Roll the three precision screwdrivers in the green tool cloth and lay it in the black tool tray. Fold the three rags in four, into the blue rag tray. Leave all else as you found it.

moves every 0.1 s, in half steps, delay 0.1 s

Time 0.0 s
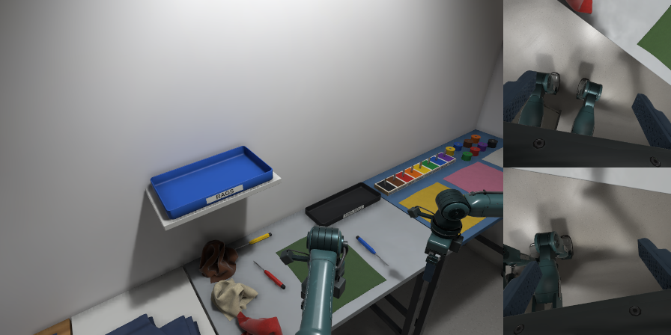C532 R608693413500600501564500577110e682638395 L525678374499600500563500577110e509635301

hold
B503498496
B510492487
B520485474
B530477461
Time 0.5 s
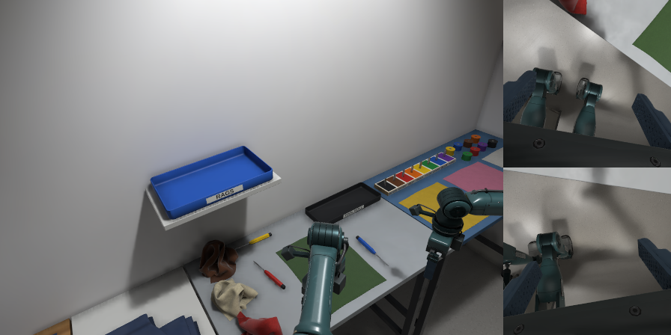C532 R612692417500600501567499574110e684638397 L527678381499600500566500575110e508635309

B537471450
B542466443
B545463439
B545463439
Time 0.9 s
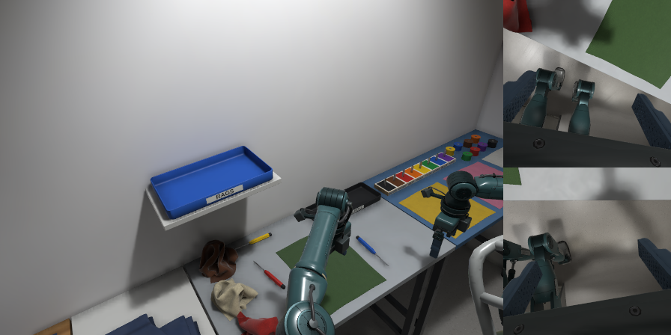C532 R629693436500600501578499563110e697638405 L539678414499600500577500564110e509635346

B543465442
B539468447
B532474457
B524481468
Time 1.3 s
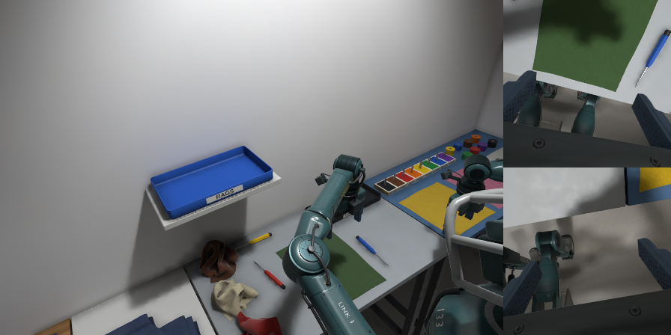C532 R648693453500600501587500550110e711638410 L556678445499600500586501551110e516635381

B514489481
hold
hold
hold
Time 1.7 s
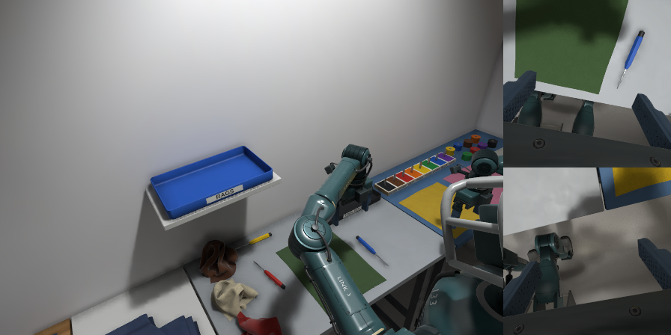C532 R652693455500600501588500547110e714638411 L560678450499600500588501548110e518635389

hold
hold
hold
hold
L492506498
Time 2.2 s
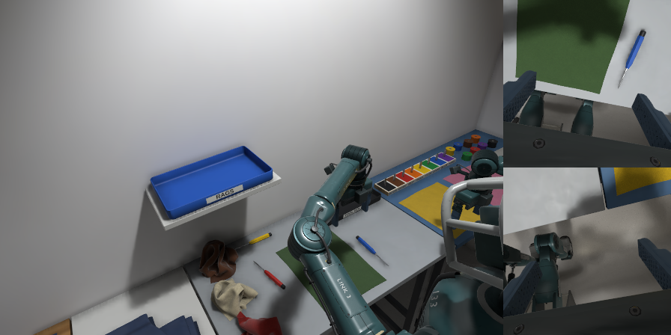C532 R652693455500600501588500547110e714638411 L560678450499600500588500548110e518635388

L481512496500498500493
L464520492500496500500
L456528491500496500491
L445534488500494500500
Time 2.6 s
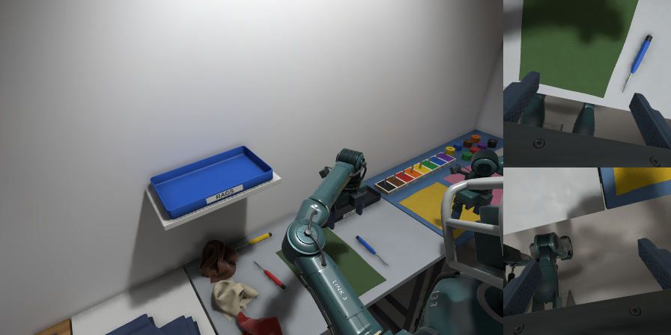C532 R652693455500600501588500547110e714638411 L554682449499600501587500550096e512637386

L439538487500494500494
L435538485500494500500
L435540485500494500493
L434540486500494500500
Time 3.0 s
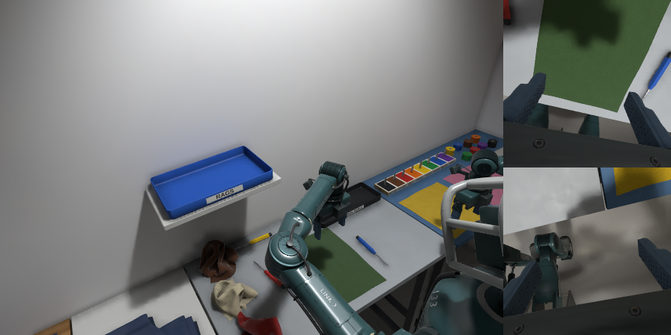C532 R652693455500600501588500547110e714638411 L542689446499600501585500553086e504640383

L435540487500494500494
L435540485498494501500
L436538486500494500493
L436540486500494500500
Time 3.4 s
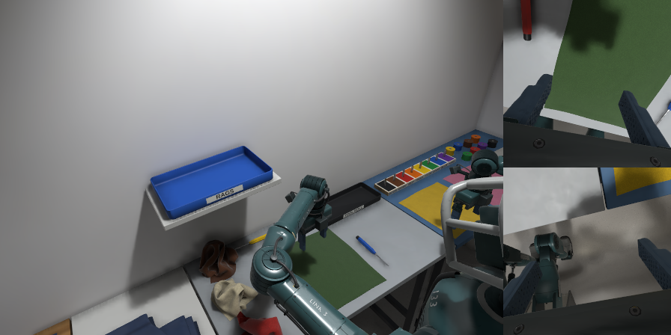C532 R652693455500600501588500547110e714638411 L527698443500600500582500557070e493646375

L434540486500494500494
L435540485500494500500
L435538485500494500494e473512470
L436538486500494500500
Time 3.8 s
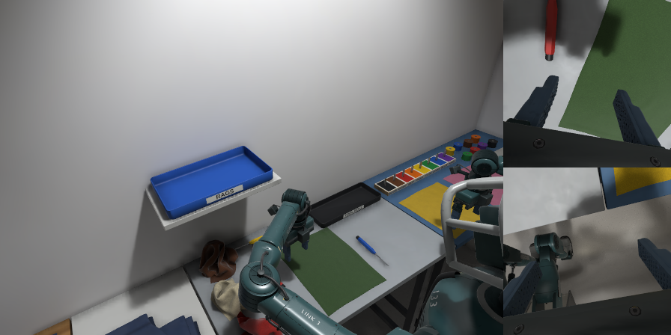C532 R652693455500600501588500547110e714638411 L514706440500600500579500561057e487650369

L436538486500494500495
L442536488500494500500
L450530489500494500500
L463522491
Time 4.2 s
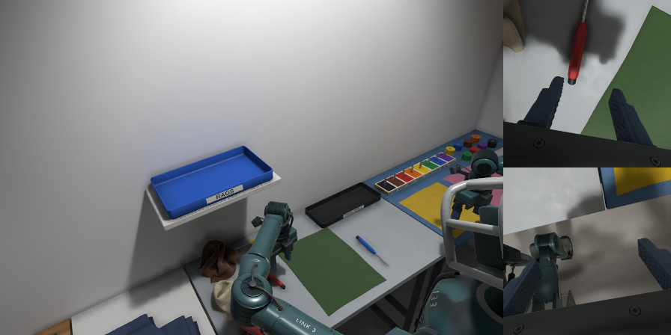C532 R652693455500600501588500547110e714638411 L501713438500600500577500564052e483654364

L472516494
L486508497
L494502499500498500497
L500500500
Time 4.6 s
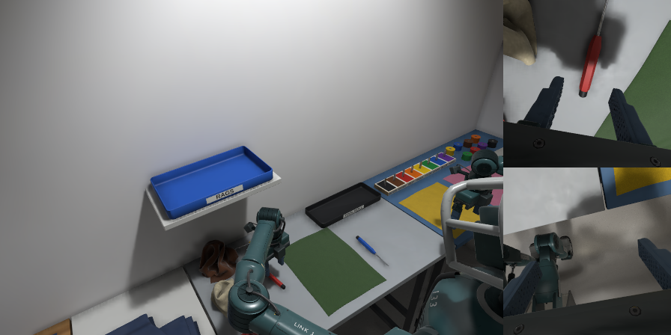C532 R652693455500600501588500547110e714638411 L498716437500600500576500565049e482655363

hold
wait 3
R501502502499502503500
R500506504499504506500
R497512507498508508500e507524503
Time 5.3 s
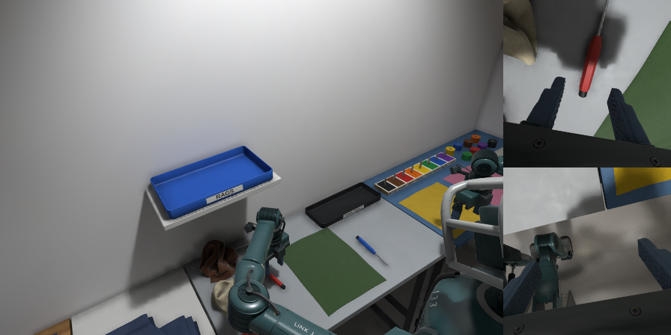C532 R652693455500600501588500547110e714639411 L498716437500600500576500565049e482655363

R497518509495510510500e510540508
R493522512493512514500e512546507
R488528515492514517500e508554512
R479534516490514518500e504560517
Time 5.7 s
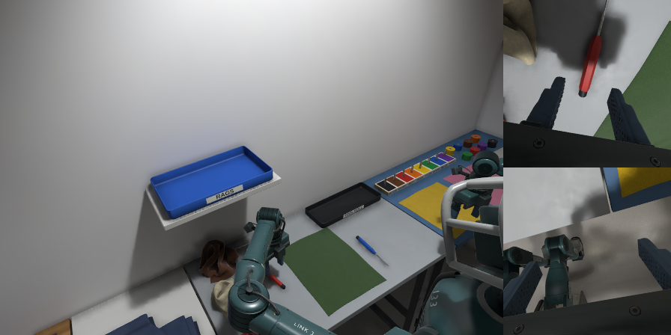C532 R651697457490599497591510539110e716648413 L498715437500600500576500565049e482655363

R470538517489514519500e500566522
R459540517489512519500e492572532
R446542516488510518500e481576541
R432544516485506517500e469572548
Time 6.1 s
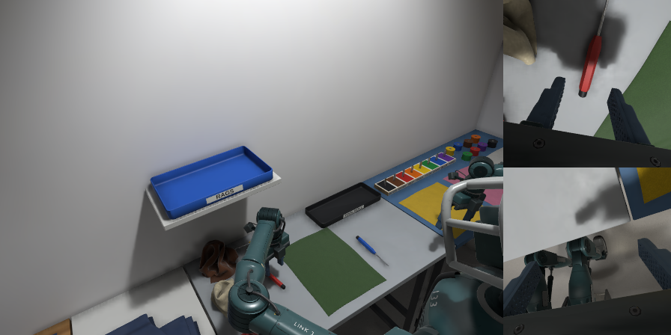C532 R645705461476597491592526529110e714663419 L498716437500600500576500565049e482655363

R419540514485502514500e458564553
R408534512488498510500e445550562
R401530509490494507500e436542563
R396522505492492503500e426524567
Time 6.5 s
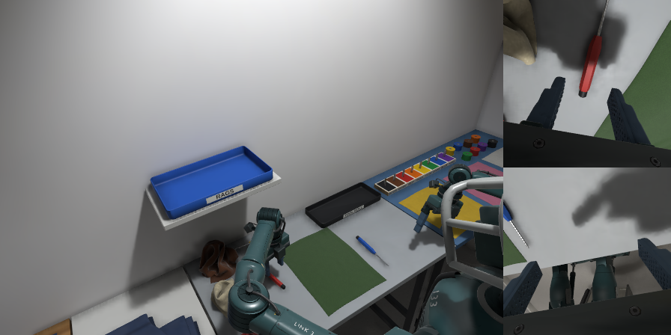C532 R627713464467592481590537525110e703675432 L498716437500600500576500565049e482655363

R396518501495490496500e416514566
R398512501501488490500e413498564
R405506500504488488500e409482559
R413500502510488486500e416470550
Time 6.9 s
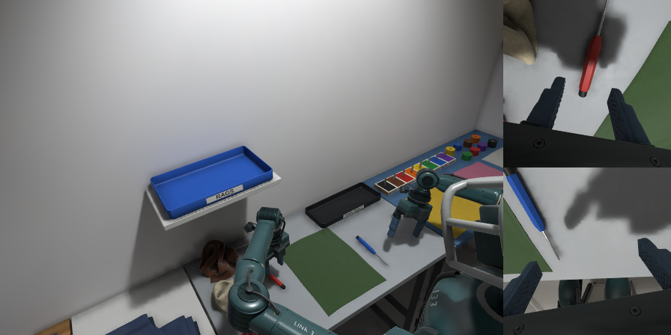C532 R606717464472593476589535531110e684675445 L498715437500600500576500565049e482655363

R423496502514490484500e417462542
R435494506515490483500e422452534
R446490509517492482500e426448526
R455488512520494483500e434452519
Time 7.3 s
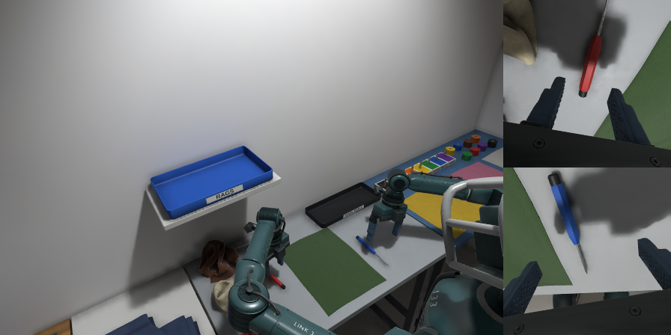C532 R590716465485597483589521540110e668666452 L498716437500600500576500565049e482655363

R465486513518496484500e443454511
R474488515517498486500e452460507
R480488513514498489500e462468503
R485488510512498492500e472472501
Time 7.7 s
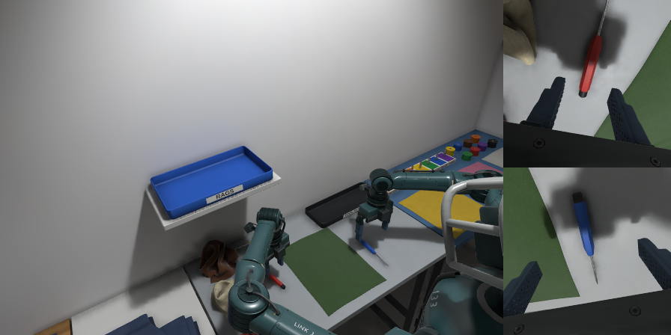C532 R583713468497600495590505544110e657657454 L498715437500600500576500565049e482654363

R493494507508500495500e481482500
Re493492500
hold
R500498500
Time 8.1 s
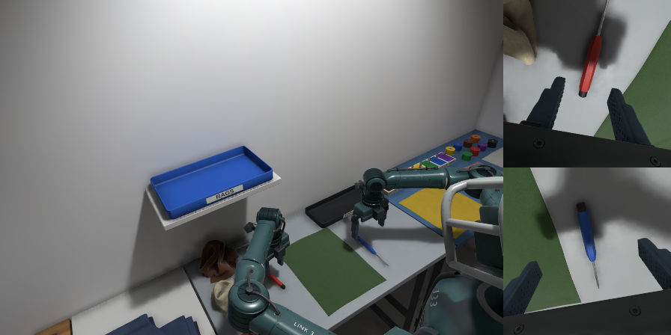C532 R582712469500600500590500544110e655655454 L498716437500600500576500565049e482655363

hold
hold
hold
R500512500500500500489 L498508501
R500524500500500500465 L499518503500502500495
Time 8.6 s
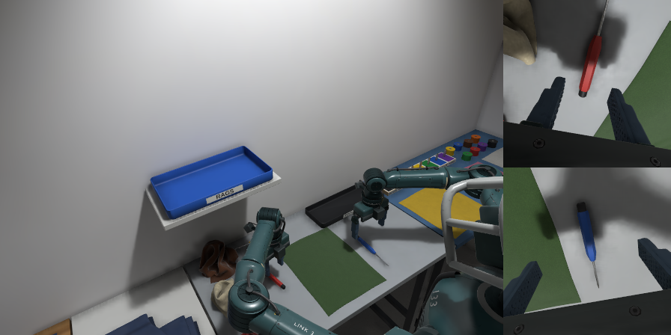C532 R582712469500600500590500544110e655655454 L498715437500600500576500565049e482655363

R500542500 L498532504
R500550500500502500460 L499540506498502501494
R498556501500502500462 L497544507
R499554503500502500460 L499542506
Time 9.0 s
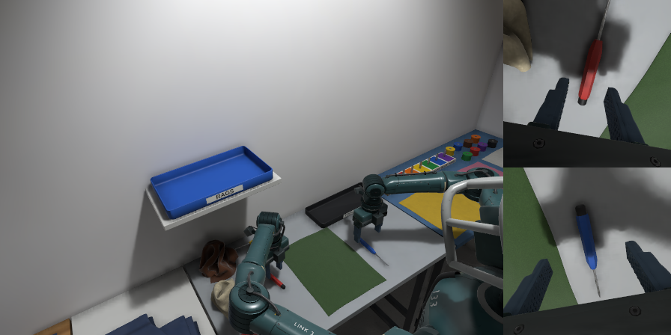C532 R582719469500600500590500544080e655658455 L497721438500600500577500564041e482657364

R501546502 L498534504
R500532500500502500500e497506499 L498524504
R500516500e500500500 L498512501
L500504500
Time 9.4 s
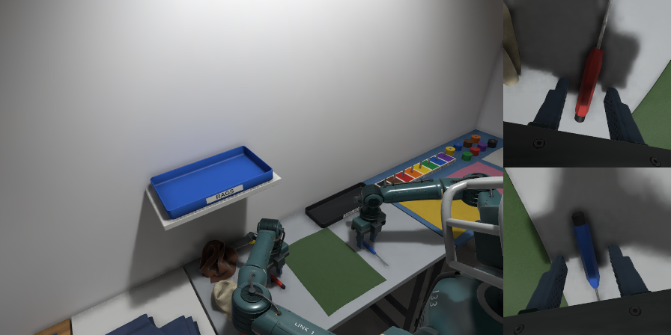C532 R582729470500600500591500542044e654662455 L497728439500600500577500564041e483661366

hold
hold
hold
L500504500
L500508500
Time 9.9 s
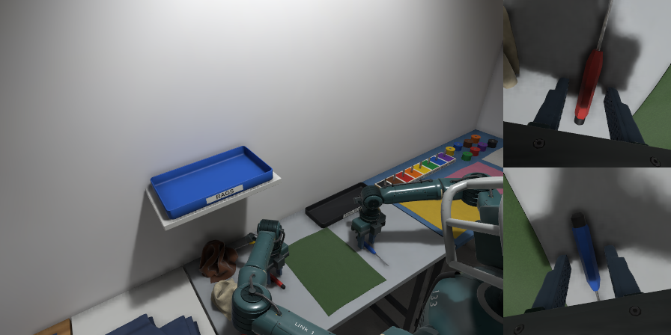C532 R582729470500600500591500542040e654662455 L497729439500600500577500564041e483661366

L500510500
L500510500
L500508500
L500508500
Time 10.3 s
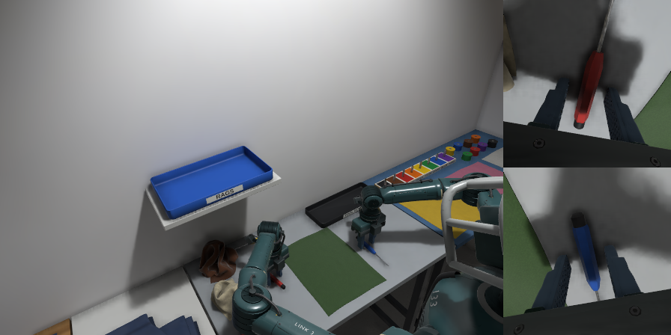C532 R582729470500600500591500542040e654662455 L497731439500600500577500564041e483662366

L500510500
L500510500
L500500500
hold
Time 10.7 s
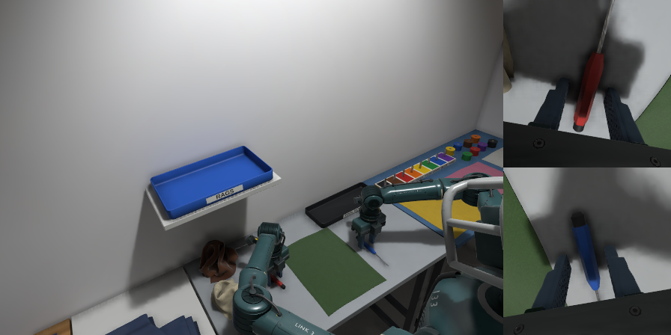C532 R582729469500600500591500542040e654662455 L497732439500600500577500564041e483663366

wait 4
L499500498
R500504500
R500508500
R500510500
R500510500
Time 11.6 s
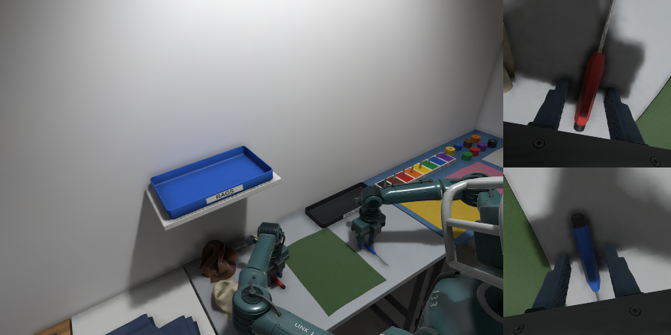C532 R582730470500600500591500542040e654663455 L497732439500600500577500564041e483663366

R500510500
R500510500
R500510500
R500500500
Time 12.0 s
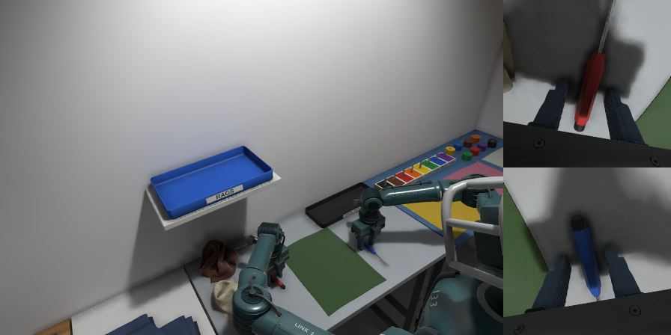C532 R582731470500600500591500542040e654663455 L497732439500600500577500564041e483663366

hold
hold
hold
hold
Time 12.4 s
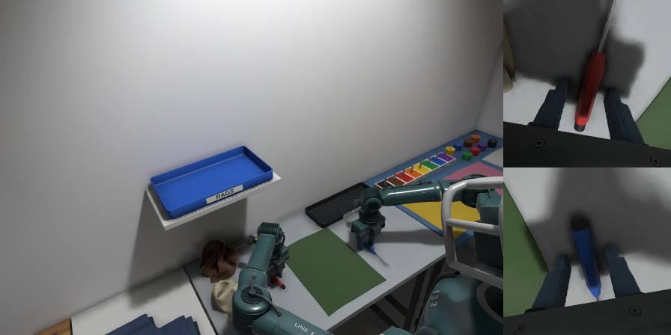C532 R582731470500600500591500542040e654664455 L497732439500600500577500564041e483663366

hold
R500498500500500500490 L500498500500500500489
R500498500500500500469 L500498500500500500468
hold
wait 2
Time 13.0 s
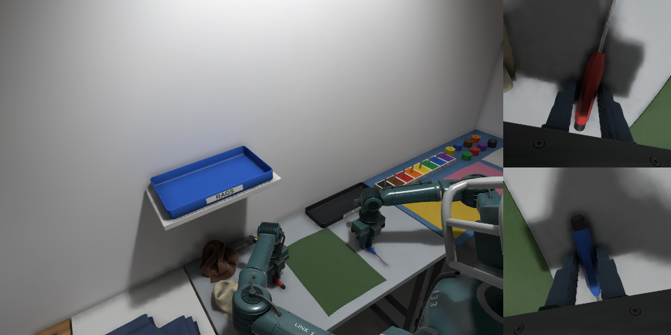C532 R582731470500600500591500542017e654663455 L497732439500600500577500564017e483662366

hold
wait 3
R499492498500504500500
R494482499500510500500
R490470499500516500500
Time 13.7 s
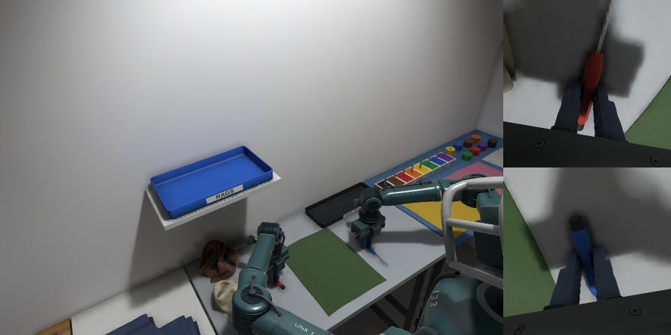C532 R582730470500600500591500540016e654663455 L497732439500600500577500564016e483662366

R487466501500522500500
R484474501500528500500
R481488500500532500500
R476496499502532499500
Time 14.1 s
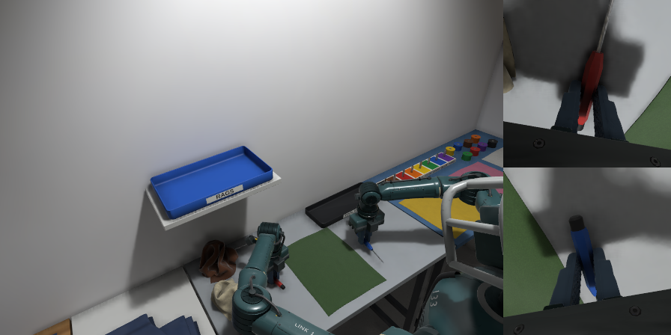C532 R579725470500600499597500524016e651661455 L497732439500600500577500564016e483662366

R474498500503532501500
R474498500501532502500
R473500499500532500500
R471500500500532500500e468496499
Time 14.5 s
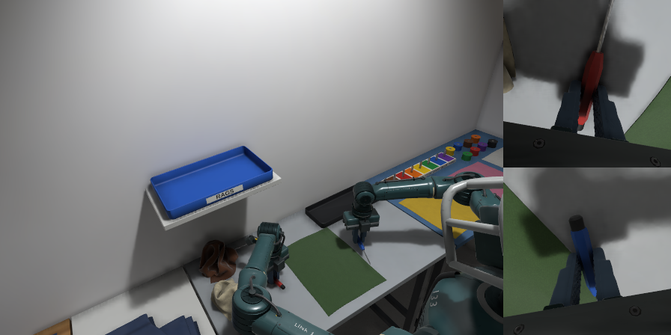C532 R573724470500600500600500501016e645661455 L497732439500600500577500564016e483662366

R470500498500532500500e470496498
R468498499501532502500e472494497
R468500499500532500500
R467496500500532500500
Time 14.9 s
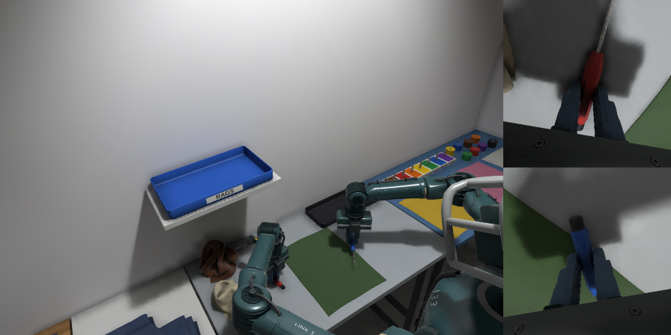C532 R568724469500600500598500480016e640661454 L497732439500600500577500564016e483662366

R467498500500532500500
R467500500501532502500
R467500500501532502500
R466498498500532500500
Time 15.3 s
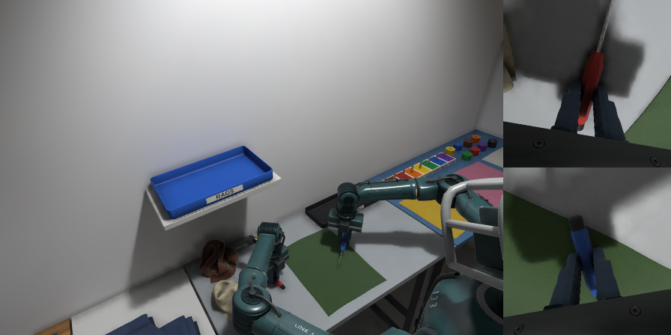C532 R560724469500600500590500456016e632661453 L497732439500600500577500564016e483663366

R466498498500532500500
R466500498500532500500
R467500500501532502500
R467500500502532499500
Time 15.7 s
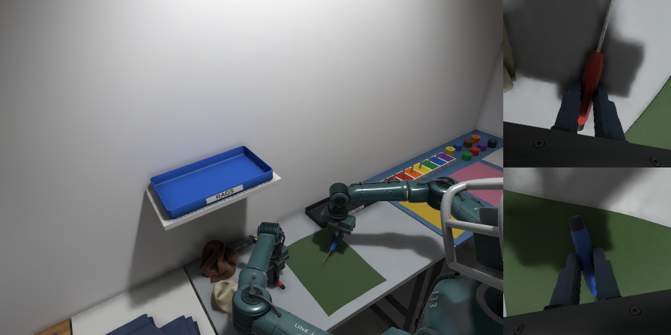C532 R554724469500600500579500438016e626662452 L497732439500600500577500564016e483663366

R467500500502532499500
R466506498500532500500
R464510500501532502500e459502484
R469518501501530502500
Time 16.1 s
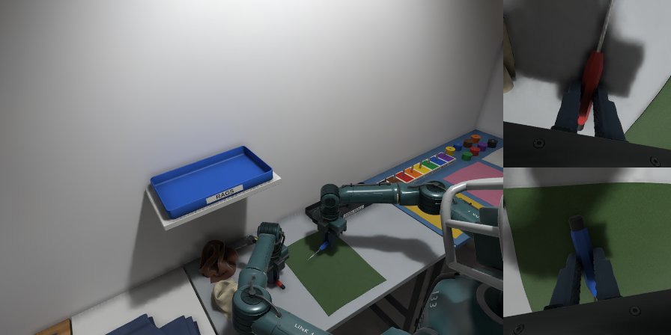C532 R546724469500600500560500420016e616663448 L497732439500600500577500564016e483663366

R477522501501524502500
R488528500500514500500
R496526500
R500518500
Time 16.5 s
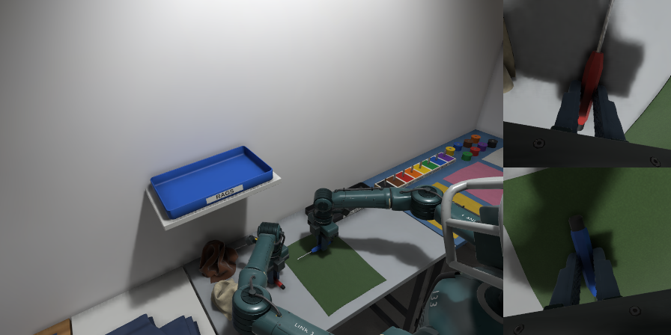C532 R542729469500600500547500412016e612665446 L497732439500600500577500564016e483663366

hold
hold
hold
R500500500500500500512
hold
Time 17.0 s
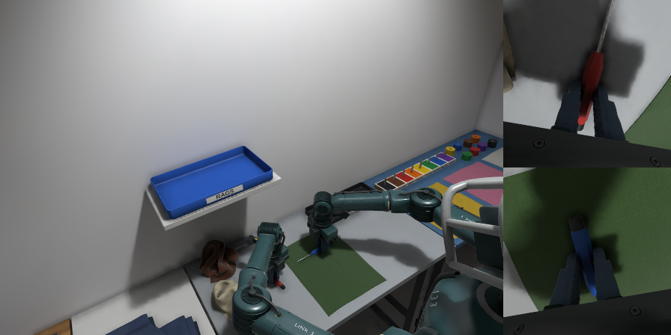C532 R542731469500600500548500412016e612666446 L497732439500600500577500564016e483663366

hold
hold
hold
hold
R501486502500496500500 L500492500500498500500
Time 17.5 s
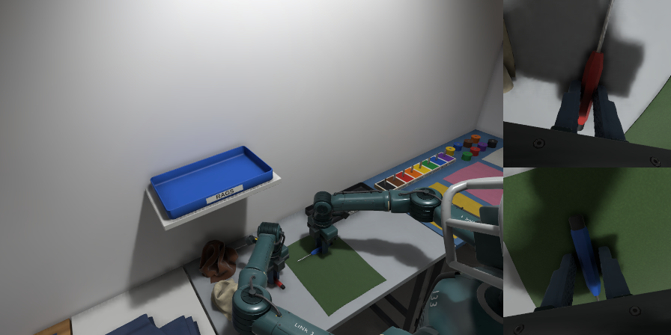C532 R542731469500600500548500412028e612666446 L497732439500600500577500564016e483663366

R504470502500490500500 L501482502
R505452504500484500500 L503470501500496500500
R505446504500478500500 L506468501500492500500
R510456505499472498500 L506476501500488500500
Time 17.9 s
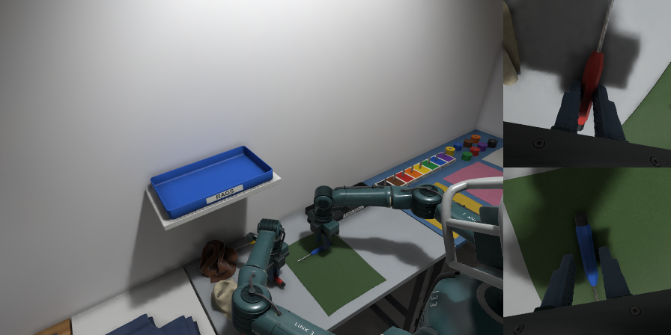C532 R543724470500600500555500416028e613663446 L497727439500600500575500566016e483661365

R514474507499466498500 L507486503500486500500
R518486510498462501500e515488509 L508492505500484500500
R521488510498462501500 L510494505500482500500
R525488510500462500500 L512496507500482500500
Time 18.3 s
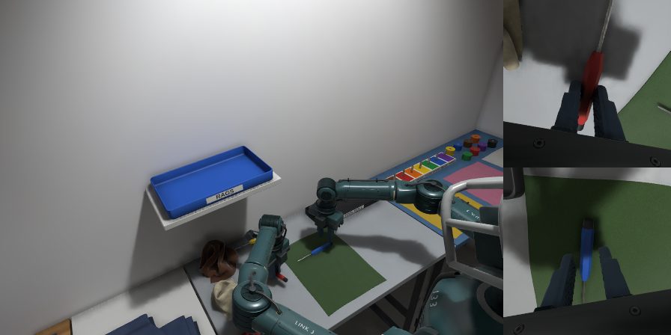C532 R546718472500600500576500435028e617659448 L499724439500600500566500575016e484659366

R526488511500462500500 L514498507500482500500
R530490514500462500500 L515498509500482500500
R533492514500464500500 L517496508500484500500
R533494514499464498500 L517496508500484500500
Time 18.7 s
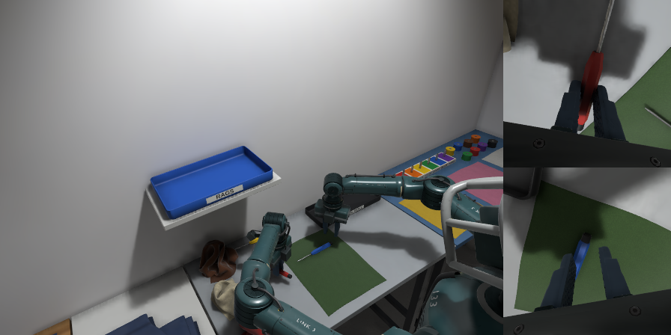C532 R552716474500600500589500455028e622659450 L502724441500600500557500582016e485659368

R534494516499462498500 L520498509500482500500
R534494516500462500500 L520498509500482500500
R537494517500462500500e534494509 L520498509500482500500
R536494515500462500500e533490507 L521498510500484500500
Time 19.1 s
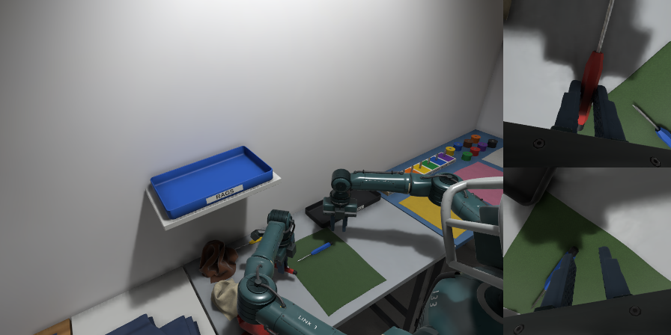C532 R559715477500600500598500481028e628658452 L506723443500600500547500588016e486659370

R536496515500462500500 L522498512500484500500
R534498516500462500500 L521500510500482500500
R534496516499462498503 L522498512502482499500
R533496514497462499500 L522498512502482499500
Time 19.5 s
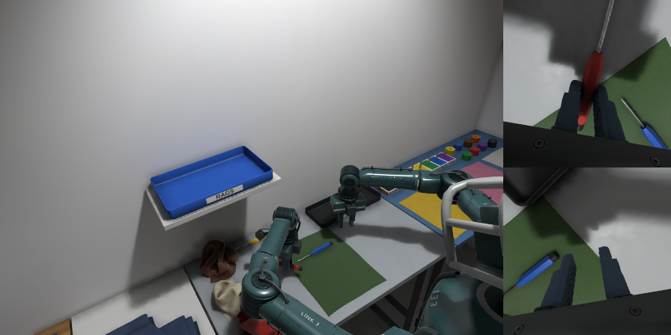C532 R566714480500600500600500509028e635657454 L510723445500600500535500594016e489658373

R530496514498462501500 L522500512500482500500
R528498513500462500500 L522500512500482500500
R524498511500464500500 L523500509500484500500
R521498510500464500500 L521500510500484500500
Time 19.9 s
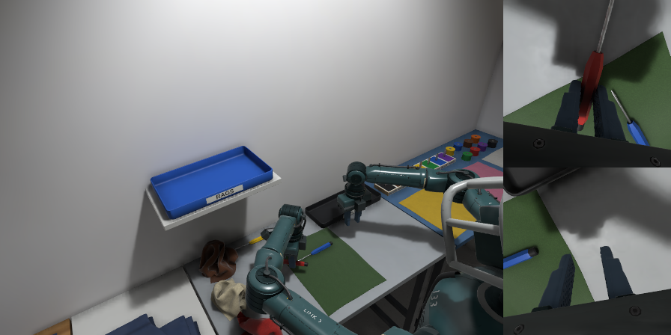C532 R572713483500600500594500535031e641658454 L515723447500600500523500597016e491658375

R519496511501462502500 L522500512500484500500
R516496511500462504500e522492500 L522500512500482500500
R515496509500462504500e522496500 L524500511500482500500
R515496509502462506500e524500501 L526500511500484500500
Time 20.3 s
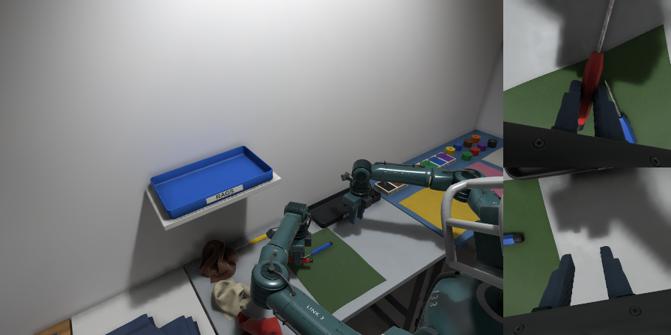C532 R577712485497600500579502562031e646657455 L520723450500600500509500600016e495658379

R515498509502464506500 L528500513500484500500
R515498512502464506500 L529500515500484500500
R514498510500462504500 L526500514500484500500
R514496510499462506500 L528500513500484500500
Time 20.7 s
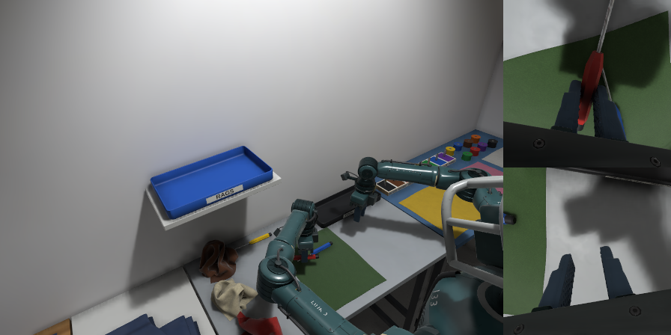C532 R580712487493600500559504581031e650658455 L526723453500600500498500600016e499658383

R514496510500464507500 L529500515500484500500
R514498510502464506500 L529500515500484500500
R513498508502462506500 L529500515500484500500
R512496507502462506500 L529500515500484500500
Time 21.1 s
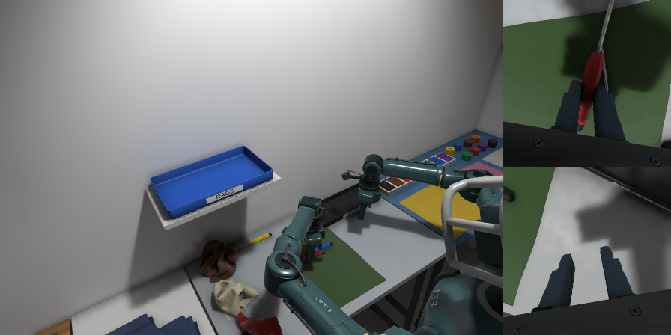C532 R583711490489599498535506593031e654659455 L532723456500600500486500599016e503659386

R510496508502462506500 L529500515500484500500
R509498506502464506500 L526500514500484500500
R509498506499464506500e504498500 L525500513500484500500
R508500505499462506500e504498500 L525500513500484500500e523500514
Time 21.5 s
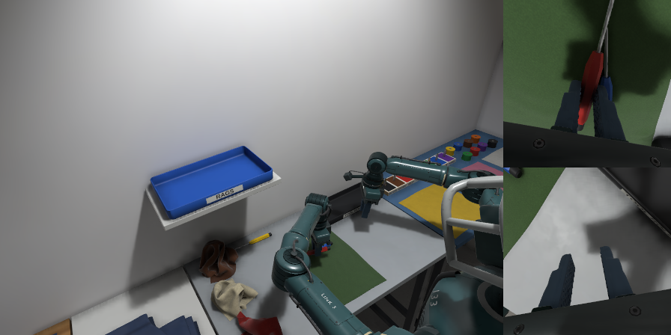C532 R585711491485599495509506599031e656660454 L538723458500600500474500597016e508659389

R506498506502462506500 L523500514500484500500e525494513
R505498504502464506500 L522500512500484500500e523498514
R504500502502464506500 L521504510500484500500e517506508
R502498499502462506500 L518502510502484499500e514500507
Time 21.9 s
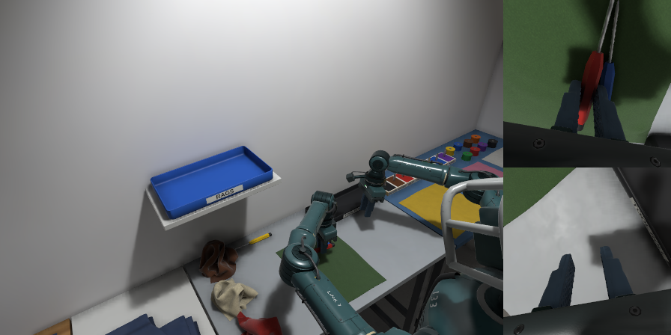C532 R586710492483598492482505598031e657660454 L542723461500600500463500593016e513659392

R502502499500462507500 L515504509500484500500e518504510
R500500500501468509500 L512506507500488500500e515502509
R497498499502472511500 L509508506500490500500e510506505
R499498498503480508500 L507508503e508502505
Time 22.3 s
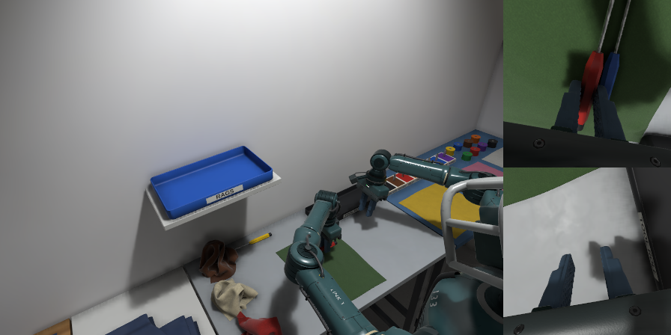C532 R586710492480597489461502592031e657662454 L545724462500600500455500589016e515660393

R500500500502486506500 L504506502500496500500e504506502
R500500500499492503500 L501504502e503500501
Le500502500
hold
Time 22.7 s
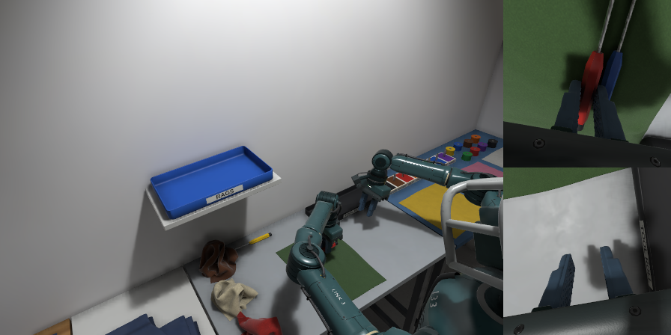C532 R586710492477597487452500588031e658663454 L545726463500600500453500588016e517660394

hold
hold
R500502500
hold
R500502500
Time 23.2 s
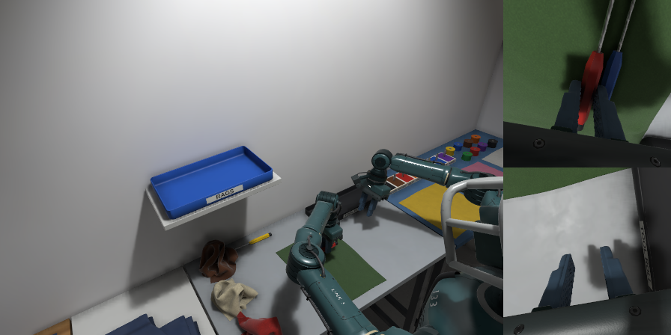C532 R586710491477597487452500588031e658662454 L545726463500600500453500588016e516661394

hold
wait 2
L500504500
L502508499
L502512499
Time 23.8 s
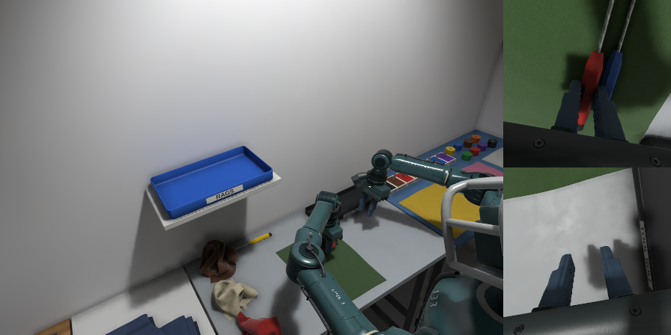C532 R586710491477597487452500588031e658662454 L545726463500600500453500588016e516661394

L502516499500498500500
L502518499
L502518499
L502514499
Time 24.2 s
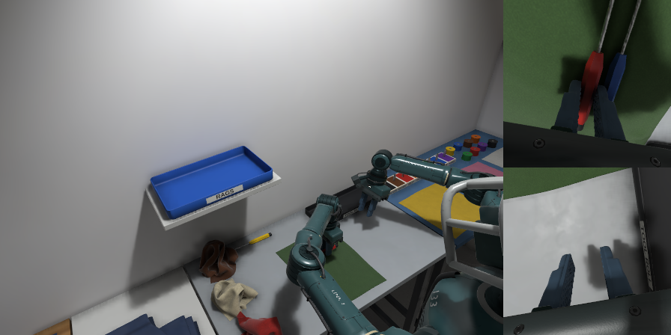C532 R586710491477597487452500588031e658662454 L546729463500600500452500588016e517662394

L502512499501500502510
L502506499500500500506
L500502500500500500500
hold
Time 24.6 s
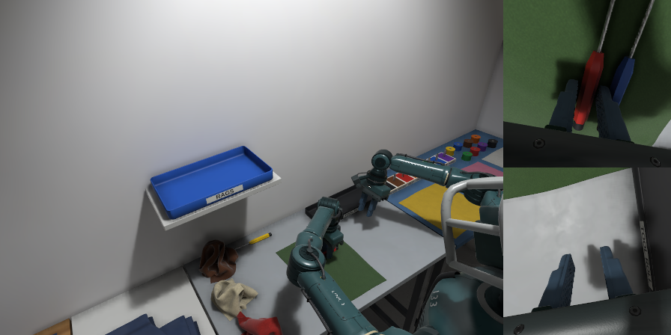C532 R586710491477597487452500588031e658662454 L546731462500600500452500588022e517663394

hold
hold
L500488500
L500474500
L497462499
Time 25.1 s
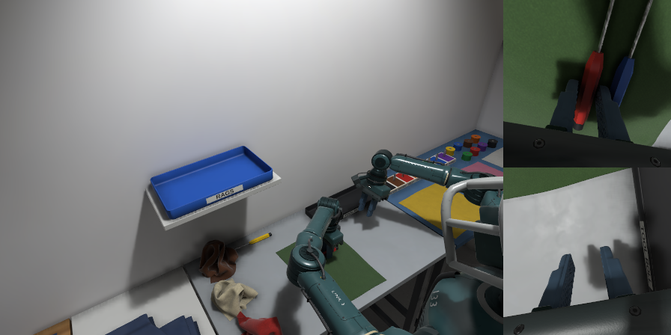C532 R586710491477597487452500588031e658662454 L546731462500600500452500588022e517663394

L494456499501502502505
L482458495505502504500
L468460492508502505505
L448466486510500505500
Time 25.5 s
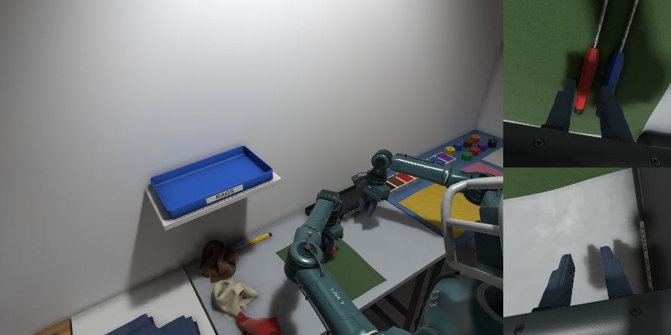C532 R586710491477597487452500588031e658662454 L544721462498600503453497588030e512657391

L433472481510500505503
L425480477508502505500
L428486477508502505500
L440494481
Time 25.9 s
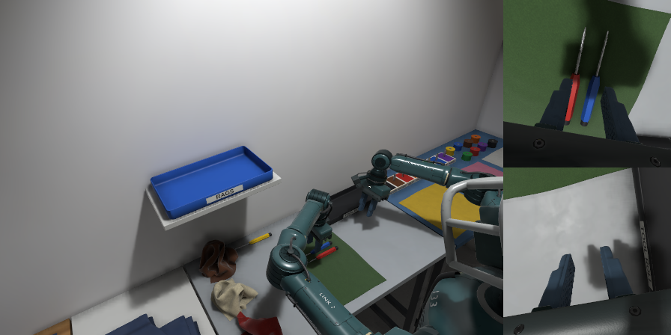C532 R586710491477597487452500588031e658662454 L530716458495599509454489588034e500653383

L455498486504500502500
L474500493
hold
hold
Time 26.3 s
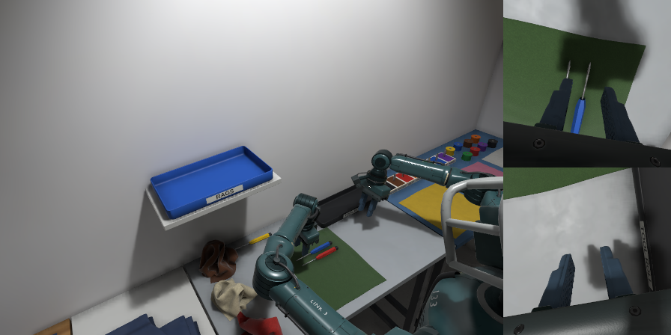C532 R586710491477597487452500588031e658662454 L522715455494599512454486588034e496653379

hold
hold
R501500497 B501500500
R503500493 B503500500
R503500491 B505500500
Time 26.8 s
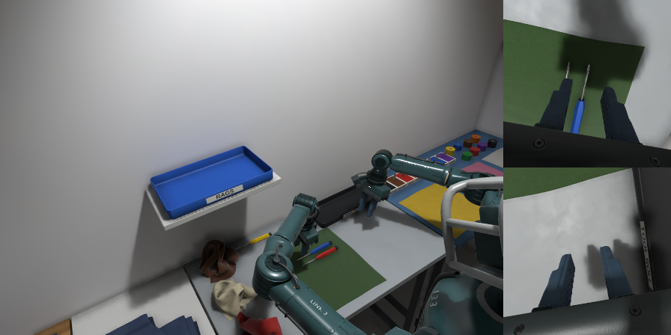C532 R586710491477597487452500588031e658662454 L522715456493599512454486588034e496653380

R507500488 L500500500 B507500500
R509500485 B509500500
R510500482 B511499500
R510502479 B512499500
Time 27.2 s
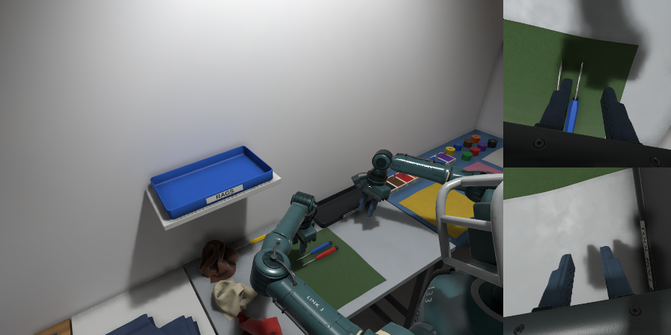C532 R585710491477597488452500588031e660663457 L520715459493599512454486588034e494653383

R513502475 B513499500
R513500472 B514500499
R513498472 B516500499
R515500471 B516500500
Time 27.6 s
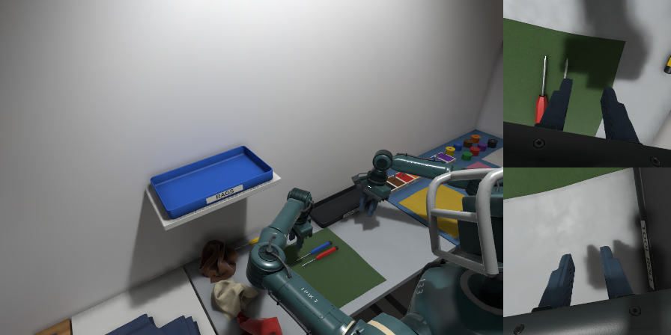C532 R586710491477597488453500588031e663663461 L518715464493599512455486588034e492653389

R515500471 B517499500
R515500469 B517499500
R515500471 B517499500
R515502471e524496494 B516500500
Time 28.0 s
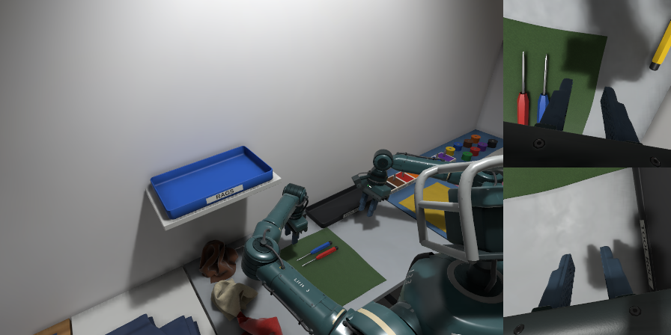C532 R586710491477597488453500588031e665663465 L515715470493599512454486588034e489653393

R513500472e522494490 B515500500
R513500472e521494491 B514499500
R511500474 B514499500
R512500478 B513499499
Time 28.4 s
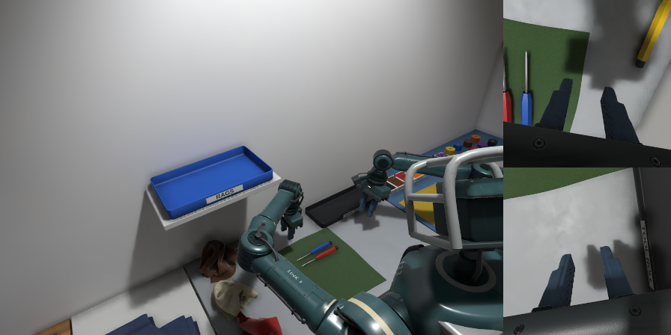C532 R586710491477597488453500588031e667662470 L512715476493599512454486588034e486652400

R510500482 B511500499
R509500485 B509500500
R506500487 B507500500
R503500491 B505500500
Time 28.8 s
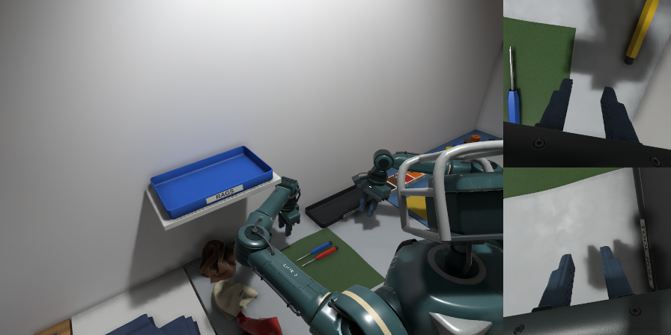C532 R586710491477597488453500588031e668662472 L510715480494599512455486588034e484652404

R503500493 B503500500
hold
hold
L498500501
L489500502
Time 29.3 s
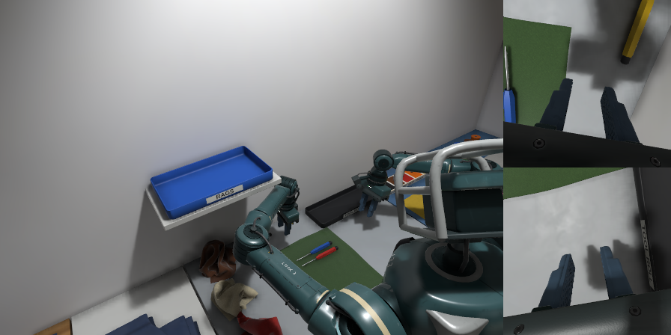C532 R586710491477597487453500588031e668663473 L510715481493599512455486588034e484652405

L478502502
L463504505501500502500
L452506507503502501500
L444510510504502502500
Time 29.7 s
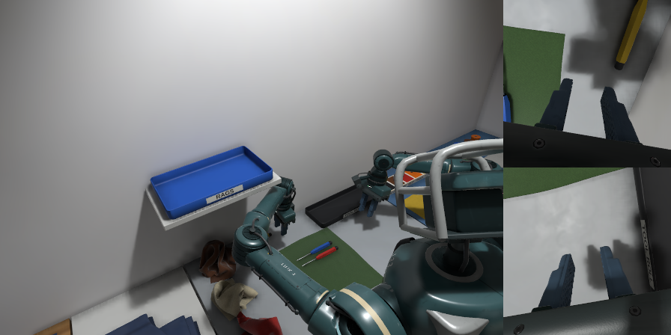C532 R586710491477597487453500588031e668663473 L504716482493599512455486588034e482653404

L444514510
L447518510504502502500
L454522510504502502497
L462524511
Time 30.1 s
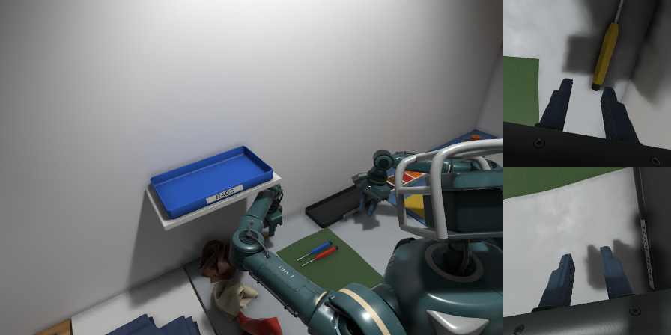C532 R586710491477597487453500588031e668663473 L493719484492599515456483588034e480656402

L469526511502500503500
L478530510
L484532508
L491530504
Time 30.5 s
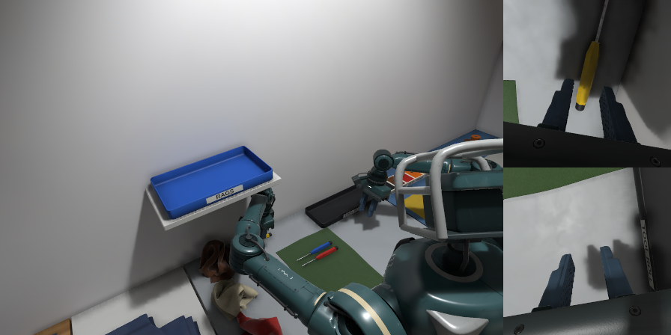C532 R586710491477597487453500588031e668663473 L487724486491598516457481588031e481659403

L495522503
L498512501
hold
hold
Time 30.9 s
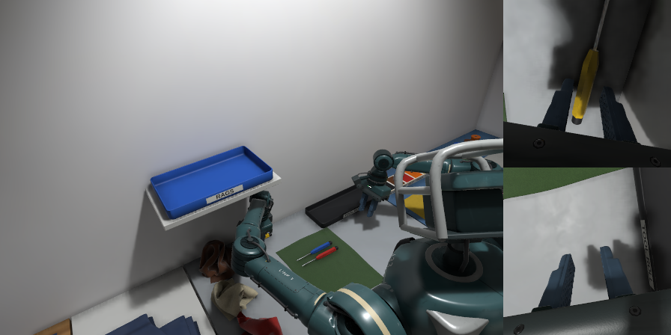C532 R586710491477597487453500588031e668663473 L486729486491598516457481588031e481662403

hold
L500500500
L500504500
L500506500
L500508500
L500506500
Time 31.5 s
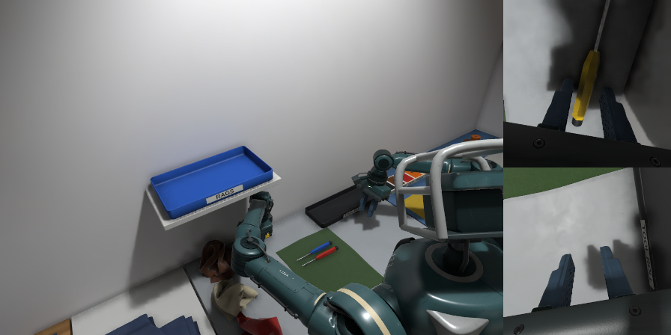C532 R586710491477597487453500588031e668663473 L486729486491598516457481588031e481662404

L500506500
L500506500
L500508500
L500506500
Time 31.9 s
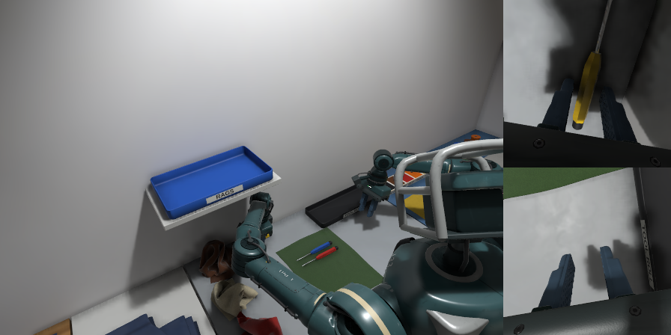C532 R586710491477597487453500588031e668663473 L486731486491598516457481588031e481663404

L500500500
hold
hold
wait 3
L498500501500500500491
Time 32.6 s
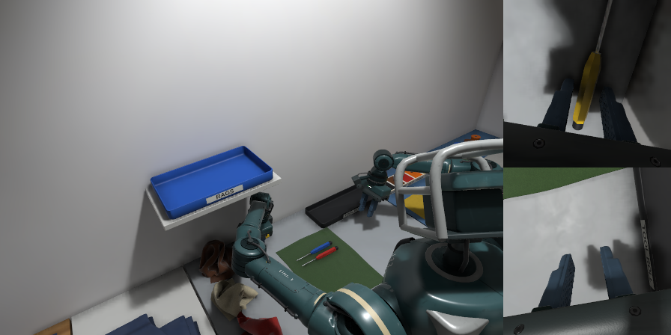C532 R586710491477597487453500588031e668663473 L486731486491598516457481588031e481663404

hold
hold
hold
L502500499502502499487
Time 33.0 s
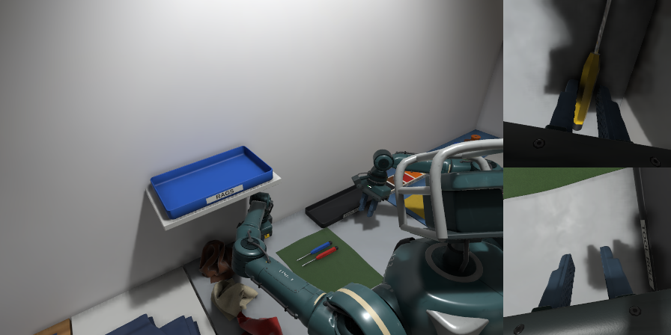C532 R586710491477597487453500588031e668663473 L486731486491598516457481588022e481663404

hold
L500500500500500500500
hold
hold
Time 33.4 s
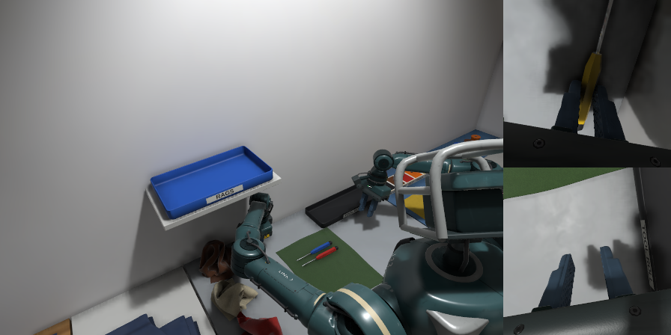C532 R586710491477597487453500588031e668663473 L486731486491598517457481588015e481663403

hold
L503486498
L508472495499498498500
L518464491498498497500
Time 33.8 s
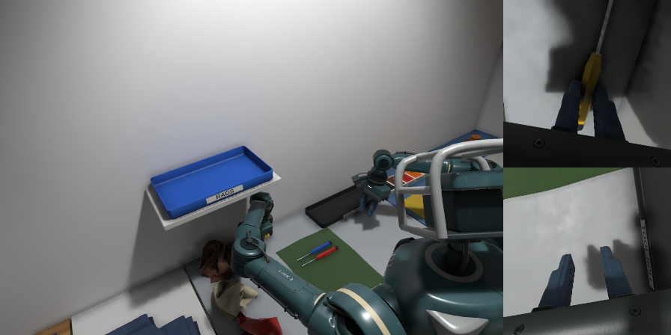C532 R586710491477597487453500588031e668663473 L486729486491598517457481588015e481662403

L531466485495498496500
L546474480493498497500
L561480477493498497500
L575486475492500495500
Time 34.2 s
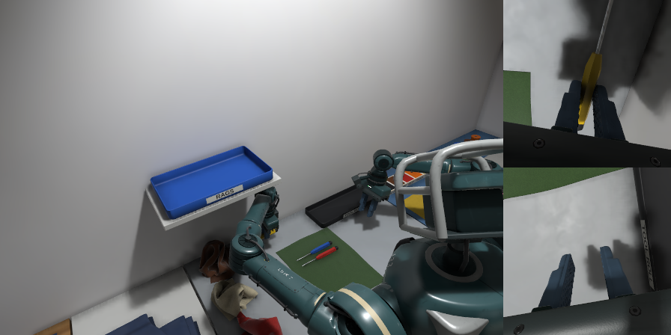C532 R586710491477597487453500588031e668663473 L494723483493599513455485588015e480658402

L584486475492500495500
L590490473492498495500
L594492472492498495500
L597494473492498495500
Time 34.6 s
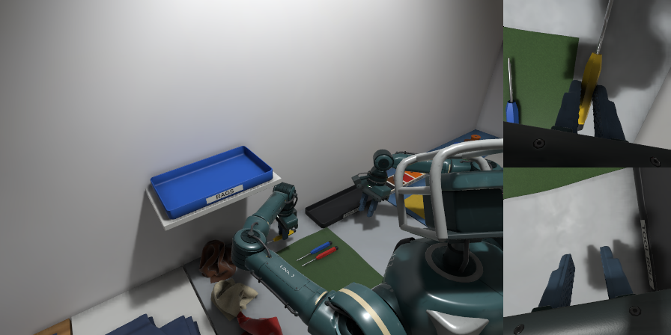C532 R586710491477597487453500588031e668663473 L514720476496600508454491588015e483655405

L599494472493498497500
L593496471493498497500
L588498470494498494500
L575506473494500494500
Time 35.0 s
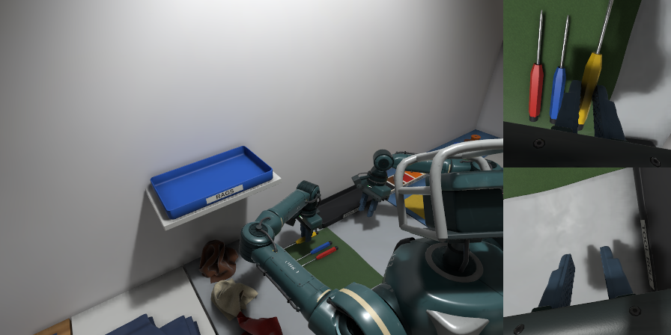C532 R586710491477597487453500588031e668663473 L533719470498600503453497588015e488654409

L563514476495500496500
L545518481
L529516486497500499500
L515512493
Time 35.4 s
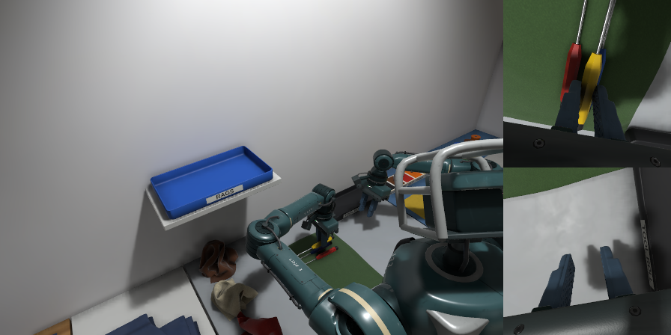C532 R586710491477597487453500588031e668663473 L543722466500600500453500588015e492656411

hold
hold
hold
L500502500
L500504500
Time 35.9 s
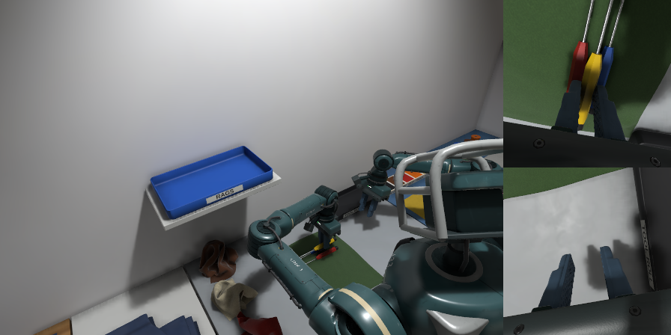C532 R586710491477597487453500588031e668663473 L544723466500600500453500588015e492656412

L498508501
L498512501
L499514503
L501514502
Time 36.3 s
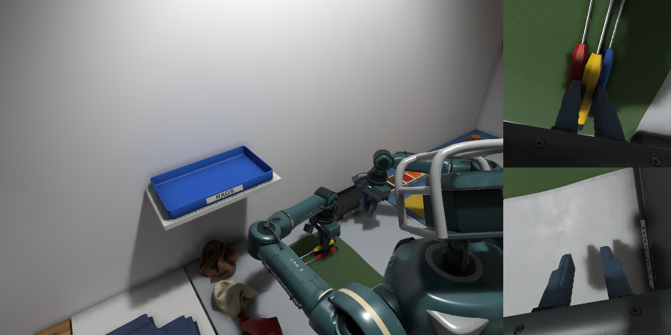C532 R586710491477597487453500588031e668663473 L544725466500600500453500588015e492657412

L500510500
L500508500502500499515
hold
hold
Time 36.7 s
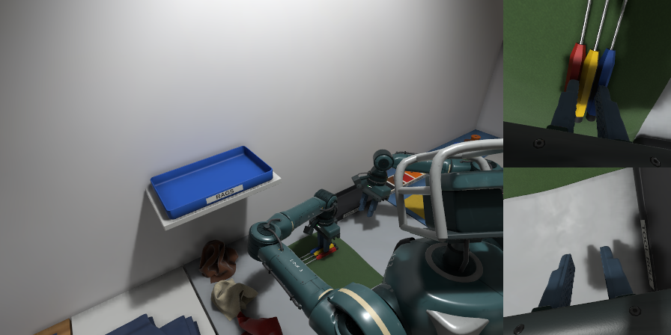C532 R586710491477597487453500588031e668663473 L544727466501600500453500588029e492658412

hold
hold
hold
R496500500 L497488499
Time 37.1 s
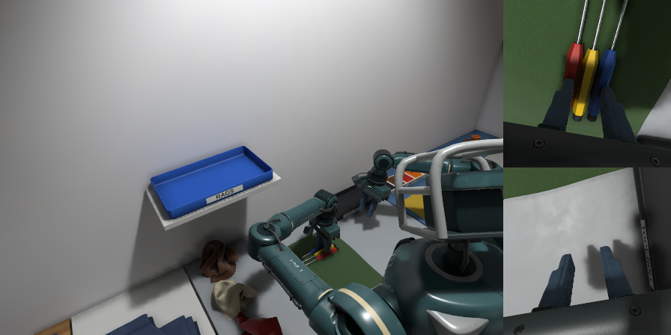C532 R586710491477597487453500588031e668663473 L544727466501600500453500588030e492658412

R490502499502500499500 L494478499498498501500
R482504498502500496500 L488476500
R472506497503500493500 L479482501
R459508496505500492500 L464488500e480486484
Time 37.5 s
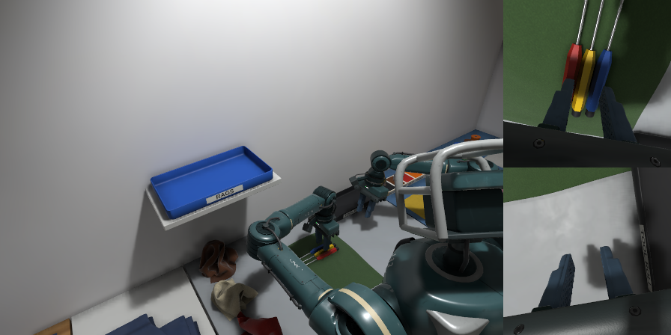C532 R582711491480597489453500588031e664662474 L542723466500600500452500588030e491656411

R448510493506500491500 L453494497
R437510491506500491500 L444498498
R430510491505500490500 L437498498
R429512489505500490500 L431498497
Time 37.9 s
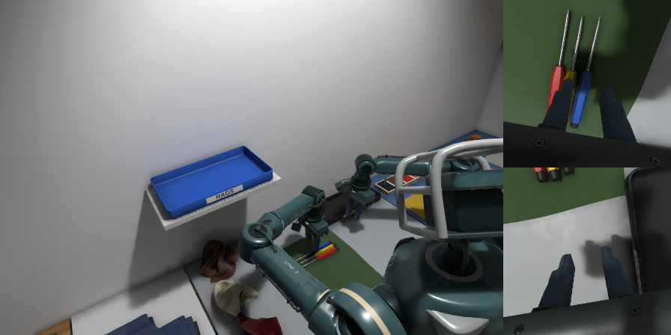C532 R572713489485599492453500588031e655662478 L532722466500600500452500588030e487655408

R429514489506500491500 L431498497
R432516491506500491500 L435498499
R436518494506500491500e419494500 L441500500
R444520494506500491500 L448502500
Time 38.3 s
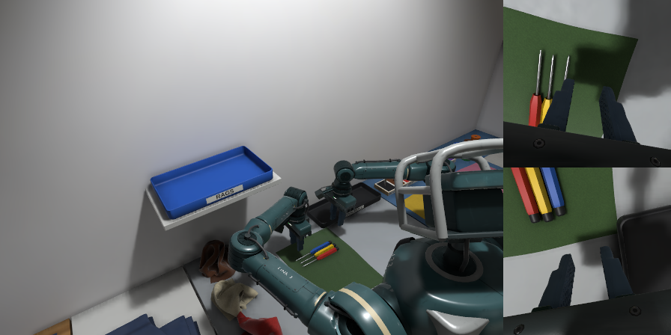C532 R555717487494600496453500588031e633662480 L517722465500600500452500588030e479655401

R453522497505500492500 L458504501
R464532500503500493500 L469512503
R475540502504500495500 L479522504
R482538502 L486524504
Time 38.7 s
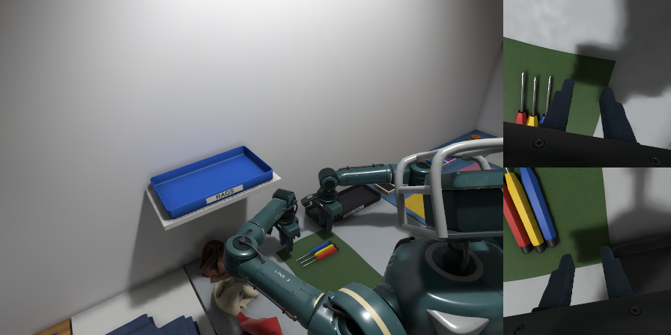C532 R547723487499600499453501588031e622664478 L510724466500600500452500588030e477657399

R489526502502500499500 L492518503
R496514500 L497510502
hold
hold
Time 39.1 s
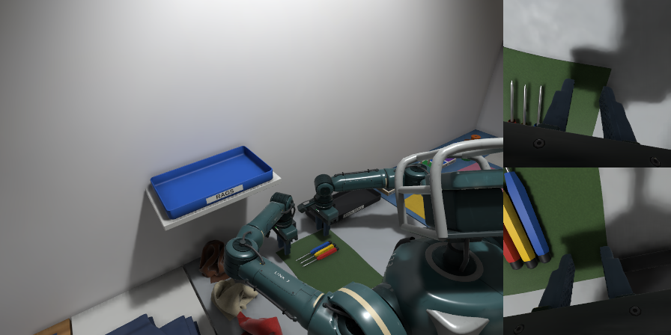C532 R546727487500600500453500588031e620666478 L508727467500600500452500588030e477658399

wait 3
R500498500
hold
R500498500
hold
hold
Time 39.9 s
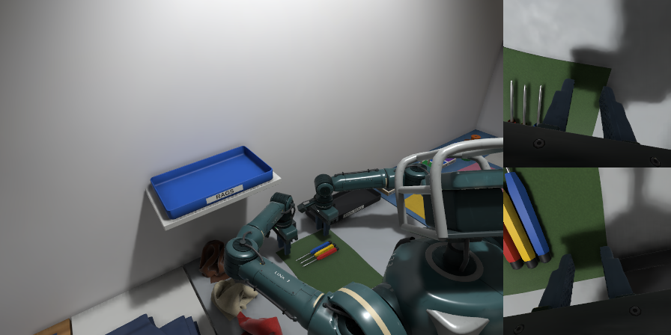C532 R546726487500600500453500588031e620665478 L509727467500600500452500588030e477658399

R498502501 L500502500
R498506501 L500506500
R498510501502500499500 L500510500
R499512503 L500514500
R499514503 L500514500500502500500
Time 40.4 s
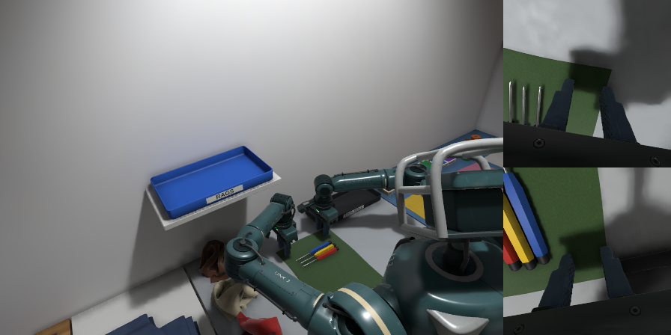C532 R546727488500600500453500588031e619666478 L509728467500600500452500588030e477659399

R498514501 L500514500
R498510501 L500510500
R500508500 L500508500
hold
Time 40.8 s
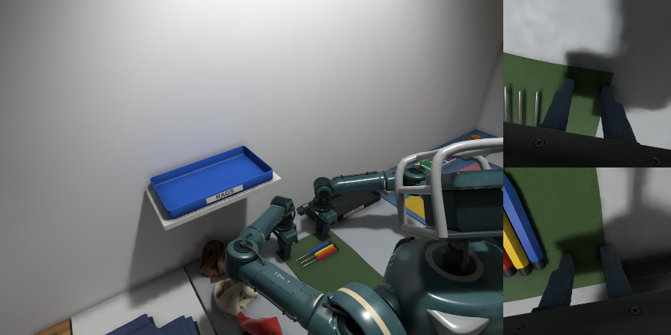C532 R545730488500600500453500588031e619667478 L509730466500600500453500588030e477660399

hold
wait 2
R500502500 L500502500
R500504500 L500506500
R500508500 L500508500
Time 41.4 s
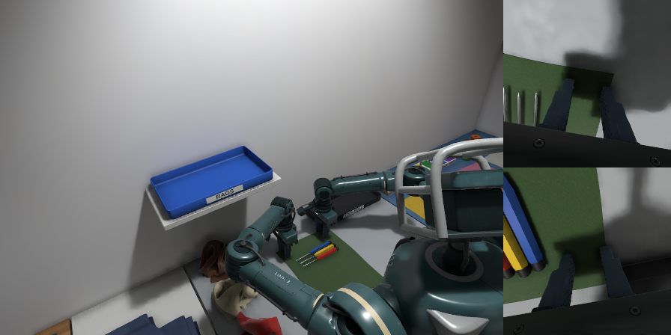C532 R545731488500600500453500588031e619667478 L509731466500600500453500588030e477660399

R498508501 L500508500
R500508500500500500497 L500508500
R500510500
hold
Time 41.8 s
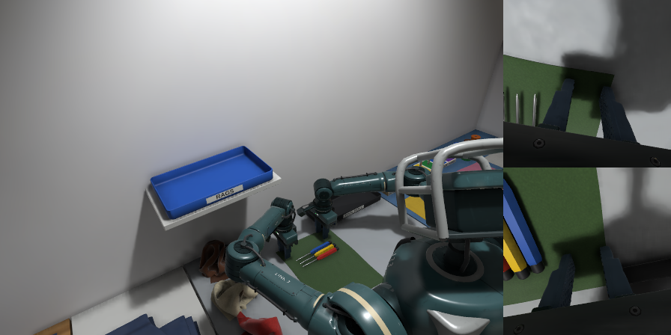C532 R545731488500600501453499588028e619668478 L509732467500600500453500588030e477661399

R501508502499500498500 L500508500
hold
R501508502499500498497 L500508500500500500495
hold
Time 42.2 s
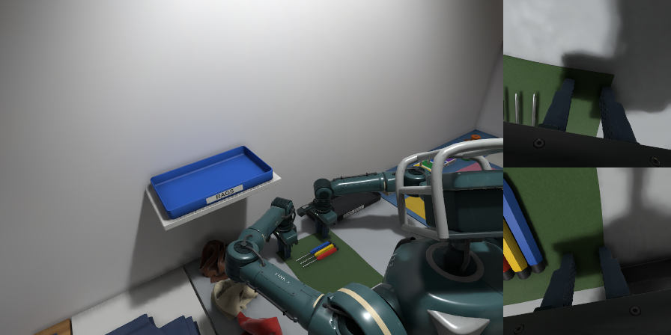C532 R545731488500600501453500588025e619668478 L509732467500600500453500588030e477661399

hold
hold
R500508500500500500497 L500506500497500499496
hold
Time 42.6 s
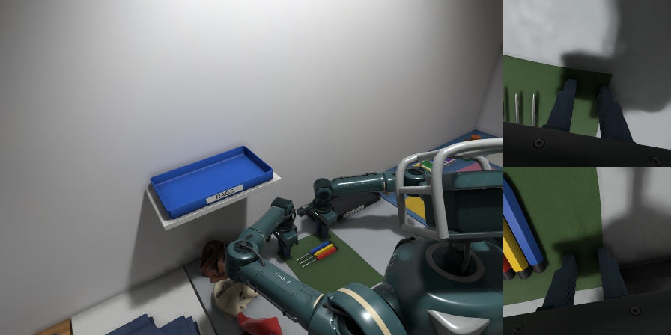C532 R545731488500600500453500588023e619668478 L509732467500600501453499588022e477661399

R502508499499500498495 L499508498499500498496
L499508498500500500500
hold
hold
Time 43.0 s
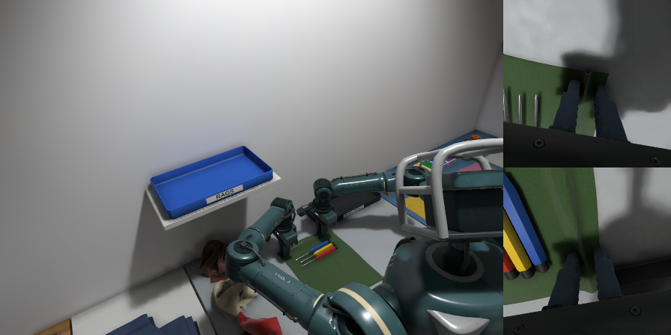C532 R545731488500600501453500588018e618668477 L509732467500600501452499588018e477661399

R500508500500500500496 L499508498497500499495
hold
hold
R503508501499500498500
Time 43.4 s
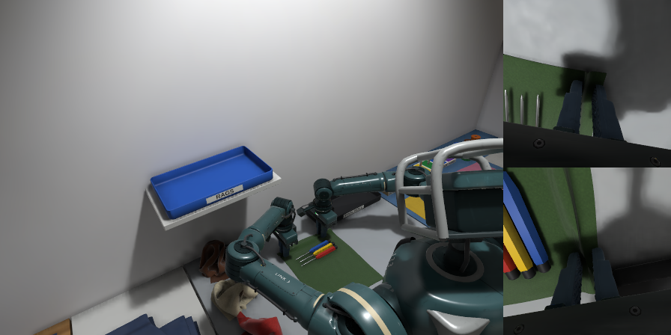C532 R545731488500600501453499588014e619668478 L509732467500600500452500588013e478661400

R503508501499500498496 L501508497500500500497
L501508497500500500497
R500508500499500498495 L499508498497500499495
R500508500499500498495 L499508498497500499495
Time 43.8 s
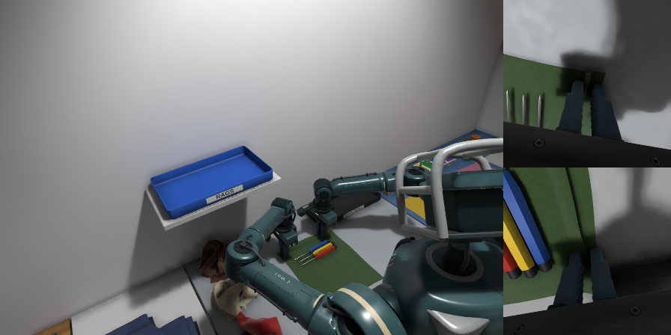C532 R545731488500600501452500588007e618668477 L509732467500600501452499588007e477661399

hold
R501508502500500500500
hold
hold
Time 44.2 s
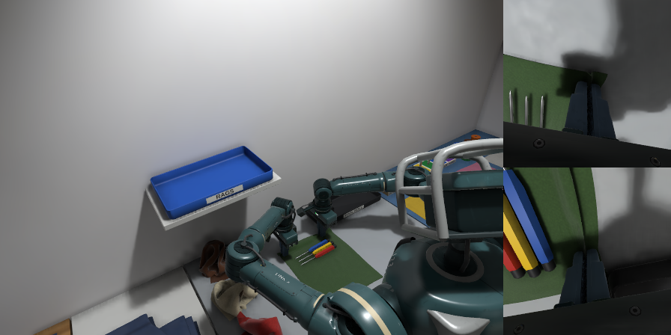C532 R545731488500600500452500588003e618668478 L509732467500600500452500588003e477661399

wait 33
L500510500
hold
L500508500
hold
hold
hold
hold
hold
hold
hold
hold
hold
hold
hold
hold
R500506500 L499504498
R502502499 L501500497500500500500
R502494496503500501500 L501492497503500501500
R506488494504500502500 L503486493504500502500
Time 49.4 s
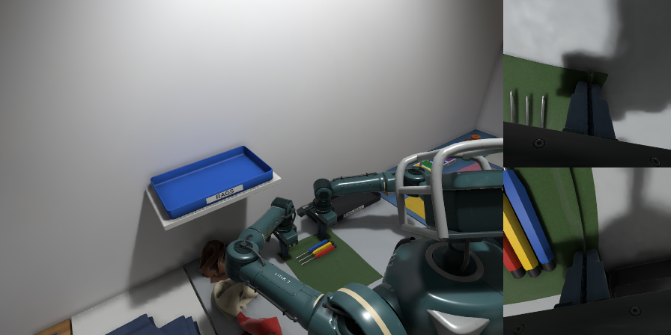C532 R545731488500600500452500588003e619668478 L509731466499600500452499588002e477660399

R506482491505500504500 L505480492506500501500
R507482488505500504500 L505480490507500503500
R507482486507500503500 L506482487508500505500
R508484483508500505500 L510484482508500505500
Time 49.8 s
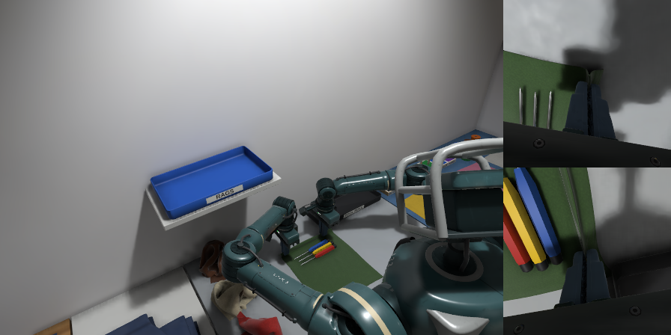C532 R547728486498600504452495588003e622666478 L510727465498600505453495588002e475658396

R510486482508500505500 L511486481508500505500
R511488481508500505500 L511488481508500505500
R511492481508500505500 L511494481507500503500
R510496479508500505500 L510496479507500503500
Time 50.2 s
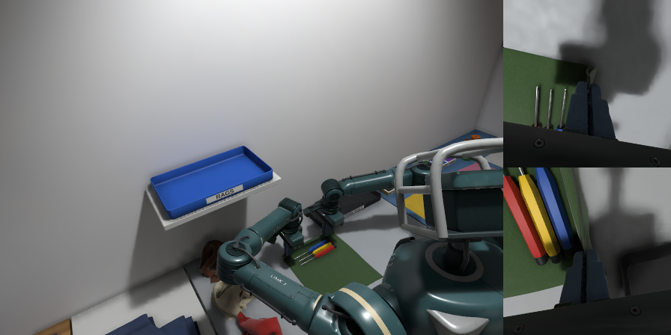C532 R548725482495599510453489587002e626664479 L512725461495599510453489587002e473656394

R510498479507500503500 L511498481507500503500
R510500479507500503500 L511500481506500506500
R511500481507500503500 L510500479506500506500
R513500480505500504500 L510500479507500503500
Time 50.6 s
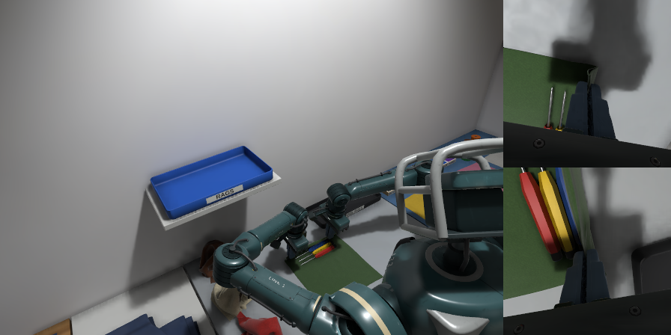C532 R551724477492598516453482587002e629664479 L514724456492598515453482587002e471655391

R512500478505500504500 L510502479507500503500
R512502478507500503500 L510502479507500503500
R511502481507500503500 L511502481505500504500
R508502483505500504500 L511500484505500504500
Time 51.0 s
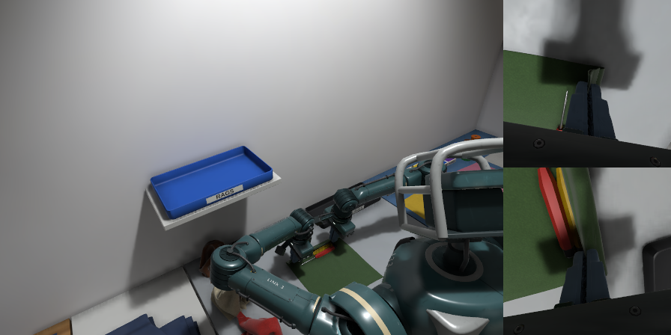C532 R553724473489597520454477586002e632664480 L516724452490597520454477586002e470654388

R507502488504500502500 L508502487
R506502491 L503502491503500501500
L501502494
R501500497
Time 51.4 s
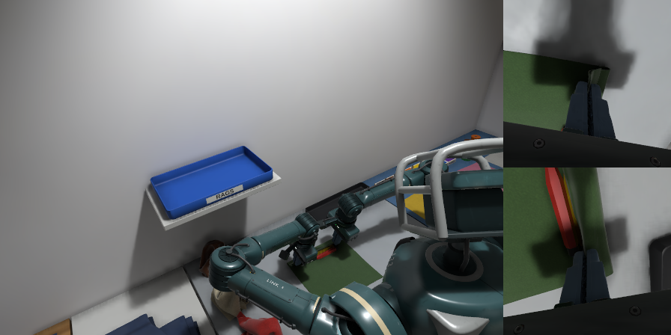C532 R555724471488597522454475585002e632664480 L518725450488597522454475585002e469654388

L500500500
hold
hold
R501500497501500502500 L501498497
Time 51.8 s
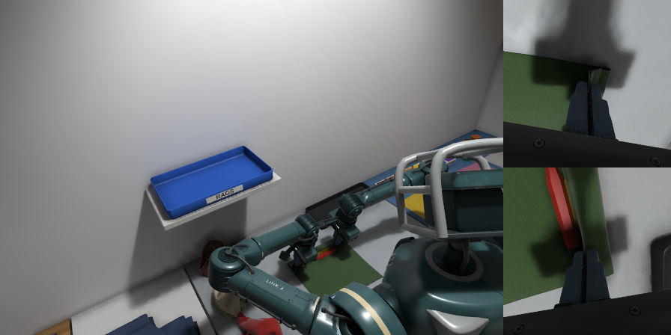C532 R555724470488597522454475585002e632664480 L518725449488597523454474585002e469654388

R503498493 L503498493501500502500
R507498488503500501500e501490502 L507498488502500503500
R508498487504500502500 L508498487504500502500
R510496482504500502500 L511498484504500502500
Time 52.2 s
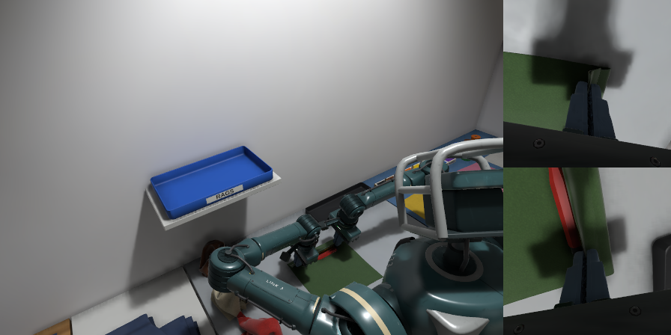C532 R555724469487596523454474585002e633663480 L519724448487596523454473585002e469654387

R511496481504500502500 L511496481504500502500e502488499
R510498479504500502500 L510498479502500503500e503488501
R513500480505500504500 L510500479504500502500
R513502480 L512502478504500502500
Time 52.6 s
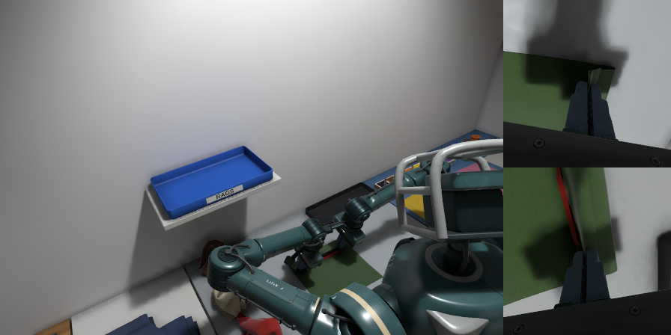C532 R557724465486595526455470584002e634663480 L521724444486595526455470584002e469653387

R512502478503500501500 L512502478
R512502478503500501500 L513502480501500502500
R510504479503500501500 L511504481503500501500
R510504482503500501500 L511504481503500501500
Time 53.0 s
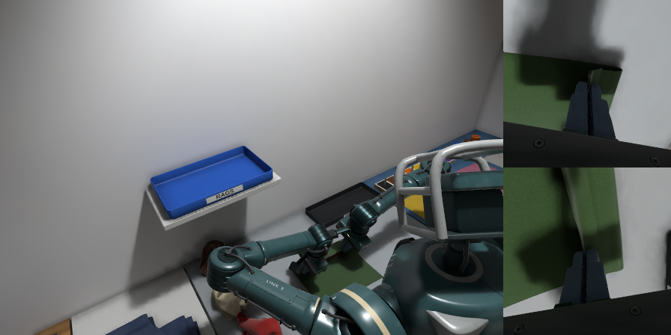C532 R560724460484594529455467583002e634663480 L523724439484595528455468583002e469653387

R508504483503500501500 L508504483501500502500
R506504487 L506504487501500502500
R505504490 L505504492
L502502496
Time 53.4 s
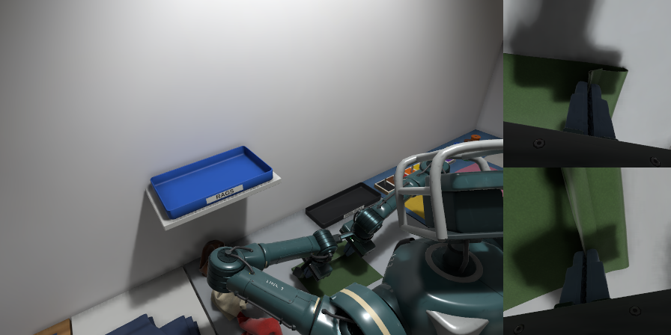C532 R562725457484594530455466583002e634664480 L525725436484594530456466583002e469653387

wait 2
L500500500
hold
R502500499 L502502499
R502502499 L502504496
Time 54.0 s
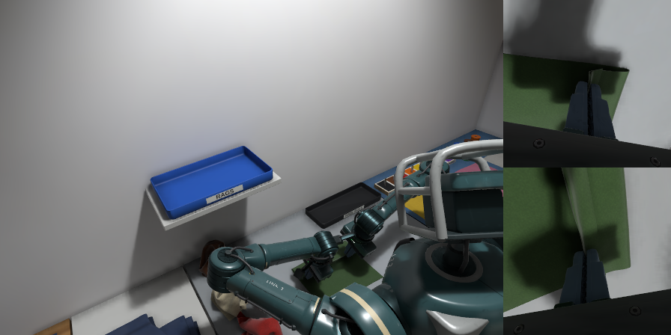C532 R562725457484594530455466583002e634664480 L525725436484594530456466583002e469654387

R502506496 L504508495
R502510496 L502510496
R502510496 L502512496
R503512498 L501512497
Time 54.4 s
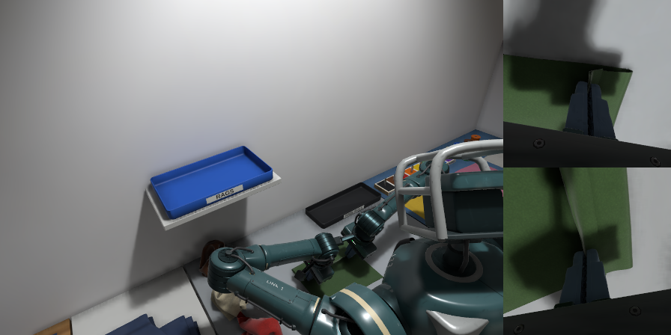C532 R563726456484594530455466583002e634665480 L526727435484594530455466583002e469655387

R502512499 L502512499503500501500
R500512500 L500512500
R500510500 L500510500500500500500
R500506500 L500506500
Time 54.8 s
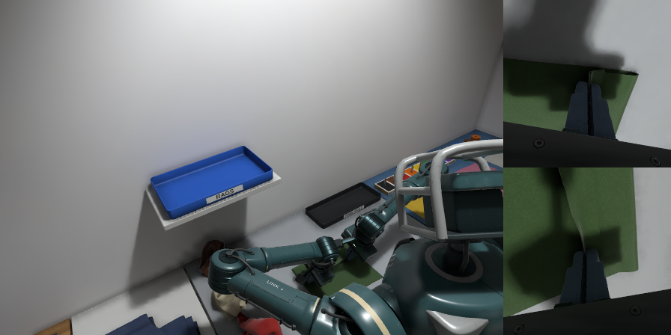C532 R563729456484594530455466583002e633666480 L526729435484594531456465583002e469656388

R500504500
hold
R500500500
hold
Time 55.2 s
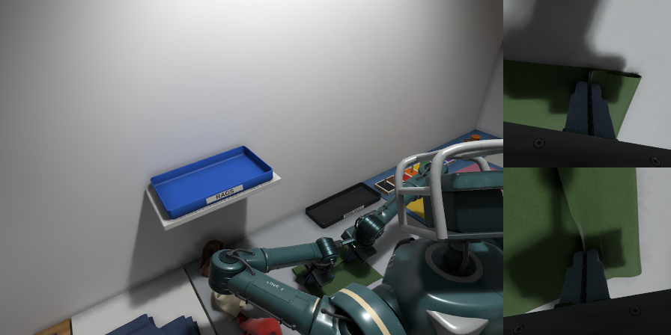C532 R563730456484594530455466583002e633667480 L526730435484594530456466583002e469657388

R500500500500500500514 L500500500500500500514
R500500500
hold
hold
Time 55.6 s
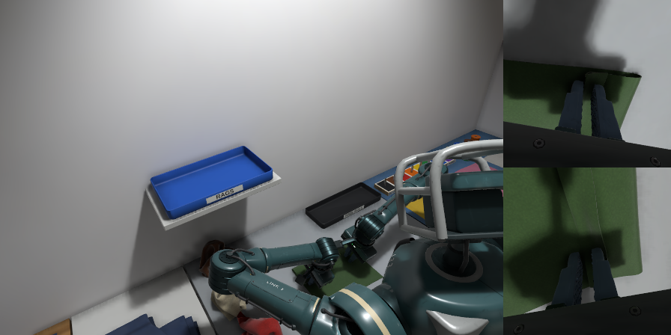C532 R563729456484594530455466583017e633667480 L526730435484594530456466583015e469657388

hold
hold
R502496499 L499498498
R502492496498500501503 L501492497499500498503
R502486496497500499500 L502486496496500498500
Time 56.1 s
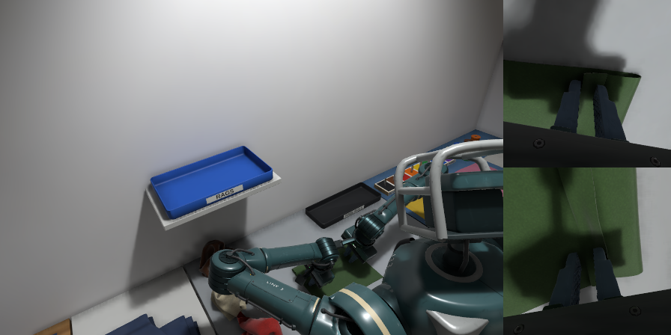C532 R563729456484594530455466583016e633667480 L526730434484594530455466583017e469657388

R501484494496500498507 L504482495496500498505
R502480496495500496500 L502480496494500499500
R502478496493500497512 L501478497493500497512
R500476500492500495500 L498476501492500495500
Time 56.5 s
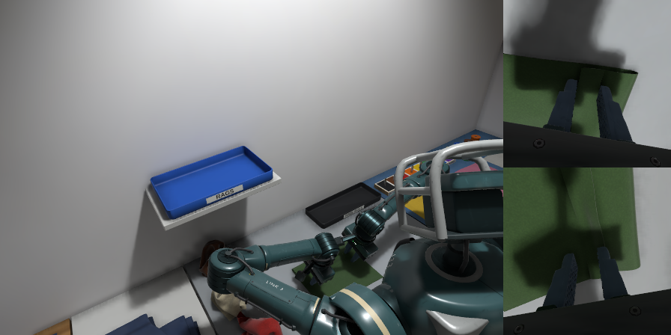C532 R563725455485595526455470584033e634664480 L527725434485595526455470584033e469654387

R499476503491500494513 L498476504491500494513
R496478505491500494500 L498478504491500494500
R497482507492500495505 L496482505492500495505
R496486505493500497500 L497486507493500497500
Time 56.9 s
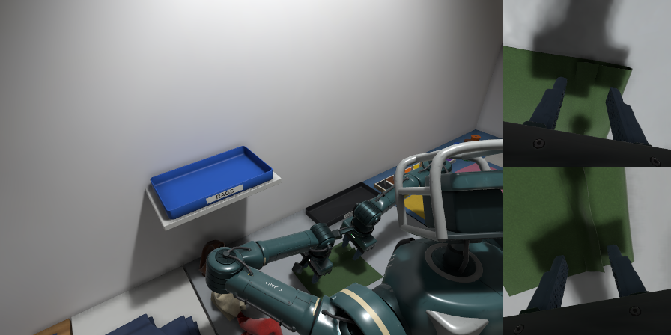C532 R563720455489597520454477586050e634662480 L526721434489597521454477586050e468652385

R497490507 L498490504
R499496503497500499500e499490498 L499494503497500499500
Le500492500
R500500500
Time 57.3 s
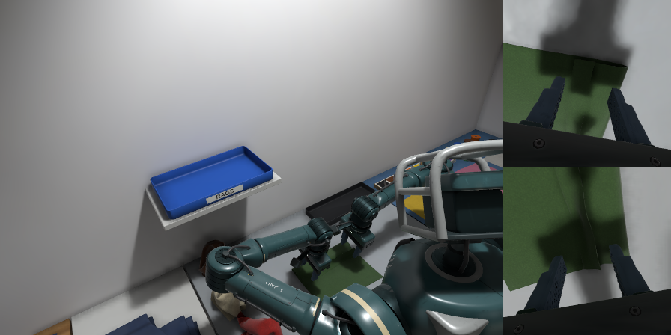C532 R563719456490598518454479586050e635661480 L526719435490598518454479586050e468651385

hold
hold
hold
R497500502498500501503 L498498504497500495500
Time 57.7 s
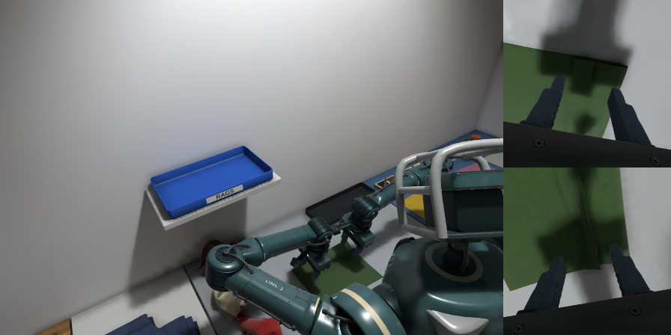C532 R563719456490598518454479586050e635660480 L526719435490598518454479586050e469650385

R493500504495498503510 L497496509496500491500
R490502507492498505500 L495492515493500485500
R487504509489498505510 L495488518491500482500
R483504511485498507500 L492486524488500477500
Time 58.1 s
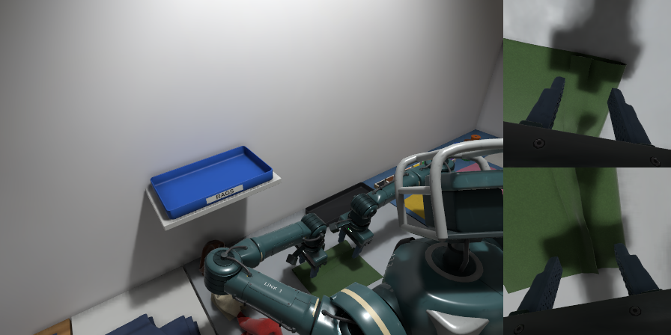C532 R561719457487598513453482587069e636661480 L525718438499599513452488587050e467651383

R482504512484498508510 L491484527485500474500
R483504511483498511500 L493484526484500472500
R484504508483498511510 L493486526485500474500
R485504507485498510500 L493488526485500474500
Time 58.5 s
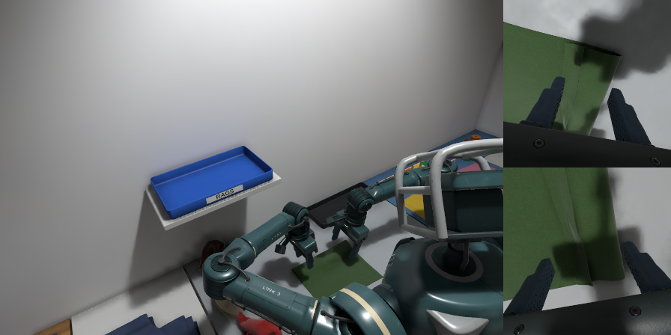C532 R557720460480598501453489588087e640665480 L523714443518598502451507587050e466654383

R487504506484498508503 L496488527485500474500
R491504504488498508500 L497490525483498473500
R492506503492498505500 L499490524484496475500
R494506502493500504500 L500492526484494475500
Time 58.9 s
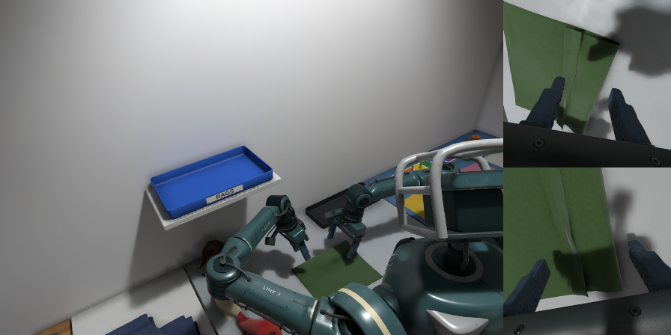C532 R555721461475597493452494588090e642667479 L522712448534594492453524585050e467657385

R497506502495500503500 L504492528484494475497
R497508502497500502500 L507492529482494476500
R497508502497500502500 L510492530483492478500
R496510500495500503500 L511492531483492478500
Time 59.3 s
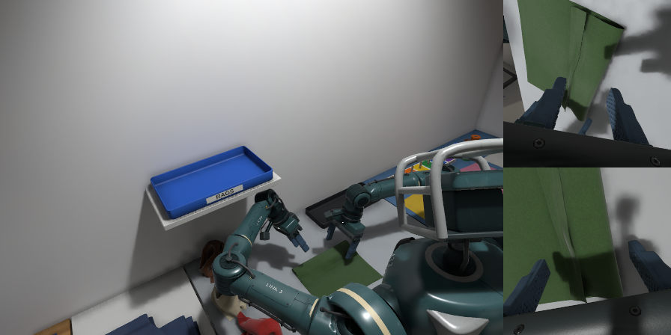C532 R554722461473596489452496588090e642669479 L523711454550585483455542579047e471661391

R496510500 L513494532484492475500
R497510502497500502500 L516492532484494475500
R498510501497500502500 L518494531485494476500
R500510500495500503500 L518494531484494479500
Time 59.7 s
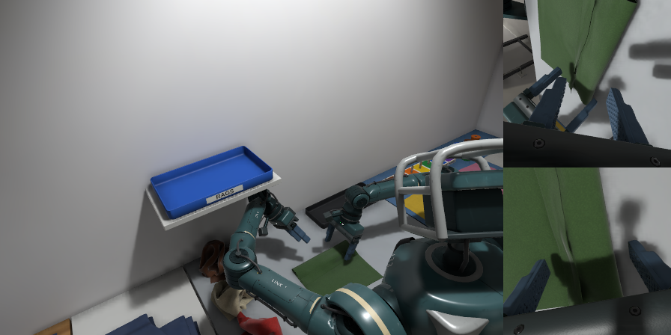C532 R553724461471595486452498588090e643671479 L527709461567570476461561569047e478667400

R499508498 L517494527485494481500
R497506499498500501500 L513496520490496485500
R499504498498500501500 L508498512493496490500
R500504500 L504498507
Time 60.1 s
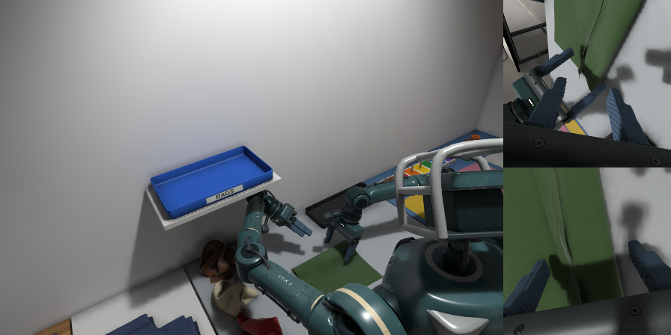C532 R553726461470594485452499588090e643672479 L529708465574561473466570563047e483670405

hold
R500500500
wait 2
R500502500
R500506500
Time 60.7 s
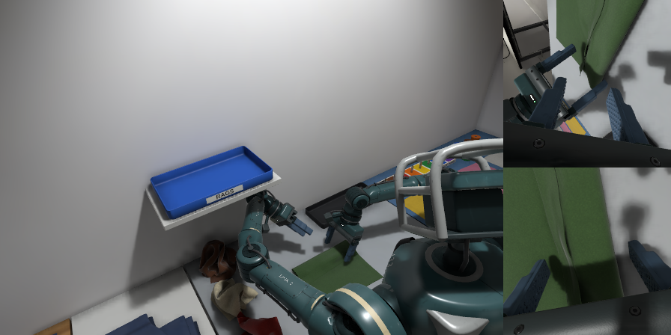C532 R553726461470594484452499588090e644672479 L530708466575560473466571562047e484670406

R500510500
R500510500499500498500
R500512500
R500512500
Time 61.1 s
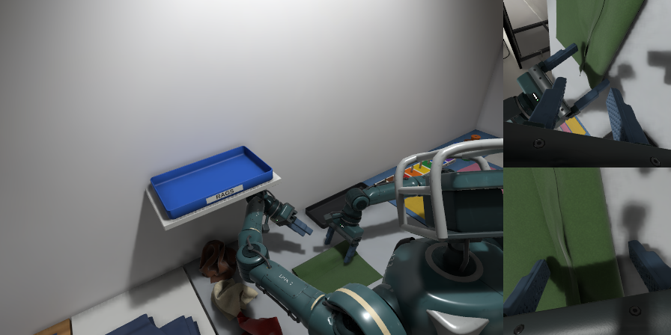C532 R553728461470594484452500588090e644673479 L530708466575560473466571562047e484670406

R500510500
R500506500
R500504500498500501500
hold
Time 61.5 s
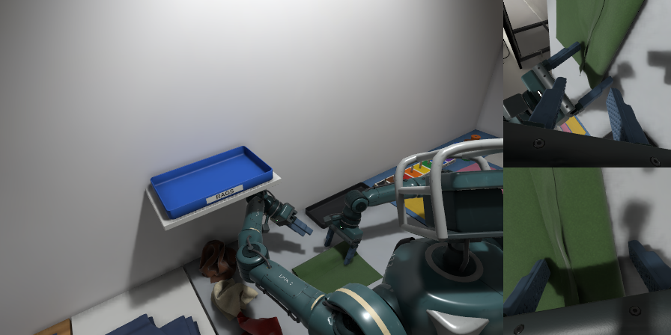C532 R553730461471594484452500588090e643674478 L530708466575560473466571562047e484670406

hold
hold
R498500501500500500496
R498500504
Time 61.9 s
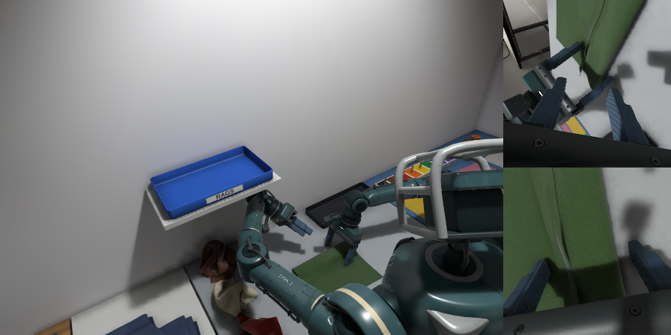C532 R553730461470594483452501588086e644674478 L530708466575560473466571562047e484670406

R498500504500500500496
R498500504
R498500504500500500496
hold
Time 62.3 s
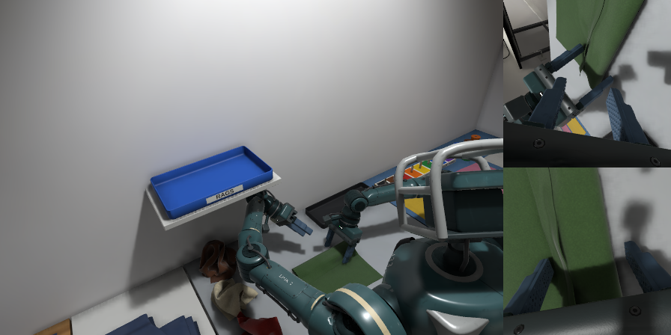C532 R553730462470594483452501588078e643674479 L530708466575560473466571562047e484670406

R500500500500500500496
R500500500
R500500500500500500496
hold
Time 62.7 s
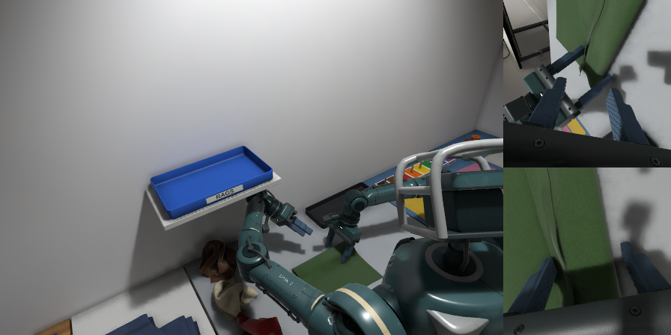C532 R553730462470594483452501588071e643674479 L530708466575560473466571562047e484670406

R500500500500500500496
hold
R500500500500500500496
hold
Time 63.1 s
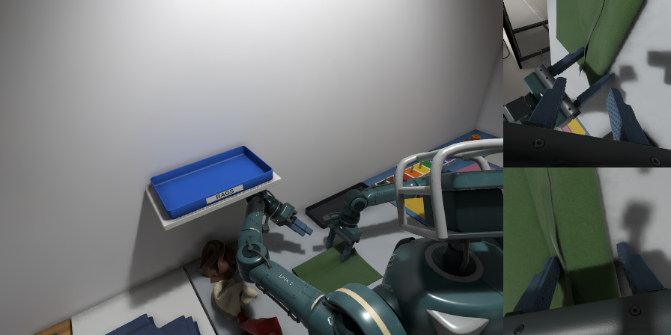C532 R553730462470594483452501588062e643674479 L530708466575560473466571562047e484670406

R500500500500500500496
hold
R500500500500500500496
hold
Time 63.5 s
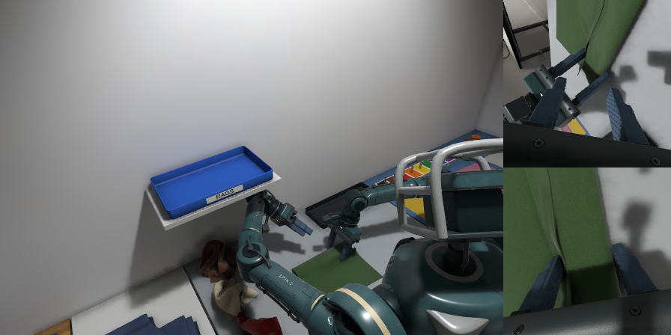C532 R553730462470594483452501588054e643674479 L530708466575560473466571562047e484670406

R500500500500500500496
hold
R500500500500500500496
hold
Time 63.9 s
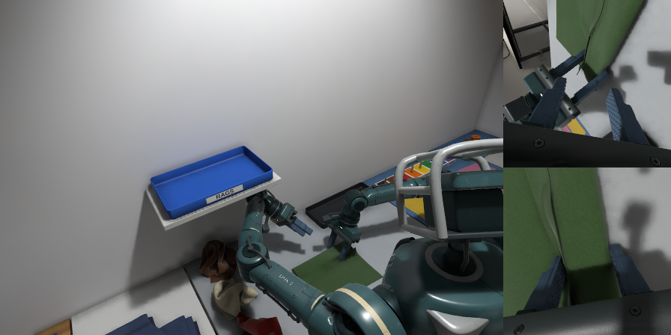C532 R553730462470594483452501588047e643674479 L530708466575560473466571562047e484670406

R500500500500500500496
hold
R500500500500500500496
hold
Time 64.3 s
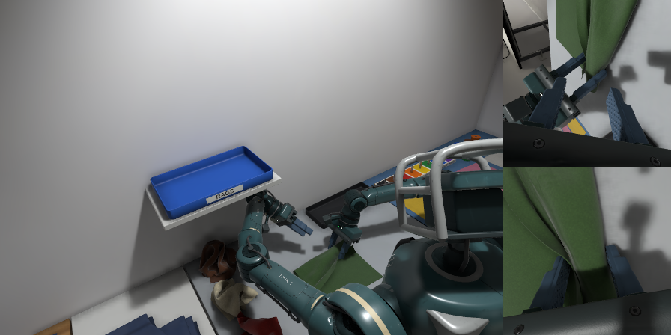C532 R553730462470594483452501588039e643674479 L530708466575560473466571562047e484670406

R500500500500500500496
hold
R500500500500500500496
hold
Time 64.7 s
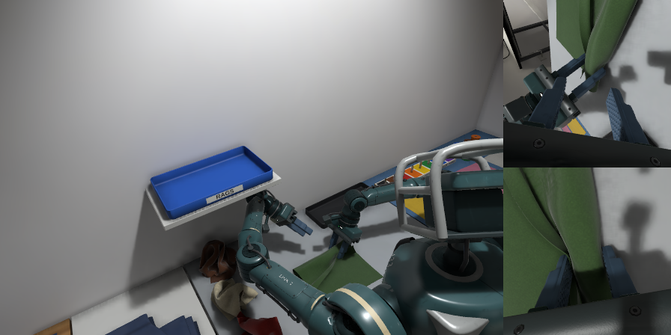C532 R553730462470594483452501588033e643674479 L530708466575560473466571562047e484670406

R500500500500500500496
hold
R500500500500500500496
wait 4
R500498500504500502500
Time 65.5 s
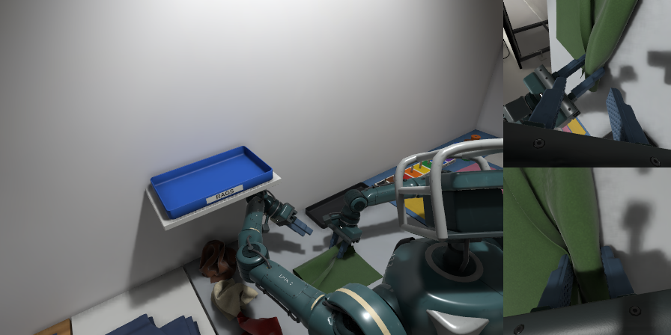C532 R552730462470594483452501588032e643674479 L530708466575560473466571562047e484670406

R499494503508500505500
R498488504513500506500
R498486504515500509500
R498482504519500511500
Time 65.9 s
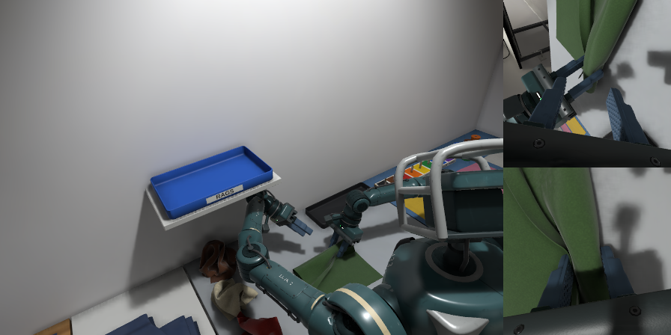C532 R552728463467594489452493588032e644674479 L530708466575560473466571562047e484670406

R497480507522500512500
R495478508523500514500
R494480509523500514500
R495480510523500514500
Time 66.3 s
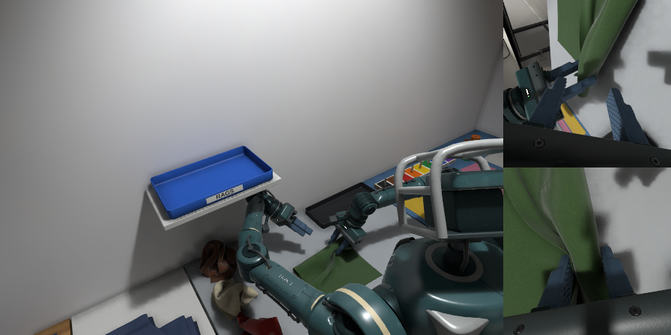C532 R551724464458590506454473585032e647672478 L530708466575560473466571562047e484670406

R495482510522500512500e507490500
R495484510522500512500
R495488510524500511496
R495492508518500510500
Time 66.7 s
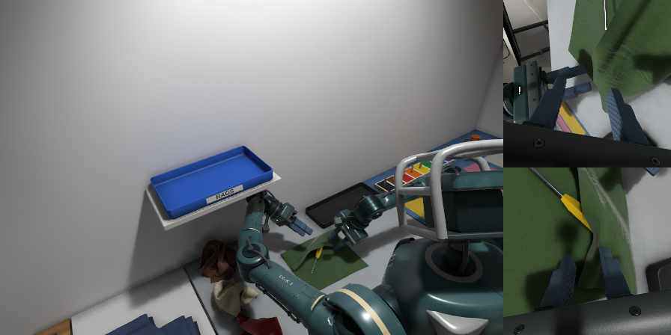C532 R550721466451585519457458580028e648670478 L530708466575560473466571562047e484670406

R497498502509500506496
R500500500
R502500499500500500496
hold
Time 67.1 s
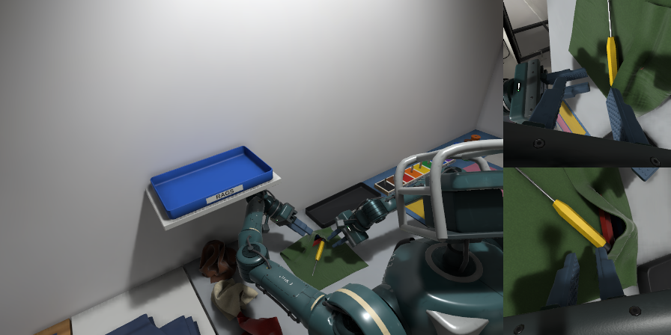C532 R550720467448582524458451577016e649671478 L530708466575560473466571562047e484670406

R500500500500500500496
hold
R500500500500500500497
hold
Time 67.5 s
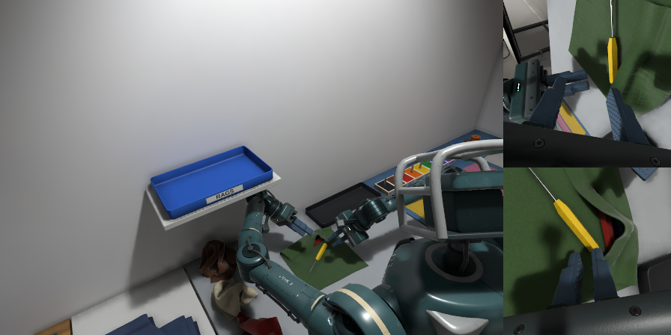C532 R550720467448582524458451577009e649671478 L530708466575560473466571562047e484670406

R500500500500500500497
hold
L500500500500500500497
L496500498501500502500
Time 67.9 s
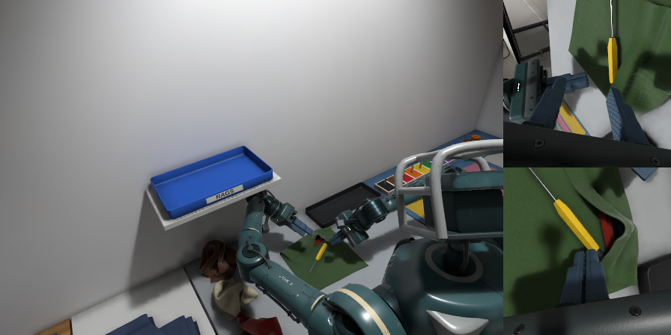C532 R550720467448582524458451577001e649671478 L530708466575560473466571562044e484670406

R500500500499498498507 L492500495503502505497
L485498491508504512500
R499500498500496496511 L480498487510506515497
R499502498498494494500 L474500481511508521500
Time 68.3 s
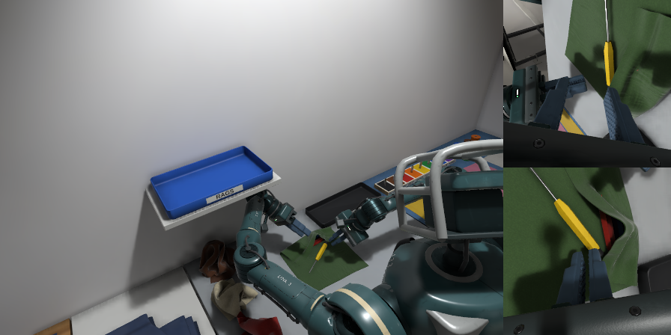C532 R550720467449583523456452576013e649671478 L527707464570566474463565566038e481668403

R499504498497494492506 L469502477514510525497
R499504498497494492500 L467502474515510526500
R498502497498494494506 L467502471515510526497
R498502497498494494500 L469502470515510526500
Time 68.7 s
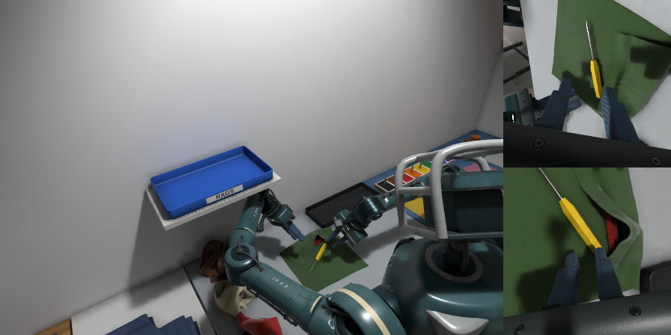C532 R550721466452585520451455575023e647670479 L521708460557579477458552574032e477664399

R498502497497494492503 L469502470516510525500
R496504498498492489500 L469504467514508525500
R495504496500490488500 L469504467514506525500
R495506496499486484500 L470504465511506524500
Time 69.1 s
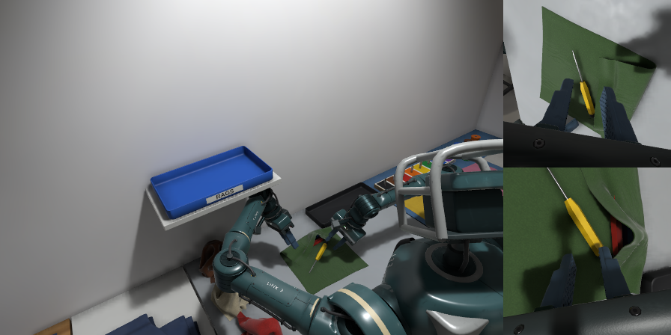C532 R549721466456589516445460573028e645669479 L515709453540590483455536582032e471660391

R493506497500480481500 L472504464511504524497
R490508499500478478500 L476506459511504524497
R487510499502478477500 L478508455511502524500
R483510496502478477500 L477510450511502524500e480480451
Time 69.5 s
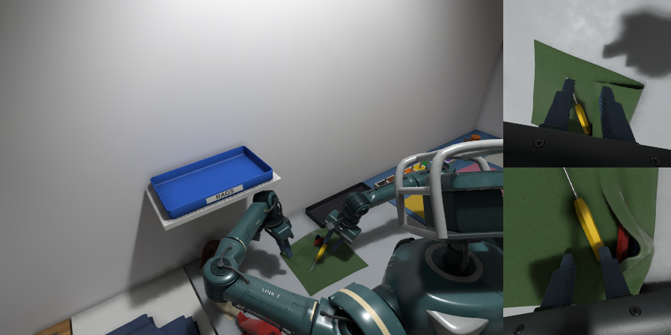C532 R547723465467594511430468564028e638667480 L509710445524597490453521586029e466656383

R480510499502478477500 L476510449510502522500
R481510500500480478500 L480510451509504521500
R481510500500482481500 L484512453508504519500
R486508500500486486500 L488508463506502517500
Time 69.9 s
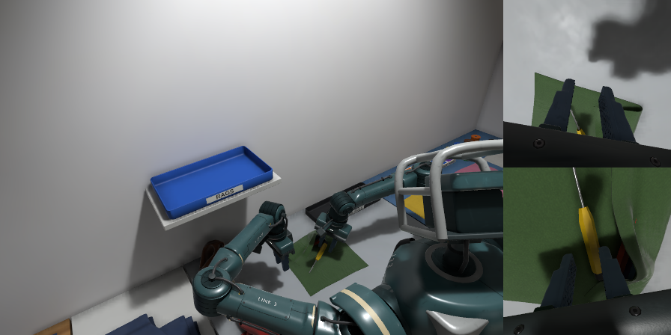C532 R544725465481598507417480552028e627665479 L505712435508600497452507588029e462653372

R488506500501490490500 L492506472503500512500
R494502502500494493500 L496504483502500506500
hold
hold
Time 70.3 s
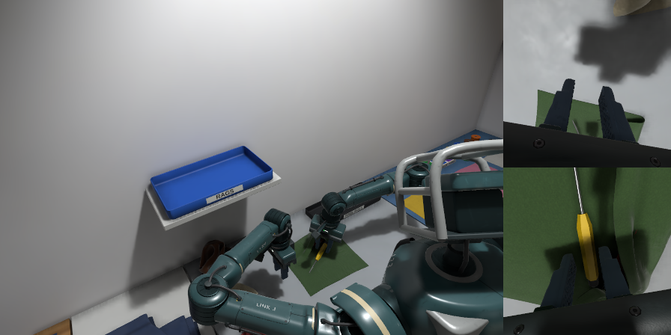C532 R541726465488599506413487547028e621665478 L503713430500600500452500588029e461653367

R500500500
hold
R498502501
R498506501499502498500
R498510501498506497500
R497512499498508497500
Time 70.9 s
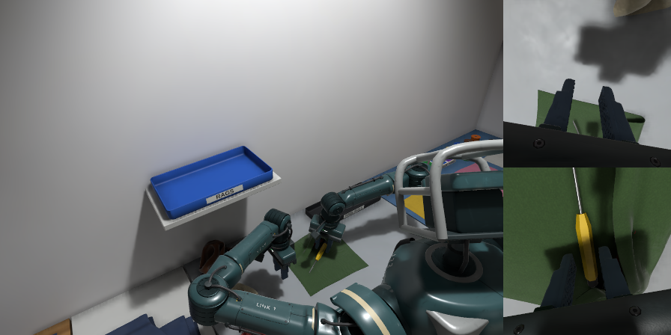C532 R541727465489599506413487548028e620665478 L503713430500600500452500588029e461653367

R497514499498508497500
R498516501498508494500
R498514501498508494500
R498510501498506497500
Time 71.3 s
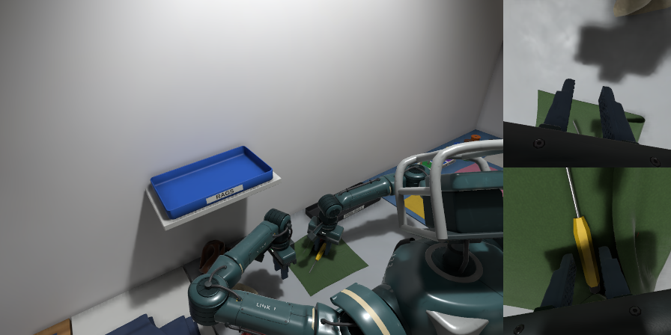C532 R541729465492600505415490552028e618666478 L503713430501600500452500588029e461653367

R498506501499504498500
hold
R500500500
R500498500500500500496
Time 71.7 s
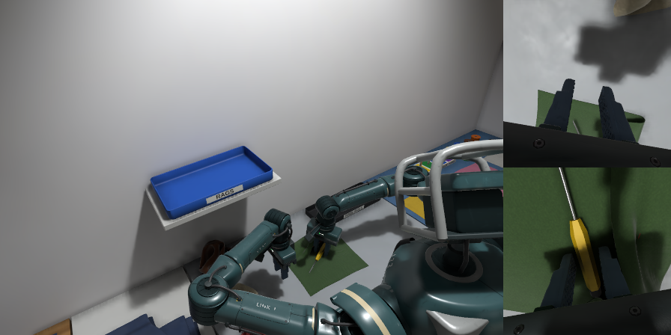C532 R541731465494600504417493555028e617667477 L503713430501600500452500588029e461653367

hold
R500500500
R500500500500500500496
hold
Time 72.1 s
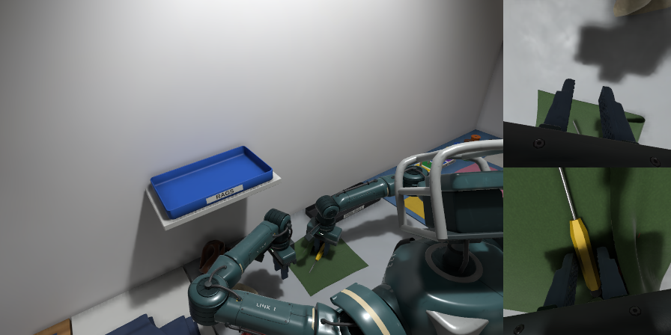C532 R541731465494600504417493555020e617667477 L503713430501600500452500588029e461653367

R500500500500500500496
hold
R500500500500500500496
hold
R500500500500500500496
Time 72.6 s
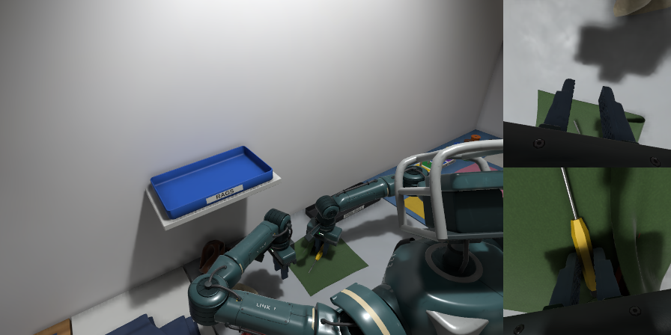C532 R541731465494600504417493555016e617667477 L503713430501600500452500588029e461653367

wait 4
R505498497500504500500
R508496495500506500500
R516494495500512500500
R521494496499516498500e514492503
R528496499499522498500e520490506
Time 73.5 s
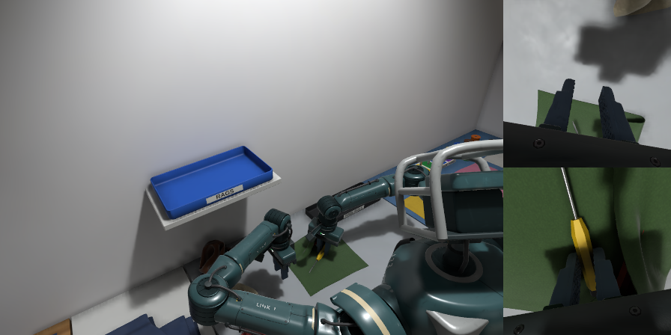C532 R543730464494600505421493560016e619666478 L503713430501600500452500588029e461653367

R534500502500526500500 L500500500501500502500
R537502505500528500500
R534496509500528500500
R530500509499528498500
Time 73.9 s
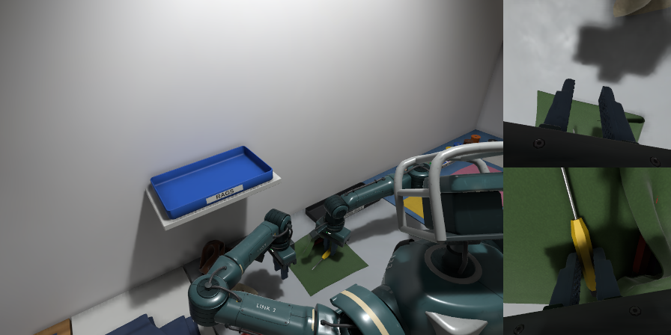C532 R550729465495600505433493574016e625665479 L503713430500600500452500588029e461653367

R525502510499526498500
R521500510500526500500
R518500510502528499500
R516500511502528499500
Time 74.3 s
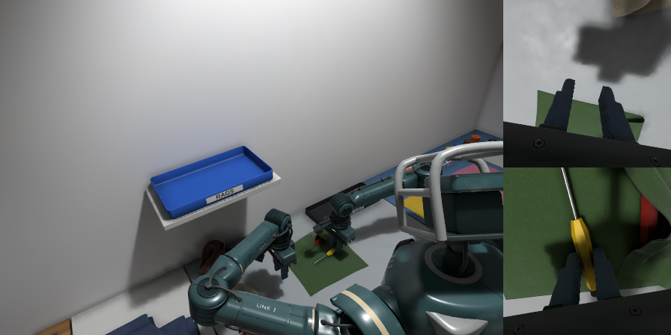C532 R554729467497600506447493584016e629666479 L503713430500600500452500588029e461653367

R514502510501526497500
R512502511501528497500
R508500512501528497500
R505500511502524499500
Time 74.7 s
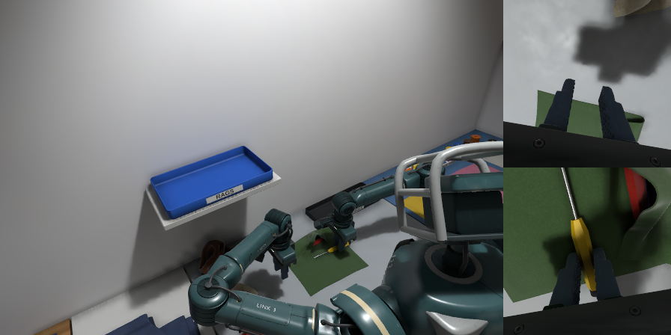C532 R558730469500600507467494594016e630666480 L503713430500600500452500588029e461653367

R504500509500520500500
R503502508500516500500e500492500
R499500506500512500500e500494500
R498500504
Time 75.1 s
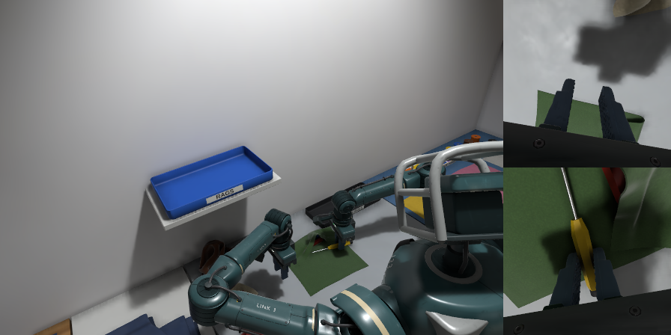C532 R558730471501600507480494598016e631665480 L503713430500600500452500588029e461653367

L500502500
hold
hold
R496498498
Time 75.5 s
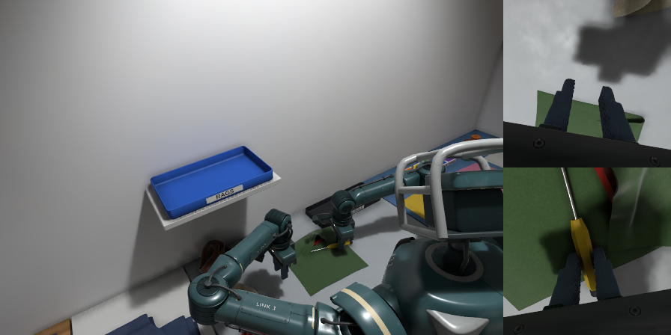C532 R558730472501600507482493598016e630665479 L503713430500600500452500588029e461653367

R492498495
R485500495
R481500496
R478500495
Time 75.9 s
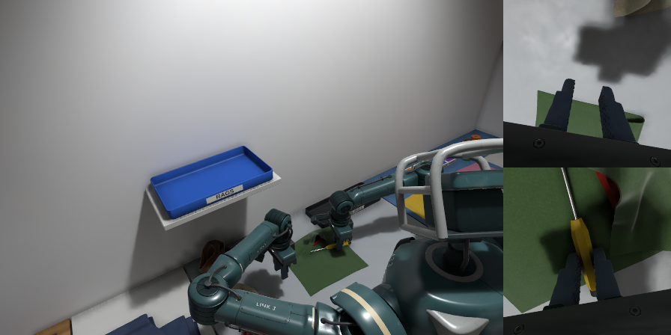C532 R555730471501600507481493598016e628666479 L503713430500600500452500588029e461653367

R475500495
R473500496
R473500496502498499500
R473498496
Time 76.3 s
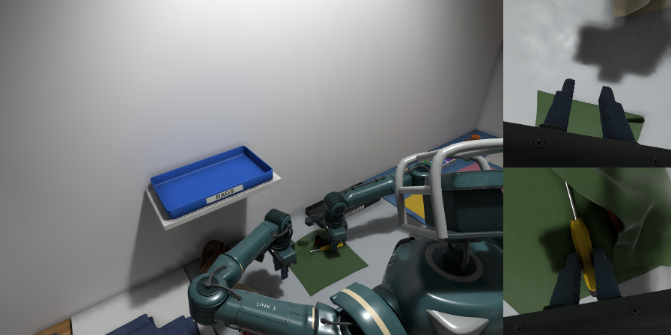C532 R550730470502600507481493598016e622666478 L503713430500600500452500588029e461653367

R473500496501496502500
R470500498499492503500
R469500496500488500500
R468500499500488500500
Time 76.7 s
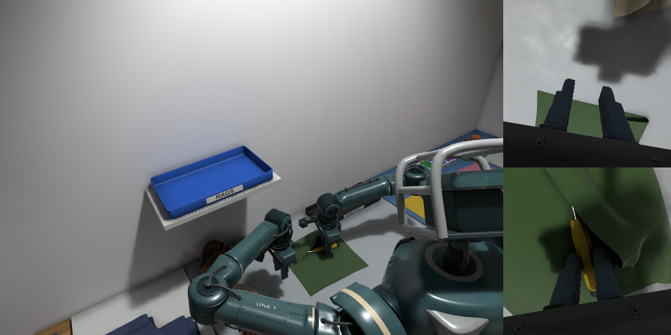C532 R545730469501600507477493597016e618666478 L503713430500600500452500588029e461653367

R471500500501488502500
R479500504499488503500
R485500507499486503500
R489502509498484501500
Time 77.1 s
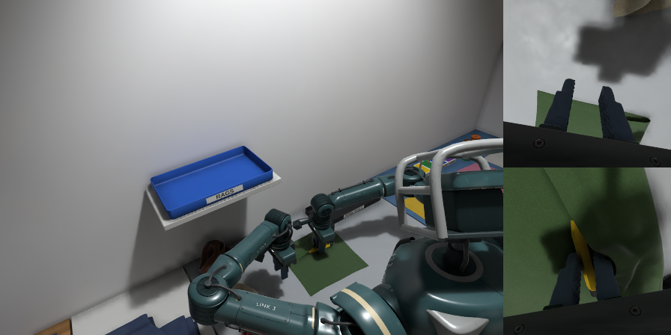C532 R539730470499600507467493594016e613667476 L503713430500600500452500588029e461653367

R493502507498484501500
R496500505499486503500
R498500504501490502500
hold
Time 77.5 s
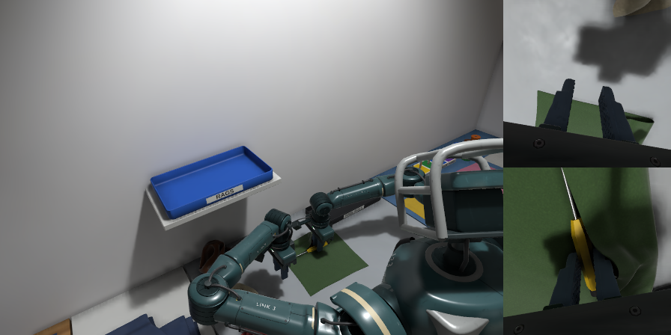C532 R538730471497600507458493590016e614667476 L503713430500600500452500588029e461653367

hold
hold
R501500502500500500510
R500500500500500500505
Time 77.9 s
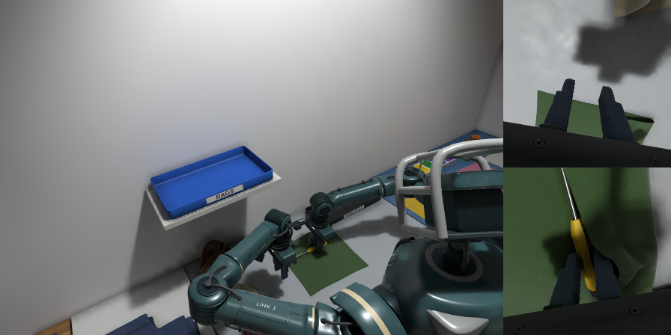C532 R538730471497600507458493590016e613667476 L503713430500600500452500588029e461653367

hold
R500500500
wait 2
R500492500501500502500e498488501 L502500499
R500482500504500502500 L503502498
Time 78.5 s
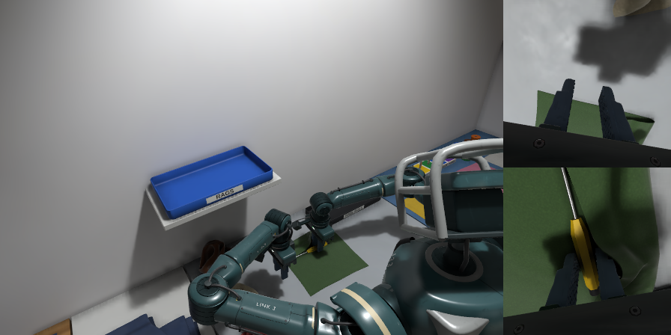C532 R538730471497600507458493590021e613667476 L503713430500600500452500588029e461653367

R503472498508500505500 L509504496
R507470493508498505500 L515506497
R520472483503498501500 L528512499
R529478472496498498500 L538516499
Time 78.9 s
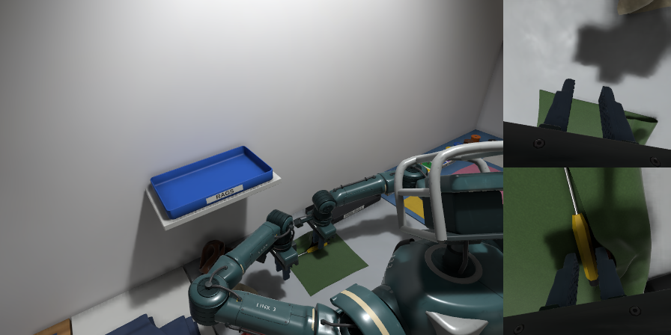C532 R539725471494599511457488590021e615663477 L505714429500600500452500588029e461654368

R540482467493498497500 L545518499
R545488463493498497500 L547520498
R545494463493498497500 L542520499
R545500466495498496500 L538518499500502500497
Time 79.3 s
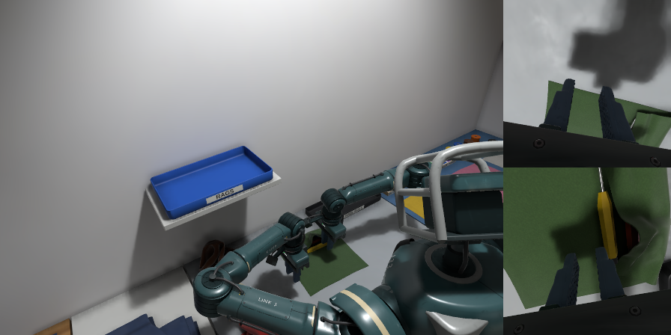C532 R548721463496600507456492589021e623662479 L515718429500600500452500588029e463655375

R543504467495498496500 L535518499500502500497e511500528
R544506469493498497503 L533518500
R544508469493498497500 L532518501
R545510471493498497500 L531518499
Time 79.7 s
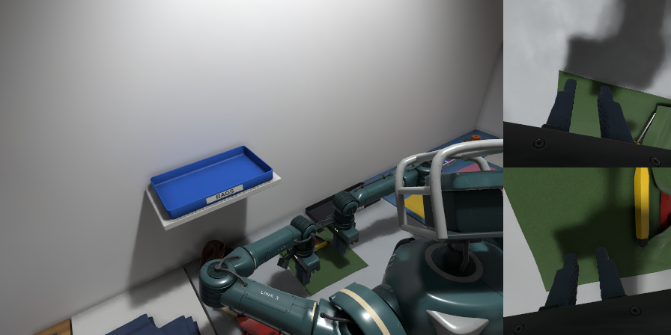C532 R556722457498600504454495589024e627662479 L521721429500600500453500588026e465655379

R542512473495498496500 L526516500
R538514478496498498500 L523512499
R528512484496498498500 L516510499500500500497
R520510490 L512506500500500500497
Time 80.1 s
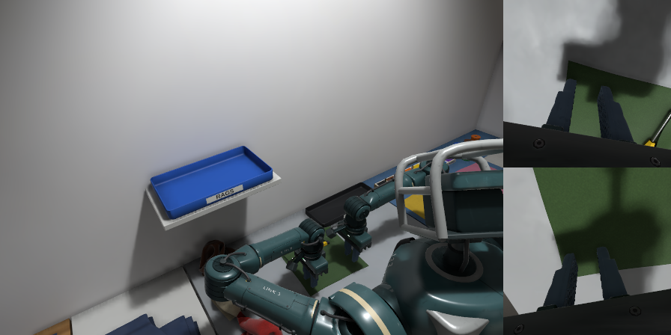C532 R565724451499600500453499588024e634664480 L527725429500600500453500588026e467657385

R510506493 L504504500
R503502498
hold
hold
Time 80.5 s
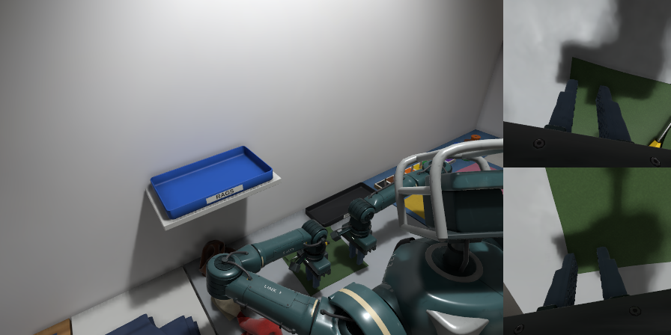C532 R567725450500600499453500588024e635665480 L528725429500600500453500588023e468657385

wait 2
R502502499 L500504500
R503506498 L502508499
R506512498 L501512497500498500500
R508516497 L500514496
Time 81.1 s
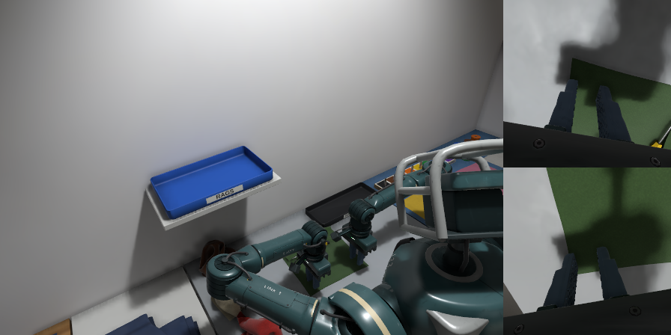C532 R568727449500600499453500588024e636665480 L528727428500600500453500588023e468658385

R508516497 L498518494
R507516496 L500518496
R505514497 L500514496
R503510498 L501508497
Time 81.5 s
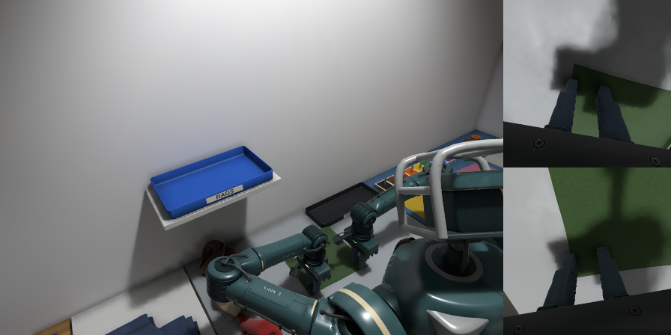C532 R569730449500600499453501588024e637667480 L528730427500600500452500588023e467660385

R502504499e497494499 L499504498
L500502500
hold
hold
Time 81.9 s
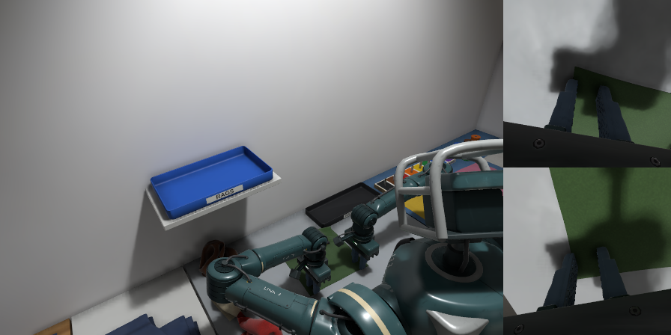C532 R569730449500600499453501588024e637666480 L528731427500600500452500588023e467660385

hold
R500502500 L500502500
R500506500 L500504500
R500508500 L500506500
R500506500 L500506500
R500506500 L500508500
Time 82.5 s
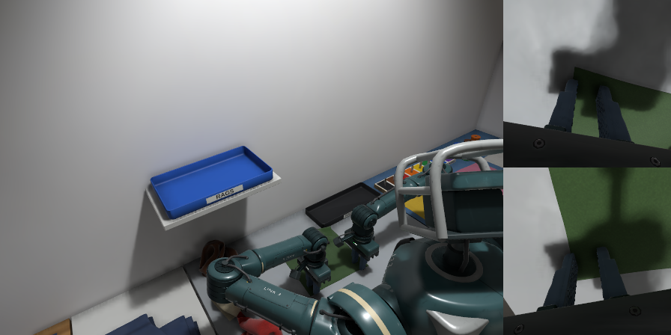C532 R569731449500600500453500588024e637667480 L528731427500600500452500588023e467661385

R500508500502500499495 L500508500499500498497
hold
R501506502500500500500 L500506500
R501506502 L500506500500500500497
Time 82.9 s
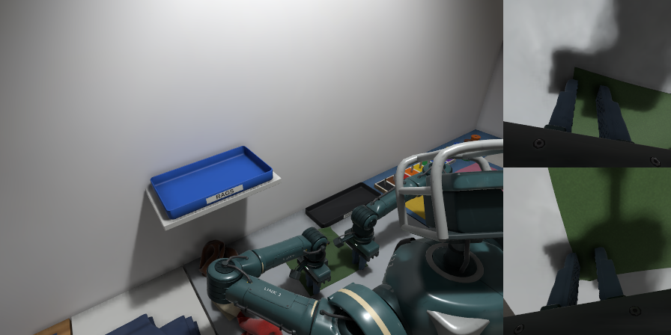C532 R569731448500600500453500588019e636667480 L528731427500600500452500588023e467661385

hold
hold
R500506500500500500496 L500504500500500500495
hold
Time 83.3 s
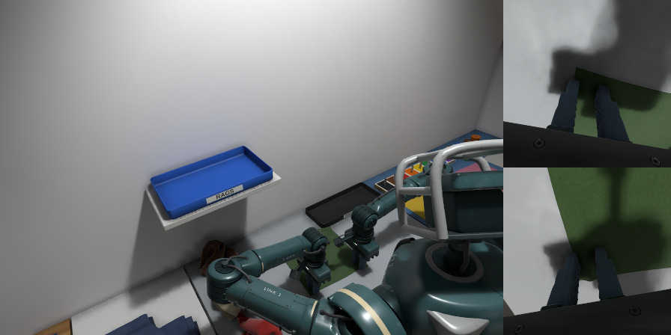C532 R569731449500600500453500588019e637667480 L528731427500600500452500588020e467661385

L499506498
hold
R500506500500500500496 L500506500497500499496
hold
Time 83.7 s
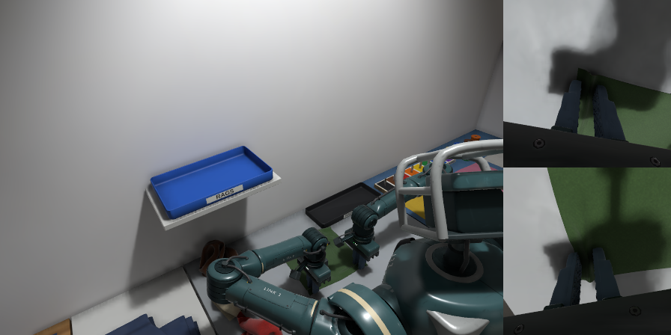C532 R569731449500600500453500588012e637667480 L528731427500600500452500588012e467661385

R501506502500500500494 L500506500500500500494
R501506502499500498494 L499506498500500500494
hold
hold
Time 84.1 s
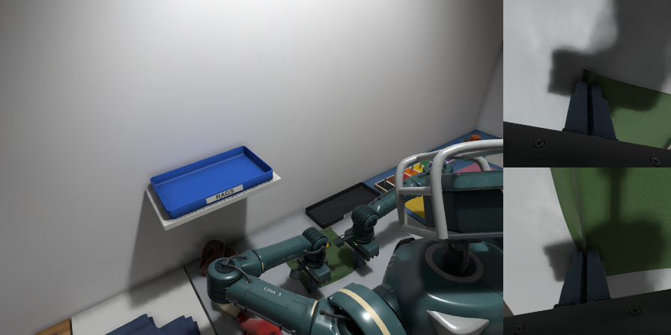C532 R569731449500600500453500588003e637667480 L528731427500600500452500588003e467661385

R502506499
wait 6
R502508499
hold
R502506499
hold
L499508498
hold
L499506498
R502508499
hold
hold
R502506499
hold
hold
hold
hold
R502508499
hold
R502506499
hold
hold
hold
R502508499
hold
hold
R502506499
L499508498
hold
L499506498
R502508499
hold
hold
R502506499
hold
hold
hold
R502508499
hold
hold
R502506499
hold
L499508498
hold
hold
R502504496 L501504494497500499500
R505500492496500498500 L502500489496500498500
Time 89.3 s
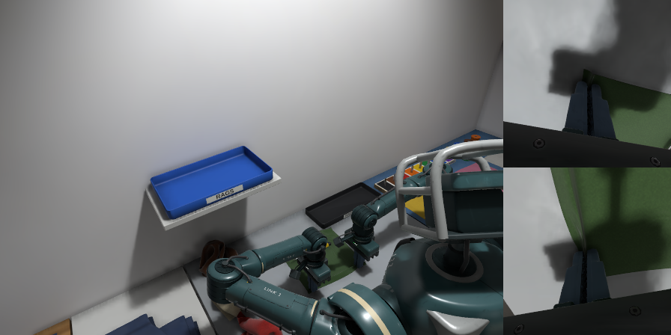C532 R569731449500600500453500588003e637667480 L528731427500600500452500588003e467661385

R507496486492498495500 L506496484492500495500
R508492483491498494500 L509492480490500495500
R510492479488500493500 L508492476488500493500
R513494475487500492500 L509494470487500494500
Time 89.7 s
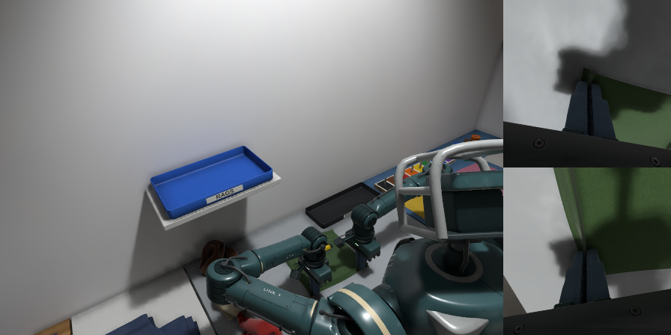C532 R571730446503600495452506588003e637667480 L530730424503600494452507588003e467661385

R512498471486500493500 L511498469486500493500
R511498469486500493500 L513498468486500493500
R513500468486500493500 L512500466486500493500
R514498467487500492500 L512500466486500493500
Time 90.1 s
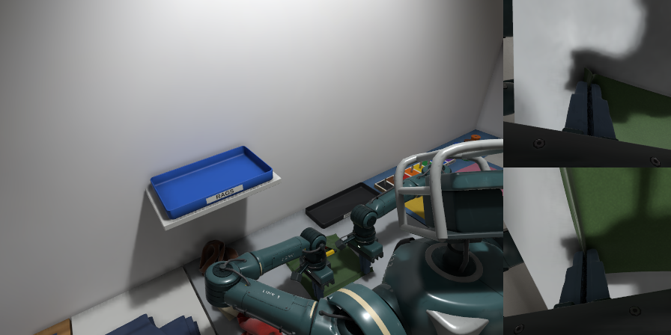C532 R573729439509598484453519586003e636669480 L532730417509598483453519586003e466662383

R514500467487500492500 L513498465486500493500
R513500465486500493500 L513498465486500493500
R513500465486500493500 L513500468488500493500
R511498469488500493500 L510500472490500495500
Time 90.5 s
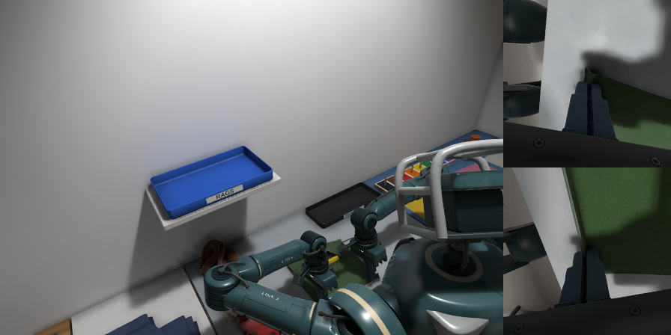C532 R576729432514596474454529584003e635671479 L535729410514596474454530584003e465664382

R508498476492500495500 L508498478492500495500
R506500484495500496500 L506498484493500497500
R503500491
hold
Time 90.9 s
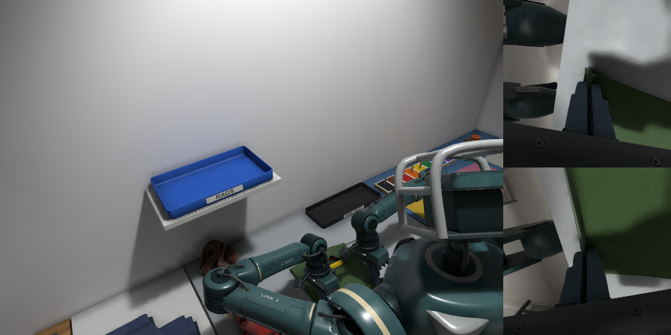C532 R577729428517594470455534583003e634672479 L536729406516594470455534583003e465664381

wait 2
L500500500
R499494503 L498494501
R497484507 L498484504
R495472510501500502500 L495472510503500501500
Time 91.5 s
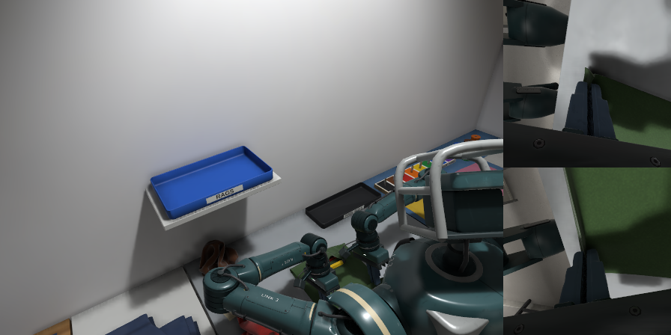C532 R577728428517594470455534583003e634672479 L536728406516594470455534582003e465664381

R493464514 L493464514
R489458519503500501500e499468503 L490458518503500501500e502472499
R486456523503500501500 L486456523503500501500e503472501
R484458527504500502500 L484458527504500502500e503472501
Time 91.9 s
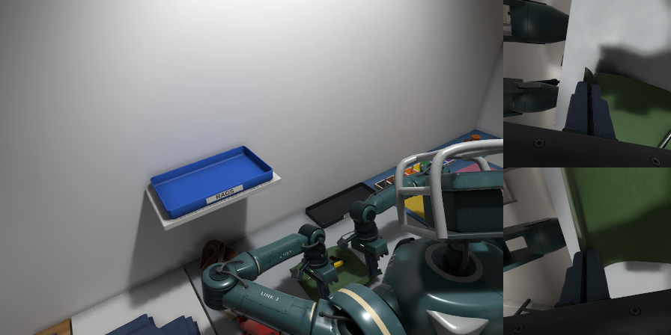C532 R575719432516595472455532583003e634665480 L534719410515595472455532583003e465659381

R484462530504500502500 L484462530504500502500
R481464534505500504500 L481464534504500502500
R479464537505500504500 L479464537507500503500
R478466543507500503500 L478466543508500505500
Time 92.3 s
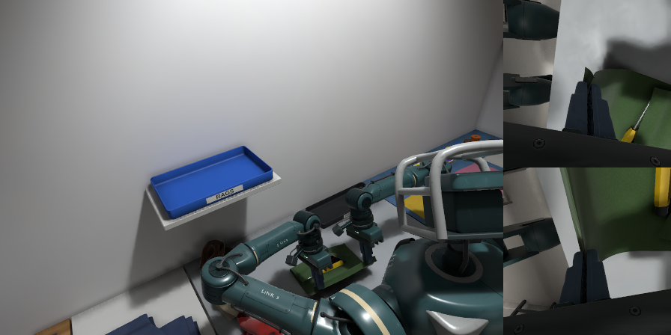C532 R571711439513596475454528584003e634661480 L530712417514596475454528584003e466654381

R476470547507500503500 L477470546508502505500
R474476548508500505500 L476476547507500503500
R474482548508500505500 L473482546507500503500
R474490545507500503500 L473490546505500504500
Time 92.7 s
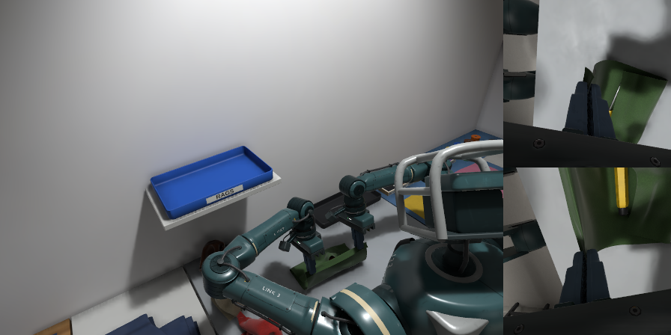C532 R566706449510597480453523586003e632658479 L525706427511597480454523586003e467652382

R474496545506500501500 L474496545505500504500
R476502547504500502500e487494499 L476502547
R476504547e487494499 L473504546503500501500
R474506548503500501500 L474506548503500501500
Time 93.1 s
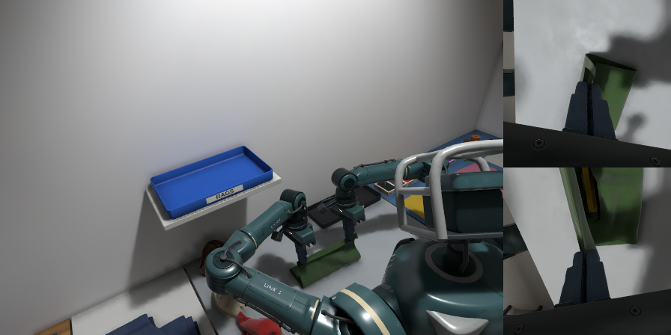C532 R561705457509598482453520586003e630657479 L520706435510598482453520586003e468652385

R473510546503500501500 L473510546504500502500
R475512542504500502500 L476512544
R479512537 L479512537
R484512530 L484512530
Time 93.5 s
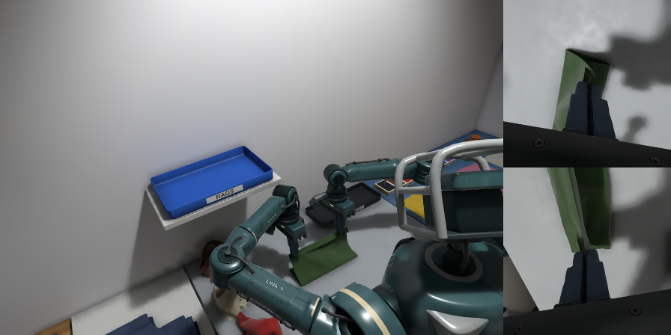C532 R556708468509598484453518586003e625658479 L515708446509598484453519586003e471653390

R490510521 L490510521503500501500
R495506510 L495506510
hold
hold
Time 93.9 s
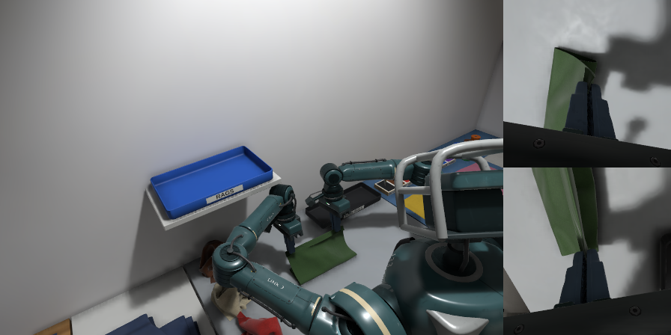C532 R554709471509598484453518586003e624659479 L513709449509598485453518587003e471654391

hold
hold
hold
hold
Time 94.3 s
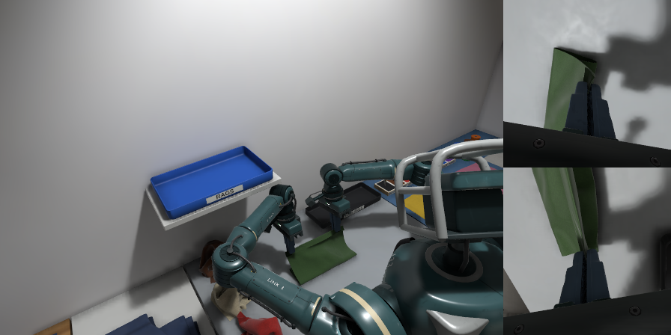C532 R554709470508598484453518586003e624659479 L513709449509598485453517587003e471654391

hold
hold
hold
hold
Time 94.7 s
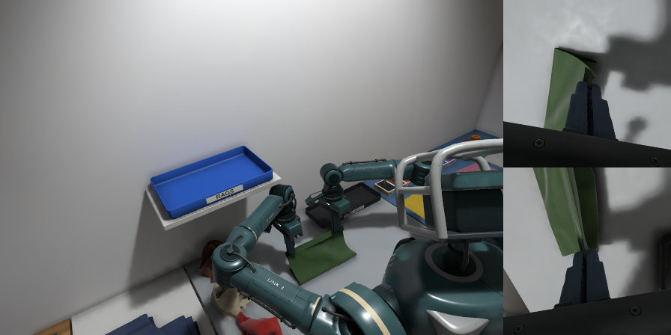C532 R554709470508598484453518586003e624659479 L513709449509598485453517587003e471654391

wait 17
R499502503 L498502504
R497504507 L497504507
R494508509 L495508510
R492510513 L492510513
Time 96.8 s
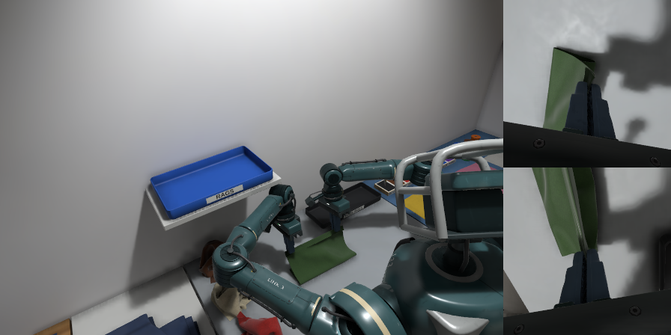C532 R554710471508598484453518586003e624659479 L513710449509598485453517587003e472655391

R491512515 L491512515
R490514518501502502500 L490514518
R490516518 L490514518
R490516518 L490516518
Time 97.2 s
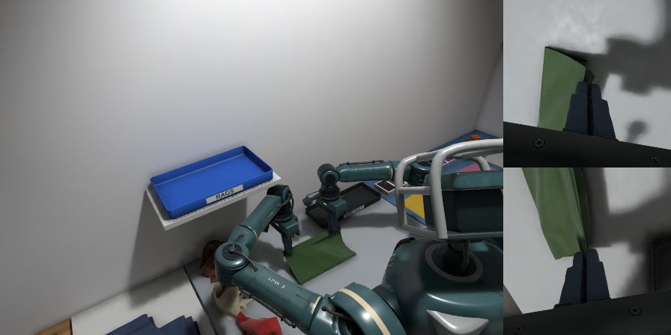C532 R552712474508598484453518587003e622660478 L511712452509598485453517587003e472656393

R489514516 L490516518
R489514516 L490516518501500502500
R490516518502500499500 L489516516
R490518518 L491516515
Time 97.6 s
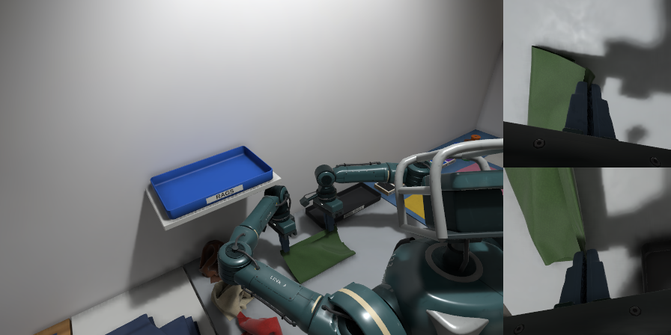C532 R550715478508599485454517587003e619662478 L509716457508599485453517587003e474658396

R491518515 L492518517
R491518515 L492518517
R492518517501500502500 L491518515
R491518515 L491518515
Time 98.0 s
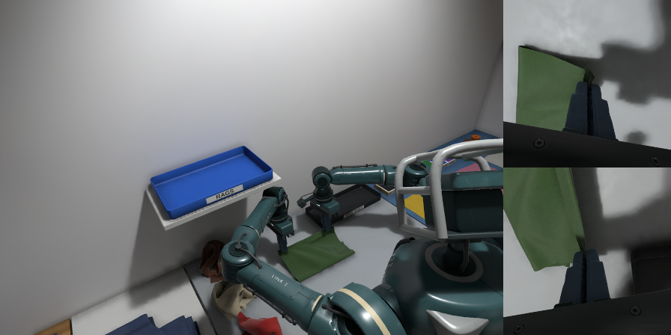C532 R548719481508599485454517587003e617664477 L507719460508599485453517587003e476659397

R493516514 L493518514
R493514512 L493516512
R494512509 L494512509
R496508505 L497508507
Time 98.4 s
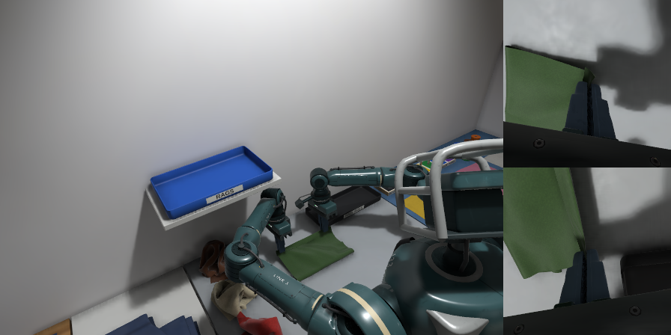C532 R547722485508599485454517587003e615666477 L505723463508599485453517587003e477662399

R498504504e497494499
hold
hold
L498500501
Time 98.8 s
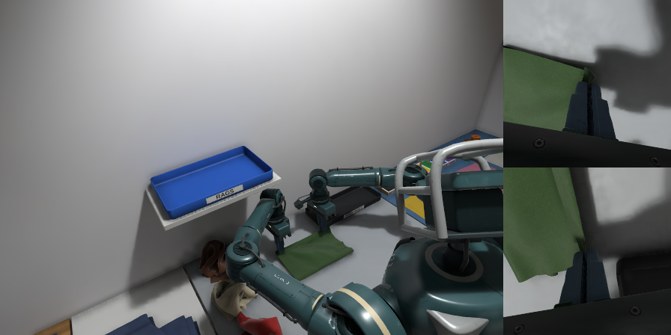C532 R546723485508599486454516587003e615665477 L505724463508599485453517587003e478662400

hold
hold
hold
hold
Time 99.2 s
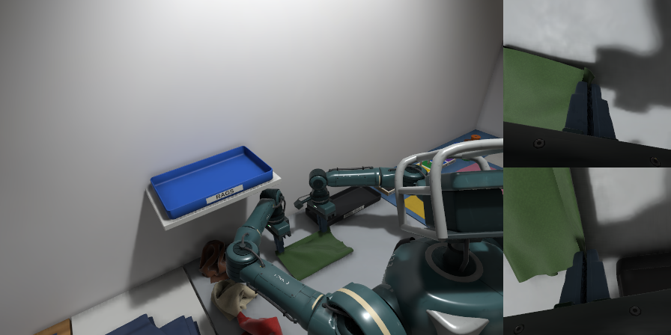C532 R546723485508599486453516587003e615665477 L505724464508599485453517587003e478662400

R500502500 L500502500
R500506500 L500506500
R499510503499498498500 L499510503498500501500
R499514503 L499512503
R499518503 L498516501
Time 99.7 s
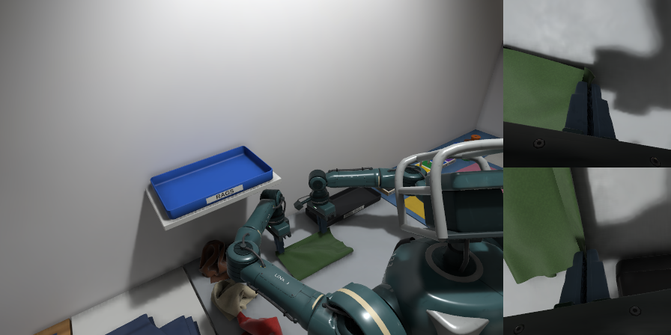C532 R546725485509599485453517586003e614666476 L505725464508598485453517587003e478663401

R501518502498500501500 L498518501499500498500
R500516500 L500518500
R500516500 L500516500500500500500
R500512500 L500512500
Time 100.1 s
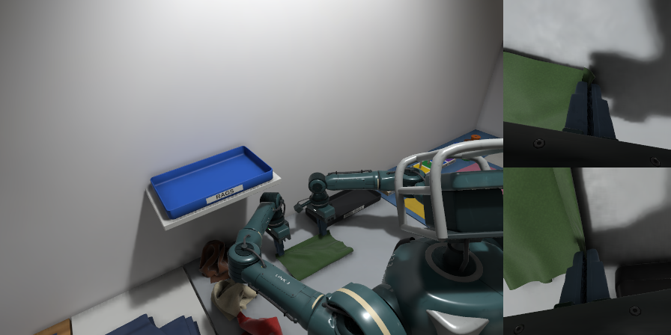C532 R546728486508598484453518586003e614668476 L505729464508598484453518587003e479664401

R500508500 L500508500
L500504500
hold
hold
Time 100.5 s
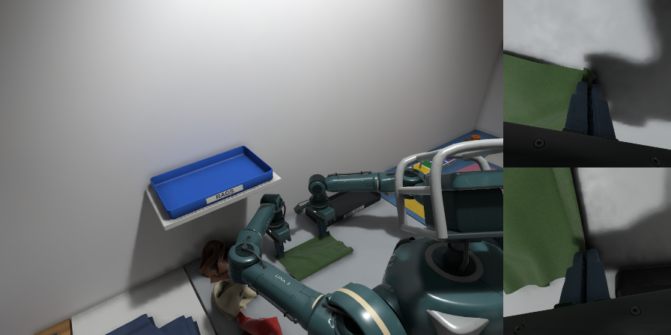C532 R546730486508598484453518586003e614669476 L505730464508598484453518587003e479665401

R500500500500500500511 L500500500500500500511
hold
hold
hold
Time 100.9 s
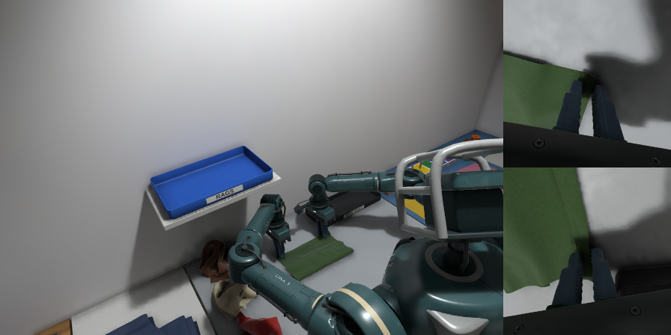C532 R546730486508598484453518586014e614669476 L505730464508598484453518587014e479665401

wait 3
R498494501 L499494503
R497486502500500500504 L498486504500500500504
R497478502 L498478504
R498474504502502499512 L499474503502500499511
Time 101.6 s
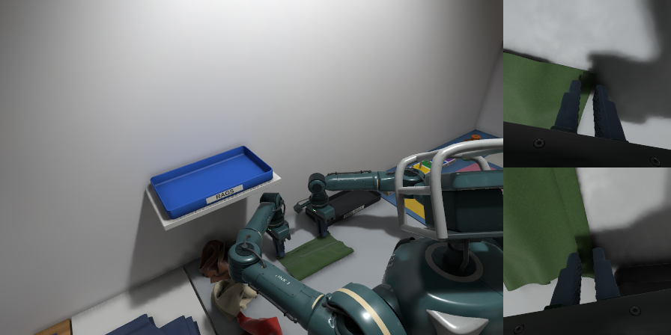C532 R546727486508598484453518586018e613668476 L505728464508598484453518587018e479664401

R499472503501502502500 L499470503
R501474497500500504516 L501472497504500500516e492480491
R508476490502500506500 L507474488508498497500e481480479
R515478483503502508521 L510476479509498496521
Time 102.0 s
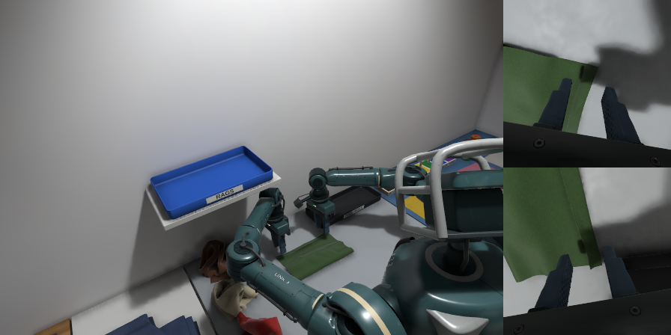C532 R546722486506599485453516587040e614666477 L505723464509599487453516587040e478661400

R520482475502502511500 L515480471509498496500
R524484470500502512520e553488511 L519482466509500496520
R525488469502500511500 L519488464511500495500
R524492470502500511514 L518494465511500495513
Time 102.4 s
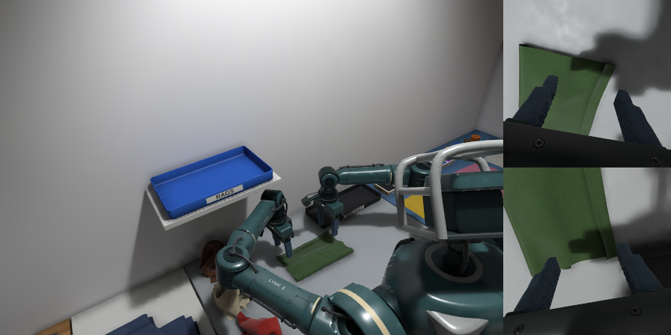C532 R550719481499599487453511588070e623664479 L508719458512599494453511588070e472659393

R522496471502500511500 L517496468511498495500
R522502471500502512507 L515500469508498495508
R522502471500500512500 L515502469509500496500
R520502473502500511506 L516504470509500496506
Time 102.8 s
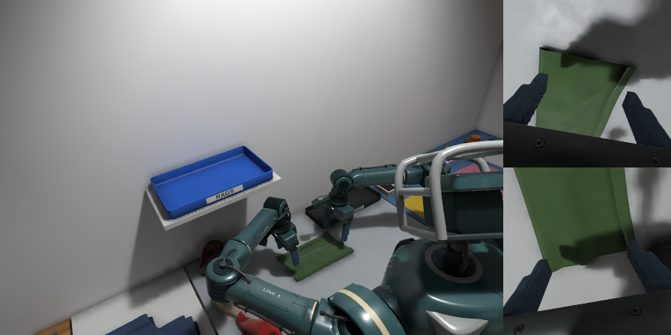C532 R555718474489599489453505588086e636664480 L512718450515599503452505588086e466659383

R520504475502500511500 L516504473509500496500
R516506477501500509503 L513506475508500495503
R512506482500500507500 L509504480505500497500
R508504487500500504500 L506504487503500498500
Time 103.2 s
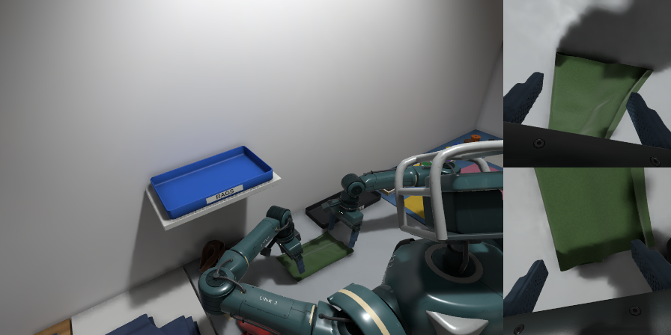C532 R559719469483598490453501588095e643666479 L515719445518598509452501588095e463661377

R506502494 L504502495
hold
hold
R500504500 L500504500
R500508500500500500497 L500508500500500500497
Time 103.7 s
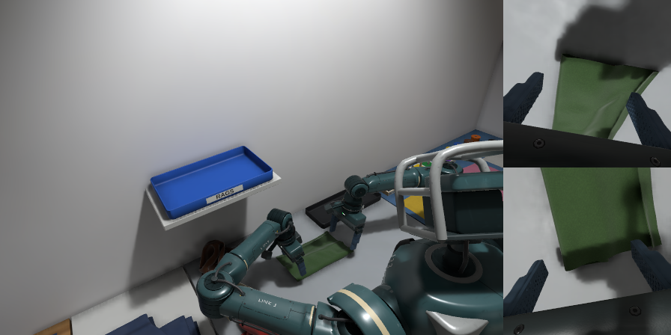C532 R559719468482598490452500588095e644666479 L515719444519598510453500588095e463661376

R500514500500500500497 L500514500
R500516500 L499518498
R501522497 L501522497
R501524497 L502524499e498504501
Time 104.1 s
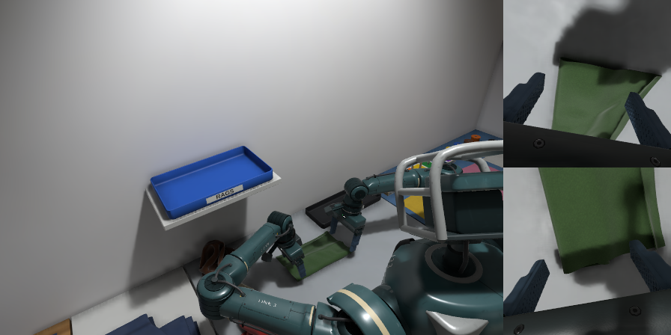C532 R559722468482598490453500588092e644667479 L515722444519598509453501588092e463662376

R501524497 L502526499501500502500e499502503
R500524500500500500497 L500526500501500502497
R500524500 L502526499
R500520500 L500520500
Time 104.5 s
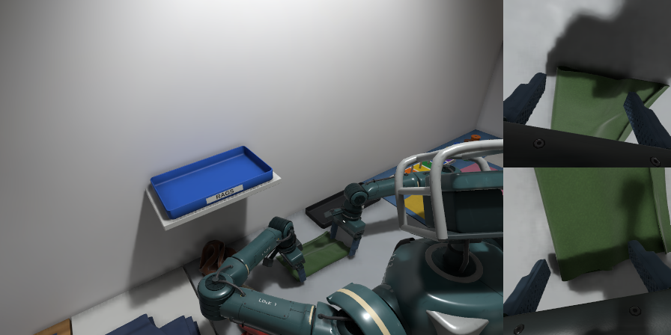C532 R559728468482598490452500588089e643670479 L515728444518598510453500588089e463664376

R499514498 L500514500
R500510500 L500510500
R500506500 L500506500
hold
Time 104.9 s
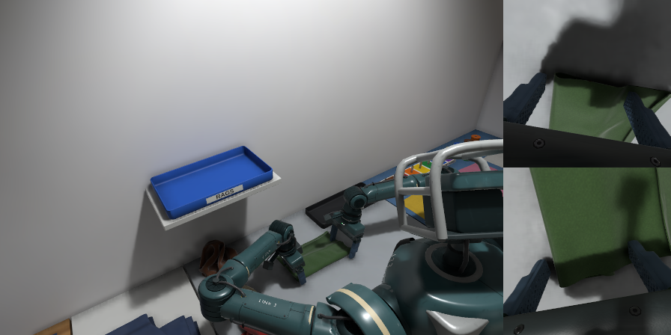C532 R559730468482598490452500588089e643671479 L515731444518598510453500588089e463665377

hold
hold
R500498500498500501490 L500500500500500500490
hold
R500500500 L502500499
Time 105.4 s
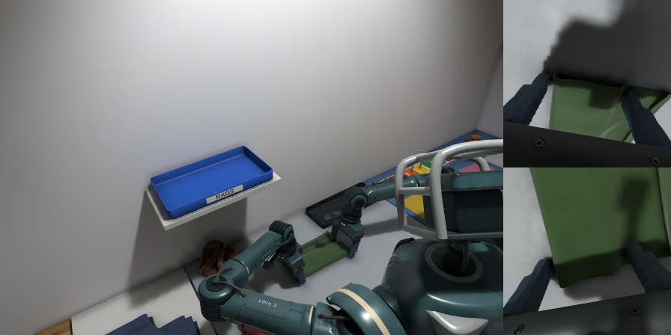C532 R559730468482598490453501588079e644671479 L515731444518598510453500588079e463665377

hold
R502500499500500500490 L500500500500500500490
L500500500
hold
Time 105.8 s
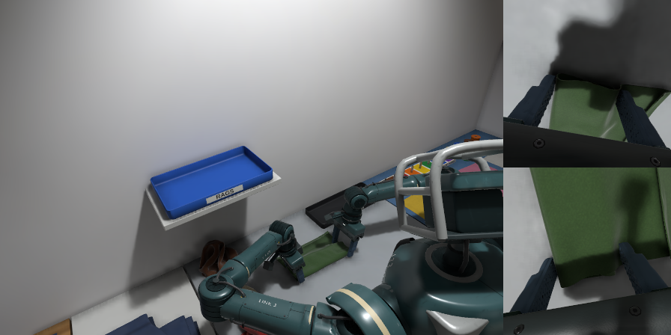C532 R560730467482598489453501588069e644671479 L515731444518598510453500588069e463665377

hold
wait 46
R500500500500500500490 L499500498500500500490
hold
R499500498
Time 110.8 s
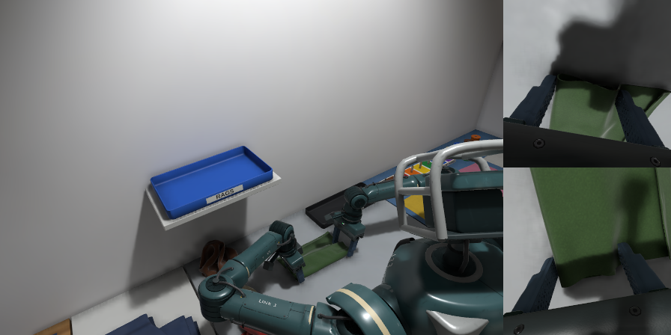C532 R560730467482598489453501588063e644671479 L515731444518598510453500588064e463665376

L502500499500500500497
L502500499500500500490
L500500500
L500500500500500500510
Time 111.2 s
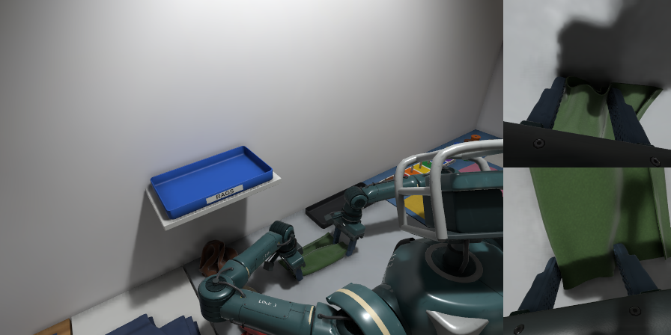C532 R560730467482598489453501588059e644671479 L516731443518598510453500588049e463665376

hold
L500500500
hold
hold
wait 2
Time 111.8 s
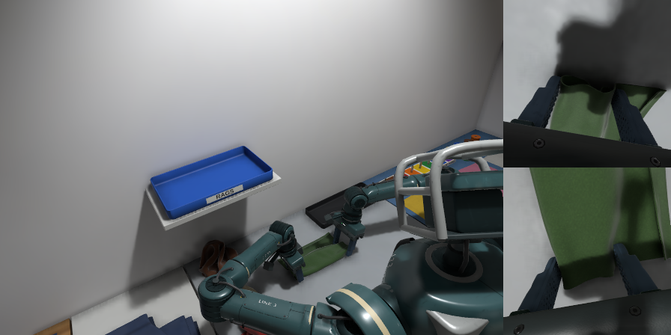C532 R560730467482598489453501588059e644671479 L516731443518598510453500588059e463665376

hold
hold
hold
hold
hold
hold
hold
hold
hold
hold
hold
hold
hold
hold
hold
hold
hold
hold
hold
hold
hold
hold
hold
hold
hold
hold
hold
hold
hold
hold
hold
hold
hold
hold
hold
hold
hold
R502500499500500500490 L500500500500500500490
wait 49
R500500500502500499490 L502500499500500500490
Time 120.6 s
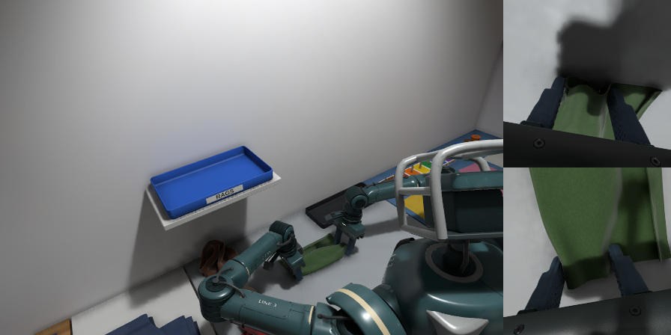C532 R560730467482598489453501588049e644671479 L516731443518598510453500588049e463665376

hold
hold
hold
hold
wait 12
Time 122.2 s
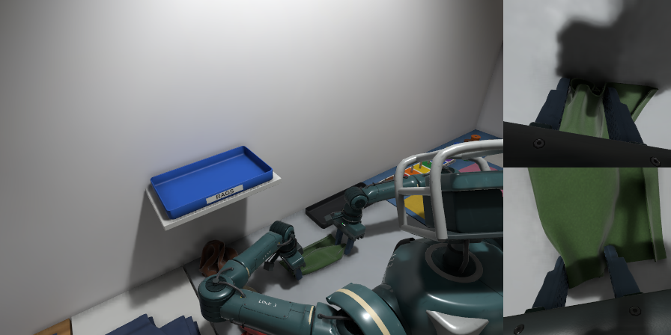C532 R560730467482598490453500588039e644671479 L516731443518598510453500588039e463665376

hold
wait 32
R502500499500500500490 L500500500500500500490
hold
hold
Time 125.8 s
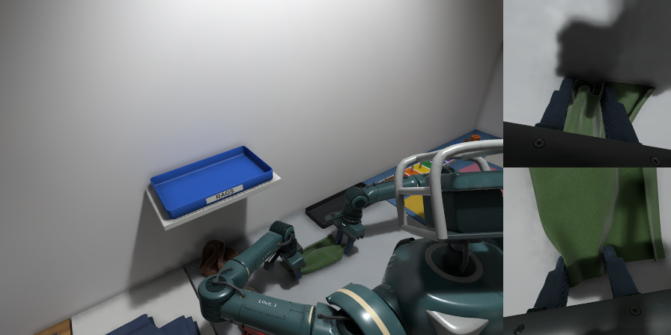C532 R560730467482598490453500588029e644671479 L516730443518598510453500588029e463665376

L499500498
hold
hold
hold
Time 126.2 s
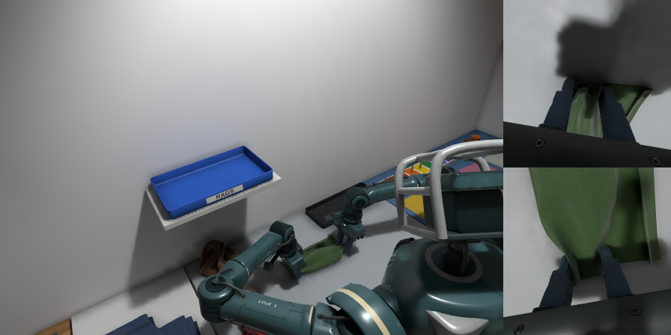C532 R560730467482598490453500588030e644671479 L516730443518598510453500588029e463665376

hold
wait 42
R499500498500500500490 L502500499500500500490
hold
hold
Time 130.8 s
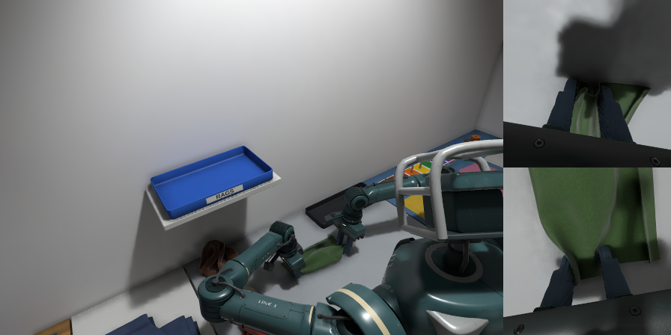C532 R560730467482598490453500588020e644671479 L516730443518598510453500588019e463665376

R502502499500500500497 L500500500500500500497
R502502499500500500490 L500500500500500500490
hold
R501500502500500500509 L500500500500500500508
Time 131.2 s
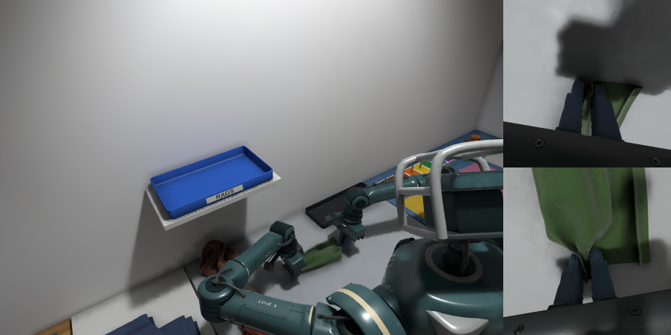C532 R560730467482598490452500588010e644671479 L516730443518598510453500588010e463665376

hold
hold
hold
hold
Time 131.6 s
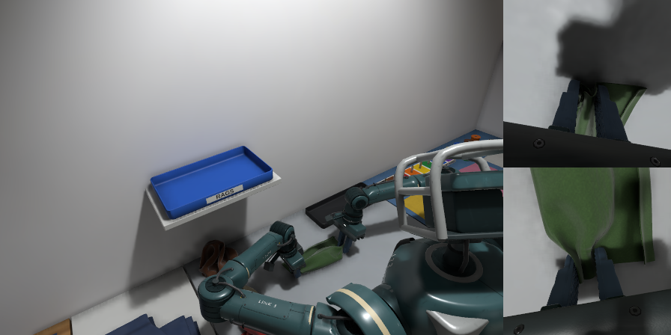C532 R560730467482598490453500588019e644671479 L516730443518598510453500588019e463665376

hold
R499500498500500500490 L500500500500500500491
R499500498500500500490 L500500500500500500491
R500500500500500500492 L500500500500500500491
R501500502500500500495 L500502500500500500495
L500502500500500500495
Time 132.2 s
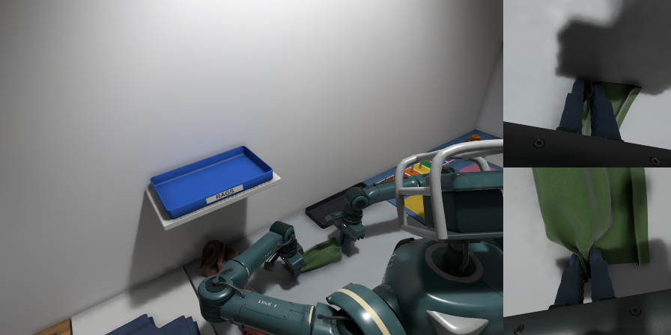C532 R560730467482598490452500588006e644671479 L516730443518598510453500588008e463665376

hold
hold
hold
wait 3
R500502500 L500498500
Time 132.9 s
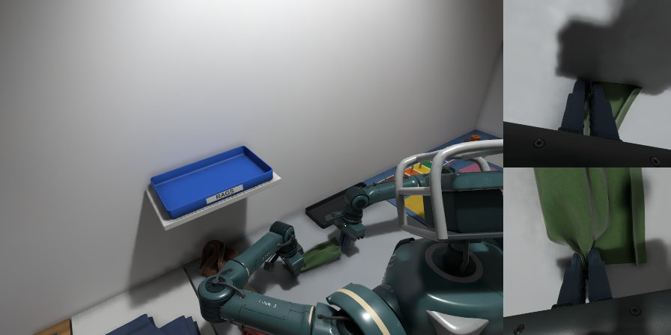C532 R560730467482598490452500588006e644671479 L516730443518598510453500588008e463665376

R500498500 L500496500
R500494500 L500494500
R500492500 L500490500
R500490500 L500488500
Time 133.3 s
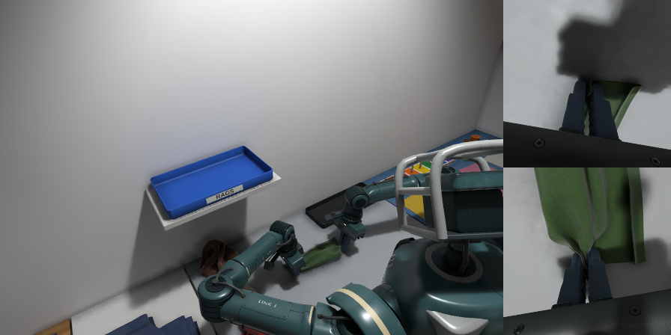C532 R560729467482598490453500588005e644671479 L516730443518598510453500588006e463665376

R500486500 L500486500
R500484500 L500484500
R500486500 L501484502
R500488500 L501488502
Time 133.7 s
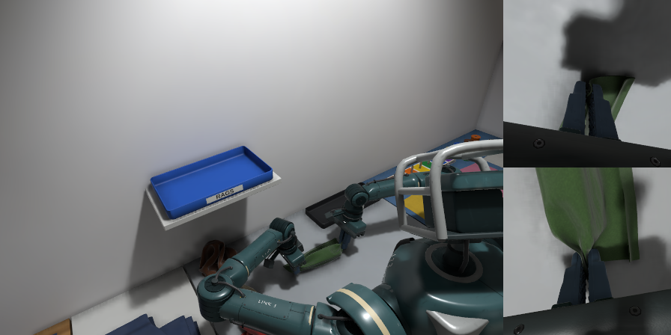C532 R560726467482598490452500588005e644670479 L516726443518598510453500588006e463663376

R500488500 L500490500
R500490500 L500492500
R500494500 L500494500
R500498500 L500496500
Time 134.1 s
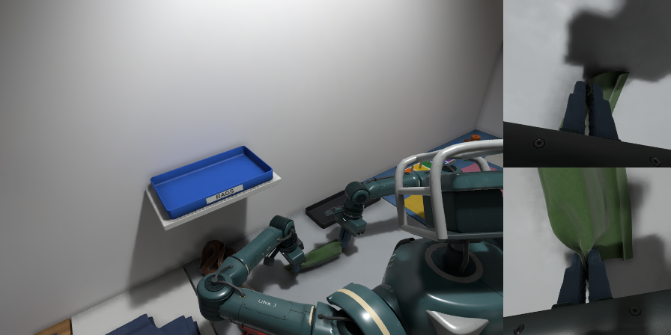C532 R560724467482598490452500588005e644669479 L516725443518598510453500588006e463663376

hold
hold
hold
R501492502 L501492502
R502482503501500502500 L502482503
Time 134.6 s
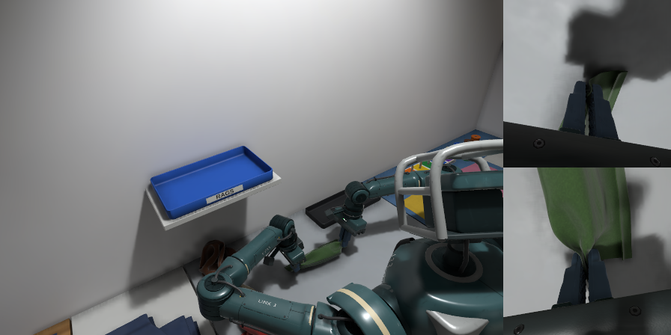C532 R560724467482598490452500588005e644669479 L516724443518598510453500588006e463662376

R505468504e507480500 L506470506
R508460505501500502500e514474500 L509460506502500499500
R511456510504500502500 L511456510504500500500
R515458512 L514458510
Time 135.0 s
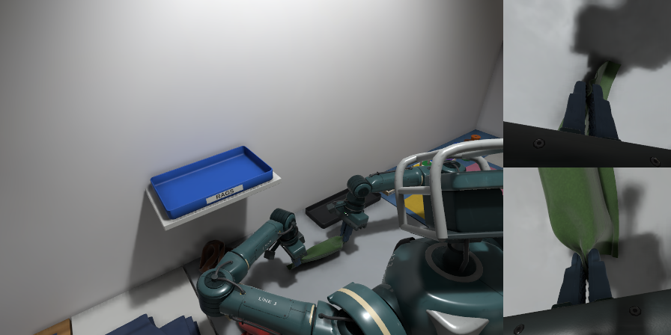C532 R561716468480598492452498588005e646664479 L518716444518598512452499588006e463659377

R516466514503500501500 L516466514503500501500
R519478514503500501500 L517478515504500500500
R523488516501500502500 L522486519
R526492521501500502500 L526490521503500498500
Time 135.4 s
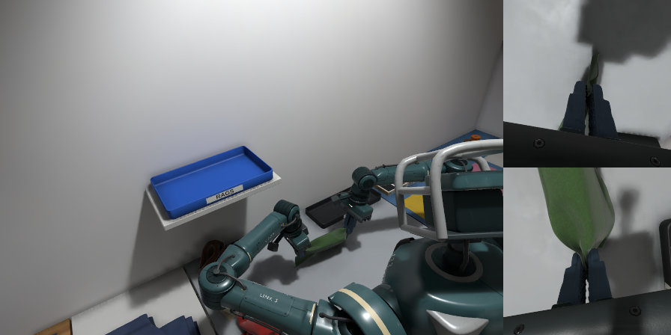C532 R565711470480598493452496588005e649662479 L521711447518597514452497588006e464657379

R530492524501500502500 L531494525
R533494526503500501500 L533494526504500500500
R536494529503500501500 L537494528504500500500
R538494530503500501500 L537494531504500500500
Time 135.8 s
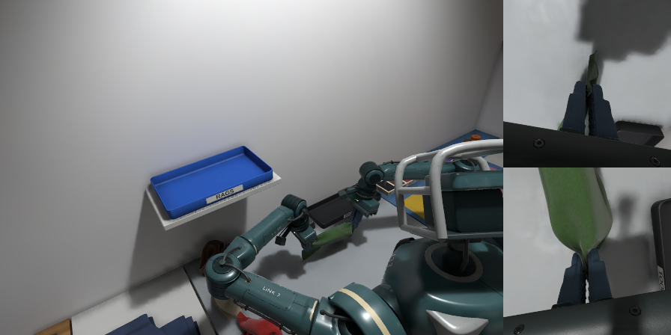C532 R572709476479598495452494588005e658662477 L528710453519597516453495588006e468657387

R541494533 L539496534e524490537
R542496535503500501500 L542496535503500498500
R543496537 L543496537
R543498537501500502500 L543496537504500500500
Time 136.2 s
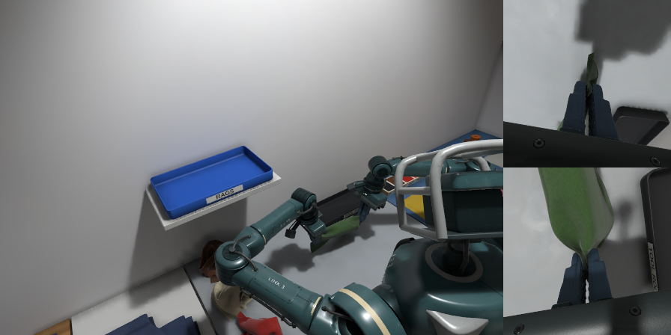C532 R581708483478598496453493588005e666662474 L537709460520596518452494588006e474655395

R543498537501500502500 L543496537504500500500
R543498537504500502500e535494480 L543496537504500500500
R541498538 L541498538503500498500
R538498537 L538500537503500498500
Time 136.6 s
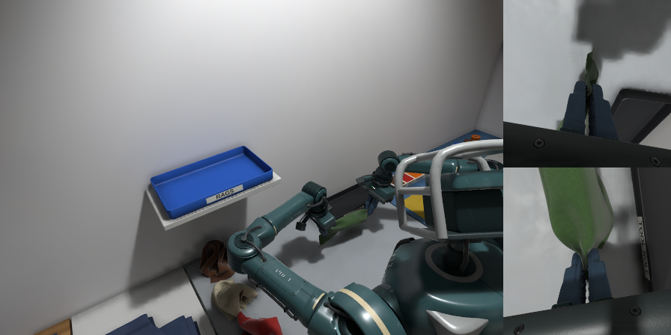C532 R590708491477597498452490587005e673662470 L546708468520596520453492588006e481655403

R537500535503500501500 L536500537504500500500
R534500535 L536500537504500500500
R534500538504502502500 L533500536506500498500
R531502537504500502500 L531502537506500498500
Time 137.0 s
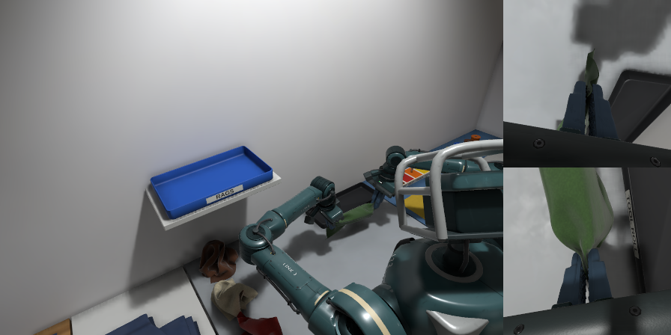C532 R596708498476597499453489587005e677662468 L553708475521595522453490587006e487656408

R529504538504500502500 L529504538506500498500
R528506539504500502500 L528506539507500500500
R527508542504500502500 L526508540507500500500
R526508540506500501500 L526508540506502498500
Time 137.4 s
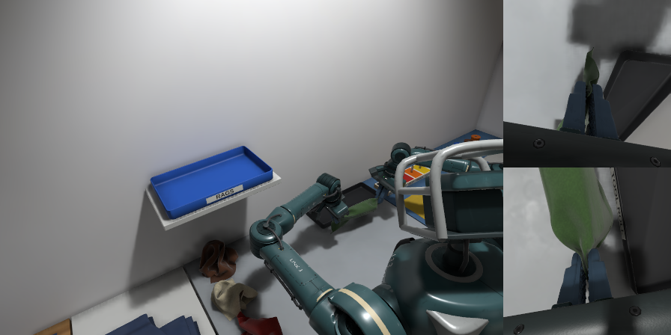C532 R603709507475597502453486587005e680663466 L559710484522594527453486587006e495657414

R522508538504500502500 L522508538504502500500
R519508533504500502500 L517508534504500500500
R514506525 L514506525504500500500
R509504518503502501500 L509504518
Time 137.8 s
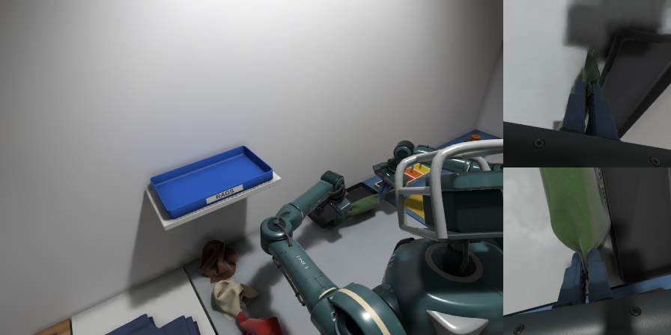C532 R607711514473596504453483587005e681664466 L563711491522593529453484587006e501659417

R504502509
L502500503
hold
hold
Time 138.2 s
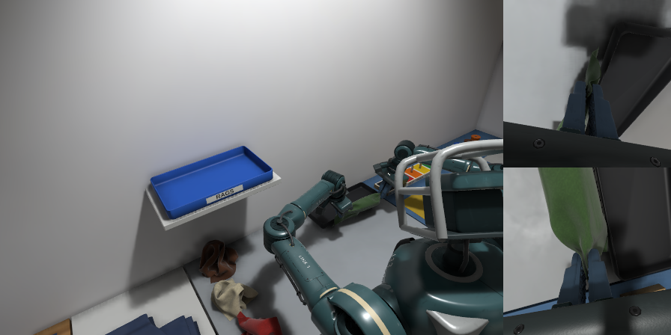C532 R608711515473596505454482587005e681664466 L564711492522593530453484587006e502659418

hold
hold
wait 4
R499500503 L498500504
R497500507 L495502508
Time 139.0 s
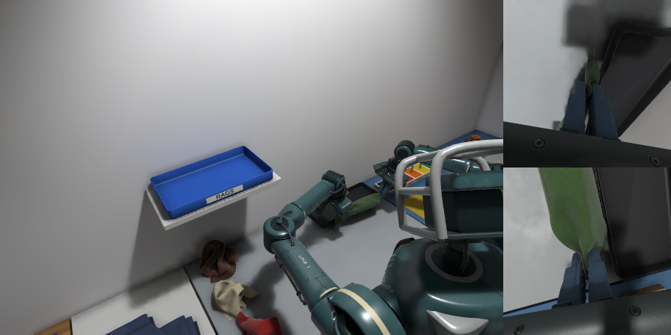C532 R608711515473596505454483587005e680664466 L564711492522593530453484587006e502659418

R493502512500498500500 L495504510
R491504515 L493504514503500501500
R489506519 L490504518
R487506520e482496512 L487504520
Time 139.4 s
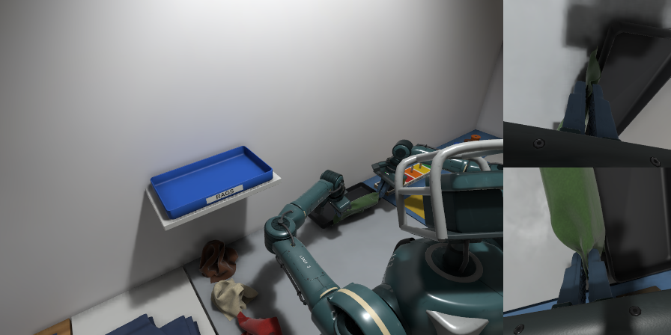C532 R607712517473596505453483587005e679665467 L563712494522593530453483587006e503660418

R486504523e480494513 L487504520
R487504525 L486504523502500499500
R486504523 L486506523
R486504523 L486504523
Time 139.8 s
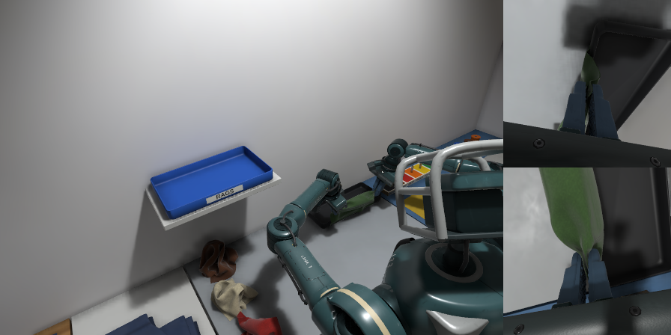C532 R604713522473596505453483587005e673664470 L560713499523592531453482587006e505662419

R486502523 L488502522
R487502525 L487502525
R487504525 L487504525
R486504523 L487504525
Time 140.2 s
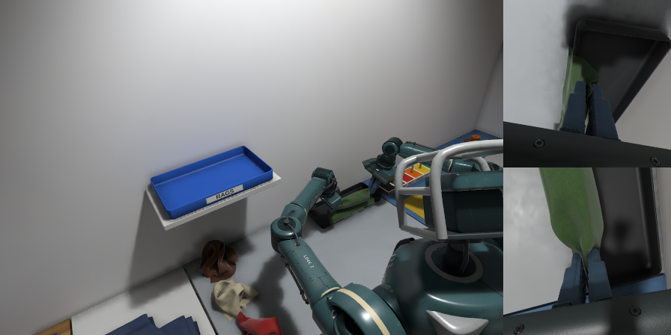C532 R601714527473596505453483587005e668665473 L558714504523592531453482587006e509663421

R488504522 L486504523
R488504522 L488504522
R490506521 L489506519
R489508519 L490508518
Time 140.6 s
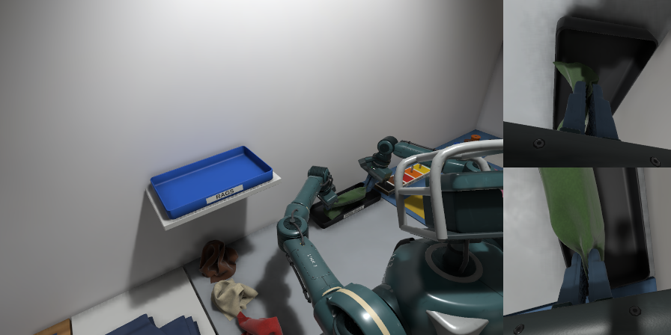C532 R599715532473596505453483587005e664665474 L555715508522592531453482587006e512664422

R490514518 L490514518
R489518516 L492518517
R493518514 L493518514
R493516512 L493516512
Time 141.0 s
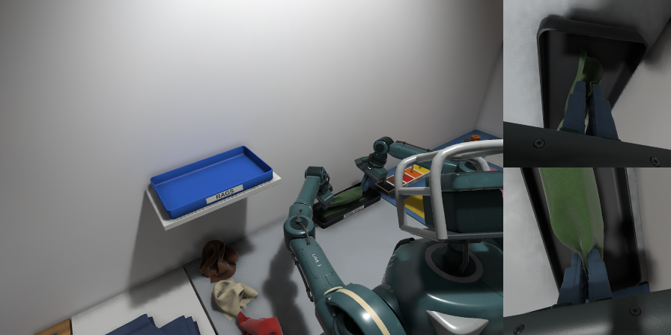C532 R596718536473596505453483587005e659667476 L553718512522592531453482587006e518666423

R497512509 L494514509
R496510505 L497510507
hold
R500502500
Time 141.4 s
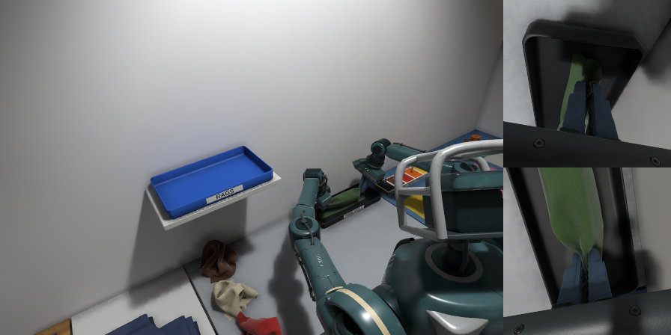C532 R596720537473596505453483587005e657667477 L552720514522592531453482587006e520667424

L500500500
hold
hold
R499502503 L498502501
R498504504501500502500 L498504504
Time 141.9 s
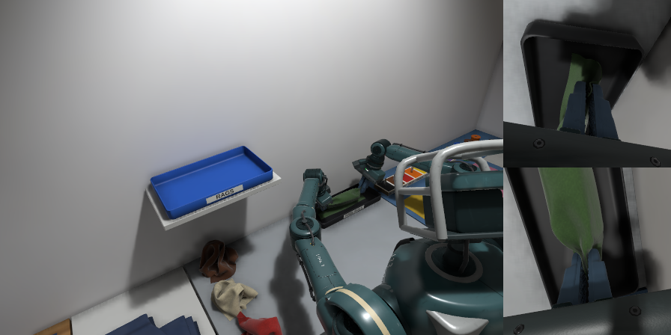C532 R596720537473596505453483587005e657668477 L552721514522592531453482587006e521667424

R498506504 L498508504503500501500
R499508506503500501500 L499510506
R497510507504500502500 L494510506
R497510507504500502500 L497510507501500502500
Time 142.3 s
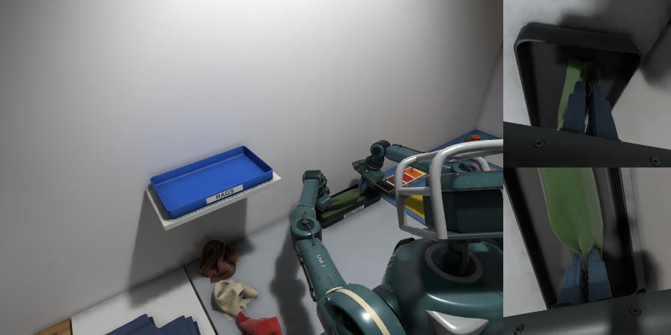C532 R595722539473596506453481586005e657669477 L551723515522592532453481586006e522668424

R499510506 L496510505504500502500
R499510506503500501500 L496510505
R498512504503500501500 L496510505503498501500
R498512504 L500510504
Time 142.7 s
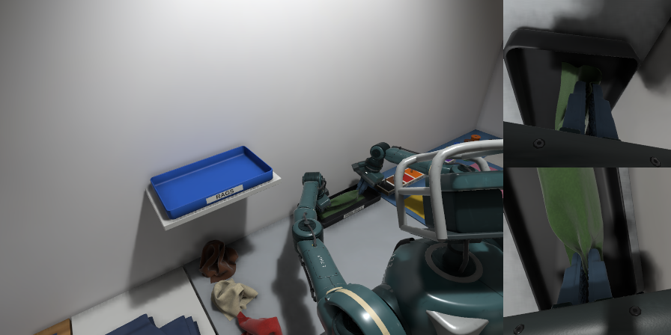C532 R595725540472596508453479586005e657670477 L551725516521592534453479586006e523669424

R498512504 L498512504501500502500
R498510504501500502500 L498512504
R497510502 L499510503501500502500
R498508501503500501500 L499508503503500501500
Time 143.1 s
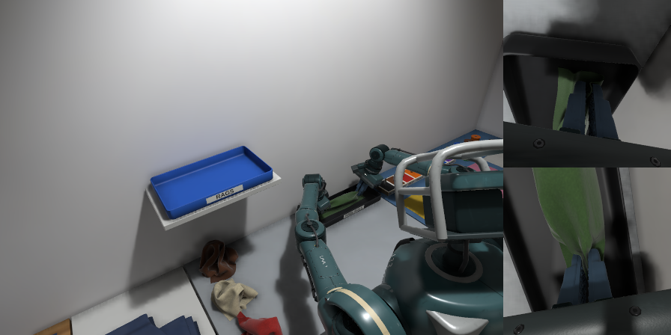C532 R594727540471595509453478586005e656671477 L550727517520592534453478586006e524670424

R498506501
hold
L500500500
hold
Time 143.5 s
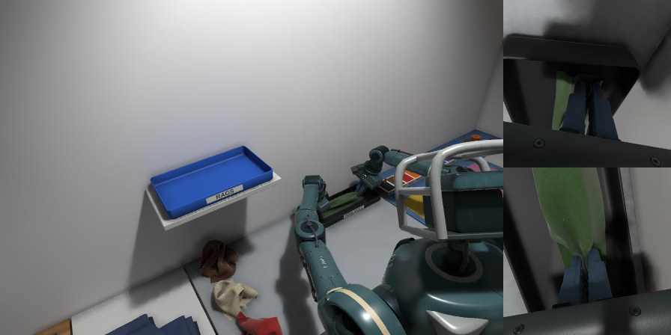C532 R594728541471595510453477586005e656671477 L550728517520591535453477586006e524671424

hold
R500500500500500500523 L500502500500500500522
hold
L500500500
hold
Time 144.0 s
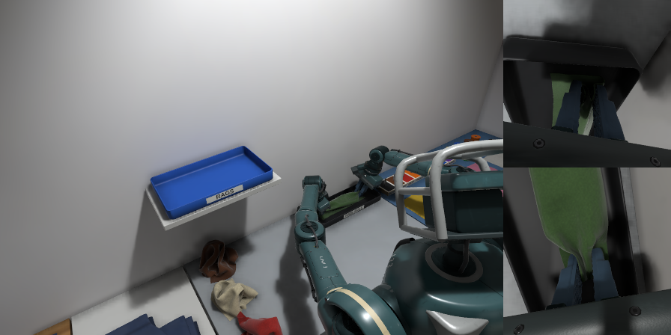C532 R594728541471595510453477586022e656671477 L550728517520591535453477586024e524671424

hold
hold
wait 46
R503494501 L499494498
R504486500e506488498 L496486498
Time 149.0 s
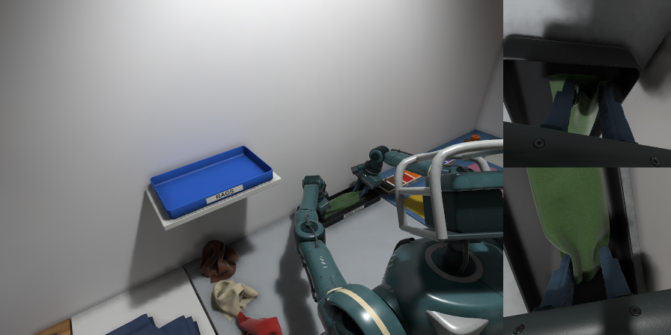C532 R594727541471595510453477586028e656671477 L550728517520591535453477586028e523671424

R507474500e506482501 L494476494
R509468499 L492468491
R512462497 L490462485
R516458495500500500509 L491460482500500500505
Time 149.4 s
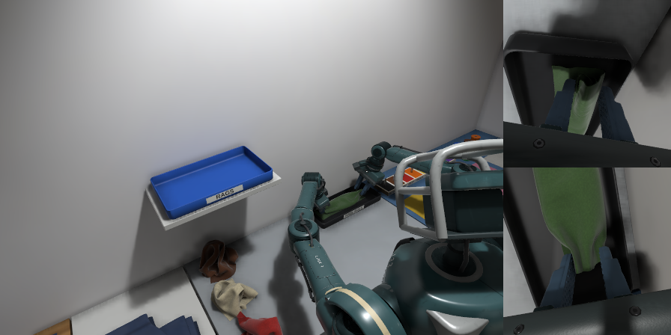C532 R596721540471595510453477586028e658668476 L549722515520591535453477586028e517667423

R515456493498500501500 L494460480
R513460491496500500522 L496462479498500501511
R512462490496500500500 L496464476
R512464485496500500525 L500466471500500500509
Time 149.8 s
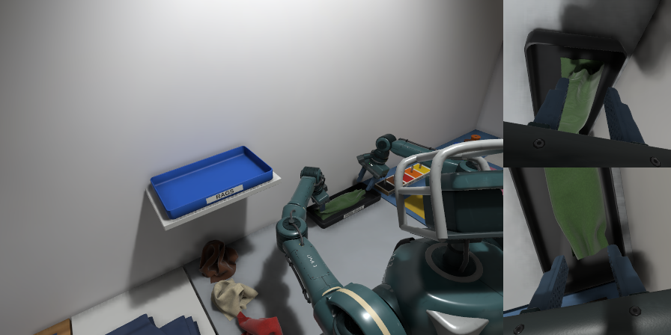C532 R599713539471595508454478586051e661665476 L548714511519592535453477586041e511664422

R514466481494500502500 L503468467
R514466481494500502521 L506470465500500500507
R512470482 L506474465
R511474484496498500510 L505480468499502498503
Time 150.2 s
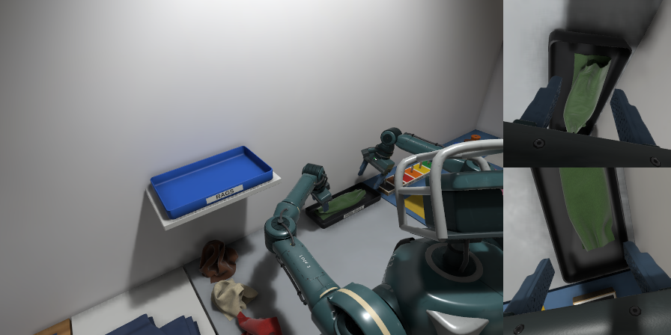C532 R602706535470595505454481587084e665663474 L549707503519592535453477585057e502659418

R510482486 L505484475
R506488491496500500500 L505488482
R504494495 L503494491498500501500
hold
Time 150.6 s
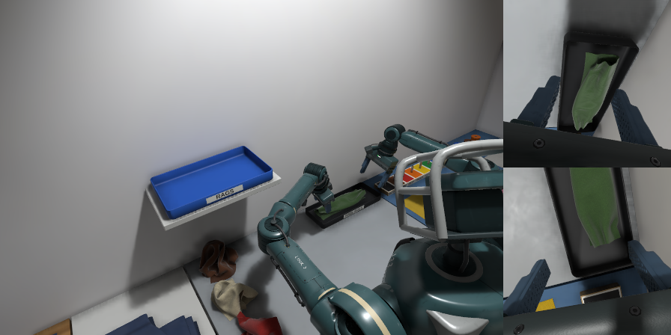C532 R603703532469595502453483587090e666662474 L549705499520592535454477586060e499657416

hold
L500502500
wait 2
R501498490500500500503 L497496488498500501504
R501494480498500501506 L494492473497498502513
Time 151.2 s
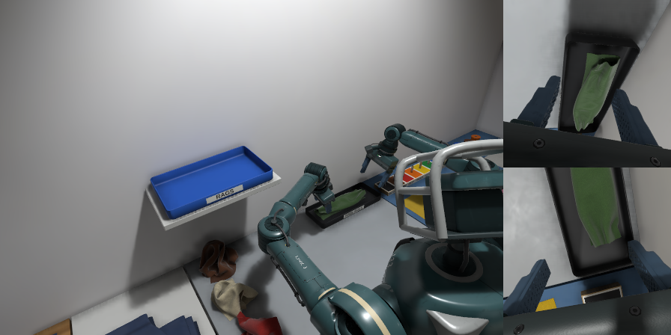C532 R603703532469595502453483587090e666662474 L549705499520592534454478586060e499657416

R503490467497500502500 L491488453496498500500
R501488457495498503504 L487484439494500502513
R500484445494498502500 L482480424491500504500
R498482437494500502505e531488482 L478480414488498503516
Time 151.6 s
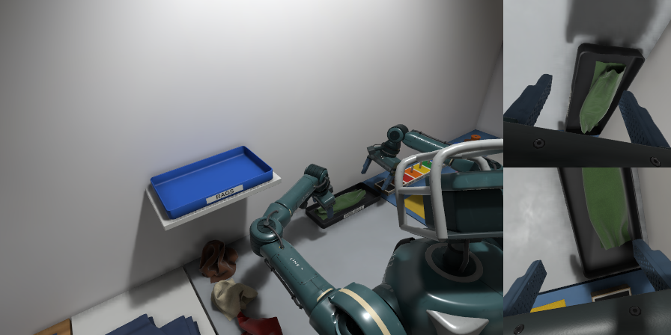C532 R603700525468595499453485587100e672662471 L547702489518593531454480586085e490653410

R497484433492500503500 L476480411488498503500e453472457
R494486432492498503505 L473482410488498503515
R493490433492498503500 L471482414488498503500
R489494431491498501500 L466486415488500503504
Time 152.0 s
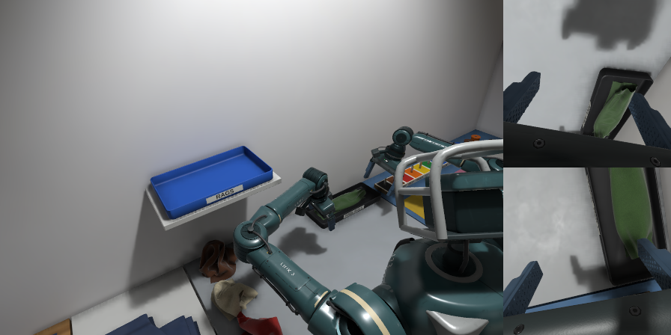C532 R603697513467594495453488587110e677660468 L542699473516596525453485587106e483649403

R486496430492500503500 L463488417489500505500
R483498430492500503500 L461488418491500504500
R482500428493500504500 L461488418492500503500
R478500426493498504500 L459490419492500503500
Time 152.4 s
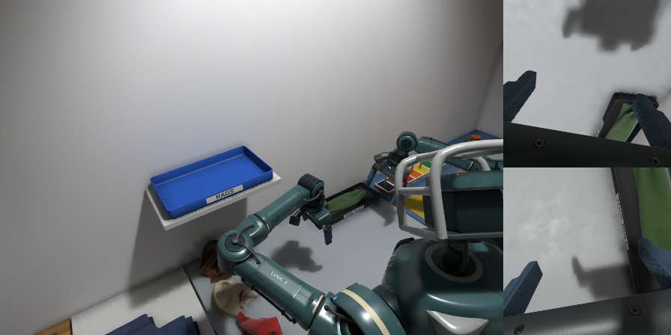C532 R599696497465593490453492588110e682661465 L534695453513598518453490588110e472647389

R474500424492498503500 L455490420492500503500
R472500423492500503500 L453490421492500503500
R470500424493500504500 L452492422492500503500
R467498424493500504500 L452494422491500504500
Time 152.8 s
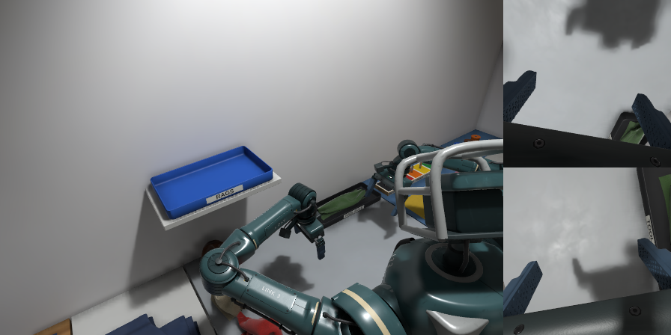C532 R594697483463592486453495588110e683661464 L526694438511598513453493588110e466647378

R463500421493500504500e490494507 L447494422489500502500e475504421
R461500421493498504500 L446494423492500503500e479506416
R464500426493498504500 L448496431494500502500e486504419
R468500435492500503500 L455498441494500502500e490508430
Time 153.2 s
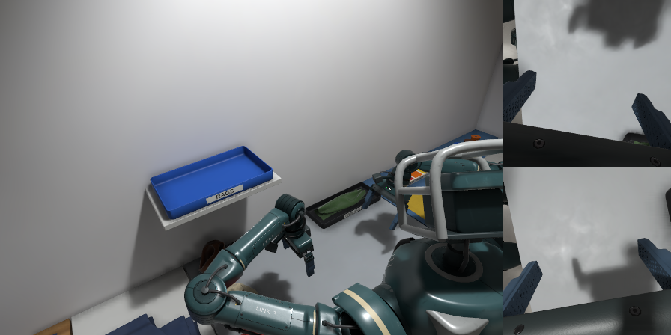C532 R586696464460590481452497588110e680661466 L513692420509599508453497588110e460649357

R474500452 L466498458494500502500
R481500467497500502500 L476500470
R489500483 L487500484
R496500493
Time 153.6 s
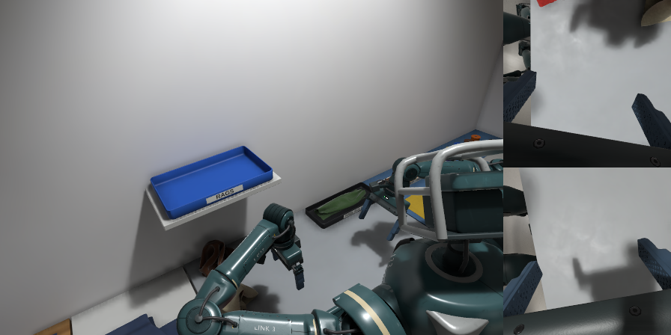C532 R581696455459589479453499588110e677661468 L507692413508600505453500588110e459650350

hold
L500500500
L498500501498498501500
L494500502498496501500
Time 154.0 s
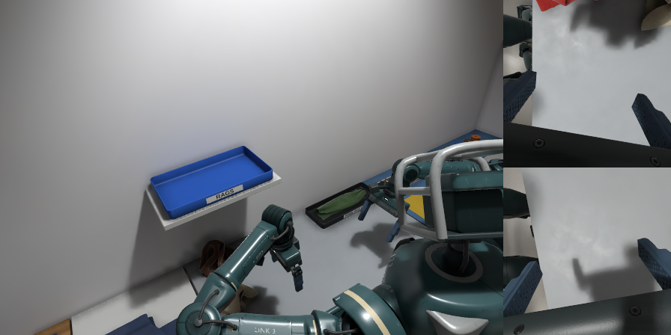C532 R581696455458588478453499588110e677661468 L506692412508600504453500588110e459650349

L489500502497492502492
L481502500496486505500
L474502500494480506486
L468504502493476507500
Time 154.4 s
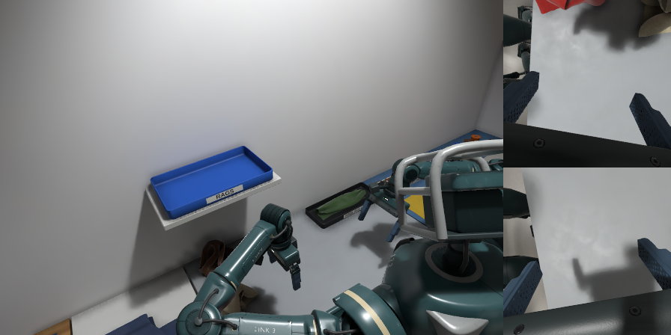C532 R581696455458588478453499588110e677661468 L504692412506600503448501585102e459650349

L463506502491474508493
L464508500489472509500
L464510500491472508493
L464512500491472508500
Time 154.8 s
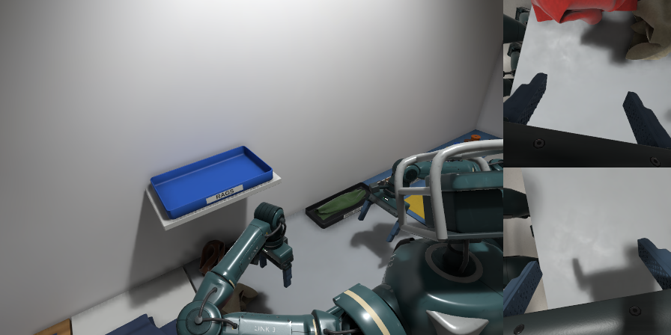C532 R581696455458588478453499588110e677661468 L497693412500600497433502574088e459650350

L466514498491472508492
L466514498489472509500
L466516498489472509493
L467516497491472508500
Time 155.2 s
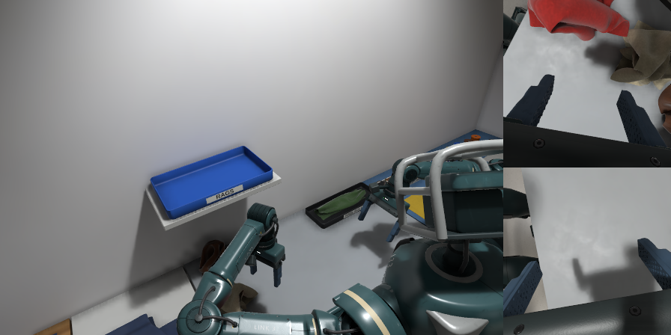C532 R581696455458588478453499588110e677661468 L490696412496599490419502558072e459651350

L469516496491474508493
L469518496491474508500
L469520496490472507496
L471522495489472505500
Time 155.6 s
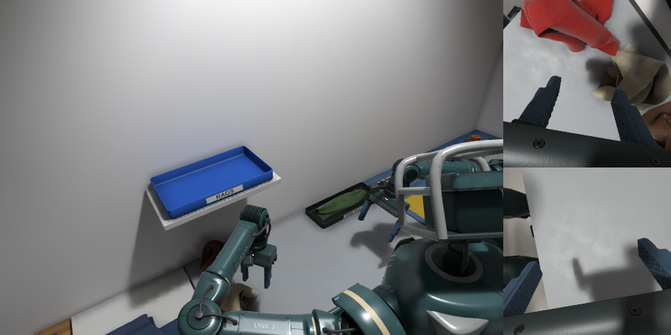C532 R581696455458588478453499588110e677661468 L482700412493598481408501539055e458652352

L472524494488472503495e501500509
L474530493487474501500
L474536493487474501496
L474542493486472504500
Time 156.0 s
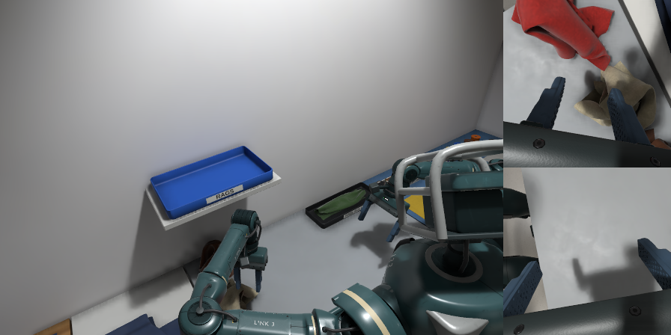C532 R581696455458588478453499588110e677661468 L476706410496596471402501520046e458654353

L474544493486472504496
L478540495489476502500
L482536495491480501500
L487528494492484503500
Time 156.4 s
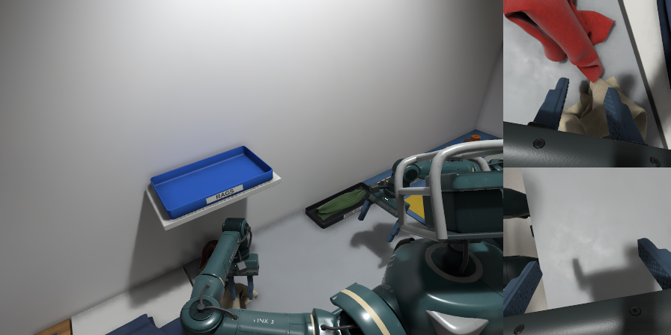C532 R581696455458588478453499588110e677661468 L471714409500593462400501501041e458657356

L491520497494488502500
L494510499
hold
hold
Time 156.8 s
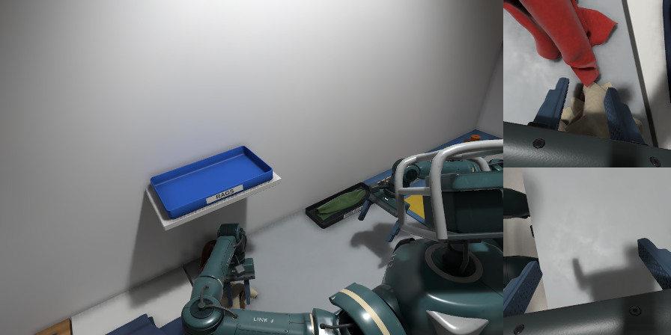C532 R581696455458588478453499588110e677661468 L470718408502591459400500494041e458658357

L501502497503500501500
L500508493506500501500
L501514490510500501500
L501518487514502500500
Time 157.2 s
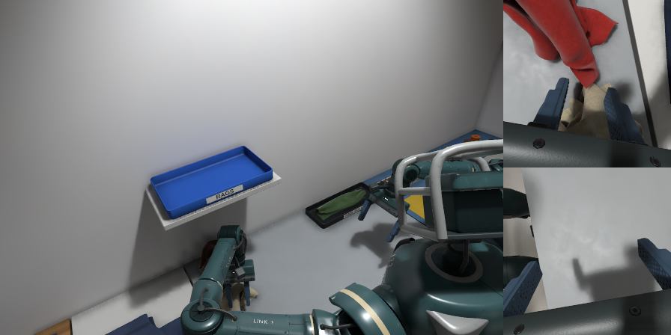C532 R581696455458588478453499588110e677661468 L470719407502592461400499494041e458658355

L501524487517502501500
L501528487517500501500
L501528490510500501500
L500524493
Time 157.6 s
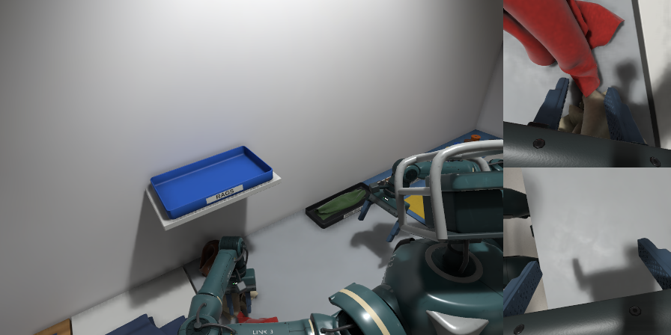C532 R581696455458588478453499588110e677661468 L470724405501596472400500494041e458660347

L501518494
L501514497
hold
L500502500
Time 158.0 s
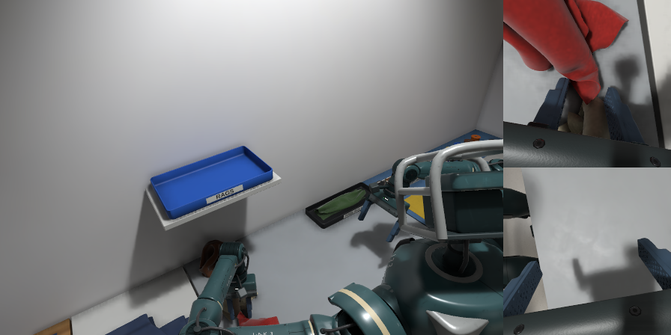C532 R581696455458588478453499588110e677661468 L470728404501596472400500494041e458661345

hold
hold
L500500500500500500460
hold
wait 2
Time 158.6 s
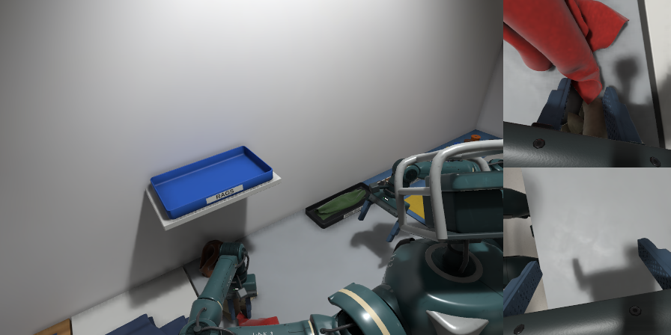C532 R581696455458588478453499588110e677661468 L470728404501596472400500495033e458661345

hold
hold
hold
hold
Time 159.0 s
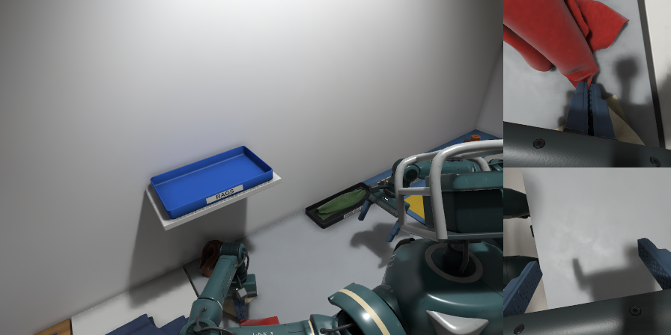C532 R581696455458588478453499588110e677661468 L470728404501596472400500495002e458661346

hold
hold
hold
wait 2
L501488497503502501500
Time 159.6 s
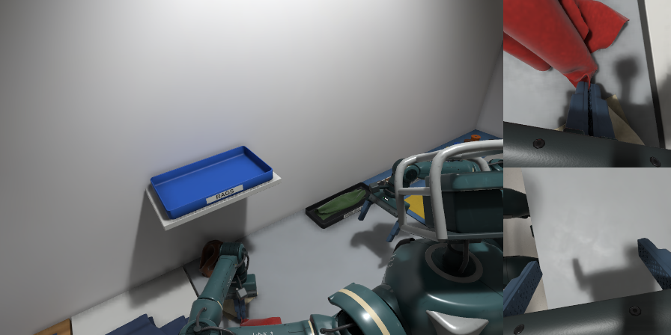C532 R581696455458588478453499588110e677661468 L470728404501596472400500495002e458661346

R501500502499500503500 L504474495507504500500
R503498501496500505500 L509458492510508501500
R503498501494500506500 L512446490512510500500
R502498503495500508500 L513434491513512499500
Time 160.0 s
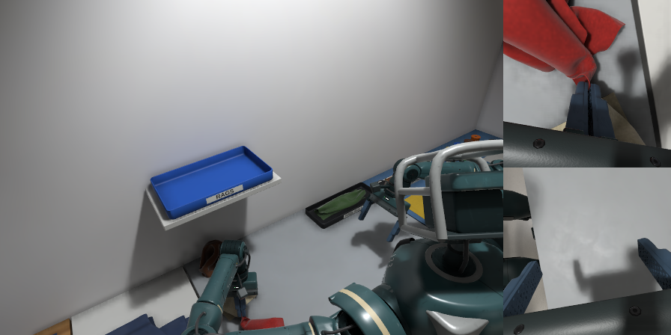C532 R581696455456587477453500588110e678661467 L471721403500597478400499499002e458660342

R502498503497500509500 L516428492515514497500
R502498503495500510500 L519428497519518497500
R501498502494500509500 L521432499521520496500
R500498504495500508500 L521436503522520493500e508488471
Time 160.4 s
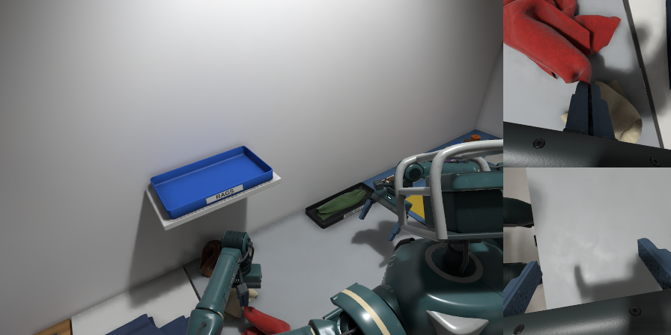C532 R581696455450583473453500588110e682663465 L476705402500600492401501512002e459658332

R500498504495500508500 L525438505522522493500e507488474
R500498507495500510500 L529440508522524493500
R500498507494500509500 L530442509522524493500
R498496508495500508500 L532442513522522493500
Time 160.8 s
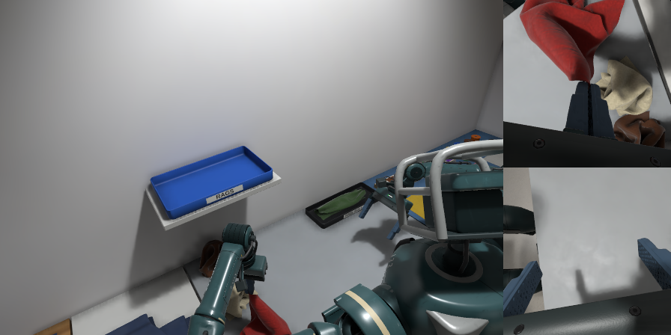C532 R582695457446579471453500588110e684663463 L480694403504600505403502526002e460656328

R497498507495500508500 L533444514523522492500
R497498507497500509500 L534446516523524492500
R498498508495500510500 L535446518523524492500
R498496508494500509500 L536446519522522493500
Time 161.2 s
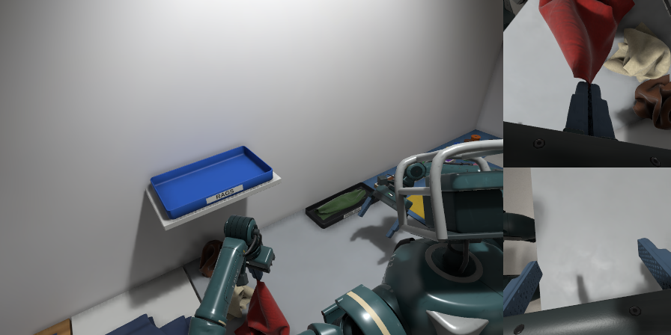C532 R581695458440574468452500588110e686665461 L488680406512597522410501544002e461655326

R497496507495500508500 L537448521521522491500
R496496505495500508500 L540448524520524487500
R499498506495500508500 L542448525518524484500
R499498506497500507500 L545450528518522484500
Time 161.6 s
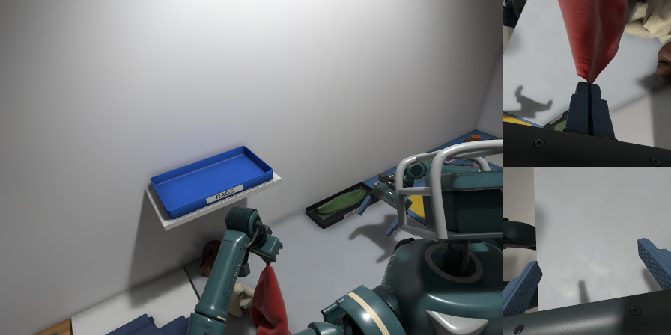C532 R580694459437570466452500588110e687665461 L496671410523592532418501557002e461654328

R499498506497500507500 L548452531517522482500
R497496507495500508500 L549452535517524482500e497480528
R497496507495500508500 L551452538515524483500
R499496506497500507500 L553452542518522484500
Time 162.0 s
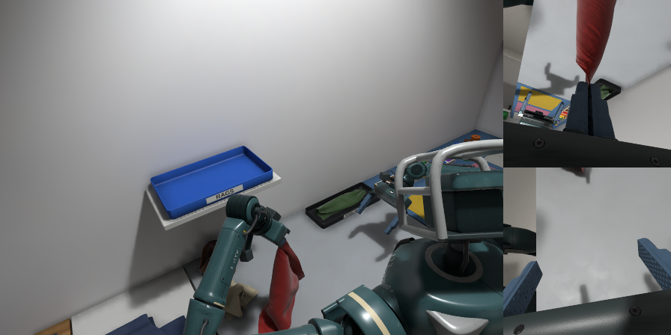C532 R580694461433565464452500588110e688666460 L505661417540584537428503570002e460651333

R498498504497500507500 L556454542517522482500
R496496505497500507500 L557454544517524482500
R496496505495500508500 L557456547517522482500
R499496506496500505500 L553460545516520485500
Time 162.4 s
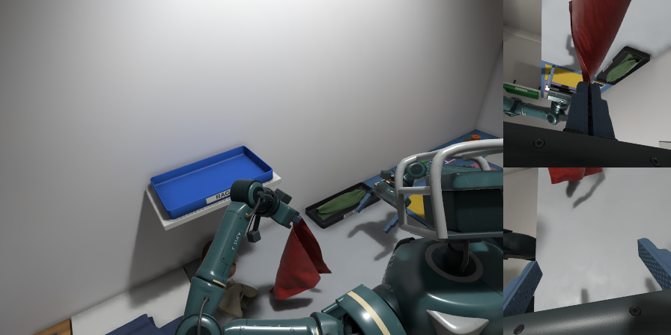C532 R580693462430561463452499588110e688666459 L517651426556574538441502581002e459647342

R499498503496500505500 L547466539513518487500e504484543
R499498503498500504500 L535474532510514489500e504488536
R499498503 L524482523507508493500
R498498501 L512492511504504495500
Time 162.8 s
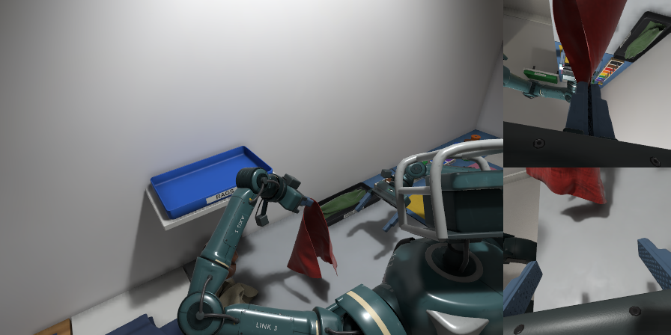C532 R579692463428558461452500588110e689667459 L527644434567565537452500588002e460644353

R499500498498500501500
L500500500
R500500500
hold
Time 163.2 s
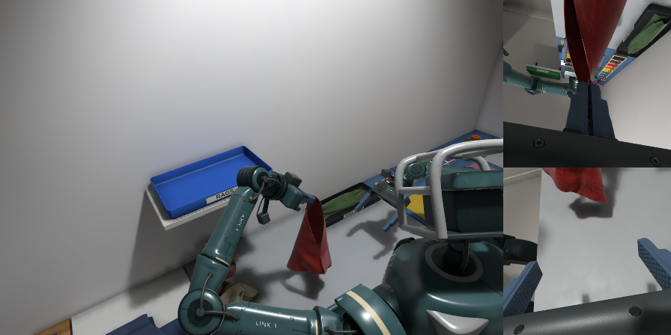C532 R579692462428557461452500588110e689667459 L527644434568564537452500588002e460644354

hold
hold
hold
hold
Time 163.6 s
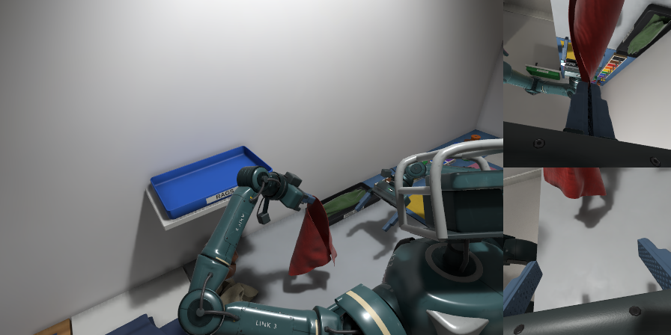C532 R579692463428557461452500588110e689667459 L527644434567564537452500588002e460644354

hold
hold
hold
hold
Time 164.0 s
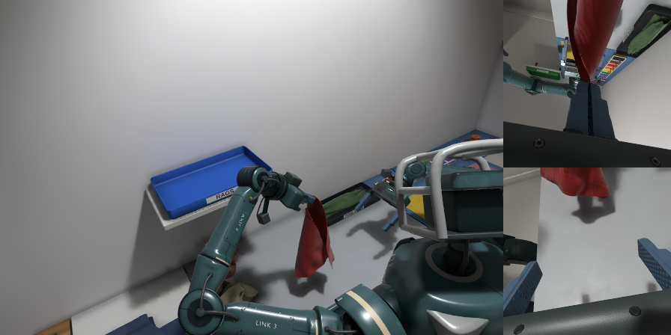C532 R579692463428557461452500588110e689667459 L527644434567564537452500588002e460644354

hold
hold
hold
hold
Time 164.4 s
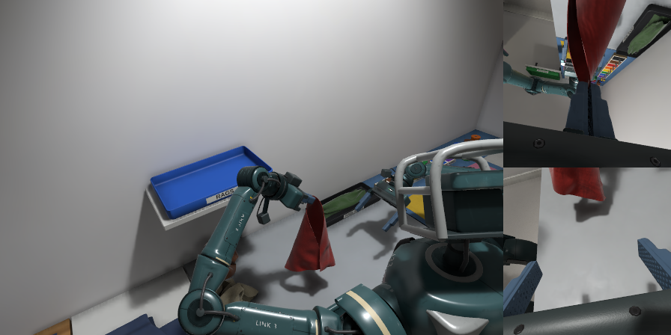C532 R579692463428557461452500588110e689667459 L527644434567564537452500588002e460644354

hold
hold
hold
hold
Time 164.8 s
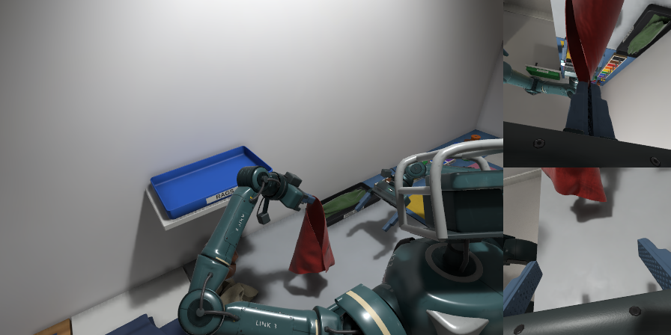C532 R579692463428557461452500588110e689667459 L527644434567564537452500588002e460644354

hold
hold
hold
hold
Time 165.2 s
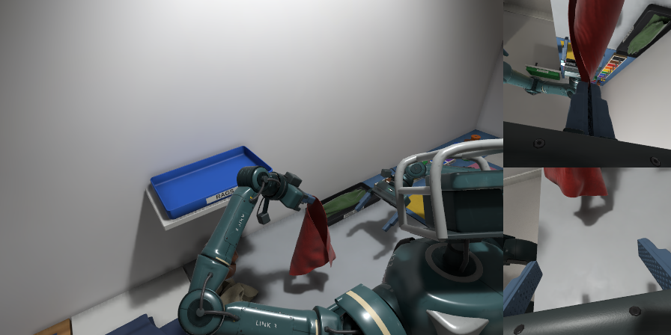C532 R579692463428557461452500588110e689667459 L527644434567564537452500588002e460644354

hold
hold
hold
hold
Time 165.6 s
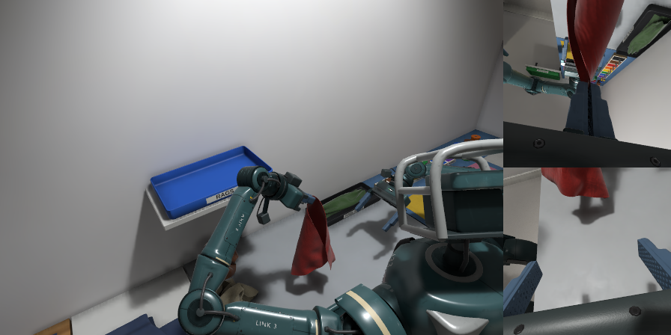C532 R579692463428557461452500588110e689667459 L527644434567564537452500588002e460644354

hold
hold
hold
hold
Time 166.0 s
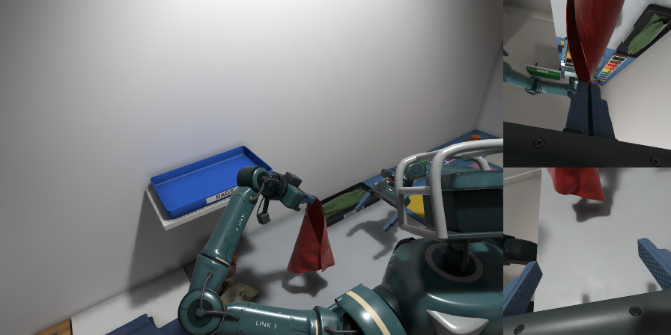C532 R579692463428557461452500588110e689667459 L527644434567564537452500588002e460644354

hold
hold
hold
hold
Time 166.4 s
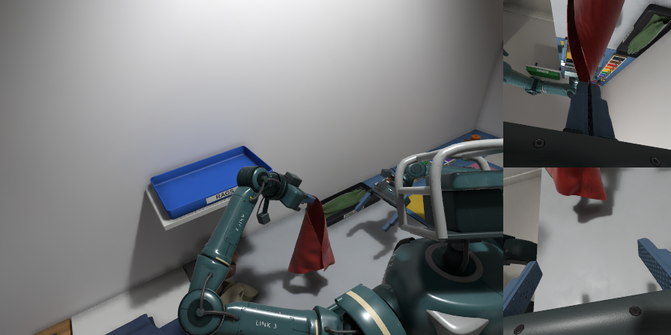C532 R579692463428557461452500588110e689667459 L527644434567564537452500588002e460644354

hold
hold
hold
hold
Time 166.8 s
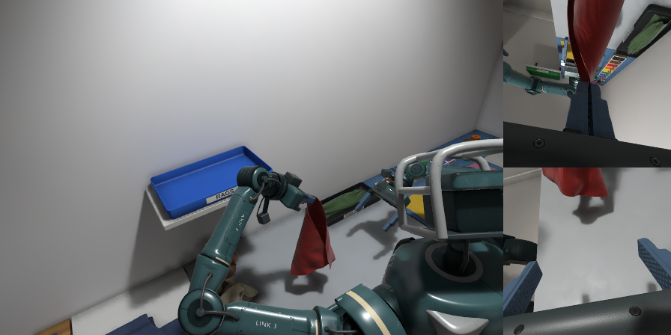C532 R579692463428557461452500588110e689667459 L527644434567564537452500588002e460644354

hold
hold
hold
hold
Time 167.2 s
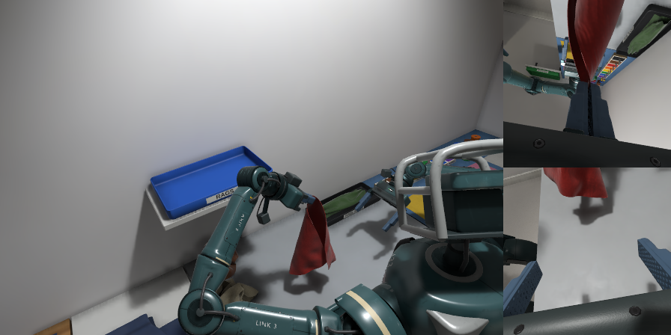C532 R579692463428557461452500588110e689667459 L527644434567564537452500588002e460644354

hold
hold
hold
hold
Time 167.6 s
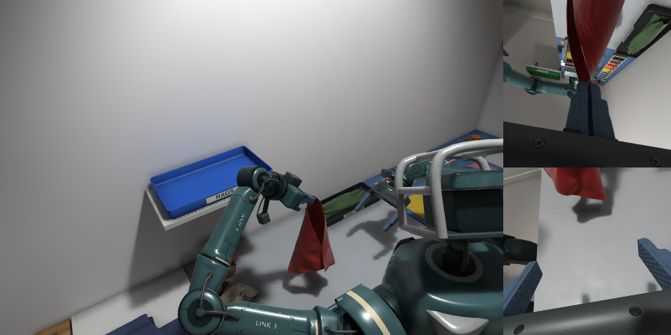C532 R579692463428557461452500588110e689667459 L527644434567564537452500588002e460644354

hold
hold
hold
hold
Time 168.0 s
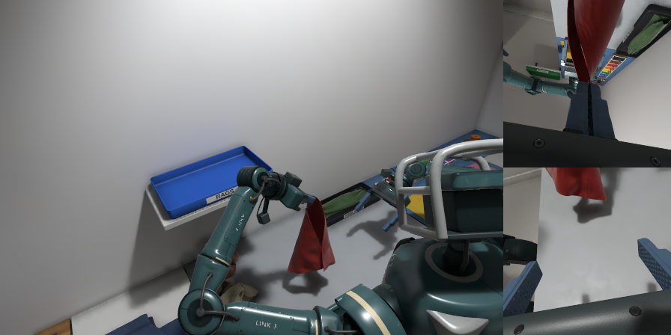C532 R579692463428557461452500588110e689667459 L527644434567564537452500588002e460644354

hold
hold
hold
hold
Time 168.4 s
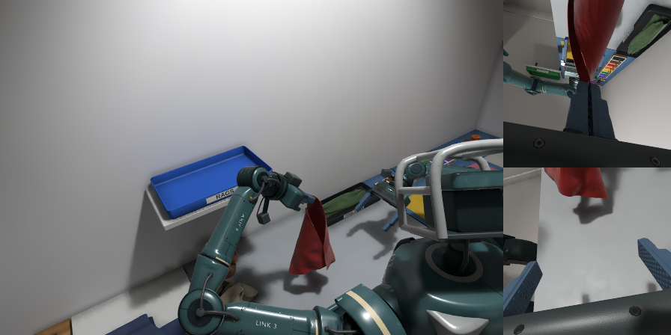C532 R579692463428557461452500588110e689667459 L527644434567564537452500588002e460644354

hold
hold
hold
hold
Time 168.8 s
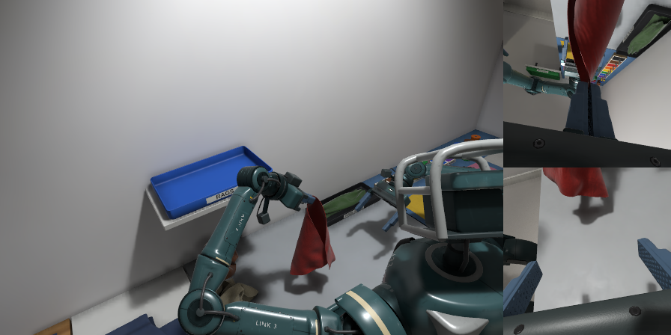C532 R579692463428557461452500588110e689667459 L527644434567564537452500588002e460644354

hold
hold
hold
hold
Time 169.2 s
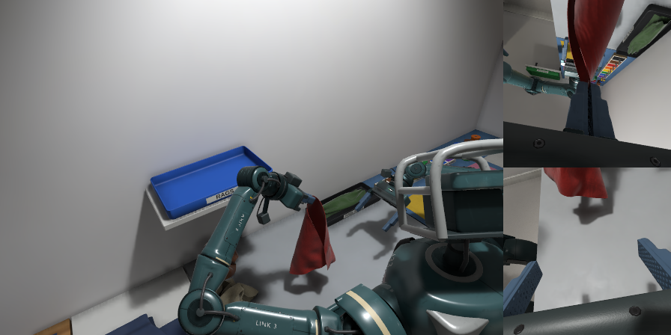C532 R579692463428557461452500588110e689667459 L527644434567564537452500588002e460644354

hold
hold
hold
hold
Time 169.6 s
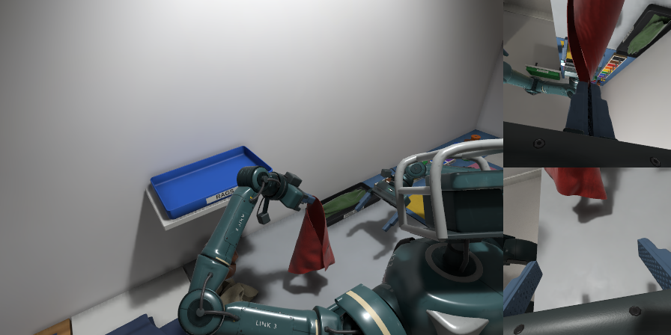C532 R579692463428557461452500588110e689667459 L527644434567564537452500588002e460644354

hold
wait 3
L500500500500498500500
R502500499500502500500 L501500502498494501500
R502500499501502502497 L501500502498492504500
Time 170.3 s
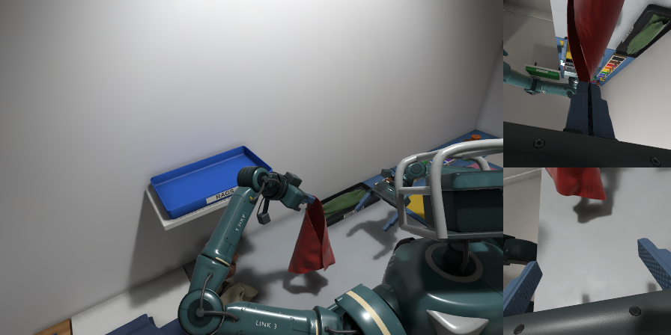C532 R579692462428557461453500588110e689667459 L527644434567564538450500587002e460644353

R503500501501502502500 L501498502498488504500
R503500501500504500497 L500498504497484502500
R503500498 L500498504497482502500
R503500498500504500496 L500500504495480503500
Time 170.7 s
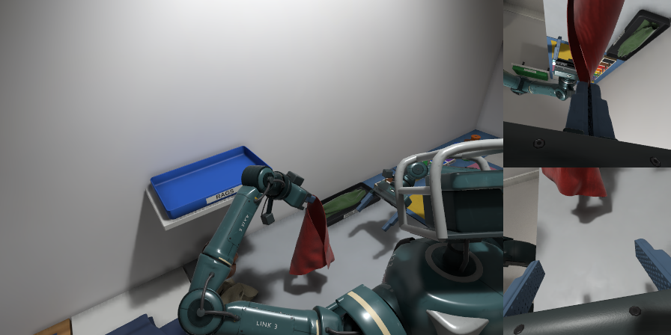C532 R580692462427557463455500589104e690667458 L527644435562566542443501582002e461642353

R503500498499506503500 L499500506493474504500
R503500498499506503496 L500498507493472504500
R506500498500506500500 L500498507493470504500
R506498498500506500496 L498498508492468505500
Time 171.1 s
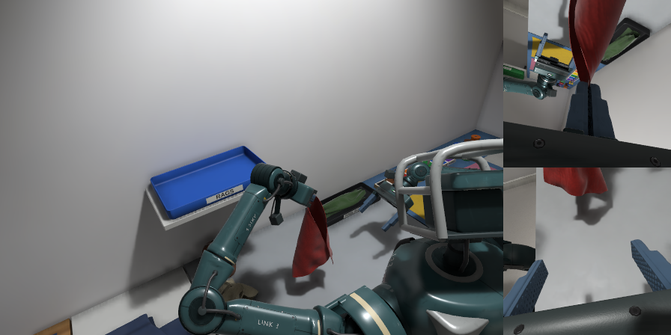C532 R581692462425556465458500591096e692666456 L527643436551570550429502570002e461639352

R505498497498506501500 L498498508492468505500
R505500497499506503496 L498498508493468507500e514464500
R505500497501506502500 L497500507493468507500
R505500497500506500496 L499498506492466505500
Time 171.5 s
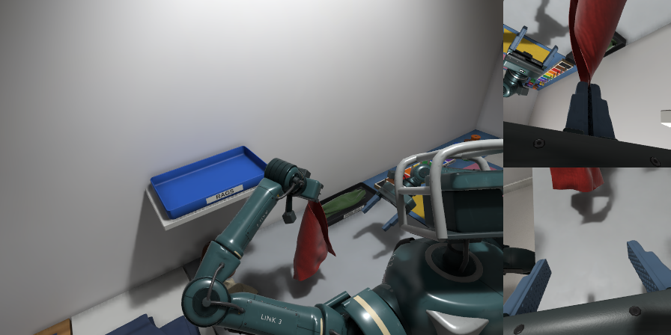C532 R582692461423555469462499593088e695666453 L527643438534575556413502550002e464631353

R505500497498508501500 L499498506492466505500
R505500497498508501496 L497498507493468504500
R506500494500506500500 L497498507493468504500
R504500495501506502500 L497498507492468505500
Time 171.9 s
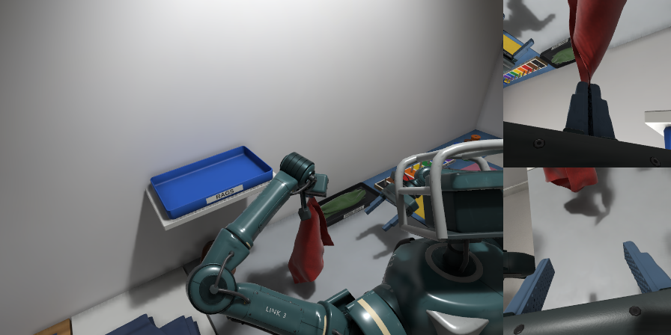C532 R583692460421555473467500594080e697665451 L526643439517579558404501528002e468625355

R505500497499506503500 L499498506492468503500
R507500496499508503495 L499500506493468500500
R504498495499508503500 L499498506493466497500
R506498494498508501497 L497498507492466498500
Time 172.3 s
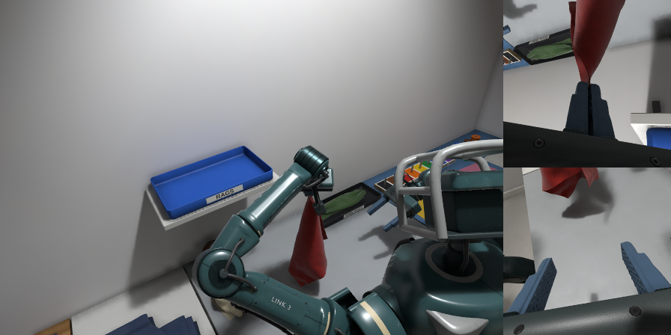C532 R584692460419554477472499596075e698664448 L526643440505582557400501507002e471620358

R505498497498508501500 L498498508493468500500
R506498494501506502500 L498498508494468499500e528468513
R506498494501506502500 L497498507493468497500
R506498494499508503495 L499498506493468497500
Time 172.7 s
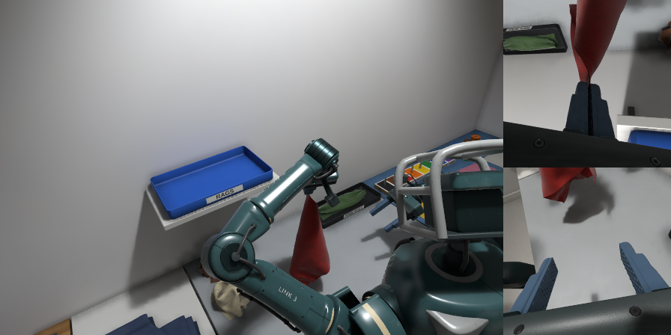C532 R585691458417553481477499597072e701663444 L525642442492585552402502481002e478612362

R506498494498508501500 L498498508492466498500
R506498494498508501500 L498498508493466500500
R506498494501508502500 L498498508494468499500
R504498495501506502496 L497498507494470499500
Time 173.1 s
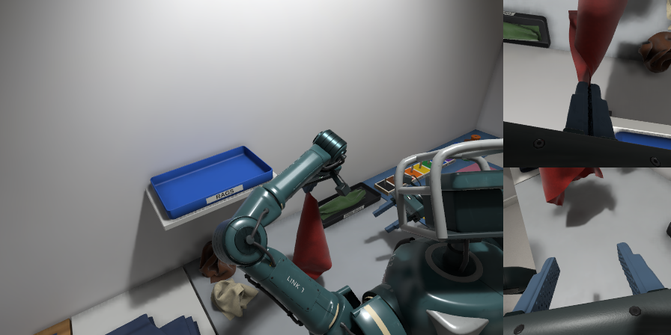C532 R586691457416552485482500598067e703662442 L525642443482588545408501460002e482609365

R503498493499506503500 L497500507493474497500
R504498495 L499500506494478499500
R504498495500504500500 L499500506494480499500
R502498496500504500500 L499498506497482499500
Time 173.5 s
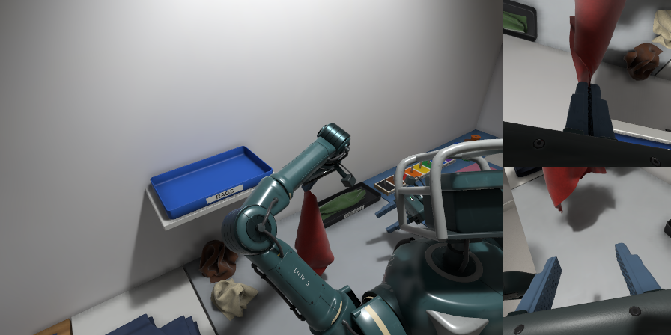C532 R587691456414551488486499599063e705661439 L525642445475589537417500444002e487606369

L498500504497486499500
R503500498498502501497 L499500503497490499500
L501500502499492498500
R501500497500502500500
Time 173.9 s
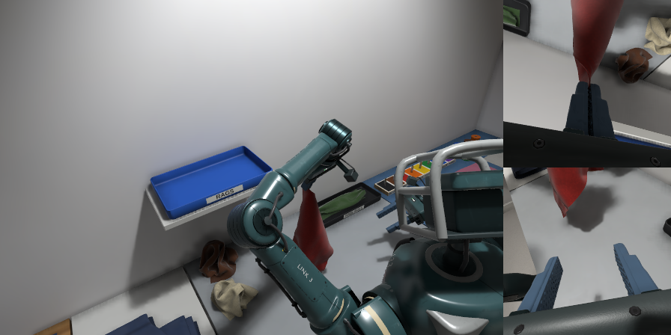C532 R588691456414550490488500599060e705661437 L524642446473590533423500436002e490604371

L500500500500498500500
hold
hold
hold
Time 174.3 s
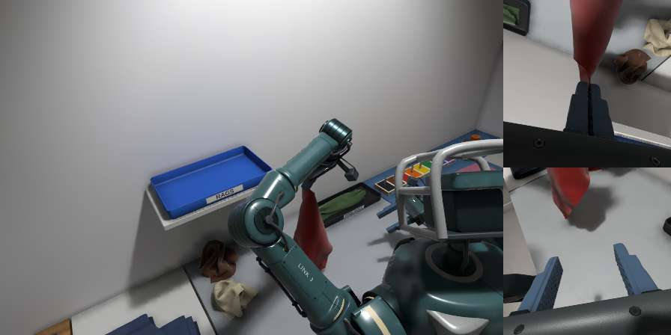C532 R587691455414550491489500599060e706661437 L525642446472590533424500436002e490604371

hold
hold
hold
hold
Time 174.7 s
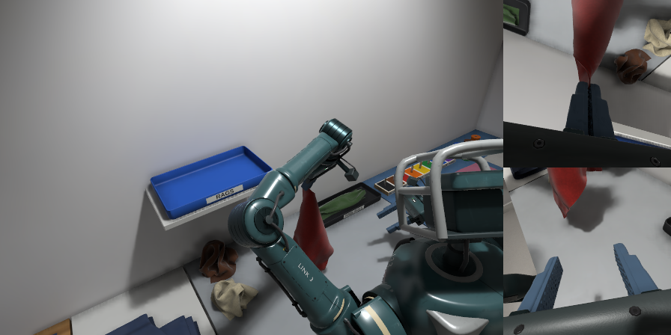C532 R587691455414550491489500599060e706661437 L525642446472590533424500436002e490604371

hold
hold
hold
hold
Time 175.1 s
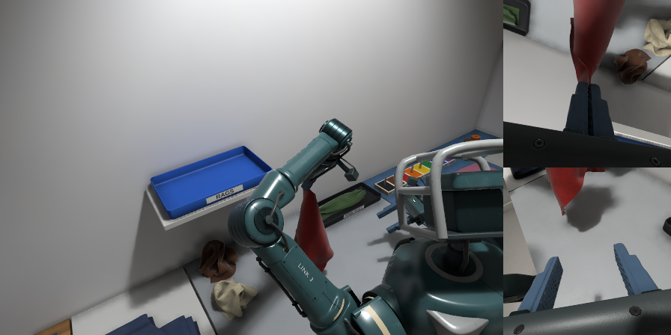C532 R587691455414550491489500599060e706661437 L524642446472590533424500436002e490604371

hold
hold
hold
hold
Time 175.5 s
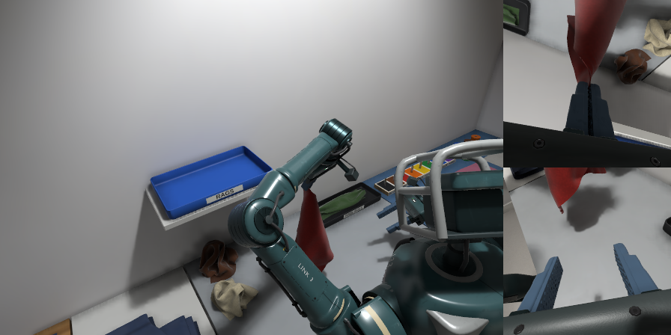C532 R587691455414550491489500599060e706661437 L524642446472590533424500436002e490604371

R491500504500498500500
R480502506500494500497
R467504507499490503500
R456504509499488503497
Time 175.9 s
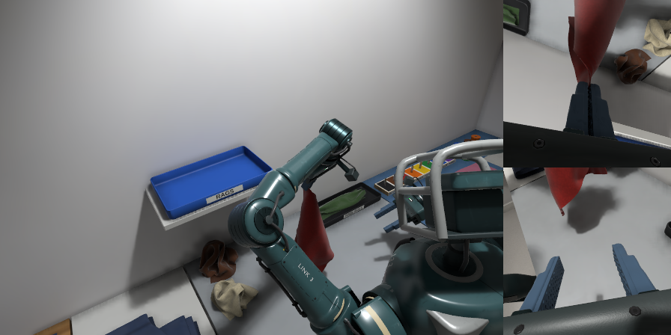C532 R584691456414550487485500599057e702663442 L524642446472590533424500436002e490604371

R444504513499486503500
R436504515499484503496
R433504515499482503500e439518571
R435504514499482503497
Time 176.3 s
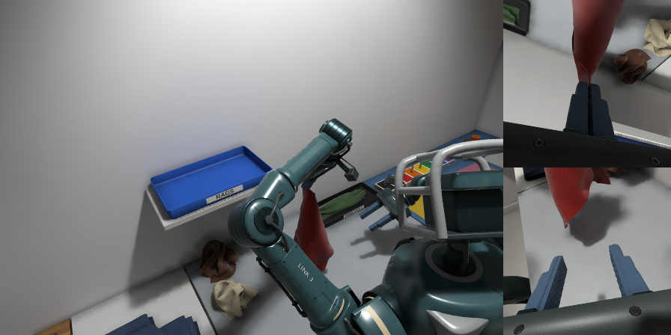C532 R571692459415548477474500596050e691667457 L524642446472590533424500436002e490604371

R436504515499484503500
R436506515498484504497
R436506515499482503500
R435504514499482503497
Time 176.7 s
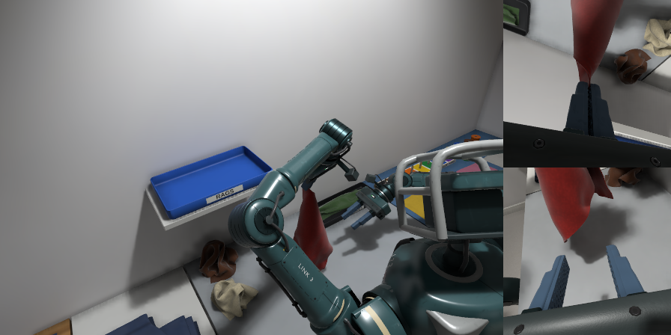C532 R557693462418546466461500592044e676672468 L525642446472590533424500436002e490604371

R435504514499484503500
R436504515498484504497
R436506515499482503500
R436506515499484503497
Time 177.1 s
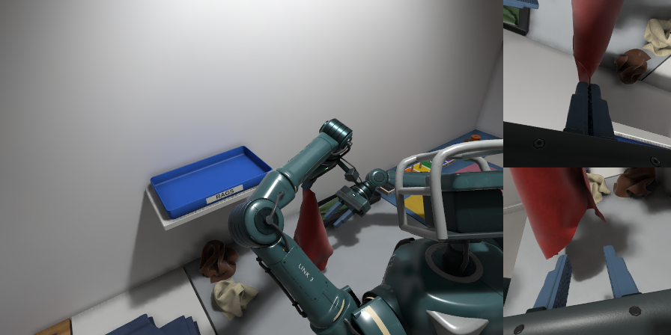C532 R546694465421544456451500587038e664675474 L525642446472590533424500436002e490604371

R442504514499486503500e425508517
R450504511498488501500e434506512
R463502509498490501500e448504508
R474502507499492503500
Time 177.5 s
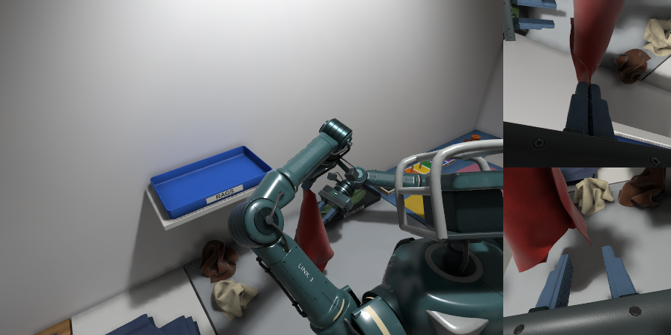C532 R534695468426543448442500582035e648678477 L525642446472590533424500436002e490604371

R486500504
L500498500
hold
hold
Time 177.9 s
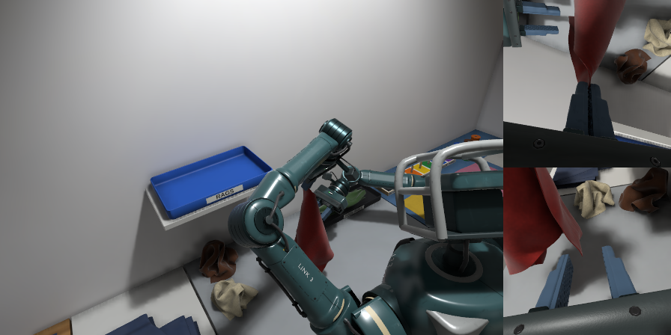C532 R531695468427542446440500580035e643679478 L524642446472590533424500436002e490604371

hold
hold
hold
hold
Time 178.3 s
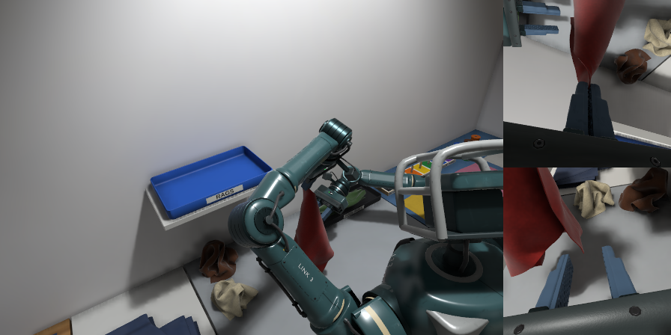C532 R531695468427542446440500580035e643679478 L524642446472590533424500436002e490604371

hold
hold
hold
hold
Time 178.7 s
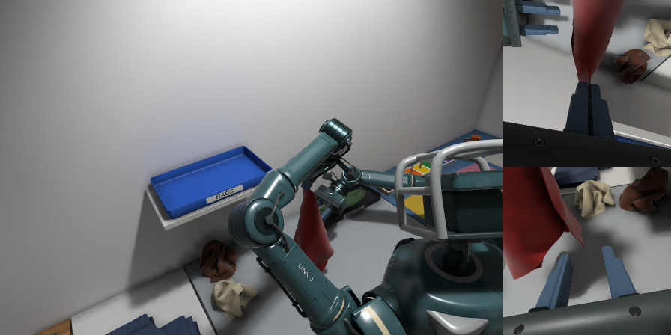C532 R531695468427542446440500580035e643679478 L524642446472590533424500436002e490604371

hold
hold
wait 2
R498502497
R494506494500500500497
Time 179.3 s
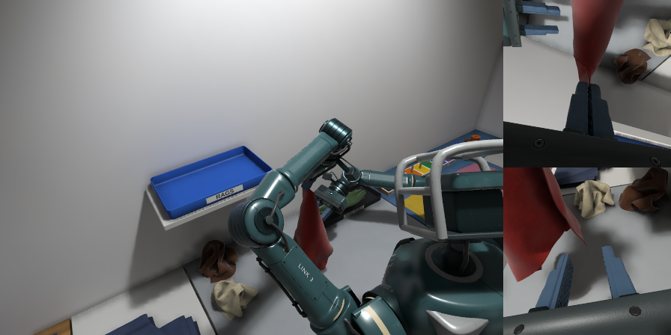C532 R531695468427542446440500580035e643679478 L524642446472590533424500436002e490604371

R488510489
R484512486
R481514481
R480516480
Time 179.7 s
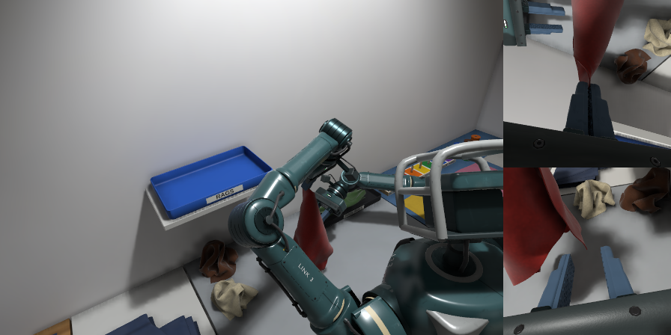C532 R529696467427542446440500580032e641680478 L524642446472590533424500436002e490604371

R480516480
R482514483
R487510487
R492506491
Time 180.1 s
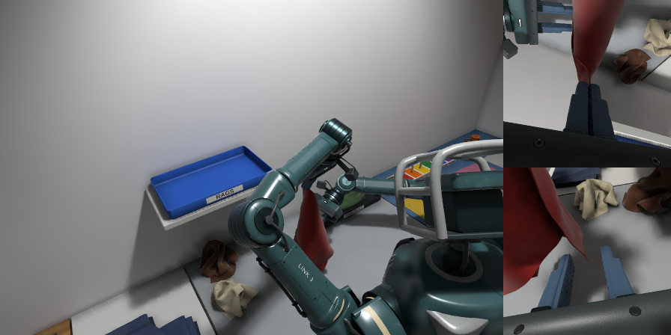C532 R525700463427542446440500580032e638681477 L524642446472590533424500436002e490604371

hold
hold
R500500500
hold
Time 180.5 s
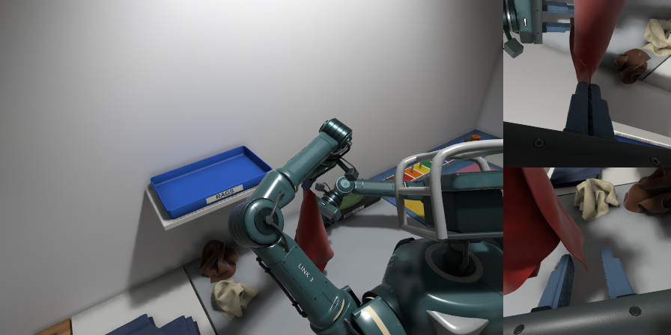C532 R524700461427542446440500580032e637682477 L524642446472590533424500436002e490604371

hold
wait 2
R500500500500500500468
hold
hold
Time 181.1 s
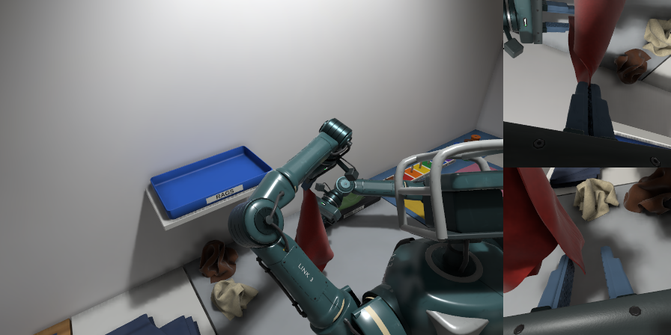C532 R524700461427542446440500580027e637682477 L524642446472590533424500436002e490604371

hold
hold
hold
hold
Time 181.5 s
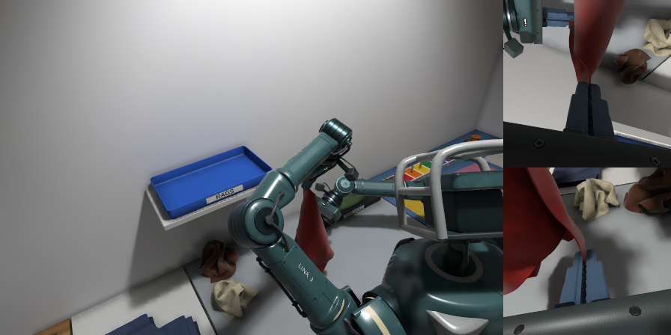C532 R524700461427542446440500580002e637682477 L524642446472590533424500436002e490604371

hold
hold
hold
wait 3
R501498502502500499500 L500500500500498500500
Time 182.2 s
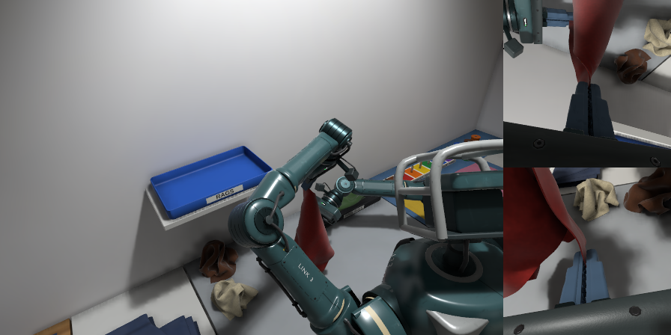C532 R524700461427542446440500580002e637682477 L524642446472590533424500436002e490604371

R504498502 L500500500499496498500
R509496503502500496500 L500500500499494498500
R517496504502502496500e512482504 L502502499498492497500
R522492505503502493500 L502502499496488498500
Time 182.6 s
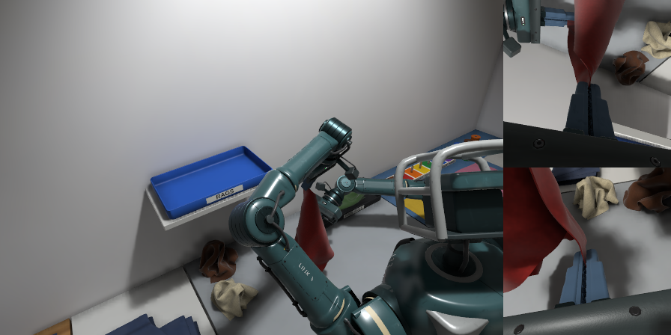C532 R525700462428544447441500580002e638681478 L524642446472591531426500433002e491604372

R526492507505502492500 L502502499495484496500e514492503
R530488509508502490500 L503502498497482495500
R537486509510502489500 L505502497496480493500
R543482511508502487500 L505504497495476492500
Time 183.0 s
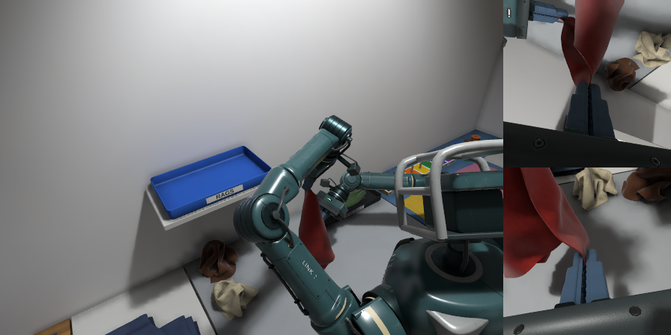C532 R532697463430551450442500582002e644674478 L525642445472593525435501424002e494603373

R546482513507502486500 L503506498495472492500
R551480512509502485500 L505506497495470492500
R553478511511502484500e534456497 L505506497493470493500
R553476511511504484500 L505508497492470491500
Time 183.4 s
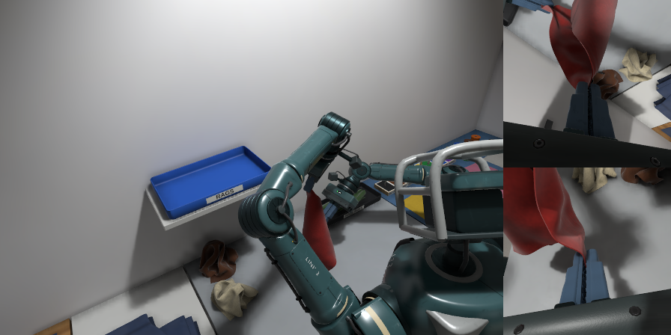C532 R543693466435562455444500583002e651667478 L526643444474595515453501412002e496602376

R550474511511504484500 L505508497493470490500
R551476510512504482500 L504508495497468488500
R553474508514502481500 L504510495497470488500
R555474507513502480500 L505510497499470487500
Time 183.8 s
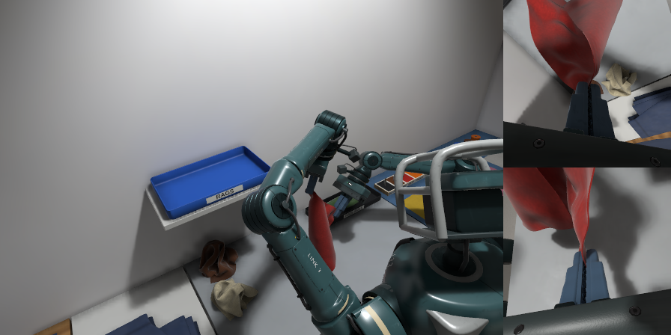C532 R552689468441571462446500584002e656661477 L527645444478597507471501404002e497602377

R555472507513502480500 L505512497499470487500
R552472507511504481500 L505514497499468487500
R551470505511504481500 L505516497497468485500
R547468506511504481500 L505516497499470487500
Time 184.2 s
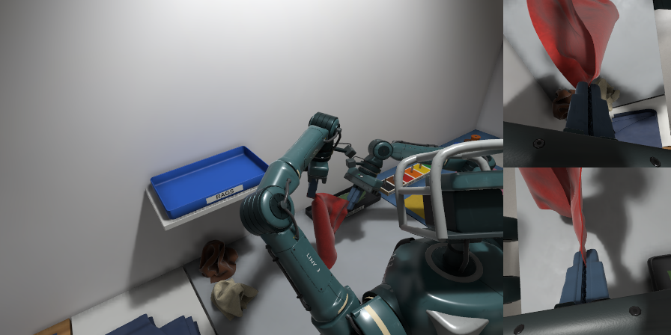C532 R565682469452583471448500586002e662654475 L528648443488599502496501400002e496603378

R543464503513502480500e506460491 L505516497499470487500
R539462501514502477500 L505516497500470486500
R535460499514502477500 L503518498502470484500
R529458500514504477500 L503520498503472486500
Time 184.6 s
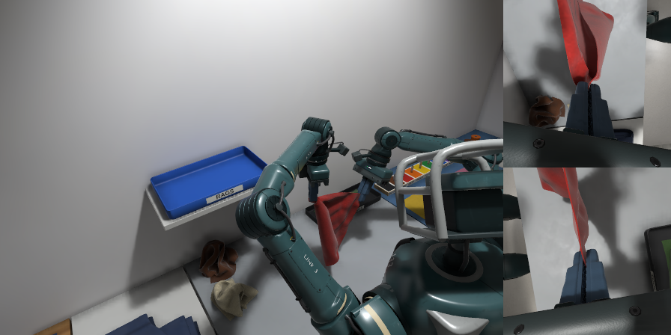C532 R572675469464591479450500586002e663648473 L529651442497600500515501401002e494604377

R526456500512504478500 L504522500503474486500
R523458499510502479500 L504520500503476486500
R521462499510502482500 L504520500504478488500
R516466499509502485500 L504518500503482491500
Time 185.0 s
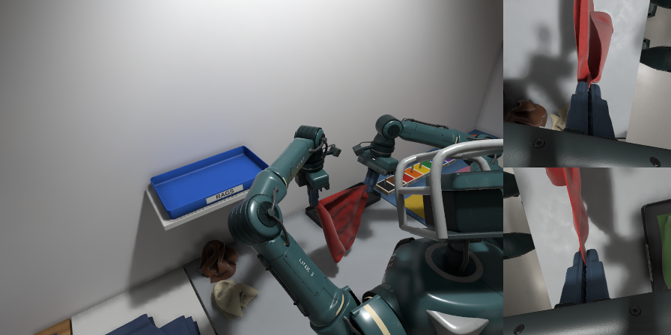C532 R578665469479597488452500587002e659639472 L530656442507600503534500406002e489606374

R512470500508502487500 L502514499502486492500
R509476499505500490500 L502512499501488494500e496500491
R506480498505502492500 L500510500501490494500e499498491
R504488500503502493500 L502506499501494497500e498498494
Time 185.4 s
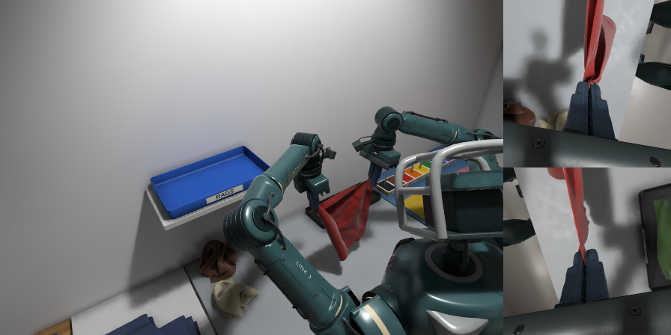C532 R580660469486599492452500588002e657635472 L530659442511599505542500409002e488607373

R502492499 L500504500502496499500
hold
hold
hold
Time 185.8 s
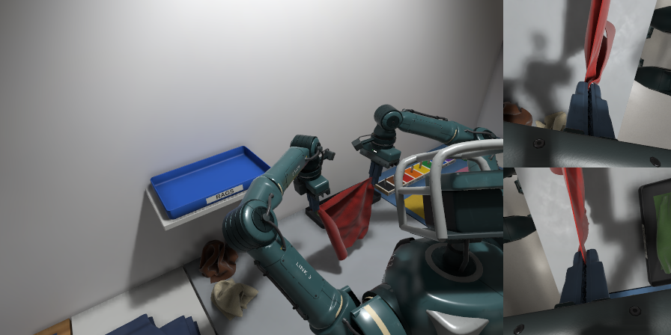C532 R580659469488599493453500588002e655633471 L530659442512599506544500410002e488607372

hold
hold
hold
hold
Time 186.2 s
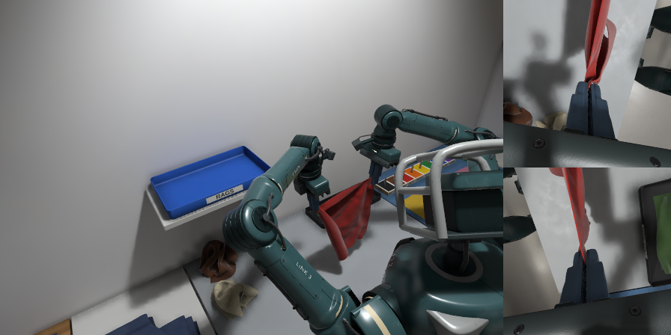C532 R580659469488599493453500588002e655633471 L530659442512599506544500410002e488607372

hold
hold
hold
hold
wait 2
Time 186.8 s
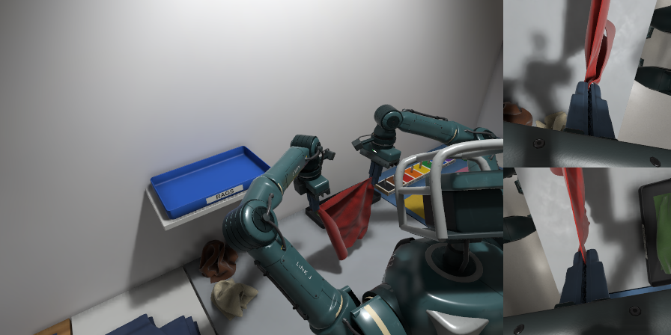C532 R580659469488599493453500588002e655633471 L530659442512599506544500410002e488607372

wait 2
L500500500498498501500
R501500502502500499500 L499500498498498504500
L497500499495496508500
R500500500501500497500 L497500499494496509500
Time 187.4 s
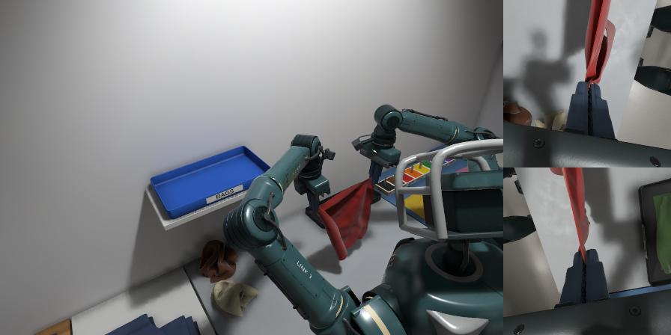C532 R580659469489599494453500588002e655633471 L530659442511599505545500411002e489606373

R500500500501500497500 L497500499493496512500
R501500502502500496500 L498500497492496513500
L498500497493494514500
R503500501502500496500 L496500498493494514500
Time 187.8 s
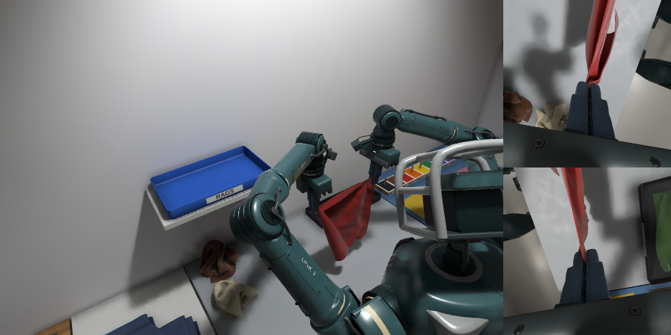C532 R580659469491599495453500588002e654633471 L530659442502600500548499412002e493604375

L496500498493494514500
R503500501502500496500 L496498498492494513500
L496498498490494514500
R501500502502500496500 L496500498490494514500
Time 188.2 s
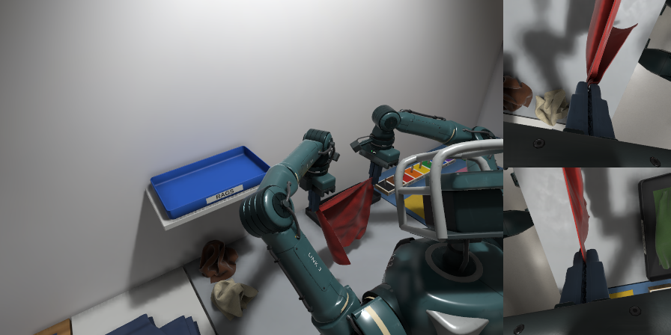C532 R581659469493600496452500588002e654632471 L529659441494600496551500414002e497602377

L496502498493496514500
L496500498493496512500
R503498501502500499500 L496500498495496508500
L496500498497498507500
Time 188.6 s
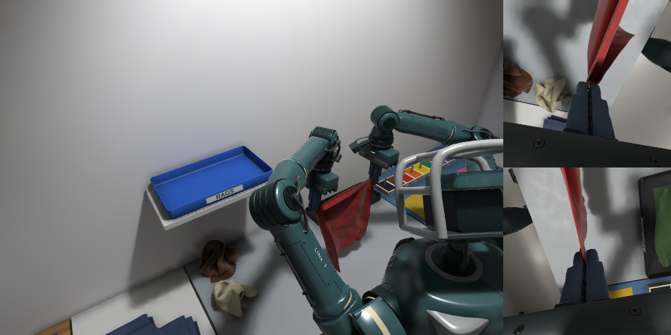C532 R581659469494600497452500588002e653632471 L529659441485598490554500416002e501601380

hold
R501500502
L497502499
hold
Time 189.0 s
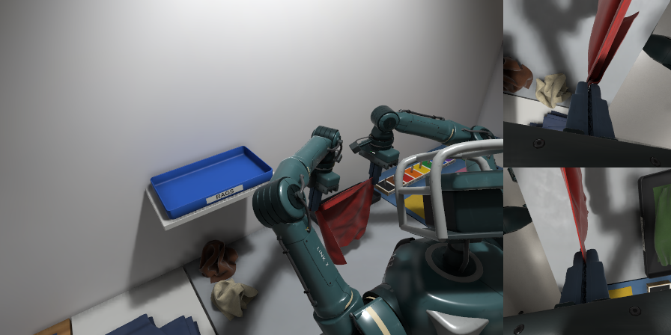C532 R581659469495600497452500588002e653632471 L529659441483598489555500416002e502600380

hold
L497502499498500501500
hold
hold
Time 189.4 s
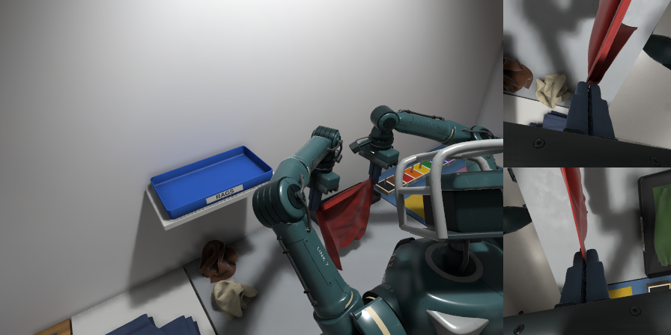C532 R581659469495600497452500588002e653632471 L529659441483598489555500416002e502601381

hold
hold
hold
hold
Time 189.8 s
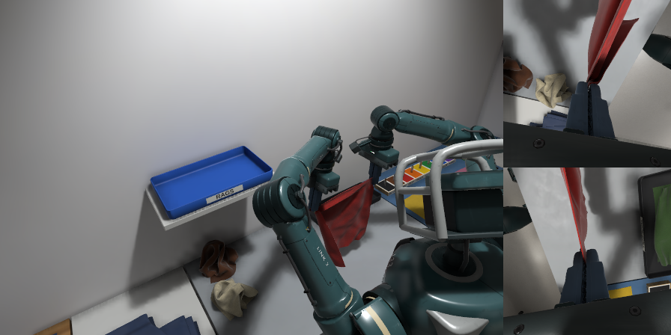C532 R581659469495600497452500588002e653632471 L529659441483598488555500416002e502601381

hold
R505500497 L500500496
R507500493499500498500 L503500491497500499500
R512500485498502497500e508494495 L507502481
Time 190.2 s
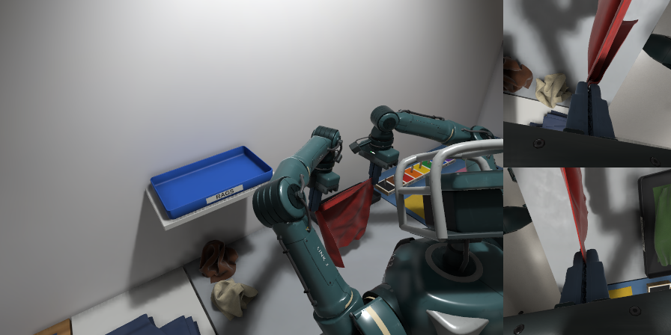C532 R581659469495600497452500588002e653632471 L529659441483598488555500416002e502600380

R515500479496502498500e512492492 L510504475496500498500
R518502469495500496500 L516504466495502496500
R522504464492500495500 L518506462494502494500
R524508460492500495500 L521512458491502494500
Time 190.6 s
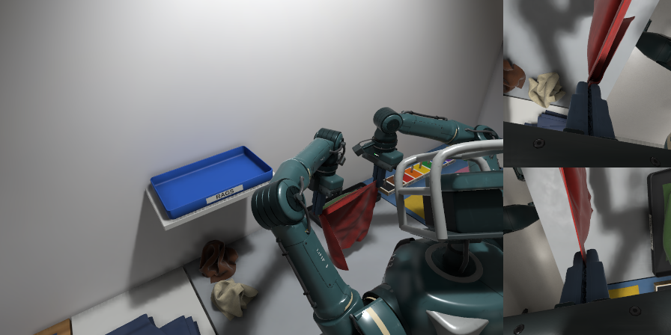C532 R584660463497600494452504588002e655631470 L532659435485598486554496416002e501600378

R525514462490500495500 L521516458491502494500
R520520468488500493500 L516522466490502492500
R515526479488502493500 L510530475487502492500
R508542487488500493500 L503548486488502493500
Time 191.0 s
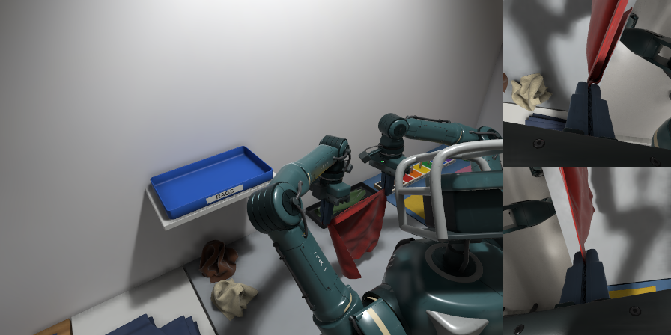C532 R588662457500599488453510587002e657632470 L536662428489598481553490416002e499600376

R505558497491500494500 L500560496492502495500
R500562507 L496562505
R495558518500500500500e504522507 L490560514
R488552529501500502500e500520507 L483556525
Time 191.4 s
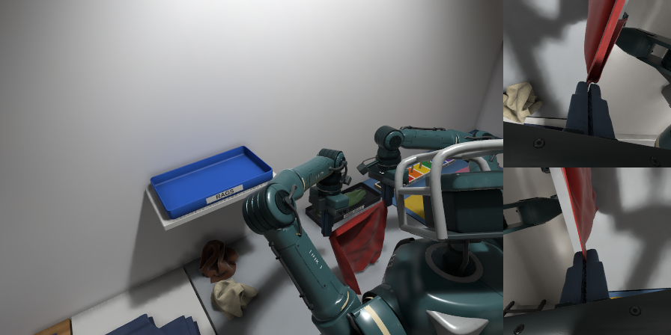C532 R588674456504598483453517587002e658638472 L536674428493597476552483416002e497605381

R482550538e494520509 L477552534501500502500
R477548546503500501500 L472550542
R475548550 L471548547502500503500
R476546551504500502500 L471548547
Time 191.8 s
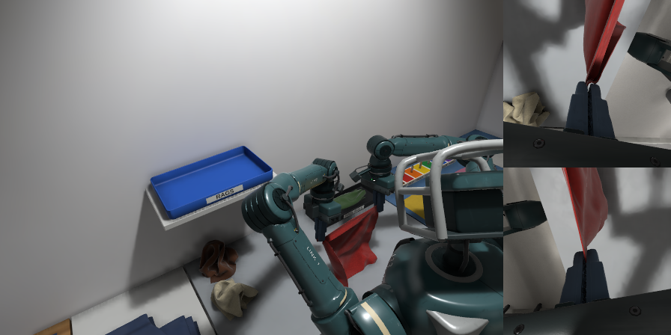C532 R584683463503599484453516587002e656641474 L532683434493597477552484416002e496608387

R475546550 L471548547502500503500
R477546549504500502500 L472548545504500502500
R477548546507500503500 L472548542505500504500
R479546545507500503500e487514506 L472548542505500504500
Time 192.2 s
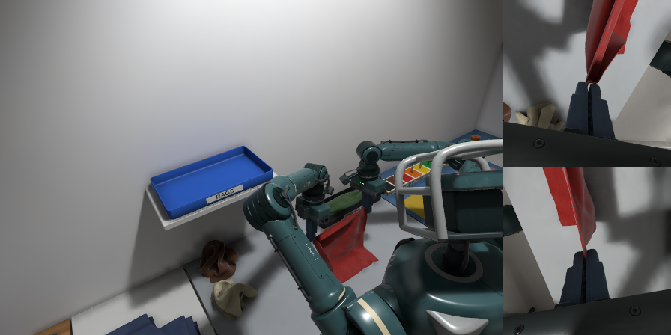C532 R578694474502599486453513587002e651647477 L527694445492597479552486416002e496615395

R479546545507502503500e484512505 L472548542506500506500
R478544547507502503500 L472548542506500506500
R478544547507500503500 L472546542506500506500
R478540547508500505500 L471542543507500503500
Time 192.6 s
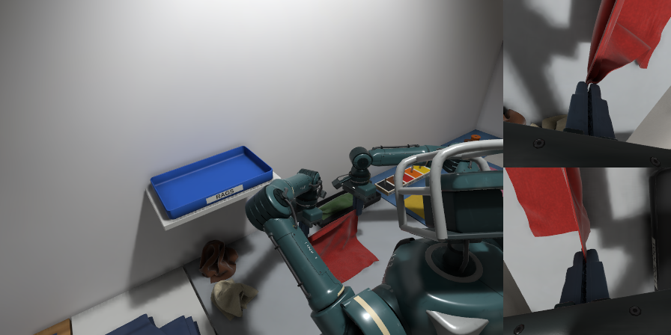C532 R574703483500600490453508588002e647650478 L522703454489598483552491415002e497621401

R479536545 L472538542507500503500
R479530542507500503500 L473534539505500504500
R483526540507500503500 L475530535503500505500
R487522535505500504500 L477524531505500504500
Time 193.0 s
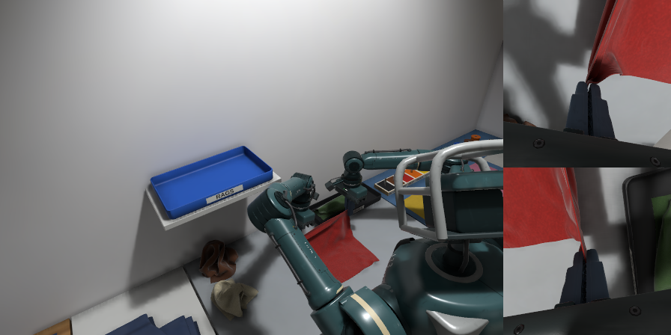C532 R569709490498600494453505588002e644653479 L517710461488598487552495415002e497626405

R489518531504500502500 L481518526505500504500
R489514526 L481516522e495524510
R491512523503500501500 L481516519e490526507
R495510518 L483512514501498502500
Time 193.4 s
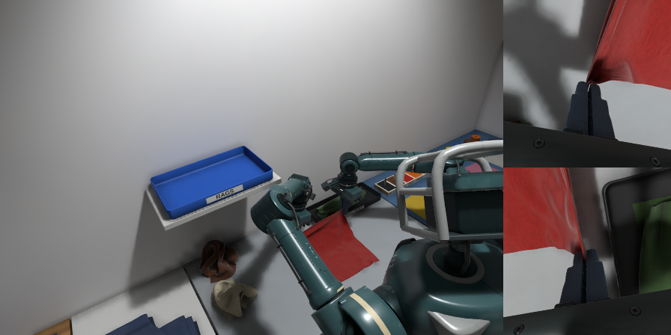C532 R566713496496600497452501588002e640655479 L515713467485598490552499414002e498632408

R496508512 L483508511
R498506508
hold
hold
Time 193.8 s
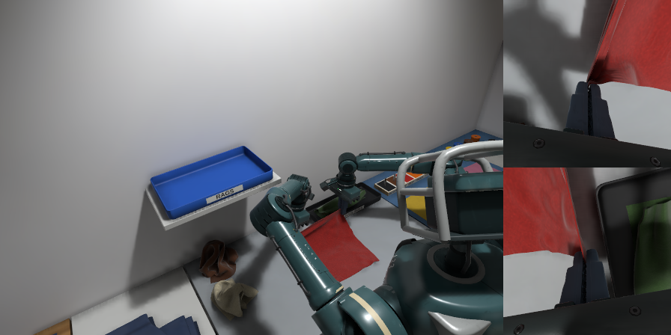C532 R566713497496600497452500588002e639656479 L514714468485598491552500414002e498632408

R502504503502502499500 L489504502
R503504498503502501500 L492504498501498502500
R505504492504500502500 L495502492502498503500
R507502486504500502500 L499500484505498504500
R513496480507500503500e522492498 L506496477506498506500
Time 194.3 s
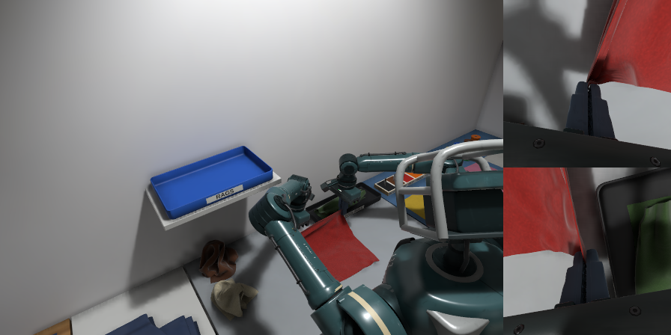C532 R566714496495600499452498588002e642655479 L514714468485598492552501415002e497630407

R516494477507500503500e524488496 L510494475506498506500
R515496476507502503500 L510494475505500504500
R514496477505502504500 L507496474505500504500
R515494476508500505500 L510494475506500506500
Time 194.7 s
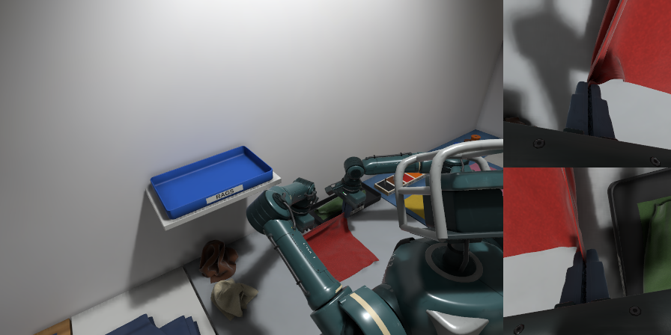C532 R568713491493600504453493588002e647654478 L517713463482598497552506415002e496625403

R516492477508500505500 L510492475506498506500
R515490479507500503500 L509490477505498504500
R512490482504500502500 L508492478505500504500
R510492486504500502500 L505494482
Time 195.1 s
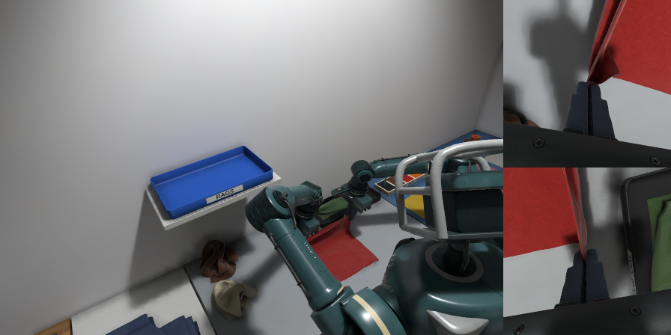C532 R571711486490599508453488587002e651653478 L519711458480598501553512416002e496621400

R506494491 L502496489
L498498494
R503500501
R503500501
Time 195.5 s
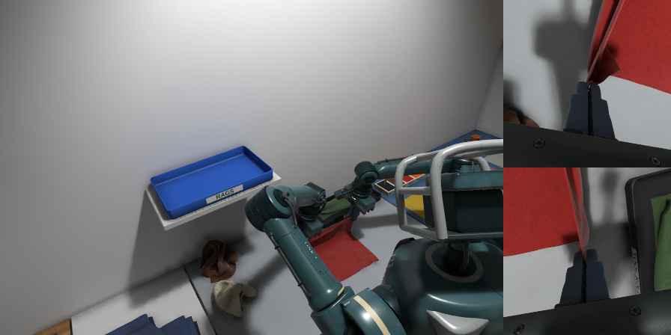C532 R572711484489599510453486587002e652653477 L520711456479598502552513416002e496620399

hold
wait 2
Le477522501
Le458546501
Le451560501
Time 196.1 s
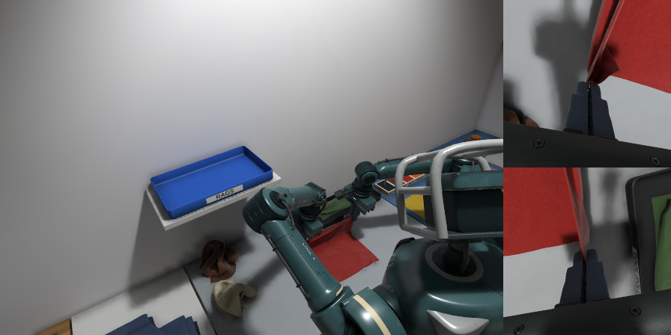C532 R572711484489599510453486587002e653653477 L520711456479598502552513416002e492624399

L496502498499498503500e453564502
Le459566503
L493502497e463568502
Le469566501
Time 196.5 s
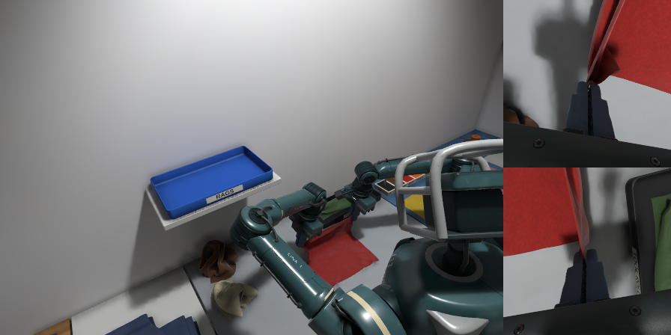C532 R572711484489599510453486587002e653653477 L520711456479598502552513416002e484637400

hold
hold
hold
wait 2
R504500500 L497502495499504503500
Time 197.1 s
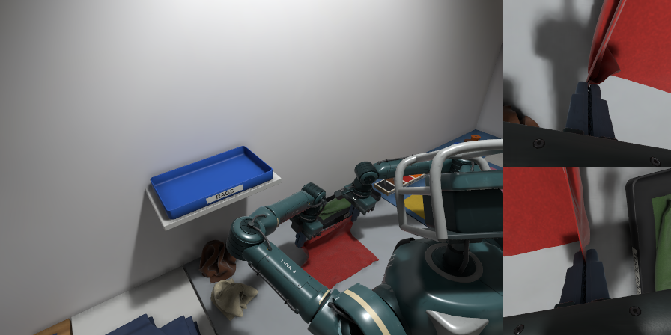C532 R572711484489599510453486587002e653653477 L520711456479598502552513416002e482642400

R505500497 L499502491499508503500
R508500490503500501500 L503504486501514502500
R508500487 L504504483501518502500
R511502484503500501500 L506506480501524502500
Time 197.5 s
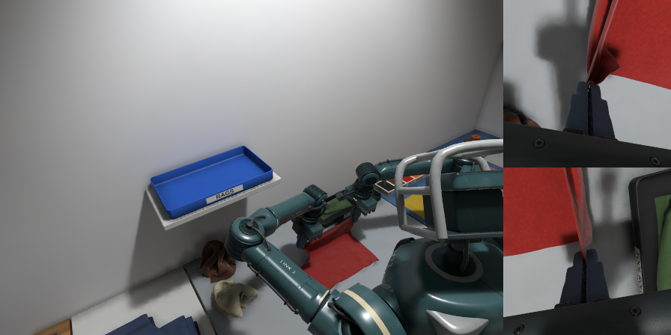C532 R573711482489599511453485587002e654653477 L521711454479598505544514411002e480642399

R513506480501502502500 L509506477501526502500
R514508477502502503500 L510508475501528502500
R514508477 L510510475501528502500
R514508477503500501500 L511512474501528502500
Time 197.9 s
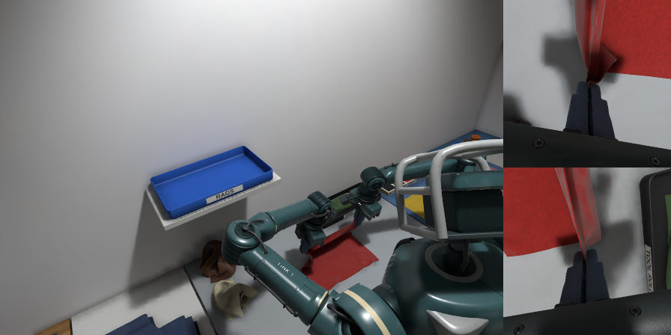C532 R575712478487598512454483587002e657654476 L524712449480597511526516405002e478642396

R515510476503500501500e514496496 L513512475501526502500
R515512476503500501500 L513512475501516502500
R515512476503500501500 L511514474501506502500
R514516474503500501500 L512518471502502503500
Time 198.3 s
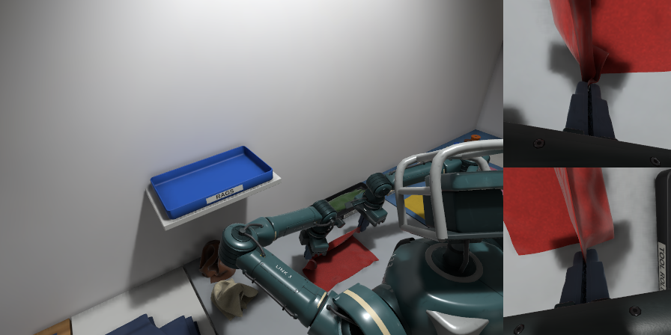C532 R578714473487598514454482587002e659653476 L527715444481597514514517403002e477643395

R516518473504500502500 L513520472
R515518476 L511520474501500502500
R515516479501500502500 L511518476501500502500
R511514484 L507514481
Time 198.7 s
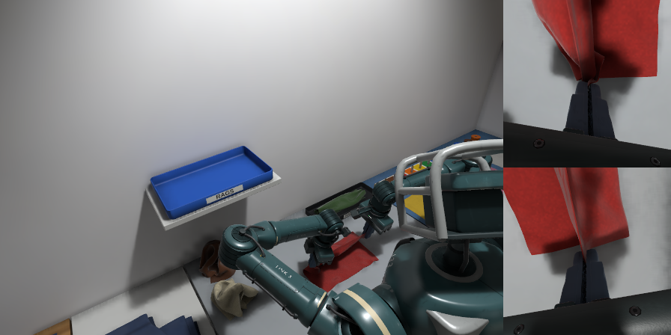C532 R581718468486598516454479586002e661655475 L529719439480597516514519403002e477644395

R507510488 L506510487
R504506495
hold
hold
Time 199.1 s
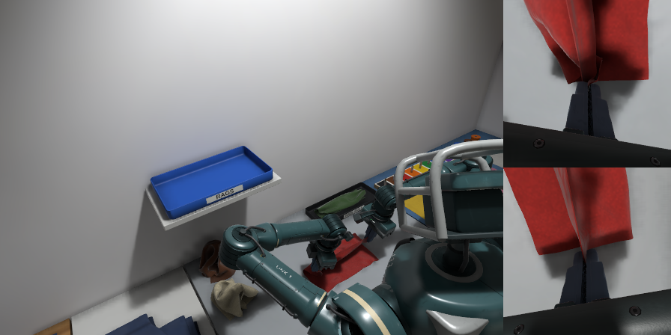C532 R582719466486598516454479586002e661656475 L530720438480597516514519403002e477645396

hold
hold
hold
L499502498498504501500
L499502498498510501500
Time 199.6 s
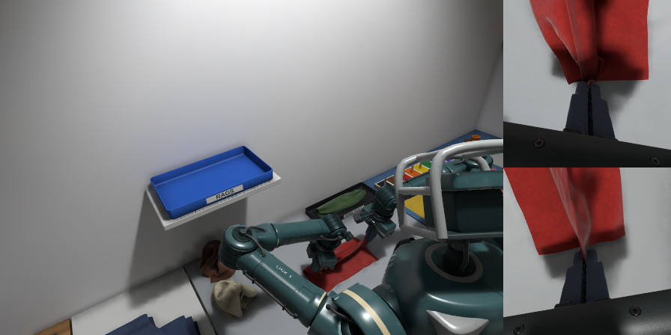C532 R582719466486598516454479586002e661656475 L530720438480597516513519403002e477645396

L500500500496518500500
L500500500493524500500
L500500500492530498500
L500500500492534498500
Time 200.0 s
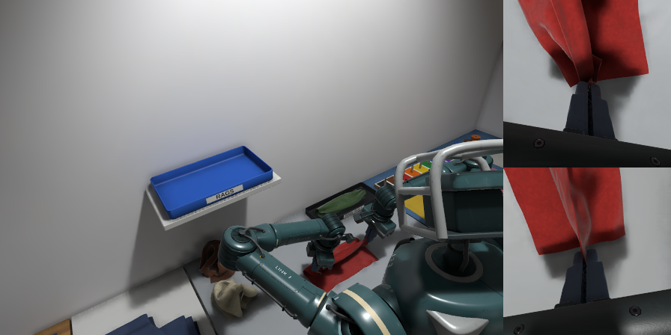C532 R582719466486598516454479586002e662656475 L531720438483597515497515401002e476645395

L501498502490536499500
L501498502490536499500
L502500499492536498500
L502500499492536498500
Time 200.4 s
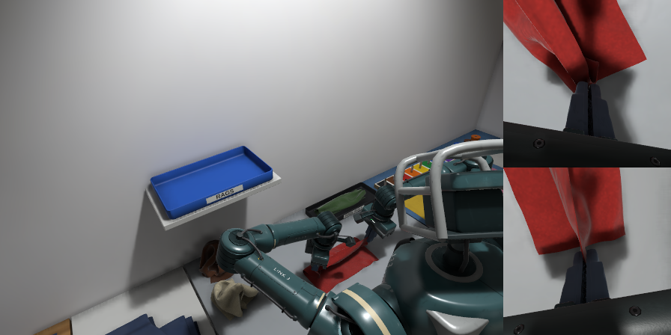C532 R582719466486598516454479586002e662656475 L531720438487598513474509404002e475646394

L502500499490536499500
L502498499490536499500
L502500499492536498500e498496497
L502500499492534498500
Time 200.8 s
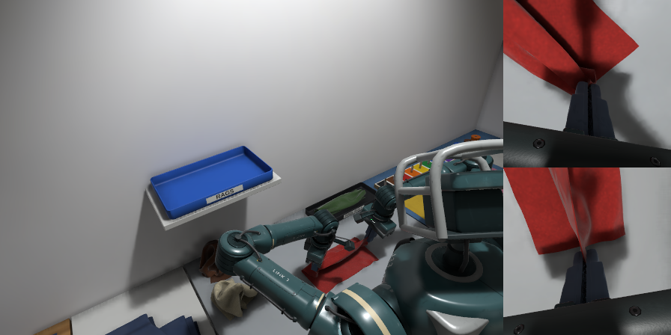C532 R582719466486598516454479586002e662656475 L531719438491599509448503415002e474646393

L500500500494534499500
L500500500498536501500
L500500500502536503500
L500500500505536504500
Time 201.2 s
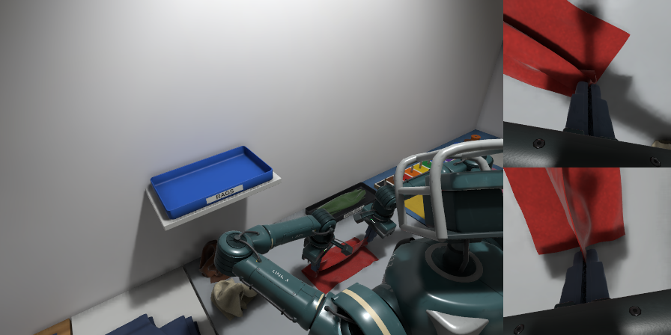C532 R582719466486598516454479586002e662656475 L531719438492599509428501431002e474646392

L500500500509534503500
L500498500509534503500
L500498500509536503500
L500500500509536503500
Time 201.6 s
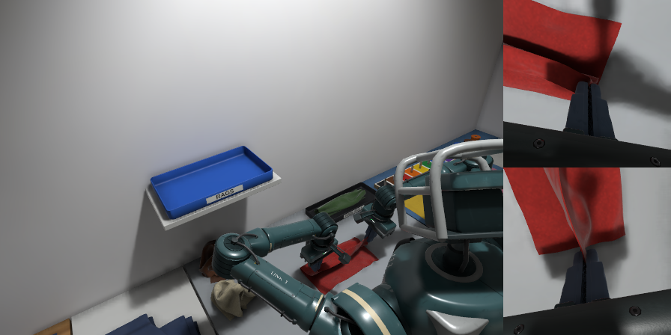C532 R582719466486598516454479586002e662656475 L531719438493598517413502451002e472647390

L499500498509536503500
L501500497509536503500e492496484
L500498500509534503500
L502498499509534503500
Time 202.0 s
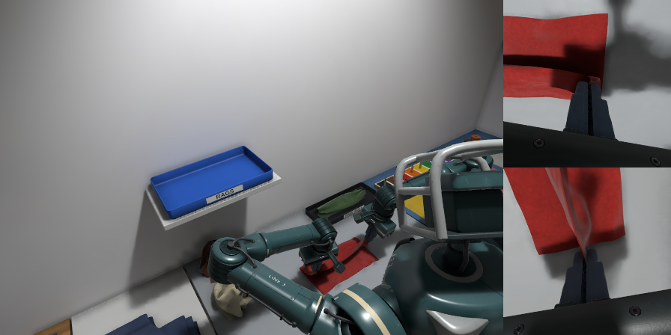C532 R582719466486598516454479586002e662656475 L531719437496597525403503475002e470646387

L499500498509534503500
L499500498509536503500
L499500498509536503500
L500500500509536503500
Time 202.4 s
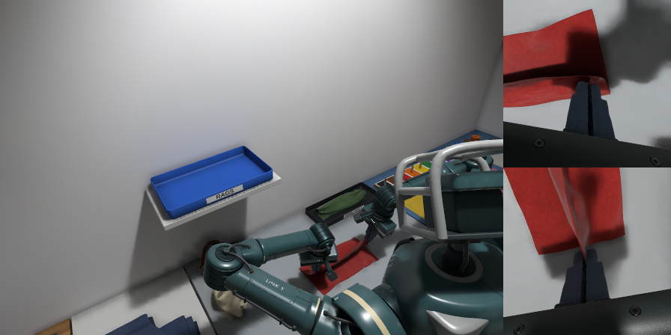C532 R582719466486598516454479586002e662656475 L531719437500595531400501498002e468647384

L500500500512534500500
L500498500513532494500e482506461
L500498500513532491500
L501498502513532491500
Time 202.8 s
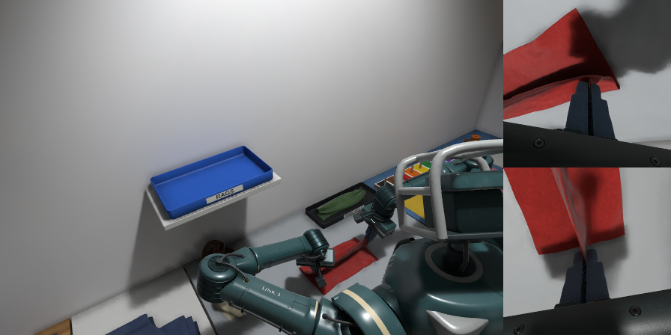C532 R582719466486598516454479586002e662656475 L531719437512591539403502525002e464649375

L502500499515532490500
L502500499515534490500
R499500498503500501500 L500502500515534490500
R500500500 L500502500513532491500
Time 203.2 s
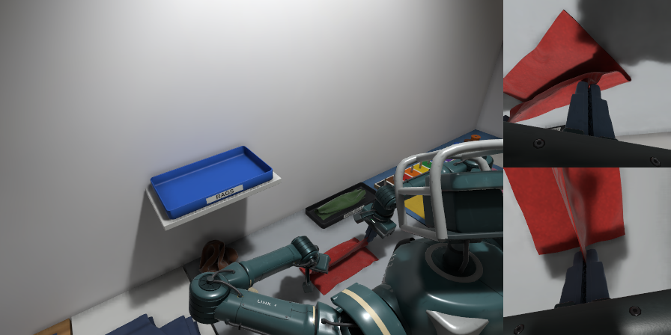C532 R582719466486598516454479586002e662656475 L532719437526586543411505545002e461652368

L499502498513532491500
L499500498513534491500
L498500497514534489500e495510467
L498500497514534489500
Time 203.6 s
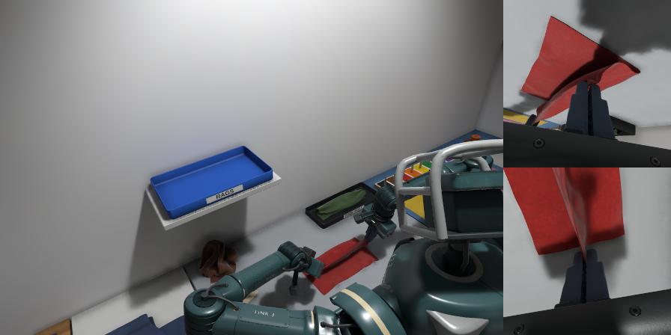C532 R582719466485598517454478586002e662656475 L532719437542580543424505565002e459656360

L498500497515532490500
L498500497516532492500
L496500498515530493500
L499500498512528492500
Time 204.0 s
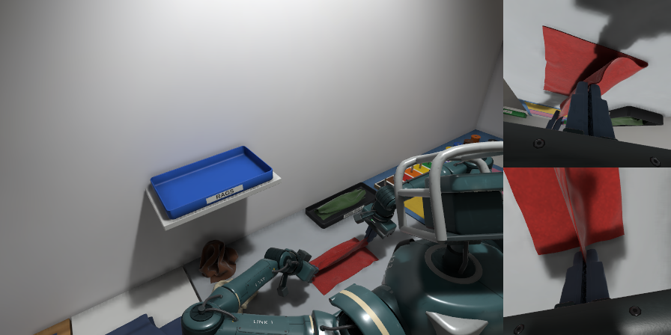C532 R582719466485597517454478586002e662656475 L531719436558571539443502582002e458661354

L499500498508520495500
L499500498507514496500
hold
hold
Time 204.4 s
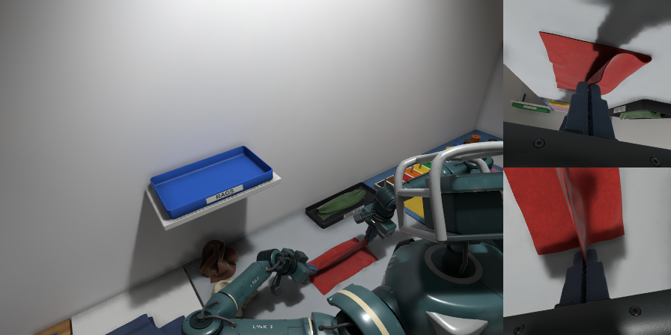C532 R582719466485598517454478586002e662657475 L531719436565567536452500588002e458664353

hold
R501502497 L501502497501502502500
R503504493 L503504493502502503500
R505508490501500502500e502494499 L504508488506500506500
R507510488502500503500e503498498 L506510487507500507500
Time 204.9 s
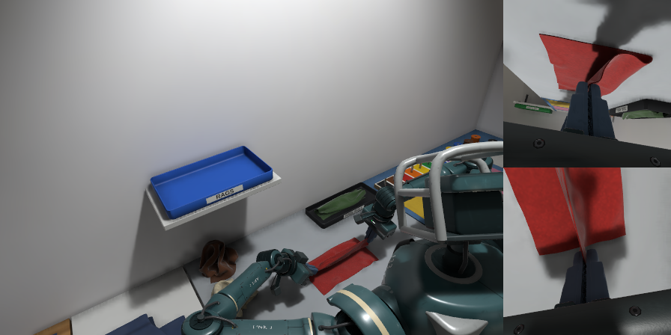C532 R582720465485598517454478586002e662656475 L531719435564567536453498588002e458664352

R507510486504500502500 L506512484507500507500
R509514485504500502500 L508514483507500507500
R509516485504500502500 L509514480510500508500
R508516483504498502500 L509514480511500510500
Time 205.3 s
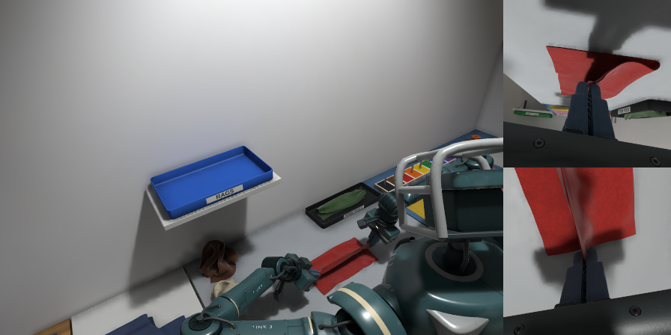C532 R584723462484597519454475585002e663658475 L533722432561568540453490588002e458663349

R508516483504500502500 L507514481508500509500
R507516486506500501500 L506514484508500509500
R507516486507500503500 L507516481508500509500
R507516486508500505500 L507516481508500509500
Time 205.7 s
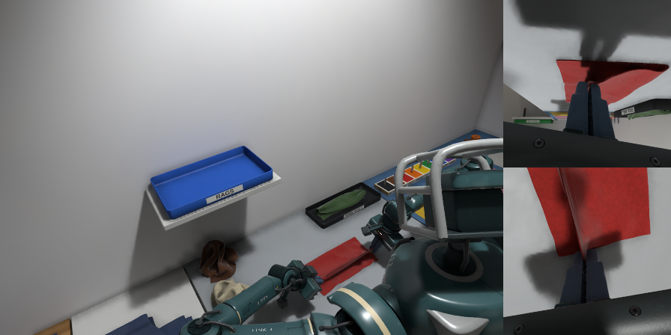C532 R585726459482596522454473585002e663659475 L534724428557569545453482587002e458663348

R507514488505500504500 L505516485508500509500
R505514490505500504500 L504514488507500507500
R503510493504500502500 L503510491504500507500
R502508496503500501500 L502506492503500505500
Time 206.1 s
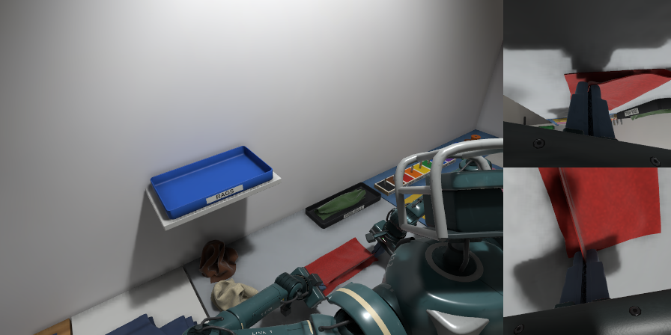C532 R586729457480594526455468583002e663662475 L536728425553569549455475585002e458665346

hold
L499502498
hold
hold
R502500499 L500502496496498498500
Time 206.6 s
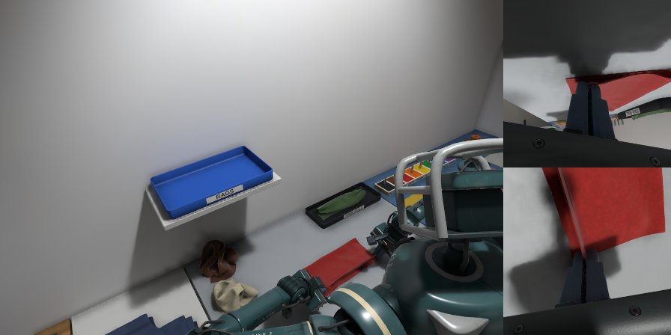C532 R587730456479594527455467583002e663663475 L536728424552569550455472585002e458666345

R503498498497500499500 L502502492493498497500
R503498498495500496500 L502502489492498495500
R502498499495500496500 L502502489492500495500e499488503
L500502493493500497500e499490503
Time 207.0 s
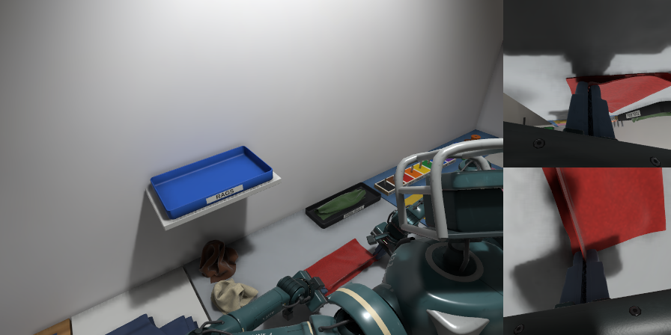C532 R587730456481595524454470584002e663662475 L537728422554570548453478586002e458665344

hold
hold
hold
L500500500500500500500
hold
hold
hold
L500500500
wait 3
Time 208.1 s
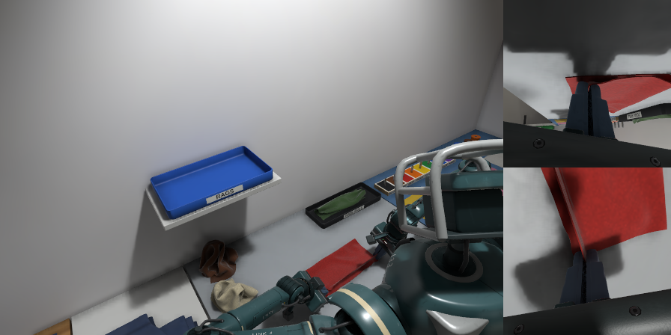C532 R587730456481595524454470584002e663662475 L537728422554570547453479586002e458665345

R501500502500500500512 L500500500500500500512
R501502502495500496500 L497502499496500498500
R500502500490500495500 L497502499492500498500
R500500500487500494500 L497500499491500497500
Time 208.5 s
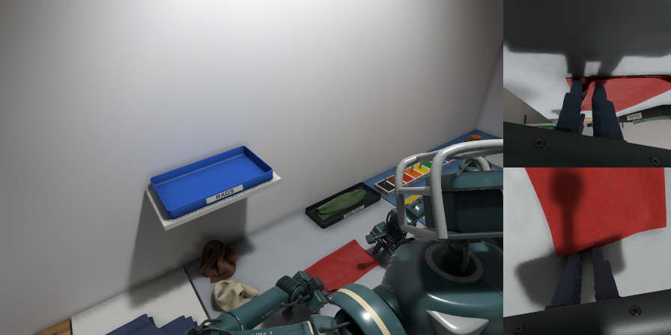C532 R587730456483596521454473585014e663662475 L536729422555570545453481586014e458665345

R500500500486500493500 L500498500491500497500
R500500500487500492500 L500498500492500495500
R498502501488502493500 L500500500492500495500
R500500500492502495500
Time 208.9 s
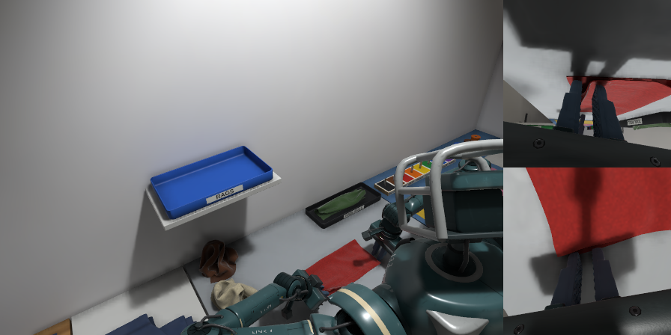C532 R587730456488599511453484587014e662661475 L536728422557572540452489587014e458664346

L500500500
hold
hold
R501502497496498498500 L502500496496500498500
R500502493492498495500 L504500495493500497500
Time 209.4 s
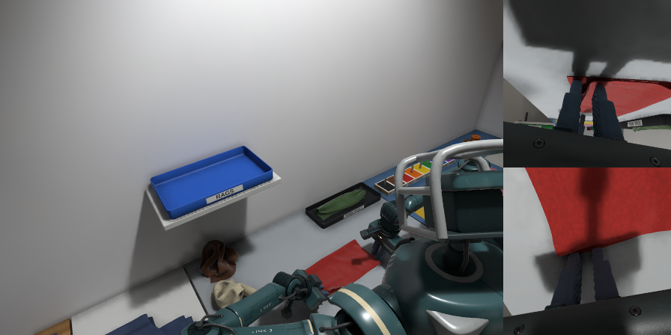C532 R587730456489599510454486587014e662661475 L536728422557572540453489587014e458664347

R500502488488500493500 L506500491492500495500
R502502484486500493500 L507500488491502494500
R505500482490498495500 L509500485491502494500
R510500482493500497500 L511500484
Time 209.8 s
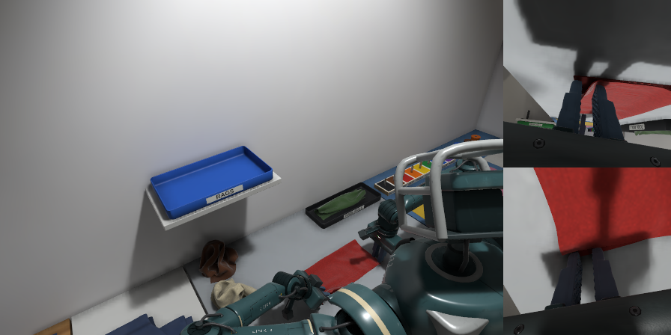C532 R587730453494600501452496588014e660661476 L538728420560572535453497588014e458664347

R511500481496500498500 L511500481496500498500
R510500482496500498500 L510500482
R507500486 L507500486497500499500
R506500491497500499500 L505500490
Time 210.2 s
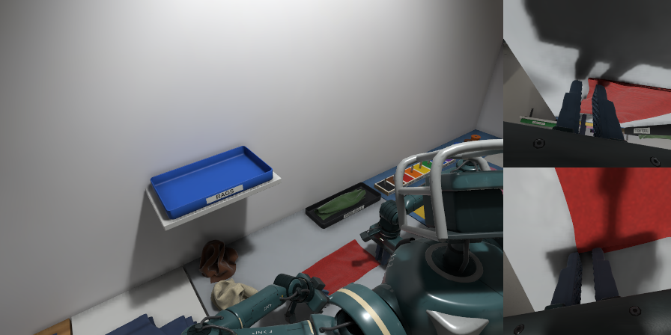C532 R589730449495600498452499588014e661662476 L540728416561572533453499588014e458664345

R504498495 L503498493499500498500
R502496499 L502496496
R500490500 L502492499
R500488500 L500488500
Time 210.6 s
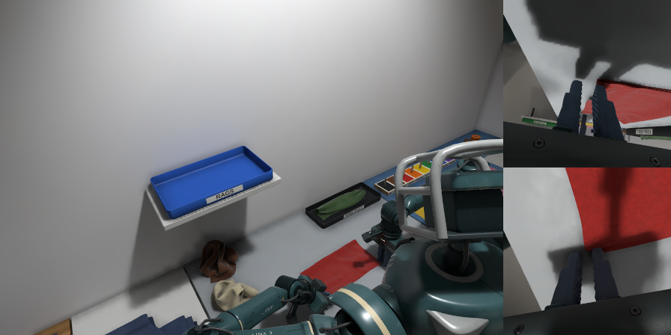C532 R590730449495600497452500588014e662661475 L540728415562572533453500588014e458664344

R500484500 L499484498
R500482500 L498482497
R500478500 L498480497
R502478499 L499478498
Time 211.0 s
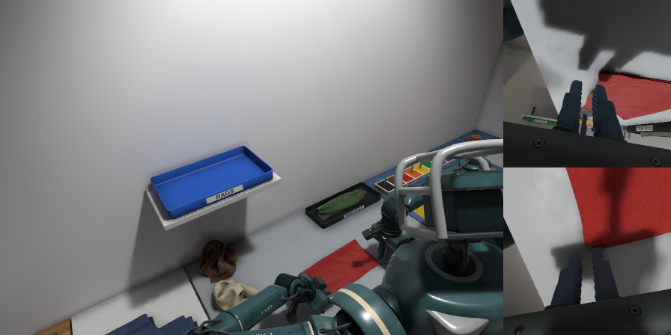C532 R590726448495600497452500588014e662660475 L540725414561572533453500588014e458663342

R500478500 L500478500e501484494
R500480500 L499480498
R500484500e499482498 L499484498
R500490500e494486499 L500490500
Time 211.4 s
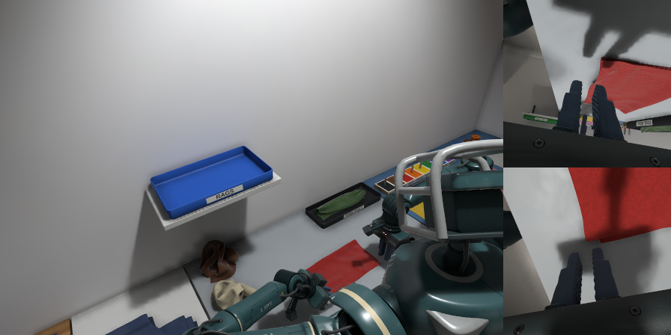C532 R590722448495600497452500588014e663658475 L540721414561572533453500588014e458661341

Re500492500 L500494500
R500498500
hold
hold
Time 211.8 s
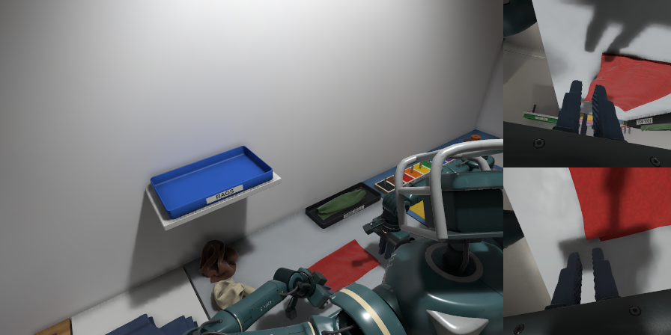C532 R590721448495600497452500588014e662656475 L540719414561572532453500588014e458661341

R501496502498500501503 L499496503499504503500
R503492505498500504506 L502490506499508506503
R505486508497500507500 L503482508498514508500
R507484510497500509505 L505478508498518511500
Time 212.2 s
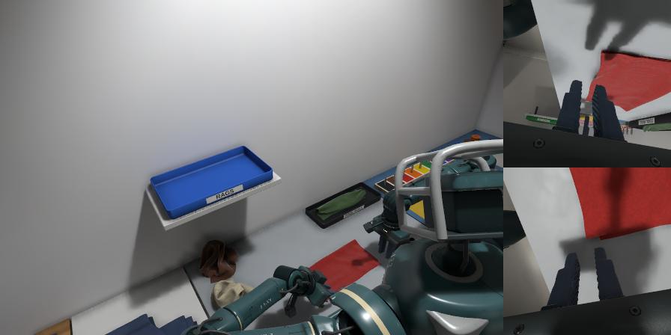C532 R590719449493600496452500588020e666656474 L540718415561574530456500590017e458659344

R508480512493500512500 L506474513495524515500
R509476513492500513505 L507470515496526517500
R509476513493502514500 L507470515496528517500
R508478512493502514505 L506472513496528517504
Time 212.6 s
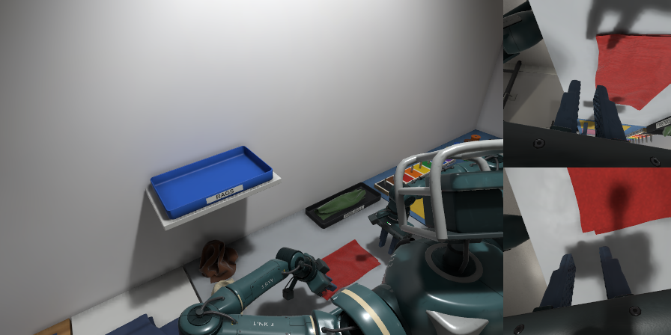C532 R592715452485599492452500588030e675657469 L541712417556581518472498596017e459653355

R508480512493500514500 L507476515495528518500
R508480512492500513505 L509478513496528517505
R507484510492500513500 L509482513496528517500
R505486511494500513503 L509486513496528517500
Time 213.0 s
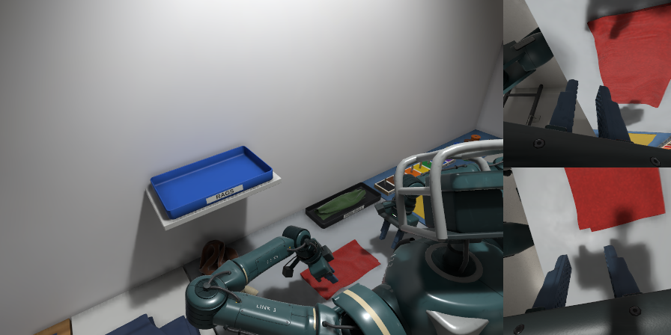C532 R594710454475596486453500588040e683658464 L542707420548587505493499600022e462648368

R505490511494500513500 L510488515501528516500e526470555
R505492511493500512503 L511490517504528514500
R505492511494500509500 L509492518506528513500
R504494509495500508504 L509494518508528512503
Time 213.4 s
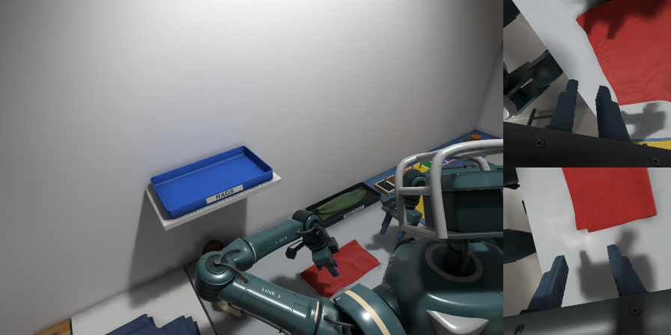C532 R595708456467593482453500588046e688659460 L544705423538592497513498599022e467643378

R504494509497500509500 L511494517508530512500
R504494509495500510503 L512494518508530512500
R505492511494500509500 L514494517508530512500
R504494509494500509503 L512494518508530512500
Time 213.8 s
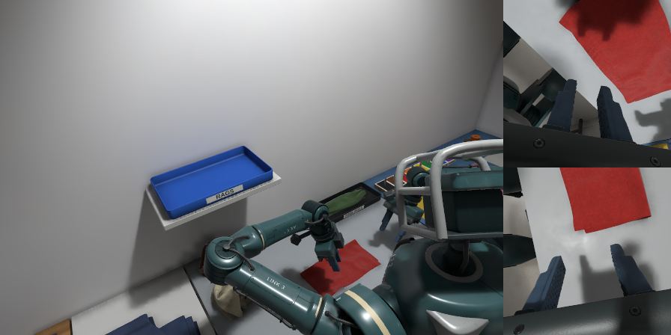C532 R596707458461590479452500588053e691660457 L547704427529596494535495594025e471640386

R504494509495500510500 L514494517508530512500
R504494509495500510504 L515494519506528513503
R504494509494500509500 L515496519506528513500
R501496509495500508503 L516496521508530512500e532484532
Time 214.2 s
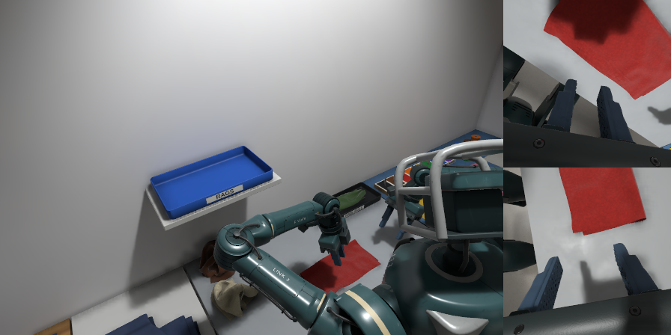C532 R597706460455586476452500588060e694661454 L550703431519598494554495584028e478638393

R501496509497500509500 L516496521508530512500e530484528
R503496508495500510503 L516496521508530512500e533486529
R503496508494500509500 L517498520508530512500
R500498507494500509503 L517498520507528510500
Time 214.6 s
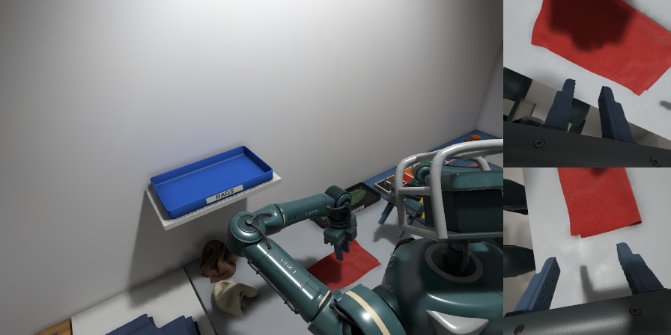C532 R597705462449582473452500588066e695662452 L553702435509599496572496570028e484635399

R499498506495500508500 L516498518507526510500
R499498506497500507500 L513500516507522510500
R499498503497500507500 L510500512504518507500
L508500509503512505500
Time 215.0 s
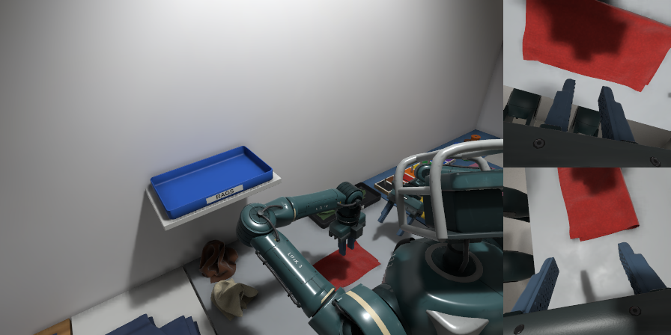C532 R597704463445578471452500588069e696662451 L556702438502600499582499557028e489634403

hold
hold
L500500500500500500500
hold
L500502500500500500503
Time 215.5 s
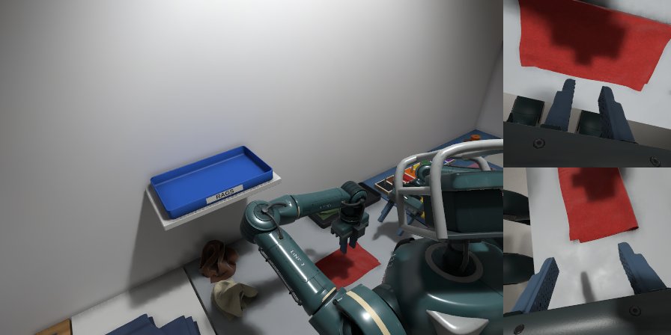C532 R597704464444577470452500588069e696662451 L557702439500600500585500552028e491634404

L498508504
L495518510
L492532517
L492544522
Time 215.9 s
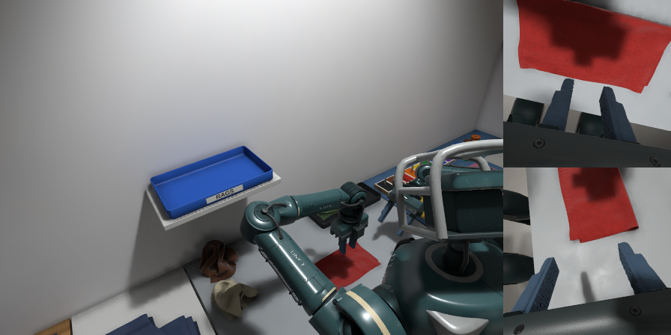C532 R597704464444577470452500588069e696662451 L557703440500600500585500552031e491635405

L491554523498500501500
L491562523
L490564518e504530514
L494564513e502526511
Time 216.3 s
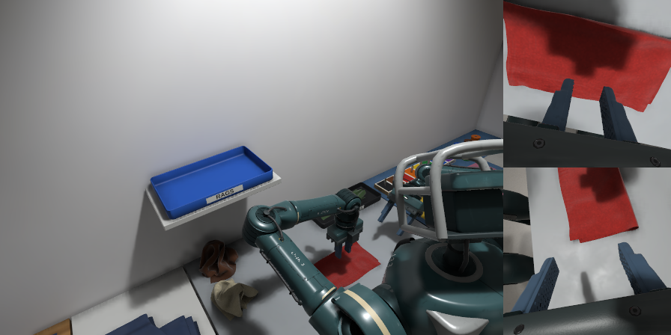C532 R597704464444577470452500588069e696662451 L555714445499600499585501553031e491641408

L495560508
L497554507
L498542504
L498528501
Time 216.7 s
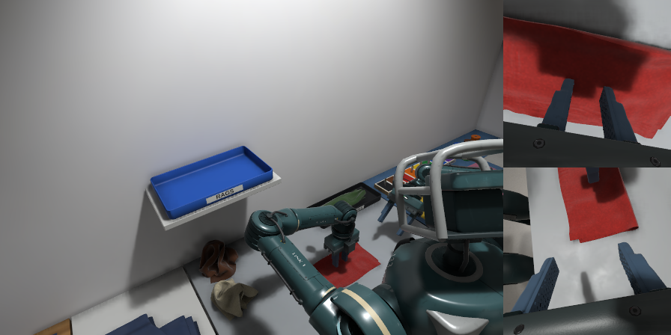C532 R597704464444577470452500588069e696662451 L554728447500600499585501552031e492649411

L500514500
hold
hold
hold
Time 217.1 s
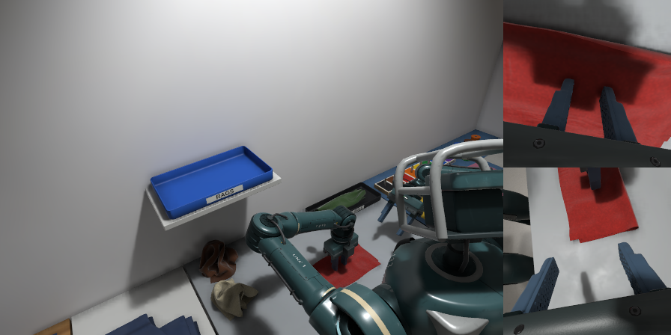C532 R597704464444577470452500588069e696662451 L554730447500600500585500552031e492650411

L500502500
L500504500
L500506500
L500508500
L500508500
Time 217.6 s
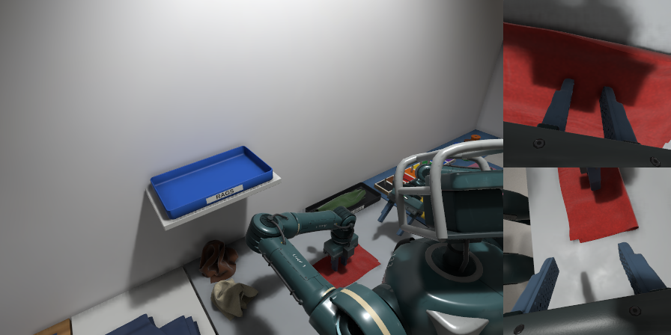C532 R597704464444577470452500588069e696662451 L554731447500600500585500552031e493650411

L500508500
L500508500500500500497
hold
L500508500500500500497
L499506498
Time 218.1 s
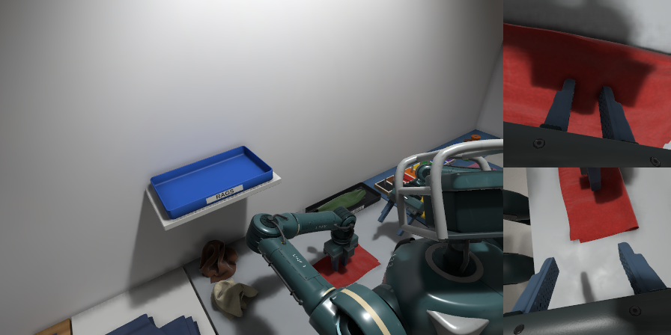C532 R597704463444577470452500588069e696662451 L554732447500600500585500552028e493650411

L499506498498500501495
hold
hold
hold
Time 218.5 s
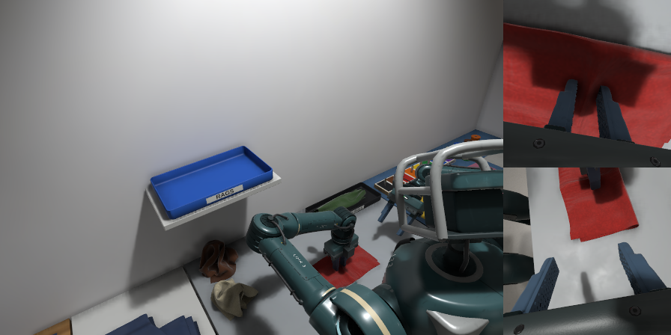C532 R597704464444577470452500588069e696662451 L554732447500600500585501552023e493650411

L497506499499500498496
hold
L499508498500500500500
hold
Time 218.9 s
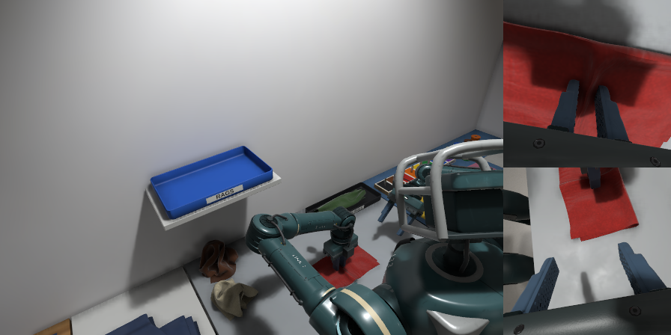C532 R597704463444577470452500588069e696662451 L554732447500600500585500552020e492651411

L500506500500500500495
hold
hold
hold
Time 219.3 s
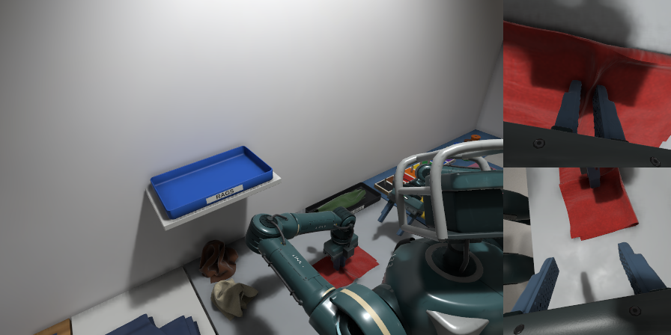C532 R597704463444577470452500588069e696662451 L554732447500600500585500553015e492650411

L499508498498500501496
hold
L499506498
hold
L500506500500500500494
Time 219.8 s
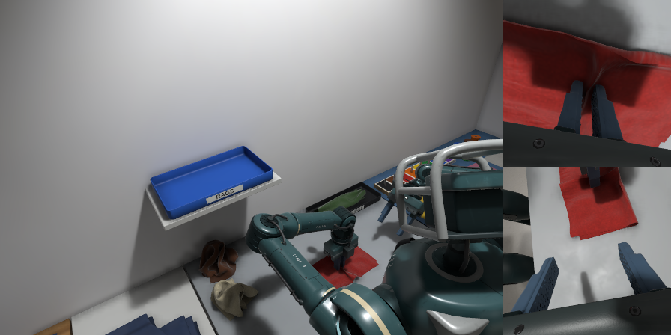C532 R597704464444577470452500588069e696662451 L554732447500600500585500553012e493650411

L500508500500500500494
hold
L499506498
hold
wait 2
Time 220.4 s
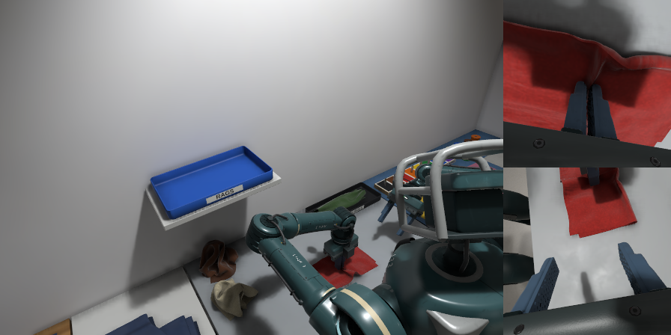C532 R597704463444577470452500588069e696662451 L554732447500600500585500553004e492650411

hold
hold
L499508498
hold
hold
hold
hold
L499506498
hold
hold
hold
L498508501
hold
hold
L499506498
hold
hold
hold
hold
L499508498
hold
hold
hold
hold
L499506498
hold
hold
hold
L500508500
hold
hold
L499506498
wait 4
L499508498
hold
hold
hold
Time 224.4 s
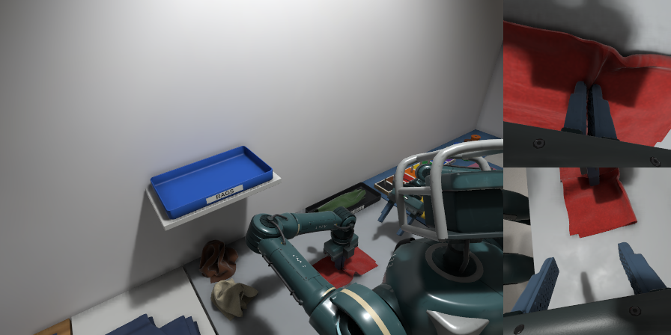C532 R597704464444577470452500588069e696662451 L554731447500600500585500553004e492650411

hold
L499506498
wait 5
L500500500
hold
L500494500
L499486498
L498478501
L500476500
L500474500
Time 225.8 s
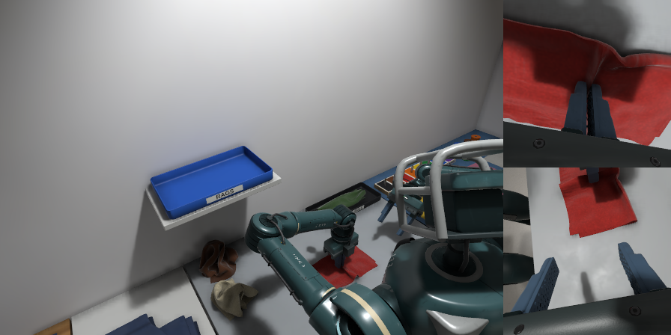C532 R597704464444577470452500588069e696662451 L554729447500600500585500553004e492649411

L500474500
L500474500
L500476500
L500478500
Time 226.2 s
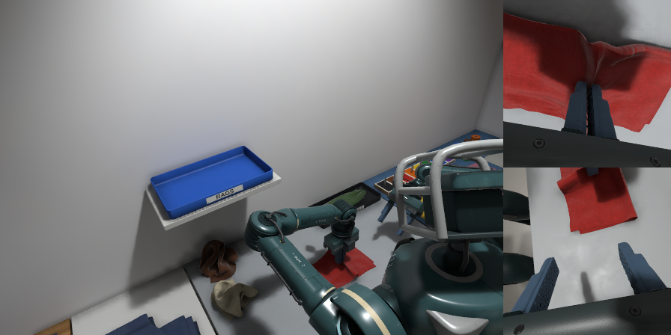C532 R597704464444577470452500588069e696662451 L554724447500600500585500553004e492646410

L500482500
L500486500
L500490500
hold
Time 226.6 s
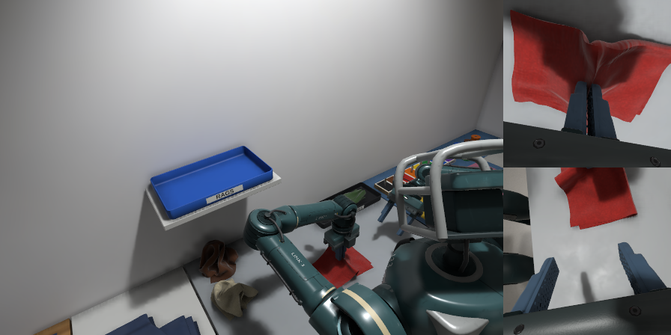C532 R597704464444577470452500588069e696662451 L554719447500600500585500553004e491644409

hold
hold
L500494500
L500488500
L500480500
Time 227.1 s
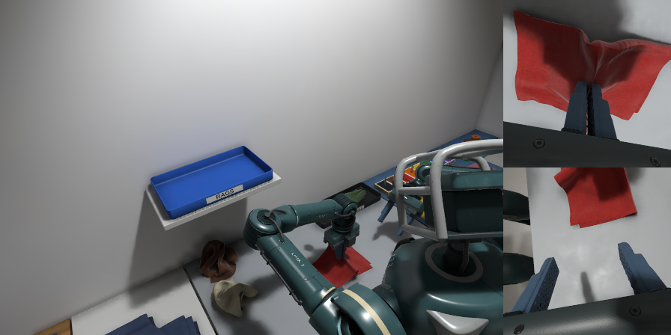C532 R597704464444577470452500588069e696662451 L554718447500600500585500553004e491644409

L502474499
L502468499
L500464500
L500462500
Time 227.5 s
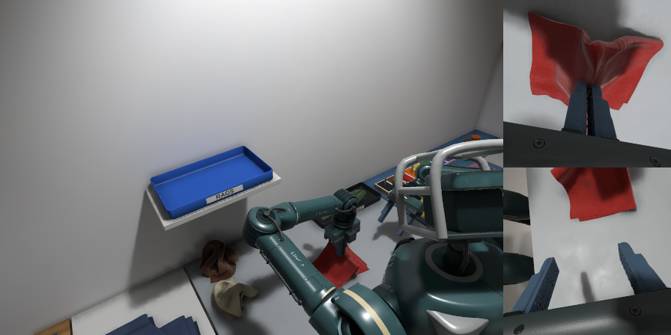C532 R597704464444577470452500588069e696662451 L554713447500600500585500553004e491641408

L502462499
L502462499501500497500
L501462497
L499462498e501476490
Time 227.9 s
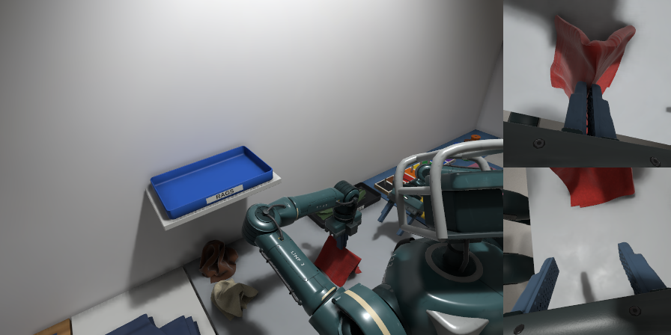C532 R597704464444577470452500588069e696662451 L554705447501600500585500553004e491638406

L502462499
L500464500
L502464499
L502466499
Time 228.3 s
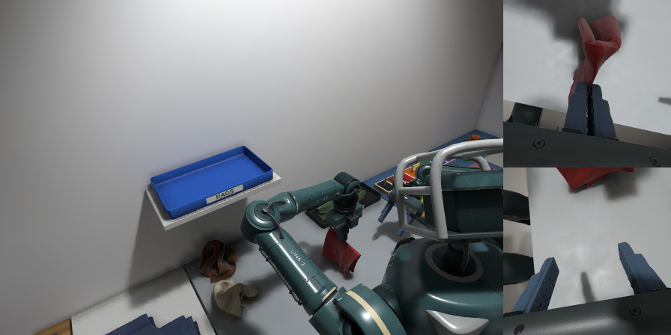C532 R597704464444577470452500588069e696662451 L554697447501600500585499553004e491633404

L502470499
L500478500
L500484500
hold
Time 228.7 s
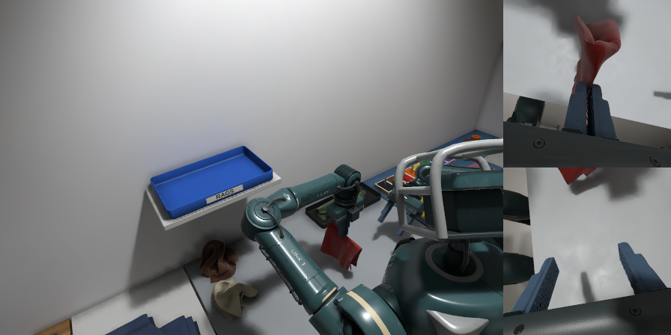C532 R597704464444577470452500588069e696662451 L554691446501600500585499553004e491631404

hold
L500500500
hold
hold
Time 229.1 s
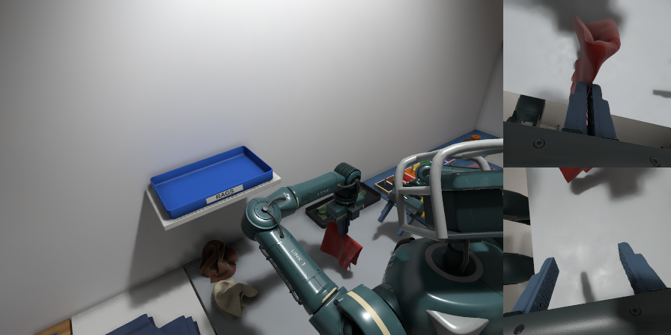C532 R597704464444577470452500588069e696662451 L554690446501600500585500553004e492631404

hold
hold
hold
hold
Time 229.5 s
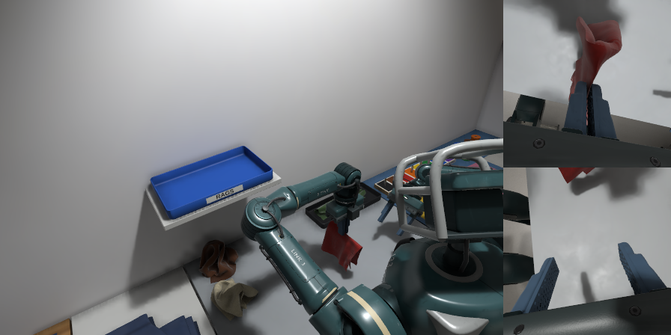C532 R597704464444577470452500588069e696662451 L554690446501600500585500553004e492631404

hold
hold
hold
hold
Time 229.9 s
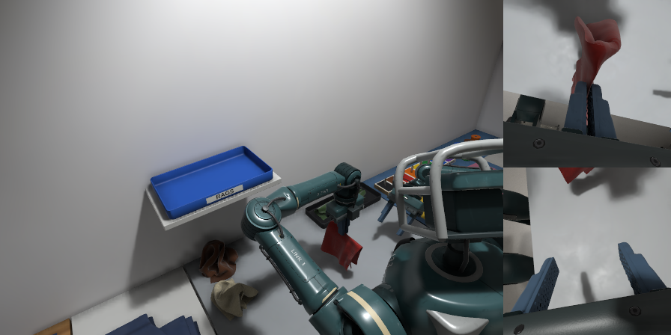C532 R597704464444577470452500588069e696662451 L554690446501600500585500553004e492631404

hold
hold
hold
hold
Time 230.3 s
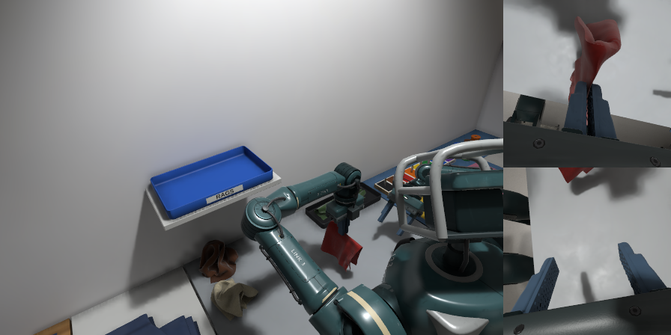C532 R597704464444577470452500588069e696662451 L554690446501600500585500553004e492631404

hold
hold
R500496500 L500496500
R500488500e500490500 L500488500e499486498
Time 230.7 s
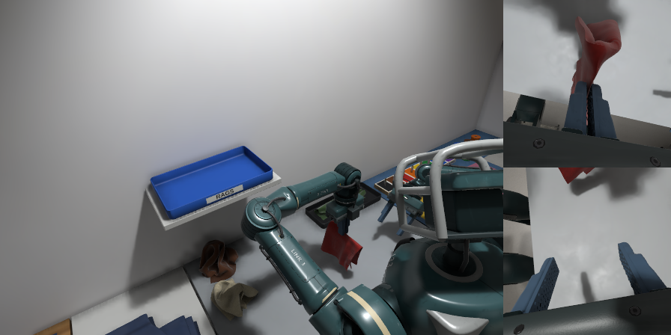C532 R597704464444577470452500588069e696662451 L554690446501600500585500553004e492631404

R500476500e500476500 L500478500e499474498
R500468500e500464500 L500468500e499464498
R500460500e500460500 L499458498e499460498
R500450500e500456500 L500448500e501454497
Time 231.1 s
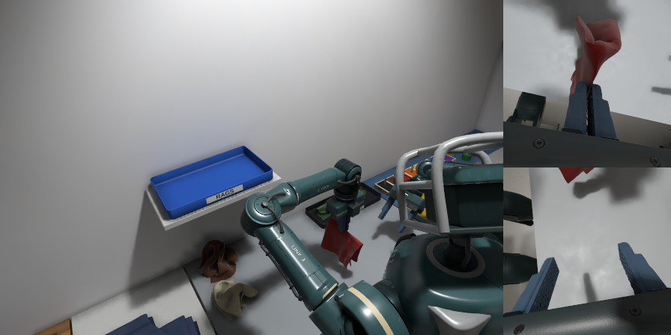C532 R597699464444577470452500588069e696656451 L554685446501600500585499553004e492624403

R500450500e500458500 L500450500e501456497
R500454500e500462500 L500456500e500460500
R500458500e500460500 L500460500e498460501
R500460500e500456500 L500458500e500456500
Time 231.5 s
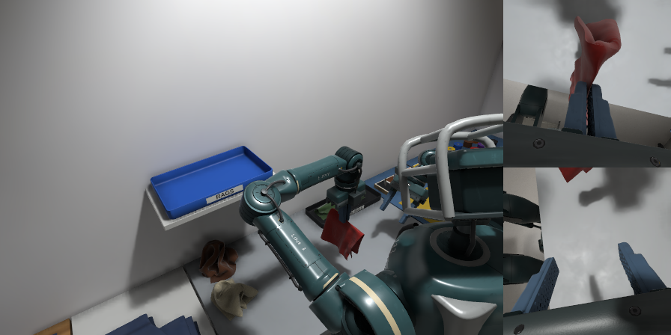C532 R597690464444577470452500588069e696649451 L554676446501600500585500553004e492617403

R500458500e500456500 L500458500e500456500
R500456500e500456500 L500456500e500456500
R500458500e500456500 L500458500e500456500
R500458500e500456500 L500458500e500458500
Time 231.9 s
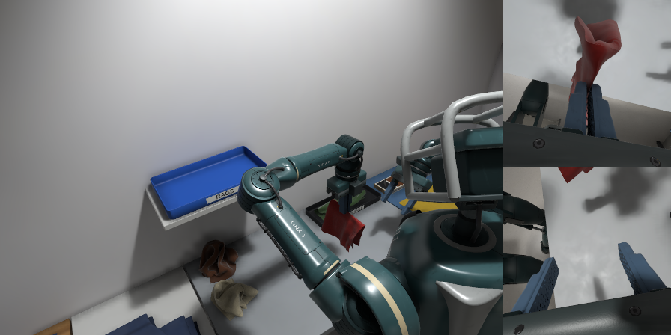C532 R597681464444577470452500588069e696640451 L554667446501600500585500553004e492608403

R500458500e500458500 L500458500e500458500
R500456500e500458500 L500456500e500458500
R500460500e500458500 L500460500e500458500
R500458500e500458500 L500458500e500458500
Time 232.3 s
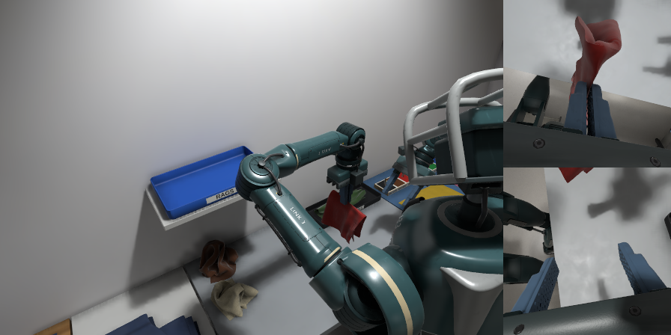C532 R597671464444577470452500588069e696629451 L554657446501600500585500553004e492597403

R500458500e500458500 L500458500e500458500
R500458500e500458500 L500458500e500458500
R500458500e500458500 L500458500e500458500
R500458500e500458500 L500458500e500458500
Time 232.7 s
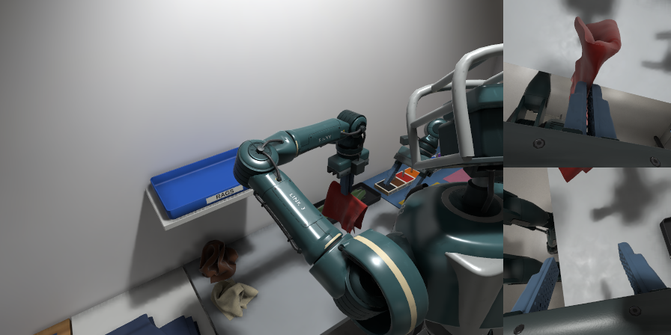C532 R597662464444577470452500588069e696620451 L554648446501600500585500553004e492588403

R500458500e500458500 L500458500e500458500
R500458500e500458500 L500458500e500458500
R500460500e500458500 L500462500e500460500
R500468500e500460500 L500468500e498462501
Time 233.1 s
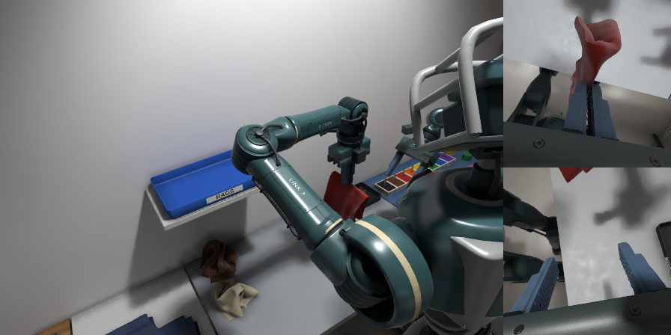C532 R597654464444577470452500588069e696614451 L554640446501600500585500553004e492582403

R500478500e500468500 L500478500e499470503
R500490500e500482500 L500488500
hold
hold
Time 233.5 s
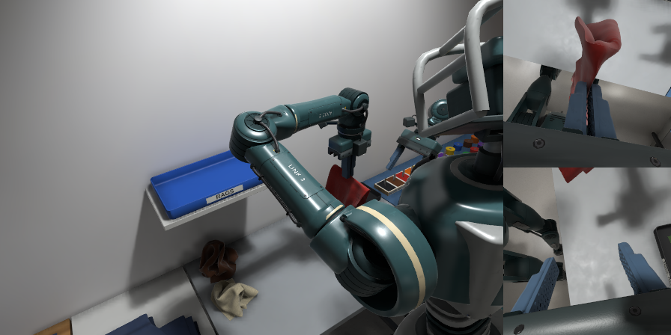C532 R597649464444577470452500588069e696607451 L554636446501600500585500553004e492576403

hold
hold
L500496500
L500492500
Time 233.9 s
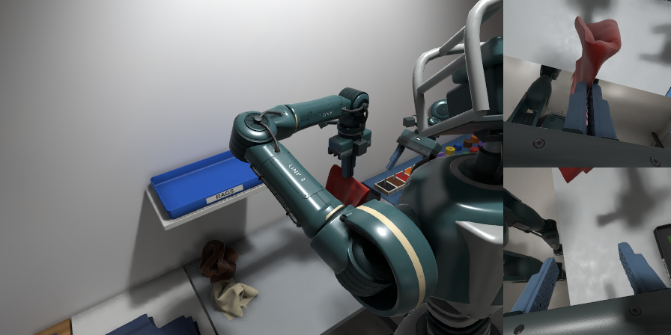C532 R597649464444577470452500588069e696607451 L554636446501600500585500553004e492576403

L497486499
L496480498
L495472496
L492466495
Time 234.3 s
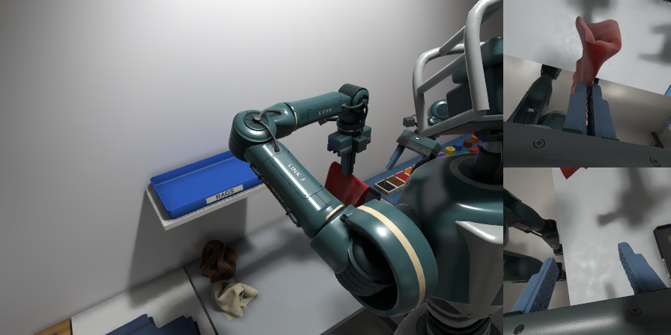C532 R597649464444577470452500588069e696607451 L553632446501600500585500553004e491574402

L490460495500502500500
L487454494
L484448494
L478444492
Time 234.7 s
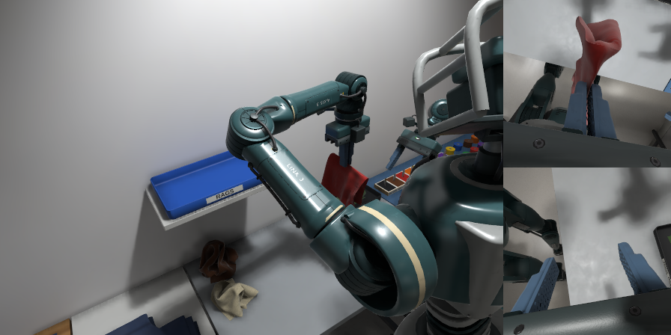C532 R597649464444577470452500588069e696607451 L551622445501600500585499552004e490571399

L476442492501502502500
L473442491
L472446490500502500500e490480473
L469450489e490482473
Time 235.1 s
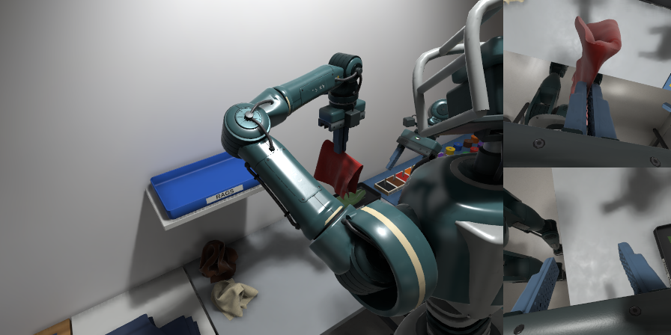C532 R597649464444577470452500588069e696607451 L546612443500600500586500551004e489568396

L466456488500502500500e488486474
L466460488
L464462488
L461464487500502500500
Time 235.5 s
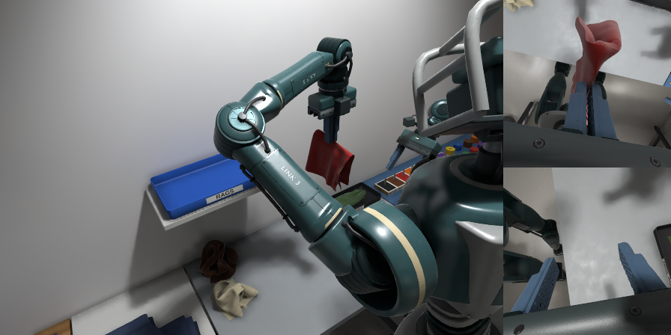C532 R597649464444577470452500588069e696607451 L538602441500600501586499551004e485565389

L457466489
L453466490e488486467
L450468489498502501500e491478460
L446470487e492476458
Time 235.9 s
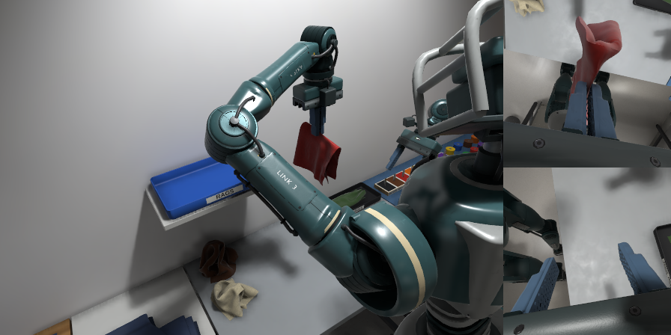C532 R597649464444577470452500588069e696607451 L530595439500600501587499550004e483564385

L442472488500502500500e490482459
L440474489e492484458
L440476489e493486459
L441480490e495486463
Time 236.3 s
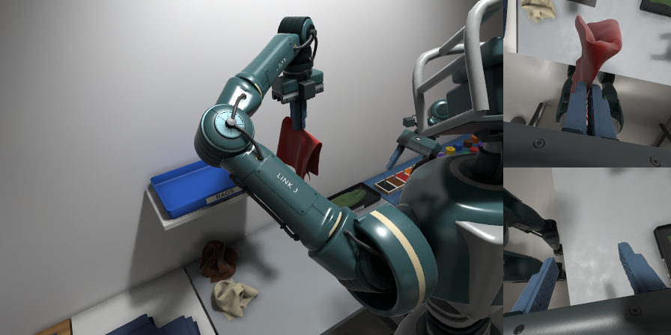C532 R597649464444577470452500588069e696607451 L516589436500600500587500549004e481559374

L444484491501502502500e495488467
L449488490e494494473
L457492492e496496479
L462494493e500492481
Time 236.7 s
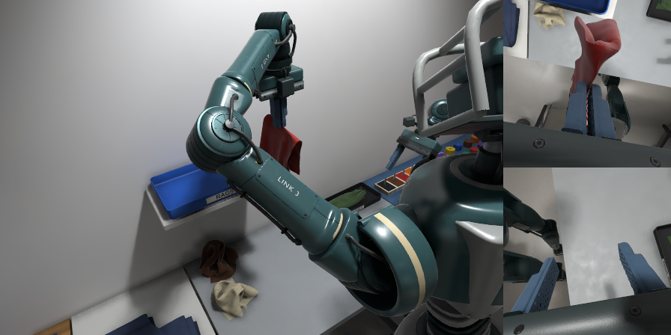C532 R597649464444577470452500588069e696607451 L506586434500600501588500548004e480558369

L471494495e500494486
L476496496e496500491
L482498498e497502495
L489500498
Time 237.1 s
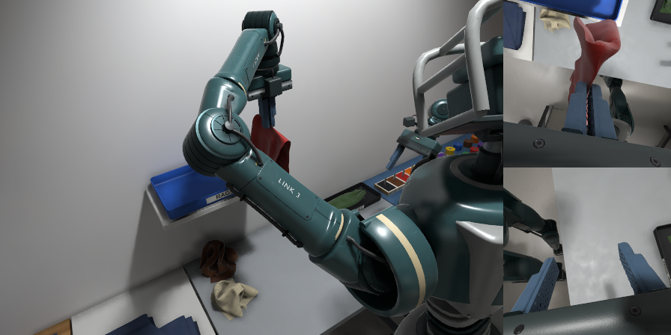C532 R597649464444577470452500588069e696607451 L500585434500600501588500548004e479557366

L497500499500502500500
L500500500
hold
hold
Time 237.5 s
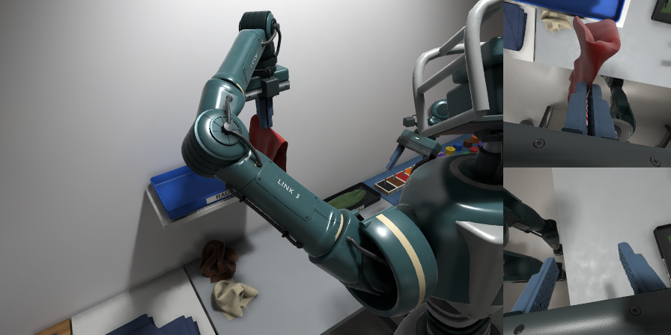C532 R597649464444577470452500588069e696607451 L499585433500600501588500547004e479557365

hold
hold
hold
hold
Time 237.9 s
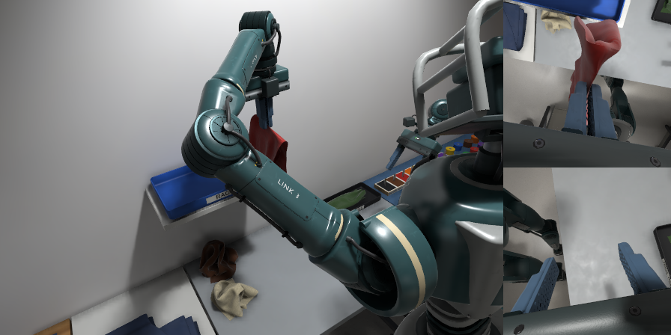C532 R597649464444577470452500588069e696607451 L499586433500600501588500547004e479557365

hold
hold
hold
hold
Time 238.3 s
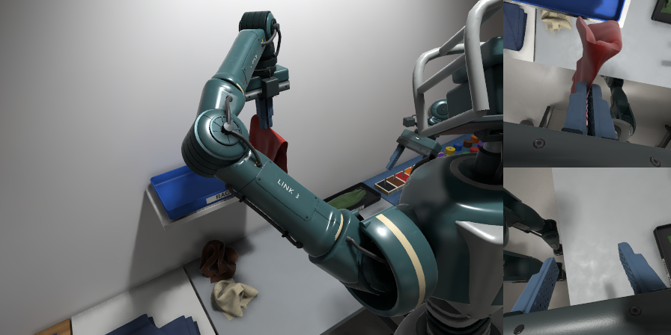C532 R597649464444577470452500588069e696607451 L499586433500600501588500547004e479557365

L501498502
L500498504
L503500508
L503502512
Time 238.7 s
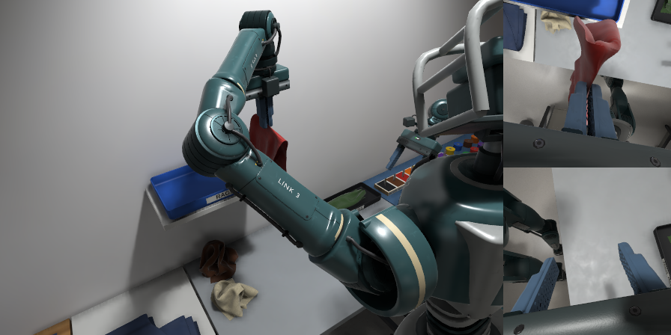C532 R597649464444577470452500588069e696607451 L500585434500600501588500547004e479557366

L504500517500498500500
L504500521
L506500524
L507502529
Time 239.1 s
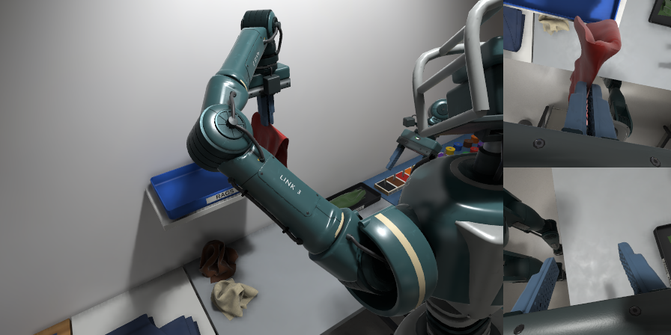C532 R597649464444577470452500588069e696607451 L501586438500600500588500548004e480557369

L509502532
L508502535500498500500
L508502538
L506504539
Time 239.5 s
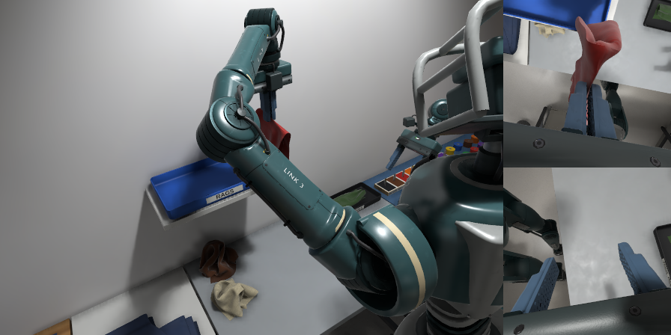C532 R597649464444577470452500588069e696607451 L502586444500600500587500549004e483557375

L504506540
L503506538500498500500
L502506537
L501506535
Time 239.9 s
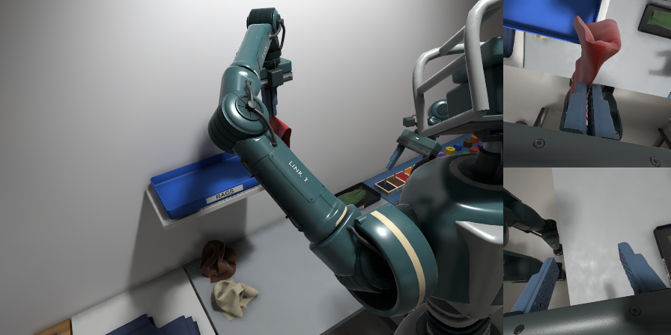C532 R597649464444577470452500588069e696607451 L503587454500600500587500549004e488558384

L500508536
L498508534500498500500e521504529
L497508533e522504526
L496508531e520506527
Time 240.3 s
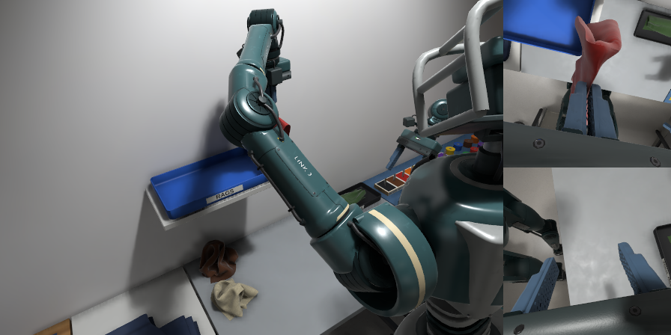C532 R597649464444577470452500588069e696607451 L503588460500600500586500550004e491559389

L493510530
L491510530500498500500
L489514531501498497500
L487516532
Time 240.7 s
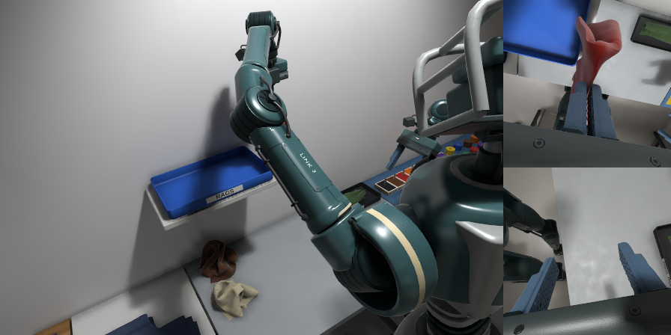C532 R597649464444577470452500588069e696607451 L502591466500600500586500551004e495561395

L486520533503500498500
L486522533503498498500
L485526531502498496500
L488526529
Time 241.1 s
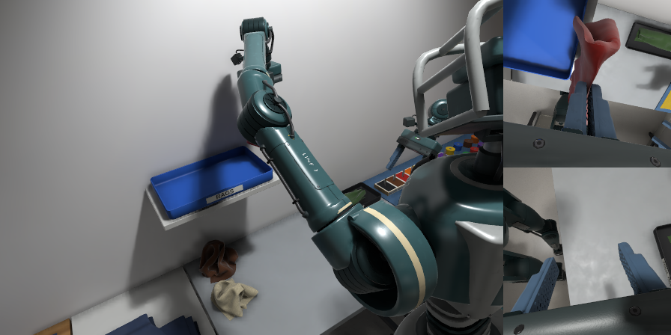C532 R597649464444577470452500588069e696607451 L499595473503600501586497552004e498565401

L489526524502498499500
L492524517503498498500
L489522509504500495500
L487522501505500492500
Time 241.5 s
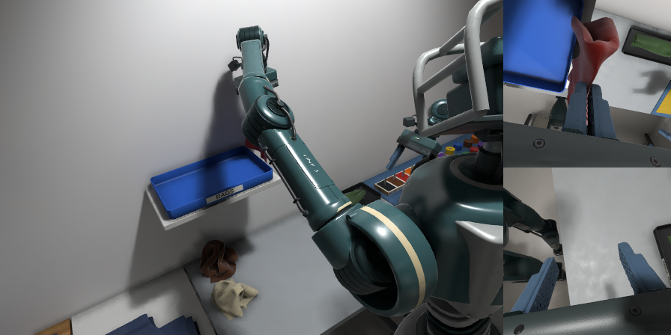C532 R597649464444577470452500588069e696607451 L497601478505600503585494552004e499570405

L481520493505500490500
L475518487505500490500
L469518485506500491500
L465518482505500492500
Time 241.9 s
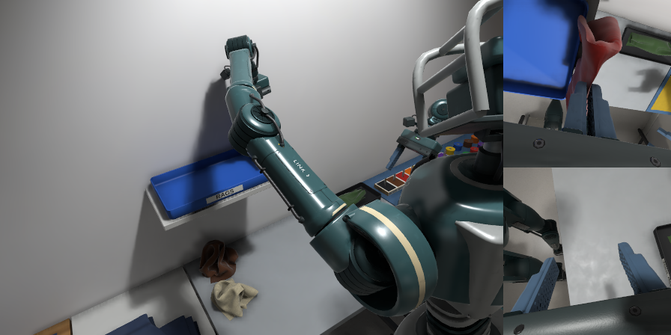C532 R597649464444577470452500588069e696607451 L492605476512599507584486552004e490571400

L468516483505500490500
L471516485505500490500
L474516486507500488500
L473516484507500488500
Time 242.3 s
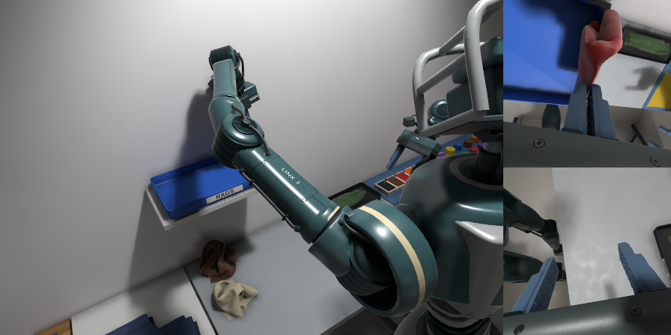C532 R597649464444577470452500588069e696607451 L485608472519598510583478551004e483574394

L473516484507500488500e471508474
L471516485505500490500
L474516486505500490500
L475518487507500488500
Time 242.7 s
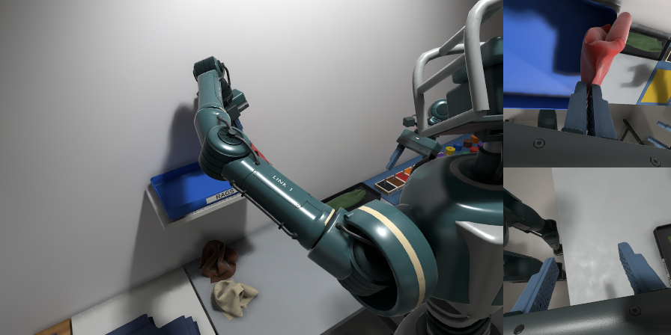C532 R597649464444577470452500588069e696607451 L480612469527595515581469550004e477577389

L475520487506500487500
L477520486507500488500
L477520486507500488500
L480518487507500488500
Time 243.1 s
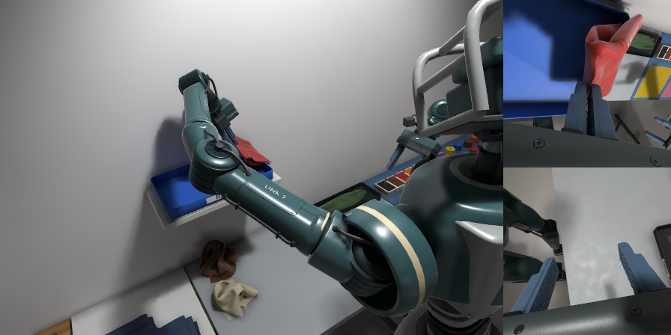C532 R597649464444577470452500588069e696607451 L475615467534592519578461548004e473580385

L482518490505500490500
L483518492505500492500
L486514493503500493500
L488512493503500493500
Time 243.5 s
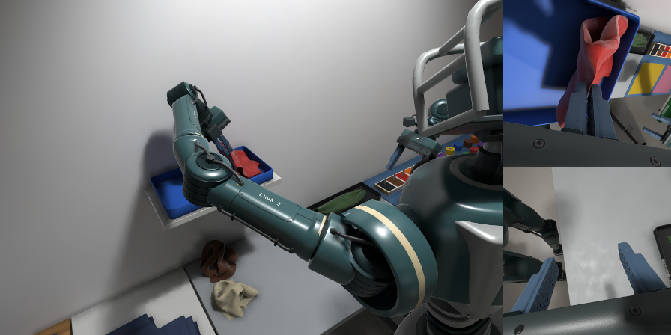C532 R597649464444577470452500588069e696607451 L471619465540589522575454547004e470584382

L491510494504500495500
L492508495502500496500
L496506498501500497500
hold
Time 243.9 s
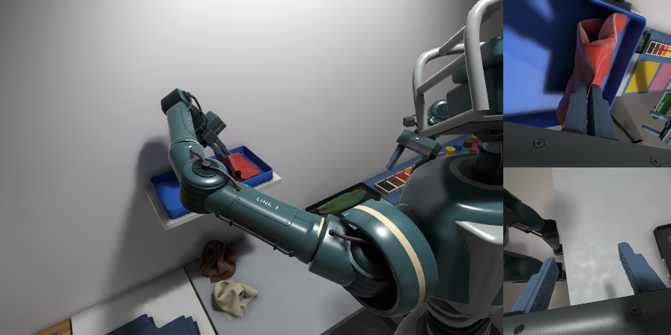C532 R597649464444577470452500588069e696607451 L470621464544587523574450546004e468586380

hold
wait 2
L496502498502500499500
L495504496
L491506494501500497500
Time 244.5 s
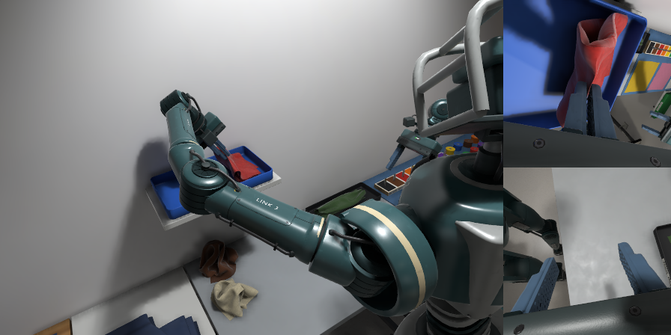C532 R597649464444577470452500588069e696607451 L469622463544586524573450546004e467587379

L488506493501500497500
L487510492502500496500
L487512492
L487512492502500496500
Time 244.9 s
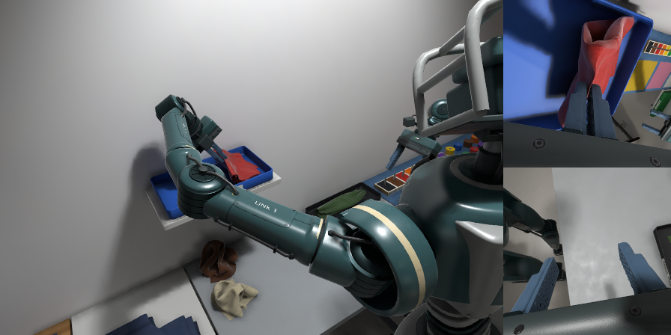C532 R597649464444577470452500588069e696607451 L467624462546585525572448545004e466589378

L487512492502500496500
L487514492502500496500
L487514492502500496500
L488512493502500496500
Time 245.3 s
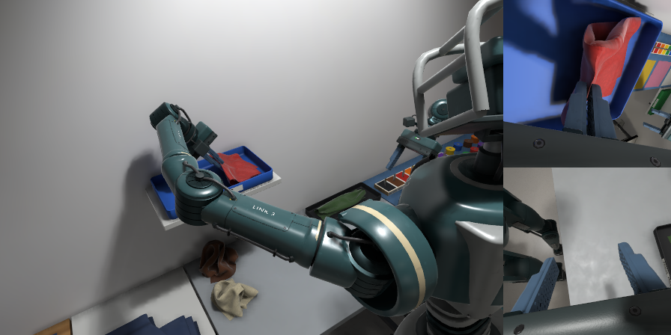C532 R597649464444577470452500588069e696607451 L464626460548584526571445544004e465590376

L490514492502500496500
L490516492502500496500
L491516494502500496500
L491516494504500495500
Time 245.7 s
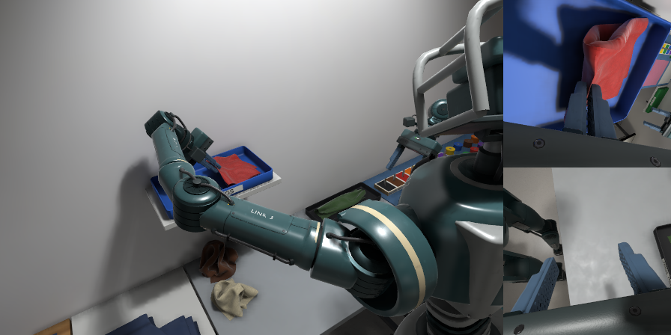C532 R597649464444577470452500588069e696607451 L462629459551582527569442543004e464593375

L491518494
L492518495502500496500
L495514496502500496500
L496510498
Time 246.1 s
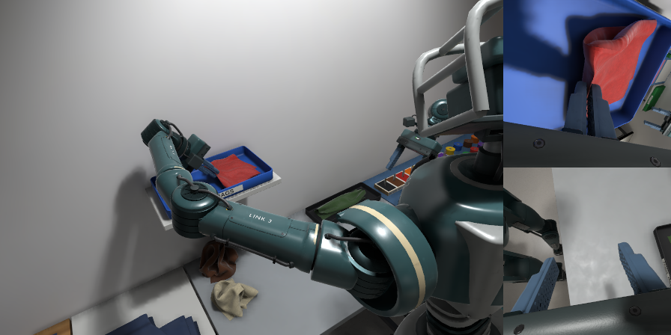C532 R597649464444577470452500588069e696607451 L461633458553579529567439542004e463596373

L499506498501500497500
L500504500
hold
hold
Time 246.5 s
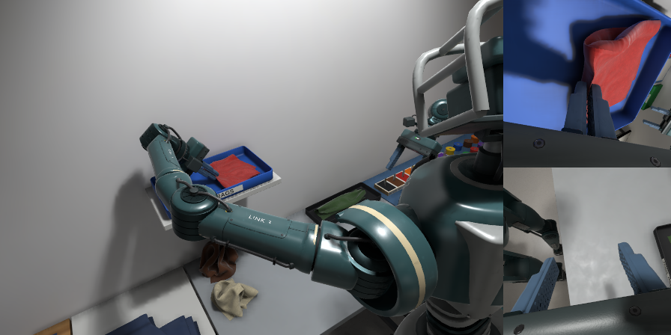C532 R597649464444577470452500588069e696607451 L460634457554579529567438542004e463597373

hold
L499498498500500500512
hold
L500500500
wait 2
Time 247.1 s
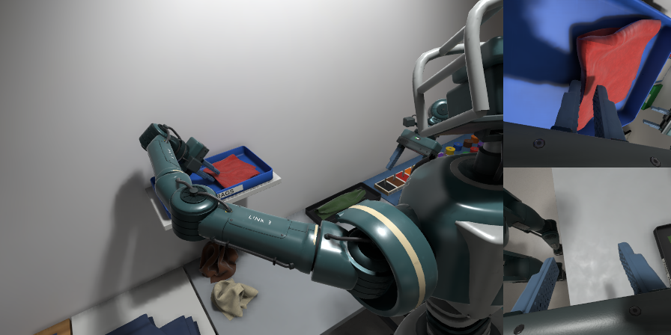C532 R597649464444577470452500588069e696607451 L460634457554579529567438542016e463597373

hold
L493500497498498504500
L487498494494498509500
L482492490492498513500
L480488487489498516503
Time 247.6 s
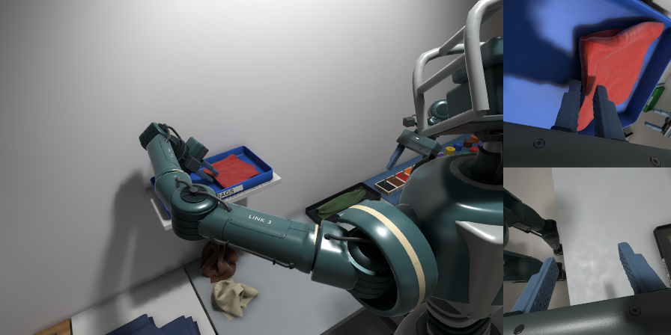C532 R597649464444577470452500588069e696607451 L458633456551581528569442544016e463595373

L480482484488496518500
L486474485488498518507e508466502
L495468489489498516500
L503464491491500515512
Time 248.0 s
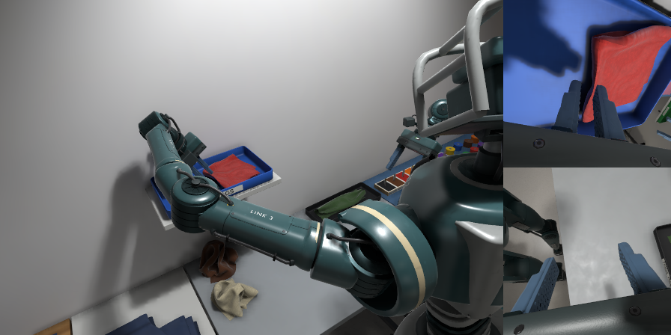C532 R597649464444577470452500588069e696607451 L455630454541588522573453549016e464591373

L509464492493500514500
L512462492493500514505
L515462493493500514500
L516462492492500513504
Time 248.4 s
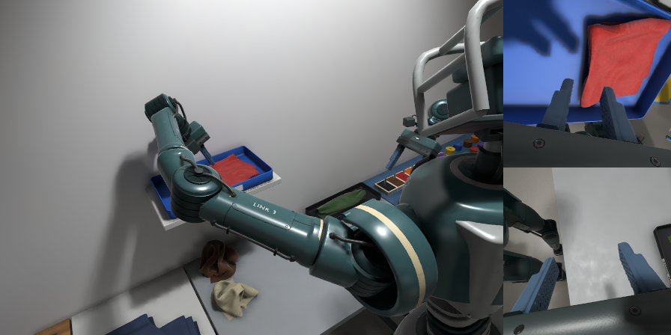C532 R597649464444577470452500588069e696607451 L457621452530594517578466552033e466583373

L516462492492500513500
L516464492493500514506
L517468494493500512500
L518470495493500512507
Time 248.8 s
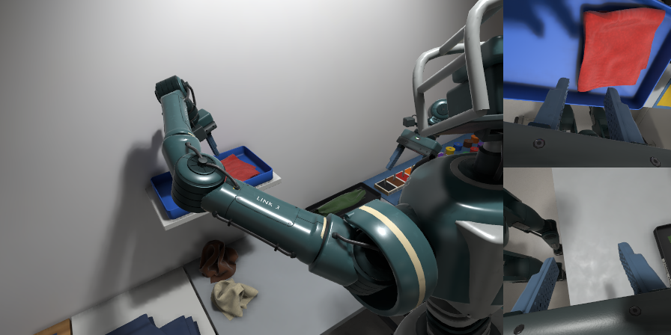C532 R597649464444577470452500588069e696607451 L460613450520597512581477554043e468578373

L520470494495502510500
L523470495495502510508
L524470494494500509500
L526472495494500509507e516474502
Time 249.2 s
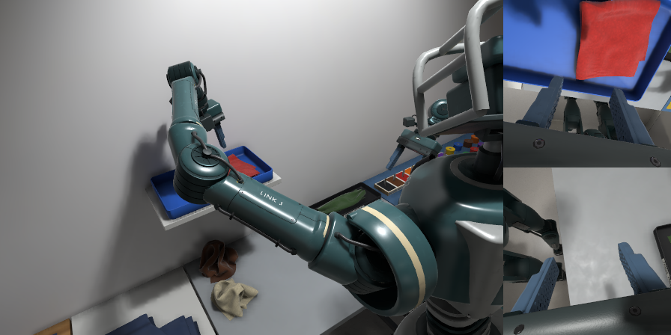C532 R597649464444577470452500588069e696607451 L464608449514599508583484554058e470575373

L528474496495500508500
L531474497495500508507
L531476497494500509500
L532476498494500509505
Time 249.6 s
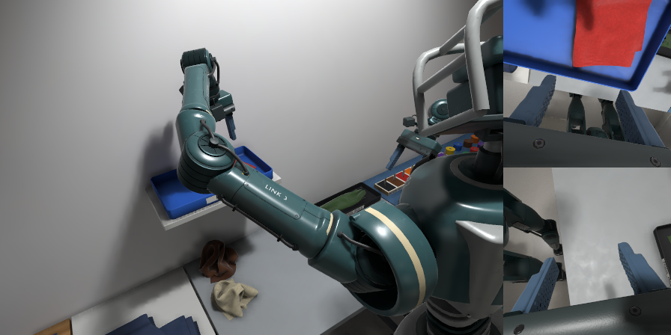C532 R597649464444577470452500588069e696607451 L470602448508600504583491555072e473570374

L532478498495500508500
L528482499497500507503
L521488499497500507500
L516492499
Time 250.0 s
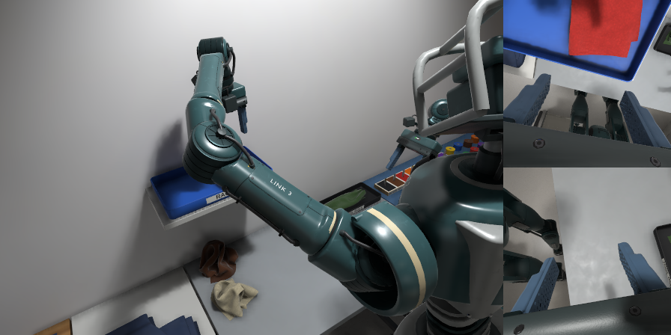C532 R597649464444577470452500588069e696607451 L476598448501600501584499555080e476566375

hold
hold
hold
L501500487500500500497
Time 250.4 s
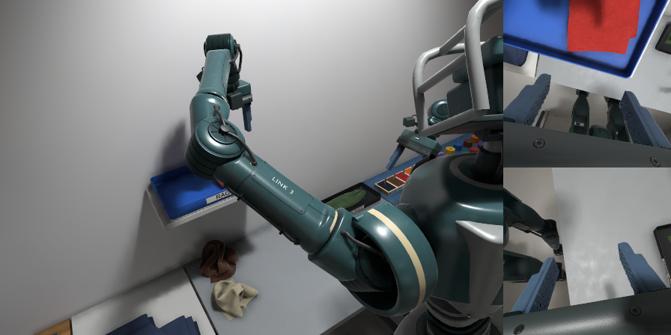C532 R597649464444577470452500588069e696607451 L478597448500600500584500555080e476565375

L505500475501498502493
L509502459
L510506446503498501493e479502442
L513512435503496501500e476506430
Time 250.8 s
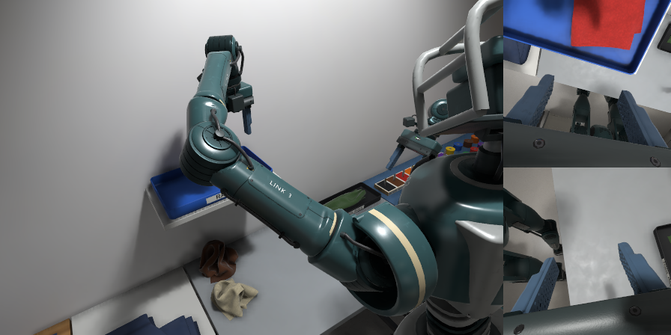C532 R597649464444577470452500588069e696607451 L479597443499600501583501556073e474565370

L512514430504494502494e475512425
L510518431504494502500e476518430
L505522435503496501500e478524433
L504528440503496501500e481528438
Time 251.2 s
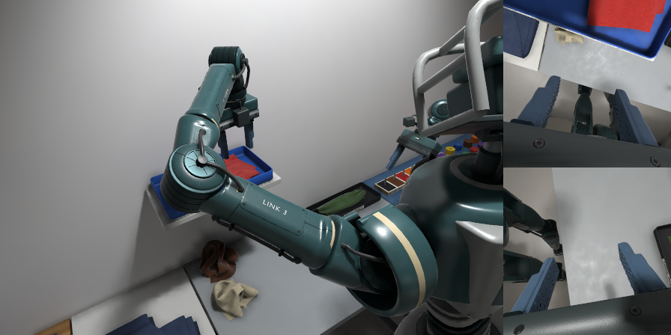C532 R597649464444577470452500588069e696607451 L481600429497600504581500559060e469568356

L502532444503496501496e484532442
L501538447504496502500e485534443
L500544448504496502500
L499554451503496501500
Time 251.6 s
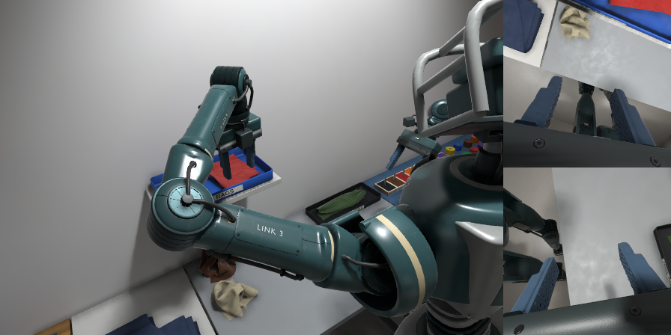C532 R597649464444577470452500588069e696607451 L482608415496600507579499561056e465576340

L497560452503496501496
L495566456504496502500
L494570458504498502500
L494568466503498501500
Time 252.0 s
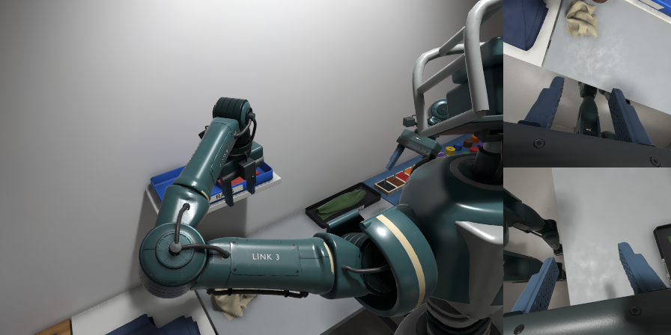C532 R597649464444577470452500588069e696607451 L481621406494599510577498563052e462588329

L492562472503496501500
L492550481
L496536486501498502497
L498518494501500502497
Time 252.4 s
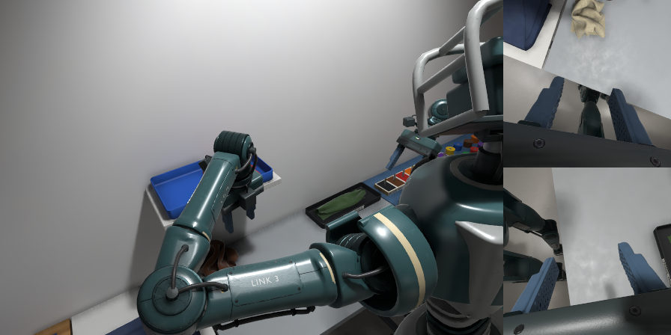C532 R597649464444577470452500588069e696607451 L480633400494599512576497564052e462597323

hold
hold
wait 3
R500502500 L500502500
R500510500e500508500 L500510500e501506497
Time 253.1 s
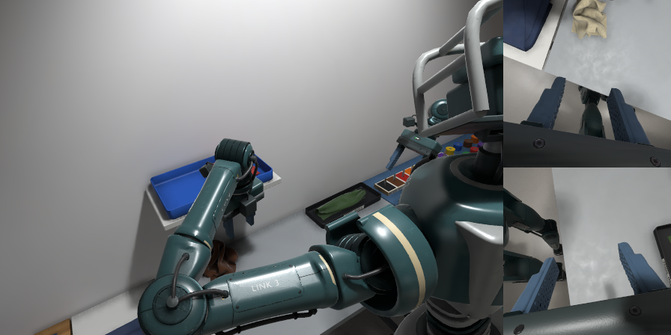C532 R597649464444577470452500588069e696607451 L479634400493599512576497564049e463598323

R500520500e500520500 L500520500e501518497
R500530500e500532500 L500530500e502530499
R500538500e500542500 L500540500e500542500
R500548500e500548500 L500548500e500548500
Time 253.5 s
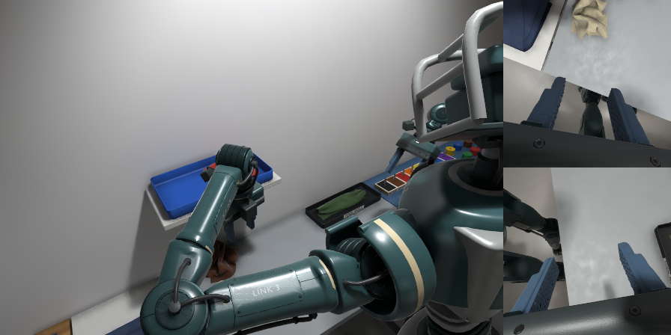C532 R597653464444577470452500588069e696611451 L479638400493599512576497564049e463601322

R500558500e500550500 L500556500e499552498
R500558500e500548500 L500556500e501550497
R500550500e500548500 L500550500e499548498
R500540500e500542500 L498542501e500542500
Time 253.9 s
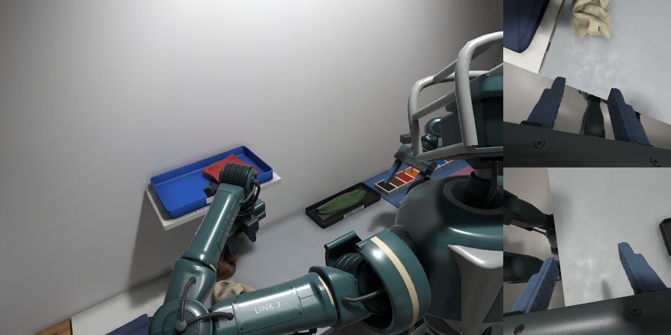C532 R597666464444577470452500588069e696623451 L479651400493599512576497564049e463614322

R500542500e500540500 L500542500e500542500
R500544500e500542500 L500542500e500542500
R500542500e500542500 L500542500e500542500
R500540500e500540500 L500540500e500540500
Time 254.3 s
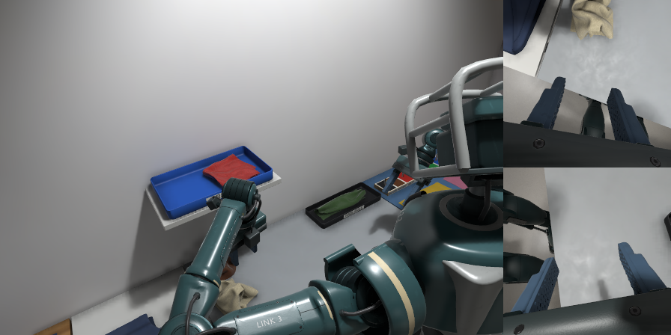C532 R597675464444577470452500588069e696632451 L479659400493599512576497564049e463622322

R500538500e500540500 L500538500e500540500
R500540500e500542500 L500540500e500542500
R500540500e500542500 L500540500e500542500
R500542500e500542500 L500542500e500542500
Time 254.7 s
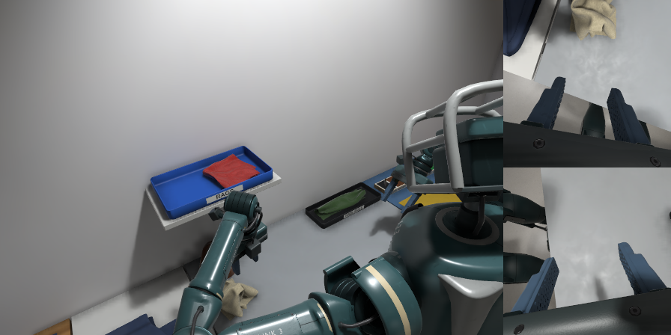C532 R597683464444577470452500588069e696641451 L479668400493599512576497564049e463631322

R500542500e500542500 L500542500e500542500
R500542500e500542500 L500542500e500542500
R500542500e500542500 L500542500e500542500
R500540500e500542500 L500540500e500540500
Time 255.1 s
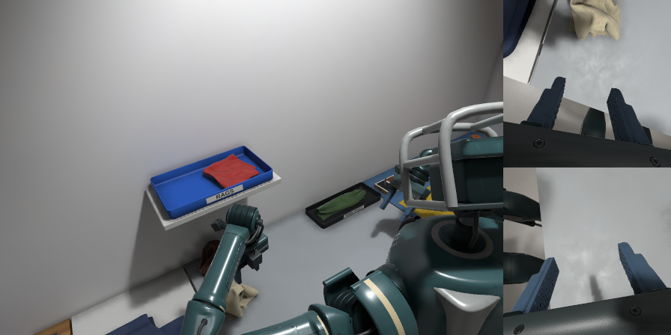C532 R597692464444577470452500588069e696649451 L479677400493599512576497564049e463640322

R500542500e500542500 L500542500e500542500
R500540500e500542500 L500540500e500542500
R500538500e500542500 L500538500e500540500
R500532500e500540500 L500530500e501538502
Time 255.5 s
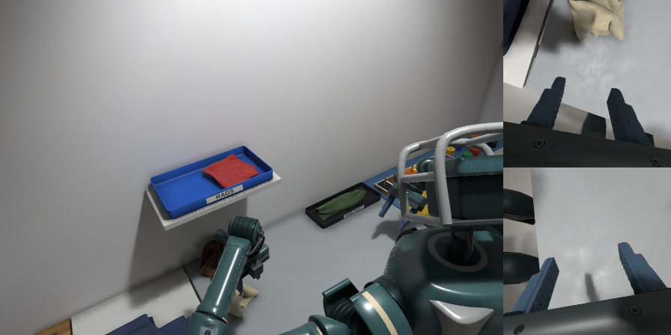C532 R597699464444577470452500588069e696656451 L479684400493599512576497564049e463646322

R500522500e500530500 L500522500e501528502
hold
hold
hold
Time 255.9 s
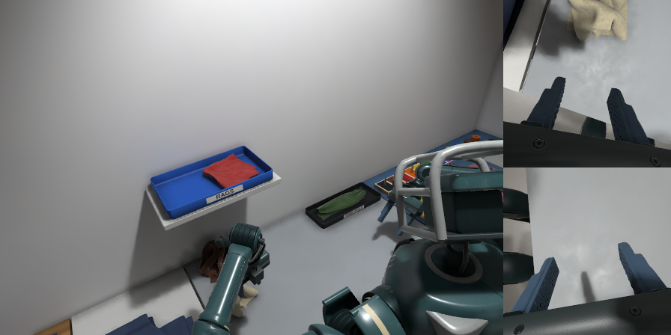C532 R597704464444577470452500588069e696662451 L479689400493599512576497565049e463652322

hold
hold
R500502500 L497502499499496498500
L493504500499490498500
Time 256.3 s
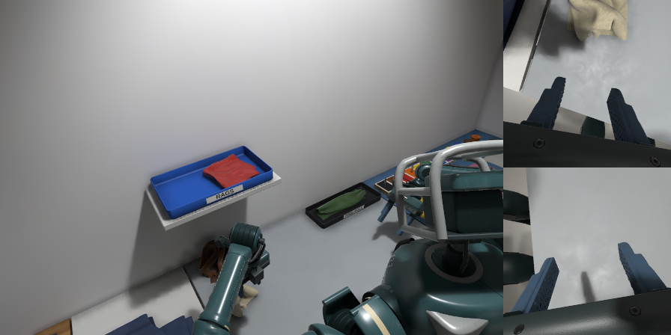C532 R597704464444577470452500588069e696662451 L479689400493599512576497565049e463652322

L489506502501484497500
L487508501501478497497
L484510501498474497500
L482512502498470497497
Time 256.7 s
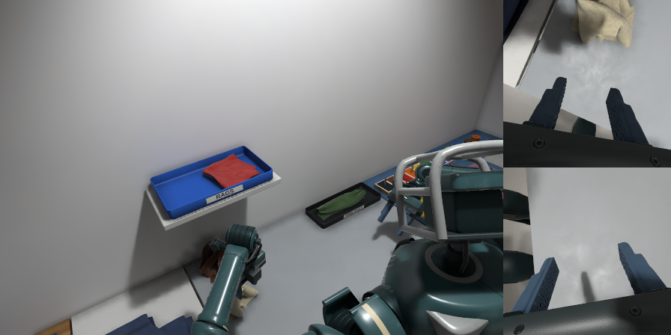C532 R597704464444577470452500588069e696662451 L477690400494599511567496574046e463652322

L482514502498470497500
L482516502500470496500
L482516502500468496500
L482516502499468498496
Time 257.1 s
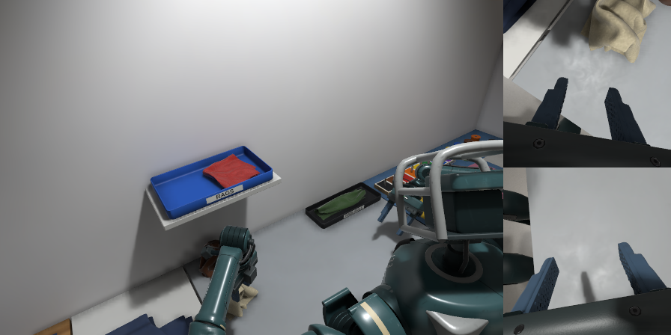C532 R597704464444577470452500588069e696662451 L473693400495600508547495588044e462653323

L483516504499470498500
L483518504498470497500
L485520503500468496500
L485520503500468496496
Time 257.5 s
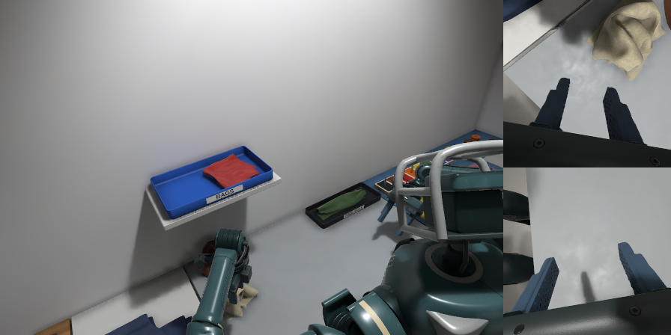C532 R597704464444577470452500588069e696662451 L469697401495600506526495597040e462654323

L485520503500470496500
L486520504498470497500
L488522503498470497500
L488522503499470498496
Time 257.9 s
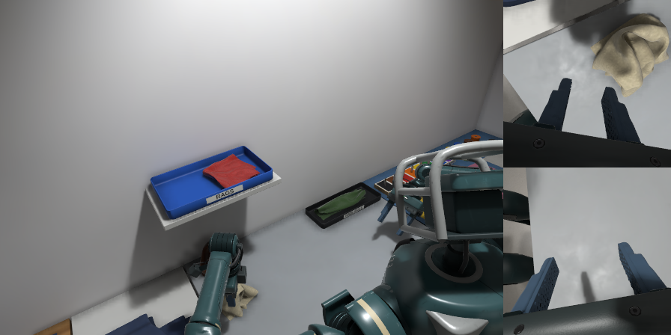C532 R597704464444577470452500588069e696662451 L466701402497600504503496600036e462654324

L488522503501468497500
L489522505500468496500
L489524505498468497500
L489524505498470497496
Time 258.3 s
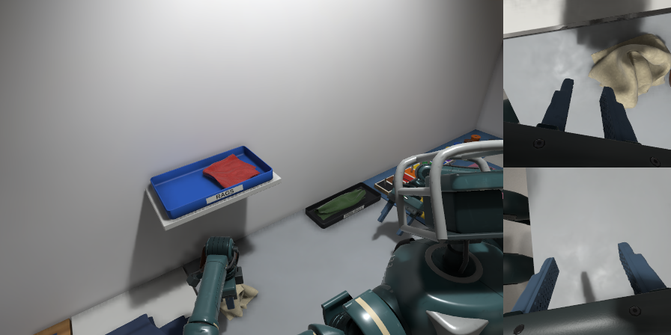C532 R597704464444577470452500588069e696662451 L464706403498600503480497598032e461654325

L491524504499470498500
L491526504499470498500
L490528507497468499500
L490530507497468499500
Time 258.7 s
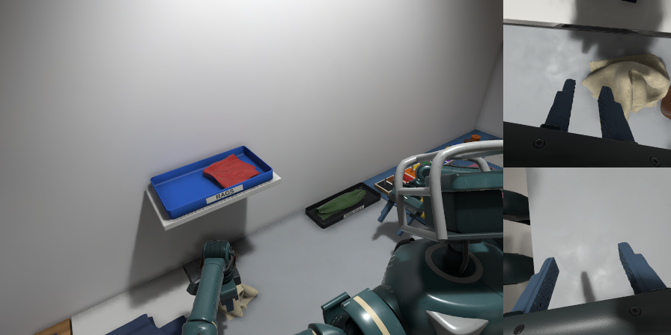C532 R597704464444577470452500588069e696662451 L462712404499600502459498591028e461655327

L492532505499470498500
L492532503499470498497
L493530504499472498500
L494526506500476500500
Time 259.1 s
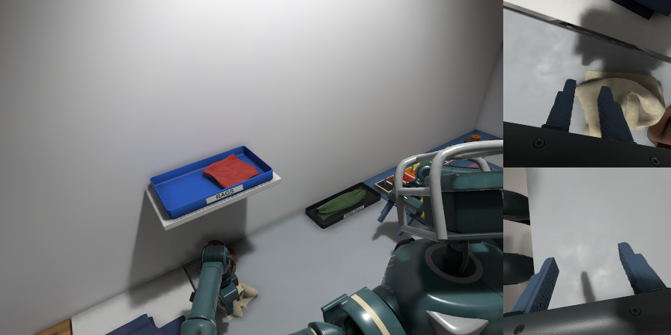C532 R597704464444577470452500588069e696662451 L460718405500600500440500580025e460655329

L495520503500482500500
L497514502498486501500
L498508501
L500504500500498500500
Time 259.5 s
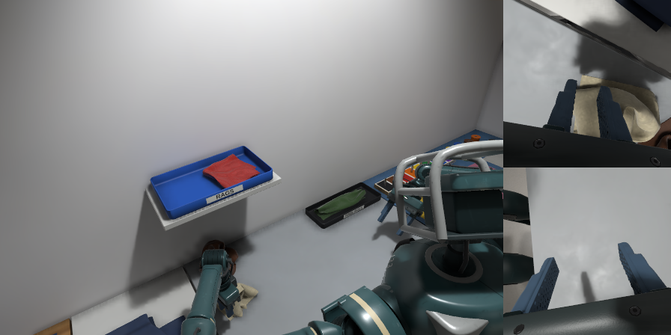C532 R597704464444577470452500588069e696662451 L460721405500600500433500574025e460655330

hold
hold
L500502500
L501506502
L502510499
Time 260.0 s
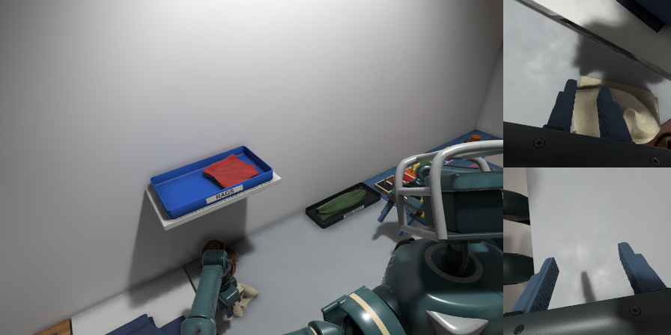C532 R597704464444577470452500588069e696662451 L460722405500600500432500574025e460655330

L502514499
L502518499
L501520502
L501520502
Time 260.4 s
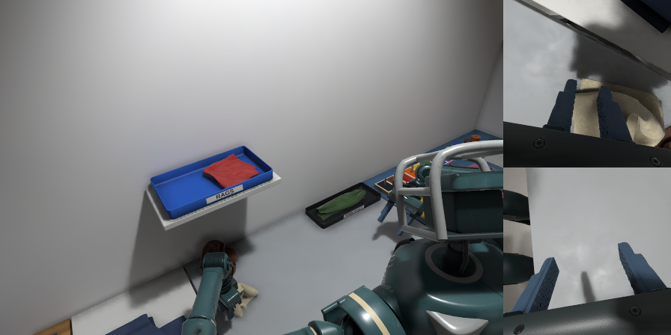C532 R597704464444577470452500588069e696662451 L460725405500600500432500574025e460656331

L501520502
L500520500
L502518499
L500512500500502500500e498512501
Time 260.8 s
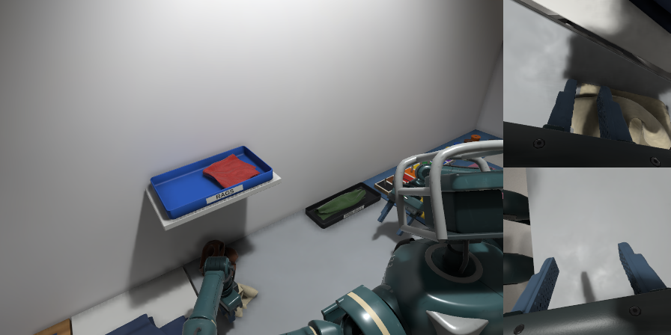C532 R597704464444577470452500588069e696662451 L460729405500600500432500574025e460656332

L500508500e499512498
Le500506500
hold
hold
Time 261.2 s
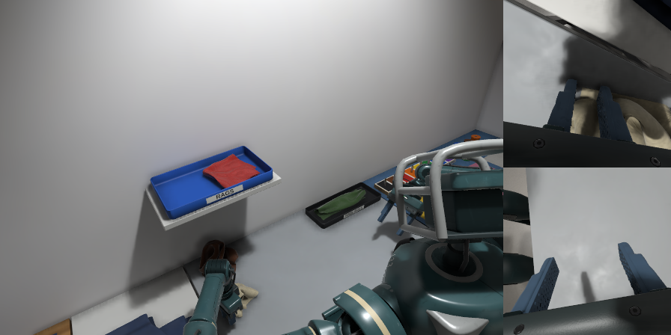C532 R597704464444577470452500588069e696662451 L460731405500600500433500574025e459658332

hold
hold
hold
L500504500
L500506500
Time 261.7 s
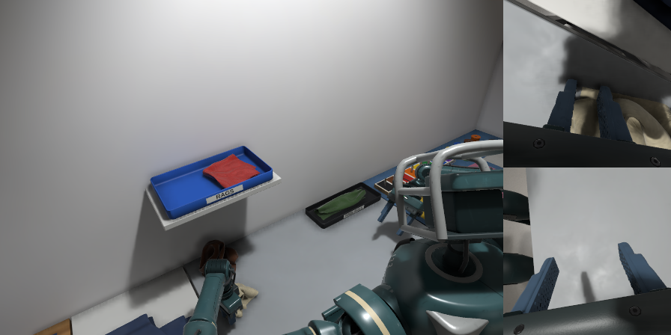C532 R597704464444577470452500588069e696662451 L460731405500600500433500574025e459658332

L500508500
L500508500
hold
L502508499497500499496
L502506499
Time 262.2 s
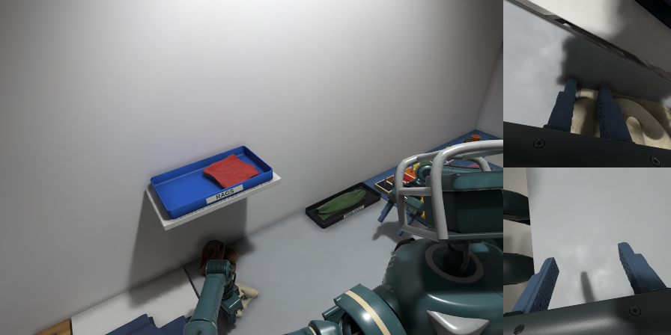C532 R597704464444577470452500588069e696662451 L460731406500600500433500574024e459658332

hold
hold
L501508497499500498495
hold
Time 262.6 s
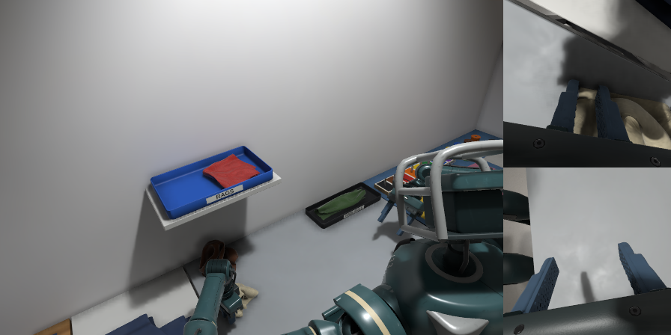C532 R597704464444577470452500588069e696662451 L460731406500600500433500574016e459658332

L501506497499500498496
hold
hold
hold
L501508497497500499494
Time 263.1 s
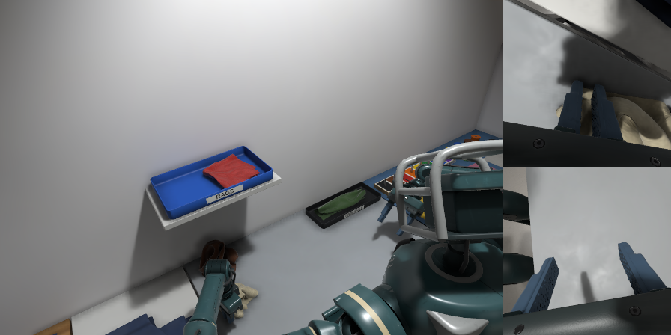C532 R597704464444577470452500588069e696662451 L460731406500600501433499574012e459658332

L501508497497500499494
hold
L501506494497500499495
hold
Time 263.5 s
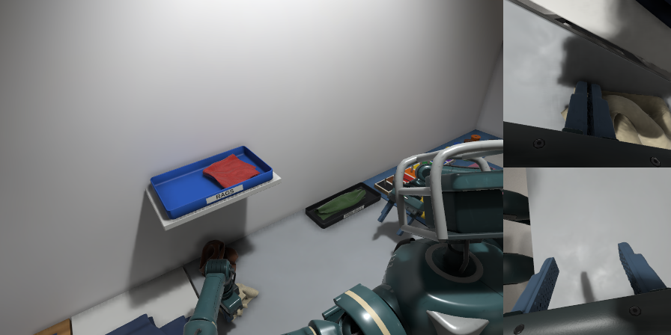C532 R597704464444577470452500588069e696662451 L460731406500600501433500574003e459658332

L501508497
hold
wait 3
L499498498500500500500
L501496497500500500522
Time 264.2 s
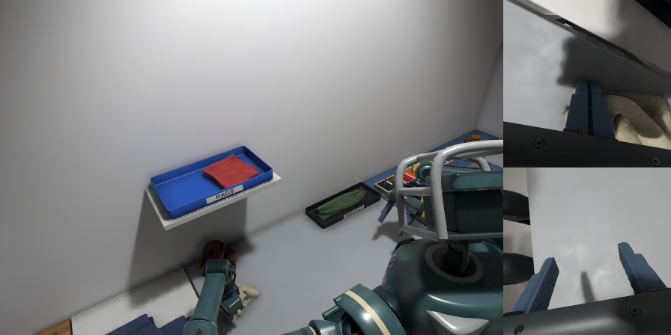C532 R597704464444577470452500588069e696662451 L460731406500600500433500574002e459658332

L500496500
L499498503
L496500505
L495500503
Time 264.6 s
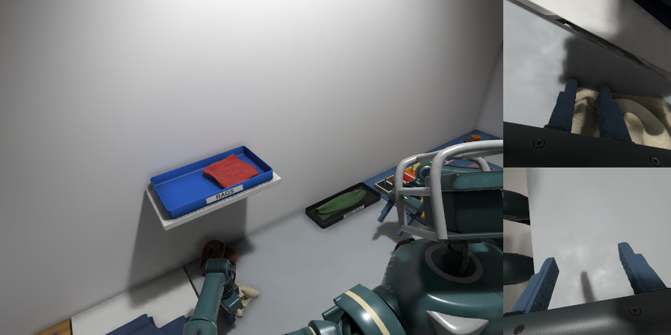C532 R597704464444577470452500588069e696662451 L460731406500600500433500574024e459658332

L497500502
hold
L500502500
L500504500
hold
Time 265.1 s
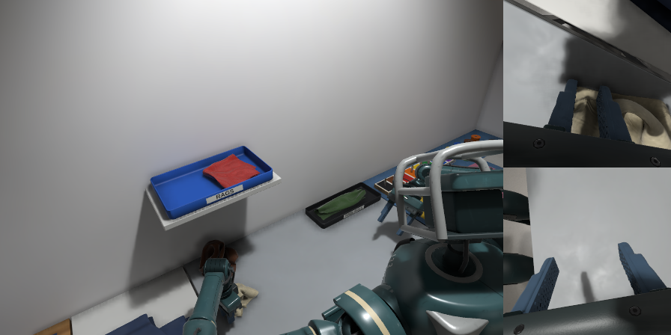C532 R597704464444577470452500588069e696662451 L459731406500600500433500574024e459658332

hold
hold
L500502500
L500504500
L500508500
L500508500
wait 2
L500508500497500499496
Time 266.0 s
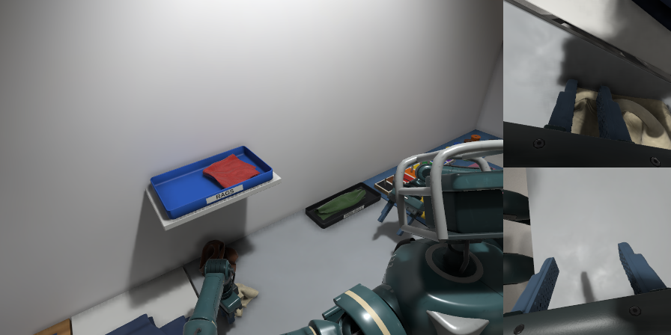C532 R597704464444577470452500588069e696662451 L460731406500600501433499574023e459658332

hold
L501508497
hold
L501508497499500498496
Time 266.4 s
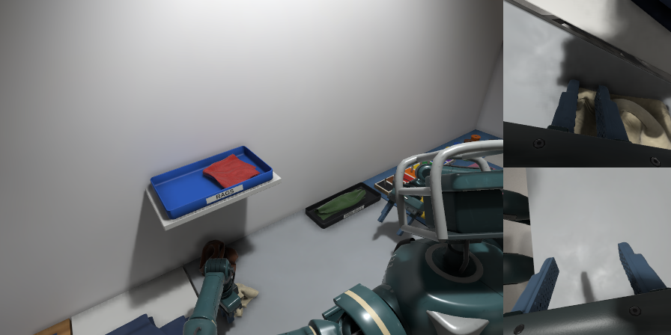C532 R597704464444577470452500588069e696662451 L459731407500600501433499574020e459658333

hold
hold
hold
L502508496497500499496
hold
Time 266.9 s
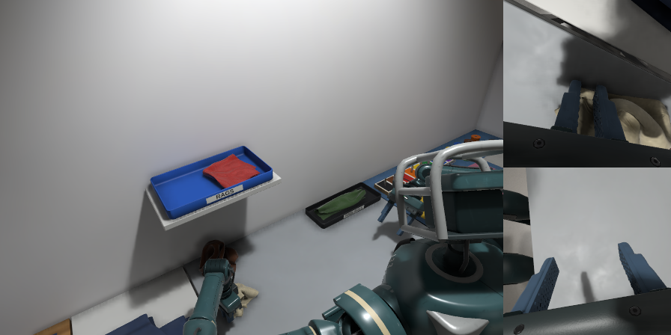C532 R597704464444577470452500588069e696662451 L459731407500600501433499574016e459658333

hold
hold
L501510497499500498494
L501508497499500498494
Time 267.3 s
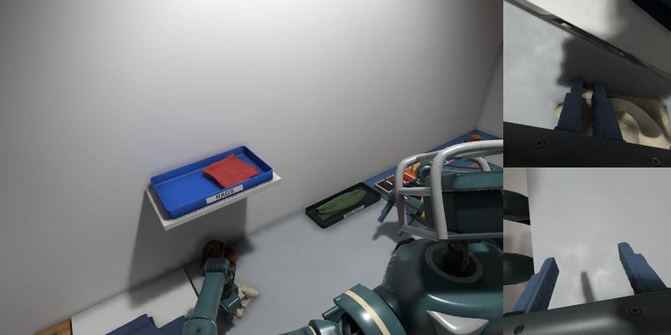C532 R597704464444577470452500588069e696662451 L459731407500600501433499574008e459658333

hold
L502508496497500499500
hold
hold
hold
L502510496
hold
L502508496
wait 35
L501510497
hold
L502508496
hold
hold
hold
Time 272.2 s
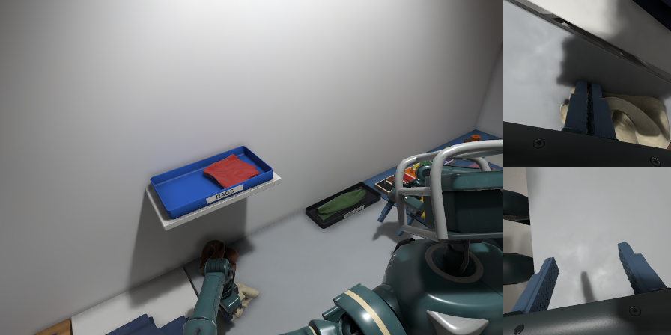C532 R597704464444577470452500588069e696662451 L459731407500600501433499574003e459658333

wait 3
L501502497
hold
L501498497497500499495
L502492496
L502484499500502500500
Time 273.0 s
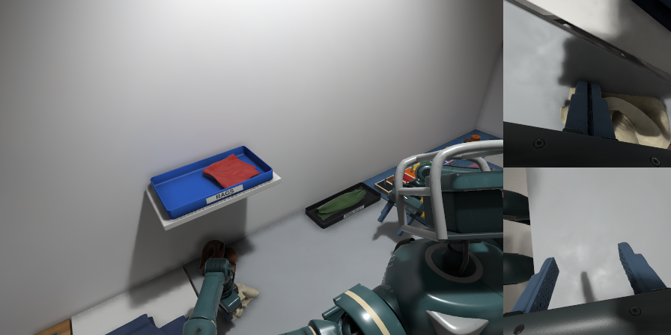C532 R597704464444577470452500588069e696662451 L460731406500600499433501574002e459658333

L502476499
L503470498500502500500
L504466500499502498500
L506460498
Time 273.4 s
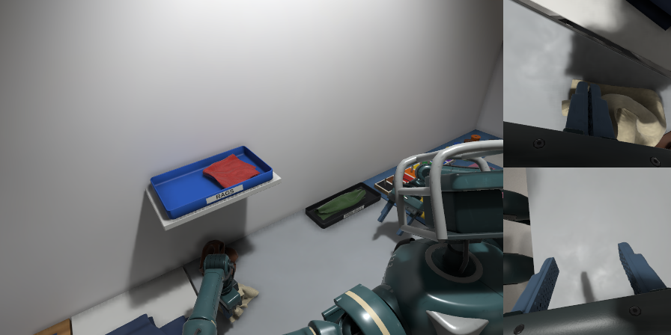C532 R597704464444577470452500588069e696662451 L460726406500600500434500575002e460658331

L506456498500504500500
L509454499
L510450501503504498500
L512450500505504497500
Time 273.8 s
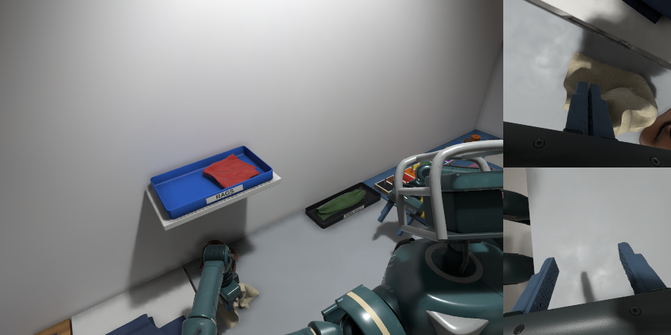C532 R597704464444577470452500588069e696662451 L462716406500600500435500576002e460656330

L513450499506504498500
L516450499506504498500
L516450499508506497500
L516450499507506496500
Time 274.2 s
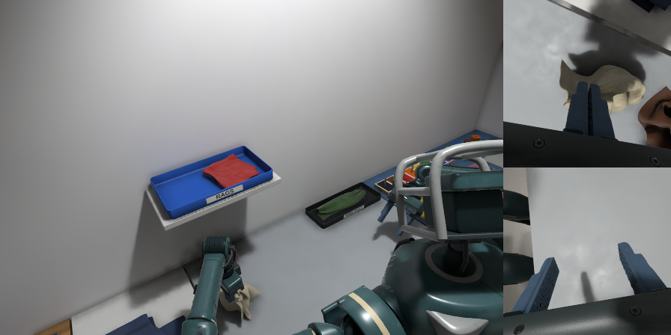C532 R597704464444577470452500588069e696662451 L465704405502600505438497579002e461656327

L517450501508504497500
L520452501506504498500
L522452500506504498500
L522454500505504497500
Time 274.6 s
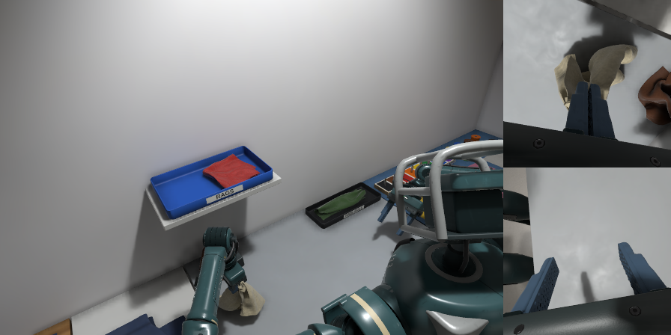C532 R597704464444577470452500588069e696662451 L468695405504599509440495580002e461655326

L521454503507504496500
L522454505508506497500e502486496
L523456502508506497500
L524456504508504497500
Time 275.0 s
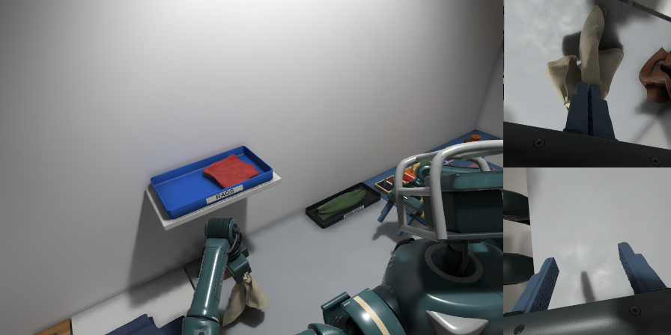C532 R597704464444577470452500588069e696662451 L474684406507599515443491582002e462652326

L525458505507504496500
L528458506507504496500
L528456506507504496500
L530456507507504496500
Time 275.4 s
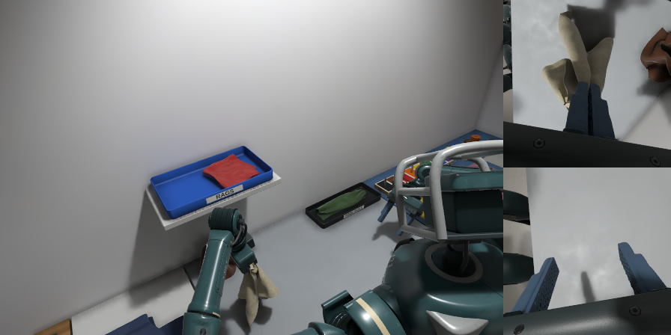C532 R597704464444577470452500588069e696662451 L478677407509598519445489583002e462651326

L534456509507504496500
L535458510507504496500
L535458510507504496500
L538458511508504495500
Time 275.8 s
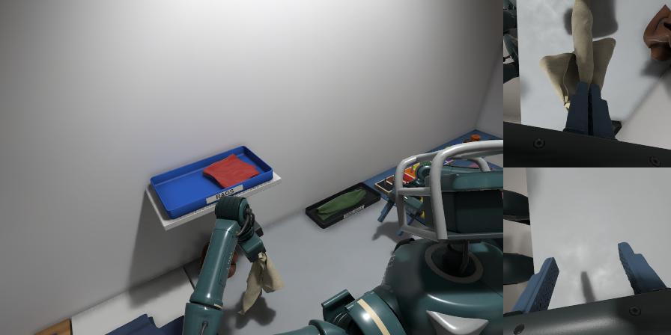C532 R597704464444577470452500588069e696662451 L485668409513596523447487584002e462647329

L539460513508504495500
L540464514507504496500e503474512
L540466514508502497500e505472511
L540468514508502497500
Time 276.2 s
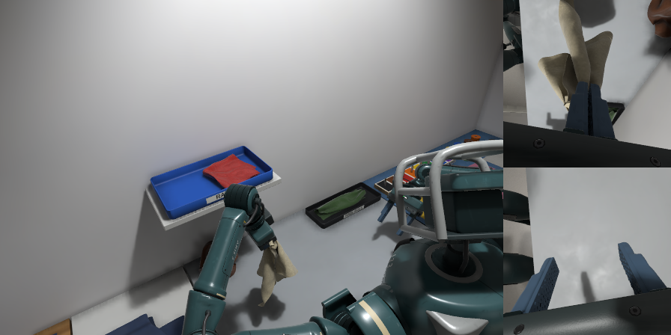C532 R597704464444577470452500588069e696662451 L495659412516594529449483584002e462641332

L540470514507504496500
L540474517507504496500
L541476519508504495500
L540480517507504496500
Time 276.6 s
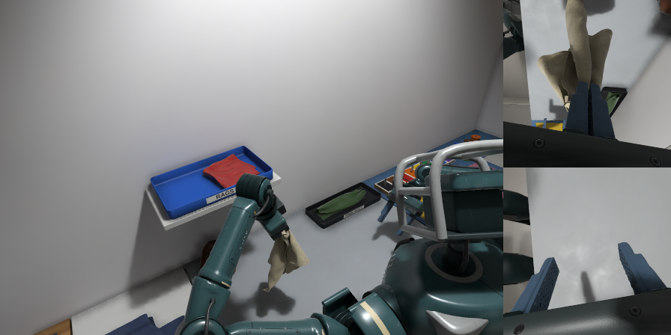C532 R597704464444577470452500588069e696662451 L503653415520592533450481584002e463637336

L541482519507504496500
L542482521507504496500
L545482521506504494500
L545484521506502494500e510474520
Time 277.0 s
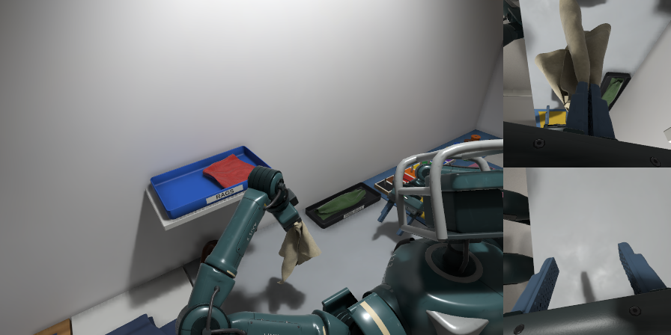C532 R597704464444577470452500588069e696662451 L512649419524590536452479585002e464633341

L545486521505502497500
L545486521505504497500
L543488522507504496500
L539490520
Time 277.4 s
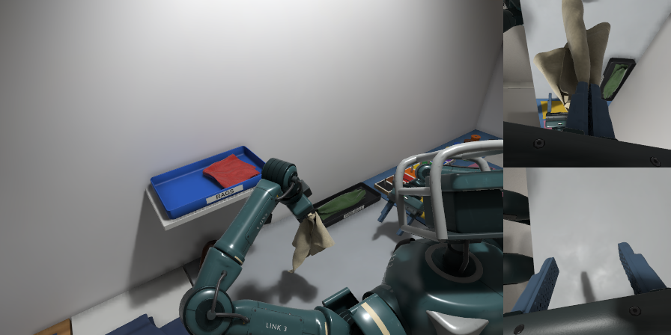C532 R597704464444577470452500588069e696662451 L521647423527588539453477585002e466628345

L535492518505502497500
L532494517504502495500
L526498514502502496500
L519498511503502498500
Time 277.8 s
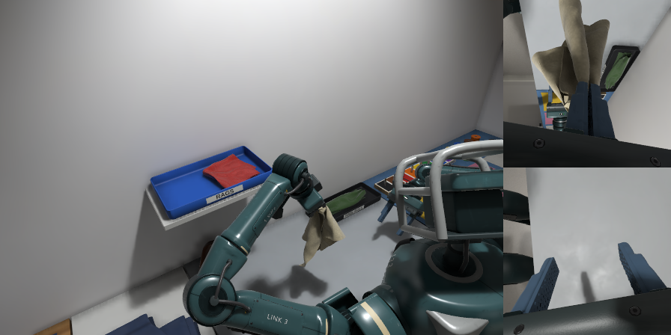C532 R597704464444577470452500588069e696662451 L528645427530586541453476585002e467626350

L515498509
L512498507
L508500505
hold
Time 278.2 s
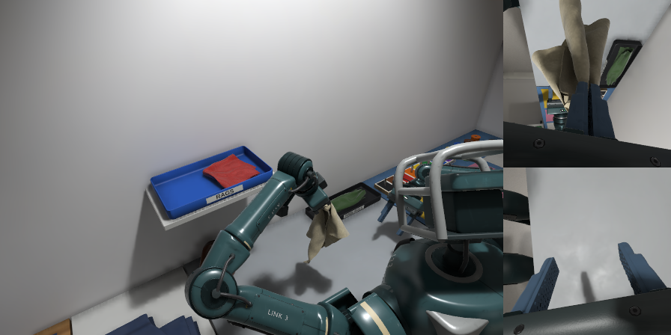C532 R597704464444577470452500588069e696662451 L531645428531586541454475585002e468625351

hold
hold
hold
hold
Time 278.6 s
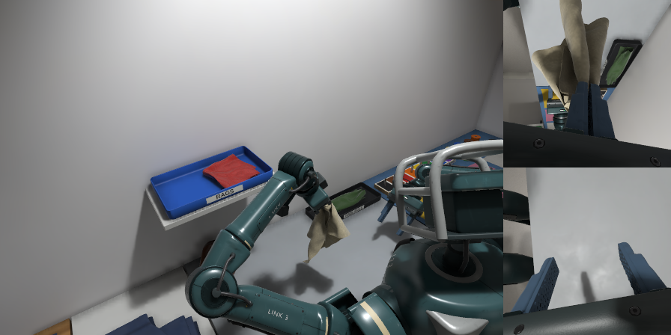C532 R597704464444577470452500588069e696662451 L531645428531586541454475585002e468625351

hold
hold
hold
hold
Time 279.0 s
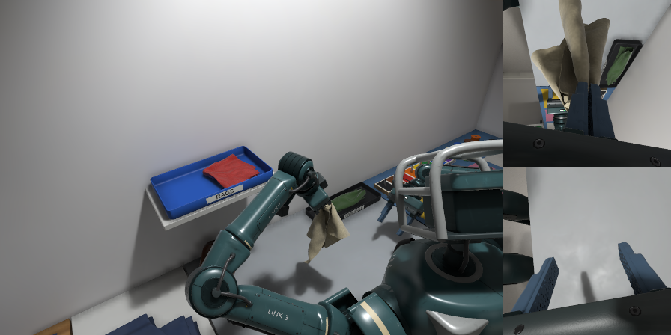C532 R597704464444577470452500588069e696662451 L531645428531586541454475585002e468625351

hold
hold
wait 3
R496496498498500504500
R492490495495500508500
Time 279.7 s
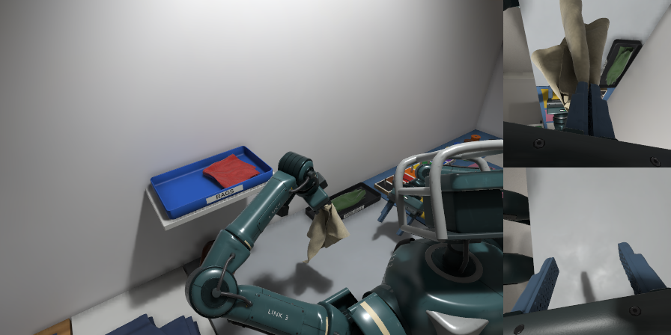C532 R597704464444577470452500588069e696662451 L531645428531586541454475585002e468625351

R486482493493500512500
R479476490491498515500
R474472486489498519500
R470468484487498520500
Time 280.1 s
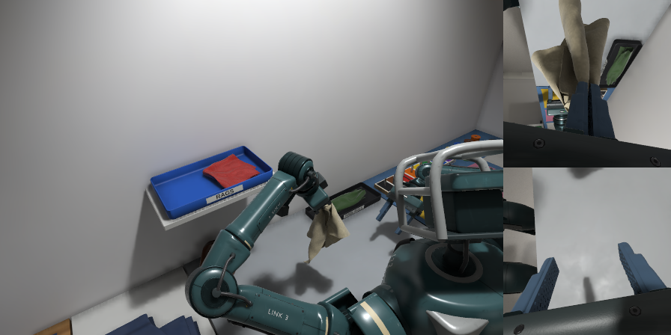C532 R594701462438571466452500588069e696662451 L531645428531586541454475585002e468625351

R470466484488498522500
R470466484488498522500
R474470486487498520500
R477472486489498519500
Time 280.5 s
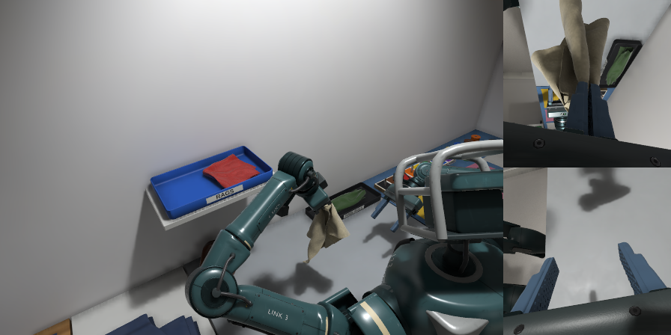C532 R588694459429558460451500587069e696662452 L531645428531586541454475585002e468625351

R484480489493498514500
R488486493495498510500
R493492497
hold
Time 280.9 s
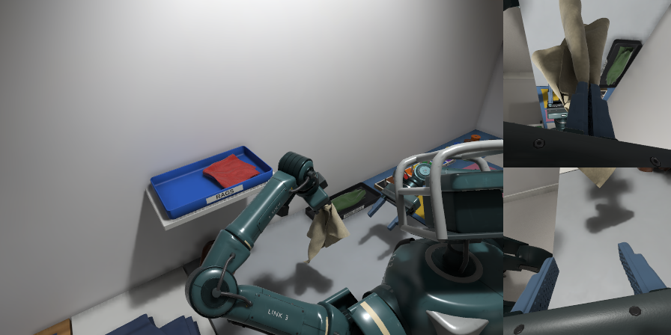C532 R584690457424547455449500586069e695663453 L531645428531586541454475585002e468625351

hold
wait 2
R499500498 L500498500
R496500498498500501500 L501498502500498500500
R494500499 L503496501500494500500
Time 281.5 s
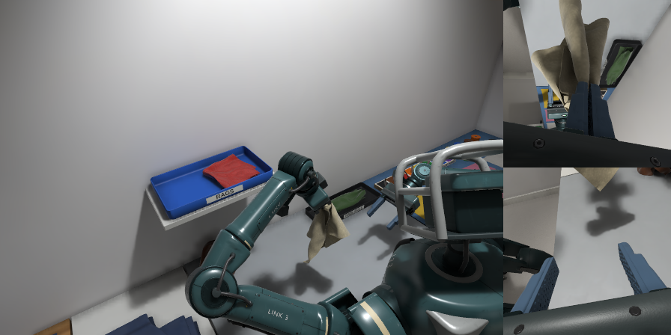C532 R583689456424546455449500586069e695663453 L531645428530586542453475585002e468624351

R493500500498502504500 L503496501500492500500
R492498498 L503494501500492500500
R491498497498500504500 L504494502500490500500e508486495
R487496499499500506497 L504494502500488500500
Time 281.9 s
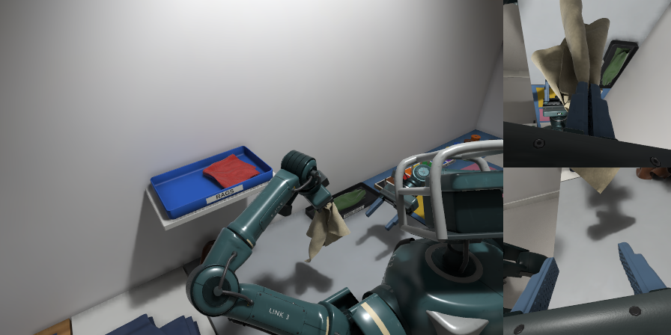C532 R582689456422544455450500586069e694663454 L531644429528586543448475582002e469622351

R486496500497502507500 L507492503500486500500
R484496498495502508500 L505492504500484500500
R483498496495502508500 L505490504502482499500
R483498496495502508500 L507490503502480499500
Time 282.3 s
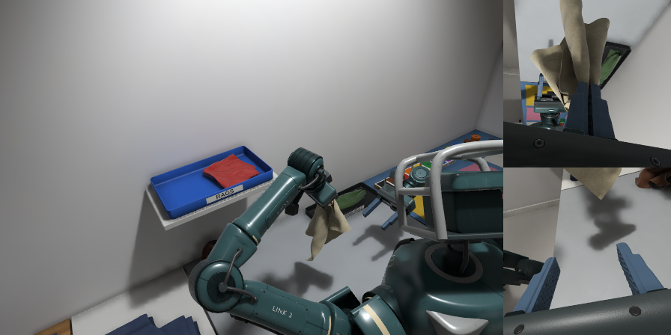C532 R579688456420539455451500587066e693664455 L532642429523586546439476575002e471619351

R482496495495500508500 L507490503500480500500
R483496496495500508497 L507490503500482500500
R482496498495502508500 L505490504500482500500
R482496498497502507500 L507490503500482500500
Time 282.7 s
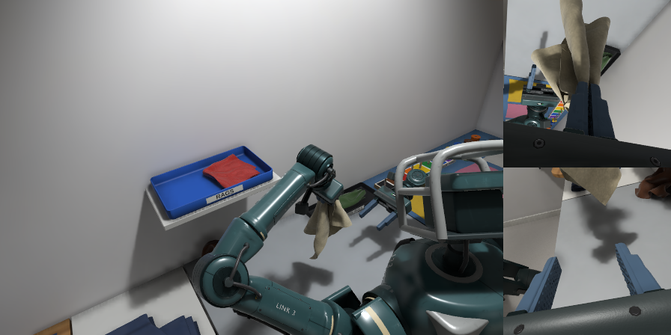C532 R575687455417533454451500587063e691665457 L534640430516585549429475566002e474616351

R483496496495502508500 L507490503500480500500
R482496498495502508497 L507490503500480500500
R482496498497502509500 L506490501500482500500
R482496498497502509500 L504490502500482500500
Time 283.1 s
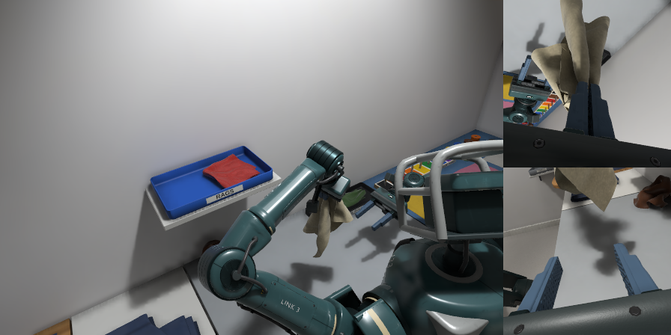C532 R572687455415527454452500588060e690666458 L535638431510585551422475557002e477613352

R483496496495502508500 L505490504500482500500e522476498
R483496496495500508500 L507490503500480500500e523476499
R483496496495500508500 L508488502500480500500e519480504
R482496498495502508496 L506490501500482500500e514486510
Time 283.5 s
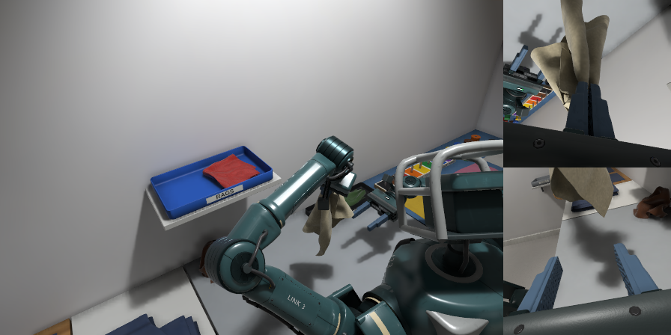C532 R567686454414520454453500588060e687667461 L536636431502586552414475544002e482607352

R482496498497502507500e490518507 L504490502500482500500e513488513
R482496498495502508495 L506490501500482500500e514490515
R483496496495502508500 L507490503500480500500e517490515
R483494496495502508500 L507490503500480500500e517488515
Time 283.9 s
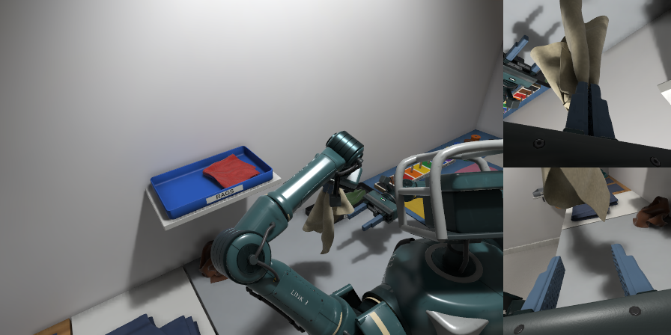C532 R564685453412514455454500589055e685671462 L537634432495586552409475532002e484605355

R482494498497500509500 L506490501500482500500e514488515
R482496498497500509500 L506490501500482500500e514490515
R484498498495502508500 L506490501500482500500e515490516
R483496496495502508496 L506490501500480500500e517490515
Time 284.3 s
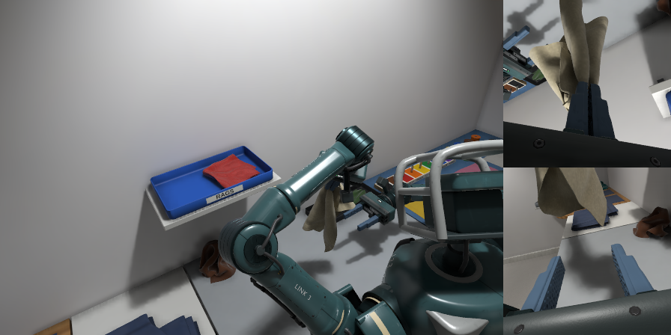C532 R560684453411508455455500589055e682675463 L539632432489586551405475520002e488603358

R483496496495502508500 L506490501500482500500
R482496498495502508496 L506490501500482500500
R482496498495502508500 L507490503500482500500
R483496496495502508500 L507490500500480500500
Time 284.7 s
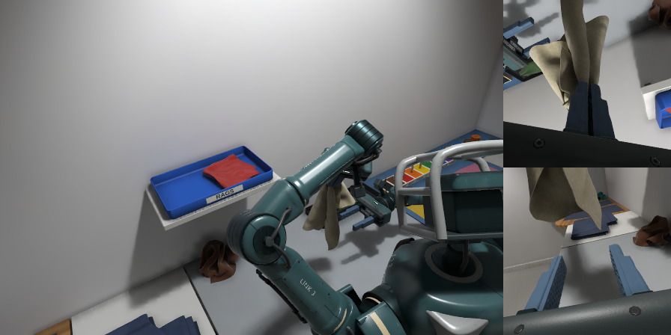C532 R556683452410501456456500590050e679680464 L540630432482586549403475507002e492600360

R484496498495500508500 L506490501500480500500
R484496498495500508497 L506490501500482500500
R483496496497502507500 L506490501500482500500
R483496496497502507500 L506490501500482500500
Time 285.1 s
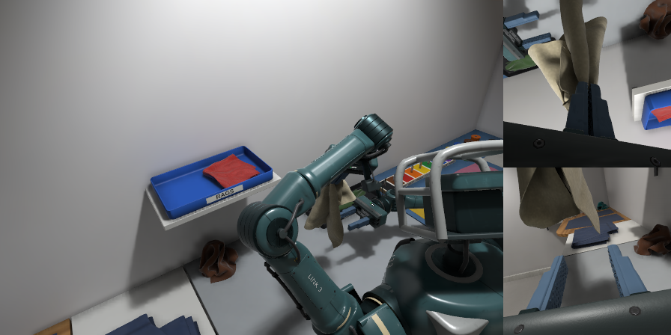C532 R553683452410495457456500590047e676686465 L541628432476586546403476494002e497597361

R486496497497502507500 L506492501500484500500
R487498499497502507500e488530496 L506494501500488500500
R489498498499500506500e488528496 L503494501500490500500
R492498498498500504500e490524495 L503494501500490500500
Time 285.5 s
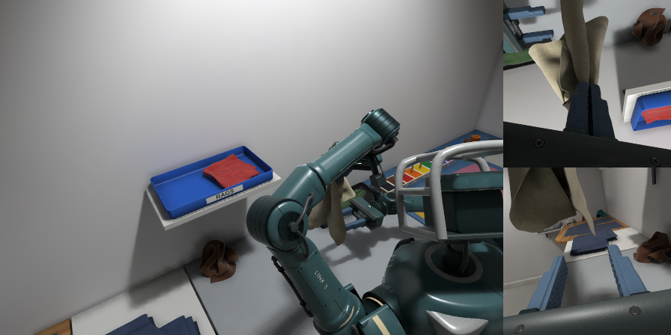C532 R551682451410491458457500590047e674689464 L542626433472586543404476485002e500595361

R493498500498500504500e492518495 L503496501500492500500
R496498500497500502497e493514497 L503496501500494500500
R496498500498500501500e495514496 L502498499500496500500
R497500499e498512497 L502498499500496500500
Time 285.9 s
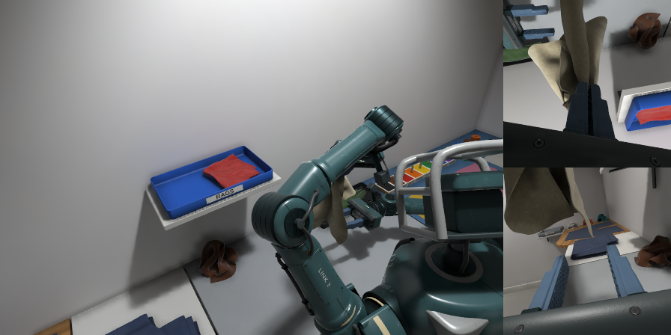C532 R549682451410488457457500590044e672694464 L542625433469586542405476480002e502594362

hold
L500500500
hold
hold
hold
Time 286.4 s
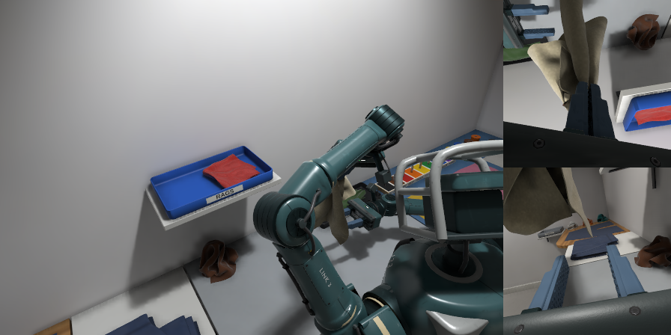C532 R549682451410488458457500590044e672695463 L543625433469586541405476479002e503594362

hold
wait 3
R496498498
R491498497
R485496495e484514501
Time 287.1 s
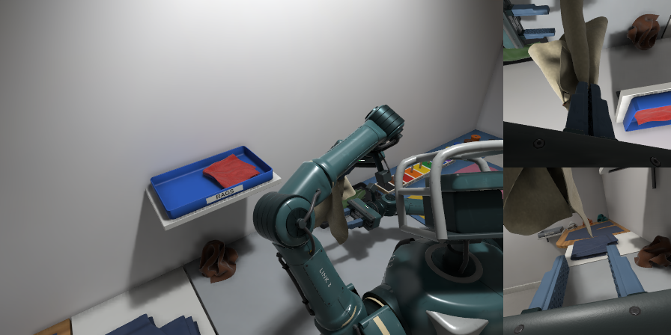C532 R548681451410488458457500590044e671695464 L543625433469586541405476479002e503594362

R481494496
R477494494
R474492493501500502497e473516506
R471492492501500502497e469522503
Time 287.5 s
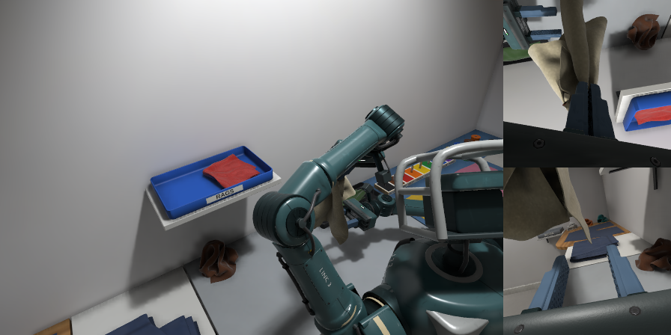C532 R543680449410488457457500590043e666698465 L543625433469586541405476479002e503594362

R471494492e466520503
R471492492e469516503
R474492493e471514502
R476492492e474508505
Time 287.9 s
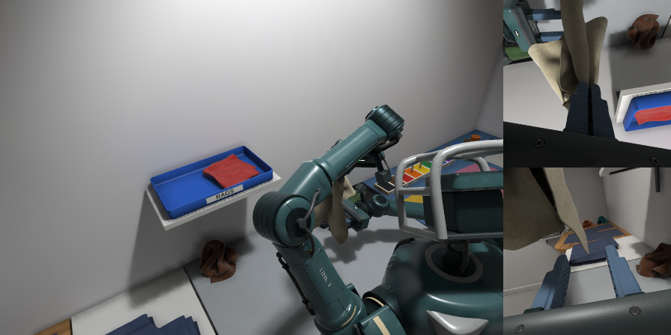C532 R538679448410488457457500590041e661701465 L543625433469586541405476479002e503594362

R480494494
R482496495
R489498498
R494498499
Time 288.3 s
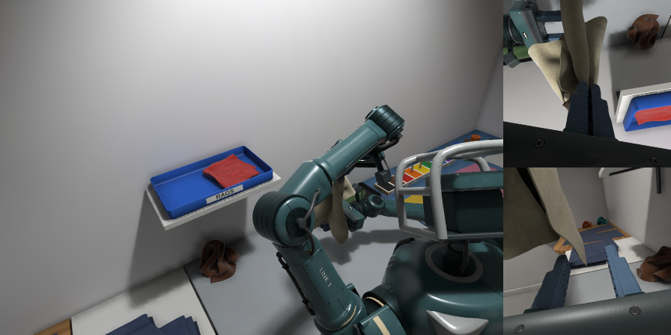C532 R534677447410488457457500590041e656702466 L543625433469586541405476479002e503594362

hold
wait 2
R495502496500500500495
R488502493500500500491
R486502493
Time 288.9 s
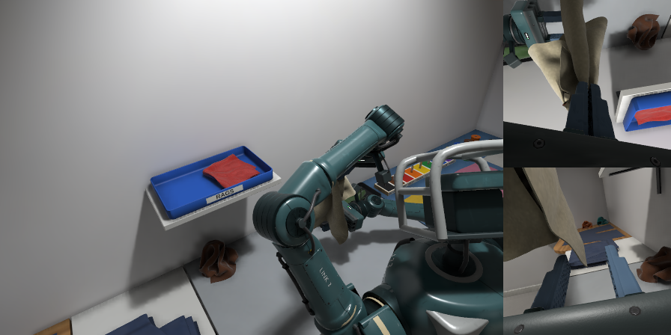C532 R533678446410488457457500590035e654702467 L543625433469586541405476479002e503594362

R486502493500500500496
R487502492
R489502490
R494500494
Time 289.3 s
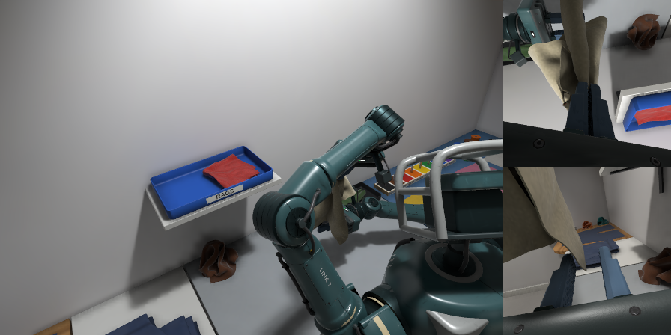C532 R530678445410487457457500590028e652702467 L543625433469586541405476479002e503594362

hold
R500500500
R500500500500500500472
hold
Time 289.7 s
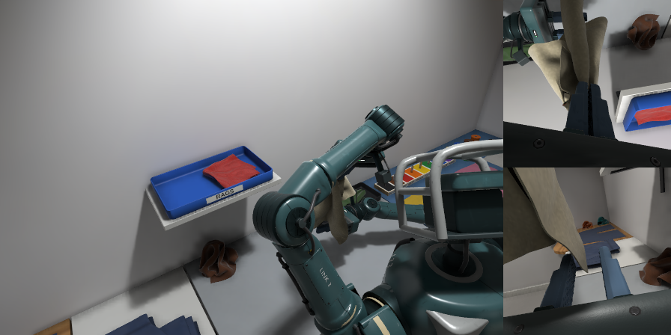C532 R530678444410488457457500590028e651702467 L543625433469586541405476479002e503594362

hold
hold
hold
hold
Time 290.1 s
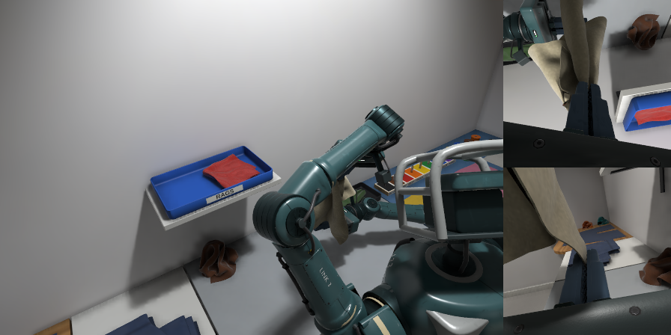C532 R530678444410487457457500590002e651702467 L543625433469586541405476479002e503594362

hold
hold
R500500500501500497500
R501500502 L497502499500502500500
R504500502502500496500 L494502499500504500500
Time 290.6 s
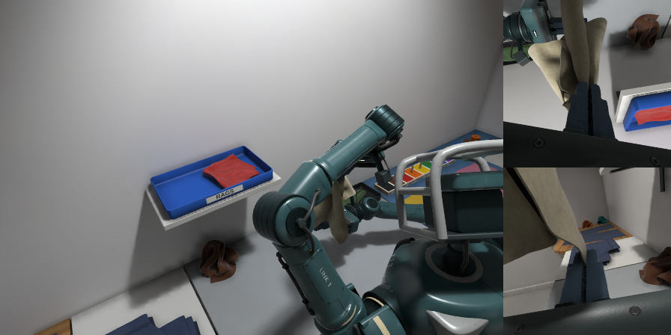C532 R530678444410488457457500590002e651702468 L543625433469586541405476479002e503594362

R507500503502500496500 L493504497502506499500
R510498505503500493500 L492504495502508499500
R513498506505500492500 L488506493502510499500e471516495
R513496506505500490500 L484508494502512499500e463522498
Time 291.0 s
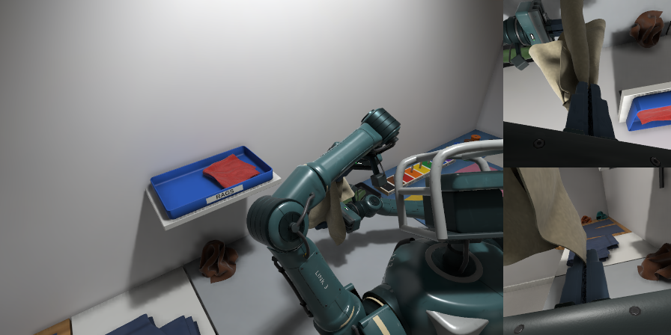C532 R532677445410493457457500590002e654697470 L541626432472585544404476485002e499596361

R515496505506498487500 L482510495504514500500e458524498
R519494507507498486500 L481512493504518500500
R523494509509500485500 L480514491504520500500
R523494509508500483500 L480514491505520497500
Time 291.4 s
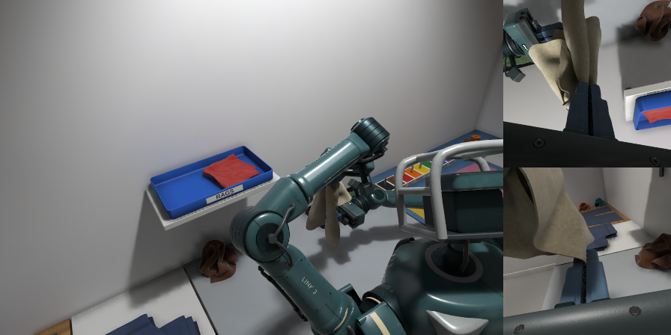C532 R535676447410504457457500590002e658688472 L537629430478584550403477496002e490601359

R523492509508500483500e521440510 L480516491505522497500
R523492509510498482500 L480516491503522498500
R522492508510498482500 L480518491504522500500
R522490508510500482500 L483516492506522498500
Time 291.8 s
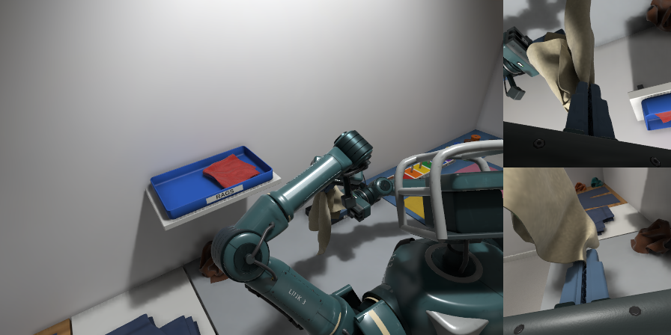C532 R540674448412518457456500590002e662676474 L533632428488583555403478511002e481608355

R520490506510500482500 L481518493506522498500
R518488505509500480500 L481518493503522498500
R518490505507498481500 L484520494503522498500
R518488505511500484500 L487520494507522496500
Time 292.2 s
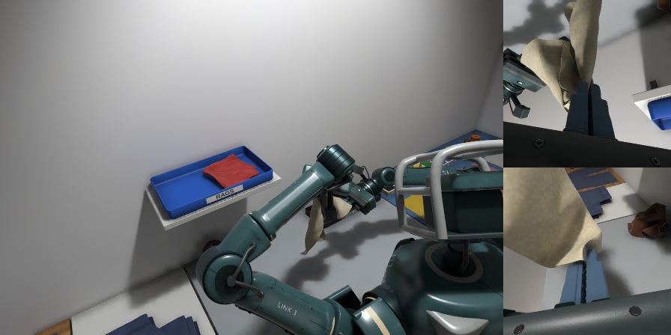C532 R544672449415533458456500590002e664668474 L529636427498581559406479525002e473616351

R518488505514500484500 L487520494507522493500
R515486505515500483500 L486520493508520490500
R515486505512500482500 L484522494508520490500
R515484505512500482500 L485524495506520491500
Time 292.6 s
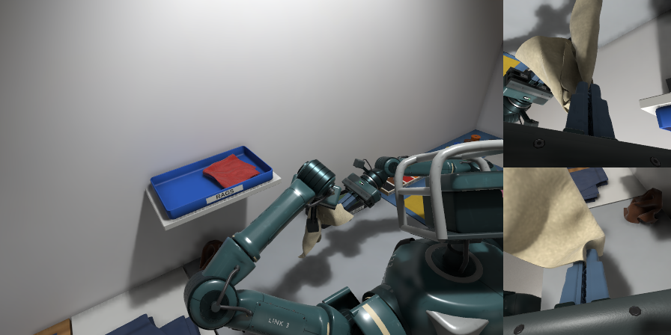C532 R547670450419545462456497590002e665662474 L527640426510577562409482537002e468624347

R518482505515500483500 L487524494506520491500
R518480505515500483500 L487524494508518490500
R517480504514500484500e493460497 L487526494508518490500
R514480503514500484500 L487526494506520491500
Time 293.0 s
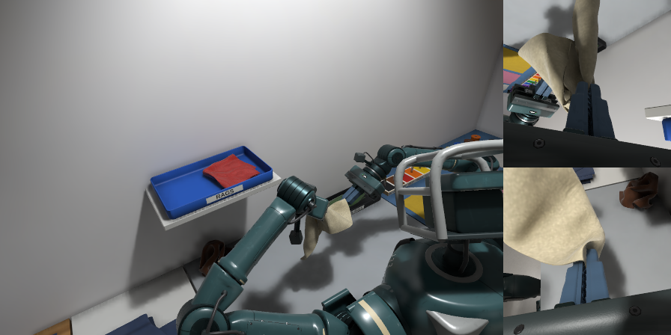C532 R551665451426559468456494589002e663653474 L523645425526572564414487550002e463637339

R514480503515500483500 L488526496506520491500
R514480503515500483500 L489526498508520490500
R514480503514500484500 L491526497507520488500
R513480501514500484500 L492524498506520491500
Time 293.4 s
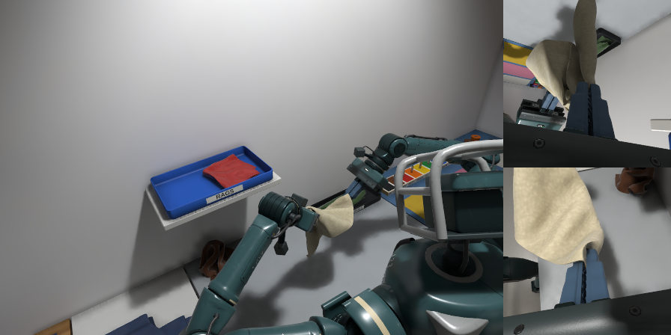C532 R554661452434570474455490589002e661646474 L521651424540567563422490561002e461647332

R510480501515500483500 L494524499506520491500
R509482499515500483500 L497524499508520490500
R509484499515500483500 L497524499508518490500
R507482500514502484500 L501524502505516490500
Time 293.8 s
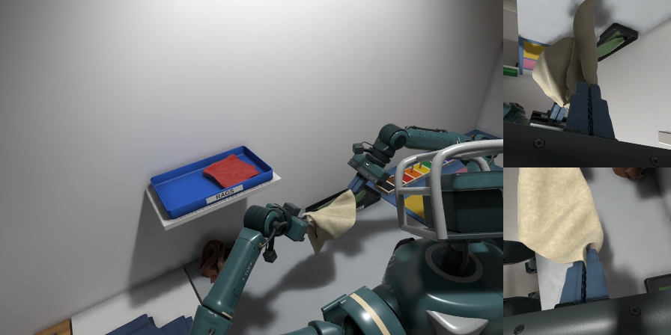C532 R556658452442579481453487587002e658640473 L520655424552561560429491570002e461651329

R506482498514504484500 L502524503502514492500
R505484497515504483500 L499524503502512492500
R505484497515504483500e474456486 L499522503502512492500
R505482497515504483500 L501522502503512491500
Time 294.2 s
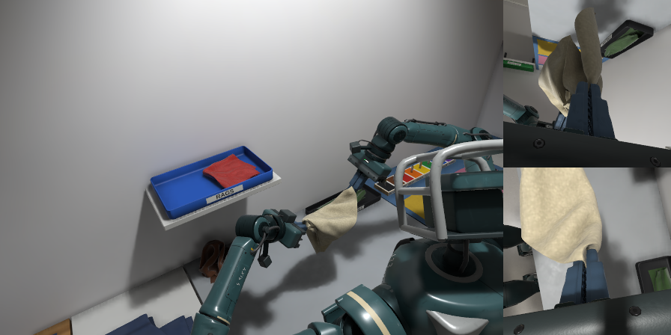C532 R557654451453588492454483587002e651631471 L520661424562556555437495577002e461655327

R505482497515504483500 L502522503503512491500
R502484496515504483500 L502522503502510492500
R502484496515506483500 L502522503502510492500
R502484496516504485500 L502522503502510492500
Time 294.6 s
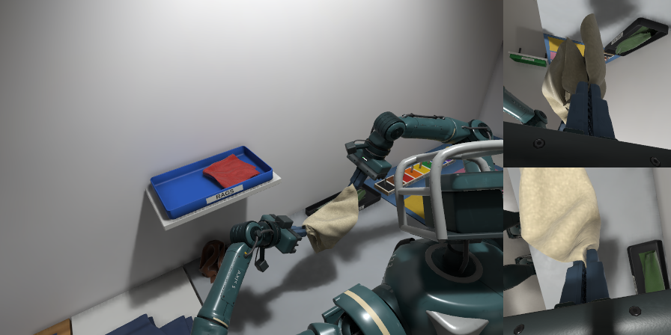C532 R558651451463593502454480587002e647625469 L521665425569551551442497581002e461657327

R501484494515504486500 L502520503502510492500
R501486494513504487500 L502518503502510492500
R500488496511504488500 L502516503502510492500
R500490496510502489500 L501514502501508494500
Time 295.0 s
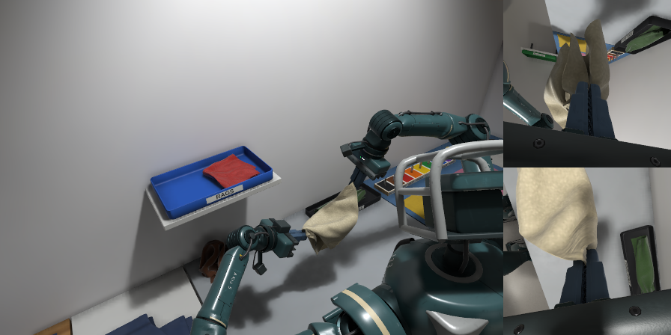C532 R558647449473595512454476586002e641619465 L521669425576546547448499585002e460658328

R500492496508502490500 L503512501500506496500
R501494497507502493500 L503508501501506497500
R499494498504502495500 L502506503501504497500
R499496498502500496500 L501504502501502497500
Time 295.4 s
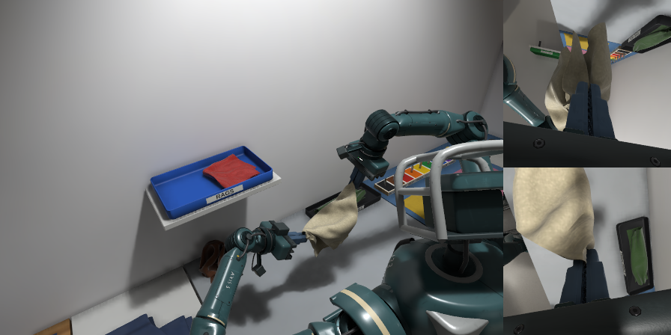C532 R558646449480596518454475585002e637614463 L522671426579543543452500588002e460659330

R499498498502500499500 L500504500
L500502500
hold
L500500500500502500500
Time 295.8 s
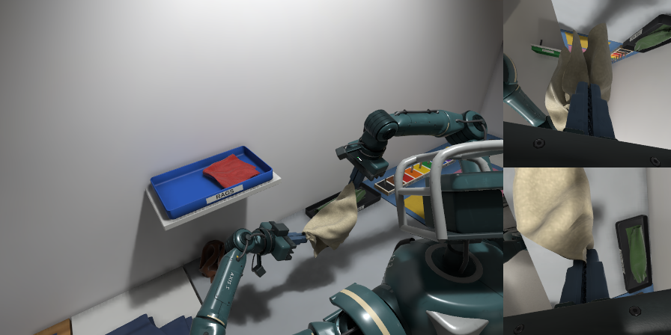C532 R558646448480596518454474585002e636614462 L522672426580542543452500588002e460660330

hold
hold
hold
hold
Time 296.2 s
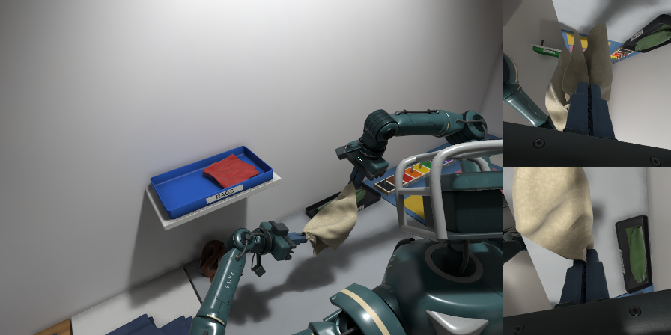C532 R558646448480596518454474585002e636614462 L522672426580542543453500588002e460660330

hold
L500500500500500500540
L500500500500500500540
L500500500500500500540
L500500500500500500540
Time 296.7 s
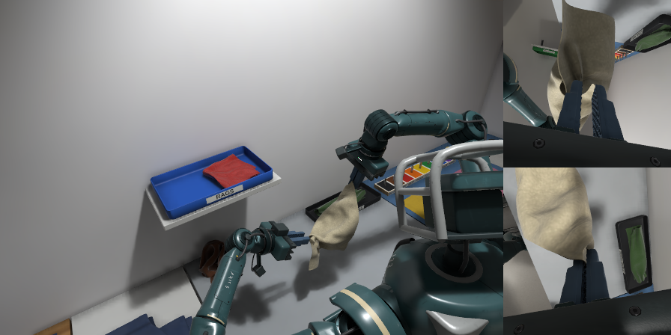C532 R558646448480596518454474585002e636614462 L522672426580542543453500588018e460660330

L500500500500500500540
L500500500500500500539
hold
hold
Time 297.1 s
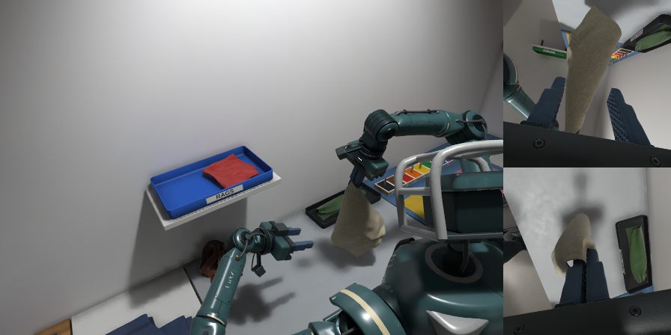C532 R558646448480596518454474585002e636614462 L522672426580542543453500588058e460660330

hold
hold
hold
hold
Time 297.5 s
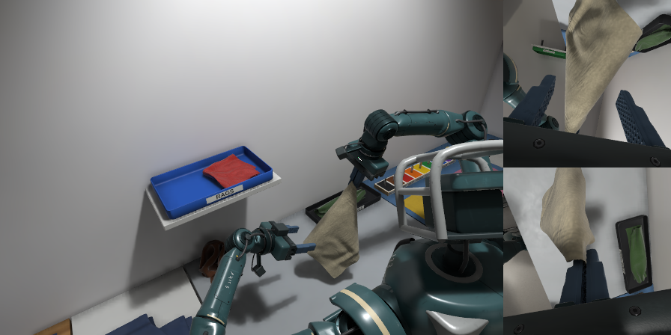C532 R558646448480596518454474585002e636614462 L522672426580542543453500588070e460660330

hold
hold
hold
hold
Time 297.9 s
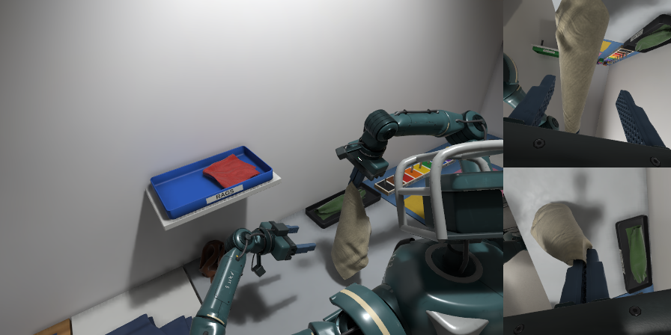C532 R558646448480596518454474585002e636614462 L522672426580542543453500588070e460660330

hold
hold
hold
hold
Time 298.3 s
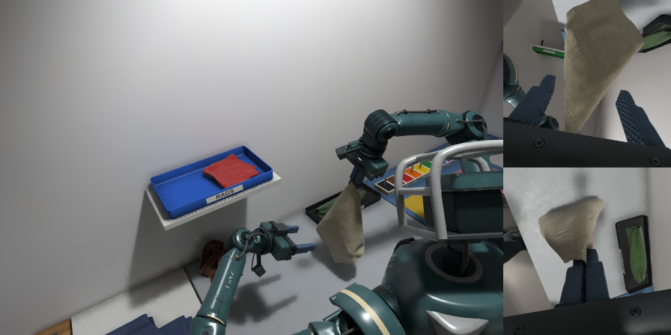C532 R558646448480596518454474585002e636614462 L522672426580542543453500588070e460660330

hold
hold
hold
hold
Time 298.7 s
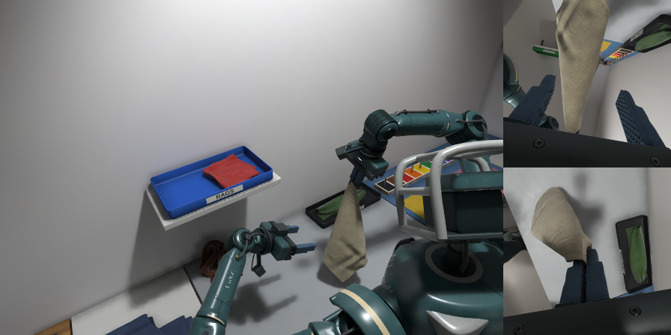C532 R558646448480596518454474585002e636614462 L522672426580542543453500588070e460660330

hold
hold
hold
hold
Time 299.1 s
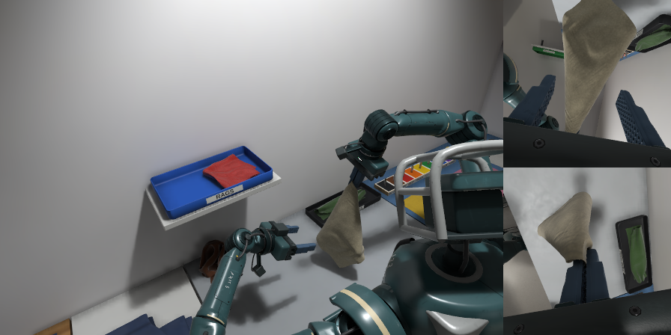C532 R558646448480596518454474585002e636614462 L522672426580542543453500588070e460660330

hold
hold
hold
hold
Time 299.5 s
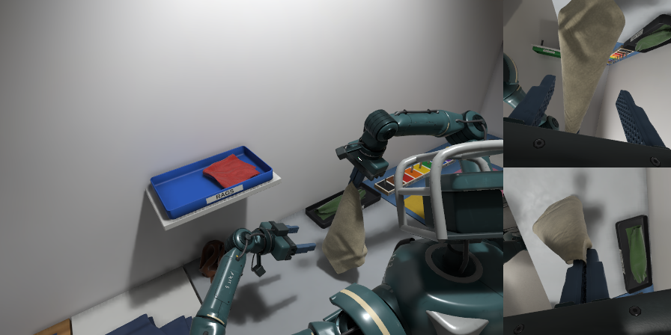C532 R558646448480596518454474585002e636614462 L522672426580542543453500588070e460660330

hold
hold
hold
hold
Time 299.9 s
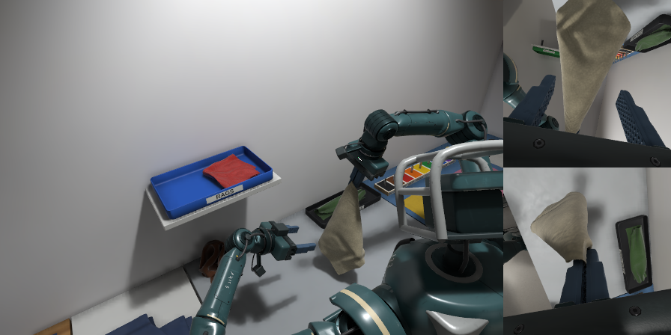C532 R558646448480596518454474585002e636614462 L522672426580542543453500588070e460660330

hold
hold
hold
hold
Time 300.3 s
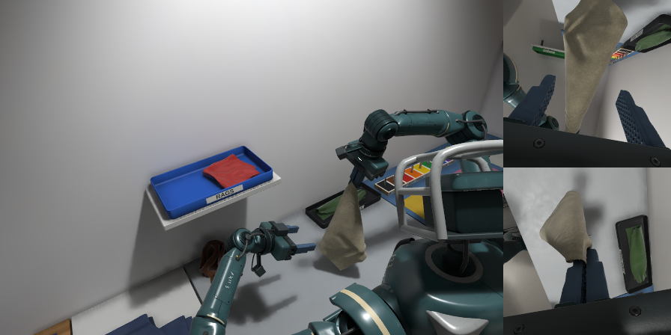C532 R558646448480596518454474585002e636614462 L522672426580542543453500588070e460660330

hold
hold
hold
hold
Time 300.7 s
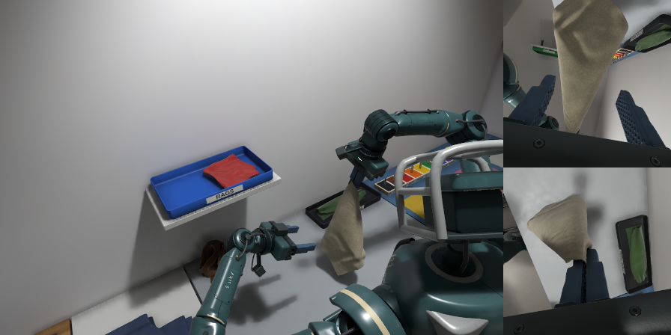C532 R558646448480596518454474585002e636614462 L522672426580542543453500588070e460660330

hold
hold
hold
hold
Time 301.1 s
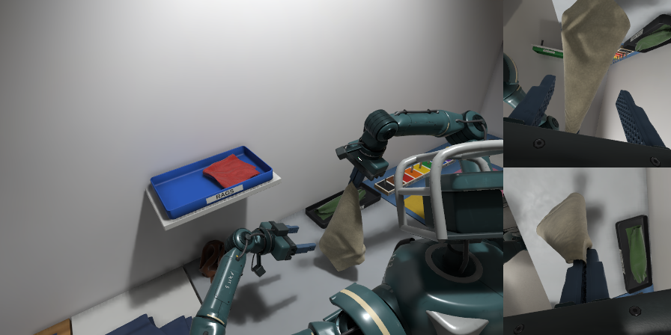C532 R558646448480596518454474585002e636614462 L522672426580542543453500588070e460660330

hold
hold
hold
hold
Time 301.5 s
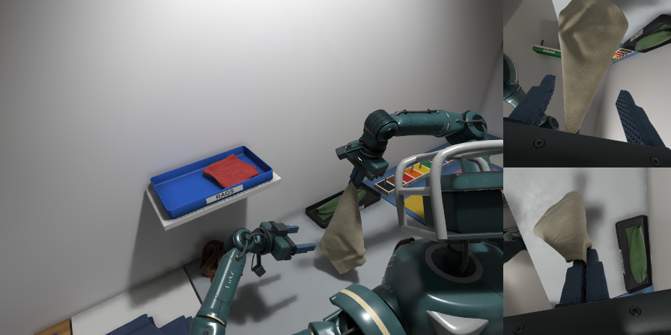C532 R558646448480596518454474585002e636614462 L522672426580542543453500588070e460660330

hold
hold
hold
hold
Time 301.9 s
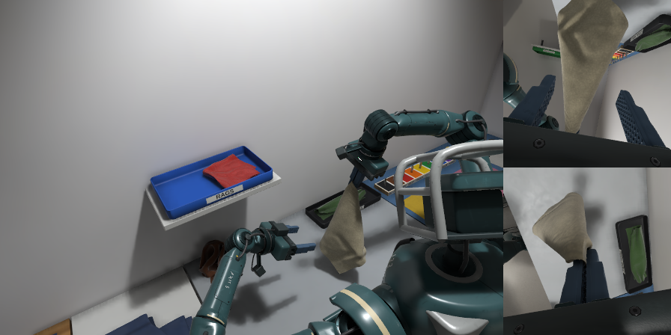C532 R558646448480596518454474585002e636614462 L522672426580542543453500588070e460660330

hold
hold
hold
hold
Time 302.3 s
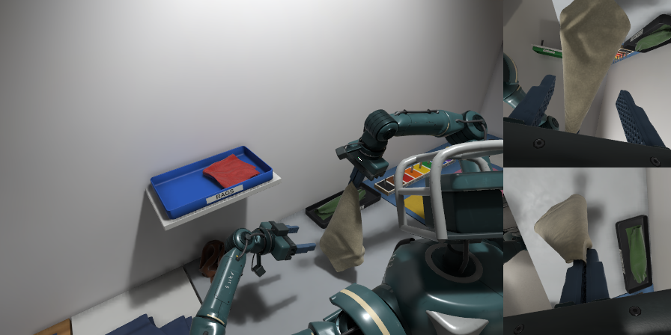C532 R558646448480596518454474585002e636614462 L522672426580542543453500588070e460660330

hold
hold
hold
hold
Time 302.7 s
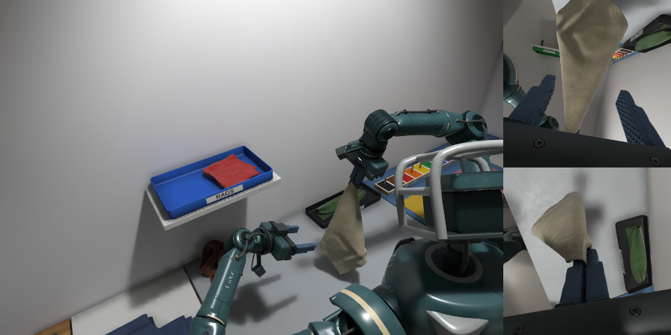C532 R558646448480596518454474585002e636614462 L522672426580542543453500588070e460660330

hold
hold
hold
hold
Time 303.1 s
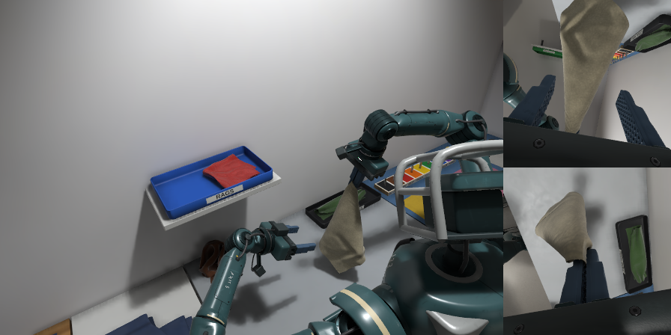C532 R558646448480596518454474585002e636614462 L522672426580542543453500588070e460660330

hold
hold
hold
hold
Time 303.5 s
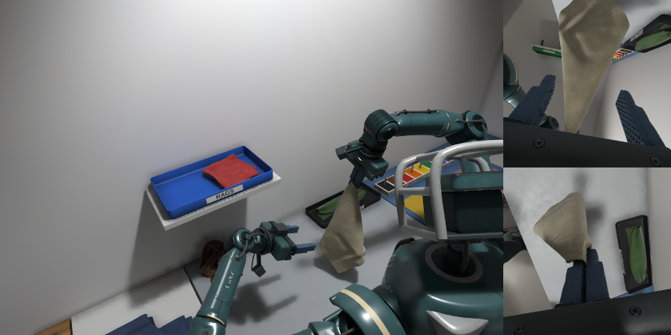C532 R558646448480596518454474585002e636614462 L522672426580542543453500588070e460660330

hold
hold
hold
hold
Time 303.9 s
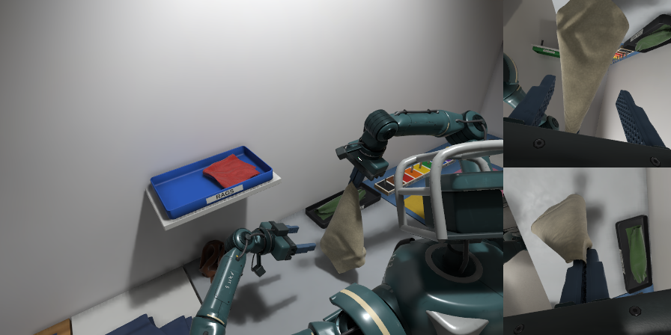C532 R558646448480596518454474585002e636614462 L522672426580542543453500588070e460660330

hold
hold
hold
hold
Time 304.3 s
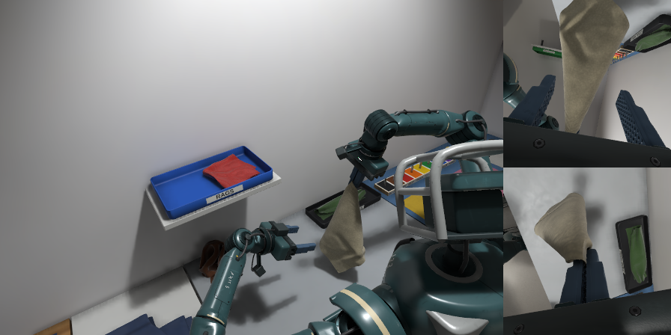C532 R558646448480596518454474585002e636614462 L522672426580542543453500588070e460660330

hold
hold
hold
hold
hold
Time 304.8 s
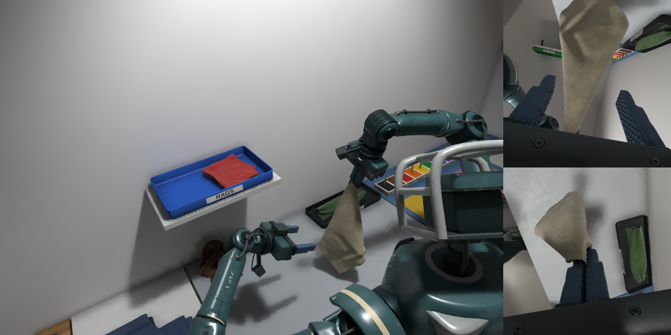C532 R558646448480596518454474585002e636614462 L522672426580542543453500588070e460660330

hold
hold
hold
hold
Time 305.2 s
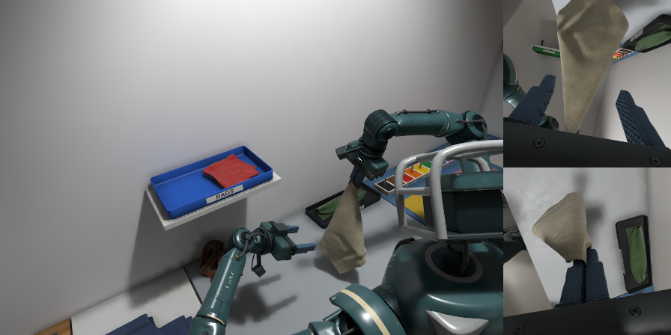C532 R558646448480596518454474585002e636614462 L522672426580542543453500588070e460660330

hold
hold
hold
hold
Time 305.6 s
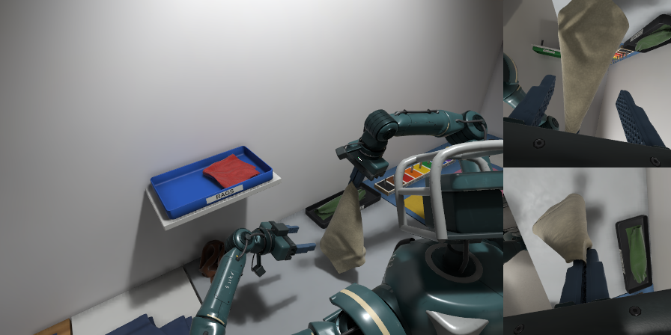C532 R558646448480596518454474585002e636614462 L522672426580542543453500588070e460660330

hold
hold
R500500500500502500500
R500500500500504500500
R501500502500506500500 L501502502500498500500
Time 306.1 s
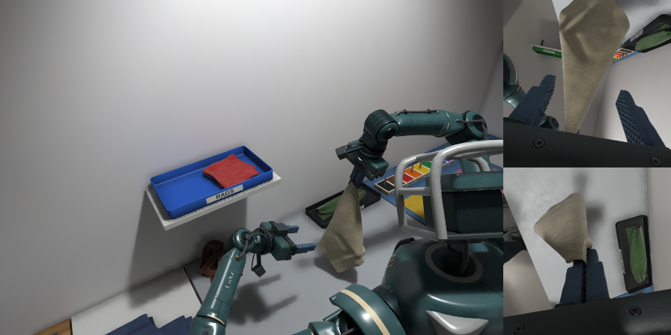C532 R558646448480596518455474586002e636614462 L522672426580542543453500588070e460660330

R499498503500508500500
R499498503498512501500 L501502502500498500500
R499500503498516501500e502490492 L501504502500496500500
R500500504497520502500 L501504502
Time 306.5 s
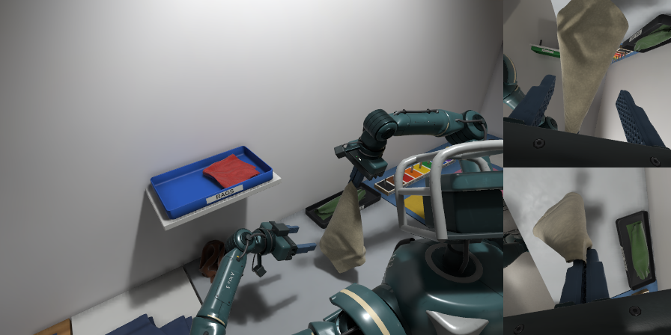C532 R558645449481596519461475589002e636613461 L522672426579542544452500588070e460660329

R500500504497524502500 L501504502500496500500
R500500504497526502500 L500506504500496500500
R500500504496530500500 L502506506500494500497
R500500504494532502500 L503506505500494500500
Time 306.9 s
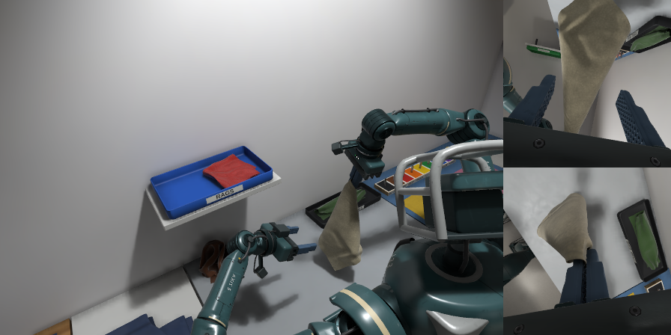C532 R558645450483597520477477595002e636612460 L522673427578542546449500586070e460660329

R500500507495534503500 L502506503500494500500
R500500507495534503500 L502506503500494500500
R500500507495534503500 L503504505500494500500
R500500507495534503500e501490490 L503504505500494500500
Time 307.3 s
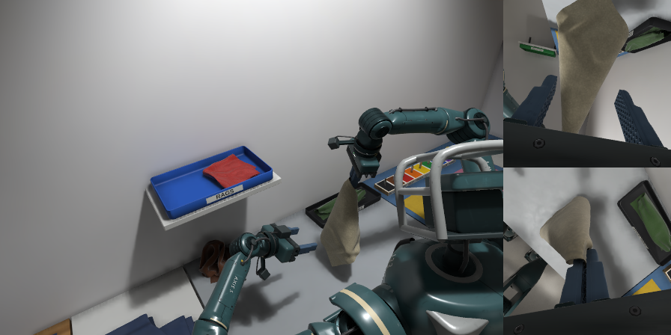C532 R558645451487597519502481598002e635611459 L523674428576542550445500584067e460660328

R500500507495534503500 L502506506500494500500
R500500504494534502500 L500506504500494500500
R499500506494534502500 L503506505500494500500
R500500507495536503500 L505506504500494500500
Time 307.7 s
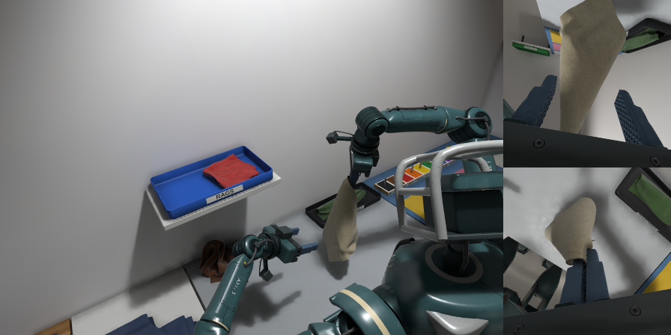C532 R558645452490598518526485596002e635609458 L523675429574542553442500581067e460660328

R502500506495536503500 L503506505500494500497
R502500506495534503500 L502506503500494500500
R500500507495534503500e499490491 L502504503
R500498507495534503500 L503504505500496500500
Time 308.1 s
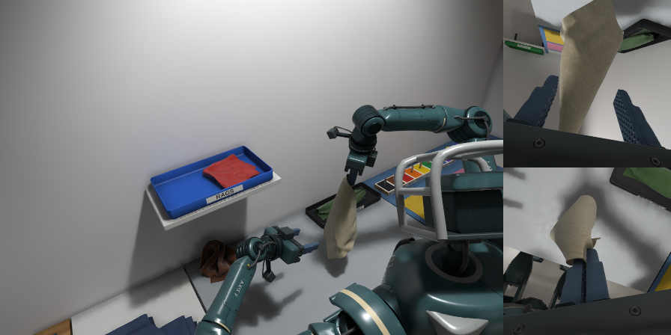C532 R558646454492598516549490586002e634608457 L524677430571542556438500579064e460660328

R500500507495534503500 L503504505500494500500
R500500507498534504500 L503506505
R498500508498534504500 L502504503501496502500
R500500507498534504500 L505504504501496502500
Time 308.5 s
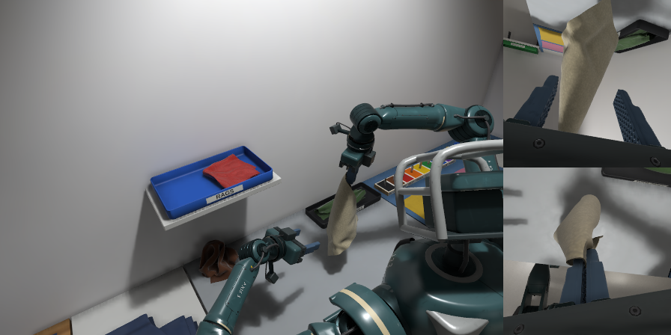C532 R558645455493599515569494572002e634607455 L525678431570542558436500577064e460660328

R500502507497534502500 L505504504500496500500
R500500507497534502500e498490489 L505504504498496501500
R498500508498536504500 L503504505498494501500
R500500507498536504500 L503504505
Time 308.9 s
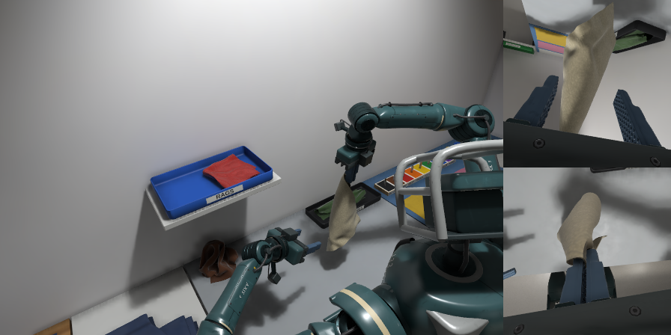C532 R558646457495599514585497553002e634605454 L526678432567543560433500575064e460660329

R500502507496534505500 L505504504500496500497e501492502
R499502510495534503500 L505504504500496500497
R499500510498534504500 L505502504500496500500
R500500507498534504500 L503504505500496500500
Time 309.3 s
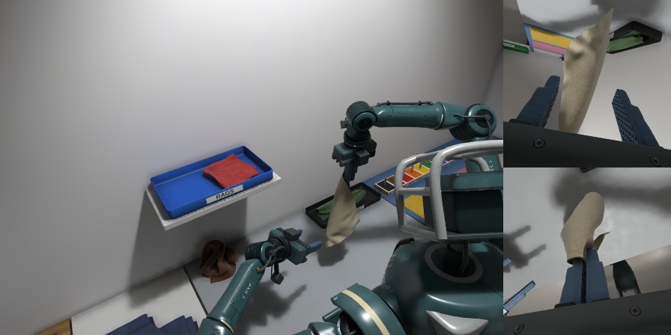C532 R558646458496599512595500533002e634605453 L527679432566543562431500573061e460659329

R500502507498534504500e499492491 L503504505500494500500
R500502507497534502500 L505504504
R500500507497534502500 L505504504500496500500
R500500507496534505500 L506506506500496500500
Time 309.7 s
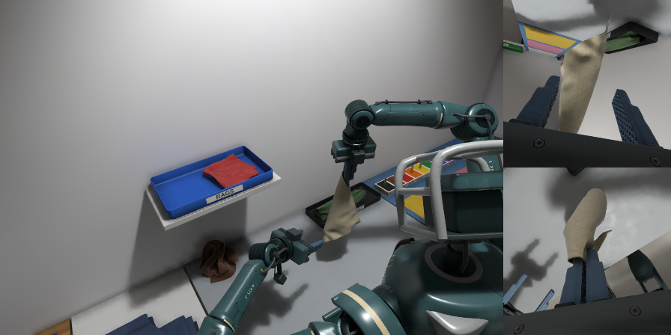C532 R558646460496599511600503508002e633604452 L527680433564543564429500570061e460659330

R501502509496536505500 L506504506498496501500
R500502507498536504500 L506504506498496501500
R497502507497534502500e496492491 L506504506500494500500
R499502506497534502500 L506506506500494500500
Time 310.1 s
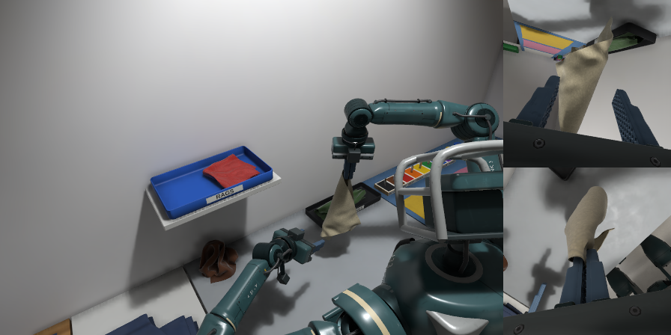C532 R558646462496599509598505483002e633603451 L529681435562544566427500568061e460658331

R500500507498534504500 L508506505500496500500
R500502507498534504500 L509506506500496500500
R500502507499534503500 L507506507498496501500
R500504507498534501500 L507506507498496501500
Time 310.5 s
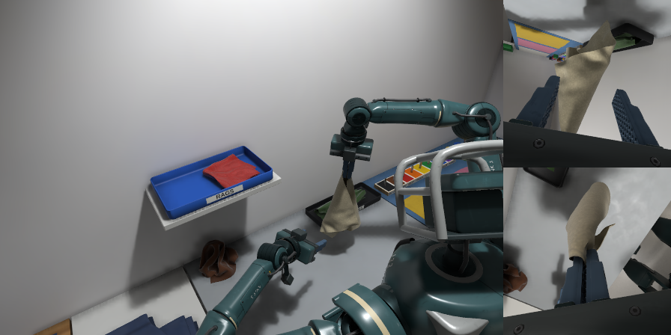C532 R558647463496600508590507456002e633602450 L530682436559544568424500566061e459657334

R500504507498534501500 L509506506498496501500
R502506506498536501500 L510508508500494500500
R500506504499536503500e502504506 L511508510500494500500
R500508504499534503500 L511508510498496501500
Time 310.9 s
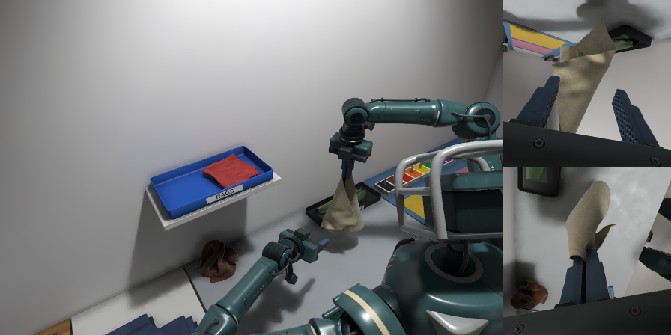C532 R558648465498600507578507438002e632601449 L532683437557545569423500563061e459656336

R500508507499534503500 L511508510498496501500
R500510507498534501500 L511508510498494501500
R500508504498534501500 L513508508
R500510504498534501500 L514510510498496501500
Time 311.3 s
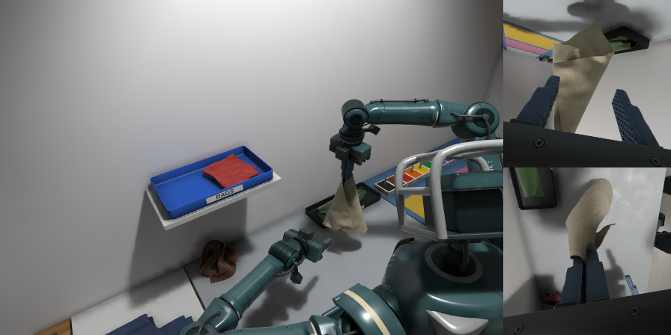C532 R558649466498600507560507420002e632602450 L534685439554545571420500561061e458655341

R500510504499536503500 L514510510500496500500
R499510506499534503500 L514508510501496502500
R502510506499532503500 L513508508501496502500
R500508504498528501500e497494492 L513508508498496501500e501498523
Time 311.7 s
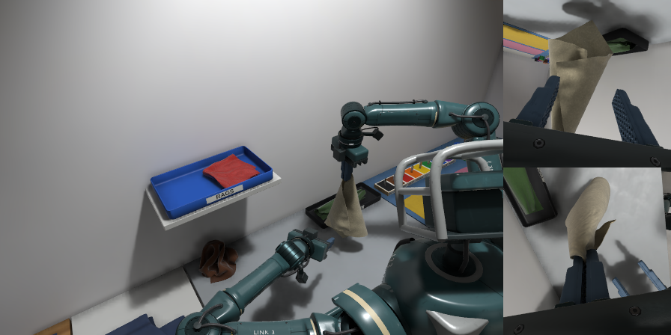C532 R558651467498600506538507408002e632601449 L537687441552546572419500558061e458655346

R500508504498526501500e497494492 L510508508498496501500e500498522
R499506503498522501500e498496494 L509504506500496500500e500500519
R499506503498518501500 L509504506
R499504503498514501500 L506504506500498500500
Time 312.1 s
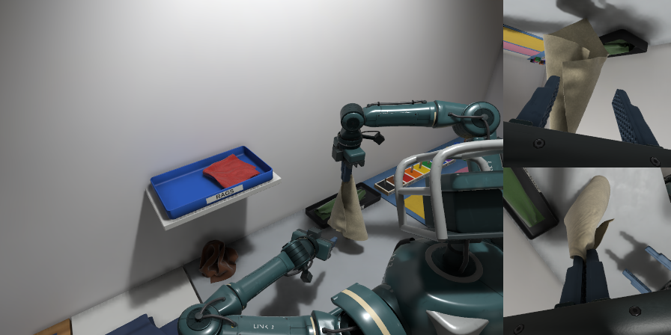C532 R558653468498600505519505402002e631600448 L540688443550546573417500556061e458655351

R499504503500512500500 L503504505
R500504500500508500500
R500502500501504502500 L503502501
hold
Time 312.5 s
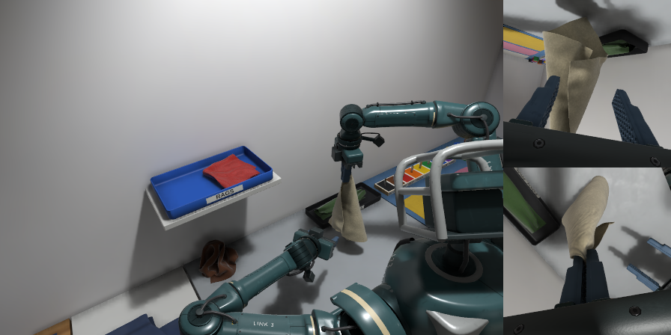C532 R558654468498600505511505401002e631600448 L541689444549547574417500555061e458656352

hold
hold
hold
hold
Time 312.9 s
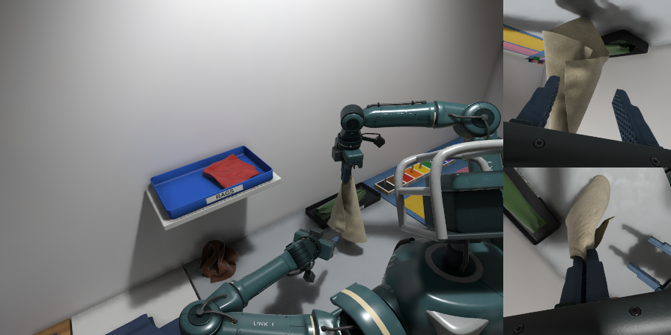C532 R558654468498600505511506401002e632600448 L541689444549547574417500555061e458656353

hold
hold
hold
hold
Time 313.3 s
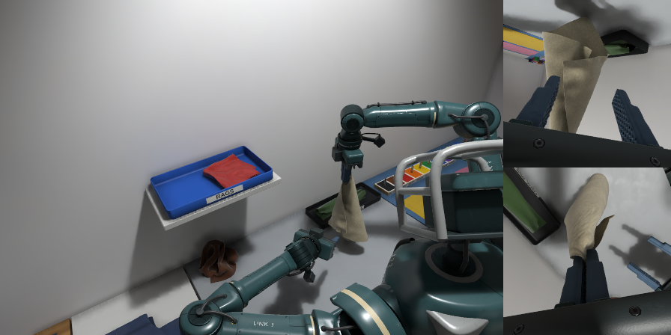C532 R558654468498600505511506401002e632600448 L541689444549547574417500556061e458656353

hold
hold
hold
hold
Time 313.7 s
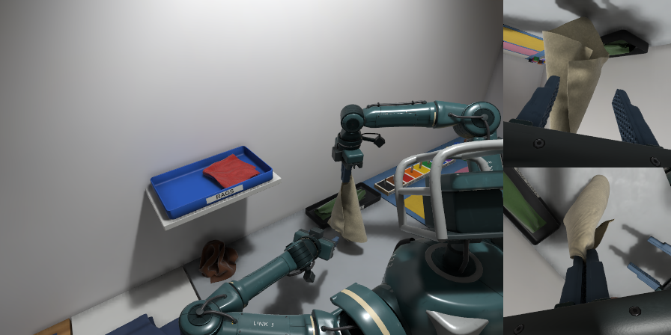C532 R558654468498600505511506401002e632600448 L541689444549547574417500555061e458656353

hold
L506500501498498501497
L511500502498496501496
L519502504498494501500
L523504506500492500500
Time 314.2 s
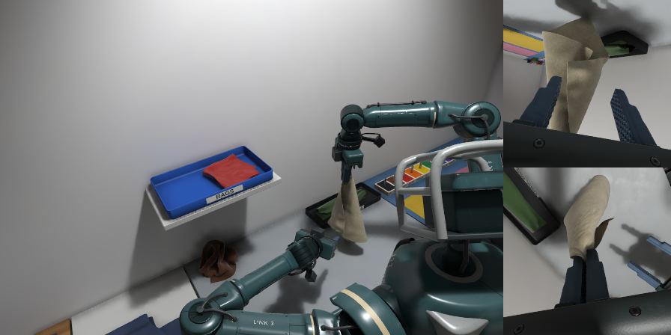C532 R558654468498600505511506401002e632600448 L542689444548547574416500554057e458656354

L527504509500492500500
L528506510498490501496
L528506513498490501500
L528506513498490501497
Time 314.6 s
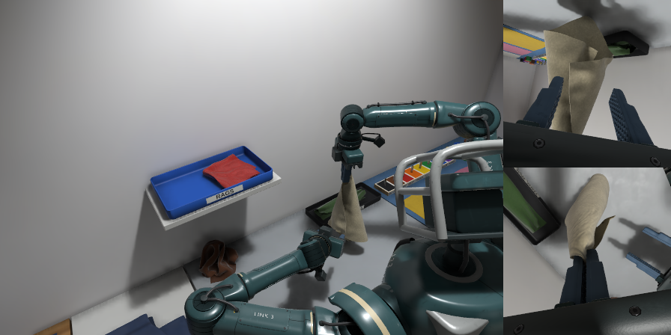C532 R558654468498600505511506401002e632600448 L547690445543548576413500549053e459659364

L524508511498490501500
L521508510498488501500
L520510509498488501500
L518510510498490501496e517504544
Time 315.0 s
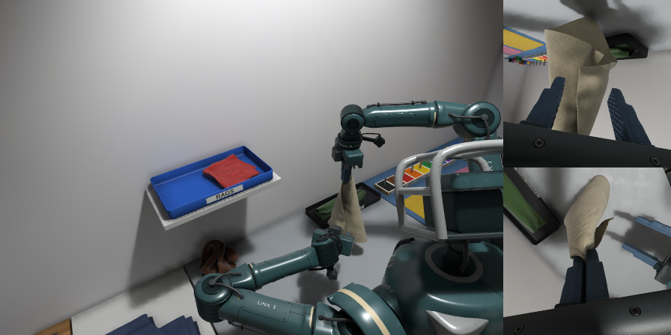C532 R558654468498600505511506401002e632600448 L553692448536549579409500541050e464662378

L515510509500490500500e519504540
L513510508500490500497
L511512510498488501500
L507510515498486501500
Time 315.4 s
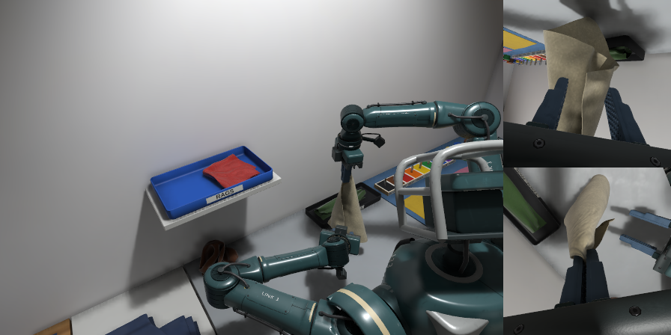C532 R558654468498600505511505401002e632600448 L556694450530550581406500535043e468663386

L502512518500486500500
L498510518500488500497
L495508515500490500500
L496506512500494500500
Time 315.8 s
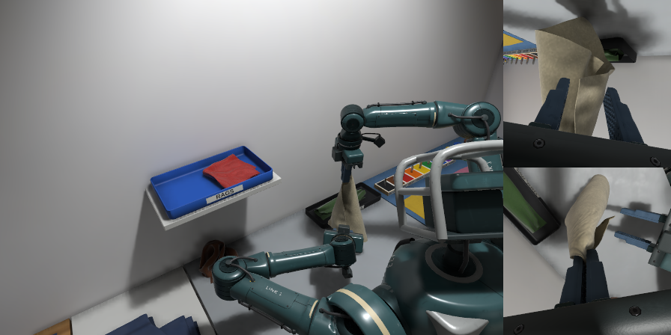C532 R558654468498600505511506401002e632600448 L556696453523550583404500526040e470665390

L497504507500496500500
hold
hold
L500500500
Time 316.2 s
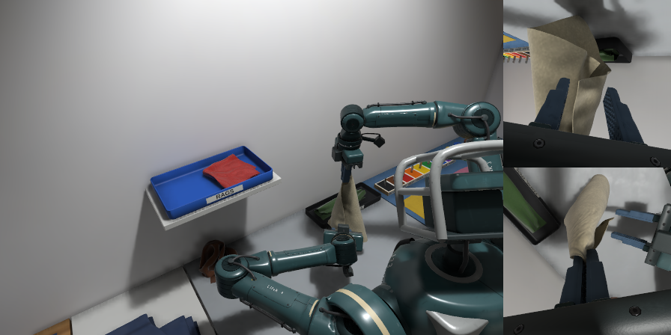C532 R558654468498600505511506401002e632600448 L556697455520550584403500523040e471666392

hold
hold
L500504504500500500496
L503506508500500500492
L502508511
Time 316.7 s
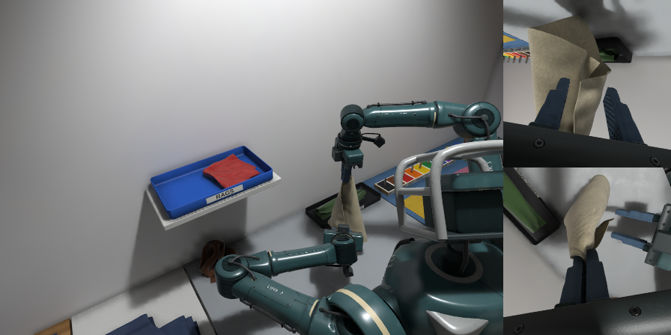C532 R558654468498600505511506401002e632600448 L556697455520550584403500523033e472666392

L503510512
L503510512
L504508509
hold
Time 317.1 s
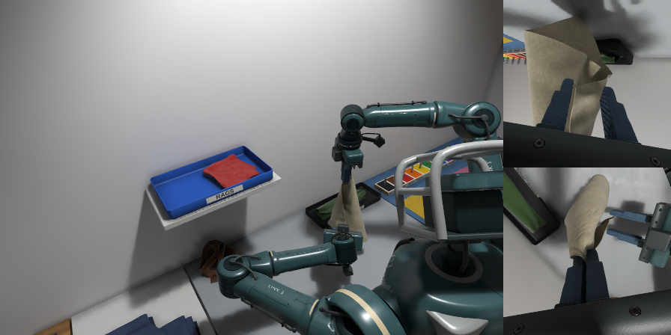C532 R558654468498600505511506401002e632600448 L557699458520550584403500523032e472667393

L498500501500500500497
L498500501500500500468
L500500500
hold
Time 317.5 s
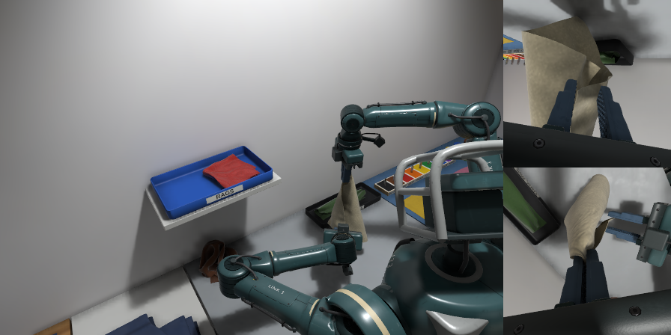C532 R558654468498600505511506401002e632600448 L557699458520550584403500523016e472668393

hold
hold
hold
hold
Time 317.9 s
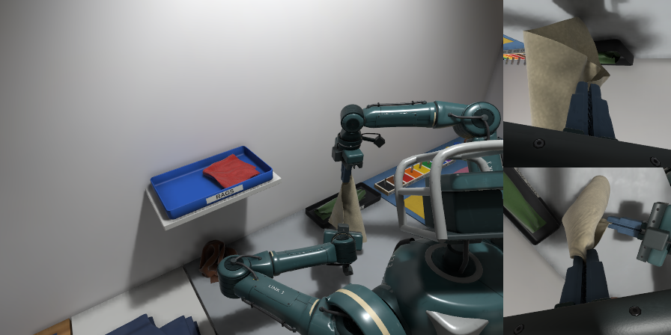C532 R558654468498600505511506401002e632600448 L557699458520550584403500523002e473668393

hold
hold
hold
hold
hold
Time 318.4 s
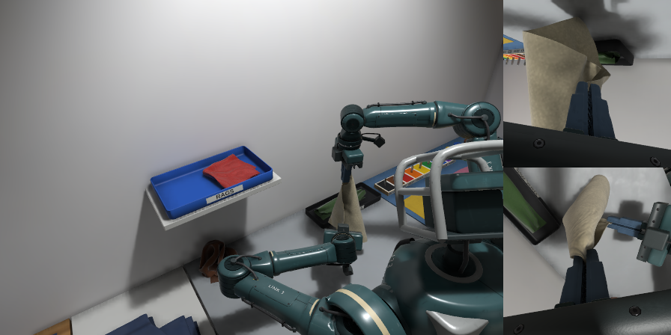C532 R558654468498600505511506401002e632600448 L557699458520550584403500523002e473668393

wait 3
R500500500499498498500
R502498499499494498500 L497498499500502500500
R500498500500490500500
R500496500500488500500 L496496498500504500500
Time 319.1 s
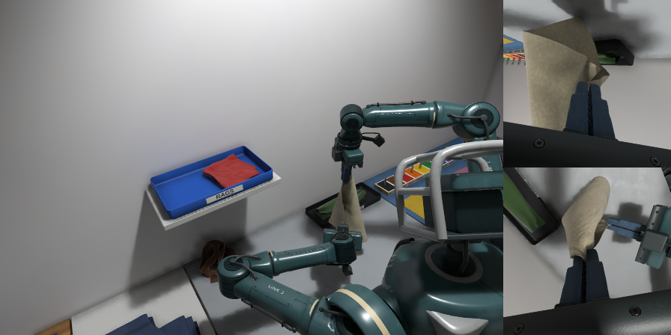C532 R558654468498600505515505401002e632601448 L556699458521550584403500524002e472668392

R501496502500484500500 L496496498
R503496501502480499500 L495496496500504500500
R503496501502476499500 L495496496497506499500
R503494501501474497500 L494494494497508499500
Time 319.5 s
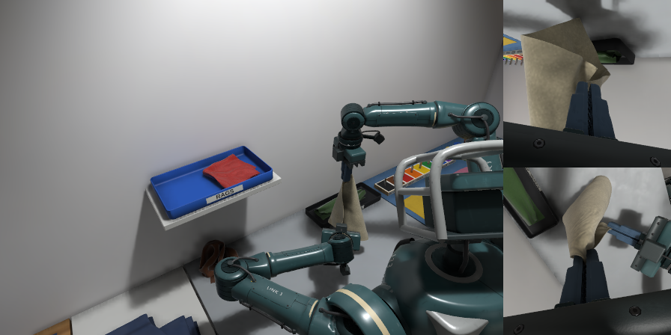C532 R558653468498600506526506404002e632601449 L556699457523551583404500527002e471667391

R504494502499470498500e505502504 L492492495500508500500e488482482
R506494501500468500500 L492492495500508500500
R506494501502466499500 L494492494498508501500
R506496501501464497500 L494492494498508501500
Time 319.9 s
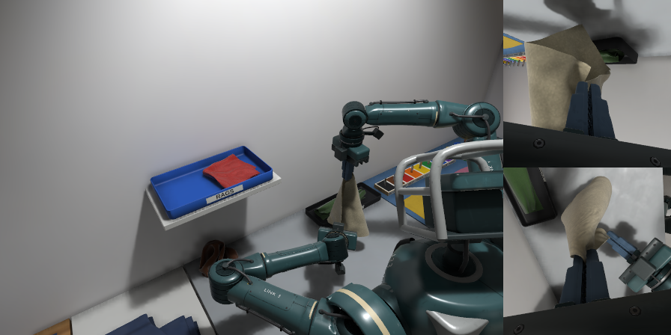C532 R559652468497600506549506413002e634602450 L554697456528552581405500533002e468663386

R504496502501464497500 L492492495500508500500
R504496502501466497500 L492492495500508500500
R506494501502466499500 L492492495500508500500
R506496501502464499500 L492492495497508499500
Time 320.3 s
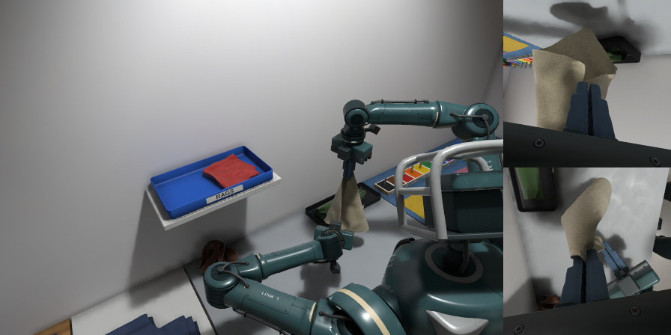C532 R560651469498600506567506426002e634604452 L553695455532552580407500537002e466662383

R507498503501464497500 L492494495497508499500
R506498501501466497500e506504506 L492492495498508501500
R506498501499466498500 L492492495498510501500
R508498502502466499500 L493492497498510501500
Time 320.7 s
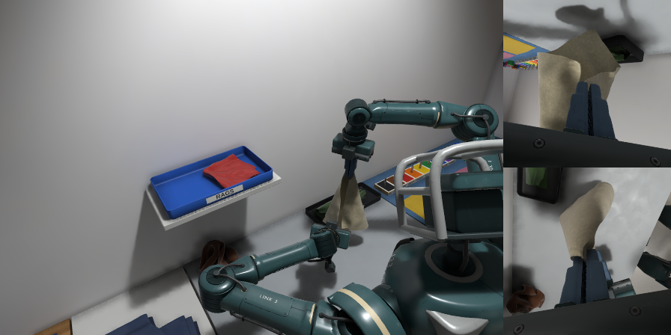C532 R561650469497600506585505448002e636606454 L551693454537553576410500543002e464658377

R509502503502464499500 L493492497499510503500
R507500503502464499500 L493492497499510503500
R507500503502466496500 L492492495500510504500
R508500502502466496500e506504501 L491492497499510506500
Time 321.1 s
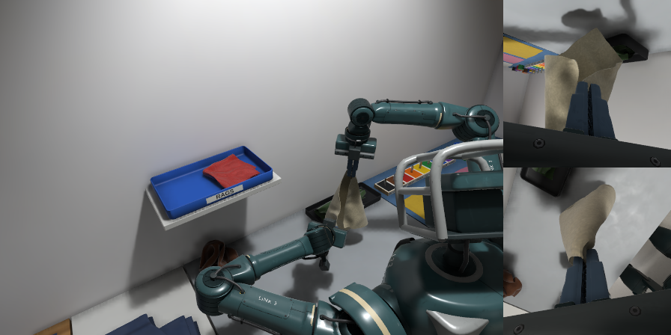C532 R563650470497600507595505469002e638607456 L550692454540554574413499549002e463656375

R508502502502464496500 L493492497499512506500
R509500503502466499500 L493492497498512504500e500472486
R509502503502466499500 L493492497499512506500
R509502503503466498500 L492492498499510506500
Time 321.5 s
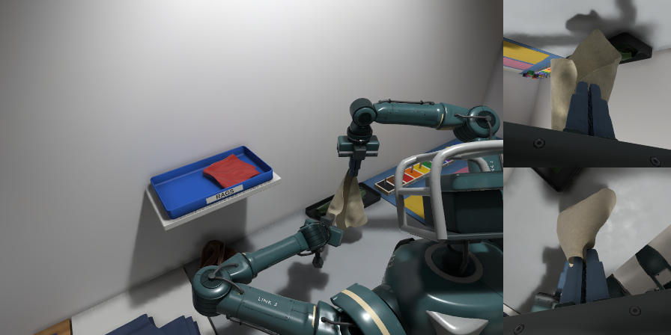C532 R565651470497600508600504496002e640609458 L548690453545557569418496557002e462650371

R509502503503464498500 L493492497499510506500
R509500503503464498500 L493492497499512503500
R511502502501466497500 L493490497500512504500
R512502504502466496500e512506504 L492490498499510506500
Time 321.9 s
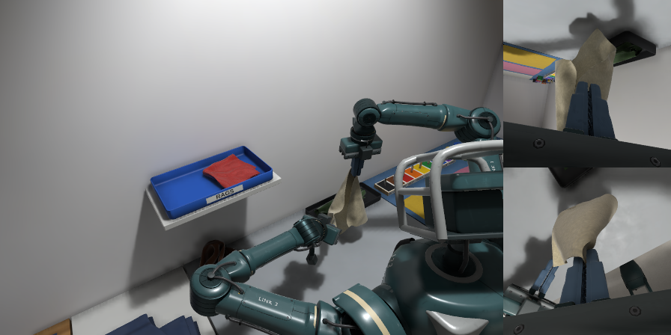C532 R567651471496600509598502522002e642611460 L546689452548558566423493563002e462647368

R510502505503466498500e512504504 L493490500499510506500e503478493
R509500503503466498500e512506504 L494490499498512504500
R509502503502466499500e512510507 L494490499499512506500
R509502503502464496500 L492490498499510506500
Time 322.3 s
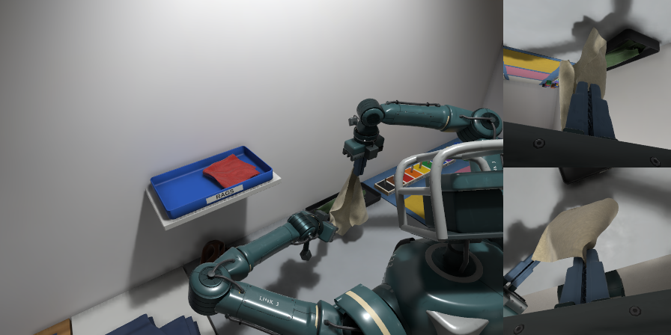C532 R569651472495599510591500542002e644612460 L545687452551560562427492568002e463644367

R509502503503464498500 L492488498498510508500
R509504503503466498500 L492488498497508509500
R510504505505466497500 L494486499498506511500
R509504506507466496500 L493486500496506512500
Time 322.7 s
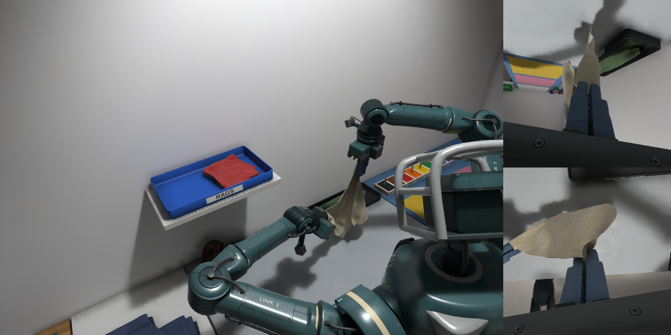C532 R571652473494599511577497564002e646615462 L543684452550564558432488572002e463643366

R508504505507466496500 L492484498496506512500
R510506505505466497500e513506501 L492484498497506514500
R510506505505466497500 L490482499497506514500
R510506505505466497500 L492480498496506512500e507482503
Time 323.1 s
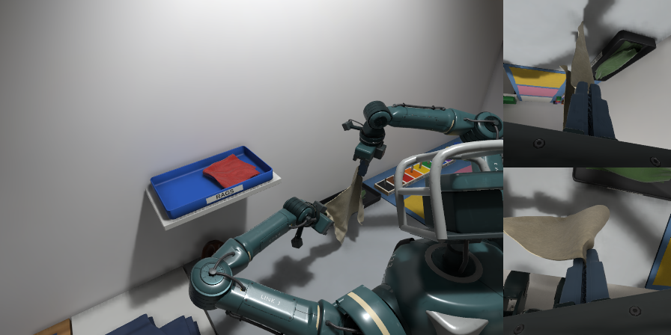C532 R573653474493599515559492580002e649617463 L541681452546570554437484576002e464640367

R510508505505466497500 L493480500498506511500e509478503
R510508505505466497500 L493480500497506514500
R509508503507466496500 L491482501497506514500
R508508505507466496500 L491480501496506512500
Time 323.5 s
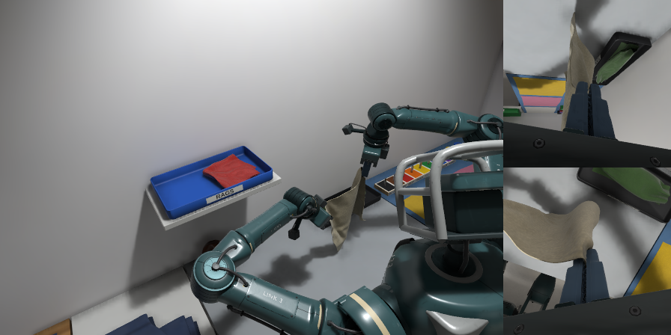C532 R575655475492598517534486593002e652619464 L539676452541576550442479579002e466635368

R508508505505466497500 L493480500496506512500
R509508506505466497500 L494478502497506514500
R509508506505466497500 L494480502497506514500
R508508505507466496500 L494480502495502515500
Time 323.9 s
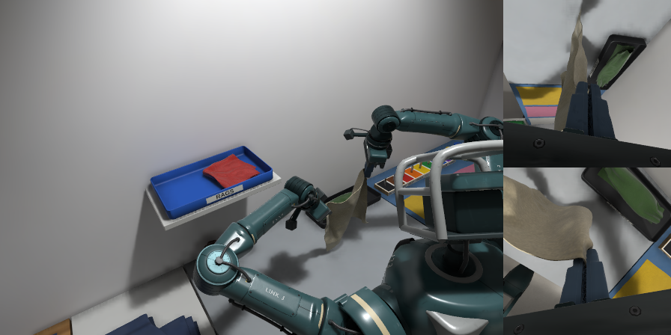C532 R577656476490598519510482598002e655622466 L538672452536581546448476582002e468632370

R509508506508468495500e513504499 L494480502496500519500
R509508506511468495500 L495480503495498522500
R508510505511466495500 L493480504495498522500
R506510506511468495500 L491480504494498520500
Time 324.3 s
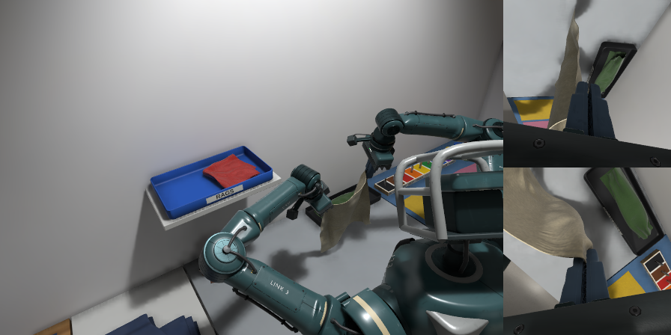C532 R579658477488596524486475596002e658624466 L536668453523587544451472582002e472625373

R506510506508470495500 L492480503494498520500
R505508504508474495500 L494482502495498518500
R505508504508476497500 L495484503496498517500
R505508504508480497500 L495486503497498514500
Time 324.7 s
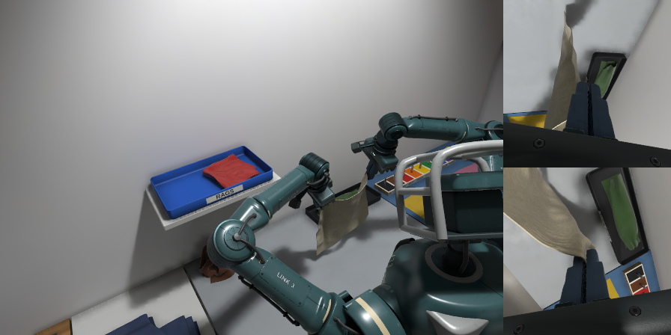C532 R580660478486595528467469589002e660626466 L535664453511591541453468583002e477620376

R504508502505482497500 L497488502498500511500
R502504503503486498500 L496492500498500508500
R501504502503488498500 L497492502500500507500
L498496501499500506500
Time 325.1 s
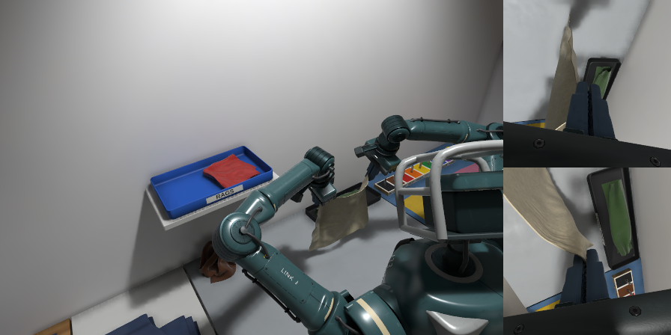C532 R581661479485594529458467585002e661628466 L534662454505592540455466583002e479618377

R502502499502496499500 L500498500
hold
hold
hold
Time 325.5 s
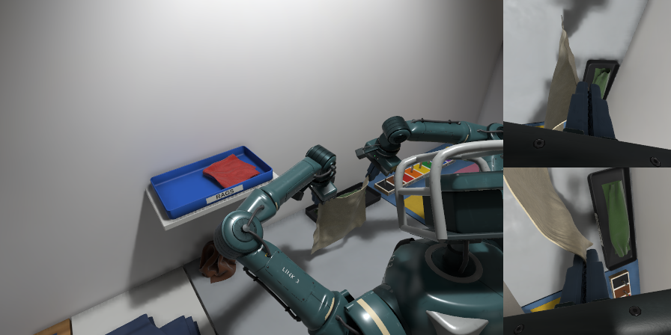C532 R581662479484594530455467583002e662628467 L534662454503592539456466583002e480617377

hold
hold
hold
hold
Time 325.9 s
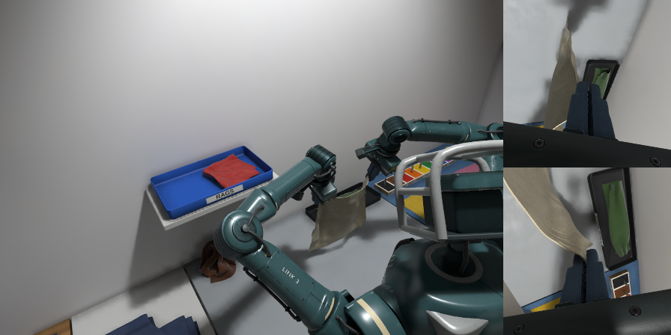C532 R581662479485594530455467583002e662628467 L534662454503592539456466583002e480617377

hold
hold
hold
hold
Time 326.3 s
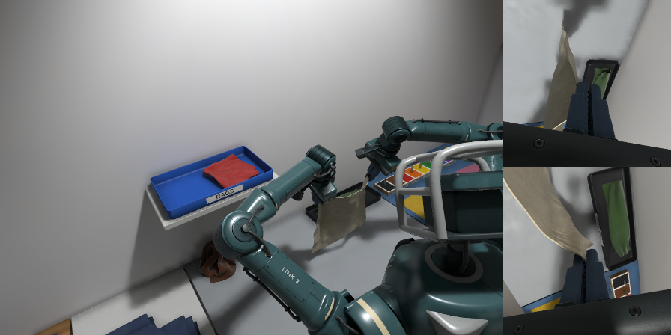C532 R581662479485594530455467583002e661628467 L534662454503592539456466583002e480617377

hold
hold
hold
hold
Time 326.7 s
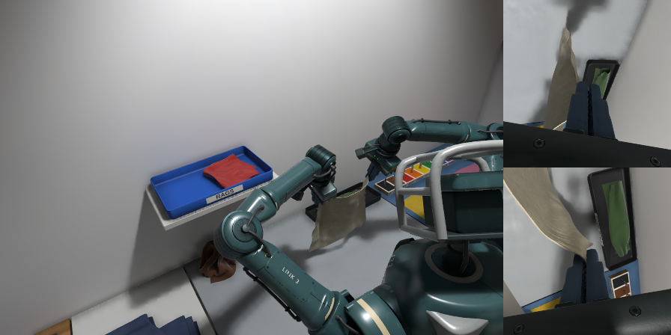C532 R581662479485594530455467583002e661628467 L534662454503592539456466583002e480617377

hold
R501500502
R504500502
R508500505
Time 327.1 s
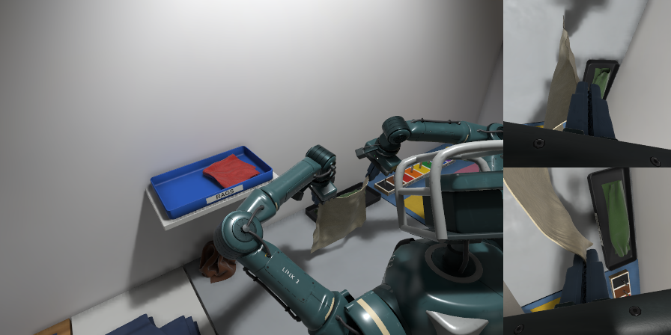C532 R581662479485594530455467583002e662628467 L534662454503592539456466583002e480617377

R508500505
R508500505
R508500505
R509500503
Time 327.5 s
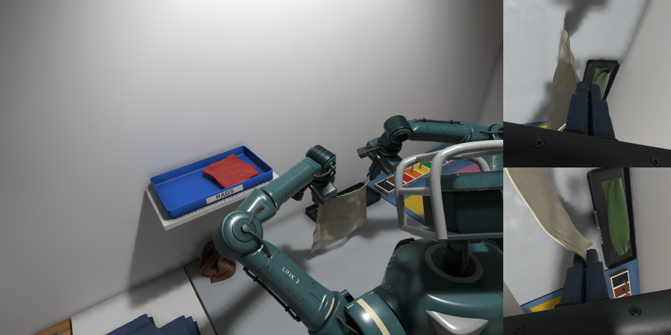C532 R583662480485594530455467583002e663629466 L534662454503592539456466583002e480617377

R508500505
R505500504
R504500502
R504500502
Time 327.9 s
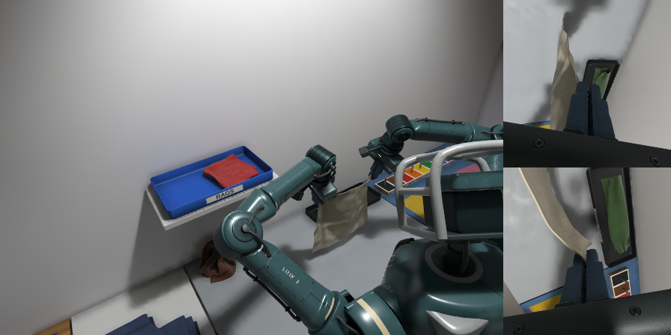C532 R584662481485594530455467583002e664630466 L534662454503592539456466583002e480617377

R504500502
R504500502
R504500502
R504500502e507496496
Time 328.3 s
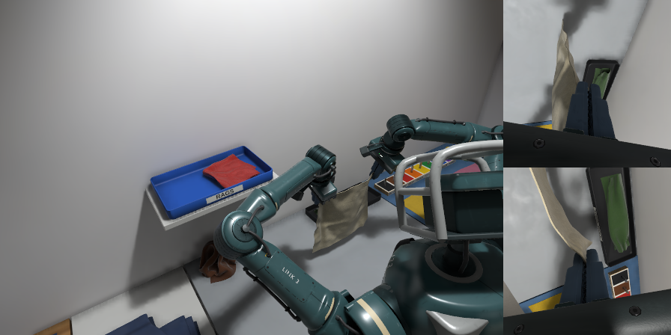C532 R585662481485594530455467583002e665630466 L534662454503592539456466583002e480617377

R504500502
R504498502
R506500501
R504500502
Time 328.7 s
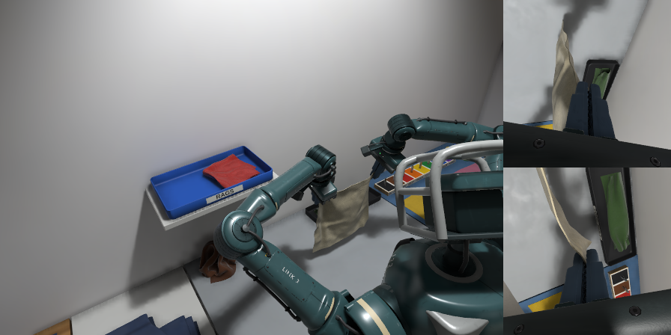C532 R586662482485594530455467583002e666630465 L534662454503592539456466583002e480617377

R504500502
R504500502
R504500502
R504500502
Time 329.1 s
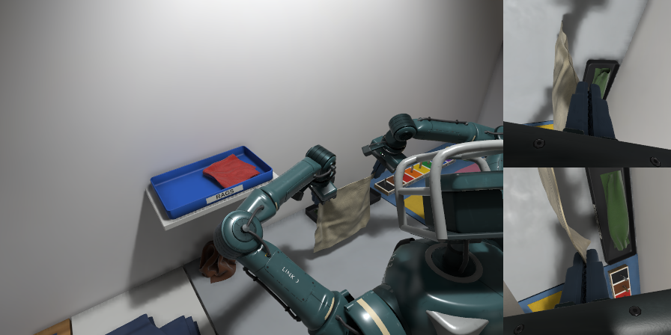C532 R587662482485594530455467583002e667630465 L534662454503592539456466583002e480617377

R504500502
R504500502
hold
hold
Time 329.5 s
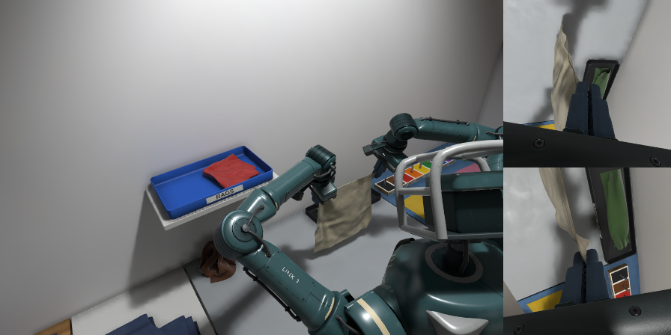C532 R587662482485594530455467583002e667630465 L534662454503592539456466583002e480617377

hold
hold
hold
hold
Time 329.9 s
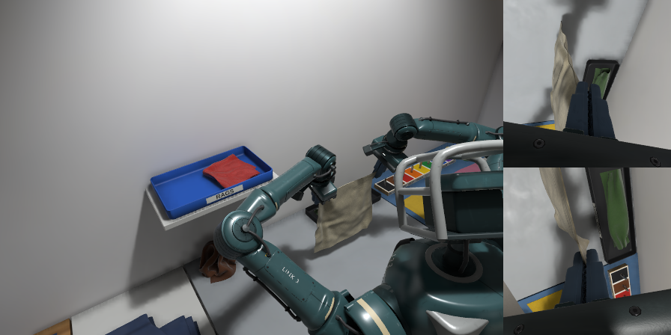C532 R587662482485594530455467583002e667631465 L534662454503592539456466583002e480617377

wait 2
R501500502 L499500503
R500500504501500502500 L499500506501500502500
R499500510 L497500509
R496502512504498502500 L496502512504498502500
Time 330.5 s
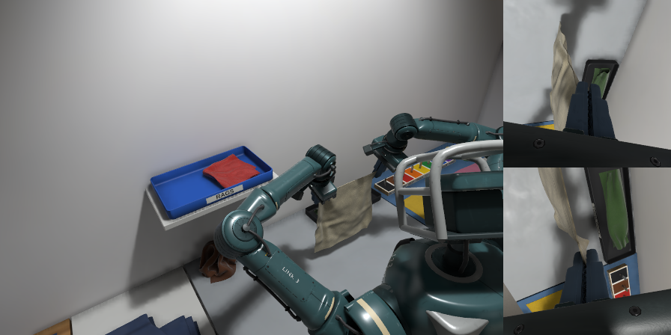C532 R587662483484594530456466583002e668631465 L534662454503592540456466583002e480617378

R495502518504498502500 L495504518504498502500
R494504520507500503500 L496504519505500504500
R495506525507500503500 L495506525505500504500e507496507
R492508524507500503500 L495508525507500503500
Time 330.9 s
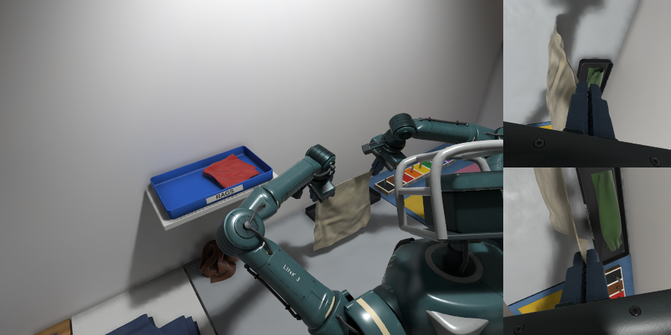C532 R586663487482592534456462581002e668632466 L533663459500591543456462581002e482617379

R493510526508500505500 L493510526508500505500
R494514523509500506500 L495512525509500506500
R495516518509498506500 L496514519510500505500
R496518512509498506500 L499518513510500505500
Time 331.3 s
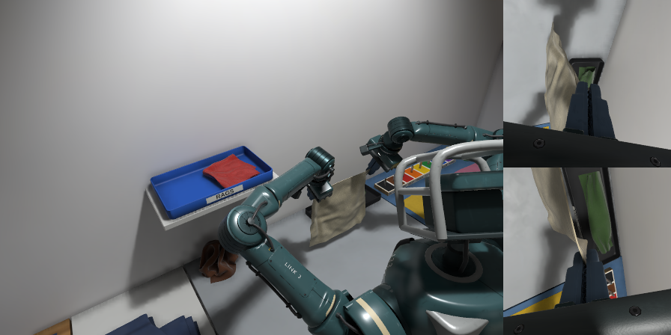C532 R585665492479590539457456579002e669634466 L532665464497588548457456579002e482617381

R499522506507500503500 L498524504
R502526499 L500528500
R502530496 L502530496
R503534493 L503534493
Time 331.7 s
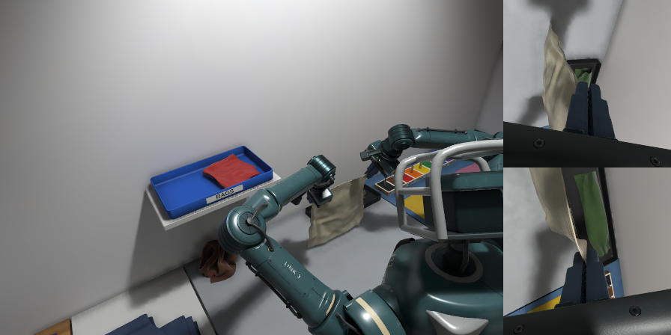C532 R585670493478588541458453578002e670636467 L532670464496586550458453578002e482618382

R505532492e511508498 L505532492
R506530491e509506496 L505530490
R507526486497500499500 L507526486497500499500
R510524482496500498500 L508524483
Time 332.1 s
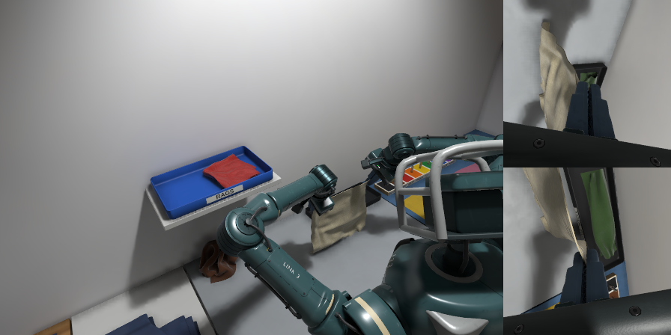C532 R586676491478588541458453578002e672638466 L533677462496586550458453578002e481620382

R512520478496500498500 L511520481496500498500
R514520477496500498500 L512520478496500498500e501496497
R514520474496500498500 L514520474496500498500
R514520474496500498500 L516520473496500498500
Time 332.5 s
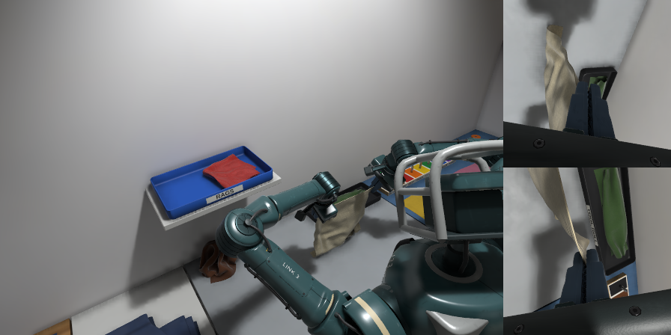C532 R588681486479590538457456579002e674640466 L535682457498588547457456579002e481620382

R514520474496500498500 L514518474496500498500
R514518474494500499500 L513518475496500498500
R514520474493500497500 L513520475493500497500
R514520477492500495500 L514520474491500497500
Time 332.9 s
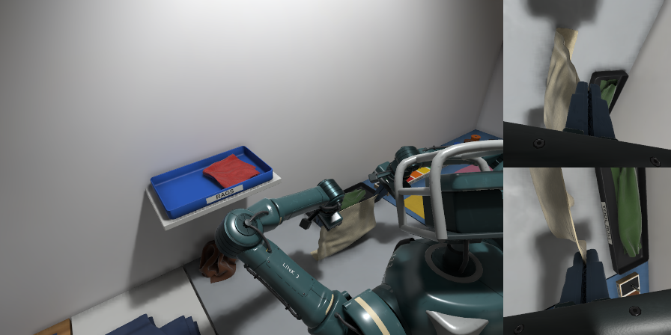C532 R591685481480591536457459580002e676642465 L538685453499589545456459580002e480620382

R514520477491498494500 L514520477491500497500
R514520477491500494500 L514522477492500495500
R513522475491500494500 L515522476491500494500
R513522475490500495500 L513520475491500494500
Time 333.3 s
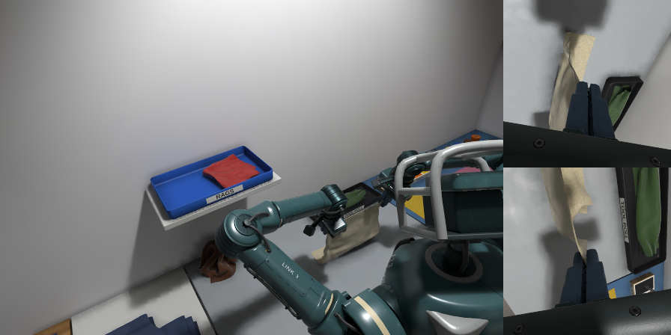C532 R594690475484594529455467583002e677643465 L541690447502592539455467583002e480622383

R513520475491500497500 L513520475490500495500
R514520474491500497500 L514520474491500497500
R514520474491500494500e503498498 L515520476491500497500
R515518476490500495500 L514520477491500494500
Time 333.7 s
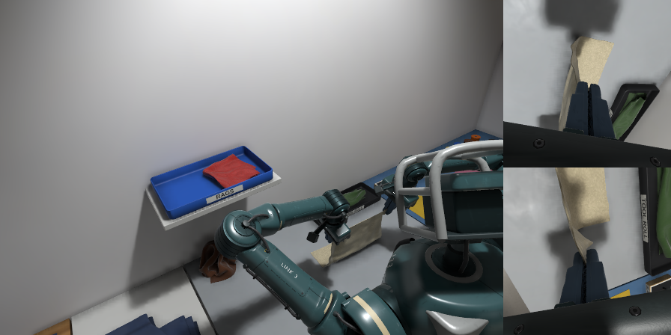C532 R597693471487596524454473585002e678645465 L543694442505594533454473584002e479623384

R513518475490500495500 L513520475488500493500
R514518474488500493500 L514518474488500493500e499504503
R514518474488500493500 L514516474490500495500
R514516477488500493500 L513516475490500495500
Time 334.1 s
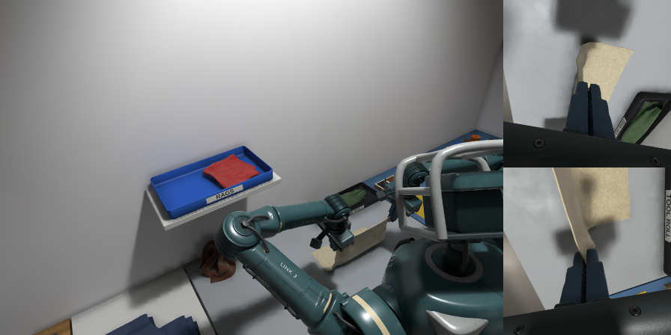C532 R599697465491598516453481586002e679645464 L546698437509596526453481586002e479624385

R512516478490500495500 L512516478490500495500
R511514481492500495500 L511514481491500494500
R511510484493500497500 L511510484492500495500
R507508486493500497500 L507508486493500497500
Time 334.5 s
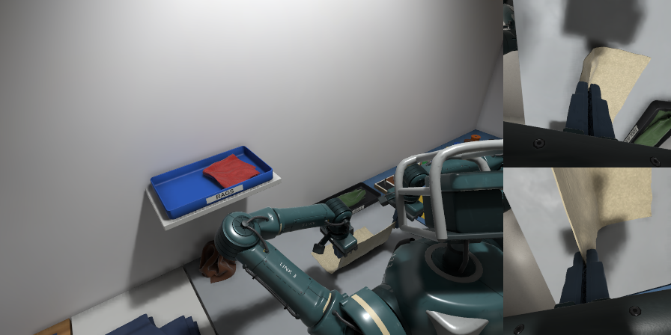C532 R602700461494599510453488587002e679646464 L549701433513597520452489587002e479626386

R505508490495500496500 L505508490496500498500
R503506491496500498500 L505506492496500498500
R503504493 L503504493
R502502496497498499500 L502502496
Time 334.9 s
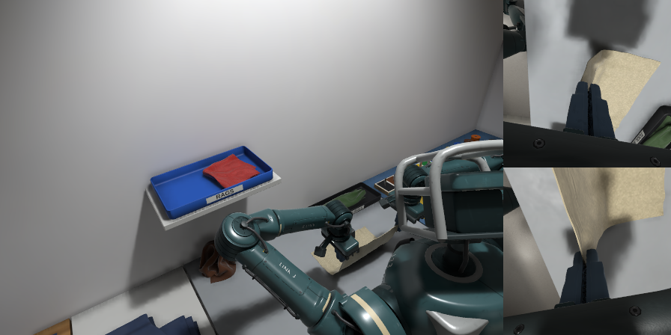C532 R603702459496600507453492588002e679647465 L550702430514598516452492587002e478627386

hold
hold
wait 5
Le494510502
Le484536508
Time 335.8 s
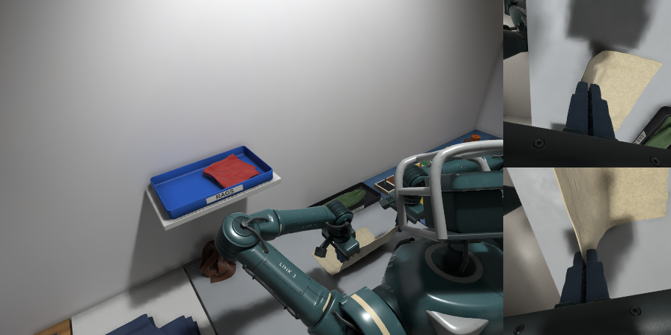C532 R603702458496600506452493587002e679647464 L550702430514598516452492587002e478628387

Le477558512
Le476568515
L500502500e481566515
Le486568516
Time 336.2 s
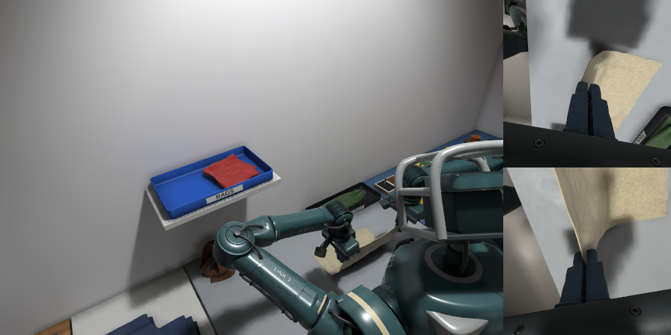C532 R603702458496600506452493587002e679647464 L550702430514598516452492587002e474640389

L499502498e487572513
Le493574514
Le496564512
hold
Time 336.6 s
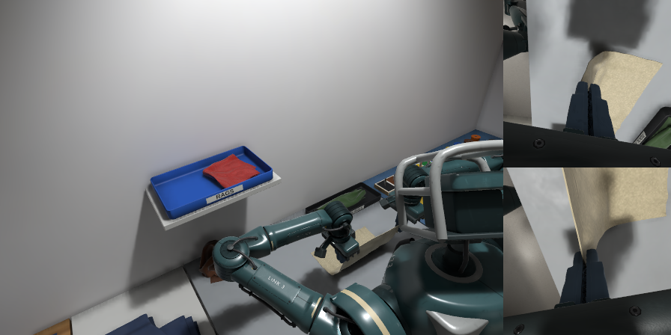C532 R603702458496600506452493587002e679647464 L550702430514598517452492587002e472651392

hold
L500500500
hold
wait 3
L498500501497500499500
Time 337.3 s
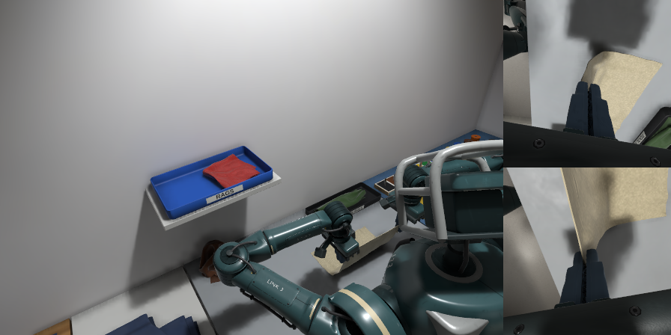C532 R603702458496600506452493587002e679647464 L550702430514598517452492587002e472656393

R499502503
L498502504
R498504504499502498500 L497504507499500498500
R497504507498502497500 L495506508
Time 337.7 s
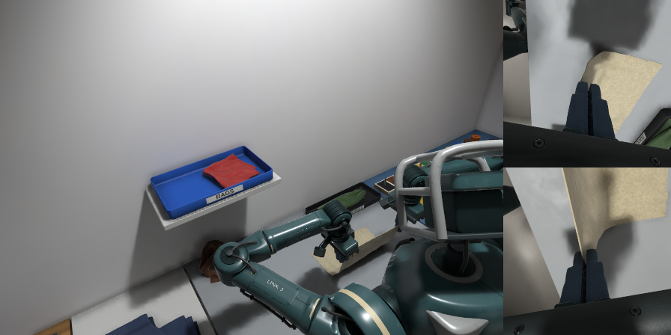C532 R603702459497600506452493588002e679647465 L550702431515598515452494587002e472656393

R495506510496500498500 L495506510496500498500
R495508510496500498500 L493508512496502498500
R493510512496500498500 L494510513494502499500
R492510513496500498500 L491510515493500497500
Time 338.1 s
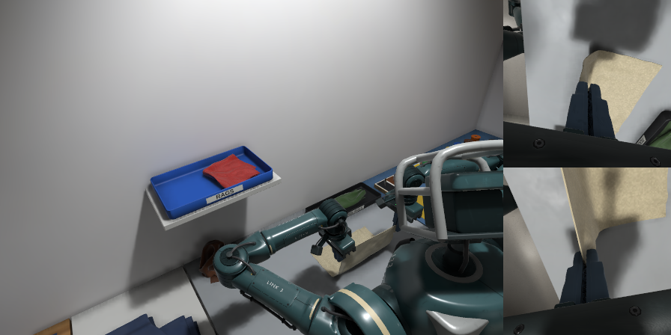C532 R602704461498600503453496588002e678647466 L549704433516598513453496588002e472657392

R493512514495500496500 L490512518493500497500
R493512514493500497500 L490512518495500496500
R491514515493500497500 L490514518495500496500
R491514515493500497500 L490514518492500495500
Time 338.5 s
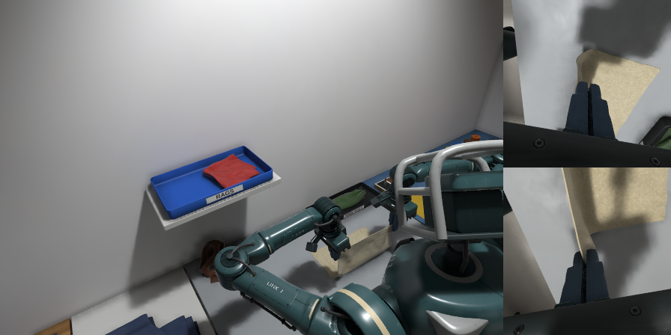C532 R600707464501600499453501588002e674648468 L547707437519598508453502588002e472660393

R490514518495500496500e482496509 L489514519492500495500
R492514517495500496500 L490514518493500497500
R491516515492500495500 L490516518493500497500
R493518514491500497500 L492518517492500495500
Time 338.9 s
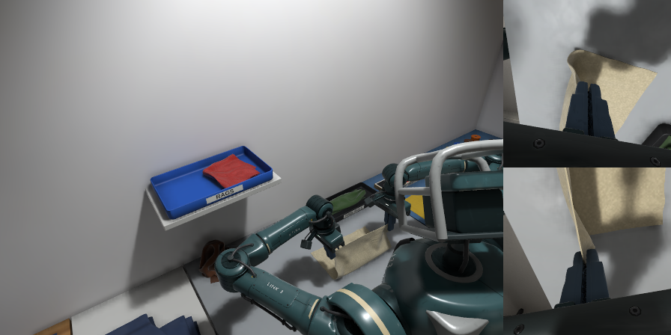C532 R599709467503600495453506588002e672648469 L545709440521598504453507588002e472662393

R493518514492502495500 L492518517494500494500
R493516514492502495500 L492518517495500496500
R493516514492500495500 L492518517493500497500
R493518514492500495500 L491518515493500497500
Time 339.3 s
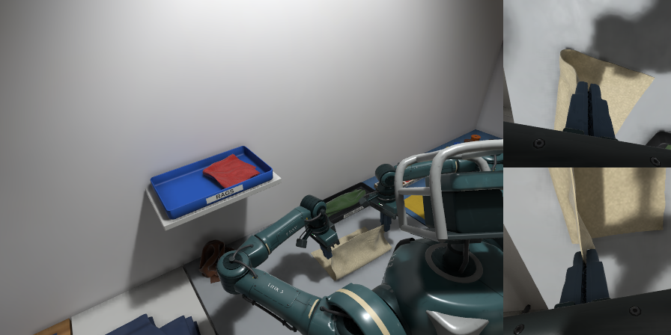C532 R597713471507599488454513588002e667649472 L543714444524597498453513587002e473666395

R493518514492500495500 L491518515493500497500
R493518514492500495500 L491520515492500495500
R493518514491500497500 L492520517492500495500
R493518514491500497500 L490518518493500497500
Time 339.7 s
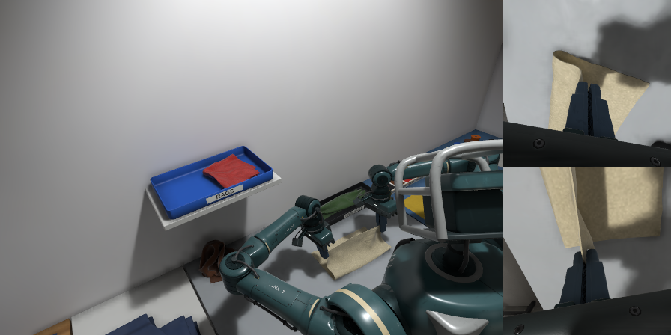C532 R595717473510598483454519587002e664650474 L541717447527596494453518587002e474667396

R491518515492500495500 L489518516493500497500
R493518514492500495500 L491518515492500495500
R492518517492500495500 L492518517494500494500
R494518516490500495500 L492518517494500494500
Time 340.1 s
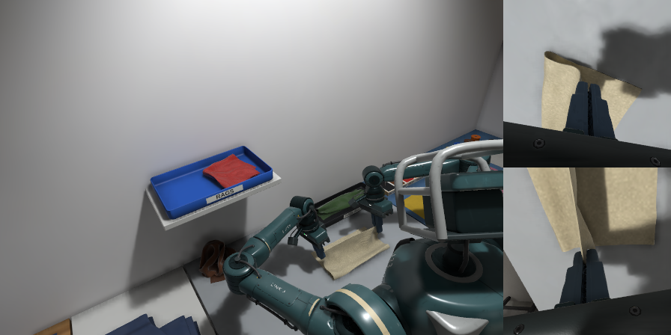C532 R594721477513596476455527585002e658653476 L539721451530595488454525585002e476671398

R493518514490500495500 L492518517492500495500
R493518514490500495500e469502508 L492518517491500497500
R493516514491500494500e469506508 L492518517493500497500
R491514515491500494500e469512508 L491516515493500497500
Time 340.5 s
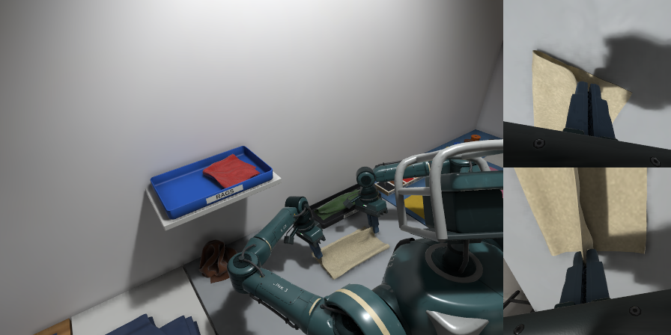C532 R592725480517594469456535583002e652655478 L537725455532593483455531584002e479673400

R491514515490500495500e471512507 L491514515492500495500
R493512514491500497500 L493512514492500495500
R494508513492500495500 L493510514
R495506510492500495500 L494506513497500499500
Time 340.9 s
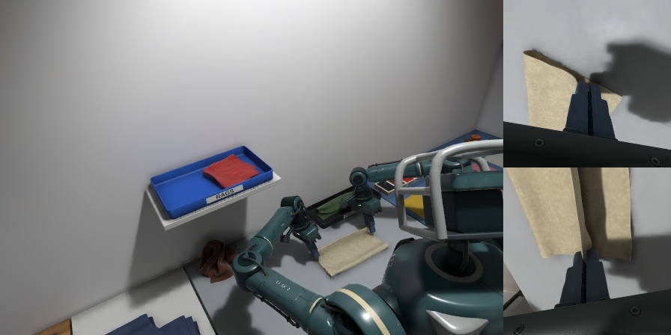C532 R591727483520591463457542580002e647657479 L536728458535591479456536582002e482675403

R495506510493500497500 L493504512497500499500
R494504509496500498500 L494504509496500498500
R495502508496500498500 L495502508
hold
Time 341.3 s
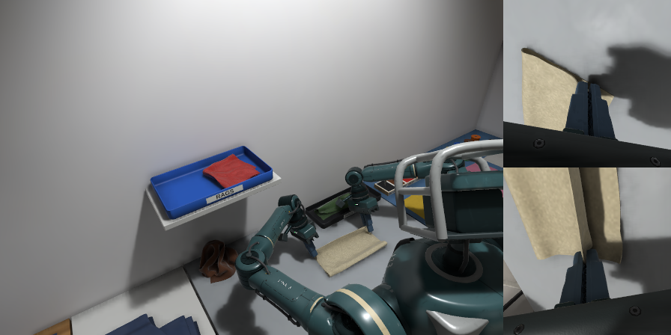C532 R590728485522589460458545579002e644658479 L535728460535591477456538582002e483675404

R499502503 L499500503
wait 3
R500498500 L499500503
R498498501499500498512 L496498505500500500512
R498498501
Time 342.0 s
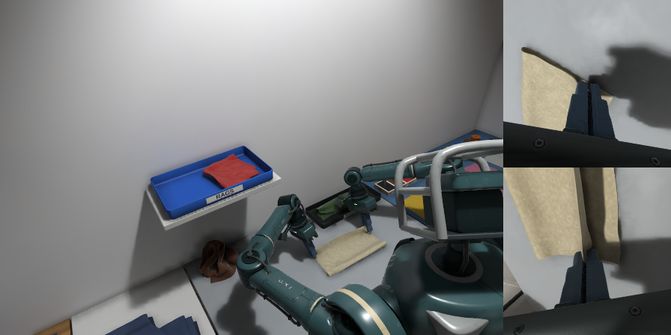C532 R589728486522589459458546578002e643659479 L534729461535591477456538582002e484675405

R500498500
L502498499
hold
hold
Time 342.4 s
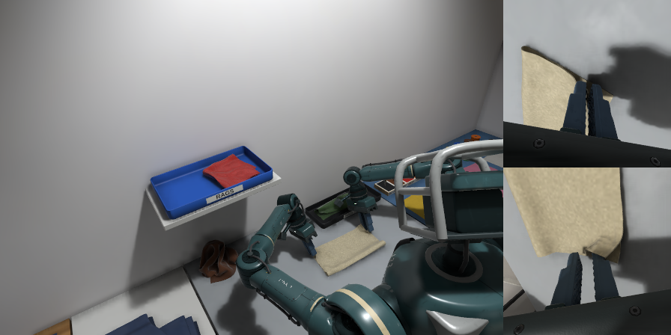C532 R589728486523588459459547578014e642658479 L534728461535591477456538582010e484675405

hold
hold
R497498507 L496498505
R493494512 L494496509
R493492514 L495494510
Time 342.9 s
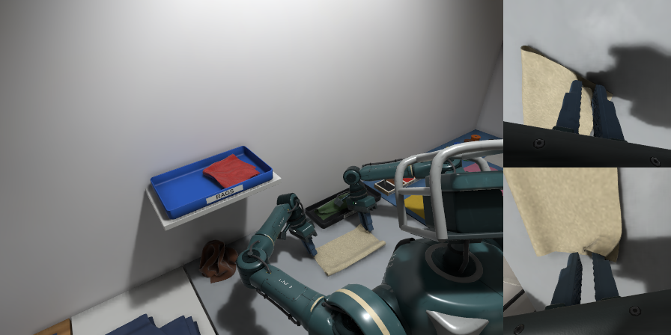C532 R589727487522588459459547578014e642658479 L533728462535591477456538582014e484675405

R492492513 L495494510
R493492512499500503500 L497494509
R495490510 L497492509500498500500
R496490512504498502500 L497492507503498501500
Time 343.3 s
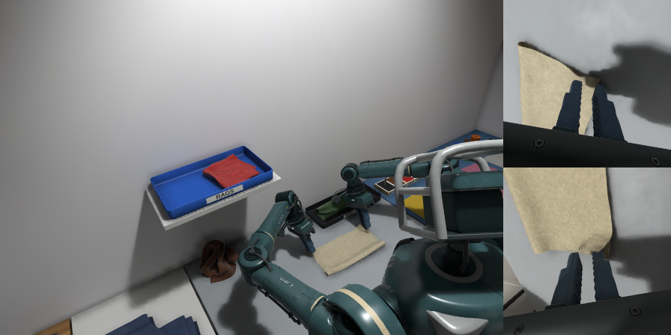C532 R587725489521588458458547578014e640658479 L533726464536591477456538581014e485674406

R495488510506498501500 L495490508
R494488509507500503500 L495490508504500502500
R495488510507500503500 L497488507504500502500
R497486509507500503500 L497486507504500502500
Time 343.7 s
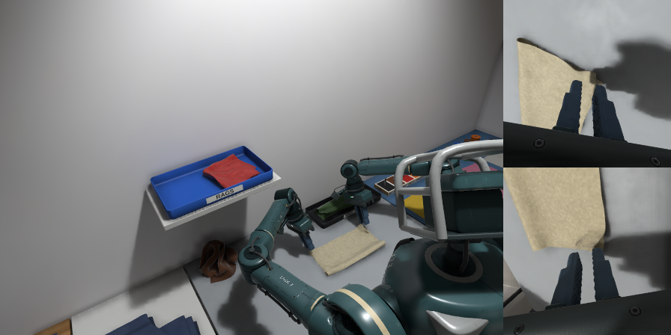C532 R586723491520590462457543579014e640657479 L532724465535591479455536582014e485673406

R497486509505500504500 L497486507504500502500
R497484507506500506500 L499486506504500502500
R497486507507500503500 L499486506504500502500
R498490504 L498490504
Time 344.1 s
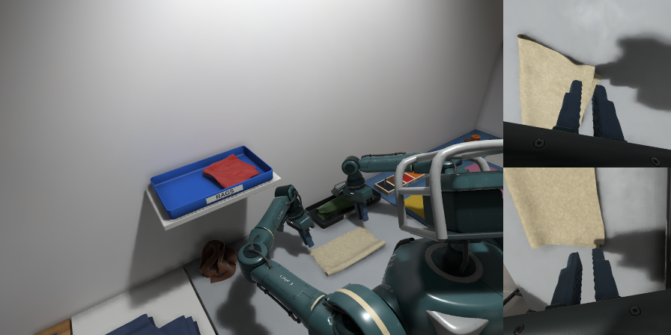C532 R586720493518593467456538581014e642655479 L531721467533593482455532583014e485671406

L498496501
hold
hold
R504496500500500504500 L503496498503504501500
R509494499502502506505 L505492497507510503500
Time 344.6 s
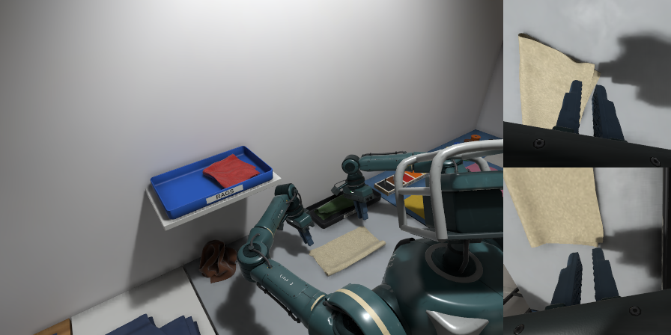C532 R586719493517593467455537582014e642655479 L531720467533593483455531584014e485670406

R514488500501502509500e530486495 L508486495509516503500
R517484501500502512509e541490493 L512484492510520505503
R520480501503504515500e551494491 L516480492512524507500
R522480500504504517504e555496489 L518478491513526508500
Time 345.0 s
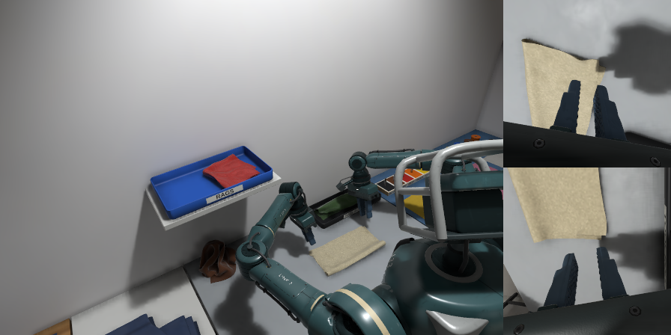C532 R589716493509594468454532583023e650653478 L534717465527595486466523591017e484668406

R522478500504504517500 L520476490514528507500
R522478500502504518504 L520478490513528506500
R522480500502504518500 L520478494514528507500
R521484499502504518505 L522480493514530507504
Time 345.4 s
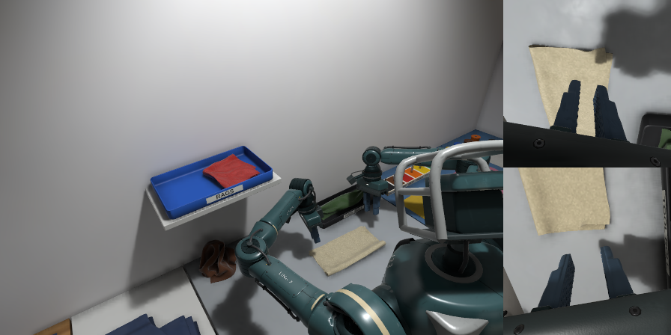C532 R594711493496595470453524585031e662653475 L538712464519598491485512598017e484664406

R519486497502504518500 L522482493514530507500
R518486498502504518504 L522484493514528507500
R517488496504504517500 L523484495513528506500
R514490496504502517504 L523486495513530506500
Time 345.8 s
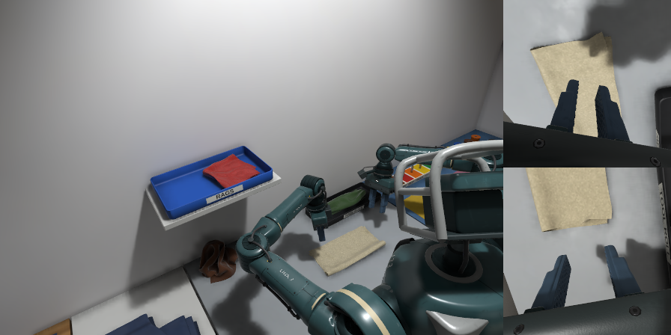C532 R597709493483595473453516587040e672654471 L542709462513599498505501600021e485662407

R514492496501502516500 L524488494509530503500
R516494495497502514503 L524490494505532504504
R516496495498502511500 L526490493502532503500
R516496495499500513504 L526488493502532503504
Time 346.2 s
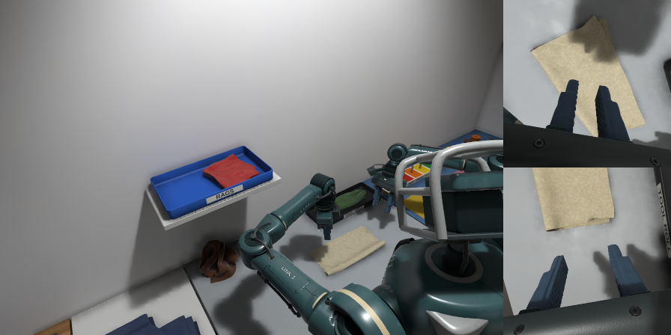C532 R600707492474593473453512587047e677655468 L547707461510599500525497597025e486660408

R514494496499500513500 L527488494500532504500
R513494494499500513504 L528490496500532504500
R513496494498500511500 L528492496502532503500
R515496493498502511503 L527492494502534503503
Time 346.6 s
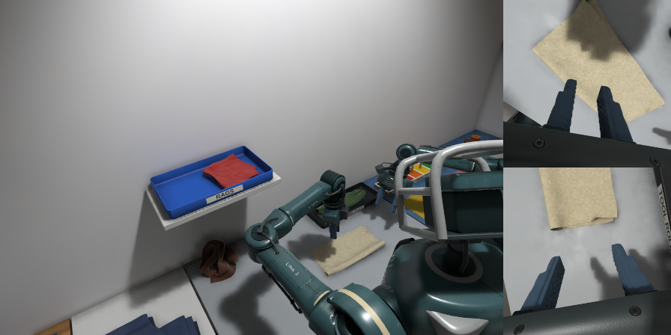C532 R603706491465589472452508587055e684657463 L553704460507600499549497587025e492658412

R513496494499502513500 L530490495502534503500
R513496494499500513504 L531492497502532503500
R512496492497500514500 L531494497502532503500
R509496492497502514504 L529494498502532503500
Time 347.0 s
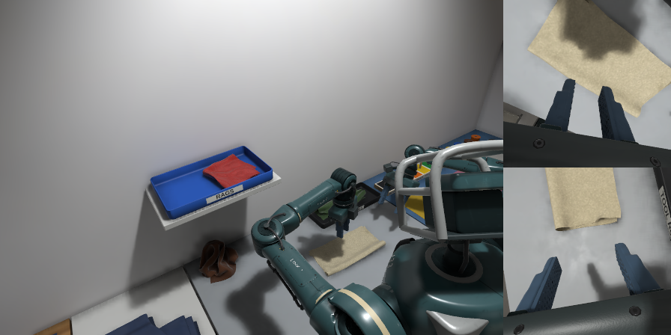C532 R606705490458586472452505588062e688659460 L559703459504600499567497575028e495657414

R509496492499502513500 L532494498502532503500
R509496492499500513500 L531496499500532504503
R509498492498500511500 L531498499500530504500
R507498493498500508504 L526498500502526503500
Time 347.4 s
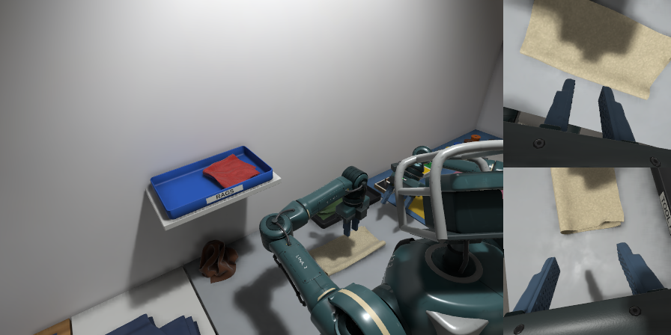C532 R608704488449581471453501588066e693661455 L566702458501600500584499555031e502656418

R504498495500500507500 L519498500501518502500
R502498496499500506500 L514500500500512500500
L507500500500506500500
hold
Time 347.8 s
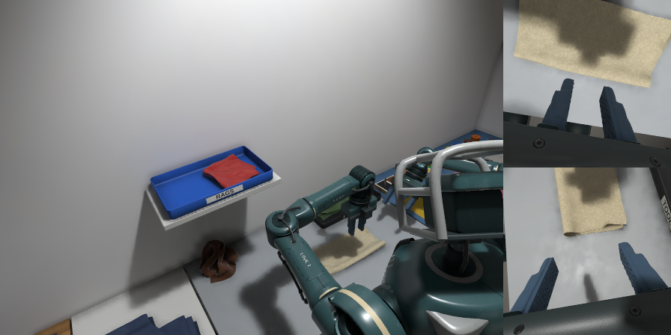C532 R609704487446579471453500588070e694661453 L569702458500600500589500546031e505655419

hold
hold
L498510504
L495520510
L490532518
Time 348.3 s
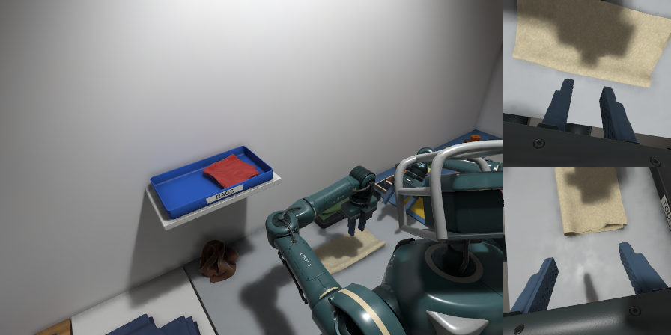C532 R609704487446579471453500588070e694661453 L569703459500600500589500546031e505656419

L488542522500500500503
L488554522
L490560521
L490566518
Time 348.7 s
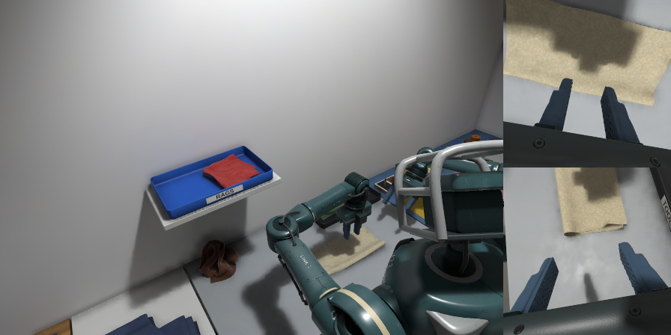C532 R609704487446579471453500588070e694661453 L567712463500600500589500546034e505660419

L491564515
L495560510
L495552508
L498542504
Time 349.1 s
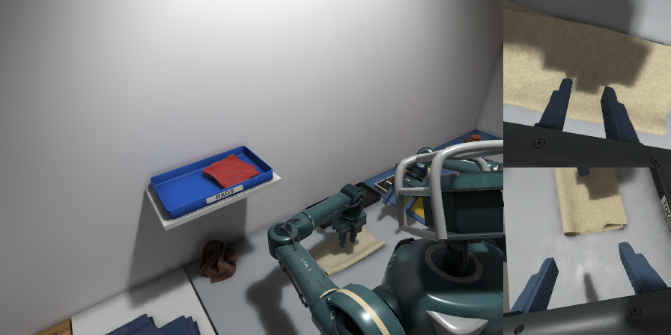C532 R609704487446579471453500588070e694661453 L565726466500600500589500546034e505668419

L498530501
L500514500
L500504500
hold
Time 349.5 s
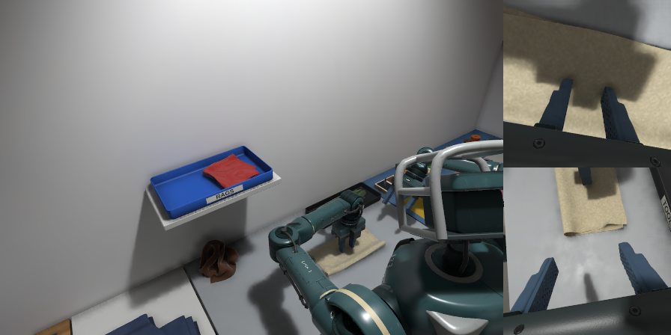C532 R609704487446579471453500588070e694661453 L565730466500600500589500546034e506670419

hold
L500502500
L500504500
L500506500
L500508500
L500508500
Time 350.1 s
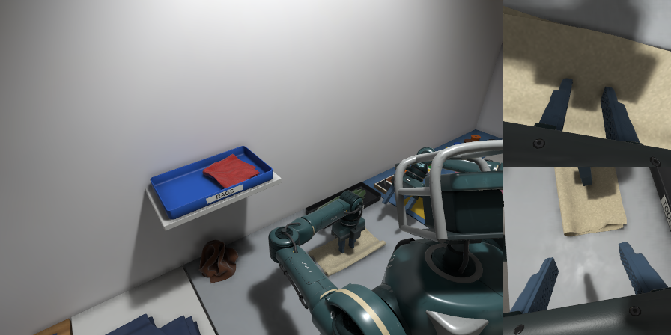C532 R609704487446579471453500588070e694661453 L565731466500600500589500546034e506671419

L500510500500500500497
L500510500500500500495
L500508500
hold
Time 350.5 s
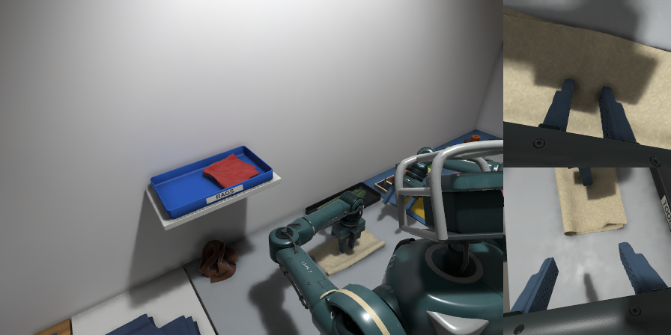C532 R609704487446579471453500588070e694661453 L565731466500600501589500546030e506671419

hold
L500508500500500500496
hold
L500506500
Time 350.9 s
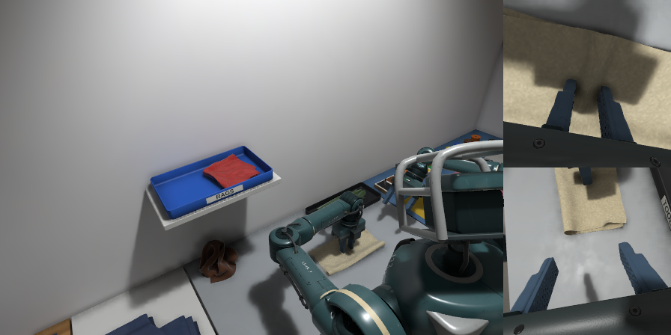C532 R609704487446579471453500588070e694661453 L565731466500600501589500546026e506671419

hold
L499508498497500499495
hold
hold
L500506500
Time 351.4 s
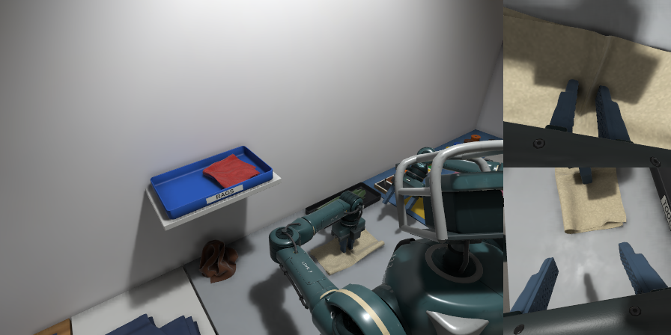C532 R609704487446579471453500588070e694661453 L565731466500600500589500546022e506671419

L500506500500500500496
L499508498
hold
hold
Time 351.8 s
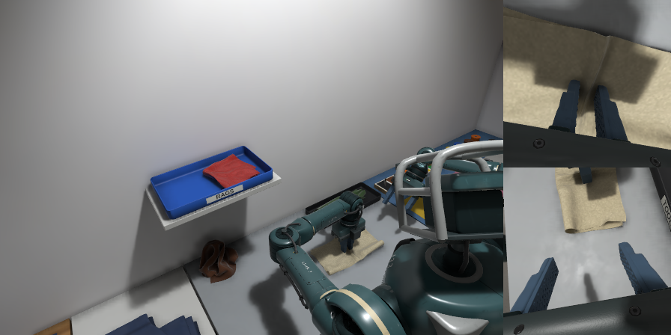C532 R609704487446579471453500588070e694661453 L565731466501600500589499546018e506671419

L499508498500500500495
hold
hold
L500506500
L500508500498500501496
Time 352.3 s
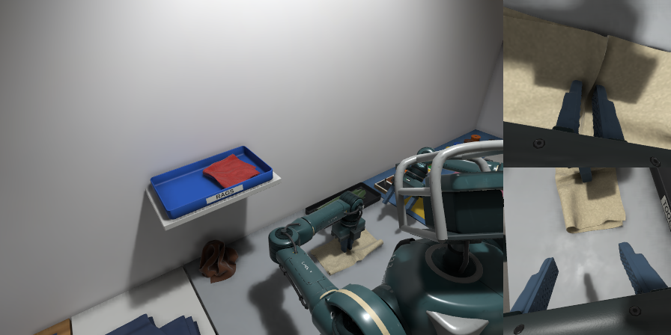C532 R609704487446579471453500588070e694661453 L565731466500600501589499546014e505671419

hold
hold
hold
L500506500500500500495
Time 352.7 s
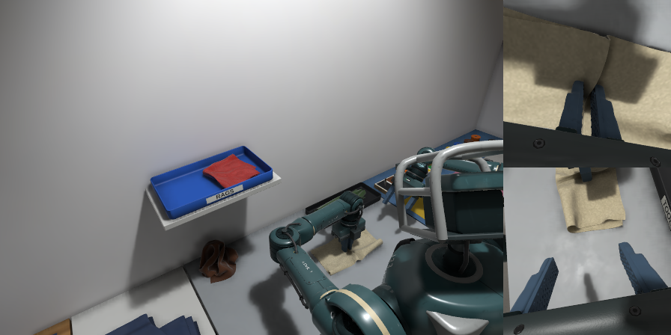C532 R609704487446579471453500588070e694661453 L565731466500600500589500546010e506671419

L500506500500500500495
L499508498
hold
hold
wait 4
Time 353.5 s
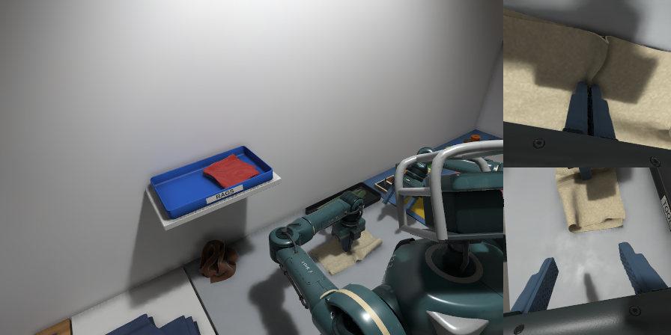C532 R609704487446579471453500588070e694661453 L565731466500600500589500546002e506671419

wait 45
L500500500
hold
L500496500
L499490498
L499484498
L500482500
L500480500
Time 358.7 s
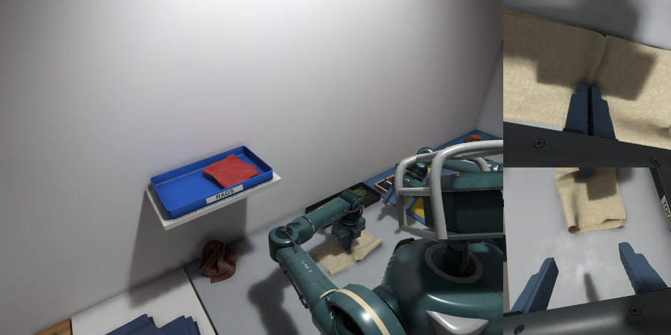C532 R609704487446579471453500588070e694661453 L565729466500600500589500546002e505669419

L500480500
L500484500
L500486500
L500490500497500499500
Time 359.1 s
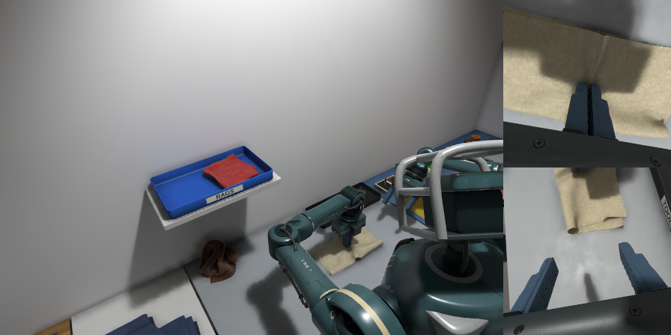C532 R609704487446579471453500588070e694661453 L565725466500600500589500546002e505667419

L500492500
hold
hold
hold
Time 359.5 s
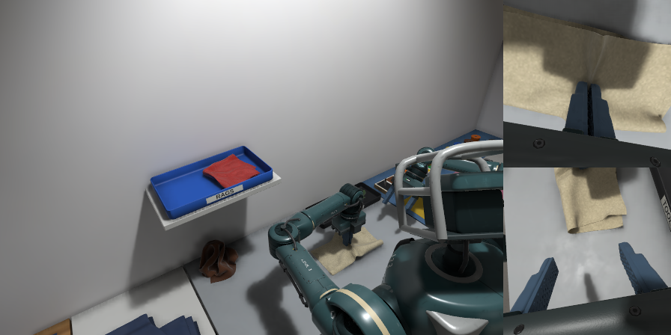C532 R609704487446579471453500588070e694661453 L565724466500600499589500546002e506667419

L500502500
L500506500
L500512500
L500516500503500501500
L500520500
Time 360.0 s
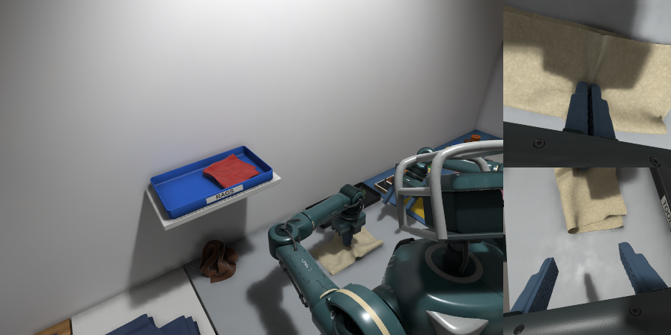C532 R609704487446579471453500588070e694661453 L565725466500600499589500546002e505668419

L500520500
L501520502
L501516502
L500512500
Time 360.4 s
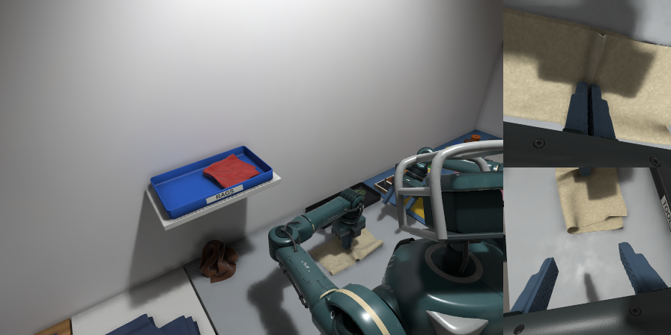C532 R609704487446579471453500588070e694661453 L565729466500600500589500546002e506670419

L500508500500500500512
L500506500
hold
hold
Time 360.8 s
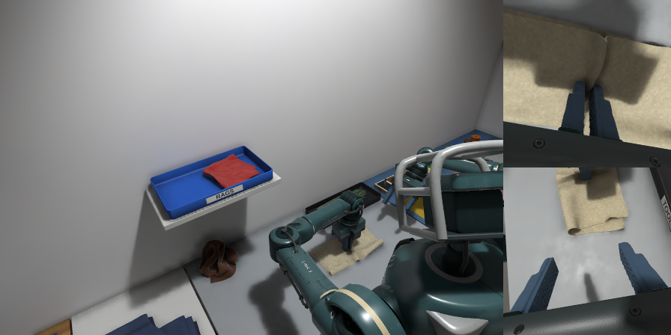C532 R609704487446579471453500588070e694661453 L565731466500600500589500546014e506670419

L500500500500500500510
hold
hold
hold
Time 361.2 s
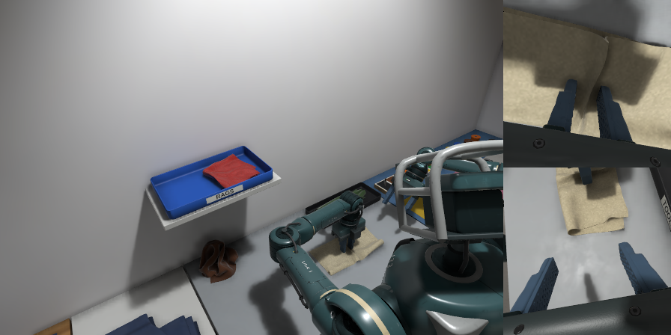C532 R609704487446579471453500588070e694661453 L565731466500600500589500546024e506670419

hold
hold
hold
hold
hold
hold
hold
hold
hold
hold
hold
hold
hold
hold
hold
hold
hold
hold
hold
hold
hold
hold
hold
hold
hold
hold
hold
hold
hold
hold
hold
hold
hold
hold
hold
hold
hold
hold
hold
hold
hold
hold
hold
hold
hold
hold
L500500500500500500510
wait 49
L500500500500500500503
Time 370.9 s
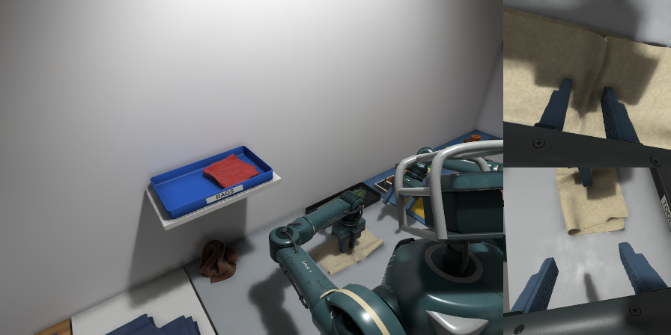C532 R609704487446579471453500588070e694661453 L565731466500600500589500546034e506670419

hold
L500498500
L501494497
L502488496500500500533
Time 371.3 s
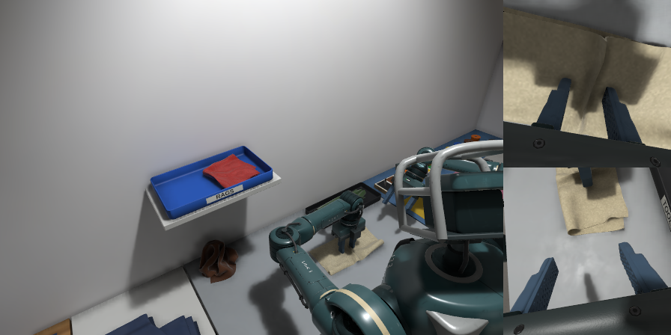C532 R609704487446579471453500588070e694661453 L565731466500600500589500546037e506670419

L502490496
L502494496
L502496496
L501498497
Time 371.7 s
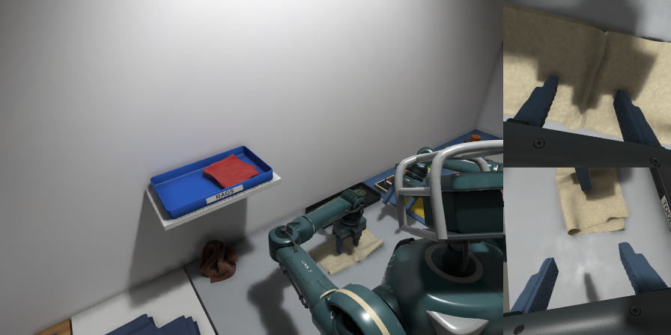C532 R609704487446579471453500588070e694661453 L566729465500600500589500546070e505669419

hold
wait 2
L500502500
L500506500
L500508500
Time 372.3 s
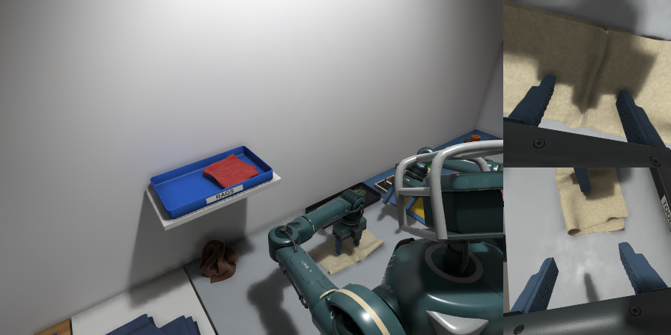C532 R609704487446579471453500588070e694661453 L565729465500600500589500546070e505670419

L500510500
hold
hold
hold
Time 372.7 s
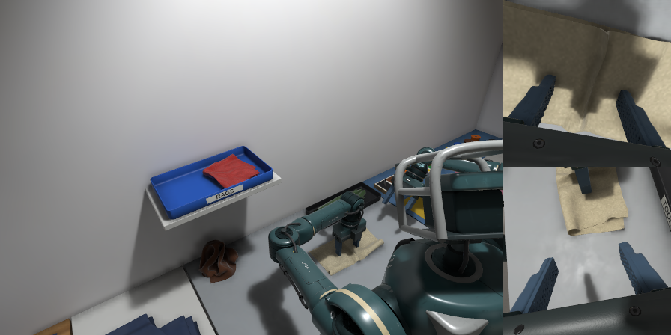C532 R609704487446579471453500588070e694661453 L565731465500600500589500546070e505670419

L500502500
L500504500
L500508500
L500508500
L500510500
hold
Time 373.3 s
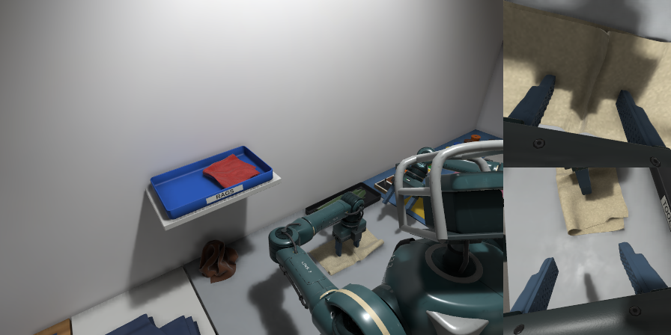C532 R609704487446579471453500588070e694661453 L565731465500600500589500546070e506670419

L500510500500500500509
L500508500
hold
L499504498
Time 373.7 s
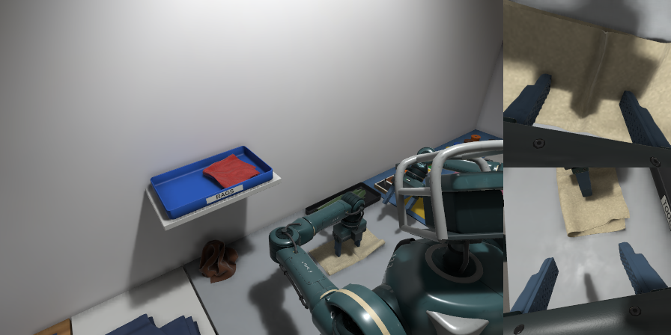C532 R609704487446579471453500588070e694661453 L566731465500600501589500546079e506670419

L499502498500500500509
L500504500
L500506500
hold
hold
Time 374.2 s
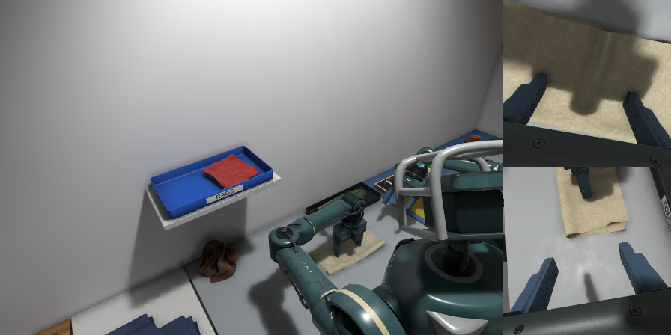C532 R609704487446579471453500588070e694661453 L566731465500600501589500546087e506670419

hold
L500508500
L500510500
L500512500
L500514500
L500514500500500500490
L500514500500500500490
L500514500499500498490
hold
L500512500
L499512498500500500496
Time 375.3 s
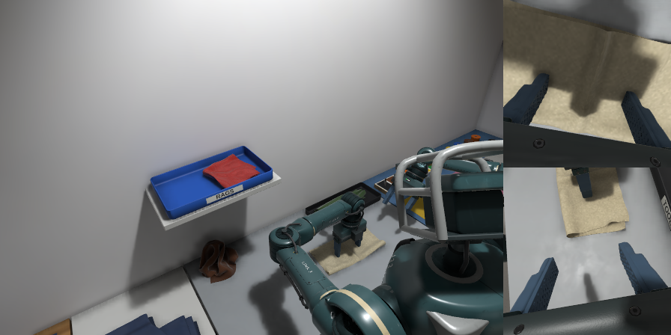C532 R609704487446579471453500588070e694661453 L566731465500600501589500546079e506671419

L499514498
hold
L499514498500500500491
hold
hold
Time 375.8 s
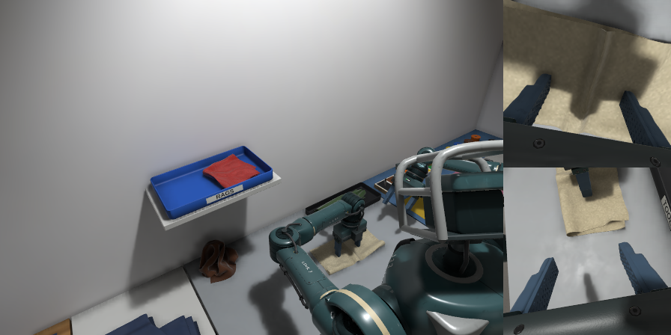C532 R609704487446579471453500588070e694661453 L566731465500600501589500546074e506670419

L497514499497500499500
L497514499497500499492
hold
hold
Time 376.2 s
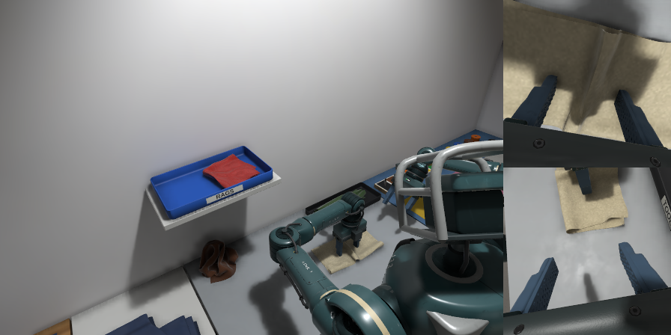C532 R609704487446579471453500588070e694661453 L566731466500600501589500546063e506670419

hold
hold
hold
hold
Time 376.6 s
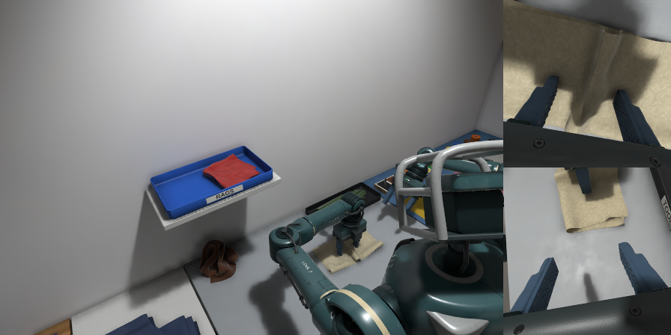C532 R609704487446579471453500588070e694661453 L566731465500600501589500546063e506670419

L499512498500500500490
L499512498500500500490
hold
hold
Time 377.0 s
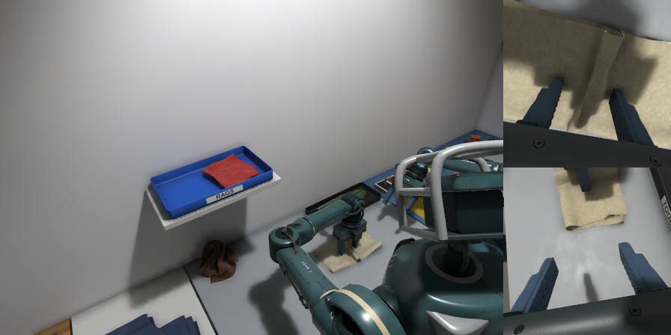C532 R609704487446579471453500588070e694661453 L566731465500600501589500546054e506670419

L499512498498500501490
L499512498498500501490
hold
hold
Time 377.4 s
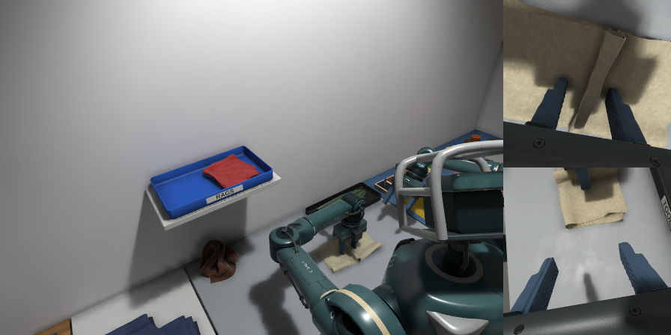C532 R609704487446579471453500588070e694661453 L566731465500600501589500546044e506670419

L497512499500500500491
hold
hold
hold
L499514498497500499490
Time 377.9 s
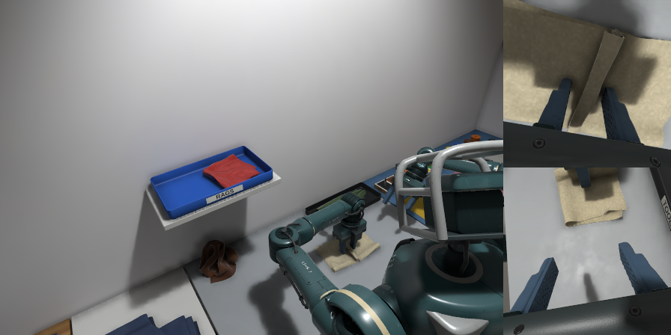C532 R609704487446579471453500588070e694661453 L566731465500600501589500546036e506670419

L499512498497500499490
hold
L500512500500500500500
L499512498500500500490
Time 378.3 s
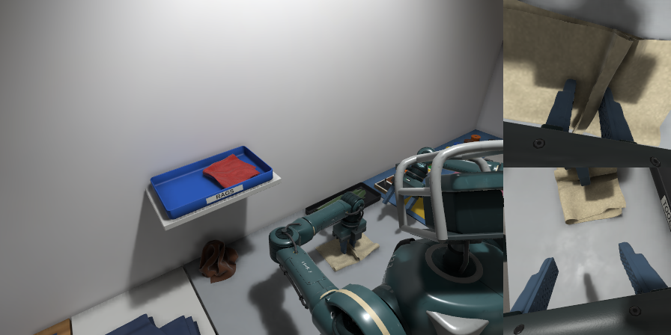C532 R609704487446579471453500588070e694661453 L566731466500600501589500546026e506670419

L499512498500500500490
L499512498500500500495
hold
L500512500498500501491
L500512500498500501491
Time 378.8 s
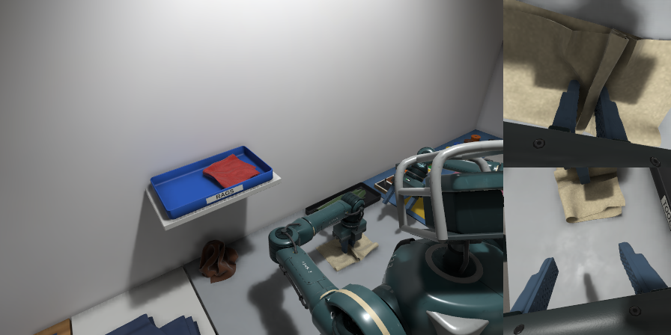C532 R609704487446579471453500588070e694661453 L566731465500600501589499546018e506670419

L499512498500500500491
L496512498500500500495
hold
hold
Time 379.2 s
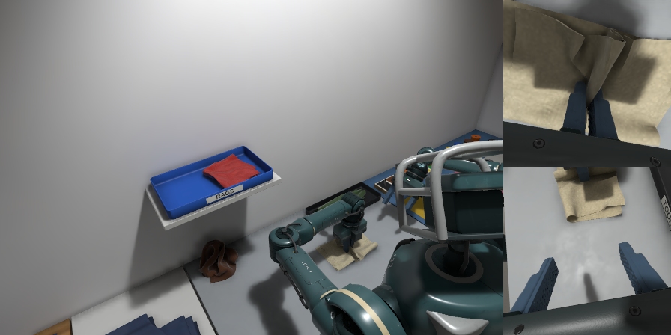C532 R609704487446579471453500588070e694661453 L566731465500600501589499545004e506670419

hold
hold
L497514499
hold
L497512499
hold
hold
hold
hold
hold
hold
hold
hold
hold
hold
hold
hold
hold
L497514499
hold
L497512499
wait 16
L497514499
hold
L497512499
hold
hold
hold
hold
hold
hold
hold
hold
L497502499
L497500499
L497492499
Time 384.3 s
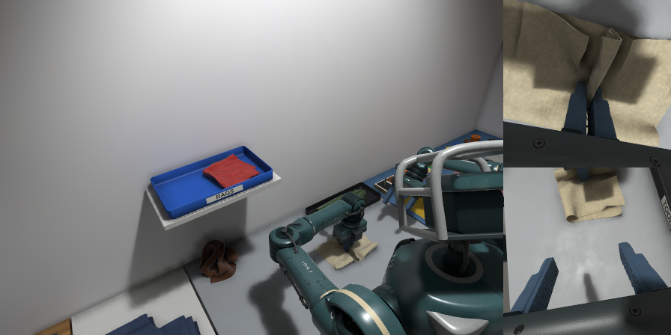C532 R609704487446579471453500588070e694661453 L566731465500600501589500545004e506670419

R500500500 L499482498
L500472500497498499500
L500468500
L500464500
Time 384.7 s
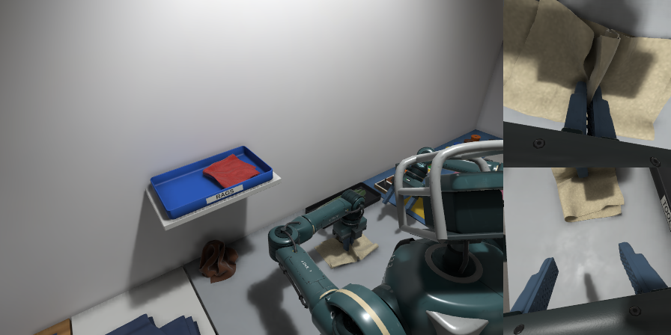C532 R609704487446579471453500588070e694661453 L565727465500600500589500546004e505668419

L500466500
L500466500
L500466500
L500466500
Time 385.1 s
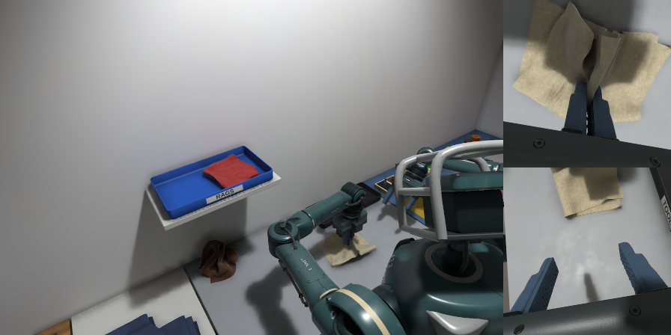C532 R609704487446579471453500588070e694661453 L565720465500600500589500546004e505664419

L500466500
L502466499
L502468499
L502468496
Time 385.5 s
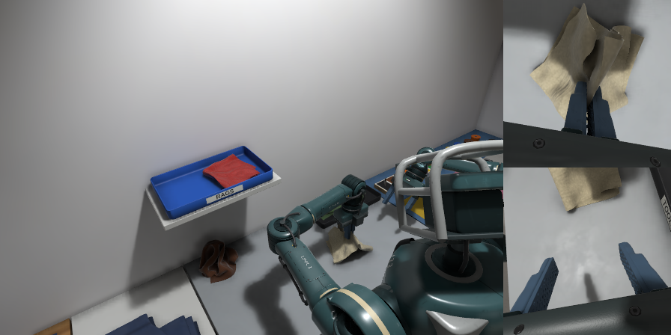C532 R609704487446579471453500588070e694661453 L565713465500600500589500546004e505660419

L504466495
L503466493
L504466495
L505468492
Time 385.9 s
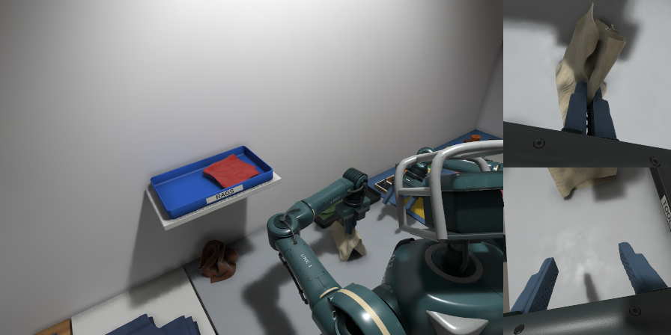C532 R609704487446579471453500588070e694661453 L566706464500600500589500546004e506657419

L505468492
L503470493
L504474495
L504480495
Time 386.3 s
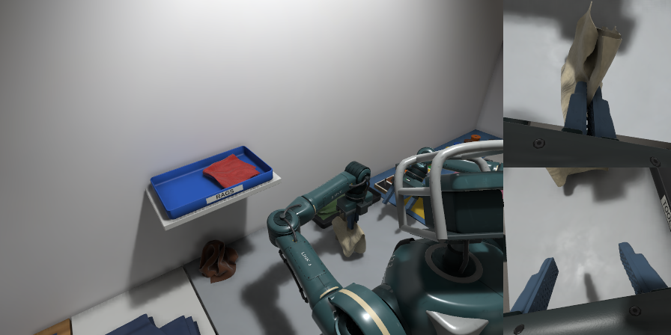C532 R609704487446579471453500588070e694661453 L567699463500600500589500546004e506653419

L502486496
hold
hold
hold
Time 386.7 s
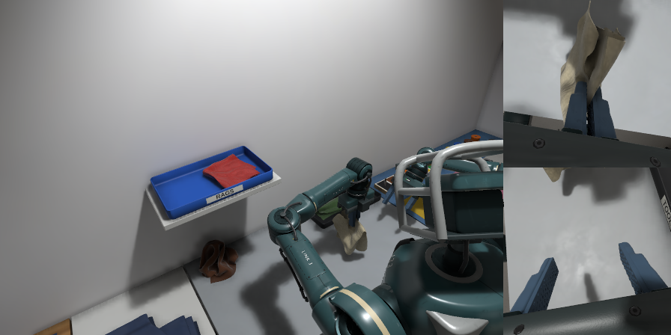C532 R609704487446579471453500588070e694661453 L567697462500600500589500546004e506652419

L500500500
hold
hold
hold
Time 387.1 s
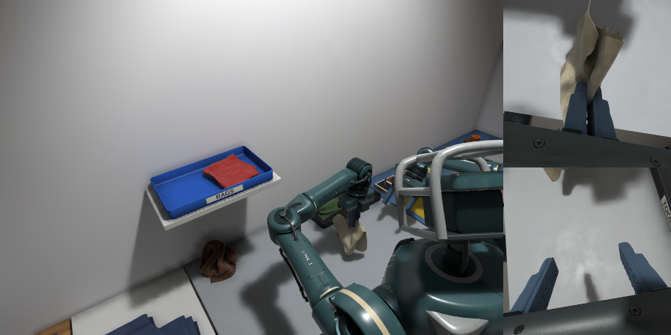C532 R609704487446579471453500588070e694661453 L567697462500600499589500546004e506653419

hold
hold
hold
hold
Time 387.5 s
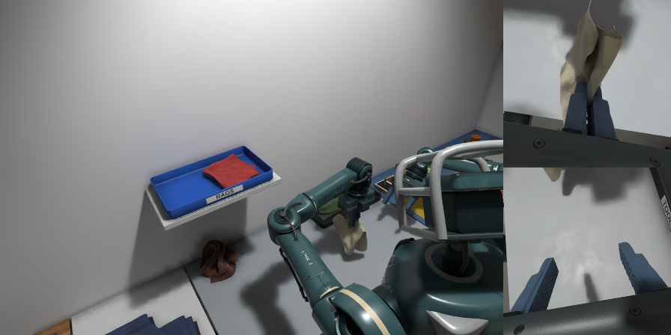C532 R609704487446579471453500588070e694661453 L567697462500600499589500546004e506652419

hold
hold
hold
hold
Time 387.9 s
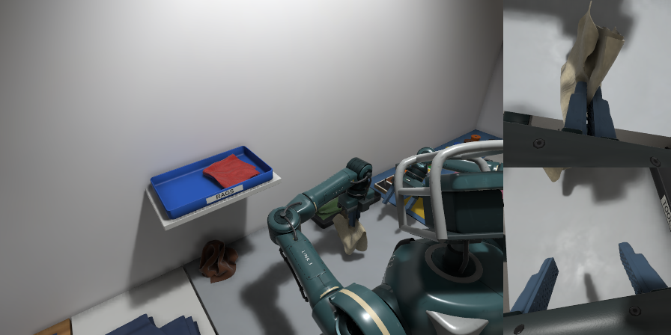C532 R609704487446579471453500588070e694661453 L567697462500600499589500546004e506652419

R500498500 L500498500
R500490500e502490499 L500490500e500492500
R500478500e502478499 L500478500e500480500
R500468500e502466499 L500468500e500468500
R500460500e500462500 L500460500e500460500
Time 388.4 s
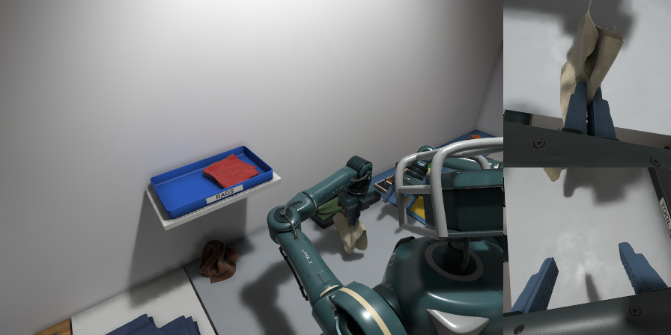C532 R609702487446579471453500588070e694659453 L567695462500600499589500546004e506651419

R500452500e500458500 L500450500e500454500
R500446500e500454500 L500446500e502450499
R500456500e502460499 L500456500e500458500
R500458500e500460500 L500460500e500460500
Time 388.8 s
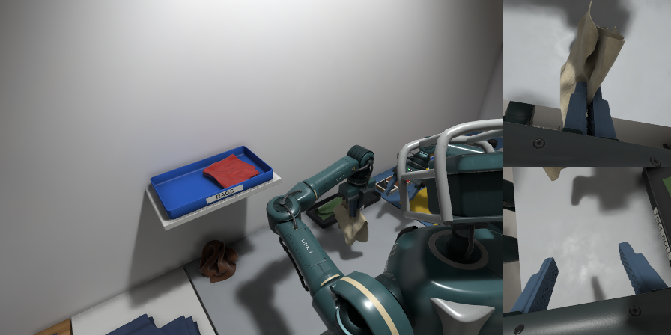C532 R609691487446579471453500588070e694648453 L567684462500600499589500546004e506639419

R500460500e502458499 L500458500e500458500
R500458500e502458499 L500458500e500458500
R499460498e502458499 L500458500e500458500
R500456500e502456499 L500456500e500456500
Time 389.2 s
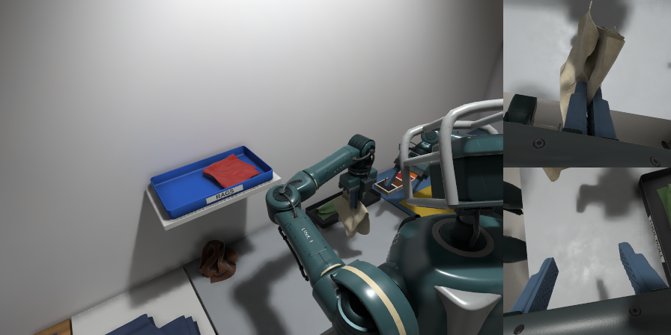C532 R609682487446579471453500588070e694640453 L567675462500600499589500546004e506630419

R500458500e500456500 L500458500e500458500
R500458500e500458500 L500458500e500458500
R500460500e500460500 L500460500e500460500
R500460500e502460499 L500460500e500460500
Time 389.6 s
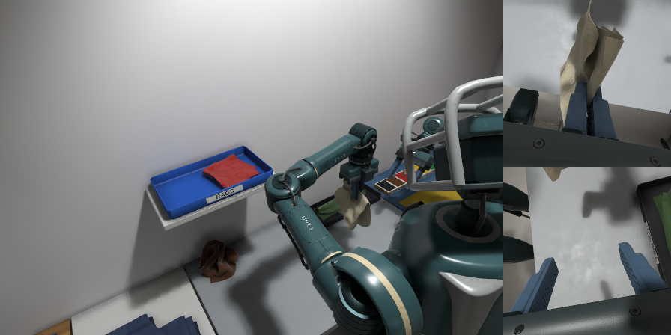C532 R609673487446579471453500588070e694631453 L567666462500600499589500546004e506622419

R500460500e502458499 L500460500e500460500
R500460500e502458499 L500460500e500460500
R500460500e500460500 L500462500e500460500
R500460500e500462500 L500460500e500460500
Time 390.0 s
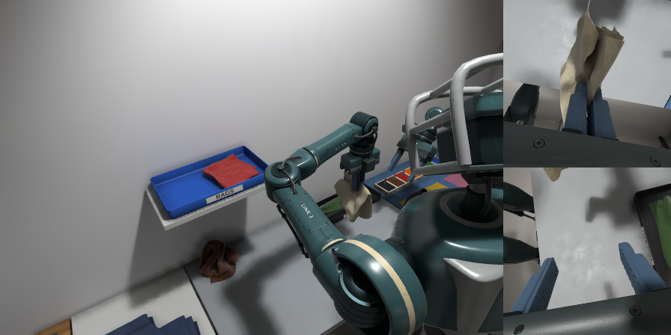C532 R609665487446579471453500588070e694622453 L567658462500600499589500546004e506613419

R500462500e500462500 L500460500e500460500
R500462500e502460499 L500460500e500460500
R500460500e502460499 L500462500e500460500
R500458500e502460499 L500460500e500460500
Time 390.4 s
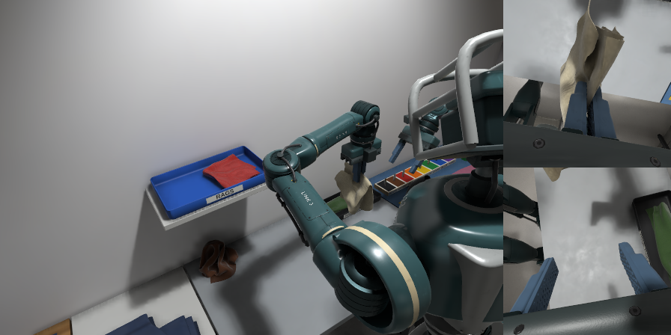C532 R609658487446579471453500588070e694616453 L567650462500600499589500546004e506607419

R500462500e500460500 L500462500e500462500
R500470500e500462500 L500468500e498466501
R500480500e500468500 L500480500e498474501
R500490500 L500490500e497486499
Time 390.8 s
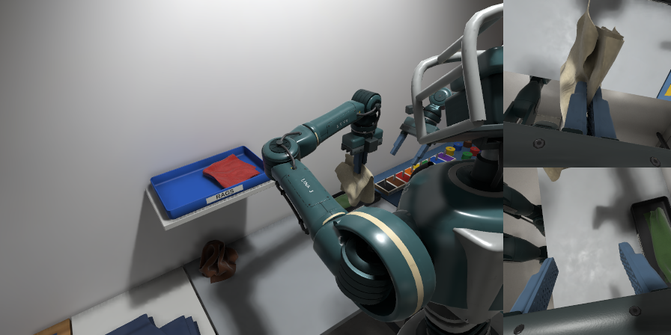C532 R609649487446579471453500588070e694606453 L567642462500600499589500546004e506598419

hold
hold
hold
hold
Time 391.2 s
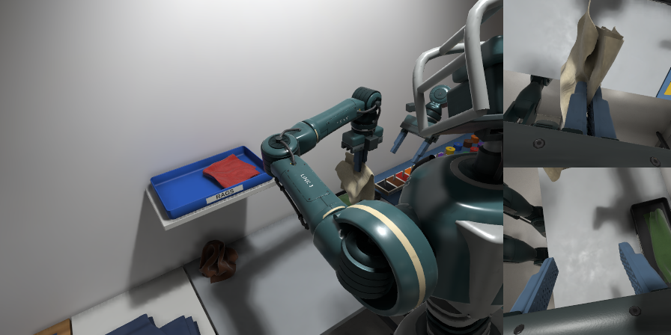C532 R609649487446579471453500588070e694606453 L567642462500600499589500546004e506597419

hold
L499496498
L498492497
L497486495
L495480492
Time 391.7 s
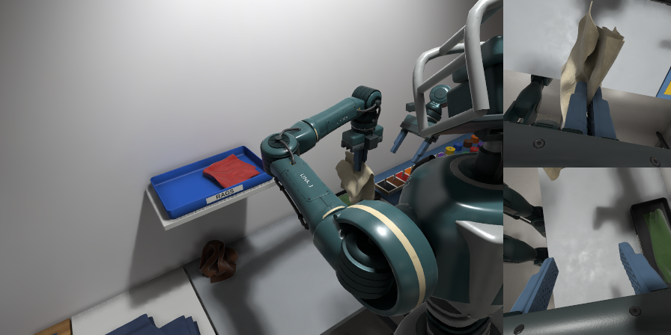C532 R609649487446579471453500588070e694606453 L567641462500600500589500546004e506597419

L491472489501498502500
L490464488503498501500
L486458485503498501500e486462485
L482452483503498501500e481450479
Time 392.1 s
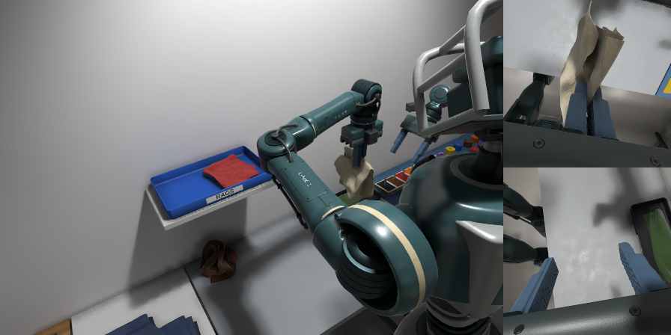C532 R609649487446579471453500588070e694606453 L565633459499600501588500547004e503592417

L478446481504498502500e480452477
L473442480504496502500e480448473
L469442477504496502500e475446466
L466442477504496502500e475456466
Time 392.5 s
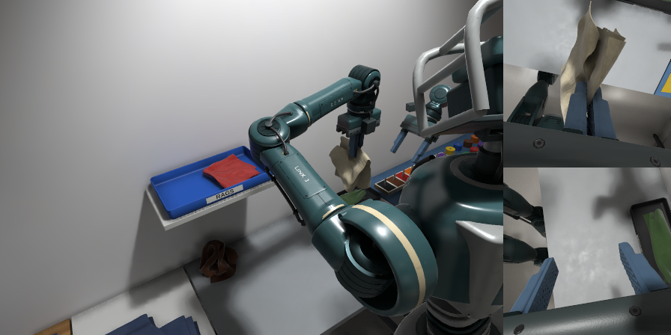C532 R609649487446579471453500588070e694606453 L560623455498600503587500549004e500584413

L463446476504498502500e473462465
L460450478504498502500e473456458
L459456477504496502500e473462458
L456462476e471476462
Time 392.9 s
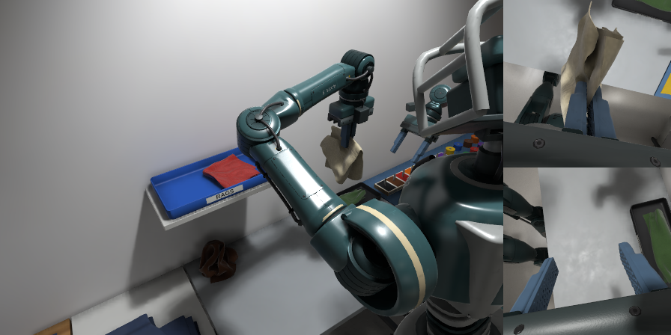C532 R609649487446579471453500588070e694606453 L551611450496600507586500551004e493573403

L454468477501498502500e471480462
L450472478501498502500e473472455
L446472480499496503500e473476455
L442472480499496503500e473486458
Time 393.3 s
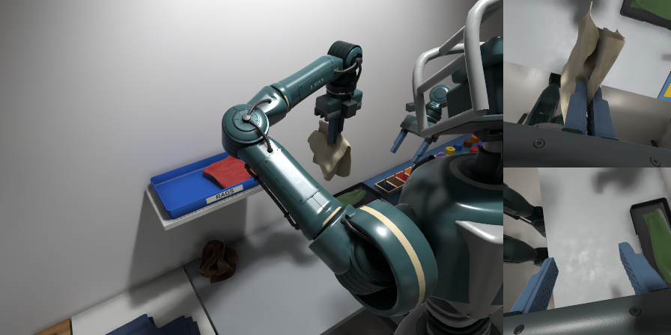C532 R609649487446579471453500588070e694606453 L541605445495600508585500553004e487568394

L437474484499496503500e474484452
L433476484e475484450
L431476485499498503500e476486451
L428480485500498504500e477484450
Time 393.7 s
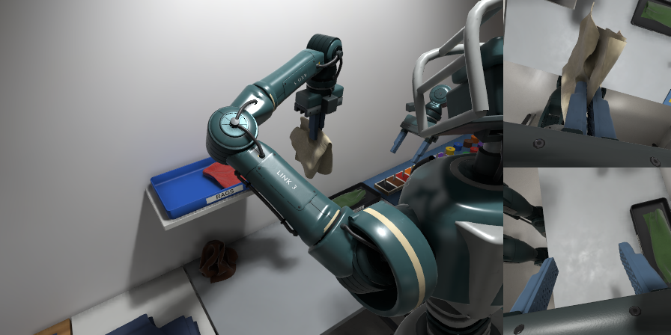C532 R609649487446579471453500588070e694606453 L527600442493599507584502555004e482565384

L427482487500496504500e478490452
L427482487e481492453
L426484488499496503500e483492456
L423486488e482498461
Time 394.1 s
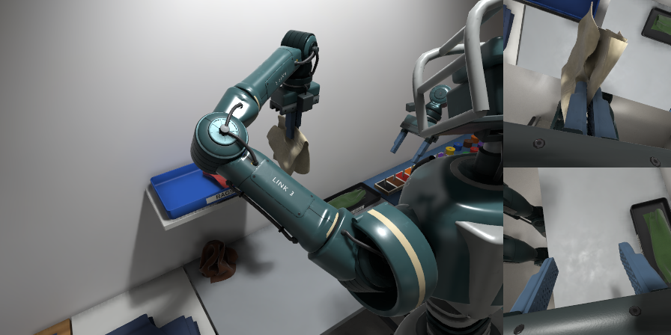C532 R609649487446579471453500588070e694606453 L511596440491599507582503557004e478563374

L426490488499496503500e484502465
L426492488e488498463
L427492490500498504500e490500466
L429496489500498504500e487508473
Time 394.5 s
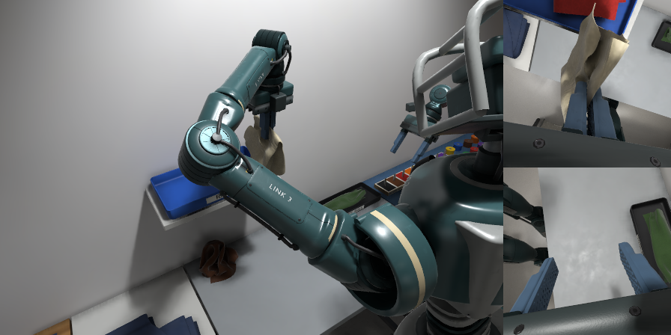C532 R609649487446579471453500588070e694606453 L498594438489599507581505558004e475563368

L430500491499496506500e487512480
L430500491498496504500e491502479
L430502491496498505500e497496481
L430500491496498505500e496500483
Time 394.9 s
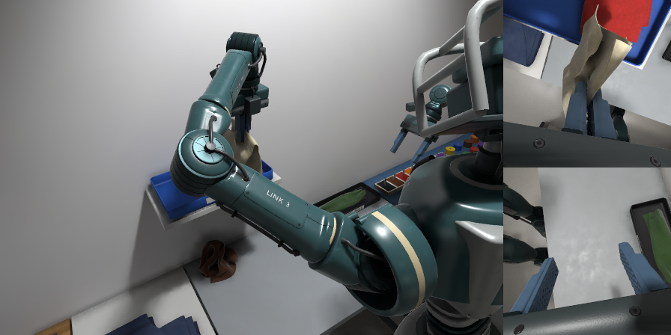C532 R609649487446579471453500588070e694606453 L483594436486599506580507560004e473564363

L428500492497498507500e493506490
L427502495e491510494
L426504496498498504500e493510497
L427502495496498505500
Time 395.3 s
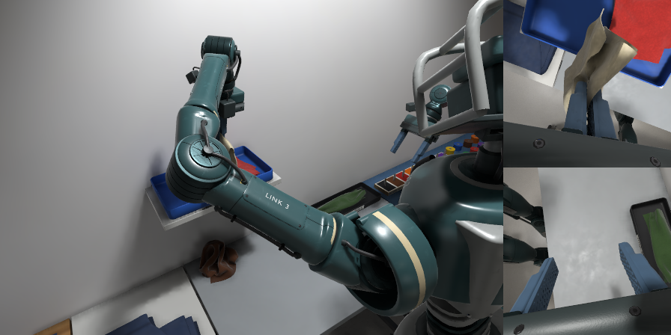C532 R609649487446579471453500588070e694606453 L468594434483599504579511560004e472565361

L428502496497498507500
L428502496497496507500
L427504497
L427504497498498504500
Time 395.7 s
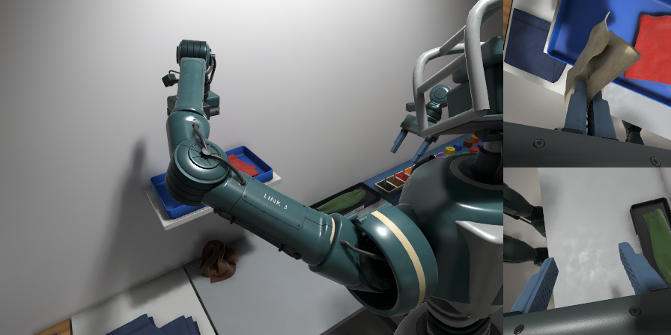C532 R609649487446579471453500588070e694606453 L452595433480598501577516562004e471567362

L430504498497498507500
L431504500495498508500
L433506500495498508500
L435510499495498508500
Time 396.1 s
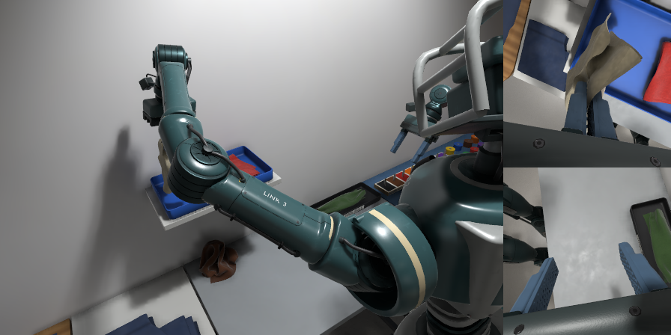C532 R609649487446579471453500588070e694606453 L436596433476597498575521562004e471569367

L441514500495498508500
L448514500495498508500
L456512502497498507500
L463510502497500507500
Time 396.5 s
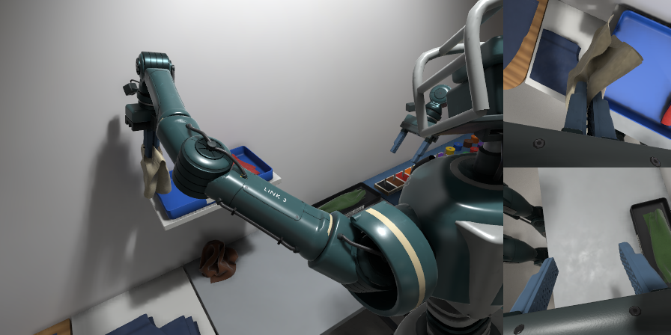C532 R609649487446579471453500588070e694606453 L426598433471596495574526563004e471571371

L471510502498500504500
L477508501
L484504501499498503500
L491502501
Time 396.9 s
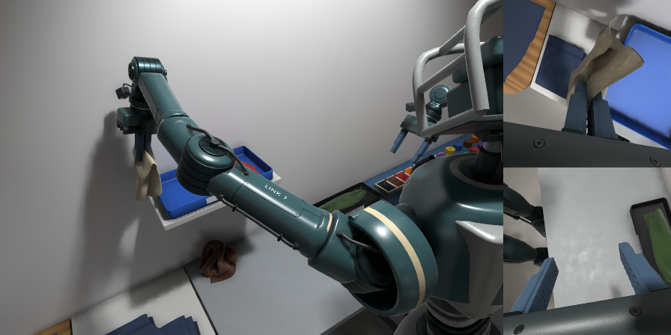C532 R609649487446579471453500588070e694606453 L420600433470595493573528562004e472572375

L496500500
hold
L500500500
hold
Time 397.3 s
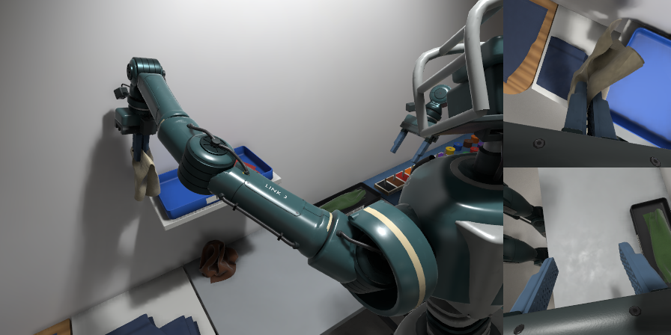C532 R609649487446579471453500588070e694606453 L419600434469595493572529563004e472572376

hold
hold
hold
hold
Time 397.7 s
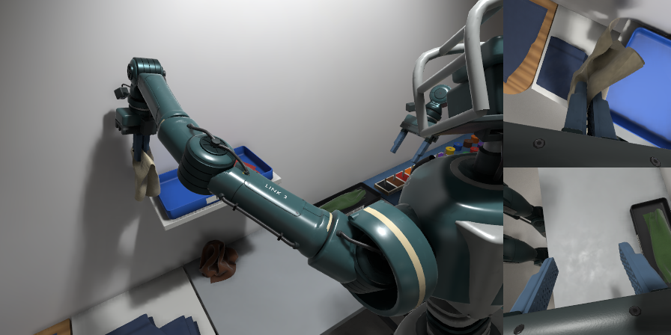C532 R609649487446579471453500588070e694606453 L419600434469595493572529563004e472572375

L500502500
hold
L501506502498500501500
L502508503
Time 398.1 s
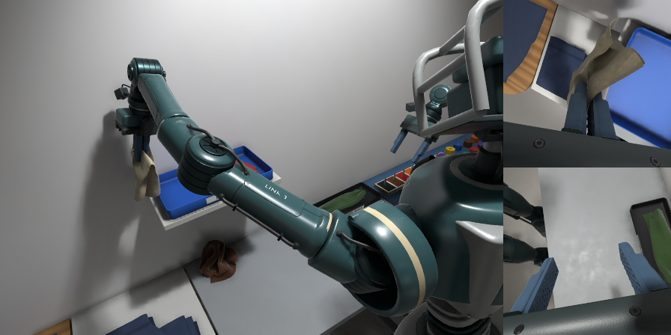C532 R609649487446579471453500588070e694606453 L419601434468595493572529563004e472573375

L502512503498500501500
L505514504498500501500
L505516504498500504500
L506518506498500504500
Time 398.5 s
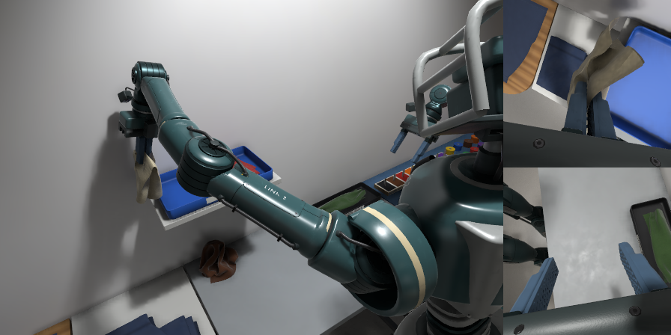C532 R609649487446579471453500588070e694606453 L420603434468594492572530562004e471573375

L509520506498500504500
L513522508496500505500
L513520508496500505500e502496499
L514520510495500503500
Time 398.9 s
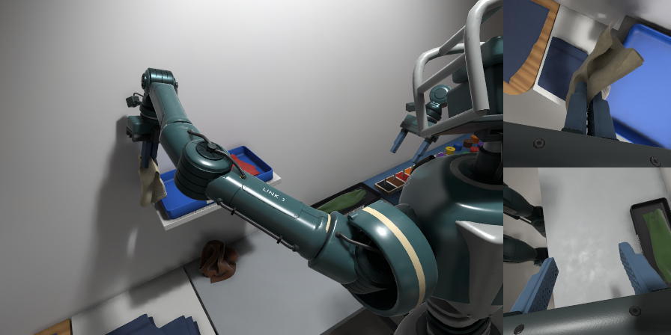C532 R609649487446579471453500588070e694606453 L422608436464593489571535561004e471574374

L516518511495500503500
L519520511496500505500
L521518510496500505500
L521516510496500505500
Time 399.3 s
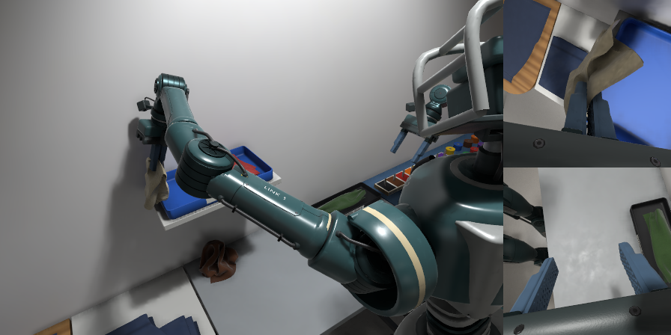C532 R609649487446579471453500588070e694606453 L426612438461591486570539560004e471574375

L522516512495500503500
L522516512495500503500
L522516512496500505500
L522516512496502505500
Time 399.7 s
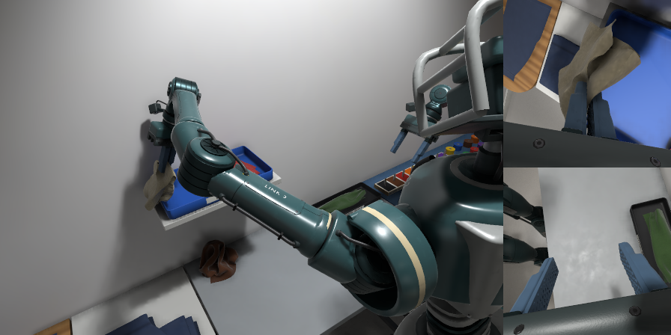C532 R609649487446579471453500588070e694606453 L430615440459590484569542559004e471574376

L522516512496502505500
L522518512496500505500
L519518511495500503500
L518516510495500503500
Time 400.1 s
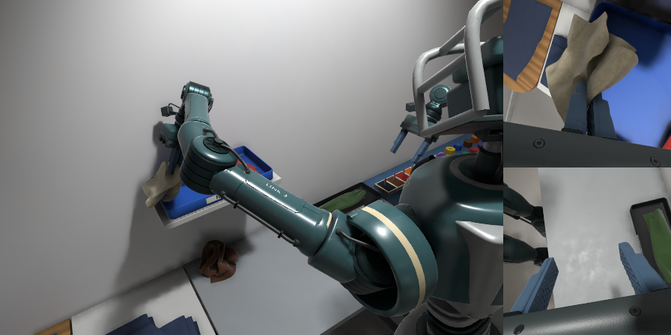C532 R609649487446579471453500588070e694606453 L435619443455587481567547557004e472575379

L517514508496500505500
L514512507
L512510507497500502500
L510508505497500502500
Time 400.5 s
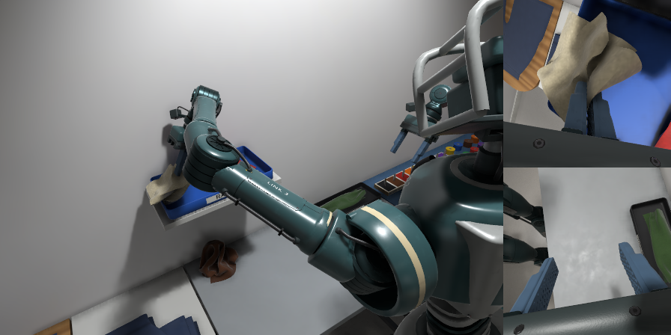C532 R609649487446579471453500588070e694606453 L438622445453586479566550556004e473575381

L508508505
L508506505
L505504504498500501500
L504502502
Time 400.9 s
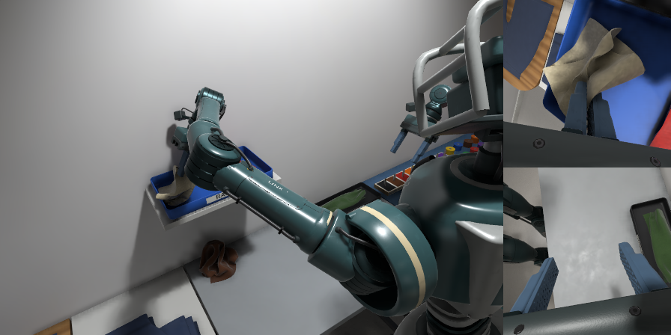C532 R609649487446579471453500588070e694606453 L440623446452585478566551555004e474576382

hold
hold
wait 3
L500498500
L500496500502502499500
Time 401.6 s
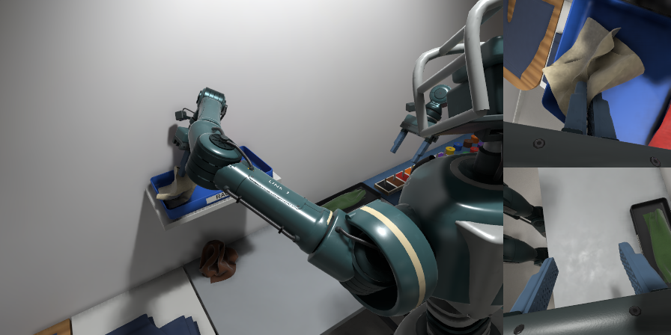C532 R609649487446579471453500588070e694606453 L440623446452585478566552555004e474576383

L500494500
L500490500502500496500
L500486500501500494500
L500482500503500493500
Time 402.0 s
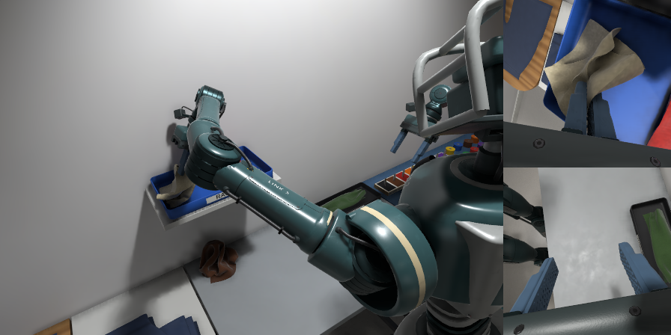C532 R609649487446579471453500588070e694606453 L440621446454586479567550555004e474575382

L500480500505500492500
L502476499506502491500
L502474499505502490500
L502470499505500490500
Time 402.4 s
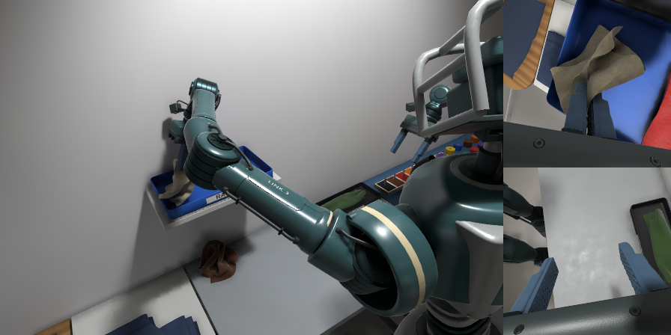C532 R609649487446579471453500588070e694606453 L440616445459590483571543556004e474574381

L503468501507500488500
L504466502508502487500
L508466505507502486500
L513464506508502483500
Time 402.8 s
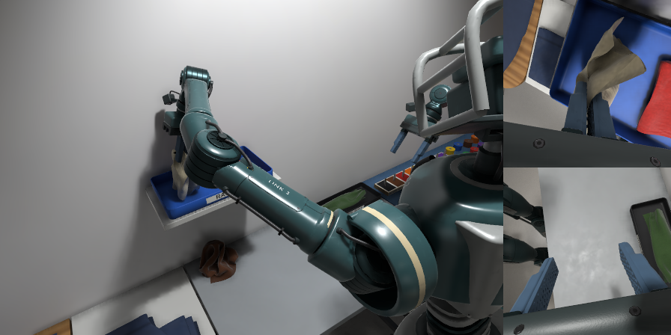C532 R609649487446579471453500588070e694606453 L441609446468594488575533558004e474572380

L518464510508502483500
L522464512508502483500
L526470514508502483500
L528476513509500485500
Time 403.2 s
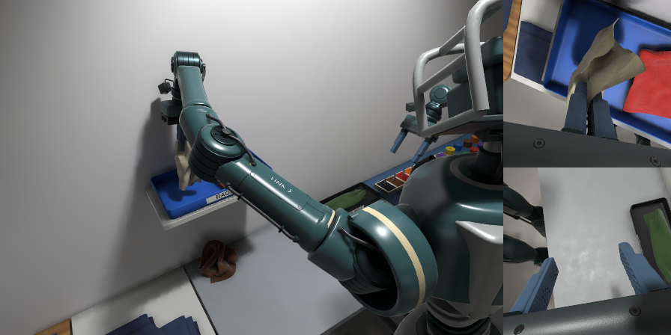C532 R609649487446579471453500588070e694606453 L445603448479597493578522558004e476571382

L528488513507500486500
L526494514507502488500
L526500514505502490500
L527500516505500490500
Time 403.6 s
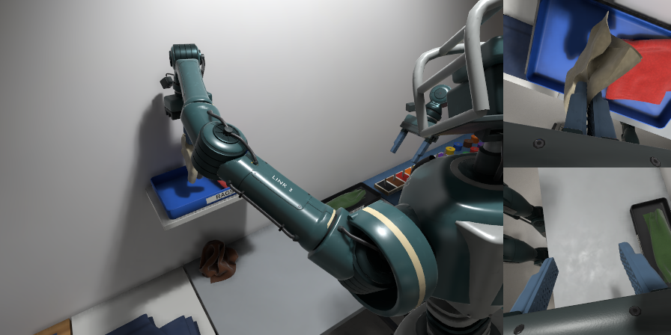C532 R609649487446579471453500588070e694606453 L450600451488599498580511558004e477571383

L530500516505500490500
L532500517506502491500
L534500519505502492500
L532500517505500492500
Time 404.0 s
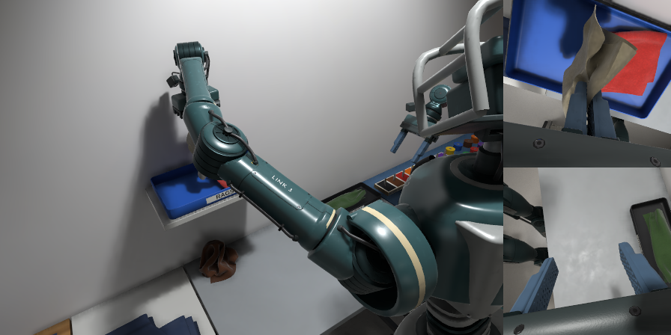C532 R609649487446579471453500588070e694606453 L457600454495600502581503558004e477571384

L531500518505500492500
L529500515505500492500
L525500513503502493500
L522500512
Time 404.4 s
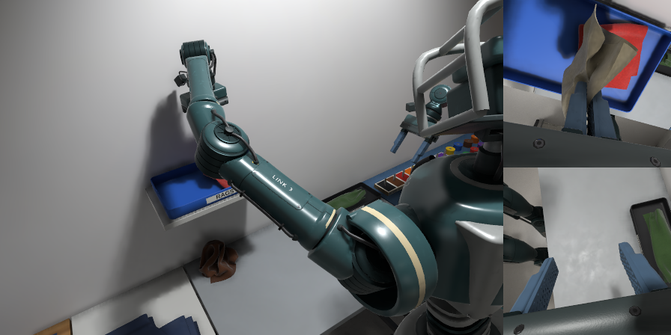C532 R609649487446579471453500588070e694606453 L464600458501600505582497558004e478572386

L518500510502500496500
L514500507e504494502
L508500505501500497500
L505498504
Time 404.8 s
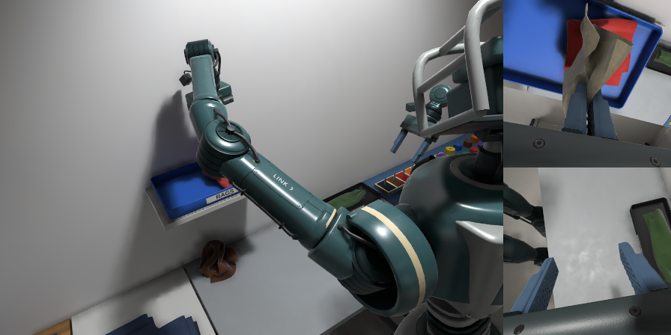C532 R609649487446579471453500588070e694606453 L467600459503600506582495558004e479571386

hold
hold
hold
hold
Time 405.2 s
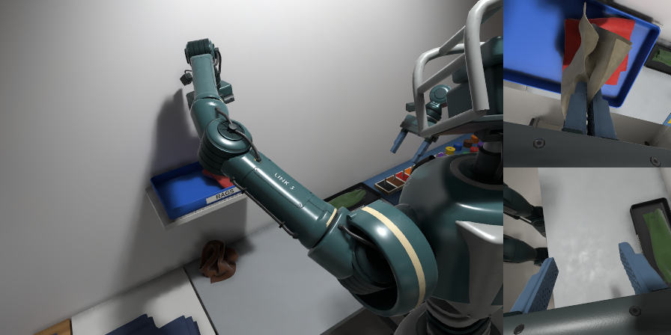C532 R609649487446579471453500588070e694606453 L467600460503600506582494557004e479571387

hold
hold
hold
hold
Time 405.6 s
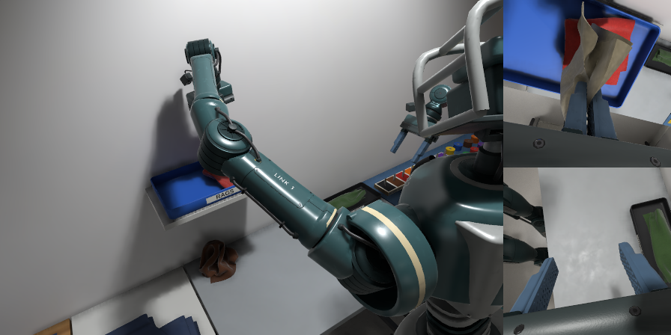C532 R609649487446579471453500588070e694606453 L467600460503600506582494557004e479571387

hold
hold
hold
hold
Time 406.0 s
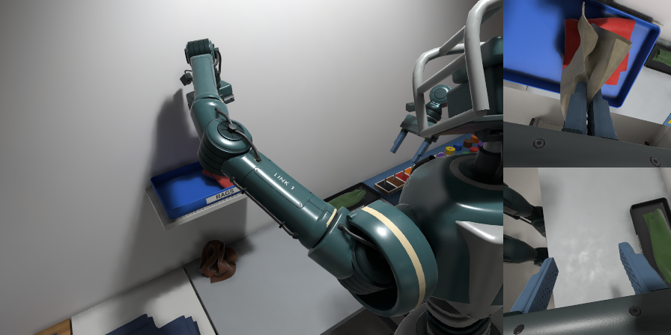C532 R609649487446579471453500588070e694606453 L467600460503600506582494557004e479571387

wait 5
L500502500
hold
L499506498502500499500
L499508498
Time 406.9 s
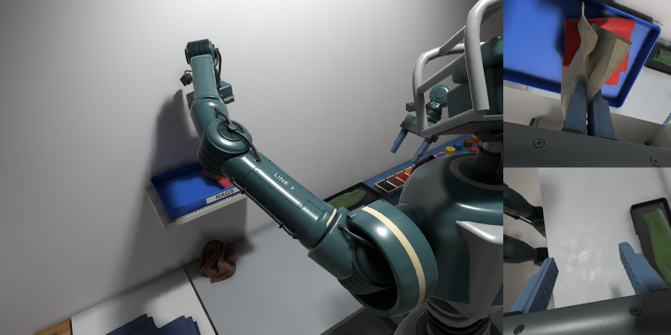C532 R609649487446579471453500588070e694606453 L467601460503600506582494557004e479571386

L498512497501498497500
L496514498501498497500
L495516496502498496500
L494518494
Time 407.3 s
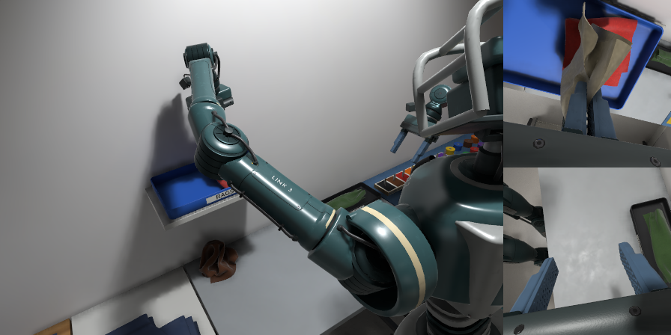C532 R609649487446579471453500588070e694606453 L466603459504600507581492558004e477573384

L491520494502498496500
L488518493501498494500
L485516491501498494500
L482514490504498495500
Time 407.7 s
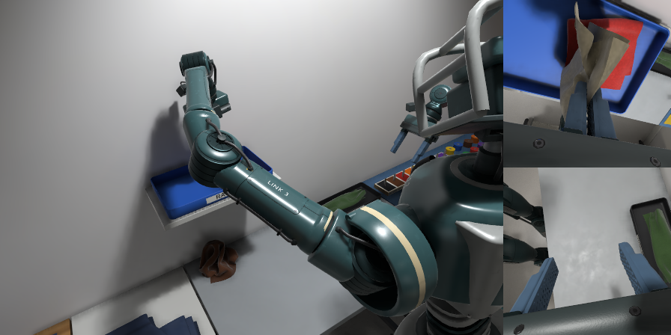C532 R609649487446579471453500588070e694606453 L464607458508599508580489559004e474575382

L481514489504498495500
L478512488503500493500
L475512487501500494500
L475512487502498496500
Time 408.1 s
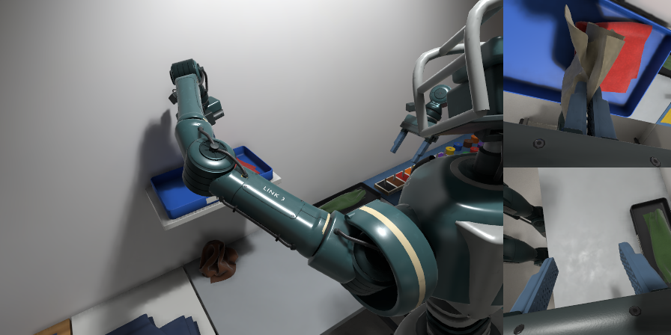C532 R609649487446579471453500588070e694606453 L461610456511599510579485559004e472577380

L477510486504498495500
L477510486504498495500
L477510486501498494500
L478512488501500494500
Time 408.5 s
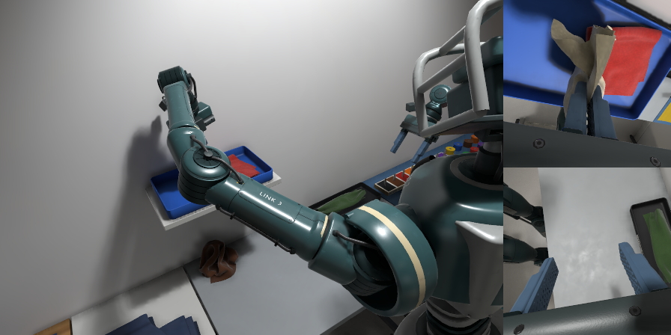C532 R609649487446579471453500588070e694606453 L455612453515598513577481560004e469580377

L478512488503500493500
L475512487504498495500
L477510486502498496500
L477510486502498496500
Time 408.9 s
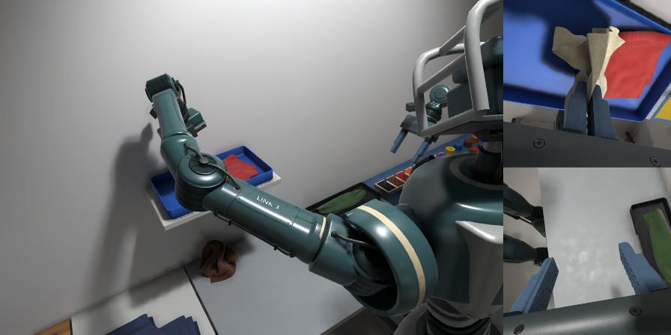C532 R609649487446579471453500588070e694606453 L450615450519597514576477560004e467582375

L478512488502498496500
L478514488502500496500
L479514490501500494500
L479514490501498494500
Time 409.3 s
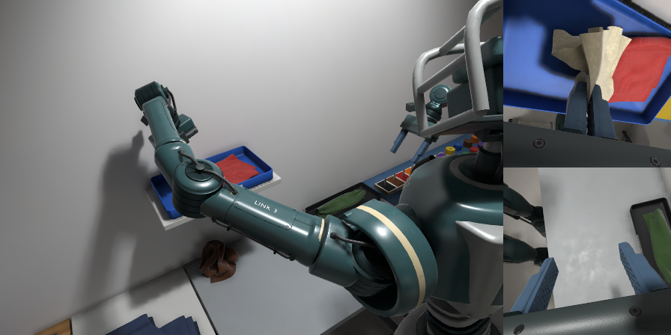C532 R609649487446579471453500588070e694606453 L445617447521596516575473560004e466584373

L481514489502498496500
L481514489502500496500
L485514491502500496500
L486514493
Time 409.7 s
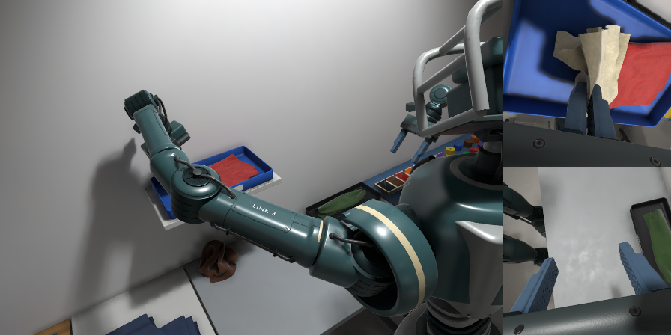C532 R609649487446579471453500588070e694606453 L441620445525595517574470561004e465586373

L488512493501498497500
L490508495
L492506495502500499500
L493506497502500499500
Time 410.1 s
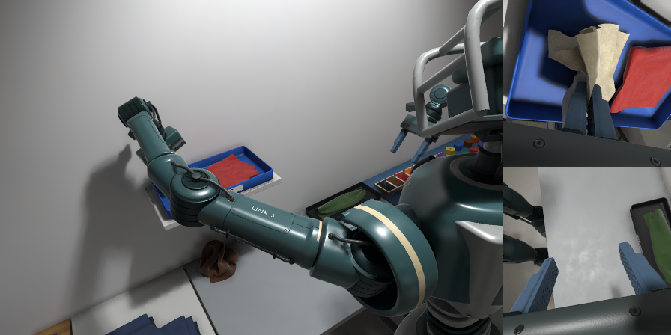C532 R609649487446579471453500588070e694606453 L439622444526595518573468561004e465587372

L495504496
L497502499
hold
hold
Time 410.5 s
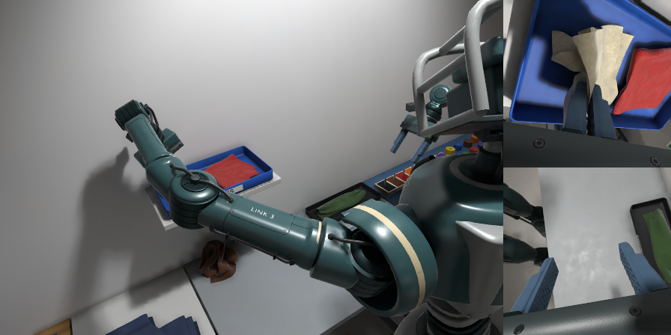C532 R609649487446579471453500588070e694606453 L438623444527595519572468561004e464588372

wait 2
L499498498
L499496498
L499492498499500503500
L500490500498500504500
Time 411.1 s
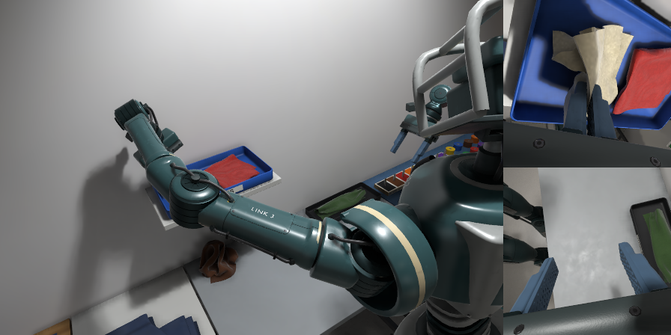C532 R609649487446579471453500588070e694606453 L438622443526595518573468561004e464588372

L500484500496500505500
L497482499495500508500
L497478499495498510500
L497476499493498512500
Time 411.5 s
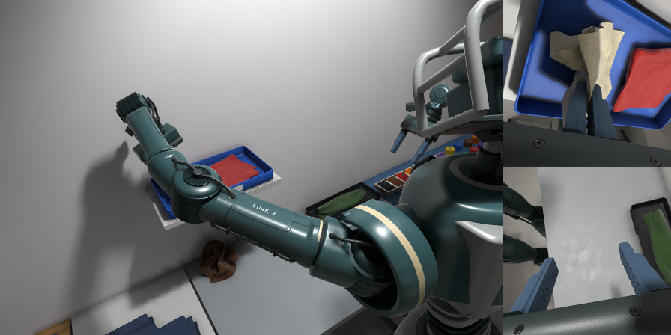C532 R609649487446579471453500588070e694606453 L437619443521597516574474562004e466585373

L497470499493500512500
L496470498492500513500e516472514
L496468498492500513500
L495468496491498515500
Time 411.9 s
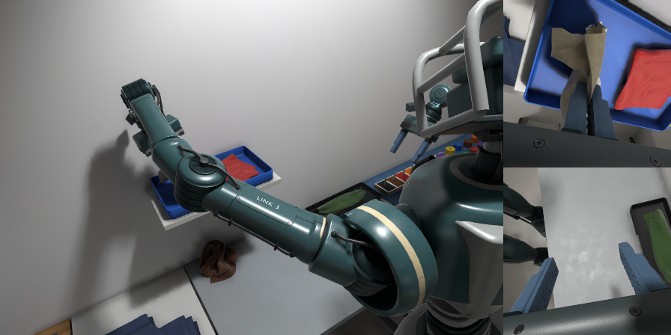C532 R609649487446579471453500588070e694606453 L437612443512599510575484564004e469580376

L492470495490498518500
L490470495488498522500
L486468493489500524500
L482468490487500525500
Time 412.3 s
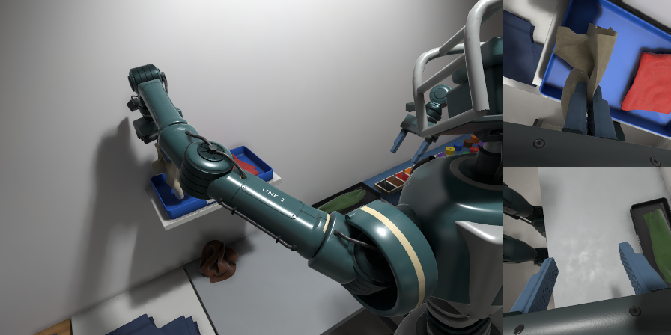C532 R609649487446579471453500588070e694606453 L435607442499600504576498565004e471577378

L480470487487498525500
L478474488487498525500
L475478487487500525500
L474484486487500525500
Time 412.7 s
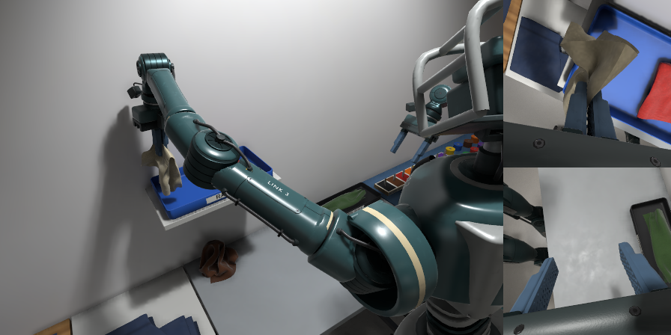C532 R609649487446579471453500588070e694606453 L430600439479598494574520565004e474572379

L473490484487498525500
L471498485487500525500
L469502485487500525500
L466506481487500525500
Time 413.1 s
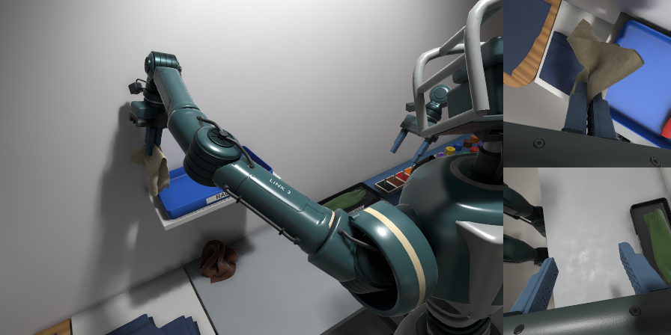C532 R609649487446579471453500588070e694606453 L424599436462591485568538562004e474571378

L466508481486500523500
L468510483486500523500
L473512484487500525500
L478512488487500525500
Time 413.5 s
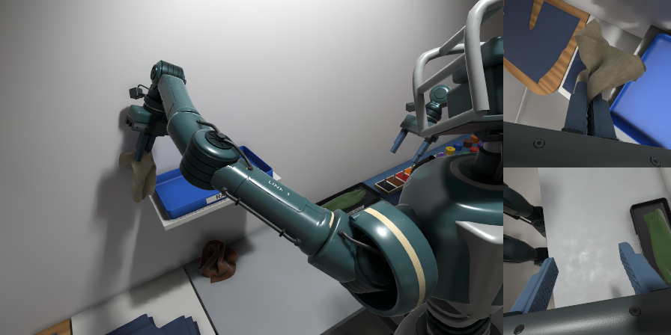C532 R609649487446579471453500588070e694606453 L418601433449583478561553558004e473571377

L485516491490500518500
L492520495493500512500
L495526496494498506500
L496528498494498506500
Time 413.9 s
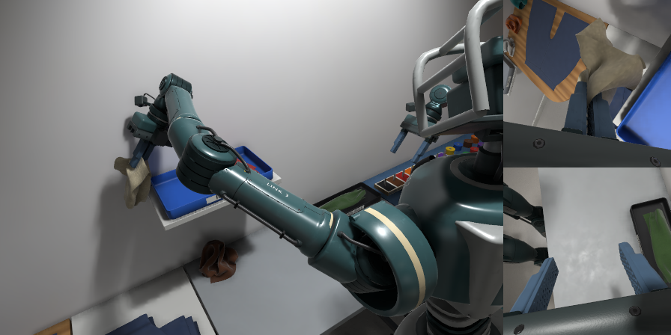C532 R609649487446579471453500588070e694606453 L415604431439575473554564555004e472572375

L496530498494498506500
L496528498496500505500
L496524498498500504500
L499522498498500504500
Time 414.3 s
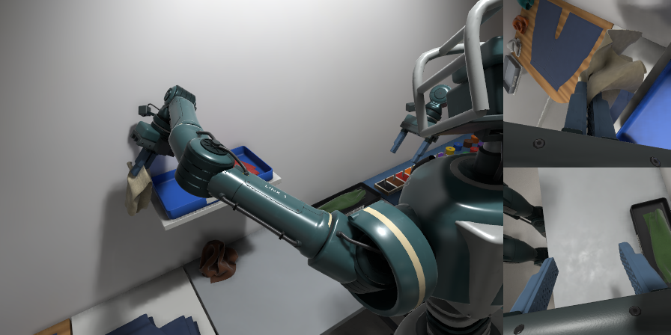C532 R609649487446579471453500588070e694606453 L414611431437571470551568553004e471574375

L500520500
L500516500498500501500
L500510500498500501500
L500504500
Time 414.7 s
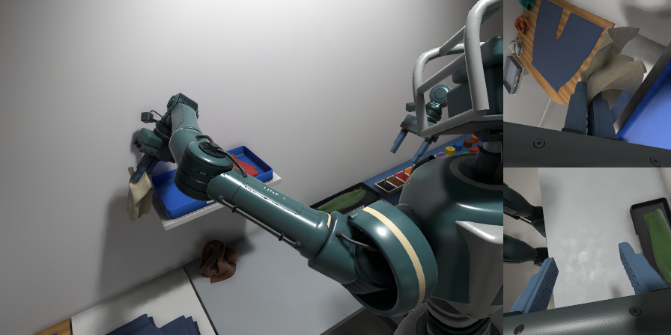C532 R609649487446579471453500588070e694606453 L414614431436570469550569552004e470575375

hold
hold
L500500500
hold
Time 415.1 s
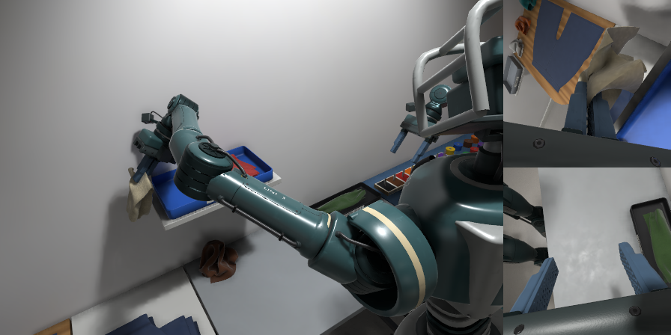C532 R609649487446579471453500588070e694606453 L414614431436570469550569552004e470575375

hold
hold
hold
hold
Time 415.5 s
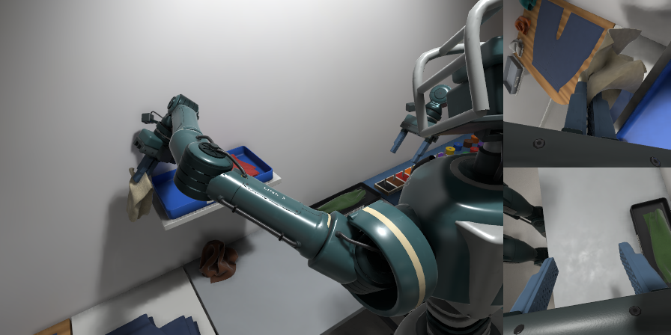C532 R609649487446579471453500588070e694606453 L414614431436570469550569552004e470575375

hold
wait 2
L500498500
L501494502
L501488502502500496500
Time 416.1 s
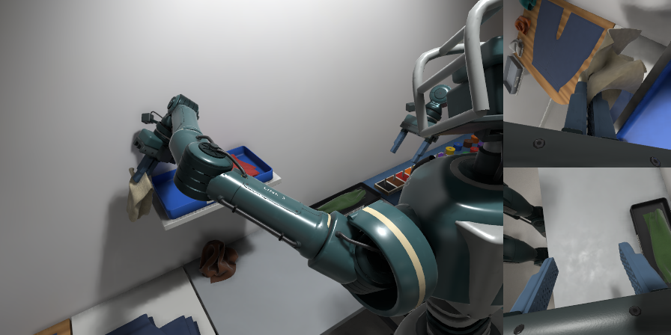C532 R609649487446579471453500588070e694606453 L414614431436570469550569552004e470575375

L501482502504500495500
L503476501505500492500
L504472502506500491500
L504468502507500488500
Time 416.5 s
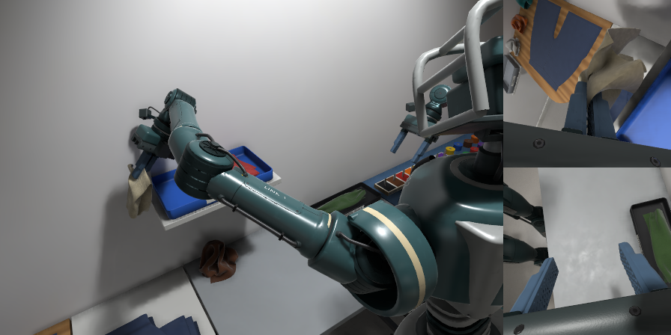C532 R609649487446579471453500588070e694606453 L415611431438573471552566554004e471574375

L504466502507500486500
L505464504509500485500
L509466506509500485500
L513474508508500483500
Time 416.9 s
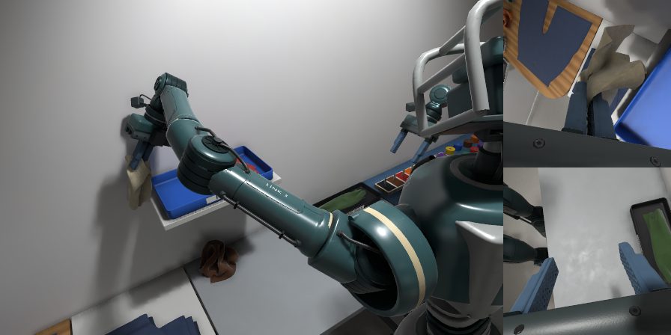C532 R609649487446579471453500588070e694606453 L416603432447581476559556558004e473572376

L518482510510500482500
L527488516510502482500
L537490521509502480500
L548492526509502480500
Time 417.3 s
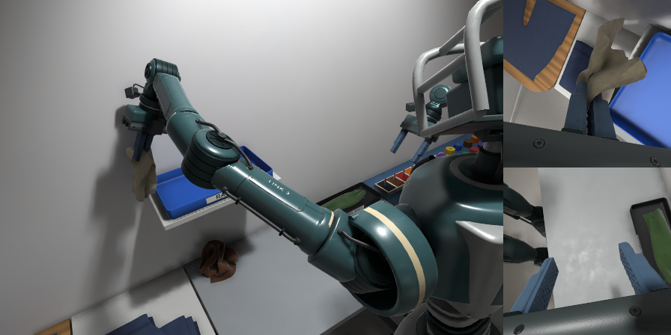C532 R609649487446579471453500588070e694606453 L419599434456588481565546560004e474571378

L555496529507500481500
L557496532507502481500
L557498532507502481500
L555498529508502483500
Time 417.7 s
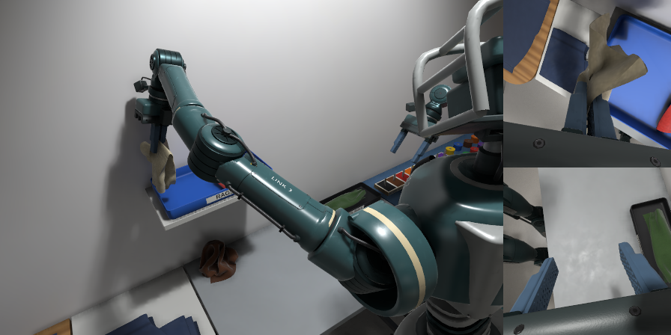C532 R609649487446579471453500588070e694606453 L430598439469594486571533562004e476571382

L551500527506502487500
L548500526503502491500e510492508
L545502526503502493500e511492510
L545500526501502494500e511494510
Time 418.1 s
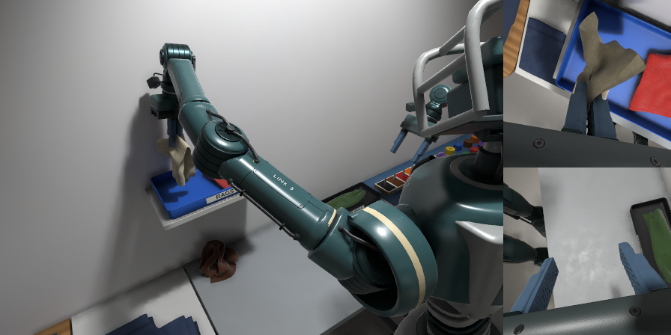C532 R609649487446579471453500588070e694606453 L442598446479597490575523562004e479569384

L545502526501502494500e510498512
L545502526501502494500
L544504524501502494500
L544504524501502494500
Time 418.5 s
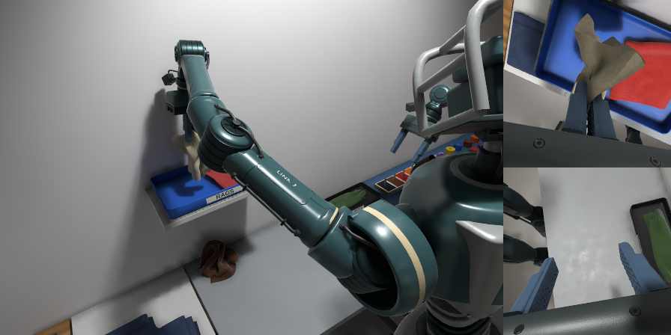C532 R609649487446579471453500588070e694606453 L451599451482598492577519561004e481569387

L545504526501502494500
L545502526501502494500
L544502524501502494500
L546504523502502496500
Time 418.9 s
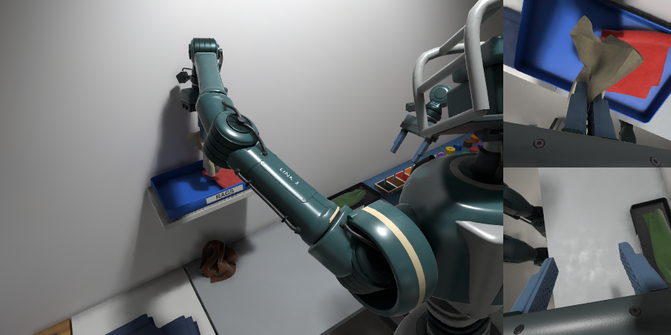C532 R609649487446579471453500588070e694606453 L461599456486599493579516560004e483569391

L544506524501502497500
L541506523
L541506523500502500500
L536506519
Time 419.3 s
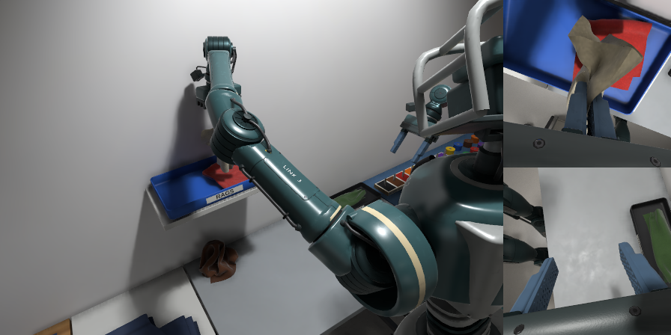C532 R609649487446579471453500588070e694606453 L470601461487599493579514559004e486569394

L532506517500502500500
L526506514
L521504515
L516504511
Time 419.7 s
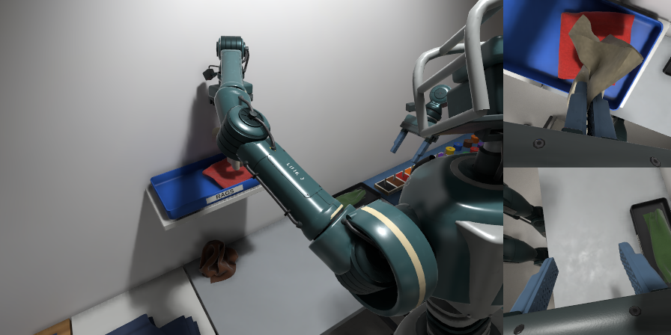C532 R609649487446579471453500588070e694606453 L476602465487599493580515558004e488570397

L514504507
L510502505
L507500503500502500500
hold
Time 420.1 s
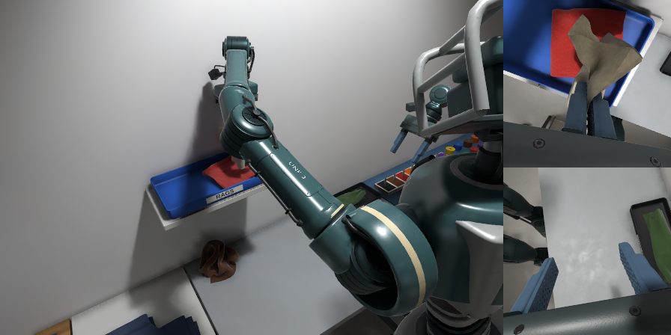C532 R609649487446579471453500588070e694606453 L479602466487599493580515558004e489570398

L500500500
hold
hold
hold
hold
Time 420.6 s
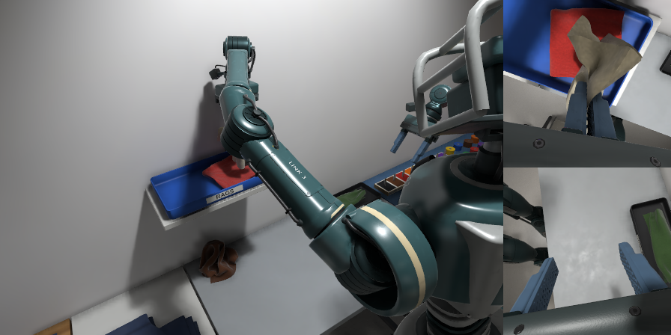C532 R609649487446579471453500588070e694606453 L479602466487599493580515558004e489570397

hold
hold
hold
hold
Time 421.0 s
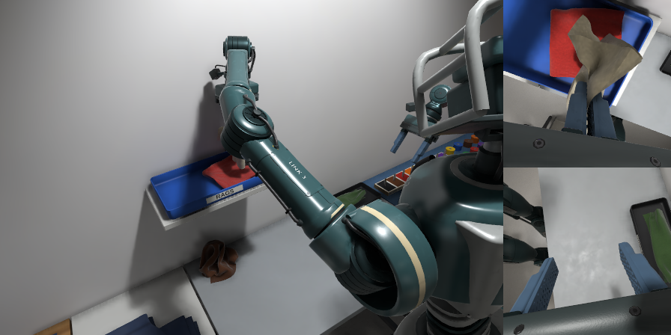C532 R609649487446579471453500588070e694606453 L479602466487599493580515558004e489570398

hold
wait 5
L500502500
hold
L496506498
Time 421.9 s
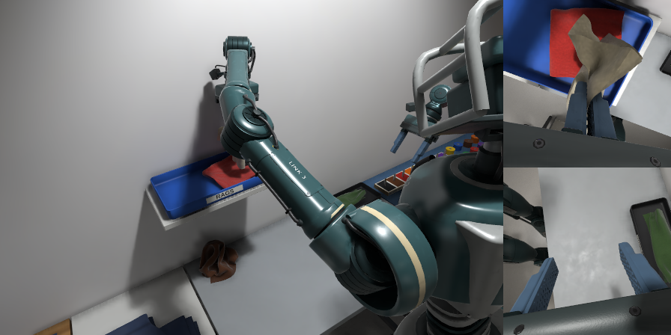C532 R609649487446579471453500588070e694606453 L479603466487599493580515558004e489570397

L495508496
L492510495
L491510494501500497500
L488514493
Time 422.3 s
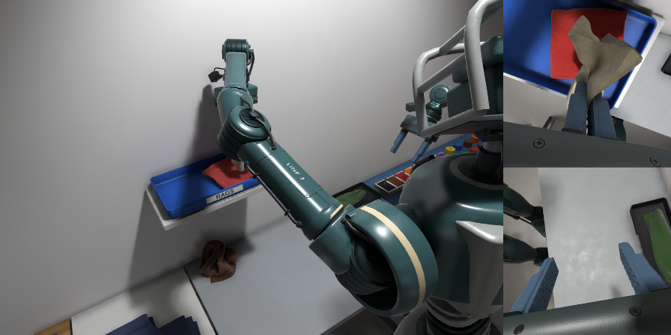C532 R609649487446579471453500588070e694606453 L478605465487599493581514558004e487571396

L487514492
L485516491
L481516489
L478518488
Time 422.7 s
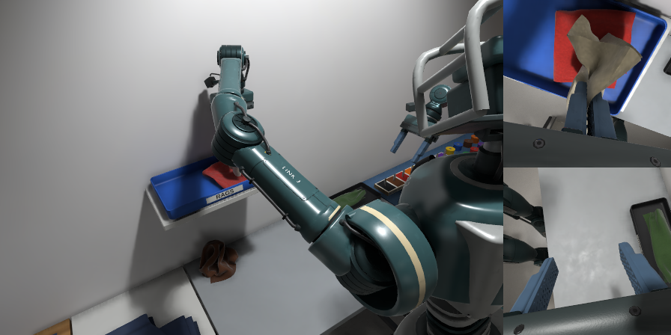C532 R609649487446579471453500588070e694606453 L475608463488599494581513558004e484572394

L475518487
L475518487
L474516486
L476516485e486502483
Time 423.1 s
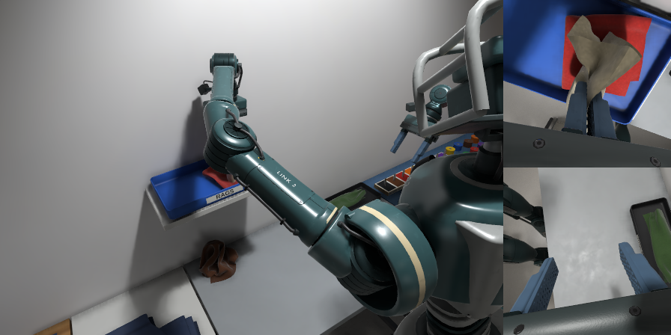C532 R609649487446579471453500588070e694606453 L470611461488599493581514558004e481573391

L476516485e487502484
L477516486502500499500e486504485
L475516487502498499500
L475516487501498497500
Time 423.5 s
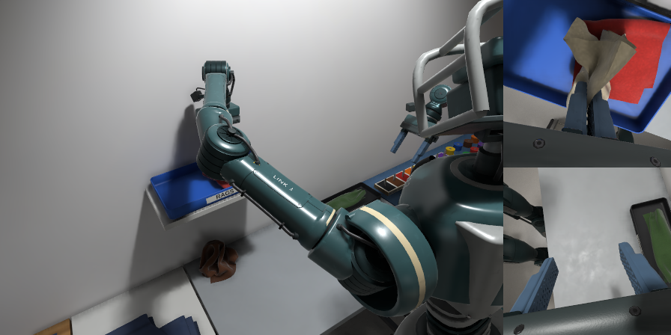C532 R609649487446579471453500588070e694606453 L464615458489599494580513558004e477575387

L475514487501498497500
L475514487
L476514485503500498500
L476514485502498496500
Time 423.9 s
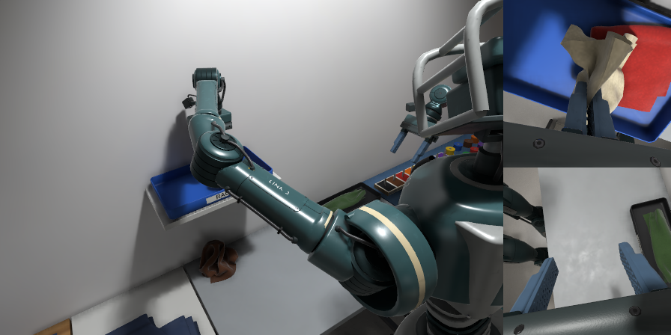C532 R609649487446579471453500588070e694606453 L460618455490599494580511559004e475576385

L474512486502498496500
L475512487502500496500
L474510486505500497500
L474510486505498497500
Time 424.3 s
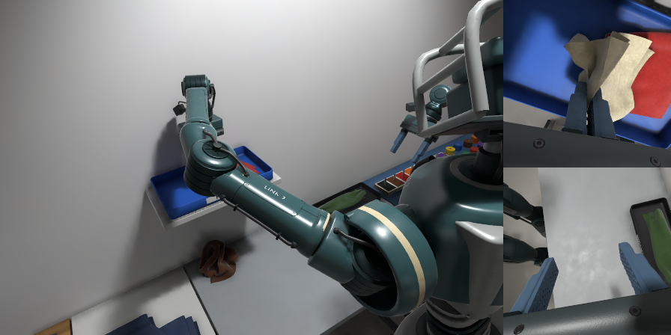C532 R609649487446579471453500588070e694606453 L454620452493600496580508559004e472578382

L474510486503498498500
L474510486502498496500
L474510486504498495500
L474510486505498492500
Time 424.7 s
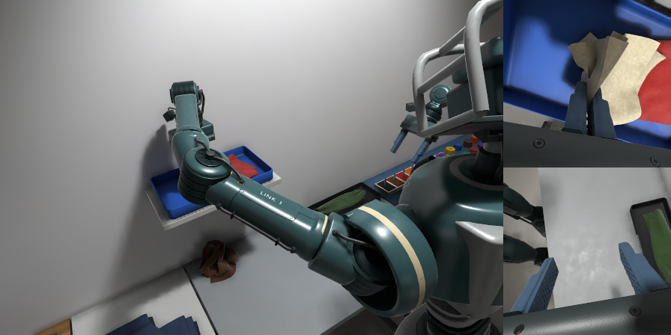C532 R609649487446579471453500588070e694606453 L448623449496600499579503561004e469581377

L475510487506500491500
L475510487506500491500
L478510488506498491500
L481508489505498490500
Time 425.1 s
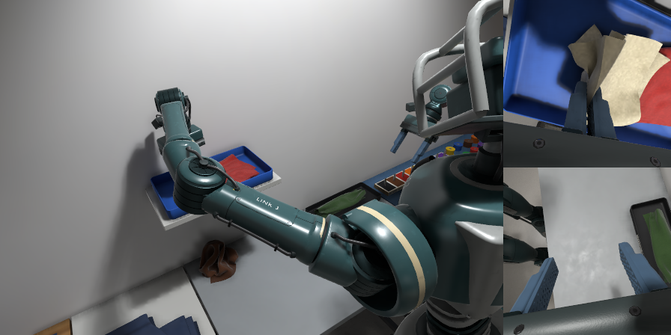C532 R609649487446579471453500588070e694606453 L443625446503600504579496561004e467583374

L482506490505498492500
L486506493503500493500
L488506493503500493500
L491504494
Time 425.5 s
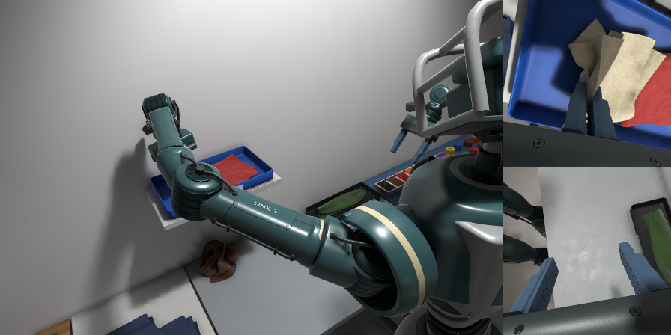C532 R609649487446579471453500588070e694606453 L440626445508599506578490561004e466585373

L491502494502498496500
L493502497
hold
hold
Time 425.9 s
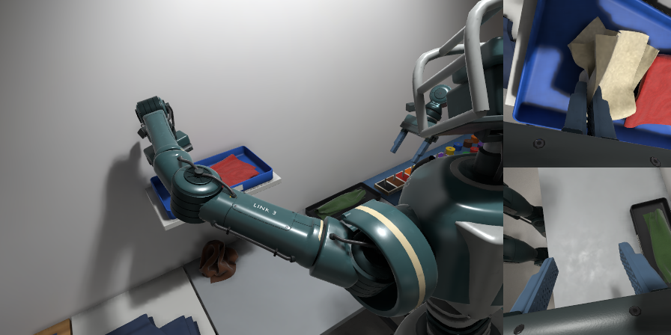C532 R609649487446579471453500588070e694606453 L439626444510599507577488562004e465586373

hold
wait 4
L499500498502500499500
L496502498502500496500
L493504497504500495500
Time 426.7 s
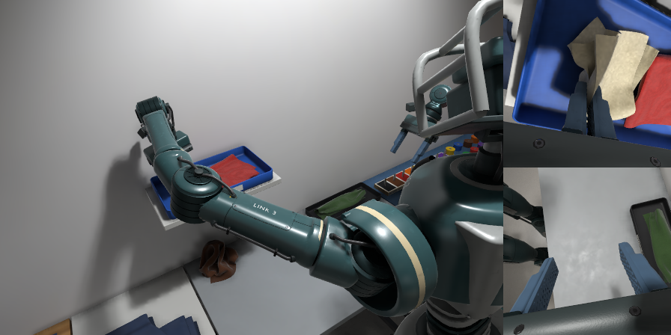C532 R609649487446579471453500588070e694606453 L439626444510599508577487562004e465586373

L492504495504500495500
L490504495505500492500
L488506493506498491500
L490508495506498491500
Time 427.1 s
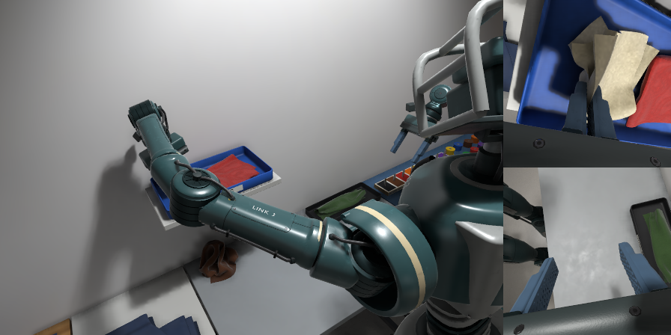C532 R609649487446579471453500588070e694606453 L437627443515598511577481562004e465587372

L491510494506498491500
L492508495506500491500
L490508495506500491500
L491510497505498492500
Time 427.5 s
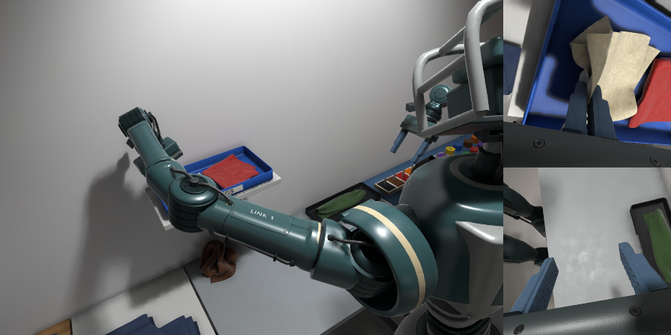C532 R609649487446579471453500588070e694606453 L435629442521597515575474561004e464589371

L492510495505498492500
L492510495505498492500
L492512495505498492500
L493512497505498492500
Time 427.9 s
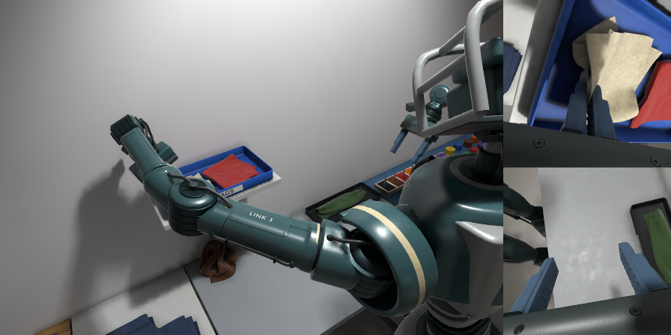C532 R609649487446579471453500588070e694606453 L433631441527595519572468561004e463591371

L496510498503500493500
L496508498501500494500
L497506499502500496500
hold
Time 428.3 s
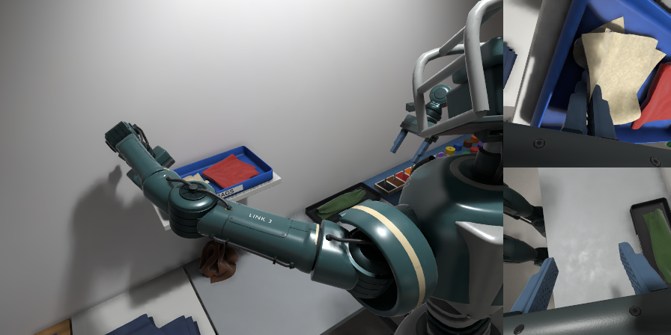C532 R609649487446579471453500588070e694606453 L432633441531593521570463561004e463593372

hold
hold
L500500500499500498516
Le501500502
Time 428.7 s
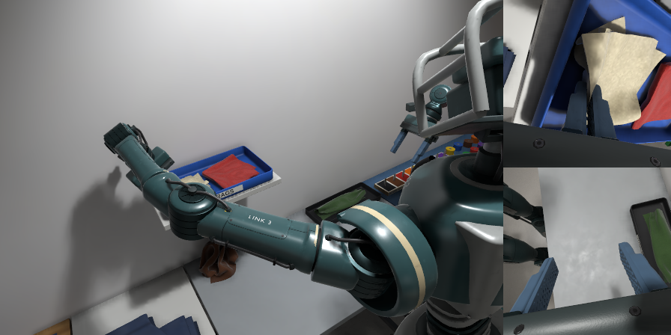C532 R609649487446579471453500588070e694606453 L432633441532592521570462561004e463595372

hold
hold
hold
hold
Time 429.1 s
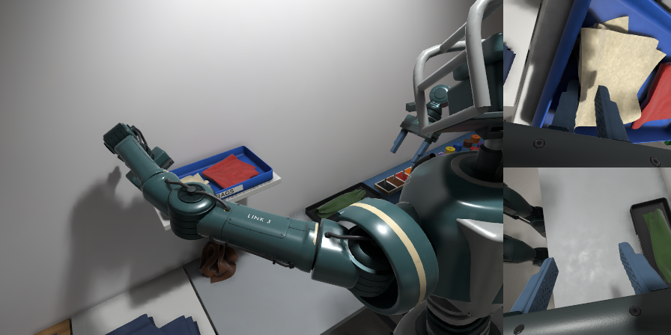C532 R609649487446579471453500588070e694605453 L432634440532592521570462561020e463594372

L497496499
L493490497498498501500
L491486497499498503500
L490478495499498506500
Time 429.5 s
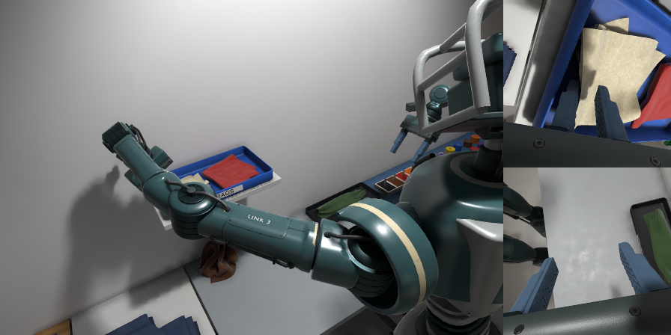C532 R609649487446579471453500588070e694605453 L431632440531593521569463562020e463595372

L487472492497496509500
L486470490496496512500
L486468490494496513500
L486468490493498514503
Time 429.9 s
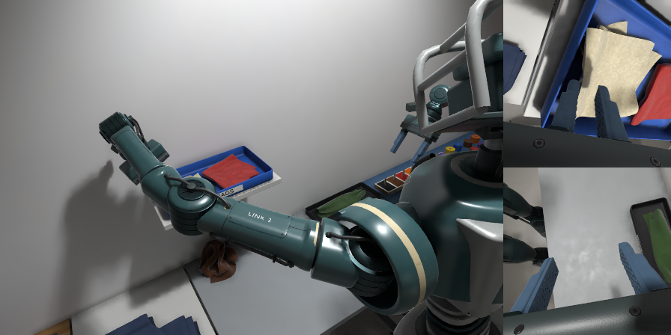C532 R609649487446579471453500588070e694605453 L428626438523595519570470564020e463591372

L491468494493498514500
L497468495494500513507
L502468496495502510500
L507468496495502508507
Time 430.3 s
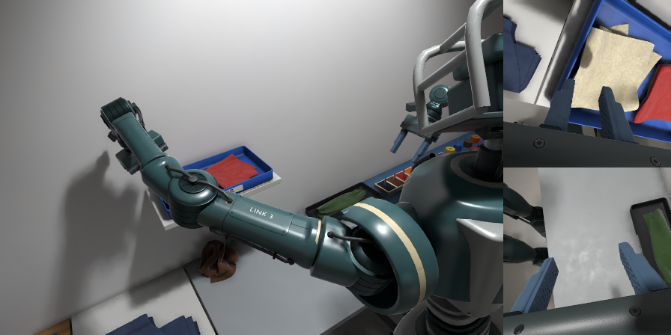C532 R609649487446579471453500588070e694605453 L427619437514598515573480566029e464587372

L515470497495502508500
L519470497495502508506
L522472498495502508500
L523472499494502506507
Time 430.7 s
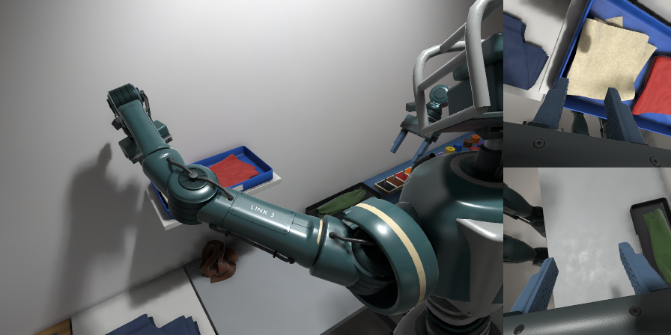C532 R609649487446579471453500588070e694605453 L431613436508599512575486565042e465583370

L526474500494502506500
L526476500494502506507
L526478500496502505500
L524480501497504502507
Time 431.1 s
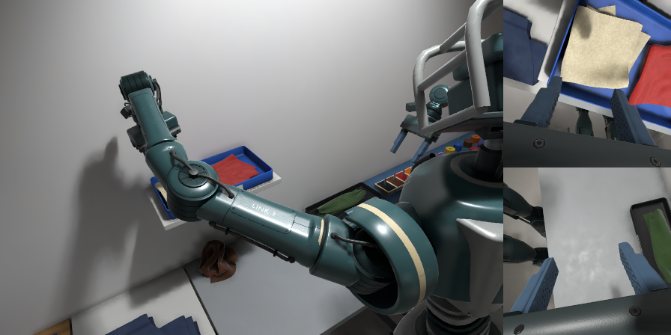C532 R609649487446579471453500588070e694605453 L436608436504600508576492565056e465581369

L526482500497504502500
L527484501497504502507
L529482500
L530482502498502501507
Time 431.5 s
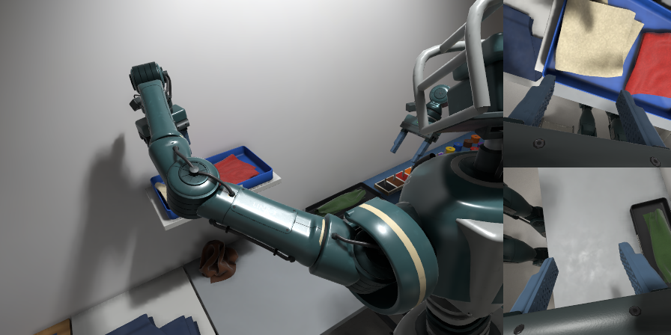C532 R609649487446579471453500588070e694605453 L442604436503600506578494563070e466579369

L530484502497502502500
L532486501496504500508
L533486503496504500500
L533486503498504501507e506484498
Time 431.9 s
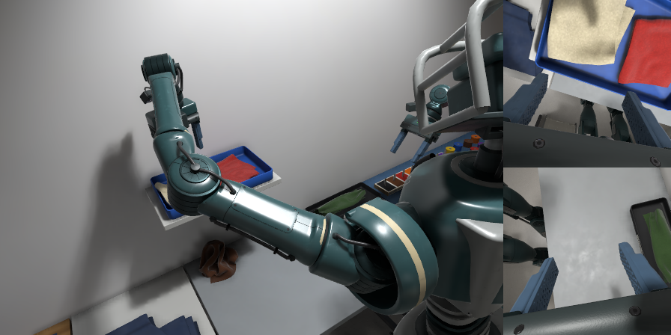C532 R609649487446579471453500588070e694605453 L448601437502600503579497561085e467577369

L535486503498502501500e508478495
L534488502498502501505e508478495
L533492503496502500500e507484500
L530494502496502500500
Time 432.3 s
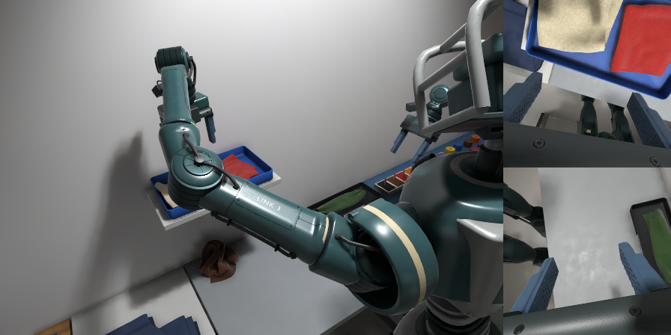C532 R609649487446579471453500588070e694605453 L454598437501600502580498560097e468574368

L523496502498502501500
L516498502500502500500
Le503492498
L503500501500500500503
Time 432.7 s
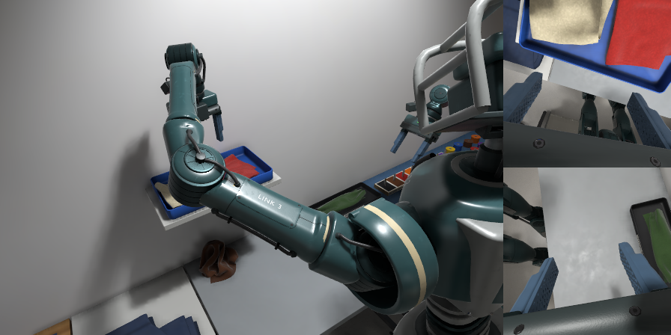C532 R609649487446579471453500588070e694605453 L459598437501600500581499559097e469572368

L500500500500500500500
L500500500
L500500500
hold
hold
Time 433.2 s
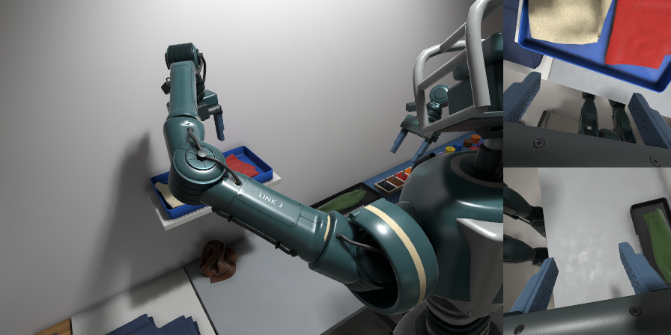C532 R609649487446579471453500588070e694605453 L459598437501600500581499559100e469572368

L507502488501500502496
L514504477504498502487
L522506464507498503500
L528510455508498505489
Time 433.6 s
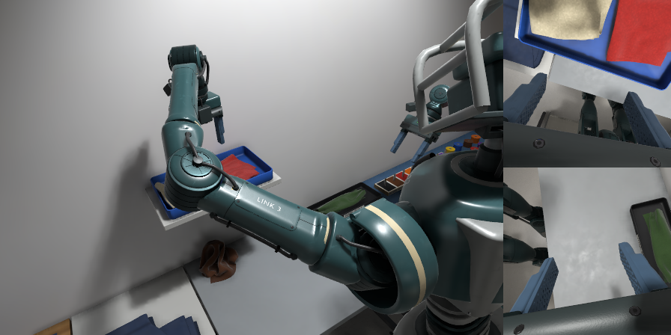C532 R609649487446579471453500588070e694605453 L461598434499600502580499560087e468572365

L533518448509496506500
L535524447512496507489
L533528452513496506500
L529532460513496506495
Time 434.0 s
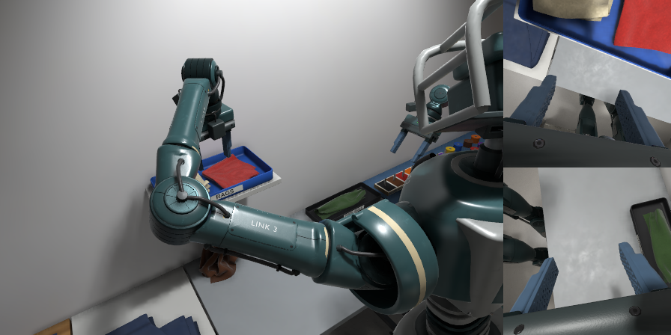C532 R609649487446579471453500588070e694605453 L468603423494599511579498562068e463578347

L526540467512498507500
L524546470512498507496
L523554473513498506500
L523562476513498506495
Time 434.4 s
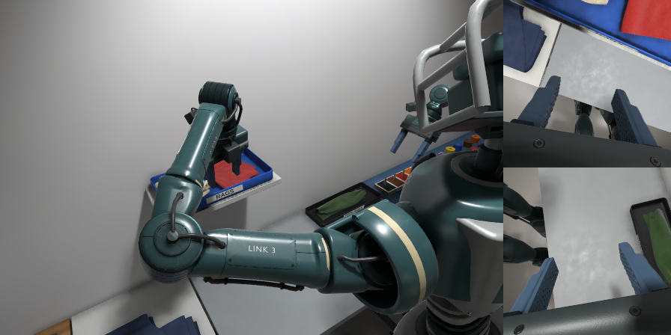C532 R609649487446579471453500588070e694605453 L473613416489597520578496563059e461586337

L520570480512498507500
L518576484512498507497
L512574490510498505500
L510566493509498503500
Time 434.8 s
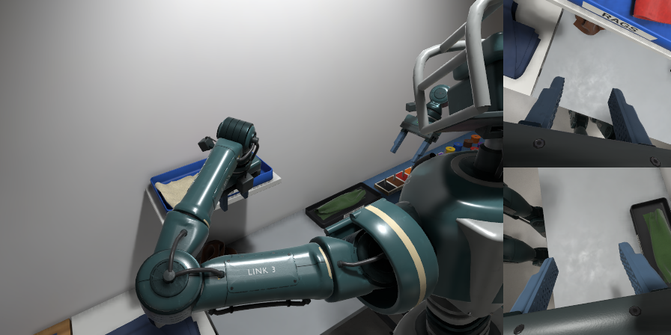C532 R609649487446579471453500588070e694605453 L477628413484594529577494563051e461595328

L506554498508498502500
L504538500507500503500
L503520501
hold
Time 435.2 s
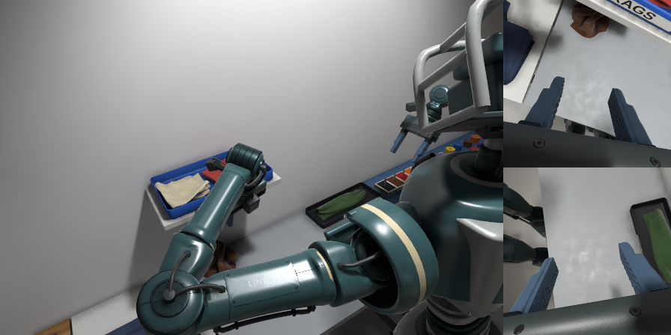C532 R609649487446579471453500588070e694605453 L478636412482593533577492563051e462599325

hold
hold
R500502500 L500502500
R500510500e502510499 L500510500e502502499
R500520500e502522499 L500520500e502514499
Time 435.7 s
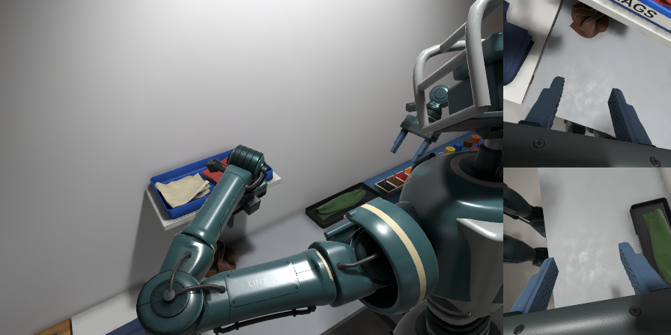C532 R609649487446579471453500588070e694605453 L478637412482593533577492563051e462599325

R500530500e502534499 L500528500e500530500
R500538500e500538500 L500540500e500538500
R500548500e500538500 L498548501e501540497
R500552500e500542500 L500550500e501544497
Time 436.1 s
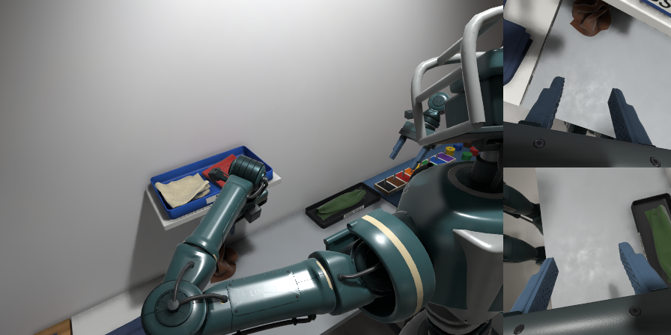C532 R609656487446579471453500588070e694611453 L478644412482593533577492563051e462604325

R500548500e500546500 L500548500e500548500
R500548500e500548500 L500548500e500548500
R500546500e500548500 L500546500e500546500
R500546500e500548500 L500544500e500546500
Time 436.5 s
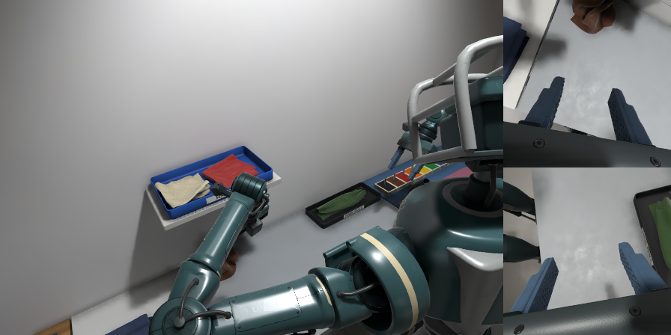C532 R609667487446579471453500588070e694620453 L478654412482593533577492563051e462613324

R500544500e500546500 L500544500e500546500
R500544500e500546500 L500546500e500546500
R500548500e500548500 L500550500e500548500
R500550500e500548500 L500550500e500548500
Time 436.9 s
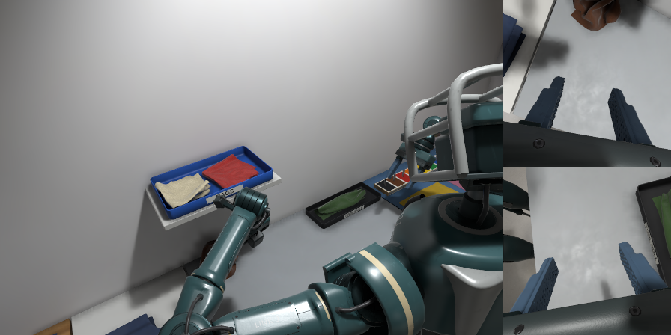C532 R609678487446579471453500588070e694632453 L478665413482593533577492563051e462625324

R500548500e500548500 L500548500e500548500
R500544500e500546500 L500544500e500548500
R500546500e500548500 L499546498e500548500
R500542500e500544500 L500542500e500544500
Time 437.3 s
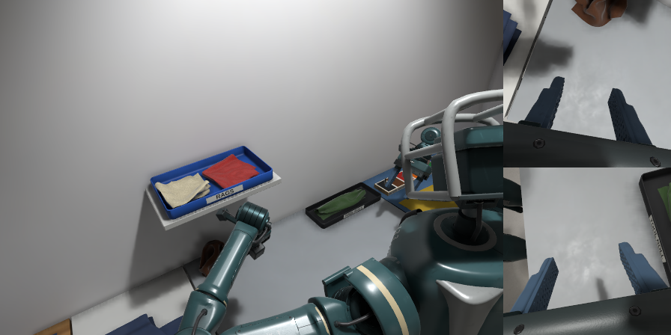C532 R609687487446579471453500588070e694642453 L478675412482593533577492563051e462635324

R500544500e500544500 L500542500e500544500
R500544500e500546500 L500546500e500544500
R500544500e500544500 L500544500e500544500
R500544500e500542500 L500542500e500542500
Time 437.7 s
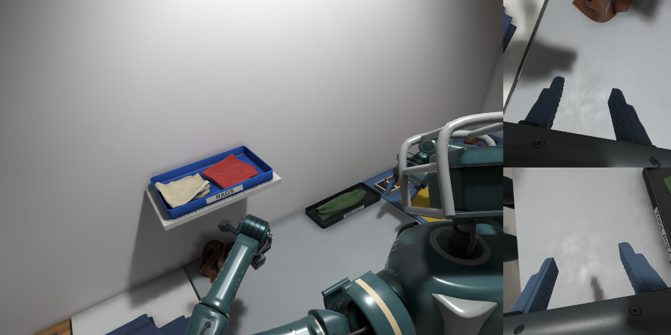C532 R609695487446579471453500588070e694649453 L478683412482593533577492563051e462642324

R500542500e500540500 L500542500e500542500
R500536500e500540500 L500538500e500540500
R500528500e502540499 L500528500e499538503
R500516500e500526500 L500516500e499524503
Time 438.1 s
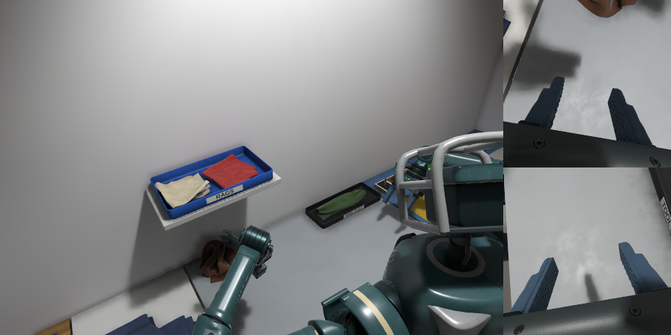C532 R609704487446579471453500588070e694658453 L478691412482593533577492563051e462651324

hold
hold
hold
hold
hold
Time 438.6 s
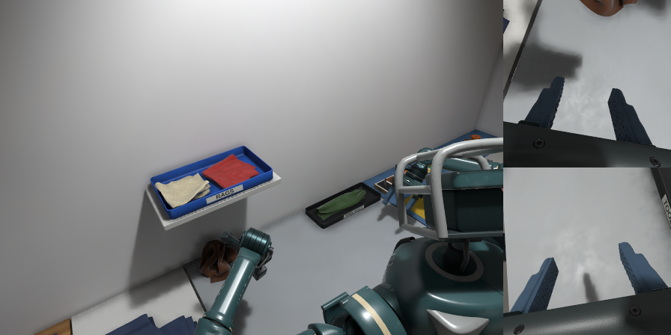C532 R609705487446579471453500588070e694661453 L478692413482593533577492563051e462654325

L493504504501502502500
L485506510501504502497
L476510518502508503500
L469514522505510504500
L464518528506512506500
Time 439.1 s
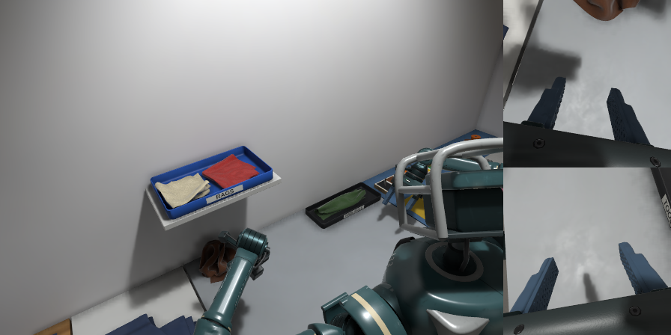C532 R609705487446579471453500588070e694661453 L476693414482592534579493561048e461654325

L460522533507514507500
L459524536507516507500
L462524537507516507497
L465524534507514507500
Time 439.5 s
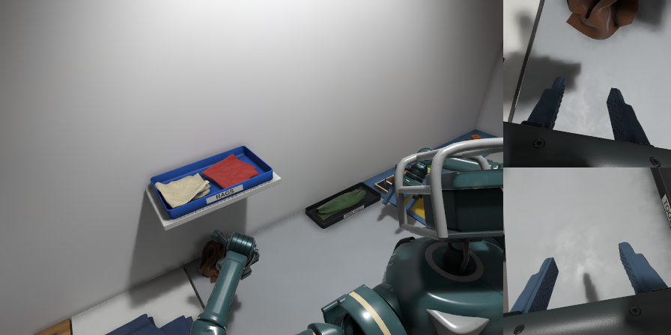C532 R609705487446579471453500588070e694661453 L468698421482590540585494552048e461656326

L468526535507514507500
L469526537507516507500
L470526538506516506500
L472526537506516506500
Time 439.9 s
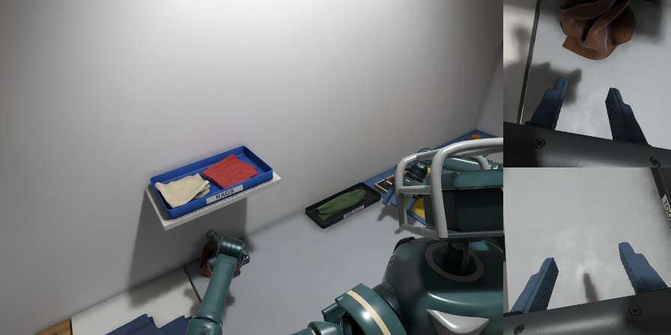C532 R609705487446579471453500588070e694661453 L460704430483587547591496541045e460656329

L473528536507514507496
L476528537507514507500e496496524
L479530537506514506500e496496527
L482528538505512504500e496496534
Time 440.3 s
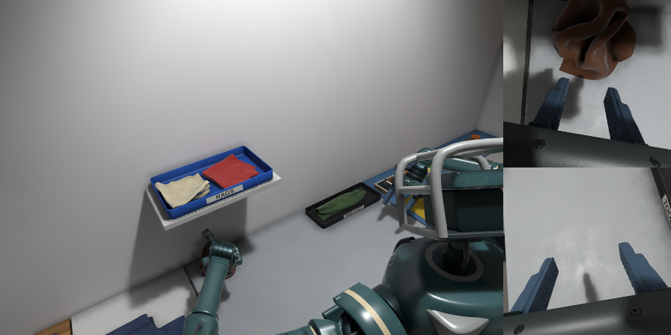C532 R609705487446579471453500588070e694662453 L455710438484584552595499531041e459656334

L483534537504510502500
L484534539504510502500
L487536539504508502500
L490534535503508501500
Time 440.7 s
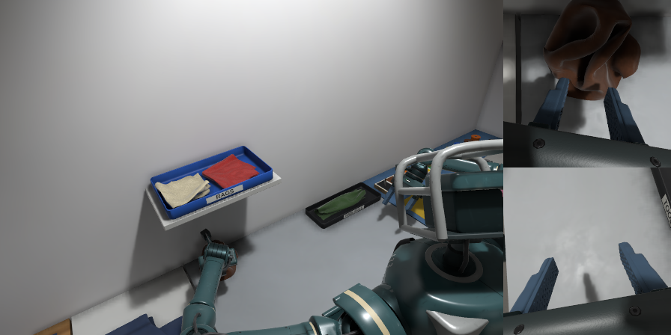C532 R609705487446579471453500588070e694662453 L452715445487582555597500524041e458656340

L492530529503506501500
L495522522503504501500
L498516516501504502500
L498508508
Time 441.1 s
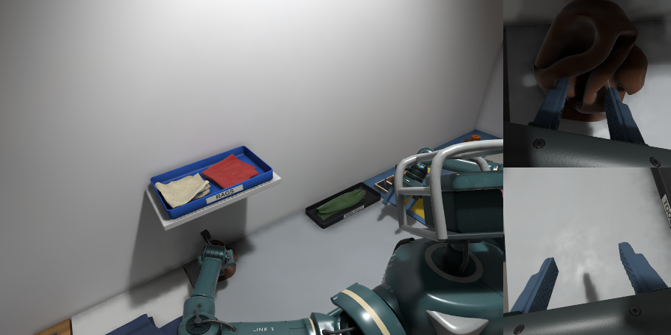C532 R609705487446579471453500588070e694662453 L450722451489581558598500519041e458657346

L499502503500500500497
L500500500500500500508
L500500500500500500490
L500500500500500500490
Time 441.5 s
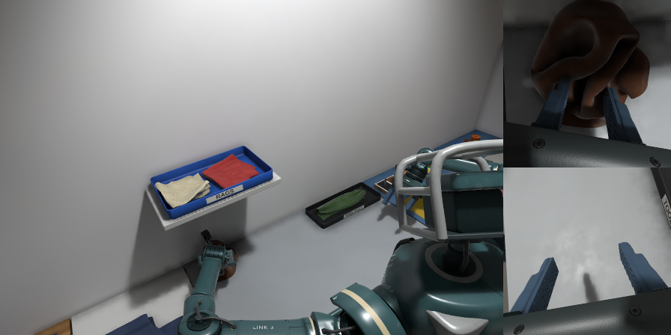C532 R609705487446579471453500588070e694662453 L450723452489581558598500518039e458657348

L500500500500500500490
L500500500500500500490
L500500500500500500490
L500500500500500500490
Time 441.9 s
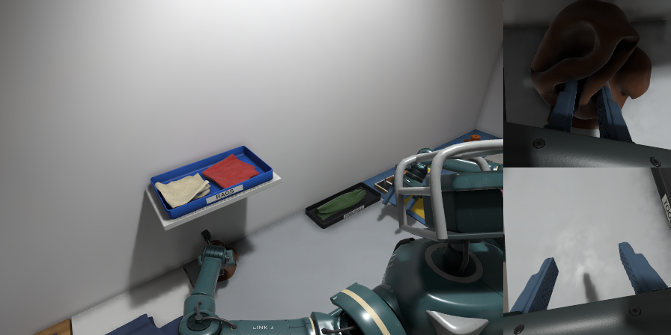C532 R609705487446579471453500588070e694662453 L450723452489581558598500518018e458657348

L500500500500500500491
L500500500500500500495
hold
hold
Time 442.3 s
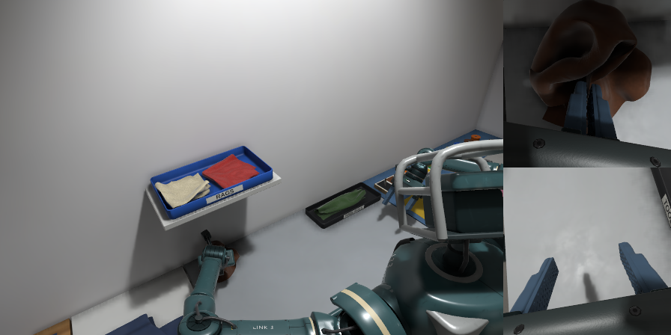C532 R609705487446579471453500588070e694662453 L450723452489581558598500518002e458657348

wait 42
L502498499
L502496496500498500500
R499500498499500503500 L504492495
R498498497 L506490491500496500500
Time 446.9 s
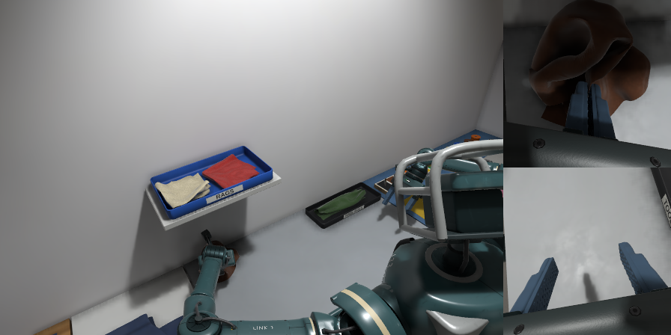C532 R609705487446579471453500588070e694662453 L450722452489581558598500519002e458657347

R497498495499500503500 L510486489500494500500
R496496493498500504500 L510484486500492500500
R496496493498500504500 L514480484500492500500
R495496492498500504500 L517476482500492500500
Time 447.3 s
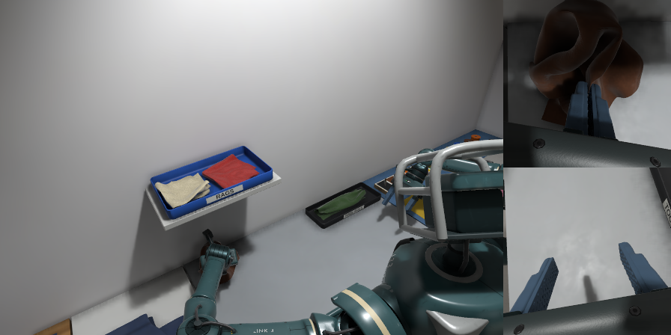C532 R608704486443577470453500588070e695662453 L452719449486581557597500523002e458657345

R496496491497500507500 L522470479500490500500
R496496491495500508500 L524468478499488498500
R493494490497500507500 L526466478499486498500
R493494490497500507500 L527468475499486498500
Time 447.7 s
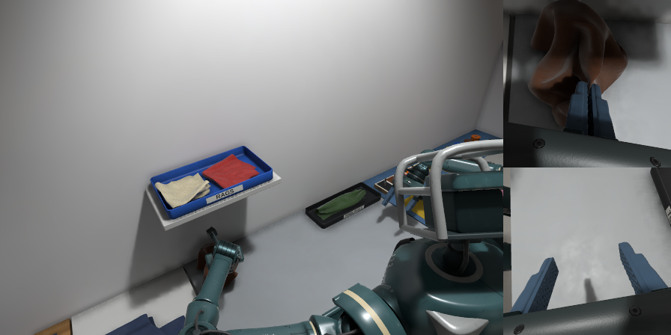C532 R607703484440573468453500588070e696662452 L457713445482581556595500531002e458656340

R493494490497500507500 L530466476500484496500
R495494492496500505500 L531466478497484492500
R495494492498500504500 L535466480497484492500
R496496493498500504500 L536468482496486493500e502482499
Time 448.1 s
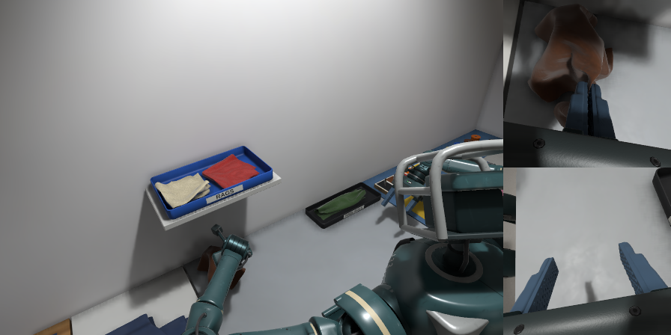C532 R606702482437570467453500588070e696662451 L464705439479583552590496543002e459654337

R496496493498500504500 L537466481497486492500
R496494493498500504500 L539466482496484491500
R496494493498500504500 L539468482496484491500
R496494493498500504500 L538466485497486492500
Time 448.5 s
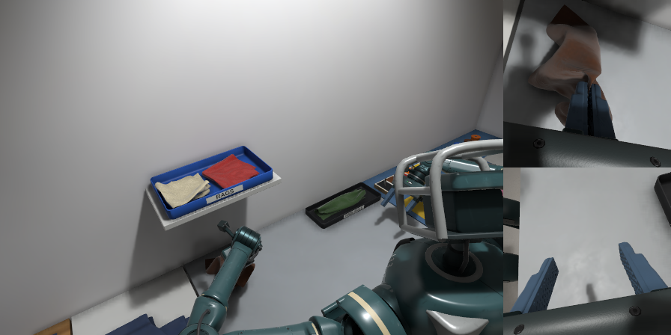C532 R605701480435568466453500588070e697662451 L471699436478585548585493552002e459652337

R496494493498500504500 L539466487497486492500
R496494493498500504500 L540466488496484491500
R496496493498500504500 L538466489495484492500
R496496493498500504500 L537466491497484492500
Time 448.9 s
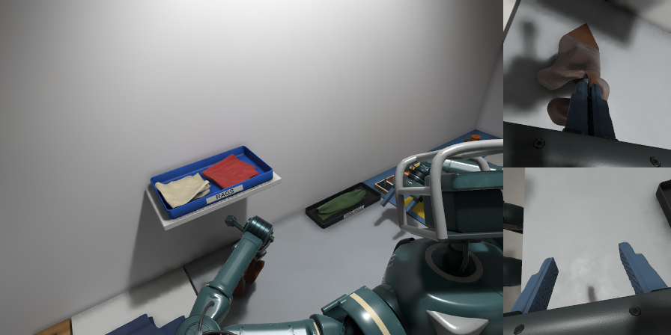C532 R604700479433566464453500588070e697663450 L480691433478587543578489562002e460647340

R494494494498500504500 L539466494499484491500
R495494496498500504500 L537466495498486489500
R495494496498500504500 L537464498500486488500
R495494496 L538464497501486487500e509470513
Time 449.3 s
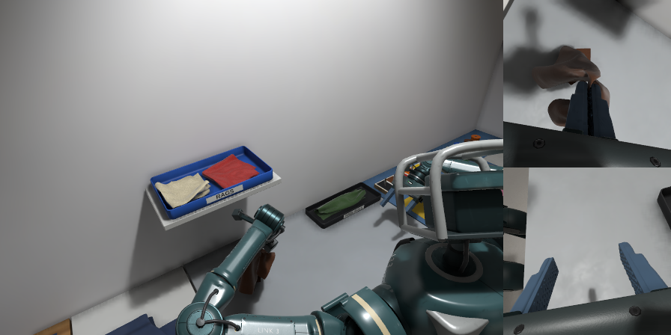C532 R603699478432563463453500588070e697663450 L486685432479589540571485569002e460644344

R494494494499500503500 L539464498500486486500
R494494494498500504500 L539464498499486487500
R495496496498500504500 L538464499500484488500
R495496496498500504500 L539462501501484487500
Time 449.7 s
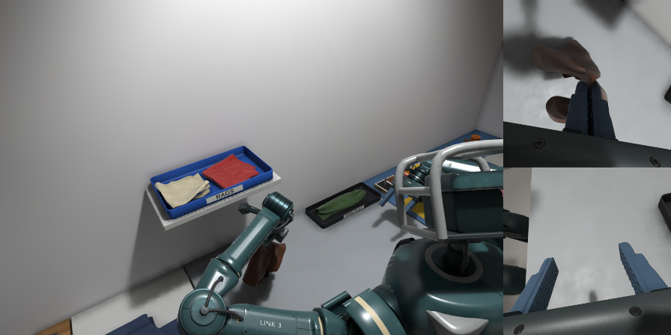C532 R601698477430561463453500588070e697663450 L496676431483591538560478577002e462636348

R495494496498500504500 L540462503501486487500
R495494496498500504500 L540462503501486487500
R495494496 L540464503501486487500
R495494496498500504500 L541464504501486487500
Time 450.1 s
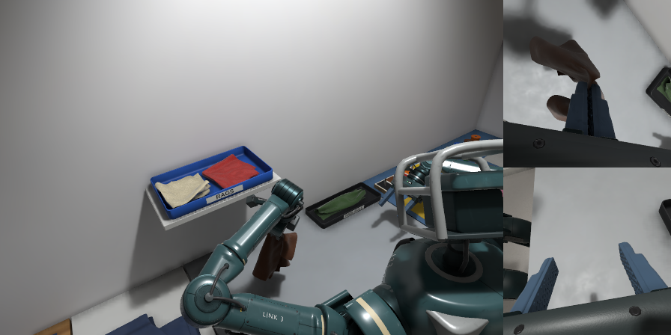C532 R600696476429559462453500588070e697663450 L504668431488592537549473583002e465631352

R495494496 L541464504500486488500
R495496496498500504500 L540464507500484488500
R494494494 L540464507501484487500
R494494494498500504500 L539464508501486487500e520470516
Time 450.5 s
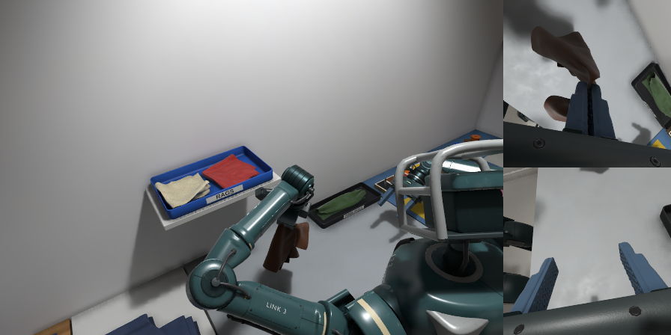C532 R599695475427557461453500588070e697663450 L512661433492593537537469588002e468626357

R494494494499500506500 L539464508499486487500
R494494494 L538464511499484487500
R494494494498500504500 L539466513499484487500
R492492495496500505500 L539468513499482487500
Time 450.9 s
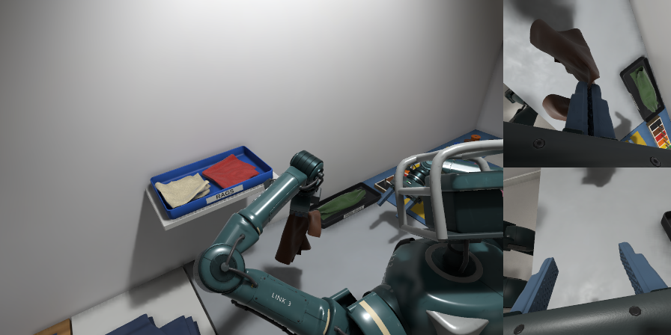C532 R598694474426554460453499588070e697663450 L520654435497594535524467591002e472620361

R493492493496500505500 L539468513497482488500
R493492493499500506500 L539468513494482487500
R493492493497500507500 L539468513494482487500
R491492494496500505500 L539468513496482486500
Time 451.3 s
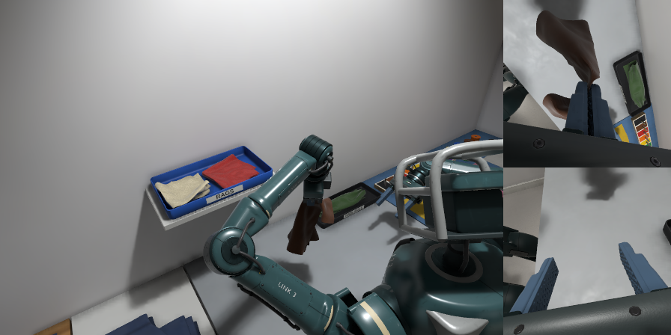C532 R596692472424550459453499588070e698663449 L529647437501595531508469595002e478614367

R491492494496500505500 L539468513497482488500
R491492494 L538470514497482488500e531474518
R494492494498500504500 L535474513496484491500
R494492494498500504500 L529478512496486491500
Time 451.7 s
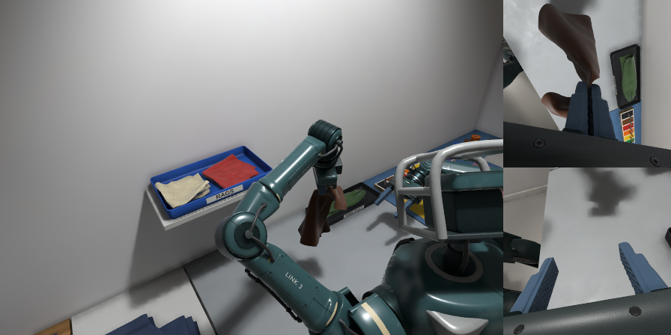C532 R595691471422547458453500588070e697663450 L537641440505596529493471595002e484609371

R494494494498500504500 L524482511497488492500
R495496496 L521484510497490492500
R496496498499500503500 L517486508498492494500
R498498497499500503500 L514490507500494496500
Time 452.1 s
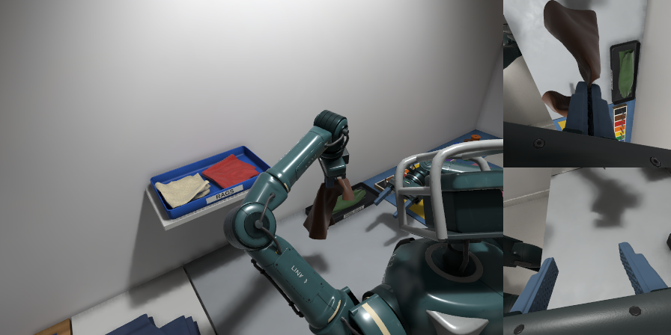C532 R594690470421545458453500588070e697663450 L541637442508596528484474595002e488607374

R498498497 L509494503
L507496503501498497500
hold
hold
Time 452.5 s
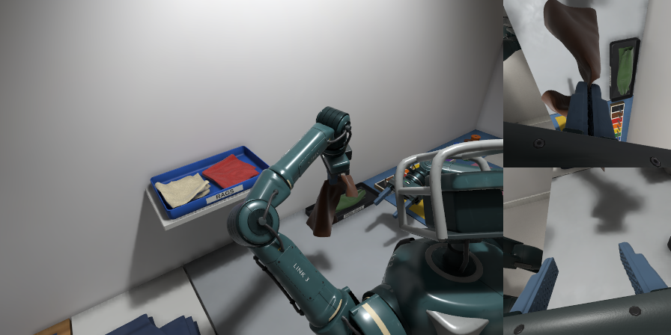C532 R593689470421544458453500588070e697663450 L543636443509596528482474595002e489607375

hold
hold
hold
hold
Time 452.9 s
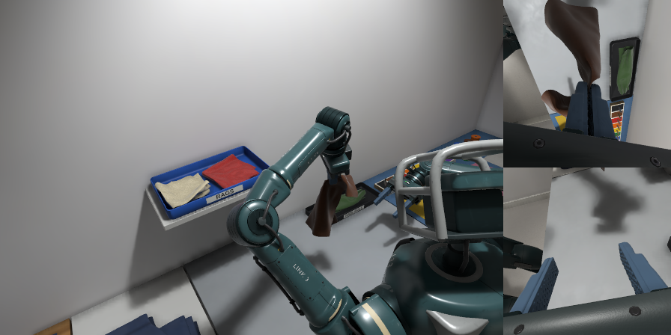C532 R593689470421544458453500588070e697663450 L543636443509596528482474595002e489607375

hold
hold
hold
hold
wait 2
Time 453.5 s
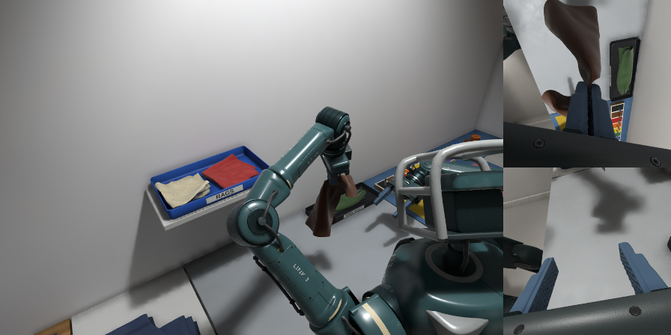C532 R593689470421544458453500588070e697663450 L543636443509596528482474595002e489607375

hold
hold
hold
L500498500
R497500499498500501500
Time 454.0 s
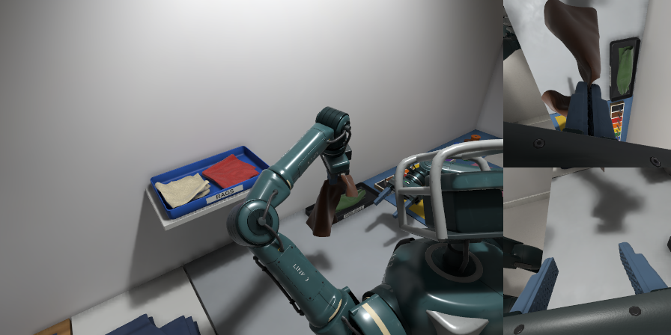C532 R593689470421544458453500588070e697663450 L543636443509596528482474595002e489607375

R494498499499500503500
R491498497498500504500 L502498499
R488496496498500504500 L502496499
R487496494497502507497 L502494499
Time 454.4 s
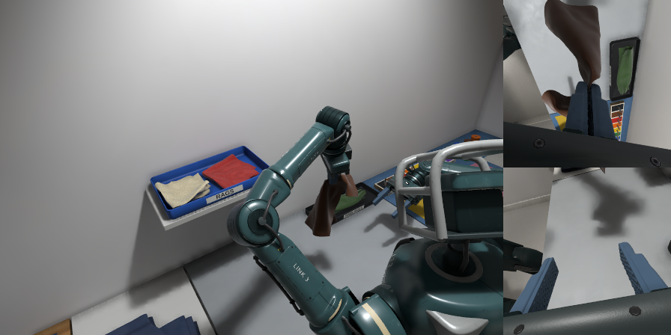C532 R592689470420542457453500588070e697663450 L543636443509596528482474595002e489607375

R484496494497502507500 L502492499
R481496493495502508496 L503492498
R476496492495502510500 L503492498
R475496490495502510500 L502490496
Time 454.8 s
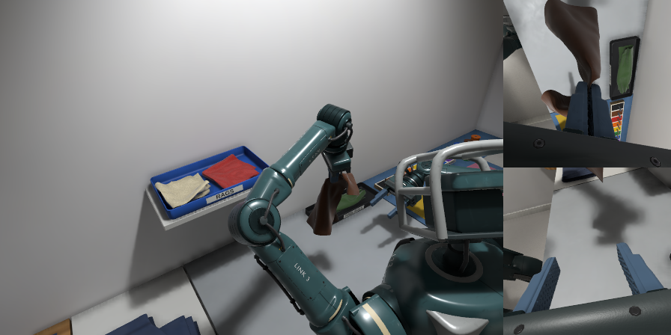C532 R588688468417536457454500589066e696664451 L543634442509596528482474595002e489606375

R473494491495502510500e492496510 L504488495e503498501
R473492491493502512497 L505488497e508492497
R472492490494502513500 L505490497
R471494488494502513500 L505490497
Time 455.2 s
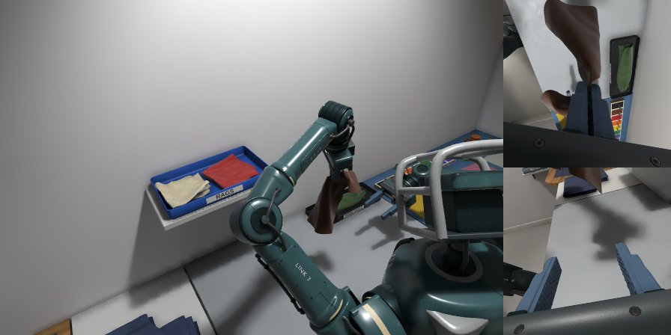C532 R582687466414527457455500589063e694664454 L544632442509596528482474595002e491605374

R469494489496502512500e490520511 L504490495e504498502
R470492491494502513496e489534509 L503490498e507496500
R472494490493502512500e488540508 L503490498
R473492491493504512500e492534505 L505488497
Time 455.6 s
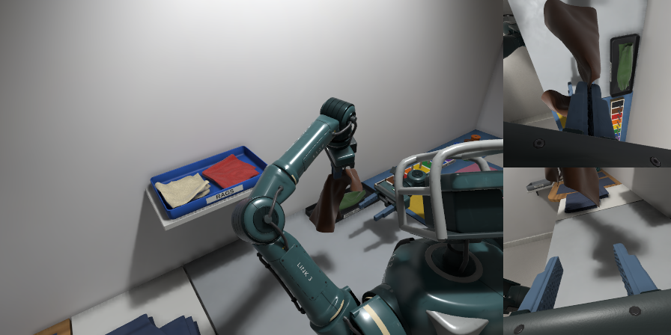C532 R576686464411518457456499590059e692667455 L545630441509596528482474595002e491605374

R472492490494504513500e487536506 L504488495
R472492490494502513497e485538507 L504490495
R473492491494502513500e485534507 L505488497
R473494491493502512500e485532507 L505488497
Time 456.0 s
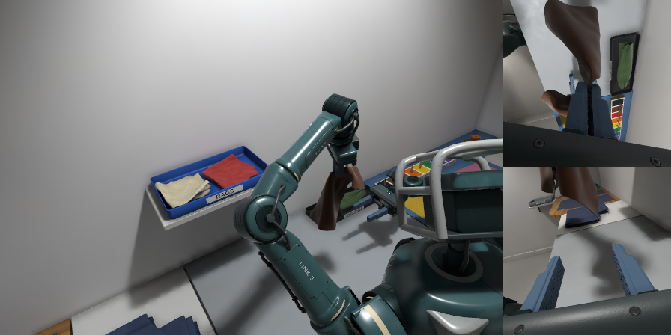C532 R571684462410509458458499591056e690675457 L546628440509596528482474595002e492603374

R472494490493502512500e483534506 L505488497
R472492490493502512497e482538505 L505490497
R473492491496504512500e481538503 L503490498
R474494493495504510500 L502490496
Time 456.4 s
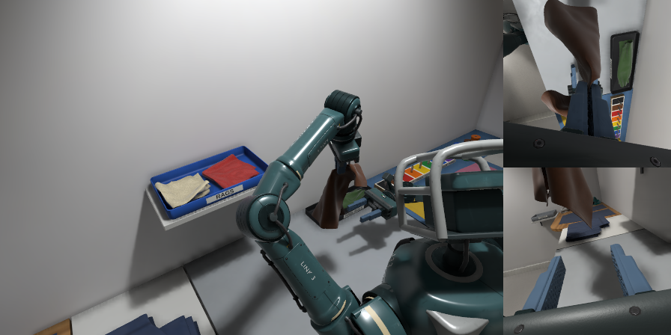C532 R564682460408498460460500592053e685684458 L547625440509596528482474595002e494602374

R478494492495502510500 L502492496
R481494493497502509500 L503492498
R482496495495502508500 L503494498
R485496495497502507497e486524500 L503494498
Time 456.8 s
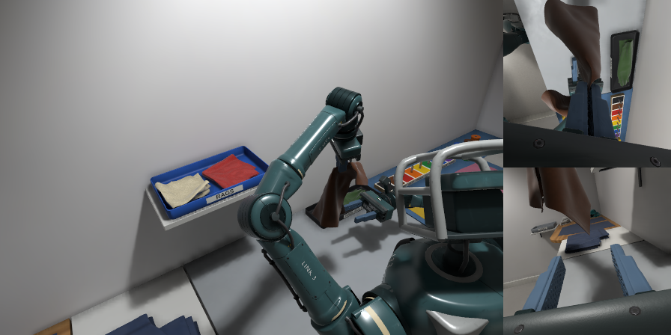C532 R560681459408491462461500592053e682689459 L548624439509596528482474595002e495602373

R488498496498500504500e486528497 L502496499
R491498497498500504500 L502496499
hold
R497500499 L500498500
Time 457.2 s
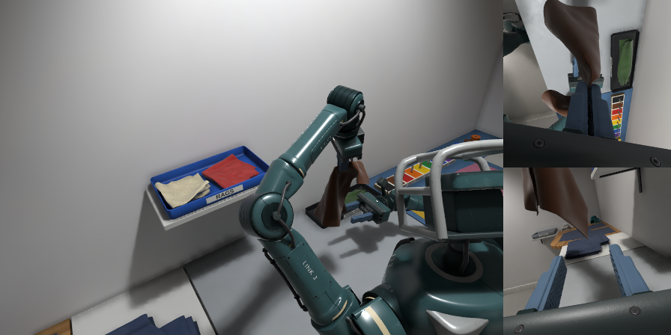C532 R558681458408488462462500592050e680693459 L548623439509596528482474595002e495602373

Re498510497
hold
hold
hold
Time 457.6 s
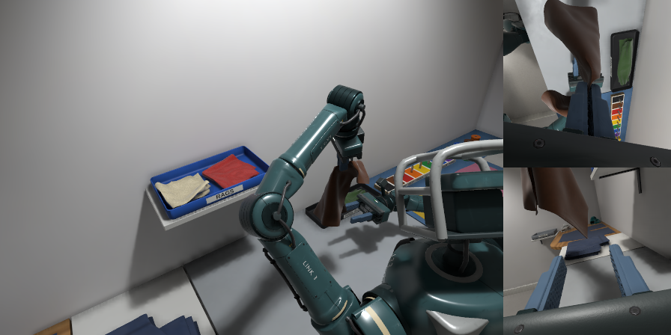C532 R558681458408488462462500592050e679695458 L548623439509596528482474595002e495602373

hold
hold
hold
hold
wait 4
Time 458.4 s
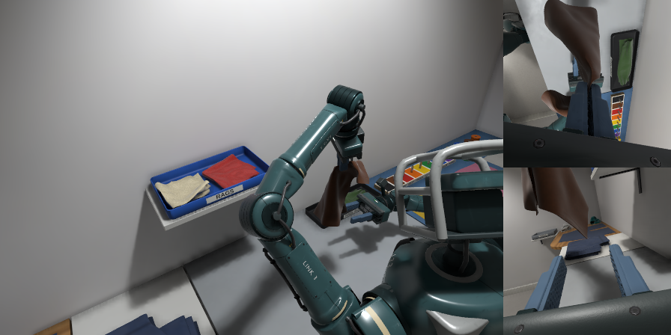C532 R558681458408488462462500592050e679695458 L548623439509596528482474595002e495602373

hold
hold
hold
hold
hold
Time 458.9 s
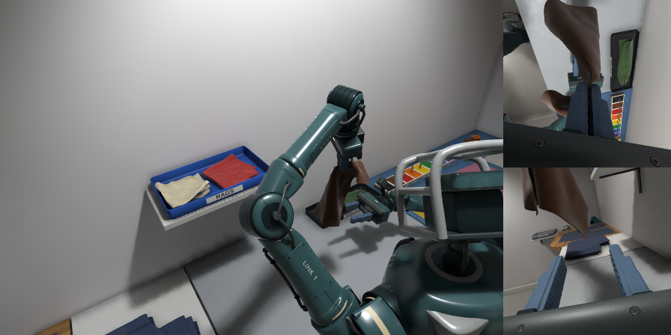C532 R558681458408488462462500592050e679695458 L548623439509596528482474595002e495602373

hold
R499498498
R497498499 L500498500
R496498498499500503500e495514496 L500498500498498501500
R494498499499502503500e493520493 L500498500
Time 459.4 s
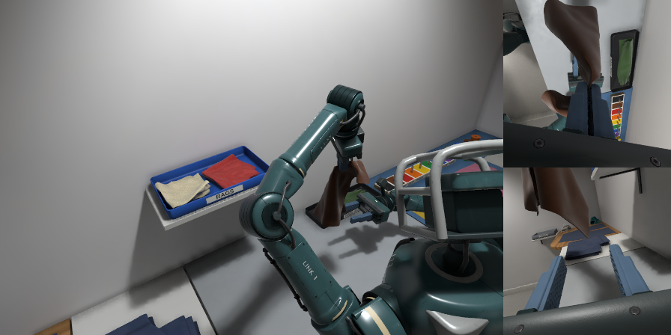C532 R557681458408488462462500592050e679695458 L548622439509596528482474595002e495602373

R493498497498502504500e493520493 L500498500500496500500
R492496495498502504500e492518495 L500498500500496500500
R490494495498502504500e490520495 L500496500500494500500
R490494495499502506497e488520496 L500496500500494500500
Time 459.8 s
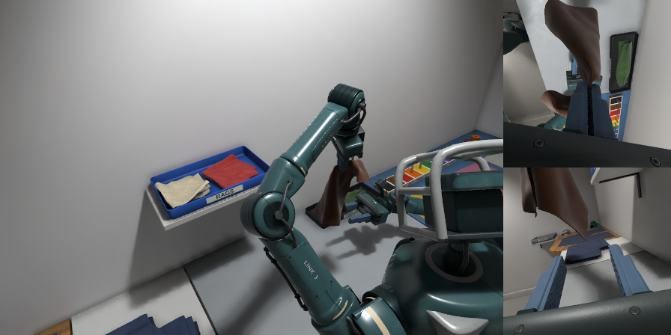C532 R555680457408484464463500593050e677700457 L548622439507596528479474594002e496601373

R486492493499504506500e485522495 L500494500500492500500
R486492493497504507500e484526494 L500494500500492500500
R485492491497504507500e481526493 L502492499500492500500
R485492491497504507500e480526491 L500494500500492500500
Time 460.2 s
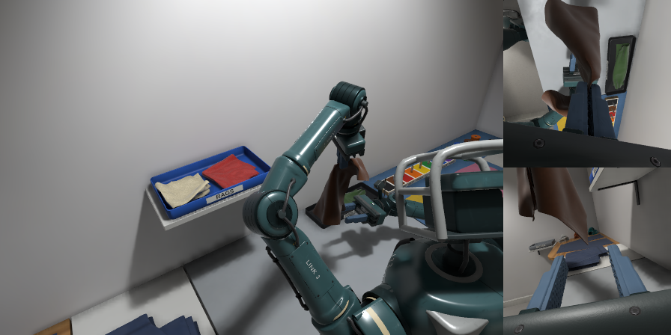C532 R552678455408480466465500594047e674705456 L548621439506596528474474593002e498600373

R483492492497504507500e478526492 L500494500500490500500
R483492492498504508500e478526492 L500494500500490500500
R483492492498504508497e477528491 L500494500500492500500
R483490492497504507500e476526489 L500492500500492500500
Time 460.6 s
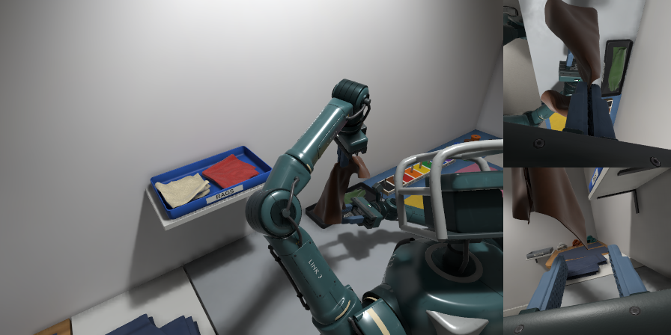C532 R549677454409474469468500595046e669710454 L548619439504596529468474591002e499599373

R483492492497502507500 L500494500500492500500
R485492491497502507500 L500494500500492500500
R486494493497504507500e479522490 L500496500500492500500
R488494493499504506500e481522489 L500494500500492500500
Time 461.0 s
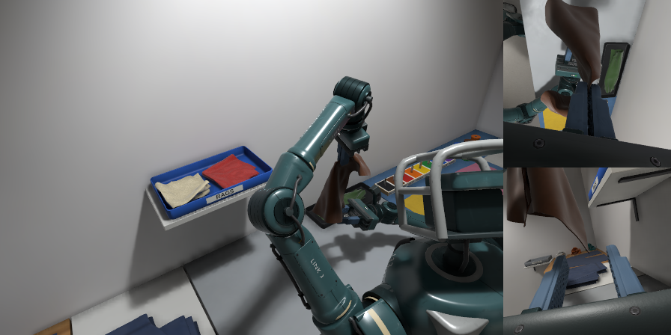C532 R546675452409470471470500595044e666714453 L548618439503596529463474589002e500598372

R490494495498502504500 L500496500500494500500
R491496497498502504500 L500496500500496500500
R492496495 L500498500500496500500
R495498496499502503500 L500498500
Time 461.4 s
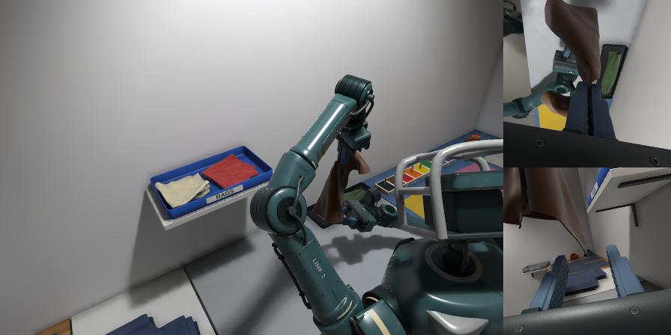C532 R543674451410466473472500596044e662718451 L548617439501596529459474588002e501597372

R496498498 L500498500
hold
hold
L500500500500498500500
hold
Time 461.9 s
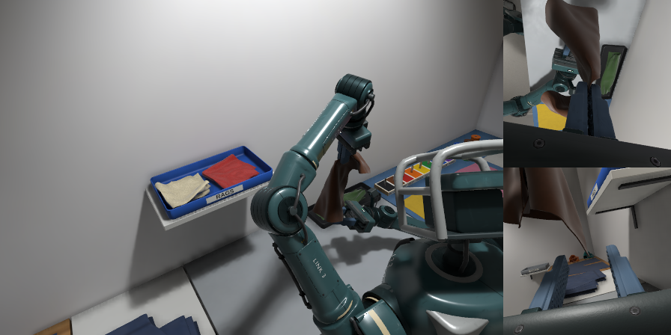C532 R543674451410465474472500596044e661718450 L548617439501596529459474587002e502597372

hold
hold
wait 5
Re506486513
Re511474521
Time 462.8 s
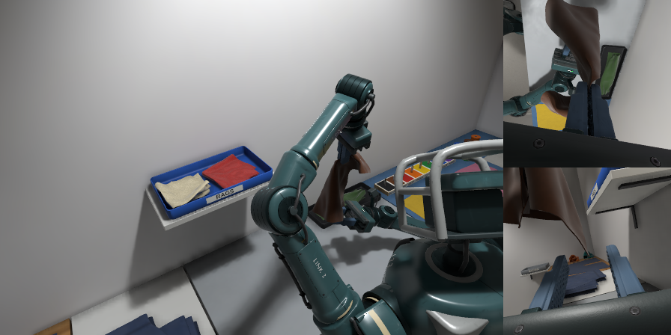C532 R543674451410465474472500596044e662717451 L548617439501596529458474587002e502597372

Re512470523
Re510474520
Re509476518
hold
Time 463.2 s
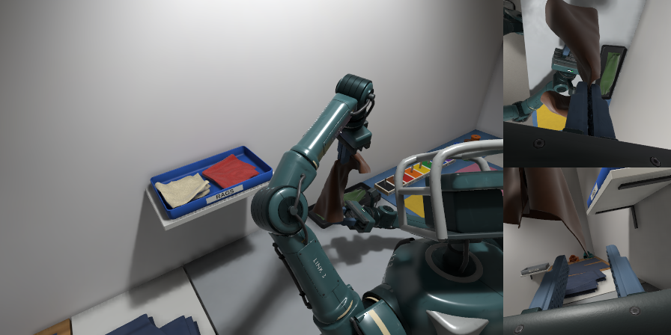C532 R543674451410466474472500596044e664713455 L548617439501596529458474587002e502597372

hold
R499498498500500500496
R494496499
R489496498500500500496
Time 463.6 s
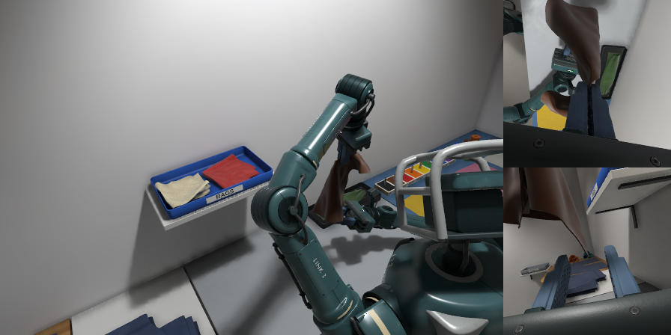C532 R543674451410466474472500596040e664711456 L548617439501596529458474587002e502597372

R483494496
R482492495500500500496
R482492495e479506504
R483492496500500500496e479508501
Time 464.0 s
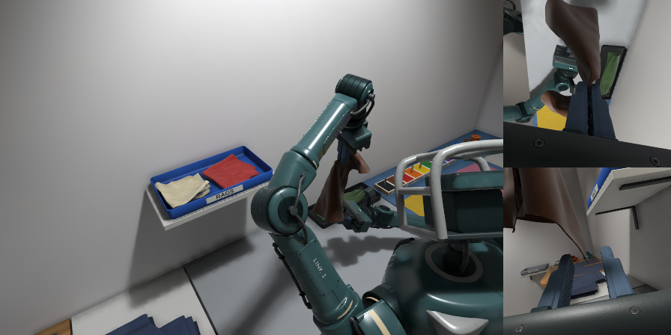C532 R540672450410466474472500596032e661711457 L548617439501596529458474587002e502597372

R486494497
R489496498
R493498497
hold
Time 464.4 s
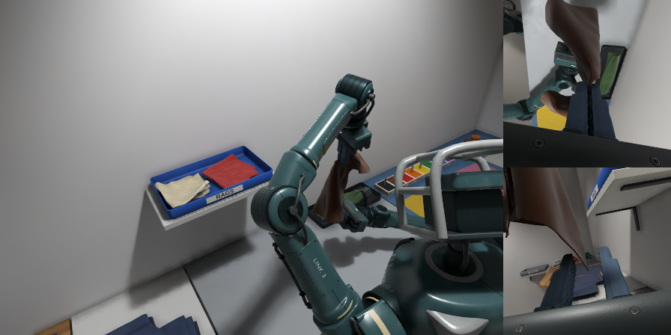C532 R537671449410465474472500596028e658712458 L548617439501596529458474587002e502597372

hold
R500500500500500500472
hold
hold
hold
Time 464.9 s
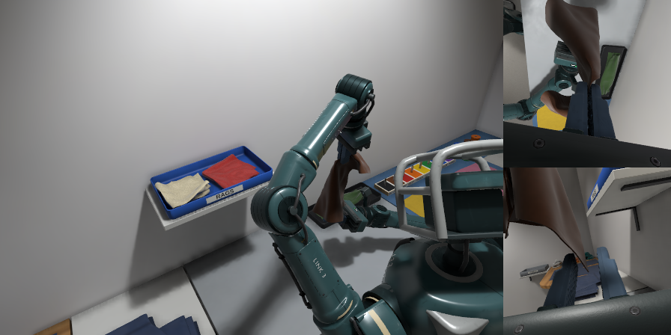C532 R537671449410465474472500596019e657712458 L548617439501596529458474587002e502597372

hold
hold
hold
hold
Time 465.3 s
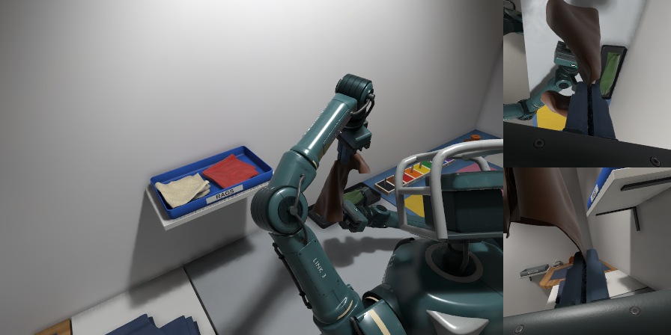C532 R537671449410465474472500596002e657712458 L548617439501596529458474587002e502597372

hold
R503500501501498497500e503500501 L499502498502500499500
R507500503502498496500e508492505 L496504498502502496500
R508498505503498493500e512482511 L492506495501502494500
R508496505505498490500e516470518 L491508494501502494500
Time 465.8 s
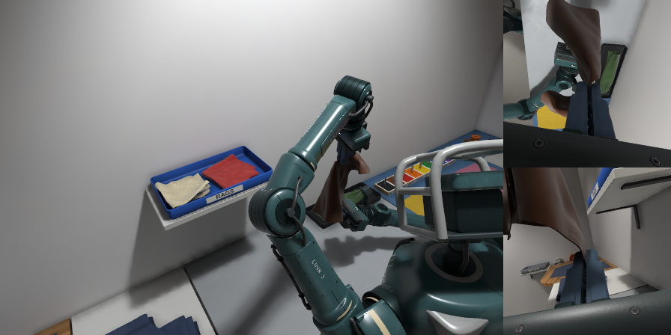C532 R538671450409468473471500596002e659710459 L547618438503595530458474587002e499598371

R510496505506498487500e521460522 L491512494502502492500
R514496507506498484500e527452523 L488512493503502491500
R517496508505496482500e527448523 L484516494504502488500
R519494507508494478500e527442523 L483518492505502485500
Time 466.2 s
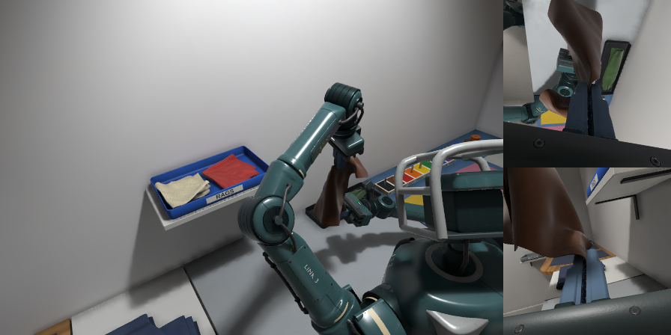C532 R540670451407478471470499595002e662704463 L545620437509595531458475587002e495600369

R520494509509494477500e527432523 L481522489505504485500
R521492510510494475500 L481524489506504484500
R521492510510494475500 L484524489505504482500
R521490510510494475500 L482526490505504482500
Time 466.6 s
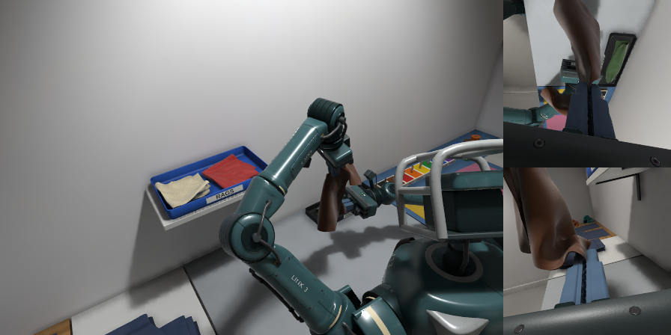C532 R545668453406498465465499594002e669686468 L541625435522591535457477587002e483607364

R520492509510496475500 L482526490505504482500
R517490508510496472500 L485526491505504482500
R516490506510494472500 L486526493505504482500
R516490506513496475500 L486528493504502483500
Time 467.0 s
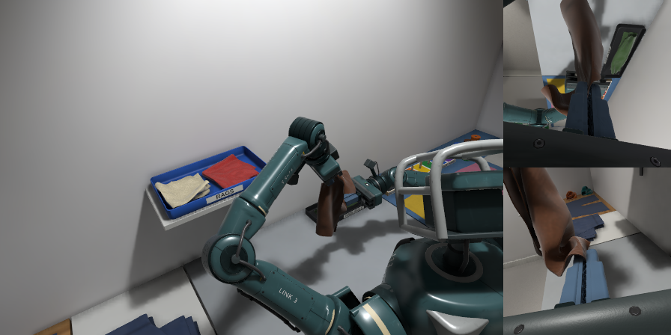C532 R548666454408515463463499593002e671676470 L538630433533587537457478588002e477613360

R516490506515498476500 L486530493503500486500
R514486507518498476500 L486530493503500486500
R514484507518498476500e493452507 L484532494501500487500
R515484505516498477500 L482532495501500487500
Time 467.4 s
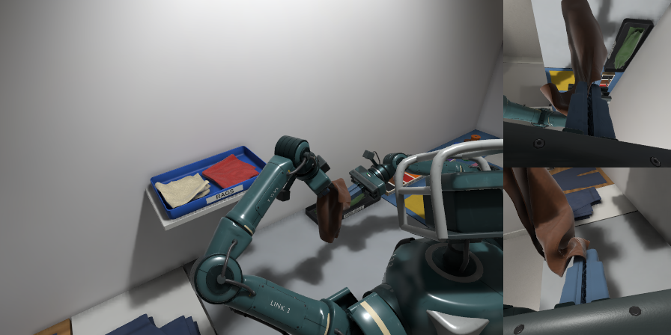C532 R551663456413535464461496592002e671667471 L535636432542582539455481587002e470621356

R515484505516498477500 L485532495502498489500
R515484505516498477500 L485534495502498489500
R515484505518498476500 L484536498501498487500e483532473
R514484503518498476500 L484536498503500486500
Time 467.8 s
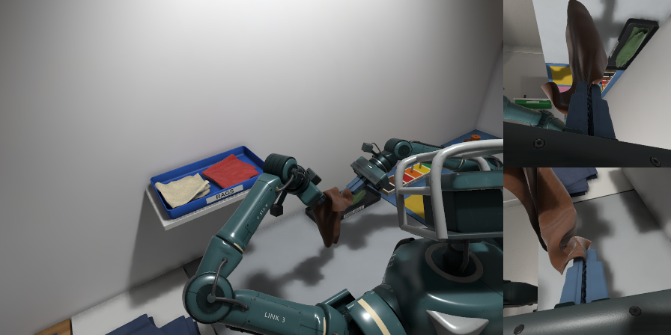C532 R555660457422555469458491590002e668656473 L531644431550577541453484587002e465630350

R514484503516498477500 L487532499504500488500
R514484503516498477500 L488534500501500487500
R511484502516498477500 L491534501501498487500
R508486502516498477500 L493534500501498487500
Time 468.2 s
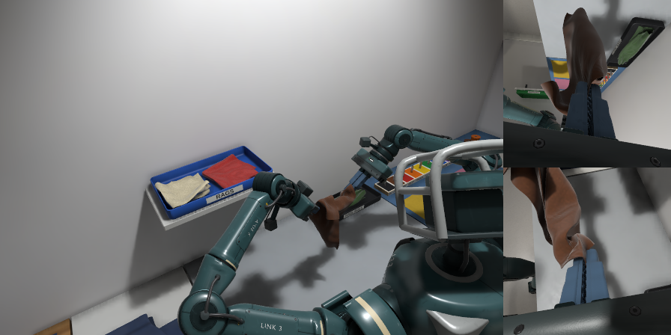C532 R558656457433570476455488589002e663649474 L529651431556571542451487586002e462638345

R510488501518498476500 L496534500502500489500
R508490502518500476500e472454497 L498532504502500489500
R507490500516502477500 L498532504502498489500
R506490501516504477500 L499532503502498489500
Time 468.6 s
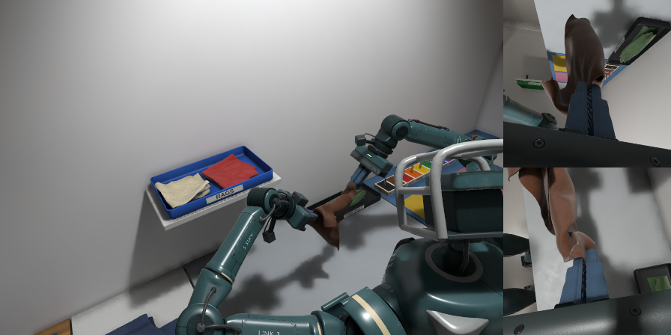C532 R559654458446583485453485587002e657640473 L528658431562565544450490586002e460643342

R504492500517506479500 L500532504501498490500
R504490500517506479500 L502532506501498490500
R506490498519506478500 L502532506502498492500
R503490498518506476500 L502532506502498492500
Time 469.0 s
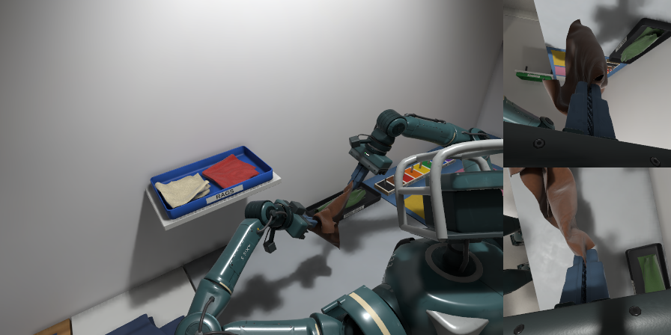C532 R561652457459591498454481587002e650632472 L528665432566560545448493585002e459648341

R502492499516506477500e469452482 L503532505501498490500
R502492499517504479500e470452479 L506532506502498489500
R502490496517504479500e468458480 L506530506502498489500
R501492494517506479500 L505530508502498492500
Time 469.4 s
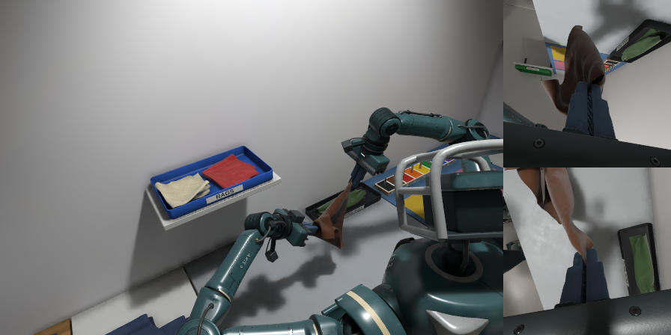C532 R561650457474596511454478586002e643623468 L530672433570554547446496584002e459652340

R500494496516506480500 L505528508502500492500
R499494498514504481500 L507526507502500492500
R499494498514504484500 L509524506500498493500
R498496497511504488500e478474481 L507520507501498494500
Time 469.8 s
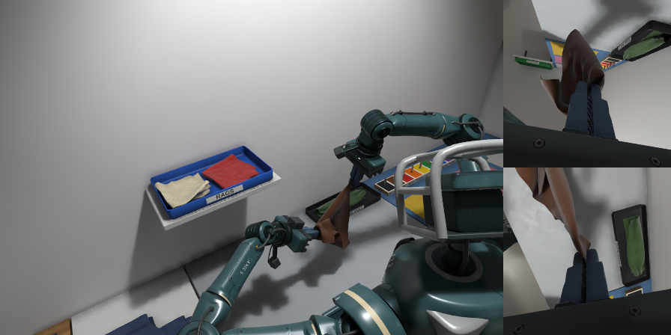C532 R561649456487597520454476585002e637618466 L531676435572550548446498584002e459654340

R500496496510504489500 L506516506501500494500
R498496497508502490500e487476480 L505512504500500496500
R499498498505502492500 L505510504
R499500498504500495500e496486486 Le501494502
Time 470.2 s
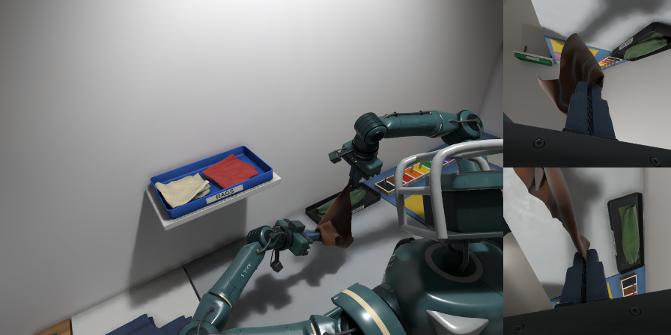C532 R560648455495596527454474585002e633612461 L532680436574548548446500584002e458656341

R500500500 L501504502501500497500
hold
hold
hold
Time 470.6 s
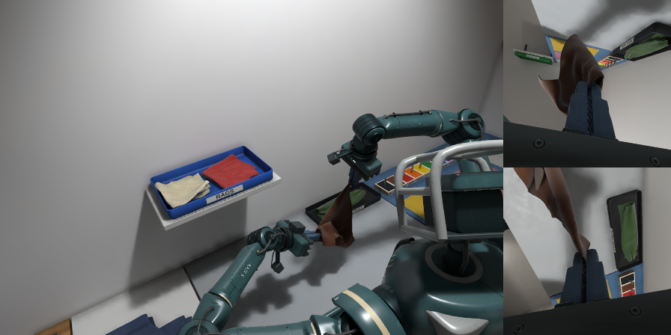C532 R560648455496596528453474585002e632611460 L532680436574547548446500584002e458655341

hold
L500500500500500500540
L500500500500500500540
L500500500500500500540
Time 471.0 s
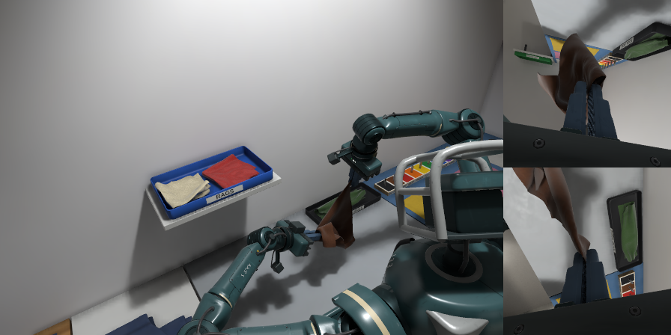C532 R560648455496596528453474585002e632611460 L532680436574547548446500584014e458655341

L500500500500500500540
L500500500500500500540
L500500500500500500538
hold
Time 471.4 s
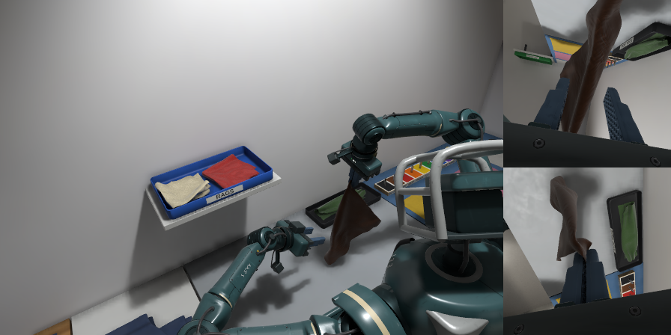C532 R560648455496596528453474585002e632611460 L532680436574547548446500584050e458655341

hold
hold
hold
hold
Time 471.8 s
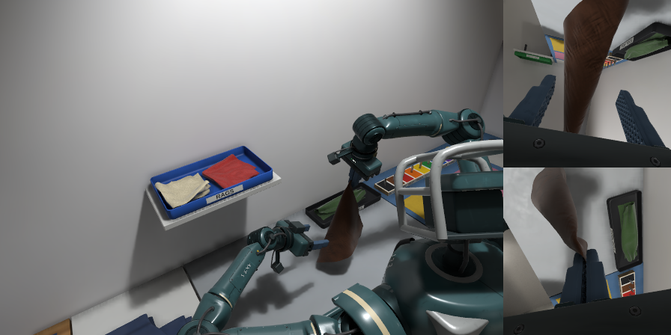C532 R560648455496596528453474585002e632611460 L532680436574547548446500584070e458655341

hold
hold
hold
hold
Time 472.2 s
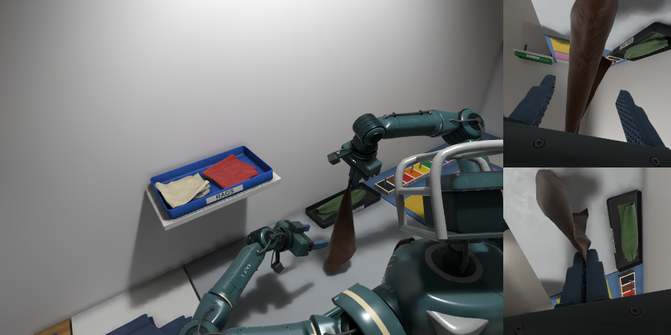C532 R560648455496596528453474585002e632611460 L532680436574547548446500584070e458655341

hold
hold
hold
hold
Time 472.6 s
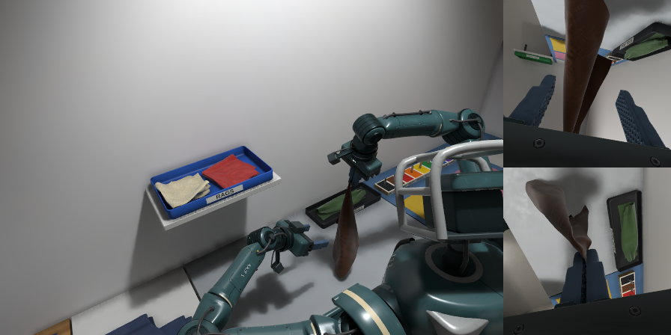C532 R560648455496596528453474585002e632611460 L532680436574547548446500584070e458655341

hold
hold
hold
hold
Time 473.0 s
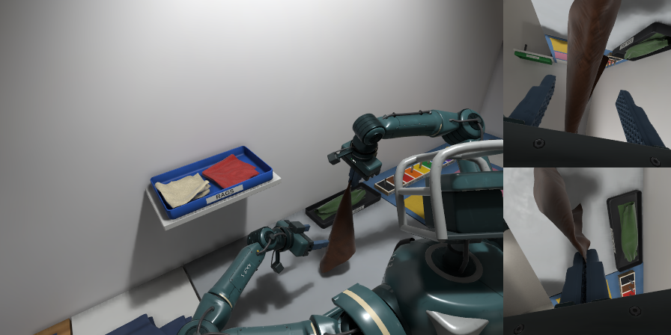C532 R560648455496596528453474585002e632611460 L532680436574547548446500584070e458655341

hold
hold
hold
hold
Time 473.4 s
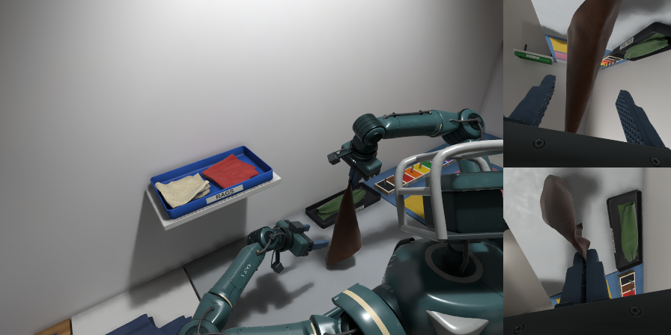C532 R560648455496596528453474585002e632611460 L532680436574547548446500584070e458655341

hold
hold
hold
hold
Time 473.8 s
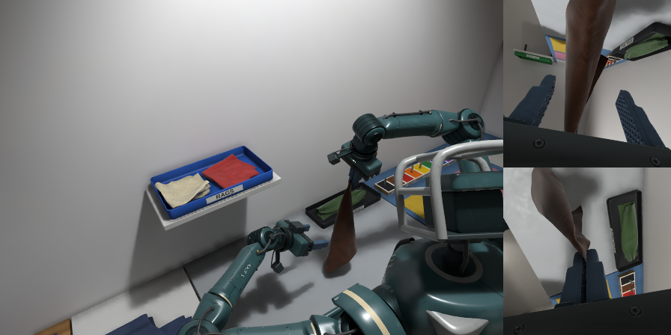C532 R560648455496596528453474585002e632611460 L532680436574547548446500584070e458655341

hold
hold
hold
hold
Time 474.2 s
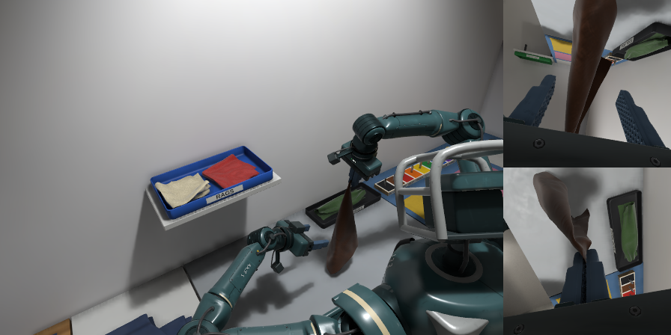C532 R560648455496596528453474585002e632611460 L532680436574547548446500584070e458655341

hold
hold
hold
hold
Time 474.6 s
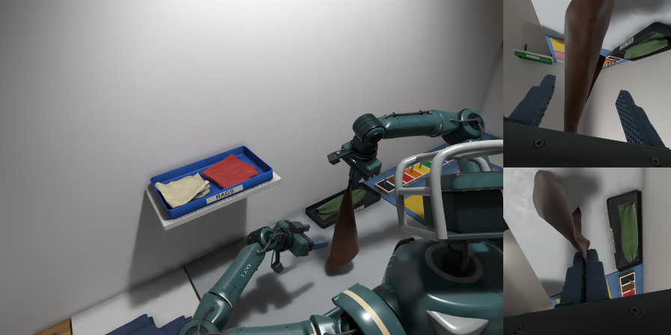C532 R560648455496596528453474585002e632611460 L532680436574547548446500584070e458655341

hold
hold
hold
hold
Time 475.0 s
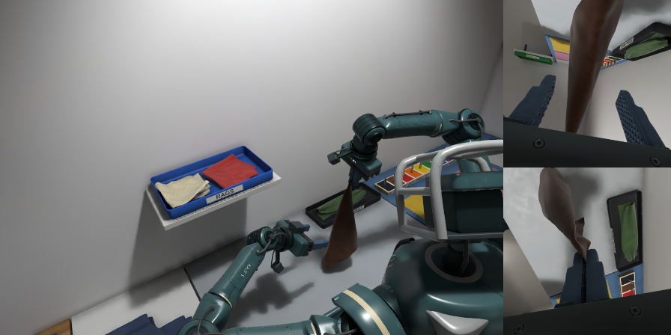C532 R560648455496596528453474585002e632611460 L532680436574547548446500584070e458655341

hold
hold
hold
hold
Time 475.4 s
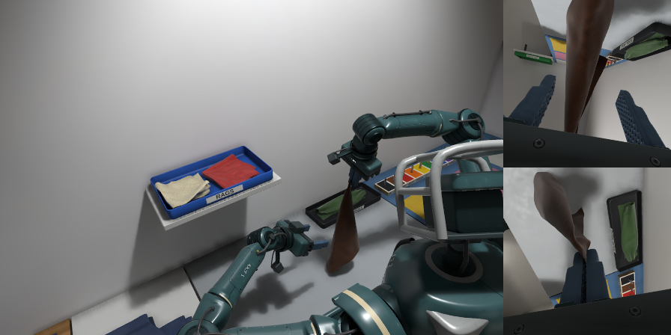C532 R560648455496596528453474585002e632611460 L532680436574547548446500584070e458655341

hold
hold
hold
hold
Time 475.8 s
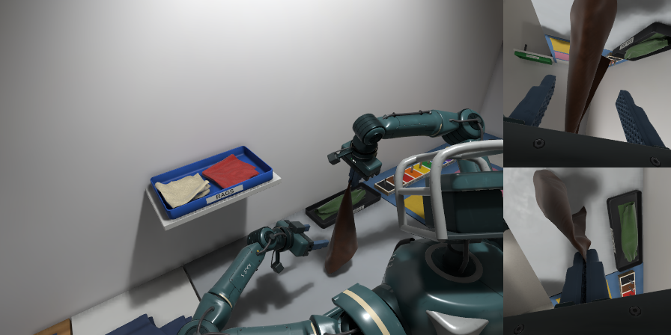C532 R560648455496596528453474585002e632611460 L532680436574547548446500584070e458655341

hold
hold
hold
hold
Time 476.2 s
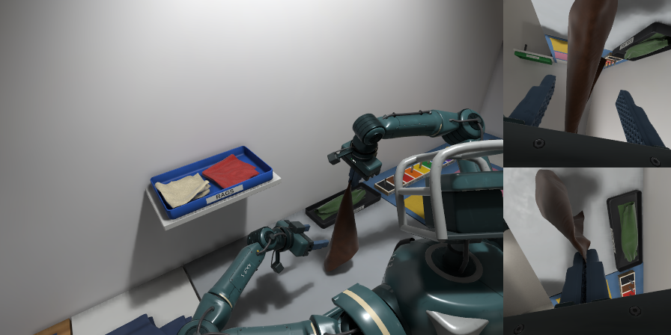C532 R560648455496596528453474585002e632611460 L532680436574547548446500584070e458655341

hold
hold
hold
hold
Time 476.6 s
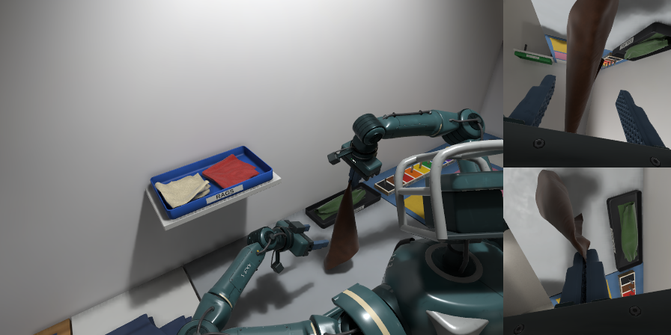C532 R560648455496596528453474585002e632611460 L532680436574547548446500584070e458655341

hold
hold
hold
hold
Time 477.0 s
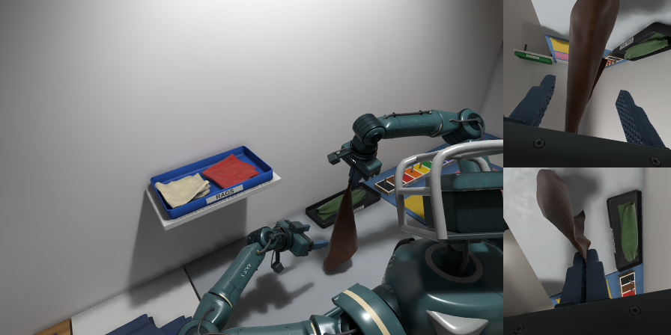C532 R560648455496596528453474585002e632611460 L532680436574547548446500584070e458655341

hold
hold
hold
hold
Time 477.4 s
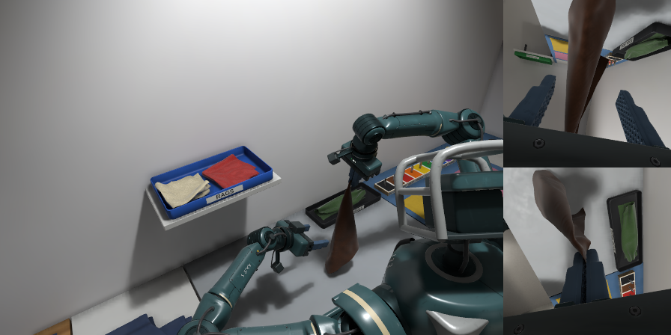C532 R560648455496596528453474585002e632611460 L532680436574547548446500584070e458655341

hold
R500500500500502500500
R500500500500504500500
R500498500500506500500
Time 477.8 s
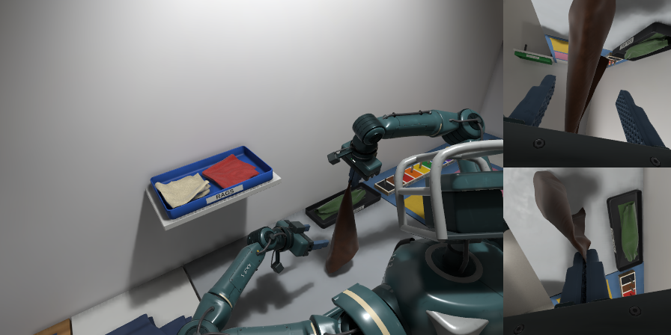C532 R560648455497596528455474585002e632611460 L532680436574547548446500584070e458655341

R500496500498508501500
R502496499498512501500
R503496501498514501500
R503496501497516502500
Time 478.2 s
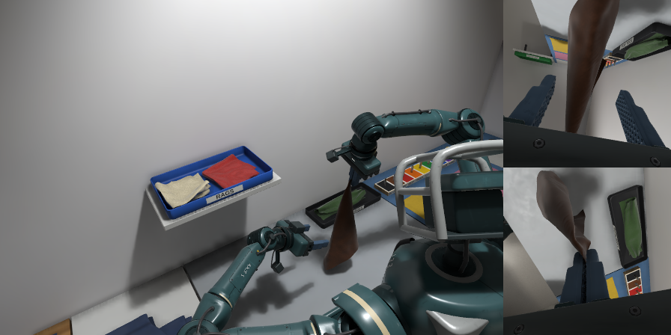C532 R561648455498596527460474588002e632611460 L532680436574547548446500584070e458655341

R503496501497520502500
R503494501497524502500
R501494502496526505500
R501494502496528505500
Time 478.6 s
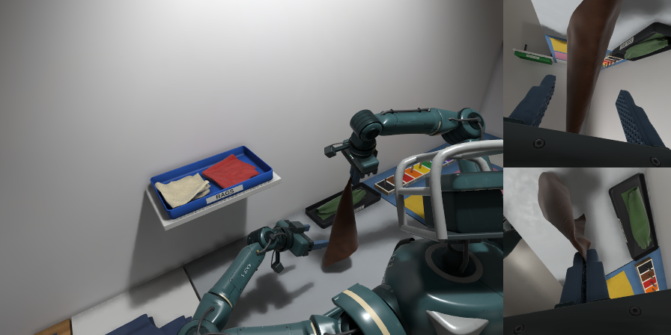C532 R561646455500597524477477594002e632610459 L532680436574547548446500584070e458655341

R504494502495530503500e502490492
R503492501495530503500
R503492501495530503500
R503494501495530503500
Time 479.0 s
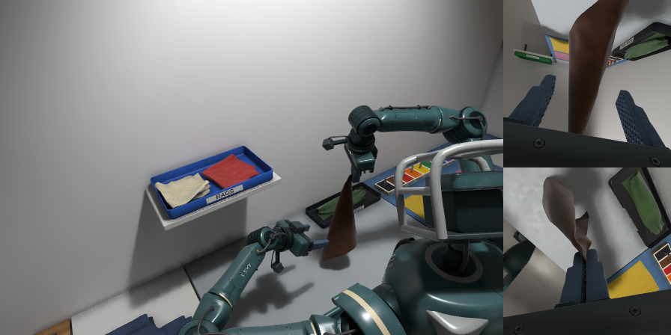C532 R562645456502598521496479598002e632609458 L532680436574547548446500584070e458655341

R501494502495532503500
R503494501495530503500
R503494501496530505500
R504496502496530505500
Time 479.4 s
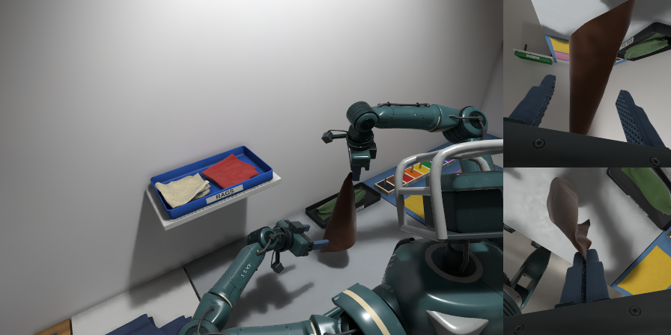C532 R562644456504599516518483597002e631608457 L532680436574547548446500584070e458655341

R502496503495530503500
R502496503495530503500e503492493
R501496502494530502500
R503496501494530502500
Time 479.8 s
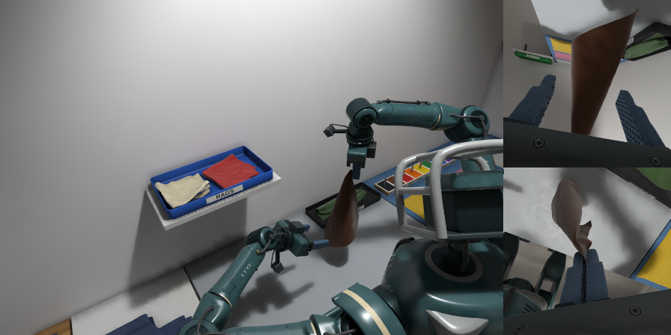C532 R563643456505599511541488590002e632607456 L532680436574547548446500584070e458655341

R503496501494530502500
R503496501494530502500
R503496501494530502500
R502496503494530502500
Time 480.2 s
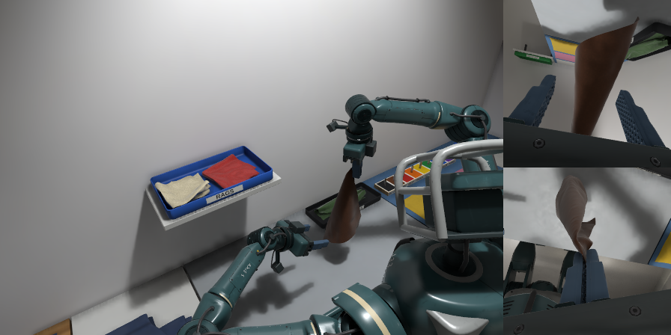C532 R563642457506600505560493580002e632607456 L532680436574547548446500584070e458655341

R502496503494530502500
R501496502494530502500e503494493
R501496502494532502500
R501496502494530502500
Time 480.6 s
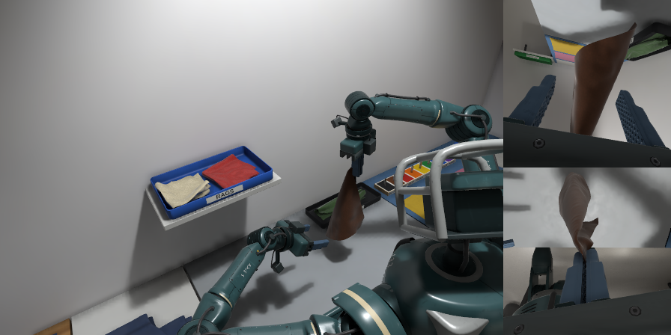C532 R563641457505600499576497565002e633606455 L532680436574547548446500584070e458655341

R502498503494530502500
R502498503494530502500
R502498503494530502500
R501498502493530500500
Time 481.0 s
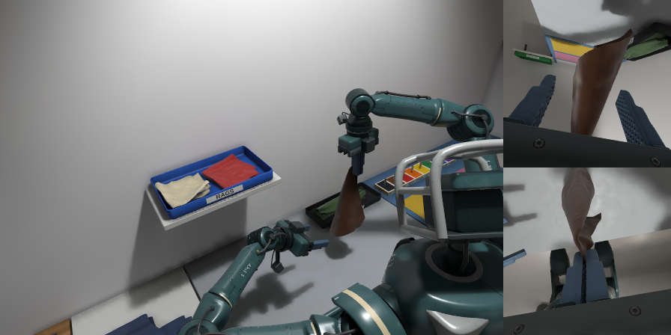C532 R564641458503600493588500547002e634606455 L532680436574547548446500584070e458655341

R500498504493530500500e507496496
R500500504494530502500
R500498504494530502500
R502500503494530502500
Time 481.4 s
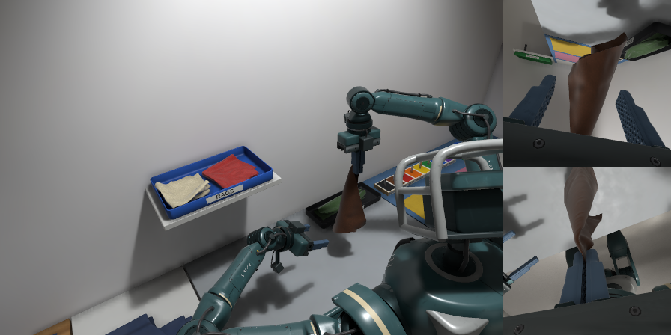C532 R564641459501599488596503527002e635605455 L532680436574547548446500584070e458655341

R500500504494530502500
R499500503492530503500
R500500504492530503500
R502502506493530504500
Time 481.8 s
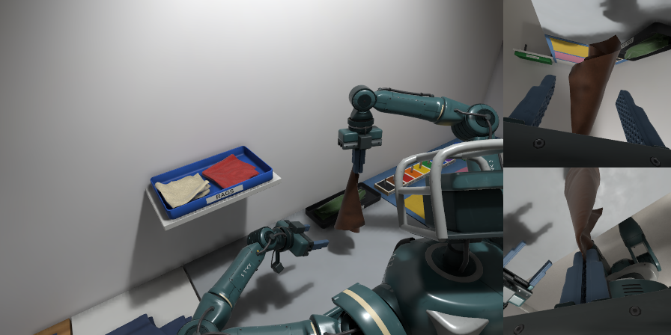C532 R564640459497599483600505508002e636606455 L532680436574547548446500584070e458655341

R502502506493530504500e516498495
R500502507492530503500
R499502506494530502500
R500502507494530502500
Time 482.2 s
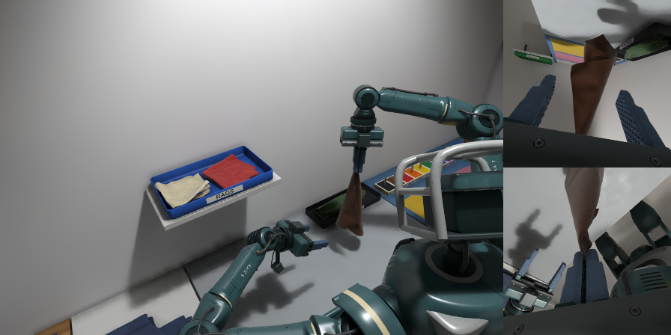C532 R564641461491597479599506486002e639606455 L532680436574547548446500584070e458655341

R502504506492530503500
R500504507492530503500e517514515
R500504507494530502500
R500504507492530503500
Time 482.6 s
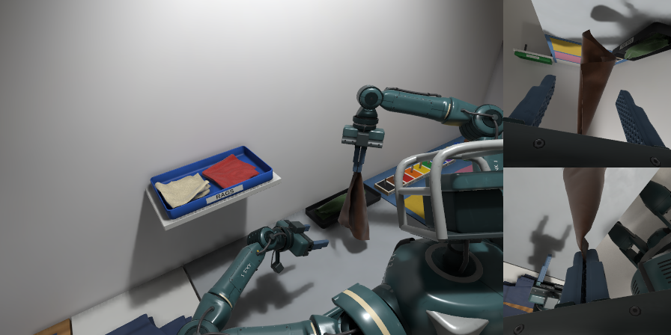C532 R564642462484596477592507462002e643608457 L532680436574547548446500584070e458655341

R499504506493530504500e517512508
R499504506493530504500
R500504507494530502500e515512509
R500504507494530502500
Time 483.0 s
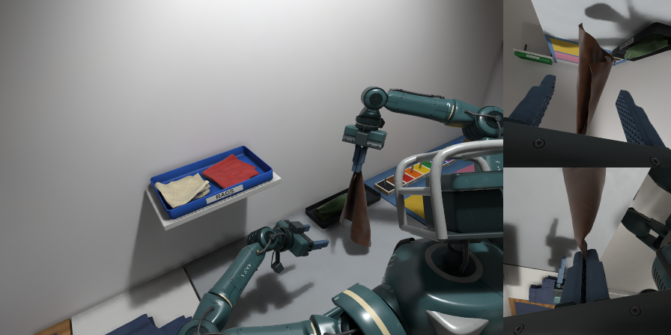C532 R564642463477594476583506445002e646610458 L532680436574547548446500584070e458655341

R497504507494530502500e516510506
R497504507495530503500e517514508
R497504507496530505500
R499506506496530505500
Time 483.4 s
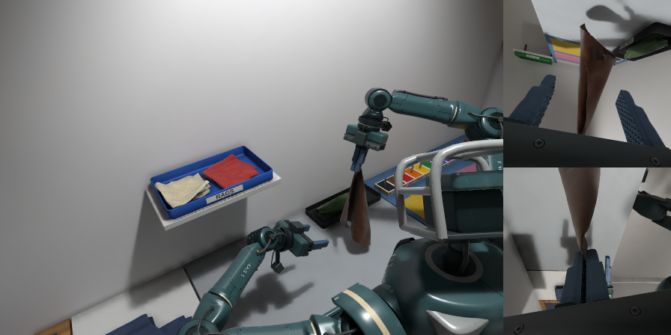C532 R564644465469593478567505426002e650612459 L532680436574547548446500584070e458655341

R499506506496530505500
R497506507498530504500
R498506508498530504500
R497506507499530506500
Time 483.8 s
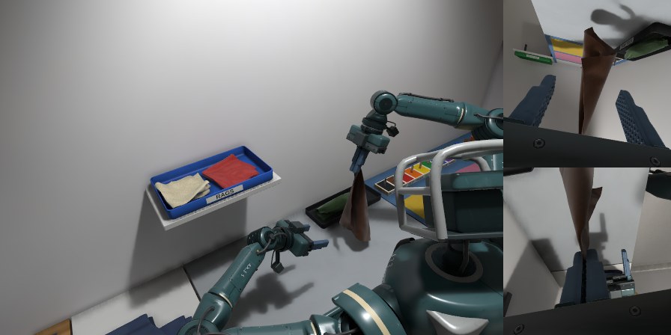C532 R563645466462591484549505413002e654612458 L532680436574547548446500584070e458655341

R498508508498532504500
R498508508496532505500
R497510507496530505500
R499510506498530504500e516492485
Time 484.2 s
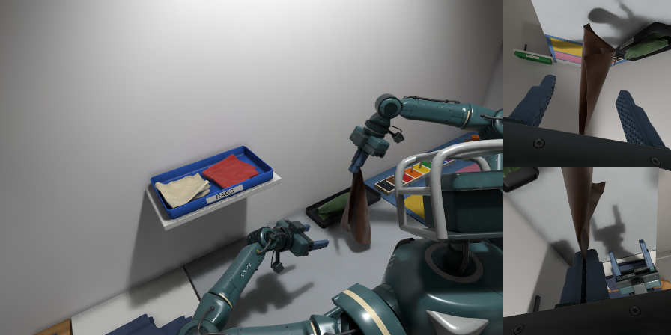C532 R563646468457590489531504405002e657612457 L532680436574547548446500584070e458655341

R500508507498530504500e515488483
R500508507498530504500
R500510507498528504500
R499508506498526504500
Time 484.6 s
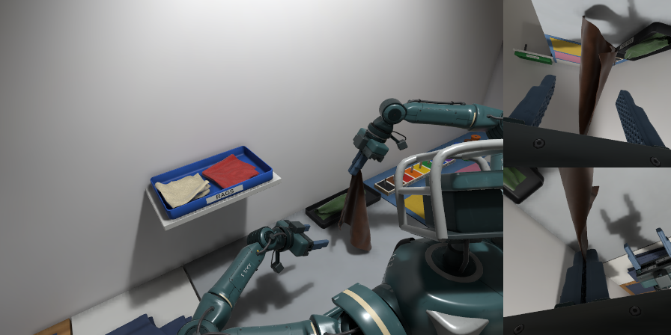C532 R563648469453588498508502400002e661610454 L532680436574547548446500584070e458655341

R498508504498522504500
R498506504499518503500e504488483
R499506503498516501500e502480477
R499504503498514501500e498476475
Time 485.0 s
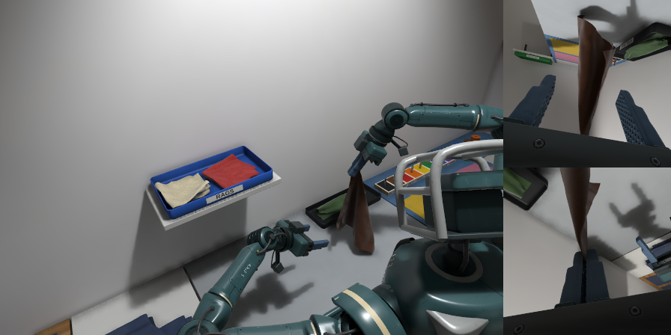C532 R562650470451587504494501400002e662608451 L532680436574547548446500584070e458655341

R499504503498510501500e498478475
R501502502498506501500
R501500502500504500500
Re500492493
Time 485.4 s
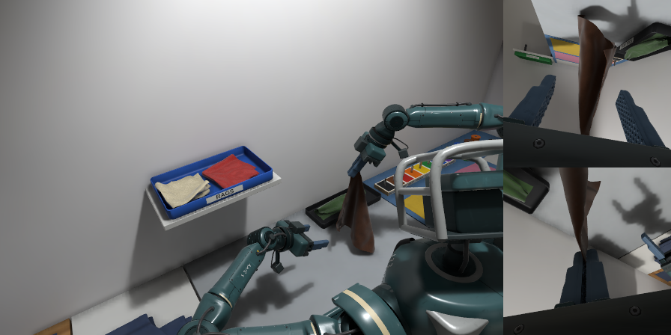C532 R562650470451587506489500401002e661605447 L532680436574547548446500584070e458655341

hold
hold
hold
hold
hold
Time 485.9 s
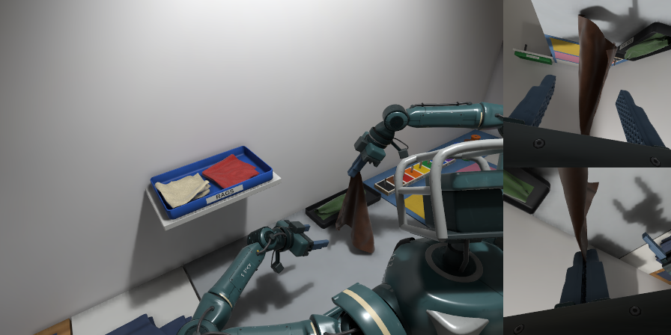C532 R562650470451587506488500401002e661604447 L532680436574547548446500584070e458655341

hold
hold
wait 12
L506504506498498501500
L512508511499496503495
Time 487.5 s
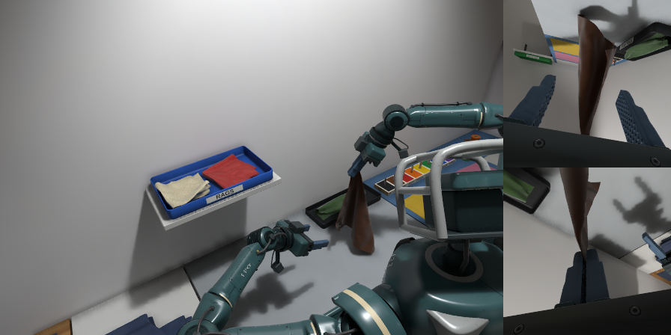C532 R562650470451587506488500401002e661604447 L533681436574547548445500584070e458655342

L519512519499494503500
L523516528499492503490
L527522535498490501500
L529528538497488502495
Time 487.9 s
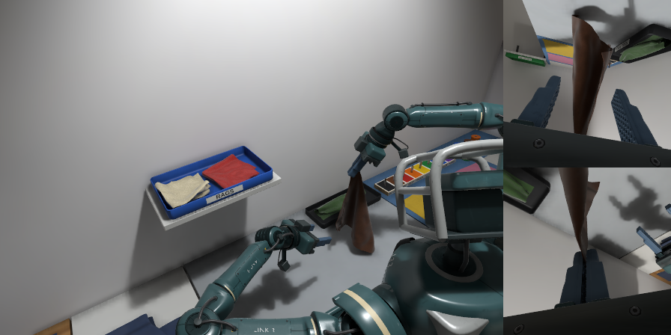C532 R562650470451587506488500401002e661604447 L537684442570548552441500581059e458652349

L531528540498488504500
L531528540499488503500
L528530539
L527530538500498500496
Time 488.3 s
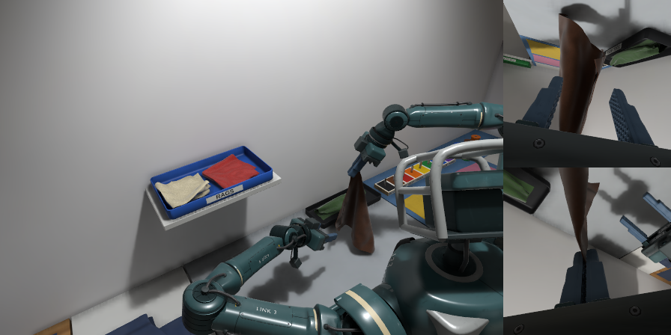C532 R562650470451587506488500401002e661604447 L544690450566550556435500576054e461646362

L522530534
L518526531
L512520523
L508514516
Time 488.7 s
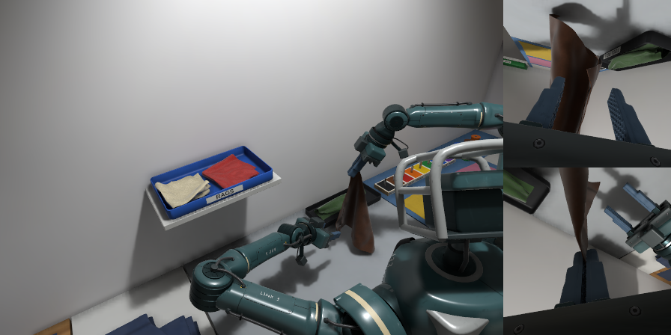C532 R562650470451587506488500401002e661604447 L548695456566550556435500576050e463645371

L504508507
hold
hold
L504504507
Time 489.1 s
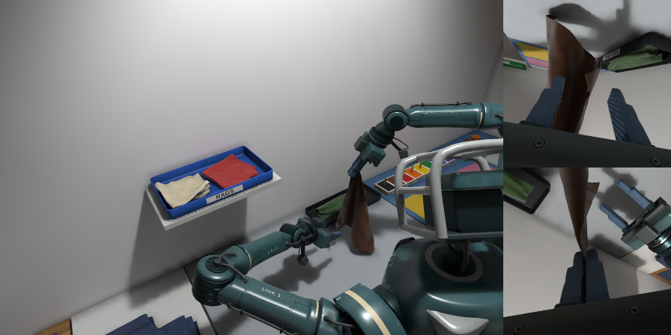C532 R562650470451587506488500401002e661604447 L549697457566550556435500576050e464645373

L511510514500500500496
L519516521
L524520525500500500495
L525520524
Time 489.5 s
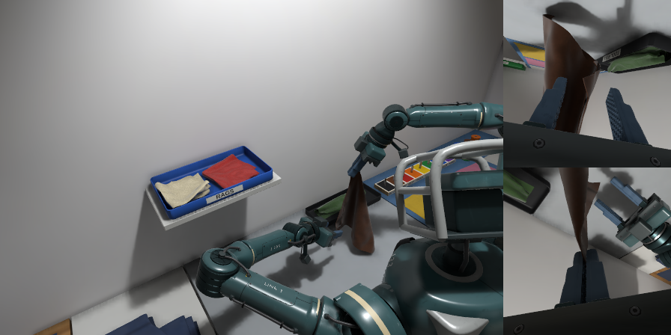C532 R562650470451587506488500401002e661604447 L551699460566550556435500576042e466644377

L521516522500498500494
L515512516
L509508511
L505504504
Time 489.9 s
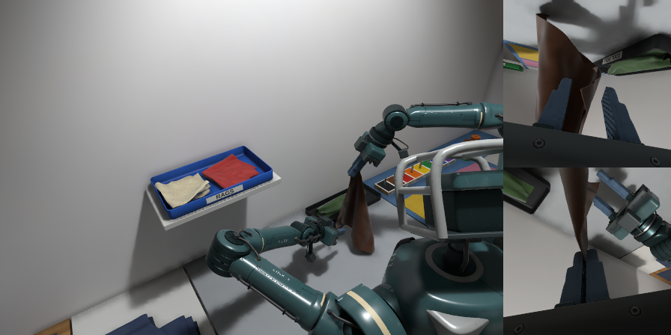C532 R562650470451587506488500401002e661604447 L556702464566550556435500576036e473638387

hold
hold
L500500500500500500490
hold
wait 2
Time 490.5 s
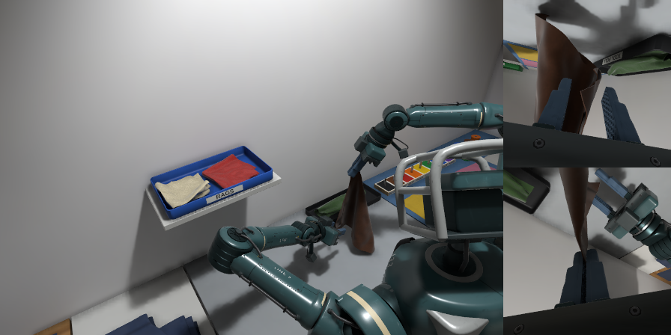C532 R562650470451587506488500401002e661604447 L556703464566550556435500576036e473637387

hold
hold
L500500500500500500490
hold
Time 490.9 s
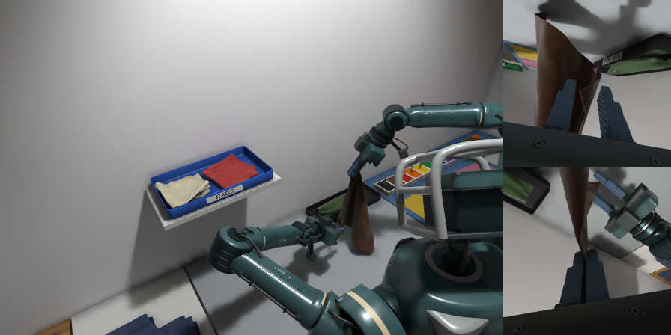C532 R562650470451587506488500401002e661604447 L556703464566550556435500576017e473637387

hold
hold
L500500500500500500492
hold
hold
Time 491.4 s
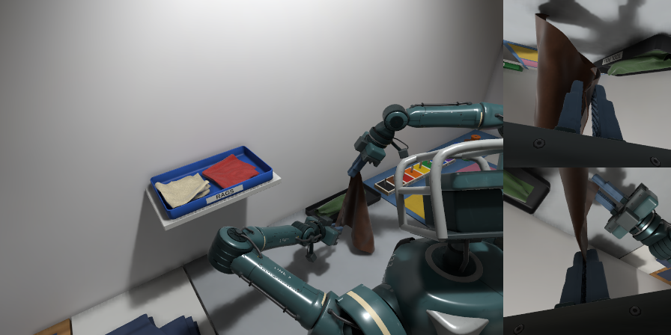C532 R562650470451587506488500401002e661604447 L556703464566550556435500576006e473637387

hold
L500500500500500500495
hold
hold
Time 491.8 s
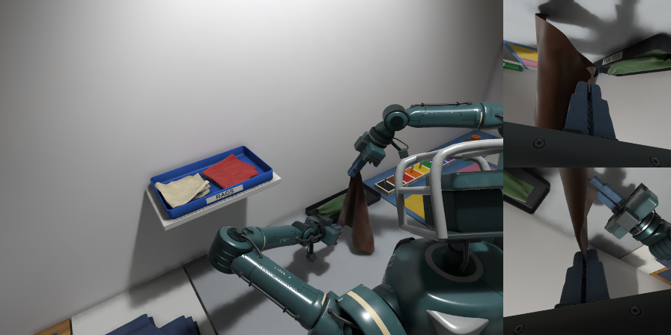C532 R562650470451587506488500401002e661604447 L556703464566550556435500576002e473637387

hold
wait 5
R500500500500498500500
R500500500500494500500e501512513 L499500498
R500502500502492499500e503518519 L497500499499502503500
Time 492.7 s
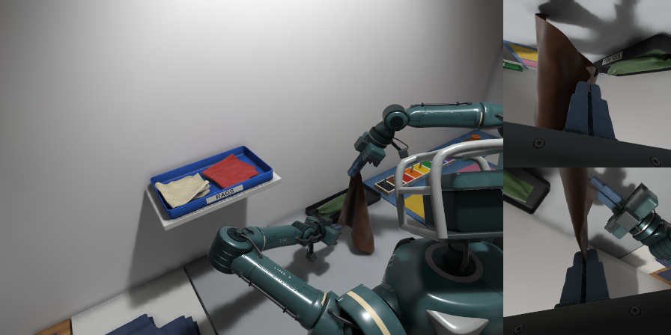C532 R562650470451587505489500401002e661605448 L556703464566550556435500576002e473637387

R501502502502488499500e501518521 L497500499
R500500500502484496500 L496498498
R503500501502482496500e496522524 L496496498501500502500
R503502501502478496500 L493498497499502503500e497506495
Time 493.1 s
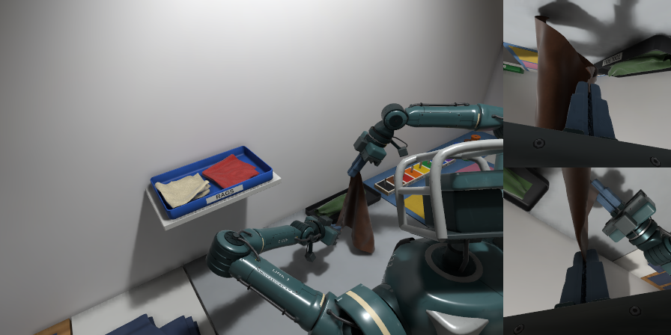C532 R562651471451587503497501400002e661607450 L555702464565551556435499576002e472639386

R504502502502476496500 L493498497e492510491
R503502501504472495500 L493496497499502503500e489512490
R503502501504470495500 L494496494499502503500
R504502502503468493500 L493496497499502503500
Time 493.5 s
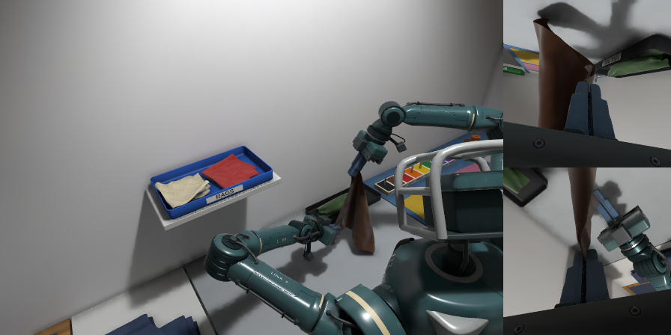C532 R563651471454589497515504401002e660611455 L554702464565552555436498577002e470641384

R504502502503466493500 L492496495498502504500
R506502501503466493500 L492494495499502506500
R507500503504468495500 L492494495
R507500503504468495500 L493494497499502503500
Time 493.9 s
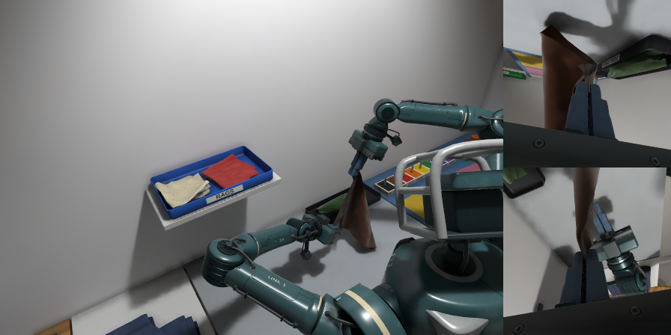C532 R564651471461591488540505409002e657614459 L552701463564555553438497578002e469642382

R506502501504468495500 L492494495499502503500
R507502500503468493500 L492494495500502504500
R507502500503468493500 L492492495500502504500
R506502501503468493500e482500505 L493492497
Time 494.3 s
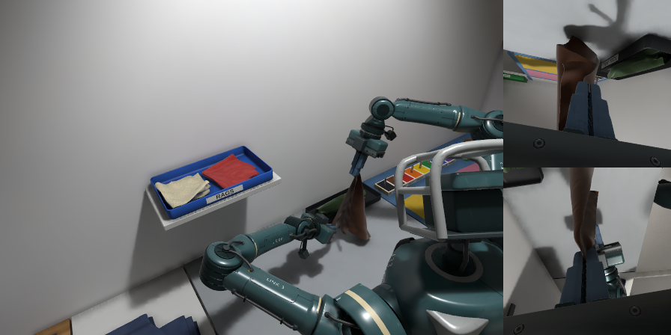C532 R566652472468593482560506420002e653615461 L551699462563557553439495579002e468642380

R507502503506468494500 L492492495498502504500
R508500502507468496500 L492494495498502504500
R508500502507468496500 L492492495499502506500
R507502503509468496500 L492492495500502507500
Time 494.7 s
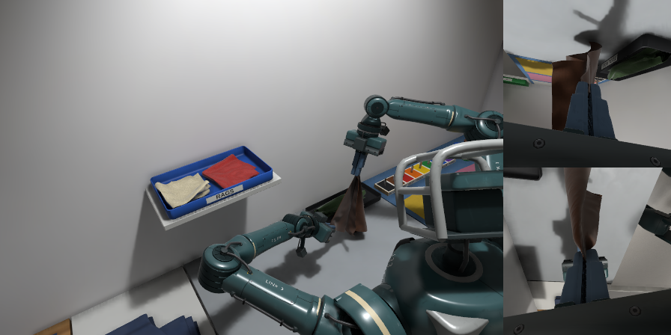C532 R567652472476595479577506437002e650616462 L549698461563559551440495580002e467642378

R505502504509468496500 L492490495498502508500
R507502503509468496500 L492490495498500508500
R507502503509470496500 L492490495499500506500
R506500501511470498500e493496497 L491490494499502506500
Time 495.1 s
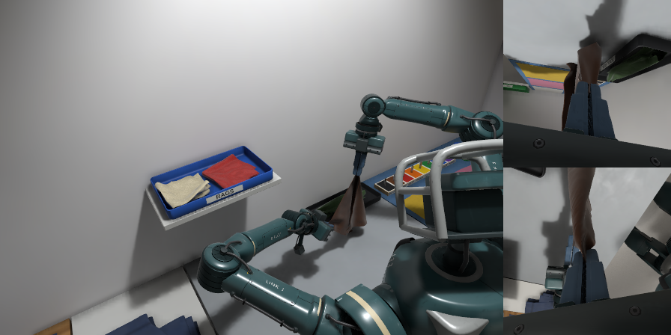C532 R568652473482596481588507454002e648616463 L547696460560562550441492580002e467640377

R506500501509468499500 L491488494498502508500
R507502503509468496500 L492488495498502508500
R508502505509468496500 L492488495498502508500
R507502503509468496500 L491488497499500506500
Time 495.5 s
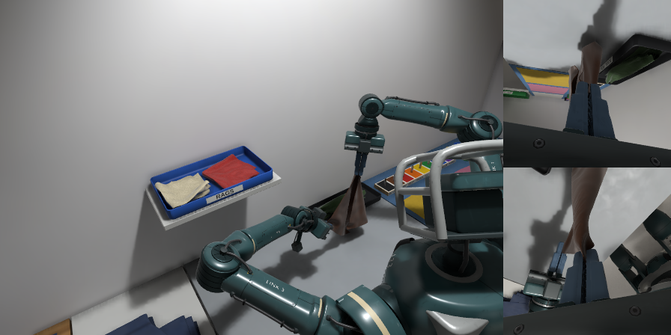C532 R570652473488598484597508476002e647616463 L546694459557566549442490581002e467638376

R507500503509470496500e497490492 L491486497499500506500
R507500503509470496500 L492486495498502508500
R507500503509468496500 L492486495498502508500
R507502503509468496500 L492486495498502508500
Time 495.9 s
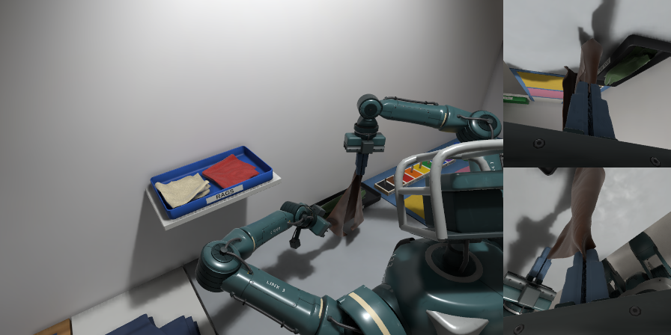C532 R571653474493599489600507498002e645615462 L544691458554569548443488581002e468636375

R507502503508468497500 L492486495497500507500
R507502503509468499500e503498498 L492486495499500506500
R508502505509468499500 L493486497500500507500
R508502505509470499500 L493486497499500510500
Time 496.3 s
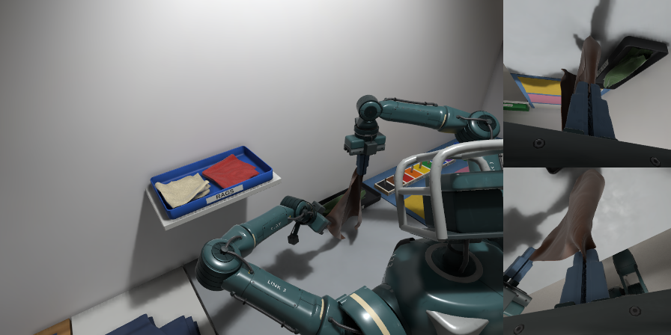C532 R572653474497600495598504522002e645615463 L542688457551572547444487582002e468633373

R507504503508468497500 L493486497498500511500
R507504503508468497500 L492486495497502509500
R505502504508468497500 L492486495498502508500
R505504504509468499500 L492484495499500510500
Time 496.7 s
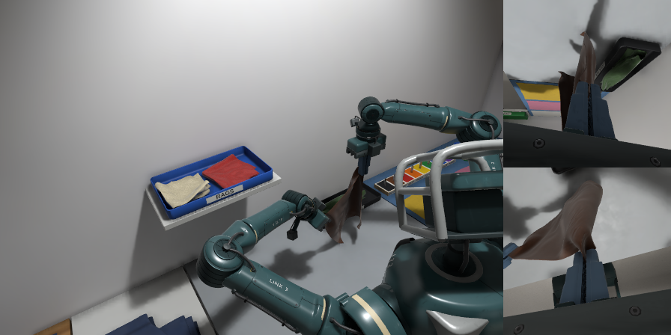C532 R574654475499600501589501546002e646616463 L540685456545577545446484582002e470629372

R507504503509468499500 L493484497499500510500
R507504503509468499500e511500498 L493484497498500508500
R507506503508468497500 L493482497498500508500
R507504503508470497500 L492482495498500508500
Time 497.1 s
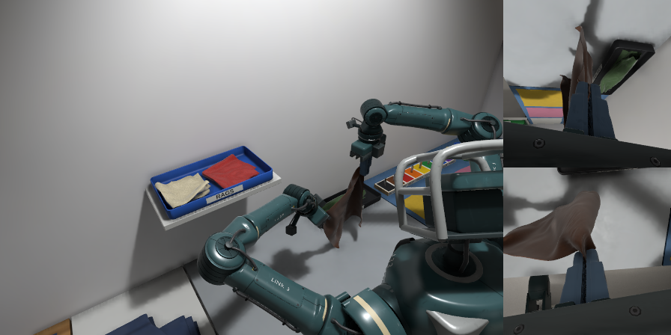C532 R575655476499600508576496565002e648617463 L539682456540580545447481582002e471626372

R507504503509468499500 L493482497499500510500e512478497
R505506504509468499500 L493484497499500510500e512478497
R507506503509468499500 L496484498498500511500
R504506502508468497500 L495484496497500509500
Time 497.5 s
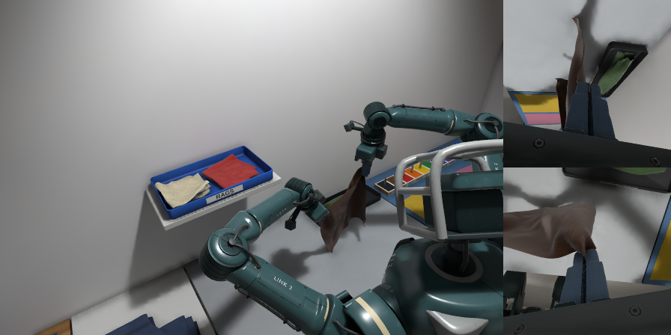C532 R576656476498599513561491578002e650618464 L538678455535583544448478582002e473623371

R504504502508468497500 L496482498498500508500
R504504502508468497500 L494482499498500508500
R505504504508468497500 L497484499499500510500
R507506503508468497500 L497482499499500510500
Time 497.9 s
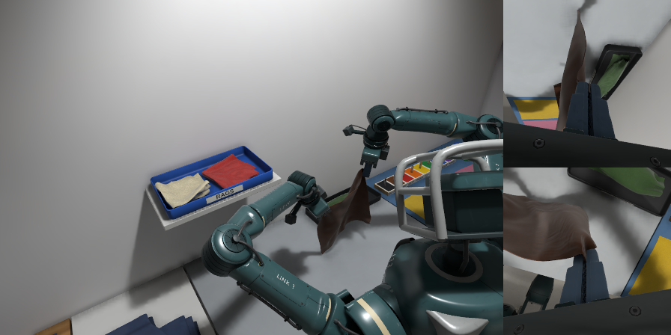C532 R577657477495598519539484591002e653620465 L536674455529586542449476583002e476619371

R507506503508468497500e513504499 L497482499498500511500
R504504502507468496500 L496482498498500511500
R504504502507468496500 L496484498498500511500
R504504502507470496500 L496484498499498510500
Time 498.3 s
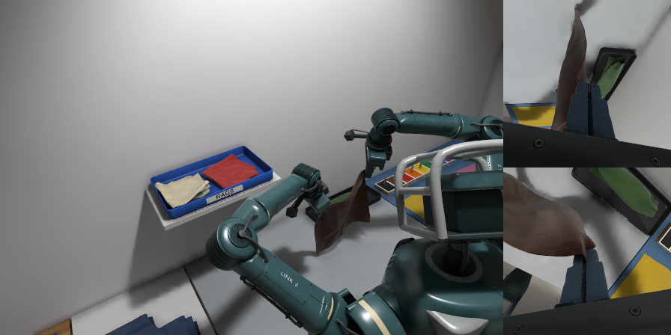C532 R578658478493597522519479596002e655621465 L536671455523588542451473583002e478617372

R504504502508470497500 L497482499499498510500
R504504502507468496500 L497482499499498510500
R504506502508468495500 L497482499498500511500
R504506502507468496500 L497482499498500511500
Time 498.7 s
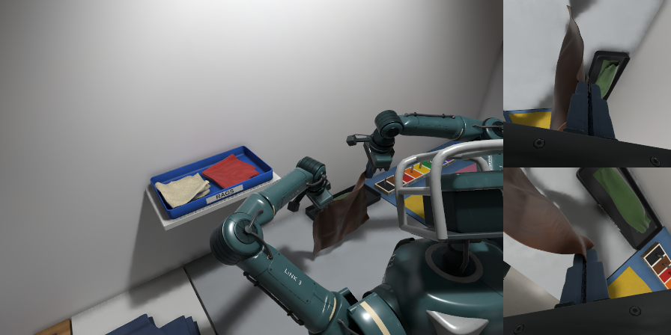C532 R579659478490596526497474596002e657623466 L535668454516590541452471583002e480613372

R504504502508468497500 L499482498499500510500
R504504502507470496500e513504499 L499484498499500510500
R503504501507474496500 L497486499498498508500
R503504501505478497500 L497486499500498507500
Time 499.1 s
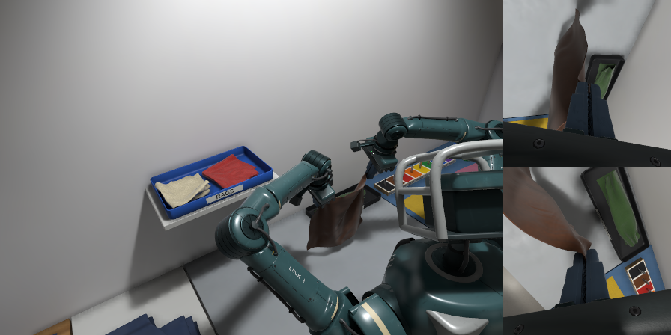C532 R580660479487595529475469592002e659625466 L535664454509591540454468583002e483610372

R503504501503480498500 L499488498500500507500
R501502502503482498500 L499490498499500506500
R501502502503486498500 L500492500500500504500
R500502500503490498500 L500494500499500503500
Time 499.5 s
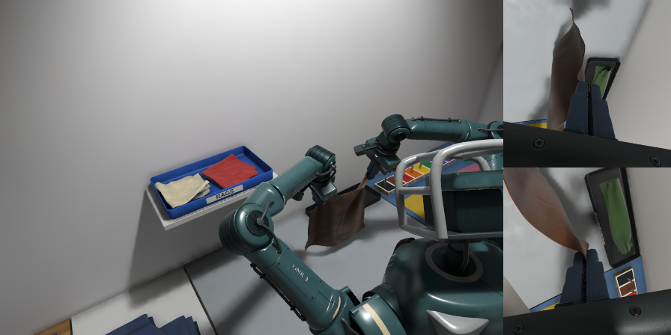C532 R580660479484594530460466585002e661627466 L534661454504592539455466583002e486608372

R502502499502494499500 L500496500499500503500
R500500500500496500500
hold
hold
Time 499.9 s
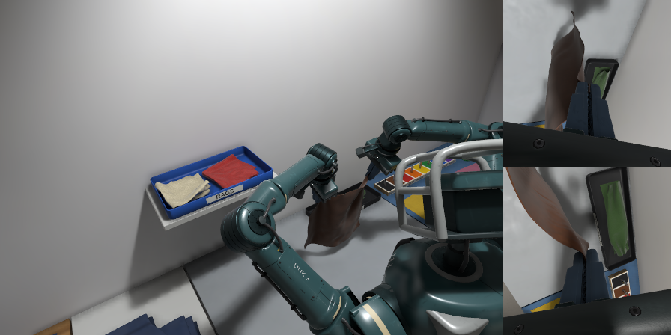C532 R581661479484594530456466583002e662627466 L534661454502592539456466583002e486608372

hold
hold
hold
hold
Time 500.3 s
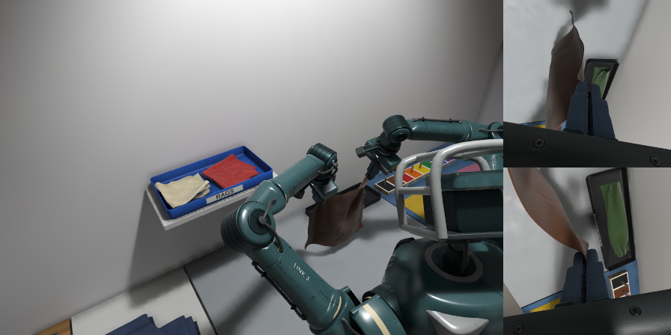C532 R581661479484594530456466583002e662627466 L534661454502592539456466583002e486608372

hold
hold
hold
hold
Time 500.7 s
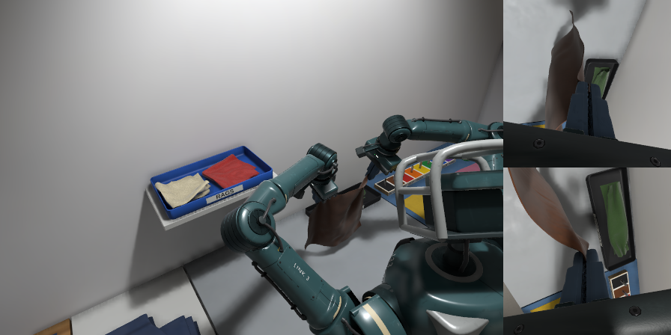C532 R581661479484594530456466583002e662627466 L534661454503592539456466583002e486608372

hold
hold
hold
R506500501
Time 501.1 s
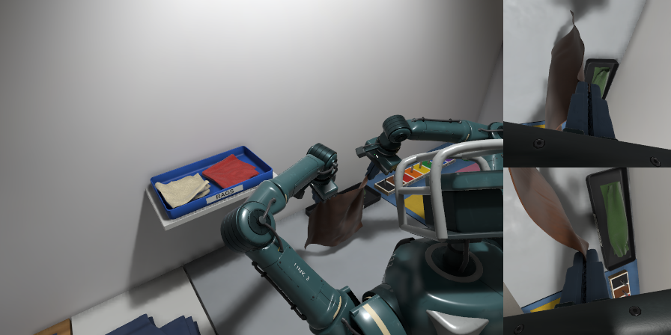C532 R581661479484594530456466583002e662627466 L534661454503592539456466583002e486608372

R509500503
R512500507
R512500507
R512500507
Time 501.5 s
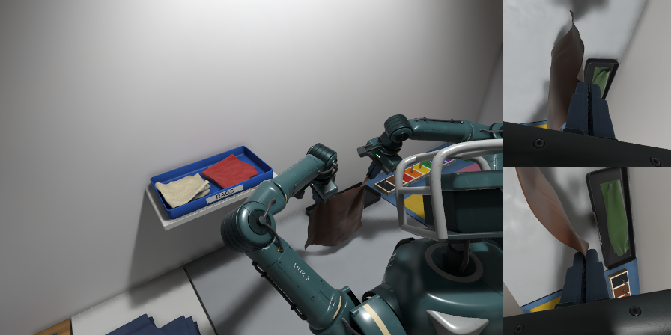C532 R582661480484594530456466583002e664628466 L534661454503592539456466583002e486608372

R510500505
R510500505
R510500505
R512500507
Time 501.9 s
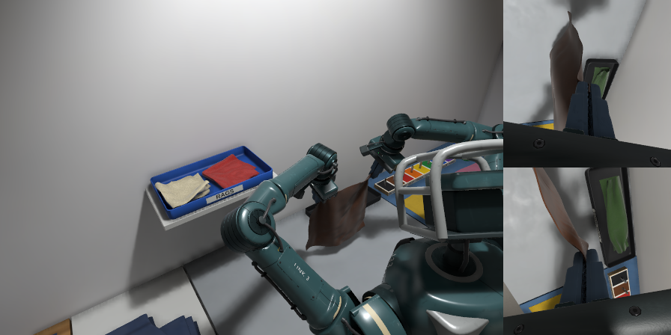C532 R585661481484594530456466583002e666629466 L534661454503592539456466583002e486608372

R510500505
R510500505
R509500506
hold
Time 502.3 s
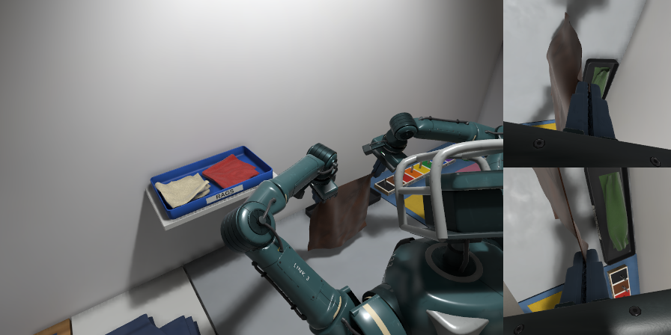C532 R587661482484594530456466583002e667630465 L534661454503592539456466583002e486608372

hold
hold
hold
hold
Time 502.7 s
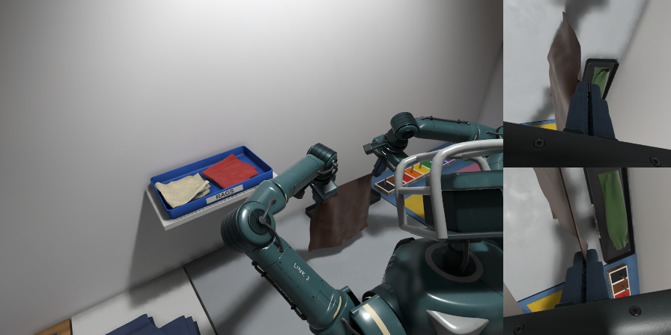C532 R587661482484594530456466583002e668630465 L534661454503592539456466583002e486608372

hold
hold
hold
hold
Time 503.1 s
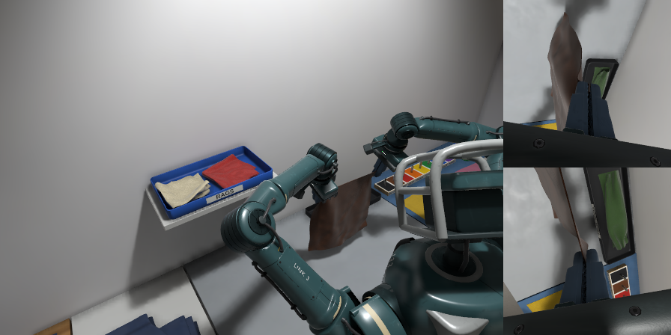C532 R587661482484594530456466583002e668630465 L534661454503592539456466583002e486608372

hold
hold
hold
hold
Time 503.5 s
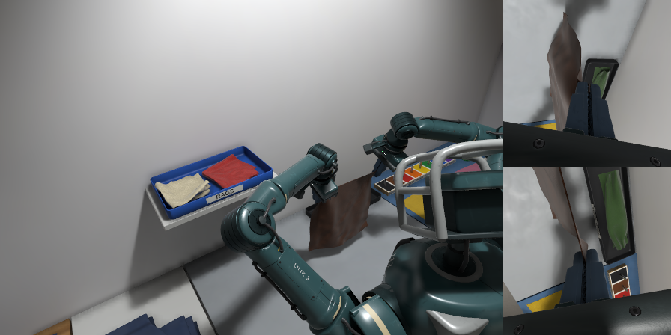C532 R587661482484594530456466583002e668630465 L534661454503592539456466583002e486608372

hold
hold
hold
hold
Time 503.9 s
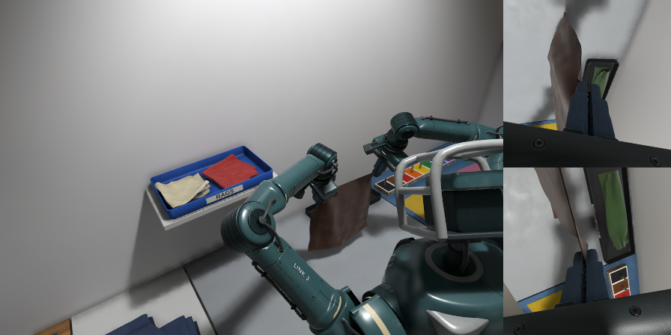C532 R587661482484594530456466583002e668630465 L534661454503592539456466583002e486608372

R501500502 L498500501
R500500504503500501500 L498500504501500502500
R499502510 L497502509
R497504514503498501500 L497502514504500502500e507496503
R493504519504498502500 L496504519504500502500e508496505
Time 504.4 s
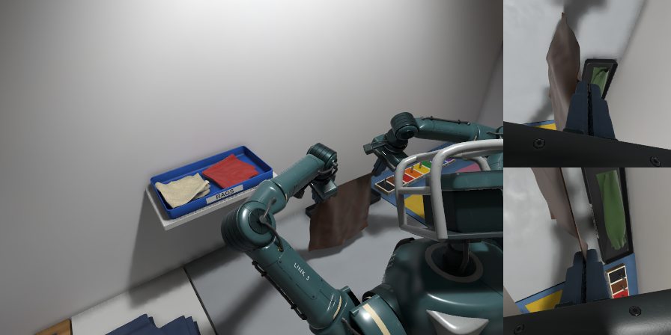C532 R587661484483594531456465583002e668631465 L534661455502592540456465583002e487608373

R492506522507500503500 L495506522507500503500
R495508525507500503500 L493510526507500503500
R493510526507500503500e504502500 L493512526508500505500
R493514526508498505500 L494514528508500505500
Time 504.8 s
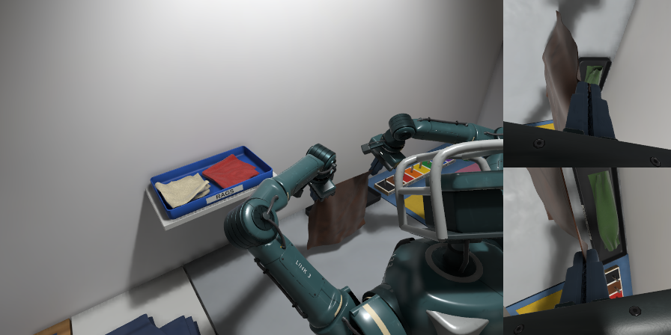C532 R586662488482592534456461581002e667632466 L533662459500590543457461581002e488608375

R494516523510498505500 L496516524510500505500
R496520517510500505500 L495520518510498505500
R498522511508500505500 L497524509508498505500
R499530503 L501528502504500502500
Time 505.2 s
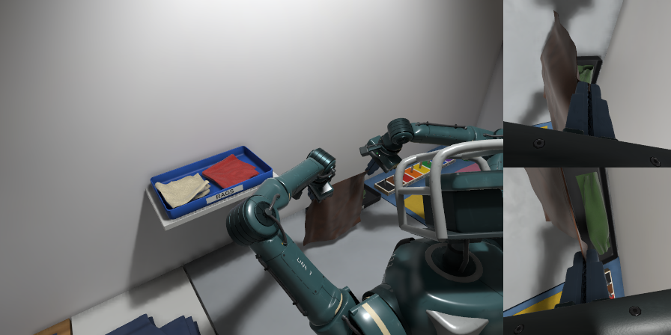C532 R584665492479589540457455578002e669633466 L532666464497587549458455578002e489608377

R502536496 L503534498
R505536492 L503538493
R506534491 L503536491
R507532488 L506532487
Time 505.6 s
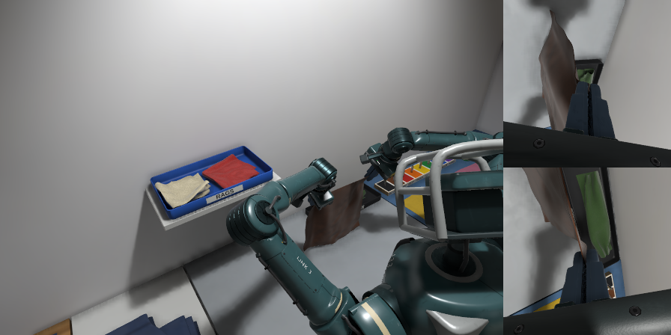C532 R585673492478588541458453577002e671637467 L532673464496586550458453578002e488609378

R507530486499500498500 L509528485497500499500e504498502
R511526481496500498500 L511526481496500498500e504496500
R515524476495500496500 L514524477496500498500
R515522471495500496500 L515522471496500498500
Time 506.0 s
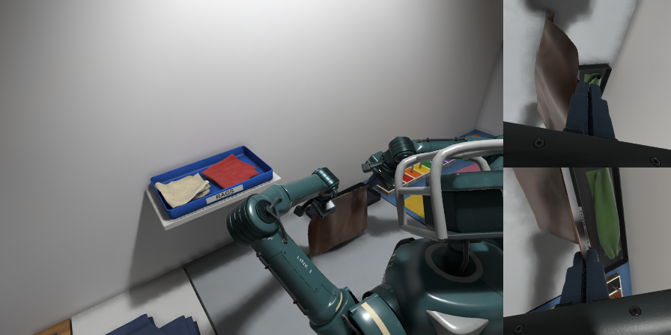C532 R587679489479589540457455578002e673640466 L534679460497587549458455579002e489609378

R516522470496500498500 L516520470494500499500
R516522470494500499500 L516522470495500496500
R518522472494500499500e513502491 L515522471495500496500
R515522471492500495500 L513522472493500497500
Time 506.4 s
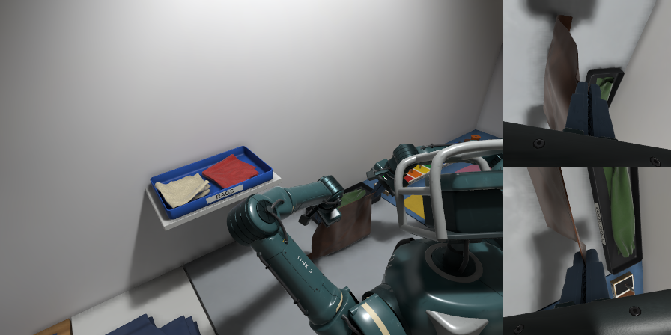C532 R590684482480591537457458580002e676641465 L538684454499589546457458580002e489609378

R515522471491500494500 L515522471491500497500
R516524473490500495500 L516524473490500495500
R516524473490500495500 L516524473490500495500
R516524473490500495500 L516524473490500495500
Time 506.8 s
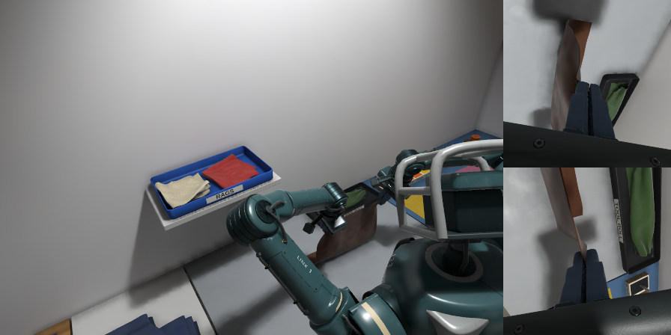C532 R593689477483594531455465582002e677642465 L541689448501592540456465582002e488609379

R516524473491500494500 L515524471490500495500
R516522473490500495500 L515524471490500492500
R515522471488500493500 L515522471490500492500e498504504
R515522471488500493500 L515522471488500493500
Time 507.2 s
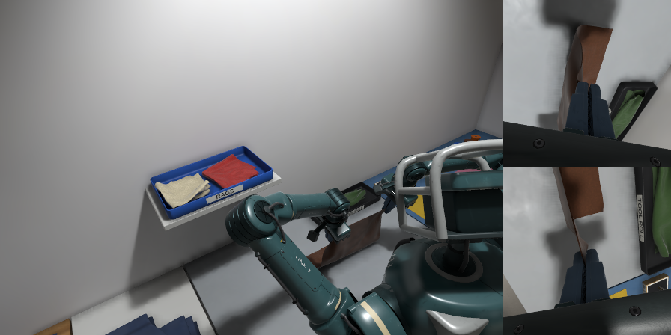C532 R597693471487596524454472585002e678644465 L544694442506594534454473584002e488611380

R516522470488500493500 L515522471487500494500
R518520472488500493500 L516520473487500494500
R516518473488500493500 L514518474488502493500
R513518475488500493500 L514518474490502495500
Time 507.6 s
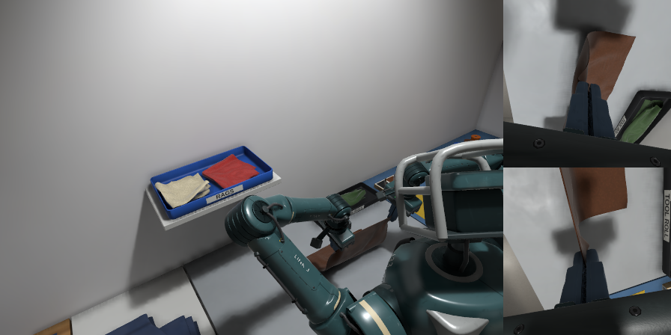C532 R599697466491598518453480586002e679645465 L547697437509596526453481586002e487612382

R512516478490500495500 L511516476491500494500
R511512481492500495500 L510512482492500495500
R509510485492500495500 L509510485492500495500
R507508488493500497500 L508508487493500497500
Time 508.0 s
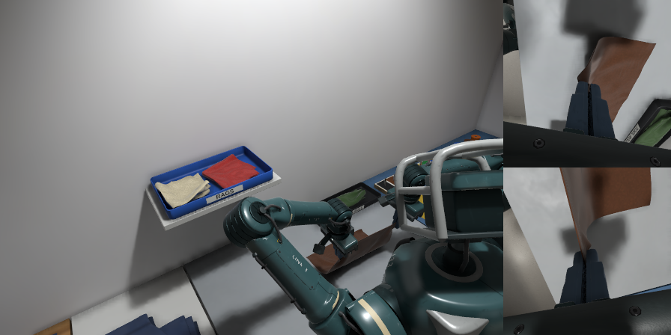C532 R602701460495599510453489587002e679646465 L549701432513597519453489588002e486614383

R506506491496500498500 L505506490
R505504492497500499500 L503504493497500499500
L502502496
R502502499499500498500 L501502497
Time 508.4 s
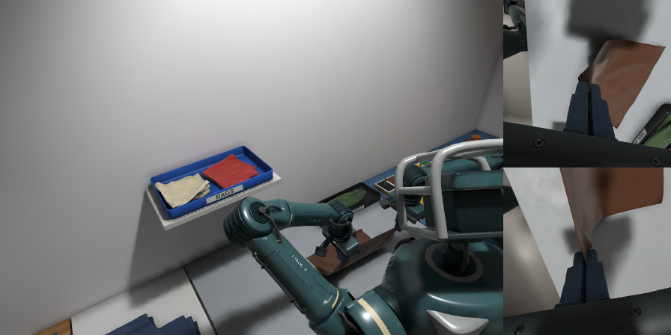C532 R603702459496600507453492588002e679647465 L550702430514598516453492588002e486615384

hold
R500500500
hold
hold
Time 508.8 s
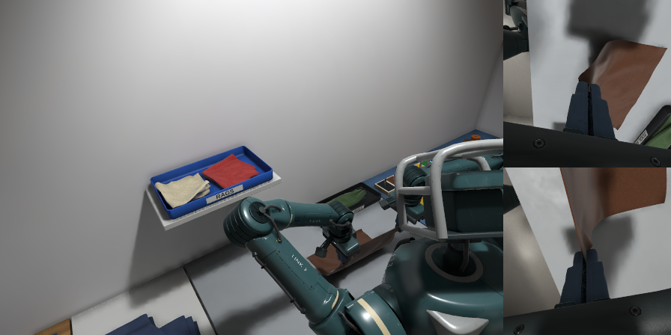C532 R603702459497600507453493588002e679647465 L550702430514598516453492588002e486615384

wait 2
Le478530507
Le463556512
Re502494496 Le459568517
Le463568517
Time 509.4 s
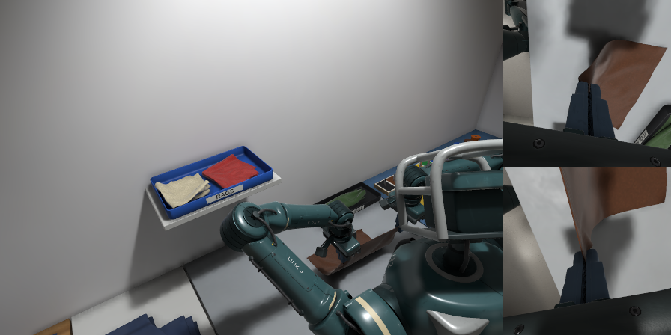C532 R603702459497600507453493588002e679646465 L550702430514598516453492588002e480624386

Le468570516
L497502499e471572514
Le475572514
Le484568515
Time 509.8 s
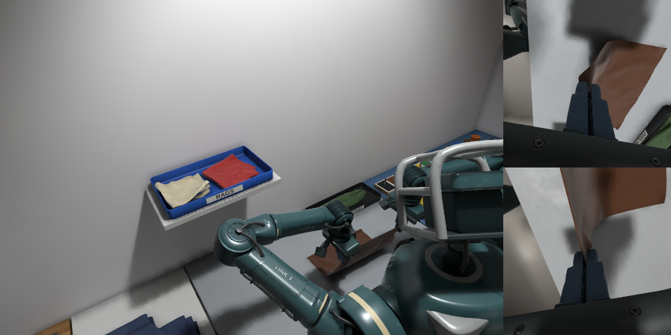C532 R603702459497600507453493588002e679646465 L550702430515598517453492588002e475635388

L500502500e492552513
Le494530506
hold
hold
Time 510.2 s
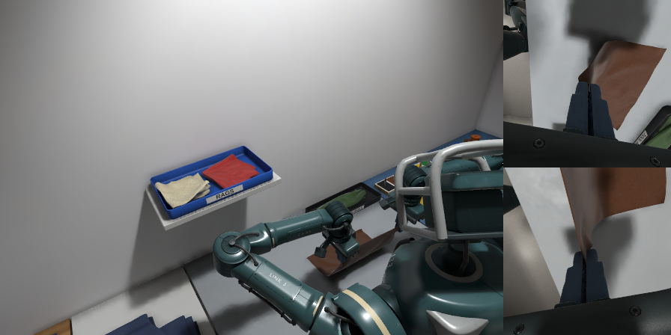C532 R603702459497600507453493588002e679646465 L550702430515598517453492588002e473645391

L498500501497500499500
R498500501497500499500
R496500505 L496500505
R494502509496500498500 L494502506
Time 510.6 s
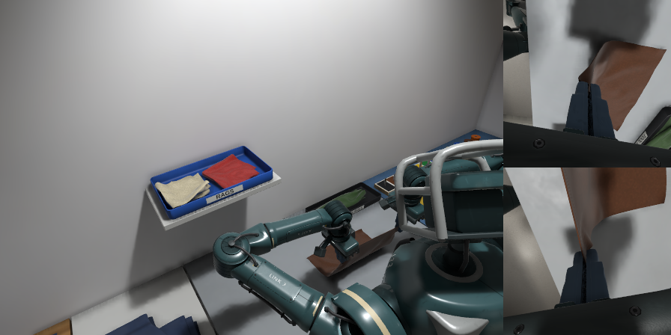C532 R603702459497600506453493588002e679646465 L550702430515598515453493588002e473646391

R490502511495500496500 L492502510497500499500
R489504512492500495500 L489504512
R488504515491500497500 L488504515497500499500
R486506516491500497500 L486506516497498499500
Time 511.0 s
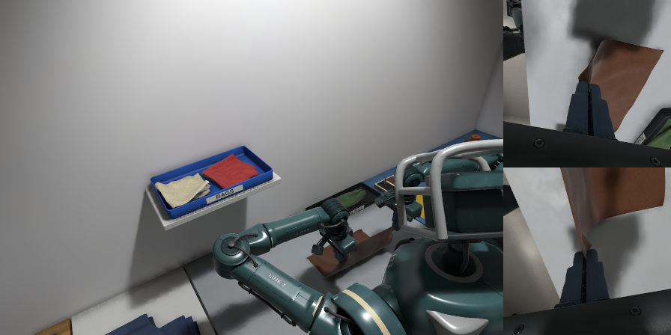C532 R601702461499600503453497588002e676645466 L549703432515598514453494588002e473647391

R483508518490500495500 L486508519494498499500
R483510521488500493500 L483510521494500499500
R481510522488500493500 L482510524494500499500
R481510522487500494500 L482512524494500499500
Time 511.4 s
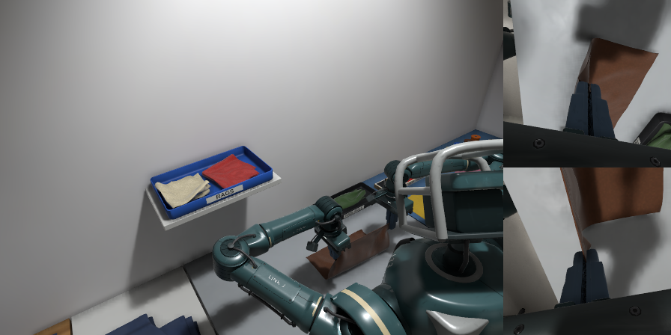C532 R598704465504600494453507588002e669645470 L545704437516598511452498588002e472649391

R482514524487500494500 L484514523493500497500
R484516523488500493500 L483518521492500498500
R483520521488500493500 L483518521492500498500
R483520521488500493500 L483520521492500498500
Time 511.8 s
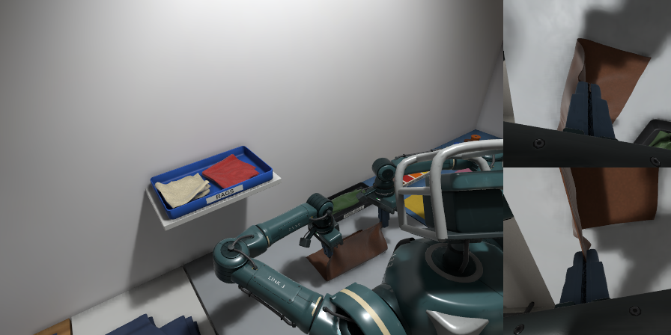C532 R594707470508598485453517587002e663647473 L542708441517598506452503588002e472652392

R484522523488500493500 L484522523491500497500
R485522521490500495500 L484524523491500497500
R484524520490500495500e464506511 L484524520491500497500
R484524520490500495500 L485524517491500497500
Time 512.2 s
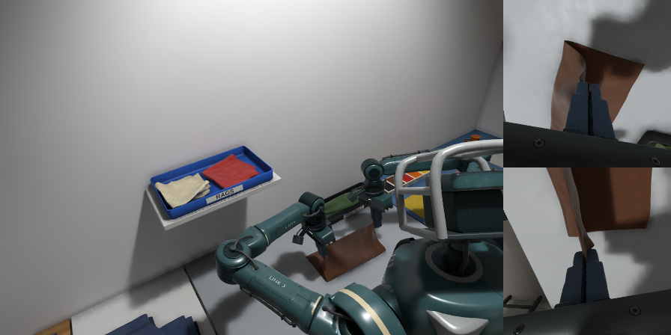C532 R591711474512597477454526585002e657649475 L539712446519598500452509587002e473655394

R483524518490500495500 L485524517489500498500
R485526517490500495500 L486526519488500496500
R486526519491500494500 L486526519488500496500
R488526518492500495500 L486526516488500493500
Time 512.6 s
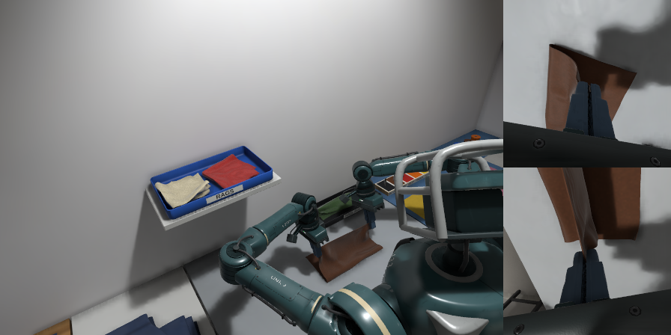C532 R588717478516594470455534583002e650651478 L535717449521597492453517586002e475659396

R488526515492500495500 L486526516490500495500
R489526512492500495500 L490526514488500496500
R490524511492500495500 L493524512487502494500
R494522509493500497500 L494522509488500493500
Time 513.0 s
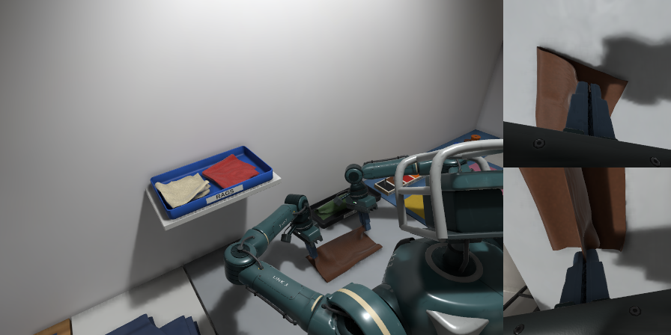C532 R585723481520591464457541580002e642656479 L533723453525595483454527584002e478664400

R495518508493500497500 L494518506491500494500
R496516505 L494516506492500495500
R496512505496500498500 L496514505492500495500
R498510504496500498500 L498510504493500497500
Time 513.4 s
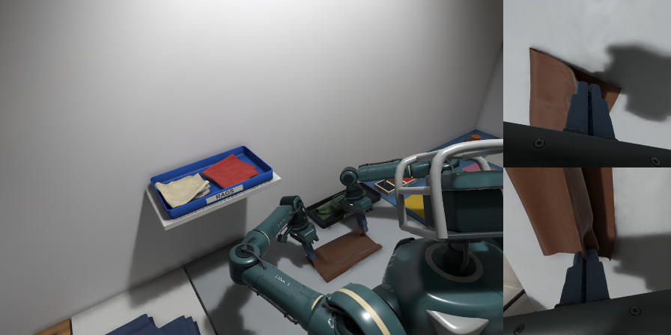C532 R584726483521589460457545578002e639658480 L532727455529593476455535582002e480667402

R498506501 L498506501
R498504501 L500504500497500499500
hold
hold
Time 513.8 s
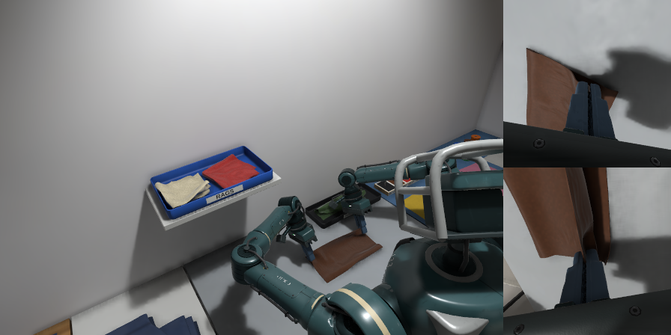C532 R583728483522588459458547578002e638659480 L531728455530592474456538581002e481668403

hold
R502500499499500498512 L500500500500500500512
hold
hold
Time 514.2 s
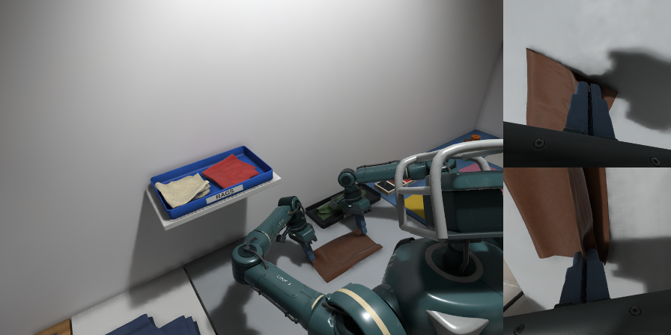C532 R584728483523588459458547578011e638659480 L531728455530592473456538581010e481668403

hold
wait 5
R499498503 L499498503
R498498504501500502500 L498498504501500502500
R495496508 L497494507502502503500
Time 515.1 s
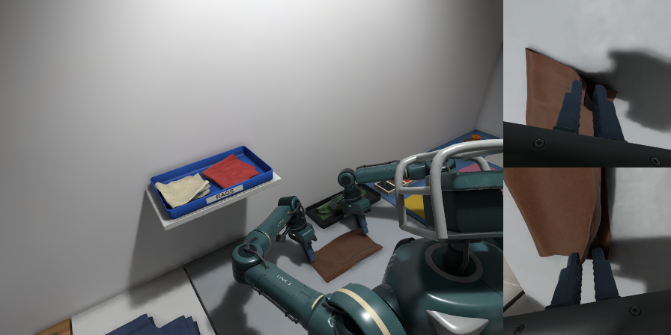C532 R583728484522588459458547578014e638659480 L531728455530592474456538581014e481668403

R494492509503500501500 L495492508503502505500
R493488512504500502500e493486500 L493490512503502508500
R492486513504500502500 L493490512504502509500
R493486514506500506500 L494486513509504513500
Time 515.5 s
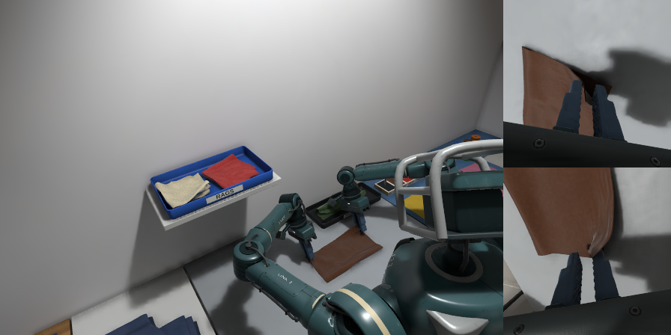C532 R582725486521589461457545579014e637657480 L530726457524594475455534583014e482665404

R493484514507502507500e506496501 L497484514513506516500e506468506
R494482516509502511500e518488498 L501484516516506521500
R495480515510502512503 L502484518518506524504
R498480511511504514500 L505484516517512522500
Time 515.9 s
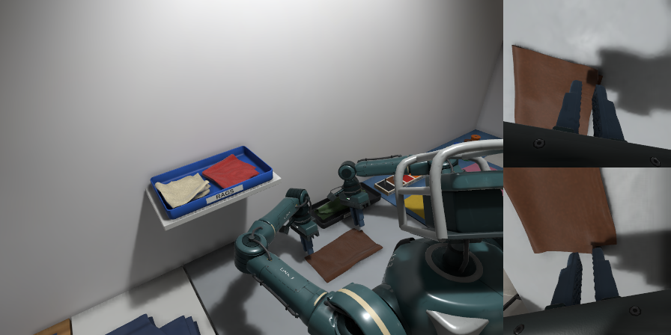C532 R581722489516593465456538581014e639656479 L530723460512598483455520587014e483661405

R499478510511504517504 L509480513516516518509
R510480508506504520500 L515482509512524511500
R518478505504504521503 L520482506509532506505
R524478504502504522500 L527484504508536505500
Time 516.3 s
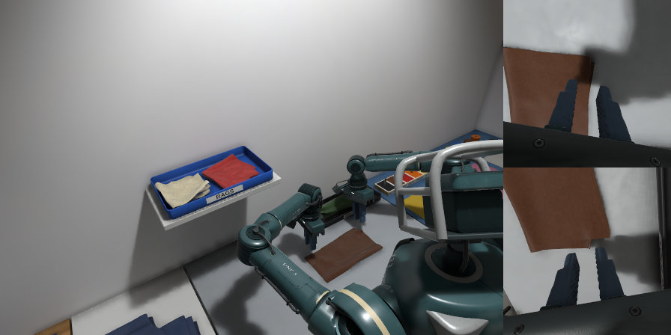C532 R582717491501596471454526585023e650654478 L533719463499600494469506595028e486655407

R531478504501502521503 L530484502507534503506
R535480503501504521500 L532484498507534503500
R535480503502504522503 L532486498507536503505
R534482502502504522500 L532486498508536502500
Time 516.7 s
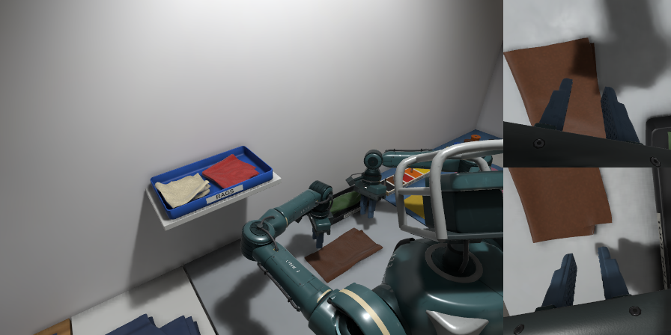C532 R589713491485595473453517587029e664654474 L539716463496600499494500600039e489653409

R532484501501504521500 L532488501506536501504
R528486499499502517500 L527490501503534501500
R523488499498500516503 L526492500500534500503
R522490498499500513500 L526492500499536498500
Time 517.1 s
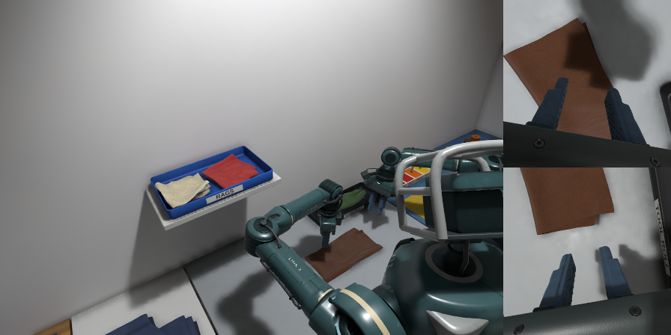C532 R594710491473593474453510587032e673656470 L544714463495600503517498599046e491652410

R523490495498502511500 L526490500499536498503
R523490495498502511500 L526492500499536498500
R521490496497500514503 L526492500499536498504
R521490496497500514500 L523494499497536499500
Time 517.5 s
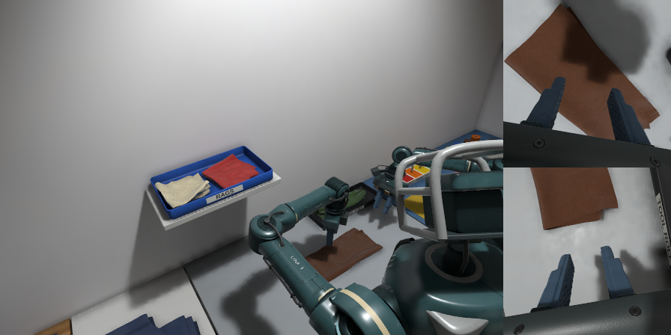C532 R599708490465590474453507588035e681657465 L550712462497600503542498591053e493652412

R521490496498500511500 L522494500497534499503
R520492494498500511500 L523494499499534498500
R518492495498500511503 L523494499499534498503
R517492494498500511500 L522494500497534499500
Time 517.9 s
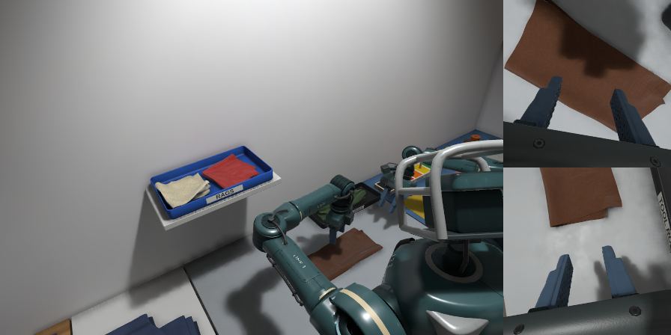C532 R604706489457586472452504588038e686659461 L555711462499600503563499577059e496652414

R517494494498500511500 L520496501497532499500
R515496493498502511500 L517496501499530498500
R511496495498502508500 L514498500499526498504
R508498495497500507500 L513498499499522498500
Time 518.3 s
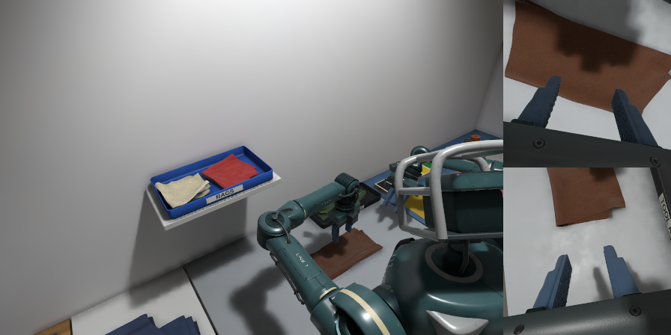C532 R607705488450582471453502588038e691660457 L559710462500600501579499561063e499652415

R508498495497500507500 L512500500499518498500
R507500496499500506500 L507500500500516500500
R505498497500500504503 L506500501498512501500
L504500500498508501500
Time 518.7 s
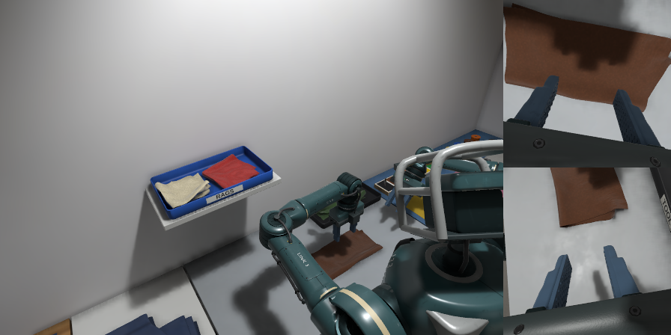C532 R608704487447579471452501588041e694661454 L561710462500600500587500549063e501653416

R502500499 L504500500500504500500
hold
L500500500
hold
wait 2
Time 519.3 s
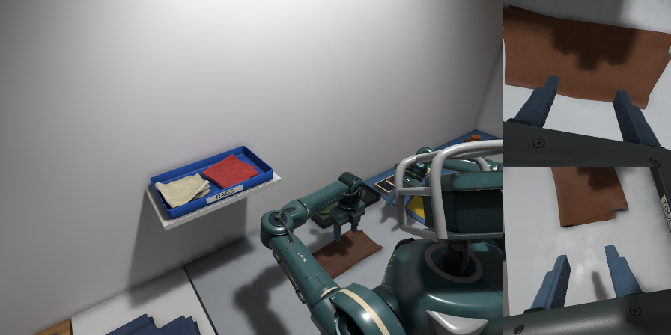C532 R609704487446579471452500588041e694661454 L561710462500600500588500548063e501653417

hold
L500506500
L497514499
L496524498
L496532498499498498500
L497540499500496500500
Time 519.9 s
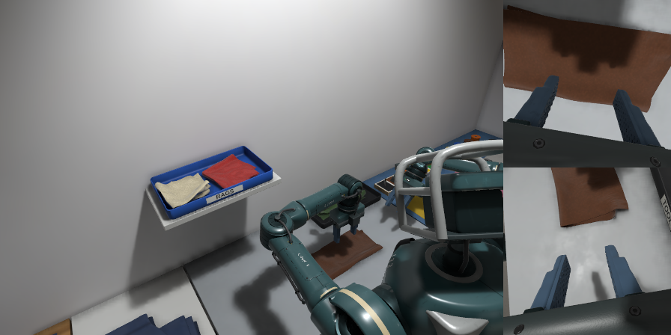C532 R609704487446579471452500588041e694661454 L561713462500600500588500548063e500655416

L496544500500496500500e502514503
L497546499
L497544499500498500500
R500500500498500501500 L499542498
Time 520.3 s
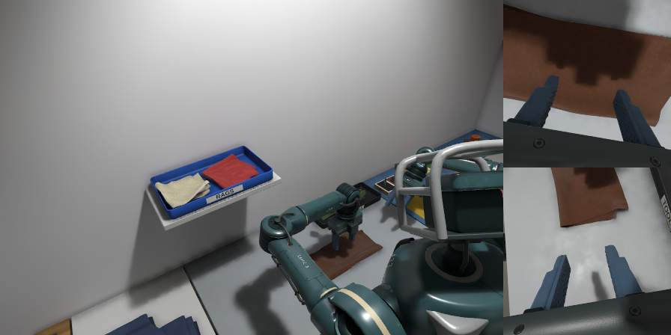C532 R609704487446579471452500588041e694661454 L560722462500600500587500550063e500659417

L500536500500498500500
L500526500500498500500
L500518500
L500510500
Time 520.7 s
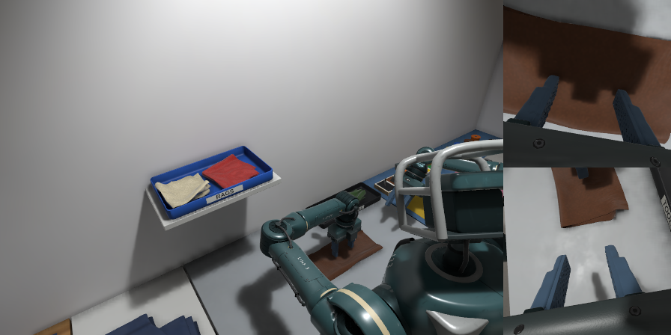C532 R609704487446579470452501588041e694661454 L560728462500600500586500551063e500662417

hold
hold
hold
L500502500
L500508500
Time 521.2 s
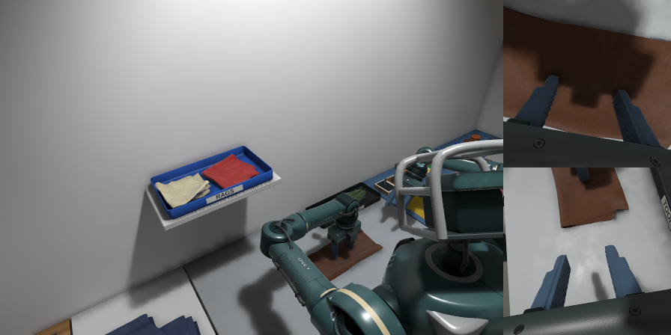C532 R609704487446579470452501588041e694661454 L560730462500600500586500551063e500662417

L500514500
L500514500
L500514500
L500516500500500500497
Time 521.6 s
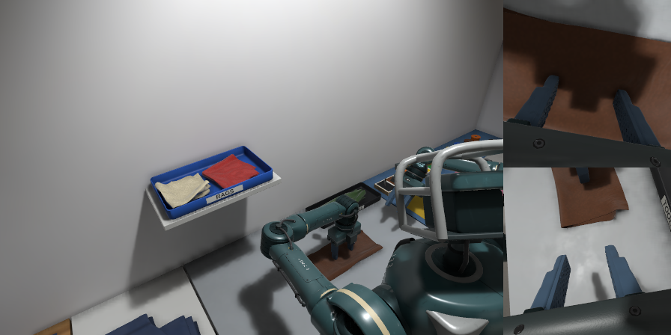C532 R609704487446579470452501588041e694661454 L560731462500600500586500551063e500663417

R500502500
hold
L499514498498500501497
hold
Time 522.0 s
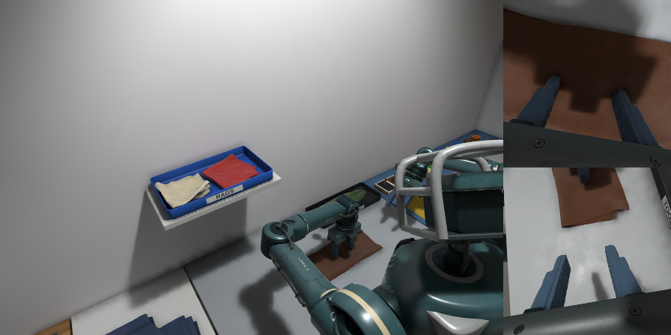C532 R609704487446579470452501588041e694661454 L560731462500600500586500551058e501663417

L499512498
hold
L499514498499500498495
hold
L499514498498500501500
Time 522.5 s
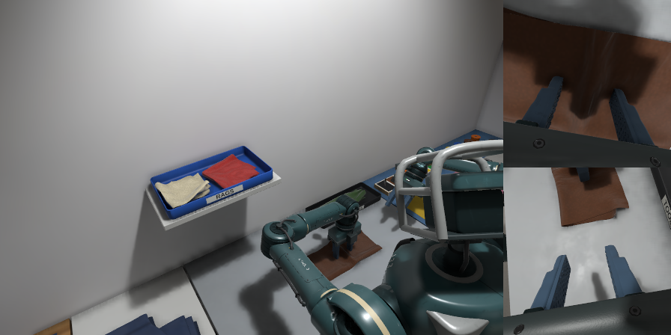C532 R609704487446579470452501588041e694661454 L560731462500600500586500551054e500663417

hold
L499512498500500500496
hold
L499514498
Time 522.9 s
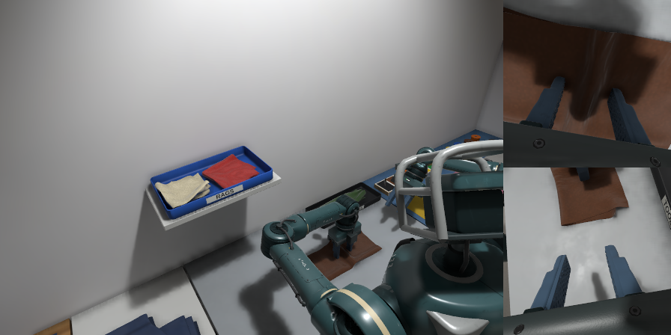C532 R609704487446579470452501588041e694661454 L560731462500600501586500551050e500663417

hold
L499514498497500499496
hold
hold
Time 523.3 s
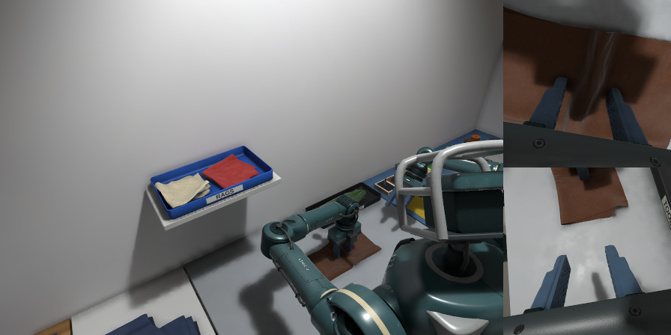C532 R609704487446579470452501588041e694661454 L560731462500600500586500551046e501663417

hold
L499514498500500500495
hold
hold
hold
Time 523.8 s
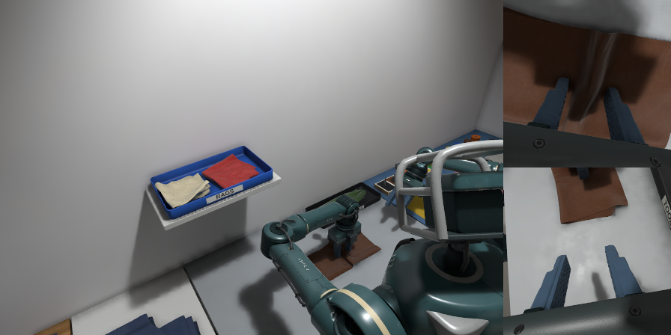C532 R609704487446579470452501588041e694661454 L560731462500600500586500551042e501663417

L499512498498500501496
hold
L499514498
hold
L499514498499500498495
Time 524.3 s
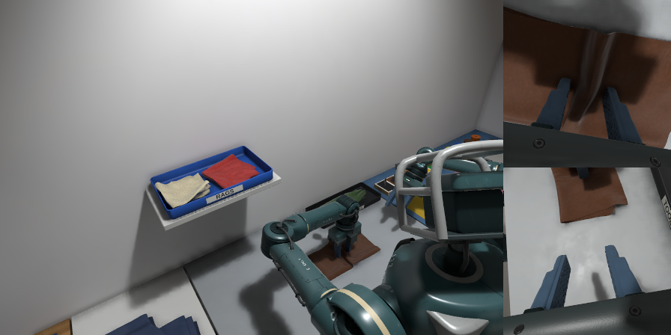C532 R609704487446579470452501588041e694661454 L560731462500600500586500551038e501663417

hold
hold
L499514498498500501500
L499514498498500501496
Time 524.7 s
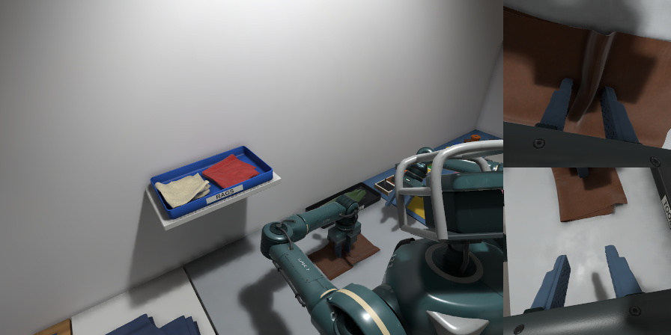C532 R609704487446579470452501588041e694661454 L560731462500600500586499551033e500664417

hold
hold
hold
L497514499500500500495
hold
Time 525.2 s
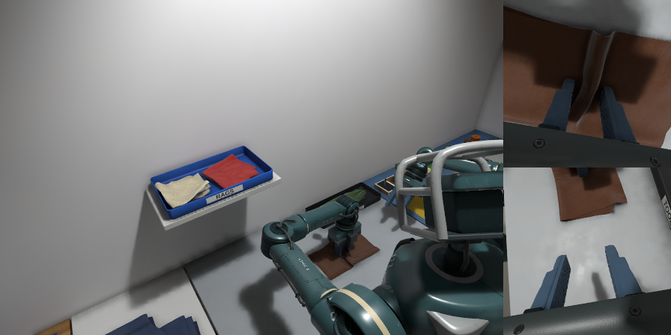C532 R609704487446579470452501588041e694661454 L561731462500600500586500551026e501663417

hold
hold
L499512498498500501496
hold
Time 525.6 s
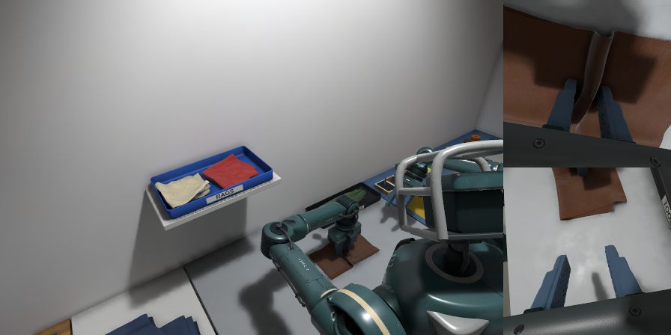C532 R609704487446579470452501588041e694661454 L560731462500600500586500551022e501663417

L499514498
hold
L499514498499500498496
hold
hold
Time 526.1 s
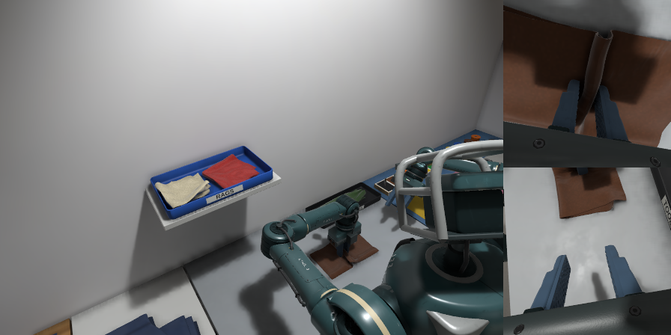C532 R609704487446579470452501588041e694661454 L560731462500600500586499551019e500664417

L499514498498500501500
L499514498498500501495
hold
hold
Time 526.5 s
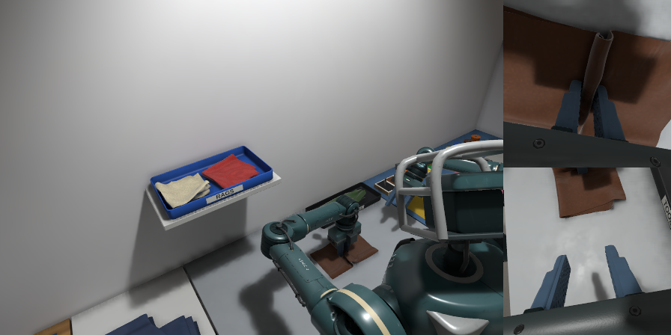C532 R609704487446579470452501588041e694661454 L560731462500600500586500551015e501663417

hold
L499514498500500500495
hold
hold
hold
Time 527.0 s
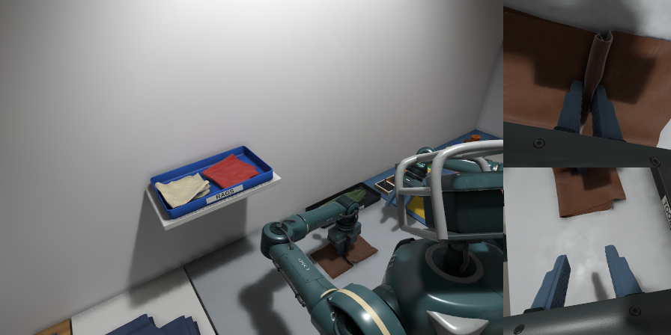C532 R609704487446579470452501588041e694661454 L560731462500600501586500551012e500663417

L499514498497500499494
L499514498497500499494
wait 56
L500512500
L500510500
L499504498
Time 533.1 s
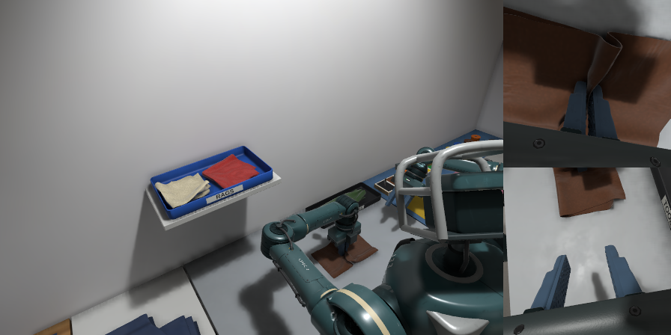C532 R609704487446579470452501588041e694661454 L560731462500600500586500551005e501664417

L499500498
L499492498
L500482500
L500476500501498502495
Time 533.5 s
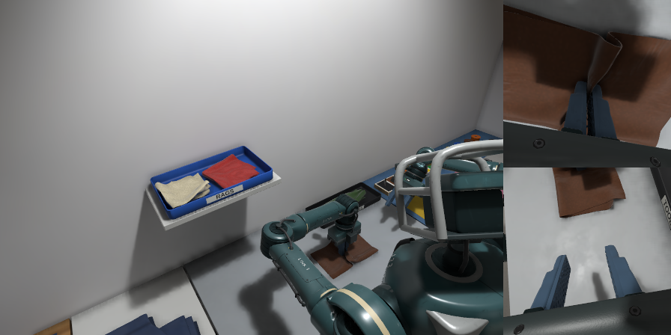C532 R609704487446579470452501588041e694661454 L560730462500600499586500551004e500663417

L500472500
L500468500
L500464500
L500462500
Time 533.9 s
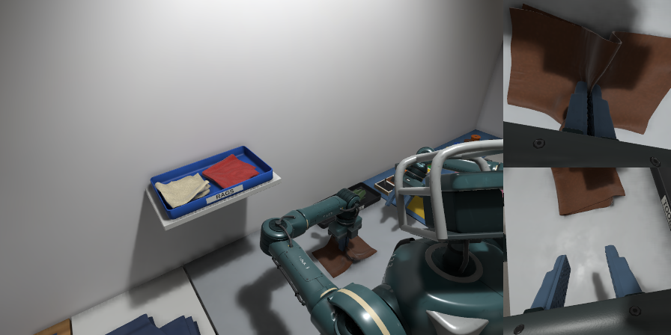C532 R609704487446579470452501588041e694661454 L560723462500600500586500551003e500659417

L500460500
L502460499
L501460497
L501460494
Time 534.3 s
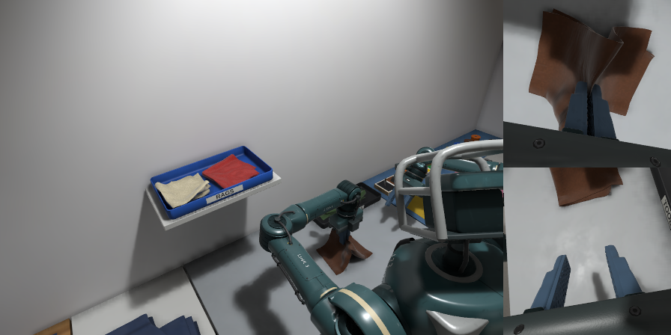C532 R609704487446579470452501588041e694661454 L560716462499600500586500551003e500656417

L501460494500498500500
L501458494
L503460493
L503460493
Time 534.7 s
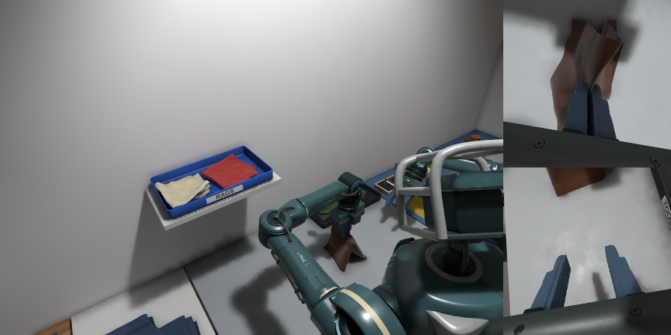C532 R609704487446579470452501588041e694661454 L561706460499600500585500552003e500650416

L503460493
L500460493
L500460493
L500462493
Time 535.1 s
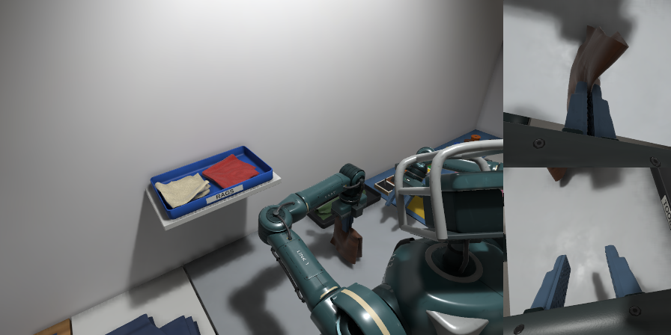C532 R609704487446579470452501588041e694661454 L561698459499600500585501552003e500646415

L502460492
L502460492
L499460491
L499462491
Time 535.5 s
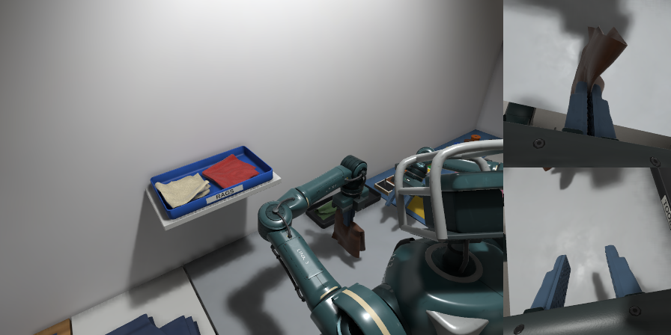C532 R609704487446579470452501588041e694661454 L561690457499600500585501552003e500643414

L499464491
L502466492
L500472493
L498476494
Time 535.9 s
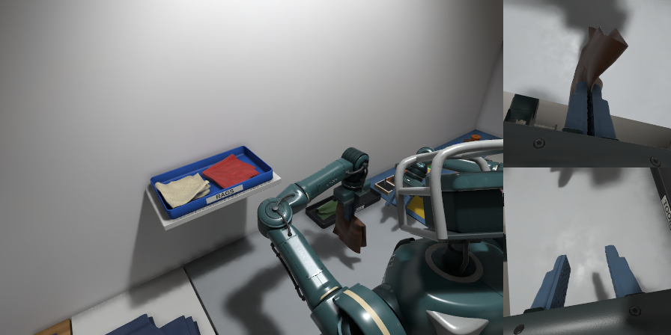C532 R609704487446579470452501588041e694661454 L561683455499600500585501552003e500639413

L500478496499500498500
L501484494
L500488496
L499492498
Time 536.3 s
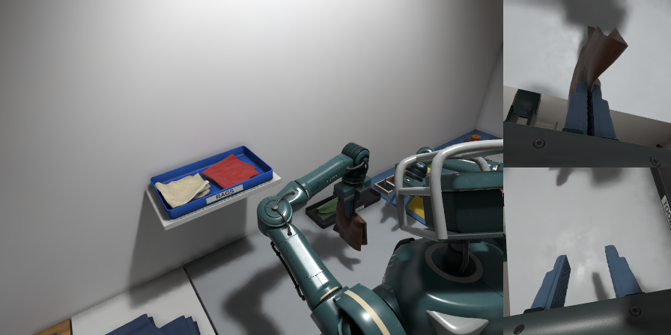C532 R609704487446579470452501588041e694661454 L561679454500600499585500552003e500637412

L500494500
hold
hold
hold
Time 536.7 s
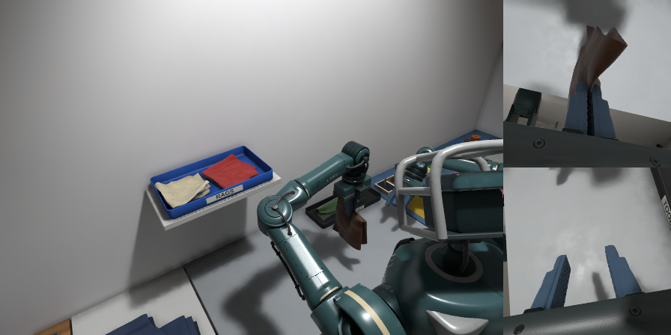C532 R609704487446579470452501588041e694661454 L561678454500600499585500552003e500637412

hold
hold
hold
hold
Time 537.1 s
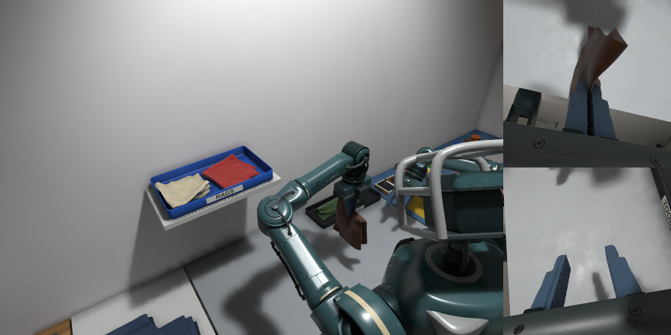C532 R609704487446579470452501588041e694661454 L561678454500600499585500552003e500637412

hold
hold
hold
hold
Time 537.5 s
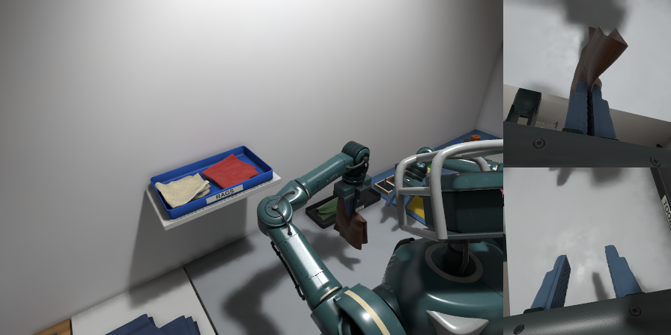C532 R609704487446579470452501588041e694661454 L561678454500600499585500552003e500637412

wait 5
R500494500e500488500 L500494500e499488498
R500484500e500478500 L500484500e499478498
R500472500e500470500 L499472498e499468498
R500464500e500464500 L499464498e499464498
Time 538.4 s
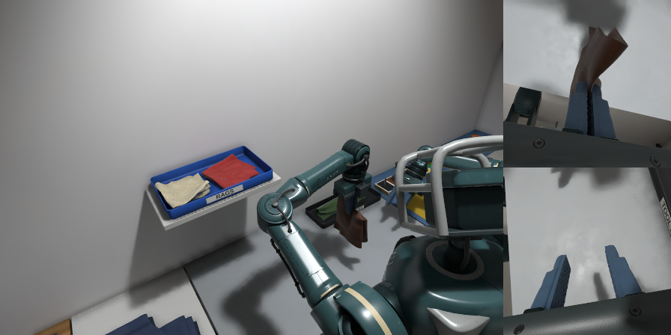C532 R609701487446579470452501588041e694658454 L561675454500600499585500552003e500633411

R500454500e500458500 L500454500e502456499
R500446500e500456500 L500446500e502452499
R500448500e500454500 L500448500e502452499
R500454500e500456500 L500454500e500456500
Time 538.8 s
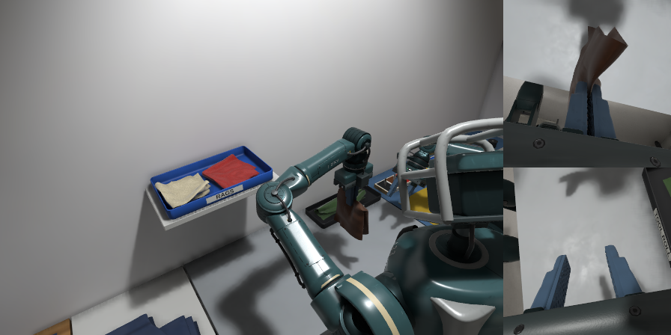C532 R609692487446579470452501588041e694651454 L561666454500600499585500552003e500626411

R500458500e500456500 L500458500e500458500
R500458500e500458500 L500458500e500458500
R500458500e500458500 L500460500e500458500
R500458500e500458500 L500458500e500458500
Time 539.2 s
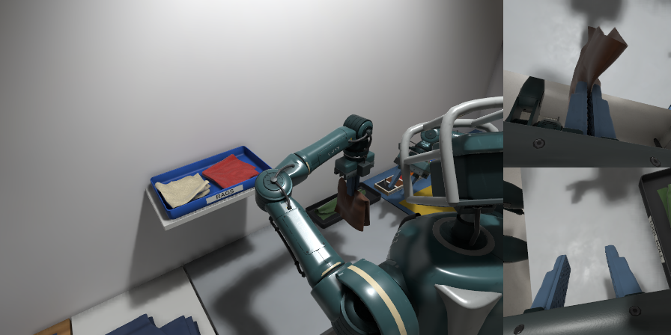C532 R609681487446579470452501588041e694640454 L561656454500600499585500552003e500614411

R500460500e500458500 L500460500e500458500
R500458500e500458500 L500458500e500458500
R500460500e500458500 L500458500e500458500
R500458500e500458500 L500456500e500458500
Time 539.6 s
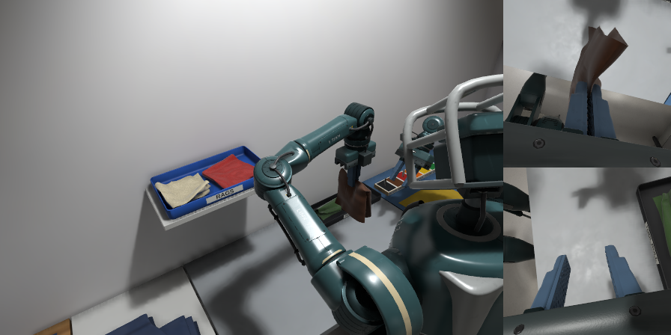C532 R609673487446579470452501588041e694631454 L561647454500600499585500552003e500606411

R500460500e500460500 L500460500e500460500
R500458500e500460500 L500460500e500460500
R500462500e500460500 L500462500e500460500
R500462500e500460500 L500462500e500460500
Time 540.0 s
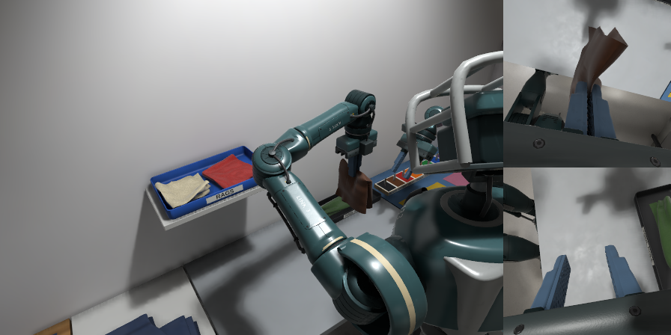C532 R609665487446579470452501588041e694624454 L561639454500600499585500552003e500599411

R500460500e500460500 L500460500e500460500
R500458500e500460500 L500458500e500460500
R500460500e500460500 L500460500e500460500
R500462500e500460500 L500462500e500460500
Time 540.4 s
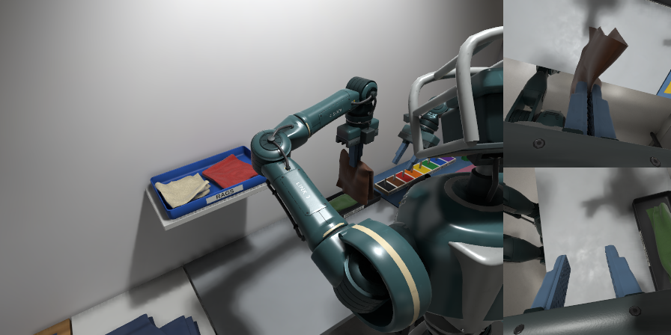C532 R609656487446579470452501588041e694614454 L561630454500600499585500552003e500589411

R500464500e500460500 L500464500e500462500
R500468500e500464500 L500470500e498466501
R500478500e500468500 L500478500e497472502
R500490500
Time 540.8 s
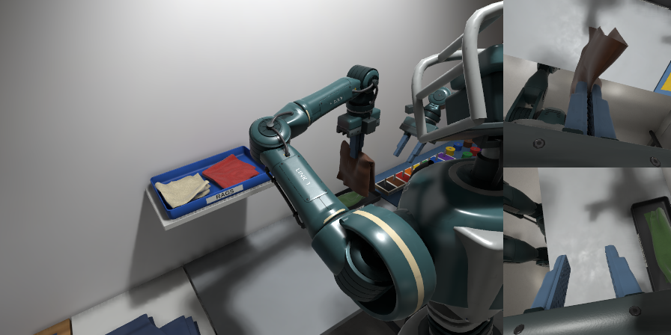C532 R609650487446579470452501588041e694608454 L561624454500600499585500552003e500583411

hold
hold
hold
hold
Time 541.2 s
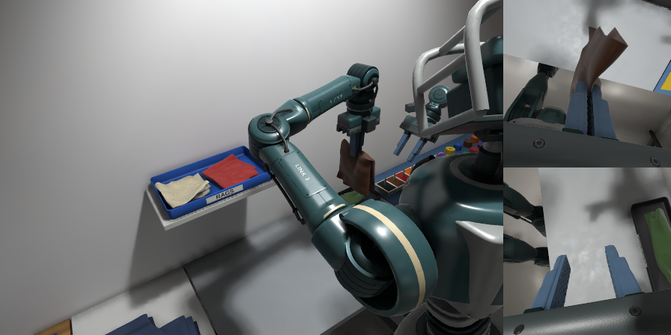C532 R609649487446579470452501588041e694606454 L561624454500600499585500552003e500581412

hold
L498498501
L498496504
L496494505
L494494506
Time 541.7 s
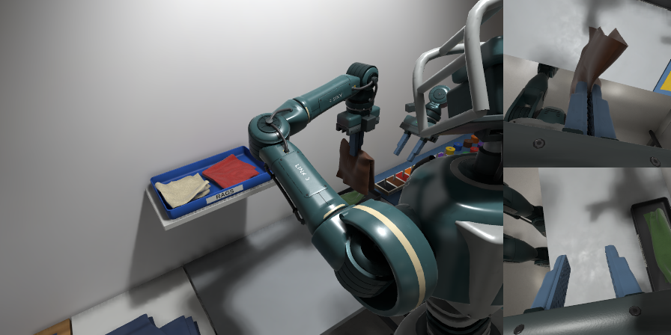C532 R609649487446579470452501588041e694606454 L560623455500600499585500552003e500581411

L491492508
L489490512
L487488513
L485486514
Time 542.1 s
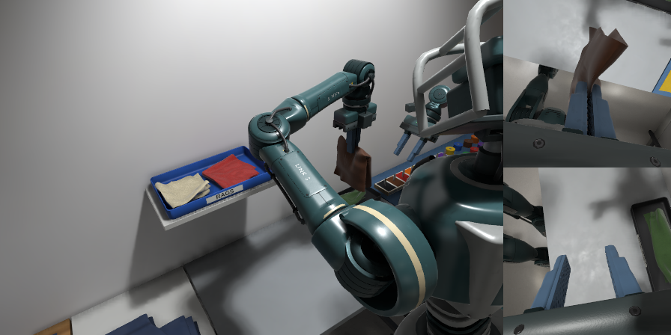C532 R609649487446579470452501588041e694606454 L558621457500600499585500552003e500581411

L480484517
L478484521
L476484522
L475482521e502482492
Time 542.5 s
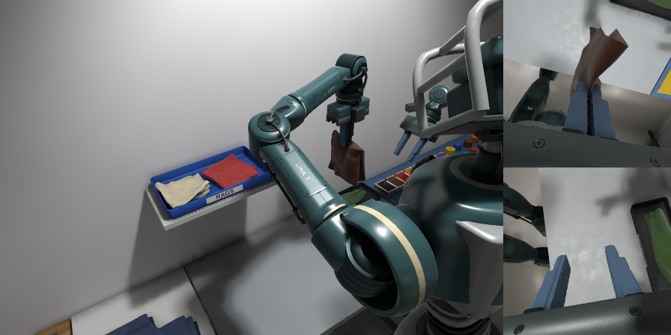C532 R609649487446579470452501588041e694606454 L554618461500600499585500552003e500580411

L474482519e502474489
L474482519503500501500e502480492
L474484522e501494497
L471486521e502496499
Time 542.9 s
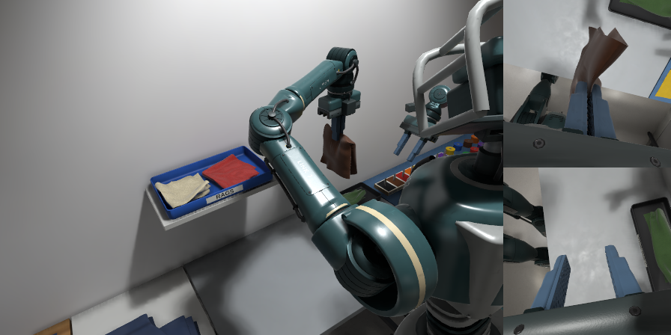C532 R609649487446579470452501588041e694606454 L549614465500600500585500552003e500576409

L473488520
L471488518
L471490518
L471490518
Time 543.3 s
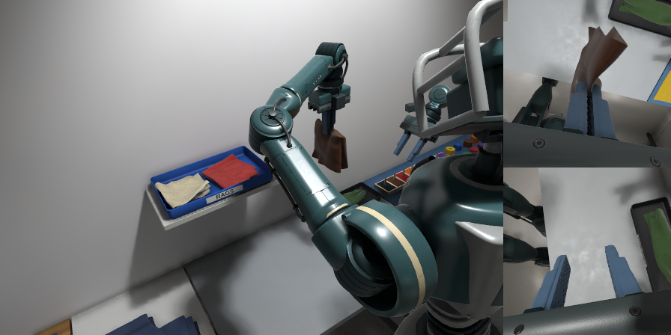C532 R609649487446579470452501588041e694606454 L543612469500600500585500552003e501576409

L470492520
L470492520
L470494520
L468494521
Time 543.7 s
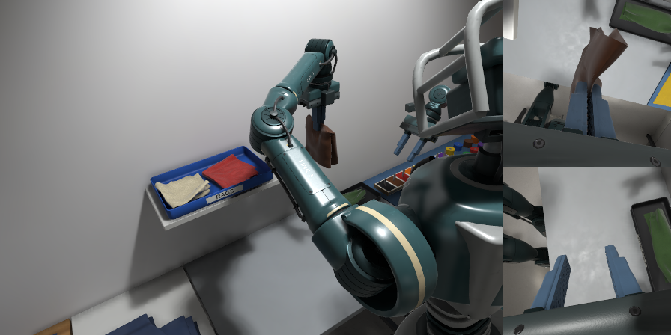C532 R609649487446579470452501588041e694606454 L536610474500600500585500552003e501576410

L466494522
L466494522
L465494520
L464494518
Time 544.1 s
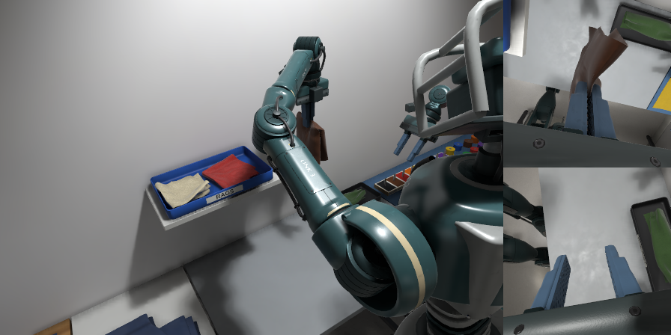C532 R609649487446579470452501588041e694606454 L530609478500600500585500552003e503576411

L464494518
L465496516
L465496513
L464496511
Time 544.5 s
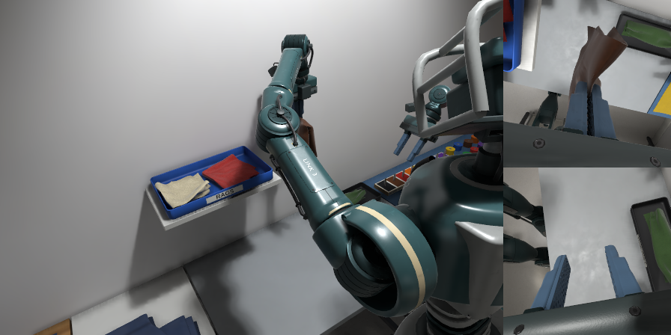C532 R609649487446579470452501588041e694606454 L523608481500600500585500552003e504577412

L465496508
L467498505
L468500502
L467500497
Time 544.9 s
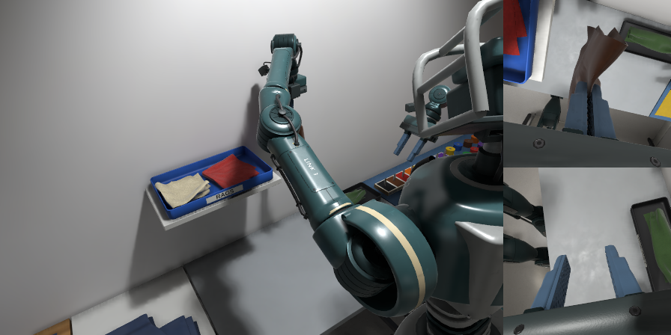C532 R609649487446579470452501588041e694606454 L515607483499600500585500552003e505577412

L468500495
L467502493
L464504492
L463504491
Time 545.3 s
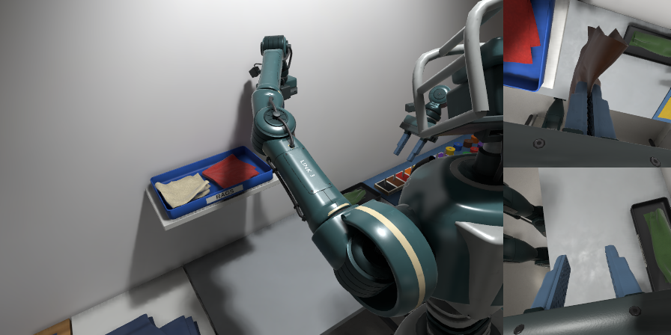C532 R609649487446579470452501588041e694606454 L508608481499600500585500552003e501578410

L464504488
L462506486
L464506485
L466506484
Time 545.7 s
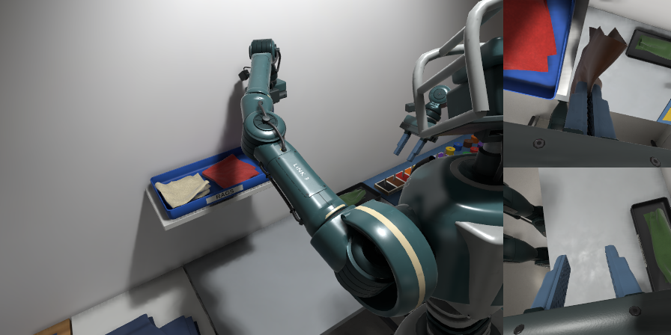C532 R609649487446579470452501588041e694606454 L500609479499600500585500552003e495578407

L468508483499500498500
L469510485501500497500
L470510484
L470512484501500497500
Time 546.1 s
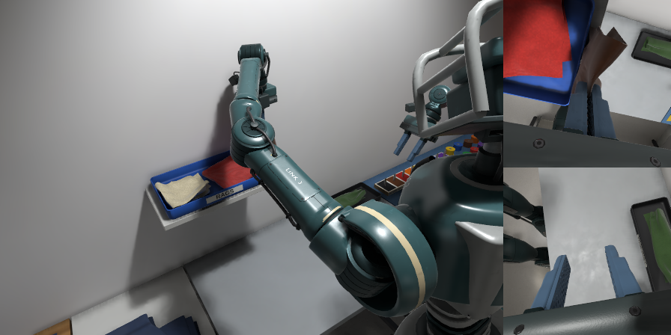C532 R609649487446579470452501588041e694606454 L493611475500600501585499552003e489580403

L470512484501500497500
L470514484502500496500
L470514484504500495500
L471514485503500493500
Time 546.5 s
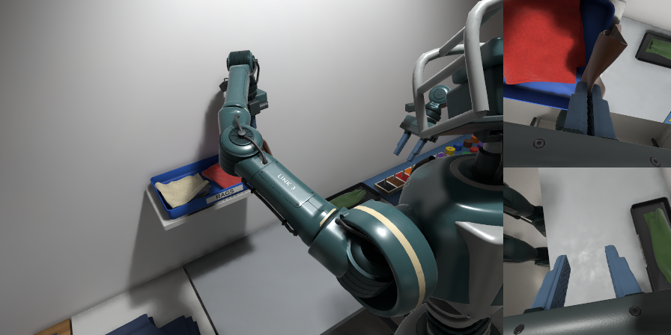C532 R609649487446579470452501588041e694606454 L487613472503600502585496552003e483582399

L474514486503500493500
L475514487505500492500
L478512488505500492500
L478510488505500492500
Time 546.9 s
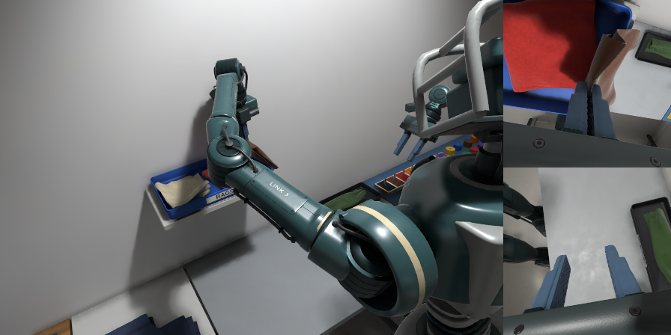C532 R609649487446579470452501588041e694606454 L483616470508600505585491552003e479584396

L484510489503500493500
L487508492502500496500
L490506495502500496500
L491504497
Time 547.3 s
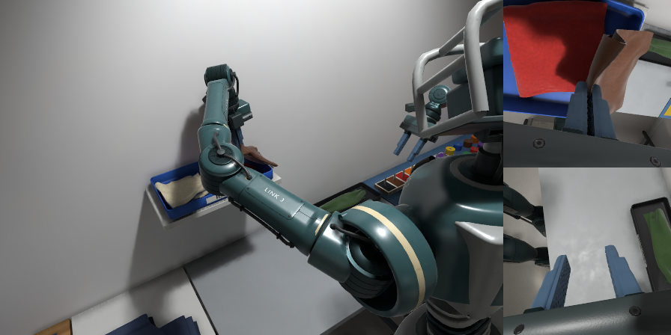C532 R609649487446579470452501588041e694606454 L479618468512599507585486551003e475587392

L493504497
L496502498502500499500
hold
L500500500
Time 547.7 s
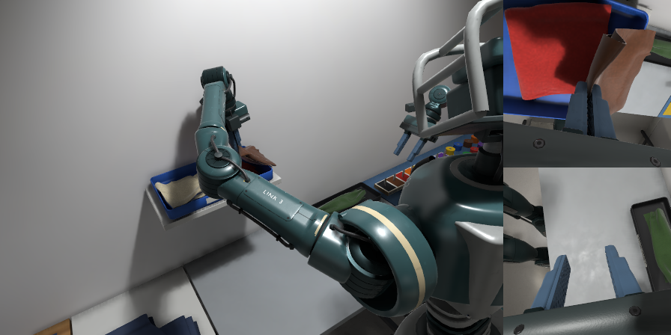C532 R609649487446579470452501588041e694606454 L478618467513599508584485551003e474587391

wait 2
L497502499501500497500
L495504496502500496500
L490508495503498493500
L486510493505498492500
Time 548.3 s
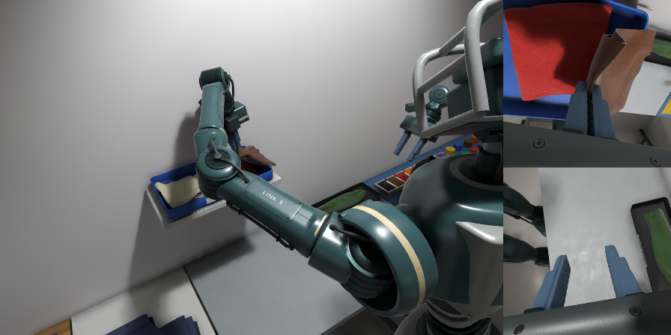C532 R609649487446579470452501588041e694606454 L477619467515598509584483551003e473588390

L483512492505500490500
L483512492505500490500
L482512490505500490500
L482514490505500490500
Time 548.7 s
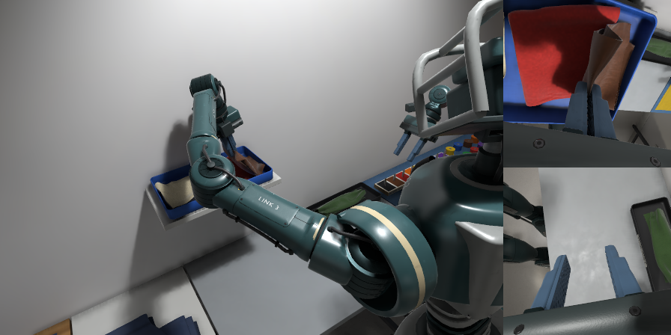C532 R609649487446579470452501588041e694606454 L474621465522597512582475551003e470591386

L481514489507500488500
L482514490507500488500e486512478
L482514490507500488500e487508480
L484512489507500488500
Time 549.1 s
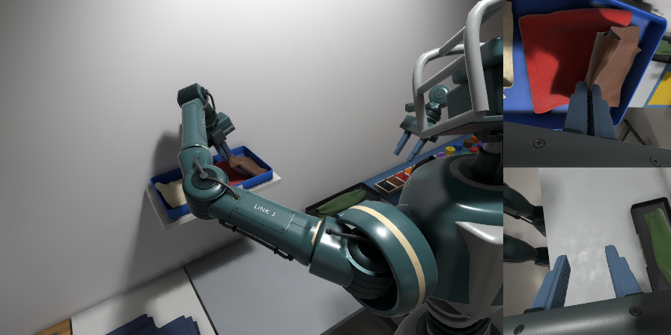C532 R609649487446579470452501588041e694606454 L471624463529594516580467550003e468594383

L484514489506500487500
L484514489507500486500
L482514490507500486500
L484512489508500487500
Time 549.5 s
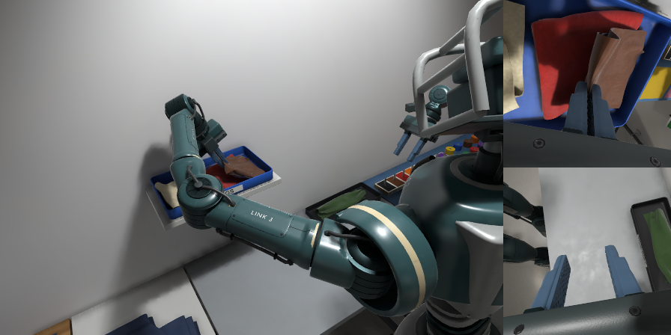C532 R609649487446579470452501588041e694606454 L467627461539590521576456548003e465597378

L484514489507500488500
L483512492507500488500
L483510492507500488500
L486508493505500490500
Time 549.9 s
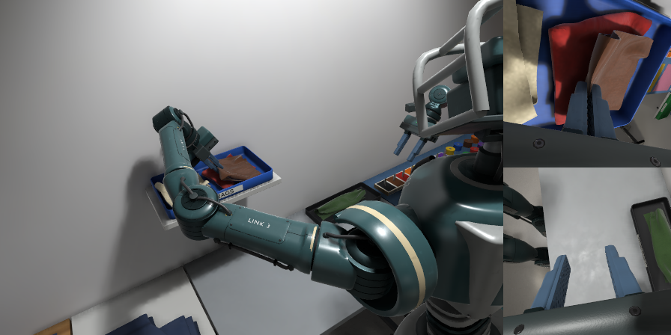C532 R609649487446579470452501588041e694606454 L463630459546585525572448545003e463601376

L488506493505500492500
L492504495
L496502498501500497500
hold
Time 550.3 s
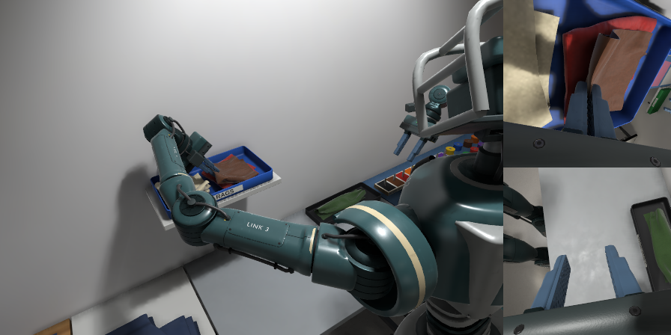C532 R609649487446579470452501588041e694606454 L461631458550582527570443544003e463602375

hold
hold
L500500500500500500513
hold
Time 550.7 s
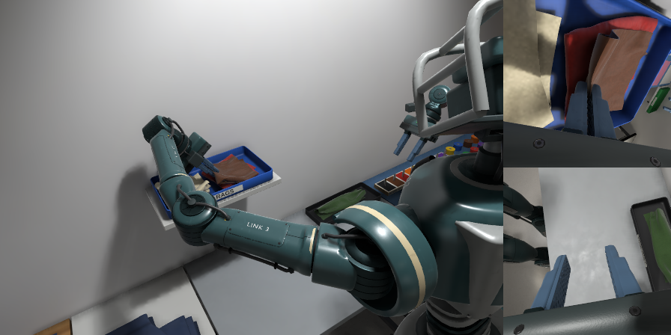C532 R609649487446579470452501588041e694606454 L461631458551582527569443544004e463602375

hold
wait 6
L499498498
L496498498
L493496497
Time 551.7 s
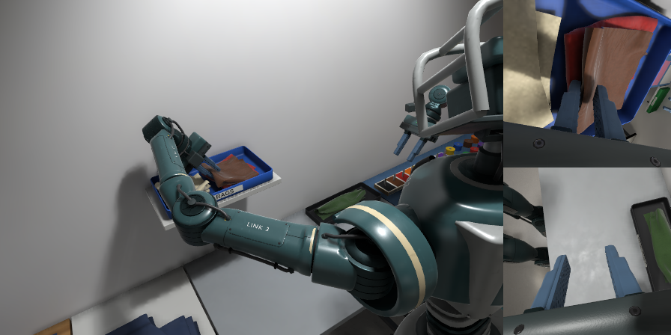C532 R609649487446579470452501588041e694606454 L461631458551582527569443544016e463602375

L493494497500498500500
L492492495499498503500
L488490493
L485488491498498501500
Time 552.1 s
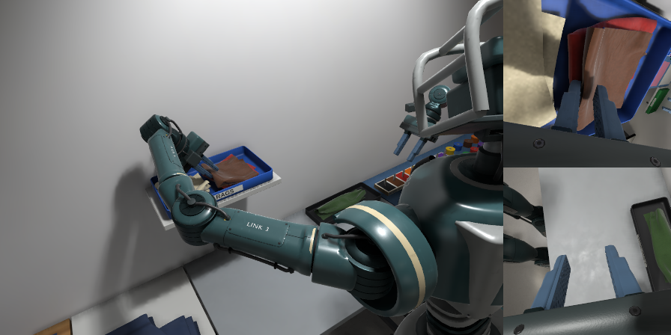C532 R609649487446579470452501588041e694606454 L459630457549582527570444544016e463601375

L484486489497498502500
L481484489494498506500
L480480487494496509504
L481476489492496510500
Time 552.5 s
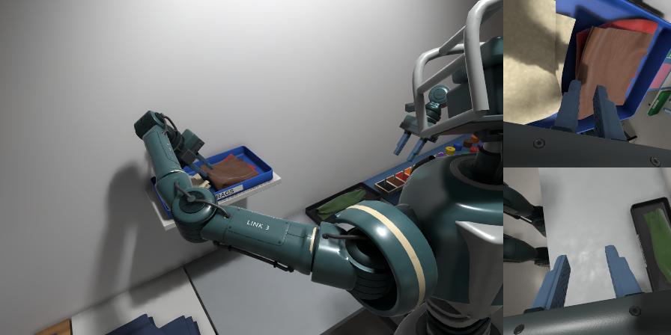C532 R609649487446579470452501588041e694606454 L456627455548584526570446547016e463599375

L486474490490496511511
L493472493490496514500
L498470494489496516509
L502468496489496516500
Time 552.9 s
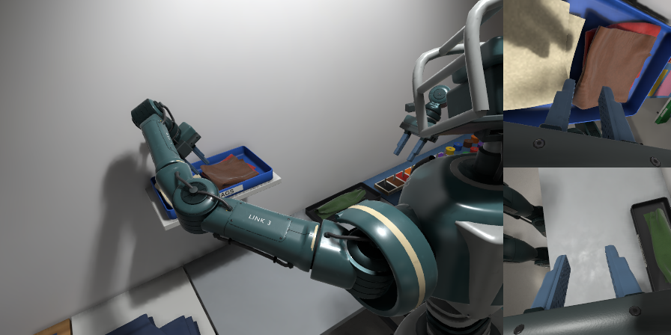C532 R609649487446579470452501588041e694606454 L453622453540589522573455552028e464595376

L504468495489496516509
L504468495489496516500
L506468494489496516510
L506468494489496516500
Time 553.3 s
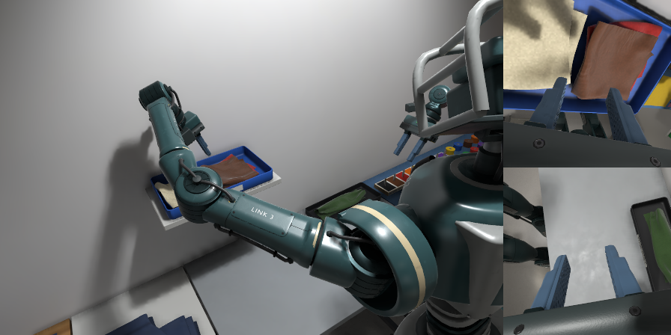C532 R609649487446579470452501588041e694606454 L453615452528595516576468557046e466589378

L507468496491498515510
L509470496495498515500
L509474496497498514507
L511476495496498512500
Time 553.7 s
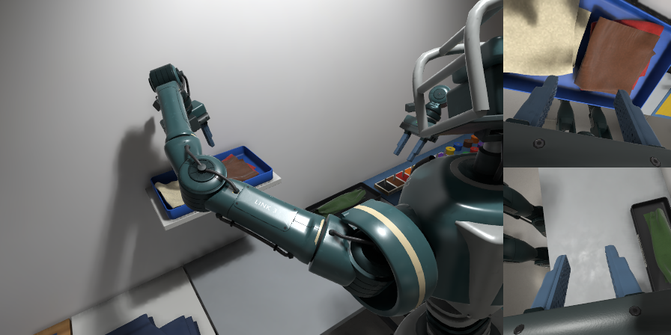C532 R609649487446579470452501588041e694606454 L455608451515598511577481561069e468584378

L511478498496498512505
L511482498498500511500
L511486498498500508503
L506488498499498506500
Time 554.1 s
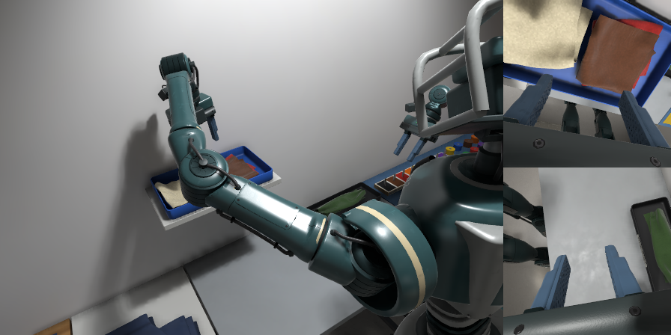C532 R609649487446579470452501588041e694606454 L457603450507599509578489561079e469581378

L504490500
L504494500499500503500
L504498500
hold
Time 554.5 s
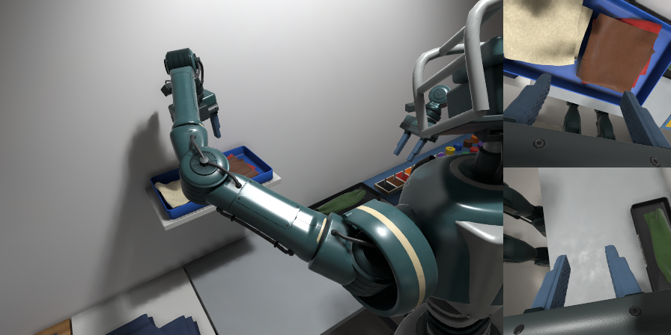C532 R609649487446579470452501588041e694606454 L458602450504600509578491562079e469580378

L500500500
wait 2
L496504500498500501497
L491510501498500501492
L483518504
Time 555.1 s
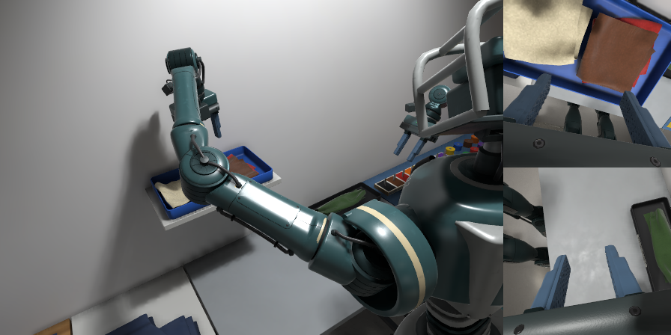C532 R609649487446579470452501588041e694606454 L458602450503600508578493562073e470580379

L477524505499500503493
L473528506498502504500
L473532506497502502492
L471534507497502502500
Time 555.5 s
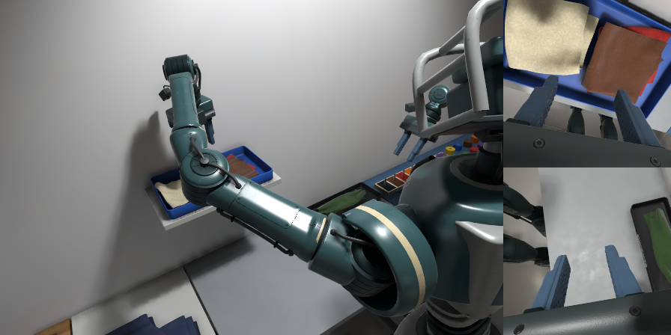C532 R609649487446579470452501588041e694606454 L453607451502600507579494562060e469582380

L469534508498500504493
L471534507498502504500
L471536507497502502494
L470534510
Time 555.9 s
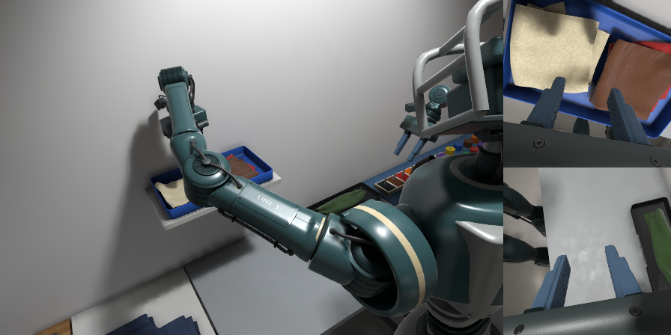C532 R609649487446579470452501588041e694606454 L447614452500600504579497561045e470585383

L470534510499500503495
L470534510
L470536510499500503495
L477538508
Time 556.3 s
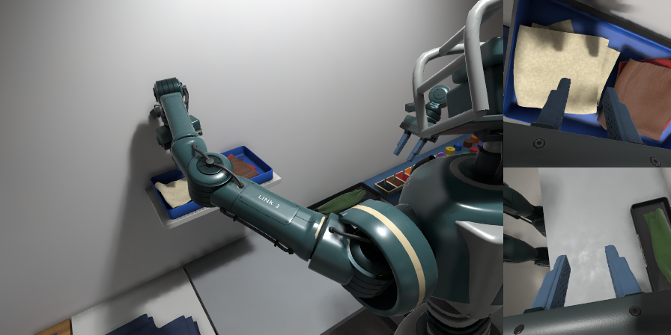C532 R609649487446579470452501588041e694606454 L441621454499600504580498561038e470587385

L482538505
L488536503
L493532500
L497526499
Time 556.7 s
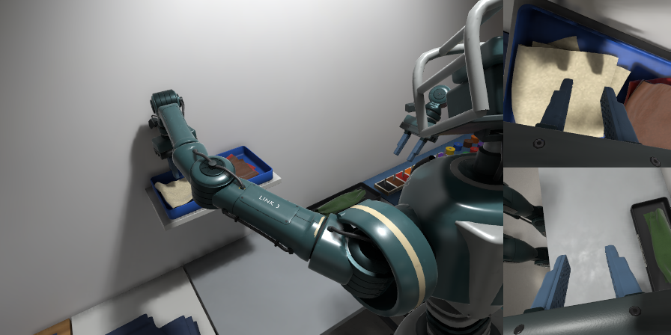C532 R609649487446579470452501588041e694606454 L437629455499600503580499561033e471591387

L499518498
L500510500
hold
L501500502498500501500
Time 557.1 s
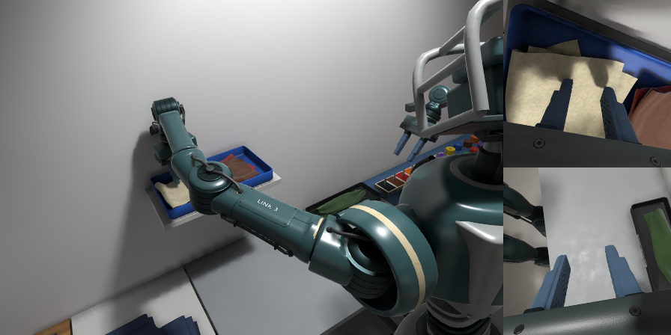C532 R609649487446579470452501588041e694606454 L437633455498600503580499561033e470593386

hold
hold
hold
L499502498
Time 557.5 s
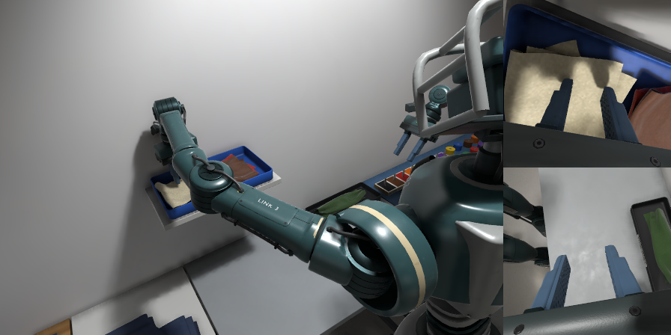C532 R609649487446579470452501588041e694606454 L437633455498600503580500561033e470593387

L499506498
L500508500
L501508502
L501506502
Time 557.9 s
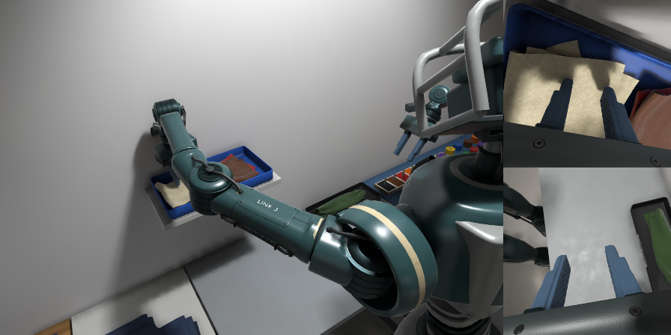C532 R609649487446579470452501588041e694606454 L437634455498600503580500561033e470593386

L500506500
L499506498
L500508500
L498508501
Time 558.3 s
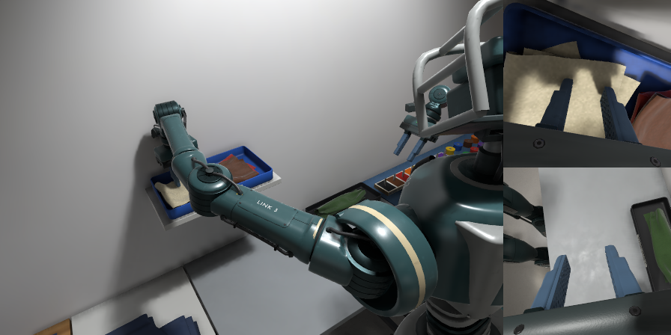C532 R609649487446579470452501588041e694606454 L437635455498600503580500561033e469594386

L498506501500500500496
L500506500
L500508500500500500496
L500508500
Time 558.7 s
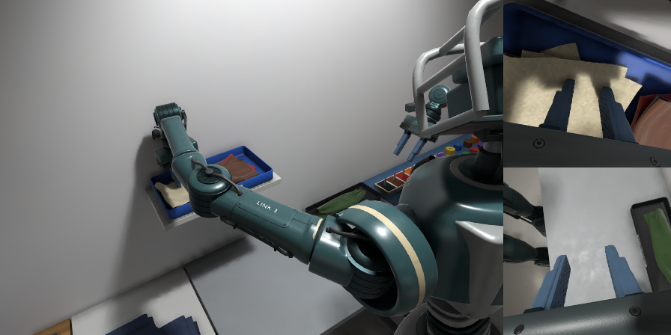C532 R609649487446579470452501588041e694606454 L437637455498600503580500561029e469595386

L500508500500500500496
L500508500
hold
L500508500
L500508500500500500495
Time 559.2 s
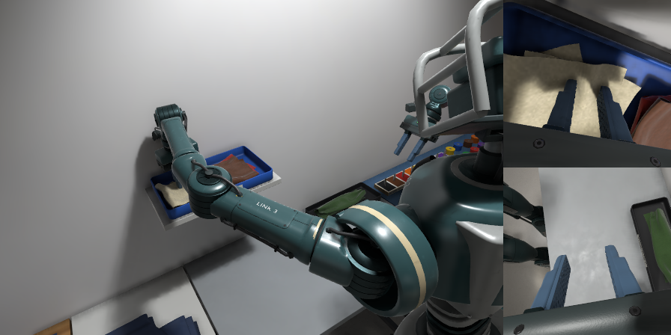C532 R609649487446579470452501588041e694606454 L437637455498600503580500561025e469595386

hold
L498508501499500498496
hold
L500508500499500498495
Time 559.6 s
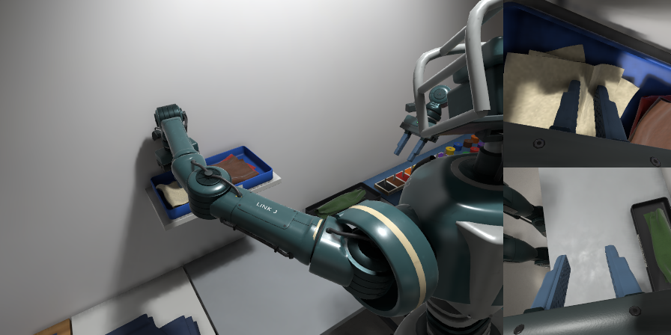C532 R609649487446579470452501588041e694606454 L437637455498600503580500561017e469595386

L500508500500500500500
L500508500500500500497
hold
L500508500499500498497
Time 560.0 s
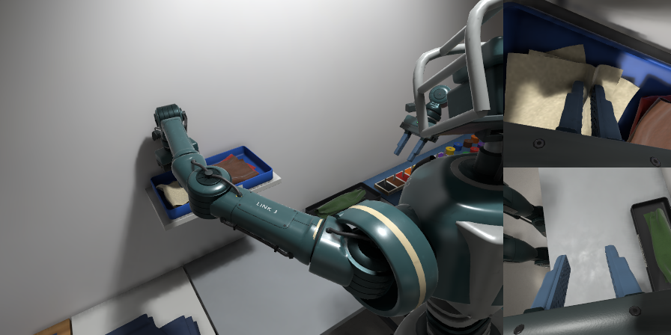C532 R609649487446579470452501588041e694606454 L437637455498600503580500561010e469595386

hold
L500508500500500500495
hold
hold
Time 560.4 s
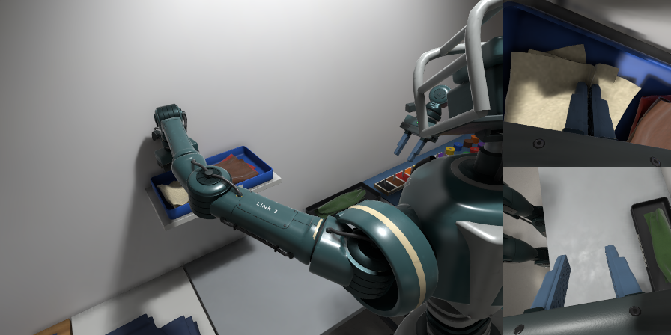C532 R609649487446579470452501588041e694606454 L437637455498600503580500561002e469595385

hold
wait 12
L498502501
L497504499
L496500498500498500500
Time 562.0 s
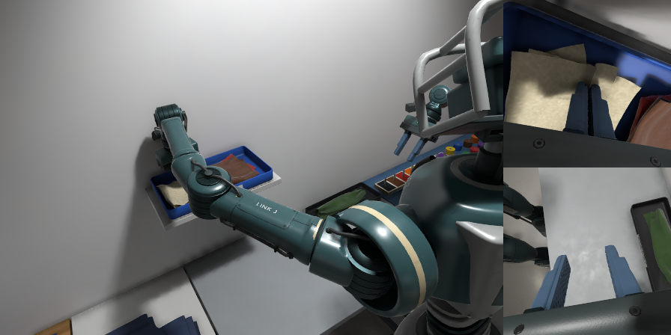C532 R609649487446579470452501588041e694606454 L437637455498600503580500561002e469595386

L497494495503496501500
L494488494503496501500
L494482494503496501500
L496474493506496501500
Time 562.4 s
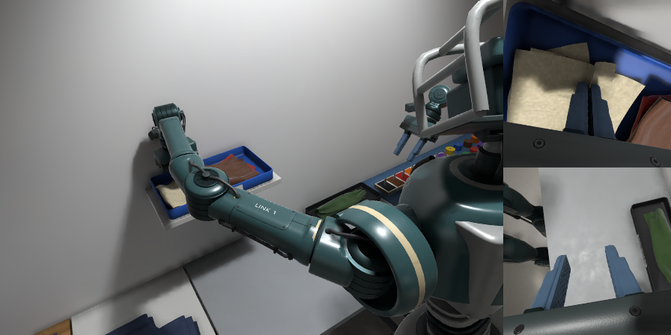C532 R609649487446579470452501588041e694606454 L436635454497600505578499563002e468594384

L495470492507494503500
L491466489507492503500
L492464488506492501500
L492460488508492502500
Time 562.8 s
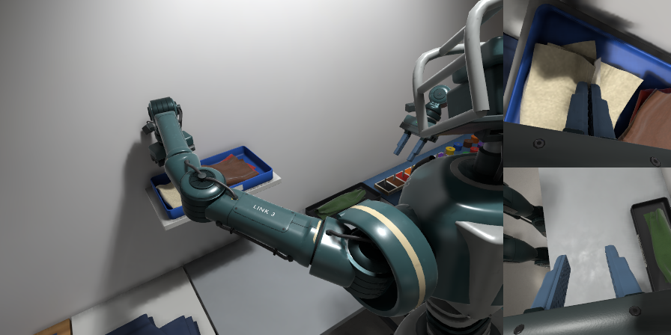C532 R609649487446579470452501588041e694606454 L434628452495599509575497566002e466592380

L495460489509492503500
L495458489510492505500
L495458489512494504500
L495456489513494506500
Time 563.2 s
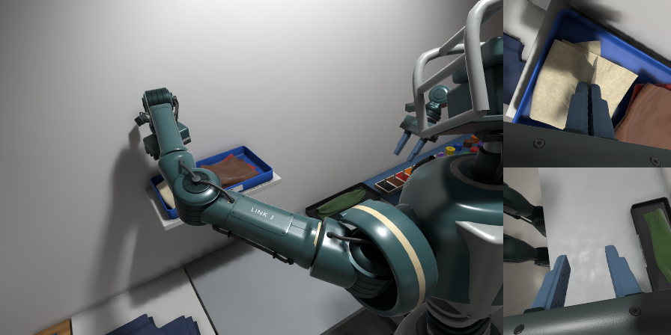C532 R609649487446579470452501588041e694606454 L433621450492599515572495570002e465590376

L497456488513494506500
L497456488513494506500
L498456489515494505500
L498458489515492505500
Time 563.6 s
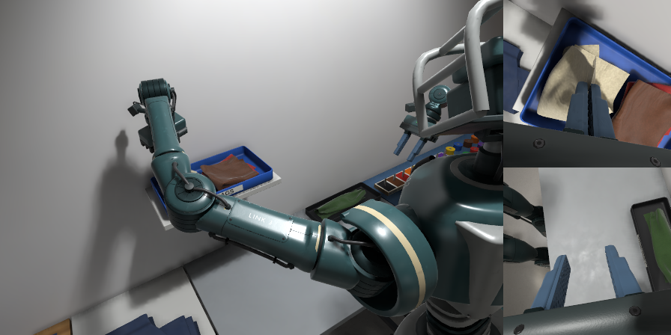C532 R609649487446579470452501588041e694606454 L433610447487596526569490572002e463587367

L500458488513494506500
L502456489513494506500
L503454491515494505500
L503456491515494505500
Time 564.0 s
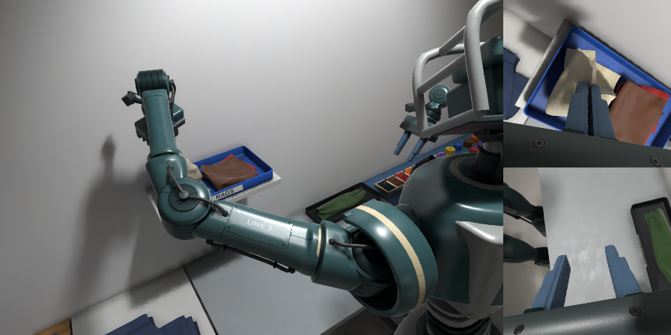C532 R609649487446579470452501588041e694606454 L433601445482592535566485574002e462586362

L503456491516494506500
L505456492518494505500
L505454492518494505500
L505454490518496505500
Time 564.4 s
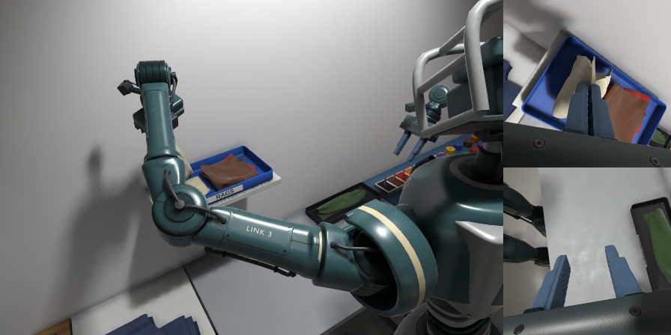C532 R609649487446579470452501588041e694606454 L434592443477586545563478574002e462585356

L505456490518496505500
L505456490518494505500
L505456490516494506500
L505456490516494506500
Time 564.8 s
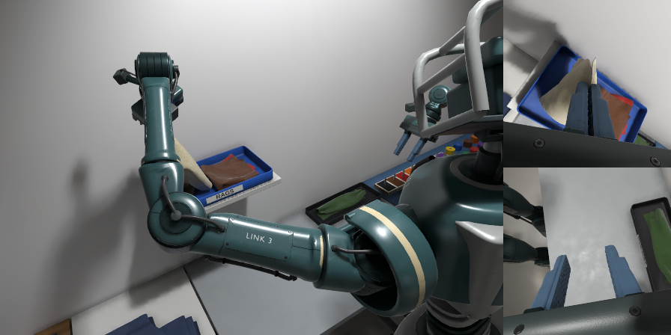C532 R609649487446579470452501588041e694606454 L435583441472580553562472574002e461585353

L507456488518496505500
L507456486517496504500
L509458485514496503500e502490482
L510460486511496502500
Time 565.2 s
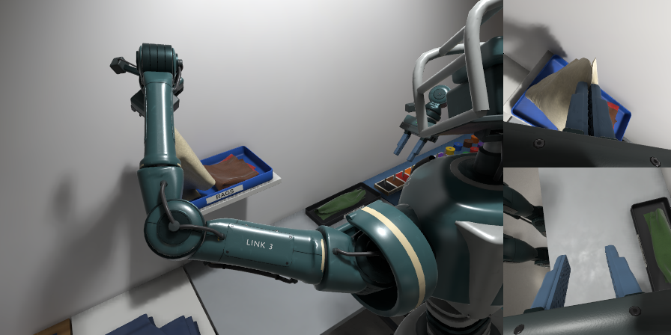C532 R609649487446579470452501588041e694606454 L436574439467572561561466572002e461584348

L513462487511496502500
L511466488511498502500
L511470488510498501500
L511476491508498502500
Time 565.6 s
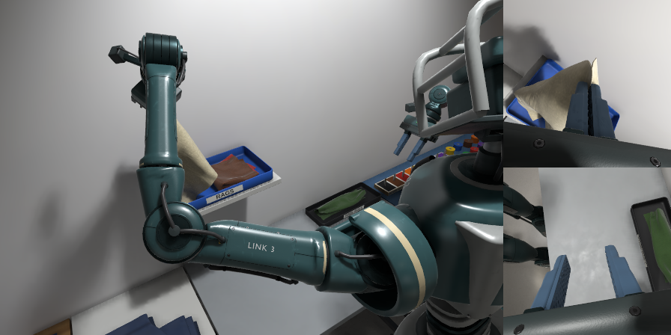C532 R609649487446579470452501588041e694606454 L439566436465566567559461570002e462583345

L509480492506498501500
L506484494506498501500
L504486495
L502490496503500501500
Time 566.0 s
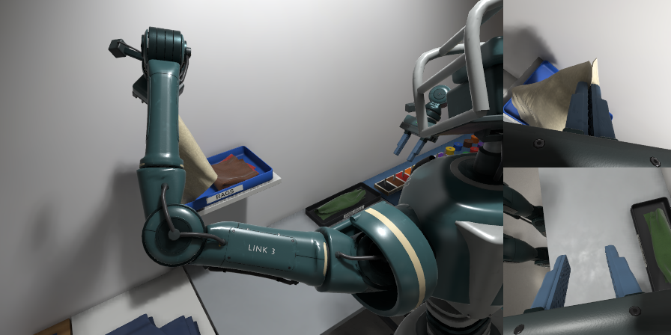C532 R609649487446579470452501588041e694606454 L440563434463563568559459570002e462582344

L502494496503500501500
L502498499
hold
hold
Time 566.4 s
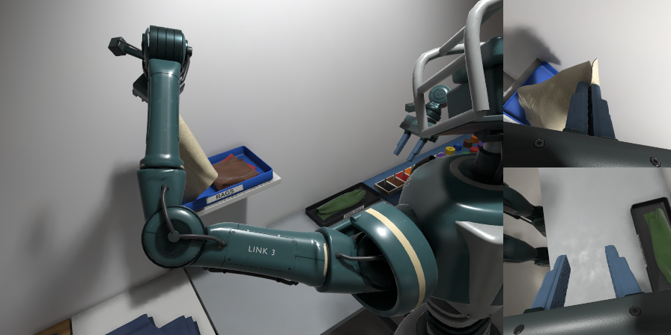C532 R609649487446579470452501588041e694606454 L441561434463562569559458569002e462582344

hold
hold
hold
hold
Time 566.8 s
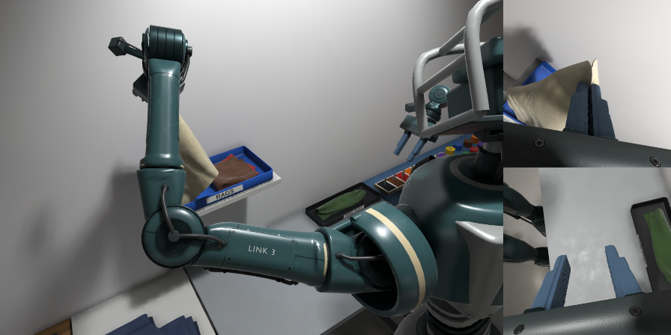C532 R609649487446579470452501588041e694606454 L441561434463562569559458569002e462582344

hold
hold
hold
hold
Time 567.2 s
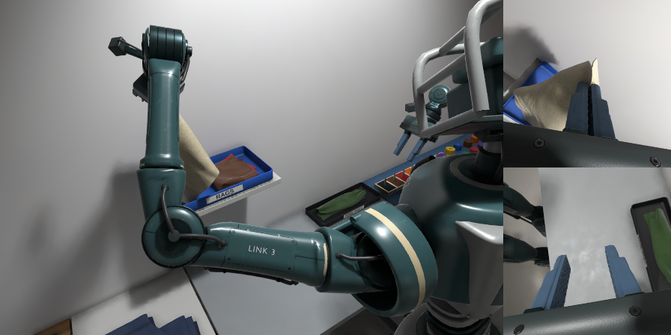C532 R609649487446579470452501588041e694606454 L441561434463562569559458569002e462582344

hold
hold
hold
hold
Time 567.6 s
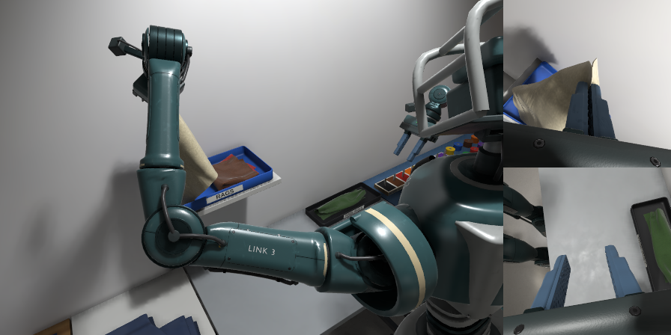C532 R609649487446579470452501588041e694606454 L441561434463562569559458569002e462582344

hold
hold
hold
hold
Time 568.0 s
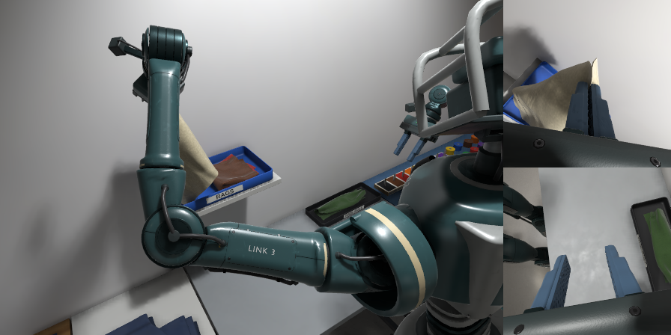C532 R609649487446579470452501588041e694606454 L441561434463562569559458569002e462582344

hold
hold
hold
hold
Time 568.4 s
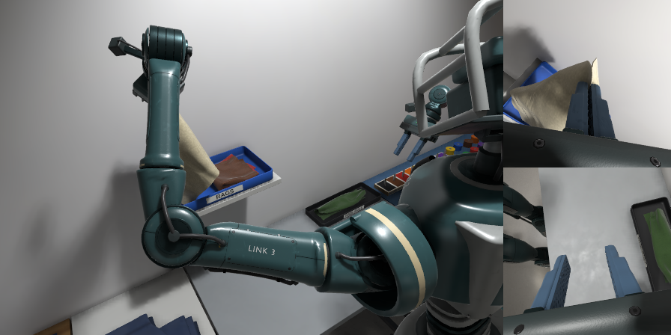C532 R609649487446579470452501588041e694606454 L441561434463562569559458569002e462582344

hold
hold
hold
hold
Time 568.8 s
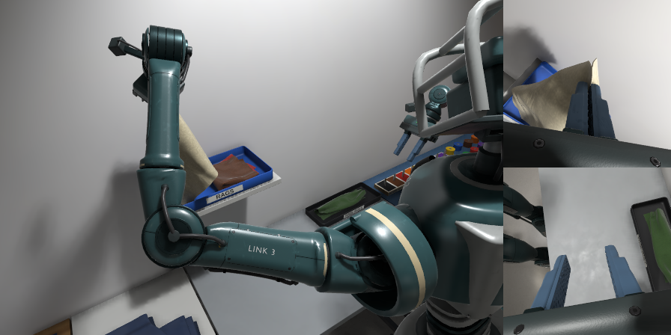C532 R609649487446579470452501588041e694606454 L441561434463562569559458569002e462582344

hold
hold
hold
hold
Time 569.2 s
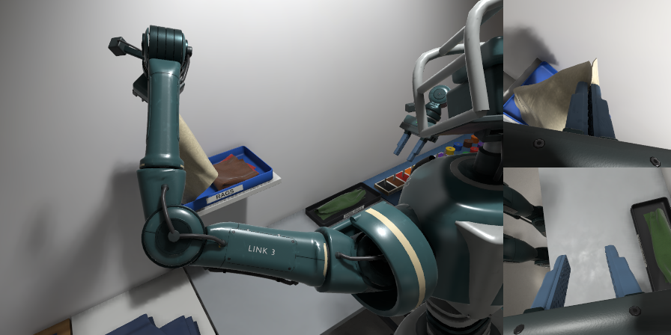C532 R609649487446579470452501588041e694606454 L441561434463562569559458569002e462582344

hold
hold
hold
hold
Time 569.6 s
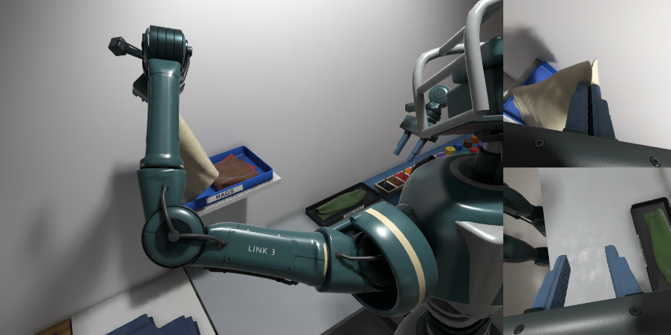C532 R609649487446579470452501588041e694606454 L441561434463562569559458569002e462582344

hold
hold
hold
hold
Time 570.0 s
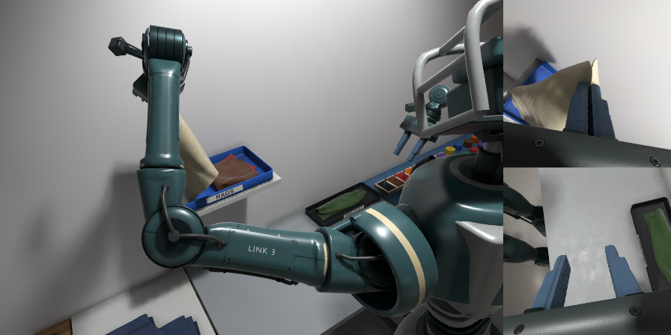C532 R609649487446579470452501588041e694606454 L441561434463562569559458569002e462582344

hold
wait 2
L501500497
L504498495501498497500
R500500500499500503500 L506496491
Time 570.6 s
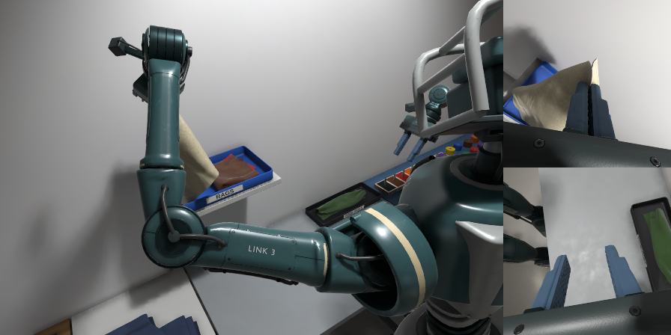C532 R609649487446579470452501588041e694606454 L441561433463562569558458569002e462582343

R500502500 L510496489501498494500
R500502500498500504500 L514496484500498493500
R499502498496500505500 L517494479501496490500
R499502498497500507500 L521492477500494488500
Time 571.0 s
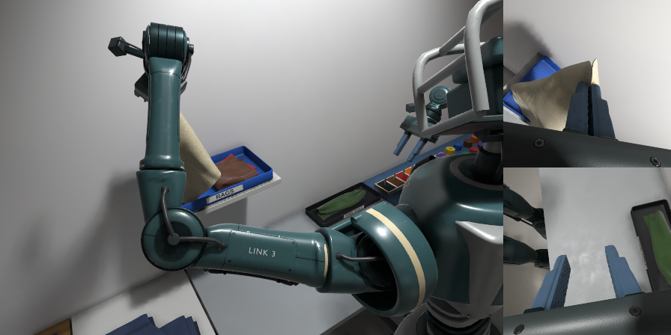C532 R608650487444577469452501588041e694606453 L444560430465564569555455570002e462582342

R499504498497500507500 L526492474500494486500
R497504499497500509500 L530492473501494483500
R497504499495500510503 L535494473501494483500
R496504498495500510500 L538494473500492481500
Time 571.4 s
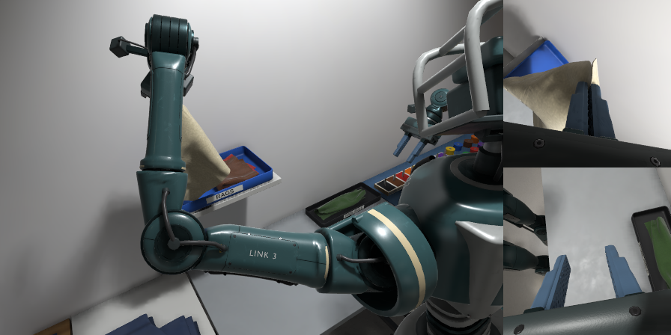C532 R608650487439572467452500588042e695607453 L450559425469567567546449572002e463581341

R496506498495500510503 L539494472501492480500
R496506498495500510500 L540496477501492480500
R496506498493500512500 L539498479500492478500
R496506498493500512500 L540500484498492478500
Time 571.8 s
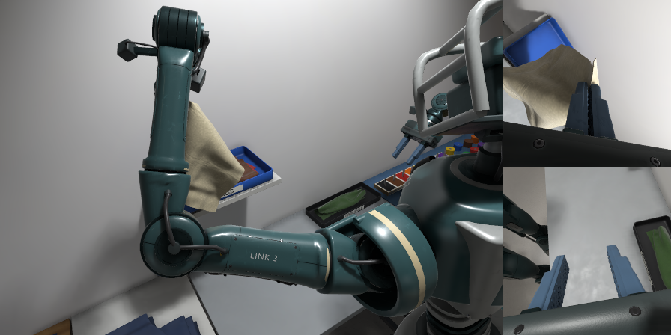C532 R607651486435567465452500588045e695607453 L457558420474570566536443574002e463581340

R496506498493502512500 L542502487496492476500e505488497
R495506496494500513503 L546506490495492474500
R494506494494500513500 L549506492495492474500
R494508494493500512500 L553508494494492476500
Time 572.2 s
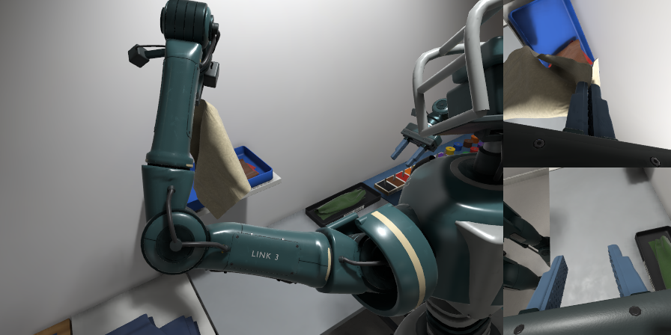C532 R606653485428558462452499588048e695609452 L467559417484576563519440578002e464579340

R494508494492500513500 L554510499493492474500
R493508493492500513500 L555510500493490474500
R493506493494500513500 L554510503495490474500
R493506493494500513503 L554510506495492474500
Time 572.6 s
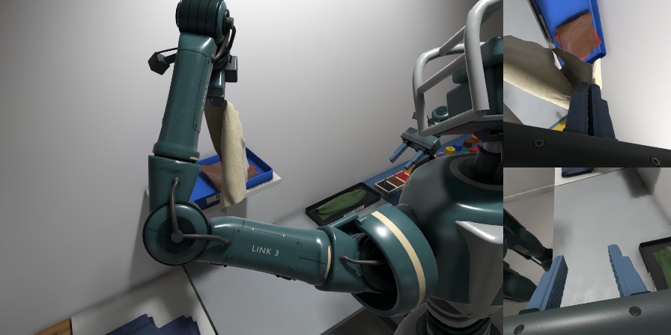C532 R605654484423549459452500588048e695610453 L478561417494581558502442581002e464577342

R494506494493500512500 L551510510495492474500
R494506494493500512500 L548510512494492476500
R494506494493500512500 L546508516494494480500
R494506494495500510500 L544508517494496483500
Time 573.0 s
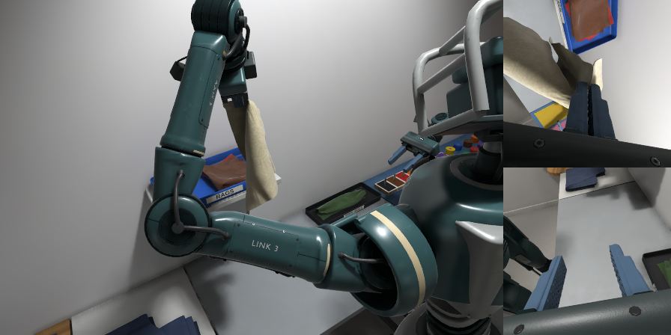C532 R604655483420541457453500588051e695610453 L488563419504583555489445583002e465576344

R494506494495500510500 L545508518495496484500
R494506494494500509500 L544510517495496484500e505490511
R495504496494500509500 L544510517495494484500
R495504496495500508500 L545508518495494484500
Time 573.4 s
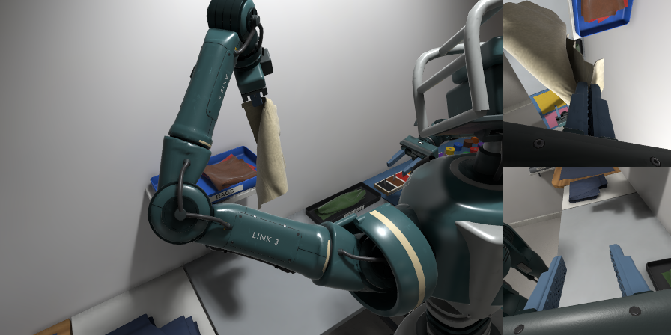C532 R602657482417533455452500588051e694612454 L498565423512585552479451585002e466573348

R494504494497500509503e497518499 L545510521495496484500
R494504494495500510500e500530496 L545510521495496484500
R495506496494500509500e500532496 L544510519495496484500
R495504496494500509500e500526496 L545508518493496485500
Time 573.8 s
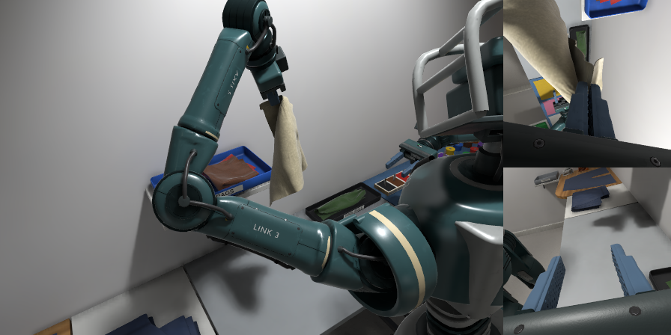C532 R601658481415526454452500588054e694617454 L507567427520585549472457586002e467572353

R494504494495500510500e498528497 L545510521493496485500
R495504496495500510500e500530493 L545510521495494484500
R495504496495500508500 L545510521495494484500
R494502494495500508500e498526494 L544508519495496484500
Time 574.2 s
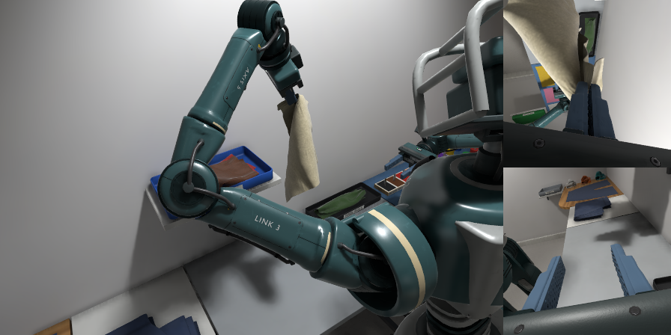C532 R600659480414519453452500588054e693622453 L517569431527584546464465586002e468571358

R494502494495500510500e497530492 L545508521495496484500
R494506494495500510500e497530492 L543510522495496484500
R493504497495502510503e497528492 L543510522493496485500
R492502495495500508500 L543510522494496487500
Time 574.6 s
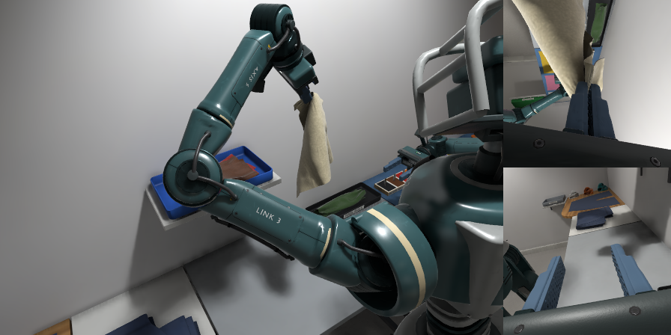C532 R599659479412511453453499588057e693628451 L526571436535583543458473587002e469570363

R494504494495500508500e496524493 L543508522496498491500
R494502494494500509500e496526493 L543508522497500492500
R493504493494500509500e495528492 L540508522497500492500
R491504494497500509500e492526495 L541510523496500493500
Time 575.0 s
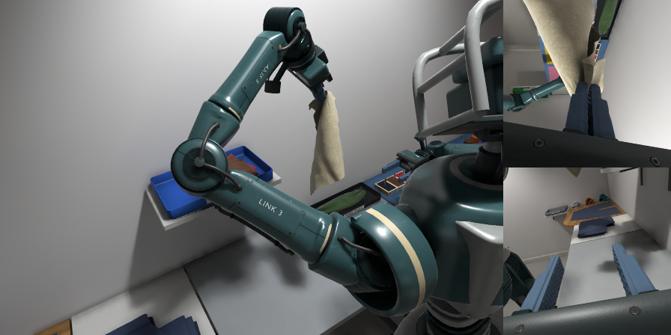C532 R598660478412505452452500588057e692632450 L534573439539582541456477587002e471569367

R491504494497500509500e495524492 L541510523496500493500
R492504495494500509500e493526493 L541510523497498492500
R491502494494500509500e493524493 L540508524497498492500
R490502492495500510500e493524493 L540508524497500492500
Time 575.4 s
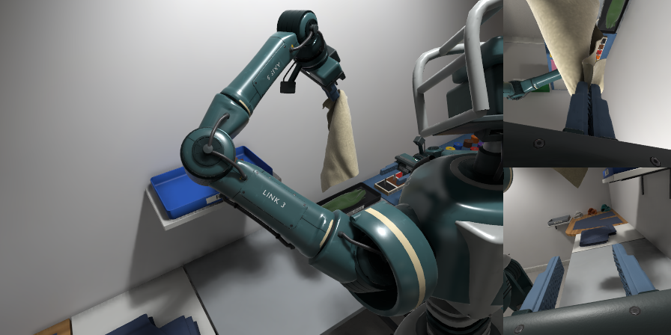C532 R596661476412497452452500588057e690639449 L544575445544581539454482587002e475567374

R490502492497500509503e493522493 L540508524496500493500
R491504494495500508500e491524494 L540508524496500493500
R491504494495500508500e490524492 L537508524497498492500
R491502494495500508500 L533508522498498494500
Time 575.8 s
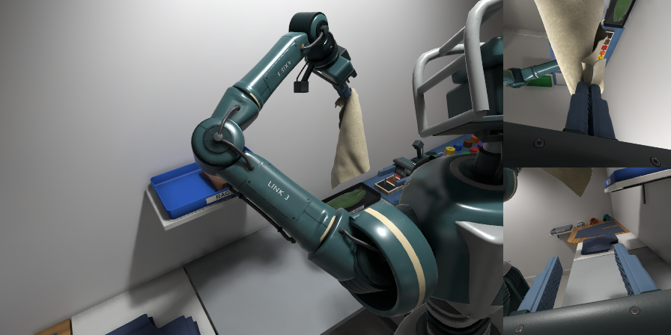C532 R594661475413489453452500588060e688644447 L552577450548580537453487588002e478567380

R492502495497500507500 L528506518498500494500
R495502496497500507500 L524504515
R495502496e493520490 L520504513498500497500
R495500496498500504500e493520490 L516504511498498497500
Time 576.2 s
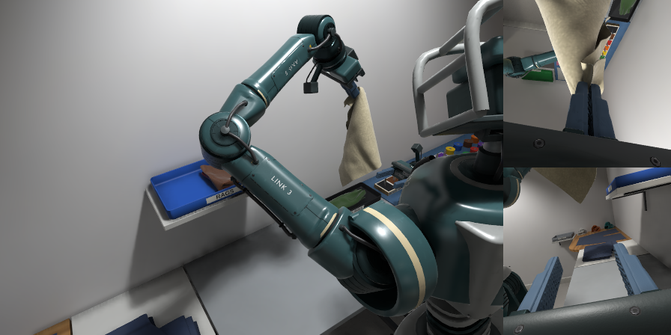C532 R592662474413485453452500588060e687647446 L557578453550579536453490588002e481566384

R495500496e495518492 L513504508
Re496514493 L507502507499500498500
L505502504
R500500500498500501500
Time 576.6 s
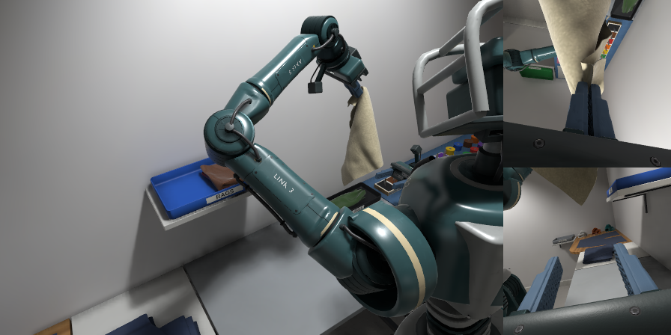C532 R592662474413483453452500588060e686650445 L559579455551578536452491588002e482566386

hold
hold
hold
hold
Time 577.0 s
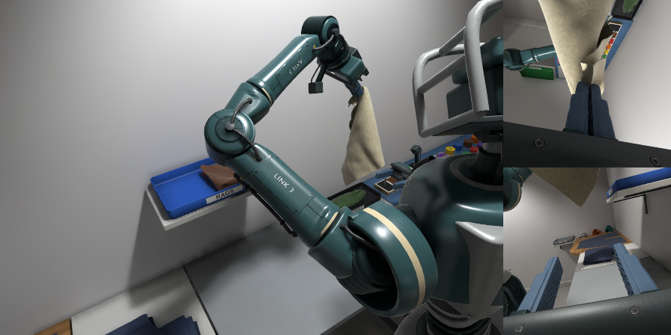C532 R592662474413483453452500588060e686650444 L559579455551578535453491588002e482566386

hold
hold
hold
hold
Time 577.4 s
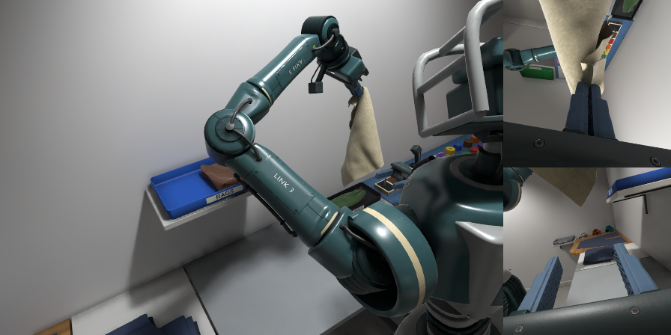C532 R592662474413483453452500588060e686650444 L559579455551578535453491588002e482566386

hold
hold
hold
hold
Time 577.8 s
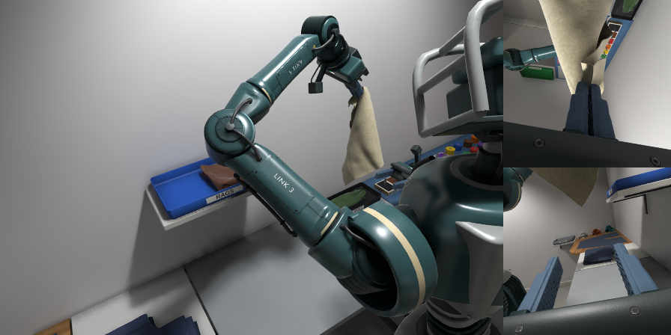C532 R592662474413483453452500588060e686650444 L559579455551578536453491588002e482566386

hold
hold
hold
hold
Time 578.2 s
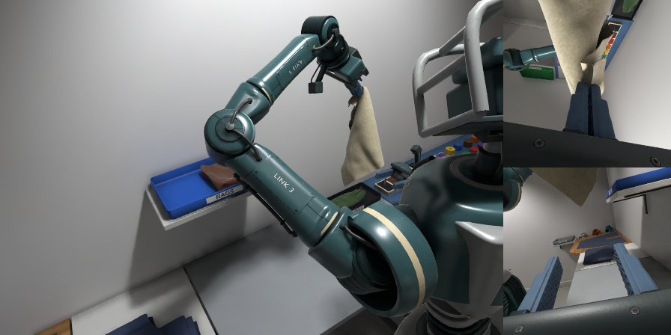C532 R592662474413483453452500588060e686650444 L559579455551578536453491588002e482566386

hold
hold
hold
hold
hold
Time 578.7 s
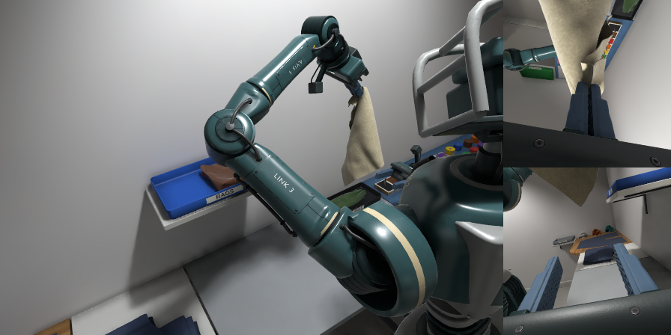C532 R592662474413483453452500588060e686650444 L559579455551578536453491588002e482566386

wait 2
Re497508495
R499500498 L500500500500502500500
Re495512492 L500500500500504500500
R497500499 L499502498500506500500
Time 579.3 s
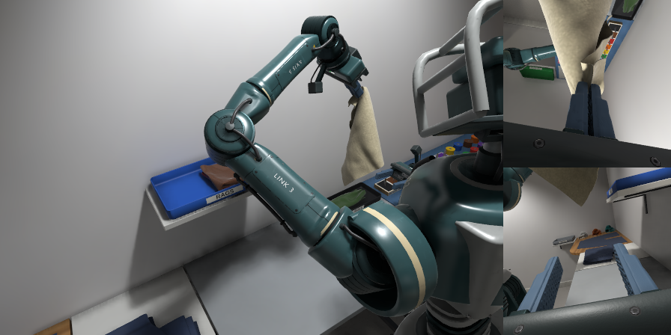C532 R592662473413483453452500588060e685652443 L559579455551578535454491588002e482567386

R497500499e495514492 L499502498500510500500
R494500499e495514492 L497504499500512500500
R493498497e495514492 L499504498499514498500
R493498497e493514493 L498506497499516498500
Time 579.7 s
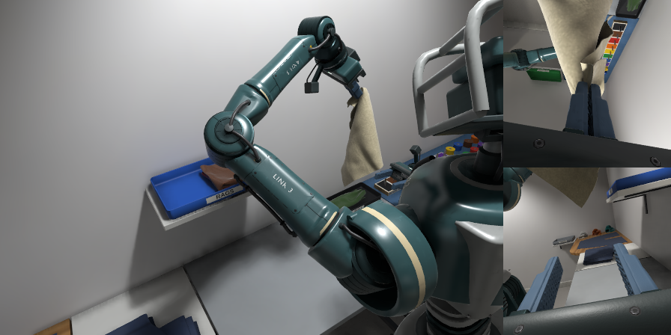C532 R591662473413483453452500588060e684654442 L559580454554578530461491592002e482569388

R495500496499500503500e492514491 L498506497500518500500
R493500497e492514491 L498506497500520500500
R492500498e490514492 L497508495500522500500
R491500497e492516491 L497508495500522500500
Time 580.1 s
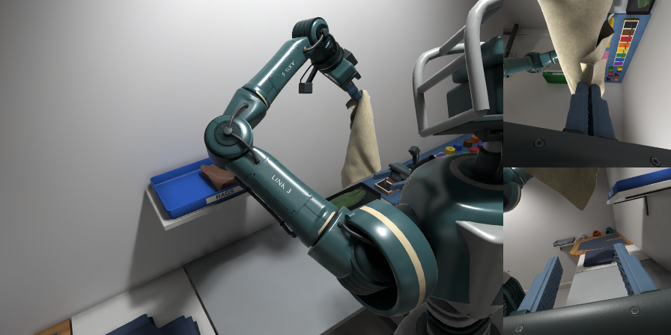C532 R590661473414481453452500588060e682657441 L558581454558578524472491596002e481571390

R492500495e492516491 L495508496500524500500
R492498495498500501500e492514491 L498508497500524500500
R492498495e490514492 L498508497500524500500
R491500497e487514492 L498508494500524500500
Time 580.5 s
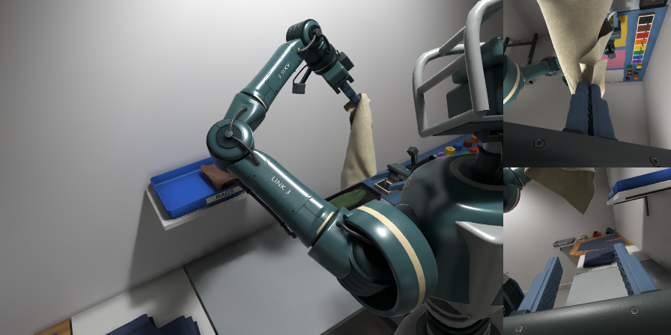C532 R588661472414481453452500588060e680660438 L558583453561578512491491599002e482575393

R491500497501500502500e487514492 L497508495500524500500
R491498497e487514492 L497508495500524500500
R492500495498500501500e489516490 L497508495500524500500
R491500494498500501500e489514490 L498508494500522500500
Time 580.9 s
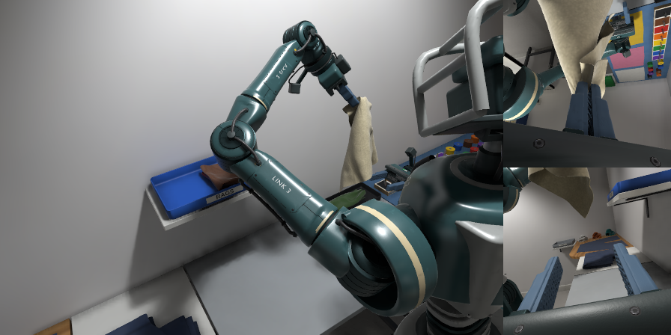C532 R586661471414480453452499588060e678663437 L557584452562578503506491599002e483577396

R491500494 L500508496500522500500
R491500497 L500508496500524500500
R491500497498500501500 L497510495500524500500
R491500497 L497510495500524500500
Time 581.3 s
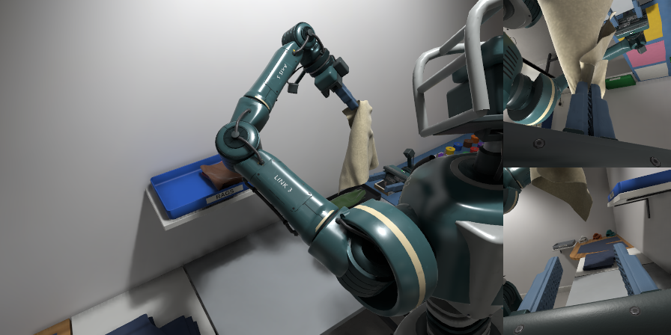C532 R584661470414480453452500588060e676665436 L557586451562578492523491597002e485579399

R491500497 L498508494500524500500
R491500497 L498508494500524500500
R491498497499500503500 L500508496500524500500
R492498495 L498510497500522500500
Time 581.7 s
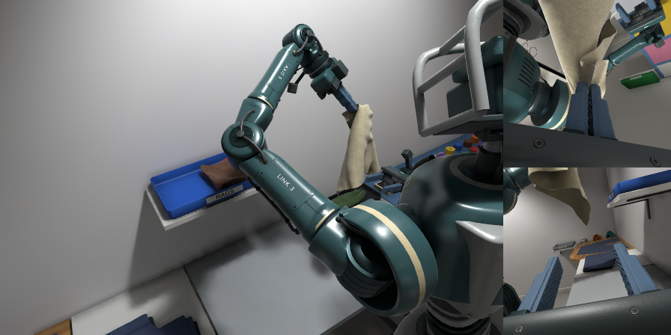C532 R582661469414479454452500588060e675666436 L556588450560578482539491592002e487581403

R492500495 L497510495500522500500
R490500495 L497510495500524500500
R490500495 L498508494500524500500
R491500497 L498508494500524500500
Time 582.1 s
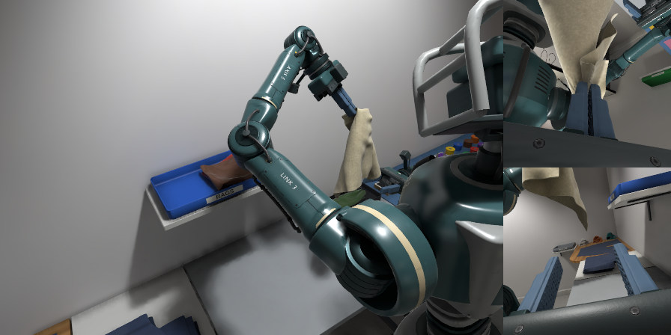C532 R580661468414478454452500588060e674667435 L556590449556578472554491584002e490582406

R491500497498500501500 L497508495500522500500e515496509
R491498497 L498508497500522500500e515490505
R492498495 L500506496501520502500e514488503
R493500497501500502500 L500506496501518502500
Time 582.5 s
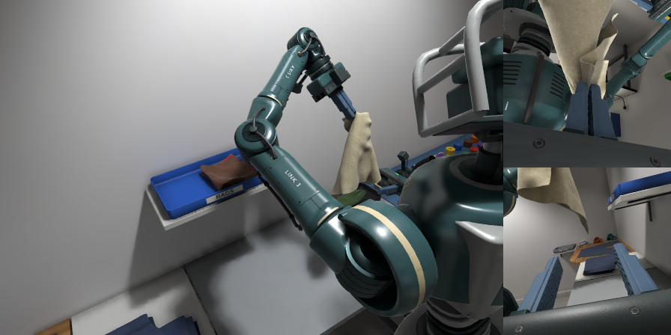C532 R578661467414477454452500588060e673668435 L555591447550578463568491573002e494581408

R493500497 L500506496500514500500e508492502
R494500499 L499504498500512500500
L499502498500510500500e508486497
R499500498 L499504498500508500500e505490497
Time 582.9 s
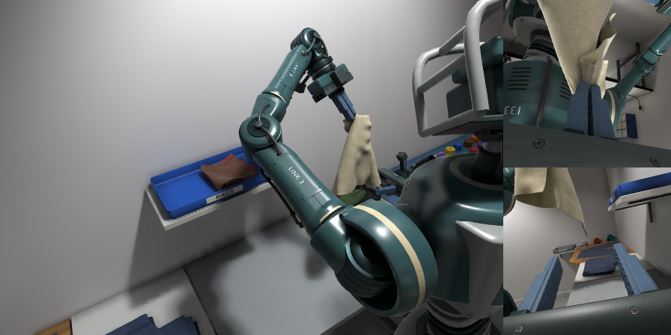C532 R577661467415476454452499588060e672668435 L555592447547578459574491567002e496580409

R499500498
L500502500500502500500
L500500500500502500500
R500500500498500501500
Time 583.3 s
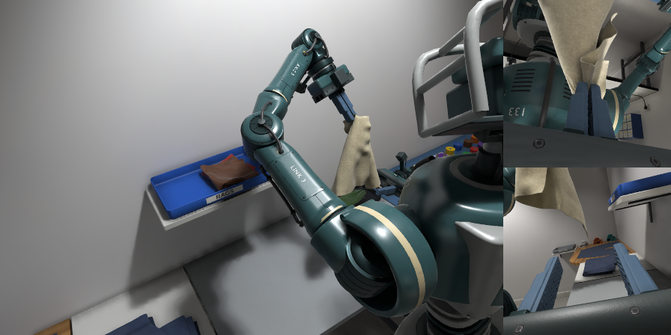C532 R577661467415477454452499588060e672668435 L555593447546578457576491565002e497579409

hold
hold
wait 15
R493500497
R488500493
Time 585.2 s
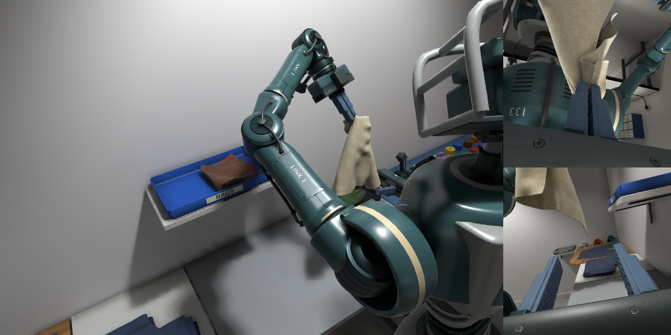C532 R577661467415476454452500588060e672669435 L555593447545578457576491565002e497579409

R480500487
R473502484498500501497
R466502481499500503500
R463500479e482508498
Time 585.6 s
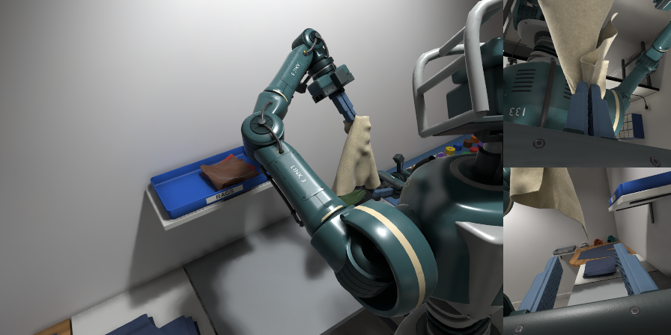C532 R572661464415475454452500588057e669671434 L555593447545578457576491565002e497579409

R460498476e483508499
R461500477498500501500e482510498
R461502477
R460498478499500503496
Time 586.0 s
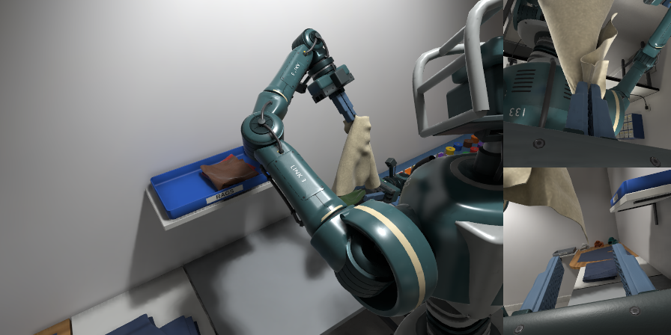C532 R564661459415474454452500588057e665673434 L555593447545578457576491565002e497579409

R461498477
R463498479498502501494
R461496477498500501500
R461494477498500501496
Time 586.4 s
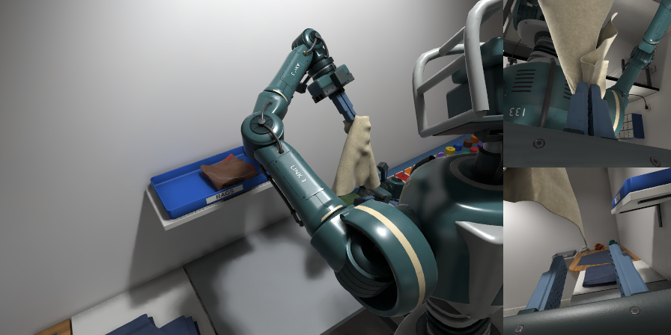C532 R556661455415472455453500588048e660675432 L555593447545578457576491565002e497579409

R461490477
R463490479500500500497e481504503
R466488481e482502505
R470490484e482504502
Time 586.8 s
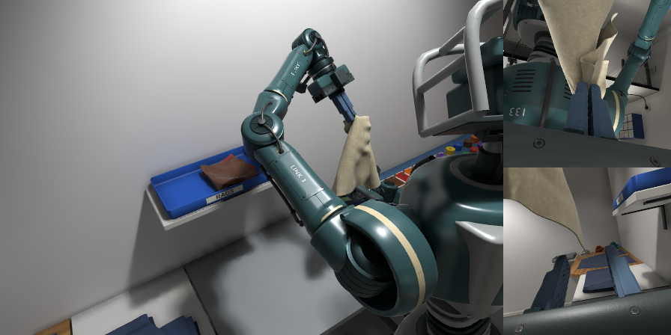C532 R548659450416472454452500588041e655677432 L555593447545578457576491565002e497579409

R478494488e486504500
R485496491e490502499
R492498495e496500500
Re498500501
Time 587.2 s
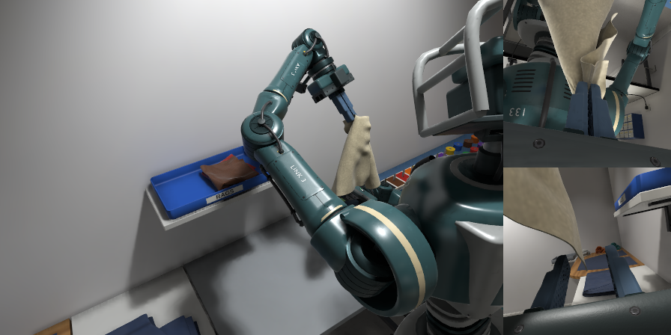C532 R543658448416472454452500588041e653677432 L555593447545578457576491565002e497579409

hold
R500500500499500503500
hold
R500500500500500500500
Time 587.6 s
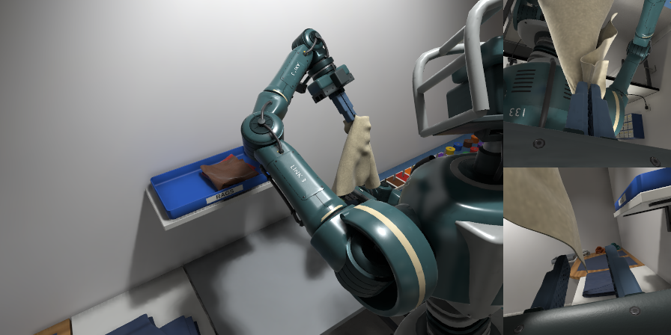C532 R543658448416471454452500588041e652677432 L555593447545578457576491565002e497579409

hold
hold
R500500500500500500489
hold
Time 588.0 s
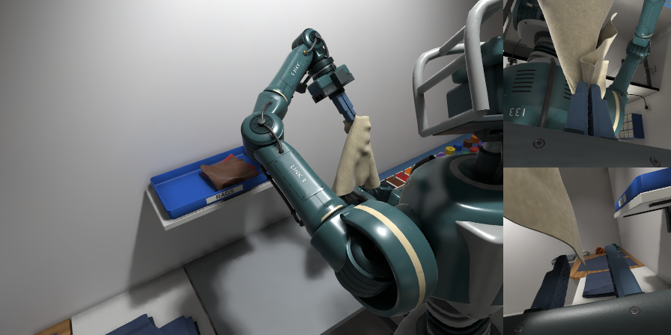C532 R543658448416471454452500588041e652677432 L555593447545578457576491565002e497579409

hold
hold
R500500500500500500490
hold
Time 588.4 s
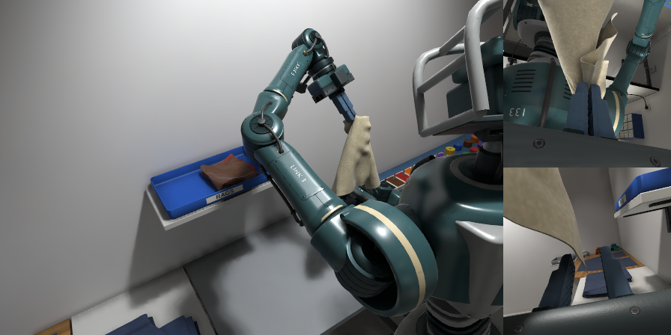C532 R543658448416471454452500588026e652677432 L555593447545578457576491565002e497579409

hold
hold
R500500500500500500490
hold
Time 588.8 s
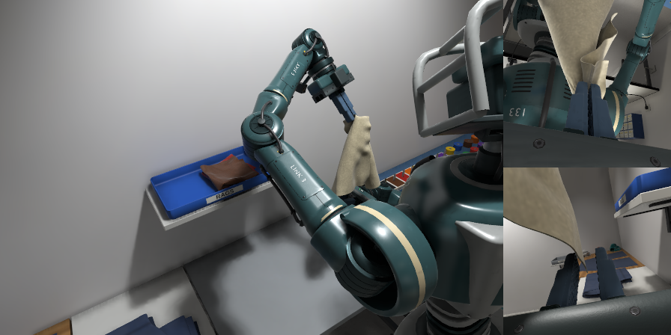C532 R543658448416471454452500588012e652677432 L555593447545578457576491565002e497579409

hold
hold
R500500500500500500490
hold
hold
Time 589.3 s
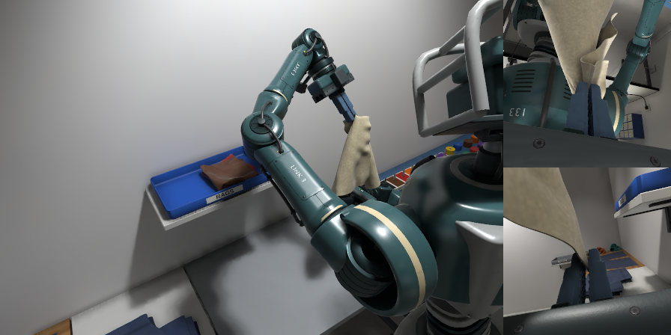C532 R543658448416471454452500588002e652677432 L555593447545578457576491565002e497579409

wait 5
R501498502 L499500498
R504498502501500497500 L496500498500498500500
R508496505504500495500 L493502497500494500500
R512492507505500492500 L492504495498490501500
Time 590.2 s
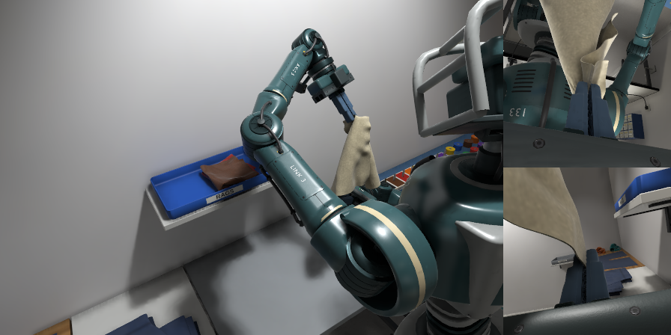C532 R544657448416472454452500588002e653677433 L554593446546578458575491565002e496579408

R515488509505500490500 L487504492497488502500
R519486511506500487500 L485504491497486502500
R525484513509500485500 L480506491497482502500
R528482513510500482500 L478508488497478502500
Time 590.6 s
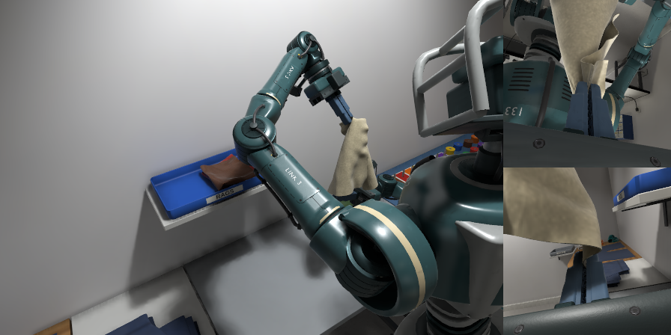C532 R547655450414480453452500588002e657674436 L552594445548578460570493571002e492580406

R530476516510502479500e546456542 L475510487497474502500
R530472516512500478500 L471512485495472503500
R532468517514500474500 L471514485494472502500
R535466518516500473500 L470514486494472499500
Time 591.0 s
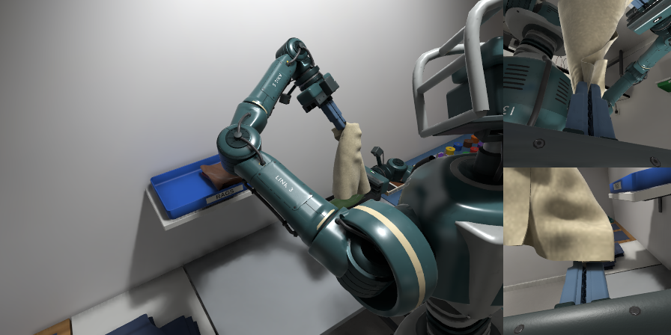C532 R553650453412496453453500588002e666666444 L547596443553578468556496583002e484581399

R536462519515500471500 L469516485495474496500
R536460519515498471500 L469516485496474493500e457516452
R536458519515498471500 L469518485497474492500e457518449
R535456518515500471500 L469518485497474492500e461518447
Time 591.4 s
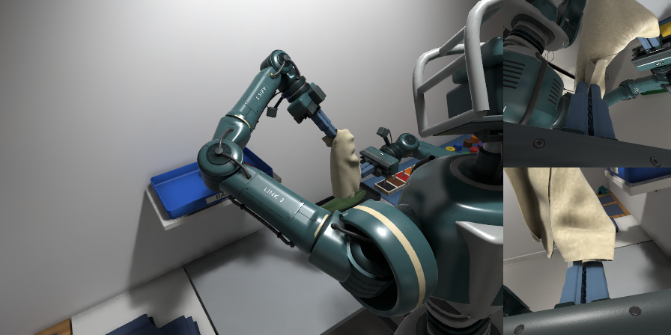C532 R560642457413519454453500588002e674652454 L541599440561576476539498592002e475584390

R531456515518500472500 L471520485496476493500e466520451
R526456514518500472500 L474522489496476493500e470522453
R518456510515500471500 L477522491496476493500e473522455
R514456507515500471500 L481520493497476492500e476518451
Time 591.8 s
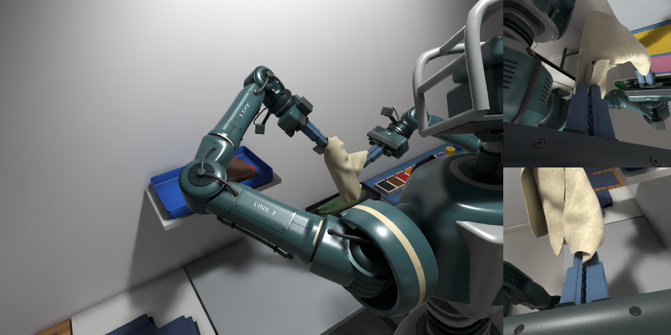C532 R567632460421544458453500588002e676636463 L534604436569571487519499598002e466589377

R508456505519500474500 L484520494499476491500
R505456504521500474500 L485520495500478493500
R504456502521502474500 L485522495500478493500
R506456501521504474500 L487522494500480493500
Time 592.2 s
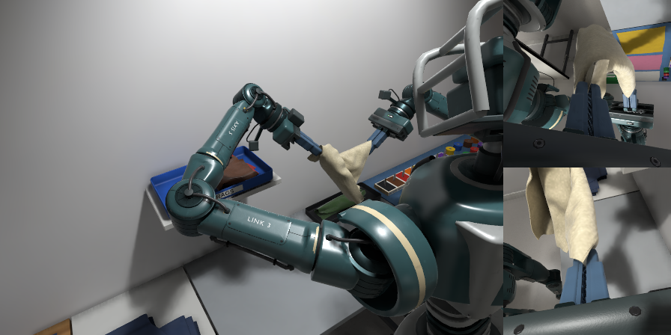C532 R569623461431564466453497588002e668626470 L531608435574567498503499600002e462593368

R506456501524502475500 L488522493500480493500
R504456500524502475500 L491522494500478493500
R504458500523502476500 L492522495502478492500
R506458501521502474500 L493522497502478492500
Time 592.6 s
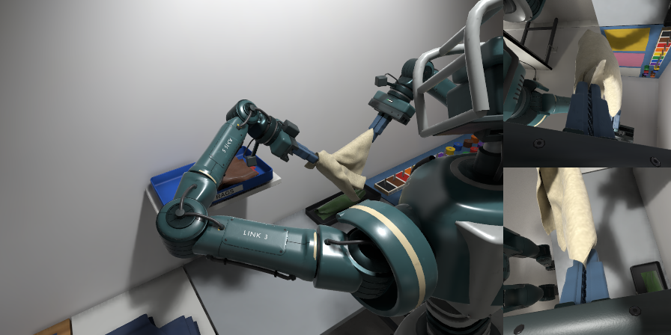C532 R570615461442578477454492588002e661618475 L529612434577564509489499599002e460596361

R506458501521502474500 L496520498500480493500
R504460502521504474500e462424508 L499520498500480493500
R502462499521504474500e465416501 L501520502502480492500
R499464498521504474500e468412495 L502520503503480491500
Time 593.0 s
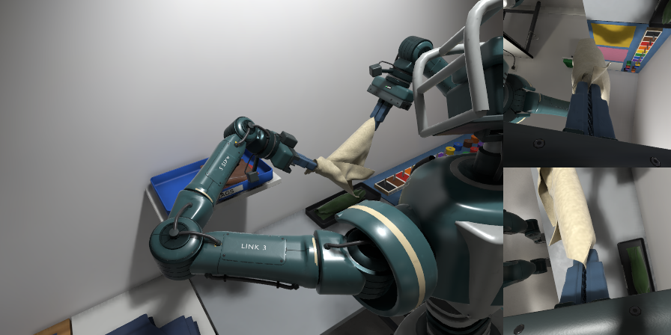C532 R571605462459591493454486588002e649600478 L528617434578558522473500596002e458601351

R494464494520506473500e460414490 L504520502503482493500
R490466495520506473500e457416485 L505520504503482493500
R485468491520506475500e455418479 L508518505503482493500
R484470489518506476500e458424475 L508516505503482493500
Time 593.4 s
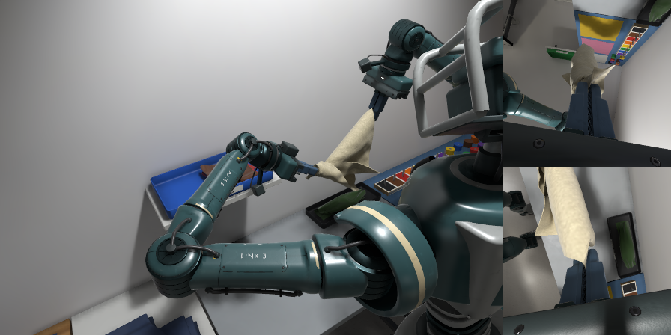C532 R570598461478597508454483587002e640582475 L529621434577553534460499592002e458603346

R484472489515504479500e460430471 L508514505503484493500
R485476491514504481500e466436470 L508512505503486493500
R486480493514504484500e470448472 L508510505502488496500
R488484493510504486500e471458474 L508508505502490496500
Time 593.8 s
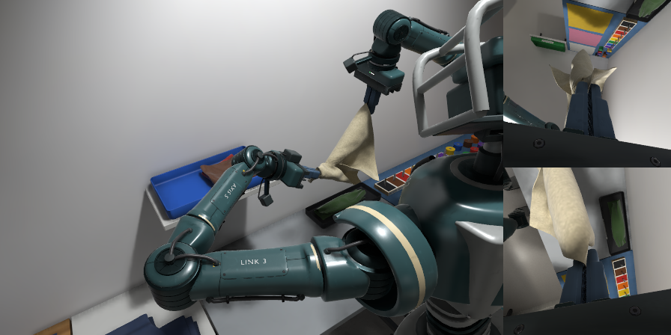C532 R566592458494598519454480587002e633569469 L531624435576549543450500587002e458604343

R490488495507502488500e478468476 L507508503502492496500
R491490497506500491500e484472479 L505506504501494497500
R493492497504500495500e490478485 L504504502500496500500
R496496498503502498500e497482488 L503502501500496500500
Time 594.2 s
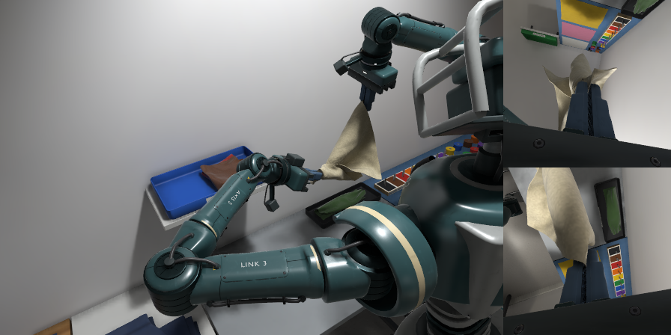C532 R564590457502597524454480586002e629563465 L532625436574547548446500584002e458604342

hold
hold
hold
hold
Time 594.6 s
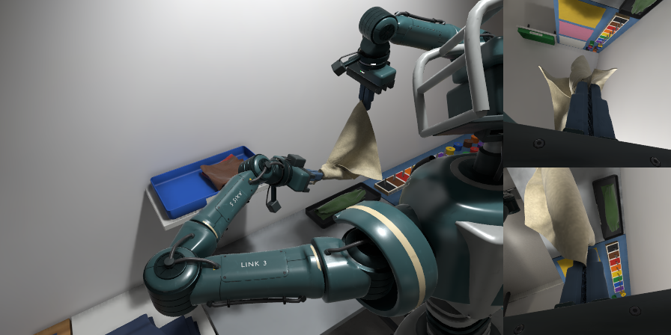C532 R564589457502597525454479586002e629562464 L532626436574547549445500583002e458604341

hold
hold
hold
hold
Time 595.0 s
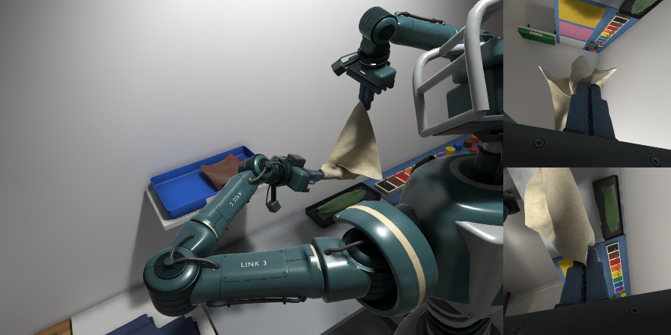C532 R564589457502597525454479586002e629562464 L532626436574547549445500583002e458604341

hold
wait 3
L500500500500500500518
hold
hold
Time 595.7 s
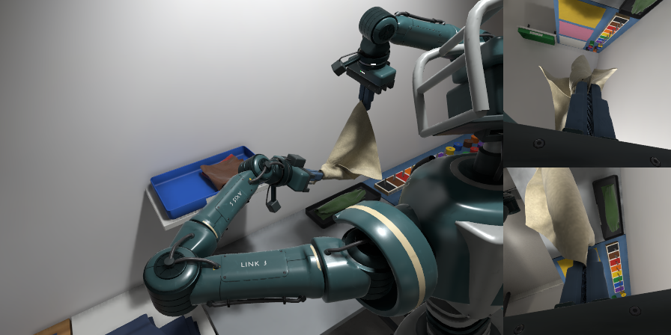C532 R564589457502597525454479586002e629562464 L532626436574547549445500583006e458604342

hold
L500500500500500500520
hold
hold
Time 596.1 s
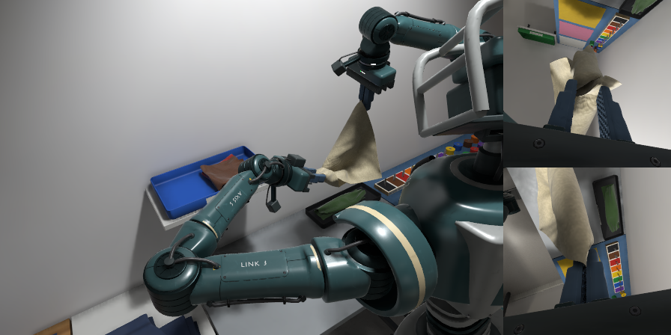C532 R564589457502597525454479586002e629562464 L532626436574547549445500583033e458604342

hold
L500500500500500500520
hold
hold
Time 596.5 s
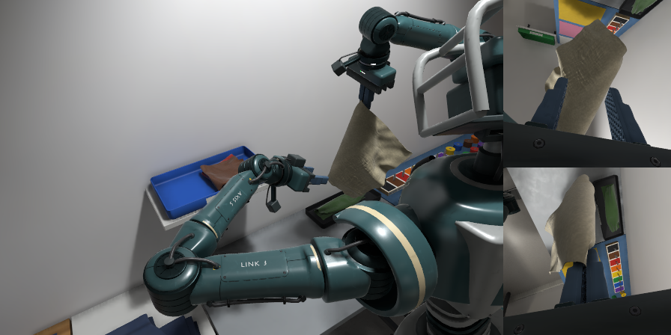C532 R564589457502597525454479586002e629562464 L532626436574547549445500583053e458604342

hold
hold
hold
hold
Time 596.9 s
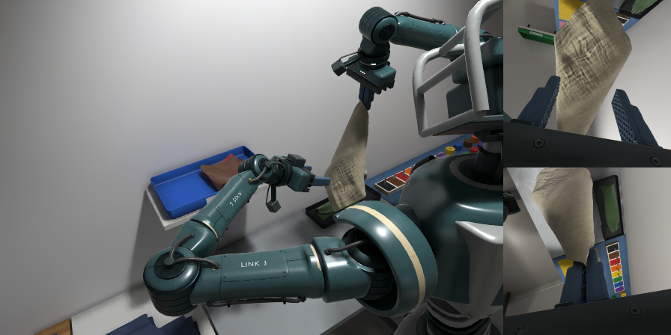C532 R564589457502597525454479586002e629562464 L532626436574547549445500583060e458604342

hold
hold
R500502500 L500502500
R500508500e499508498 L500510500e500508500
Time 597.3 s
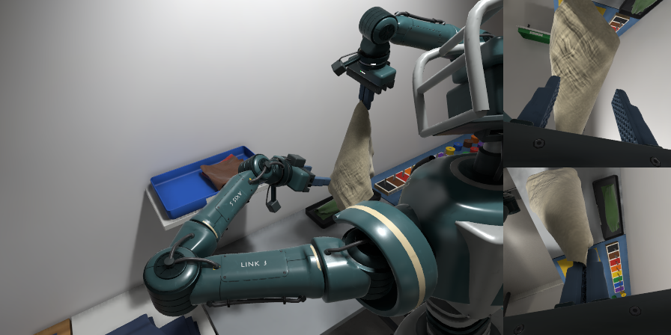C532 R564589457502597525454479586002e629562464 L532626436574547549445500583060e458604342

R500520500e499520498 L500520500e500518500
R500530500e499532498 L500530500e500530500
R500540500e499540498 L500540500e500540500
R500548500e498546501 L500550500e500548500
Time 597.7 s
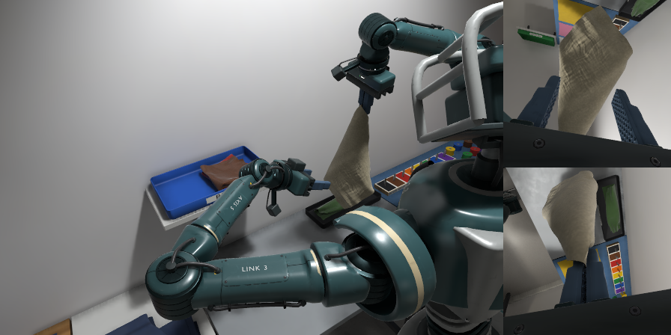C532 R564593457502597525454479586002e629565464 L532629436574547549445500583060e458608341

R500556500e500550504 L500556500e500550500
R500554500e500548504 L500554500e500548500
R500546500e500542500 L500546500e500544500
R500540500e499540498 L500540500e500542500
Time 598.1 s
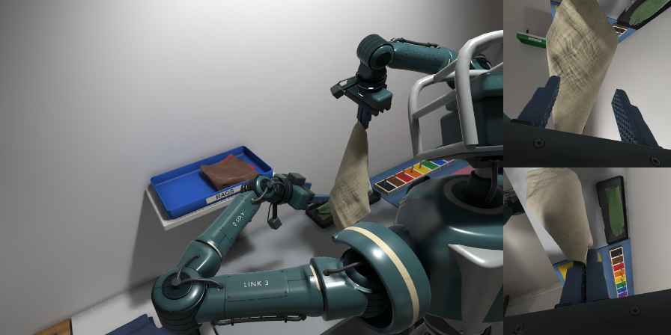C532 R564604457502597525454479586002e629576465 L532641436574547549445500583060e458618341

R500542500e499542498 L500542500e500542500
R500544500e500544500 L500544500e500544500
R500542500e499542498 L500542500e500542500
R500542500e500544500 L500542500e500544500
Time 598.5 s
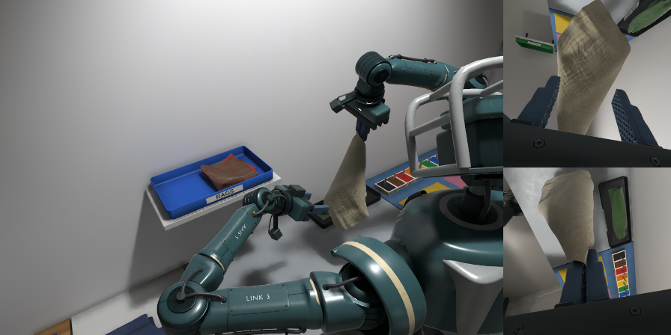C532 R564614457502597525454479586002e629587465 L532651436574547549445500583060e458629341

R500544500e500544500 L500544500e500544500
R500542500e500542500 L500542500e500544500
R500542500e500542500 L500542500e500542500
R500542500e500542500 L500544500e500542500
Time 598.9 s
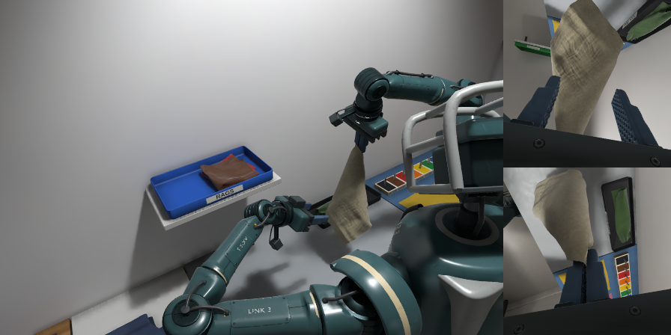C532 R563622457502597525454479586002e629593465 L532659436574547549445500583060e458636341

R500542500e500542500 L500544500e500542500
R500540500e500542500 L500540500e500542500
R500542500e500542500 L500540500e500542500
R500542500e500542500 L500540500e500542500
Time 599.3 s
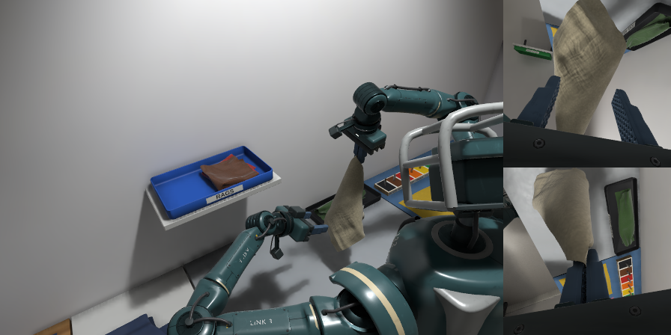C532 R564631457502597525454479586002e629602465 L532667436574547549445500583060e458645341

R500540500e499542498 L500542500e500542500
R500540500e499544498 L500542500e500544500
R500538500e498542497 L500538500e500542500
R500530500e498536497 L500530500e500538500
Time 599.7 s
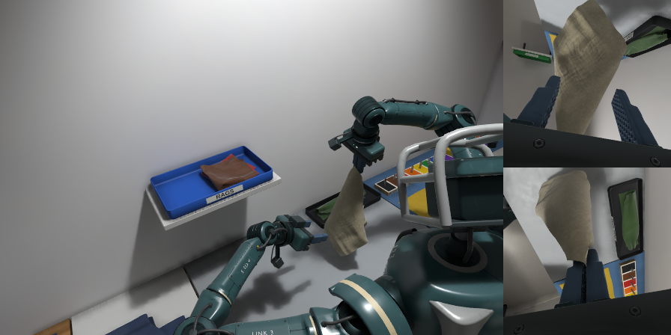C532 R564641457502597525454479586002e629613464 L532677436574547549445500583060e458656342

R500520500e499524498 L500520500e500526500
hold
hold
hold
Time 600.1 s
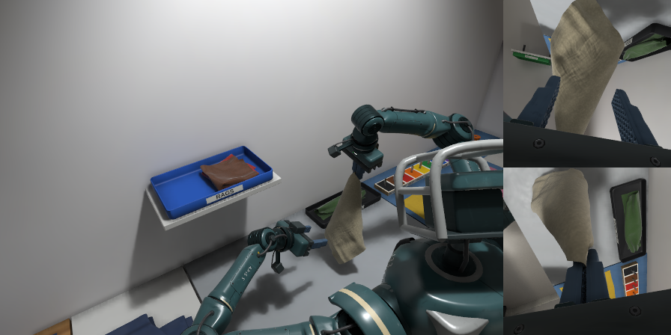C532 R564644457502597525454479586002e629616464 L532680436574547549445500583060e458659342

hold
hold
hold
hold
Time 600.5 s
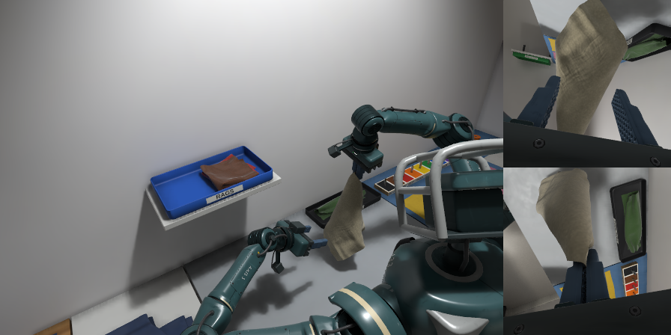C532 R564644457502597525454479586002e629616464 L532680436574547549445500583060e458659342

hold
hold
hold
hold
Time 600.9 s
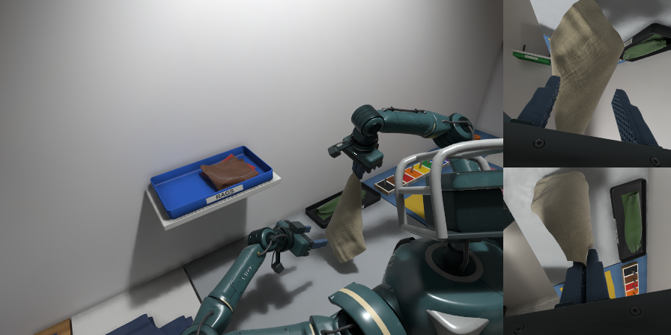C532 R564644457502597525454479586002e629616464 L532680436574547549445500583060e458659342

hold
hold
hold
hold
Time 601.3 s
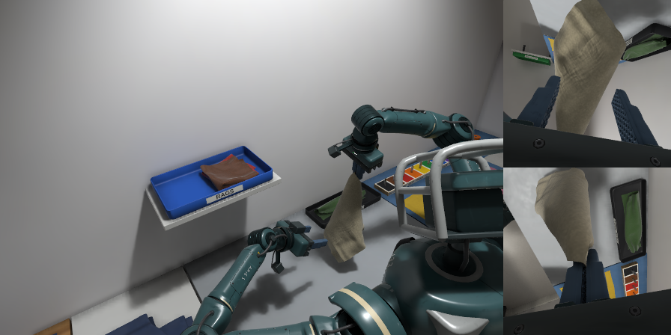C532 R564644457502597525454479586002e629616464 L532680436574547549445500583060e458659342

hold
hold
hold
hold
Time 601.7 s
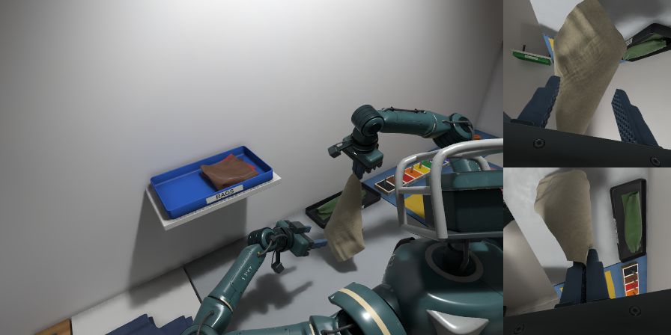C532 R564644457502597525454479586002e629616464 L532680436574547549445500583060e458659342

hold
hold
hold
hold
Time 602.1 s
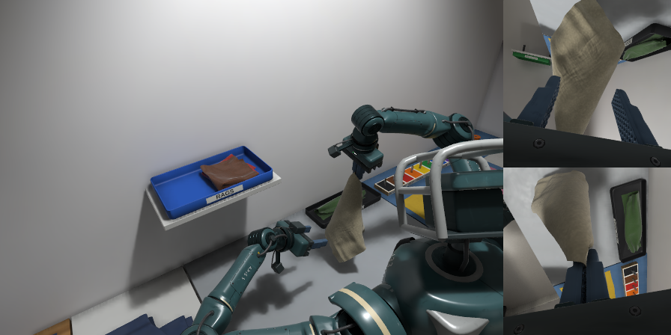C532 R564644457502597525454479586002e629616464 L532680436574547549445500583060e458659342

hold
R500500500500502500500e505490492
R501498502500504500500e508484487
R503498501500508500500e508484487
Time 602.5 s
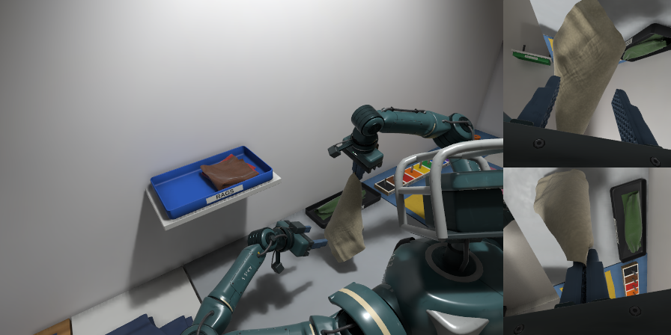C532 R563644457503597525455479587002e630615463 L532681436574547549445500583060e458659342

R503498501498510501500e505486490
R501498502498512501500e504484488
R501496502497516499500e505480482
R503496501497520499500e508476478
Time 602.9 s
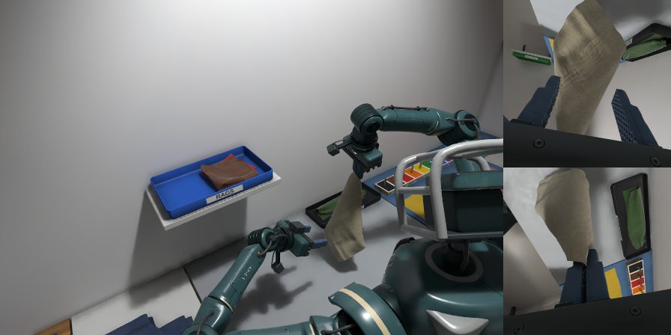C532 R564644457504597523462480590002e631611460 L532680436574547549445500583060e458659342

R503496501498522501500e508474476
R504496502497524502500e508474476
R502496503497526502500e505476475
R502496503497528502500
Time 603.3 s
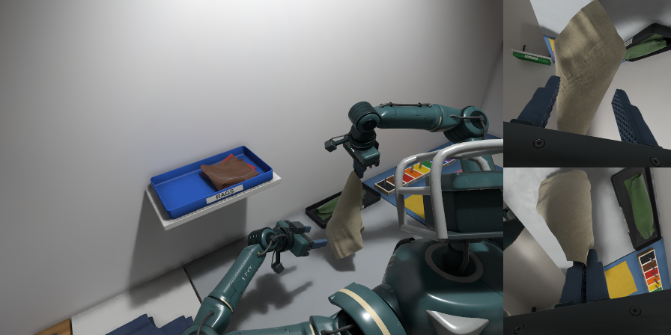C532 R564643457507598520475482595002e632607456 L532680436574547549445500583060e458659342

R504498502497528502500
R504498502496528500500
R502496503496528500500
R502496503497528499500e497492492
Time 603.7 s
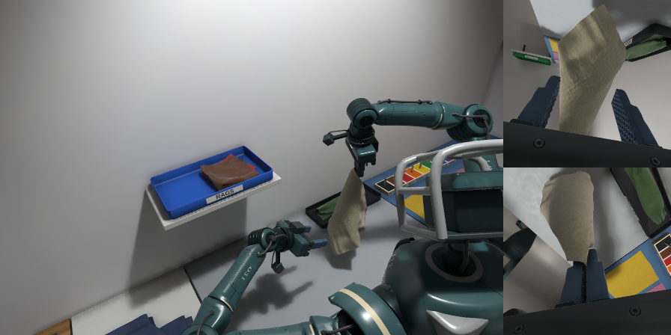C532 R565642458510598515497485599002e632605454 L532680436574547549445500583060e458659342

R502498503498528501500
R502498503497526502500
R502498503496526500500
R502500503494528499500
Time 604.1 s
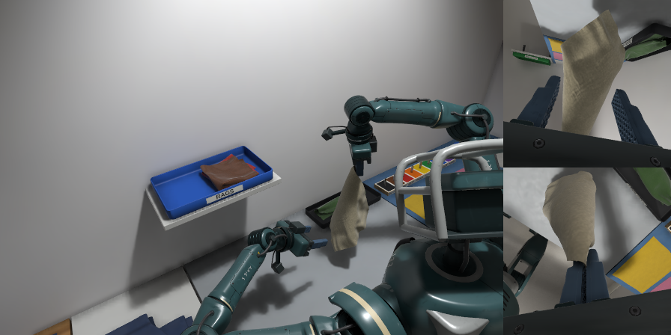C532 R565642459512599511514487598002e632604453 L532680436574547549445500583060e458659342

R502500503494528499500
R502498503496528500500
R502498503496528500500
R502500503496528498500e498496494
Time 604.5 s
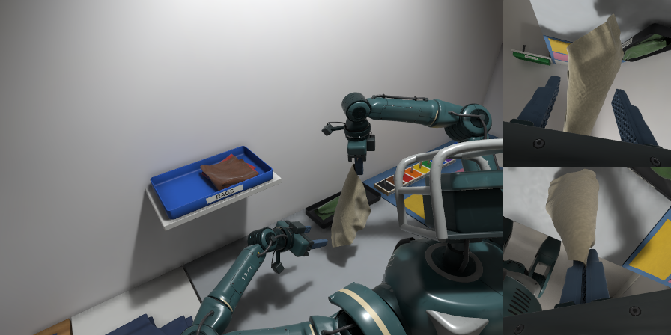C532 R566642459514599505533491594002e631605454 L532681436574547549445500583060e458659342

R501500502494526499500
R501498502494526499500
R502498503494528499500
R500500504494528499500
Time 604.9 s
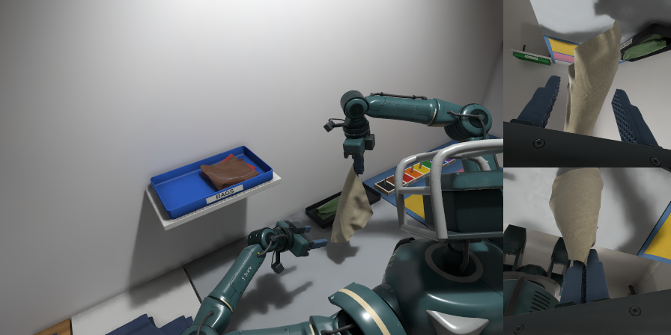C532 R566641460515599497553494584002e630604453 L532680436574547549445500583060e458659342

R500500504496528500500
R500500504497528499500
R500500504494526499500e500498496
R500500504494526499500
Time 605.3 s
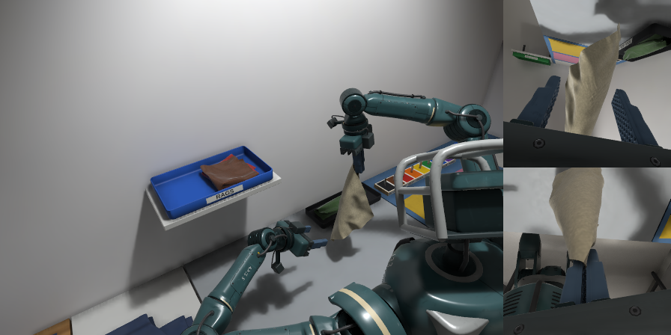C532 R567641461514599492568496574002e630605453 L532680436574547549445500583060e458659342

R500500504494528499500
R500500504494528499500
R500502504493526500500
R500502504493526500500
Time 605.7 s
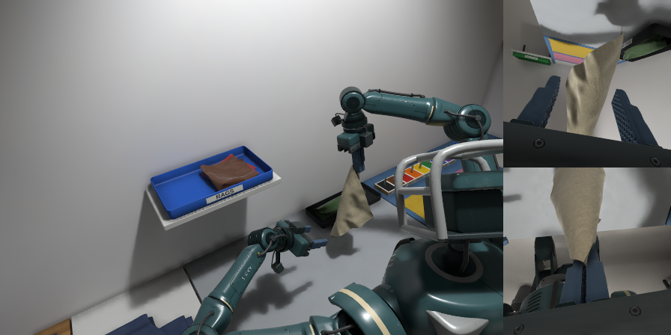C532 R567641462513598485580498559002e630605453 L532680436574547549445500583060e458659342

R500504504493528500500
R500504507492528498500
R500504507492526498500
R500504507494526499500
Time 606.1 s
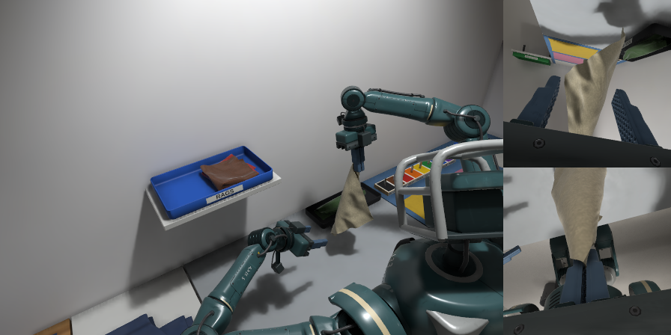C532 R567642463510597476591501540002e631606455 L532680436574547549445500583060e458659342

R499504506494526499500
R499504506493528500500
R499504506493528500500
R499506506493528500500
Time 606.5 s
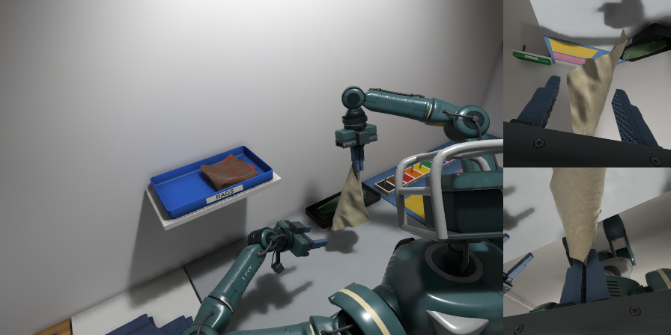C532 R566643464506595471597502525002e632607456 L532680436574547549445500583060e458659342

R499506506494526499500
R499506506493526500500e513516516
R500504507493526500500
R500506507496528500500
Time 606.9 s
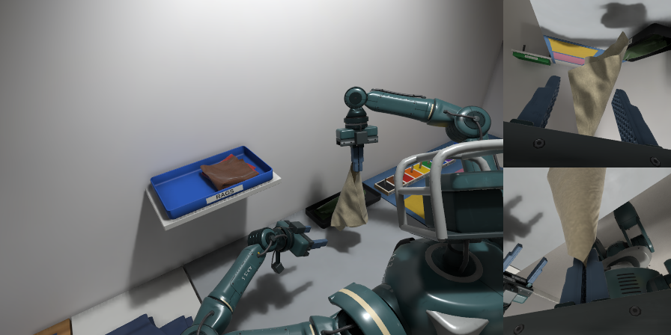C532 R566644466499593464600502503002e635610459 L532681436574547549445500583060e458660342

R497506507496528500500e518510512
R496508505496528500500e518518517
R498510508494528502500e520518516
R500510507494526502500e519516511
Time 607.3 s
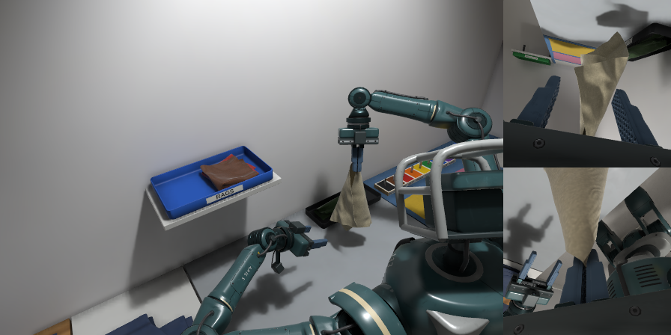C532 R566646467491592462598502482002e639613461 L532681436574547549445500583060e458659342

R499508506496526500500e520518513
R497510507496528500500
R497510507496526500500
R499510506496526500500
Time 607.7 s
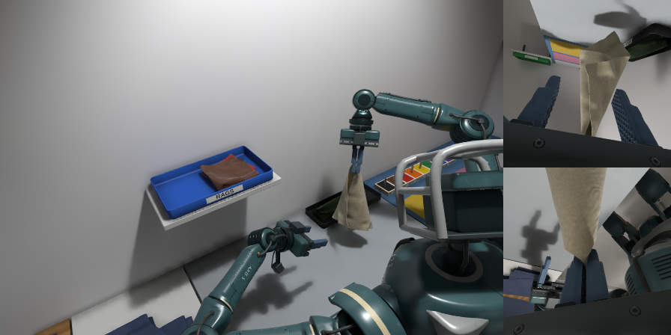C532 R565648469483590461593502464002e643615463 L532680436574547549445500583060e458659342

R499508506496522500500e519512507
R499508506496520500500e516518511
R499508506496518500500e515518512
R499506503498514501500e513514508
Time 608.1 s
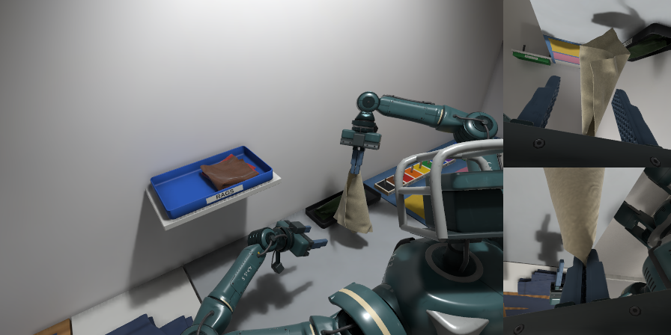C532 R565650470477589461586500450002e646618465 L532681436574547549445500583060e458659342

R499504503498512501500
R499504503498508501500
R499504503497506499500
R499502503500504500500
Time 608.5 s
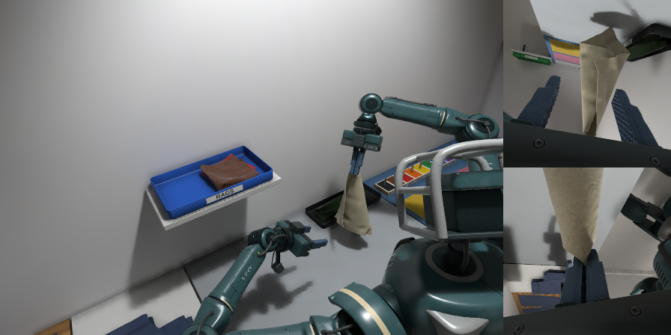C532 R565650470473588462582500443002e647619466 L532681436574547549445500583060e458659342

hold
hold
hold
hold
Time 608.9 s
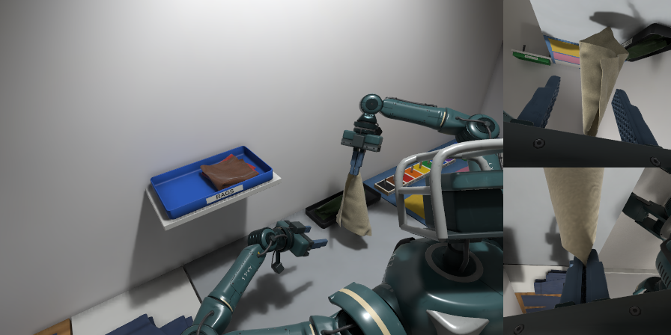C532 R565651471473588462582500442002e648619466 L532681436574547549445500583060e458659342

hold
hold
hold
hold
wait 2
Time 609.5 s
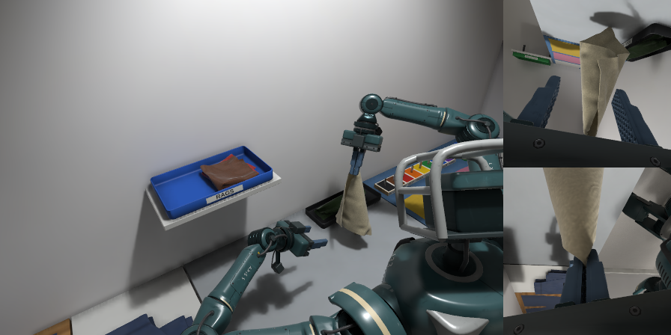C532 R565651471473588462582500442002e648619466 L532680436574547549445500583060e458659342

hold
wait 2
R500500500500502500500
hold
R502498499500504500500 L501500502
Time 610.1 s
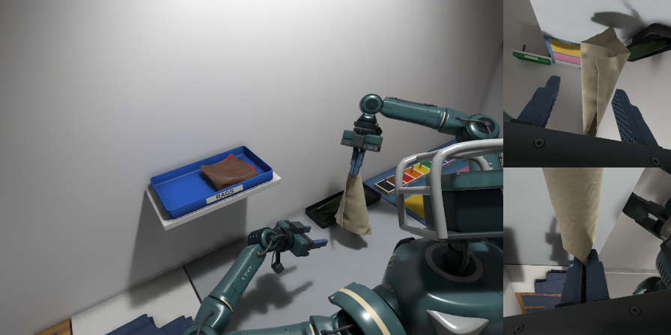C532 R565651471473588462581500442002e648619465 L532681436574547549445500583060e458659342

R501498497500506500500 L501500502500498500500
R501498497500510500500 L502502503500496500500
R501498497500510500500 L502502503500496500500
R501498497500512500500 L505502504500496500500
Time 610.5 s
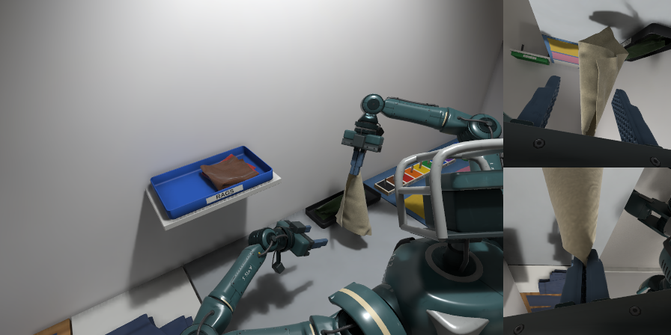C532 R565650470471588463578500437002e650619465 L533681436573547550443500582060e458659342

R501498497500516500500e512504500 L506500506500496500500
R502498496500518500500 L507502507500494500500
R504498495500520500500e517508501 L507504510498494501500
R502496496500520500500 L508504512498492501500
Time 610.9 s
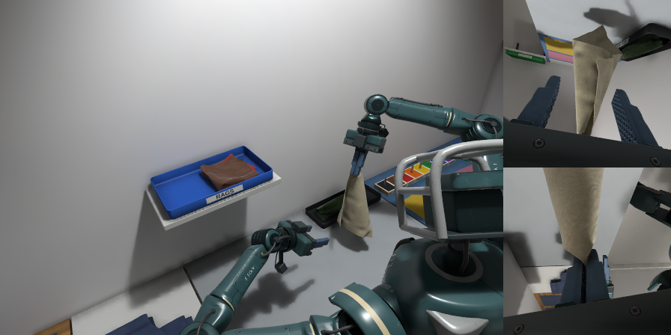C532 R565650469467588467571500429002e653620465 L534681438571547553440500580060e458658343

R502498496500522500500 L510506512498492501500
R504498495500522500500 L511506514500492500500
R503498493500522500500 L513506516500492500497
R502498496500522500500 L513506516500492500500
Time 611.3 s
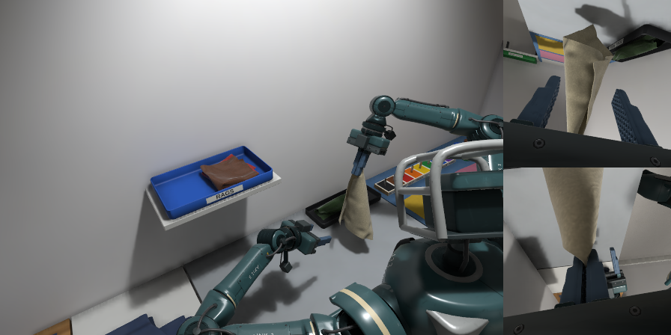C532 R566649468462588472559500419002e657619463 L536682441568548556436500577060e458657347

R502500496500522500500 L513508516499492503500
R504500495500522500500 L514508517499492503500
R503500493500522500500 L515508519500492500500e503480527
R504500495500524500500 L517508520500490500500e504474528
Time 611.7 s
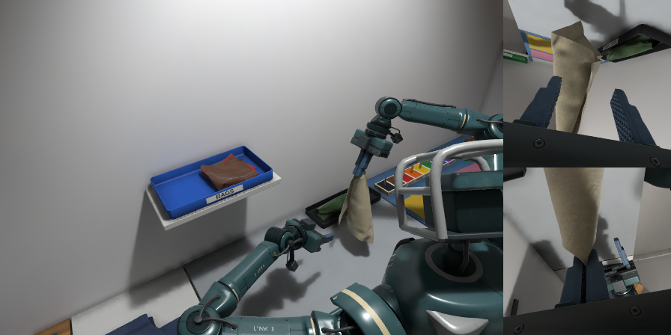C532 R567649467458588478545500411002e660618461 L539684444564549559432500573057e458654352

R504502495500524500500 L519510521500490500497e507472533
R504504495500522500500 L520512523498490501500e507478536
R501502494502520499500 L518512524498490501500
R502502496502518499500 L519510521498492501500
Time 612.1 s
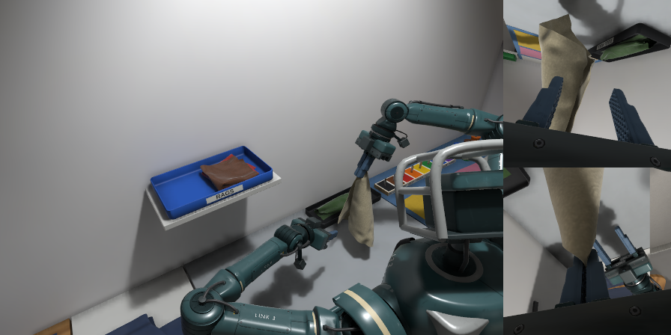C532 R567650466455588485530500405002e663617459 L543686449560549563427500569054e460649359

R504502495500516500500 L517510520500492500500
R502502496500514500500e508490487 L514510517500492500500
R501502497500512500500 L511508514500494500500
R501502497500510500500 L510506512500496500500
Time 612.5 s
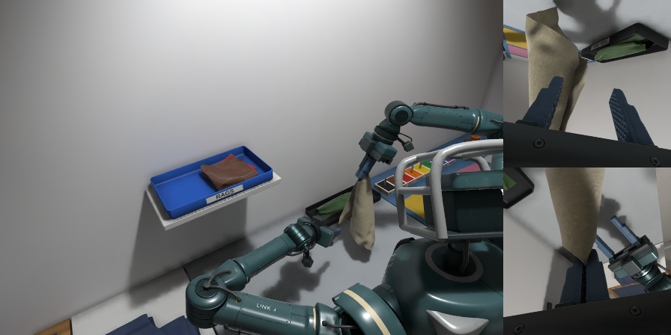C532 R568650465454589491519500402002e665615456 L546688452556550566424500565054e461650365

R502502499500508500500 L508504512500496500497
R502500499 L505504508500498500497
R501500497500502500500 L502502503500498500500
hold
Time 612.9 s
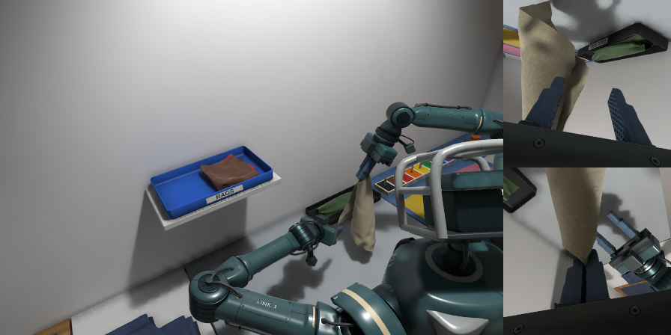C532 R568650465454588493515500401002e665615456 L548689454555550567422500563051e461652368

R500500500
hold
hold
hold
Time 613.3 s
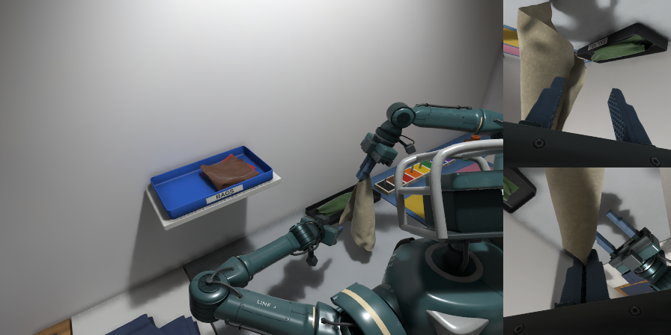C532 R568650465454588493515500401002e666615456 L548689454554550568422500563051e461652368

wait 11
L501500502
L507504507
L511508514500500500496
L517514522e509506532
L521518529500500500494e512510540
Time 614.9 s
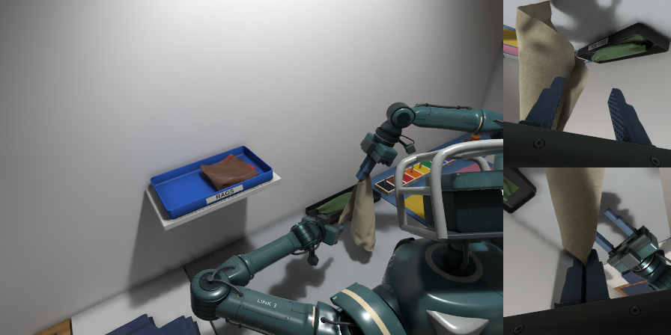C532 R568650465454588493515500401002e666615456 L550690456555550568422500563047e462653372

L528522532e517516548
L527524535500500500496
L523522532
L519518526500500500495
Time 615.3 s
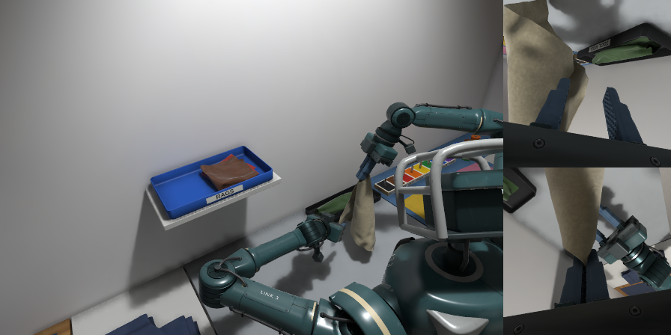C532 R568650465454588493515500401002e666615456 L555694462555550567422500563039e465656380

L515512516
L510508512
L504504507
hold
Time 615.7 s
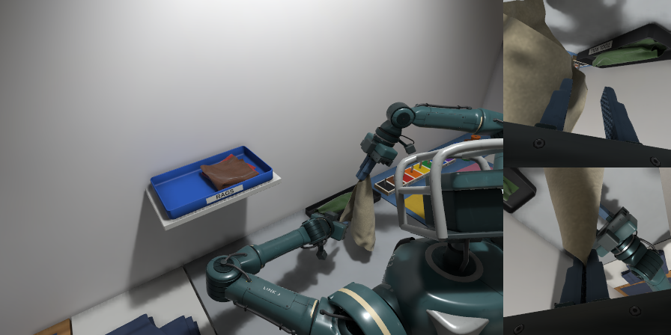C532 R568650465454588493515500401002e666615456 L558697467555550567422500563034e467659385

hold
L500500500500500500490
hold
hold
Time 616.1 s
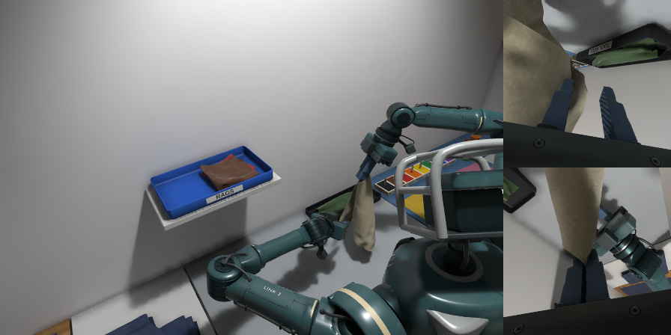C532 R568650465454588493515500401002e666615456 L558697467555550567422500563027e467659385

hold
L500500500500500500490
hold
hold
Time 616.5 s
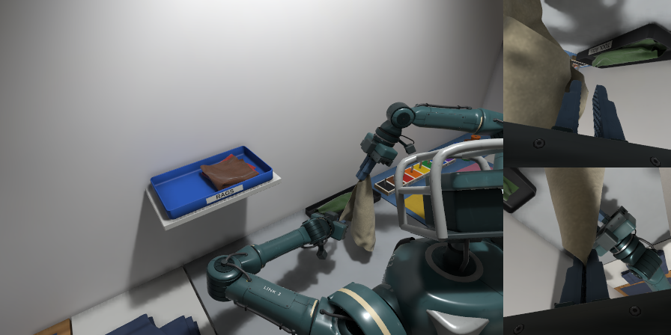C532 R568650465454588493515500401002e666615456 L558697467555550567422500563014e467659385

hold
L500500500500500500494
hold
L500500500500500500495
hold
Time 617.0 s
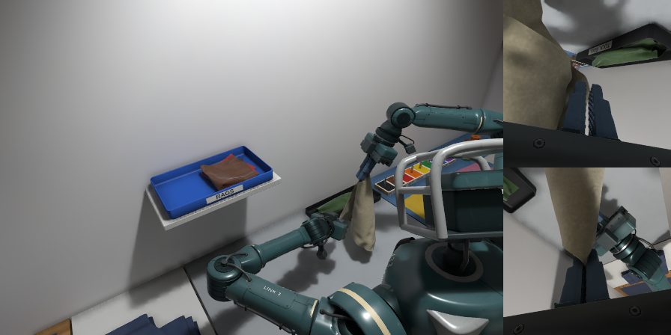C532 R568650465454588493515500401002e666615456 L558697467555550567422500563002e467659385

hold
hold
hold
hold
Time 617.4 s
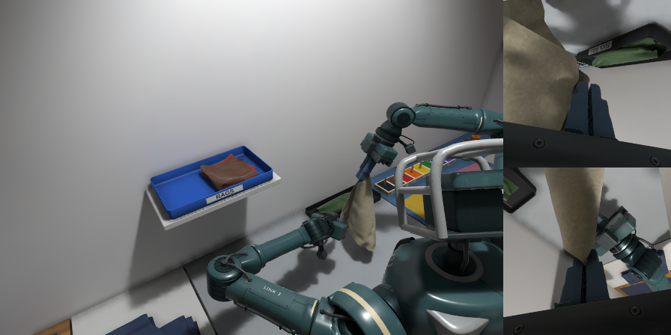C532 R568650465454588493515500401002e666615456 L558697467555550567422500563002e467659385

hold
hold
hold
hold
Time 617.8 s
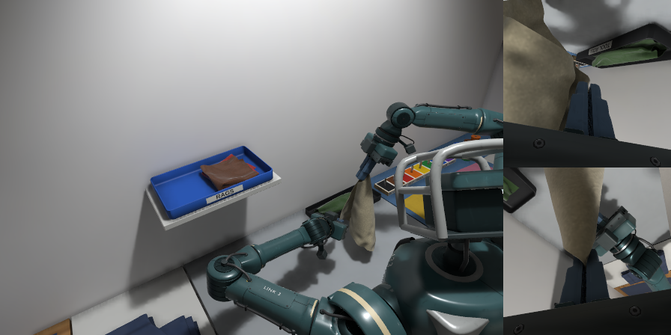C532 R568650465454588493515500401002e666615456 L558697467555550567422500563002e467659385

hold
hold
R501500502500498500500 L499500498
R501500502502494499500
R501500502502492499500 L499500498499500503500
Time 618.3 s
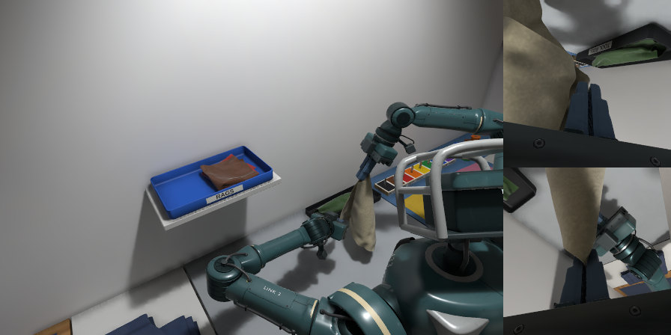C532 R568650465454589492517500401002e665615456 L558697467555550567422500563002e467659385

R498500501502488499500 L497500499499502503500
R499500503502484499500 L496498498
R500502504502482496500 L496498498498502501500
R502502503504480495500 L495498496499502503500
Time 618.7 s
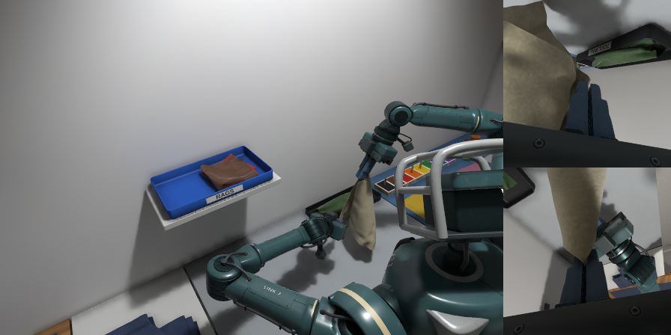C532 R568651465457589489527501404002e664616458 L557697466555551566423500564002e467657385

R502500503505476497500 L495498496499502503500
R502500503505472497500 L493498497499502503500
R503502505504470495500 L493498497498504504500
R503502505504468495500 L492496495498504504500
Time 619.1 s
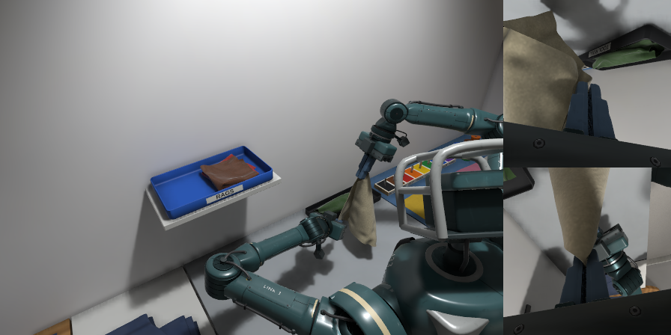C532 R569651466462591484545503411002e661617460 L556697465555553565424498565002e467654384

R503500505504466495500e481500508 L492496495499504503500e500474493
R503502505504468495500 L494496494500504504500
R503502505505468497500 L492496495
R503502505505468497500 L494494494498504504500
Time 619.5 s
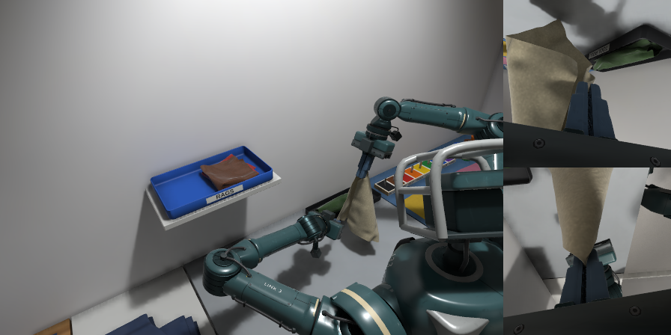C532 R569651467468593480562504422002e658617461 L555696465555554564426497567002e467651383

R503500505506468494500 L492494495498504504500
R503502505506468494500 L492494495498504504500
R503502505505468497500 L491496494498504504500
R505502504505468497500 L492494495
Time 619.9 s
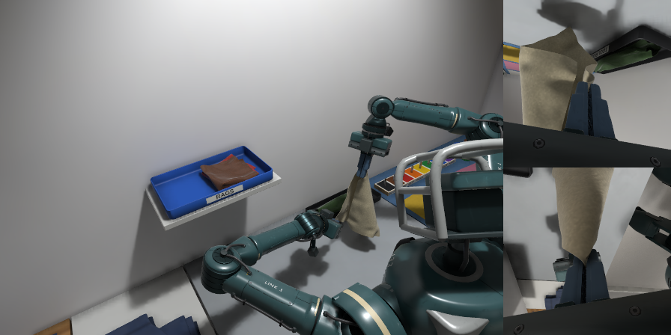C532 R570651468477595477580505441002e653619464 L553695463555557561428496569002e467645381

R507502503507468496500 L494492494499504506500
R505502504508468495500e483496499 L491492494499504506500e505476492
R504502507508468497500 L491492494497504507500
R503502505509468499500 L491492494497504507500
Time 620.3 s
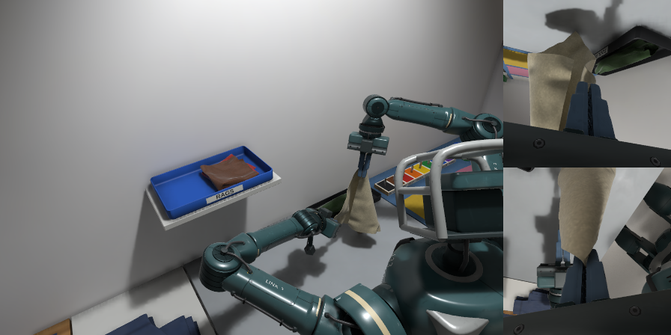C532 R571652469485596478592505461002e649618464 L551693462554559559430494571002e468641379

R505502504511468498500 L490492495498504508500
R505502504511470498500 L490492495498504508500
R504500507509470499500 L490490495498504508500
R504502507509468499500 L490488495497504507500
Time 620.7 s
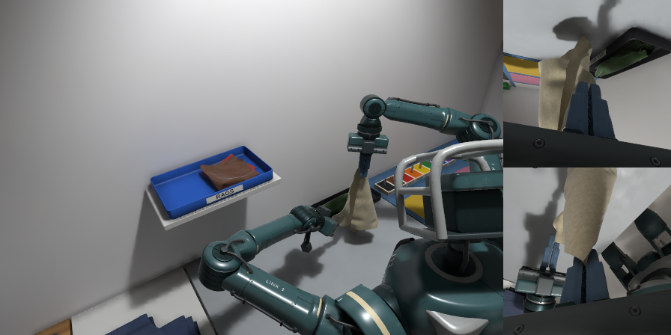C532 R572652470490598481598506480002e648619465 L549692461553563557432491573002e468640378

R504502507511468498500e493496500 L488488493497504507500
R505502504511468498500e493494497 L488488493497504507500
R505502504511470498500 L491486494498504508500
R503502505509470499500 L491486494497504509500
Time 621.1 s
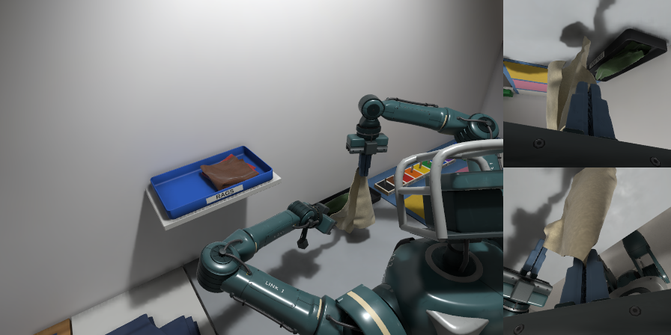C532 R573653471495599487600506504002e646618465 L546689460551567555434489575002e467638376

R504502507508468497500 L491486494497504509500
R506502506509468496500 L491488494497504507500
R505504504511470498500 L491488494497504507500
R505502504509470499500 L491486494497504507500e504486495
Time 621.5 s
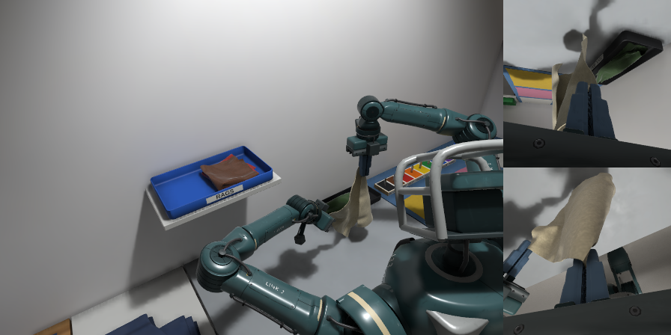C532 R574653473499600494596503529002e646619465 L544686459548571551437487577002e467637375

R506502506509468499500 L490486495498504508500
R504502507509468499500 L491486497498502511500
R503504505509468499500 L491486497498502511500
R505504504509468499500e506498498 L492484495498502511500
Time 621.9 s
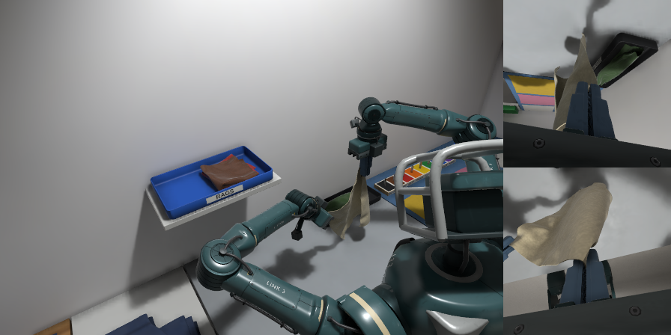C532 R575654474500600501587500550002e646620466 L542683458544575549440484578002e469633374

R506504506509468499500 L491486494497502509500
R505504504509468499500 L491484494497502509500
R503504505509470499500 L492486495498502511500
R503504505509468499500 L492484495498502511500
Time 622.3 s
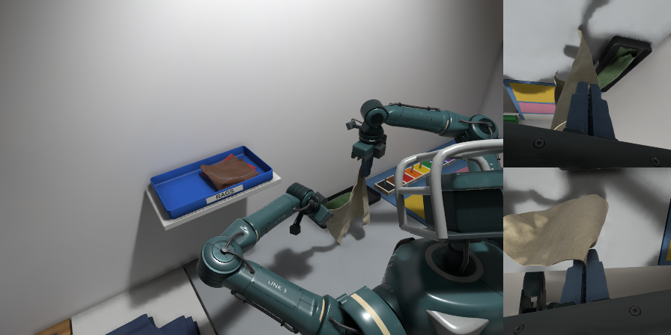C532 R576655475500600507573495568002e648620466 L540680457539579547442481579002e470631374

R506504506507468500500 L492484495498502511500
R506504506506468498500 L492484495498502508500
R504504507508470497500 L492484495498502508500
R503504505509470499500 L492482495498502511500
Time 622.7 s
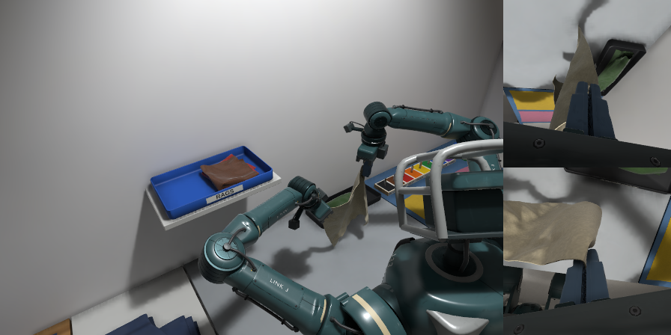C532 R577656476499599513556490582002e649622467 L539677456534582546444478580002e471628373

R505504504509468499500 L495482496498502511500
R505506504509468499500e513504499 L495484496498502511500
R503506505509468499500 L493484497497502509500
R503504505508468497500 L493484497497502509500
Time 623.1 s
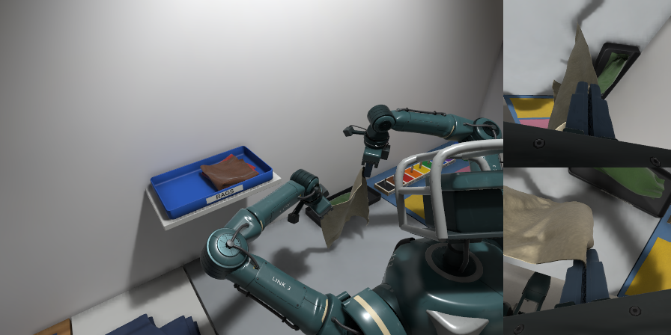C532 R578657477495598519536484592002e652624467 L537673455528586543447476581002e473625374

R505504504508468497500 L496484498498500511500
R505504504507468496500 L496484498499500513500
R504504502507468496500 L496482498499500513500
R505504504507468496500 L494482499499500510500
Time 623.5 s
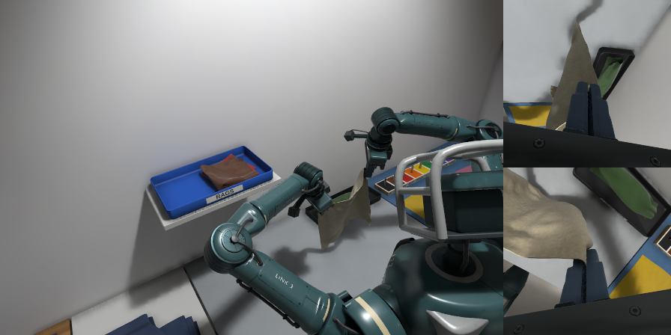C532 R579657478493597522516479596002e653625468 L537670455522588542449473582002e475622374

R505506504508468497500 L494484499499500510500
R505506504508468497500e513504499 L496484498498500511500
R504504502507470496500 L496482498498500511500
R504504502507470496500 L496482498498500511500
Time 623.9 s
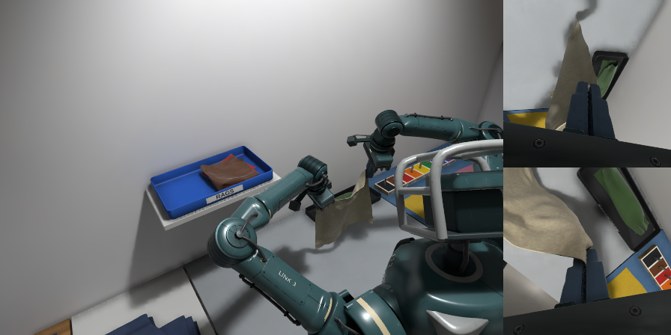C532 R580659478490596526493473596002e656627468 L536667454515590541451470582002e477619375

R504504502507470496500 L496484498499500510500
R505506504507470496500 L497484499499500510500
R504504502506474498500 L496486498498500508500
R504504502506476498500 L499488498498500508500
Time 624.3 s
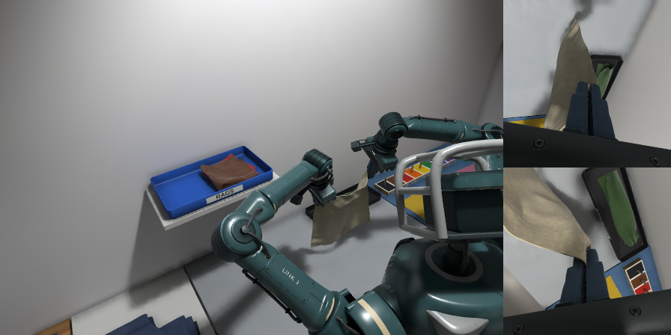C532 R581660479487595529470469590002e659629468 L535663454508591540454467582002e480615375

R503504501505480497500 L499490498500500507500
R503502501503484498500 L500490500499500506500
R501502502503486498500 L497492499499500506500
R501502502502490499500
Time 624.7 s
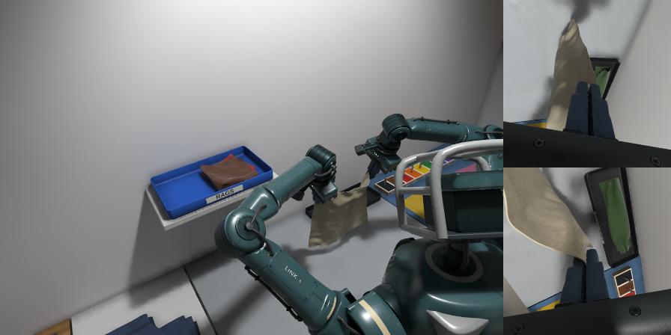C532 R581660479485594530460466585002e660630468 L534661454504592540455466583002e482614375

R503502501502494499500 L500496500
R500500500502496499500
R500500500
hold
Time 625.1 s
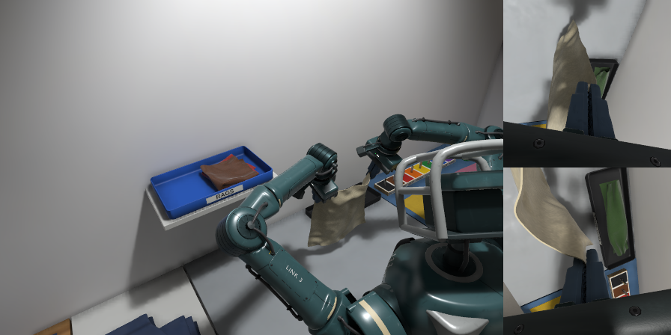C532 R581660479484594530456466583002e661631468 L534660454503592539455466583002e482613376

hold
hold
hold
hold
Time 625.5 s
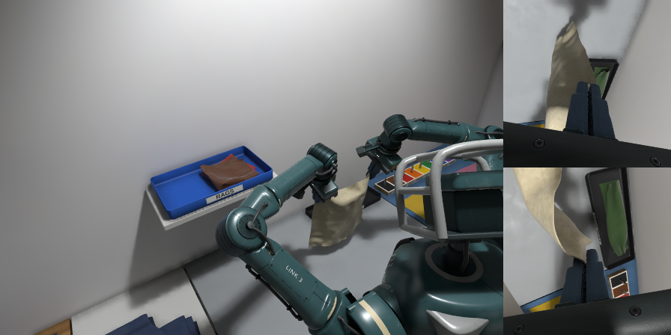C532 R581660479484594530456466583002e661631468 L534660454503592539455466583002e482613376

hold
hold
hold
hold
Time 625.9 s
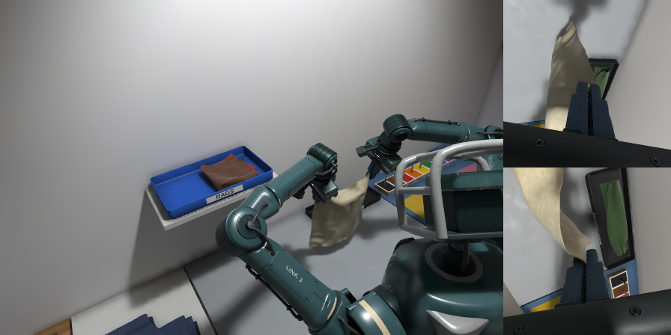C532 R581660479484594530456466583002e661631468 L534660454503592539455466583002e482613376

hold
hold
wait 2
R504500502
R508500505
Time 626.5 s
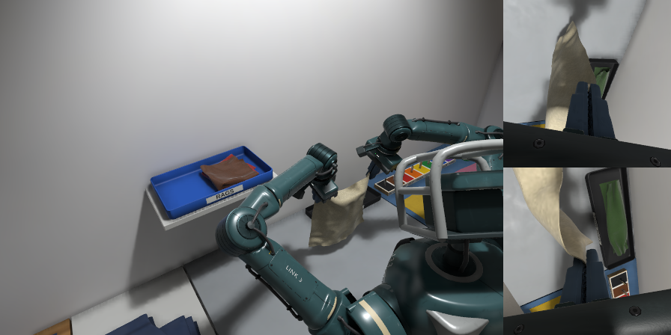C532 R582660480484594530456466583002e661631468 L534660454503592539455466583002e482613376

R510500505
R510500505
R510500505
R510500505
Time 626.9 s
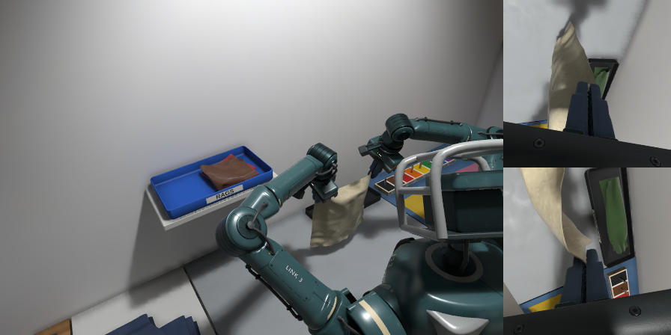C532 R584660481484594530456466583002e663632468 L534660454503592539455466583002e482613376

R512500507
R512500507
R510500505
R509500503
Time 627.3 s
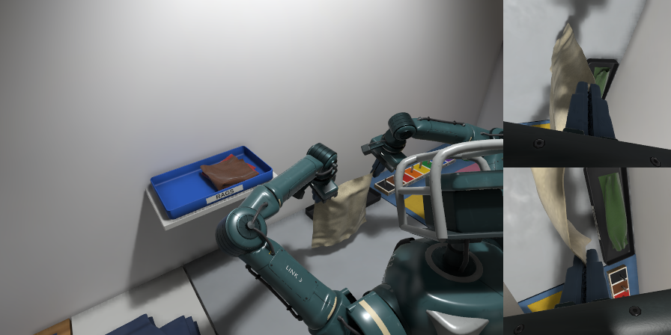C532 R586660482484594530456466583002e665633468 L534660454503592539455466583002e482613376

R507500503
hold
hold
hold
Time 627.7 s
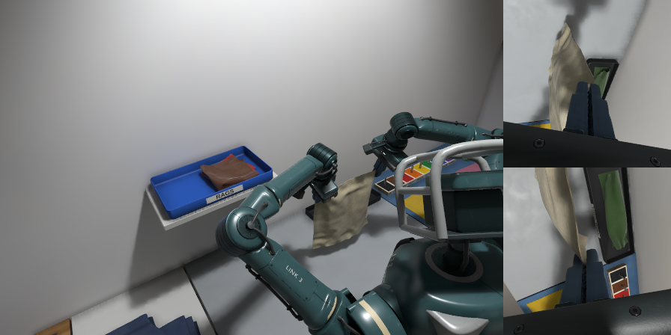C532 R587660482484594530456466583002e666633467 L534660454503592539455466583002e482613376

hold
hold
hold
hold
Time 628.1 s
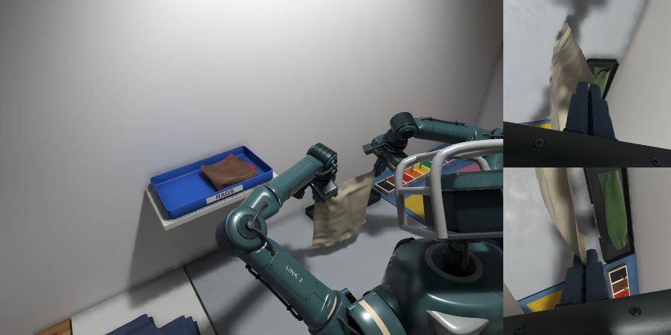C532 R587660482484594530456466583002e666633467 L534660454503592539455466583002e482613376

hold
hold
hold
hold
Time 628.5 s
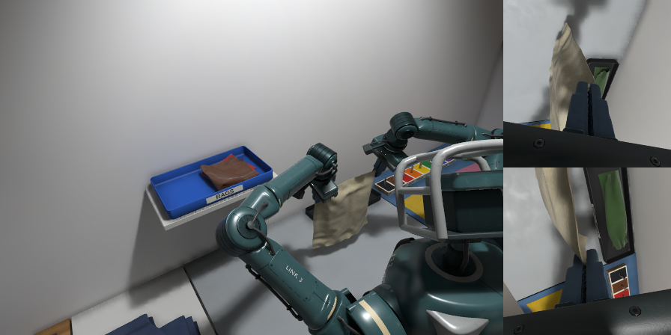C532 R587660482484594530456466583002e666633467 L534660454503592539455466583002e482613376

hold
hold
R499500503 L499500503501500502500
R499500506 L499502506
R498502511501498502500e505498497 L497502509501500502500e507494503
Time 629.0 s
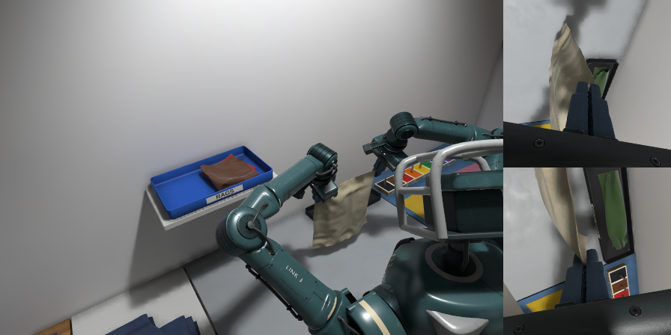C532 R587660483484594530456466583002e666633467 L534660454502592540456465583002e482613376

R498504516504498502500 L497504514501500502500
R499504520504500502500 L498504518504500502500
R498506523504500502500 L496506524505500504500
R497508525507500503500 L494508528508500505500
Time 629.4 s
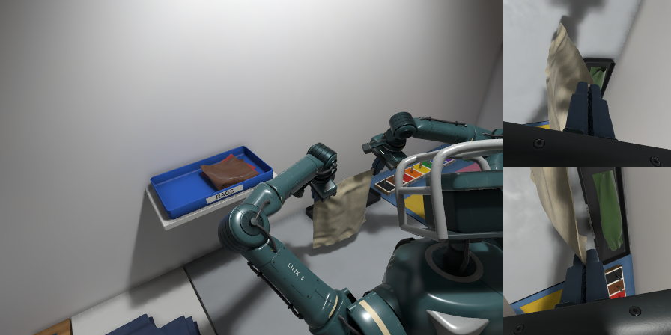C532 R586661487482593532456463582002e667634467 L534661458500591542456463582002e484613377

R497510528508498505500 L494512528508500505500
R497514528509498506500 L494514528508500505500
R499518527509500506500 L496518527508500505500
R499520520509500503500 L496520519510500505500
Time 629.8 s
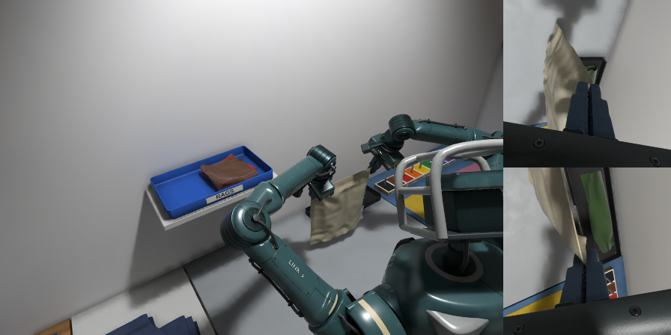C532 R586664492479590538457457579002e668637468 L533664464498589546457457580002e485614380

R499522513508500505500 L498524511509500506500
R499528503 L498528504
R503534498 L502534499
R503536493 L503538493
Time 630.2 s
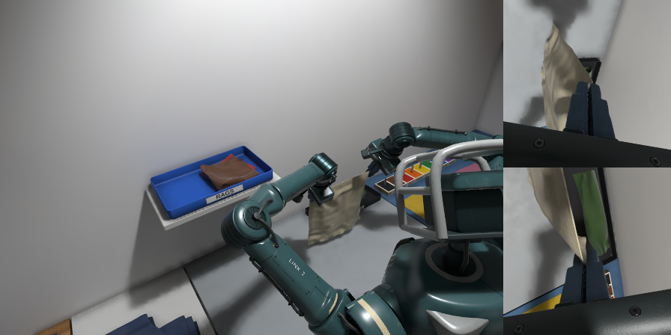C532 R586670494477588541458453578002e670640468 L532670465496587550459453578002e484615382

R503538491 L503538491e498502501
R507536488 L505534490
R508532487499500498500 L508530487499500498500
R510526482496500498500 L511528481496500498500
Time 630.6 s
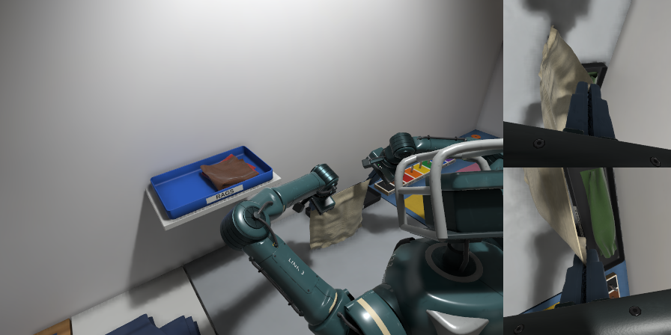C532 R587677492477588541458453578002e672642468 L533677463496587550459453578002e484615382

R512524478496500498500 L511524476496500498500
R516522473496500498500 L513522472496500498500
R516522470495498496500e516502492 L516522470496500498500
R518522469495500496500 L516524470496500498500
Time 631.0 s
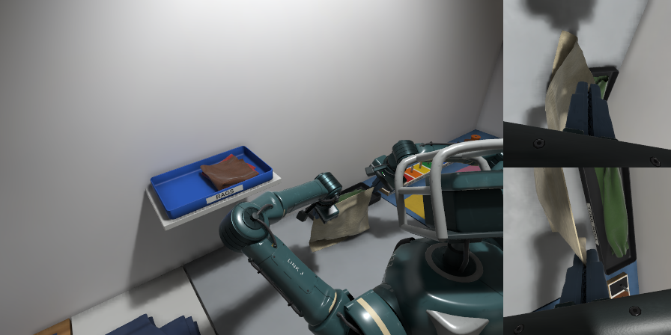C532 R589682487479590538457456579002e674644467 L536682458497588547458456579002e483616382

R516522470493500497500 L516522470495500496500
R516522470493500497500 L515522471492500495500
R515524471492500495500 L515524471491500497500
R516524473491500494500 L515524471491500497500
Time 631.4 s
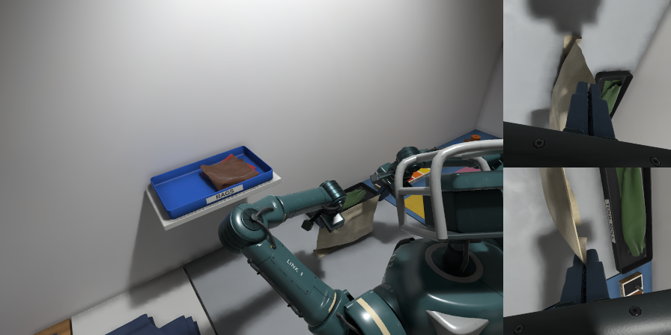C532 R593687480481592534456461581002e677646466 L540687451500590543456461581002e483617382

R516524473490500495500 L515524471490500495500e500500504
R516524470490500495500 L515524471488500493500
R516524470490500495500 L516524473490500495500
R516524473488500493500 L516524473490500495500
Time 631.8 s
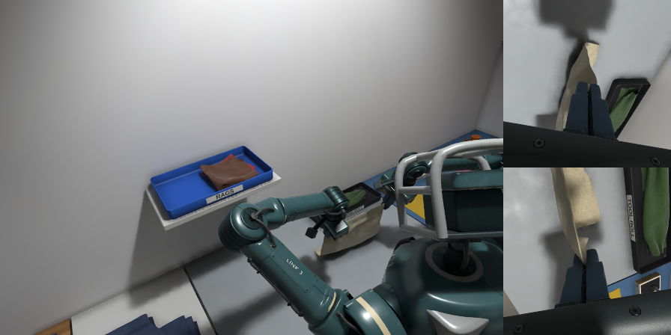C532 R596692474485595527455469584002e679647465 L543692445503593536455469584002e483618383

R516522473488500493500 L516524470490500495500
R515522471488500493500 L516522470488500493500
R516522470488500493500 L516522470488500493500
R516520470488498493500 L515520471488500493500
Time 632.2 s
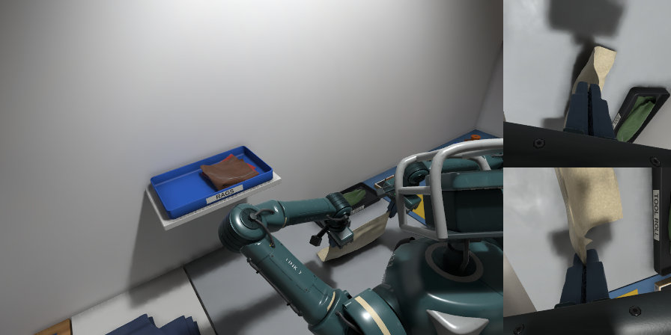C532 R599696469489597520454477586002e679648465 L546696440507595530454477586002e482619384

R516518473487498494500 L513520472488500493500
R514516474488500493500 L513516475488500493500
R512516478490500495500 L512514478490500495500
R510512482492500495500 L511512481491500497500
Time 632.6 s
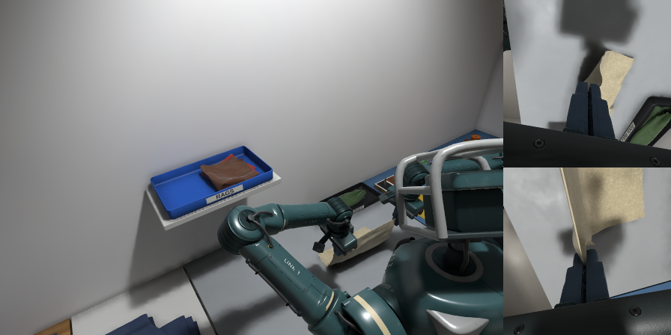C532 R602700463494599511452487587002e680650465 L549701434511597521453487587002e481622386

R509510485492500495500 L509512485492500495500
R508508487493500497500 L506510487495500496500
R505506490494500499500 L505506490496500498500
R505504492496500498500 L505504492496500498500
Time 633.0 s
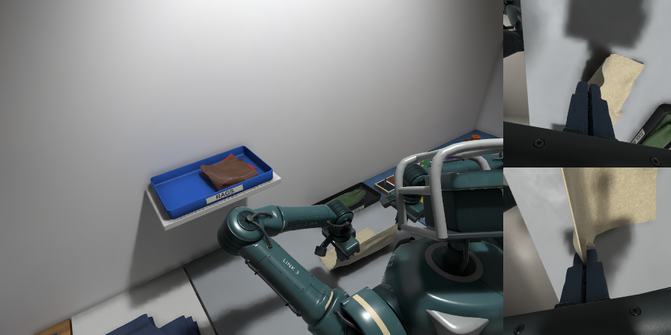C532 R604702460496600507452492587002e681651465 L550703431514598517452491588002e481623387

Le504496500
L499502498
R500500500
hold
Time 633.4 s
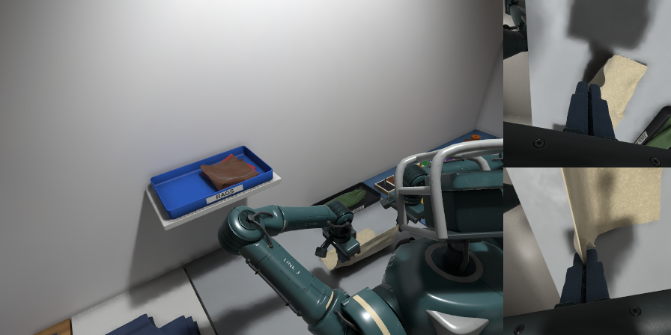C532 R604702459497600506452493588002e680651465 L551703430514598516452493588002e481623386

L500500500
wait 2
R499500503 L499500503
R499502506497500499500e497494499 L497500507497500499500
R495502508496500498500 L497502509
R495502510493500497500 L495504510497500499500
R494504513492500495500 L494504513497500499500
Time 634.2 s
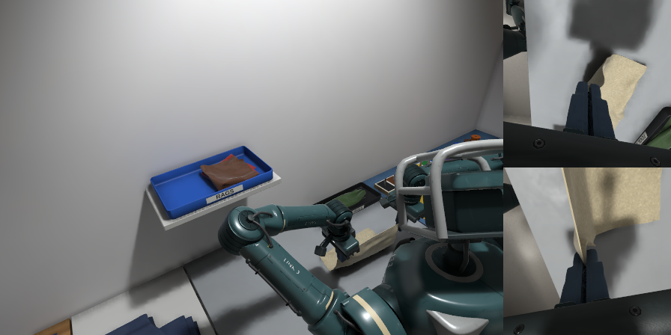C532 R604703461497600504452495588002e679650465 L550703432515598515452494588002e481624387

R494506516491500494500 L494504516496500498500
R490508518491500494500 L493506519494500499500
R490510518488502493500 L490508521494500499500
R490512521486502493500 L491512523493500497500
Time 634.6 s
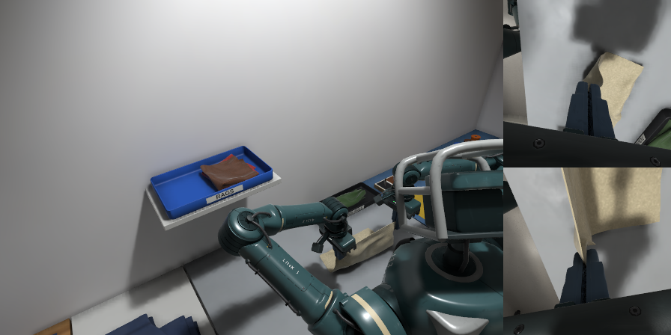C532 R602704464501600498452502588002e677650467 L549704435515598512452496588002e481625389

R488512522486500493500 L490512525493500497500
R488516522488500493500 L490516525492500498500
R490518521488500493500 L491518523492500498500
R490522521487500494500 L491522523491500497500
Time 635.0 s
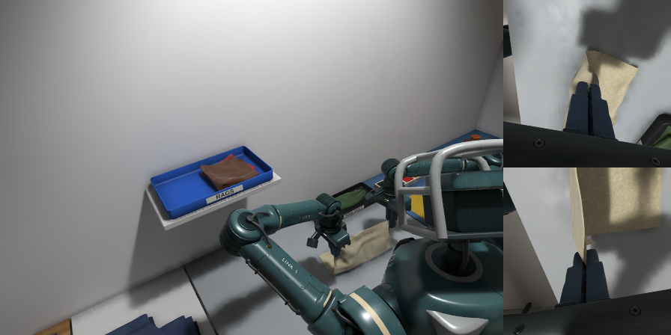C532 R600707468507599488453514587002e670651471 L547707440517598506452502588002e481631393

R489524519486500493500 L491522523489500498500
R491524520487500492500 L491524523489500498500
R490524518488500493500 L491526520492500498500
R492524517488500493500 L492526517491500497500
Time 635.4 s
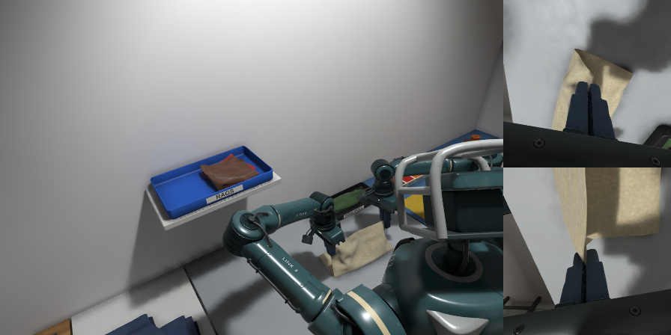C532 R598712473512597478454525585002e664653474 L545712445519598499452510587002e482636397

R492526517490500495500 L493526519488502496500
R492526517490500495500e475504509 L493526519488502496500
R493528514490500495500 L494526516487500494500
R493526514490500495500 L493526514487500494500
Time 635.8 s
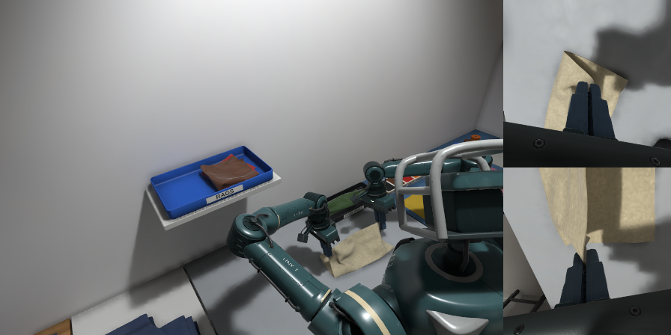C532 R596717476516594470455534583002e659655476 L544717449521597491454518587002e483642401

R493526512491500494500 L493528514487500494500
R493526512492500495500 L494526513488500496500
R494524509492500495500 L497524509490500495500
R497522507492500495500 L495520508490500495500
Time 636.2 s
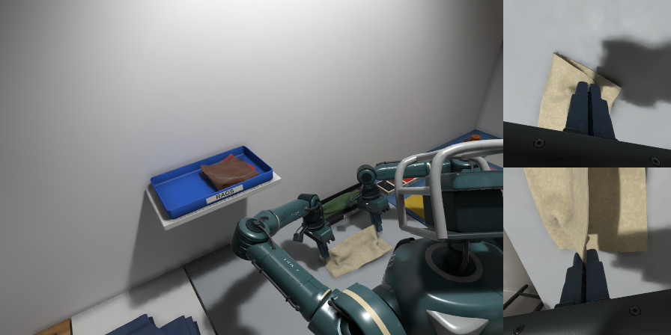C532 R595722478519592465456540581002e655657477 L543722451525595483454527585002e484647404

R497518507493500497500 L497518507491500494500
R498514504496500498500 L499516506492500495500
R498512504496500498500 L498514504493500497500
R498510501496500498500 L498510504496500498500
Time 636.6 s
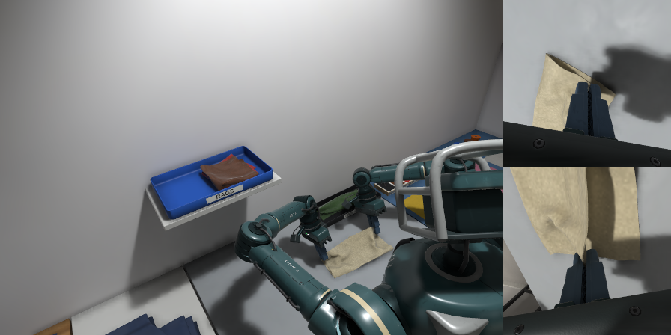C532 R594726480521589461458545579002e651660478 L542727453529593476456535582002e486653407

R499508503 L499506503496500498500
hold
L500502500
R500500500
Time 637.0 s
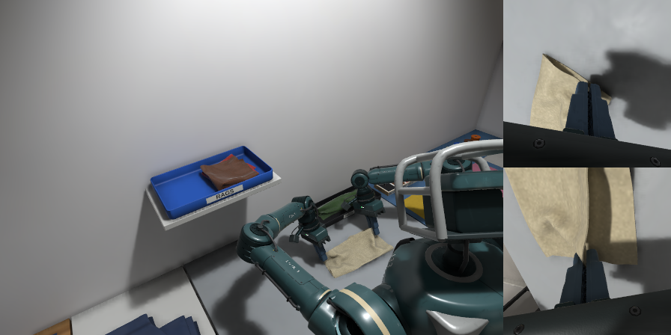C532 R594728480522589459458546578002e650661478 L542728453530592474456537582002e486654407

hold
hold
R501500502 L501500494
R502500503 L505500490
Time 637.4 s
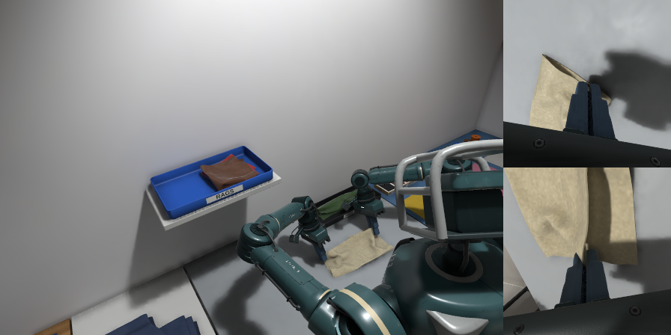C532 R594728480522589459458546578002e650661478 L542728453530592474456537582002e486654407

R503500505 L506500487
R503500505500500500512 L504500488500500500512e497488495
L502498492
hold
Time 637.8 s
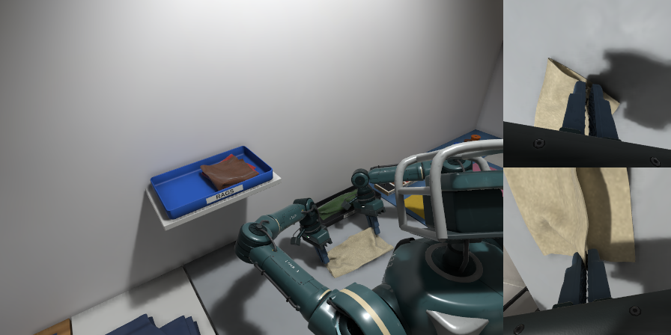C532 R595728481522589459458546578013e650661478 L543728451529592474456537582014e485652406

hold
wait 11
L498500501
R499498503 L498498501
R496494505 L498496504499500503500
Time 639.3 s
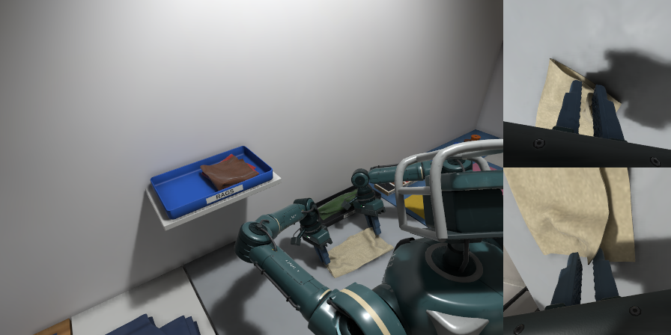C532 R595728481522589459458546578014e650661478 L543728451530592474456537582014e485652406

R494492509 L495494508500500504500
R493490512503500501500 L495490510
R494488513504500502500 L495488510503502505500
R491484515506500506500 L493484512507504510500
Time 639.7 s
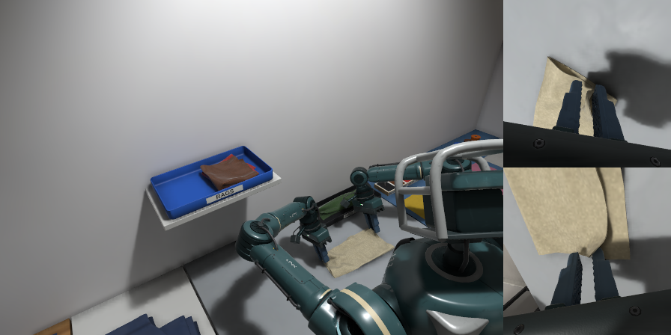C532 R594726483522589460458546578014e649660479 L542727452528593474455536582014e486651407

R492482517508500509500 L494482513511506517500
R490478518510502512500 L495480518516506521500
R493476519511502514504 L498478518517508522505
R497476514511504517500 L501478516515514519500
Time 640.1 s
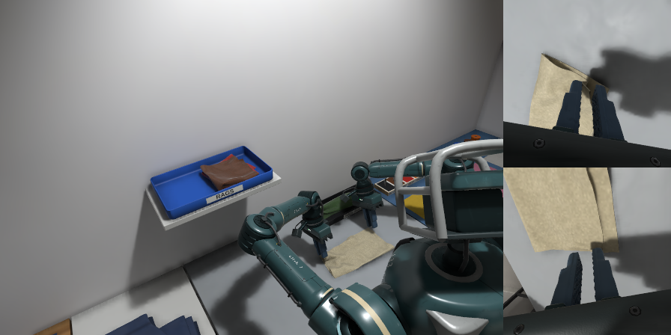C532 R592722486516592465456539581014e651659478 L541723455517597481455525586014e489646407

R504476509509504518507 L507480510514520515510
R509478506506504520500 L513482508513528508500
R515478505503504519500e547490484 L517482508510532505505
R522480505501504521500 L522484508507534503500
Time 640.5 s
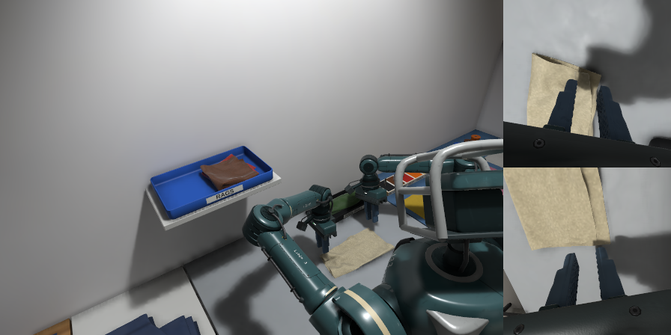C532 R593717489501596471454526585021e661656475 L542718458504599490468510594028e493640409

R527480504501502521505 L525486505507534503505
R528482503501504521500 L528486506508532505500
R528484503503504519503 L528488506508532505505
R528486503503504519500 L528488506508534505500
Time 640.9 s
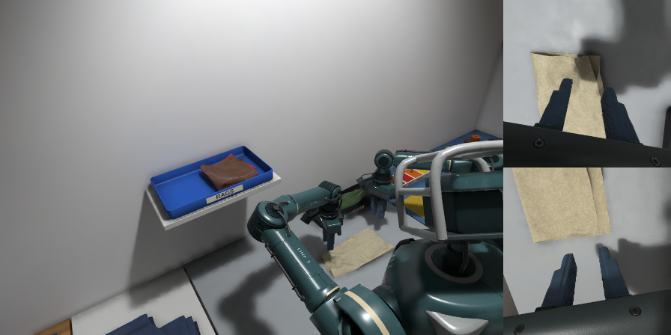C532 R597713490489595472453519586026e670657471 L547716459500600494489505599034e496639410

R525486503501502521500 L526490507507534503503e519486507
R523488499500502519500 L528492506506534501500e517492508
R522488498500502514503 L525492505502534499503e513500508
R521490499499502513500 L524494504499534498500
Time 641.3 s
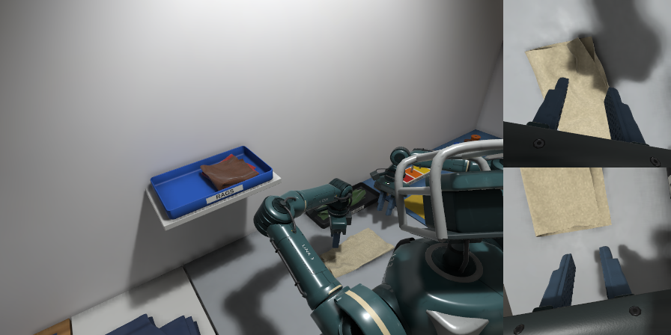C532 R604710490473593475452510587032e683658464 L553713460497600500516500599045e500637412

R519488500496500512500 L524494504499534498503
R521490499496500512500 L525494503502534499500
R521490499498500511503 L525492503502534499503
R519492497498500511500 L525494503499534498500
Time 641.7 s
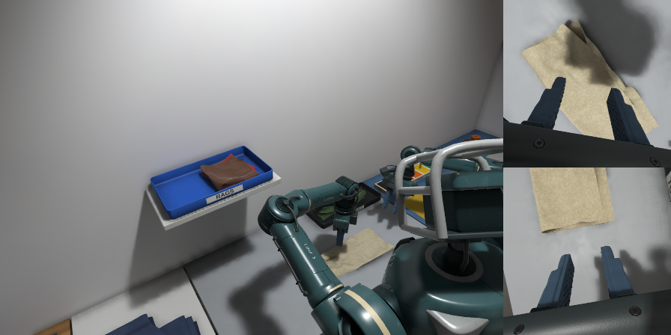C532 R608708490465590473452507587035e688659460 L558712461498600501540500592051e503638414

R519492497499500513500 L524494504499534498503
R519492497497502514500 L524496504499534498500
R518490495498502511500 L524494504499534498503
R517492496498500511500 L523496502499534498500
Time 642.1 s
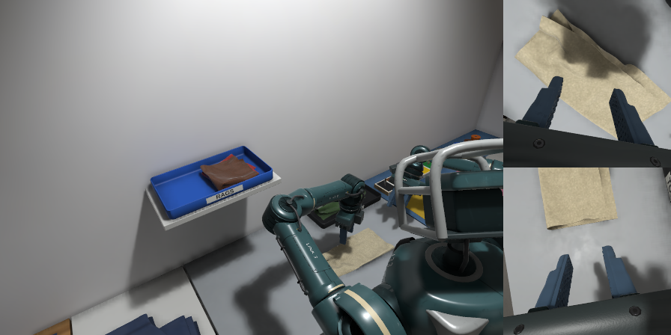C532 R612706489457586472452504588035e693661455 L563711462499600500562500579057e506640416

R514494496498500511504 L520498501500532500500
R514496496498500511500 L520498501500528500500
R512496497498500508500 L518498502499524498504
R509498496497500507500 L516498502499520498500
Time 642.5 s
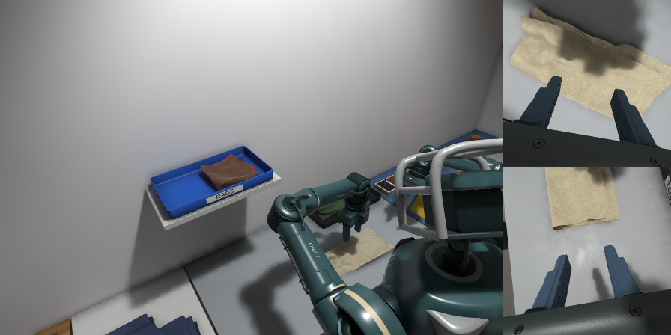C532 R615705488450582471452502588039e696661452 L568710462499600500577501563061e509641417

R508498497499500506500 L513500501500518500500
R508498497499502506500 L510500501500516500500
R505498497 L507500500500512500500
R503500498499500503500 L504500500
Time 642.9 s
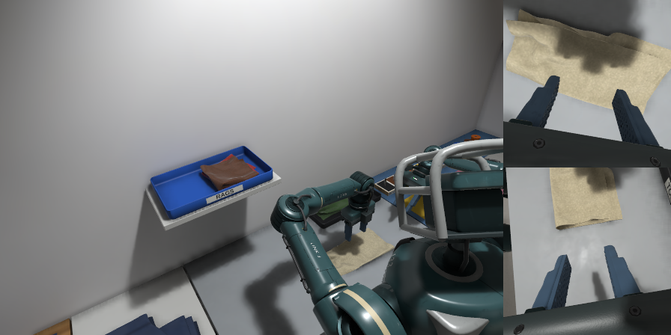C532 R616704487447580471452501588039e697662450 L570710462500600500584500554061e510642418

L504500500500504500500
hold
hold
hold
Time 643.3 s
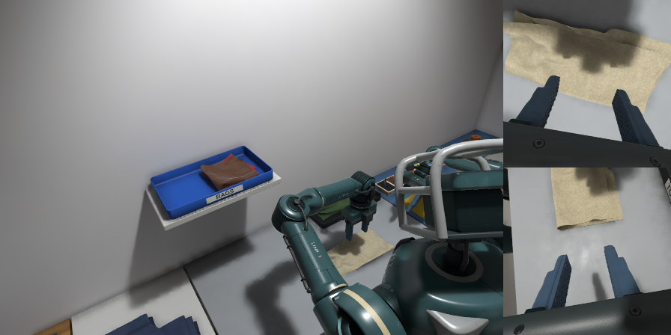C532 R617704487446579470452500588039e698662449 L571710462500600500586500551061e510642418

L500506500
L500514500502502499500
L500524500
L500530500500504500500
L500538500500506500500e502512503
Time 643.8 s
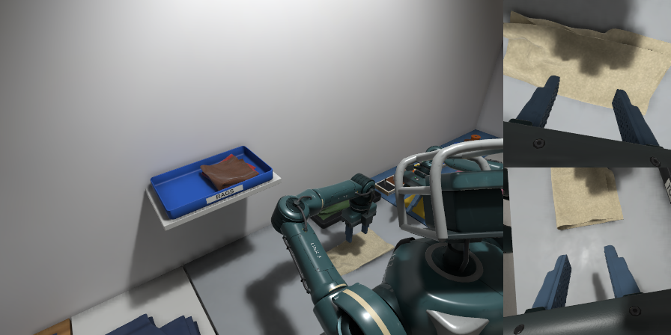C532 R617704487446579470452500588039e698662449 L571713462500600500587500550061e510644419

L502544499500506500500
L501546497500506500500
L501544497500506500500
L500540500
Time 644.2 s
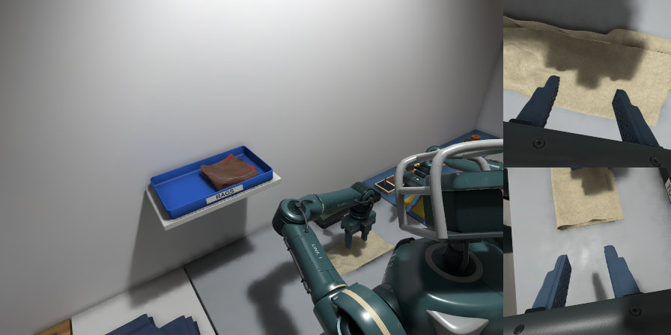C532 R617704487446579470452500588039e698662449 L571721462500600500589500546061e511647420

L500536500500504500500
L500526500
L500518500502502499500
L500510500
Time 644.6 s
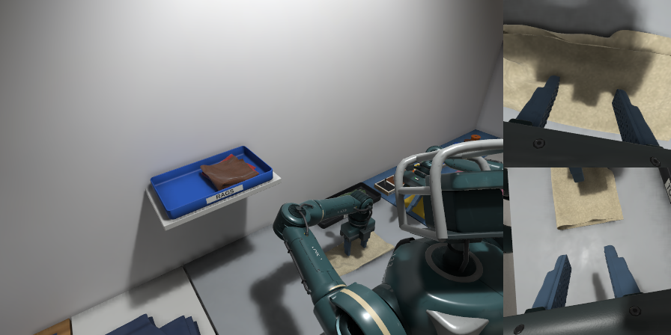C532 R617704487446579470452500588039e698662449 L571728462500600500590500543061e511651421

hold
hold
hold
L500502500
L500508500
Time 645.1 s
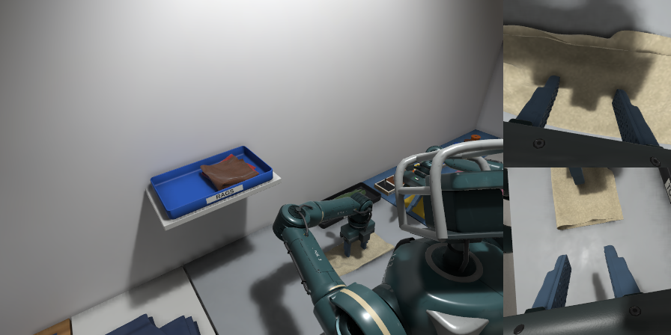C532 R617704487446579470452500588039e698662449 L571730462501600501590499543061e511652421

L500512500
L500512500
L500512500500500500497
L500514500500500500509
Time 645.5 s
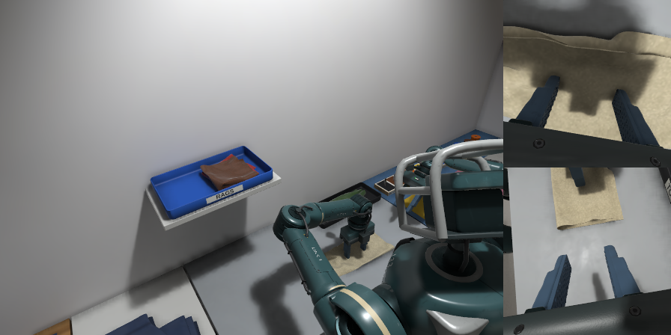C532 R617704487446579470452500588039e698662449 L571732462501600501590499543061e511653421

L500516500
L500514500
L500512500499500498504
hold
hold
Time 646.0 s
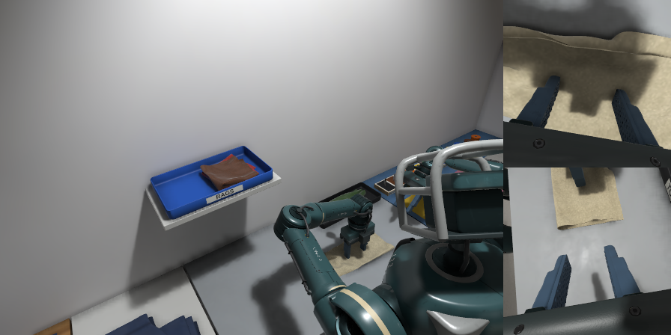C532 R617704487446579470452500588039e698662449 L571732462500600500590500543056e511653421

hold
L500512500500502500505
hold
hold
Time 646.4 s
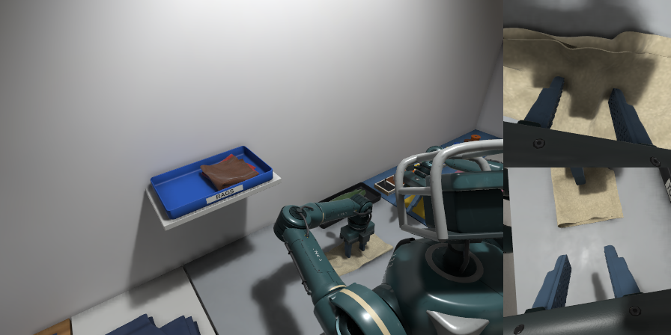C532 R617704487446579470452500588039e698662449 L571732462500600500590500543051e512653421

L501512497499500498500
L501512497499500498506
hold
hold
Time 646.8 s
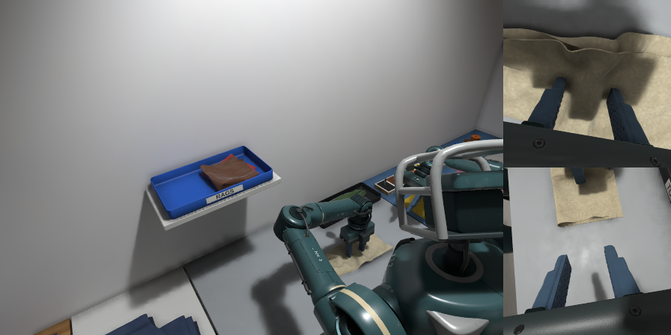C532 R617704487446579470452500588039e698662449 L571732462500600500590500543048e511653421

hold
L502514499500500500505
hold
L502512499
hold
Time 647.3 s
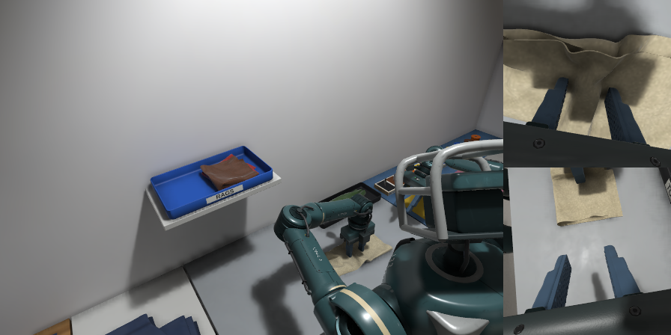C532 R617704487446579470452500588039e698662449 L571732462500600501590500543043e512653421

L499512498499500498506
hold
hold
hold
L501512497500500500496
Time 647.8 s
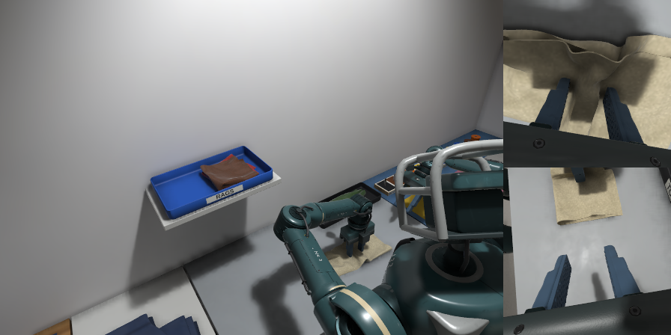C532 R617704487446579470452500588039e698662449 L571732462500600500590500543039e511653421

hold
L502514499
hold
L502512499499502498495
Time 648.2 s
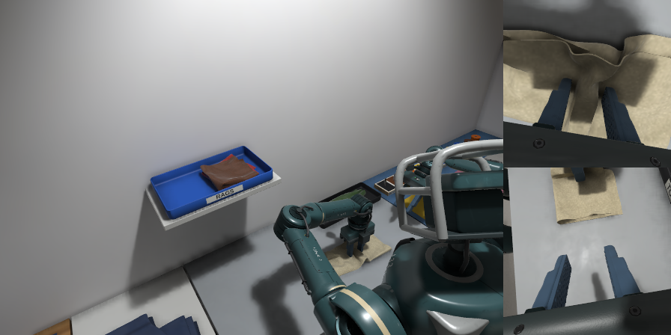C532 R617704487446579470452500588039e698662449 L571732462500600501590500543036e512653421

hold
hold
hold
L501514497499500498496
hold
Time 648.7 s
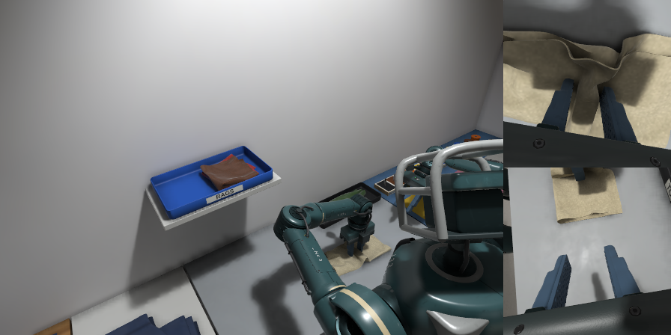C532 R617704487446579470452500588039e698662449 L571732462500600501590500543031e511653421

L501512497
hold
L501512497500500500495
hold
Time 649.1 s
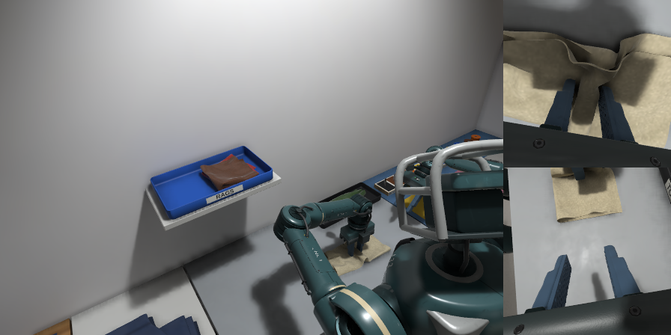C532 R617704487446579470452500588039e698662449 L571732462500600500590499543024e511653421

hold
L502514499
L502514499499500498496
L501512497
hold
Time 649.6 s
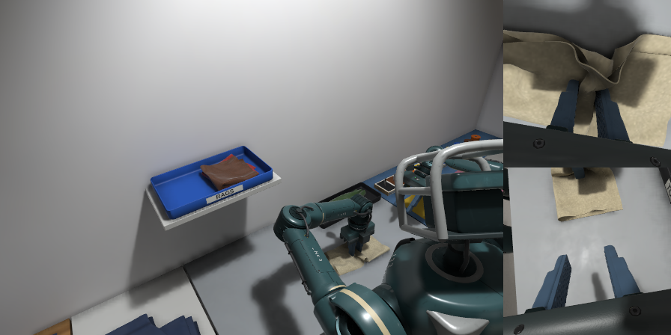C532 R617704487446579470452500588039e698662449 L571732462500600501590499543021e511653421

hold
L501512497498500501495
hold
L500514500
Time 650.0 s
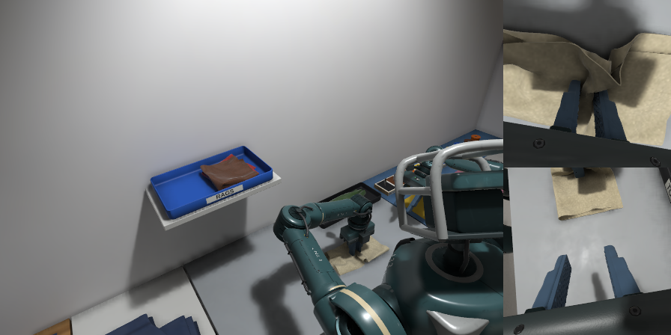C532 R617704487446579470452500588039e698662449 L571732462500600501590500543016e512653421

hold
L501512497499500498495
hold
hold
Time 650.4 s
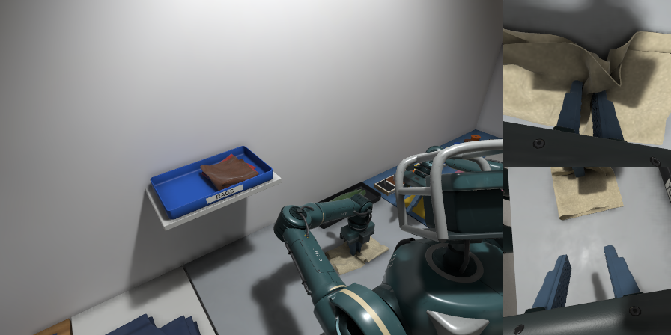C532 R617704487446579470452500588039e698662449 L571732462500600500590500543013e511653421

hold
L502514499500502500494
L502514499500502500494
hold
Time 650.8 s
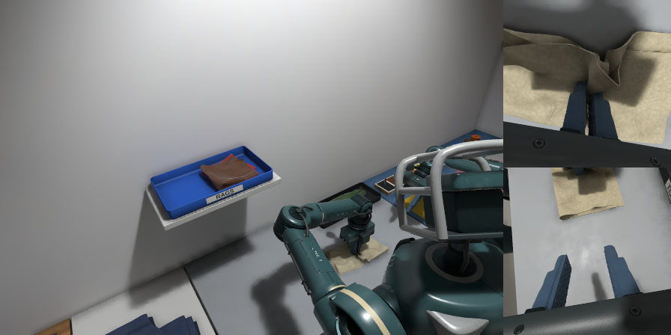C532 R617704487446579470452500588039e698662449 L571732462500600501590499543005e511653421

L499512498
hold
hold
hold
hold
L502514499
hold
hold
L499512498
hold
hold
hold
hold
L502514499
hold
hold
L499512498
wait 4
L502514499
hold
hold
L499512498
hold
hold
hold
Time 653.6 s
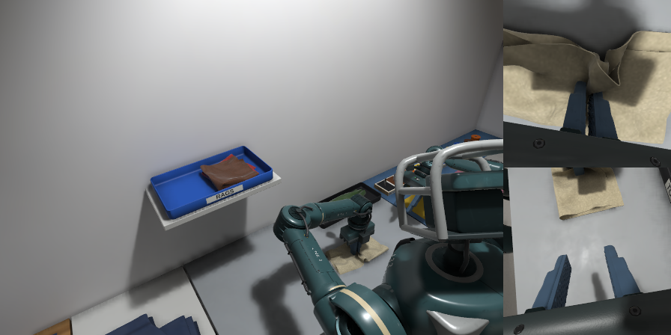C532 R617704487446579470452500588039e698662449 L571732462500600501590499543005e511653421

hold
L502514499
hold
hold
L499512498
hold
hold
hold
hold
L502514499
hold
hold
L499512498
hold
hold
hold
hold
L502514499
hold
hold
L499512498
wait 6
L502510499
L502508499
L499504498
L499498498
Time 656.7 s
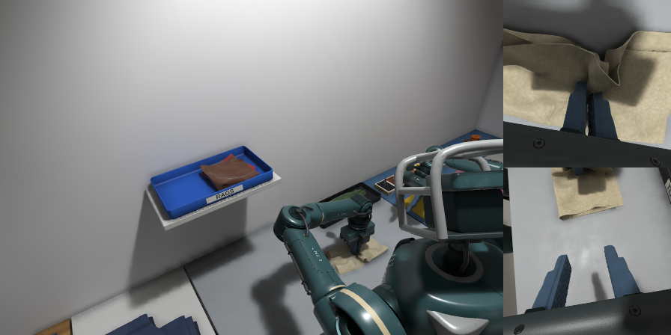C532 R617704487446579470452500588039e698662449 L571732462500600501590499543005e511653421

L500490500
L502482499
L500476500498498501500
L499474498
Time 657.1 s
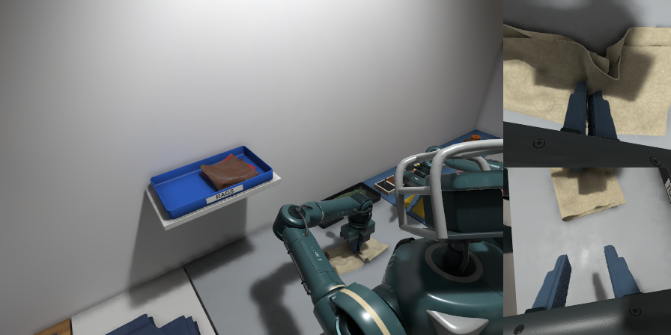C532 R617704487446579470452500588039e698662449 L571729461500600500590499543005e511652421

L500468500
L500464500
L500460500
L501462497499498498500
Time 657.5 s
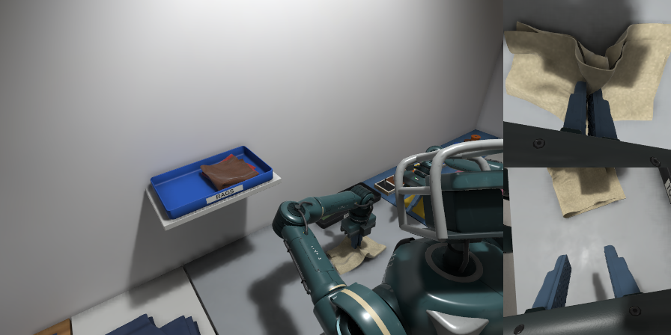C532 R617704487446579470452500588039e698662449 L571722461500600500590500543005e511649420

L501460497
L499460498500498500500
L499458498500496500500
L498458497
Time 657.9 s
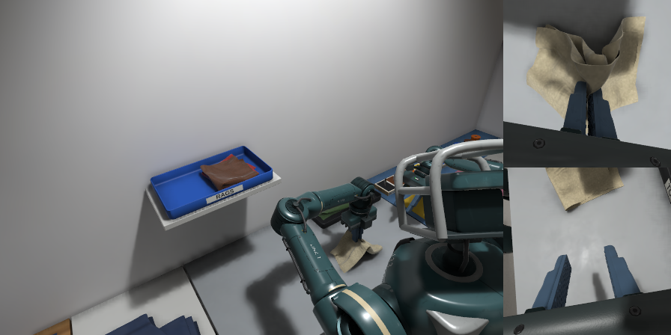C532 R617704487446579470452500588039e698662449 L571713461500600500589500545005e510644418

L500460496500496500500
L500460496
L498460494500496500500
L497460495
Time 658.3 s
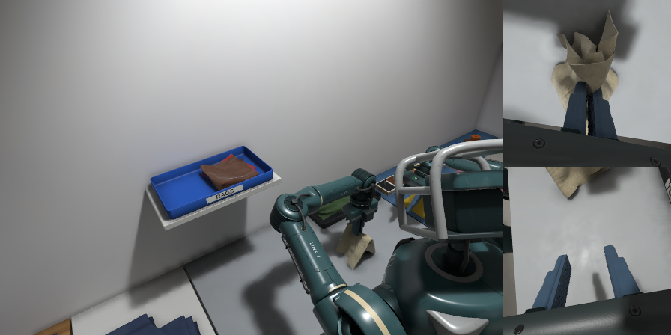C532 R617704487446579470452500588039e698662449 L571704460500600500588500547005e509639417

L497460495498498501500
L497460495498498501500
L497460495500498500500
L496460493500496500500e497474488
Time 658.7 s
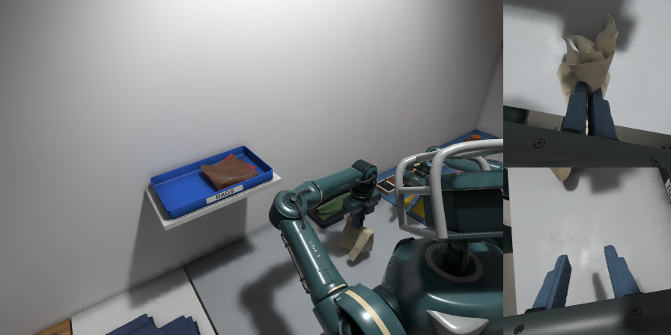C532 R617704487446579470452500588039e698662449 L570697459500600499587500549005e509636416

L496460491
L496460491500498500500
L495462492500498500500
L495464492
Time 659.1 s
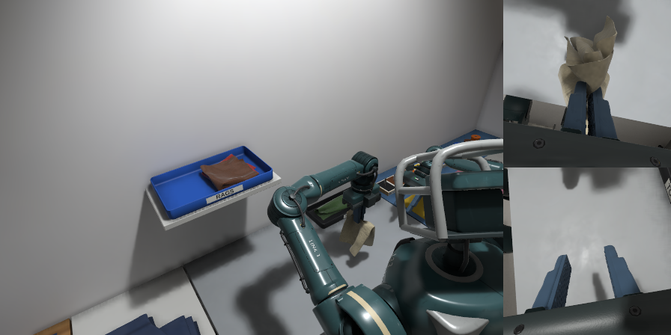C532 R617704487446579470452500588039e698662449 L569687457500600499586500551005e508631413

L496468493500498500500
L496472493
L497476495
L498478494500498500500
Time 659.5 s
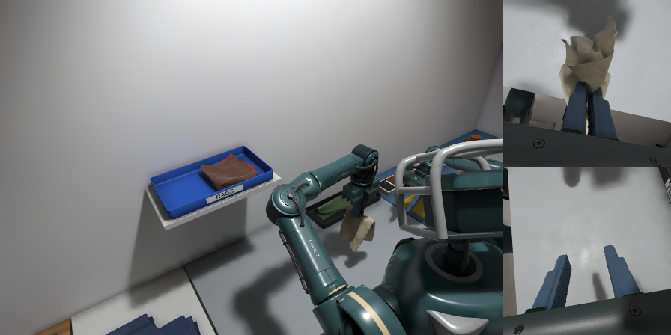C532 R617704487446579470452500588039e698662449 L568681456500600500586500552005e507628411

L497484495
L498488497
L499492498
L499494498
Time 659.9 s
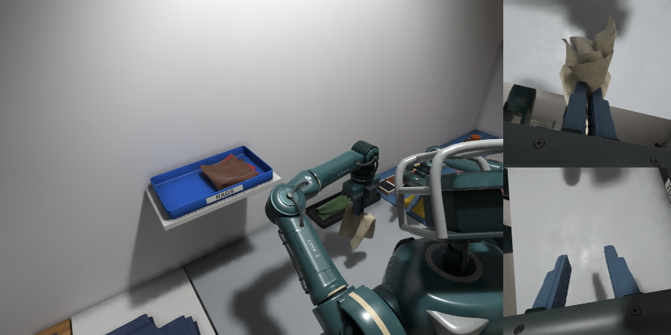C532 R617704487446579470452500588039e698662449 L568678455500600500585500552005e507627410

hold
hold
hold
hold
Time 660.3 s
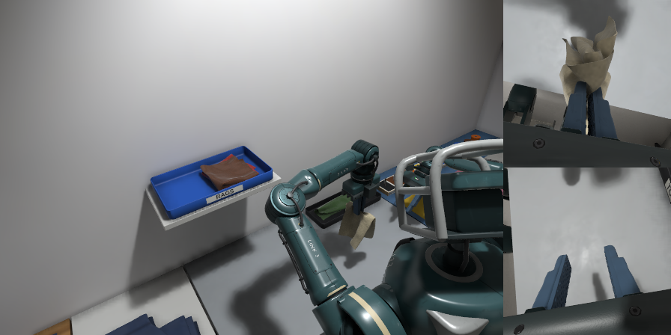C532 R617704487446579470452500588039e698662449 L567678455500600500585500552005e507627410

R500496500 L500496500
R500488500e500488500 L500488500e502484499
R500476500e500474500 L502476499e502472499
R500466500e500462500 L502466499e500462500
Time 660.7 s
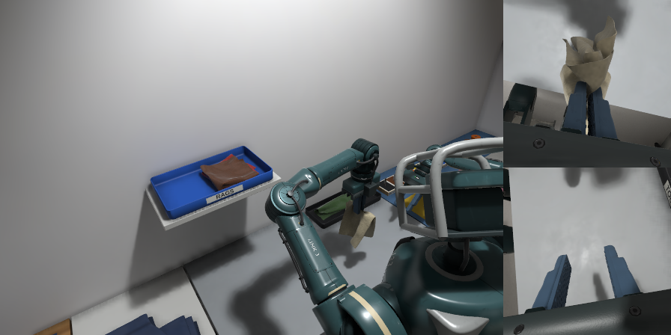C532 R617702487446579470452500588039e698659449 L568675455500600499585500552005e507624410

R500458500e500458500 L500458500e500458500
R500450500e500454500 L500450500e500454500
R500444500e500454500 L500444500e501452497
R500448500e500456500 L500450500e502454499
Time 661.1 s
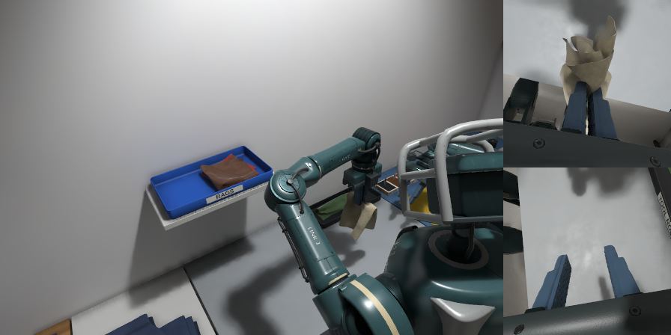C532 R617691487446579470452500588039e698650449 L568665455500600500585500552005e507614410

R500456500e500458500 L500456500e500456500
R500460500e500456500 L500458500e500456500
R500456500e500456500 L500456500e500456500
R500458500e500456500 L500458500e500458500
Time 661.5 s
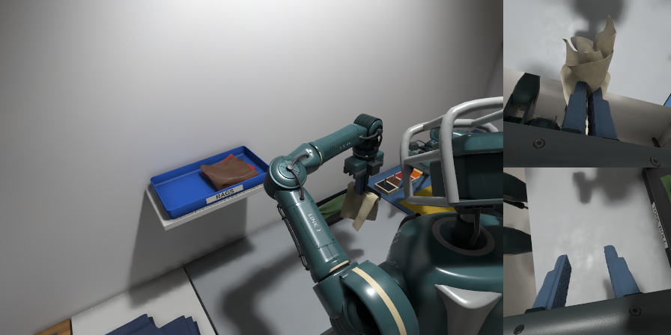C532 R617682487446579471452500588039e698641449 L568656455500600499585500552005e507605410

R500458500e500458500 L500456500e500458500
R500458500e500458500 L500460500e500458500
R500458500e500458500 L500458500e500458500
R500460500e500458500 L500460500e500458500
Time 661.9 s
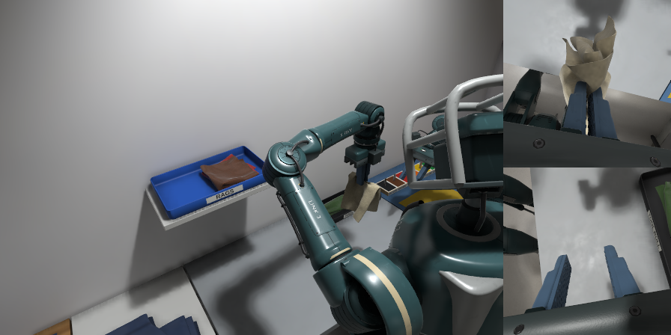C532 R617674487446579470452501588039e698634449 L568648455500600499585500552005e507598410

R500458500e500458500 L500458500e500458500
R500458500e500458500 L500458500e500458500
R500456500e500458500 L500456500e500458500
R500460500e500458500 L500458500e500458500
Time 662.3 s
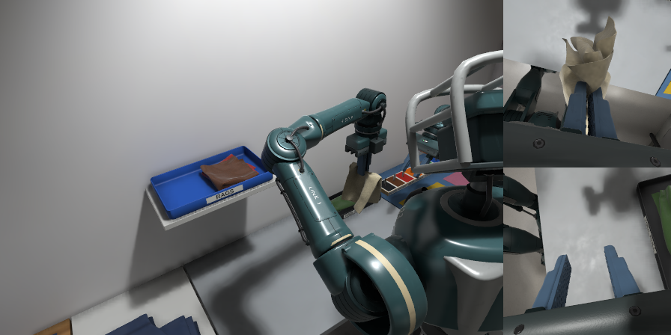C532 R617664487446579470452500588039e698623449 L568638455500600499585500552005e507587410

R500460500e500458500 L500458500e500458500
R500460500e500458500 L500460500e500458500
R500460500e500460500 L500460500e498460501
R500460500e500456500 L500460500e498458501
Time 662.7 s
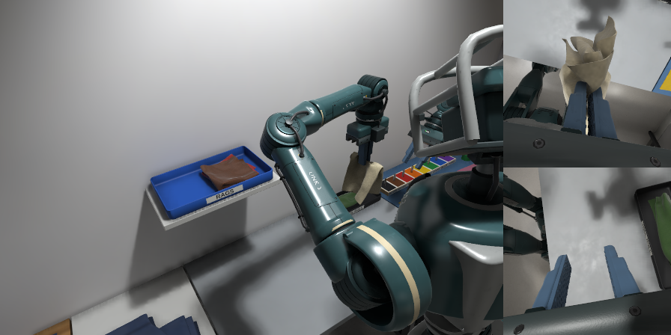C532 R617656487446579470452500588039e698615449 L568630455500600500585500552005e507579410

R500462500e500454500 L500462500e498458501
R500468500e500460500 L500472500e498464501
R500482500e500476500 L500482500e498478501
Le500490500
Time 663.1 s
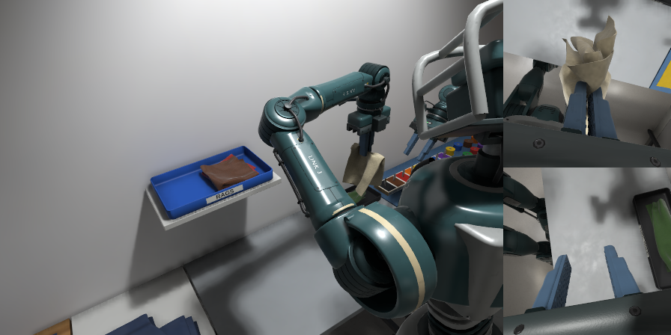C532 R617649487446579470452500588039e698607449 L568623455500600500585500552005e507572410

hold
hold
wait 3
B500501500
B500505500
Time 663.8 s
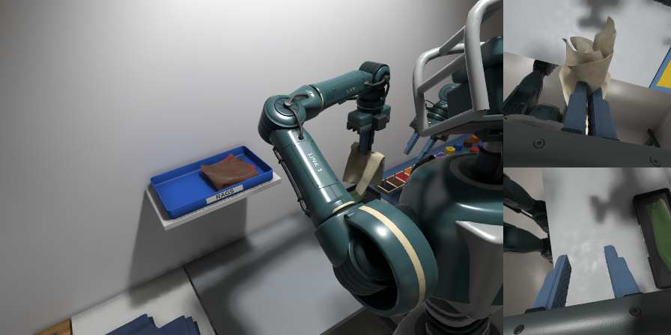C532 R617649487446579470452500588039e698607449 L568623455500600499585500552005e507571410

B500510500
B500517500
B500523500
B500528500
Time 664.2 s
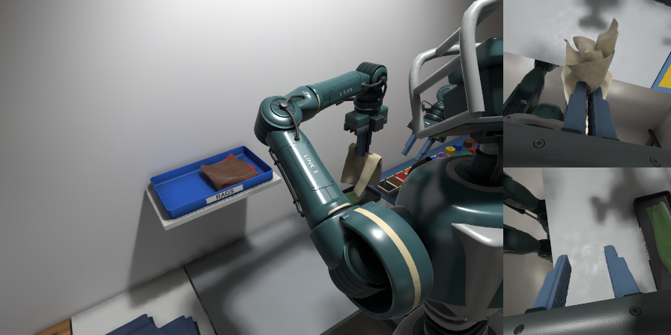C532 R613649485446579470452500588039e692607446 L563623453500600499585501552005e501571407

B500531500
B500534500
B500537500
B500537500
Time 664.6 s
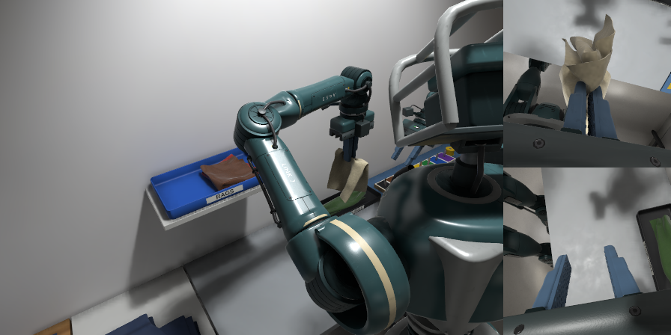C532 R601649479446579470452500588039e680607440 L552623446500600499585500552005e489571400

B500536500
B500534500
B500531500
B500527500
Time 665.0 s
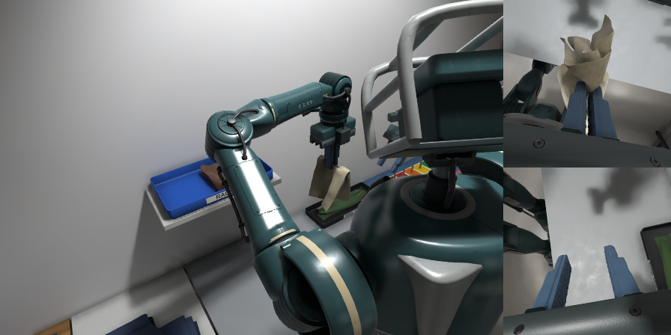C532 R588649471446579470452500588039e667607433 L538623439500600500585500552005e476571394

B500522500
B500516500
B500510500
hold
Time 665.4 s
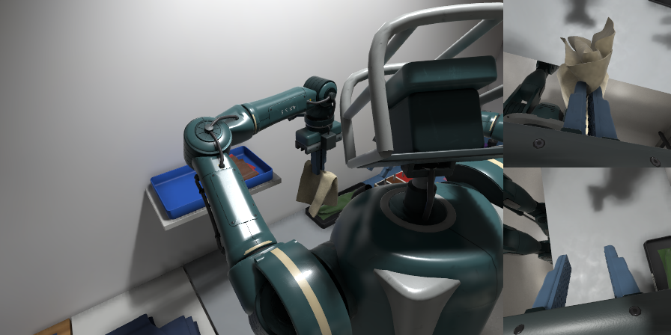C532 R580649468446579470452500588039e661607430 L531623435500600500585500552005e470571390

hold
hold
hold
hold
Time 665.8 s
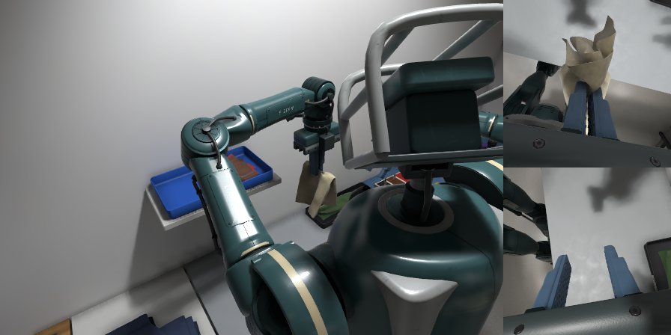C532 R580649467446579470452500588039e661607429 L531623435500600499585500552005e470571390

hold
hold
hold
hold
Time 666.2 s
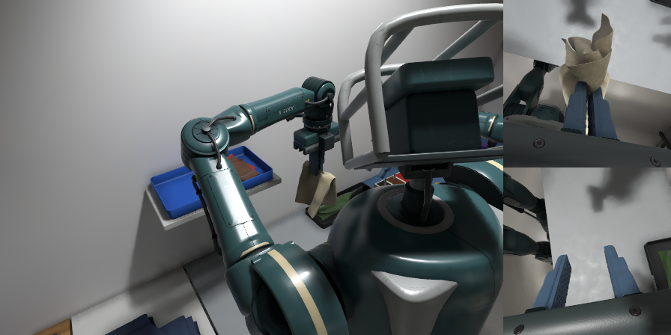C532 R580649467446579470452500588039e661607429 L531623435500600499585500552005e470571390

hold
hold
hold
hold
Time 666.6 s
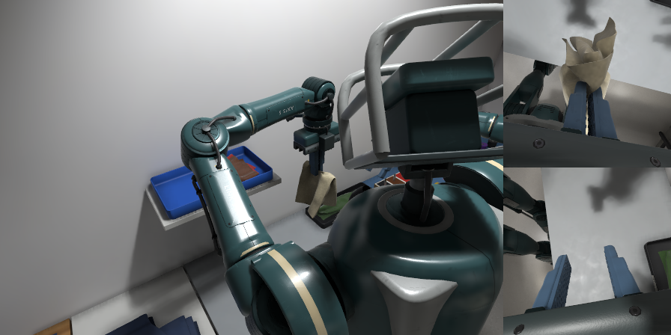C532 R580649467446579470452500588039e660607429 L530623435500600499585500552005e470571390

hold
hold
hold
hold
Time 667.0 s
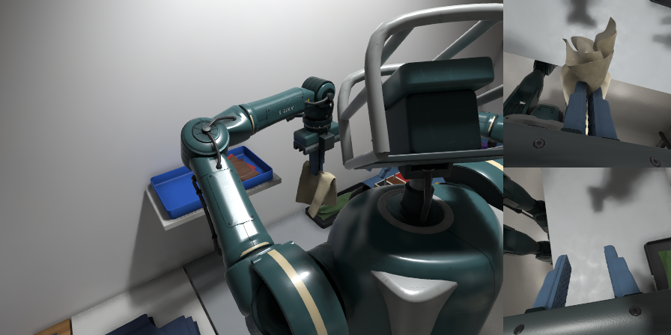C532 R580649467446579470452500588039e660607429 L530623435500600499585500552005e470571390

hold
hold
hold
hold
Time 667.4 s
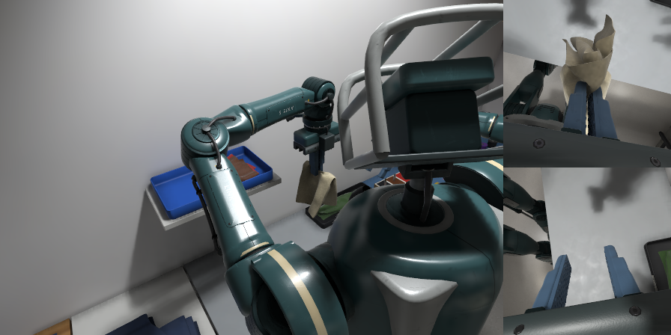C532 R580649467446579470452500588039e660607429 L530623435500600499585500552005e470571390

hold
hold
hold
hold
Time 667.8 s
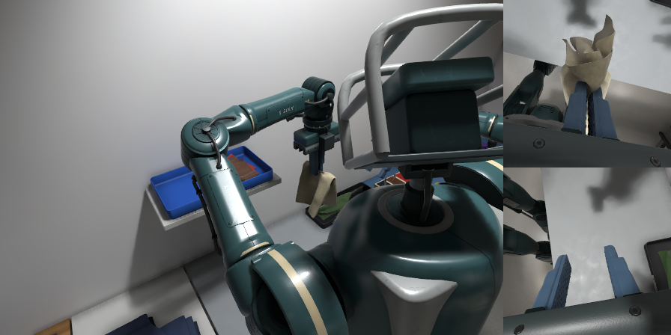C532 R580649467446579470452500588039e660607429 L530623435500600499585500552005e470571390

hold
hold
hold
hold
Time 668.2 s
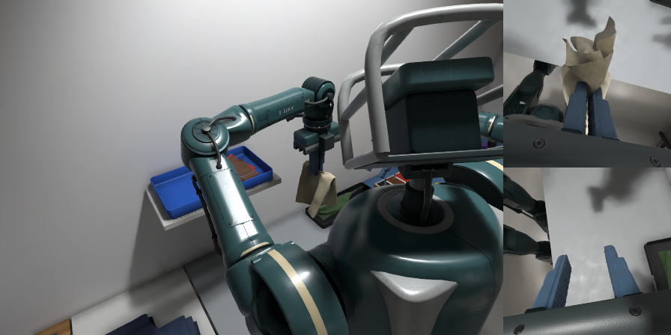C532 R580649467446579470452500588039e660607429 L530623435500600499585500552005e470571390

L497500499
L496498498
L492496495
L488494493
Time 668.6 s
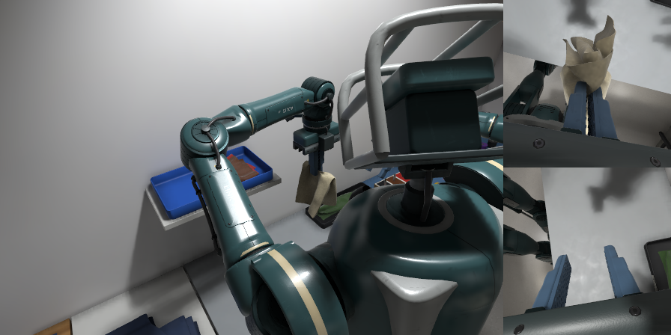C532 R580649467446579470452500588039e660607429 L530623435500600499585500552005e469571390

L482494490
L478492488
L474490486
L471488485500498500500
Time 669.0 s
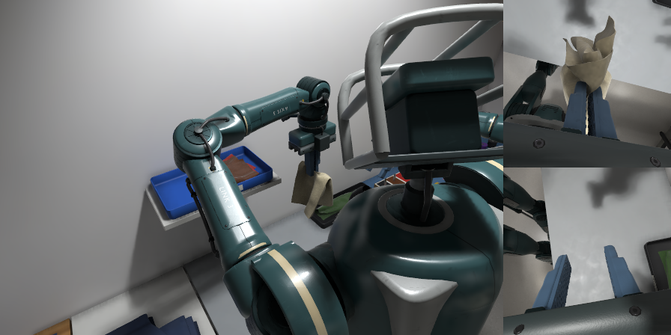C532 R580649467446579470452500588039e660607429 L526622432500600500585500552005e465571387

L466488481
L461486480
L457486478
L455486479
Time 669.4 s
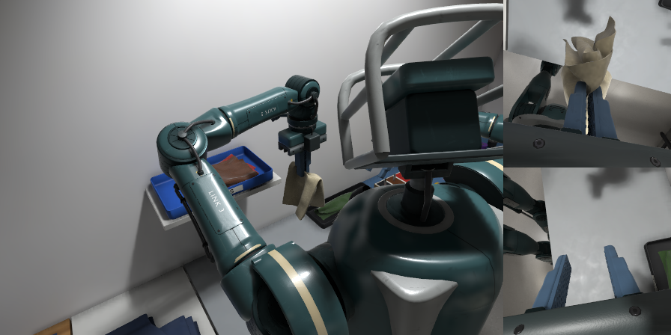C532 R580649467446579470452500588039e660607429 L519619429500600500585500553005e458570382

L455486479500498500500
L455484479e467494467
L454484477e467494464
L454486477e468496466
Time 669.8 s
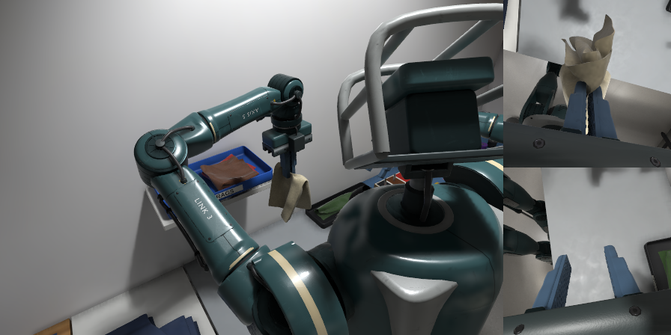C532 R580649467446579470452500588039e660607429 L510616425500600500584500554005e452570377

L454486477
L455486479500498500500
L455486479
L454486477
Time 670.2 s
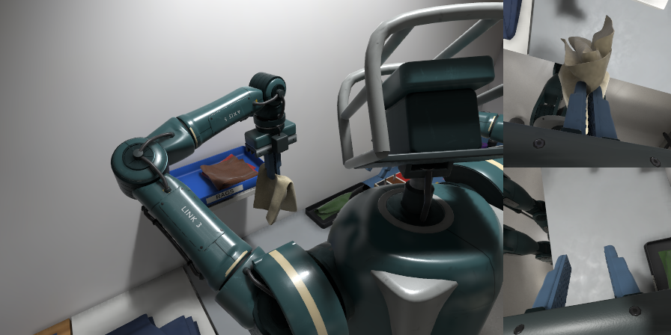C532 R580649467446579470452500588039e660607429 L501613420500600500584500554005e445570370

L454486477498498501500
L454488477
L454488480500498500500
L454486480e478502459
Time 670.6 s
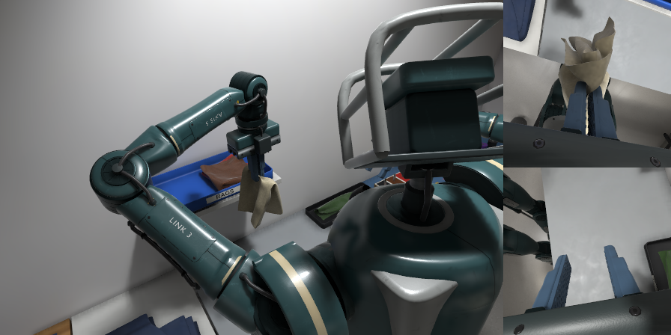C532 R580649467446579470452500588039e661607429 L491610416500600500583500555005e439571363

L453484478500498500500
L453484478
L453486478
L451486479500498500500
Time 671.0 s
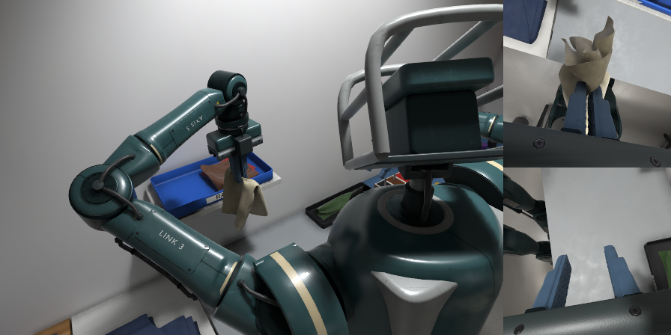C532 R580649467446579470452500588039e661607429 L480607411500600500583500556005e434573353

L452486481e487498461
L452486481e492488458
L452486481498498501500e493492459
L452488481e494496461
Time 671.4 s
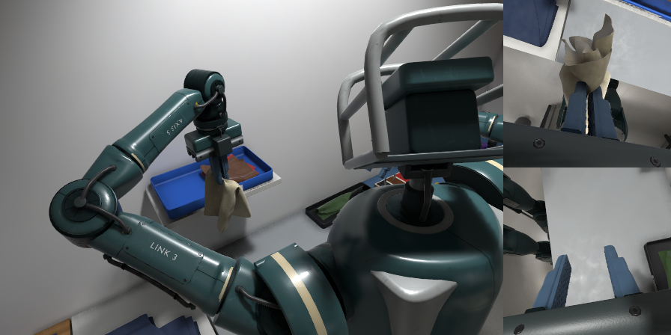C532 R580649467446579470452500588039e660607429 L470604407500600500582500557005e431572345

L451490484500498500500e495496463
L451490484e493500467
L451492484501498502500e492506472
L452494485e493504471
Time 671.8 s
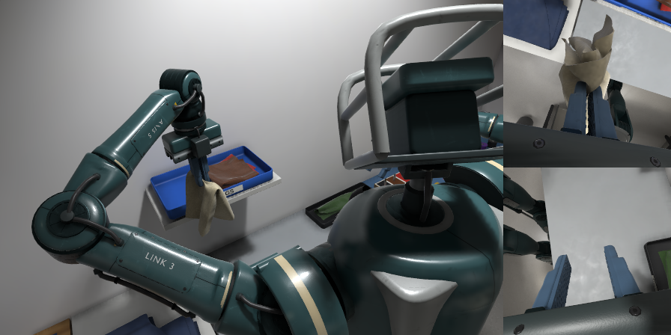C532 R580649467446579470452500588039e660607429 L460602403501600500581500558005e430572337

L454498487500498500500e498498471
L454498487e497502473
L450500489500498500500e496506479
L447500492e497504481
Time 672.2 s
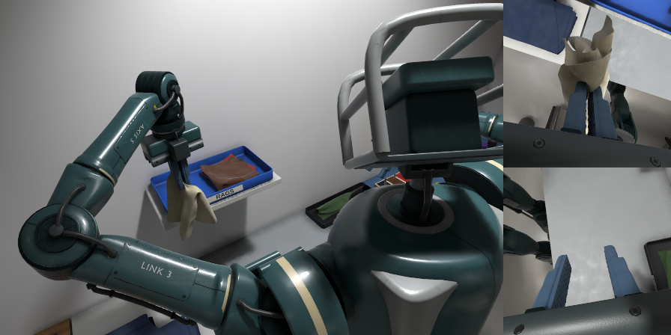C532 R580649467446579470452500588039e660607429 L451601401500600500581500559005e429572333

L446500494500498500500e498500482
L446500497e499502487
L445502500499498503500
L442502502
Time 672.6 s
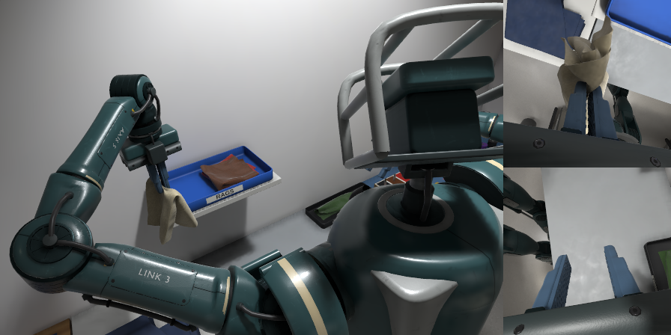C532 R580649467446579470452500588039e660607429 L439601399501600500580500560005e428574329

L443502504500498500500
L445502507
L447502510500498500500
L449502514
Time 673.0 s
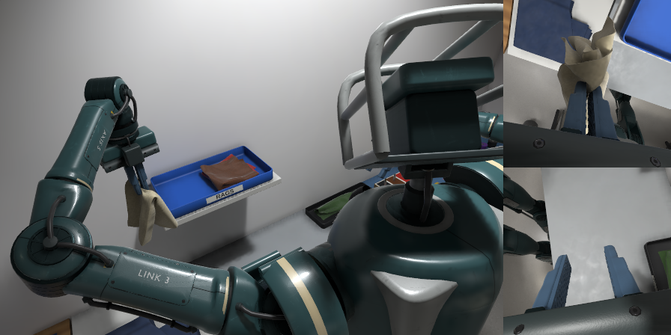C532 R580649467446579470452500588039e660607429 L428601400501600500579500561005e428575330

L453502516
L457504518501498502500
L458506523
L458508527500500500500
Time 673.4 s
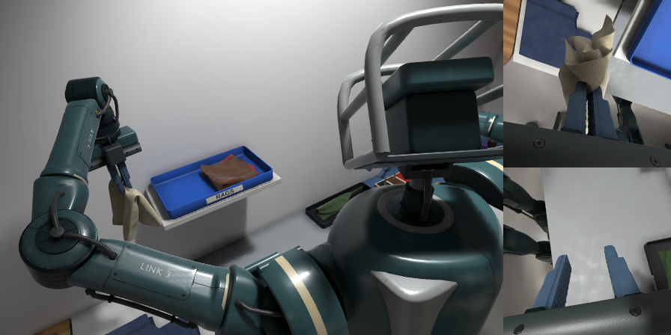C532 R580649467446579470452500588039e660607429 L417602404500600500579500562005e428575335

L459512532500502500500e508494535
L458516534
L457518537501502502500
L460520538
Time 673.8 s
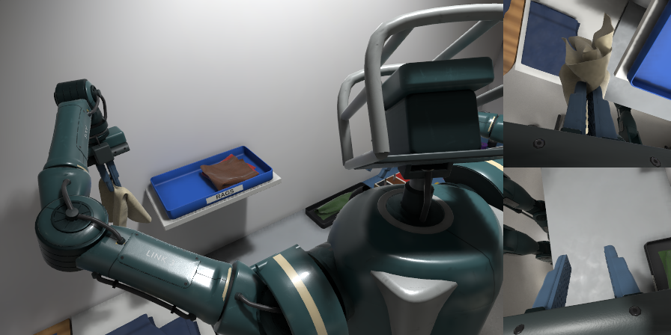C532 R580649467446579470452500588039e660607429 L409604410500600500579500561005e429575341

L465518537500504500500
L471516536
L482514538501504502500
L494512539501504502500
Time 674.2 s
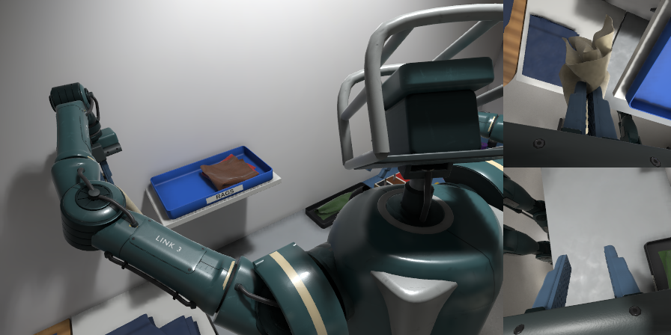C532 R580649467446579470452500588039e660607429 L401608418501600500580500559005e432577355

L514508543501506502500
L529508545500508500500
L541506540500508500500
L544504531500506500500
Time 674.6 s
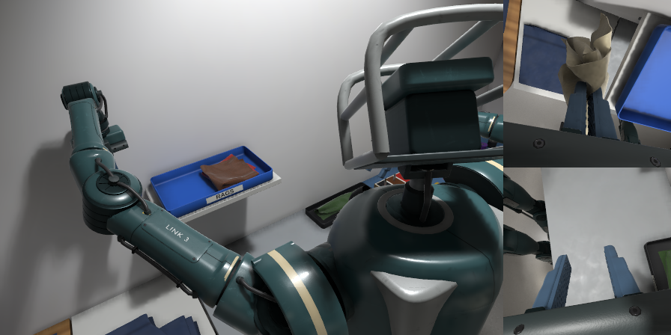C532 R580649467446579470452500588039e661607429 L405610427500600500583500555005e436577362

L545502526501504502500
L547502524500504500500
L545504526500504500500
L545508526498504501500
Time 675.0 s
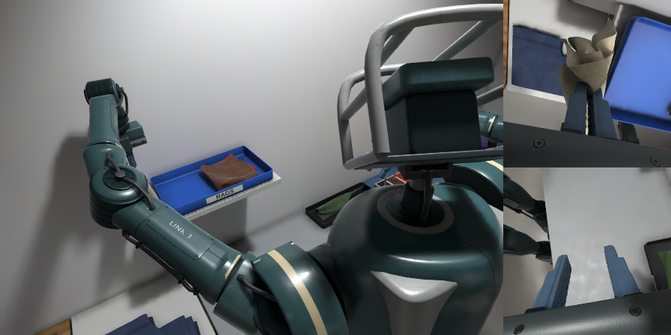C532 R580649467446579470452500588039e660607429 L415611433500600500585500552005e437577364

L544514524498504504500
L543516522498504504500
L540516522496504505500e513494513
L536516519497504507500
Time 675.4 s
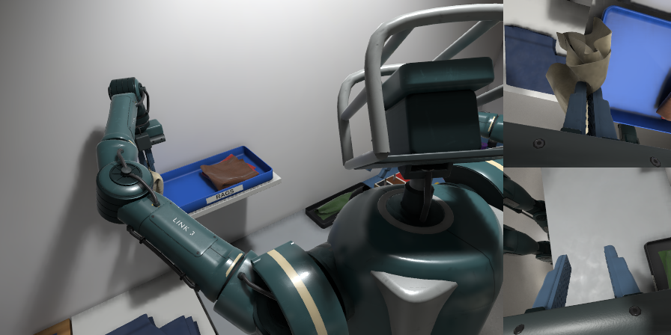C532 R580649467446579470452500588039e660607429 L423614437498600499586503550005e438577366

L534516519495504508500
L527516516494502509500
L523514514494500509500
L519512511495500508500
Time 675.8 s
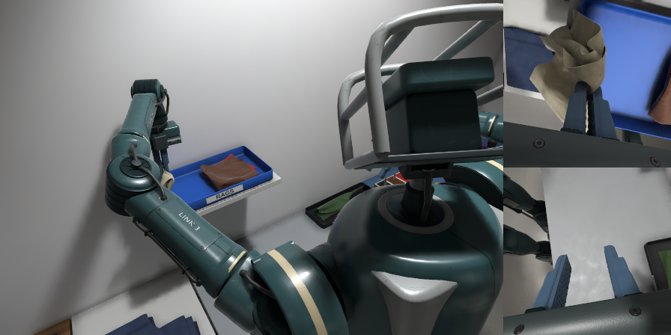C532 R580649467446579470452500588039e660607429 L430617441491599495587510548005e442576371

L515510509497502507500
L512508507
L508506505499500503500
L506504501
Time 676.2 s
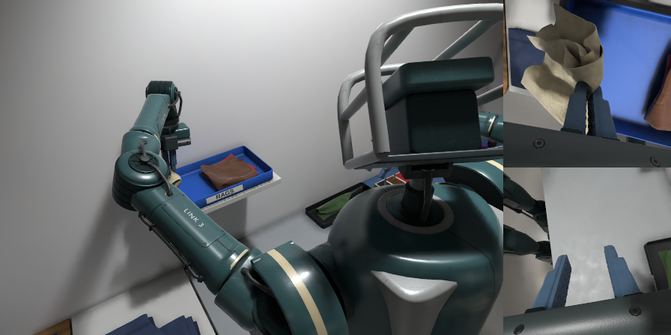C532 R580649467446579470452500588039e660607429 L433619443487599493587515547005e443576372

L503502501
hold
hold
hold
L504500502498500501500
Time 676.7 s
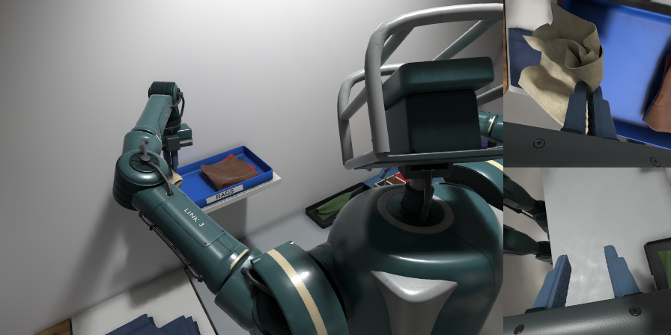C532 R580649467446579470452500588039e660607429 L434620443487599493587515547005e443576372

L507502503498500504500
L510506505497500507500
L512508507495500508500
L515510509494500509500
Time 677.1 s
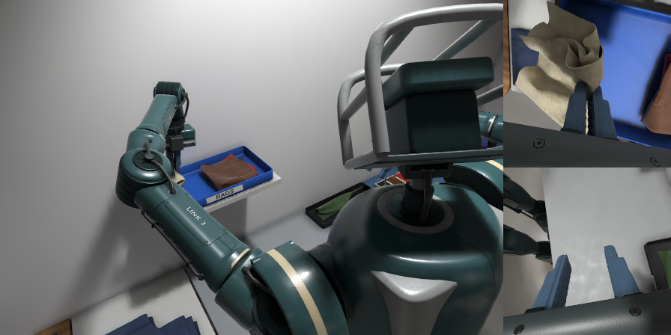C532 R580649467446579470452500588039e660607429 L436621444483598491586519547005e445576374

L518512510495502510500
L518512510495502510500
L517512508493500512500
L518512510493500512500
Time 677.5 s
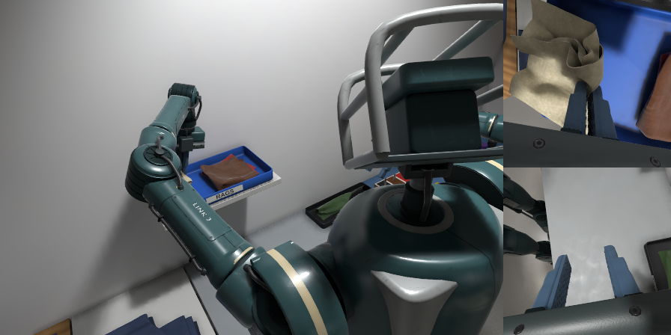C532 R580649467446579470452500588039e660607429 L439623446475596486585528545004e448576378

L518512510493500512500
L515512509493500512500
L515514509493500512500
L515514509493502512500
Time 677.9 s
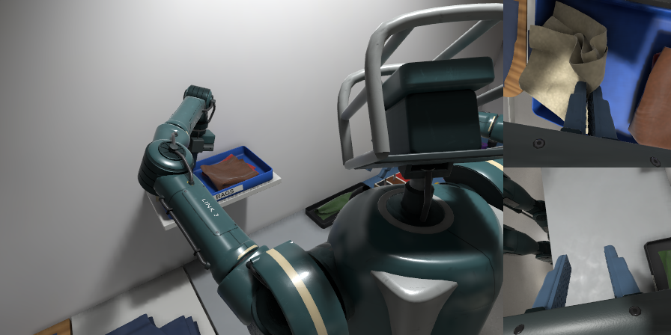C532 R580649467446579470452500588039e660607429 L443626448467593482582537543004e453577383

L517514508494502513500
L517514508493502514500
L515514509492502513500
L515514509492500513500
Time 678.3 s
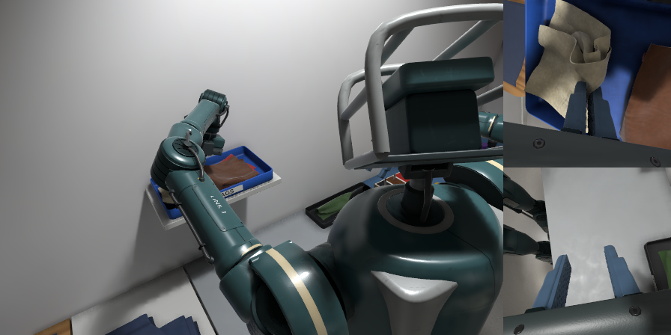C532 R580649467446579470452500588039e660607429 L446629450459588478579547540004e458578387

L517514508493500512500
L515512509495500510500
L514508507495500508500
L510506505497500507500
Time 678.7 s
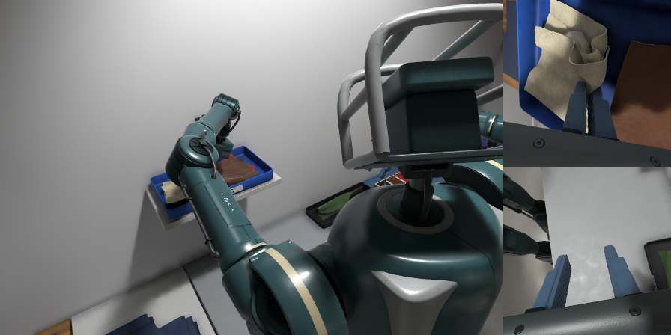C532 R580649467446579470452500588039e660607429 L449631452452584474575554538004e463581392

L507506503498500504500
L504504502
hold
hold
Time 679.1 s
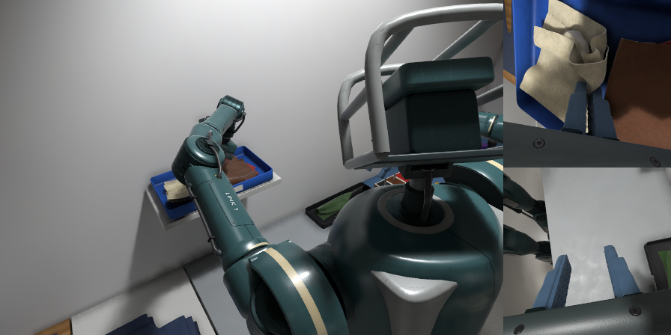C532 R580649467446579470452500588039e660607429 L450632452451583473574556538004e465581393

hold
L503496501
L507494503
L509492506
L508494505500500500510
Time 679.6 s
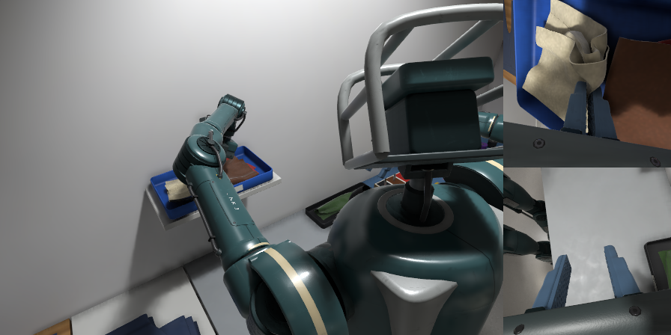C532 R580649467446579470452500588039e660607429 L451631453451583473574556538004e465581393

L504496502
hold
hold
hold
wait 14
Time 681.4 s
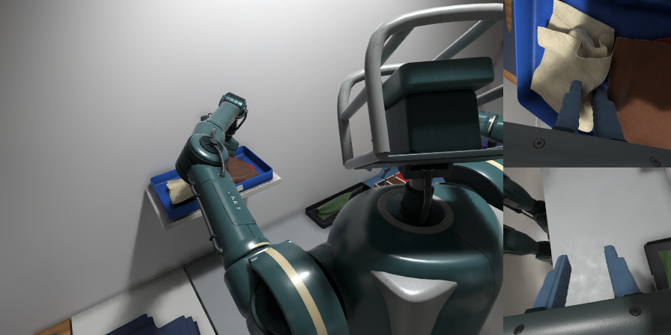C532 R580649467446579470452500588039e660607429 L452630453451583473574556538014e466581393

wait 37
L503500501
L504498502
L505496504
L507494503
L509490503
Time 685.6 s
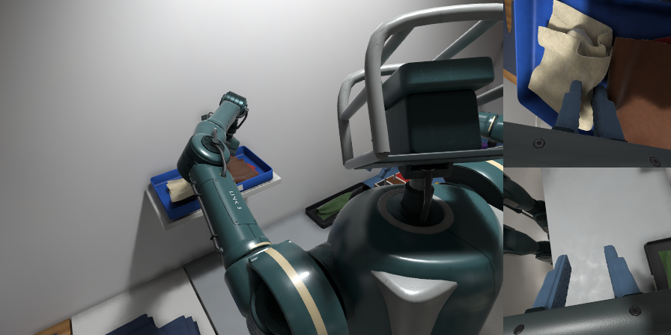C532 R580649467446579470452500588039e660607429 L453630454451583473574556538014e467581394

L512486507501500497500
L513484508502500496500
L514482507506498494503
L517478508507498493500
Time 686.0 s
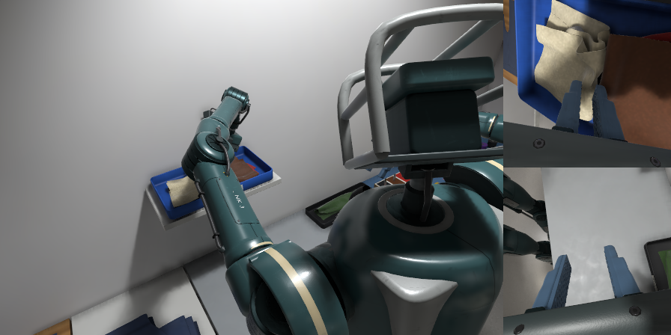C532 R580649467446579470452500588039e660607429 L455627455452584474575554538014e469581395

L516474506510496489509
L515472505510496486500
L510468501511496484509
L505468497512496482500
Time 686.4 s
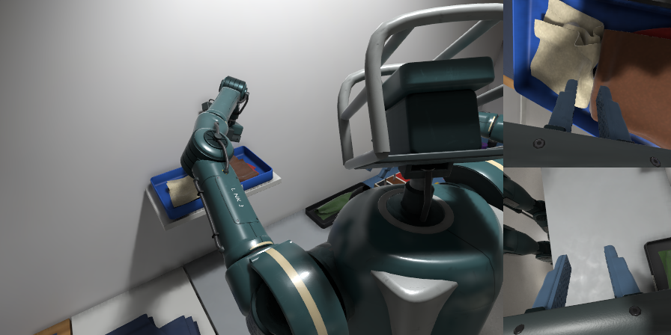C532 R580649467446579470452500588039e660607429 L459621456462590479578543544032e468577393

L503466493512496482510
L501466490512496482500
L499468491512496482511
L498468489512496482500
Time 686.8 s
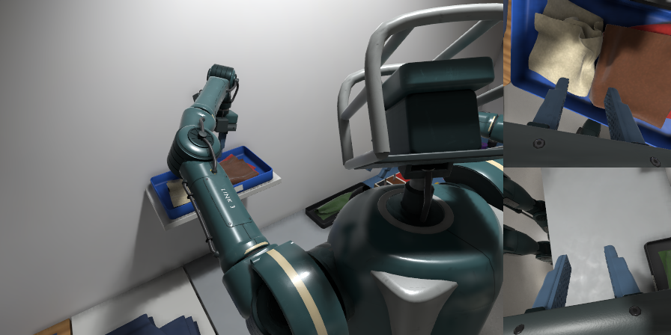C532 R580649467446579470452500588039e660607429 L459615454473595486581531549046e464574389

L497470488514498484512
L496470486512498485500e471480466
L496472486511498488512
L493474485510498489500
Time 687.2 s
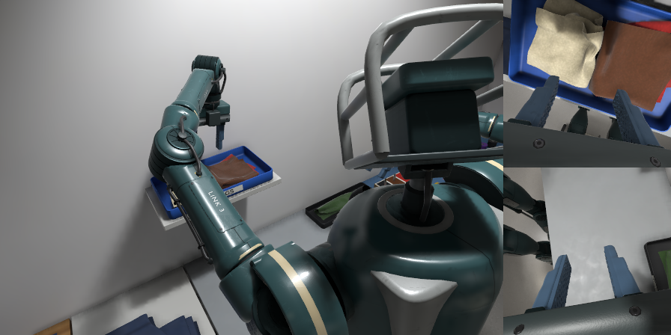C532 R580649467446579470452500588039e660607429 L458608452485599495583516553071e456570381

L492476484510498489509
L492480484508498490500
L492482484509498492505
L492484488507498493500
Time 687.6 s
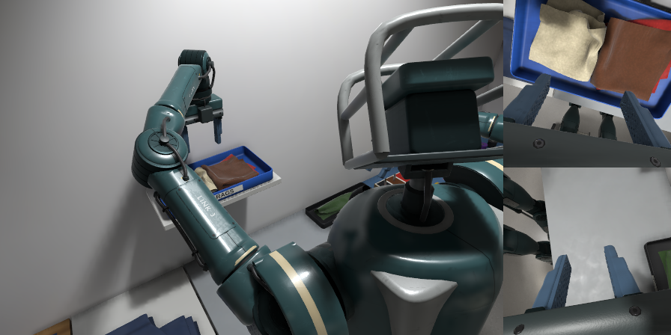C532 R580649467446579470452500588039e660607429 L457604449491600501583507555084e452568376

L492488488506498494504
L495492492504498495500
L496492493504500495500
L497494495502500496500
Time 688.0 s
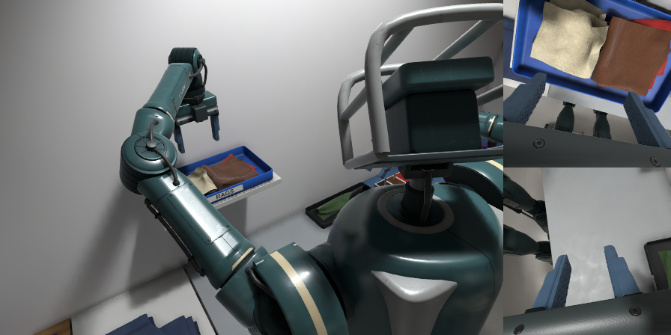C532 R580649467446579470452500588039e660607429 L455601446496600505583501556089e448568372

hold
L499500498
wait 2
L496504500500500500497
L492510498500500500491
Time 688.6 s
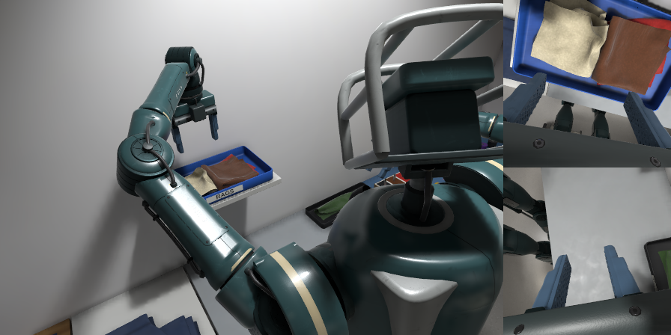C532 R580649467446579470452500588039e660607429 L455601446496600506583500556089e447568371

L484520498499500498500
L483526499497502499491
L478532500497502499500
L477534501499502498491
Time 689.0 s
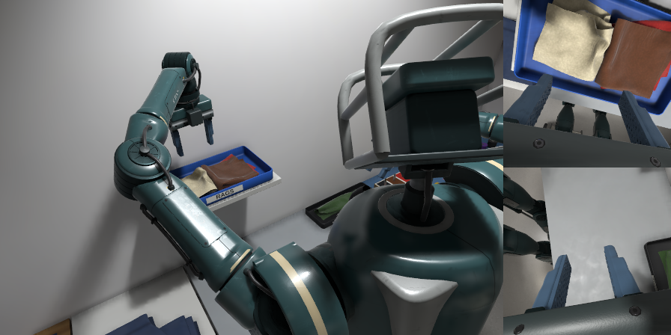C532 R580649467446579470452500588039e660607429 L452604446497600505583500556072e446570371

L476536499498502497500
L477536498496502498491
L478536500497502499500
L479538501497502499491
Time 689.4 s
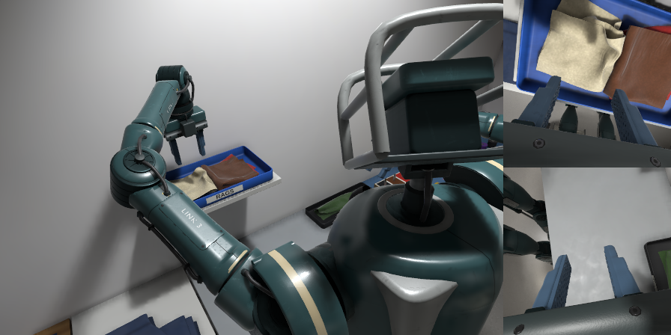C532 R580649467446579470452500588039e660607429 L447611446499600503584500554054e443573370

L481538503
L481538503499502498491
L482540502499502498500
L483540504497502499493
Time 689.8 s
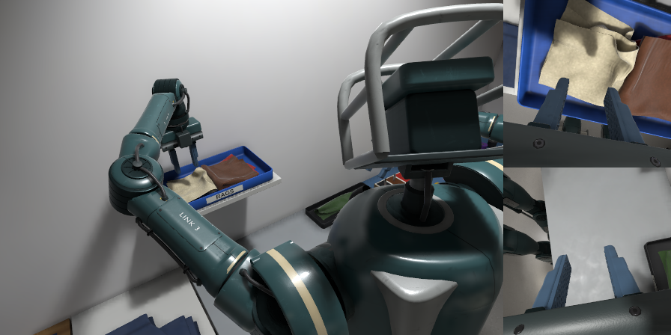C532 R580649467446579470452500588039e660607429 L443620446499600501585500553036e440579371

L485540503e497512502
L489540502
L496538500500502500500
L497534499
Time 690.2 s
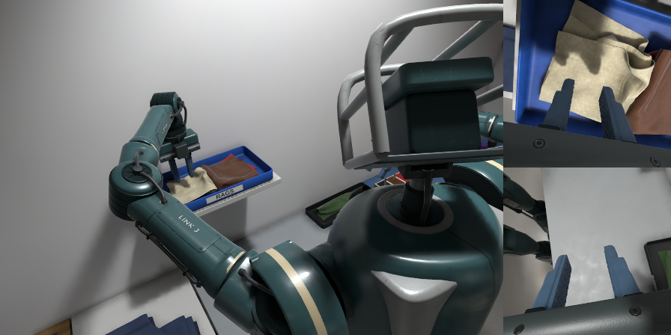C532 R580649467446579470452500588039e660607429 L440629447500600500585500552030e439582371

L498524501
L500518500
hold
hold
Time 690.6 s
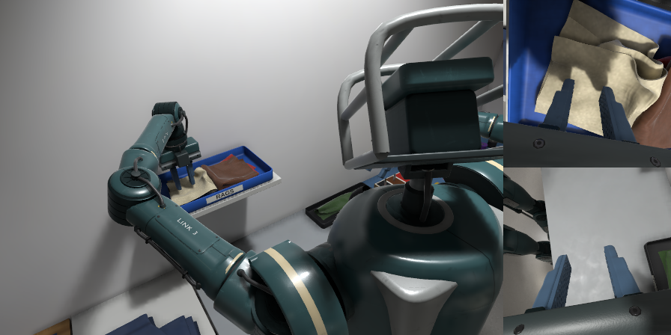C532 R580649467446579470452500588039e660607429 L440634447500600500586500552030e438583371

hold
L500500500
L500502500
L500504500
L500504500
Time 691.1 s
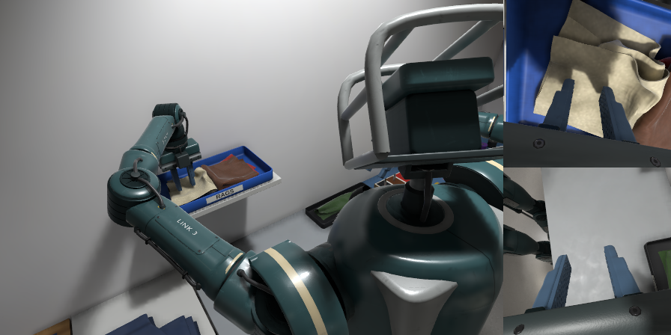C532 R580649467446579470452500588039e660607429 L440634447500600500586500552030e438583371

L500504500
L500504500
L499504498
L496504498
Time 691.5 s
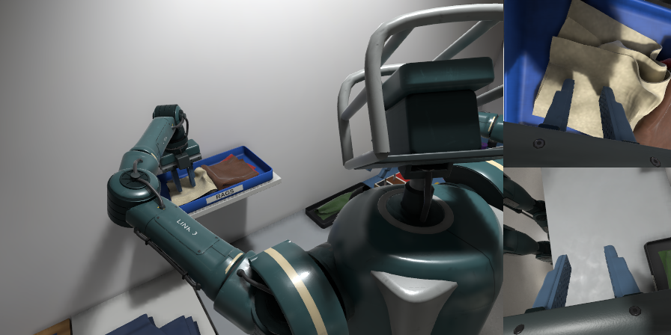C532 R580649467446579470452500588039e660607429 L440635446500600500586500552030e438584371

L493504497
L492504495
L492504495
L492504495
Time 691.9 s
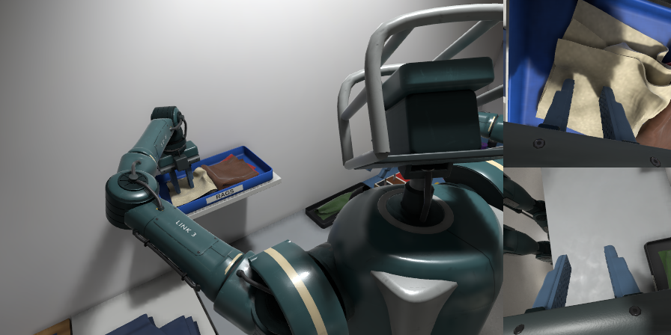C532 R580649467446579470452500588039e660607429 L438636446500600500585500552030e437584370

L492504495
L492506495
L492506495
L492504495
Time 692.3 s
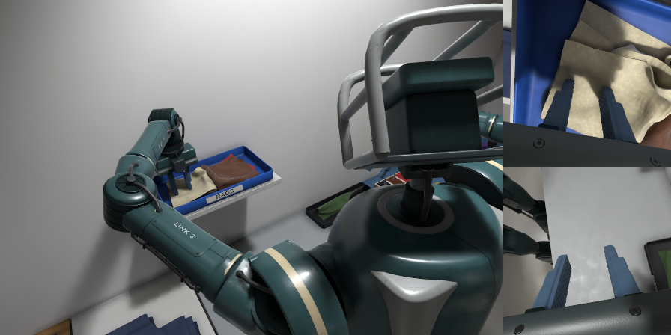C532 R580649467446579470452500588039e660607429 L437637445500600500586500552030e437585369

L492504495
hold
L497502499
hold
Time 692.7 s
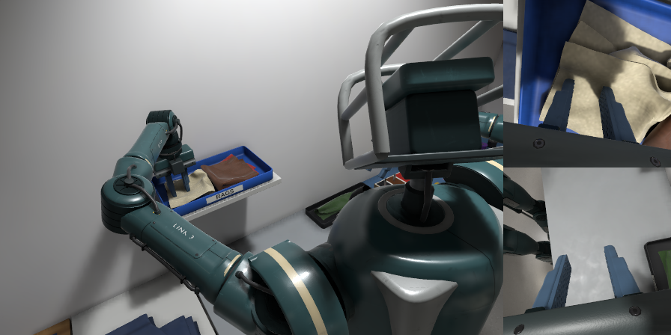C532 R580649467446579470452500588039e660607429 L436637444500600500586500552030e436585368

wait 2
L500502500
hold
L497504499
L493504497
L491504497
L491504497
L492504495
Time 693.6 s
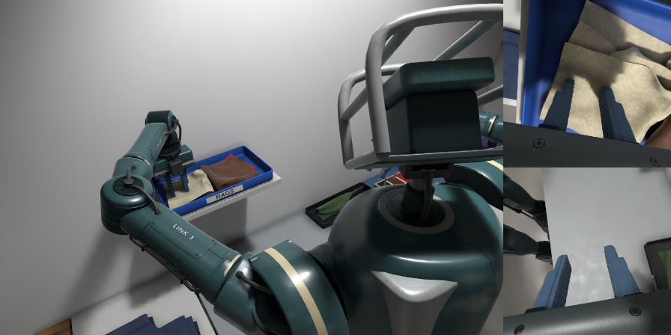C532 R580649467446579470452500588039e660607429 L435637444500600500586500552030e436585368

L492504495
L492504495
L491504497
L493504497
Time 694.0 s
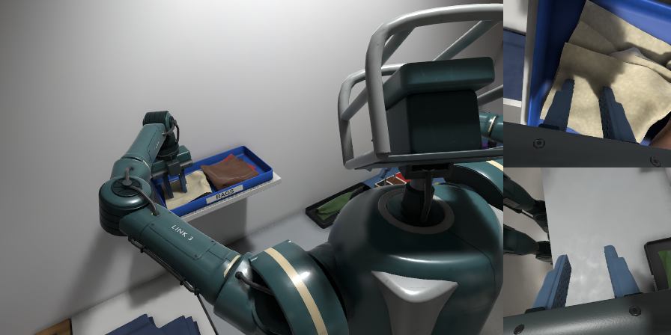C532 R580649467446579470452500588039e660607429 L434637443500600500586500552030e435585367

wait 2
L500500500
L499500498
L499496498
L499490498
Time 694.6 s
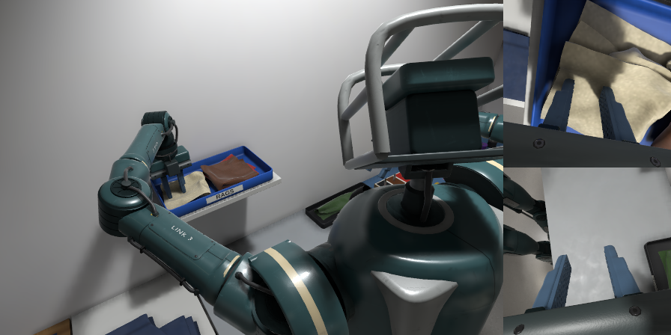C532 R580649467446579470452500588039e660607429 L433637443500600500586500552030e435585367

L500482500
L500478500
L500472500501498497500
L500470500501498497506
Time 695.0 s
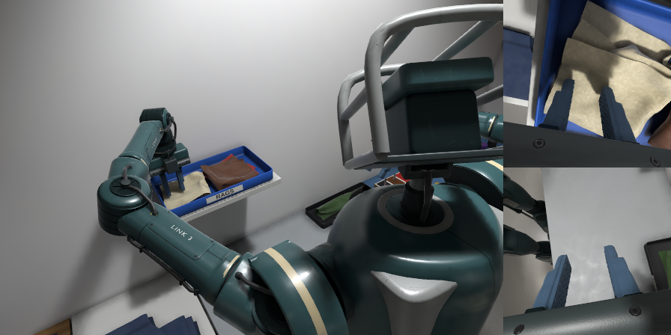C532 R580649467446579470452500588039e660607429 L433633442500600500585500552030e436584367

L502466499
L506464498501500502508
L509458499501498502500
L513456501501498502508
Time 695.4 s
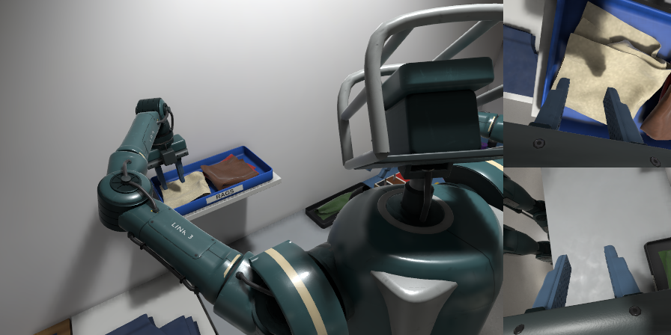C532 R580649467446579470452500588039e660607429 L433627442501600501585499553043e436582367

L518458502503498501500
L521460503503498501507
L522460500503498501500
L522462500501498502508
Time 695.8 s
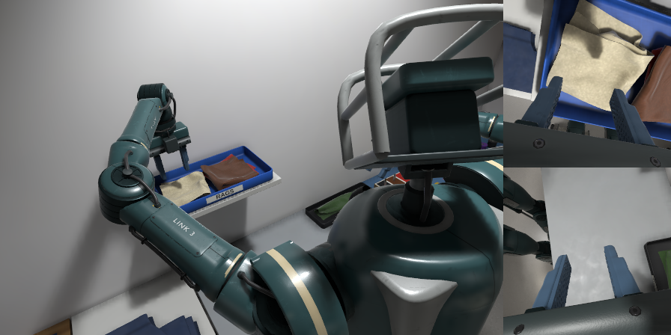C532 R580649467446579470452500588039e660607429 L437618443500600502584499554058e438578367

L523462502501498502500
L524464504503498501507
L525466503504498502500
L527468501504498502508
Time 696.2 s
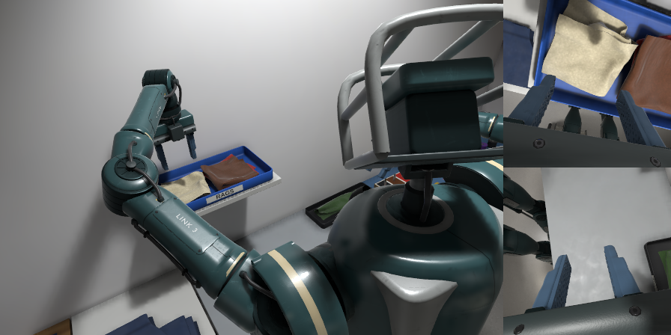C532 R580649467446579470452500588039e660607429 L441610443499600504583499555073e441574368

L528468503
L531468504503500501507
L533472503503500501500e514478500
L532474501504500502505
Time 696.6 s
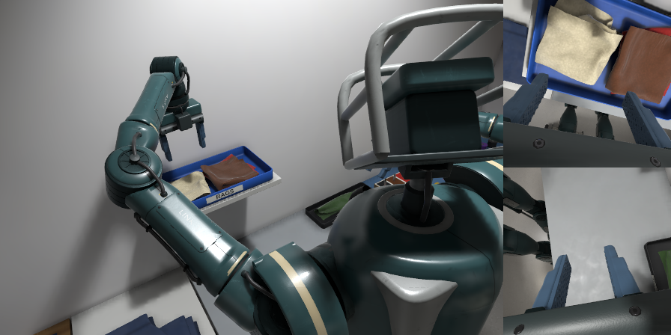C532 R580649467446579470452500588039e660607429 L447604444497600506583499556088e443571368

L529476500
L527480501503500501504
L523484502
L520488501
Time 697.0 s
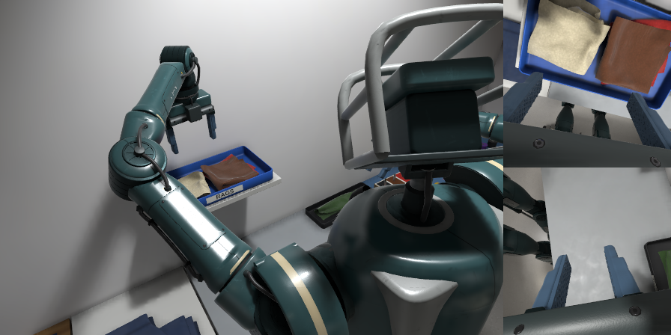C532 R580649467446579470452500588039e660607429 L454598444496600508583498556097e446567368

L517490501501498502500
L513492501501498502503
L508494502
L506496501
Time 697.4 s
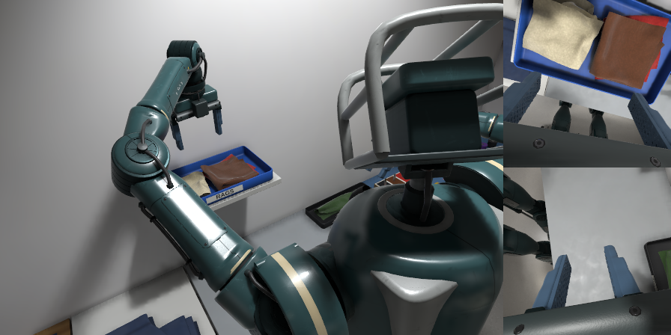C532 R580649467446579470452500588039e660607429 L458596444495599509582499557100e447566369

hold
hold
hold
L502500499
L503500498
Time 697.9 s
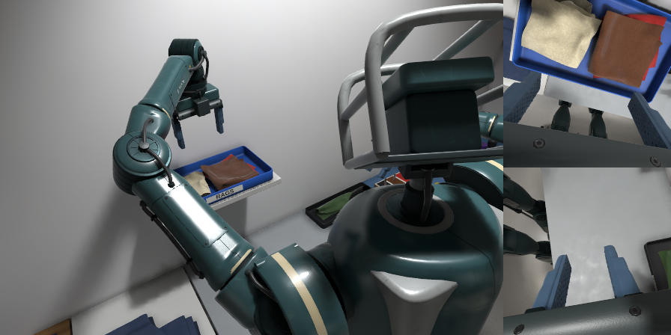C532 R580649467446579470452500588039e660607429 L458596444495599509582499557100e447566369

L507500496503500501500
L508500495
L512498492504500502500
L518500491
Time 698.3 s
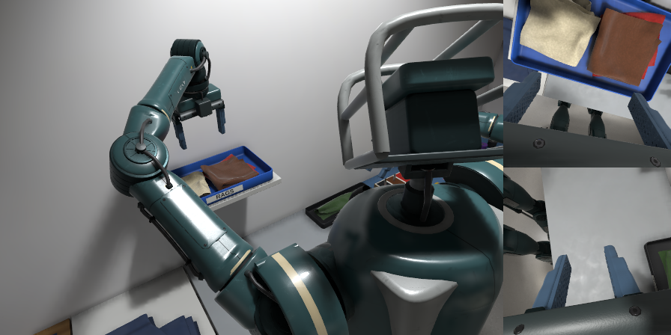C532 R580649467446579470452500588039e660607429 L460596443495599511582498557100e446565367

L521500489504502502500
L525500486505502504500
L526498485505500504500
L530498483507500503500
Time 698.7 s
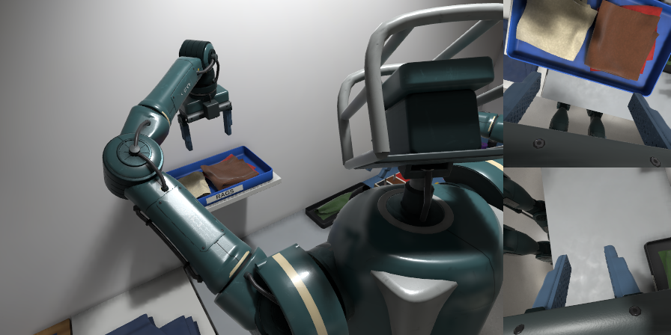C532 R580649467446579470452500588039e660607429 L464596441493599514583498556100e445564365

L533498481507500503500
L534500478508500505500
L534500478508500505500
L532502479508500505500e499488479
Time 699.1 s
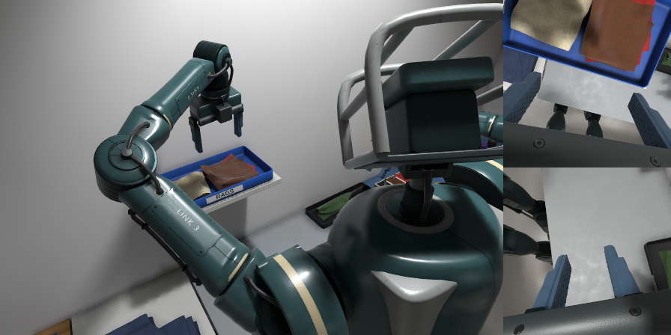C532 R580649467446579470452500588039e660607429 L472596436489597520583498556100e444562360

L530506480508500505500e499488479
L529508482509500503500
L527510483508500505500
L522508483508500505500
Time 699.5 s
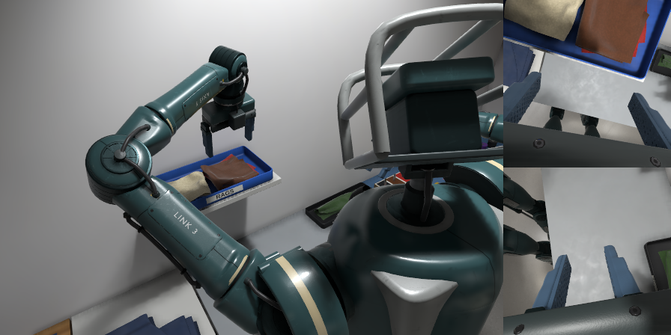C532 R580649467446579470452500588039e660607429 L478597432486596526583497556100e444560356

L520508487507500503500
L516508487506500501500
L512508490
L510506493501500502500
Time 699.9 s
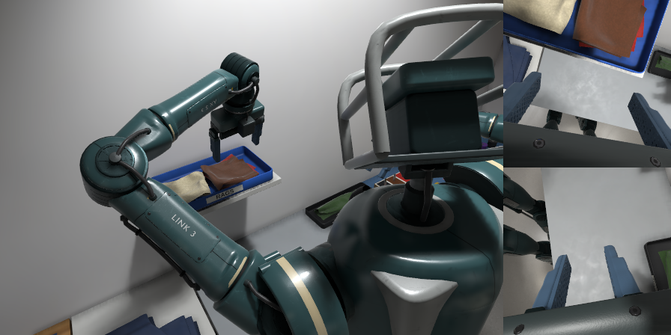C532 R580649467446579470452500588039e660607429 L481599429485594529583496556100e443560355

L507502496501500502500
L505502497
hold
hold
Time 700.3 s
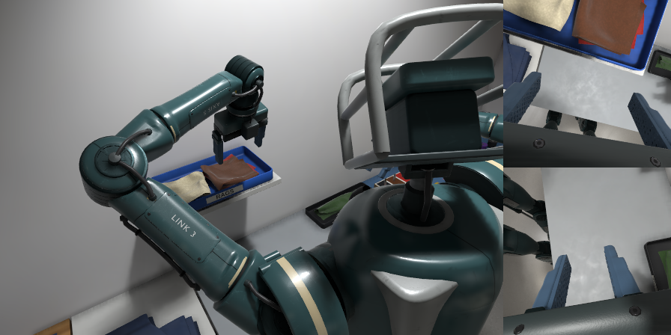C532 R580649467446579470452500588039e660607429 L482599428484594530583496556100e443560354

hold
hold
hold
hold
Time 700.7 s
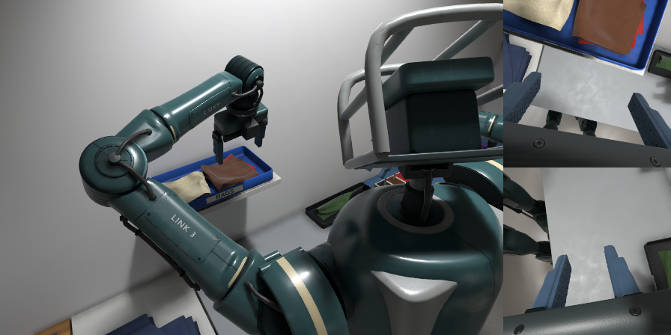C532 R580649467446579470452500588039e660607429 L482599428484594530583496556100e443560354

hold
hold
hold
hold
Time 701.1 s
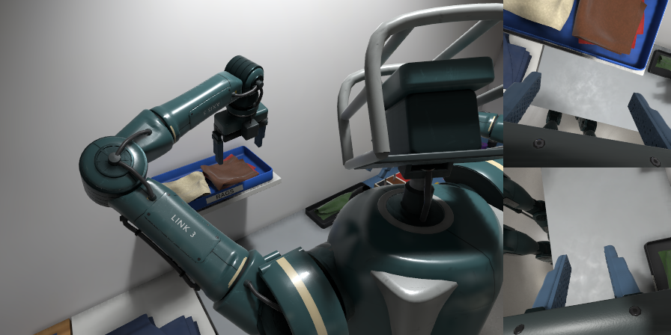C532 R580649467446579470452500588039e660607429 L482599428484594530583496556100e443560354

done
